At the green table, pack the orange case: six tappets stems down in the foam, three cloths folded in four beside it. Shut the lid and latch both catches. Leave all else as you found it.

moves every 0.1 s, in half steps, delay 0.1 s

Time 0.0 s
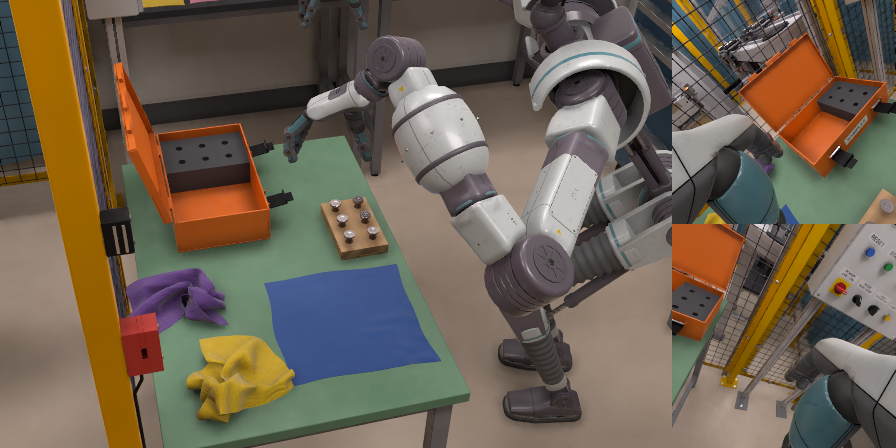C539 R500762760500600500400500508119t521486652i530630654m506630655e581756848 L498756609500600500600500493119t522514652i530370654m506370654e582760527

hold
E510505
E536518
E569534
E598549
E611555
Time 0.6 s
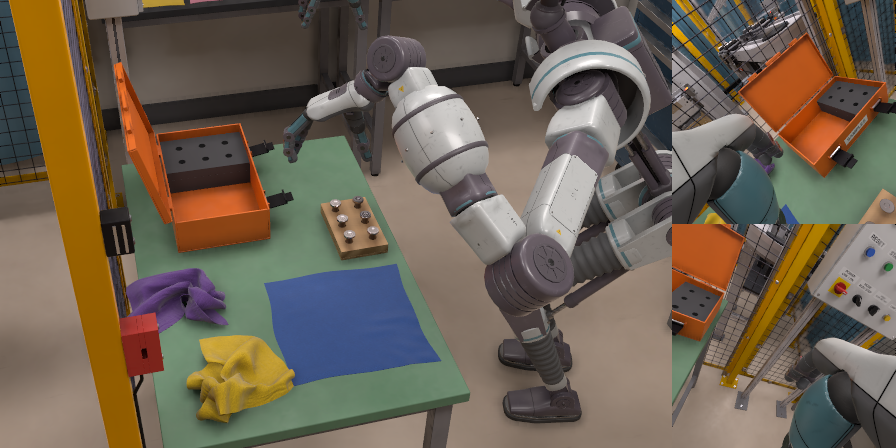C539 R500762760500600500400500508119t521486652i530630654m506630655e581756848 L498756609500600500600500493119t522514652i530370654m506370654e582760527

E603551
E575537
hold
hold
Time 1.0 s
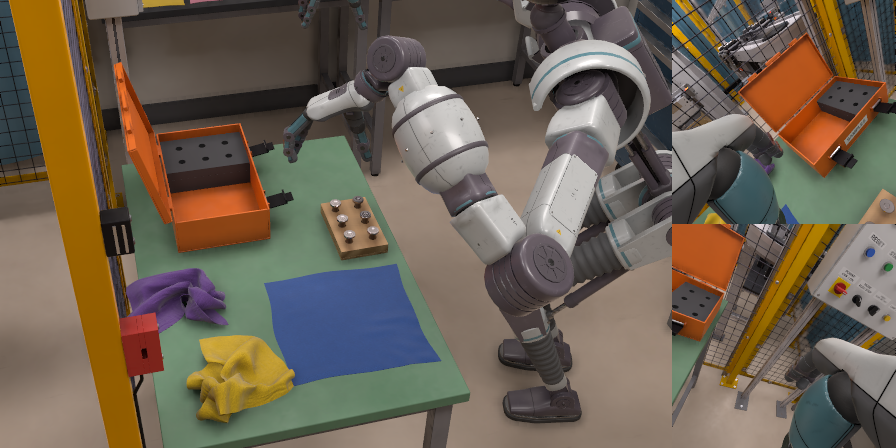C539 R500762760500600500400500508119t521486652i530630654m506630655e581756848 L498756609500600500600500493119t522514652i530370654m506370654e582760527

hold
hold
hold
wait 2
B500502502
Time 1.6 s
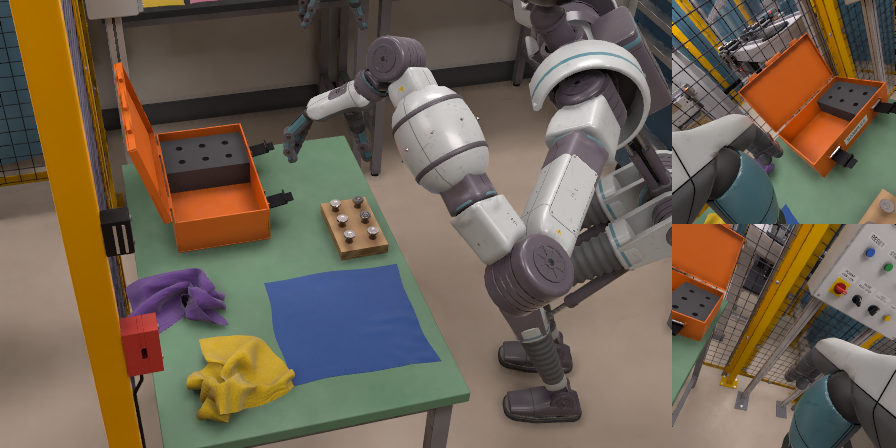C539 R500762760500600500400500508119t521486652i530630654m506630655e581756848 L498756609500600500600500493119t522514652i530370654m506370654e582760527

B499506507
B497512514
B496519521
B495525528
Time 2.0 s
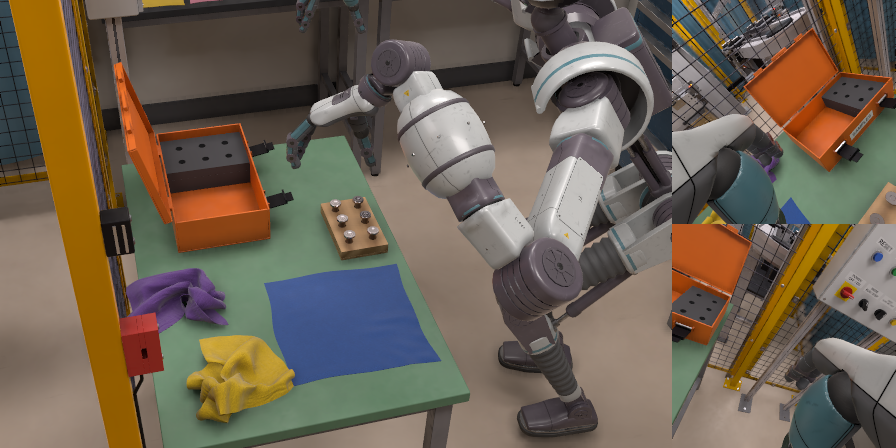C539 R498762753500600499400500505119t521486652i530630654m506630655e579756844 L501756602500600500600500495119t522514652i530370654m506370654e586761524

B494530533
B493533537
B492535539
B492536541
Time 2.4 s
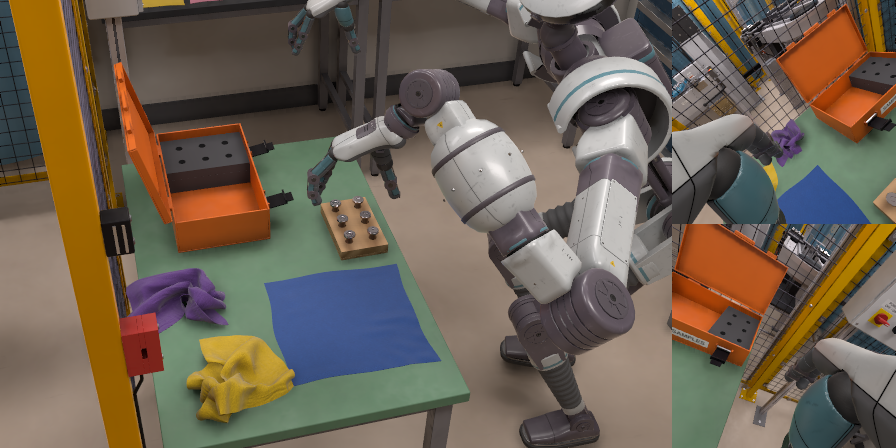C539 R495762723500600499400500495119t521486652i530630654m506630655e566756824 L512756574500600500600500505119t522514652i530370654m506370654e603760506

B492536541
B492535539
B493533536
B494529533
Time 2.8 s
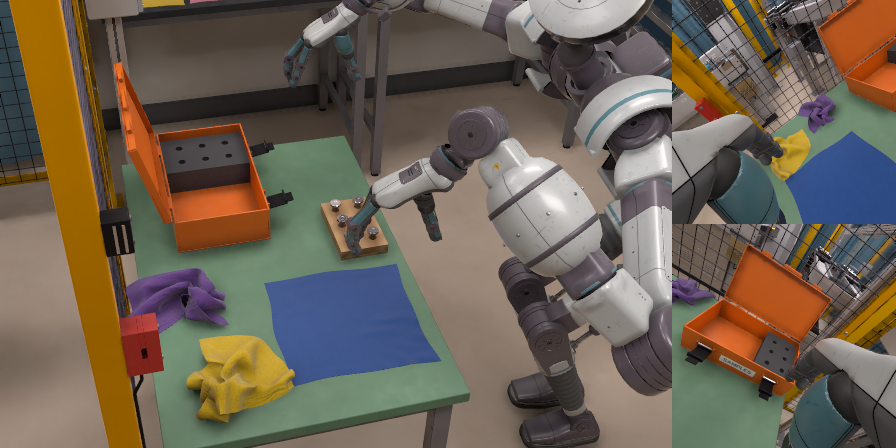C539 R494762689500600500401500484119t521486652i530630654m506630655e553756797 L529756543500600501599500517119t522514652i530370654m506370654e627760486

B495524528
B496519521
B497513514
B499506507
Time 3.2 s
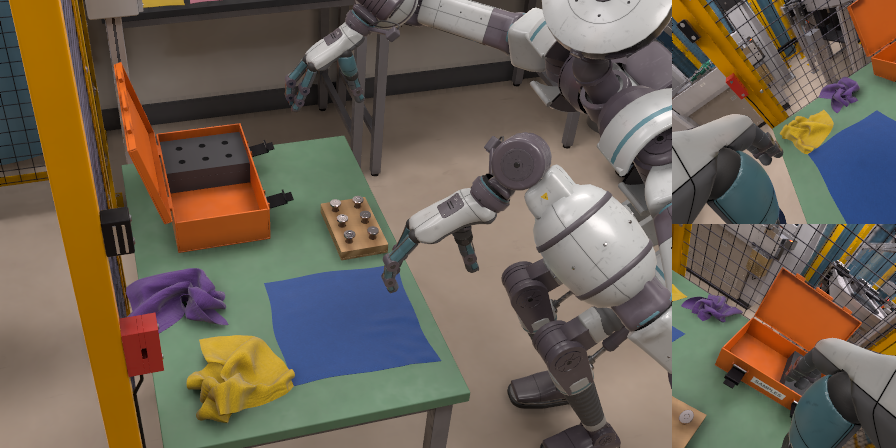C539 R496762667500600500403500476119t521486652i530630654m506630655e546756777 L542756523500600501597500524119t522514652i530370654m506370654e646760473

hold
hold
hold
hold
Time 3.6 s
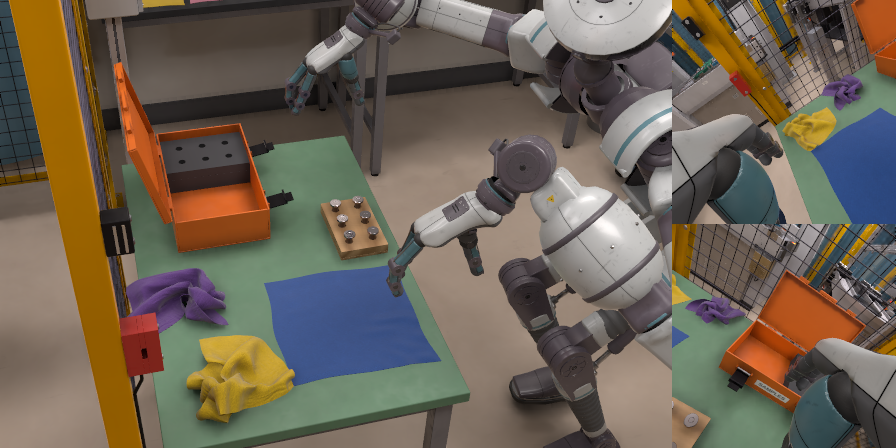C539 R496762666500600500403500476119t521486652i530630654m506630655e545756775 L542756523500600500597500524119t522514652i530370654m506370654e648760471

hold
hold
hold
hold
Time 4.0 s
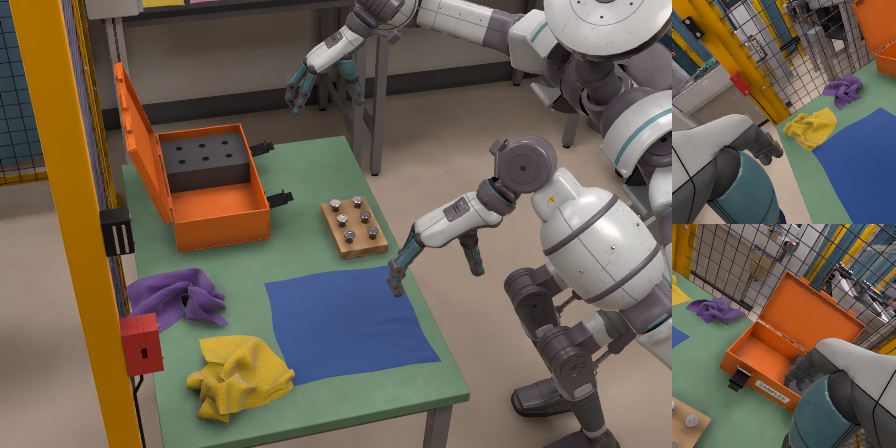C539 R496762665500600500403500476119t521486652i530630654m506630655e545756775 L543756522500600500597500525119t522514652i530370654m506370654e648760471

E488501
E461503
E428506
E400508
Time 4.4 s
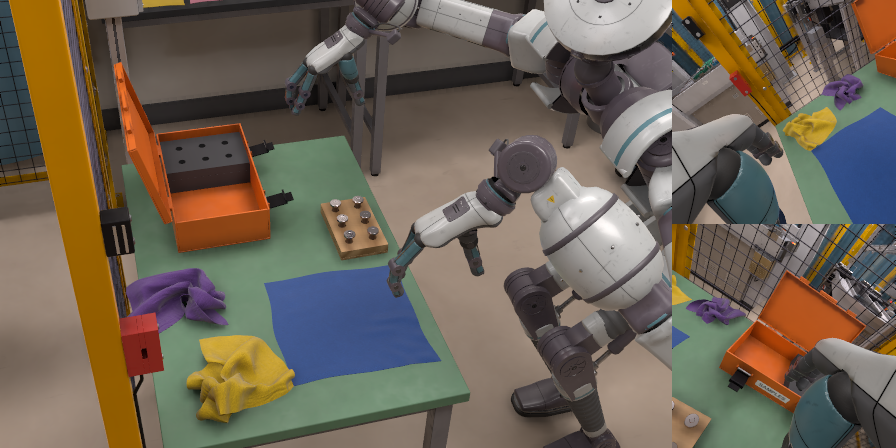C539 R496762665500600500403500476119t521486652i530630654m506630655e545756775 L543756522500600500597500525119t522514652i530370654m506370654e648760471

E389509
E400509
E429506
hold
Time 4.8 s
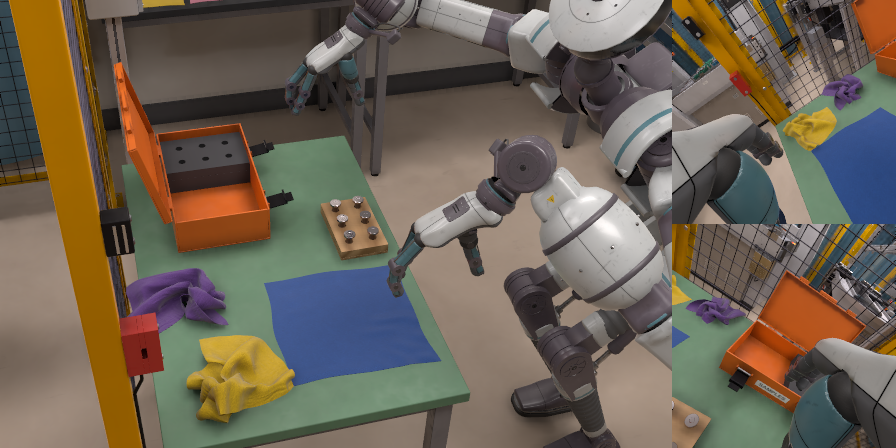C539 R496762665500600500403500476119t521486652i530630654m506630655e545756775 L543756522500600500597500525119t522514652i530370654m506370654e648760471

hold
hold
hold
hold
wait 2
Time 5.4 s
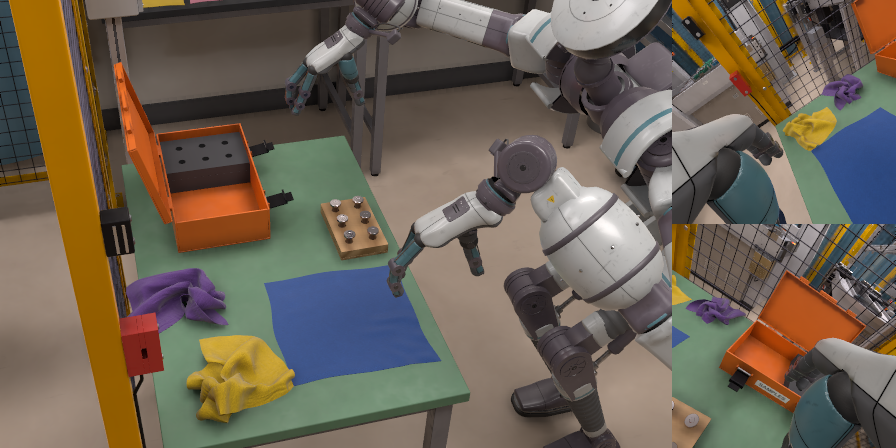C539 R496762665500600500403500476119t521486652i530630654m506630655e545756775 L543756522500600500597500525119t522514652i530370654m506370654e648760471

hold
Ri501500500m501500500
Ri503500500m502500500
Rm503500500
Ri503501500
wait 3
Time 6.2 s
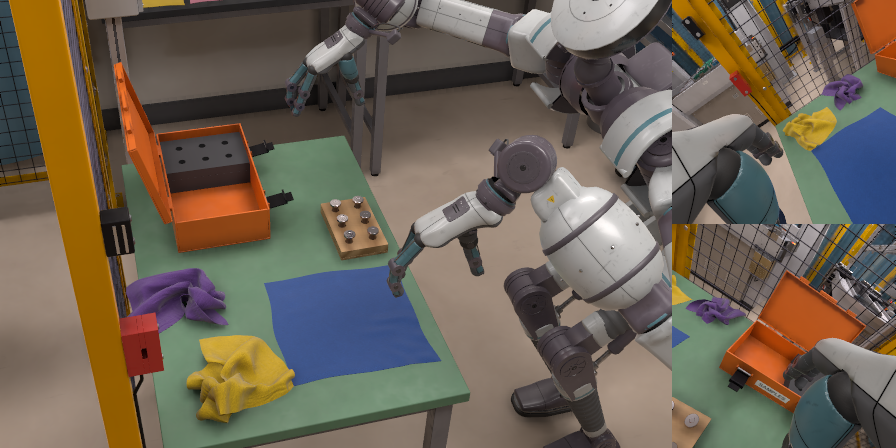C539 R496762665500600500403500476119t521486652i534630653m509630655e545756775 L543756522500600500597500525119t522514652i530370654m506370654e648760471

R506508493i500497501m500499500
R509516488t500504501i500493501m500496500
R512522485t500507501i500490501m500492500
R512522485t500510501i500490500m500490500
R512522485t500510501i500490500m500489500
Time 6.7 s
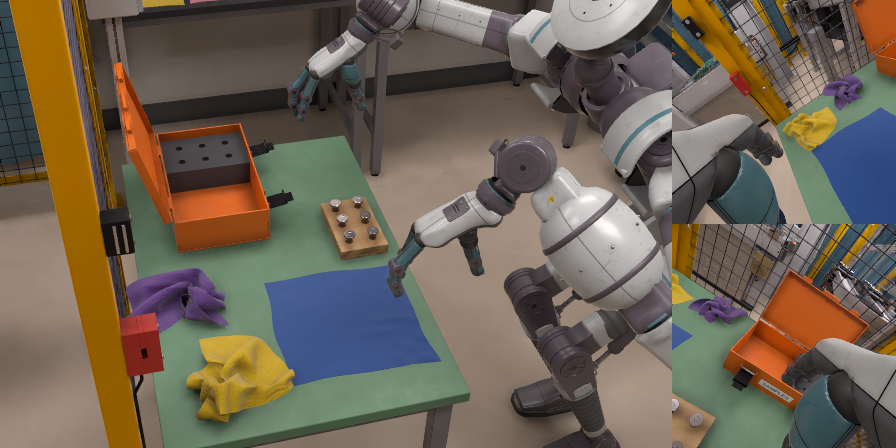C539 R498764663500600500403500476114t522490653i534623655m509626654e545757774 L543756522500600500597500525119t522514652i530370654m506370654e648760471

R512522485t500510500i500490500m500489500
R512522485t500511500i500490500m500489500
R512522485t500511500i500489500m500489500
R512520485t500510500i500489500m500489500
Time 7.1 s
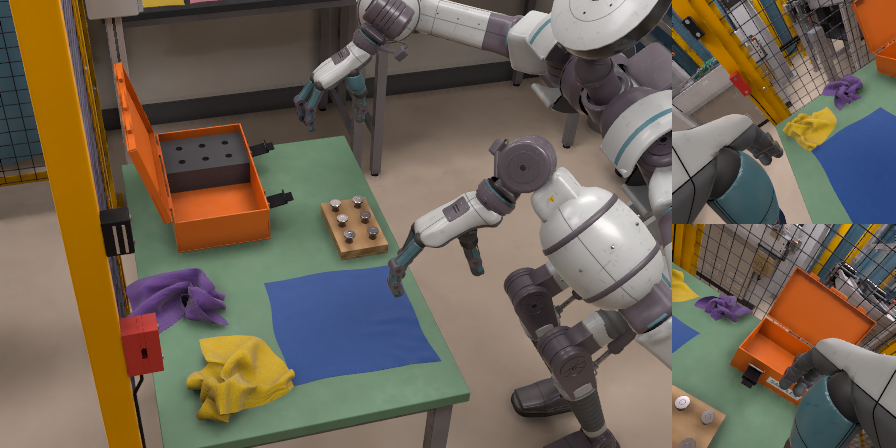C539 R500769660500600500403500476088t522503653i534610655m509612654e544759772 L543756522500600500597500525119t522514652i530370654m506370654e648760471

R512520485t500511500i500489500m500489500
R512522485t500510500i500489500m500489500
R512522485500498500500t500509500i500489500m500489500
R512522485t500509500i500495500m500489500
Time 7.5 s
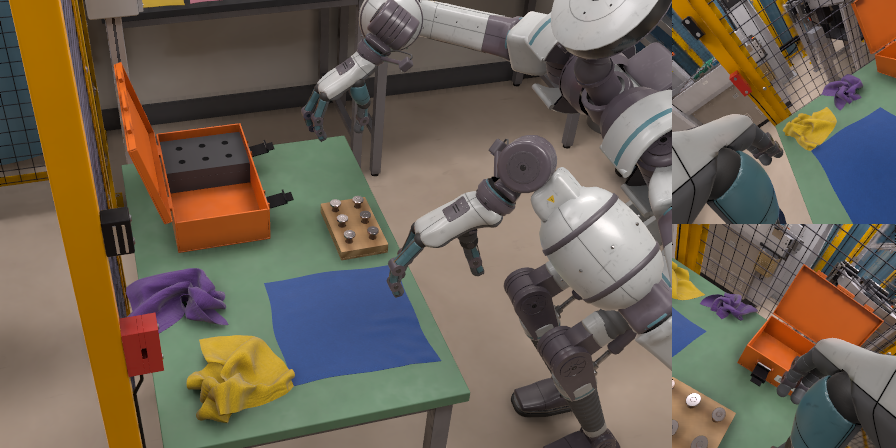C539 R503773657500600500403500476061t522516653i534596655m509599655e543761771 L543756522500600500597500525119t522514652i530370654m506370654e648760471

R512520486t500509500i500495500m500495500
R512522485t500503500i500499500m500499500
R510522484t500507499i499492499m500496499
R510522484t500500499i500498500m500498500
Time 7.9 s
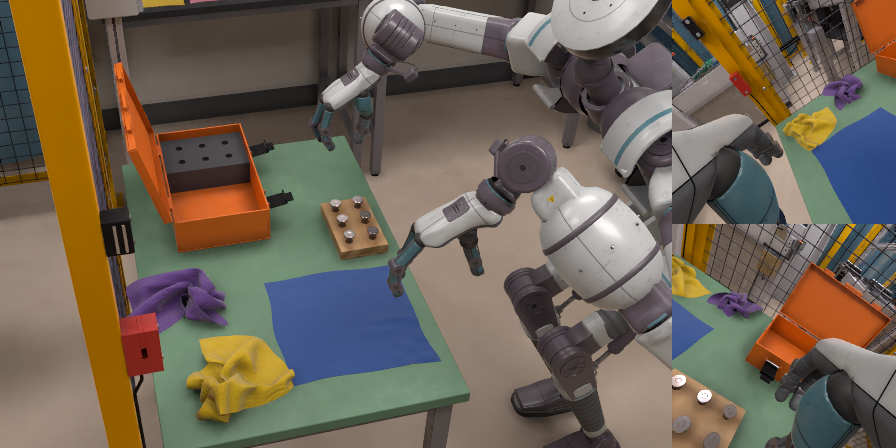C539 R505778654500600500403500475044t522525654i534589655m509590655e542763769 L543756522500600500597500525119t522514652i530370654m506370654e648760471

R512520485t500503500
R512520485t501510498i500497499m500496499
R512520486t500500501i500501500m501500500
R512522485t500499500
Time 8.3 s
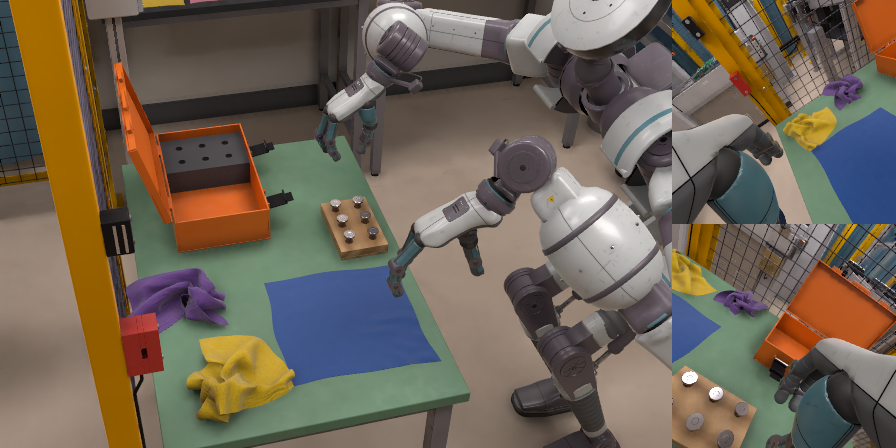C539 R508782650500600500403500475036t522530653i534586655m509587654e540766767 L543756522500600500597500525119t522514652i530370654m506370654e648760471

R512522485t499496501m500502501
R512522485
R512522486
R512520485
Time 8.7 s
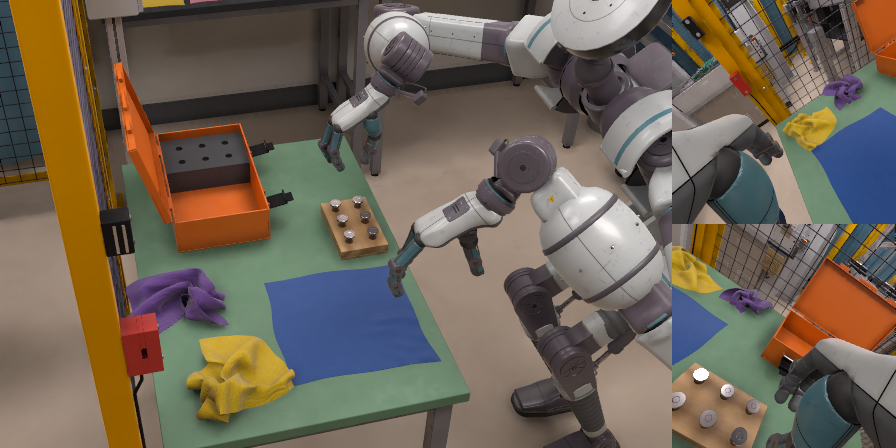C539 R510787647500600500403500475038t521529653i533587655m509587655e539768765 L543756522500600500597500525119t522514652i530370654m506370654e648760471

R512520485
R512522485
R512522485
R512522485
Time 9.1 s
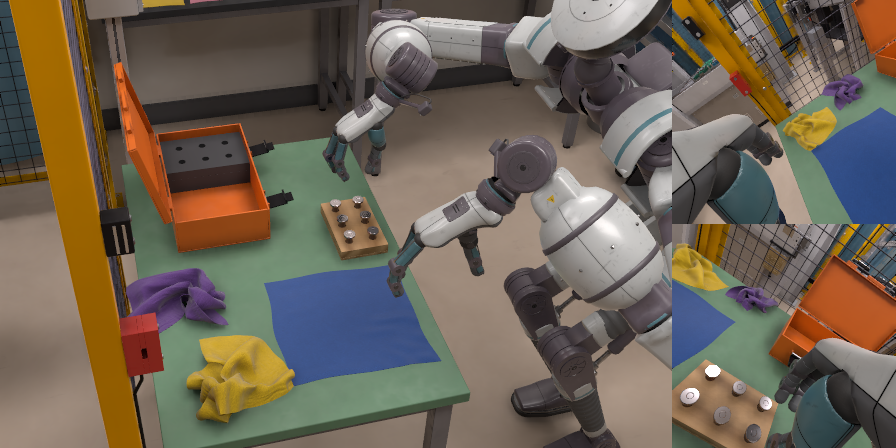C539 R513791644500600500403500475038t521529653i533587655m509587655e538771762 L543756522500600500597500525119t522514652i530370654m506370654e648760471

R512520486500498500500
R506512491
R503504497
hold
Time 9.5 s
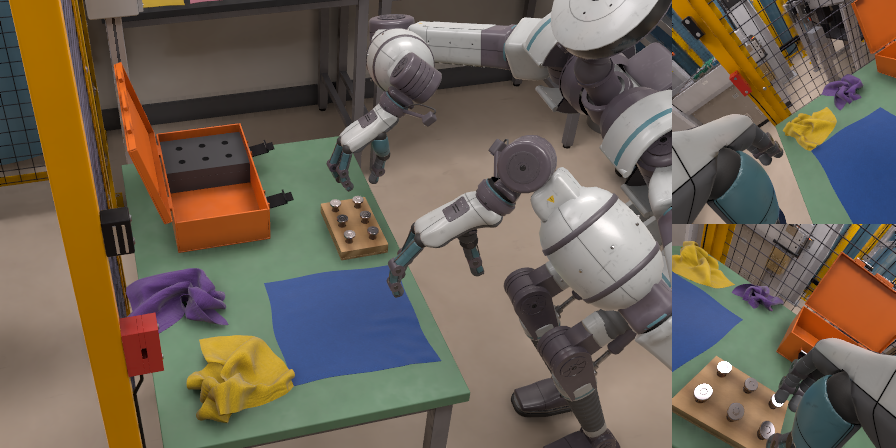C539 R515795642500600500403500474038t521529653i533587655m509587655e537774760 L543756522500600500597500525119t522514652i530370654m506370654e648760471

hold
R500502500
R500506500
R500510500
R500512500
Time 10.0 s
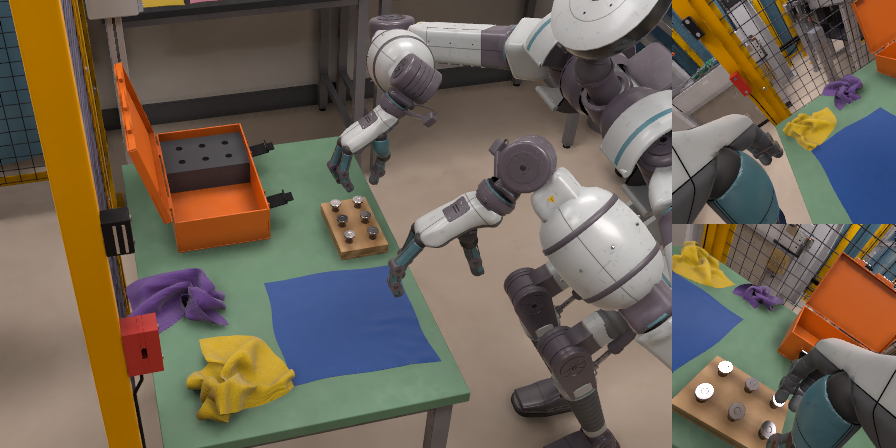C539 R515796641500600500403500474038t521529653i533587655m509587655e537774760 L543756522500600500597500525119t522514652i530370654m506370654e648760471

R500512500
R500512500
R500512500
R500512500
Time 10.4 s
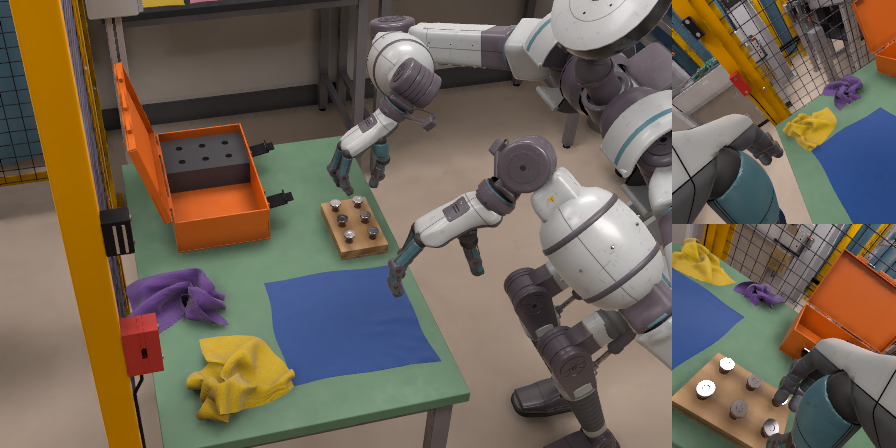C539 R515798641500600500403500474038t521529653i533587655m509587655e538775760 L543756522500600500597500525119t522514652i530370654m506370654e648760471

R500512500
R502512500502500499500
R502512500
R500512500500500500500
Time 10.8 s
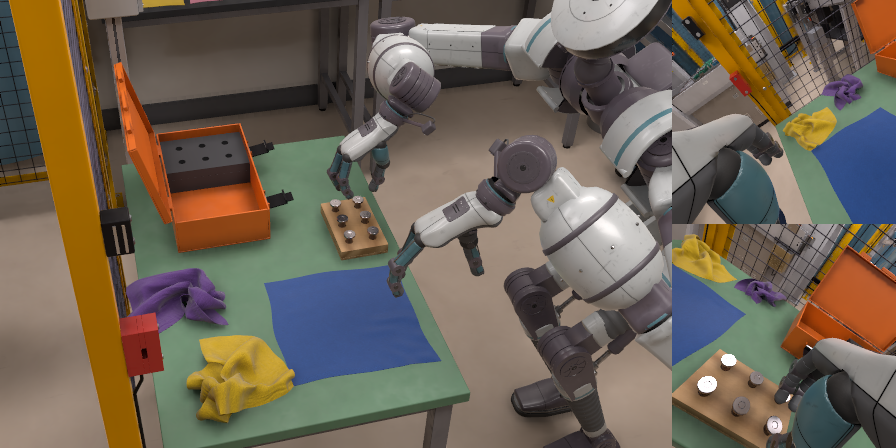C539 R515801642500600500403500474038t521529653i533587655m509587655e538776760 L543756522500600500597500525119t522514652i530370654m506370654e648760471

R500512500
R500512500
R500512500
R500512500
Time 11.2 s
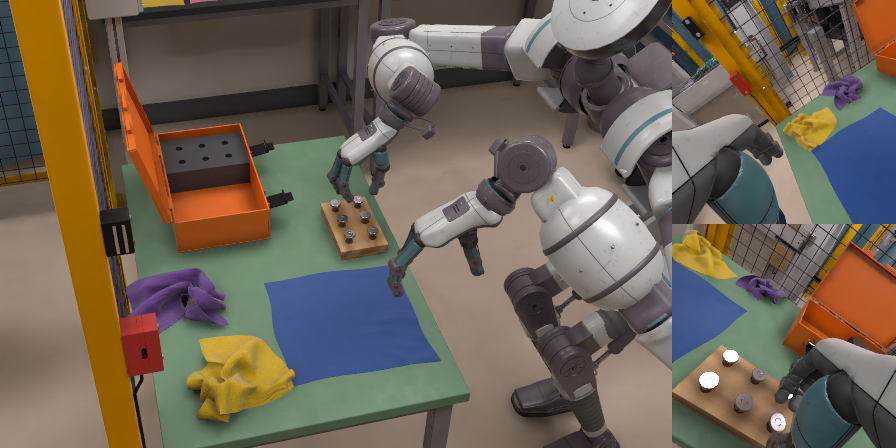C539 R515803642500600500403500474038t521529653i533587655m509587655e539777761 L543756522500600500597500525119t522514652i530370654m506370654e648760471

R500512500
R500512500
R500512500
R500512500
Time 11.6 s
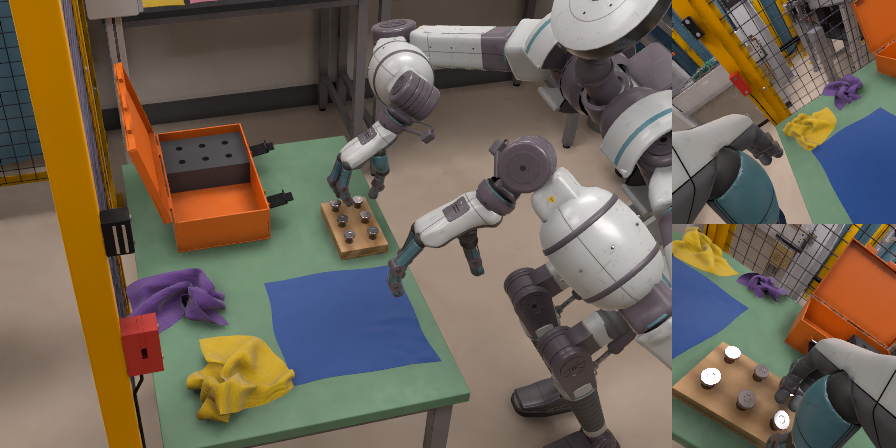C539 R515806642500600500403500474038t521529653i533587655m509587655e540778761 L543756522500600500597500525119t522514652i530370654m506370654e648760471

R500512500
R500510500
hold
hold
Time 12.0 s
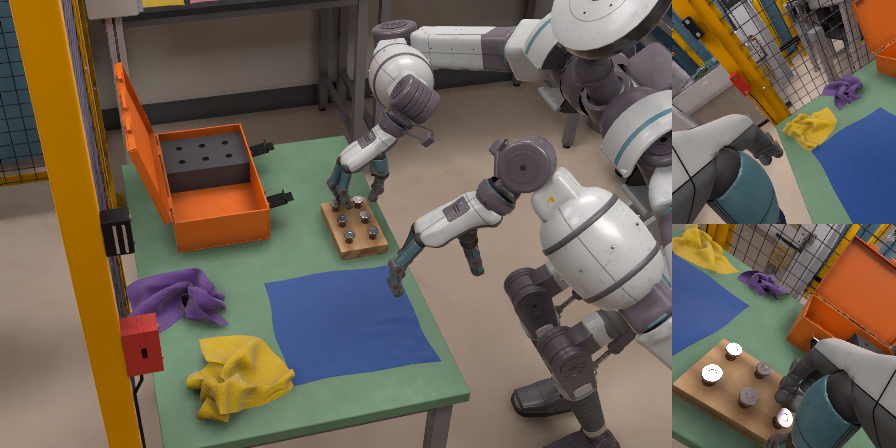C539 R515808642500600500403500474038t521529653i533587655m509587655e540779762 L543756522500600500597500525119t522514652i530370654m506370654e648760471

hold
Rt500504500i500497500m500497500
Rt500506500i500495500m500495500
Ri500495500
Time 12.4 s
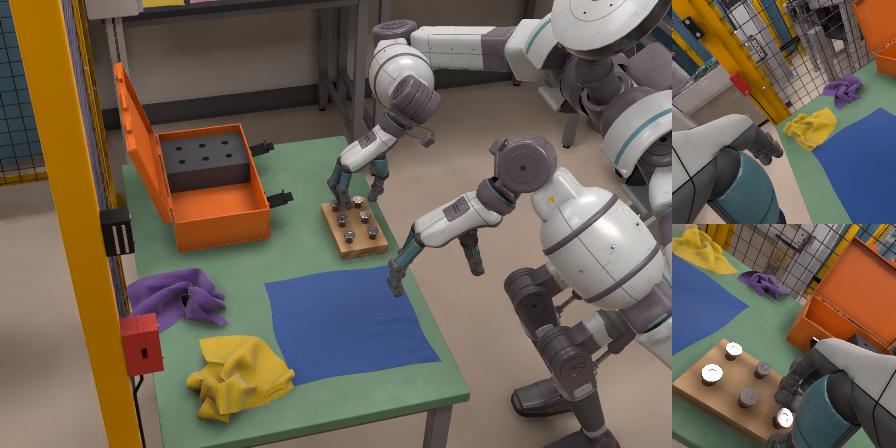C539 R515808642500600500403500474034t521531653i533585655m509585654e540779762 L543756522500600500597500525119t522514652i530370654m506370654e648760471

Rt500505500i500495500m500496500
Rt500504500i500495500m500496500
Ri500495500m500496500
Rt500504500i500495500m500496500
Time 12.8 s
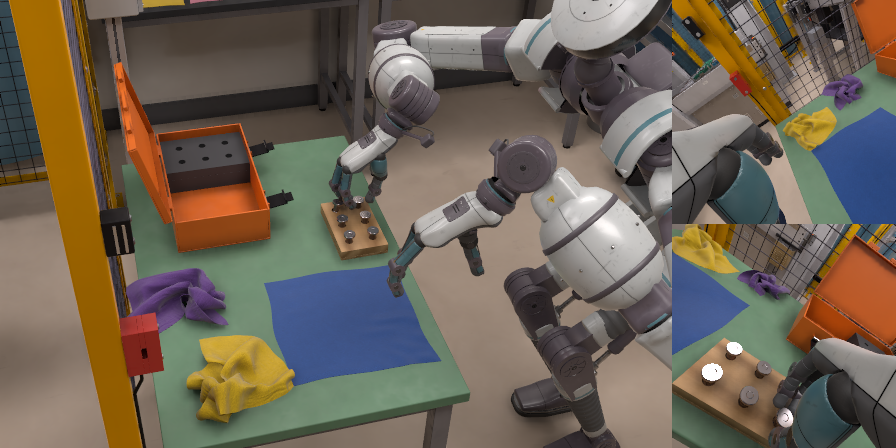C539 R515808642500600500403500474022t522537653i534579655m509579654e540779762 L543756522500600500597500525119t522514652i530370654m506370654e648760471

Rt500504500i500495500m500496500
Rt500499500i500497500m501500500
Rt500503499i500498499m500499499
Rt500508498i499497499m500498499
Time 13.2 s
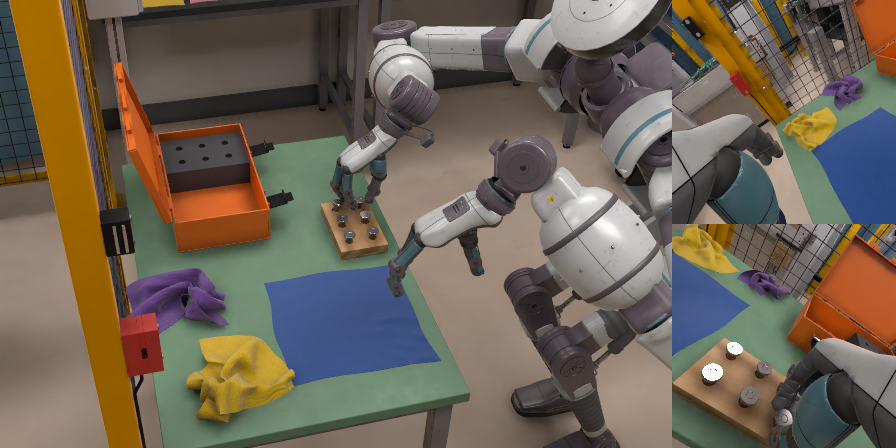C539 R515808641500600500403500474019t522537654i534575655m509577654e540779762 L543756522500600500597500525119t522514652i530370654m506370654e648760471

Rt501512497i499496498m500496498
Rt501509498m500497499
Rt501509498i499495499m500495499
Ri499495499
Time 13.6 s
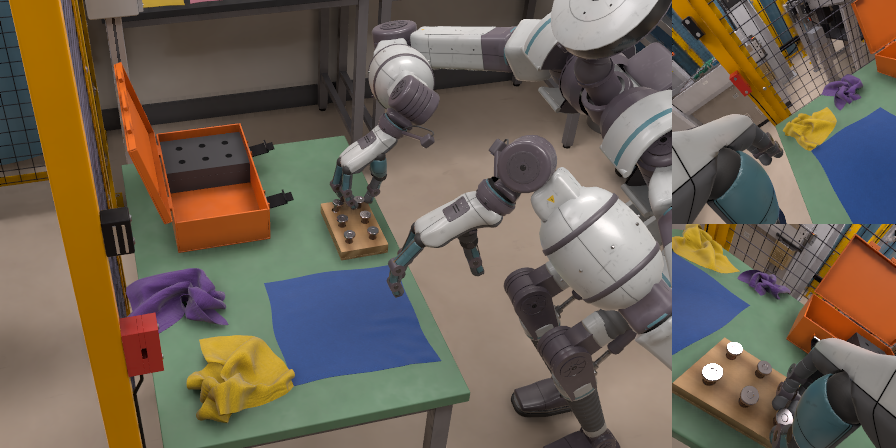C539 R515808642500600500403500474017t521539653i534576654m509577654e540779762 L543756522500600500597500525119t522514652i530370654m506370654e648760471

hold
Ri499494498
hold
Rt501509497m500495498
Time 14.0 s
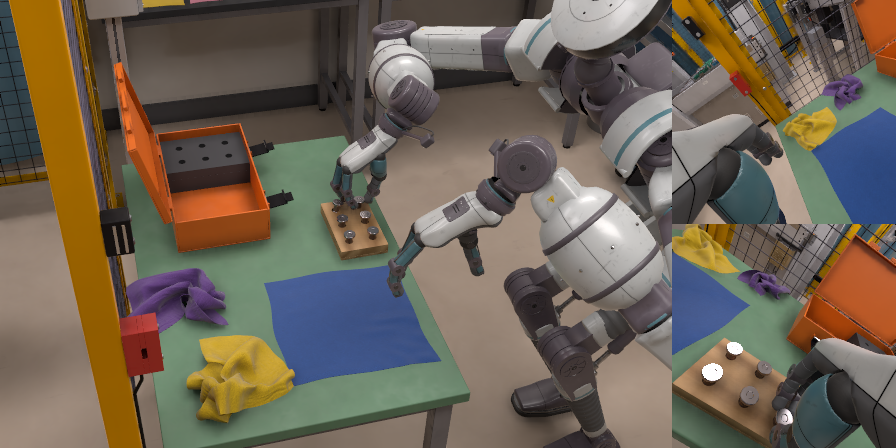C539 R515808642500600500403500474016t522539653i533575655m509577655e540779762 L543756522500600500597500525119t522514652i530370654m506370654e648760471

Rt501510497
hold
R502494500
R502482500
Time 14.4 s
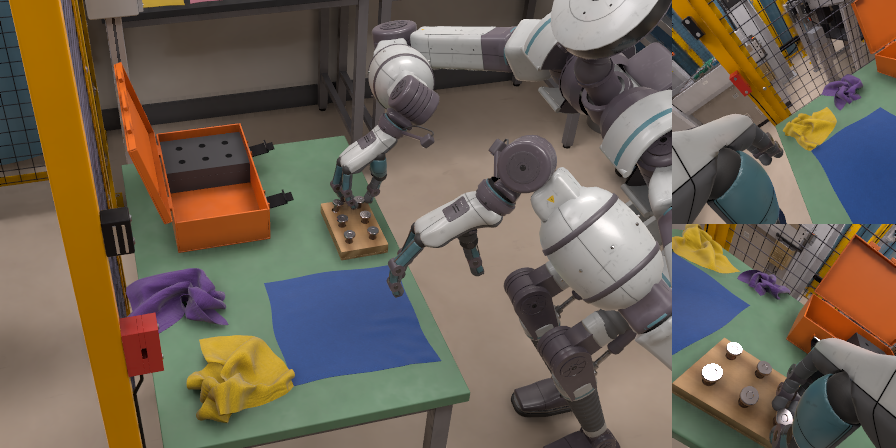C539 R515808642500600500403500474016t522539653i534575655m509576654e540779762 L543756522500600500597500525119t522514652i530370654m506370654e648760471

R500472500
R500470500
R498470500
R498466501
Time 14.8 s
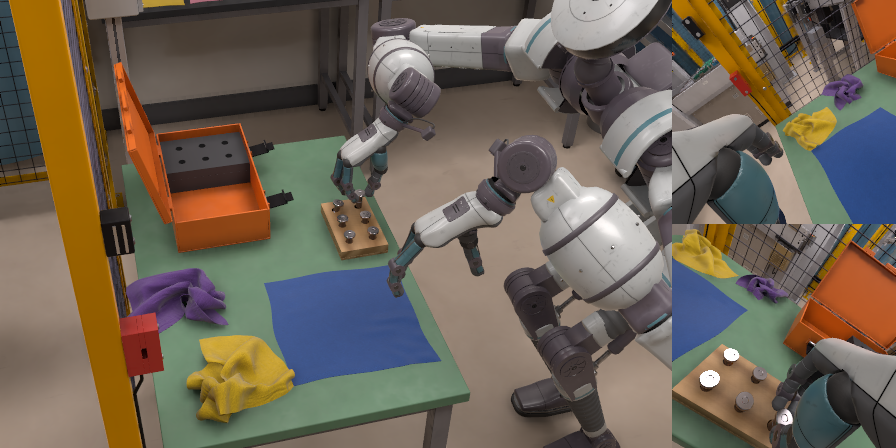C539 R515803642500600500403500474016t522539653i534575655m509576654e539777761 L543756522500600500597500525119t522514652i530370654m506370654e648760471

R495464503
R491464504
R486462507
R479462509
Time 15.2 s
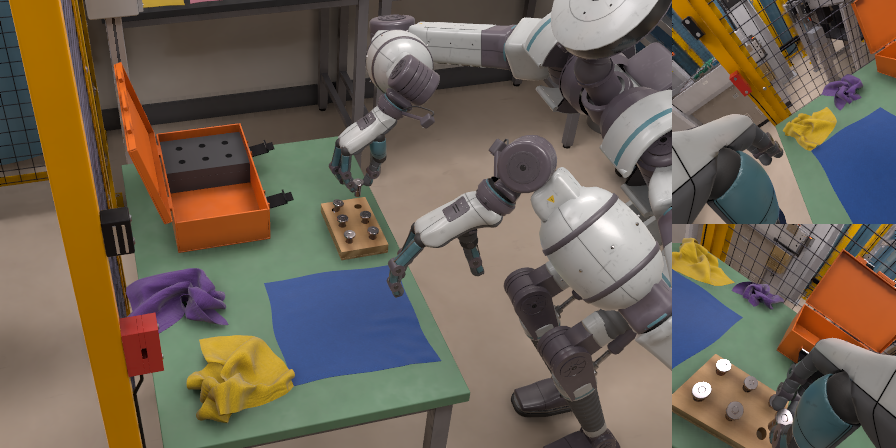C539 R514795642500600500403500474016t522539653i534575655m509576654e538774760 L543756522500600500597500525119t522514652i530370654m506370654e648760471

R470464513
R459468516
R449474520
R443476522
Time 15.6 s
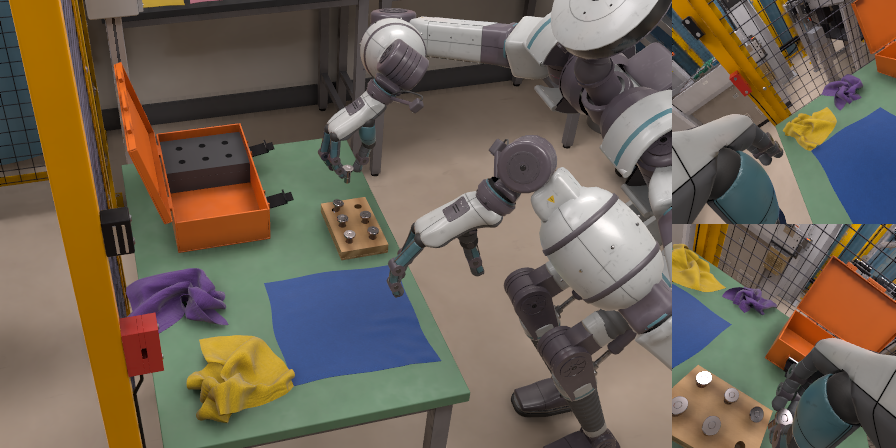C539 R507788645500600500403500474016t522539653i534575655m509576654e538770762 L543756522500600500597500525119t522514652i530370654m506370654e648760471

R439476522
R439476522
R439480522
R437482521
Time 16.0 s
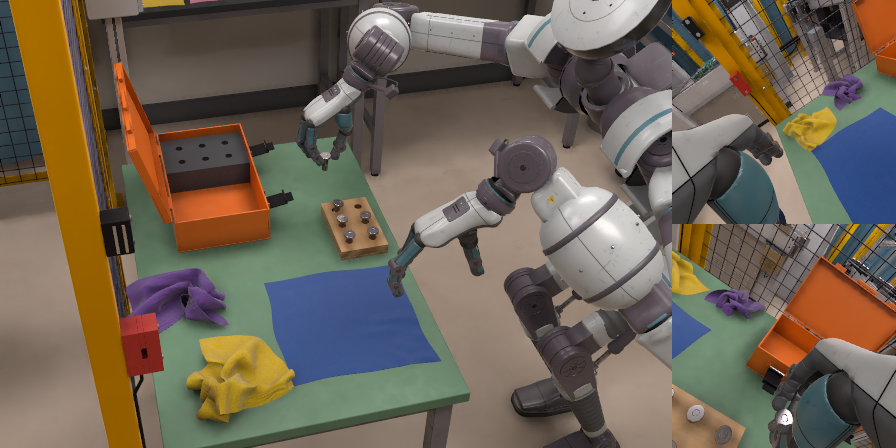C539 R494783650501600500403501474016t522539653i534575655m509576654e539767764 L543756522500600500597500525119t522514652i530370654m506370654e648760471

R434486522
R432490524
R430494525500502502500
R430496525
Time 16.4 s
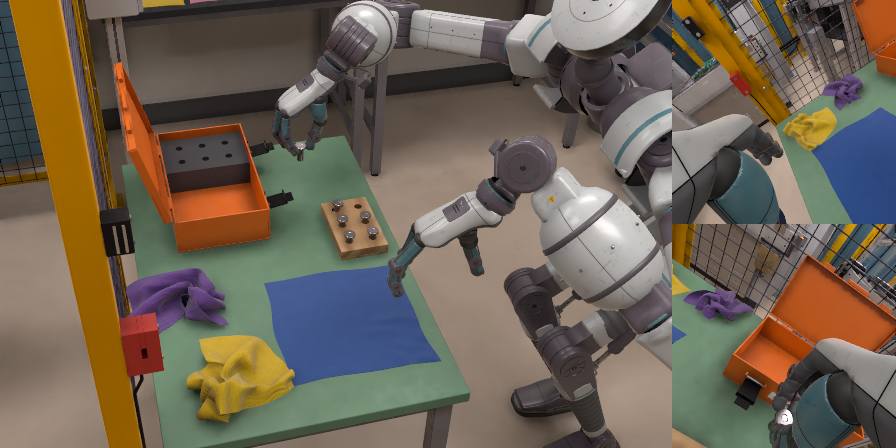C539 R480781654501600500403501474016t522539653i534575655m509576654e539766765 L543756522500600500597500525119t522514652i530370654m506370654e648760471

R430500523
R428500523t502510498
R428500525
R428500525
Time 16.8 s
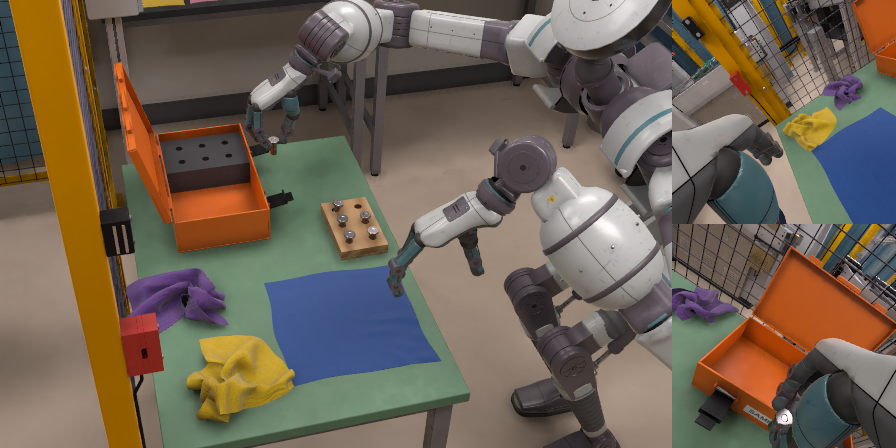C539 R465781659501600500403501475016t522539653i534575655m509576654e538765764 L543756522500600500597500525119t522514652i530370654m506370654e648760471

R428500523
R428500523
R428502523
R430502523
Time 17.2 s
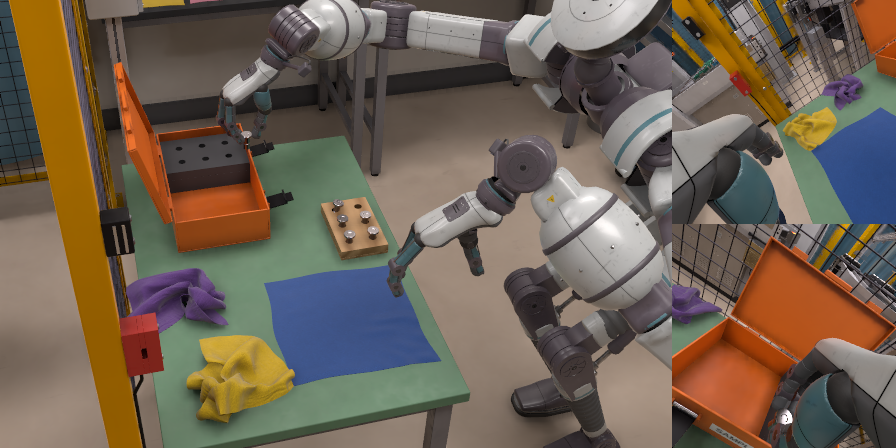C539 R450781665501600500403501475016t522539653i534575655m509576654e536765762 L543756522500600500597500525119t522514652i530370654m506370654e648760471

R432506522
R435508521
R442514518
R448518516
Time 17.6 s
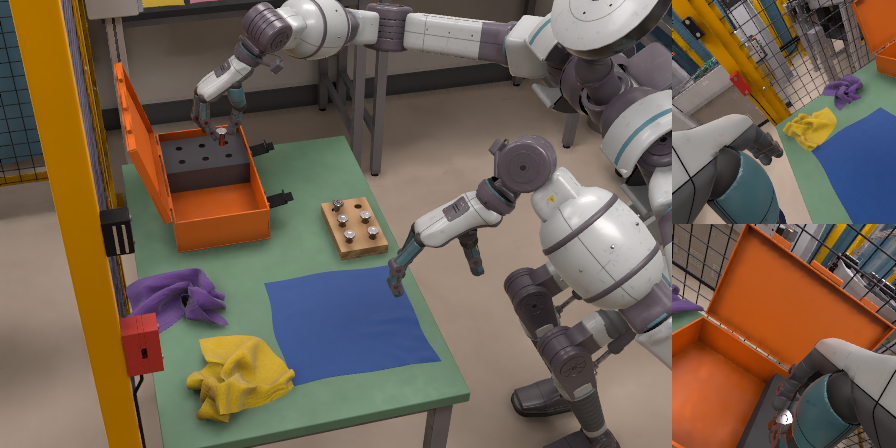C539 R436782669501600500403501475016t522539653i534575655m509576654e534765758 L543756522500600500597500525119t522514652i530370654m506370654e648760471

R462522511
R476522506
R486522505
R495522503
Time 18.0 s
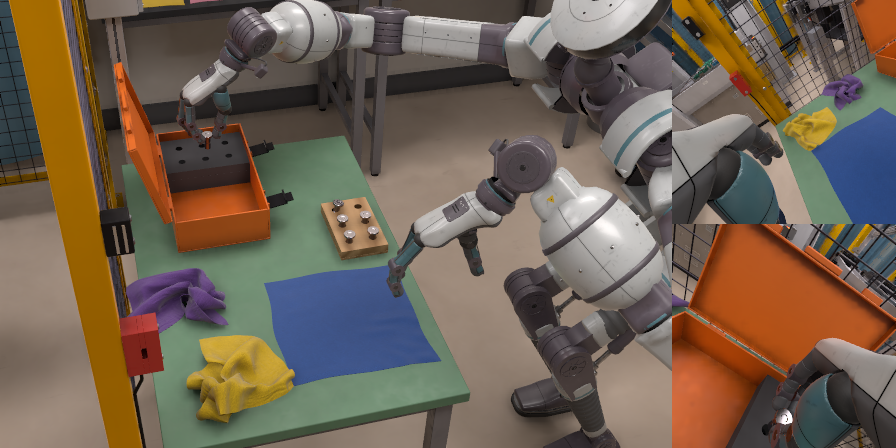C539 R429787671501600500403501475016t522539653i534575655m509576654e532766756 L542756522500600500597500525119t522514652i530370654m506370654e648760471

R500518500
hold
hold
hold
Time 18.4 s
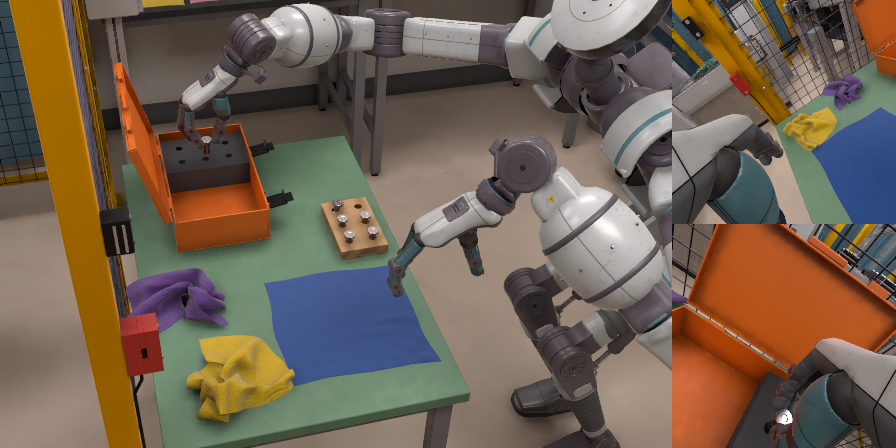C539 R429790671500600500403500475016t522539653i534575655m509576654e533767756 L543756522500600500597500525119t522514652i530370654m506370654e648760471

R500502500
R500506500
R498510501
R498510501500498500500
R498510500
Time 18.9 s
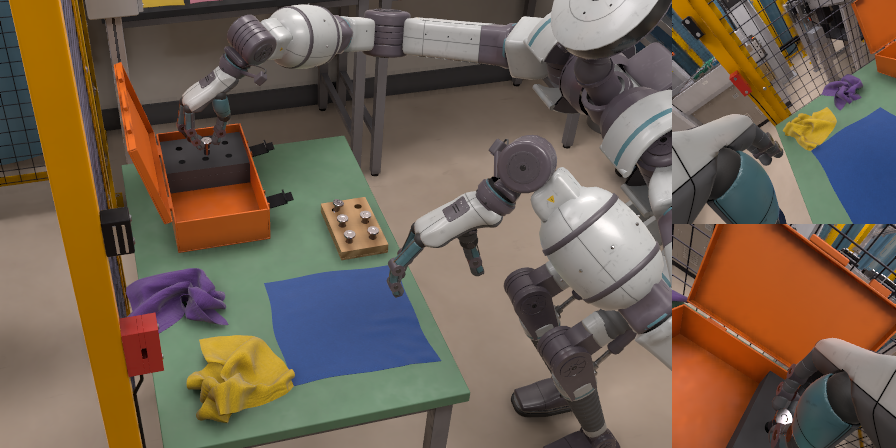C539 R428791671500600500403500475016t522539653i534575655m509576654e533768756 L543756522500600500597500525119t522514652i530370654m506370654e648760471

R500510500
R500512500
R500512500
R500512500
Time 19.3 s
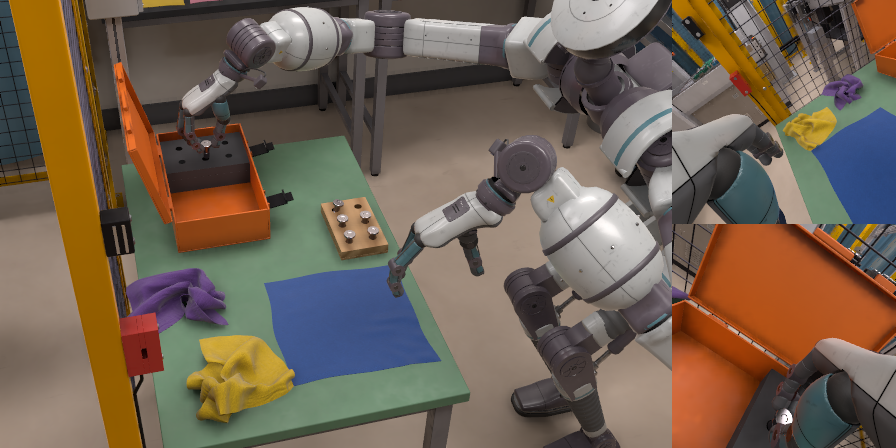C539 R428793672500600500403500474016t522539653i534575655m509576654e533768756 L543756522500600500597500525119t522514652i530370654m506370654e648760471

R500512500
R502514500
R500512500
R500510500
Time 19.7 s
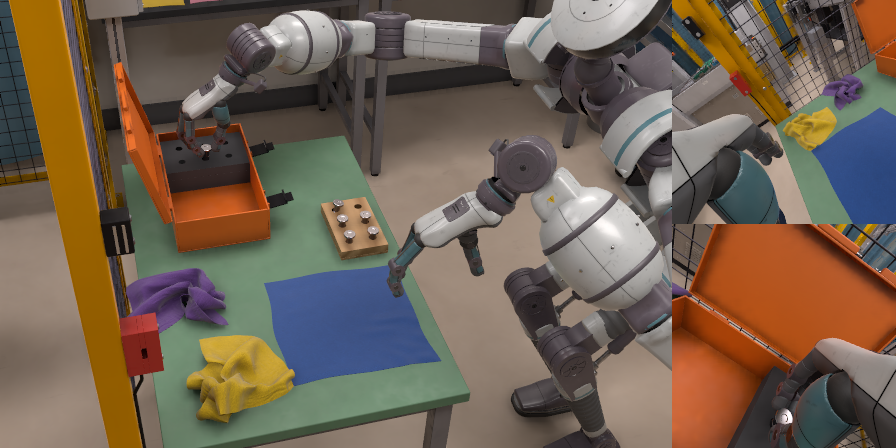C539 R428796671500600500403500474016t523539653i534576655m509576654e534770756 L543756522500600500597500525119t522514652i530370654m506370654e648760471

R502512499
R502512500
R502512500t500510497m499495497
R502508500
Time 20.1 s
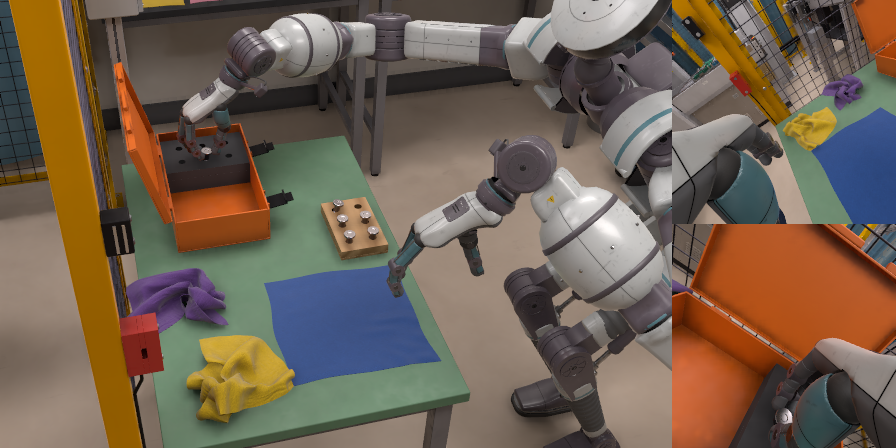C539 R428798671500600500403500474016t523540653i534576655m509576654e534770757 L543756522500600500597500525119t522514652i530370654m506370654e648760471

hold
hold
hold
Rt500504499i500497499m500497499
R500502500t501500500i500499500m500499500
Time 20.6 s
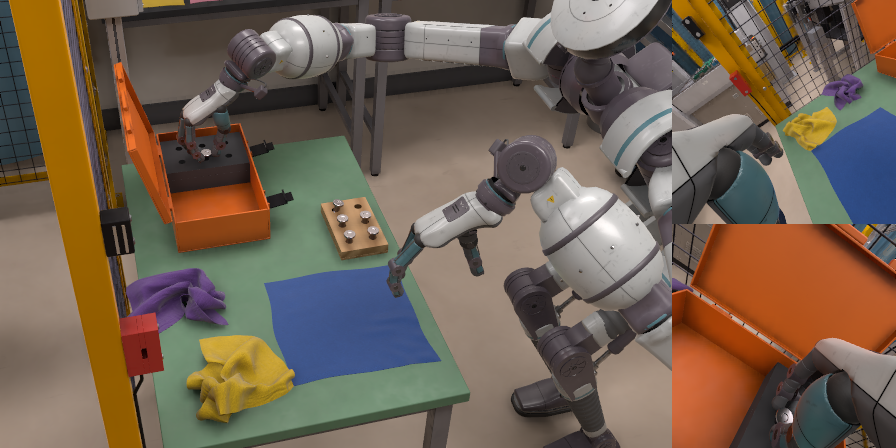C539 R428799671500600500403500474016t522540653i534576655m508576653e534771757 L543756522500600500597500525119t522514652i530370654m506370654e648760471

Rt500499500i500501500m500501500
hold
Rt500499500i500501500m500501500
Rt500499500i500501500m500501500
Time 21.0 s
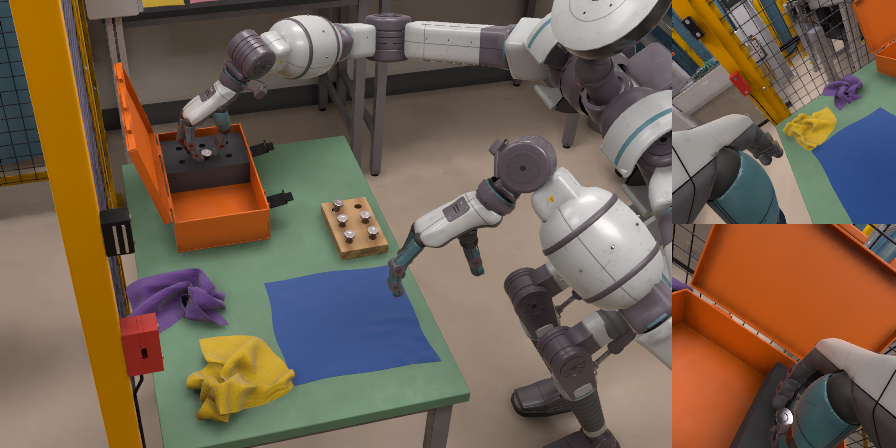C539 R428799671500600500403500474019t522538653i534577655m508578654e534771756 L543756522500600500597500525119t522514652i530370654m506370654e648760471

Rt500495500i499505500m500505500
Rt499495500i499507499m500507500
Ri500505500
Ri500502500m501502501
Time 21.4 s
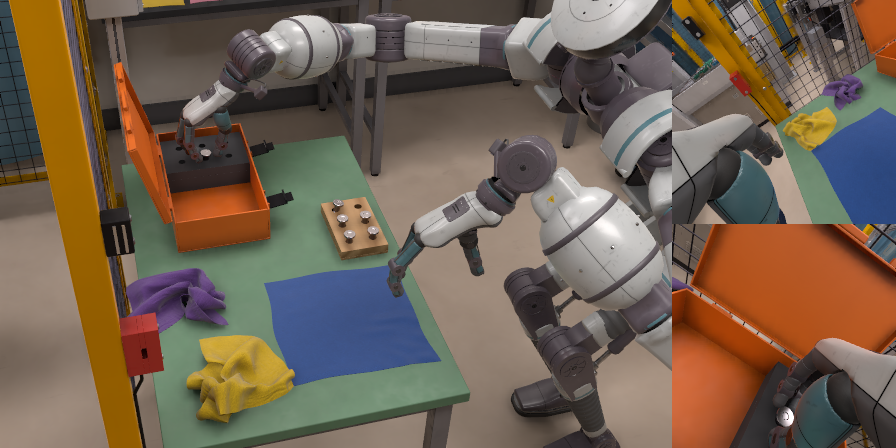C539 R428799671500600500403500474027t522535653i533582655m508582654e534771756 L543756522500600500597500525119t522514652i530370654m506370654e648760471

hold
Ri500499500m500498501
hold
Rm500499500
hold
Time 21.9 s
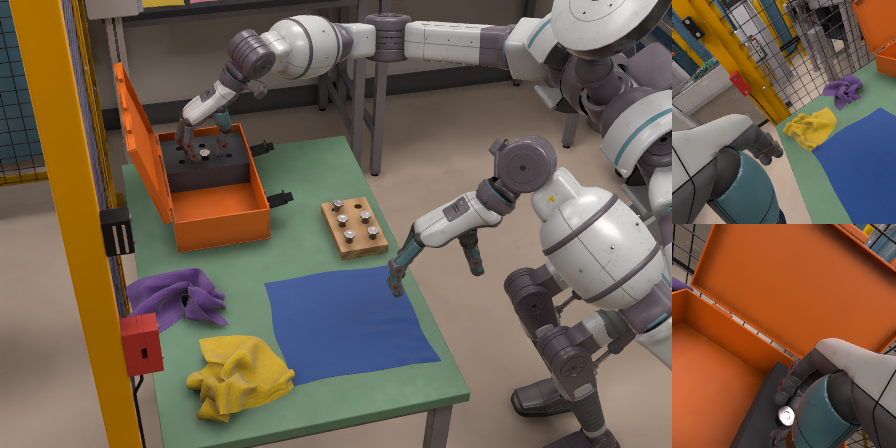C539 R428799671500600500403500474030t522533653i533583655m509584655e534771756 L543756522500600500597500525119t522514652i530370654m506370654e648760471

hold
R500488500
R500474500
R505466497
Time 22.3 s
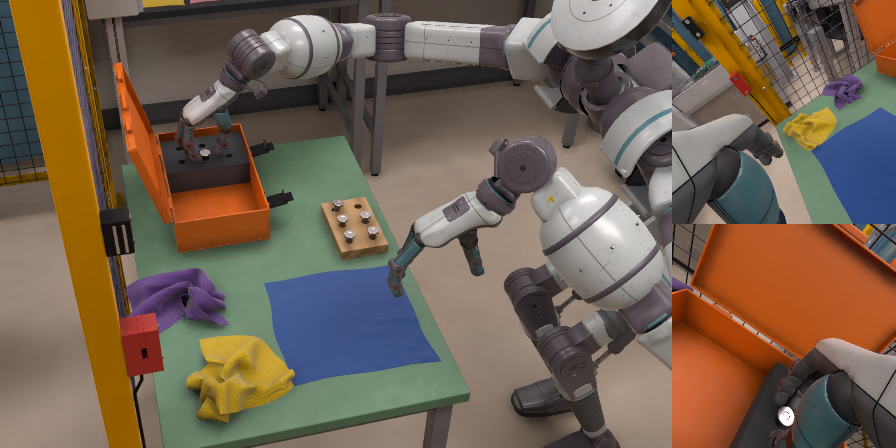C539 R428798671500600500403500474030t522533653i533583655m509583655e534771756 L543756522500600500597500525119t522514652i530370654m506370654e648760471

R514468493
R528466489
R541464486
R552464480
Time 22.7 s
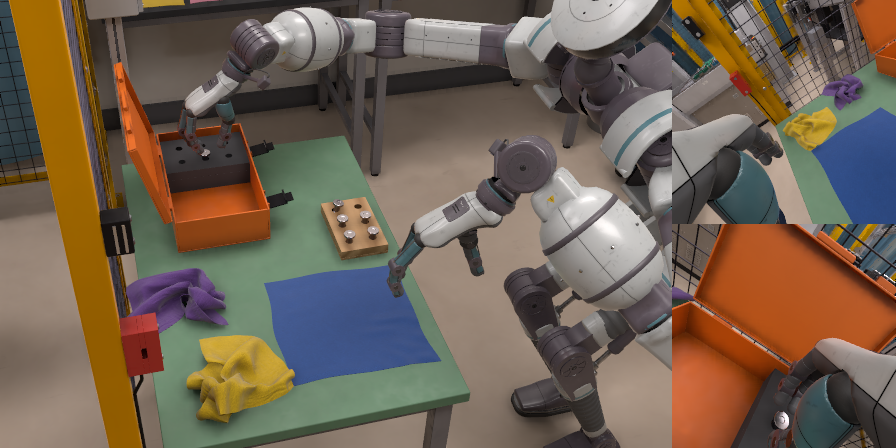C539 R431791670500600500403500474030t522533653i533583655m509583655e534768757 L543756522500600500597500525119t522514652i530370654m506370654e648760471

R557468479
R538480487
R514494495
hold
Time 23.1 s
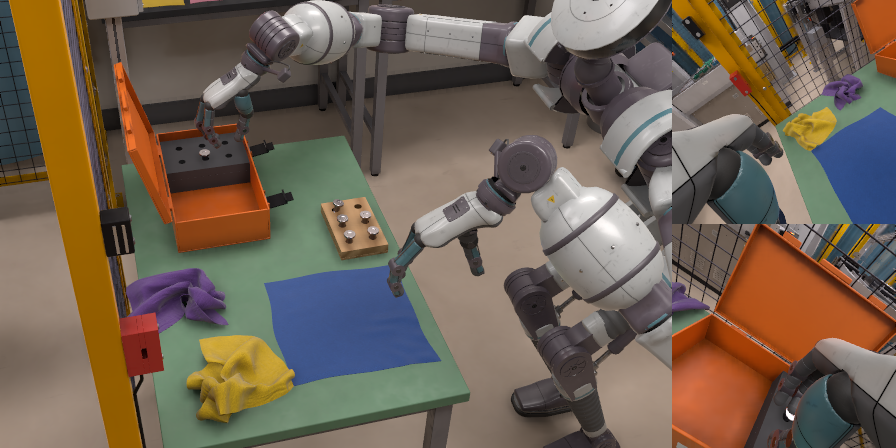C539 R441785667499600500403499474030t522533653i533583655m509583655e535766760 L543756522500600500597500525119t522514652i530370654m506370654e648760471

R498502500
R505500497
R528500487500502500500
R552504476500504500500
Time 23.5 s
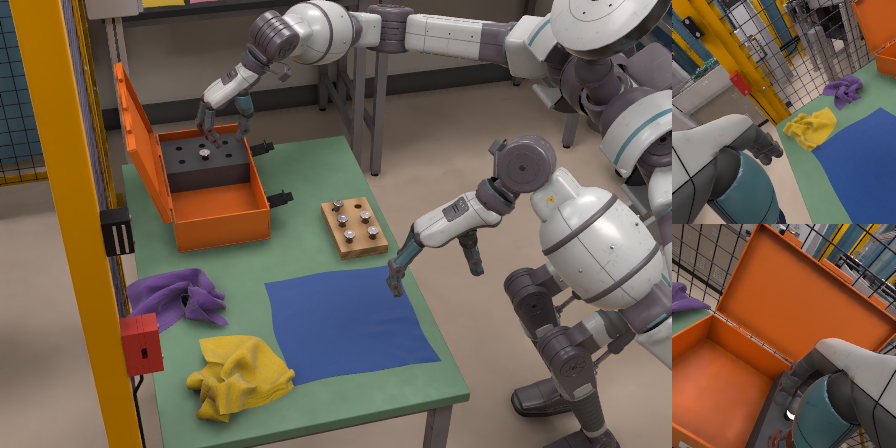C539 R441785666500600500403500474030t522533653i533583655m509583655e535766759 L542756522500600500597500525119t522514652i530370654m506370654e648760471

R566508469500504500500
R569508466500504500500
R569506466500506498500
R568506468500506498500
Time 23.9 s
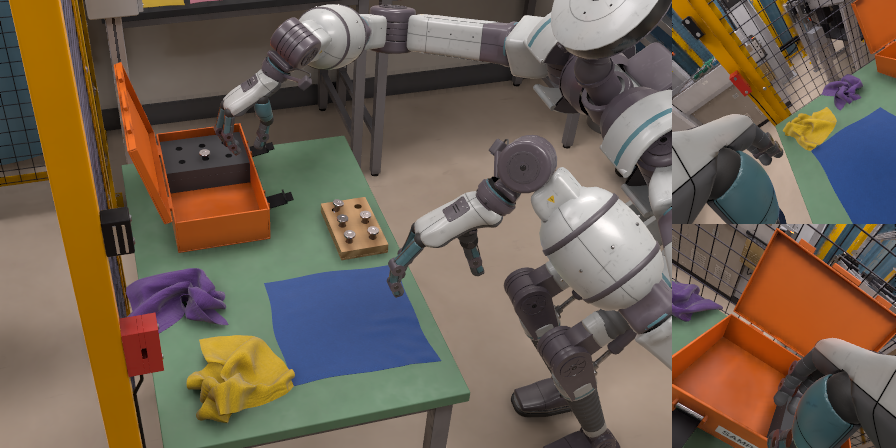C539 R454786660499600500403499477030t522533653i533583655m509583655e537768761 L543756522500600500597500525119t522514652i530370654m506370654e648760471

R568506468500504498500
R568506468500504498500
R568506468500504498500
R569508466500504498500
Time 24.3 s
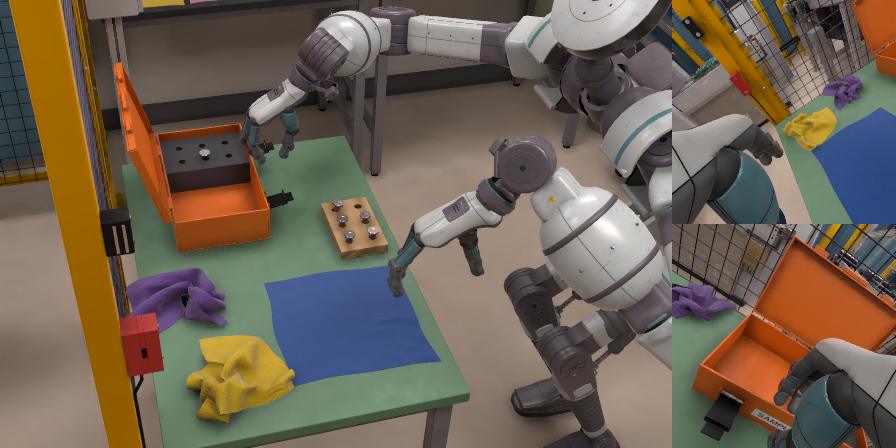C539 R468788654500600500402500481030t522533653i533583655m509583655e537769761 L543756522500600500597500525119t522514652i530370654m506370654e648760471

R567508465500504498500
R566506467500504498500
R566508469500504498500
R566514469500504498500
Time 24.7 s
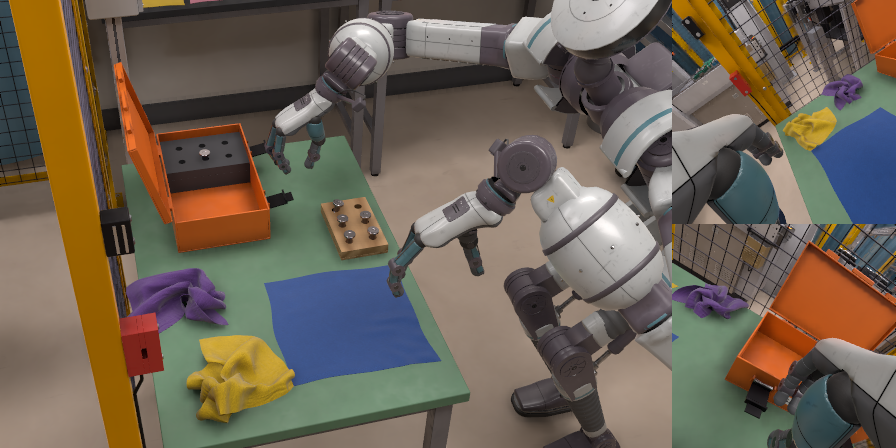C539 R482789647500600500401500484030t522533653i533583655m509583655e535770758 L543756522500600500597500525119t522514652i530370654m506370654e648760471

R563520471
R558524474500502500500
R551528480
R544532482
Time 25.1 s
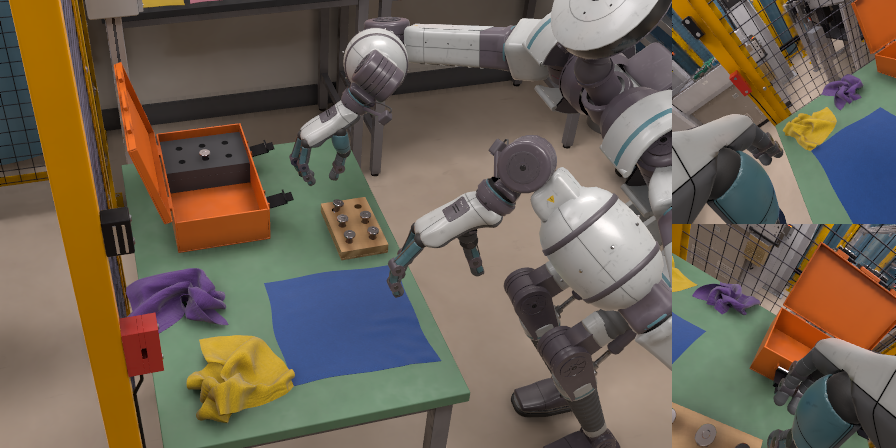C539 R495793641500600500401500486030t522533653i533583655m509583655e534773755 L543756522500600500597500525119t522514652i530370654m506370654e648760471

R530532487
R518528492
R509526496
R504524499
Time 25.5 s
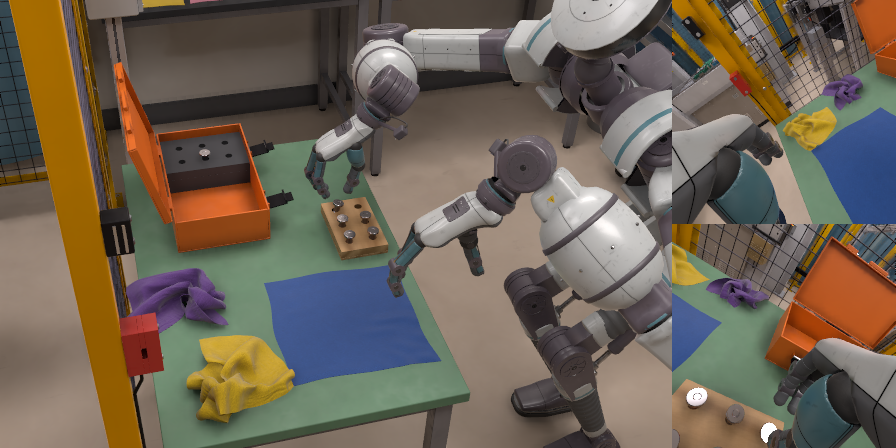C539 R502799638500600500401500486030t522533653i533583655m509583655e534777753 L543756522500600500597500525119t522514652i530370654m506370654e648760471

R500516500
hold
hold
hold
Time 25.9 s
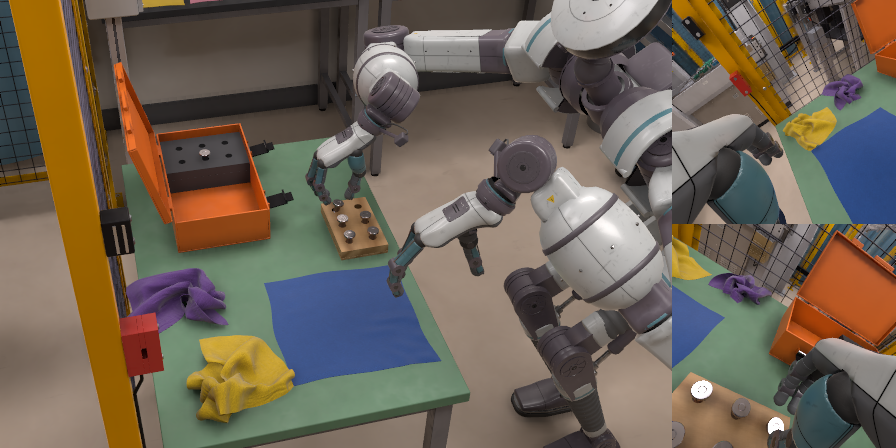C539 R502802638500600500401500486030t522533653i533583655m509583655e534778753 L543756522500600500597500525119t522514652i530370654m506370654e648760471

R500502500
R500506500
R502510500
R502512500
R500512500
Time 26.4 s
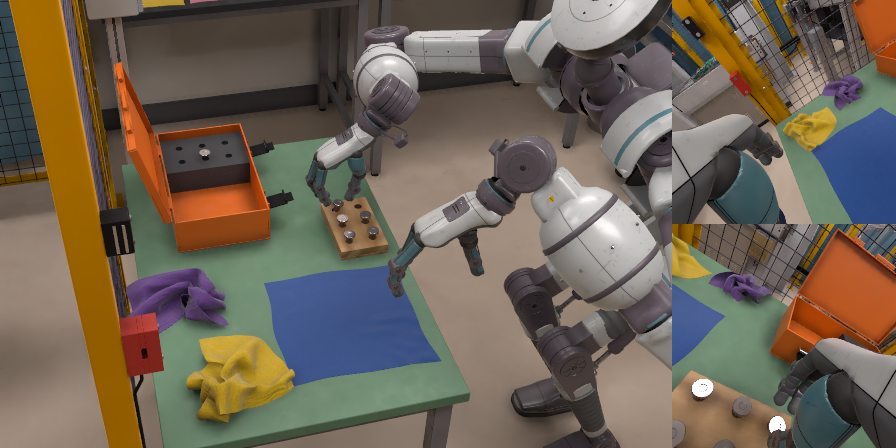C539 R503804638500600500401500486030t522533653i533583655m509583655e535779754 L543756522500600500597500525119t522514652i530370654m506370654e648760471

R500512500
R500512500
R502514500
R502514500
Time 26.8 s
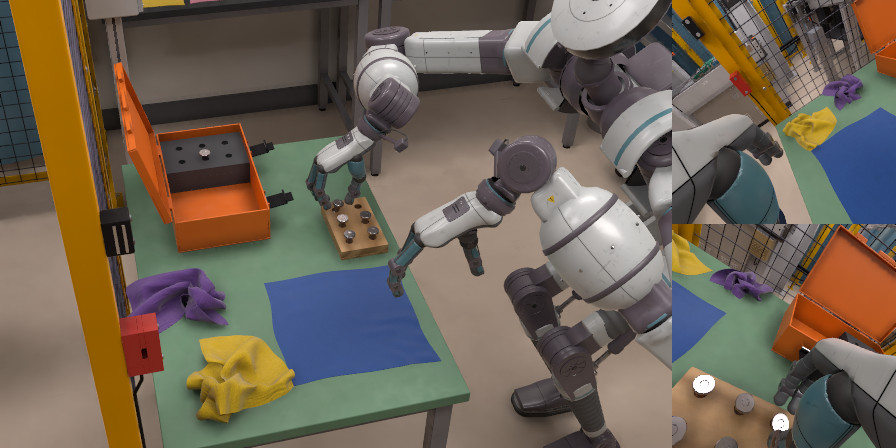C539 R502806638500600500401500486030t522533653i533583655m509583655e535780754 L543756522500600500597500525119t522514652i530370654m506370654e648760471

hold
R500504500
hold
hold
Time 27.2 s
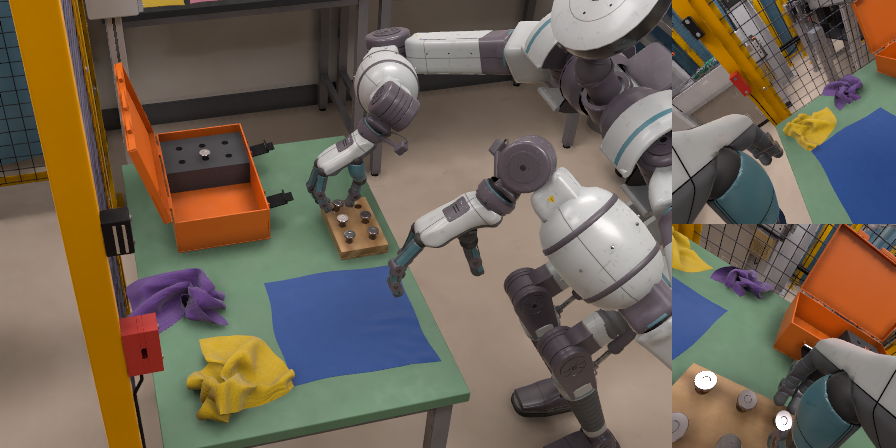C539 R503808638500600500401500486030t522533653i533583655m509583655e536781754 L543756522500600500597500525119t522514652i530370654m506370654e648760471

hold
Rt500503500i500496500m500496500
Rt500505500i500494500m500494500
hold
Rt500504500i500494500m500494500
Rt500504500i500494500m500494500
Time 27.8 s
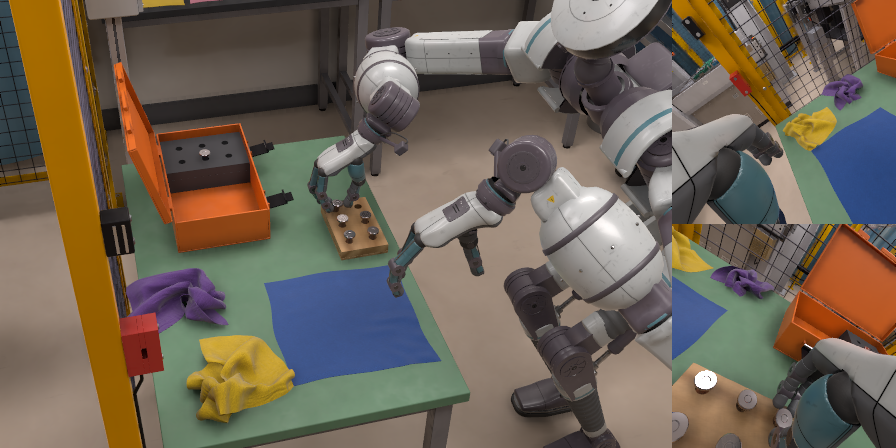C539 R503808638500600500401500486021t522537653i534578655m509578655e536781754 L543756522500600500597500525119t522514652i530370654m506370654e648760471

Rt500499500i500497500m500499500
Rt500504499i500499499m500499499
Rt500509497i499498498m500497497
Rt501513496i499496498m500495497
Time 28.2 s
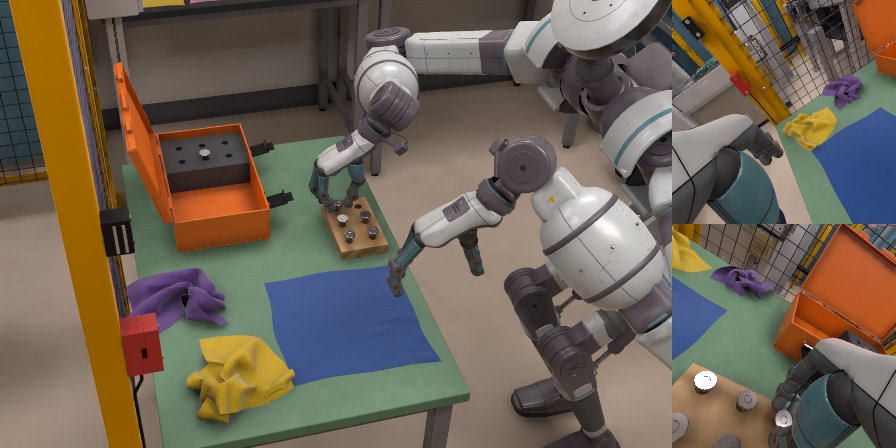C539 R503808638500600500401500486019t522536654i534575655m509576655e536781754 L543756522500600500597500525119t522514652i530370654m506370654e648760471

Rt501511497
hold
Ri499495499
hold
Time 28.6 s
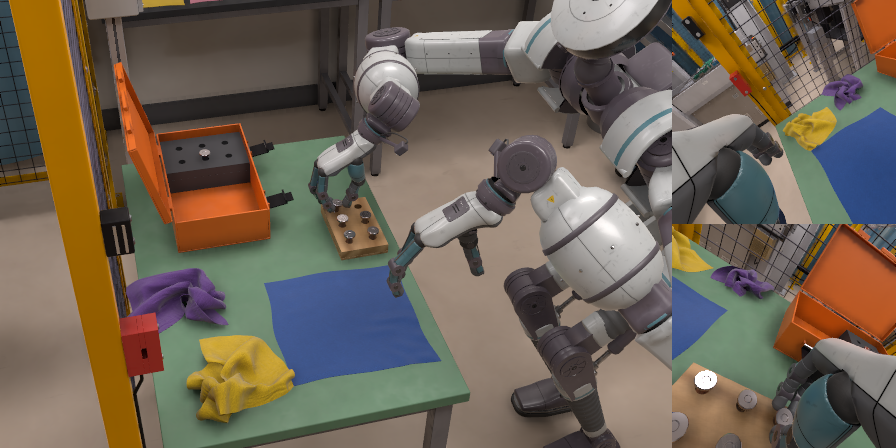C539 R503808638500600500401500486016t522539653i534575654m509576654e536781754 L543756522500600500597500525119t522514652i530370654m506370654e648760471

hold
R500486500
R500472500
R500464500
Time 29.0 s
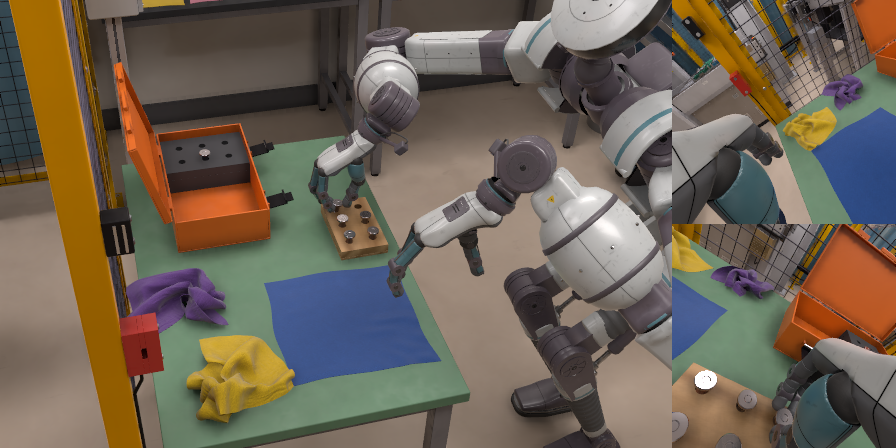C539 R503807638500600500401500486016t522539653i534575655m509576654e536781754 L543756522500600500597500525119t522514652i530370654m506370654e648760471

R500466498
R498464500
R496464501
R495462503
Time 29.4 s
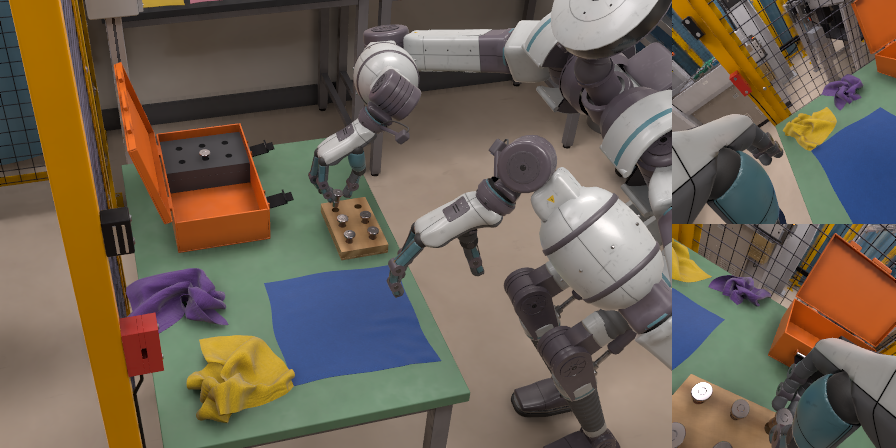C539 R503800638500600500401500486016t522539653i534575655m509576654e534777753 L543756522500600500597500525119t522514652i530370654m506370654e648760471

R493462504
R486460507
R479462511
R467466514500502500500
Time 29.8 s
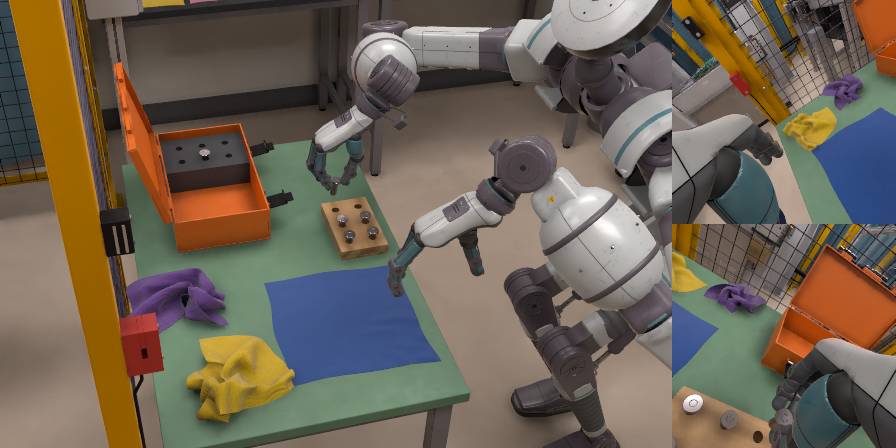C539 R501792639500600500401500486016t522539653i534575655m509576654e532773753 L543756522500600500597500525119t522514652i530370654m506370654e648760471

R458468520500506500500
R448472524500510500500
R444472527500510500500
R440476526500510500500
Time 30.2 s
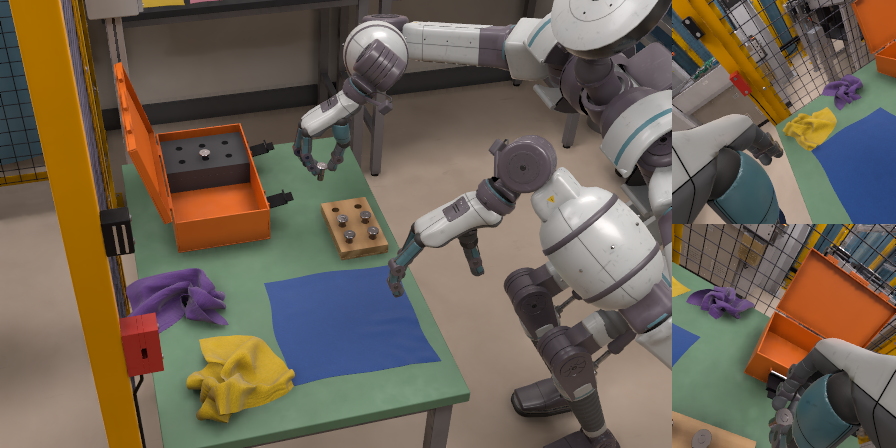C539 R493785643500600500400500490016t522539653i534575655m509576654e532770754 L543756522500600500597500525119t522514652i530370654m506370654e648760471

R439480528500508502500
R436486531500508502500
R432490532500508502500
R428494533500508502500
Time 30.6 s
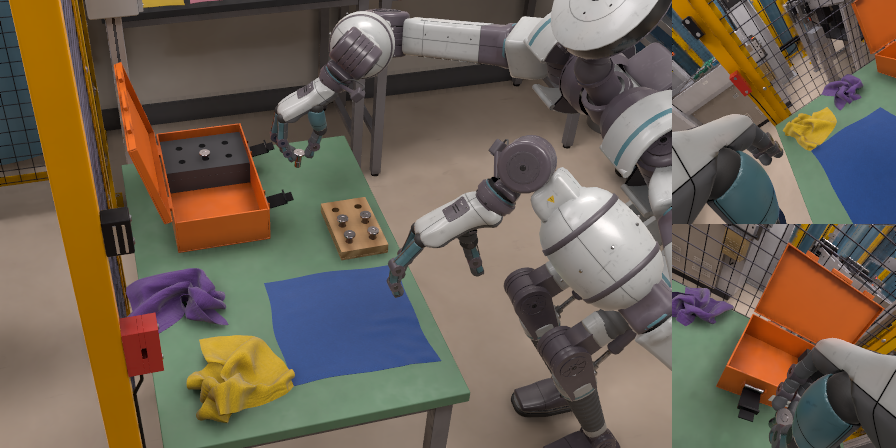C539 R480781649500600500400500496016t522539653i534575655m509576654e532767755 L543756522500600500597500525119t522514652i530370654m506370654e648760471

R425498535501508502500
R425500535501508502500
R427500535500508500500
R427500535500508500500
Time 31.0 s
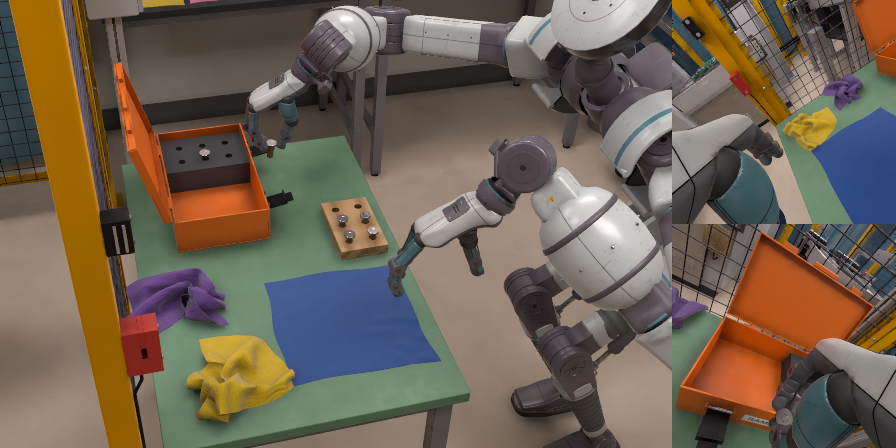C539 R464780656500600500400500502016t522539653i534575655m509576654e532765756 L543756522500600500597500525119t522514652i530370654m506370654e648760471

R427500535500508502500
R428502533500508502500
R426500533500508502500
R425500535501508502500
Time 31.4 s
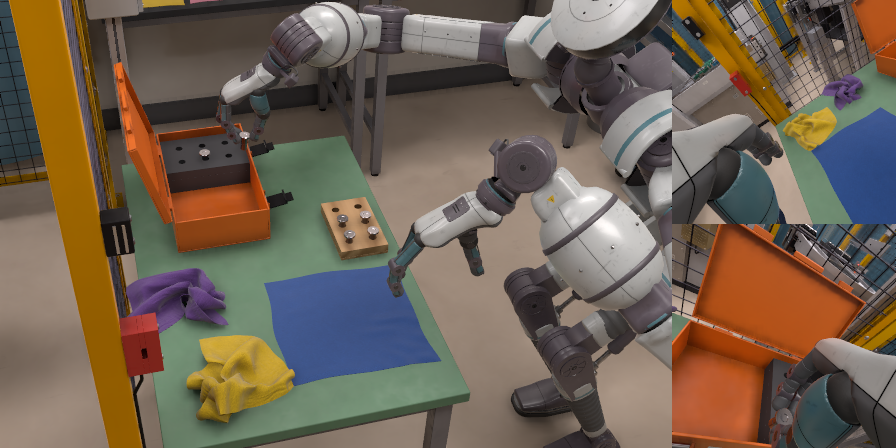C539 R449780663501600500400501508016t522539653i534575655m509576654e532764755 L543756522500600500597500525119t522514652i530370654m506370654e648760471

R425500535501508502500
R428500533500508502500
R428500533500508502500
R429502534500508502500
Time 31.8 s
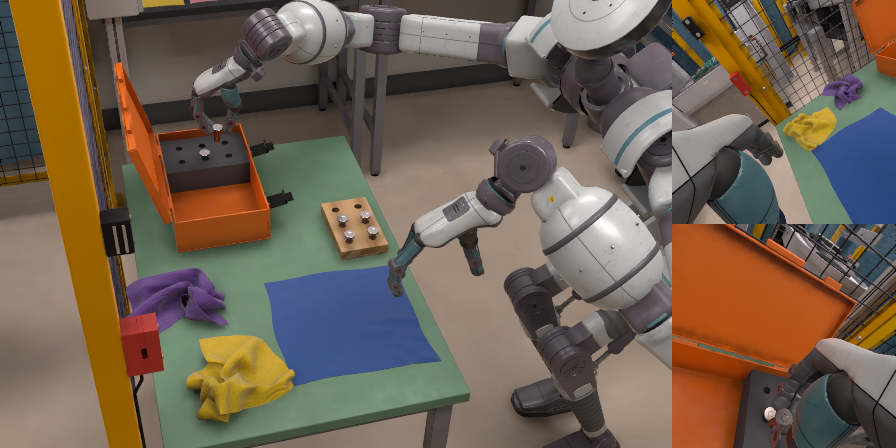C539 R434780670501600500401501514016t522539653i534575655m509576654e529763752 L543756522500600500597500525119t522514652i530370654m506370654e648760471

R432504530501508502500
R440508526
R447512523
R456516518
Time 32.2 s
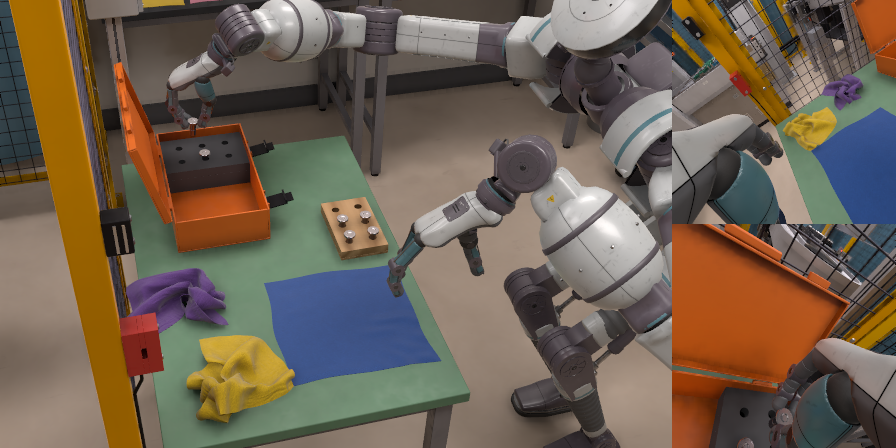C539 R420781677501600500402501518016t522539653i534575655m509576654e526761747 L543756522500600500597500525119t522514652i530370654m506370654e648760471

R465518514
R477520509
R486522507
R493524502500500502500
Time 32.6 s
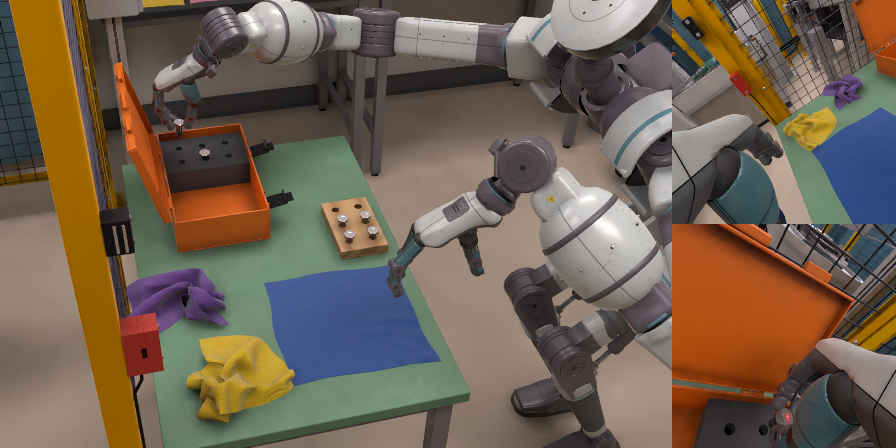C539 R412785680501600500402501518016t522539653i534575655m509576654e525762745 L542756522500600500597500525119t522514652i530370654m506370654e648760471

R500524502
R500516500
R500506500
hold
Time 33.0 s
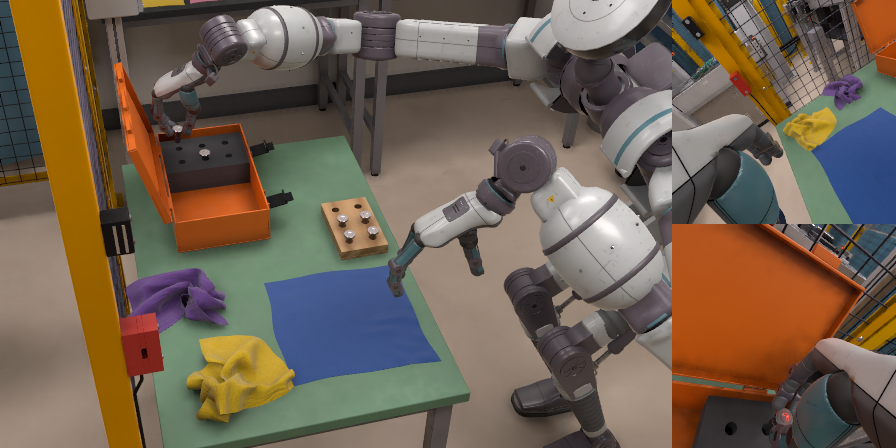C539 R411790681500600500402500518016t522539653i534575655m509576654e526764745 L543756522500600500597500525119t522514652i530370654m506370654e648760471

hold
hold
R502504500
R504508499
R506510500
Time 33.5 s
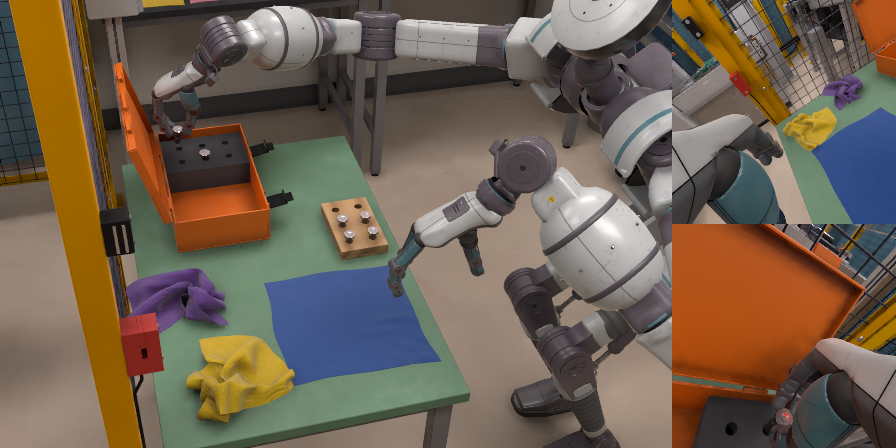C539 R411790681500600500402500518016t522539653i534575655m509576654e526764745 L543756522500600500597500525119t522514652i530370654m506370654e648760471

R504510499
R504510499
R502512499
R500512500
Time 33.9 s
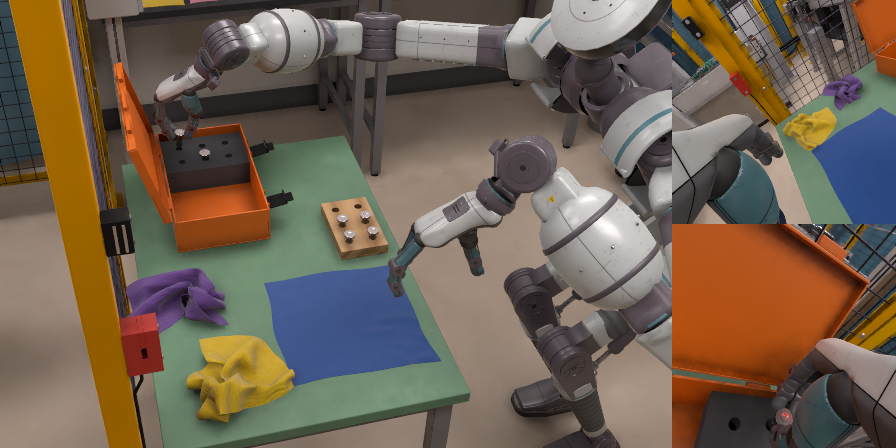C539 R412792680500600500402500518016t522539653i534575655m509576654e527765746 L543756522500600500597500525119t522514652i530370654m506370654e648760471

R498512500
R500510500
R500510500
R500512500
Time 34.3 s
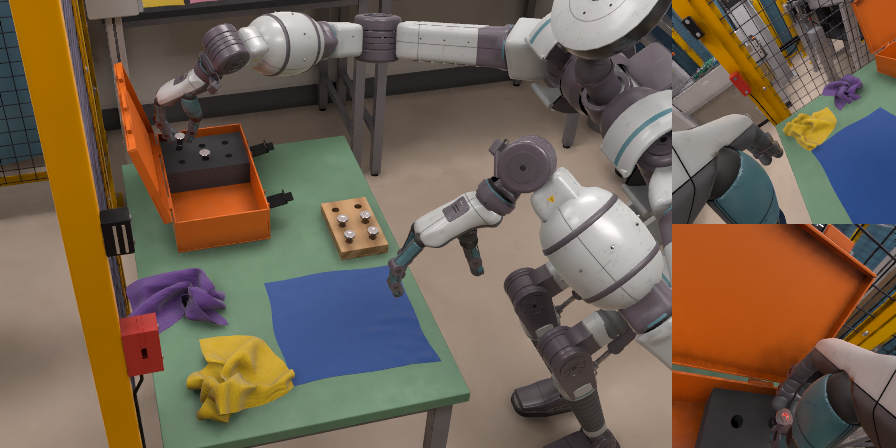C539 R412794680500600500402500518016t522539653i534575655m509576654e527766746 L543756522500600500597500525119t522514652i530370654m506370654e648760471

R498512500
R500512500
R500510500
R500508500
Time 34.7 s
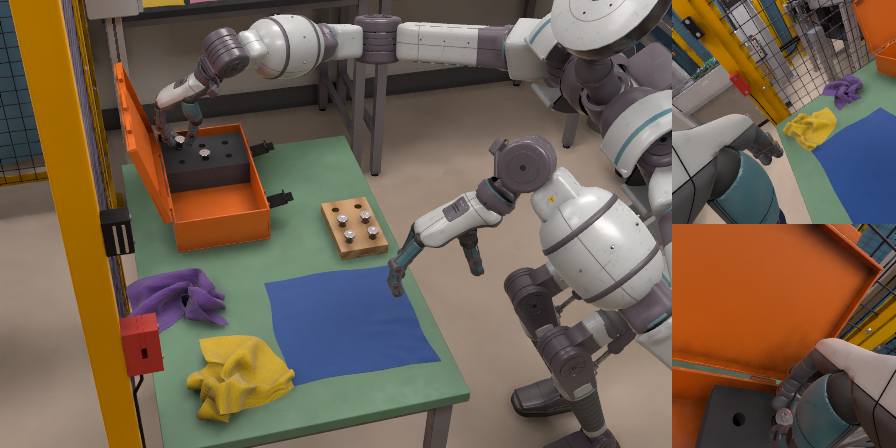C539 R412797681500600500402500518016t522539653i533575655m509576654e527767746 L542756522500600500597500525119t522514652i530370654m506370654e648760471

Rt499509498m499496499
hold
hold
hold
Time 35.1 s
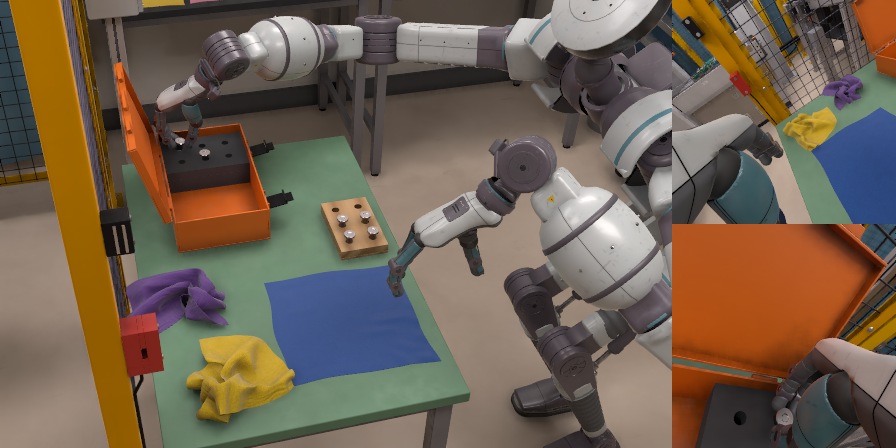C539 R412798681500600500402500518016t521539653i533575655m509576654e527767746 L543756522500600500597500525119t522514652i530370654m506370654e648760471

Rt500504499i500498499m500498499
R500502498t501500500i500501500m501500500
Rt500499500m500501500
Rt500499500i500501500
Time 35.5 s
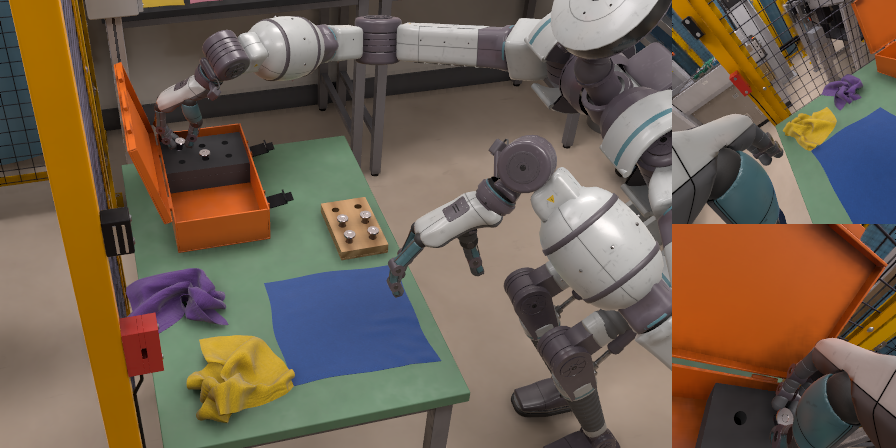C539 R412798680500600500402500518017t521539653i534576655m509577655e527767746 L543756522500600500597500525119t522514652i530370654m506370654e648760471

Rt500499500i500501500m500501500
Rt500498500i500502500m500502500
Rt500497500i500503500m500503500
hold
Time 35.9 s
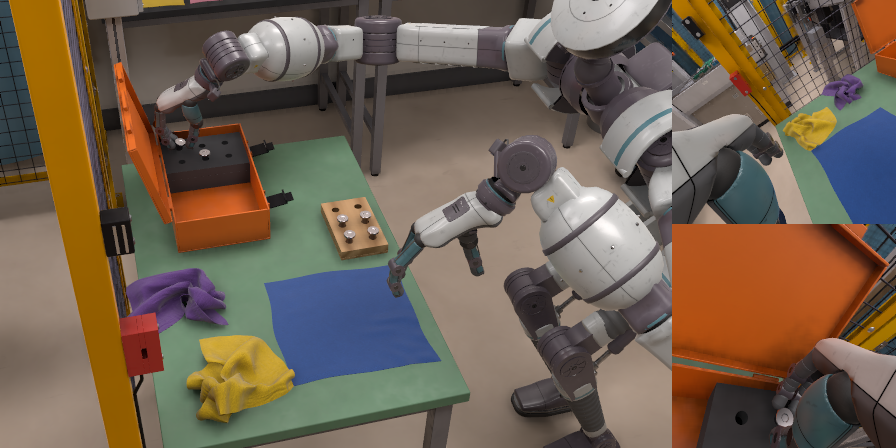C539 R412798680500600500402500518021t521537653i534578655m509578655e527767746 L543756522500600500597500525119t522514652i530370654m506370654e648760471

Rt500499500
Ri500502500
hold
Ri500501500
R500502502
hold
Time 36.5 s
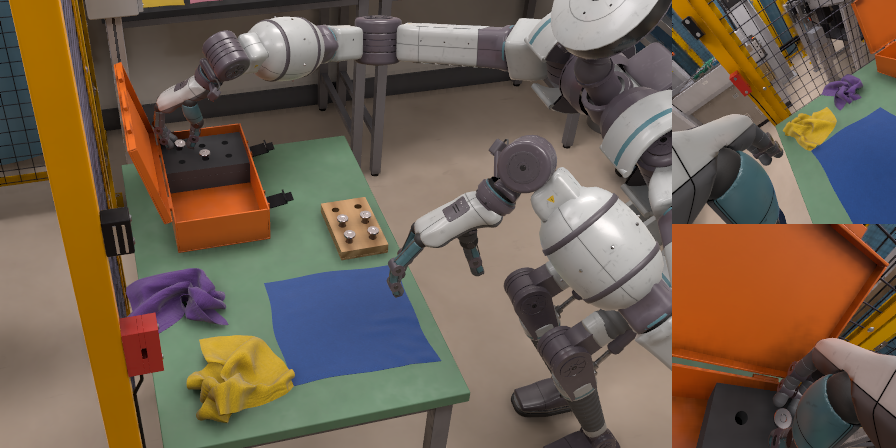C539 R412798680500600500402500518026t521535653i534581655m509581655e527767746 L543756522500600500597500525119t522514652i530370654m506370654e648760471

R500502500
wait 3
R500486500
R502472500
R504462499
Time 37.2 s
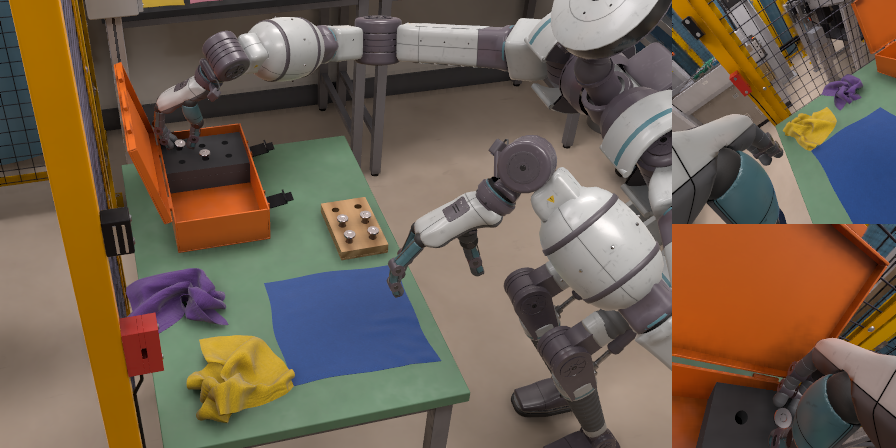C539 R412798680500600500402500518026t521535653i534581655m509581655e527767746 L543756522500600500597500525119t522514652i530370654m506370654e648760471

R509464496t500498500i500501500m500502500
R518468494i500502500
R527472490m500502500
R536474487
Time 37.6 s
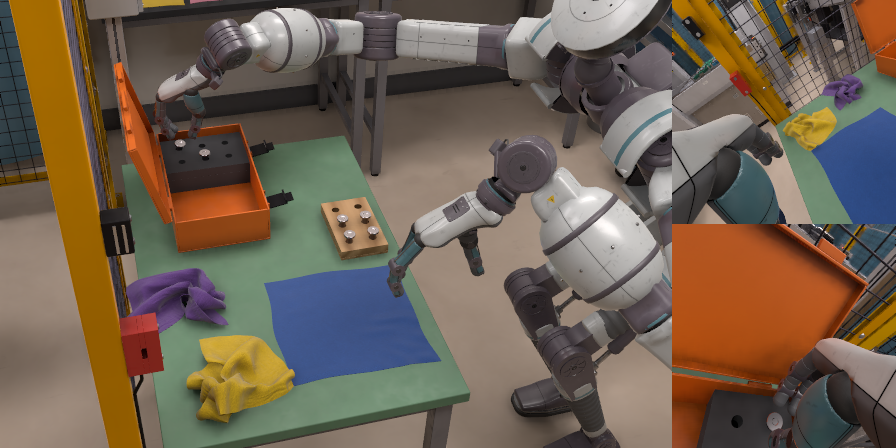C539 R414790680500600500402500518028t521534653i534582655m509582655e527764747 L543756522500600500597500525119t522514652i530370654m506370654e648760471

R546478483
R553486477500498500500
R559494472500494498500
R564500467500492498500
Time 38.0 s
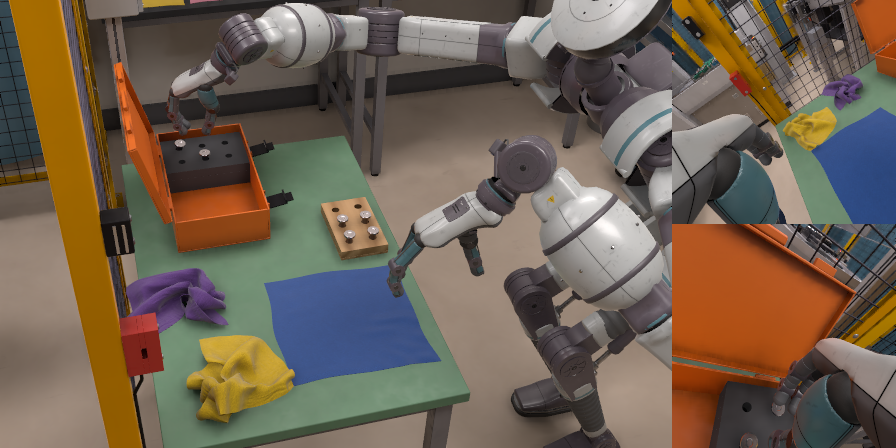C539 R423786676499600500402499518030t521533653i534583655m509583655e529763750 L543756522500600500597500525119t522514652i530370654m506370654e648760471

R567502465500492498500
R569504464499492498500
R569504464499492498500
R569506464500492498500
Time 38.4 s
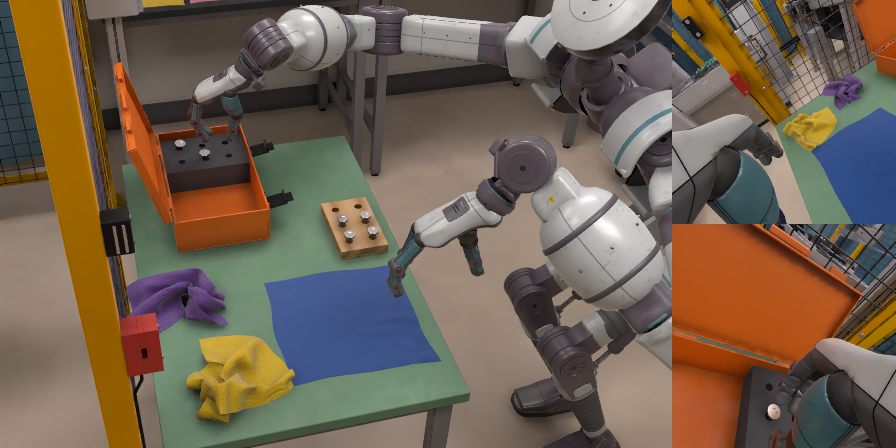C539 R437786669499600500401499512030t521533653i534583655m509583655e531765754 L543756522500600500597500525119t522514652i530370654m506370654e648760471

R569506464500492498500
R569506464499492498500e505514503
R569504464499492498500
R569504464500492498500
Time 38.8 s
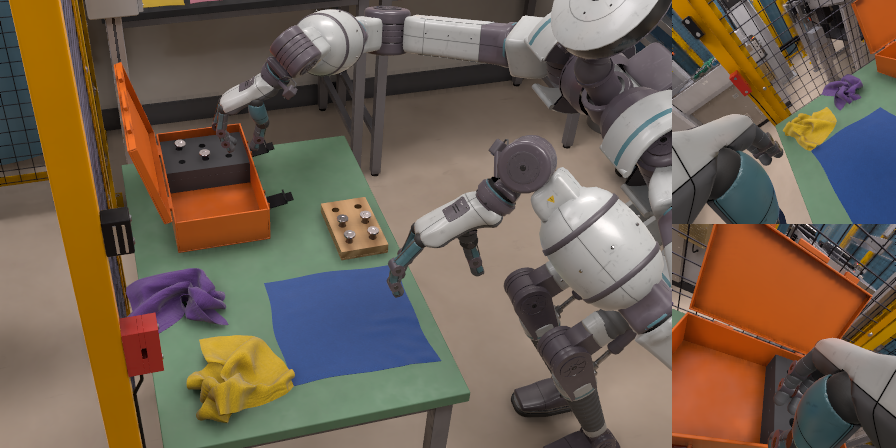C539 R451787662499600500400499507030t521533653i534583655m509583655e533767757 L543756522500600500597500525119t522514652i530370654m506370654e648760471

R569504464500494498500
R569504464500494498500
R567504463500492498500
R567504463500492498500
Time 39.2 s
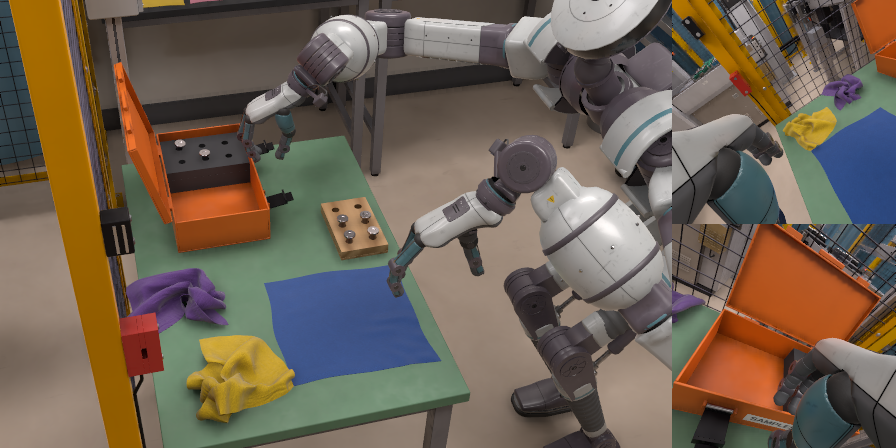C539 R466788654499600500400499502030t521533653i534583655m509583655e534768757 L543756522500600500597500525119t522514652i530370654m506370654e648761471

R569506464499492498500
R569504464499492498500
R569504466500492498500
R569504464500492498500
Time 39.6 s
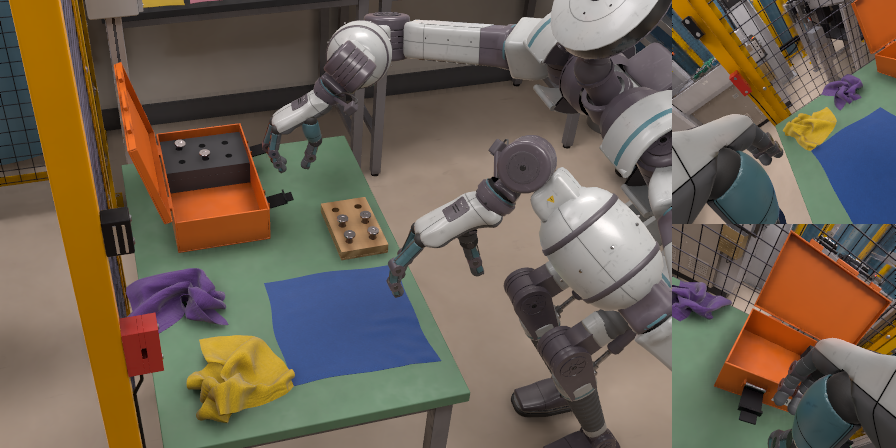C539 R480789647499600500400499496030t521533653i534583655m509583655e533770755 L543756522500600500597500525119t522514652i530370654m506370654e648761471

R569504464500492498500
R569504464500492498500
R567504463500492500500
R567508465500494500500e486486482
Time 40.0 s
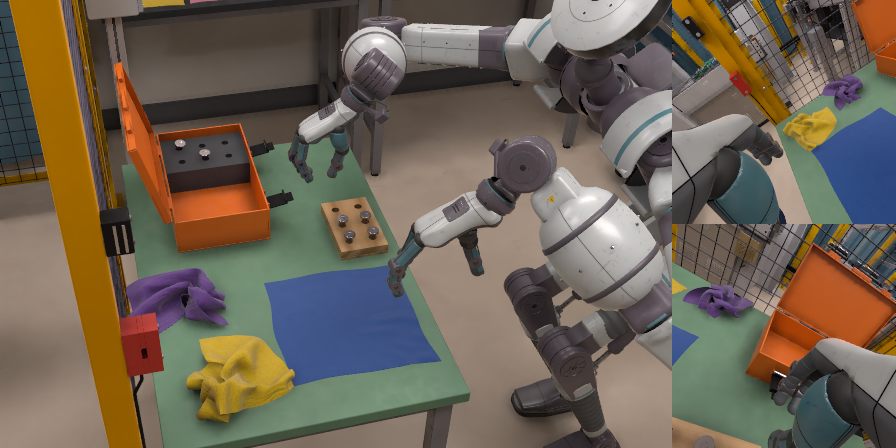C539 R495789639500600500400500491030t521533653i534583655m509583655e531771752 L543756522500600500597500525119t522514652i530370654m506370654e648761471

R564510467500494498500e484472483
R563516471e483464485
R558524474e486478484
R551530478e487482484
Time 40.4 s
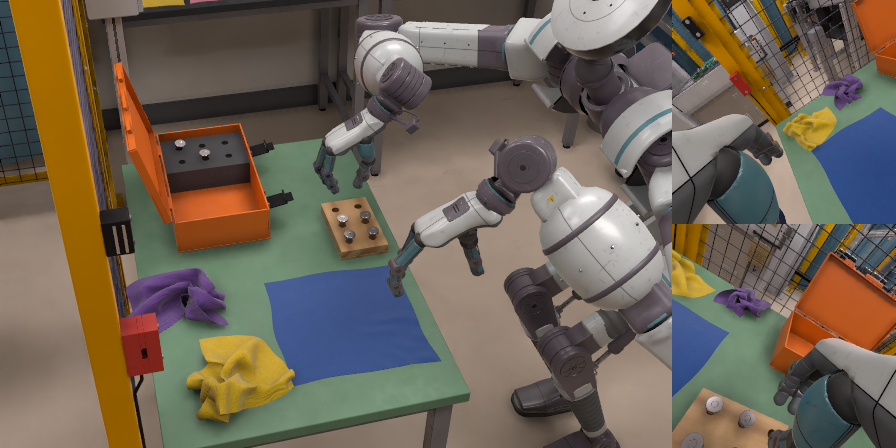C539 R508792632499600500401499487030t521533653i534583655m509583655e528767748 L543756522500600500597500525119t522514652i530370654m506370654e648761471

R544532482e489484487
R532530488e492492490
R518528492
R507526498
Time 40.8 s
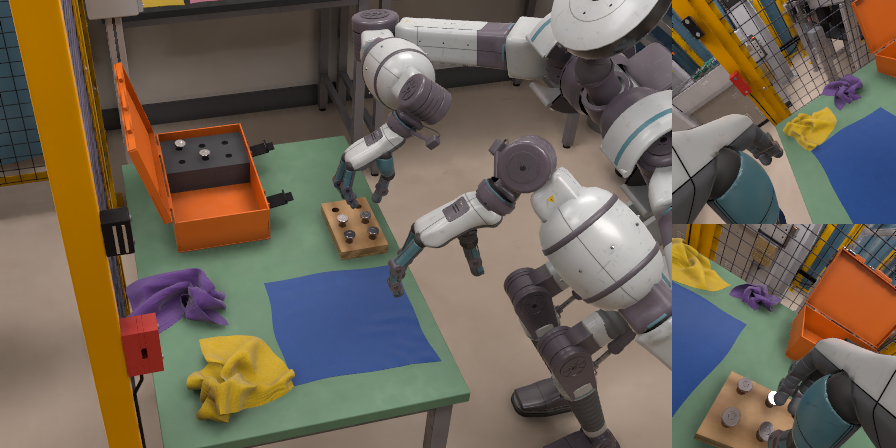C539 R517798629500600500401500487030t521533653i534583655m509583655e526764745 L543756522500600500597500525119t522514652i530370654m506370654e648761471

R502522499
R500514500
R500506500
hold
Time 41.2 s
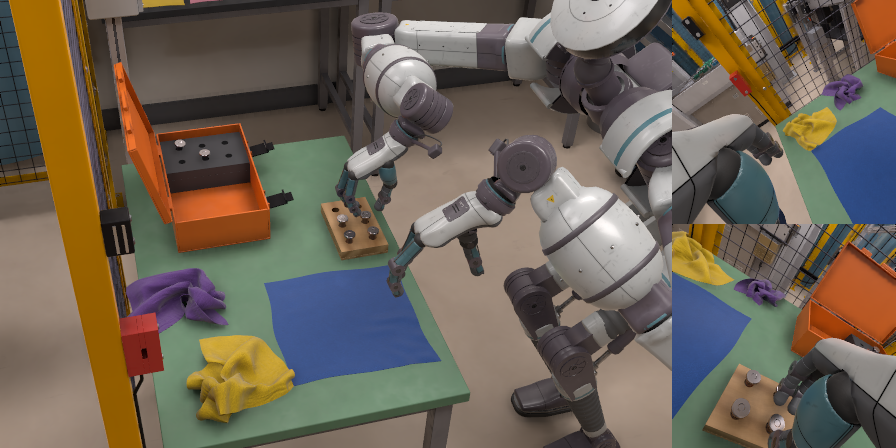C539 R518803628500600500401500487030t521533653i534583655m509583655e526767744 L543756522500600500597500525119t522514652i530370654m506370654e648761471

hold
R500502500
R500506500
R500510500
R500512500500498500500
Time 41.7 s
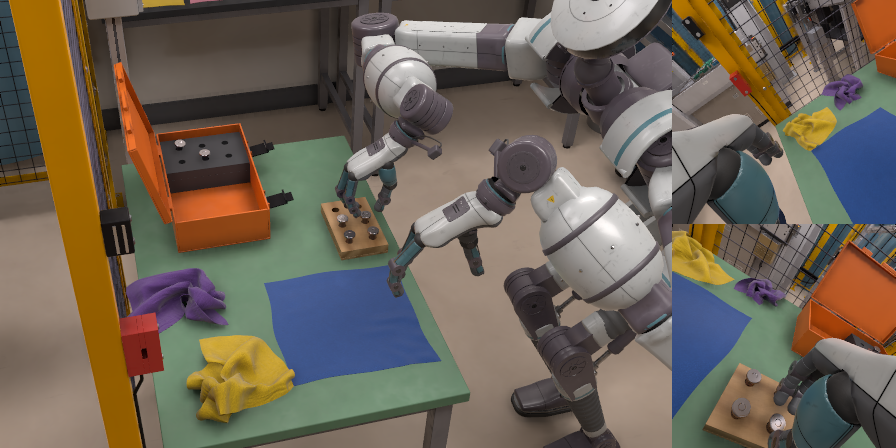C539 R518803628500600500401500487030t521533653i534583655m509583655e526767745 L543756522500600500597500525119t522514652i530370654m506370654e648761471

R500512500
R500512500
R500512500
R500512500
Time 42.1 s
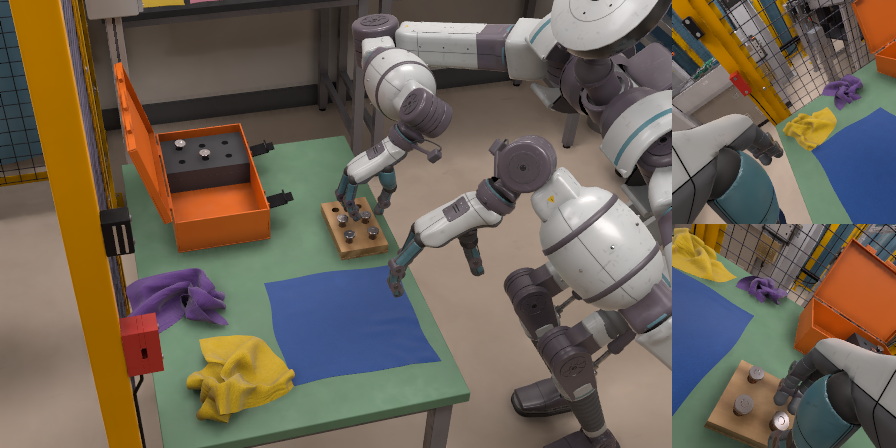C539 R518806628500600500401500486030t521533653i534583655m509583655e527768745 L543756522500600500597500525119t522514652i530370654m506370654e648761471

R500512500
R500508500
hold
hold
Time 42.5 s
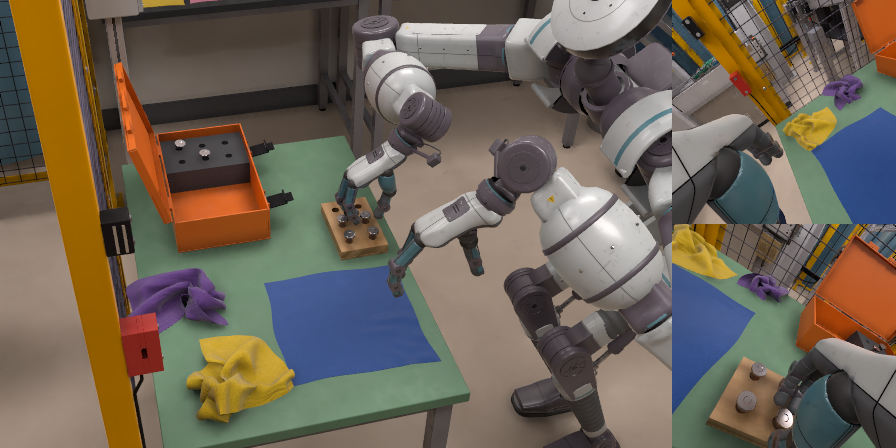C539 R518808628500600500401500486030t521533653i534583655m509583655e527769745 L543756522500600500597500525119t522514652i530370654m506370654e648761471

Rt500503500i500497500m500497500
Rt500505500i500495500m500494500
Ri500495500
Rt500504500i500494500m500494500
Rt500504500i500494500m500494500
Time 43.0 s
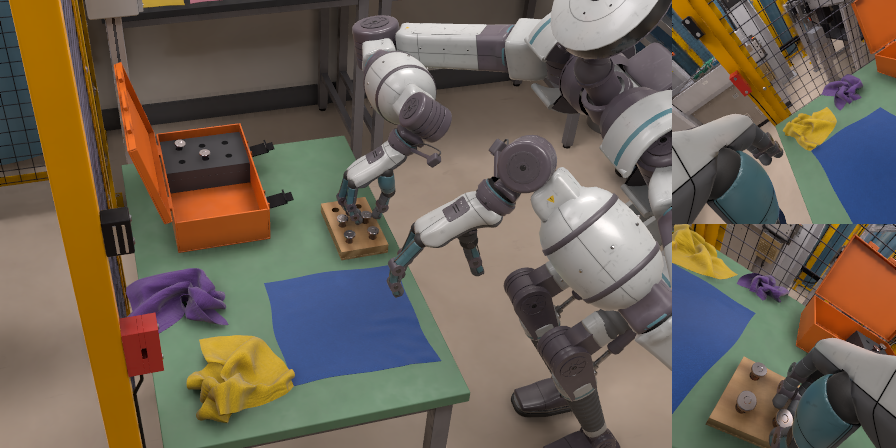C539 R518808628500600500401500486021t521537653i534578655m509578655e527769745 L543756522500600500597500525119t522514652i530370654m506370654e648761471

Rt500499500i500494500m500500499
Ri500497500
Rt501505498i499499499m500497498
Rt501510498i499498499m500494499
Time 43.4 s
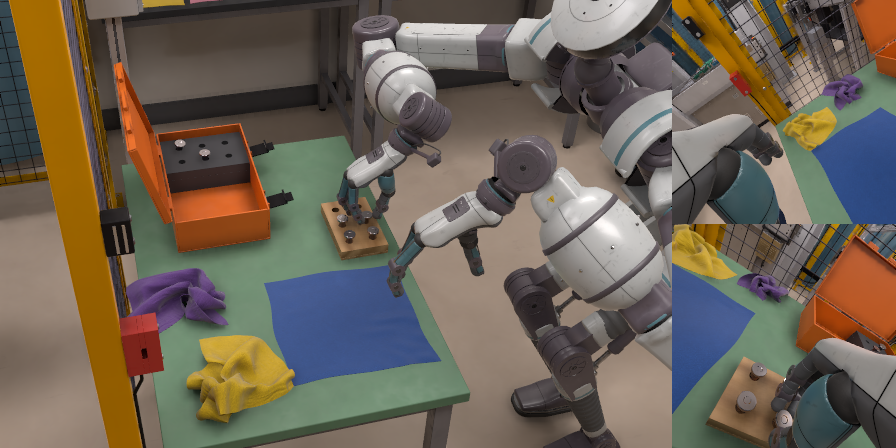C539 R518808628500600500401500486019t521536653i534574655m509577654e527769745 L543756522500600500597500525119t522514652i530370654m506370654e648761471

Rt501509498m500495499
Ri500496499m500495499
hold
hold
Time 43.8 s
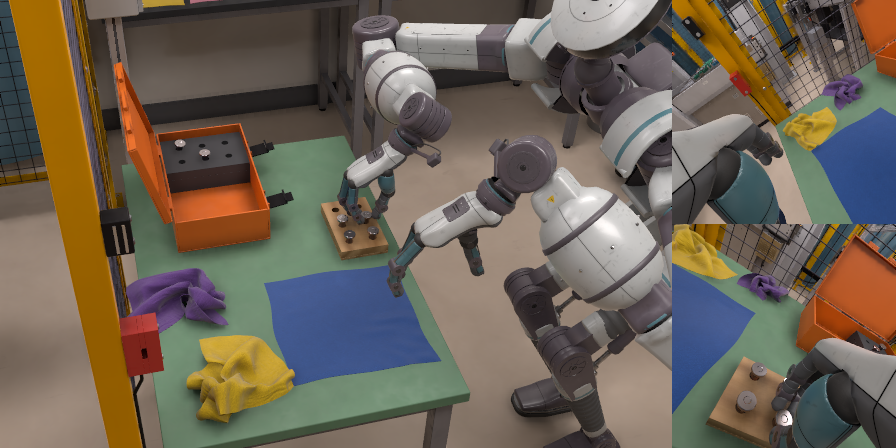C539 R518808628500600500401500486017t522538653i534575655m509576655e527769745 L543756522500600500597500525119t522514652i530370654m506370654e648761471

hold
R500488500
R500474500
R500466500
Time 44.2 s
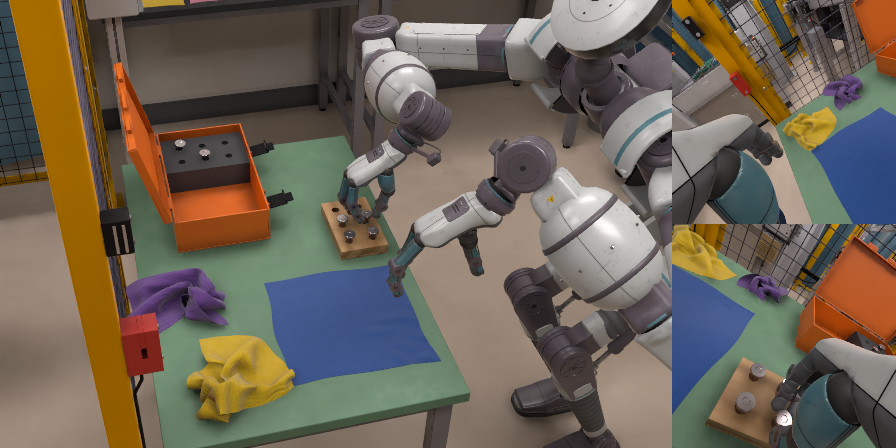C539 R518807628500600500401500486016t522538653i534574655m509575655e527769745 L542756522500600500597500525119t522514652i530370654m506370654e648761471

R500464500
R500464500t501509498m500495498
R498464501i499496498m500494497
R495464503t501511497i499495498
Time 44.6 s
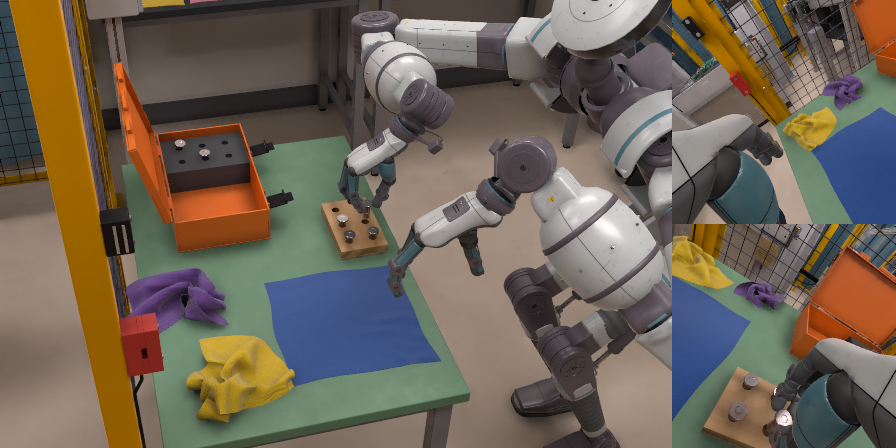C539 R518799628500600500401500486016t522538653i534574655m509575655e526765745 L543756522500600500597500525119t522514652i530370654m506370654e648761471

R491462504
R484460504m499494498
R477460509
R468466512500506500500
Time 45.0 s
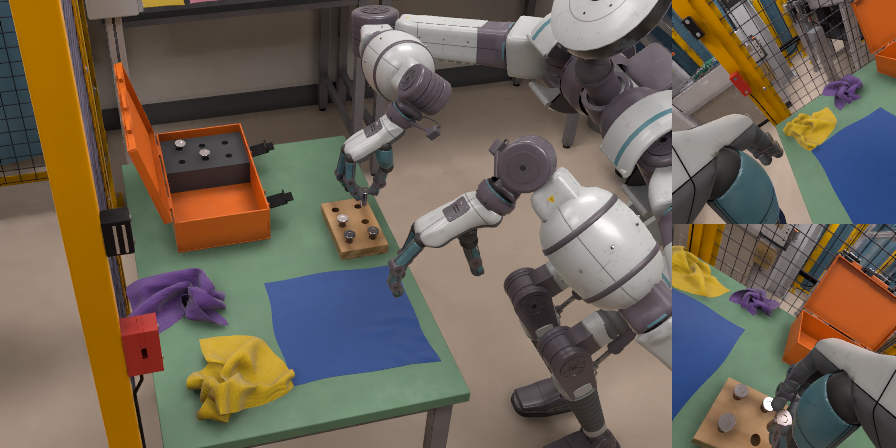C539 R516791629500600500401500486016t522538653i534574654m509575655e525761745 L543756522500600500597500525119t522514652i530370654m506370654e648761471

R457468516500510500500t500507498i499497499m500495498
R448472520500512500500
R441474522500512500500
R438476523500512500500
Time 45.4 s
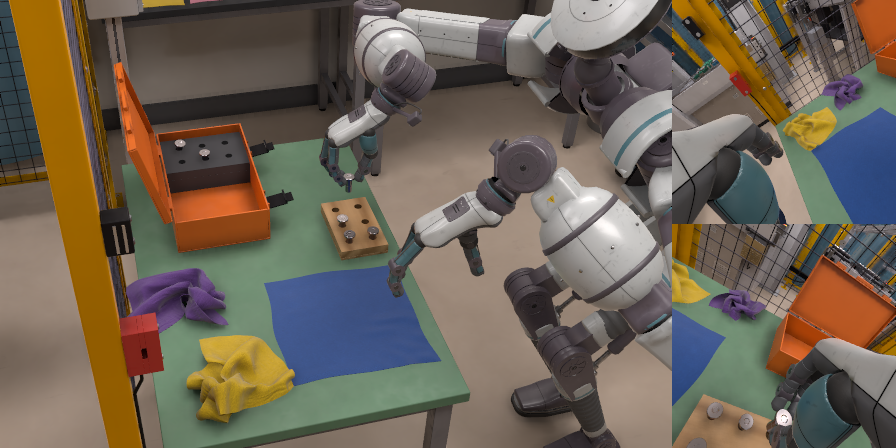C539 R507785633500600500400500492016t522538653i534574654m509575655e526757747 L543756522500600500597500525119t522514652i530370654m506370654e648761471

R438478523500512502500
R436486525500510502500
R434492524500508502500
R431496526500508500500
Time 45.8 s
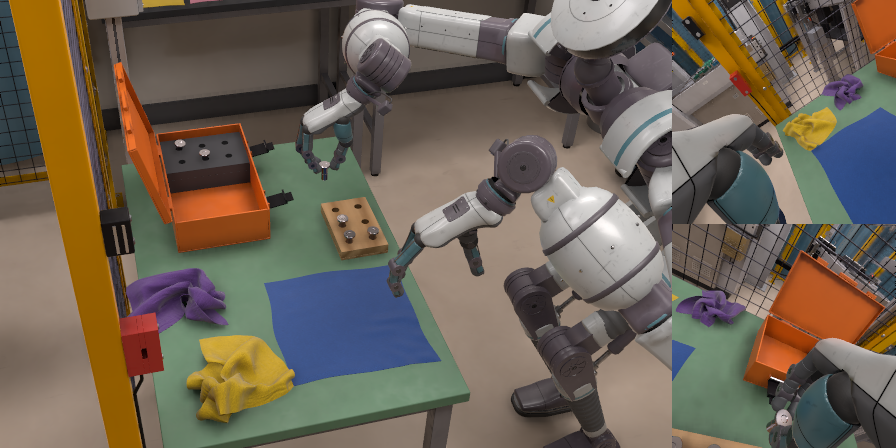C539 R493781638500600500400500500016t522538653i534574654m509575655e527755750 L543756522500600500597500525119t522514652i530370654m506370654e648761471

R430498525500508500500t500510498
R429500527501508502500t500511498i499496499m500494498
R429500527500510502500m500494497
R431500528500510502500
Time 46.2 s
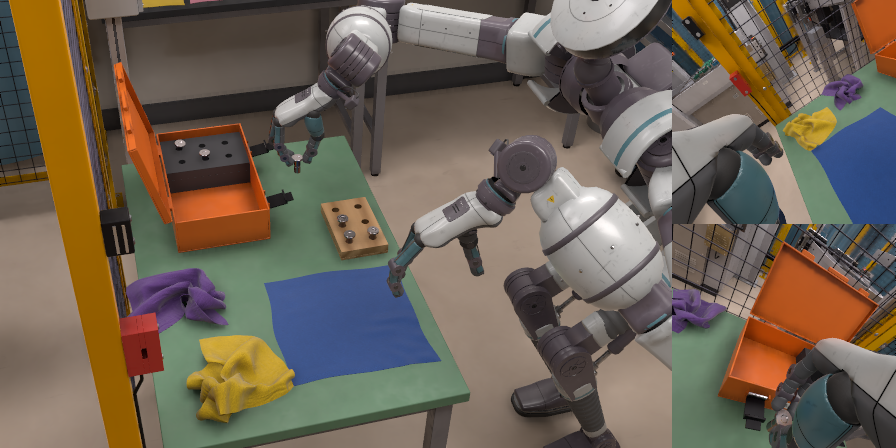C539 R479781643500600500400500506016t522538653i534574654m509575655e528755751 L543756522500600500597500525119t522514652i530370654m506370654e648761471

R431500528500508502500m499493497
R430500525500508502500
R430500525500508502500
R430500525500508502500
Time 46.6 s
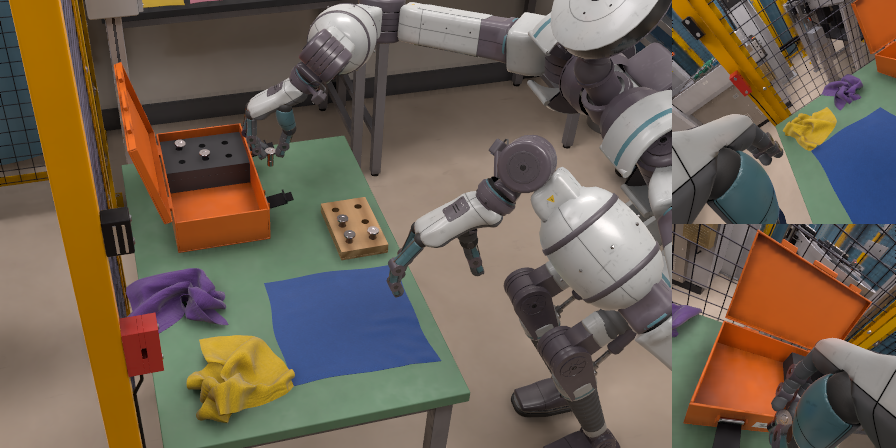C539 R464781649501600500401501512016t522538653i534574655m509575654e528755752 L543756522500600500597500525119t522514652i530370654m506370654e648761471

R429500527501508502500
R431500528501508502500
R431500526500508502500
R430498525500510502500
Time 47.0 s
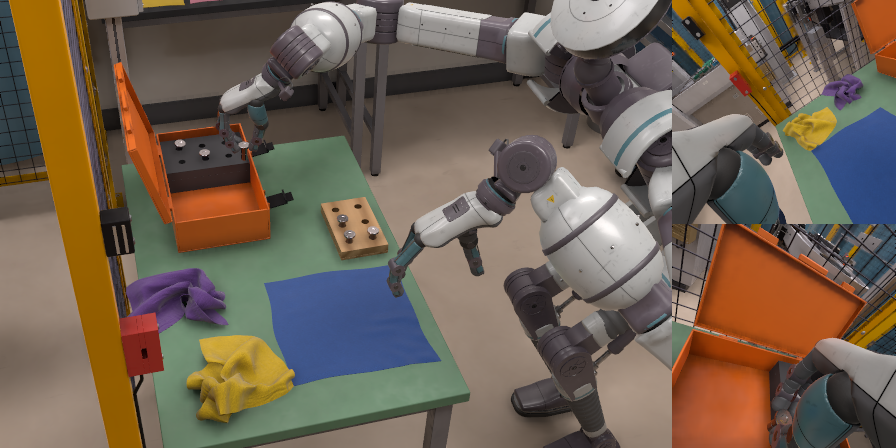C539 R449781654501600500402501518016t522538653i534574655m509575654e527754750 L543756522500600500597500525119t522514652i530370654m506370654e648761471

R430498525500510502500
R430498525500508502500
R429500527500508502500
R433502526501508502500
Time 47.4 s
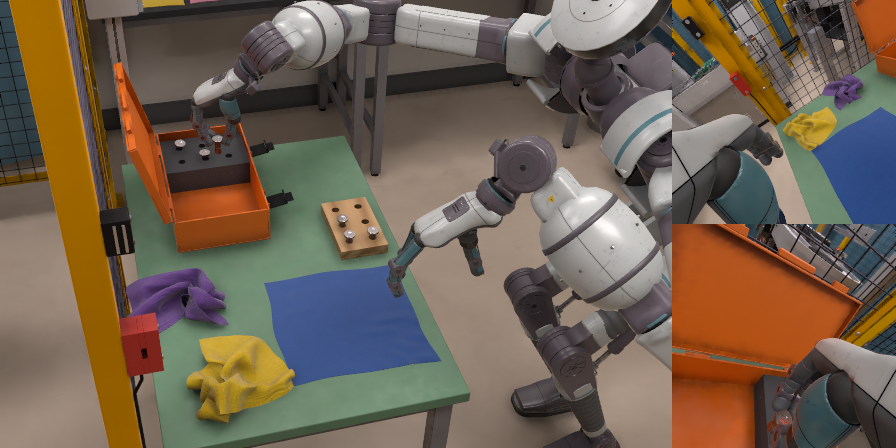C539 R434781660501600500403501524016t522538653i534574655m509575654e525753747 L543756522500600500597500525119t522514652i530370654m506370654e648761471

R436504523501508502500
R441508520
R448512520500502502500
R457516516
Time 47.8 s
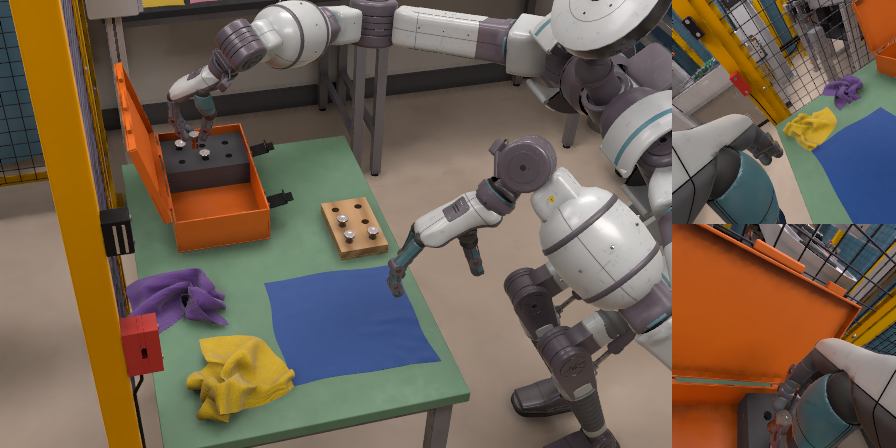C539 R421782665501600500404501529016t522538653i534574655m509575654e523753742 L543756522500600500597500525119t522514652i530370654m506370654e648761471

R465518514
R475520508
R484522504
R494524500
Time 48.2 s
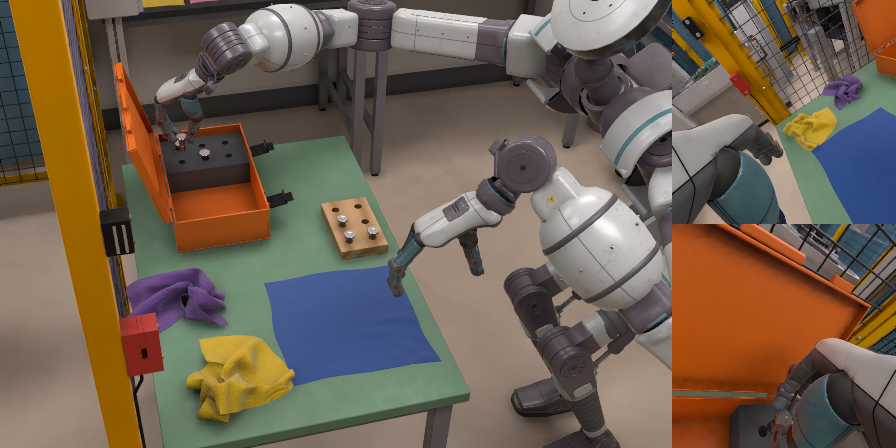C539 R415786667501600500404501529016t522538653i534574655m509575654e522753740 L543756522500600500597500525119t522514652i530370654m506370654e648761471

R500524500
R500514500
R500504500
hold
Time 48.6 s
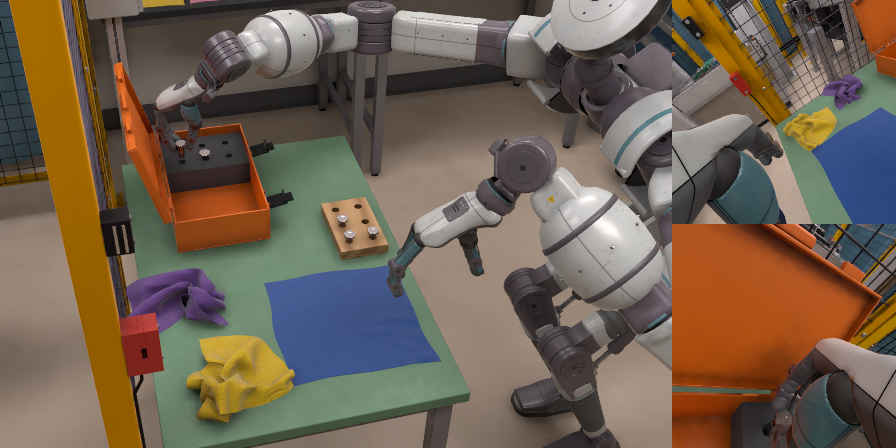C539 R414790668500600500404500529016t522538653i534574655m509575654e522755740 L542756522500600500597500525119t522514652i530370654m506370654e648761471

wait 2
R500504500
R502508500
R501510502
R501510502
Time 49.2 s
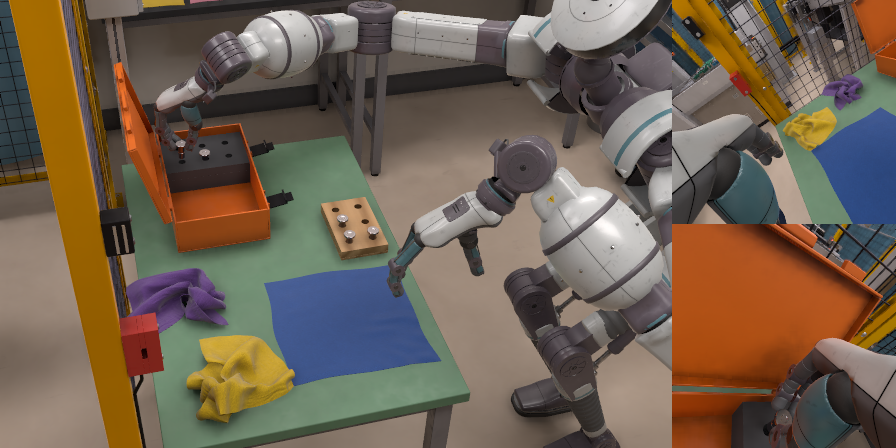C539 R414791667500600500404500529016t522538653i534574655m509575654e522756740 L543756522500600500597500525119t522514652i530370654m506370654e648761471

R500510502
R500512500
R500512500
R500512500
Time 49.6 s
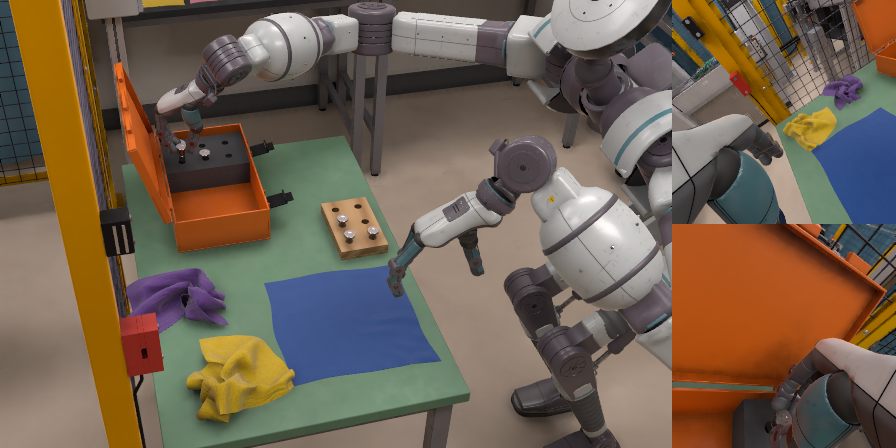C539 R414793668500600500404500529016t522538653i534574655m509575654e523757740 L543756522500600500597500525119t522514652i530370654m506370654e648761471

R500510500
R500510500
R500510500
R500510500
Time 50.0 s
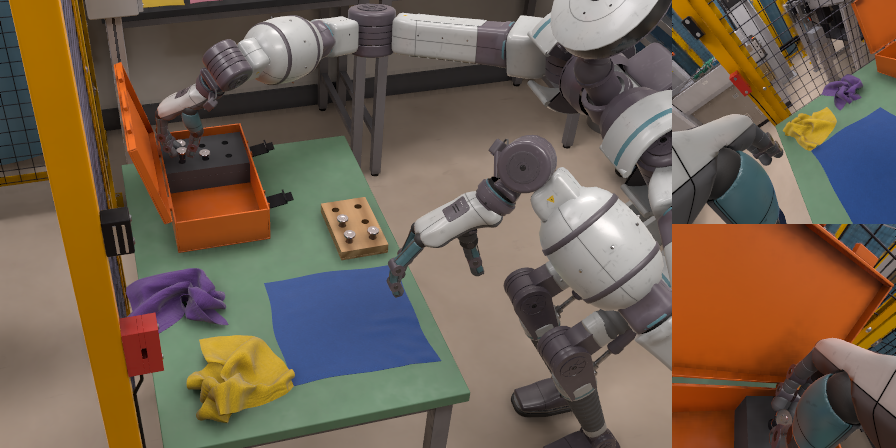C539 R414795668500600500404500529016t522538653i534574655m509575654e523758740 L543756522500600500597500525119t522514652i530370654m506370654e648761471

R500512500
R500512500t499510497
hold
hold
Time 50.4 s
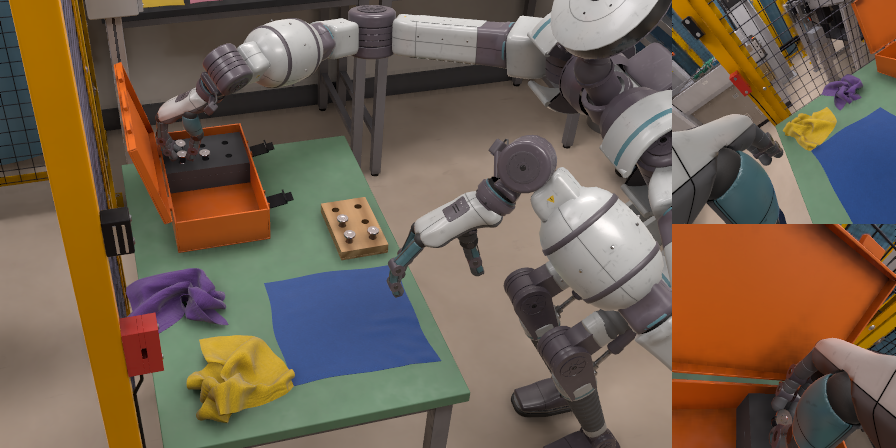C539 R414798668500600500404500529016t521538653i534574655m509575654e523759740 L543756522500600500597500525119t522514652i530370654m506370654e648761471

hold
Rt500508498i500497499m500495498
Rt500503499i500499499m500498499
R502502500t500499500i500501500m500501500
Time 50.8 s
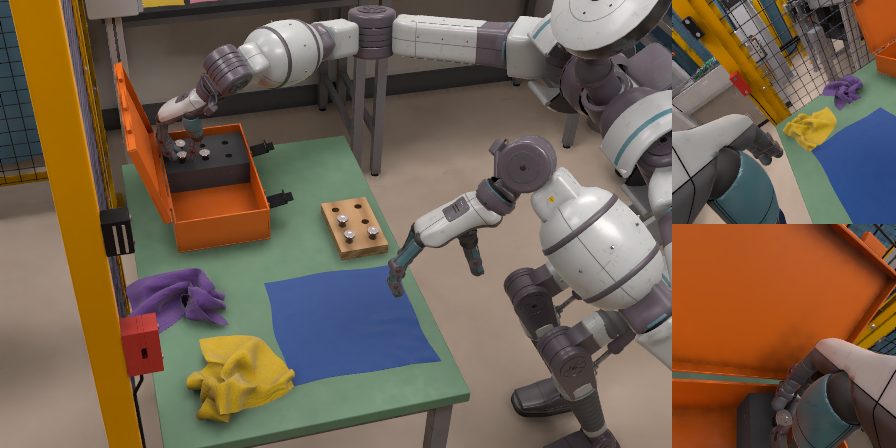C539 R414798668500600500404500529016t521538653i534574655m509575654e523759740 L543756522500600500597500525119t522514652i530370654m506370654e648761471

hold
Rt500499500i500501500m500501500
Rt500499500i500501500
Rt500497500i500503500m500503500
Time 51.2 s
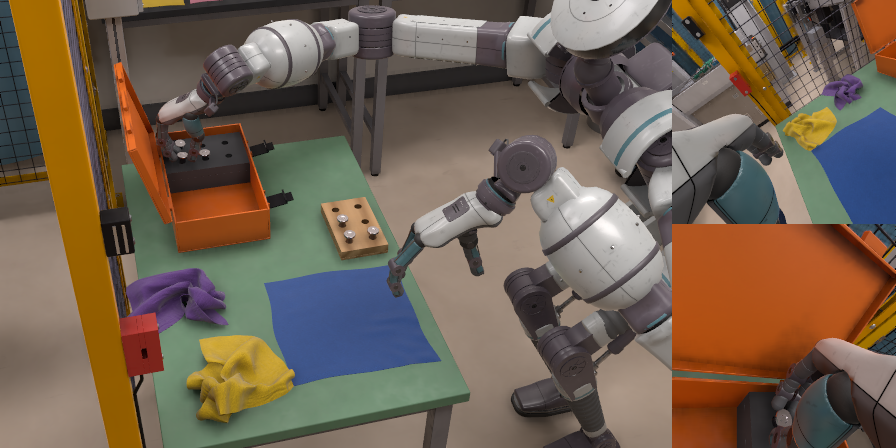C539 R414798668500600500404500529019t521537653i534576655m509577655e523759741 L543756522500600500597500525119t522514652i530370654m506370654e648761471

Rt500496500i500504500m500504500
Rt500497500
Rt501500500i500503500
Rt500501500
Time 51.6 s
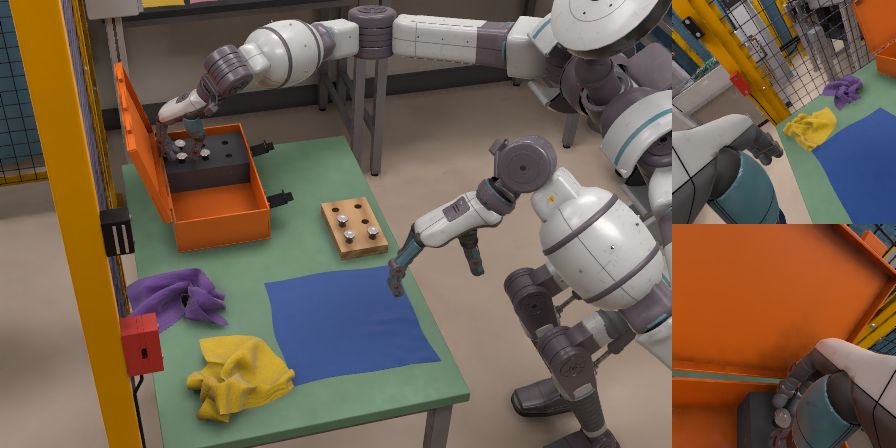C539 R415798668500600500404500529027t521533653i534580655m509580655e523759741 L543756522500600500597500525119t522514652i530370654m506370654e648761471

hold
Rt500501500
R500502500
hold
hold
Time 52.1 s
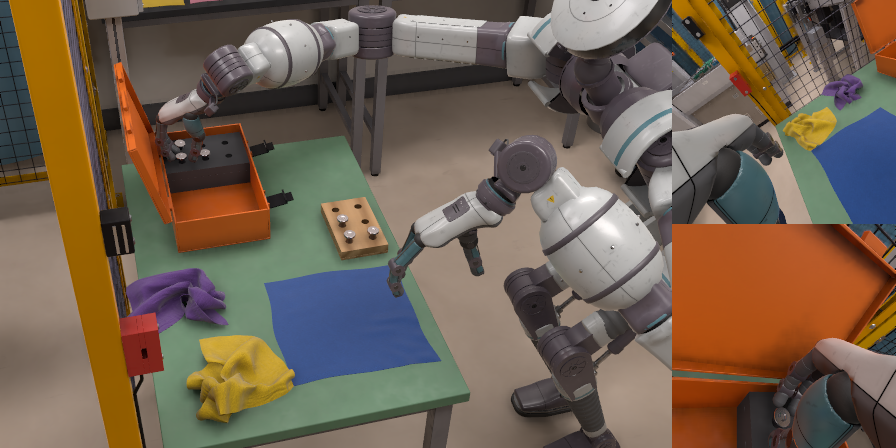C539 R415798668500600500404500529026t521534653i534581655m509581655e523759741 L543756522500600500597500525119t522514652i530370654m506370654e648761471

hold
R500486500
R500472500
R503462497
R509464496t500499500i500501500m500502500
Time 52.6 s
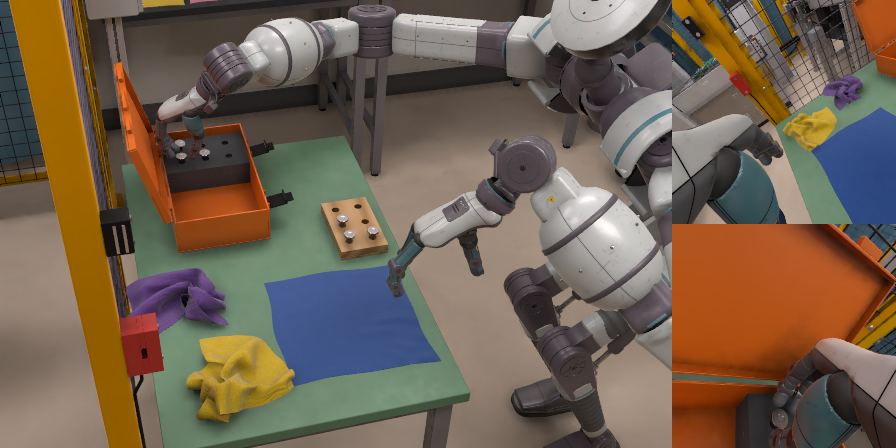C539 R414796668500600500404500529026t521534653i534581655m509581655e523758741 L542756522500600500597500525119t522514652i530370654m506370654e648761471

R518466494t500498500i500502500
R527470492m500502500
R536474487
R546480483
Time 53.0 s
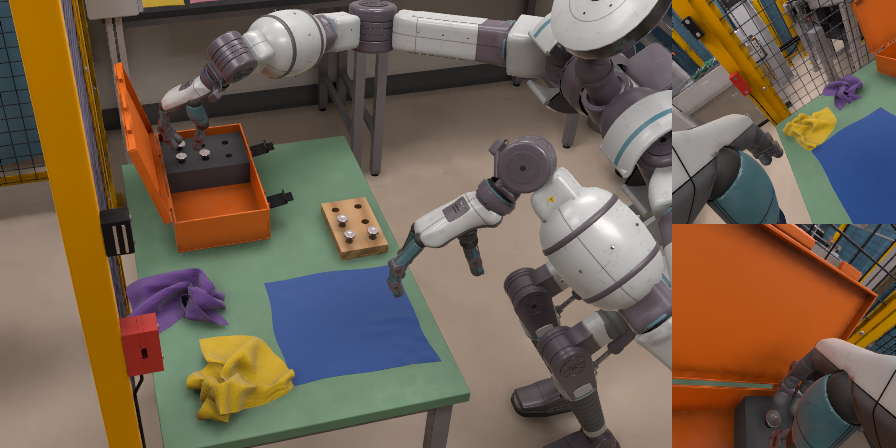C539 R418789667500600500404500529029t521533653i534583655m509583655e523755742 L543756522500600500597500525119t522514652i530370654m506370654e648761471

R553486477500494500500
R559494472500488498500
R564500469500484498500
R567504465500484498500
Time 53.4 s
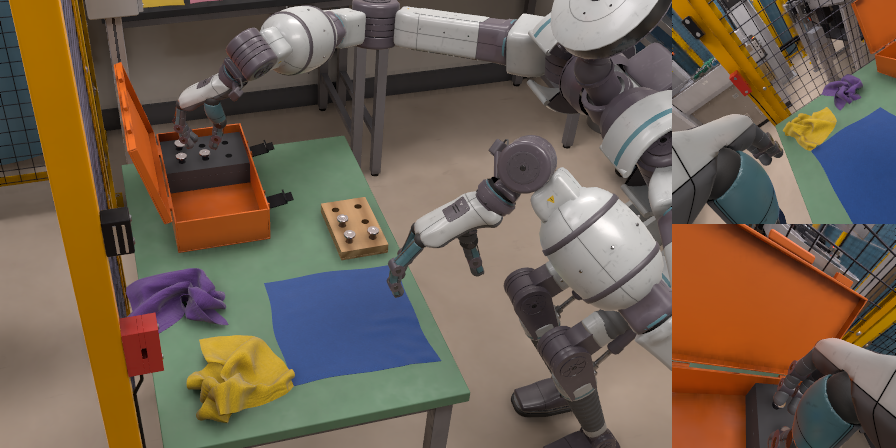C539 R429786662499600500403499525030t521533653i534583655m509583655e525755746 L543756522500600500597500525119t522514652i530370654m506370654e648761471

R569506466500484498500
R568506468499484498500
R568506468499484498500
R569506466500486498500
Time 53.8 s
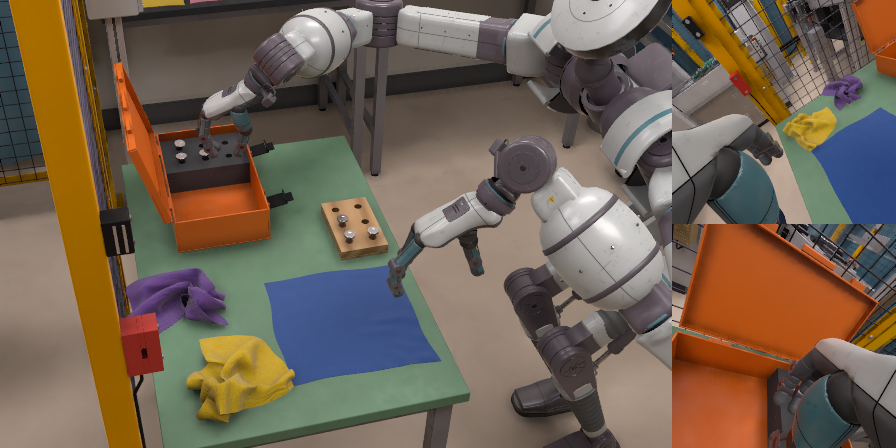C539 R443786655499600500401499514030t521533653i534583655m509583655e527756750 L543756522500600500597500525119t522514652i530370654m506370654e648761471

R569506466500486498500
R569506466499484498500
R569504466499484498500
R569504466500484498500
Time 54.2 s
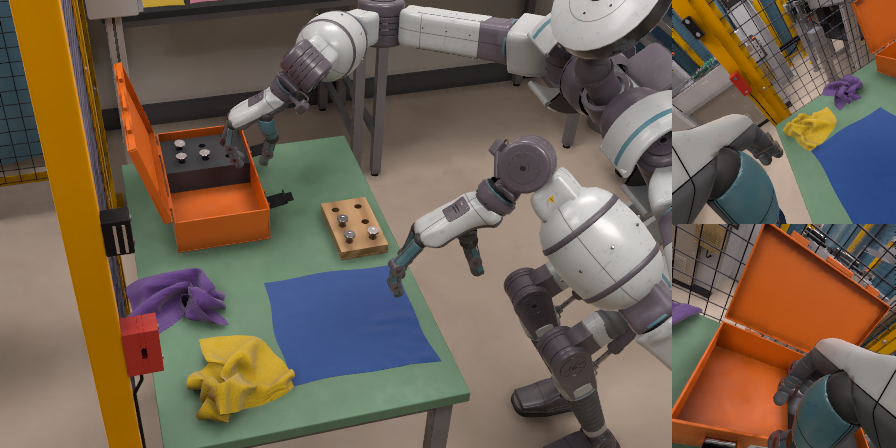C539 R457788648499600500400499503030t521533653i534583655m509583655e529757752 L543756522500600500597500525119t522514652i530370654m506370654e648761471

R569506466500484498500
R569506466500484498500
R569506466500486498500e499498498
R567504465499486498500
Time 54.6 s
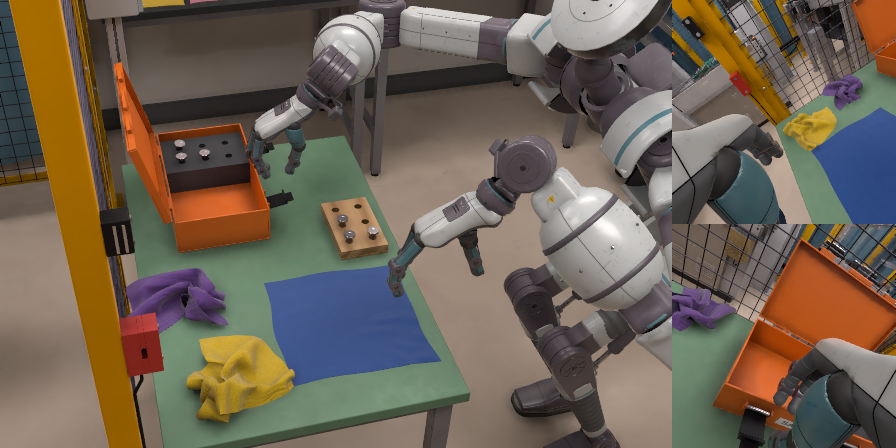C539 R471789641499600500400499491030t521533653i534583655m509583655e529758753 L543756522500600500597500525119t522514652i530370654m506370654e648761471

R567504465499484498500
R569506466500484498500
R566508467500484500500
R566510469500486500500
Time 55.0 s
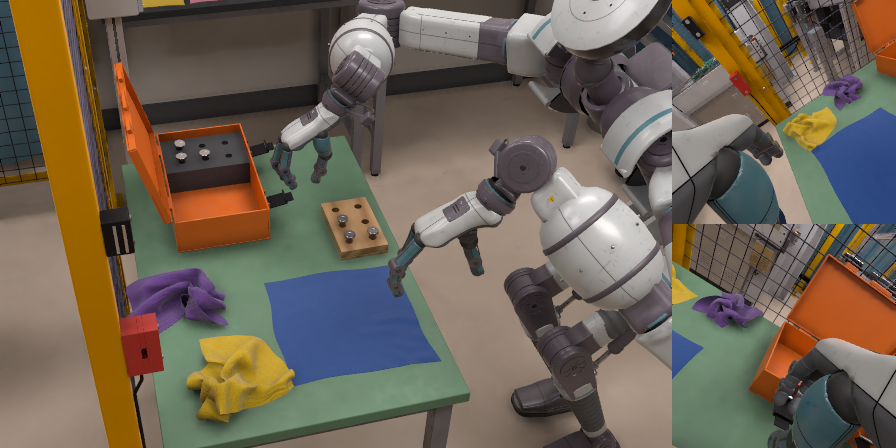C539 R486790634500600500402500481030t521533653i534583655m509583655e529759752 L543756522500600500597500525119t522514652i530370654m506370654e648760471

R563518473
R558524474
R551530478
R544532482
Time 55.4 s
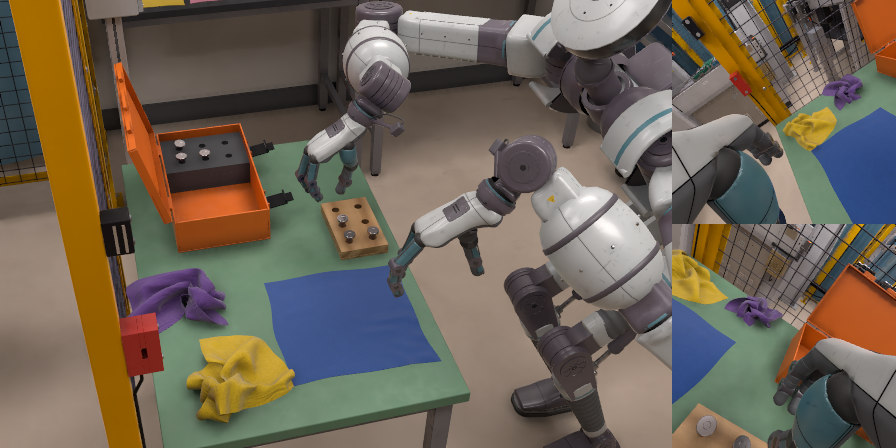C539 R499793628499600500403499475030t521533653i534583655m509583655e527761749 L543756522500600500597500525119t522514652i530370654m506370654e648760471

R532532488
R518528492
R507526496
R502524499500498498500
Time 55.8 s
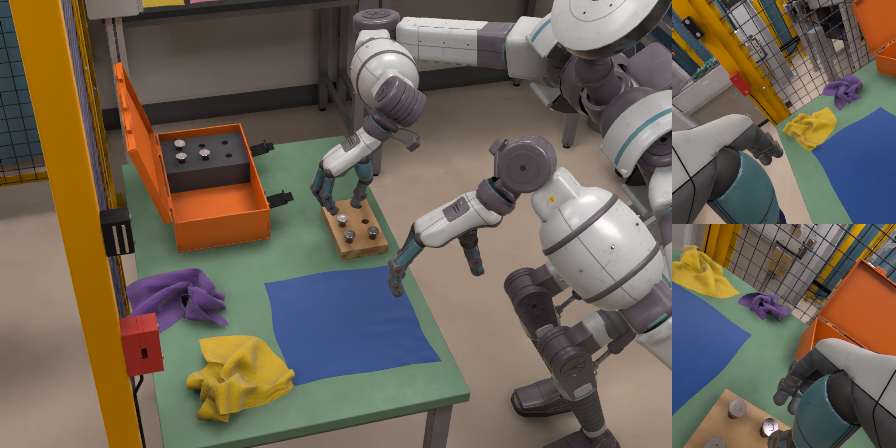C539 R506799625499600500403499475030t521533653i534583655m509583655e527765746 L543756522500600500597500525119t522514652i530370654m506370654e648760471

R500516500
hold
hold
hold
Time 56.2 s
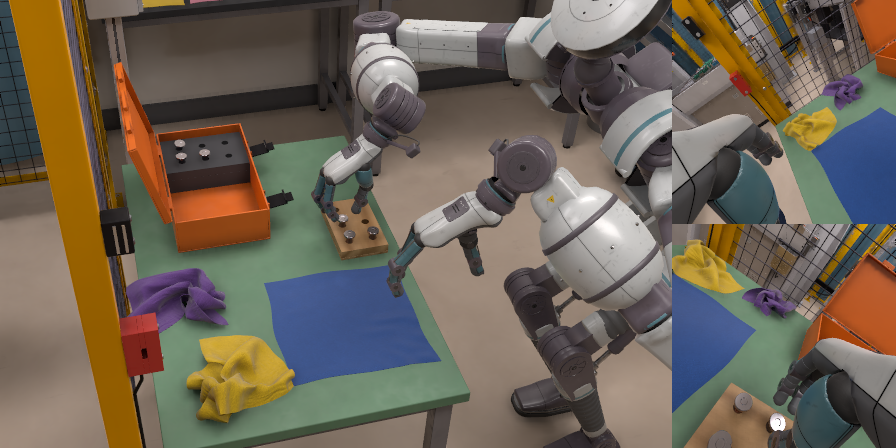C539 R506803625500600500403500474030t521533653i534583655m509583655e527766746 L543756522500600500597500525119t522514652i530370654m506370654e648760471

R500502500
R500506500
R500510500
R500512500
R500512500
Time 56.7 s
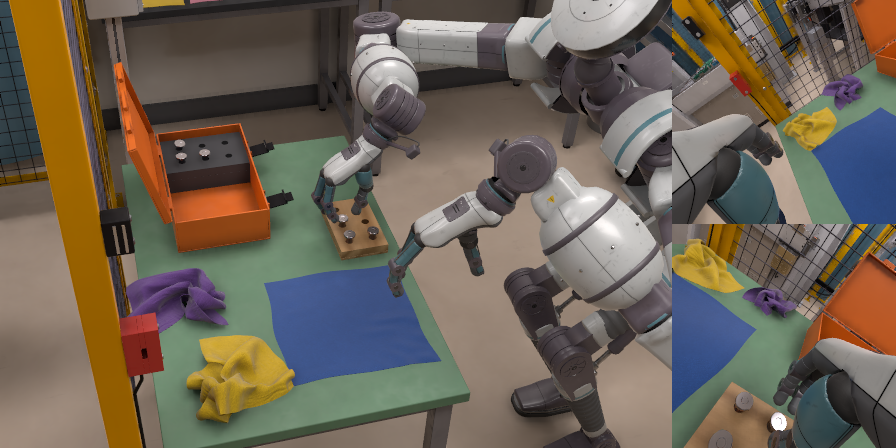C539 R506804625500600500403500474030t521533653i534583655m509583655e527767747 L543756522500600500597500525119t522514652i530370654m506370654e648760471

R500512500
R500512500498502501500
R500512500
R502512500
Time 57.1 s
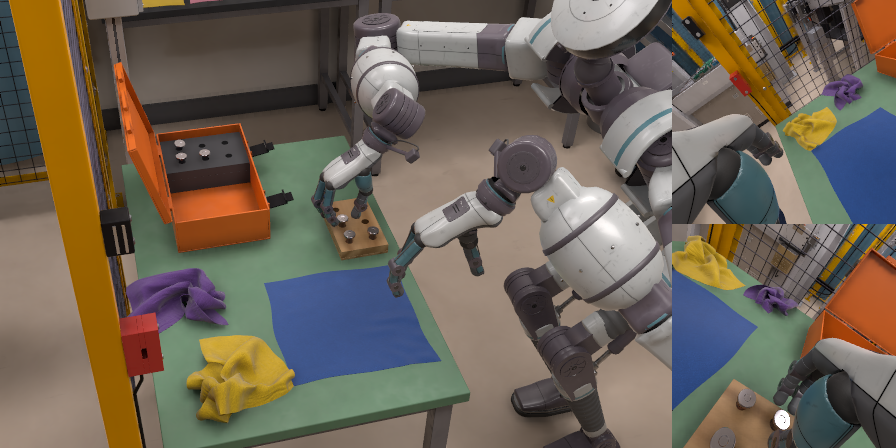C539 R506806625500600500403500474030t521533653i534583655m509583655e528768747 L543756522500600500597500525119t522514652i530370654m506370654e648760471

hold
hold
hold
Rt500503500i500498500m500497500
Rt500506500i500495500m500494500
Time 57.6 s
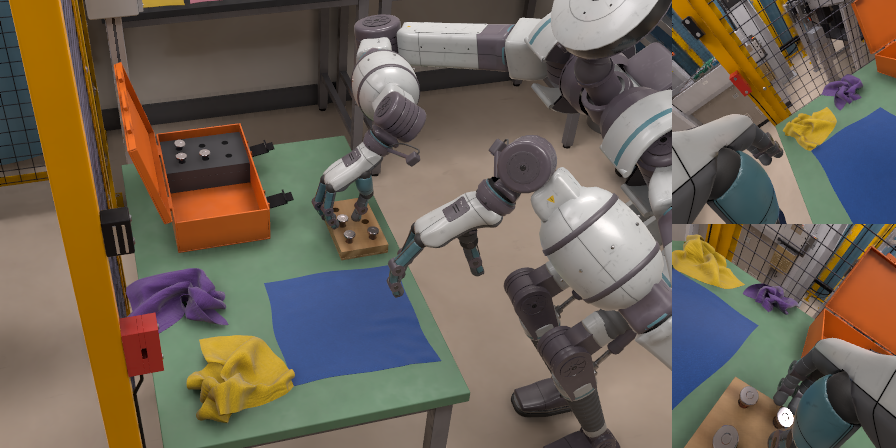C539 R506808625499600499403499475030t521533653i534583655m509583655e528769747 L543756522500600500597500525119t522514652i530370654m506370654e648760471

hold
Rt500505500i499495500m500494500
Rt500505500i499495500m500494500
Rt500499500i500495500m500499500
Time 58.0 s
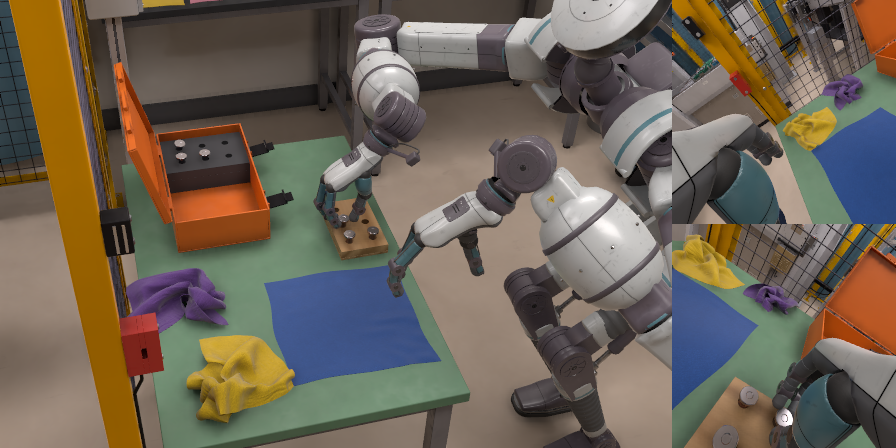C539 R506808625499600499403499475019t521538654i534577655m509577655e528769747 L543756522500600500597500525119t522514652i530370654m506370654e648760471

Rt500499500i500495500m500500499
Rt501506498i500499499m500496498
Rt501511498i499499499m500494498
Ri499499499
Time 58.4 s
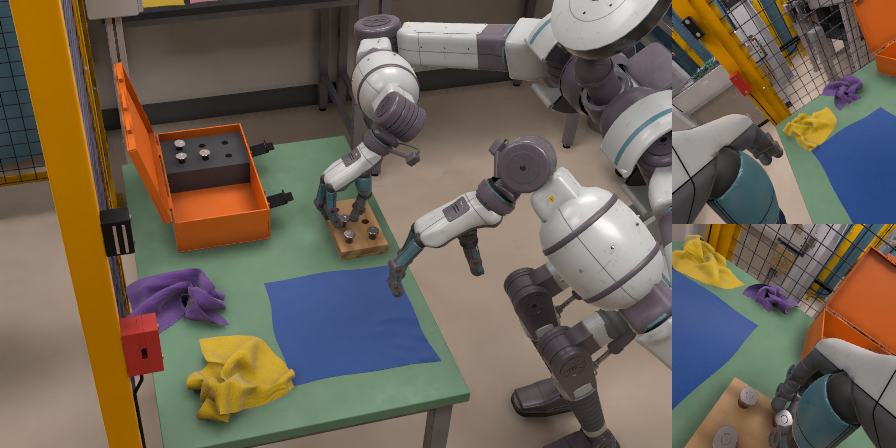C539 R506808625499600499403499475017t521538653i534575655m509576655e528769747 L543756522500600500597500525119t522514652i530370654m506370654e648760471

Rt501509498i499497499
hold
hold
Rt500508498
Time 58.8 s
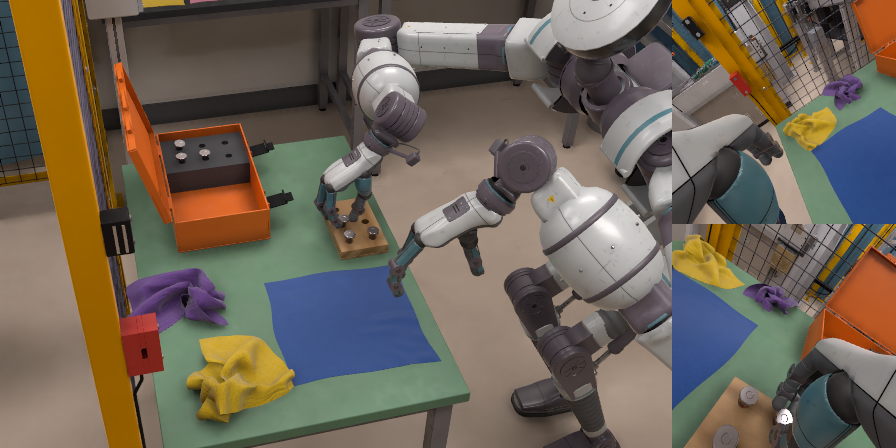C539 R506808625500600499403499475016t522539653i533576655m509576655e528769747 L543756522500600500597500525119t522514652i530370654m506370654e648760471

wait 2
R498486500
R498474500
R500466500
R500466500
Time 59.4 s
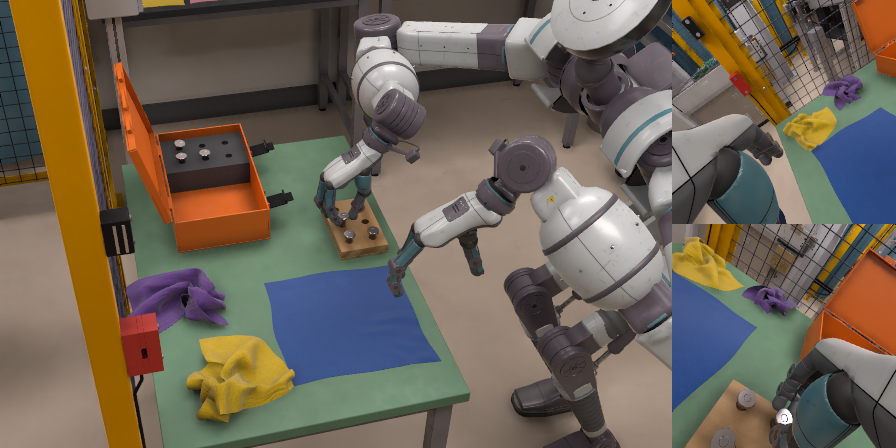C539 R506805625500600499403499475016t522539653i533576655m509576655e528768747 L542756522500600500597500525119t522514652i530370654m506370654e648760471

R500464500
R498464501
R495462503
R492462506
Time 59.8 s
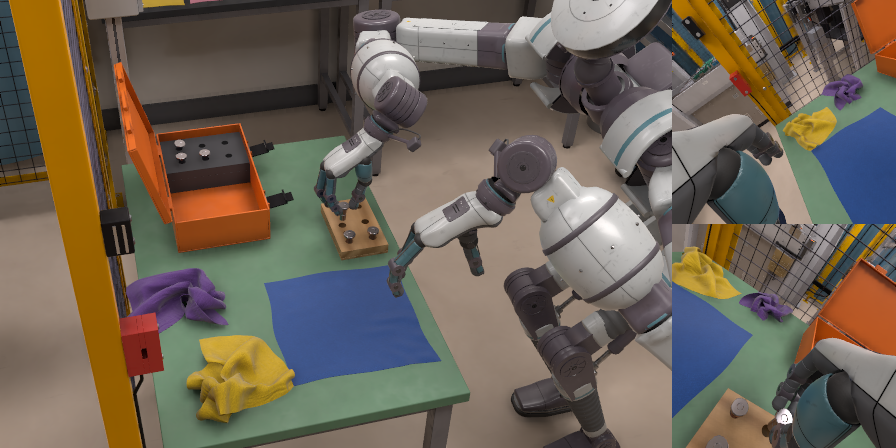C539 R506798625499600499403499475016t522539653i533576655m509576655e527765746 L543756522500600500597500525119t522514652i530370654m506370654e648760471

R487462509
R480462513
R470464519e505472514
R462468527502502499500
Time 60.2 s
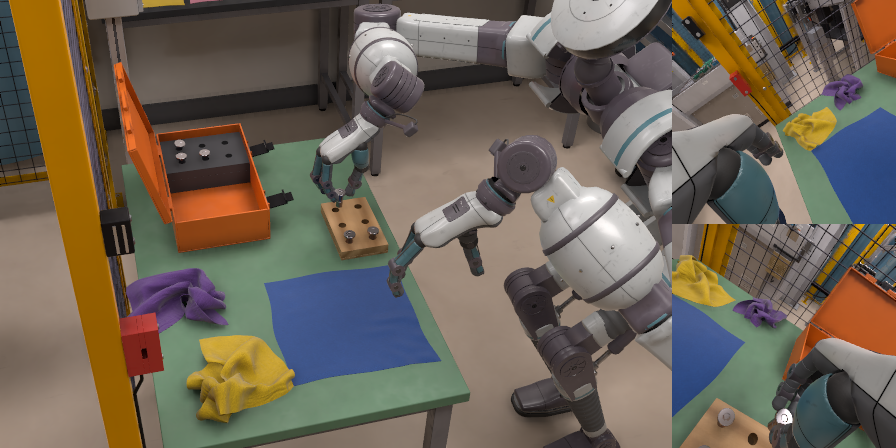C539 R503790627499600499403499475016t522539653i533576655m509576655e527761748 L543756522500600500597500525119t522514652i530370654m506370654e648760471

R454470534500504498500
R450474535500504500500
R447476538
R444478539500502500500
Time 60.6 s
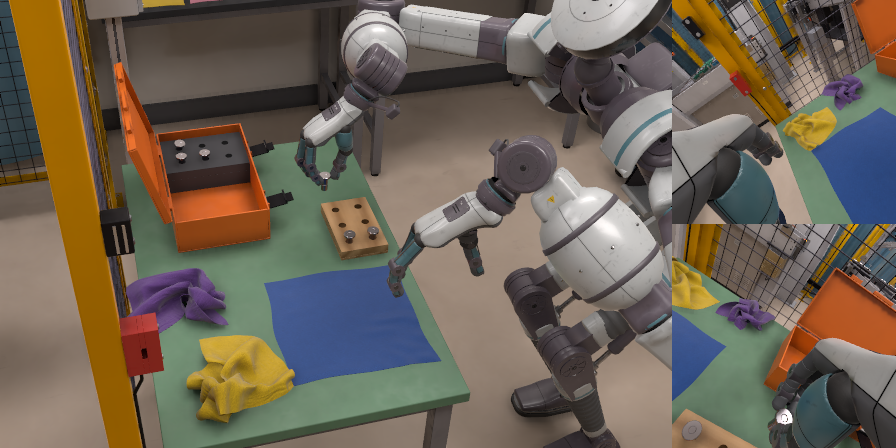C539 R494784633500600500403500477016t522539653i533576655m509576655e529756752 L543756522500600500597500525119t522514652i530370654m506370654e648760471

R442484543500504500500
R437492544
R435498545
R434500549500504502500
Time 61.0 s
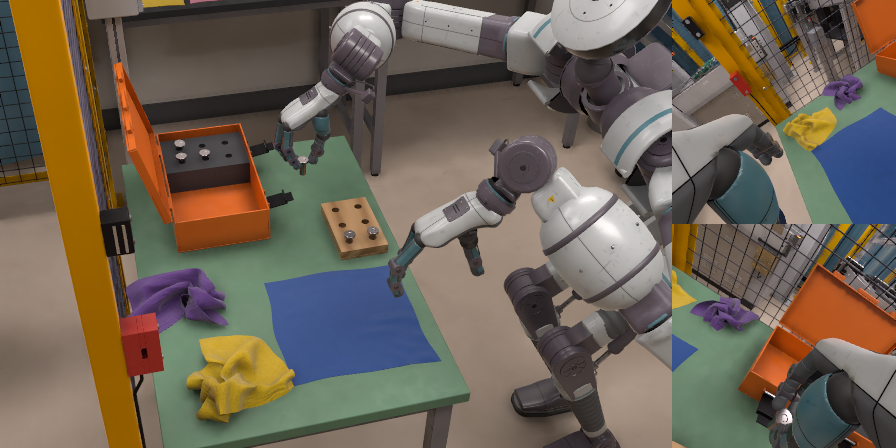C539 R482781642501600500402501479016t522539653i533576655m509576655e532755758 L543756522500600500597500525119t522514652i530370654m506370654e648760471

R434500549t499509498i500496499m500494498
R434498547500504502500t499508498i500497499
R432500549t500509498i500496499
R432500549500502500500t500510497i499496499m499493497
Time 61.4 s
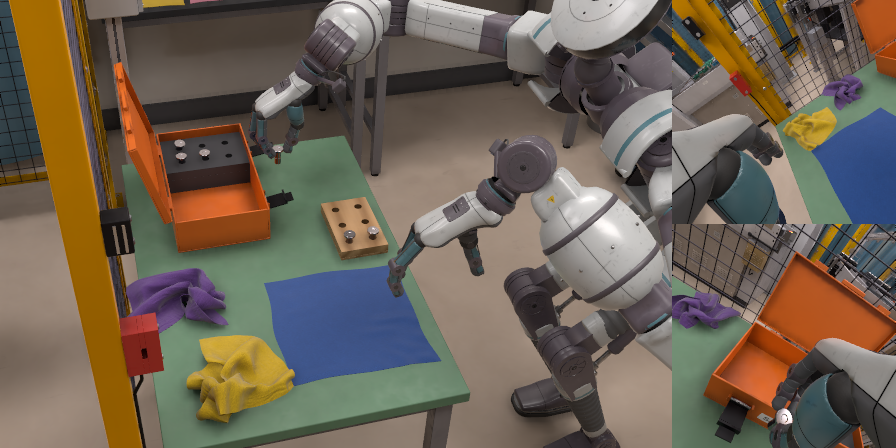C539 R468781652500600500402500481016t521539654i534575655m509576655e535755762 L543756522500600500597500525119t522514652i530370654m506370654e648760471

R434500549500504500500
R434500547t501511497
R434500547501504502500
R434500549
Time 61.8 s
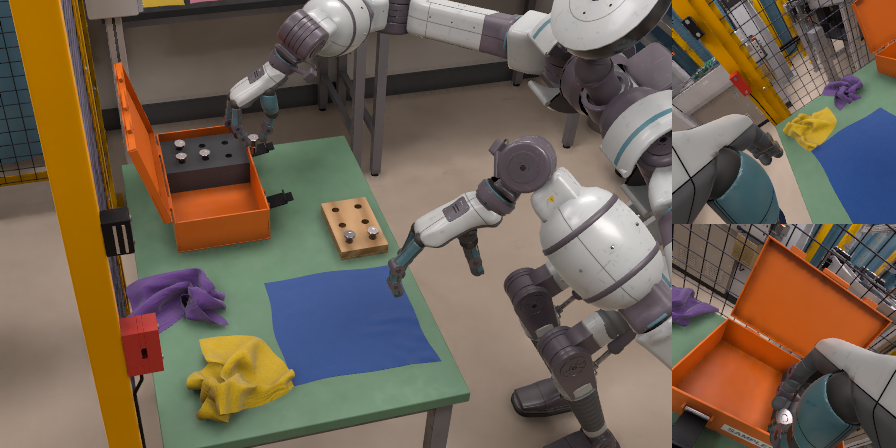C539 R454781662501600500402501483016t521540653i534575655m509576655e536755764 L543756522500600500597500525119t522514652i530370654m506370654e648760471

R434500549500502502500e501492502
R434500547500502502500
R437502546500504502500
R440504542
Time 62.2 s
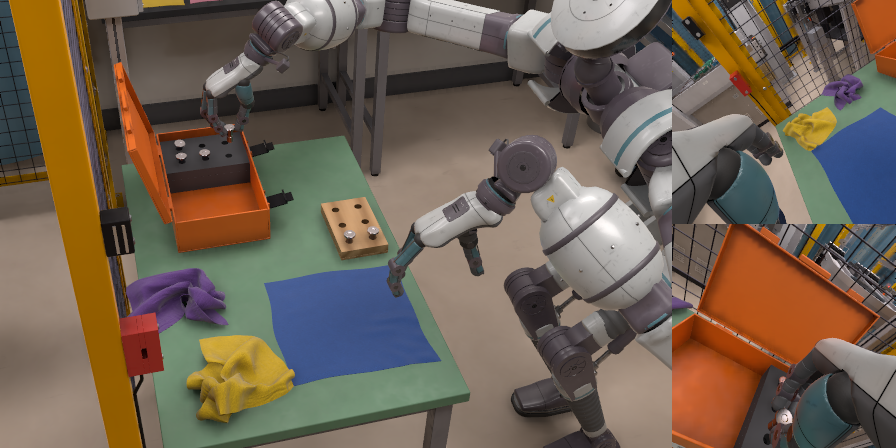C539 R440781672501600500401501484016t521540653i534575655m509576655e536754764 L543756522500600500597500525119t522514652i530370654m506370654e648760471

R444508539
R452510535
R462516527
R470518521
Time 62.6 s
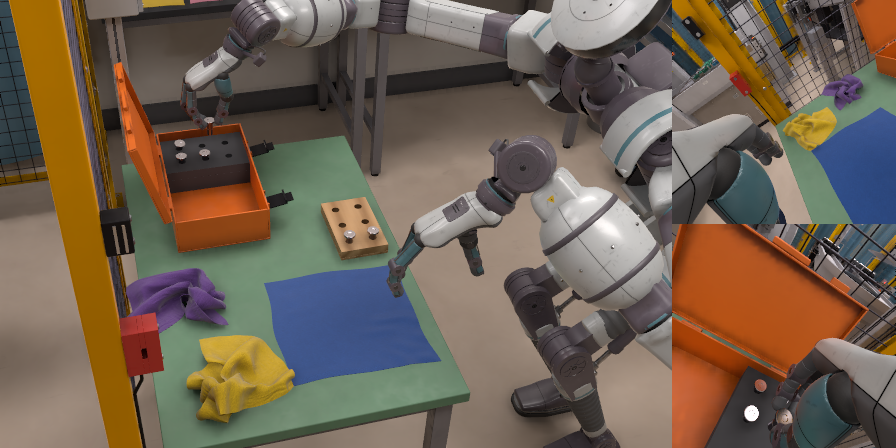C539 R429782680501600500401501485016t521540653i534575655m509576655e535754763 L542756522500600500597500525119t522514652i530370654m506370654e648760471

R480522513t500510498
R487522509t500507498i499497499m500495498
R495524503
R498522501
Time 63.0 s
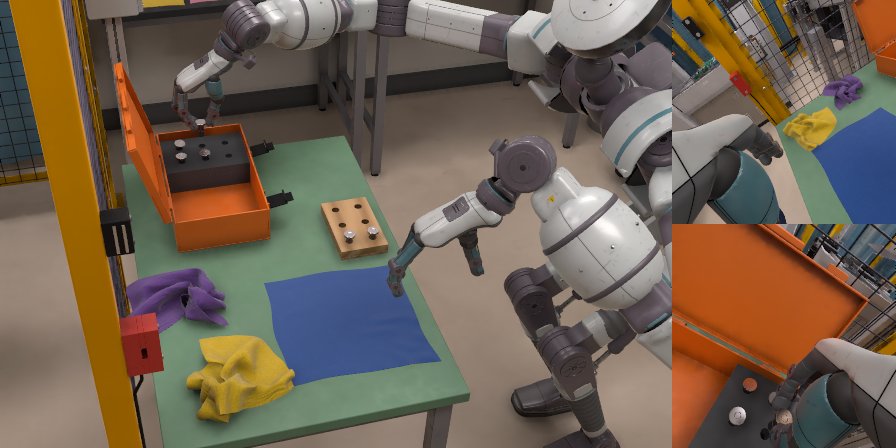C539 R424787684500600500401500485016t521539654i534575655m509576655e535756762 L543756522500600500597500525119t522514652i530370654m506370654e648760471

R500514500t500508498i500497499
hold
hold
hold
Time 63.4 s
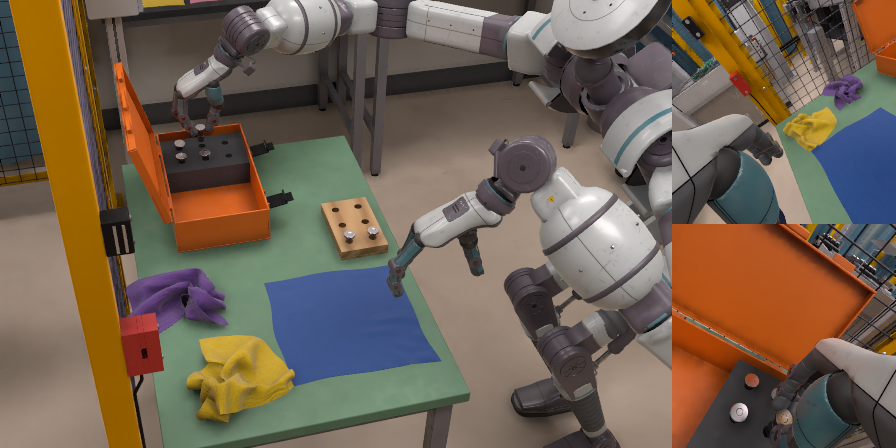C539 R424790684500600500401500485016t521539653i534575654m509576655e535757762 L543756522500600500597500525119t522514652i530370654m506370654e648760471

R502504500
R504508501
R504510501
R504510501
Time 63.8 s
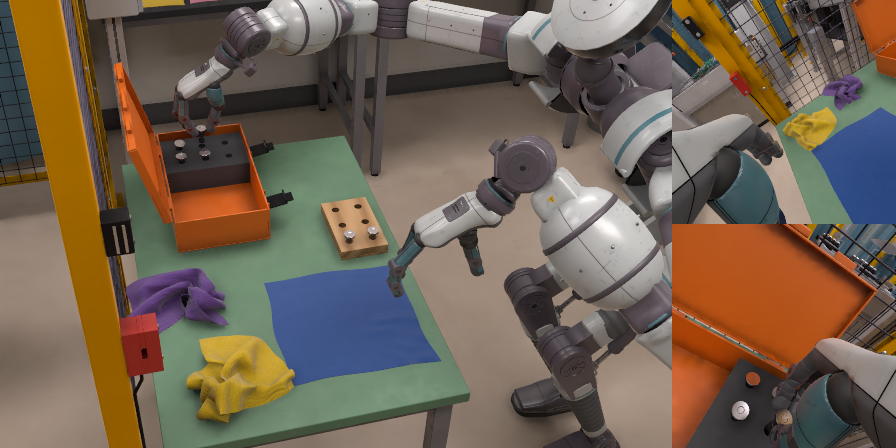C539 R424791684500600500401500485016t521539653i534575654m509576655e536757763 L543756522500600500597500525119t522514652i530370654m506370654e648760471

R502512500
R500512502
R500512500
R500510500
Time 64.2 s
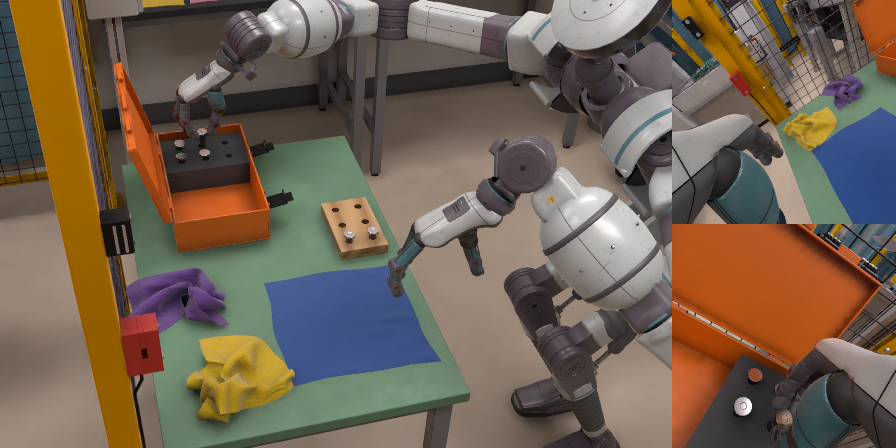C539 R424793684500600500401500486016t521539653i534575654m509576655e536758763 L543756522500600500597500525119t522514652i530370654m506370654e648760471

R500510500
R500512500
R500512500
R500512500
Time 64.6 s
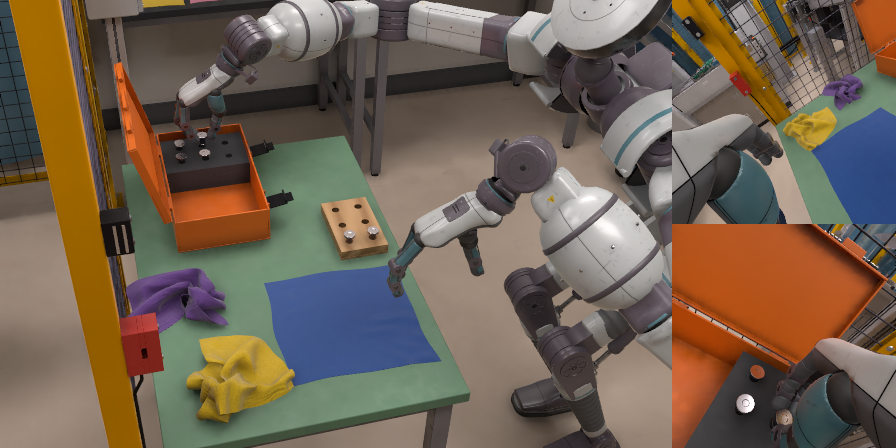C539 R424796684500600500401500486016t521539653i534575654m509576655e536759763 L543756522500600500597500525119t522514652i530370654m506370654e648760471

R500512500
R502512500
hold
R500502500
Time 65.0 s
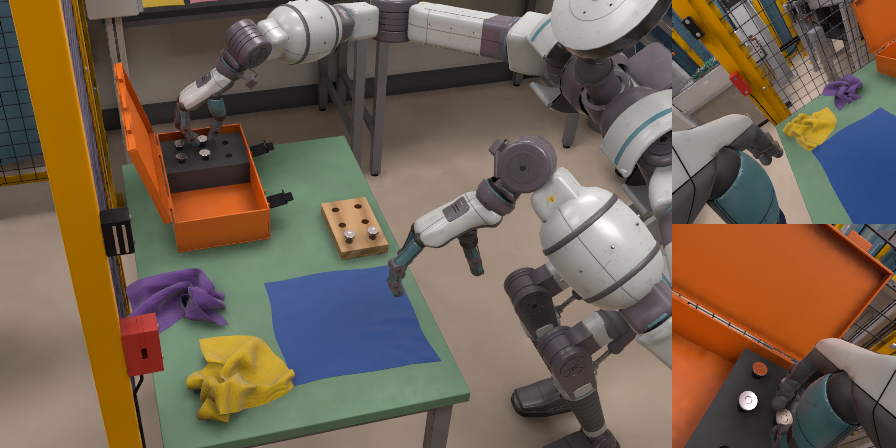C539 R424798684500600500401500486016t521539653i534575654m509576655e537760763 L543756522500600500597500525119t522514652i530370654m506370654e648760471

hold
hold
Rt500506498m500496498
Rt500502500i500499500m500499500
R500502500t500499500i500501500m500501500
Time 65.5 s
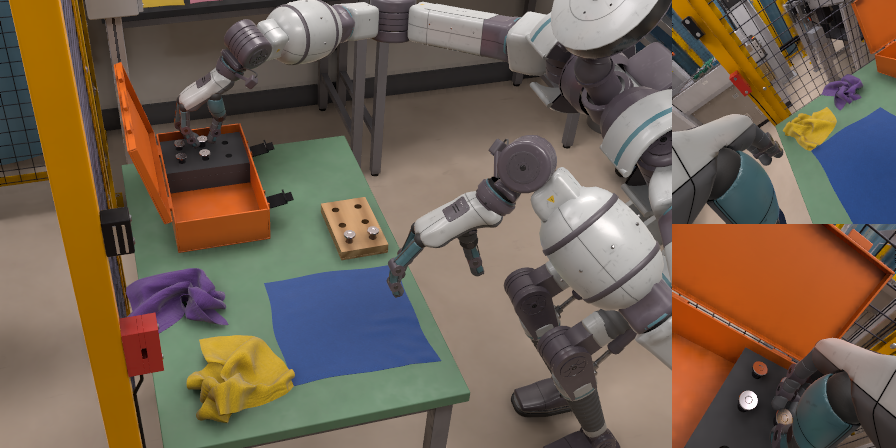C539 R424798684500600500401500486016t521539653i534575654m509576655e537760763 L543756522500600500597500525119t522514652i530370654m506370654e648760471

hold
Rt500499500i500501500m500501500
Ri500501500m500501500
Rt500497500i500504500m500503500
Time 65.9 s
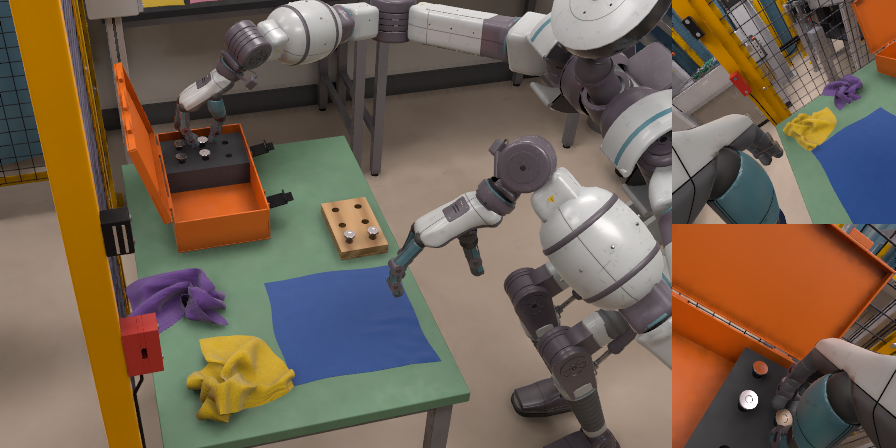C539 R424799684500600500401500486019t521538654i534577655m509578655e537760763 L543756522500600500597500525119t522514652i530370654m506370654e648760471

Rt500496500i500504500m500504500
Rt500497500
hold
hold
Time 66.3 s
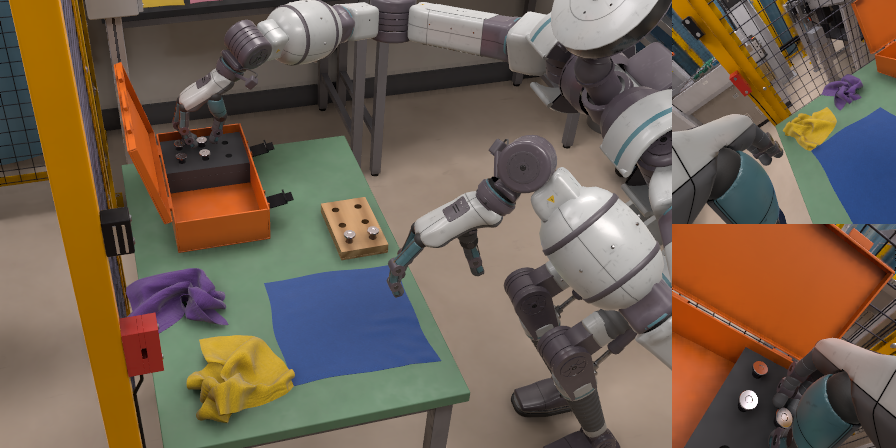C539 R424798684500600500401500486027t521534654i534581655m509582655e537760763 L543756522500600500597500525119t522514652i530370654m506370654e648760471

Rt501500500m500500499
R500502500
hold
Rt500501500
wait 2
R500486500m500499500
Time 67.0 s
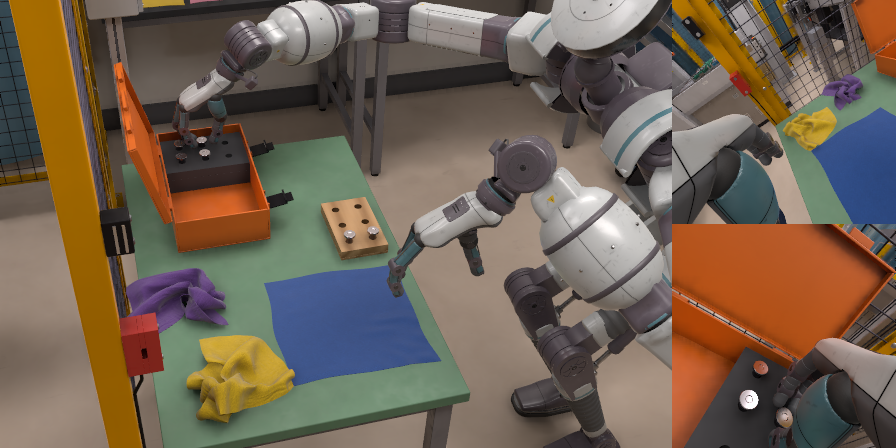C539 R424799684500600500401500486026t521535654i534581655m509582654e537760763 L543756522500600500597500525119t522514652i530370654m506370654e648760471

R502472500
R504464499
R509466496t500499500i500501500m500501500
R518466492t500498500i500502500m500502500
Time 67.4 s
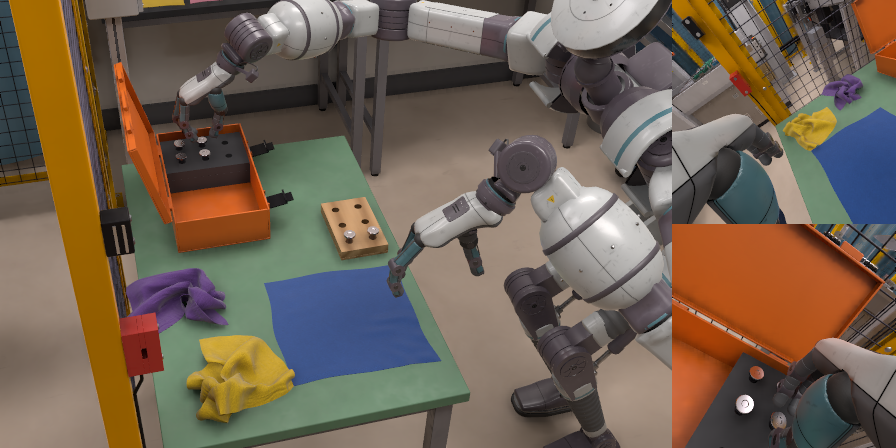C539 R425793684500600500401500485026t521535654i534581655m509581654e536759763 L543756522500600500597500525119t522514652i530370654m506370654e648760471

R527468490
R536472487
R542478480
R549486469500500498500
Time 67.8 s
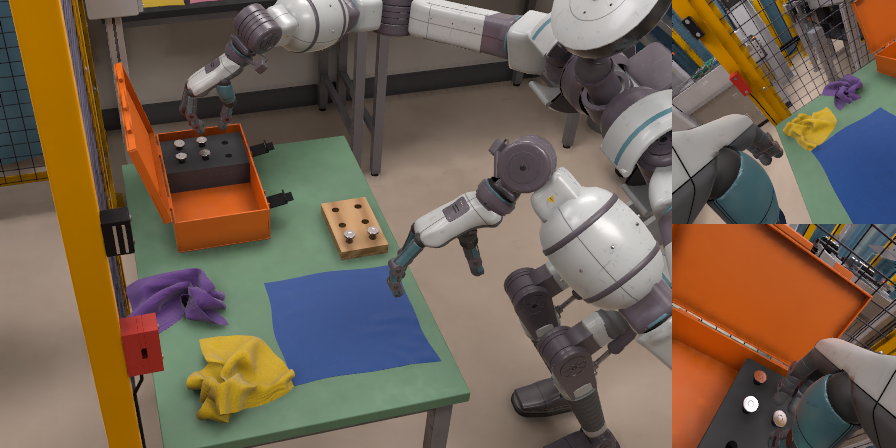C539 R431787682500600500401500486029t521533654i534583655m509583655e537757765 L543756522500600500597500525119t522514652i530370654m506370654e648760471

R556494461
R559500455e503494505
R562502452
R562502452
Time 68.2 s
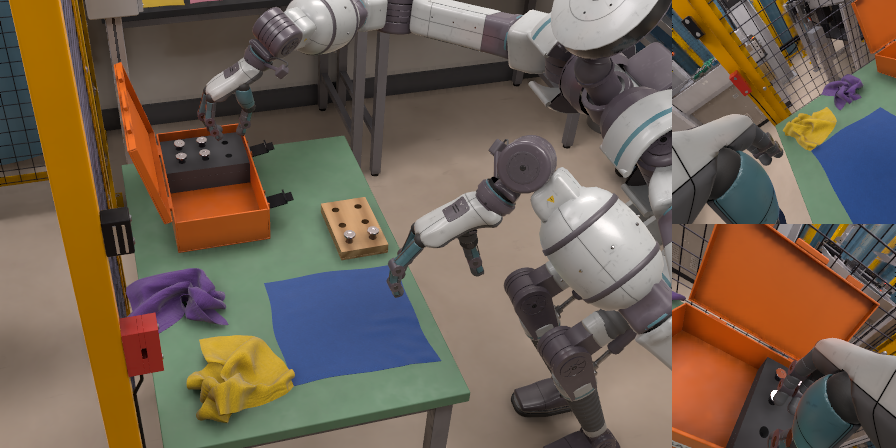C539 R443786673500600500401500486029t521533654i534583655m509583655e539756767 L543756522500600500597500525119t522514652i530370654m506370654e648760471

R560504451
R560504451
R562504450
R562504450
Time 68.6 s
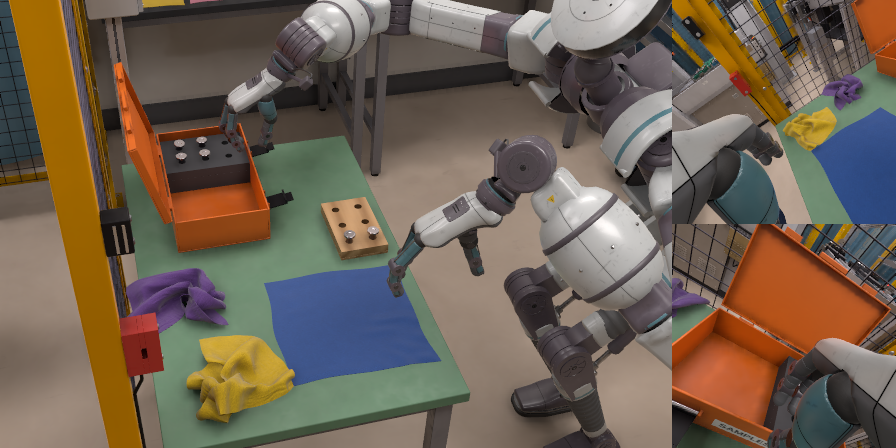C539 R455786663500600500401500486029t521533654i534583655m509583655e538756766 L543756522500600500597500525119t522514652i530370654m506370654e648760471

R562504450
R562504450
R562504450
R560504449
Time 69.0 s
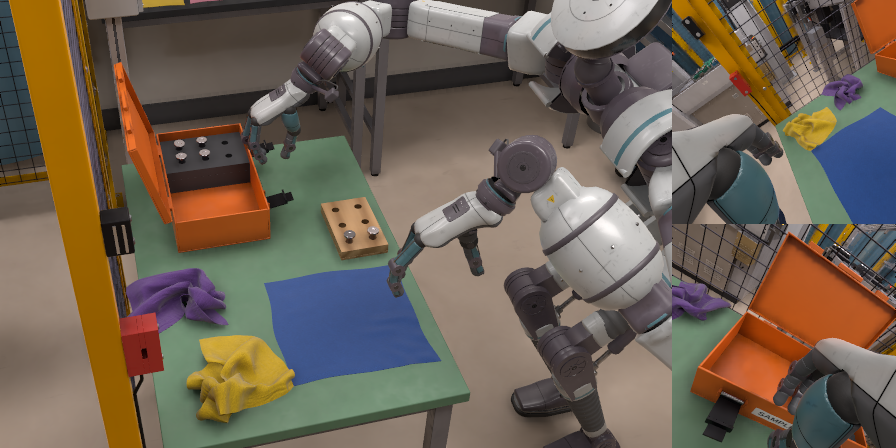C539 R469787653500600500401500486029t521533654i534583655m509583655e536757763 L543756522500600500597500525119t522514652i530370654m506370654e648760471

R560504449
R562506452
R562506452e479498468
R562504450
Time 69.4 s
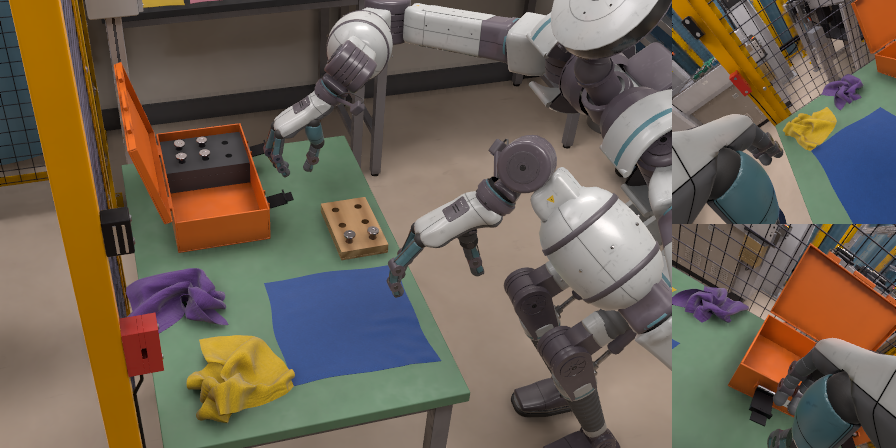C539 R481788643500600500401500486029t521533654i534583655m509583655e533759758 L543756522500600500597500525119t522514652i530370654m506370654e648760471

R562502450
R562502450
R560504451
R560504451
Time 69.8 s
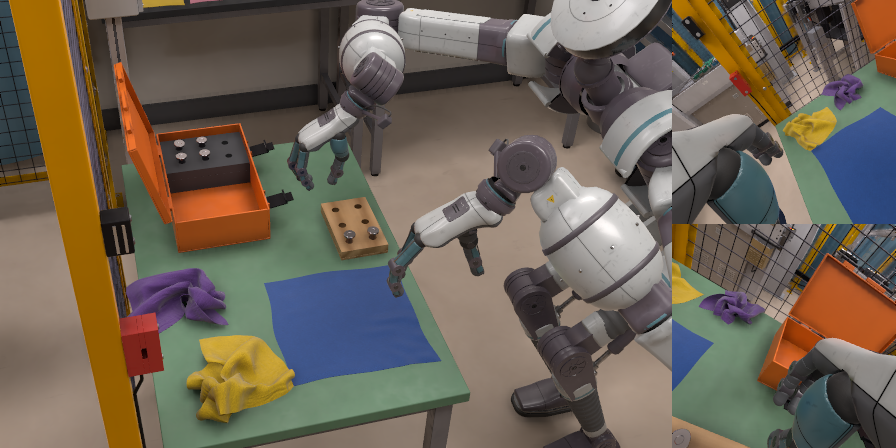C539 R494789632500600500401500486029t521533654i534583655m509583655e528759751 L543756522500600500597500525119t522514652i530370654m506370654e648761471

R562504450
R562506452
R561510456e477486451
R559518463e481472462
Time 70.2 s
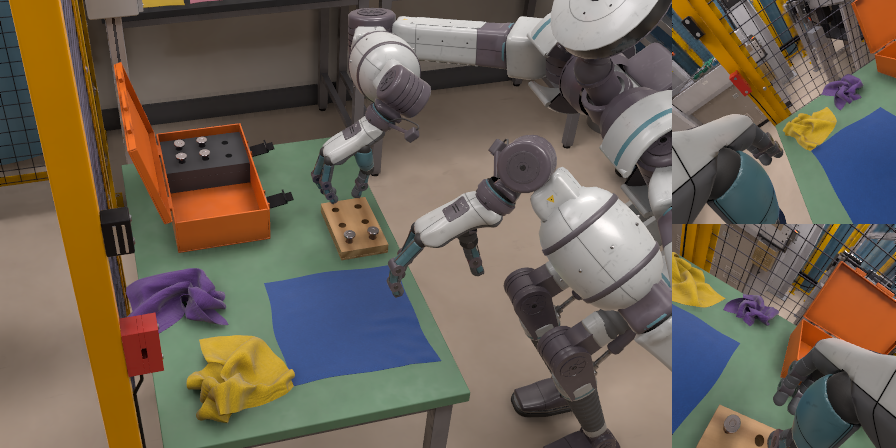C539 R507790622500600500401500486029t521533654i534583655m509583655e523760740 L543756522500600500597500525119t522514652i530370654m506370654e648761471

R557524469e483466463
R552530476e487472472
R542532482e490488475
R530530489
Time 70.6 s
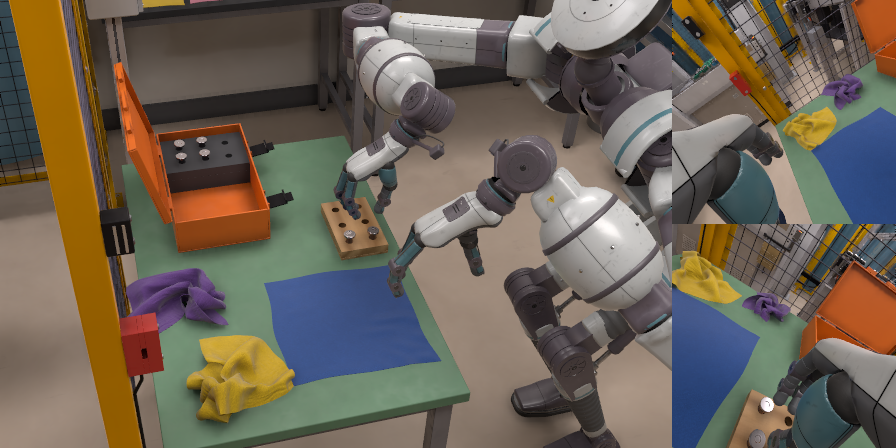C539 R519796616500600500401500486029t521533654i534583655m509583655e519755732 L543756522500600500597500525119t522514652i530370654m506370654e648761471

R520530493
R509524496
R502522499500502500500
R500514502
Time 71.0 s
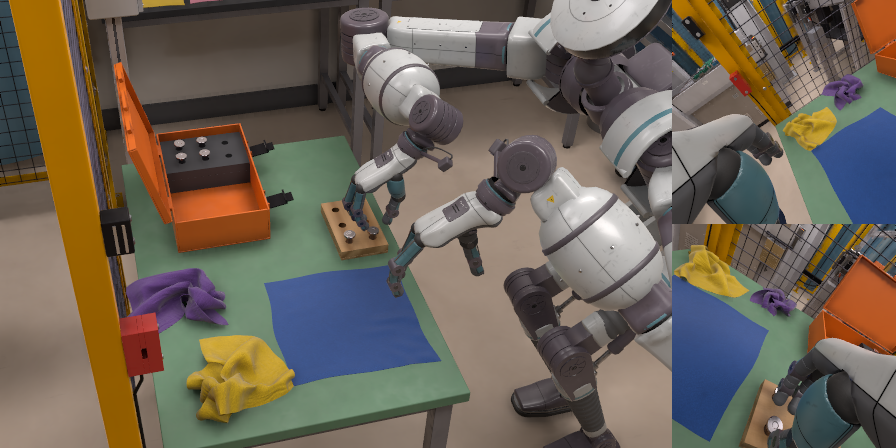C539 R522801615500600500401500486029t521533654i534583655m509583655e519757730 L543756522500600500597500525119t522514652i530370654m506370654e648761471

hold
R500500500
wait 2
R500506500
R500510500
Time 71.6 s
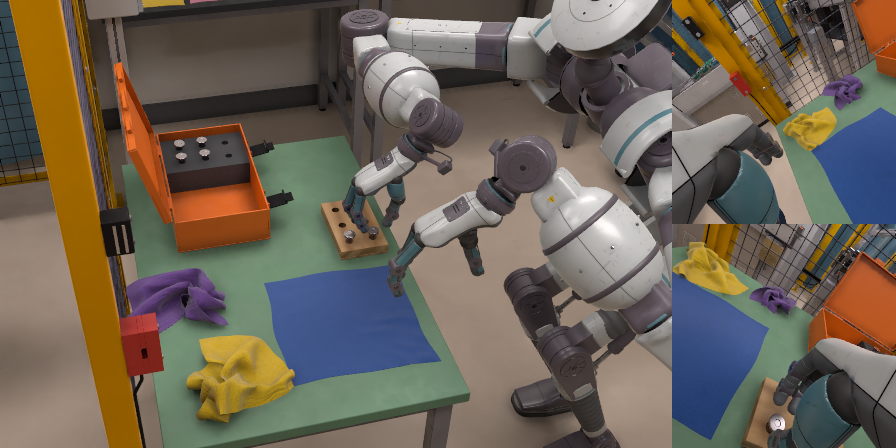C539 R522803615500600500401500487029t521533654i534583655m509583655e519758730 L543756522500600500597500525119t522514652i530370654m506370654e648761471

R500512502
R498510501
R500512500
R500512500500498500500
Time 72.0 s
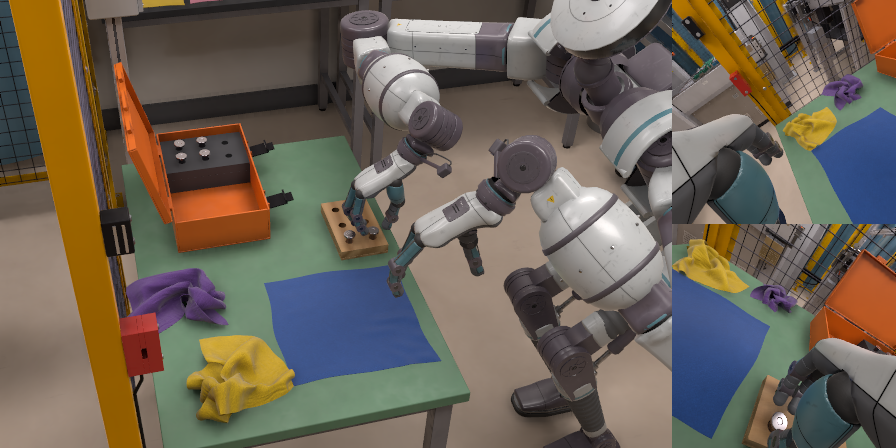C539 R522805615500600500401500487029t521533654i534583655m509583655e519759730 L543756522500600500597500525119t522514652i530370654m506370654e648761471

R500512500
R500512500
R500512500498500500500
R500508500
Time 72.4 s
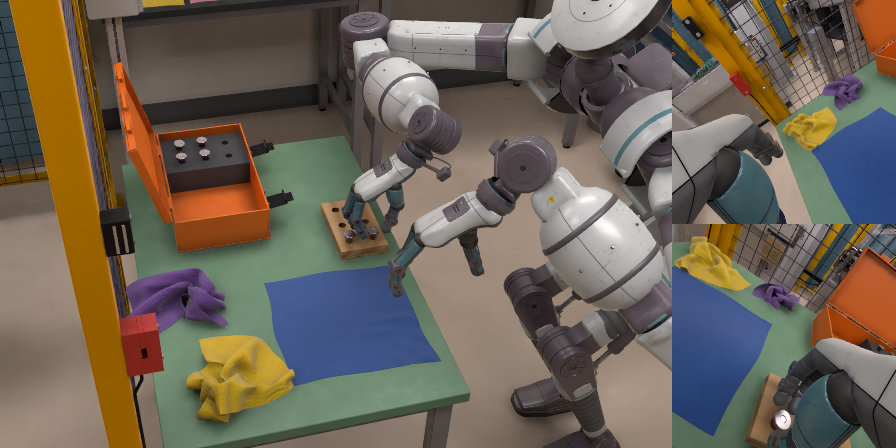C539 R522807615500600500401500486029t521533654i534583655m509583655e519760730 L543756522500600500597500525119t522514652i530370654m506370654e648761471

hold
hold
Rt500503500i500498500m500498500
Rt500507500i500494500m500495500
hold
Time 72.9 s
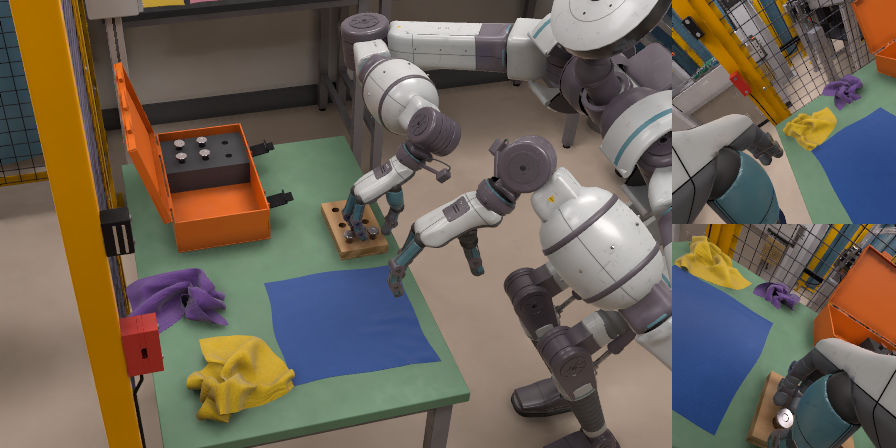C539 R522808615500600500401500486029t521533654i534582655m509583654e519761731 L543756522500600500597500525119t522514652i530370654m506370654e648761471

Rt500506500i499494500m500495500
Rt500501500i499494500m500498500
Ri500497500m500500499
Rt500506498i500498499m500498499
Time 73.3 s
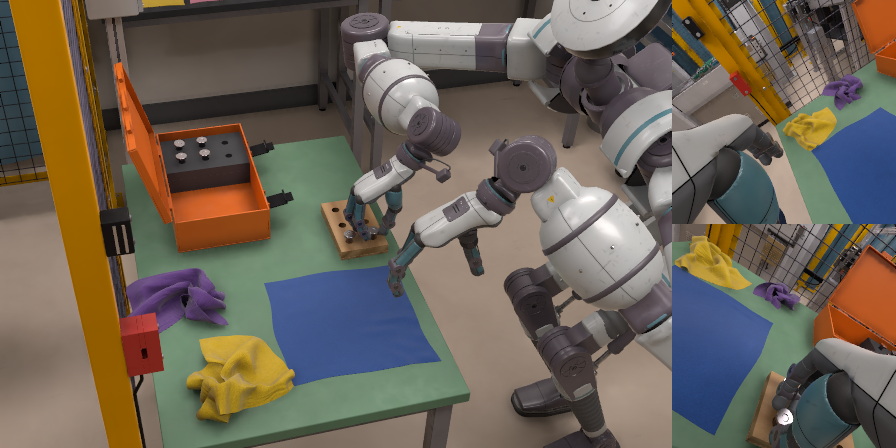C539 R522808615500600500401500486018t521539654i534576655m509578655e519761731 L543756522500600500597500525119t522514652i530370654m506370654e648761471

Rt501511497i500498498m500496498
Rm500496499
Rt501508498i499496499
hold
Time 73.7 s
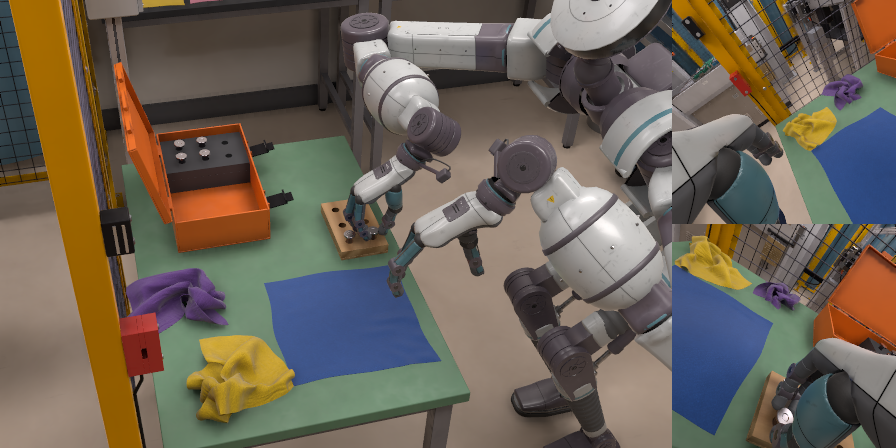C539 R522808615500600500401500486017t521540653i534576654m509578654e519761731 L543756522500600500597500525119t522514652i530370654m506370654e648761471

hold
R500486500
R500472500
R500464500t501508498m500495499
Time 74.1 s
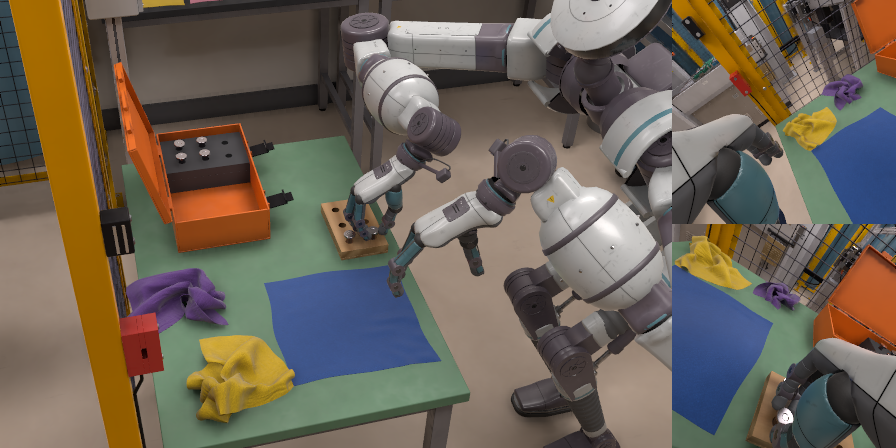C539 R522807615500600500401500486016t521540653i534576655m509578655e519761731 L543756522500600500597500525119t522514652i530370654m506370654e648761471

R500466500
R498464500t501509497i499495498m500495498
R498464501t501511497
R495462503
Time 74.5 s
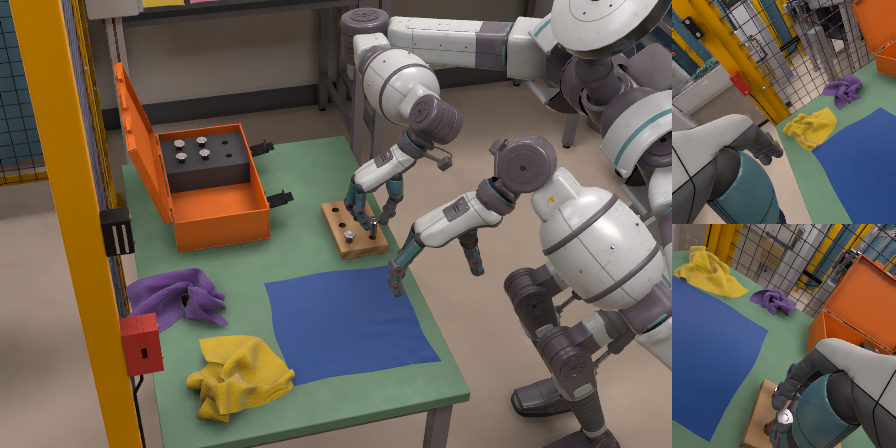C539 R522800615500600499401500486016t522540653i534576655m509578655e519757730 L543756522500600500597500525119t522514652i530370654m506370654e648761471

R494462507m500495498
R489460512
R481462516
R472464522
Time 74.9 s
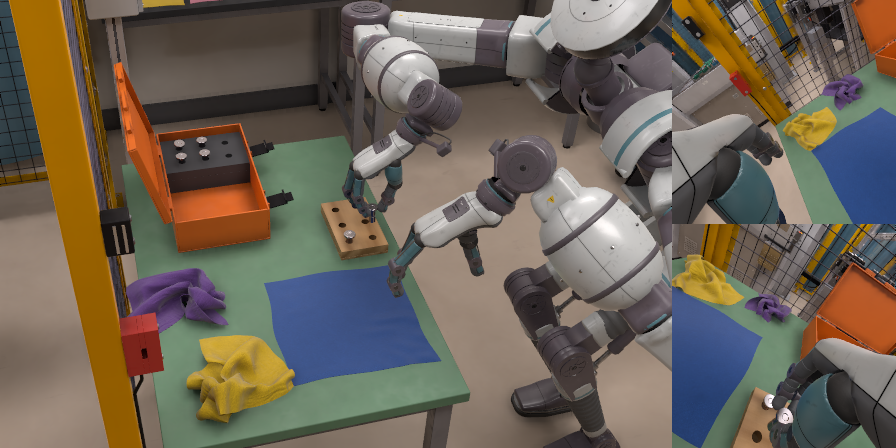C539 R521792616500600500401500486016t522540653i534576654m509578654e519752732 L543756522500600500597500525119t522514652i530370654m506370654e648761471

R466468528
R458470537500502500500
R455474540
R452478543
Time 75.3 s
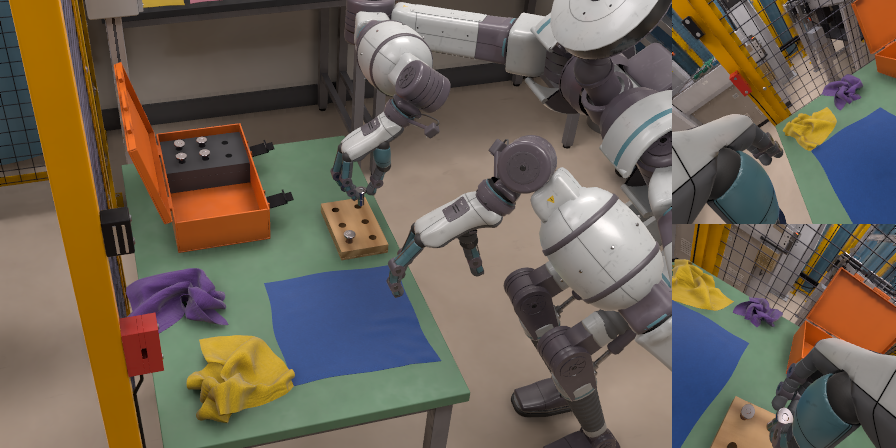C539 R514785622500600500401500486016t522540653i534576654m509578654e521749739 L543756522500600500597500525119t522514652i530370654m506370654e648761471

R449480545
R447484546501502502500
R445490546
R444496548
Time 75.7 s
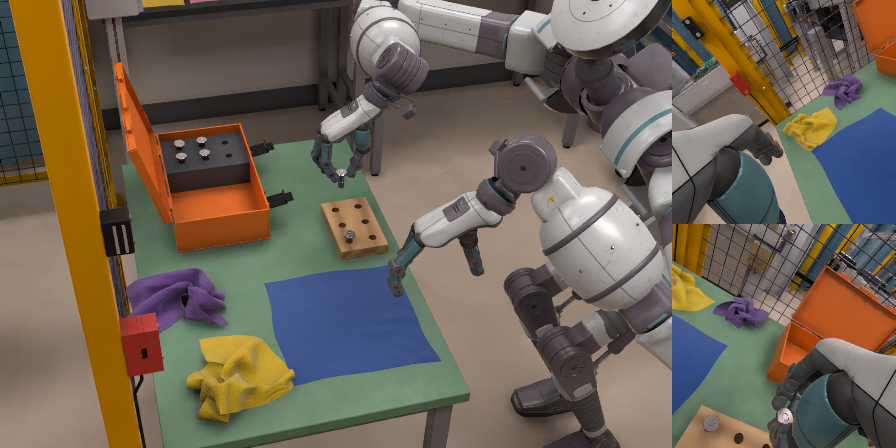C539 R503781631500600500401500487016t522540653i534576654m509578654e526747749 L543756522500600500597500525119t522514652i530370654m506370654e648761471

R442498549e529496549
R444500550
R442500549
R442502549
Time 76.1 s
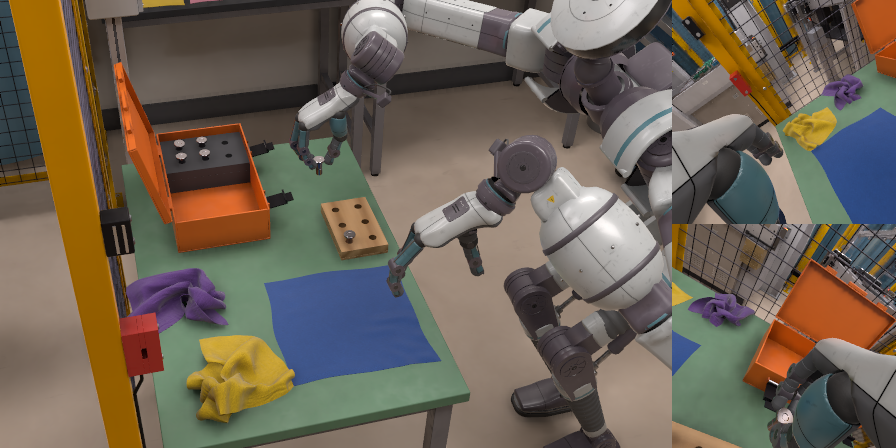C539 R491780641500600500401500487016t522540653i534576654m509578654e532746758 L543756522500600500597500525119t522514652i530370654m506370654e648760471

R442500549498502500500
R443500552
R443500552
R444498550
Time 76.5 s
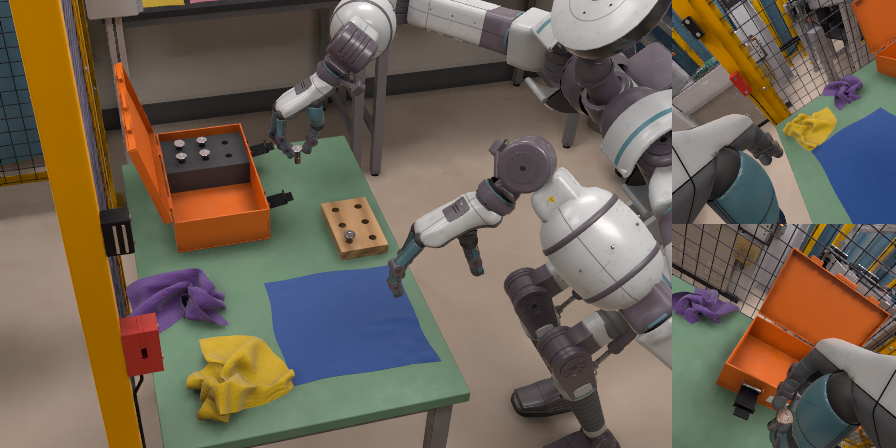C539 R479781652501600500401501488016t522540653i534576654m509578654e537747765 L543756522500600500597500525119t522514652i530370654m506370654e648760471

R442498549
R442500549
R442500549501502502500e514494518
R444500550
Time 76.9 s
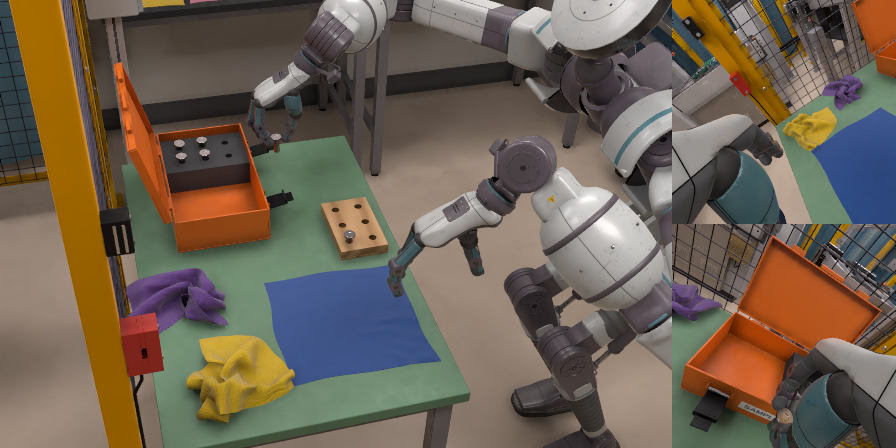C539 R467780662501600500401501488016t522540653i534576654m509578654e540748770 L543756522500600500597500525119t522514652i530370654m506370654e648760471

R444498550
R442500549
R442500549
R444502548
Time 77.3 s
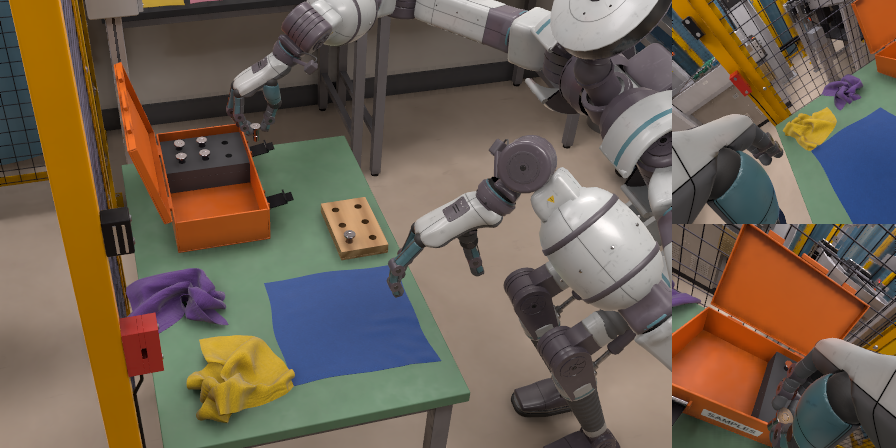C539 R455780672500600500401500489016t522540653i534576654m509578654e542747772 L543756522500600500597500525119t522514652i530370654m506370654e648761471

R449504547
R452508541
R458510537
R465516530
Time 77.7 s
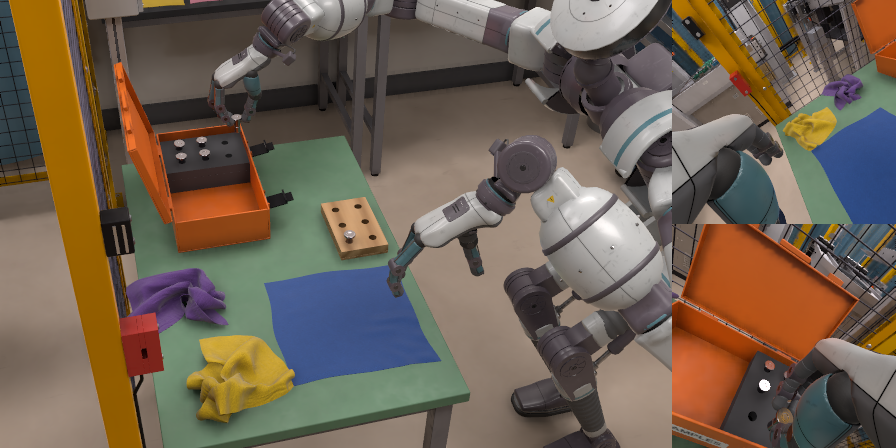C539 R444781682500600500401500489016t522540653i534576654m509578654e543748773 L543756522500600500597500525119t522514652i530370654m506370654e648761471

R471518526
R481522518
R489522510
R495524505500502500500
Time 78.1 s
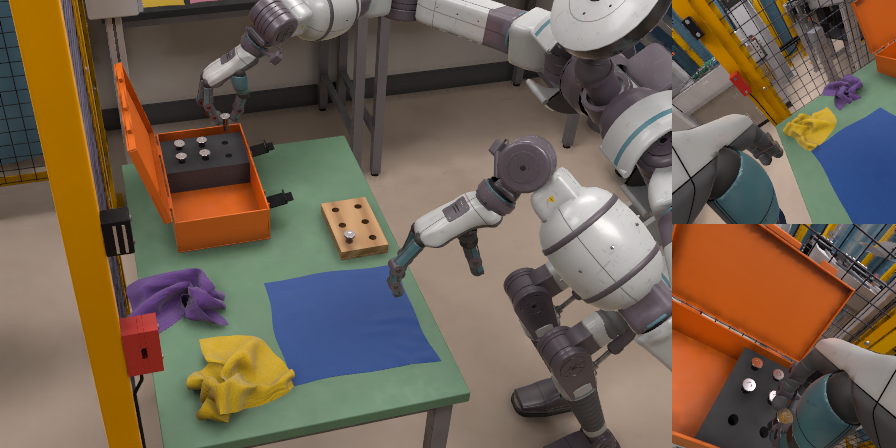C539 R438785687500600500401500489016t522540653i534576654m509578654e543750773 L543756522500600500597500525119t522514652i530370654m506370654e648761471

R498522501
R500514500e503500503
Re500494500
R500498500
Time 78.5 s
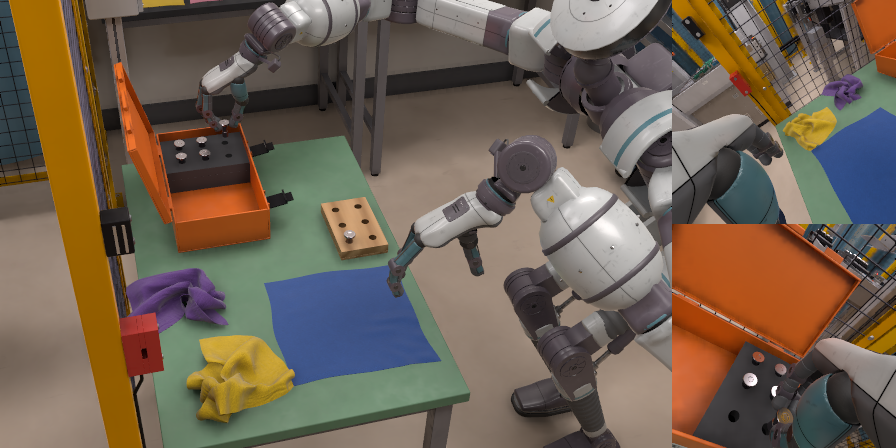C539 R437790688500600500401500489016t522540653i534576654m509578654e544751773 L542756522500600500597500525119t522514652i530370654m506370654e648761471

hold
hold
hold
R500502500
R500506498
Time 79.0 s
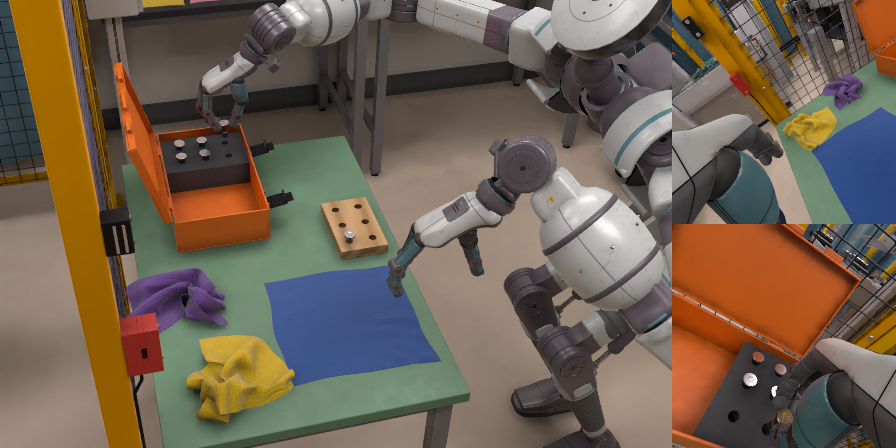C539 R437789688500600500401500489016t522540653i534576654m509578654e544750773 L542756522500600500597500525119t522514652i530370654m506370654e648760471

R500510498
R500512500
R498512500
R500512500
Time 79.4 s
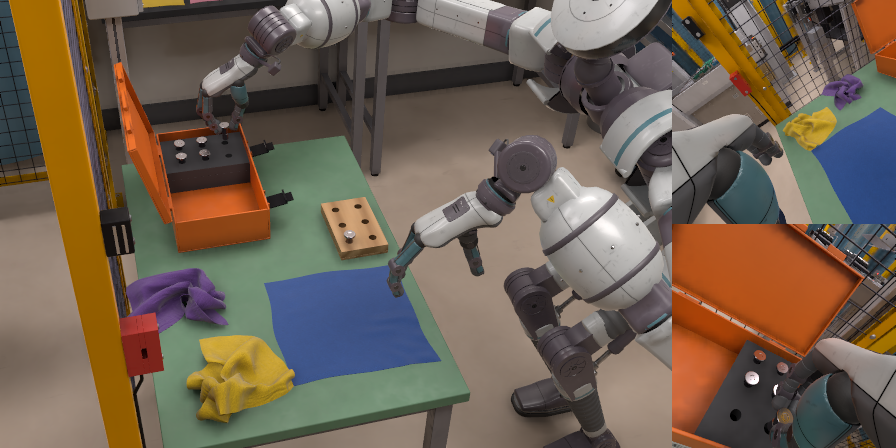C539 R437791688500600500401500489016t522540653i534576654m509578654e544751773 L543756522500600500597500525119t522514652i530370654m506370654e648760471

R500512498t500510498m499494498
R500510500
R500510500
R500512500
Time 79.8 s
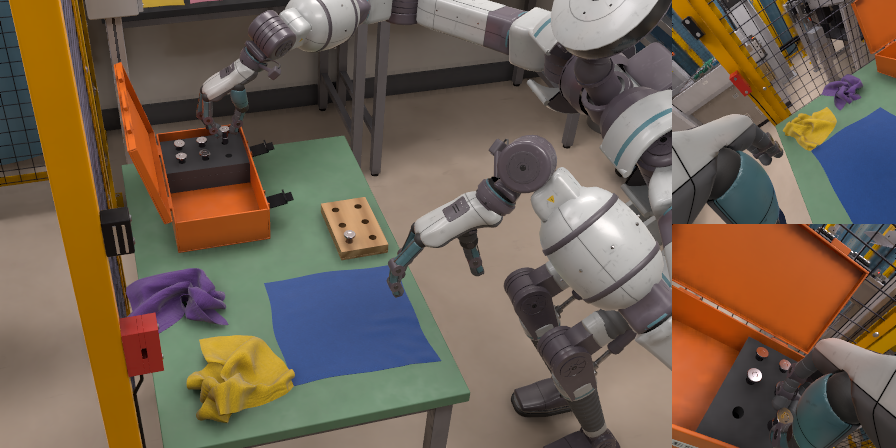C539 R437794688500600500401500489016t522540653i534576654m509577654e544752773 L543756522500600500597500525119t522514652i530370654m506370654e648760471

R500512500
R500512500
R500512500
R500512500
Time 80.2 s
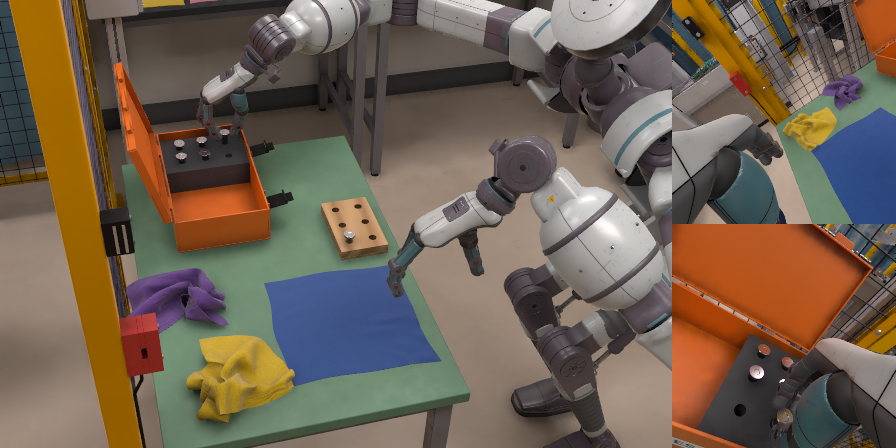C539 R437796688500600500401500489016t521540654i534576654m508577654e544753773 L543756522500600500597500525119t522514652i530370654m506370654e648760471

R500510500
hold
hold
hold
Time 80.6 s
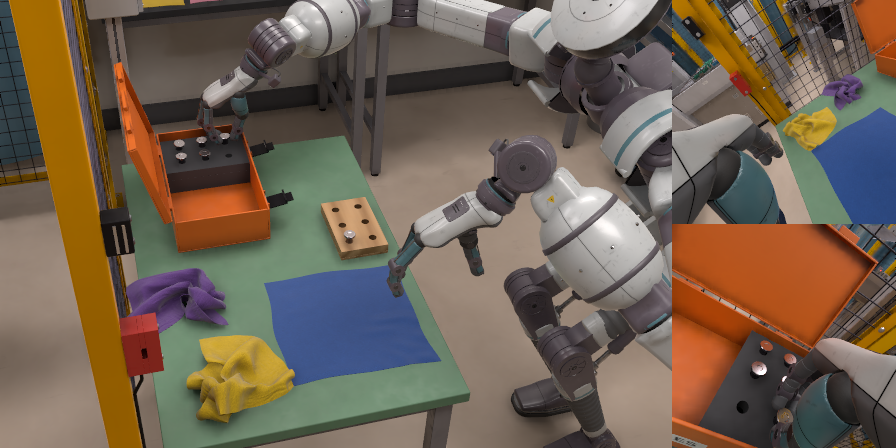C539 R437798688500600500401500490016t521540654i534576654m508577654e544753773 L543756522500600500597500525119t522514652i530370654m506370654e648760471

Rt500507498i499497499m500496498
R500500500t500502500i500499500m500499500
R500502500t500499500i500501500m500501500
hold
Ri500501500m500501500
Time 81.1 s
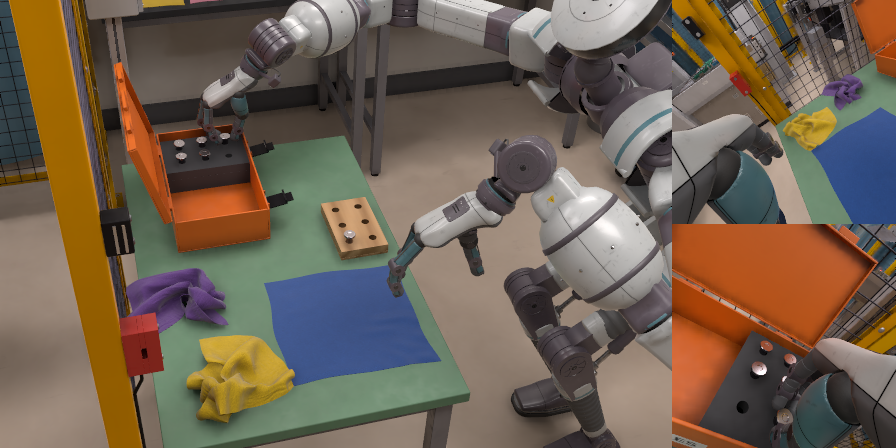C539 R437799688500600500401500489018t521539654i534576655m508578655e544754773 L543756522500600500597500525119t522514652i530370654m506370654e648760471

Rt500499500i500501500m500501500
Rt500497500i500504500m500504500
Rt500496500i500504500m500504500
Rt500496500i500503500m500503500
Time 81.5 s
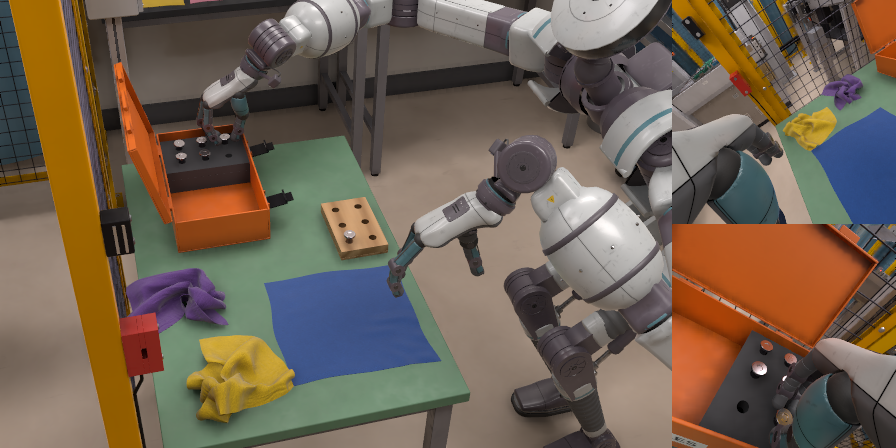C539 R437799688500600500401500489021t521537654i534578654m508580655e544754773 L543756522500600500597500525119t522514652i530370654m506370654e648760471

Rm500500499
Rt500500499m500498500
hold
R500502500
hold
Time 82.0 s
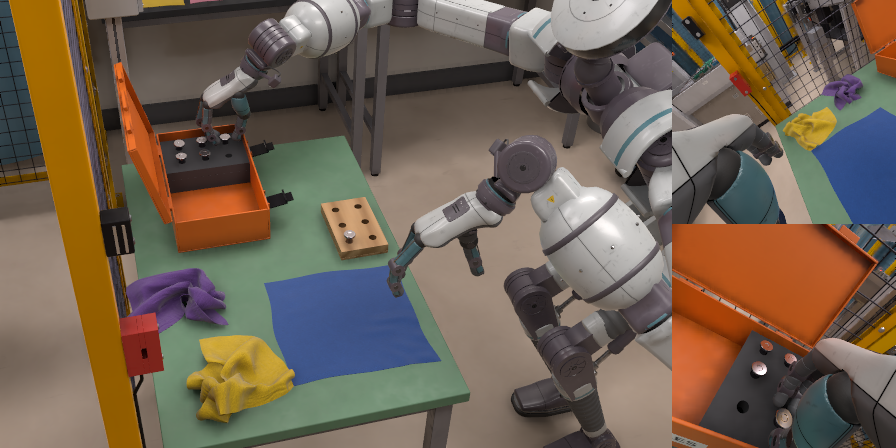C539 R437799688500600500401500489026t521535653i534581654m508581655e544754773 L543756522500600500597500525119t522514652i530370654m506370654e648760471

hold
hold
R500486500
R500472498
R505464497
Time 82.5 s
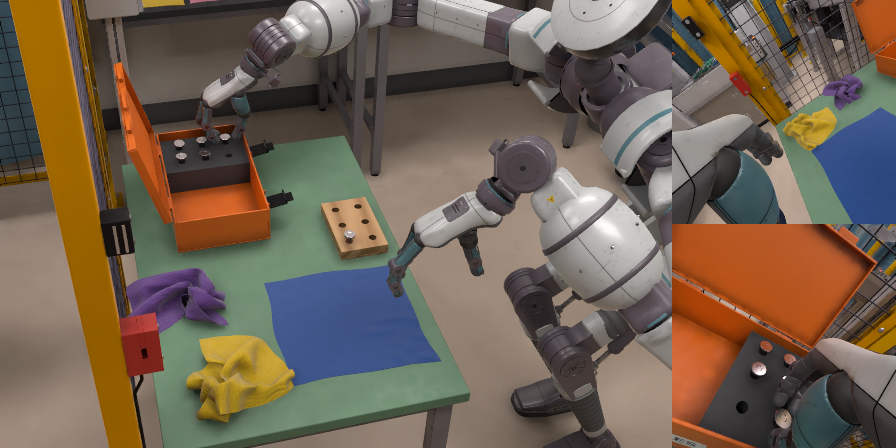C539 R437797688500600500401500489026t521535653i534581654m508581655e544753773 L542756522500600500597500525119t522514652i530370654m506370654e648760471

R509466496t500498500i500502500m501502500
R518468494
R527468490
R535472484
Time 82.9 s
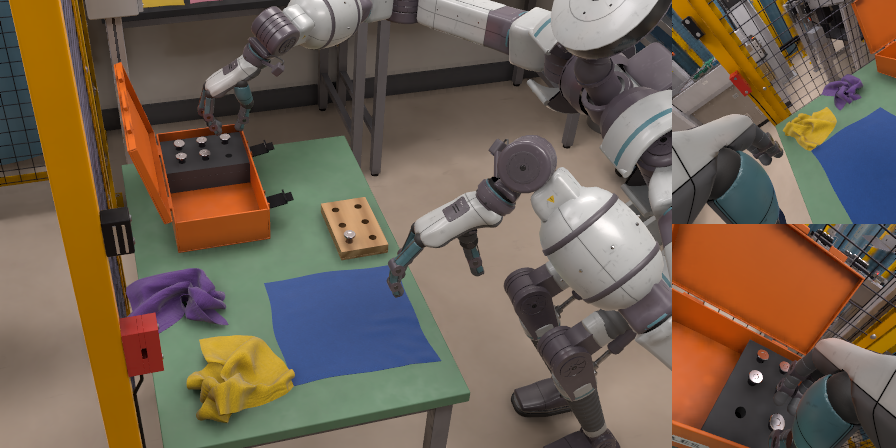C539 R440790687500600500401500489029t521533653i534583655m509583655e544751774 L543756522500600500597500525119t522514652i530370654m506370654e648760471

R541476475
R544486464
R547492452500498500500e497492497
R550500443e490496489
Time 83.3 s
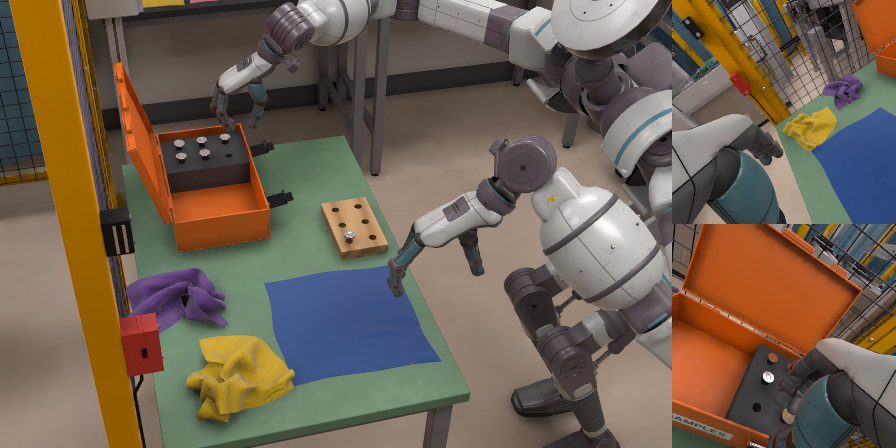C539 R448786681499600500401499489030t521533653i534583655m509583655e545750775 L543756522500600500597500525119t522514652i530370654m506370654e648760471

R549502436e482498481
R550506434e481500479
R550506434500498498500
R550504434
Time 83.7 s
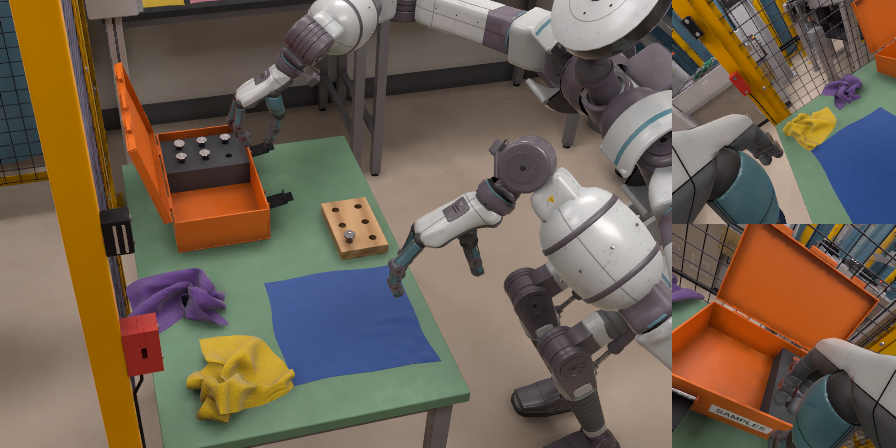C539 R459786668499600500401499489030t521533653i534583655m509583655e542749772 L543756522500600500597500525119t522514652i530370654m506370654e648761471

R552506433
R550506434
R550504434
R550504434500498500500
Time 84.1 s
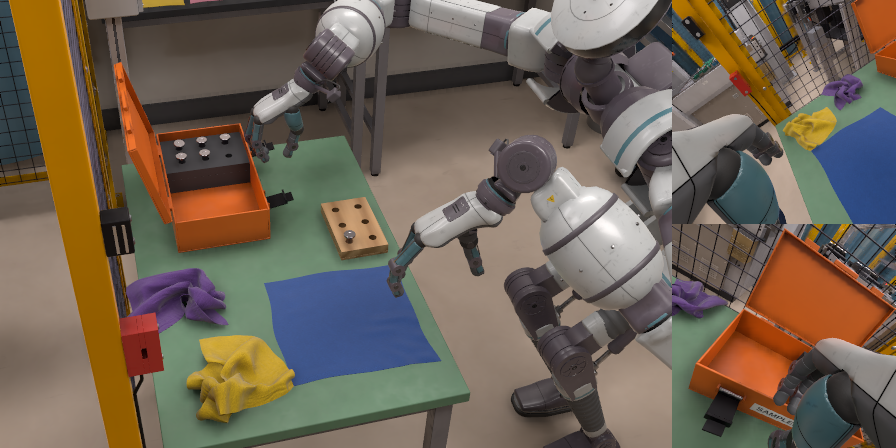C539 R469787654499600500401499488030t521533653i534583655m509583655e537750766 L543756522500600500597500525119t522514652i530370654m506370654e648760471

R550504434e471498460
R550506434e471498460
R550504434
R552504435500498498500
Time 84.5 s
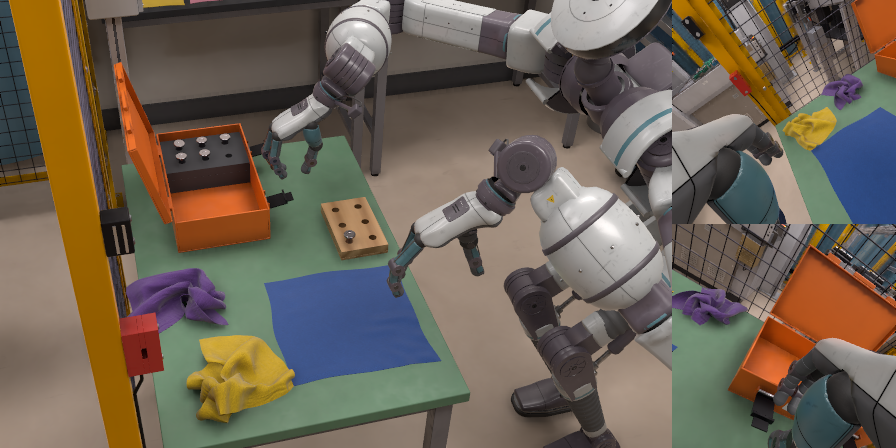C539 R480788640499600500401499487030t521533653i534583655m509583655e532751758 L543756522500600500597500525119t522514652i530370654m506370654e648761471

R550506434
R550506434
R550506434
R551508439498498500500
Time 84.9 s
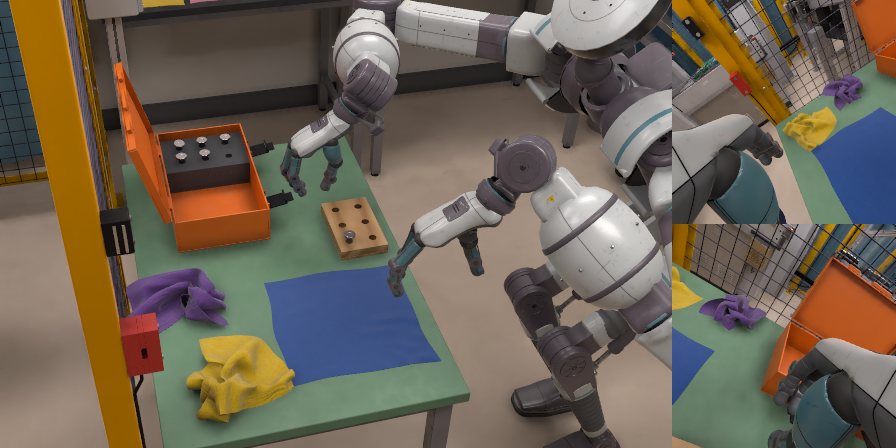C539 R490789627500600500401500487030t521533653i534583655m509583655e525752747 L543756522500600500597500525119t522514652i530370654m506370654e648760471

R551512445
R553518456
R553524462
R550530474
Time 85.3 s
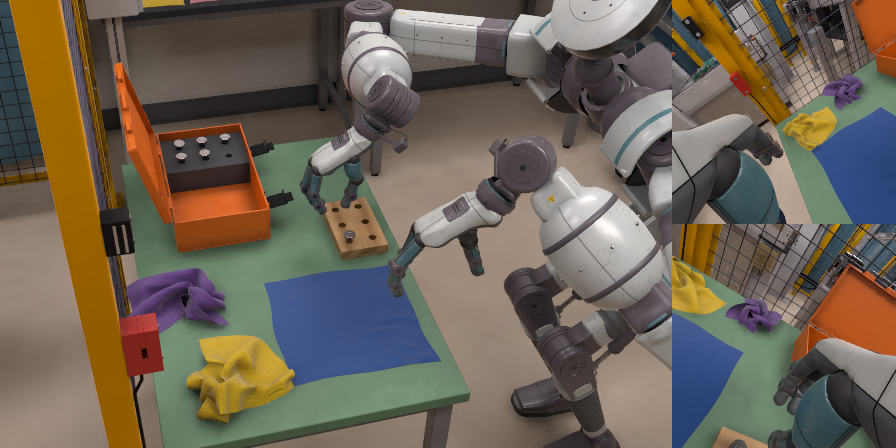C539 R501792616500600499401500486030t521533653i534583655m509583655e520754736 L543756522500600500597500525119t522514652i530370654m506370654e648760471

R542532480
R530530489e496508484
R518528492
R509524496
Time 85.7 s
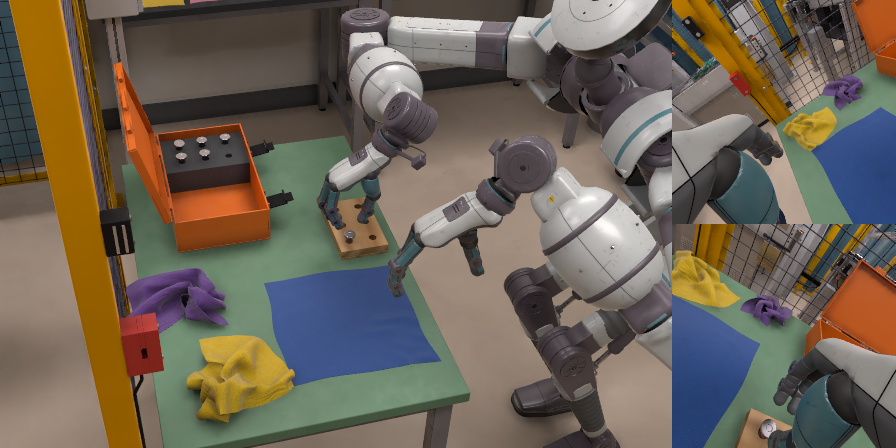C539 R509799612500600499401499486030t521533653i534583655m509583655e519757730 L543756522500600500597500525119t522514652i530370654m506370654e648761471

R504524499
hold
R500506502
hold
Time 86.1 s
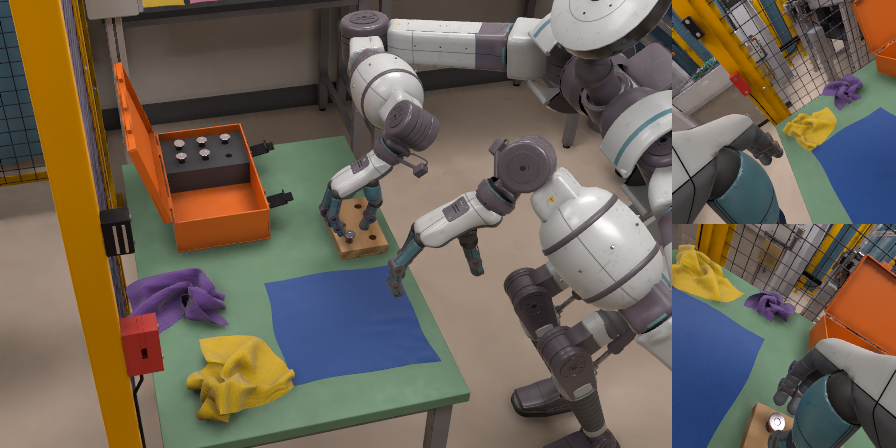C539 R510803612500600499401500486030t521533653i534583655m509583655e519759730 L542756522500600500597500525119t522514652i530370654m506370654e648761471

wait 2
R500504500
R500510500
R498512500
R498512500
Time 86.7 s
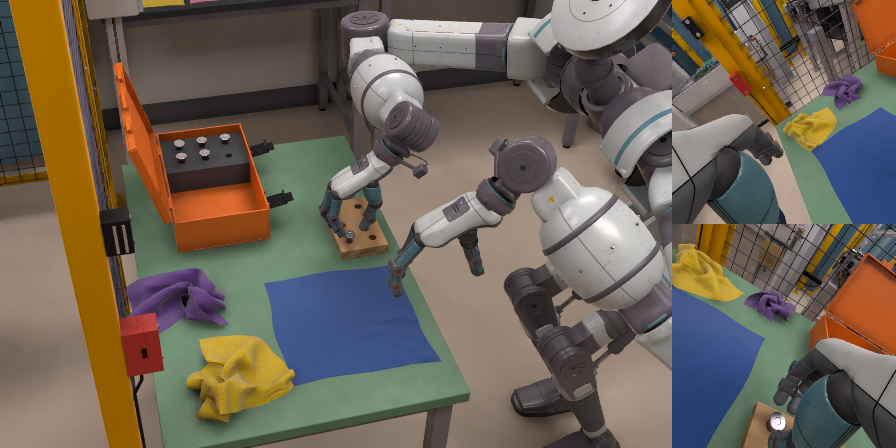C539 R510804612500600499401500486030t521533653i534583655m509583655e519759730 L543756522500600500597500525119t522514652i530370654m506370654e648761471

R500512498502500500500
R500512498
R498512500
R498512500
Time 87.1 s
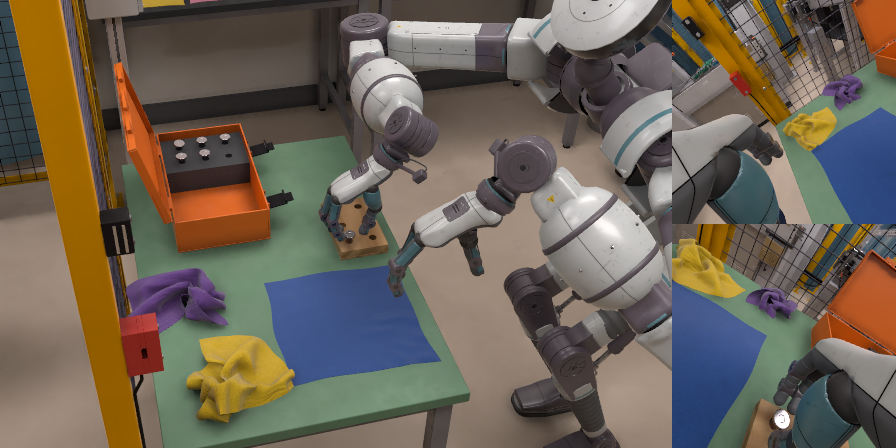C539 R510806612500600500401500486030t521533653i534583655m509583655e519760730 L543756522500600500597500525119t522514652i530370654m506370654e648761471

R500510500
hold
hold
R500500500
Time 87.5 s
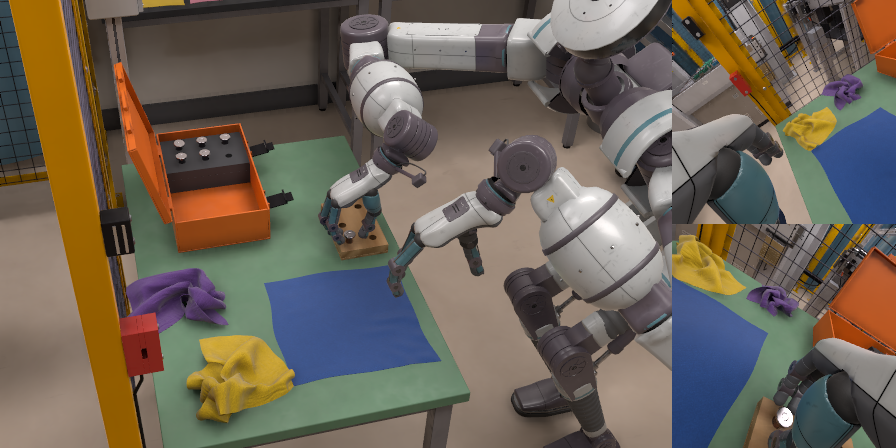C539 R510808612500600500401500486030t521533653i534583655m509583655e519761730 L543756522500600500597500525119t522514652i530370654m506370654e648761471

hold
Rt500502500i500497500m500496500
Rt500505500i500495500m500494500
hold
Rt500504500i500495500m500494499
Rt500503500i500495500m500494499
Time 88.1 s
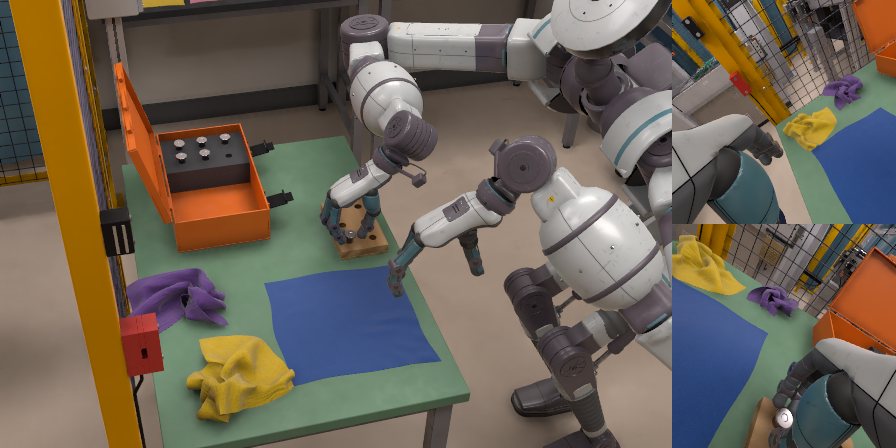C539 R510808612500600500401500486021t521537653i534579655m509578655e519761730 L543756522500600500597500525119t522514652i530370654m506370654e648761471

Rt500498500i500495500m500499500
Ri500495500
Rt500504499i499499499m499498499
Rt501509498i499499499m499496498
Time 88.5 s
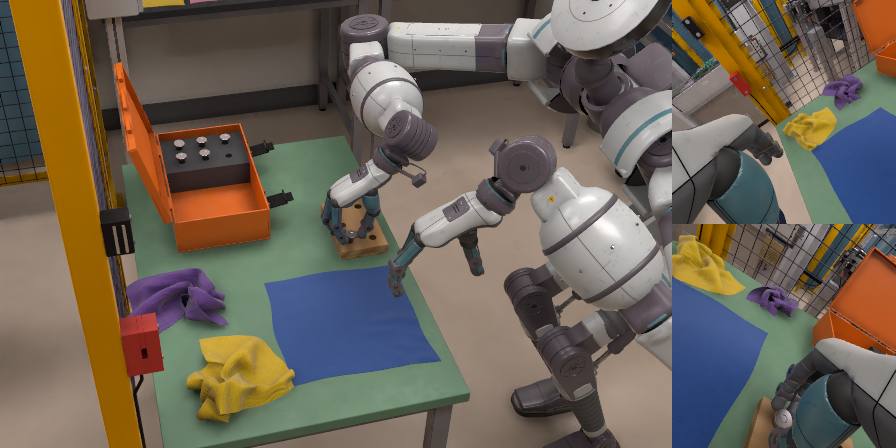C539 R510808612500600500401500486019t521535653i534574655m510576655e519761730 L543756522500600500597500525119t522514652i530370654m506370654e648761471

Rt501508499i499499499
Rt501507499i499496499m500496499
Rt500506499
hold
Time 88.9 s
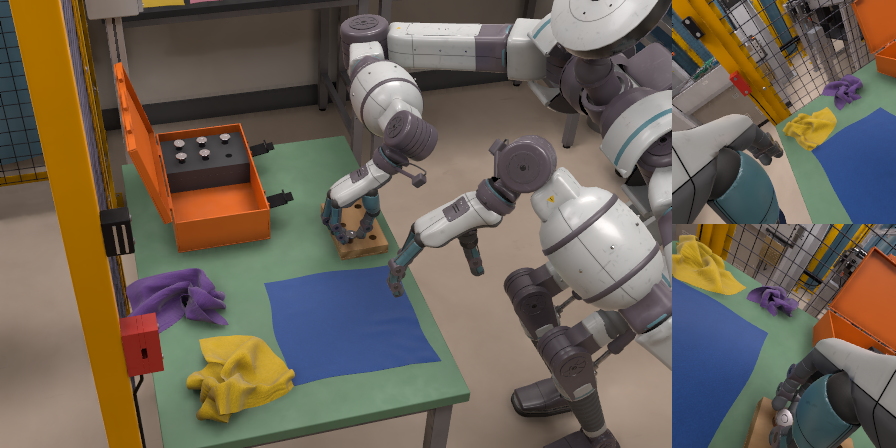C539 R510808612500600500401500486017t522538653i534575654m509575654e519761730 L543756522500600500597500525119t522514652i530370654m506370654e648761471

hold
R500486500
R500472500
R500464500
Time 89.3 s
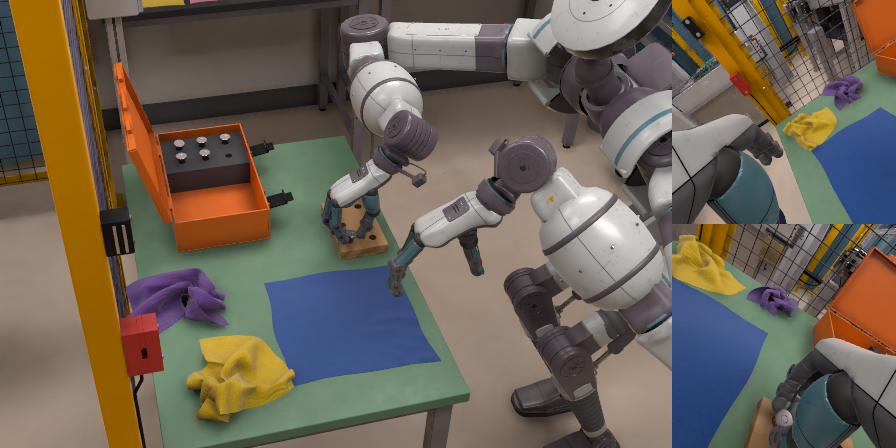C539 R510807612500600500401500486017t521537653i533574654m509575655e519761730 L543756522500600500597500525119t522514652i530370654m506370654e648761471

R500466500
R498466500t500508498m500496498
R498464501t500509498m500495498
R495462503t500510498i499496499
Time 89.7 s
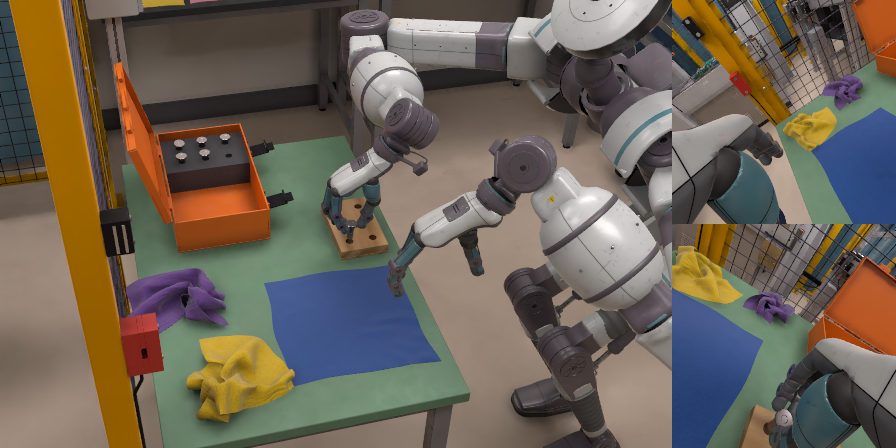C539 R510800612500600500401500486017t521538653i533574654m509575655e519757729 L543756522500600500597500525119t522514652i530370654m506370654e648761471

R494462507
R489462512
R481460516
R473464524500502498500
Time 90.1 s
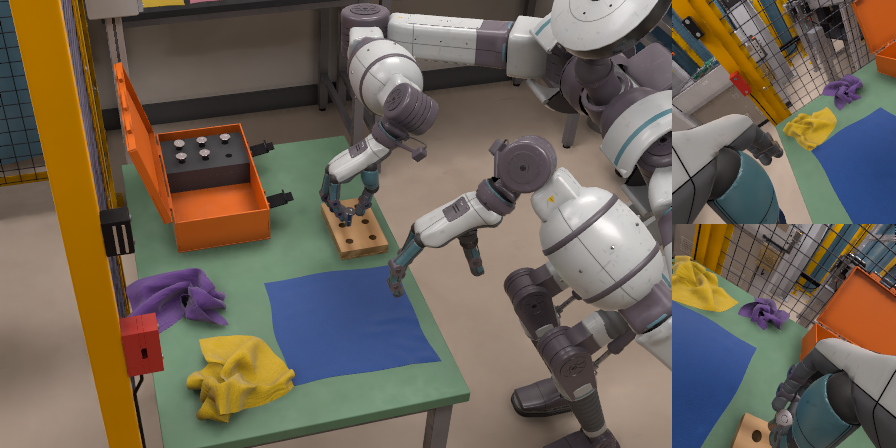C539 R508792613500600500401500486016t521538653i533574655m509575655e518753730 L543756522500600500597500525119t522514652i530370654m506370654e648761471

R465468530
R460472537
R454474542t500508498i500496499
R452476543t499506498i500497499m500496498
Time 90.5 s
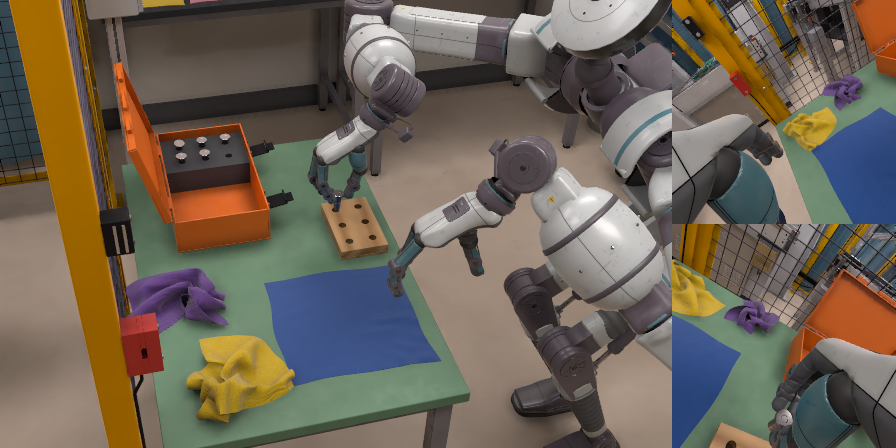C539 R501785619501600500401501486016t521538653i533574655m509575655e521750737 L543756522500600500597500525119t522514652i530370654m506370654e648761471

R451478545500502502500
R451486545
R449492547
R446498548
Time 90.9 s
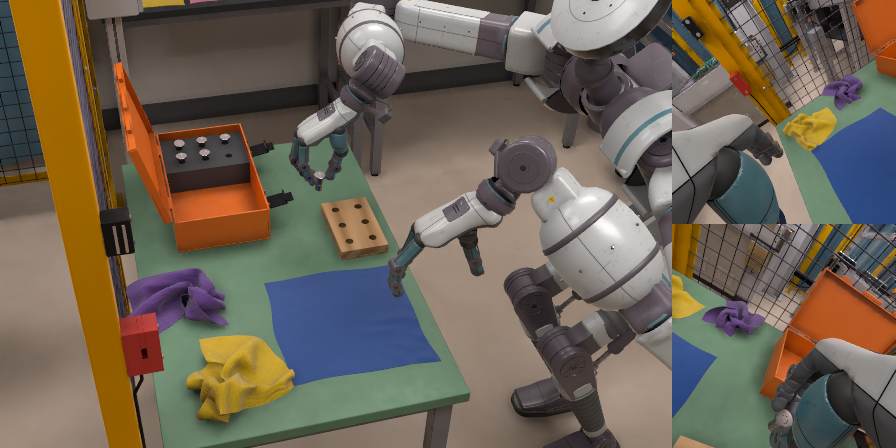C539 R491781628500600500401500487017t520537653i534574654m509575654e524748746 L543756522500600500597500525119t522514652i530370654m506370654e648761471

R446500550500502500500
R446500550
R446498550
R446500548
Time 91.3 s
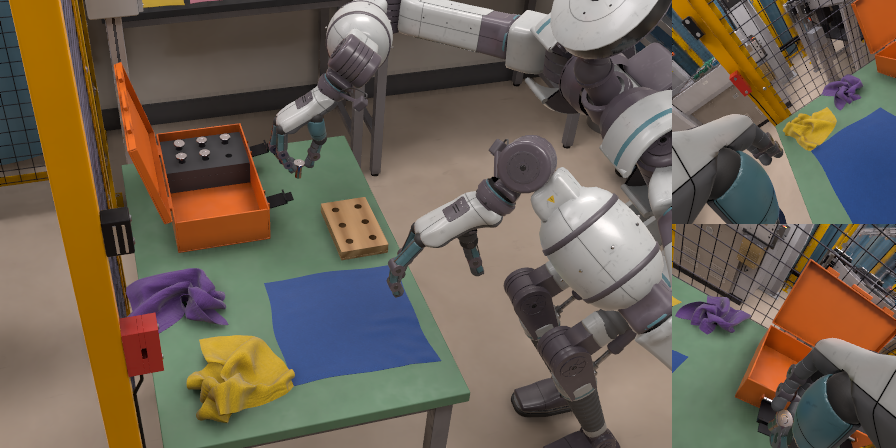C539 R480781638501600500401501488017t520537653i534574654m509575654e529748753 L543756522500600500597500525119t522514652i530370654m506370654e648761471

R446500550
R446500550t501508498
R446498550500502502500e519494530
R446500550
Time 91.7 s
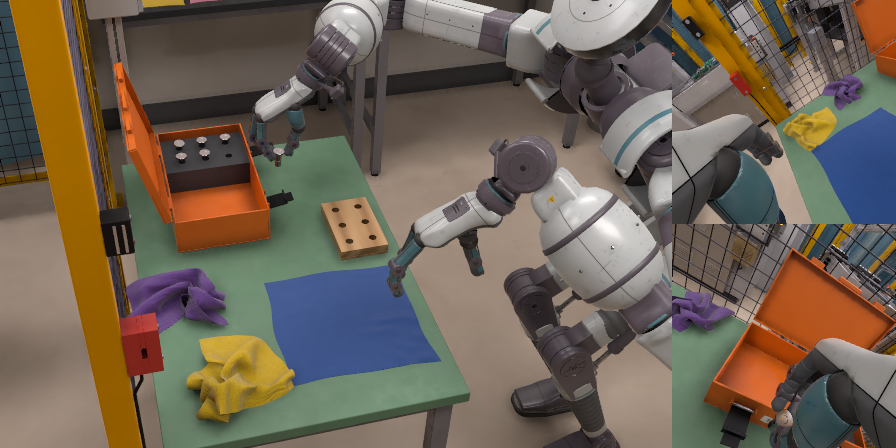C539 R469781649501600500401501488017t520537653i534574654m509575654e533749760 L543756522500600500597500525119t522514652i530370654m506370654e648761471

R446498550
R446500548t501508498m499495498
R446500548500502500500t501507498
R448502549i500498499m499496498
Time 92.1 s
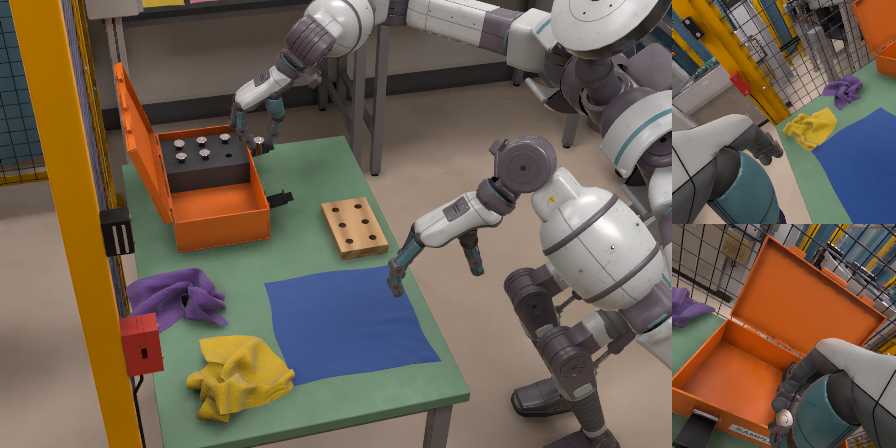C539 R457781659500600500401500489016t521538653i534574654m509575654e536748764 L543756522500600500597500525119t522514652i530370654m506370654e648761471

R451504545
R454508542t500506499
R460512537
R467516533
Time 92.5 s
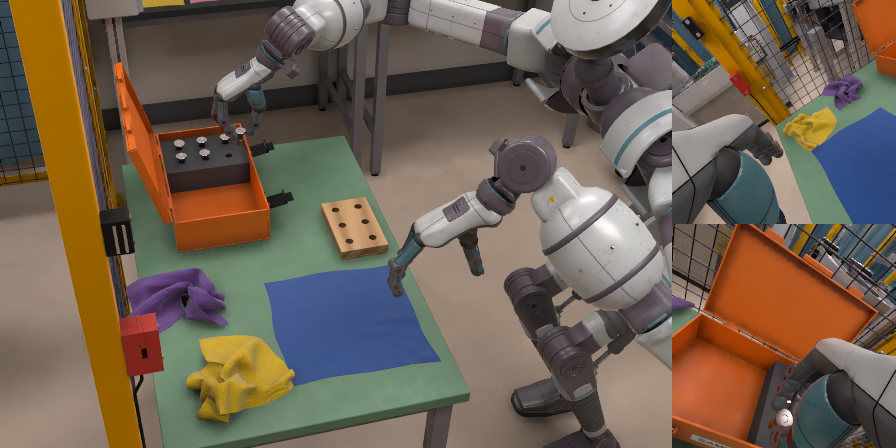C539 R447782669501600500401501489016t521538653i534574654m509575654e537749766 L543756522500600500597500525119t522514652i530370654m506370654e648761471

R473520526
R481522518
R489522512
R495522505
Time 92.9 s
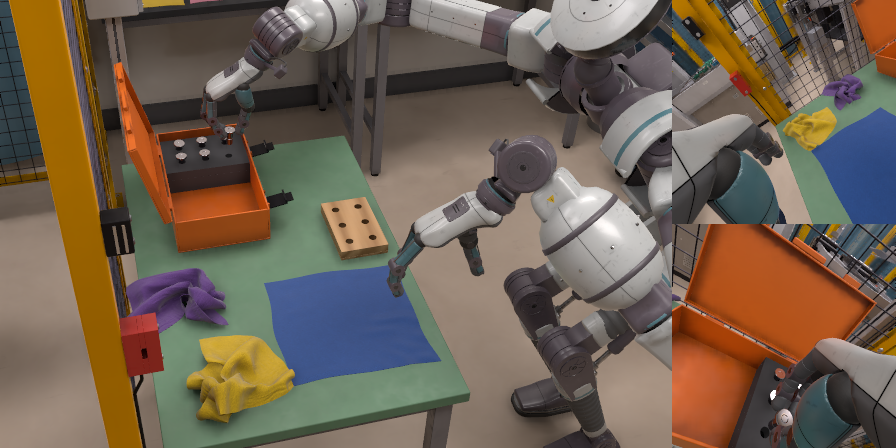C539 R441786674501600500401501489017t521538653i534574654m508575654e538750767 L543756522500600500597500525119t522514652i530370654m506370654e648761471

R498522501
R500516500
hold
hold
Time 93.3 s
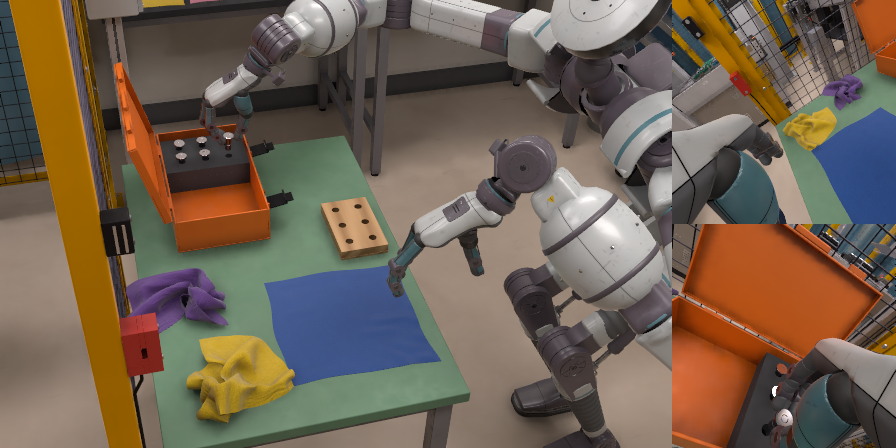C539 R440790675500600500401500490017t521538653i534574654m508575654e539752767 L543756522500600500597500525119t522514652i530370654m506370654e648761471

hold
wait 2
R502504499
R502508499
R503510497
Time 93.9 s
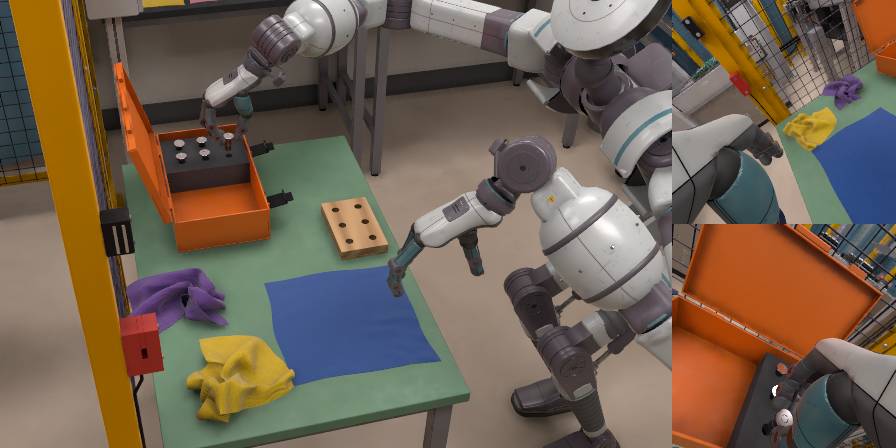C539 R440790675500600500401500490017t521538653i534574654m508575654e539752767 L543756522500600500597500525119t522514652i530370654m506370654e648761471

R502510499
R502510499
R500512500
R500512500
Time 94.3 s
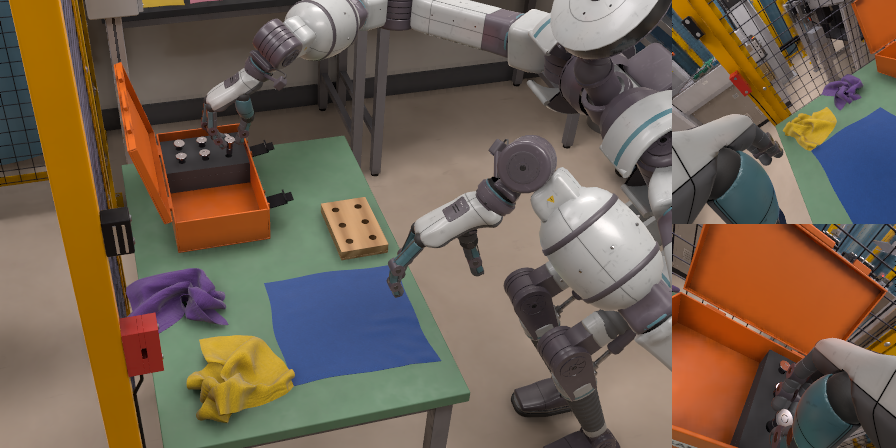C539 R441792675500600500401500490017t521538653i534574654m508575654e539753768 L543756522500600500597500525119t522514652i530370654m506370654e648761471

R500512500
R500512500e500496500
R500512498
R500510500t499507498m500496499
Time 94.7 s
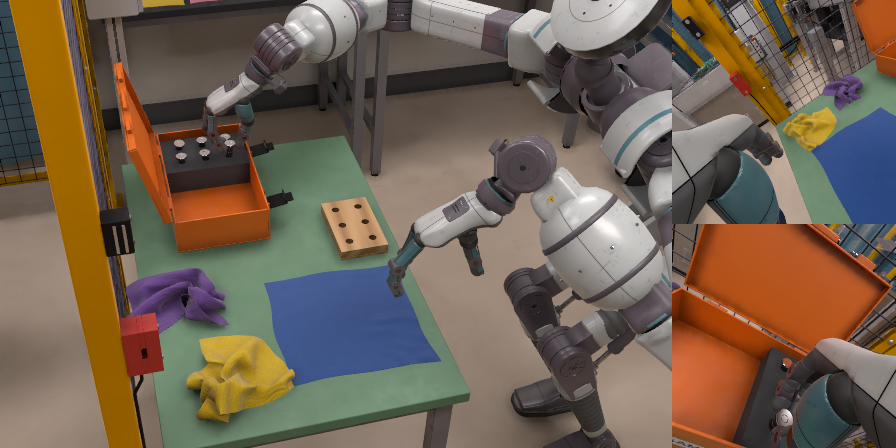C539 R441795675500600500401500490017t521538653i534574654m508575654e539753768 L543756522500600500597500525119t522514652i530370654m506370654e648761471

R500512500
R500512500
R500512500
hold
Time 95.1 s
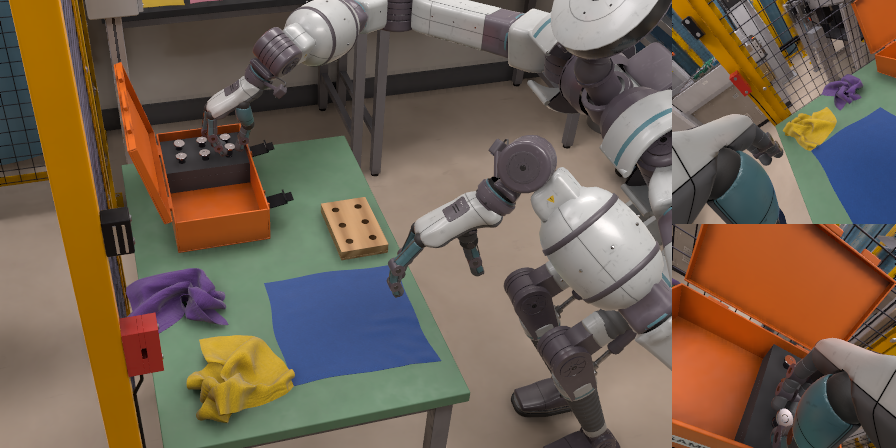C539 R441797675500600500401500490016t520538653i534574654m509575655e539754768 L543756522500600500597500525119t522514652i530370654m506370654e648760471

R500502500
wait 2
Rt500503499i500499500m500498499
Rt501500500i500499500m500499500
R502502499t500499500i500501500m500501500
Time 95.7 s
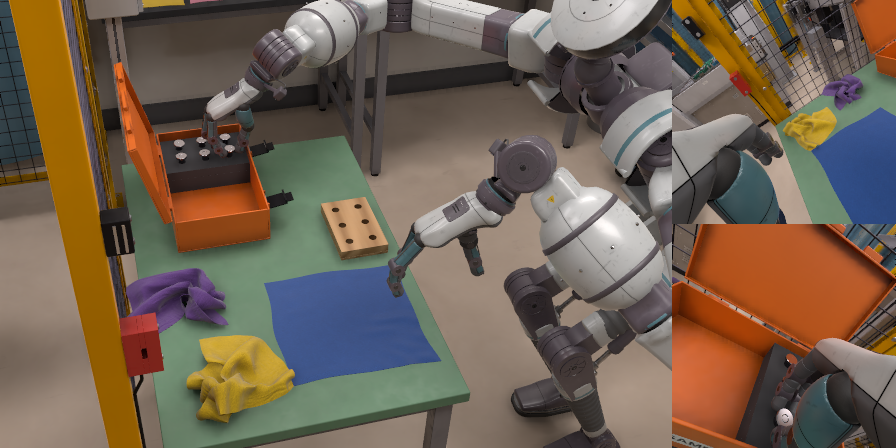C539 R441798675500600500401500490017t520538653i534575654m509576655e539754768 L543756522500600500597500525119t522514652i530370654m506370654e648760471

hold
Rt500499500i500502500m500501500
Rt500499500m500501500
Rt500497500i500503500m500503500
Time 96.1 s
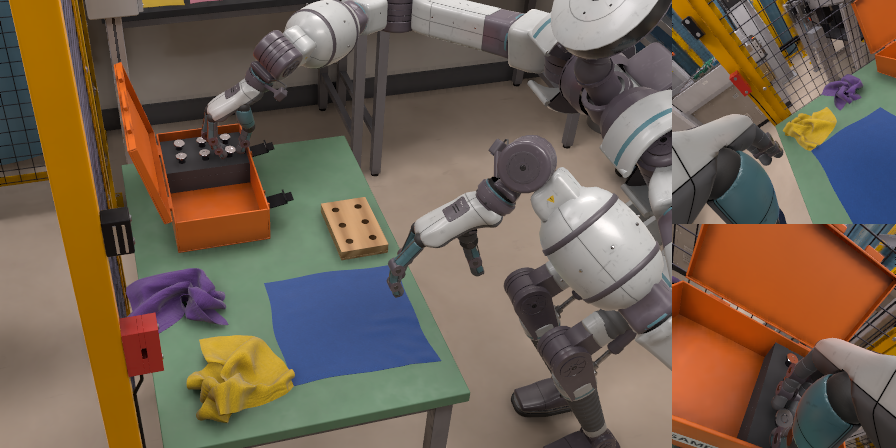C539 R441799674500600500401500490020t520537653i534576654m509577655e539754768 L543756522500600500597500525119t522514652i530370654m506370654e648760471

Rm500503500
Rt500499500
Ri500502500m500502500
hold
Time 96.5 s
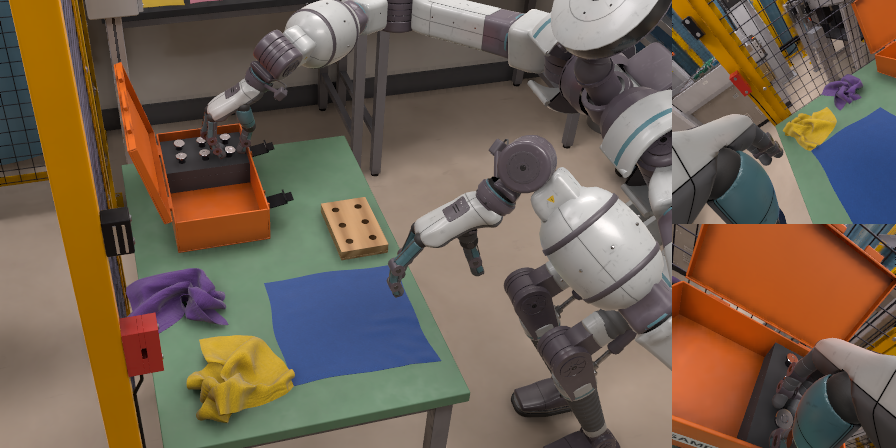C539 R441798674500600500401500490024t520535653i534579654m509580655e539754768 L543756522500600500597500525119t522514652i530370654m506370654e648760471

hold
R500502500
hold
hold
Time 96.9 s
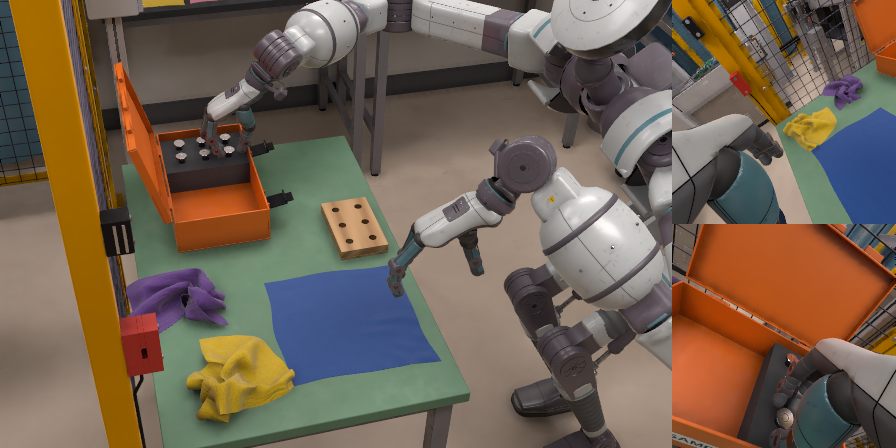C539 R441799674500600500401500490026t520535653i534580654m509581655e539754768 L543756522500600500597500525119t522514652i530370654m506370654e648760471

hold
R500486500
R500472500
R502464499
R509466496t501498500i499502500m500502499
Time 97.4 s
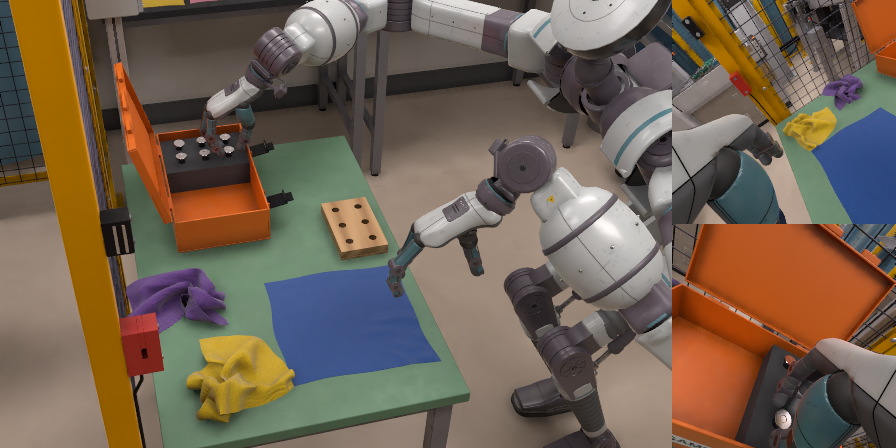C539 R441796675500600500401500490026t520535653i534580654m509581655e539754768 L542756522500600500597500525119t522514652i530370654m506370654e648760471

R518468494i499503500
R527468492m500502500
R535470486
R542472480t500498500i500502500m500502500
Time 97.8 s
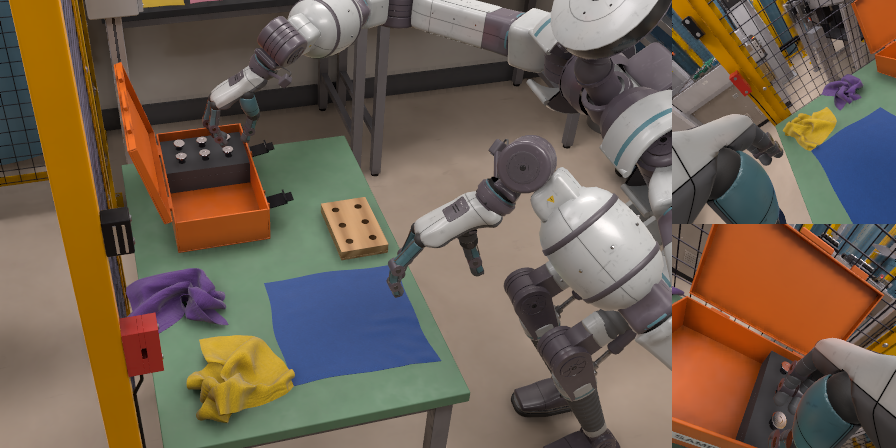C539 R444789673500600500401500490029t521533653i534583654m509583654e539751768 L542756522500600500597500525119t522514652i530370654m506370654e648760471

R546476473500496500500t500494500i500505500m500505500
R546478466500492500500t500492500i500507500m500507500
R547480462500488498500
R550482459500488498500
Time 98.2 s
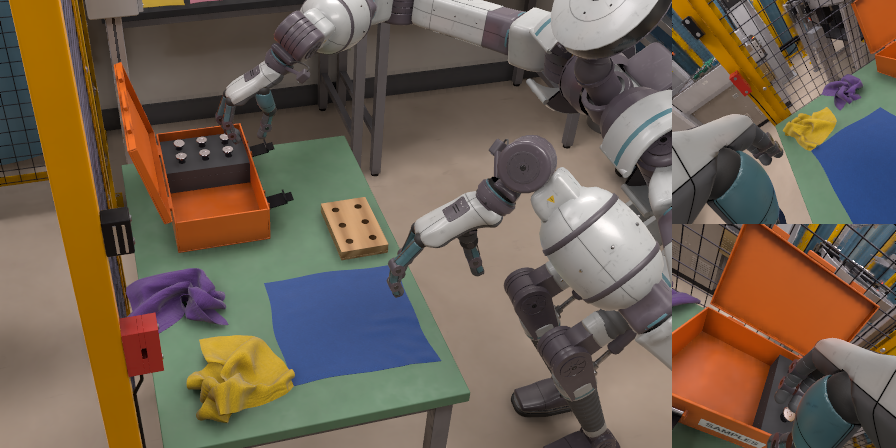C539 R453784668499600500401499487039t521528653i534587654m509588654e540750769 L543756522500600500597500525119t522514652i530370654m506370654e648760471

R550482457499490498500
R551482455498490500500e494488492
R550482457500490500500
R548484459500490500500
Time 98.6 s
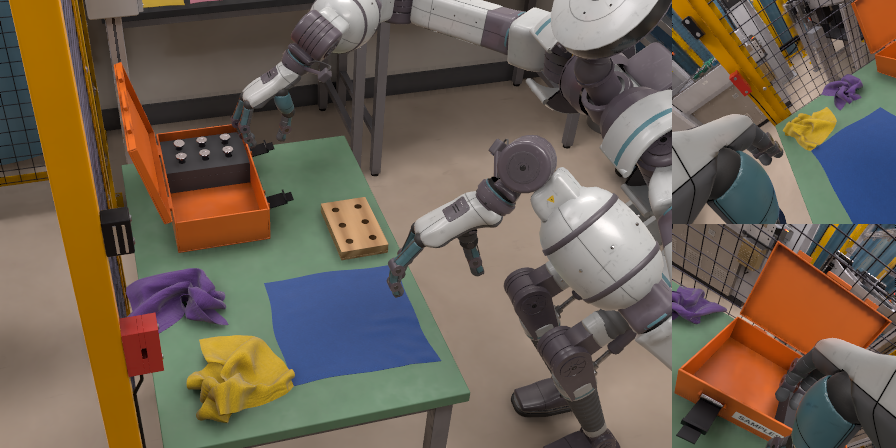C539 R464780659500600500402500479045t521525653i534590654m509591655e539748768 L543756522500600500597500525119t522514652i530370654m506370654e648760471

R529490474500492498500
R509496490
hold
hold
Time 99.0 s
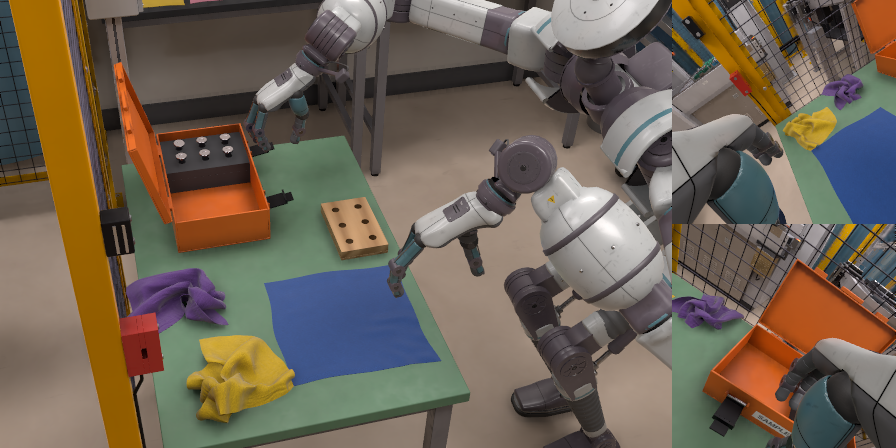C539 R470778653500600500403500474045t521525653i534590654m509591655e538747766 L543756522500600500597500525119t522514652i530370654m506370654e648760471

Ri500501500
Rt500496501i500506501m500502500
Rt500484503i499516503m500512502
Rt501474502i498529502m499526502
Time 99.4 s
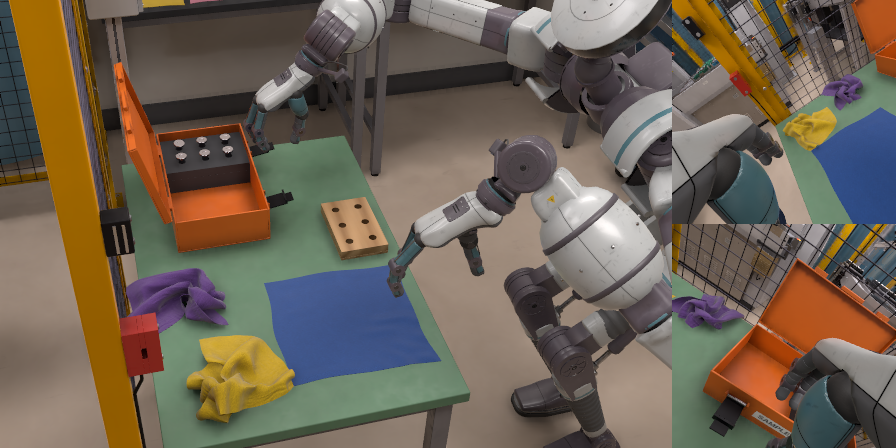C539 R470778653500600500403500474050t521523653i534594655m509592655e537747766 L543756522500600500597500525119t522514652i530370654m506370654e648760471

Rt501471499i496529499m497532500
Rt501476496i497520496m497527498
Ri498510497
Rt500493498
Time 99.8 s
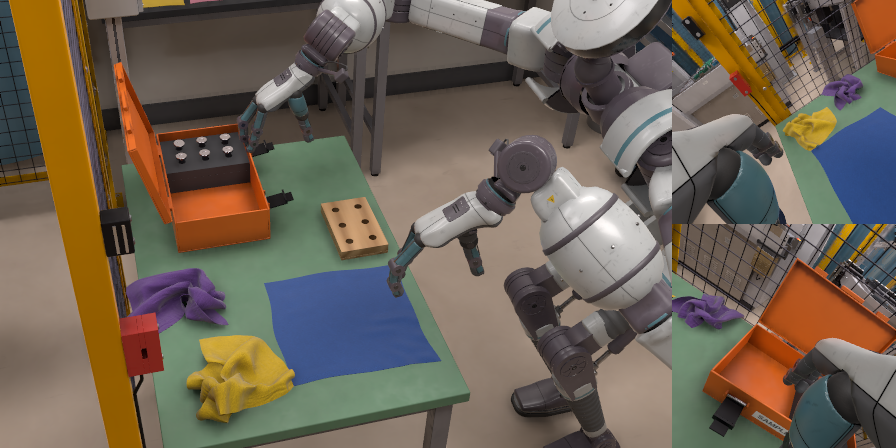C539 R470778654500600500403500474114t522491653i530623655m506626655e537747766 L543756522500600500597500525119t522514652i530370654m506370654e648760471

hold
Rm500501500
hold
R503500497t500506502i500498501m500499500 L500502500t500499500i500501500m500502500
R518506480t500510502i500495501m500495500 L499512506500502500500t500495501i500505501m500505500
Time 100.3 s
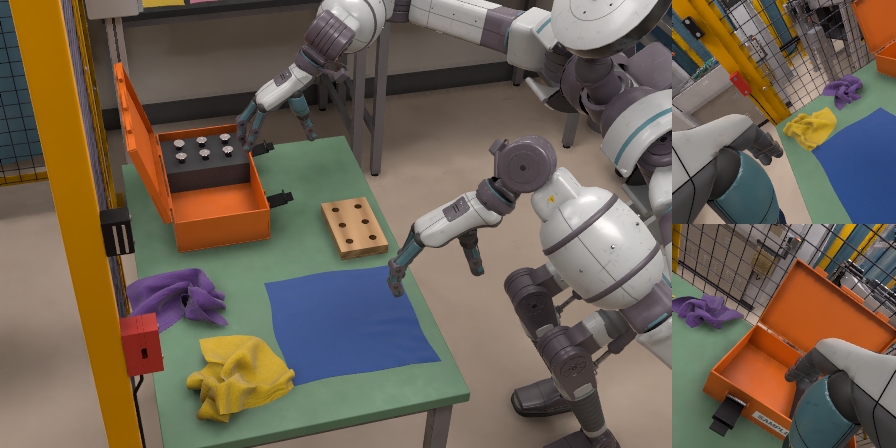C539 R470778653500600500403500474119t522486652i530629654m506630655e538747766 L543756522500600500597500525119t522514652i530370654m506370654e648760471

R534510463500498500500t500512501i500492501m500491500 L498522510t500492501i500508501m500508500
R543514451500496500500t500512500i500490500m500489500 L499528512500504500500t500490501i500510501m500510500
R544514449500494500500t499509500i500490500m500489500 L499528510500504500500t500490500i500510500m500511500
R543516451t499509500i500490500m500489500 L499528512500504500500t500489500i500510500m500511500
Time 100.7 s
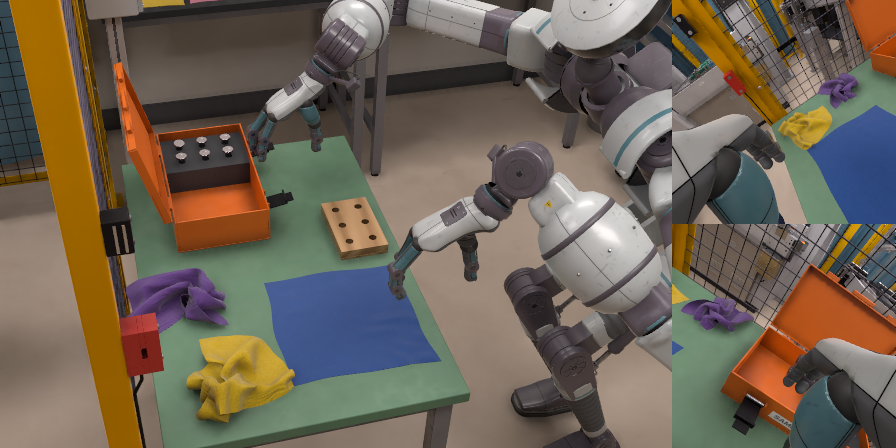C539 R477780646500600500404500472098t522501654i530618655m506620655e535748763 L542760524500600500597500522103t522504653i530381655m506379654e649761471

R541514453500496500500t500510500i500490500m500489500 L497528512500504500500t499489500i500510500m500511500
R541514453500496500500t500510500i500489500m500489500e482500475 L497528512500504500500t500489500i500510500m500511500
R543514451498496500500t500510500i500490500m500489500 L497528512500504500500t500489500i500511500m500511500
R543514451499496498500t500509500i500490500m500489500 L499528512500504500500t500489500i500511500m500511500
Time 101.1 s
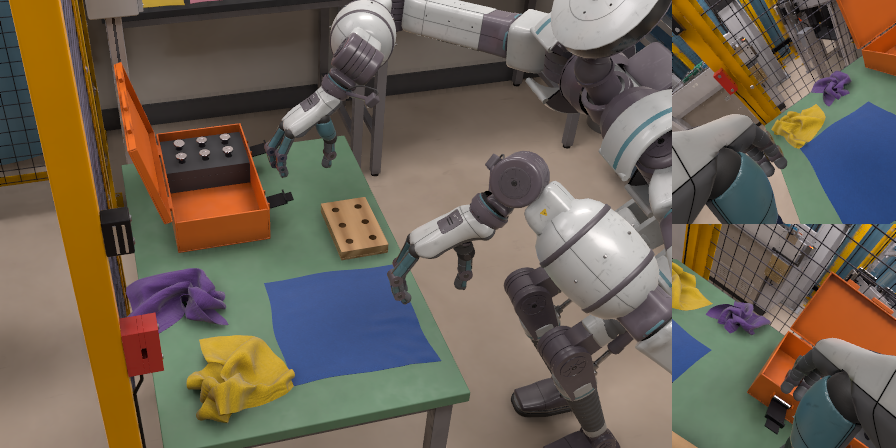C539 R486783636499600500405499470073t521512654i529605655m506606655e531749758 L542766527501600500598499520077t521491653i530394655m506393654e651763472

R543514451500496498500t500508500i500489500m500489500 L499526512t500490500i500511500m500511500
R543514451500494500500t500508500i500495500m500495500 L497528512500504502500t500490500i500506500m500510500
R541514451t500501500i500495500m500495500 L497528512t500493500i500505500m500505500
R541514453500496500500t500502500i500496500m500496500 L499528512500504500500t500498500i500504500m500503500
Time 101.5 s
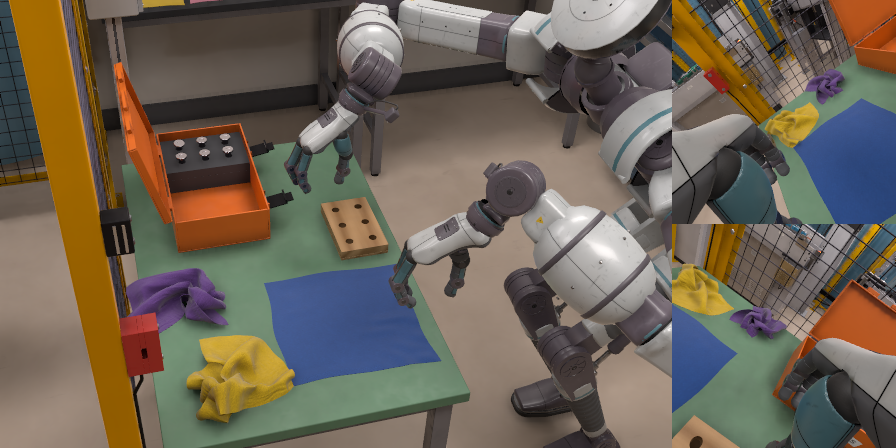C539 R495786626500600499406500466053t521522654i529595655m506595655e527751750 L541772529500600500599500517052t521478653i530405655m506407654e652764472

R543514451500496500500t500500499i500498500m500499500 L499526512502504500500t500498500
R543514451500496500500t500505499i500496499m500499499 L497528512502504500500t500495499i500505499m500503499
R543514451500496500500t500502500i500499500m500499500 L497528512500504500500t499500500i500501500m500501500
R541514453500496500500t500502500i500498500m500498500 L499528512500504500500t500500501
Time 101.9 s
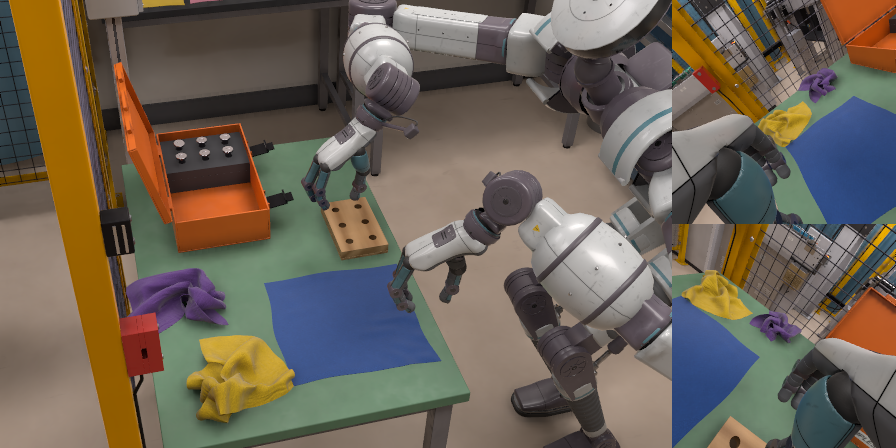C539 R504789615500600499407499464047t521524653i529591654m506592654e523753741 L541778532500600500599500514044t521474653i530410654m506409654e653766472

R541516455500496500500t500505500i500496500m500497500e481502452 L499528512500504500500t500501500i500498500
R540516457500496498500t500501500i500501500m499500500 L499530512500504500500
R538516458500494498500t500499500m500501500 L497532512500504500500
R532520463m500501500 L498534510
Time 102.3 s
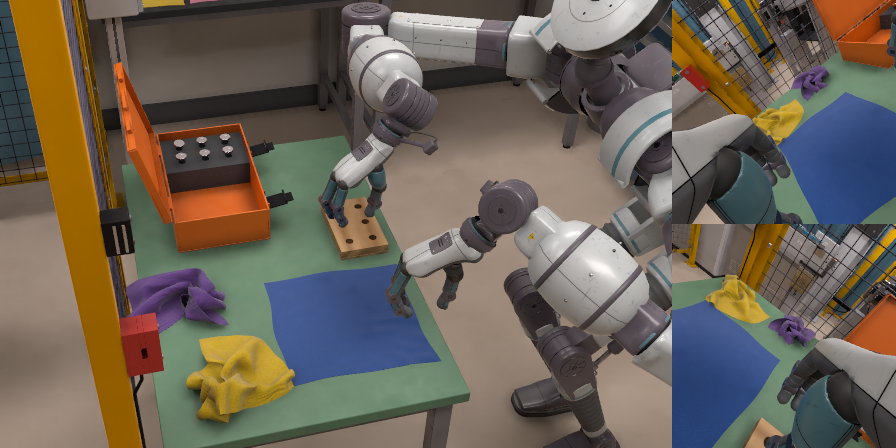C539 R512792606500600500408500461043t521527653i529589655m506591654e519754731 L541784534501600500599500512046t521475653i530409654m506409654e653768472

R531524469500496500500 L498538510500502502500e512502501
R528526470 L498540508500504502500
R527526474 L498540508
R525530475500498500500 L498544508502502500500
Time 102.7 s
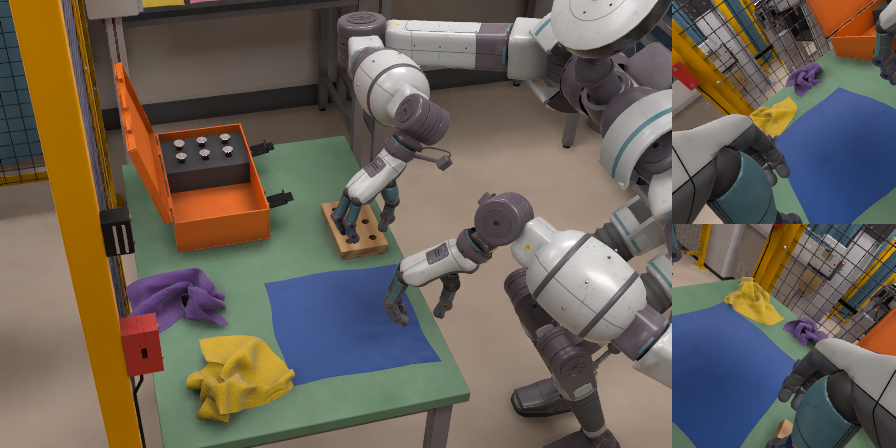C539 R519797599500600500409500459046t521525653i529591655m506591654e517756724 L540792536500600499600500509046t521475653i530409654m506409654e655769472

R522528477500496500500 L498544508502502500500
R523528475 L499544506500504500500
R524528477498498500500 L499542506
R524530477498496500500 L498542508500502500500
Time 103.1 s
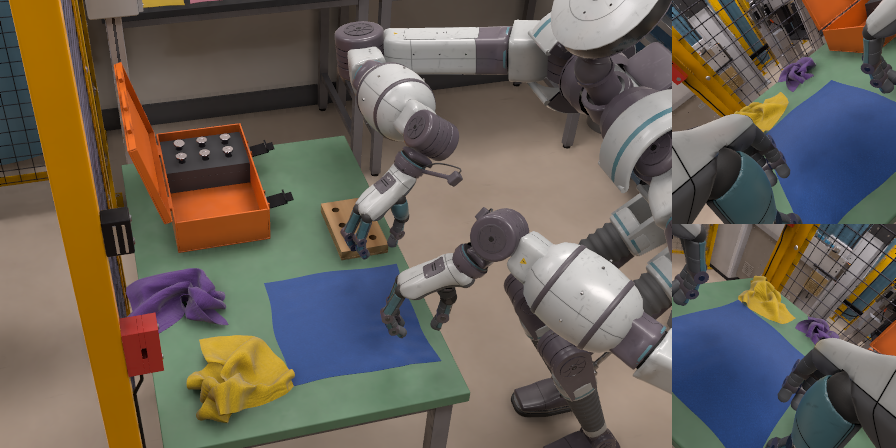C539 R523803594500600500410500457046t521525653i529591655m506591654e516760718 L540801538500600500600500507046t521475653i530409654m506409654e657772473

R522528479 L500540508500502500500
R514516485 L499526504
L500510502
hold
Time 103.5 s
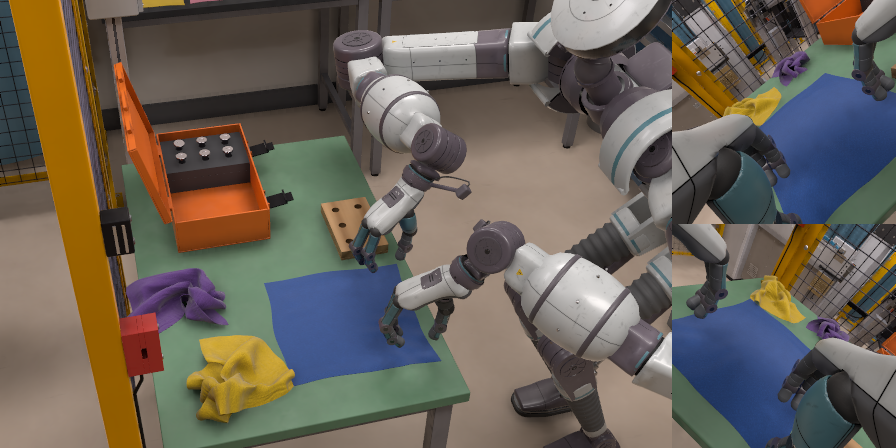C539 R527807590500600499410500456046t521525653i529591655m506591654e515763713 L540808539500600500600500506046t521475653i530409654m506409654e658774474

hold
R498510501 L500508500
R498518501 L500518500
R498524501 L498522500
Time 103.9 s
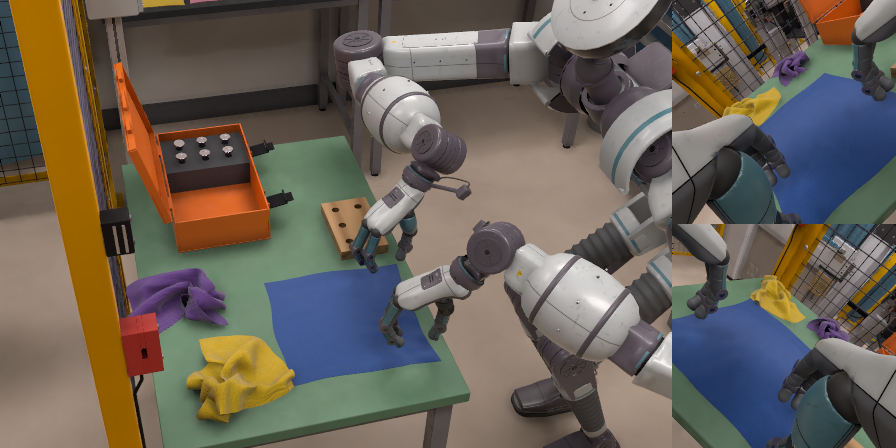C539 R527808591500600499410500456046t521525653i529591655m506591654e515763713 L540809539500600500600500506046t521475653i530409654m506409654e658774474

R500522500 L498522500
R500522500 L500522500
R498520500 L500520500
R498514501 L500512500
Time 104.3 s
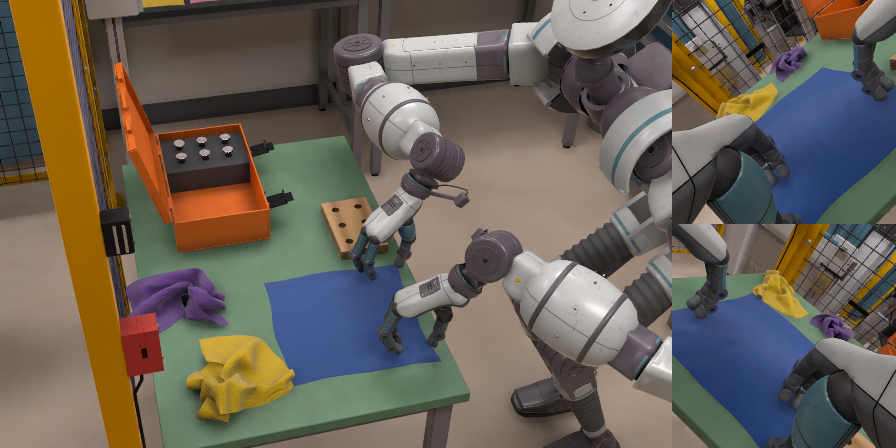C539 R527813591500600499410500456046t521525653i529591655m506591654e516766714 L540813539500600500600500506046t521475653i530409654m506409654e659776474

hold
L500500500
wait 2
R500502500 L500502500
R500504500 L500504500
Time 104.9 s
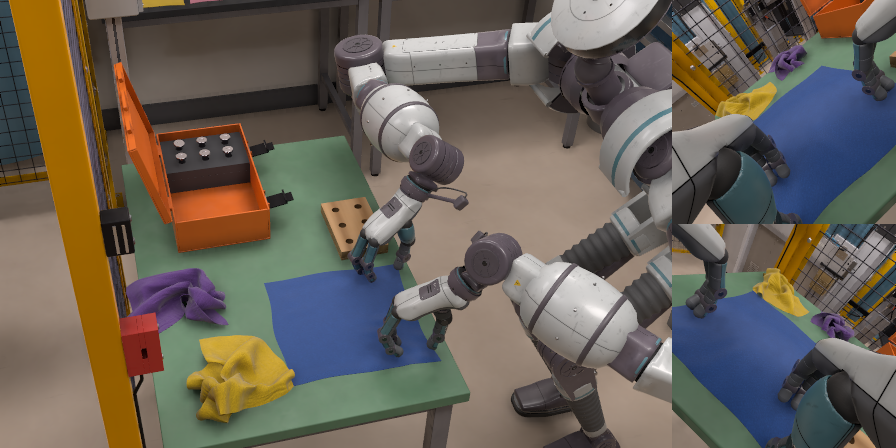C539 R527814591500600499410500456046t521525653i529591655m506591654e516767714 L540814539500600500600500506046t521475653i530409654m506409654e659776474

R500506500 L500506500
R500506500 L500506500
R500506500 L500506500
R500504500 L500506500
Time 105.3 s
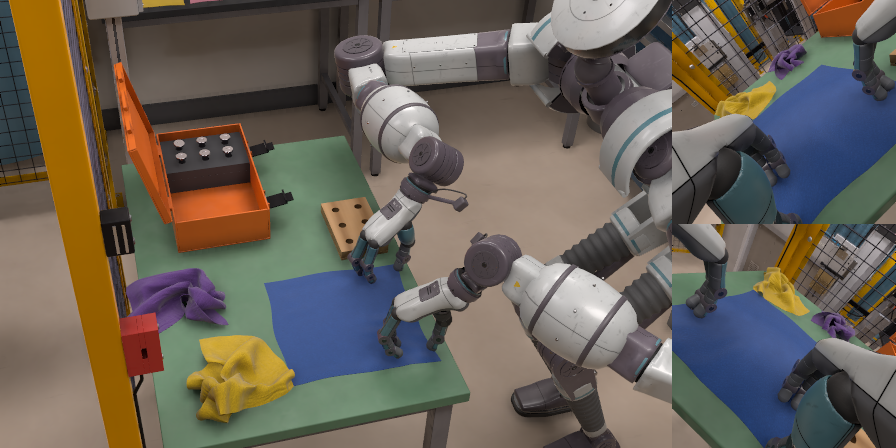C539 R527815591500600499410500456046t521525653i529591655m506591654e516768714 L540815539500600500600500506046t521475653i530409654m506409654e659776474

R500506500
L500504500
Ri501500500
hold
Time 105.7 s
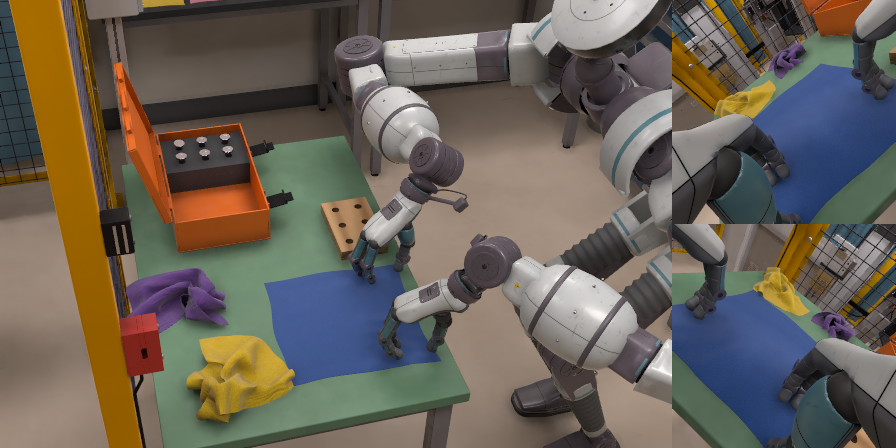C539 R527816591500600499410500456046t521525653i529591655m506591654e516768714 L540816539500600500600500506046t521475653i530409654m506409654e659776474

hold
Rt500503500i500499500 L500502500
Rt501510499i500494499m500497500 L500504500t500495500i500503500m500502500
Rt501517497i500490498m500495499 L498506500t500499500i500501500m500501500
Rt501518497i500489498m500494499 L498506500t500496500i500502500m500501500
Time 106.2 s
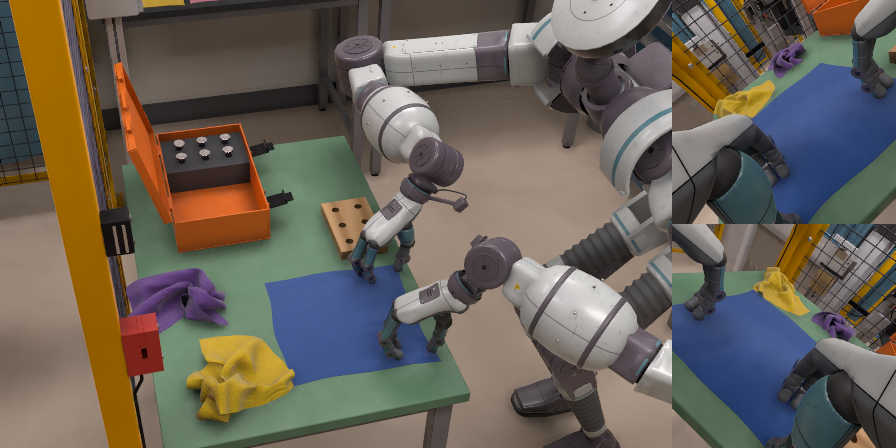C539 R527816591500600499410500456043t521527653i530590654m506591654e516768714 L540817539500600500600500506045t521474653i530409654m506409654e660776474

Rt501509498i500494499 Lt501490499i500506499m500504499
Rt500500501m500497500 Lt501485498i500509499m500505499
R500504500t500496502i500501501 Lt501489498i500507499
Rt499495502i500502501m500499501 Lt500496500m500503500
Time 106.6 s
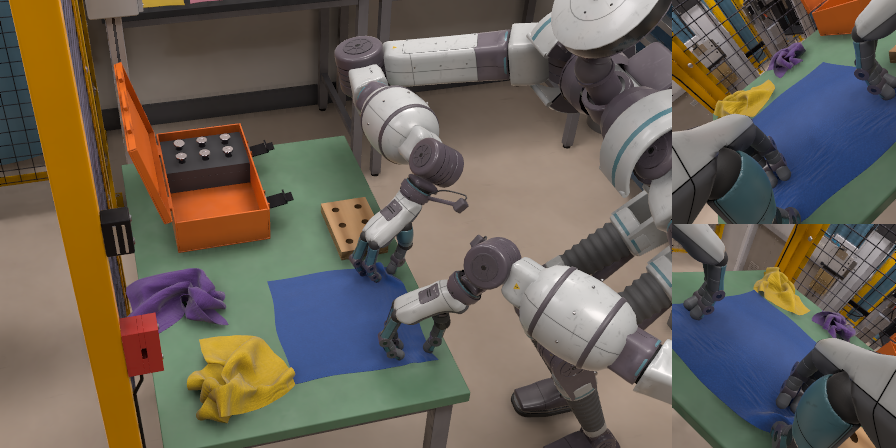C539 R527816591500600499410500456020t522542651i530580653m506585653e516768714 L540817539500600500600500506031t522466652i530415654m506413654e659777474

Rt499495501m500499501 Lt500502500
R500506500i500501501 Lt500504501i500499500
Rt500496501 Li500499501
Rt500496501 L500506498t500504502
R500506500 Li500499501m500500501
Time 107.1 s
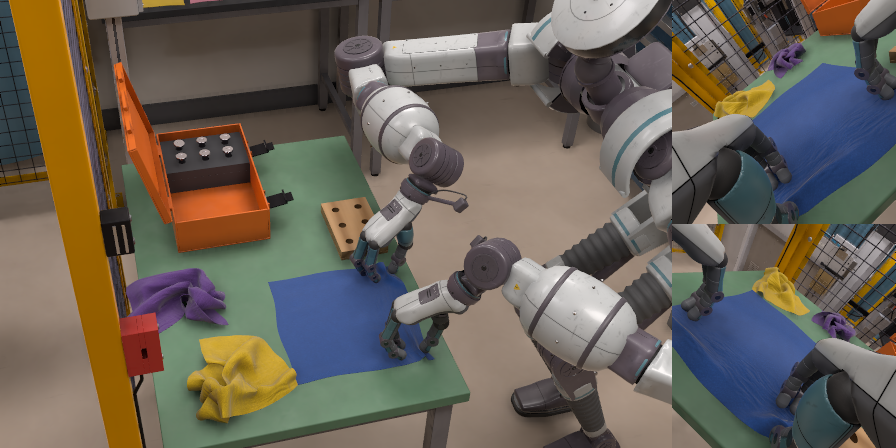C539 R527816591500600499410500456024t522538652i530581654m506583654e516768714 L540817539500600500600500506025t522462651i530417653m506416654e659777474

hold
R500506500t500497501i500501501 Lt499504500
Rt500495501i500503501m500502501 L500506500t499506501i500497500m500498500
Rt500492501i500506501m500504501 Lt499508501i500496500m500496500
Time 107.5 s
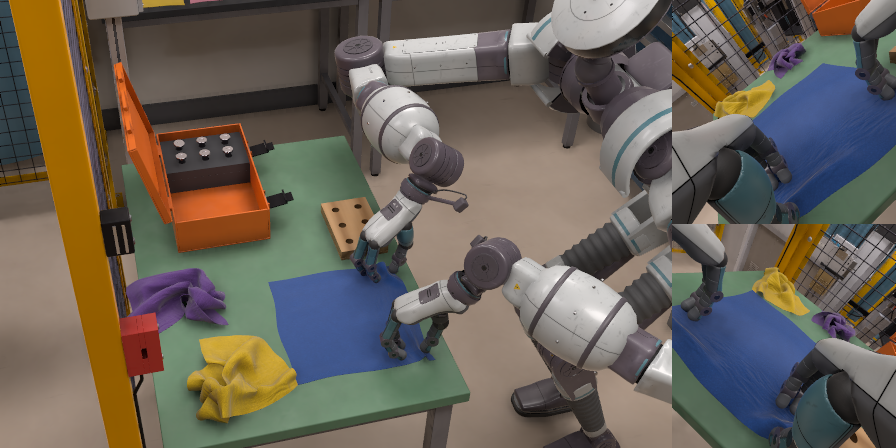C539 R527816591500600499410500456026t522536652i530581654m506583654e516768714 L540817539500600500600500506027t522464652i530417654m506416654e659777474

R500506500i500507500m500504500 Lt500507501i500495500
Rt500493501i500507500m500504500 Lt500508500
R498504500t500494500i500505500m500504500 Lt500507500
Ri500504500 Lt500507501
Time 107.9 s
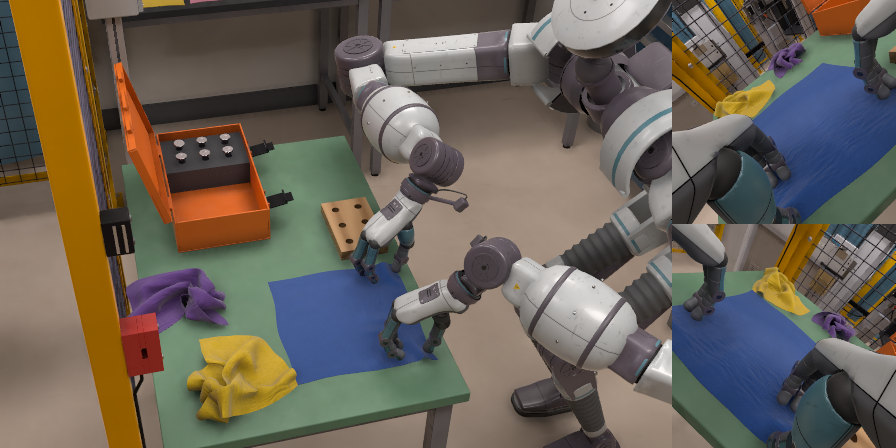C539 R527816591500600499410500456037t521531653i530588654m506587654e516768714 L540817539500600500600500506037t521470653i530413654m506413654e659777474

R500506500t500495500i500502500
Rt500500501i500501500 Lt500500501i500501501m500501501
Rt501509499i500495499m500498500 Lt501492499i500504500m500502500
Rt502521496i500487498m500494499 Lt501483496i500510498m500506498
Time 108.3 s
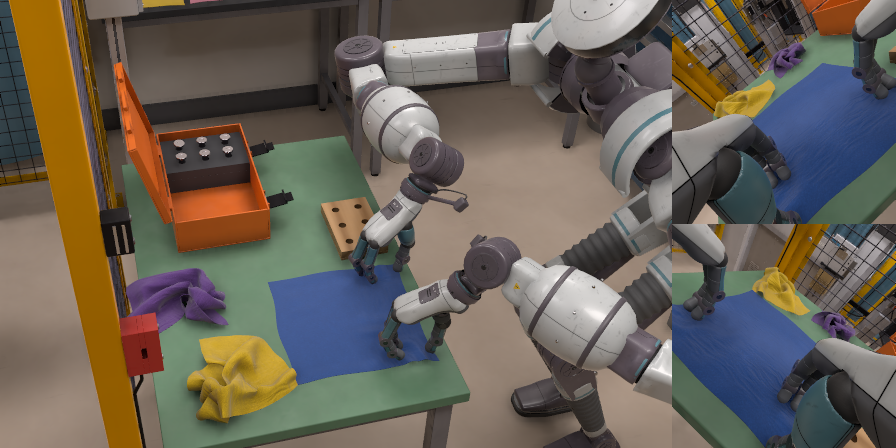C539 R527816591500600499410500456042t521527653i530589654m506589654e516768714 L540817539500600500600500506039t521472653i530412655m506413655e659777474

Rt503531491i500481495m500490497 L500506500t502478495i500513497m500508498
Rt503529490i500481495m500489497
Rt501515495i500489497 Lt500493499
Rt499500501i500497500m500497500 L500502498t499502501i500500501m500502500
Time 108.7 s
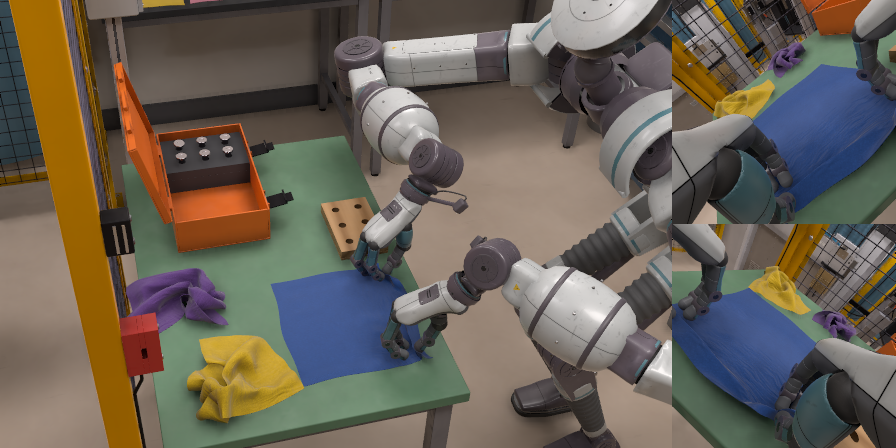C539 R527816591500600499410500456001t524554646i530573651m506578651e516768714 L540817539500600500600500506008t523451649i530425652m506421653e659777474

R500502500t499495503i499500501m500500502 L500504498t499506503i500498502m500501501
R500504500t499492504i500501502m500501502 Lt499507502
R500506500t499492504i500503502 Lt499506502i500497501
R498508500t499494503 L498506500i500497501m500501501
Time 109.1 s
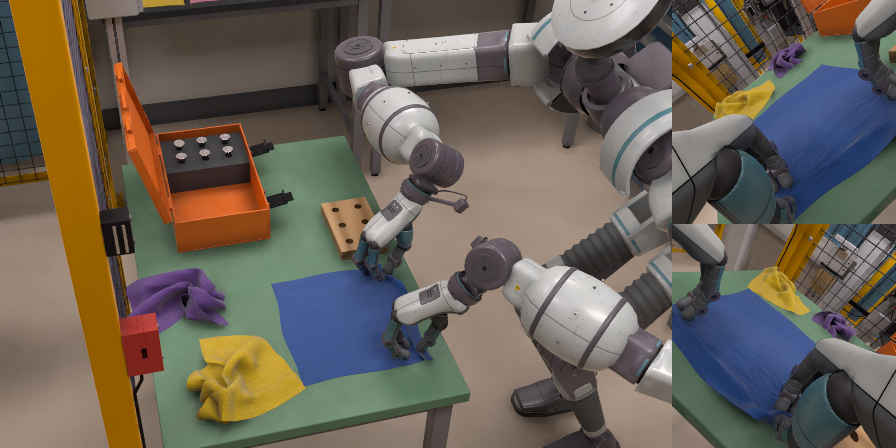C539 R527816591500600499410500456006t523549650i530572652m506577652e516768714 L540817539500600500600500506012t522456651i530426653m506422653e660776474

R498508500m500500501 Lm500500501
Rt499495501i500503501m500500501 Lt500503501i500497501
R500506500t499491501i500505501m500503501 Lt500505501i500495501m500497500
Rt499487502i500508501m500505501 Lt500508501i500494501m500495500
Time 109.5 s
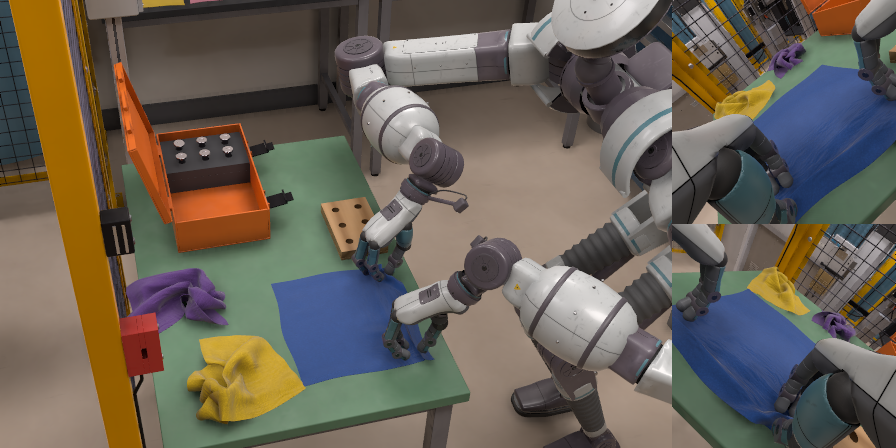C539 R527816591500600499410500456009t522546651i530574653m506577653e516768714 L540817539500600500600500506014t522458652i530424653m506423654e660777474

Rt499488502i500508501m500506501 Lt500509502i500493501m500494501
Rt500490502i500507501m500505501 L500506500t500509502i500494501
Rt500491501i500505501m500504501 Lt500508502i500494502
R500506500t500493501i500502501m500501501 Lt500505501i500498501m500501500
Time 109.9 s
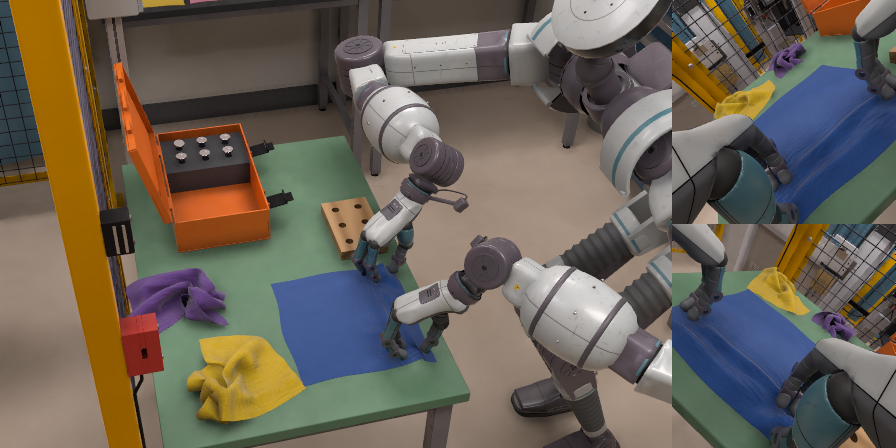C539 R527816591500600499410500456025t521537653i530582654m506582654e516768714 L540817539500600500600500506026t521464653i530418654m506418654e659777474

Ri500501501 Lt500504501
Rt500502501i500498501m500497501 L500506498t500499500i500502500m500503500
Rt501506499i500497499m500499499 Lt501492499i500505499
R498506500t502519496i500489497m500494498 Lt501484496i500511497m500504498
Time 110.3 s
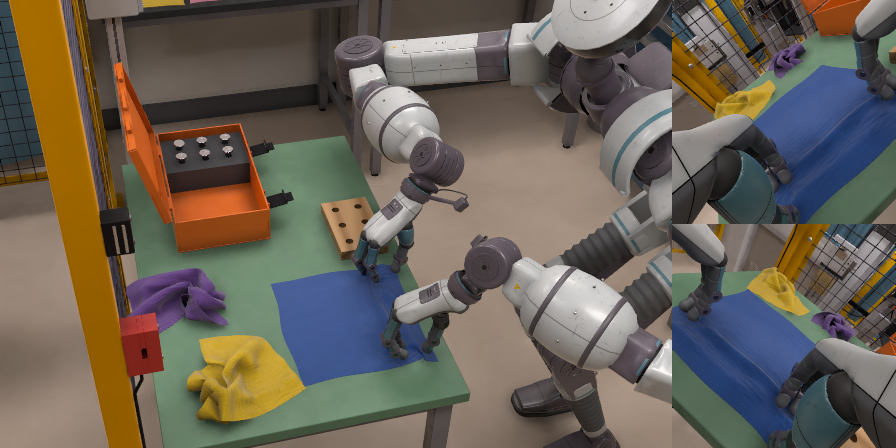C539 R527815591500600499410500456028t521533653i530582655m506581655e516768714 L540816539500600500600500506026t521466653i530418655m506420654e659777474

Rt503529491i500482494m500491496 L498506500t502480494i500513496m500505497
Rt503530489i500482494m500490497 Lt502482494i500512496m500506497
R500502500t502518493m500493498 Lt501490497i500507498m500504499
R502502500t501510497i499492498m500497500 L502502500t500496499i500503499
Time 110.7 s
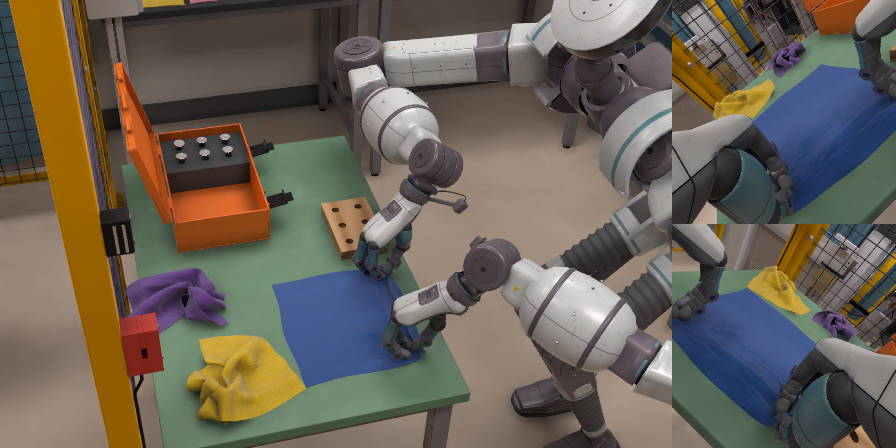C539 R526816591500600499410500456000t523552649i530570651m506573651e516768714 L540817539500600500600500506000t523446648i530431651m506425652e659777474

Rt500505498i499495499m500499500 Lt500500501i500501500m500501501
R500504500t499501500i499497500m500500501 L500506500t500503502i500500501m500500501
R498506500t499498501i500498500 Lt499506503i500498502m500499502
Rt499496502i500500501m500500501 Lt500506503i500497502
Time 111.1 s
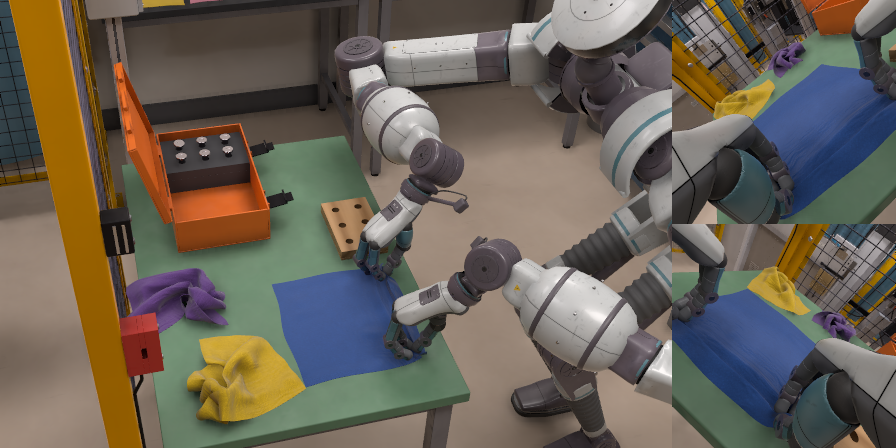C539 R527816591500600499410500456000t522551649i529570652m506573652e516768714 L540817539500600500600500506000t522447649i530432652m506427652e660777474

Rt500496502i500502501m500501501 Lt500506503
Rt500496502
Rt500494502i500504501m500502501 L498506500t500508502i500496501m500498501
Rt500493502 Lt499509502i500496501
Rt499492502i500504501m500502501 Lt499509502i500496501
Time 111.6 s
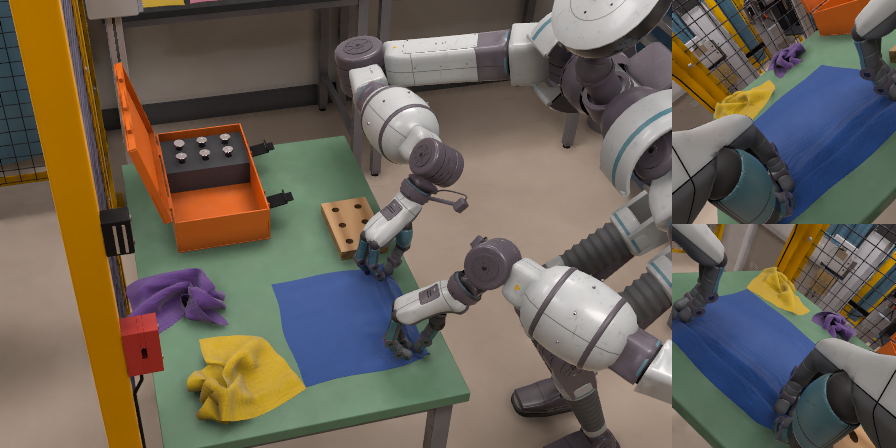C539 R527816591500600499410500456004t522548651i529571653m506573653e516768714 L540817539500600500600500506003t522451651i530429653m506426653e660777474

R500506500t499494502i500504501m500502501 Lt500505502i500496501
Rt500502500i500499500m500499500 Lt500499500i500500501m499500500
Rt501510497i500494498m500497499 L500506500t501491498i500505499m500503499
Rt502517494i500489496m500495498 Lt502485495i500509497m500505498
Rt503522491i500486495m500493497 Lt503479492i500513495m501507497
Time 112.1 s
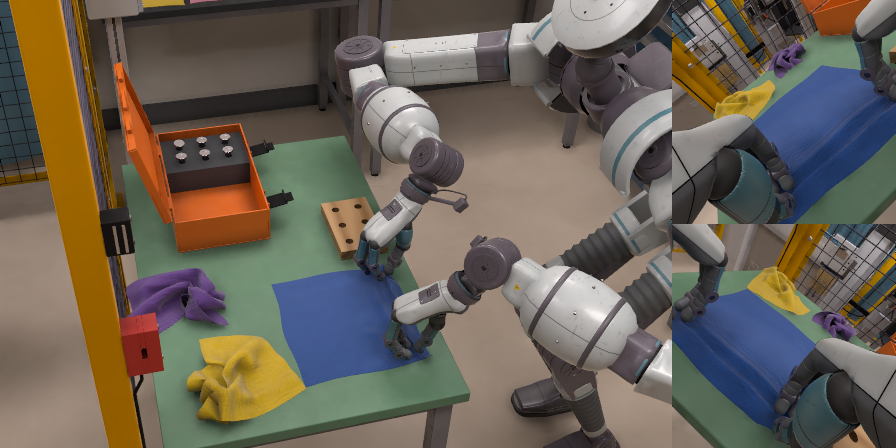C539 R527816591500600499410500456000t522551651i529570653m506572653e516768714 L540817539500600500600500506000t522449651i530430653m506427653e659777474

R500504500t503520491i500487495 Lt502485494
Rt503526488i499483493m501493497 Lt503480491i499514494m500506498
Rt504527487i499481492 Lt503480491i499515494
Rt504527487m500495498 Lt504477488i499518492m500505498
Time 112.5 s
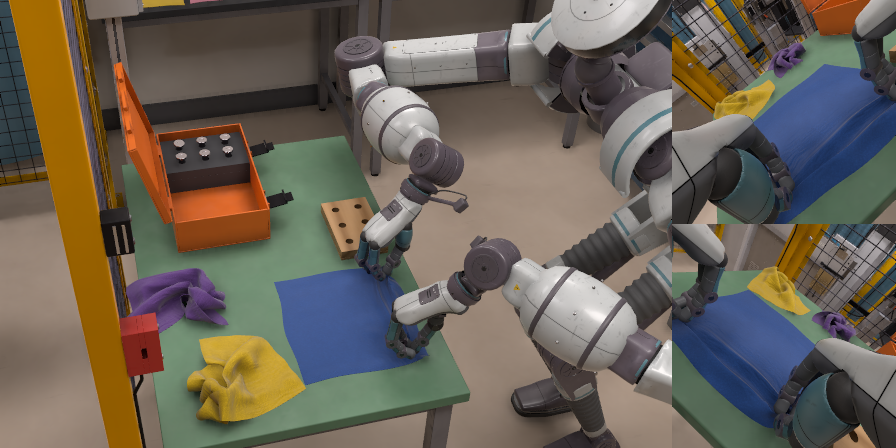C539 R527816591500600499410500456000t522553650i529570653m506567651e516768714 L540817539500600500600500506000t521443649i530432652m506433651e660777474

R500506500t504528487i500480492m500495498 L500506498t505476488i499519492m500505498
Lm500505498
Ri500479492m500494498 Lt505476488
R498506500t504528486 Li502520491m501505498
Rt504529486i500478491 L499506498
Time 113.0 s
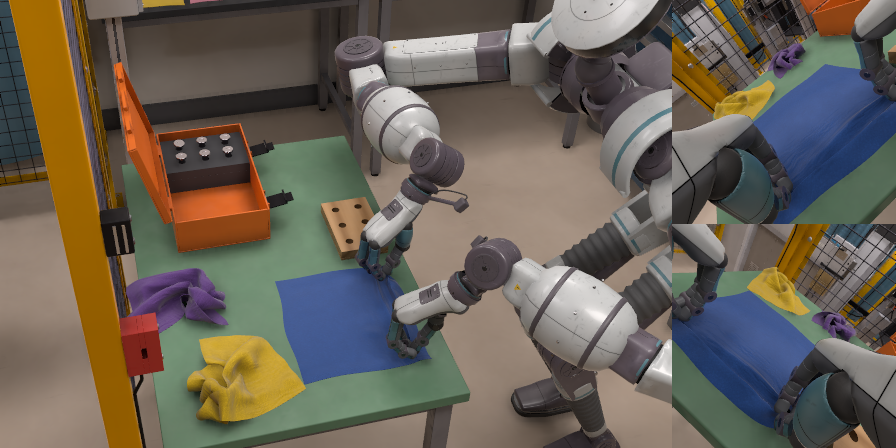C539 R527816591500600499410499456000t522553650i529571653m506567651e516768714 L540817539500600500600500506000t520443649i527431653m506435651e660777474

Rm501494498 Lt506475488
Ri499478491 Lm500506498
hold
Rt504530485 Li497520491
Ri498477490m500494497 Lt505475487
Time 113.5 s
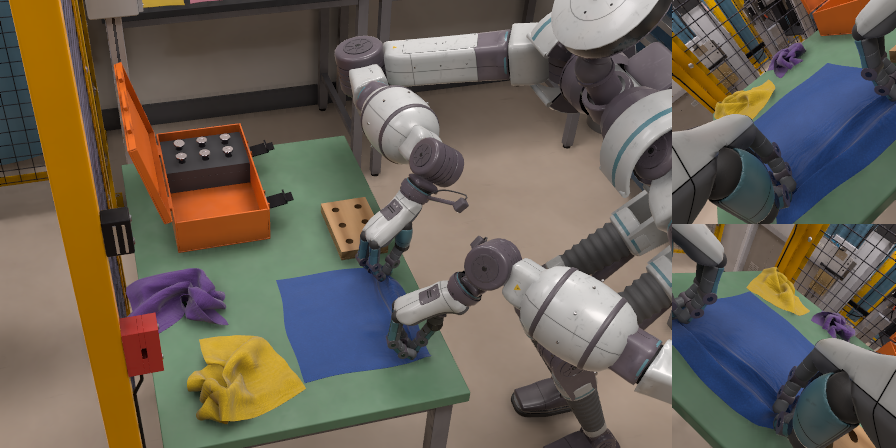C539 R527816591500600499410499456000t522553651i531570654m506565651e516768714 L540817539500600500600500506000t521442649i532432653m506435651e660777474

Lt505475487m501506497
Li501522491
hold
Lm500506497
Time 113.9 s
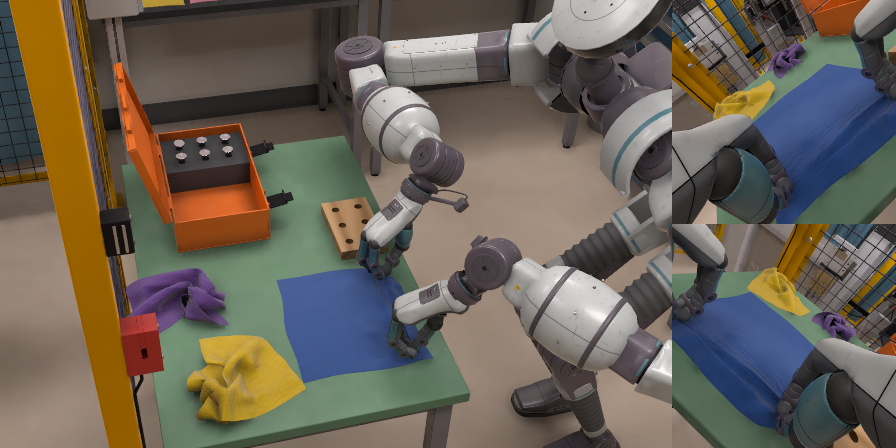C539 R527816591500600499410499456000t520553651i526570653m505564651e516768714 L540817539500600500600500506000t519442649i526431653m506435652e660777474

hold
Lt507473487
hold
hold
Lm501507497
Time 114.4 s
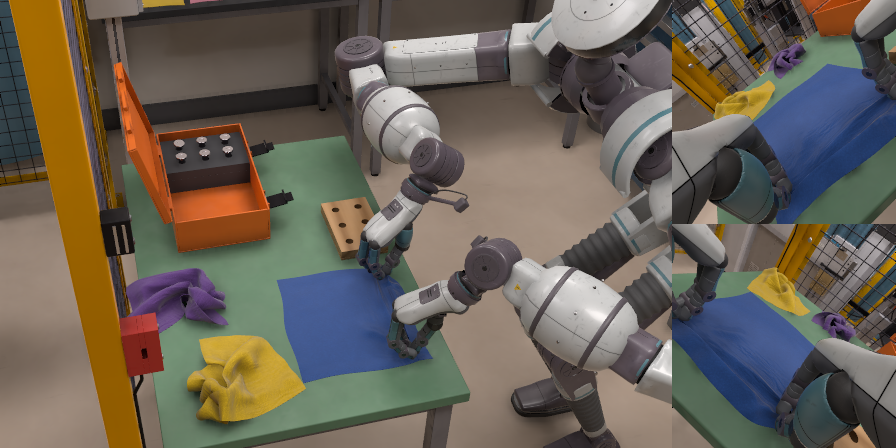C539 R527816591500600499410499456000t520553651i526570654m505564651e516768714 L540817539499600500600501506000t519443650i526431653m506435652e660777474

Lt507473486i503523490
hold
hold
Li494517492
Lt505478488i493512494m500508496
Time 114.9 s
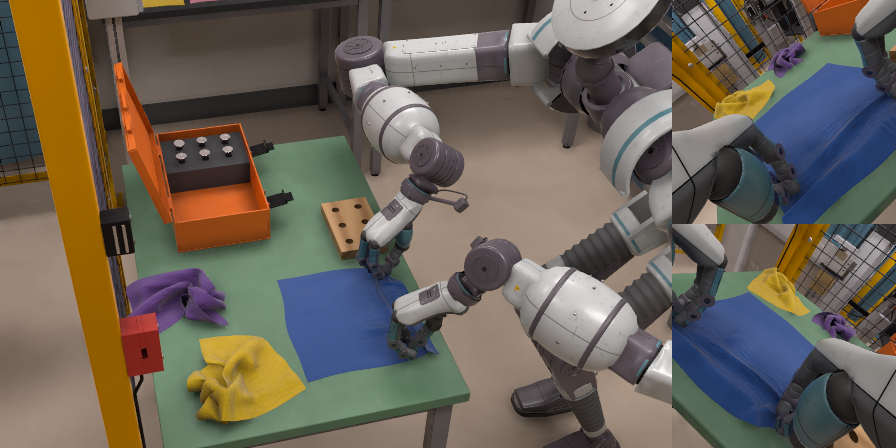C539 R527816591500600499410499456000t520553651i526570654m505564651e516768714 L540817539500600500600500506000t521438648i536440651m506435652e660777474

hold
Li495514493
Li498516492
Lt509479489
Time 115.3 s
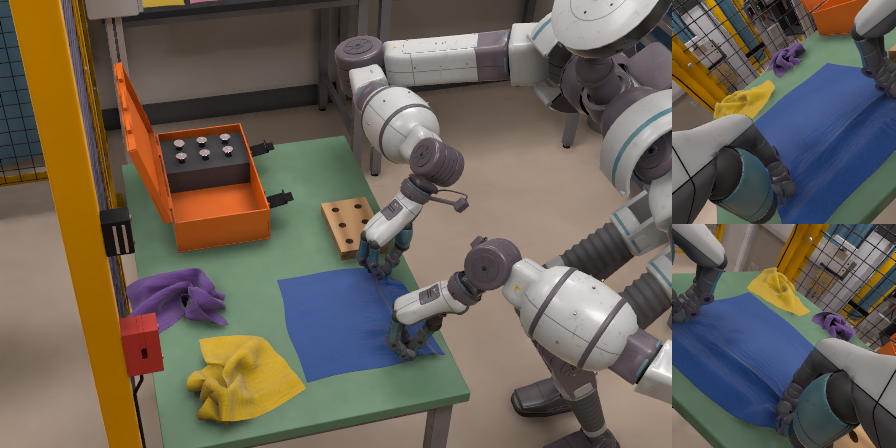C539 R527816591500600499410499456000t520553651i526570654m505564651e516768714 L540817539500600500600500506000t517437648i529438652m505433653e660777474

hold
Lt507479489m502510496
hold
Li495513493
hold
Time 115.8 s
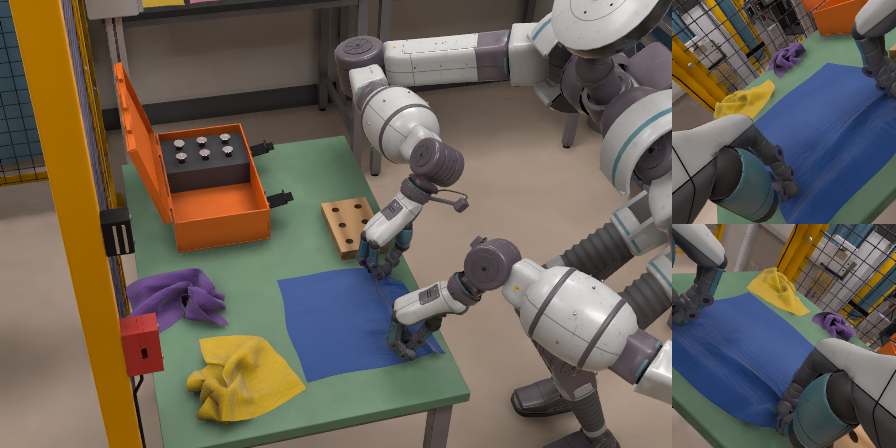C539 R527816591500600499410499456000t520553651i526570654m505564651e516768714 L540817539500600500600500506000t520436648i534440651m506433653e660777474

R498506500 L500502500i496515493
R498498500 L498496500i500516492
R498494500 L496492499
Li495512494m501512495
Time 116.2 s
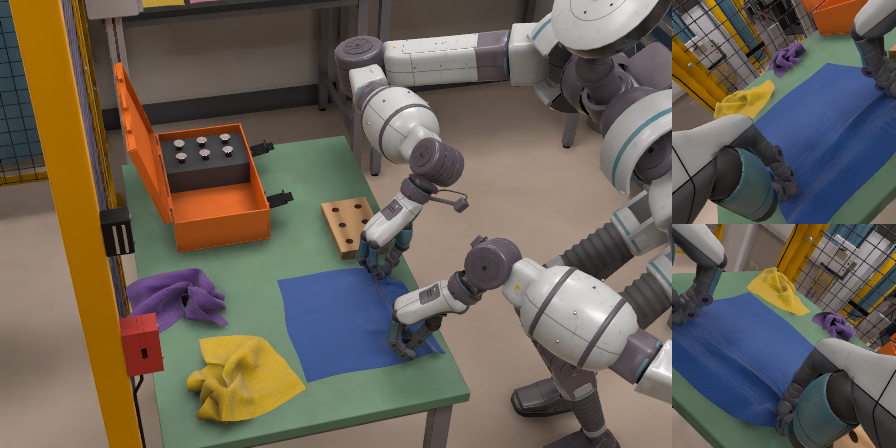C539 R527816591500600499410500456000t520553651i526571654m505564651e516768714 L540817539500600500600500506000t520435647i534442651m506433653e659777474

Li497514493
R500500500 Lt507480489
R500500500 Lt506480489
Lt505485492i498510495m501510496
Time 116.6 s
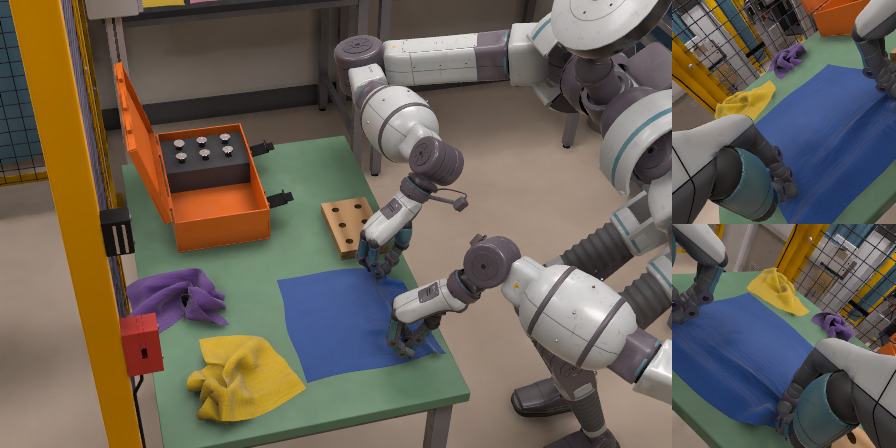C539 R527815591500600499410500456000t520553651i525571654m505564651e516767714 L539816539500600500600500506000t519435647i532441651m505433654e659777474

Lt503491495i499506497m500507497
Lt502498498i500502500m500505499
Lt500505500i500497502m500502499
Lt500511503i500492504m500499501
Lt499512503i501491504m500498501
hold
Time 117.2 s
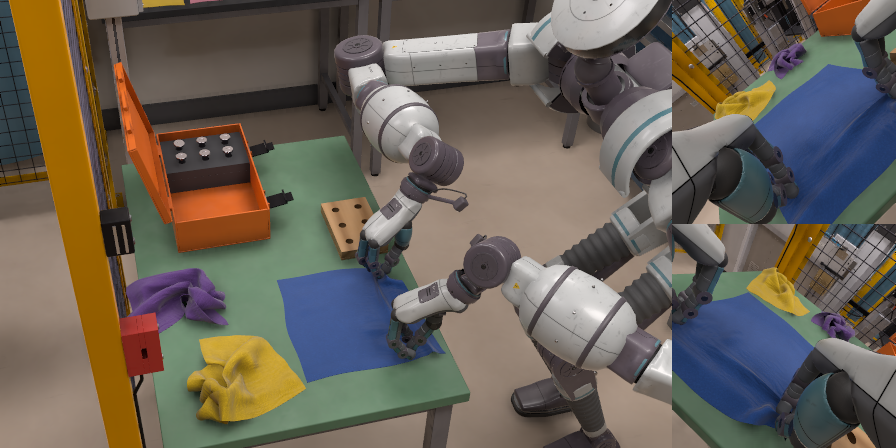C539 R527815591500600499410500456000t520553651i525571654m505564651e516767714 L539816539500600500600500506000t519438647i532441652m505434654e659777474

Lt499511503
Li503491504m499497502
Lt498511502
hold
Lt500503501i500499500
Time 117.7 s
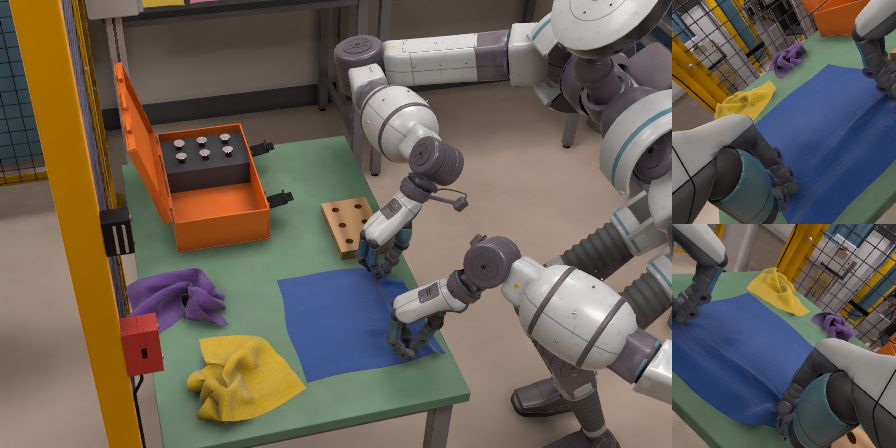C539 R527815591500600499410500456000t520553651i525571654m505564651e516767714 L539816539500600500600500506000t517445649i534433656m504431655e659777474

Lt503485495i498511495m501506497
Lt505472488i497520490m502511494
Lt502512503i498500500m501503500
Rt506531485 Lt501515505i497494503m501501501
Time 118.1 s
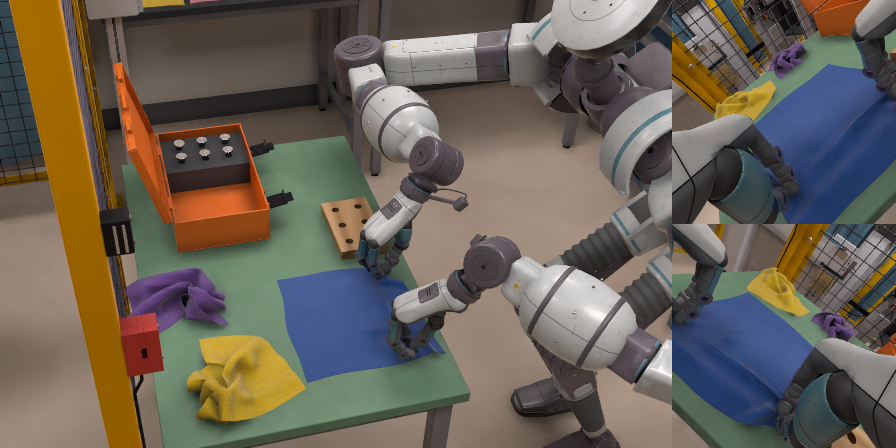C539 R527815591500600499410500456000t520553651i525571654m505564651e516767714 L539816539500600500600500506000t518440646i535440653m504434654e659777474

Lt499515506
Lt500508503
Lt500502501
Lt501500501i499501500
hold
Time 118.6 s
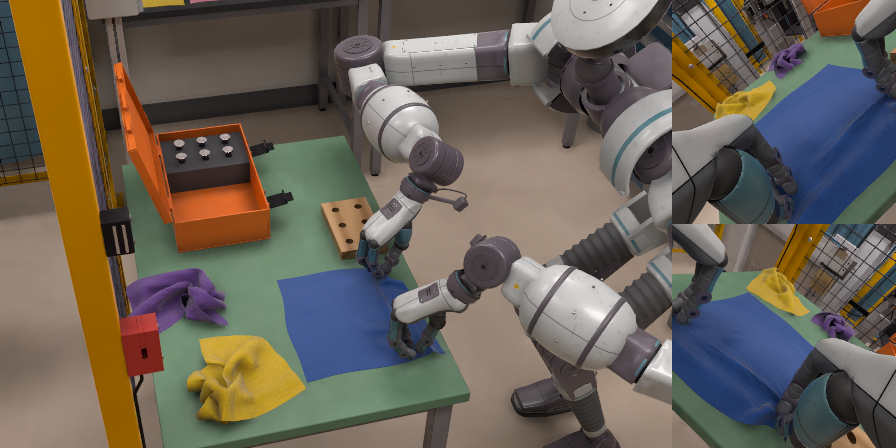C539 R527815591500600499410500456000t520553651i525571654m505564651e516767714 L539816539500600500600500506000t519454652i532434656m505435655e659777474

Lt501498501m500501500
Lt501497500i499501499
Lt501497500
Lt501496500
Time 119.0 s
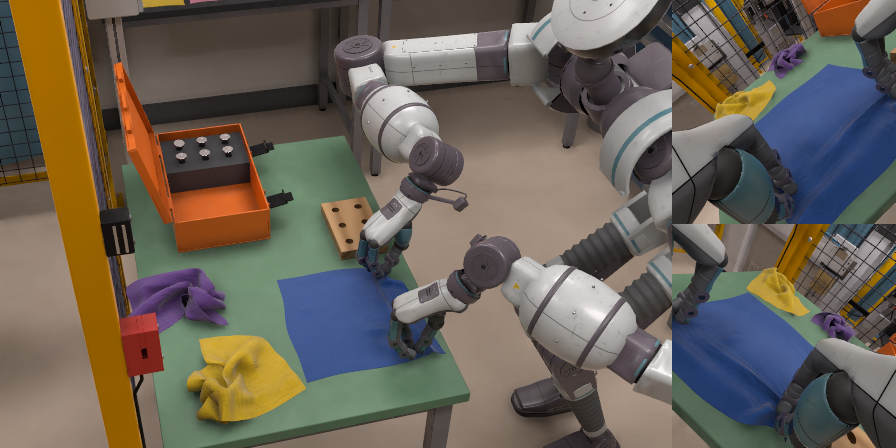C539 R527815591500600499410500456000t520553651i525571654m505564651e516767714 L539816539500600500600500506000t520452653i531436655m505435655e659777474

Lt501500501i499497500m501497500
L500496500t501504500i500493500m501494499
L502492500500500502500t501508500i500488501m501491499
L502490500t501510500i500489500m500489500
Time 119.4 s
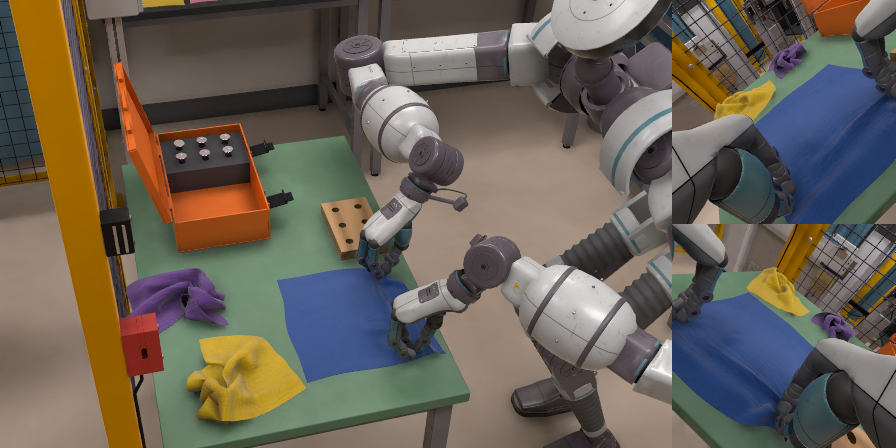C539 R527815591500600499410500456000t520553651i525571654m505564651e516767714 L539816539500600500600500506000t521451653i530433655m506433655e659777474

L504492501499500504500t500511500i500490499m500488500
L502492500t500512500i500491499m500488500
L502492500501500502500t500512500i500489500m500489500
L502490500501500502500t500512500i500488500m500489500
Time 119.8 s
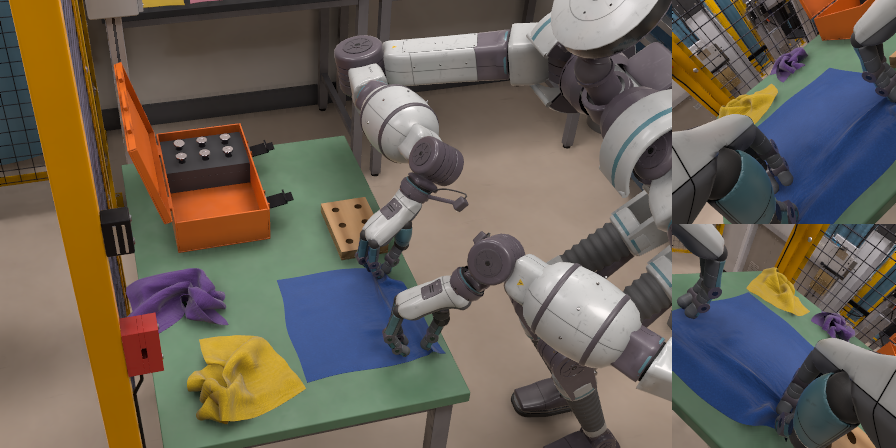C539 R527815591500600499410500456000t520553651i525571654m505565651e516767714 L540814539498600499600502506024t521464653i530420654m506419654e660775474

L504490501t500511500i500490500m500490500
L504494501500500502500
hold
hold
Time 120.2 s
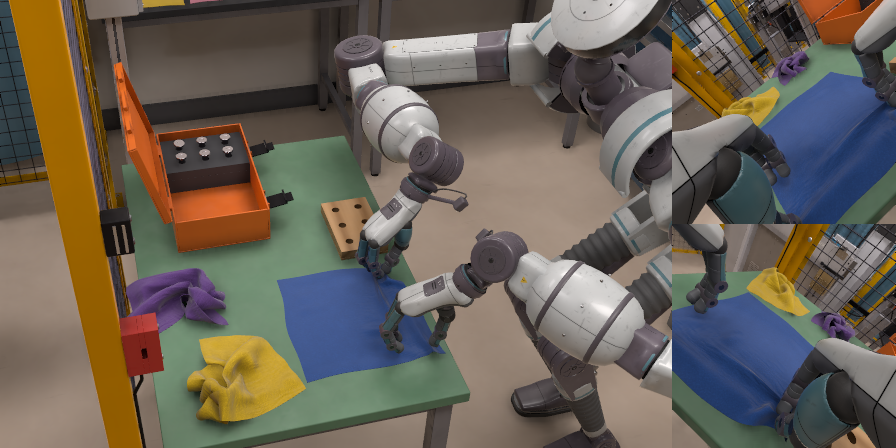C539 R527815591500600499410500456000t520553651i525571654m505565651e516767714 L540812539496600500600504506050t521477653i530407654m506407654e661774474

L500502500
hold
L501502502
hold
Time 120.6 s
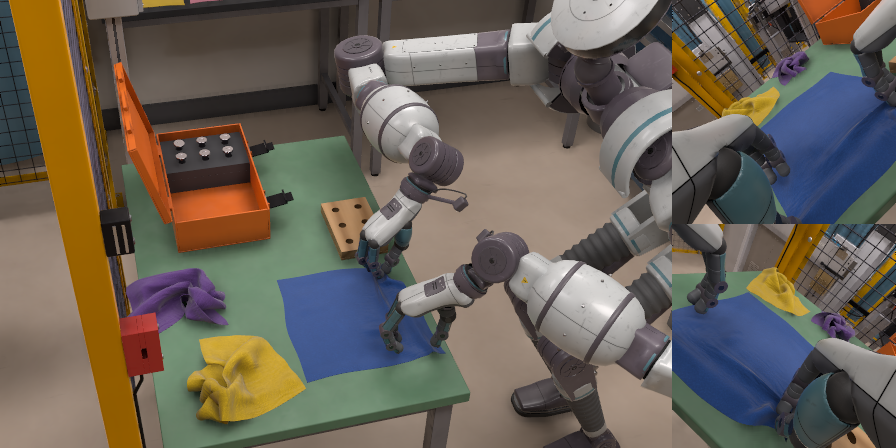C539 R527815591500600499410500456000t520553651i525571654m505565651e516767714 L540812539496600500600504506052t521478653i530406654m506406654e662774474

hold
L500502500
L502502500
L502502500
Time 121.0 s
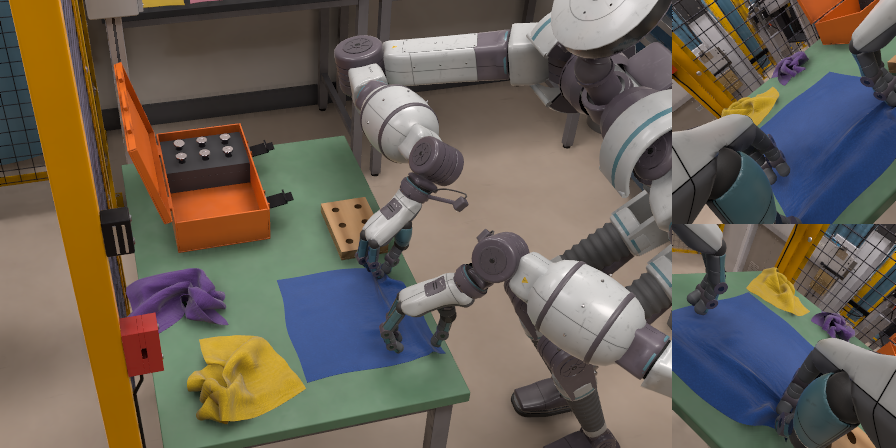C539 R527815591500600499410500456000t520553651i525571654m505565651e516767714 L541813540496600500600504506052t521478653i530406654m506406654e662774474

hold
hold
L501506502
L501510504
L501512504
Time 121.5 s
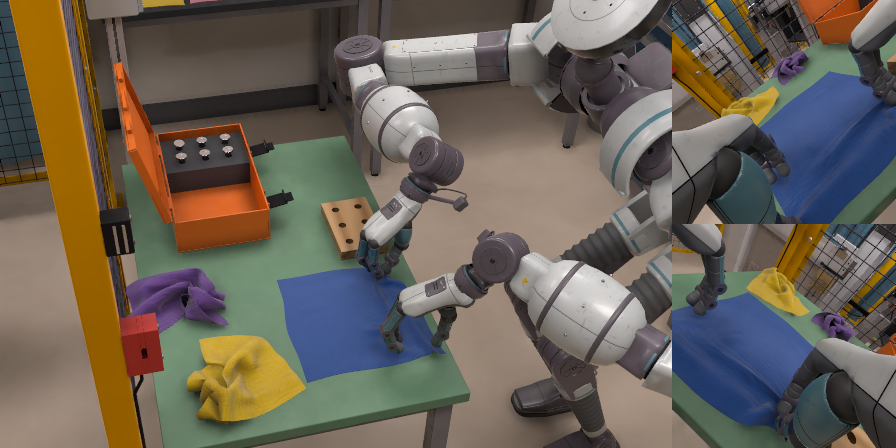C539 R527815591500600499410500456000t520553651i525571654m505565651e516767714 L541813540496600500600504506052t521478653i530406654m506406654e662774474

L501510504
L501510504
L501510504
L500508502
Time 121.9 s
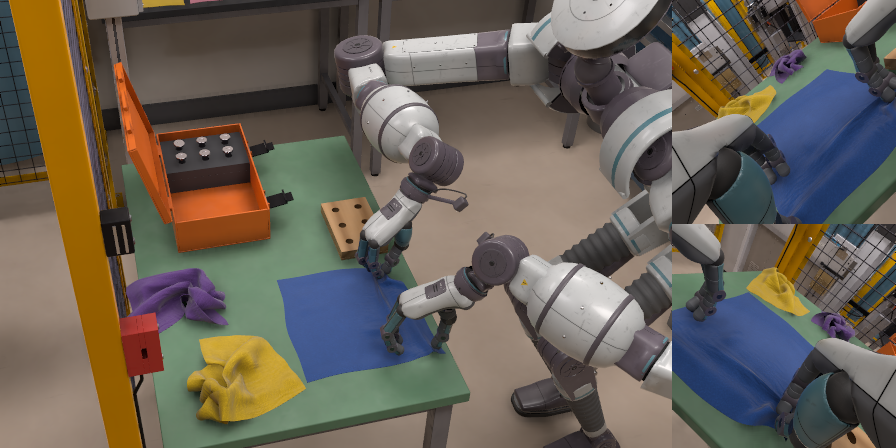C539 R527815591500600499410500456000t520553651i525571654m505565651e516767714 L541815541496600500600504506052t521478653i530406654m506406654e662775474

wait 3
L500502500t501499500
L500504500
L500506500
hold
hold
L498508500t501500501
hold
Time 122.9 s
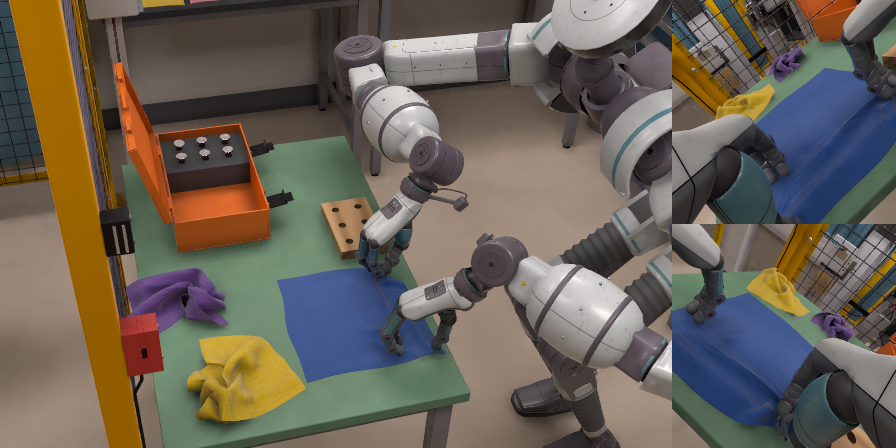C539 R527815591500600499410500456000t520553651i525571654m505565651e516767714 L541816541497600500600503506052t521478653i530406654m506406654e662776474

L500506500
hold
Lt502500500
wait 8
Lt501499500i500501500m500502500
Lt501497500m500501500
Lt501491499i499505500m500502500
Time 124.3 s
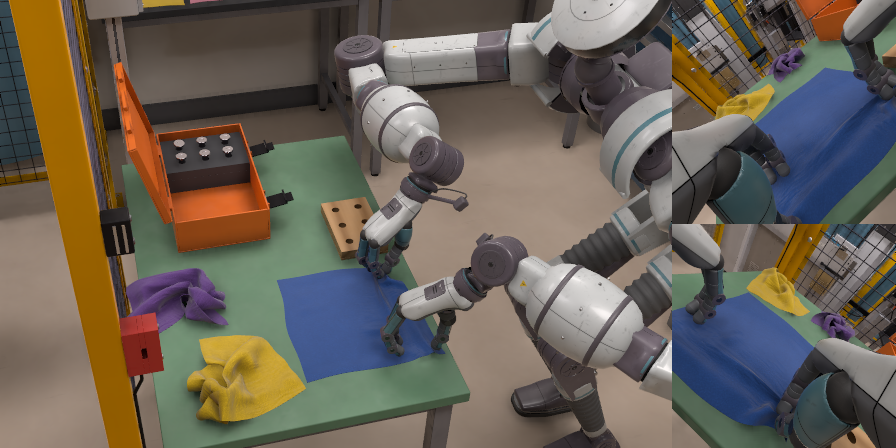C539 R527815591500600499410500456000t520553651i525571654m505564651e516767714 L541816541497600500600503506051t521478653i530407654m506406654e661776474

Lt502481497i499511498m500505499
Lt502472494i499516497m500508498
L498506500t502480495m500508498
Lt499512503i500493502m500499501
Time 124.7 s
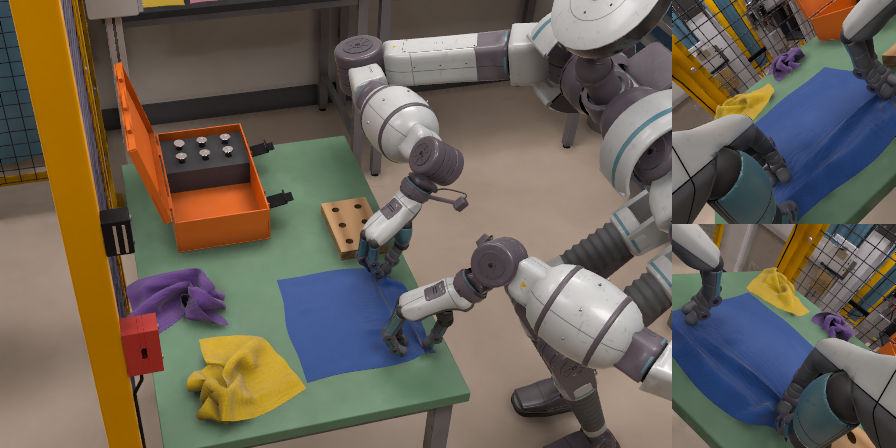C539 R527815591500600499410500456000t520553651i525571654m505564651e516767714 L541817541497600500600503506020t523457650i529420652m506413653e662776474

L500502500i501489503m500497502
L500504500m500496502
Lt499514502
L502510499500502500500t499514502i500499500
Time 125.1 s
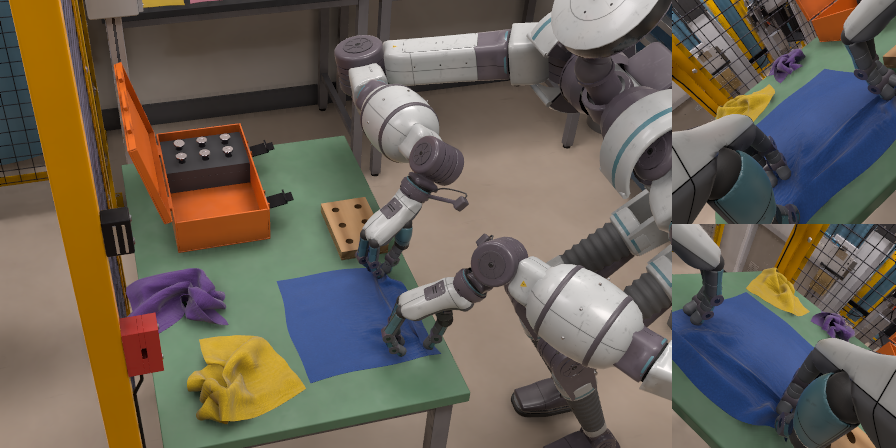C539 R527815591500600499410500456000t520553651i525571654m505565651e516767714 L541816541496600500600504506034t522465652i530411655m506411654e662776474

Lt499515502
L502508500t499515502
Lt499513501
Lt500509501i500502500m500502500
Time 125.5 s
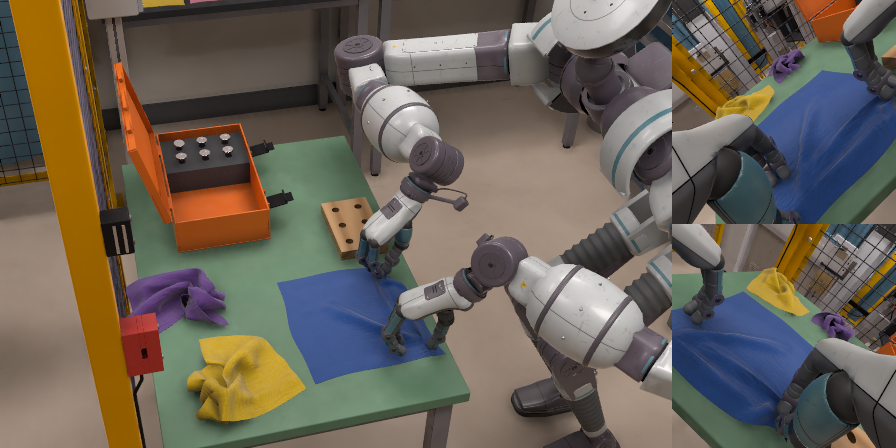C539 R527815591500600499410500456000t520553651i525571654m505565651e516767714 L541816541496600500600504505042t521474653i530411655m506411655e662776474

L502508499
Lt500501500i500502500m500502500
Lt500498500
Lt501490498i500505499m500502499
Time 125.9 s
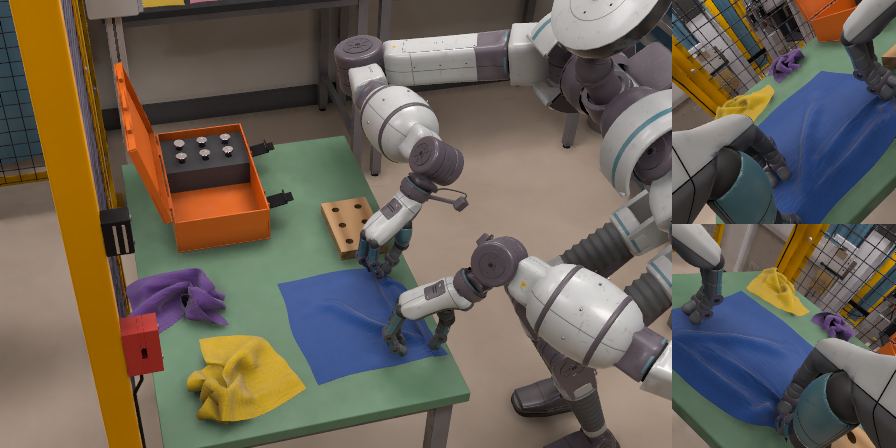C539 R527815591500600499410500456000t520553651i525571654m505565651e516767714 L541816541497600500600503505042t521475653i530413655m506413655e662776474

L500506500t502481496i500511497m500505498
Lt502473494i500516496m500508498
L498504500t502481495m500507498
L500502500t500494499i500505500m500504500
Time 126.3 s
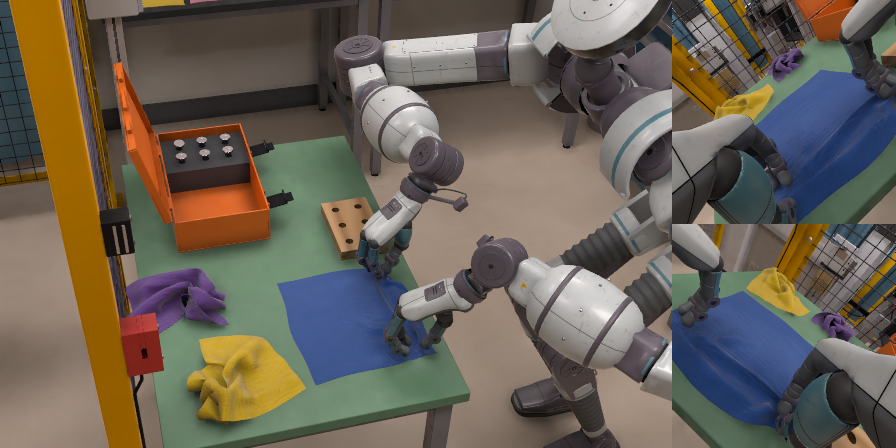C539 R526815591500600499410500456000t520553651i525571654m505564651e516767714 L541817541496600500600504505012t523454649i530426652m506419653e662776474

L500504500t498517505i500488503m500496502
L500506500t498517505i500488503m500496502
L500508498t498515504i500491502
Lt499509503i500499501m500501501
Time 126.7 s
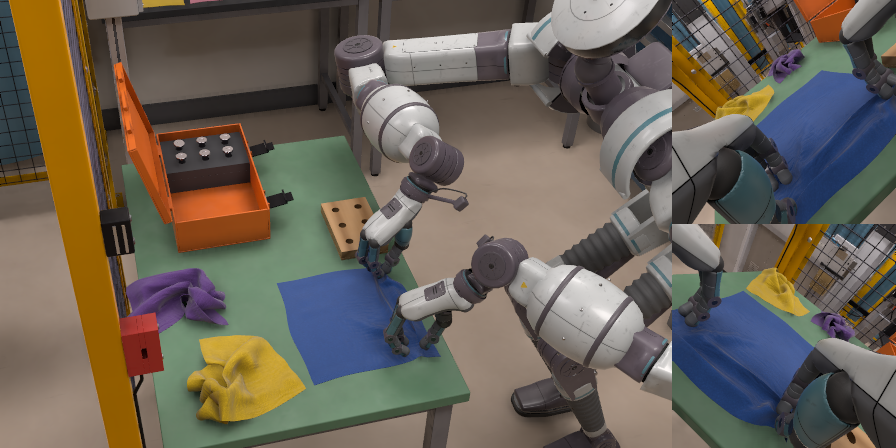C539 R527815591500600499410500456000t520553651i525571654m505564651e516767714 L541817541496600500600504505021t522459651i530418654m506417654e662776474

Lt500503502i500501500m500501500
L502510500t501494499i500507498m500503499
L500510500t502483495i500514496m500507497
L500508500t502483495m500507498
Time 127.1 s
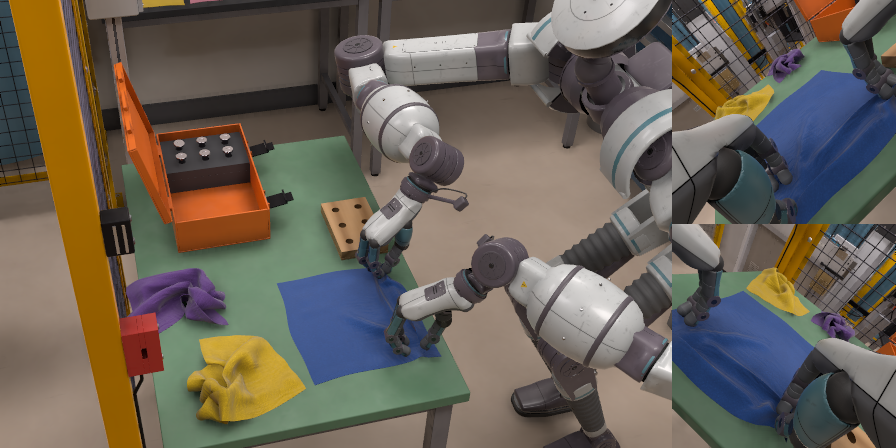C539 R527815591500600499410500456000t520553651i525571654m505564651e516767714 L541817541496600500600504505016t522456651i530422653m506419654e662776474

Lt502481493i499513496m500508498
L500502500t501489496
L500504500t500495499i500505499
Lt500500501i500503500m500500501
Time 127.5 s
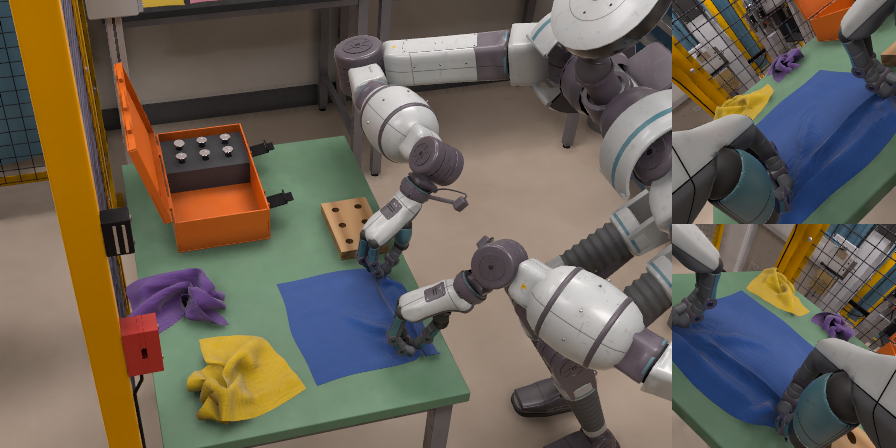C539 R527815591500600499410500456000t520553651i525571654m505564651e516767714 L541817541496600500600504505000t523443647i529430651m506428651e662776474

L500506498t500503502i500500501m500498502
Lt500505502i500499501
L500508500t500506502i500498501
Lt500506502i500497501m500498501
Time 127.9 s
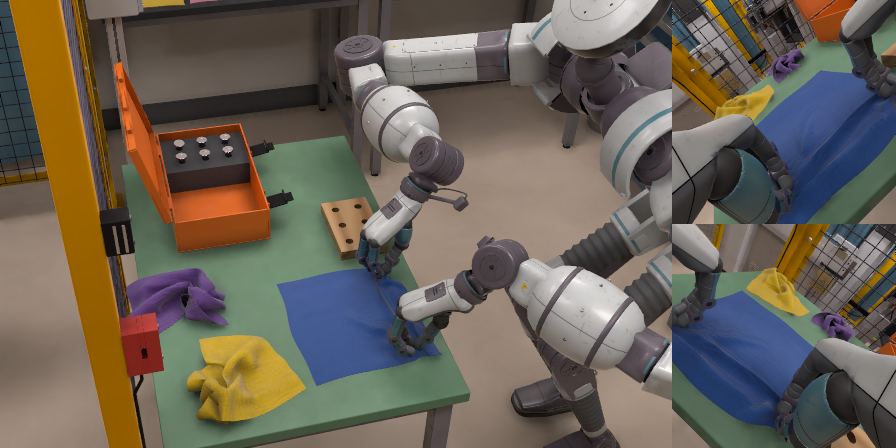C539 R527815591500600499410500456000t520553651i525571654m505564651e516767714 L541817541496600500600504505000t522446649i530430652m506427653e662776474

Lt500508503i500496502
L500508500t499512504i500495503m500498502
Lt499513504
Lt499510503
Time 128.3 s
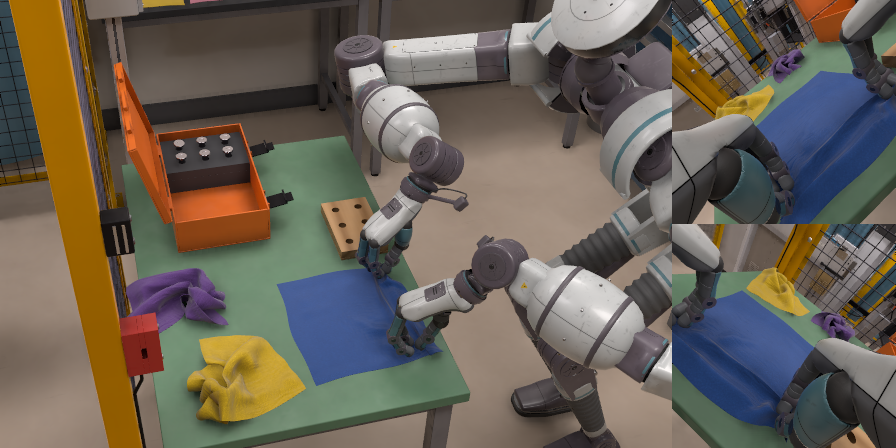C539 R527815591500600499410500456000t520553651i525571654m505564651e516767714 L541817541495600500600505505002t522450651i530428654m506426654e662776474

L500508498t500504501i500499500
Lt500497499i500504498m500502499
Lt501492497i500507497m500504498
Lt501489496i500509497m500504498
L500506500t502482493i500512496m500506498
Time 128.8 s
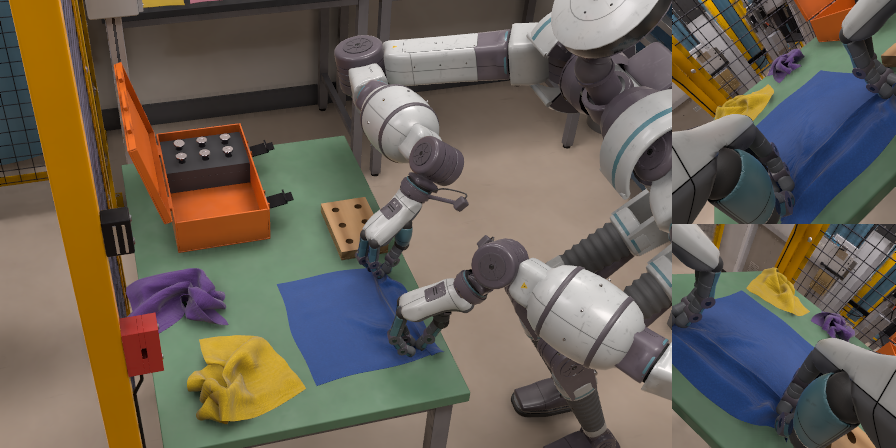C539 R527815591500600499410500456000t520553651i525571654m505564651e516767714 L541817541496600500600504505000t522448650i530432652m506429653e662776474

Lt503478490i499515494m500507497
Lt504475488i499517492m500507497
L500506500t500510504i500495502m500495503
L500500500500500500500t501509504
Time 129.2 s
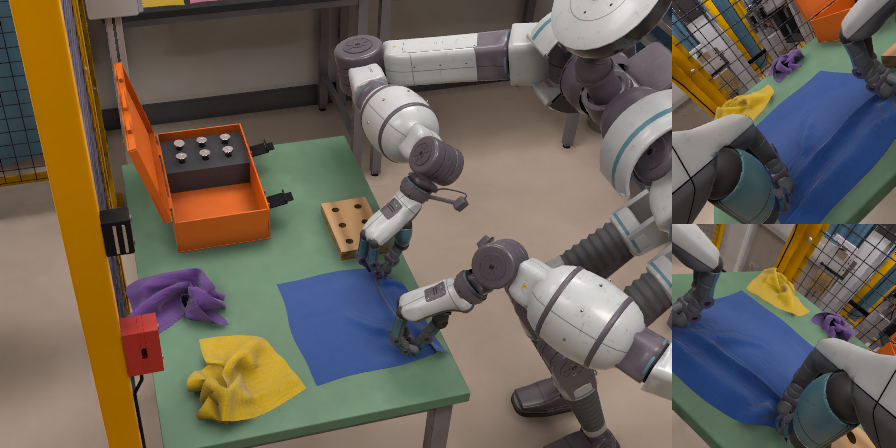C539 R527815591500600499410500456000t520553651i525571654m505564651e516767714 L541817541496600500600504505000t521444649i529432652m506435651e662776474

Lt502495499i501505499m500499501
Lt504478491i500516494m500508497
Lt504470486i499521491m501512495
hold
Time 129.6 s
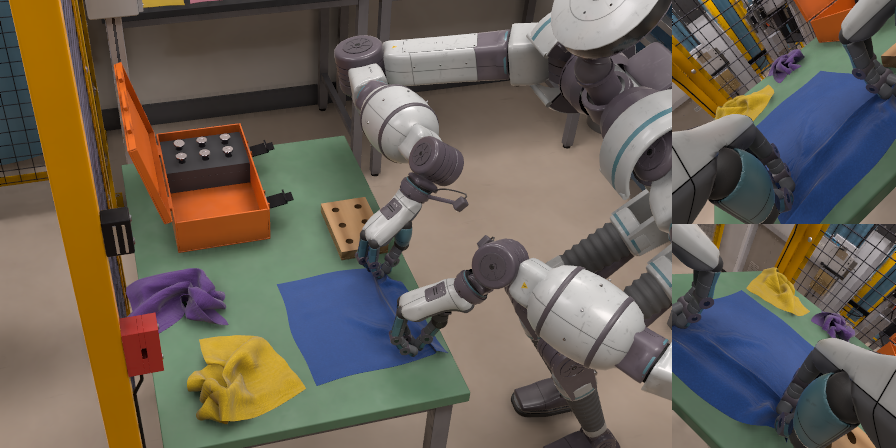C539 R527815591500600499410500456000t520553651i525571654m505564651e516767714 L541817541496600500600504505000t521444650i530432653m506434652e662776474

Lt500510503i500498502m500495503
Lm499494503
L498500500t501512503i501496501m499492503
L498492500500496498500i501495500
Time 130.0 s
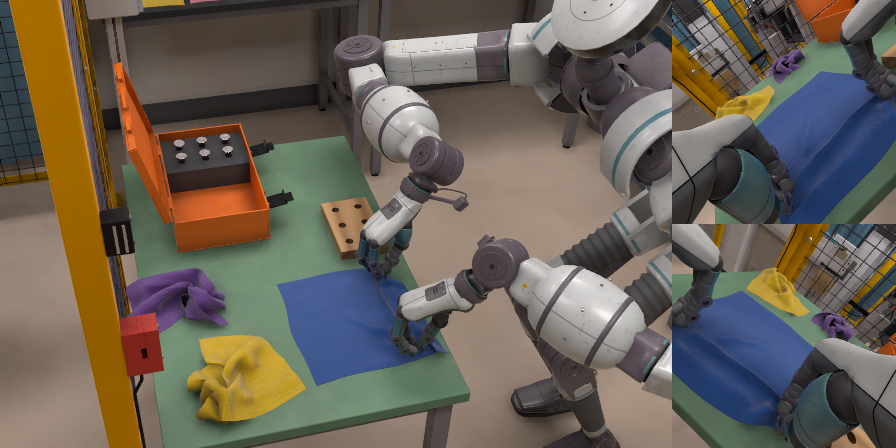C539 R527815591500600499410500456000t520553651i525571654m505564651e516767714 L541817541495600500600505505000t521450652i529432655m506431654e662775474

L500484500501492496500t501507502
L500476500501490496500i501499500
L498474500499490496500t500501500
L500478500499490496500
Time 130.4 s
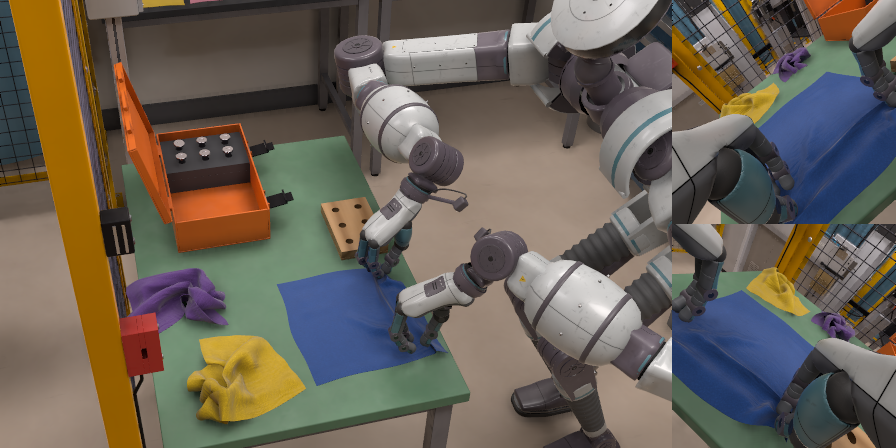C539 R527815591500600499410500456000t520553651i525571654m505564651e516767714 L541813541498600500599502511010t522457654i530427654m506428655e660776474

L502482500499490496500t500501499i500498500m500498499
L506488501t500505500i500494500m500495500
L510492502t500508500i500491500m500491500
L512496503t500511500i500490500m500489500
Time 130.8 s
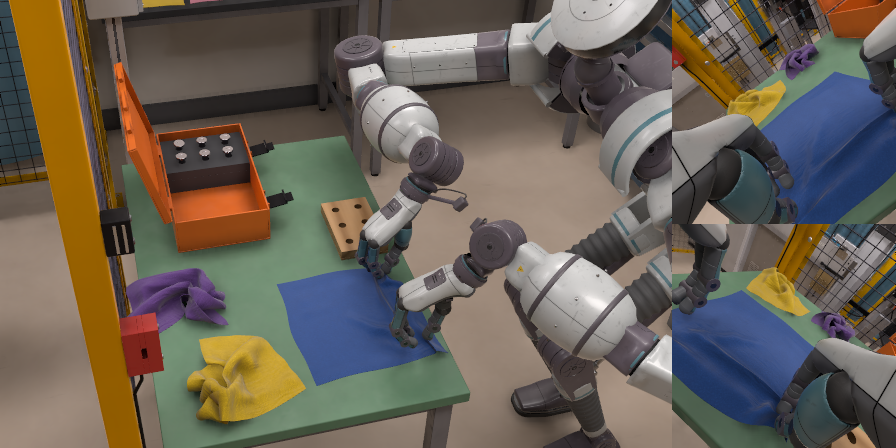C539 R526815591500600499410500456000t520553651i525571654m505564651e516767714 L542810541500600500599500516015t521460653i530424654m506424654e657778475

L514500503t500510500i500490500m500490500
L514500502
L514500502
L514500503
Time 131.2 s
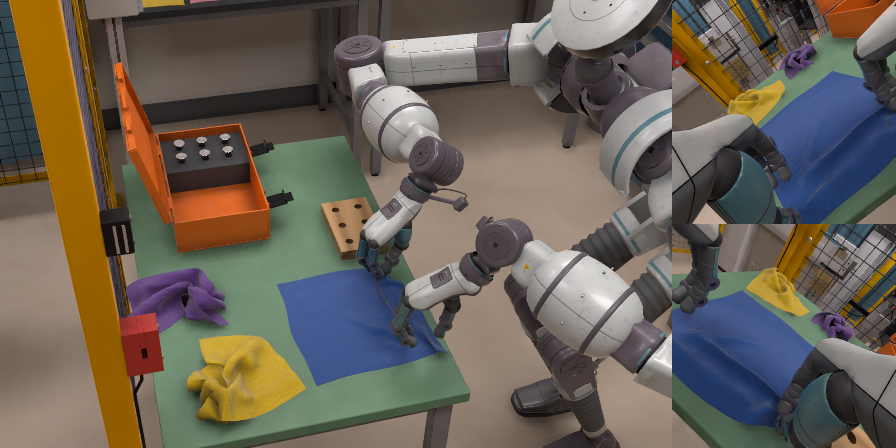C539 R527815591500600499410500456000t520553651i525571654m505564651e516767714 L545810541500600500599500516037t521470653i530413654m506413655e659776474

L514502503
L512500501
L510500501
L508502502
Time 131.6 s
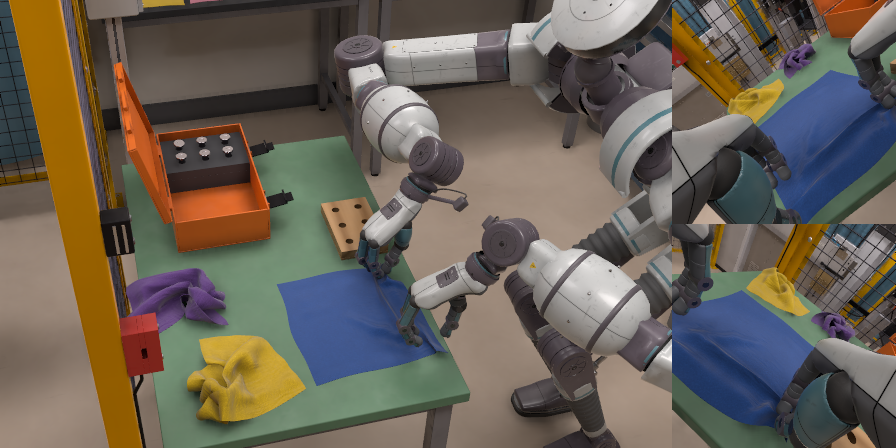C539 R527815591500600499410500456000t520553651i525571654m505564651e516767714 L547810542500600500599500516038t521471653i530413654m506413655e661774474

L504506501
L502512500
L500516500
L500518500
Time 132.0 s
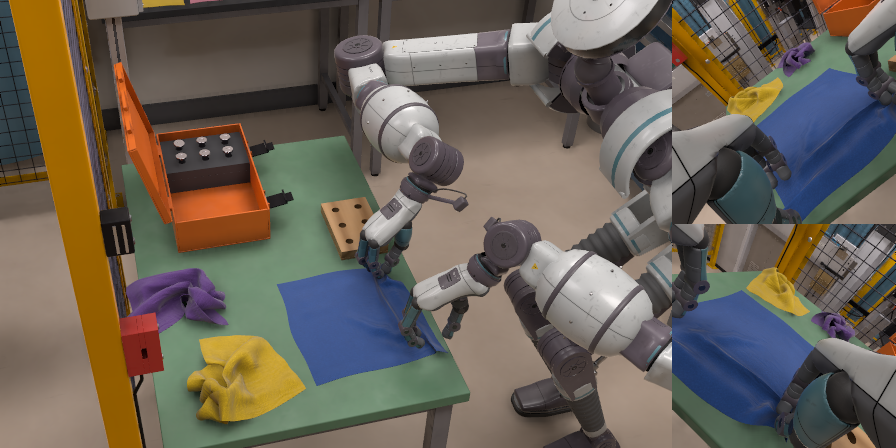C539 R527815591500600499410500456000t520553651i525571654m505564651e516767714 L548811542500600500599500516038t521471653i530413654m506413655e662773473

L500520500
L500520500
L500518500
L500512500
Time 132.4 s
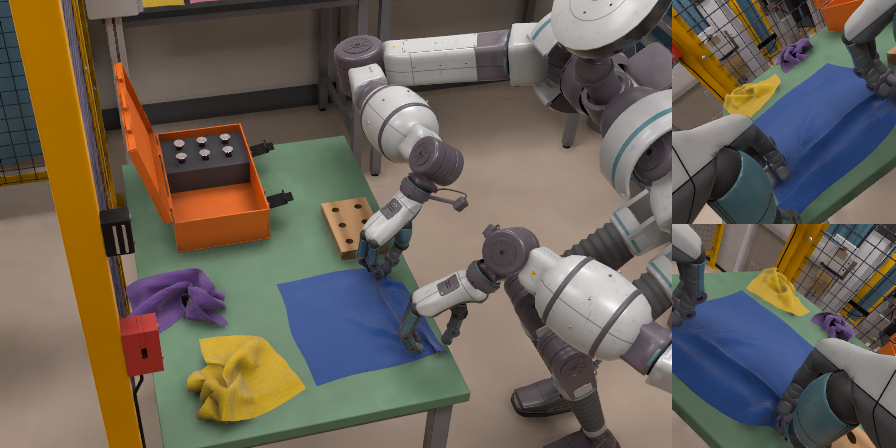C539 R527815591500600499410500456000t520553651i525571654m505564651e516767714 L548815542500600500599500516038t521471653i530413654m506413655e663774474

hold
hold
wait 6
L500502500
hold
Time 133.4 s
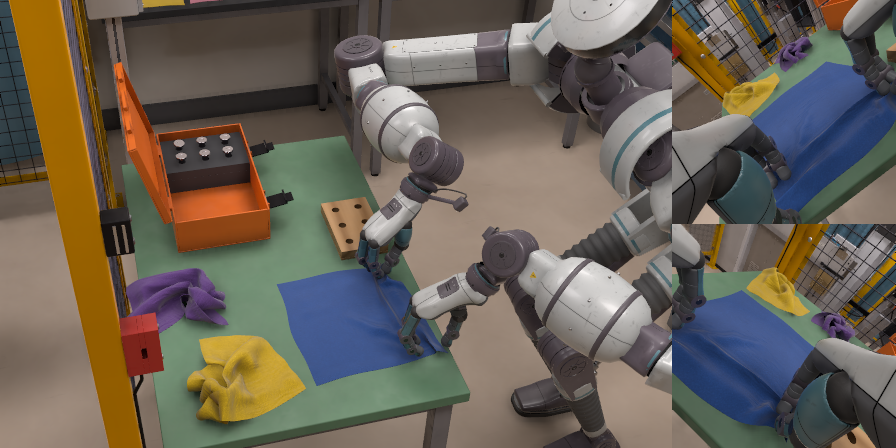C539 R527815591500600499410500456000t520553651i525571654m505564651e516767714 L548816542500600500599500516038t521471653i530413654m506413655e664774474

L500504500
L500504500
hold
L500506500
Lt500501500
hold
Li499500501
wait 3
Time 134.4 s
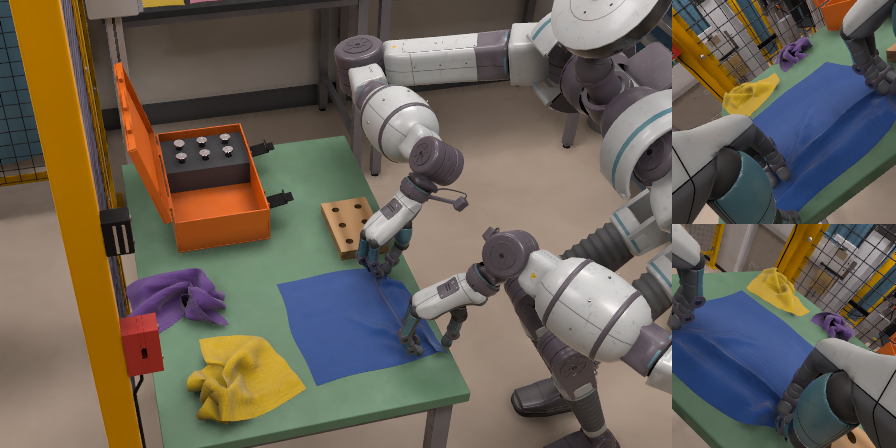C539 R527815591500600499410500456000t520553651i525571654m505564651e516767714 L548817542500600500599500516038t521472653i529414655m506413654e664774474

Li500499500
hold
Li500502500
L500504498t501495499i500505499m500502499
Lt501489498i500508498m500504499
Lt501485497i500510498m500505499
Lt502480495i500511497m500506498
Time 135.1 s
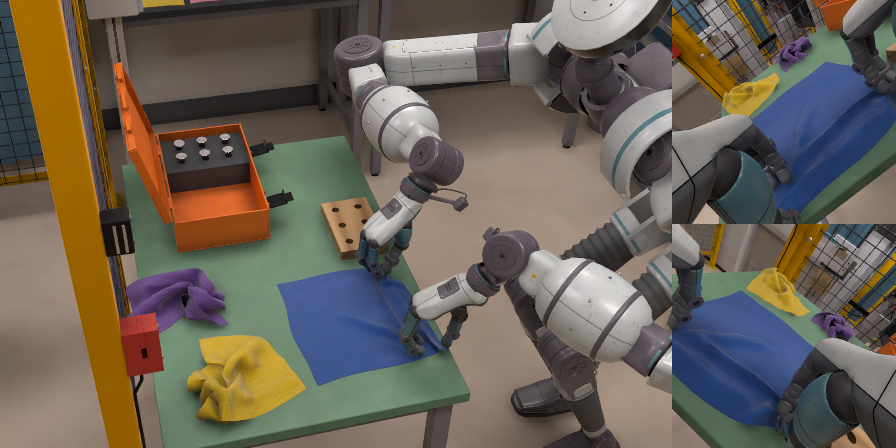C539 R527815591500600499410500456000t520553651i525571654m505564651e516767714 L548817542500600500599500516029t522467652i529420653m506416654e664774474

Lt501485496i500509498m500506499
Lt500496500i500503500m500503500
L500502500t499507503i500497502m500500501
Lm500499501
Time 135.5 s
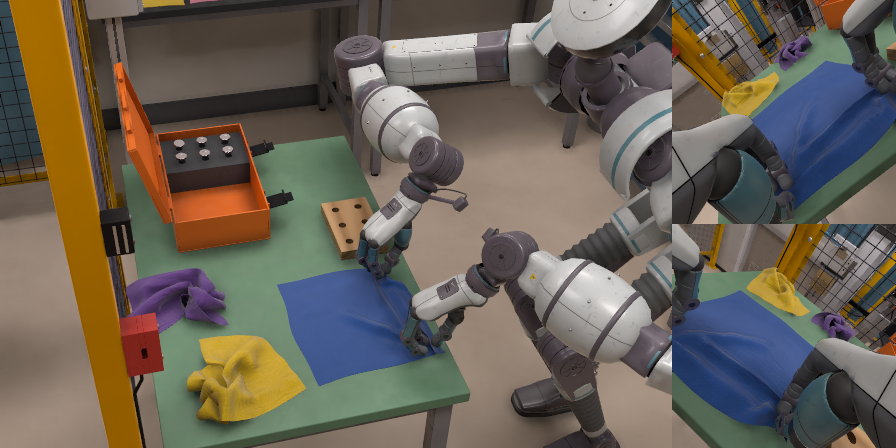C539 R527815591500600499410500456000t520553651i525571654m505564651e516767714 L548817542500600500599500516007t523452649i529428652m506421653e664774474

L500504500t499507502m500500501
Li500497501
Lt499504502
L500504500t499504502
Lt499506502i500496502m500498501
Lt499508501i500494501m500497501
L502504500i500493501m500496501
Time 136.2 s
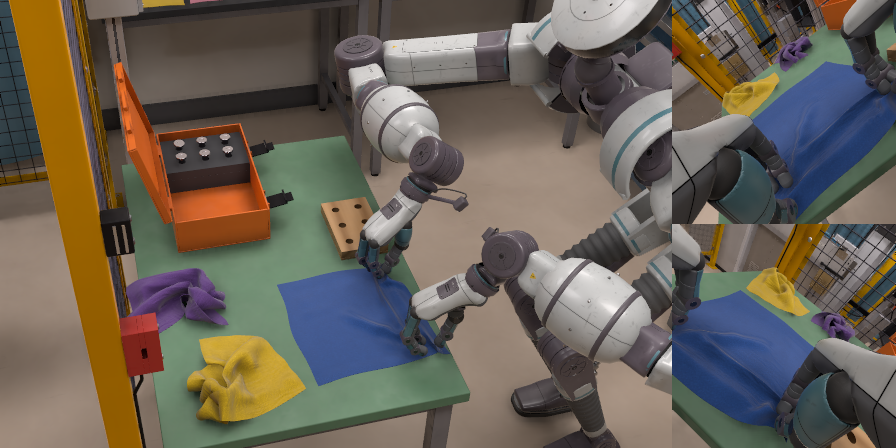C539 R527815591500600499410500456000t520553651i525571654m505564651e516767714 L548817542500600500599500516015t522458652i529424654m506421654e663775474

Lt500508501i501493501
L500504500t500506501i501494501
Lt500503501i501497500m501500500
L500504500t500502501i500498500m500501500
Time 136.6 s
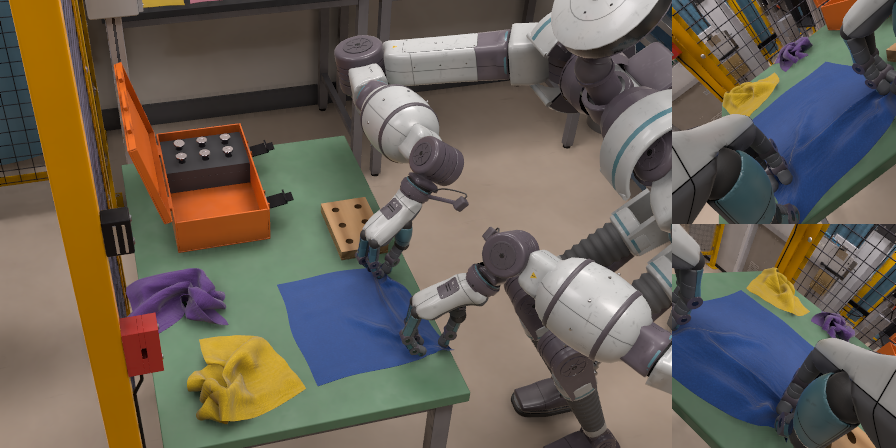C539 R527815591500600499410500456000t520553651i525571654m505564651e516767714 L548817542500600500599500516027t521465653i530419655m506418655e664775474

Lt500501500m500501500
Lt501492498i499506499m500503499
L500502500t502481495i499513497m500506498
Lt503472492i500518495m500509497
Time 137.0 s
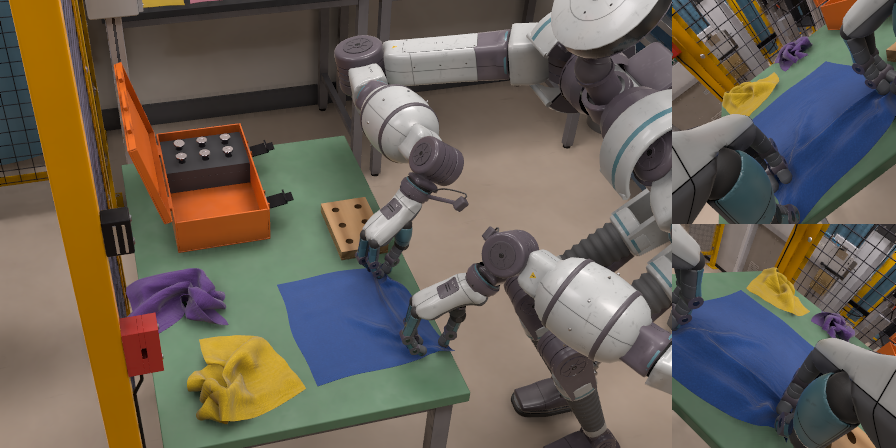C539 R527815591500600499410500456000t520553651i525571654m505564651e516767714 L548817542500600500599500516022t522462652i530420654m506420654e663775474

L500502500t503472489i500518493m500510496
L500502500t502483493i500511496m500507498
L500502500t501489496i500509497m500503500
L500504500t500495499i500507499m500499502
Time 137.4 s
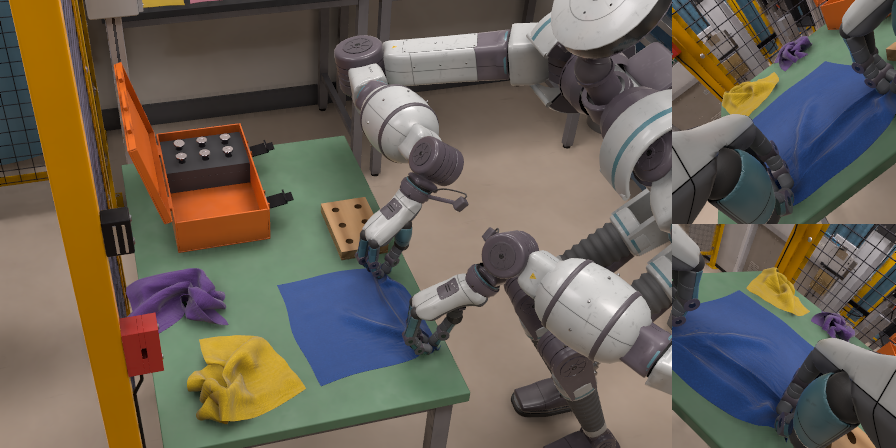C539 R527815591500600499410500456000t520553651i525571654m505564651e516767714 L548817542500600500599500516000t523446648i530428652m506430651e664775474

Lt500499501i500505500
L500504500t499502501i499503500
Lt499502501m500499501
Lt499506502i500499500m500498501
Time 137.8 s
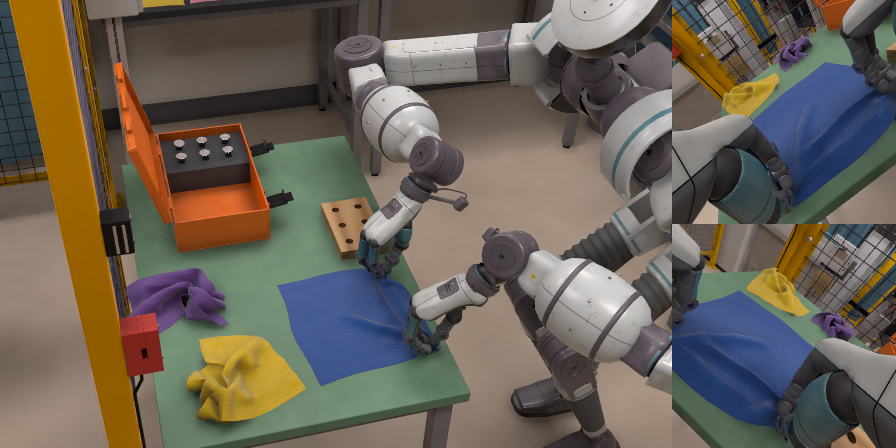C539 R527815591500600499410500456000t520553651i525571654m505564651e516767714 L548817542500600500599500516000t523448650i530429653m506429653e664775474

Lt499508503i500497502m500497502
Lt499509503i500496502
Lt499506502i500497502m500500501
L500504500t500499500i500499500m500501500
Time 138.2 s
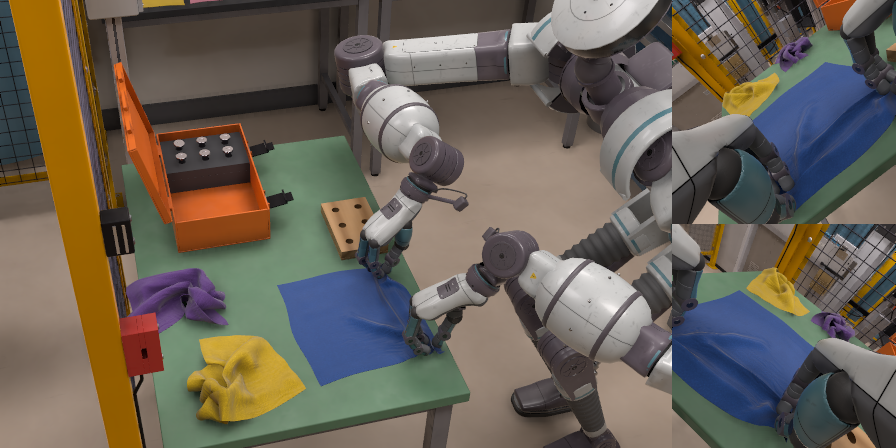C539 R527815591500600499410500456000t520553651i525571654m505564651e516767714 L548817542500600500599500516006t521454652i529429654m506426654e664775474

Lt501492498i500504499m500503499
Lt502485495i500509497m500505498
Lt503478492i500514495m500508497
Lt503478491i500515494m500507497
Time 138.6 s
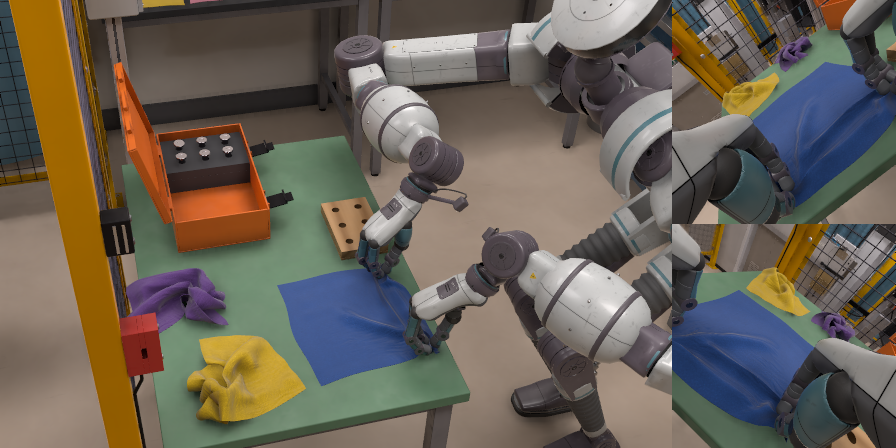C539 R527815591500600499410500456000t520553651i525571654m505564651e516767714 L548817542500600500599500516000t522449651i530430653m506430653e664775474

L500502500t504472487i499519492m501508497
Lt504470486i499521491m501507497
L500504500t504469485
Li500522490
Lt504469485i499523490m500506497
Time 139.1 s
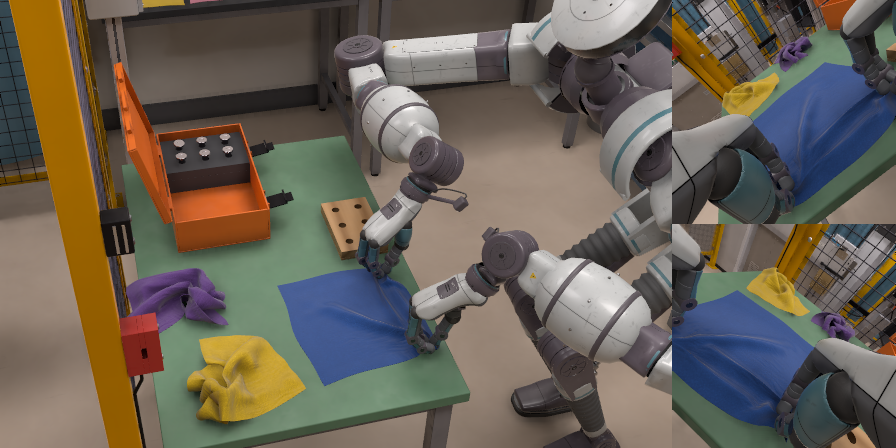C539 R527815591500600499410500456000t520553651i525571654m505564651e516767714 L548817542500600500599500516000t522448651i530430654m506435651e664775474

L500504500
hold
Lt504469485i499524490m500506498
hold
Lt504468485
L500504498t505467484i501525489
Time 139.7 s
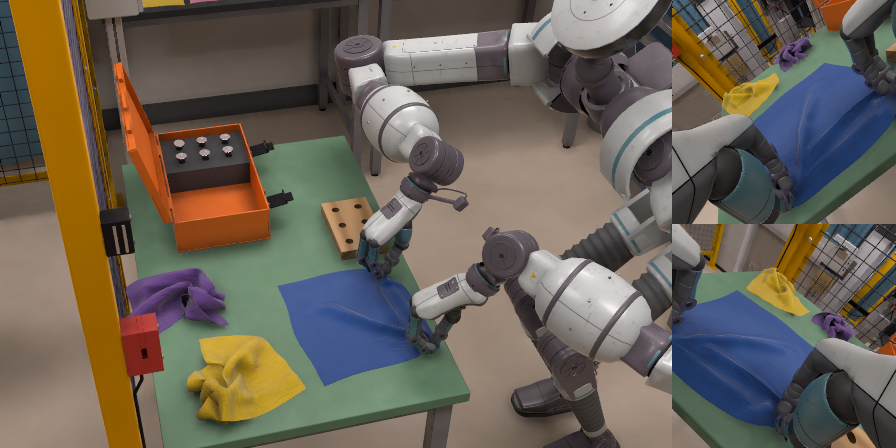C539 R527815591500600499410500456000t520553651i525571654m505564651e516767714 L548817543500600500599500516000t521448652i527430654m506437651e664775474

hold
Lm501506497
hold
hold
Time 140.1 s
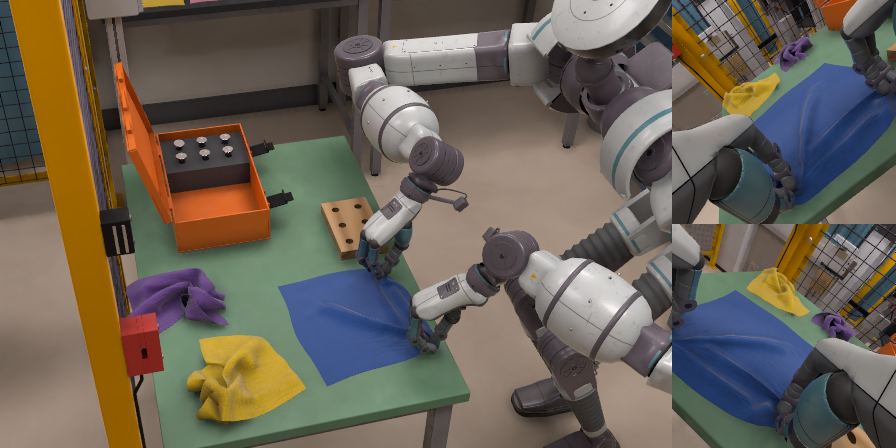C539 R527815591500600499410500456000t520553651i525571654m505564651e516767714 L548817542500600500599500516000t522447652i533431654m506438651e664774474

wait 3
R500492500 L500496500500500498500
R500486500502500499500 L498486500501500496500
R500482500503500497500 L497480497501500496500t504468484
R500482500 L499478498501500496500
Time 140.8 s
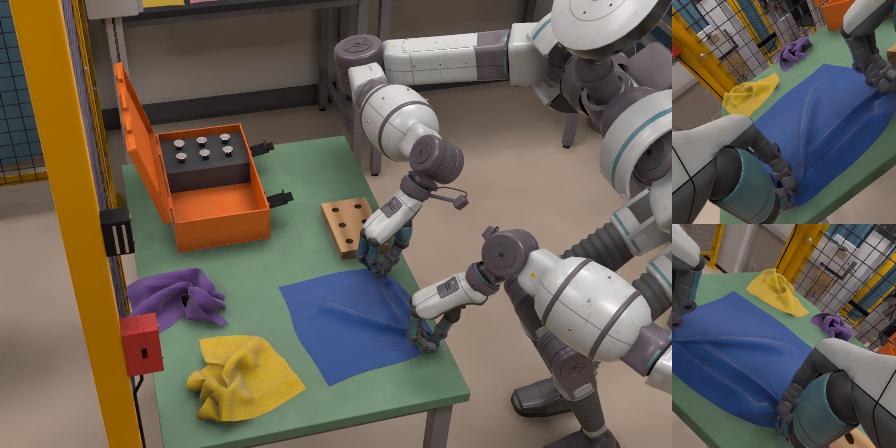C539 R527813591501600500410500456000t520553651i525571654m505564651e516766714 L548815542501600500599499516000t522447652i533431654m506438651e663775474

R500480500500500498500 L497478497
R500478500502500499500 L496478499501500496500
R498478500503500495500 L494478499500500494500
R496478499504500493500 L490478498500502492500
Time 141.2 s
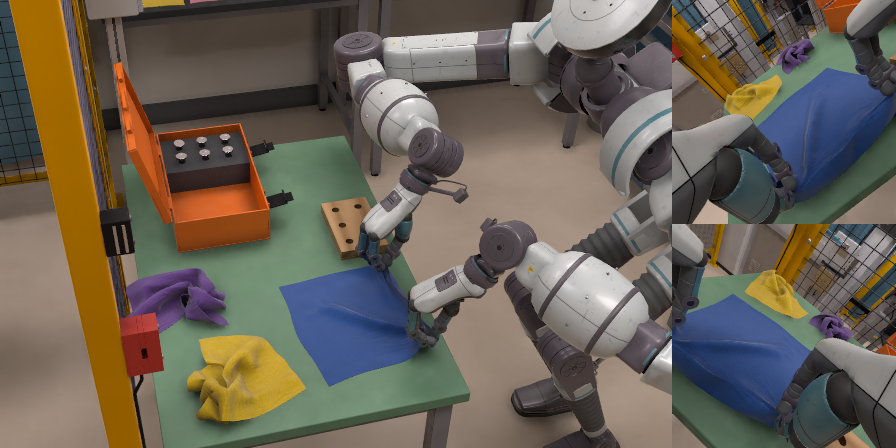C539 R527809591502600501410502456000t520553651i525571654m505564651e515764713 L547811542503600501599497516000t522447652i533431654m506438651e661775474

R492478498504500493500 L488478497502502492500
R492476498504502493500 L487476495502502492500
R492476500504502493500 L489476495500502492500
R492476500504502493500 L488476497501502490500
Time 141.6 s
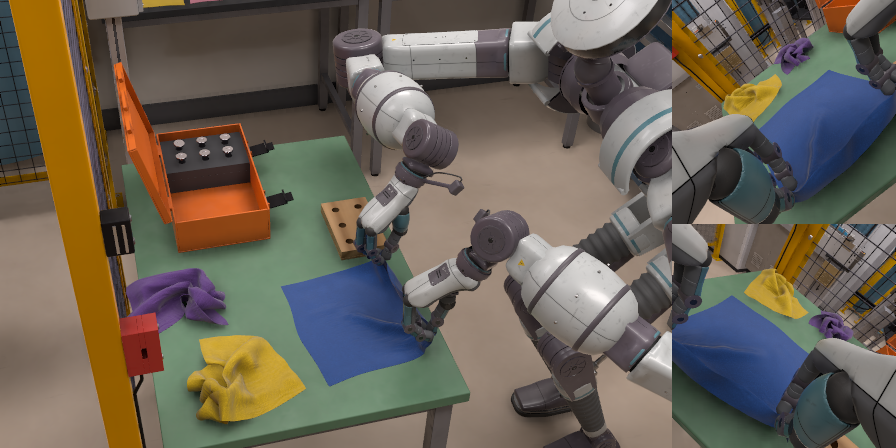C539 R526805591507600504410508457000t520553651i525571654m505565651e515761712 L545806541508600502598491515000t522447651i533431654m506438651e655777474

R492476500504502493500 L486476497501500490500
R492478498504500493500 L486478497502500492500
R494486499501500494500 L492486498
hold
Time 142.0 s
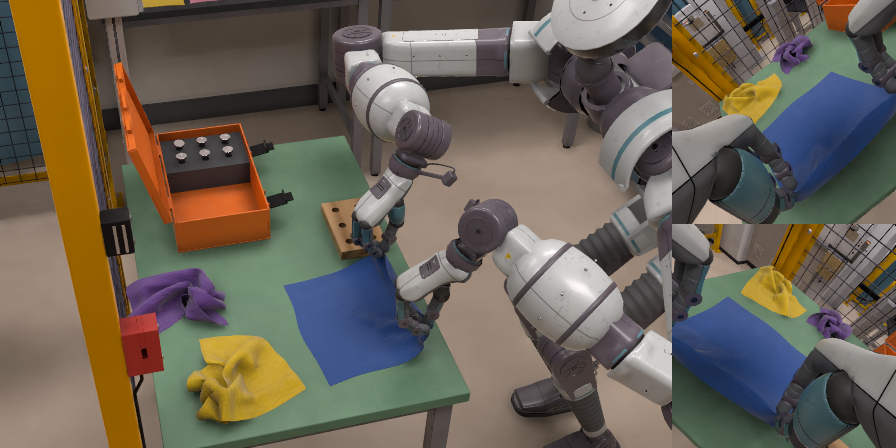C539 R525800591513599506410514458000t520553651i525571654m505565651e514758711 L543801540515599502598485514000t522447651i533431654m506438651e647779475

hold
hold
hold
hold
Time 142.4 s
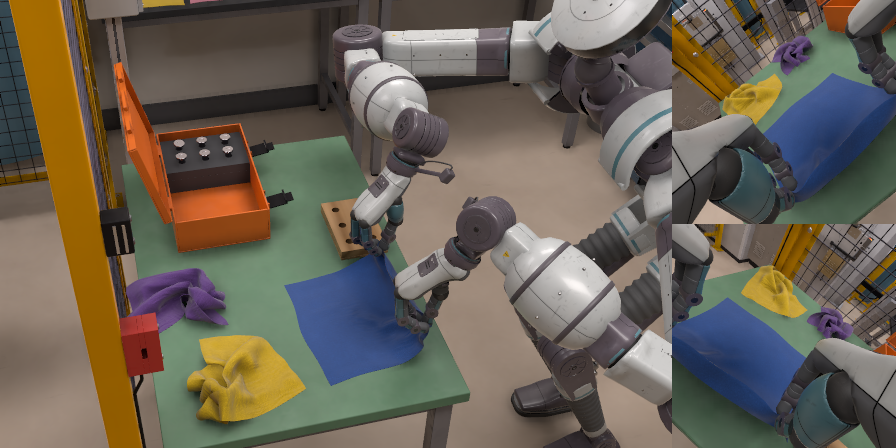C539 R524799591514599506411515458000t520553651i525571654m505565651e514758711 L543800540515599502598485514000t522447651i533431654m506438651e647779476

hold
hold
hold
hold
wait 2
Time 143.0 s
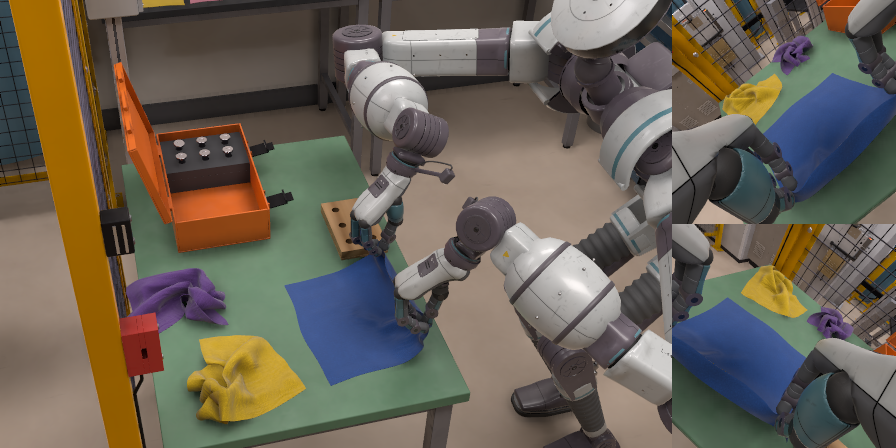C539 R524799591514599506411515458000t520553651i525571654m505565651e514758711 L543801540515599502598485514000t522447651i533431654m506438651e647779476

hold
hold
hold
hold
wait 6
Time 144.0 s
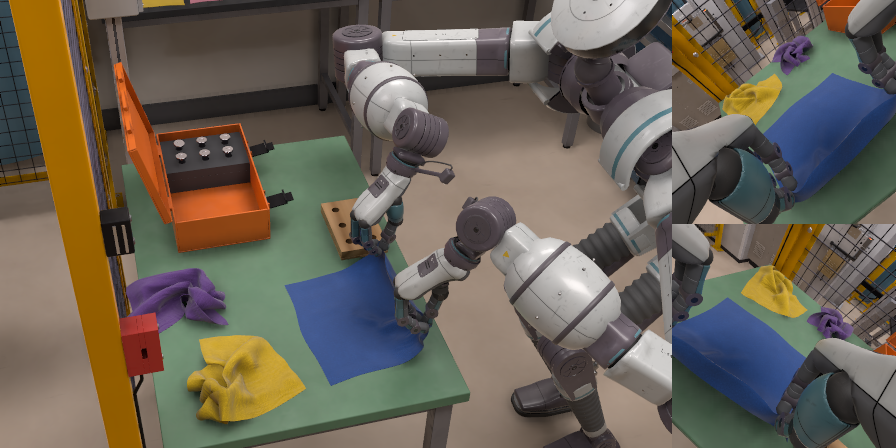C539 R524799591514599506411515458000t520553651i525571654m505565651e514758711 L543801540515599502598485514000t522447651i533431654m506438651e647779476

hold
hold
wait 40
R490492498502502499500 L488492497499502496500
R479484495503502495500 L477484494500502492500
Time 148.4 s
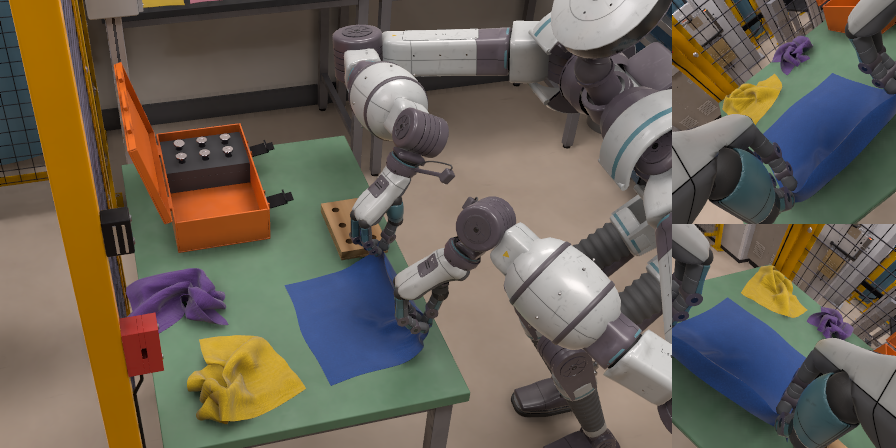C539 R524799591514599506411515458000t520553651i525571654m505565651e514758711 L543801540515599502598485514000t522447651i533431654m506438651e647779476

R473482493504502493500 L471478493501500490500
R474484496504504491500 L471480493501500490500
R474482496504504493500 L471480493500502492500
R473484493504502493500 L471484493500500492500
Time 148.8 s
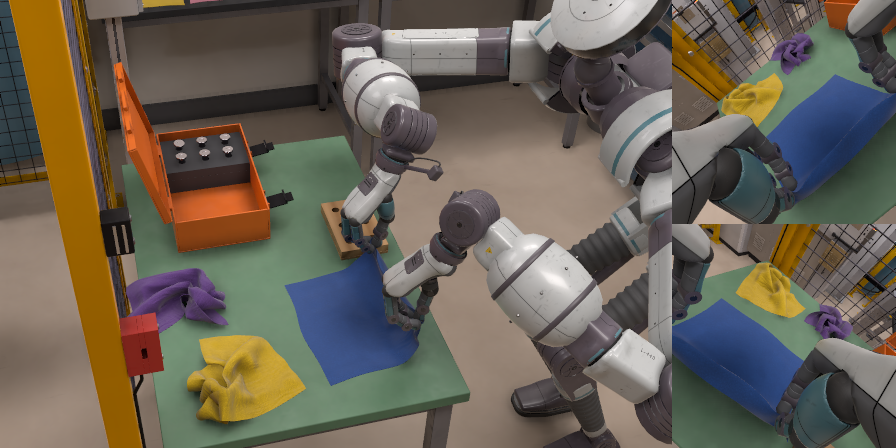C539 R520796590519598509411521460000t520553651i525571654m505565651e514755709 L538797539521598503597478514000t522447651i533431654m506438651e637781477

R469490492502502492500 L469490492500500492500
R465496491502500492500 L465496491502500492500
R465500491504500493500 L465498493502500492500
R466500489504500493500 L465500491501500490500
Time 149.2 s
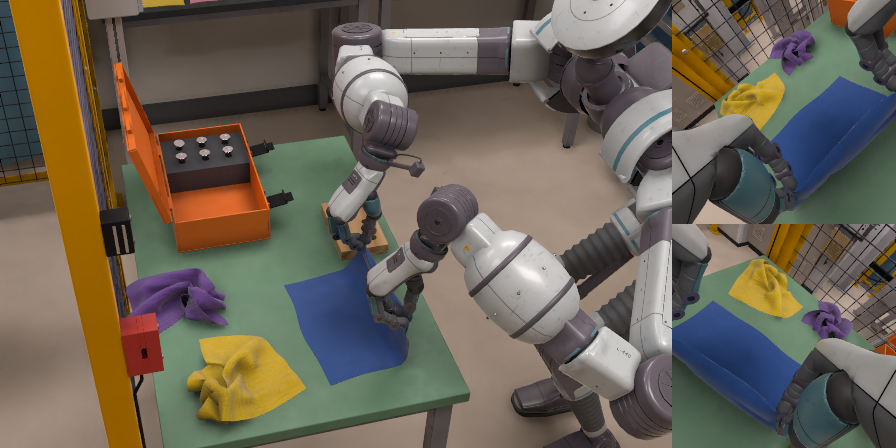C539 R514793588525596511412527462000t520553651i525571654m505565651e513754707 L532794537527596504595473513000t522447651i533431654m506438651e628782480

R466504489504500493500 L465504491501500490500e463484507
R463508491502500492500 L463506491500500492500e471472501
R463512491502500492500 L463510491500500492500e472480503
R465516491504500493500 L465516491500500492500
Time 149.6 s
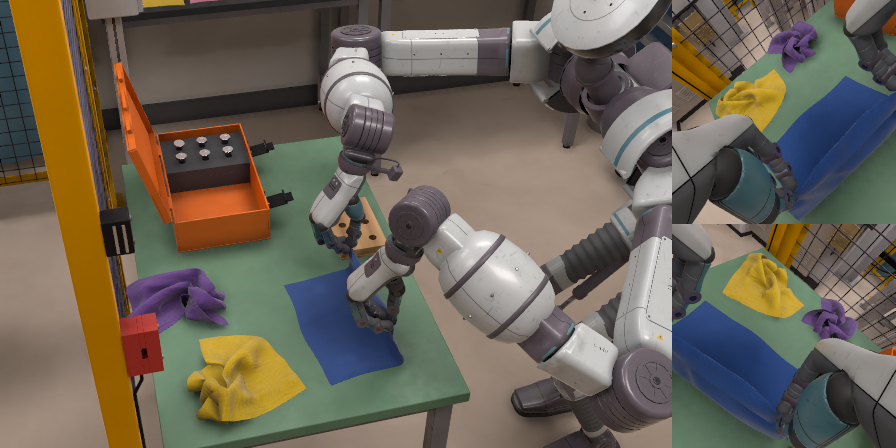C539 R507794586530594514413533463000t520553651i525571654m505565651e513754703 L524795535534594504593466513000t522447651i533431654m506438651e620779482

R465520491504500493500 L463520491502500492500
R465522491504500493500 L463522491502500492500
R465522491502500492500 L465524491500500492500e471492509
R469524492502502492500 L469524494500500492500e477480502
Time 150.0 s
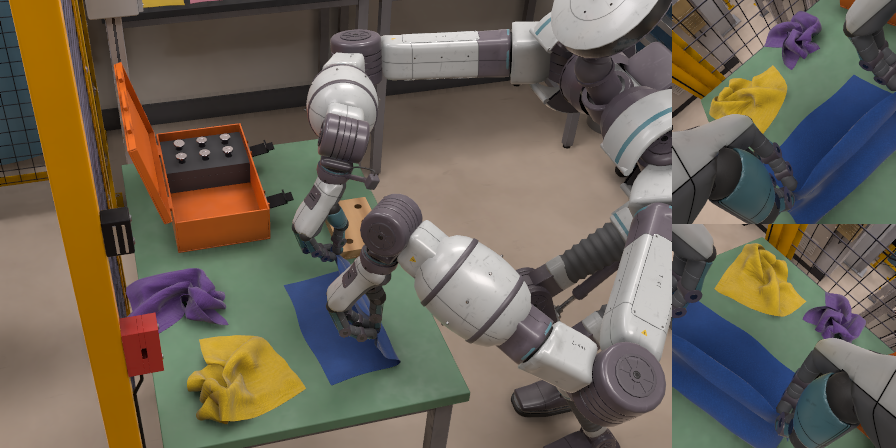C539 R500798585536592516416539463000t520553651i525571654m505565651e513755700 L517799533540591505591459512000t522447651i533431654m506438651e613780485

R473524493501502494500 L471522493e481486503
R477524494503500497500 L475524494501500496500e483500508
R479524495503500497500 L479526495501500496500
R479526495501500496500 L479526495501500496500
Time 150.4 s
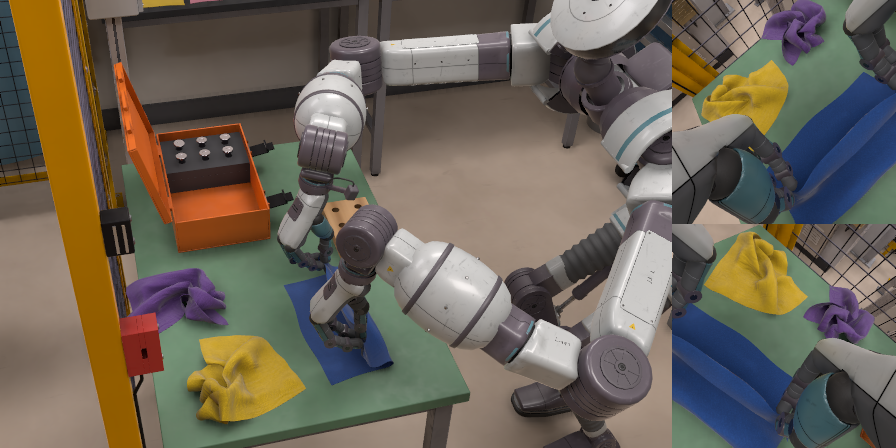C539 R494803583541590518418544465000t520553651i525571654m505565651e513757696 L511804532545589506588455512000t522447651i533431654m506438651e608778486

R479526495501500496500 L481526495
R481524493 L483524496499500498500
R489514495500500498500 L488516497
R496506499
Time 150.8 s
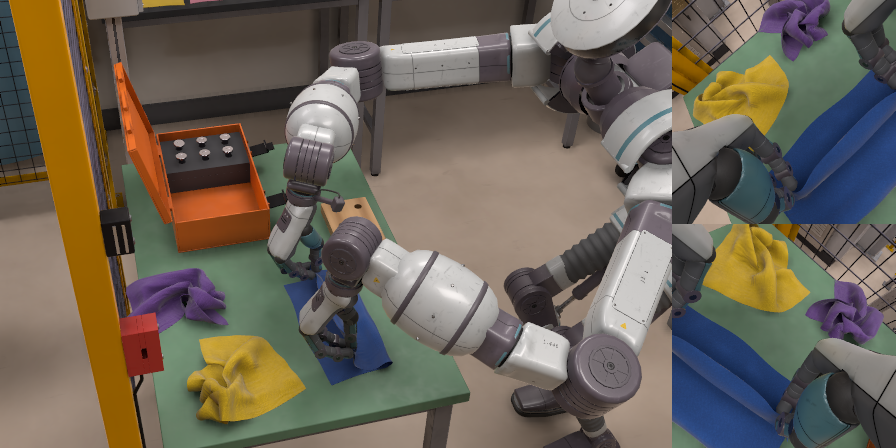C539 R490808582543588519419547465000t520553651i525571654m505565651e513759693 L507809530547588506587452512000t522446651i533431654m506438651e605779488

L500500500500500500500
hold
hold
hold
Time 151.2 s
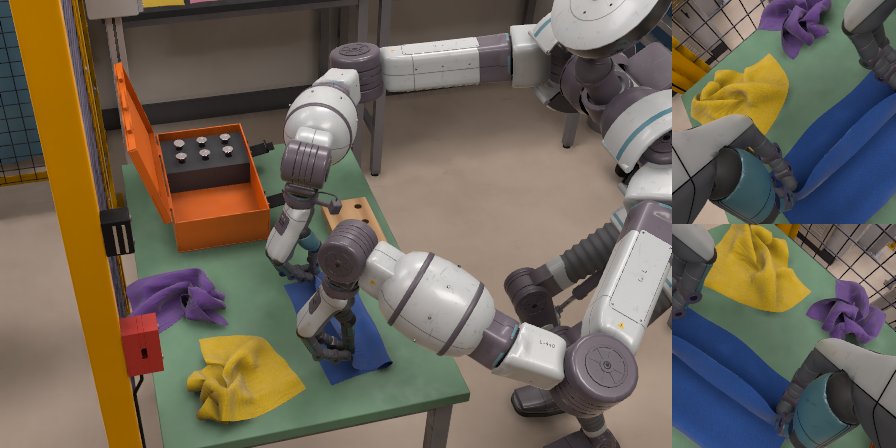C539 R489809582544588519419548465000t520553651i525571654m505565651e513760693 L507810530548588506587452512000t522446651i533431654m506438651e604780489

L500500500
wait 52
R496504499 L497504497
R490508498 L493508496502500500500
R488510497 L491510496
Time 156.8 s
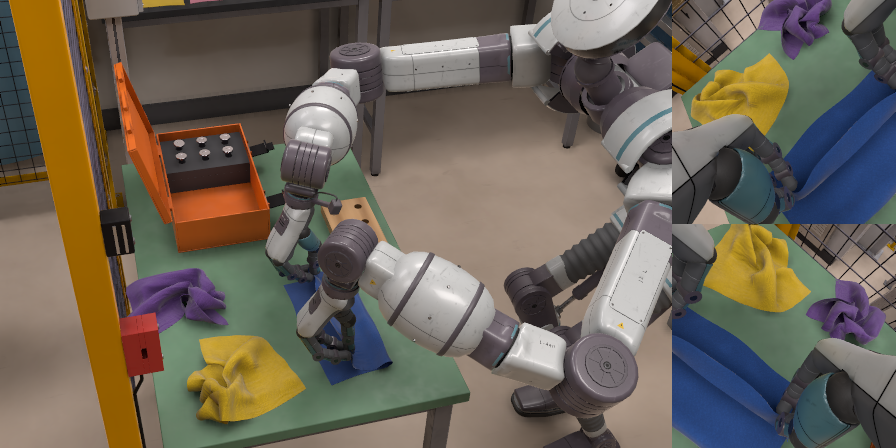C539 R489809582544588519419547465000t520553651i525571654m505565651e513760693 L506810530548588506587452512000t522446651i533431654m506438651e604780489

R488510497 L491508494
R488510497500498500500 L493508494
R490510498 L493508496
R494506499
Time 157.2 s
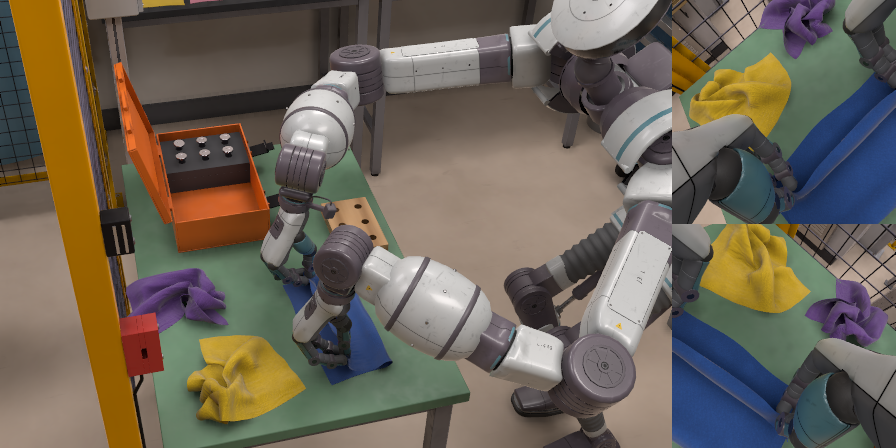C539 R487811581544588519419548465000t520553651i525571654m505565651e513761692 L504812529548588507587452512000t522446651i533431654m506438651e604780489

hold
L500500500
hold
hold
hold
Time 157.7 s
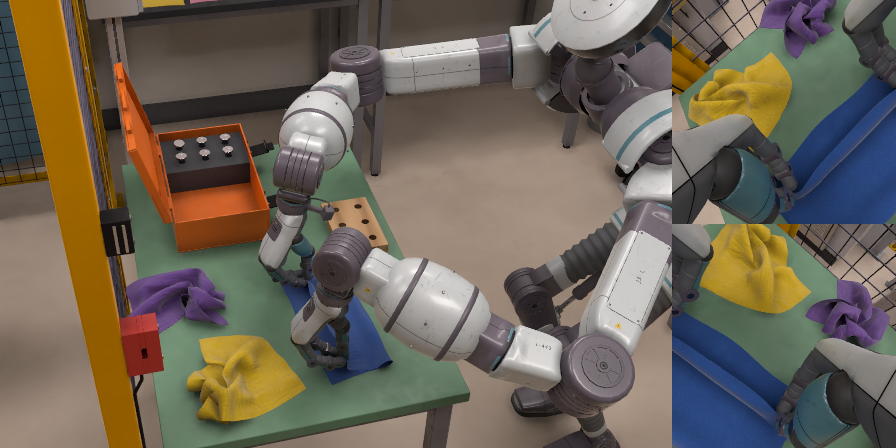C539 R486812581544588519419548465000t520553651i525571654m505565651e513761691 L504813529548588507587452512000t522446651i533431654m506438651e604781489

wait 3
Rt505527487i504477491m501495498 Lt504471486i496522490m501504497
Rt503511495i504488495m501503500 Lt502488494i497510495m500496500
Rt501491501i503503499m501512502 Lt500509500i497495499m500486502
Rt499482502i500510500m500516502 Lt499519502i497488501m500483503
Rt499479503i500511501m500514503 Lt500521503i497487501m500484503
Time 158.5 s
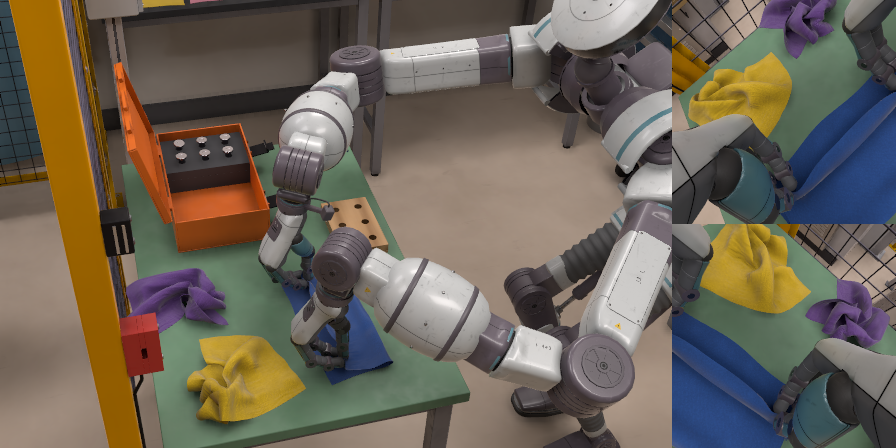C539 R486812581544588519419548465000t522553651i530572654m506568652e513761691 L504813529548588507587452512000t521447651i532430653m506432652e604781489

Rt499486502m500507501 Lt500514502m500492501
Rt500495501i500502501m500502501 L500500498t500505500i499497500m500498500
Lm500501500
R498498500500502500500t500501500i500499500 L498498500t500499500
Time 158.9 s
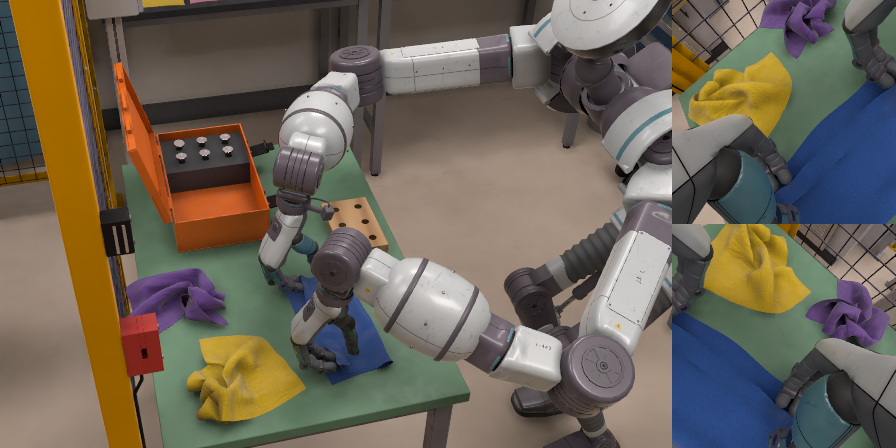C539 R486812581544588519419548465028t521533653i530582655m506582654e513761691 L504813529548588507587452512028t521466653i529418654m506418654e604781489

R498496500i500500499 L498496500t500502500i500498500m500498500
R496490499t500498500i500503500m500503500 L498490500500500502500
R497486497500500502500i500503500 L498486500
R497480497497500503500 L496480499499500504500m500499500
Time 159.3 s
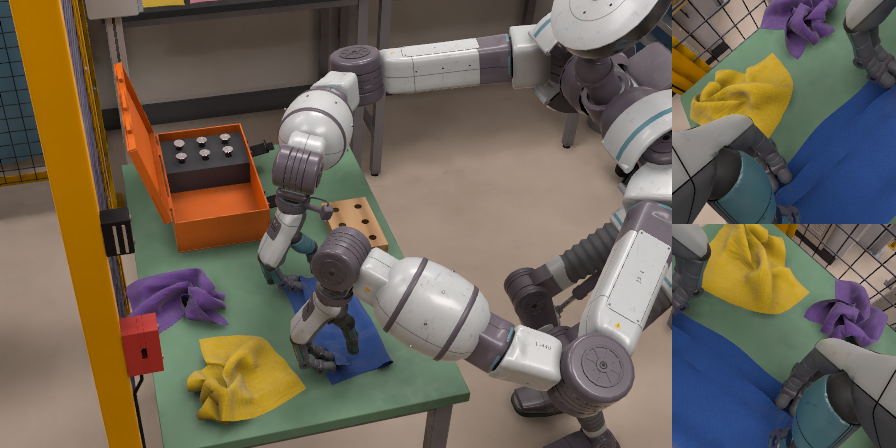C539 R485811581544588519419548466028t521534653i530582654m506582655e513760691 L504812529547588507587452512030t521467653i529417654m506417654e603780489

R496480499 L494480499499500504500
R494478500499500504500 L494478499499500504500
R494478499499500504500 L494478499501500504500
R496474501 L497474497
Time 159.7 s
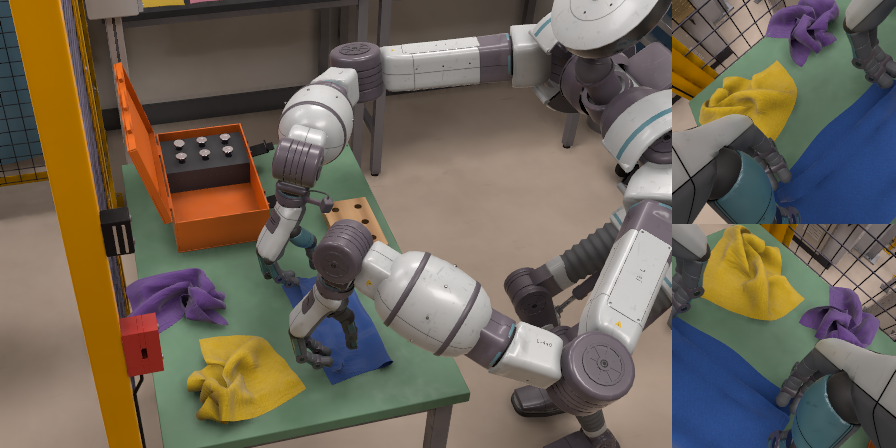C539 R484807581542589518418545465032t521532654i530584655m506585655e513758692 L502808528545589506588455512031t521468653i529416654m506416654e603779489

R497472505499500504500t500499500i500501500 L501472496499500504500t500503500i500498500m500498500
R499466510496500507500t500496500i500504500m500504500 L505466495498500508500t500505500i500496500m500496500
R504460516495500511500 L510460492497500512500m500496500
R505454520495500513500 L513454489499500512500e523478481
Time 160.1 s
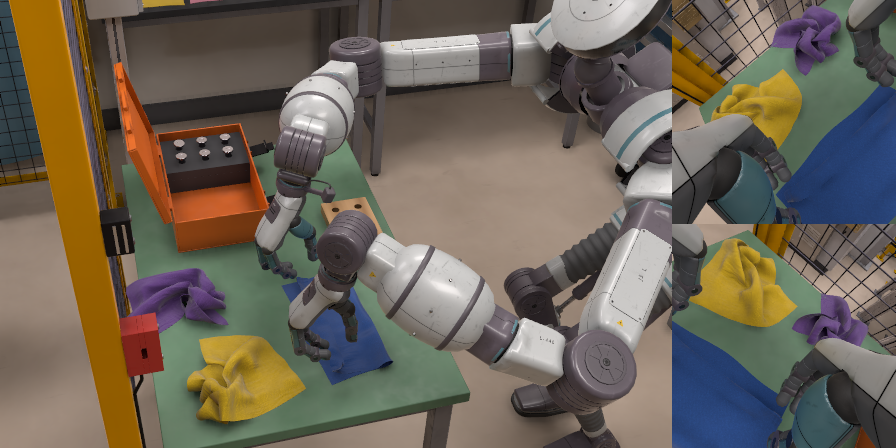C539 R484801581539591517417542464034t521531654i530585655m506585655e513755693 L502802528541591506590458512035t521470653i529414654m506414654e604777488

R509452521495500513500 L515452489499500512500
R508452525495500511500 L516452487498500514500
R507456522496500509500 L515456489498500514500
R502470515497500505500 L508472492
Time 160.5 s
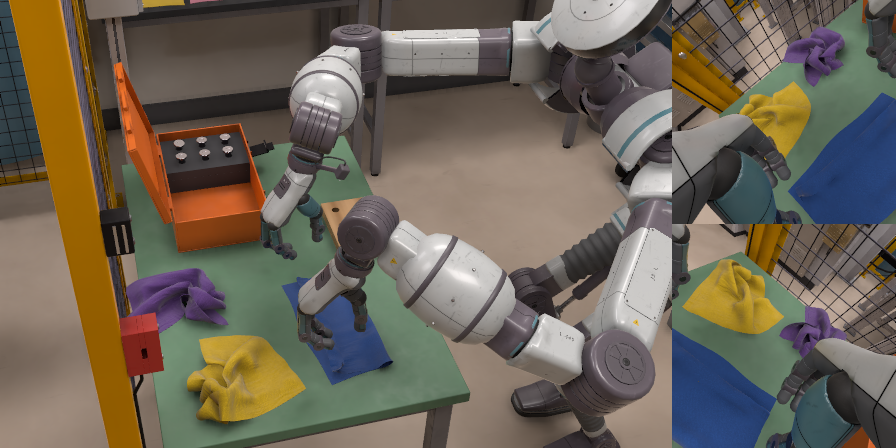C539 R485791586530595513413532463040t521528654i530588655m506589655e512751701 L505792525532594504594467513040t521472653i529412654m506412654e609773484

L503490497
hold
hold
hold
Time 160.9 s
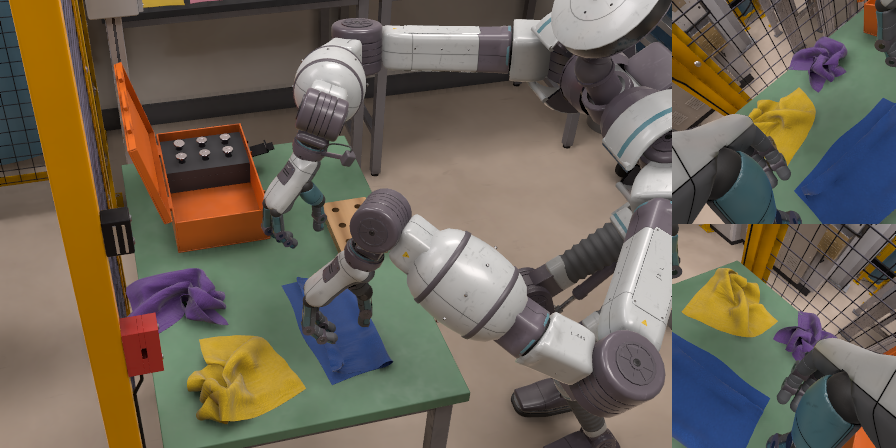C539 R485788587527596511412530462040t521528654i530588655m506589655e513750704 L506789524529596504595470513040t521472653i529412654m506412654e611772483

hold
L500508502499502510500t500504500i500496500m500496500
L497518503499504520500t500507500i500492500m500493500
L499526504497506526500t500510500i500490500m500490500
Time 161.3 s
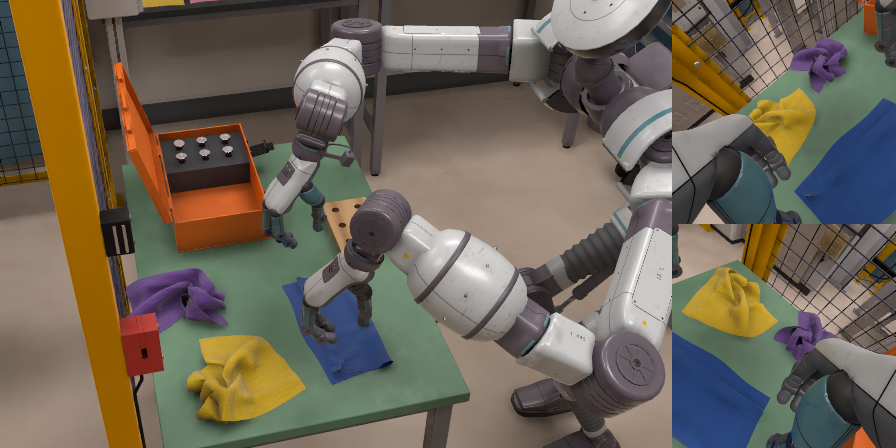C539 R485788587528595511412530462040t521528654i530588655m506589655e513749704 L505789524527596504595473513041t521473653i529411654m506411654e612773483

L499524506497506526500t500511500i500489500m500489500
L499524506497506526500t500509500i500492500m500492500
L497524505499506527500m500495500
L499526506499506527500
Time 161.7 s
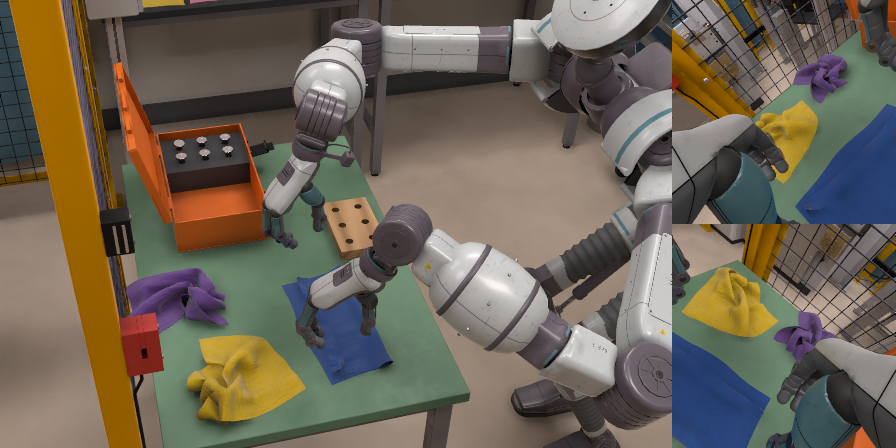C539 R485788587528595511412530462040t521528654i530588655m506589655e513750704 L504794525509600501599491509066t521485653i530399655m506399654e622776480

L499526506500504525500
L499526504498504524500
L499528506497506526500
L499528504499506527500
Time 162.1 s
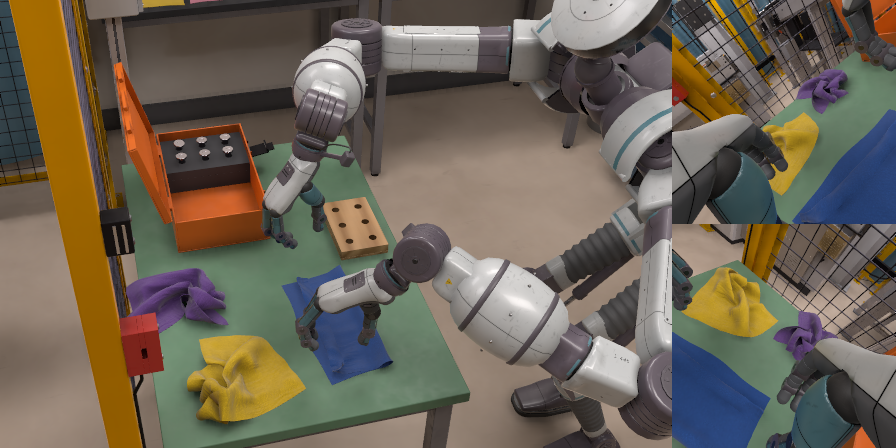C539 R485788587528595511412530462040t521528654i530588655m506589655e513750704 L503799527491600500599509505070t521487653i530397655m506397654e632780478

L499526504500506525500e547504493
L498526501
L495528503500502506500
L494528500
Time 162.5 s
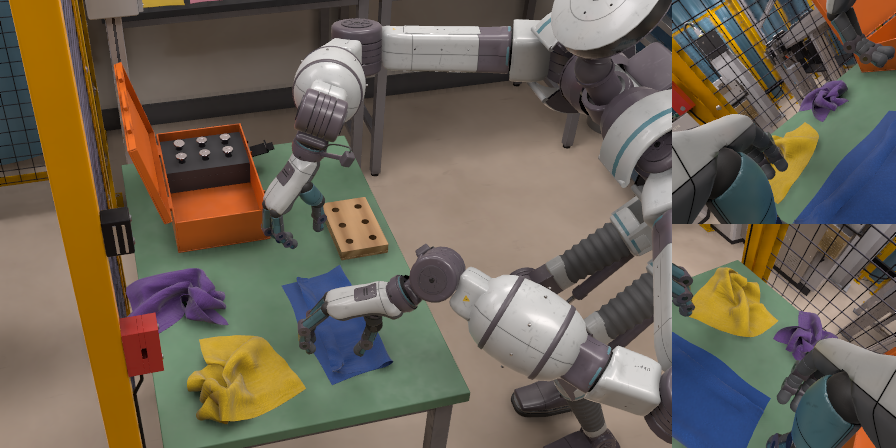C539 R485788587528595511412530462040t521528654i530588655m506589655e513750704 L502804527476597500597524501070t521487653i530397655m506397654e641781477

L494528499
L494524499
L492520500
L488514499
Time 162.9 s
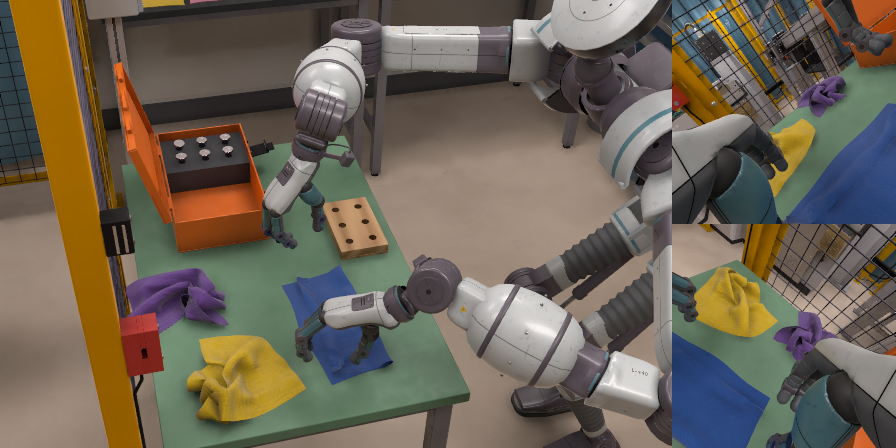C539 R485788587528595511412530462040t521528654i530588655m506589655e513750704 L501810527475597500597525501070t521487653i530397655m506397654e641784478

L484510498
L482504497
L482502497
L483500496
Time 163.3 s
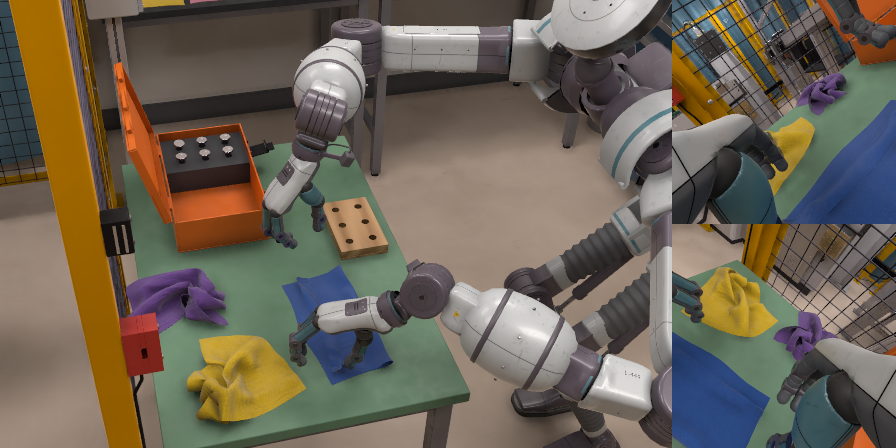C539 R485788587528595511412530462040t521528654i530588655m506589655e513750704 L498812527475597500597525501070t521487653i530397655m506397654e639786479

L480500497
L480498497
L482498497
L482500497
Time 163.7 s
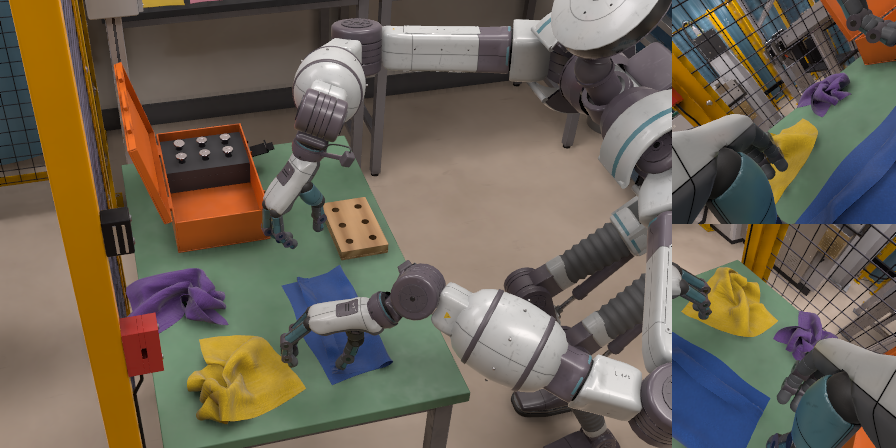C539 R485788587528595511412530462040t521528654i530588655m506589655e513750704 L494812526475597500597525501070t521487653i530397655m506397654e635787480

L484500500
L484500500
L484498500
L485498500
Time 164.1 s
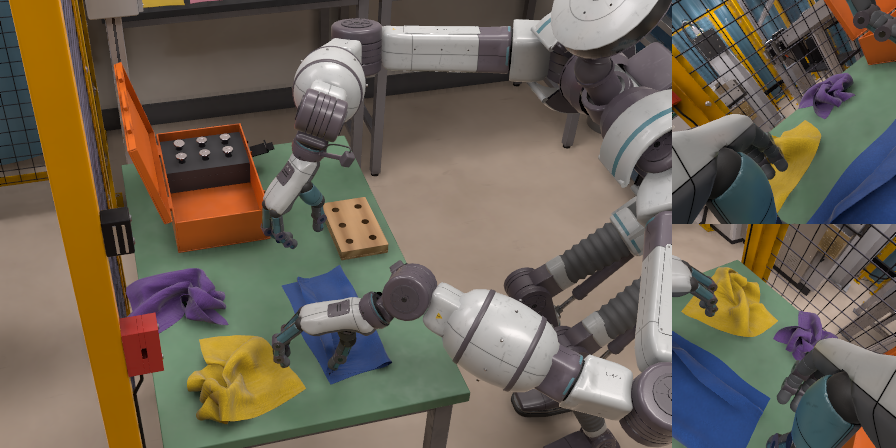C539 R485788587528595511412530462040t521528654i530588655m506589655e513750704 L490812526475597500597525501070t521487653i530397655m506397654e632788481

L485498500
L485498500
L485498500
L490500499
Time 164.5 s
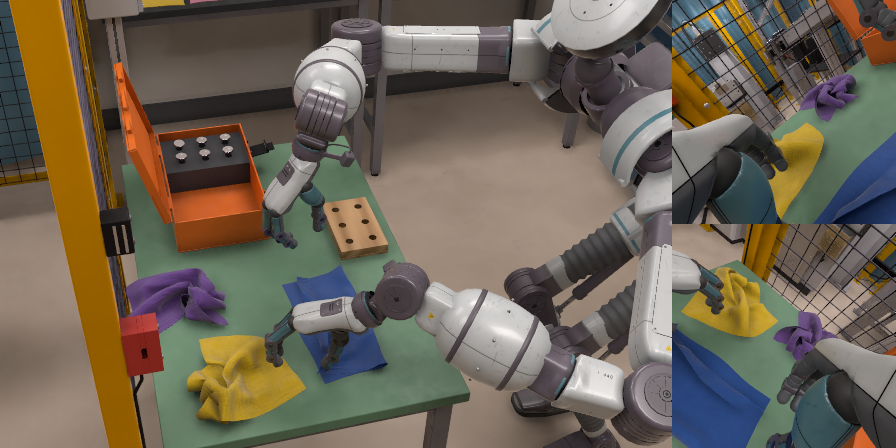C539 R485788587528595511412530462040t521528654i530588655m506589655e513750704 L487812526475597500597525501070t521487653i530397655m506397654e629789482

hold
hold
hold
R500496516499498504500 L504500509
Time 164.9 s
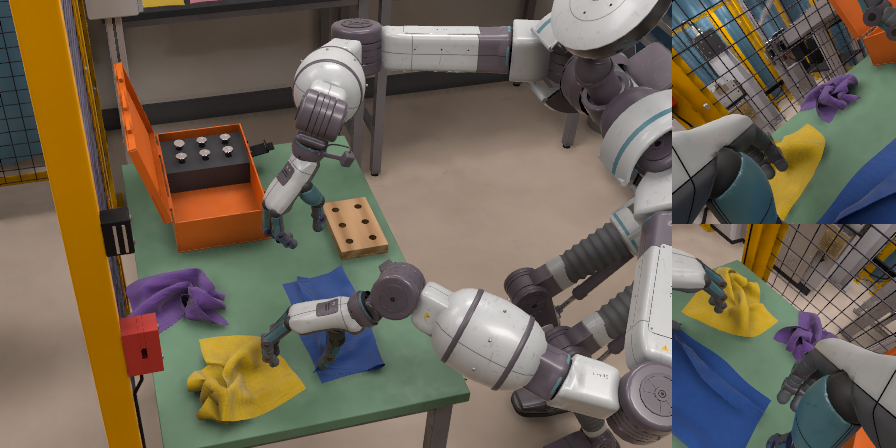C539 R485788587528595511412530462040t521528654i530588655m506589655e513750704 L486812526475597500597525501070t521487653i530397655m506397654e628789483

R500492533498496508500 L506500518e498496500
R499490543496494509500 L507498522
R499490543496494509500 L505496520
R500492541496496509500 L505500522
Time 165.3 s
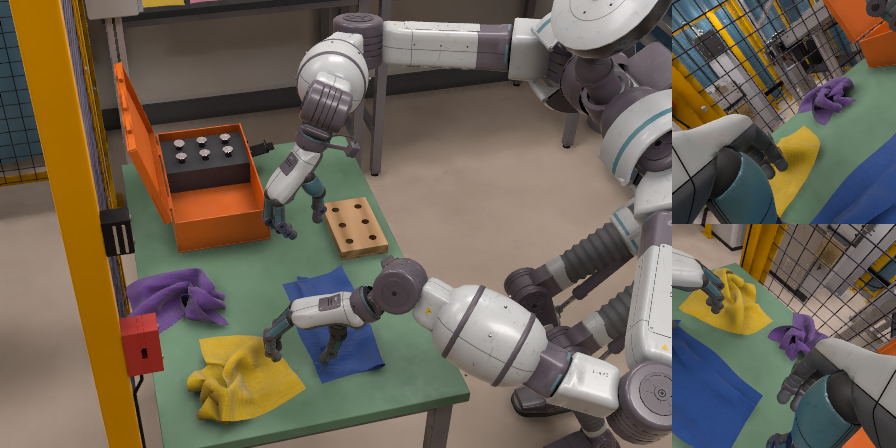C539 R485786594522597510412524459040t521528654i530588655m506589655e513749710 L487811529475597500597525501070t521487653i530397655m506397654e628789483

R500494539498496508500 L502502523
R502494542499496506500 L499502527498506500500
R501492544497496505500 L495500526498512500500
R501492546497496505500 L491498527500514500500
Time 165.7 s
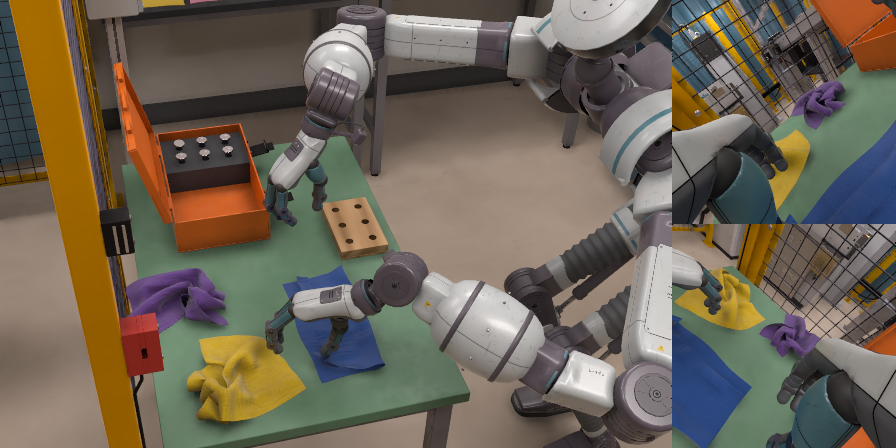C539 R485785602516598509412518456040t521528654i530588655m506589655e515749721 L487812534475597500597525498070t521487653i530397655m506397654e627790484

R501494544497496505500 L491500529500514500500
R501494544497496505500 L490500531500514500500
R501494544497496505500 L490500531500514500500
R503494544497496505500 L488500530500514500500
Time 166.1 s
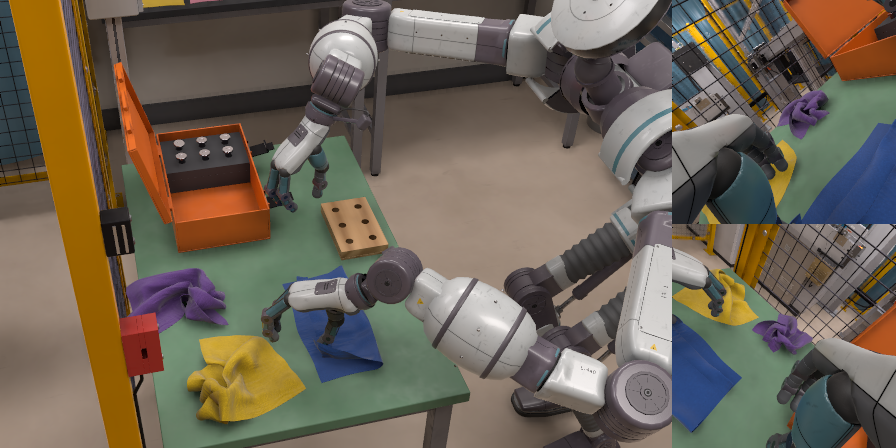C539 R485783612511599506413513453040t521528654i530588655m506589655e519750731 L485811541475597502596525488070t521487653i530397655m506397654e623791485

R504496542499498506500 L489500528500512498500
R503496538499498506500 L489500526
R502494533497496503500 L489500526502502500500
R502494532497496503500 L489500526
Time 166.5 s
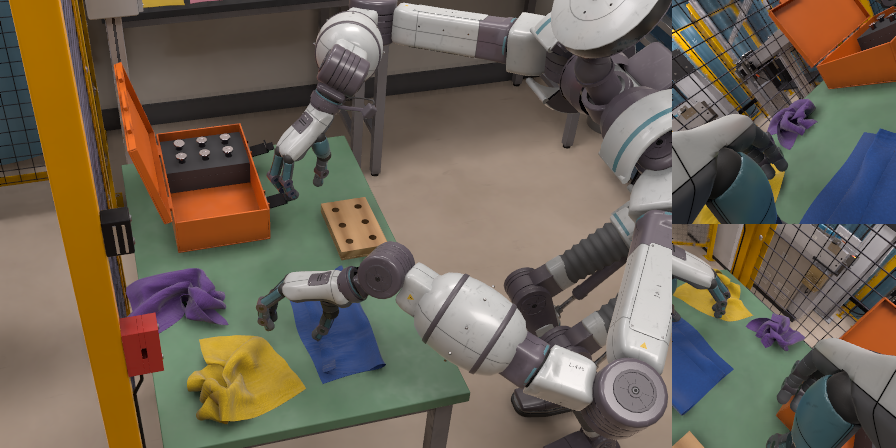C539 R485782620507600505413508451040t521528654i530588655m506589655e523750741 L483811546476597504595524482070t521487653i530397655m506397654e619792487

R502496532497498503500 L490500524
R502496532497498505500 L490500524
R503494530497498505500 L488500524e479500509
R502494532497498503500 L488498524
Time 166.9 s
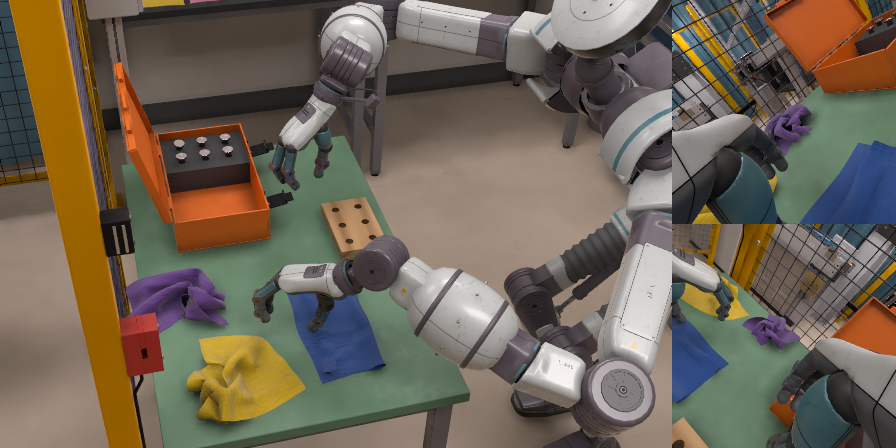C539 R485781626503600502414504449040t521528654i530588655m506589655e526751749 L481811552476597505595525482070t521487653i530397655m506397654e615794489

R502496532497496503500 L490498524
R503496530499496504500 L489500526
R503496530499498504500 L490500522
R502496517 L493500513
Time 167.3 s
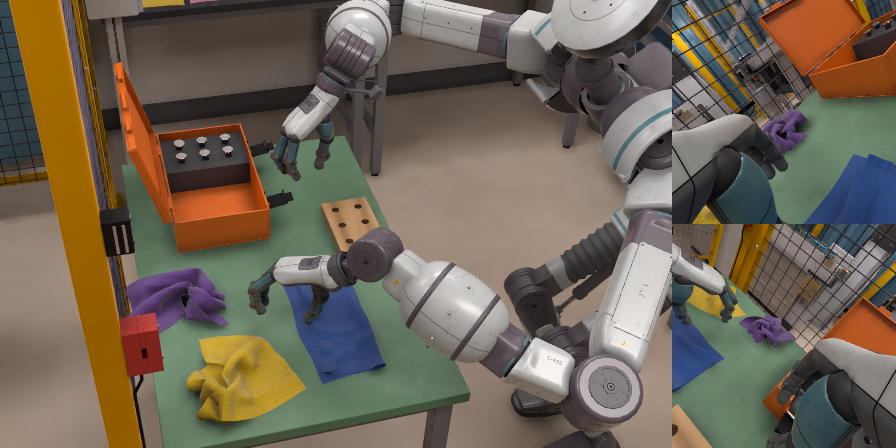C539 R486780633500600501415501447040t521528654i530588655m506589655e531751756 L478811557475597505595525482070t521487653i530397655m506397654e611794491

R500500506
hold
R500502498500500500500
R500500500 L502498499t500496500i500502500m500502500
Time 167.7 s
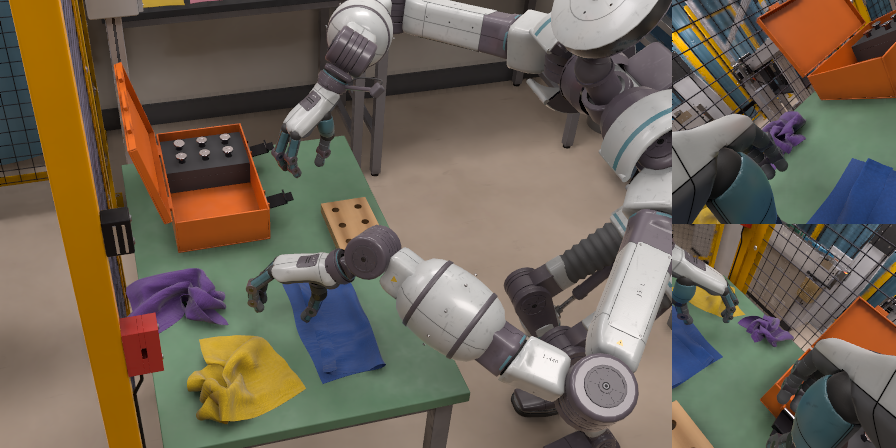C539 R486780634500600501415500447040t521528654i530588655m506589655e532751758 L478811558475597505595525482070t521487653i530397655m506397654e610795492

L516484487500502500500t500493500i500505500m500505500
L529468474t500490500i500509500m500509500
L536462464t500495500i500510500m500510500
L539470462t500497500i500505500m500505500
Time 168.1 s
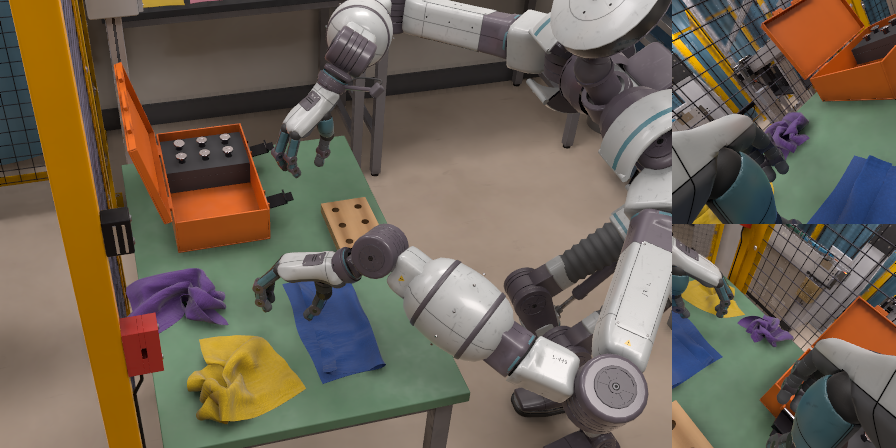C539 R486780634500600500415500447040t521528654i530588655m506589655e532751759 L481807554475597505595525481056t521480653i530404655m506403655e613793490

L537480460499494496500t500498500i500504500m500504500
L538490458500490494500t500497500
L539496454500488492500t500497500
L541502451500486492500i500502500m500501500
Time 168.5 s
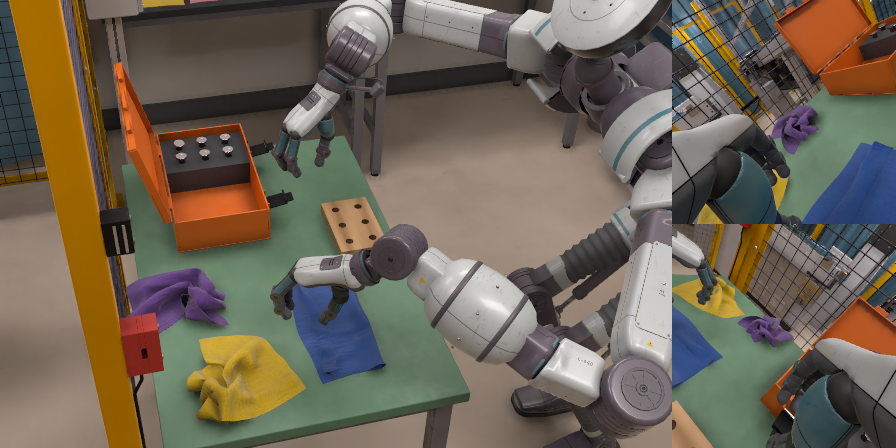C539 R486780634500600500415500447040t521528654i530588655m506589655e532751759 L490803546478597503596523486048t521477653i529409655m506409654e621788485

L541502453500486494500t501491499i500507499m500504499e543476478
L541504453498486493500t500499500i501500500m500501500e543474478
L536504456498486491500i500498500m500499500
L533506461500486492500
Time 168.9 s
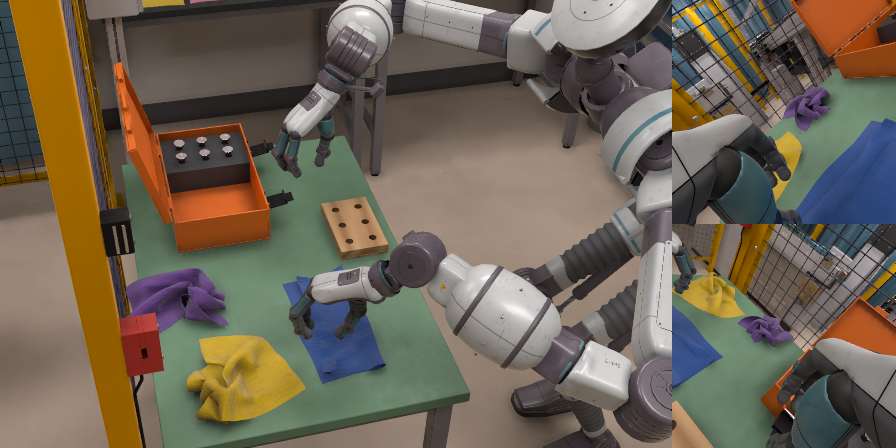C539 R486780634499600500415500447040t521528654i530588655m506589655e532751759 L498804536482598501598518496040t522472653i530412654m506411654e630784480

L525510467m500499500
L518510471
L511512480
L508514485
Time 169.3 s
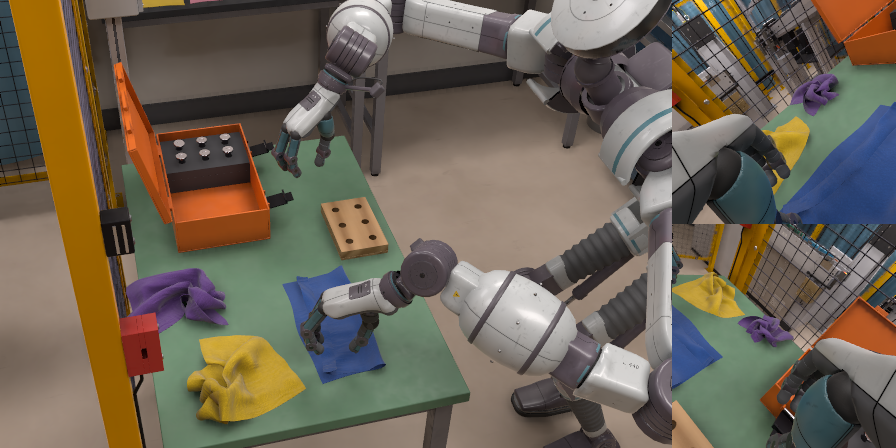C539 R486780634499600500415500447040t521528654i530588655m506589655e532751759 L503806529485599500599515500045t521475653i530409654m506409654e636781478

L504510493
L501502496
hold
hold
L499508498500506500500t500499500i500501500m500501500
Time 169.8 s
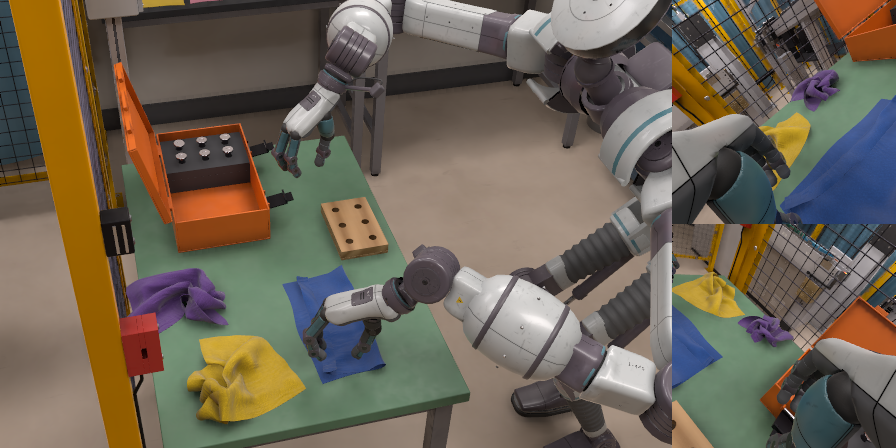C539 R486780634499600501415500447040t521528654i530588655m506589655e532751759 L504807528485599500599515500045t521475653i530409654m506409654e639781477

L498516493500514500500t500496500i500504500m500505500
L497520489500518500500
L497518489500518500500t500496500i500504500m500505500
L497518489500518500500t500497500i500503500
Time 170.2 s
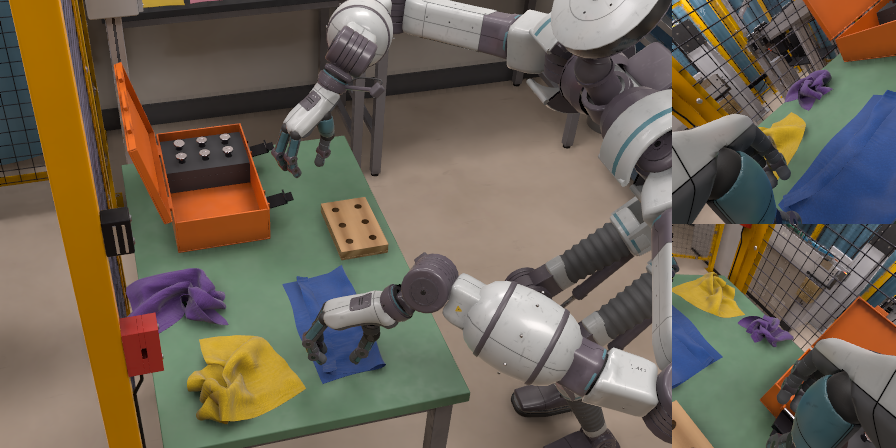C539 R486780634499600501415500447040t521528654i530588655m506589655e532751759 L504810527485599501599515492039t521472653i529412654m506413654e640780477

L496516491500516500500t500497500m500501500
L493514494500510500500t501487497i500508498m500504498
L490512498t500499500i500501500m500501500
L489512501t500496500i500503500m500502500
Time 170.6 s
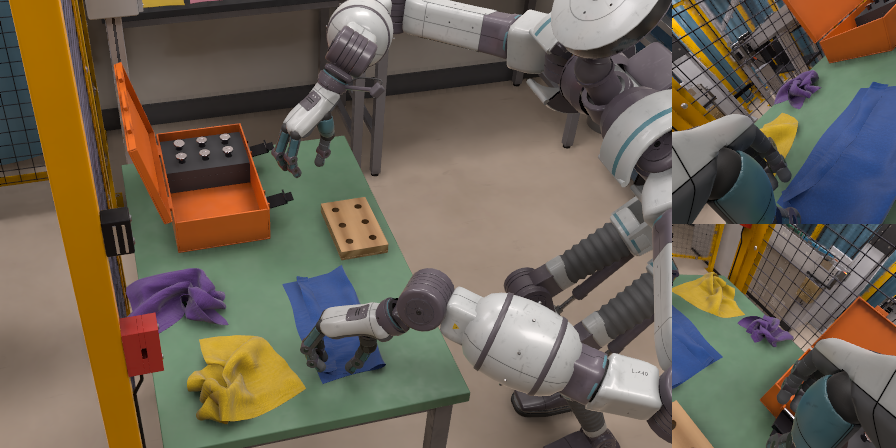C539 R486780634499600501415500447040t521528654i530588655m506589655e532751759 L503813525485599502597515482030t522467652i529417654m506416654e641781477

L489510501t499506502i500497501m500498501
L487506501
L485502502
L485500502
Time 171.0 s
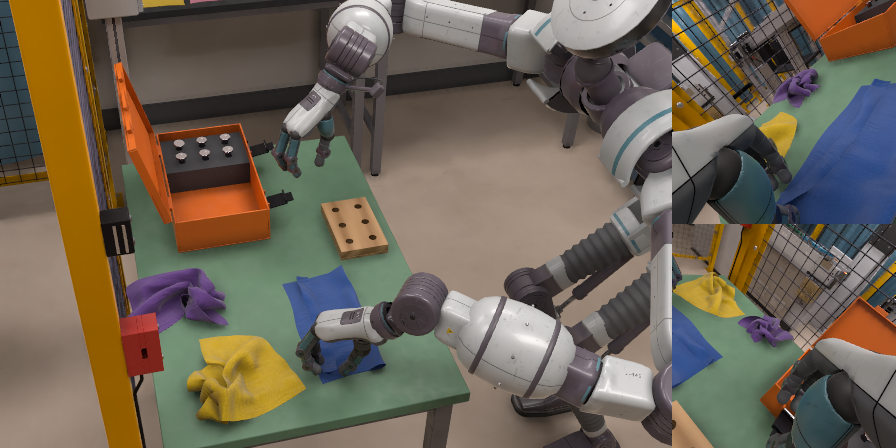C539 R486780634499600501415500447040t521528654i530588655m506589655e532751759 L500815525485599502597515482030t521467653i529417654m506416654e639782478

L485500502
L485500502
L485500502
L483498502
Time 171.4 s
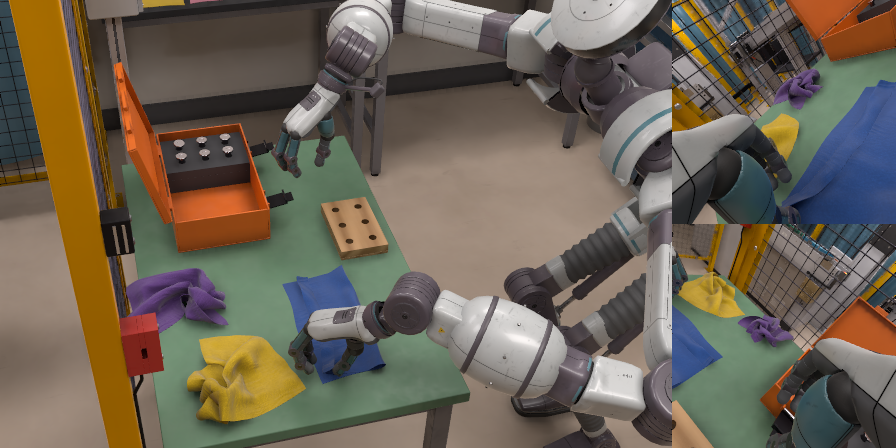C539 R486780634499600501415500447040t521528654i530588655m506589655e532751759 L497815525485599502597515482032t521468653i529416654m506416654e635784479

L485498502
L487496501
L491496502e492494500
L491494502
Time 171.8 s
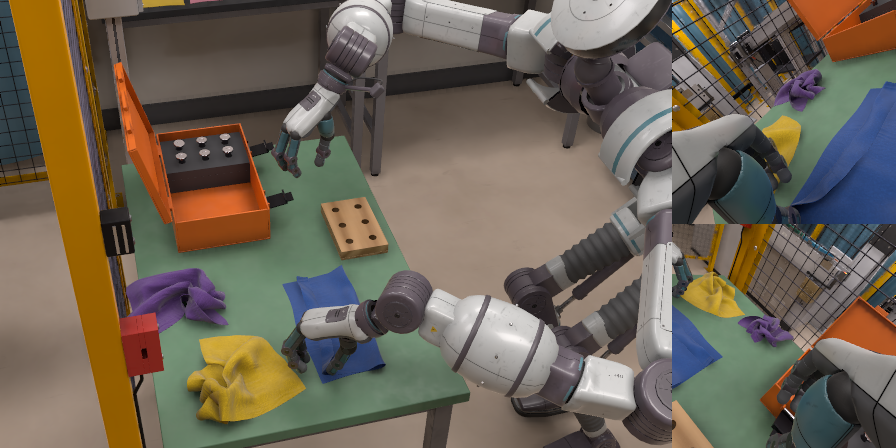C539 R486780634499600501415500447040t521528654i530588655m506589655e532751759 L494815526485599502597515482032t521468653i529416654m506416654e632785480

L494494500
L496496501
L498498500
hold
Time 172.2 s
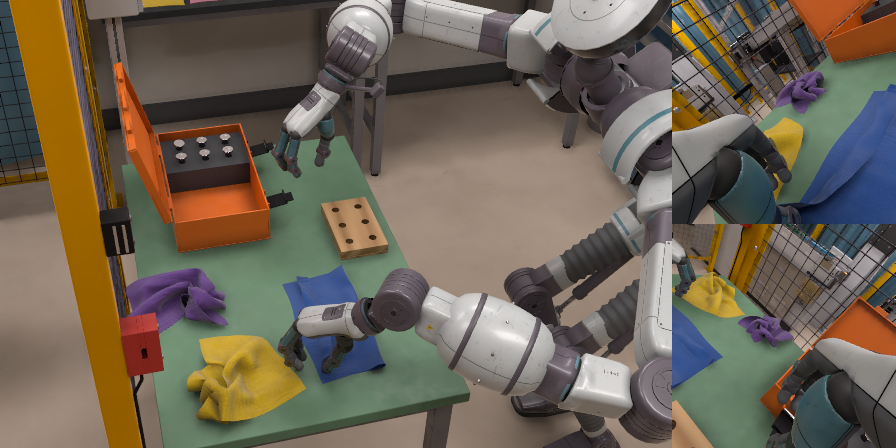C539 R486780634499600501415500447040t521528654i530588655m506589655e532751759 L493814526485599502597515482032t521468653i529416654m506416654e631784480

hold
L502500500500500498500t500498500i500499500
L502500499499500496500t501493499i500502500m500501500
L502500499500500494500t500497500i500501500
L504502499500500494500t500496500i500504500m500504500
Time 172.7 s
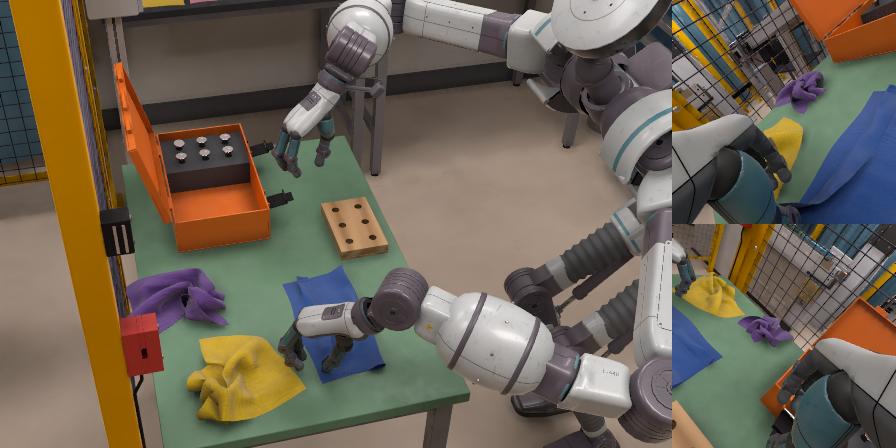C539 R486780634499600501415500447040t521528654i530588655m506589655e532751759 L493814526486599502597514482030t521466653i529416654m506416654e630784480

L504502499500502494500i500504500m500504500
L504502499499502496500t500496500m500504500
L502500499499500496500i500504500m500504500
L502500500498500493500t500495499m500501500
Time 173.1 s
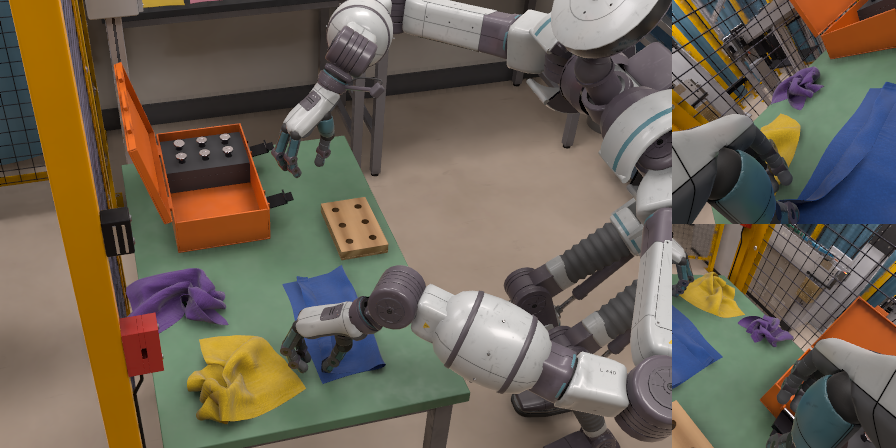C539 R486780634499600501415500447040t521528654i530588655m506589655e532751759 L494814525490600502598510481021t521462653i529421654m506420654e629783480

L502500500t501484495i500510497m500505498
L504500501499500496500t500498500i500501500m500502500
L504502499500500494500t500500501i500502501m500504501
L504500499500500494500t499504503
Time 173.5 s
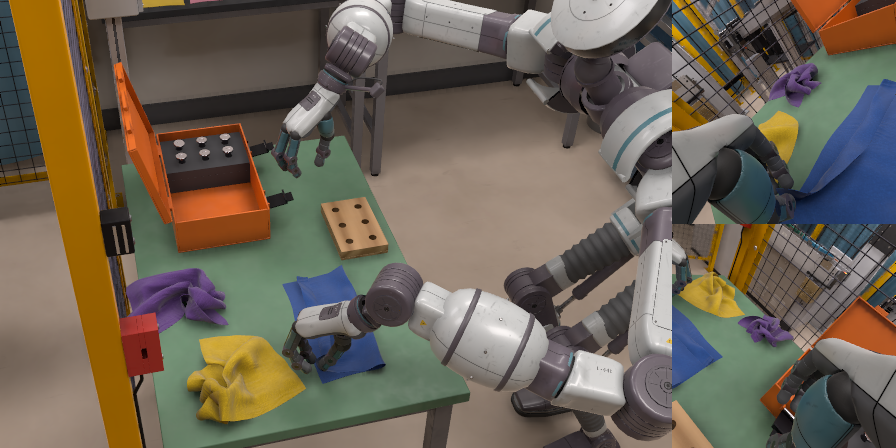C539 R486780634500600501415500447040t521528654i530588655m506589655e532751759 L495814525494600501598506481005t522451651i529428653m506424653e628783480

L504502499499500496500t500500501i500503500m500504500
L504500499499500496500t500497499i500504499m500502499
L502500499500500494500t502484495i500511497m500506498
L502500500500500494500t500497500i500502500m500503500
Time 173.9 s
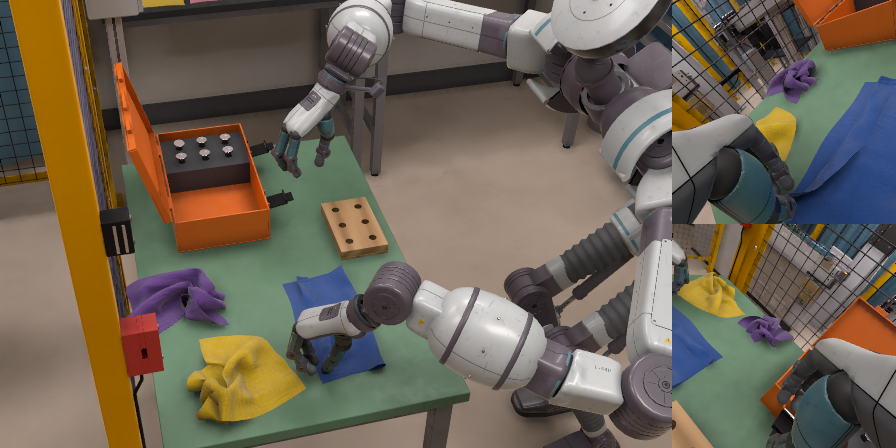C539 R486780634499600501415500447040t521528654i530588655m506589655e532751759 L496814525498600500598502481006t522455653i529428654m506427654e627782481

Li500502501m500503501
Lt499506501i500497500m500503501
Li500498500m500504500
Lm500505500
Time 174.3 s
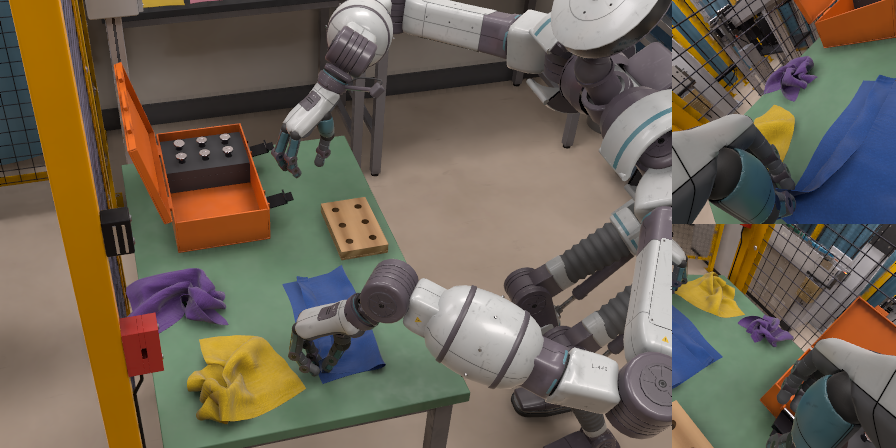C539 R486780634499600501415500447040t521528654i530588655m506589655e532751759 L496814525501600500598499481000t521452653i529431654m506431655e625782481

Lm500505500
Li500499500m500505500
Lt501492498i500505499m500502499
Lt503478492i500514495m500505496
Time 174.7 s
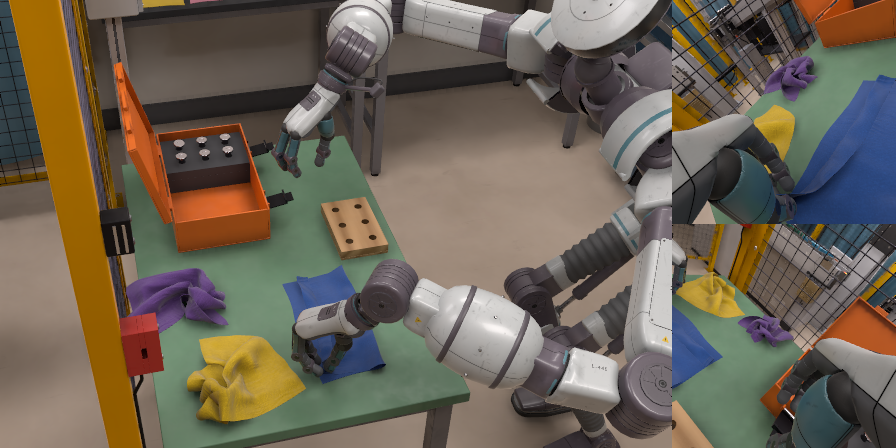C539 R486780634499600501415500447040t521528654i530588655m506589655e532751759 L496814525501600500598499481002t521455653i529429654m506437655e625782481

Lt505466485i499522491m501509494
Lt504468485i499521490m501510494
hold
hold
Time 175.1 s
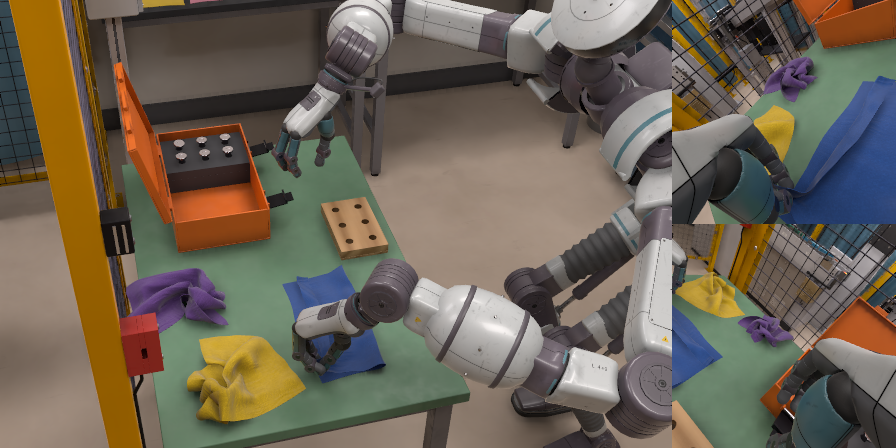C539 R486780634499600501415500447040t521528654i530588655m506589655e532751759 L496814525501600500598499481000t519447650i527431654m506441652e625782481

Li504524489m501508496
L500498500t507471486
L500490498498498493500
L498482500497496489500
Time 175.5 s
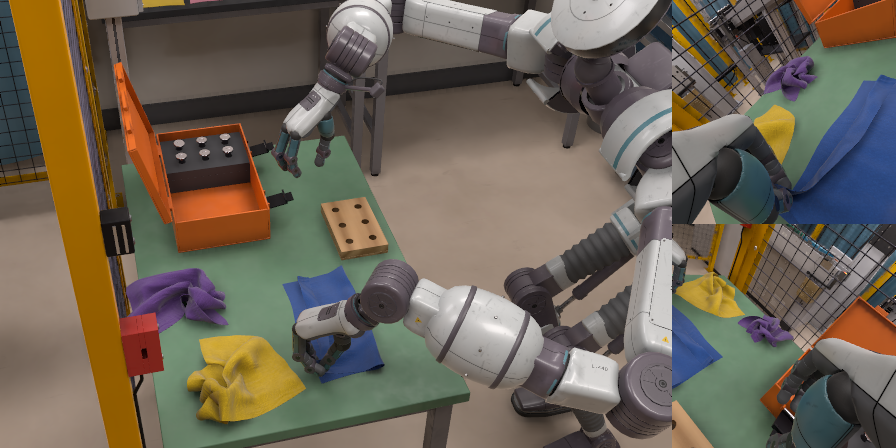C539 R486780634499600501415500447040t521528654i530588655m506589655e532751759 L496814525501600500598499481000t520446650i524429654m506441652e626782481

L496478499497494487500
L498480500498494485500m500508496
L498478500498496485500i504527488
L498478500497494487500t505472486m501508496
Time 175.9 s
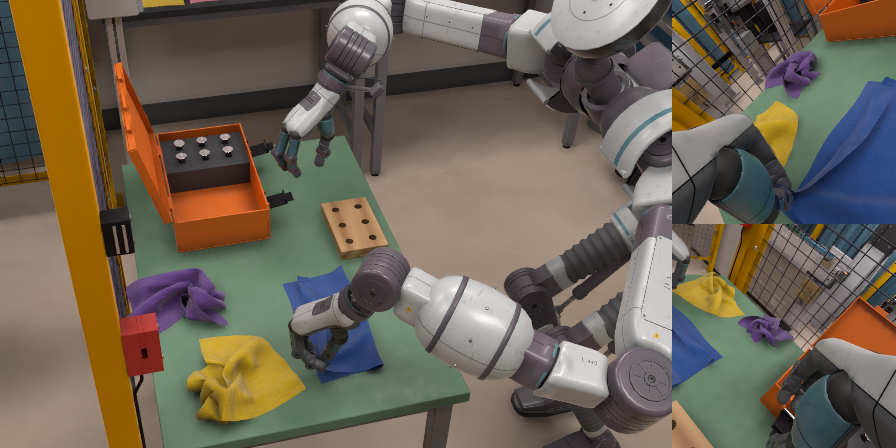C539 R486780634499600501415500447040t521528654i530588655m506589655e532751759 L496811525509600499598490484000t521445650i525428655m506442652e620780482

L498476500498492485500i503528488
L500478502498492483500
L499476504497492481500
L499478504497492481500t504473487
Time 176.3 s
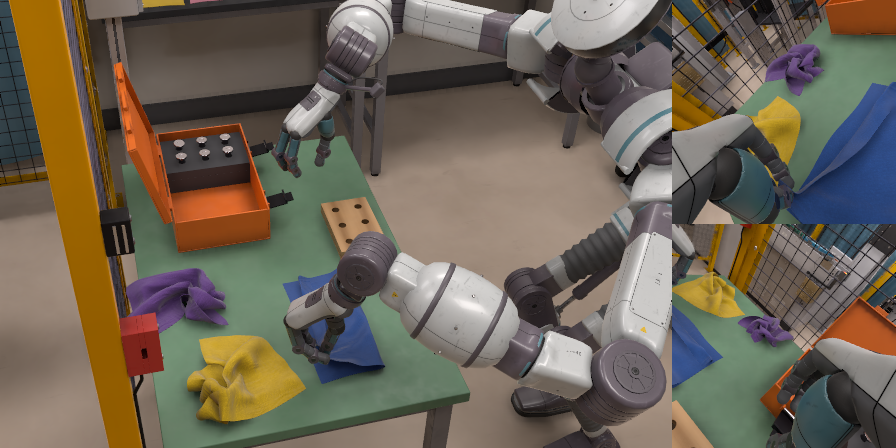C539 R486780634499600501415500447040t521528654i530588655m506589655e532751759 L496806525520598498597480489000t522443650i529428655m506446650e613778484

L497476503497490481500
L497480503498492483500
L498488501t504473486i501530487m500505497
hold
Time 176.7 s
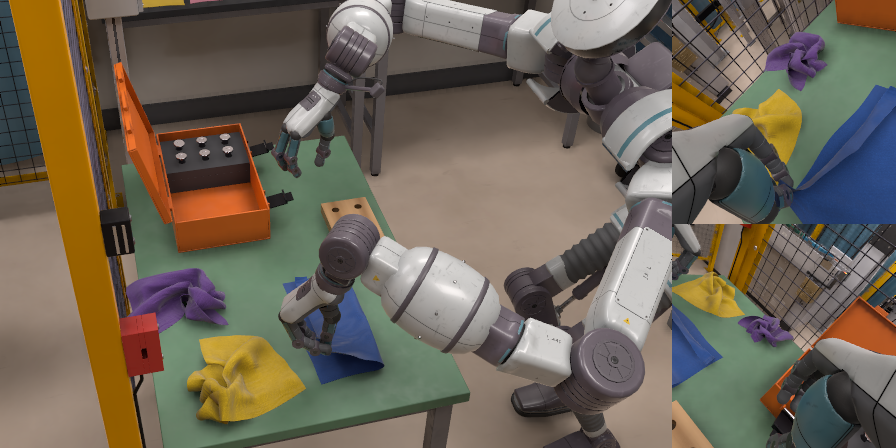C539 R486780634499600501415500447040t521528654i530588655m506589655e532751759 L496801525533594498594467496000t522443650i528427656m506446650e604774487

Lt504473486i501531487
Lm501504498
hold
Lt504472486
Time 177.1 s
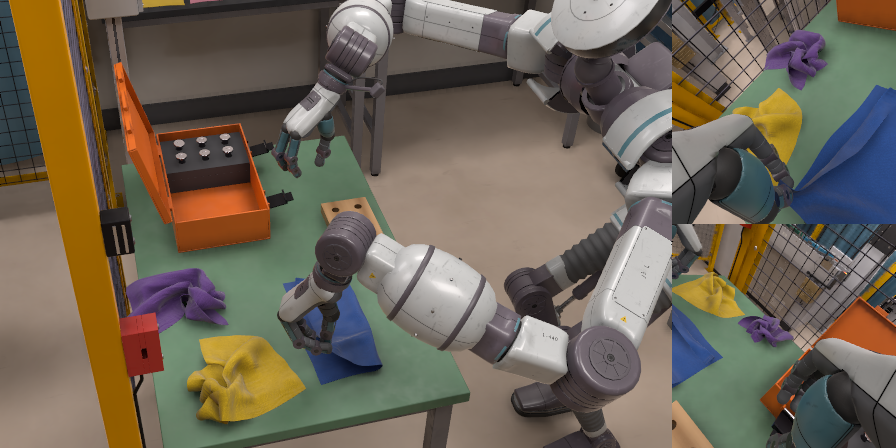C539 R486780634499600501415500447040t521528654i530588655m506589655e532751758 L497801525534594498594466496000t522443650i529427656m506447650e604774487

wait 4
Li499531486
Rt500501500i500499500m500498500
R503504482496500501500t500497500i500503500m500502500 L500500500504498499500
R506512452491500502500t500494500i500506500m500506500 L500502498508496500500t503472485
R508520430487500501500t500490500i500509500m500510500 L499502496513494499500
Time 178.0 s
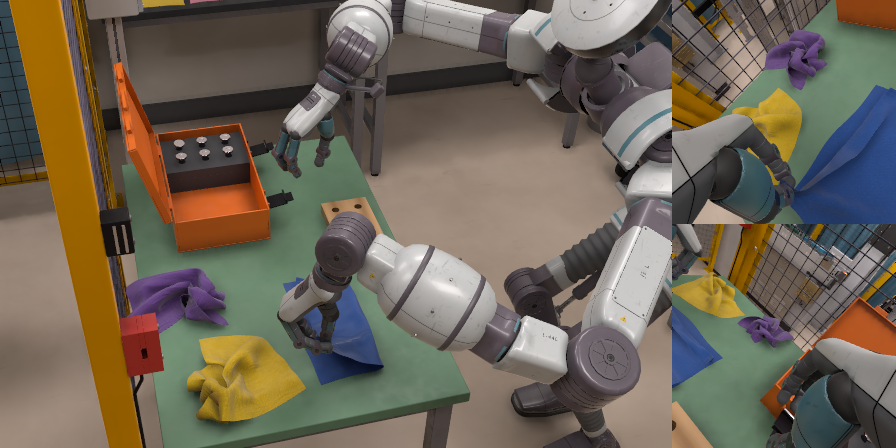C539 R486780633499600499415499447039t521528654i530588655m506588655e532752758 L496801525534594499594466496000t523442650i531427656m506448650e604774487

R508522421487500503500i500508500 L500502492515494500500
R507522423487500503500e478520457 L500500494516494500500
R509520424485500502500 L499502496515494500500
R509518424485500502500t500499500 L499502496515496500500
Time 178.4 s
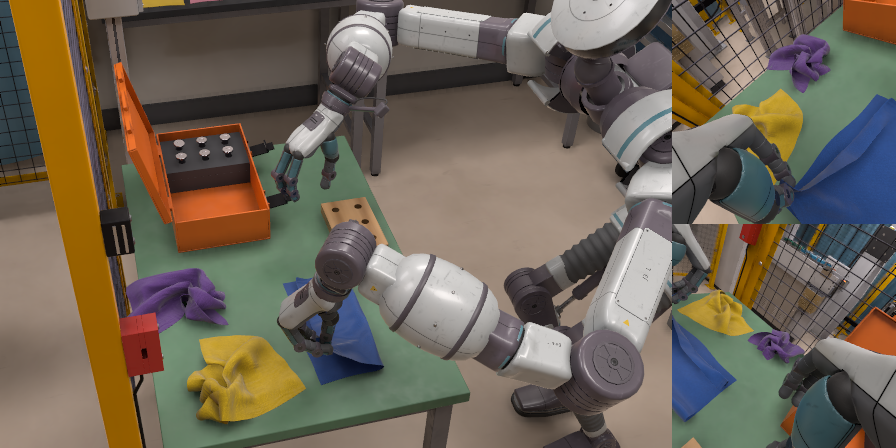C539 R487785617498600491415494447058t521519654i530598655m506598655e527757749 L496801525534593510594466497000t523442650i531427656m506448650e605776487

R509522424485500502500 L499502496515496500500
R509522424487500503500 L500502494515494500500
R509520426487502503500 L500502494515494500500
R509520426485502502500 L501502494515494500500
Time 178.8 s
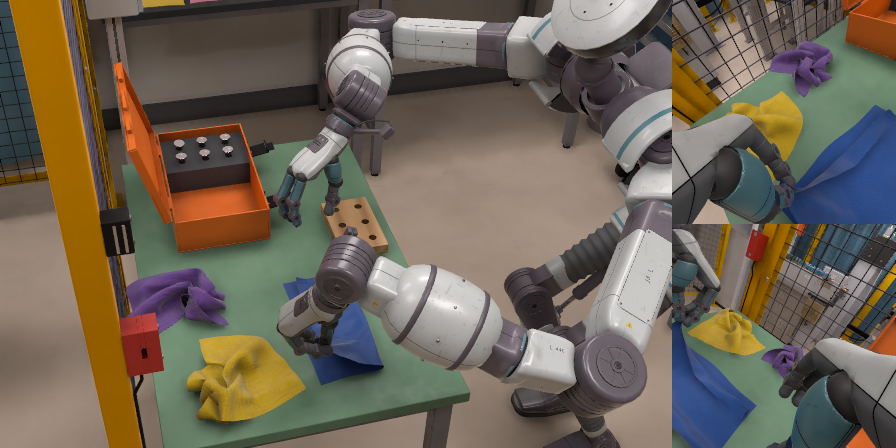C539 R489788601497598481415487448060t521518654i530598655m506598655e523762739 L496801524534592521594466496000t523442650i531427656m506448650e607777487

R509522426485500502500 L501502496515494500500e512504495
R509522424485500502500 L499502496515494500500
R509522424485500502500 L499500496515494500500
R509520426487500503500 L499502496516496500500
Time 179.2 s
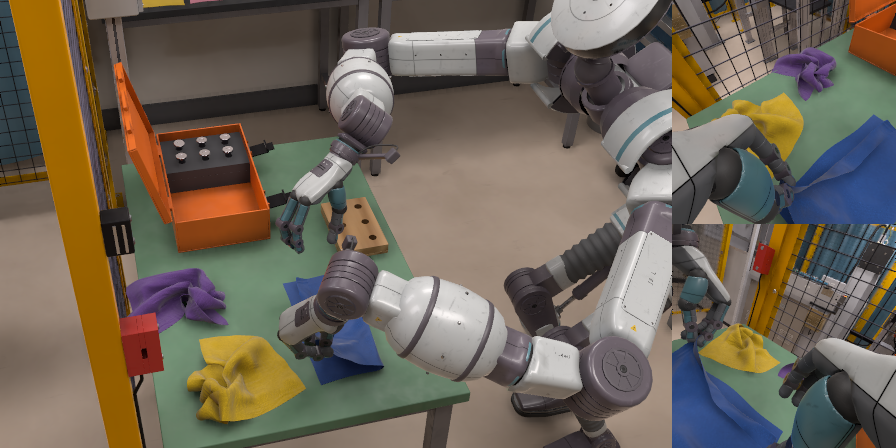C539 R491793585496596472415481450060t521518654i530598655m506598655e520769728 L496801524533589532594466497000t523442650i531427656m506448650e609778486

R508522430487500503500 L501502496516496500500
R507520434489502503500 L500504498511496499500
R508522438
R509520442498500501500
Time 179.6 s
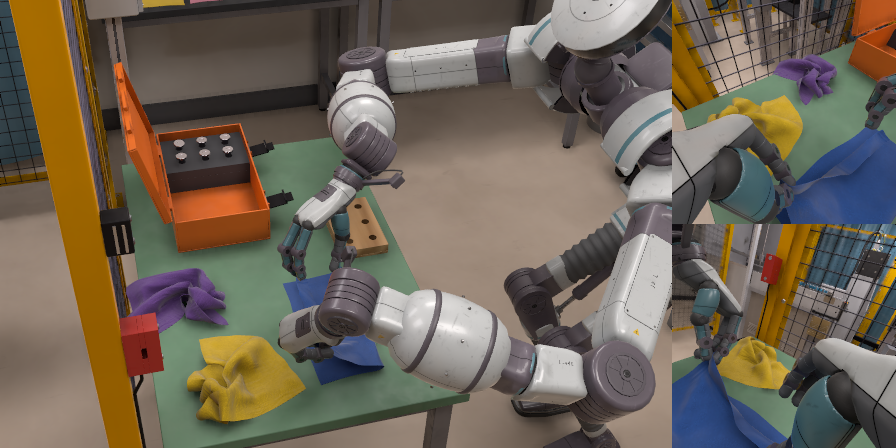C539 R492797570494593464415476452060t521518654i530598655m506598655e519776716 L496802523533585542594465496000t523442650i531427656m506448650e610780486

R508520444
R508520446
R507522448
R506522452
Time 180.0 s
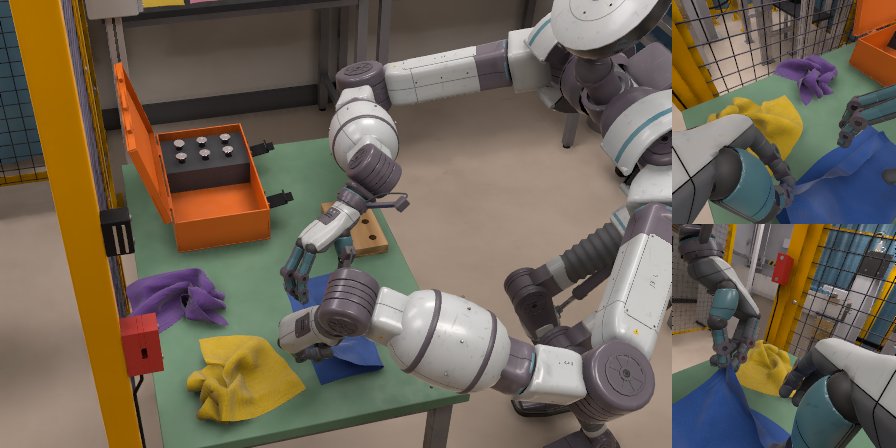C539 R494801558494593463415475453060t521518654i530598655m506598655e518780705 L496802524533585542594465497000t523442650i531427656m506448650e610780486

R505520456 L500500500502500500500
R503520466
R500522475
R498522485
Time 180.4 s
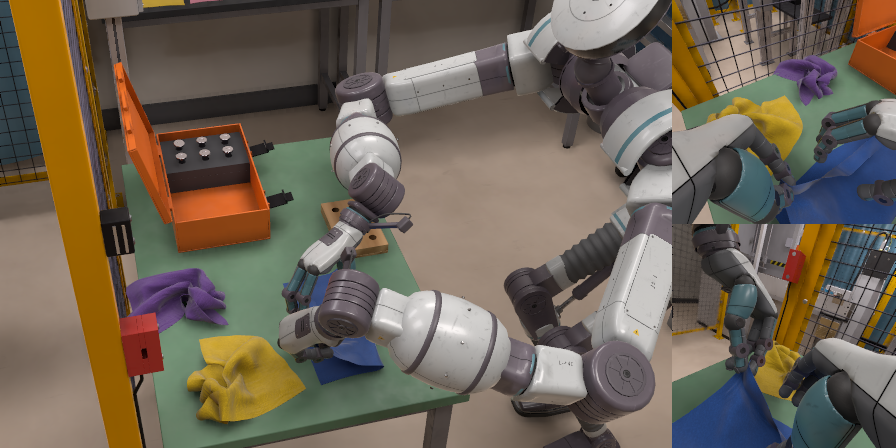C539 R495805548494593463415475453060t521518654i530598655m506598655e518782696 L496802524533584542594466496000t523442650i531427656m506448650e610781486

R494522490
R493522494
R493522496
R495516497
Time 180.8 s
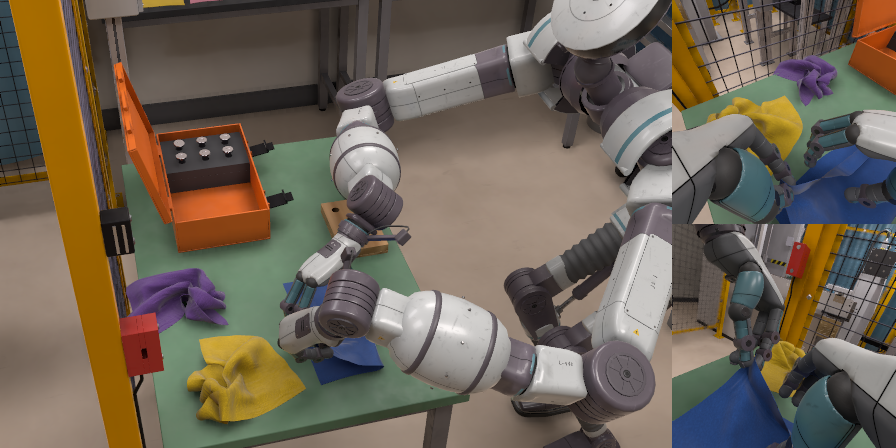C539 R494810546494593463415475453060t521518654i530598655m506598655e519784694 L496802524533584542594466496000t523442650i531427656m506448650e610781486

hold
hold
hold
R492500500
R482502497
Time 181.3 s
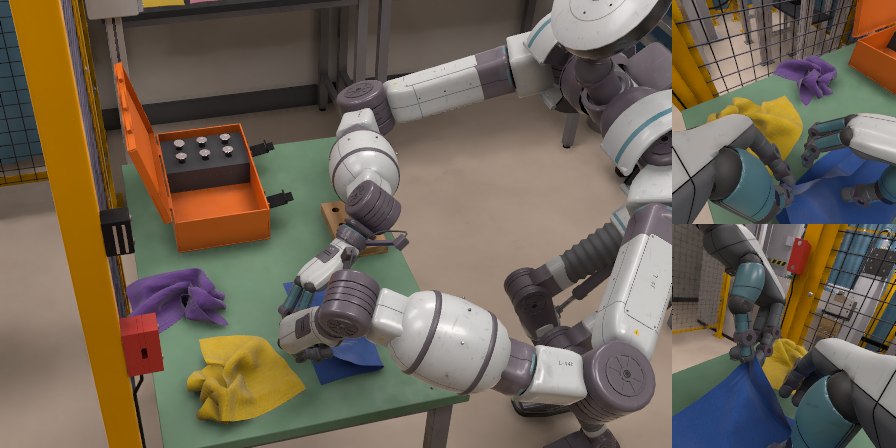C539 R493812545494593463416475453060t521518654i530598655m506598655e519785694 L496802524533584542594466496000t523442650i531427656m506448650e610781486

R478502496 L498500500
R480502497
R480500497
R480500497 L500498502
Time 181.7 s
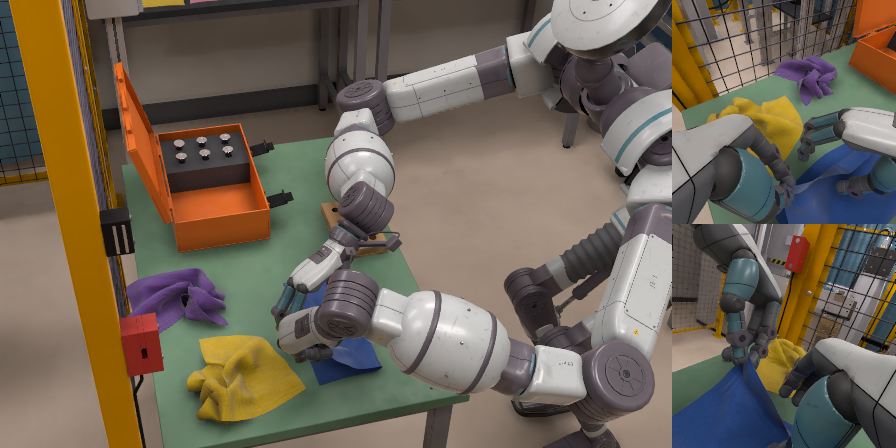C539 R489813545494593463415475453060t521518654i530598655m506598655e519785693 L496802524533584542594466496000t523442650i531427656m506448650e610781486

R488500499
hold
R498500500
hold
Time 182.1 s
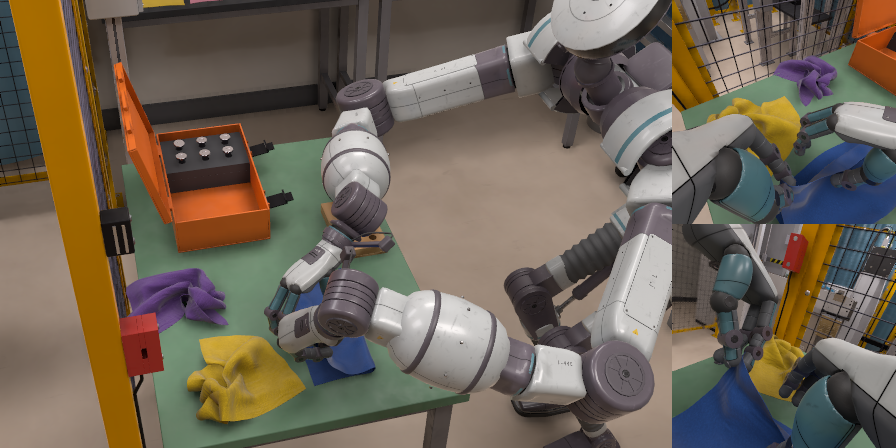C539 R487813545494593463415475453060t521518654i530598655m506598655e519784693 L496801524533584542594466496000t523442650i531427656m506448650e610781486

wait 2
R495500505
R490500508
R485500511
R483500510
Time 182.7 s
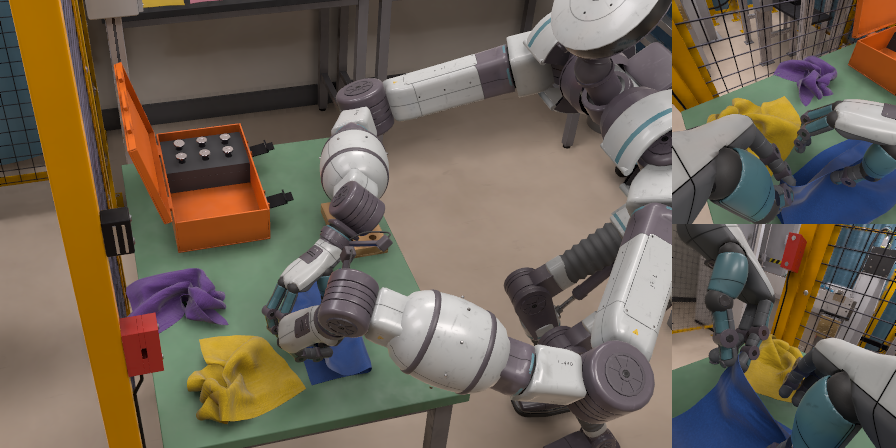C539 R485813546494593463415475453060t521518654i530598655m506598655e519784694 L496801524533584542594466496000t523442650i531427656m506448650e610781486

R484500513
R486498513
R490498516502502500500
R491500518505504503500
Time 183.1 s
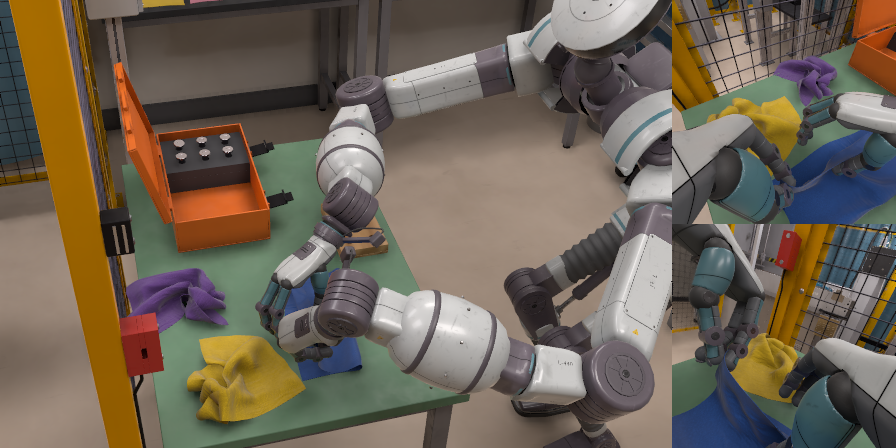C539 R482812548493593463415475453060t521518654i530598655m506598655e519783696 L496801524533584542594466496000t523442650i531427656m506448650e610781486

R495500519507504504500
R495500521509504504500
R494500523509504504500
R494500523509506504500
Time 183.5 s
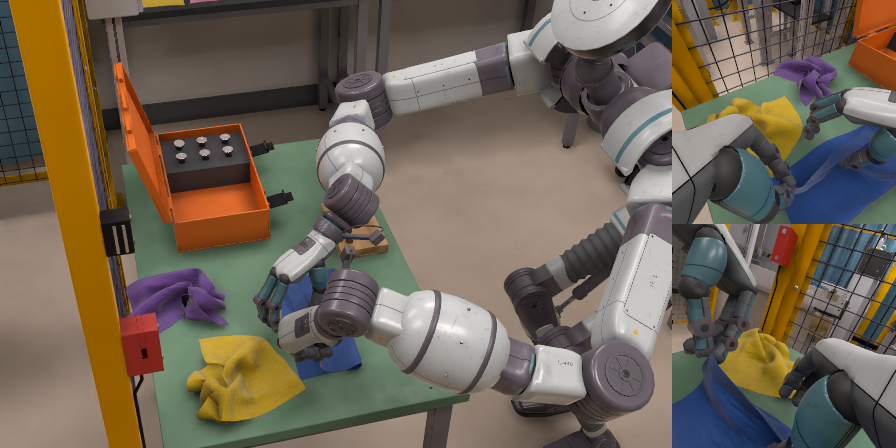C539 R481812553490594468415475454060t521518654i530598655m506598655e518782698 L496801524533584542594466496000t523442650i531427656m506448650e610781486

R494500523507506504500
R496500524507504504500
R494500523509504504500
R494500523509504504500
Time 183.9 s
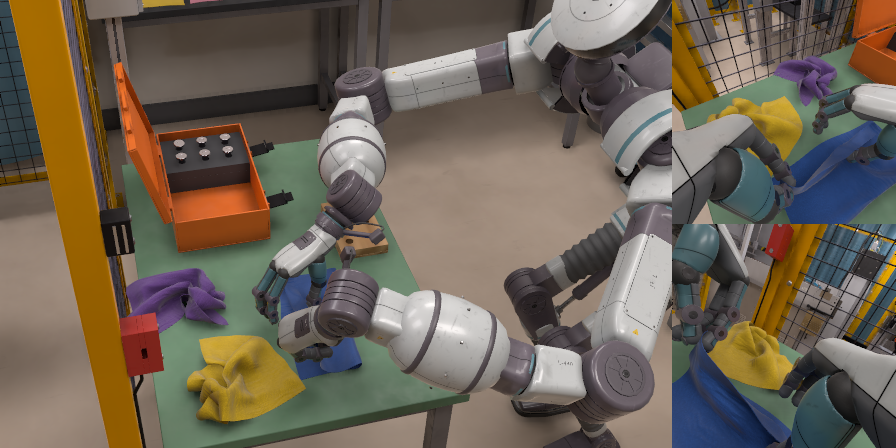C539 R479813558486595473414475456060t521518654i530598655m506598655e518780700 L496801524533584542594466496000t523442650i531427656m506448650e610781486

R495500521509504504500
R495500521507504504500
R497500514
hold
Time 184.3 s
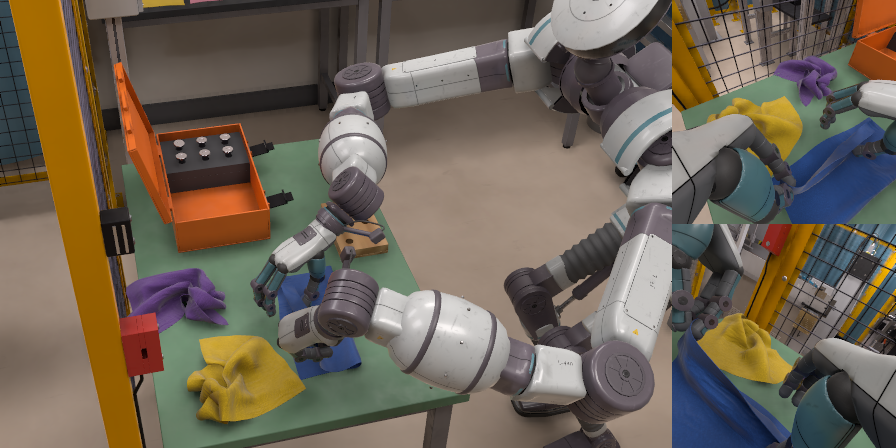C539 R478812563482596479413475457060t521518654i530598655m506598655e517778701 L496801524533584542594466496000t523442650i531427656m506448650e610781486

R500500500502500499500
R500500500
hold
hold
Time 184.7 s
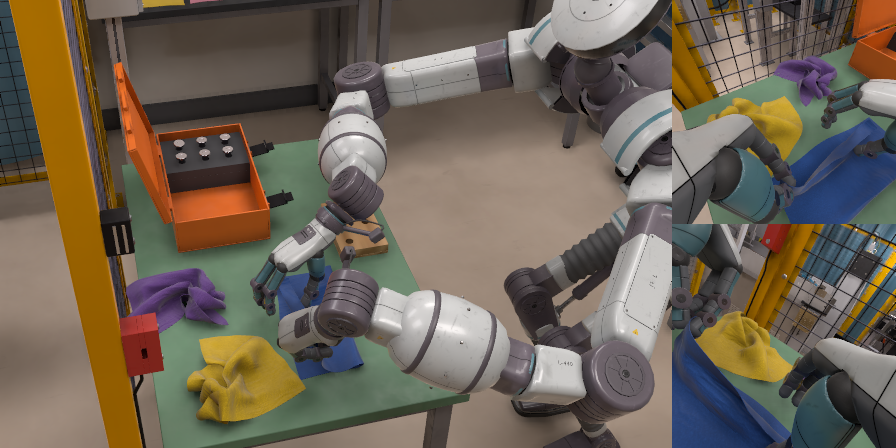C539 R478812563483596480413476457060t521518654i530598655m506598655e517777701 L496801524533584542594466496000t523442650i531427656m506448650e610781486

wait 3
R505498495t500502500i500498500m500497500
R508498492i500499500m500499500
R511496488t500509499i500494499m500497499
R511496488500502502500t500501500i500498500
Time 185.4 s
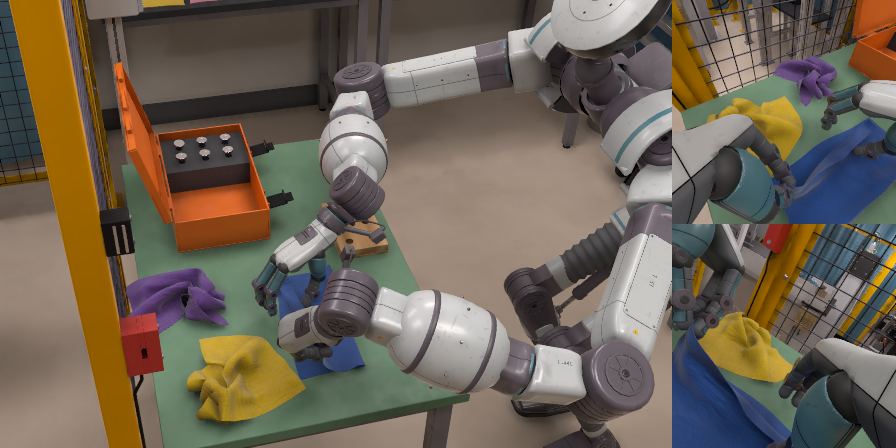C539 R479812562483596480413476457057t521519654i530597655m506596655e517777701 L496801524533584542594466496000t523442650i531427656m506448650e610781486

R510498486t500503500i500496500m500495500
R508502484t500503500i500496500
R509502482i500495500m500496500
R509502482t500506499
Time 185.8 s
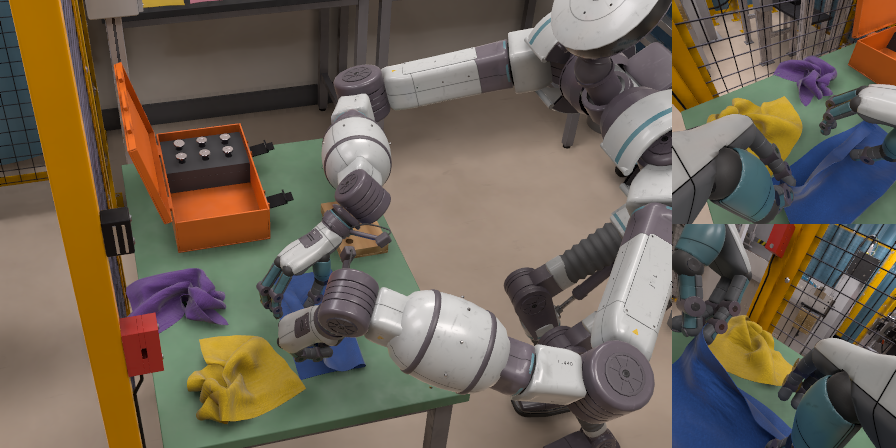C539 R481812559482596480413475458049t521523653i530593655m506592655e517778698 L496801524533584542594466496000t523442650i531427656m506448650e610781486

R505500489502500499500t501517496i500489498m500494498
R499500496503502495500t500501500i500498500m500497500
R496500499501504494500t500500501i500498500m500496500
R496502501501504494500t500499501i500499500m500500501
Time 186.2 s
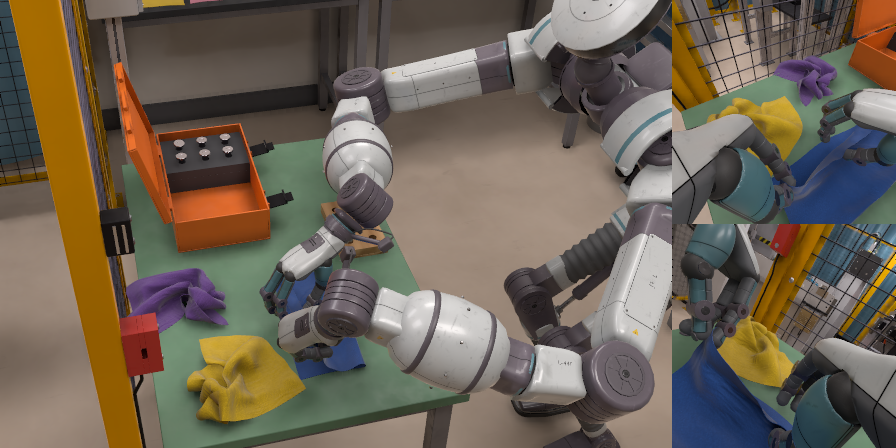C539 R482812557483597481412477458030t522536651i530584653m506587653e517777695 L496801524533584542594466496000t523442650i531427656m506448650e610781486

R498502501503504495500t500498501i500500501
R498502501503504495500t500502500i500497500m500497500
R498502500501504494500t499502500i500497500m500495500
R496502499501504494500t500504500i500495500
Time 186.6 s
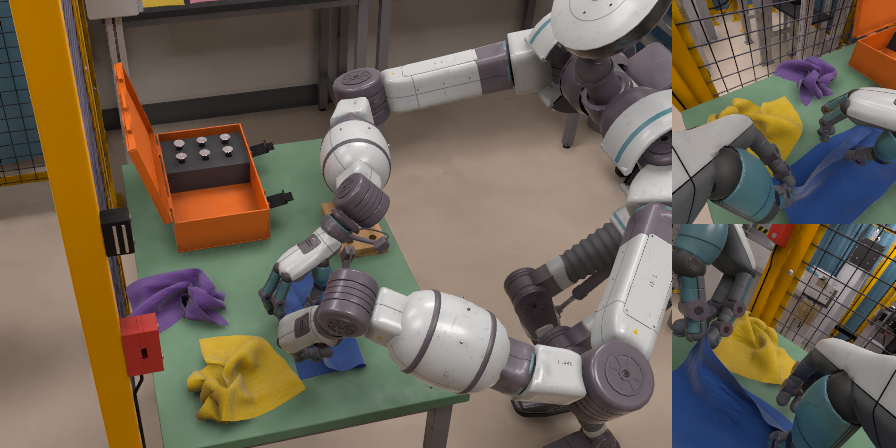C539 R481813557487598483410481460034t522531653i530585655m506586654e516777693 L496801524533584542594466496000t523442650i531427656m506448650e610781486

R496502499503504495500i500496500m500496500
R498502501503504497500t500503500i500496500m500496500
R498500501501504496500t500503500i500497500m500496500
R498500501501504494500t500503500i500496500m500496500
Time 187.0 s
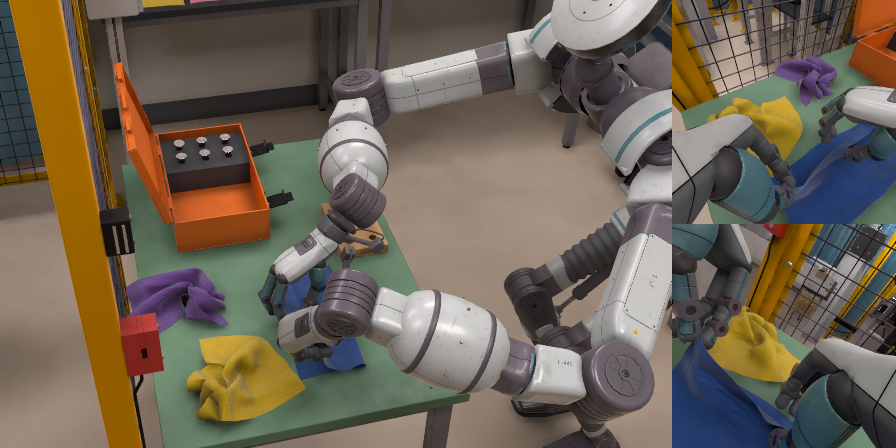C539 R481813557490598485409485462024t522535653i530579654m506580654e516776691 L496801524533584542594466496000t523442650i531427656m506448650e610781486

R496502499503504495500t500503500m500496500
R496502499503504495500t500504500
Rt500506499i500496499
Rt499500500i500500501
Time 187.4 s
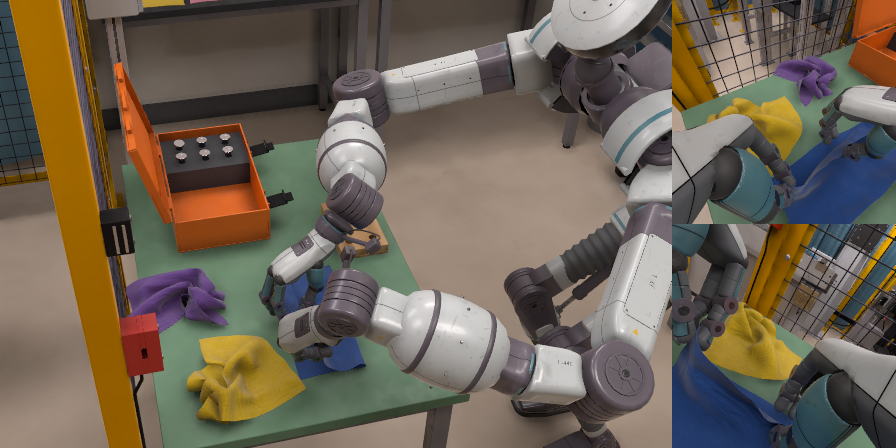C539 R480814557493599487407489465016t522539653i530575654m506575654e516776690 L496801524533584542594466496000t523442650i531427656m506448650e610781486

Rt500501500i500499500
Rt501509498i500495499m500496499
Rt500500501i500501500m500500501
Rm500501501
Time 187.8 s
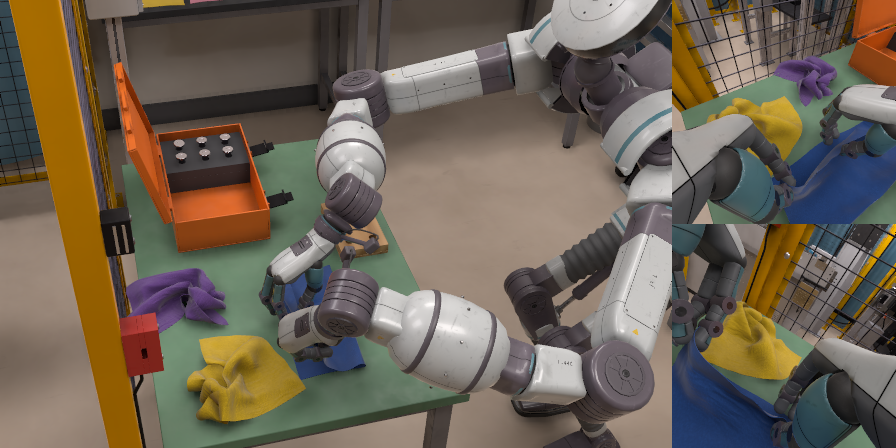C539 R480813557494599487407490465007t522545652i530572654m506573654e516776689 L496801524533584542594466496000t523442650i531427656m506448650e610781486

Ri500504501
Rt500498500m500501500
hold
hold
R498500508
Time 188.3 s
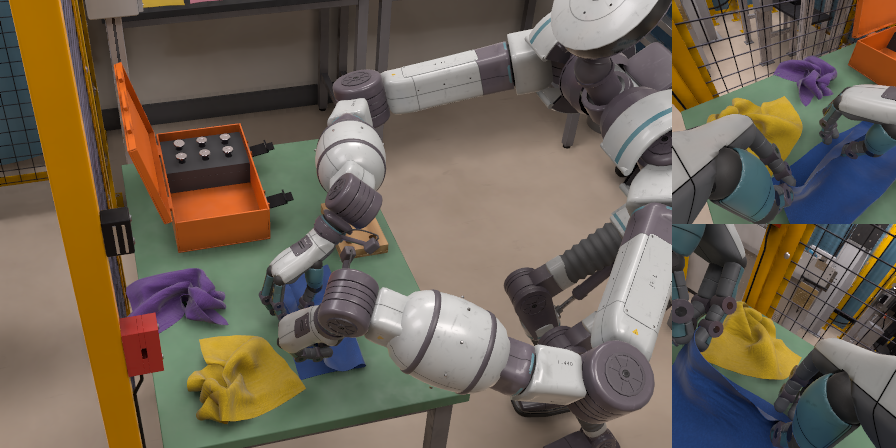C539 R480813557494599487407490465014t521541653i530575655m506575655e516776689 L496801524533584542594466496000t523442650i531427656m506448650e610781486

R494500515
R493500519
R493500519
R493500519
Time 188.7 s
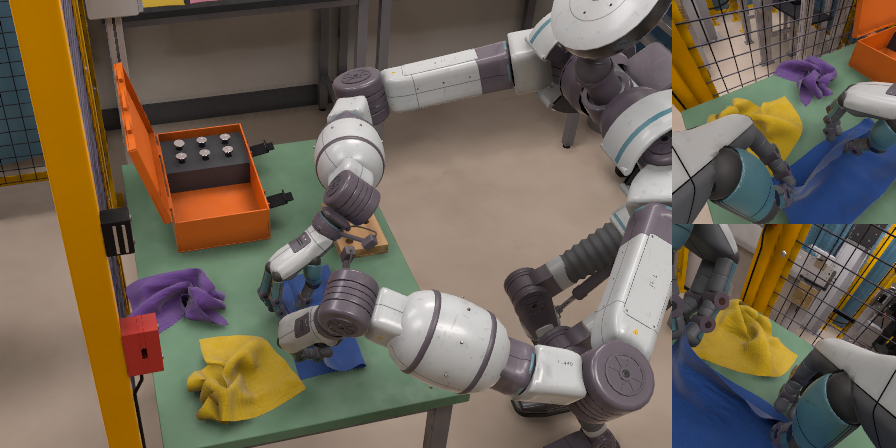C539 R479813560494599487407490465014t522541653i530575655m506575655e516776692 L496801524533584542594466496000t523442650i531427656m506448650e610781486

R494500517
R494500517
R493500519
R493500519
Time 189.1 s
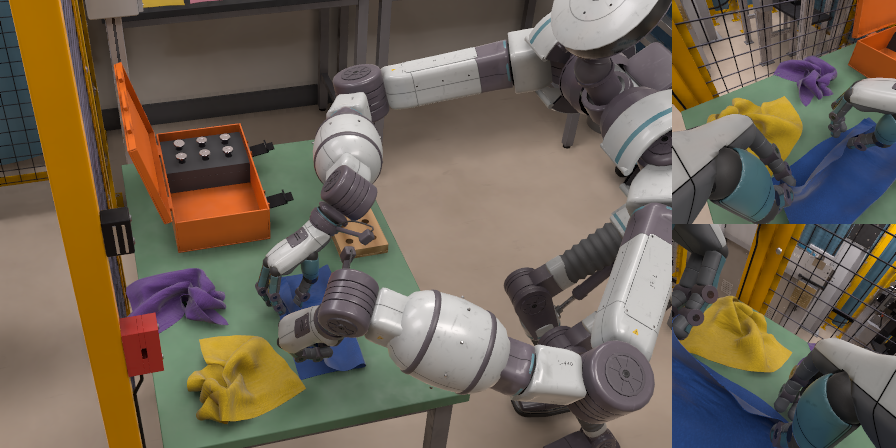C539 R478813564494599487407490465014t522541653i530575655m506575655e516775695 L496801524533584543594466496000t523442650i531427656m506448650e610781486

R494500517
R494500517502500500500
R494500517504500501500
R494500515506500501500
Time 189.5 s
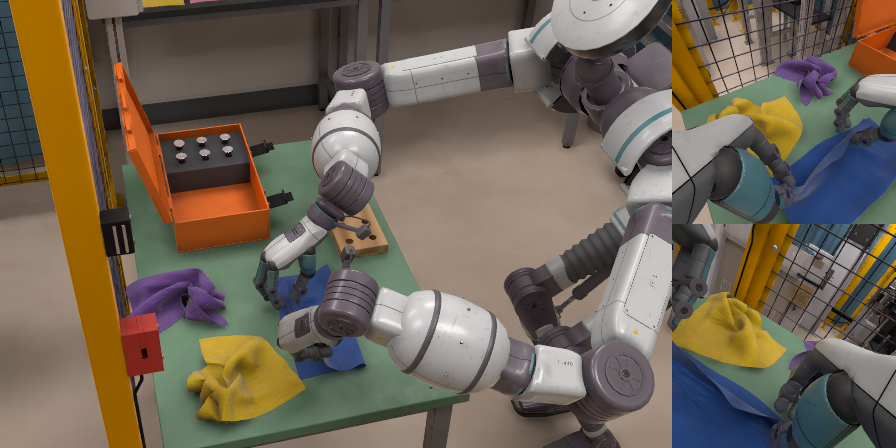C539 R477813568493599488407490465014t522541653i530575655m506575655e516775699 L496801524533584542594466496000t523442650i531427656m506448650e610781486

R495500513506502501500
R495500513506502501500
R494500515506500501500
R494500515506500501500
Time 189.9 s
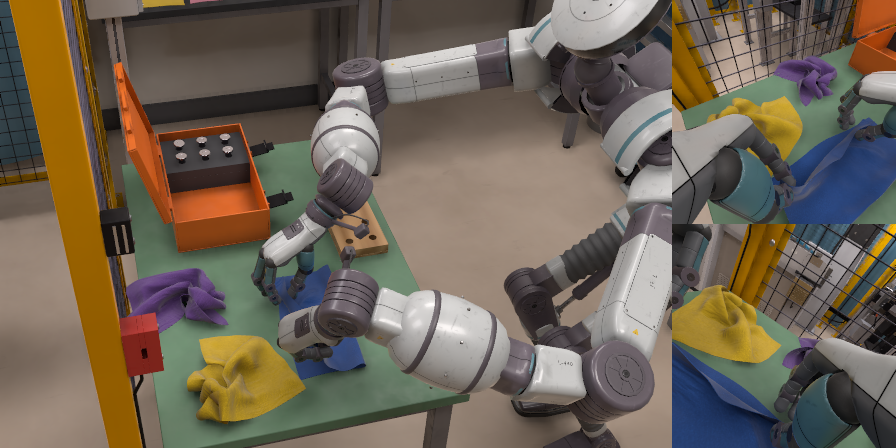C539 R475813571492599492407490465014t522541653i530575655m506575655e516774700 L496801524533584542594466496000t523442650i531427656m506448650e610781486

R494500515506500501500
R496500516506500501500
R497500514
R498500508502500500500
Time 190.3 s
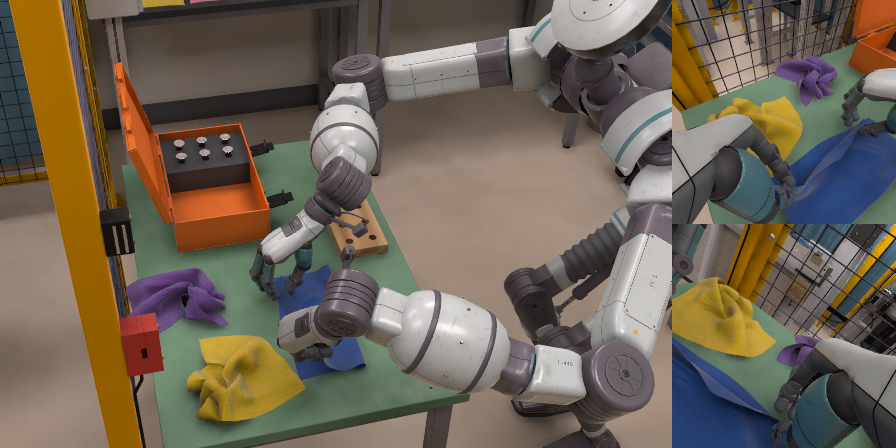C539 R474814574491600496407490465014t522541653i530575655m506575655e516772701 L496801524533584542594466496000t523442650i531427656m506448650e610781486

hold
R500500500
hold
Rt500501500i500498500m500499500
R500500502502500499500t500503499i500497499m500498499
R500502502503500497500t500501500i500498500m500498500
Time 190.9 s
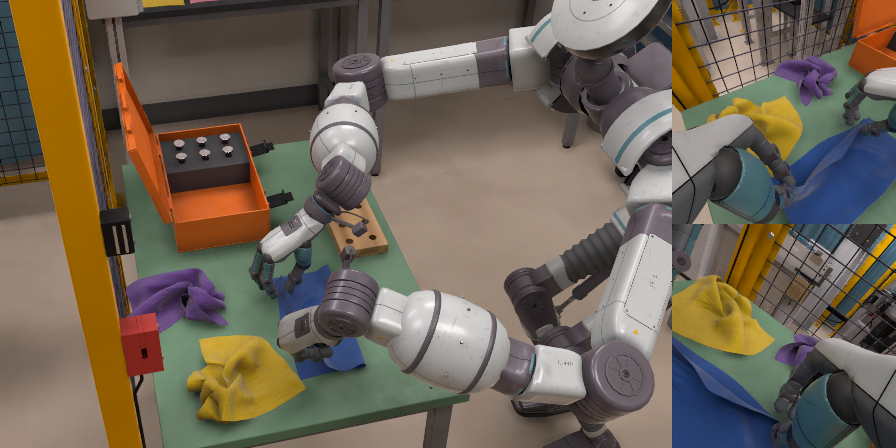C539 R474814575491600496407490465014t522541653i530575655m506575655e516772702 L496801524533584542594466496000t523442650i531427656m506448650e610781486

R500502502503500495500i500499500m500499500
R499502504502502492500t500504499i500497499m500499499
R499500504502502492500t500500501i500499500m500499500
R501502504501500494500t500503500i500496500m500495500
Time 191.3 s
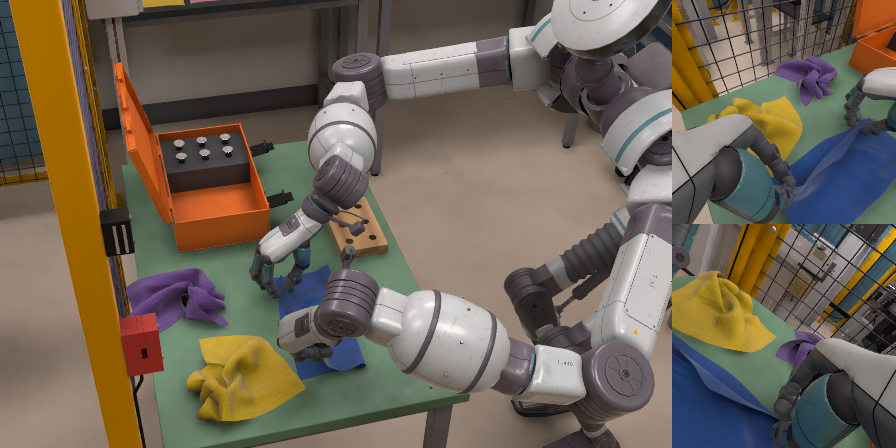C539 R474814576495600498406494465010t522543653i530572654m506573654e515771701 L496801524533584542594466496000t523442650i531427656m506448650e610781486

R501500504503500495500t500502501m500496501
R501500504503500495500t500505500i500495500m500495500
Rt500504500i500495500m500495500
R500502500500500498500t500505500i500495500m500495500
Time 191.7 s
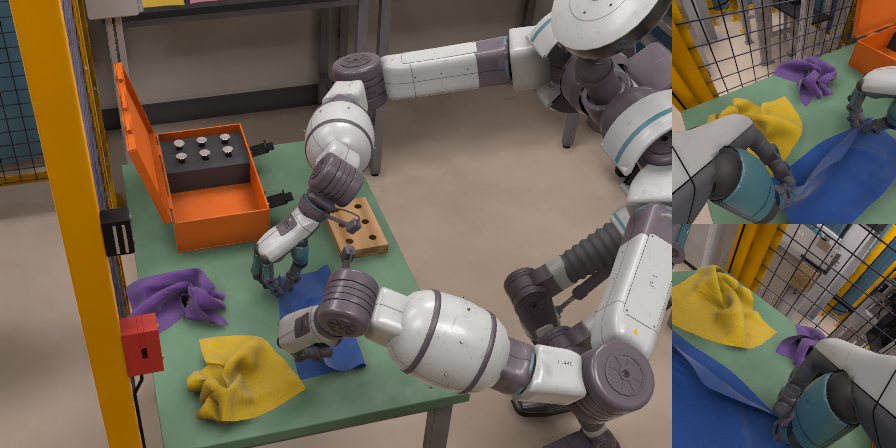C539 R475814577499600500406499465002t522546653i530568655m506569655e515771701 L496801524533584542594466496000t523442650i531427656m506448650e610781486

Rt500505500i500495500m500495500
Rt500505500i500494499m500495500
Rt500507500
Rt501510497i500493497m500497498
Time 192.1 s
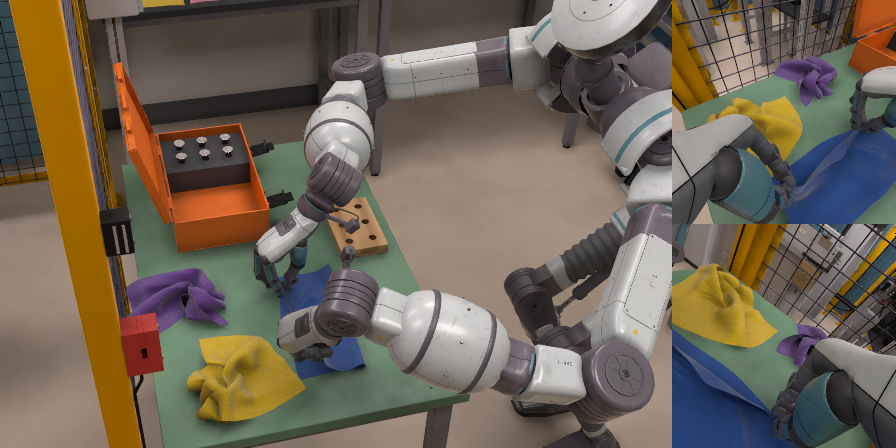C539 R475814577500600500406500465000t521548654i530565656m506563655e515771701 L496801524533584542594466496000t523442650i531427656m506448650e610781486

Rt502518494i499487496m500495497
Rt502524491i499483494m501492496
hold
hold
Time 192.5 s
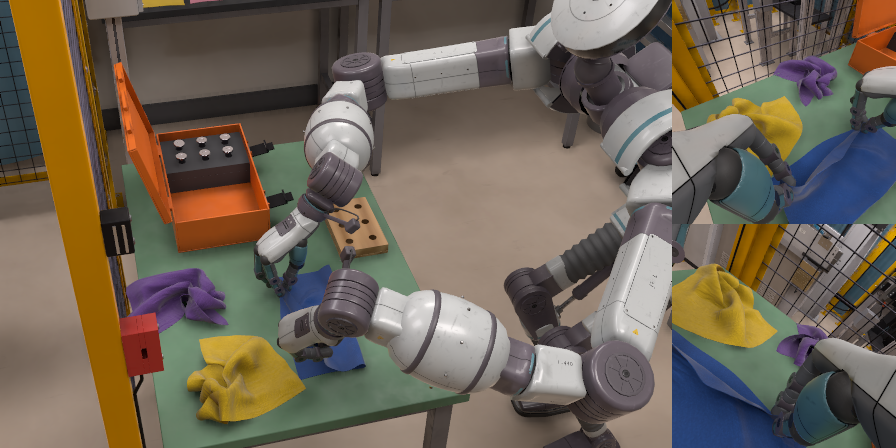C539 R475814577500600500406500465000t521550654i531564655m506561654e515771701 L496801524533584542594466496000t523442650i531427656m506448650e610781486

hold
hold
R502490500502500492500 L501496502494500500500
R503480503505500487500 L503492503487500501500
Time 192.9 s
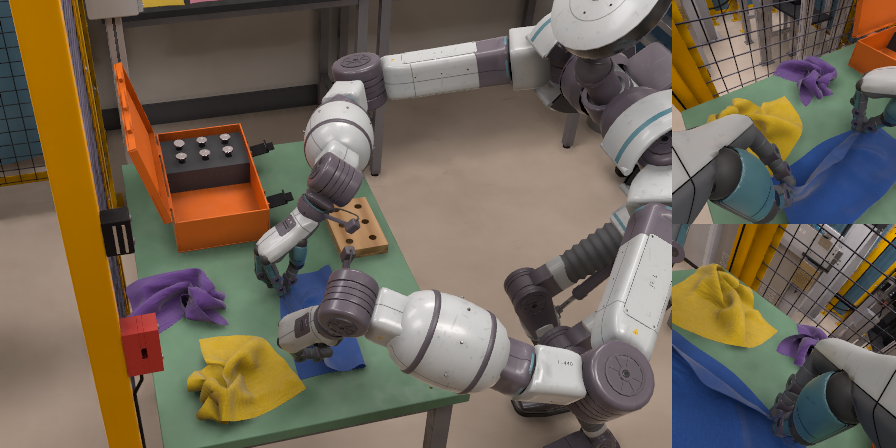C539 R475814577500600501406500465000t521550654i532563655m507561655e515771701 L496801524533585542594466496000t523442650i531427656m506448650e610781486

R503472503506500483500 L505490505485500500500
R508474502507500481500 L507492506487500501500
R508474502507500481500 L507492506487500501500
R510476502506500483500 L507492504485500500500
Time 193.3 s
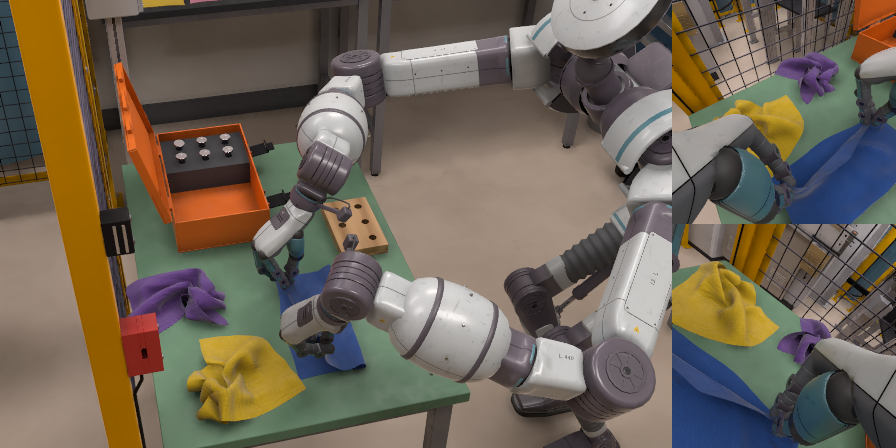C539 R476809577513599505407514465000t521550654i532563655m507561655e514767698 L497800525532589534594466500000t523442650i531427656m506448650e610779486

R511474505505500487500 L509490506486500498500
R515472506503500488500 L509490506488498499500
R519472507503500488500 L511490507488498499500
R521474507505500489500 L513490507488498499500
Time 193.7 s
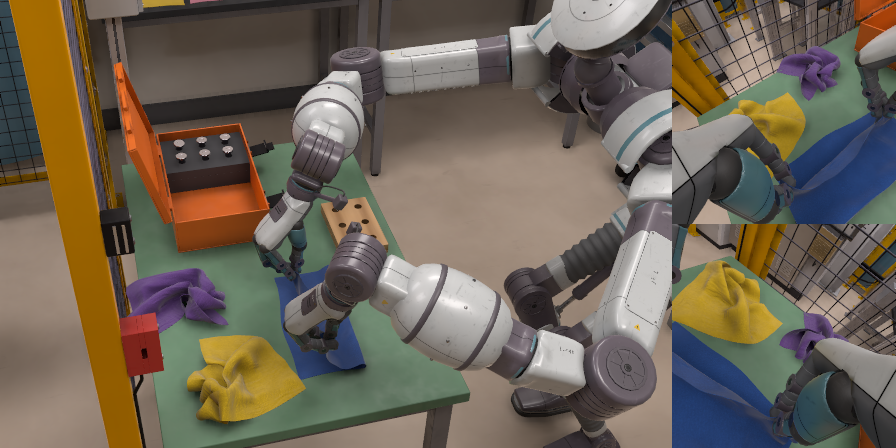C539 R480803579522597508409523466000t521550654i532563655m507561655e514764696 L499798525532591526594466504000t523442650i531427656m506448650e610777485

R521474507504500491500 L511490507486498498500
R519474507504500491500 L511490507486498498500
R519472507504500491500 L510490509488498499500
R519474507504500491500 L510490509488498499500
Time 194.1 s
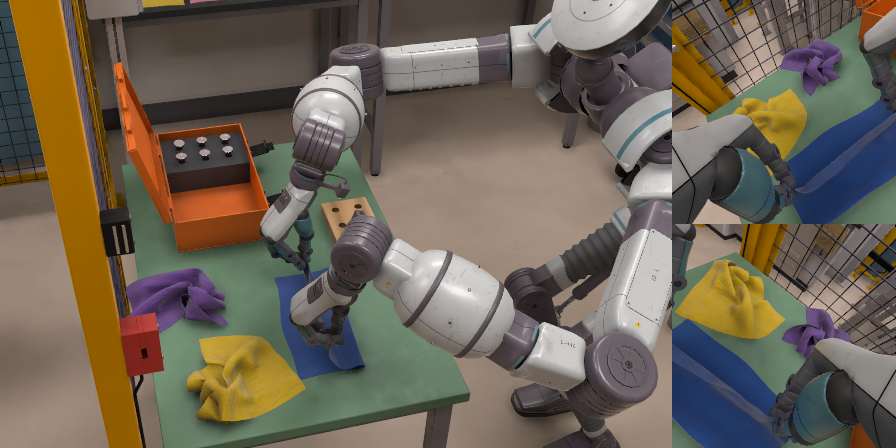C539 R484798580529595511411531467000t521550654i532563655m507561655e513761695 L501796527532593517594466508000t523442650i531427656m506448650e609775484

R514484503502500492500
hold
hold
L500500500
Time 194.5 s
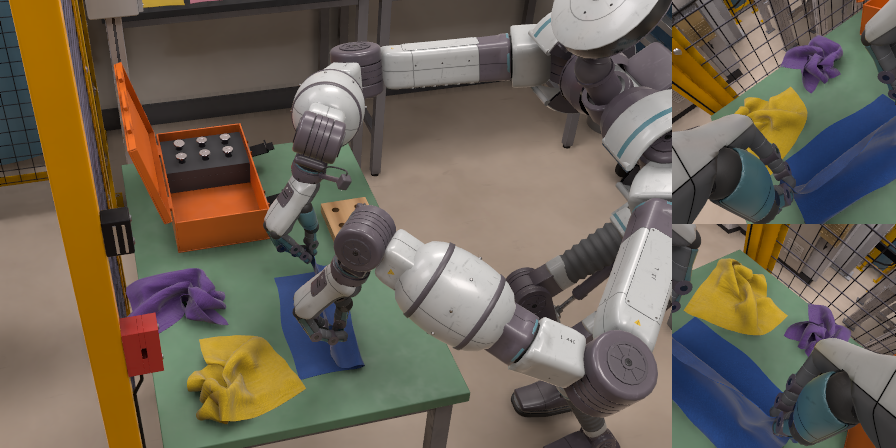C539 R487795581532594512412534467000t521551654i532563655m507561655e513759695 L502795527533594513593466511000t523442650i531427656m506448650e609774484

hold
hold
hold
hold
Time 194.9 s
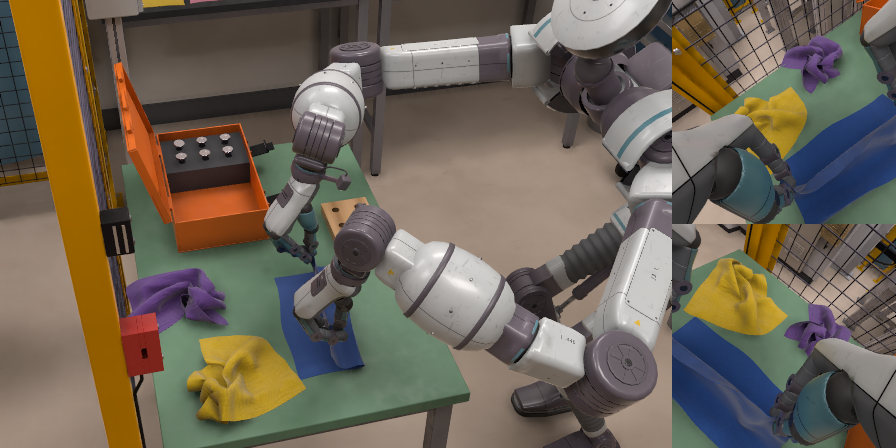C539 R487795581533594512412535467000t521551654i532563655m507561655e513759695 L502795527533594513593466511000t523442650i531427656m506448650e609774484

R501498502500500502500 L502498500500500502500
R515486508499500506500 L516488504495500505500
R531472514498500510500 L529474509491500510500e529484483
R541462519497500514500 L538466514491500512500
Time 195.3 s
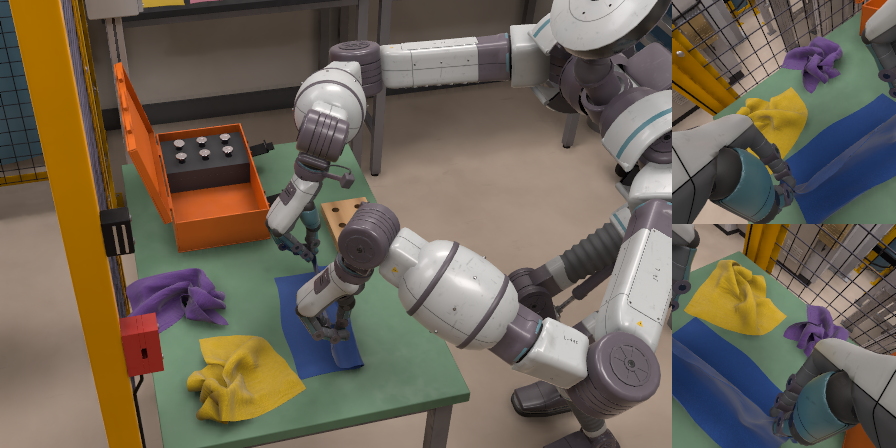C539 R488794582530595511411532467000t521550654i532563655m507561655e513759696 L504794528531595511594468511000t523442650i531427656m506448650e610773484

R540462521495500513500 L540466512491500512500
R539468518495498513500 L536472511491500512500
R537476516497500512500 L535478509491500512500
R536484513498500510500 L535486509493500511500
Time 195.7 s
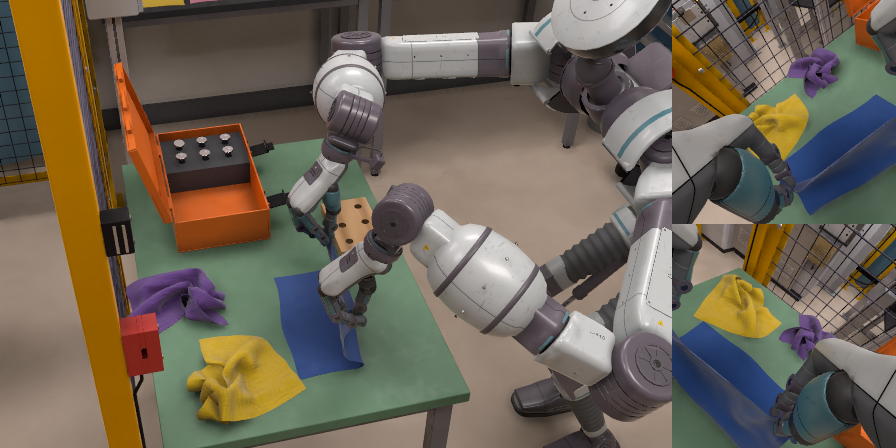C539 R496786586520598507409521465000t521550654i532563655m507561655e513757703 L511787530521598504597478513000t523442650i531427656m506448650e618770480

R534492511498500508500 L535492507498500510500
R532498510498500508500 L533498508500500508500
R533502508498500508500 L531502508500500508500
R529504507496500507500 L527504507498500508500
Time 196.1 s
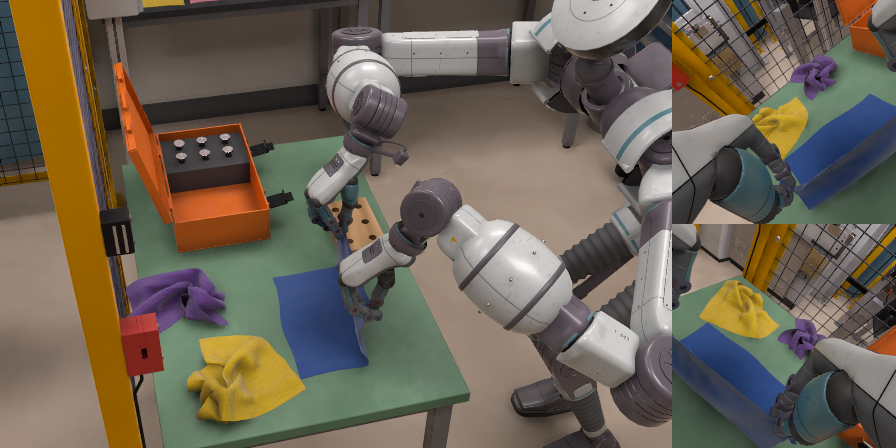C539 R503785588513599505407514465000t521550654i532563655m507561655e513756706 L518786532514599502598486514000t523442650i531427656m506448650e626769477

R525504506496500507500 L525504506499500506500
R513504505499500504500 L516502504499500504500
L504504501
R488504497504500493500 L489506495502500492500
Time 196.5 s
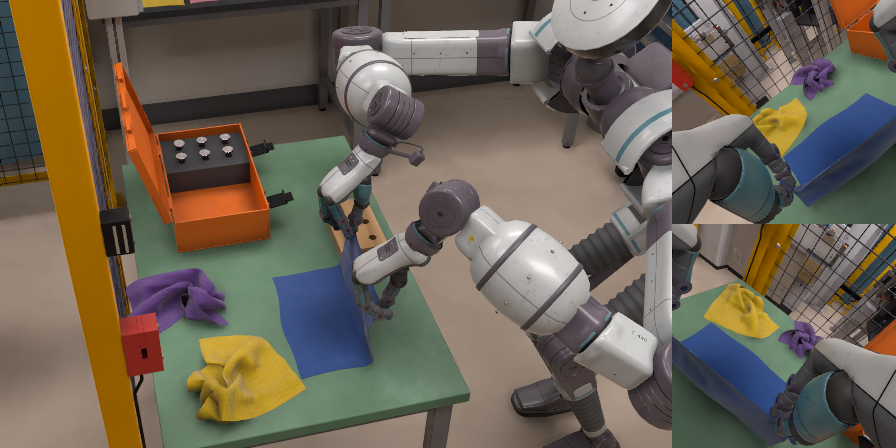C539 R507786589509600504407510465000t521550654i532563655m507561655e514756708 L522786533510600501599490514000t523442650i531427656m506448650e632768475

R477506492506500485500 L477506492504500484500
R467506492507500481500 L469506494503500482500
R465508491506500483500e499508479 L467508494503500482500
R465508491506500483500 L465510493503500482500
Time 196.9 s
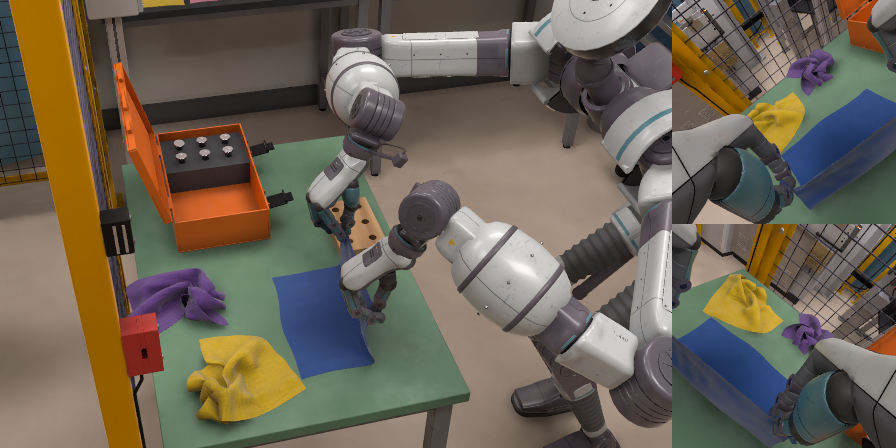C539 R503787588519598508408520466000t521550654i532563655m507561655e513756706 L518788532520598503597480513000t523442650i531427656m506448650e626770477

R465514491506500483500 L465512491501500482500
R464518489506500483500 L461518490501500482500
R462524488506500485500 L459524490501500482500
R457528489506500485500 L459528490503500482500
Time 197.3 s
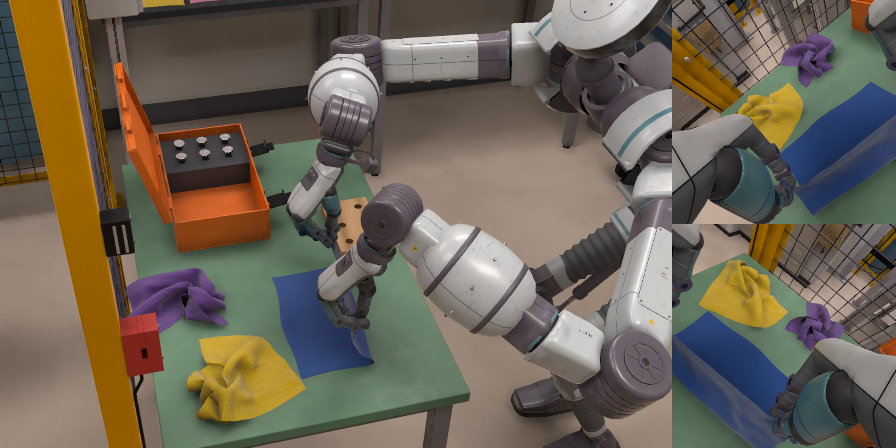C539 R496790586531594513412534467000t521550654i532563655m507561655e513758701 L511791530533594505593467513000t523442650i531427656m506448650e614771482

R459532490506500483500 L459532492503500482500e451500523
R461534490506500483500 L461532492502500484500
R463534491504500484500 L463530491500500484500
R465532491503500488500 L467532492502500486500
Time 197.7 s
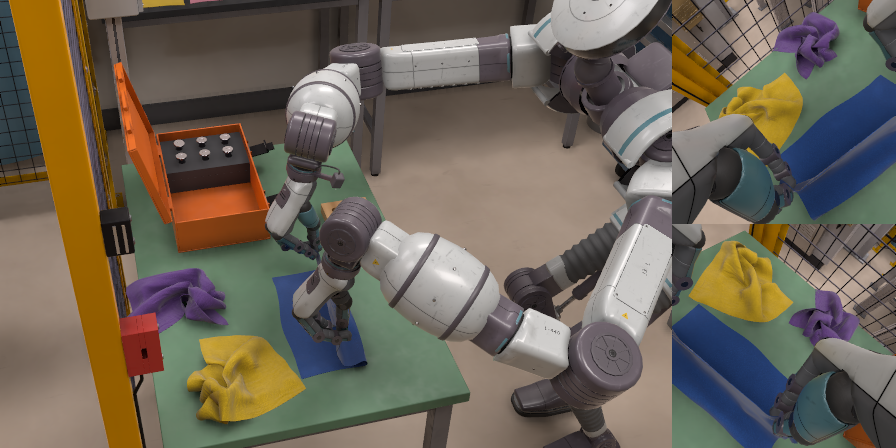C539 R488796584543589517417546469000t521551654i532563655m507561655e513759694 L503797528545589507588455512000t523442650i531427656m506448650e603771487

R471532493504500491500 L469532492501502490500
R475532492504500493500 L475530494500502492500
R477530492503502495500 L477530494500500492500
R477530494501502494500 L479532495500500492500
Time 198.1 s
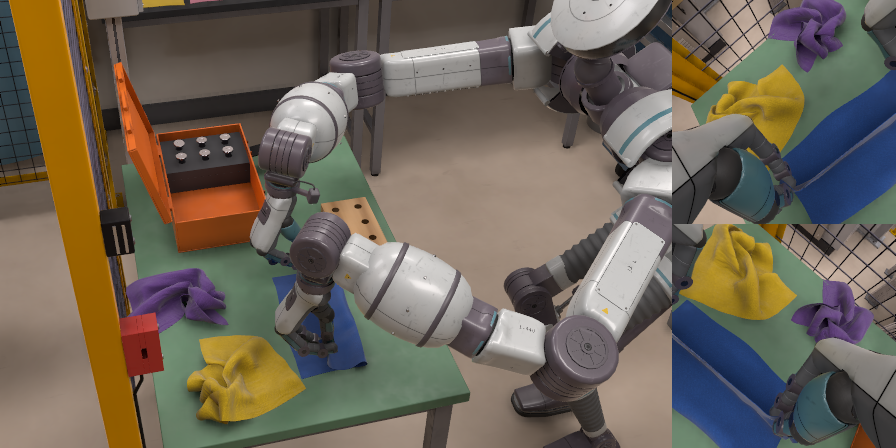C539 R482803582549585519421553470000t521551654i532563655m507561655e513761688 L497803526552585507584447511000t523442650i531427656m506448650e596772491

R479528495502500492500 L478530496500500494500
R486518498 L486518497
R496506499 L494506499500500500500
L500500498500500500500
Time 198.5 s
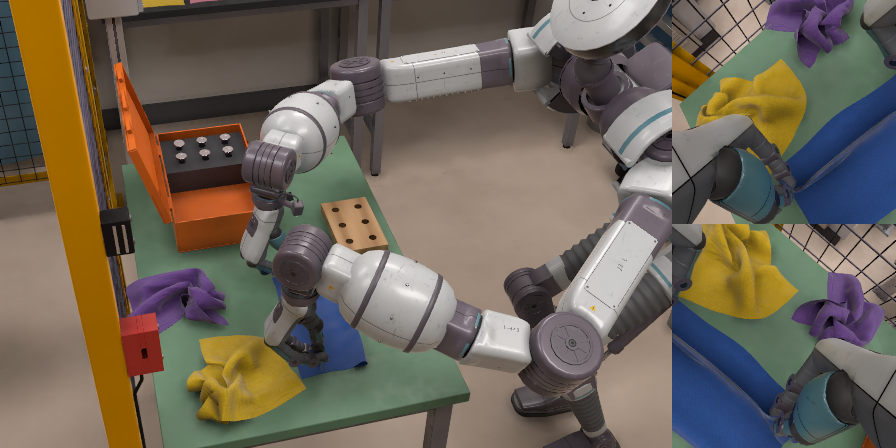C539 R479807581553582520423557471000t521551654i532563655m507561655e514763684 L494808525556583508582444511000t523442650i531428656m506448650e591774495

L502498500
hold
R498502500
hold
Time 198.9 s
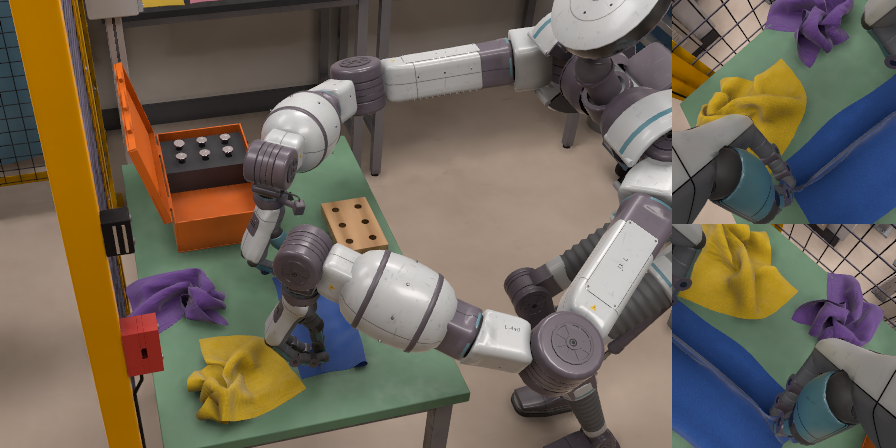C539 R479807581553583520423556471000t521551654i532563655m507561655e514763684 L494808525556583508582444511000t523442650i531428656m506448650e591774495

hold
R494504499500500498500 L490506498500500498500
R486510498501500496500 L481510495501500494500
R480514497501500494500 L474514495500500492500
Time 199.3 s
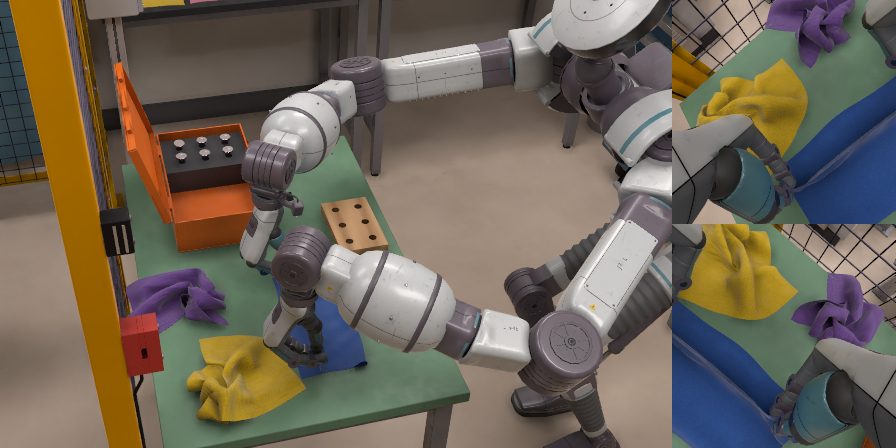C539 R478808581553582520423557471000t521551654i532563655m507561655e514763684 L493809525557582508581443511000t523442650i531428656m506448650e591774495

R478514498501500494500 L476514496500500494500
R482512497 L482512497
R486510497 L486510497
R491510496 L488510497500500500500
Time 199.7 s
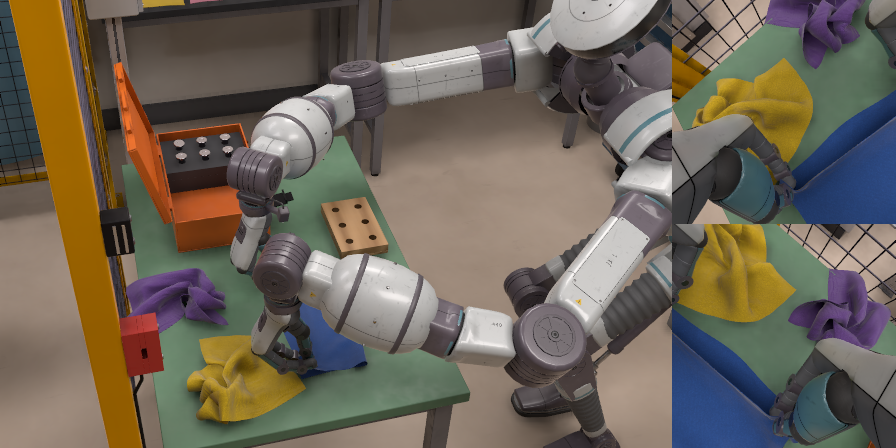C539 R474810581556580521425560472000t521551654i532563655m507561655e514763680 L488811524560580508579440511000t523442650i531427656m506448650e585773499

R490510498 L489510495
R492508498 L490506498
hold
hold
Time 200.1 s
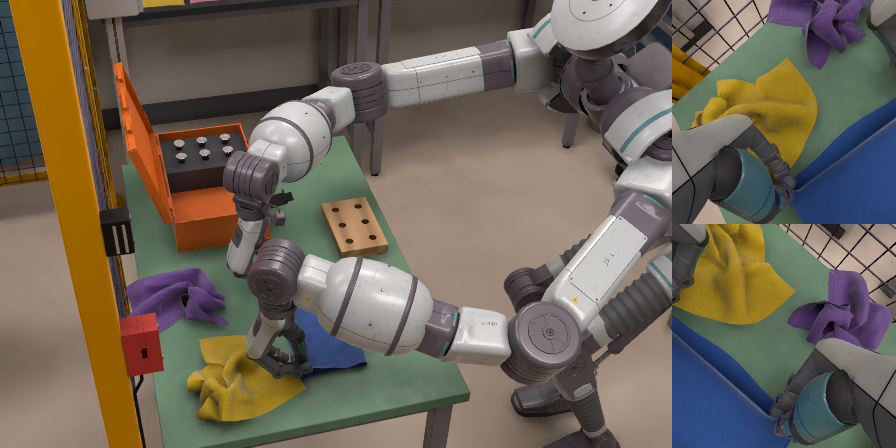C539 R473812580556580521425560472000t521551654i532563655m507561655e514764678 L486813523560580509579439511000t523442650i531427656m506448650e584774501

hold
hold
hold
Rt502520493i497487495m500495497 Lt503476488i497527488m501501499
R500500502502500499500t501507496i498497498m499503498 Lt501492496i498515494m500492502
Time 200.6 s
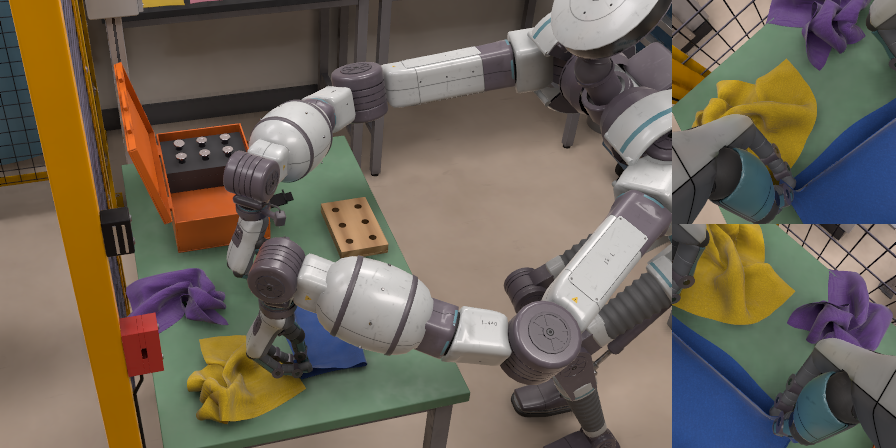C539 R473812580556580521425560472000t521551654i532563655m507561655e514764678 L486813523560580508579440511000t523442650i531427656m506448650e584774501

Rt501494499i498509500m499512500 Lt499512502i497500498m499483504
Rt501489499i499507498m500515500 Lt499522505i494490501m499480505
Rt502489500i499515499m500513501 Lt500527506i497491500m499483504
Ri500511499m500506500 Lt499527505i496495500m500485504
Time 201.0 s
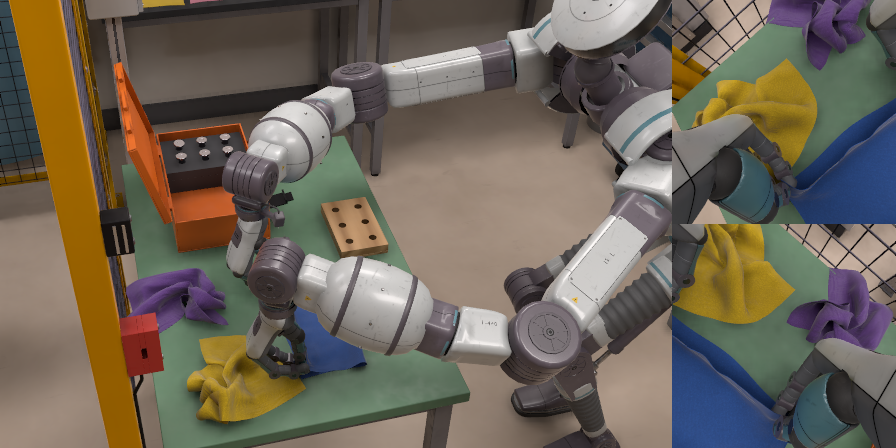C539 R473812580556580522425560472002t521546653i530567655m506571654e514763678 L486813523560580508579440511000t522442649i532427655m506438651e584774501

R500498500t500497500i500506501 L500498502t500508501i498498500
R498496500 L498498501t500499500
R494494499t500498500i500502500m500503500 L494496499500502502500t500498499i501498500m500496500
R488494497500500502500i500502500 L488494497499500504500
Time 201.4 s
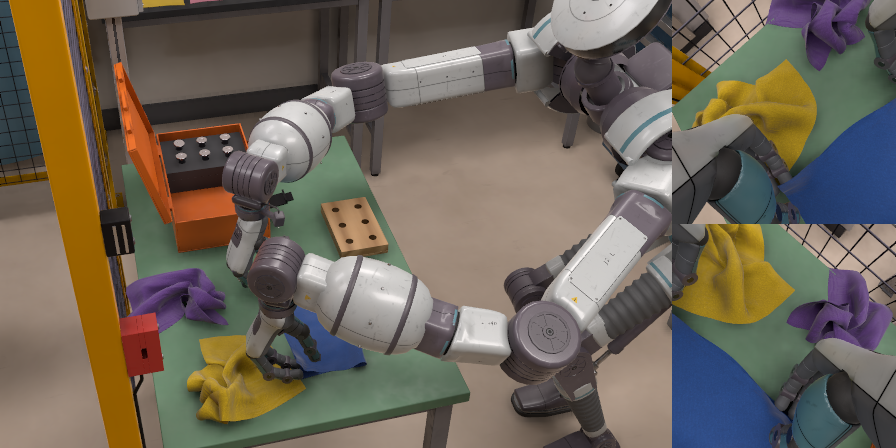C539 R472812580556580522425560472018t522539653i530577655m506577654e514763678 L486813524560580508579440511020t522464654i529423655m506424655e583774501

R487492495499500504500m500502500 L486490497499500504500t500501500
R484490496499500506500 L486490497499500504500
R486486498497500505500 L487486495499500504500
R488482499497500505500t500498500i500501500m500502500 L489482493499500506500t500501500i500498500m500498500
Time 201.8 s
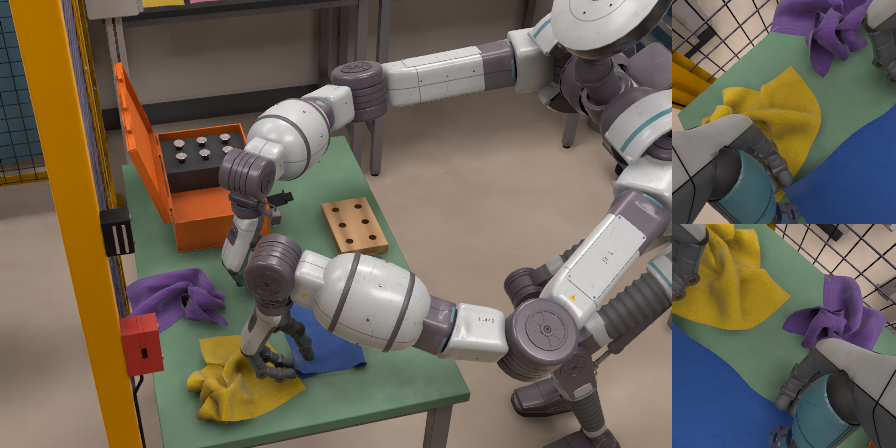C539 R470810580555581521424559472022t521537653i530579655m506579654e514762676 L484811523558581508581442511023t521464653i530421655m506421655e582773501

R489476501496500507500t500496500i500504500m500504500 L491474494499500510500t500504500i500496500m500496500
R492468506497500512500t500496500 L496468493499500512500e514486485
R495460511497500514500 L502462492498500514500e518484480
R500456516495500513500 L508456494498500514500t500501500
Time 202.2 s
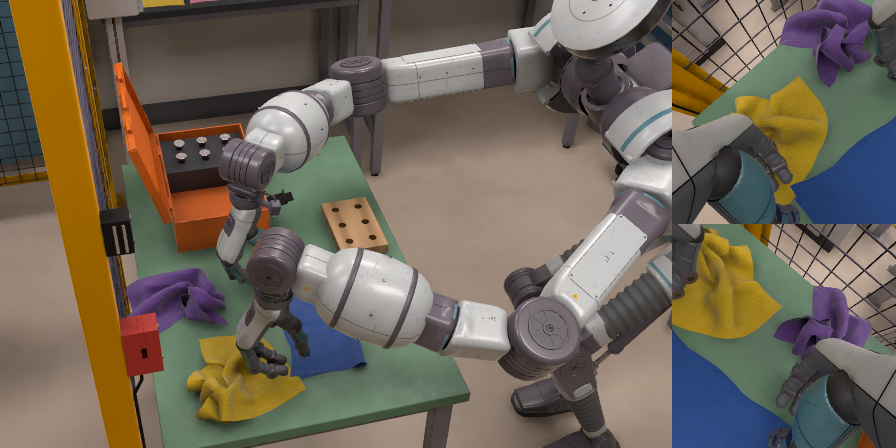C539 R467805580550584519421554470028t521534653i530582655m506583654e514759679 L481806521553585507584447512029t521467653i530417655m506417655e583771500

R509454523495500513500t500496500i500504500m500504500 L519456490498500516500t500503500i500497500m500497500
R515452529494500515500t500495500i500505500m500505500 L527454490498500516500t500505500i500495500m500495500
R523452533494500517500 L538452489497500518500
R526452536494500517500 L542450490497500518500
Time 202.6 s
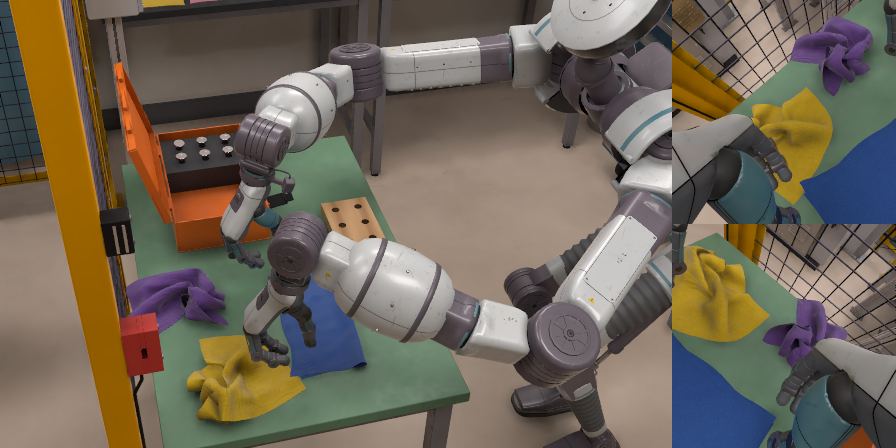C539 R468796584540590516416543469036t521530653i530586655m506586654e513756689 L484797520543590505589457512035t521469653i530414655m506414655e590769494

R528450536494500515500 L544450491499500518500
R525452533494500515500e503494554 L539456491500500515500
R515470520 L527472492500500508500
R504492507500500502500
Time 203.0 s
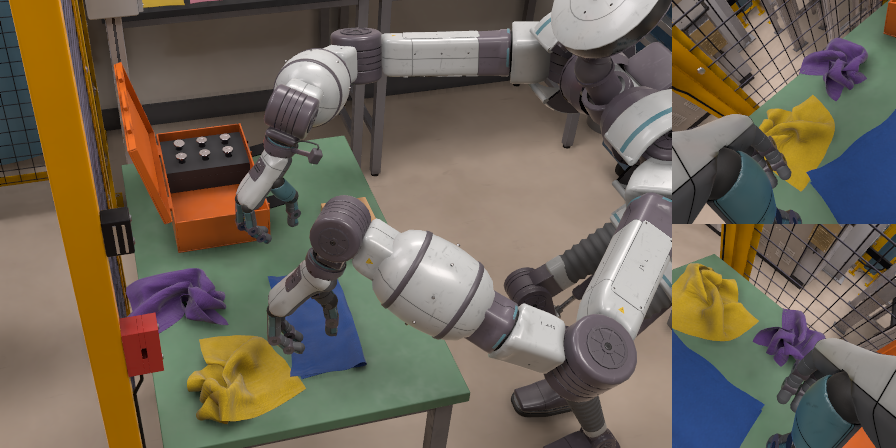C539 R473786591528595511411531467040t521528653i530588655m506588654e513753702 L492787518530595504594469513040t521472653i530412655m505412655e602768487

hold
hold
hold
R502498500
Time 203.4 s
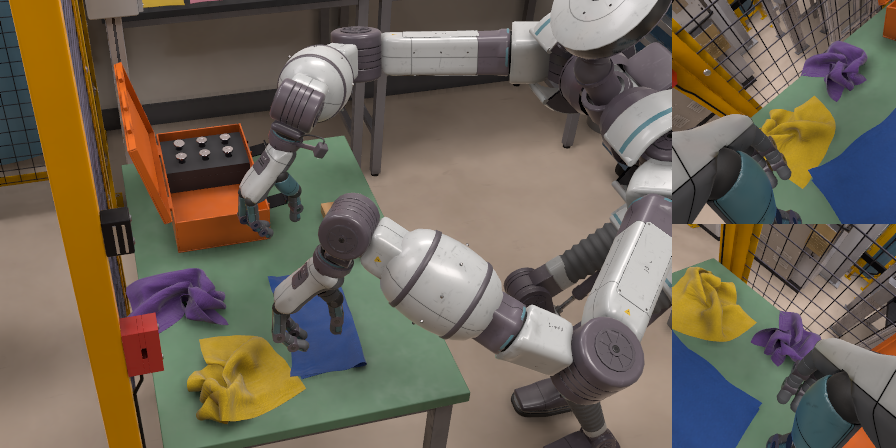C539 R473785592527596511410530467040t521528653i530588655m506588654e513753703 L493786517529595504595470513040t521472653i530412655m505412655e603768486

R502498500
R502498500 L500498500
hold
hold
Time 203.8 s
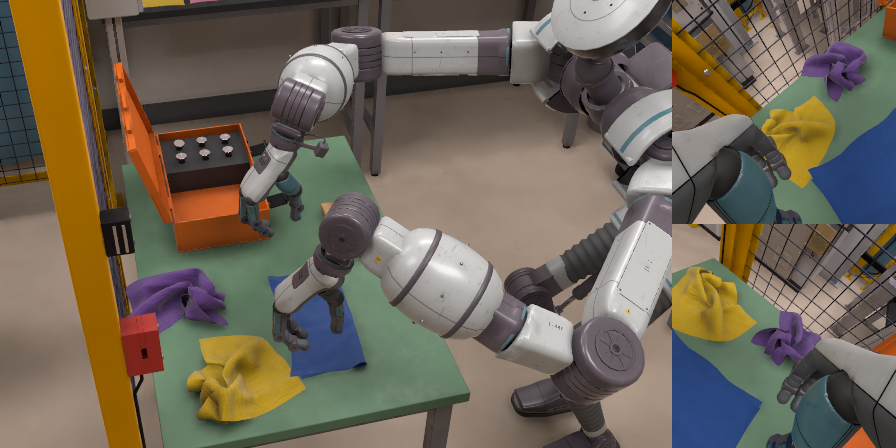C539 R474785592528595511410530467040t521528653i530588655m506588654e513753703 L494786517530595504595470513040t521472653i530412655m505412655e603767486

hold
R505498520498498501500 L499504510501510502500t500502500i500498500m500498500
R511494538497496503500 L500508523502522507500t500506500i500494500m500494500e509504496
R512492551497496503500 L501508529502526507500t500509500i500491500m500491500
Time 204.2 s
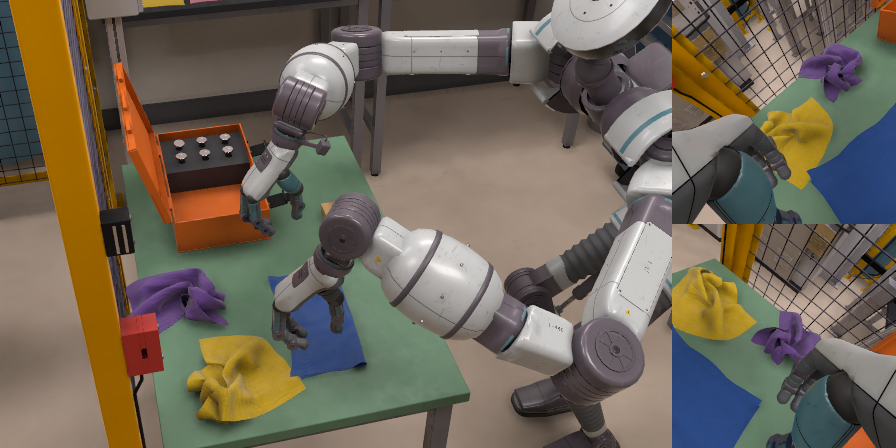C539 R474784594527596511411529466040t521528653i530588655m506588654e513753705 L493786519528596503595471508042t521473653i530411655m505411655e603768486

R514490551497494503500 L501506529502526507500t500511500i500489500m500489500
R512492549499494504500 L499508527503526505500t500511500i500489500m500489500
R510492548499496504500 L499510527503526505500t500512500i500489500m500489500
R513492547497496503500 L499510527503528505500
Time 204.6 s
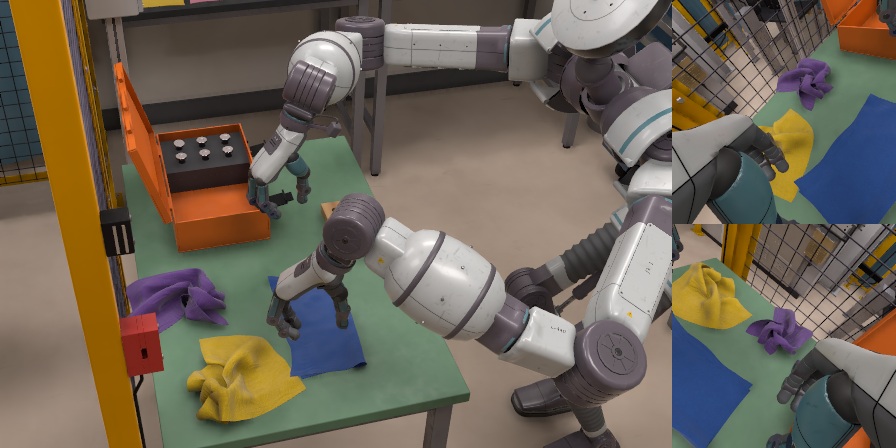C539 R477782605523597510411525462040t521528653i530588655m506588654e515754717 L493788525524597499596476489067t521486653i530398655m505398655e604769486

R512492549497494503500 L501508527502528507500
R512492549499494504500 L501508527504526507500
R512492549499496504500 L501508527505526505500
R512492549497496503500 L501510527503526505500
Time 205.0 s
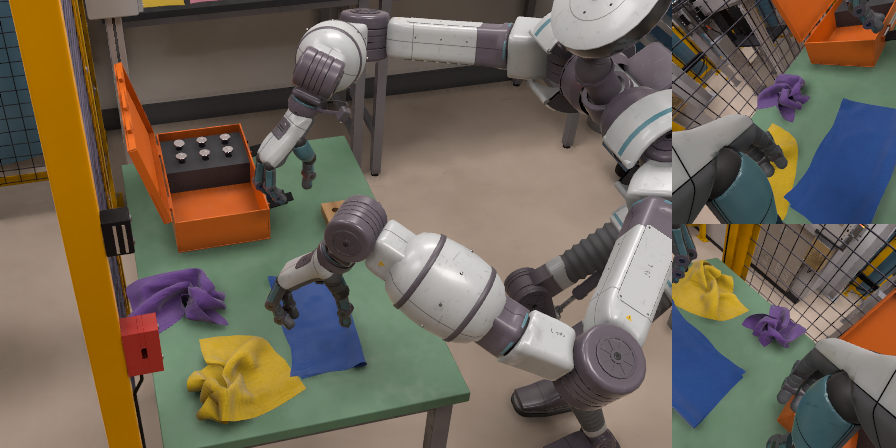C539 R479781615519598509412521458040t521528653i530588655m506588654e518754728 L493790530519598497593481470080t521492653i530392655m505392655e605772486

R512492549498496501500 L499508527503526505500
R512490549498494501500 L501508527503526505500
R513490547499494504500 L499508527503526505500
R512492549499496504500 L499510527503528505500e497506503
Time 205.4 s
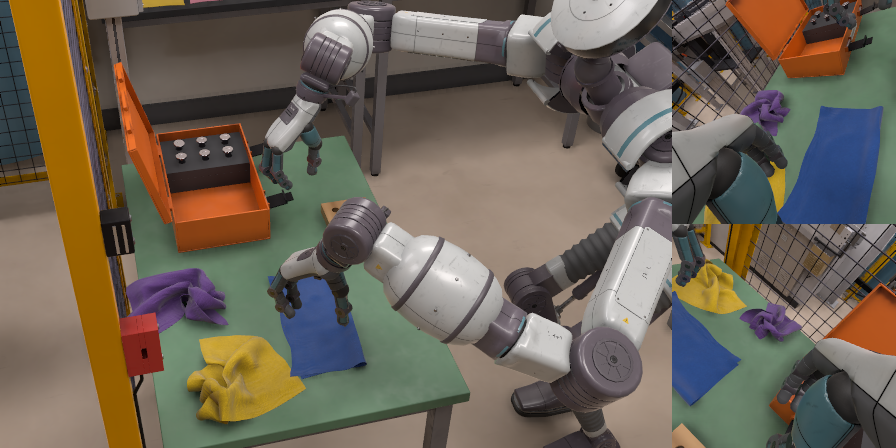C539 R482779625516598508413518455040t521528653i530588655m506588654e522755739 L493791536515599495587485452080t521492653i530392655m505392655e604774487

R512492549497496503500 L499508527504528507500
R512492549497494503500 L501508527504526507500
R512492549499494504500 L501508527503526505500
R512492549499496504500 L502508525503526505500
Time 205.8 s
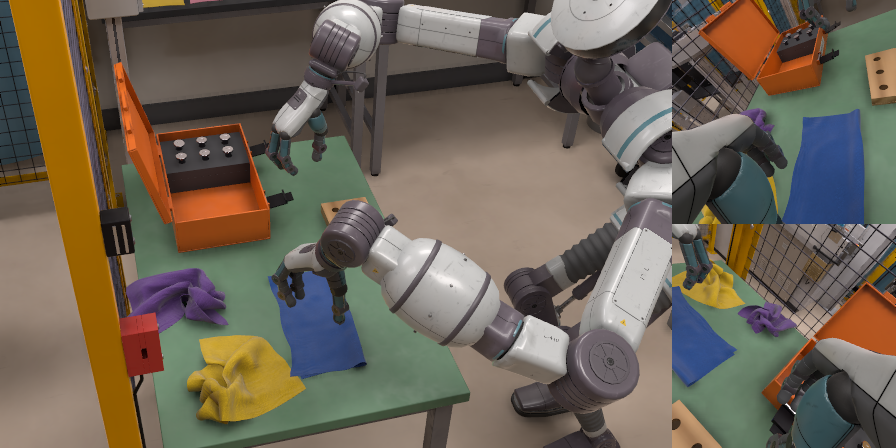C539 R484777635512599507414514451040t521528653i530588655m506588654e527755750 L493793541508600495576490436080t521492653i530392655m505392655e604776488

R512492549497496503500 L500510525503526505500
R512492551497494503500 L501512527503526505500
R509492552497494503500 L501512527503526505500
R509494554497494503500 L499516527503526505500
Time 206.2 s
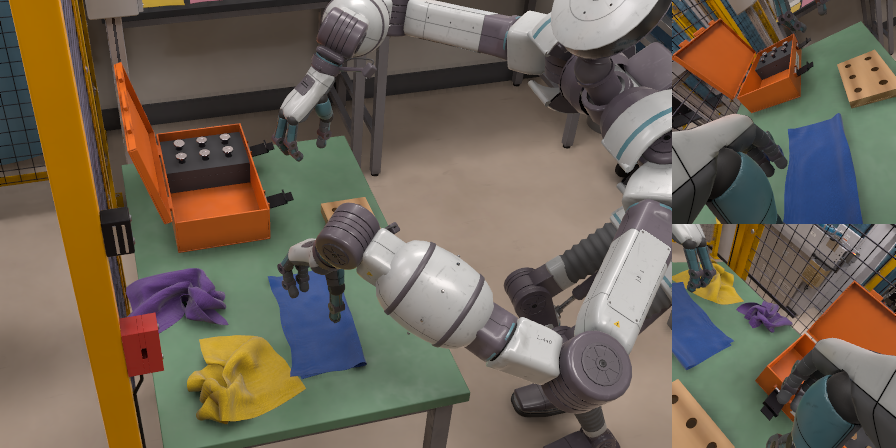C539 R487775645509599505415510448040t521528653i530588655m506588654e534754760 L493795547504600496563494422080t521492653i530392655m505392655e602779490

R506494557497494503500 L498520524503526503500
R505494561497494505500 L500524525504526501500
R503494563497494505500 L500526525504526501500
R503494563497494505500 L500528525504526501500
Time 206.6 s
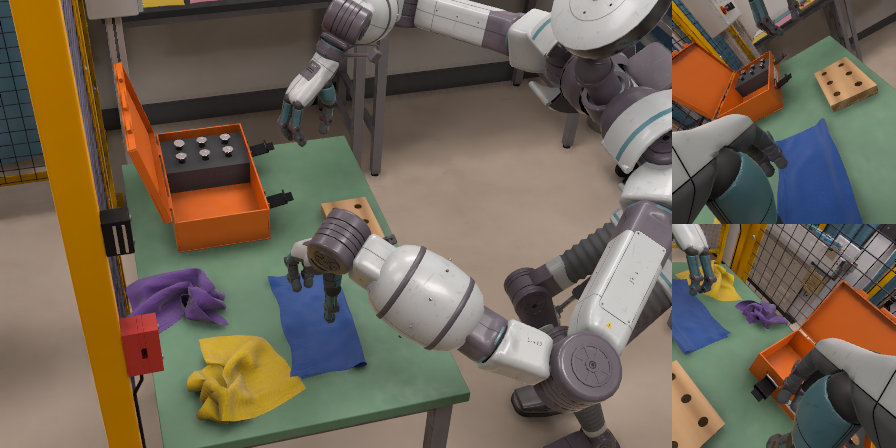C539 R488774657505600503417506444040t521528653i530588655m506588654e543754772 L493799552501600498547498412080t521492653i530392655m505392655e599782492

R503494563495492505500 L500526523504524501500
R502494558495492505500 L498528522504524501500
R502496550497494503500 L499528518504524501500
R502498533 L501530513502516500500e494508509
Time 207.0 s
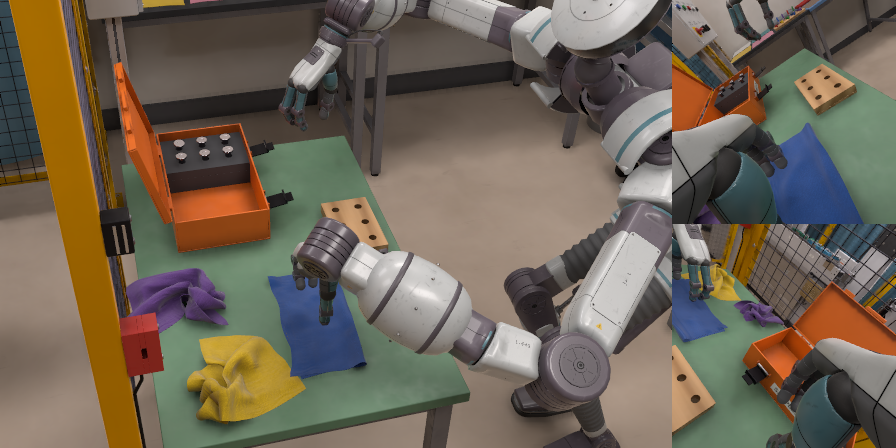C539 R488773670501600500420501439040t521528653i530588655m506588654e555753783 L493805557499600500530501405080t521492653i530392655m505392655e596786496

R501498519 L498530508
R502498509500500500500 L499528504
L500528502
L500518500
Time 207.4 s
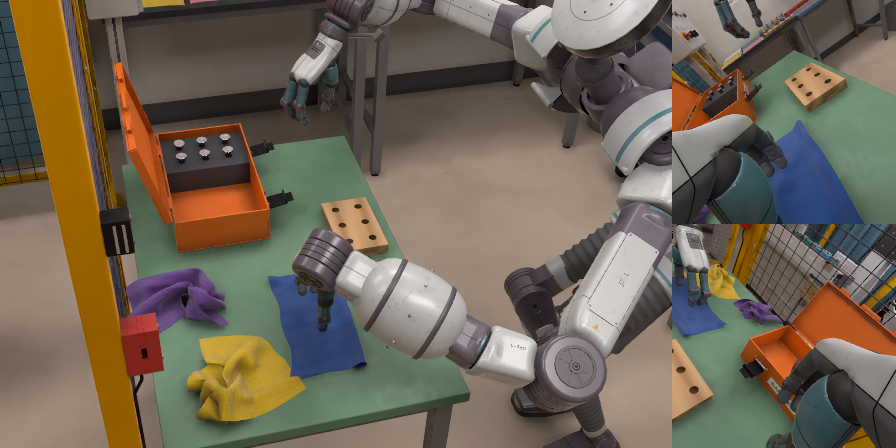C539 R489773674500600500421500439040t521528653i530588655m506588654e559752787 L493811559499600501526501403080t521492653i530392655m505392655e596788497

hold
hold
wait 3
R498502500 L498502500
hold
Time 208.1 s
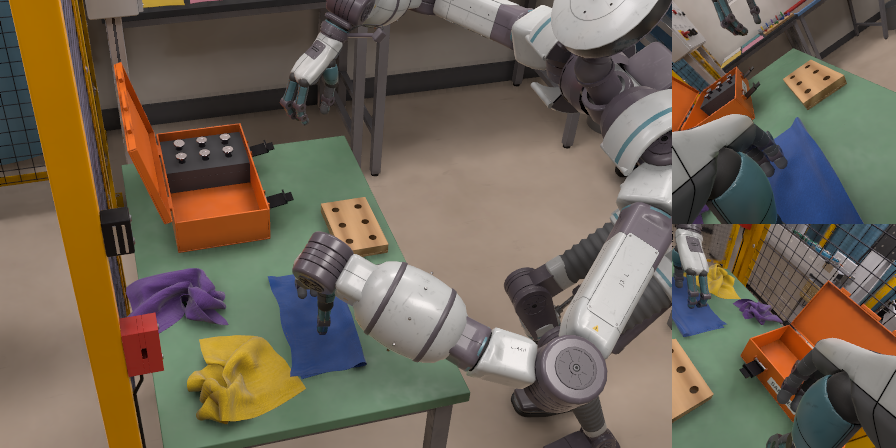C539 R488773674500600500421500439040t521528653i530588655m506588654e559752787 L493813559499600501526501403080t521492653i530392655m505392655e596789497

R498502500
hold
hold
L502504500
L502510500502500499500
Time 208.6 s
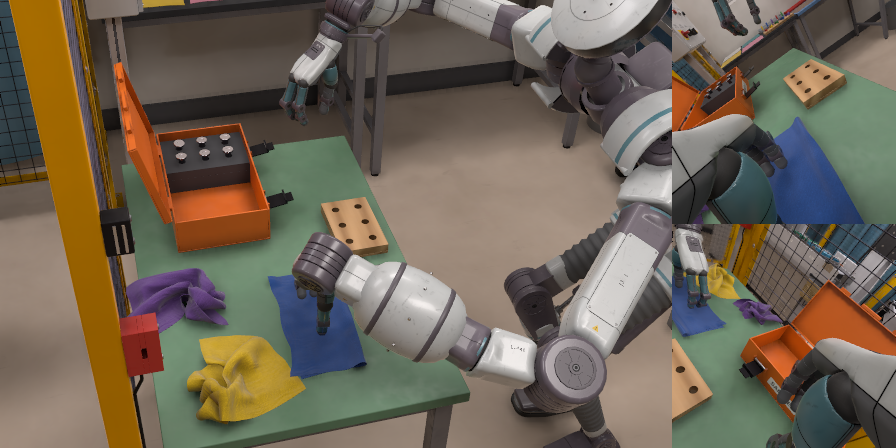C539 R488773673500600500421500439040t521528653i530588655m506588654e559752787 L493813559499600501526501403080t521492653i530392655m505392655e596789497

L502512500
L500512502
L500506502500502500500
hold
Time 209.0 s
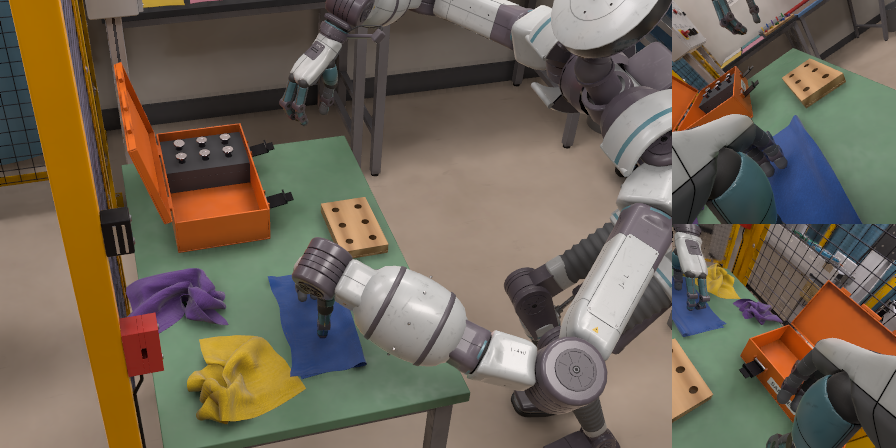C539 R488773673500600500421500439040t521528653i530588655m506588654e559752787 L493815559500600502526502403080t521492653i530392655m505392655e597790498

hold
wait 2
L500502500
L500504500
L500504500
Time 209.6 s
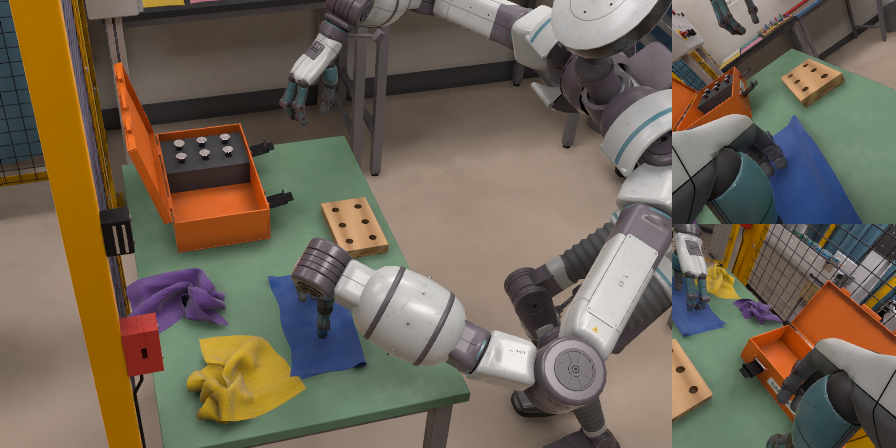C539 R488773673500600500421500439040t521528653i530588655m506588654e559752787 L493815559500600502525502403080t521492653i530392655m505392655e597790498

L500504500
L500504500
L500504500
L500504500
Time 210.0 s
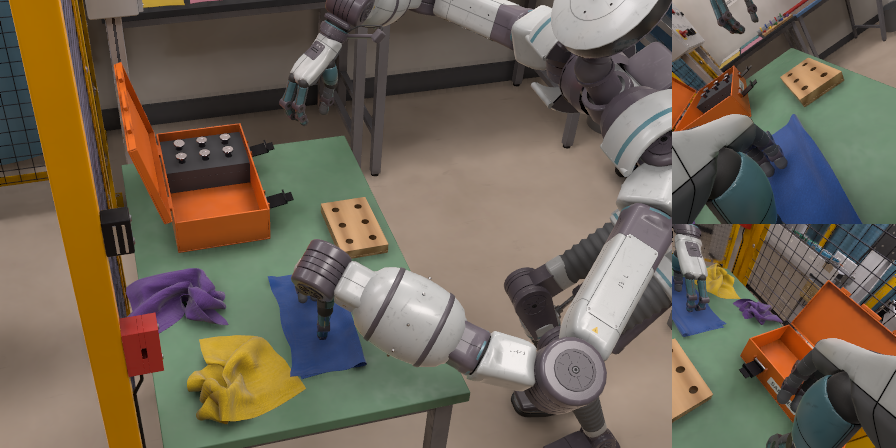C539 R488773673500600500421500439040t521528653i530588655m506588654e559752787 L493816559500600502525502403080t521492653i530392655m505392655e597791498

L500504500
L500504500
L500504500
Lt501500500
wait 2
Lt500499500
Lt501492500i500504500m500503500
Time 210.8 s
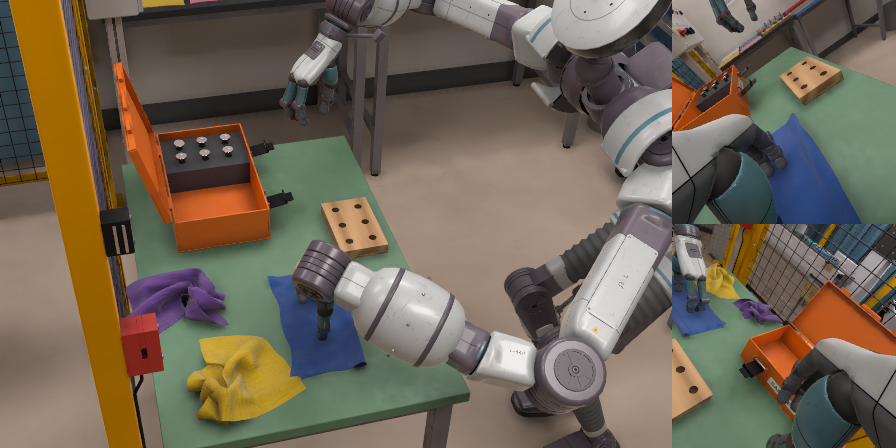C539 R488773673500600500421500439040t521528653i530588655m506588654e559752787 L493817559500600502525502403080t521492653i530392655m505392655e597791498

Lt501485500i499509500m500505500
Lt501480499i499512500m500507499
Lt501480498i500513499m500509499
Lt501488498i500509499m500509499
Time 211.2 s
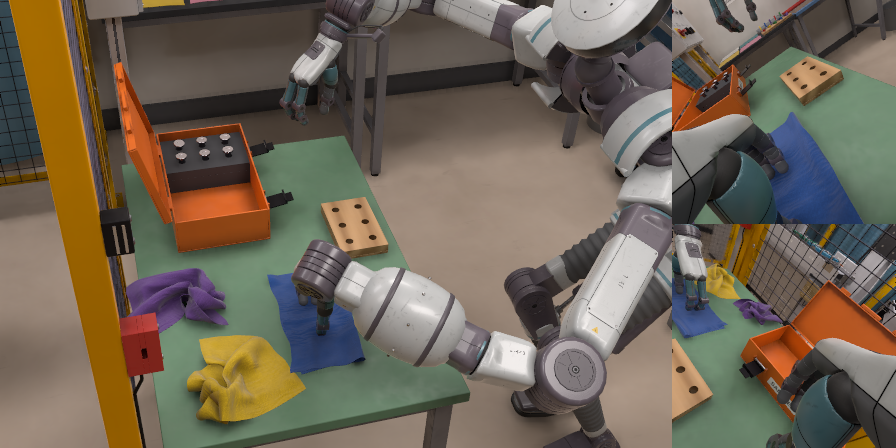C539 R488773673500600500421500439040t521528653i530588655m506588654e559752787 L493817559500600501525501403057t522478653i529402655m505398654e597791498

L500504500t500496499i500504499m500505499
Lt499507501i500496500m500499500
Lt499515502i500490501m500494501
Lt499517502i500489501m500493501
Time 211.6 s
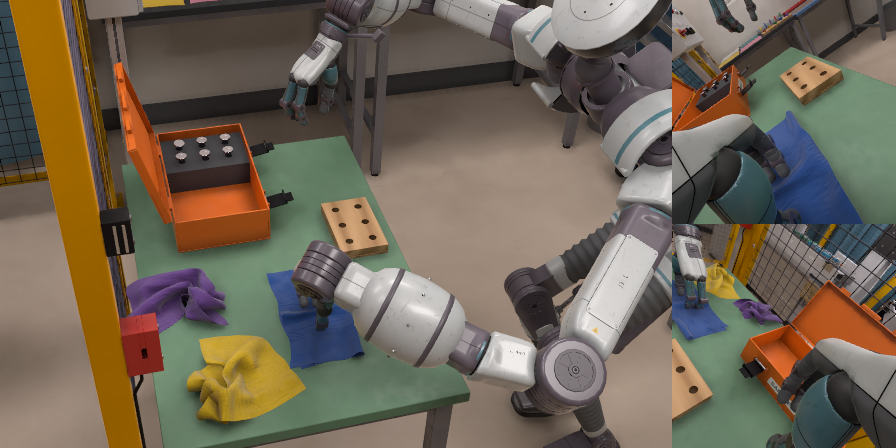C539 R488773674500600500421500439040t521528653i530588655m506588654e559752787 L493817559500600502525502403047t522472652i530406654m505403653e597791498

Lt500515501
Lt500511500
Lt500508500
hold
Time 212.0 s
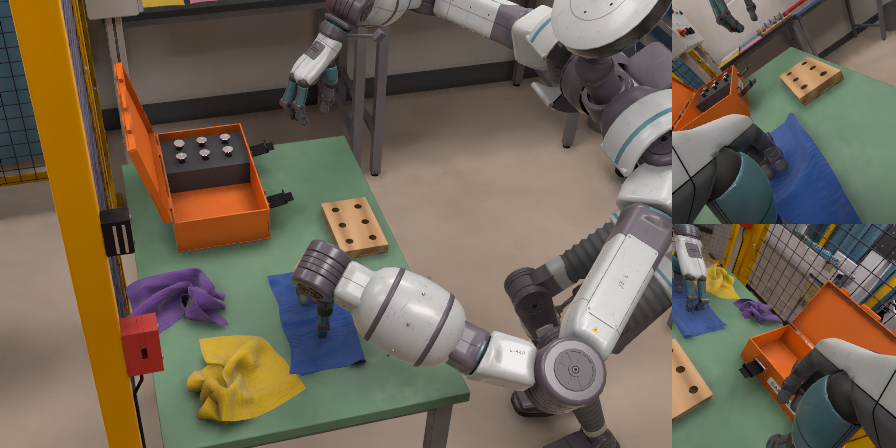C539 R488773674500600500421500439040t521528653i530588655m506588654e559752787 L493817559500600502525502403071t521488653i530397655m505397654e597791498

L500502500t500498500
Lt501487500i500506500m500503500
Lt502475498i500513499m500507499
L500504500t503465494i500520497m501511498
L500504500t500503500i500498500m500500501
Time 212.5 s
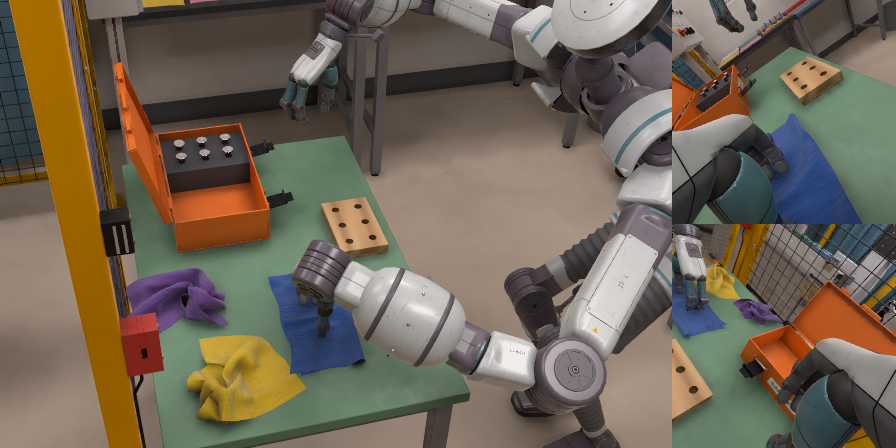C539 R488773673500600500421500439040t521528653i530588655m506588654e559752787 L493817559500600501525502403059t522480653i530403655m505400654e597791498

Lt499517501
L500500500500500500500t498522503i500487502
Lt499514501i500495500m500498500
Lt500508501i500499500
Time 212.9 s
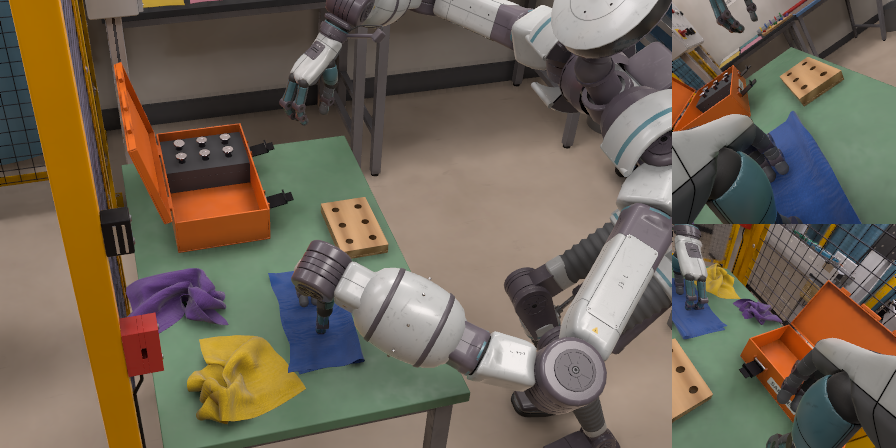C539 R488773674500600500421500439040t521528653i530588655m506588654e559752787 L493817559500600502525502403059t521481653i530401655m506401655e597791498

Lt500507500
Lt500504500
hold
Lt501500500
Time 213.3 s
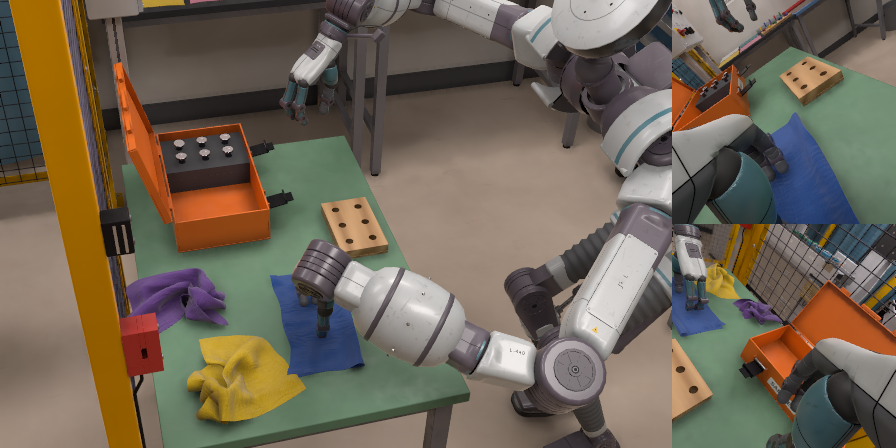C539 R488773674500600500421500439040t521528653i530588655m506588654e559752787 L493817559500600501525501403067t521488653i530400655m506400655e597791498

hold
L500504500500500500500t501499500
L500504500498500500500t501498500
L500504500496498499500t501497500
L500506500
Lt500498500
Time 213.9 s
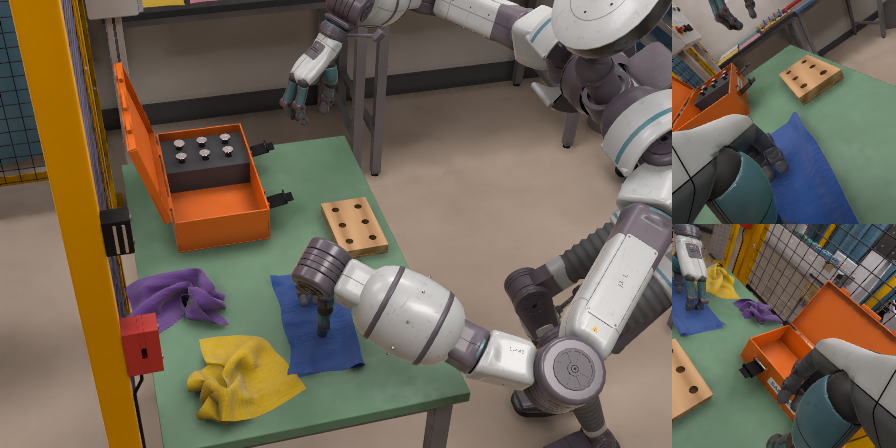C539 R488773674500600500421500439040t521528653i530588655m506588654e559752787 L493817559500600500526500403065t522486653i530400655m506400655e596790498

L498506500498500500500t500498500
hold
L500504500i500501500
L500504498
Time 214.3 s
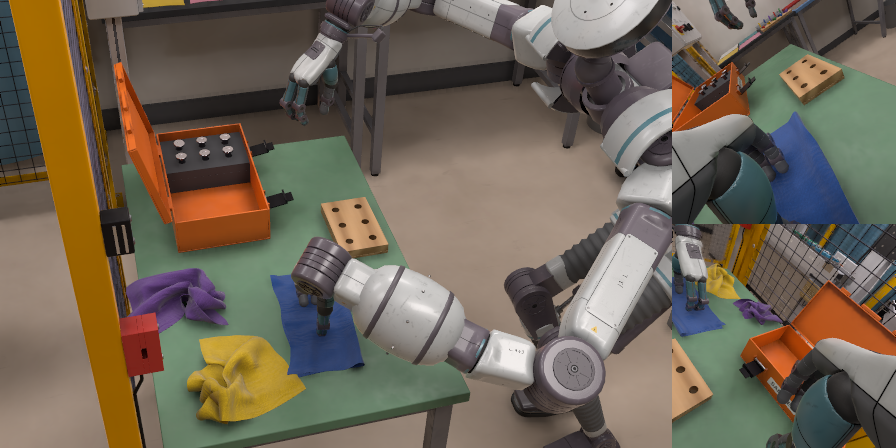C539 R488773674500600500421500439040t521528653i530588655m506588654e559752787 L493817559500600500526500403063t522484653i530400655m506401654e596790498

hold
hold
Li501501500
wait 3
L500506500t500498500i500502500m500501500
Lt500494500i499504500m500502500
Lt500487499i499508500m500504500
Lt501484498i500511499m500506499
Lt500487498i500511499m500506499
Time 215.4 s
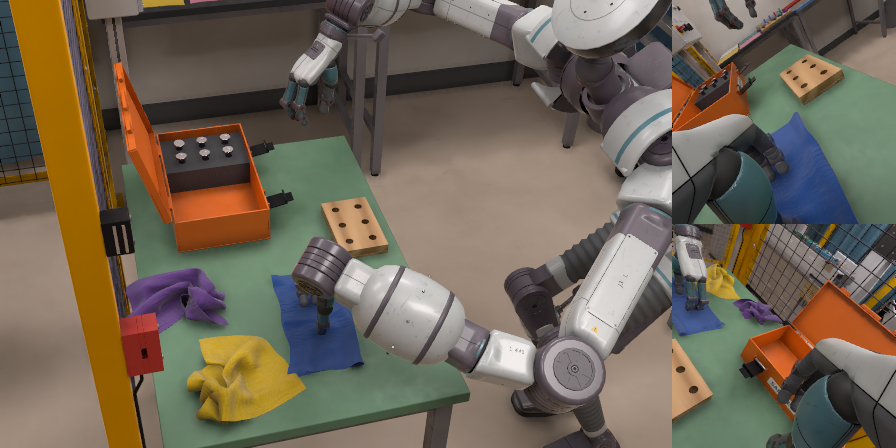C539 R488773674500600500421500439040t521528653i530588655m506588654e559752787 L493817559500600500526500403055t522478653i530403655m506402654e596791498

Lt500494499m500505500
Lt500499500i500503500
Lt500504501i500499500
Lt499509502i500496501m500498501
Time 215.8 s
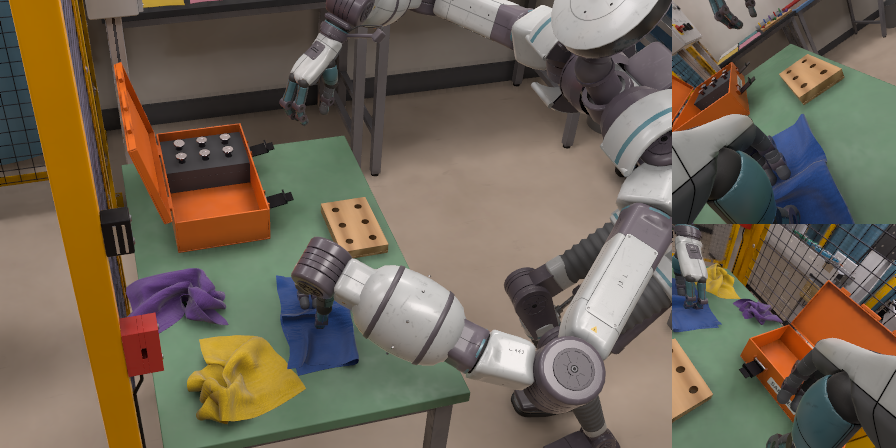C539 R488773674500600500421500439040t521528653i530588655m506588654e559752787 L493817559500600500526500403036t522467652i530412654m506409654e596791498

Lt499511502i500494501m500496501
Lt499509501i500493501
Lt500507500
Li500494501m500497501
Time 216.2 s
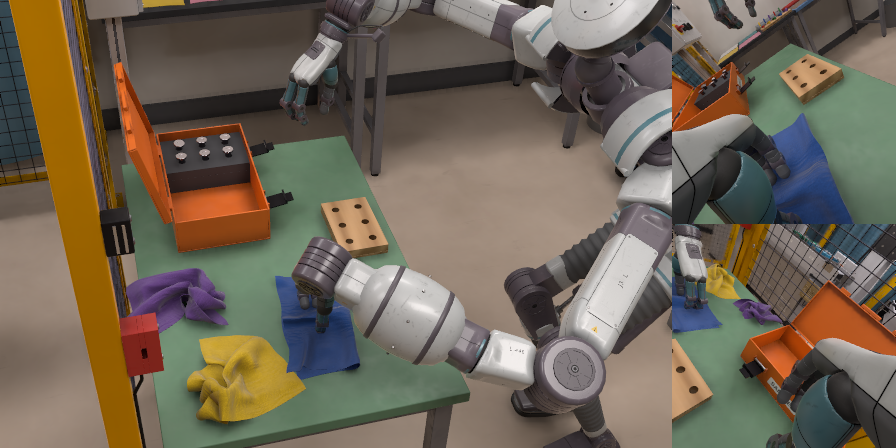C539 R488773673500600500421500439040t521528653i530588655m506588654e559752787 L493817559500600500526500403048t521476654i530409654m506407654e596790498

hold
L500504500t500498500i500497500m500499500
Lt500497500i501500500
Lt501491499i500505499m500502499
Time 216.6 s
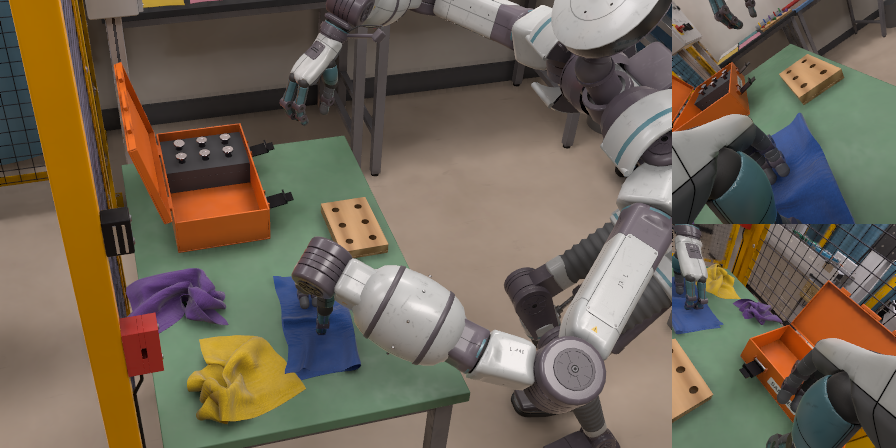C539 R488773673500600500421500439040t521528653i530588655m506588654e559752787 L493817559500600500526500403054t521480653i530406655m506406655e596790498

Lt501482497i500512498m500506499
Lt502472494i500519496m500510498
L499504498t502476494i500518496m500510498
Lt501489497i500509498m500507499
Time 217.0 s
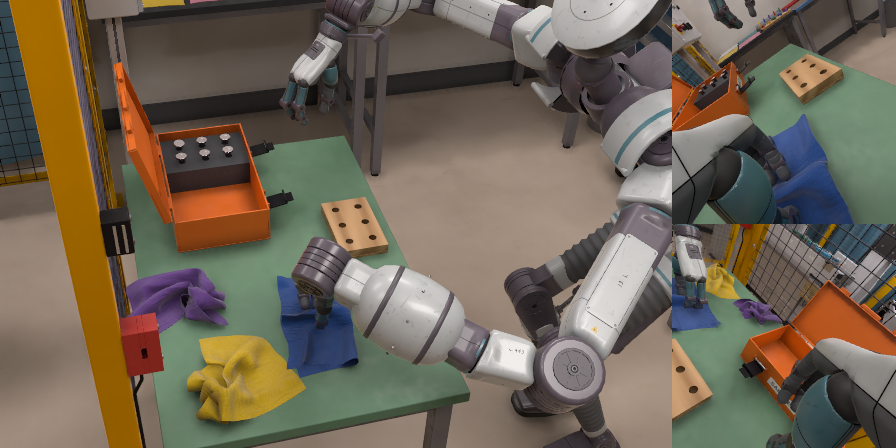C539 R488773674500600500421500439040t521528653i530588655m506588654e559752787 L493817559500600499526499403028t522462651i530417653m506412653e596791498

L500502500t499502501i500501501
L500502500t499508504i500497503m500501502
L500504500t499509504i500496503
Lt499507503
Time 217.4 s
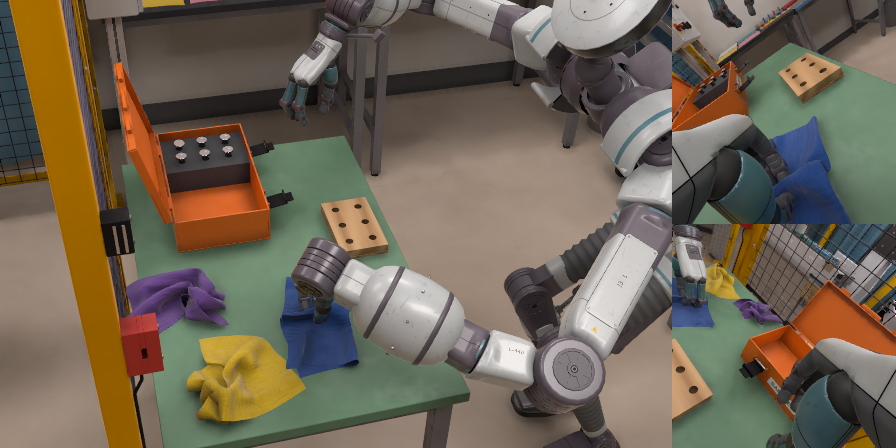C539 R488773673500600500421500439040t521528653i530588655m506588654e559752787 L493817559500600499526499403012t523454649i530425652m506419652e596791498

Li500498501m500501501
Li500498501
Lt500505501i500495501m500498501
Lt499510501i500490501m500494501
Lt499513501i500487501m500491501
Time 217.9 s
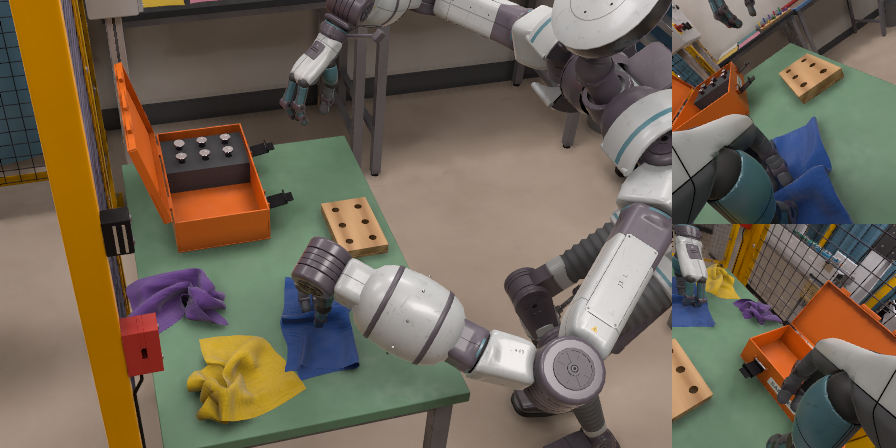C539 R488773674500600500421500439040t521528653i530588655m506588654e559752787 L493817559500600499526499403020t522461652i530423653m506419654e596791498

L500506500t500511501i500488501m500492501
Lt500509501i500490501m500493501
Lt500506501i500492501m500495501
L500506500t500505500m500495501
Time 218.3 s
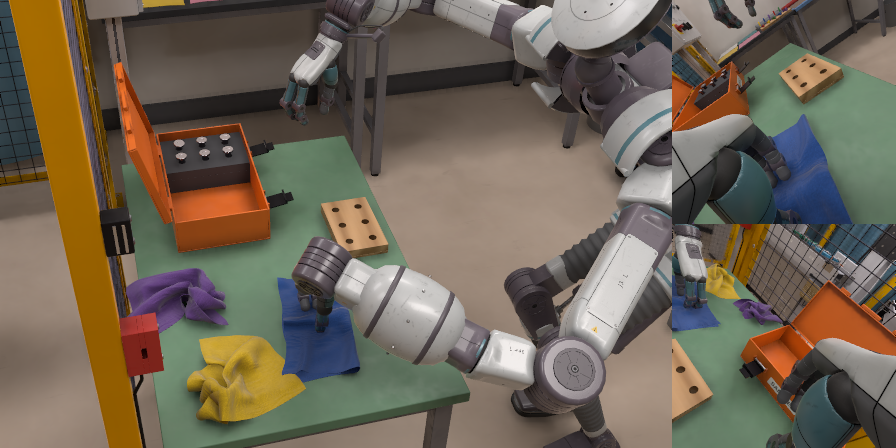C539 R488773673500600500421500439040t521528653i530588655m506588654e559752787 L493817559500600499526499403041t521473653i530412654m506412654e596790498

Lt500499500i500498501m500500501
Lt501494499i500501500m500501500
Lt501485498i500506499m500504499
Lt502478495i500512497m500506498
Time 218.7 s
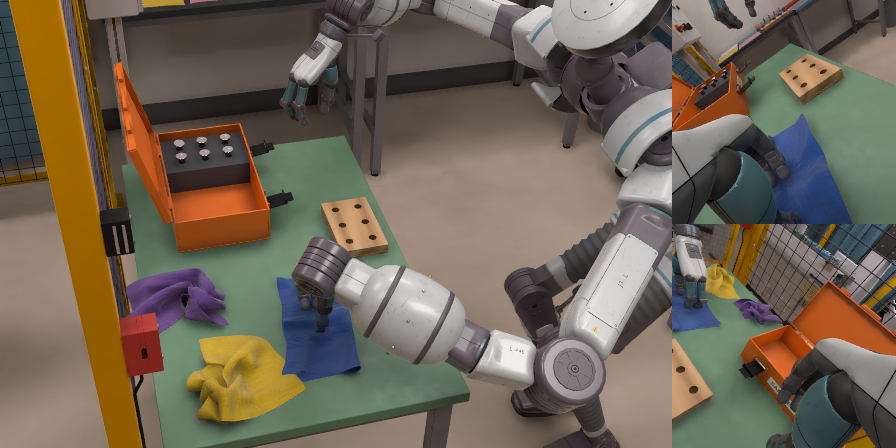C539 R488773674500600500421500439040t521528653i530588655m506588654e559752787 L493817559500600499526499403040t522472653i530411654m506411654e596790498

Lt502474493i500517496m500508498
Lt502480494i500514497m500507498
Lt500492498i500506499
Lt499504502i500499501m500502501
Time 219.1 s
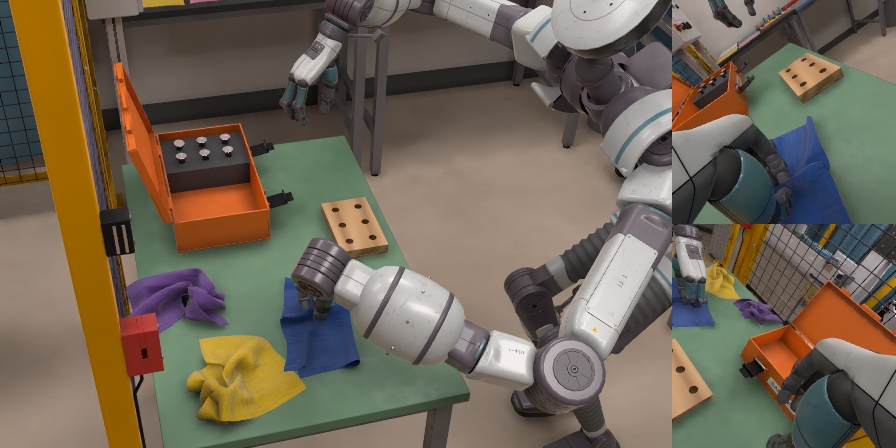C539 R488773673500600500421500439040t521528653i530588655m506588654e559752787 L493818559500600499526499403003t524446647i530427651m506420652e596791498

L500502500t499507504i500497502m500500502
L500504500t499509504i500496502
Lt499507503
Lm500500501
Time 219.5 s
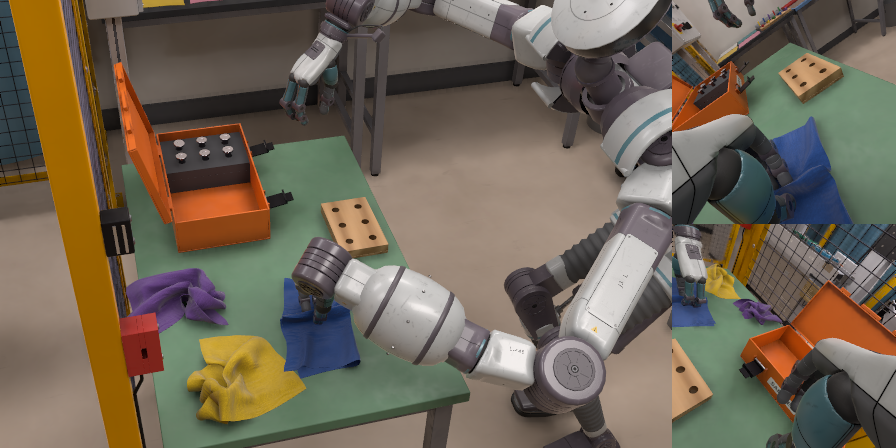C539 R488773674500600500421500439040t521528653i530588655m506588654e559752787 L493817559500600499526499403010t522454651i530425652m506421653e596791498

Lt499504501i500497501
Lt500505501i500496501
Lm500499501
Lt500504501i500497501
hold
Lt500503501i500497501
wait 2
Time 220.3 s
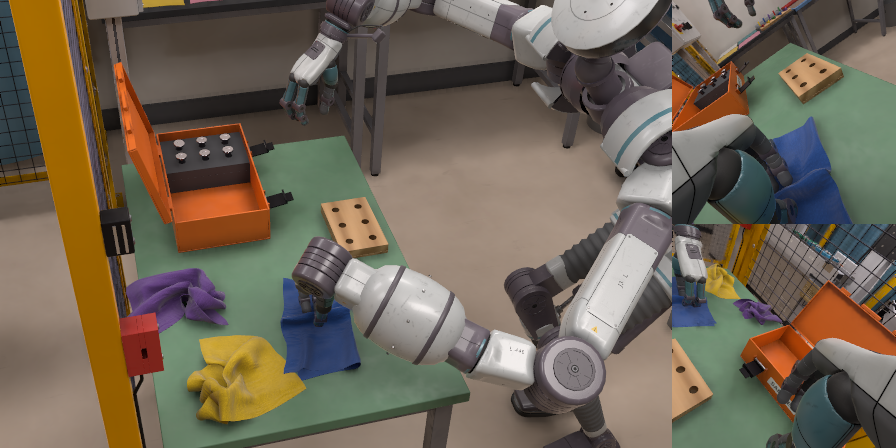C539 R488773674500600500421500439040t521528653i530588655m506588654e559752787 L493817559500600499526499403017t522459652i530422653m506421654e596791498

Lt500503501
L498506500t500504501i500497501m500498501
Lt500506501i500496501m500497501
L500506500t500507501i500496501m500496501
Lt499507501i500496501
L500504500t500506500i500496501
Lt500501500i500499501m500501500
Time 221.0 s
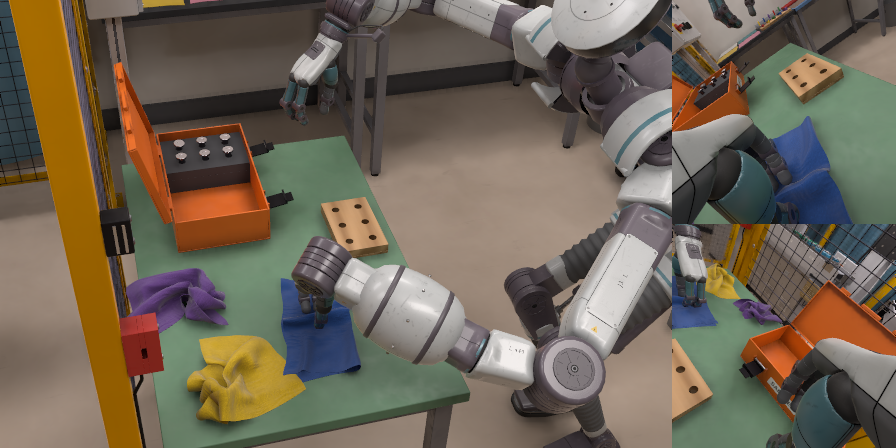C539 R488773673500600500421500439040t521528653i530588655m506588654e559752787 L493817559500600499526499403025t521464653i529420654m506419654e596790498

Lt500495499m500501500
Lt501487498i500505499m500503499
Lt502481495i500509497m500505498
Li500509497
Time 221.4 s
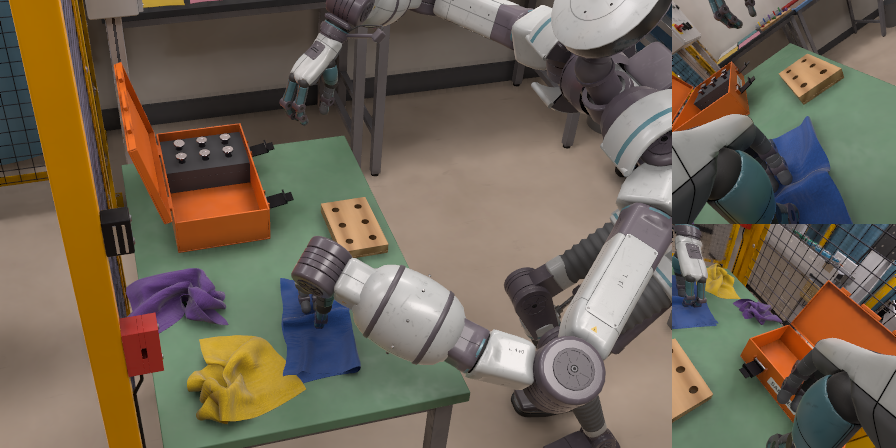C539 R488773674500600500421500439040t521528653i530588655m506588654e559752787 L493817559500600499526499403021t522462652i529420654m506419654e596790498

Lt501484495i500510497m500506498
L500502500
L500502500i500506498
L500504500i500507498m500503500
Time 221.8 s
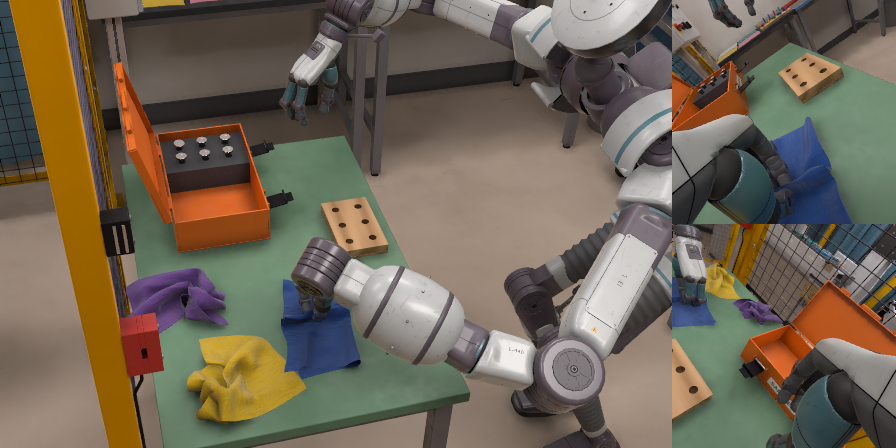C539 R488773673500600500421500439040t521528653i530588655m506588654e559752787 L493817559500600499526499403000t523447649i530428652m506425652e596791498

Lt500495499i500506499m500502500
Lt500498500i500504500
Lt500501501i500502500m500501501
Lt500498500i500503499
Lt500494498i500505498m500503499
Lt501490497i500508498m500504499
Lt501488495i500510497m500505498
Lt501487495
Lt501486495i500511496m500505498
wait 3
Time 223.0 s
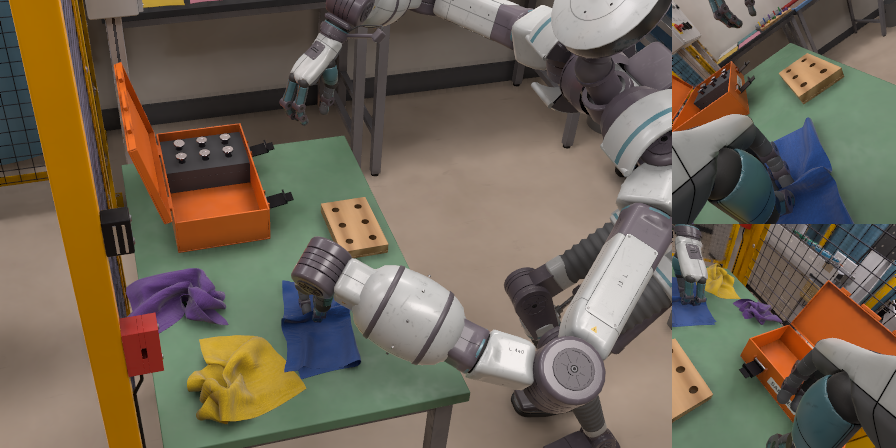C539 R488773673500600500421500439040t521528653i530588655m506588654e559752787 L493817559500600499526499403000t522448651i530429653m506429653e596791498

L500504500
Lt501485494
Li499512496
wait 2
Lm501504499
L500500500
L500494500
L500490498m500504498
L500484498
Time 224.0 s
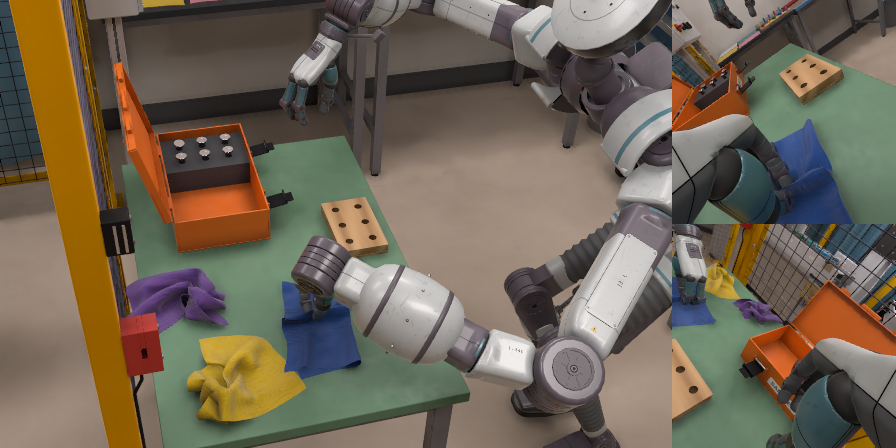C539 R488773673500600500421500439040t521528653i530588655m506588654e559752787 L493816559500600499526499403000t522448651i530429654m506430653e596790498

L500480500502500500500
L500478500
L500480500
L500474500
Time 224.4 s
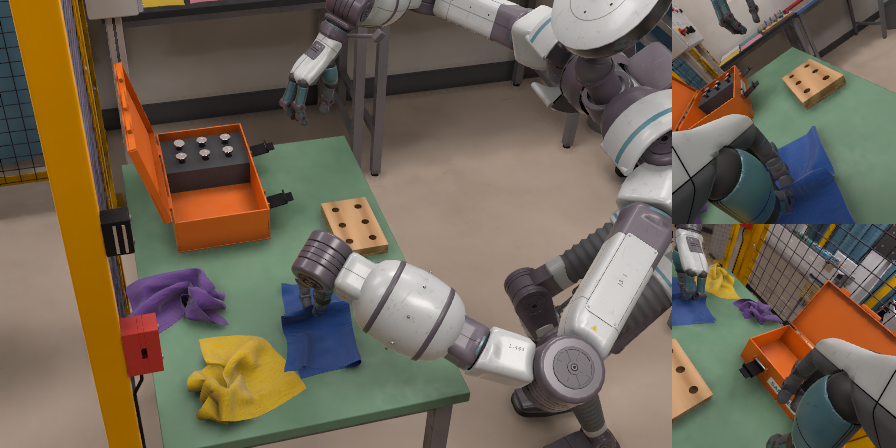C539 R488773673500600500421500439040t521528653i530588655m506588654e559752787 L493812559500600500526500403000t522448651i530428654m506430652e596789498

L500468500
L500464500
L500464500
L500464500
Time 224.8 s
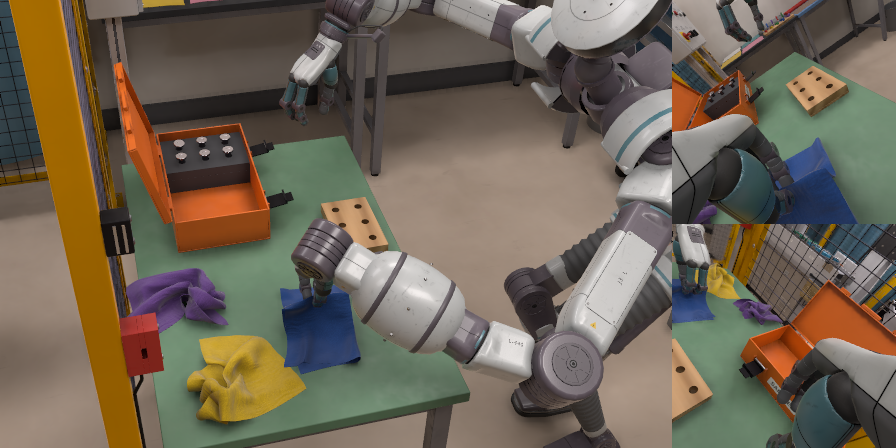C539 R488773673500600500421500439040t521528653i530588655m506588654e559752787 L493806559500600500526500403000t522448651i530428654m506431652e594787498

L500468500
L500480500
L500492500
hold
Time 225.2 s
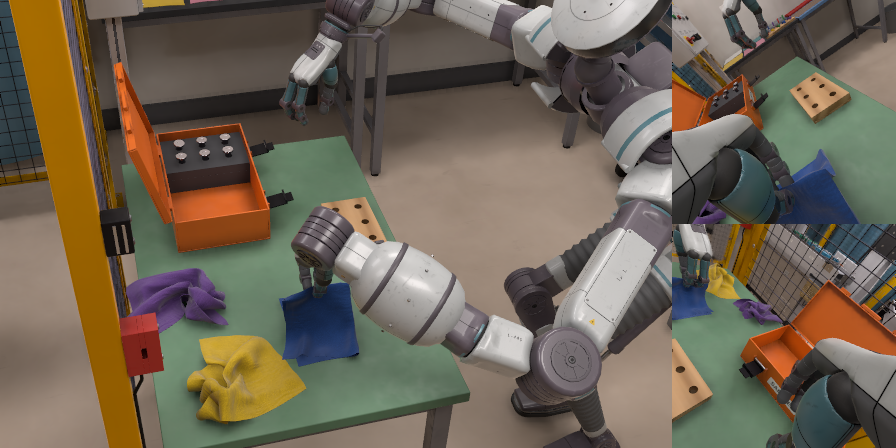C539 R488773673500600500421500439040t521528653i530588655m506588654e559752787 L493800559500600500526500403000t522448651i530428654m506431652e593784498

hold
L498484500500502500500
L498466501
L498456501
L497458503e488476499
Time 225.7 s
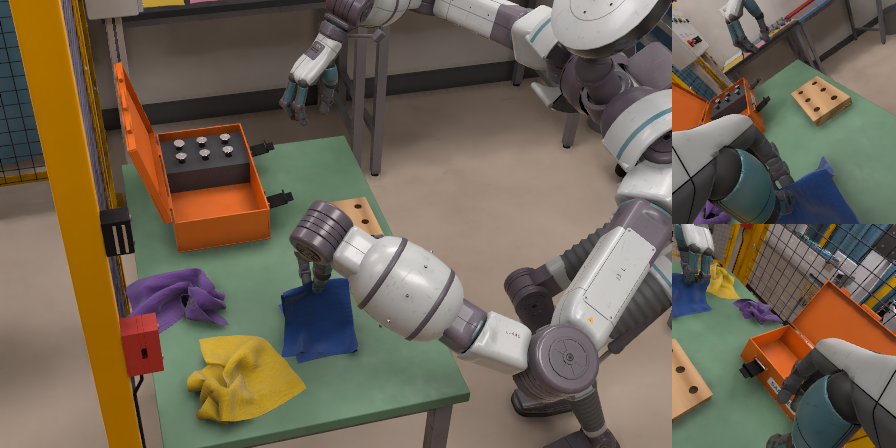C539 R488773673500600500421500439040t521528653i530588655m506588654e559752787 L493796559500600500525500403000t522448651i530428654m506431652e592783498

L496458501
L496458501
L493458502
L490458508
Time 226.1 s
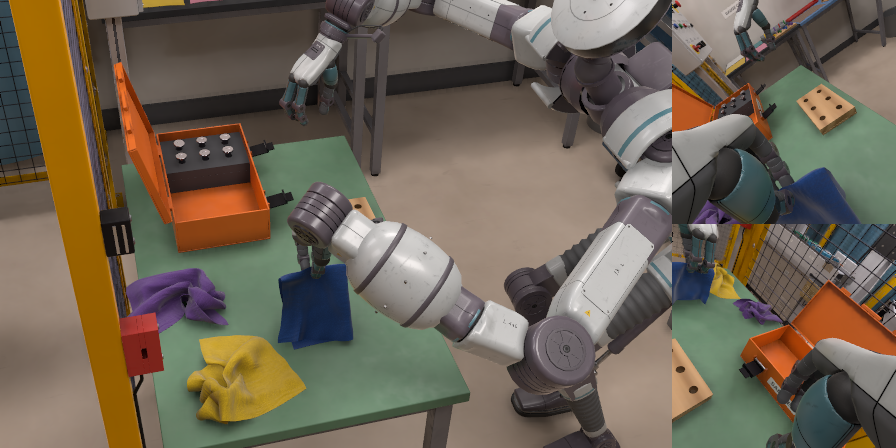C539 R488773673500600500421500439040t521528653i530588655m506588654e559752787 L492787559500600500525500403000t522448651i530428654m506431652e589778498

L486456515
L480454520
L477452525
L474452528
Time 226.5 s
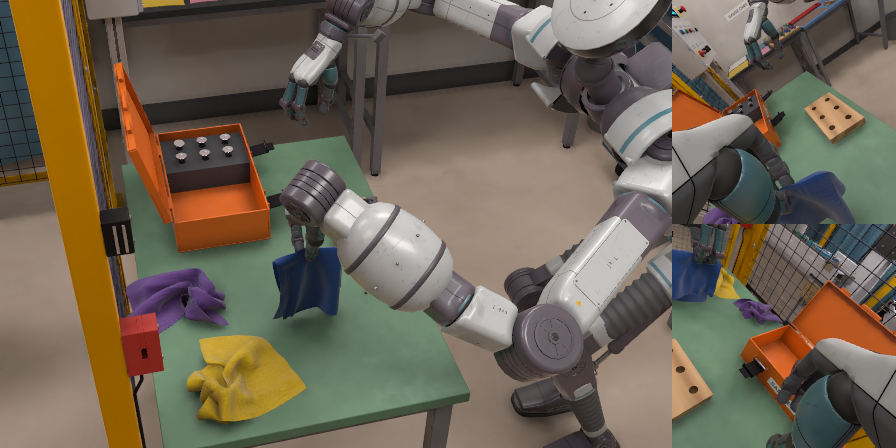C539 R488773673500600500421500439040t521528653i530588655m506588654e559752787 L488778562500600500525500403000t522448651i530428654m506431652e583774501

L471456532
L469462531
L469468533e466472527
L469476533
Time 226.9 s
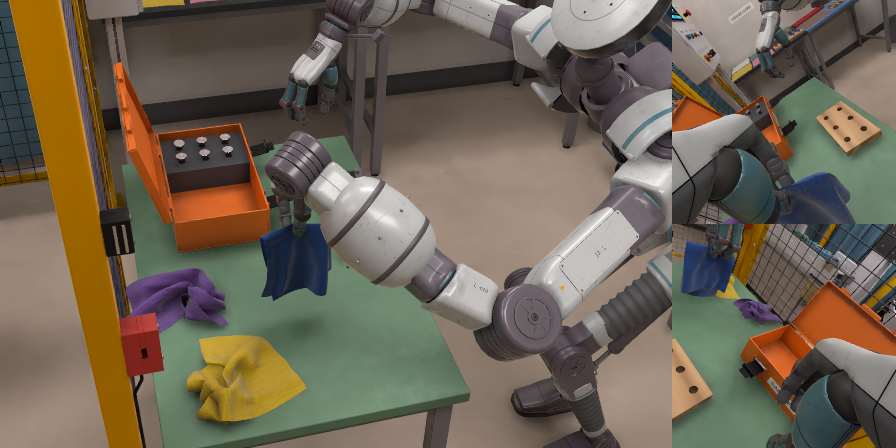C539 R488773673500600500421500439040t521528653i530588655m506588654e559752787 L482769569500600500525500403000t522448651i530428654m506431652e575768507

L468480535
L467486533
L466488535
L466490535
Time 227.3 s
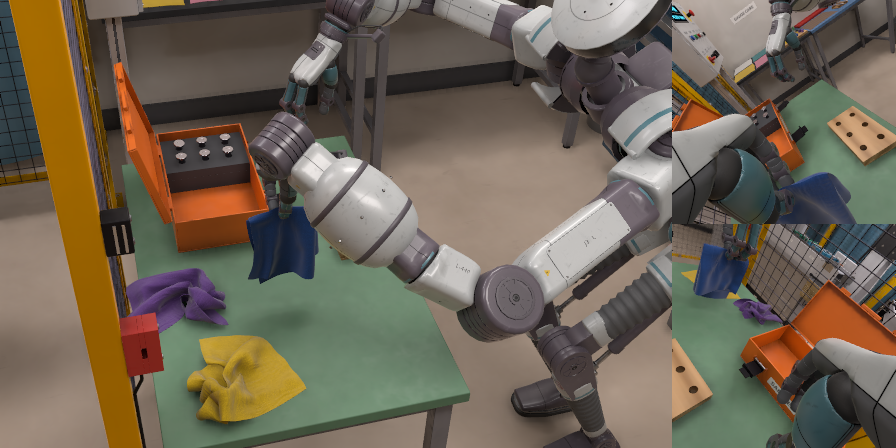C539 R488773673500600500421500439040t521528653i530588655m506588654e559752787 L475765576501600500525500403000t522448651i530428654m506431652e568764513

L466488535
L469486531
L482492522
L494498509
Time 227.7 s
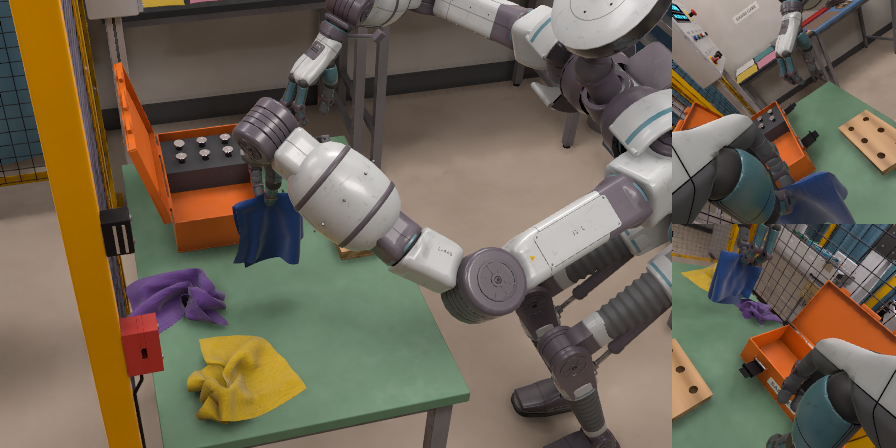C539 R488773674500600500421500439040t521528653i530588655m506588654e559752787 L469763583501600500525500403000t522448651i530428654m506431652e562761520

hold
hold
hold
hold
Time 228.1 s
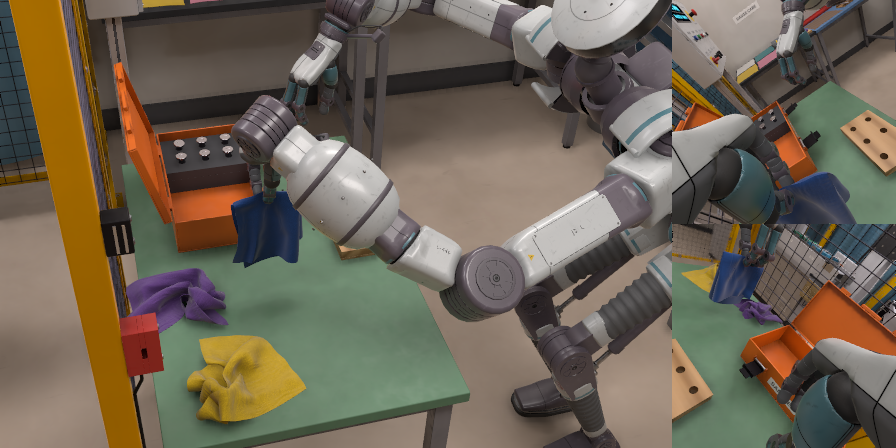C539 R488773673500600500421500439040t521528653i530588655m506588654e559752787 L469763583500600500525500403000t522448651i530428654m506431652e561760521

hold
hold
hold
hold
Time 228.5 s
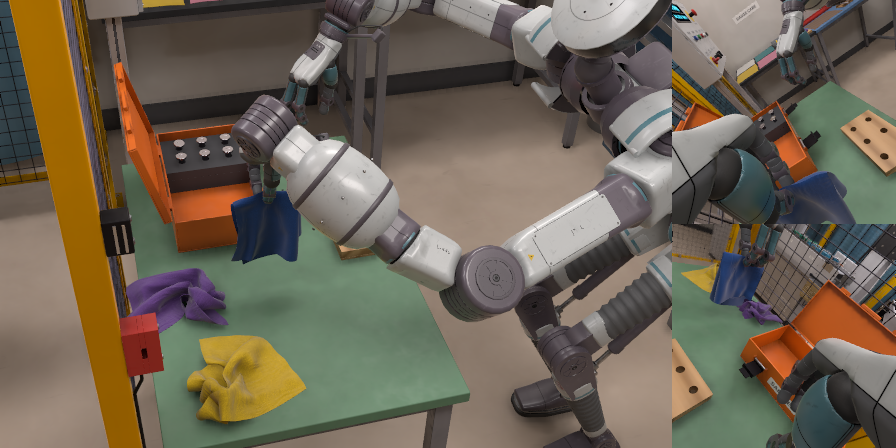C539 R488773673500600500421500439040t521528653i530588655m506588654e559752787 L469763583500600500525500403000t522448651i530428654m506431652e561760521

hold
hold
hold
hold
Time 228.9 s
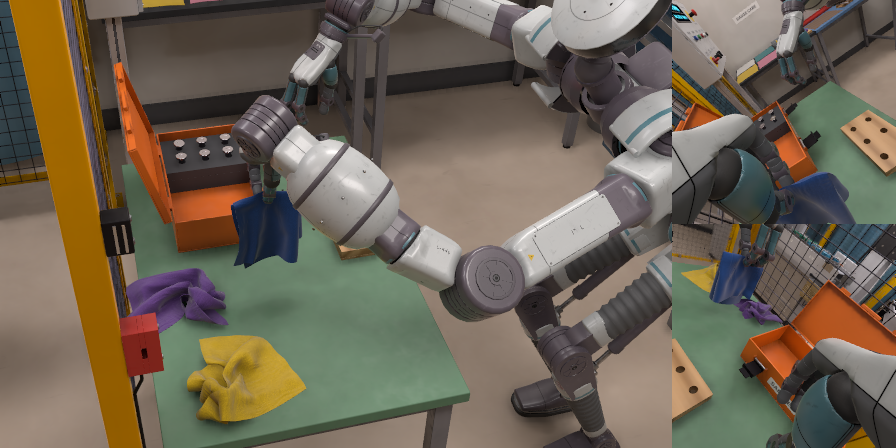C539 R488773673500600500421500439040t521528653i530588655m506588654e559752787 L469763583500600500525500403000t522448651i530428654m506431652e561760521

hold
hold
hold
hold
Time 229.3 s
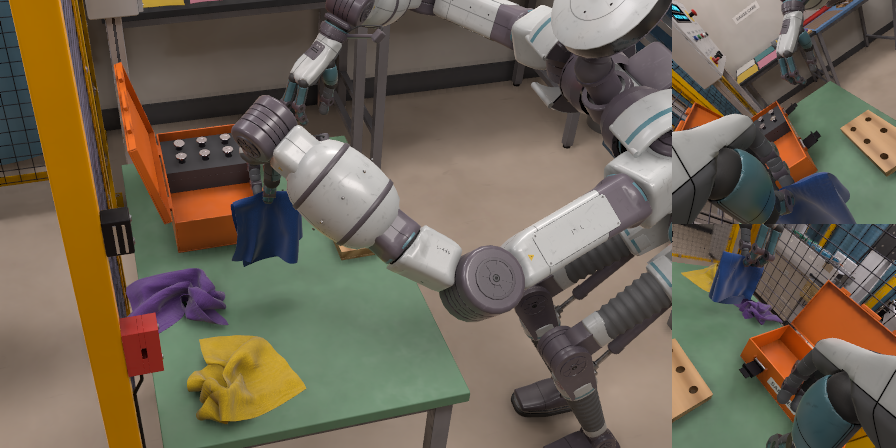C539 R488773673500600500421500439040t521528653i530588655m506588654e559752787 L469763583500600500525500403000t522448651i530428654m506431652e561760521

hold
hold
hold
hold
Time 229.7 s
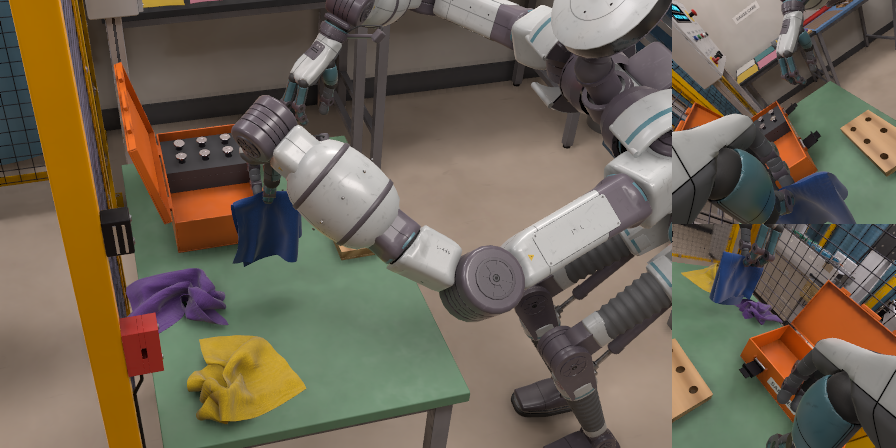C539 R488773673500600500421500439040t521528653i530588655m506588654e559752787 L469763583500600500525500403000t522448651i530428654m506431652e561760521

hold
hold
hold
hold
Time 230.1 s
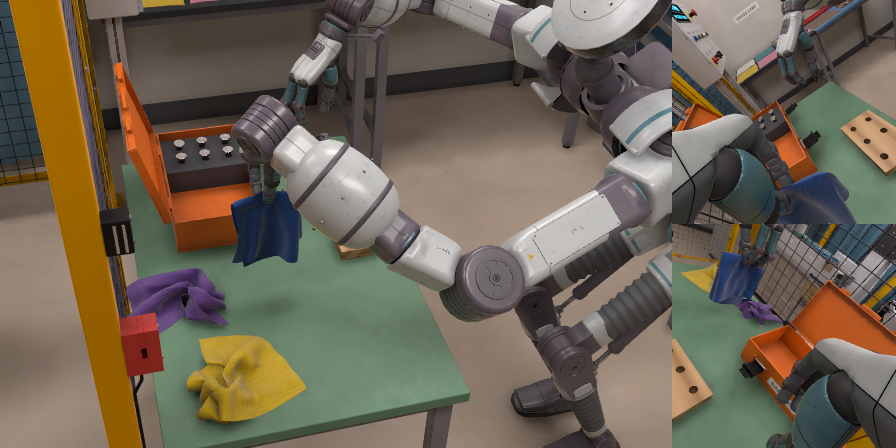C539 R488773673500600500421500439040t521528653i530588655m506588654e559752787 L469763583500600500525500403000t522448651i530428654m506431652e561760521

hold
hold
hold
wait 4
L481496524
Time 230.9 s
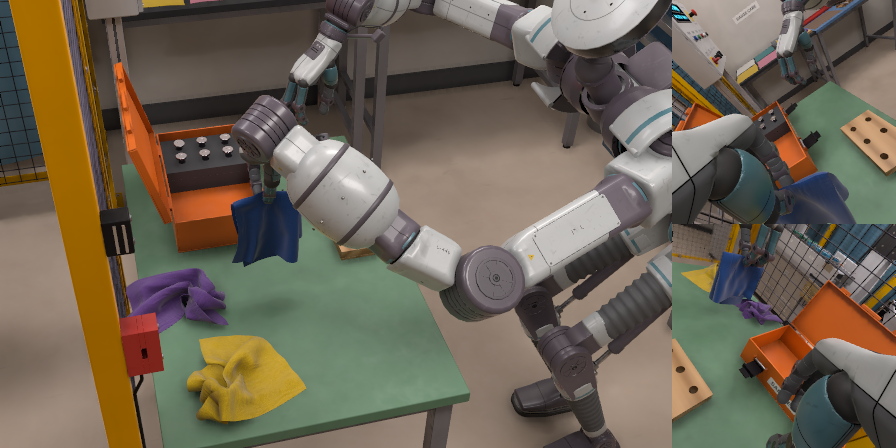C539 R488773673500600500421500439040t521528653i530588655m506588654e559752787 L469763583500600500525500403000t522448651i530428654m506431652e561760521

L460492550
L450490566e461470556
L452492566
L453490562
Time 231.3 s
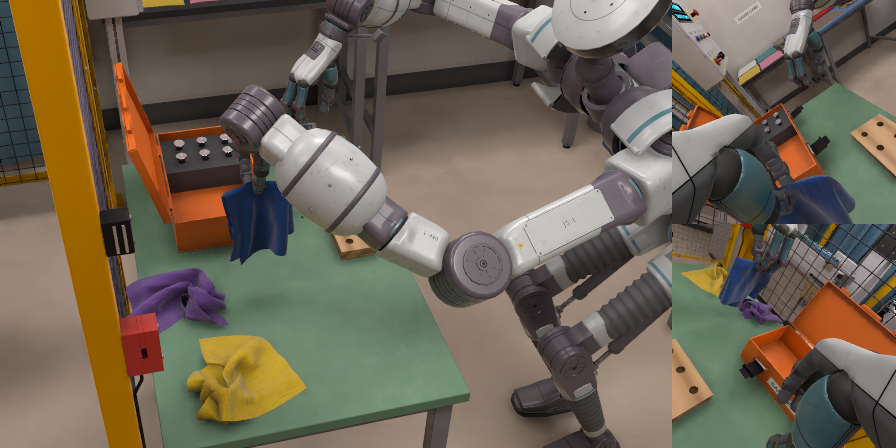C539 R488773673500600500421500439040t521528653i530588655m506588654e559752787 L462762591501600500525500403000t522448651i530428654m506431652e556757529

L454490560
L456490559
L460492560500498502500
L465496557
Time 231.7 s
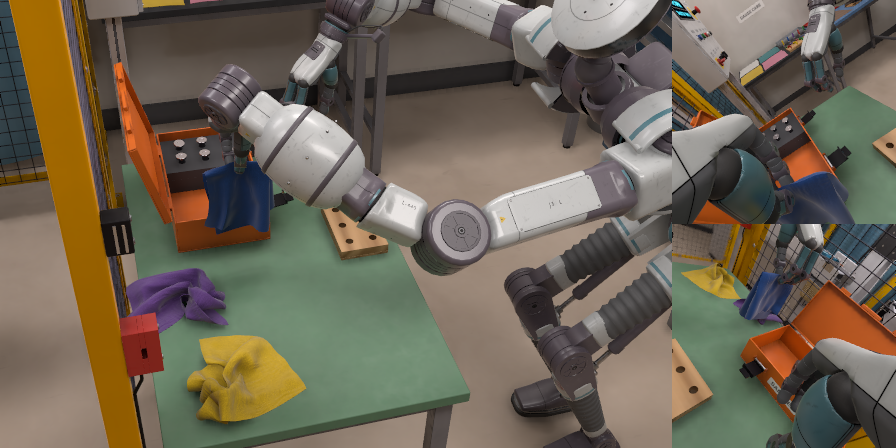C539 R488773673500600500421500439040t521528653i530588655m506588654e559752787 L452759604501600500525500403000t522448651i530428654m506431652e548751542

L470496552
L475500549
L477500548
L480500546e488482538
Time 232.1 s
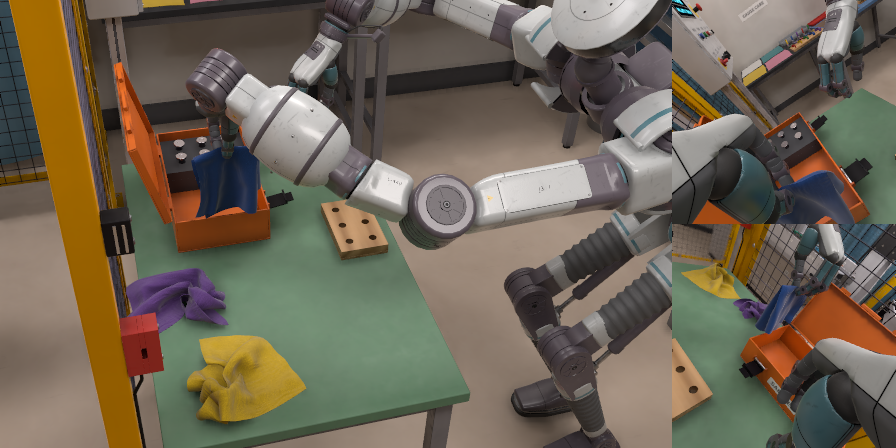C539 R488773673500600500421500439040t521528653i530588655m506588654e559752787 L446759615501600500526500403000t522448651i530428654m506431652e544747554

L480500546e490480539
L481502541
L484502537
L487502526
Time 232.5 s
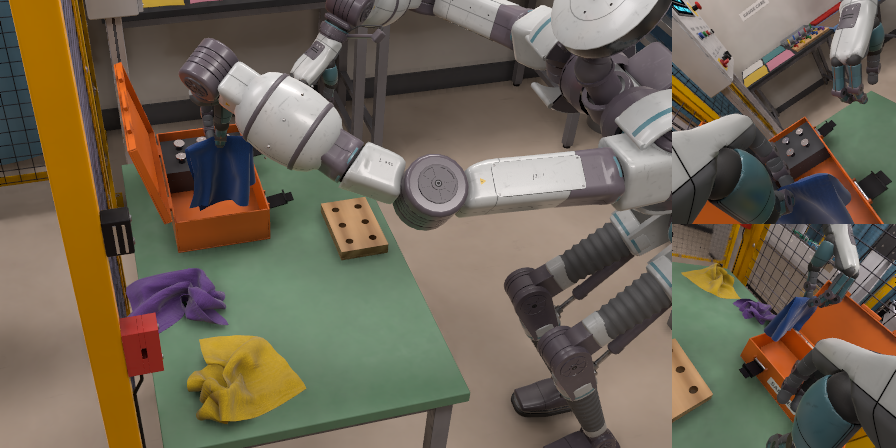C539 R488773673500600500421500439040t521528653i530588655m506588654e559752787 L442759624500600500526500403000t522448651i530428654m506431652e541743563

L492502516
L497506505
L500512502
L499522498
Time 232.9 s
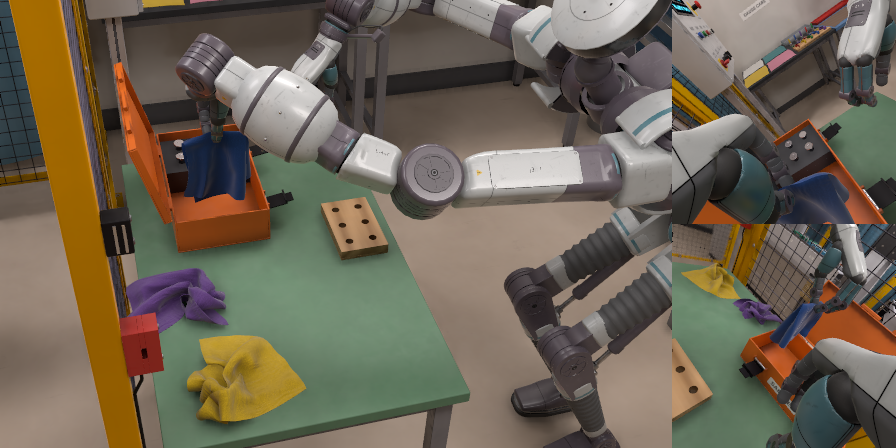C539 R488773673500600500421500439040t521528653i530588655m506588654e559752787 L440760628500600500526500403000t522448651i530428654m506431652e541742567

L499528498
L500534498
L500536498
L501540496
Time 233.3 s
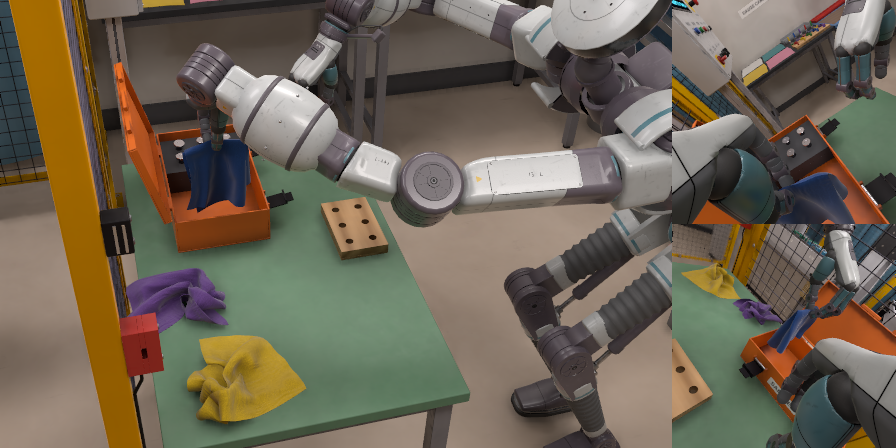C539 R488773673500600500421500439040t521528653i530588655m506588654e559752787 L440765628500600500526500403000t522448651i530428654m506431652e541746566

L501538496
L501536496494500499500
L499532496486500497500
L500528498483500496500
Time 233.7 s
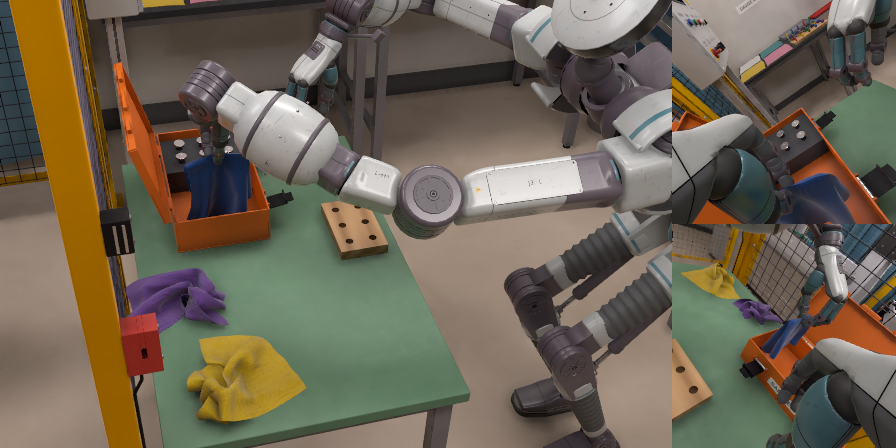C539 R488773673500600500421500439040t521528653i530588655m506588654e559752787 L440773627500600499526499403000t522448651i530428654m506431652e541751564

L500528498481500495500
L501530496481500495500
L501526496483500496500
L501518496
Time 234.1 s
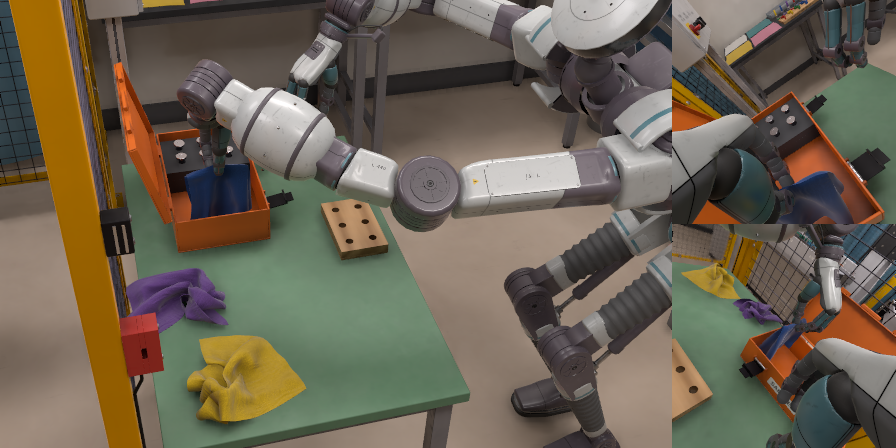C539 R488773674500600500421500439040t521528653i530588655m506588654e559752787 L440779626504599486526485404000t522448651i530429654m506431652e540749569

hold
hold
hold
hold
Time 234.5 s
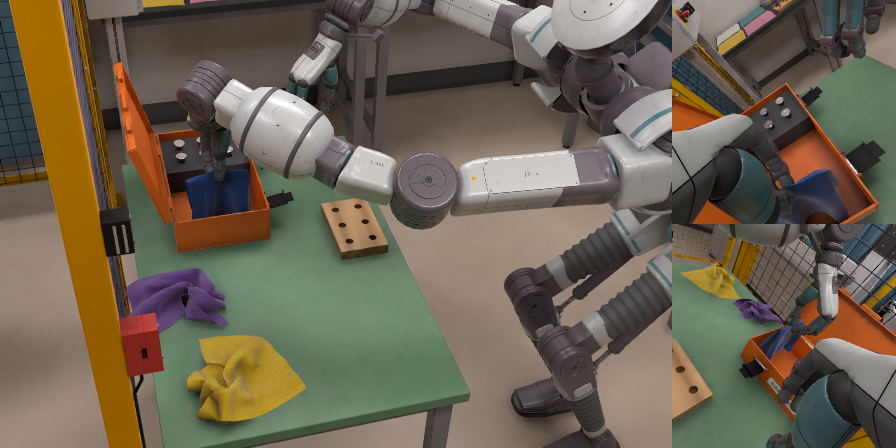C539 R488773673500600500421500439040t521528653i530588655m506588654e559752787 L440782625505598481525481405000t522448651i530429654m506431652e540749570

hold
hold
hold
hold
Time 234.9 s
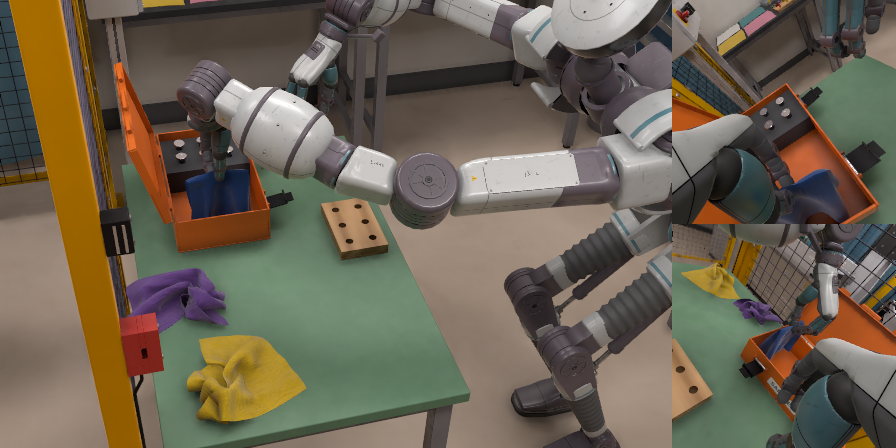C539 R488773673500600500421500439040t521528653i530588655m506588654e559752787 L440782625505598481525481405000t522448651i530429654m506431652e540749570

hold
hold
hold
hold
L499508504494500499500e496482509
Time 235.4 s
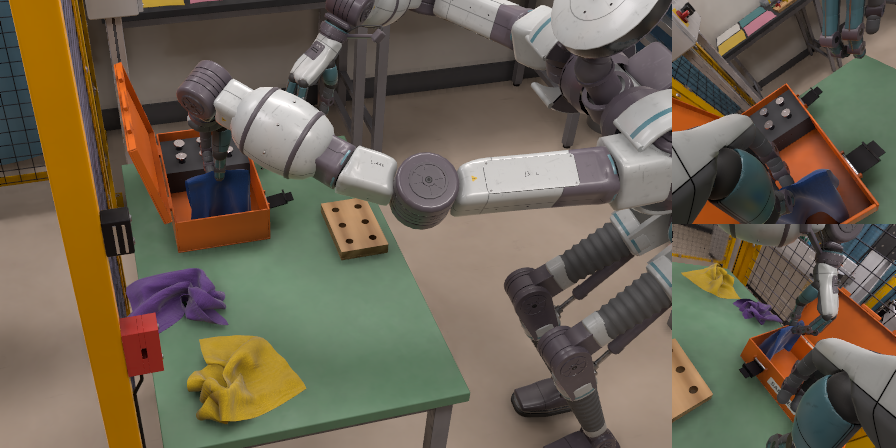C539 R488773673500600500421500439040t521528653i530588655m506588654e559752787 L440782625505598481525481405000t522448651i530429654m506431652e540749570

L496514507488500497500e494472523
L495516511484500496500e495472536
L497516512484500496500e494478538
L496516509486500497500e494478538
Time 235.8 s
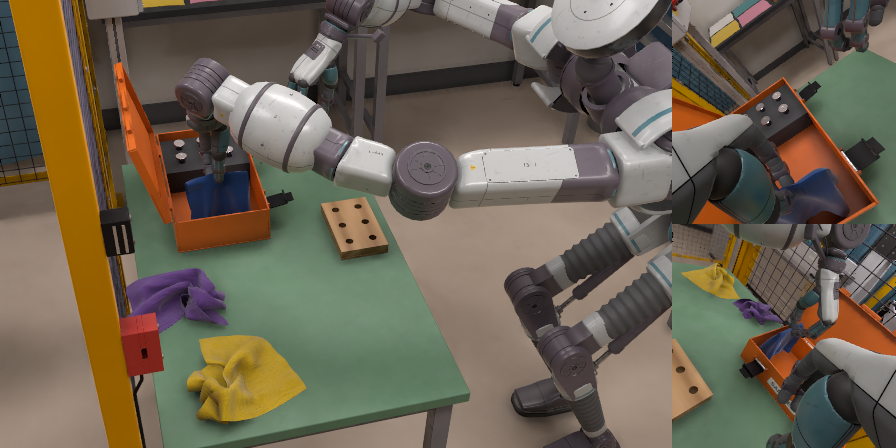C539 R488773673500600500421500439040t521528653i530588655m506588654e559752787 L440784626507597475525474407000t522448651i530429654m506431652e539745574

L496514509488500497500e494480540
L496514509490500498500
L497512514
L496514516496500499500
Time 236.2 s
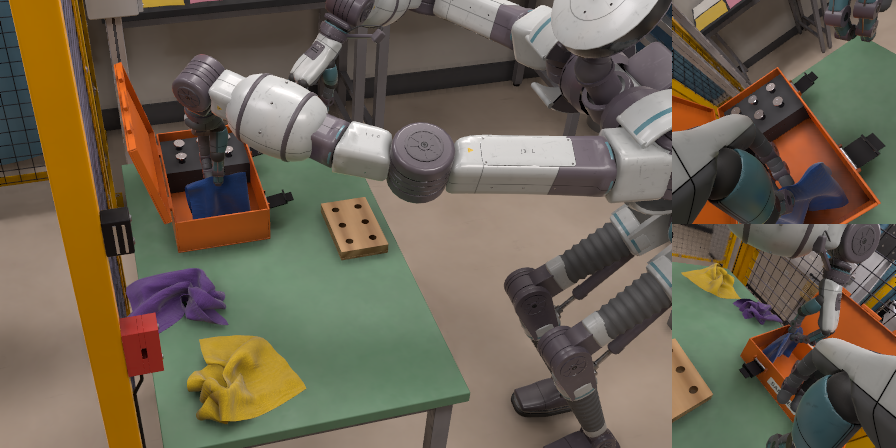C539 R488773673500600500421500439040t521528653i530588655m506588654e559752787 L439787628509594467524465409000t522448651i530429654m506431652e539741582

L496514517496500501500
L494514517496500501500
L494514515496502499500
L496514516496500499500
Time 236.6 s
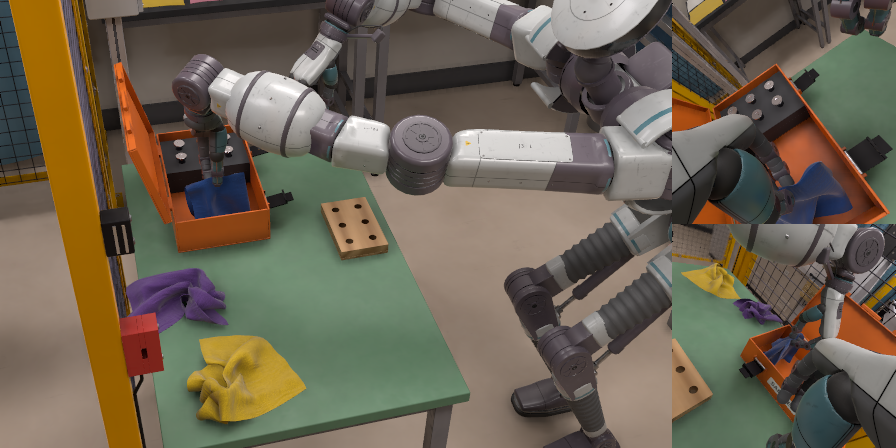C539 R488773673500600500421500439040t521528653i530588655m506588654e559752787 L438790631509593464524463410000t522448651i530429654m506431652e538741588

L496514517496500499500
L496516516
L496516517
L497516514
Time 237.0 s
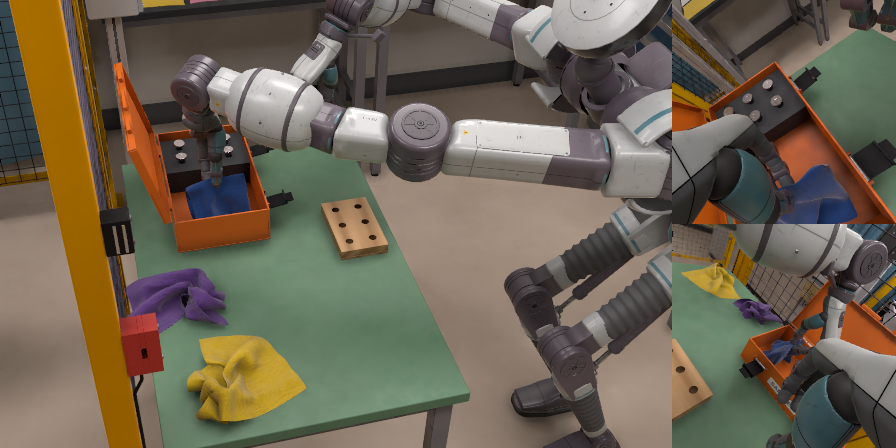C539 R488773673500600500421500439040t521528653i530588655m506588654e559752787 L437793634510592462523461411000t522448651i530429654m506431652e539741597

L496516516
L494516515
L496516517
L496512517500500502500
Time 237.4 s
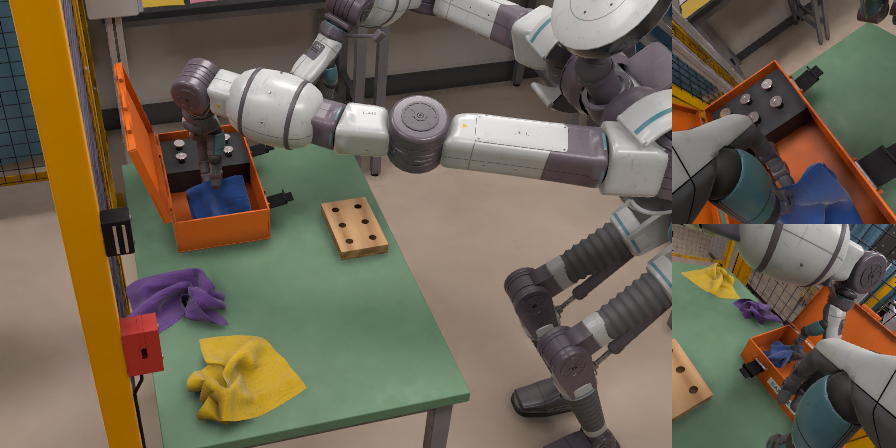C539 R488773673500600500421500439040t521528653i530588655m506588654e559752787 L436797637510592462523461411000t522448651i530429654m506431652e539740605

L499514512e506500534
L500512508e504500524
hold
hold
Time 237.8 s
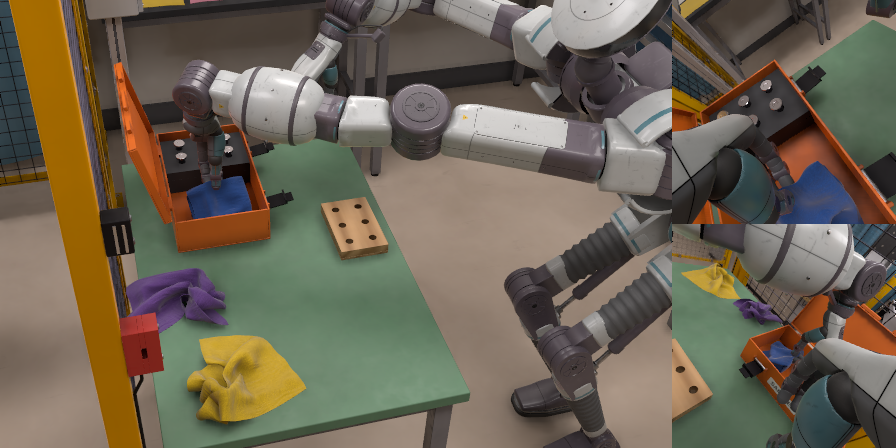C539 R488773673500600500421500439040t521528653i530588655m506588654e559752787 L436799640510592462524461411000t522448651i530429654m506431652e541740613

hold
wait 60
L500502500
L499504504504500501500e495508486
L498506508506500501500e492516473
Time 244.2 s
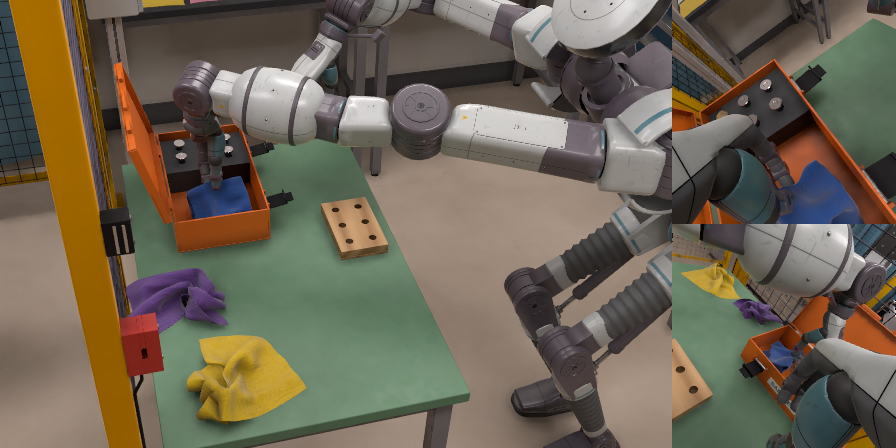C539 R488773673500600500421500439040t521528653i530588655m506588654e559752787 L436800640510592462524461411000t522448651i530429654m506431652e541740613

L497506505508500502500e492518465
L499510506508500502500e492522465
L498508508508500500500e498516468
L500508508508500502500e493518471
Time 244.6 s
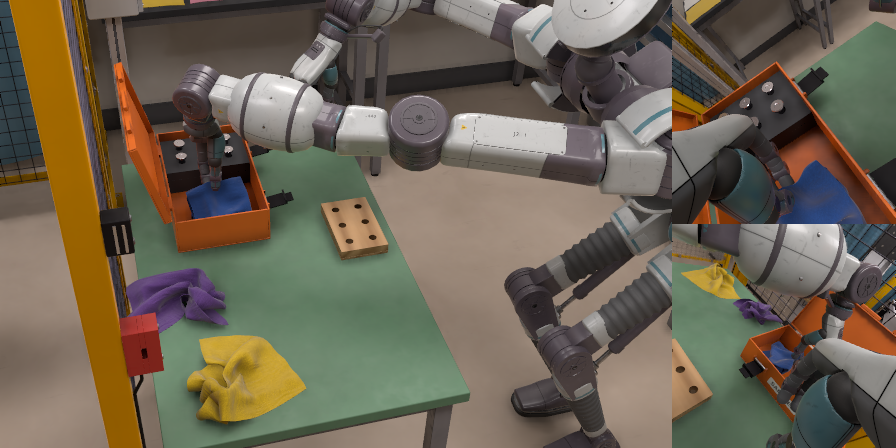C539 R488773673500600500421500439040t521528653i530588655m506588654e559752787 L435801642509594466524465409000t522448651i530429654m506431652e540743607

L499508506508500502500i500513495e495516470
L499506506508500502500
L501512504506500501500
L500508508506500501500
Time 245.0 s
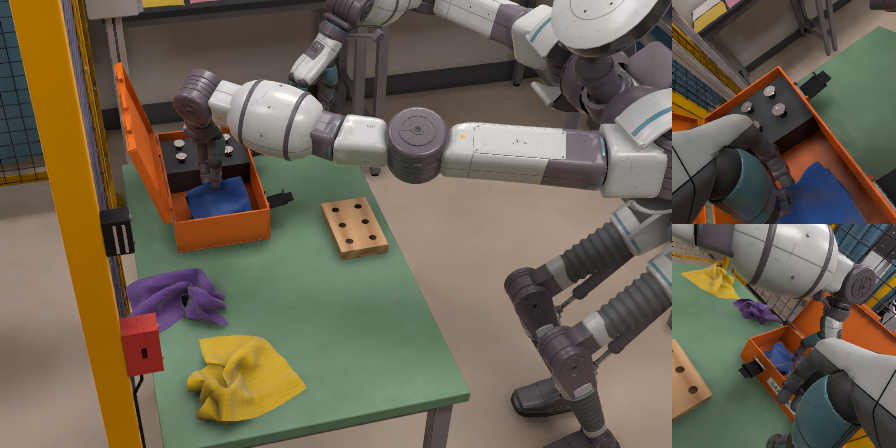C539 R488773673500600500421500439040t521528653i530588655m506588654e559752787 L435803643508595471524470408000t522448651i530429654m506431652e539747601

L499510506506500500500
L499510506506500500500
L499508506506500501500e499504487
L499508506e501504482
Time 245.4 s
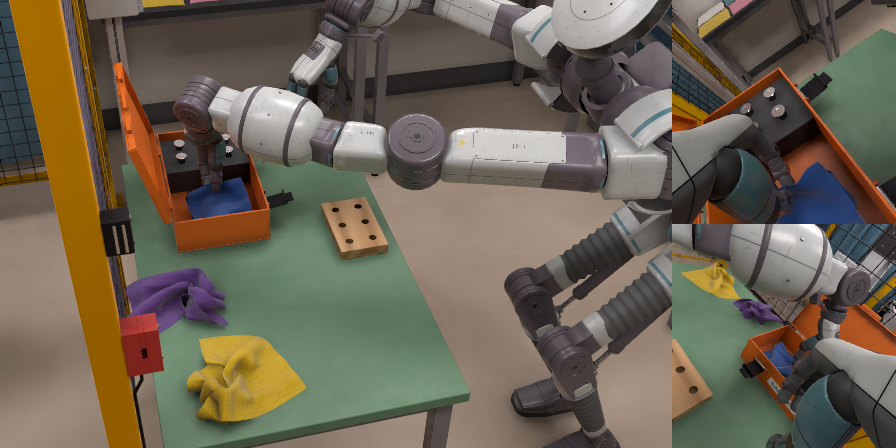C539 R488773673500600500421500439040t521528653i530588655m506588654e559752787 L435805645507597475524474407000t522448651i531429654m506431652e539749600

L499508504504500501500e501504488
L500510506506500501500e497510487
L499506506e501506490
Le501502496
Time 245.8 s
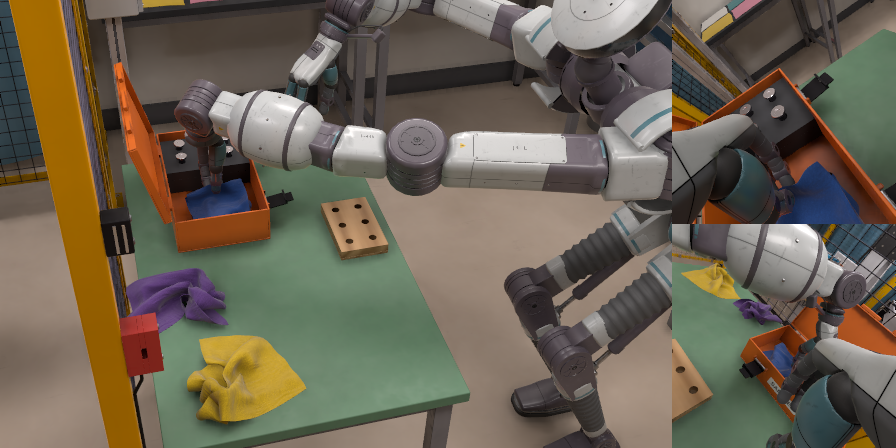C539 R488773673500600500421500439040t521528653i530588655m506588654e559752787 L435806647506597478525477406000t522448651i531429654m506431652e539750597

hold
hold
hold
hold
Lt501489496i499509497m500501500
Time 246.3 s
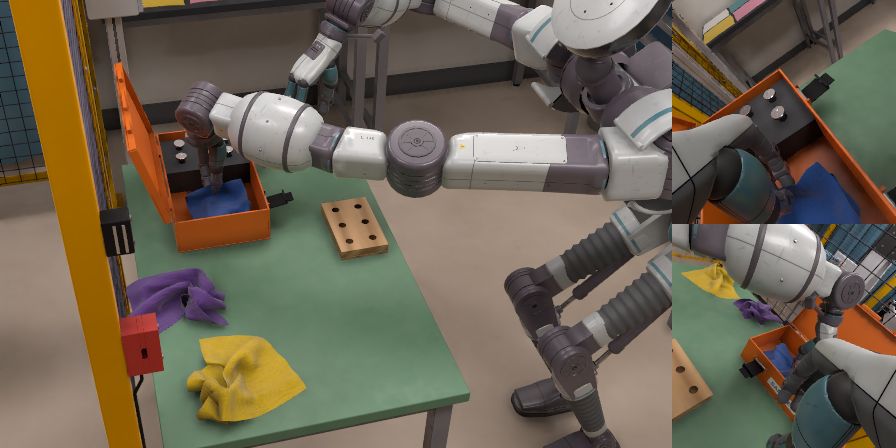C539 R488773673500600500421500439040t521528653i530588655m506588654e559752787 L435807647506598479525478406000t522448651i531429654m506431652e539750596

L500500498t500502500i499500499m500495501
Lt499515502i499492501m500489502
Lt499518503i500490501m500489502
Lt499516502i500490501
Lt500507501i500496500
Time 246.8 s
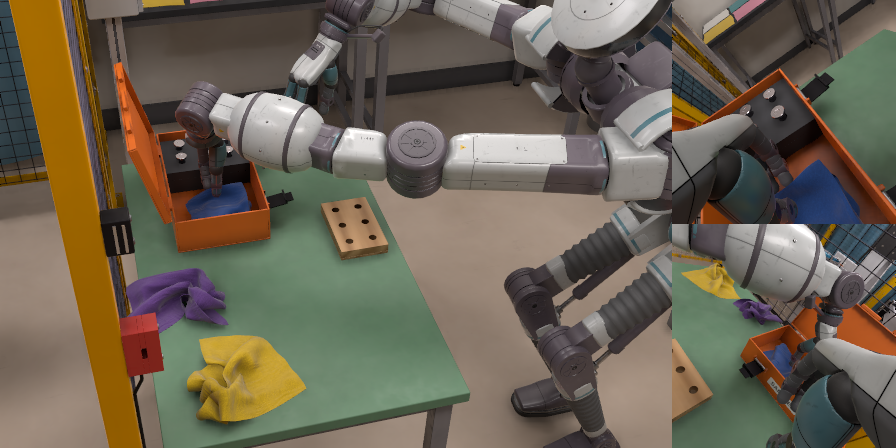C539 R488773673500600500421500439040t521528653i530588655m506588654e559752787 L435807647506598479525478406021t521462653i530421654m506420654e539750596

Li500499500
hold
hold
Le499492496
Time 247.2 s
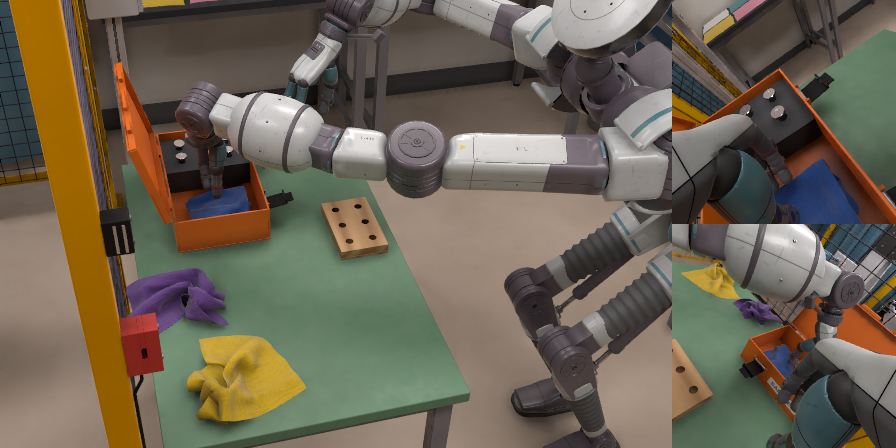C539 R488773673500600500421500439040t521528653i530588655m506588654e559752787 L435807647506598479525478406027t521466653i530419654m506419655e539750596

hold
L500498498
L500498498
L500496498i500499500e499490496
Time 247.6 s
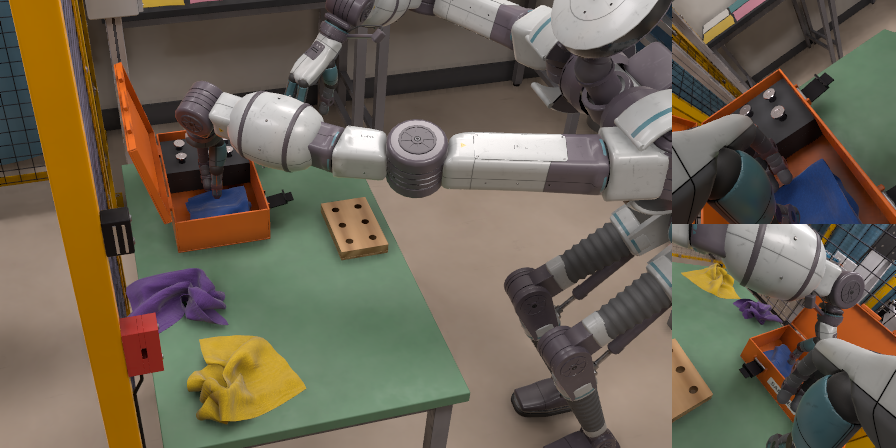C539 R488773673500600500421500439040t521528653i530588655m506588654e559752787 L435807646506598479525478406027t521466653i530419654m506419655e539749595

L500490498502500500500t500501500m500499500e499486489
L500482498e502490486
L501476496504500501500e501496482
L501474496504500501500e502490478
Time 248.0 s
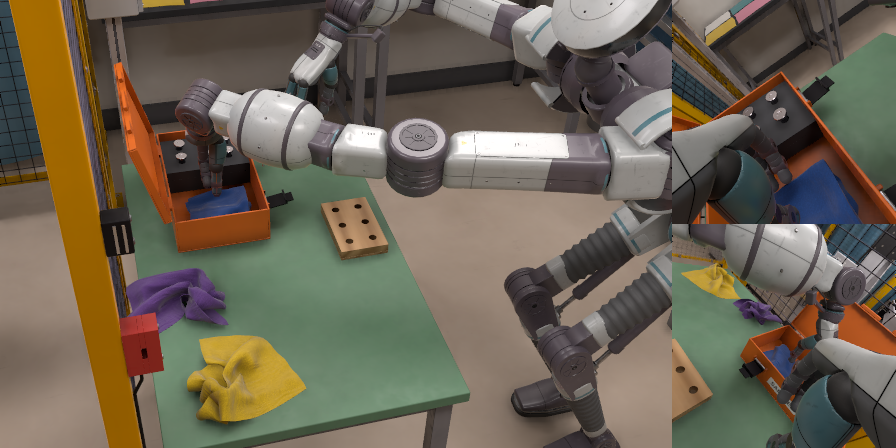C539 R488773673500600500421500439040t521528653i530588655m506588654e559752787 L435804646506598480525479405028t521466653i530418654m506418655e538747593

L502470492504500501500e501488473
L504466493504500501500m500499500
L505458489510500502500t500501500i500499500
L506450483514500503500e504482435
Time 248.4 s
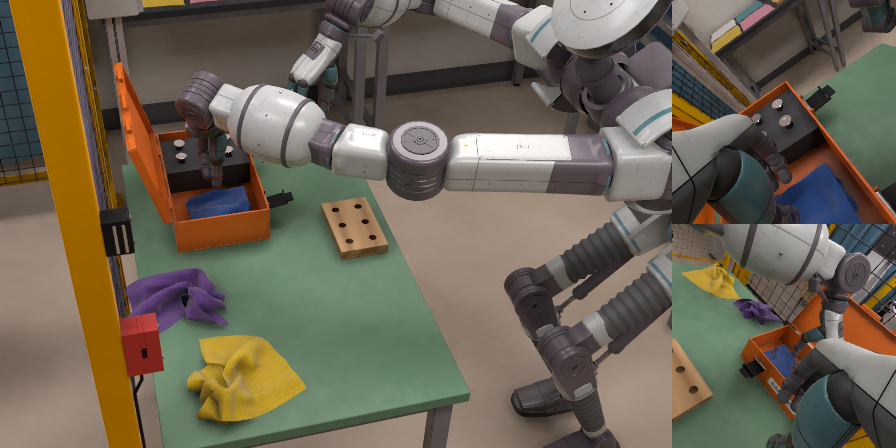C539 R488773673500600500421500439040t521528653i530588655m506588654e559752787 L435798645504598482525482405029t521466653i530418654m506417655e538745588

L511446474517500504500e504472419
L515444467517500504500e510478414
L519448459518494503500e519492402
L523456452516488502500
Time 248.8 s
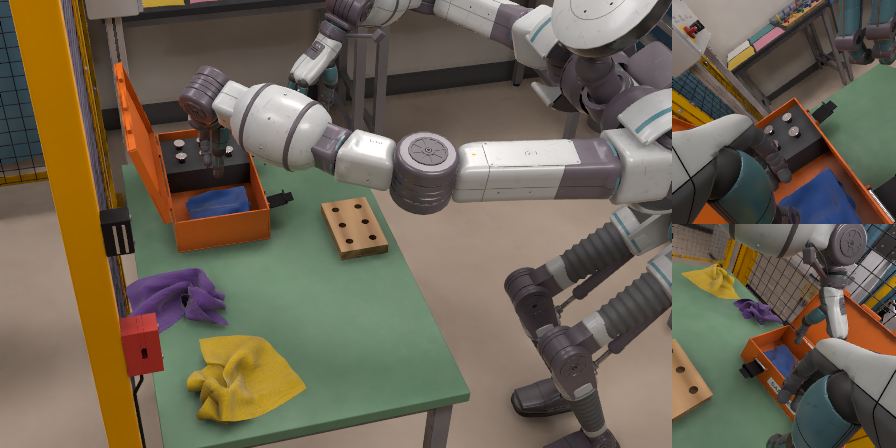C539 R488773673500600500421500439040t521528653i530588655m506588654e559752787 L438786640501600493526493404030t521467653i530417654m506417655e540741572

L525460442516484504500
L526462439516484504500
L520474454512488503500
L509490480
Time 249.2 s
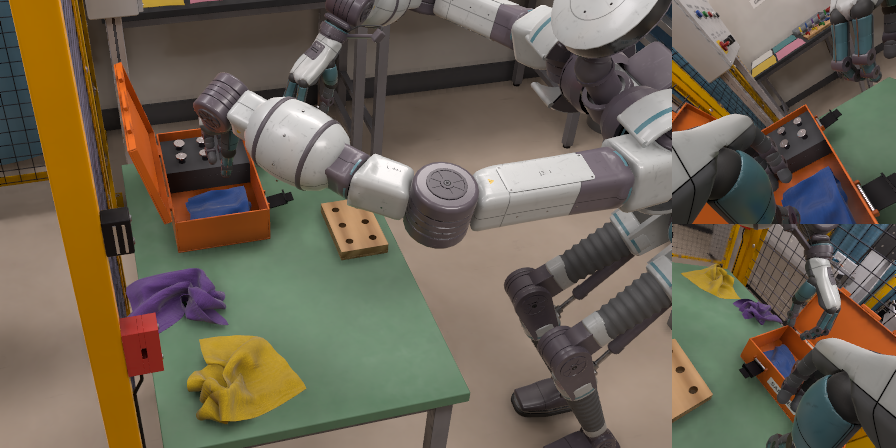C539 R488773673500600500421500439040t521528653i530588655m506588654e559752787 L443778629498600504536504407030t521467653i530417654m506417655e545741550

hold
hold
L500500500
hold
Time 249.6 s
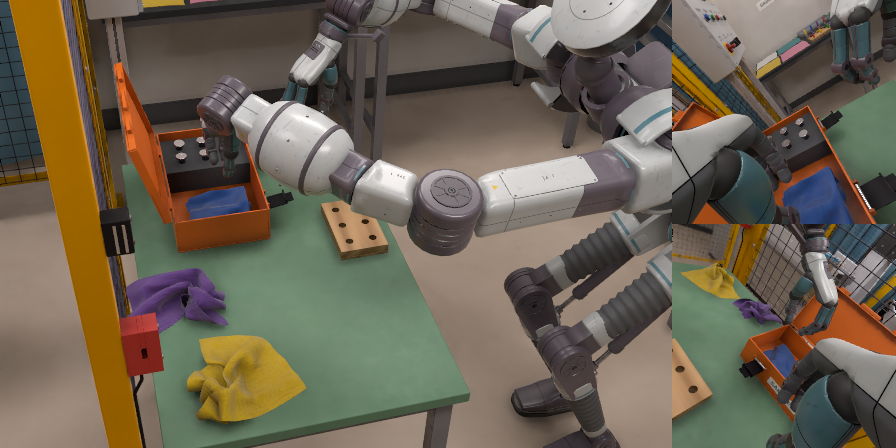C539 R488773674500600500421500439040t521528653i530588655m506588654e559752787 L443778628498600505537505407030t521467653i530417654m506417655e547742546

R495500495t500504500i500497500m500498500 L504498491
R476502488500504500500t500502500i500499500m501500500 L514494470500494500500e513494466
R460506479500510500500t501507499i500496499m500498499 L522490448500490500500e526492440
R451506473500512500500t500502500i500498500m500498500 L527488435500490500500e532490432
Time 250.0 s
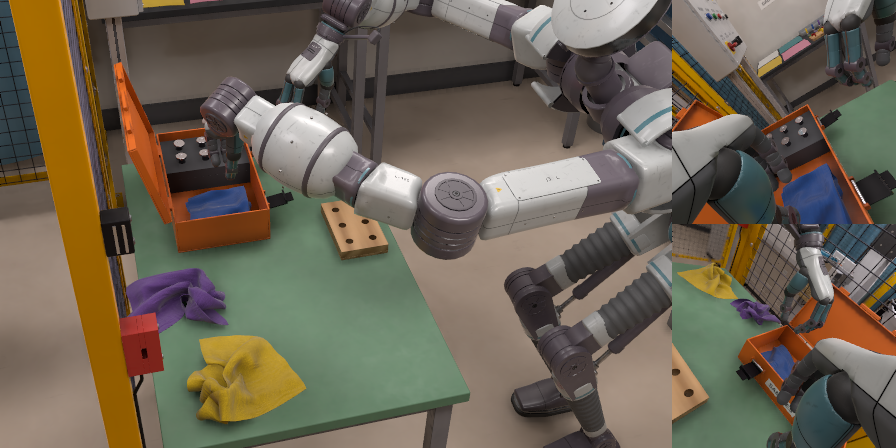C539 R485773672500600500420500440036t521530653i530586655m506587654e557753786 L445777624498600504540505408030t521467653i530417654m506417655e548742543

R452506471500510500500t500501500i500499500m499500500 L529490435500490498500e533494436
R451504473500510502500t500506499i500496500m500498500 L528486439500490498500e531494442
R453504475501510502500t499500500i500499500m500499500 L529486441500490498500e536494441
R451504475501510502500t500502500i500499500 L529488441500490500500
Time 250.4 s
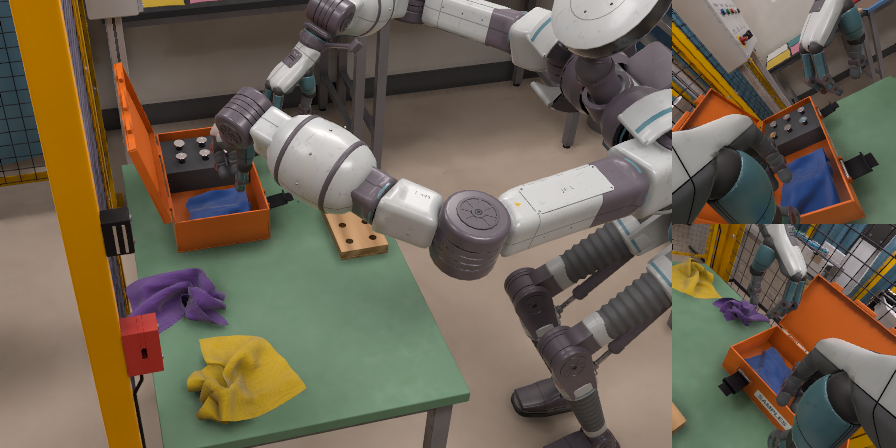C539 R475774666500600500415500447029t522535653i530583654m506586654e549755778 L451774611498600504546505411030t521467653i530417654m506417655e555740529

R449506473500510500500t500505499i500496499m500498500 L528490439500490500500
R445510472500510500500t500500501i500499500m500499500 L527494441499490498500
R443514471500512502500t500502500i500497500m500496500 L526496445499490498500
R443516471501512502500t500501501i500498501m500496501 L527498449497490497500e536490458
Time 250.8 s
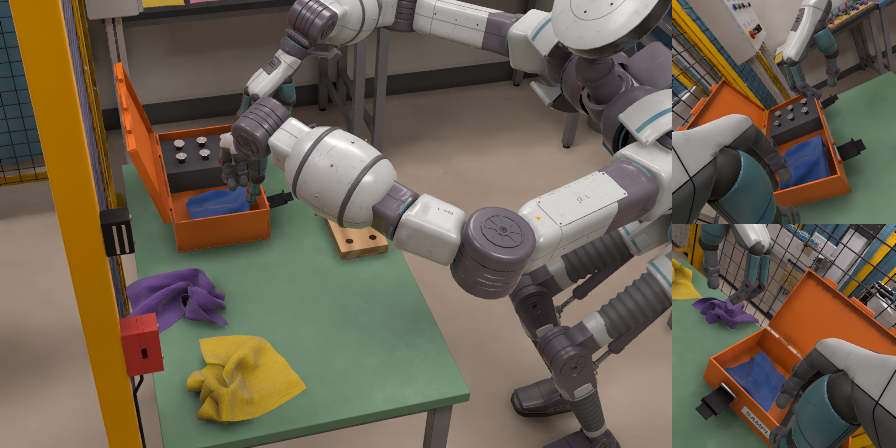C539 R464776661501600500412501453025t521537653i530581654m506584654e541756770 L457773599498600504553504415030t521467653i530417654m506417655e563740518

R443514471501510502500t500504500i500497500m500496500 L529500450497488497500e538488456
R441512471500510502500i500496500m500495500 L529498450499488498500e538490458
R441516471500512502500t500501500i500499500m500499500 L528502447499490498500
R440514470501512502500t501507498i500495499m500497499 L526498447499490498500
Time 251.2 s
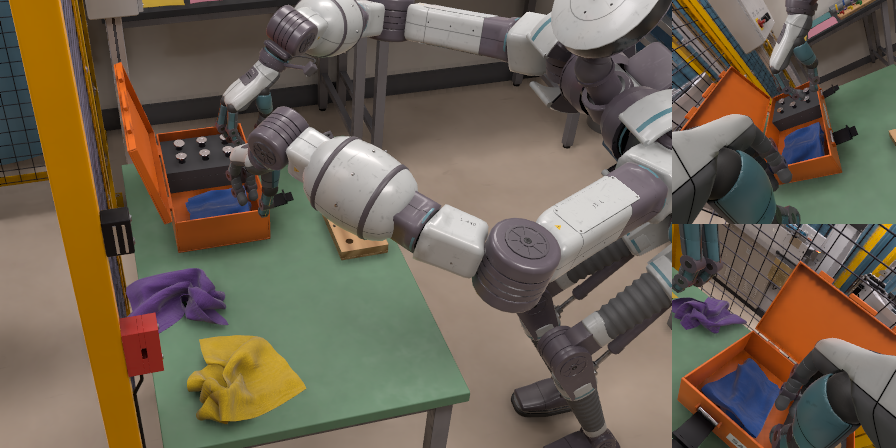C539 R452779655501600500408501460018t522540653i530577654m506578654e534758760 L464772588499600502560502420030t521467653i530417654m506417655e570738508

R443516471501512502500t500501500i500499500m500498500 L527500449497490497500
R447518474500510502500t500502500i500498500m500499500 L526500455497488497500
R455526476500510502500t499496501i500502501 L522500464498490500500
R465538483500510502500t500499500i500501500 L515500475
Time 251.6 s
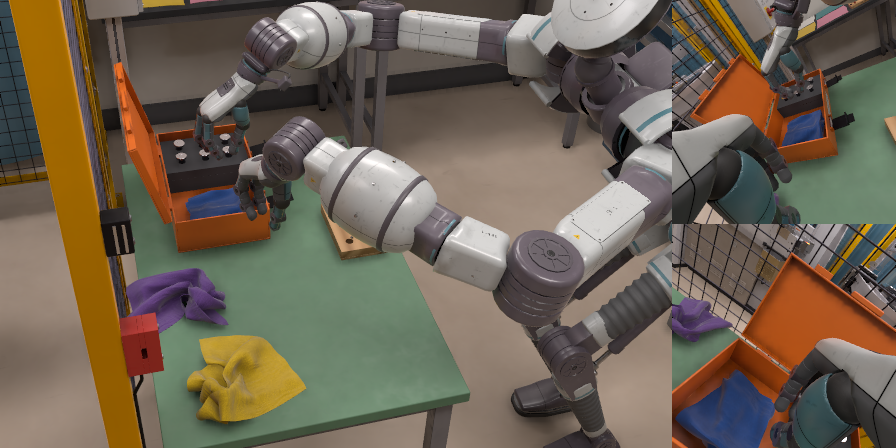C539 R440782649501600500405501468014t522542653i530575654m506577654e528759750 L469772578500600500566500425030t521467653i530417654m506417655e578738501

R478548488500508502500t500498500m500499500 L508500485e511494490
R487554495500506502500t500500501i500499500m500498500 L502500492
R493558496500506502500 L500498500
R497558497
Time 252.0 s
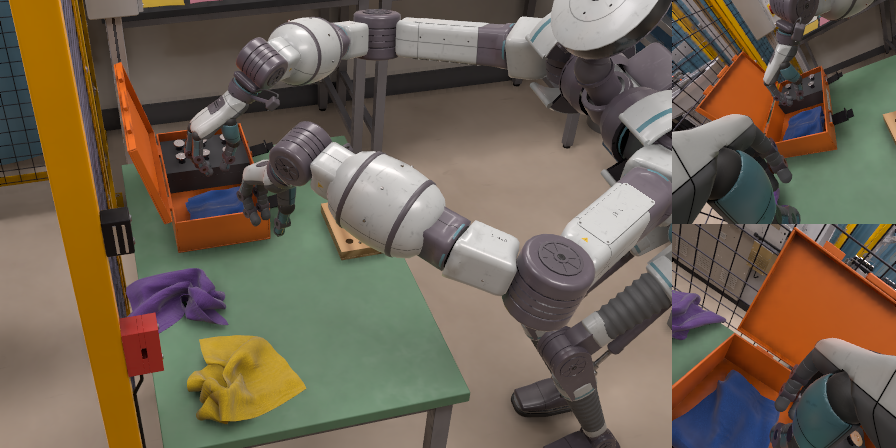C539 R436792647500600500404500473015t522540653i530576654m506576654e526763746 L470772575500600500567500425030t521467653i530417654m506417655e581737498

R499558498
R500556500t500500499
R500550502
R500528500
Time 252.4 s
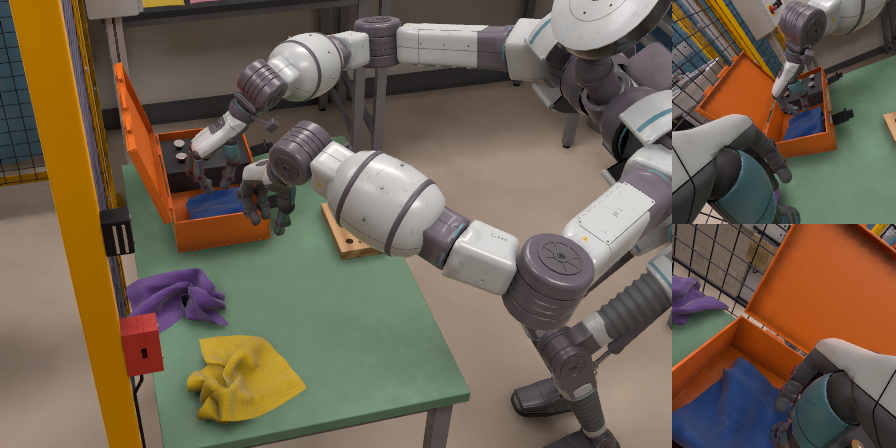C539 R435804646500600500403500474014t522541653i530575655m506575654e527768746 L470772575500600500567500425030t521467653i530417654m506417655e581737498

R500510500
hold
hold
R500502500
R500506500
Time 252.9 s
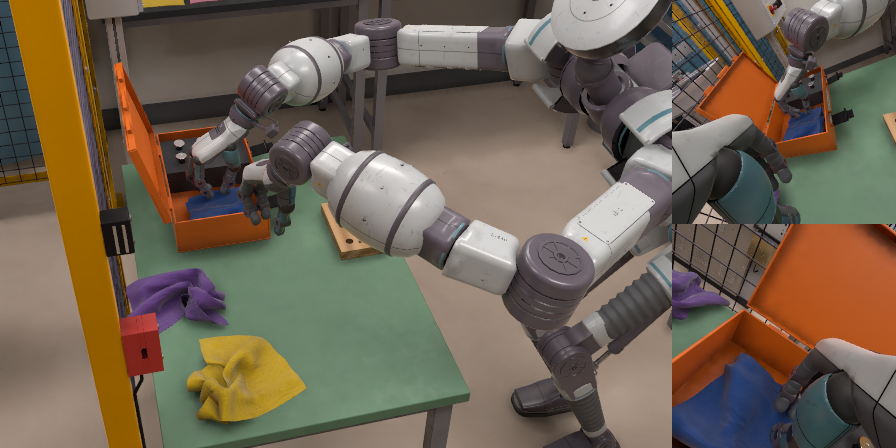C539 R435807646500600500403500474014t522541653i530575655m506575654e528770746 L470772575500600500567500425030t521467653i530417654m506417655e581737498

R500508500
R500510500
R500510500
R500512500
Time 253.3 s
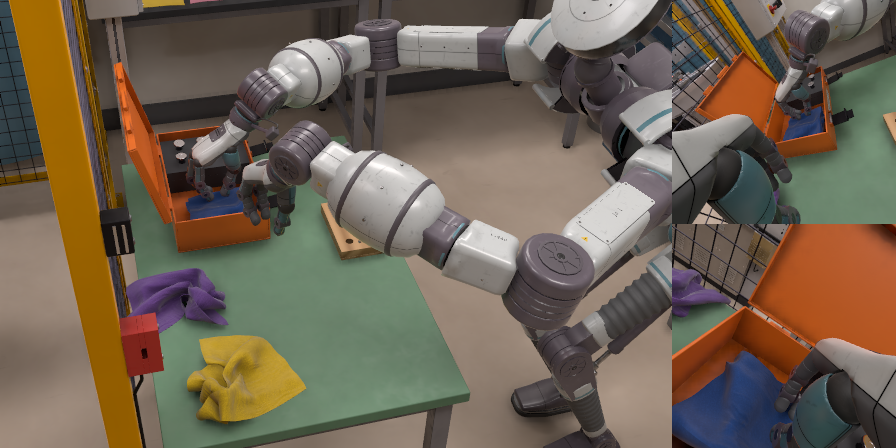C539 R435809646500600500403500474014t522541653i530575655m506575654e528771746 L470772575500600500567500425030t521467653i530417654m506417655e581737498

R500512502
R500512502
R500512500
R500512500
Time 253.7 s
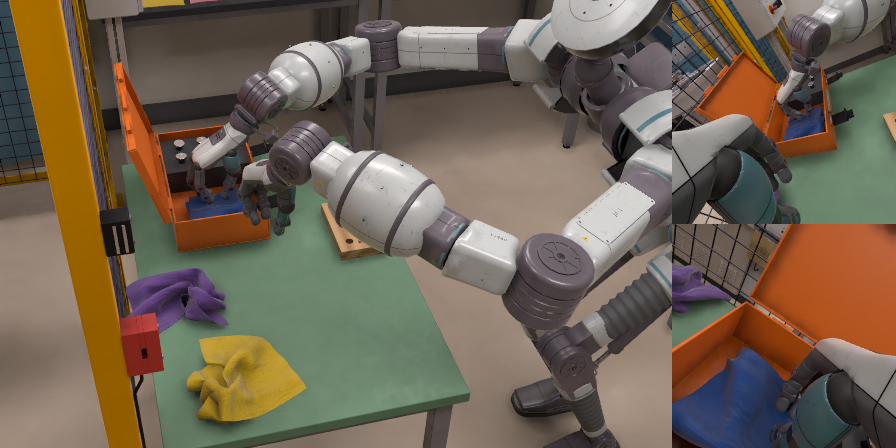C539 R435811647500600500403500474014t522541653i530575655m506575654e528771747 L470772575500600500567500425030t521467653i530417654m506417655e581737498

R500512500
R500510500
R500510500
R500510500
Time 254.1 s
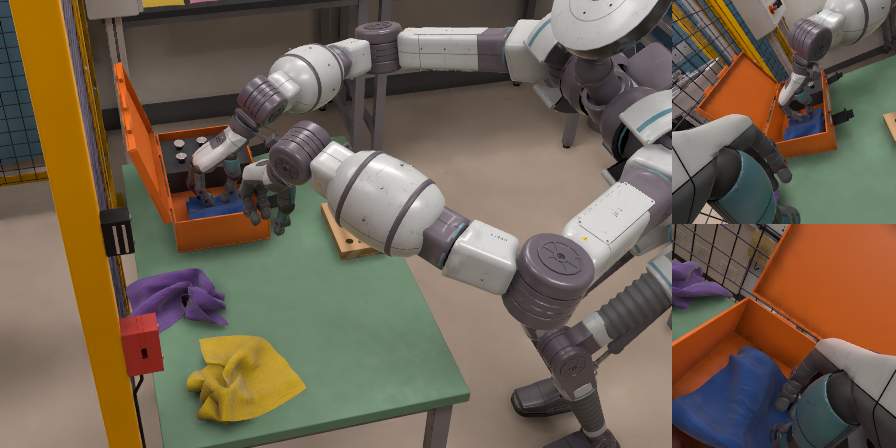C539 R435813646500600500403500474014t522541653i530575655m506575654e529772746 L470772575500600500567500425030t521467653i530417654m506417655e581737498

R500512500
R500500500
hold
hold
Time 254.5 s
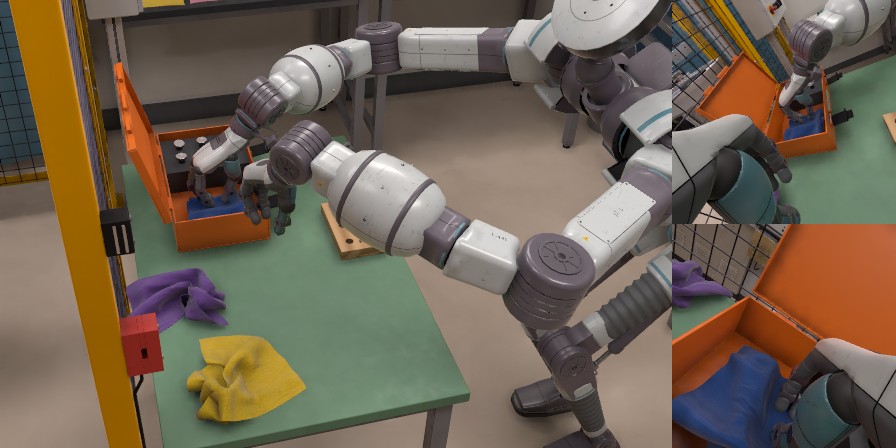C539 R435813646500600500403500474014t521540653i530575655m506575654e529773746 L471772575500600500567500425030t521467653i530417654m506417655e581737498

hold
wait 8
R500502500
R500502502
R499502506i501500500
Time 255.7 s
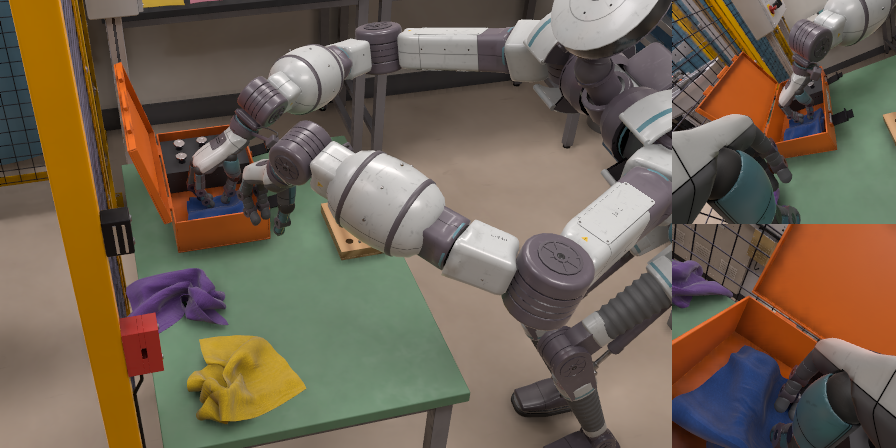C539 R435814646500600500403500474014t521540653i530575655m506575654e529773746 L470772575500600500567500425030t521467653i530417654m506417655e581737498

R497502512
R497502514
R496502516
R496502516
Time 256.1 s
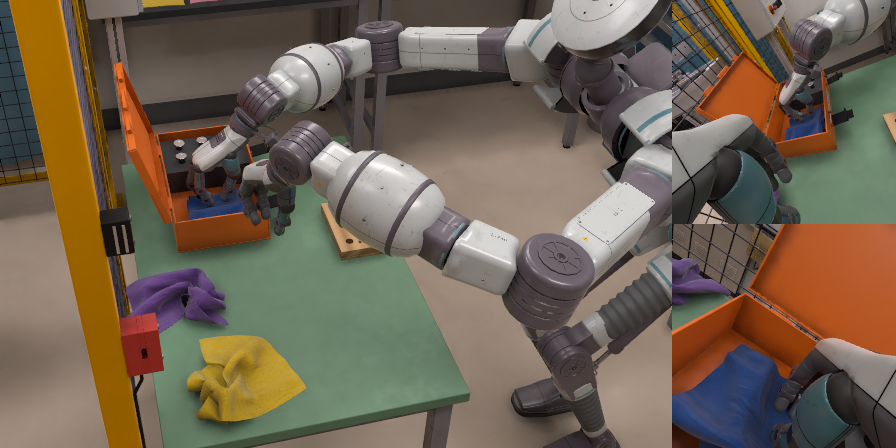C539 R435814649500600500403500474014t521540653i531575654m506575654e529773748 L471772575500600500567500425030t521467653i530417654m506417655e581737498

R496502516i499501500
R496502516
R496502516
R496502516t500500501i500501501
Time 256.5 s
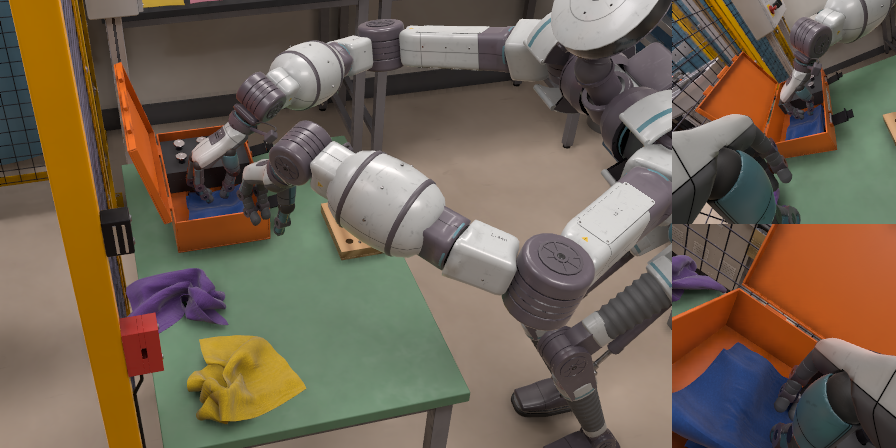C539 R434814652500600500403500474014t521541653i530575654m506575654e530772749 L471772575500600500567500425030t521467653i530417654m506417655e581737498

R495502513
hold
Rt500501500
R500504500
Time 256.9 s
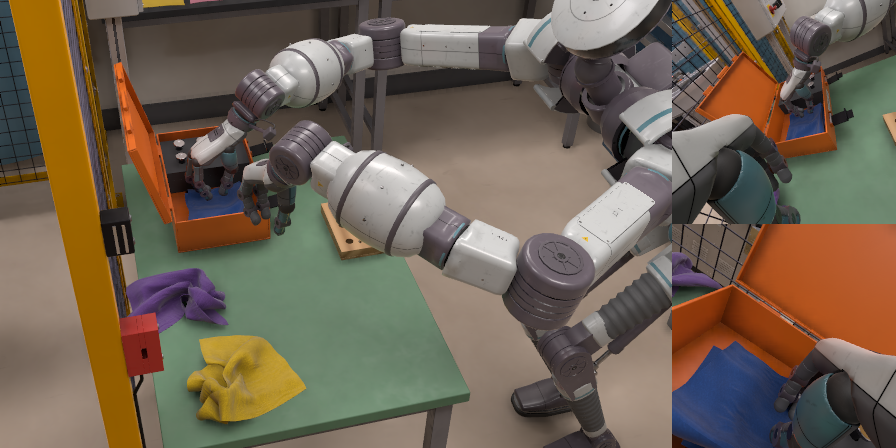C539 R433813654500600500403500474014t522541654i530575655m506575654e531772751 L471772575500600500567500425030t521467653i530417654m506417655e581737498

hold
R500502500
R500492500i500501500
R500480498
R500472498i500500499
R501468496t500499499m500501500 L502500499500498500500t500501500i500498500m500498500
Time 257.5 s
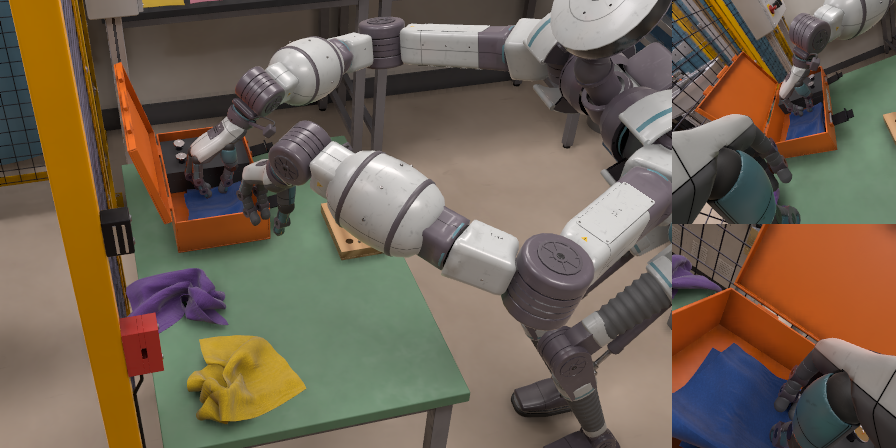C539 R433811654500600500403500474014t522541654i530576655m506575654e531771751 L470772575500600500567500425030t521467653i530417654m506417655e581737498

R501460494500498500500t500497500i500502500m500503500 L509502488500490500500t500505500i500495500m500495500
R502452490 L515506475500482500500
R505446489502496500500 L519506468500476500500
R505444487 L521506468500476500500
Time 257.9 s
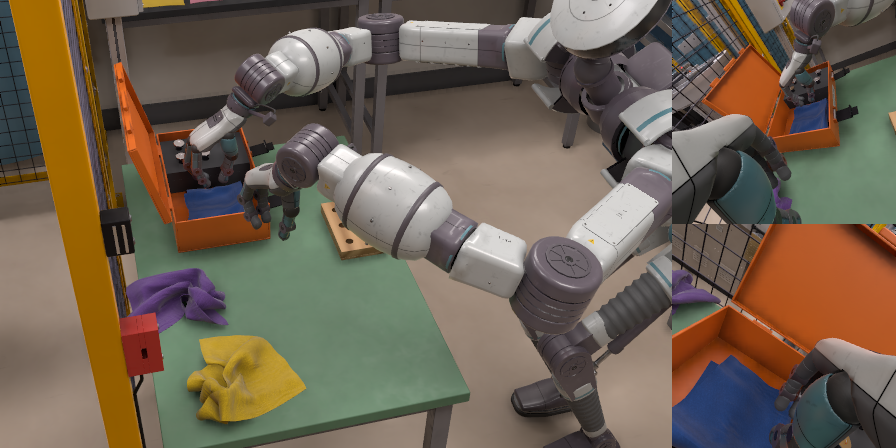C539 R434802653500600500404500473018t521539653i530577655m506578654e530768750 L472773572500600500573500431039t521471653i530412655m506412655e584737496

R505446487500496498500 L521506468500476500500
R505446489500496498500 L521508468500476500500
R504448491500496500500 L521508468500476502500e537488476
R502448490 L520506472500478502500e532490479
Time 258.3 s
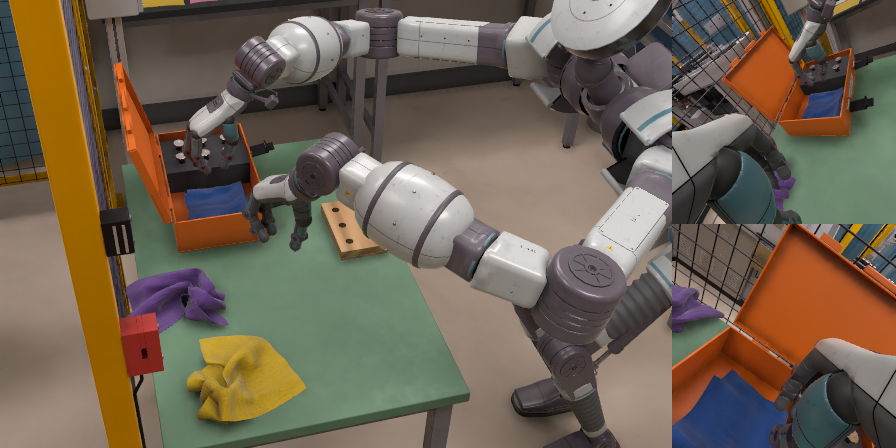C539 R435791650500600501404500470019t521539654i530578655m506578654e528764748 L477774566500600500584500445040t521472653i530412655m506412655e591737491

R501466494500498500500 L513502483500486500500e519494488
hold
hold
hold
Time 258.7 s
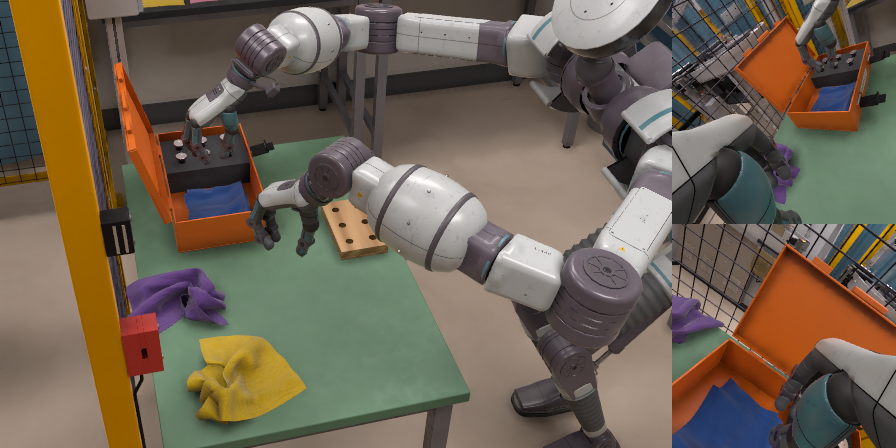C539 R435785649500600500405500469019t521538654i530578655m506578654e527760747 L479775563500600500588500453040t521472653i530412655m506412655e595735488

hold
L500498498
R502498499 L500498498
L500498498
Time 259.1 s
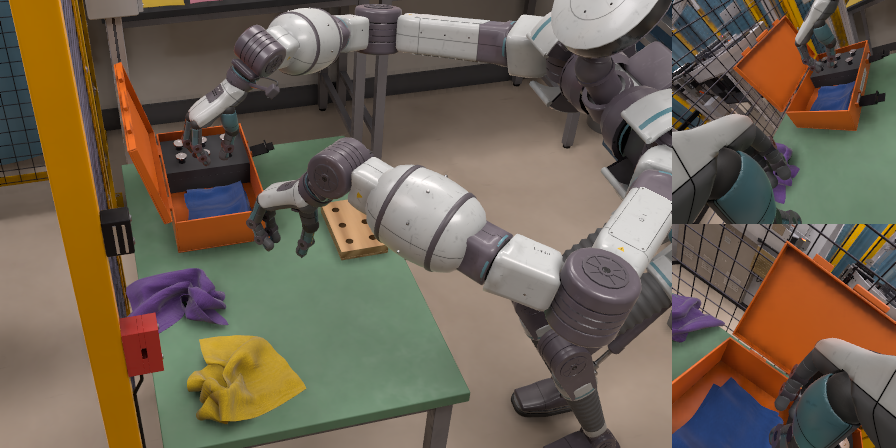C539 R435785649500600500405500469019t521538654i530578655m506578654e527760747 L479775562500600500588500452040t521472653i530412655m506412655e595735488

R500498500
L500500498
hold
hold
R509496480500496500500t500497500i500503500m500502500 L508504484500488500500t500503500i500497500m500497500
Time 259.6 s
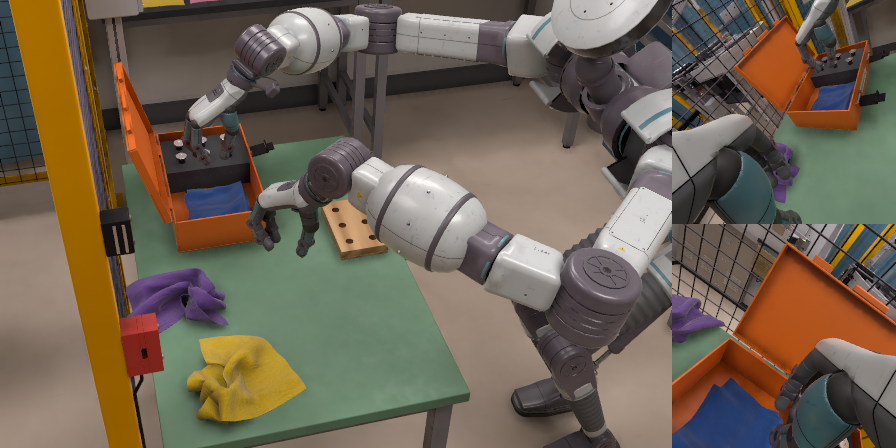C539 R435785649500600500405500469019t521538654i530578655m506578654e527760747 L479775562500600500588500452040t521472653i530412655m506412655e596735488

R521492460500492500500t500494500i500506500m500506500 L518506470500478500500t500505500i500495500m500495500
R528488445500488500500t500491500i500509500m500509500 L524508461500474500500
R528486445500488500500t500492500i500508500m500508500 L525508459500474500500
R525488449500488500500 L523508460500474502500
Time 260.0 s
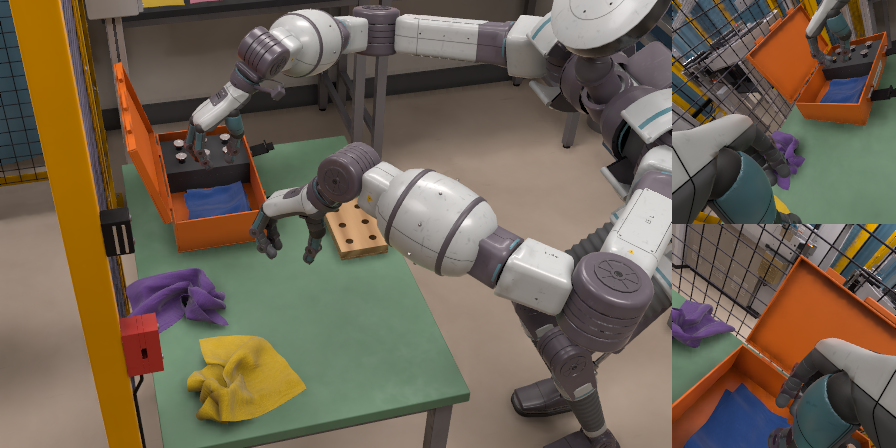C539 R439784642500600500407500464030t521533654i530583655m506583654e525760744 L482776557500600500593500464048t521476653i530408655m506408655e600735485

R525488451500488500500 L522508462500476502500
R525488451500490500500 L522508462500476500500e533496484
R525488451500490500500 L523508460500474500500e533492486
R525488449500488498500 L523508460500474500500
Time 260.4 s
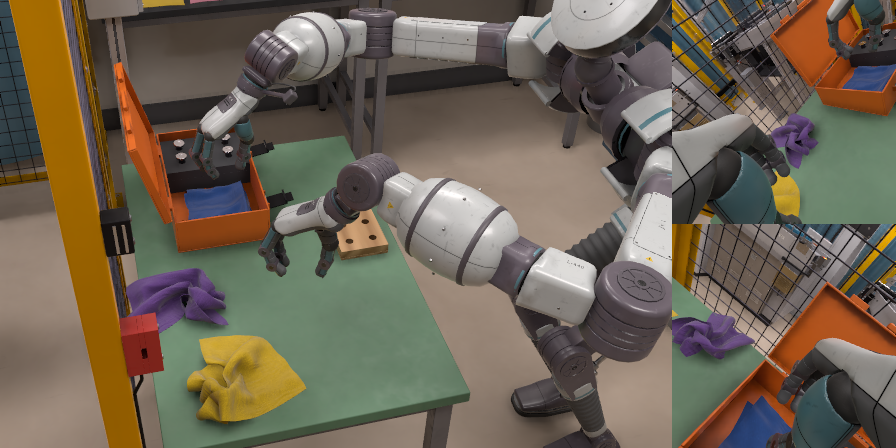C539 R444781632500600501410500457039t521528654i530588655m506588654e523760739 L487778549500600500598500481050t521477653i530407655m506407655e608735481

R525484449498488500500 L523506460500474500500
R526492447498488500500 L524512463500474500500
R524494446500488500500 L522510464500476500500
R521496441500490500500t500496500i500503500m500504500 L519512468498480500500
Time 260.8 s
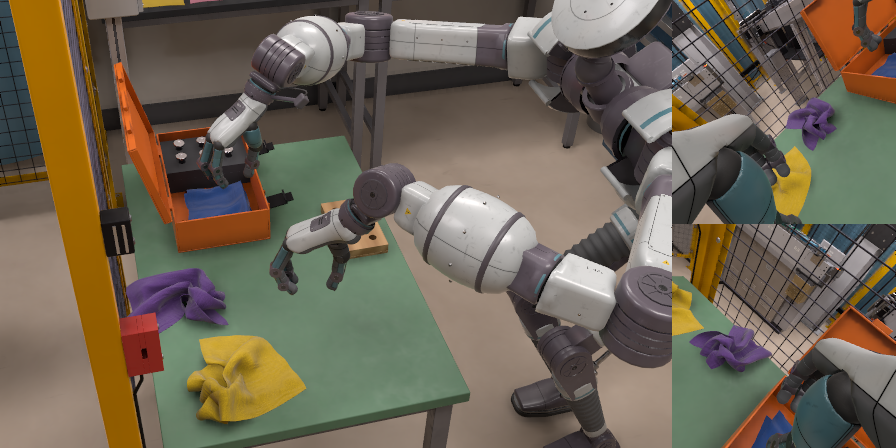C539 R450779621500600500414500449039t521528654i530588655m506588654e520759733 L492779541499600500600501500050t521477653i530407655m506407655e615736478

R521500435500490500500t500494500i500505500m500505500 L518512470498482500500
R519504433500488500500 L517514473500482500500
R519504433500488500500 L517514473500484500500
R520504431500490500500m500501500 L517514475500484500500e518496494
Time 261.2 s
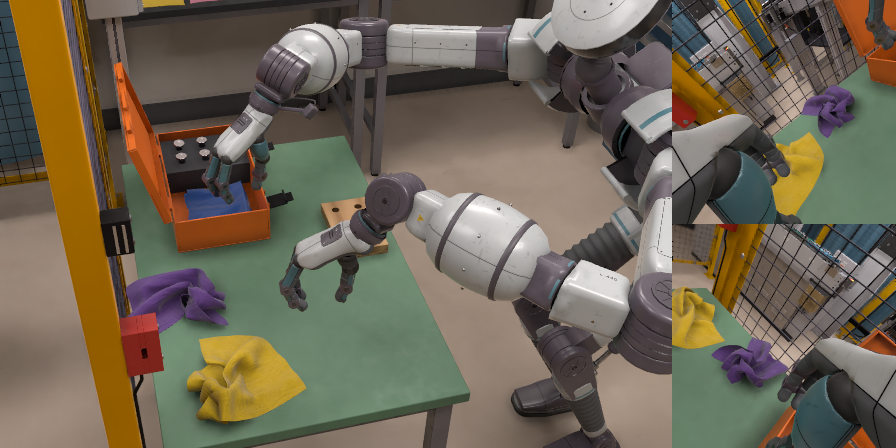C539 R454778608500600500418500443049t521524654i530592655m506592654e517758725 L495782534499600500599501514050t521477653i530407655m506407655e619737477

R518504430498490500500 L517514475498484500500e518496494
R518504430498488500500 L517514475498484500500
R517502432500488500500 L517514475500484500500
R520506431500490500500 L517516475500484500500
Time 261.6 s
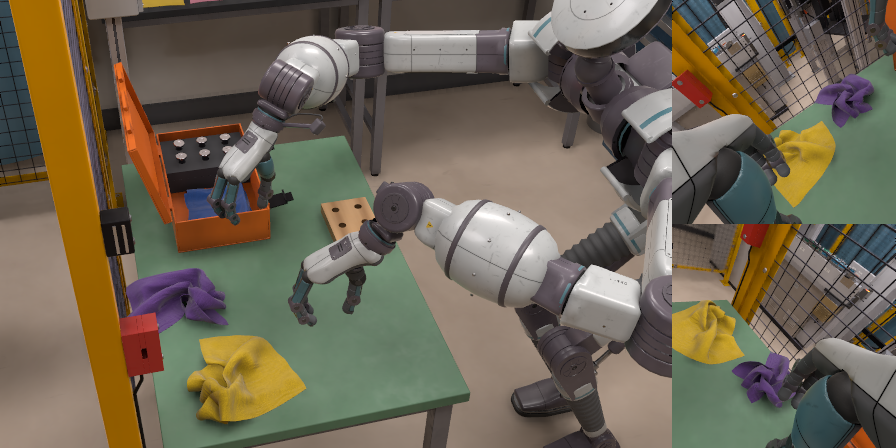C539 R458779593500600500423500436050t521522654i530593655m506593654e515758714 L499785529499600500597501526050t521477653i530407655m506407655e623737475

R517506434500490500500 L515514475500484500500
R510504459 L510510484
hold
R500498502
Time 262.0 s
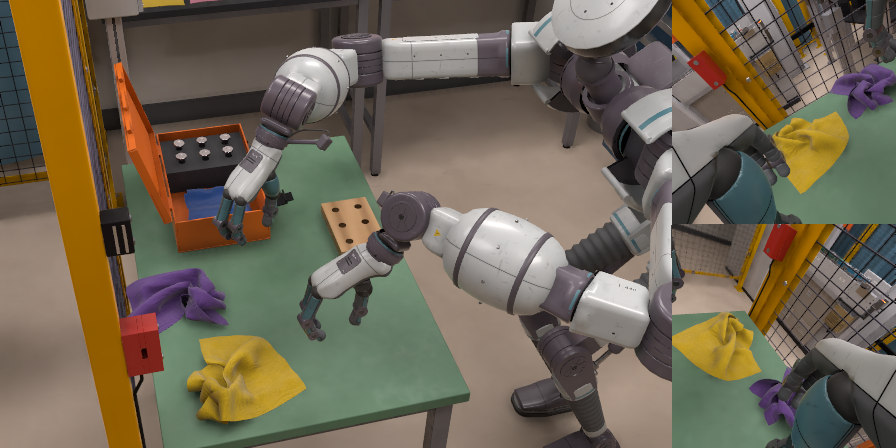C539 R461780581501600501427501431050t521522654i530593655m506593654e514758704 L502788524499600500594500535050t521477653i530407655m506407655e626738474

hold
hold
hold
R500502498
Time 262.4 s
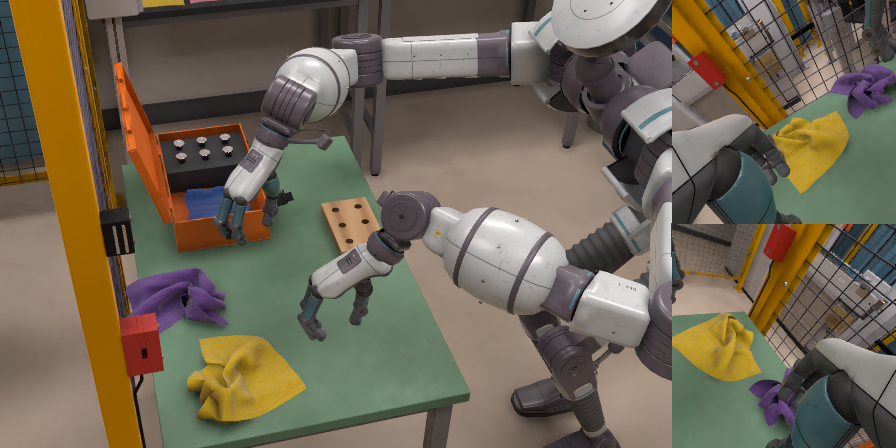C539 R461780581500600500427501431050t521522654i530593655m506593654e514758704 L502788525500600500594500535050t521477653i530407655m506407655e626738474

R500504500 L500502502
hold
hold
hold
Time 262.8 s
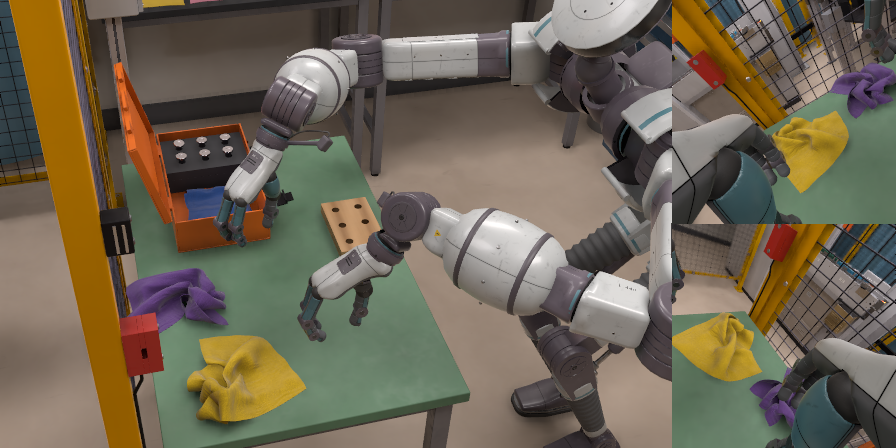C539 R461781581500600501427501431050t521522654i530593655m506593654e514758704 L502788525500600500594500535050t521477653i530407655m506407655e626738474

L477522492500492500500t501498500i500502500m500502500
L453546484500486500500t501496500
L440562483500484502500t501492499i500504499m500503499e446514517
L440560483498484501500t500499500i500501500m500501500
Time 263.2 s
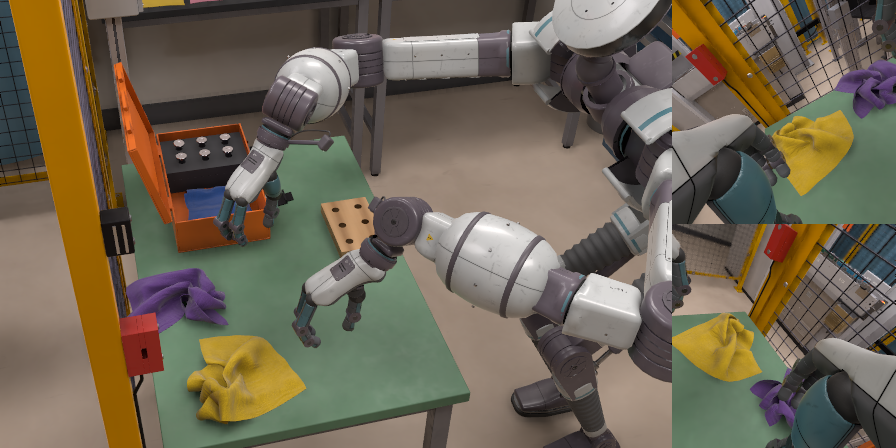C539 R461780581500600500427500431050t521522654i530593655m506593654e514758704 L498792523500600500592500540047t521475653i530408655m506408655e622740476

L446554484497482503500
L454548486499484504500
L466546489499490504500t500502500
L473540493
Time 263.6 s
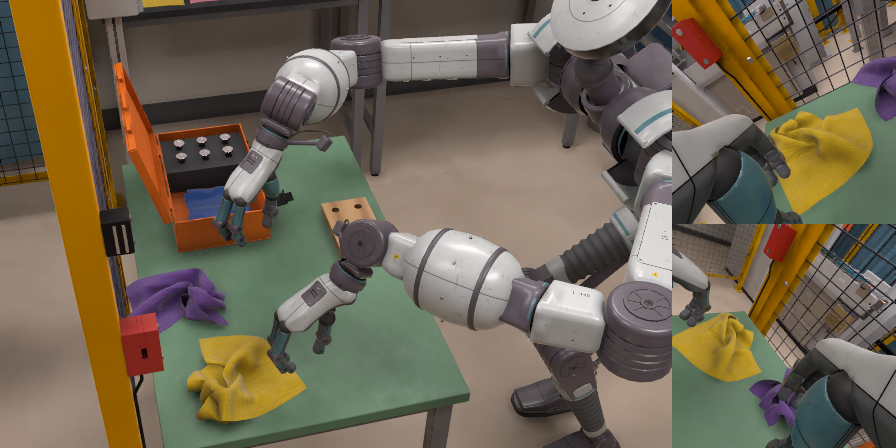C539 R461780581500600500427500431050t521522654i530593655m506593654e513759704 L487804520499600499586501550044t521474653i530409654m506409655e612743479

L483538496e486508507
L488534497
L492530498
L494530499
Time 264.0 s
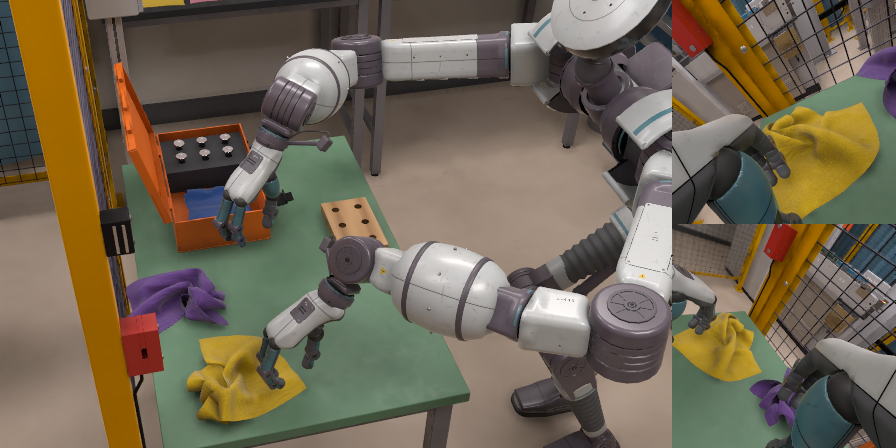C539 R461781581500600500427501431050t521522654i530593655m506593654e513759704 L482812519498600499586502552045t521475653i530409654m506409655e609746480

L497520497
hold
L500498500
hold
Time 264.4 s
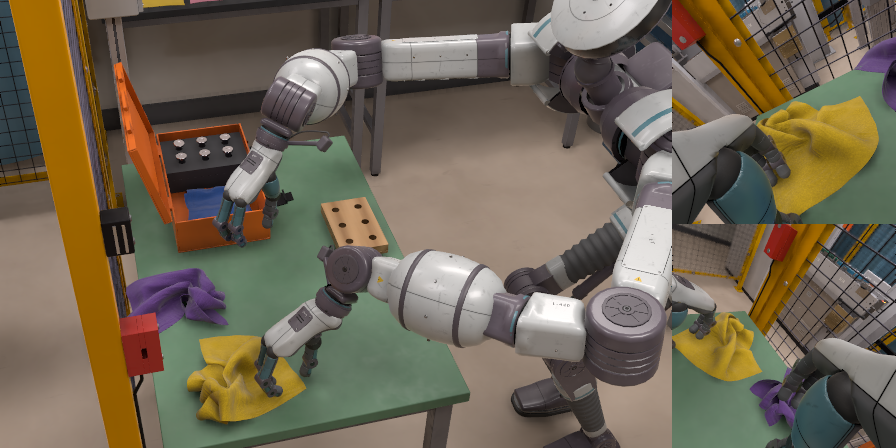C539 R461781581500600501427501431050t521522654i530593655m506593654e513759704 L481816518498600499586502552045t521475653i530409654m506409655e608748481

hold
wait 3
L500498502
hold
hold
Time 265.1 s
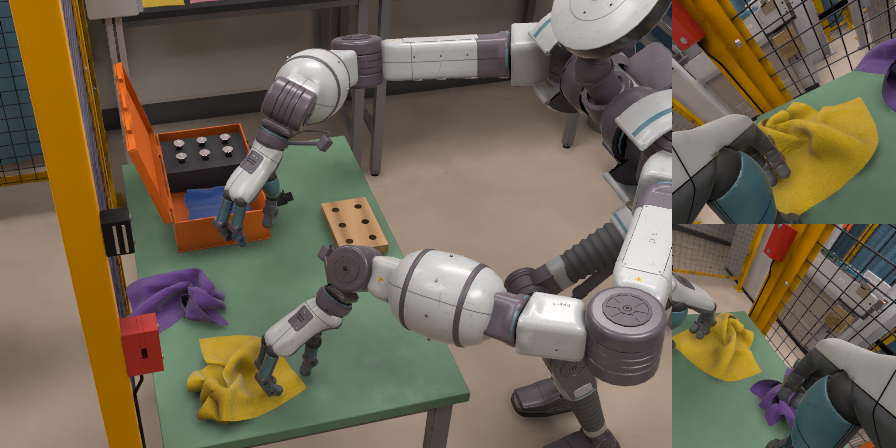C539 R461781581500600500427501431050t521522654i530593655m506593654e513759704 L482816518498600499586502552045t521475653i530409654m506409655e608748481

hold
L500502500
L500504500
L500506500
L500506500
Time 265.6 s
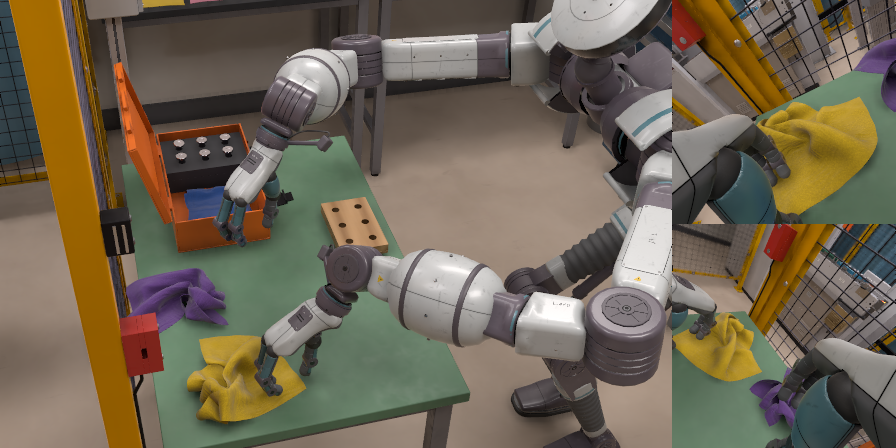C539 R461781581500600500427501431050t521522654i530593655m506593654e513759704 L481816519498600499586502552045t521475653i530409654m506409655e608748481

L500506500
hold
L500504498
L500506498
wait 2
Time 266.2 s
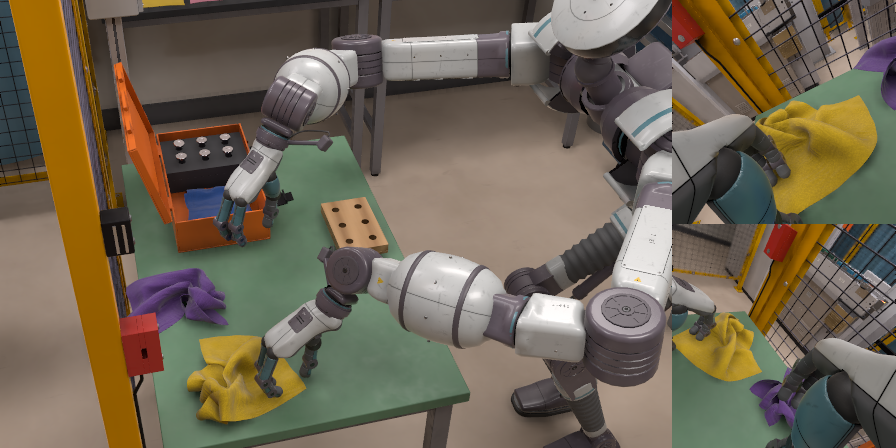C539 R461780581500600500427500431050t521522654i530593655m506593654e513759704 L481817519498600499586502552045t522475653i530409654m506409655e608749481

L498506500500500498500
L498506500501500494500
L498506500501500494500
hold
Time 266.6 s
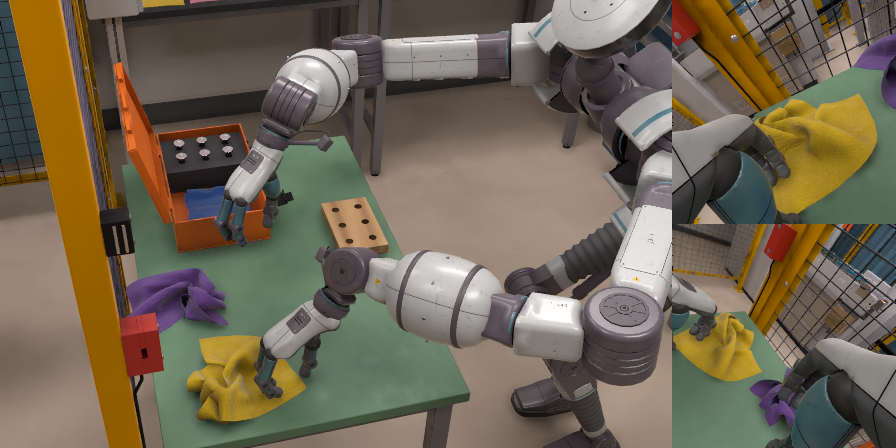C539 R461781581500600500427500431050t521522654i530593655m506593654e513759704 L481817518501600500586500552045t522475653i530409654m506409655e607748481

hold
L502506500
hold
hold
L500506500t500499500i500501500m500501500
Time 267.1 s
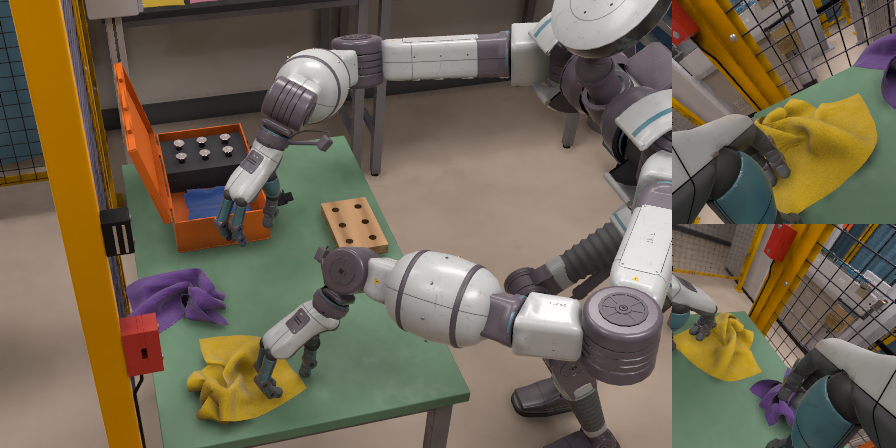C539 R461781581500600500427500431050t521522654i530593655m506593654e513759704 L481817518501600500586500552045t522475653i530409654m506410655e607748481

Lt500496500i500502500
Lt500490499i500506499m500504499
L500508500t501484497i500510498m500506498
Lt501483496i500512498m500507498
L500506500t501488497m500505499
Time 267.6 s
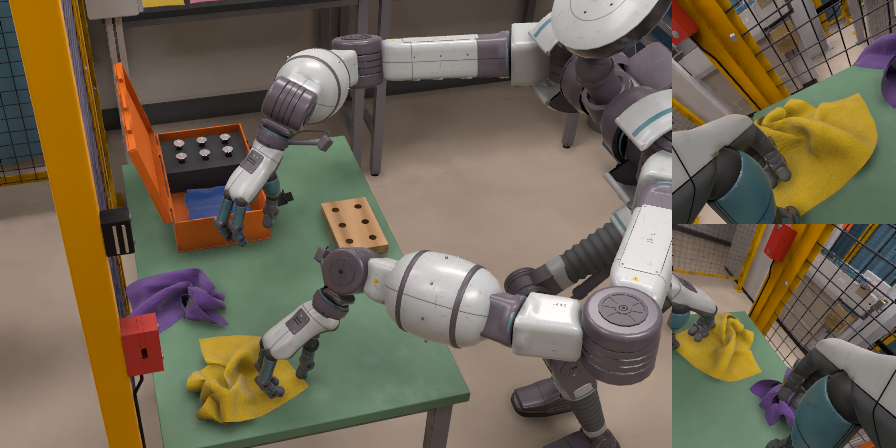C539 R461780581500600500427500431050t521522654i530593655m506593654e513759704 L481818518501600500586499552028t522464652i530417653m506414653e607748481

Lt500497500i500503500
Lt499502502m500501501
L502506500t499505502i500498501
Lm500501501
Lt499505501
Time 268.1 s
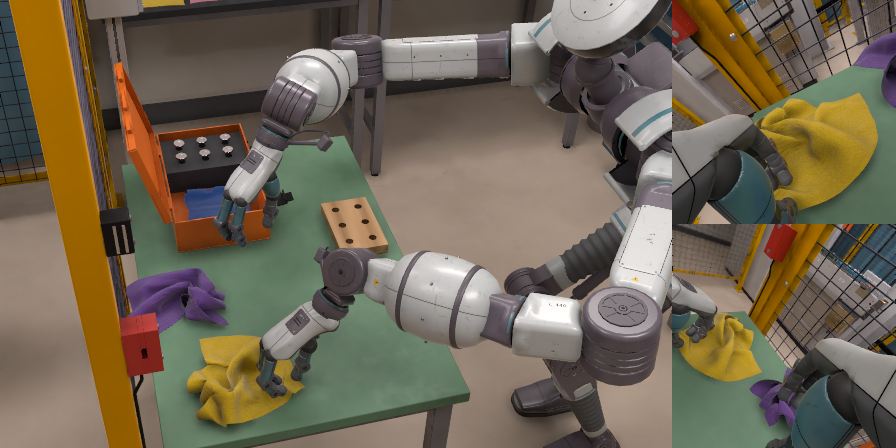C539 R461780581500600500427500431050t521522654i530593655m506593654e513759704 L481818518501600500585499552018t522458651i530421653m506418653e607749481

L500508500t500505501i500498501
hold
Lt500505501i500497501m500499500
Lt500504502m500499501
Lt500504502i500497501
L500508500t500503501i500498501
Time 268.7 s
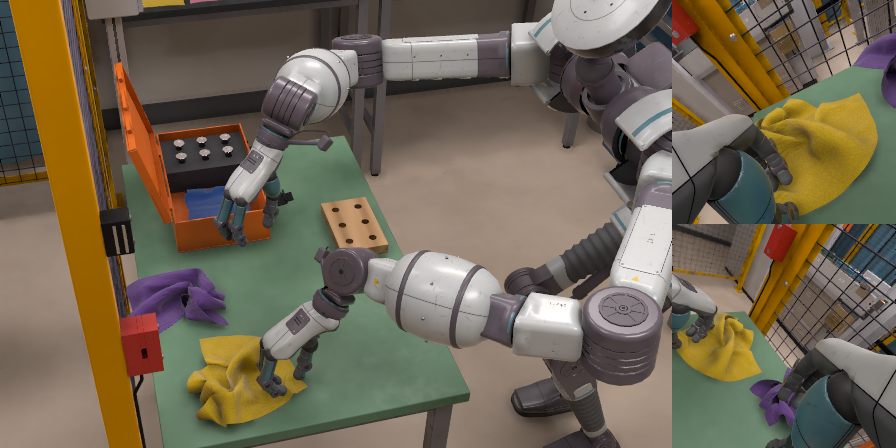C539 R461780581500600500427500431050t521522654i530593655m506593654e513759704 L481818518501600500586499552023t522462652i530420654m506418654e607749481

Lt500499500i500501500m500501500
Lt501491498i500506499m500504499
L502508500t501484496i500510497m500506498
Lt501483495i500511497m500506498
Lt501488496i500509497m500505498
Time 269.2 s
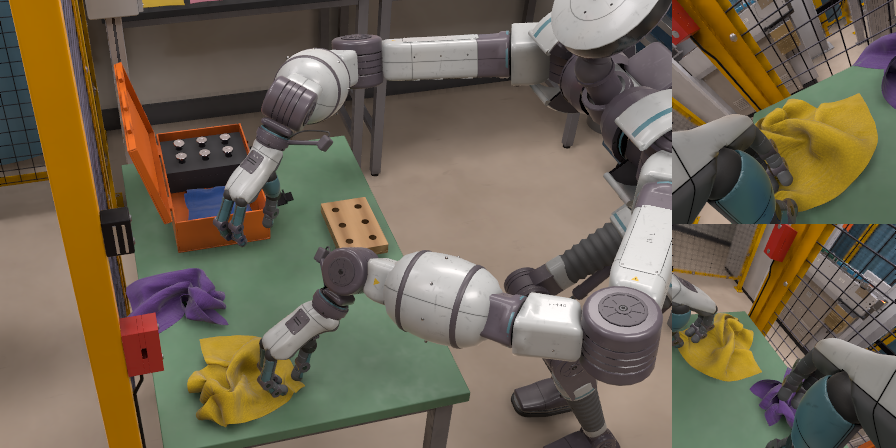C539 R461781581500600500427500431050t521522654i530593655m506593654e513759704 L481818518501600500586499552012t522455651i530424653m506422653e607749481

L500504502t500496499i500504500m500502500
L500504502t500502501i500500501m500500501
Lt500504502i500499501
L500508500t500505502i500498501
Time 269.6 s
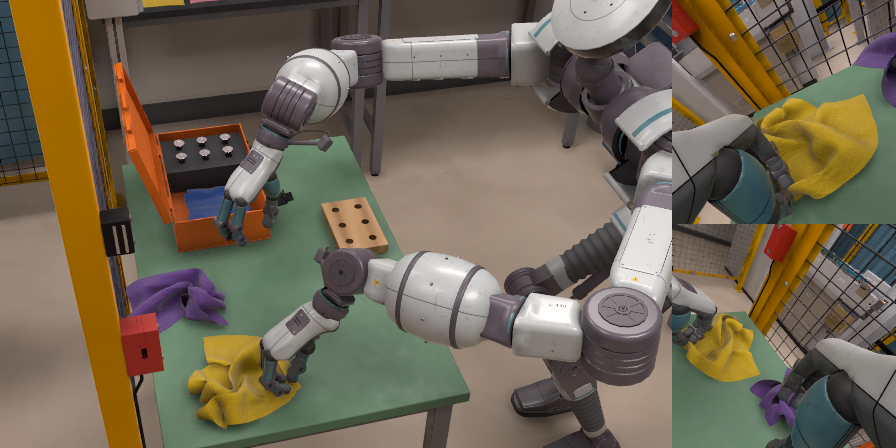C539 R461780581500600500427500431050t521522654i530593655m506593654e513759704 L481818518501600500585499552001t522449649i530429652m506426653e607749481

Lt500506502i500497501m500499501
Lt500506502i500496502
hold
L500508500t500505502i500496502
L500508500t499506502m500499501
Lt500503501i500498501
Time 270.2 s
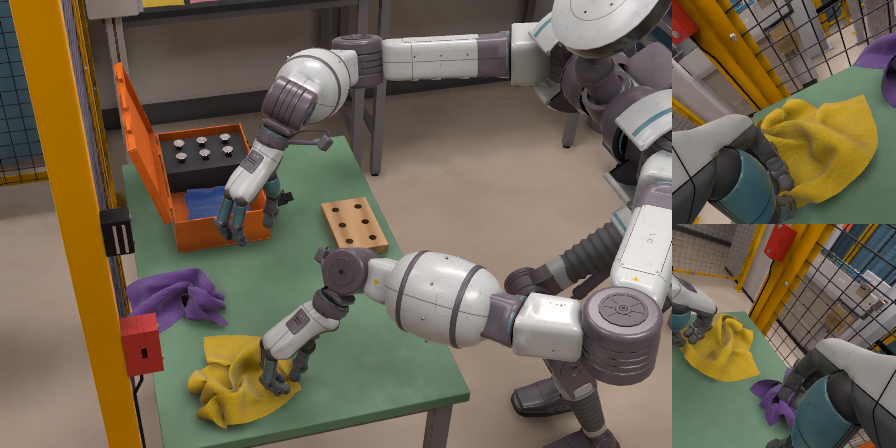C539 R461780581500600500427500431050t521522654i530593655m506593654e513759704 L481818518501600500586499552008t522455652i530428654m506425654e607749481

L500508500500500498500t500498500i500501500m500501500
Lt500496499
Lt500495499i500503499m500502499
Lt501490497i500506498m500504499
Lt501488496i500509497m500505498
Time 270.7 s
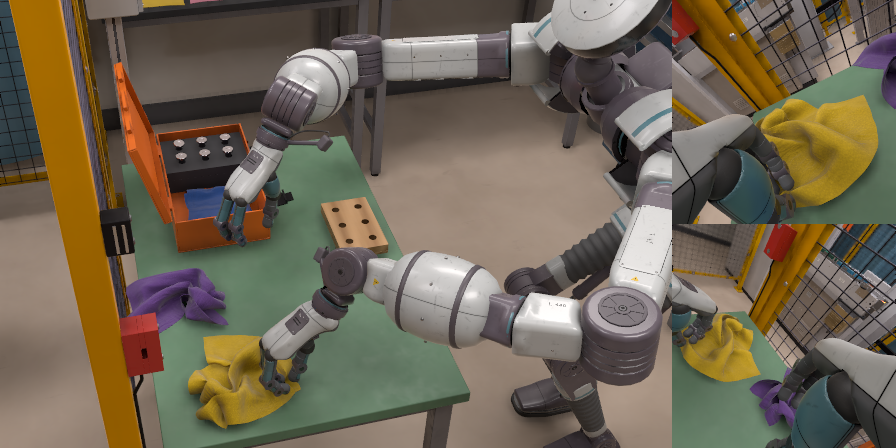C539 R461781581500600500427500431050t521522654i530593655m506593654e513759704 L481818518501600500586499552005t522452651i530428654m506426654e607749482

Lt502486495i500510497m500505498
Lt502486495i499510497m500504499
hold
Lt502486495i499511496m500503500
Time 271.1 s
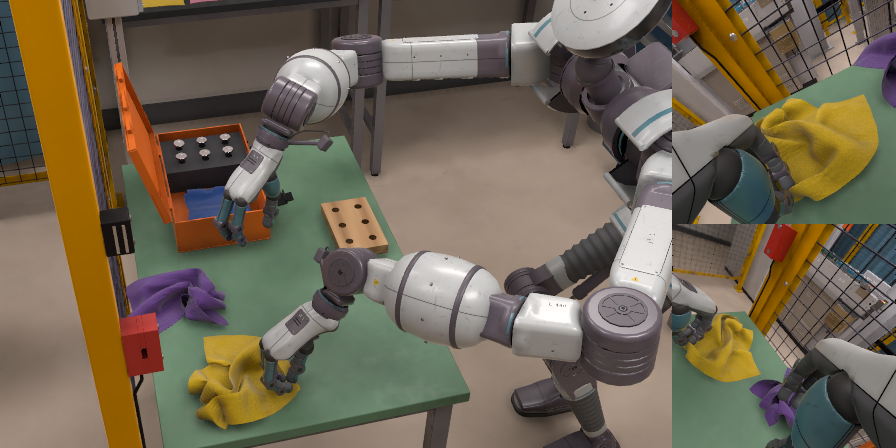C539 R461780581500600500427500431050t521522654i530593655m506593654e513759704 L481818518501600500585499552000t521447650i530430653m506431652e607749482

Li500512496m500503499
hold
Lt503485495
Lt503485494i499513495m500502499
Lm500502499
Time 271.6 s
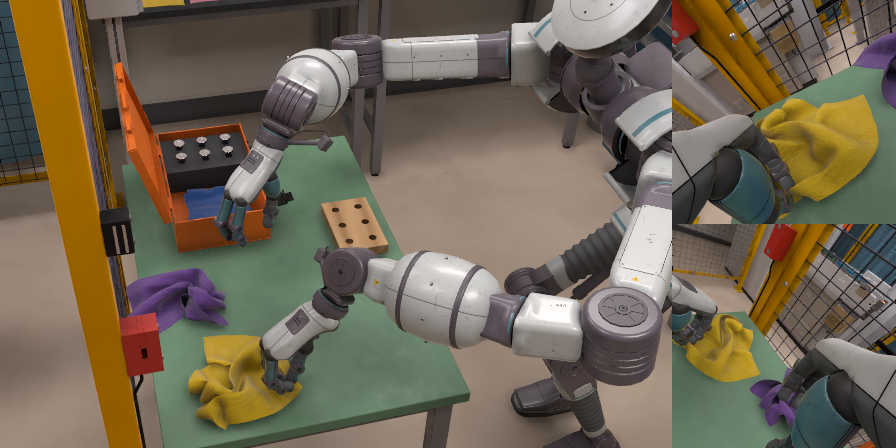C539 R461780581500600500427500431050t521522654i530593655m506593654e513759704 L481818518501600500586499552000t521446651i530430654m506433652e607749481

Lm500503499
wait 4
R501502496 L504498499500502500500
R505504495 L509488498500504500500
R510506492498498501500 L513480497500506500500i500514495
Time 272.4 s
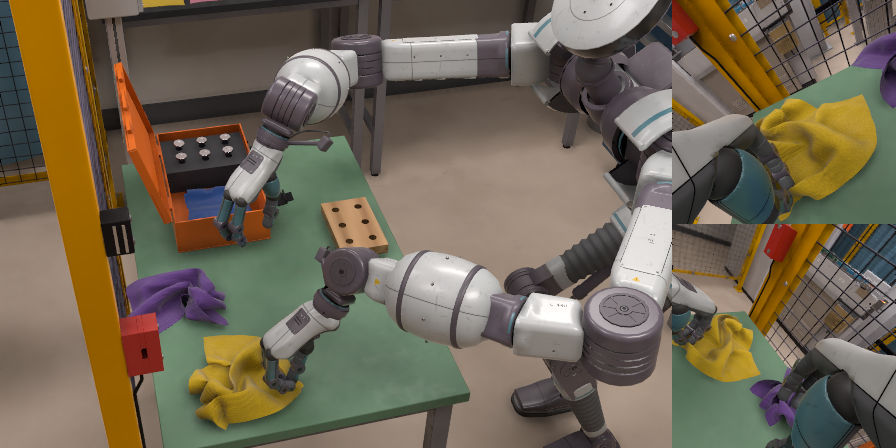C539 R461781581500600500427501431050t521522654i530593655m506593654e513759704 L482817519501600500586499551000t521446650i529430654m506435651e607749481

R512506493t500502500i500498500m500498500 L519480499500506500500
R515506489500496500500t500504500m500499500 L527484499500508502500t503485494
R518508486500492500500t501508499i500495499m500498500 L537490499499510504500
R523510481500490500500t500501500i500499500 L546496497500512502500
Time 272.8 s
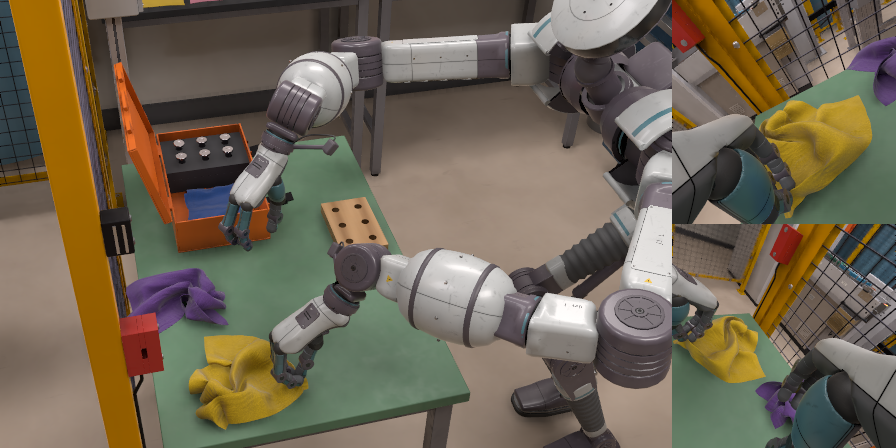C539 R464782579500600500429500430047t521525654i530591655m506592654e514760704 L486813518500600500589500546000t520446650i530431654m506435651e612748479

R525512482500490500500 L552498499500512502500
R528512480500488500500 L552498499500512502500e559494480
R525514482500488500500i500501500 L552500497500512502500e558494482
R525512482500490500500 L552500497500512502500e558496484
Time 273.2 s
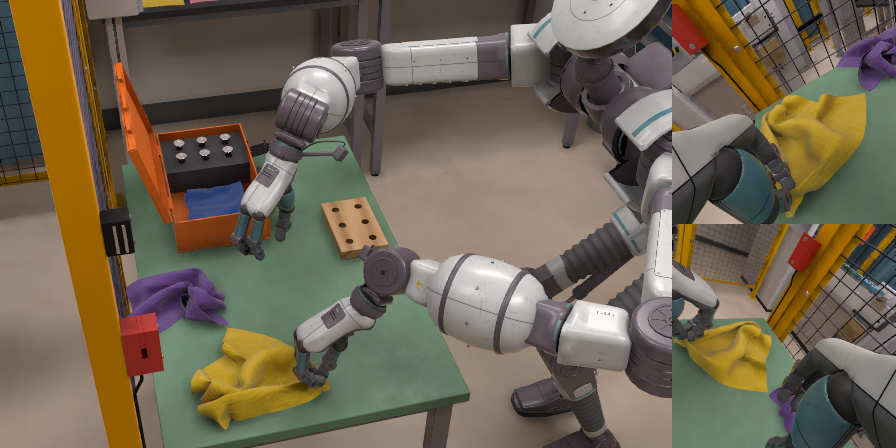C539 R469784575499600500435499424045t521525654i530591655m506591654e514761703 L497813518497600499592503539000t520445650i531431654m506435651e623747475

R525512482500490498500 L554500497500512502500e562500485
R526512480500490498500 L554500497500512502500e561498487
R526512480500490500500 L554500497500512502500
R526512480500488500500 L552500499500512500500
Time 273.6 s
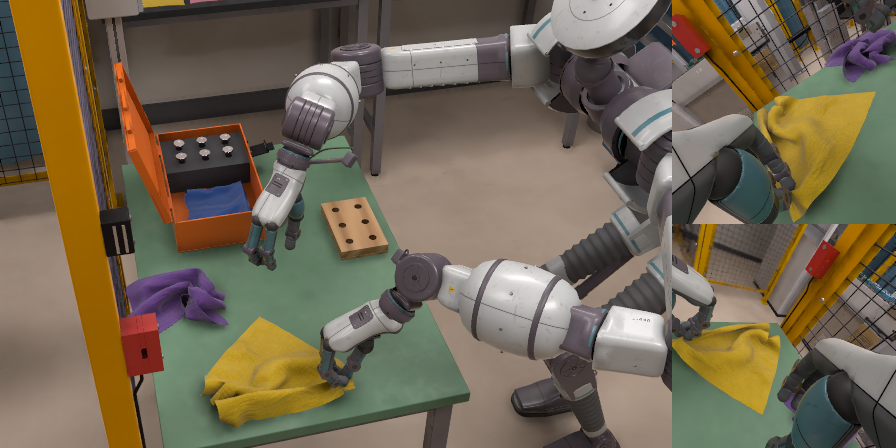C539 R475787571500600500441500420046t521525654i530591655m506591654e514763701 L508812517495600498595506530000t520443650i531430654m506434652e636747472

R525512482500488500500 L551500501500514500500
R525512482500490500500 L554500499500512502500
R528512480500490500500 L556502500500512502500
R528510480498490500500 L555500495501512502500i498516494
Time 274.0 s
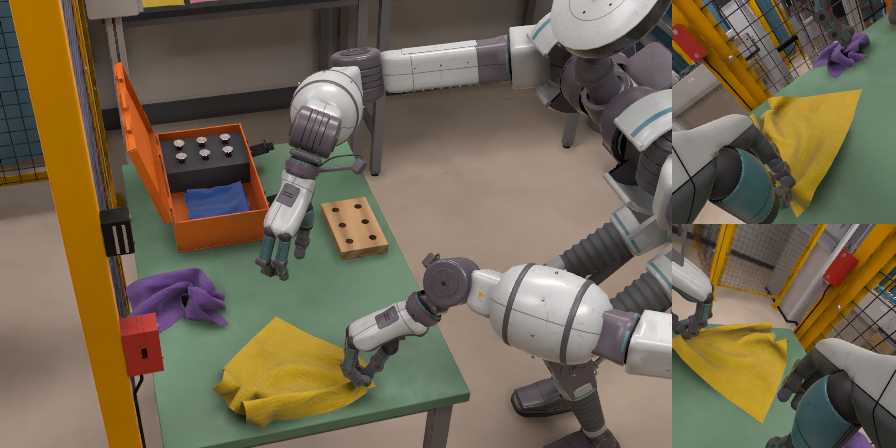C539 R480790567500600500447500415046t521525654i530591655m506591654e514765699 L519812518493600498597507522000t521442649i531429655m506434652e648747470

R526512480500488500500 L555500495501512502500t503490496
R523512481500488500500 L555498495501512502500
R523512481500490498500 L549498496501512502500
R515508489 L532500498m501503499
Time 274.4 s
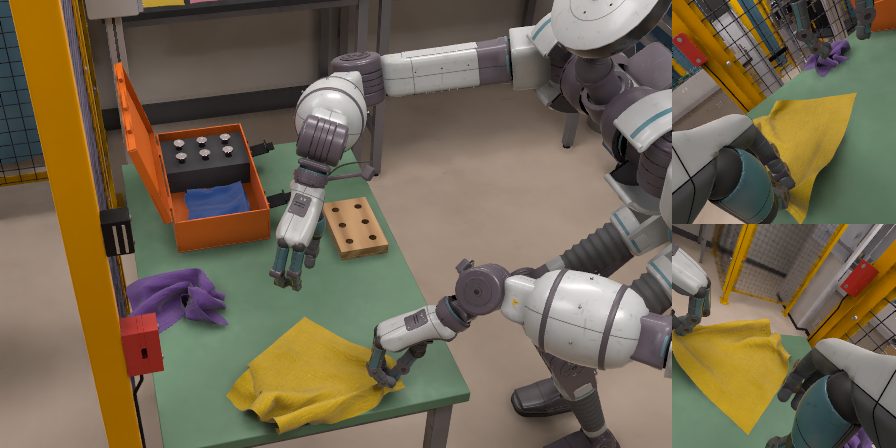C539 R485792563499600500454499411046t521525654i530591655m506591654e514766696 L530812517491600499599509513000t519442649i530430654m505434652e662747470

R505504495500498500500 Lt505489496
R500500500
hold
Li499515494
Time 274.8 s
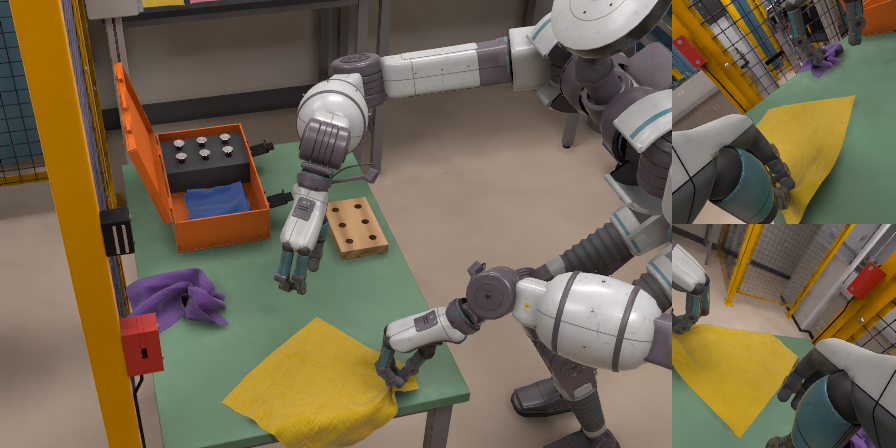C539 R487793562500600500456500410046t521525654i530591655m506591654e514767695 L533812517490600500599510511000t519442649i530431654m506433653e667747470

L500500500498500500500m500504498
hold
R500500502 Lt505488495
hold
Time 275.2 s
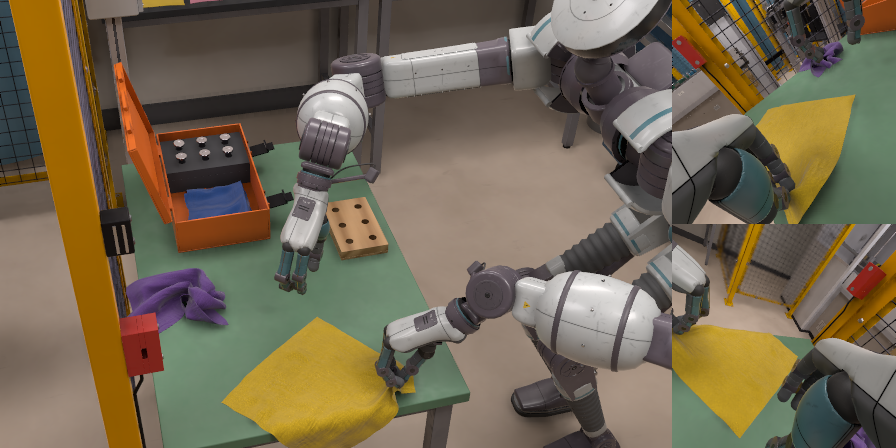C539 R487793562500600500456500410046t521525654i530591655m506591654e514767695 L533812517490600499599510511000t519443650i530431654m506433653e667747470

hold
hold
hold
hold
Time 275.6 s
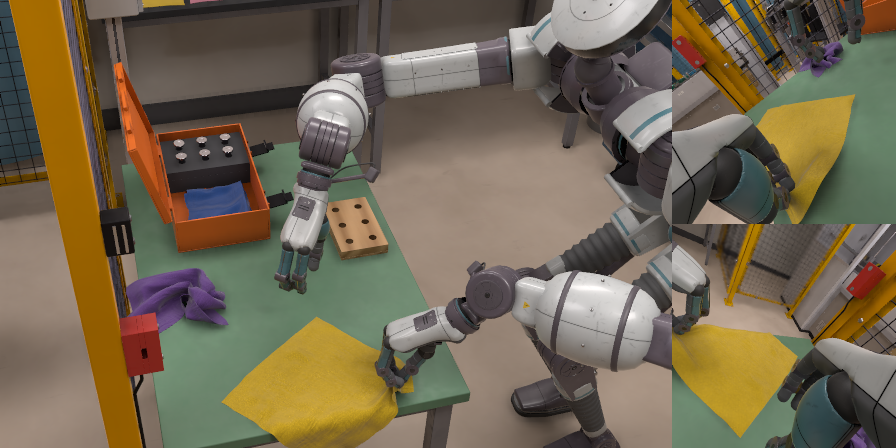C539 R487792562500600500456500410046t521525654i530591655m506591654e514767696 L533812517491600499599509511000t519443650i530431654m506433653e667747470

hold
Lt505487495
hold
hold
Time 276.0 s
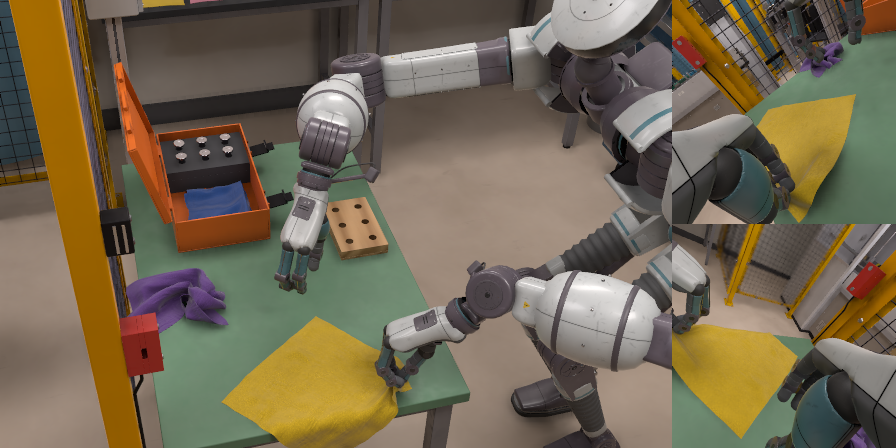C539 R487792562500600500456500410046t521525654i530591655m506591654e514767696 L532812517490600499599510511000t519443650i530431654m506434652e667747470

hold
hold
hold
hold
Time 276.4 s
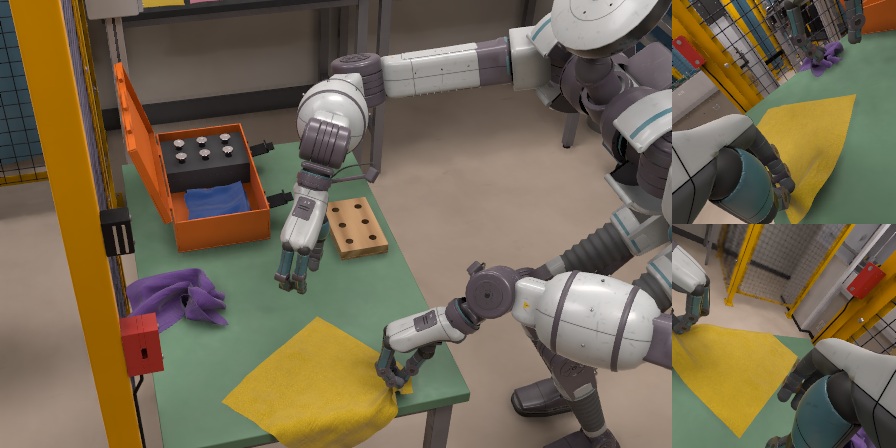C539 R487792562500600500456500410046t521525654i530591655m506591654e514767696 L533812517491600499599509511000t518443650i530432654m506434653e667747470

hold
hold
hold
R493510471500506500500t500498500i500501500m500501500
R484522442500512500500t500495500i500505500m500505500
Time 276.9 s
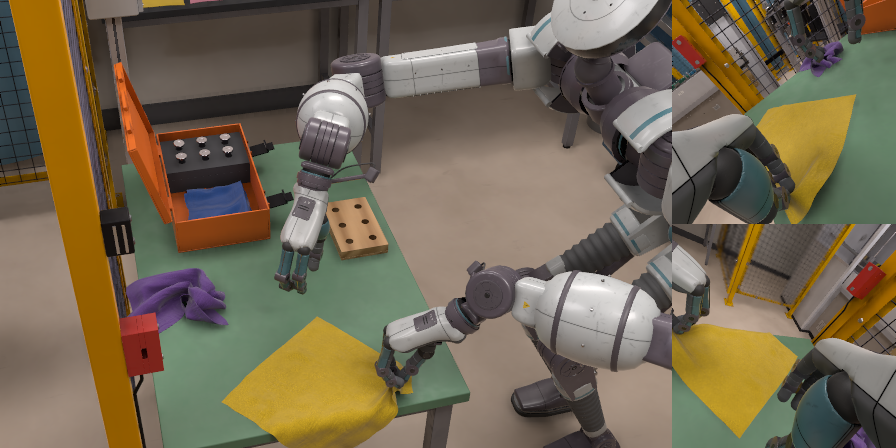C539 R487792562500600500456500410046t521525654i530591655m506591654e514767696 L532812517491600499599509511000t518443650i530432654m506434653e667747470

R480532427500514500500t500492500i500508500m500508500
R477532428500514500500t500489500i500510500m500511500
R479530431500514500500i500508500e509512426
R480528431500514502500
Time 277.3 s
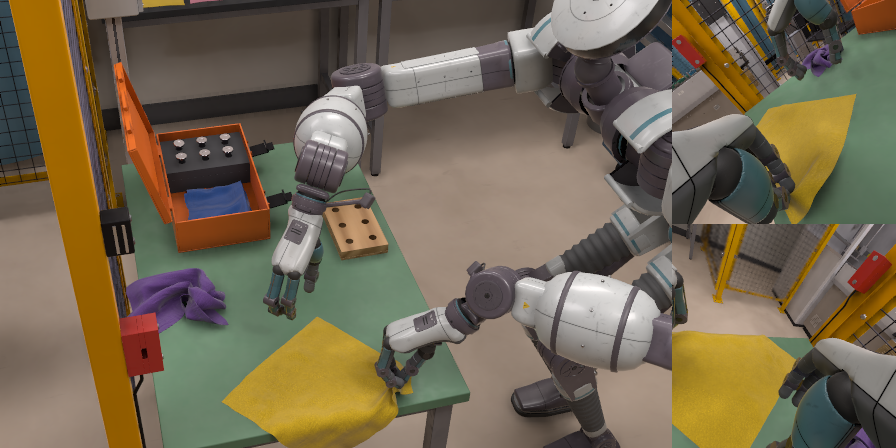C539 R483798549501600500448501415061t521518654i530599655m506599654e515767682 L532812517491600499599509511000t518443650i530432654m506434653e667747470

R481530435500514502500
R482528442500512502500
R487530455500508502500
R491532469
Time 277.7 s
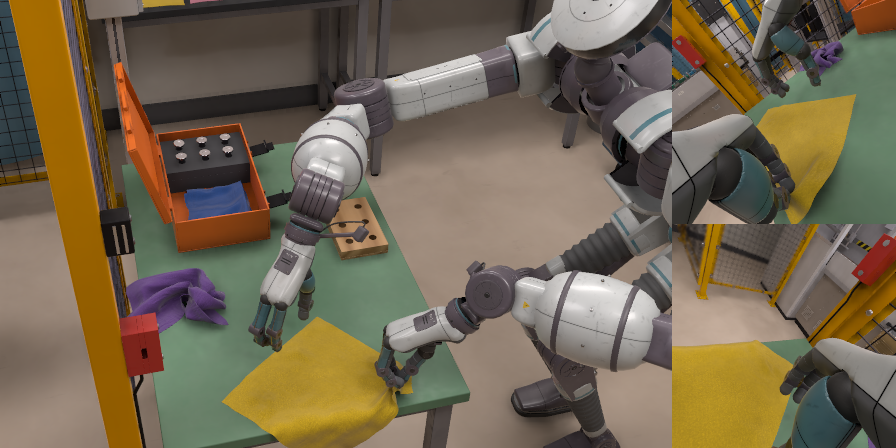C539 R479804536501600501440501420070t521513654i530603655m506603654e517769668 L532812517491600499599509511000t518443650i530432654m506434653e667747470

R492532482
R495532488
R494532492
R496532491
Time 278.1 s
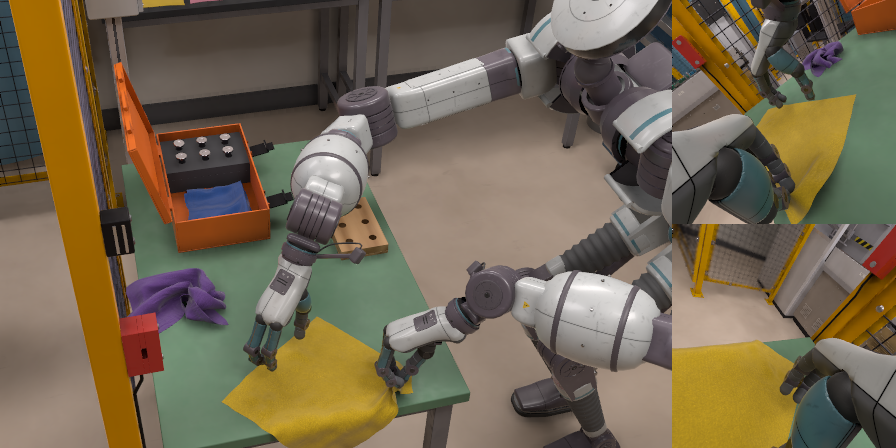C539 R477810531501600500439501421070t521513654i530603655m506603654e519771663 L532812517491600499599509511000t518443650i530432654m506434653e667747470

R500520494
hold
hold
hold
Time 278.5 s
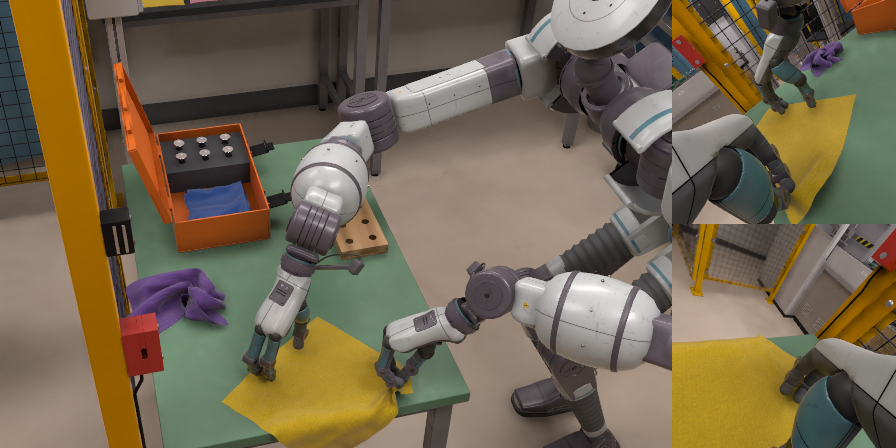C539 R477815530500600500439500421070t521513654i530603655m506603654e519773662 L532812517491600499599509511000t518443650i530432654m506434653e667747470

hold
R498504500
R500506500
R500508500
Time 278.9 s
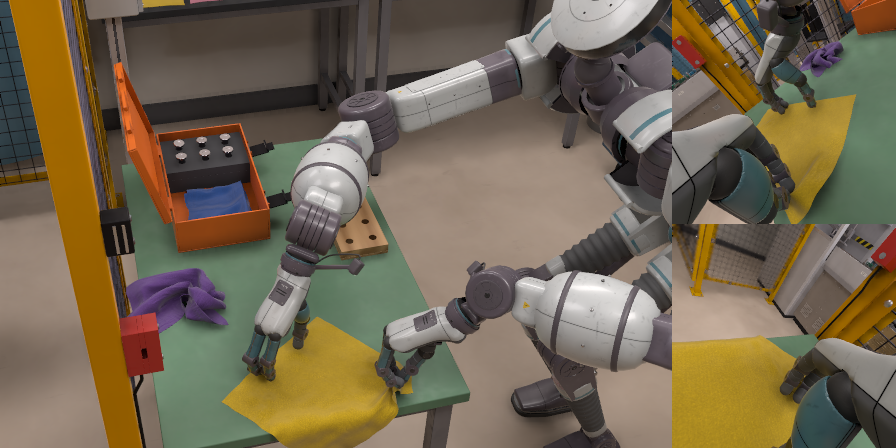C539 R477815530500600500439500421070t521513654i530603655m506603654e519773662 L533812517491600499599509511000t518443650i530432654m506434653e667747470

R500506500
R500506500
R500508500
hold
hold
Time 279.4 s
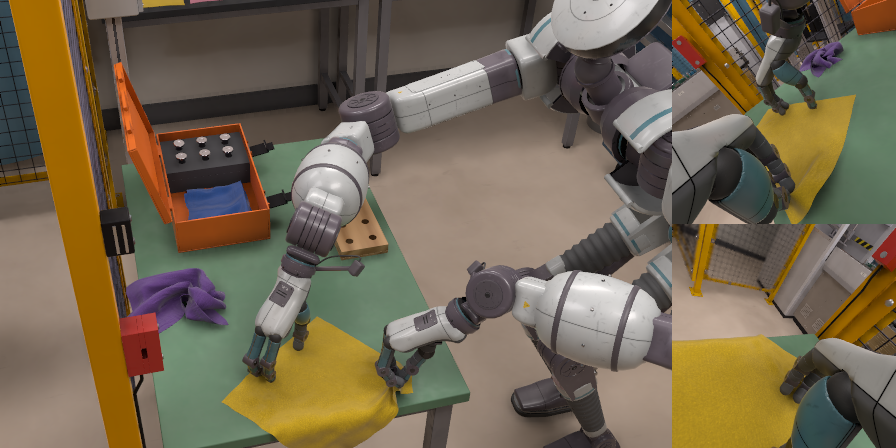C539 R477815530500600500439500421070t521513654i530603655m506603654e519773662 L533812517491600499599509511000t518443650i530432654m506434653e667747470

hold
Lt505490496i500512495m500503499
Lt504503500i500502498m500496500
Lt503517503i500491500m500488502
Rt501500499i499500500 Lt503522504i500487501
Lt502521503i500487501m500489501
Rm501501501 Lt500510501i500494500m500495500
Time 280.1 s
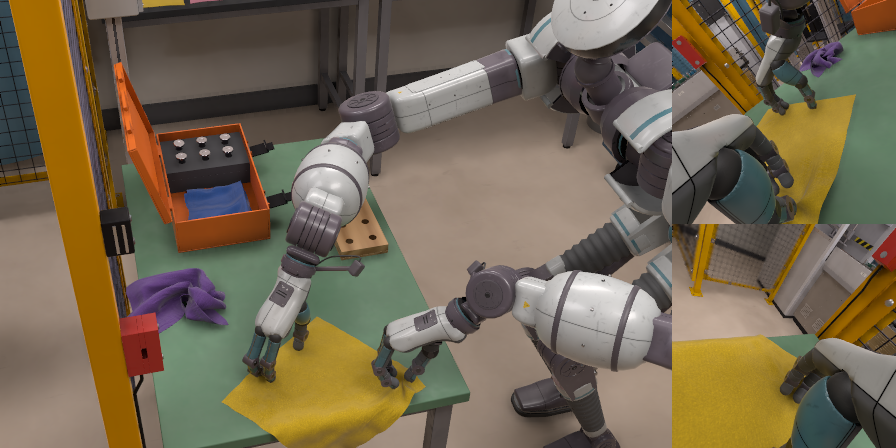C539 R477815530500600500439500421070t521513653i530603655m506603654e520773662 L533812517491600499599509511017t521459653i530422654m506423654e667747470

Li500499500
hold
Rt500500501m500501501 L500498500
Ri501500500
hold
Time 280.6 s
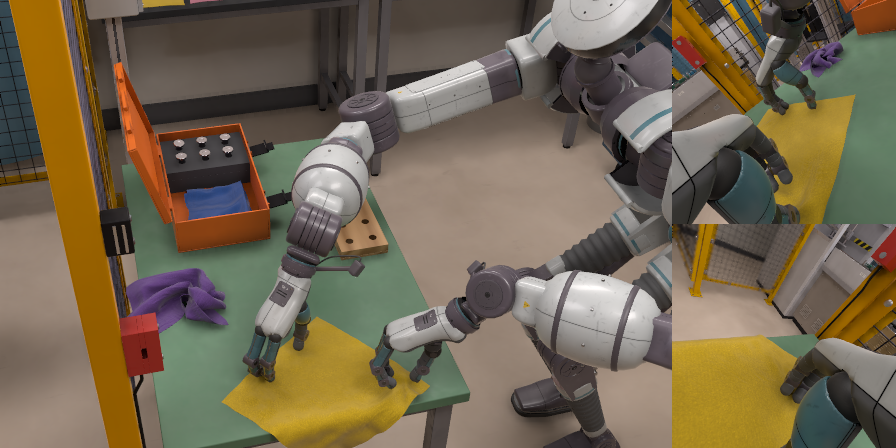C539 R477816530499600500439499421070t522512653i529603655m506603654e519773662 L533812517491600499599509511026t521466653i530419655m506419654e667747470

L499500498
L499498498
Rt499500500 L498494500
L498486500500498498500t500503500i500496500m500496500
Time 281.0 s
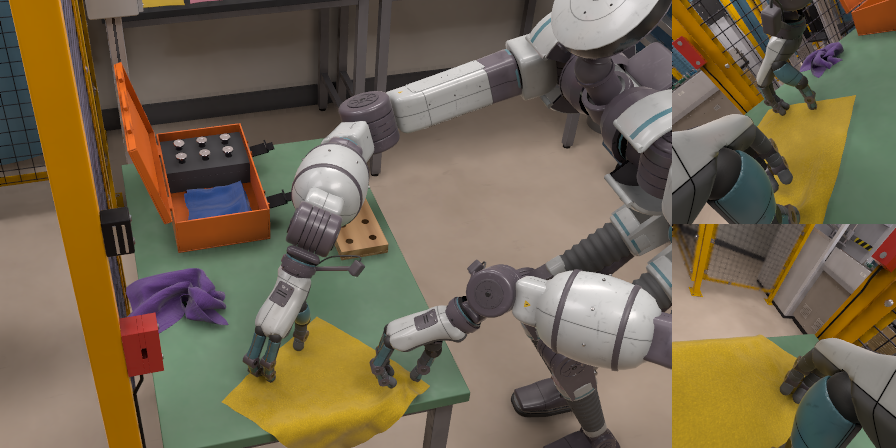C539 R477815530500600500439500421070t522513654i530603655m506603655e519773662 L533811517491600499599509511026t521466653i530419655m506419654e667747470

L498478500501496496500t500504500i500495500m500495500
Rm500502501 L498472501501494494500
L495466503501494494500
L493464504501490494500t500502500i500498500m500498500
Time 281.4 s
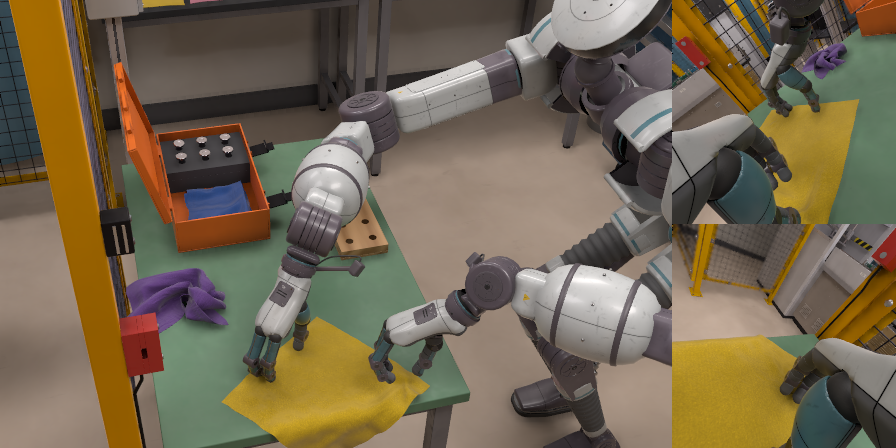C539 R477815530500600500439500421070t521513653i530603655m506603655e519773662 L533807517493600499599507513034t521469653i530415655m506415654e666746470

L490466508501482496500t500506500i500495500m500495500e469486498
Rt500499499m500502500 L485468511501478496500t500509500i500492500m500491500
L482468512501476496500t500511500i500490500m500489500
L482470514501476496500t500511500i500489500m500489500
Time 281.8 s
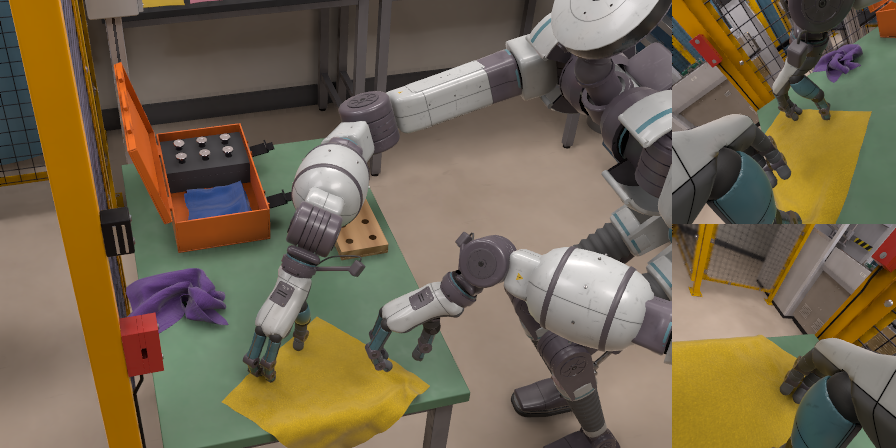C539 R477815530499600500439500421070t521513653i530603655m506603655e519773662 L531800519496600500597504524044t521474653i530410655m506410654e660744470

L482470514499476496500t500510500i500490500m500491500
Rt500500501 L481468516499476496500
L481468516501476496500
L485476511500480498500
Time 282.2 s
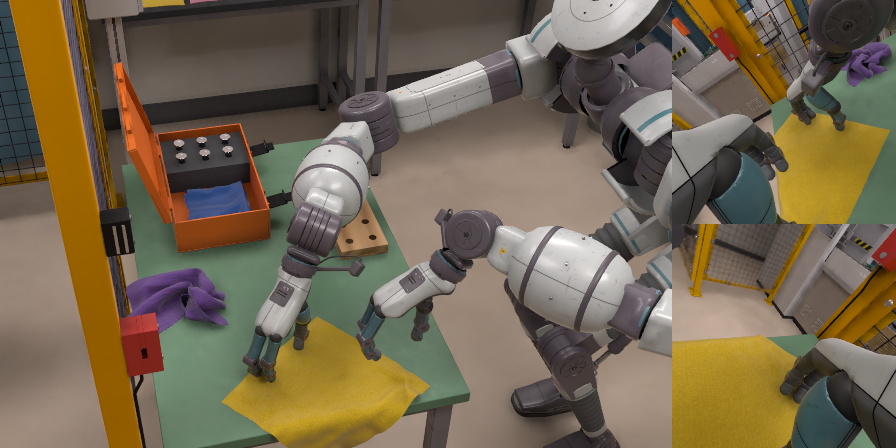C539 R477816530499600500439499421071t521512653i530603655m506603654e519774662 L527793522499600500591501541068t521486653i530397655m506398654e650742470

hold
hold
Rm500501501
Rt501500500
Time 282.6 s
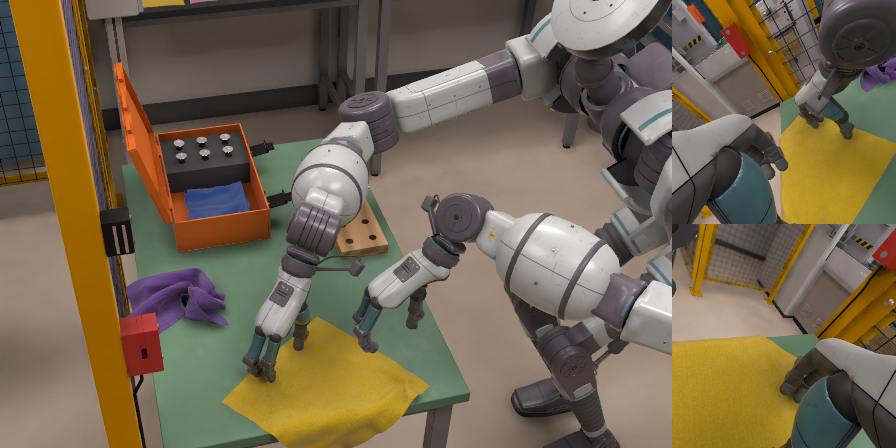C539 R477815530500600500439500421071t521513653i530603655m506604654e519773662 L526790523500600500587500549070t521487653i530397655m505397654e645741471

R499508510500502500500
R502506525500504498500
R502506540500506498500
R501506546500506498500
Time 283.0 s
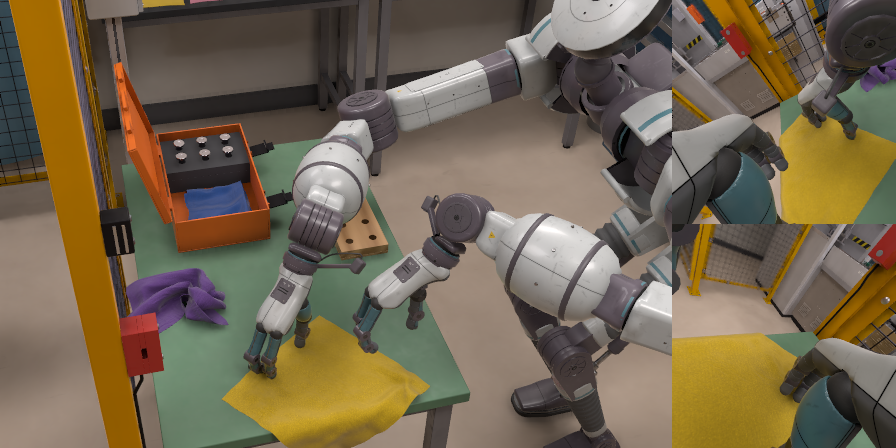C539 R477815533500600500438500422071t522513653i530603655m506605655e519774664 L526790523500600500587500549070t521487653i530397655m505397654e645741471

R501506546500506498500t499500500
R501506544500506498500
R503506544502508499500m499499500
R503506544502508499500m499498500
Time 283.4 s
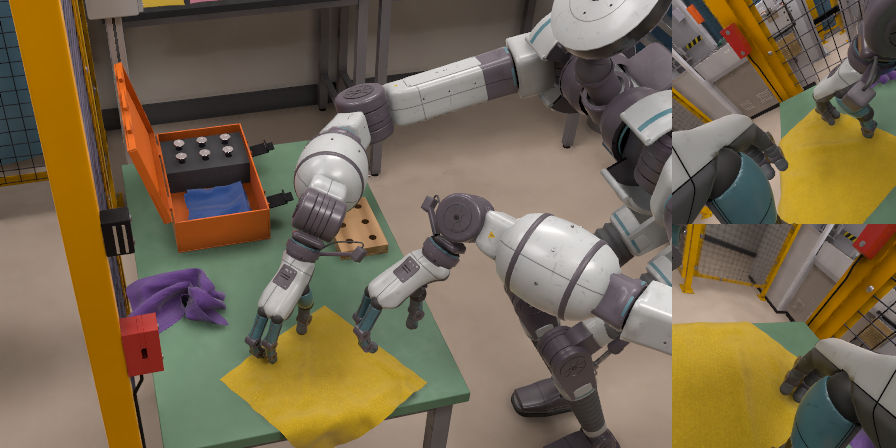C539 R478815542500600499434499425071t521513653i530603655m506605655e517775674 L526790523500600500587500549070t521487653i530397655m505397654e645741471

R503506544500506498500
R503506544500506498500m500498500
R501506546502506499500t500499499
R503506544502506499500
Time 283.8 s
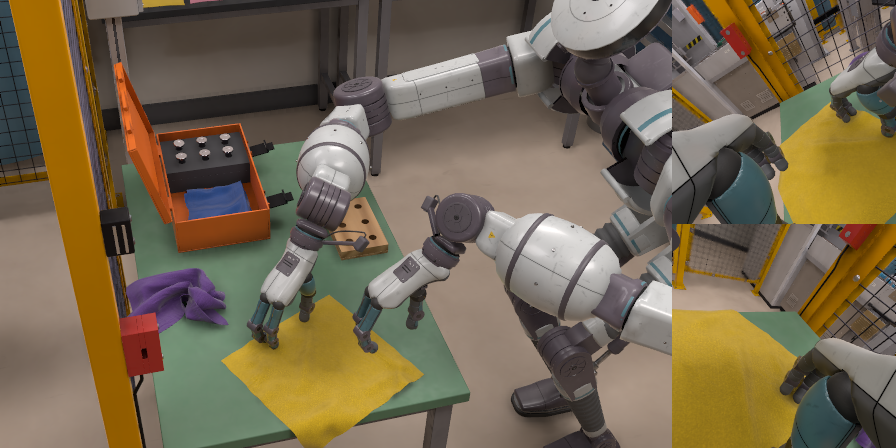C539 R479815550500600499431499428070t521513653i530603655m505603655e517776682 L526790523500600500587500549070t521487653i530397655m505397654e645741471

R503506544500506498500
R503506544500508498500m501500500
R501506546t500500501
R501504544502506499500
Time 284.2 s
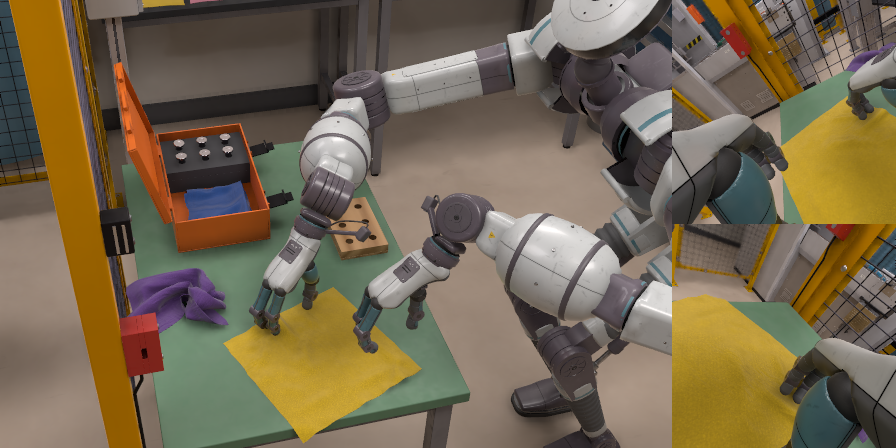C539 R479815559499600499427499431071t521512653i530603655m506603654e516776690 L526790523500600500587500549070t521487653i530397655m505397654e645741471

R501504544502508499500
R503506544500508498500
R503506536
hold
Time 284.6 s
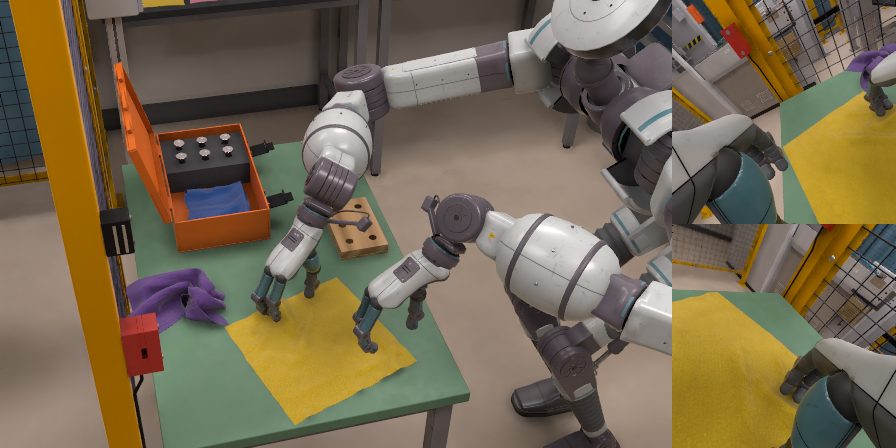C539 R480815568500600499424499435070t522513653i530603655m506603654e516777698 L526790523500600500587500549070t521487653i530397655m505397654e645741471

hold
R500506500
Rm499500501
L489512501
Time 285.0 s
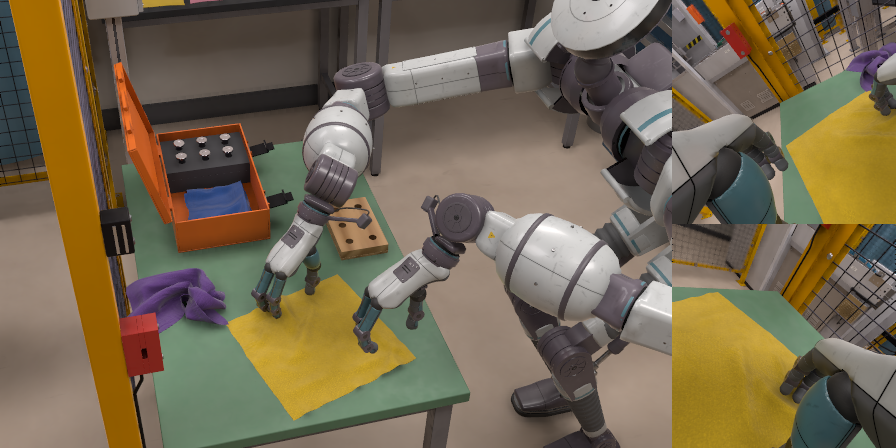C539 R480815569500600499424500435070t521512654i530603655m506603654e517777700 L526790523500600500587500549070t521487653i530397655m505397654e645741471

L471530501500502498500
L457548499
L451554498500502498500
L455552499500502500500
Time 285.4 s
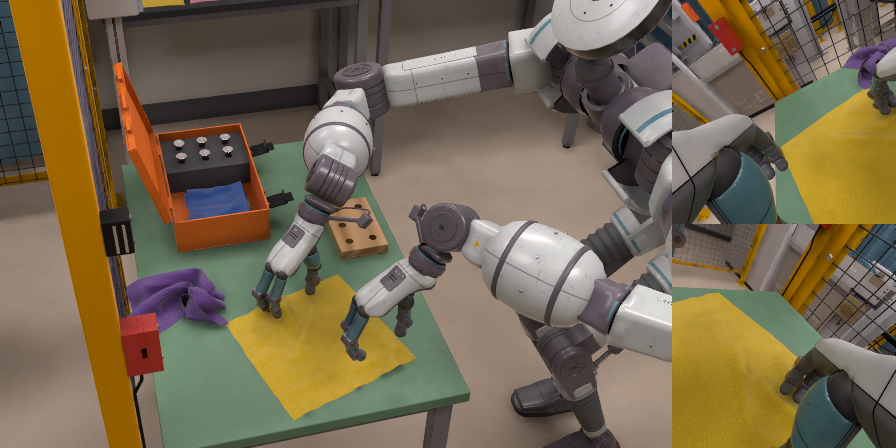C539 R480815569500600499424499435070t521512654i530603655m506603655e517777701 L520797523501600500588499548070t521487653i530397655m506397654e640742471

Rm500501500 L461548498500504500500e465508508
L468544498e474506506
L473540499
Rt500501499m500501500 L481536501
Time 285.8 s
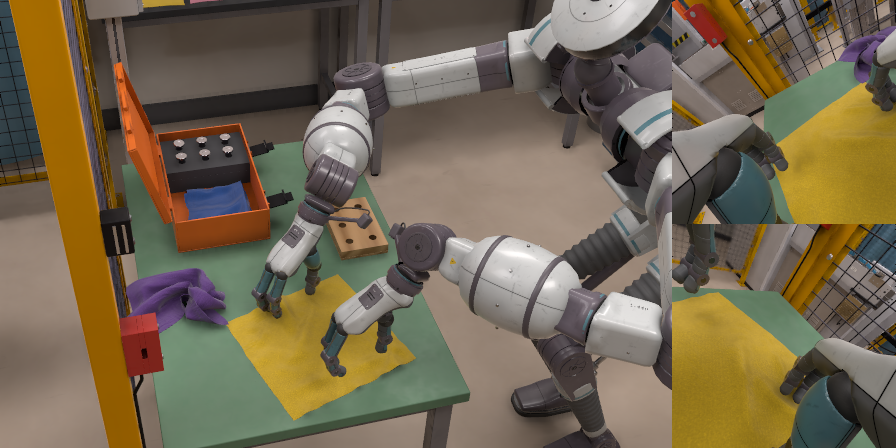C539 R480815569500600499424500435071t521512654i530603655m506603655e517777701 L512806523502600501589498546070t521487653i530397655m505397654e633744472

L490536499
L492532500
L492534500
L492526500
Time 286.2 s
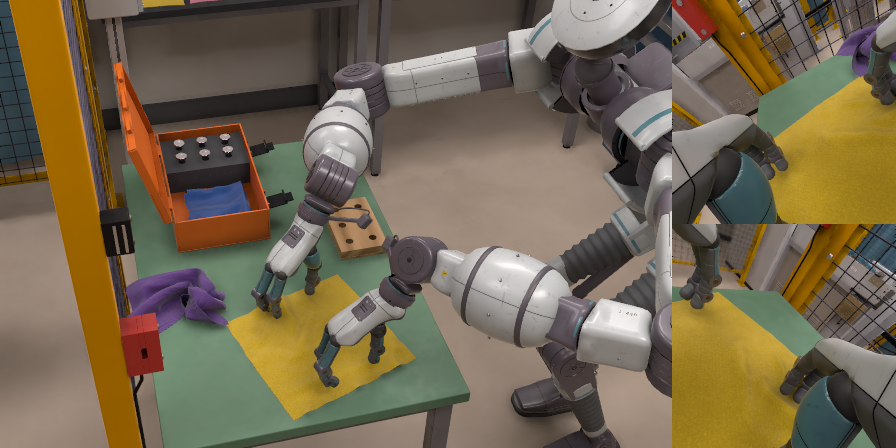C539 R480815569500600499424499435070t522513653i530603655m506603654e517777701 L510814523501600501589499546070t521487653i530397655m505397654e630747473

hold
Rt500499501
hold
hold
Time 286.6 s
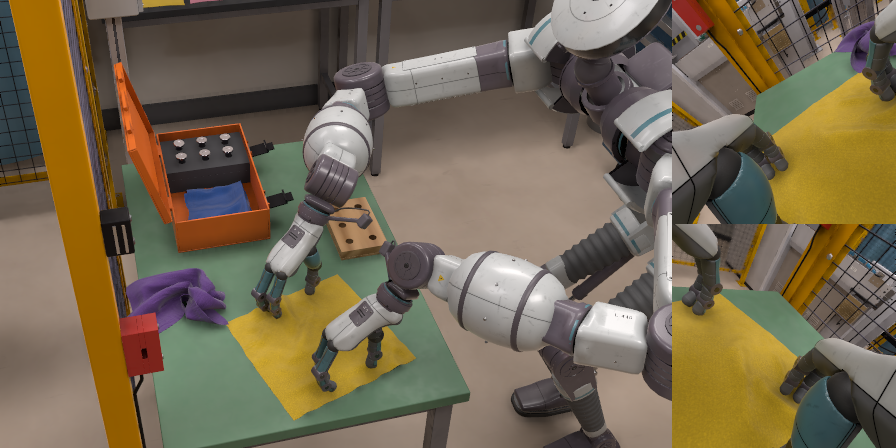C539 R480815569500600499424499435070t521513653i530603655m506603654e517777701 L509816523501600501589499546070t521487653i530397655m505397654e629748473

L500504500
L500506500
L500508500
L498508500
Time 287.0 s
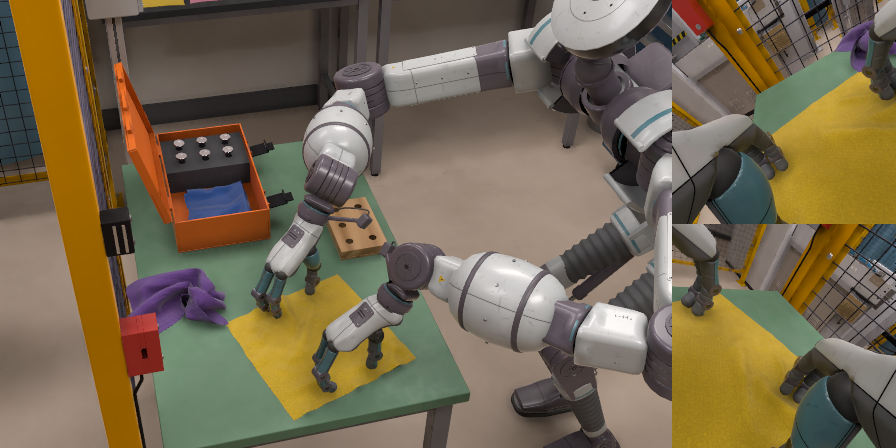C539 R480815569500600499424500435070t521513654i530603655m506603654e517777700 L509817523501600501589499546070t521487653i530397655m505397654e630749473

L498508500
Rm501501501 L500508500
hold
hold
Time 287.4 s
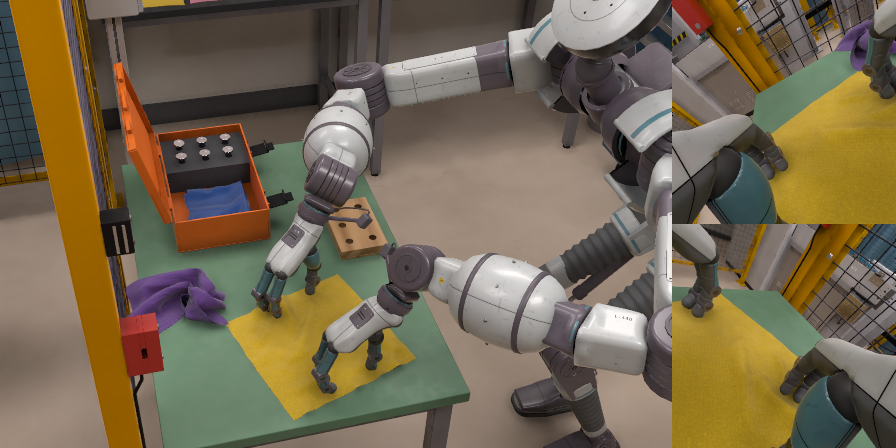C539 R480815569500600499424500435070t521513654i530603655m506604654e517777700 L509817523500600500589499546070t521487653i530397655m505397654e630749473

Rt500500499
Lt501500500
Li500501500
hold
Rm499500500
Rt500500501
hold
L500508500500500500500
Li499501500
hold
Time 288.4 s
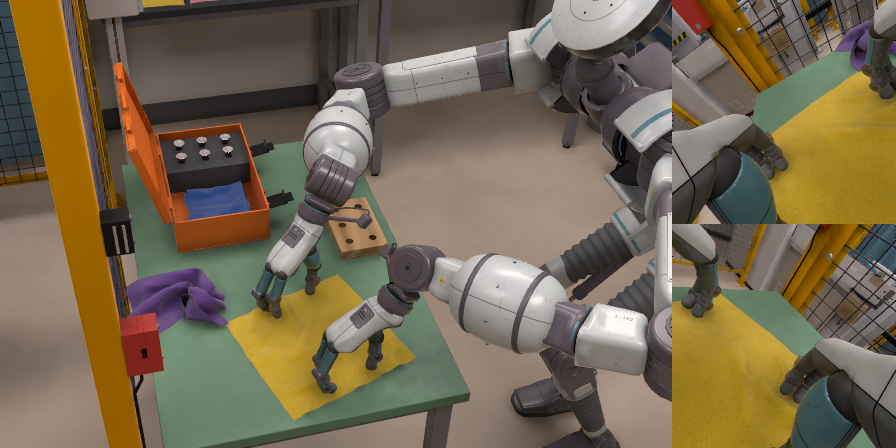C539 R480815569500600499424500435070t521513654i530603655m506603654e517777701 L509817523500600501589500546070t521487653i530397654m505397654e630749473

hold
Lt501500501
hold
Rt500500499
hold
Li501500500
Rm501500500 Li501500501
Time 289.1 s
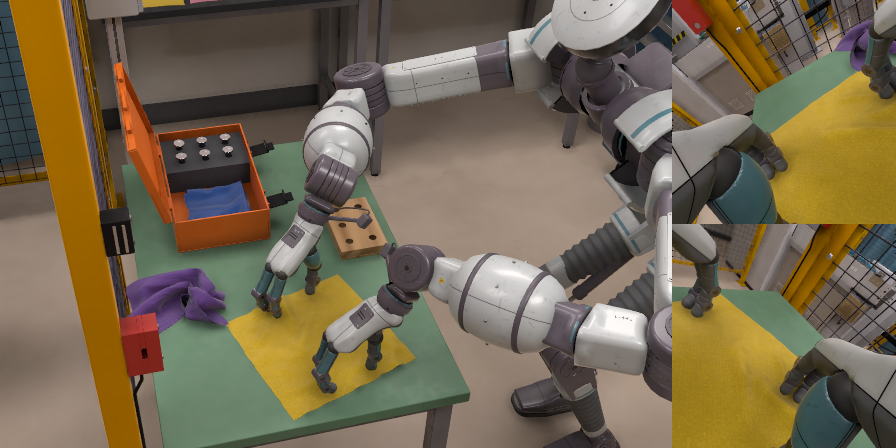C539 R480815569500600499424499435070t521513653i530603655m506603654e517777700 L509817523501600501589499546069t521487654i529397654m505397654e630749473

Rt500500501 Lt502501500
hold
Rm500500501 L500508500
L498508500500500498500
hold
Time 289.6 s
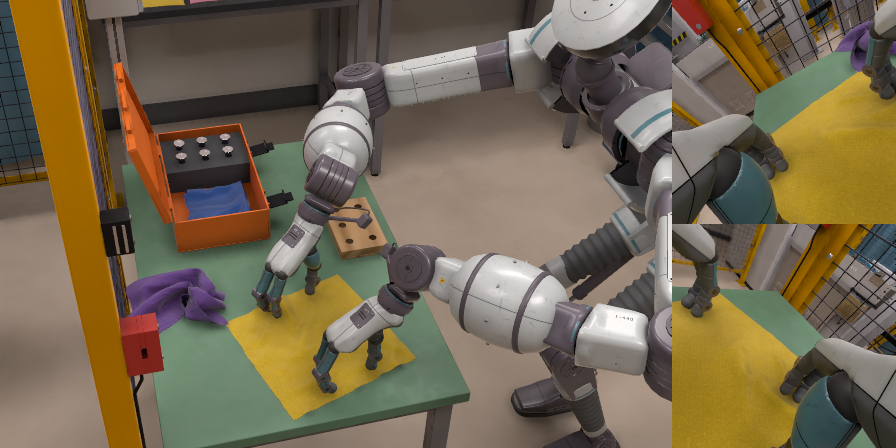C539 R480815569500600499424500435070t521513654i530603655m506603654e517777700 L509817523500600501589500546070t522487654i530397655m505397654e630749473

Lt500498499i500500499m500501500
Lt499494499i500502499m500502500
Rt500499499 Lt499491499i500504499m500504500
L500506500t499493500
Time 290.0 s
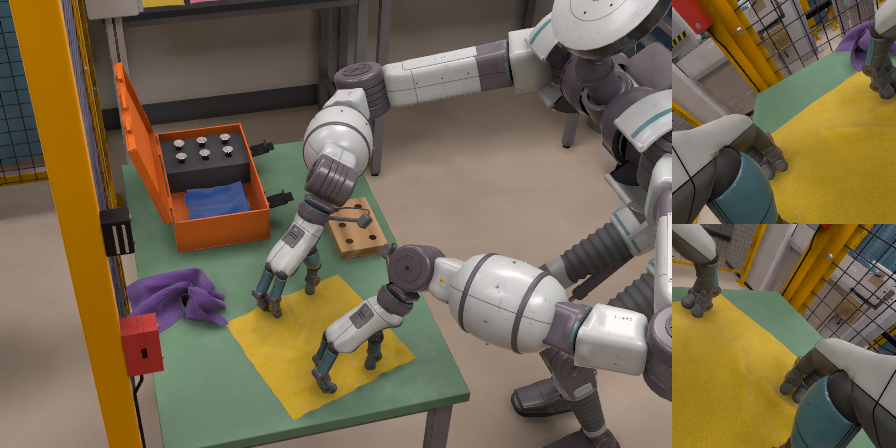C539 R480815569500600499424499435070t521513654i530603655m506603655e517777701 L509817523500600501589499546067t522485653i530398654m506398654e630749473

Lt500497500m500503500
Rm499501500 Lt500499500i500503500m500503500
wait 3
Rt500502500 Lm500501500
Rt500503501i500499500m501500500 Lt500501500
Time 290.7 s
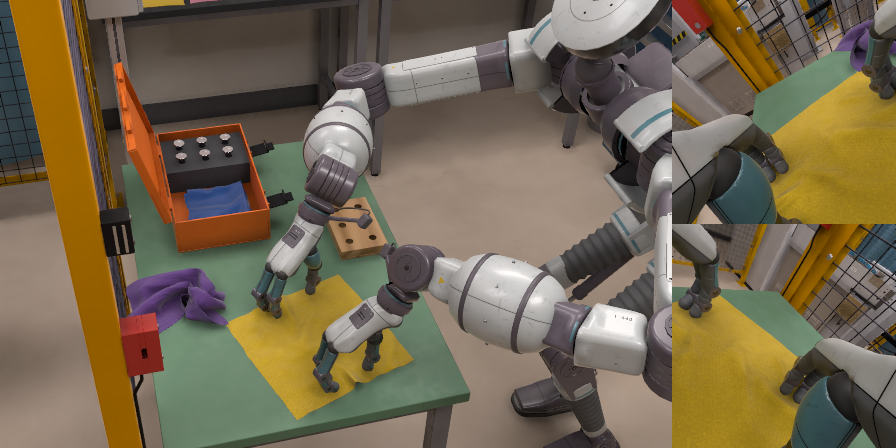C539 R480815569500600499424499435071t521512653i530603655m505603654e517777701 L509817523501600501589499546058t522481653i530401654m506403654e630749473

R498508500t500509500i500495500m500498500 L500508500i500501500m500499500
Rt501514500i500491500m500496500 Lt500502500i500500501
Rt501516499i500491500m500494500 Lt500500501m500500501
Rt501517498i500489499m500492499 Li500502500m500501500
R500510500t500509499m500493499 Lt500496500
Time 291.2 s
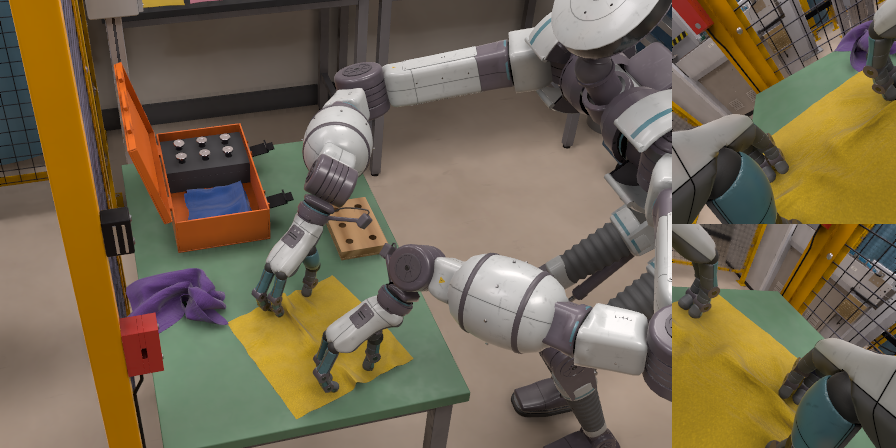C539 R480815569500600499424500435053t522524653i530596655m506600654e517777700 L509817523500600501589499546060t522482653i530401655m506402654e630749473

Rt500503500m500494500 Lt500492499i500505499m500502499
Lt500491499i500505500m500502500
Rt499497501i500500501 Lt501486498i500509499m500505499
Rt499492501i500504501m500502501 Lt501487498i500510499m500506499
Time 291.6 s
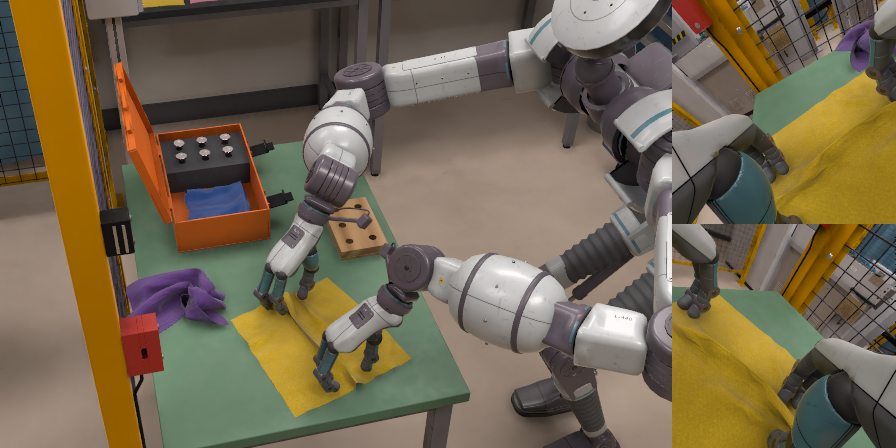C539 R480816569500600499424500435037t522533652i530589654m506592654e517777700 L509817523501600501589499546051t521476653i530404654m506404654e629749473

Rt499487501i500508501m500505501 Lt500493499i500508499
Rt499487501 Lt500499500i500504500m500503500
Rt500489501i500508500m500505500 Lt499503501m500502501
Rt500492500i500506500m500504500 Lt500504501i500500501
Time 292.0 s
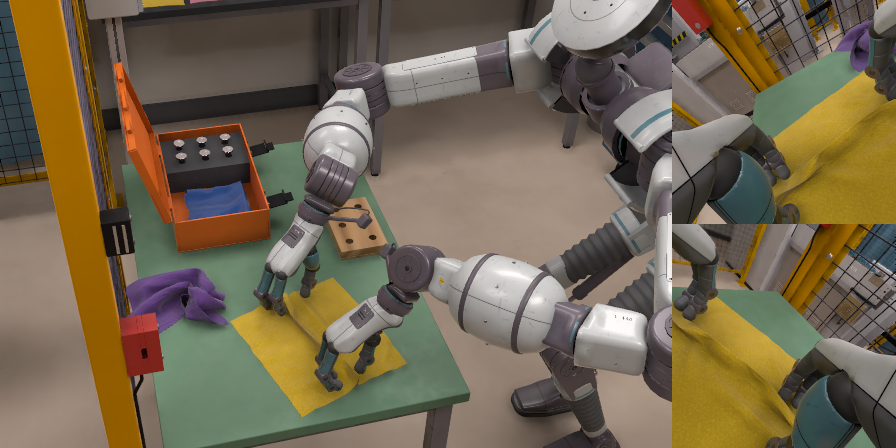C539 R480815569500600499424499435050t521523653i530594655m506595654e517777701 L509817523500600501589499546034t522465651i529412653m506410653e630749473

Rt500494500m500504500 L500508498
R500508500t500498500m500502500 Lt500503501
Rt500502500i500501500 Lt500503501
Rt501510500i500495500m500498500 Lt500505501i500497500m500498500
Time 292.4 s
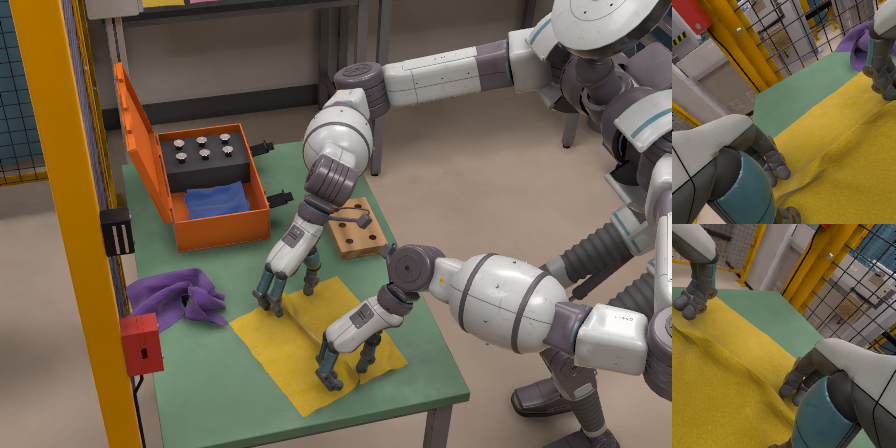C539 R480815569500600499424500435061t521517653i530599655m506598654e517777700 L509817523500600501589500546036t522468652i530412654m506411654e630749473

R498510500t501518498i500490499m500495499 Lt499508501i500496501m500496501
Rt502523496i500486498m500493499 Lt499508501i500495501
Rt501519497i500488498m500492499 Lt499509501i500495501m500496501
R500508500t500507499i500494499 Li500495500
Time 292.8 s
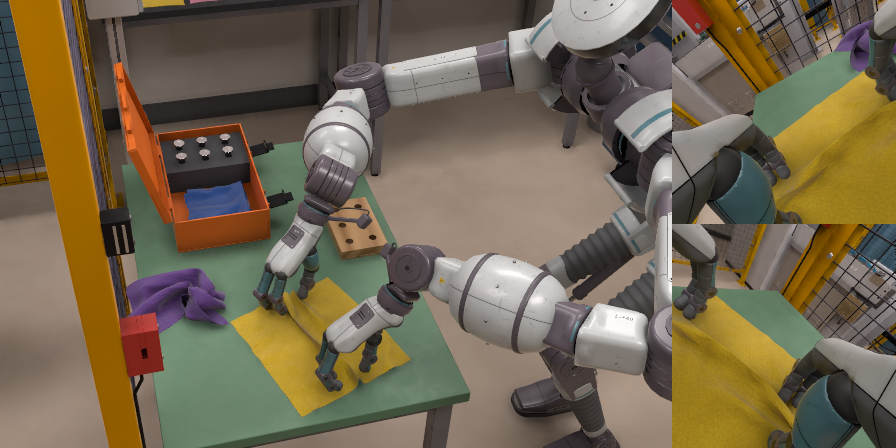C539 R480816569500600499424500435034t522536651i530588653m506593653e517777700 L509817523501600501589499546044t521474653i530410654m506409654e630749473

Rt500498502i500499501m500496501 Lt500505500i500495500m500497500
Rt499495502 L500508500t501504500i500496500m500497500
R498508500t500495502
R498510500m500498501 Li500497500
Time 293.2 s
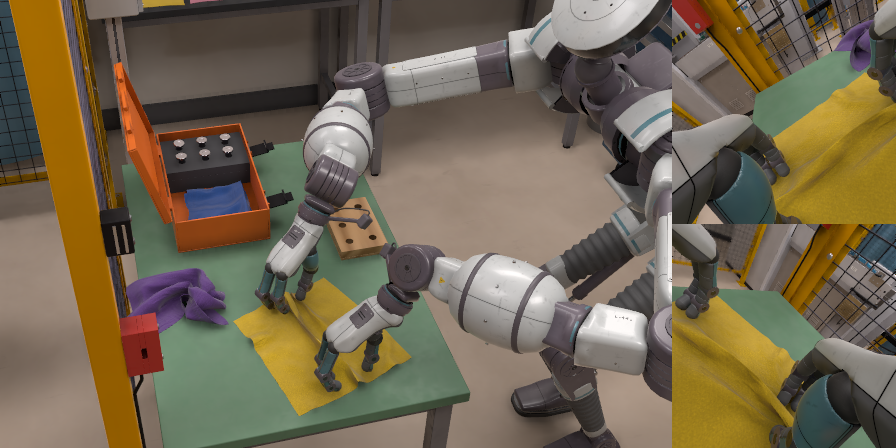C539 R480816569500600499424499435028t522538652i530584653m506588654e517777701 L509817523501600501589499546053t521479653i530406654m506406654e630749473

Rt500495501i500502501m500499501 Lt500499500i500499500
Rt499491501i500505501m500503501 Lt501490499i500505500m500503500
Rt499487502i500507501m500506501 Lt501482497i500511499m500505499
R500510502t499488501i500508500m500506500 Lt502478496i500514498m500507499
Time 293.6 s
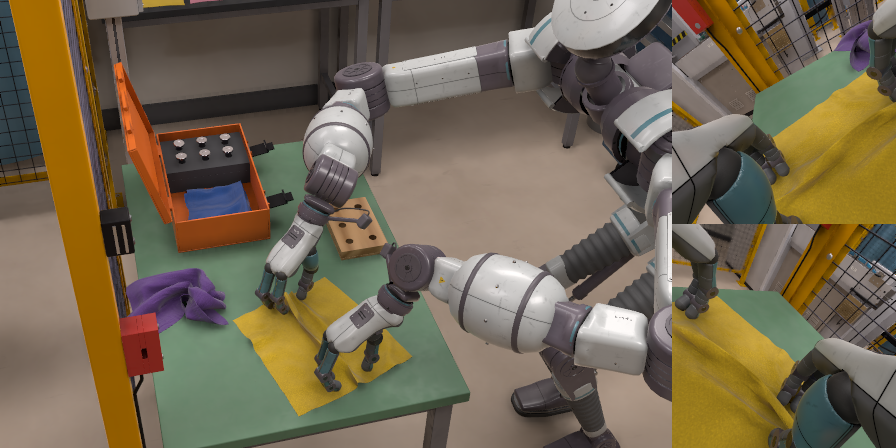C539 R480816569500600499424499435033t522533652i530586654m506587654e517777700 L509817523501600501589499546048t522475653i530407654m506407654e630749473

Rt500489501i500507500m500506500 Lt501483497i500513498m500507499
Rt500490500i500505500m500504500 Lt499512502i500494501m500498501
R498502500m500503500 L498502500500500500500i500489502
Rt500493501m500502501 Li500486503m500494502
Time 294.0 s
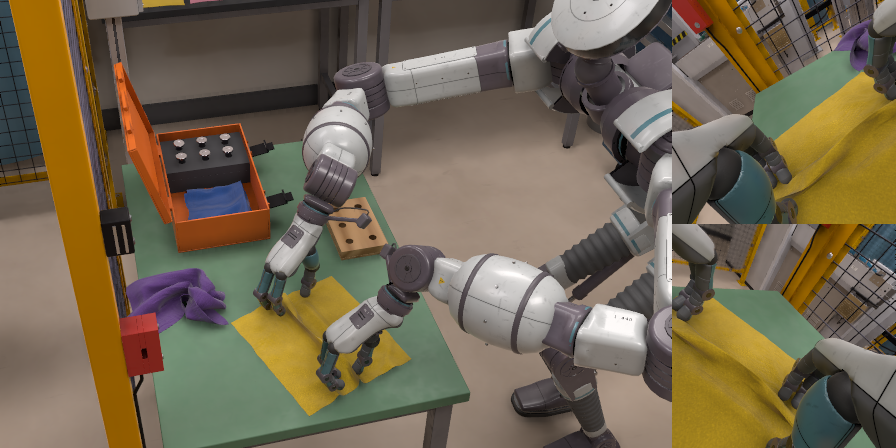C539 R480815569500600500424500435050t521523653i530594654m506593654e517777700 L509817523501600501589499546030t522464651i530416653m506412653e630749473

Rt500498501 Lt499508501i501490501m500496501
Rt500503500i500499500m500499500
Ri500498500m500499500 Lt500501500
Ri499500500
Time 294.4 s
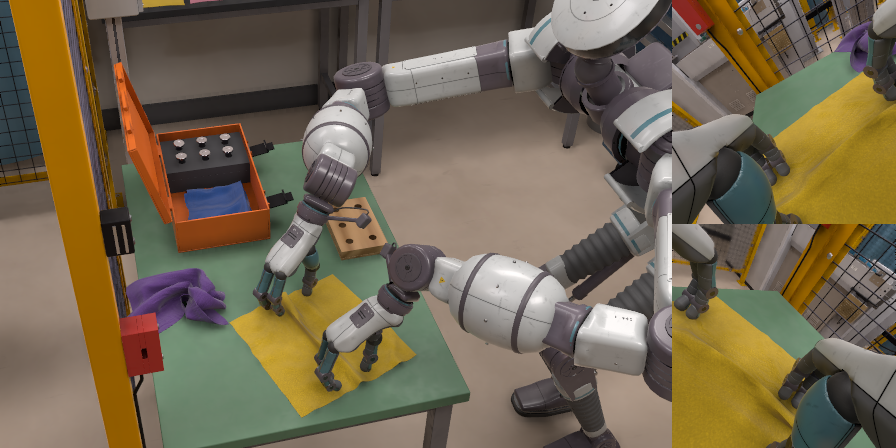C539 R480815569500600500424500435054t521520654i530595654m506594654e517777700 L509817523500600501589500546050t521476653i530405655m506408655e630749473

Rt501508499i500496500m500497500 Lt500499500i500500501
Rt501515498i500492499m500495499
R500502500t501516498i500490499m500495499 Li500501500
Rt500509499i500494499m500496499 Li500502500m500501500
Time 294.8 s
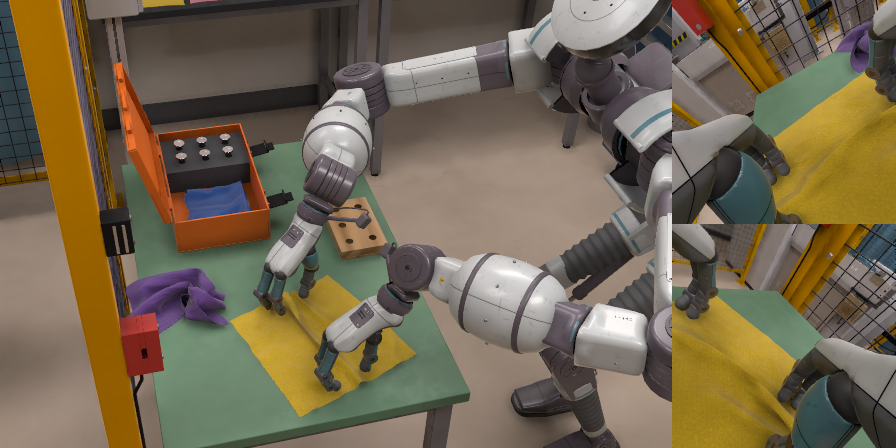C539 R480815569500600500424500435038t522531652i530589654m506590654e517777700 L509817523500600501589500546049t521475653i530405655m506407655e630749473

Rt500501500m500497500 Lt500499500i500504499m500503499
R500504500t500497501m500497501 Lt501496499i499505499m500502499
R500506500t500496501i500501501 Lt501488498i499510498m500504499
R500508500 L500506500t502480496i499513497m500506498
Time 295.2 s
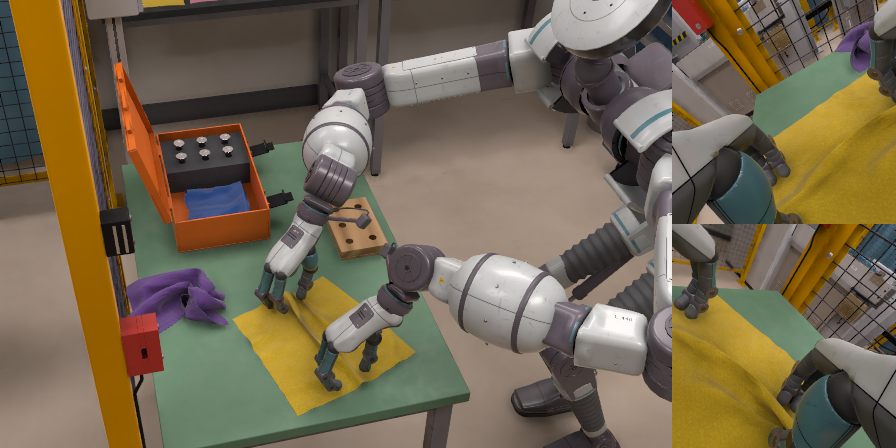C539 R480816569500600499424500435030t522535652i530585653m506586654e517777700 L509817523500600501589499546044t521474653i530409654m506409654e630749473

R500510500 L500506500t501482497i500512498m500506499
Rm500499500 L500506500t501490498m500505499
R500510500 Lt500500501i500502501m500503501
Rt499497501 L499506498t499505502i500499501
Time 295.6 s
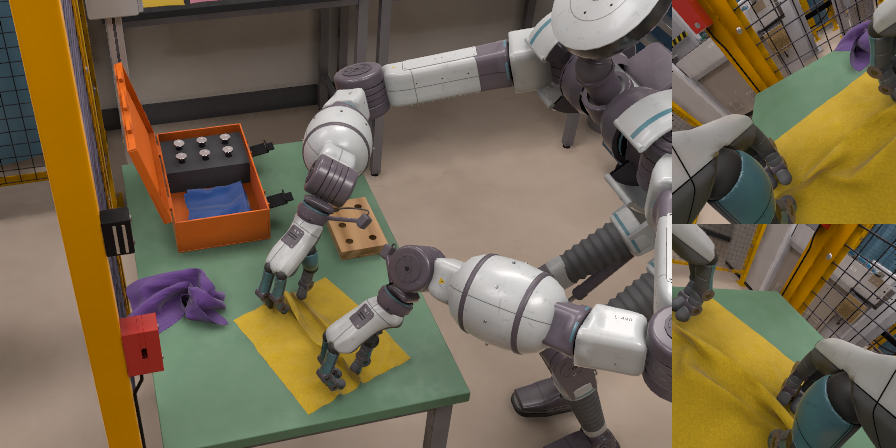C539 R480816569500600499424499435031t522534652i530585654m506585654e517777701 L509818523500600501589499546016t523455649i530421652m506416652e630749473

R500508500 Lt499506502i500498501
L500508498t499505502i500498501m500501501
hold
Rt500496500i500502500m500502500 Lt499506502i500496502m500499501
Rt500494501i500504501m500505501 Lt499510502i500493502m500496501
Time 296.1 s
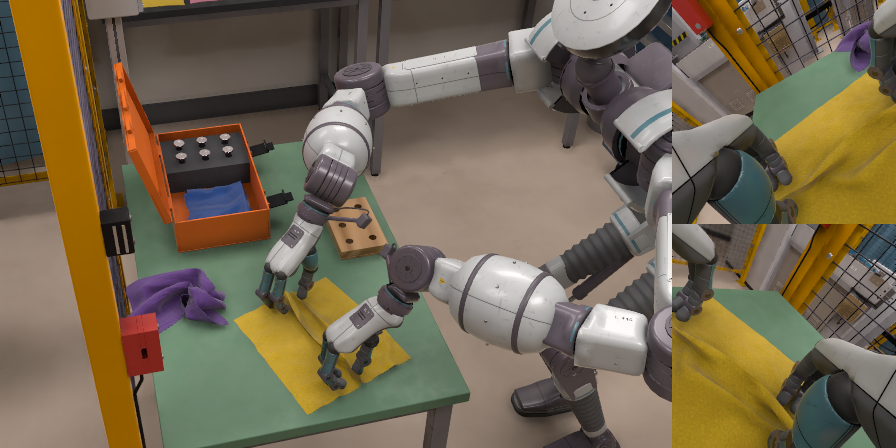C539 R480815569500600499424500435031t522533653i530585654m506585654e517777700 L509817523500600501589500546020t522459652i529421653m506418654e630749473

Rt500492501i500506501m500506501 Lt499512502i500492501m500494501
Lt500512501i500491500
R498510500t500494500i500505500m500504500 L498510500t500511501i501493500m500496500
Rt500495500i500504500m500503500 L498508500t500510501i501495501m500497500
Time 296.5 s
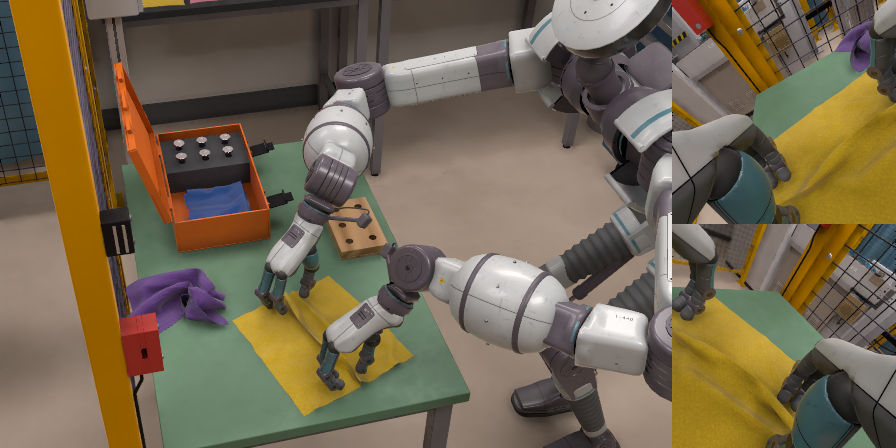C539 R480815569500600499424500435042t521527653i530589655m506590655e517777700 L509817523500600501589499546034t521467653i529413654m506413654e630749473

R498510500m500503500 Lt500509501
Rt500500501i500499500m500499500 Lt500502500i500499500m500501500
Rt501507500i500496500 Lt500497500i499500500m500501500
Rt501515498i500491499m500495499 Lt501489498i500505499m500503499
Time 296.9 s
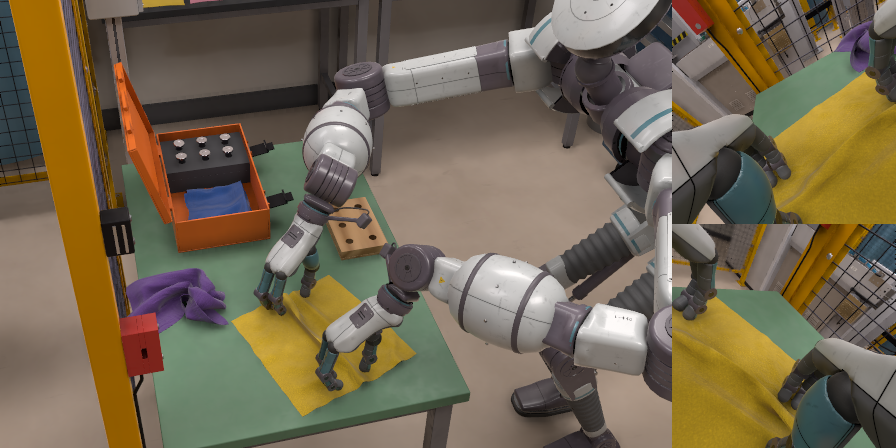C539 R480815569500600499424500435046t521525653i530591655m506591654e517777700 L509817523500600501589499546042t521474653i530411654m506411654e630749473

R498508500t502522495i500487497m500493498 Lt501481497i500510498m500504499
Rt501519495i500488497m500493498 Lt502478495i500513497m500506498
Rt501510498i500493499m500495500 Lt501484496i500511498m500505499
R500506500t500499501i500500501 Lt501490498i500507499m500505500
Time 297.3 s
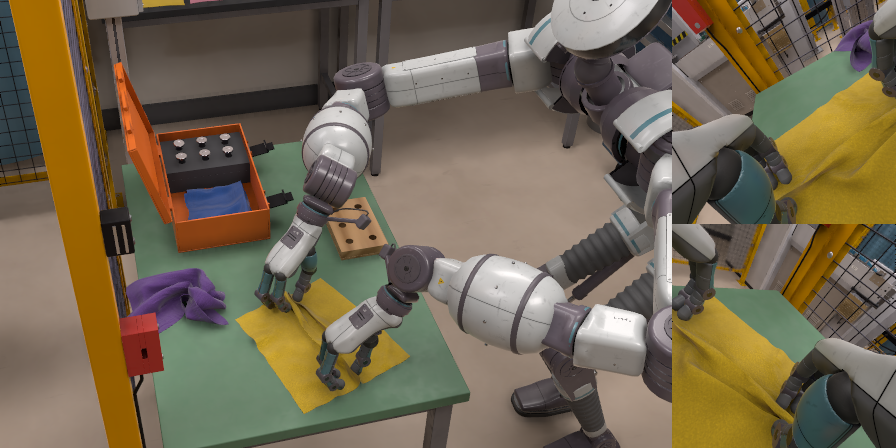C539 R479816569500600499424500435014t523546649i530577652m506584652e517777700 L508818523500600501589499546015t523454650i530421652m506417653e630749473

Rt499494502i500503501 Lt500498500i500503500
Rt499494502i500503501 Lt499504502i500499501m500501501
R500508500t499495502m500500501 L500506500t499506503m500500501
Rt499495501i500503501 L500508500t499507503i500497502
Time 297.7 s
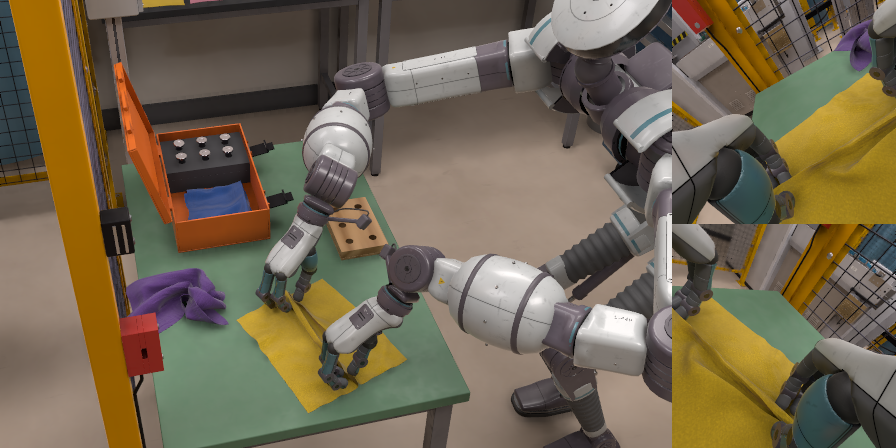C539 R480816569500600499424499435017t522542651i530578653m506582653e517777700 L509818523500600501589499546008t523451650i530425652m506421653e630749473

Rt500495501i500503501 Lt499505502
Rt500495501i500502501 Lt499506502i500497502m500500501
Rt500495501i500503501m500501501 Lt499507502i500496502m500499501
Rt500494502i500504501m500502501 L500508498t499510502i500494501m500498501
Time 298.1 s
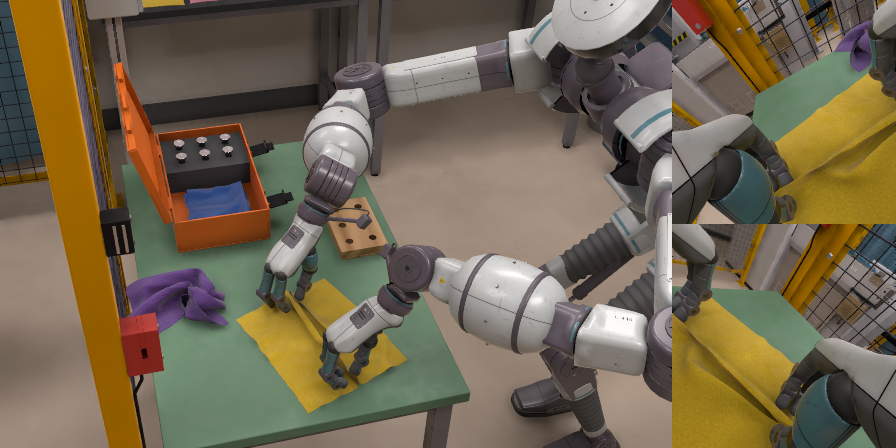C539 R480816569500600499424499435021t522539652i530579653m506582654e517777700 L509817523500600501589500546012t522455651i530425653m506421654e630750473

Rt500493502i500505501m500503501 Lt500511502i500493501m500497501
Rt500493501i500505501 Lt500511501i500493501
Rt499492501i500504501m500503501 Lt500510501i500495501m500497500
Rt499492501i500504501 L498508500t500509501i500495501
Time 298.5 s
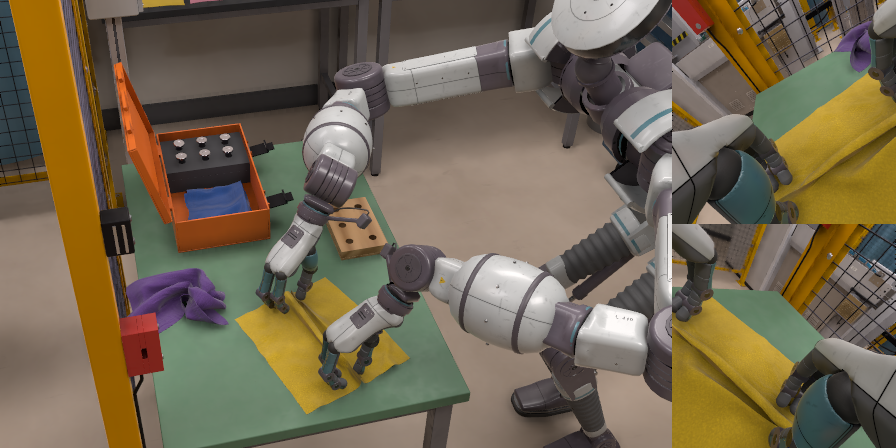C539 R480815569500600499424500435028t522535653i530583654m506583654e517777700 L509817523500600501589499546023t522463652i530420654m506419654e630749473

R498510500t500493501m500503501 Lt500507501
R498510500t500499501i500500501m500499501 Lt500501501i500499501m500502500
Rt500505500i500498500m500499500 Lt500495500i500502500m500501500
R500508500t501513498i500493499m500496499 Lt501487497i500507498m500504499
Rt502520495i500488497m500493498 Lt502479494i500513496m500506498
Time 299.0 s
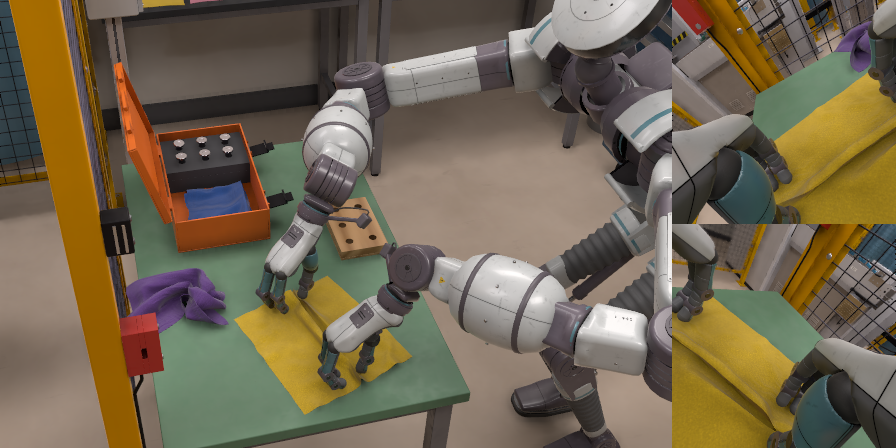C539 R480815569500600499424500435032t521531653i530584655m506584655e517777700 L509817523500600501589499546028t521467653i530418655m506418654e630749473

Rt502518495i500489497m500493498 Lt502481495
R498508500i500492498m500495499 Li500507498m500504499
Rt500502500i500498500 Lt500495499i500504500m500502500
Rt499495502i500502501m500500501 Lt500497500i500503500
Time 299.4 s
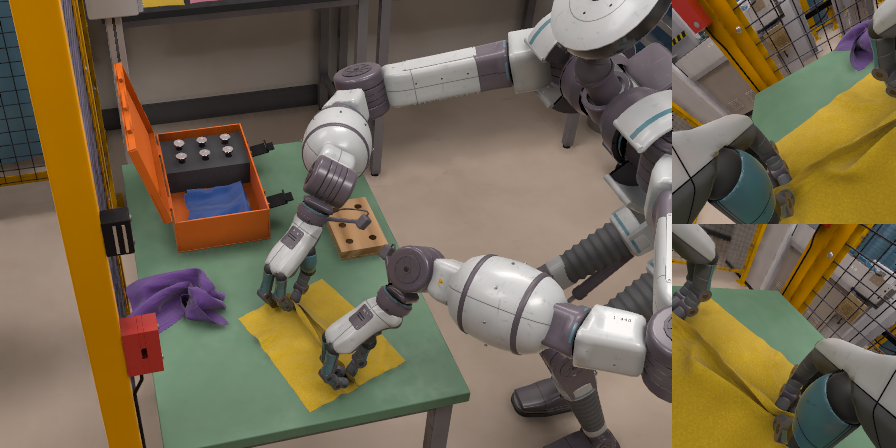C539 R479816569500600499424500435002t523551649i530572652m506576652e517777700 L509818523501600501589499546001t523448649i530429651m506424652e629750473

R500506500t499494502i500503501 L500506500t499501501i500501501m500501501
R500508500t499494502i500503501 Lt499503502i500500501
Rt499495502i500503501m500501501 L500508498t499505502i500499501
Rt499495502i500504502 Lt499505502i500498501m500500501
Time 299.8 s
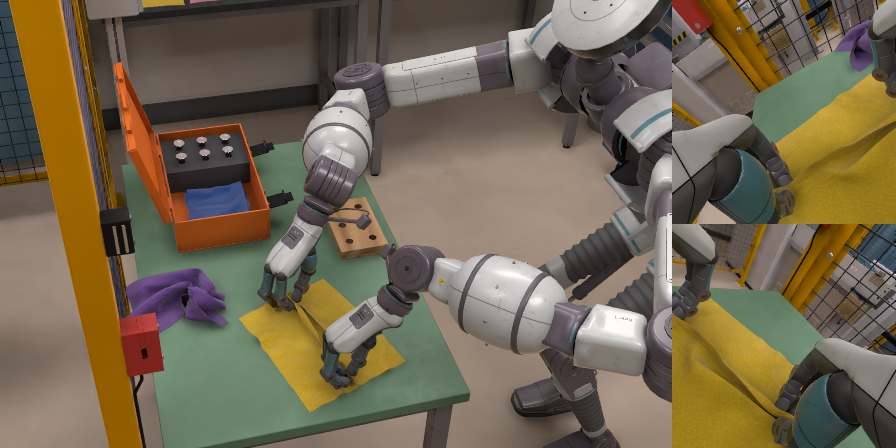C539 R480816569500600499424499435008t522546651i530573652m506576653e517777700 L509818523500600501589500546002t522450650i530430653m506425653e630750473

hold
Rt500495501i500503501m500502501 Lt500505501i500496501m500499501
Rt500495501i500503501m500500501 Lt499507502i500496502
Rt500495502m500500501 Lt499508502i500495502
Rt500497502 L500508500t499505502i500497502m500500501
Rt500498501 Lt500500501i500499500
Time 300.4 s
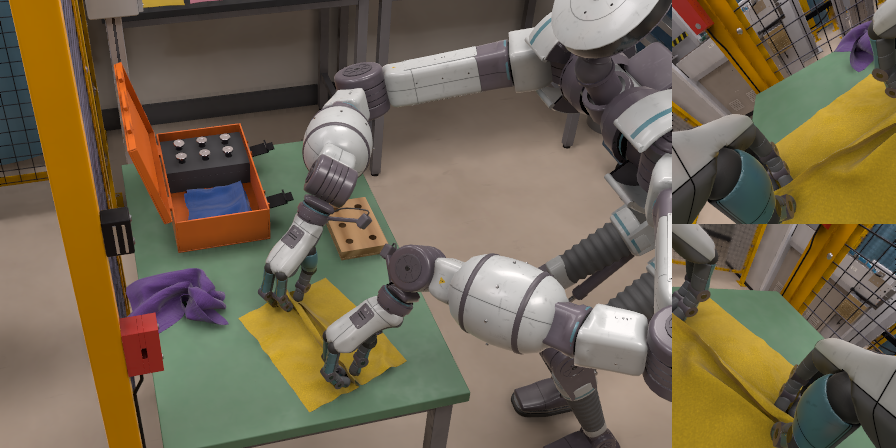C539 R480816569500600499424499435013t522542652i530575654m506576654e517777700 L509817523500600501589500546007t522454652i530429654m506425654e630750473

R498510500t500506498i500495499m500497499 Lt501492498i500504499m500503499
Rt501514495i500490497m500494498 Lt501487496i500507497m500505498
R498508500t502518494i500488496m500493497 L499508498t502486495i500508497
Lt501488496i500507498m500504499
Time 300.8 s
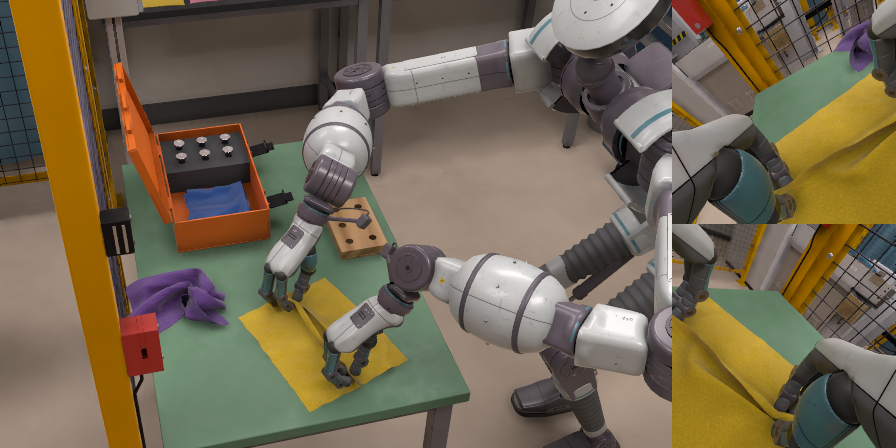C539 R480816569500600499424500435005t522547651i530571653m506573653e517777700 L509818523500600501589499546000t522450651i530431653m506428653e630750473

R500506502m500497499 Lt501488496i500508498
R500508500i499493498 Lt502487495i499508497m500502499
R500508500i499492498 L498508500t502486495i499509497m500502499
Rt501511496
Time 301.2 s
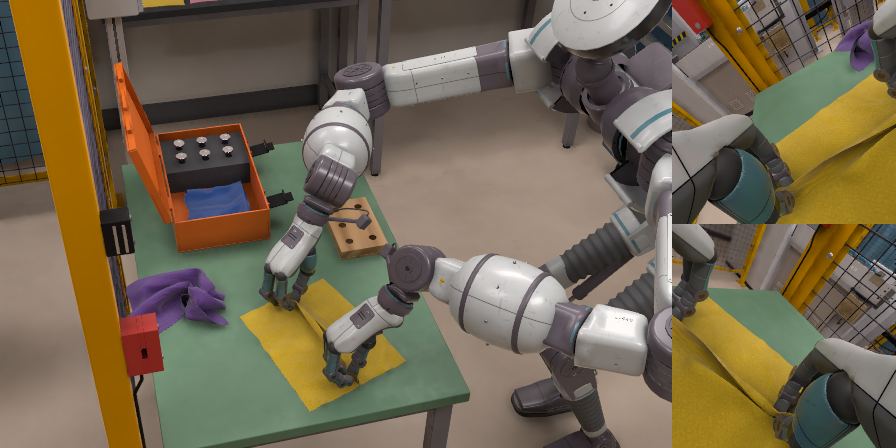C539 R480816569500600499424500435000t522551650i530570653m506570652e517777700 L509818523500600501589499546000t522449651i530431653m506432652e630750473

Rt501512496i500491497m500497499
Li500510497
Lm500501500
Rt501513496
R498510500i500490497m501497500 Lt502485495m500502500
hold
Li499510496
R500510500t501514495i499489497m500496499 L499508498t502484494i499511496
Ri499489496 Lm500502499
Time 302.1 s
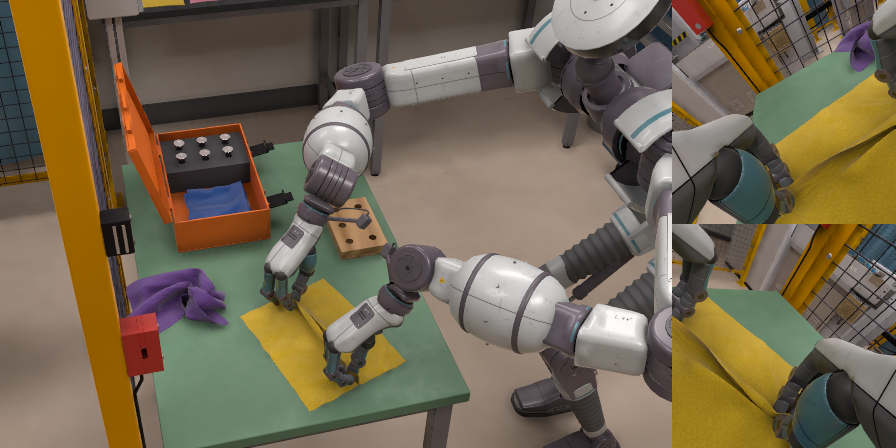C539 R480816569500600499424499435000t522551651i530569653m506568653e517777700 L509817523500600501589500546000t522448651i530432654m506433652e630750473

Rt501515494
Ri499488496m500496498
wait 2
Rt502516494
R498508501 L499506498
R498496501502502499500 L499494498
R500482502 L499480498
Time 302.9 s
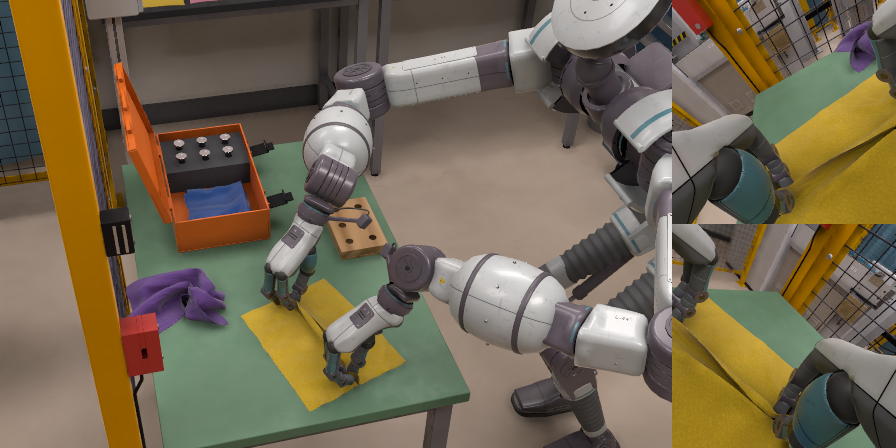C539 R480815569500600499424499435000t522550652i529569654m506567652e517777700 L509817523500600501589499546000t521448651i529431654m506434652e630750473

R502470500502504500500t502517494m500497499 L500466500498500500500
R504460501 L503458503
R507456504502502500500 L507456504498502500500
R509454504502502500500i500487495m500497499 L507454504
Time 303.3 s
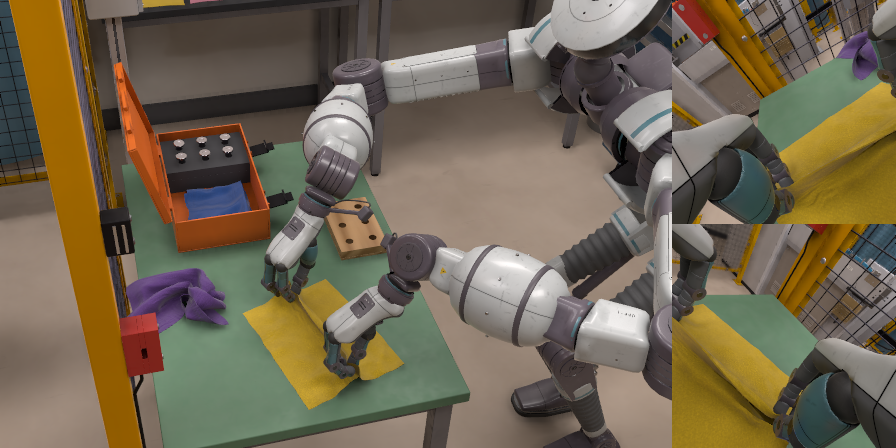C539 R480809569500600500423500436000t522551652i529569654m506566652e516774700 L509810523500600500589500546000t521448651i529431654m506434652e630748473

R513452505502504500500 L509452504500502500500
R515450506 L509448504500504500500e509478498
R518450509500502498500 L513448505e509476498
R522448512500504500500 L517450506500504498500
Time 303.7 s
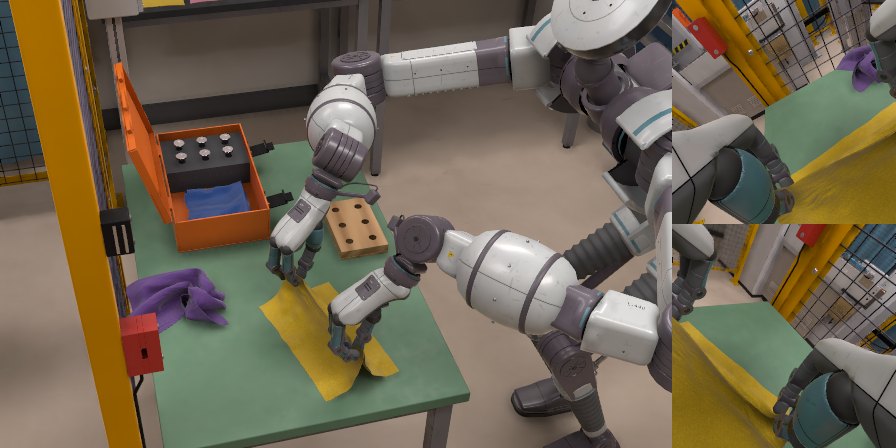C539 R483799571500600501422500438000t522551652i529569654m506566653e515768700 L511800524500600499590500544000t521448651i529431654m506434652e632745473

R528452513500504500500 L523454508500504498500
R534454513500506500500m501497499 L525452508500506500500
R537456516500506498500t502517494 L528456511500506500500
R541456517500506498500 L532458512500506498500
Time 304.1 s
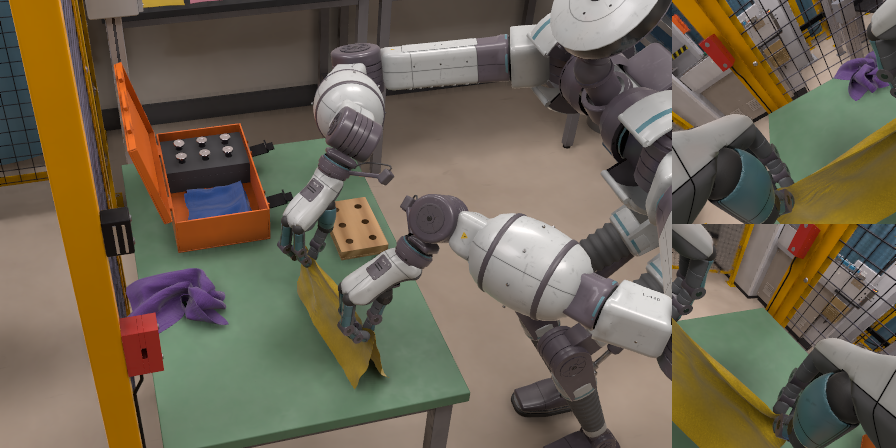C539 R489789573500600500419500441000t522551652i529569654m506566653e514764701 L515790526500600499591500541000t521448651i529431654m506434652e635742472

R543462519502506499500 L534460513500506498500
R546466520502506500500m500496498 L535466515500506498500
R548476521502506500500t502517493i500486495 L537478518500506500500
R550486523500506498500 L540486521502506500500e532490496
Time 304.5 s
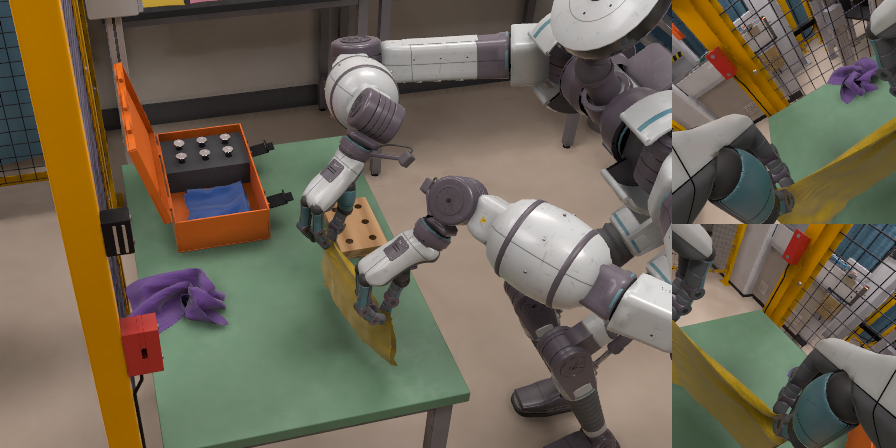C539 R499781577499600500417500444000t522551652i529569654m506566653e513759703 L523782529501600499593500537000t521448651i529431654m506434652e640740471

R553496526500504498500e503506513 L544494522
R555498528500504498500 L545498524500504498500
R555504528502504499500 L547504525500504498500
R547496525502504500500 L542500521500504500500
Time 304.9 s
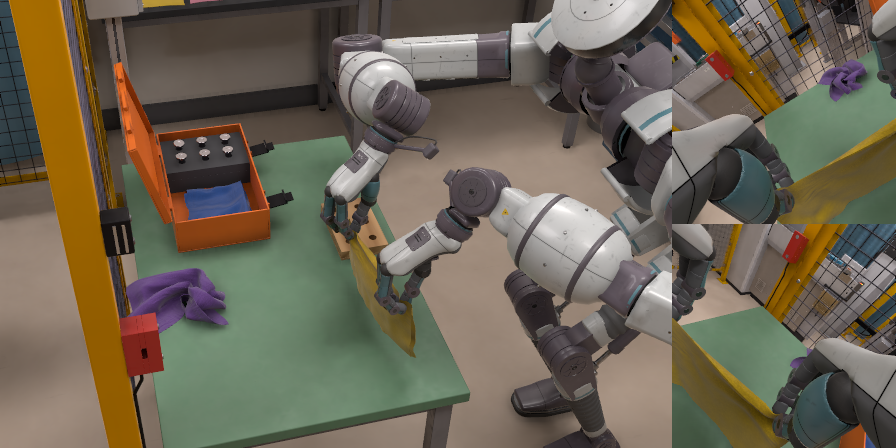C539 R510780583500600500415500447000t522551652i530569655m506565653e514760706 L532781533500600500594500534000t521448651i529431654m506434652e646739471

R531498514 L528500511
L510500502500502498500
hold
hold
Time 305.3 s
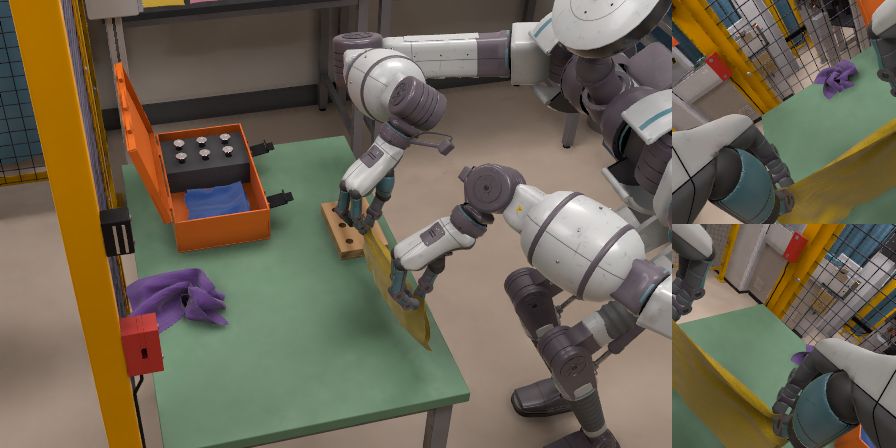C539 R515780586500600500414500448000t522551652i530569655m506565653e514759707 L537781536500600500595500532000t521448651i529431654m506434652e650740470

hold
hold
L502498500
hold
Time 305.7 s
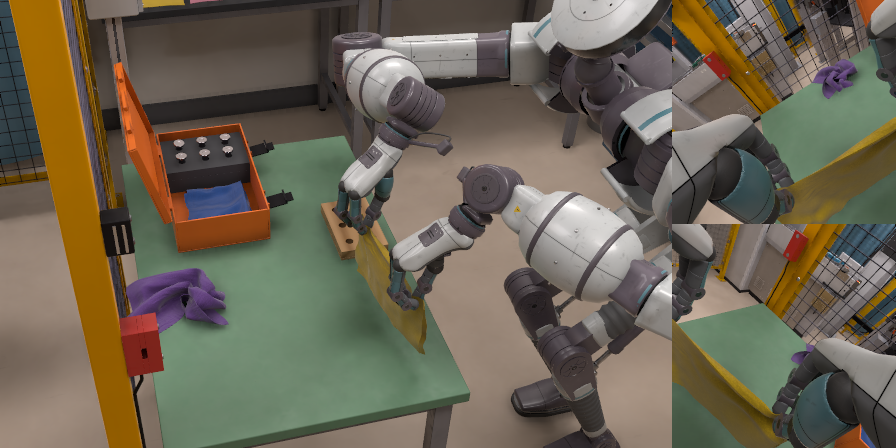C539 R515780586500600501414500448000t522551652i530569655m506565653e514759707 L537781536501600500595499532000t521448651i529431654m506434652e650740470

L500498500
hold
hold
hold
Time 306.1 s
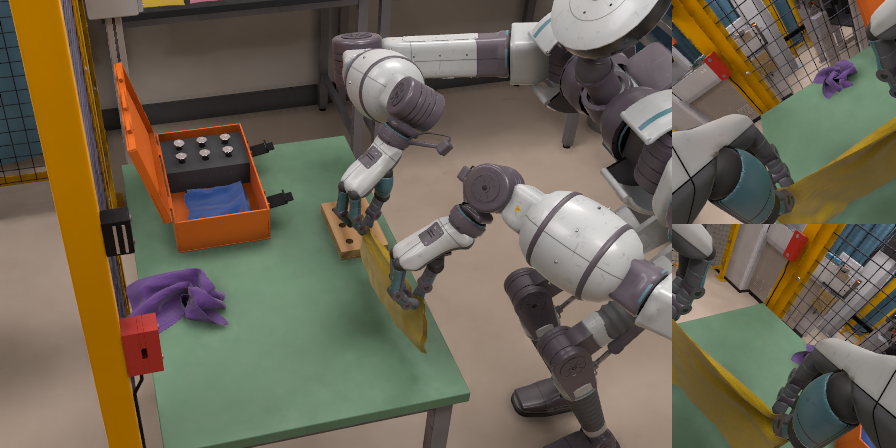C539 R515780585500600501414500448000t522551652i530569655m506565653e514759707 L537781536501600500595499532000t521448651i529431654m506434652e650740470

hold
hold
hold
hold
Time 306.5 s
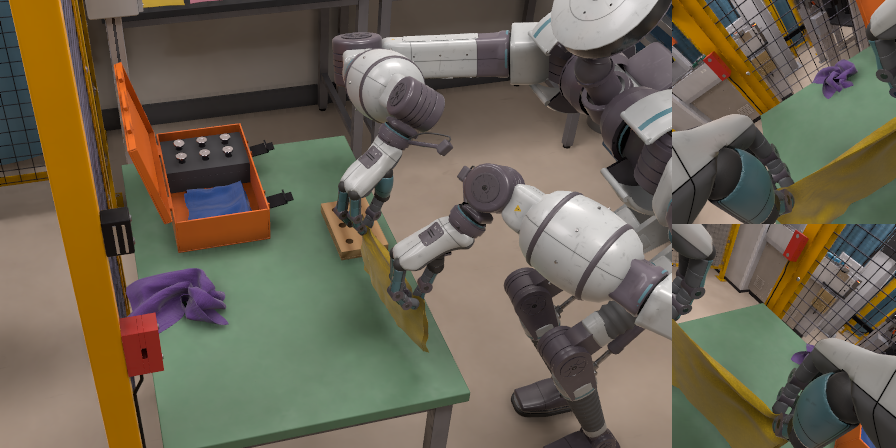C539 R515780585500600501414500448000t522551652i530569655m506565653e514759707 L537781536501600500595499532000t521448651i529431654m506434652e650740470

hold
hold
hold
hold
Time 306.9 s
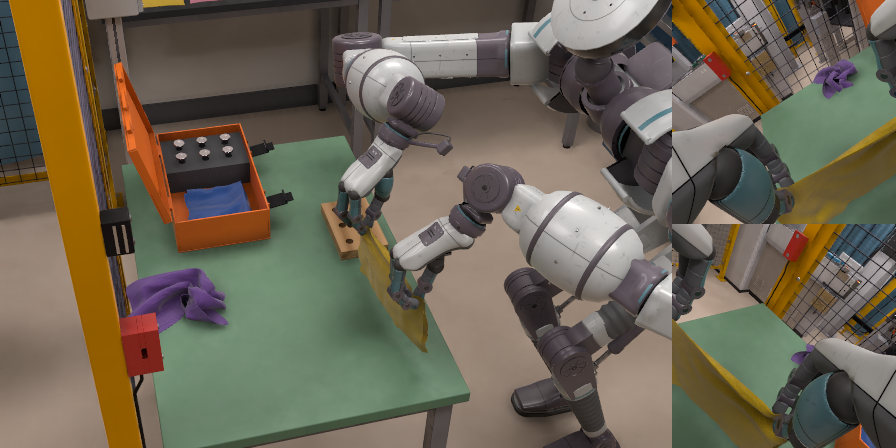C539 R515780585500600501414500448000t522551652i530569655m506565653e514759707 L537781536501600500595499532000t521448651i529431654m506434652e650740470

hold
hold
hold
R487512495501500494500 L485512494503500497500
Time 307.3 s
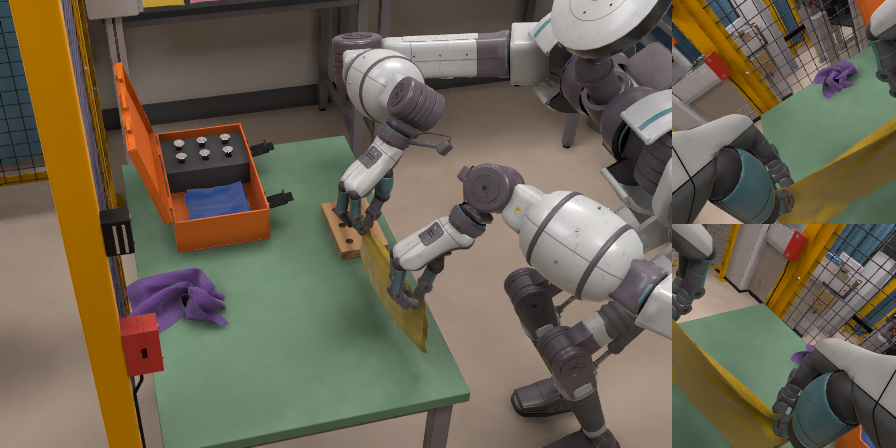C539 R515780585500600501414500448000t522551652i530569655m506565653e514759707 L537781536501600500595499532000t521448651i529431654m506434652e650740470

R472524489503502488500 L472524489504500491500
R463532484505502487500 L463534484505500487500e466496504
R463530482505500489500 L463532484505500487500
R465528483503500488500 L463530484505500489500
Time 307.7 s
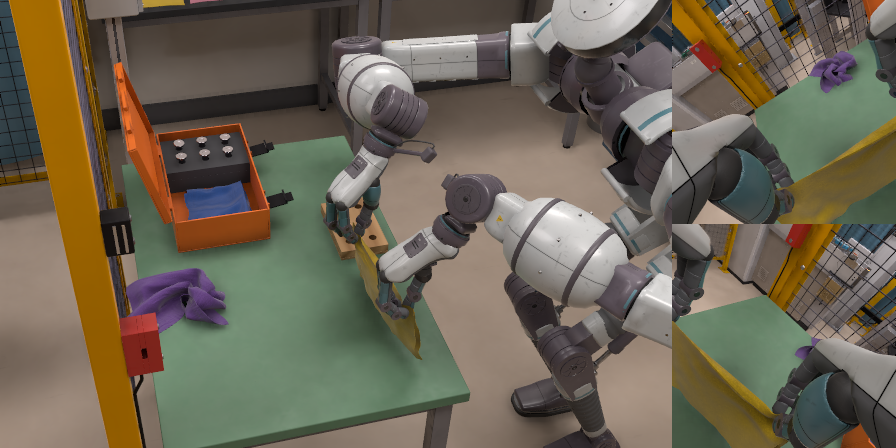C539 R510785583507600504414508449000t522551652i530569655m506565653e514761706 L531786533508600503594492532000t521448651i529431654m506434652e645740471

R467530485503500486500 L465530485505500489500
R463532484505500487500 L461532484505500487500
R459534483506500485500 L459536483508500485500
R457536483506500485500 L457536483508500485500
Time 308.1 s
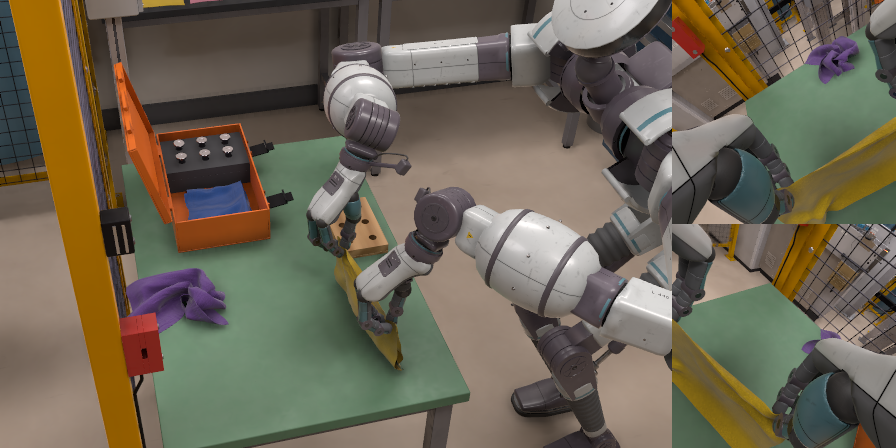C539 R503791580517598507416519449000t522551652i530569655m506565653e514763702 L524792530517598507593481531000t521448651i529431654m506434652e637741472

R455536482506500483500 L457536481508500485500
R457534481506500483500e499516465 L457534481506500483500e451502514
R457534481506500485500 L455532480506500483500
R459534481505500487500 L457530483506500485500
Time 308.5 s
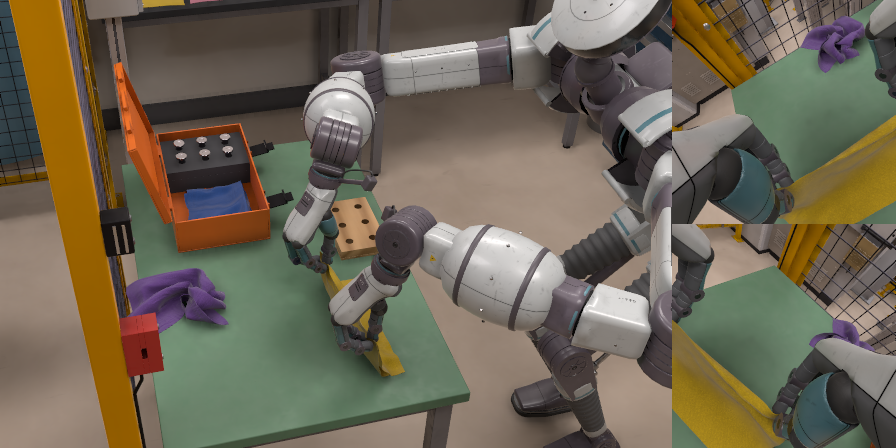C539 R494798576530595512419532451000t522551652i530569655m506565653e514765695 L516800527529595513590468530000t521448651i529431654m506434652e627742474

R459528483505500487500 L459528483505500487500
R461526482505500487500 L461526484505500487500
R459524483505500487500 L461524482505500487500
R459524483505500487500 L461524482505500487500i500512495
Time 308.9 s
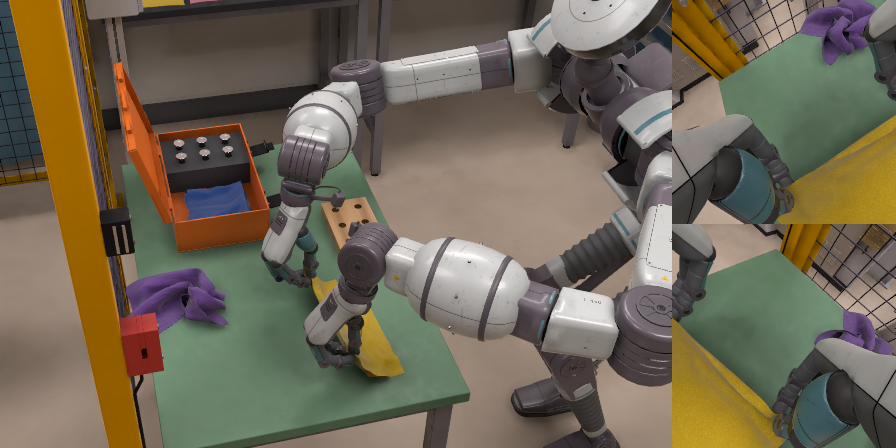C539 R486804573540590517423542452000t522551652i530569655m506565653e514767687 L507805523539590517586457528000t521448651i529431654m506434652e617744477

R459522483507502487500 L461522484505500487500e449502522
R461520482507502489500 L459518483505500489500e451500523
R461516482504500491500 L459516483504500491500
R461514484502500492500 L461516482502500490500
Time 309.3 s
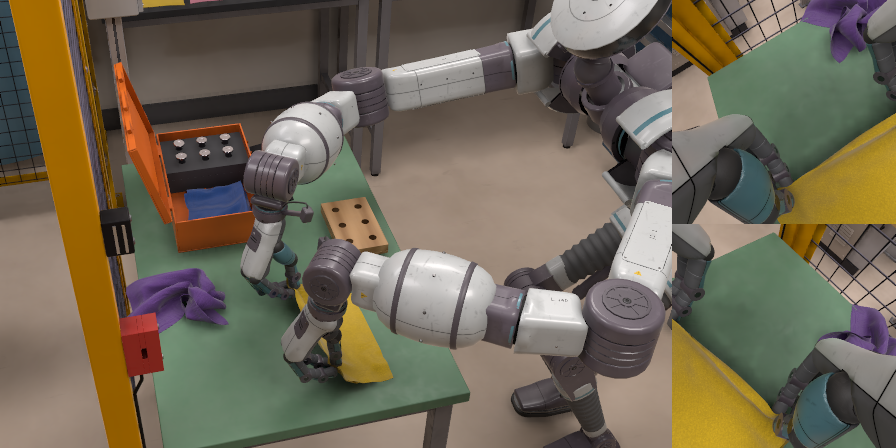C539 R478808569548585521428552455000t522551652i530569655m506565653e515765676 L499809519547586521582448526000t521448651i530431654m506434652e606745482

R461510484504500493500 L463512484502500492500
R476508490 L475506492501500496500
hold
hold
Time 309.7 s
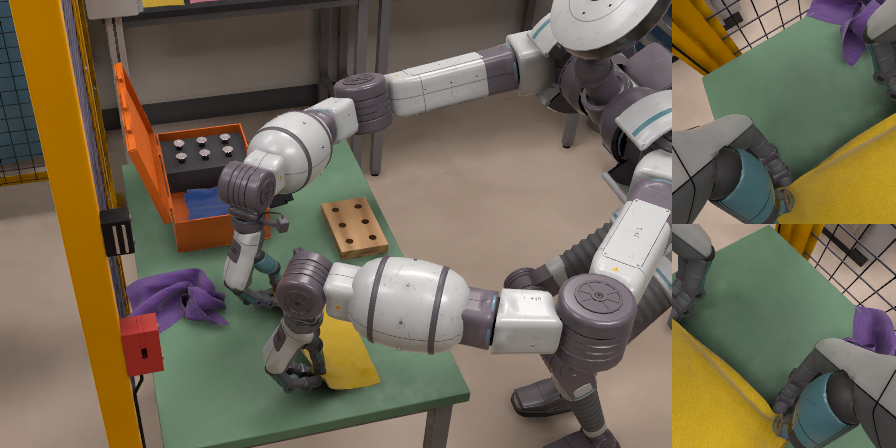C539 R472810567553582522430557456000t522551652i530569655m506565653e516763666 L493812517552583523579444525000t521448651i530431654m506434652e598746486

L502498500
R500500500
hold
R498502500 L499504498
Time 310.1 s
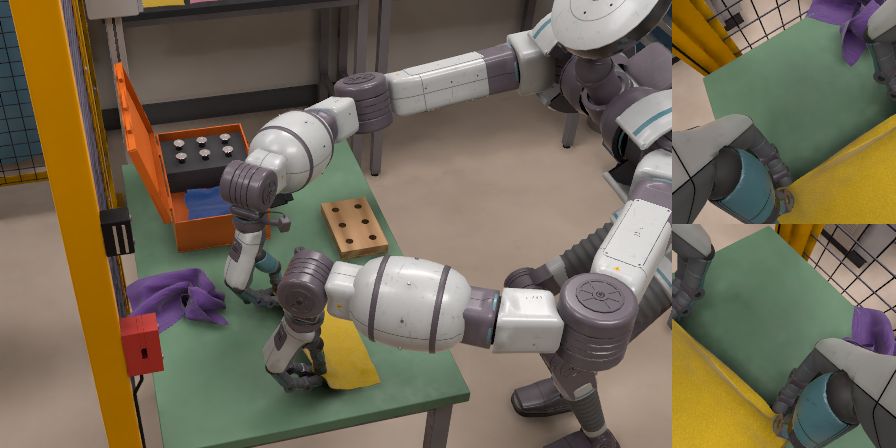C539 R472810567552582522430556456000t522551652i530569655m506565653e516763667 L493812517551583522579444525000t521448651i530431654m506434652e598746486

R498502500
L500502500
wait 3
Rt501515494i499488495m500498499 Lt502487495i499511496m500501500
R498500500t500505497i499496497m500503500 L498500500500500498500t501497498i500504498m500496501
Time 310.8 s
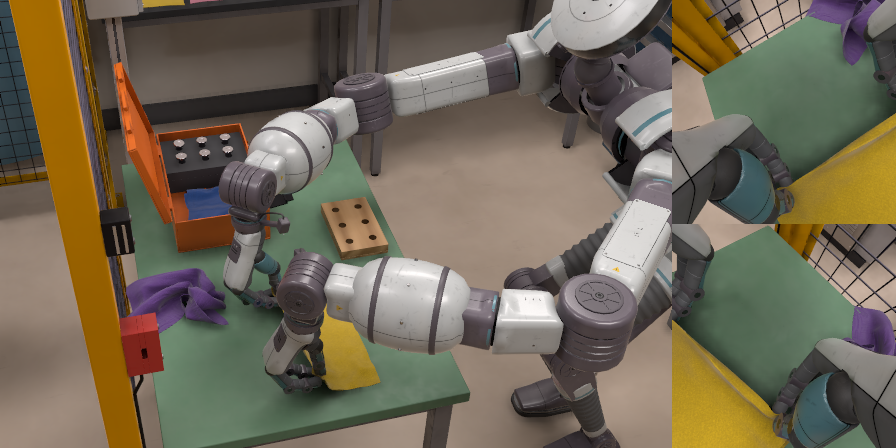C539 R472811567552583522430556456000t522551652i530569655m506565653e516763667 L493812517551583522579444525000t521448651i530431654m506434652e598747486

Rt500492500i499505499m500510501 Lt500509501i500495500m500491502
Rt499487502i500509501m500512502 L500498500t500514502i500491501m500489502
Rt500485502i500510501m500511502 Lt500515502i500490501
R500498500t500491502i500506501m500505501 L500498500t500509501i500494501
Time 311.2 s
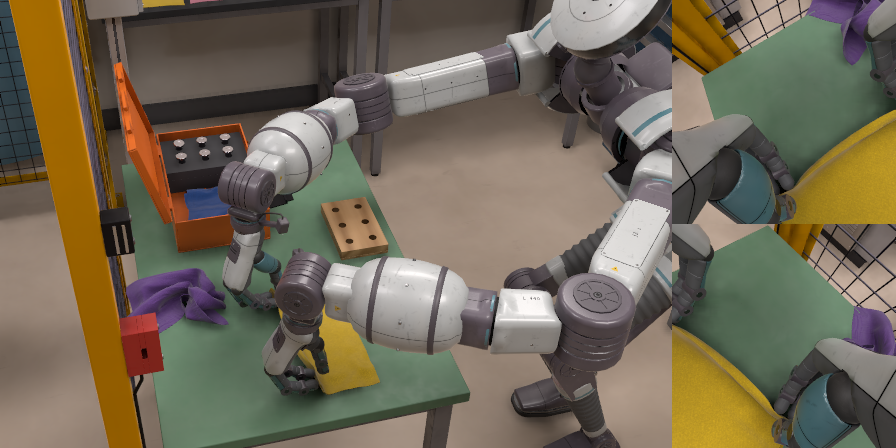C539 R471811567552582522430556456012t521543653i530575654m506576654e516763666 L493812517552582522579444525012t521457653i530425654m506424654e597747487

R498496500t500497500 L498498500t500503500
R494494499500498500500 L496496499m500499500
R493492496498498501500t500499500m500501500 L493492496500498502500m500499500
R493486494497500505500t500499500 L491486496499500504500
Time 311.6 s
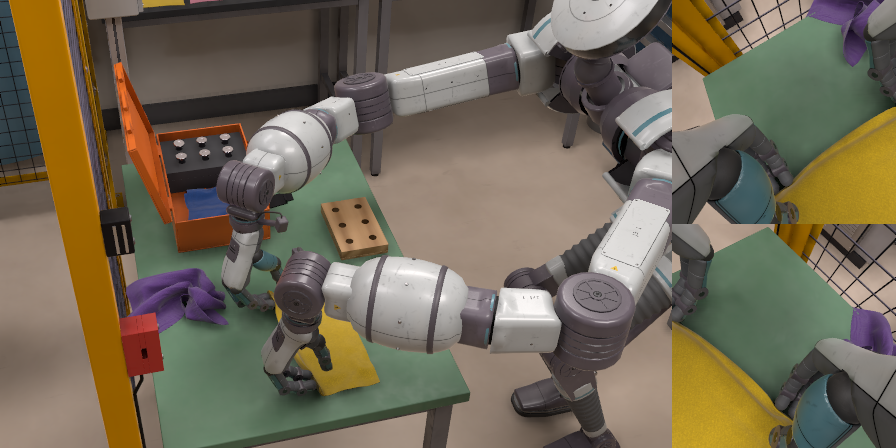C539 R471810567552583523430556455021t521537653i530579655m506579655e516763666 L492811517552582522579444525021t521463653i530421655m506422654e597746487

R493480496496500507500 L491480496497500505500
R491474496498500508500t500499500i500502500m500501500 L493474496496500507500t500502500i500498500m500498500
R492468498495500511500t500496500i500504500m500504500 L495466497495500513500t500504500i500496500m500496500e517480490
R496460499494500517500i500504500 L495460497494500517500i500496500m500496500
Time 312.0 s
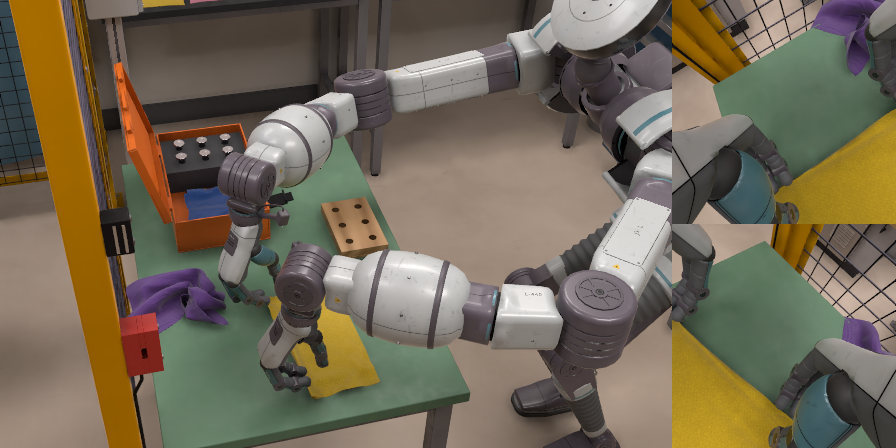C539 R469805565548586521428551454023t521536653i530580655m506580655e516761667 L490807516548585521581448526023t521464653i530420655m506420654e597745487

R500456506491500518500 L498456500493500519500
R503456511491500518500 L499458504493502519500t500502500
R506462524492498516500 L500464506494510517500t500504500i500496500m500496500
R512466534492494515500 L502472509496520516500t500508500i500493500m500493500
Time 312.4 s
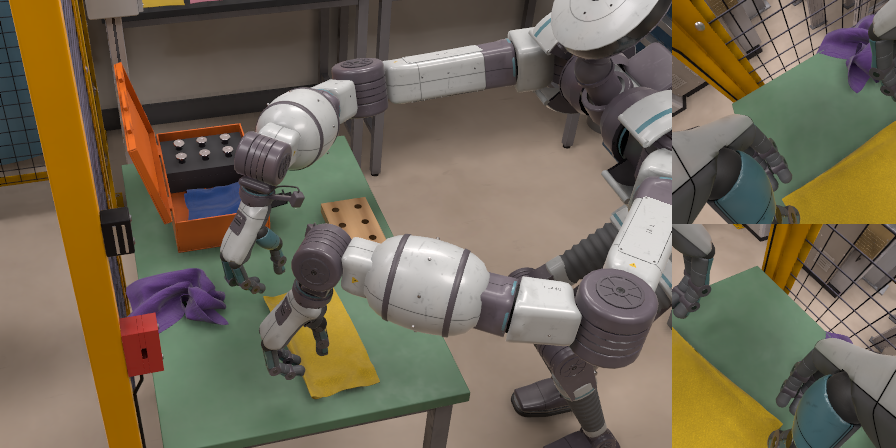C539 R468797567535592515422538451030t521533653i530583655m506583655e514758674 L489799515536592516588461528030t521467653i530417655m506417654e602741484

R515470547492494515500e494508573 L501476511497524514500t500510500i500491500m500490500
R518472552492494515500 L503478513497526514500i500493500m500493500
R517474554495494513500 L502480515497526512500
R517474554495492513500 L502480515499526512500
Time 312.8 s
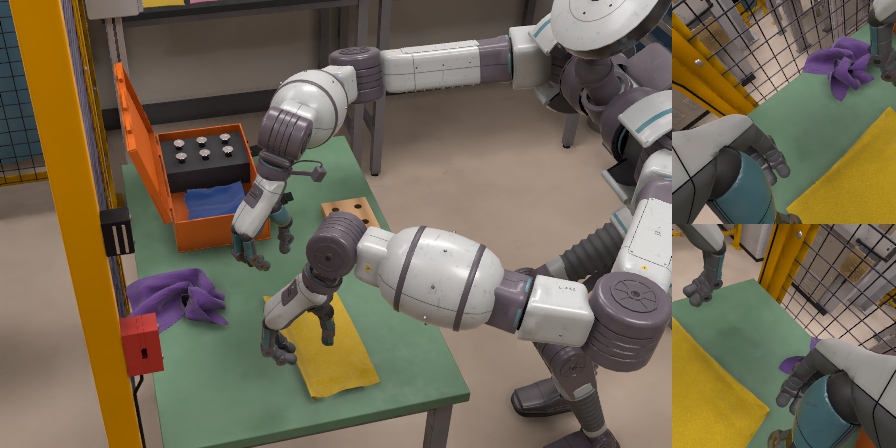C539 R471791576524596511420526446030t521533653i530583655m506584655e513759689 L489794518529596507595471512049t521477653i530408655m506407654e607741481

R517474554495492513500 L503482513498524514500e521492491
R519474554493494513500 L503482511498524514500e521494491
R520476551493494513500 L503480513497526514500
R519480548495494513500 L503484513499526512500t500501500i500499500m500499500
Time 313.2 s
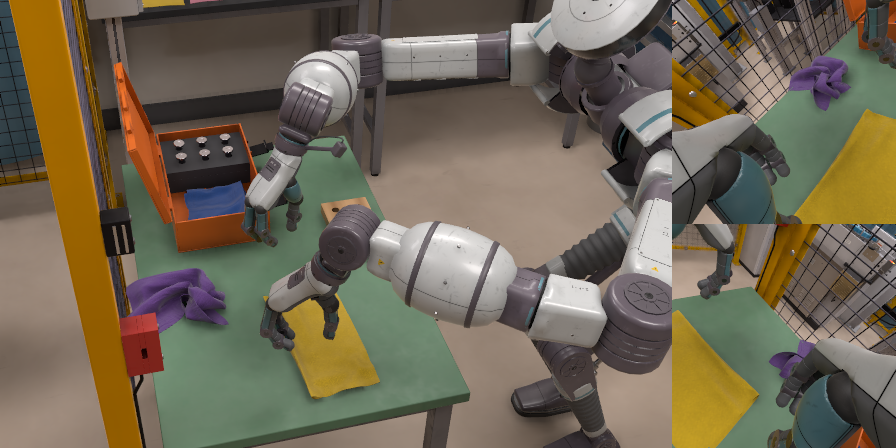C539 R474785587513599507421515441030t521533653i530583655m506584655e513759705 L490790520520598501598480495050t521477653i530407655m506407654e611740480

R514486543496494507500 L505490514500526508500t500505500i500495500m500495500
R513490536497494503500 L505494514503528505500t500508500i500492500m500492500
R512496532 L504498516503528503500t501511501i500490500m500490500
R511496530500496500500 L504502516503528503500t501511500i500489500m500489500
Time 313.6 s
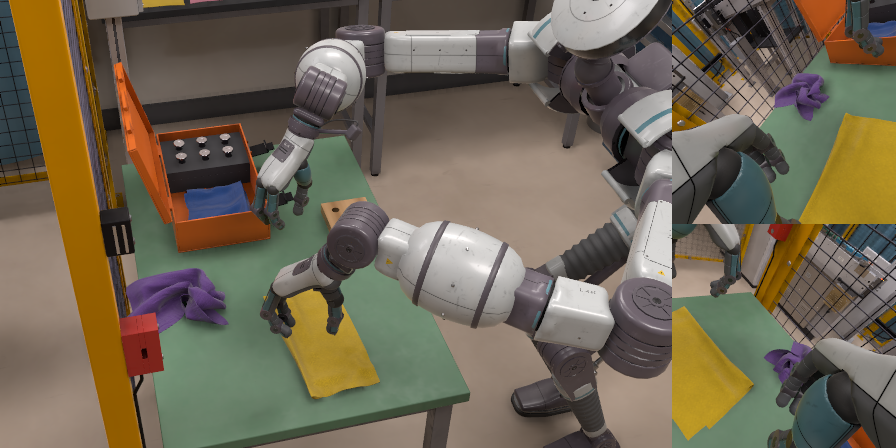C539 R477782596506600505422508437030t521533653i530583655m506584655e516759717 L490787523514599497596486476062t521483653i530401655m506401655e613741479

R511498528498496500500 L506500516503530503500
R511498528498496501500 L506500516503530503500t500504500m500496500
R513498528498496501500 L506500516503528503500e500502500
R513498528500496502500 L506500518503528503500
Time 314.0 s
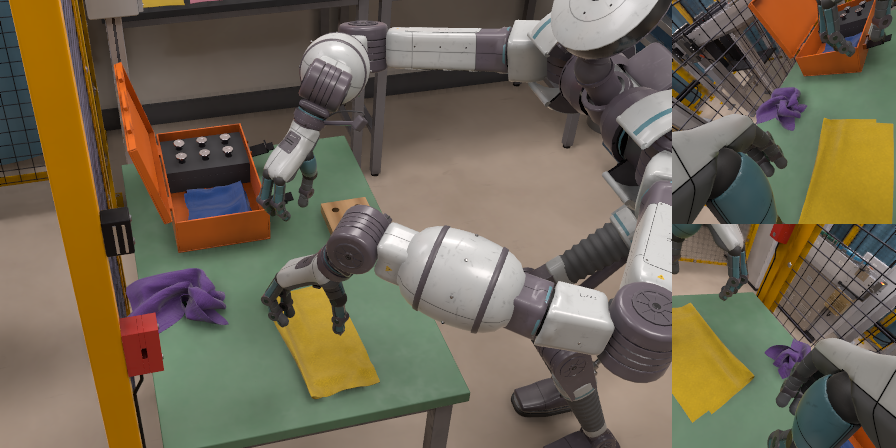C539 R480782602505600504424506435030t521533653i530583655m506584655e517760724 L491788526510599496589489456080t521492653i530392655m505392655e613743478

R513498528500496502500 L506500516503528503500
R511498528498496501500 L508502517504528501500
R511498528498496501500 L506500516504528501500
R513498530498496500500 L506500518503530503500
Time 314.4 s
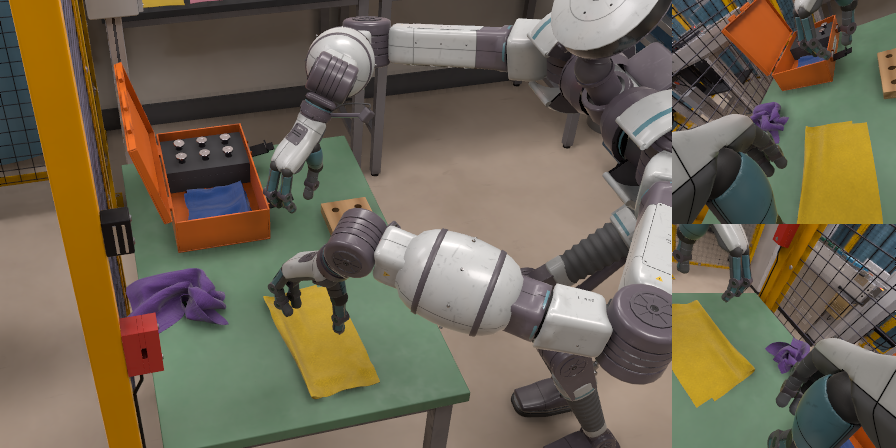C539 R482782607503600503426504433030t521533653i530583655m506584655e520761731 L493787530507600497578492438080t521492653i530392655m505392655e613744479

R513498528498496500500 L506500516503530503500
R511498528500496502500 L507500514503528503500
R511498528500496502500 L506500516503528503500e491502504
R513498530498496501500 L506502516504528501500
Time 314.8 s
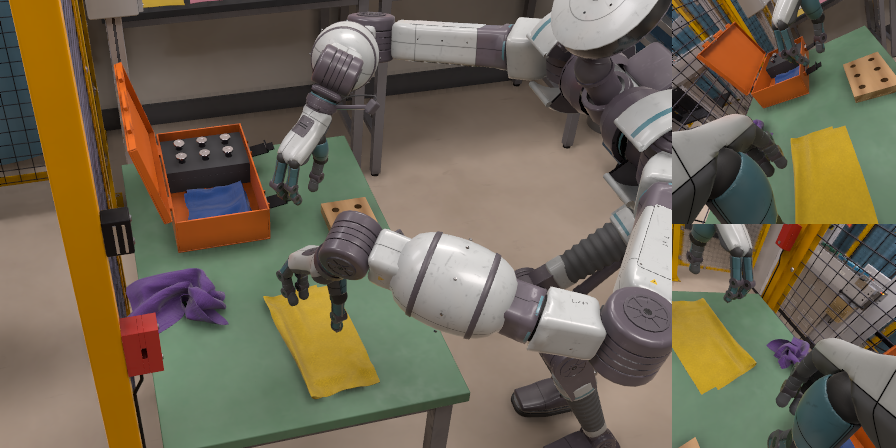C539 R485781613502600502428502431030t521533653i530583655m506584655e522761738 L494787533504600498564496423080t521492653i530392655m505392655e611747480

R513498530498496501500 L506500516504528501500
R511498530498496501500 L504500516503528503500
R512496526498494501500 L506500516503530503500
R512498526 L507502514503526503500
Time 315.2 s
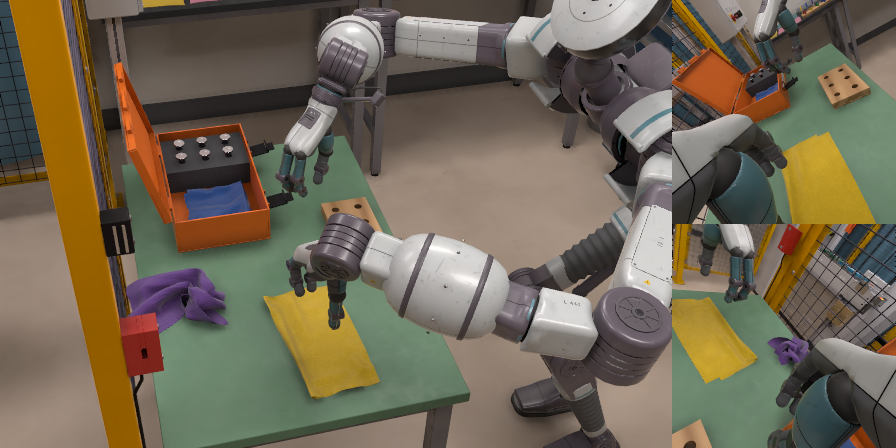C539 R487781619500600500430500429030t521533653i530583655m506584655e526762745 L495787537501600499547499412080t521492653i530392655m505392655e609748481

R508498517 L504500509502516500500
R502500507
hold
hold
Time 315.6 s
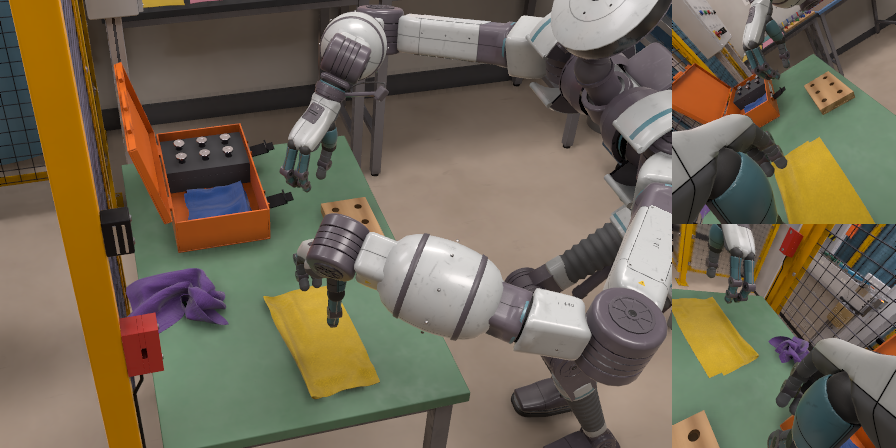C539 R489780622500600499431500428030t521533653i530583655m506584655e528762749 L496787538500600500538500407080t521492653i530392655m505392655e607749482

L498524510498502500500
L497546518498504500500e493512504
L498560524498504500500e493516504
L498556522500504500500e497518503
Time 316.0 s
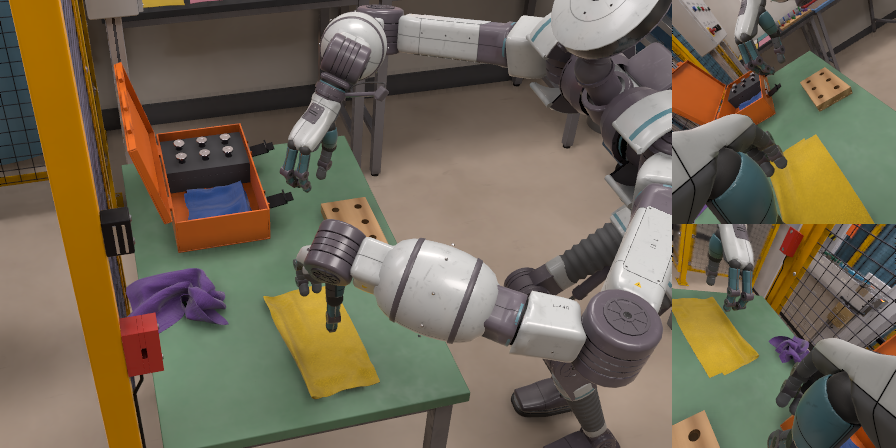C539 R489780622500600500431500428030t521533653i530583655m506584655e528762749 L495794541501600499536499407080t521492653i530392655m505392655e605751482

L499556520500504500500e495524505
L500552516500504502500e497520503
L499546512
L500540508
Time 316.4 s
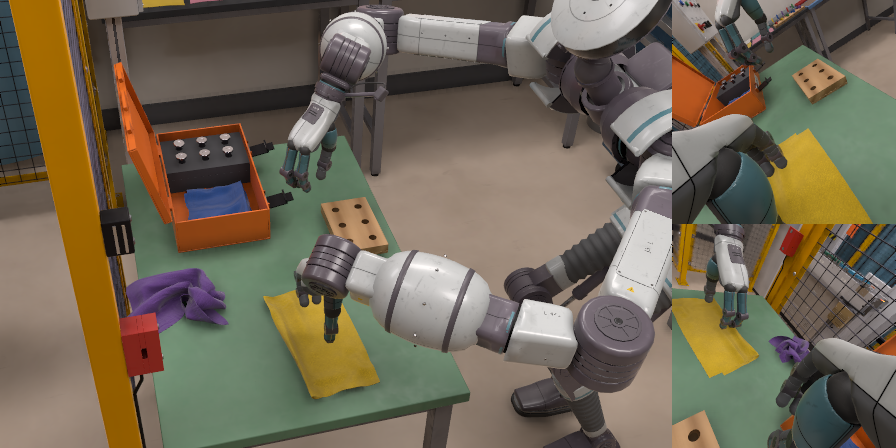C539 R489780622500600500431500428030t521533653i530583655m506584655e528762749 L495805545500600499533499406080t521492653i530392655m505392655e604755483

L499536506500500500500
L499532504
L500532502
L500530502
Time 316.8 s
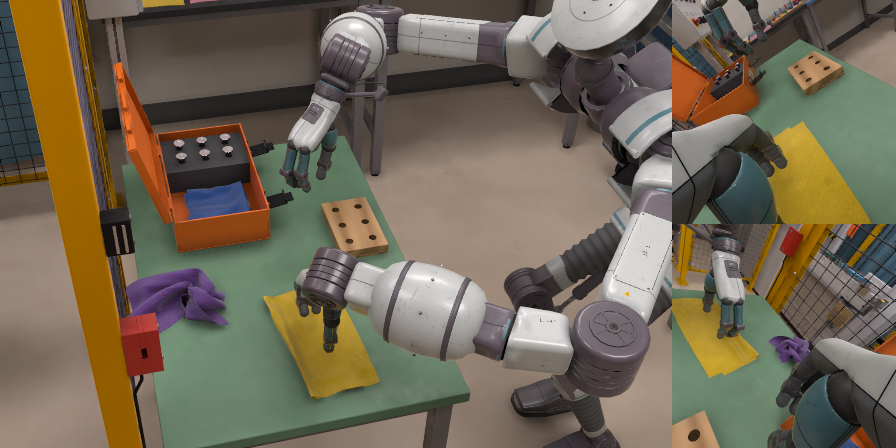C539 R489780622500600500431500428030t521533653i530583655m506584655e528762749 L495812546501600499533499406080t521492653i530392655m505392655e604758484

L500518502
L500506500
hold
L500500500
hold
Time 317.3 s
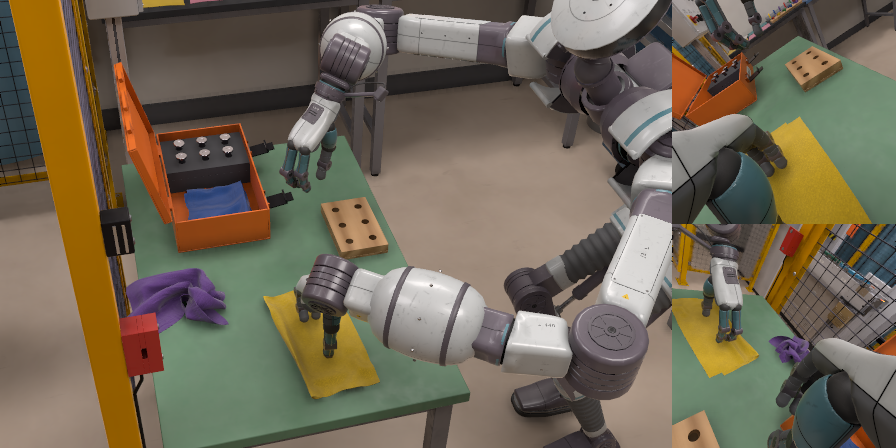C539 R489780622500600500431500428030t521533653i530583655m506584655e528762749 L495815546500600499533499406080t521492653i530392655m505392655e604760484

hold
hold
L501498502
hold
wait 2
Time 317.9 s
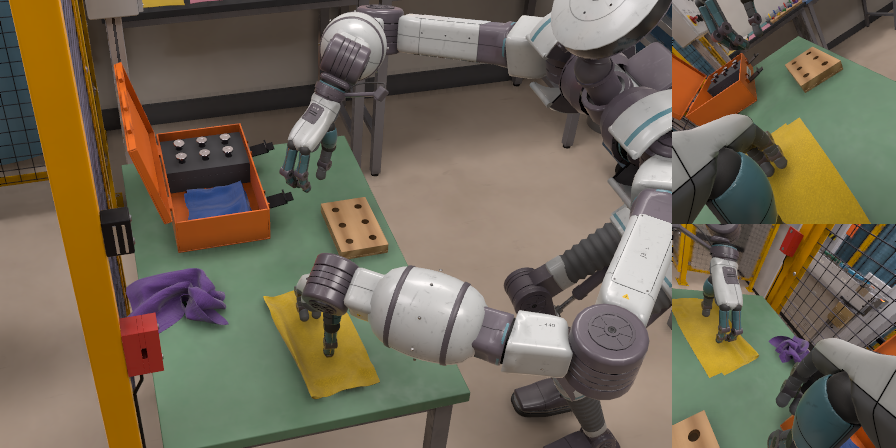C539 R489780622500600500431500428030t521533653i530583655m506584655e528762749 L495815546500600499533499406080t521492653i530392655m505392655e604760484

hold
L500504500
L500506500
L500508500
L498506500
L500506500
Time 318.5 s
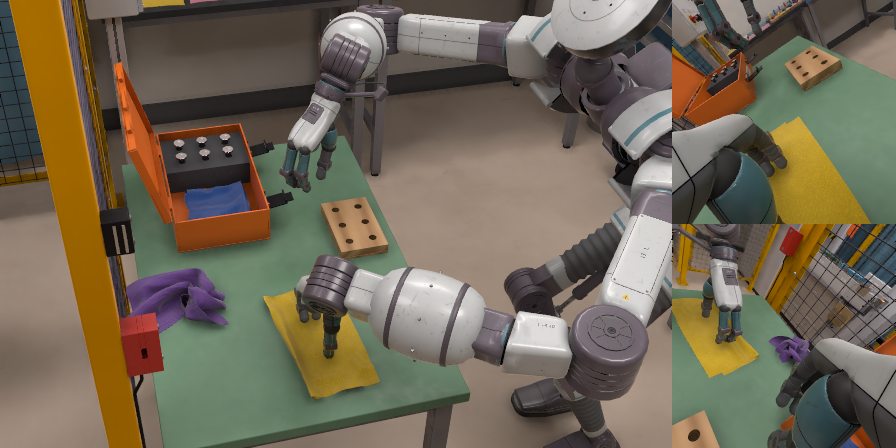C539 R489780622500600500431500428030t521533653i530583655m506584655e528762749 L495816546500600499533499406080t521492653i530392655m505392655e604761484

L500506500
L500508498
hold
hold
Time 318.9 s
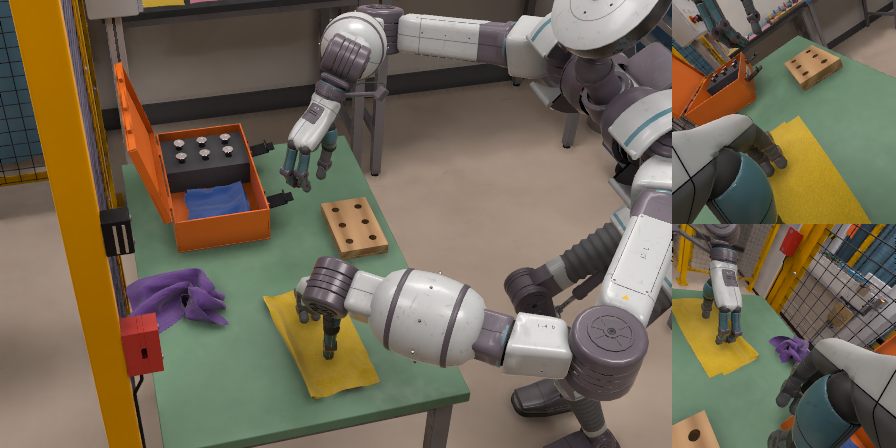C539 R489780622500600499431500428030t521533653i530583655m506584655e528762749 L495817546500600499533499406080t521492653i530392655m506392654e604761484

hold
L500508500500500498500m501499501
hold
hold
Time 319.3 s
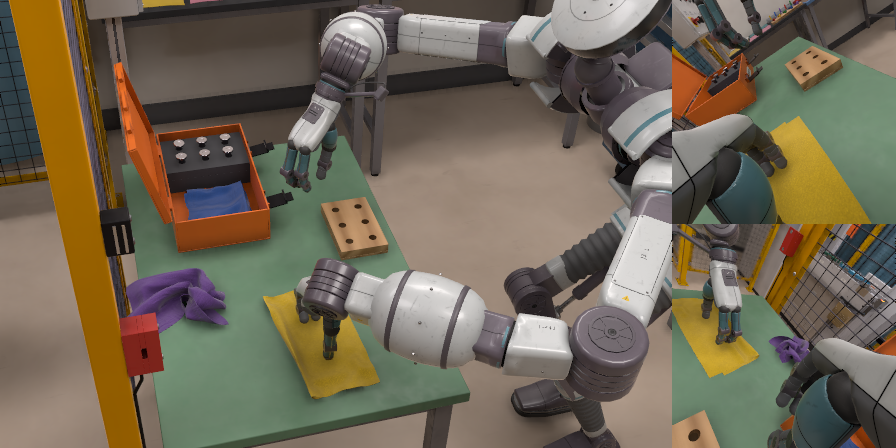C539 R489780622500600499431500428030t521533653i530583655m506584655e528762749 L495817546500600501533501406080t521492653i530392655m506392654e605761484

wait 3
Lm500498501
hold
hold
Lm499500500
Lt500495500i500503500m500502500
Lt500499500i500501500m500501500
L500508498t500497500i500503500m500503501
Lt500492500i500505500m500504500
Lt501483499i500511500m500507500
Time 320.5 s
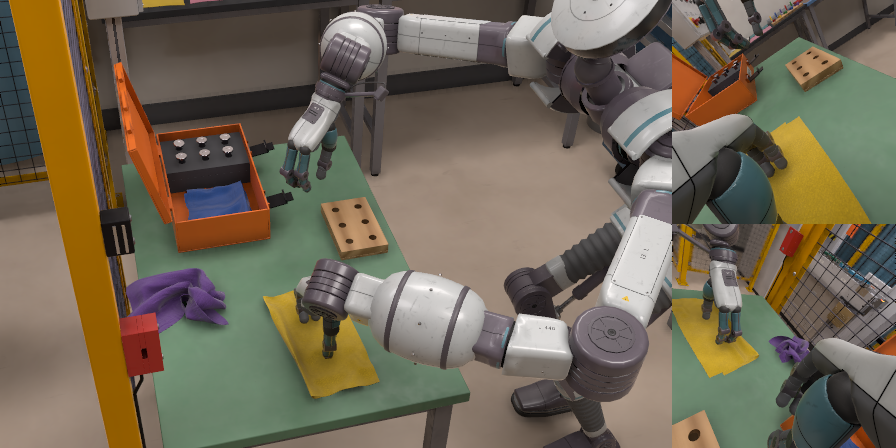C539 R489780622500600499431500428030t521533653i530583655m506584655e528762749 L495817546500600501533501406077t521490653i530393655m506393654e604761484

Lt501477498i500515499m500509499
Lt501484498i500512499m500508499
Lt500494499i500506499m500504500
L500508498498500500500t499507501i500498501m500499501
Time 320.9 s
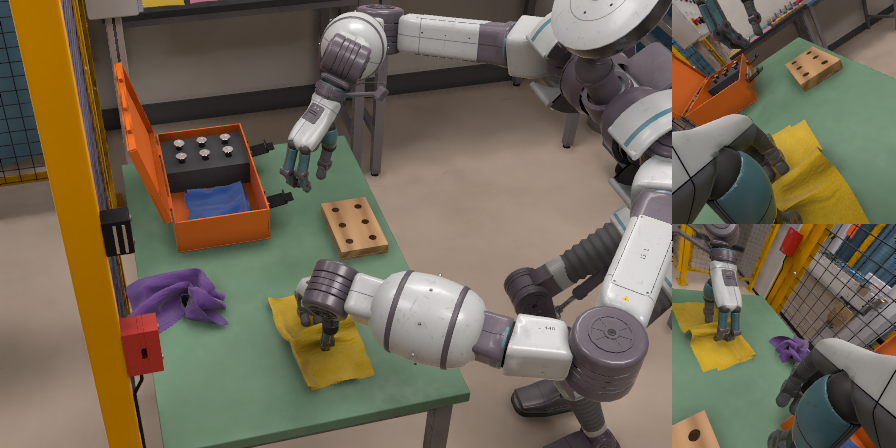C539 R489780622500600499431500428030t521533653i530583655m506584655e528762749 L495817546500600501533501406045t522469652i530406654m506402653e604761484

Lt499516502i500492501m500495501
Lt499517501i500491501m500494501
Lt500513500i500490500m500494500
Lt500509500i500493500
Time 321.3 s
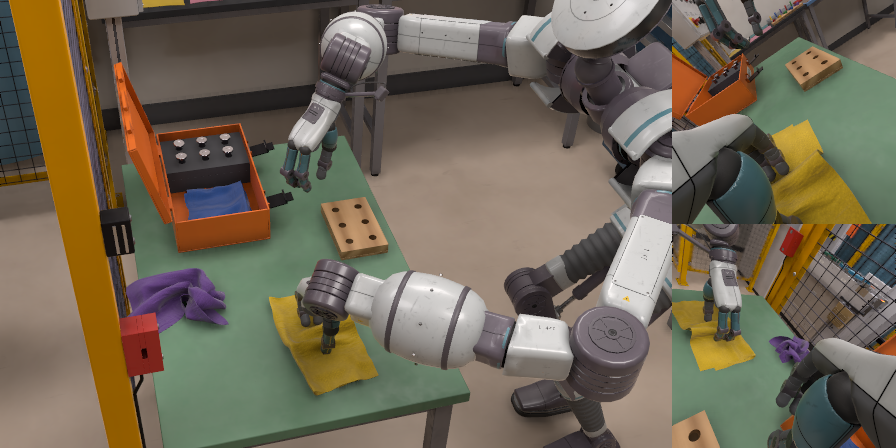C539 R489780622500600500431500428030t521533653i530583655m506584655e528762749 L495817546500600501533501406059t521481653i530402655m506400654e605761484

Lt500503500i500494500m500496501
Lt500499500
Lt500496500i501500500m500499501
Lt500490500i500506500m500502500
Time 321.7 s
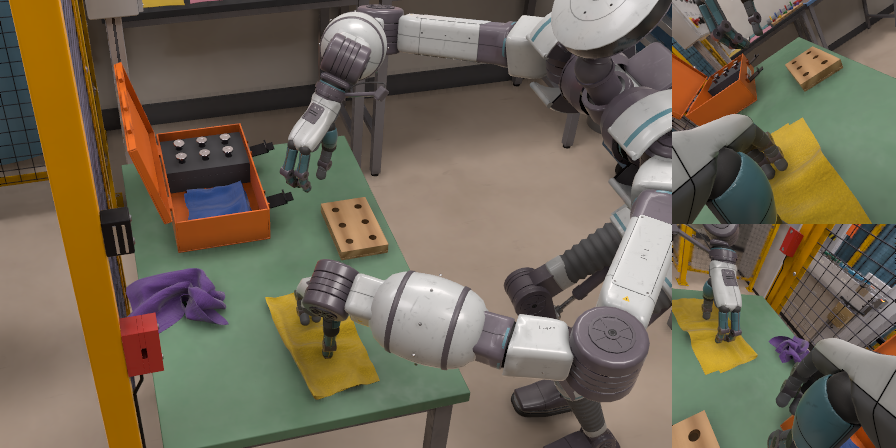C539 R489780622500600500431500428030t521533653i530583655m506584655e528762749 L495817546500600501533501406072t521488653i530395655m506397654e605762484

Lt501483499i500512500m500505500
Lt501476497i500516499m500508499
Lt501479496i500516498m500509499
L500510498t500490498m500508499
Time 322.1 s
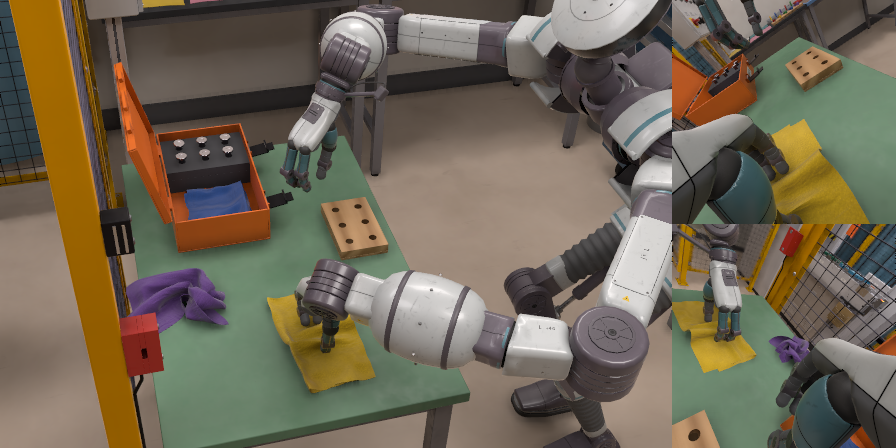C539 R489780622500600499431500428030t521533653i530583655m506584655e528762749 L495817546500600501533501406049t522472652i530405654m506402654e605762484

Lt500499500i500504500m500504500
Lt499509502i500496501m500499501
Lt499516503i500491502m500496502
Lt499517502i500489501m500495501
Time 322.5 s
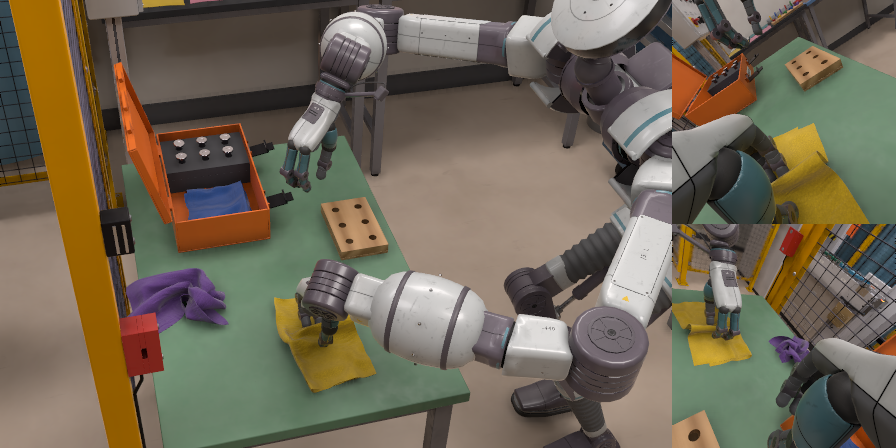C539 R489780622500600499431500428030t521533653i530583655m506584655e528762749 L495817546500600501533501406032t522464651i530414653m506408653e604762484

Lt500513501i500489501m500495501
Lt500509501i500492501
Lt500506501i500494501m500497501
L500508500i500495501
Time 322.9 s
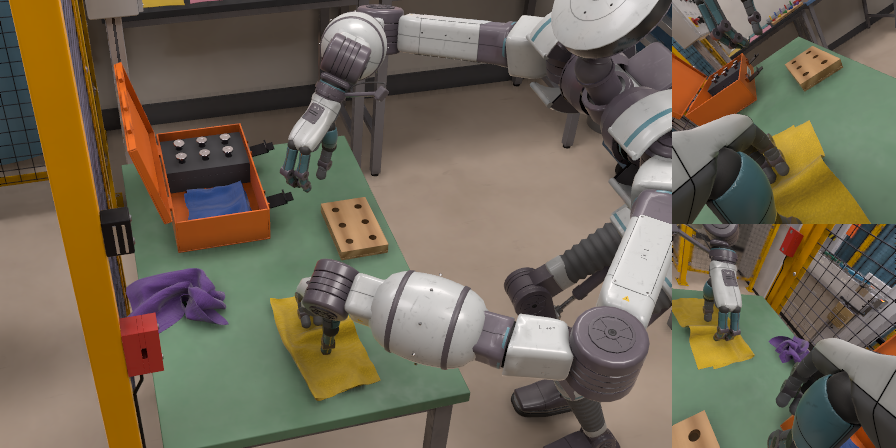C539 R489780622500600500431500428030t521533653i530583655m506584655e528762749 L495817546500600500533500406056t521480653i530404654m506404654e605761484

Lt500496500i501500500m500501500
Lt501488498i500506499m500503499
Lt501480497i500512498m500506498
Lt502475495i500516497m500508498
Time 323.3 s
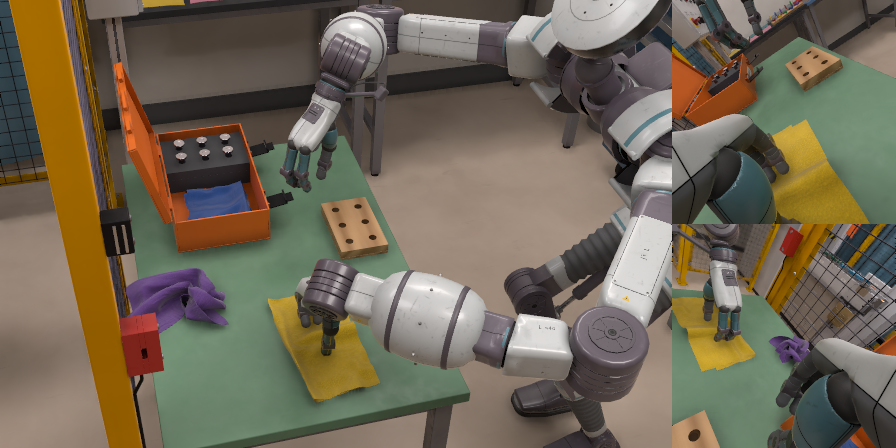C539 R489780622500600500431500428030t521533653i530583655m506584655e528762749 L495817546500600500533500406056t521480653i530403654m506404654e604761484

Lt501480496i500514498m500507499
Lt501491499i500507500m500506500
L500506498t500501501i500501501
Lt499506502m500502501
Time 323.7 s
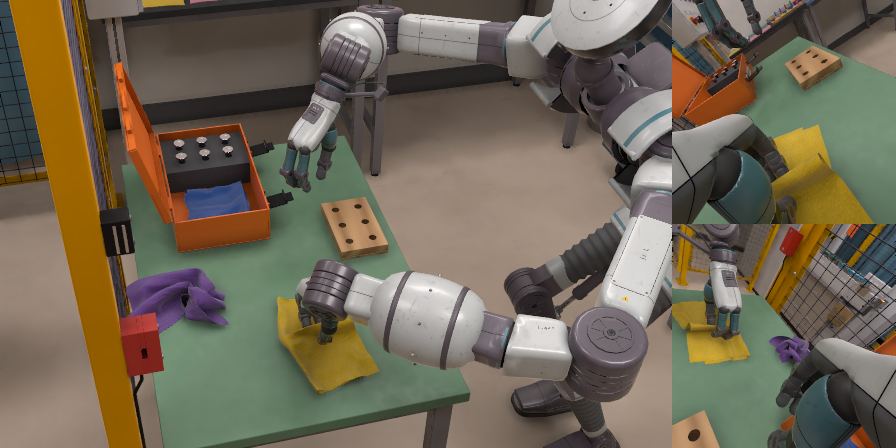C539 R489780622500600500431500428030t521533653i530583655m506584655e528762749 L495818546500600500533500406019t523455649i530419652m506413653e604762484

L500508498t499506502i500499501m500502501
Lt499505502i500498501m500501501
Lt500505502i500497502m500500501
Lt500508502i500494502m500497501
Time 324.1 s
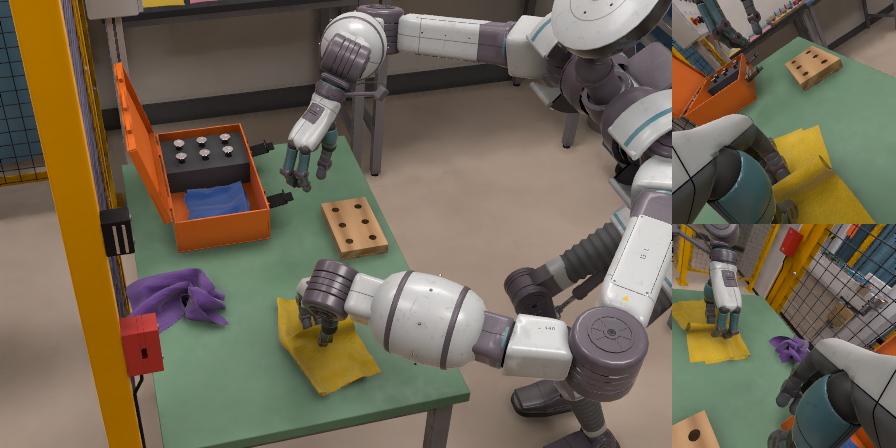C539 R489780622500600499431500428030t521533653i530583655m506584655e528762749 L495817546500600500533500406023t522461651i530419653m506415654e604762484

Lt499511501i500492501m500495500
Lt499512501i500491501m500495500
Lt500510501i500492501m500496500
L500510500t500508501i500493501
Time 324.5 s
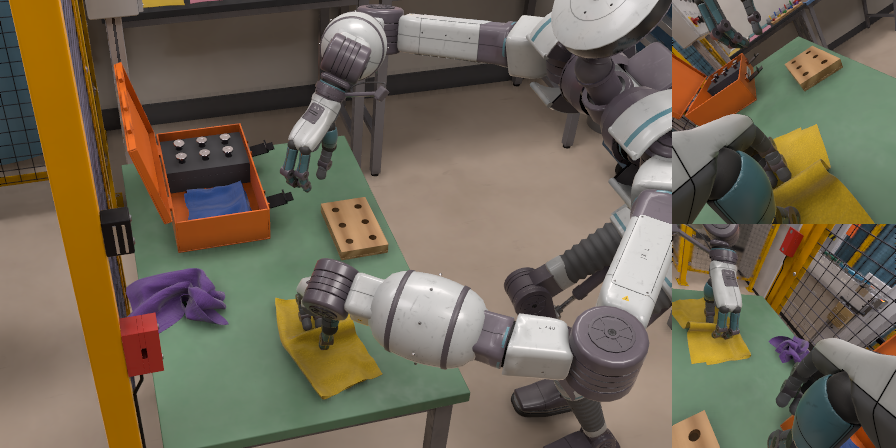C539 R489780622500600499431500428030t521533653i530583655m506584655e528762749 L495817546500600500533500406036t521469653i530414654m506411654e604761484

L500508500t500507501i500493501
hold
Lt500499500i500499500
Lt501491499i500504500m500502500
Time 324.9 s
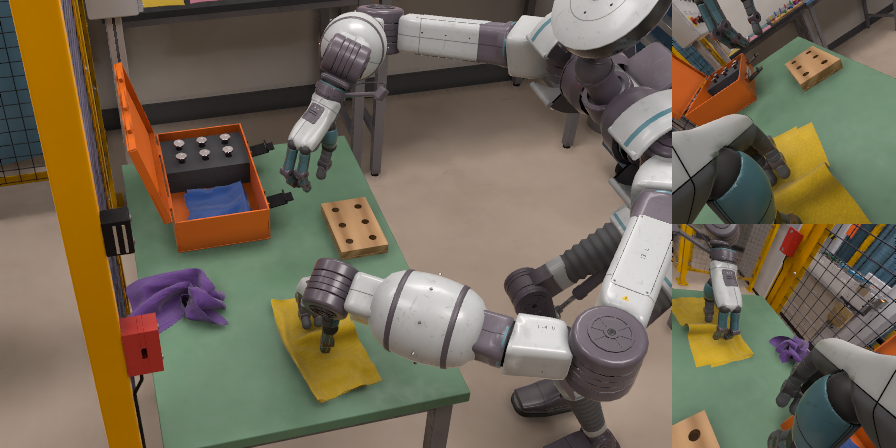C539 R489780622500600499431500428030t521533653i530583655m506584655e528762749 L495817546500600500533500406047t521477654i530409655m506409654e604761484

Lt501482497i500510498m500504499
Lt502476495i500515497m500507498
Lt502479495i500514497m500507498
Lm500506499
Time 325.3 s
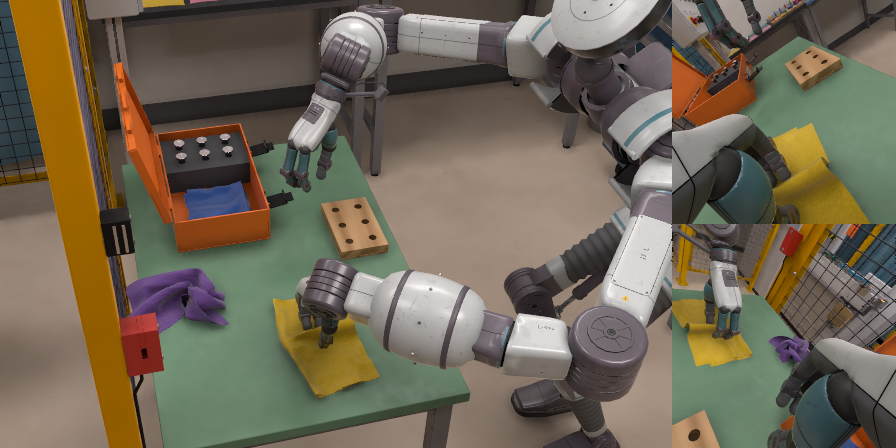C539 R489780622500600499431500428030t521533653i530583655m506584655e528762749 L495817546500600500533500406025t522461651i529418653m506413653e604762484

Lt500498500i500502500
L502506499t499505502i500499501m500501501
Lt499508503i500497502
Lt499508503m500500502
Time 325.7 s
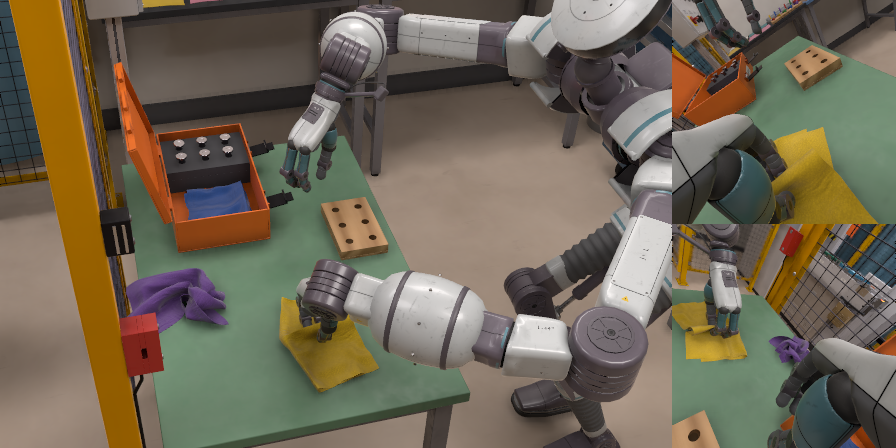C539 R489780622500600499431500428030t521533653i530583655m506584655e528762749 L495818546500600500533500406009t523452649i529425652m506419652e604762484

L500508500t499506502i500496502
Lt499505502
hold
Lt500506501i500495501m500498500
L500508498t500509501i501493501m500497500
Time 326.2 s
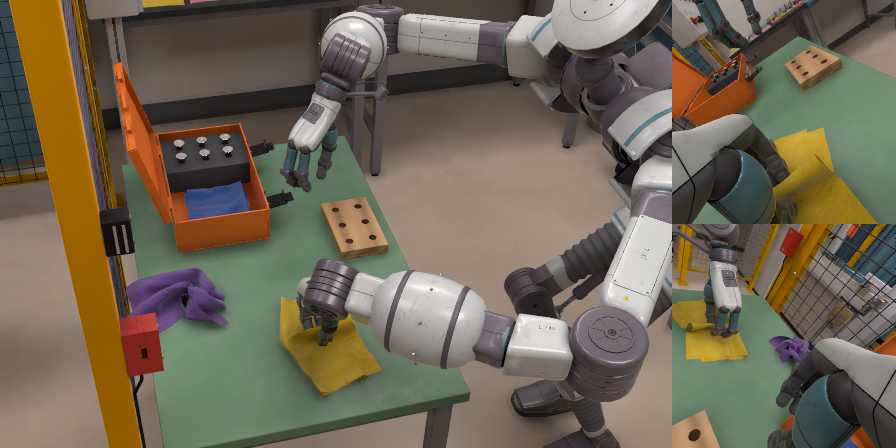C539 R489780622500600499431500428030t521533653i530583655m506584655e528762749 L495817546500600500533500406017t522458652i529423653m506419654e605762484

Lt500510501i501493501
Lt500509501i501493501
Lt500507501i500494501
L500508500t500501501i500497501
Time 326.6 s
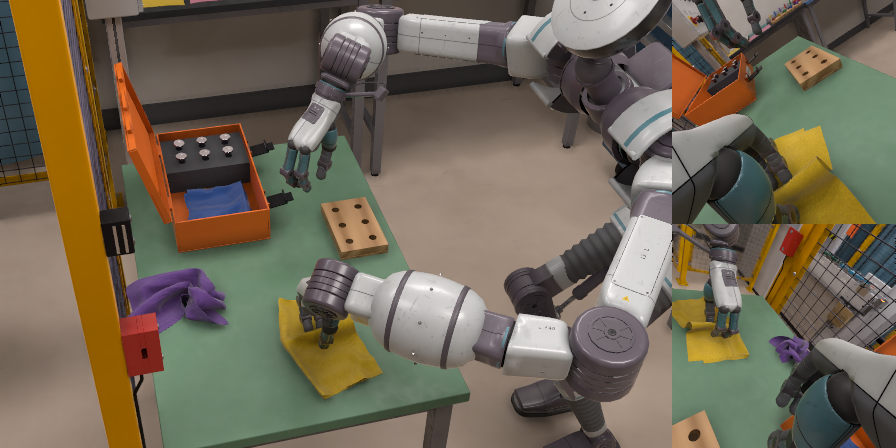C539 R489780622500600499431500428030t521533653i530583655m506584655e528762749 L495817546500600500533500406028t522466652i530419654m506416654e604761484

Lt500493499i500502500m500501500
Lt501485497i500508498m500504499
L500508500t502479494i500512497m500506498
Lt502482495i500511497m500506498
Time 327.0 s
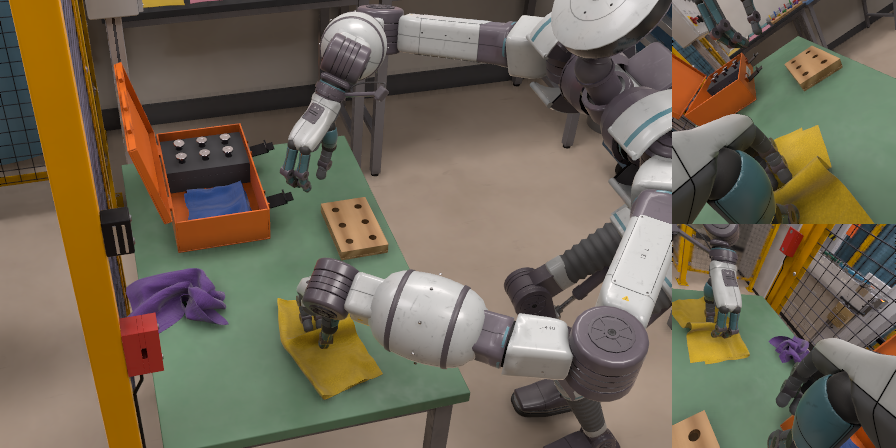C539 R489780622500600499431500428030t521533653i530583655m506584655e528762749 L495817546500600500533500406023t522462652i530420653m506417654e604762484

Lt501488496i500508498m500505499
L500504498t500495499
L500506498t500499500i499502500
L500506500t500502502i500500501m500500501
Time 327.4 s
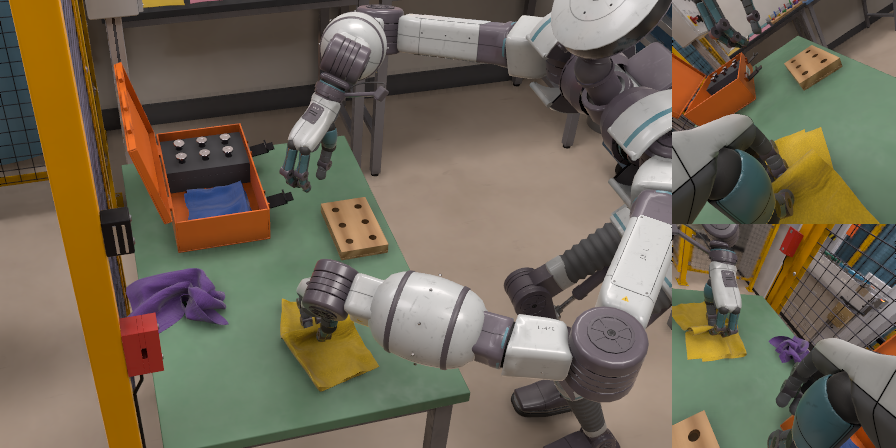C539 R489780622500600500431500428030t521533653i530583655m506584655e528762749 L495818546500600500533500406002t523448649i530428652m506424652e604762484

Lt499505502i500499501m500499501
L500508500t499506502i500498501
Lt499505502i500497502m500499501
Lt500504502
Lt500506502i500496502m500499501
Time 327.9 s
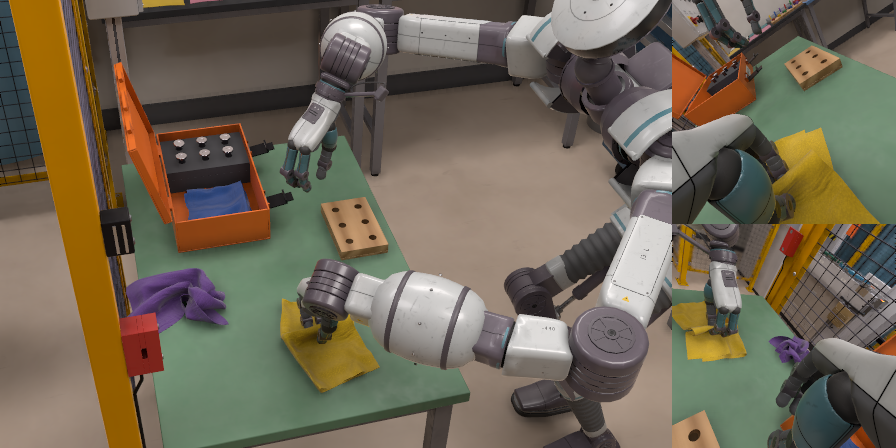C539 R489780622500600499431500428030t521533653i530583655m506584655e528762749 L495817546500600500533500406007t522453651i530428653m506423653e605762484

Lt500507502m500500501
Lt500501501i500497501
L500508498t501494499i500502500m500502500
Lt501485495i500508497m500504498
Lt502481493i500511496m500506497
Li500510497m500505498
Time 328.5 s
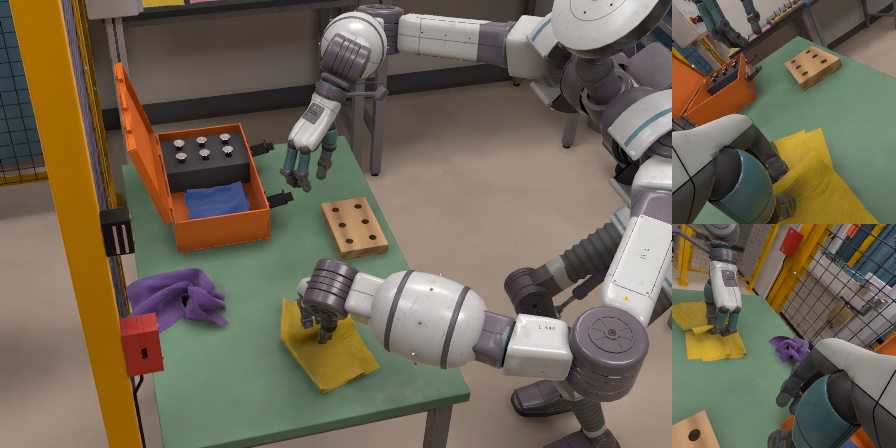C539 R489780622500600499431500428030t521533653i530583655m506584655e528762749 L495817546500600500533500406003t522450651i530429653m506425653e605762484

hold
hold
L500508500t502485494m500503499
Lm500504499
Li499510496
hold
Lt502484494
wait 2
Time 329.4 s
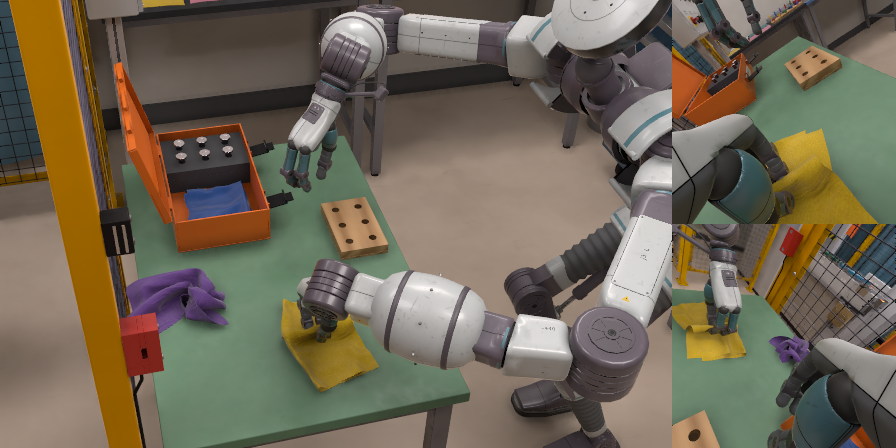C539 R489780622500600499431500428030t521533653i530583655m506584655e528762749 L495817546500600500533500406000t522449651i529430653m506428653e605762484

Li500511496
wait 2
L500492500
L498474500
R499500506 L498458500
R499498512 L498452501
R498496522 L497446503
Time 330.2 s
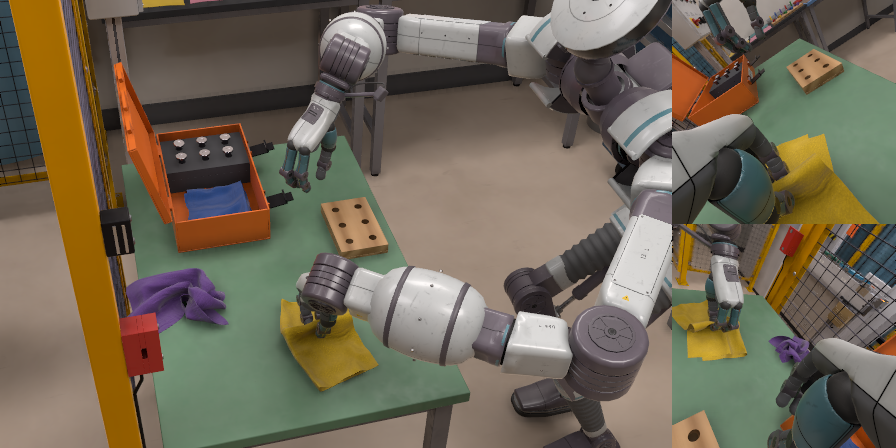C539 R489780622500600500431500428030t521533653i530583655m506584655e528762749 L495813546500600500533500406000t522449651i530430653m506428653e604760484

R496494530 L497440505e489472501
R494494540500502500500 L496436507e489468501
R492492546 L494434507
R493492550502502500500 L491434512
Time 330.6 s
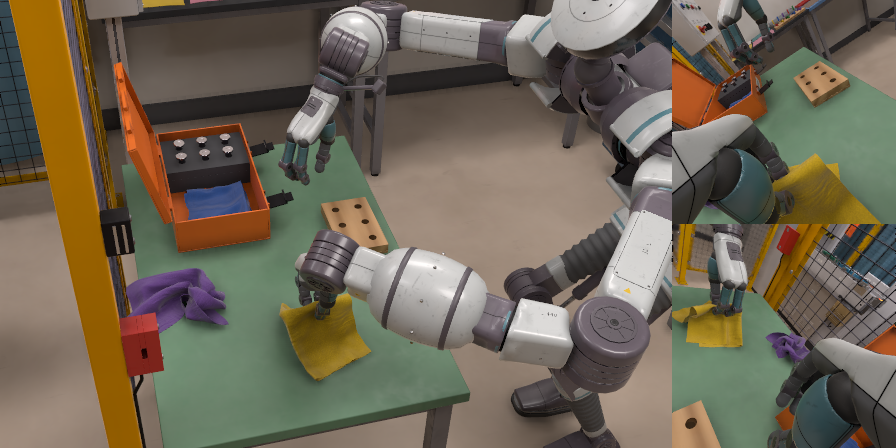C539 R488779628500600500431500428030t521533653i530583655m506584655e531761754 L494801547500600500533500406000t522449651i530429653m506428653e603755484

R492492554 L488436515
R490492562500502500500 L480442524498502500500
R488492569500502500500 L473446534e459472523
R489492576500504500500 L468448545500502500500e456472526
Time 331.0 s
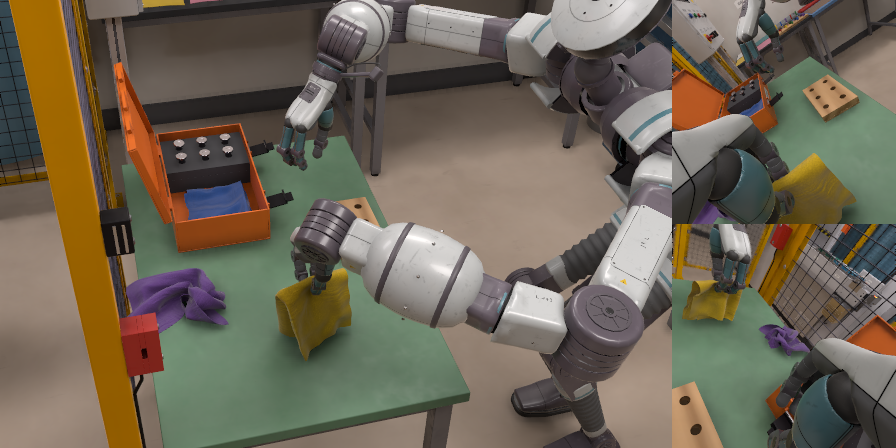C539 R486777640500600500430500429030t521533653i530583655m506584655e536760763 L491788550500600500533500406000t522449651i530429653m506428653e598751486

R490492578 L465450547500502500500e451474531
R492492572 L463458548e448478534
R490494562500502498500 L460464550500502500500e449482537
R493498544 L460476552e451486537
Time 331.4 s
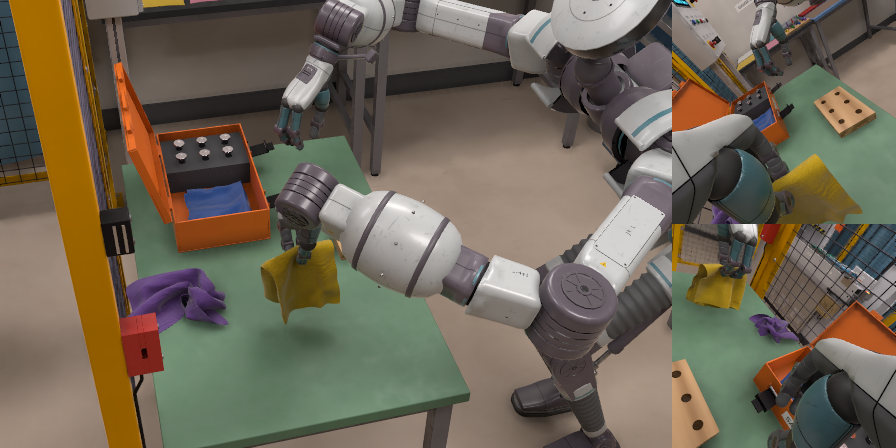C539 R484776655499600500429499430030t521533653i530583655m506584655e545758774 L484778560500600499531499405000t522449651i530429653m506428653e588745492

R495498528 L458486551e451486539
R499500512 L458494553500502500500
L457496555
L457500555
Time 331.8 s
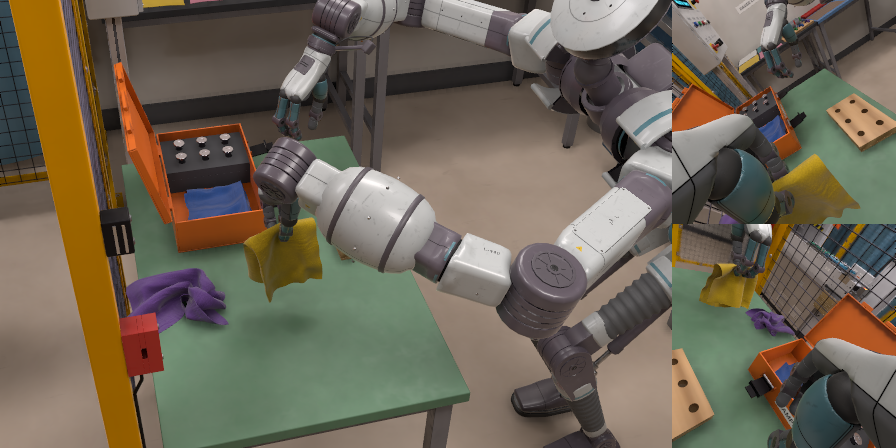C539 R483775662500600500428500431030t521533653i530583655m506584655e549757778 L475774570501600500530499405000t522449651i530429653m506428653e578743501

L458502553
L458502553500502502500e457492547
L457500555e459492549
L457498555e458490551
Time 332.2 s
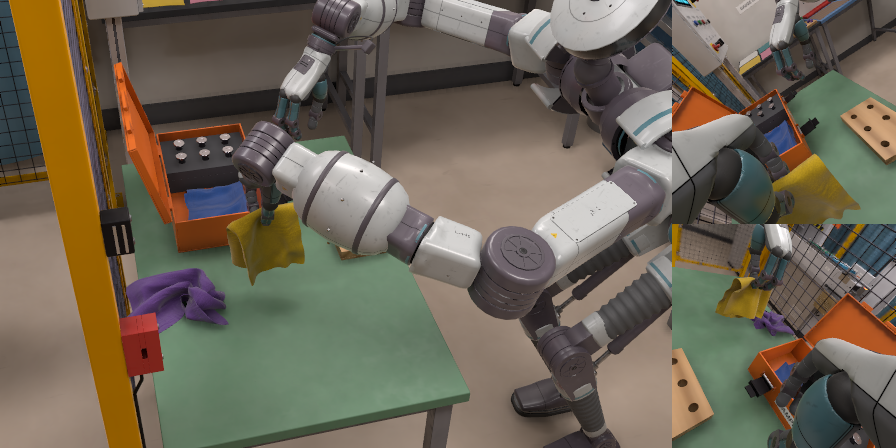C539 R483775662500600500428500431030t521533653i530583655m506584655e549757778 L466774582501600500529499404000t522449651i530429653m506428653e568742511

L457502555e460494552
L457502555500502502500e461494554
L460500552e463496555
L475498533e477496535
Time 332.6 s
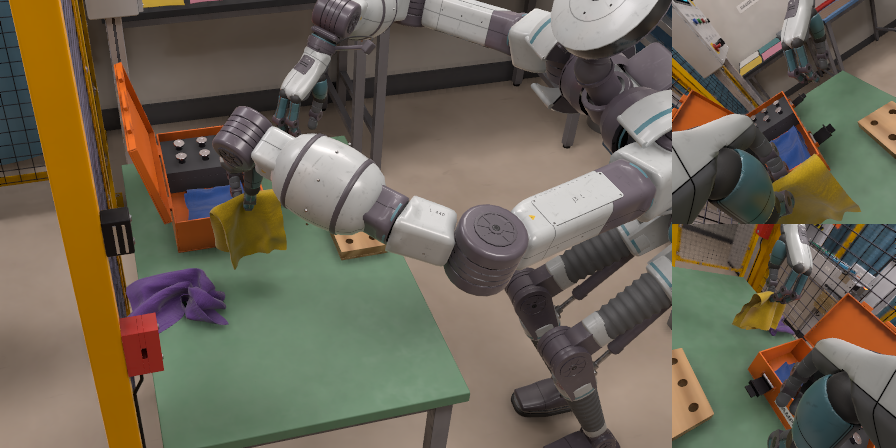C539 R483775662500600500428500431030t521533653i530583655m506584655e549757778 L457774593501600500528499404000t522449651i530429653m506428653e559741522

Le493500511
L500500498
hold
hold
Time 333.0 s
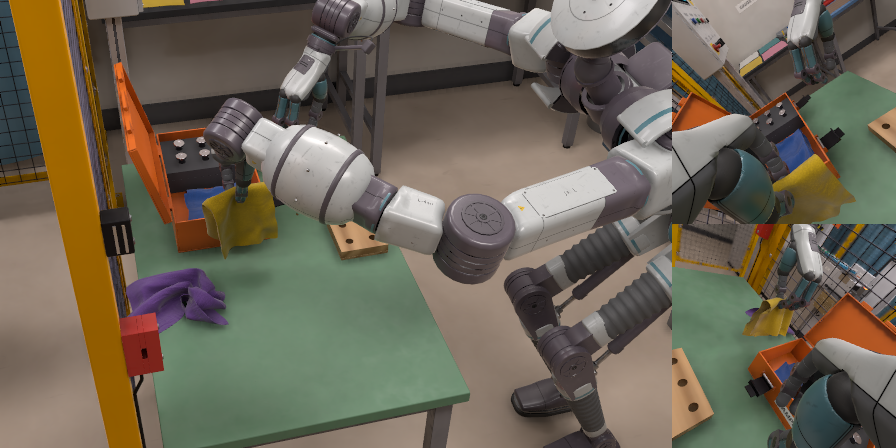C539 R483775662500600500428500431030t521533653i530583655m506584655e549757778 L454774597500600499528499404000t522449651i530429653m506428653e556740527

L500500502
R500500502
R500498502 L500500502
hold
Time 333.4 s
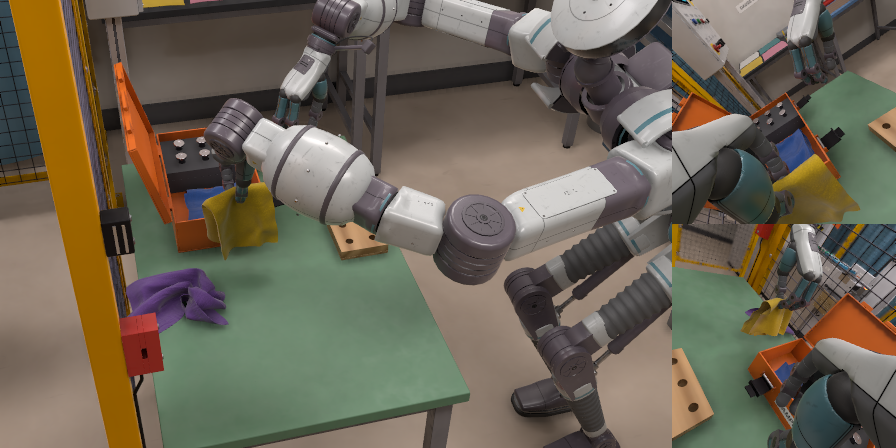C539 R483775662500600500428500431030t521533653i530583655m506584655e549757778 L454774597500600499528499404000t522449651i530429653m506428653e556740527

hold
hold
hold
hold
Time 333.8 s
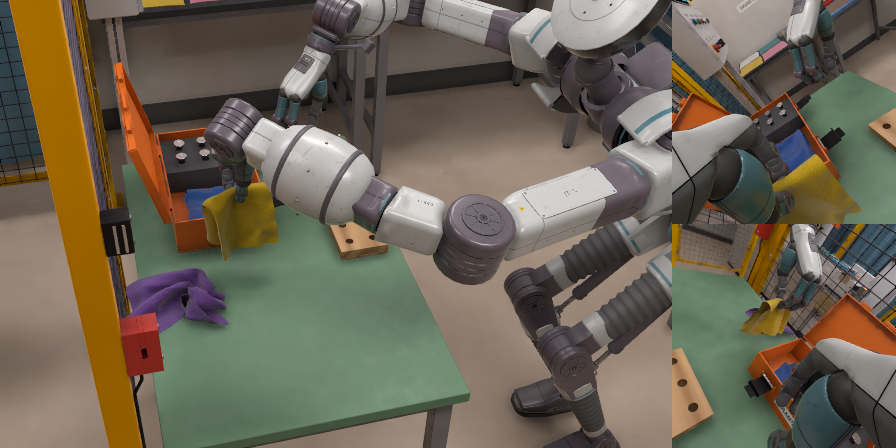C539 R483775662500600500428500431030t521533653i530583655m506584655e549756778 L454774598500600499528499404000t522449651i530429653m506428653e556740527

hold
hold
hold
hold
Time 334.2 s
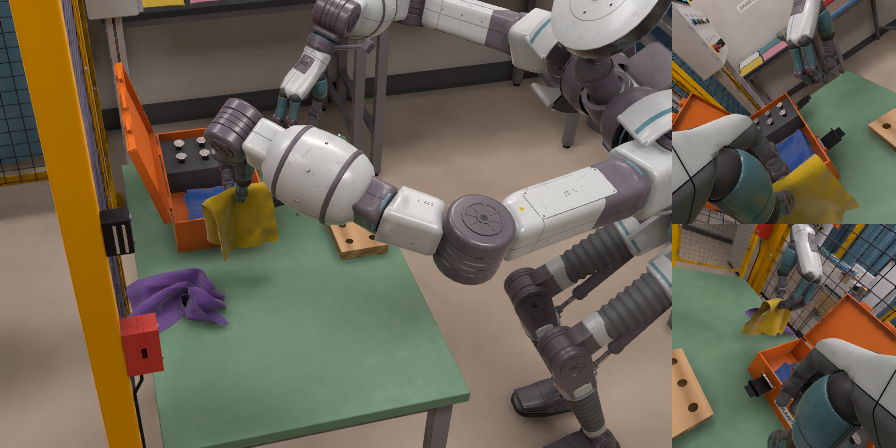C539 R483775662500600500428500431030t521533653i530583655m506584655e549756778 L454774598500600499528499404000t522449651i530429653m506428653e556741527

hold
hold
hold
hold
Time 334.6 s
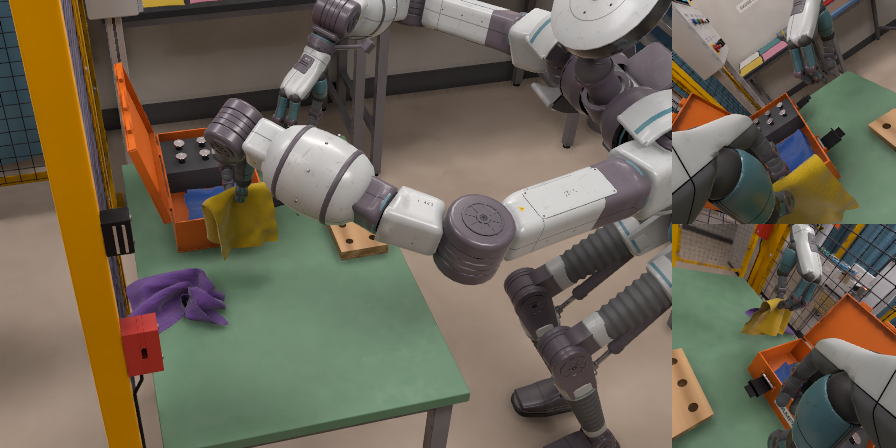C539 R483775662500600500428500431030t521533653i530583655m506584655e549756778 L454774598500600499528499404000t522449651i530429653m506428653e556741527

hold
hold
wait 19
L485508517
L471518532499500498500
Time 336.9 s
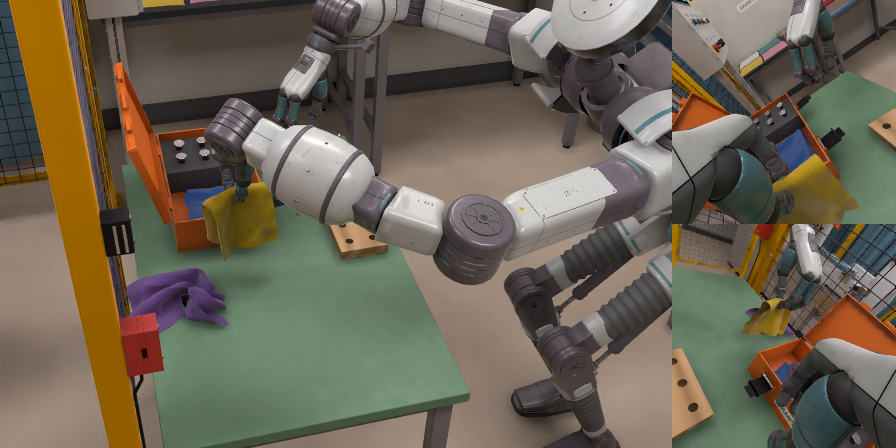C539 R483775662500600500428500431030t521533653i530583655m506584655e549756778 L454774598500600499528499404000t522449651i530429653m506428653e556740527

L466524543497500497500
L468522543496500499500e470494552
L475520541496500499500
L482516539494500500500
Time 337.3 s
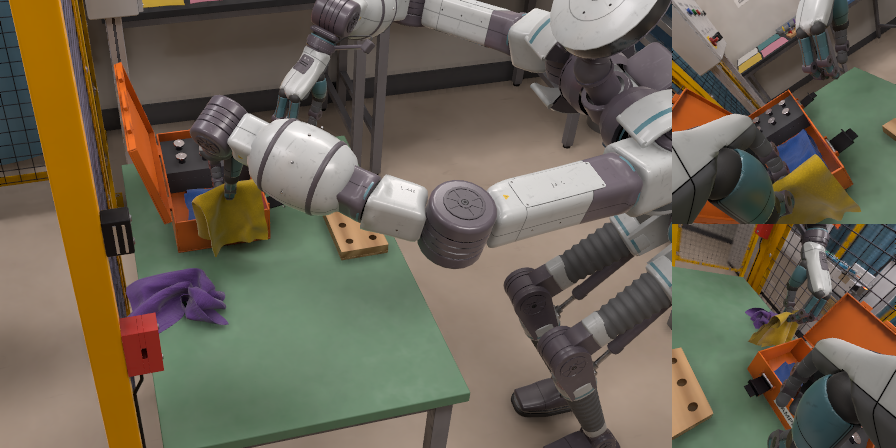C539 R483775662500600500428500431030t521533653i530583655m506584655e549757778 L447779606502600498528497404000t522449651i530429653m506428653e551741537

L486514540494500500500
L487514542
L487516542496500499500
L488516540494500499500
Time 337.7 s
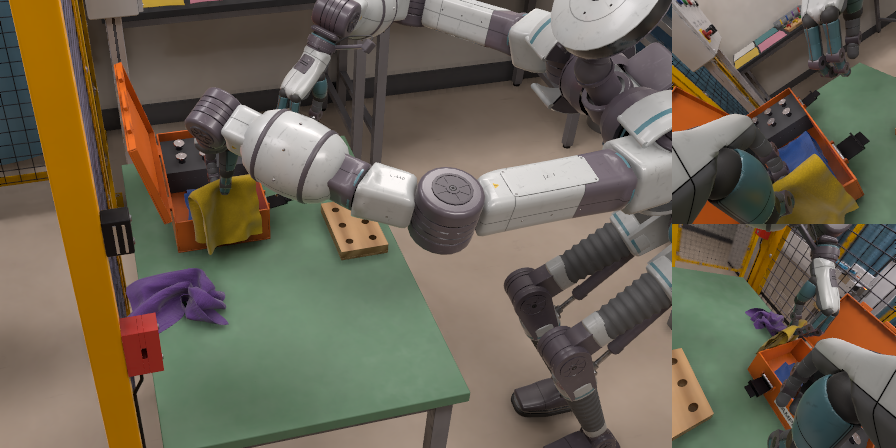C539 R483775662500600500428500431030t521533653i530583655m506584655e549757778 L444782614502600494528494404000t522449651i530429653m506428653e547741546

L490514541e486492540
L490516539496500501500
L491518535496500501500
L491520535496500499500
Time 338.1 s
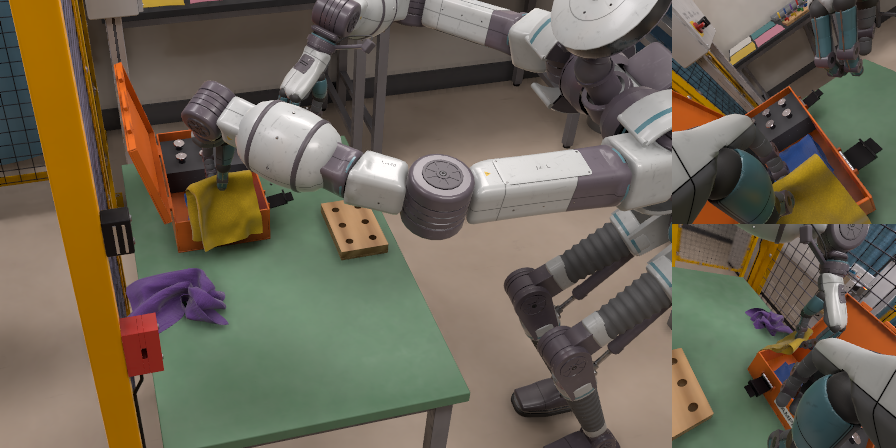C539 R483775662500600500428500431030t521533653i530583655m506584655e549756778 L442785622503600491527490404000t522449651i530429653m506428653e544740554

L492522531496500499500
L492522531496500499500
L493522529496500499500
L492522531
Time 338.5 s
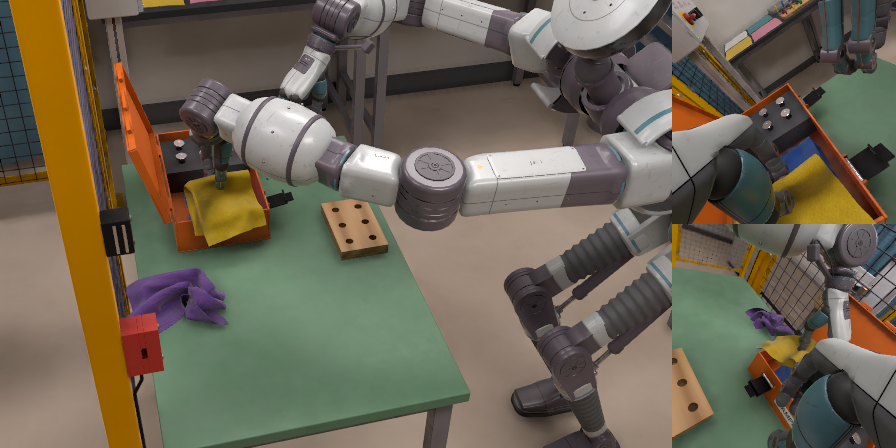C539 R483775662500600500428500431030t521533653i530583655m506584655e549757778 L440790629504599488527488405000t522449651i530429653m506428653e542741562

L493522529496500501500
L493522529496500501500
L493520529
L493522529498500500500
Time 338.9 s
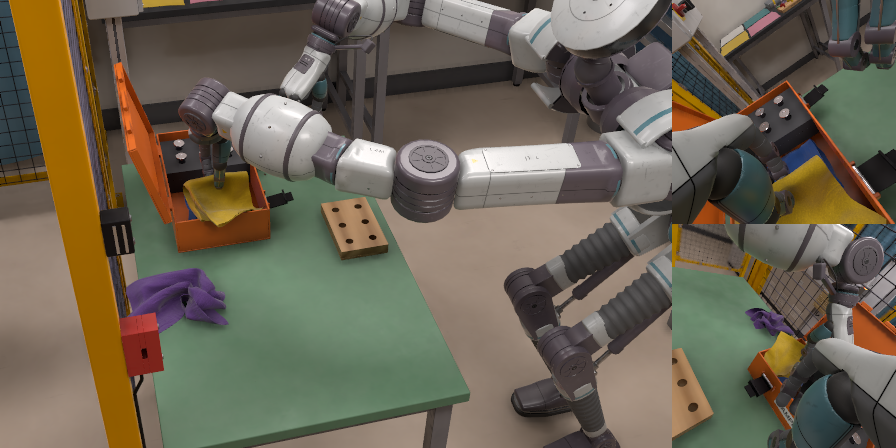C539 R483775662500600500428500431030t521533653i530583655m506584655e549756778 L438794635505599486527485405000t522449651i530429653m506428653e540743569

L493522527
L493522527498500500500
L493518527
L493516527498500501500
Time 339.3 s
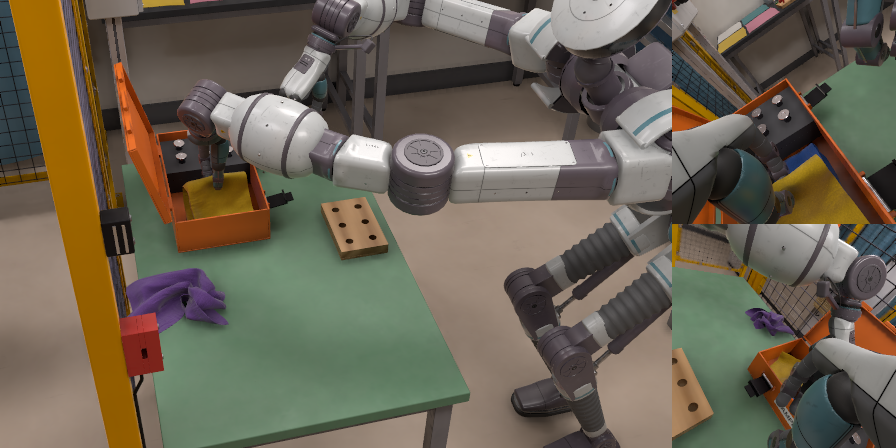C539 R483775662500600500428500431030t521533653i530583655m506584655e549757778 L437799640505599485527484405000t522449651i530429653m506428653e539745577

L494512525
L494508525500500500500
L494504523502500500500
L494504523e500494525
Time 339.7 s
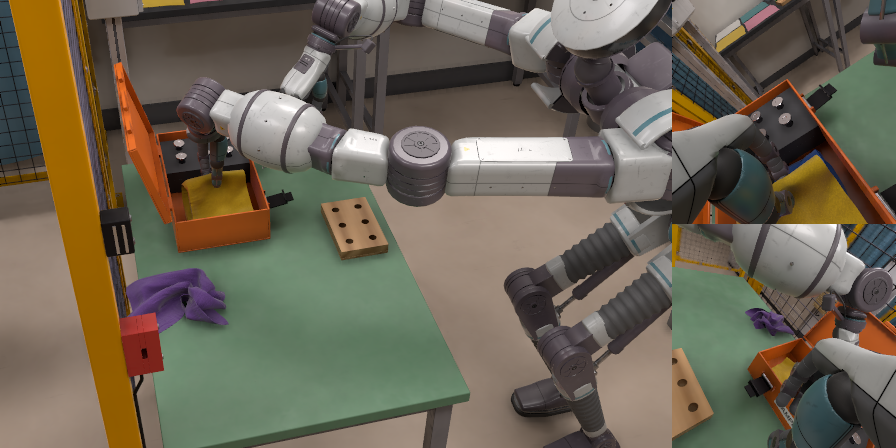C539 R483775662500600500428500431030t521533653i530583655m506584655e549756778 L436801646505599484527484405000t522449651i530429653m506428653e538746585

L495502521501498502500
L495500521
L497500514
L499500506
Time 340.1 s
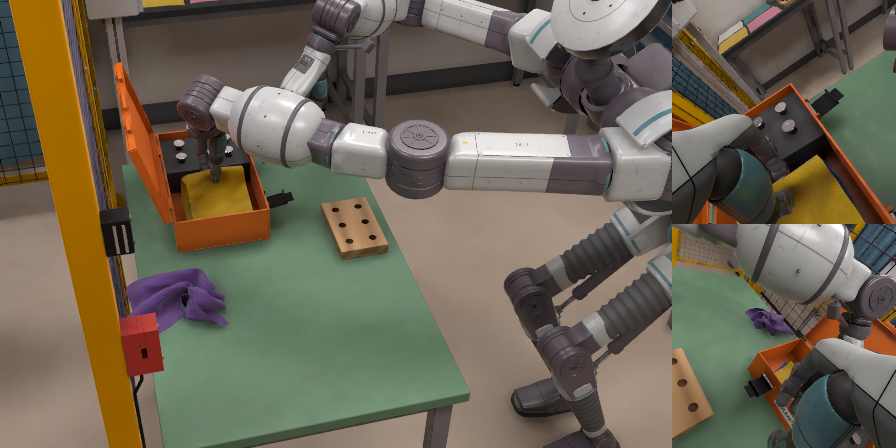C539 R483775662500600500428500431030t521533653i530583655m506584655e549757778 L435801650505599485528485405000t522449651i530429653m506428653e538745589

hold
hold
hold
hold
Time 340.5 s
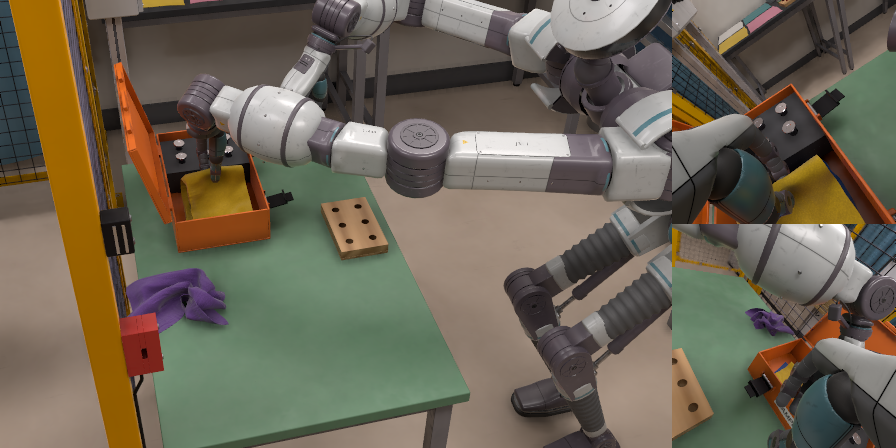C539 R483775662500600500428500431030t521533653i530583655m506584655e549757778 L434801650504599485528485405000t522449651i530429653m506428653e538745590

hold
hold
L500500498
hold
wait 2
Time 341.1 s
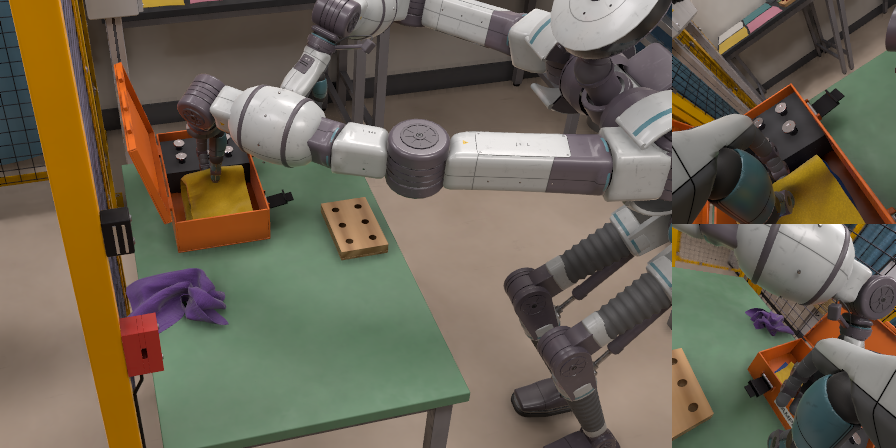C539 R483775662500600500428500431030t521533653i530583655m506584655e549757778 L434801650504599485528485405000t522449651i530429653m506428653e538745590

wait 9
Lt502486495i500510496
Lt501496498i500503498m500499500
Lt500510502i500494501m500493502
Lt499517503i500489502m500490502
Lt499519503i500488502
Lt500511501i500493501
Lt500503500i500498500
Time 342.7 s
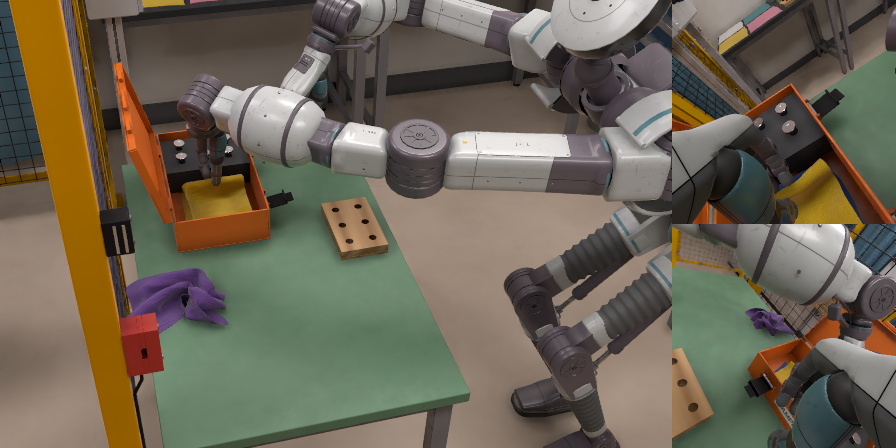C539 R483775662500600500428500431030t521533653i530583655m506584655e549757778 L434801650504599485528485405023t521463653i530420655m506419654e538745590

hold
Li500501500
L500498500
hold
hold
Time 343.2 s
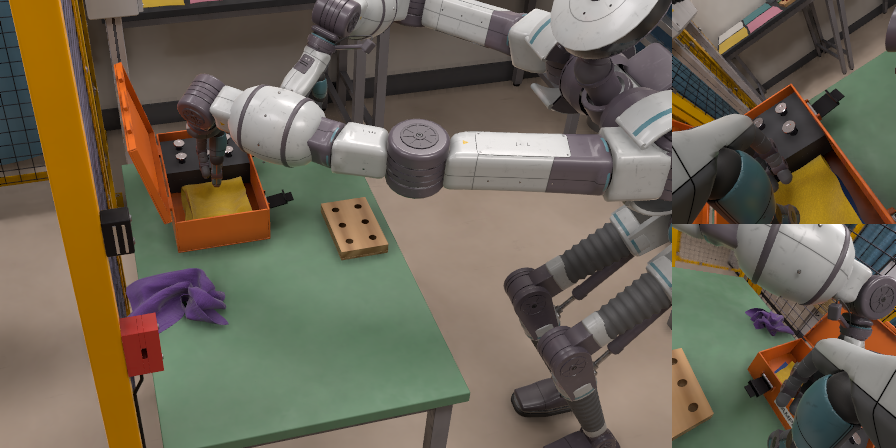C539 R483775662500600500428500431030t521533653i530583655m506584655e549757778 L434801650504599485528485405027t521466653i530418655m506418655e538745590

hold
L500496500
L500492500t500501500i500499500
L500486502502500500500
L500480502
L500476500502500500500
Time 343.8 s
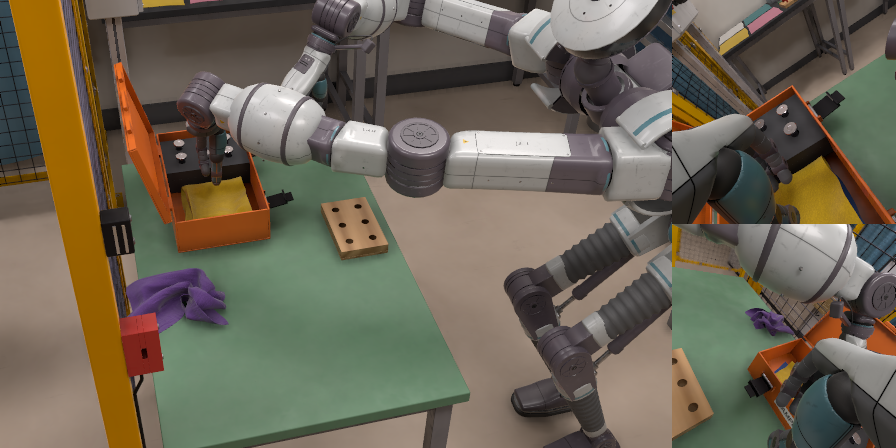C539 R483775662500600500428500431030t521533653i530583655m506584655e549757778 L434800650504599486528485405028t521466653i530418655m506418655e538744590

L500472498502500500500
L501472496502500499500
L502468492504500499500t500501500i500499500m500498500
L506462485508500502500
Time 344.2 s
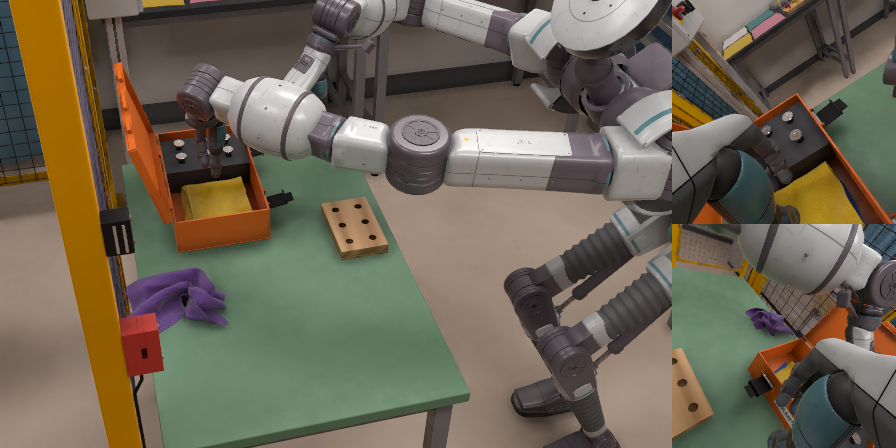C539 R483775662500600500428500431030t521533653i530583655m506584655e549757778 L434794650504599487528487405028t521467653i530418655m506418655e538742589

L509458473509500504500
L513456466512500503500e507488425
L514460460510498502500
L517466457508494502500
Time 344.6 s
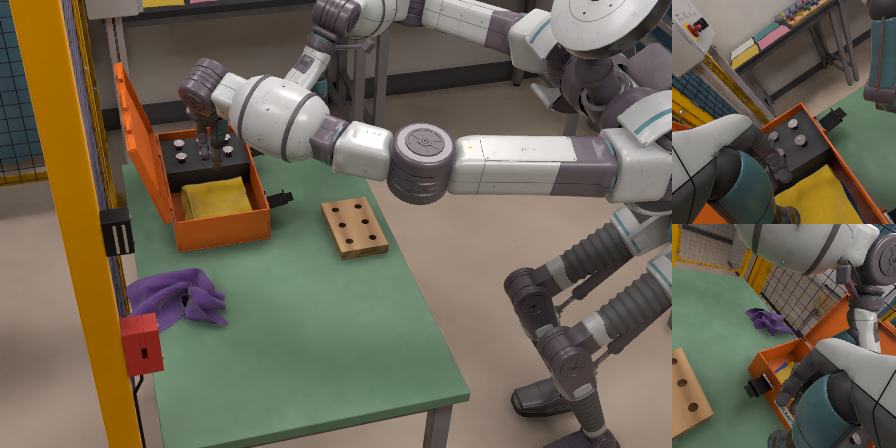C539 R483775662500600500428500431030t521533653i530583655m506584655e549757778 L436786646502600493528493404031t521467653i530417655m506416655e539740577

L523476452508492502500
L524480446508492500500
L525482442506490500500
L527482443506490500500e528498416
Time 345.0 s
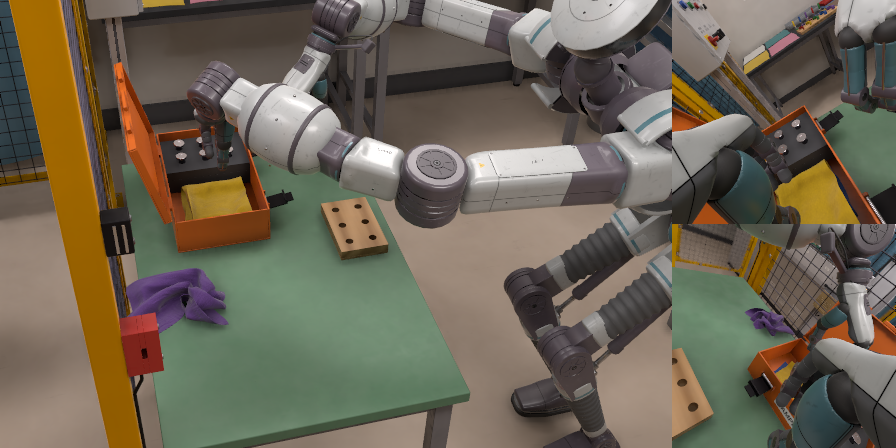C539 R483775662500600500428500431030t521533653i530583655m506584655e549757778 L440780636500600498533498406031t521468653i530417655m506416655e542740559

L528482445506490501500e527496420
L526482445506490501500e530500425
L523486452504492501500e526504440
L513494472e515500467
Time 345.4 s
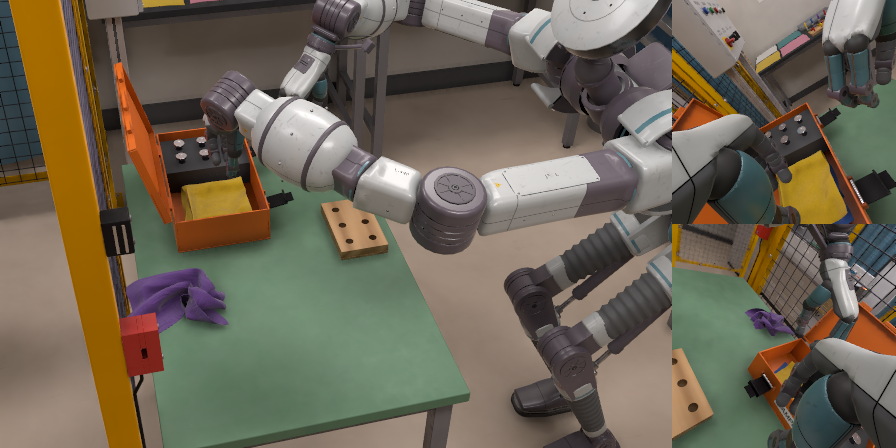C539 R483775662500600500428500431030t521533653i530583655m506584655e549757778 L446776625499600502540502408031t521468653i530417655m506416655e548740542

L504498493
L500500502500500498500
hold
R499500496500502500500 L503502488500496500500
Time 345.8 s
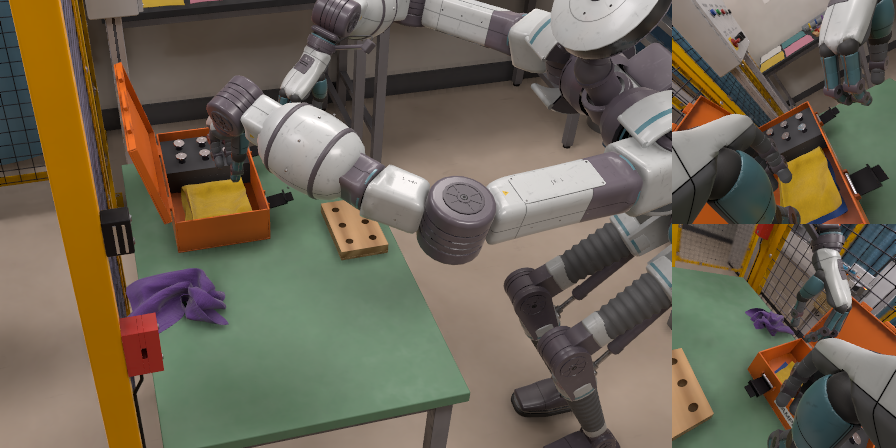C539 R483775662500600500428500431030t521533653i530583655m506584655e549757778 L448775622499600503542503409031t521468653i530417655m506416655e550739538

R495502486500504500500 L510506461500486500500
R489504479500506502500 L516508438502476500500
R488506474 L518510428502472500500e541498428
R488506474500506500500 L518510428502472500500e545492429
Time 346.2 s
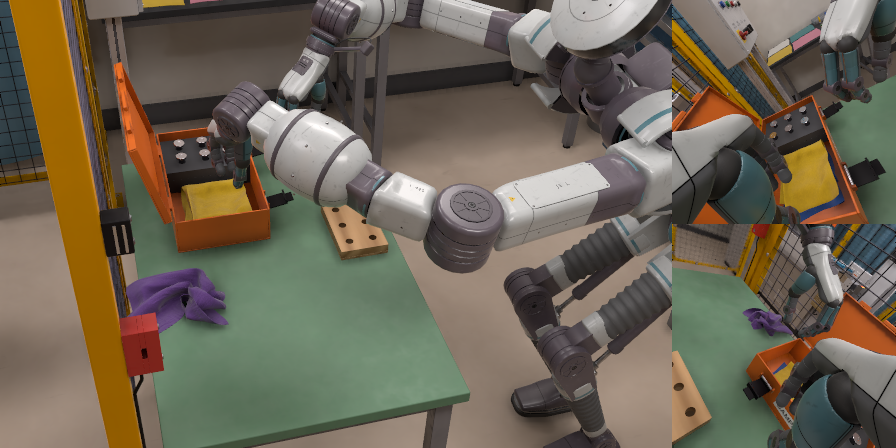C539 R482775660500600500426500432030t521533653i530583655m506584655e547757777 L449776615499600503550503413031t521468653i530417655m506416655e554740531

R487506478500506500500 L517508432502474500500
R487506478500506500500 L519510433500474500500
R486504476500506500500 L517510432500472500500
R486504474500506500500 L518510430502472500500e547494444
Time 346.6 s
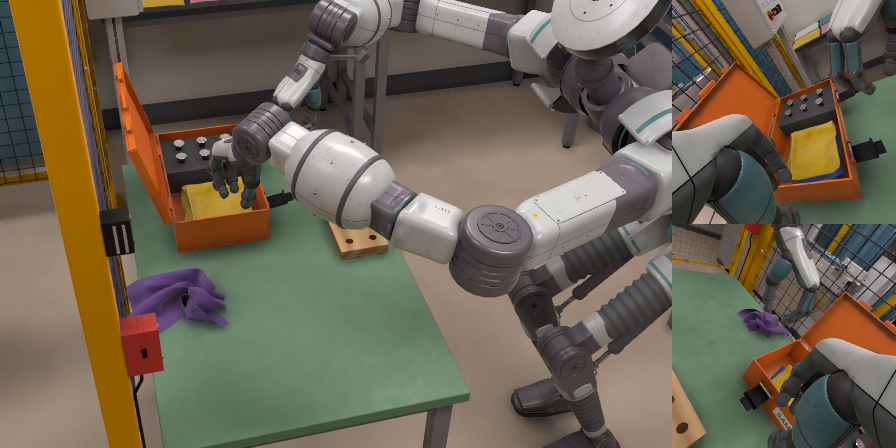C539 R479777655500600500424500435030t521533653i530583655m506584655e544758772 L453778600498600503566504425031t521468653i530417655m506416655e563739517

R486504474500506502500 L518512430502472500500e546494448
R485504469500506502500 L515514432500474502500e548496450
R485504463502506500500 L512520435501474504500e542500457
R482506458502508500500 L511524435501476504500
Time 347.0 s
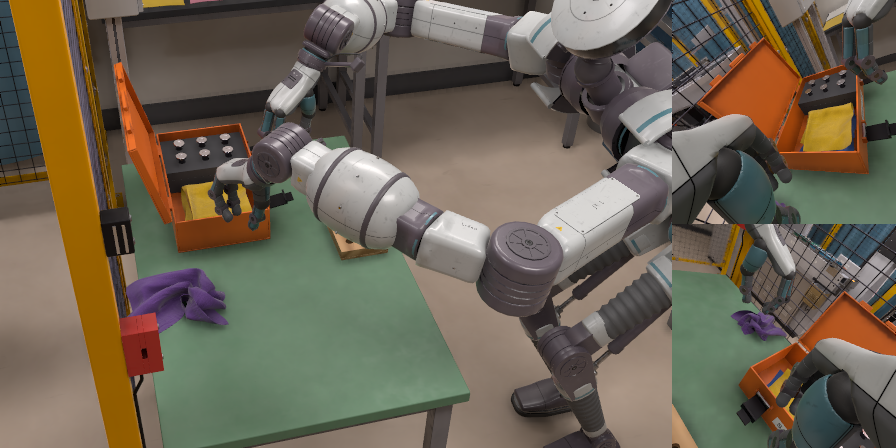C539 R476777649500600499421499439030t521533653i530583655m506584655e539759767 L457780586496600504580505440031t521468653i530417655m506416655e573738506

R477504451500508502500 L509526434503476505500
R480506449500508500500 L508532436503476505500
R478504449500508500500 L506530437503476505500
R477504451500508502500 L508530438501476504500e539506469
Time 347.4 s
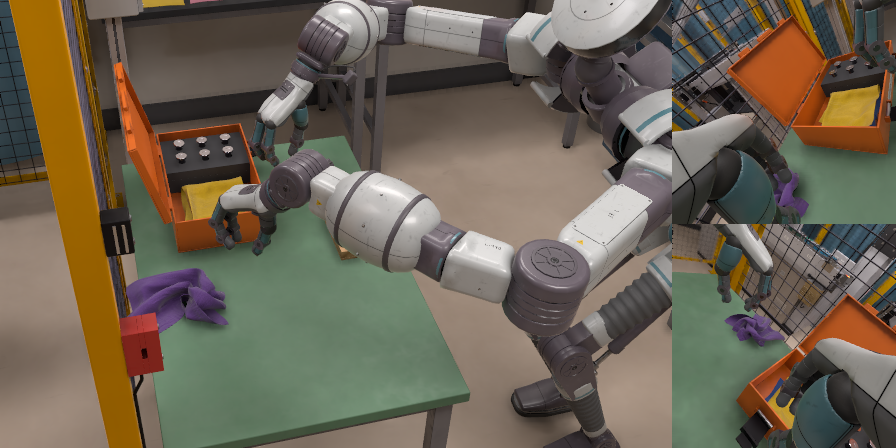C539 R472778640500600500418500443030t521533653i530583655m506584655e533760758 L459786573492600504589509455031t521468653i530417655m506416655e582741498

R479506451500508502500 L508528438501474504500e538504471
R480504449500508502500 L508528438500474506500e538508473
R480502449500510500500 L508528438500476506500e537512474
R482504456500508500500 L508524446501480504500e530512479
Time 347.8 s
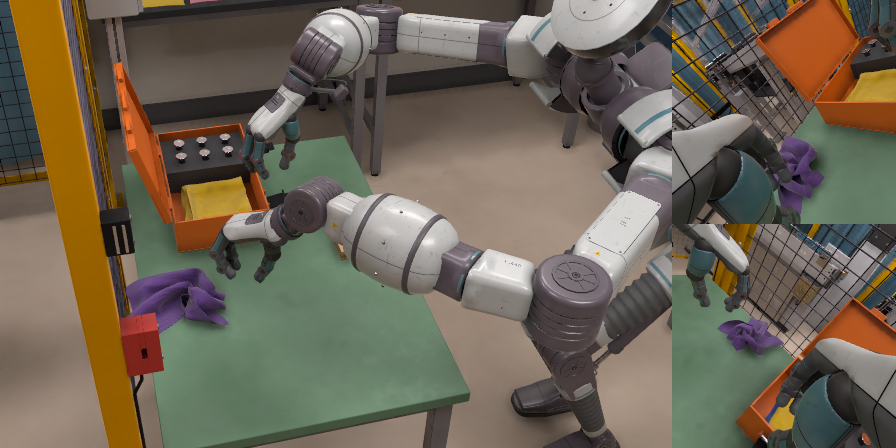C539 R468779630500600500414500448030t521533653i530583655m506584655e527761747 L460792560488599504595512472031t521468653i530417655m506416655e589742492

R489504477 L504514470501488502500e518506488
hold
R499498504500500502500
hold
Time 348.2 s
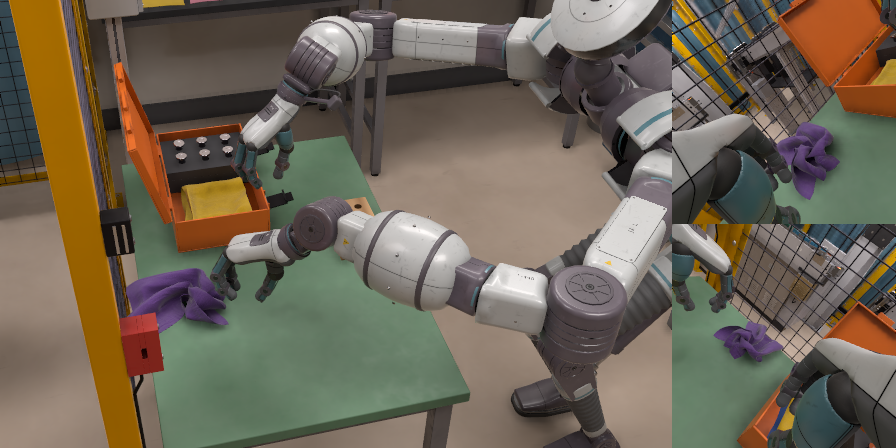C539 R465780624500600500413500452030t521533653i530583655m506584655e524761741 L461795552486599504597515481031t521468653i530417655m506416655e594744489

hold
hold
R500500498 L500502498
R500500498 L500502498
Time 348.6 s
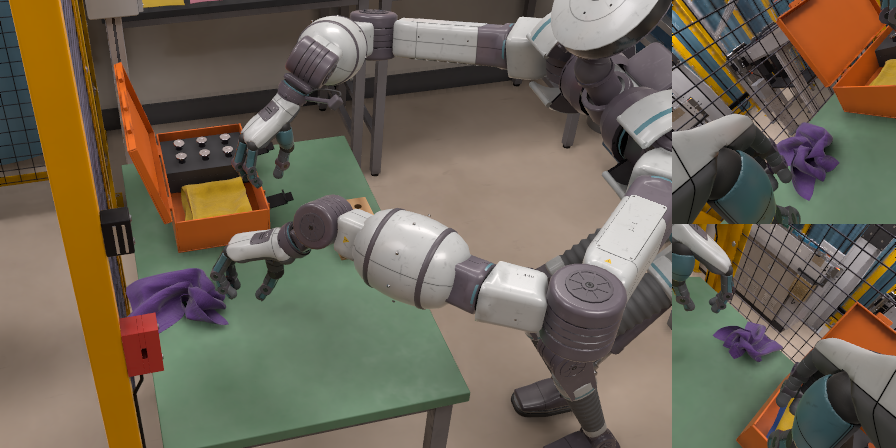C539 R465780624500600500413500451030t521533653i530583655m506584655e524761741 L461795553486599503597515481031t521468653i530417655m506416655e593744489

hold
hold
L475524508499498496500
L453546515497496489500
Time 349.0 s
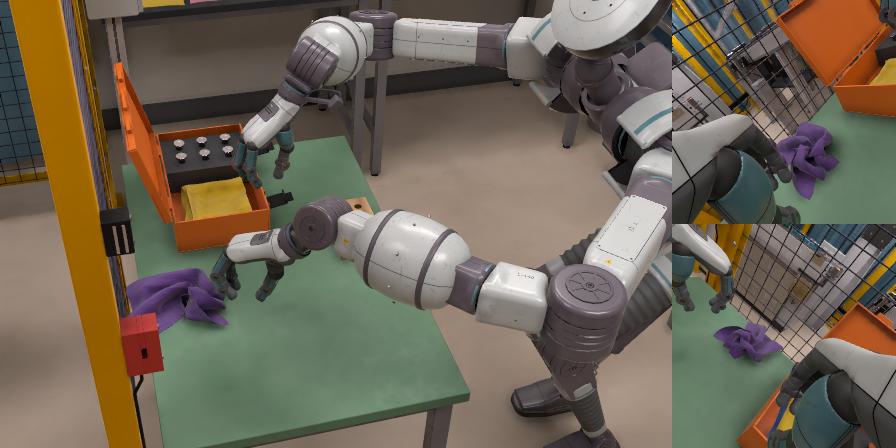C539 R465780623500600500413499451030t521533653i530583655m506584655e524761741 L461796552486599503597514481031t521468653i530417655m506416655e594744489

L443558521495496486500
L450550518497496487500
L464542513498496491500
L476534506497498495500e471506526
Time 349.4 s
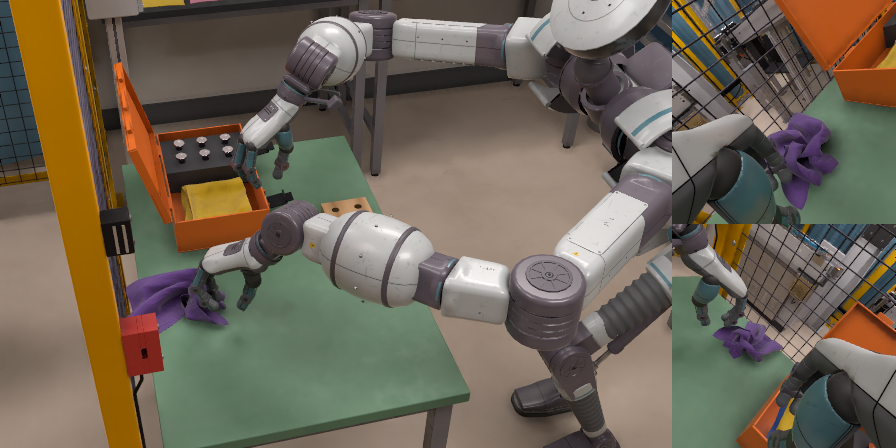C539 R465780624500600500413500451030t521533653i530583655m506584655e524761741 L450807556496600501599505484031t521468653i530417655m506416655e582747497

L486532505499500498500
L489528503499500498500
L491530502499500498500
L492524500499500498500
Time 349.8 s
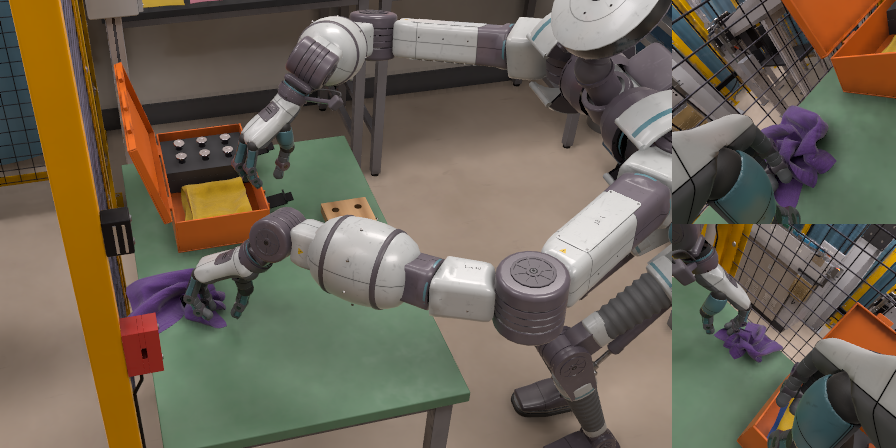C539 R465780623499600500413499451030t521533653i530583655m506584655e524761741 L448813557498600500599502484031t521468653i530417655m506416655e577749502

L498516501
L500506502
hold
hold
hold
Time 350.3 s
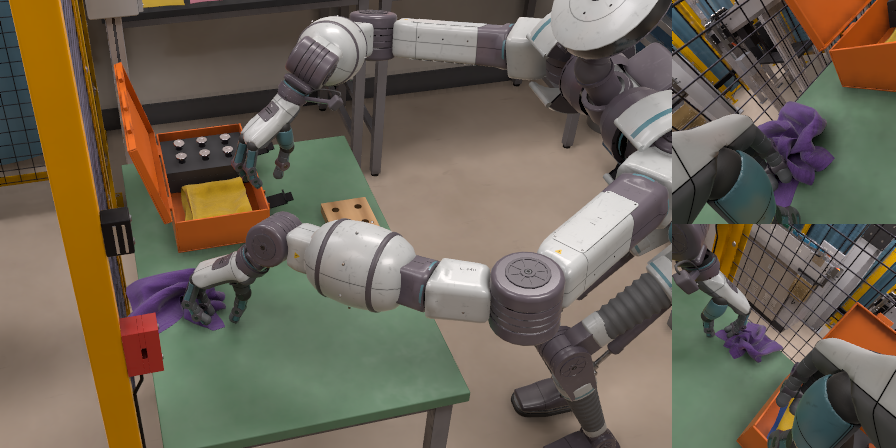C539 R465780623500600500413499451030t521533653i530583655m506584655e524761741 L447816557499600500599501484031t521468653i530417655m506416655e576751503

hold
L500500502
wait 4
L500502500
L500506500
L500506500
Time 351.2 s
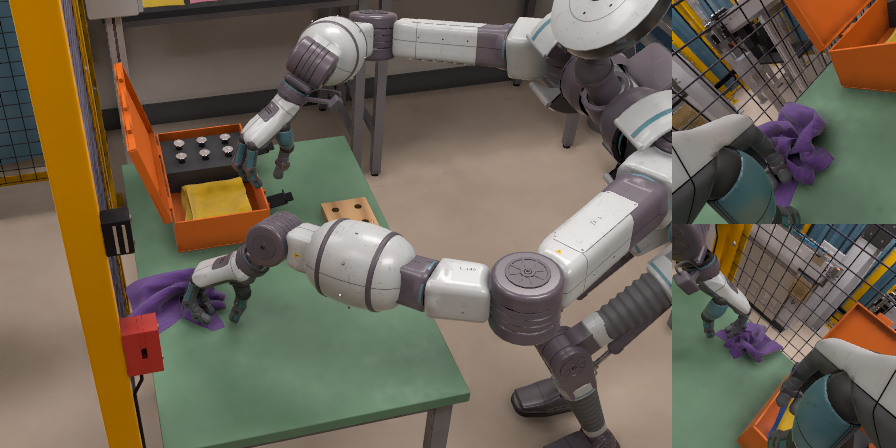C539 R465780623500600500413499451030t521533653i530583655m506584655e524761741 L447816557499600500599501484031t521468653i530417655m506416655e575751503

L500506500
L500506500
L500506500
L500508500
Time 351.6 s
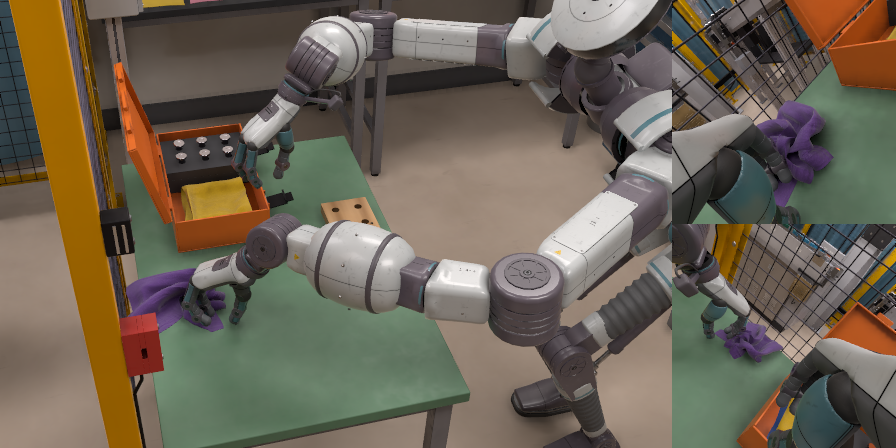C539 R465780624499600500413499451030t521533653i530583655m506584655e524761741 L447817557499600500599501484031t521468653i530417655m506416655e575751503

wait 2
L500508500500500498500
Lt501499500
L500506500500500498500
L500506500499500496500
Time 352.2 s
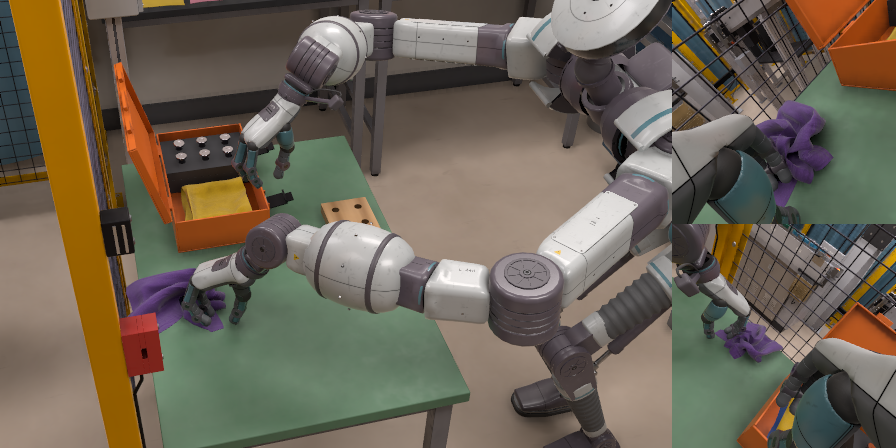C539 R465780624499600500413499451030t521533653i530583655m506584655e524761741 L447817557500600500599500484031t521468653i530417655m506416655e575751503

hold
hold
Lt500501500
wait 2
Lt500498500i500501500m500501500
L500508500t500493499i500504499m500503499
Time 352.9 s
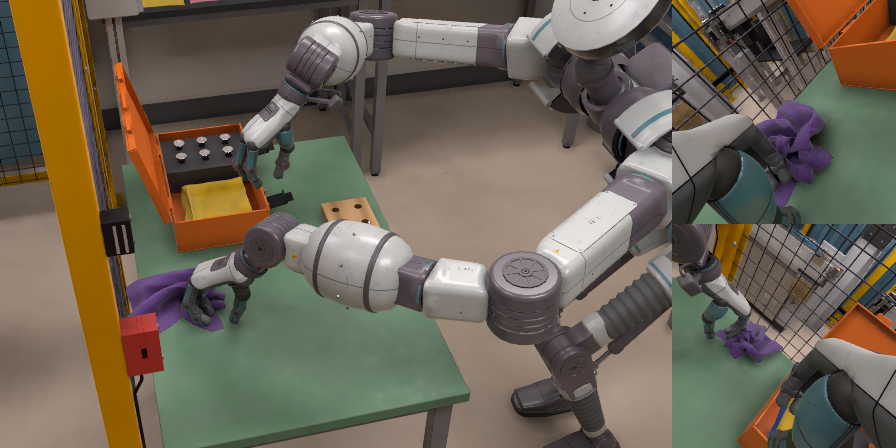C539 R465780624499600500413499451030t521533653i530583655m506584655e524761741 L447817557501600500599499484030t522468653i530417655m506416655e575751504

Lt500497500i500503500m500503500
Lt500497500i500502500m500502500
Lt501491498i500506499m500503499
Lt500501500i500499500m501500500
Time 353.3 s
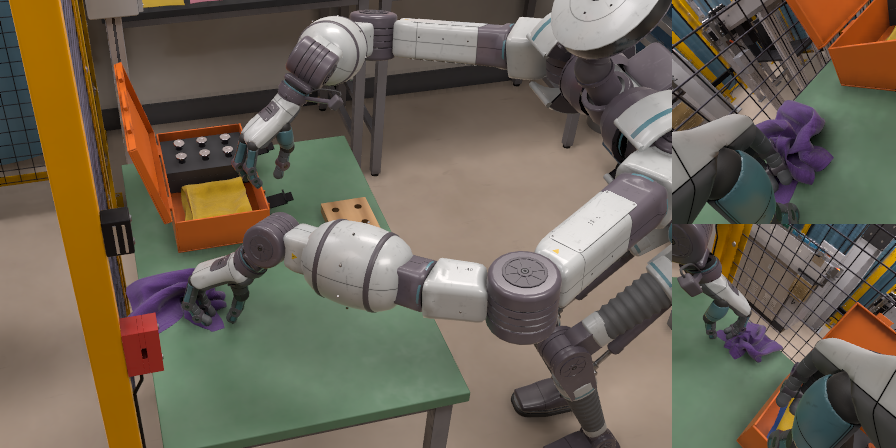C539 R465780624499600500413499451030t521533653i530583655m506584655e524761741 L446817558501600500599499484024t522463653i530420654m506419654e574751504

Lt500497499i500502499m500502499
L502506499t499504501i500498501m500500501
Lt500499500
Lt500492498i500504499m500502499
L500508498t501483495i500510497m500506498
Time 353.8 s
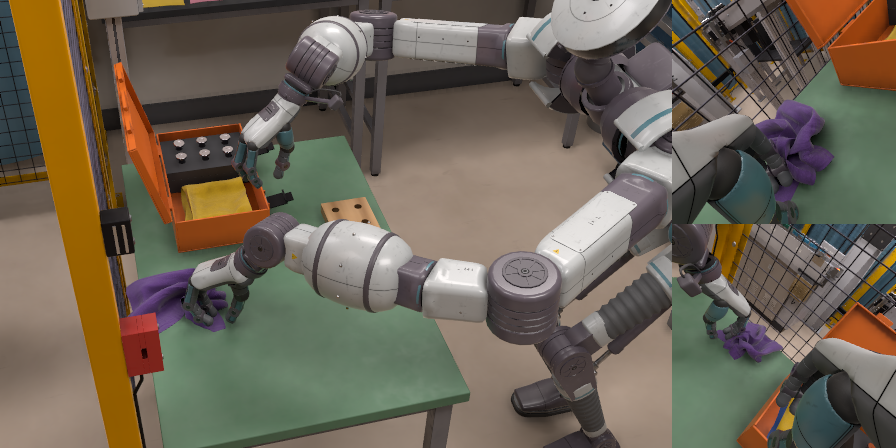C539 R465780624499600500413499451030t521533653i530583655m506584655e524761741 L447817557501600500599499484019t522461653i529422654m506421654e575751504

Lt500503501i500499501m500501500
Lt499507502i500494502m500498501
Lt500504502i500496502m500499501
L500508498t500503501i500496502m500500501
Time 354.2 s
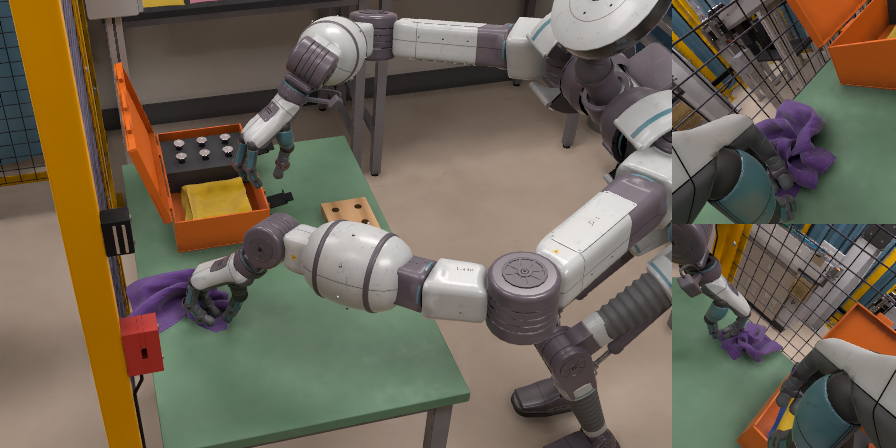C539 R465780624499600500413499451030t521533653i530583655m506584655e524761741 L447818557501600500599499484012t522457652i529427653m506423654e575751504

Lt500497499i500500501m500501500
Lt501492498i500504499m500503499
Lt500501501i500498501m500501500
L502508499t500501500i501500500
Lt500495499i500504500m500502500
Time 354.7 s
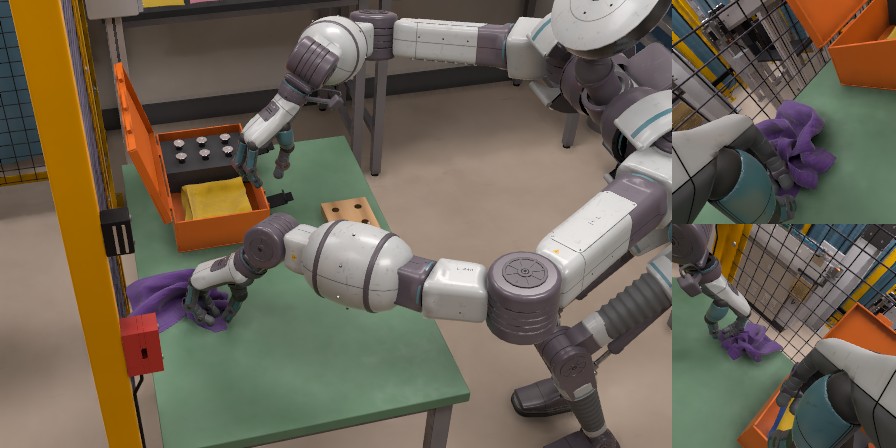C539 R465780624499600500413499451030t521533653i530583655m506584655e524761741 L446818557501600500599499484007t522453651i529428653m506425654e574752504

Lt499501501i500499501m500502500
L500508500t500501501m501500500
Lt500495499i500502499m500503499
Lt500502501i500497501m500499501
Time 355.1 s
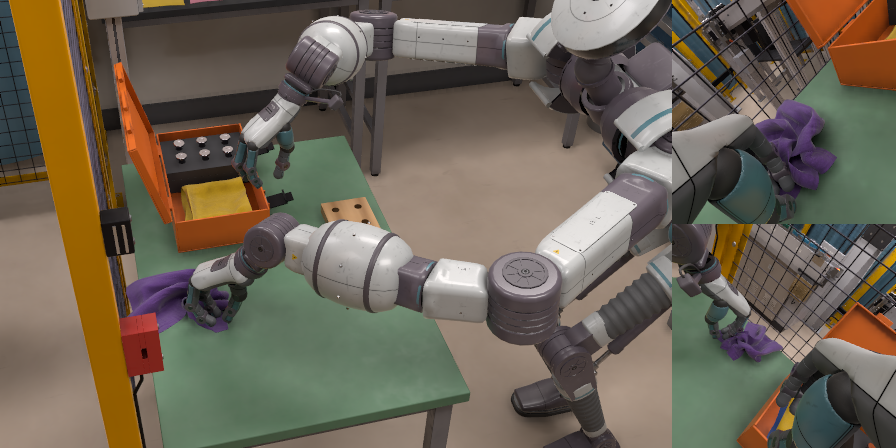C539 R465780624499600500413499451030t521533653i530583655m506584655e524761741 L447817557501600500599499484006t522454652i529430653m506426654e575751504

Lt500497499i500501500m500501500
Lt501492497i500505499m500503499
Lt502484494i500510497m500506498
Li500508497m500505498
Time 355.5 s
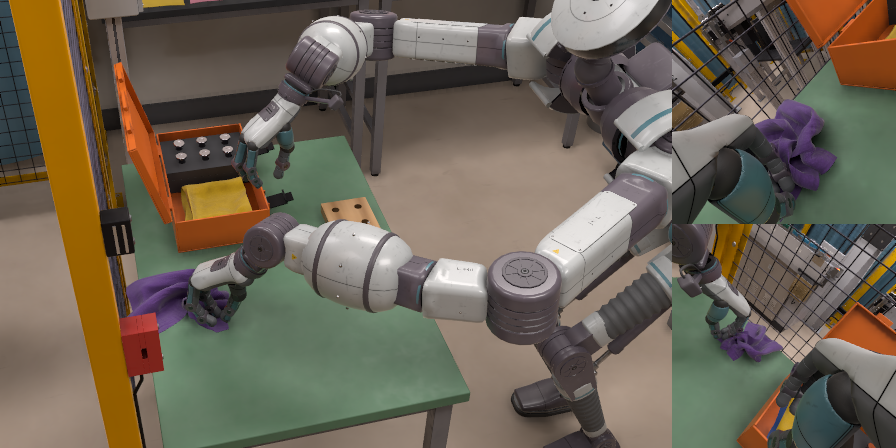C539 R465780624499600500413499451030t521533653i530583655m506584655e524761741 L447818558501600500599499484000t522449651i529433653m506428653e574751504

Li500507497m500503499
Lt502489496i500508497m500502499
L500500500500500500500t500508503i500497502m500498502
Lt500502501i500499501
Lt501493498i499505498m500501500
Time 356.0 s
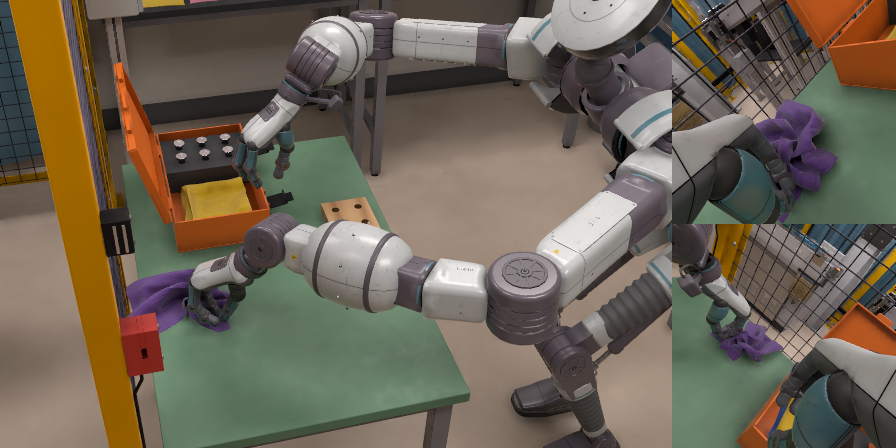C539 R465780623500600500413499451030t521533653i530583655m506584655e524761741 L447817558501600500599499484000t522449651i530432653m506432653e575752504

Lt502484494i499510496m500505498
hold
Lt502489496i500508497m500502499
Lt500508503i501497502m500496503
L502502499t500506503m500497503
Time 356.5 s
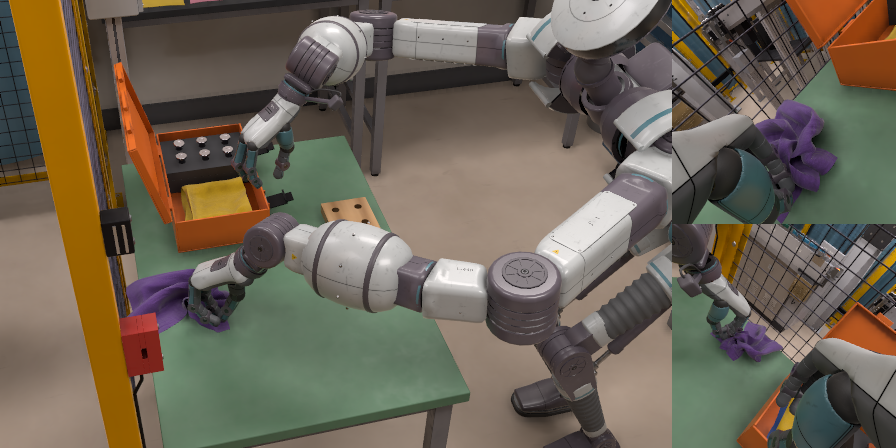C539 R465780624500600500413499451030t521533653i530583655m506584655e524761741 L447818558501600500599499484000t521446650i529433653m506435652e575752504

L516504494t500502502i500501501m500501502
L532504489500502500500t500498501i500503501m500504501
L538506487t501496500i500505500m500505500
L540506488t500496500i500505500m500505500
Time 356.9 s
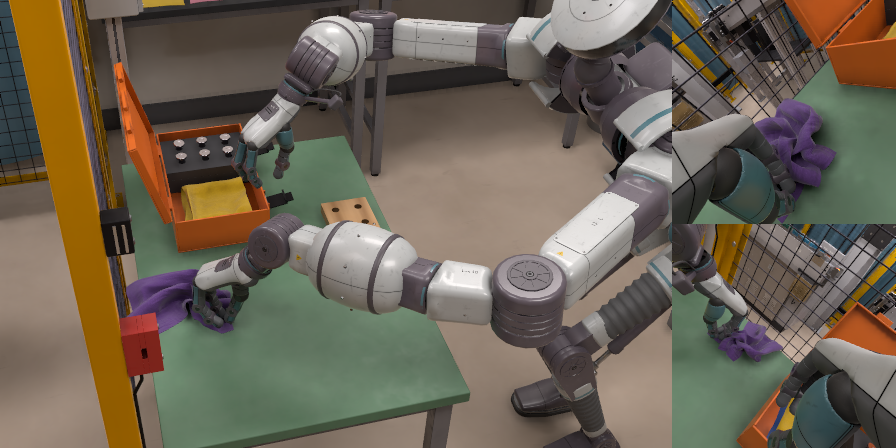C539 R465780624500600500413499451030t521533653i530583655m506584655e524761741 L450817557501600500599499484000t521450653i530433655m506434655e577751502

L540506488500502498500t501498499i500503499m500501499
L540506488t501489496i499508497m500503498
L540506488500502498500t502480493i499513495m500506497
L540504488t503476492i499515494m501507497
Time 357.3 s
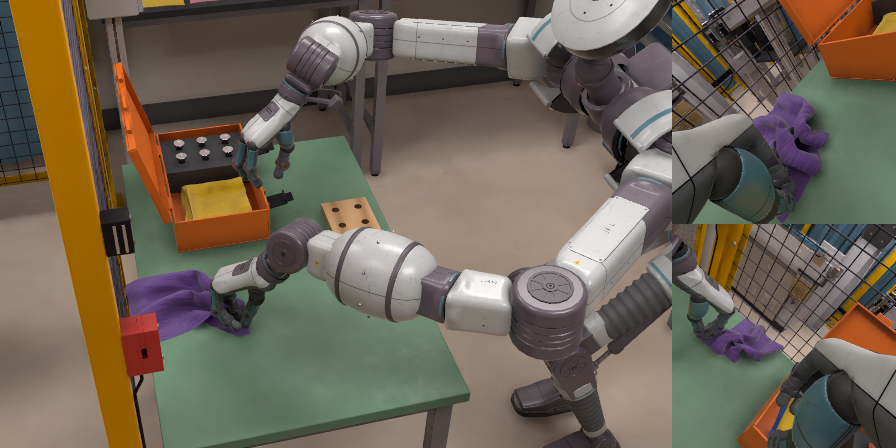C539 R465780624500600500413499451030t521533653i530583655m506584655e524761741 L458817554500600500598500483000t521449653i530436655m506437654e584752496

L540504488498502500500t503478492
L538504487
L538504487500502498500m500506497
L538504487500504498500
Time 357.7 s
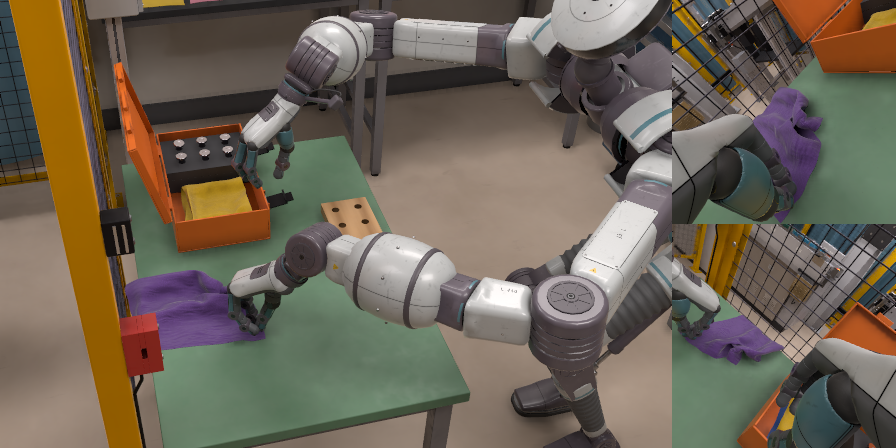C539 R465780624500600500413499451030t521533653i530583655m506584655e524761741 L466817552500600499598500482000t520447653i530435655m507438654e591752491

L540504488
L540504488
L540504488i499516494
L540504490500502498500
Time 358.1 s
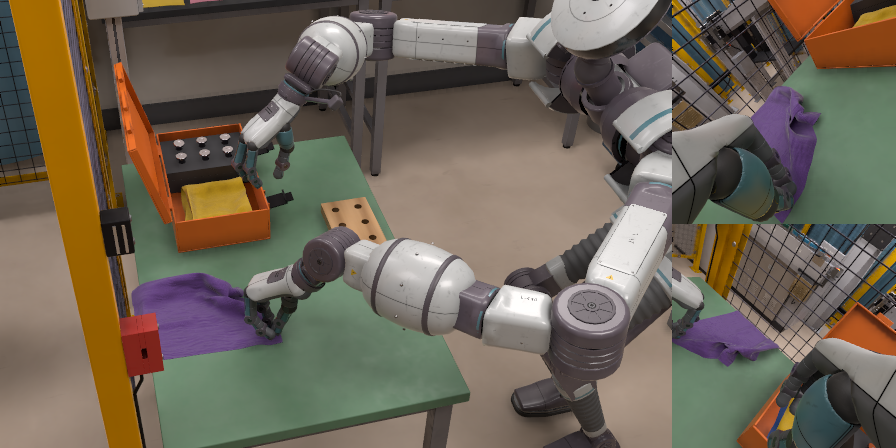C539 R465780624500600500413499451030t521533653i530583655m506584655e524761741 L474817549500600500598500480000t520447653i530435655m506439654e598752486

L540504488
L536504489500502500500t504479491i499516493m501506497
L522504493500502500500
hold
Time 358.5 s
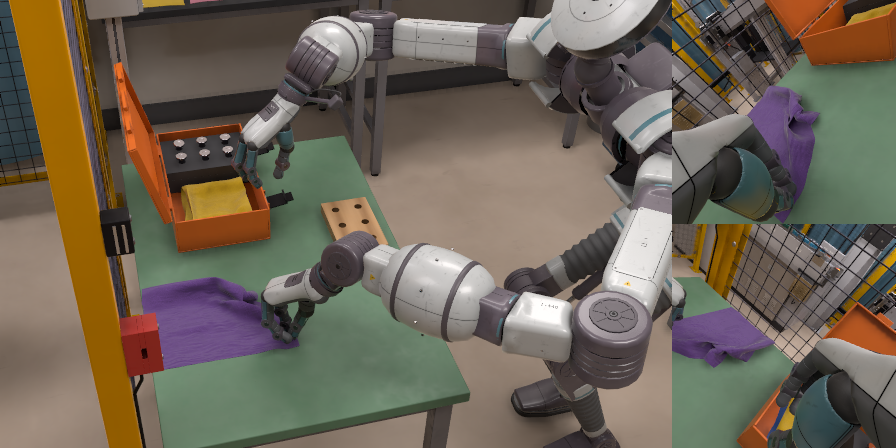C539 R465780624500600500413499451030t521533653i530583655m506584655e524761741 L482817547500600500598500479000t520447653i529436655m506439654e605753483

hold
L500504500
hold
hold
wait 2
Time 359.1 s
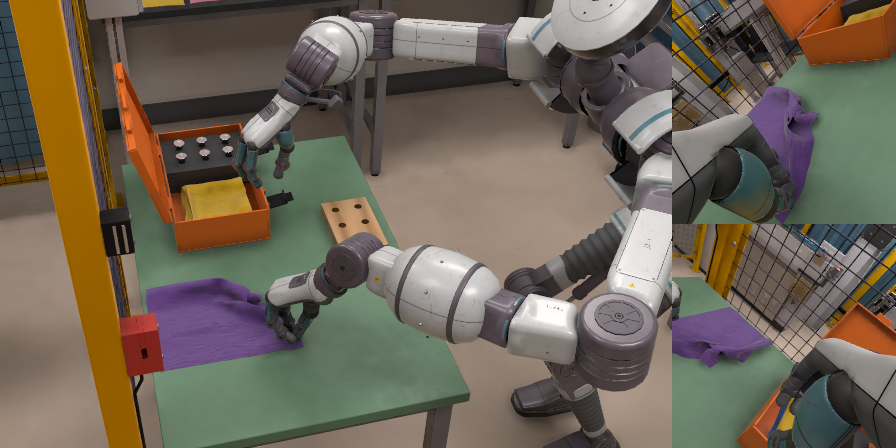C539 R465780624500600500413499451030t521533653i530583655m506584655e524761741 L483817547500600500598500478000t520447653i529436655m507439654e606753482

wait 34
L502504499
L516504496
L531504491
L540504488
L543504486
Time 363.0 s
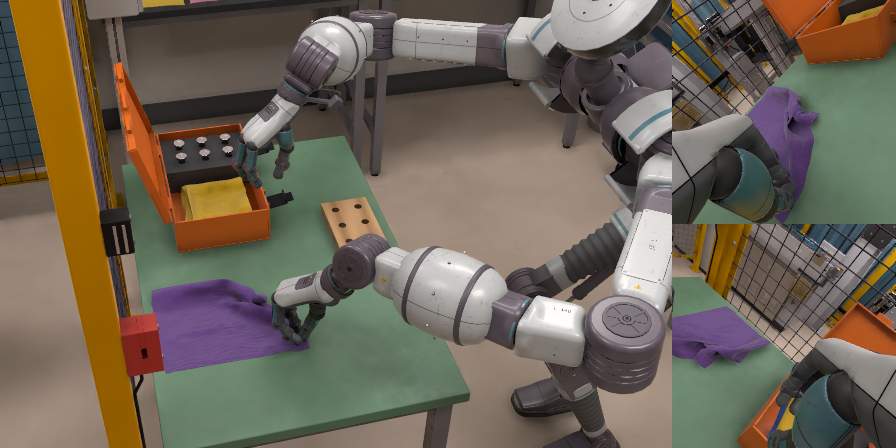C539 R465780624500600500413499451030t521533653i530583655m506584655e524761741 L487817546500600500598500478000t520447653i529436655m507439654e609753481

L541504486500498498500
L540504488
L542504488
L542504488
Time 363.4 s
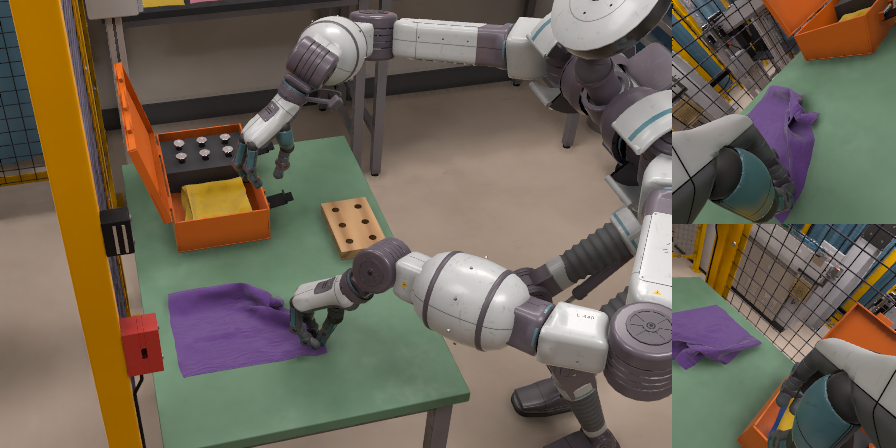C539 R465780624500600500413499451030t521533653i530583655m506584655e524761741 L495817543500600500598500479000t520447653i529436655m507439654e617753478

L541504486
L540504488
L541504486
L542504488
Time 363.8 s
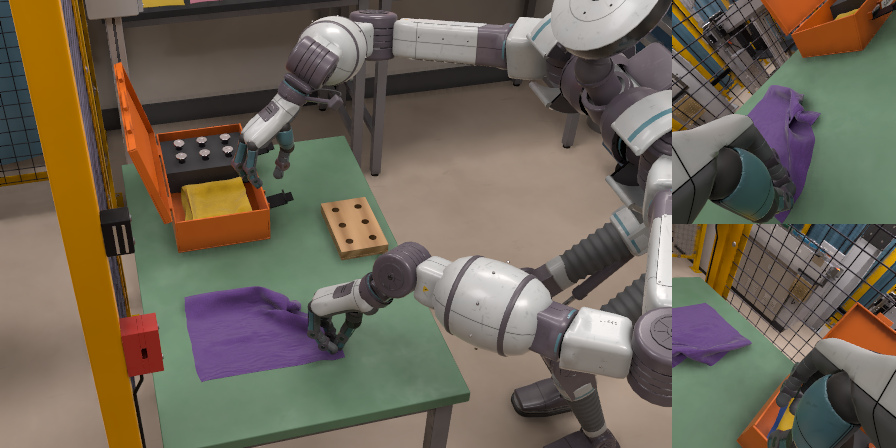C539 R465780624500600500413499451030t521533653i530583655m506584655e524761741 L504817541500600500598500479000t520447653i529436655m507439654e625753475

L543504486500498498500
L542504488
L540504488
L540504488
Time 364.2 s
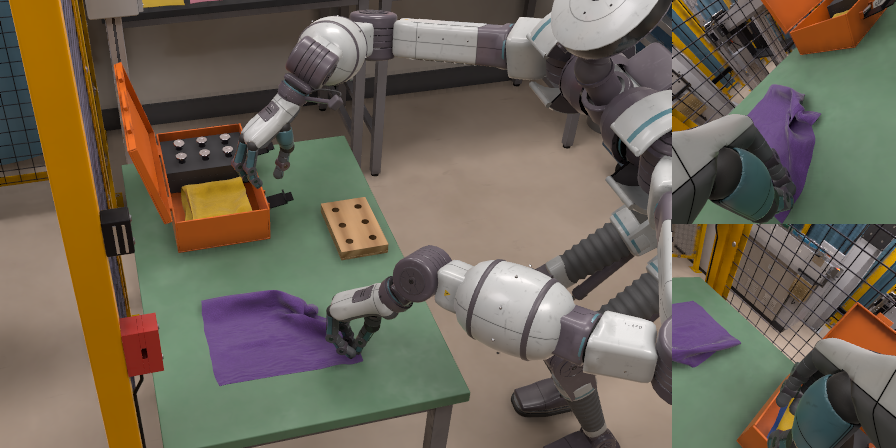C539 R465780624500600500413499451030t521533653i530583655m506584655e524761741 L512817538500600500598500480000t520447653i529436655m507439654e634752473

L542504488
L543504486
L542504488
L538504487500498498500
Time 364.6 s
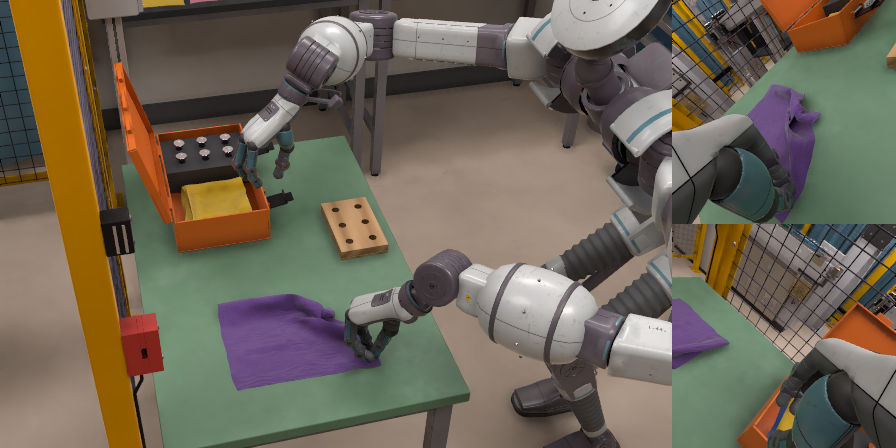C539 R465780624500600500413499451030t521533653i530583655m506584655e524761741 L521817536500600500598500480000t520447653i529436655m507439654e642752471

L525504492
hold
hold
hold
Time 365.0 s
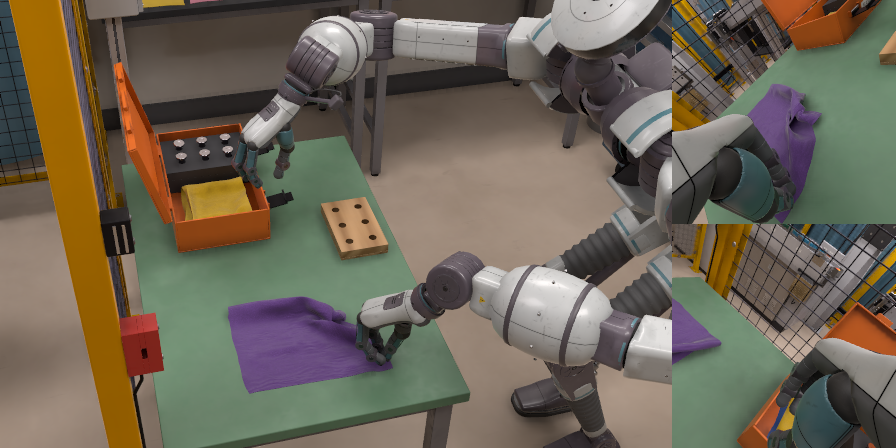C539 R465780624500600500413499451030t521533653i530583655m506584655e524761741 L525817535501600500598499481000t520447653i529436655m507439654e648751470

Lt504478492
hold
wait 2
R517504475500494500500t500505500i500496500m500496500
R534506449500488500500t500506500i500495500m500494500
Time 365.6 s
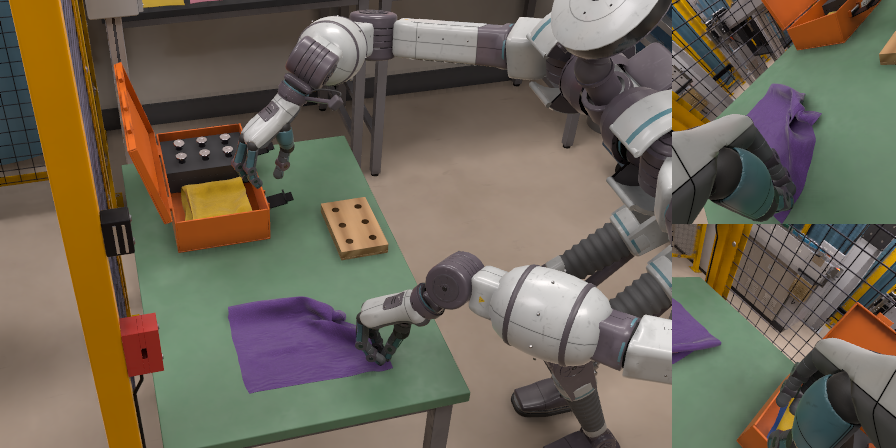C539 R465780623499600500413499451030t521533653i530583655m506583655e524761741 L525817535501600500598499481000t520447653i529436655m506439654e648751470

R542508432500486500500i500495500
R542506434500486500500t500501500i500499500m500499500
R541506436500486500500t500506499i500496499m500498499
R541508438500486498500t500501500i500498500m500498500
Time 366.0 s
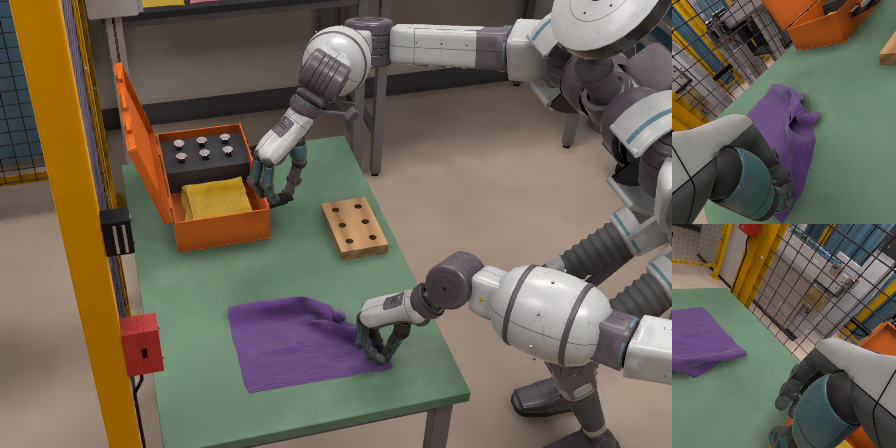C539 R474781610499600500418499443020t521538653i530578655m506578655e521762734 L525817535501600501598499481000t520447653i529436655m506439654e648751470

R541510438500486498500t500502500i500498500m500499500
R538514440500488500500t501507498i500495499m500497499
R537518443498488501500t500502500i500498500m500497500
R539524446498490501500t500503500i500496500m500495500
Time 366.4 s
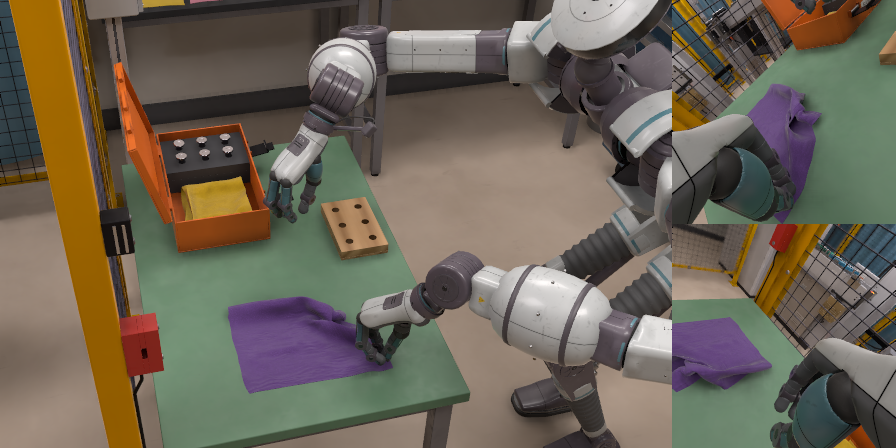C539 R482784597500600500424500435011t522543652i530574654m506576654e518763725 L525817535501600500598499481000t520447653i529436655m506439654e648751470

R537530452498492501500
R535532451498492501500t500505499i500496499m500499499
R533534453498492501500t500499500i500499500m500499500
R535534453498492501500t499500500i500499500
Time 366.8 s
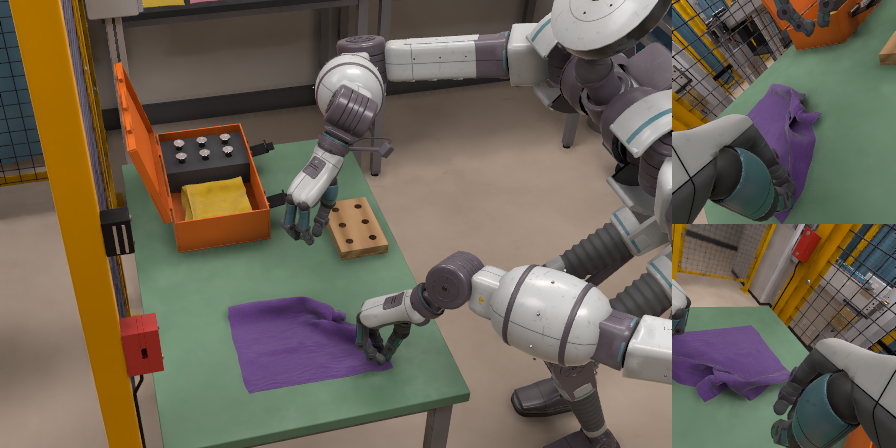C539 R490790587498600499428498431005t522546652i530570654m506572654e517767718 L525817535501600500598499481000t520447653i529436655m506439654e648751470

R537536454498492501500t500506498i500495498m500497499
R535534451498492501500t500499501i500501500m500499500
R535532451498490501500t501500500i500499500
R532532457498492501500t501505499i500497500m500498500
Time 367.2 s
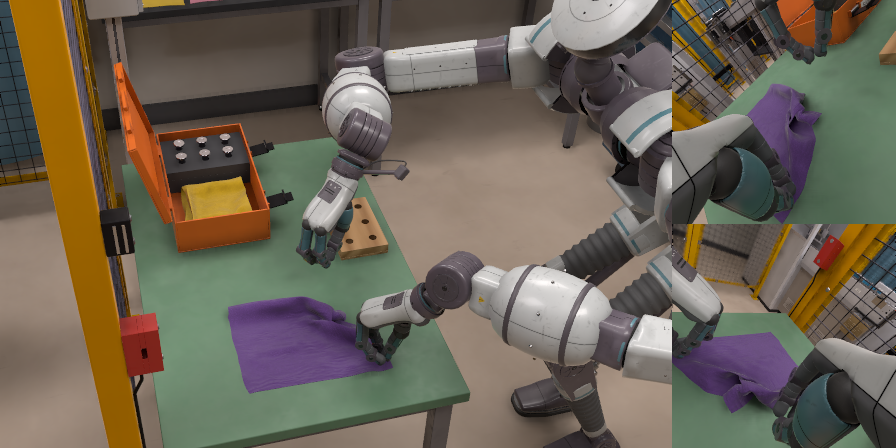C539 R497797577498600497432496427002t522547652i530569653m506570654e517771711 L525817535501600500598499481000t520447653i529436655m506439654e648751470

R521522472498496501500t500499500i500502500m499500500
Rt499498501i500503501m500501500
hold
hold
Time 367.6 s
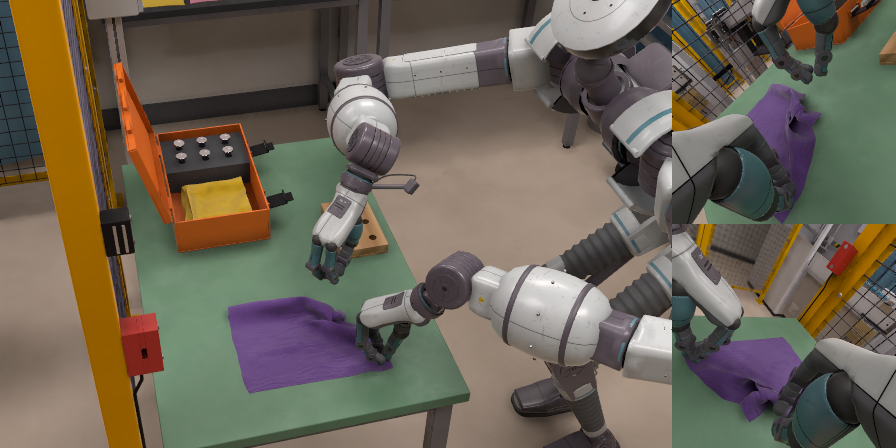C539 R501800572497600496434495425004t522546653i530571654m506571654e517774707 L525817535501600501598499481000t520447653i529436655m506439654e648751470

hold
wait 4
R505510495509502496500t500496500i500503500m500504500
R513520489516504494500t500493500i500507500m500507500
R515526483520504493500i500506500
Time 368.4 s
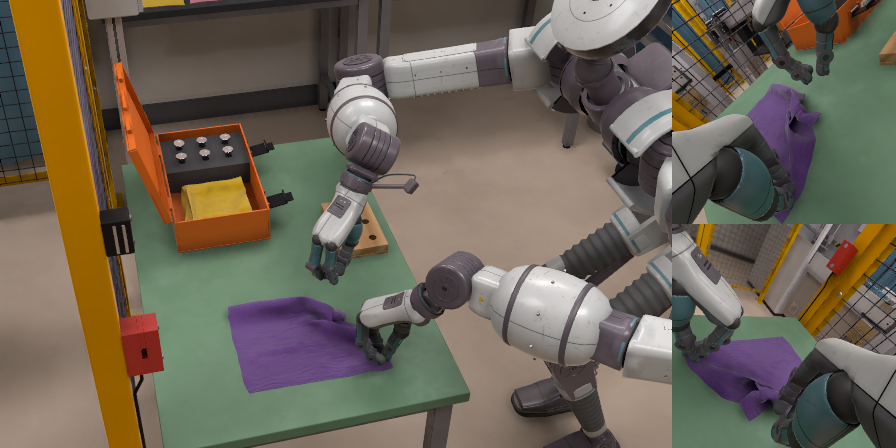C539 R501801572498600498434497425007t521544653i530572655m506572654e516774706 L525817535501600500598499481000t520447653i529436655m506439654e648751470

R512528485520506493500
R509526488514504495500
R506526491
R501526496
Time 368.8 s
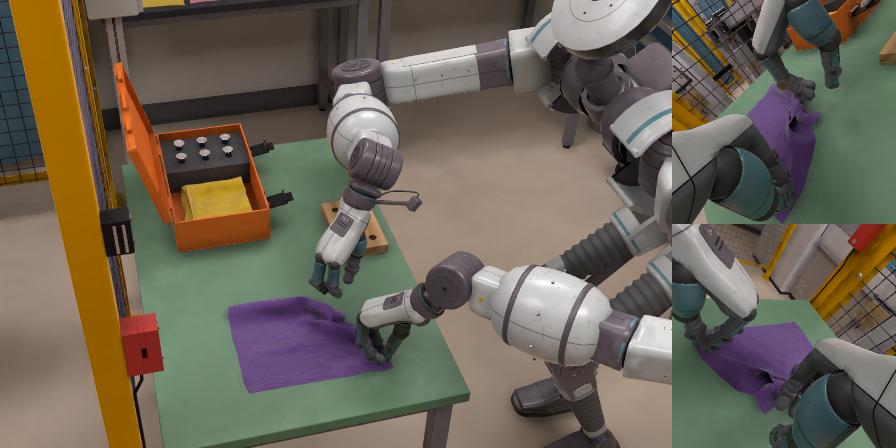C539 R504806570503599511432510428019t521538653i530578655m506578654e515772697 L525817535501600501598499481000t520447653i529436655m506439654e648751470

R499526496
R497526495
R499524496
R499516498
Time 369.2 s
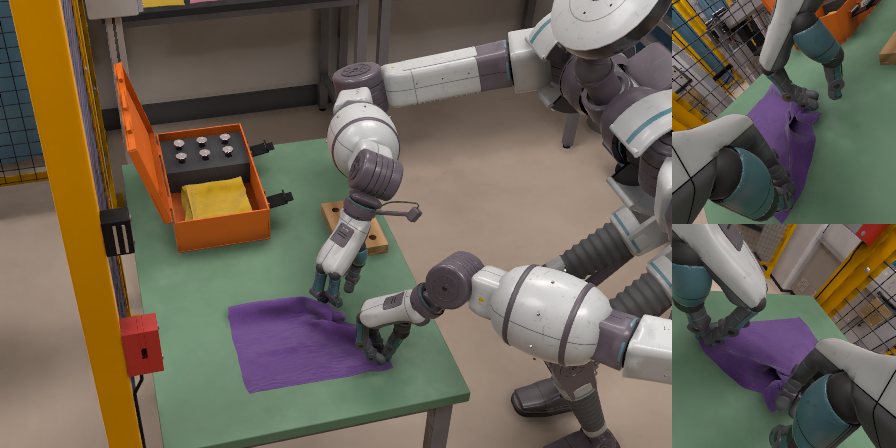C539 R504812569503599511432510428019t521538653i530578655m506578654e516775696 L525817535501600500598499481000t520447653i529436655m506439654e648751470

R500506498
hold
hold
hold
R500502500
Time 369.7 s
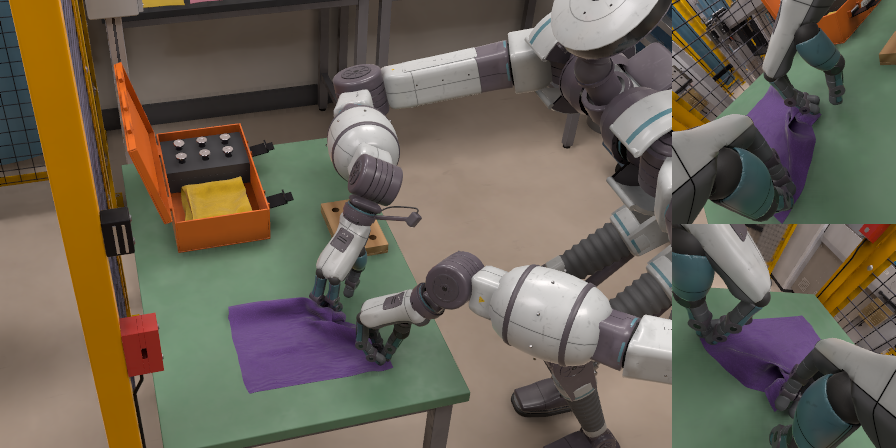C539 R504813568503599511432510428019t521538653i530578655m506578654e516776696 L525817535501600500598499481000t520447653i529436655m506439654e648751470

R500504500
R500506500
hold
R498504500
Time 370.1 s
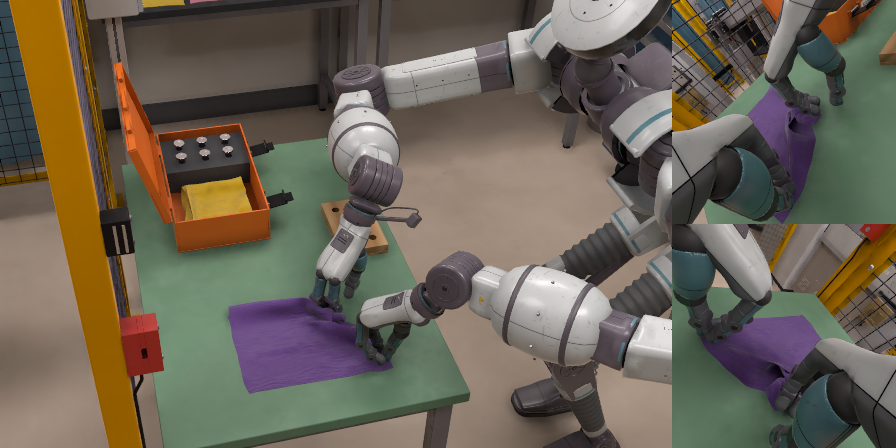C539 R505814569503599511432510428019t521538653i530578655m506578654e516776696 L525817535501600500598499481000t520447653i529436655m506439654e648751470

R498504500
R500506500
hold
hold
R502504507
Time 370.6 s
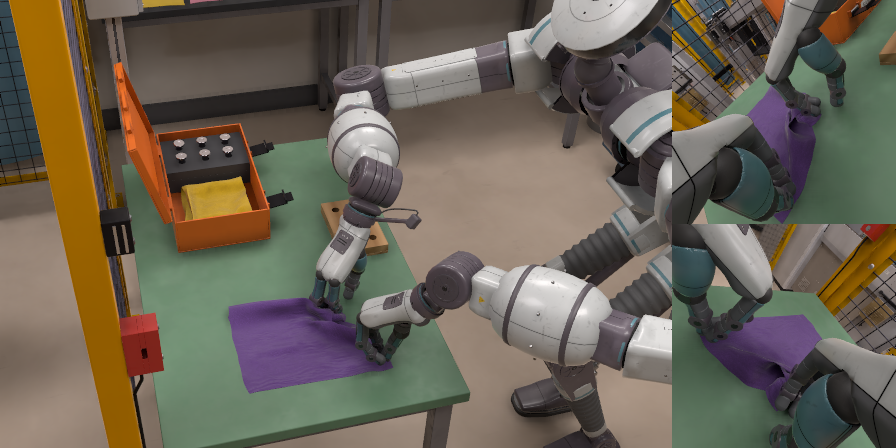C539 R504815569503599511432510428019t521538653i530578655m506578654e516776696 L525817535501600500598499481000t520447653i529436655m506439654e648751470

R504504517500502498500
R506502526500504498500
R507502531500504500500i500501500 L500504500498500500500
R507502529500504500500
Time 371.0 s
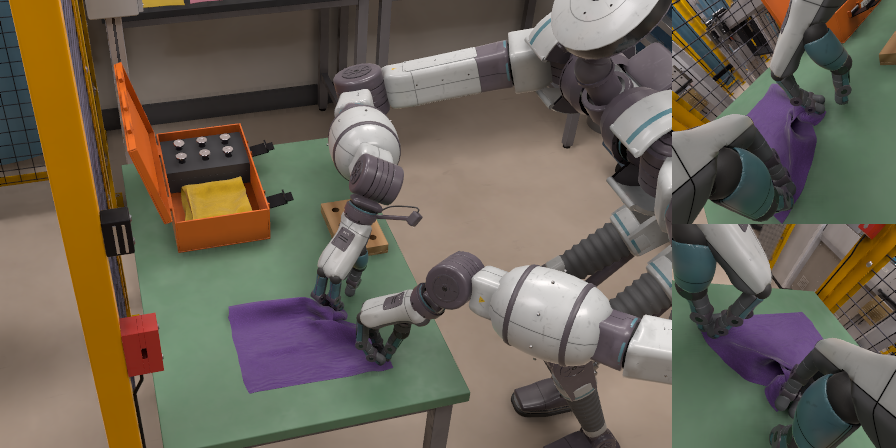C539 R505815571503599511431510428019t521538653i530578655m506578654e516776699 L525817535501600501598499481000t520447653i529436655m506439654e648751470

R508502527500504498500
R508500527500504498500
R507502529
R507502529500504500500
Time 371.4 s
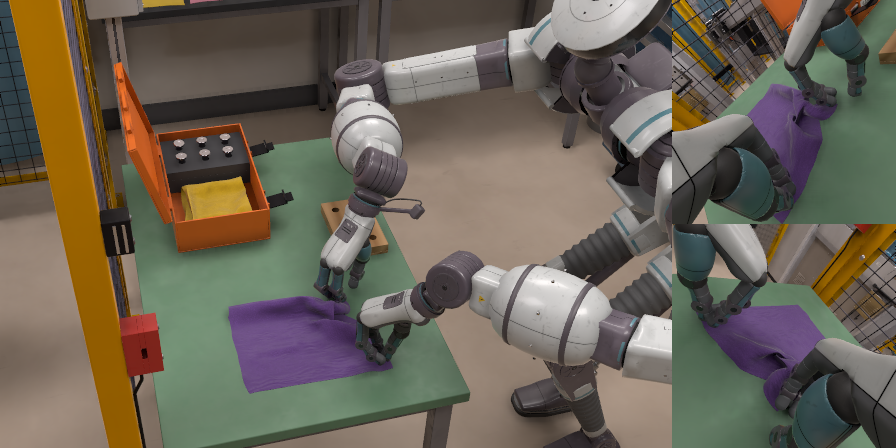C539 R507815577504599510429510430020t521538653i530579655m506578654e517777705 L525817535501600500598499481000t520447653i529436655m506439654e648751470

R507502529
R510504527502504499500
R508504527502504499500i500499500
R507504529500504498500
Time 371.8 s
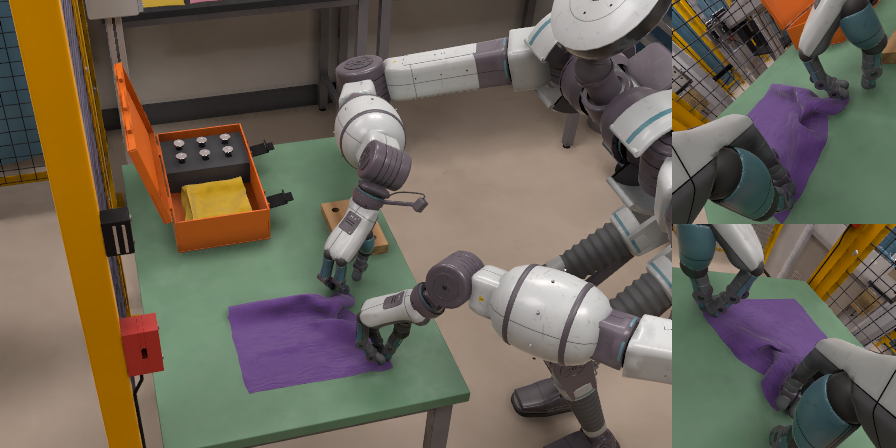C539 R509815583504599510427510432020t521538653i530578655m506578654e518777710 L525817535501600500598499481000t520447653i529436655m506439654e648751470

R507502529
R507502529500504500500
R508500527502504500500i500501500
R505500520
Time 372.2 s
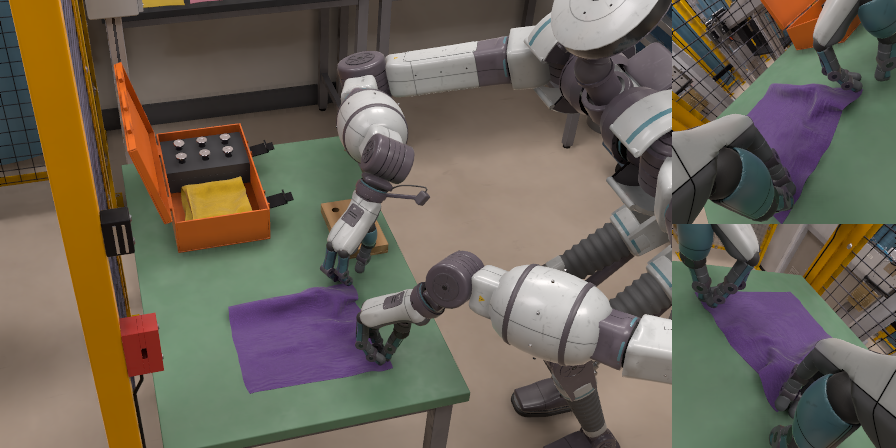C539 R510815589504599509425509434020t521538653i530577654m506578654e519777716 L525817535501600500598499481000t520447653i529436655m506439654e648751470

R501500511
hold
hold
hold
hold
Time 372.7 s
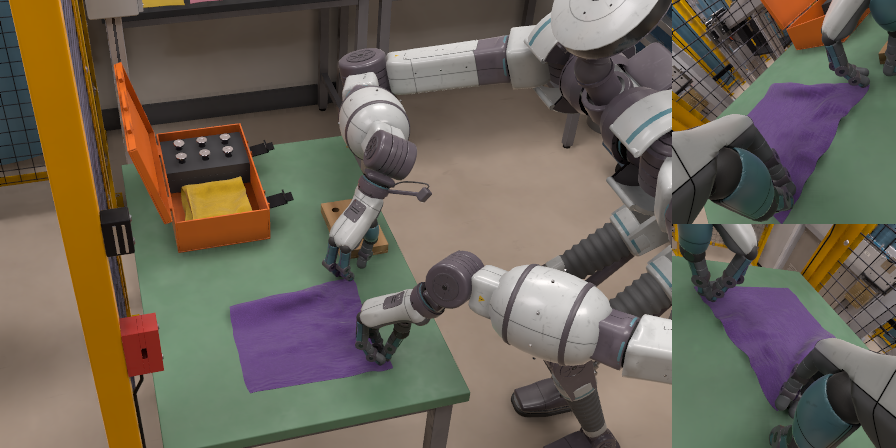C539 R511815592504599510425510435020t521538653i530578654m506578654e519777718 L525817535501600500598499481000t520447653i529436655m506439654e648751470

hold
hold
hold
R500502500
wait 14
Ri501500501
hold
hold
hold
hold
Ri499501500
hold
hold
hold
hold
R500490500i500501499 L500492498
R498478500 L500480498
R496468499 L496470499
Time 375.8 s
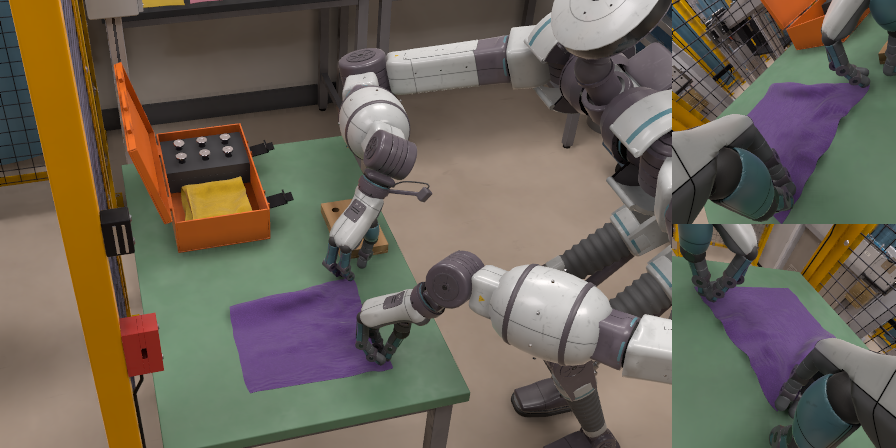C539 R511814592504599510425510435020t521538653i530578655m506578654e519777718 L525816535501600500598499481000t520447653i529436655m506439654e648751470

R492468500498502500500t500498500i500502500m500502500 L492470500t504479492m500506497
R483468502496504499500t500494500i500505500m500506500 L482470497500494500500t503493497i501503498m499495500
R473468501496508501500t500491500i500508500m500509500 L475472494500488500500t501520501i501483502m499478502
R467466502496510501500t500489500i500510500m500511500 L467474492501486502500t501534501i501463501m499458503
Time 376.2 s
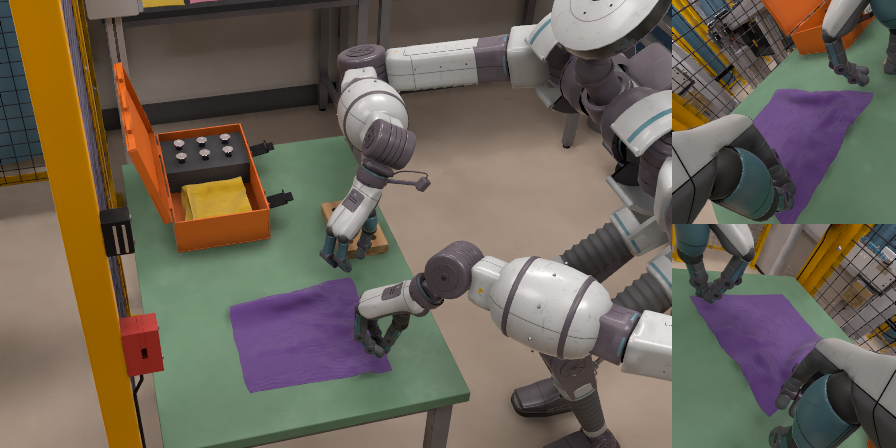C539 R509808592505599509424509436024t521536653i530580654m506580654e518774718 L523810534501600500598499482000t520447653i529435655m506438654e647750471

R465464501494510500500t500489500i500511500m500511500 L463476491500486502500t501538501i500469501m500469501
R460466502494510500500t500489500i500512500m500511500 L461478490500486502500t500527499i500478498m500483498e470492503
R458472502493510502500t500488500i500512500m500511500 L461480490500486502500i500491498m501493498
R454478501495512503500t500490500i500510500m500509500 L459486490500484500500t500505500
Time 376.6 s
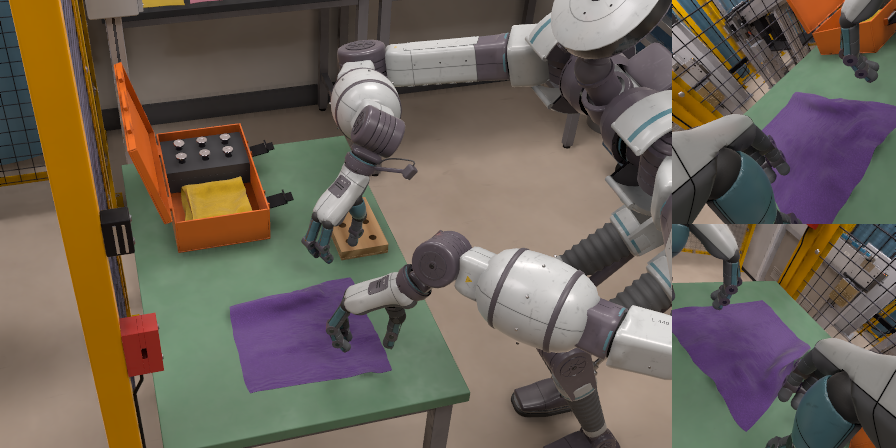C539 R502800592505600505419507441050t521523653i530593654m506594654e518771718 L516805532500600500600500492060t521483654i530402656m505402656e641749471

R451484500497514503500m500506500 L459492490500482500500t500501500
R447488499497514503500 L457496491500482500500
R445492498497514505500 L457498491500482502500
R445492498499512506500 L459498492498482501500
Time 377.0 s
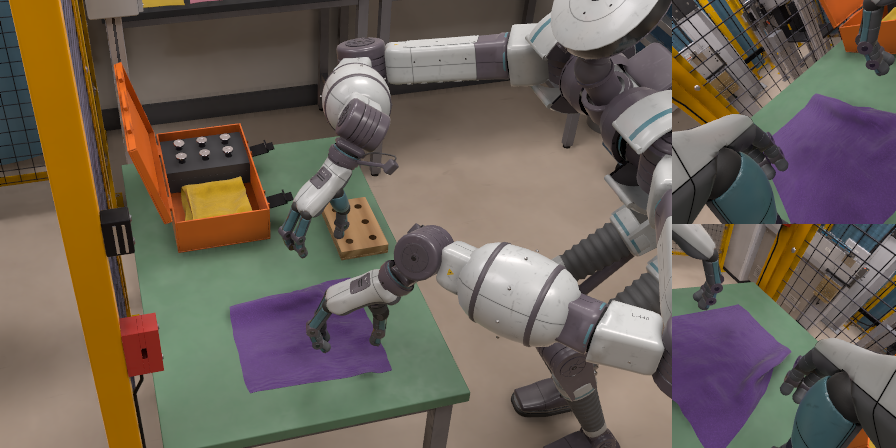C539 R492797592503600502414504449069t521514653i530603654m506603654e517769718 L507803530501600501600499505070t521487653i530397655m506397655e633749473

R447494497499512506500 L461498492498482501500
R466496497 L475500494e476494506
L490502498500496500500
hold
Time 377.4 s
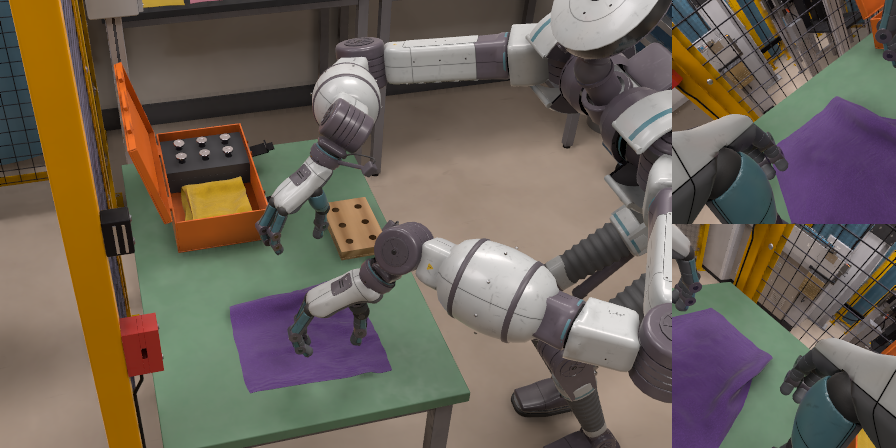C539 R482795591501600500410501455070t521513653i530603654m506603654e517768716 L500803528500600500599500516070t521487653i530397655m506397655e626749474

hold
hold
R500502502500502500500
L494514499500502500500
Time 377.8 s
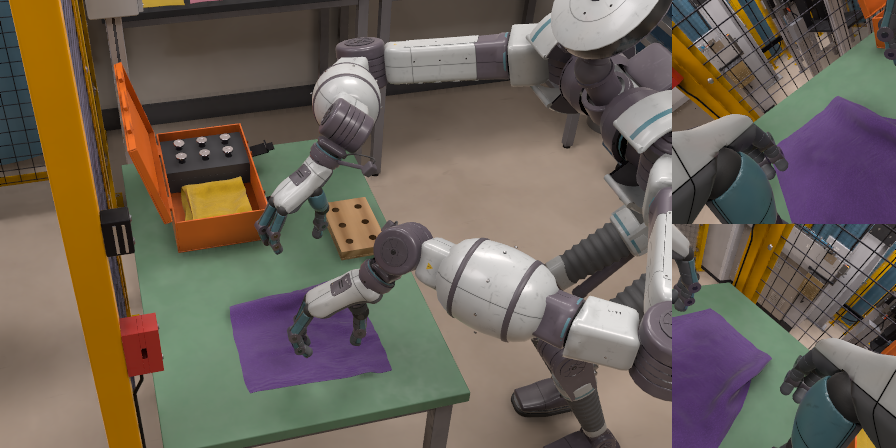C539 R482795592500600500410500455070t521513653i530603654m506603654e517768716 L500803528500600500599500516070t521487653i530397655m506397655e626749474

R500500500 L484536498500504500500
L478550496500504500500
L481548495
L488536497
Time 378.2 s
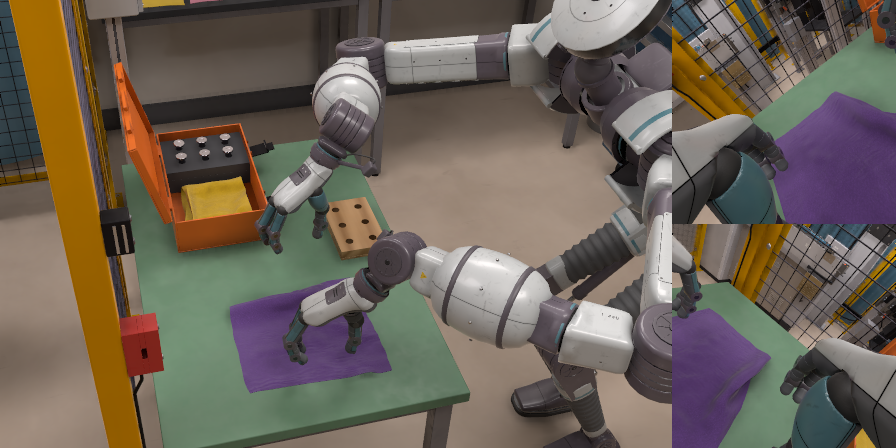C539 R482795592500600500410500456070t521513653i530603654m506603654e517768716 L497809528501600500599499514070t521487653i530397655m506397655e624751475

L494530499
L498520500
hold
hold
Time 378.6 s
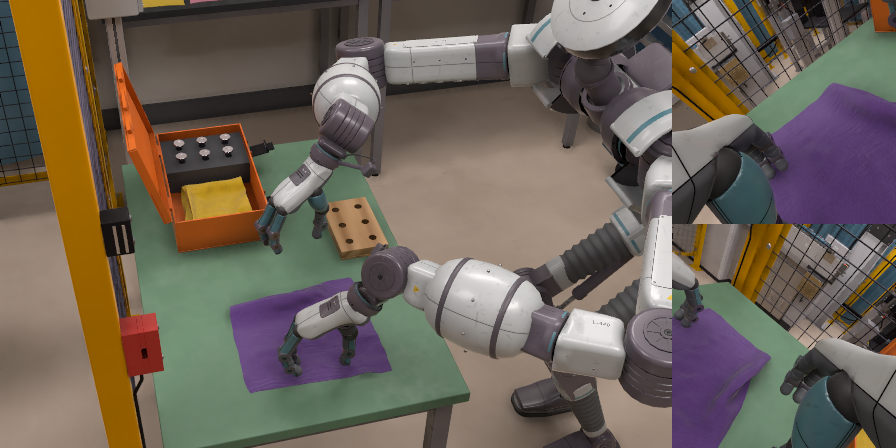C539 R482795592500600500410500456070t521513653i530603654m506603654e517768716 L496816527500600500599500514070t521487653i530397655m506397655e622754476

L500500500
hold
L500502500
L500504500
L500506500
L500506500
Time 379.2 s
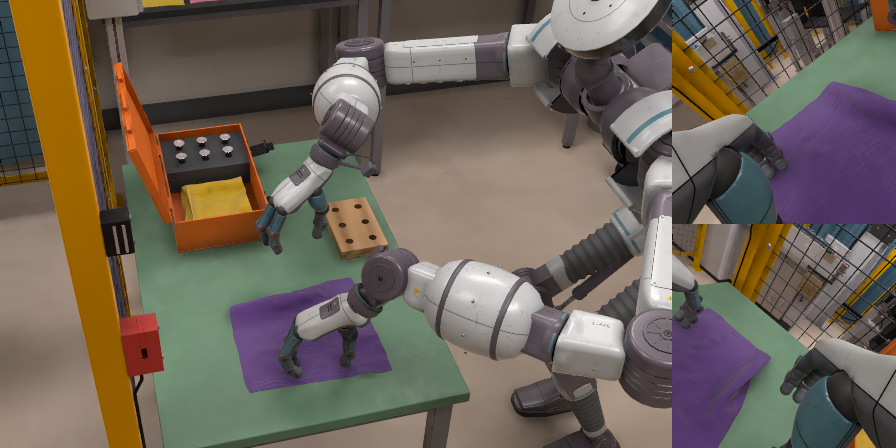C539 R482795592500600500410500456070t521513653i530603654m506603654e517768716 L496816527500600500599500514070t521487653i530397655m506397655e623754476

L500506500
L500506500
hold
L500506500
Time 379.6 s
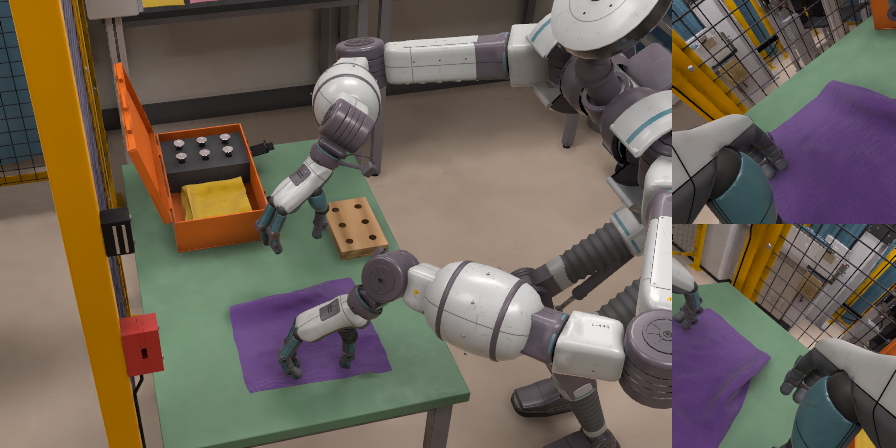C539 R482795592500600500410500456070t521513653i530603654m506603654e517768716 L495817527500600500599500514070t521487653i530397655m506397655e623755476

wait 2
L502506492m499499500
L505506481t501500500
L508506469
L509506465i499500500
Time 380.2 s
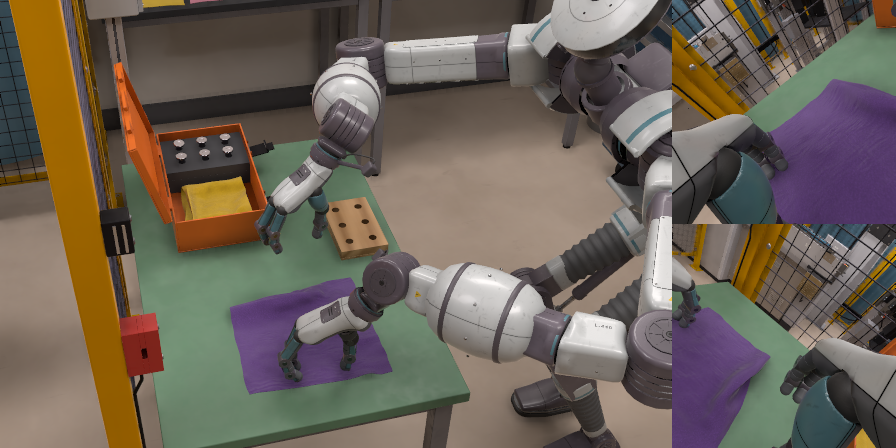C539 R482795592500600500410500456070t521513653i530603654m506603654e517768716 L496817525500600500599500514070t522487653i530397655m505396654e624755475

L509506465
L509506465
L509506465t499500500i500501500m501500500
L508508467
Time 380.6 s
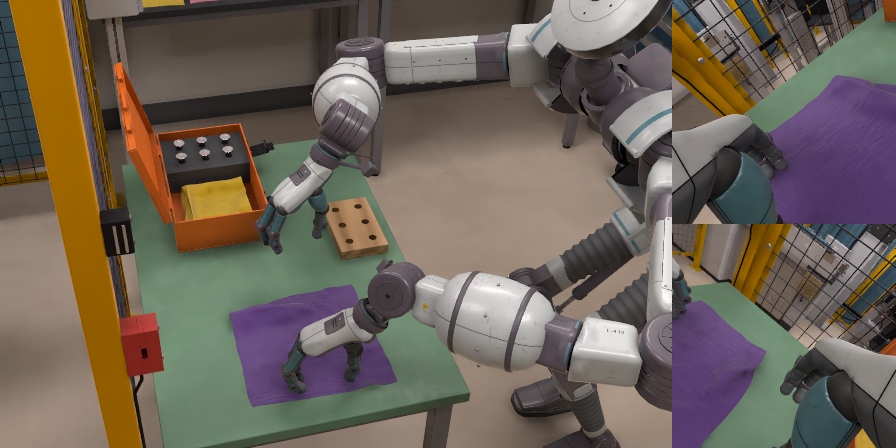C539 R482795592500600500410500456070t521513653i530603654m506603654e517768716 L498817518500600500599500514070t522487653i529396655m505396654e628754474

L507508473
hold
hold
hold
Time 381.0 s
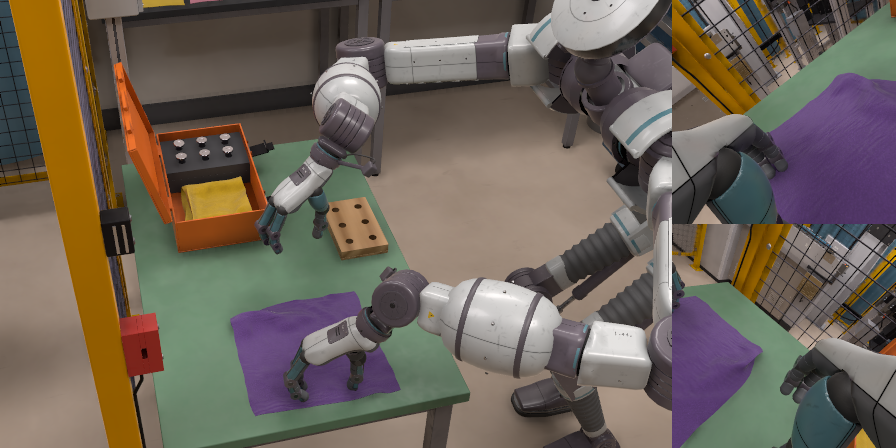C539 R482795592500600500410500456070t521513653i530603654m506603654e517768716 L499817514500600500599500514070t522487653i530397655m506397654e631754473

Lt499501500
R500502494
R502514469500502500500 Lm499500500
R503526441500506500500 Lt499500499
R507534425500508500500 Li501500499
R505534425500510502500
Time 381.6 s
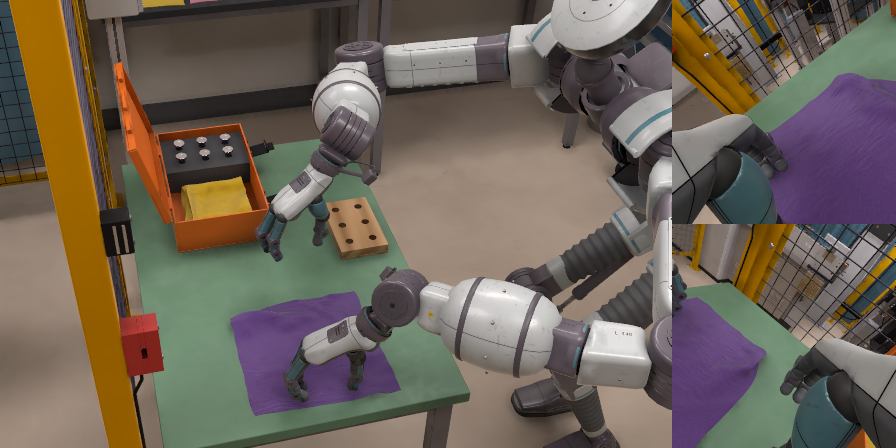C539 R482798586500600500409500458070t521513653i530603654m506603654e516769710 L499817514500600500599500514070t521488653i529397655m506397654e631754473

R505534431500510502500 L502506499i501500500
R505532441500508502500 Lt500500501
R503532455e503520455 Li499500501
R502532468 Lm500500501
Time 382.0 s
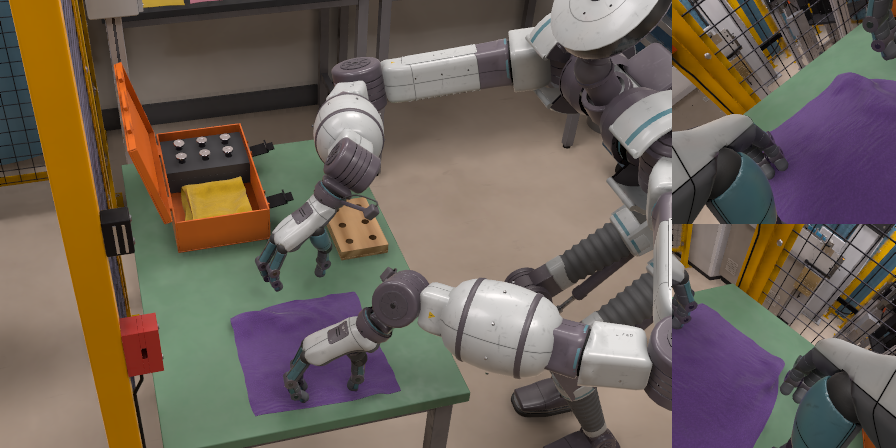C539 R483805572500600500407500464070t521513653i530603654m506603654e515771696 L499817514500600500599500514070t521487653i531397654m505397654e631754473

R501530480
R499528487
R501528490 Lm501500500
R501526490
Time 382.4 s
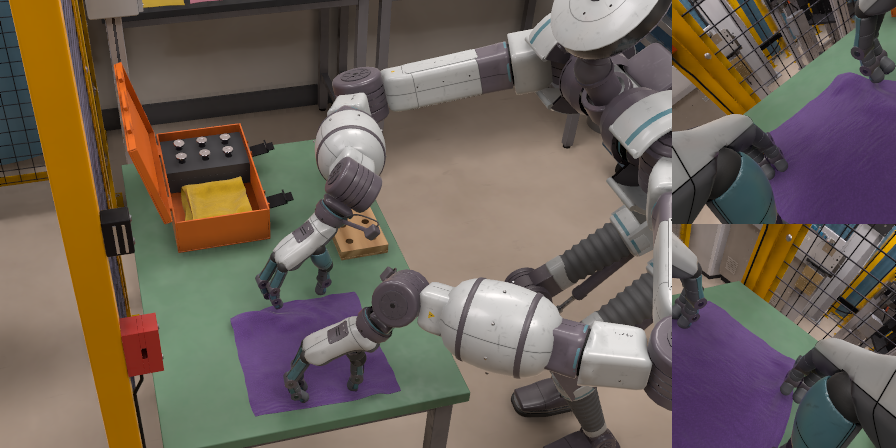C539 R483811567500600500407500464070t521513653i530603654m506603654e516775691 L499817514500600500599500514070t521487653i530397655m505397655e631754473

R500518494 Lt500501500
hold
hold
hold
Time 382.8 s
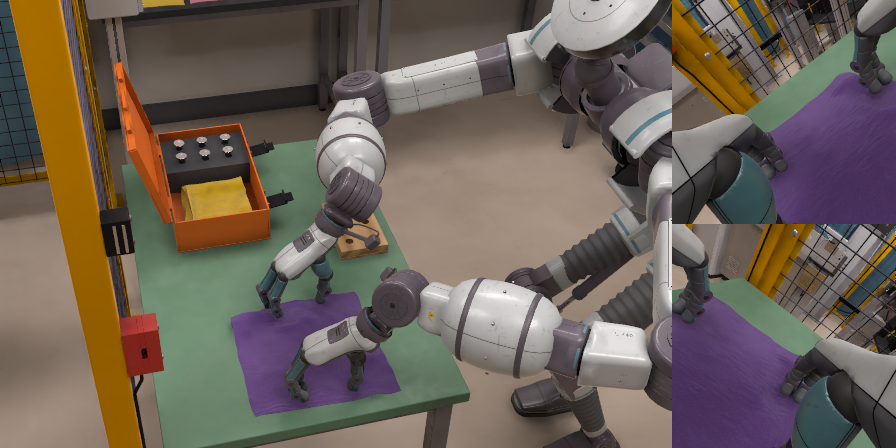C539 R483815565500600500407500464070t521513653i530603654m506603654e516777690 L499817514500600500599500514070t521487653i529397655m506397654e631754473

Li501500500
R500502500
R500506500
R500508500
R498508500
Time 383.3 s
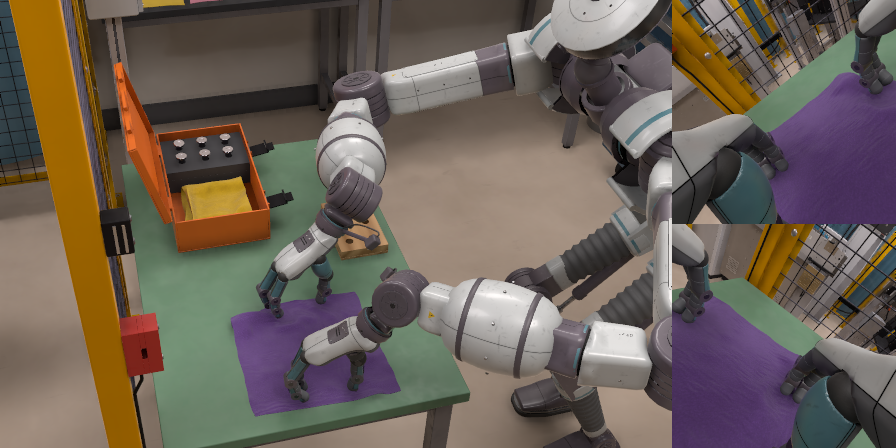C539 R483815565500600500407500464070t521513653i530603654m506603654e516777690 L499817514500600500599500514070t521487653i530397655m506397654e631754473

R498508500 Lm499500501
R500508500 Li500499500
hold
Li499500500
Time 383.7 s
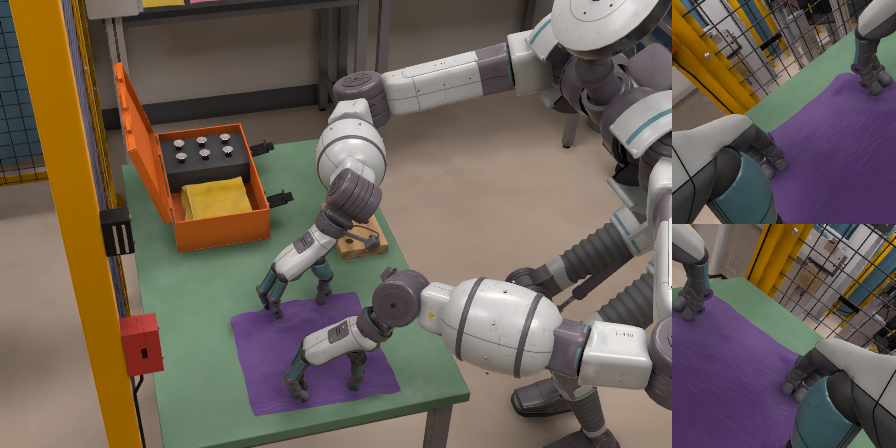C539 R483816565500600500407499464070t521513653i530603654m506603654e516777690 L499817514500600500599500514071t521487653i530397655m505397655e631754473

Rt501499500m500500501
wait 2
Lm500500499
Rt500502500i500497500m500498500 Lt500499500i500501500m500502500
Rt500505500m500499500 Lt500496500i500502500
Rt501512499i500492500m500496499 L498508500t501488499i500507499m500504499
Rt501520498i500489499m500494499 L500510500t501481498i500512499m500507499
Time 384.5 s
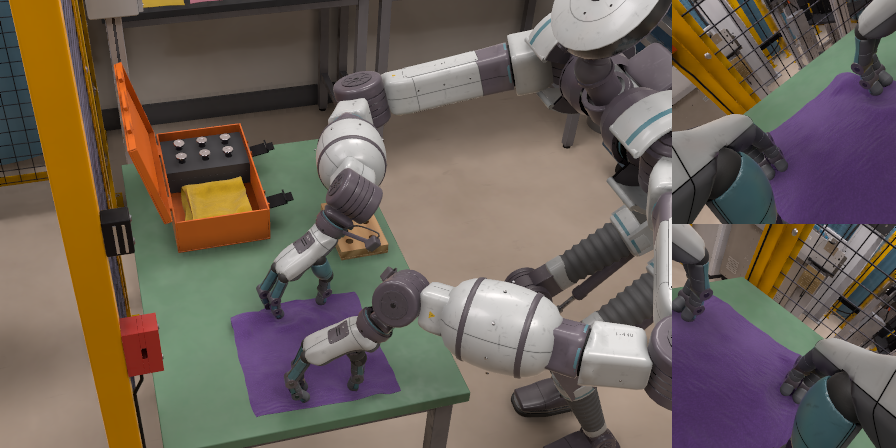C539 R483815565499600500407499464068t521513653i530601654m506602654e516777690 L499817514500600500599500514069t521487653i529397655m505398655e631754473

Ri500490499m500494499
Rt501509500i500494500m500495500 Lt501491499m500506500
R498508500m500496500 Lt500498500i500504500m500504500
Rt500497501i500501501m500499501 Lt499504501i500501500m500501500
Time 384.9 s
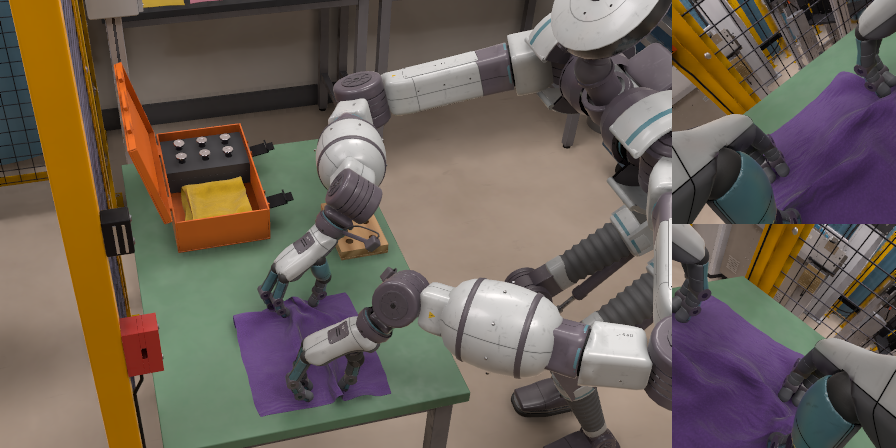C539 R483816565500600500407500464043t522530652i530591653m506596653e516777690 L499817514500600500599500514043t522470652i529407654m505405654e631754473

Rt499491501i500505501m500502501 Lt499510502i500496501m500497501
Rt499487501i500508501m500504501 Lt499513502i500493501m500494501
Rt499487501i500508501m500504501 Lt499514501i501493501
Rt500489500i500507500m500504500 Lt500512500i501494500
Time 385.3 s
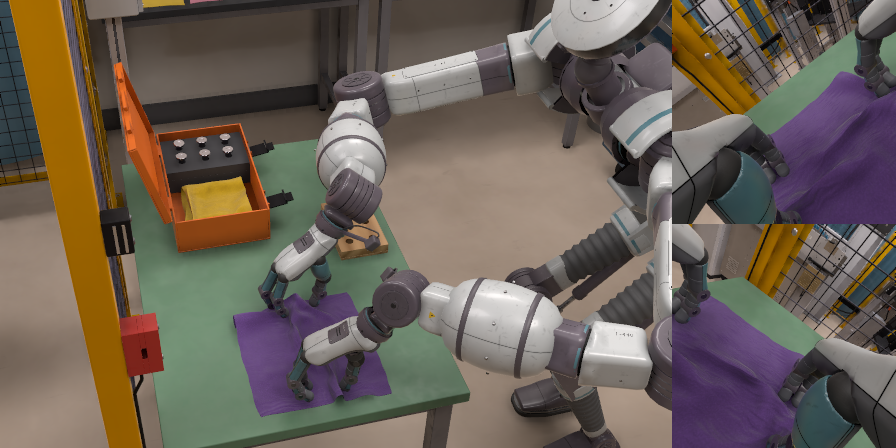C539 R483816566499600499407499464049t521525653i530593654m506596654e516777690 L499817514500600500599500514050t521475653i529405655m505404654e631754473

R498508500t500492501i500505500 Lt500510500
Rt500494501i500504500 Li500496500
Rt500500501i500499500m500499501 L498508500t500499500i500501500m500502500
Rt500505500i500497500m500499500 Lt501491500i500504500
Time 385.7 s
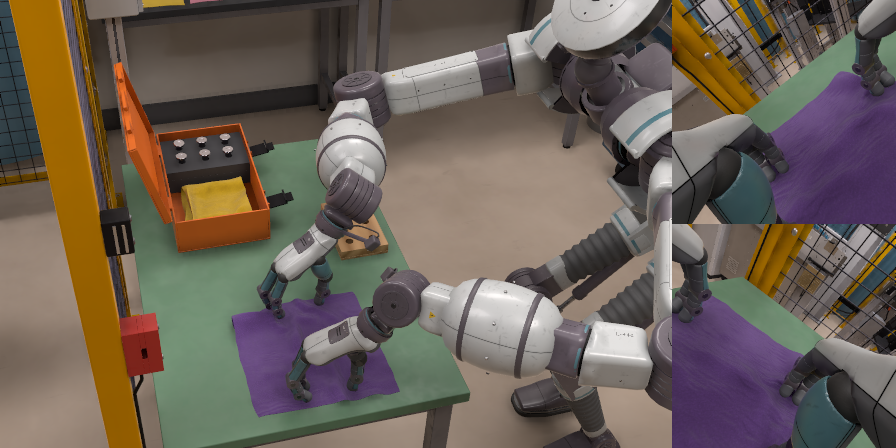C539 R483815565500600500407499464063t521516653i530600655m506599654e516777690 L499817514500600500599500514065t521486653i530400655m506401655e631754473

Rt501513499i500492500m500497500 Lt501482499i500509499m500504499
Rt501521497i500488499m500495499 L500510500t502476497i500513498m500506498
Rt502523496i500487498m500493499 Lt502478496i500513498m500507498
Rt501517497i500489498m500492499 Lt501488498i500508499m500506499
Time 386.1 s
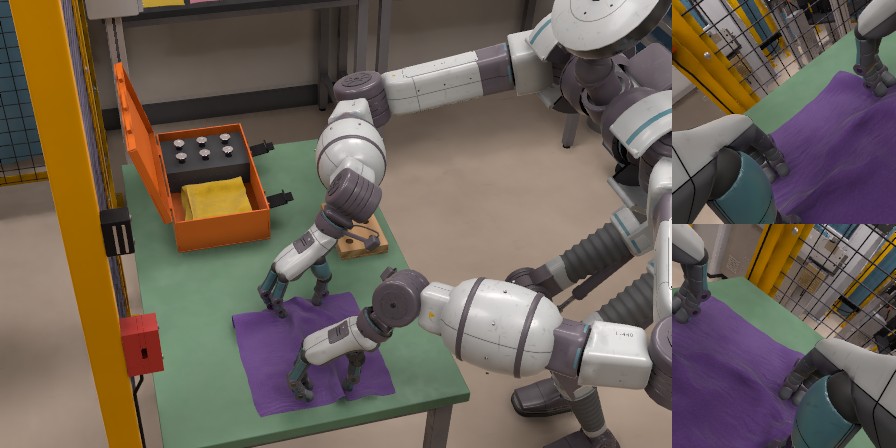C539 R483815566500600500407500464049t521526653i530593655m506597654e516777690 L499817514500600500599500514045t522472652i530409654m506405654e631754473

Rt500506499 Lt500498500i500503500m500504500
R502506499t500497501i500499500m500498500 Lt499505502i500499501m500501501
R502506499t499488502i500506501m500502501 Lt499511503i500494502m500498502
Rt499484503i500509502m500503502 L500508498t499515503i500492502m500496502
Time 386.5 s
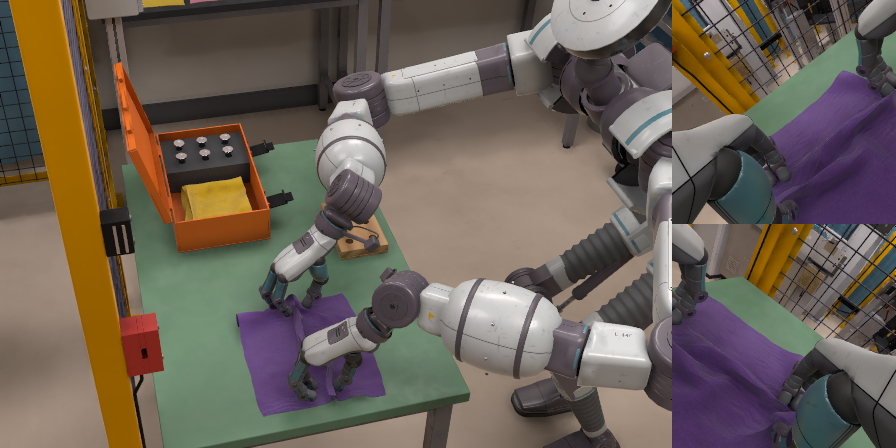C539 R483816565499600500407499464026t522540650i530583653m506589653e516777690 L499817514500600500599500514028t523462651i530416653m506411653e631755473

R500508500t499484503i500509502m500503502 Lt499515502i500492501
Rt499487502i500506501m500503501 Lt499513501i500493501m500497500
R498510500t500489501i500504500 Lt499511501
Rt500491501i500502500 Lt500509500i500497500
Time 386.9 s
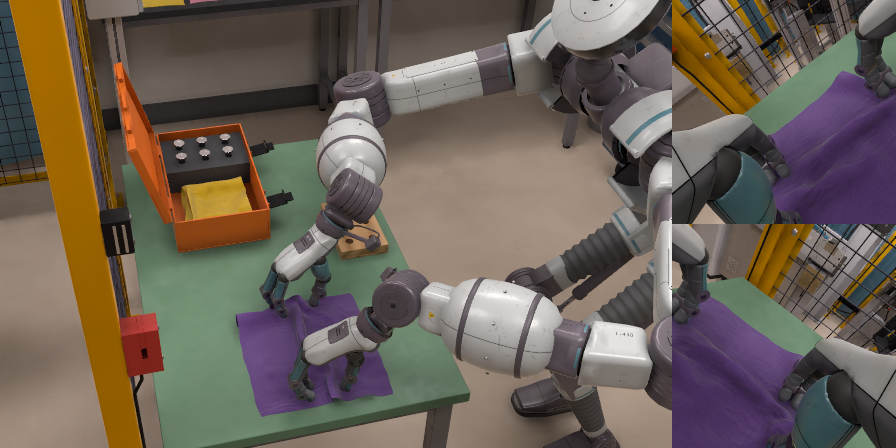C539 R483815565499600500407499464045t521527653i530593655m506592655e516777690 L499817514500600500599500514046t521474653i530408654m506408655e631754473

Rt500498500i500498500m500499500 L500510500t500501500i500501500m500502500
R500508500t501505500 Lt501493500i500503500m500502500
Rt501514498i500493499m500497499 Lt501484498i500508499m500504499
Rt502521496i500489498m500494498 Lt502477497i500512498m500505499
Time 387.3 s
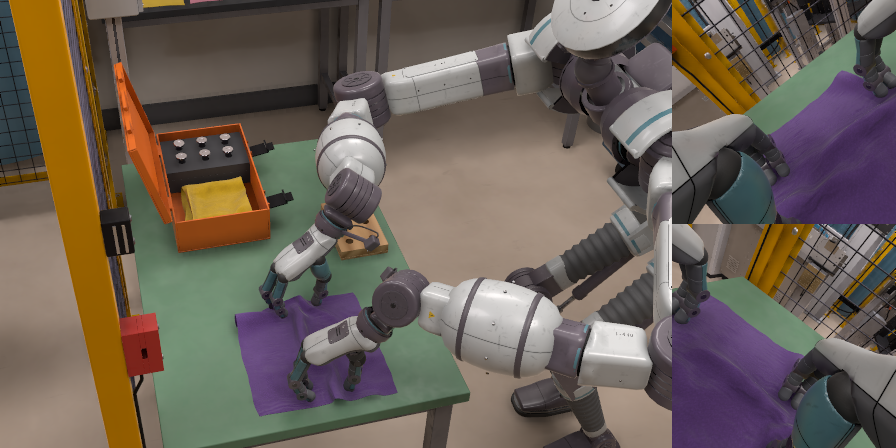C539 R483815565500600500407500464050t521522653i530593655m506592654e516777690 L499817514500600500599500514051t521479653i530407655m506408654e631754473

Rt502522495i500488497m500493498 Lt502478495i500513497m500506498
R498508500t501515497i500490498m500494499 Lt501486497i500510498m500506499
Rt500505499i500495499m500496500 Lt500497500i500504500
Rt499497502i500500501m500498501 Lt499504502i500499501m500502501
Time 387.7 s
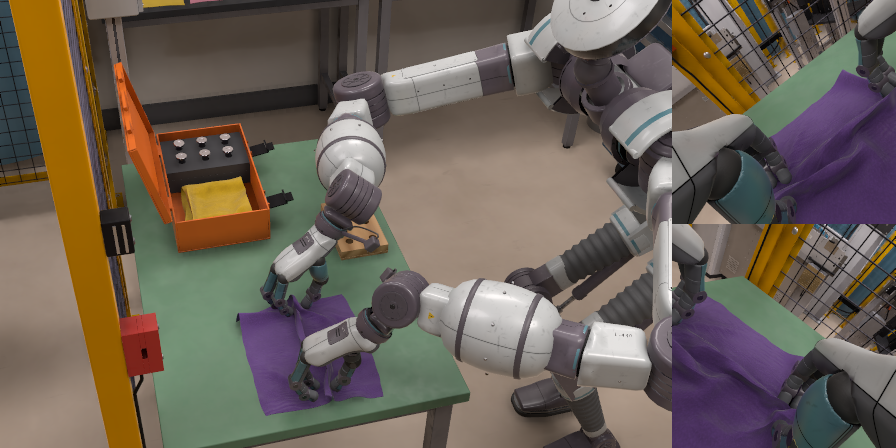C539 R483816565499600500407499464017t523545649i530581652m506585652e516777690 L499818514500600500599500514017t523455649i530421652m506414652e631755473

R500506500t499494503i500502502 L500506498t499506502
R500508500t499493503i500503502 L499508498t499506502i500498501
Rm500500501 L498510500i500498502m500500501
Ri500502501m500499501 Lt499505502i500497502
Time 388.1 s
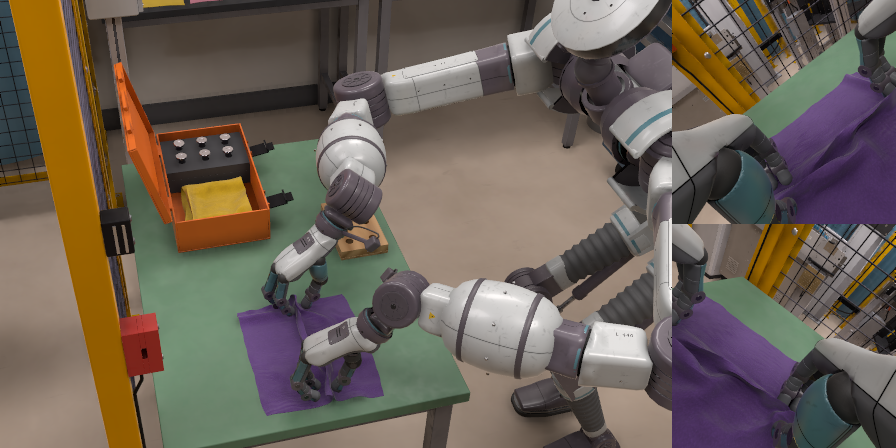C539 R483816565499600499407499464018t522543651i530580653m506583653e516777690 L499817514500600500599500514019t522458651i530421653m506417653e631755473

Rt500495502i500502501 Lt500505502i500497501
Rt500494502i500503501m500500501 Lt500506501i500496500m500499500
R500510498t500490502i500505501m500503501 L500510498t500509501i500494500m500498500
Rt500488501i500505500m500504500 Lt500511501i500494501m500497500
R500510500t500488501i500505500m500505500 Lt500511502i500495502m500497501
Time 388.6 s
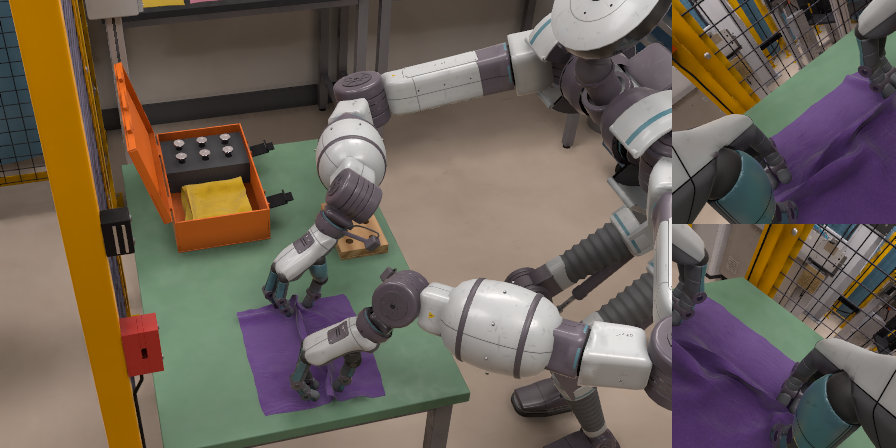C539 R483816565499600499407499464024t522539652i530583654m506583654e516777690 L499817514500600500599500514026t522462652i530417653m506415654e631755473

Rt500489501i500504500 Lt499510502i500496502
R498508500t500493502i500500501m499500501 Lt500504501i500498501m500501501
Rt500502500i500499500m500499500 Lt500501500i500499500m500502500
Rt501511498i500494499m500497499 L498510500
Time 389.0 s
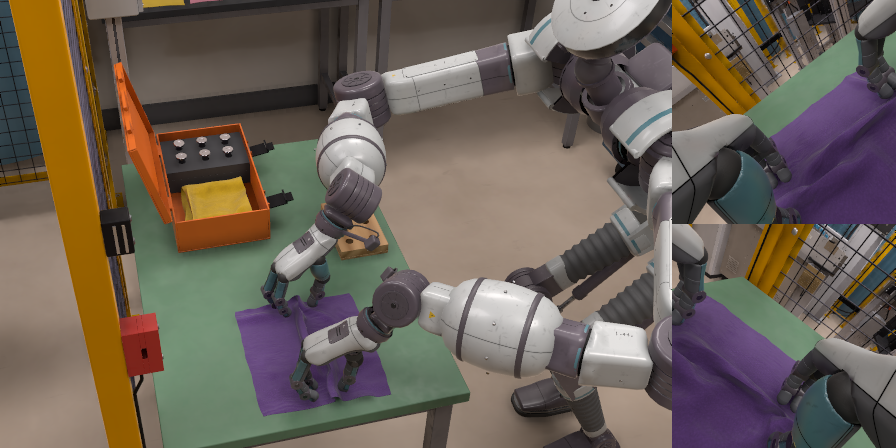C539 R483815565500600500407500464035t521531653i530586655m506586655e516777690 L499817514500600500599500514035t521469653i530415655m506414655e631755473

R500510500t501518496i500490497m500495498
Rt502518496i500490498m500495499 Lt500499500i500502500m500502500
Rt501513497i500492498m500495499 Lt500497500
Ri500495499m500496500 Lt501489498i500507499m500504499
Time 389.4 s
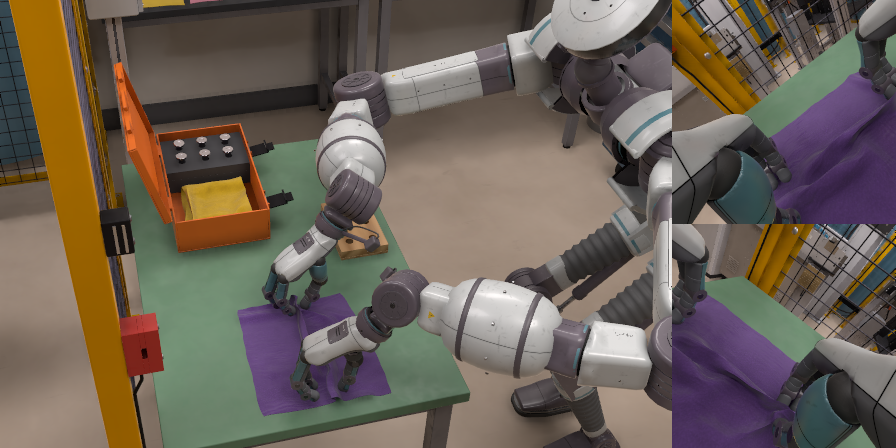C539 R483816565499600500407499464010t523548649i530576652m506581653e516777690 L499817514500600500599500514034t521470653i530416655m506416655e631755473

Rt500500501i500498500 Lt502480496i500512497m500506498
R500506500t499495502i500501501m500500501 L500508500t502480495i500512497m500506498
R500508500t499494503i500503502 Lt501490497i500507498
Rt499494502i500504502 L500506498t499501500i500501500m500502500
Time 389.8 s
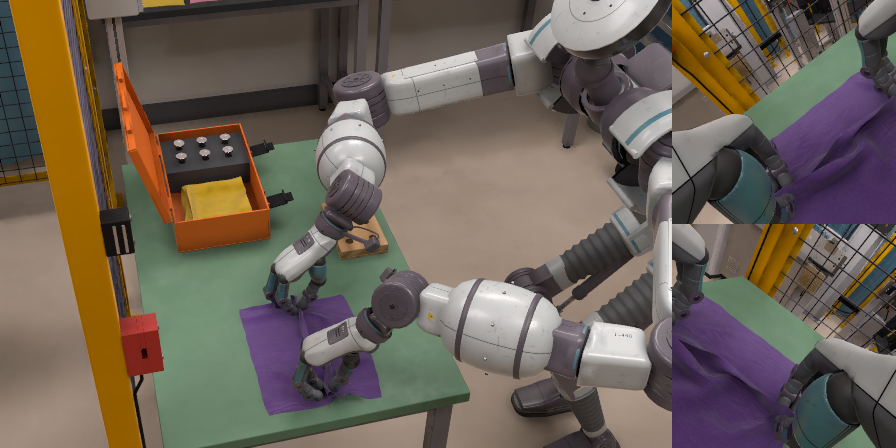C539 R483816565499600500407499464005t523550650i530573652m506577652e516777690 L499818514500600500599500514006t523451649i530428652m506422653e631755473

Rt499494502m500501502 L500506498t499506503i500497502m500501501
Rt499494502 Lt499508503i500496502m500500501
Rt499494502i500504501 L498508500m500499501
R498510500i500503501 L498510500m500500501
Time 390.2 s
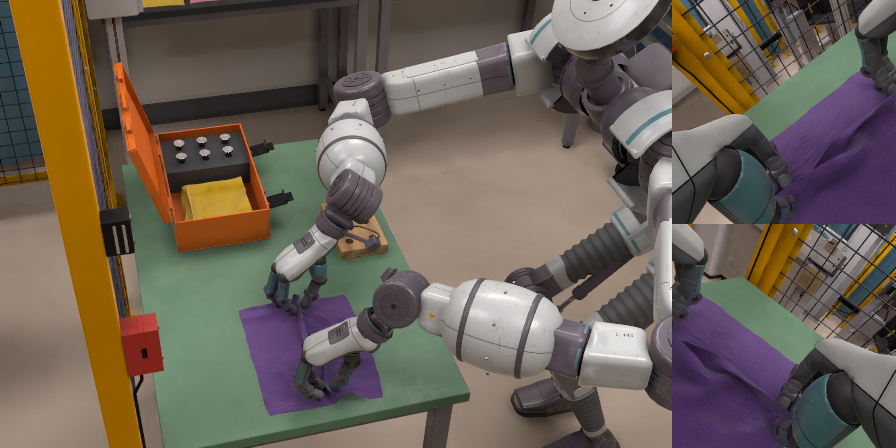C539 R483816566499600499407499464010t522546651i530575653m506578654e516777690 L499817514500600500599500514009t522455651i529427653m506423653e631755473

Rt500494502i500503501 Lt499505502i500496502m500499501
R500510500t500492502i500503501m500502501 Lt499507502i500494502m500497501
R500508500t500491502i500503501m500503501 Lt499508502i500493502m500496501
Rt499490502i500503501 L500510498t499508502i500493501
R499510498t499491501i500503500m500503500 Lt500508502i501493501m500497501
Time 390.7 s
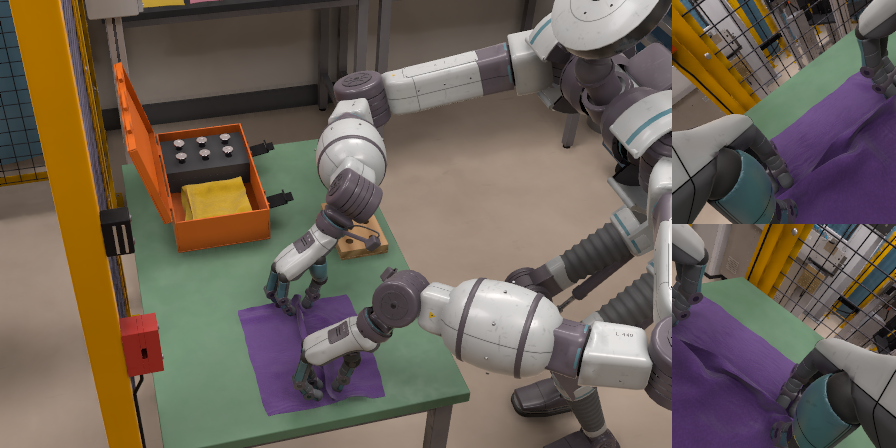C539 R483815566499600500407499464017t522542653i530579654m506579654e516777690 L499817514500600500599500514017t522459652i529424654m506421654e631755473

Rt499491501i500503500m500502500 L499510498t500508501i501494500m500498500
Rt500491501 L498510500t500508501i501496501m500499500
R500508500t500496501i500500501m500499500 Lt500503501i500500501m500502500
Rt500501500i500499500 L500508500t500496500i500502500m500502500
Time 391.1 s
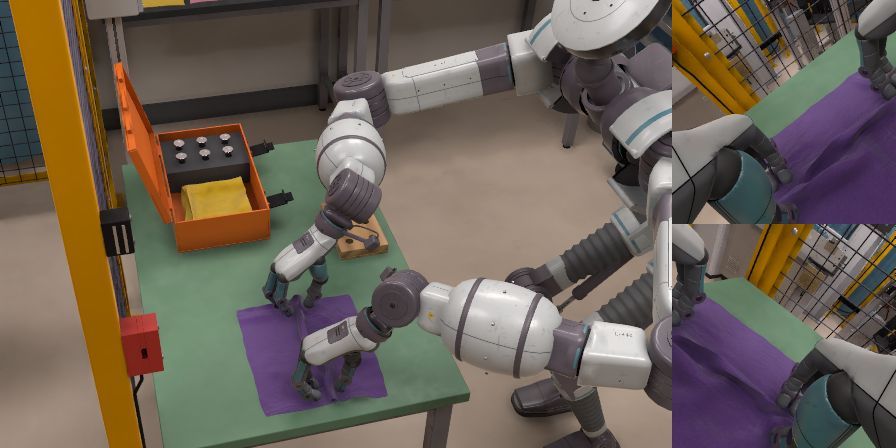C539 R483815565500600500407499464024t521537653i530581654m506581654e516777690 L499817514500600500599500514025t521464653i530418655m506419654e631755473

Rt501510498i500494498m500497499 Lt501487497i499507498m500504499
Rt502519495i500489496m500495498 Lt502479494i499512496m500506497
Rt502520494i500488497m500494498 Lt502482495i499511497
Lt501488496i500507498m500504499
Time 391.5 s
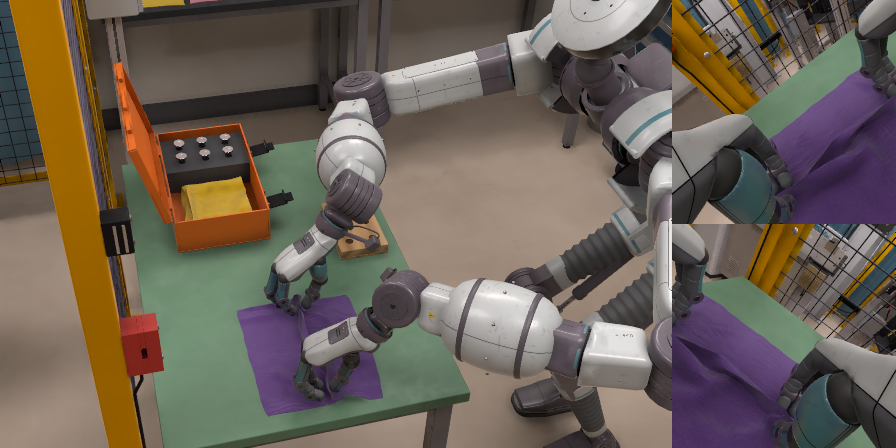C539 R483816565500600500407500464006t522549650i530573652m506577653e516777690 L499818514500600500599500514003t523450650i529427652m506424653e631755473

R500504500i500495499m500497500 L500504500i500504499m500503500
R500506500t501507498m500497500 Lt500494498
R500508500 L500506500t500497499i500503499
Rt500504499i500496499m500499500 L500508500t500500501i500501501m500500501
Rt500501500i500498500 Lt500503502i500500501m500499501
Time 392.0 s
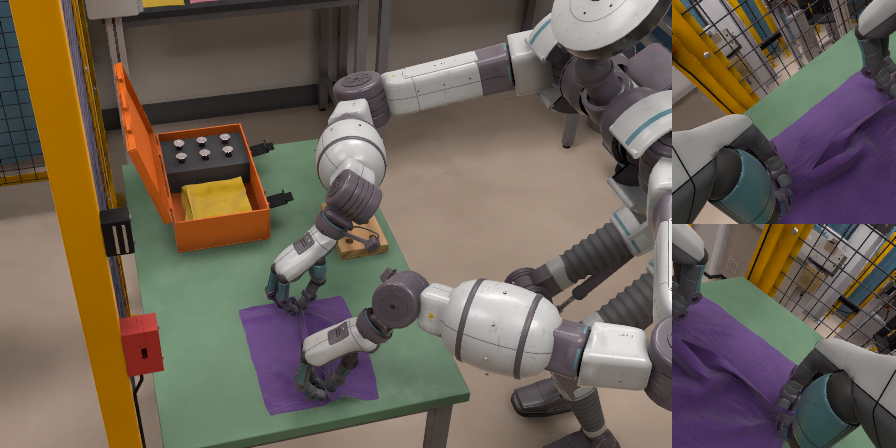C539 R483816565499600499407499464000t523552649i530571652m506573652e516777690 L499818514500600500599500514000t523447649i529428652m506428652e631755473

Rt500498502i500500501m500501501 Lt499504502i500498501m500498501
Rt500499501 Li500499501m500499501
R500510500t500505499i500497499m500499500 Lt499503501i500498501
Rt501508497i500495498m500497499 Lt500502501i500499501m500500501
Rt501511496i500492498m500496499 Lt500494498i500503499m500502499
R498508500t501511496i500491498m500496499 Lt501488496i500508498m500505499
Rt501511496 L498508500t501486495i500509497m500505498
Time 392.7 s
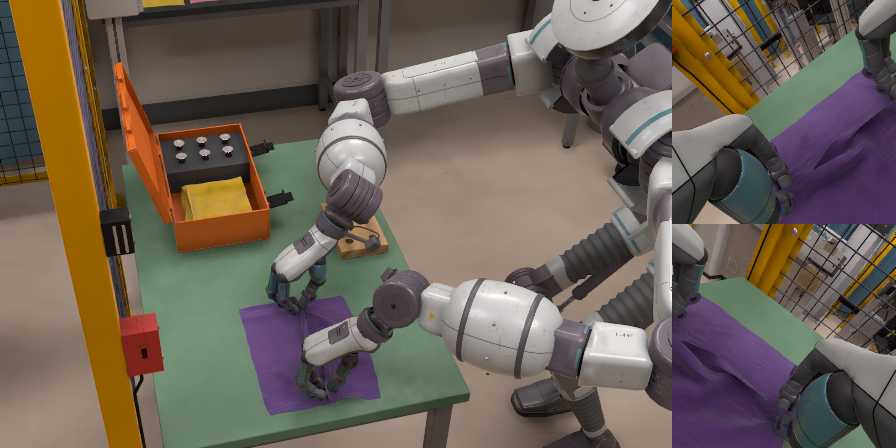C539 R483816565499600499407499464000t522552650i530571653m506571653e516777690 L499817514500600500599500514001t522450651i529429653m506428653e631755473

R500510498t501513496i499491497m500497499
Ri499491497m500497499 Lt501487495i500509497m501503499
hold
R500508500t502514495i500490497m500497499
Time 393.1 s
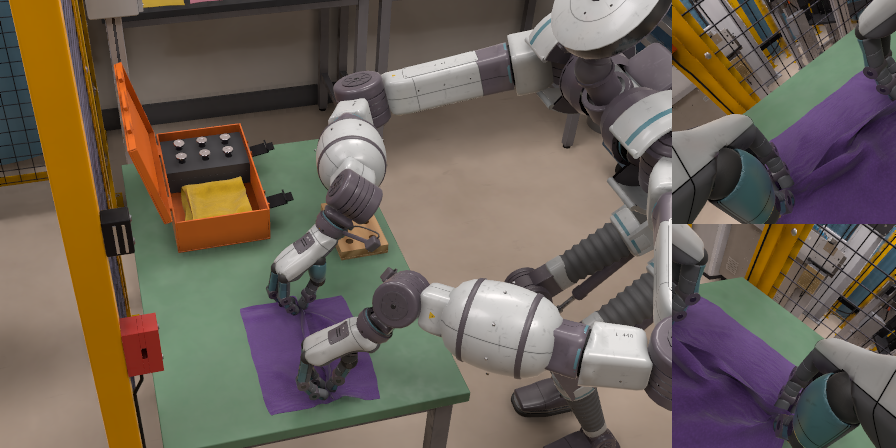C539 R483816565499600499407499464000t522552651i529570653m506570652e516777690 L499817514500600500599500514000t522448651i529430653m506431652e631755473

Rm500496499 L498510500
Ri500489496
hold
Rt502515495
L500508500
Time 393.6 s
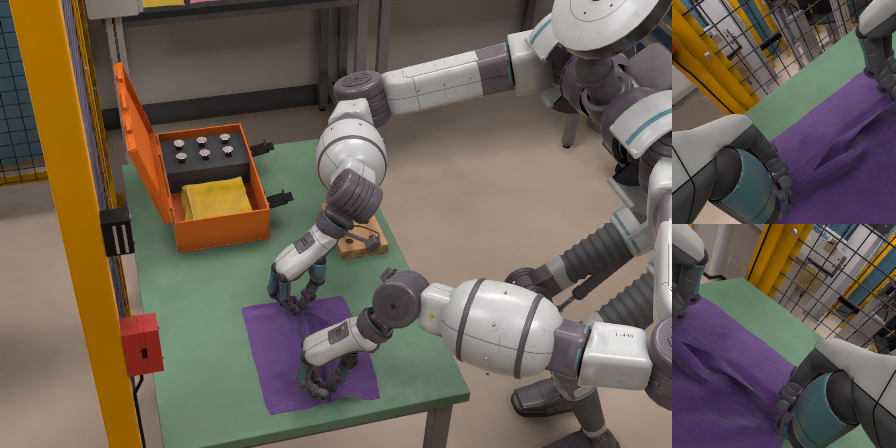C539 R483816566499600499407499464000t522552651i530570654m506569653e516777690 L499817514500600500599500514000t522448651i529430653m507432652e631755473

hold
Ri499488496m501496498
hold
R498500500 L498500500
R498492500t502515494m500496499 L498490500499498498500
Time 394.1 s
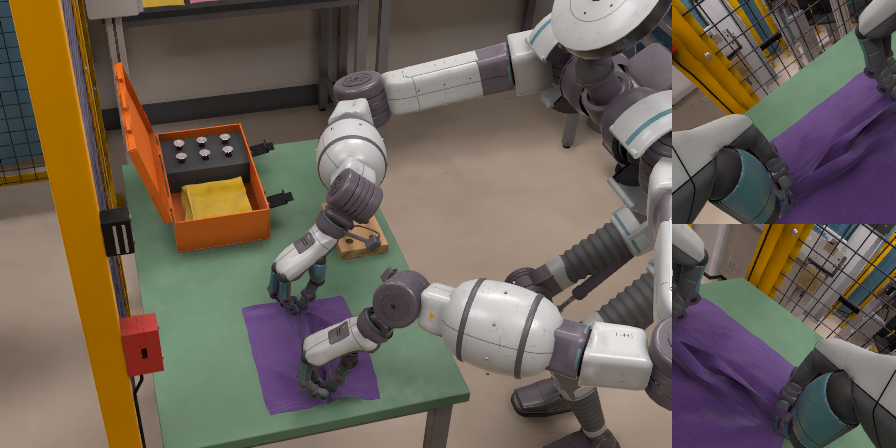C539 R484816565499600499407499464000t522552652i529571654m506568653e516777690 L499817514500600500599500514000t522448651i529430653m507432652e631755473

R498484500502500499500 L498482500t501487495
R500476500 L500476502500498500500i500510497
R500472500500498498500t502516494i500487495 L502472500500498500500
R502472500 L504470501t501487495
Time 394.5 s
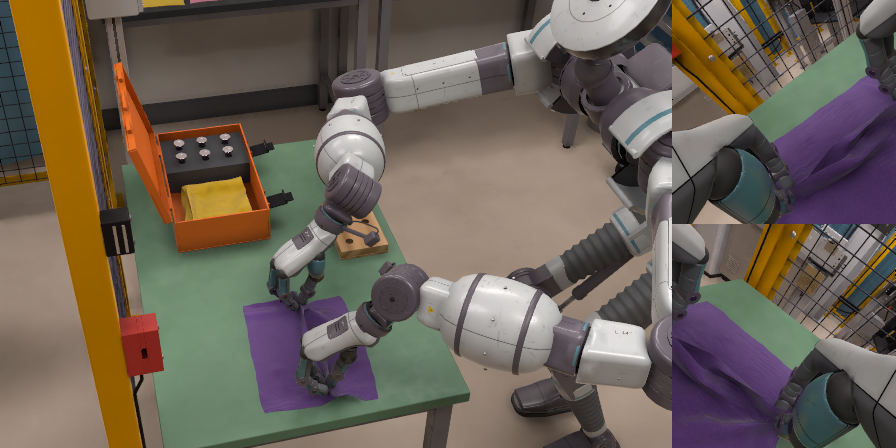C539 R483812566500600500407500464000t522552652i529571654m506568653e516775690 L499814514500600500599500515000t522448651i530430653m507432652e631754473

R501466502 L503466503500498498500m500503499
R503460505m500496498 L505460503t501486495
R505452505500498500500 L507450504500498500500e502480499
R507450506 L509448504i499510496e502476499
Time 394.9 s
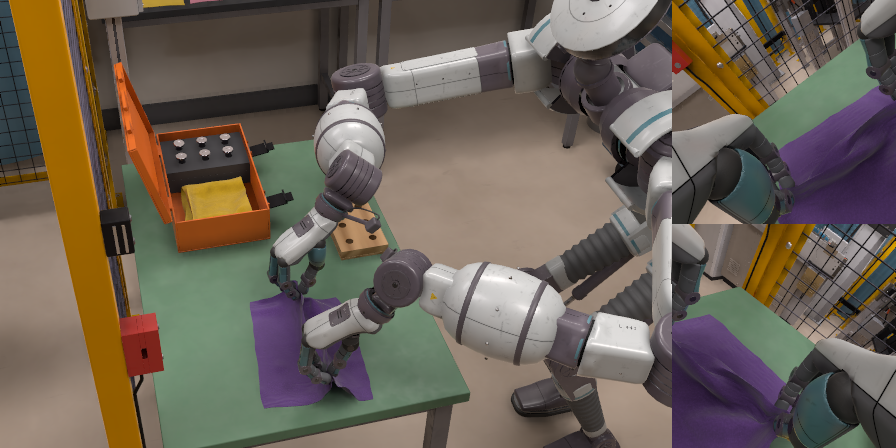C539 R484805566501600500407501463000t522552652i529571654m506568653e515771690 L500806515501600500599499517000t522447651i530430654m506432653e631752473

R509446506 L511448507i499511496
R511450507 L515450508500498500500
R514452510502498499500 L520450511
R519450513 L528452513
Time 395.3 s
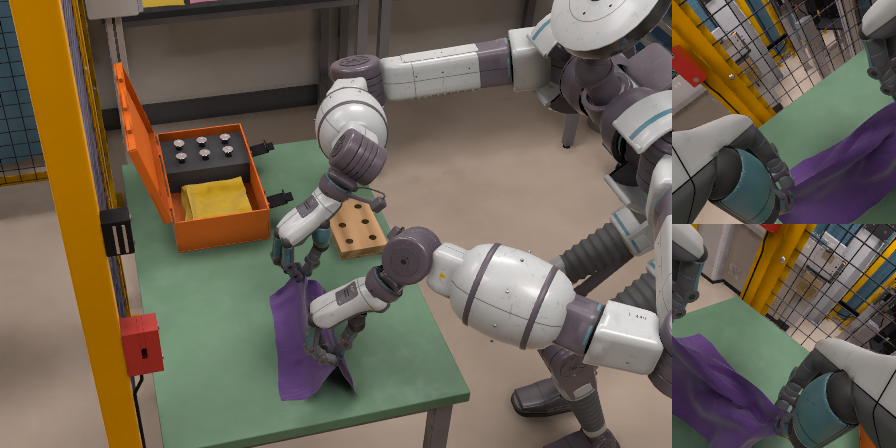C539 R486794568501600500407501463000t522552652i529571654m506567653e514766691 L502795516500600500598500518000t522447651i529430654m506432653e632748473

R527450515500496500500 L531452516500498500500
R531452516e498488514 L533452517500496500500
R532456519500496500500 L536458520500496498500t502486495
R534464521 L540464521
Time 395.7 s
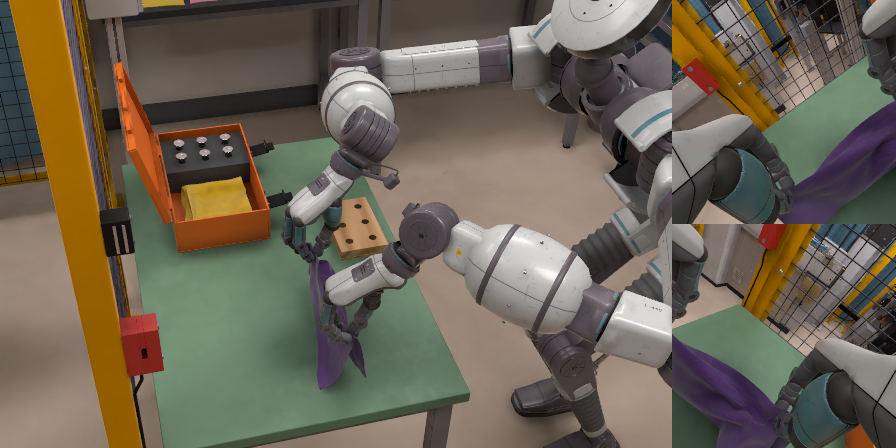C539 R492783571500600500408500460000t522552652i529571654m506567653e513761693 L509785519500600500598500520000t522447651i529430654m506432653e636746472

R540474523 L545474524500498498500
R547484524500498498500 L551482527m500504499
R553492528 L556492531500498500500
R554498530502498499500 L558498531e532492498
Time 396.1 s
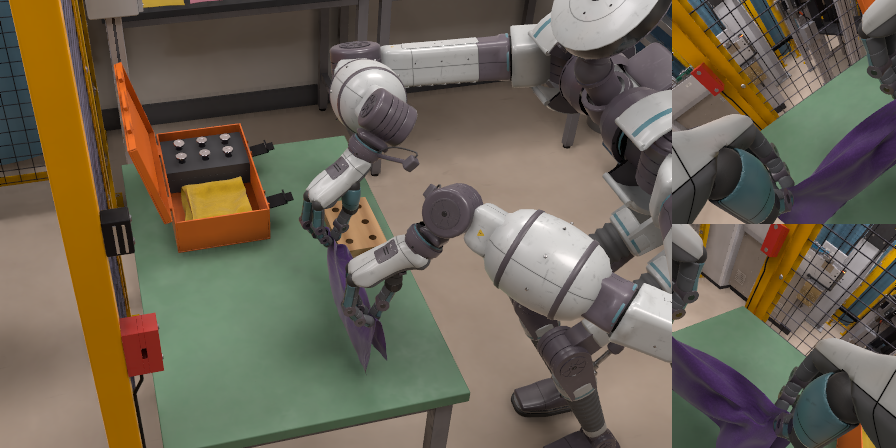C539 R500779576500600500409500459000t522552652i529571654m506567653e513759696 L519780525500600500598500521000t521446651i529429654m506432653e641744471

R556500531 L558500533500498498500e530490497
R552500530500498498500 L555500528500498498500t502486494
R532500519 L534500519i500512495m500504498
R511500507
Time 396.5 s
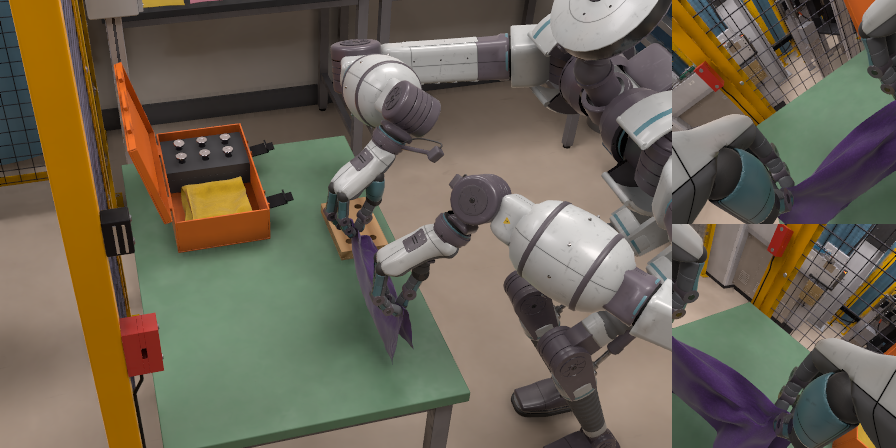C539 R511778582500600500409500458000t522552652i529571654m506567653e513760701 L531780531500600500597500523000t521446651i529430654m506432653e648743470

L500502500i500512496
hold
hold
hold
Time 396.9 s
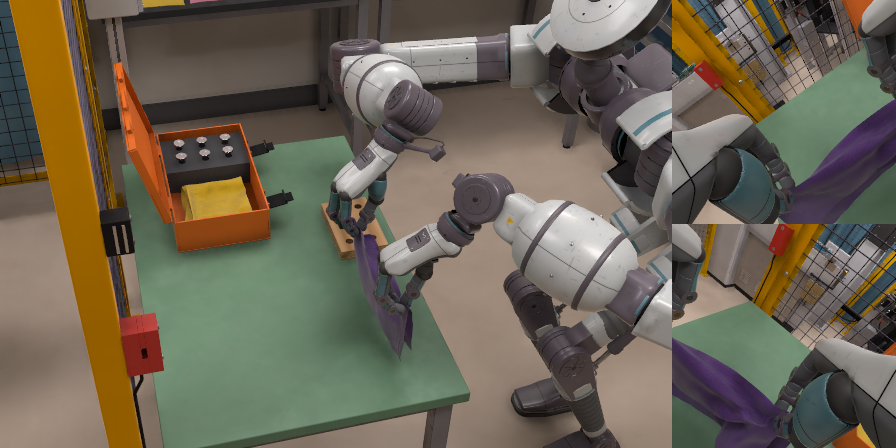C539 R512779582501600500409501458000t522552652i529571654m506567653e513760701 L531780531501600500597499523000t522447651i530430654m506432653e649743470

R502498500
L500498500
hold
hold
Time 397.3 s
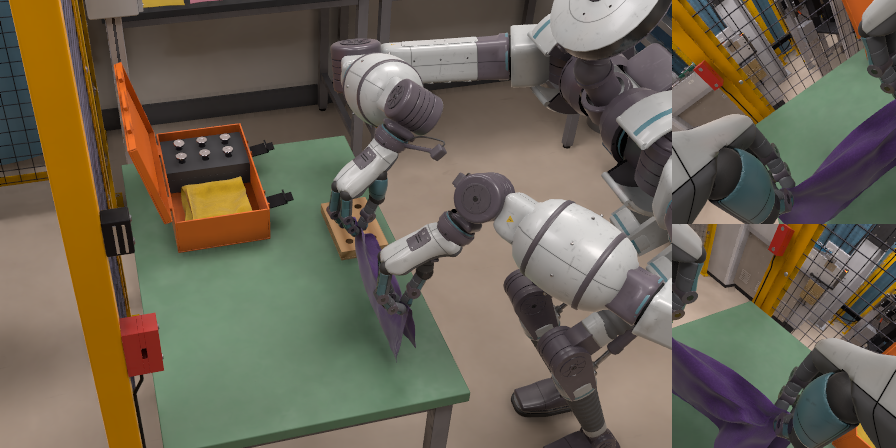C539 R512778582501600500409501458000t522552652i529571654m506567653e513760701 L531780531501600500597499522000t521447651i530431654m506432653e649743470

hold
hold
hold
hold
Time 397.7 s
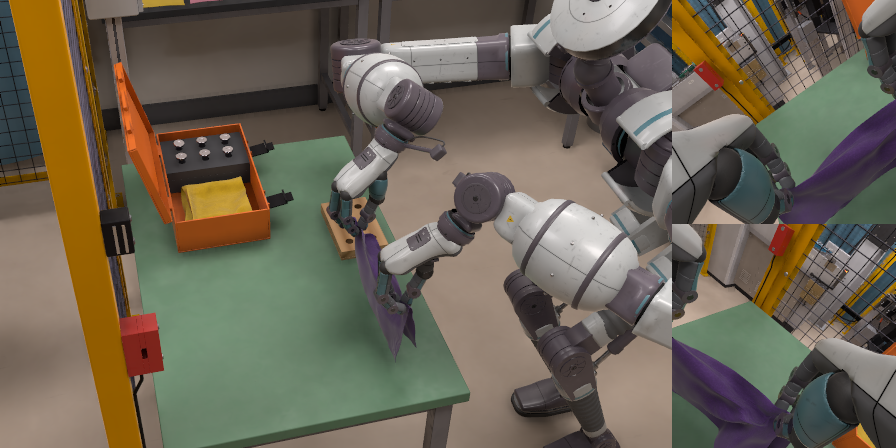C539 R512778582501600500409501458000t522552652i529571654m506567653e513760701 L531780531501600500597499522000t521447651i530431654m506433653e649743470

hold
hold
hold
hold
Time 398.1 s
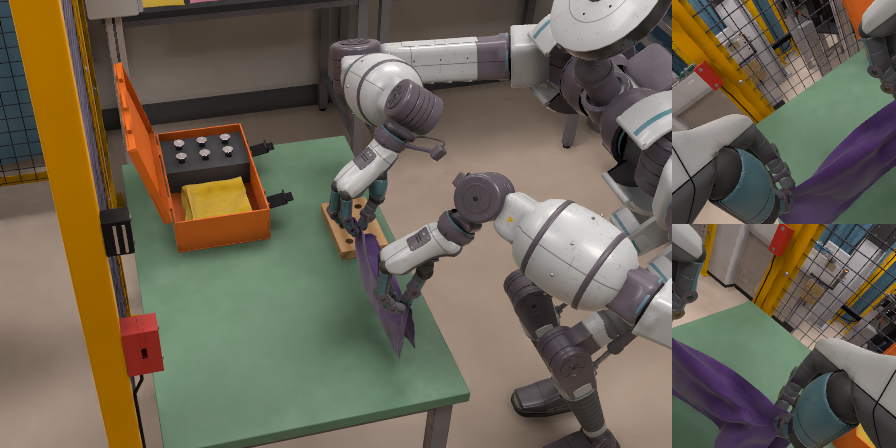C539 R512778582501600500409501458000t522552652i529571654m506567653e513760701 L531780531501600500597499522000t521447651i530431654m506433653e649743470

hold
hold
hold
hold
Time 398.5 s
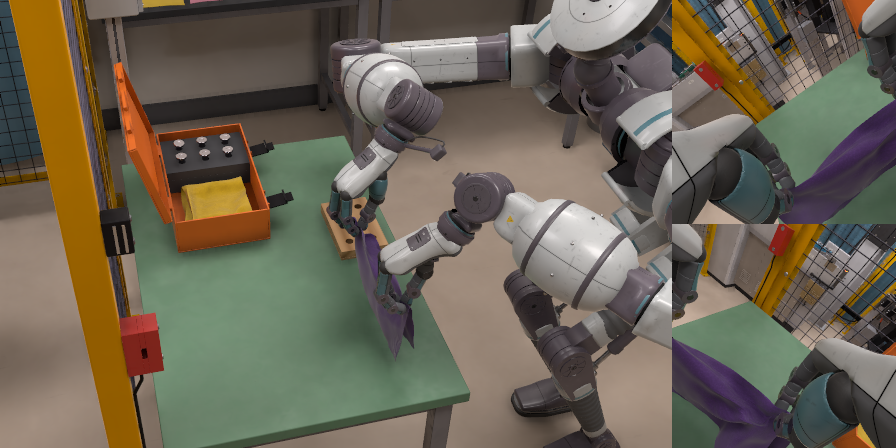C539 R512778582501600500409501458000t522552652i529571654m506567653e513760701 L531780531501600500597499522000t521447651i530431654m506433653e649743470

hold
hold
hold
R486518497503500495500 L485518494502500492500
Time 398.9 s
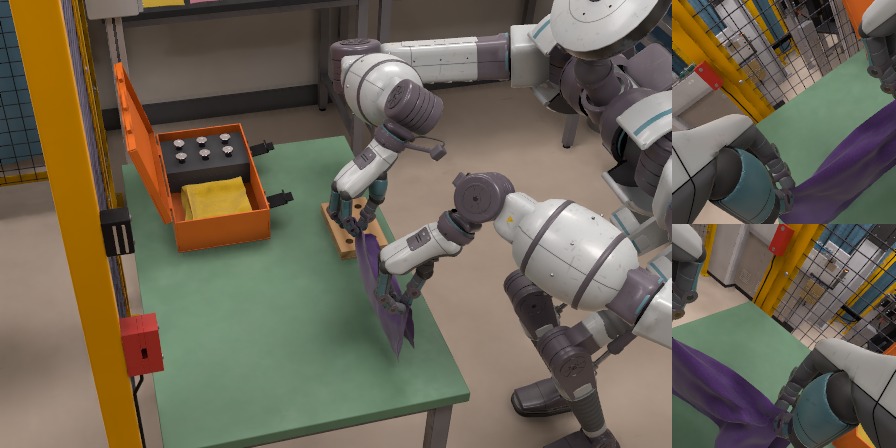C539 R512778582501600500409501458000t522552652i529571654m506567653e513760701 L531780531501600500597499522000t521447651i530431654m506433653e649743470

R471536493505500487500 L470536488506498485500
R459548490507500481500 L460548486507498481500
R456546487507500481500 L458546485507498481500
R458542485506500483500 L458542485506498483500
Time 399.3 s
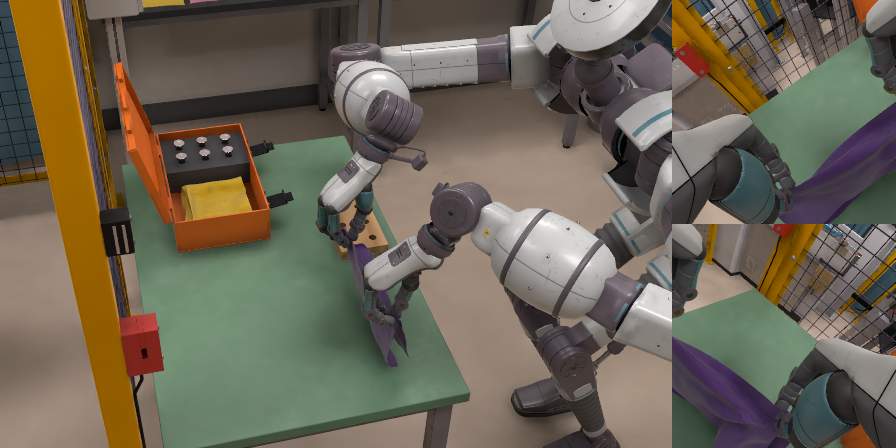C539 R506786581511599505410512458000t522552652i529571654m506567653e513762700 L526787529511599504597488523000t521447651i530431654m506433653e643744471

R458540485506500483500 L457540483506500483500
R454540484506500483500 L455540482506500483500e450504510
R451540483504500484500 L453542482506500483500
R451540481504500484500e504518470 L451540481506500485500
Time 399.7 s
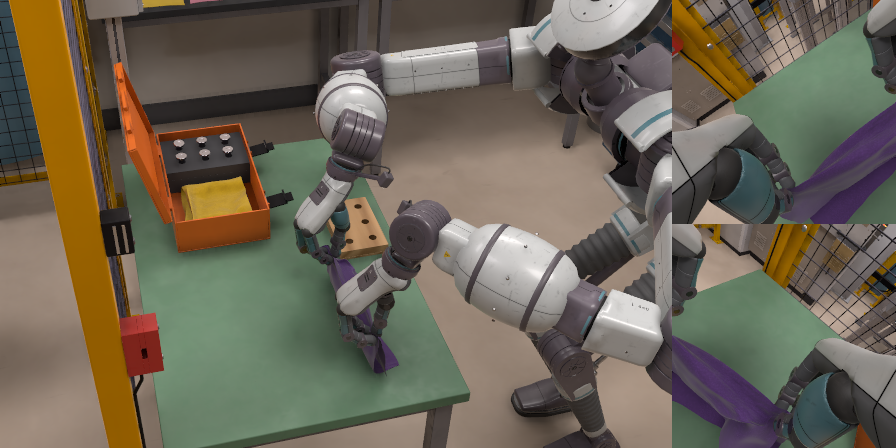C539 R498794578524597510413525459000t522552652i529571654m506567653e514765696 L517795526524597509594474523000t521447651i530431654m506433653e632746473

R453538482506500485500 L453538484506500485500
R451534481506500485500 L453532484505500487500
R453528482505500487500 L453528482505500487500
R453526484503502488500 L453526482503500488500
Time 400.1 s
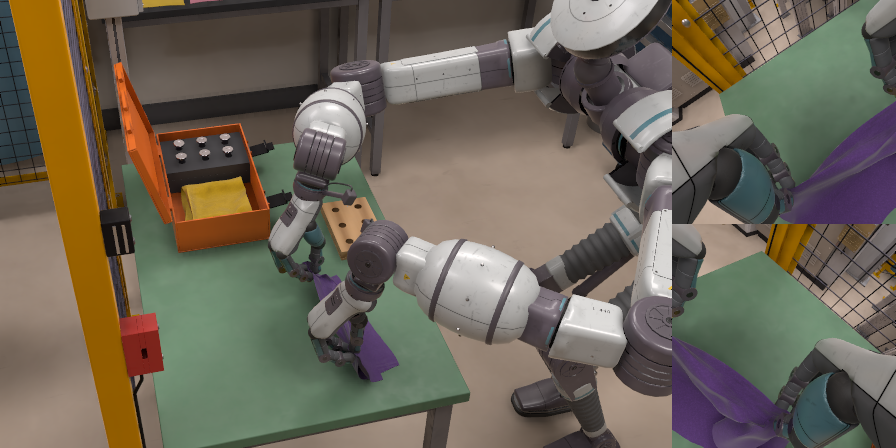C539 R488801574535593514416538460000t522552652i529571654m506567653e514768689 L508803522535593513591463521000t521447651i530431654m506433653e620748476

R453524482502500490500 L453524484503500488500
R453524484504500491500 L454524484503500488500
R457522483505500489500 L456520485505500489500e448502524
R461518484 L459516483502500492500e455496522
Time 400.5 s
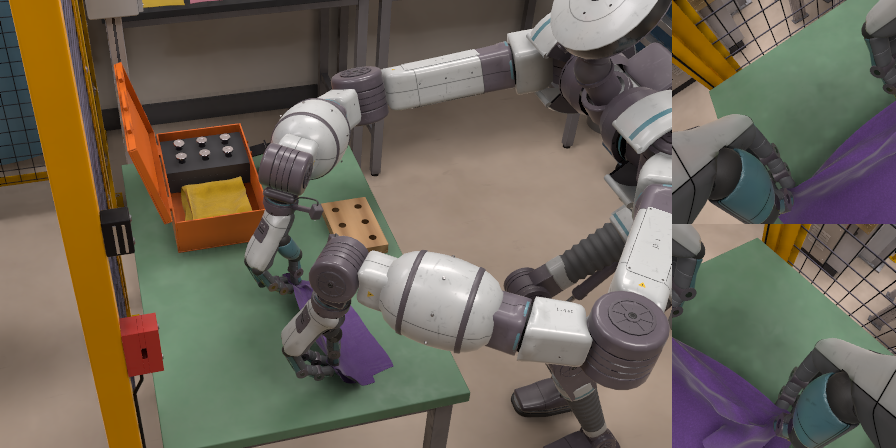C539 R479806571543589517420546461000t522552652i529571654m506567653e515767680 L498808519543589516587454520000t521447651i530430654m506433653e608750481

R462512486501500496500 L461510484501500496500
R464506489 L466508487500500498500
R464504487500500498500 L466506487500500498500
R466506487 L466506487500500498500
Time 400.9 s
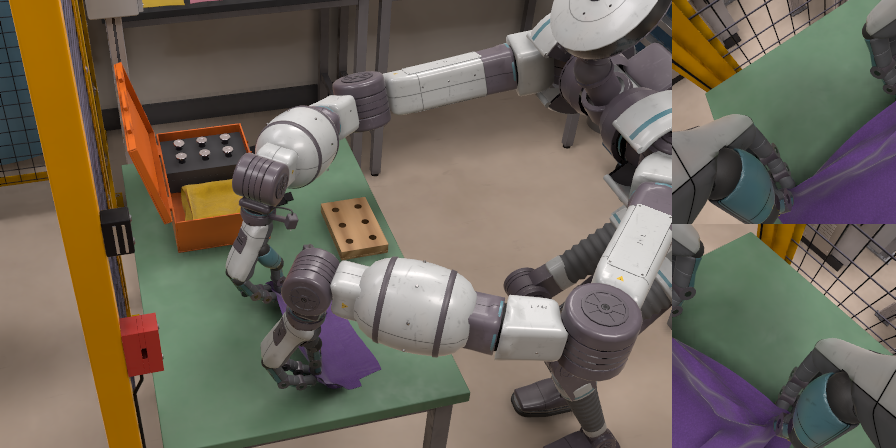C539 R471809568547587518422550462000t522552652i529571654m506567653e516765672 L490810516547587518585450519000t521447651i530430654m506433653e600751485

R466508487500500498500 L466508487500500498500
R466508487 L466508489500500498500
R468506488502502499500 L468506490500500498500
R479502493 L481502493
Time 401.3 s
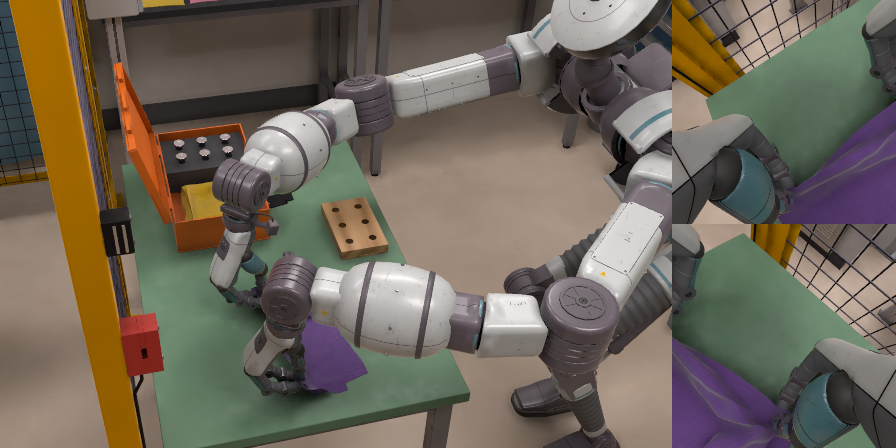C539 R464810565549585518423552462000t522552652i529571654m506567653e517763664 L483812513549585519584448518000t521447651i530430654m506433653e592751490

L495500497498500500500
hold
hold
hold
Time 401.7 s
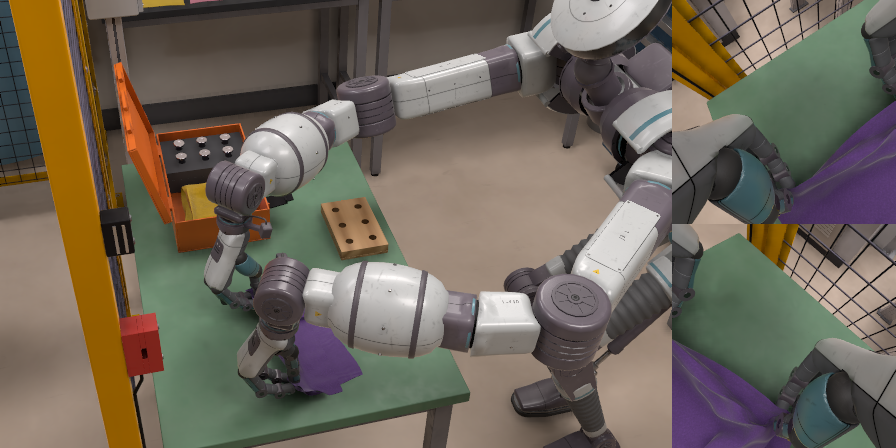C539 R462810564549585519423552463000t522552652i529571654m506567653e517761660 L482812513549585518583448519000t521447651i530431654m506433653e590752491

hold
R499502498 L499502498
R499502498 L499502498
L498502500
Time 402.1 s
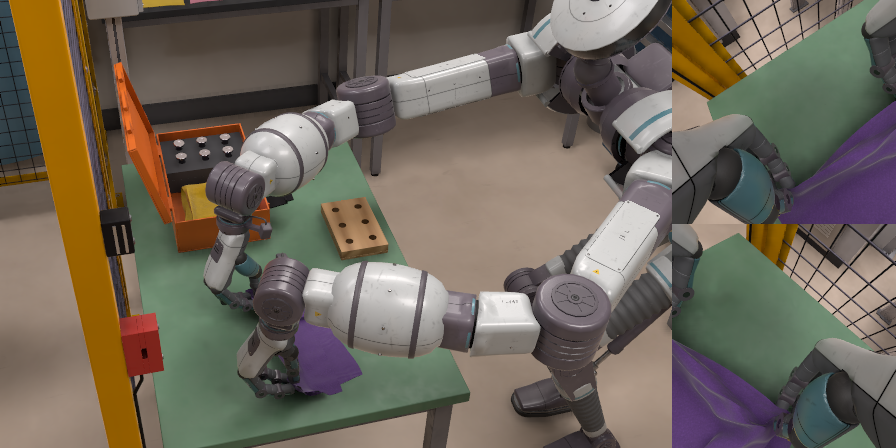C539 R462810564549585519423552463000t522552652i529571654m506567653e517761660 L482812512549585518583448519000t521447651i530431654m506433653e590752491

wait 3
Rt501513495i500488496m500498499 Lt502488496i499509496m500502499
Rt501502498i500496498m500503500 Lt501499499i499502498m500497500
R498500500498498500500t500490501i500504500m500509501 Lt500511502i500494500m500491501
Rt499486502i500507501m500510502 Lt500516502i500492501m500490501
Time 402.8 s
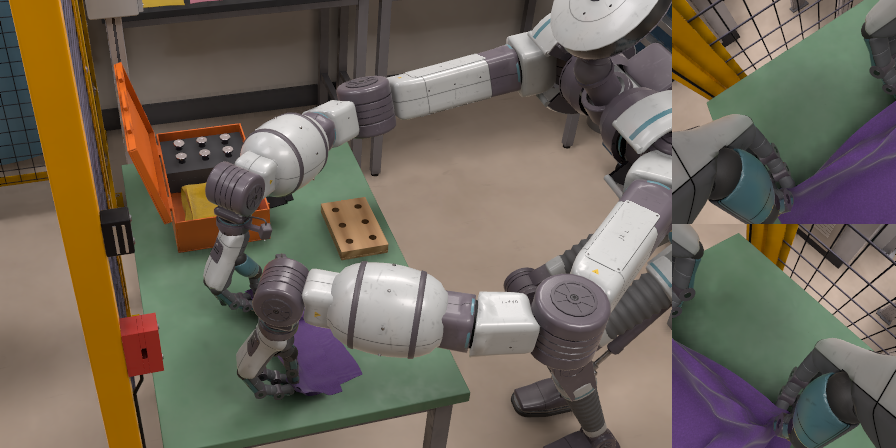C539 R462810564549585519423552463000t522552652i530571654m506568653e518761660 L481812512549585518583448519000t521446651i530430654m506432653e590752492

Rt499485502i500509501 Lt500516502i500492501
Rt500492501i500505501 L500498500t500508501
R498498500t500498500i500501500m500501500 L498496500i500499500
R496494499 L496494499t500501500i500499500m500499500
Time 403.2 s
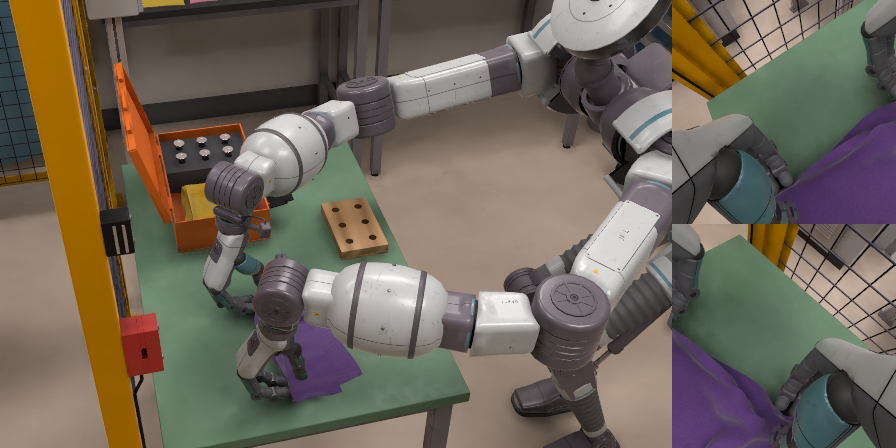C539 R462810564549585518423552462021t521537653i530579655m506578655e518762660 L481812512549585518583448519020t521463653i530422654m506422654e590752492

R495490497500500502500t500499500i500501500m500501500 L494492499500500502500
R493488496499500506500t500499500i500501500 L493488496499500504500
R491482496498500508500 L491480496499500506500
R490476498496500507500 L491476496498500508500
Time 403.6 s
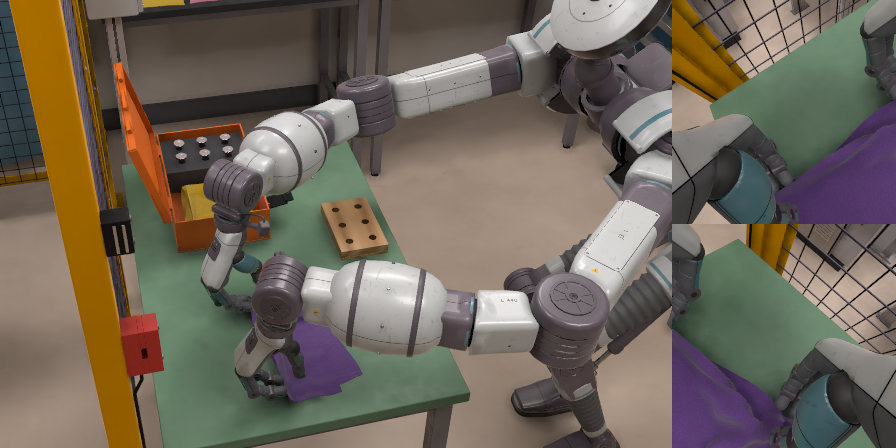C539 R461809563547586518423550462022t521537653i530579655m505579655e517760660 L480810512548586518584449519022t521463653i530421654m506421654e589751492

R494470499496500509500 L492470498497500512500e513484491
R498466500495500513500 L498466500494500515500e523478483
R505462503494500515500 L506462501494500515500e532484479
R512466511494500515500i500499500m500499500e490506547 L517470498494500515500t500499500i500501500m500501500e539492475
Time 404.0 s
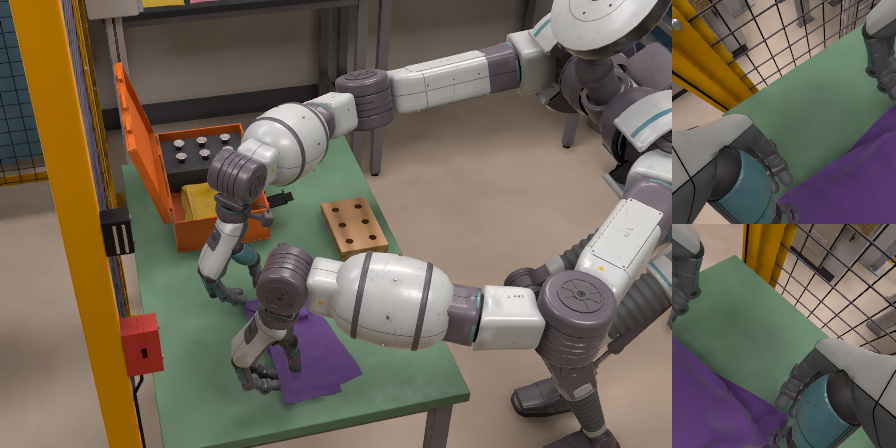C539 R459803563541590515419544461022t521537653i530579655m505579655e516758663 L478804511541590516588456520022t521463653i530421654m506421654e592748490

R519472521494500517500t500501500 L530480497494502517500t500497500
R529484532494500517500 L546492499492506516500t501492498i500504499m500502499
R539488541494498517500 L560500499490506516500t500499500i500499500m500499500
R544492546494498517500 L566502500490506516500t500502501i500500501m500500501
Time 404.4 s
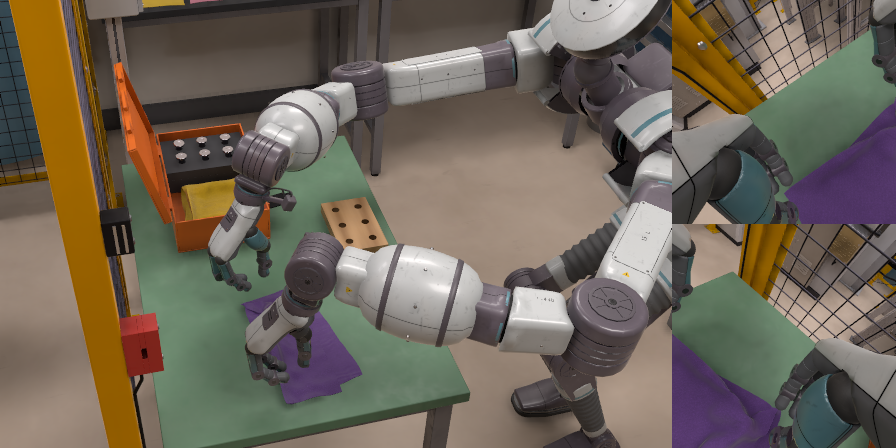C539 R462797567529595511414531459021t521537653i530578655m506578655e514760676 L484800511531595510593468520018t521461653i530422654m506422654e602747484

R545494549494498517500 L568506499492506515500i500499501
R545494549494498515500 L568508499492506515500e582500469
R543494548494498515500 L567510496492506515500e586498472
R542496546495498513500 L563508497492506515500
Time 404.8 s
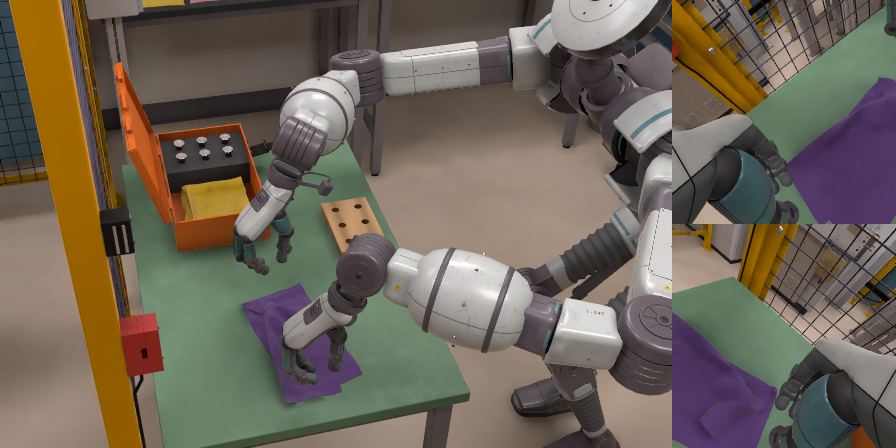C539 R471796576516599507412517456020t521538653i530578655m506578655e513763694 L497801511520598502596481518020t521462654i530422655m506422655e620748476

R527498530496498507500 L541506500496504509500
R510500511500500502500
hold
hold
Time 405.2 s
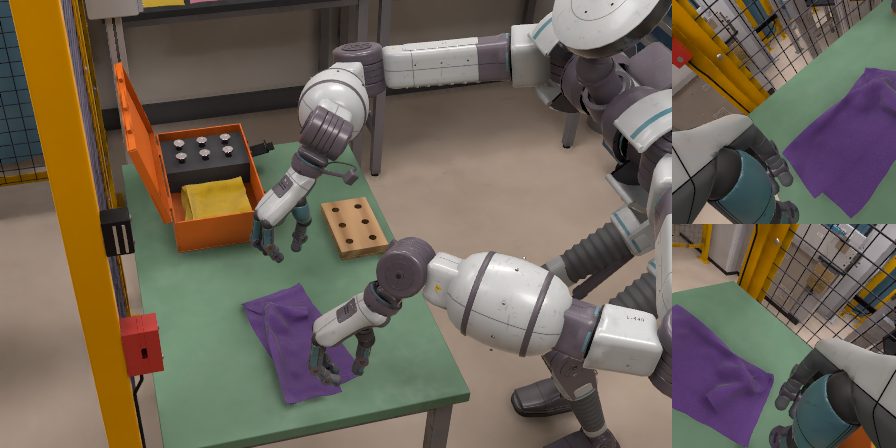C539 R477795583508600504411509455020t521538653i530578655m506578655e514765704 L506802510512599497598489516020t521463654i530422655m506422655e632748473

hold
L502498500
R502496500 L502498500
R502496500 L502498499
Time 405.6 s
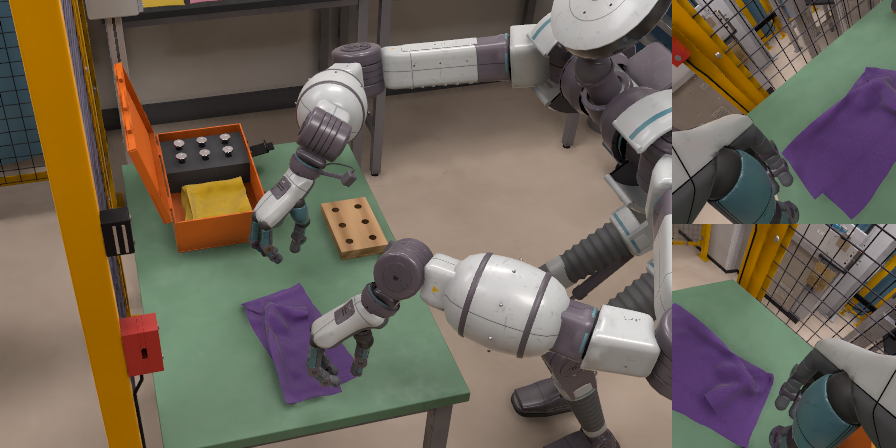C539 R476795583509600504411510456020t521538653i530578655m506578655e514764704 L506802510513599498598488516020t521463654i530422655m506422655e631748473

hold
hold
hold
L504524509498502500500t500499500
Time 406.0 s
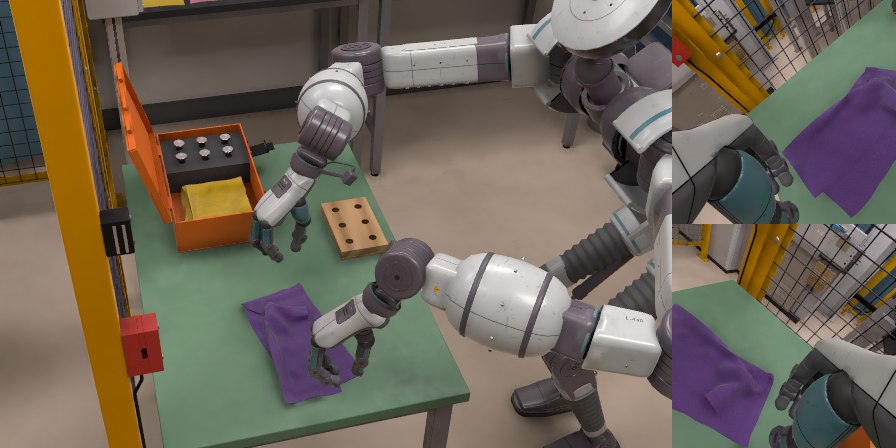C539 R476795583509600504411510456020t521538653i530578655m506578655e514764704 L506802510513599498598488516020t521463654i530422655m506422655e632748473

L506548518
L506554518
L503542513
L500532508
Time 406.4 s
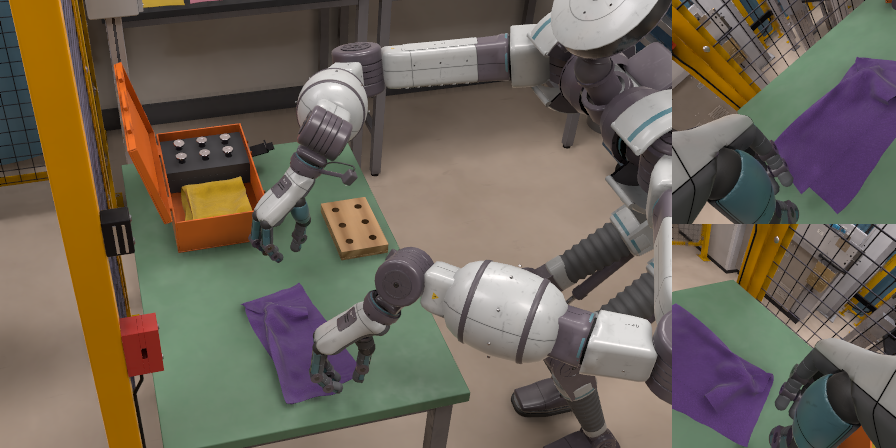C539 R476795583509600504411510456020t521538653i530578655m506578655e514764704 L507810513513599497598488515019t521462654i530422655m506422655e631751473

L501526504
L500514502
L500504500
hold
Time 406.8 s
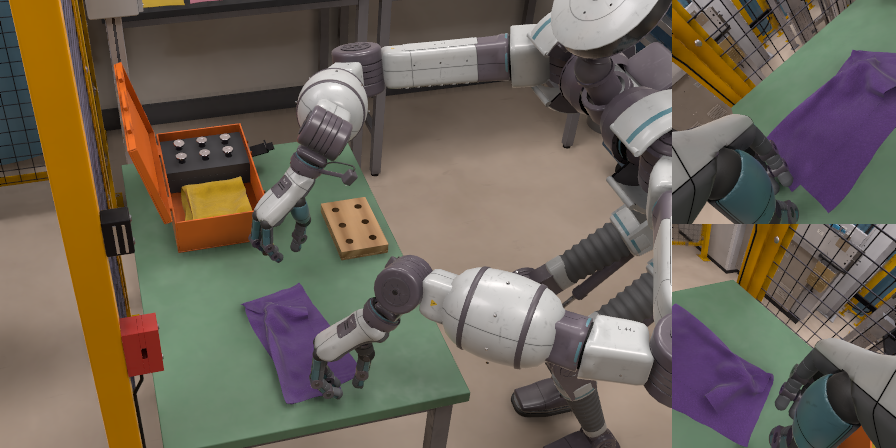C539 R476795583509600504411510456020t521538653i530578655m506578655e514764704 L507815514513599497598488515019t521462654i530422655m506422655e631753473

hold
hold
hold
L498502500
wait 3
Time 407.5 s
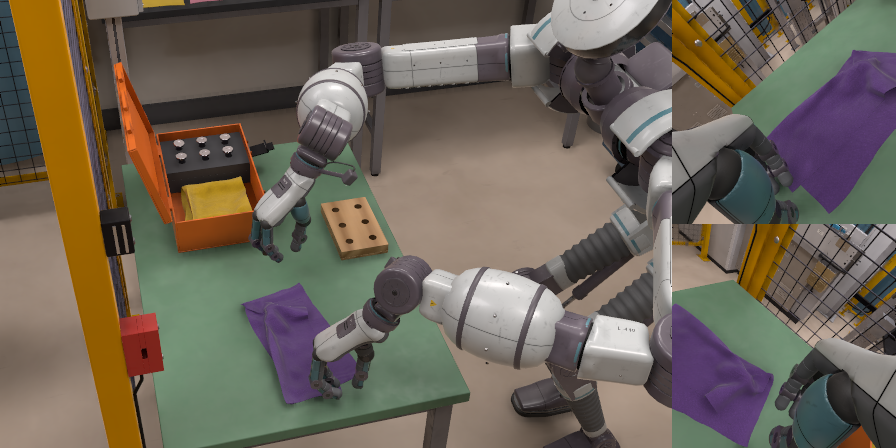C539 R476795583509600504411510456020t521538653i530578655m506578655e514764704 L507815514513599497598488515019t521462654i530422655m506422655e631753473

hold
L500502500
L500504500
L500504500
L500504500
L500504500
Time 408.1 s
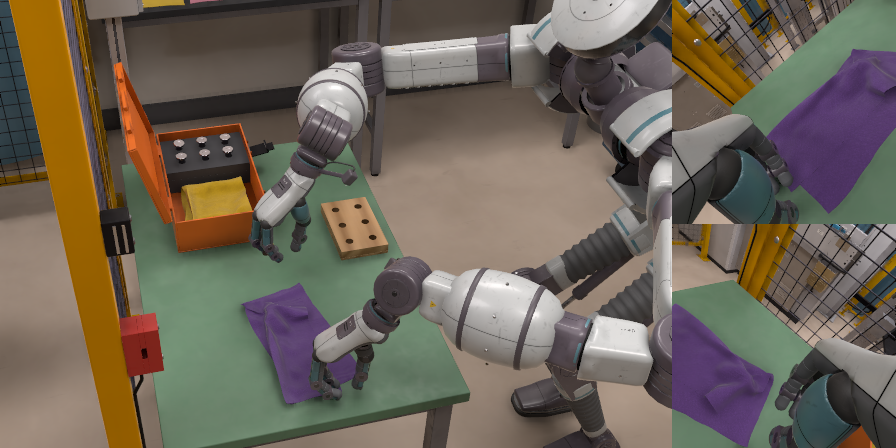C539 R476795583509600504411510456020t521538653i530578655m506578655e514764704 L507815514513599497598488515019t521462654i530422655m506422655e631753473

L500504500
L500504500
hold
hold
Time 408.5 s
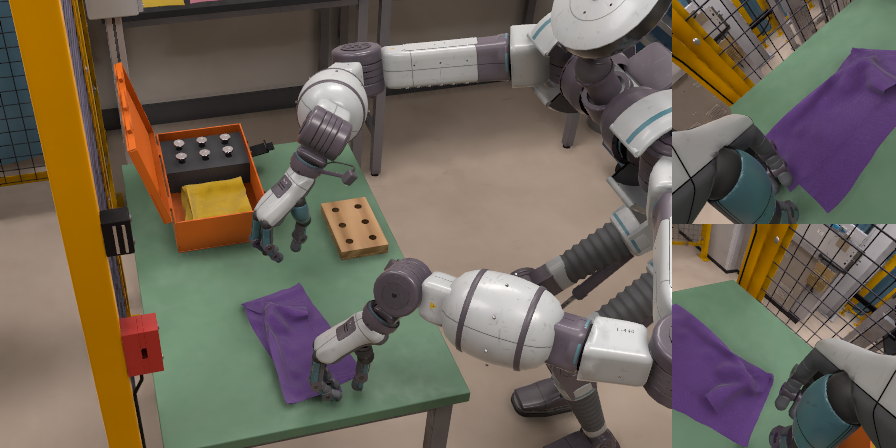C539 R476795583509600504411510456020t521538653i530578655m506578655e514764704 L507816514513599497598488515019t521462654i530422655m506422655e631753473

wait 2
L504502501500498500500
L511502507500496500500
L516502510500496500500
L518502511500496500500
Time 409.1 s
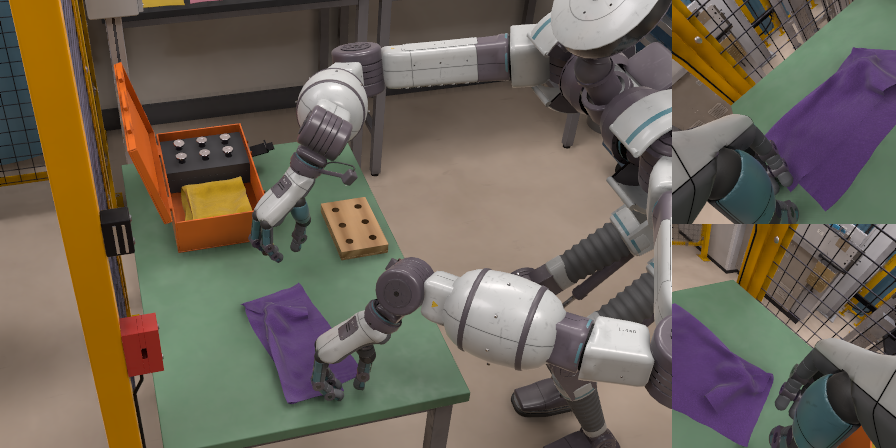C539 R476795583509600504411510456020t521538653i530578655m506578655e514764704 L508816515513599497598488517019t521462654i530422655m506422655e632753473

L516502508500496500500
L516502508500496500500
L516502510500494500500
L516502510500494498500
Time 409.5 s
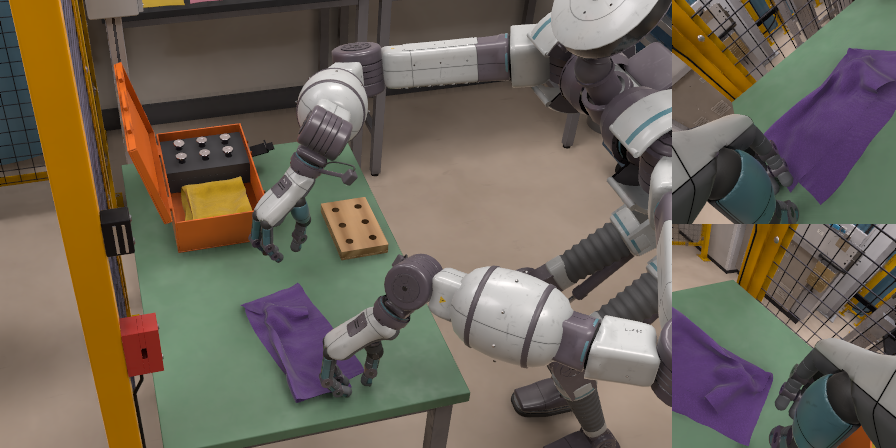C539 R476795583509600504411510456020t521538653i530578655m506578655e514764704 L512816517512599497597489520019t521462654i530422655m506422655e634753473

L516502510500496498500
L516502510500496500500i501501500
L516500510500496500500
L516500510500494500500
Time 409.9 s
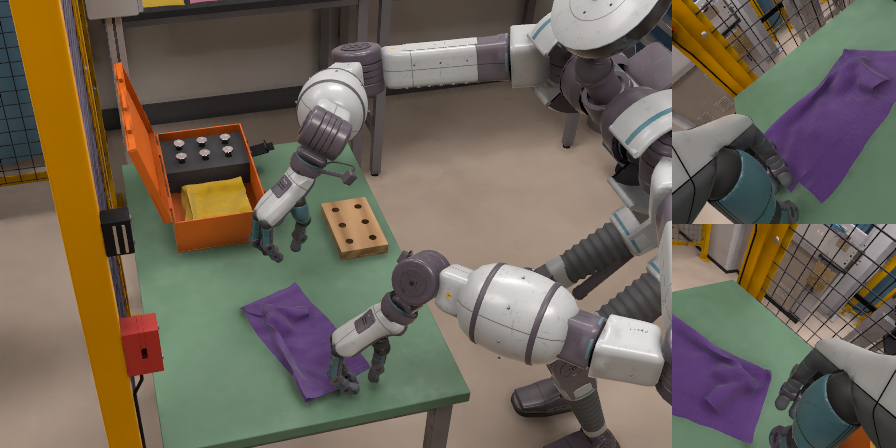C539 R476795583509600504411510456020t521538653i530578655m506578655e514764704 L515816519512599498597489524019t521462654i530423655m506422655e636753472

L513500507
Li499500500
Li499499500
hold
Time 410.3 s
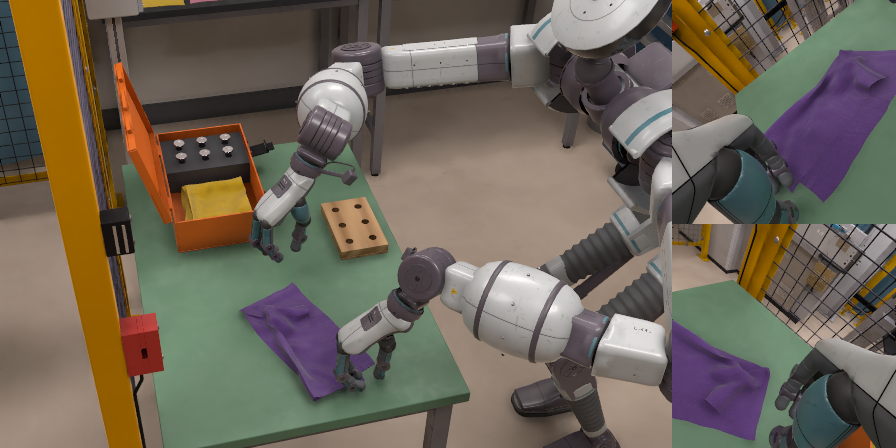C539 R476795583509600504411510456020t521538653i530578655m506578655e514764704 L517816520512599498596489526019t521462654i530423655m506422655e637754472

hold
R501500494500508502500t500497500i500503500m500504500 L500490500t500502500i500498500m500499500
R501502490500516502500t500495500i500505500m500505500 L500480500i500498500
R503502486500520502500e499508479 L500476502
R503502486499522504500t500499500i500501500m500501500 L499478504500502500500
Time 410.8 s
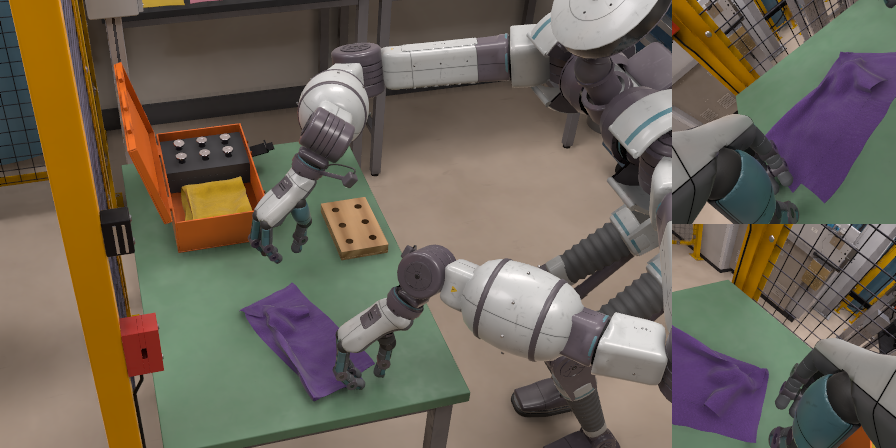C539 R477795582508600503409509461025t521535653i530581655m505581655e514764702 L517814520512599498596489526021t521463654i530421655m506421655e637753472

R503504488500522502500t500497500i500502500m500503500 L498484508501510504500t500503500i500497500m500496500
R503502488501524502500t500494500i500505500m500506500 L499488512501518513500t500504500i500496500
R503504486501524502500t500491500i500509500m500509500 L500496515502522515500
R504502484501524504500t500491500i500509500m500508500 L500498516504524517500
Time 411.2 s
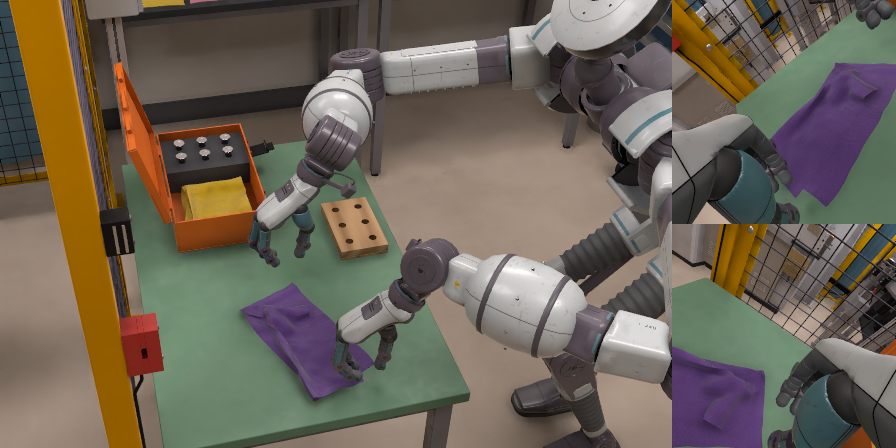C539 R477795579508600501403508476033t521531653i530584655m505585655e514765697 L517811522508600498598492519027t521466654i530418655m506418655e639753472

R503504486501522502500 L497498518504524517500
R505504487500522502500 L497498518504524517500
R505504487500524502500e499486473 L497498518504524516500
R505504487501524502500e496466476 L498500516504524516500
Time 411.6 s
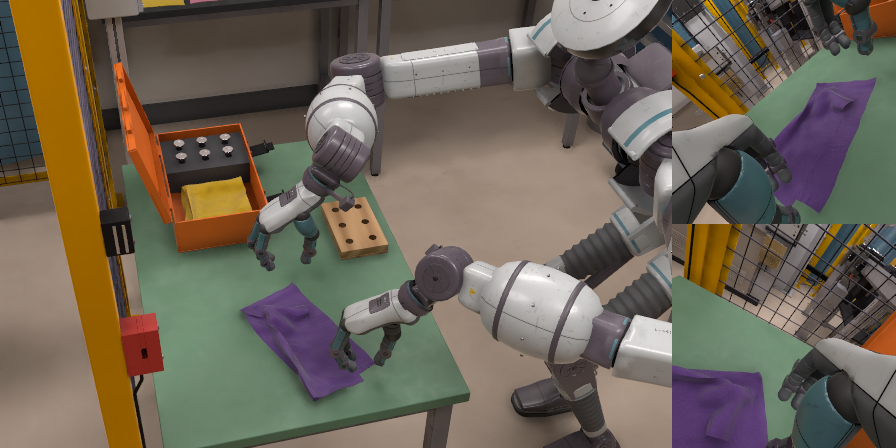C539 R478796576506600500400506492050t521523653i530593655m505593655e514765691 L516810526496600499600504502030t521467654i530417655m506417655e645753471

R503502486501524502500e494454474 L498500516504524517500
R503504486501522502500e496456476 L497500518504522517500
R503502486500522502500e497456472 L496498516504522517500
R503502488500524502500e498456468 L496500516504524516500
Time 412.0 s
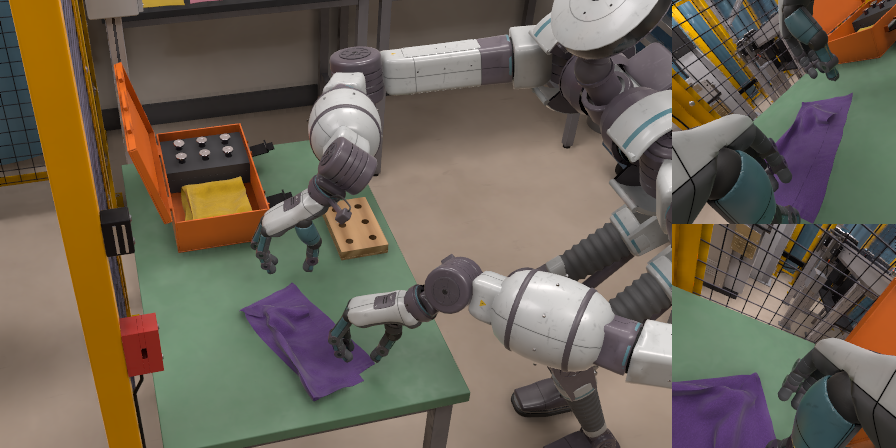C539 R479797573504600500401504510050t521523653i530593655m505593655e513757685 L515810529484599503598516485030t521468654i530417655m506417655e650753470

R503504486501524502500e500456467 L498502514504524516500
R506506483501524502500e502458461 L499504512504522516500
R504508483501524502500e504460462 L498506508503514511500
R507514481500526502500e505462456 L499510506
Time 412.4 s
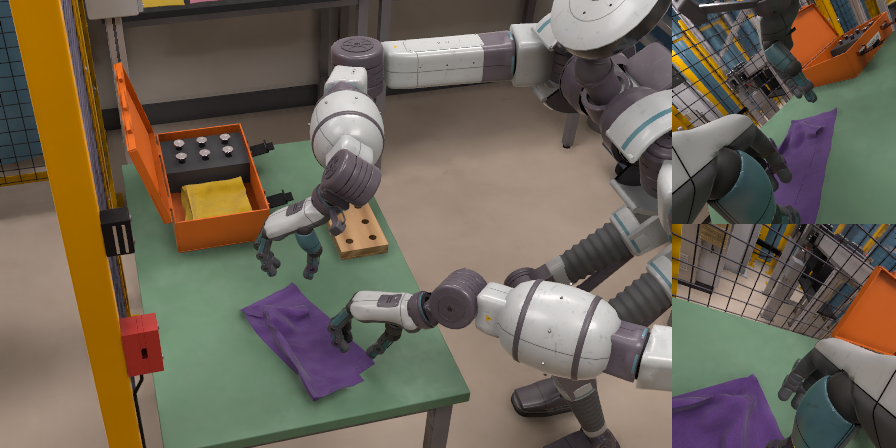C539 R479798571503600499404503527050t521523653i530593655m505593655e513748679 L514809533474596508591527470030t521467654i530417655m506417655e653753470

R505516481500528500500e508464454 L499510504
R507516481502528500500e509468447 L500514502
R507516479501526502500e511470449 L500514500
R507516479501526502500e513468450 L500514500
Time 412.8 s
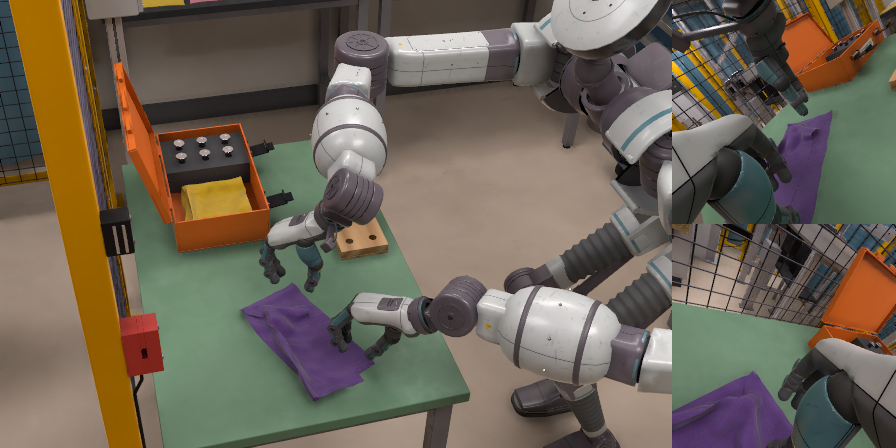C539 R481801567502600499411502545050t521523653i530593655m505593655e514741669 L513812534472596510590529468030t521467654i530417655m506417655e653754470

R507518479501526502500e515470448 L500512500
R507516481501526502500e515476448 L500512500
R505510489502516500500e510486468 L500508500
R501502496
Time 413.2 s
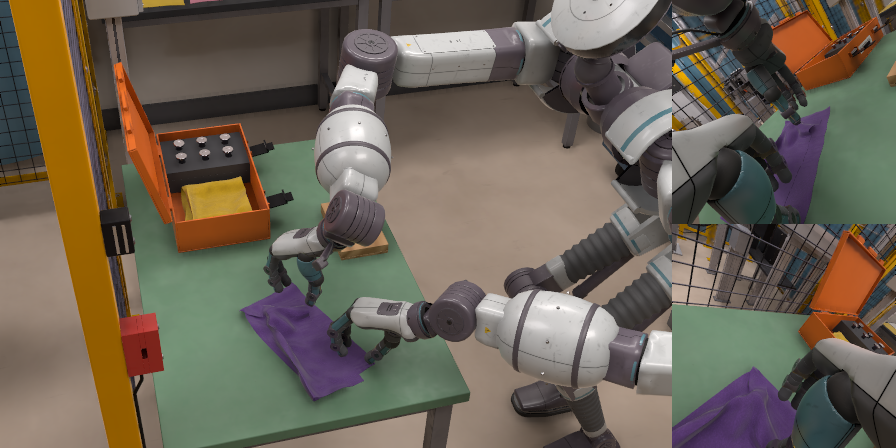C539 R482805562500600499421500561050t521523653i530593655m505593655e517736659 L513814534472596510590529468030t521467654i530417655m506417655e653755470

hold
R500502500500500500500
Lt501501500
hold
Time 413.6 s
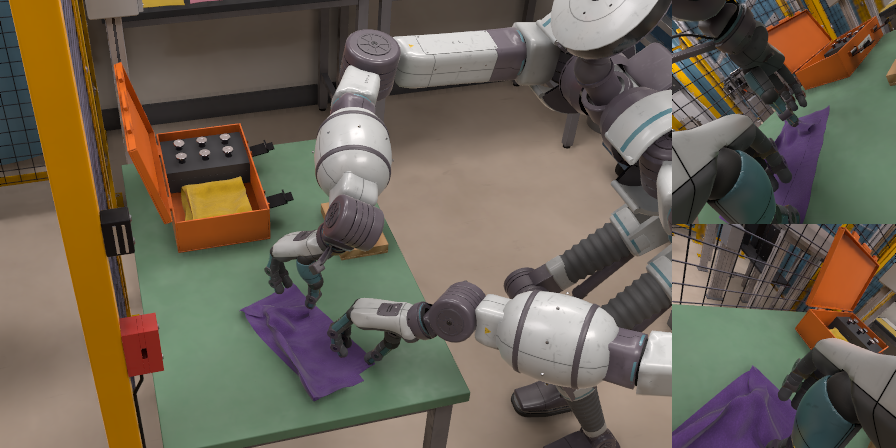C539 R482805562500600500423500563050t521523653i530593655m505593655e518735657 L513815534473596510590529468029t521467653i530417655m506417655e653755470

hold
hold
Lt501502500
L500504500
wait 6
R500514500
R500528500
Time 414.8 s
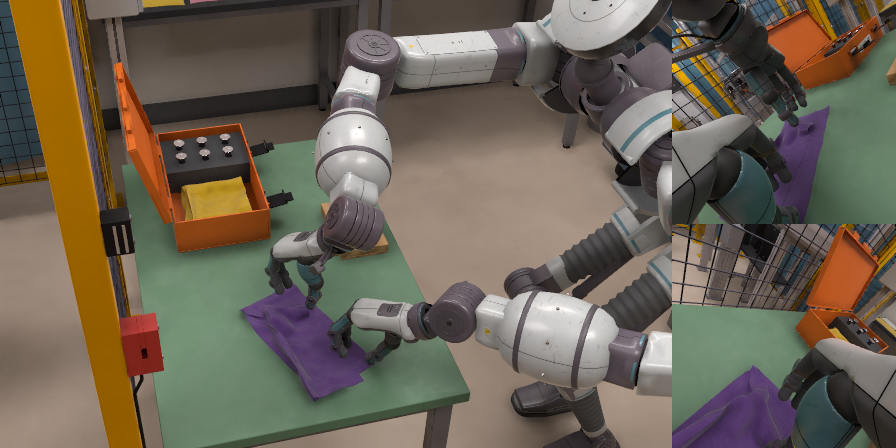C539 R482805562500600500423500563050t521523653i530593655m505593655e518735657 L514815534473596510590529468029t521467653i530417655m506417655e653755470

R500538500 Lt501503501
R498534500
R500522500
hold
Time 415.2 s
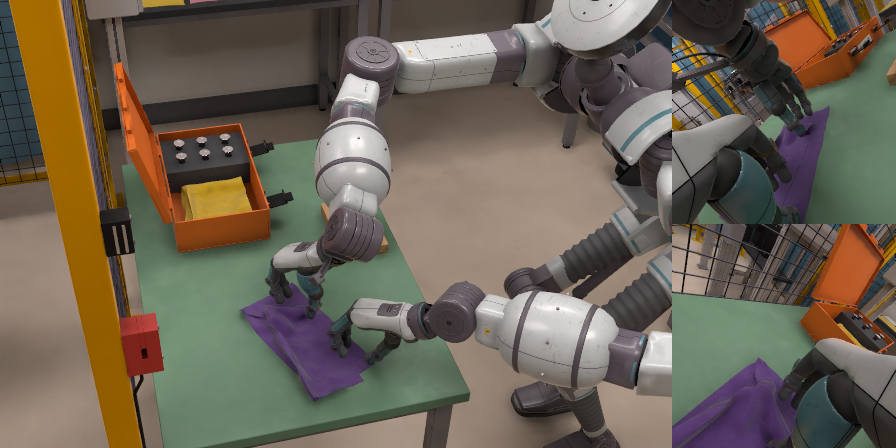C539 R482812562500600500423500563050t521523653i530593655m505593655e518738657 L513815534473596510590529468030t521467653i530417655m506417655e653755470

hold
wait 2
R498502500
R498504500
R498504500 Lt501503500
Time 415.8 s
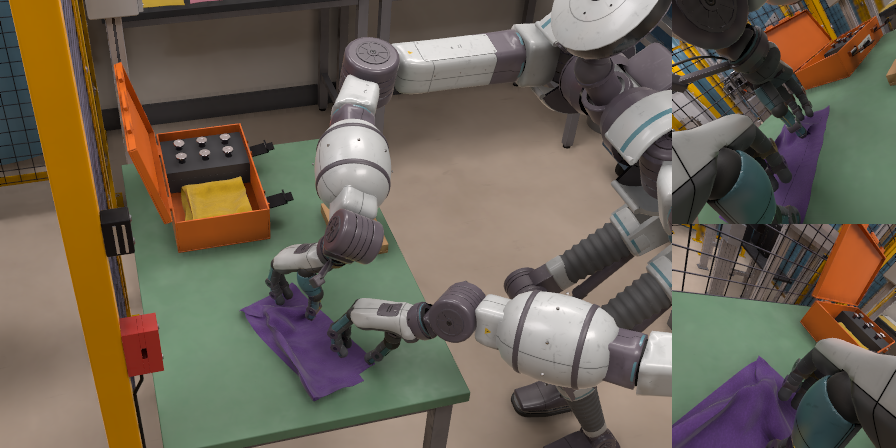C539 R482812562500600500423500563050t521523653i530593655m505593655e518739656 L513815534473596510590529468030t521467653i530417655m506417655e653755470

hold
Lt501504500
L500502500
hold
R500502500 Lt501503501
R500504500
R500506500
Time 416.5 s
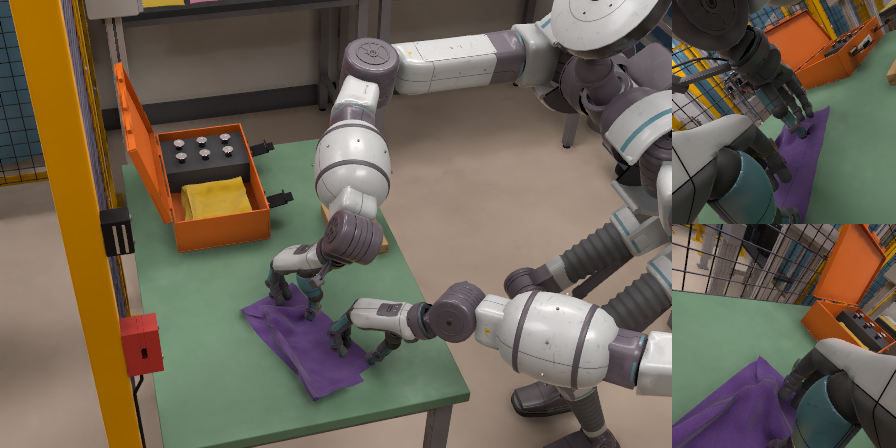C539 R482813562500600500423500563050t521523653i530593655m505593655e518739656 L513815534473596510590529468031t522468653i530417655m506417655e653755470

hold
R500504498
R500504498 Lt500502501
R500506500
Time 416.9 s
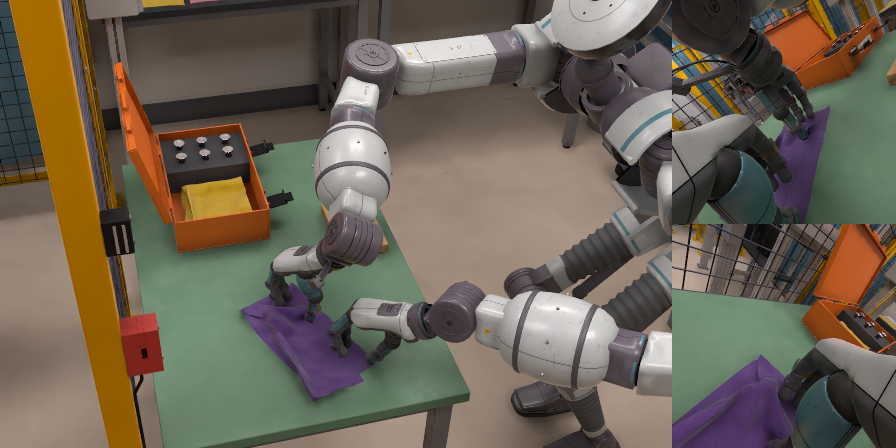C539 R482814562500600500423500563050t521523653i530593655m505593655e518740656 L513815534473596510590529468031t522468653i530417655m506417655e653755470

hold
R500504500
R500504500500502498500
R500506500
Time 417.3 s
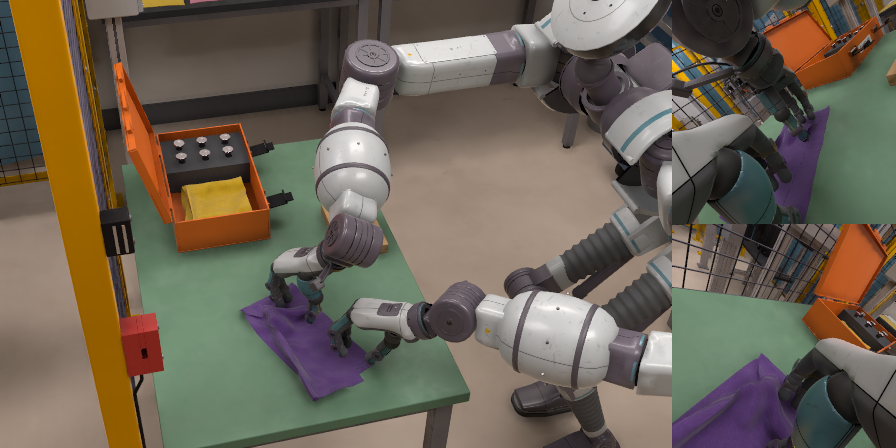C539 R482815562500600500423500563050t521523653i530593655m505593655e518740656 L513815534473596510590529468030t522467654i530417655m506417655e653755470

hold
R500504500
R500500500 L500500500
hold
Rm501501500
Rm500501500
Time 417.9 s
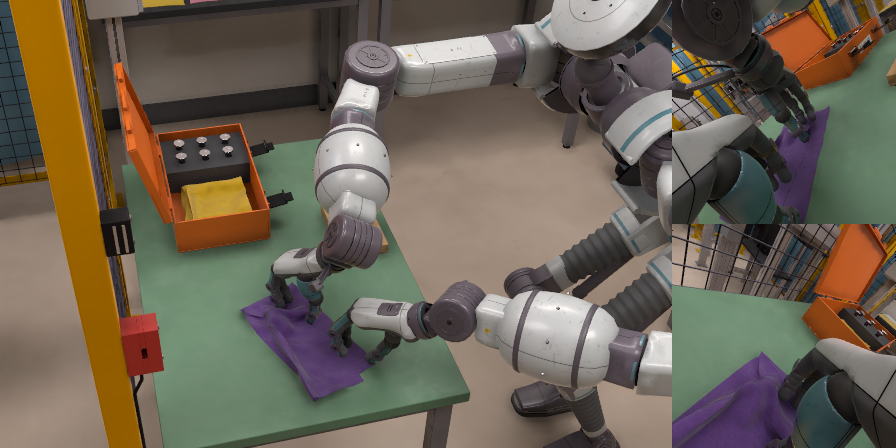C539 R482815562500600500423500564050t521523653i530593655m505593655e518741656 L513815534473596510590529468031t522468654i530417655m506417655e653755470

Lt500501500
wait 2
R498496500500498502500
R498494500
hold
Lt499500500
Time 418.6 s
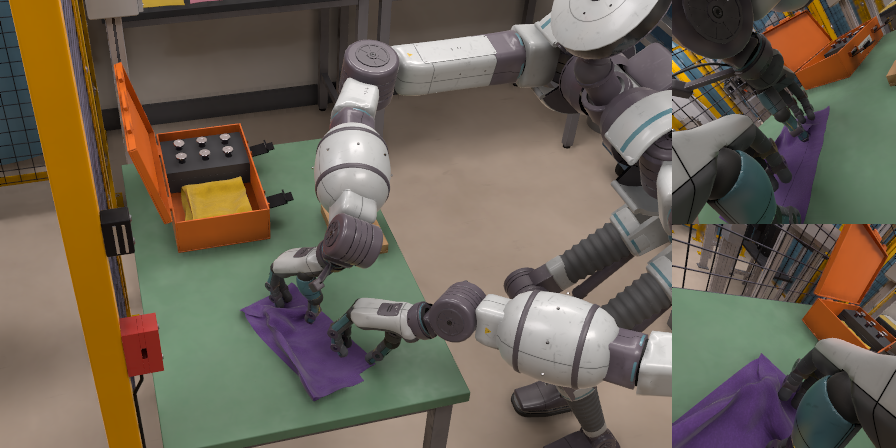C539 R482814562500600500423500563051t521522653i530593655m506594655e518740656 L514815534473596510590529468031t522468654i530417655m506417655e653755470

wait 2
Rt500503500i500498500m500497500
Rt501504500i500497500m500498500 Lt500500499
Rt500501500i500499500
Rt500502500i500498500m500499500
Rt500507499i500495499m500497499
Rt500502500i500497500m500497500 Lt500500501
Rt500503500i500498500
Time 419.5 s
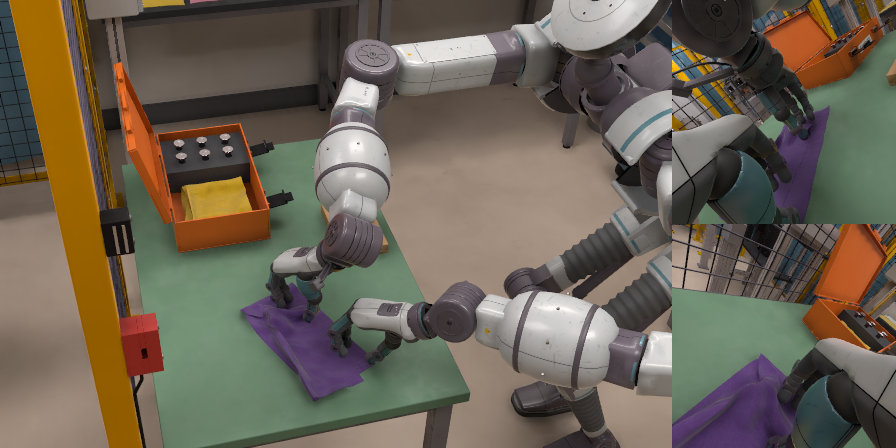C539 R482814562500600500423500563040t521528653i530588654m506590654e518740656 L513815534472596510590529468031t521468653i530417655m506417655e653755470

Rt501507499i500495499m500497499
Rt501515497i500490498m500494498 Lt500499500
Rt501515497i500490498
Ri500492499m500495500
Rt500506499i500495499m500496500
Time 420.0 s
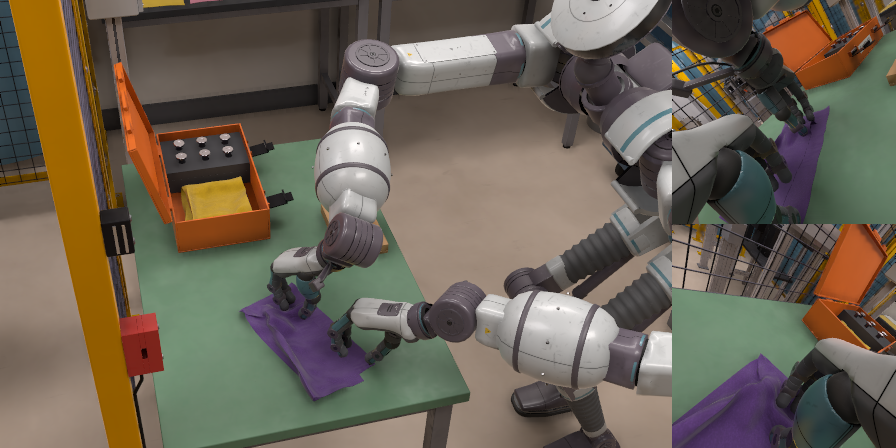C539 R482814562500600500423500563021t522541651i530579653m506584653e518740656 L514815534473596510590529468030t521467653i530417655m506417655e653755470

Rt500504499i500496499m500496500
Rt500504499i500496499m500496499
Rt500504500m500496500
Rt500503500i500497500
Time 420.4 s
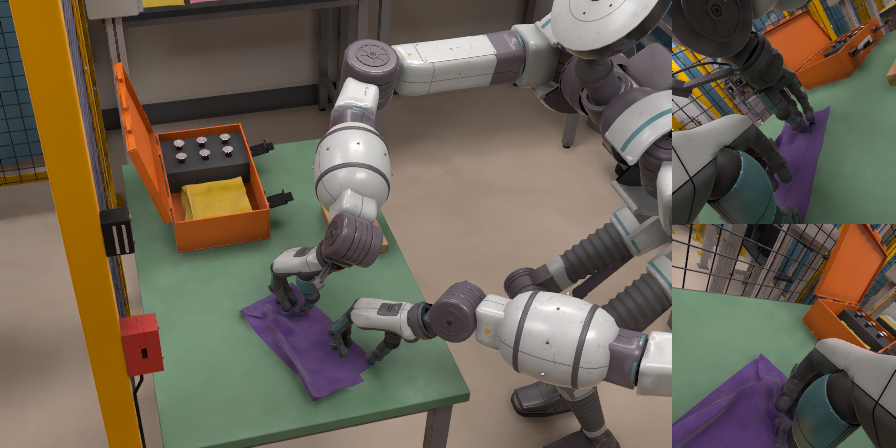C539 R482814562500600500423500563009t523547649i530574652m506579653e518740656 L514815534472596510590529468030t521467653i530417655m506417655e653755470

Rt500503500i500497500m500497500
Rt500503499i500496500m500497500
Rt500503500m500497500
Rt500503500i500497500m500497500
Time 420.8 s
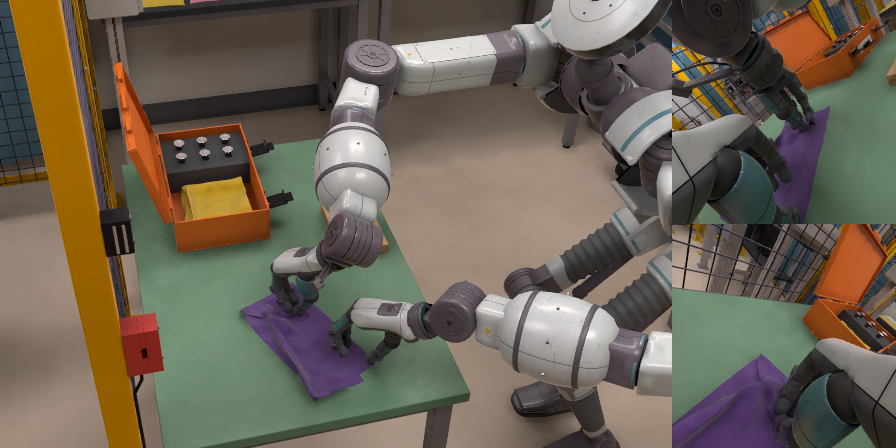C539 R482814562500600500423500563002t523550649i530570652m506575653e518740656 L514815534472596510590529468030t521467653i530417655m506417655e653755470

Rt500503500i500497500m500497500
Rt500504499i500496500m500497500
Rt500505499i500496499m500497500
Ri500495499m500497500
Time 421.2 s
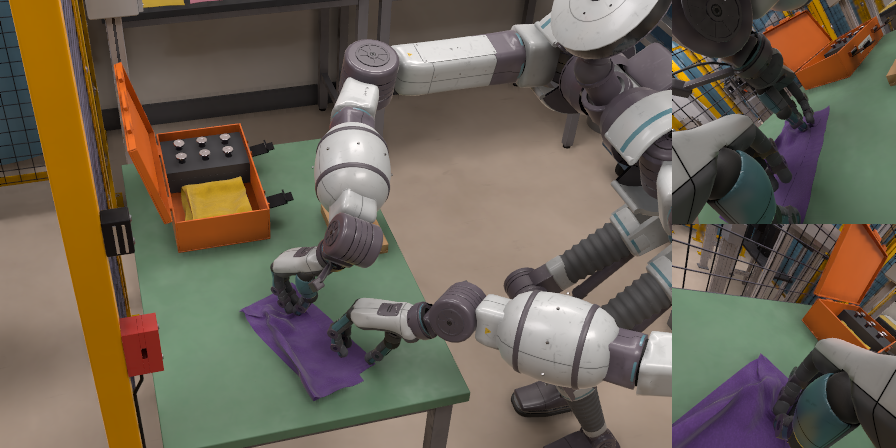C539 R482814562500600500423500563000t522552650i530567653m506571653e518740656 L513815534472596510590529468030t521467653i530417655m506417655e653755470

Rt500505499
Rt501506498i500495498m500498499
Ri500494498m500498499
Rt501506498
Rm500498500
Ri499494498
Rt501506498
hold
Rt501507498i500493498
hold
R502496500m500499500
R501490502
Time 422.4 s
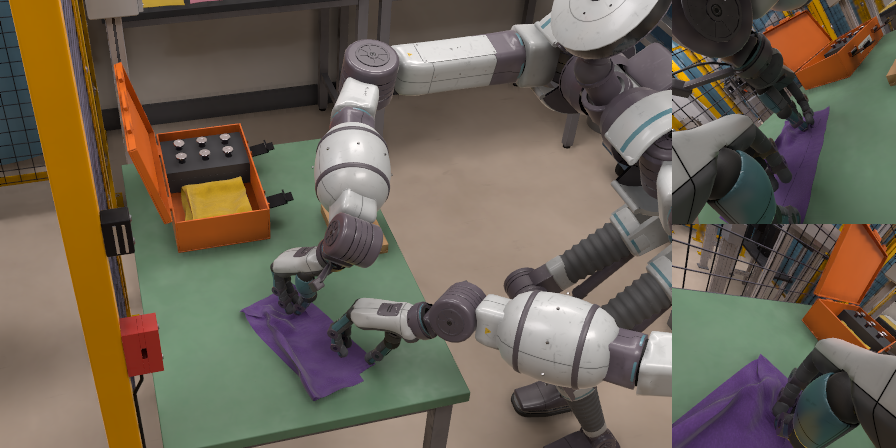C539 R482814562500600500423500563000t522554650i530567653m506566652e518740656 L513815534472596510590529468030t521467653i530417655m506417655e653755470

R501484504t501508497i499492497
R500484506m500499500
R502486507
R502486507t500493503i500502501m500503502
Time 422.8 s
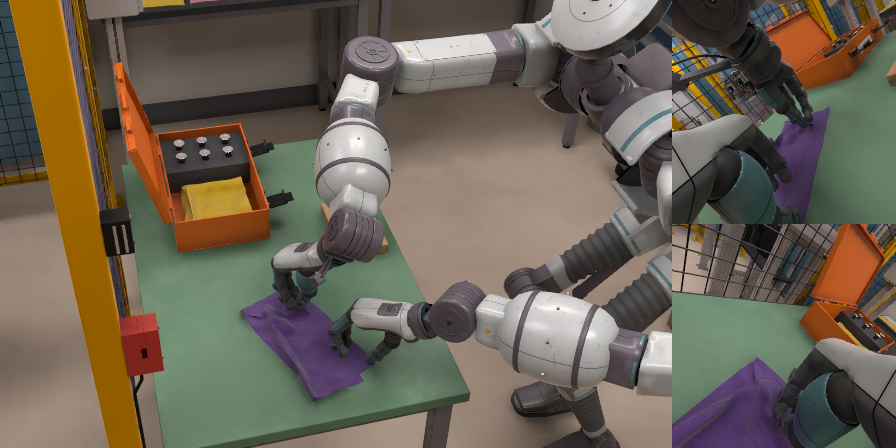C539 R482812563500600500423500563000t521554650i530567653m506566652e517738657 L514815534472596510590529468030t521467653i530417655m506417655e653755470

Rt500496503i500499501m500500502
Rt500498503i500498501m500499502
Rt501499500i500499500m500501500
R500500500498500500500t501502499i500499499m500500499
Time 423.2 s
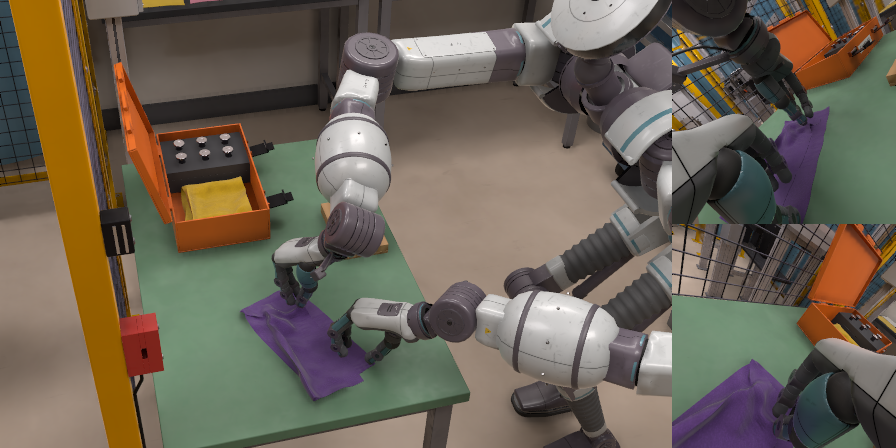C539 R483810563500600500423500563000t521549653i530567655m506566654e517737658 L514815534472596510590529468030t521467653i530417655m506417655e653755470

R498498501495502495500t501498499i500503499m500504500
R497498505490504489500t500492500i500508500m500508500
R495498505489504487500t500488501i500511501m500511501
R495498505489502487500
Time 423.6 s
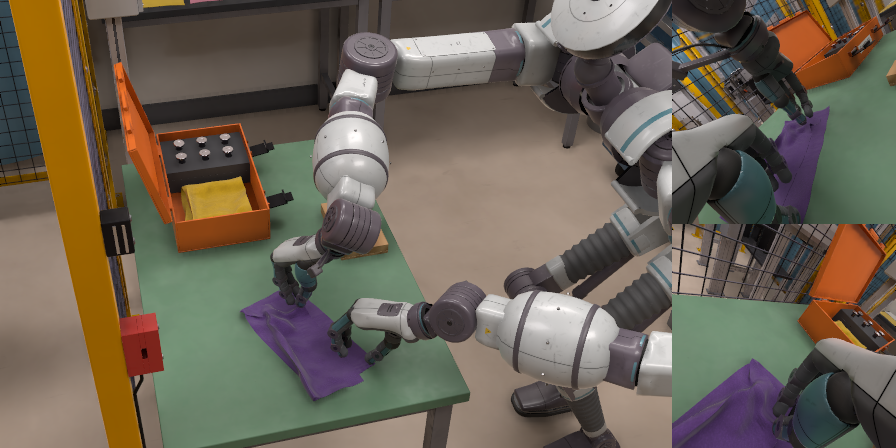C539 R483810564503600497424505564001t522548653i530569654m506570654e516738660 L514815534472596510590529468030t521467653i530417655m506417655e653755470

R497498505489502487500
R497498505489504487500t500498500
R495500505489504487500
R497502503489504487500
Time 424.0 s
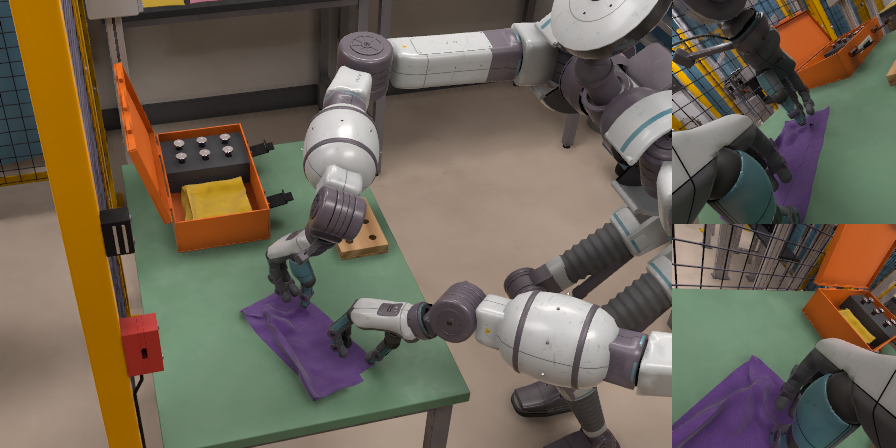C539 R482809564512599489426517565019t521538654i530578655m506578655e515740665 L514815534472596510590529468030t521467653i530417655m506417655e653755470

R497510505
R499514504
R500518502
R500516502
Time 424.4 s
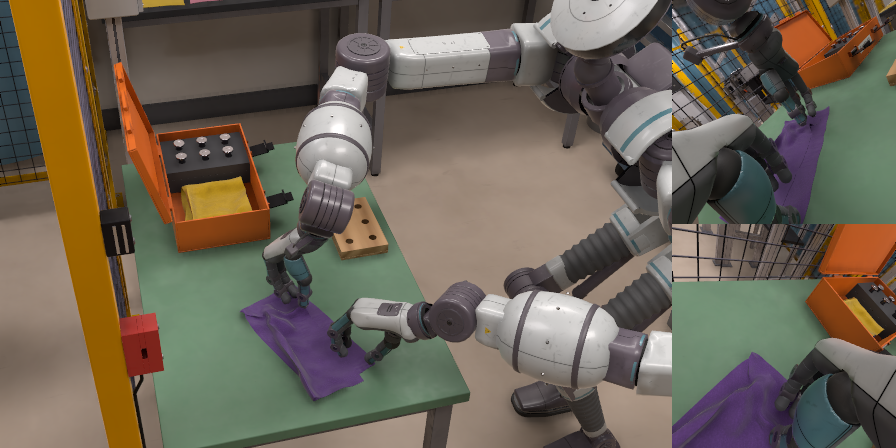C539 R482811565518597484428524565020t521538653i530578655m506578655e514743668 L513815534472596510590529468030t521467653i530417655m506417655e653755470

R500512502
hold
hold
hold
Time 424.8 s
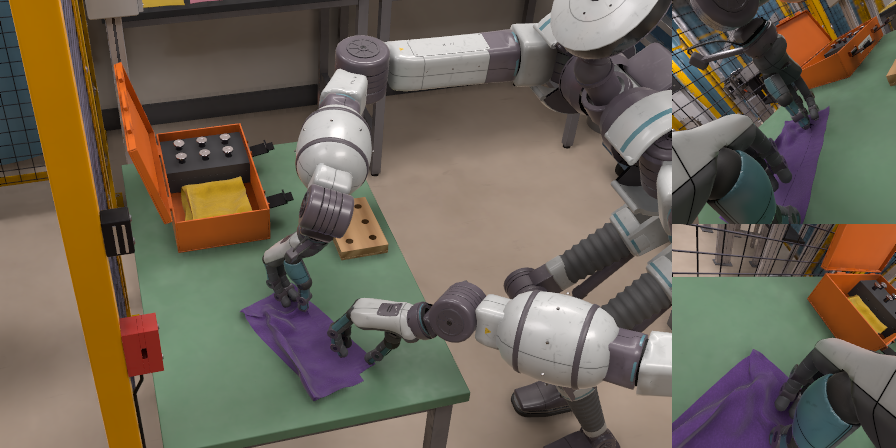C539 R482813565518597484428524565020t521538653i530578655m506578655e514744668 L514815534472596510590529468030t521467653i530417655m506417655e653755470

hold
R500502500
hold
R502502500
R502502500
R500504500
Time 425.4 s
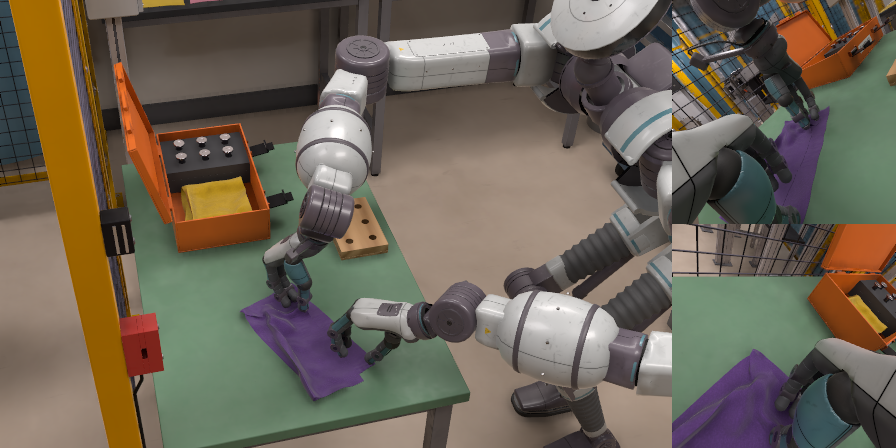C539 R482813565518597484428524565020t521538653i530578655m506578655e514744668 L513815534472596510590529468030t521467653i530417655m506417655e653755470

hold
R500502498
hold
hold
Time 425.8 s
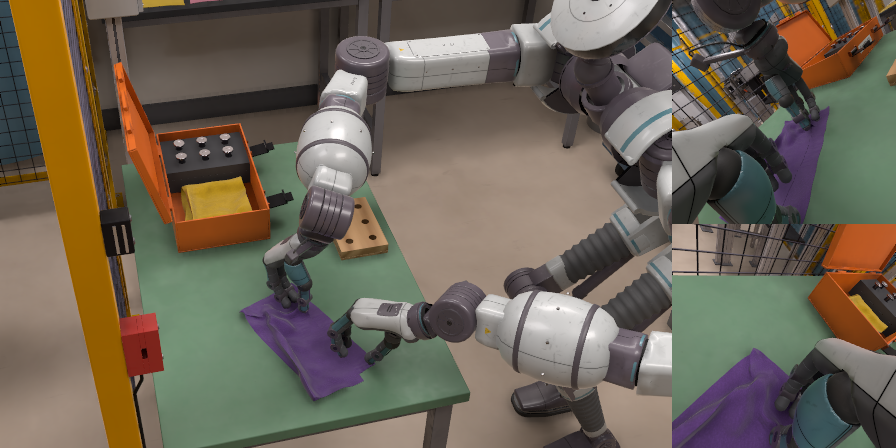C539 R482814565518597484428524565020t521538653i530578655m506578655e514744668 L513815534472596510590529468030t521467653i530417655m506417655e653755470

R500502500
R499502504
R498502508
R495502511499500498500
R495504511i500501500
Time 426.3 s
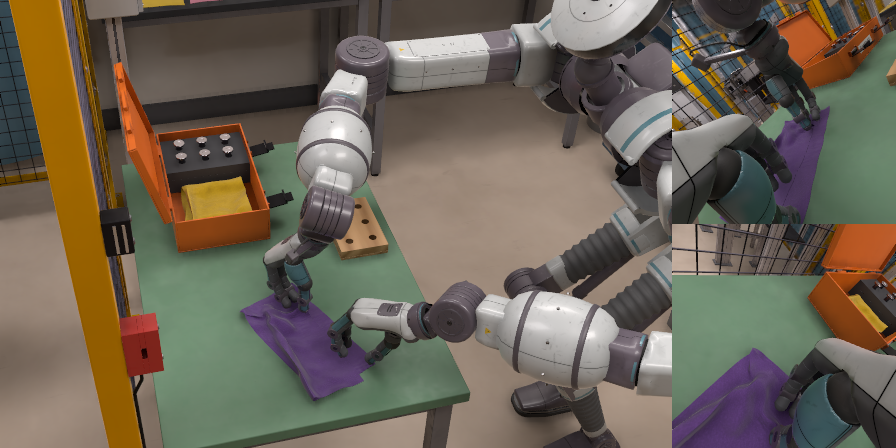C539 R482814566518597484428524565019t521538653i530577655m506578655e514744669 L514815534472596510590529468030t521467653i530417655m506417655e653755470

R495504511i500502500
R495504511
R495504511i500503500
R495504511i500504500m500501500
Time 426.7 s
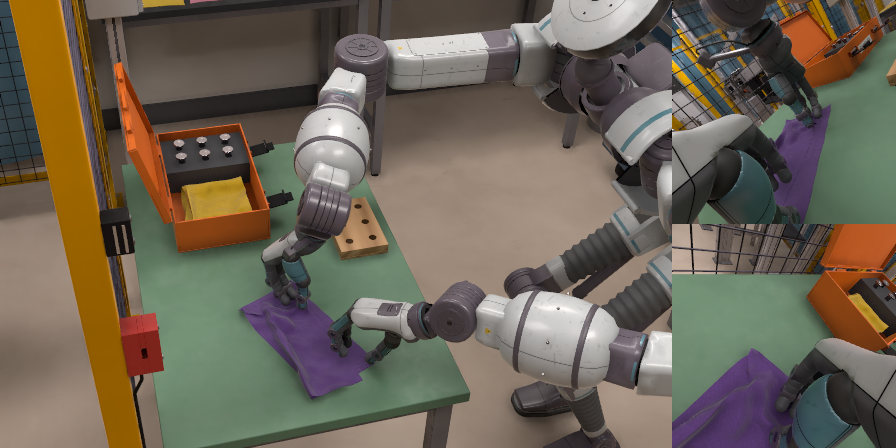C539 R481814568518597483428525565019t521538653i530576654m506578655e514745671 L514815534472596510590529468030t521467653i530417655m506417655e653755470

R495504511
R495504511
R496504509i501504501
Ri501504502
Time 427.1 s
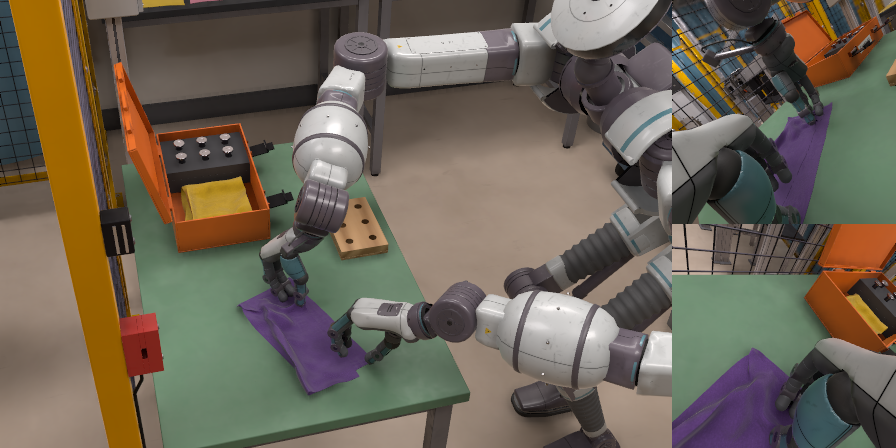C539 R480814570518597483428525565019t521538653i530577653m506578654e513745673 L514815534472596510590529468030t521467653i530417655m506417655e653755470

Rm500502500
Ri500504502
Rm500501500
Rm500499500 L498496500
Ri500505501m500499500 L500488500
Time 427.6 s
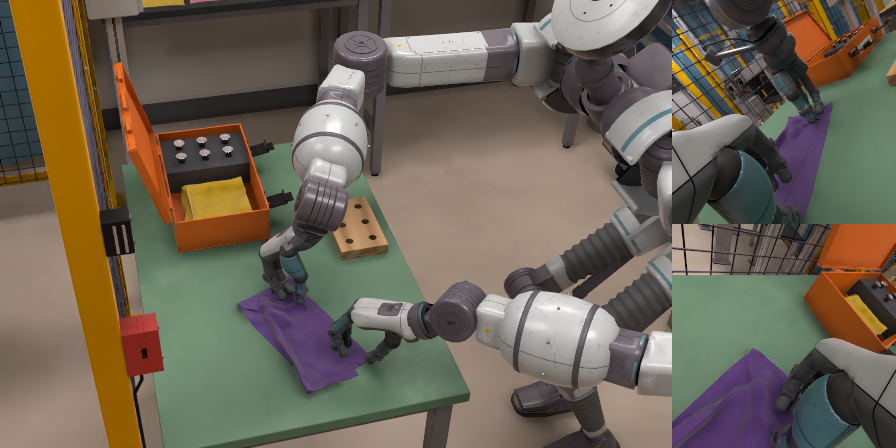C539 R479814571518597483428525565020t521538653i530577654m506579654e513744674 L514815534472596510590529468030t521467653i530417655m506417655e653755470

L497488505
Ri500506502 L493494511
L492500516
L491502518
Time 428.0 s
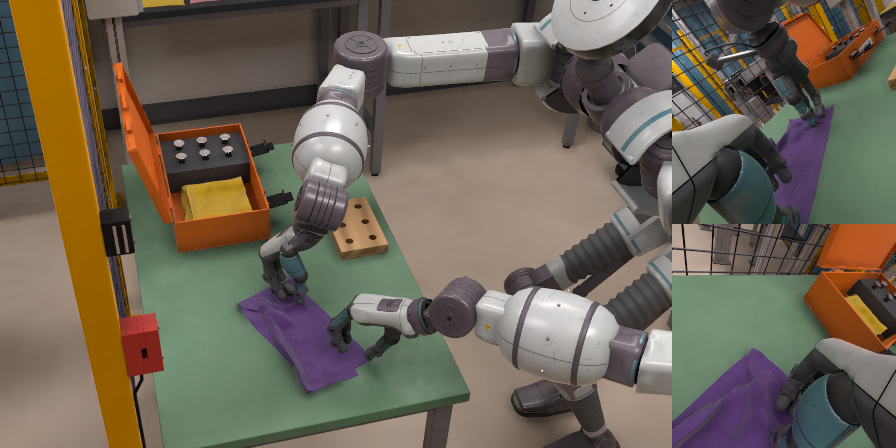C539 R480814571518597483428525565020t521538653i530577654m506578654e513744674 L513812535472596510590529468030t521467653i530417655m506417655e652755470

L492508515
Ri500506501 L496514507
L498512500
Ri500507501
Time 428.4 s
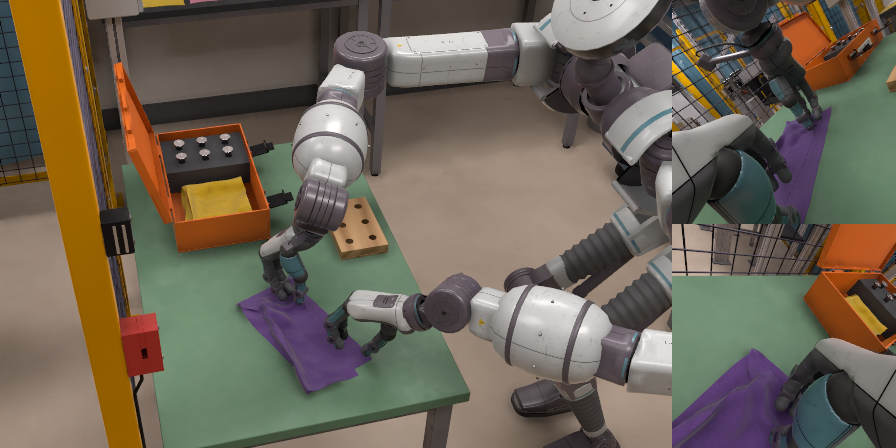C539 R479814571518597483428525565020t521538653i530577655m506578654e513744674 L512814538473596510590529468030t521467653i530417655m506417655e650756471

L500502500
hold
hold
L498504500
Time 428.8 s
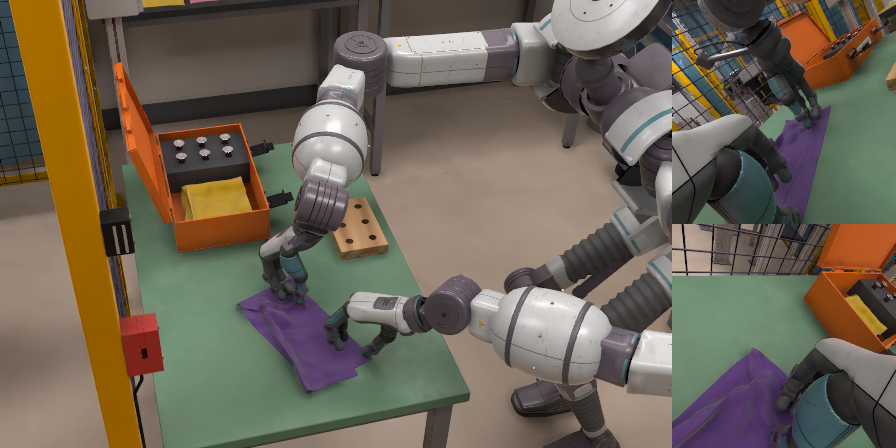C539 R479814571518597483428525565020t521538653i530578654m506578654e513744674 L512814538472596510590529468030t521467653i530417655m506417655e650756471

L498506500
L496508501
L496510501
Lt500501500
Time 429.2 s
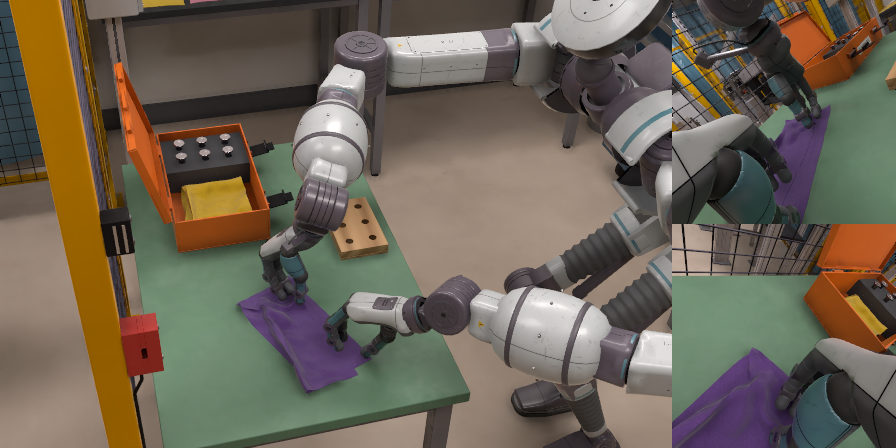C539 R480814571518597483428525565021t521538653i530579655m506578654e513744674 L512815538472596510590529468029t521466653i530417655m506417655e650756471

L498508500
hold
L498510500
Lt500502501
Ri501505501
Lt501503501
Ri501504501
hold
Lt501504500
Ri500504501
R498506501
R494506507 Lt501504501
R493504511
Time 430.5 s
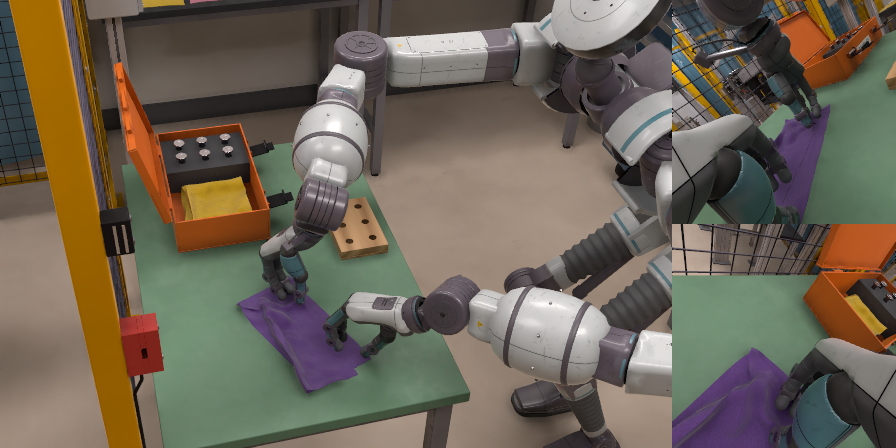C539 R480814571518597483428525565020t521538653i530579654m506578654e513744674 L512815538473596510590529468029t521466653i530417655m506417655e649757471

R493506513i499504502
R493506511 Lt501505501
R493506511
R493506511
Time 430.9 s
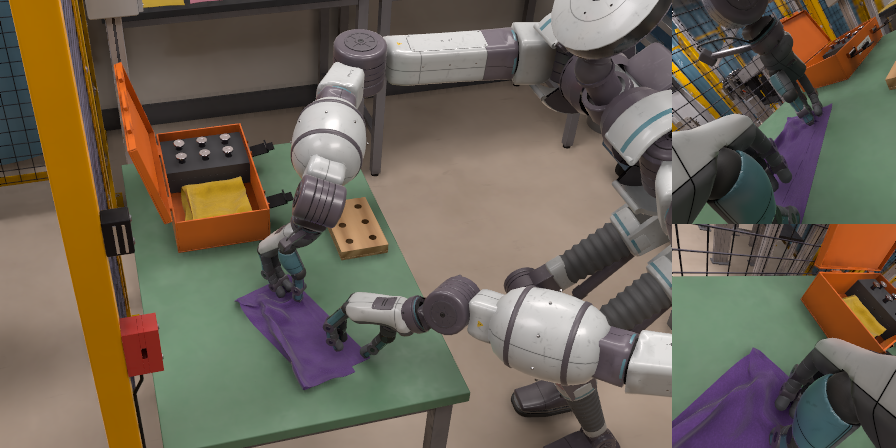C539 R478814573518597483428525565020t521538653i529578655m506578654e513744676 L511815538473596510590529468029t521467653i530417655m506417655e649757471

R493506513i500505501 Lt501505502
R493508513
R493506513i501505500
R494506509
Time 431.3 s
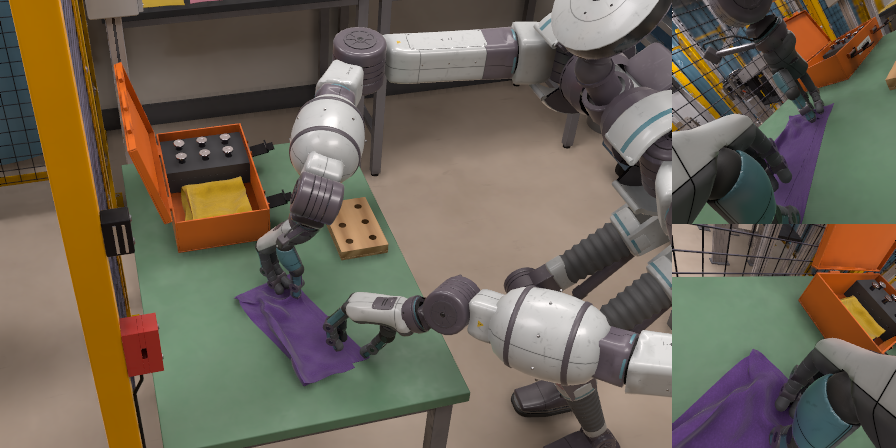C539 R477814575518597483428525565020t521538653i529577655m506578654e513744678 L511815538473596510590529468029t521466653i530417655m506417655e649757471

Lt501506501
hold
Ri500505501
L500510500
R498504501
R498504508
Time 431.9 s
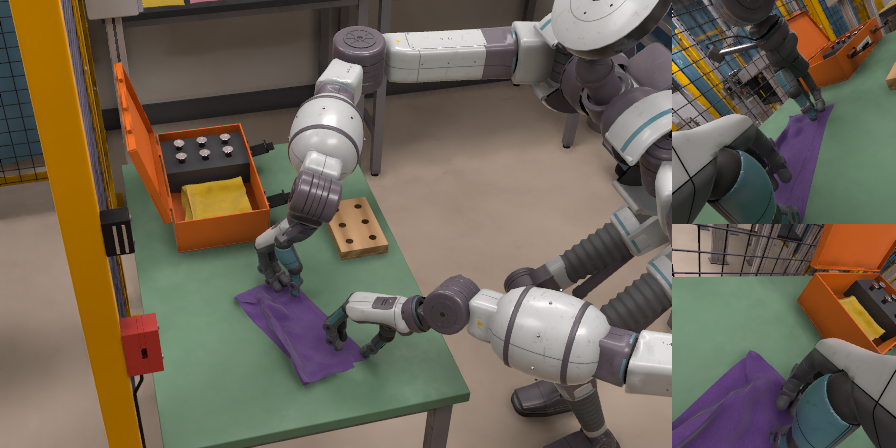C539 R477814577518597483428525565020t521538653i530578654m506578654e513744679 L511815538473596510590529468029t521467654i530417655m506417655e649757471

R499506512 Lt501506500
R498506514 Lt501507500
R498506514i500505502 L498510500
R498504514i500505502
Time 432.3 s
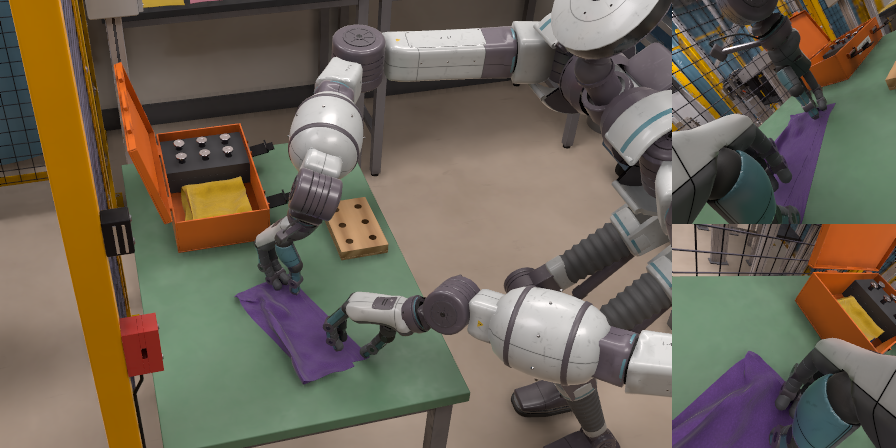C539 R477814579518597483428525565020t521538653i530578654m506578654e512744681 L511815538473596510590529468029t521467653i530417655m506417655e649757471

R498506514 L500510500
R497506514
R498506510
Lt501506502
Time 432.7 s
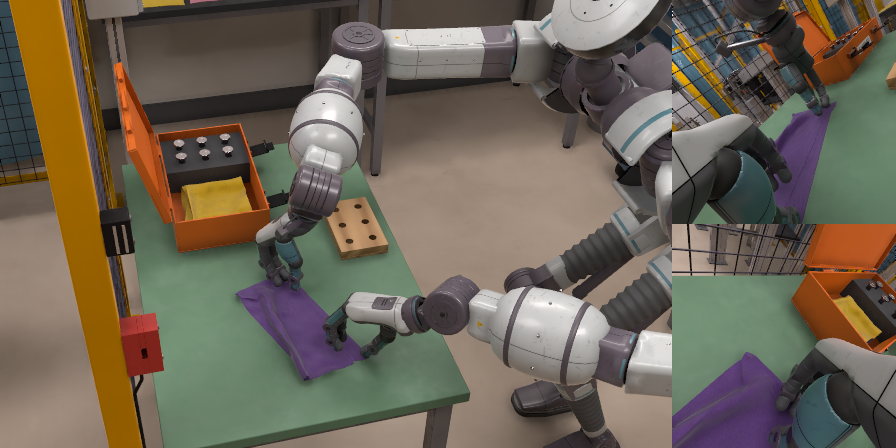C539 R477814581518597483428525565020t521538653i530577655m506578654e512744684 L511815538472596510590529468030t521467653i530417655m506417655e649757471

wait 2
L498512500
hold
R498500501 L500506500
R498492501i500506501 L500496498
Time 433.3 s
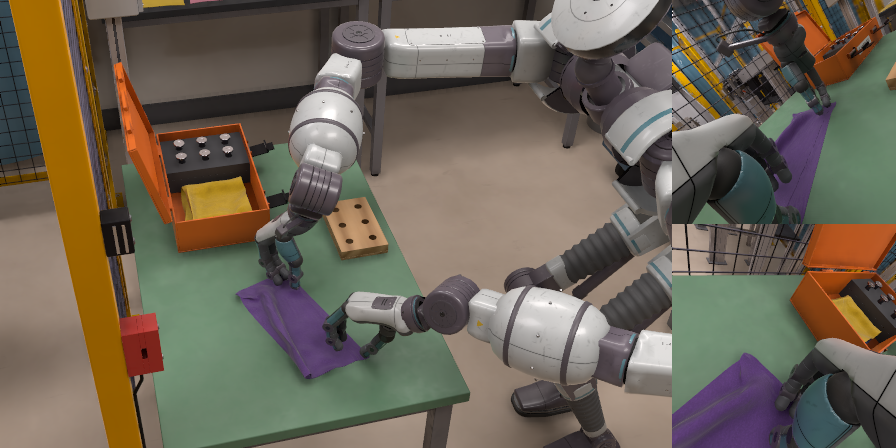C539 R477814582518597483428525565020t521538653i530578655m506578654e512744685 L511815538473596510590529468030t521467653i530417655m506417655e649757471

R498482500 L500486498500500502500
R500476500 L500478500
R501472504i500497499 L500474500t499498499
R501472511i500495499 L500474500t499495499
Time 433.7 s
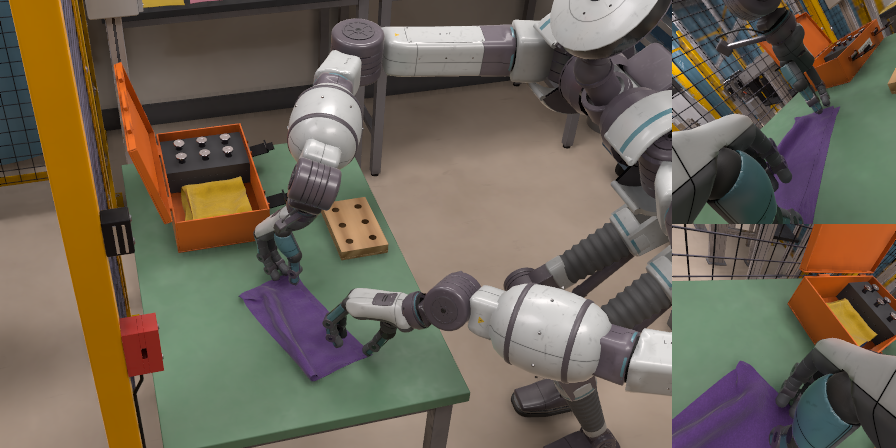C539 R476810582518597483428525565023t521538653i530584656m506578654e512742685 L511812538472596510590530468035t522473654i530417655m506417655e650756471

R501470521502496500500t500496500i500499499m500504500 L500476500500502498500t499498499i500497500m500496500
R502468533503490503500t500495500i500502500m500505501 L498474500499506496500t500504500i500493500m500493500
R503462546503484505500m500504500 L496472499497508495500t500508500i500491500m500490500
R502460556503484505500i500502500m500502500 L498472501497508495500i500493500
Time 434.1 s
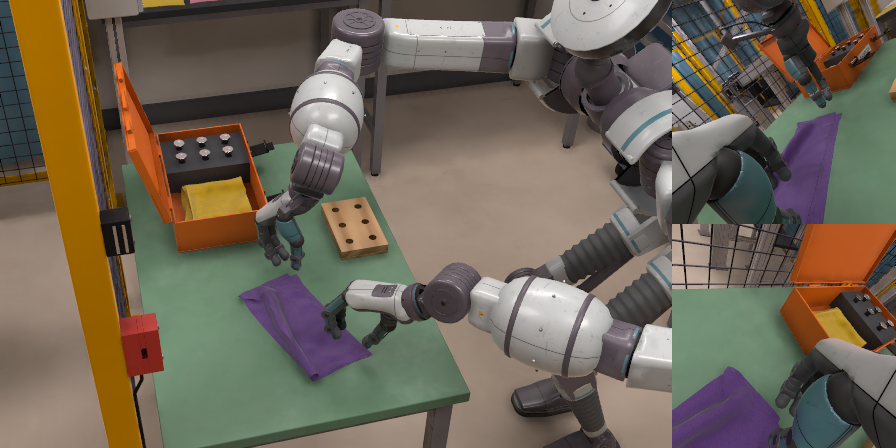C539 R477804587517597485425523562028t521534653i530582655m506582655e512739689 L511806537474596510590528466039t521472654i530412655m506412655e650755471

R503458561503484503500 L498470501497508495500
R503458561503484503500 L498470500499508496500
R503458561503482503500 L499472498500508494500
R503460561503484503500 L499474498498508493500
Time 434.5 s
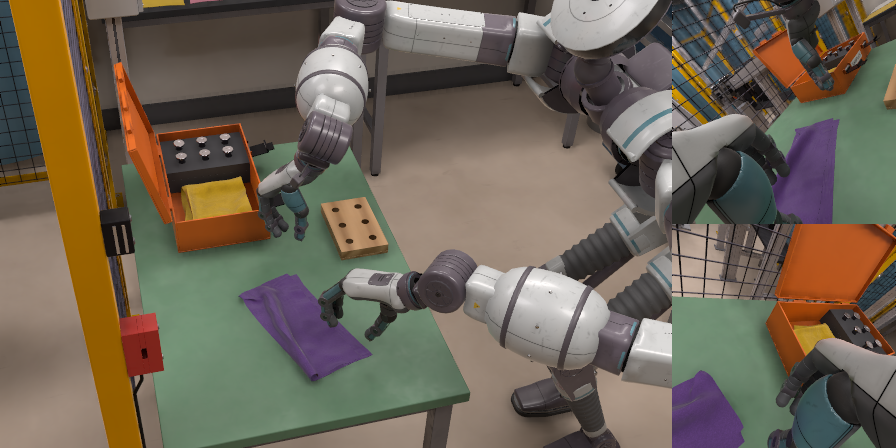C539 R477795600516598489418519553030t521533653i530583655m506583654e513733703 L511800537477597510588525460050t521477654i530407655m506407655e648753471

R503460561503484503500 L496472501497510495500
R503464563505484503500 L495474503497510495500t500499500i500502500m500502500e481488501
R500468564503480505500 L491476502497510495500t500502500i500498500m500498500
R502474566503476505500 L490480506497512495500t500506500i500494500m500495500
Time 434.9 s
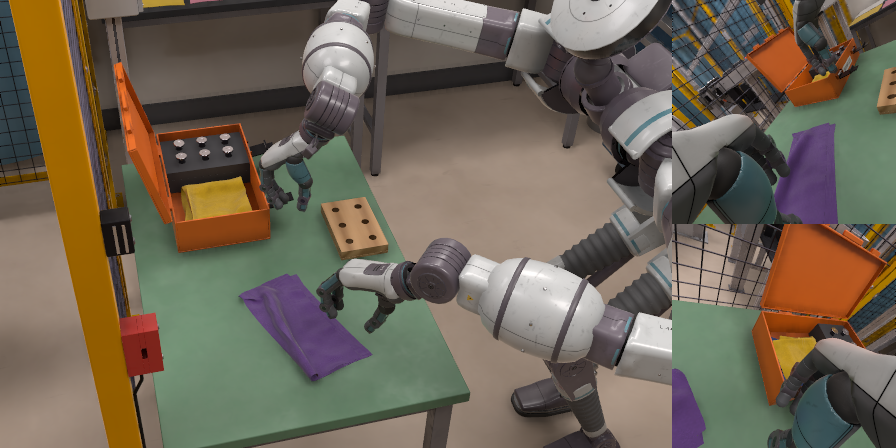C539 R478787613513599494411515543030t521533653i530583655m506583654e516728717 L510795537481598509586521454049t521477654i530408655m506407655e645752471

R501478568501474504500 L487484509498512493500t500509500i500490500m500491500
R501480568501474504500e530488584 L485486511496514493500t500511500i500489500m500489500
R499482570501474504500 L483486510495514495500t500511500i500490500m500490500
R499482570500472506500 L483484510497514497500
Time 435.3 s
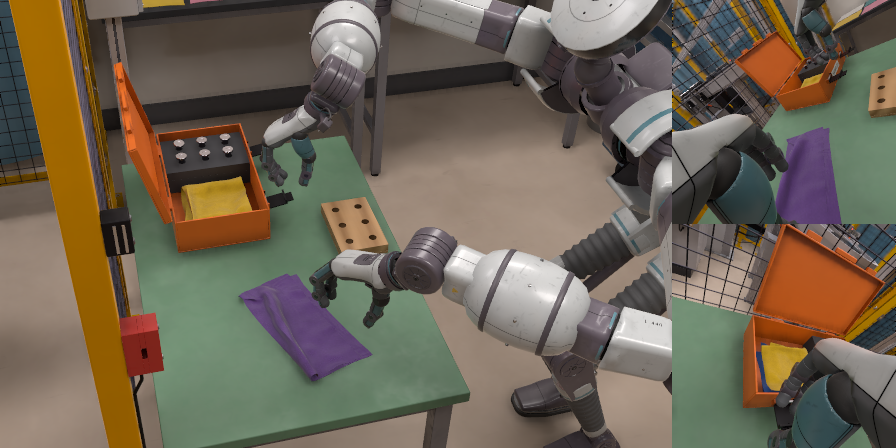C539 R478782627510599497404511526030t521533653i530583655m506583654e521726734 L508791539486599508582516445070t521487654i530397655m506397655e638750472

R501484570499472504500 L485486511497512495500
R501482570499472504500 L484486513497514495500
R501482570501474504500 L483486510495514495500
R501484570500474506500 L483486510495514495500
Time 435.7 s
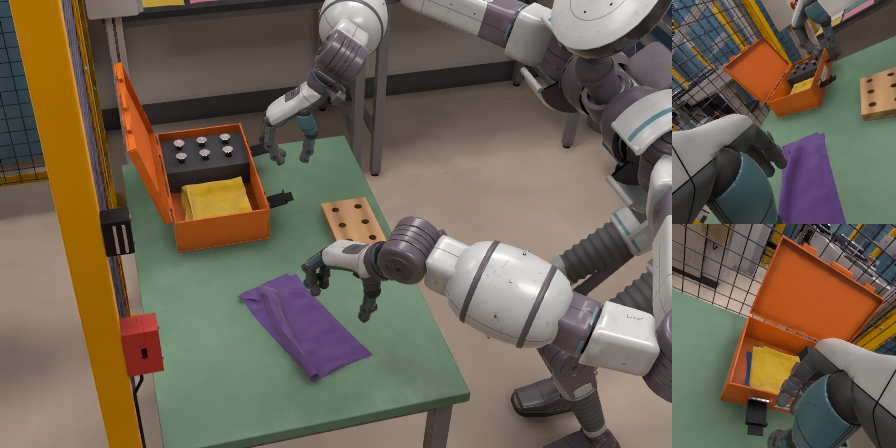C539 R478779642507600499400507506030t521533653i530583655m506583654e529727752 L505789541490599507577512437080t521492654i530392655m506392655e631750473

R499482570499472506500 L483486510495512495500
R499482570499472504500 L484486513497514495500
R501482570499474504500e560506571 L484486513497514495500
R501484570500474506500 L485488511495514495500e460492512
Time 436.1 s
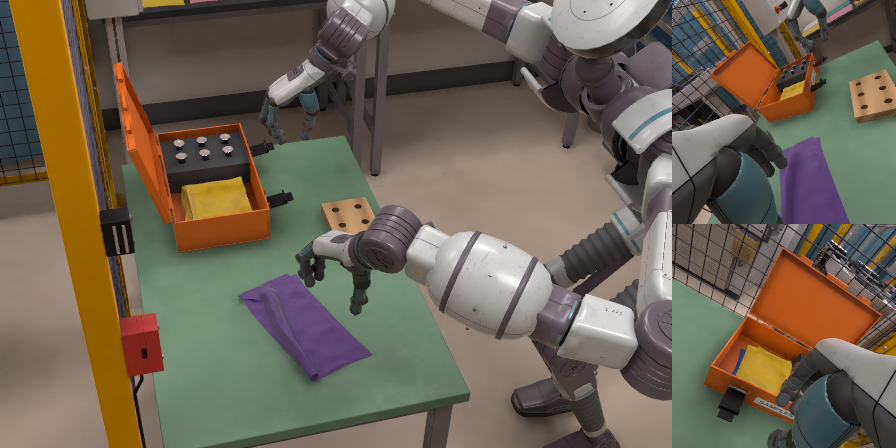C539 R477775657503600500401503486030t521533653i530583655m506583654e540729768 L501785543494600505570508429080t521493654i530392655m506392655e623749475

R501488552501480504500 L488490507497510495500
R500492525500490502500
hold
hold
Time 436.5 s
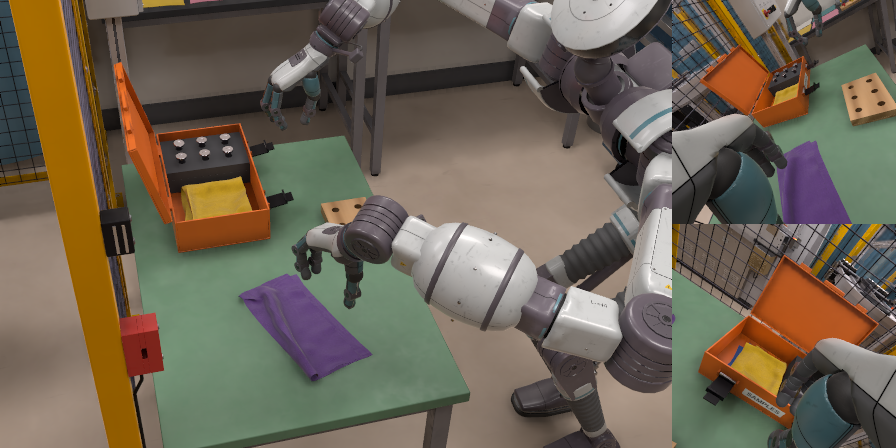C539 R478773666500600501403500474030t521533653i530583655m506583654e549730778 L499784545496600504566505425080t521493654i530392655m506392655e617748477

hold
hold
hold
R500500502 L501500502
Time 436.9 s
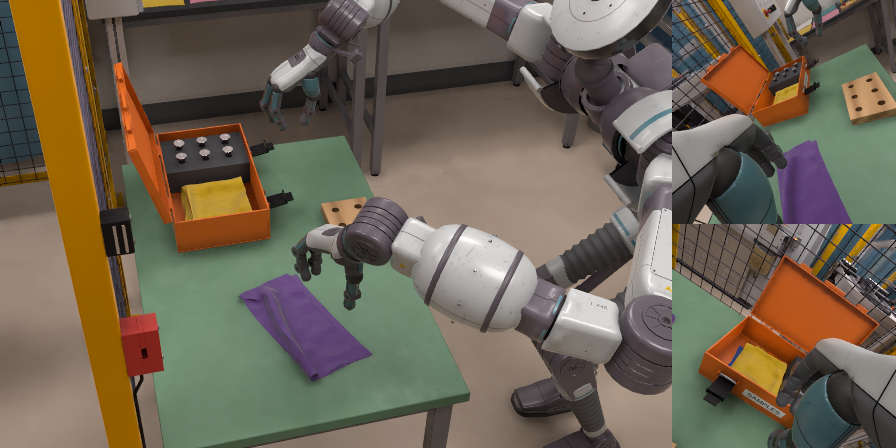C539 R477773666500600501403500475030t521533653i530583655m506583654e549730778 L499784545496600504566505425080t521493654i530392655m506392655e617748477

R500500502
hold
hold
L485526509498504500500
L473552518497510497500
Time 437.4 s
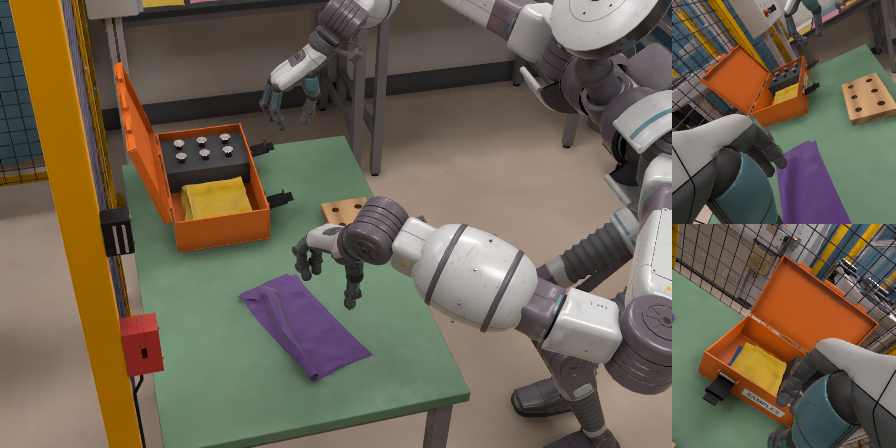C539 R477773666500600501403500475030t521533653i530583655m506583654e550730778 L499784545496600504566505425080t521493654i530392655m506392655e617748477

L465566524495512497500
L463564524495512497500
L465564522495512497500e453518523
L468560521497512497500e455516524
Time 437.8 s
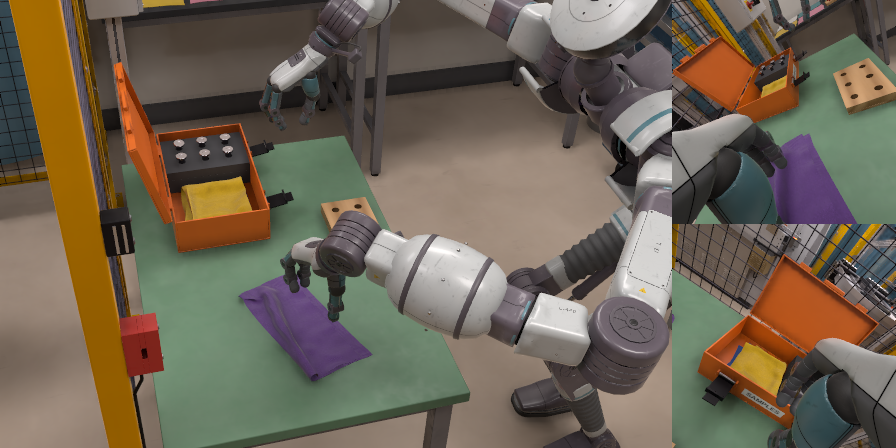C539 R477773666500600501403500475030t521533653i530583655m506583654e549730778 L492798550500600501560501420080t521493654i530392655m506392655e609753481

L478550515
L485544509
L491540504
L493538502
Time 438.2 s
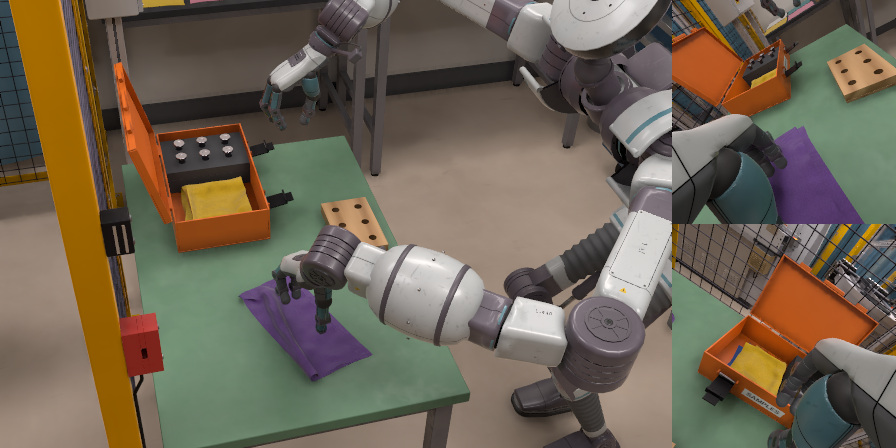C539 R477773666500600501403500475030t521533653i530583655m506583654e549730778 L488808552501600500556499417080t521493654i530392655m506392655e602757485

L498530501
L500520502
L500514502
L500514500
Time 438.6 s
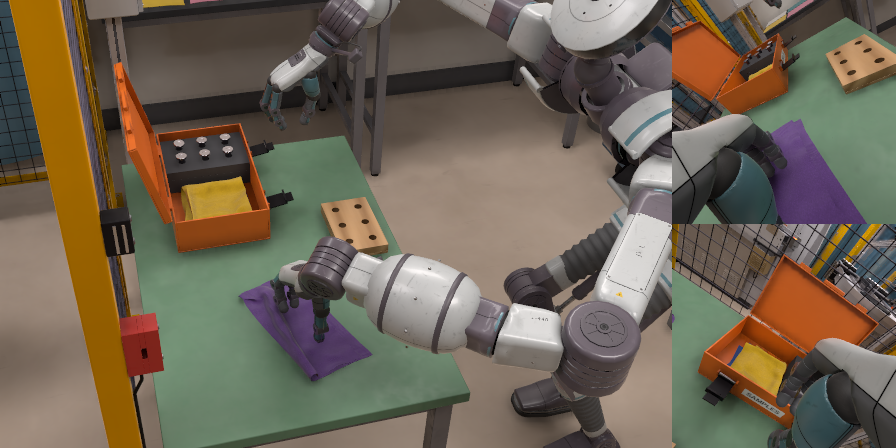C539 R477773666500600501403500475030t521533653i530583655m506583654e550730778 L487814552500600500556500417080t521493654i530392655m506392655e601760485

hold
hold
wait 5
L500500498
hold
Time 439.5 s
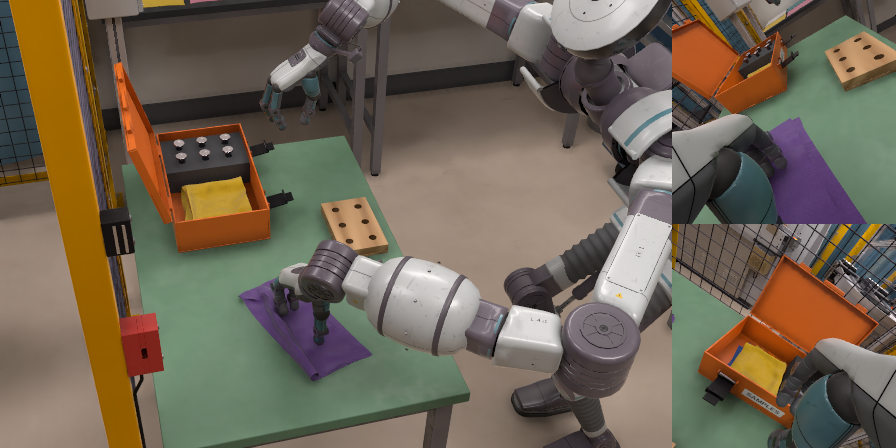C539 R477773666500600501403500475030t521533653i530583655m506583654e550730778 L487815552500600500556500417080t521493654i530392655m506392655e602761485

hold
hold
L500502500
L500504500
L500506500
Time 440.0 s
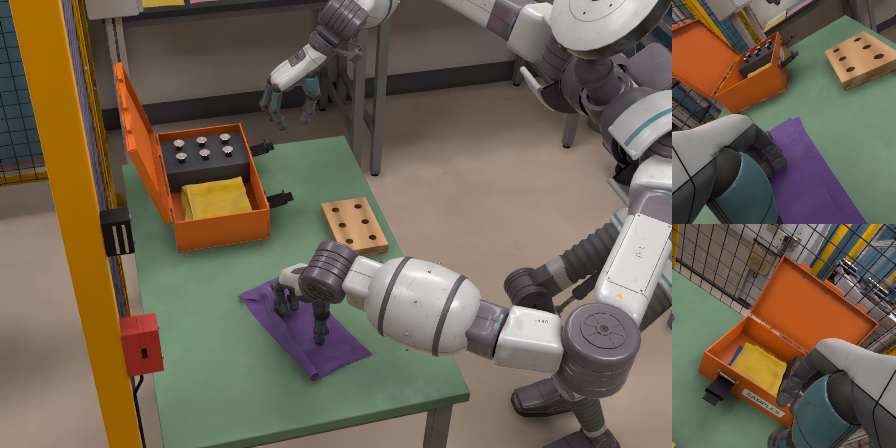C539 R477773666500600501403500475030t521533653i530583655m506583654e550730778 L487815552500600500556500417080t521493654i530392655m506392655e602761485

L500508500
L500508500
L500506500
L500506500
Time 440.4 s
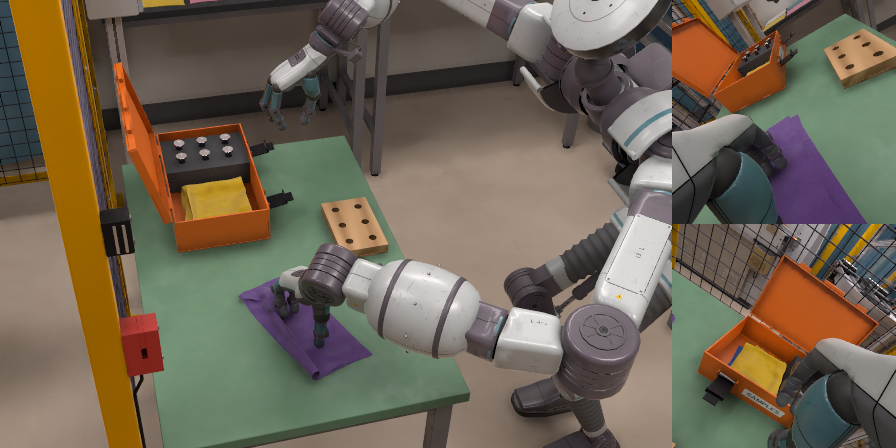C539 R477773666500600501403500475030t521533653i530583655m506583654e550730778 L487817552500600500556500417080t521493654i530392655m506392655e602761485

L500508500m500499500
Lm500499500
Lm500499500
hold
hold
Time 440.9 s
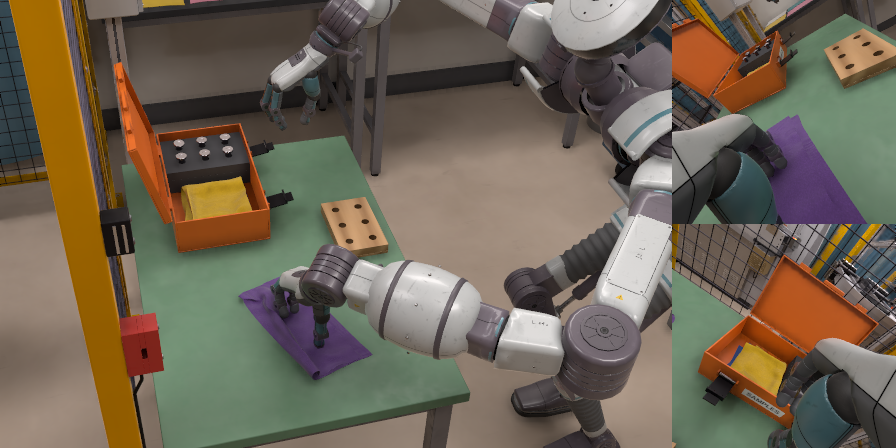C539 R477773666500600501403500475030t521533653i530583655m506583654e550730778 L487817552500600500556500417080t521493654i530392655m506392654e602762485

Lm501498500
hold
hold
L500508500m500499500
hold
Lt500499500
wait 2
Lt501500500m500500501
Lt501493500i500505500m500503500
Lt501485500i500510500m500505500
Lt501481499i500513500m500507500
Lt501480498i500514499m500509499
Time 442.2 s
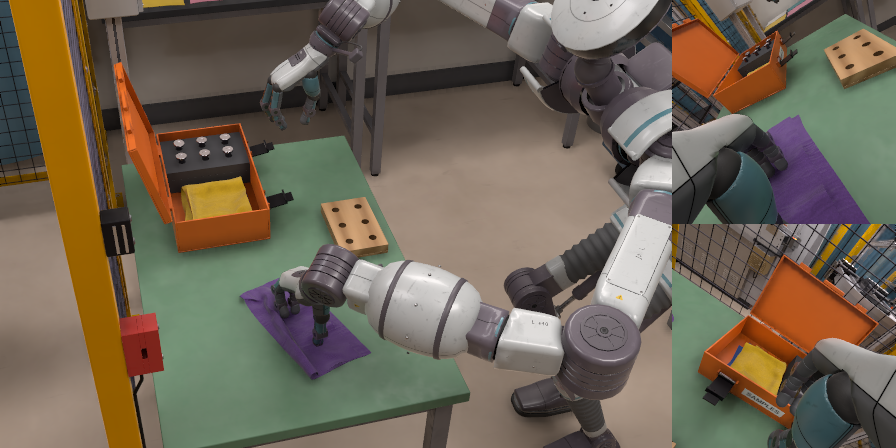C539 R477773666500600501403500475030t521533653i530583655m506583654e550730778 L487817552500600500556500417068t522485654i530397655m506395654e602762485

L500508500500500500500t500488498m500508499
Lt500496500i500505500m500505500
L500506498t499507501i500497501m500499501
Lt499514501i500491501m500495501
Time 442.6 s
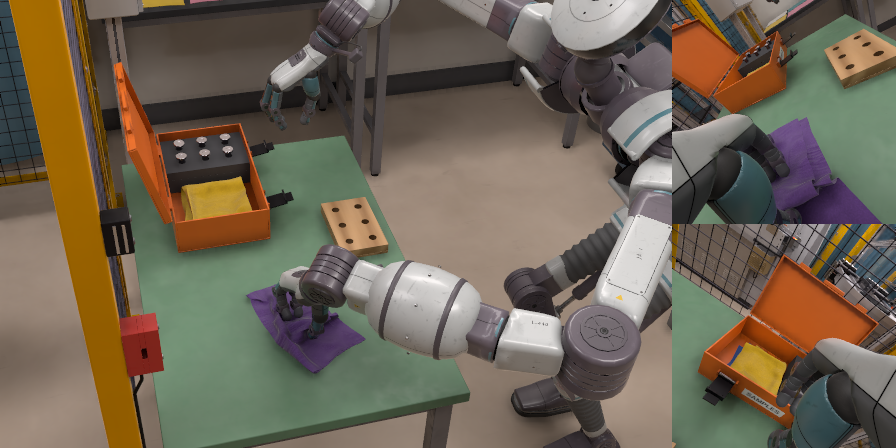C539 R477773666500600501403500475030t521533653i530583655m506583654e550730778 L487817552499600500556501417045t522470652i530407654m506403654e602762485

Lt499516501i500490501m500494501
Lt500514500i500490500
Lt500510500i500492500
hold
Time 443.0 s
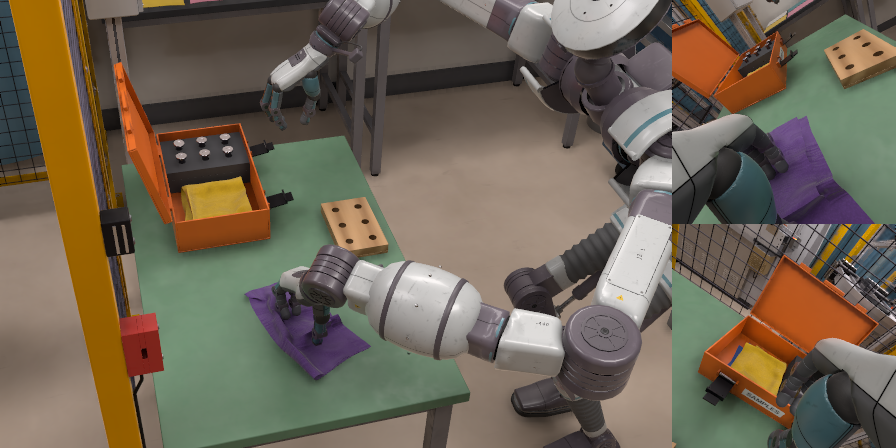C539 R477773666500600501403500475030t521533653i530583655m506583654e550730778 L487817552499600501556501417069t521487653i530398655m506398655e602762485

hold
Lt500497500i500499500m499500500
Lt501489500i500505500m500503500
Lt501480499i500511499m500506499
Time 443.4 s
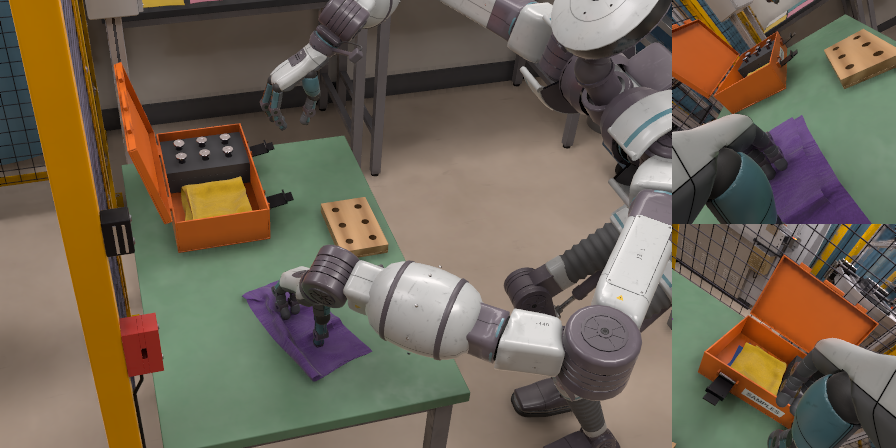C539 R477773666500600501403500475030t521533653i530583655m506583654e550730778 L487817552499600501556501417073t521490653i529395655m506398655e602762485

L500508500t502474497i500516498m500508498
Lt501476496i500515498m500509498
Lt501488498m500508499
Lt500498500i500504500m500504500
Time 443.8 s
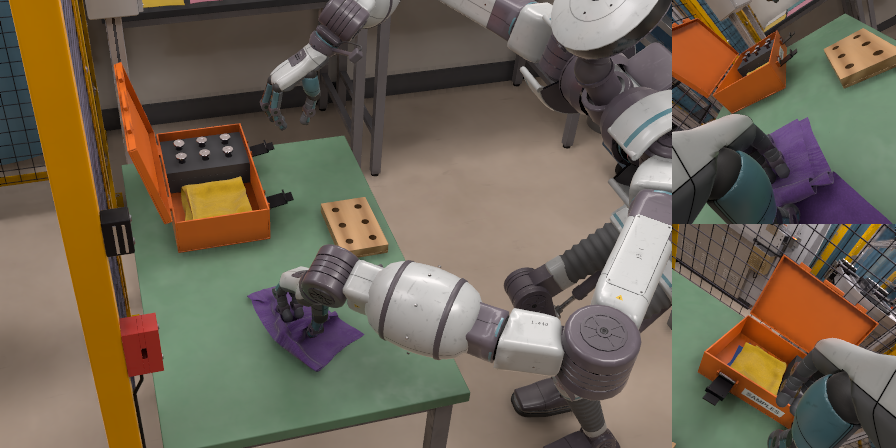C539 R477773666500600501403500475030t521533653i530583655m506583654e550730778 L487817552500600500556500417033t523463650i529411653m506407653e602762485

Lt499509502i500497501m500499501
Lt499516503i500492502m500494502
Lt499517503i500490502m500494502
Lt499515502i501490502
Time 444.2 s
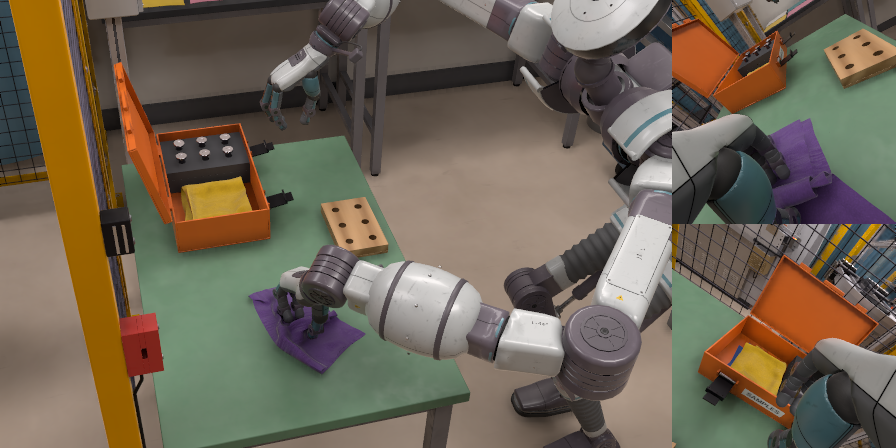C539 R477773666500600501403500475030t521533653i530583655m506583654e550730778 L488817552500600500556501417043t522471652i529409654m506406654e602762485

Lt499511501i501493501m500498500
Lt500508500i501495501
Lt500505500
Li500496500
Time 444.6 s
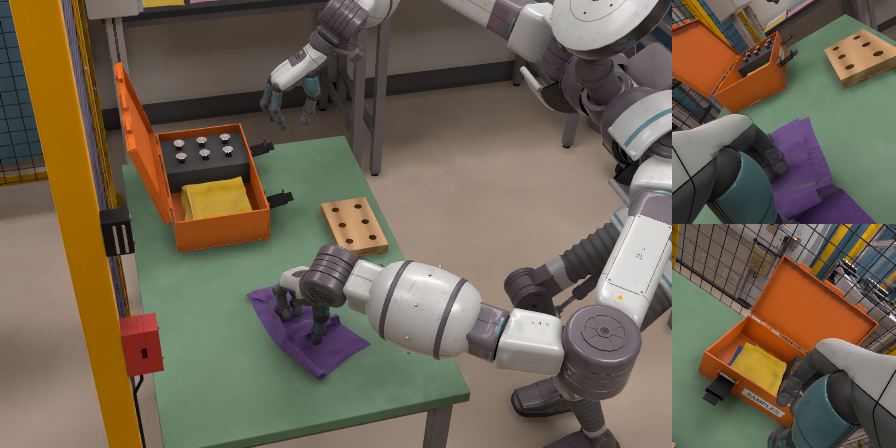C539 R477773666500600501403500475030t521533653i530583655m506583654e550730778 L487817552499600500556501417061t521484654i530403655m506403654e602762485

hold
L498508500t500495500i500502500m500502500
Lt501494500i500504500
Lt501484498i500510499m500504499
Lt502477496i499516497m500507498
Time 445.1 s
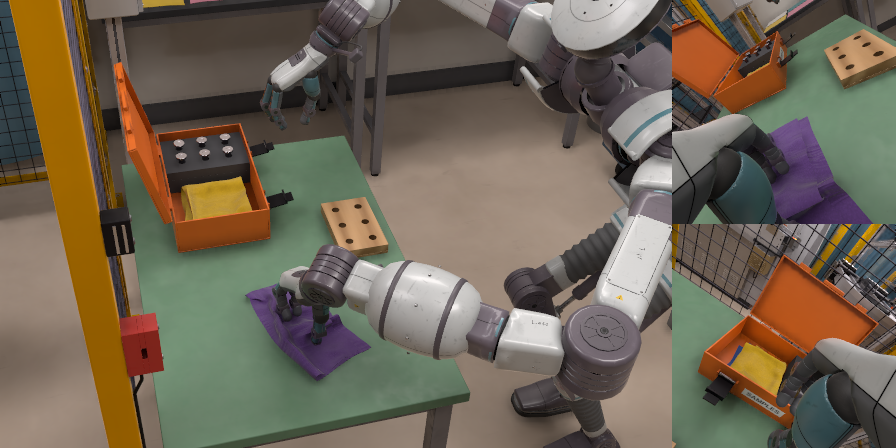C539 R477773666500600501403500475030t521533653i530583655m506583654e550730778 L487817552500600500556501417059t521483654i530403655m506404654e602762485

Lt502476495i500517497m500509498
Lt501484497i500512498m500508499
Lt500494500i500506500m500506500
L500504500t499502502i500501501m500504501
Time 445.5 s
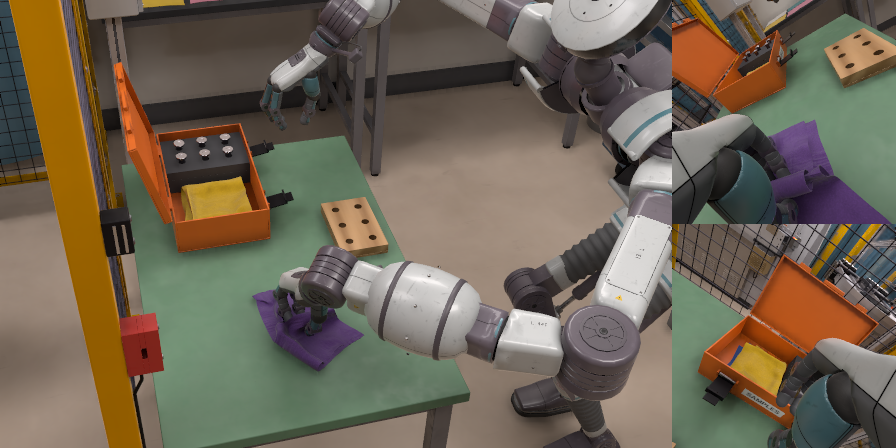C539 R477773666500600501403500475030t521533653i530583655m506583654e550730778 L487818552500600500556500417021t523458649i530420652m506413652e602762485

L500506500t499505502m500503501
Lt499505502i500499501m500503501
Lt499504502
L500508498t499504502i500498502
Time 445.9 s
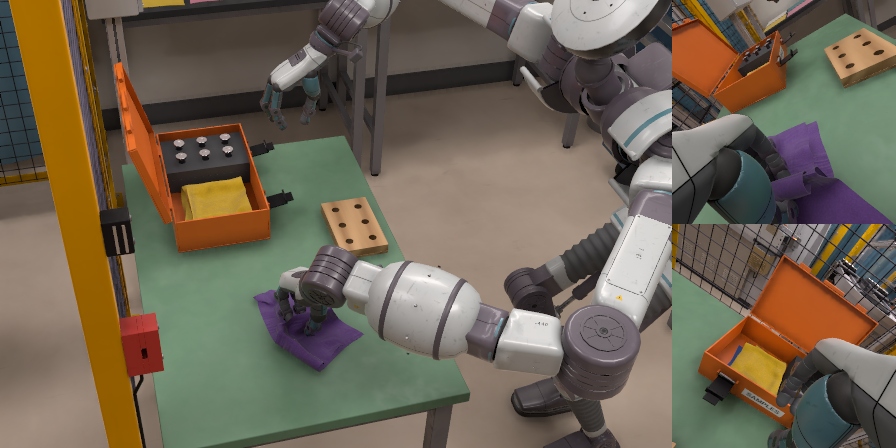C539 R477773666500600501403500475030t521533653i530583655m506583654e550730778 L487817552499600500556501417020t522461652i530422653m506419654e602762485

Lt499505501i500497501
Lt499508501i500494501m500497500
Lt499510501i500490501m500493501
Lt500510501i500490501m500493500
L500508500t500510501i500491501
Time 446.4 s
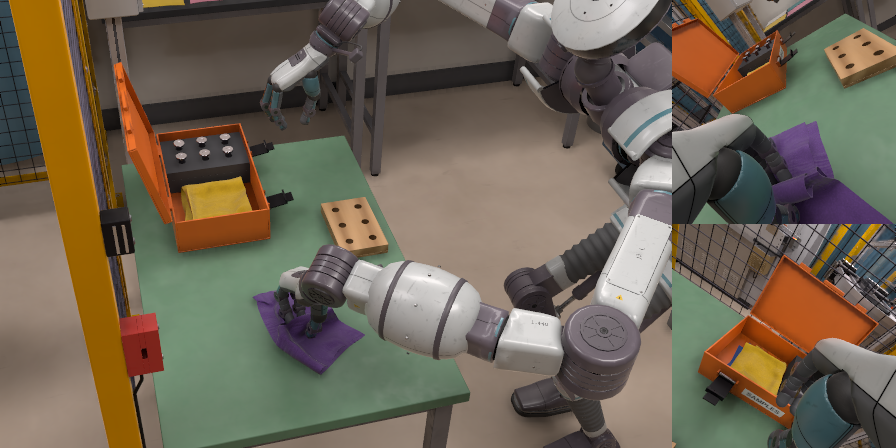C539 R478773666500600501403500475030t521533653i530583655m506583654e550730778 L487817552500600500556500417030t521466652i530418654m506415654e602762485

Lt500508501i500492501m500497500
Lt500507501
Li501494502
L500508498t500499500i500501501m500502500
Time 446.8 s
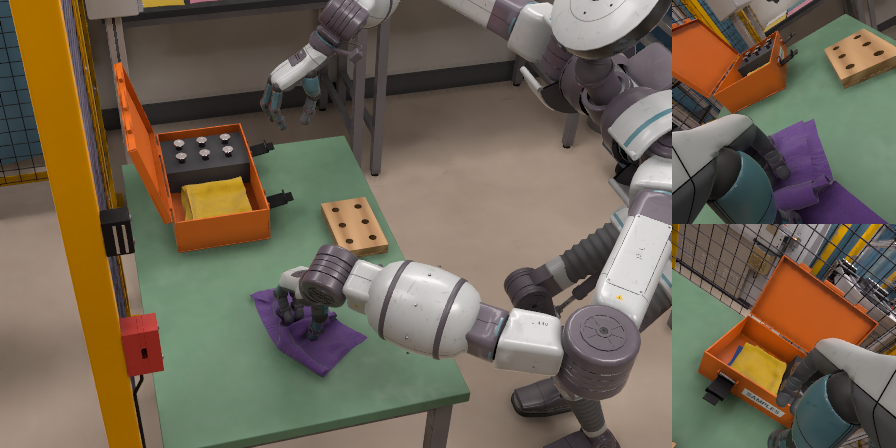C539 R477773666500600501403500475030t521533653i530583655m506583654e550730778 L487817552500600500556500417042t521473653i529411654m506411654e602762485

Lt500491499i500503500
Lt501481497i500509498m500504499
Lt502477495i500513497m500506499
Lt502480494i500513497m500507498
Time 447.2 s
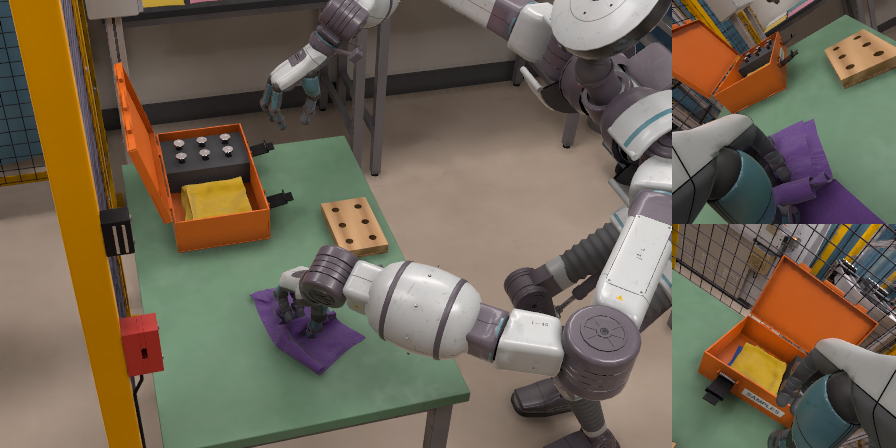C539 R477773666500600501403500475030t521533653i530583655m506583654e550730778 L487817552499600501556501417027t522462652i530416654m506414654e602762485

Lt501489497
Lt500494498i500506499m500504499
L500504500t500500501i500502500m500502500
L500506500t499504502i500499501m500501501
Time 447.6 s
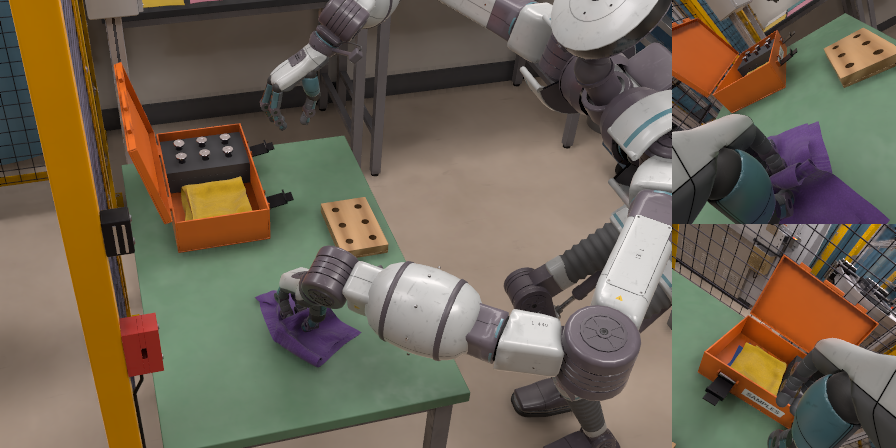C539 R477773666500600501403500475030t521533653i530583655m506583654e550730778 L487818552500600500556500417004t523448648i530426652m506421652e602762485

Lt499506503i500497502m500500502
Lt499507503i500496502
L500508500t499506502
hold
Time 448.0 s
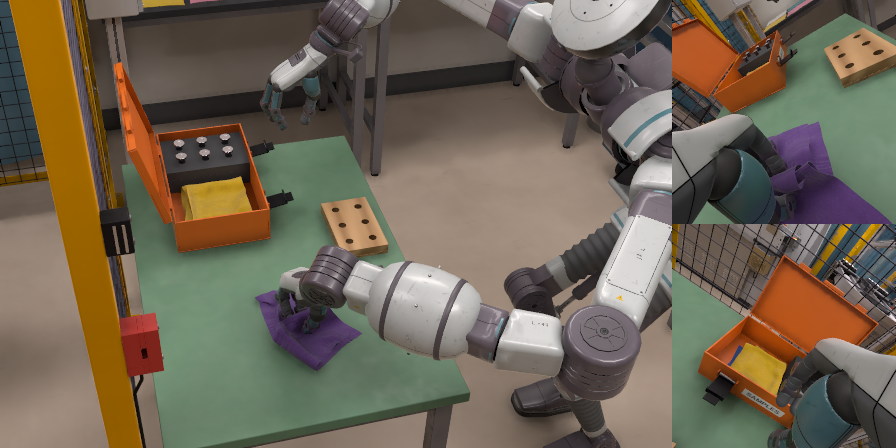C539 R478773666500600501403500475030t521533653i530583655m506583654e550730778 L487817552499600500556501417010t522454651i530426653m506422653e602762485

Lt500506502i500495502m500499501
Lt500507502i500496502m500500501
Lt500507502
L500510498t500504501i500499501m500502500
L500508498t500498500m500501500
Lt501490498i500504499m500503499
Lt501484495i500508497m500504498
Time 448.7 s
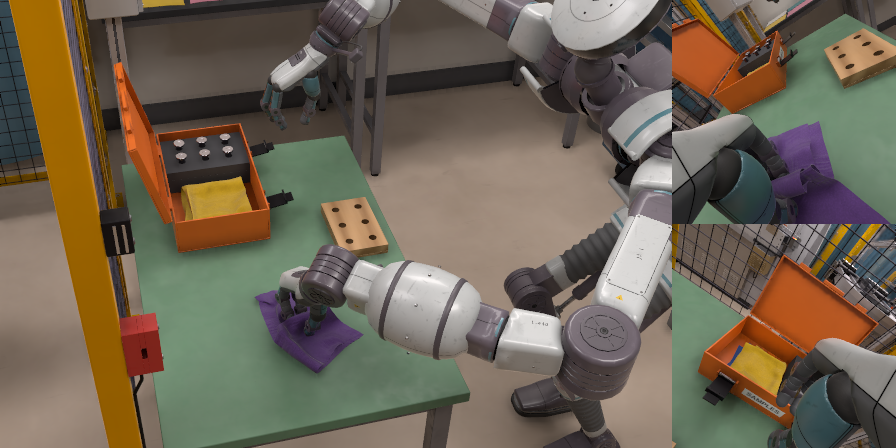C539 R477773666500600501403500475030t521533653i530583655m506583654e550730778 L487817552500600500556500417014t522458652i529425654m506423654e602762485

Lt502481494i500511497m500506498
Li500508497
Lt501487495i500508497m500504499
L500508500t501486495i500510497m500504499
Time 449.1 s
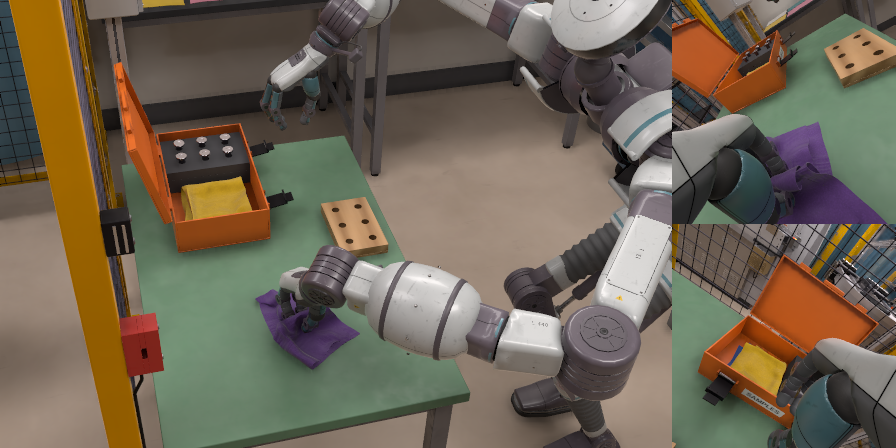C539 R477773666500600501403500475030t521533653i530583655m506583654e550730778 L487817552500600500556500417001t522449650i530429653m506427653e602762485

hold
Lm500504499
Lt502485494i499511496m500505498
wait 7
L500496500
L500492500
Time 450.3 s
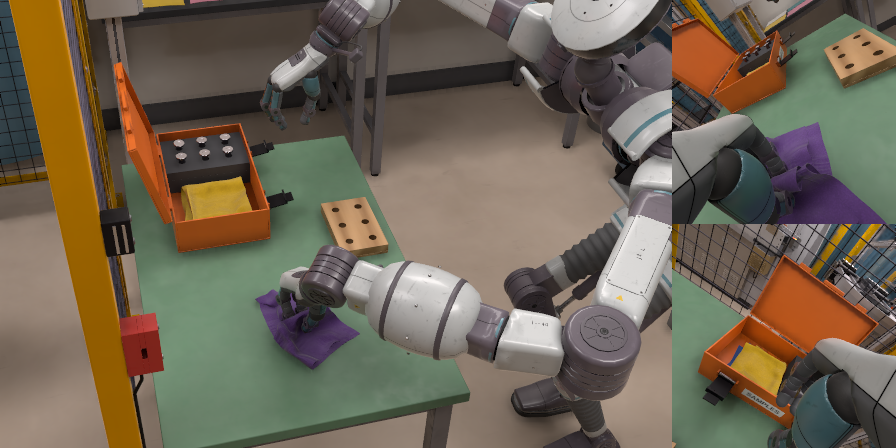C539 R478773666500600501403500475030t521533653i530583655m506583654e550730778 L487817552500600500556500417000t522449651i529429653m506428653e602762485

L498486500
L500482500
L500478500500502500500
L500478500
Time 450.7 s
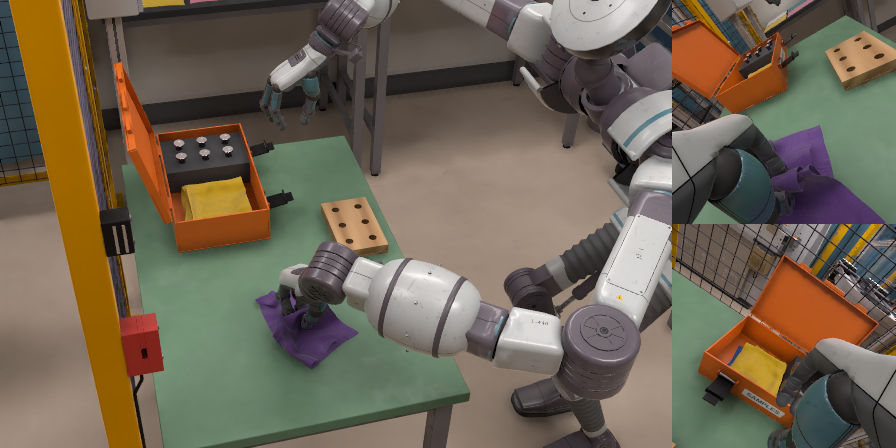C539 R477773666500600501403500475030t521533653i530583655m506583654e550730778 L487815552500600500556500417000t522449651i529429653m506428653e602761485

L500478502
L500476502
L500470502
L500464502498502500500
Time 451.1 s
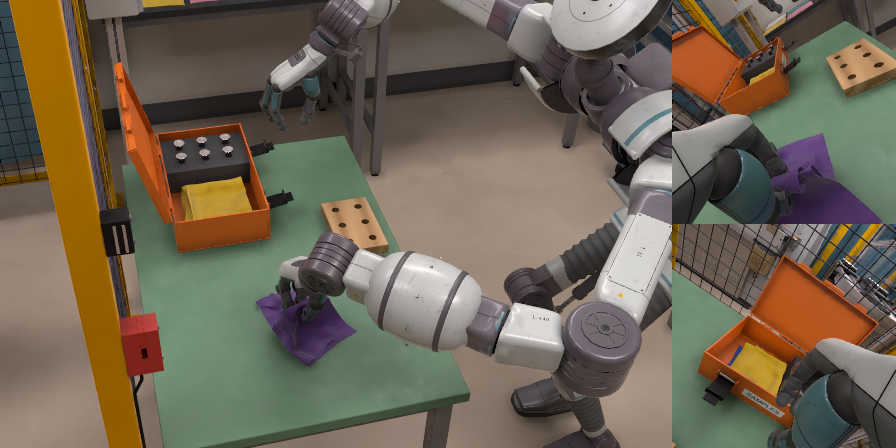C539 R477773666500600501403500475030t521533653i530583655m506583654e550730778 L487810552500600500556500417000t522449651i529429653m506428653e602760485

L497460503e491478502
L497460503500502498500e491478502
L497458503500502498500e493480502
L498458501500502500500
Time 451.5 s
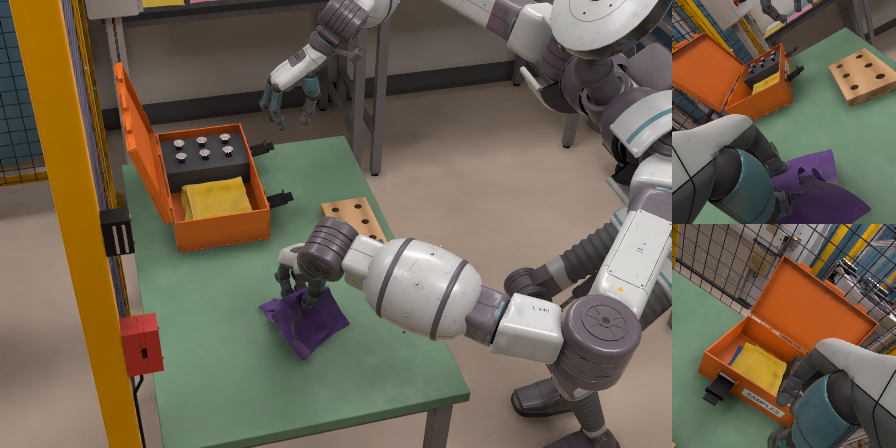C539 R477773666500600501403500475030t521533653i530583655m506583654e550730778 L487802553500600500555500416000t522449651i529429653m506428653e600756485

L498456501500502500500
L500460502
L497458503500502500500
L497460503
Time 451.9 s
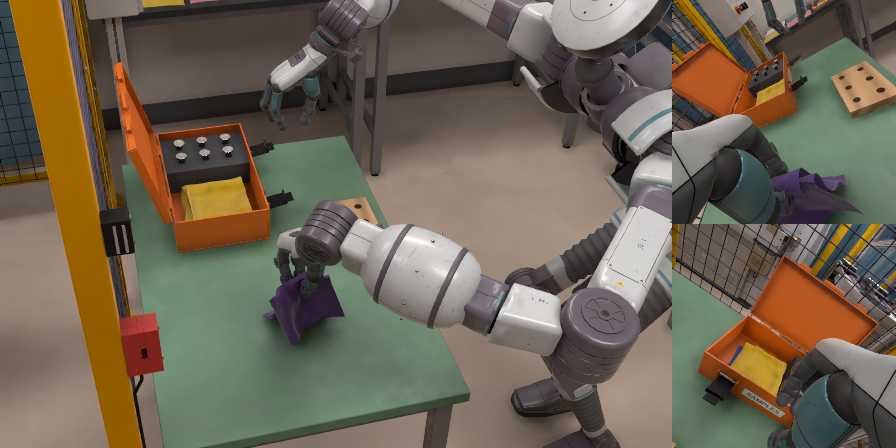C539 R477773666500600501403500475030t521533653i530583655m506583654e550730778 L486793553500600500554500416000t522449651i529429653m506428653e599753486

L494460507500502500500
L491464510500504500500e483480508
L485468519500506500500
L481474526500506500500
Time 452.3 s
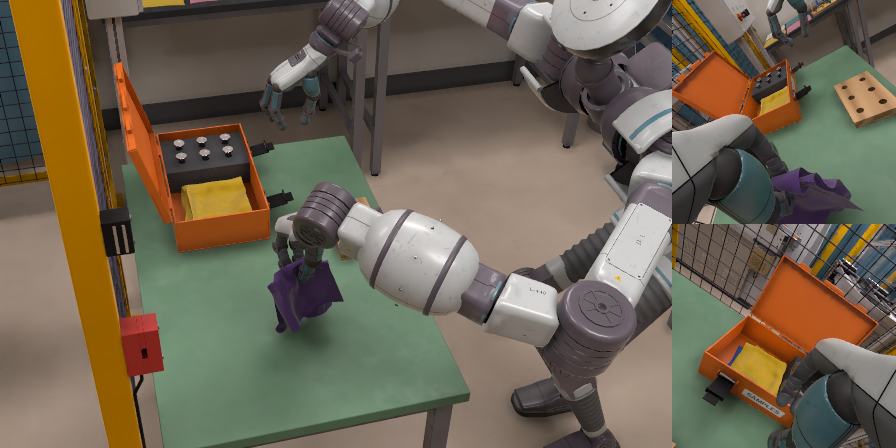C539 R477773666500600501403500475030t521533653i530583655m506583654e550730778 L485785555500600500552500415000t522449651i529429653m506428653e596750487

R500500500 L477478533500508500500
L472480536500508500500
L472480538500508500500
L472480538500508500500
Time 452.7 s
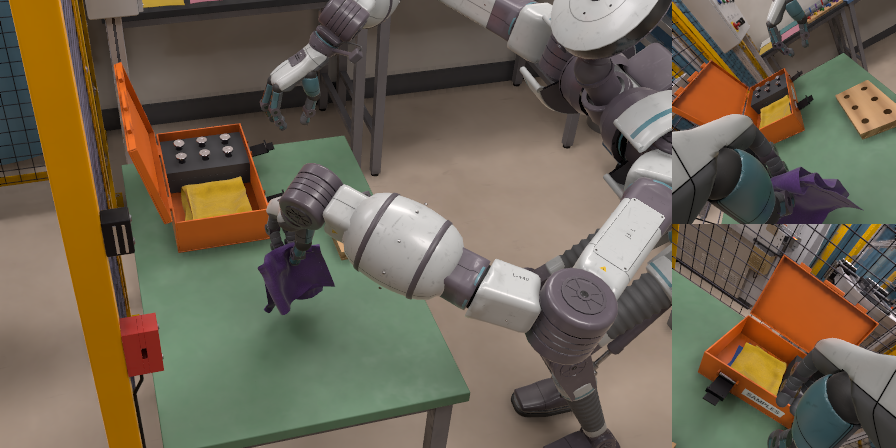C539 R477773666500600501403500475030t521533653i530583655m506583654e549730778 L481780561500600500547500412000t522449651i529429653m506428653e589748492

L472482536500508500500e459482531
L472482536500508500500e461484531
L472482538500508500500e461488533
L472486538500508500500
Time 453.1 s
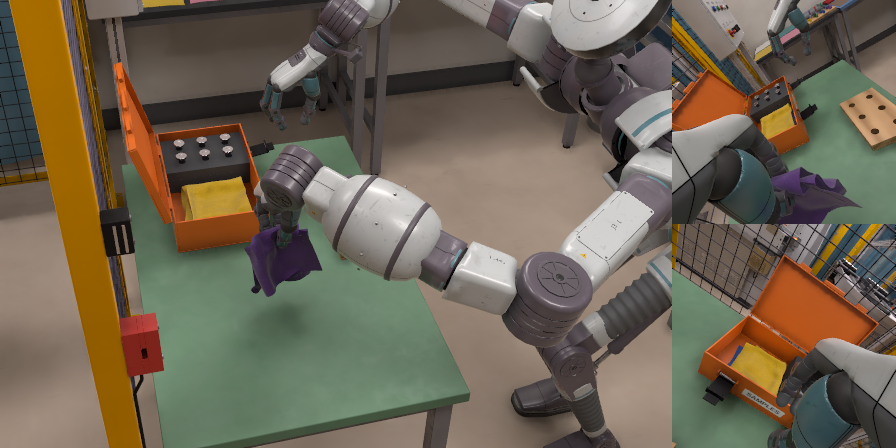C539 R477773666500600501403500475030t521533653i530583655m506583654e549730778 L475776569500600500542500409000t522449651i529429653m506428653e581745498

L472490536498508501500
L475494535498506501500
L475496535498504500500
L475498535500504500500
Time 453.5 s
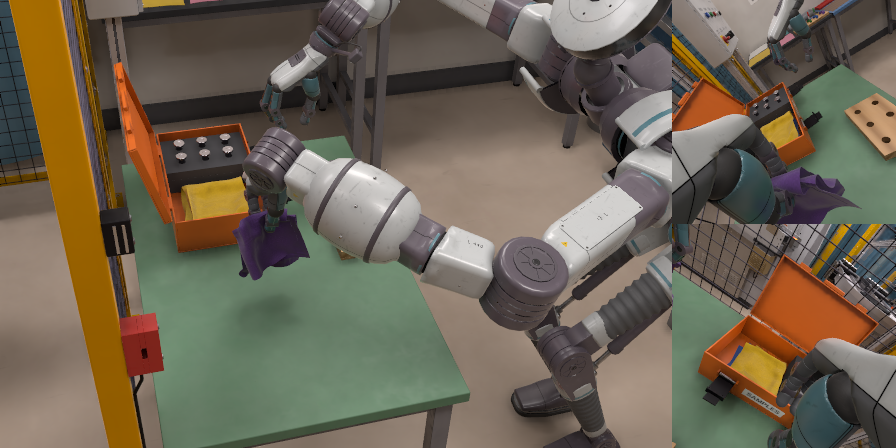C539 R477773666500600501403500475030t521533653i530583655m506583654e549730778 L469774576500600499537499407000t522449651i529429653m506428653e573744505

L475500535500506500500
L475502535500506500500e471492534
L475500535498506501500
L475498535498506501500
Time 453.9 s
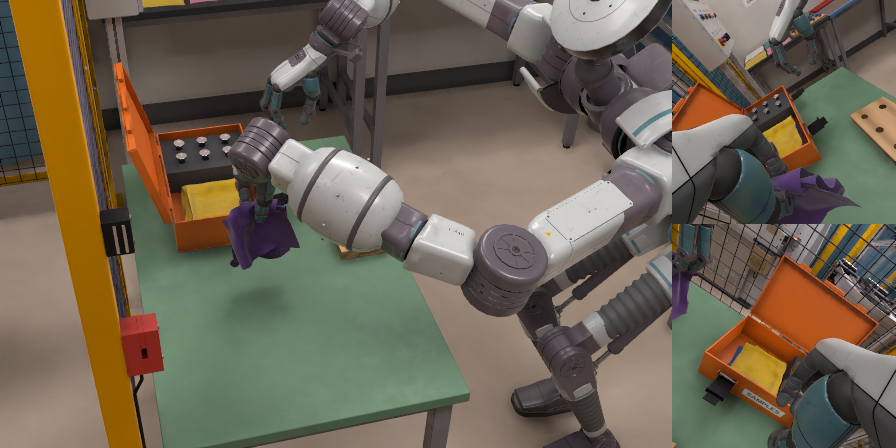C539 R477773666500600501403500475030t521533653i530583655m506583654e549730778 L464774583501600499533499406000t522449651i529429653m506428652e566743513

L476500537
L475500535500504500500
L475500535500506500500
L477500533498506500500
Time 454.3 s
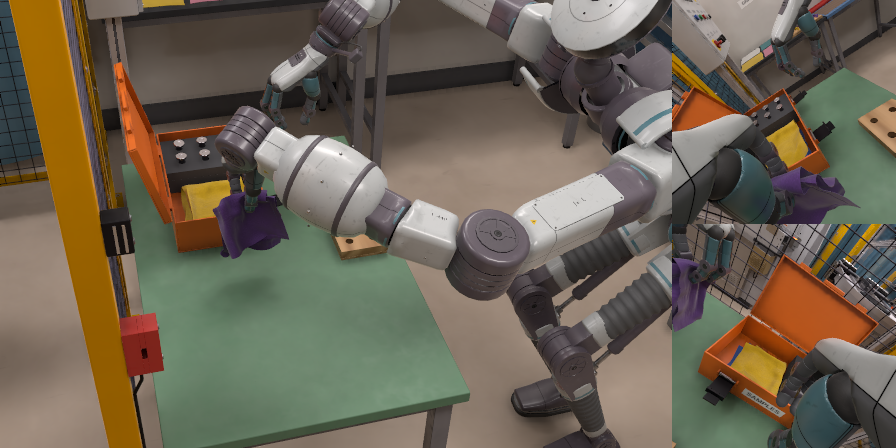C539 R477773666500600501403500475030t521533653i530583655m506583654e549730778 L458774591501600498530498405000t522449651i529429653m506428652e560742521

L486500521
hold
hold
L500500498
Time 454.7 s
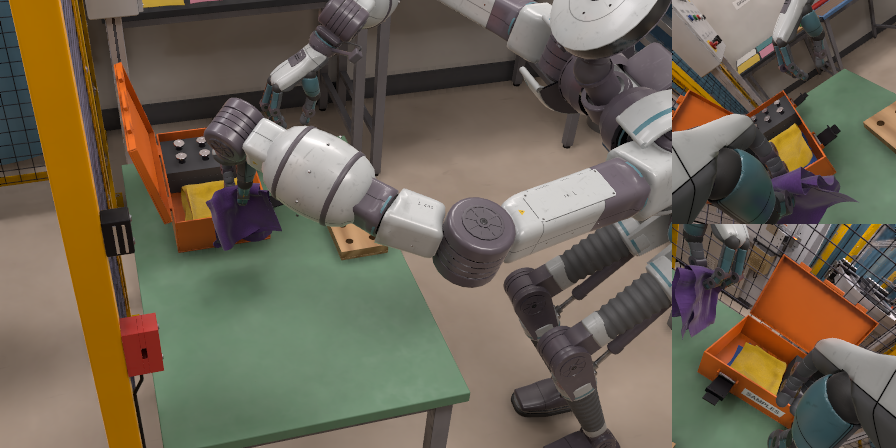C539 R477773666500600501403500475030t521533653i530583655m506583654e549730778 L455774595501600497528497404000t522449651i529429653m506428652e557742526

hold
hold
hold
hold
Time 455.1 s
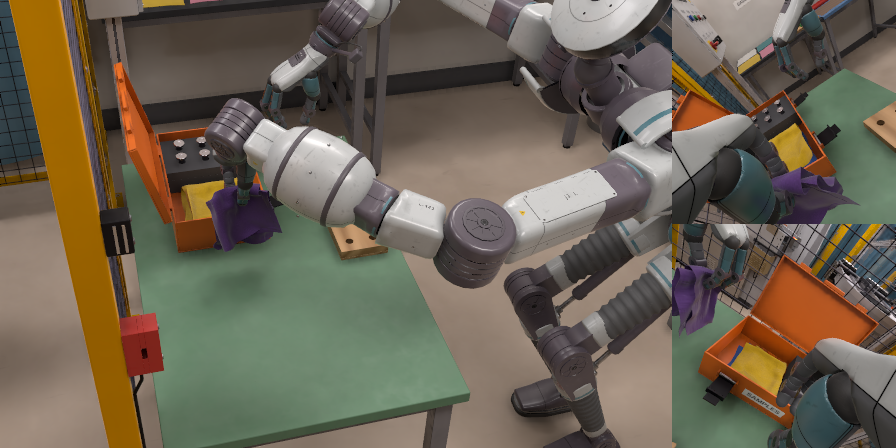C539 R477773666500600501403500475030t521533653i530583655m506583654e550730778 L455774595501600497528497404000t522449651i529429653m506428652e557742526

L500500500
hold
hold
hold
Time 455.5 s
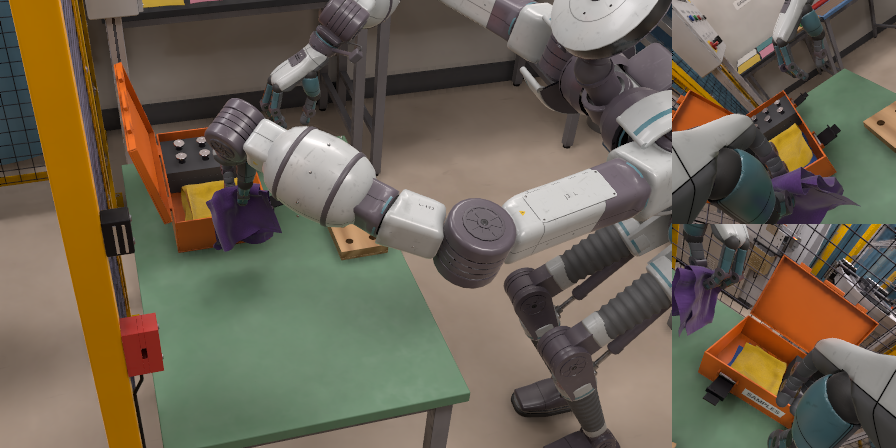C539 R477773666500600501403500475030t521533653i530583655m506583654e550730778 L455774595501600497528497404000t522449651i529429653m506428652e557742526

hold
hold
hold
hold
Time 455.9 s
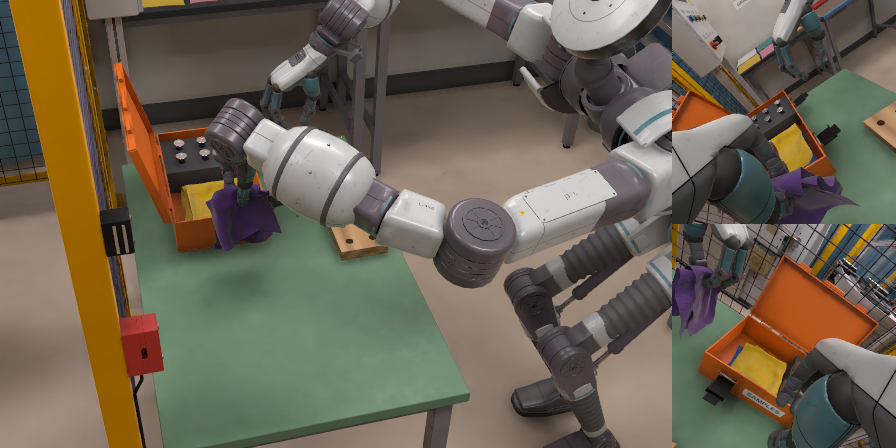C539 R477773666500600501403500475030t521533653i530583655m506583654e550730778 L455774595501600497528497404000t522449651i529429653m506428652e557742526

hold
hold
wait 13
L489506510e493498513
L480510520e486494523
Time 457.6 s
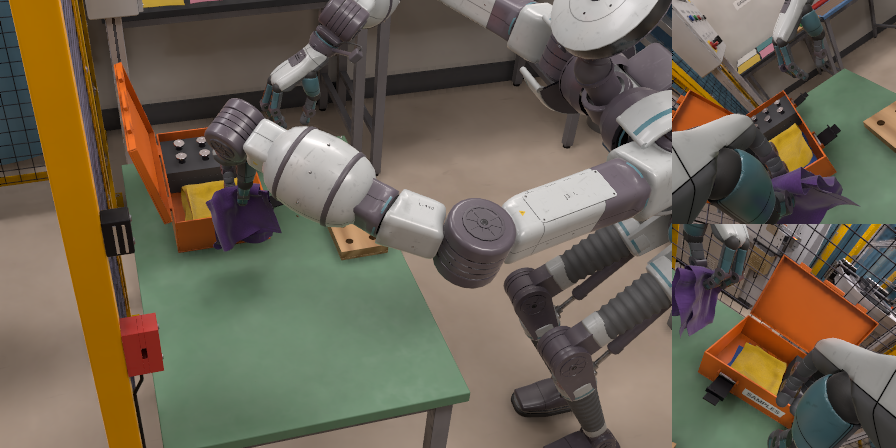C539 R477773666500600501403500475030t521533653i530583655m506583654e550730778 L455774595501600497528497404000t522449651i529429653m506428652e557742526

L477512527
L475512525
L475512525
L476512521
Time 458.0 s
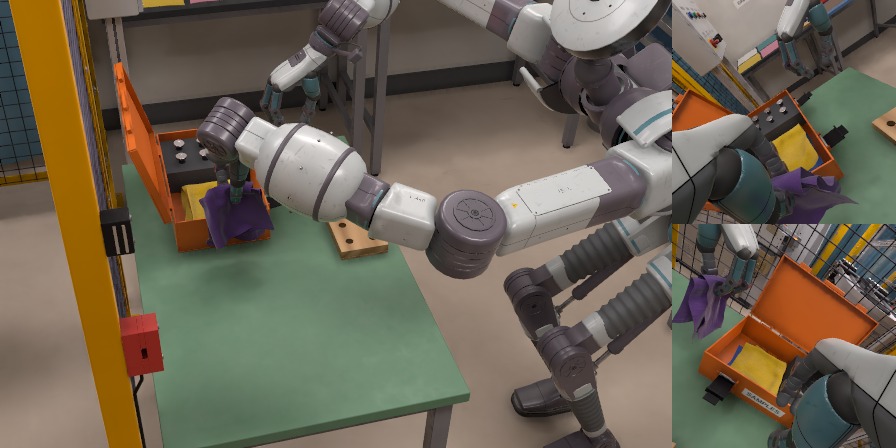C539 R477773666500600501403500475030t521533653i530583655m506583654e549730778 L450776600501600498527497404000t522449651i529429653m506428652e553742532

L480512524
L481512526
L482512530
L486512530
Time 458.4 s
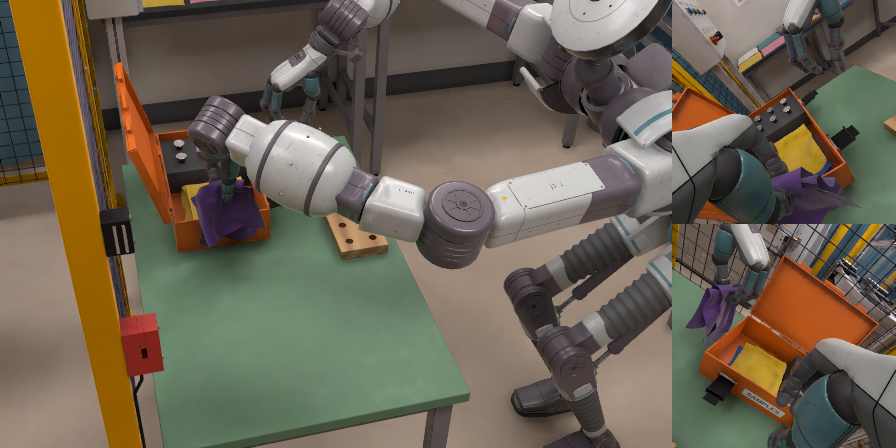C539 R477773666500600501403500475030t521533653i530583655m506583654e549730778 L446779605501600497528497404000t522449651i529429653m506428652e550742539

L490512532
L490512531498500501500
L490512532e489494526
L490510532
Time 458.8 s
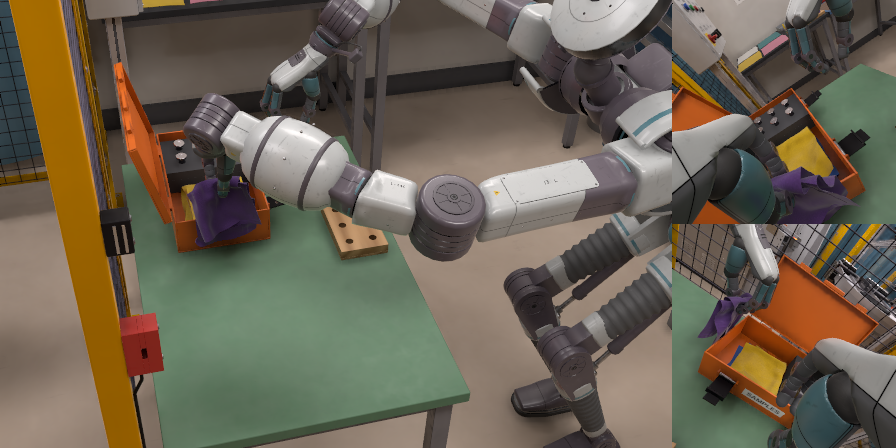C539 R477773666500600501403500475030t521533653i530583655m506583654e549730778 L443781611501600497527497404000t522449651i529429653m506428652e547743545

L492510533498500500500
L492512533
L490512531
L490512531498500501500
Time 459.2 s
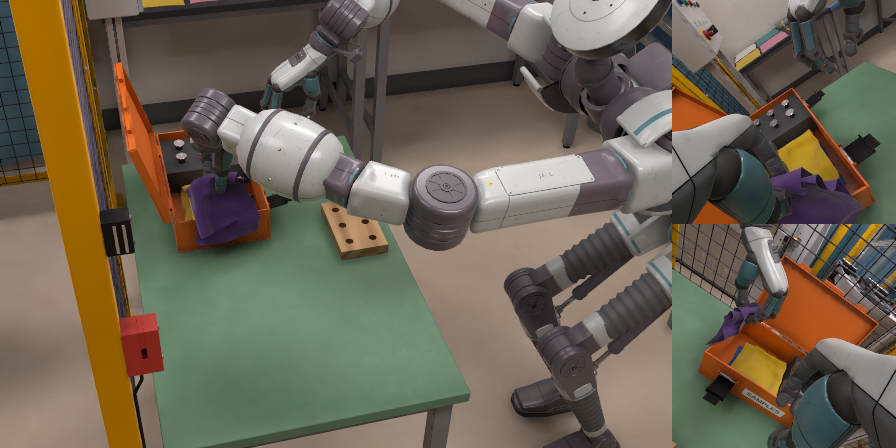C539 R477773666500600501403500475030t521533653i530583655m506583654e550730778 L441784618501600496528495404000t522449651i529429653m506428652e545743551

L493514529
L495514530498500500500
L494516525498500500500
L492514523
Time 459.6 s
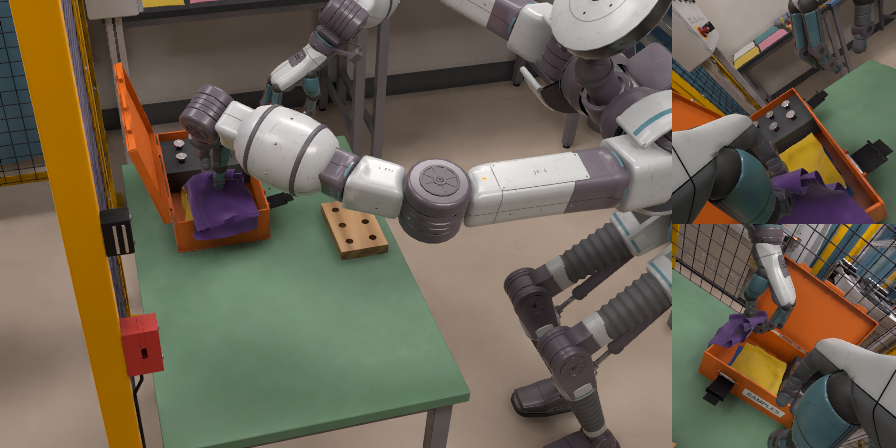C539 R477773666500600501403500475030t521533653i530583655m506583654e550730778 L440786624501600494528494404000t522449651i529429653m506428652e543744557

L494516523498500500500
L494516523498500500500
L494516525498500500500
L494514525498500501500e492496525
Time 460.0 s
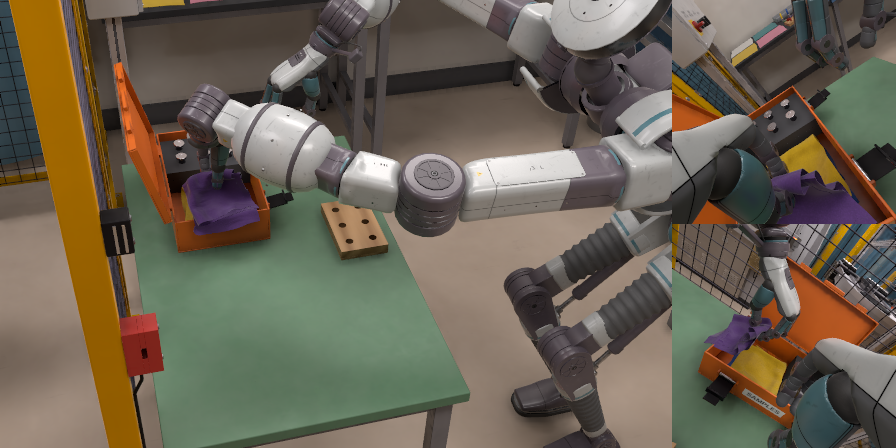C539 R477773666500600501403500475030t521533653i530583655m506583654e549730778 L438790629502600493527493404000t522449651i529429653m506429652e541745562

L494516523496500501500
L496514524
L495514521498500500500
L493514521
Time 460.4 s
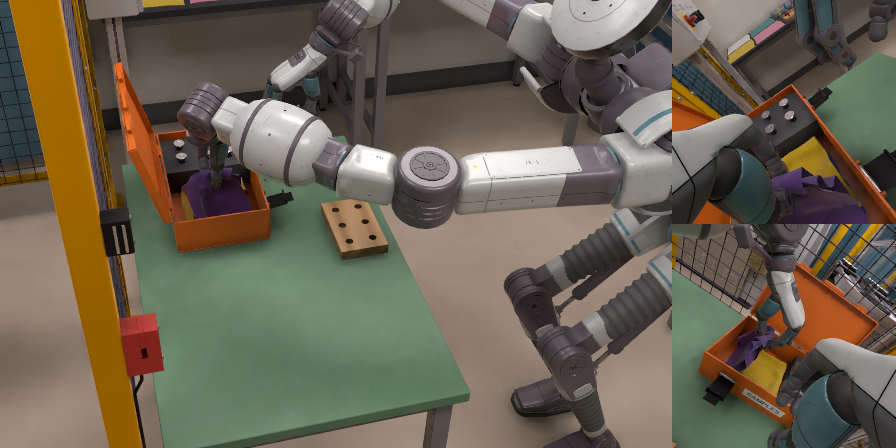C539 R477773666500600501403500475030t521533653i530583655m506583654e550730778 L437793634502600491527491404000t522449651i529429653m506429652e540745568

L495516521498500500500
L495516519
L496514522498500500500
L495514521498500500500
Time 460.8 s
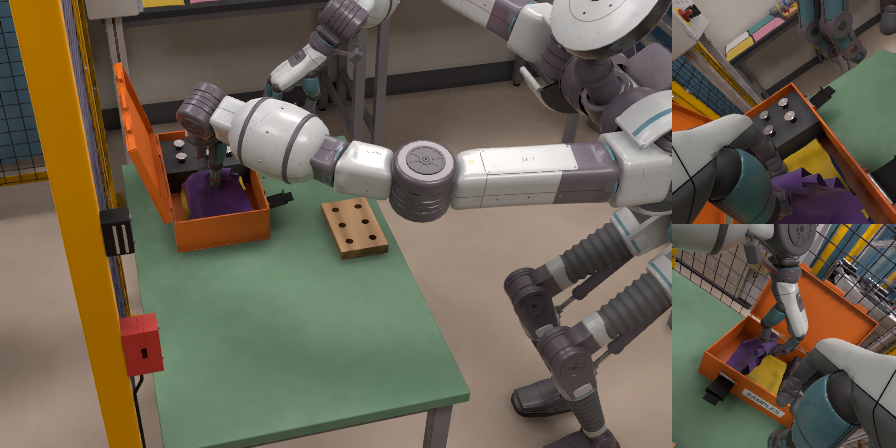C539 R477773666500600501403500475030t521533653i530583655m506583654e549730778 L436796638503599490527490404000t522449651i529429653m506429652e539746573

L495514521
L495512521496500499500
L495508521
L494506523
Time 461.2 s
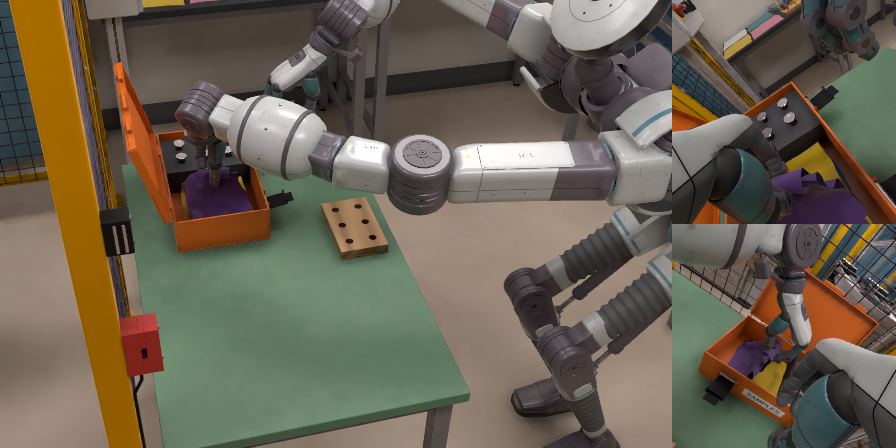C539 R477773666500600501403500475030t521533653i530583655m506583654e550730778 L435799642503599488527488405000t522449651i529429653m506429652e539746580

L495504521498500501500
L496502522
L495500521498500500500
L495502521
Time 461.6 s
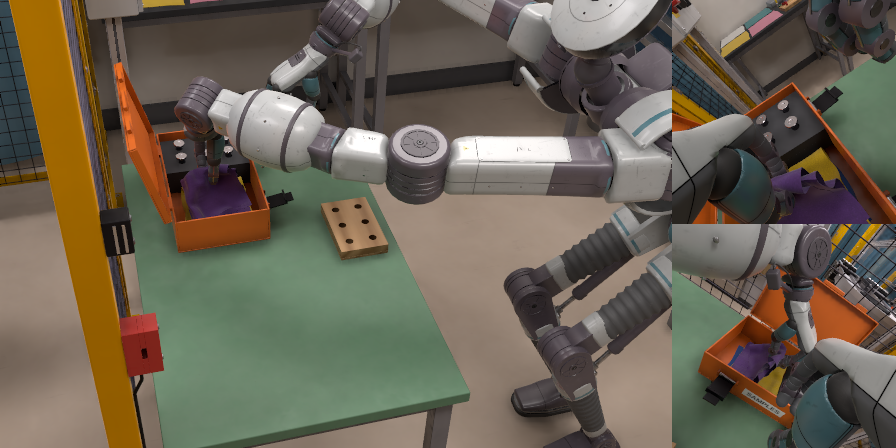C539 R477773666500600501403500475030t521533653i530583655m506583654e550730778 L434800647503599487527487405000t522449651i529429653m506429652e538746587

L496500516
hold
hold
hold
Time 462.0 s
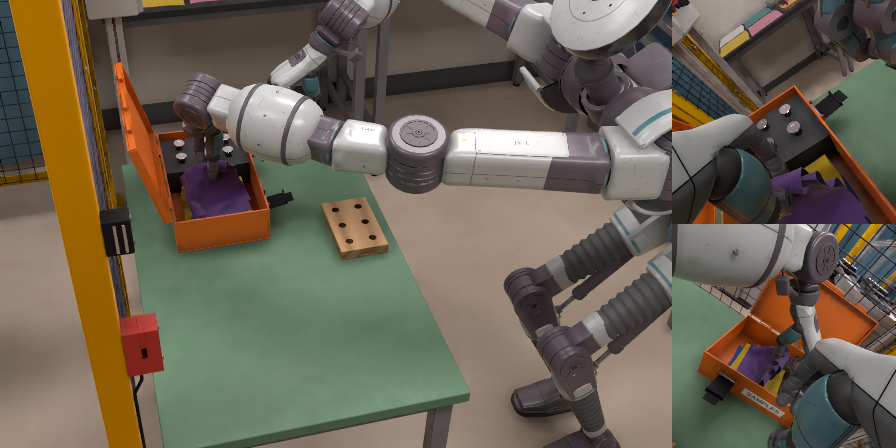C539 R477773666500600501403500475030t521533653i530583655m506583654e550730778 L433800650504599487527486405000t522449651i529429653m506429652e538745593

hold
L500502500
L500504500
Lt501490497i501508498m500502500
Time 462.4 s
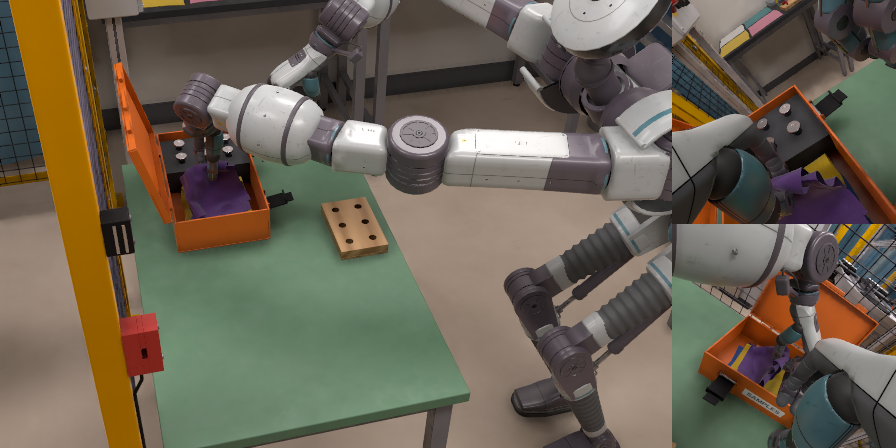C539 R477773666500600501403500475030t521533653i530583655m506583654e550730778 L433800650504599487527486405000t522449651i529429653m506429652e538745593

Lt500502500i501501500m500498501
L500502500t499510502i501496501m500495502
Lt499510502i500496501m500497501
L500504500t499512502i500492501m500494501
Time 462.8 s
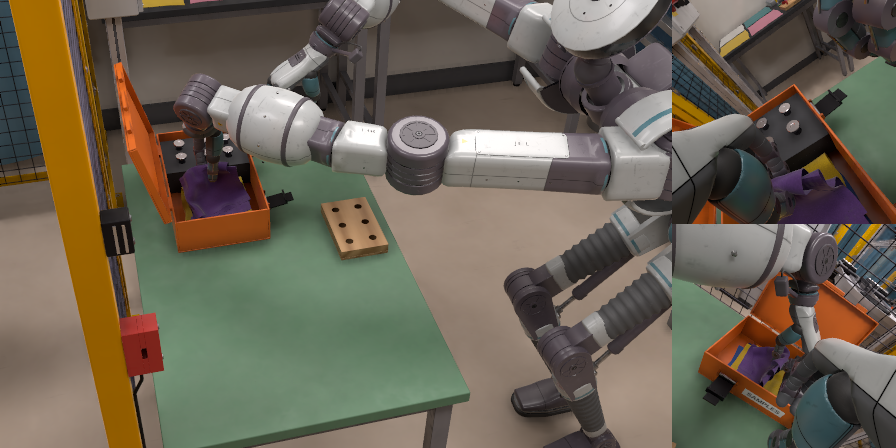C539 R477773666500600501403500475030t521533653i530583655m506583654e550730778 L433800650504599487527486405003t522451651i530429653m506427653e538746593

Lt500505501i500497500m500498500
Lt500505500i500495500m500495500
L500502500t500505500i500496500m500496500
Lt500504500
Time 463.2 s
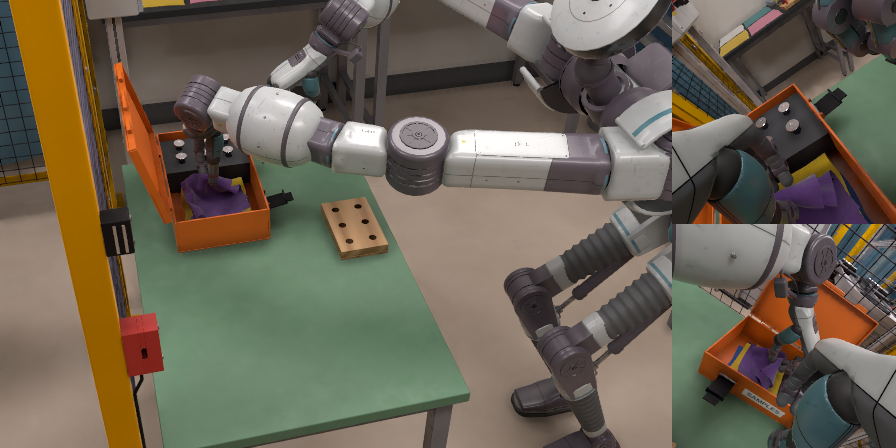C539 R477773666500600501403500475030t521533653i530583655m506583654e550730778 L433801650504599487527486405019t521462653i530422654m506422654e538746593

hold
hold
L500498500
L500488500
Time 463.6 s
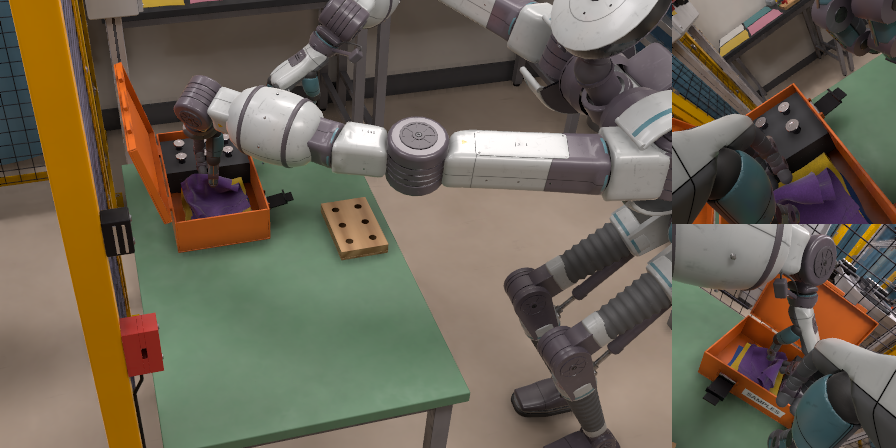C539 R477773666500600501403500475030t521533653i530583655m506583654e550730778 L433801650504599487527486405026t521465653i530419654m505418654e538746593

L500478500
L500472500
L500470502
L500470502
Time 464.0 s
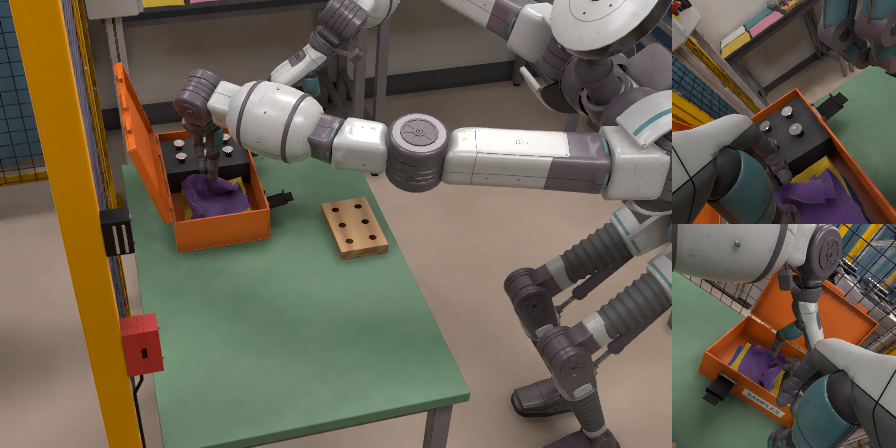C539 R477773666500600501403500475030t521533653i530583655m506583654e550730778 L433797650504599487527486405026t521465653i530419654m505418654e538744593

L500470502
L500472502
L502472500
L513470489e502482453
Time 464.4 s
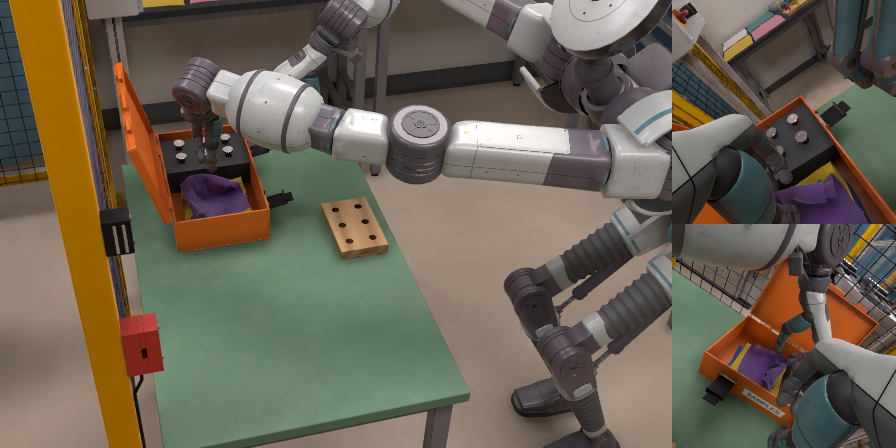C539 R477773666500600501403500475030t521533653i530583655m506583654e550730778 L433791650504599487527486405026t521465653i530419654m505418654e538741595

L524466477502498500500
L531466469504496501500
L533468469506496501500e506490403
L532468471506496500500e509486416
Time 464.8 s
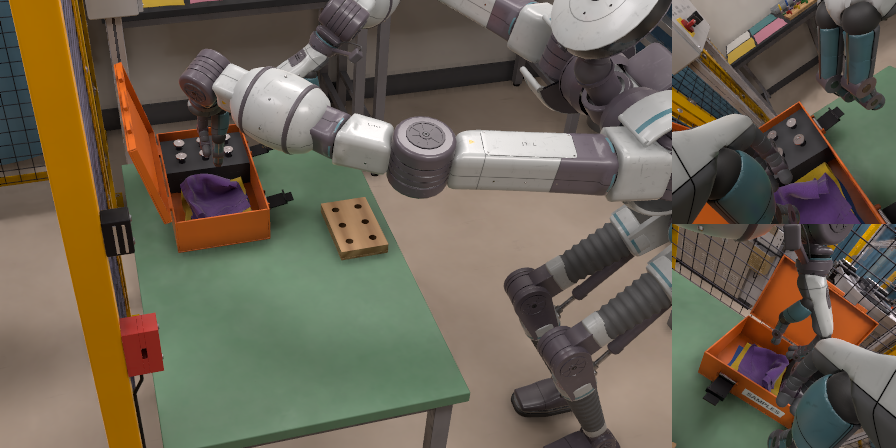C539 R477773666500600501403500475030t521533653i530583655m506583654e550730778 L437784646503599487529487405027t521465653i530419654m505418654e539738581

L532466473506496500500e514488423
L532466473e515490434
L529468474504498501500e515490440
L519482484504498499500
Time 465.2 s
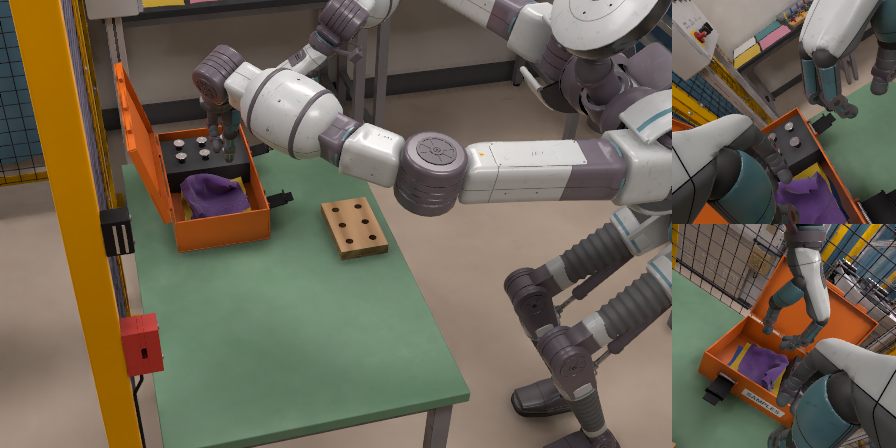C539 R477773666500600501403500475030t521533653i530583655m506583654e550730778 L444777640502600490531490406027t521465653i530419654m505418654e541735564

L508494494
hold
hold
hold
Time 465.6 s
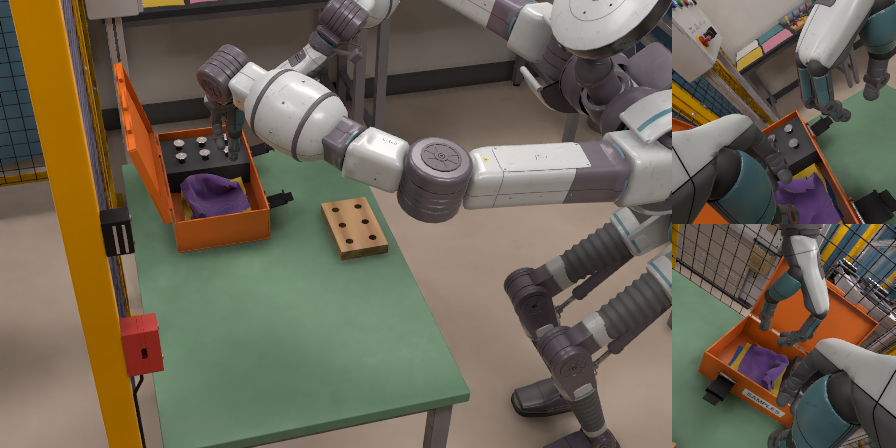C539 R477773666500600501403500475030t521533653i530583655m506583654e550730778 L446775639503600492532492406027t521465653i530419654m505418654e543735559

hold
L497518497507500504500t500496500i500502500m500503500
L495536495515502506500t500495500i500504500m500505500
L496548491519504505500t500495500
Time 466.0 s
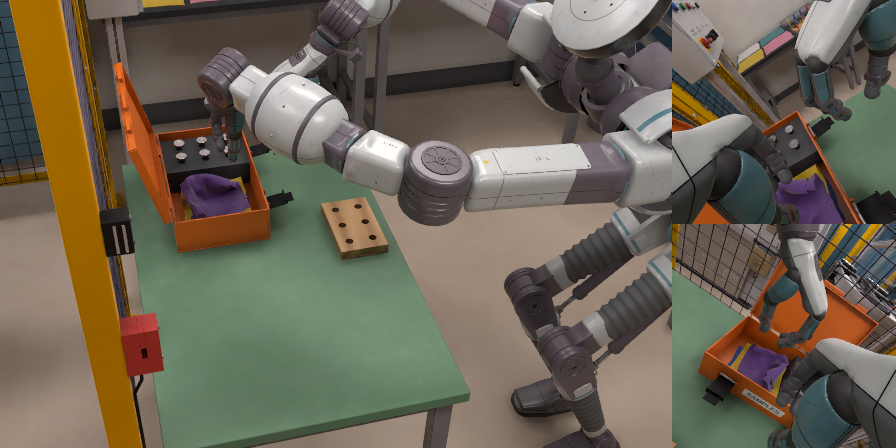C539 R478773666500600501403500475030t521533653i530583655m506583654e550730778 L445777639501600495532495405024t521464653i530419654m505420654e543736558

L496544493521504505500t500496500i500504500m500505500
L495544495521504505500t500496500i500504500m500505500
L497544497521504507500t500496500i500504500m500505500e512554470
L497546495521502507500t500496500i500504500m500504500e514554469
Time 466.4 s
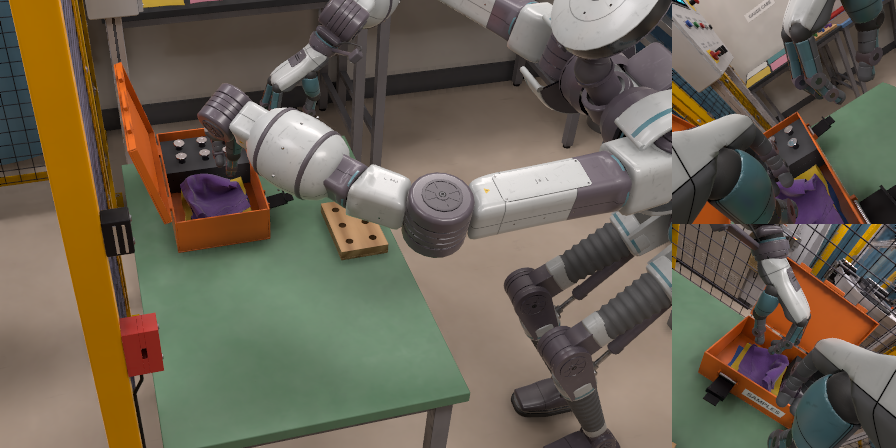C539 R477773666500600501403500475030t521533653i530583655m506583654e550730778 L444787638497599510529510405013t521458653i530425654m505426654e545748552

L495544495519502505500t500497500i500504500m500503500e514552477
L495536497514502503500i500501500m500501500
L495530503t501491497i500506498m500504498
L497526505t499500500i499500500m500501500
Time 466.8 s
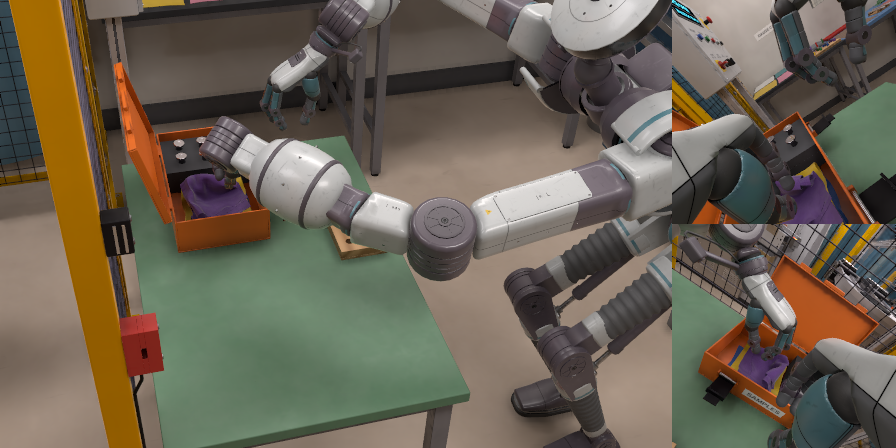C539 R477773666500600501403500475030t521533653i530583655m506583654e550730778 L443795638494598521527522406006t522455653i530428654m506429654e547758547

L497522505t500494498i500504499m500502499
L495524503t501491497i500506498m501503499
L495524503t500503501i500499501m500499501
L497520505t500503501i500498501m500499501
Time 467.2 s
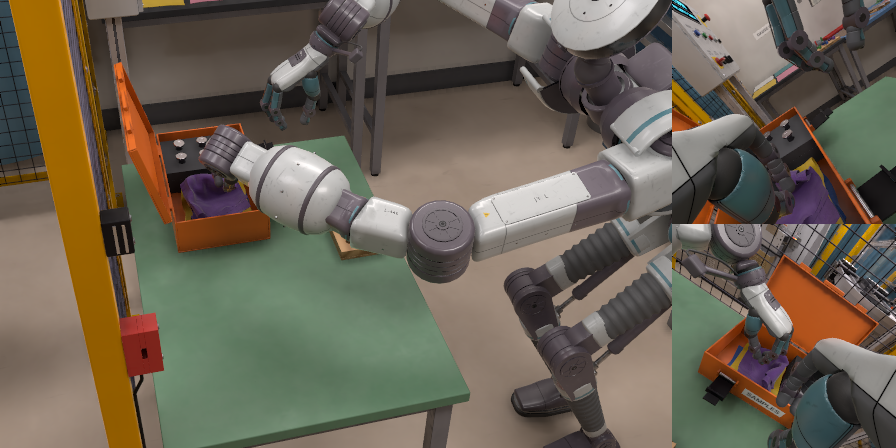C539 R477773666500600501403500475030t521533653i530583655m506583654e550730778 L443800639494598521527522406000t522448651i530433653m506433653e547761549

L498514508
L498510510t500503501m500498500
L498510510
L498512510m500499500
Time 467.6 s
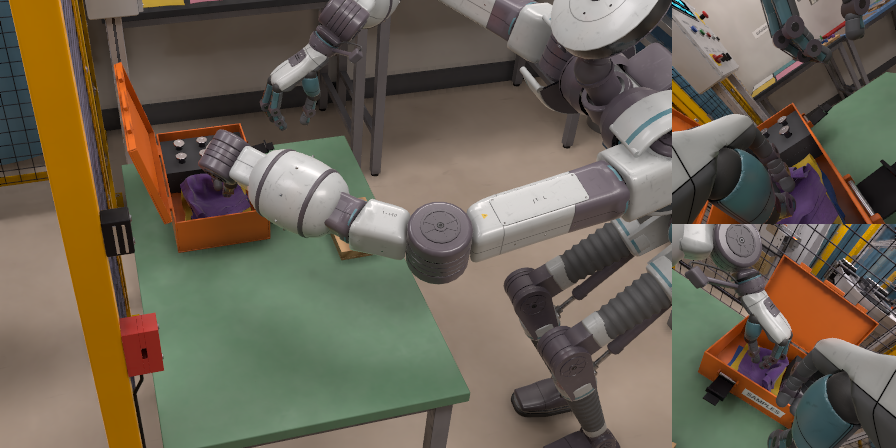C539 R477773666500600501403500475030t521533653i530583655m506583654e549730778 L442803640494598521527522406002t522453653i530430654m506430654e546763550

L498514510
L498512508
L498510508
L499508504
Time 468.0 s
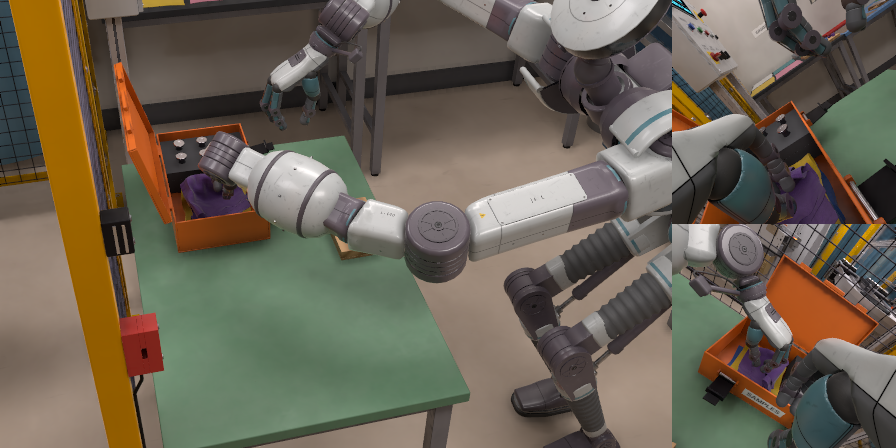C539 R477773666500600501403500475030t521533653i530583655m506583654e550730778 L441805642494598521527522406004t522454653i530430654m506430654e546764552

L500504502
L500500500
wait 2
L500502500
hold
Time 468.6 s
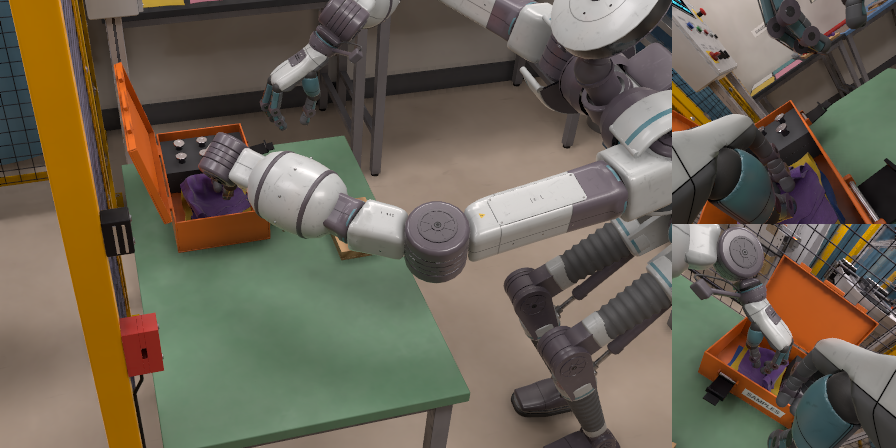C539 R477773666500600501403500475030t521533653i530583655m506583654e550730778 L441806643494598521527522406004t522454653i530430654m506430654e546765553

L500504500
hold
L500504502
hold
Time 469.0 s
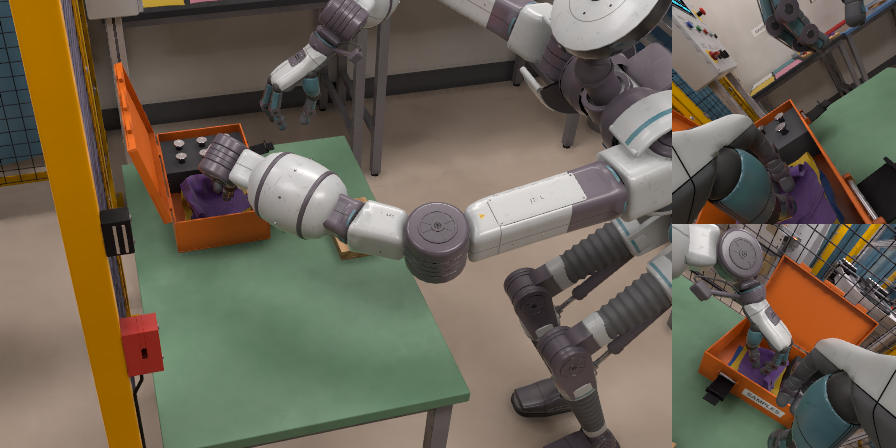C539 R477773666500600501403500475030t521533653i530583655m506583654e550730778 L441807643494598521527522406004t522454653i530430654m506430654e546765553

hold
L500502500
hold
hold
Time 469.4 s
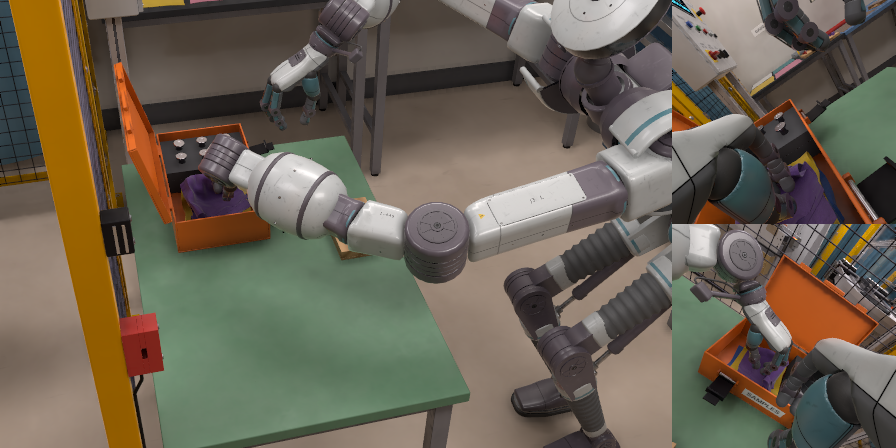C539 R477773666500600501403500475030t521533653i530583655m506583654e550730778 L441807643494598521527522406004t522454653i530430654m506430654e546765553

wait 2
L500502500
hold
L500504500
hold
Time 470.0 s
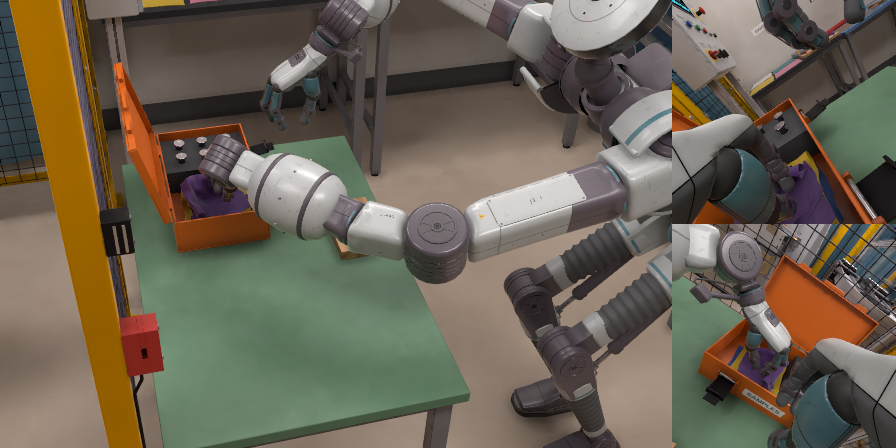C539 R477773666500600501403500475030t521533653i530583655m506583654e550730778 L441808643494598521527522406004t522454653i530430654m506430654e546766553

L500502502
L500502502
L500504502
hold
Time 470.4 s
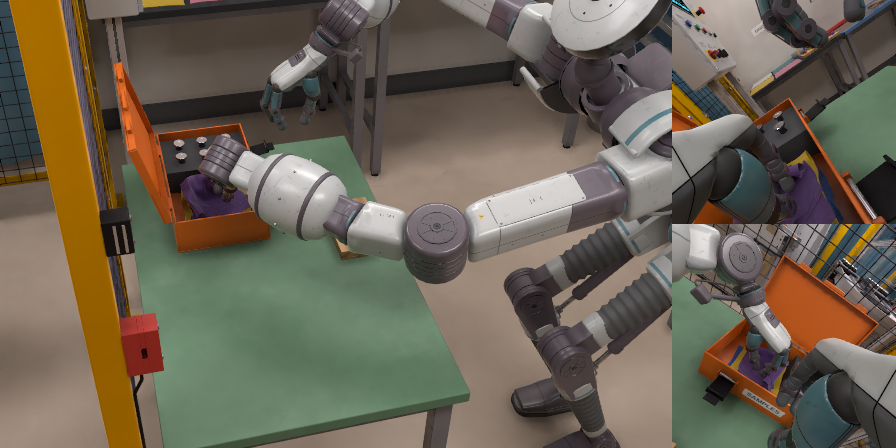C539 R477773666500600501403500475030t521533653i530583655m506583654e550730778 L441808643494598521527522406004t522454653i530430654m506430654e546766553

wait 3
L500502500
L500504500
hold
L500502500
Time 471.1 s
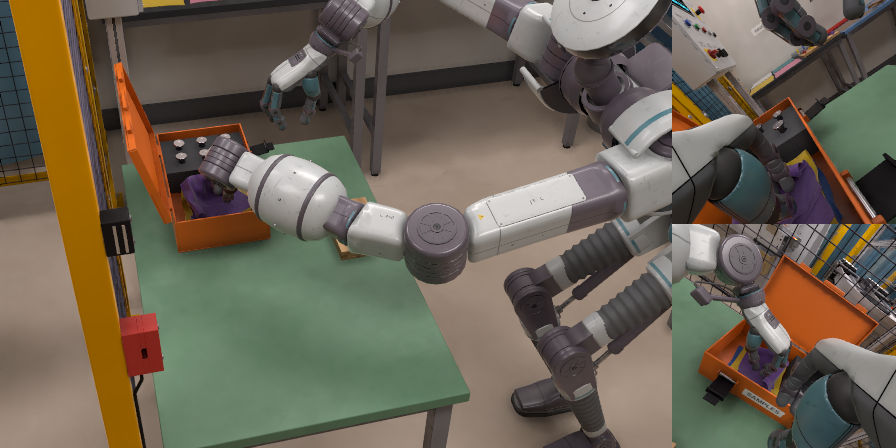C539 R477773666500600501403500475030t521533653i530583655m506583654e550730778 L441809643494598521527522406004t522454653i530430654m506430654e546766554

L500502500
L500504502
hold
hold
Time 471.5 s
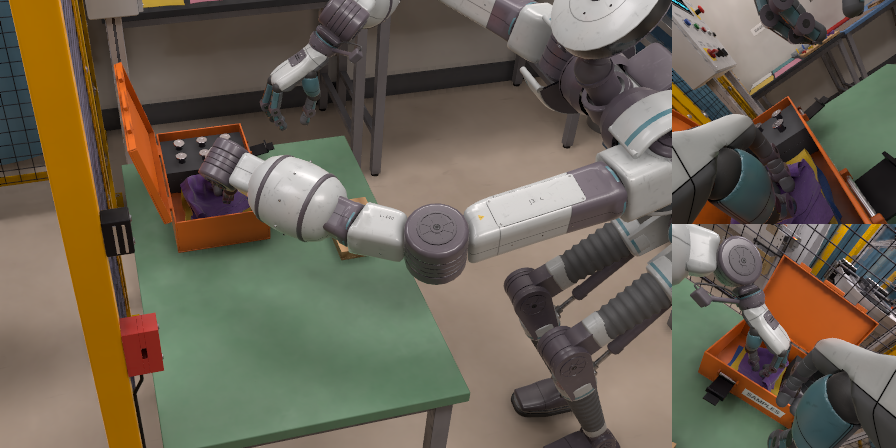C539 R477773666500600501403500475030t521533653i530583655m506583654e550730778 L441809644494598521527522406004t522454653i530430654m506430654e546767554

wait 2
L500502500
L500504500
hold
L500502500
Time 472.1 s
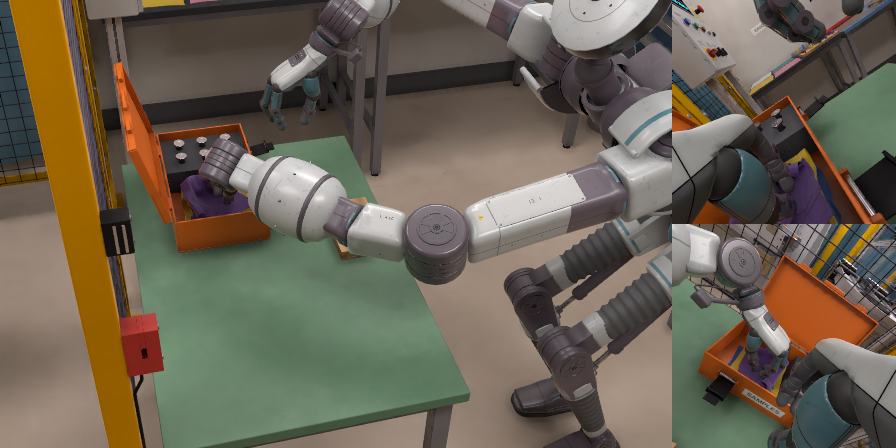C539 R477773666500600501403500475030t521533653i530583655m506583654e550730778 L441810644494598521527522406004t522454653i530430654m506430654e546767554

L500502500
L500504502
L500504502
hold
hold
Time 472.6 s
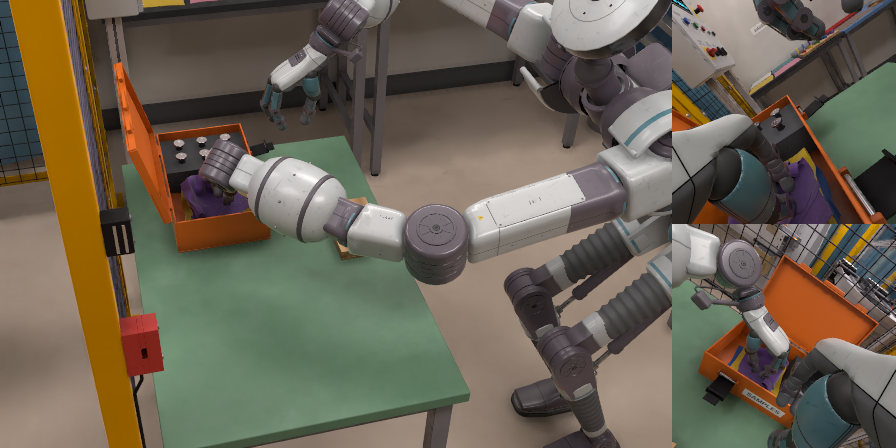C539 R477773666500600501403500475030t521533653i530583655m506583654e550730778 L441811644494598521527522406004t522454653i530430654m506430654e546767554

hold
L500502500
hold
hold
L500502500
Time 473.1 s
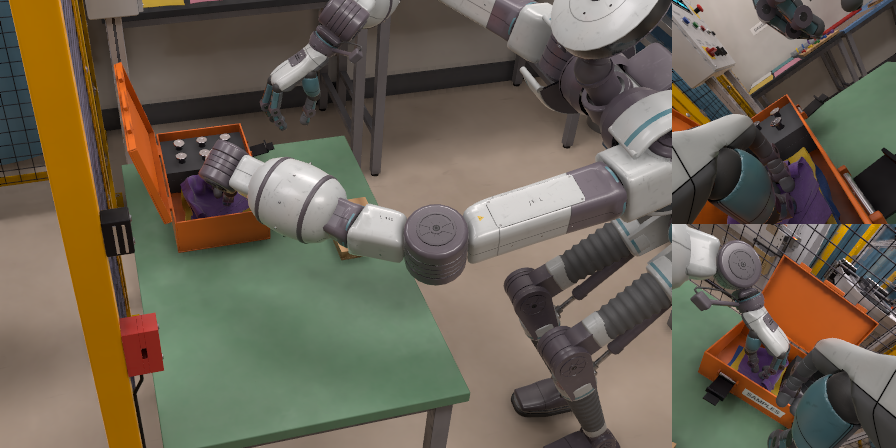C539 R477773666500600501403500475030t521533653i530583655m506583654e550730778 L441811644494598521527522406004t522454653i530430654m506430654e546767554

L500502502t500502500i500497500m500498500
L500502502
L499502504t500504500i500496500m500496500
L499502504
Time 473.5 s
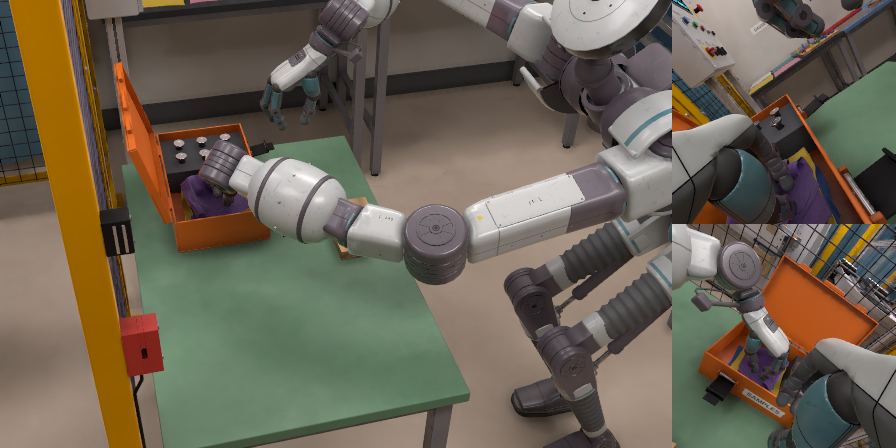C539 R477773666500600501403500475030t521533653i530583655m506583654e550730778 L441811644494598521527522406007t521456653i530428654m506428654e546768555

L499502504t500504500i500497500m500497500
L499502504m500497500
Lt500503500i500496500m500497500
L499502504t500503500m500497500
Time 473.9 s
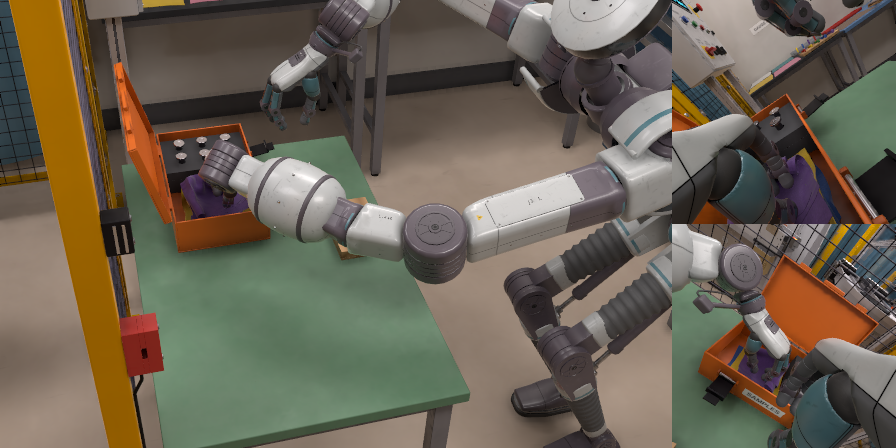C539 R477773666500600501403500475030t521533653i530583655m506583654e550730778 L441812645494598521527522406015t521460653i530425654m506424654e546768555

Lt500503500i500496500m500497500
L499502504t500503500m500497500
Lt500503500i500497500m500497500
L499502504t500504500i500497500m500497500
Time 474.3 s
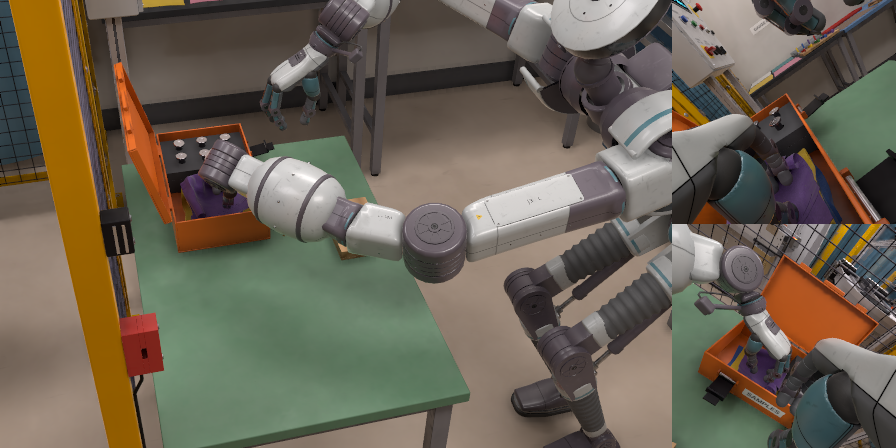C539 R477773666500600501403500475030t521533653i530583655m506583654e550730778 L441812646494598521527522406022t521463653i530421654m506421654e545768556

L499502504i500497500m500497500
L499502504t500504500i500497500m500497500
L499502504i500497500m500497500
L499502504t501505500i500496500m500496500
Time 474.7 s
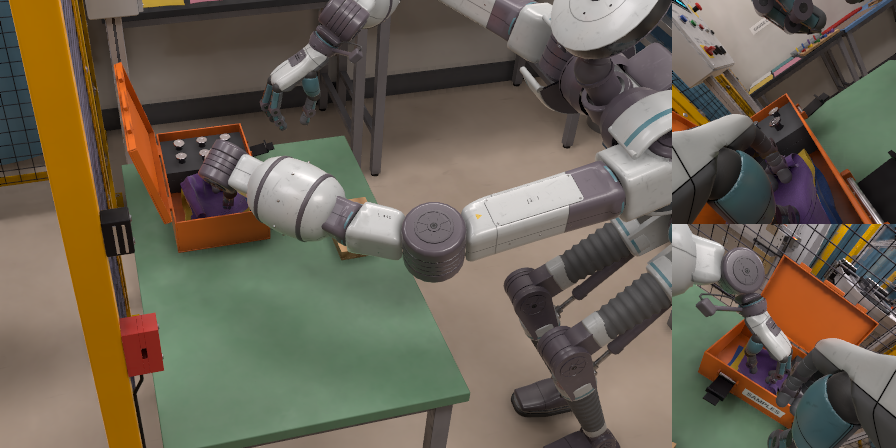C539 R477773666500600501403500475030t521533653i530583655m506583654e550730778 L440812646494598521527522406030t521467653i530417654m506417654e545768557

L499504504
Lt501506500i500496500m500496500
L500502502t500506500
L497500503t500508500i500497500m500496500
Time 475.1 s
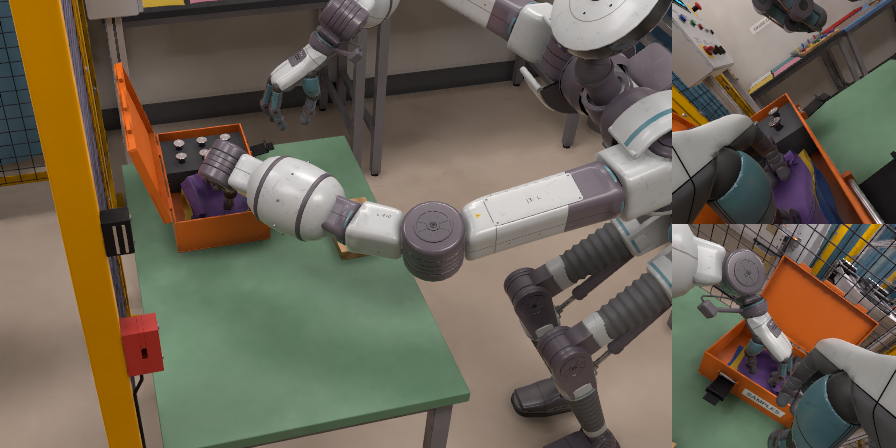C539 R477773666500600501403500475030t521533653i530583655m506583654e550730778 L440813647494598521527522406038t522471653i530413654m506413654e545768558

L497502503500500498500t500507501i500497501
L499502504t500508501i500496500m500497500
Lt500508501i500496500m500497500
L500502502t500508500i500497500m500496500
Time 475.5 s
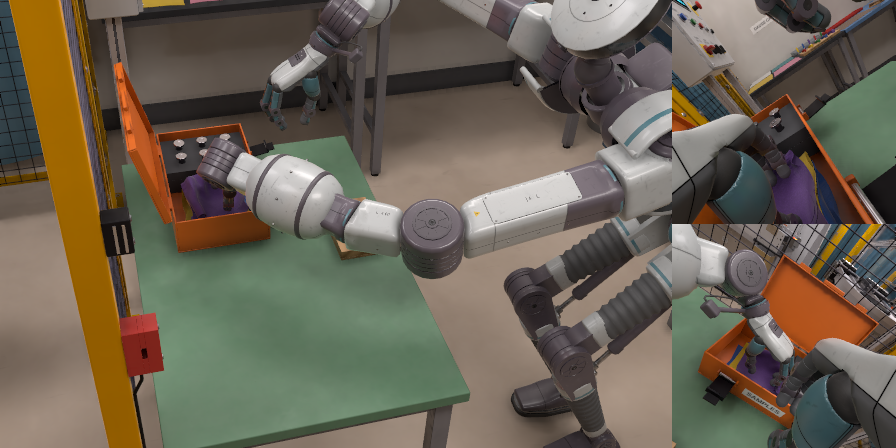C539 R477773666500600501403500475030t521533653i530583655m506583654e550730778 L440812648494598521527522406047t521477653i530409654m506409654e545768559

Lt500507500i500497500
L500502502t500508500i500497500m500496500
L500502502i500497500
Lt501508500i500496500m500496500
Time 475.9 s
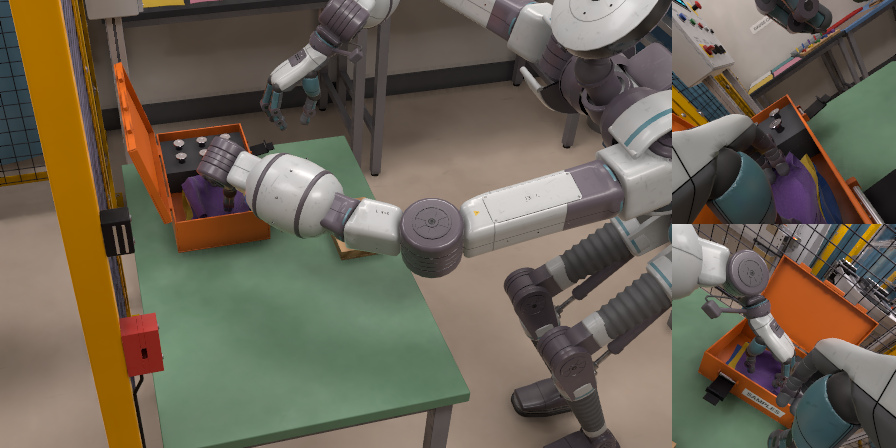C539 R477773666500600501403500475030t521533653i530583655m506583654e550730778 L440812648494598521527522406057t521482653i530405654m506405654e545768559

L498504501t501506500
hold
L500502500t500503500
Lm500496500
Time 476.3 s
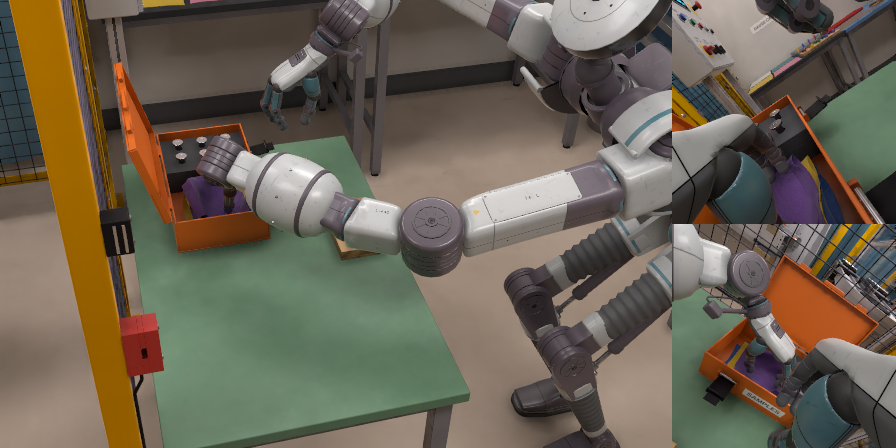C539 R478773666500600501403500475030t521533653i530583655m506583654e549730778 L440812648494598521527522406062t522485653i530402654m506404654e544768560

Lt500501501m500496501
hold
Lt500500501m500496501
L500504502
Lt500498499i500502500m500501500
Lt500493499i500504500m500502500
L500498500t500490498i500507499m500504499
L500492500t500492499
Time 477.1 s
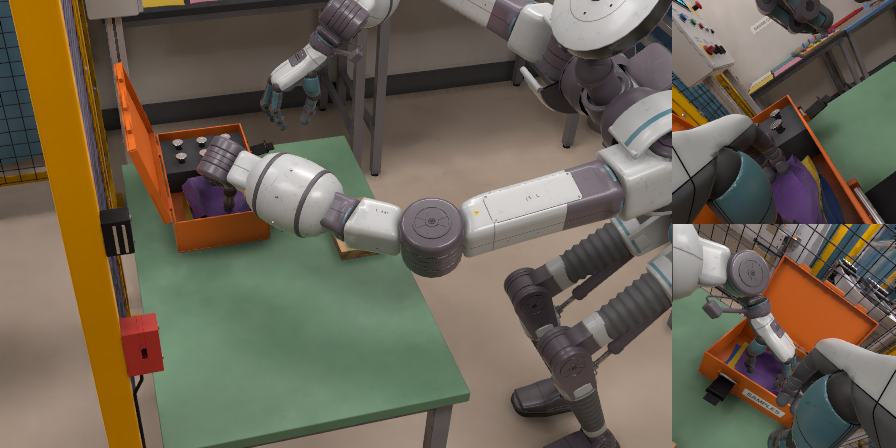C539 R478773666500600501403500475030t521533653i530583655m506583654e550730778 L440812648494598521527522406059t522482653i530403654m506403655e544768560

L500486498t500496500i500503500m500504500
L500482498t500500501
L501482496t500507501i500494501m500495501
L500482498m500494500
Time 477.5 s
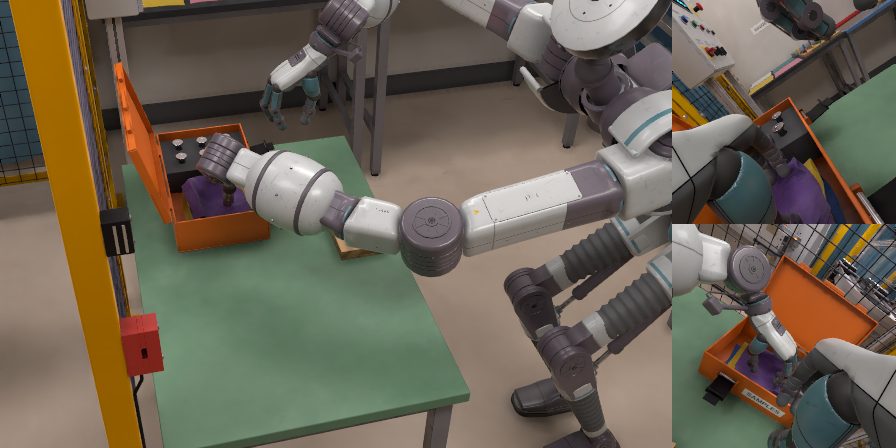C539 R477773666500600501403500475030t521533653i530583655m506583654e550730778 L440810648494598521527522406047t522475653i530408654m506408654e544767559

L500488498t500506500i500494500
hold
Li500499500
hold
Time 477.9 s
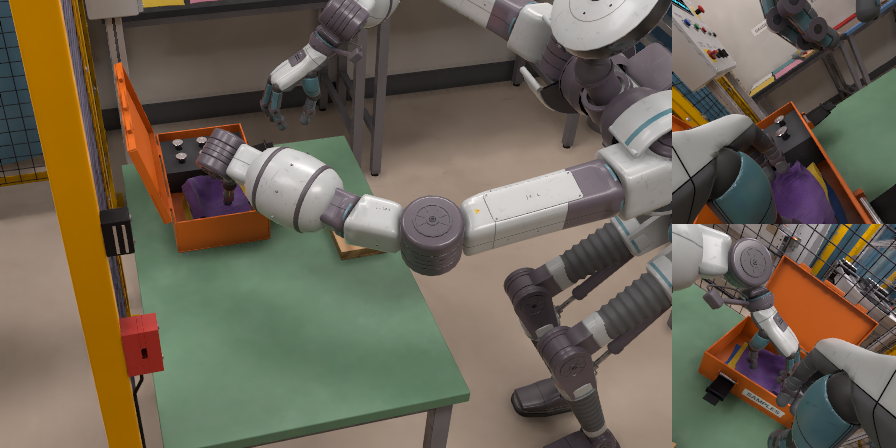C539 R477773666500600501403500475030t521533653i530583655m506583654e550730778 L440807648494598521527522406060t521482653i530402654m506402654e544766558

L500496500t500496500i500502500m500502500
L502480499t500494500i500506500m500506500
L503466495498500500500i500505500m500505500
L504458493t500496500i500505500m500505500
L504458491t500497500i500505500m500505500
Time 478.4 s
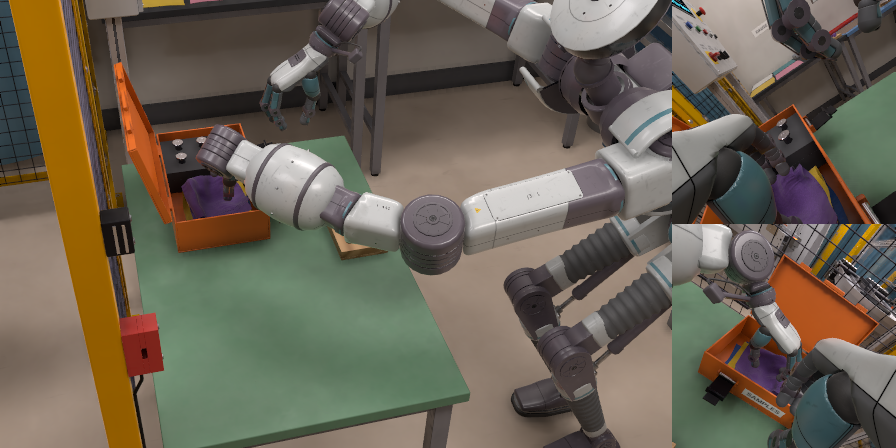C539 R477773666500600501403500475030t521533653i530583655m506583654e550730778 L440803647494598521527521406051t522477653i530406654m506406654e544764558

L507456489498500500500t500497500
L508452485t500497500i500503500e501468482
L510450484496500499500t500496500i500502500
L511450480t500501500i500499500
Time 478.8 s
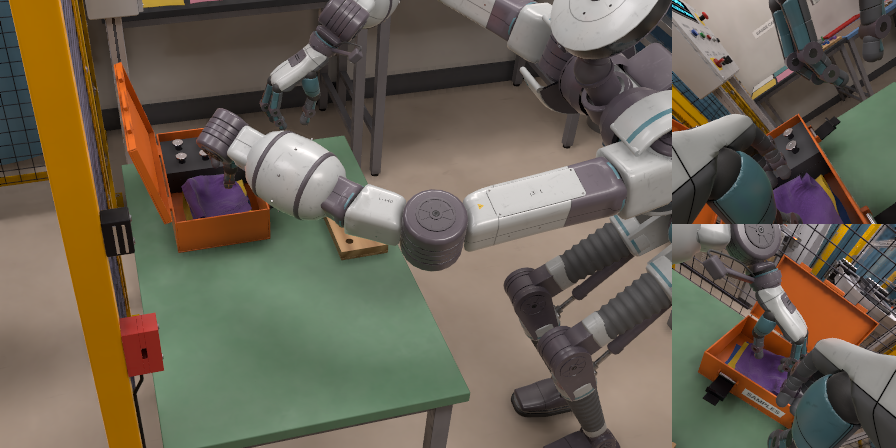C539 R477773666500600501403500475030t521533653i530583655m506583654e550730778 L442794645495598519527520406043t522474653i530411654m506411654e544759555

L514450479498500500500t500499500i500501500
L516458469498500500500
L523466460496500499500i500501500
L529476452e519484449
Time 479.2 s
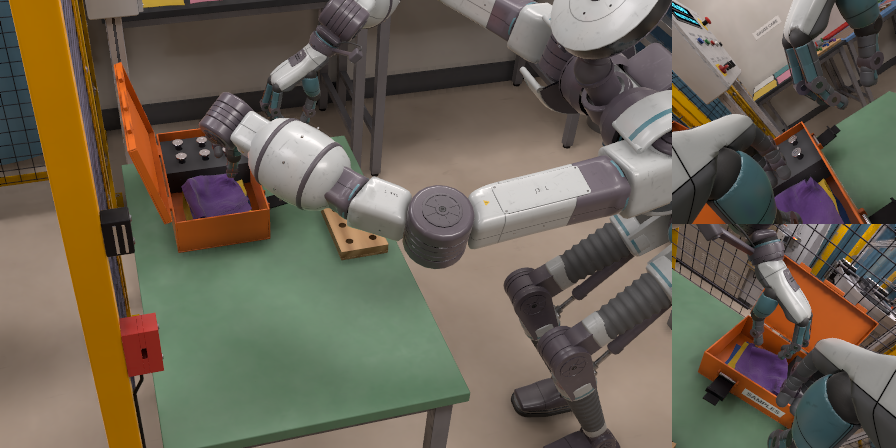C539 R477773666500600501403500475030t521533653i530583655m506583654e550730778 L444784640495598517528518406041t522473653i530412654m506411654e546754550

L533482444497498497500
L534486439
L534486439499498498500
L534486439499498498500
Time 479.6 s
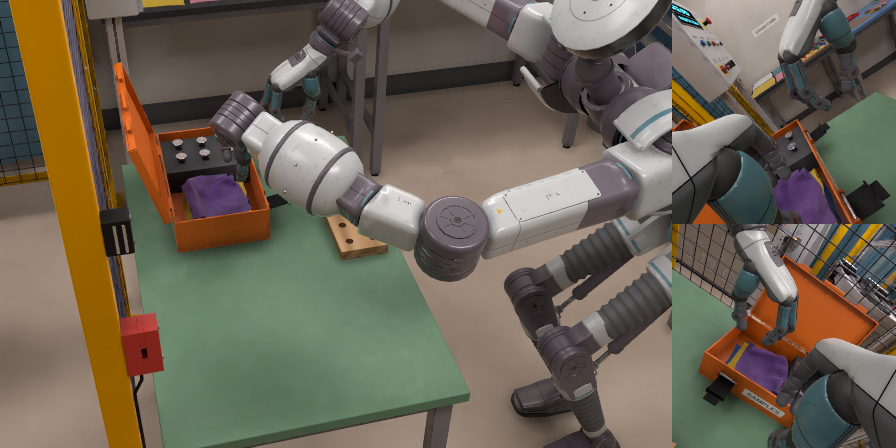C539 R477773666500600501403500475030t521533653i530583655m506583654e550730778 L451780629495599515529516405040t522472653i530412654m506411654e550751538

L536486441496498499500e531488442
L536488439e533488442
L534486439497498497500
L534486439
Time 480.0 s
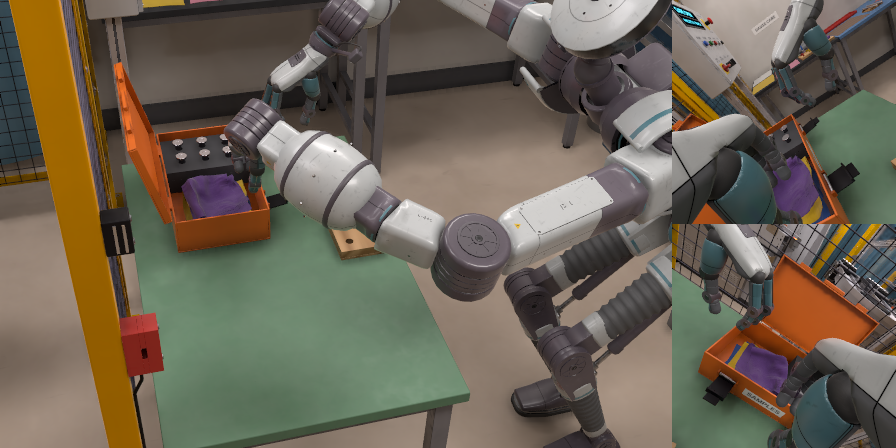C539 R477773666500600501403500475030t521533653i530583655m506583654e550730778 L458777616495599513530514406040t522472653i530412654m506411654e557750525

L534486441497498497500
L534486439e535490453
L536484439497498497500
L532488446
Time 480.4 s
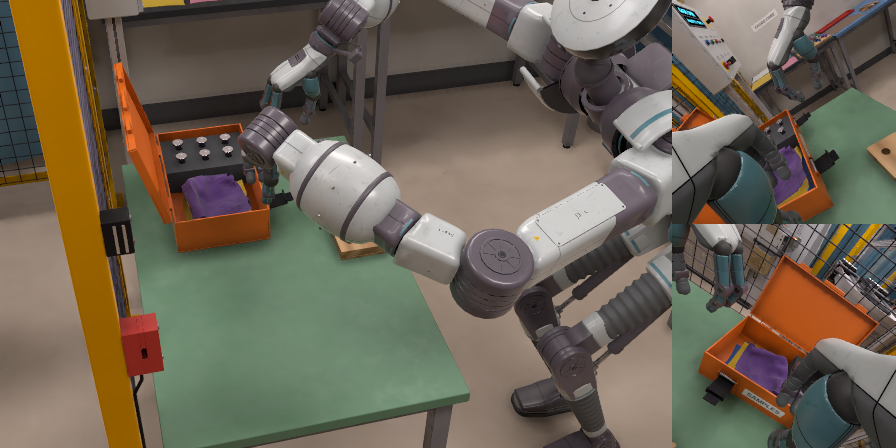C539 R477773666500600501403500475030t521533653i530583655m506583654e550730778 L466774604496599511532512406040t522472653i530412654m506411654e565749515

L518494470
hold
hold
L500500502498500500500
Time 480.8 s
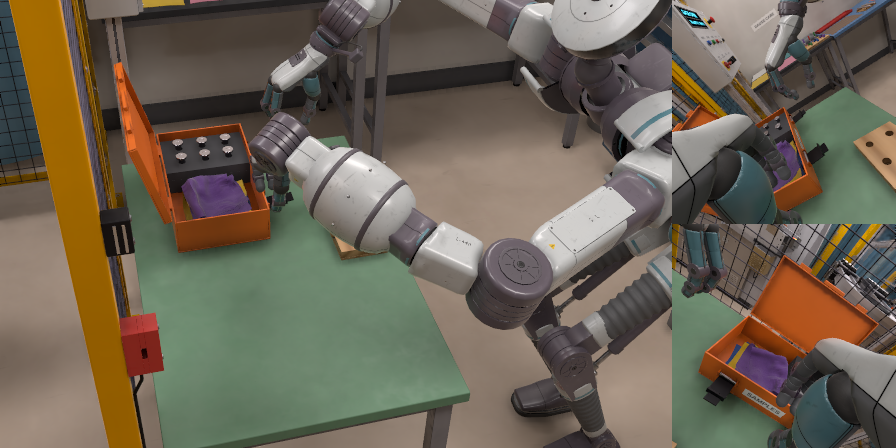C539 R478773666500600501403500475030t521533653i530583655m506583654e550730778 L470772596496599510532511406040t522472653i530412654m506411654e569749510

hold
L500500498
hold
hold
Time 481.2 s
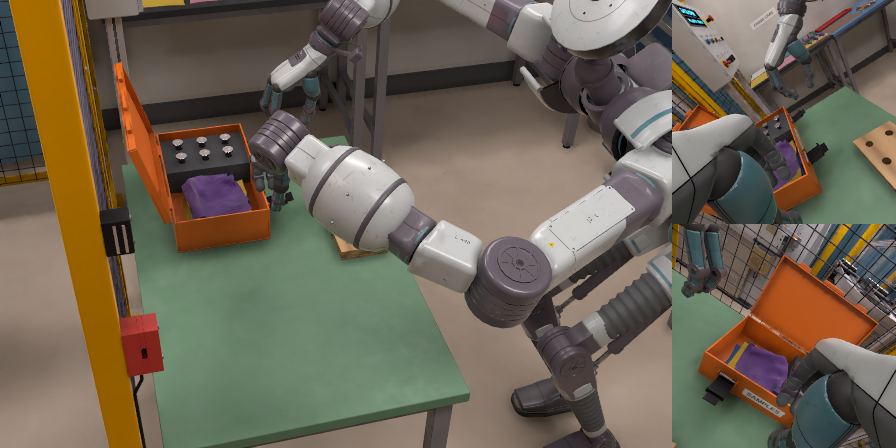C539 R478773666500600501403500475030t521533653i530583655m506583654e550730778 L470772596497600509532510406040t522472653i530412654m506411654e569748510

hold
L500502500
hold
hold
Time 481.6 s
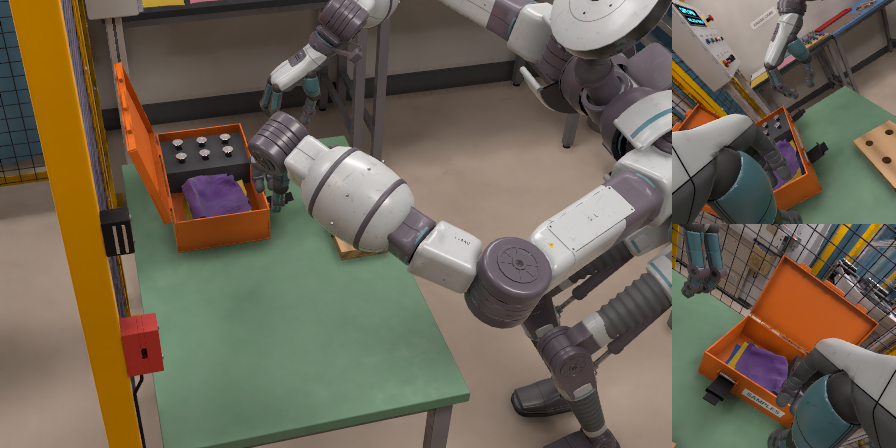C539 R477773666500600501403500475030t521533653i530583655m506583654e550730778 L470773596497600509532510406040t522472653i530412654m506411654e569749510

hold
R471480493499500504500t500499500m500501500
R442458483498500508500
R427448477498500510500 L498500500
R427452477498500510500
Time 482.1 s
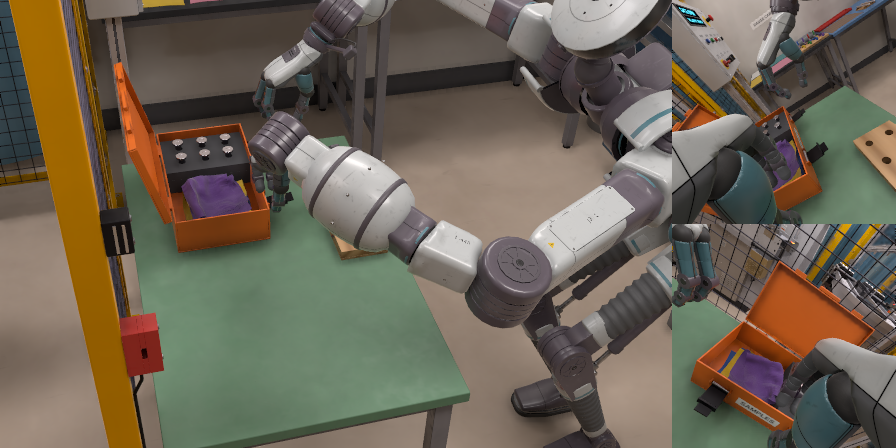C539 R472768664497600500403497475031t521532653i530583655m506584654e547729776 L470773596497600509532510406040t522472653i530412654m506411654e569749510

R427450479498500510500e473480466
R429448480498500510500e474476464
R429448480498500510500e474482464
R427450479495500511500e476482465
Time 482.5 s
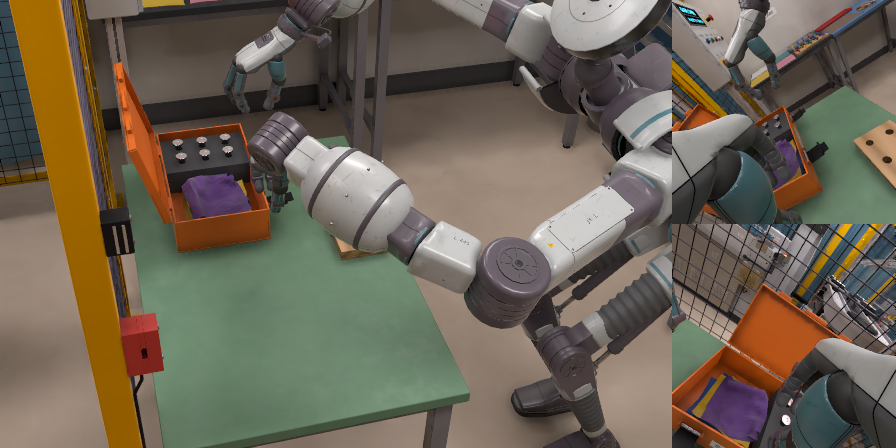C539 R456758660492600498404492475031t521532653i530583655m506584654e541725768 L470773596497600509532510406040t522472653i530412654m506411654e569749510

R429456480495500511500e476488465
R431458480497500512500e476486463
R435464481
R436470484
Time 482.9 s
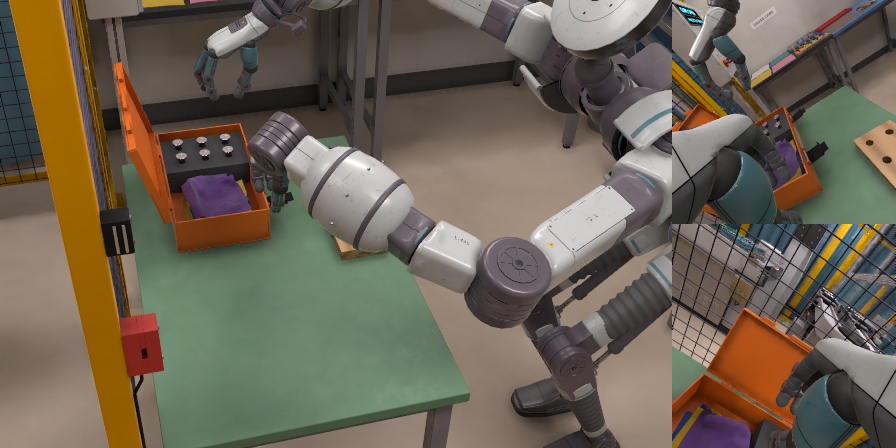C539 R441748655485599496404485475031t521532653i530583655m506584654e536722760 L470773596497600509532510406040t522472653i530412654m506411654e569749510

R438474482499500504500
R440480485
R440482485499500504500
R440482485499500504500
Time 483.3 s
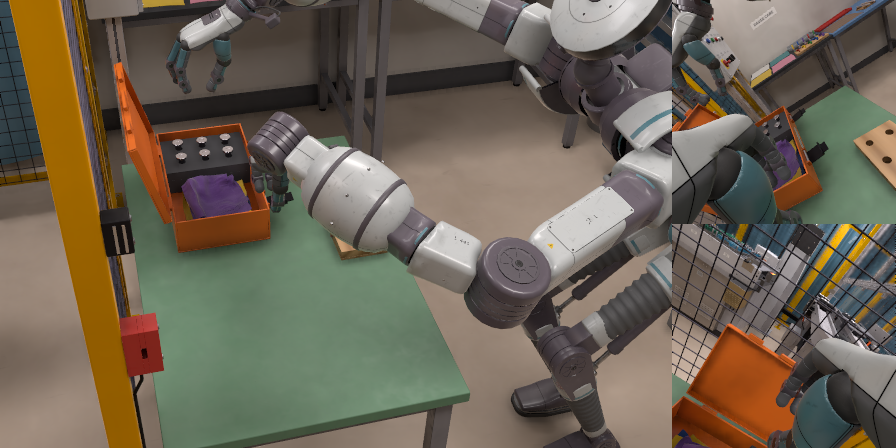C539 R428743652484599496405483475031t521532653i530583655m506584654e530720751 L470773596497600509532510406040t522472653i530412654m506411654e569749510

R440482483
R440482483499500504500
R440482483
R444482486501500504500
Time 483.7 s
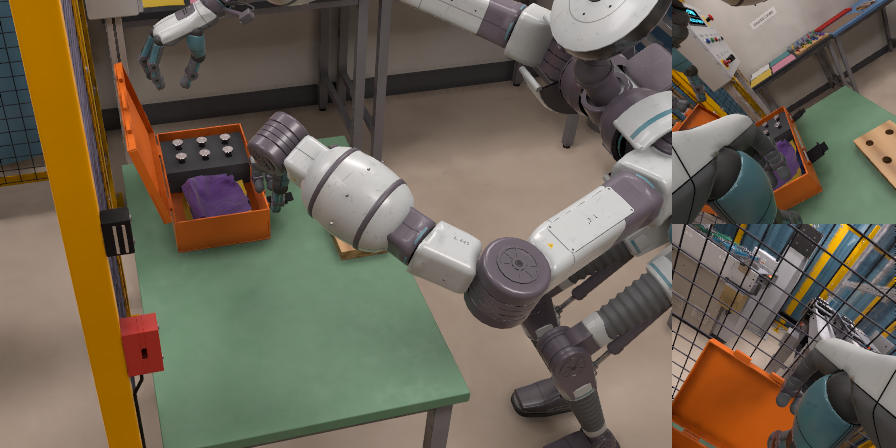C539 R416739648483598495405482475031t521532653i530583655m506584654e525719741 L470773596497600509532510406040t522472653i530412654m506411654e569749510

R465488491e491490471
Re498490491
R500500502
hold
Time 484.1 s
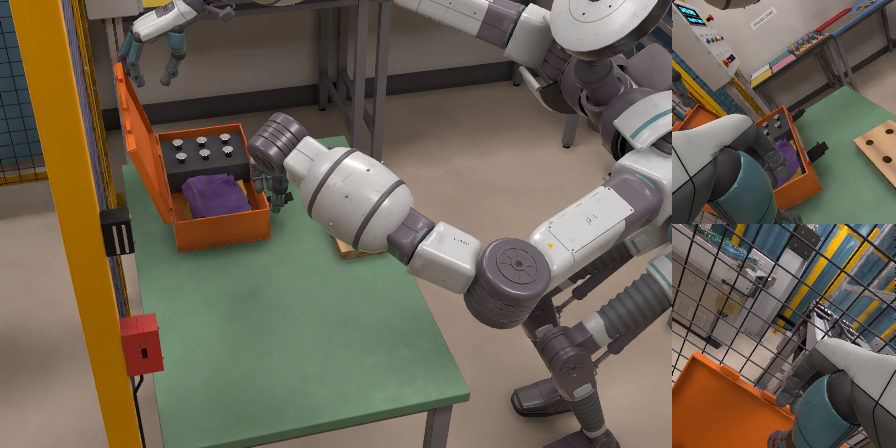C539 R408736646481598495405481474031t521532653i530583655m506584654e523717734 L470773596497600509532510406040t522472653i530412654m506411654e569749510

R498502500m500499500
R484506496
R471510493
R466512489
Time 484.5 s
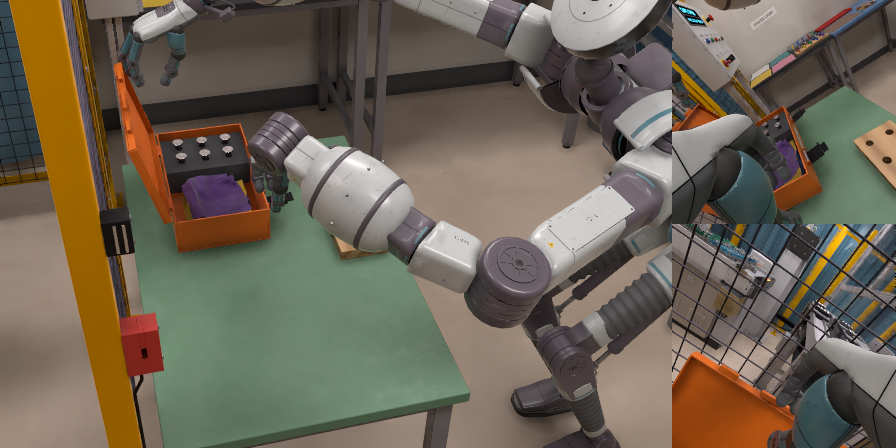C539 R407737646481598495405480475031t521532653i530583655m506583654e523717733 L470773596497600509532510406040t522472653i530412654m506411654e569749510

R464510489498502501500
R463510491
R467512492500500502500
R477514494
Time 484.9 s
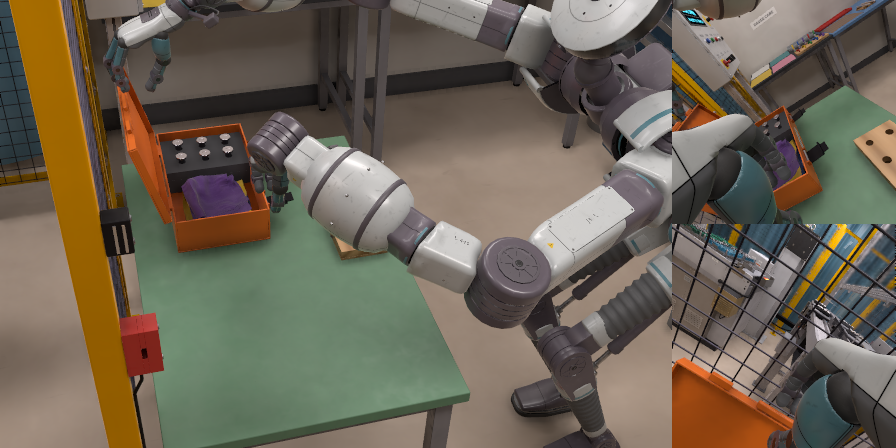C539 R399739644481598494405480475031t521532653i530583655m506583654e520718726 L470773596497600509532510406040t522472653i530412654m506411654e569749510

R486514497
R492512500
R494510500
R494512499
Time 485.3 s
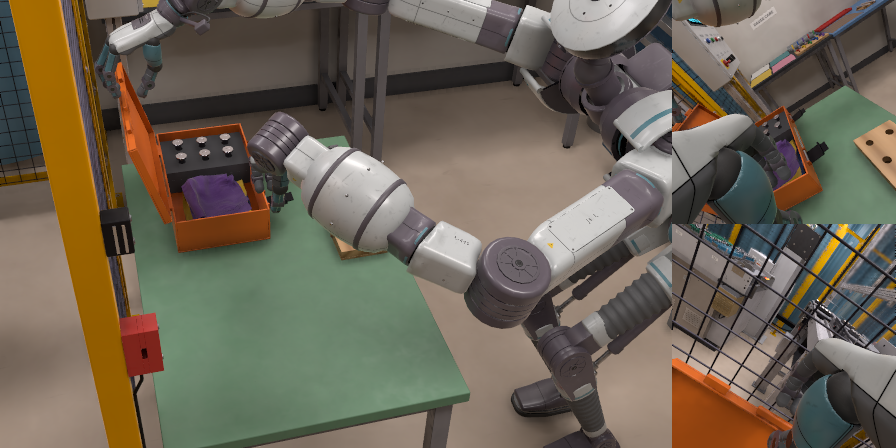C539 R395742643481598495405480475031t521532653i530583655m506583654e519720723 L470773596497600509532510406040t522472653i530412654m506411654e569749510

R494512499
R496508499
hold
hold
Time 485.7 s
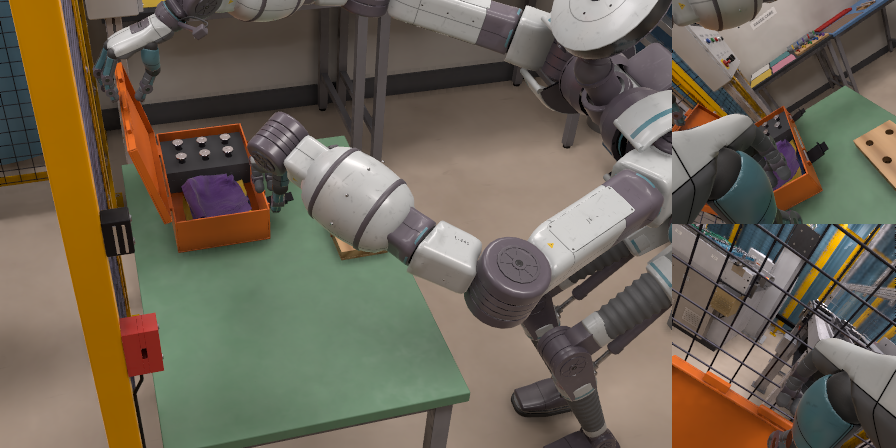C539 R394744643480598495405480475031t521532653i530583655m506583654e518721723 L470773596497600509532510406040t522472653i530412654m506411654e569749510

R500502500
R500506500
R500510500
R500512500
R500512500
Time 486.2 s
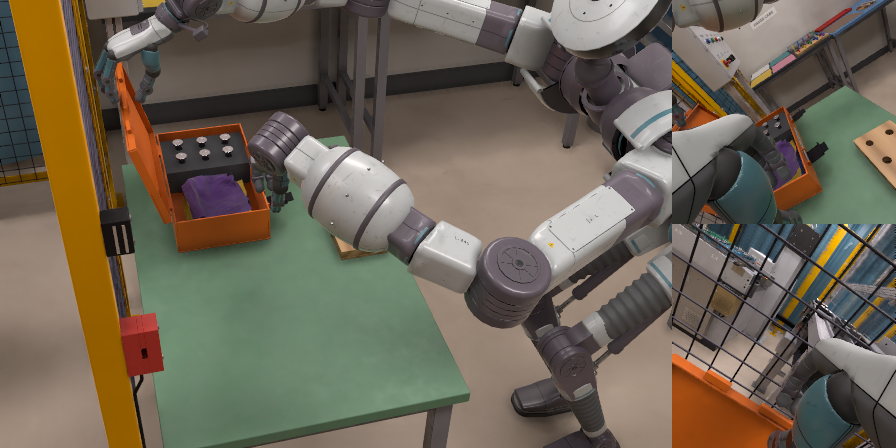C539 R394745643480598495405480475031t521532653i530583655m506583654e518721723 L470773596497600509532510406040t522472653i530412654m506411654e569749510

R500512500
R500510498
R500510498
R500510500
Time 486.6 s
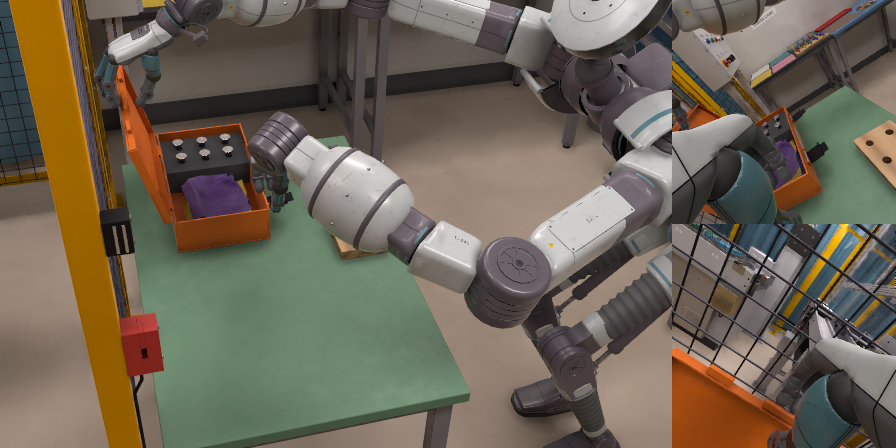C539 R394747643480598495405480475031t521532653i530583655m506583654e518723723 L470773596497600509532510406040t522472653i530412654m506411654e569749510

R502512500
R502512500500500498500
R500510500
R500510500
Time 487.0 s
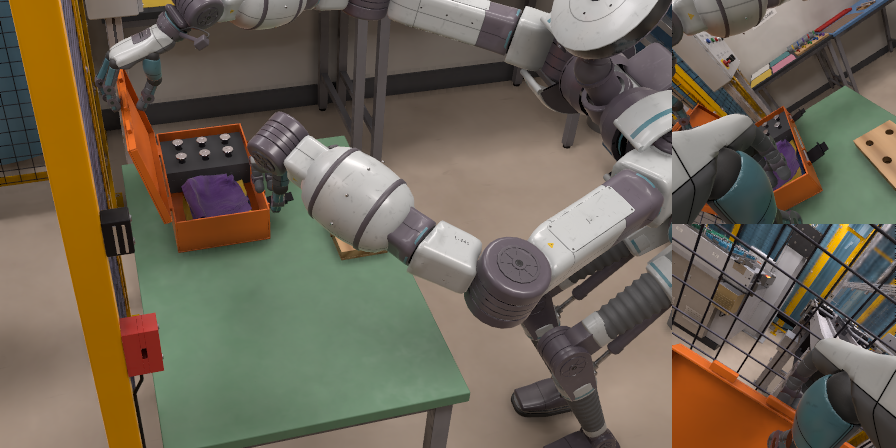C539 R395749643481598495405480475031t521532653i530584655m506584655e518723724 L470773596497600509532510406040t522472653i530412654m506411654e569749510

R502508500
R502508500
R502508500
R502508500
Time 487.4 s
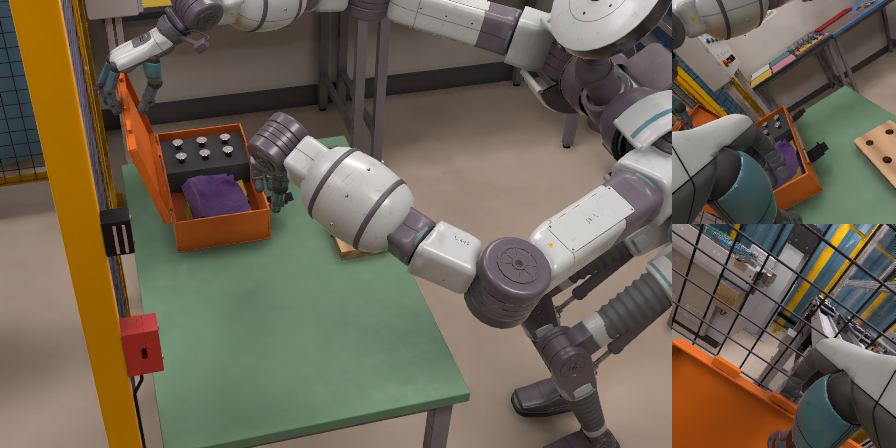C539 R395751643481598495405480475031t521532653i530584655m506584655e518724724 L470773596497600509532510406040t522472653i530412654m506411654e569749510

hold
R500502500
Rm501500500
hold
hold
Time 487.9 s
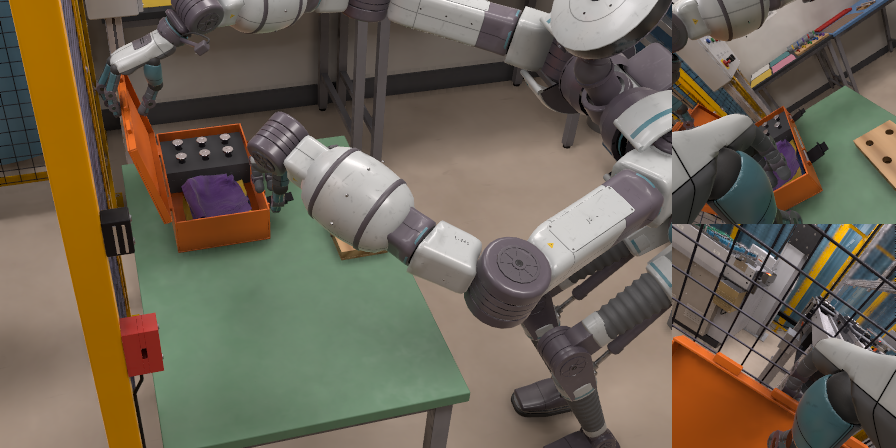C539 R395752643481598495405480475031t521532653i530584655m506584655e518725725 L470773596497600509532510406040t522472653i530412654m506411654e569749510

hold
R500500498
Rm499499500
R500500498
hold
Rm500499499
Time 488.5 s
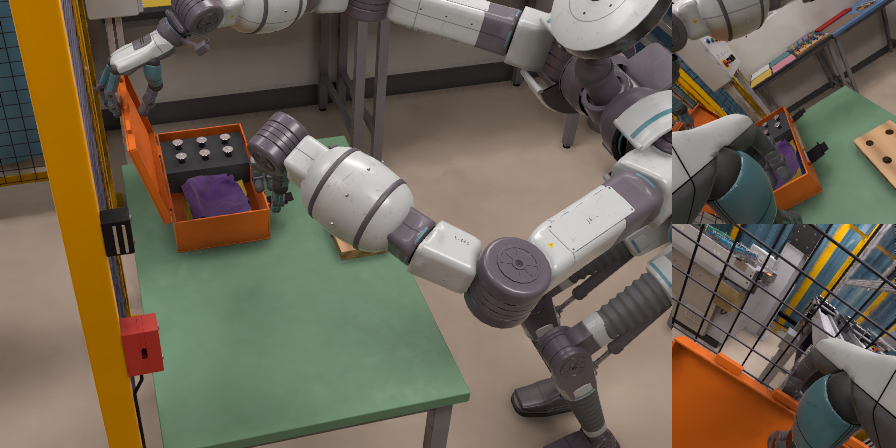C539 R395752643481598495405480475031t521532653i530584655m506584655e518725724 L470773596497600509532510406040t522472653i530412654m506411654e569749510

hold
R502498500t500501500i500499500m500499499
R506494501
R510488502t500502500i500498500
R512486503501500502500t501505499i500496499
R511488505
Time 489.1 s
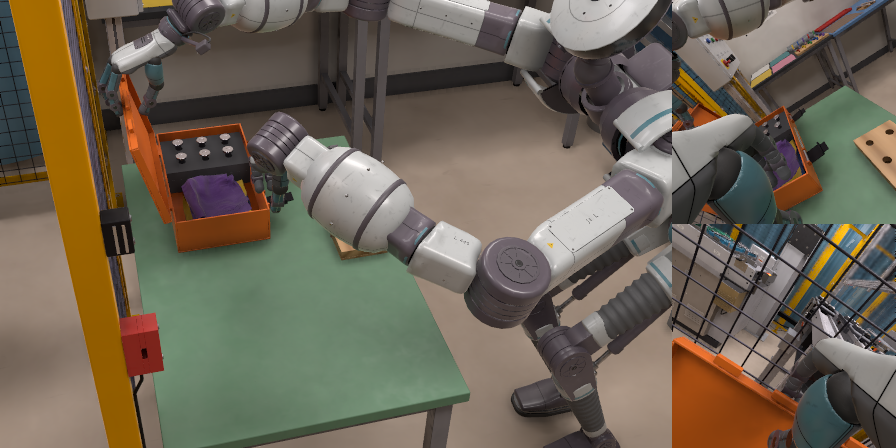C539 R396752643481598495405480475030t521533653i530583655m506583654e518724725 L470773596497600509532510406040t522472653i530412654m506411654e569749510

R509490504t500504499
R509490504t500503499i500498499m500499500
R514490503
R516490504t500501500
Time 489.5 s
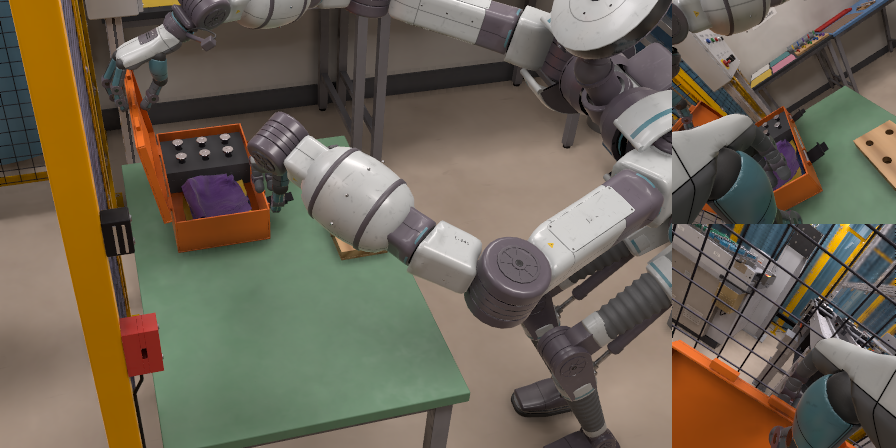C539 R398749644480598495405480475023t522538652i530580654m506583654e519723727 L470773596497600509532510406040t522472653i530412654m506411654e569749510

R516492504t500501500i500499500m500499500
R516492504t500500501
R516494504t500501500
R516494504t500501500i500498500m500499500
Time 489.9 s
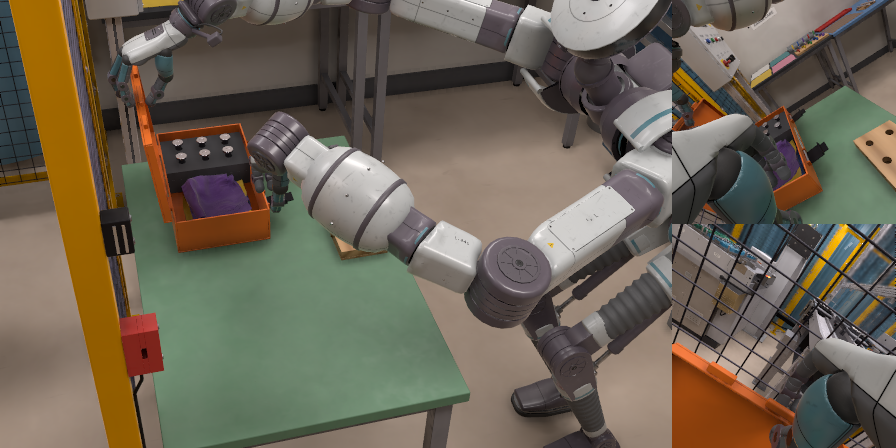C539 R401748645480598495405479475021t522539652i530579654m506581654e520723730 L470773596497600509532510406040t522472653i530412654m506411654e569749510

R519496507t500502499
R525498506t500501500
R525500506500500502500m500499500
R525500506t500501500i500498500
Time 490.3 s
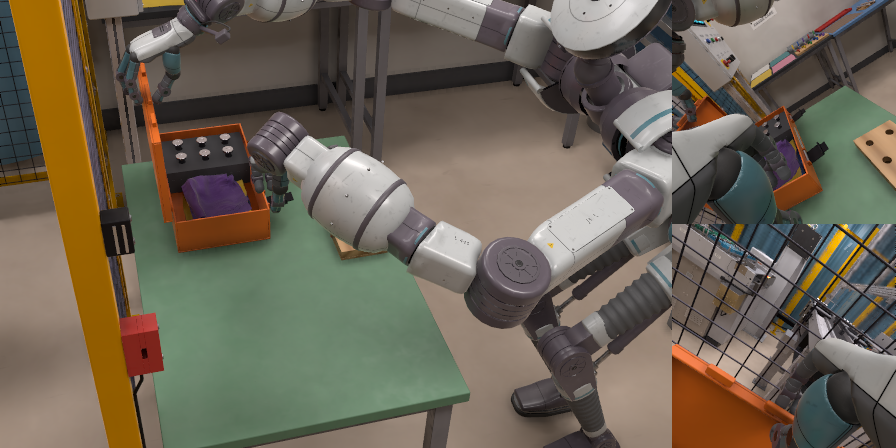C539 R405747646480598495405479475019t522540652i530578654m506581654e522722734 L470773596497600509532510406040t522472653i530412654m506411654e569749510

R525500506m500499500
R525500506500500502500m500499500
R527502507
R529506507
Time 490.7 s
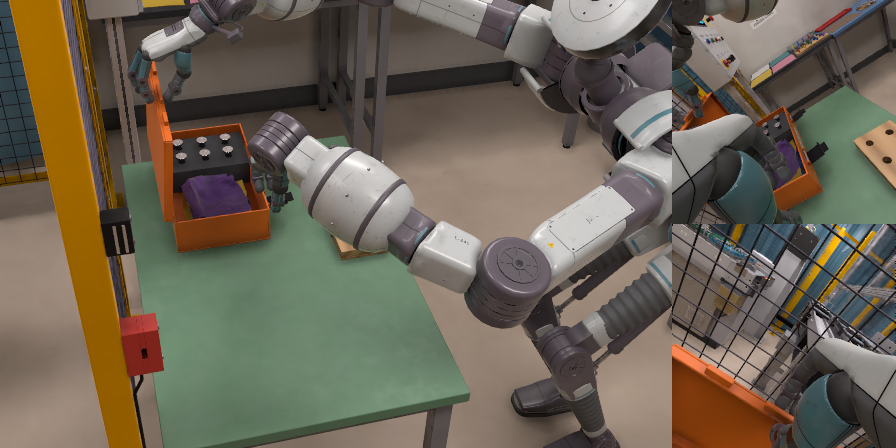C539 R410747647478597495406478475018t522541652i530577654m506579654e524723740 L470773596497600509532510406040t522472653i530412654m506411654e569749510

R529506509t500499500e515498529
R529508507500500502500i500499500e515496529
R529508507t500501500i500501500
R531510508t500501500i500499500m500499500
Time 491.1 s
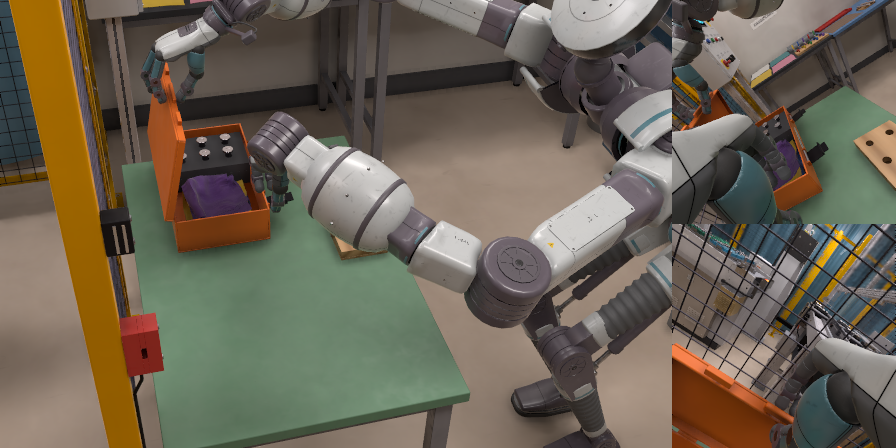C539 R416748649477597495406476475018t522540652i530577654m506579654e527722746 L470773596497600509532510406040t522472653i530412654m506411654e569749510

R529506507498500500500i500499500
R529508509498500501500i500499500
R529512507499498504500
R527514507i500501500
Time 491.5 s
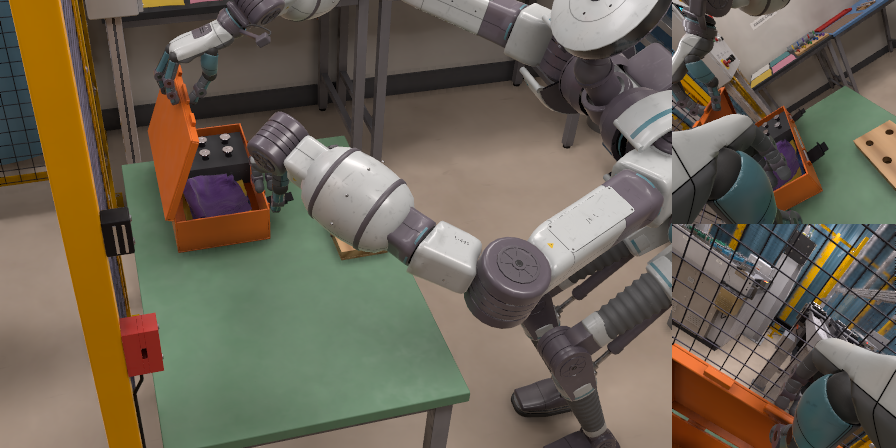C539 R422749650475597494406475476017t522540652i530577654m506578654e530724751 L470773596497600509532510406040t522472653i530412654m506411654e569749510

R527514507500500502500
R527514507499500504500
R527516507499500504500
R527516507499500504500m500501500
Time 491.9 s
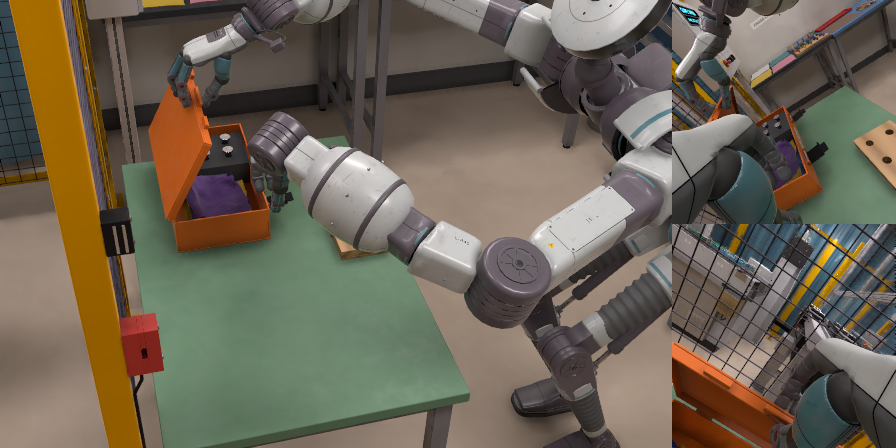C539 R428752652472596493407472475018t522540652i530578654m506578654e533726757 L470773596497600509532510406040t522472653i530412654m506411654e569749510

R527514507
R521512505500500502500
Rt500501499
hold
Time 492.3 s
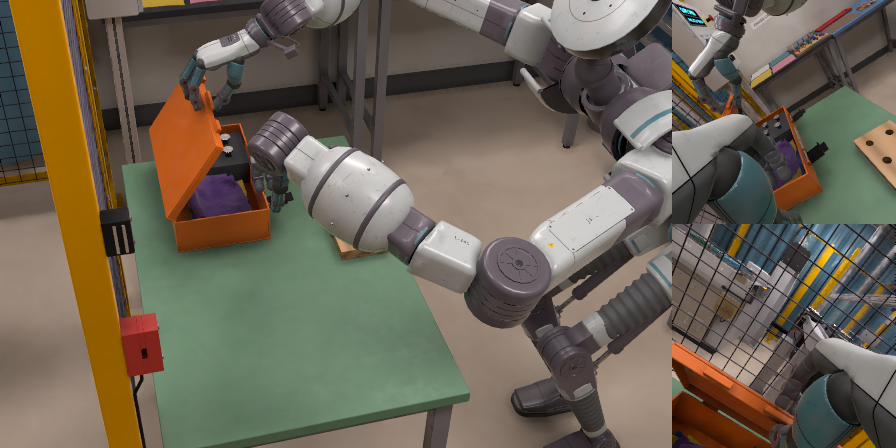C539 R433755653470595493408469476019t522539653i530578654m506579654e535728761 L470773596497600509532510406040t522472653i530412654m506411654e569749510

Ri500499499
hold
R506504501
R516512504498500501500t500502500
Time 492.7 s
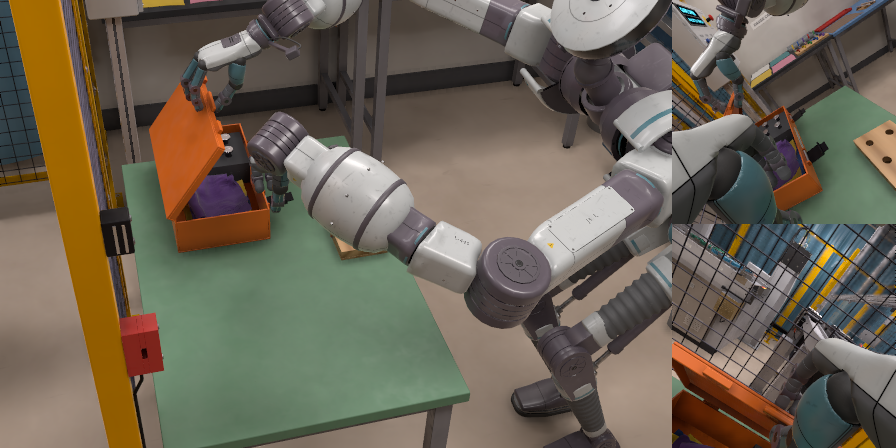C539 R434755653470595493408469476019t522539652i530578654m506579654e535728761 L470773596497600509532510406040t522472653i530412654m506411654e569749510

R521518505497500503500i500501500
R523518506499498506500i500501500
R523520506499500506500
R523520506499500504500
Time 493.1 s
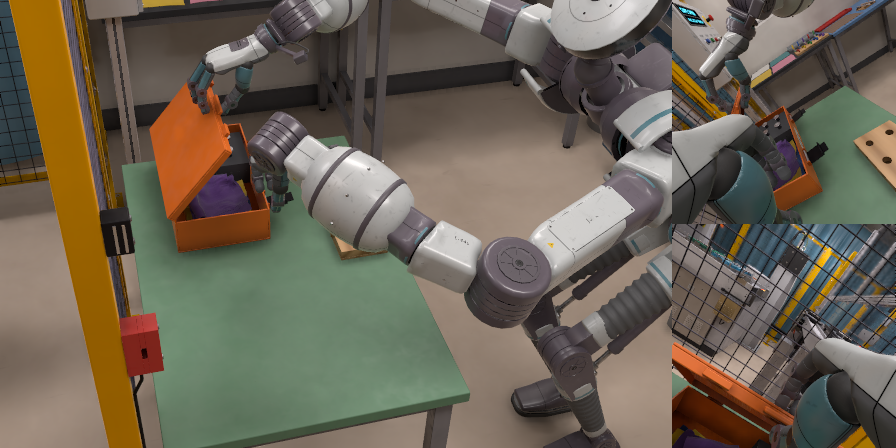C539 R437758654468594492409467476019t522539652i530579654m506579654e537730765 L470773596497600509532510406040t522472653i530412654m506411654e569749510

R523520506499500504500
R523520506497500503500t501502499i500500501e515508520
R521520505497500503500t501501499m500501500e514508518
R517518504499500504500e513506516
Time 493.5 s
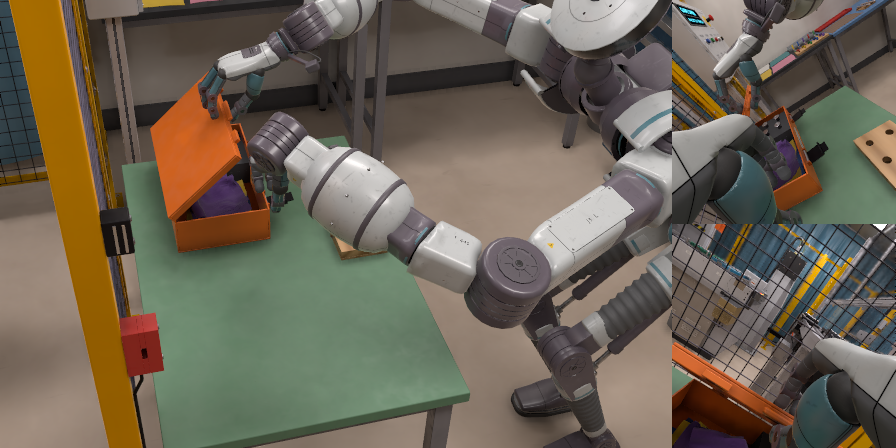C539 R442763655464593490410463476020t522539652i530579654m506579654e540733769 L470773596497600509532510406040t522472653i530412654m506411654e569749510

R514520503
R512520503499500504500
R514524503t500501500
R514520503500500502500i500500499
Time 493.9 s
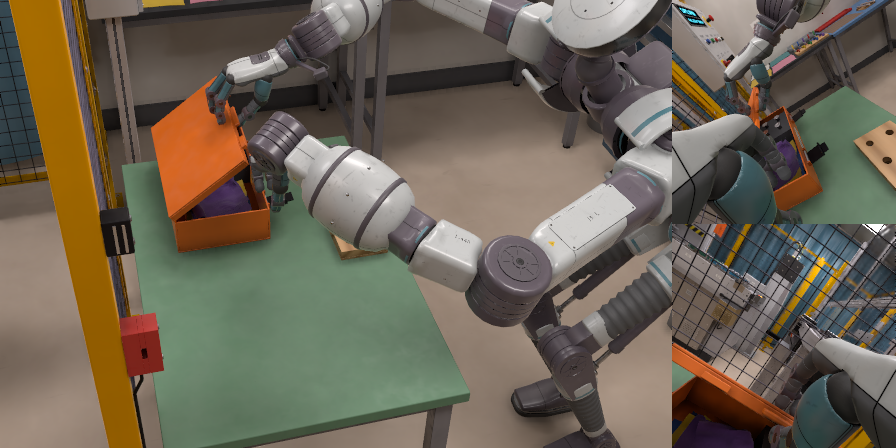C539 R445766656462592490411460477022t522538652i530579655m506580654e543735772 L470773596497600509532510406040t522472653i530412654m506411654e569748510

R514520503500500502500i500501499m500501500
R514522503500500502500
R514520503499500504500m500501500
R514520503i500501500
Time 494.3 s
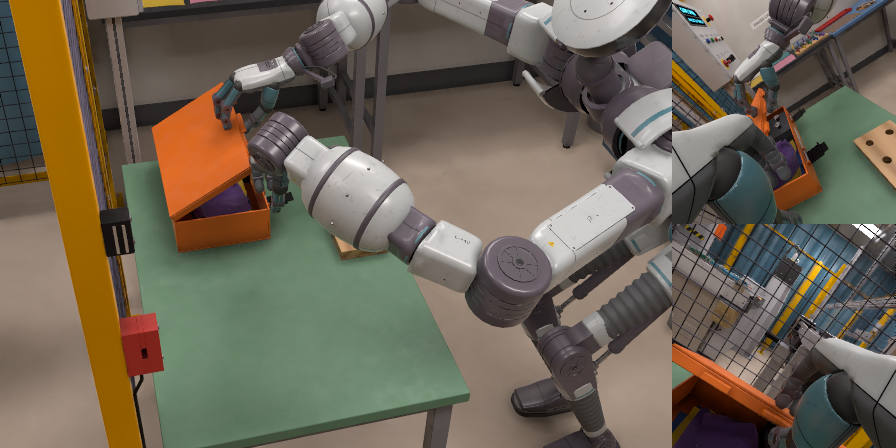C539 R448771657460591489412458477024t522537652i530580654m506581654e544737774 L470773596497600509532510406040t522472653i530412654m506411654e569748510

R512522503500498502500t500502499i500501500m500501500
R508520502500500502500
R508520502500500502500t500501499i500502501m500501500
R506520500m500501500
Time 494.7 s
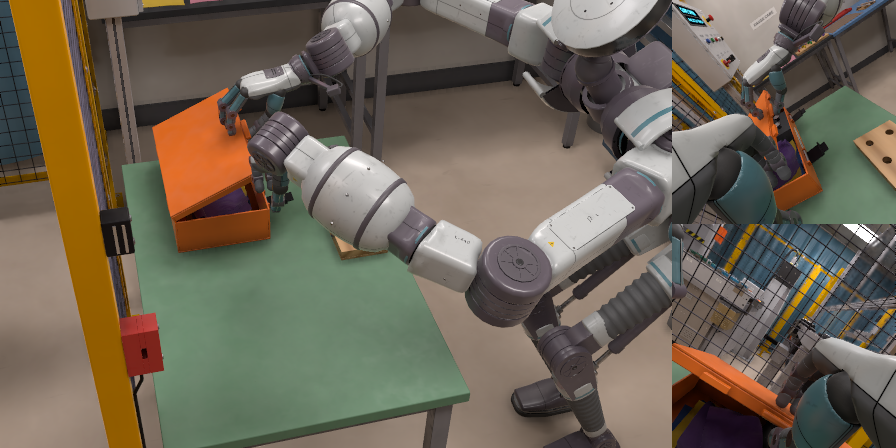C539 R450775658457590489413456477026t522536652i530581654m506583654e546740776 L470773596497600509532510406040t522472653i530412654m506411654e569748510

R506520501i500503501m500502500
R506520501500500502500t500502499
R506520501t500500499i499504500m500502500
R506520501t500498500
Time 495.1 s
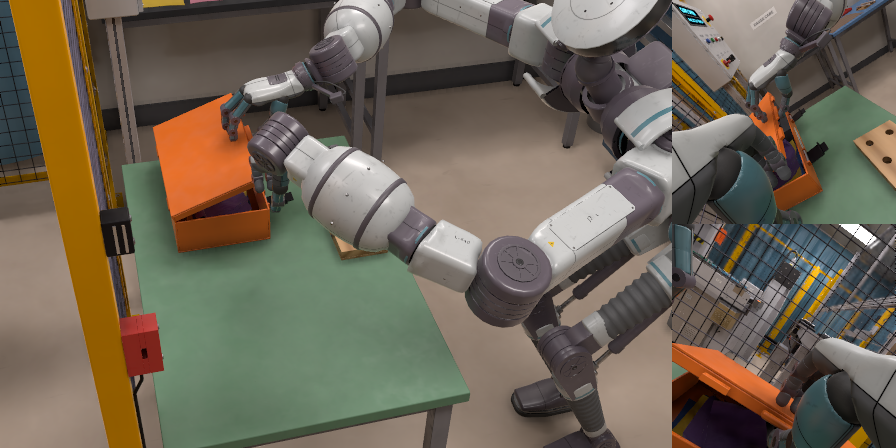C539 R452779658456589488414455477030t522534652i530584655m506585654e547742777 L470773596497600509532510406040t522472653i530412654m506411654e569748510

R506520501498500501500t500497501i500504500m501502501
R508520502t499497501i500502500m501502501
R506516501t499498501i501500500
Rt500499500m499500500
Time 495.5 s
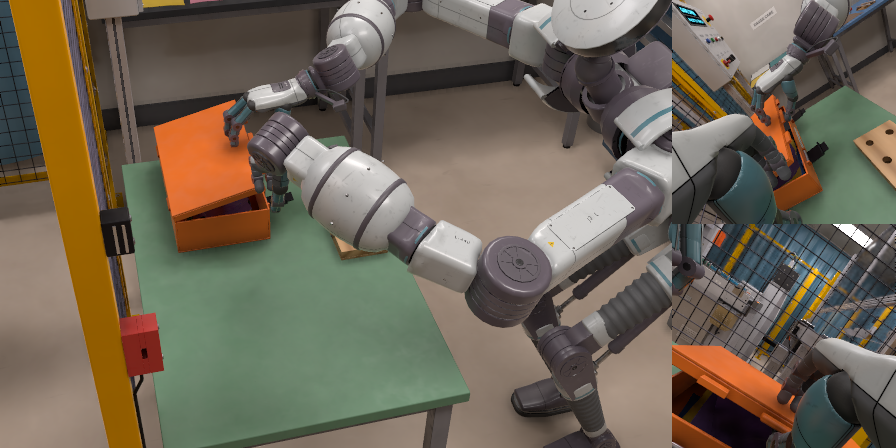C539 R453783658455588487415453478038t521529653i529588655m506587655e548744777 L470773596497600509532510406040t522472653i530412654m506411654e569748510

hold
hold
R500502500t500499500i500501500m500501500
R500506500
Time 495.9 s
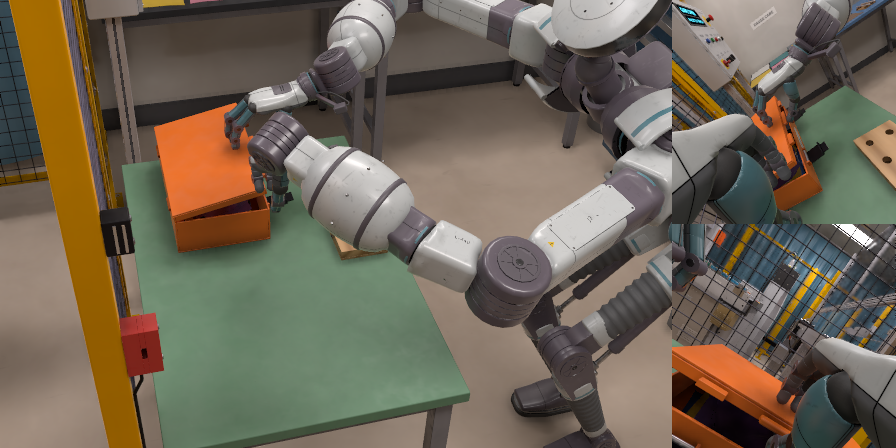C539 R453784658455588487414453478040t521527653i530588655m505588655e548745778 L470773596497600509532510406040t522472653i530412654m506411654e569748510

R500510500t500499500i500502500m500502500
R498510500501500502500e498498500
R498512501t500499500i500502500m500502500
R498510500i500502500m500502500
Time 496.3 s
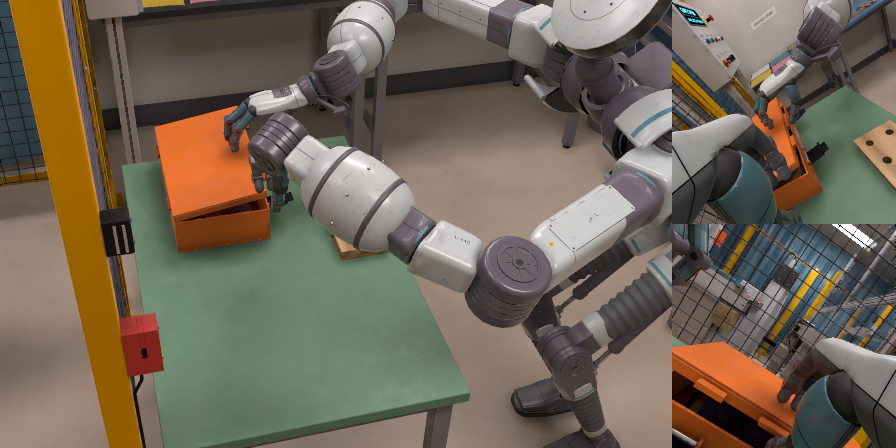C539 R453787658454588488415453477045t521524654i530589655m505590655e547745777 L470773596497600509532510406040t522472653i530412654m506411654e569748510

R498512501t500501499
R500512502t500500499i500502500m500502500
R500512502t500502499
R498510500t499500500i500503500m500503500
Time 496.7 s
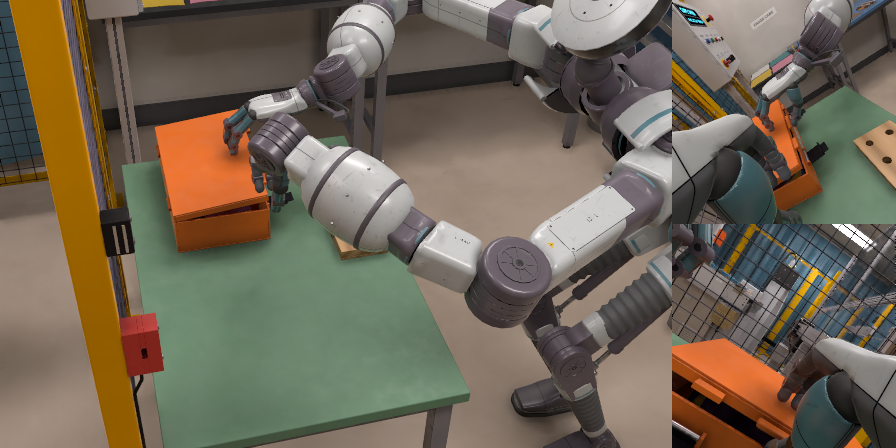C539 R453789658454588488415453477049t522522653i530592655m505592655e547746777 L470773596497600509532510406040t522472653i530412654m506411654e569749510

R498510500t499501500i500501500m500501500
R498508500500500502500t499500500i500502500m500502500
R498508500
R498506500t499500500i500502500m500502500
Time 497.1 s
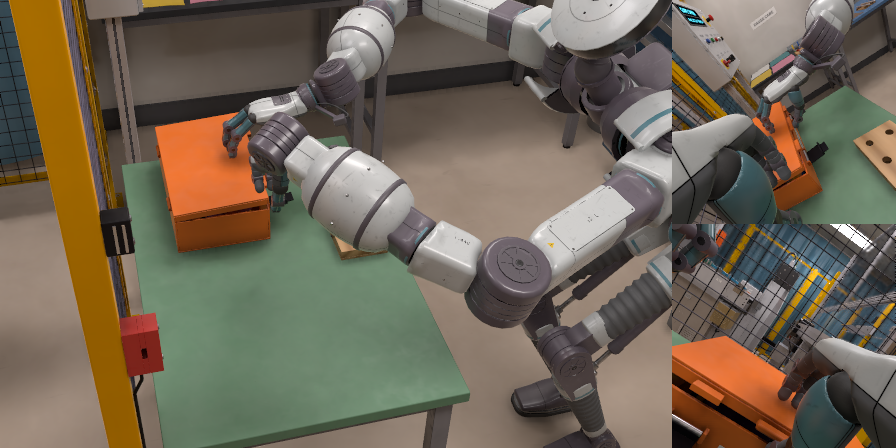C539 R452791658453588488415452477054t522520653i530594655m505594655e547747777 L470773596497600509532510406040t522472653i530412654m506411654e569749510

R498506500t499502500
R498506500t499501500i500502500m501502500
R498506500t499502499
R498504500t499501499i500502500m500502500
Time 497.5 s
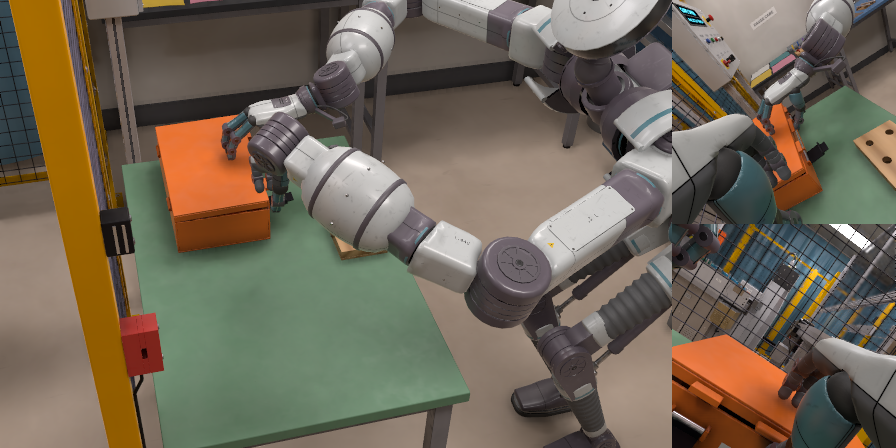C539 R452792658453588488415452478058t521518653i530596655m506596655e547747777 L470773596497600509532510406040t522472653i530412654m506411654e569749510

R498504500t499502499m500501500
R498506500t499501500m500501500
R498506500
R498506501t499501500i499502500m500502500
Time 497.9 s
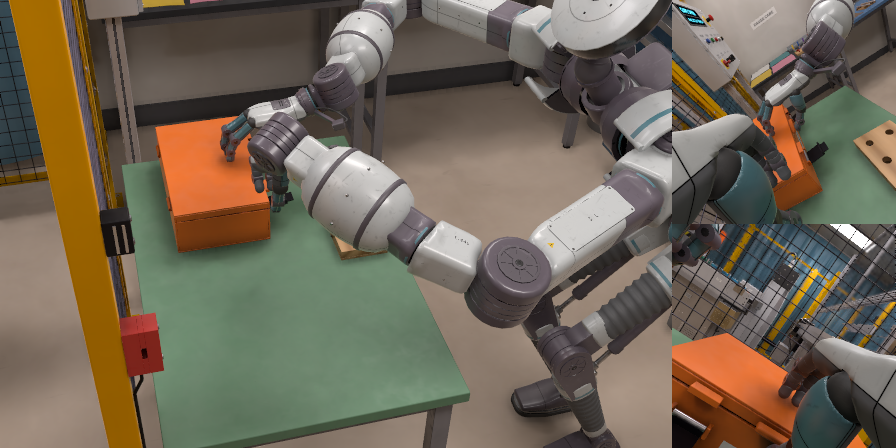C539 R452794658453588488415452478060t521517653i530597655m506597655e547748777 L470773596497600509532510406040t522472653i530412654m506411654e569749510

R500504502
R500504500
hold
hold
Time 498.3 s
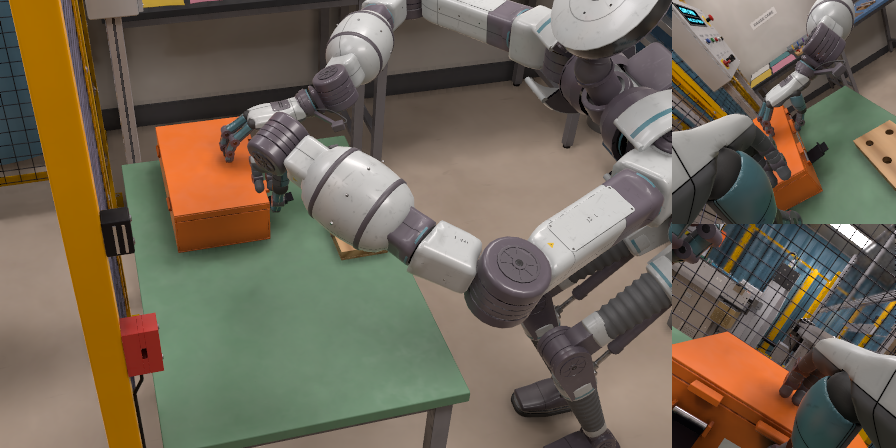C539 R452794658453588488415452478061t521517653i529599655m506599655e547748777 L470773596497600509532510406040t522472653i530412654m506411654e569749510

R510498502t501501501
R519496505
R527494507t501500501
R531492506500500498500t500498500i500501500m500501500
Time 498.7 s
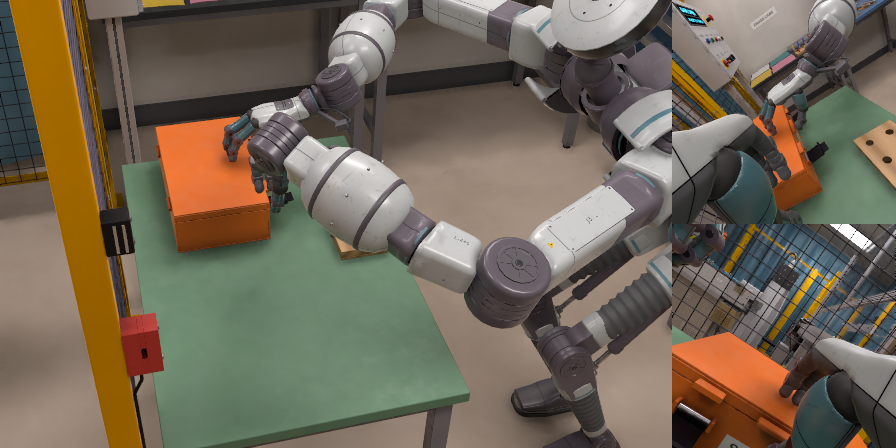C539 R454794659453588488415452477061t521518654i529599655m506599655e548748778 L470773596497600509532510406040t522472653i530412654m506411654e569749510

R540492506502500492500t500494500i500505500m500505500
R548490506503500486500t500491500i500508500m500508500e512480511
R556490506504500484500t500492500i500508500m500508500e514476516
R559488505504500484500
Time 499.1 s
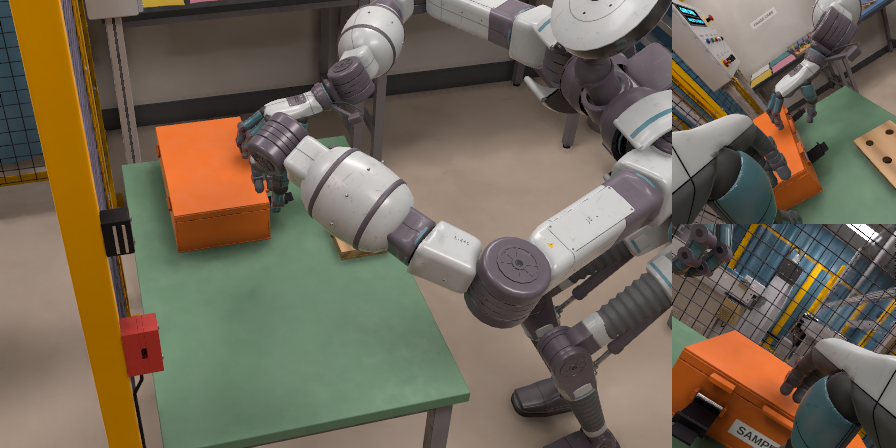C539 R463792660458590489413457477073t521511654i529605655m506605655e551747780 L470773596497600509532510406040t522472653i530412654m506411654e569749510

R562492501504500483500
R562494499504500483500t500498500i500501500m500501500
R563504495506500483500t500495500i500505500m500504500
R563510489506500485500t500492500i500508500m500508500
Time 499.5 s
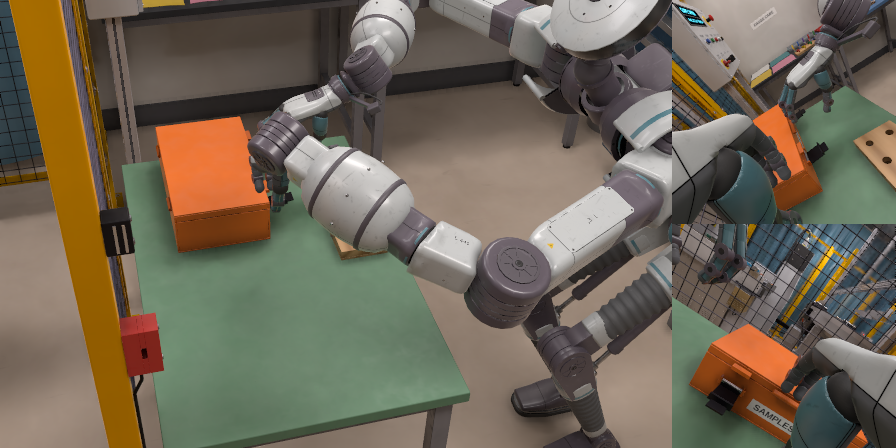C539 R477791661469595492409468476080t521508654i529608655m506608655e553744783 L470773596497600509532510406040t522472653i530412654m506411654e569749510

R564516483504500484500t500491500i500509500m500509500
R565518481504500483500e488490491
R563520479504500483500e483490485
R563520479504500484500e482492481
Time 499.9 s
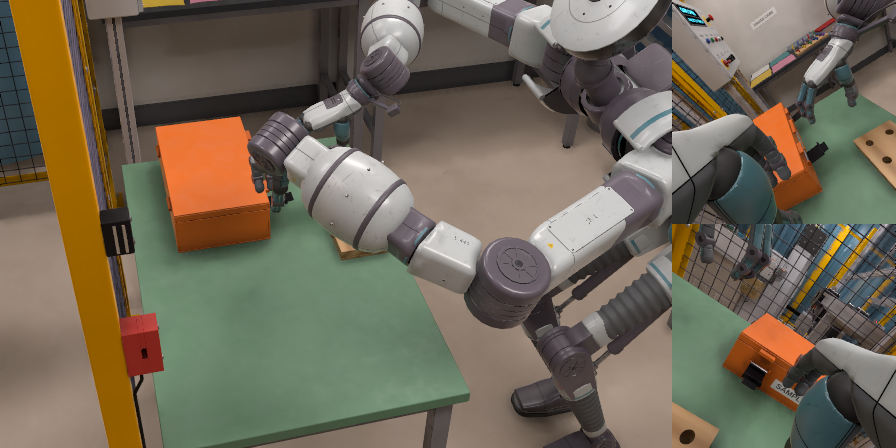C539 R490795658479598494406478475099t521498654i530618655m506618655e552743782 L470773596497600509532510406040t522472653i530412654m506411654e569749510

R565522479504500484500
R565520481506500485500
R563522479506500483500
R559520480504500484500
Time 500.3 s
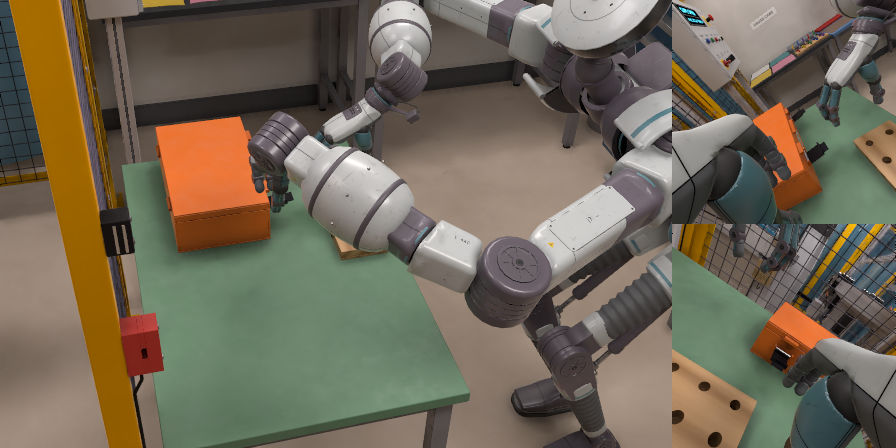C539 R504799653489599497404489475100t521498654i530618655m506618655e548742778 L470773596497600509532510406040t522472653i530412654m506411654e569749510

R538512487502500490500
hold
hold
hold
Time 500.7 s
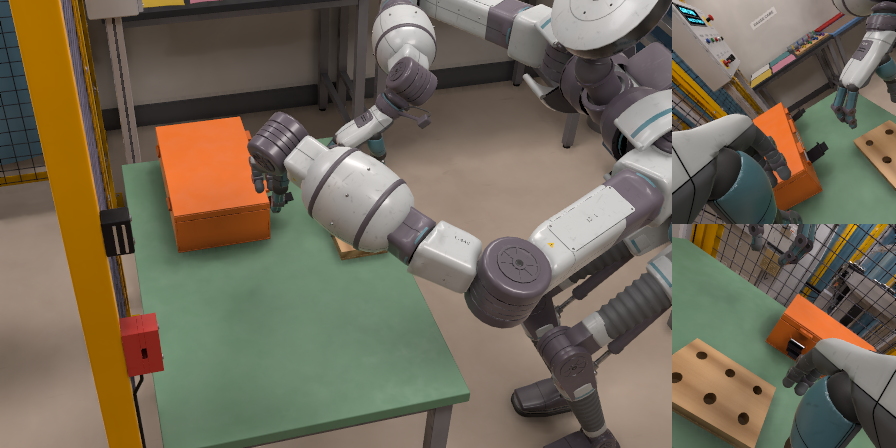C539 R511801651495600499403495475100t521498654i530618655m506618655e545742775 L470773596497600509532510406040t522472653i530412654m506411654e569748510

Rt501500500
Rt521511502i501510497m500505500
Rt555540495i503529489m500517499
Rt571574474i506543479m500543492
Rt549596451i507544472m500555481
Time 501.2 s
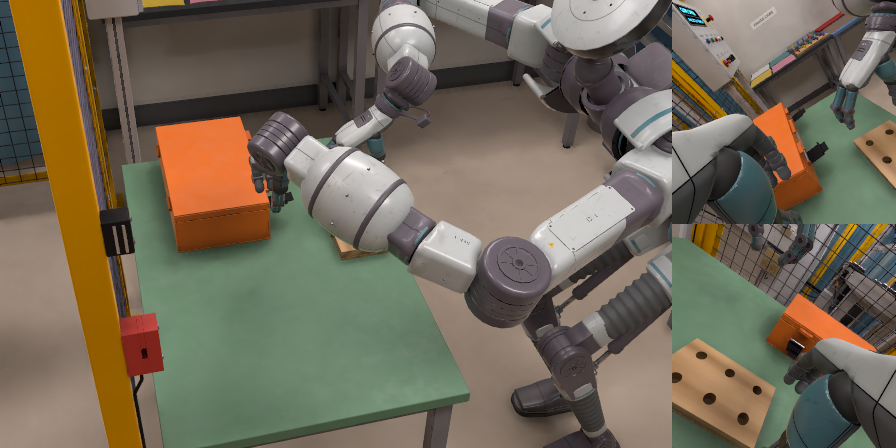C539 R511801651495600499403495474097t544509656i531629652m506624655e545742775 L470773596497600509532510406040t522472653i530412654m506411654e569748510

Rt498596442i505531476m501546477
Rt480561461
Rt478528483i501507493m500512489
Rt488508497m500507493
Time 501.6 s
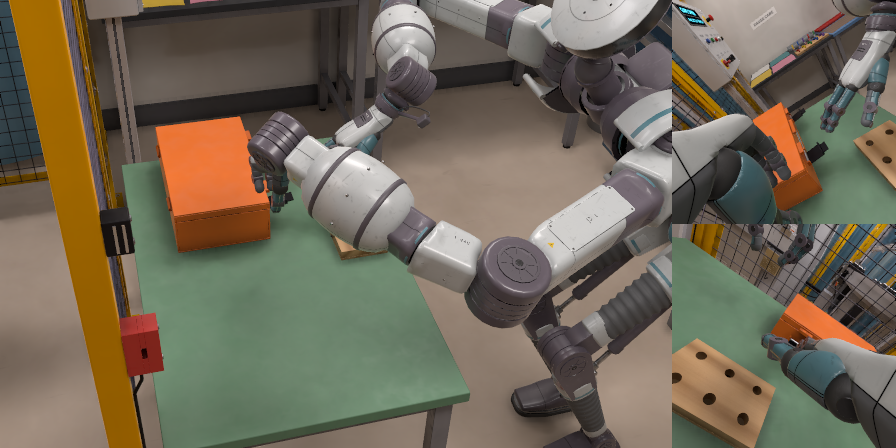C539 R511801651495600499403495475038t585620595i537675622m506682633e545742775 L470773596497600509532510406040t522472653i530412654m506411654e569748510

R500502498m500505495
R504512493500500502500t496502499m500503497
R507524487499500504500t500500499
R510532484499500506500t499500500
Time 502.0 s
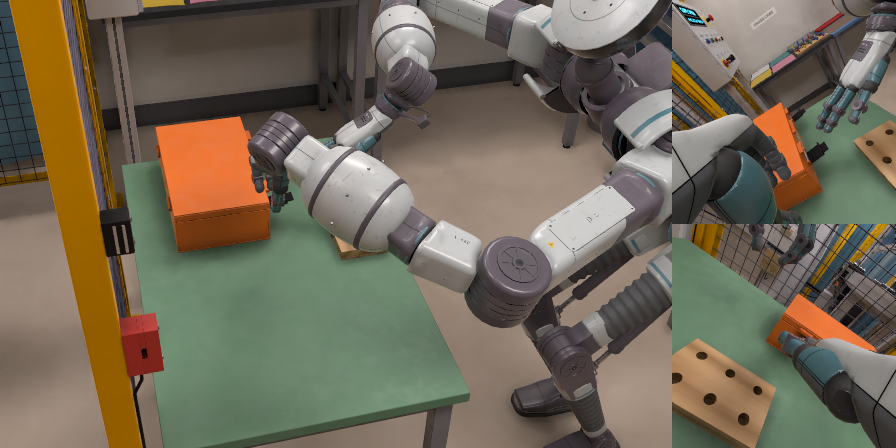C539 R511802651494600499403494475035t573628592i538678620m506689626e545743774 L470773596497600509532510406040t522472653i530412654m506411654e569748510

R510534484498498508500e487514484
R510532484496500507500
R508530484497500505500
R508532484499500506500
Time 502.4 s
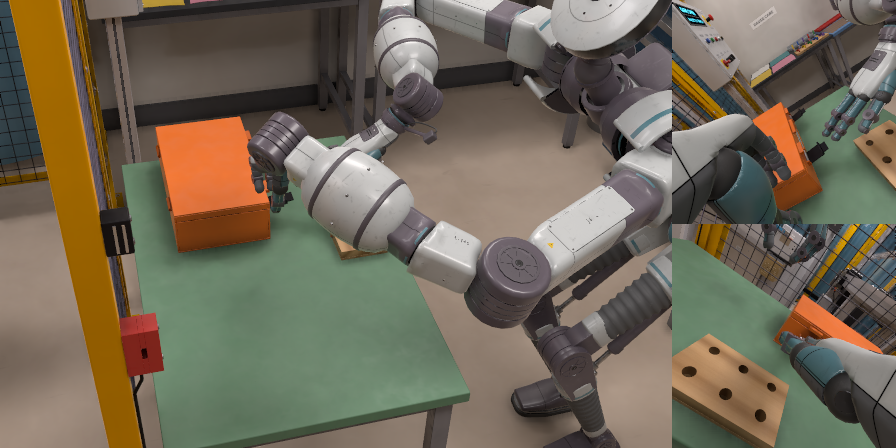C539 R513809647490599497404489474036t572628592i538678620m506690626e542746772 L470773596497600509532510406040t522472653i530412654m506411654e569749510

R508530484499500506500
R503528488499500504500
R495522495
R492520498
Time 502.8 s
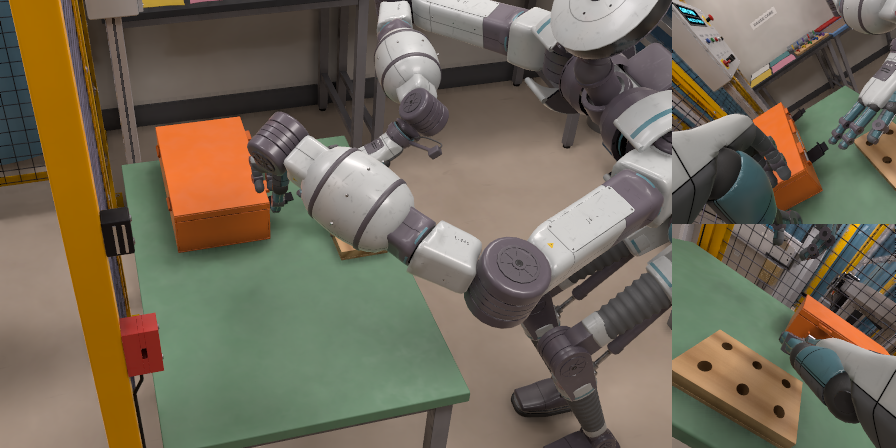C539 R514815644486599496404486475036t572628592i538678620m506690626e539751768 L470773596497600509532510406040t522472653i530412654m506411654e569749510

R492518498
R492518498
R492516498
R490510498
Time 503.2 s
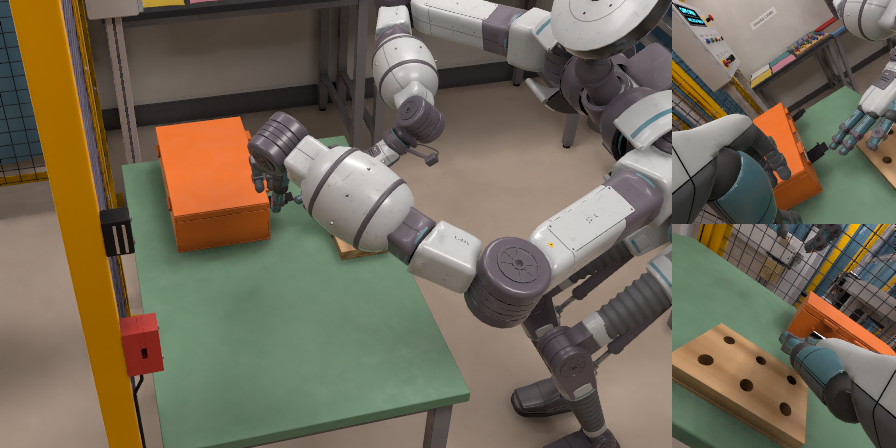C539 R513819644486599496404486475036t572628592i538678620m506690626e539753768 L470773596497600509532510406040t522472653i530412654m506411654e569749510

R486504497
R484502496
R484502496
R484502496
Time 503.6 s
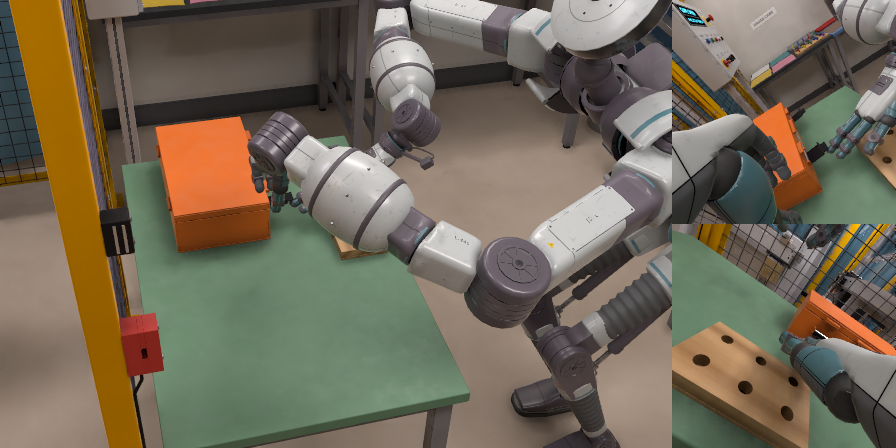C539 R510820643486599496404486475036t572628592i538678620m506690626e539753767 L470773596497600509532510406040t522472653i530412654m506411654e569749510

R484500496
R490500498
hold
hold
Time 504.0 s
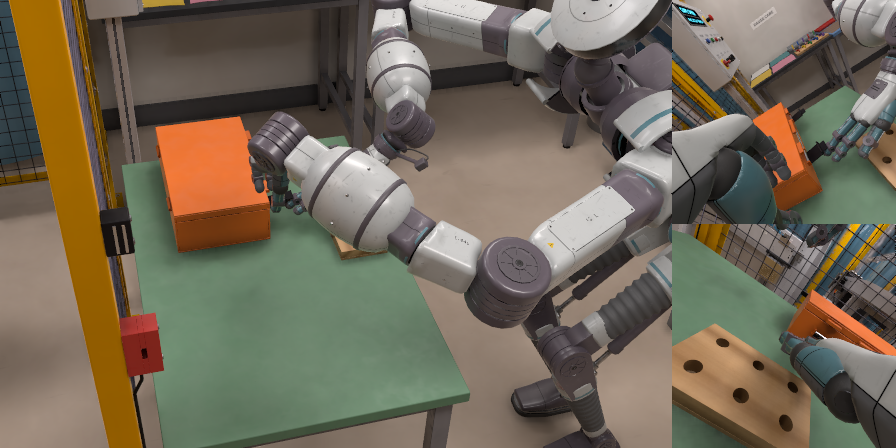C539 R507820642486599496404486475035t572628592i538678620m506689626e538753766 L470773596497600509532510406040t522472653i530412654m506411654e569749510

Rm500501499
R500494500e500492502
R500490500m500501499e500488502
R500488500500500502500
R500488500
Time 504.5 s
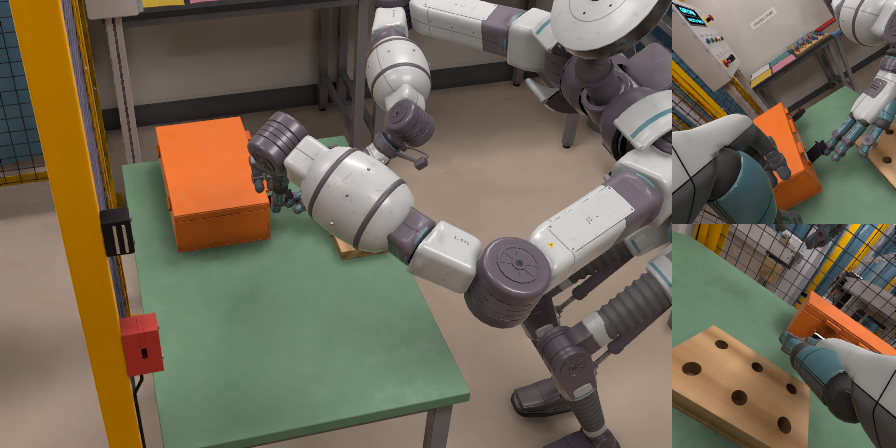C539 R507819642486599496404486475036t572628592i538678620m506690626e538752767 L470773596497600509532510406040t522472653i530412654m506411654e569749510

R498488501
R498488501
R500488500
R500488500
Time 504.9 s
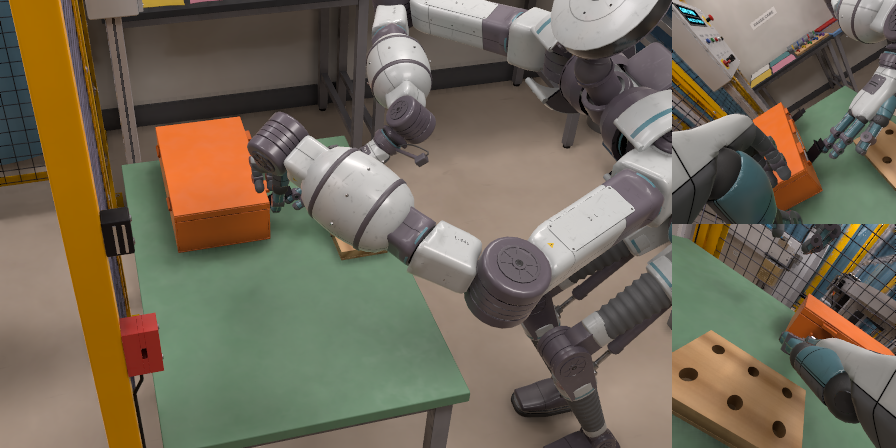C539 R507817643486599496404485475036t572628592i538678620m506690626e538751767 L470773596497600509532510406040t522472653i530412654m506411654e569749510

R498488500
R496490499
R496490499
R498490500
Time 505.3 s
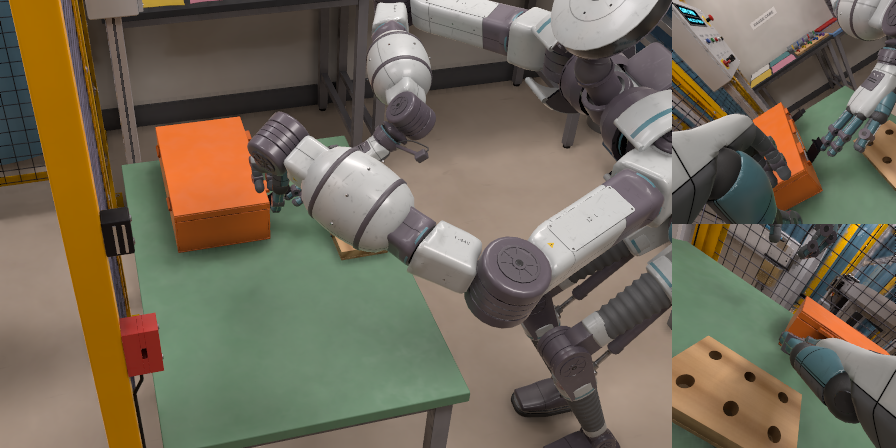C539 R507815642486599496404485475036t572628592i538678620m506690625e538750767 L470773596497600509532510406040t522472653i530412654m506411654e569749510

R498488500
R496488499
R494488499
R494488499
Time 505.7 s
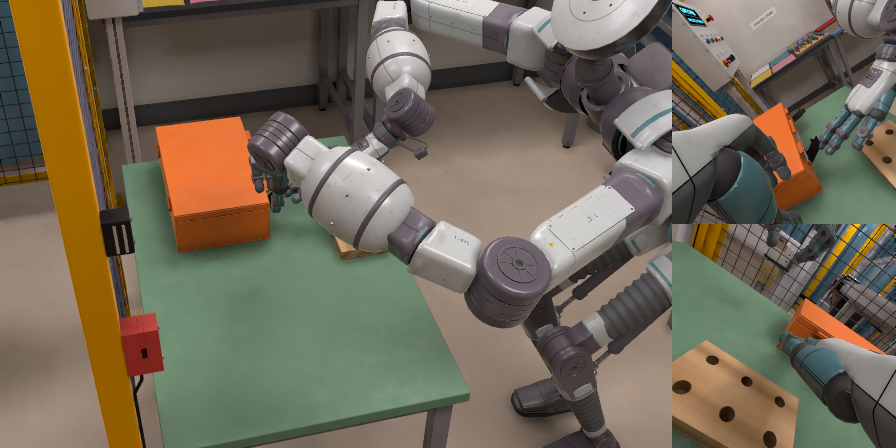C539 R506812642486599496404485475036t572628592i538678620m506690626e538749767 L470773596497600509532510406040t522472653i530412654m506411654e569749510

R494490499
R494490499
R492490498
R492490498
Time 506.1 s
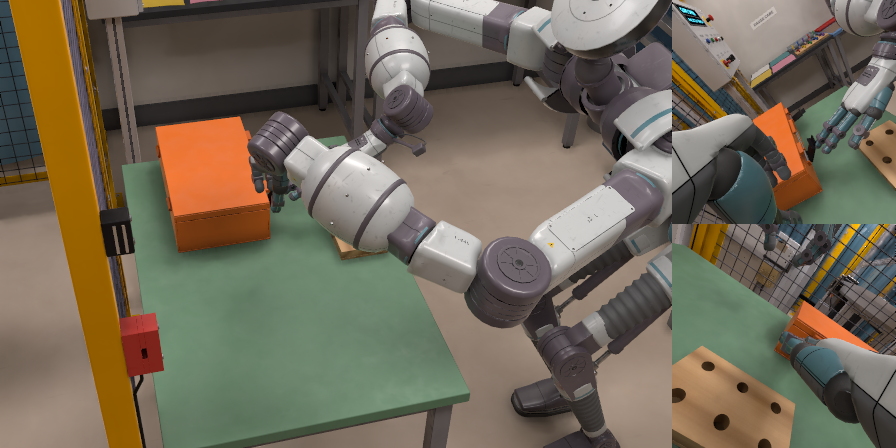C539 R505810642486599496404485475036t572628592i538678620m506690626e538748767 L470773596497600509532510406040t522472653i530412654m506411654e569749510

R492492498
R492492498
R492492498
R494494499
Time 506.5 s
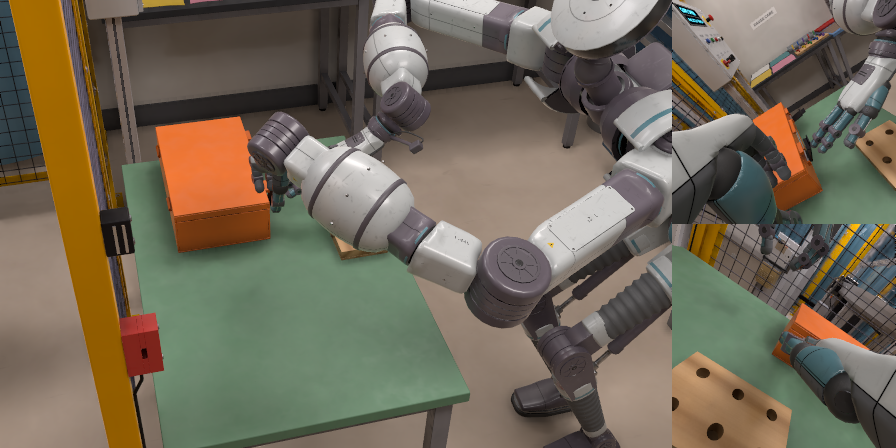C539 R503808642486599496404485475036t572628592i538678620m506690626e538747767 L470773596497600509532510406040t522472653i530412654m506411654e569749510

hold
hold
hold
hold
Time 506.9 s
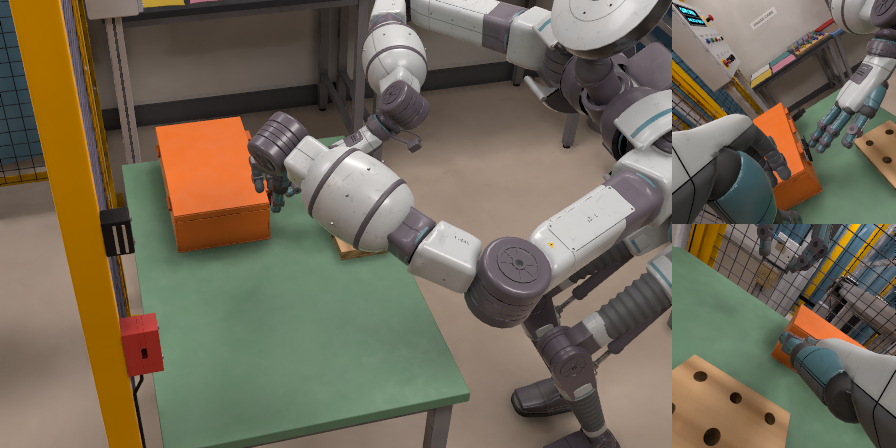C539 R503808641486599496404485475036t572628592i538678620m506690626e538747766 L470773596497600509532510406040t522472653i530412654m506411654e569749510

R496498499
R494498499
R494498499
R494498499
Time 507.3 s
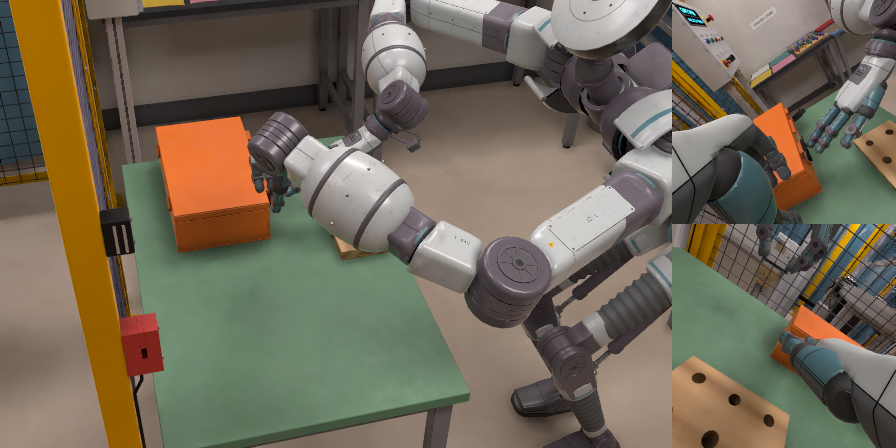C539 R502807641486599496404485475036t572628592i538678620m506690625e537747766 L470773596497600509532510406040t522472653i530412654m506411654e569749510

R494498499
R496498499
R496498499
hold
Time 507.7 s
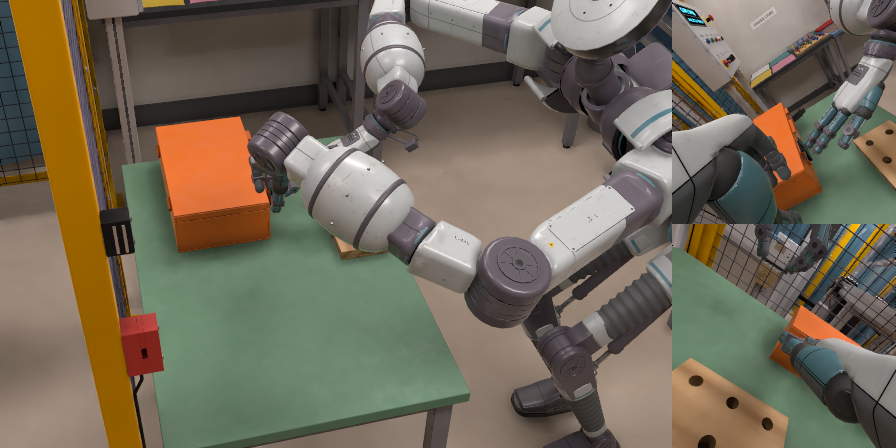C539 R501807641486599496404485475036t572628592i538678620m506690625e537747766 L470773596497600509532510406040t522472653i530412654m506411654e569749510

R497500497
R497500497
R496500499
R494500499
hold
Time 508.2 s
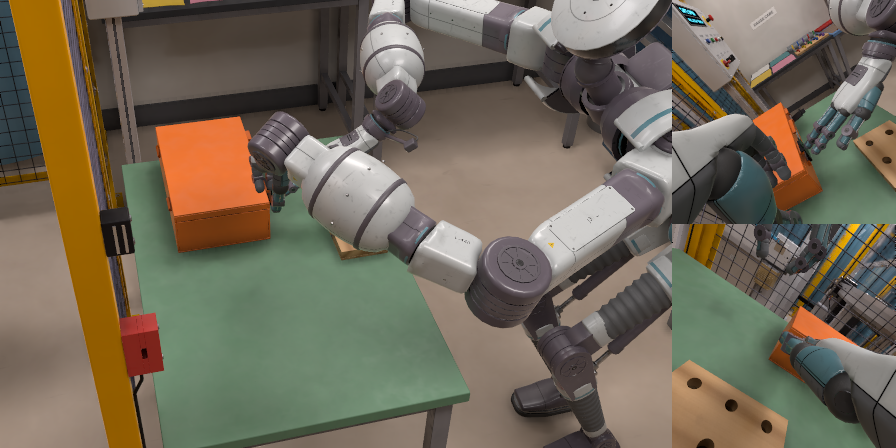C539 R500807641485599496404484475035t572628592i538678620m506688627e537747766 L470773596497600509532510406040t522472653i530412654m506411654e569749510

R494502499e498492500
R492502498
hold
R492502498m500503496
hold
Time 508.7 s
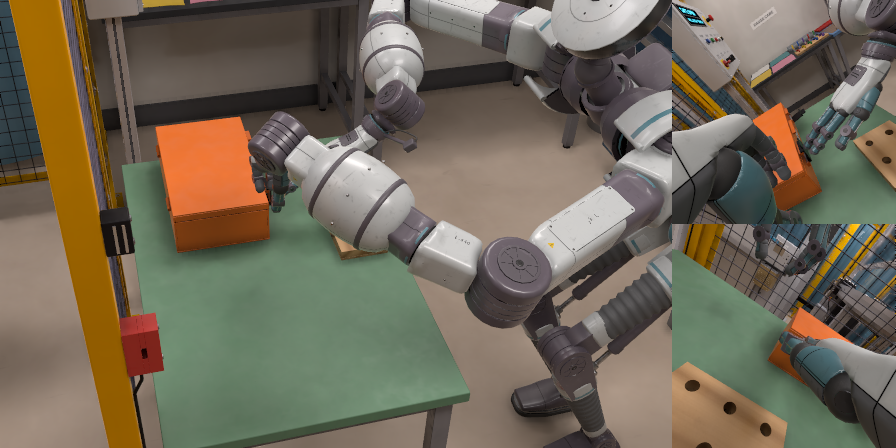C539 R499806640484599496405484475035t572628592i538678620m506688628e537746765 L470773596497600509532510406040t522472653i530412654m506411654e569749510

Rm500504495
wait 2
R511502507
R526500513
R535498517
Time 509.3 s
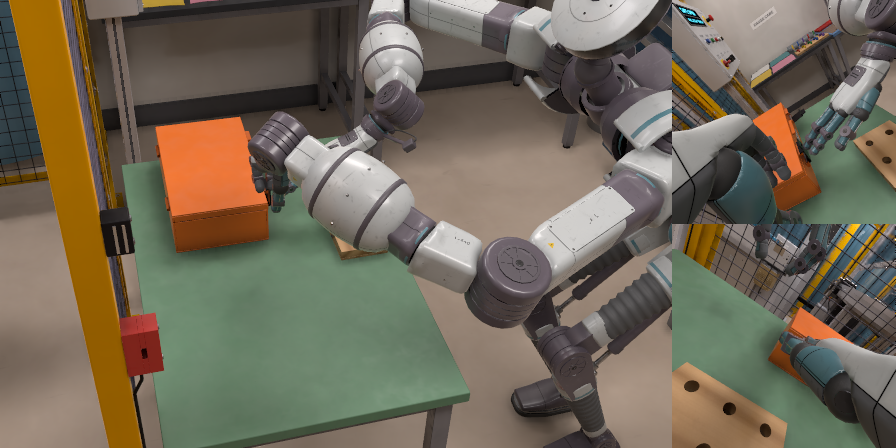C539 R500807641485599496405484475036t572628592i538678620m507690625e537746766 L470773596497600509532510406040t522472653i530412654m506411654e569749510

R534498521500500498500m500499501
R525502541m500499502
R513508563
R507510576500500498500m500499501e568498571
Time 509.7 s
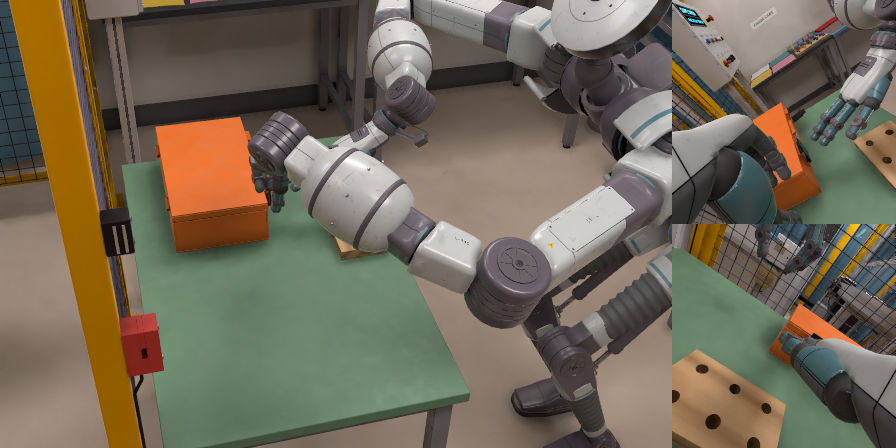C539 R506806646485599496404485475036t572628592i538678620m507691624e541746771 L470773596497600509532510406040t522472653i530412654m506411654e569749510

R505510576e571498568
R505510576e576500565
R506512574e579500563
R499510568
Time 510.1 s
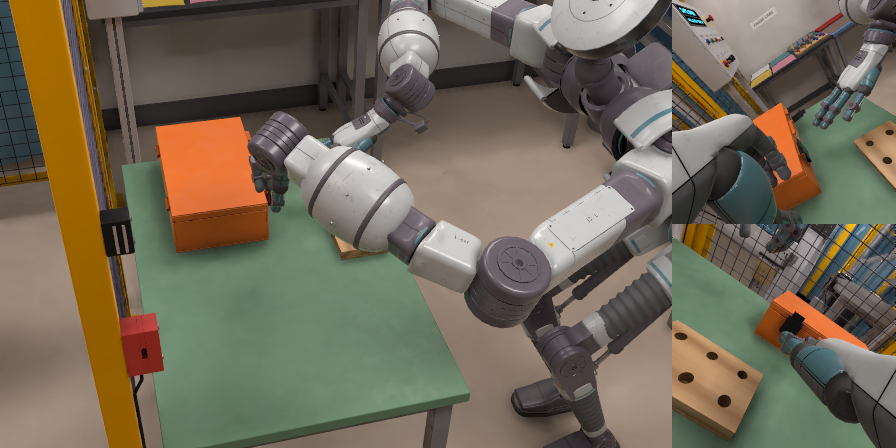C539 R508809662486599496404485474036t572628592i538678620m507689626e556746785 L470773596497600509532510406040t522472653i530412654m506411654e569749510

R493510560
R488512555
R489514553
R488512555
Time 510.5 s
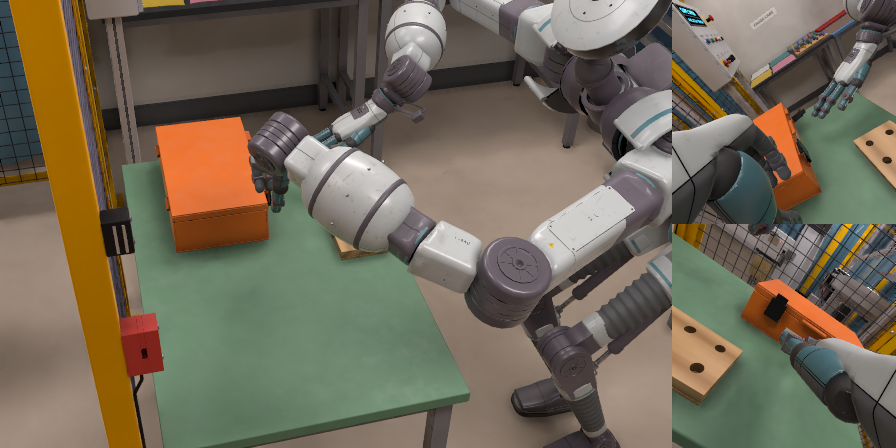C539 R507811675486599496404486474036t572628592i538678620m507689625e570747795 L470773596497600509532510406040t522472653i530412654m506411654e569749510

R488512555
R488512555
R489514551
R489516536
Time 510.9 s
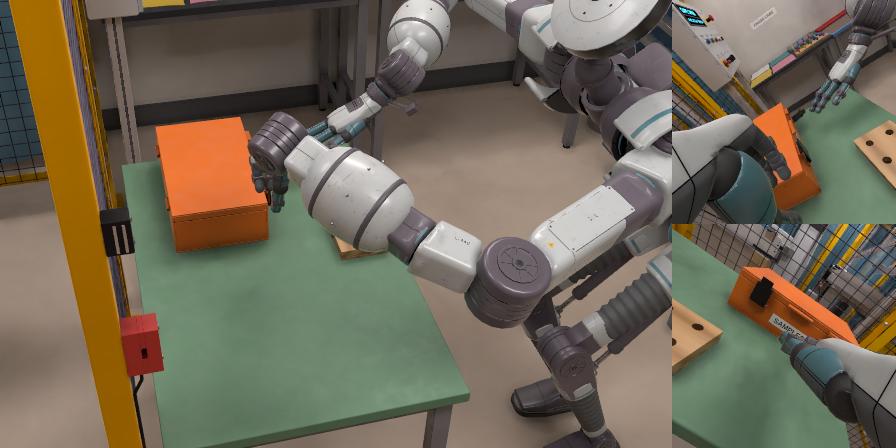C539 R504813686486599496404486474036t572628592i538678620m507689625e582747801 L470773596497600509532510406040t522472653i530412654m506411654e569749510

R489518520
R489520510
R490520508
R490520508
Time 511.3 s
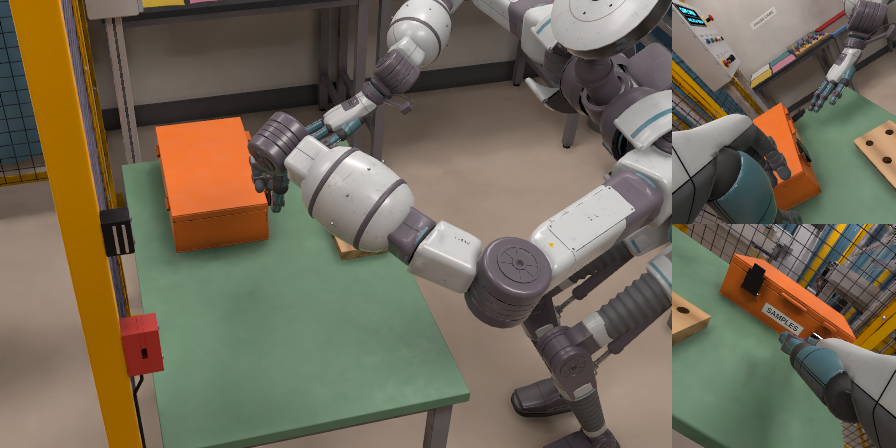C539 R502817691486599496404486474036t572628592i538678620m507689625e586747803 L470773596497600509532510406040t522472653i530412654m506411654e569749510

R490518508
R487512503
R482506497
R481502495
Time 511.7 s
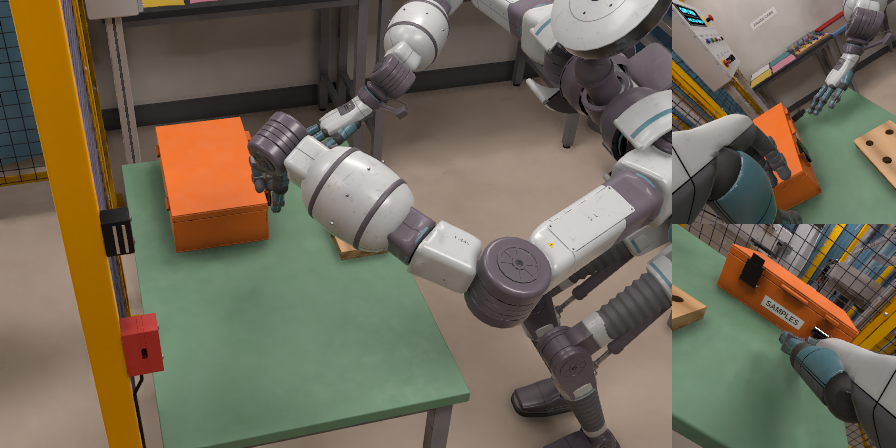C539 R500821693486599496404486474036t572628592i538678620m507689625e585748803 L470773596497600509532510406040t522472653i530412654m506411654e569749510

R481502495
R483500494
R483500494
R488500497
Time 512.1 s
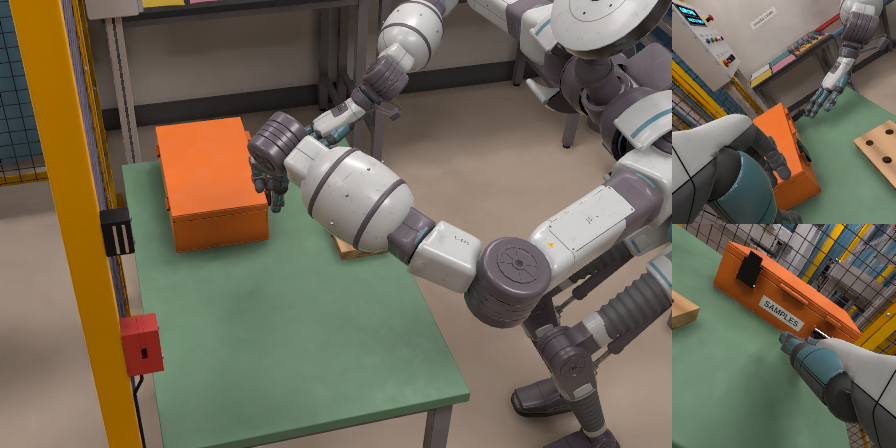C539 R496821692486599496404486474036t572628592i538678620m507689625e582748801 L470773596497600509532510406040t522472653i530412654m506411654e569749510

Rm499500500
hold
hold
R502498500
R502494500
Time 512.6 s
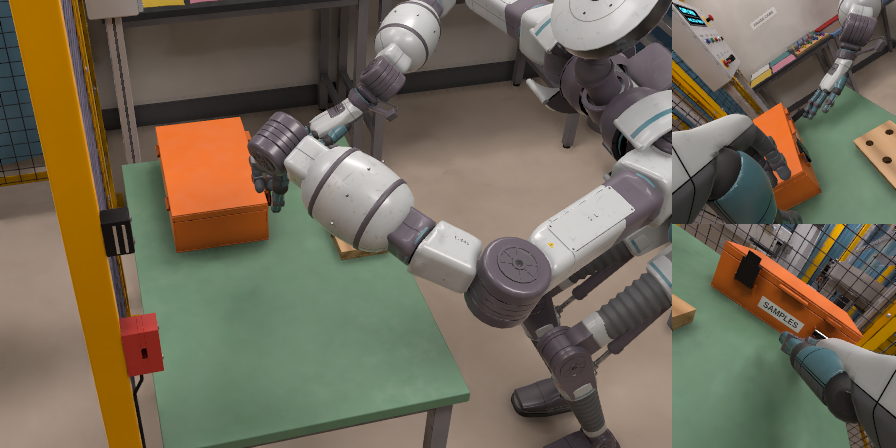C539 R494821691486599496404486475035t572628592i538678620m506689626e581748801 L470773596497600509532510406040t522472653i530412654m506411654e569749510

R502490500m500501500
R502488500m501500500
R504488501m501500500
R504488499500500502500m501501499
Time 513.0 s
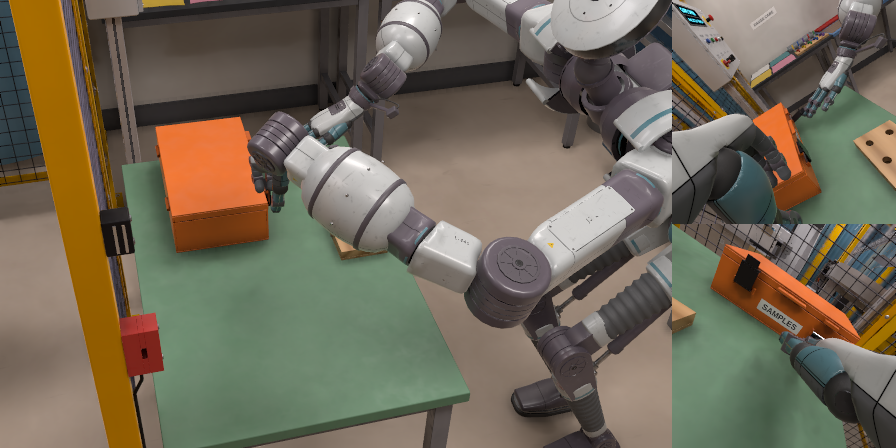C539 R495819691486599496404486475035t572628592i538678620m506689627e581748801 L470773596497600509532510406040t522472653i530412654m506411654e569749510

R502488499
R500488500m500501499
R498488500m500502498
R498490500
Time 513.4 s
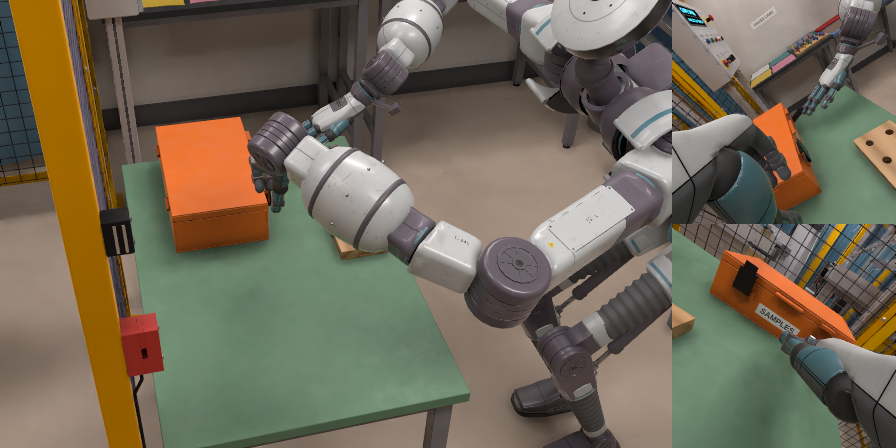C539 R495817691485599496404485475036t572628592i538678620m507690626e582748802 L470773596497600509532510406040t522472653i530412654m506411654e569749510

R496490499m499502497
R496490499
R496488499
R496488499m500499501
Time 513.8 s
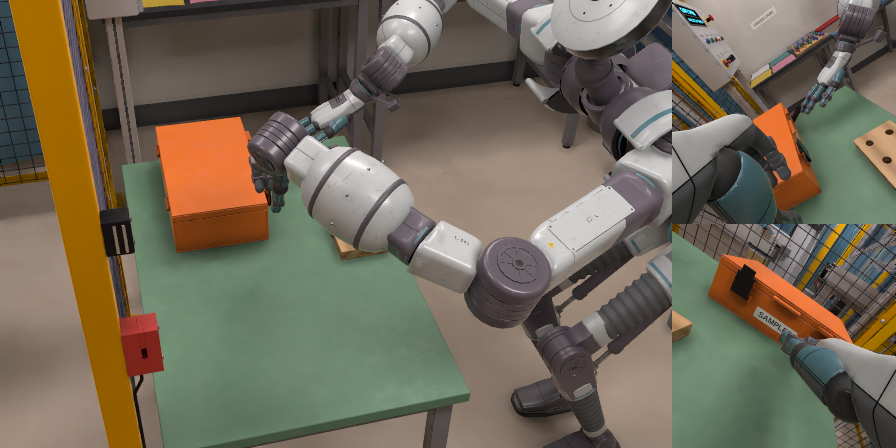C539 R494815691485599496404485475036t572628592i538678620m506691624e582747801 L470773596497600509532510406040t522472653i530412654m506411654e569749510

R494488499m500498502
R494490499m500498502
R494490499
R492490498
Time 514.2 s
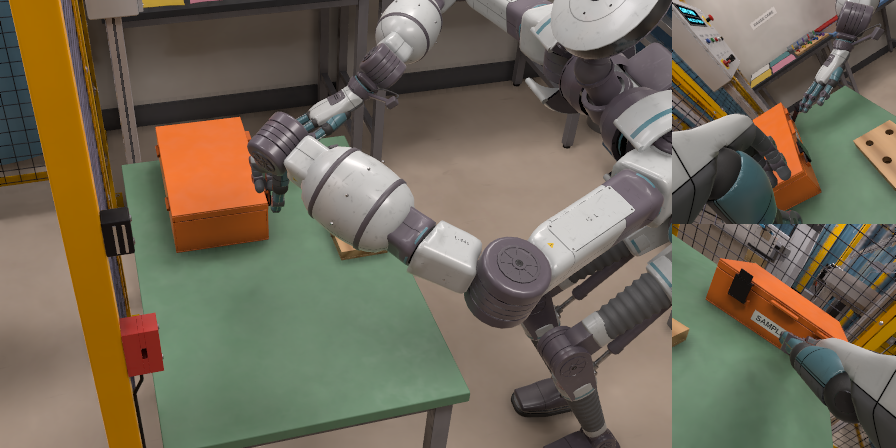C539 R493812691486599496404485475035t572628592i538678620m506689626e582747801 L470773596497600509532510406040t522472653i530412654m506411654e569749510

R492490498
R492490498
R492490498e494492499
R492492498e493490496
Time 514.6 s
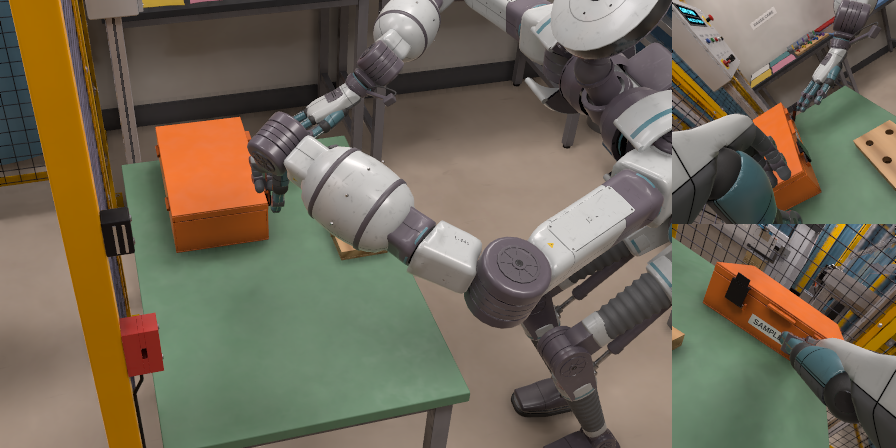C539 R492810690485599496404485475035t572628592i538678620m506689626e581747801 L470773596497600509532510406040t522472653i530412654m506411654e569749510

R492490498
R492492498
R492492498
hold
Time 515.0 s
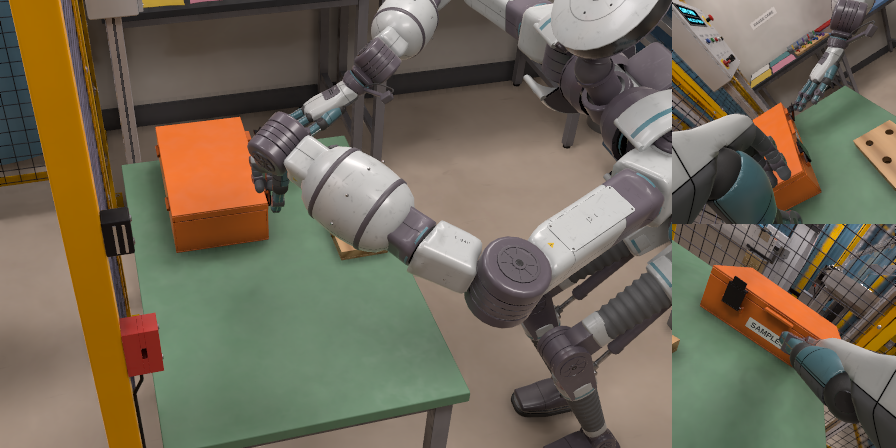C539 R490808690486599496404485475035t572628592i538678620m506689627e580745800 L470773596497600509532510406040t522472653i530412654m506411654e569749510

hold
Rm501501499
hold
hold
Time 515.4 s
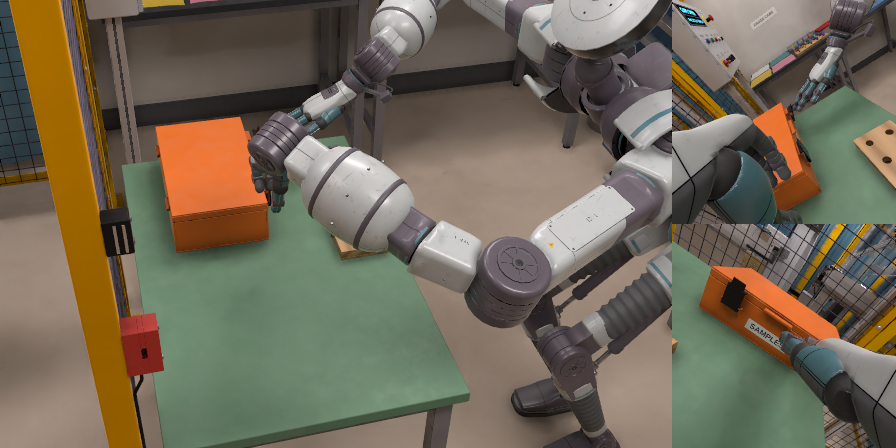C539 R490808690485599496404485475035t572628592i538678620m506689626e579745800 L470773596497600509532510406040t522472653i530412654m506411654e569749510

R498498500m500502499
R494498499
R493496496
R493496496m500499500
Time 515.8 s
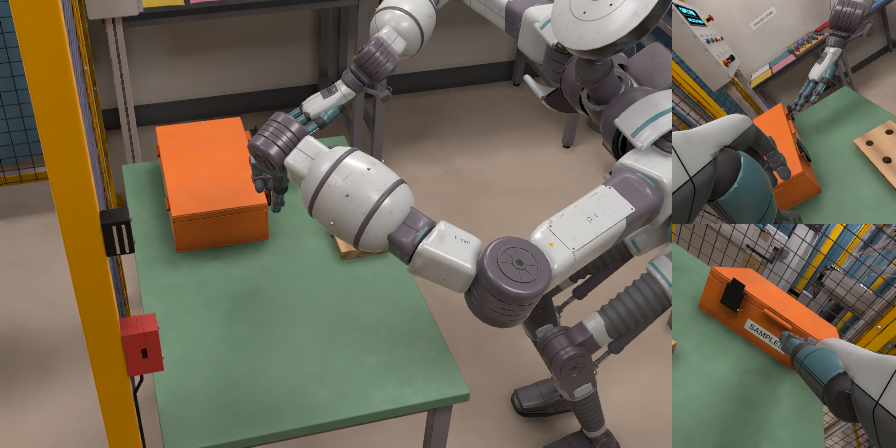C539 R489808690485599496404485475036t572628592i538678620m506691625e579745800 L470773596497600509532510406040t522472653i530412654m506411654e569749510

R494496499m500499500
R494498500
R496498499
R496500499
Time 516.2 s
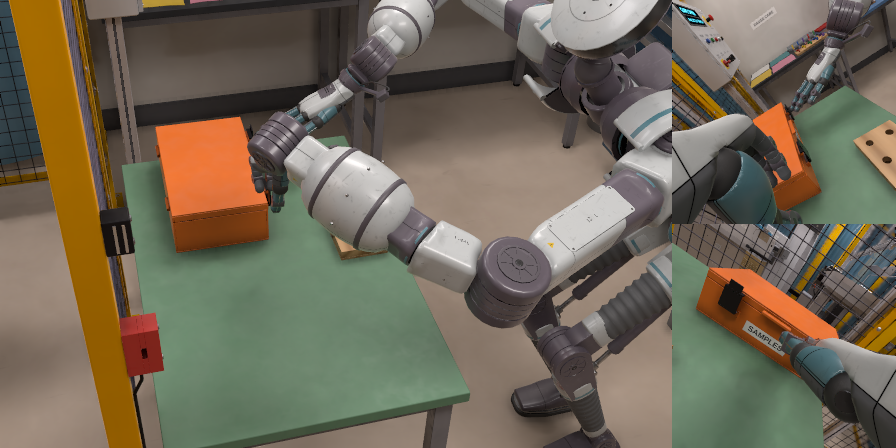C539 R488807689485599496404485475036t572628592i538678620m506690625e578745799 L470773596497600509532510406040t522472653i530412654m506411654e569749510

hold
R496500499
hold
R496498499
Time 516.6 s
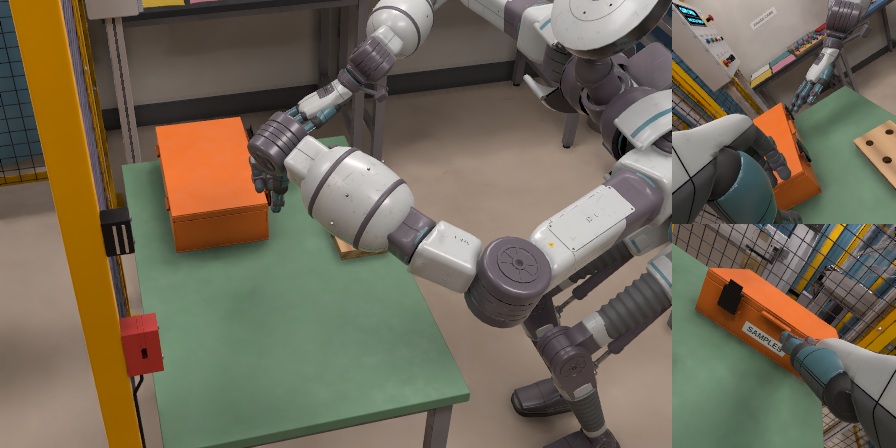C539 R487807689485599496404485475036t572628592i538678620m506689625e577745799 L470773596497600509532510406040t522472653i530412654m506411654e569749510

Rm500500501
R496500499m500500501
R494500499m500501499
R494500499
R494502499
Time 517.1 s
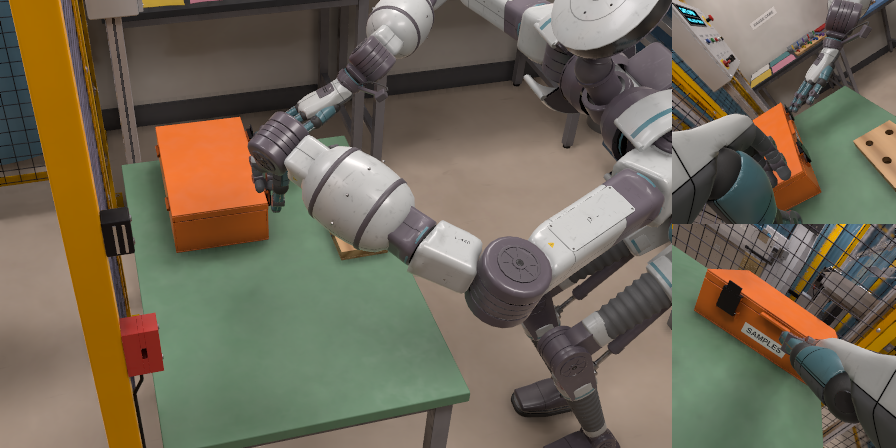C539 R487807689485599496405484475035t572628592i538678620m506688628e577745799 L470773596497600509532510406040t522472653i530412654m506411654e569749510

R494502499m500503496
Rm500504495
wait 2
R504502501m500506494 L503500497t500503500i500497500m500497500
R514500503m499506493 L508500492t500505500i500495500m500495500
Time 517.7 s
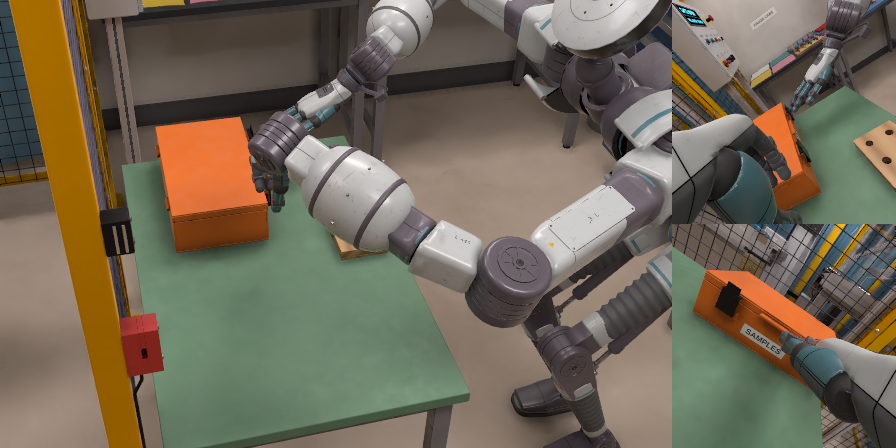C539 R486806689484599496405484475034t572628592i538678620m506687629e577745799 L470773596497600509532510406040t522472653i530412654m506411654e569749510

R521498505 L511498488
R523496506m500501499 L511496488
R523496508m500498502 L513496491
R521494507m501497503 L515498489t500501500i500499500m500499500
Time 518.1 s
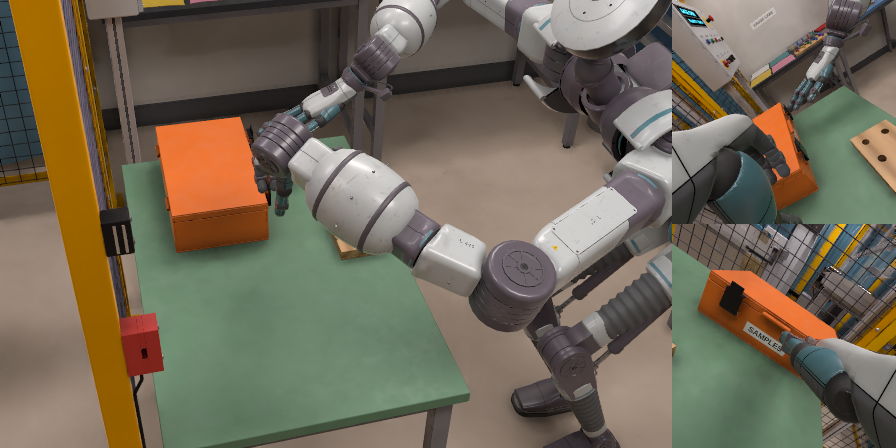C539 R490806690485599496405484475037t572628592i538678620m506693622e580745800 L472772594497600509533510406050t522477653i530407654m506407654e571749508

R519492507500500498500m500498503 L520498485500498500500t500505500i500495500m500496500
R516486508501500496500 L525496482500494500500t500508500i500492500m500492500
R516482508501500496500 L530496481498492500500t500510500i500489500m500490500e530492471
R514482510501500496500m500500499 L532498479499492498500t500511500i500489500m500489500e533490469
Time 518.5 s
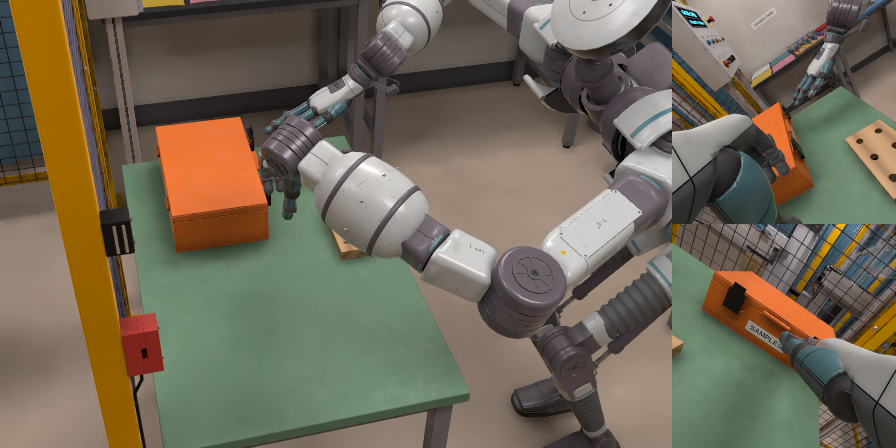C539 R494804692486599496404486475036t572628592i538678620m506691625e583745802 L476772592496600509534510407058t521481653i530403654m506403654e575749504

R512482509501500496500m500499500 L532496479500492498500t500512500i500489500m500489500
R512482509501500494500 L530496479500492498500t500512500i500489500m500489500
R514482510 L533498477498492500500t500512500i500489500m500489500
R514482510501500496500 L533498477498492500500t500511500i500489500m500489500
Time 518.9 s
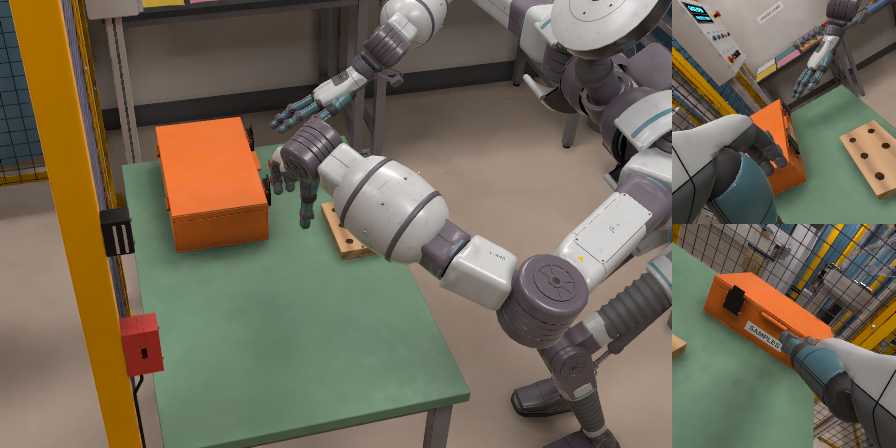C539 R497800693489599497404489474035t572628592i538678620m506689626e586745803 L483771587496600508540509409086t521495653i530389655m506389654e581748498

R512480509501500496500 L532496479500492500500t500511500i500489500m500489500
R512480509503500497500 L532496479500492498500t500510499i500491500m500489500
R512482509503500497500 L533498477499492498500t500508498i500494499m500491500
R514482510501500496500 L532496479499492498500i500496499
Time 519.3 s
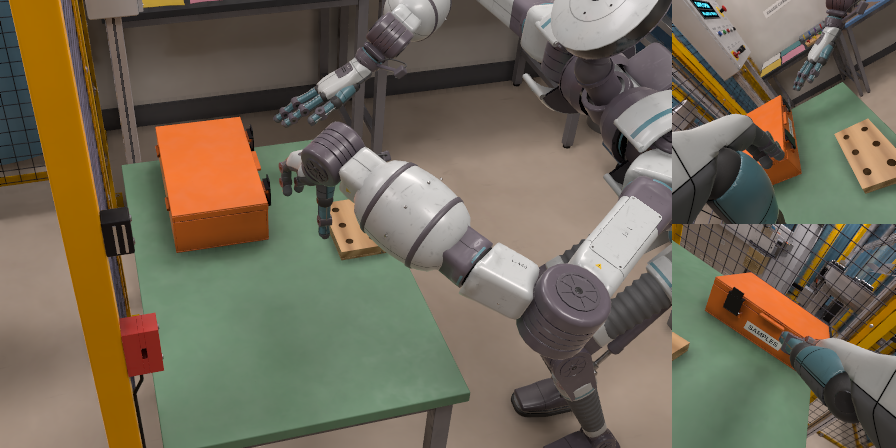C539 R500796696491600498404491474035t572628592i538678620m506689626e589744804 L490770583496600507545508411115t521510653i530374655m506375655e588747492

R514480510501500494500 L532494479500492500500e535490478
R514482510 L532496479500492500500e537490476
R513482507501500496500 L533496477498492500500
R512482509501500496500 L533500477499492498500
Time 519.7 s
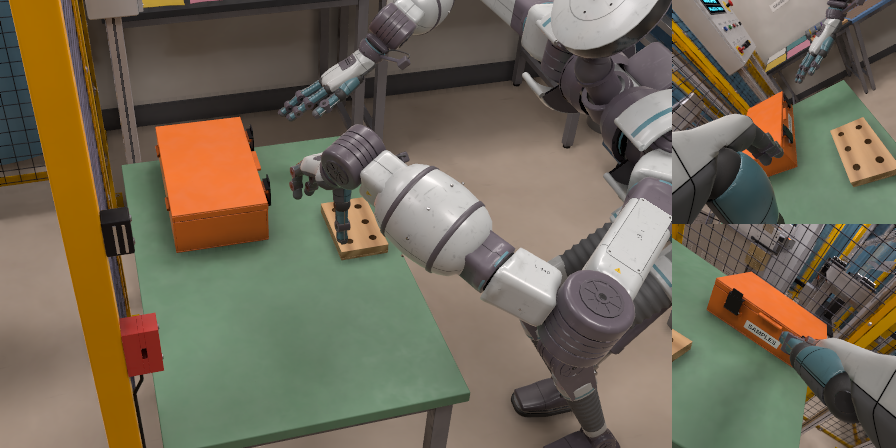C539 R503793698494600499404494474035t572628592i538678620m506689626e591744805 L496769578496600506550508414119t521514652i530370654m506370655e596746487

R512480509501500496500 L532496479500494498500
R514482510501500496500 L532496479500494498500
R514482510501500494500 L532496479498492500500
R512482509 L532496479498492500500
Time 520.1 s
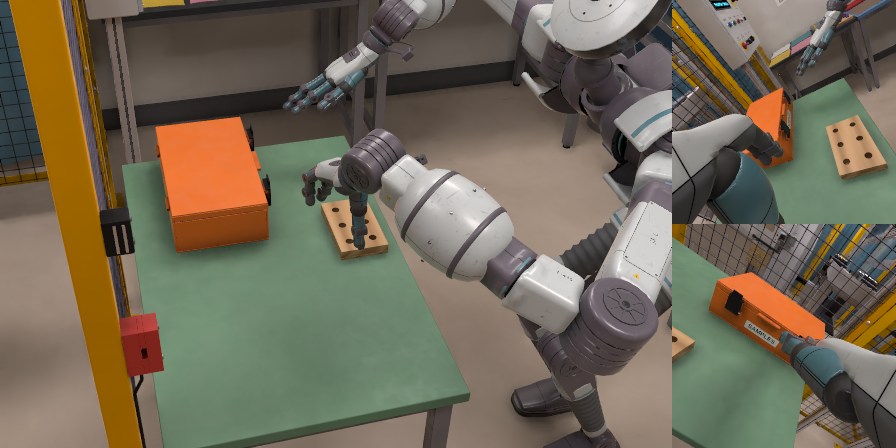C539 R506789699496600499404496474035t572628592i538678620m506689626e594744806 L503769574497600506555507417119t521514651i530370653m506370655e603746483

R512480509501500496500 L533496477498492500500
R512482509501500496500 L533496477499492498500
R512482509501500496500 L533496477500492498500
R512482509501500496500 L530498481500492500500e536488487
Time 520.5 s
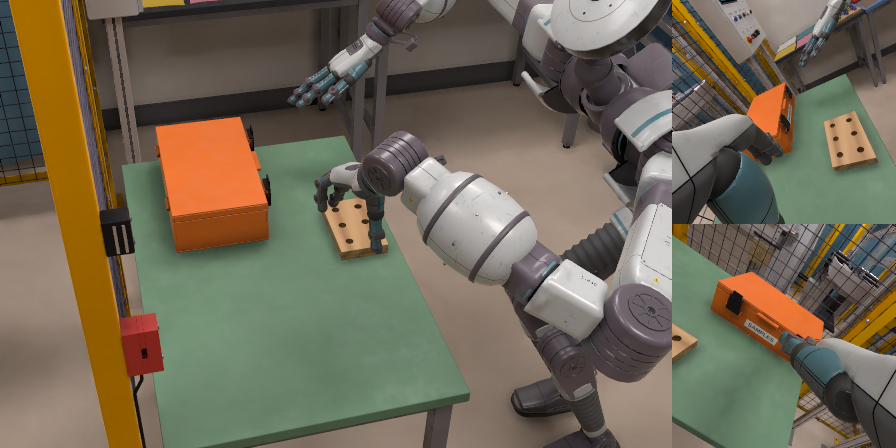C539 R509785701499600500403499474035t572628592i538678620m506689626e596743807 L510768569497600504560505420119t521514651i530370653m506370655e611745479

R509488506 L518498488e523490491
R503496503502500499500 L507498496
hold
hold
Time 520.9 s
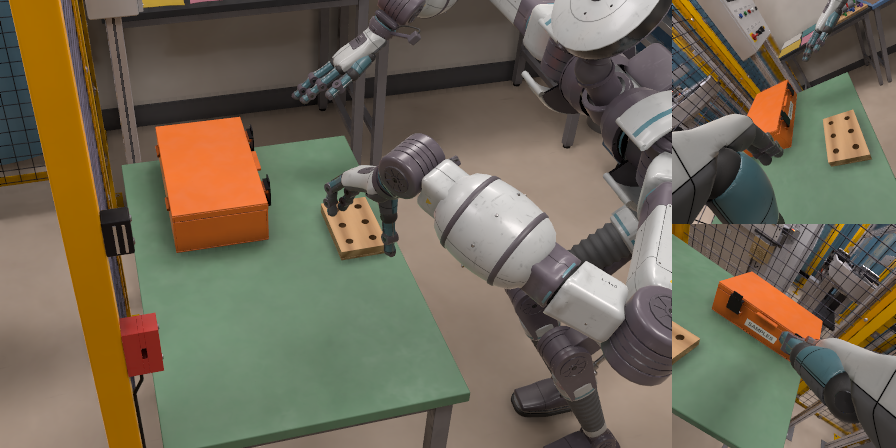C539 R511782703501600501403501474035t572628592i538678620m506689626e597744807 L514768566496600504563505422119t521514651i530370653m506370655e617744477

hold
hold
L502498500
hold
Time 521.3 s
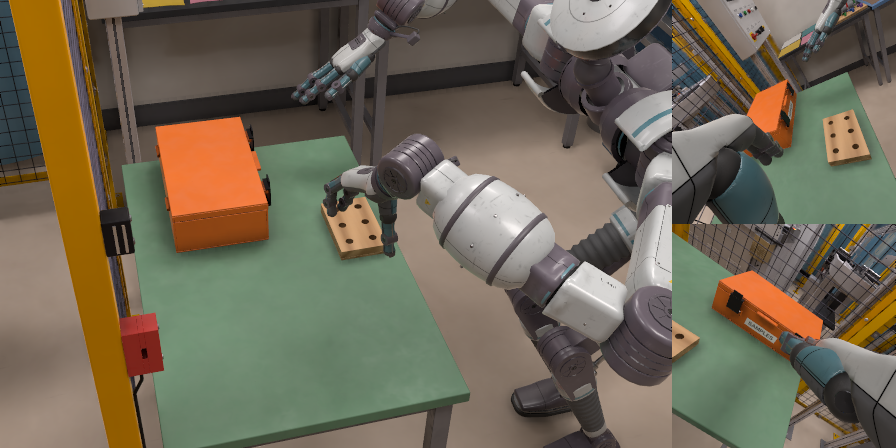C539 R511782703501600501403501474035t572628592i538678620m506689626e596743807 L514768566497600504563505422119t521514651i530370653m506370655e617744477

hold
hold
hold
hold
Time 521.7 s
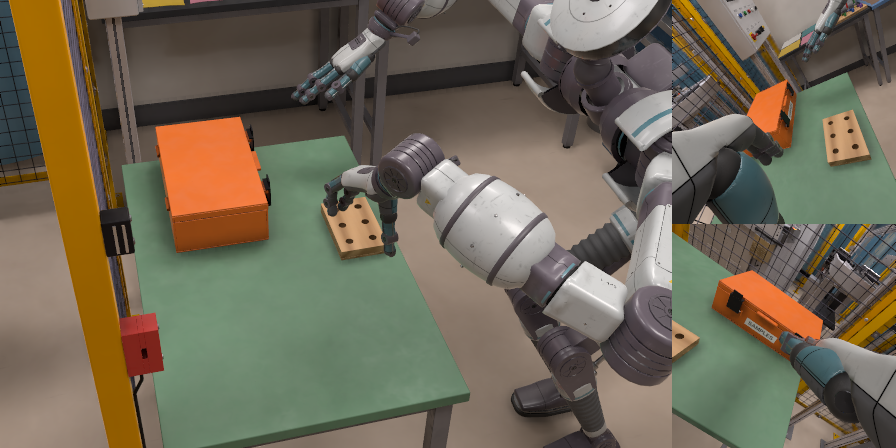C539 R511783703501600501403501474035t572628592i538678620m506689626e596743807 L514767566497600504563505422119t521514651i530370653m506370655e617744477

hold
hold
hold
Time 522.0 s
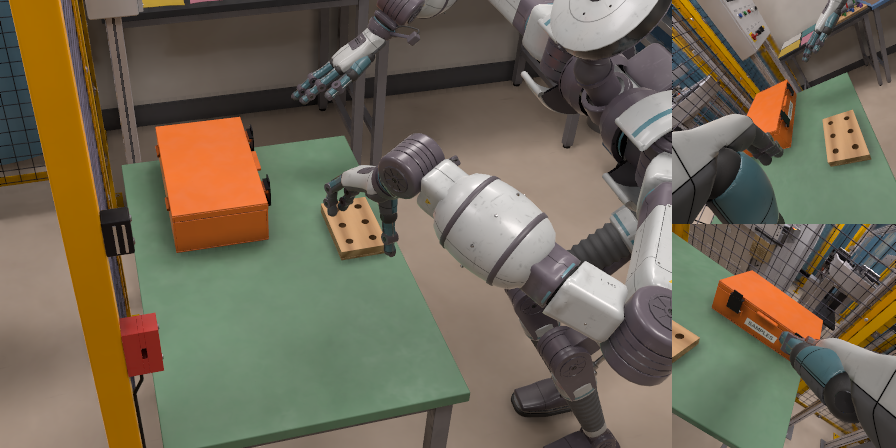C539 R511783703501600501403501474035t572628592i538678620m506689626e596743807 L514767566497600504563505422119t521514651i530370653m506370655e617744477

hold
hold
hold
hold
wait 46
done
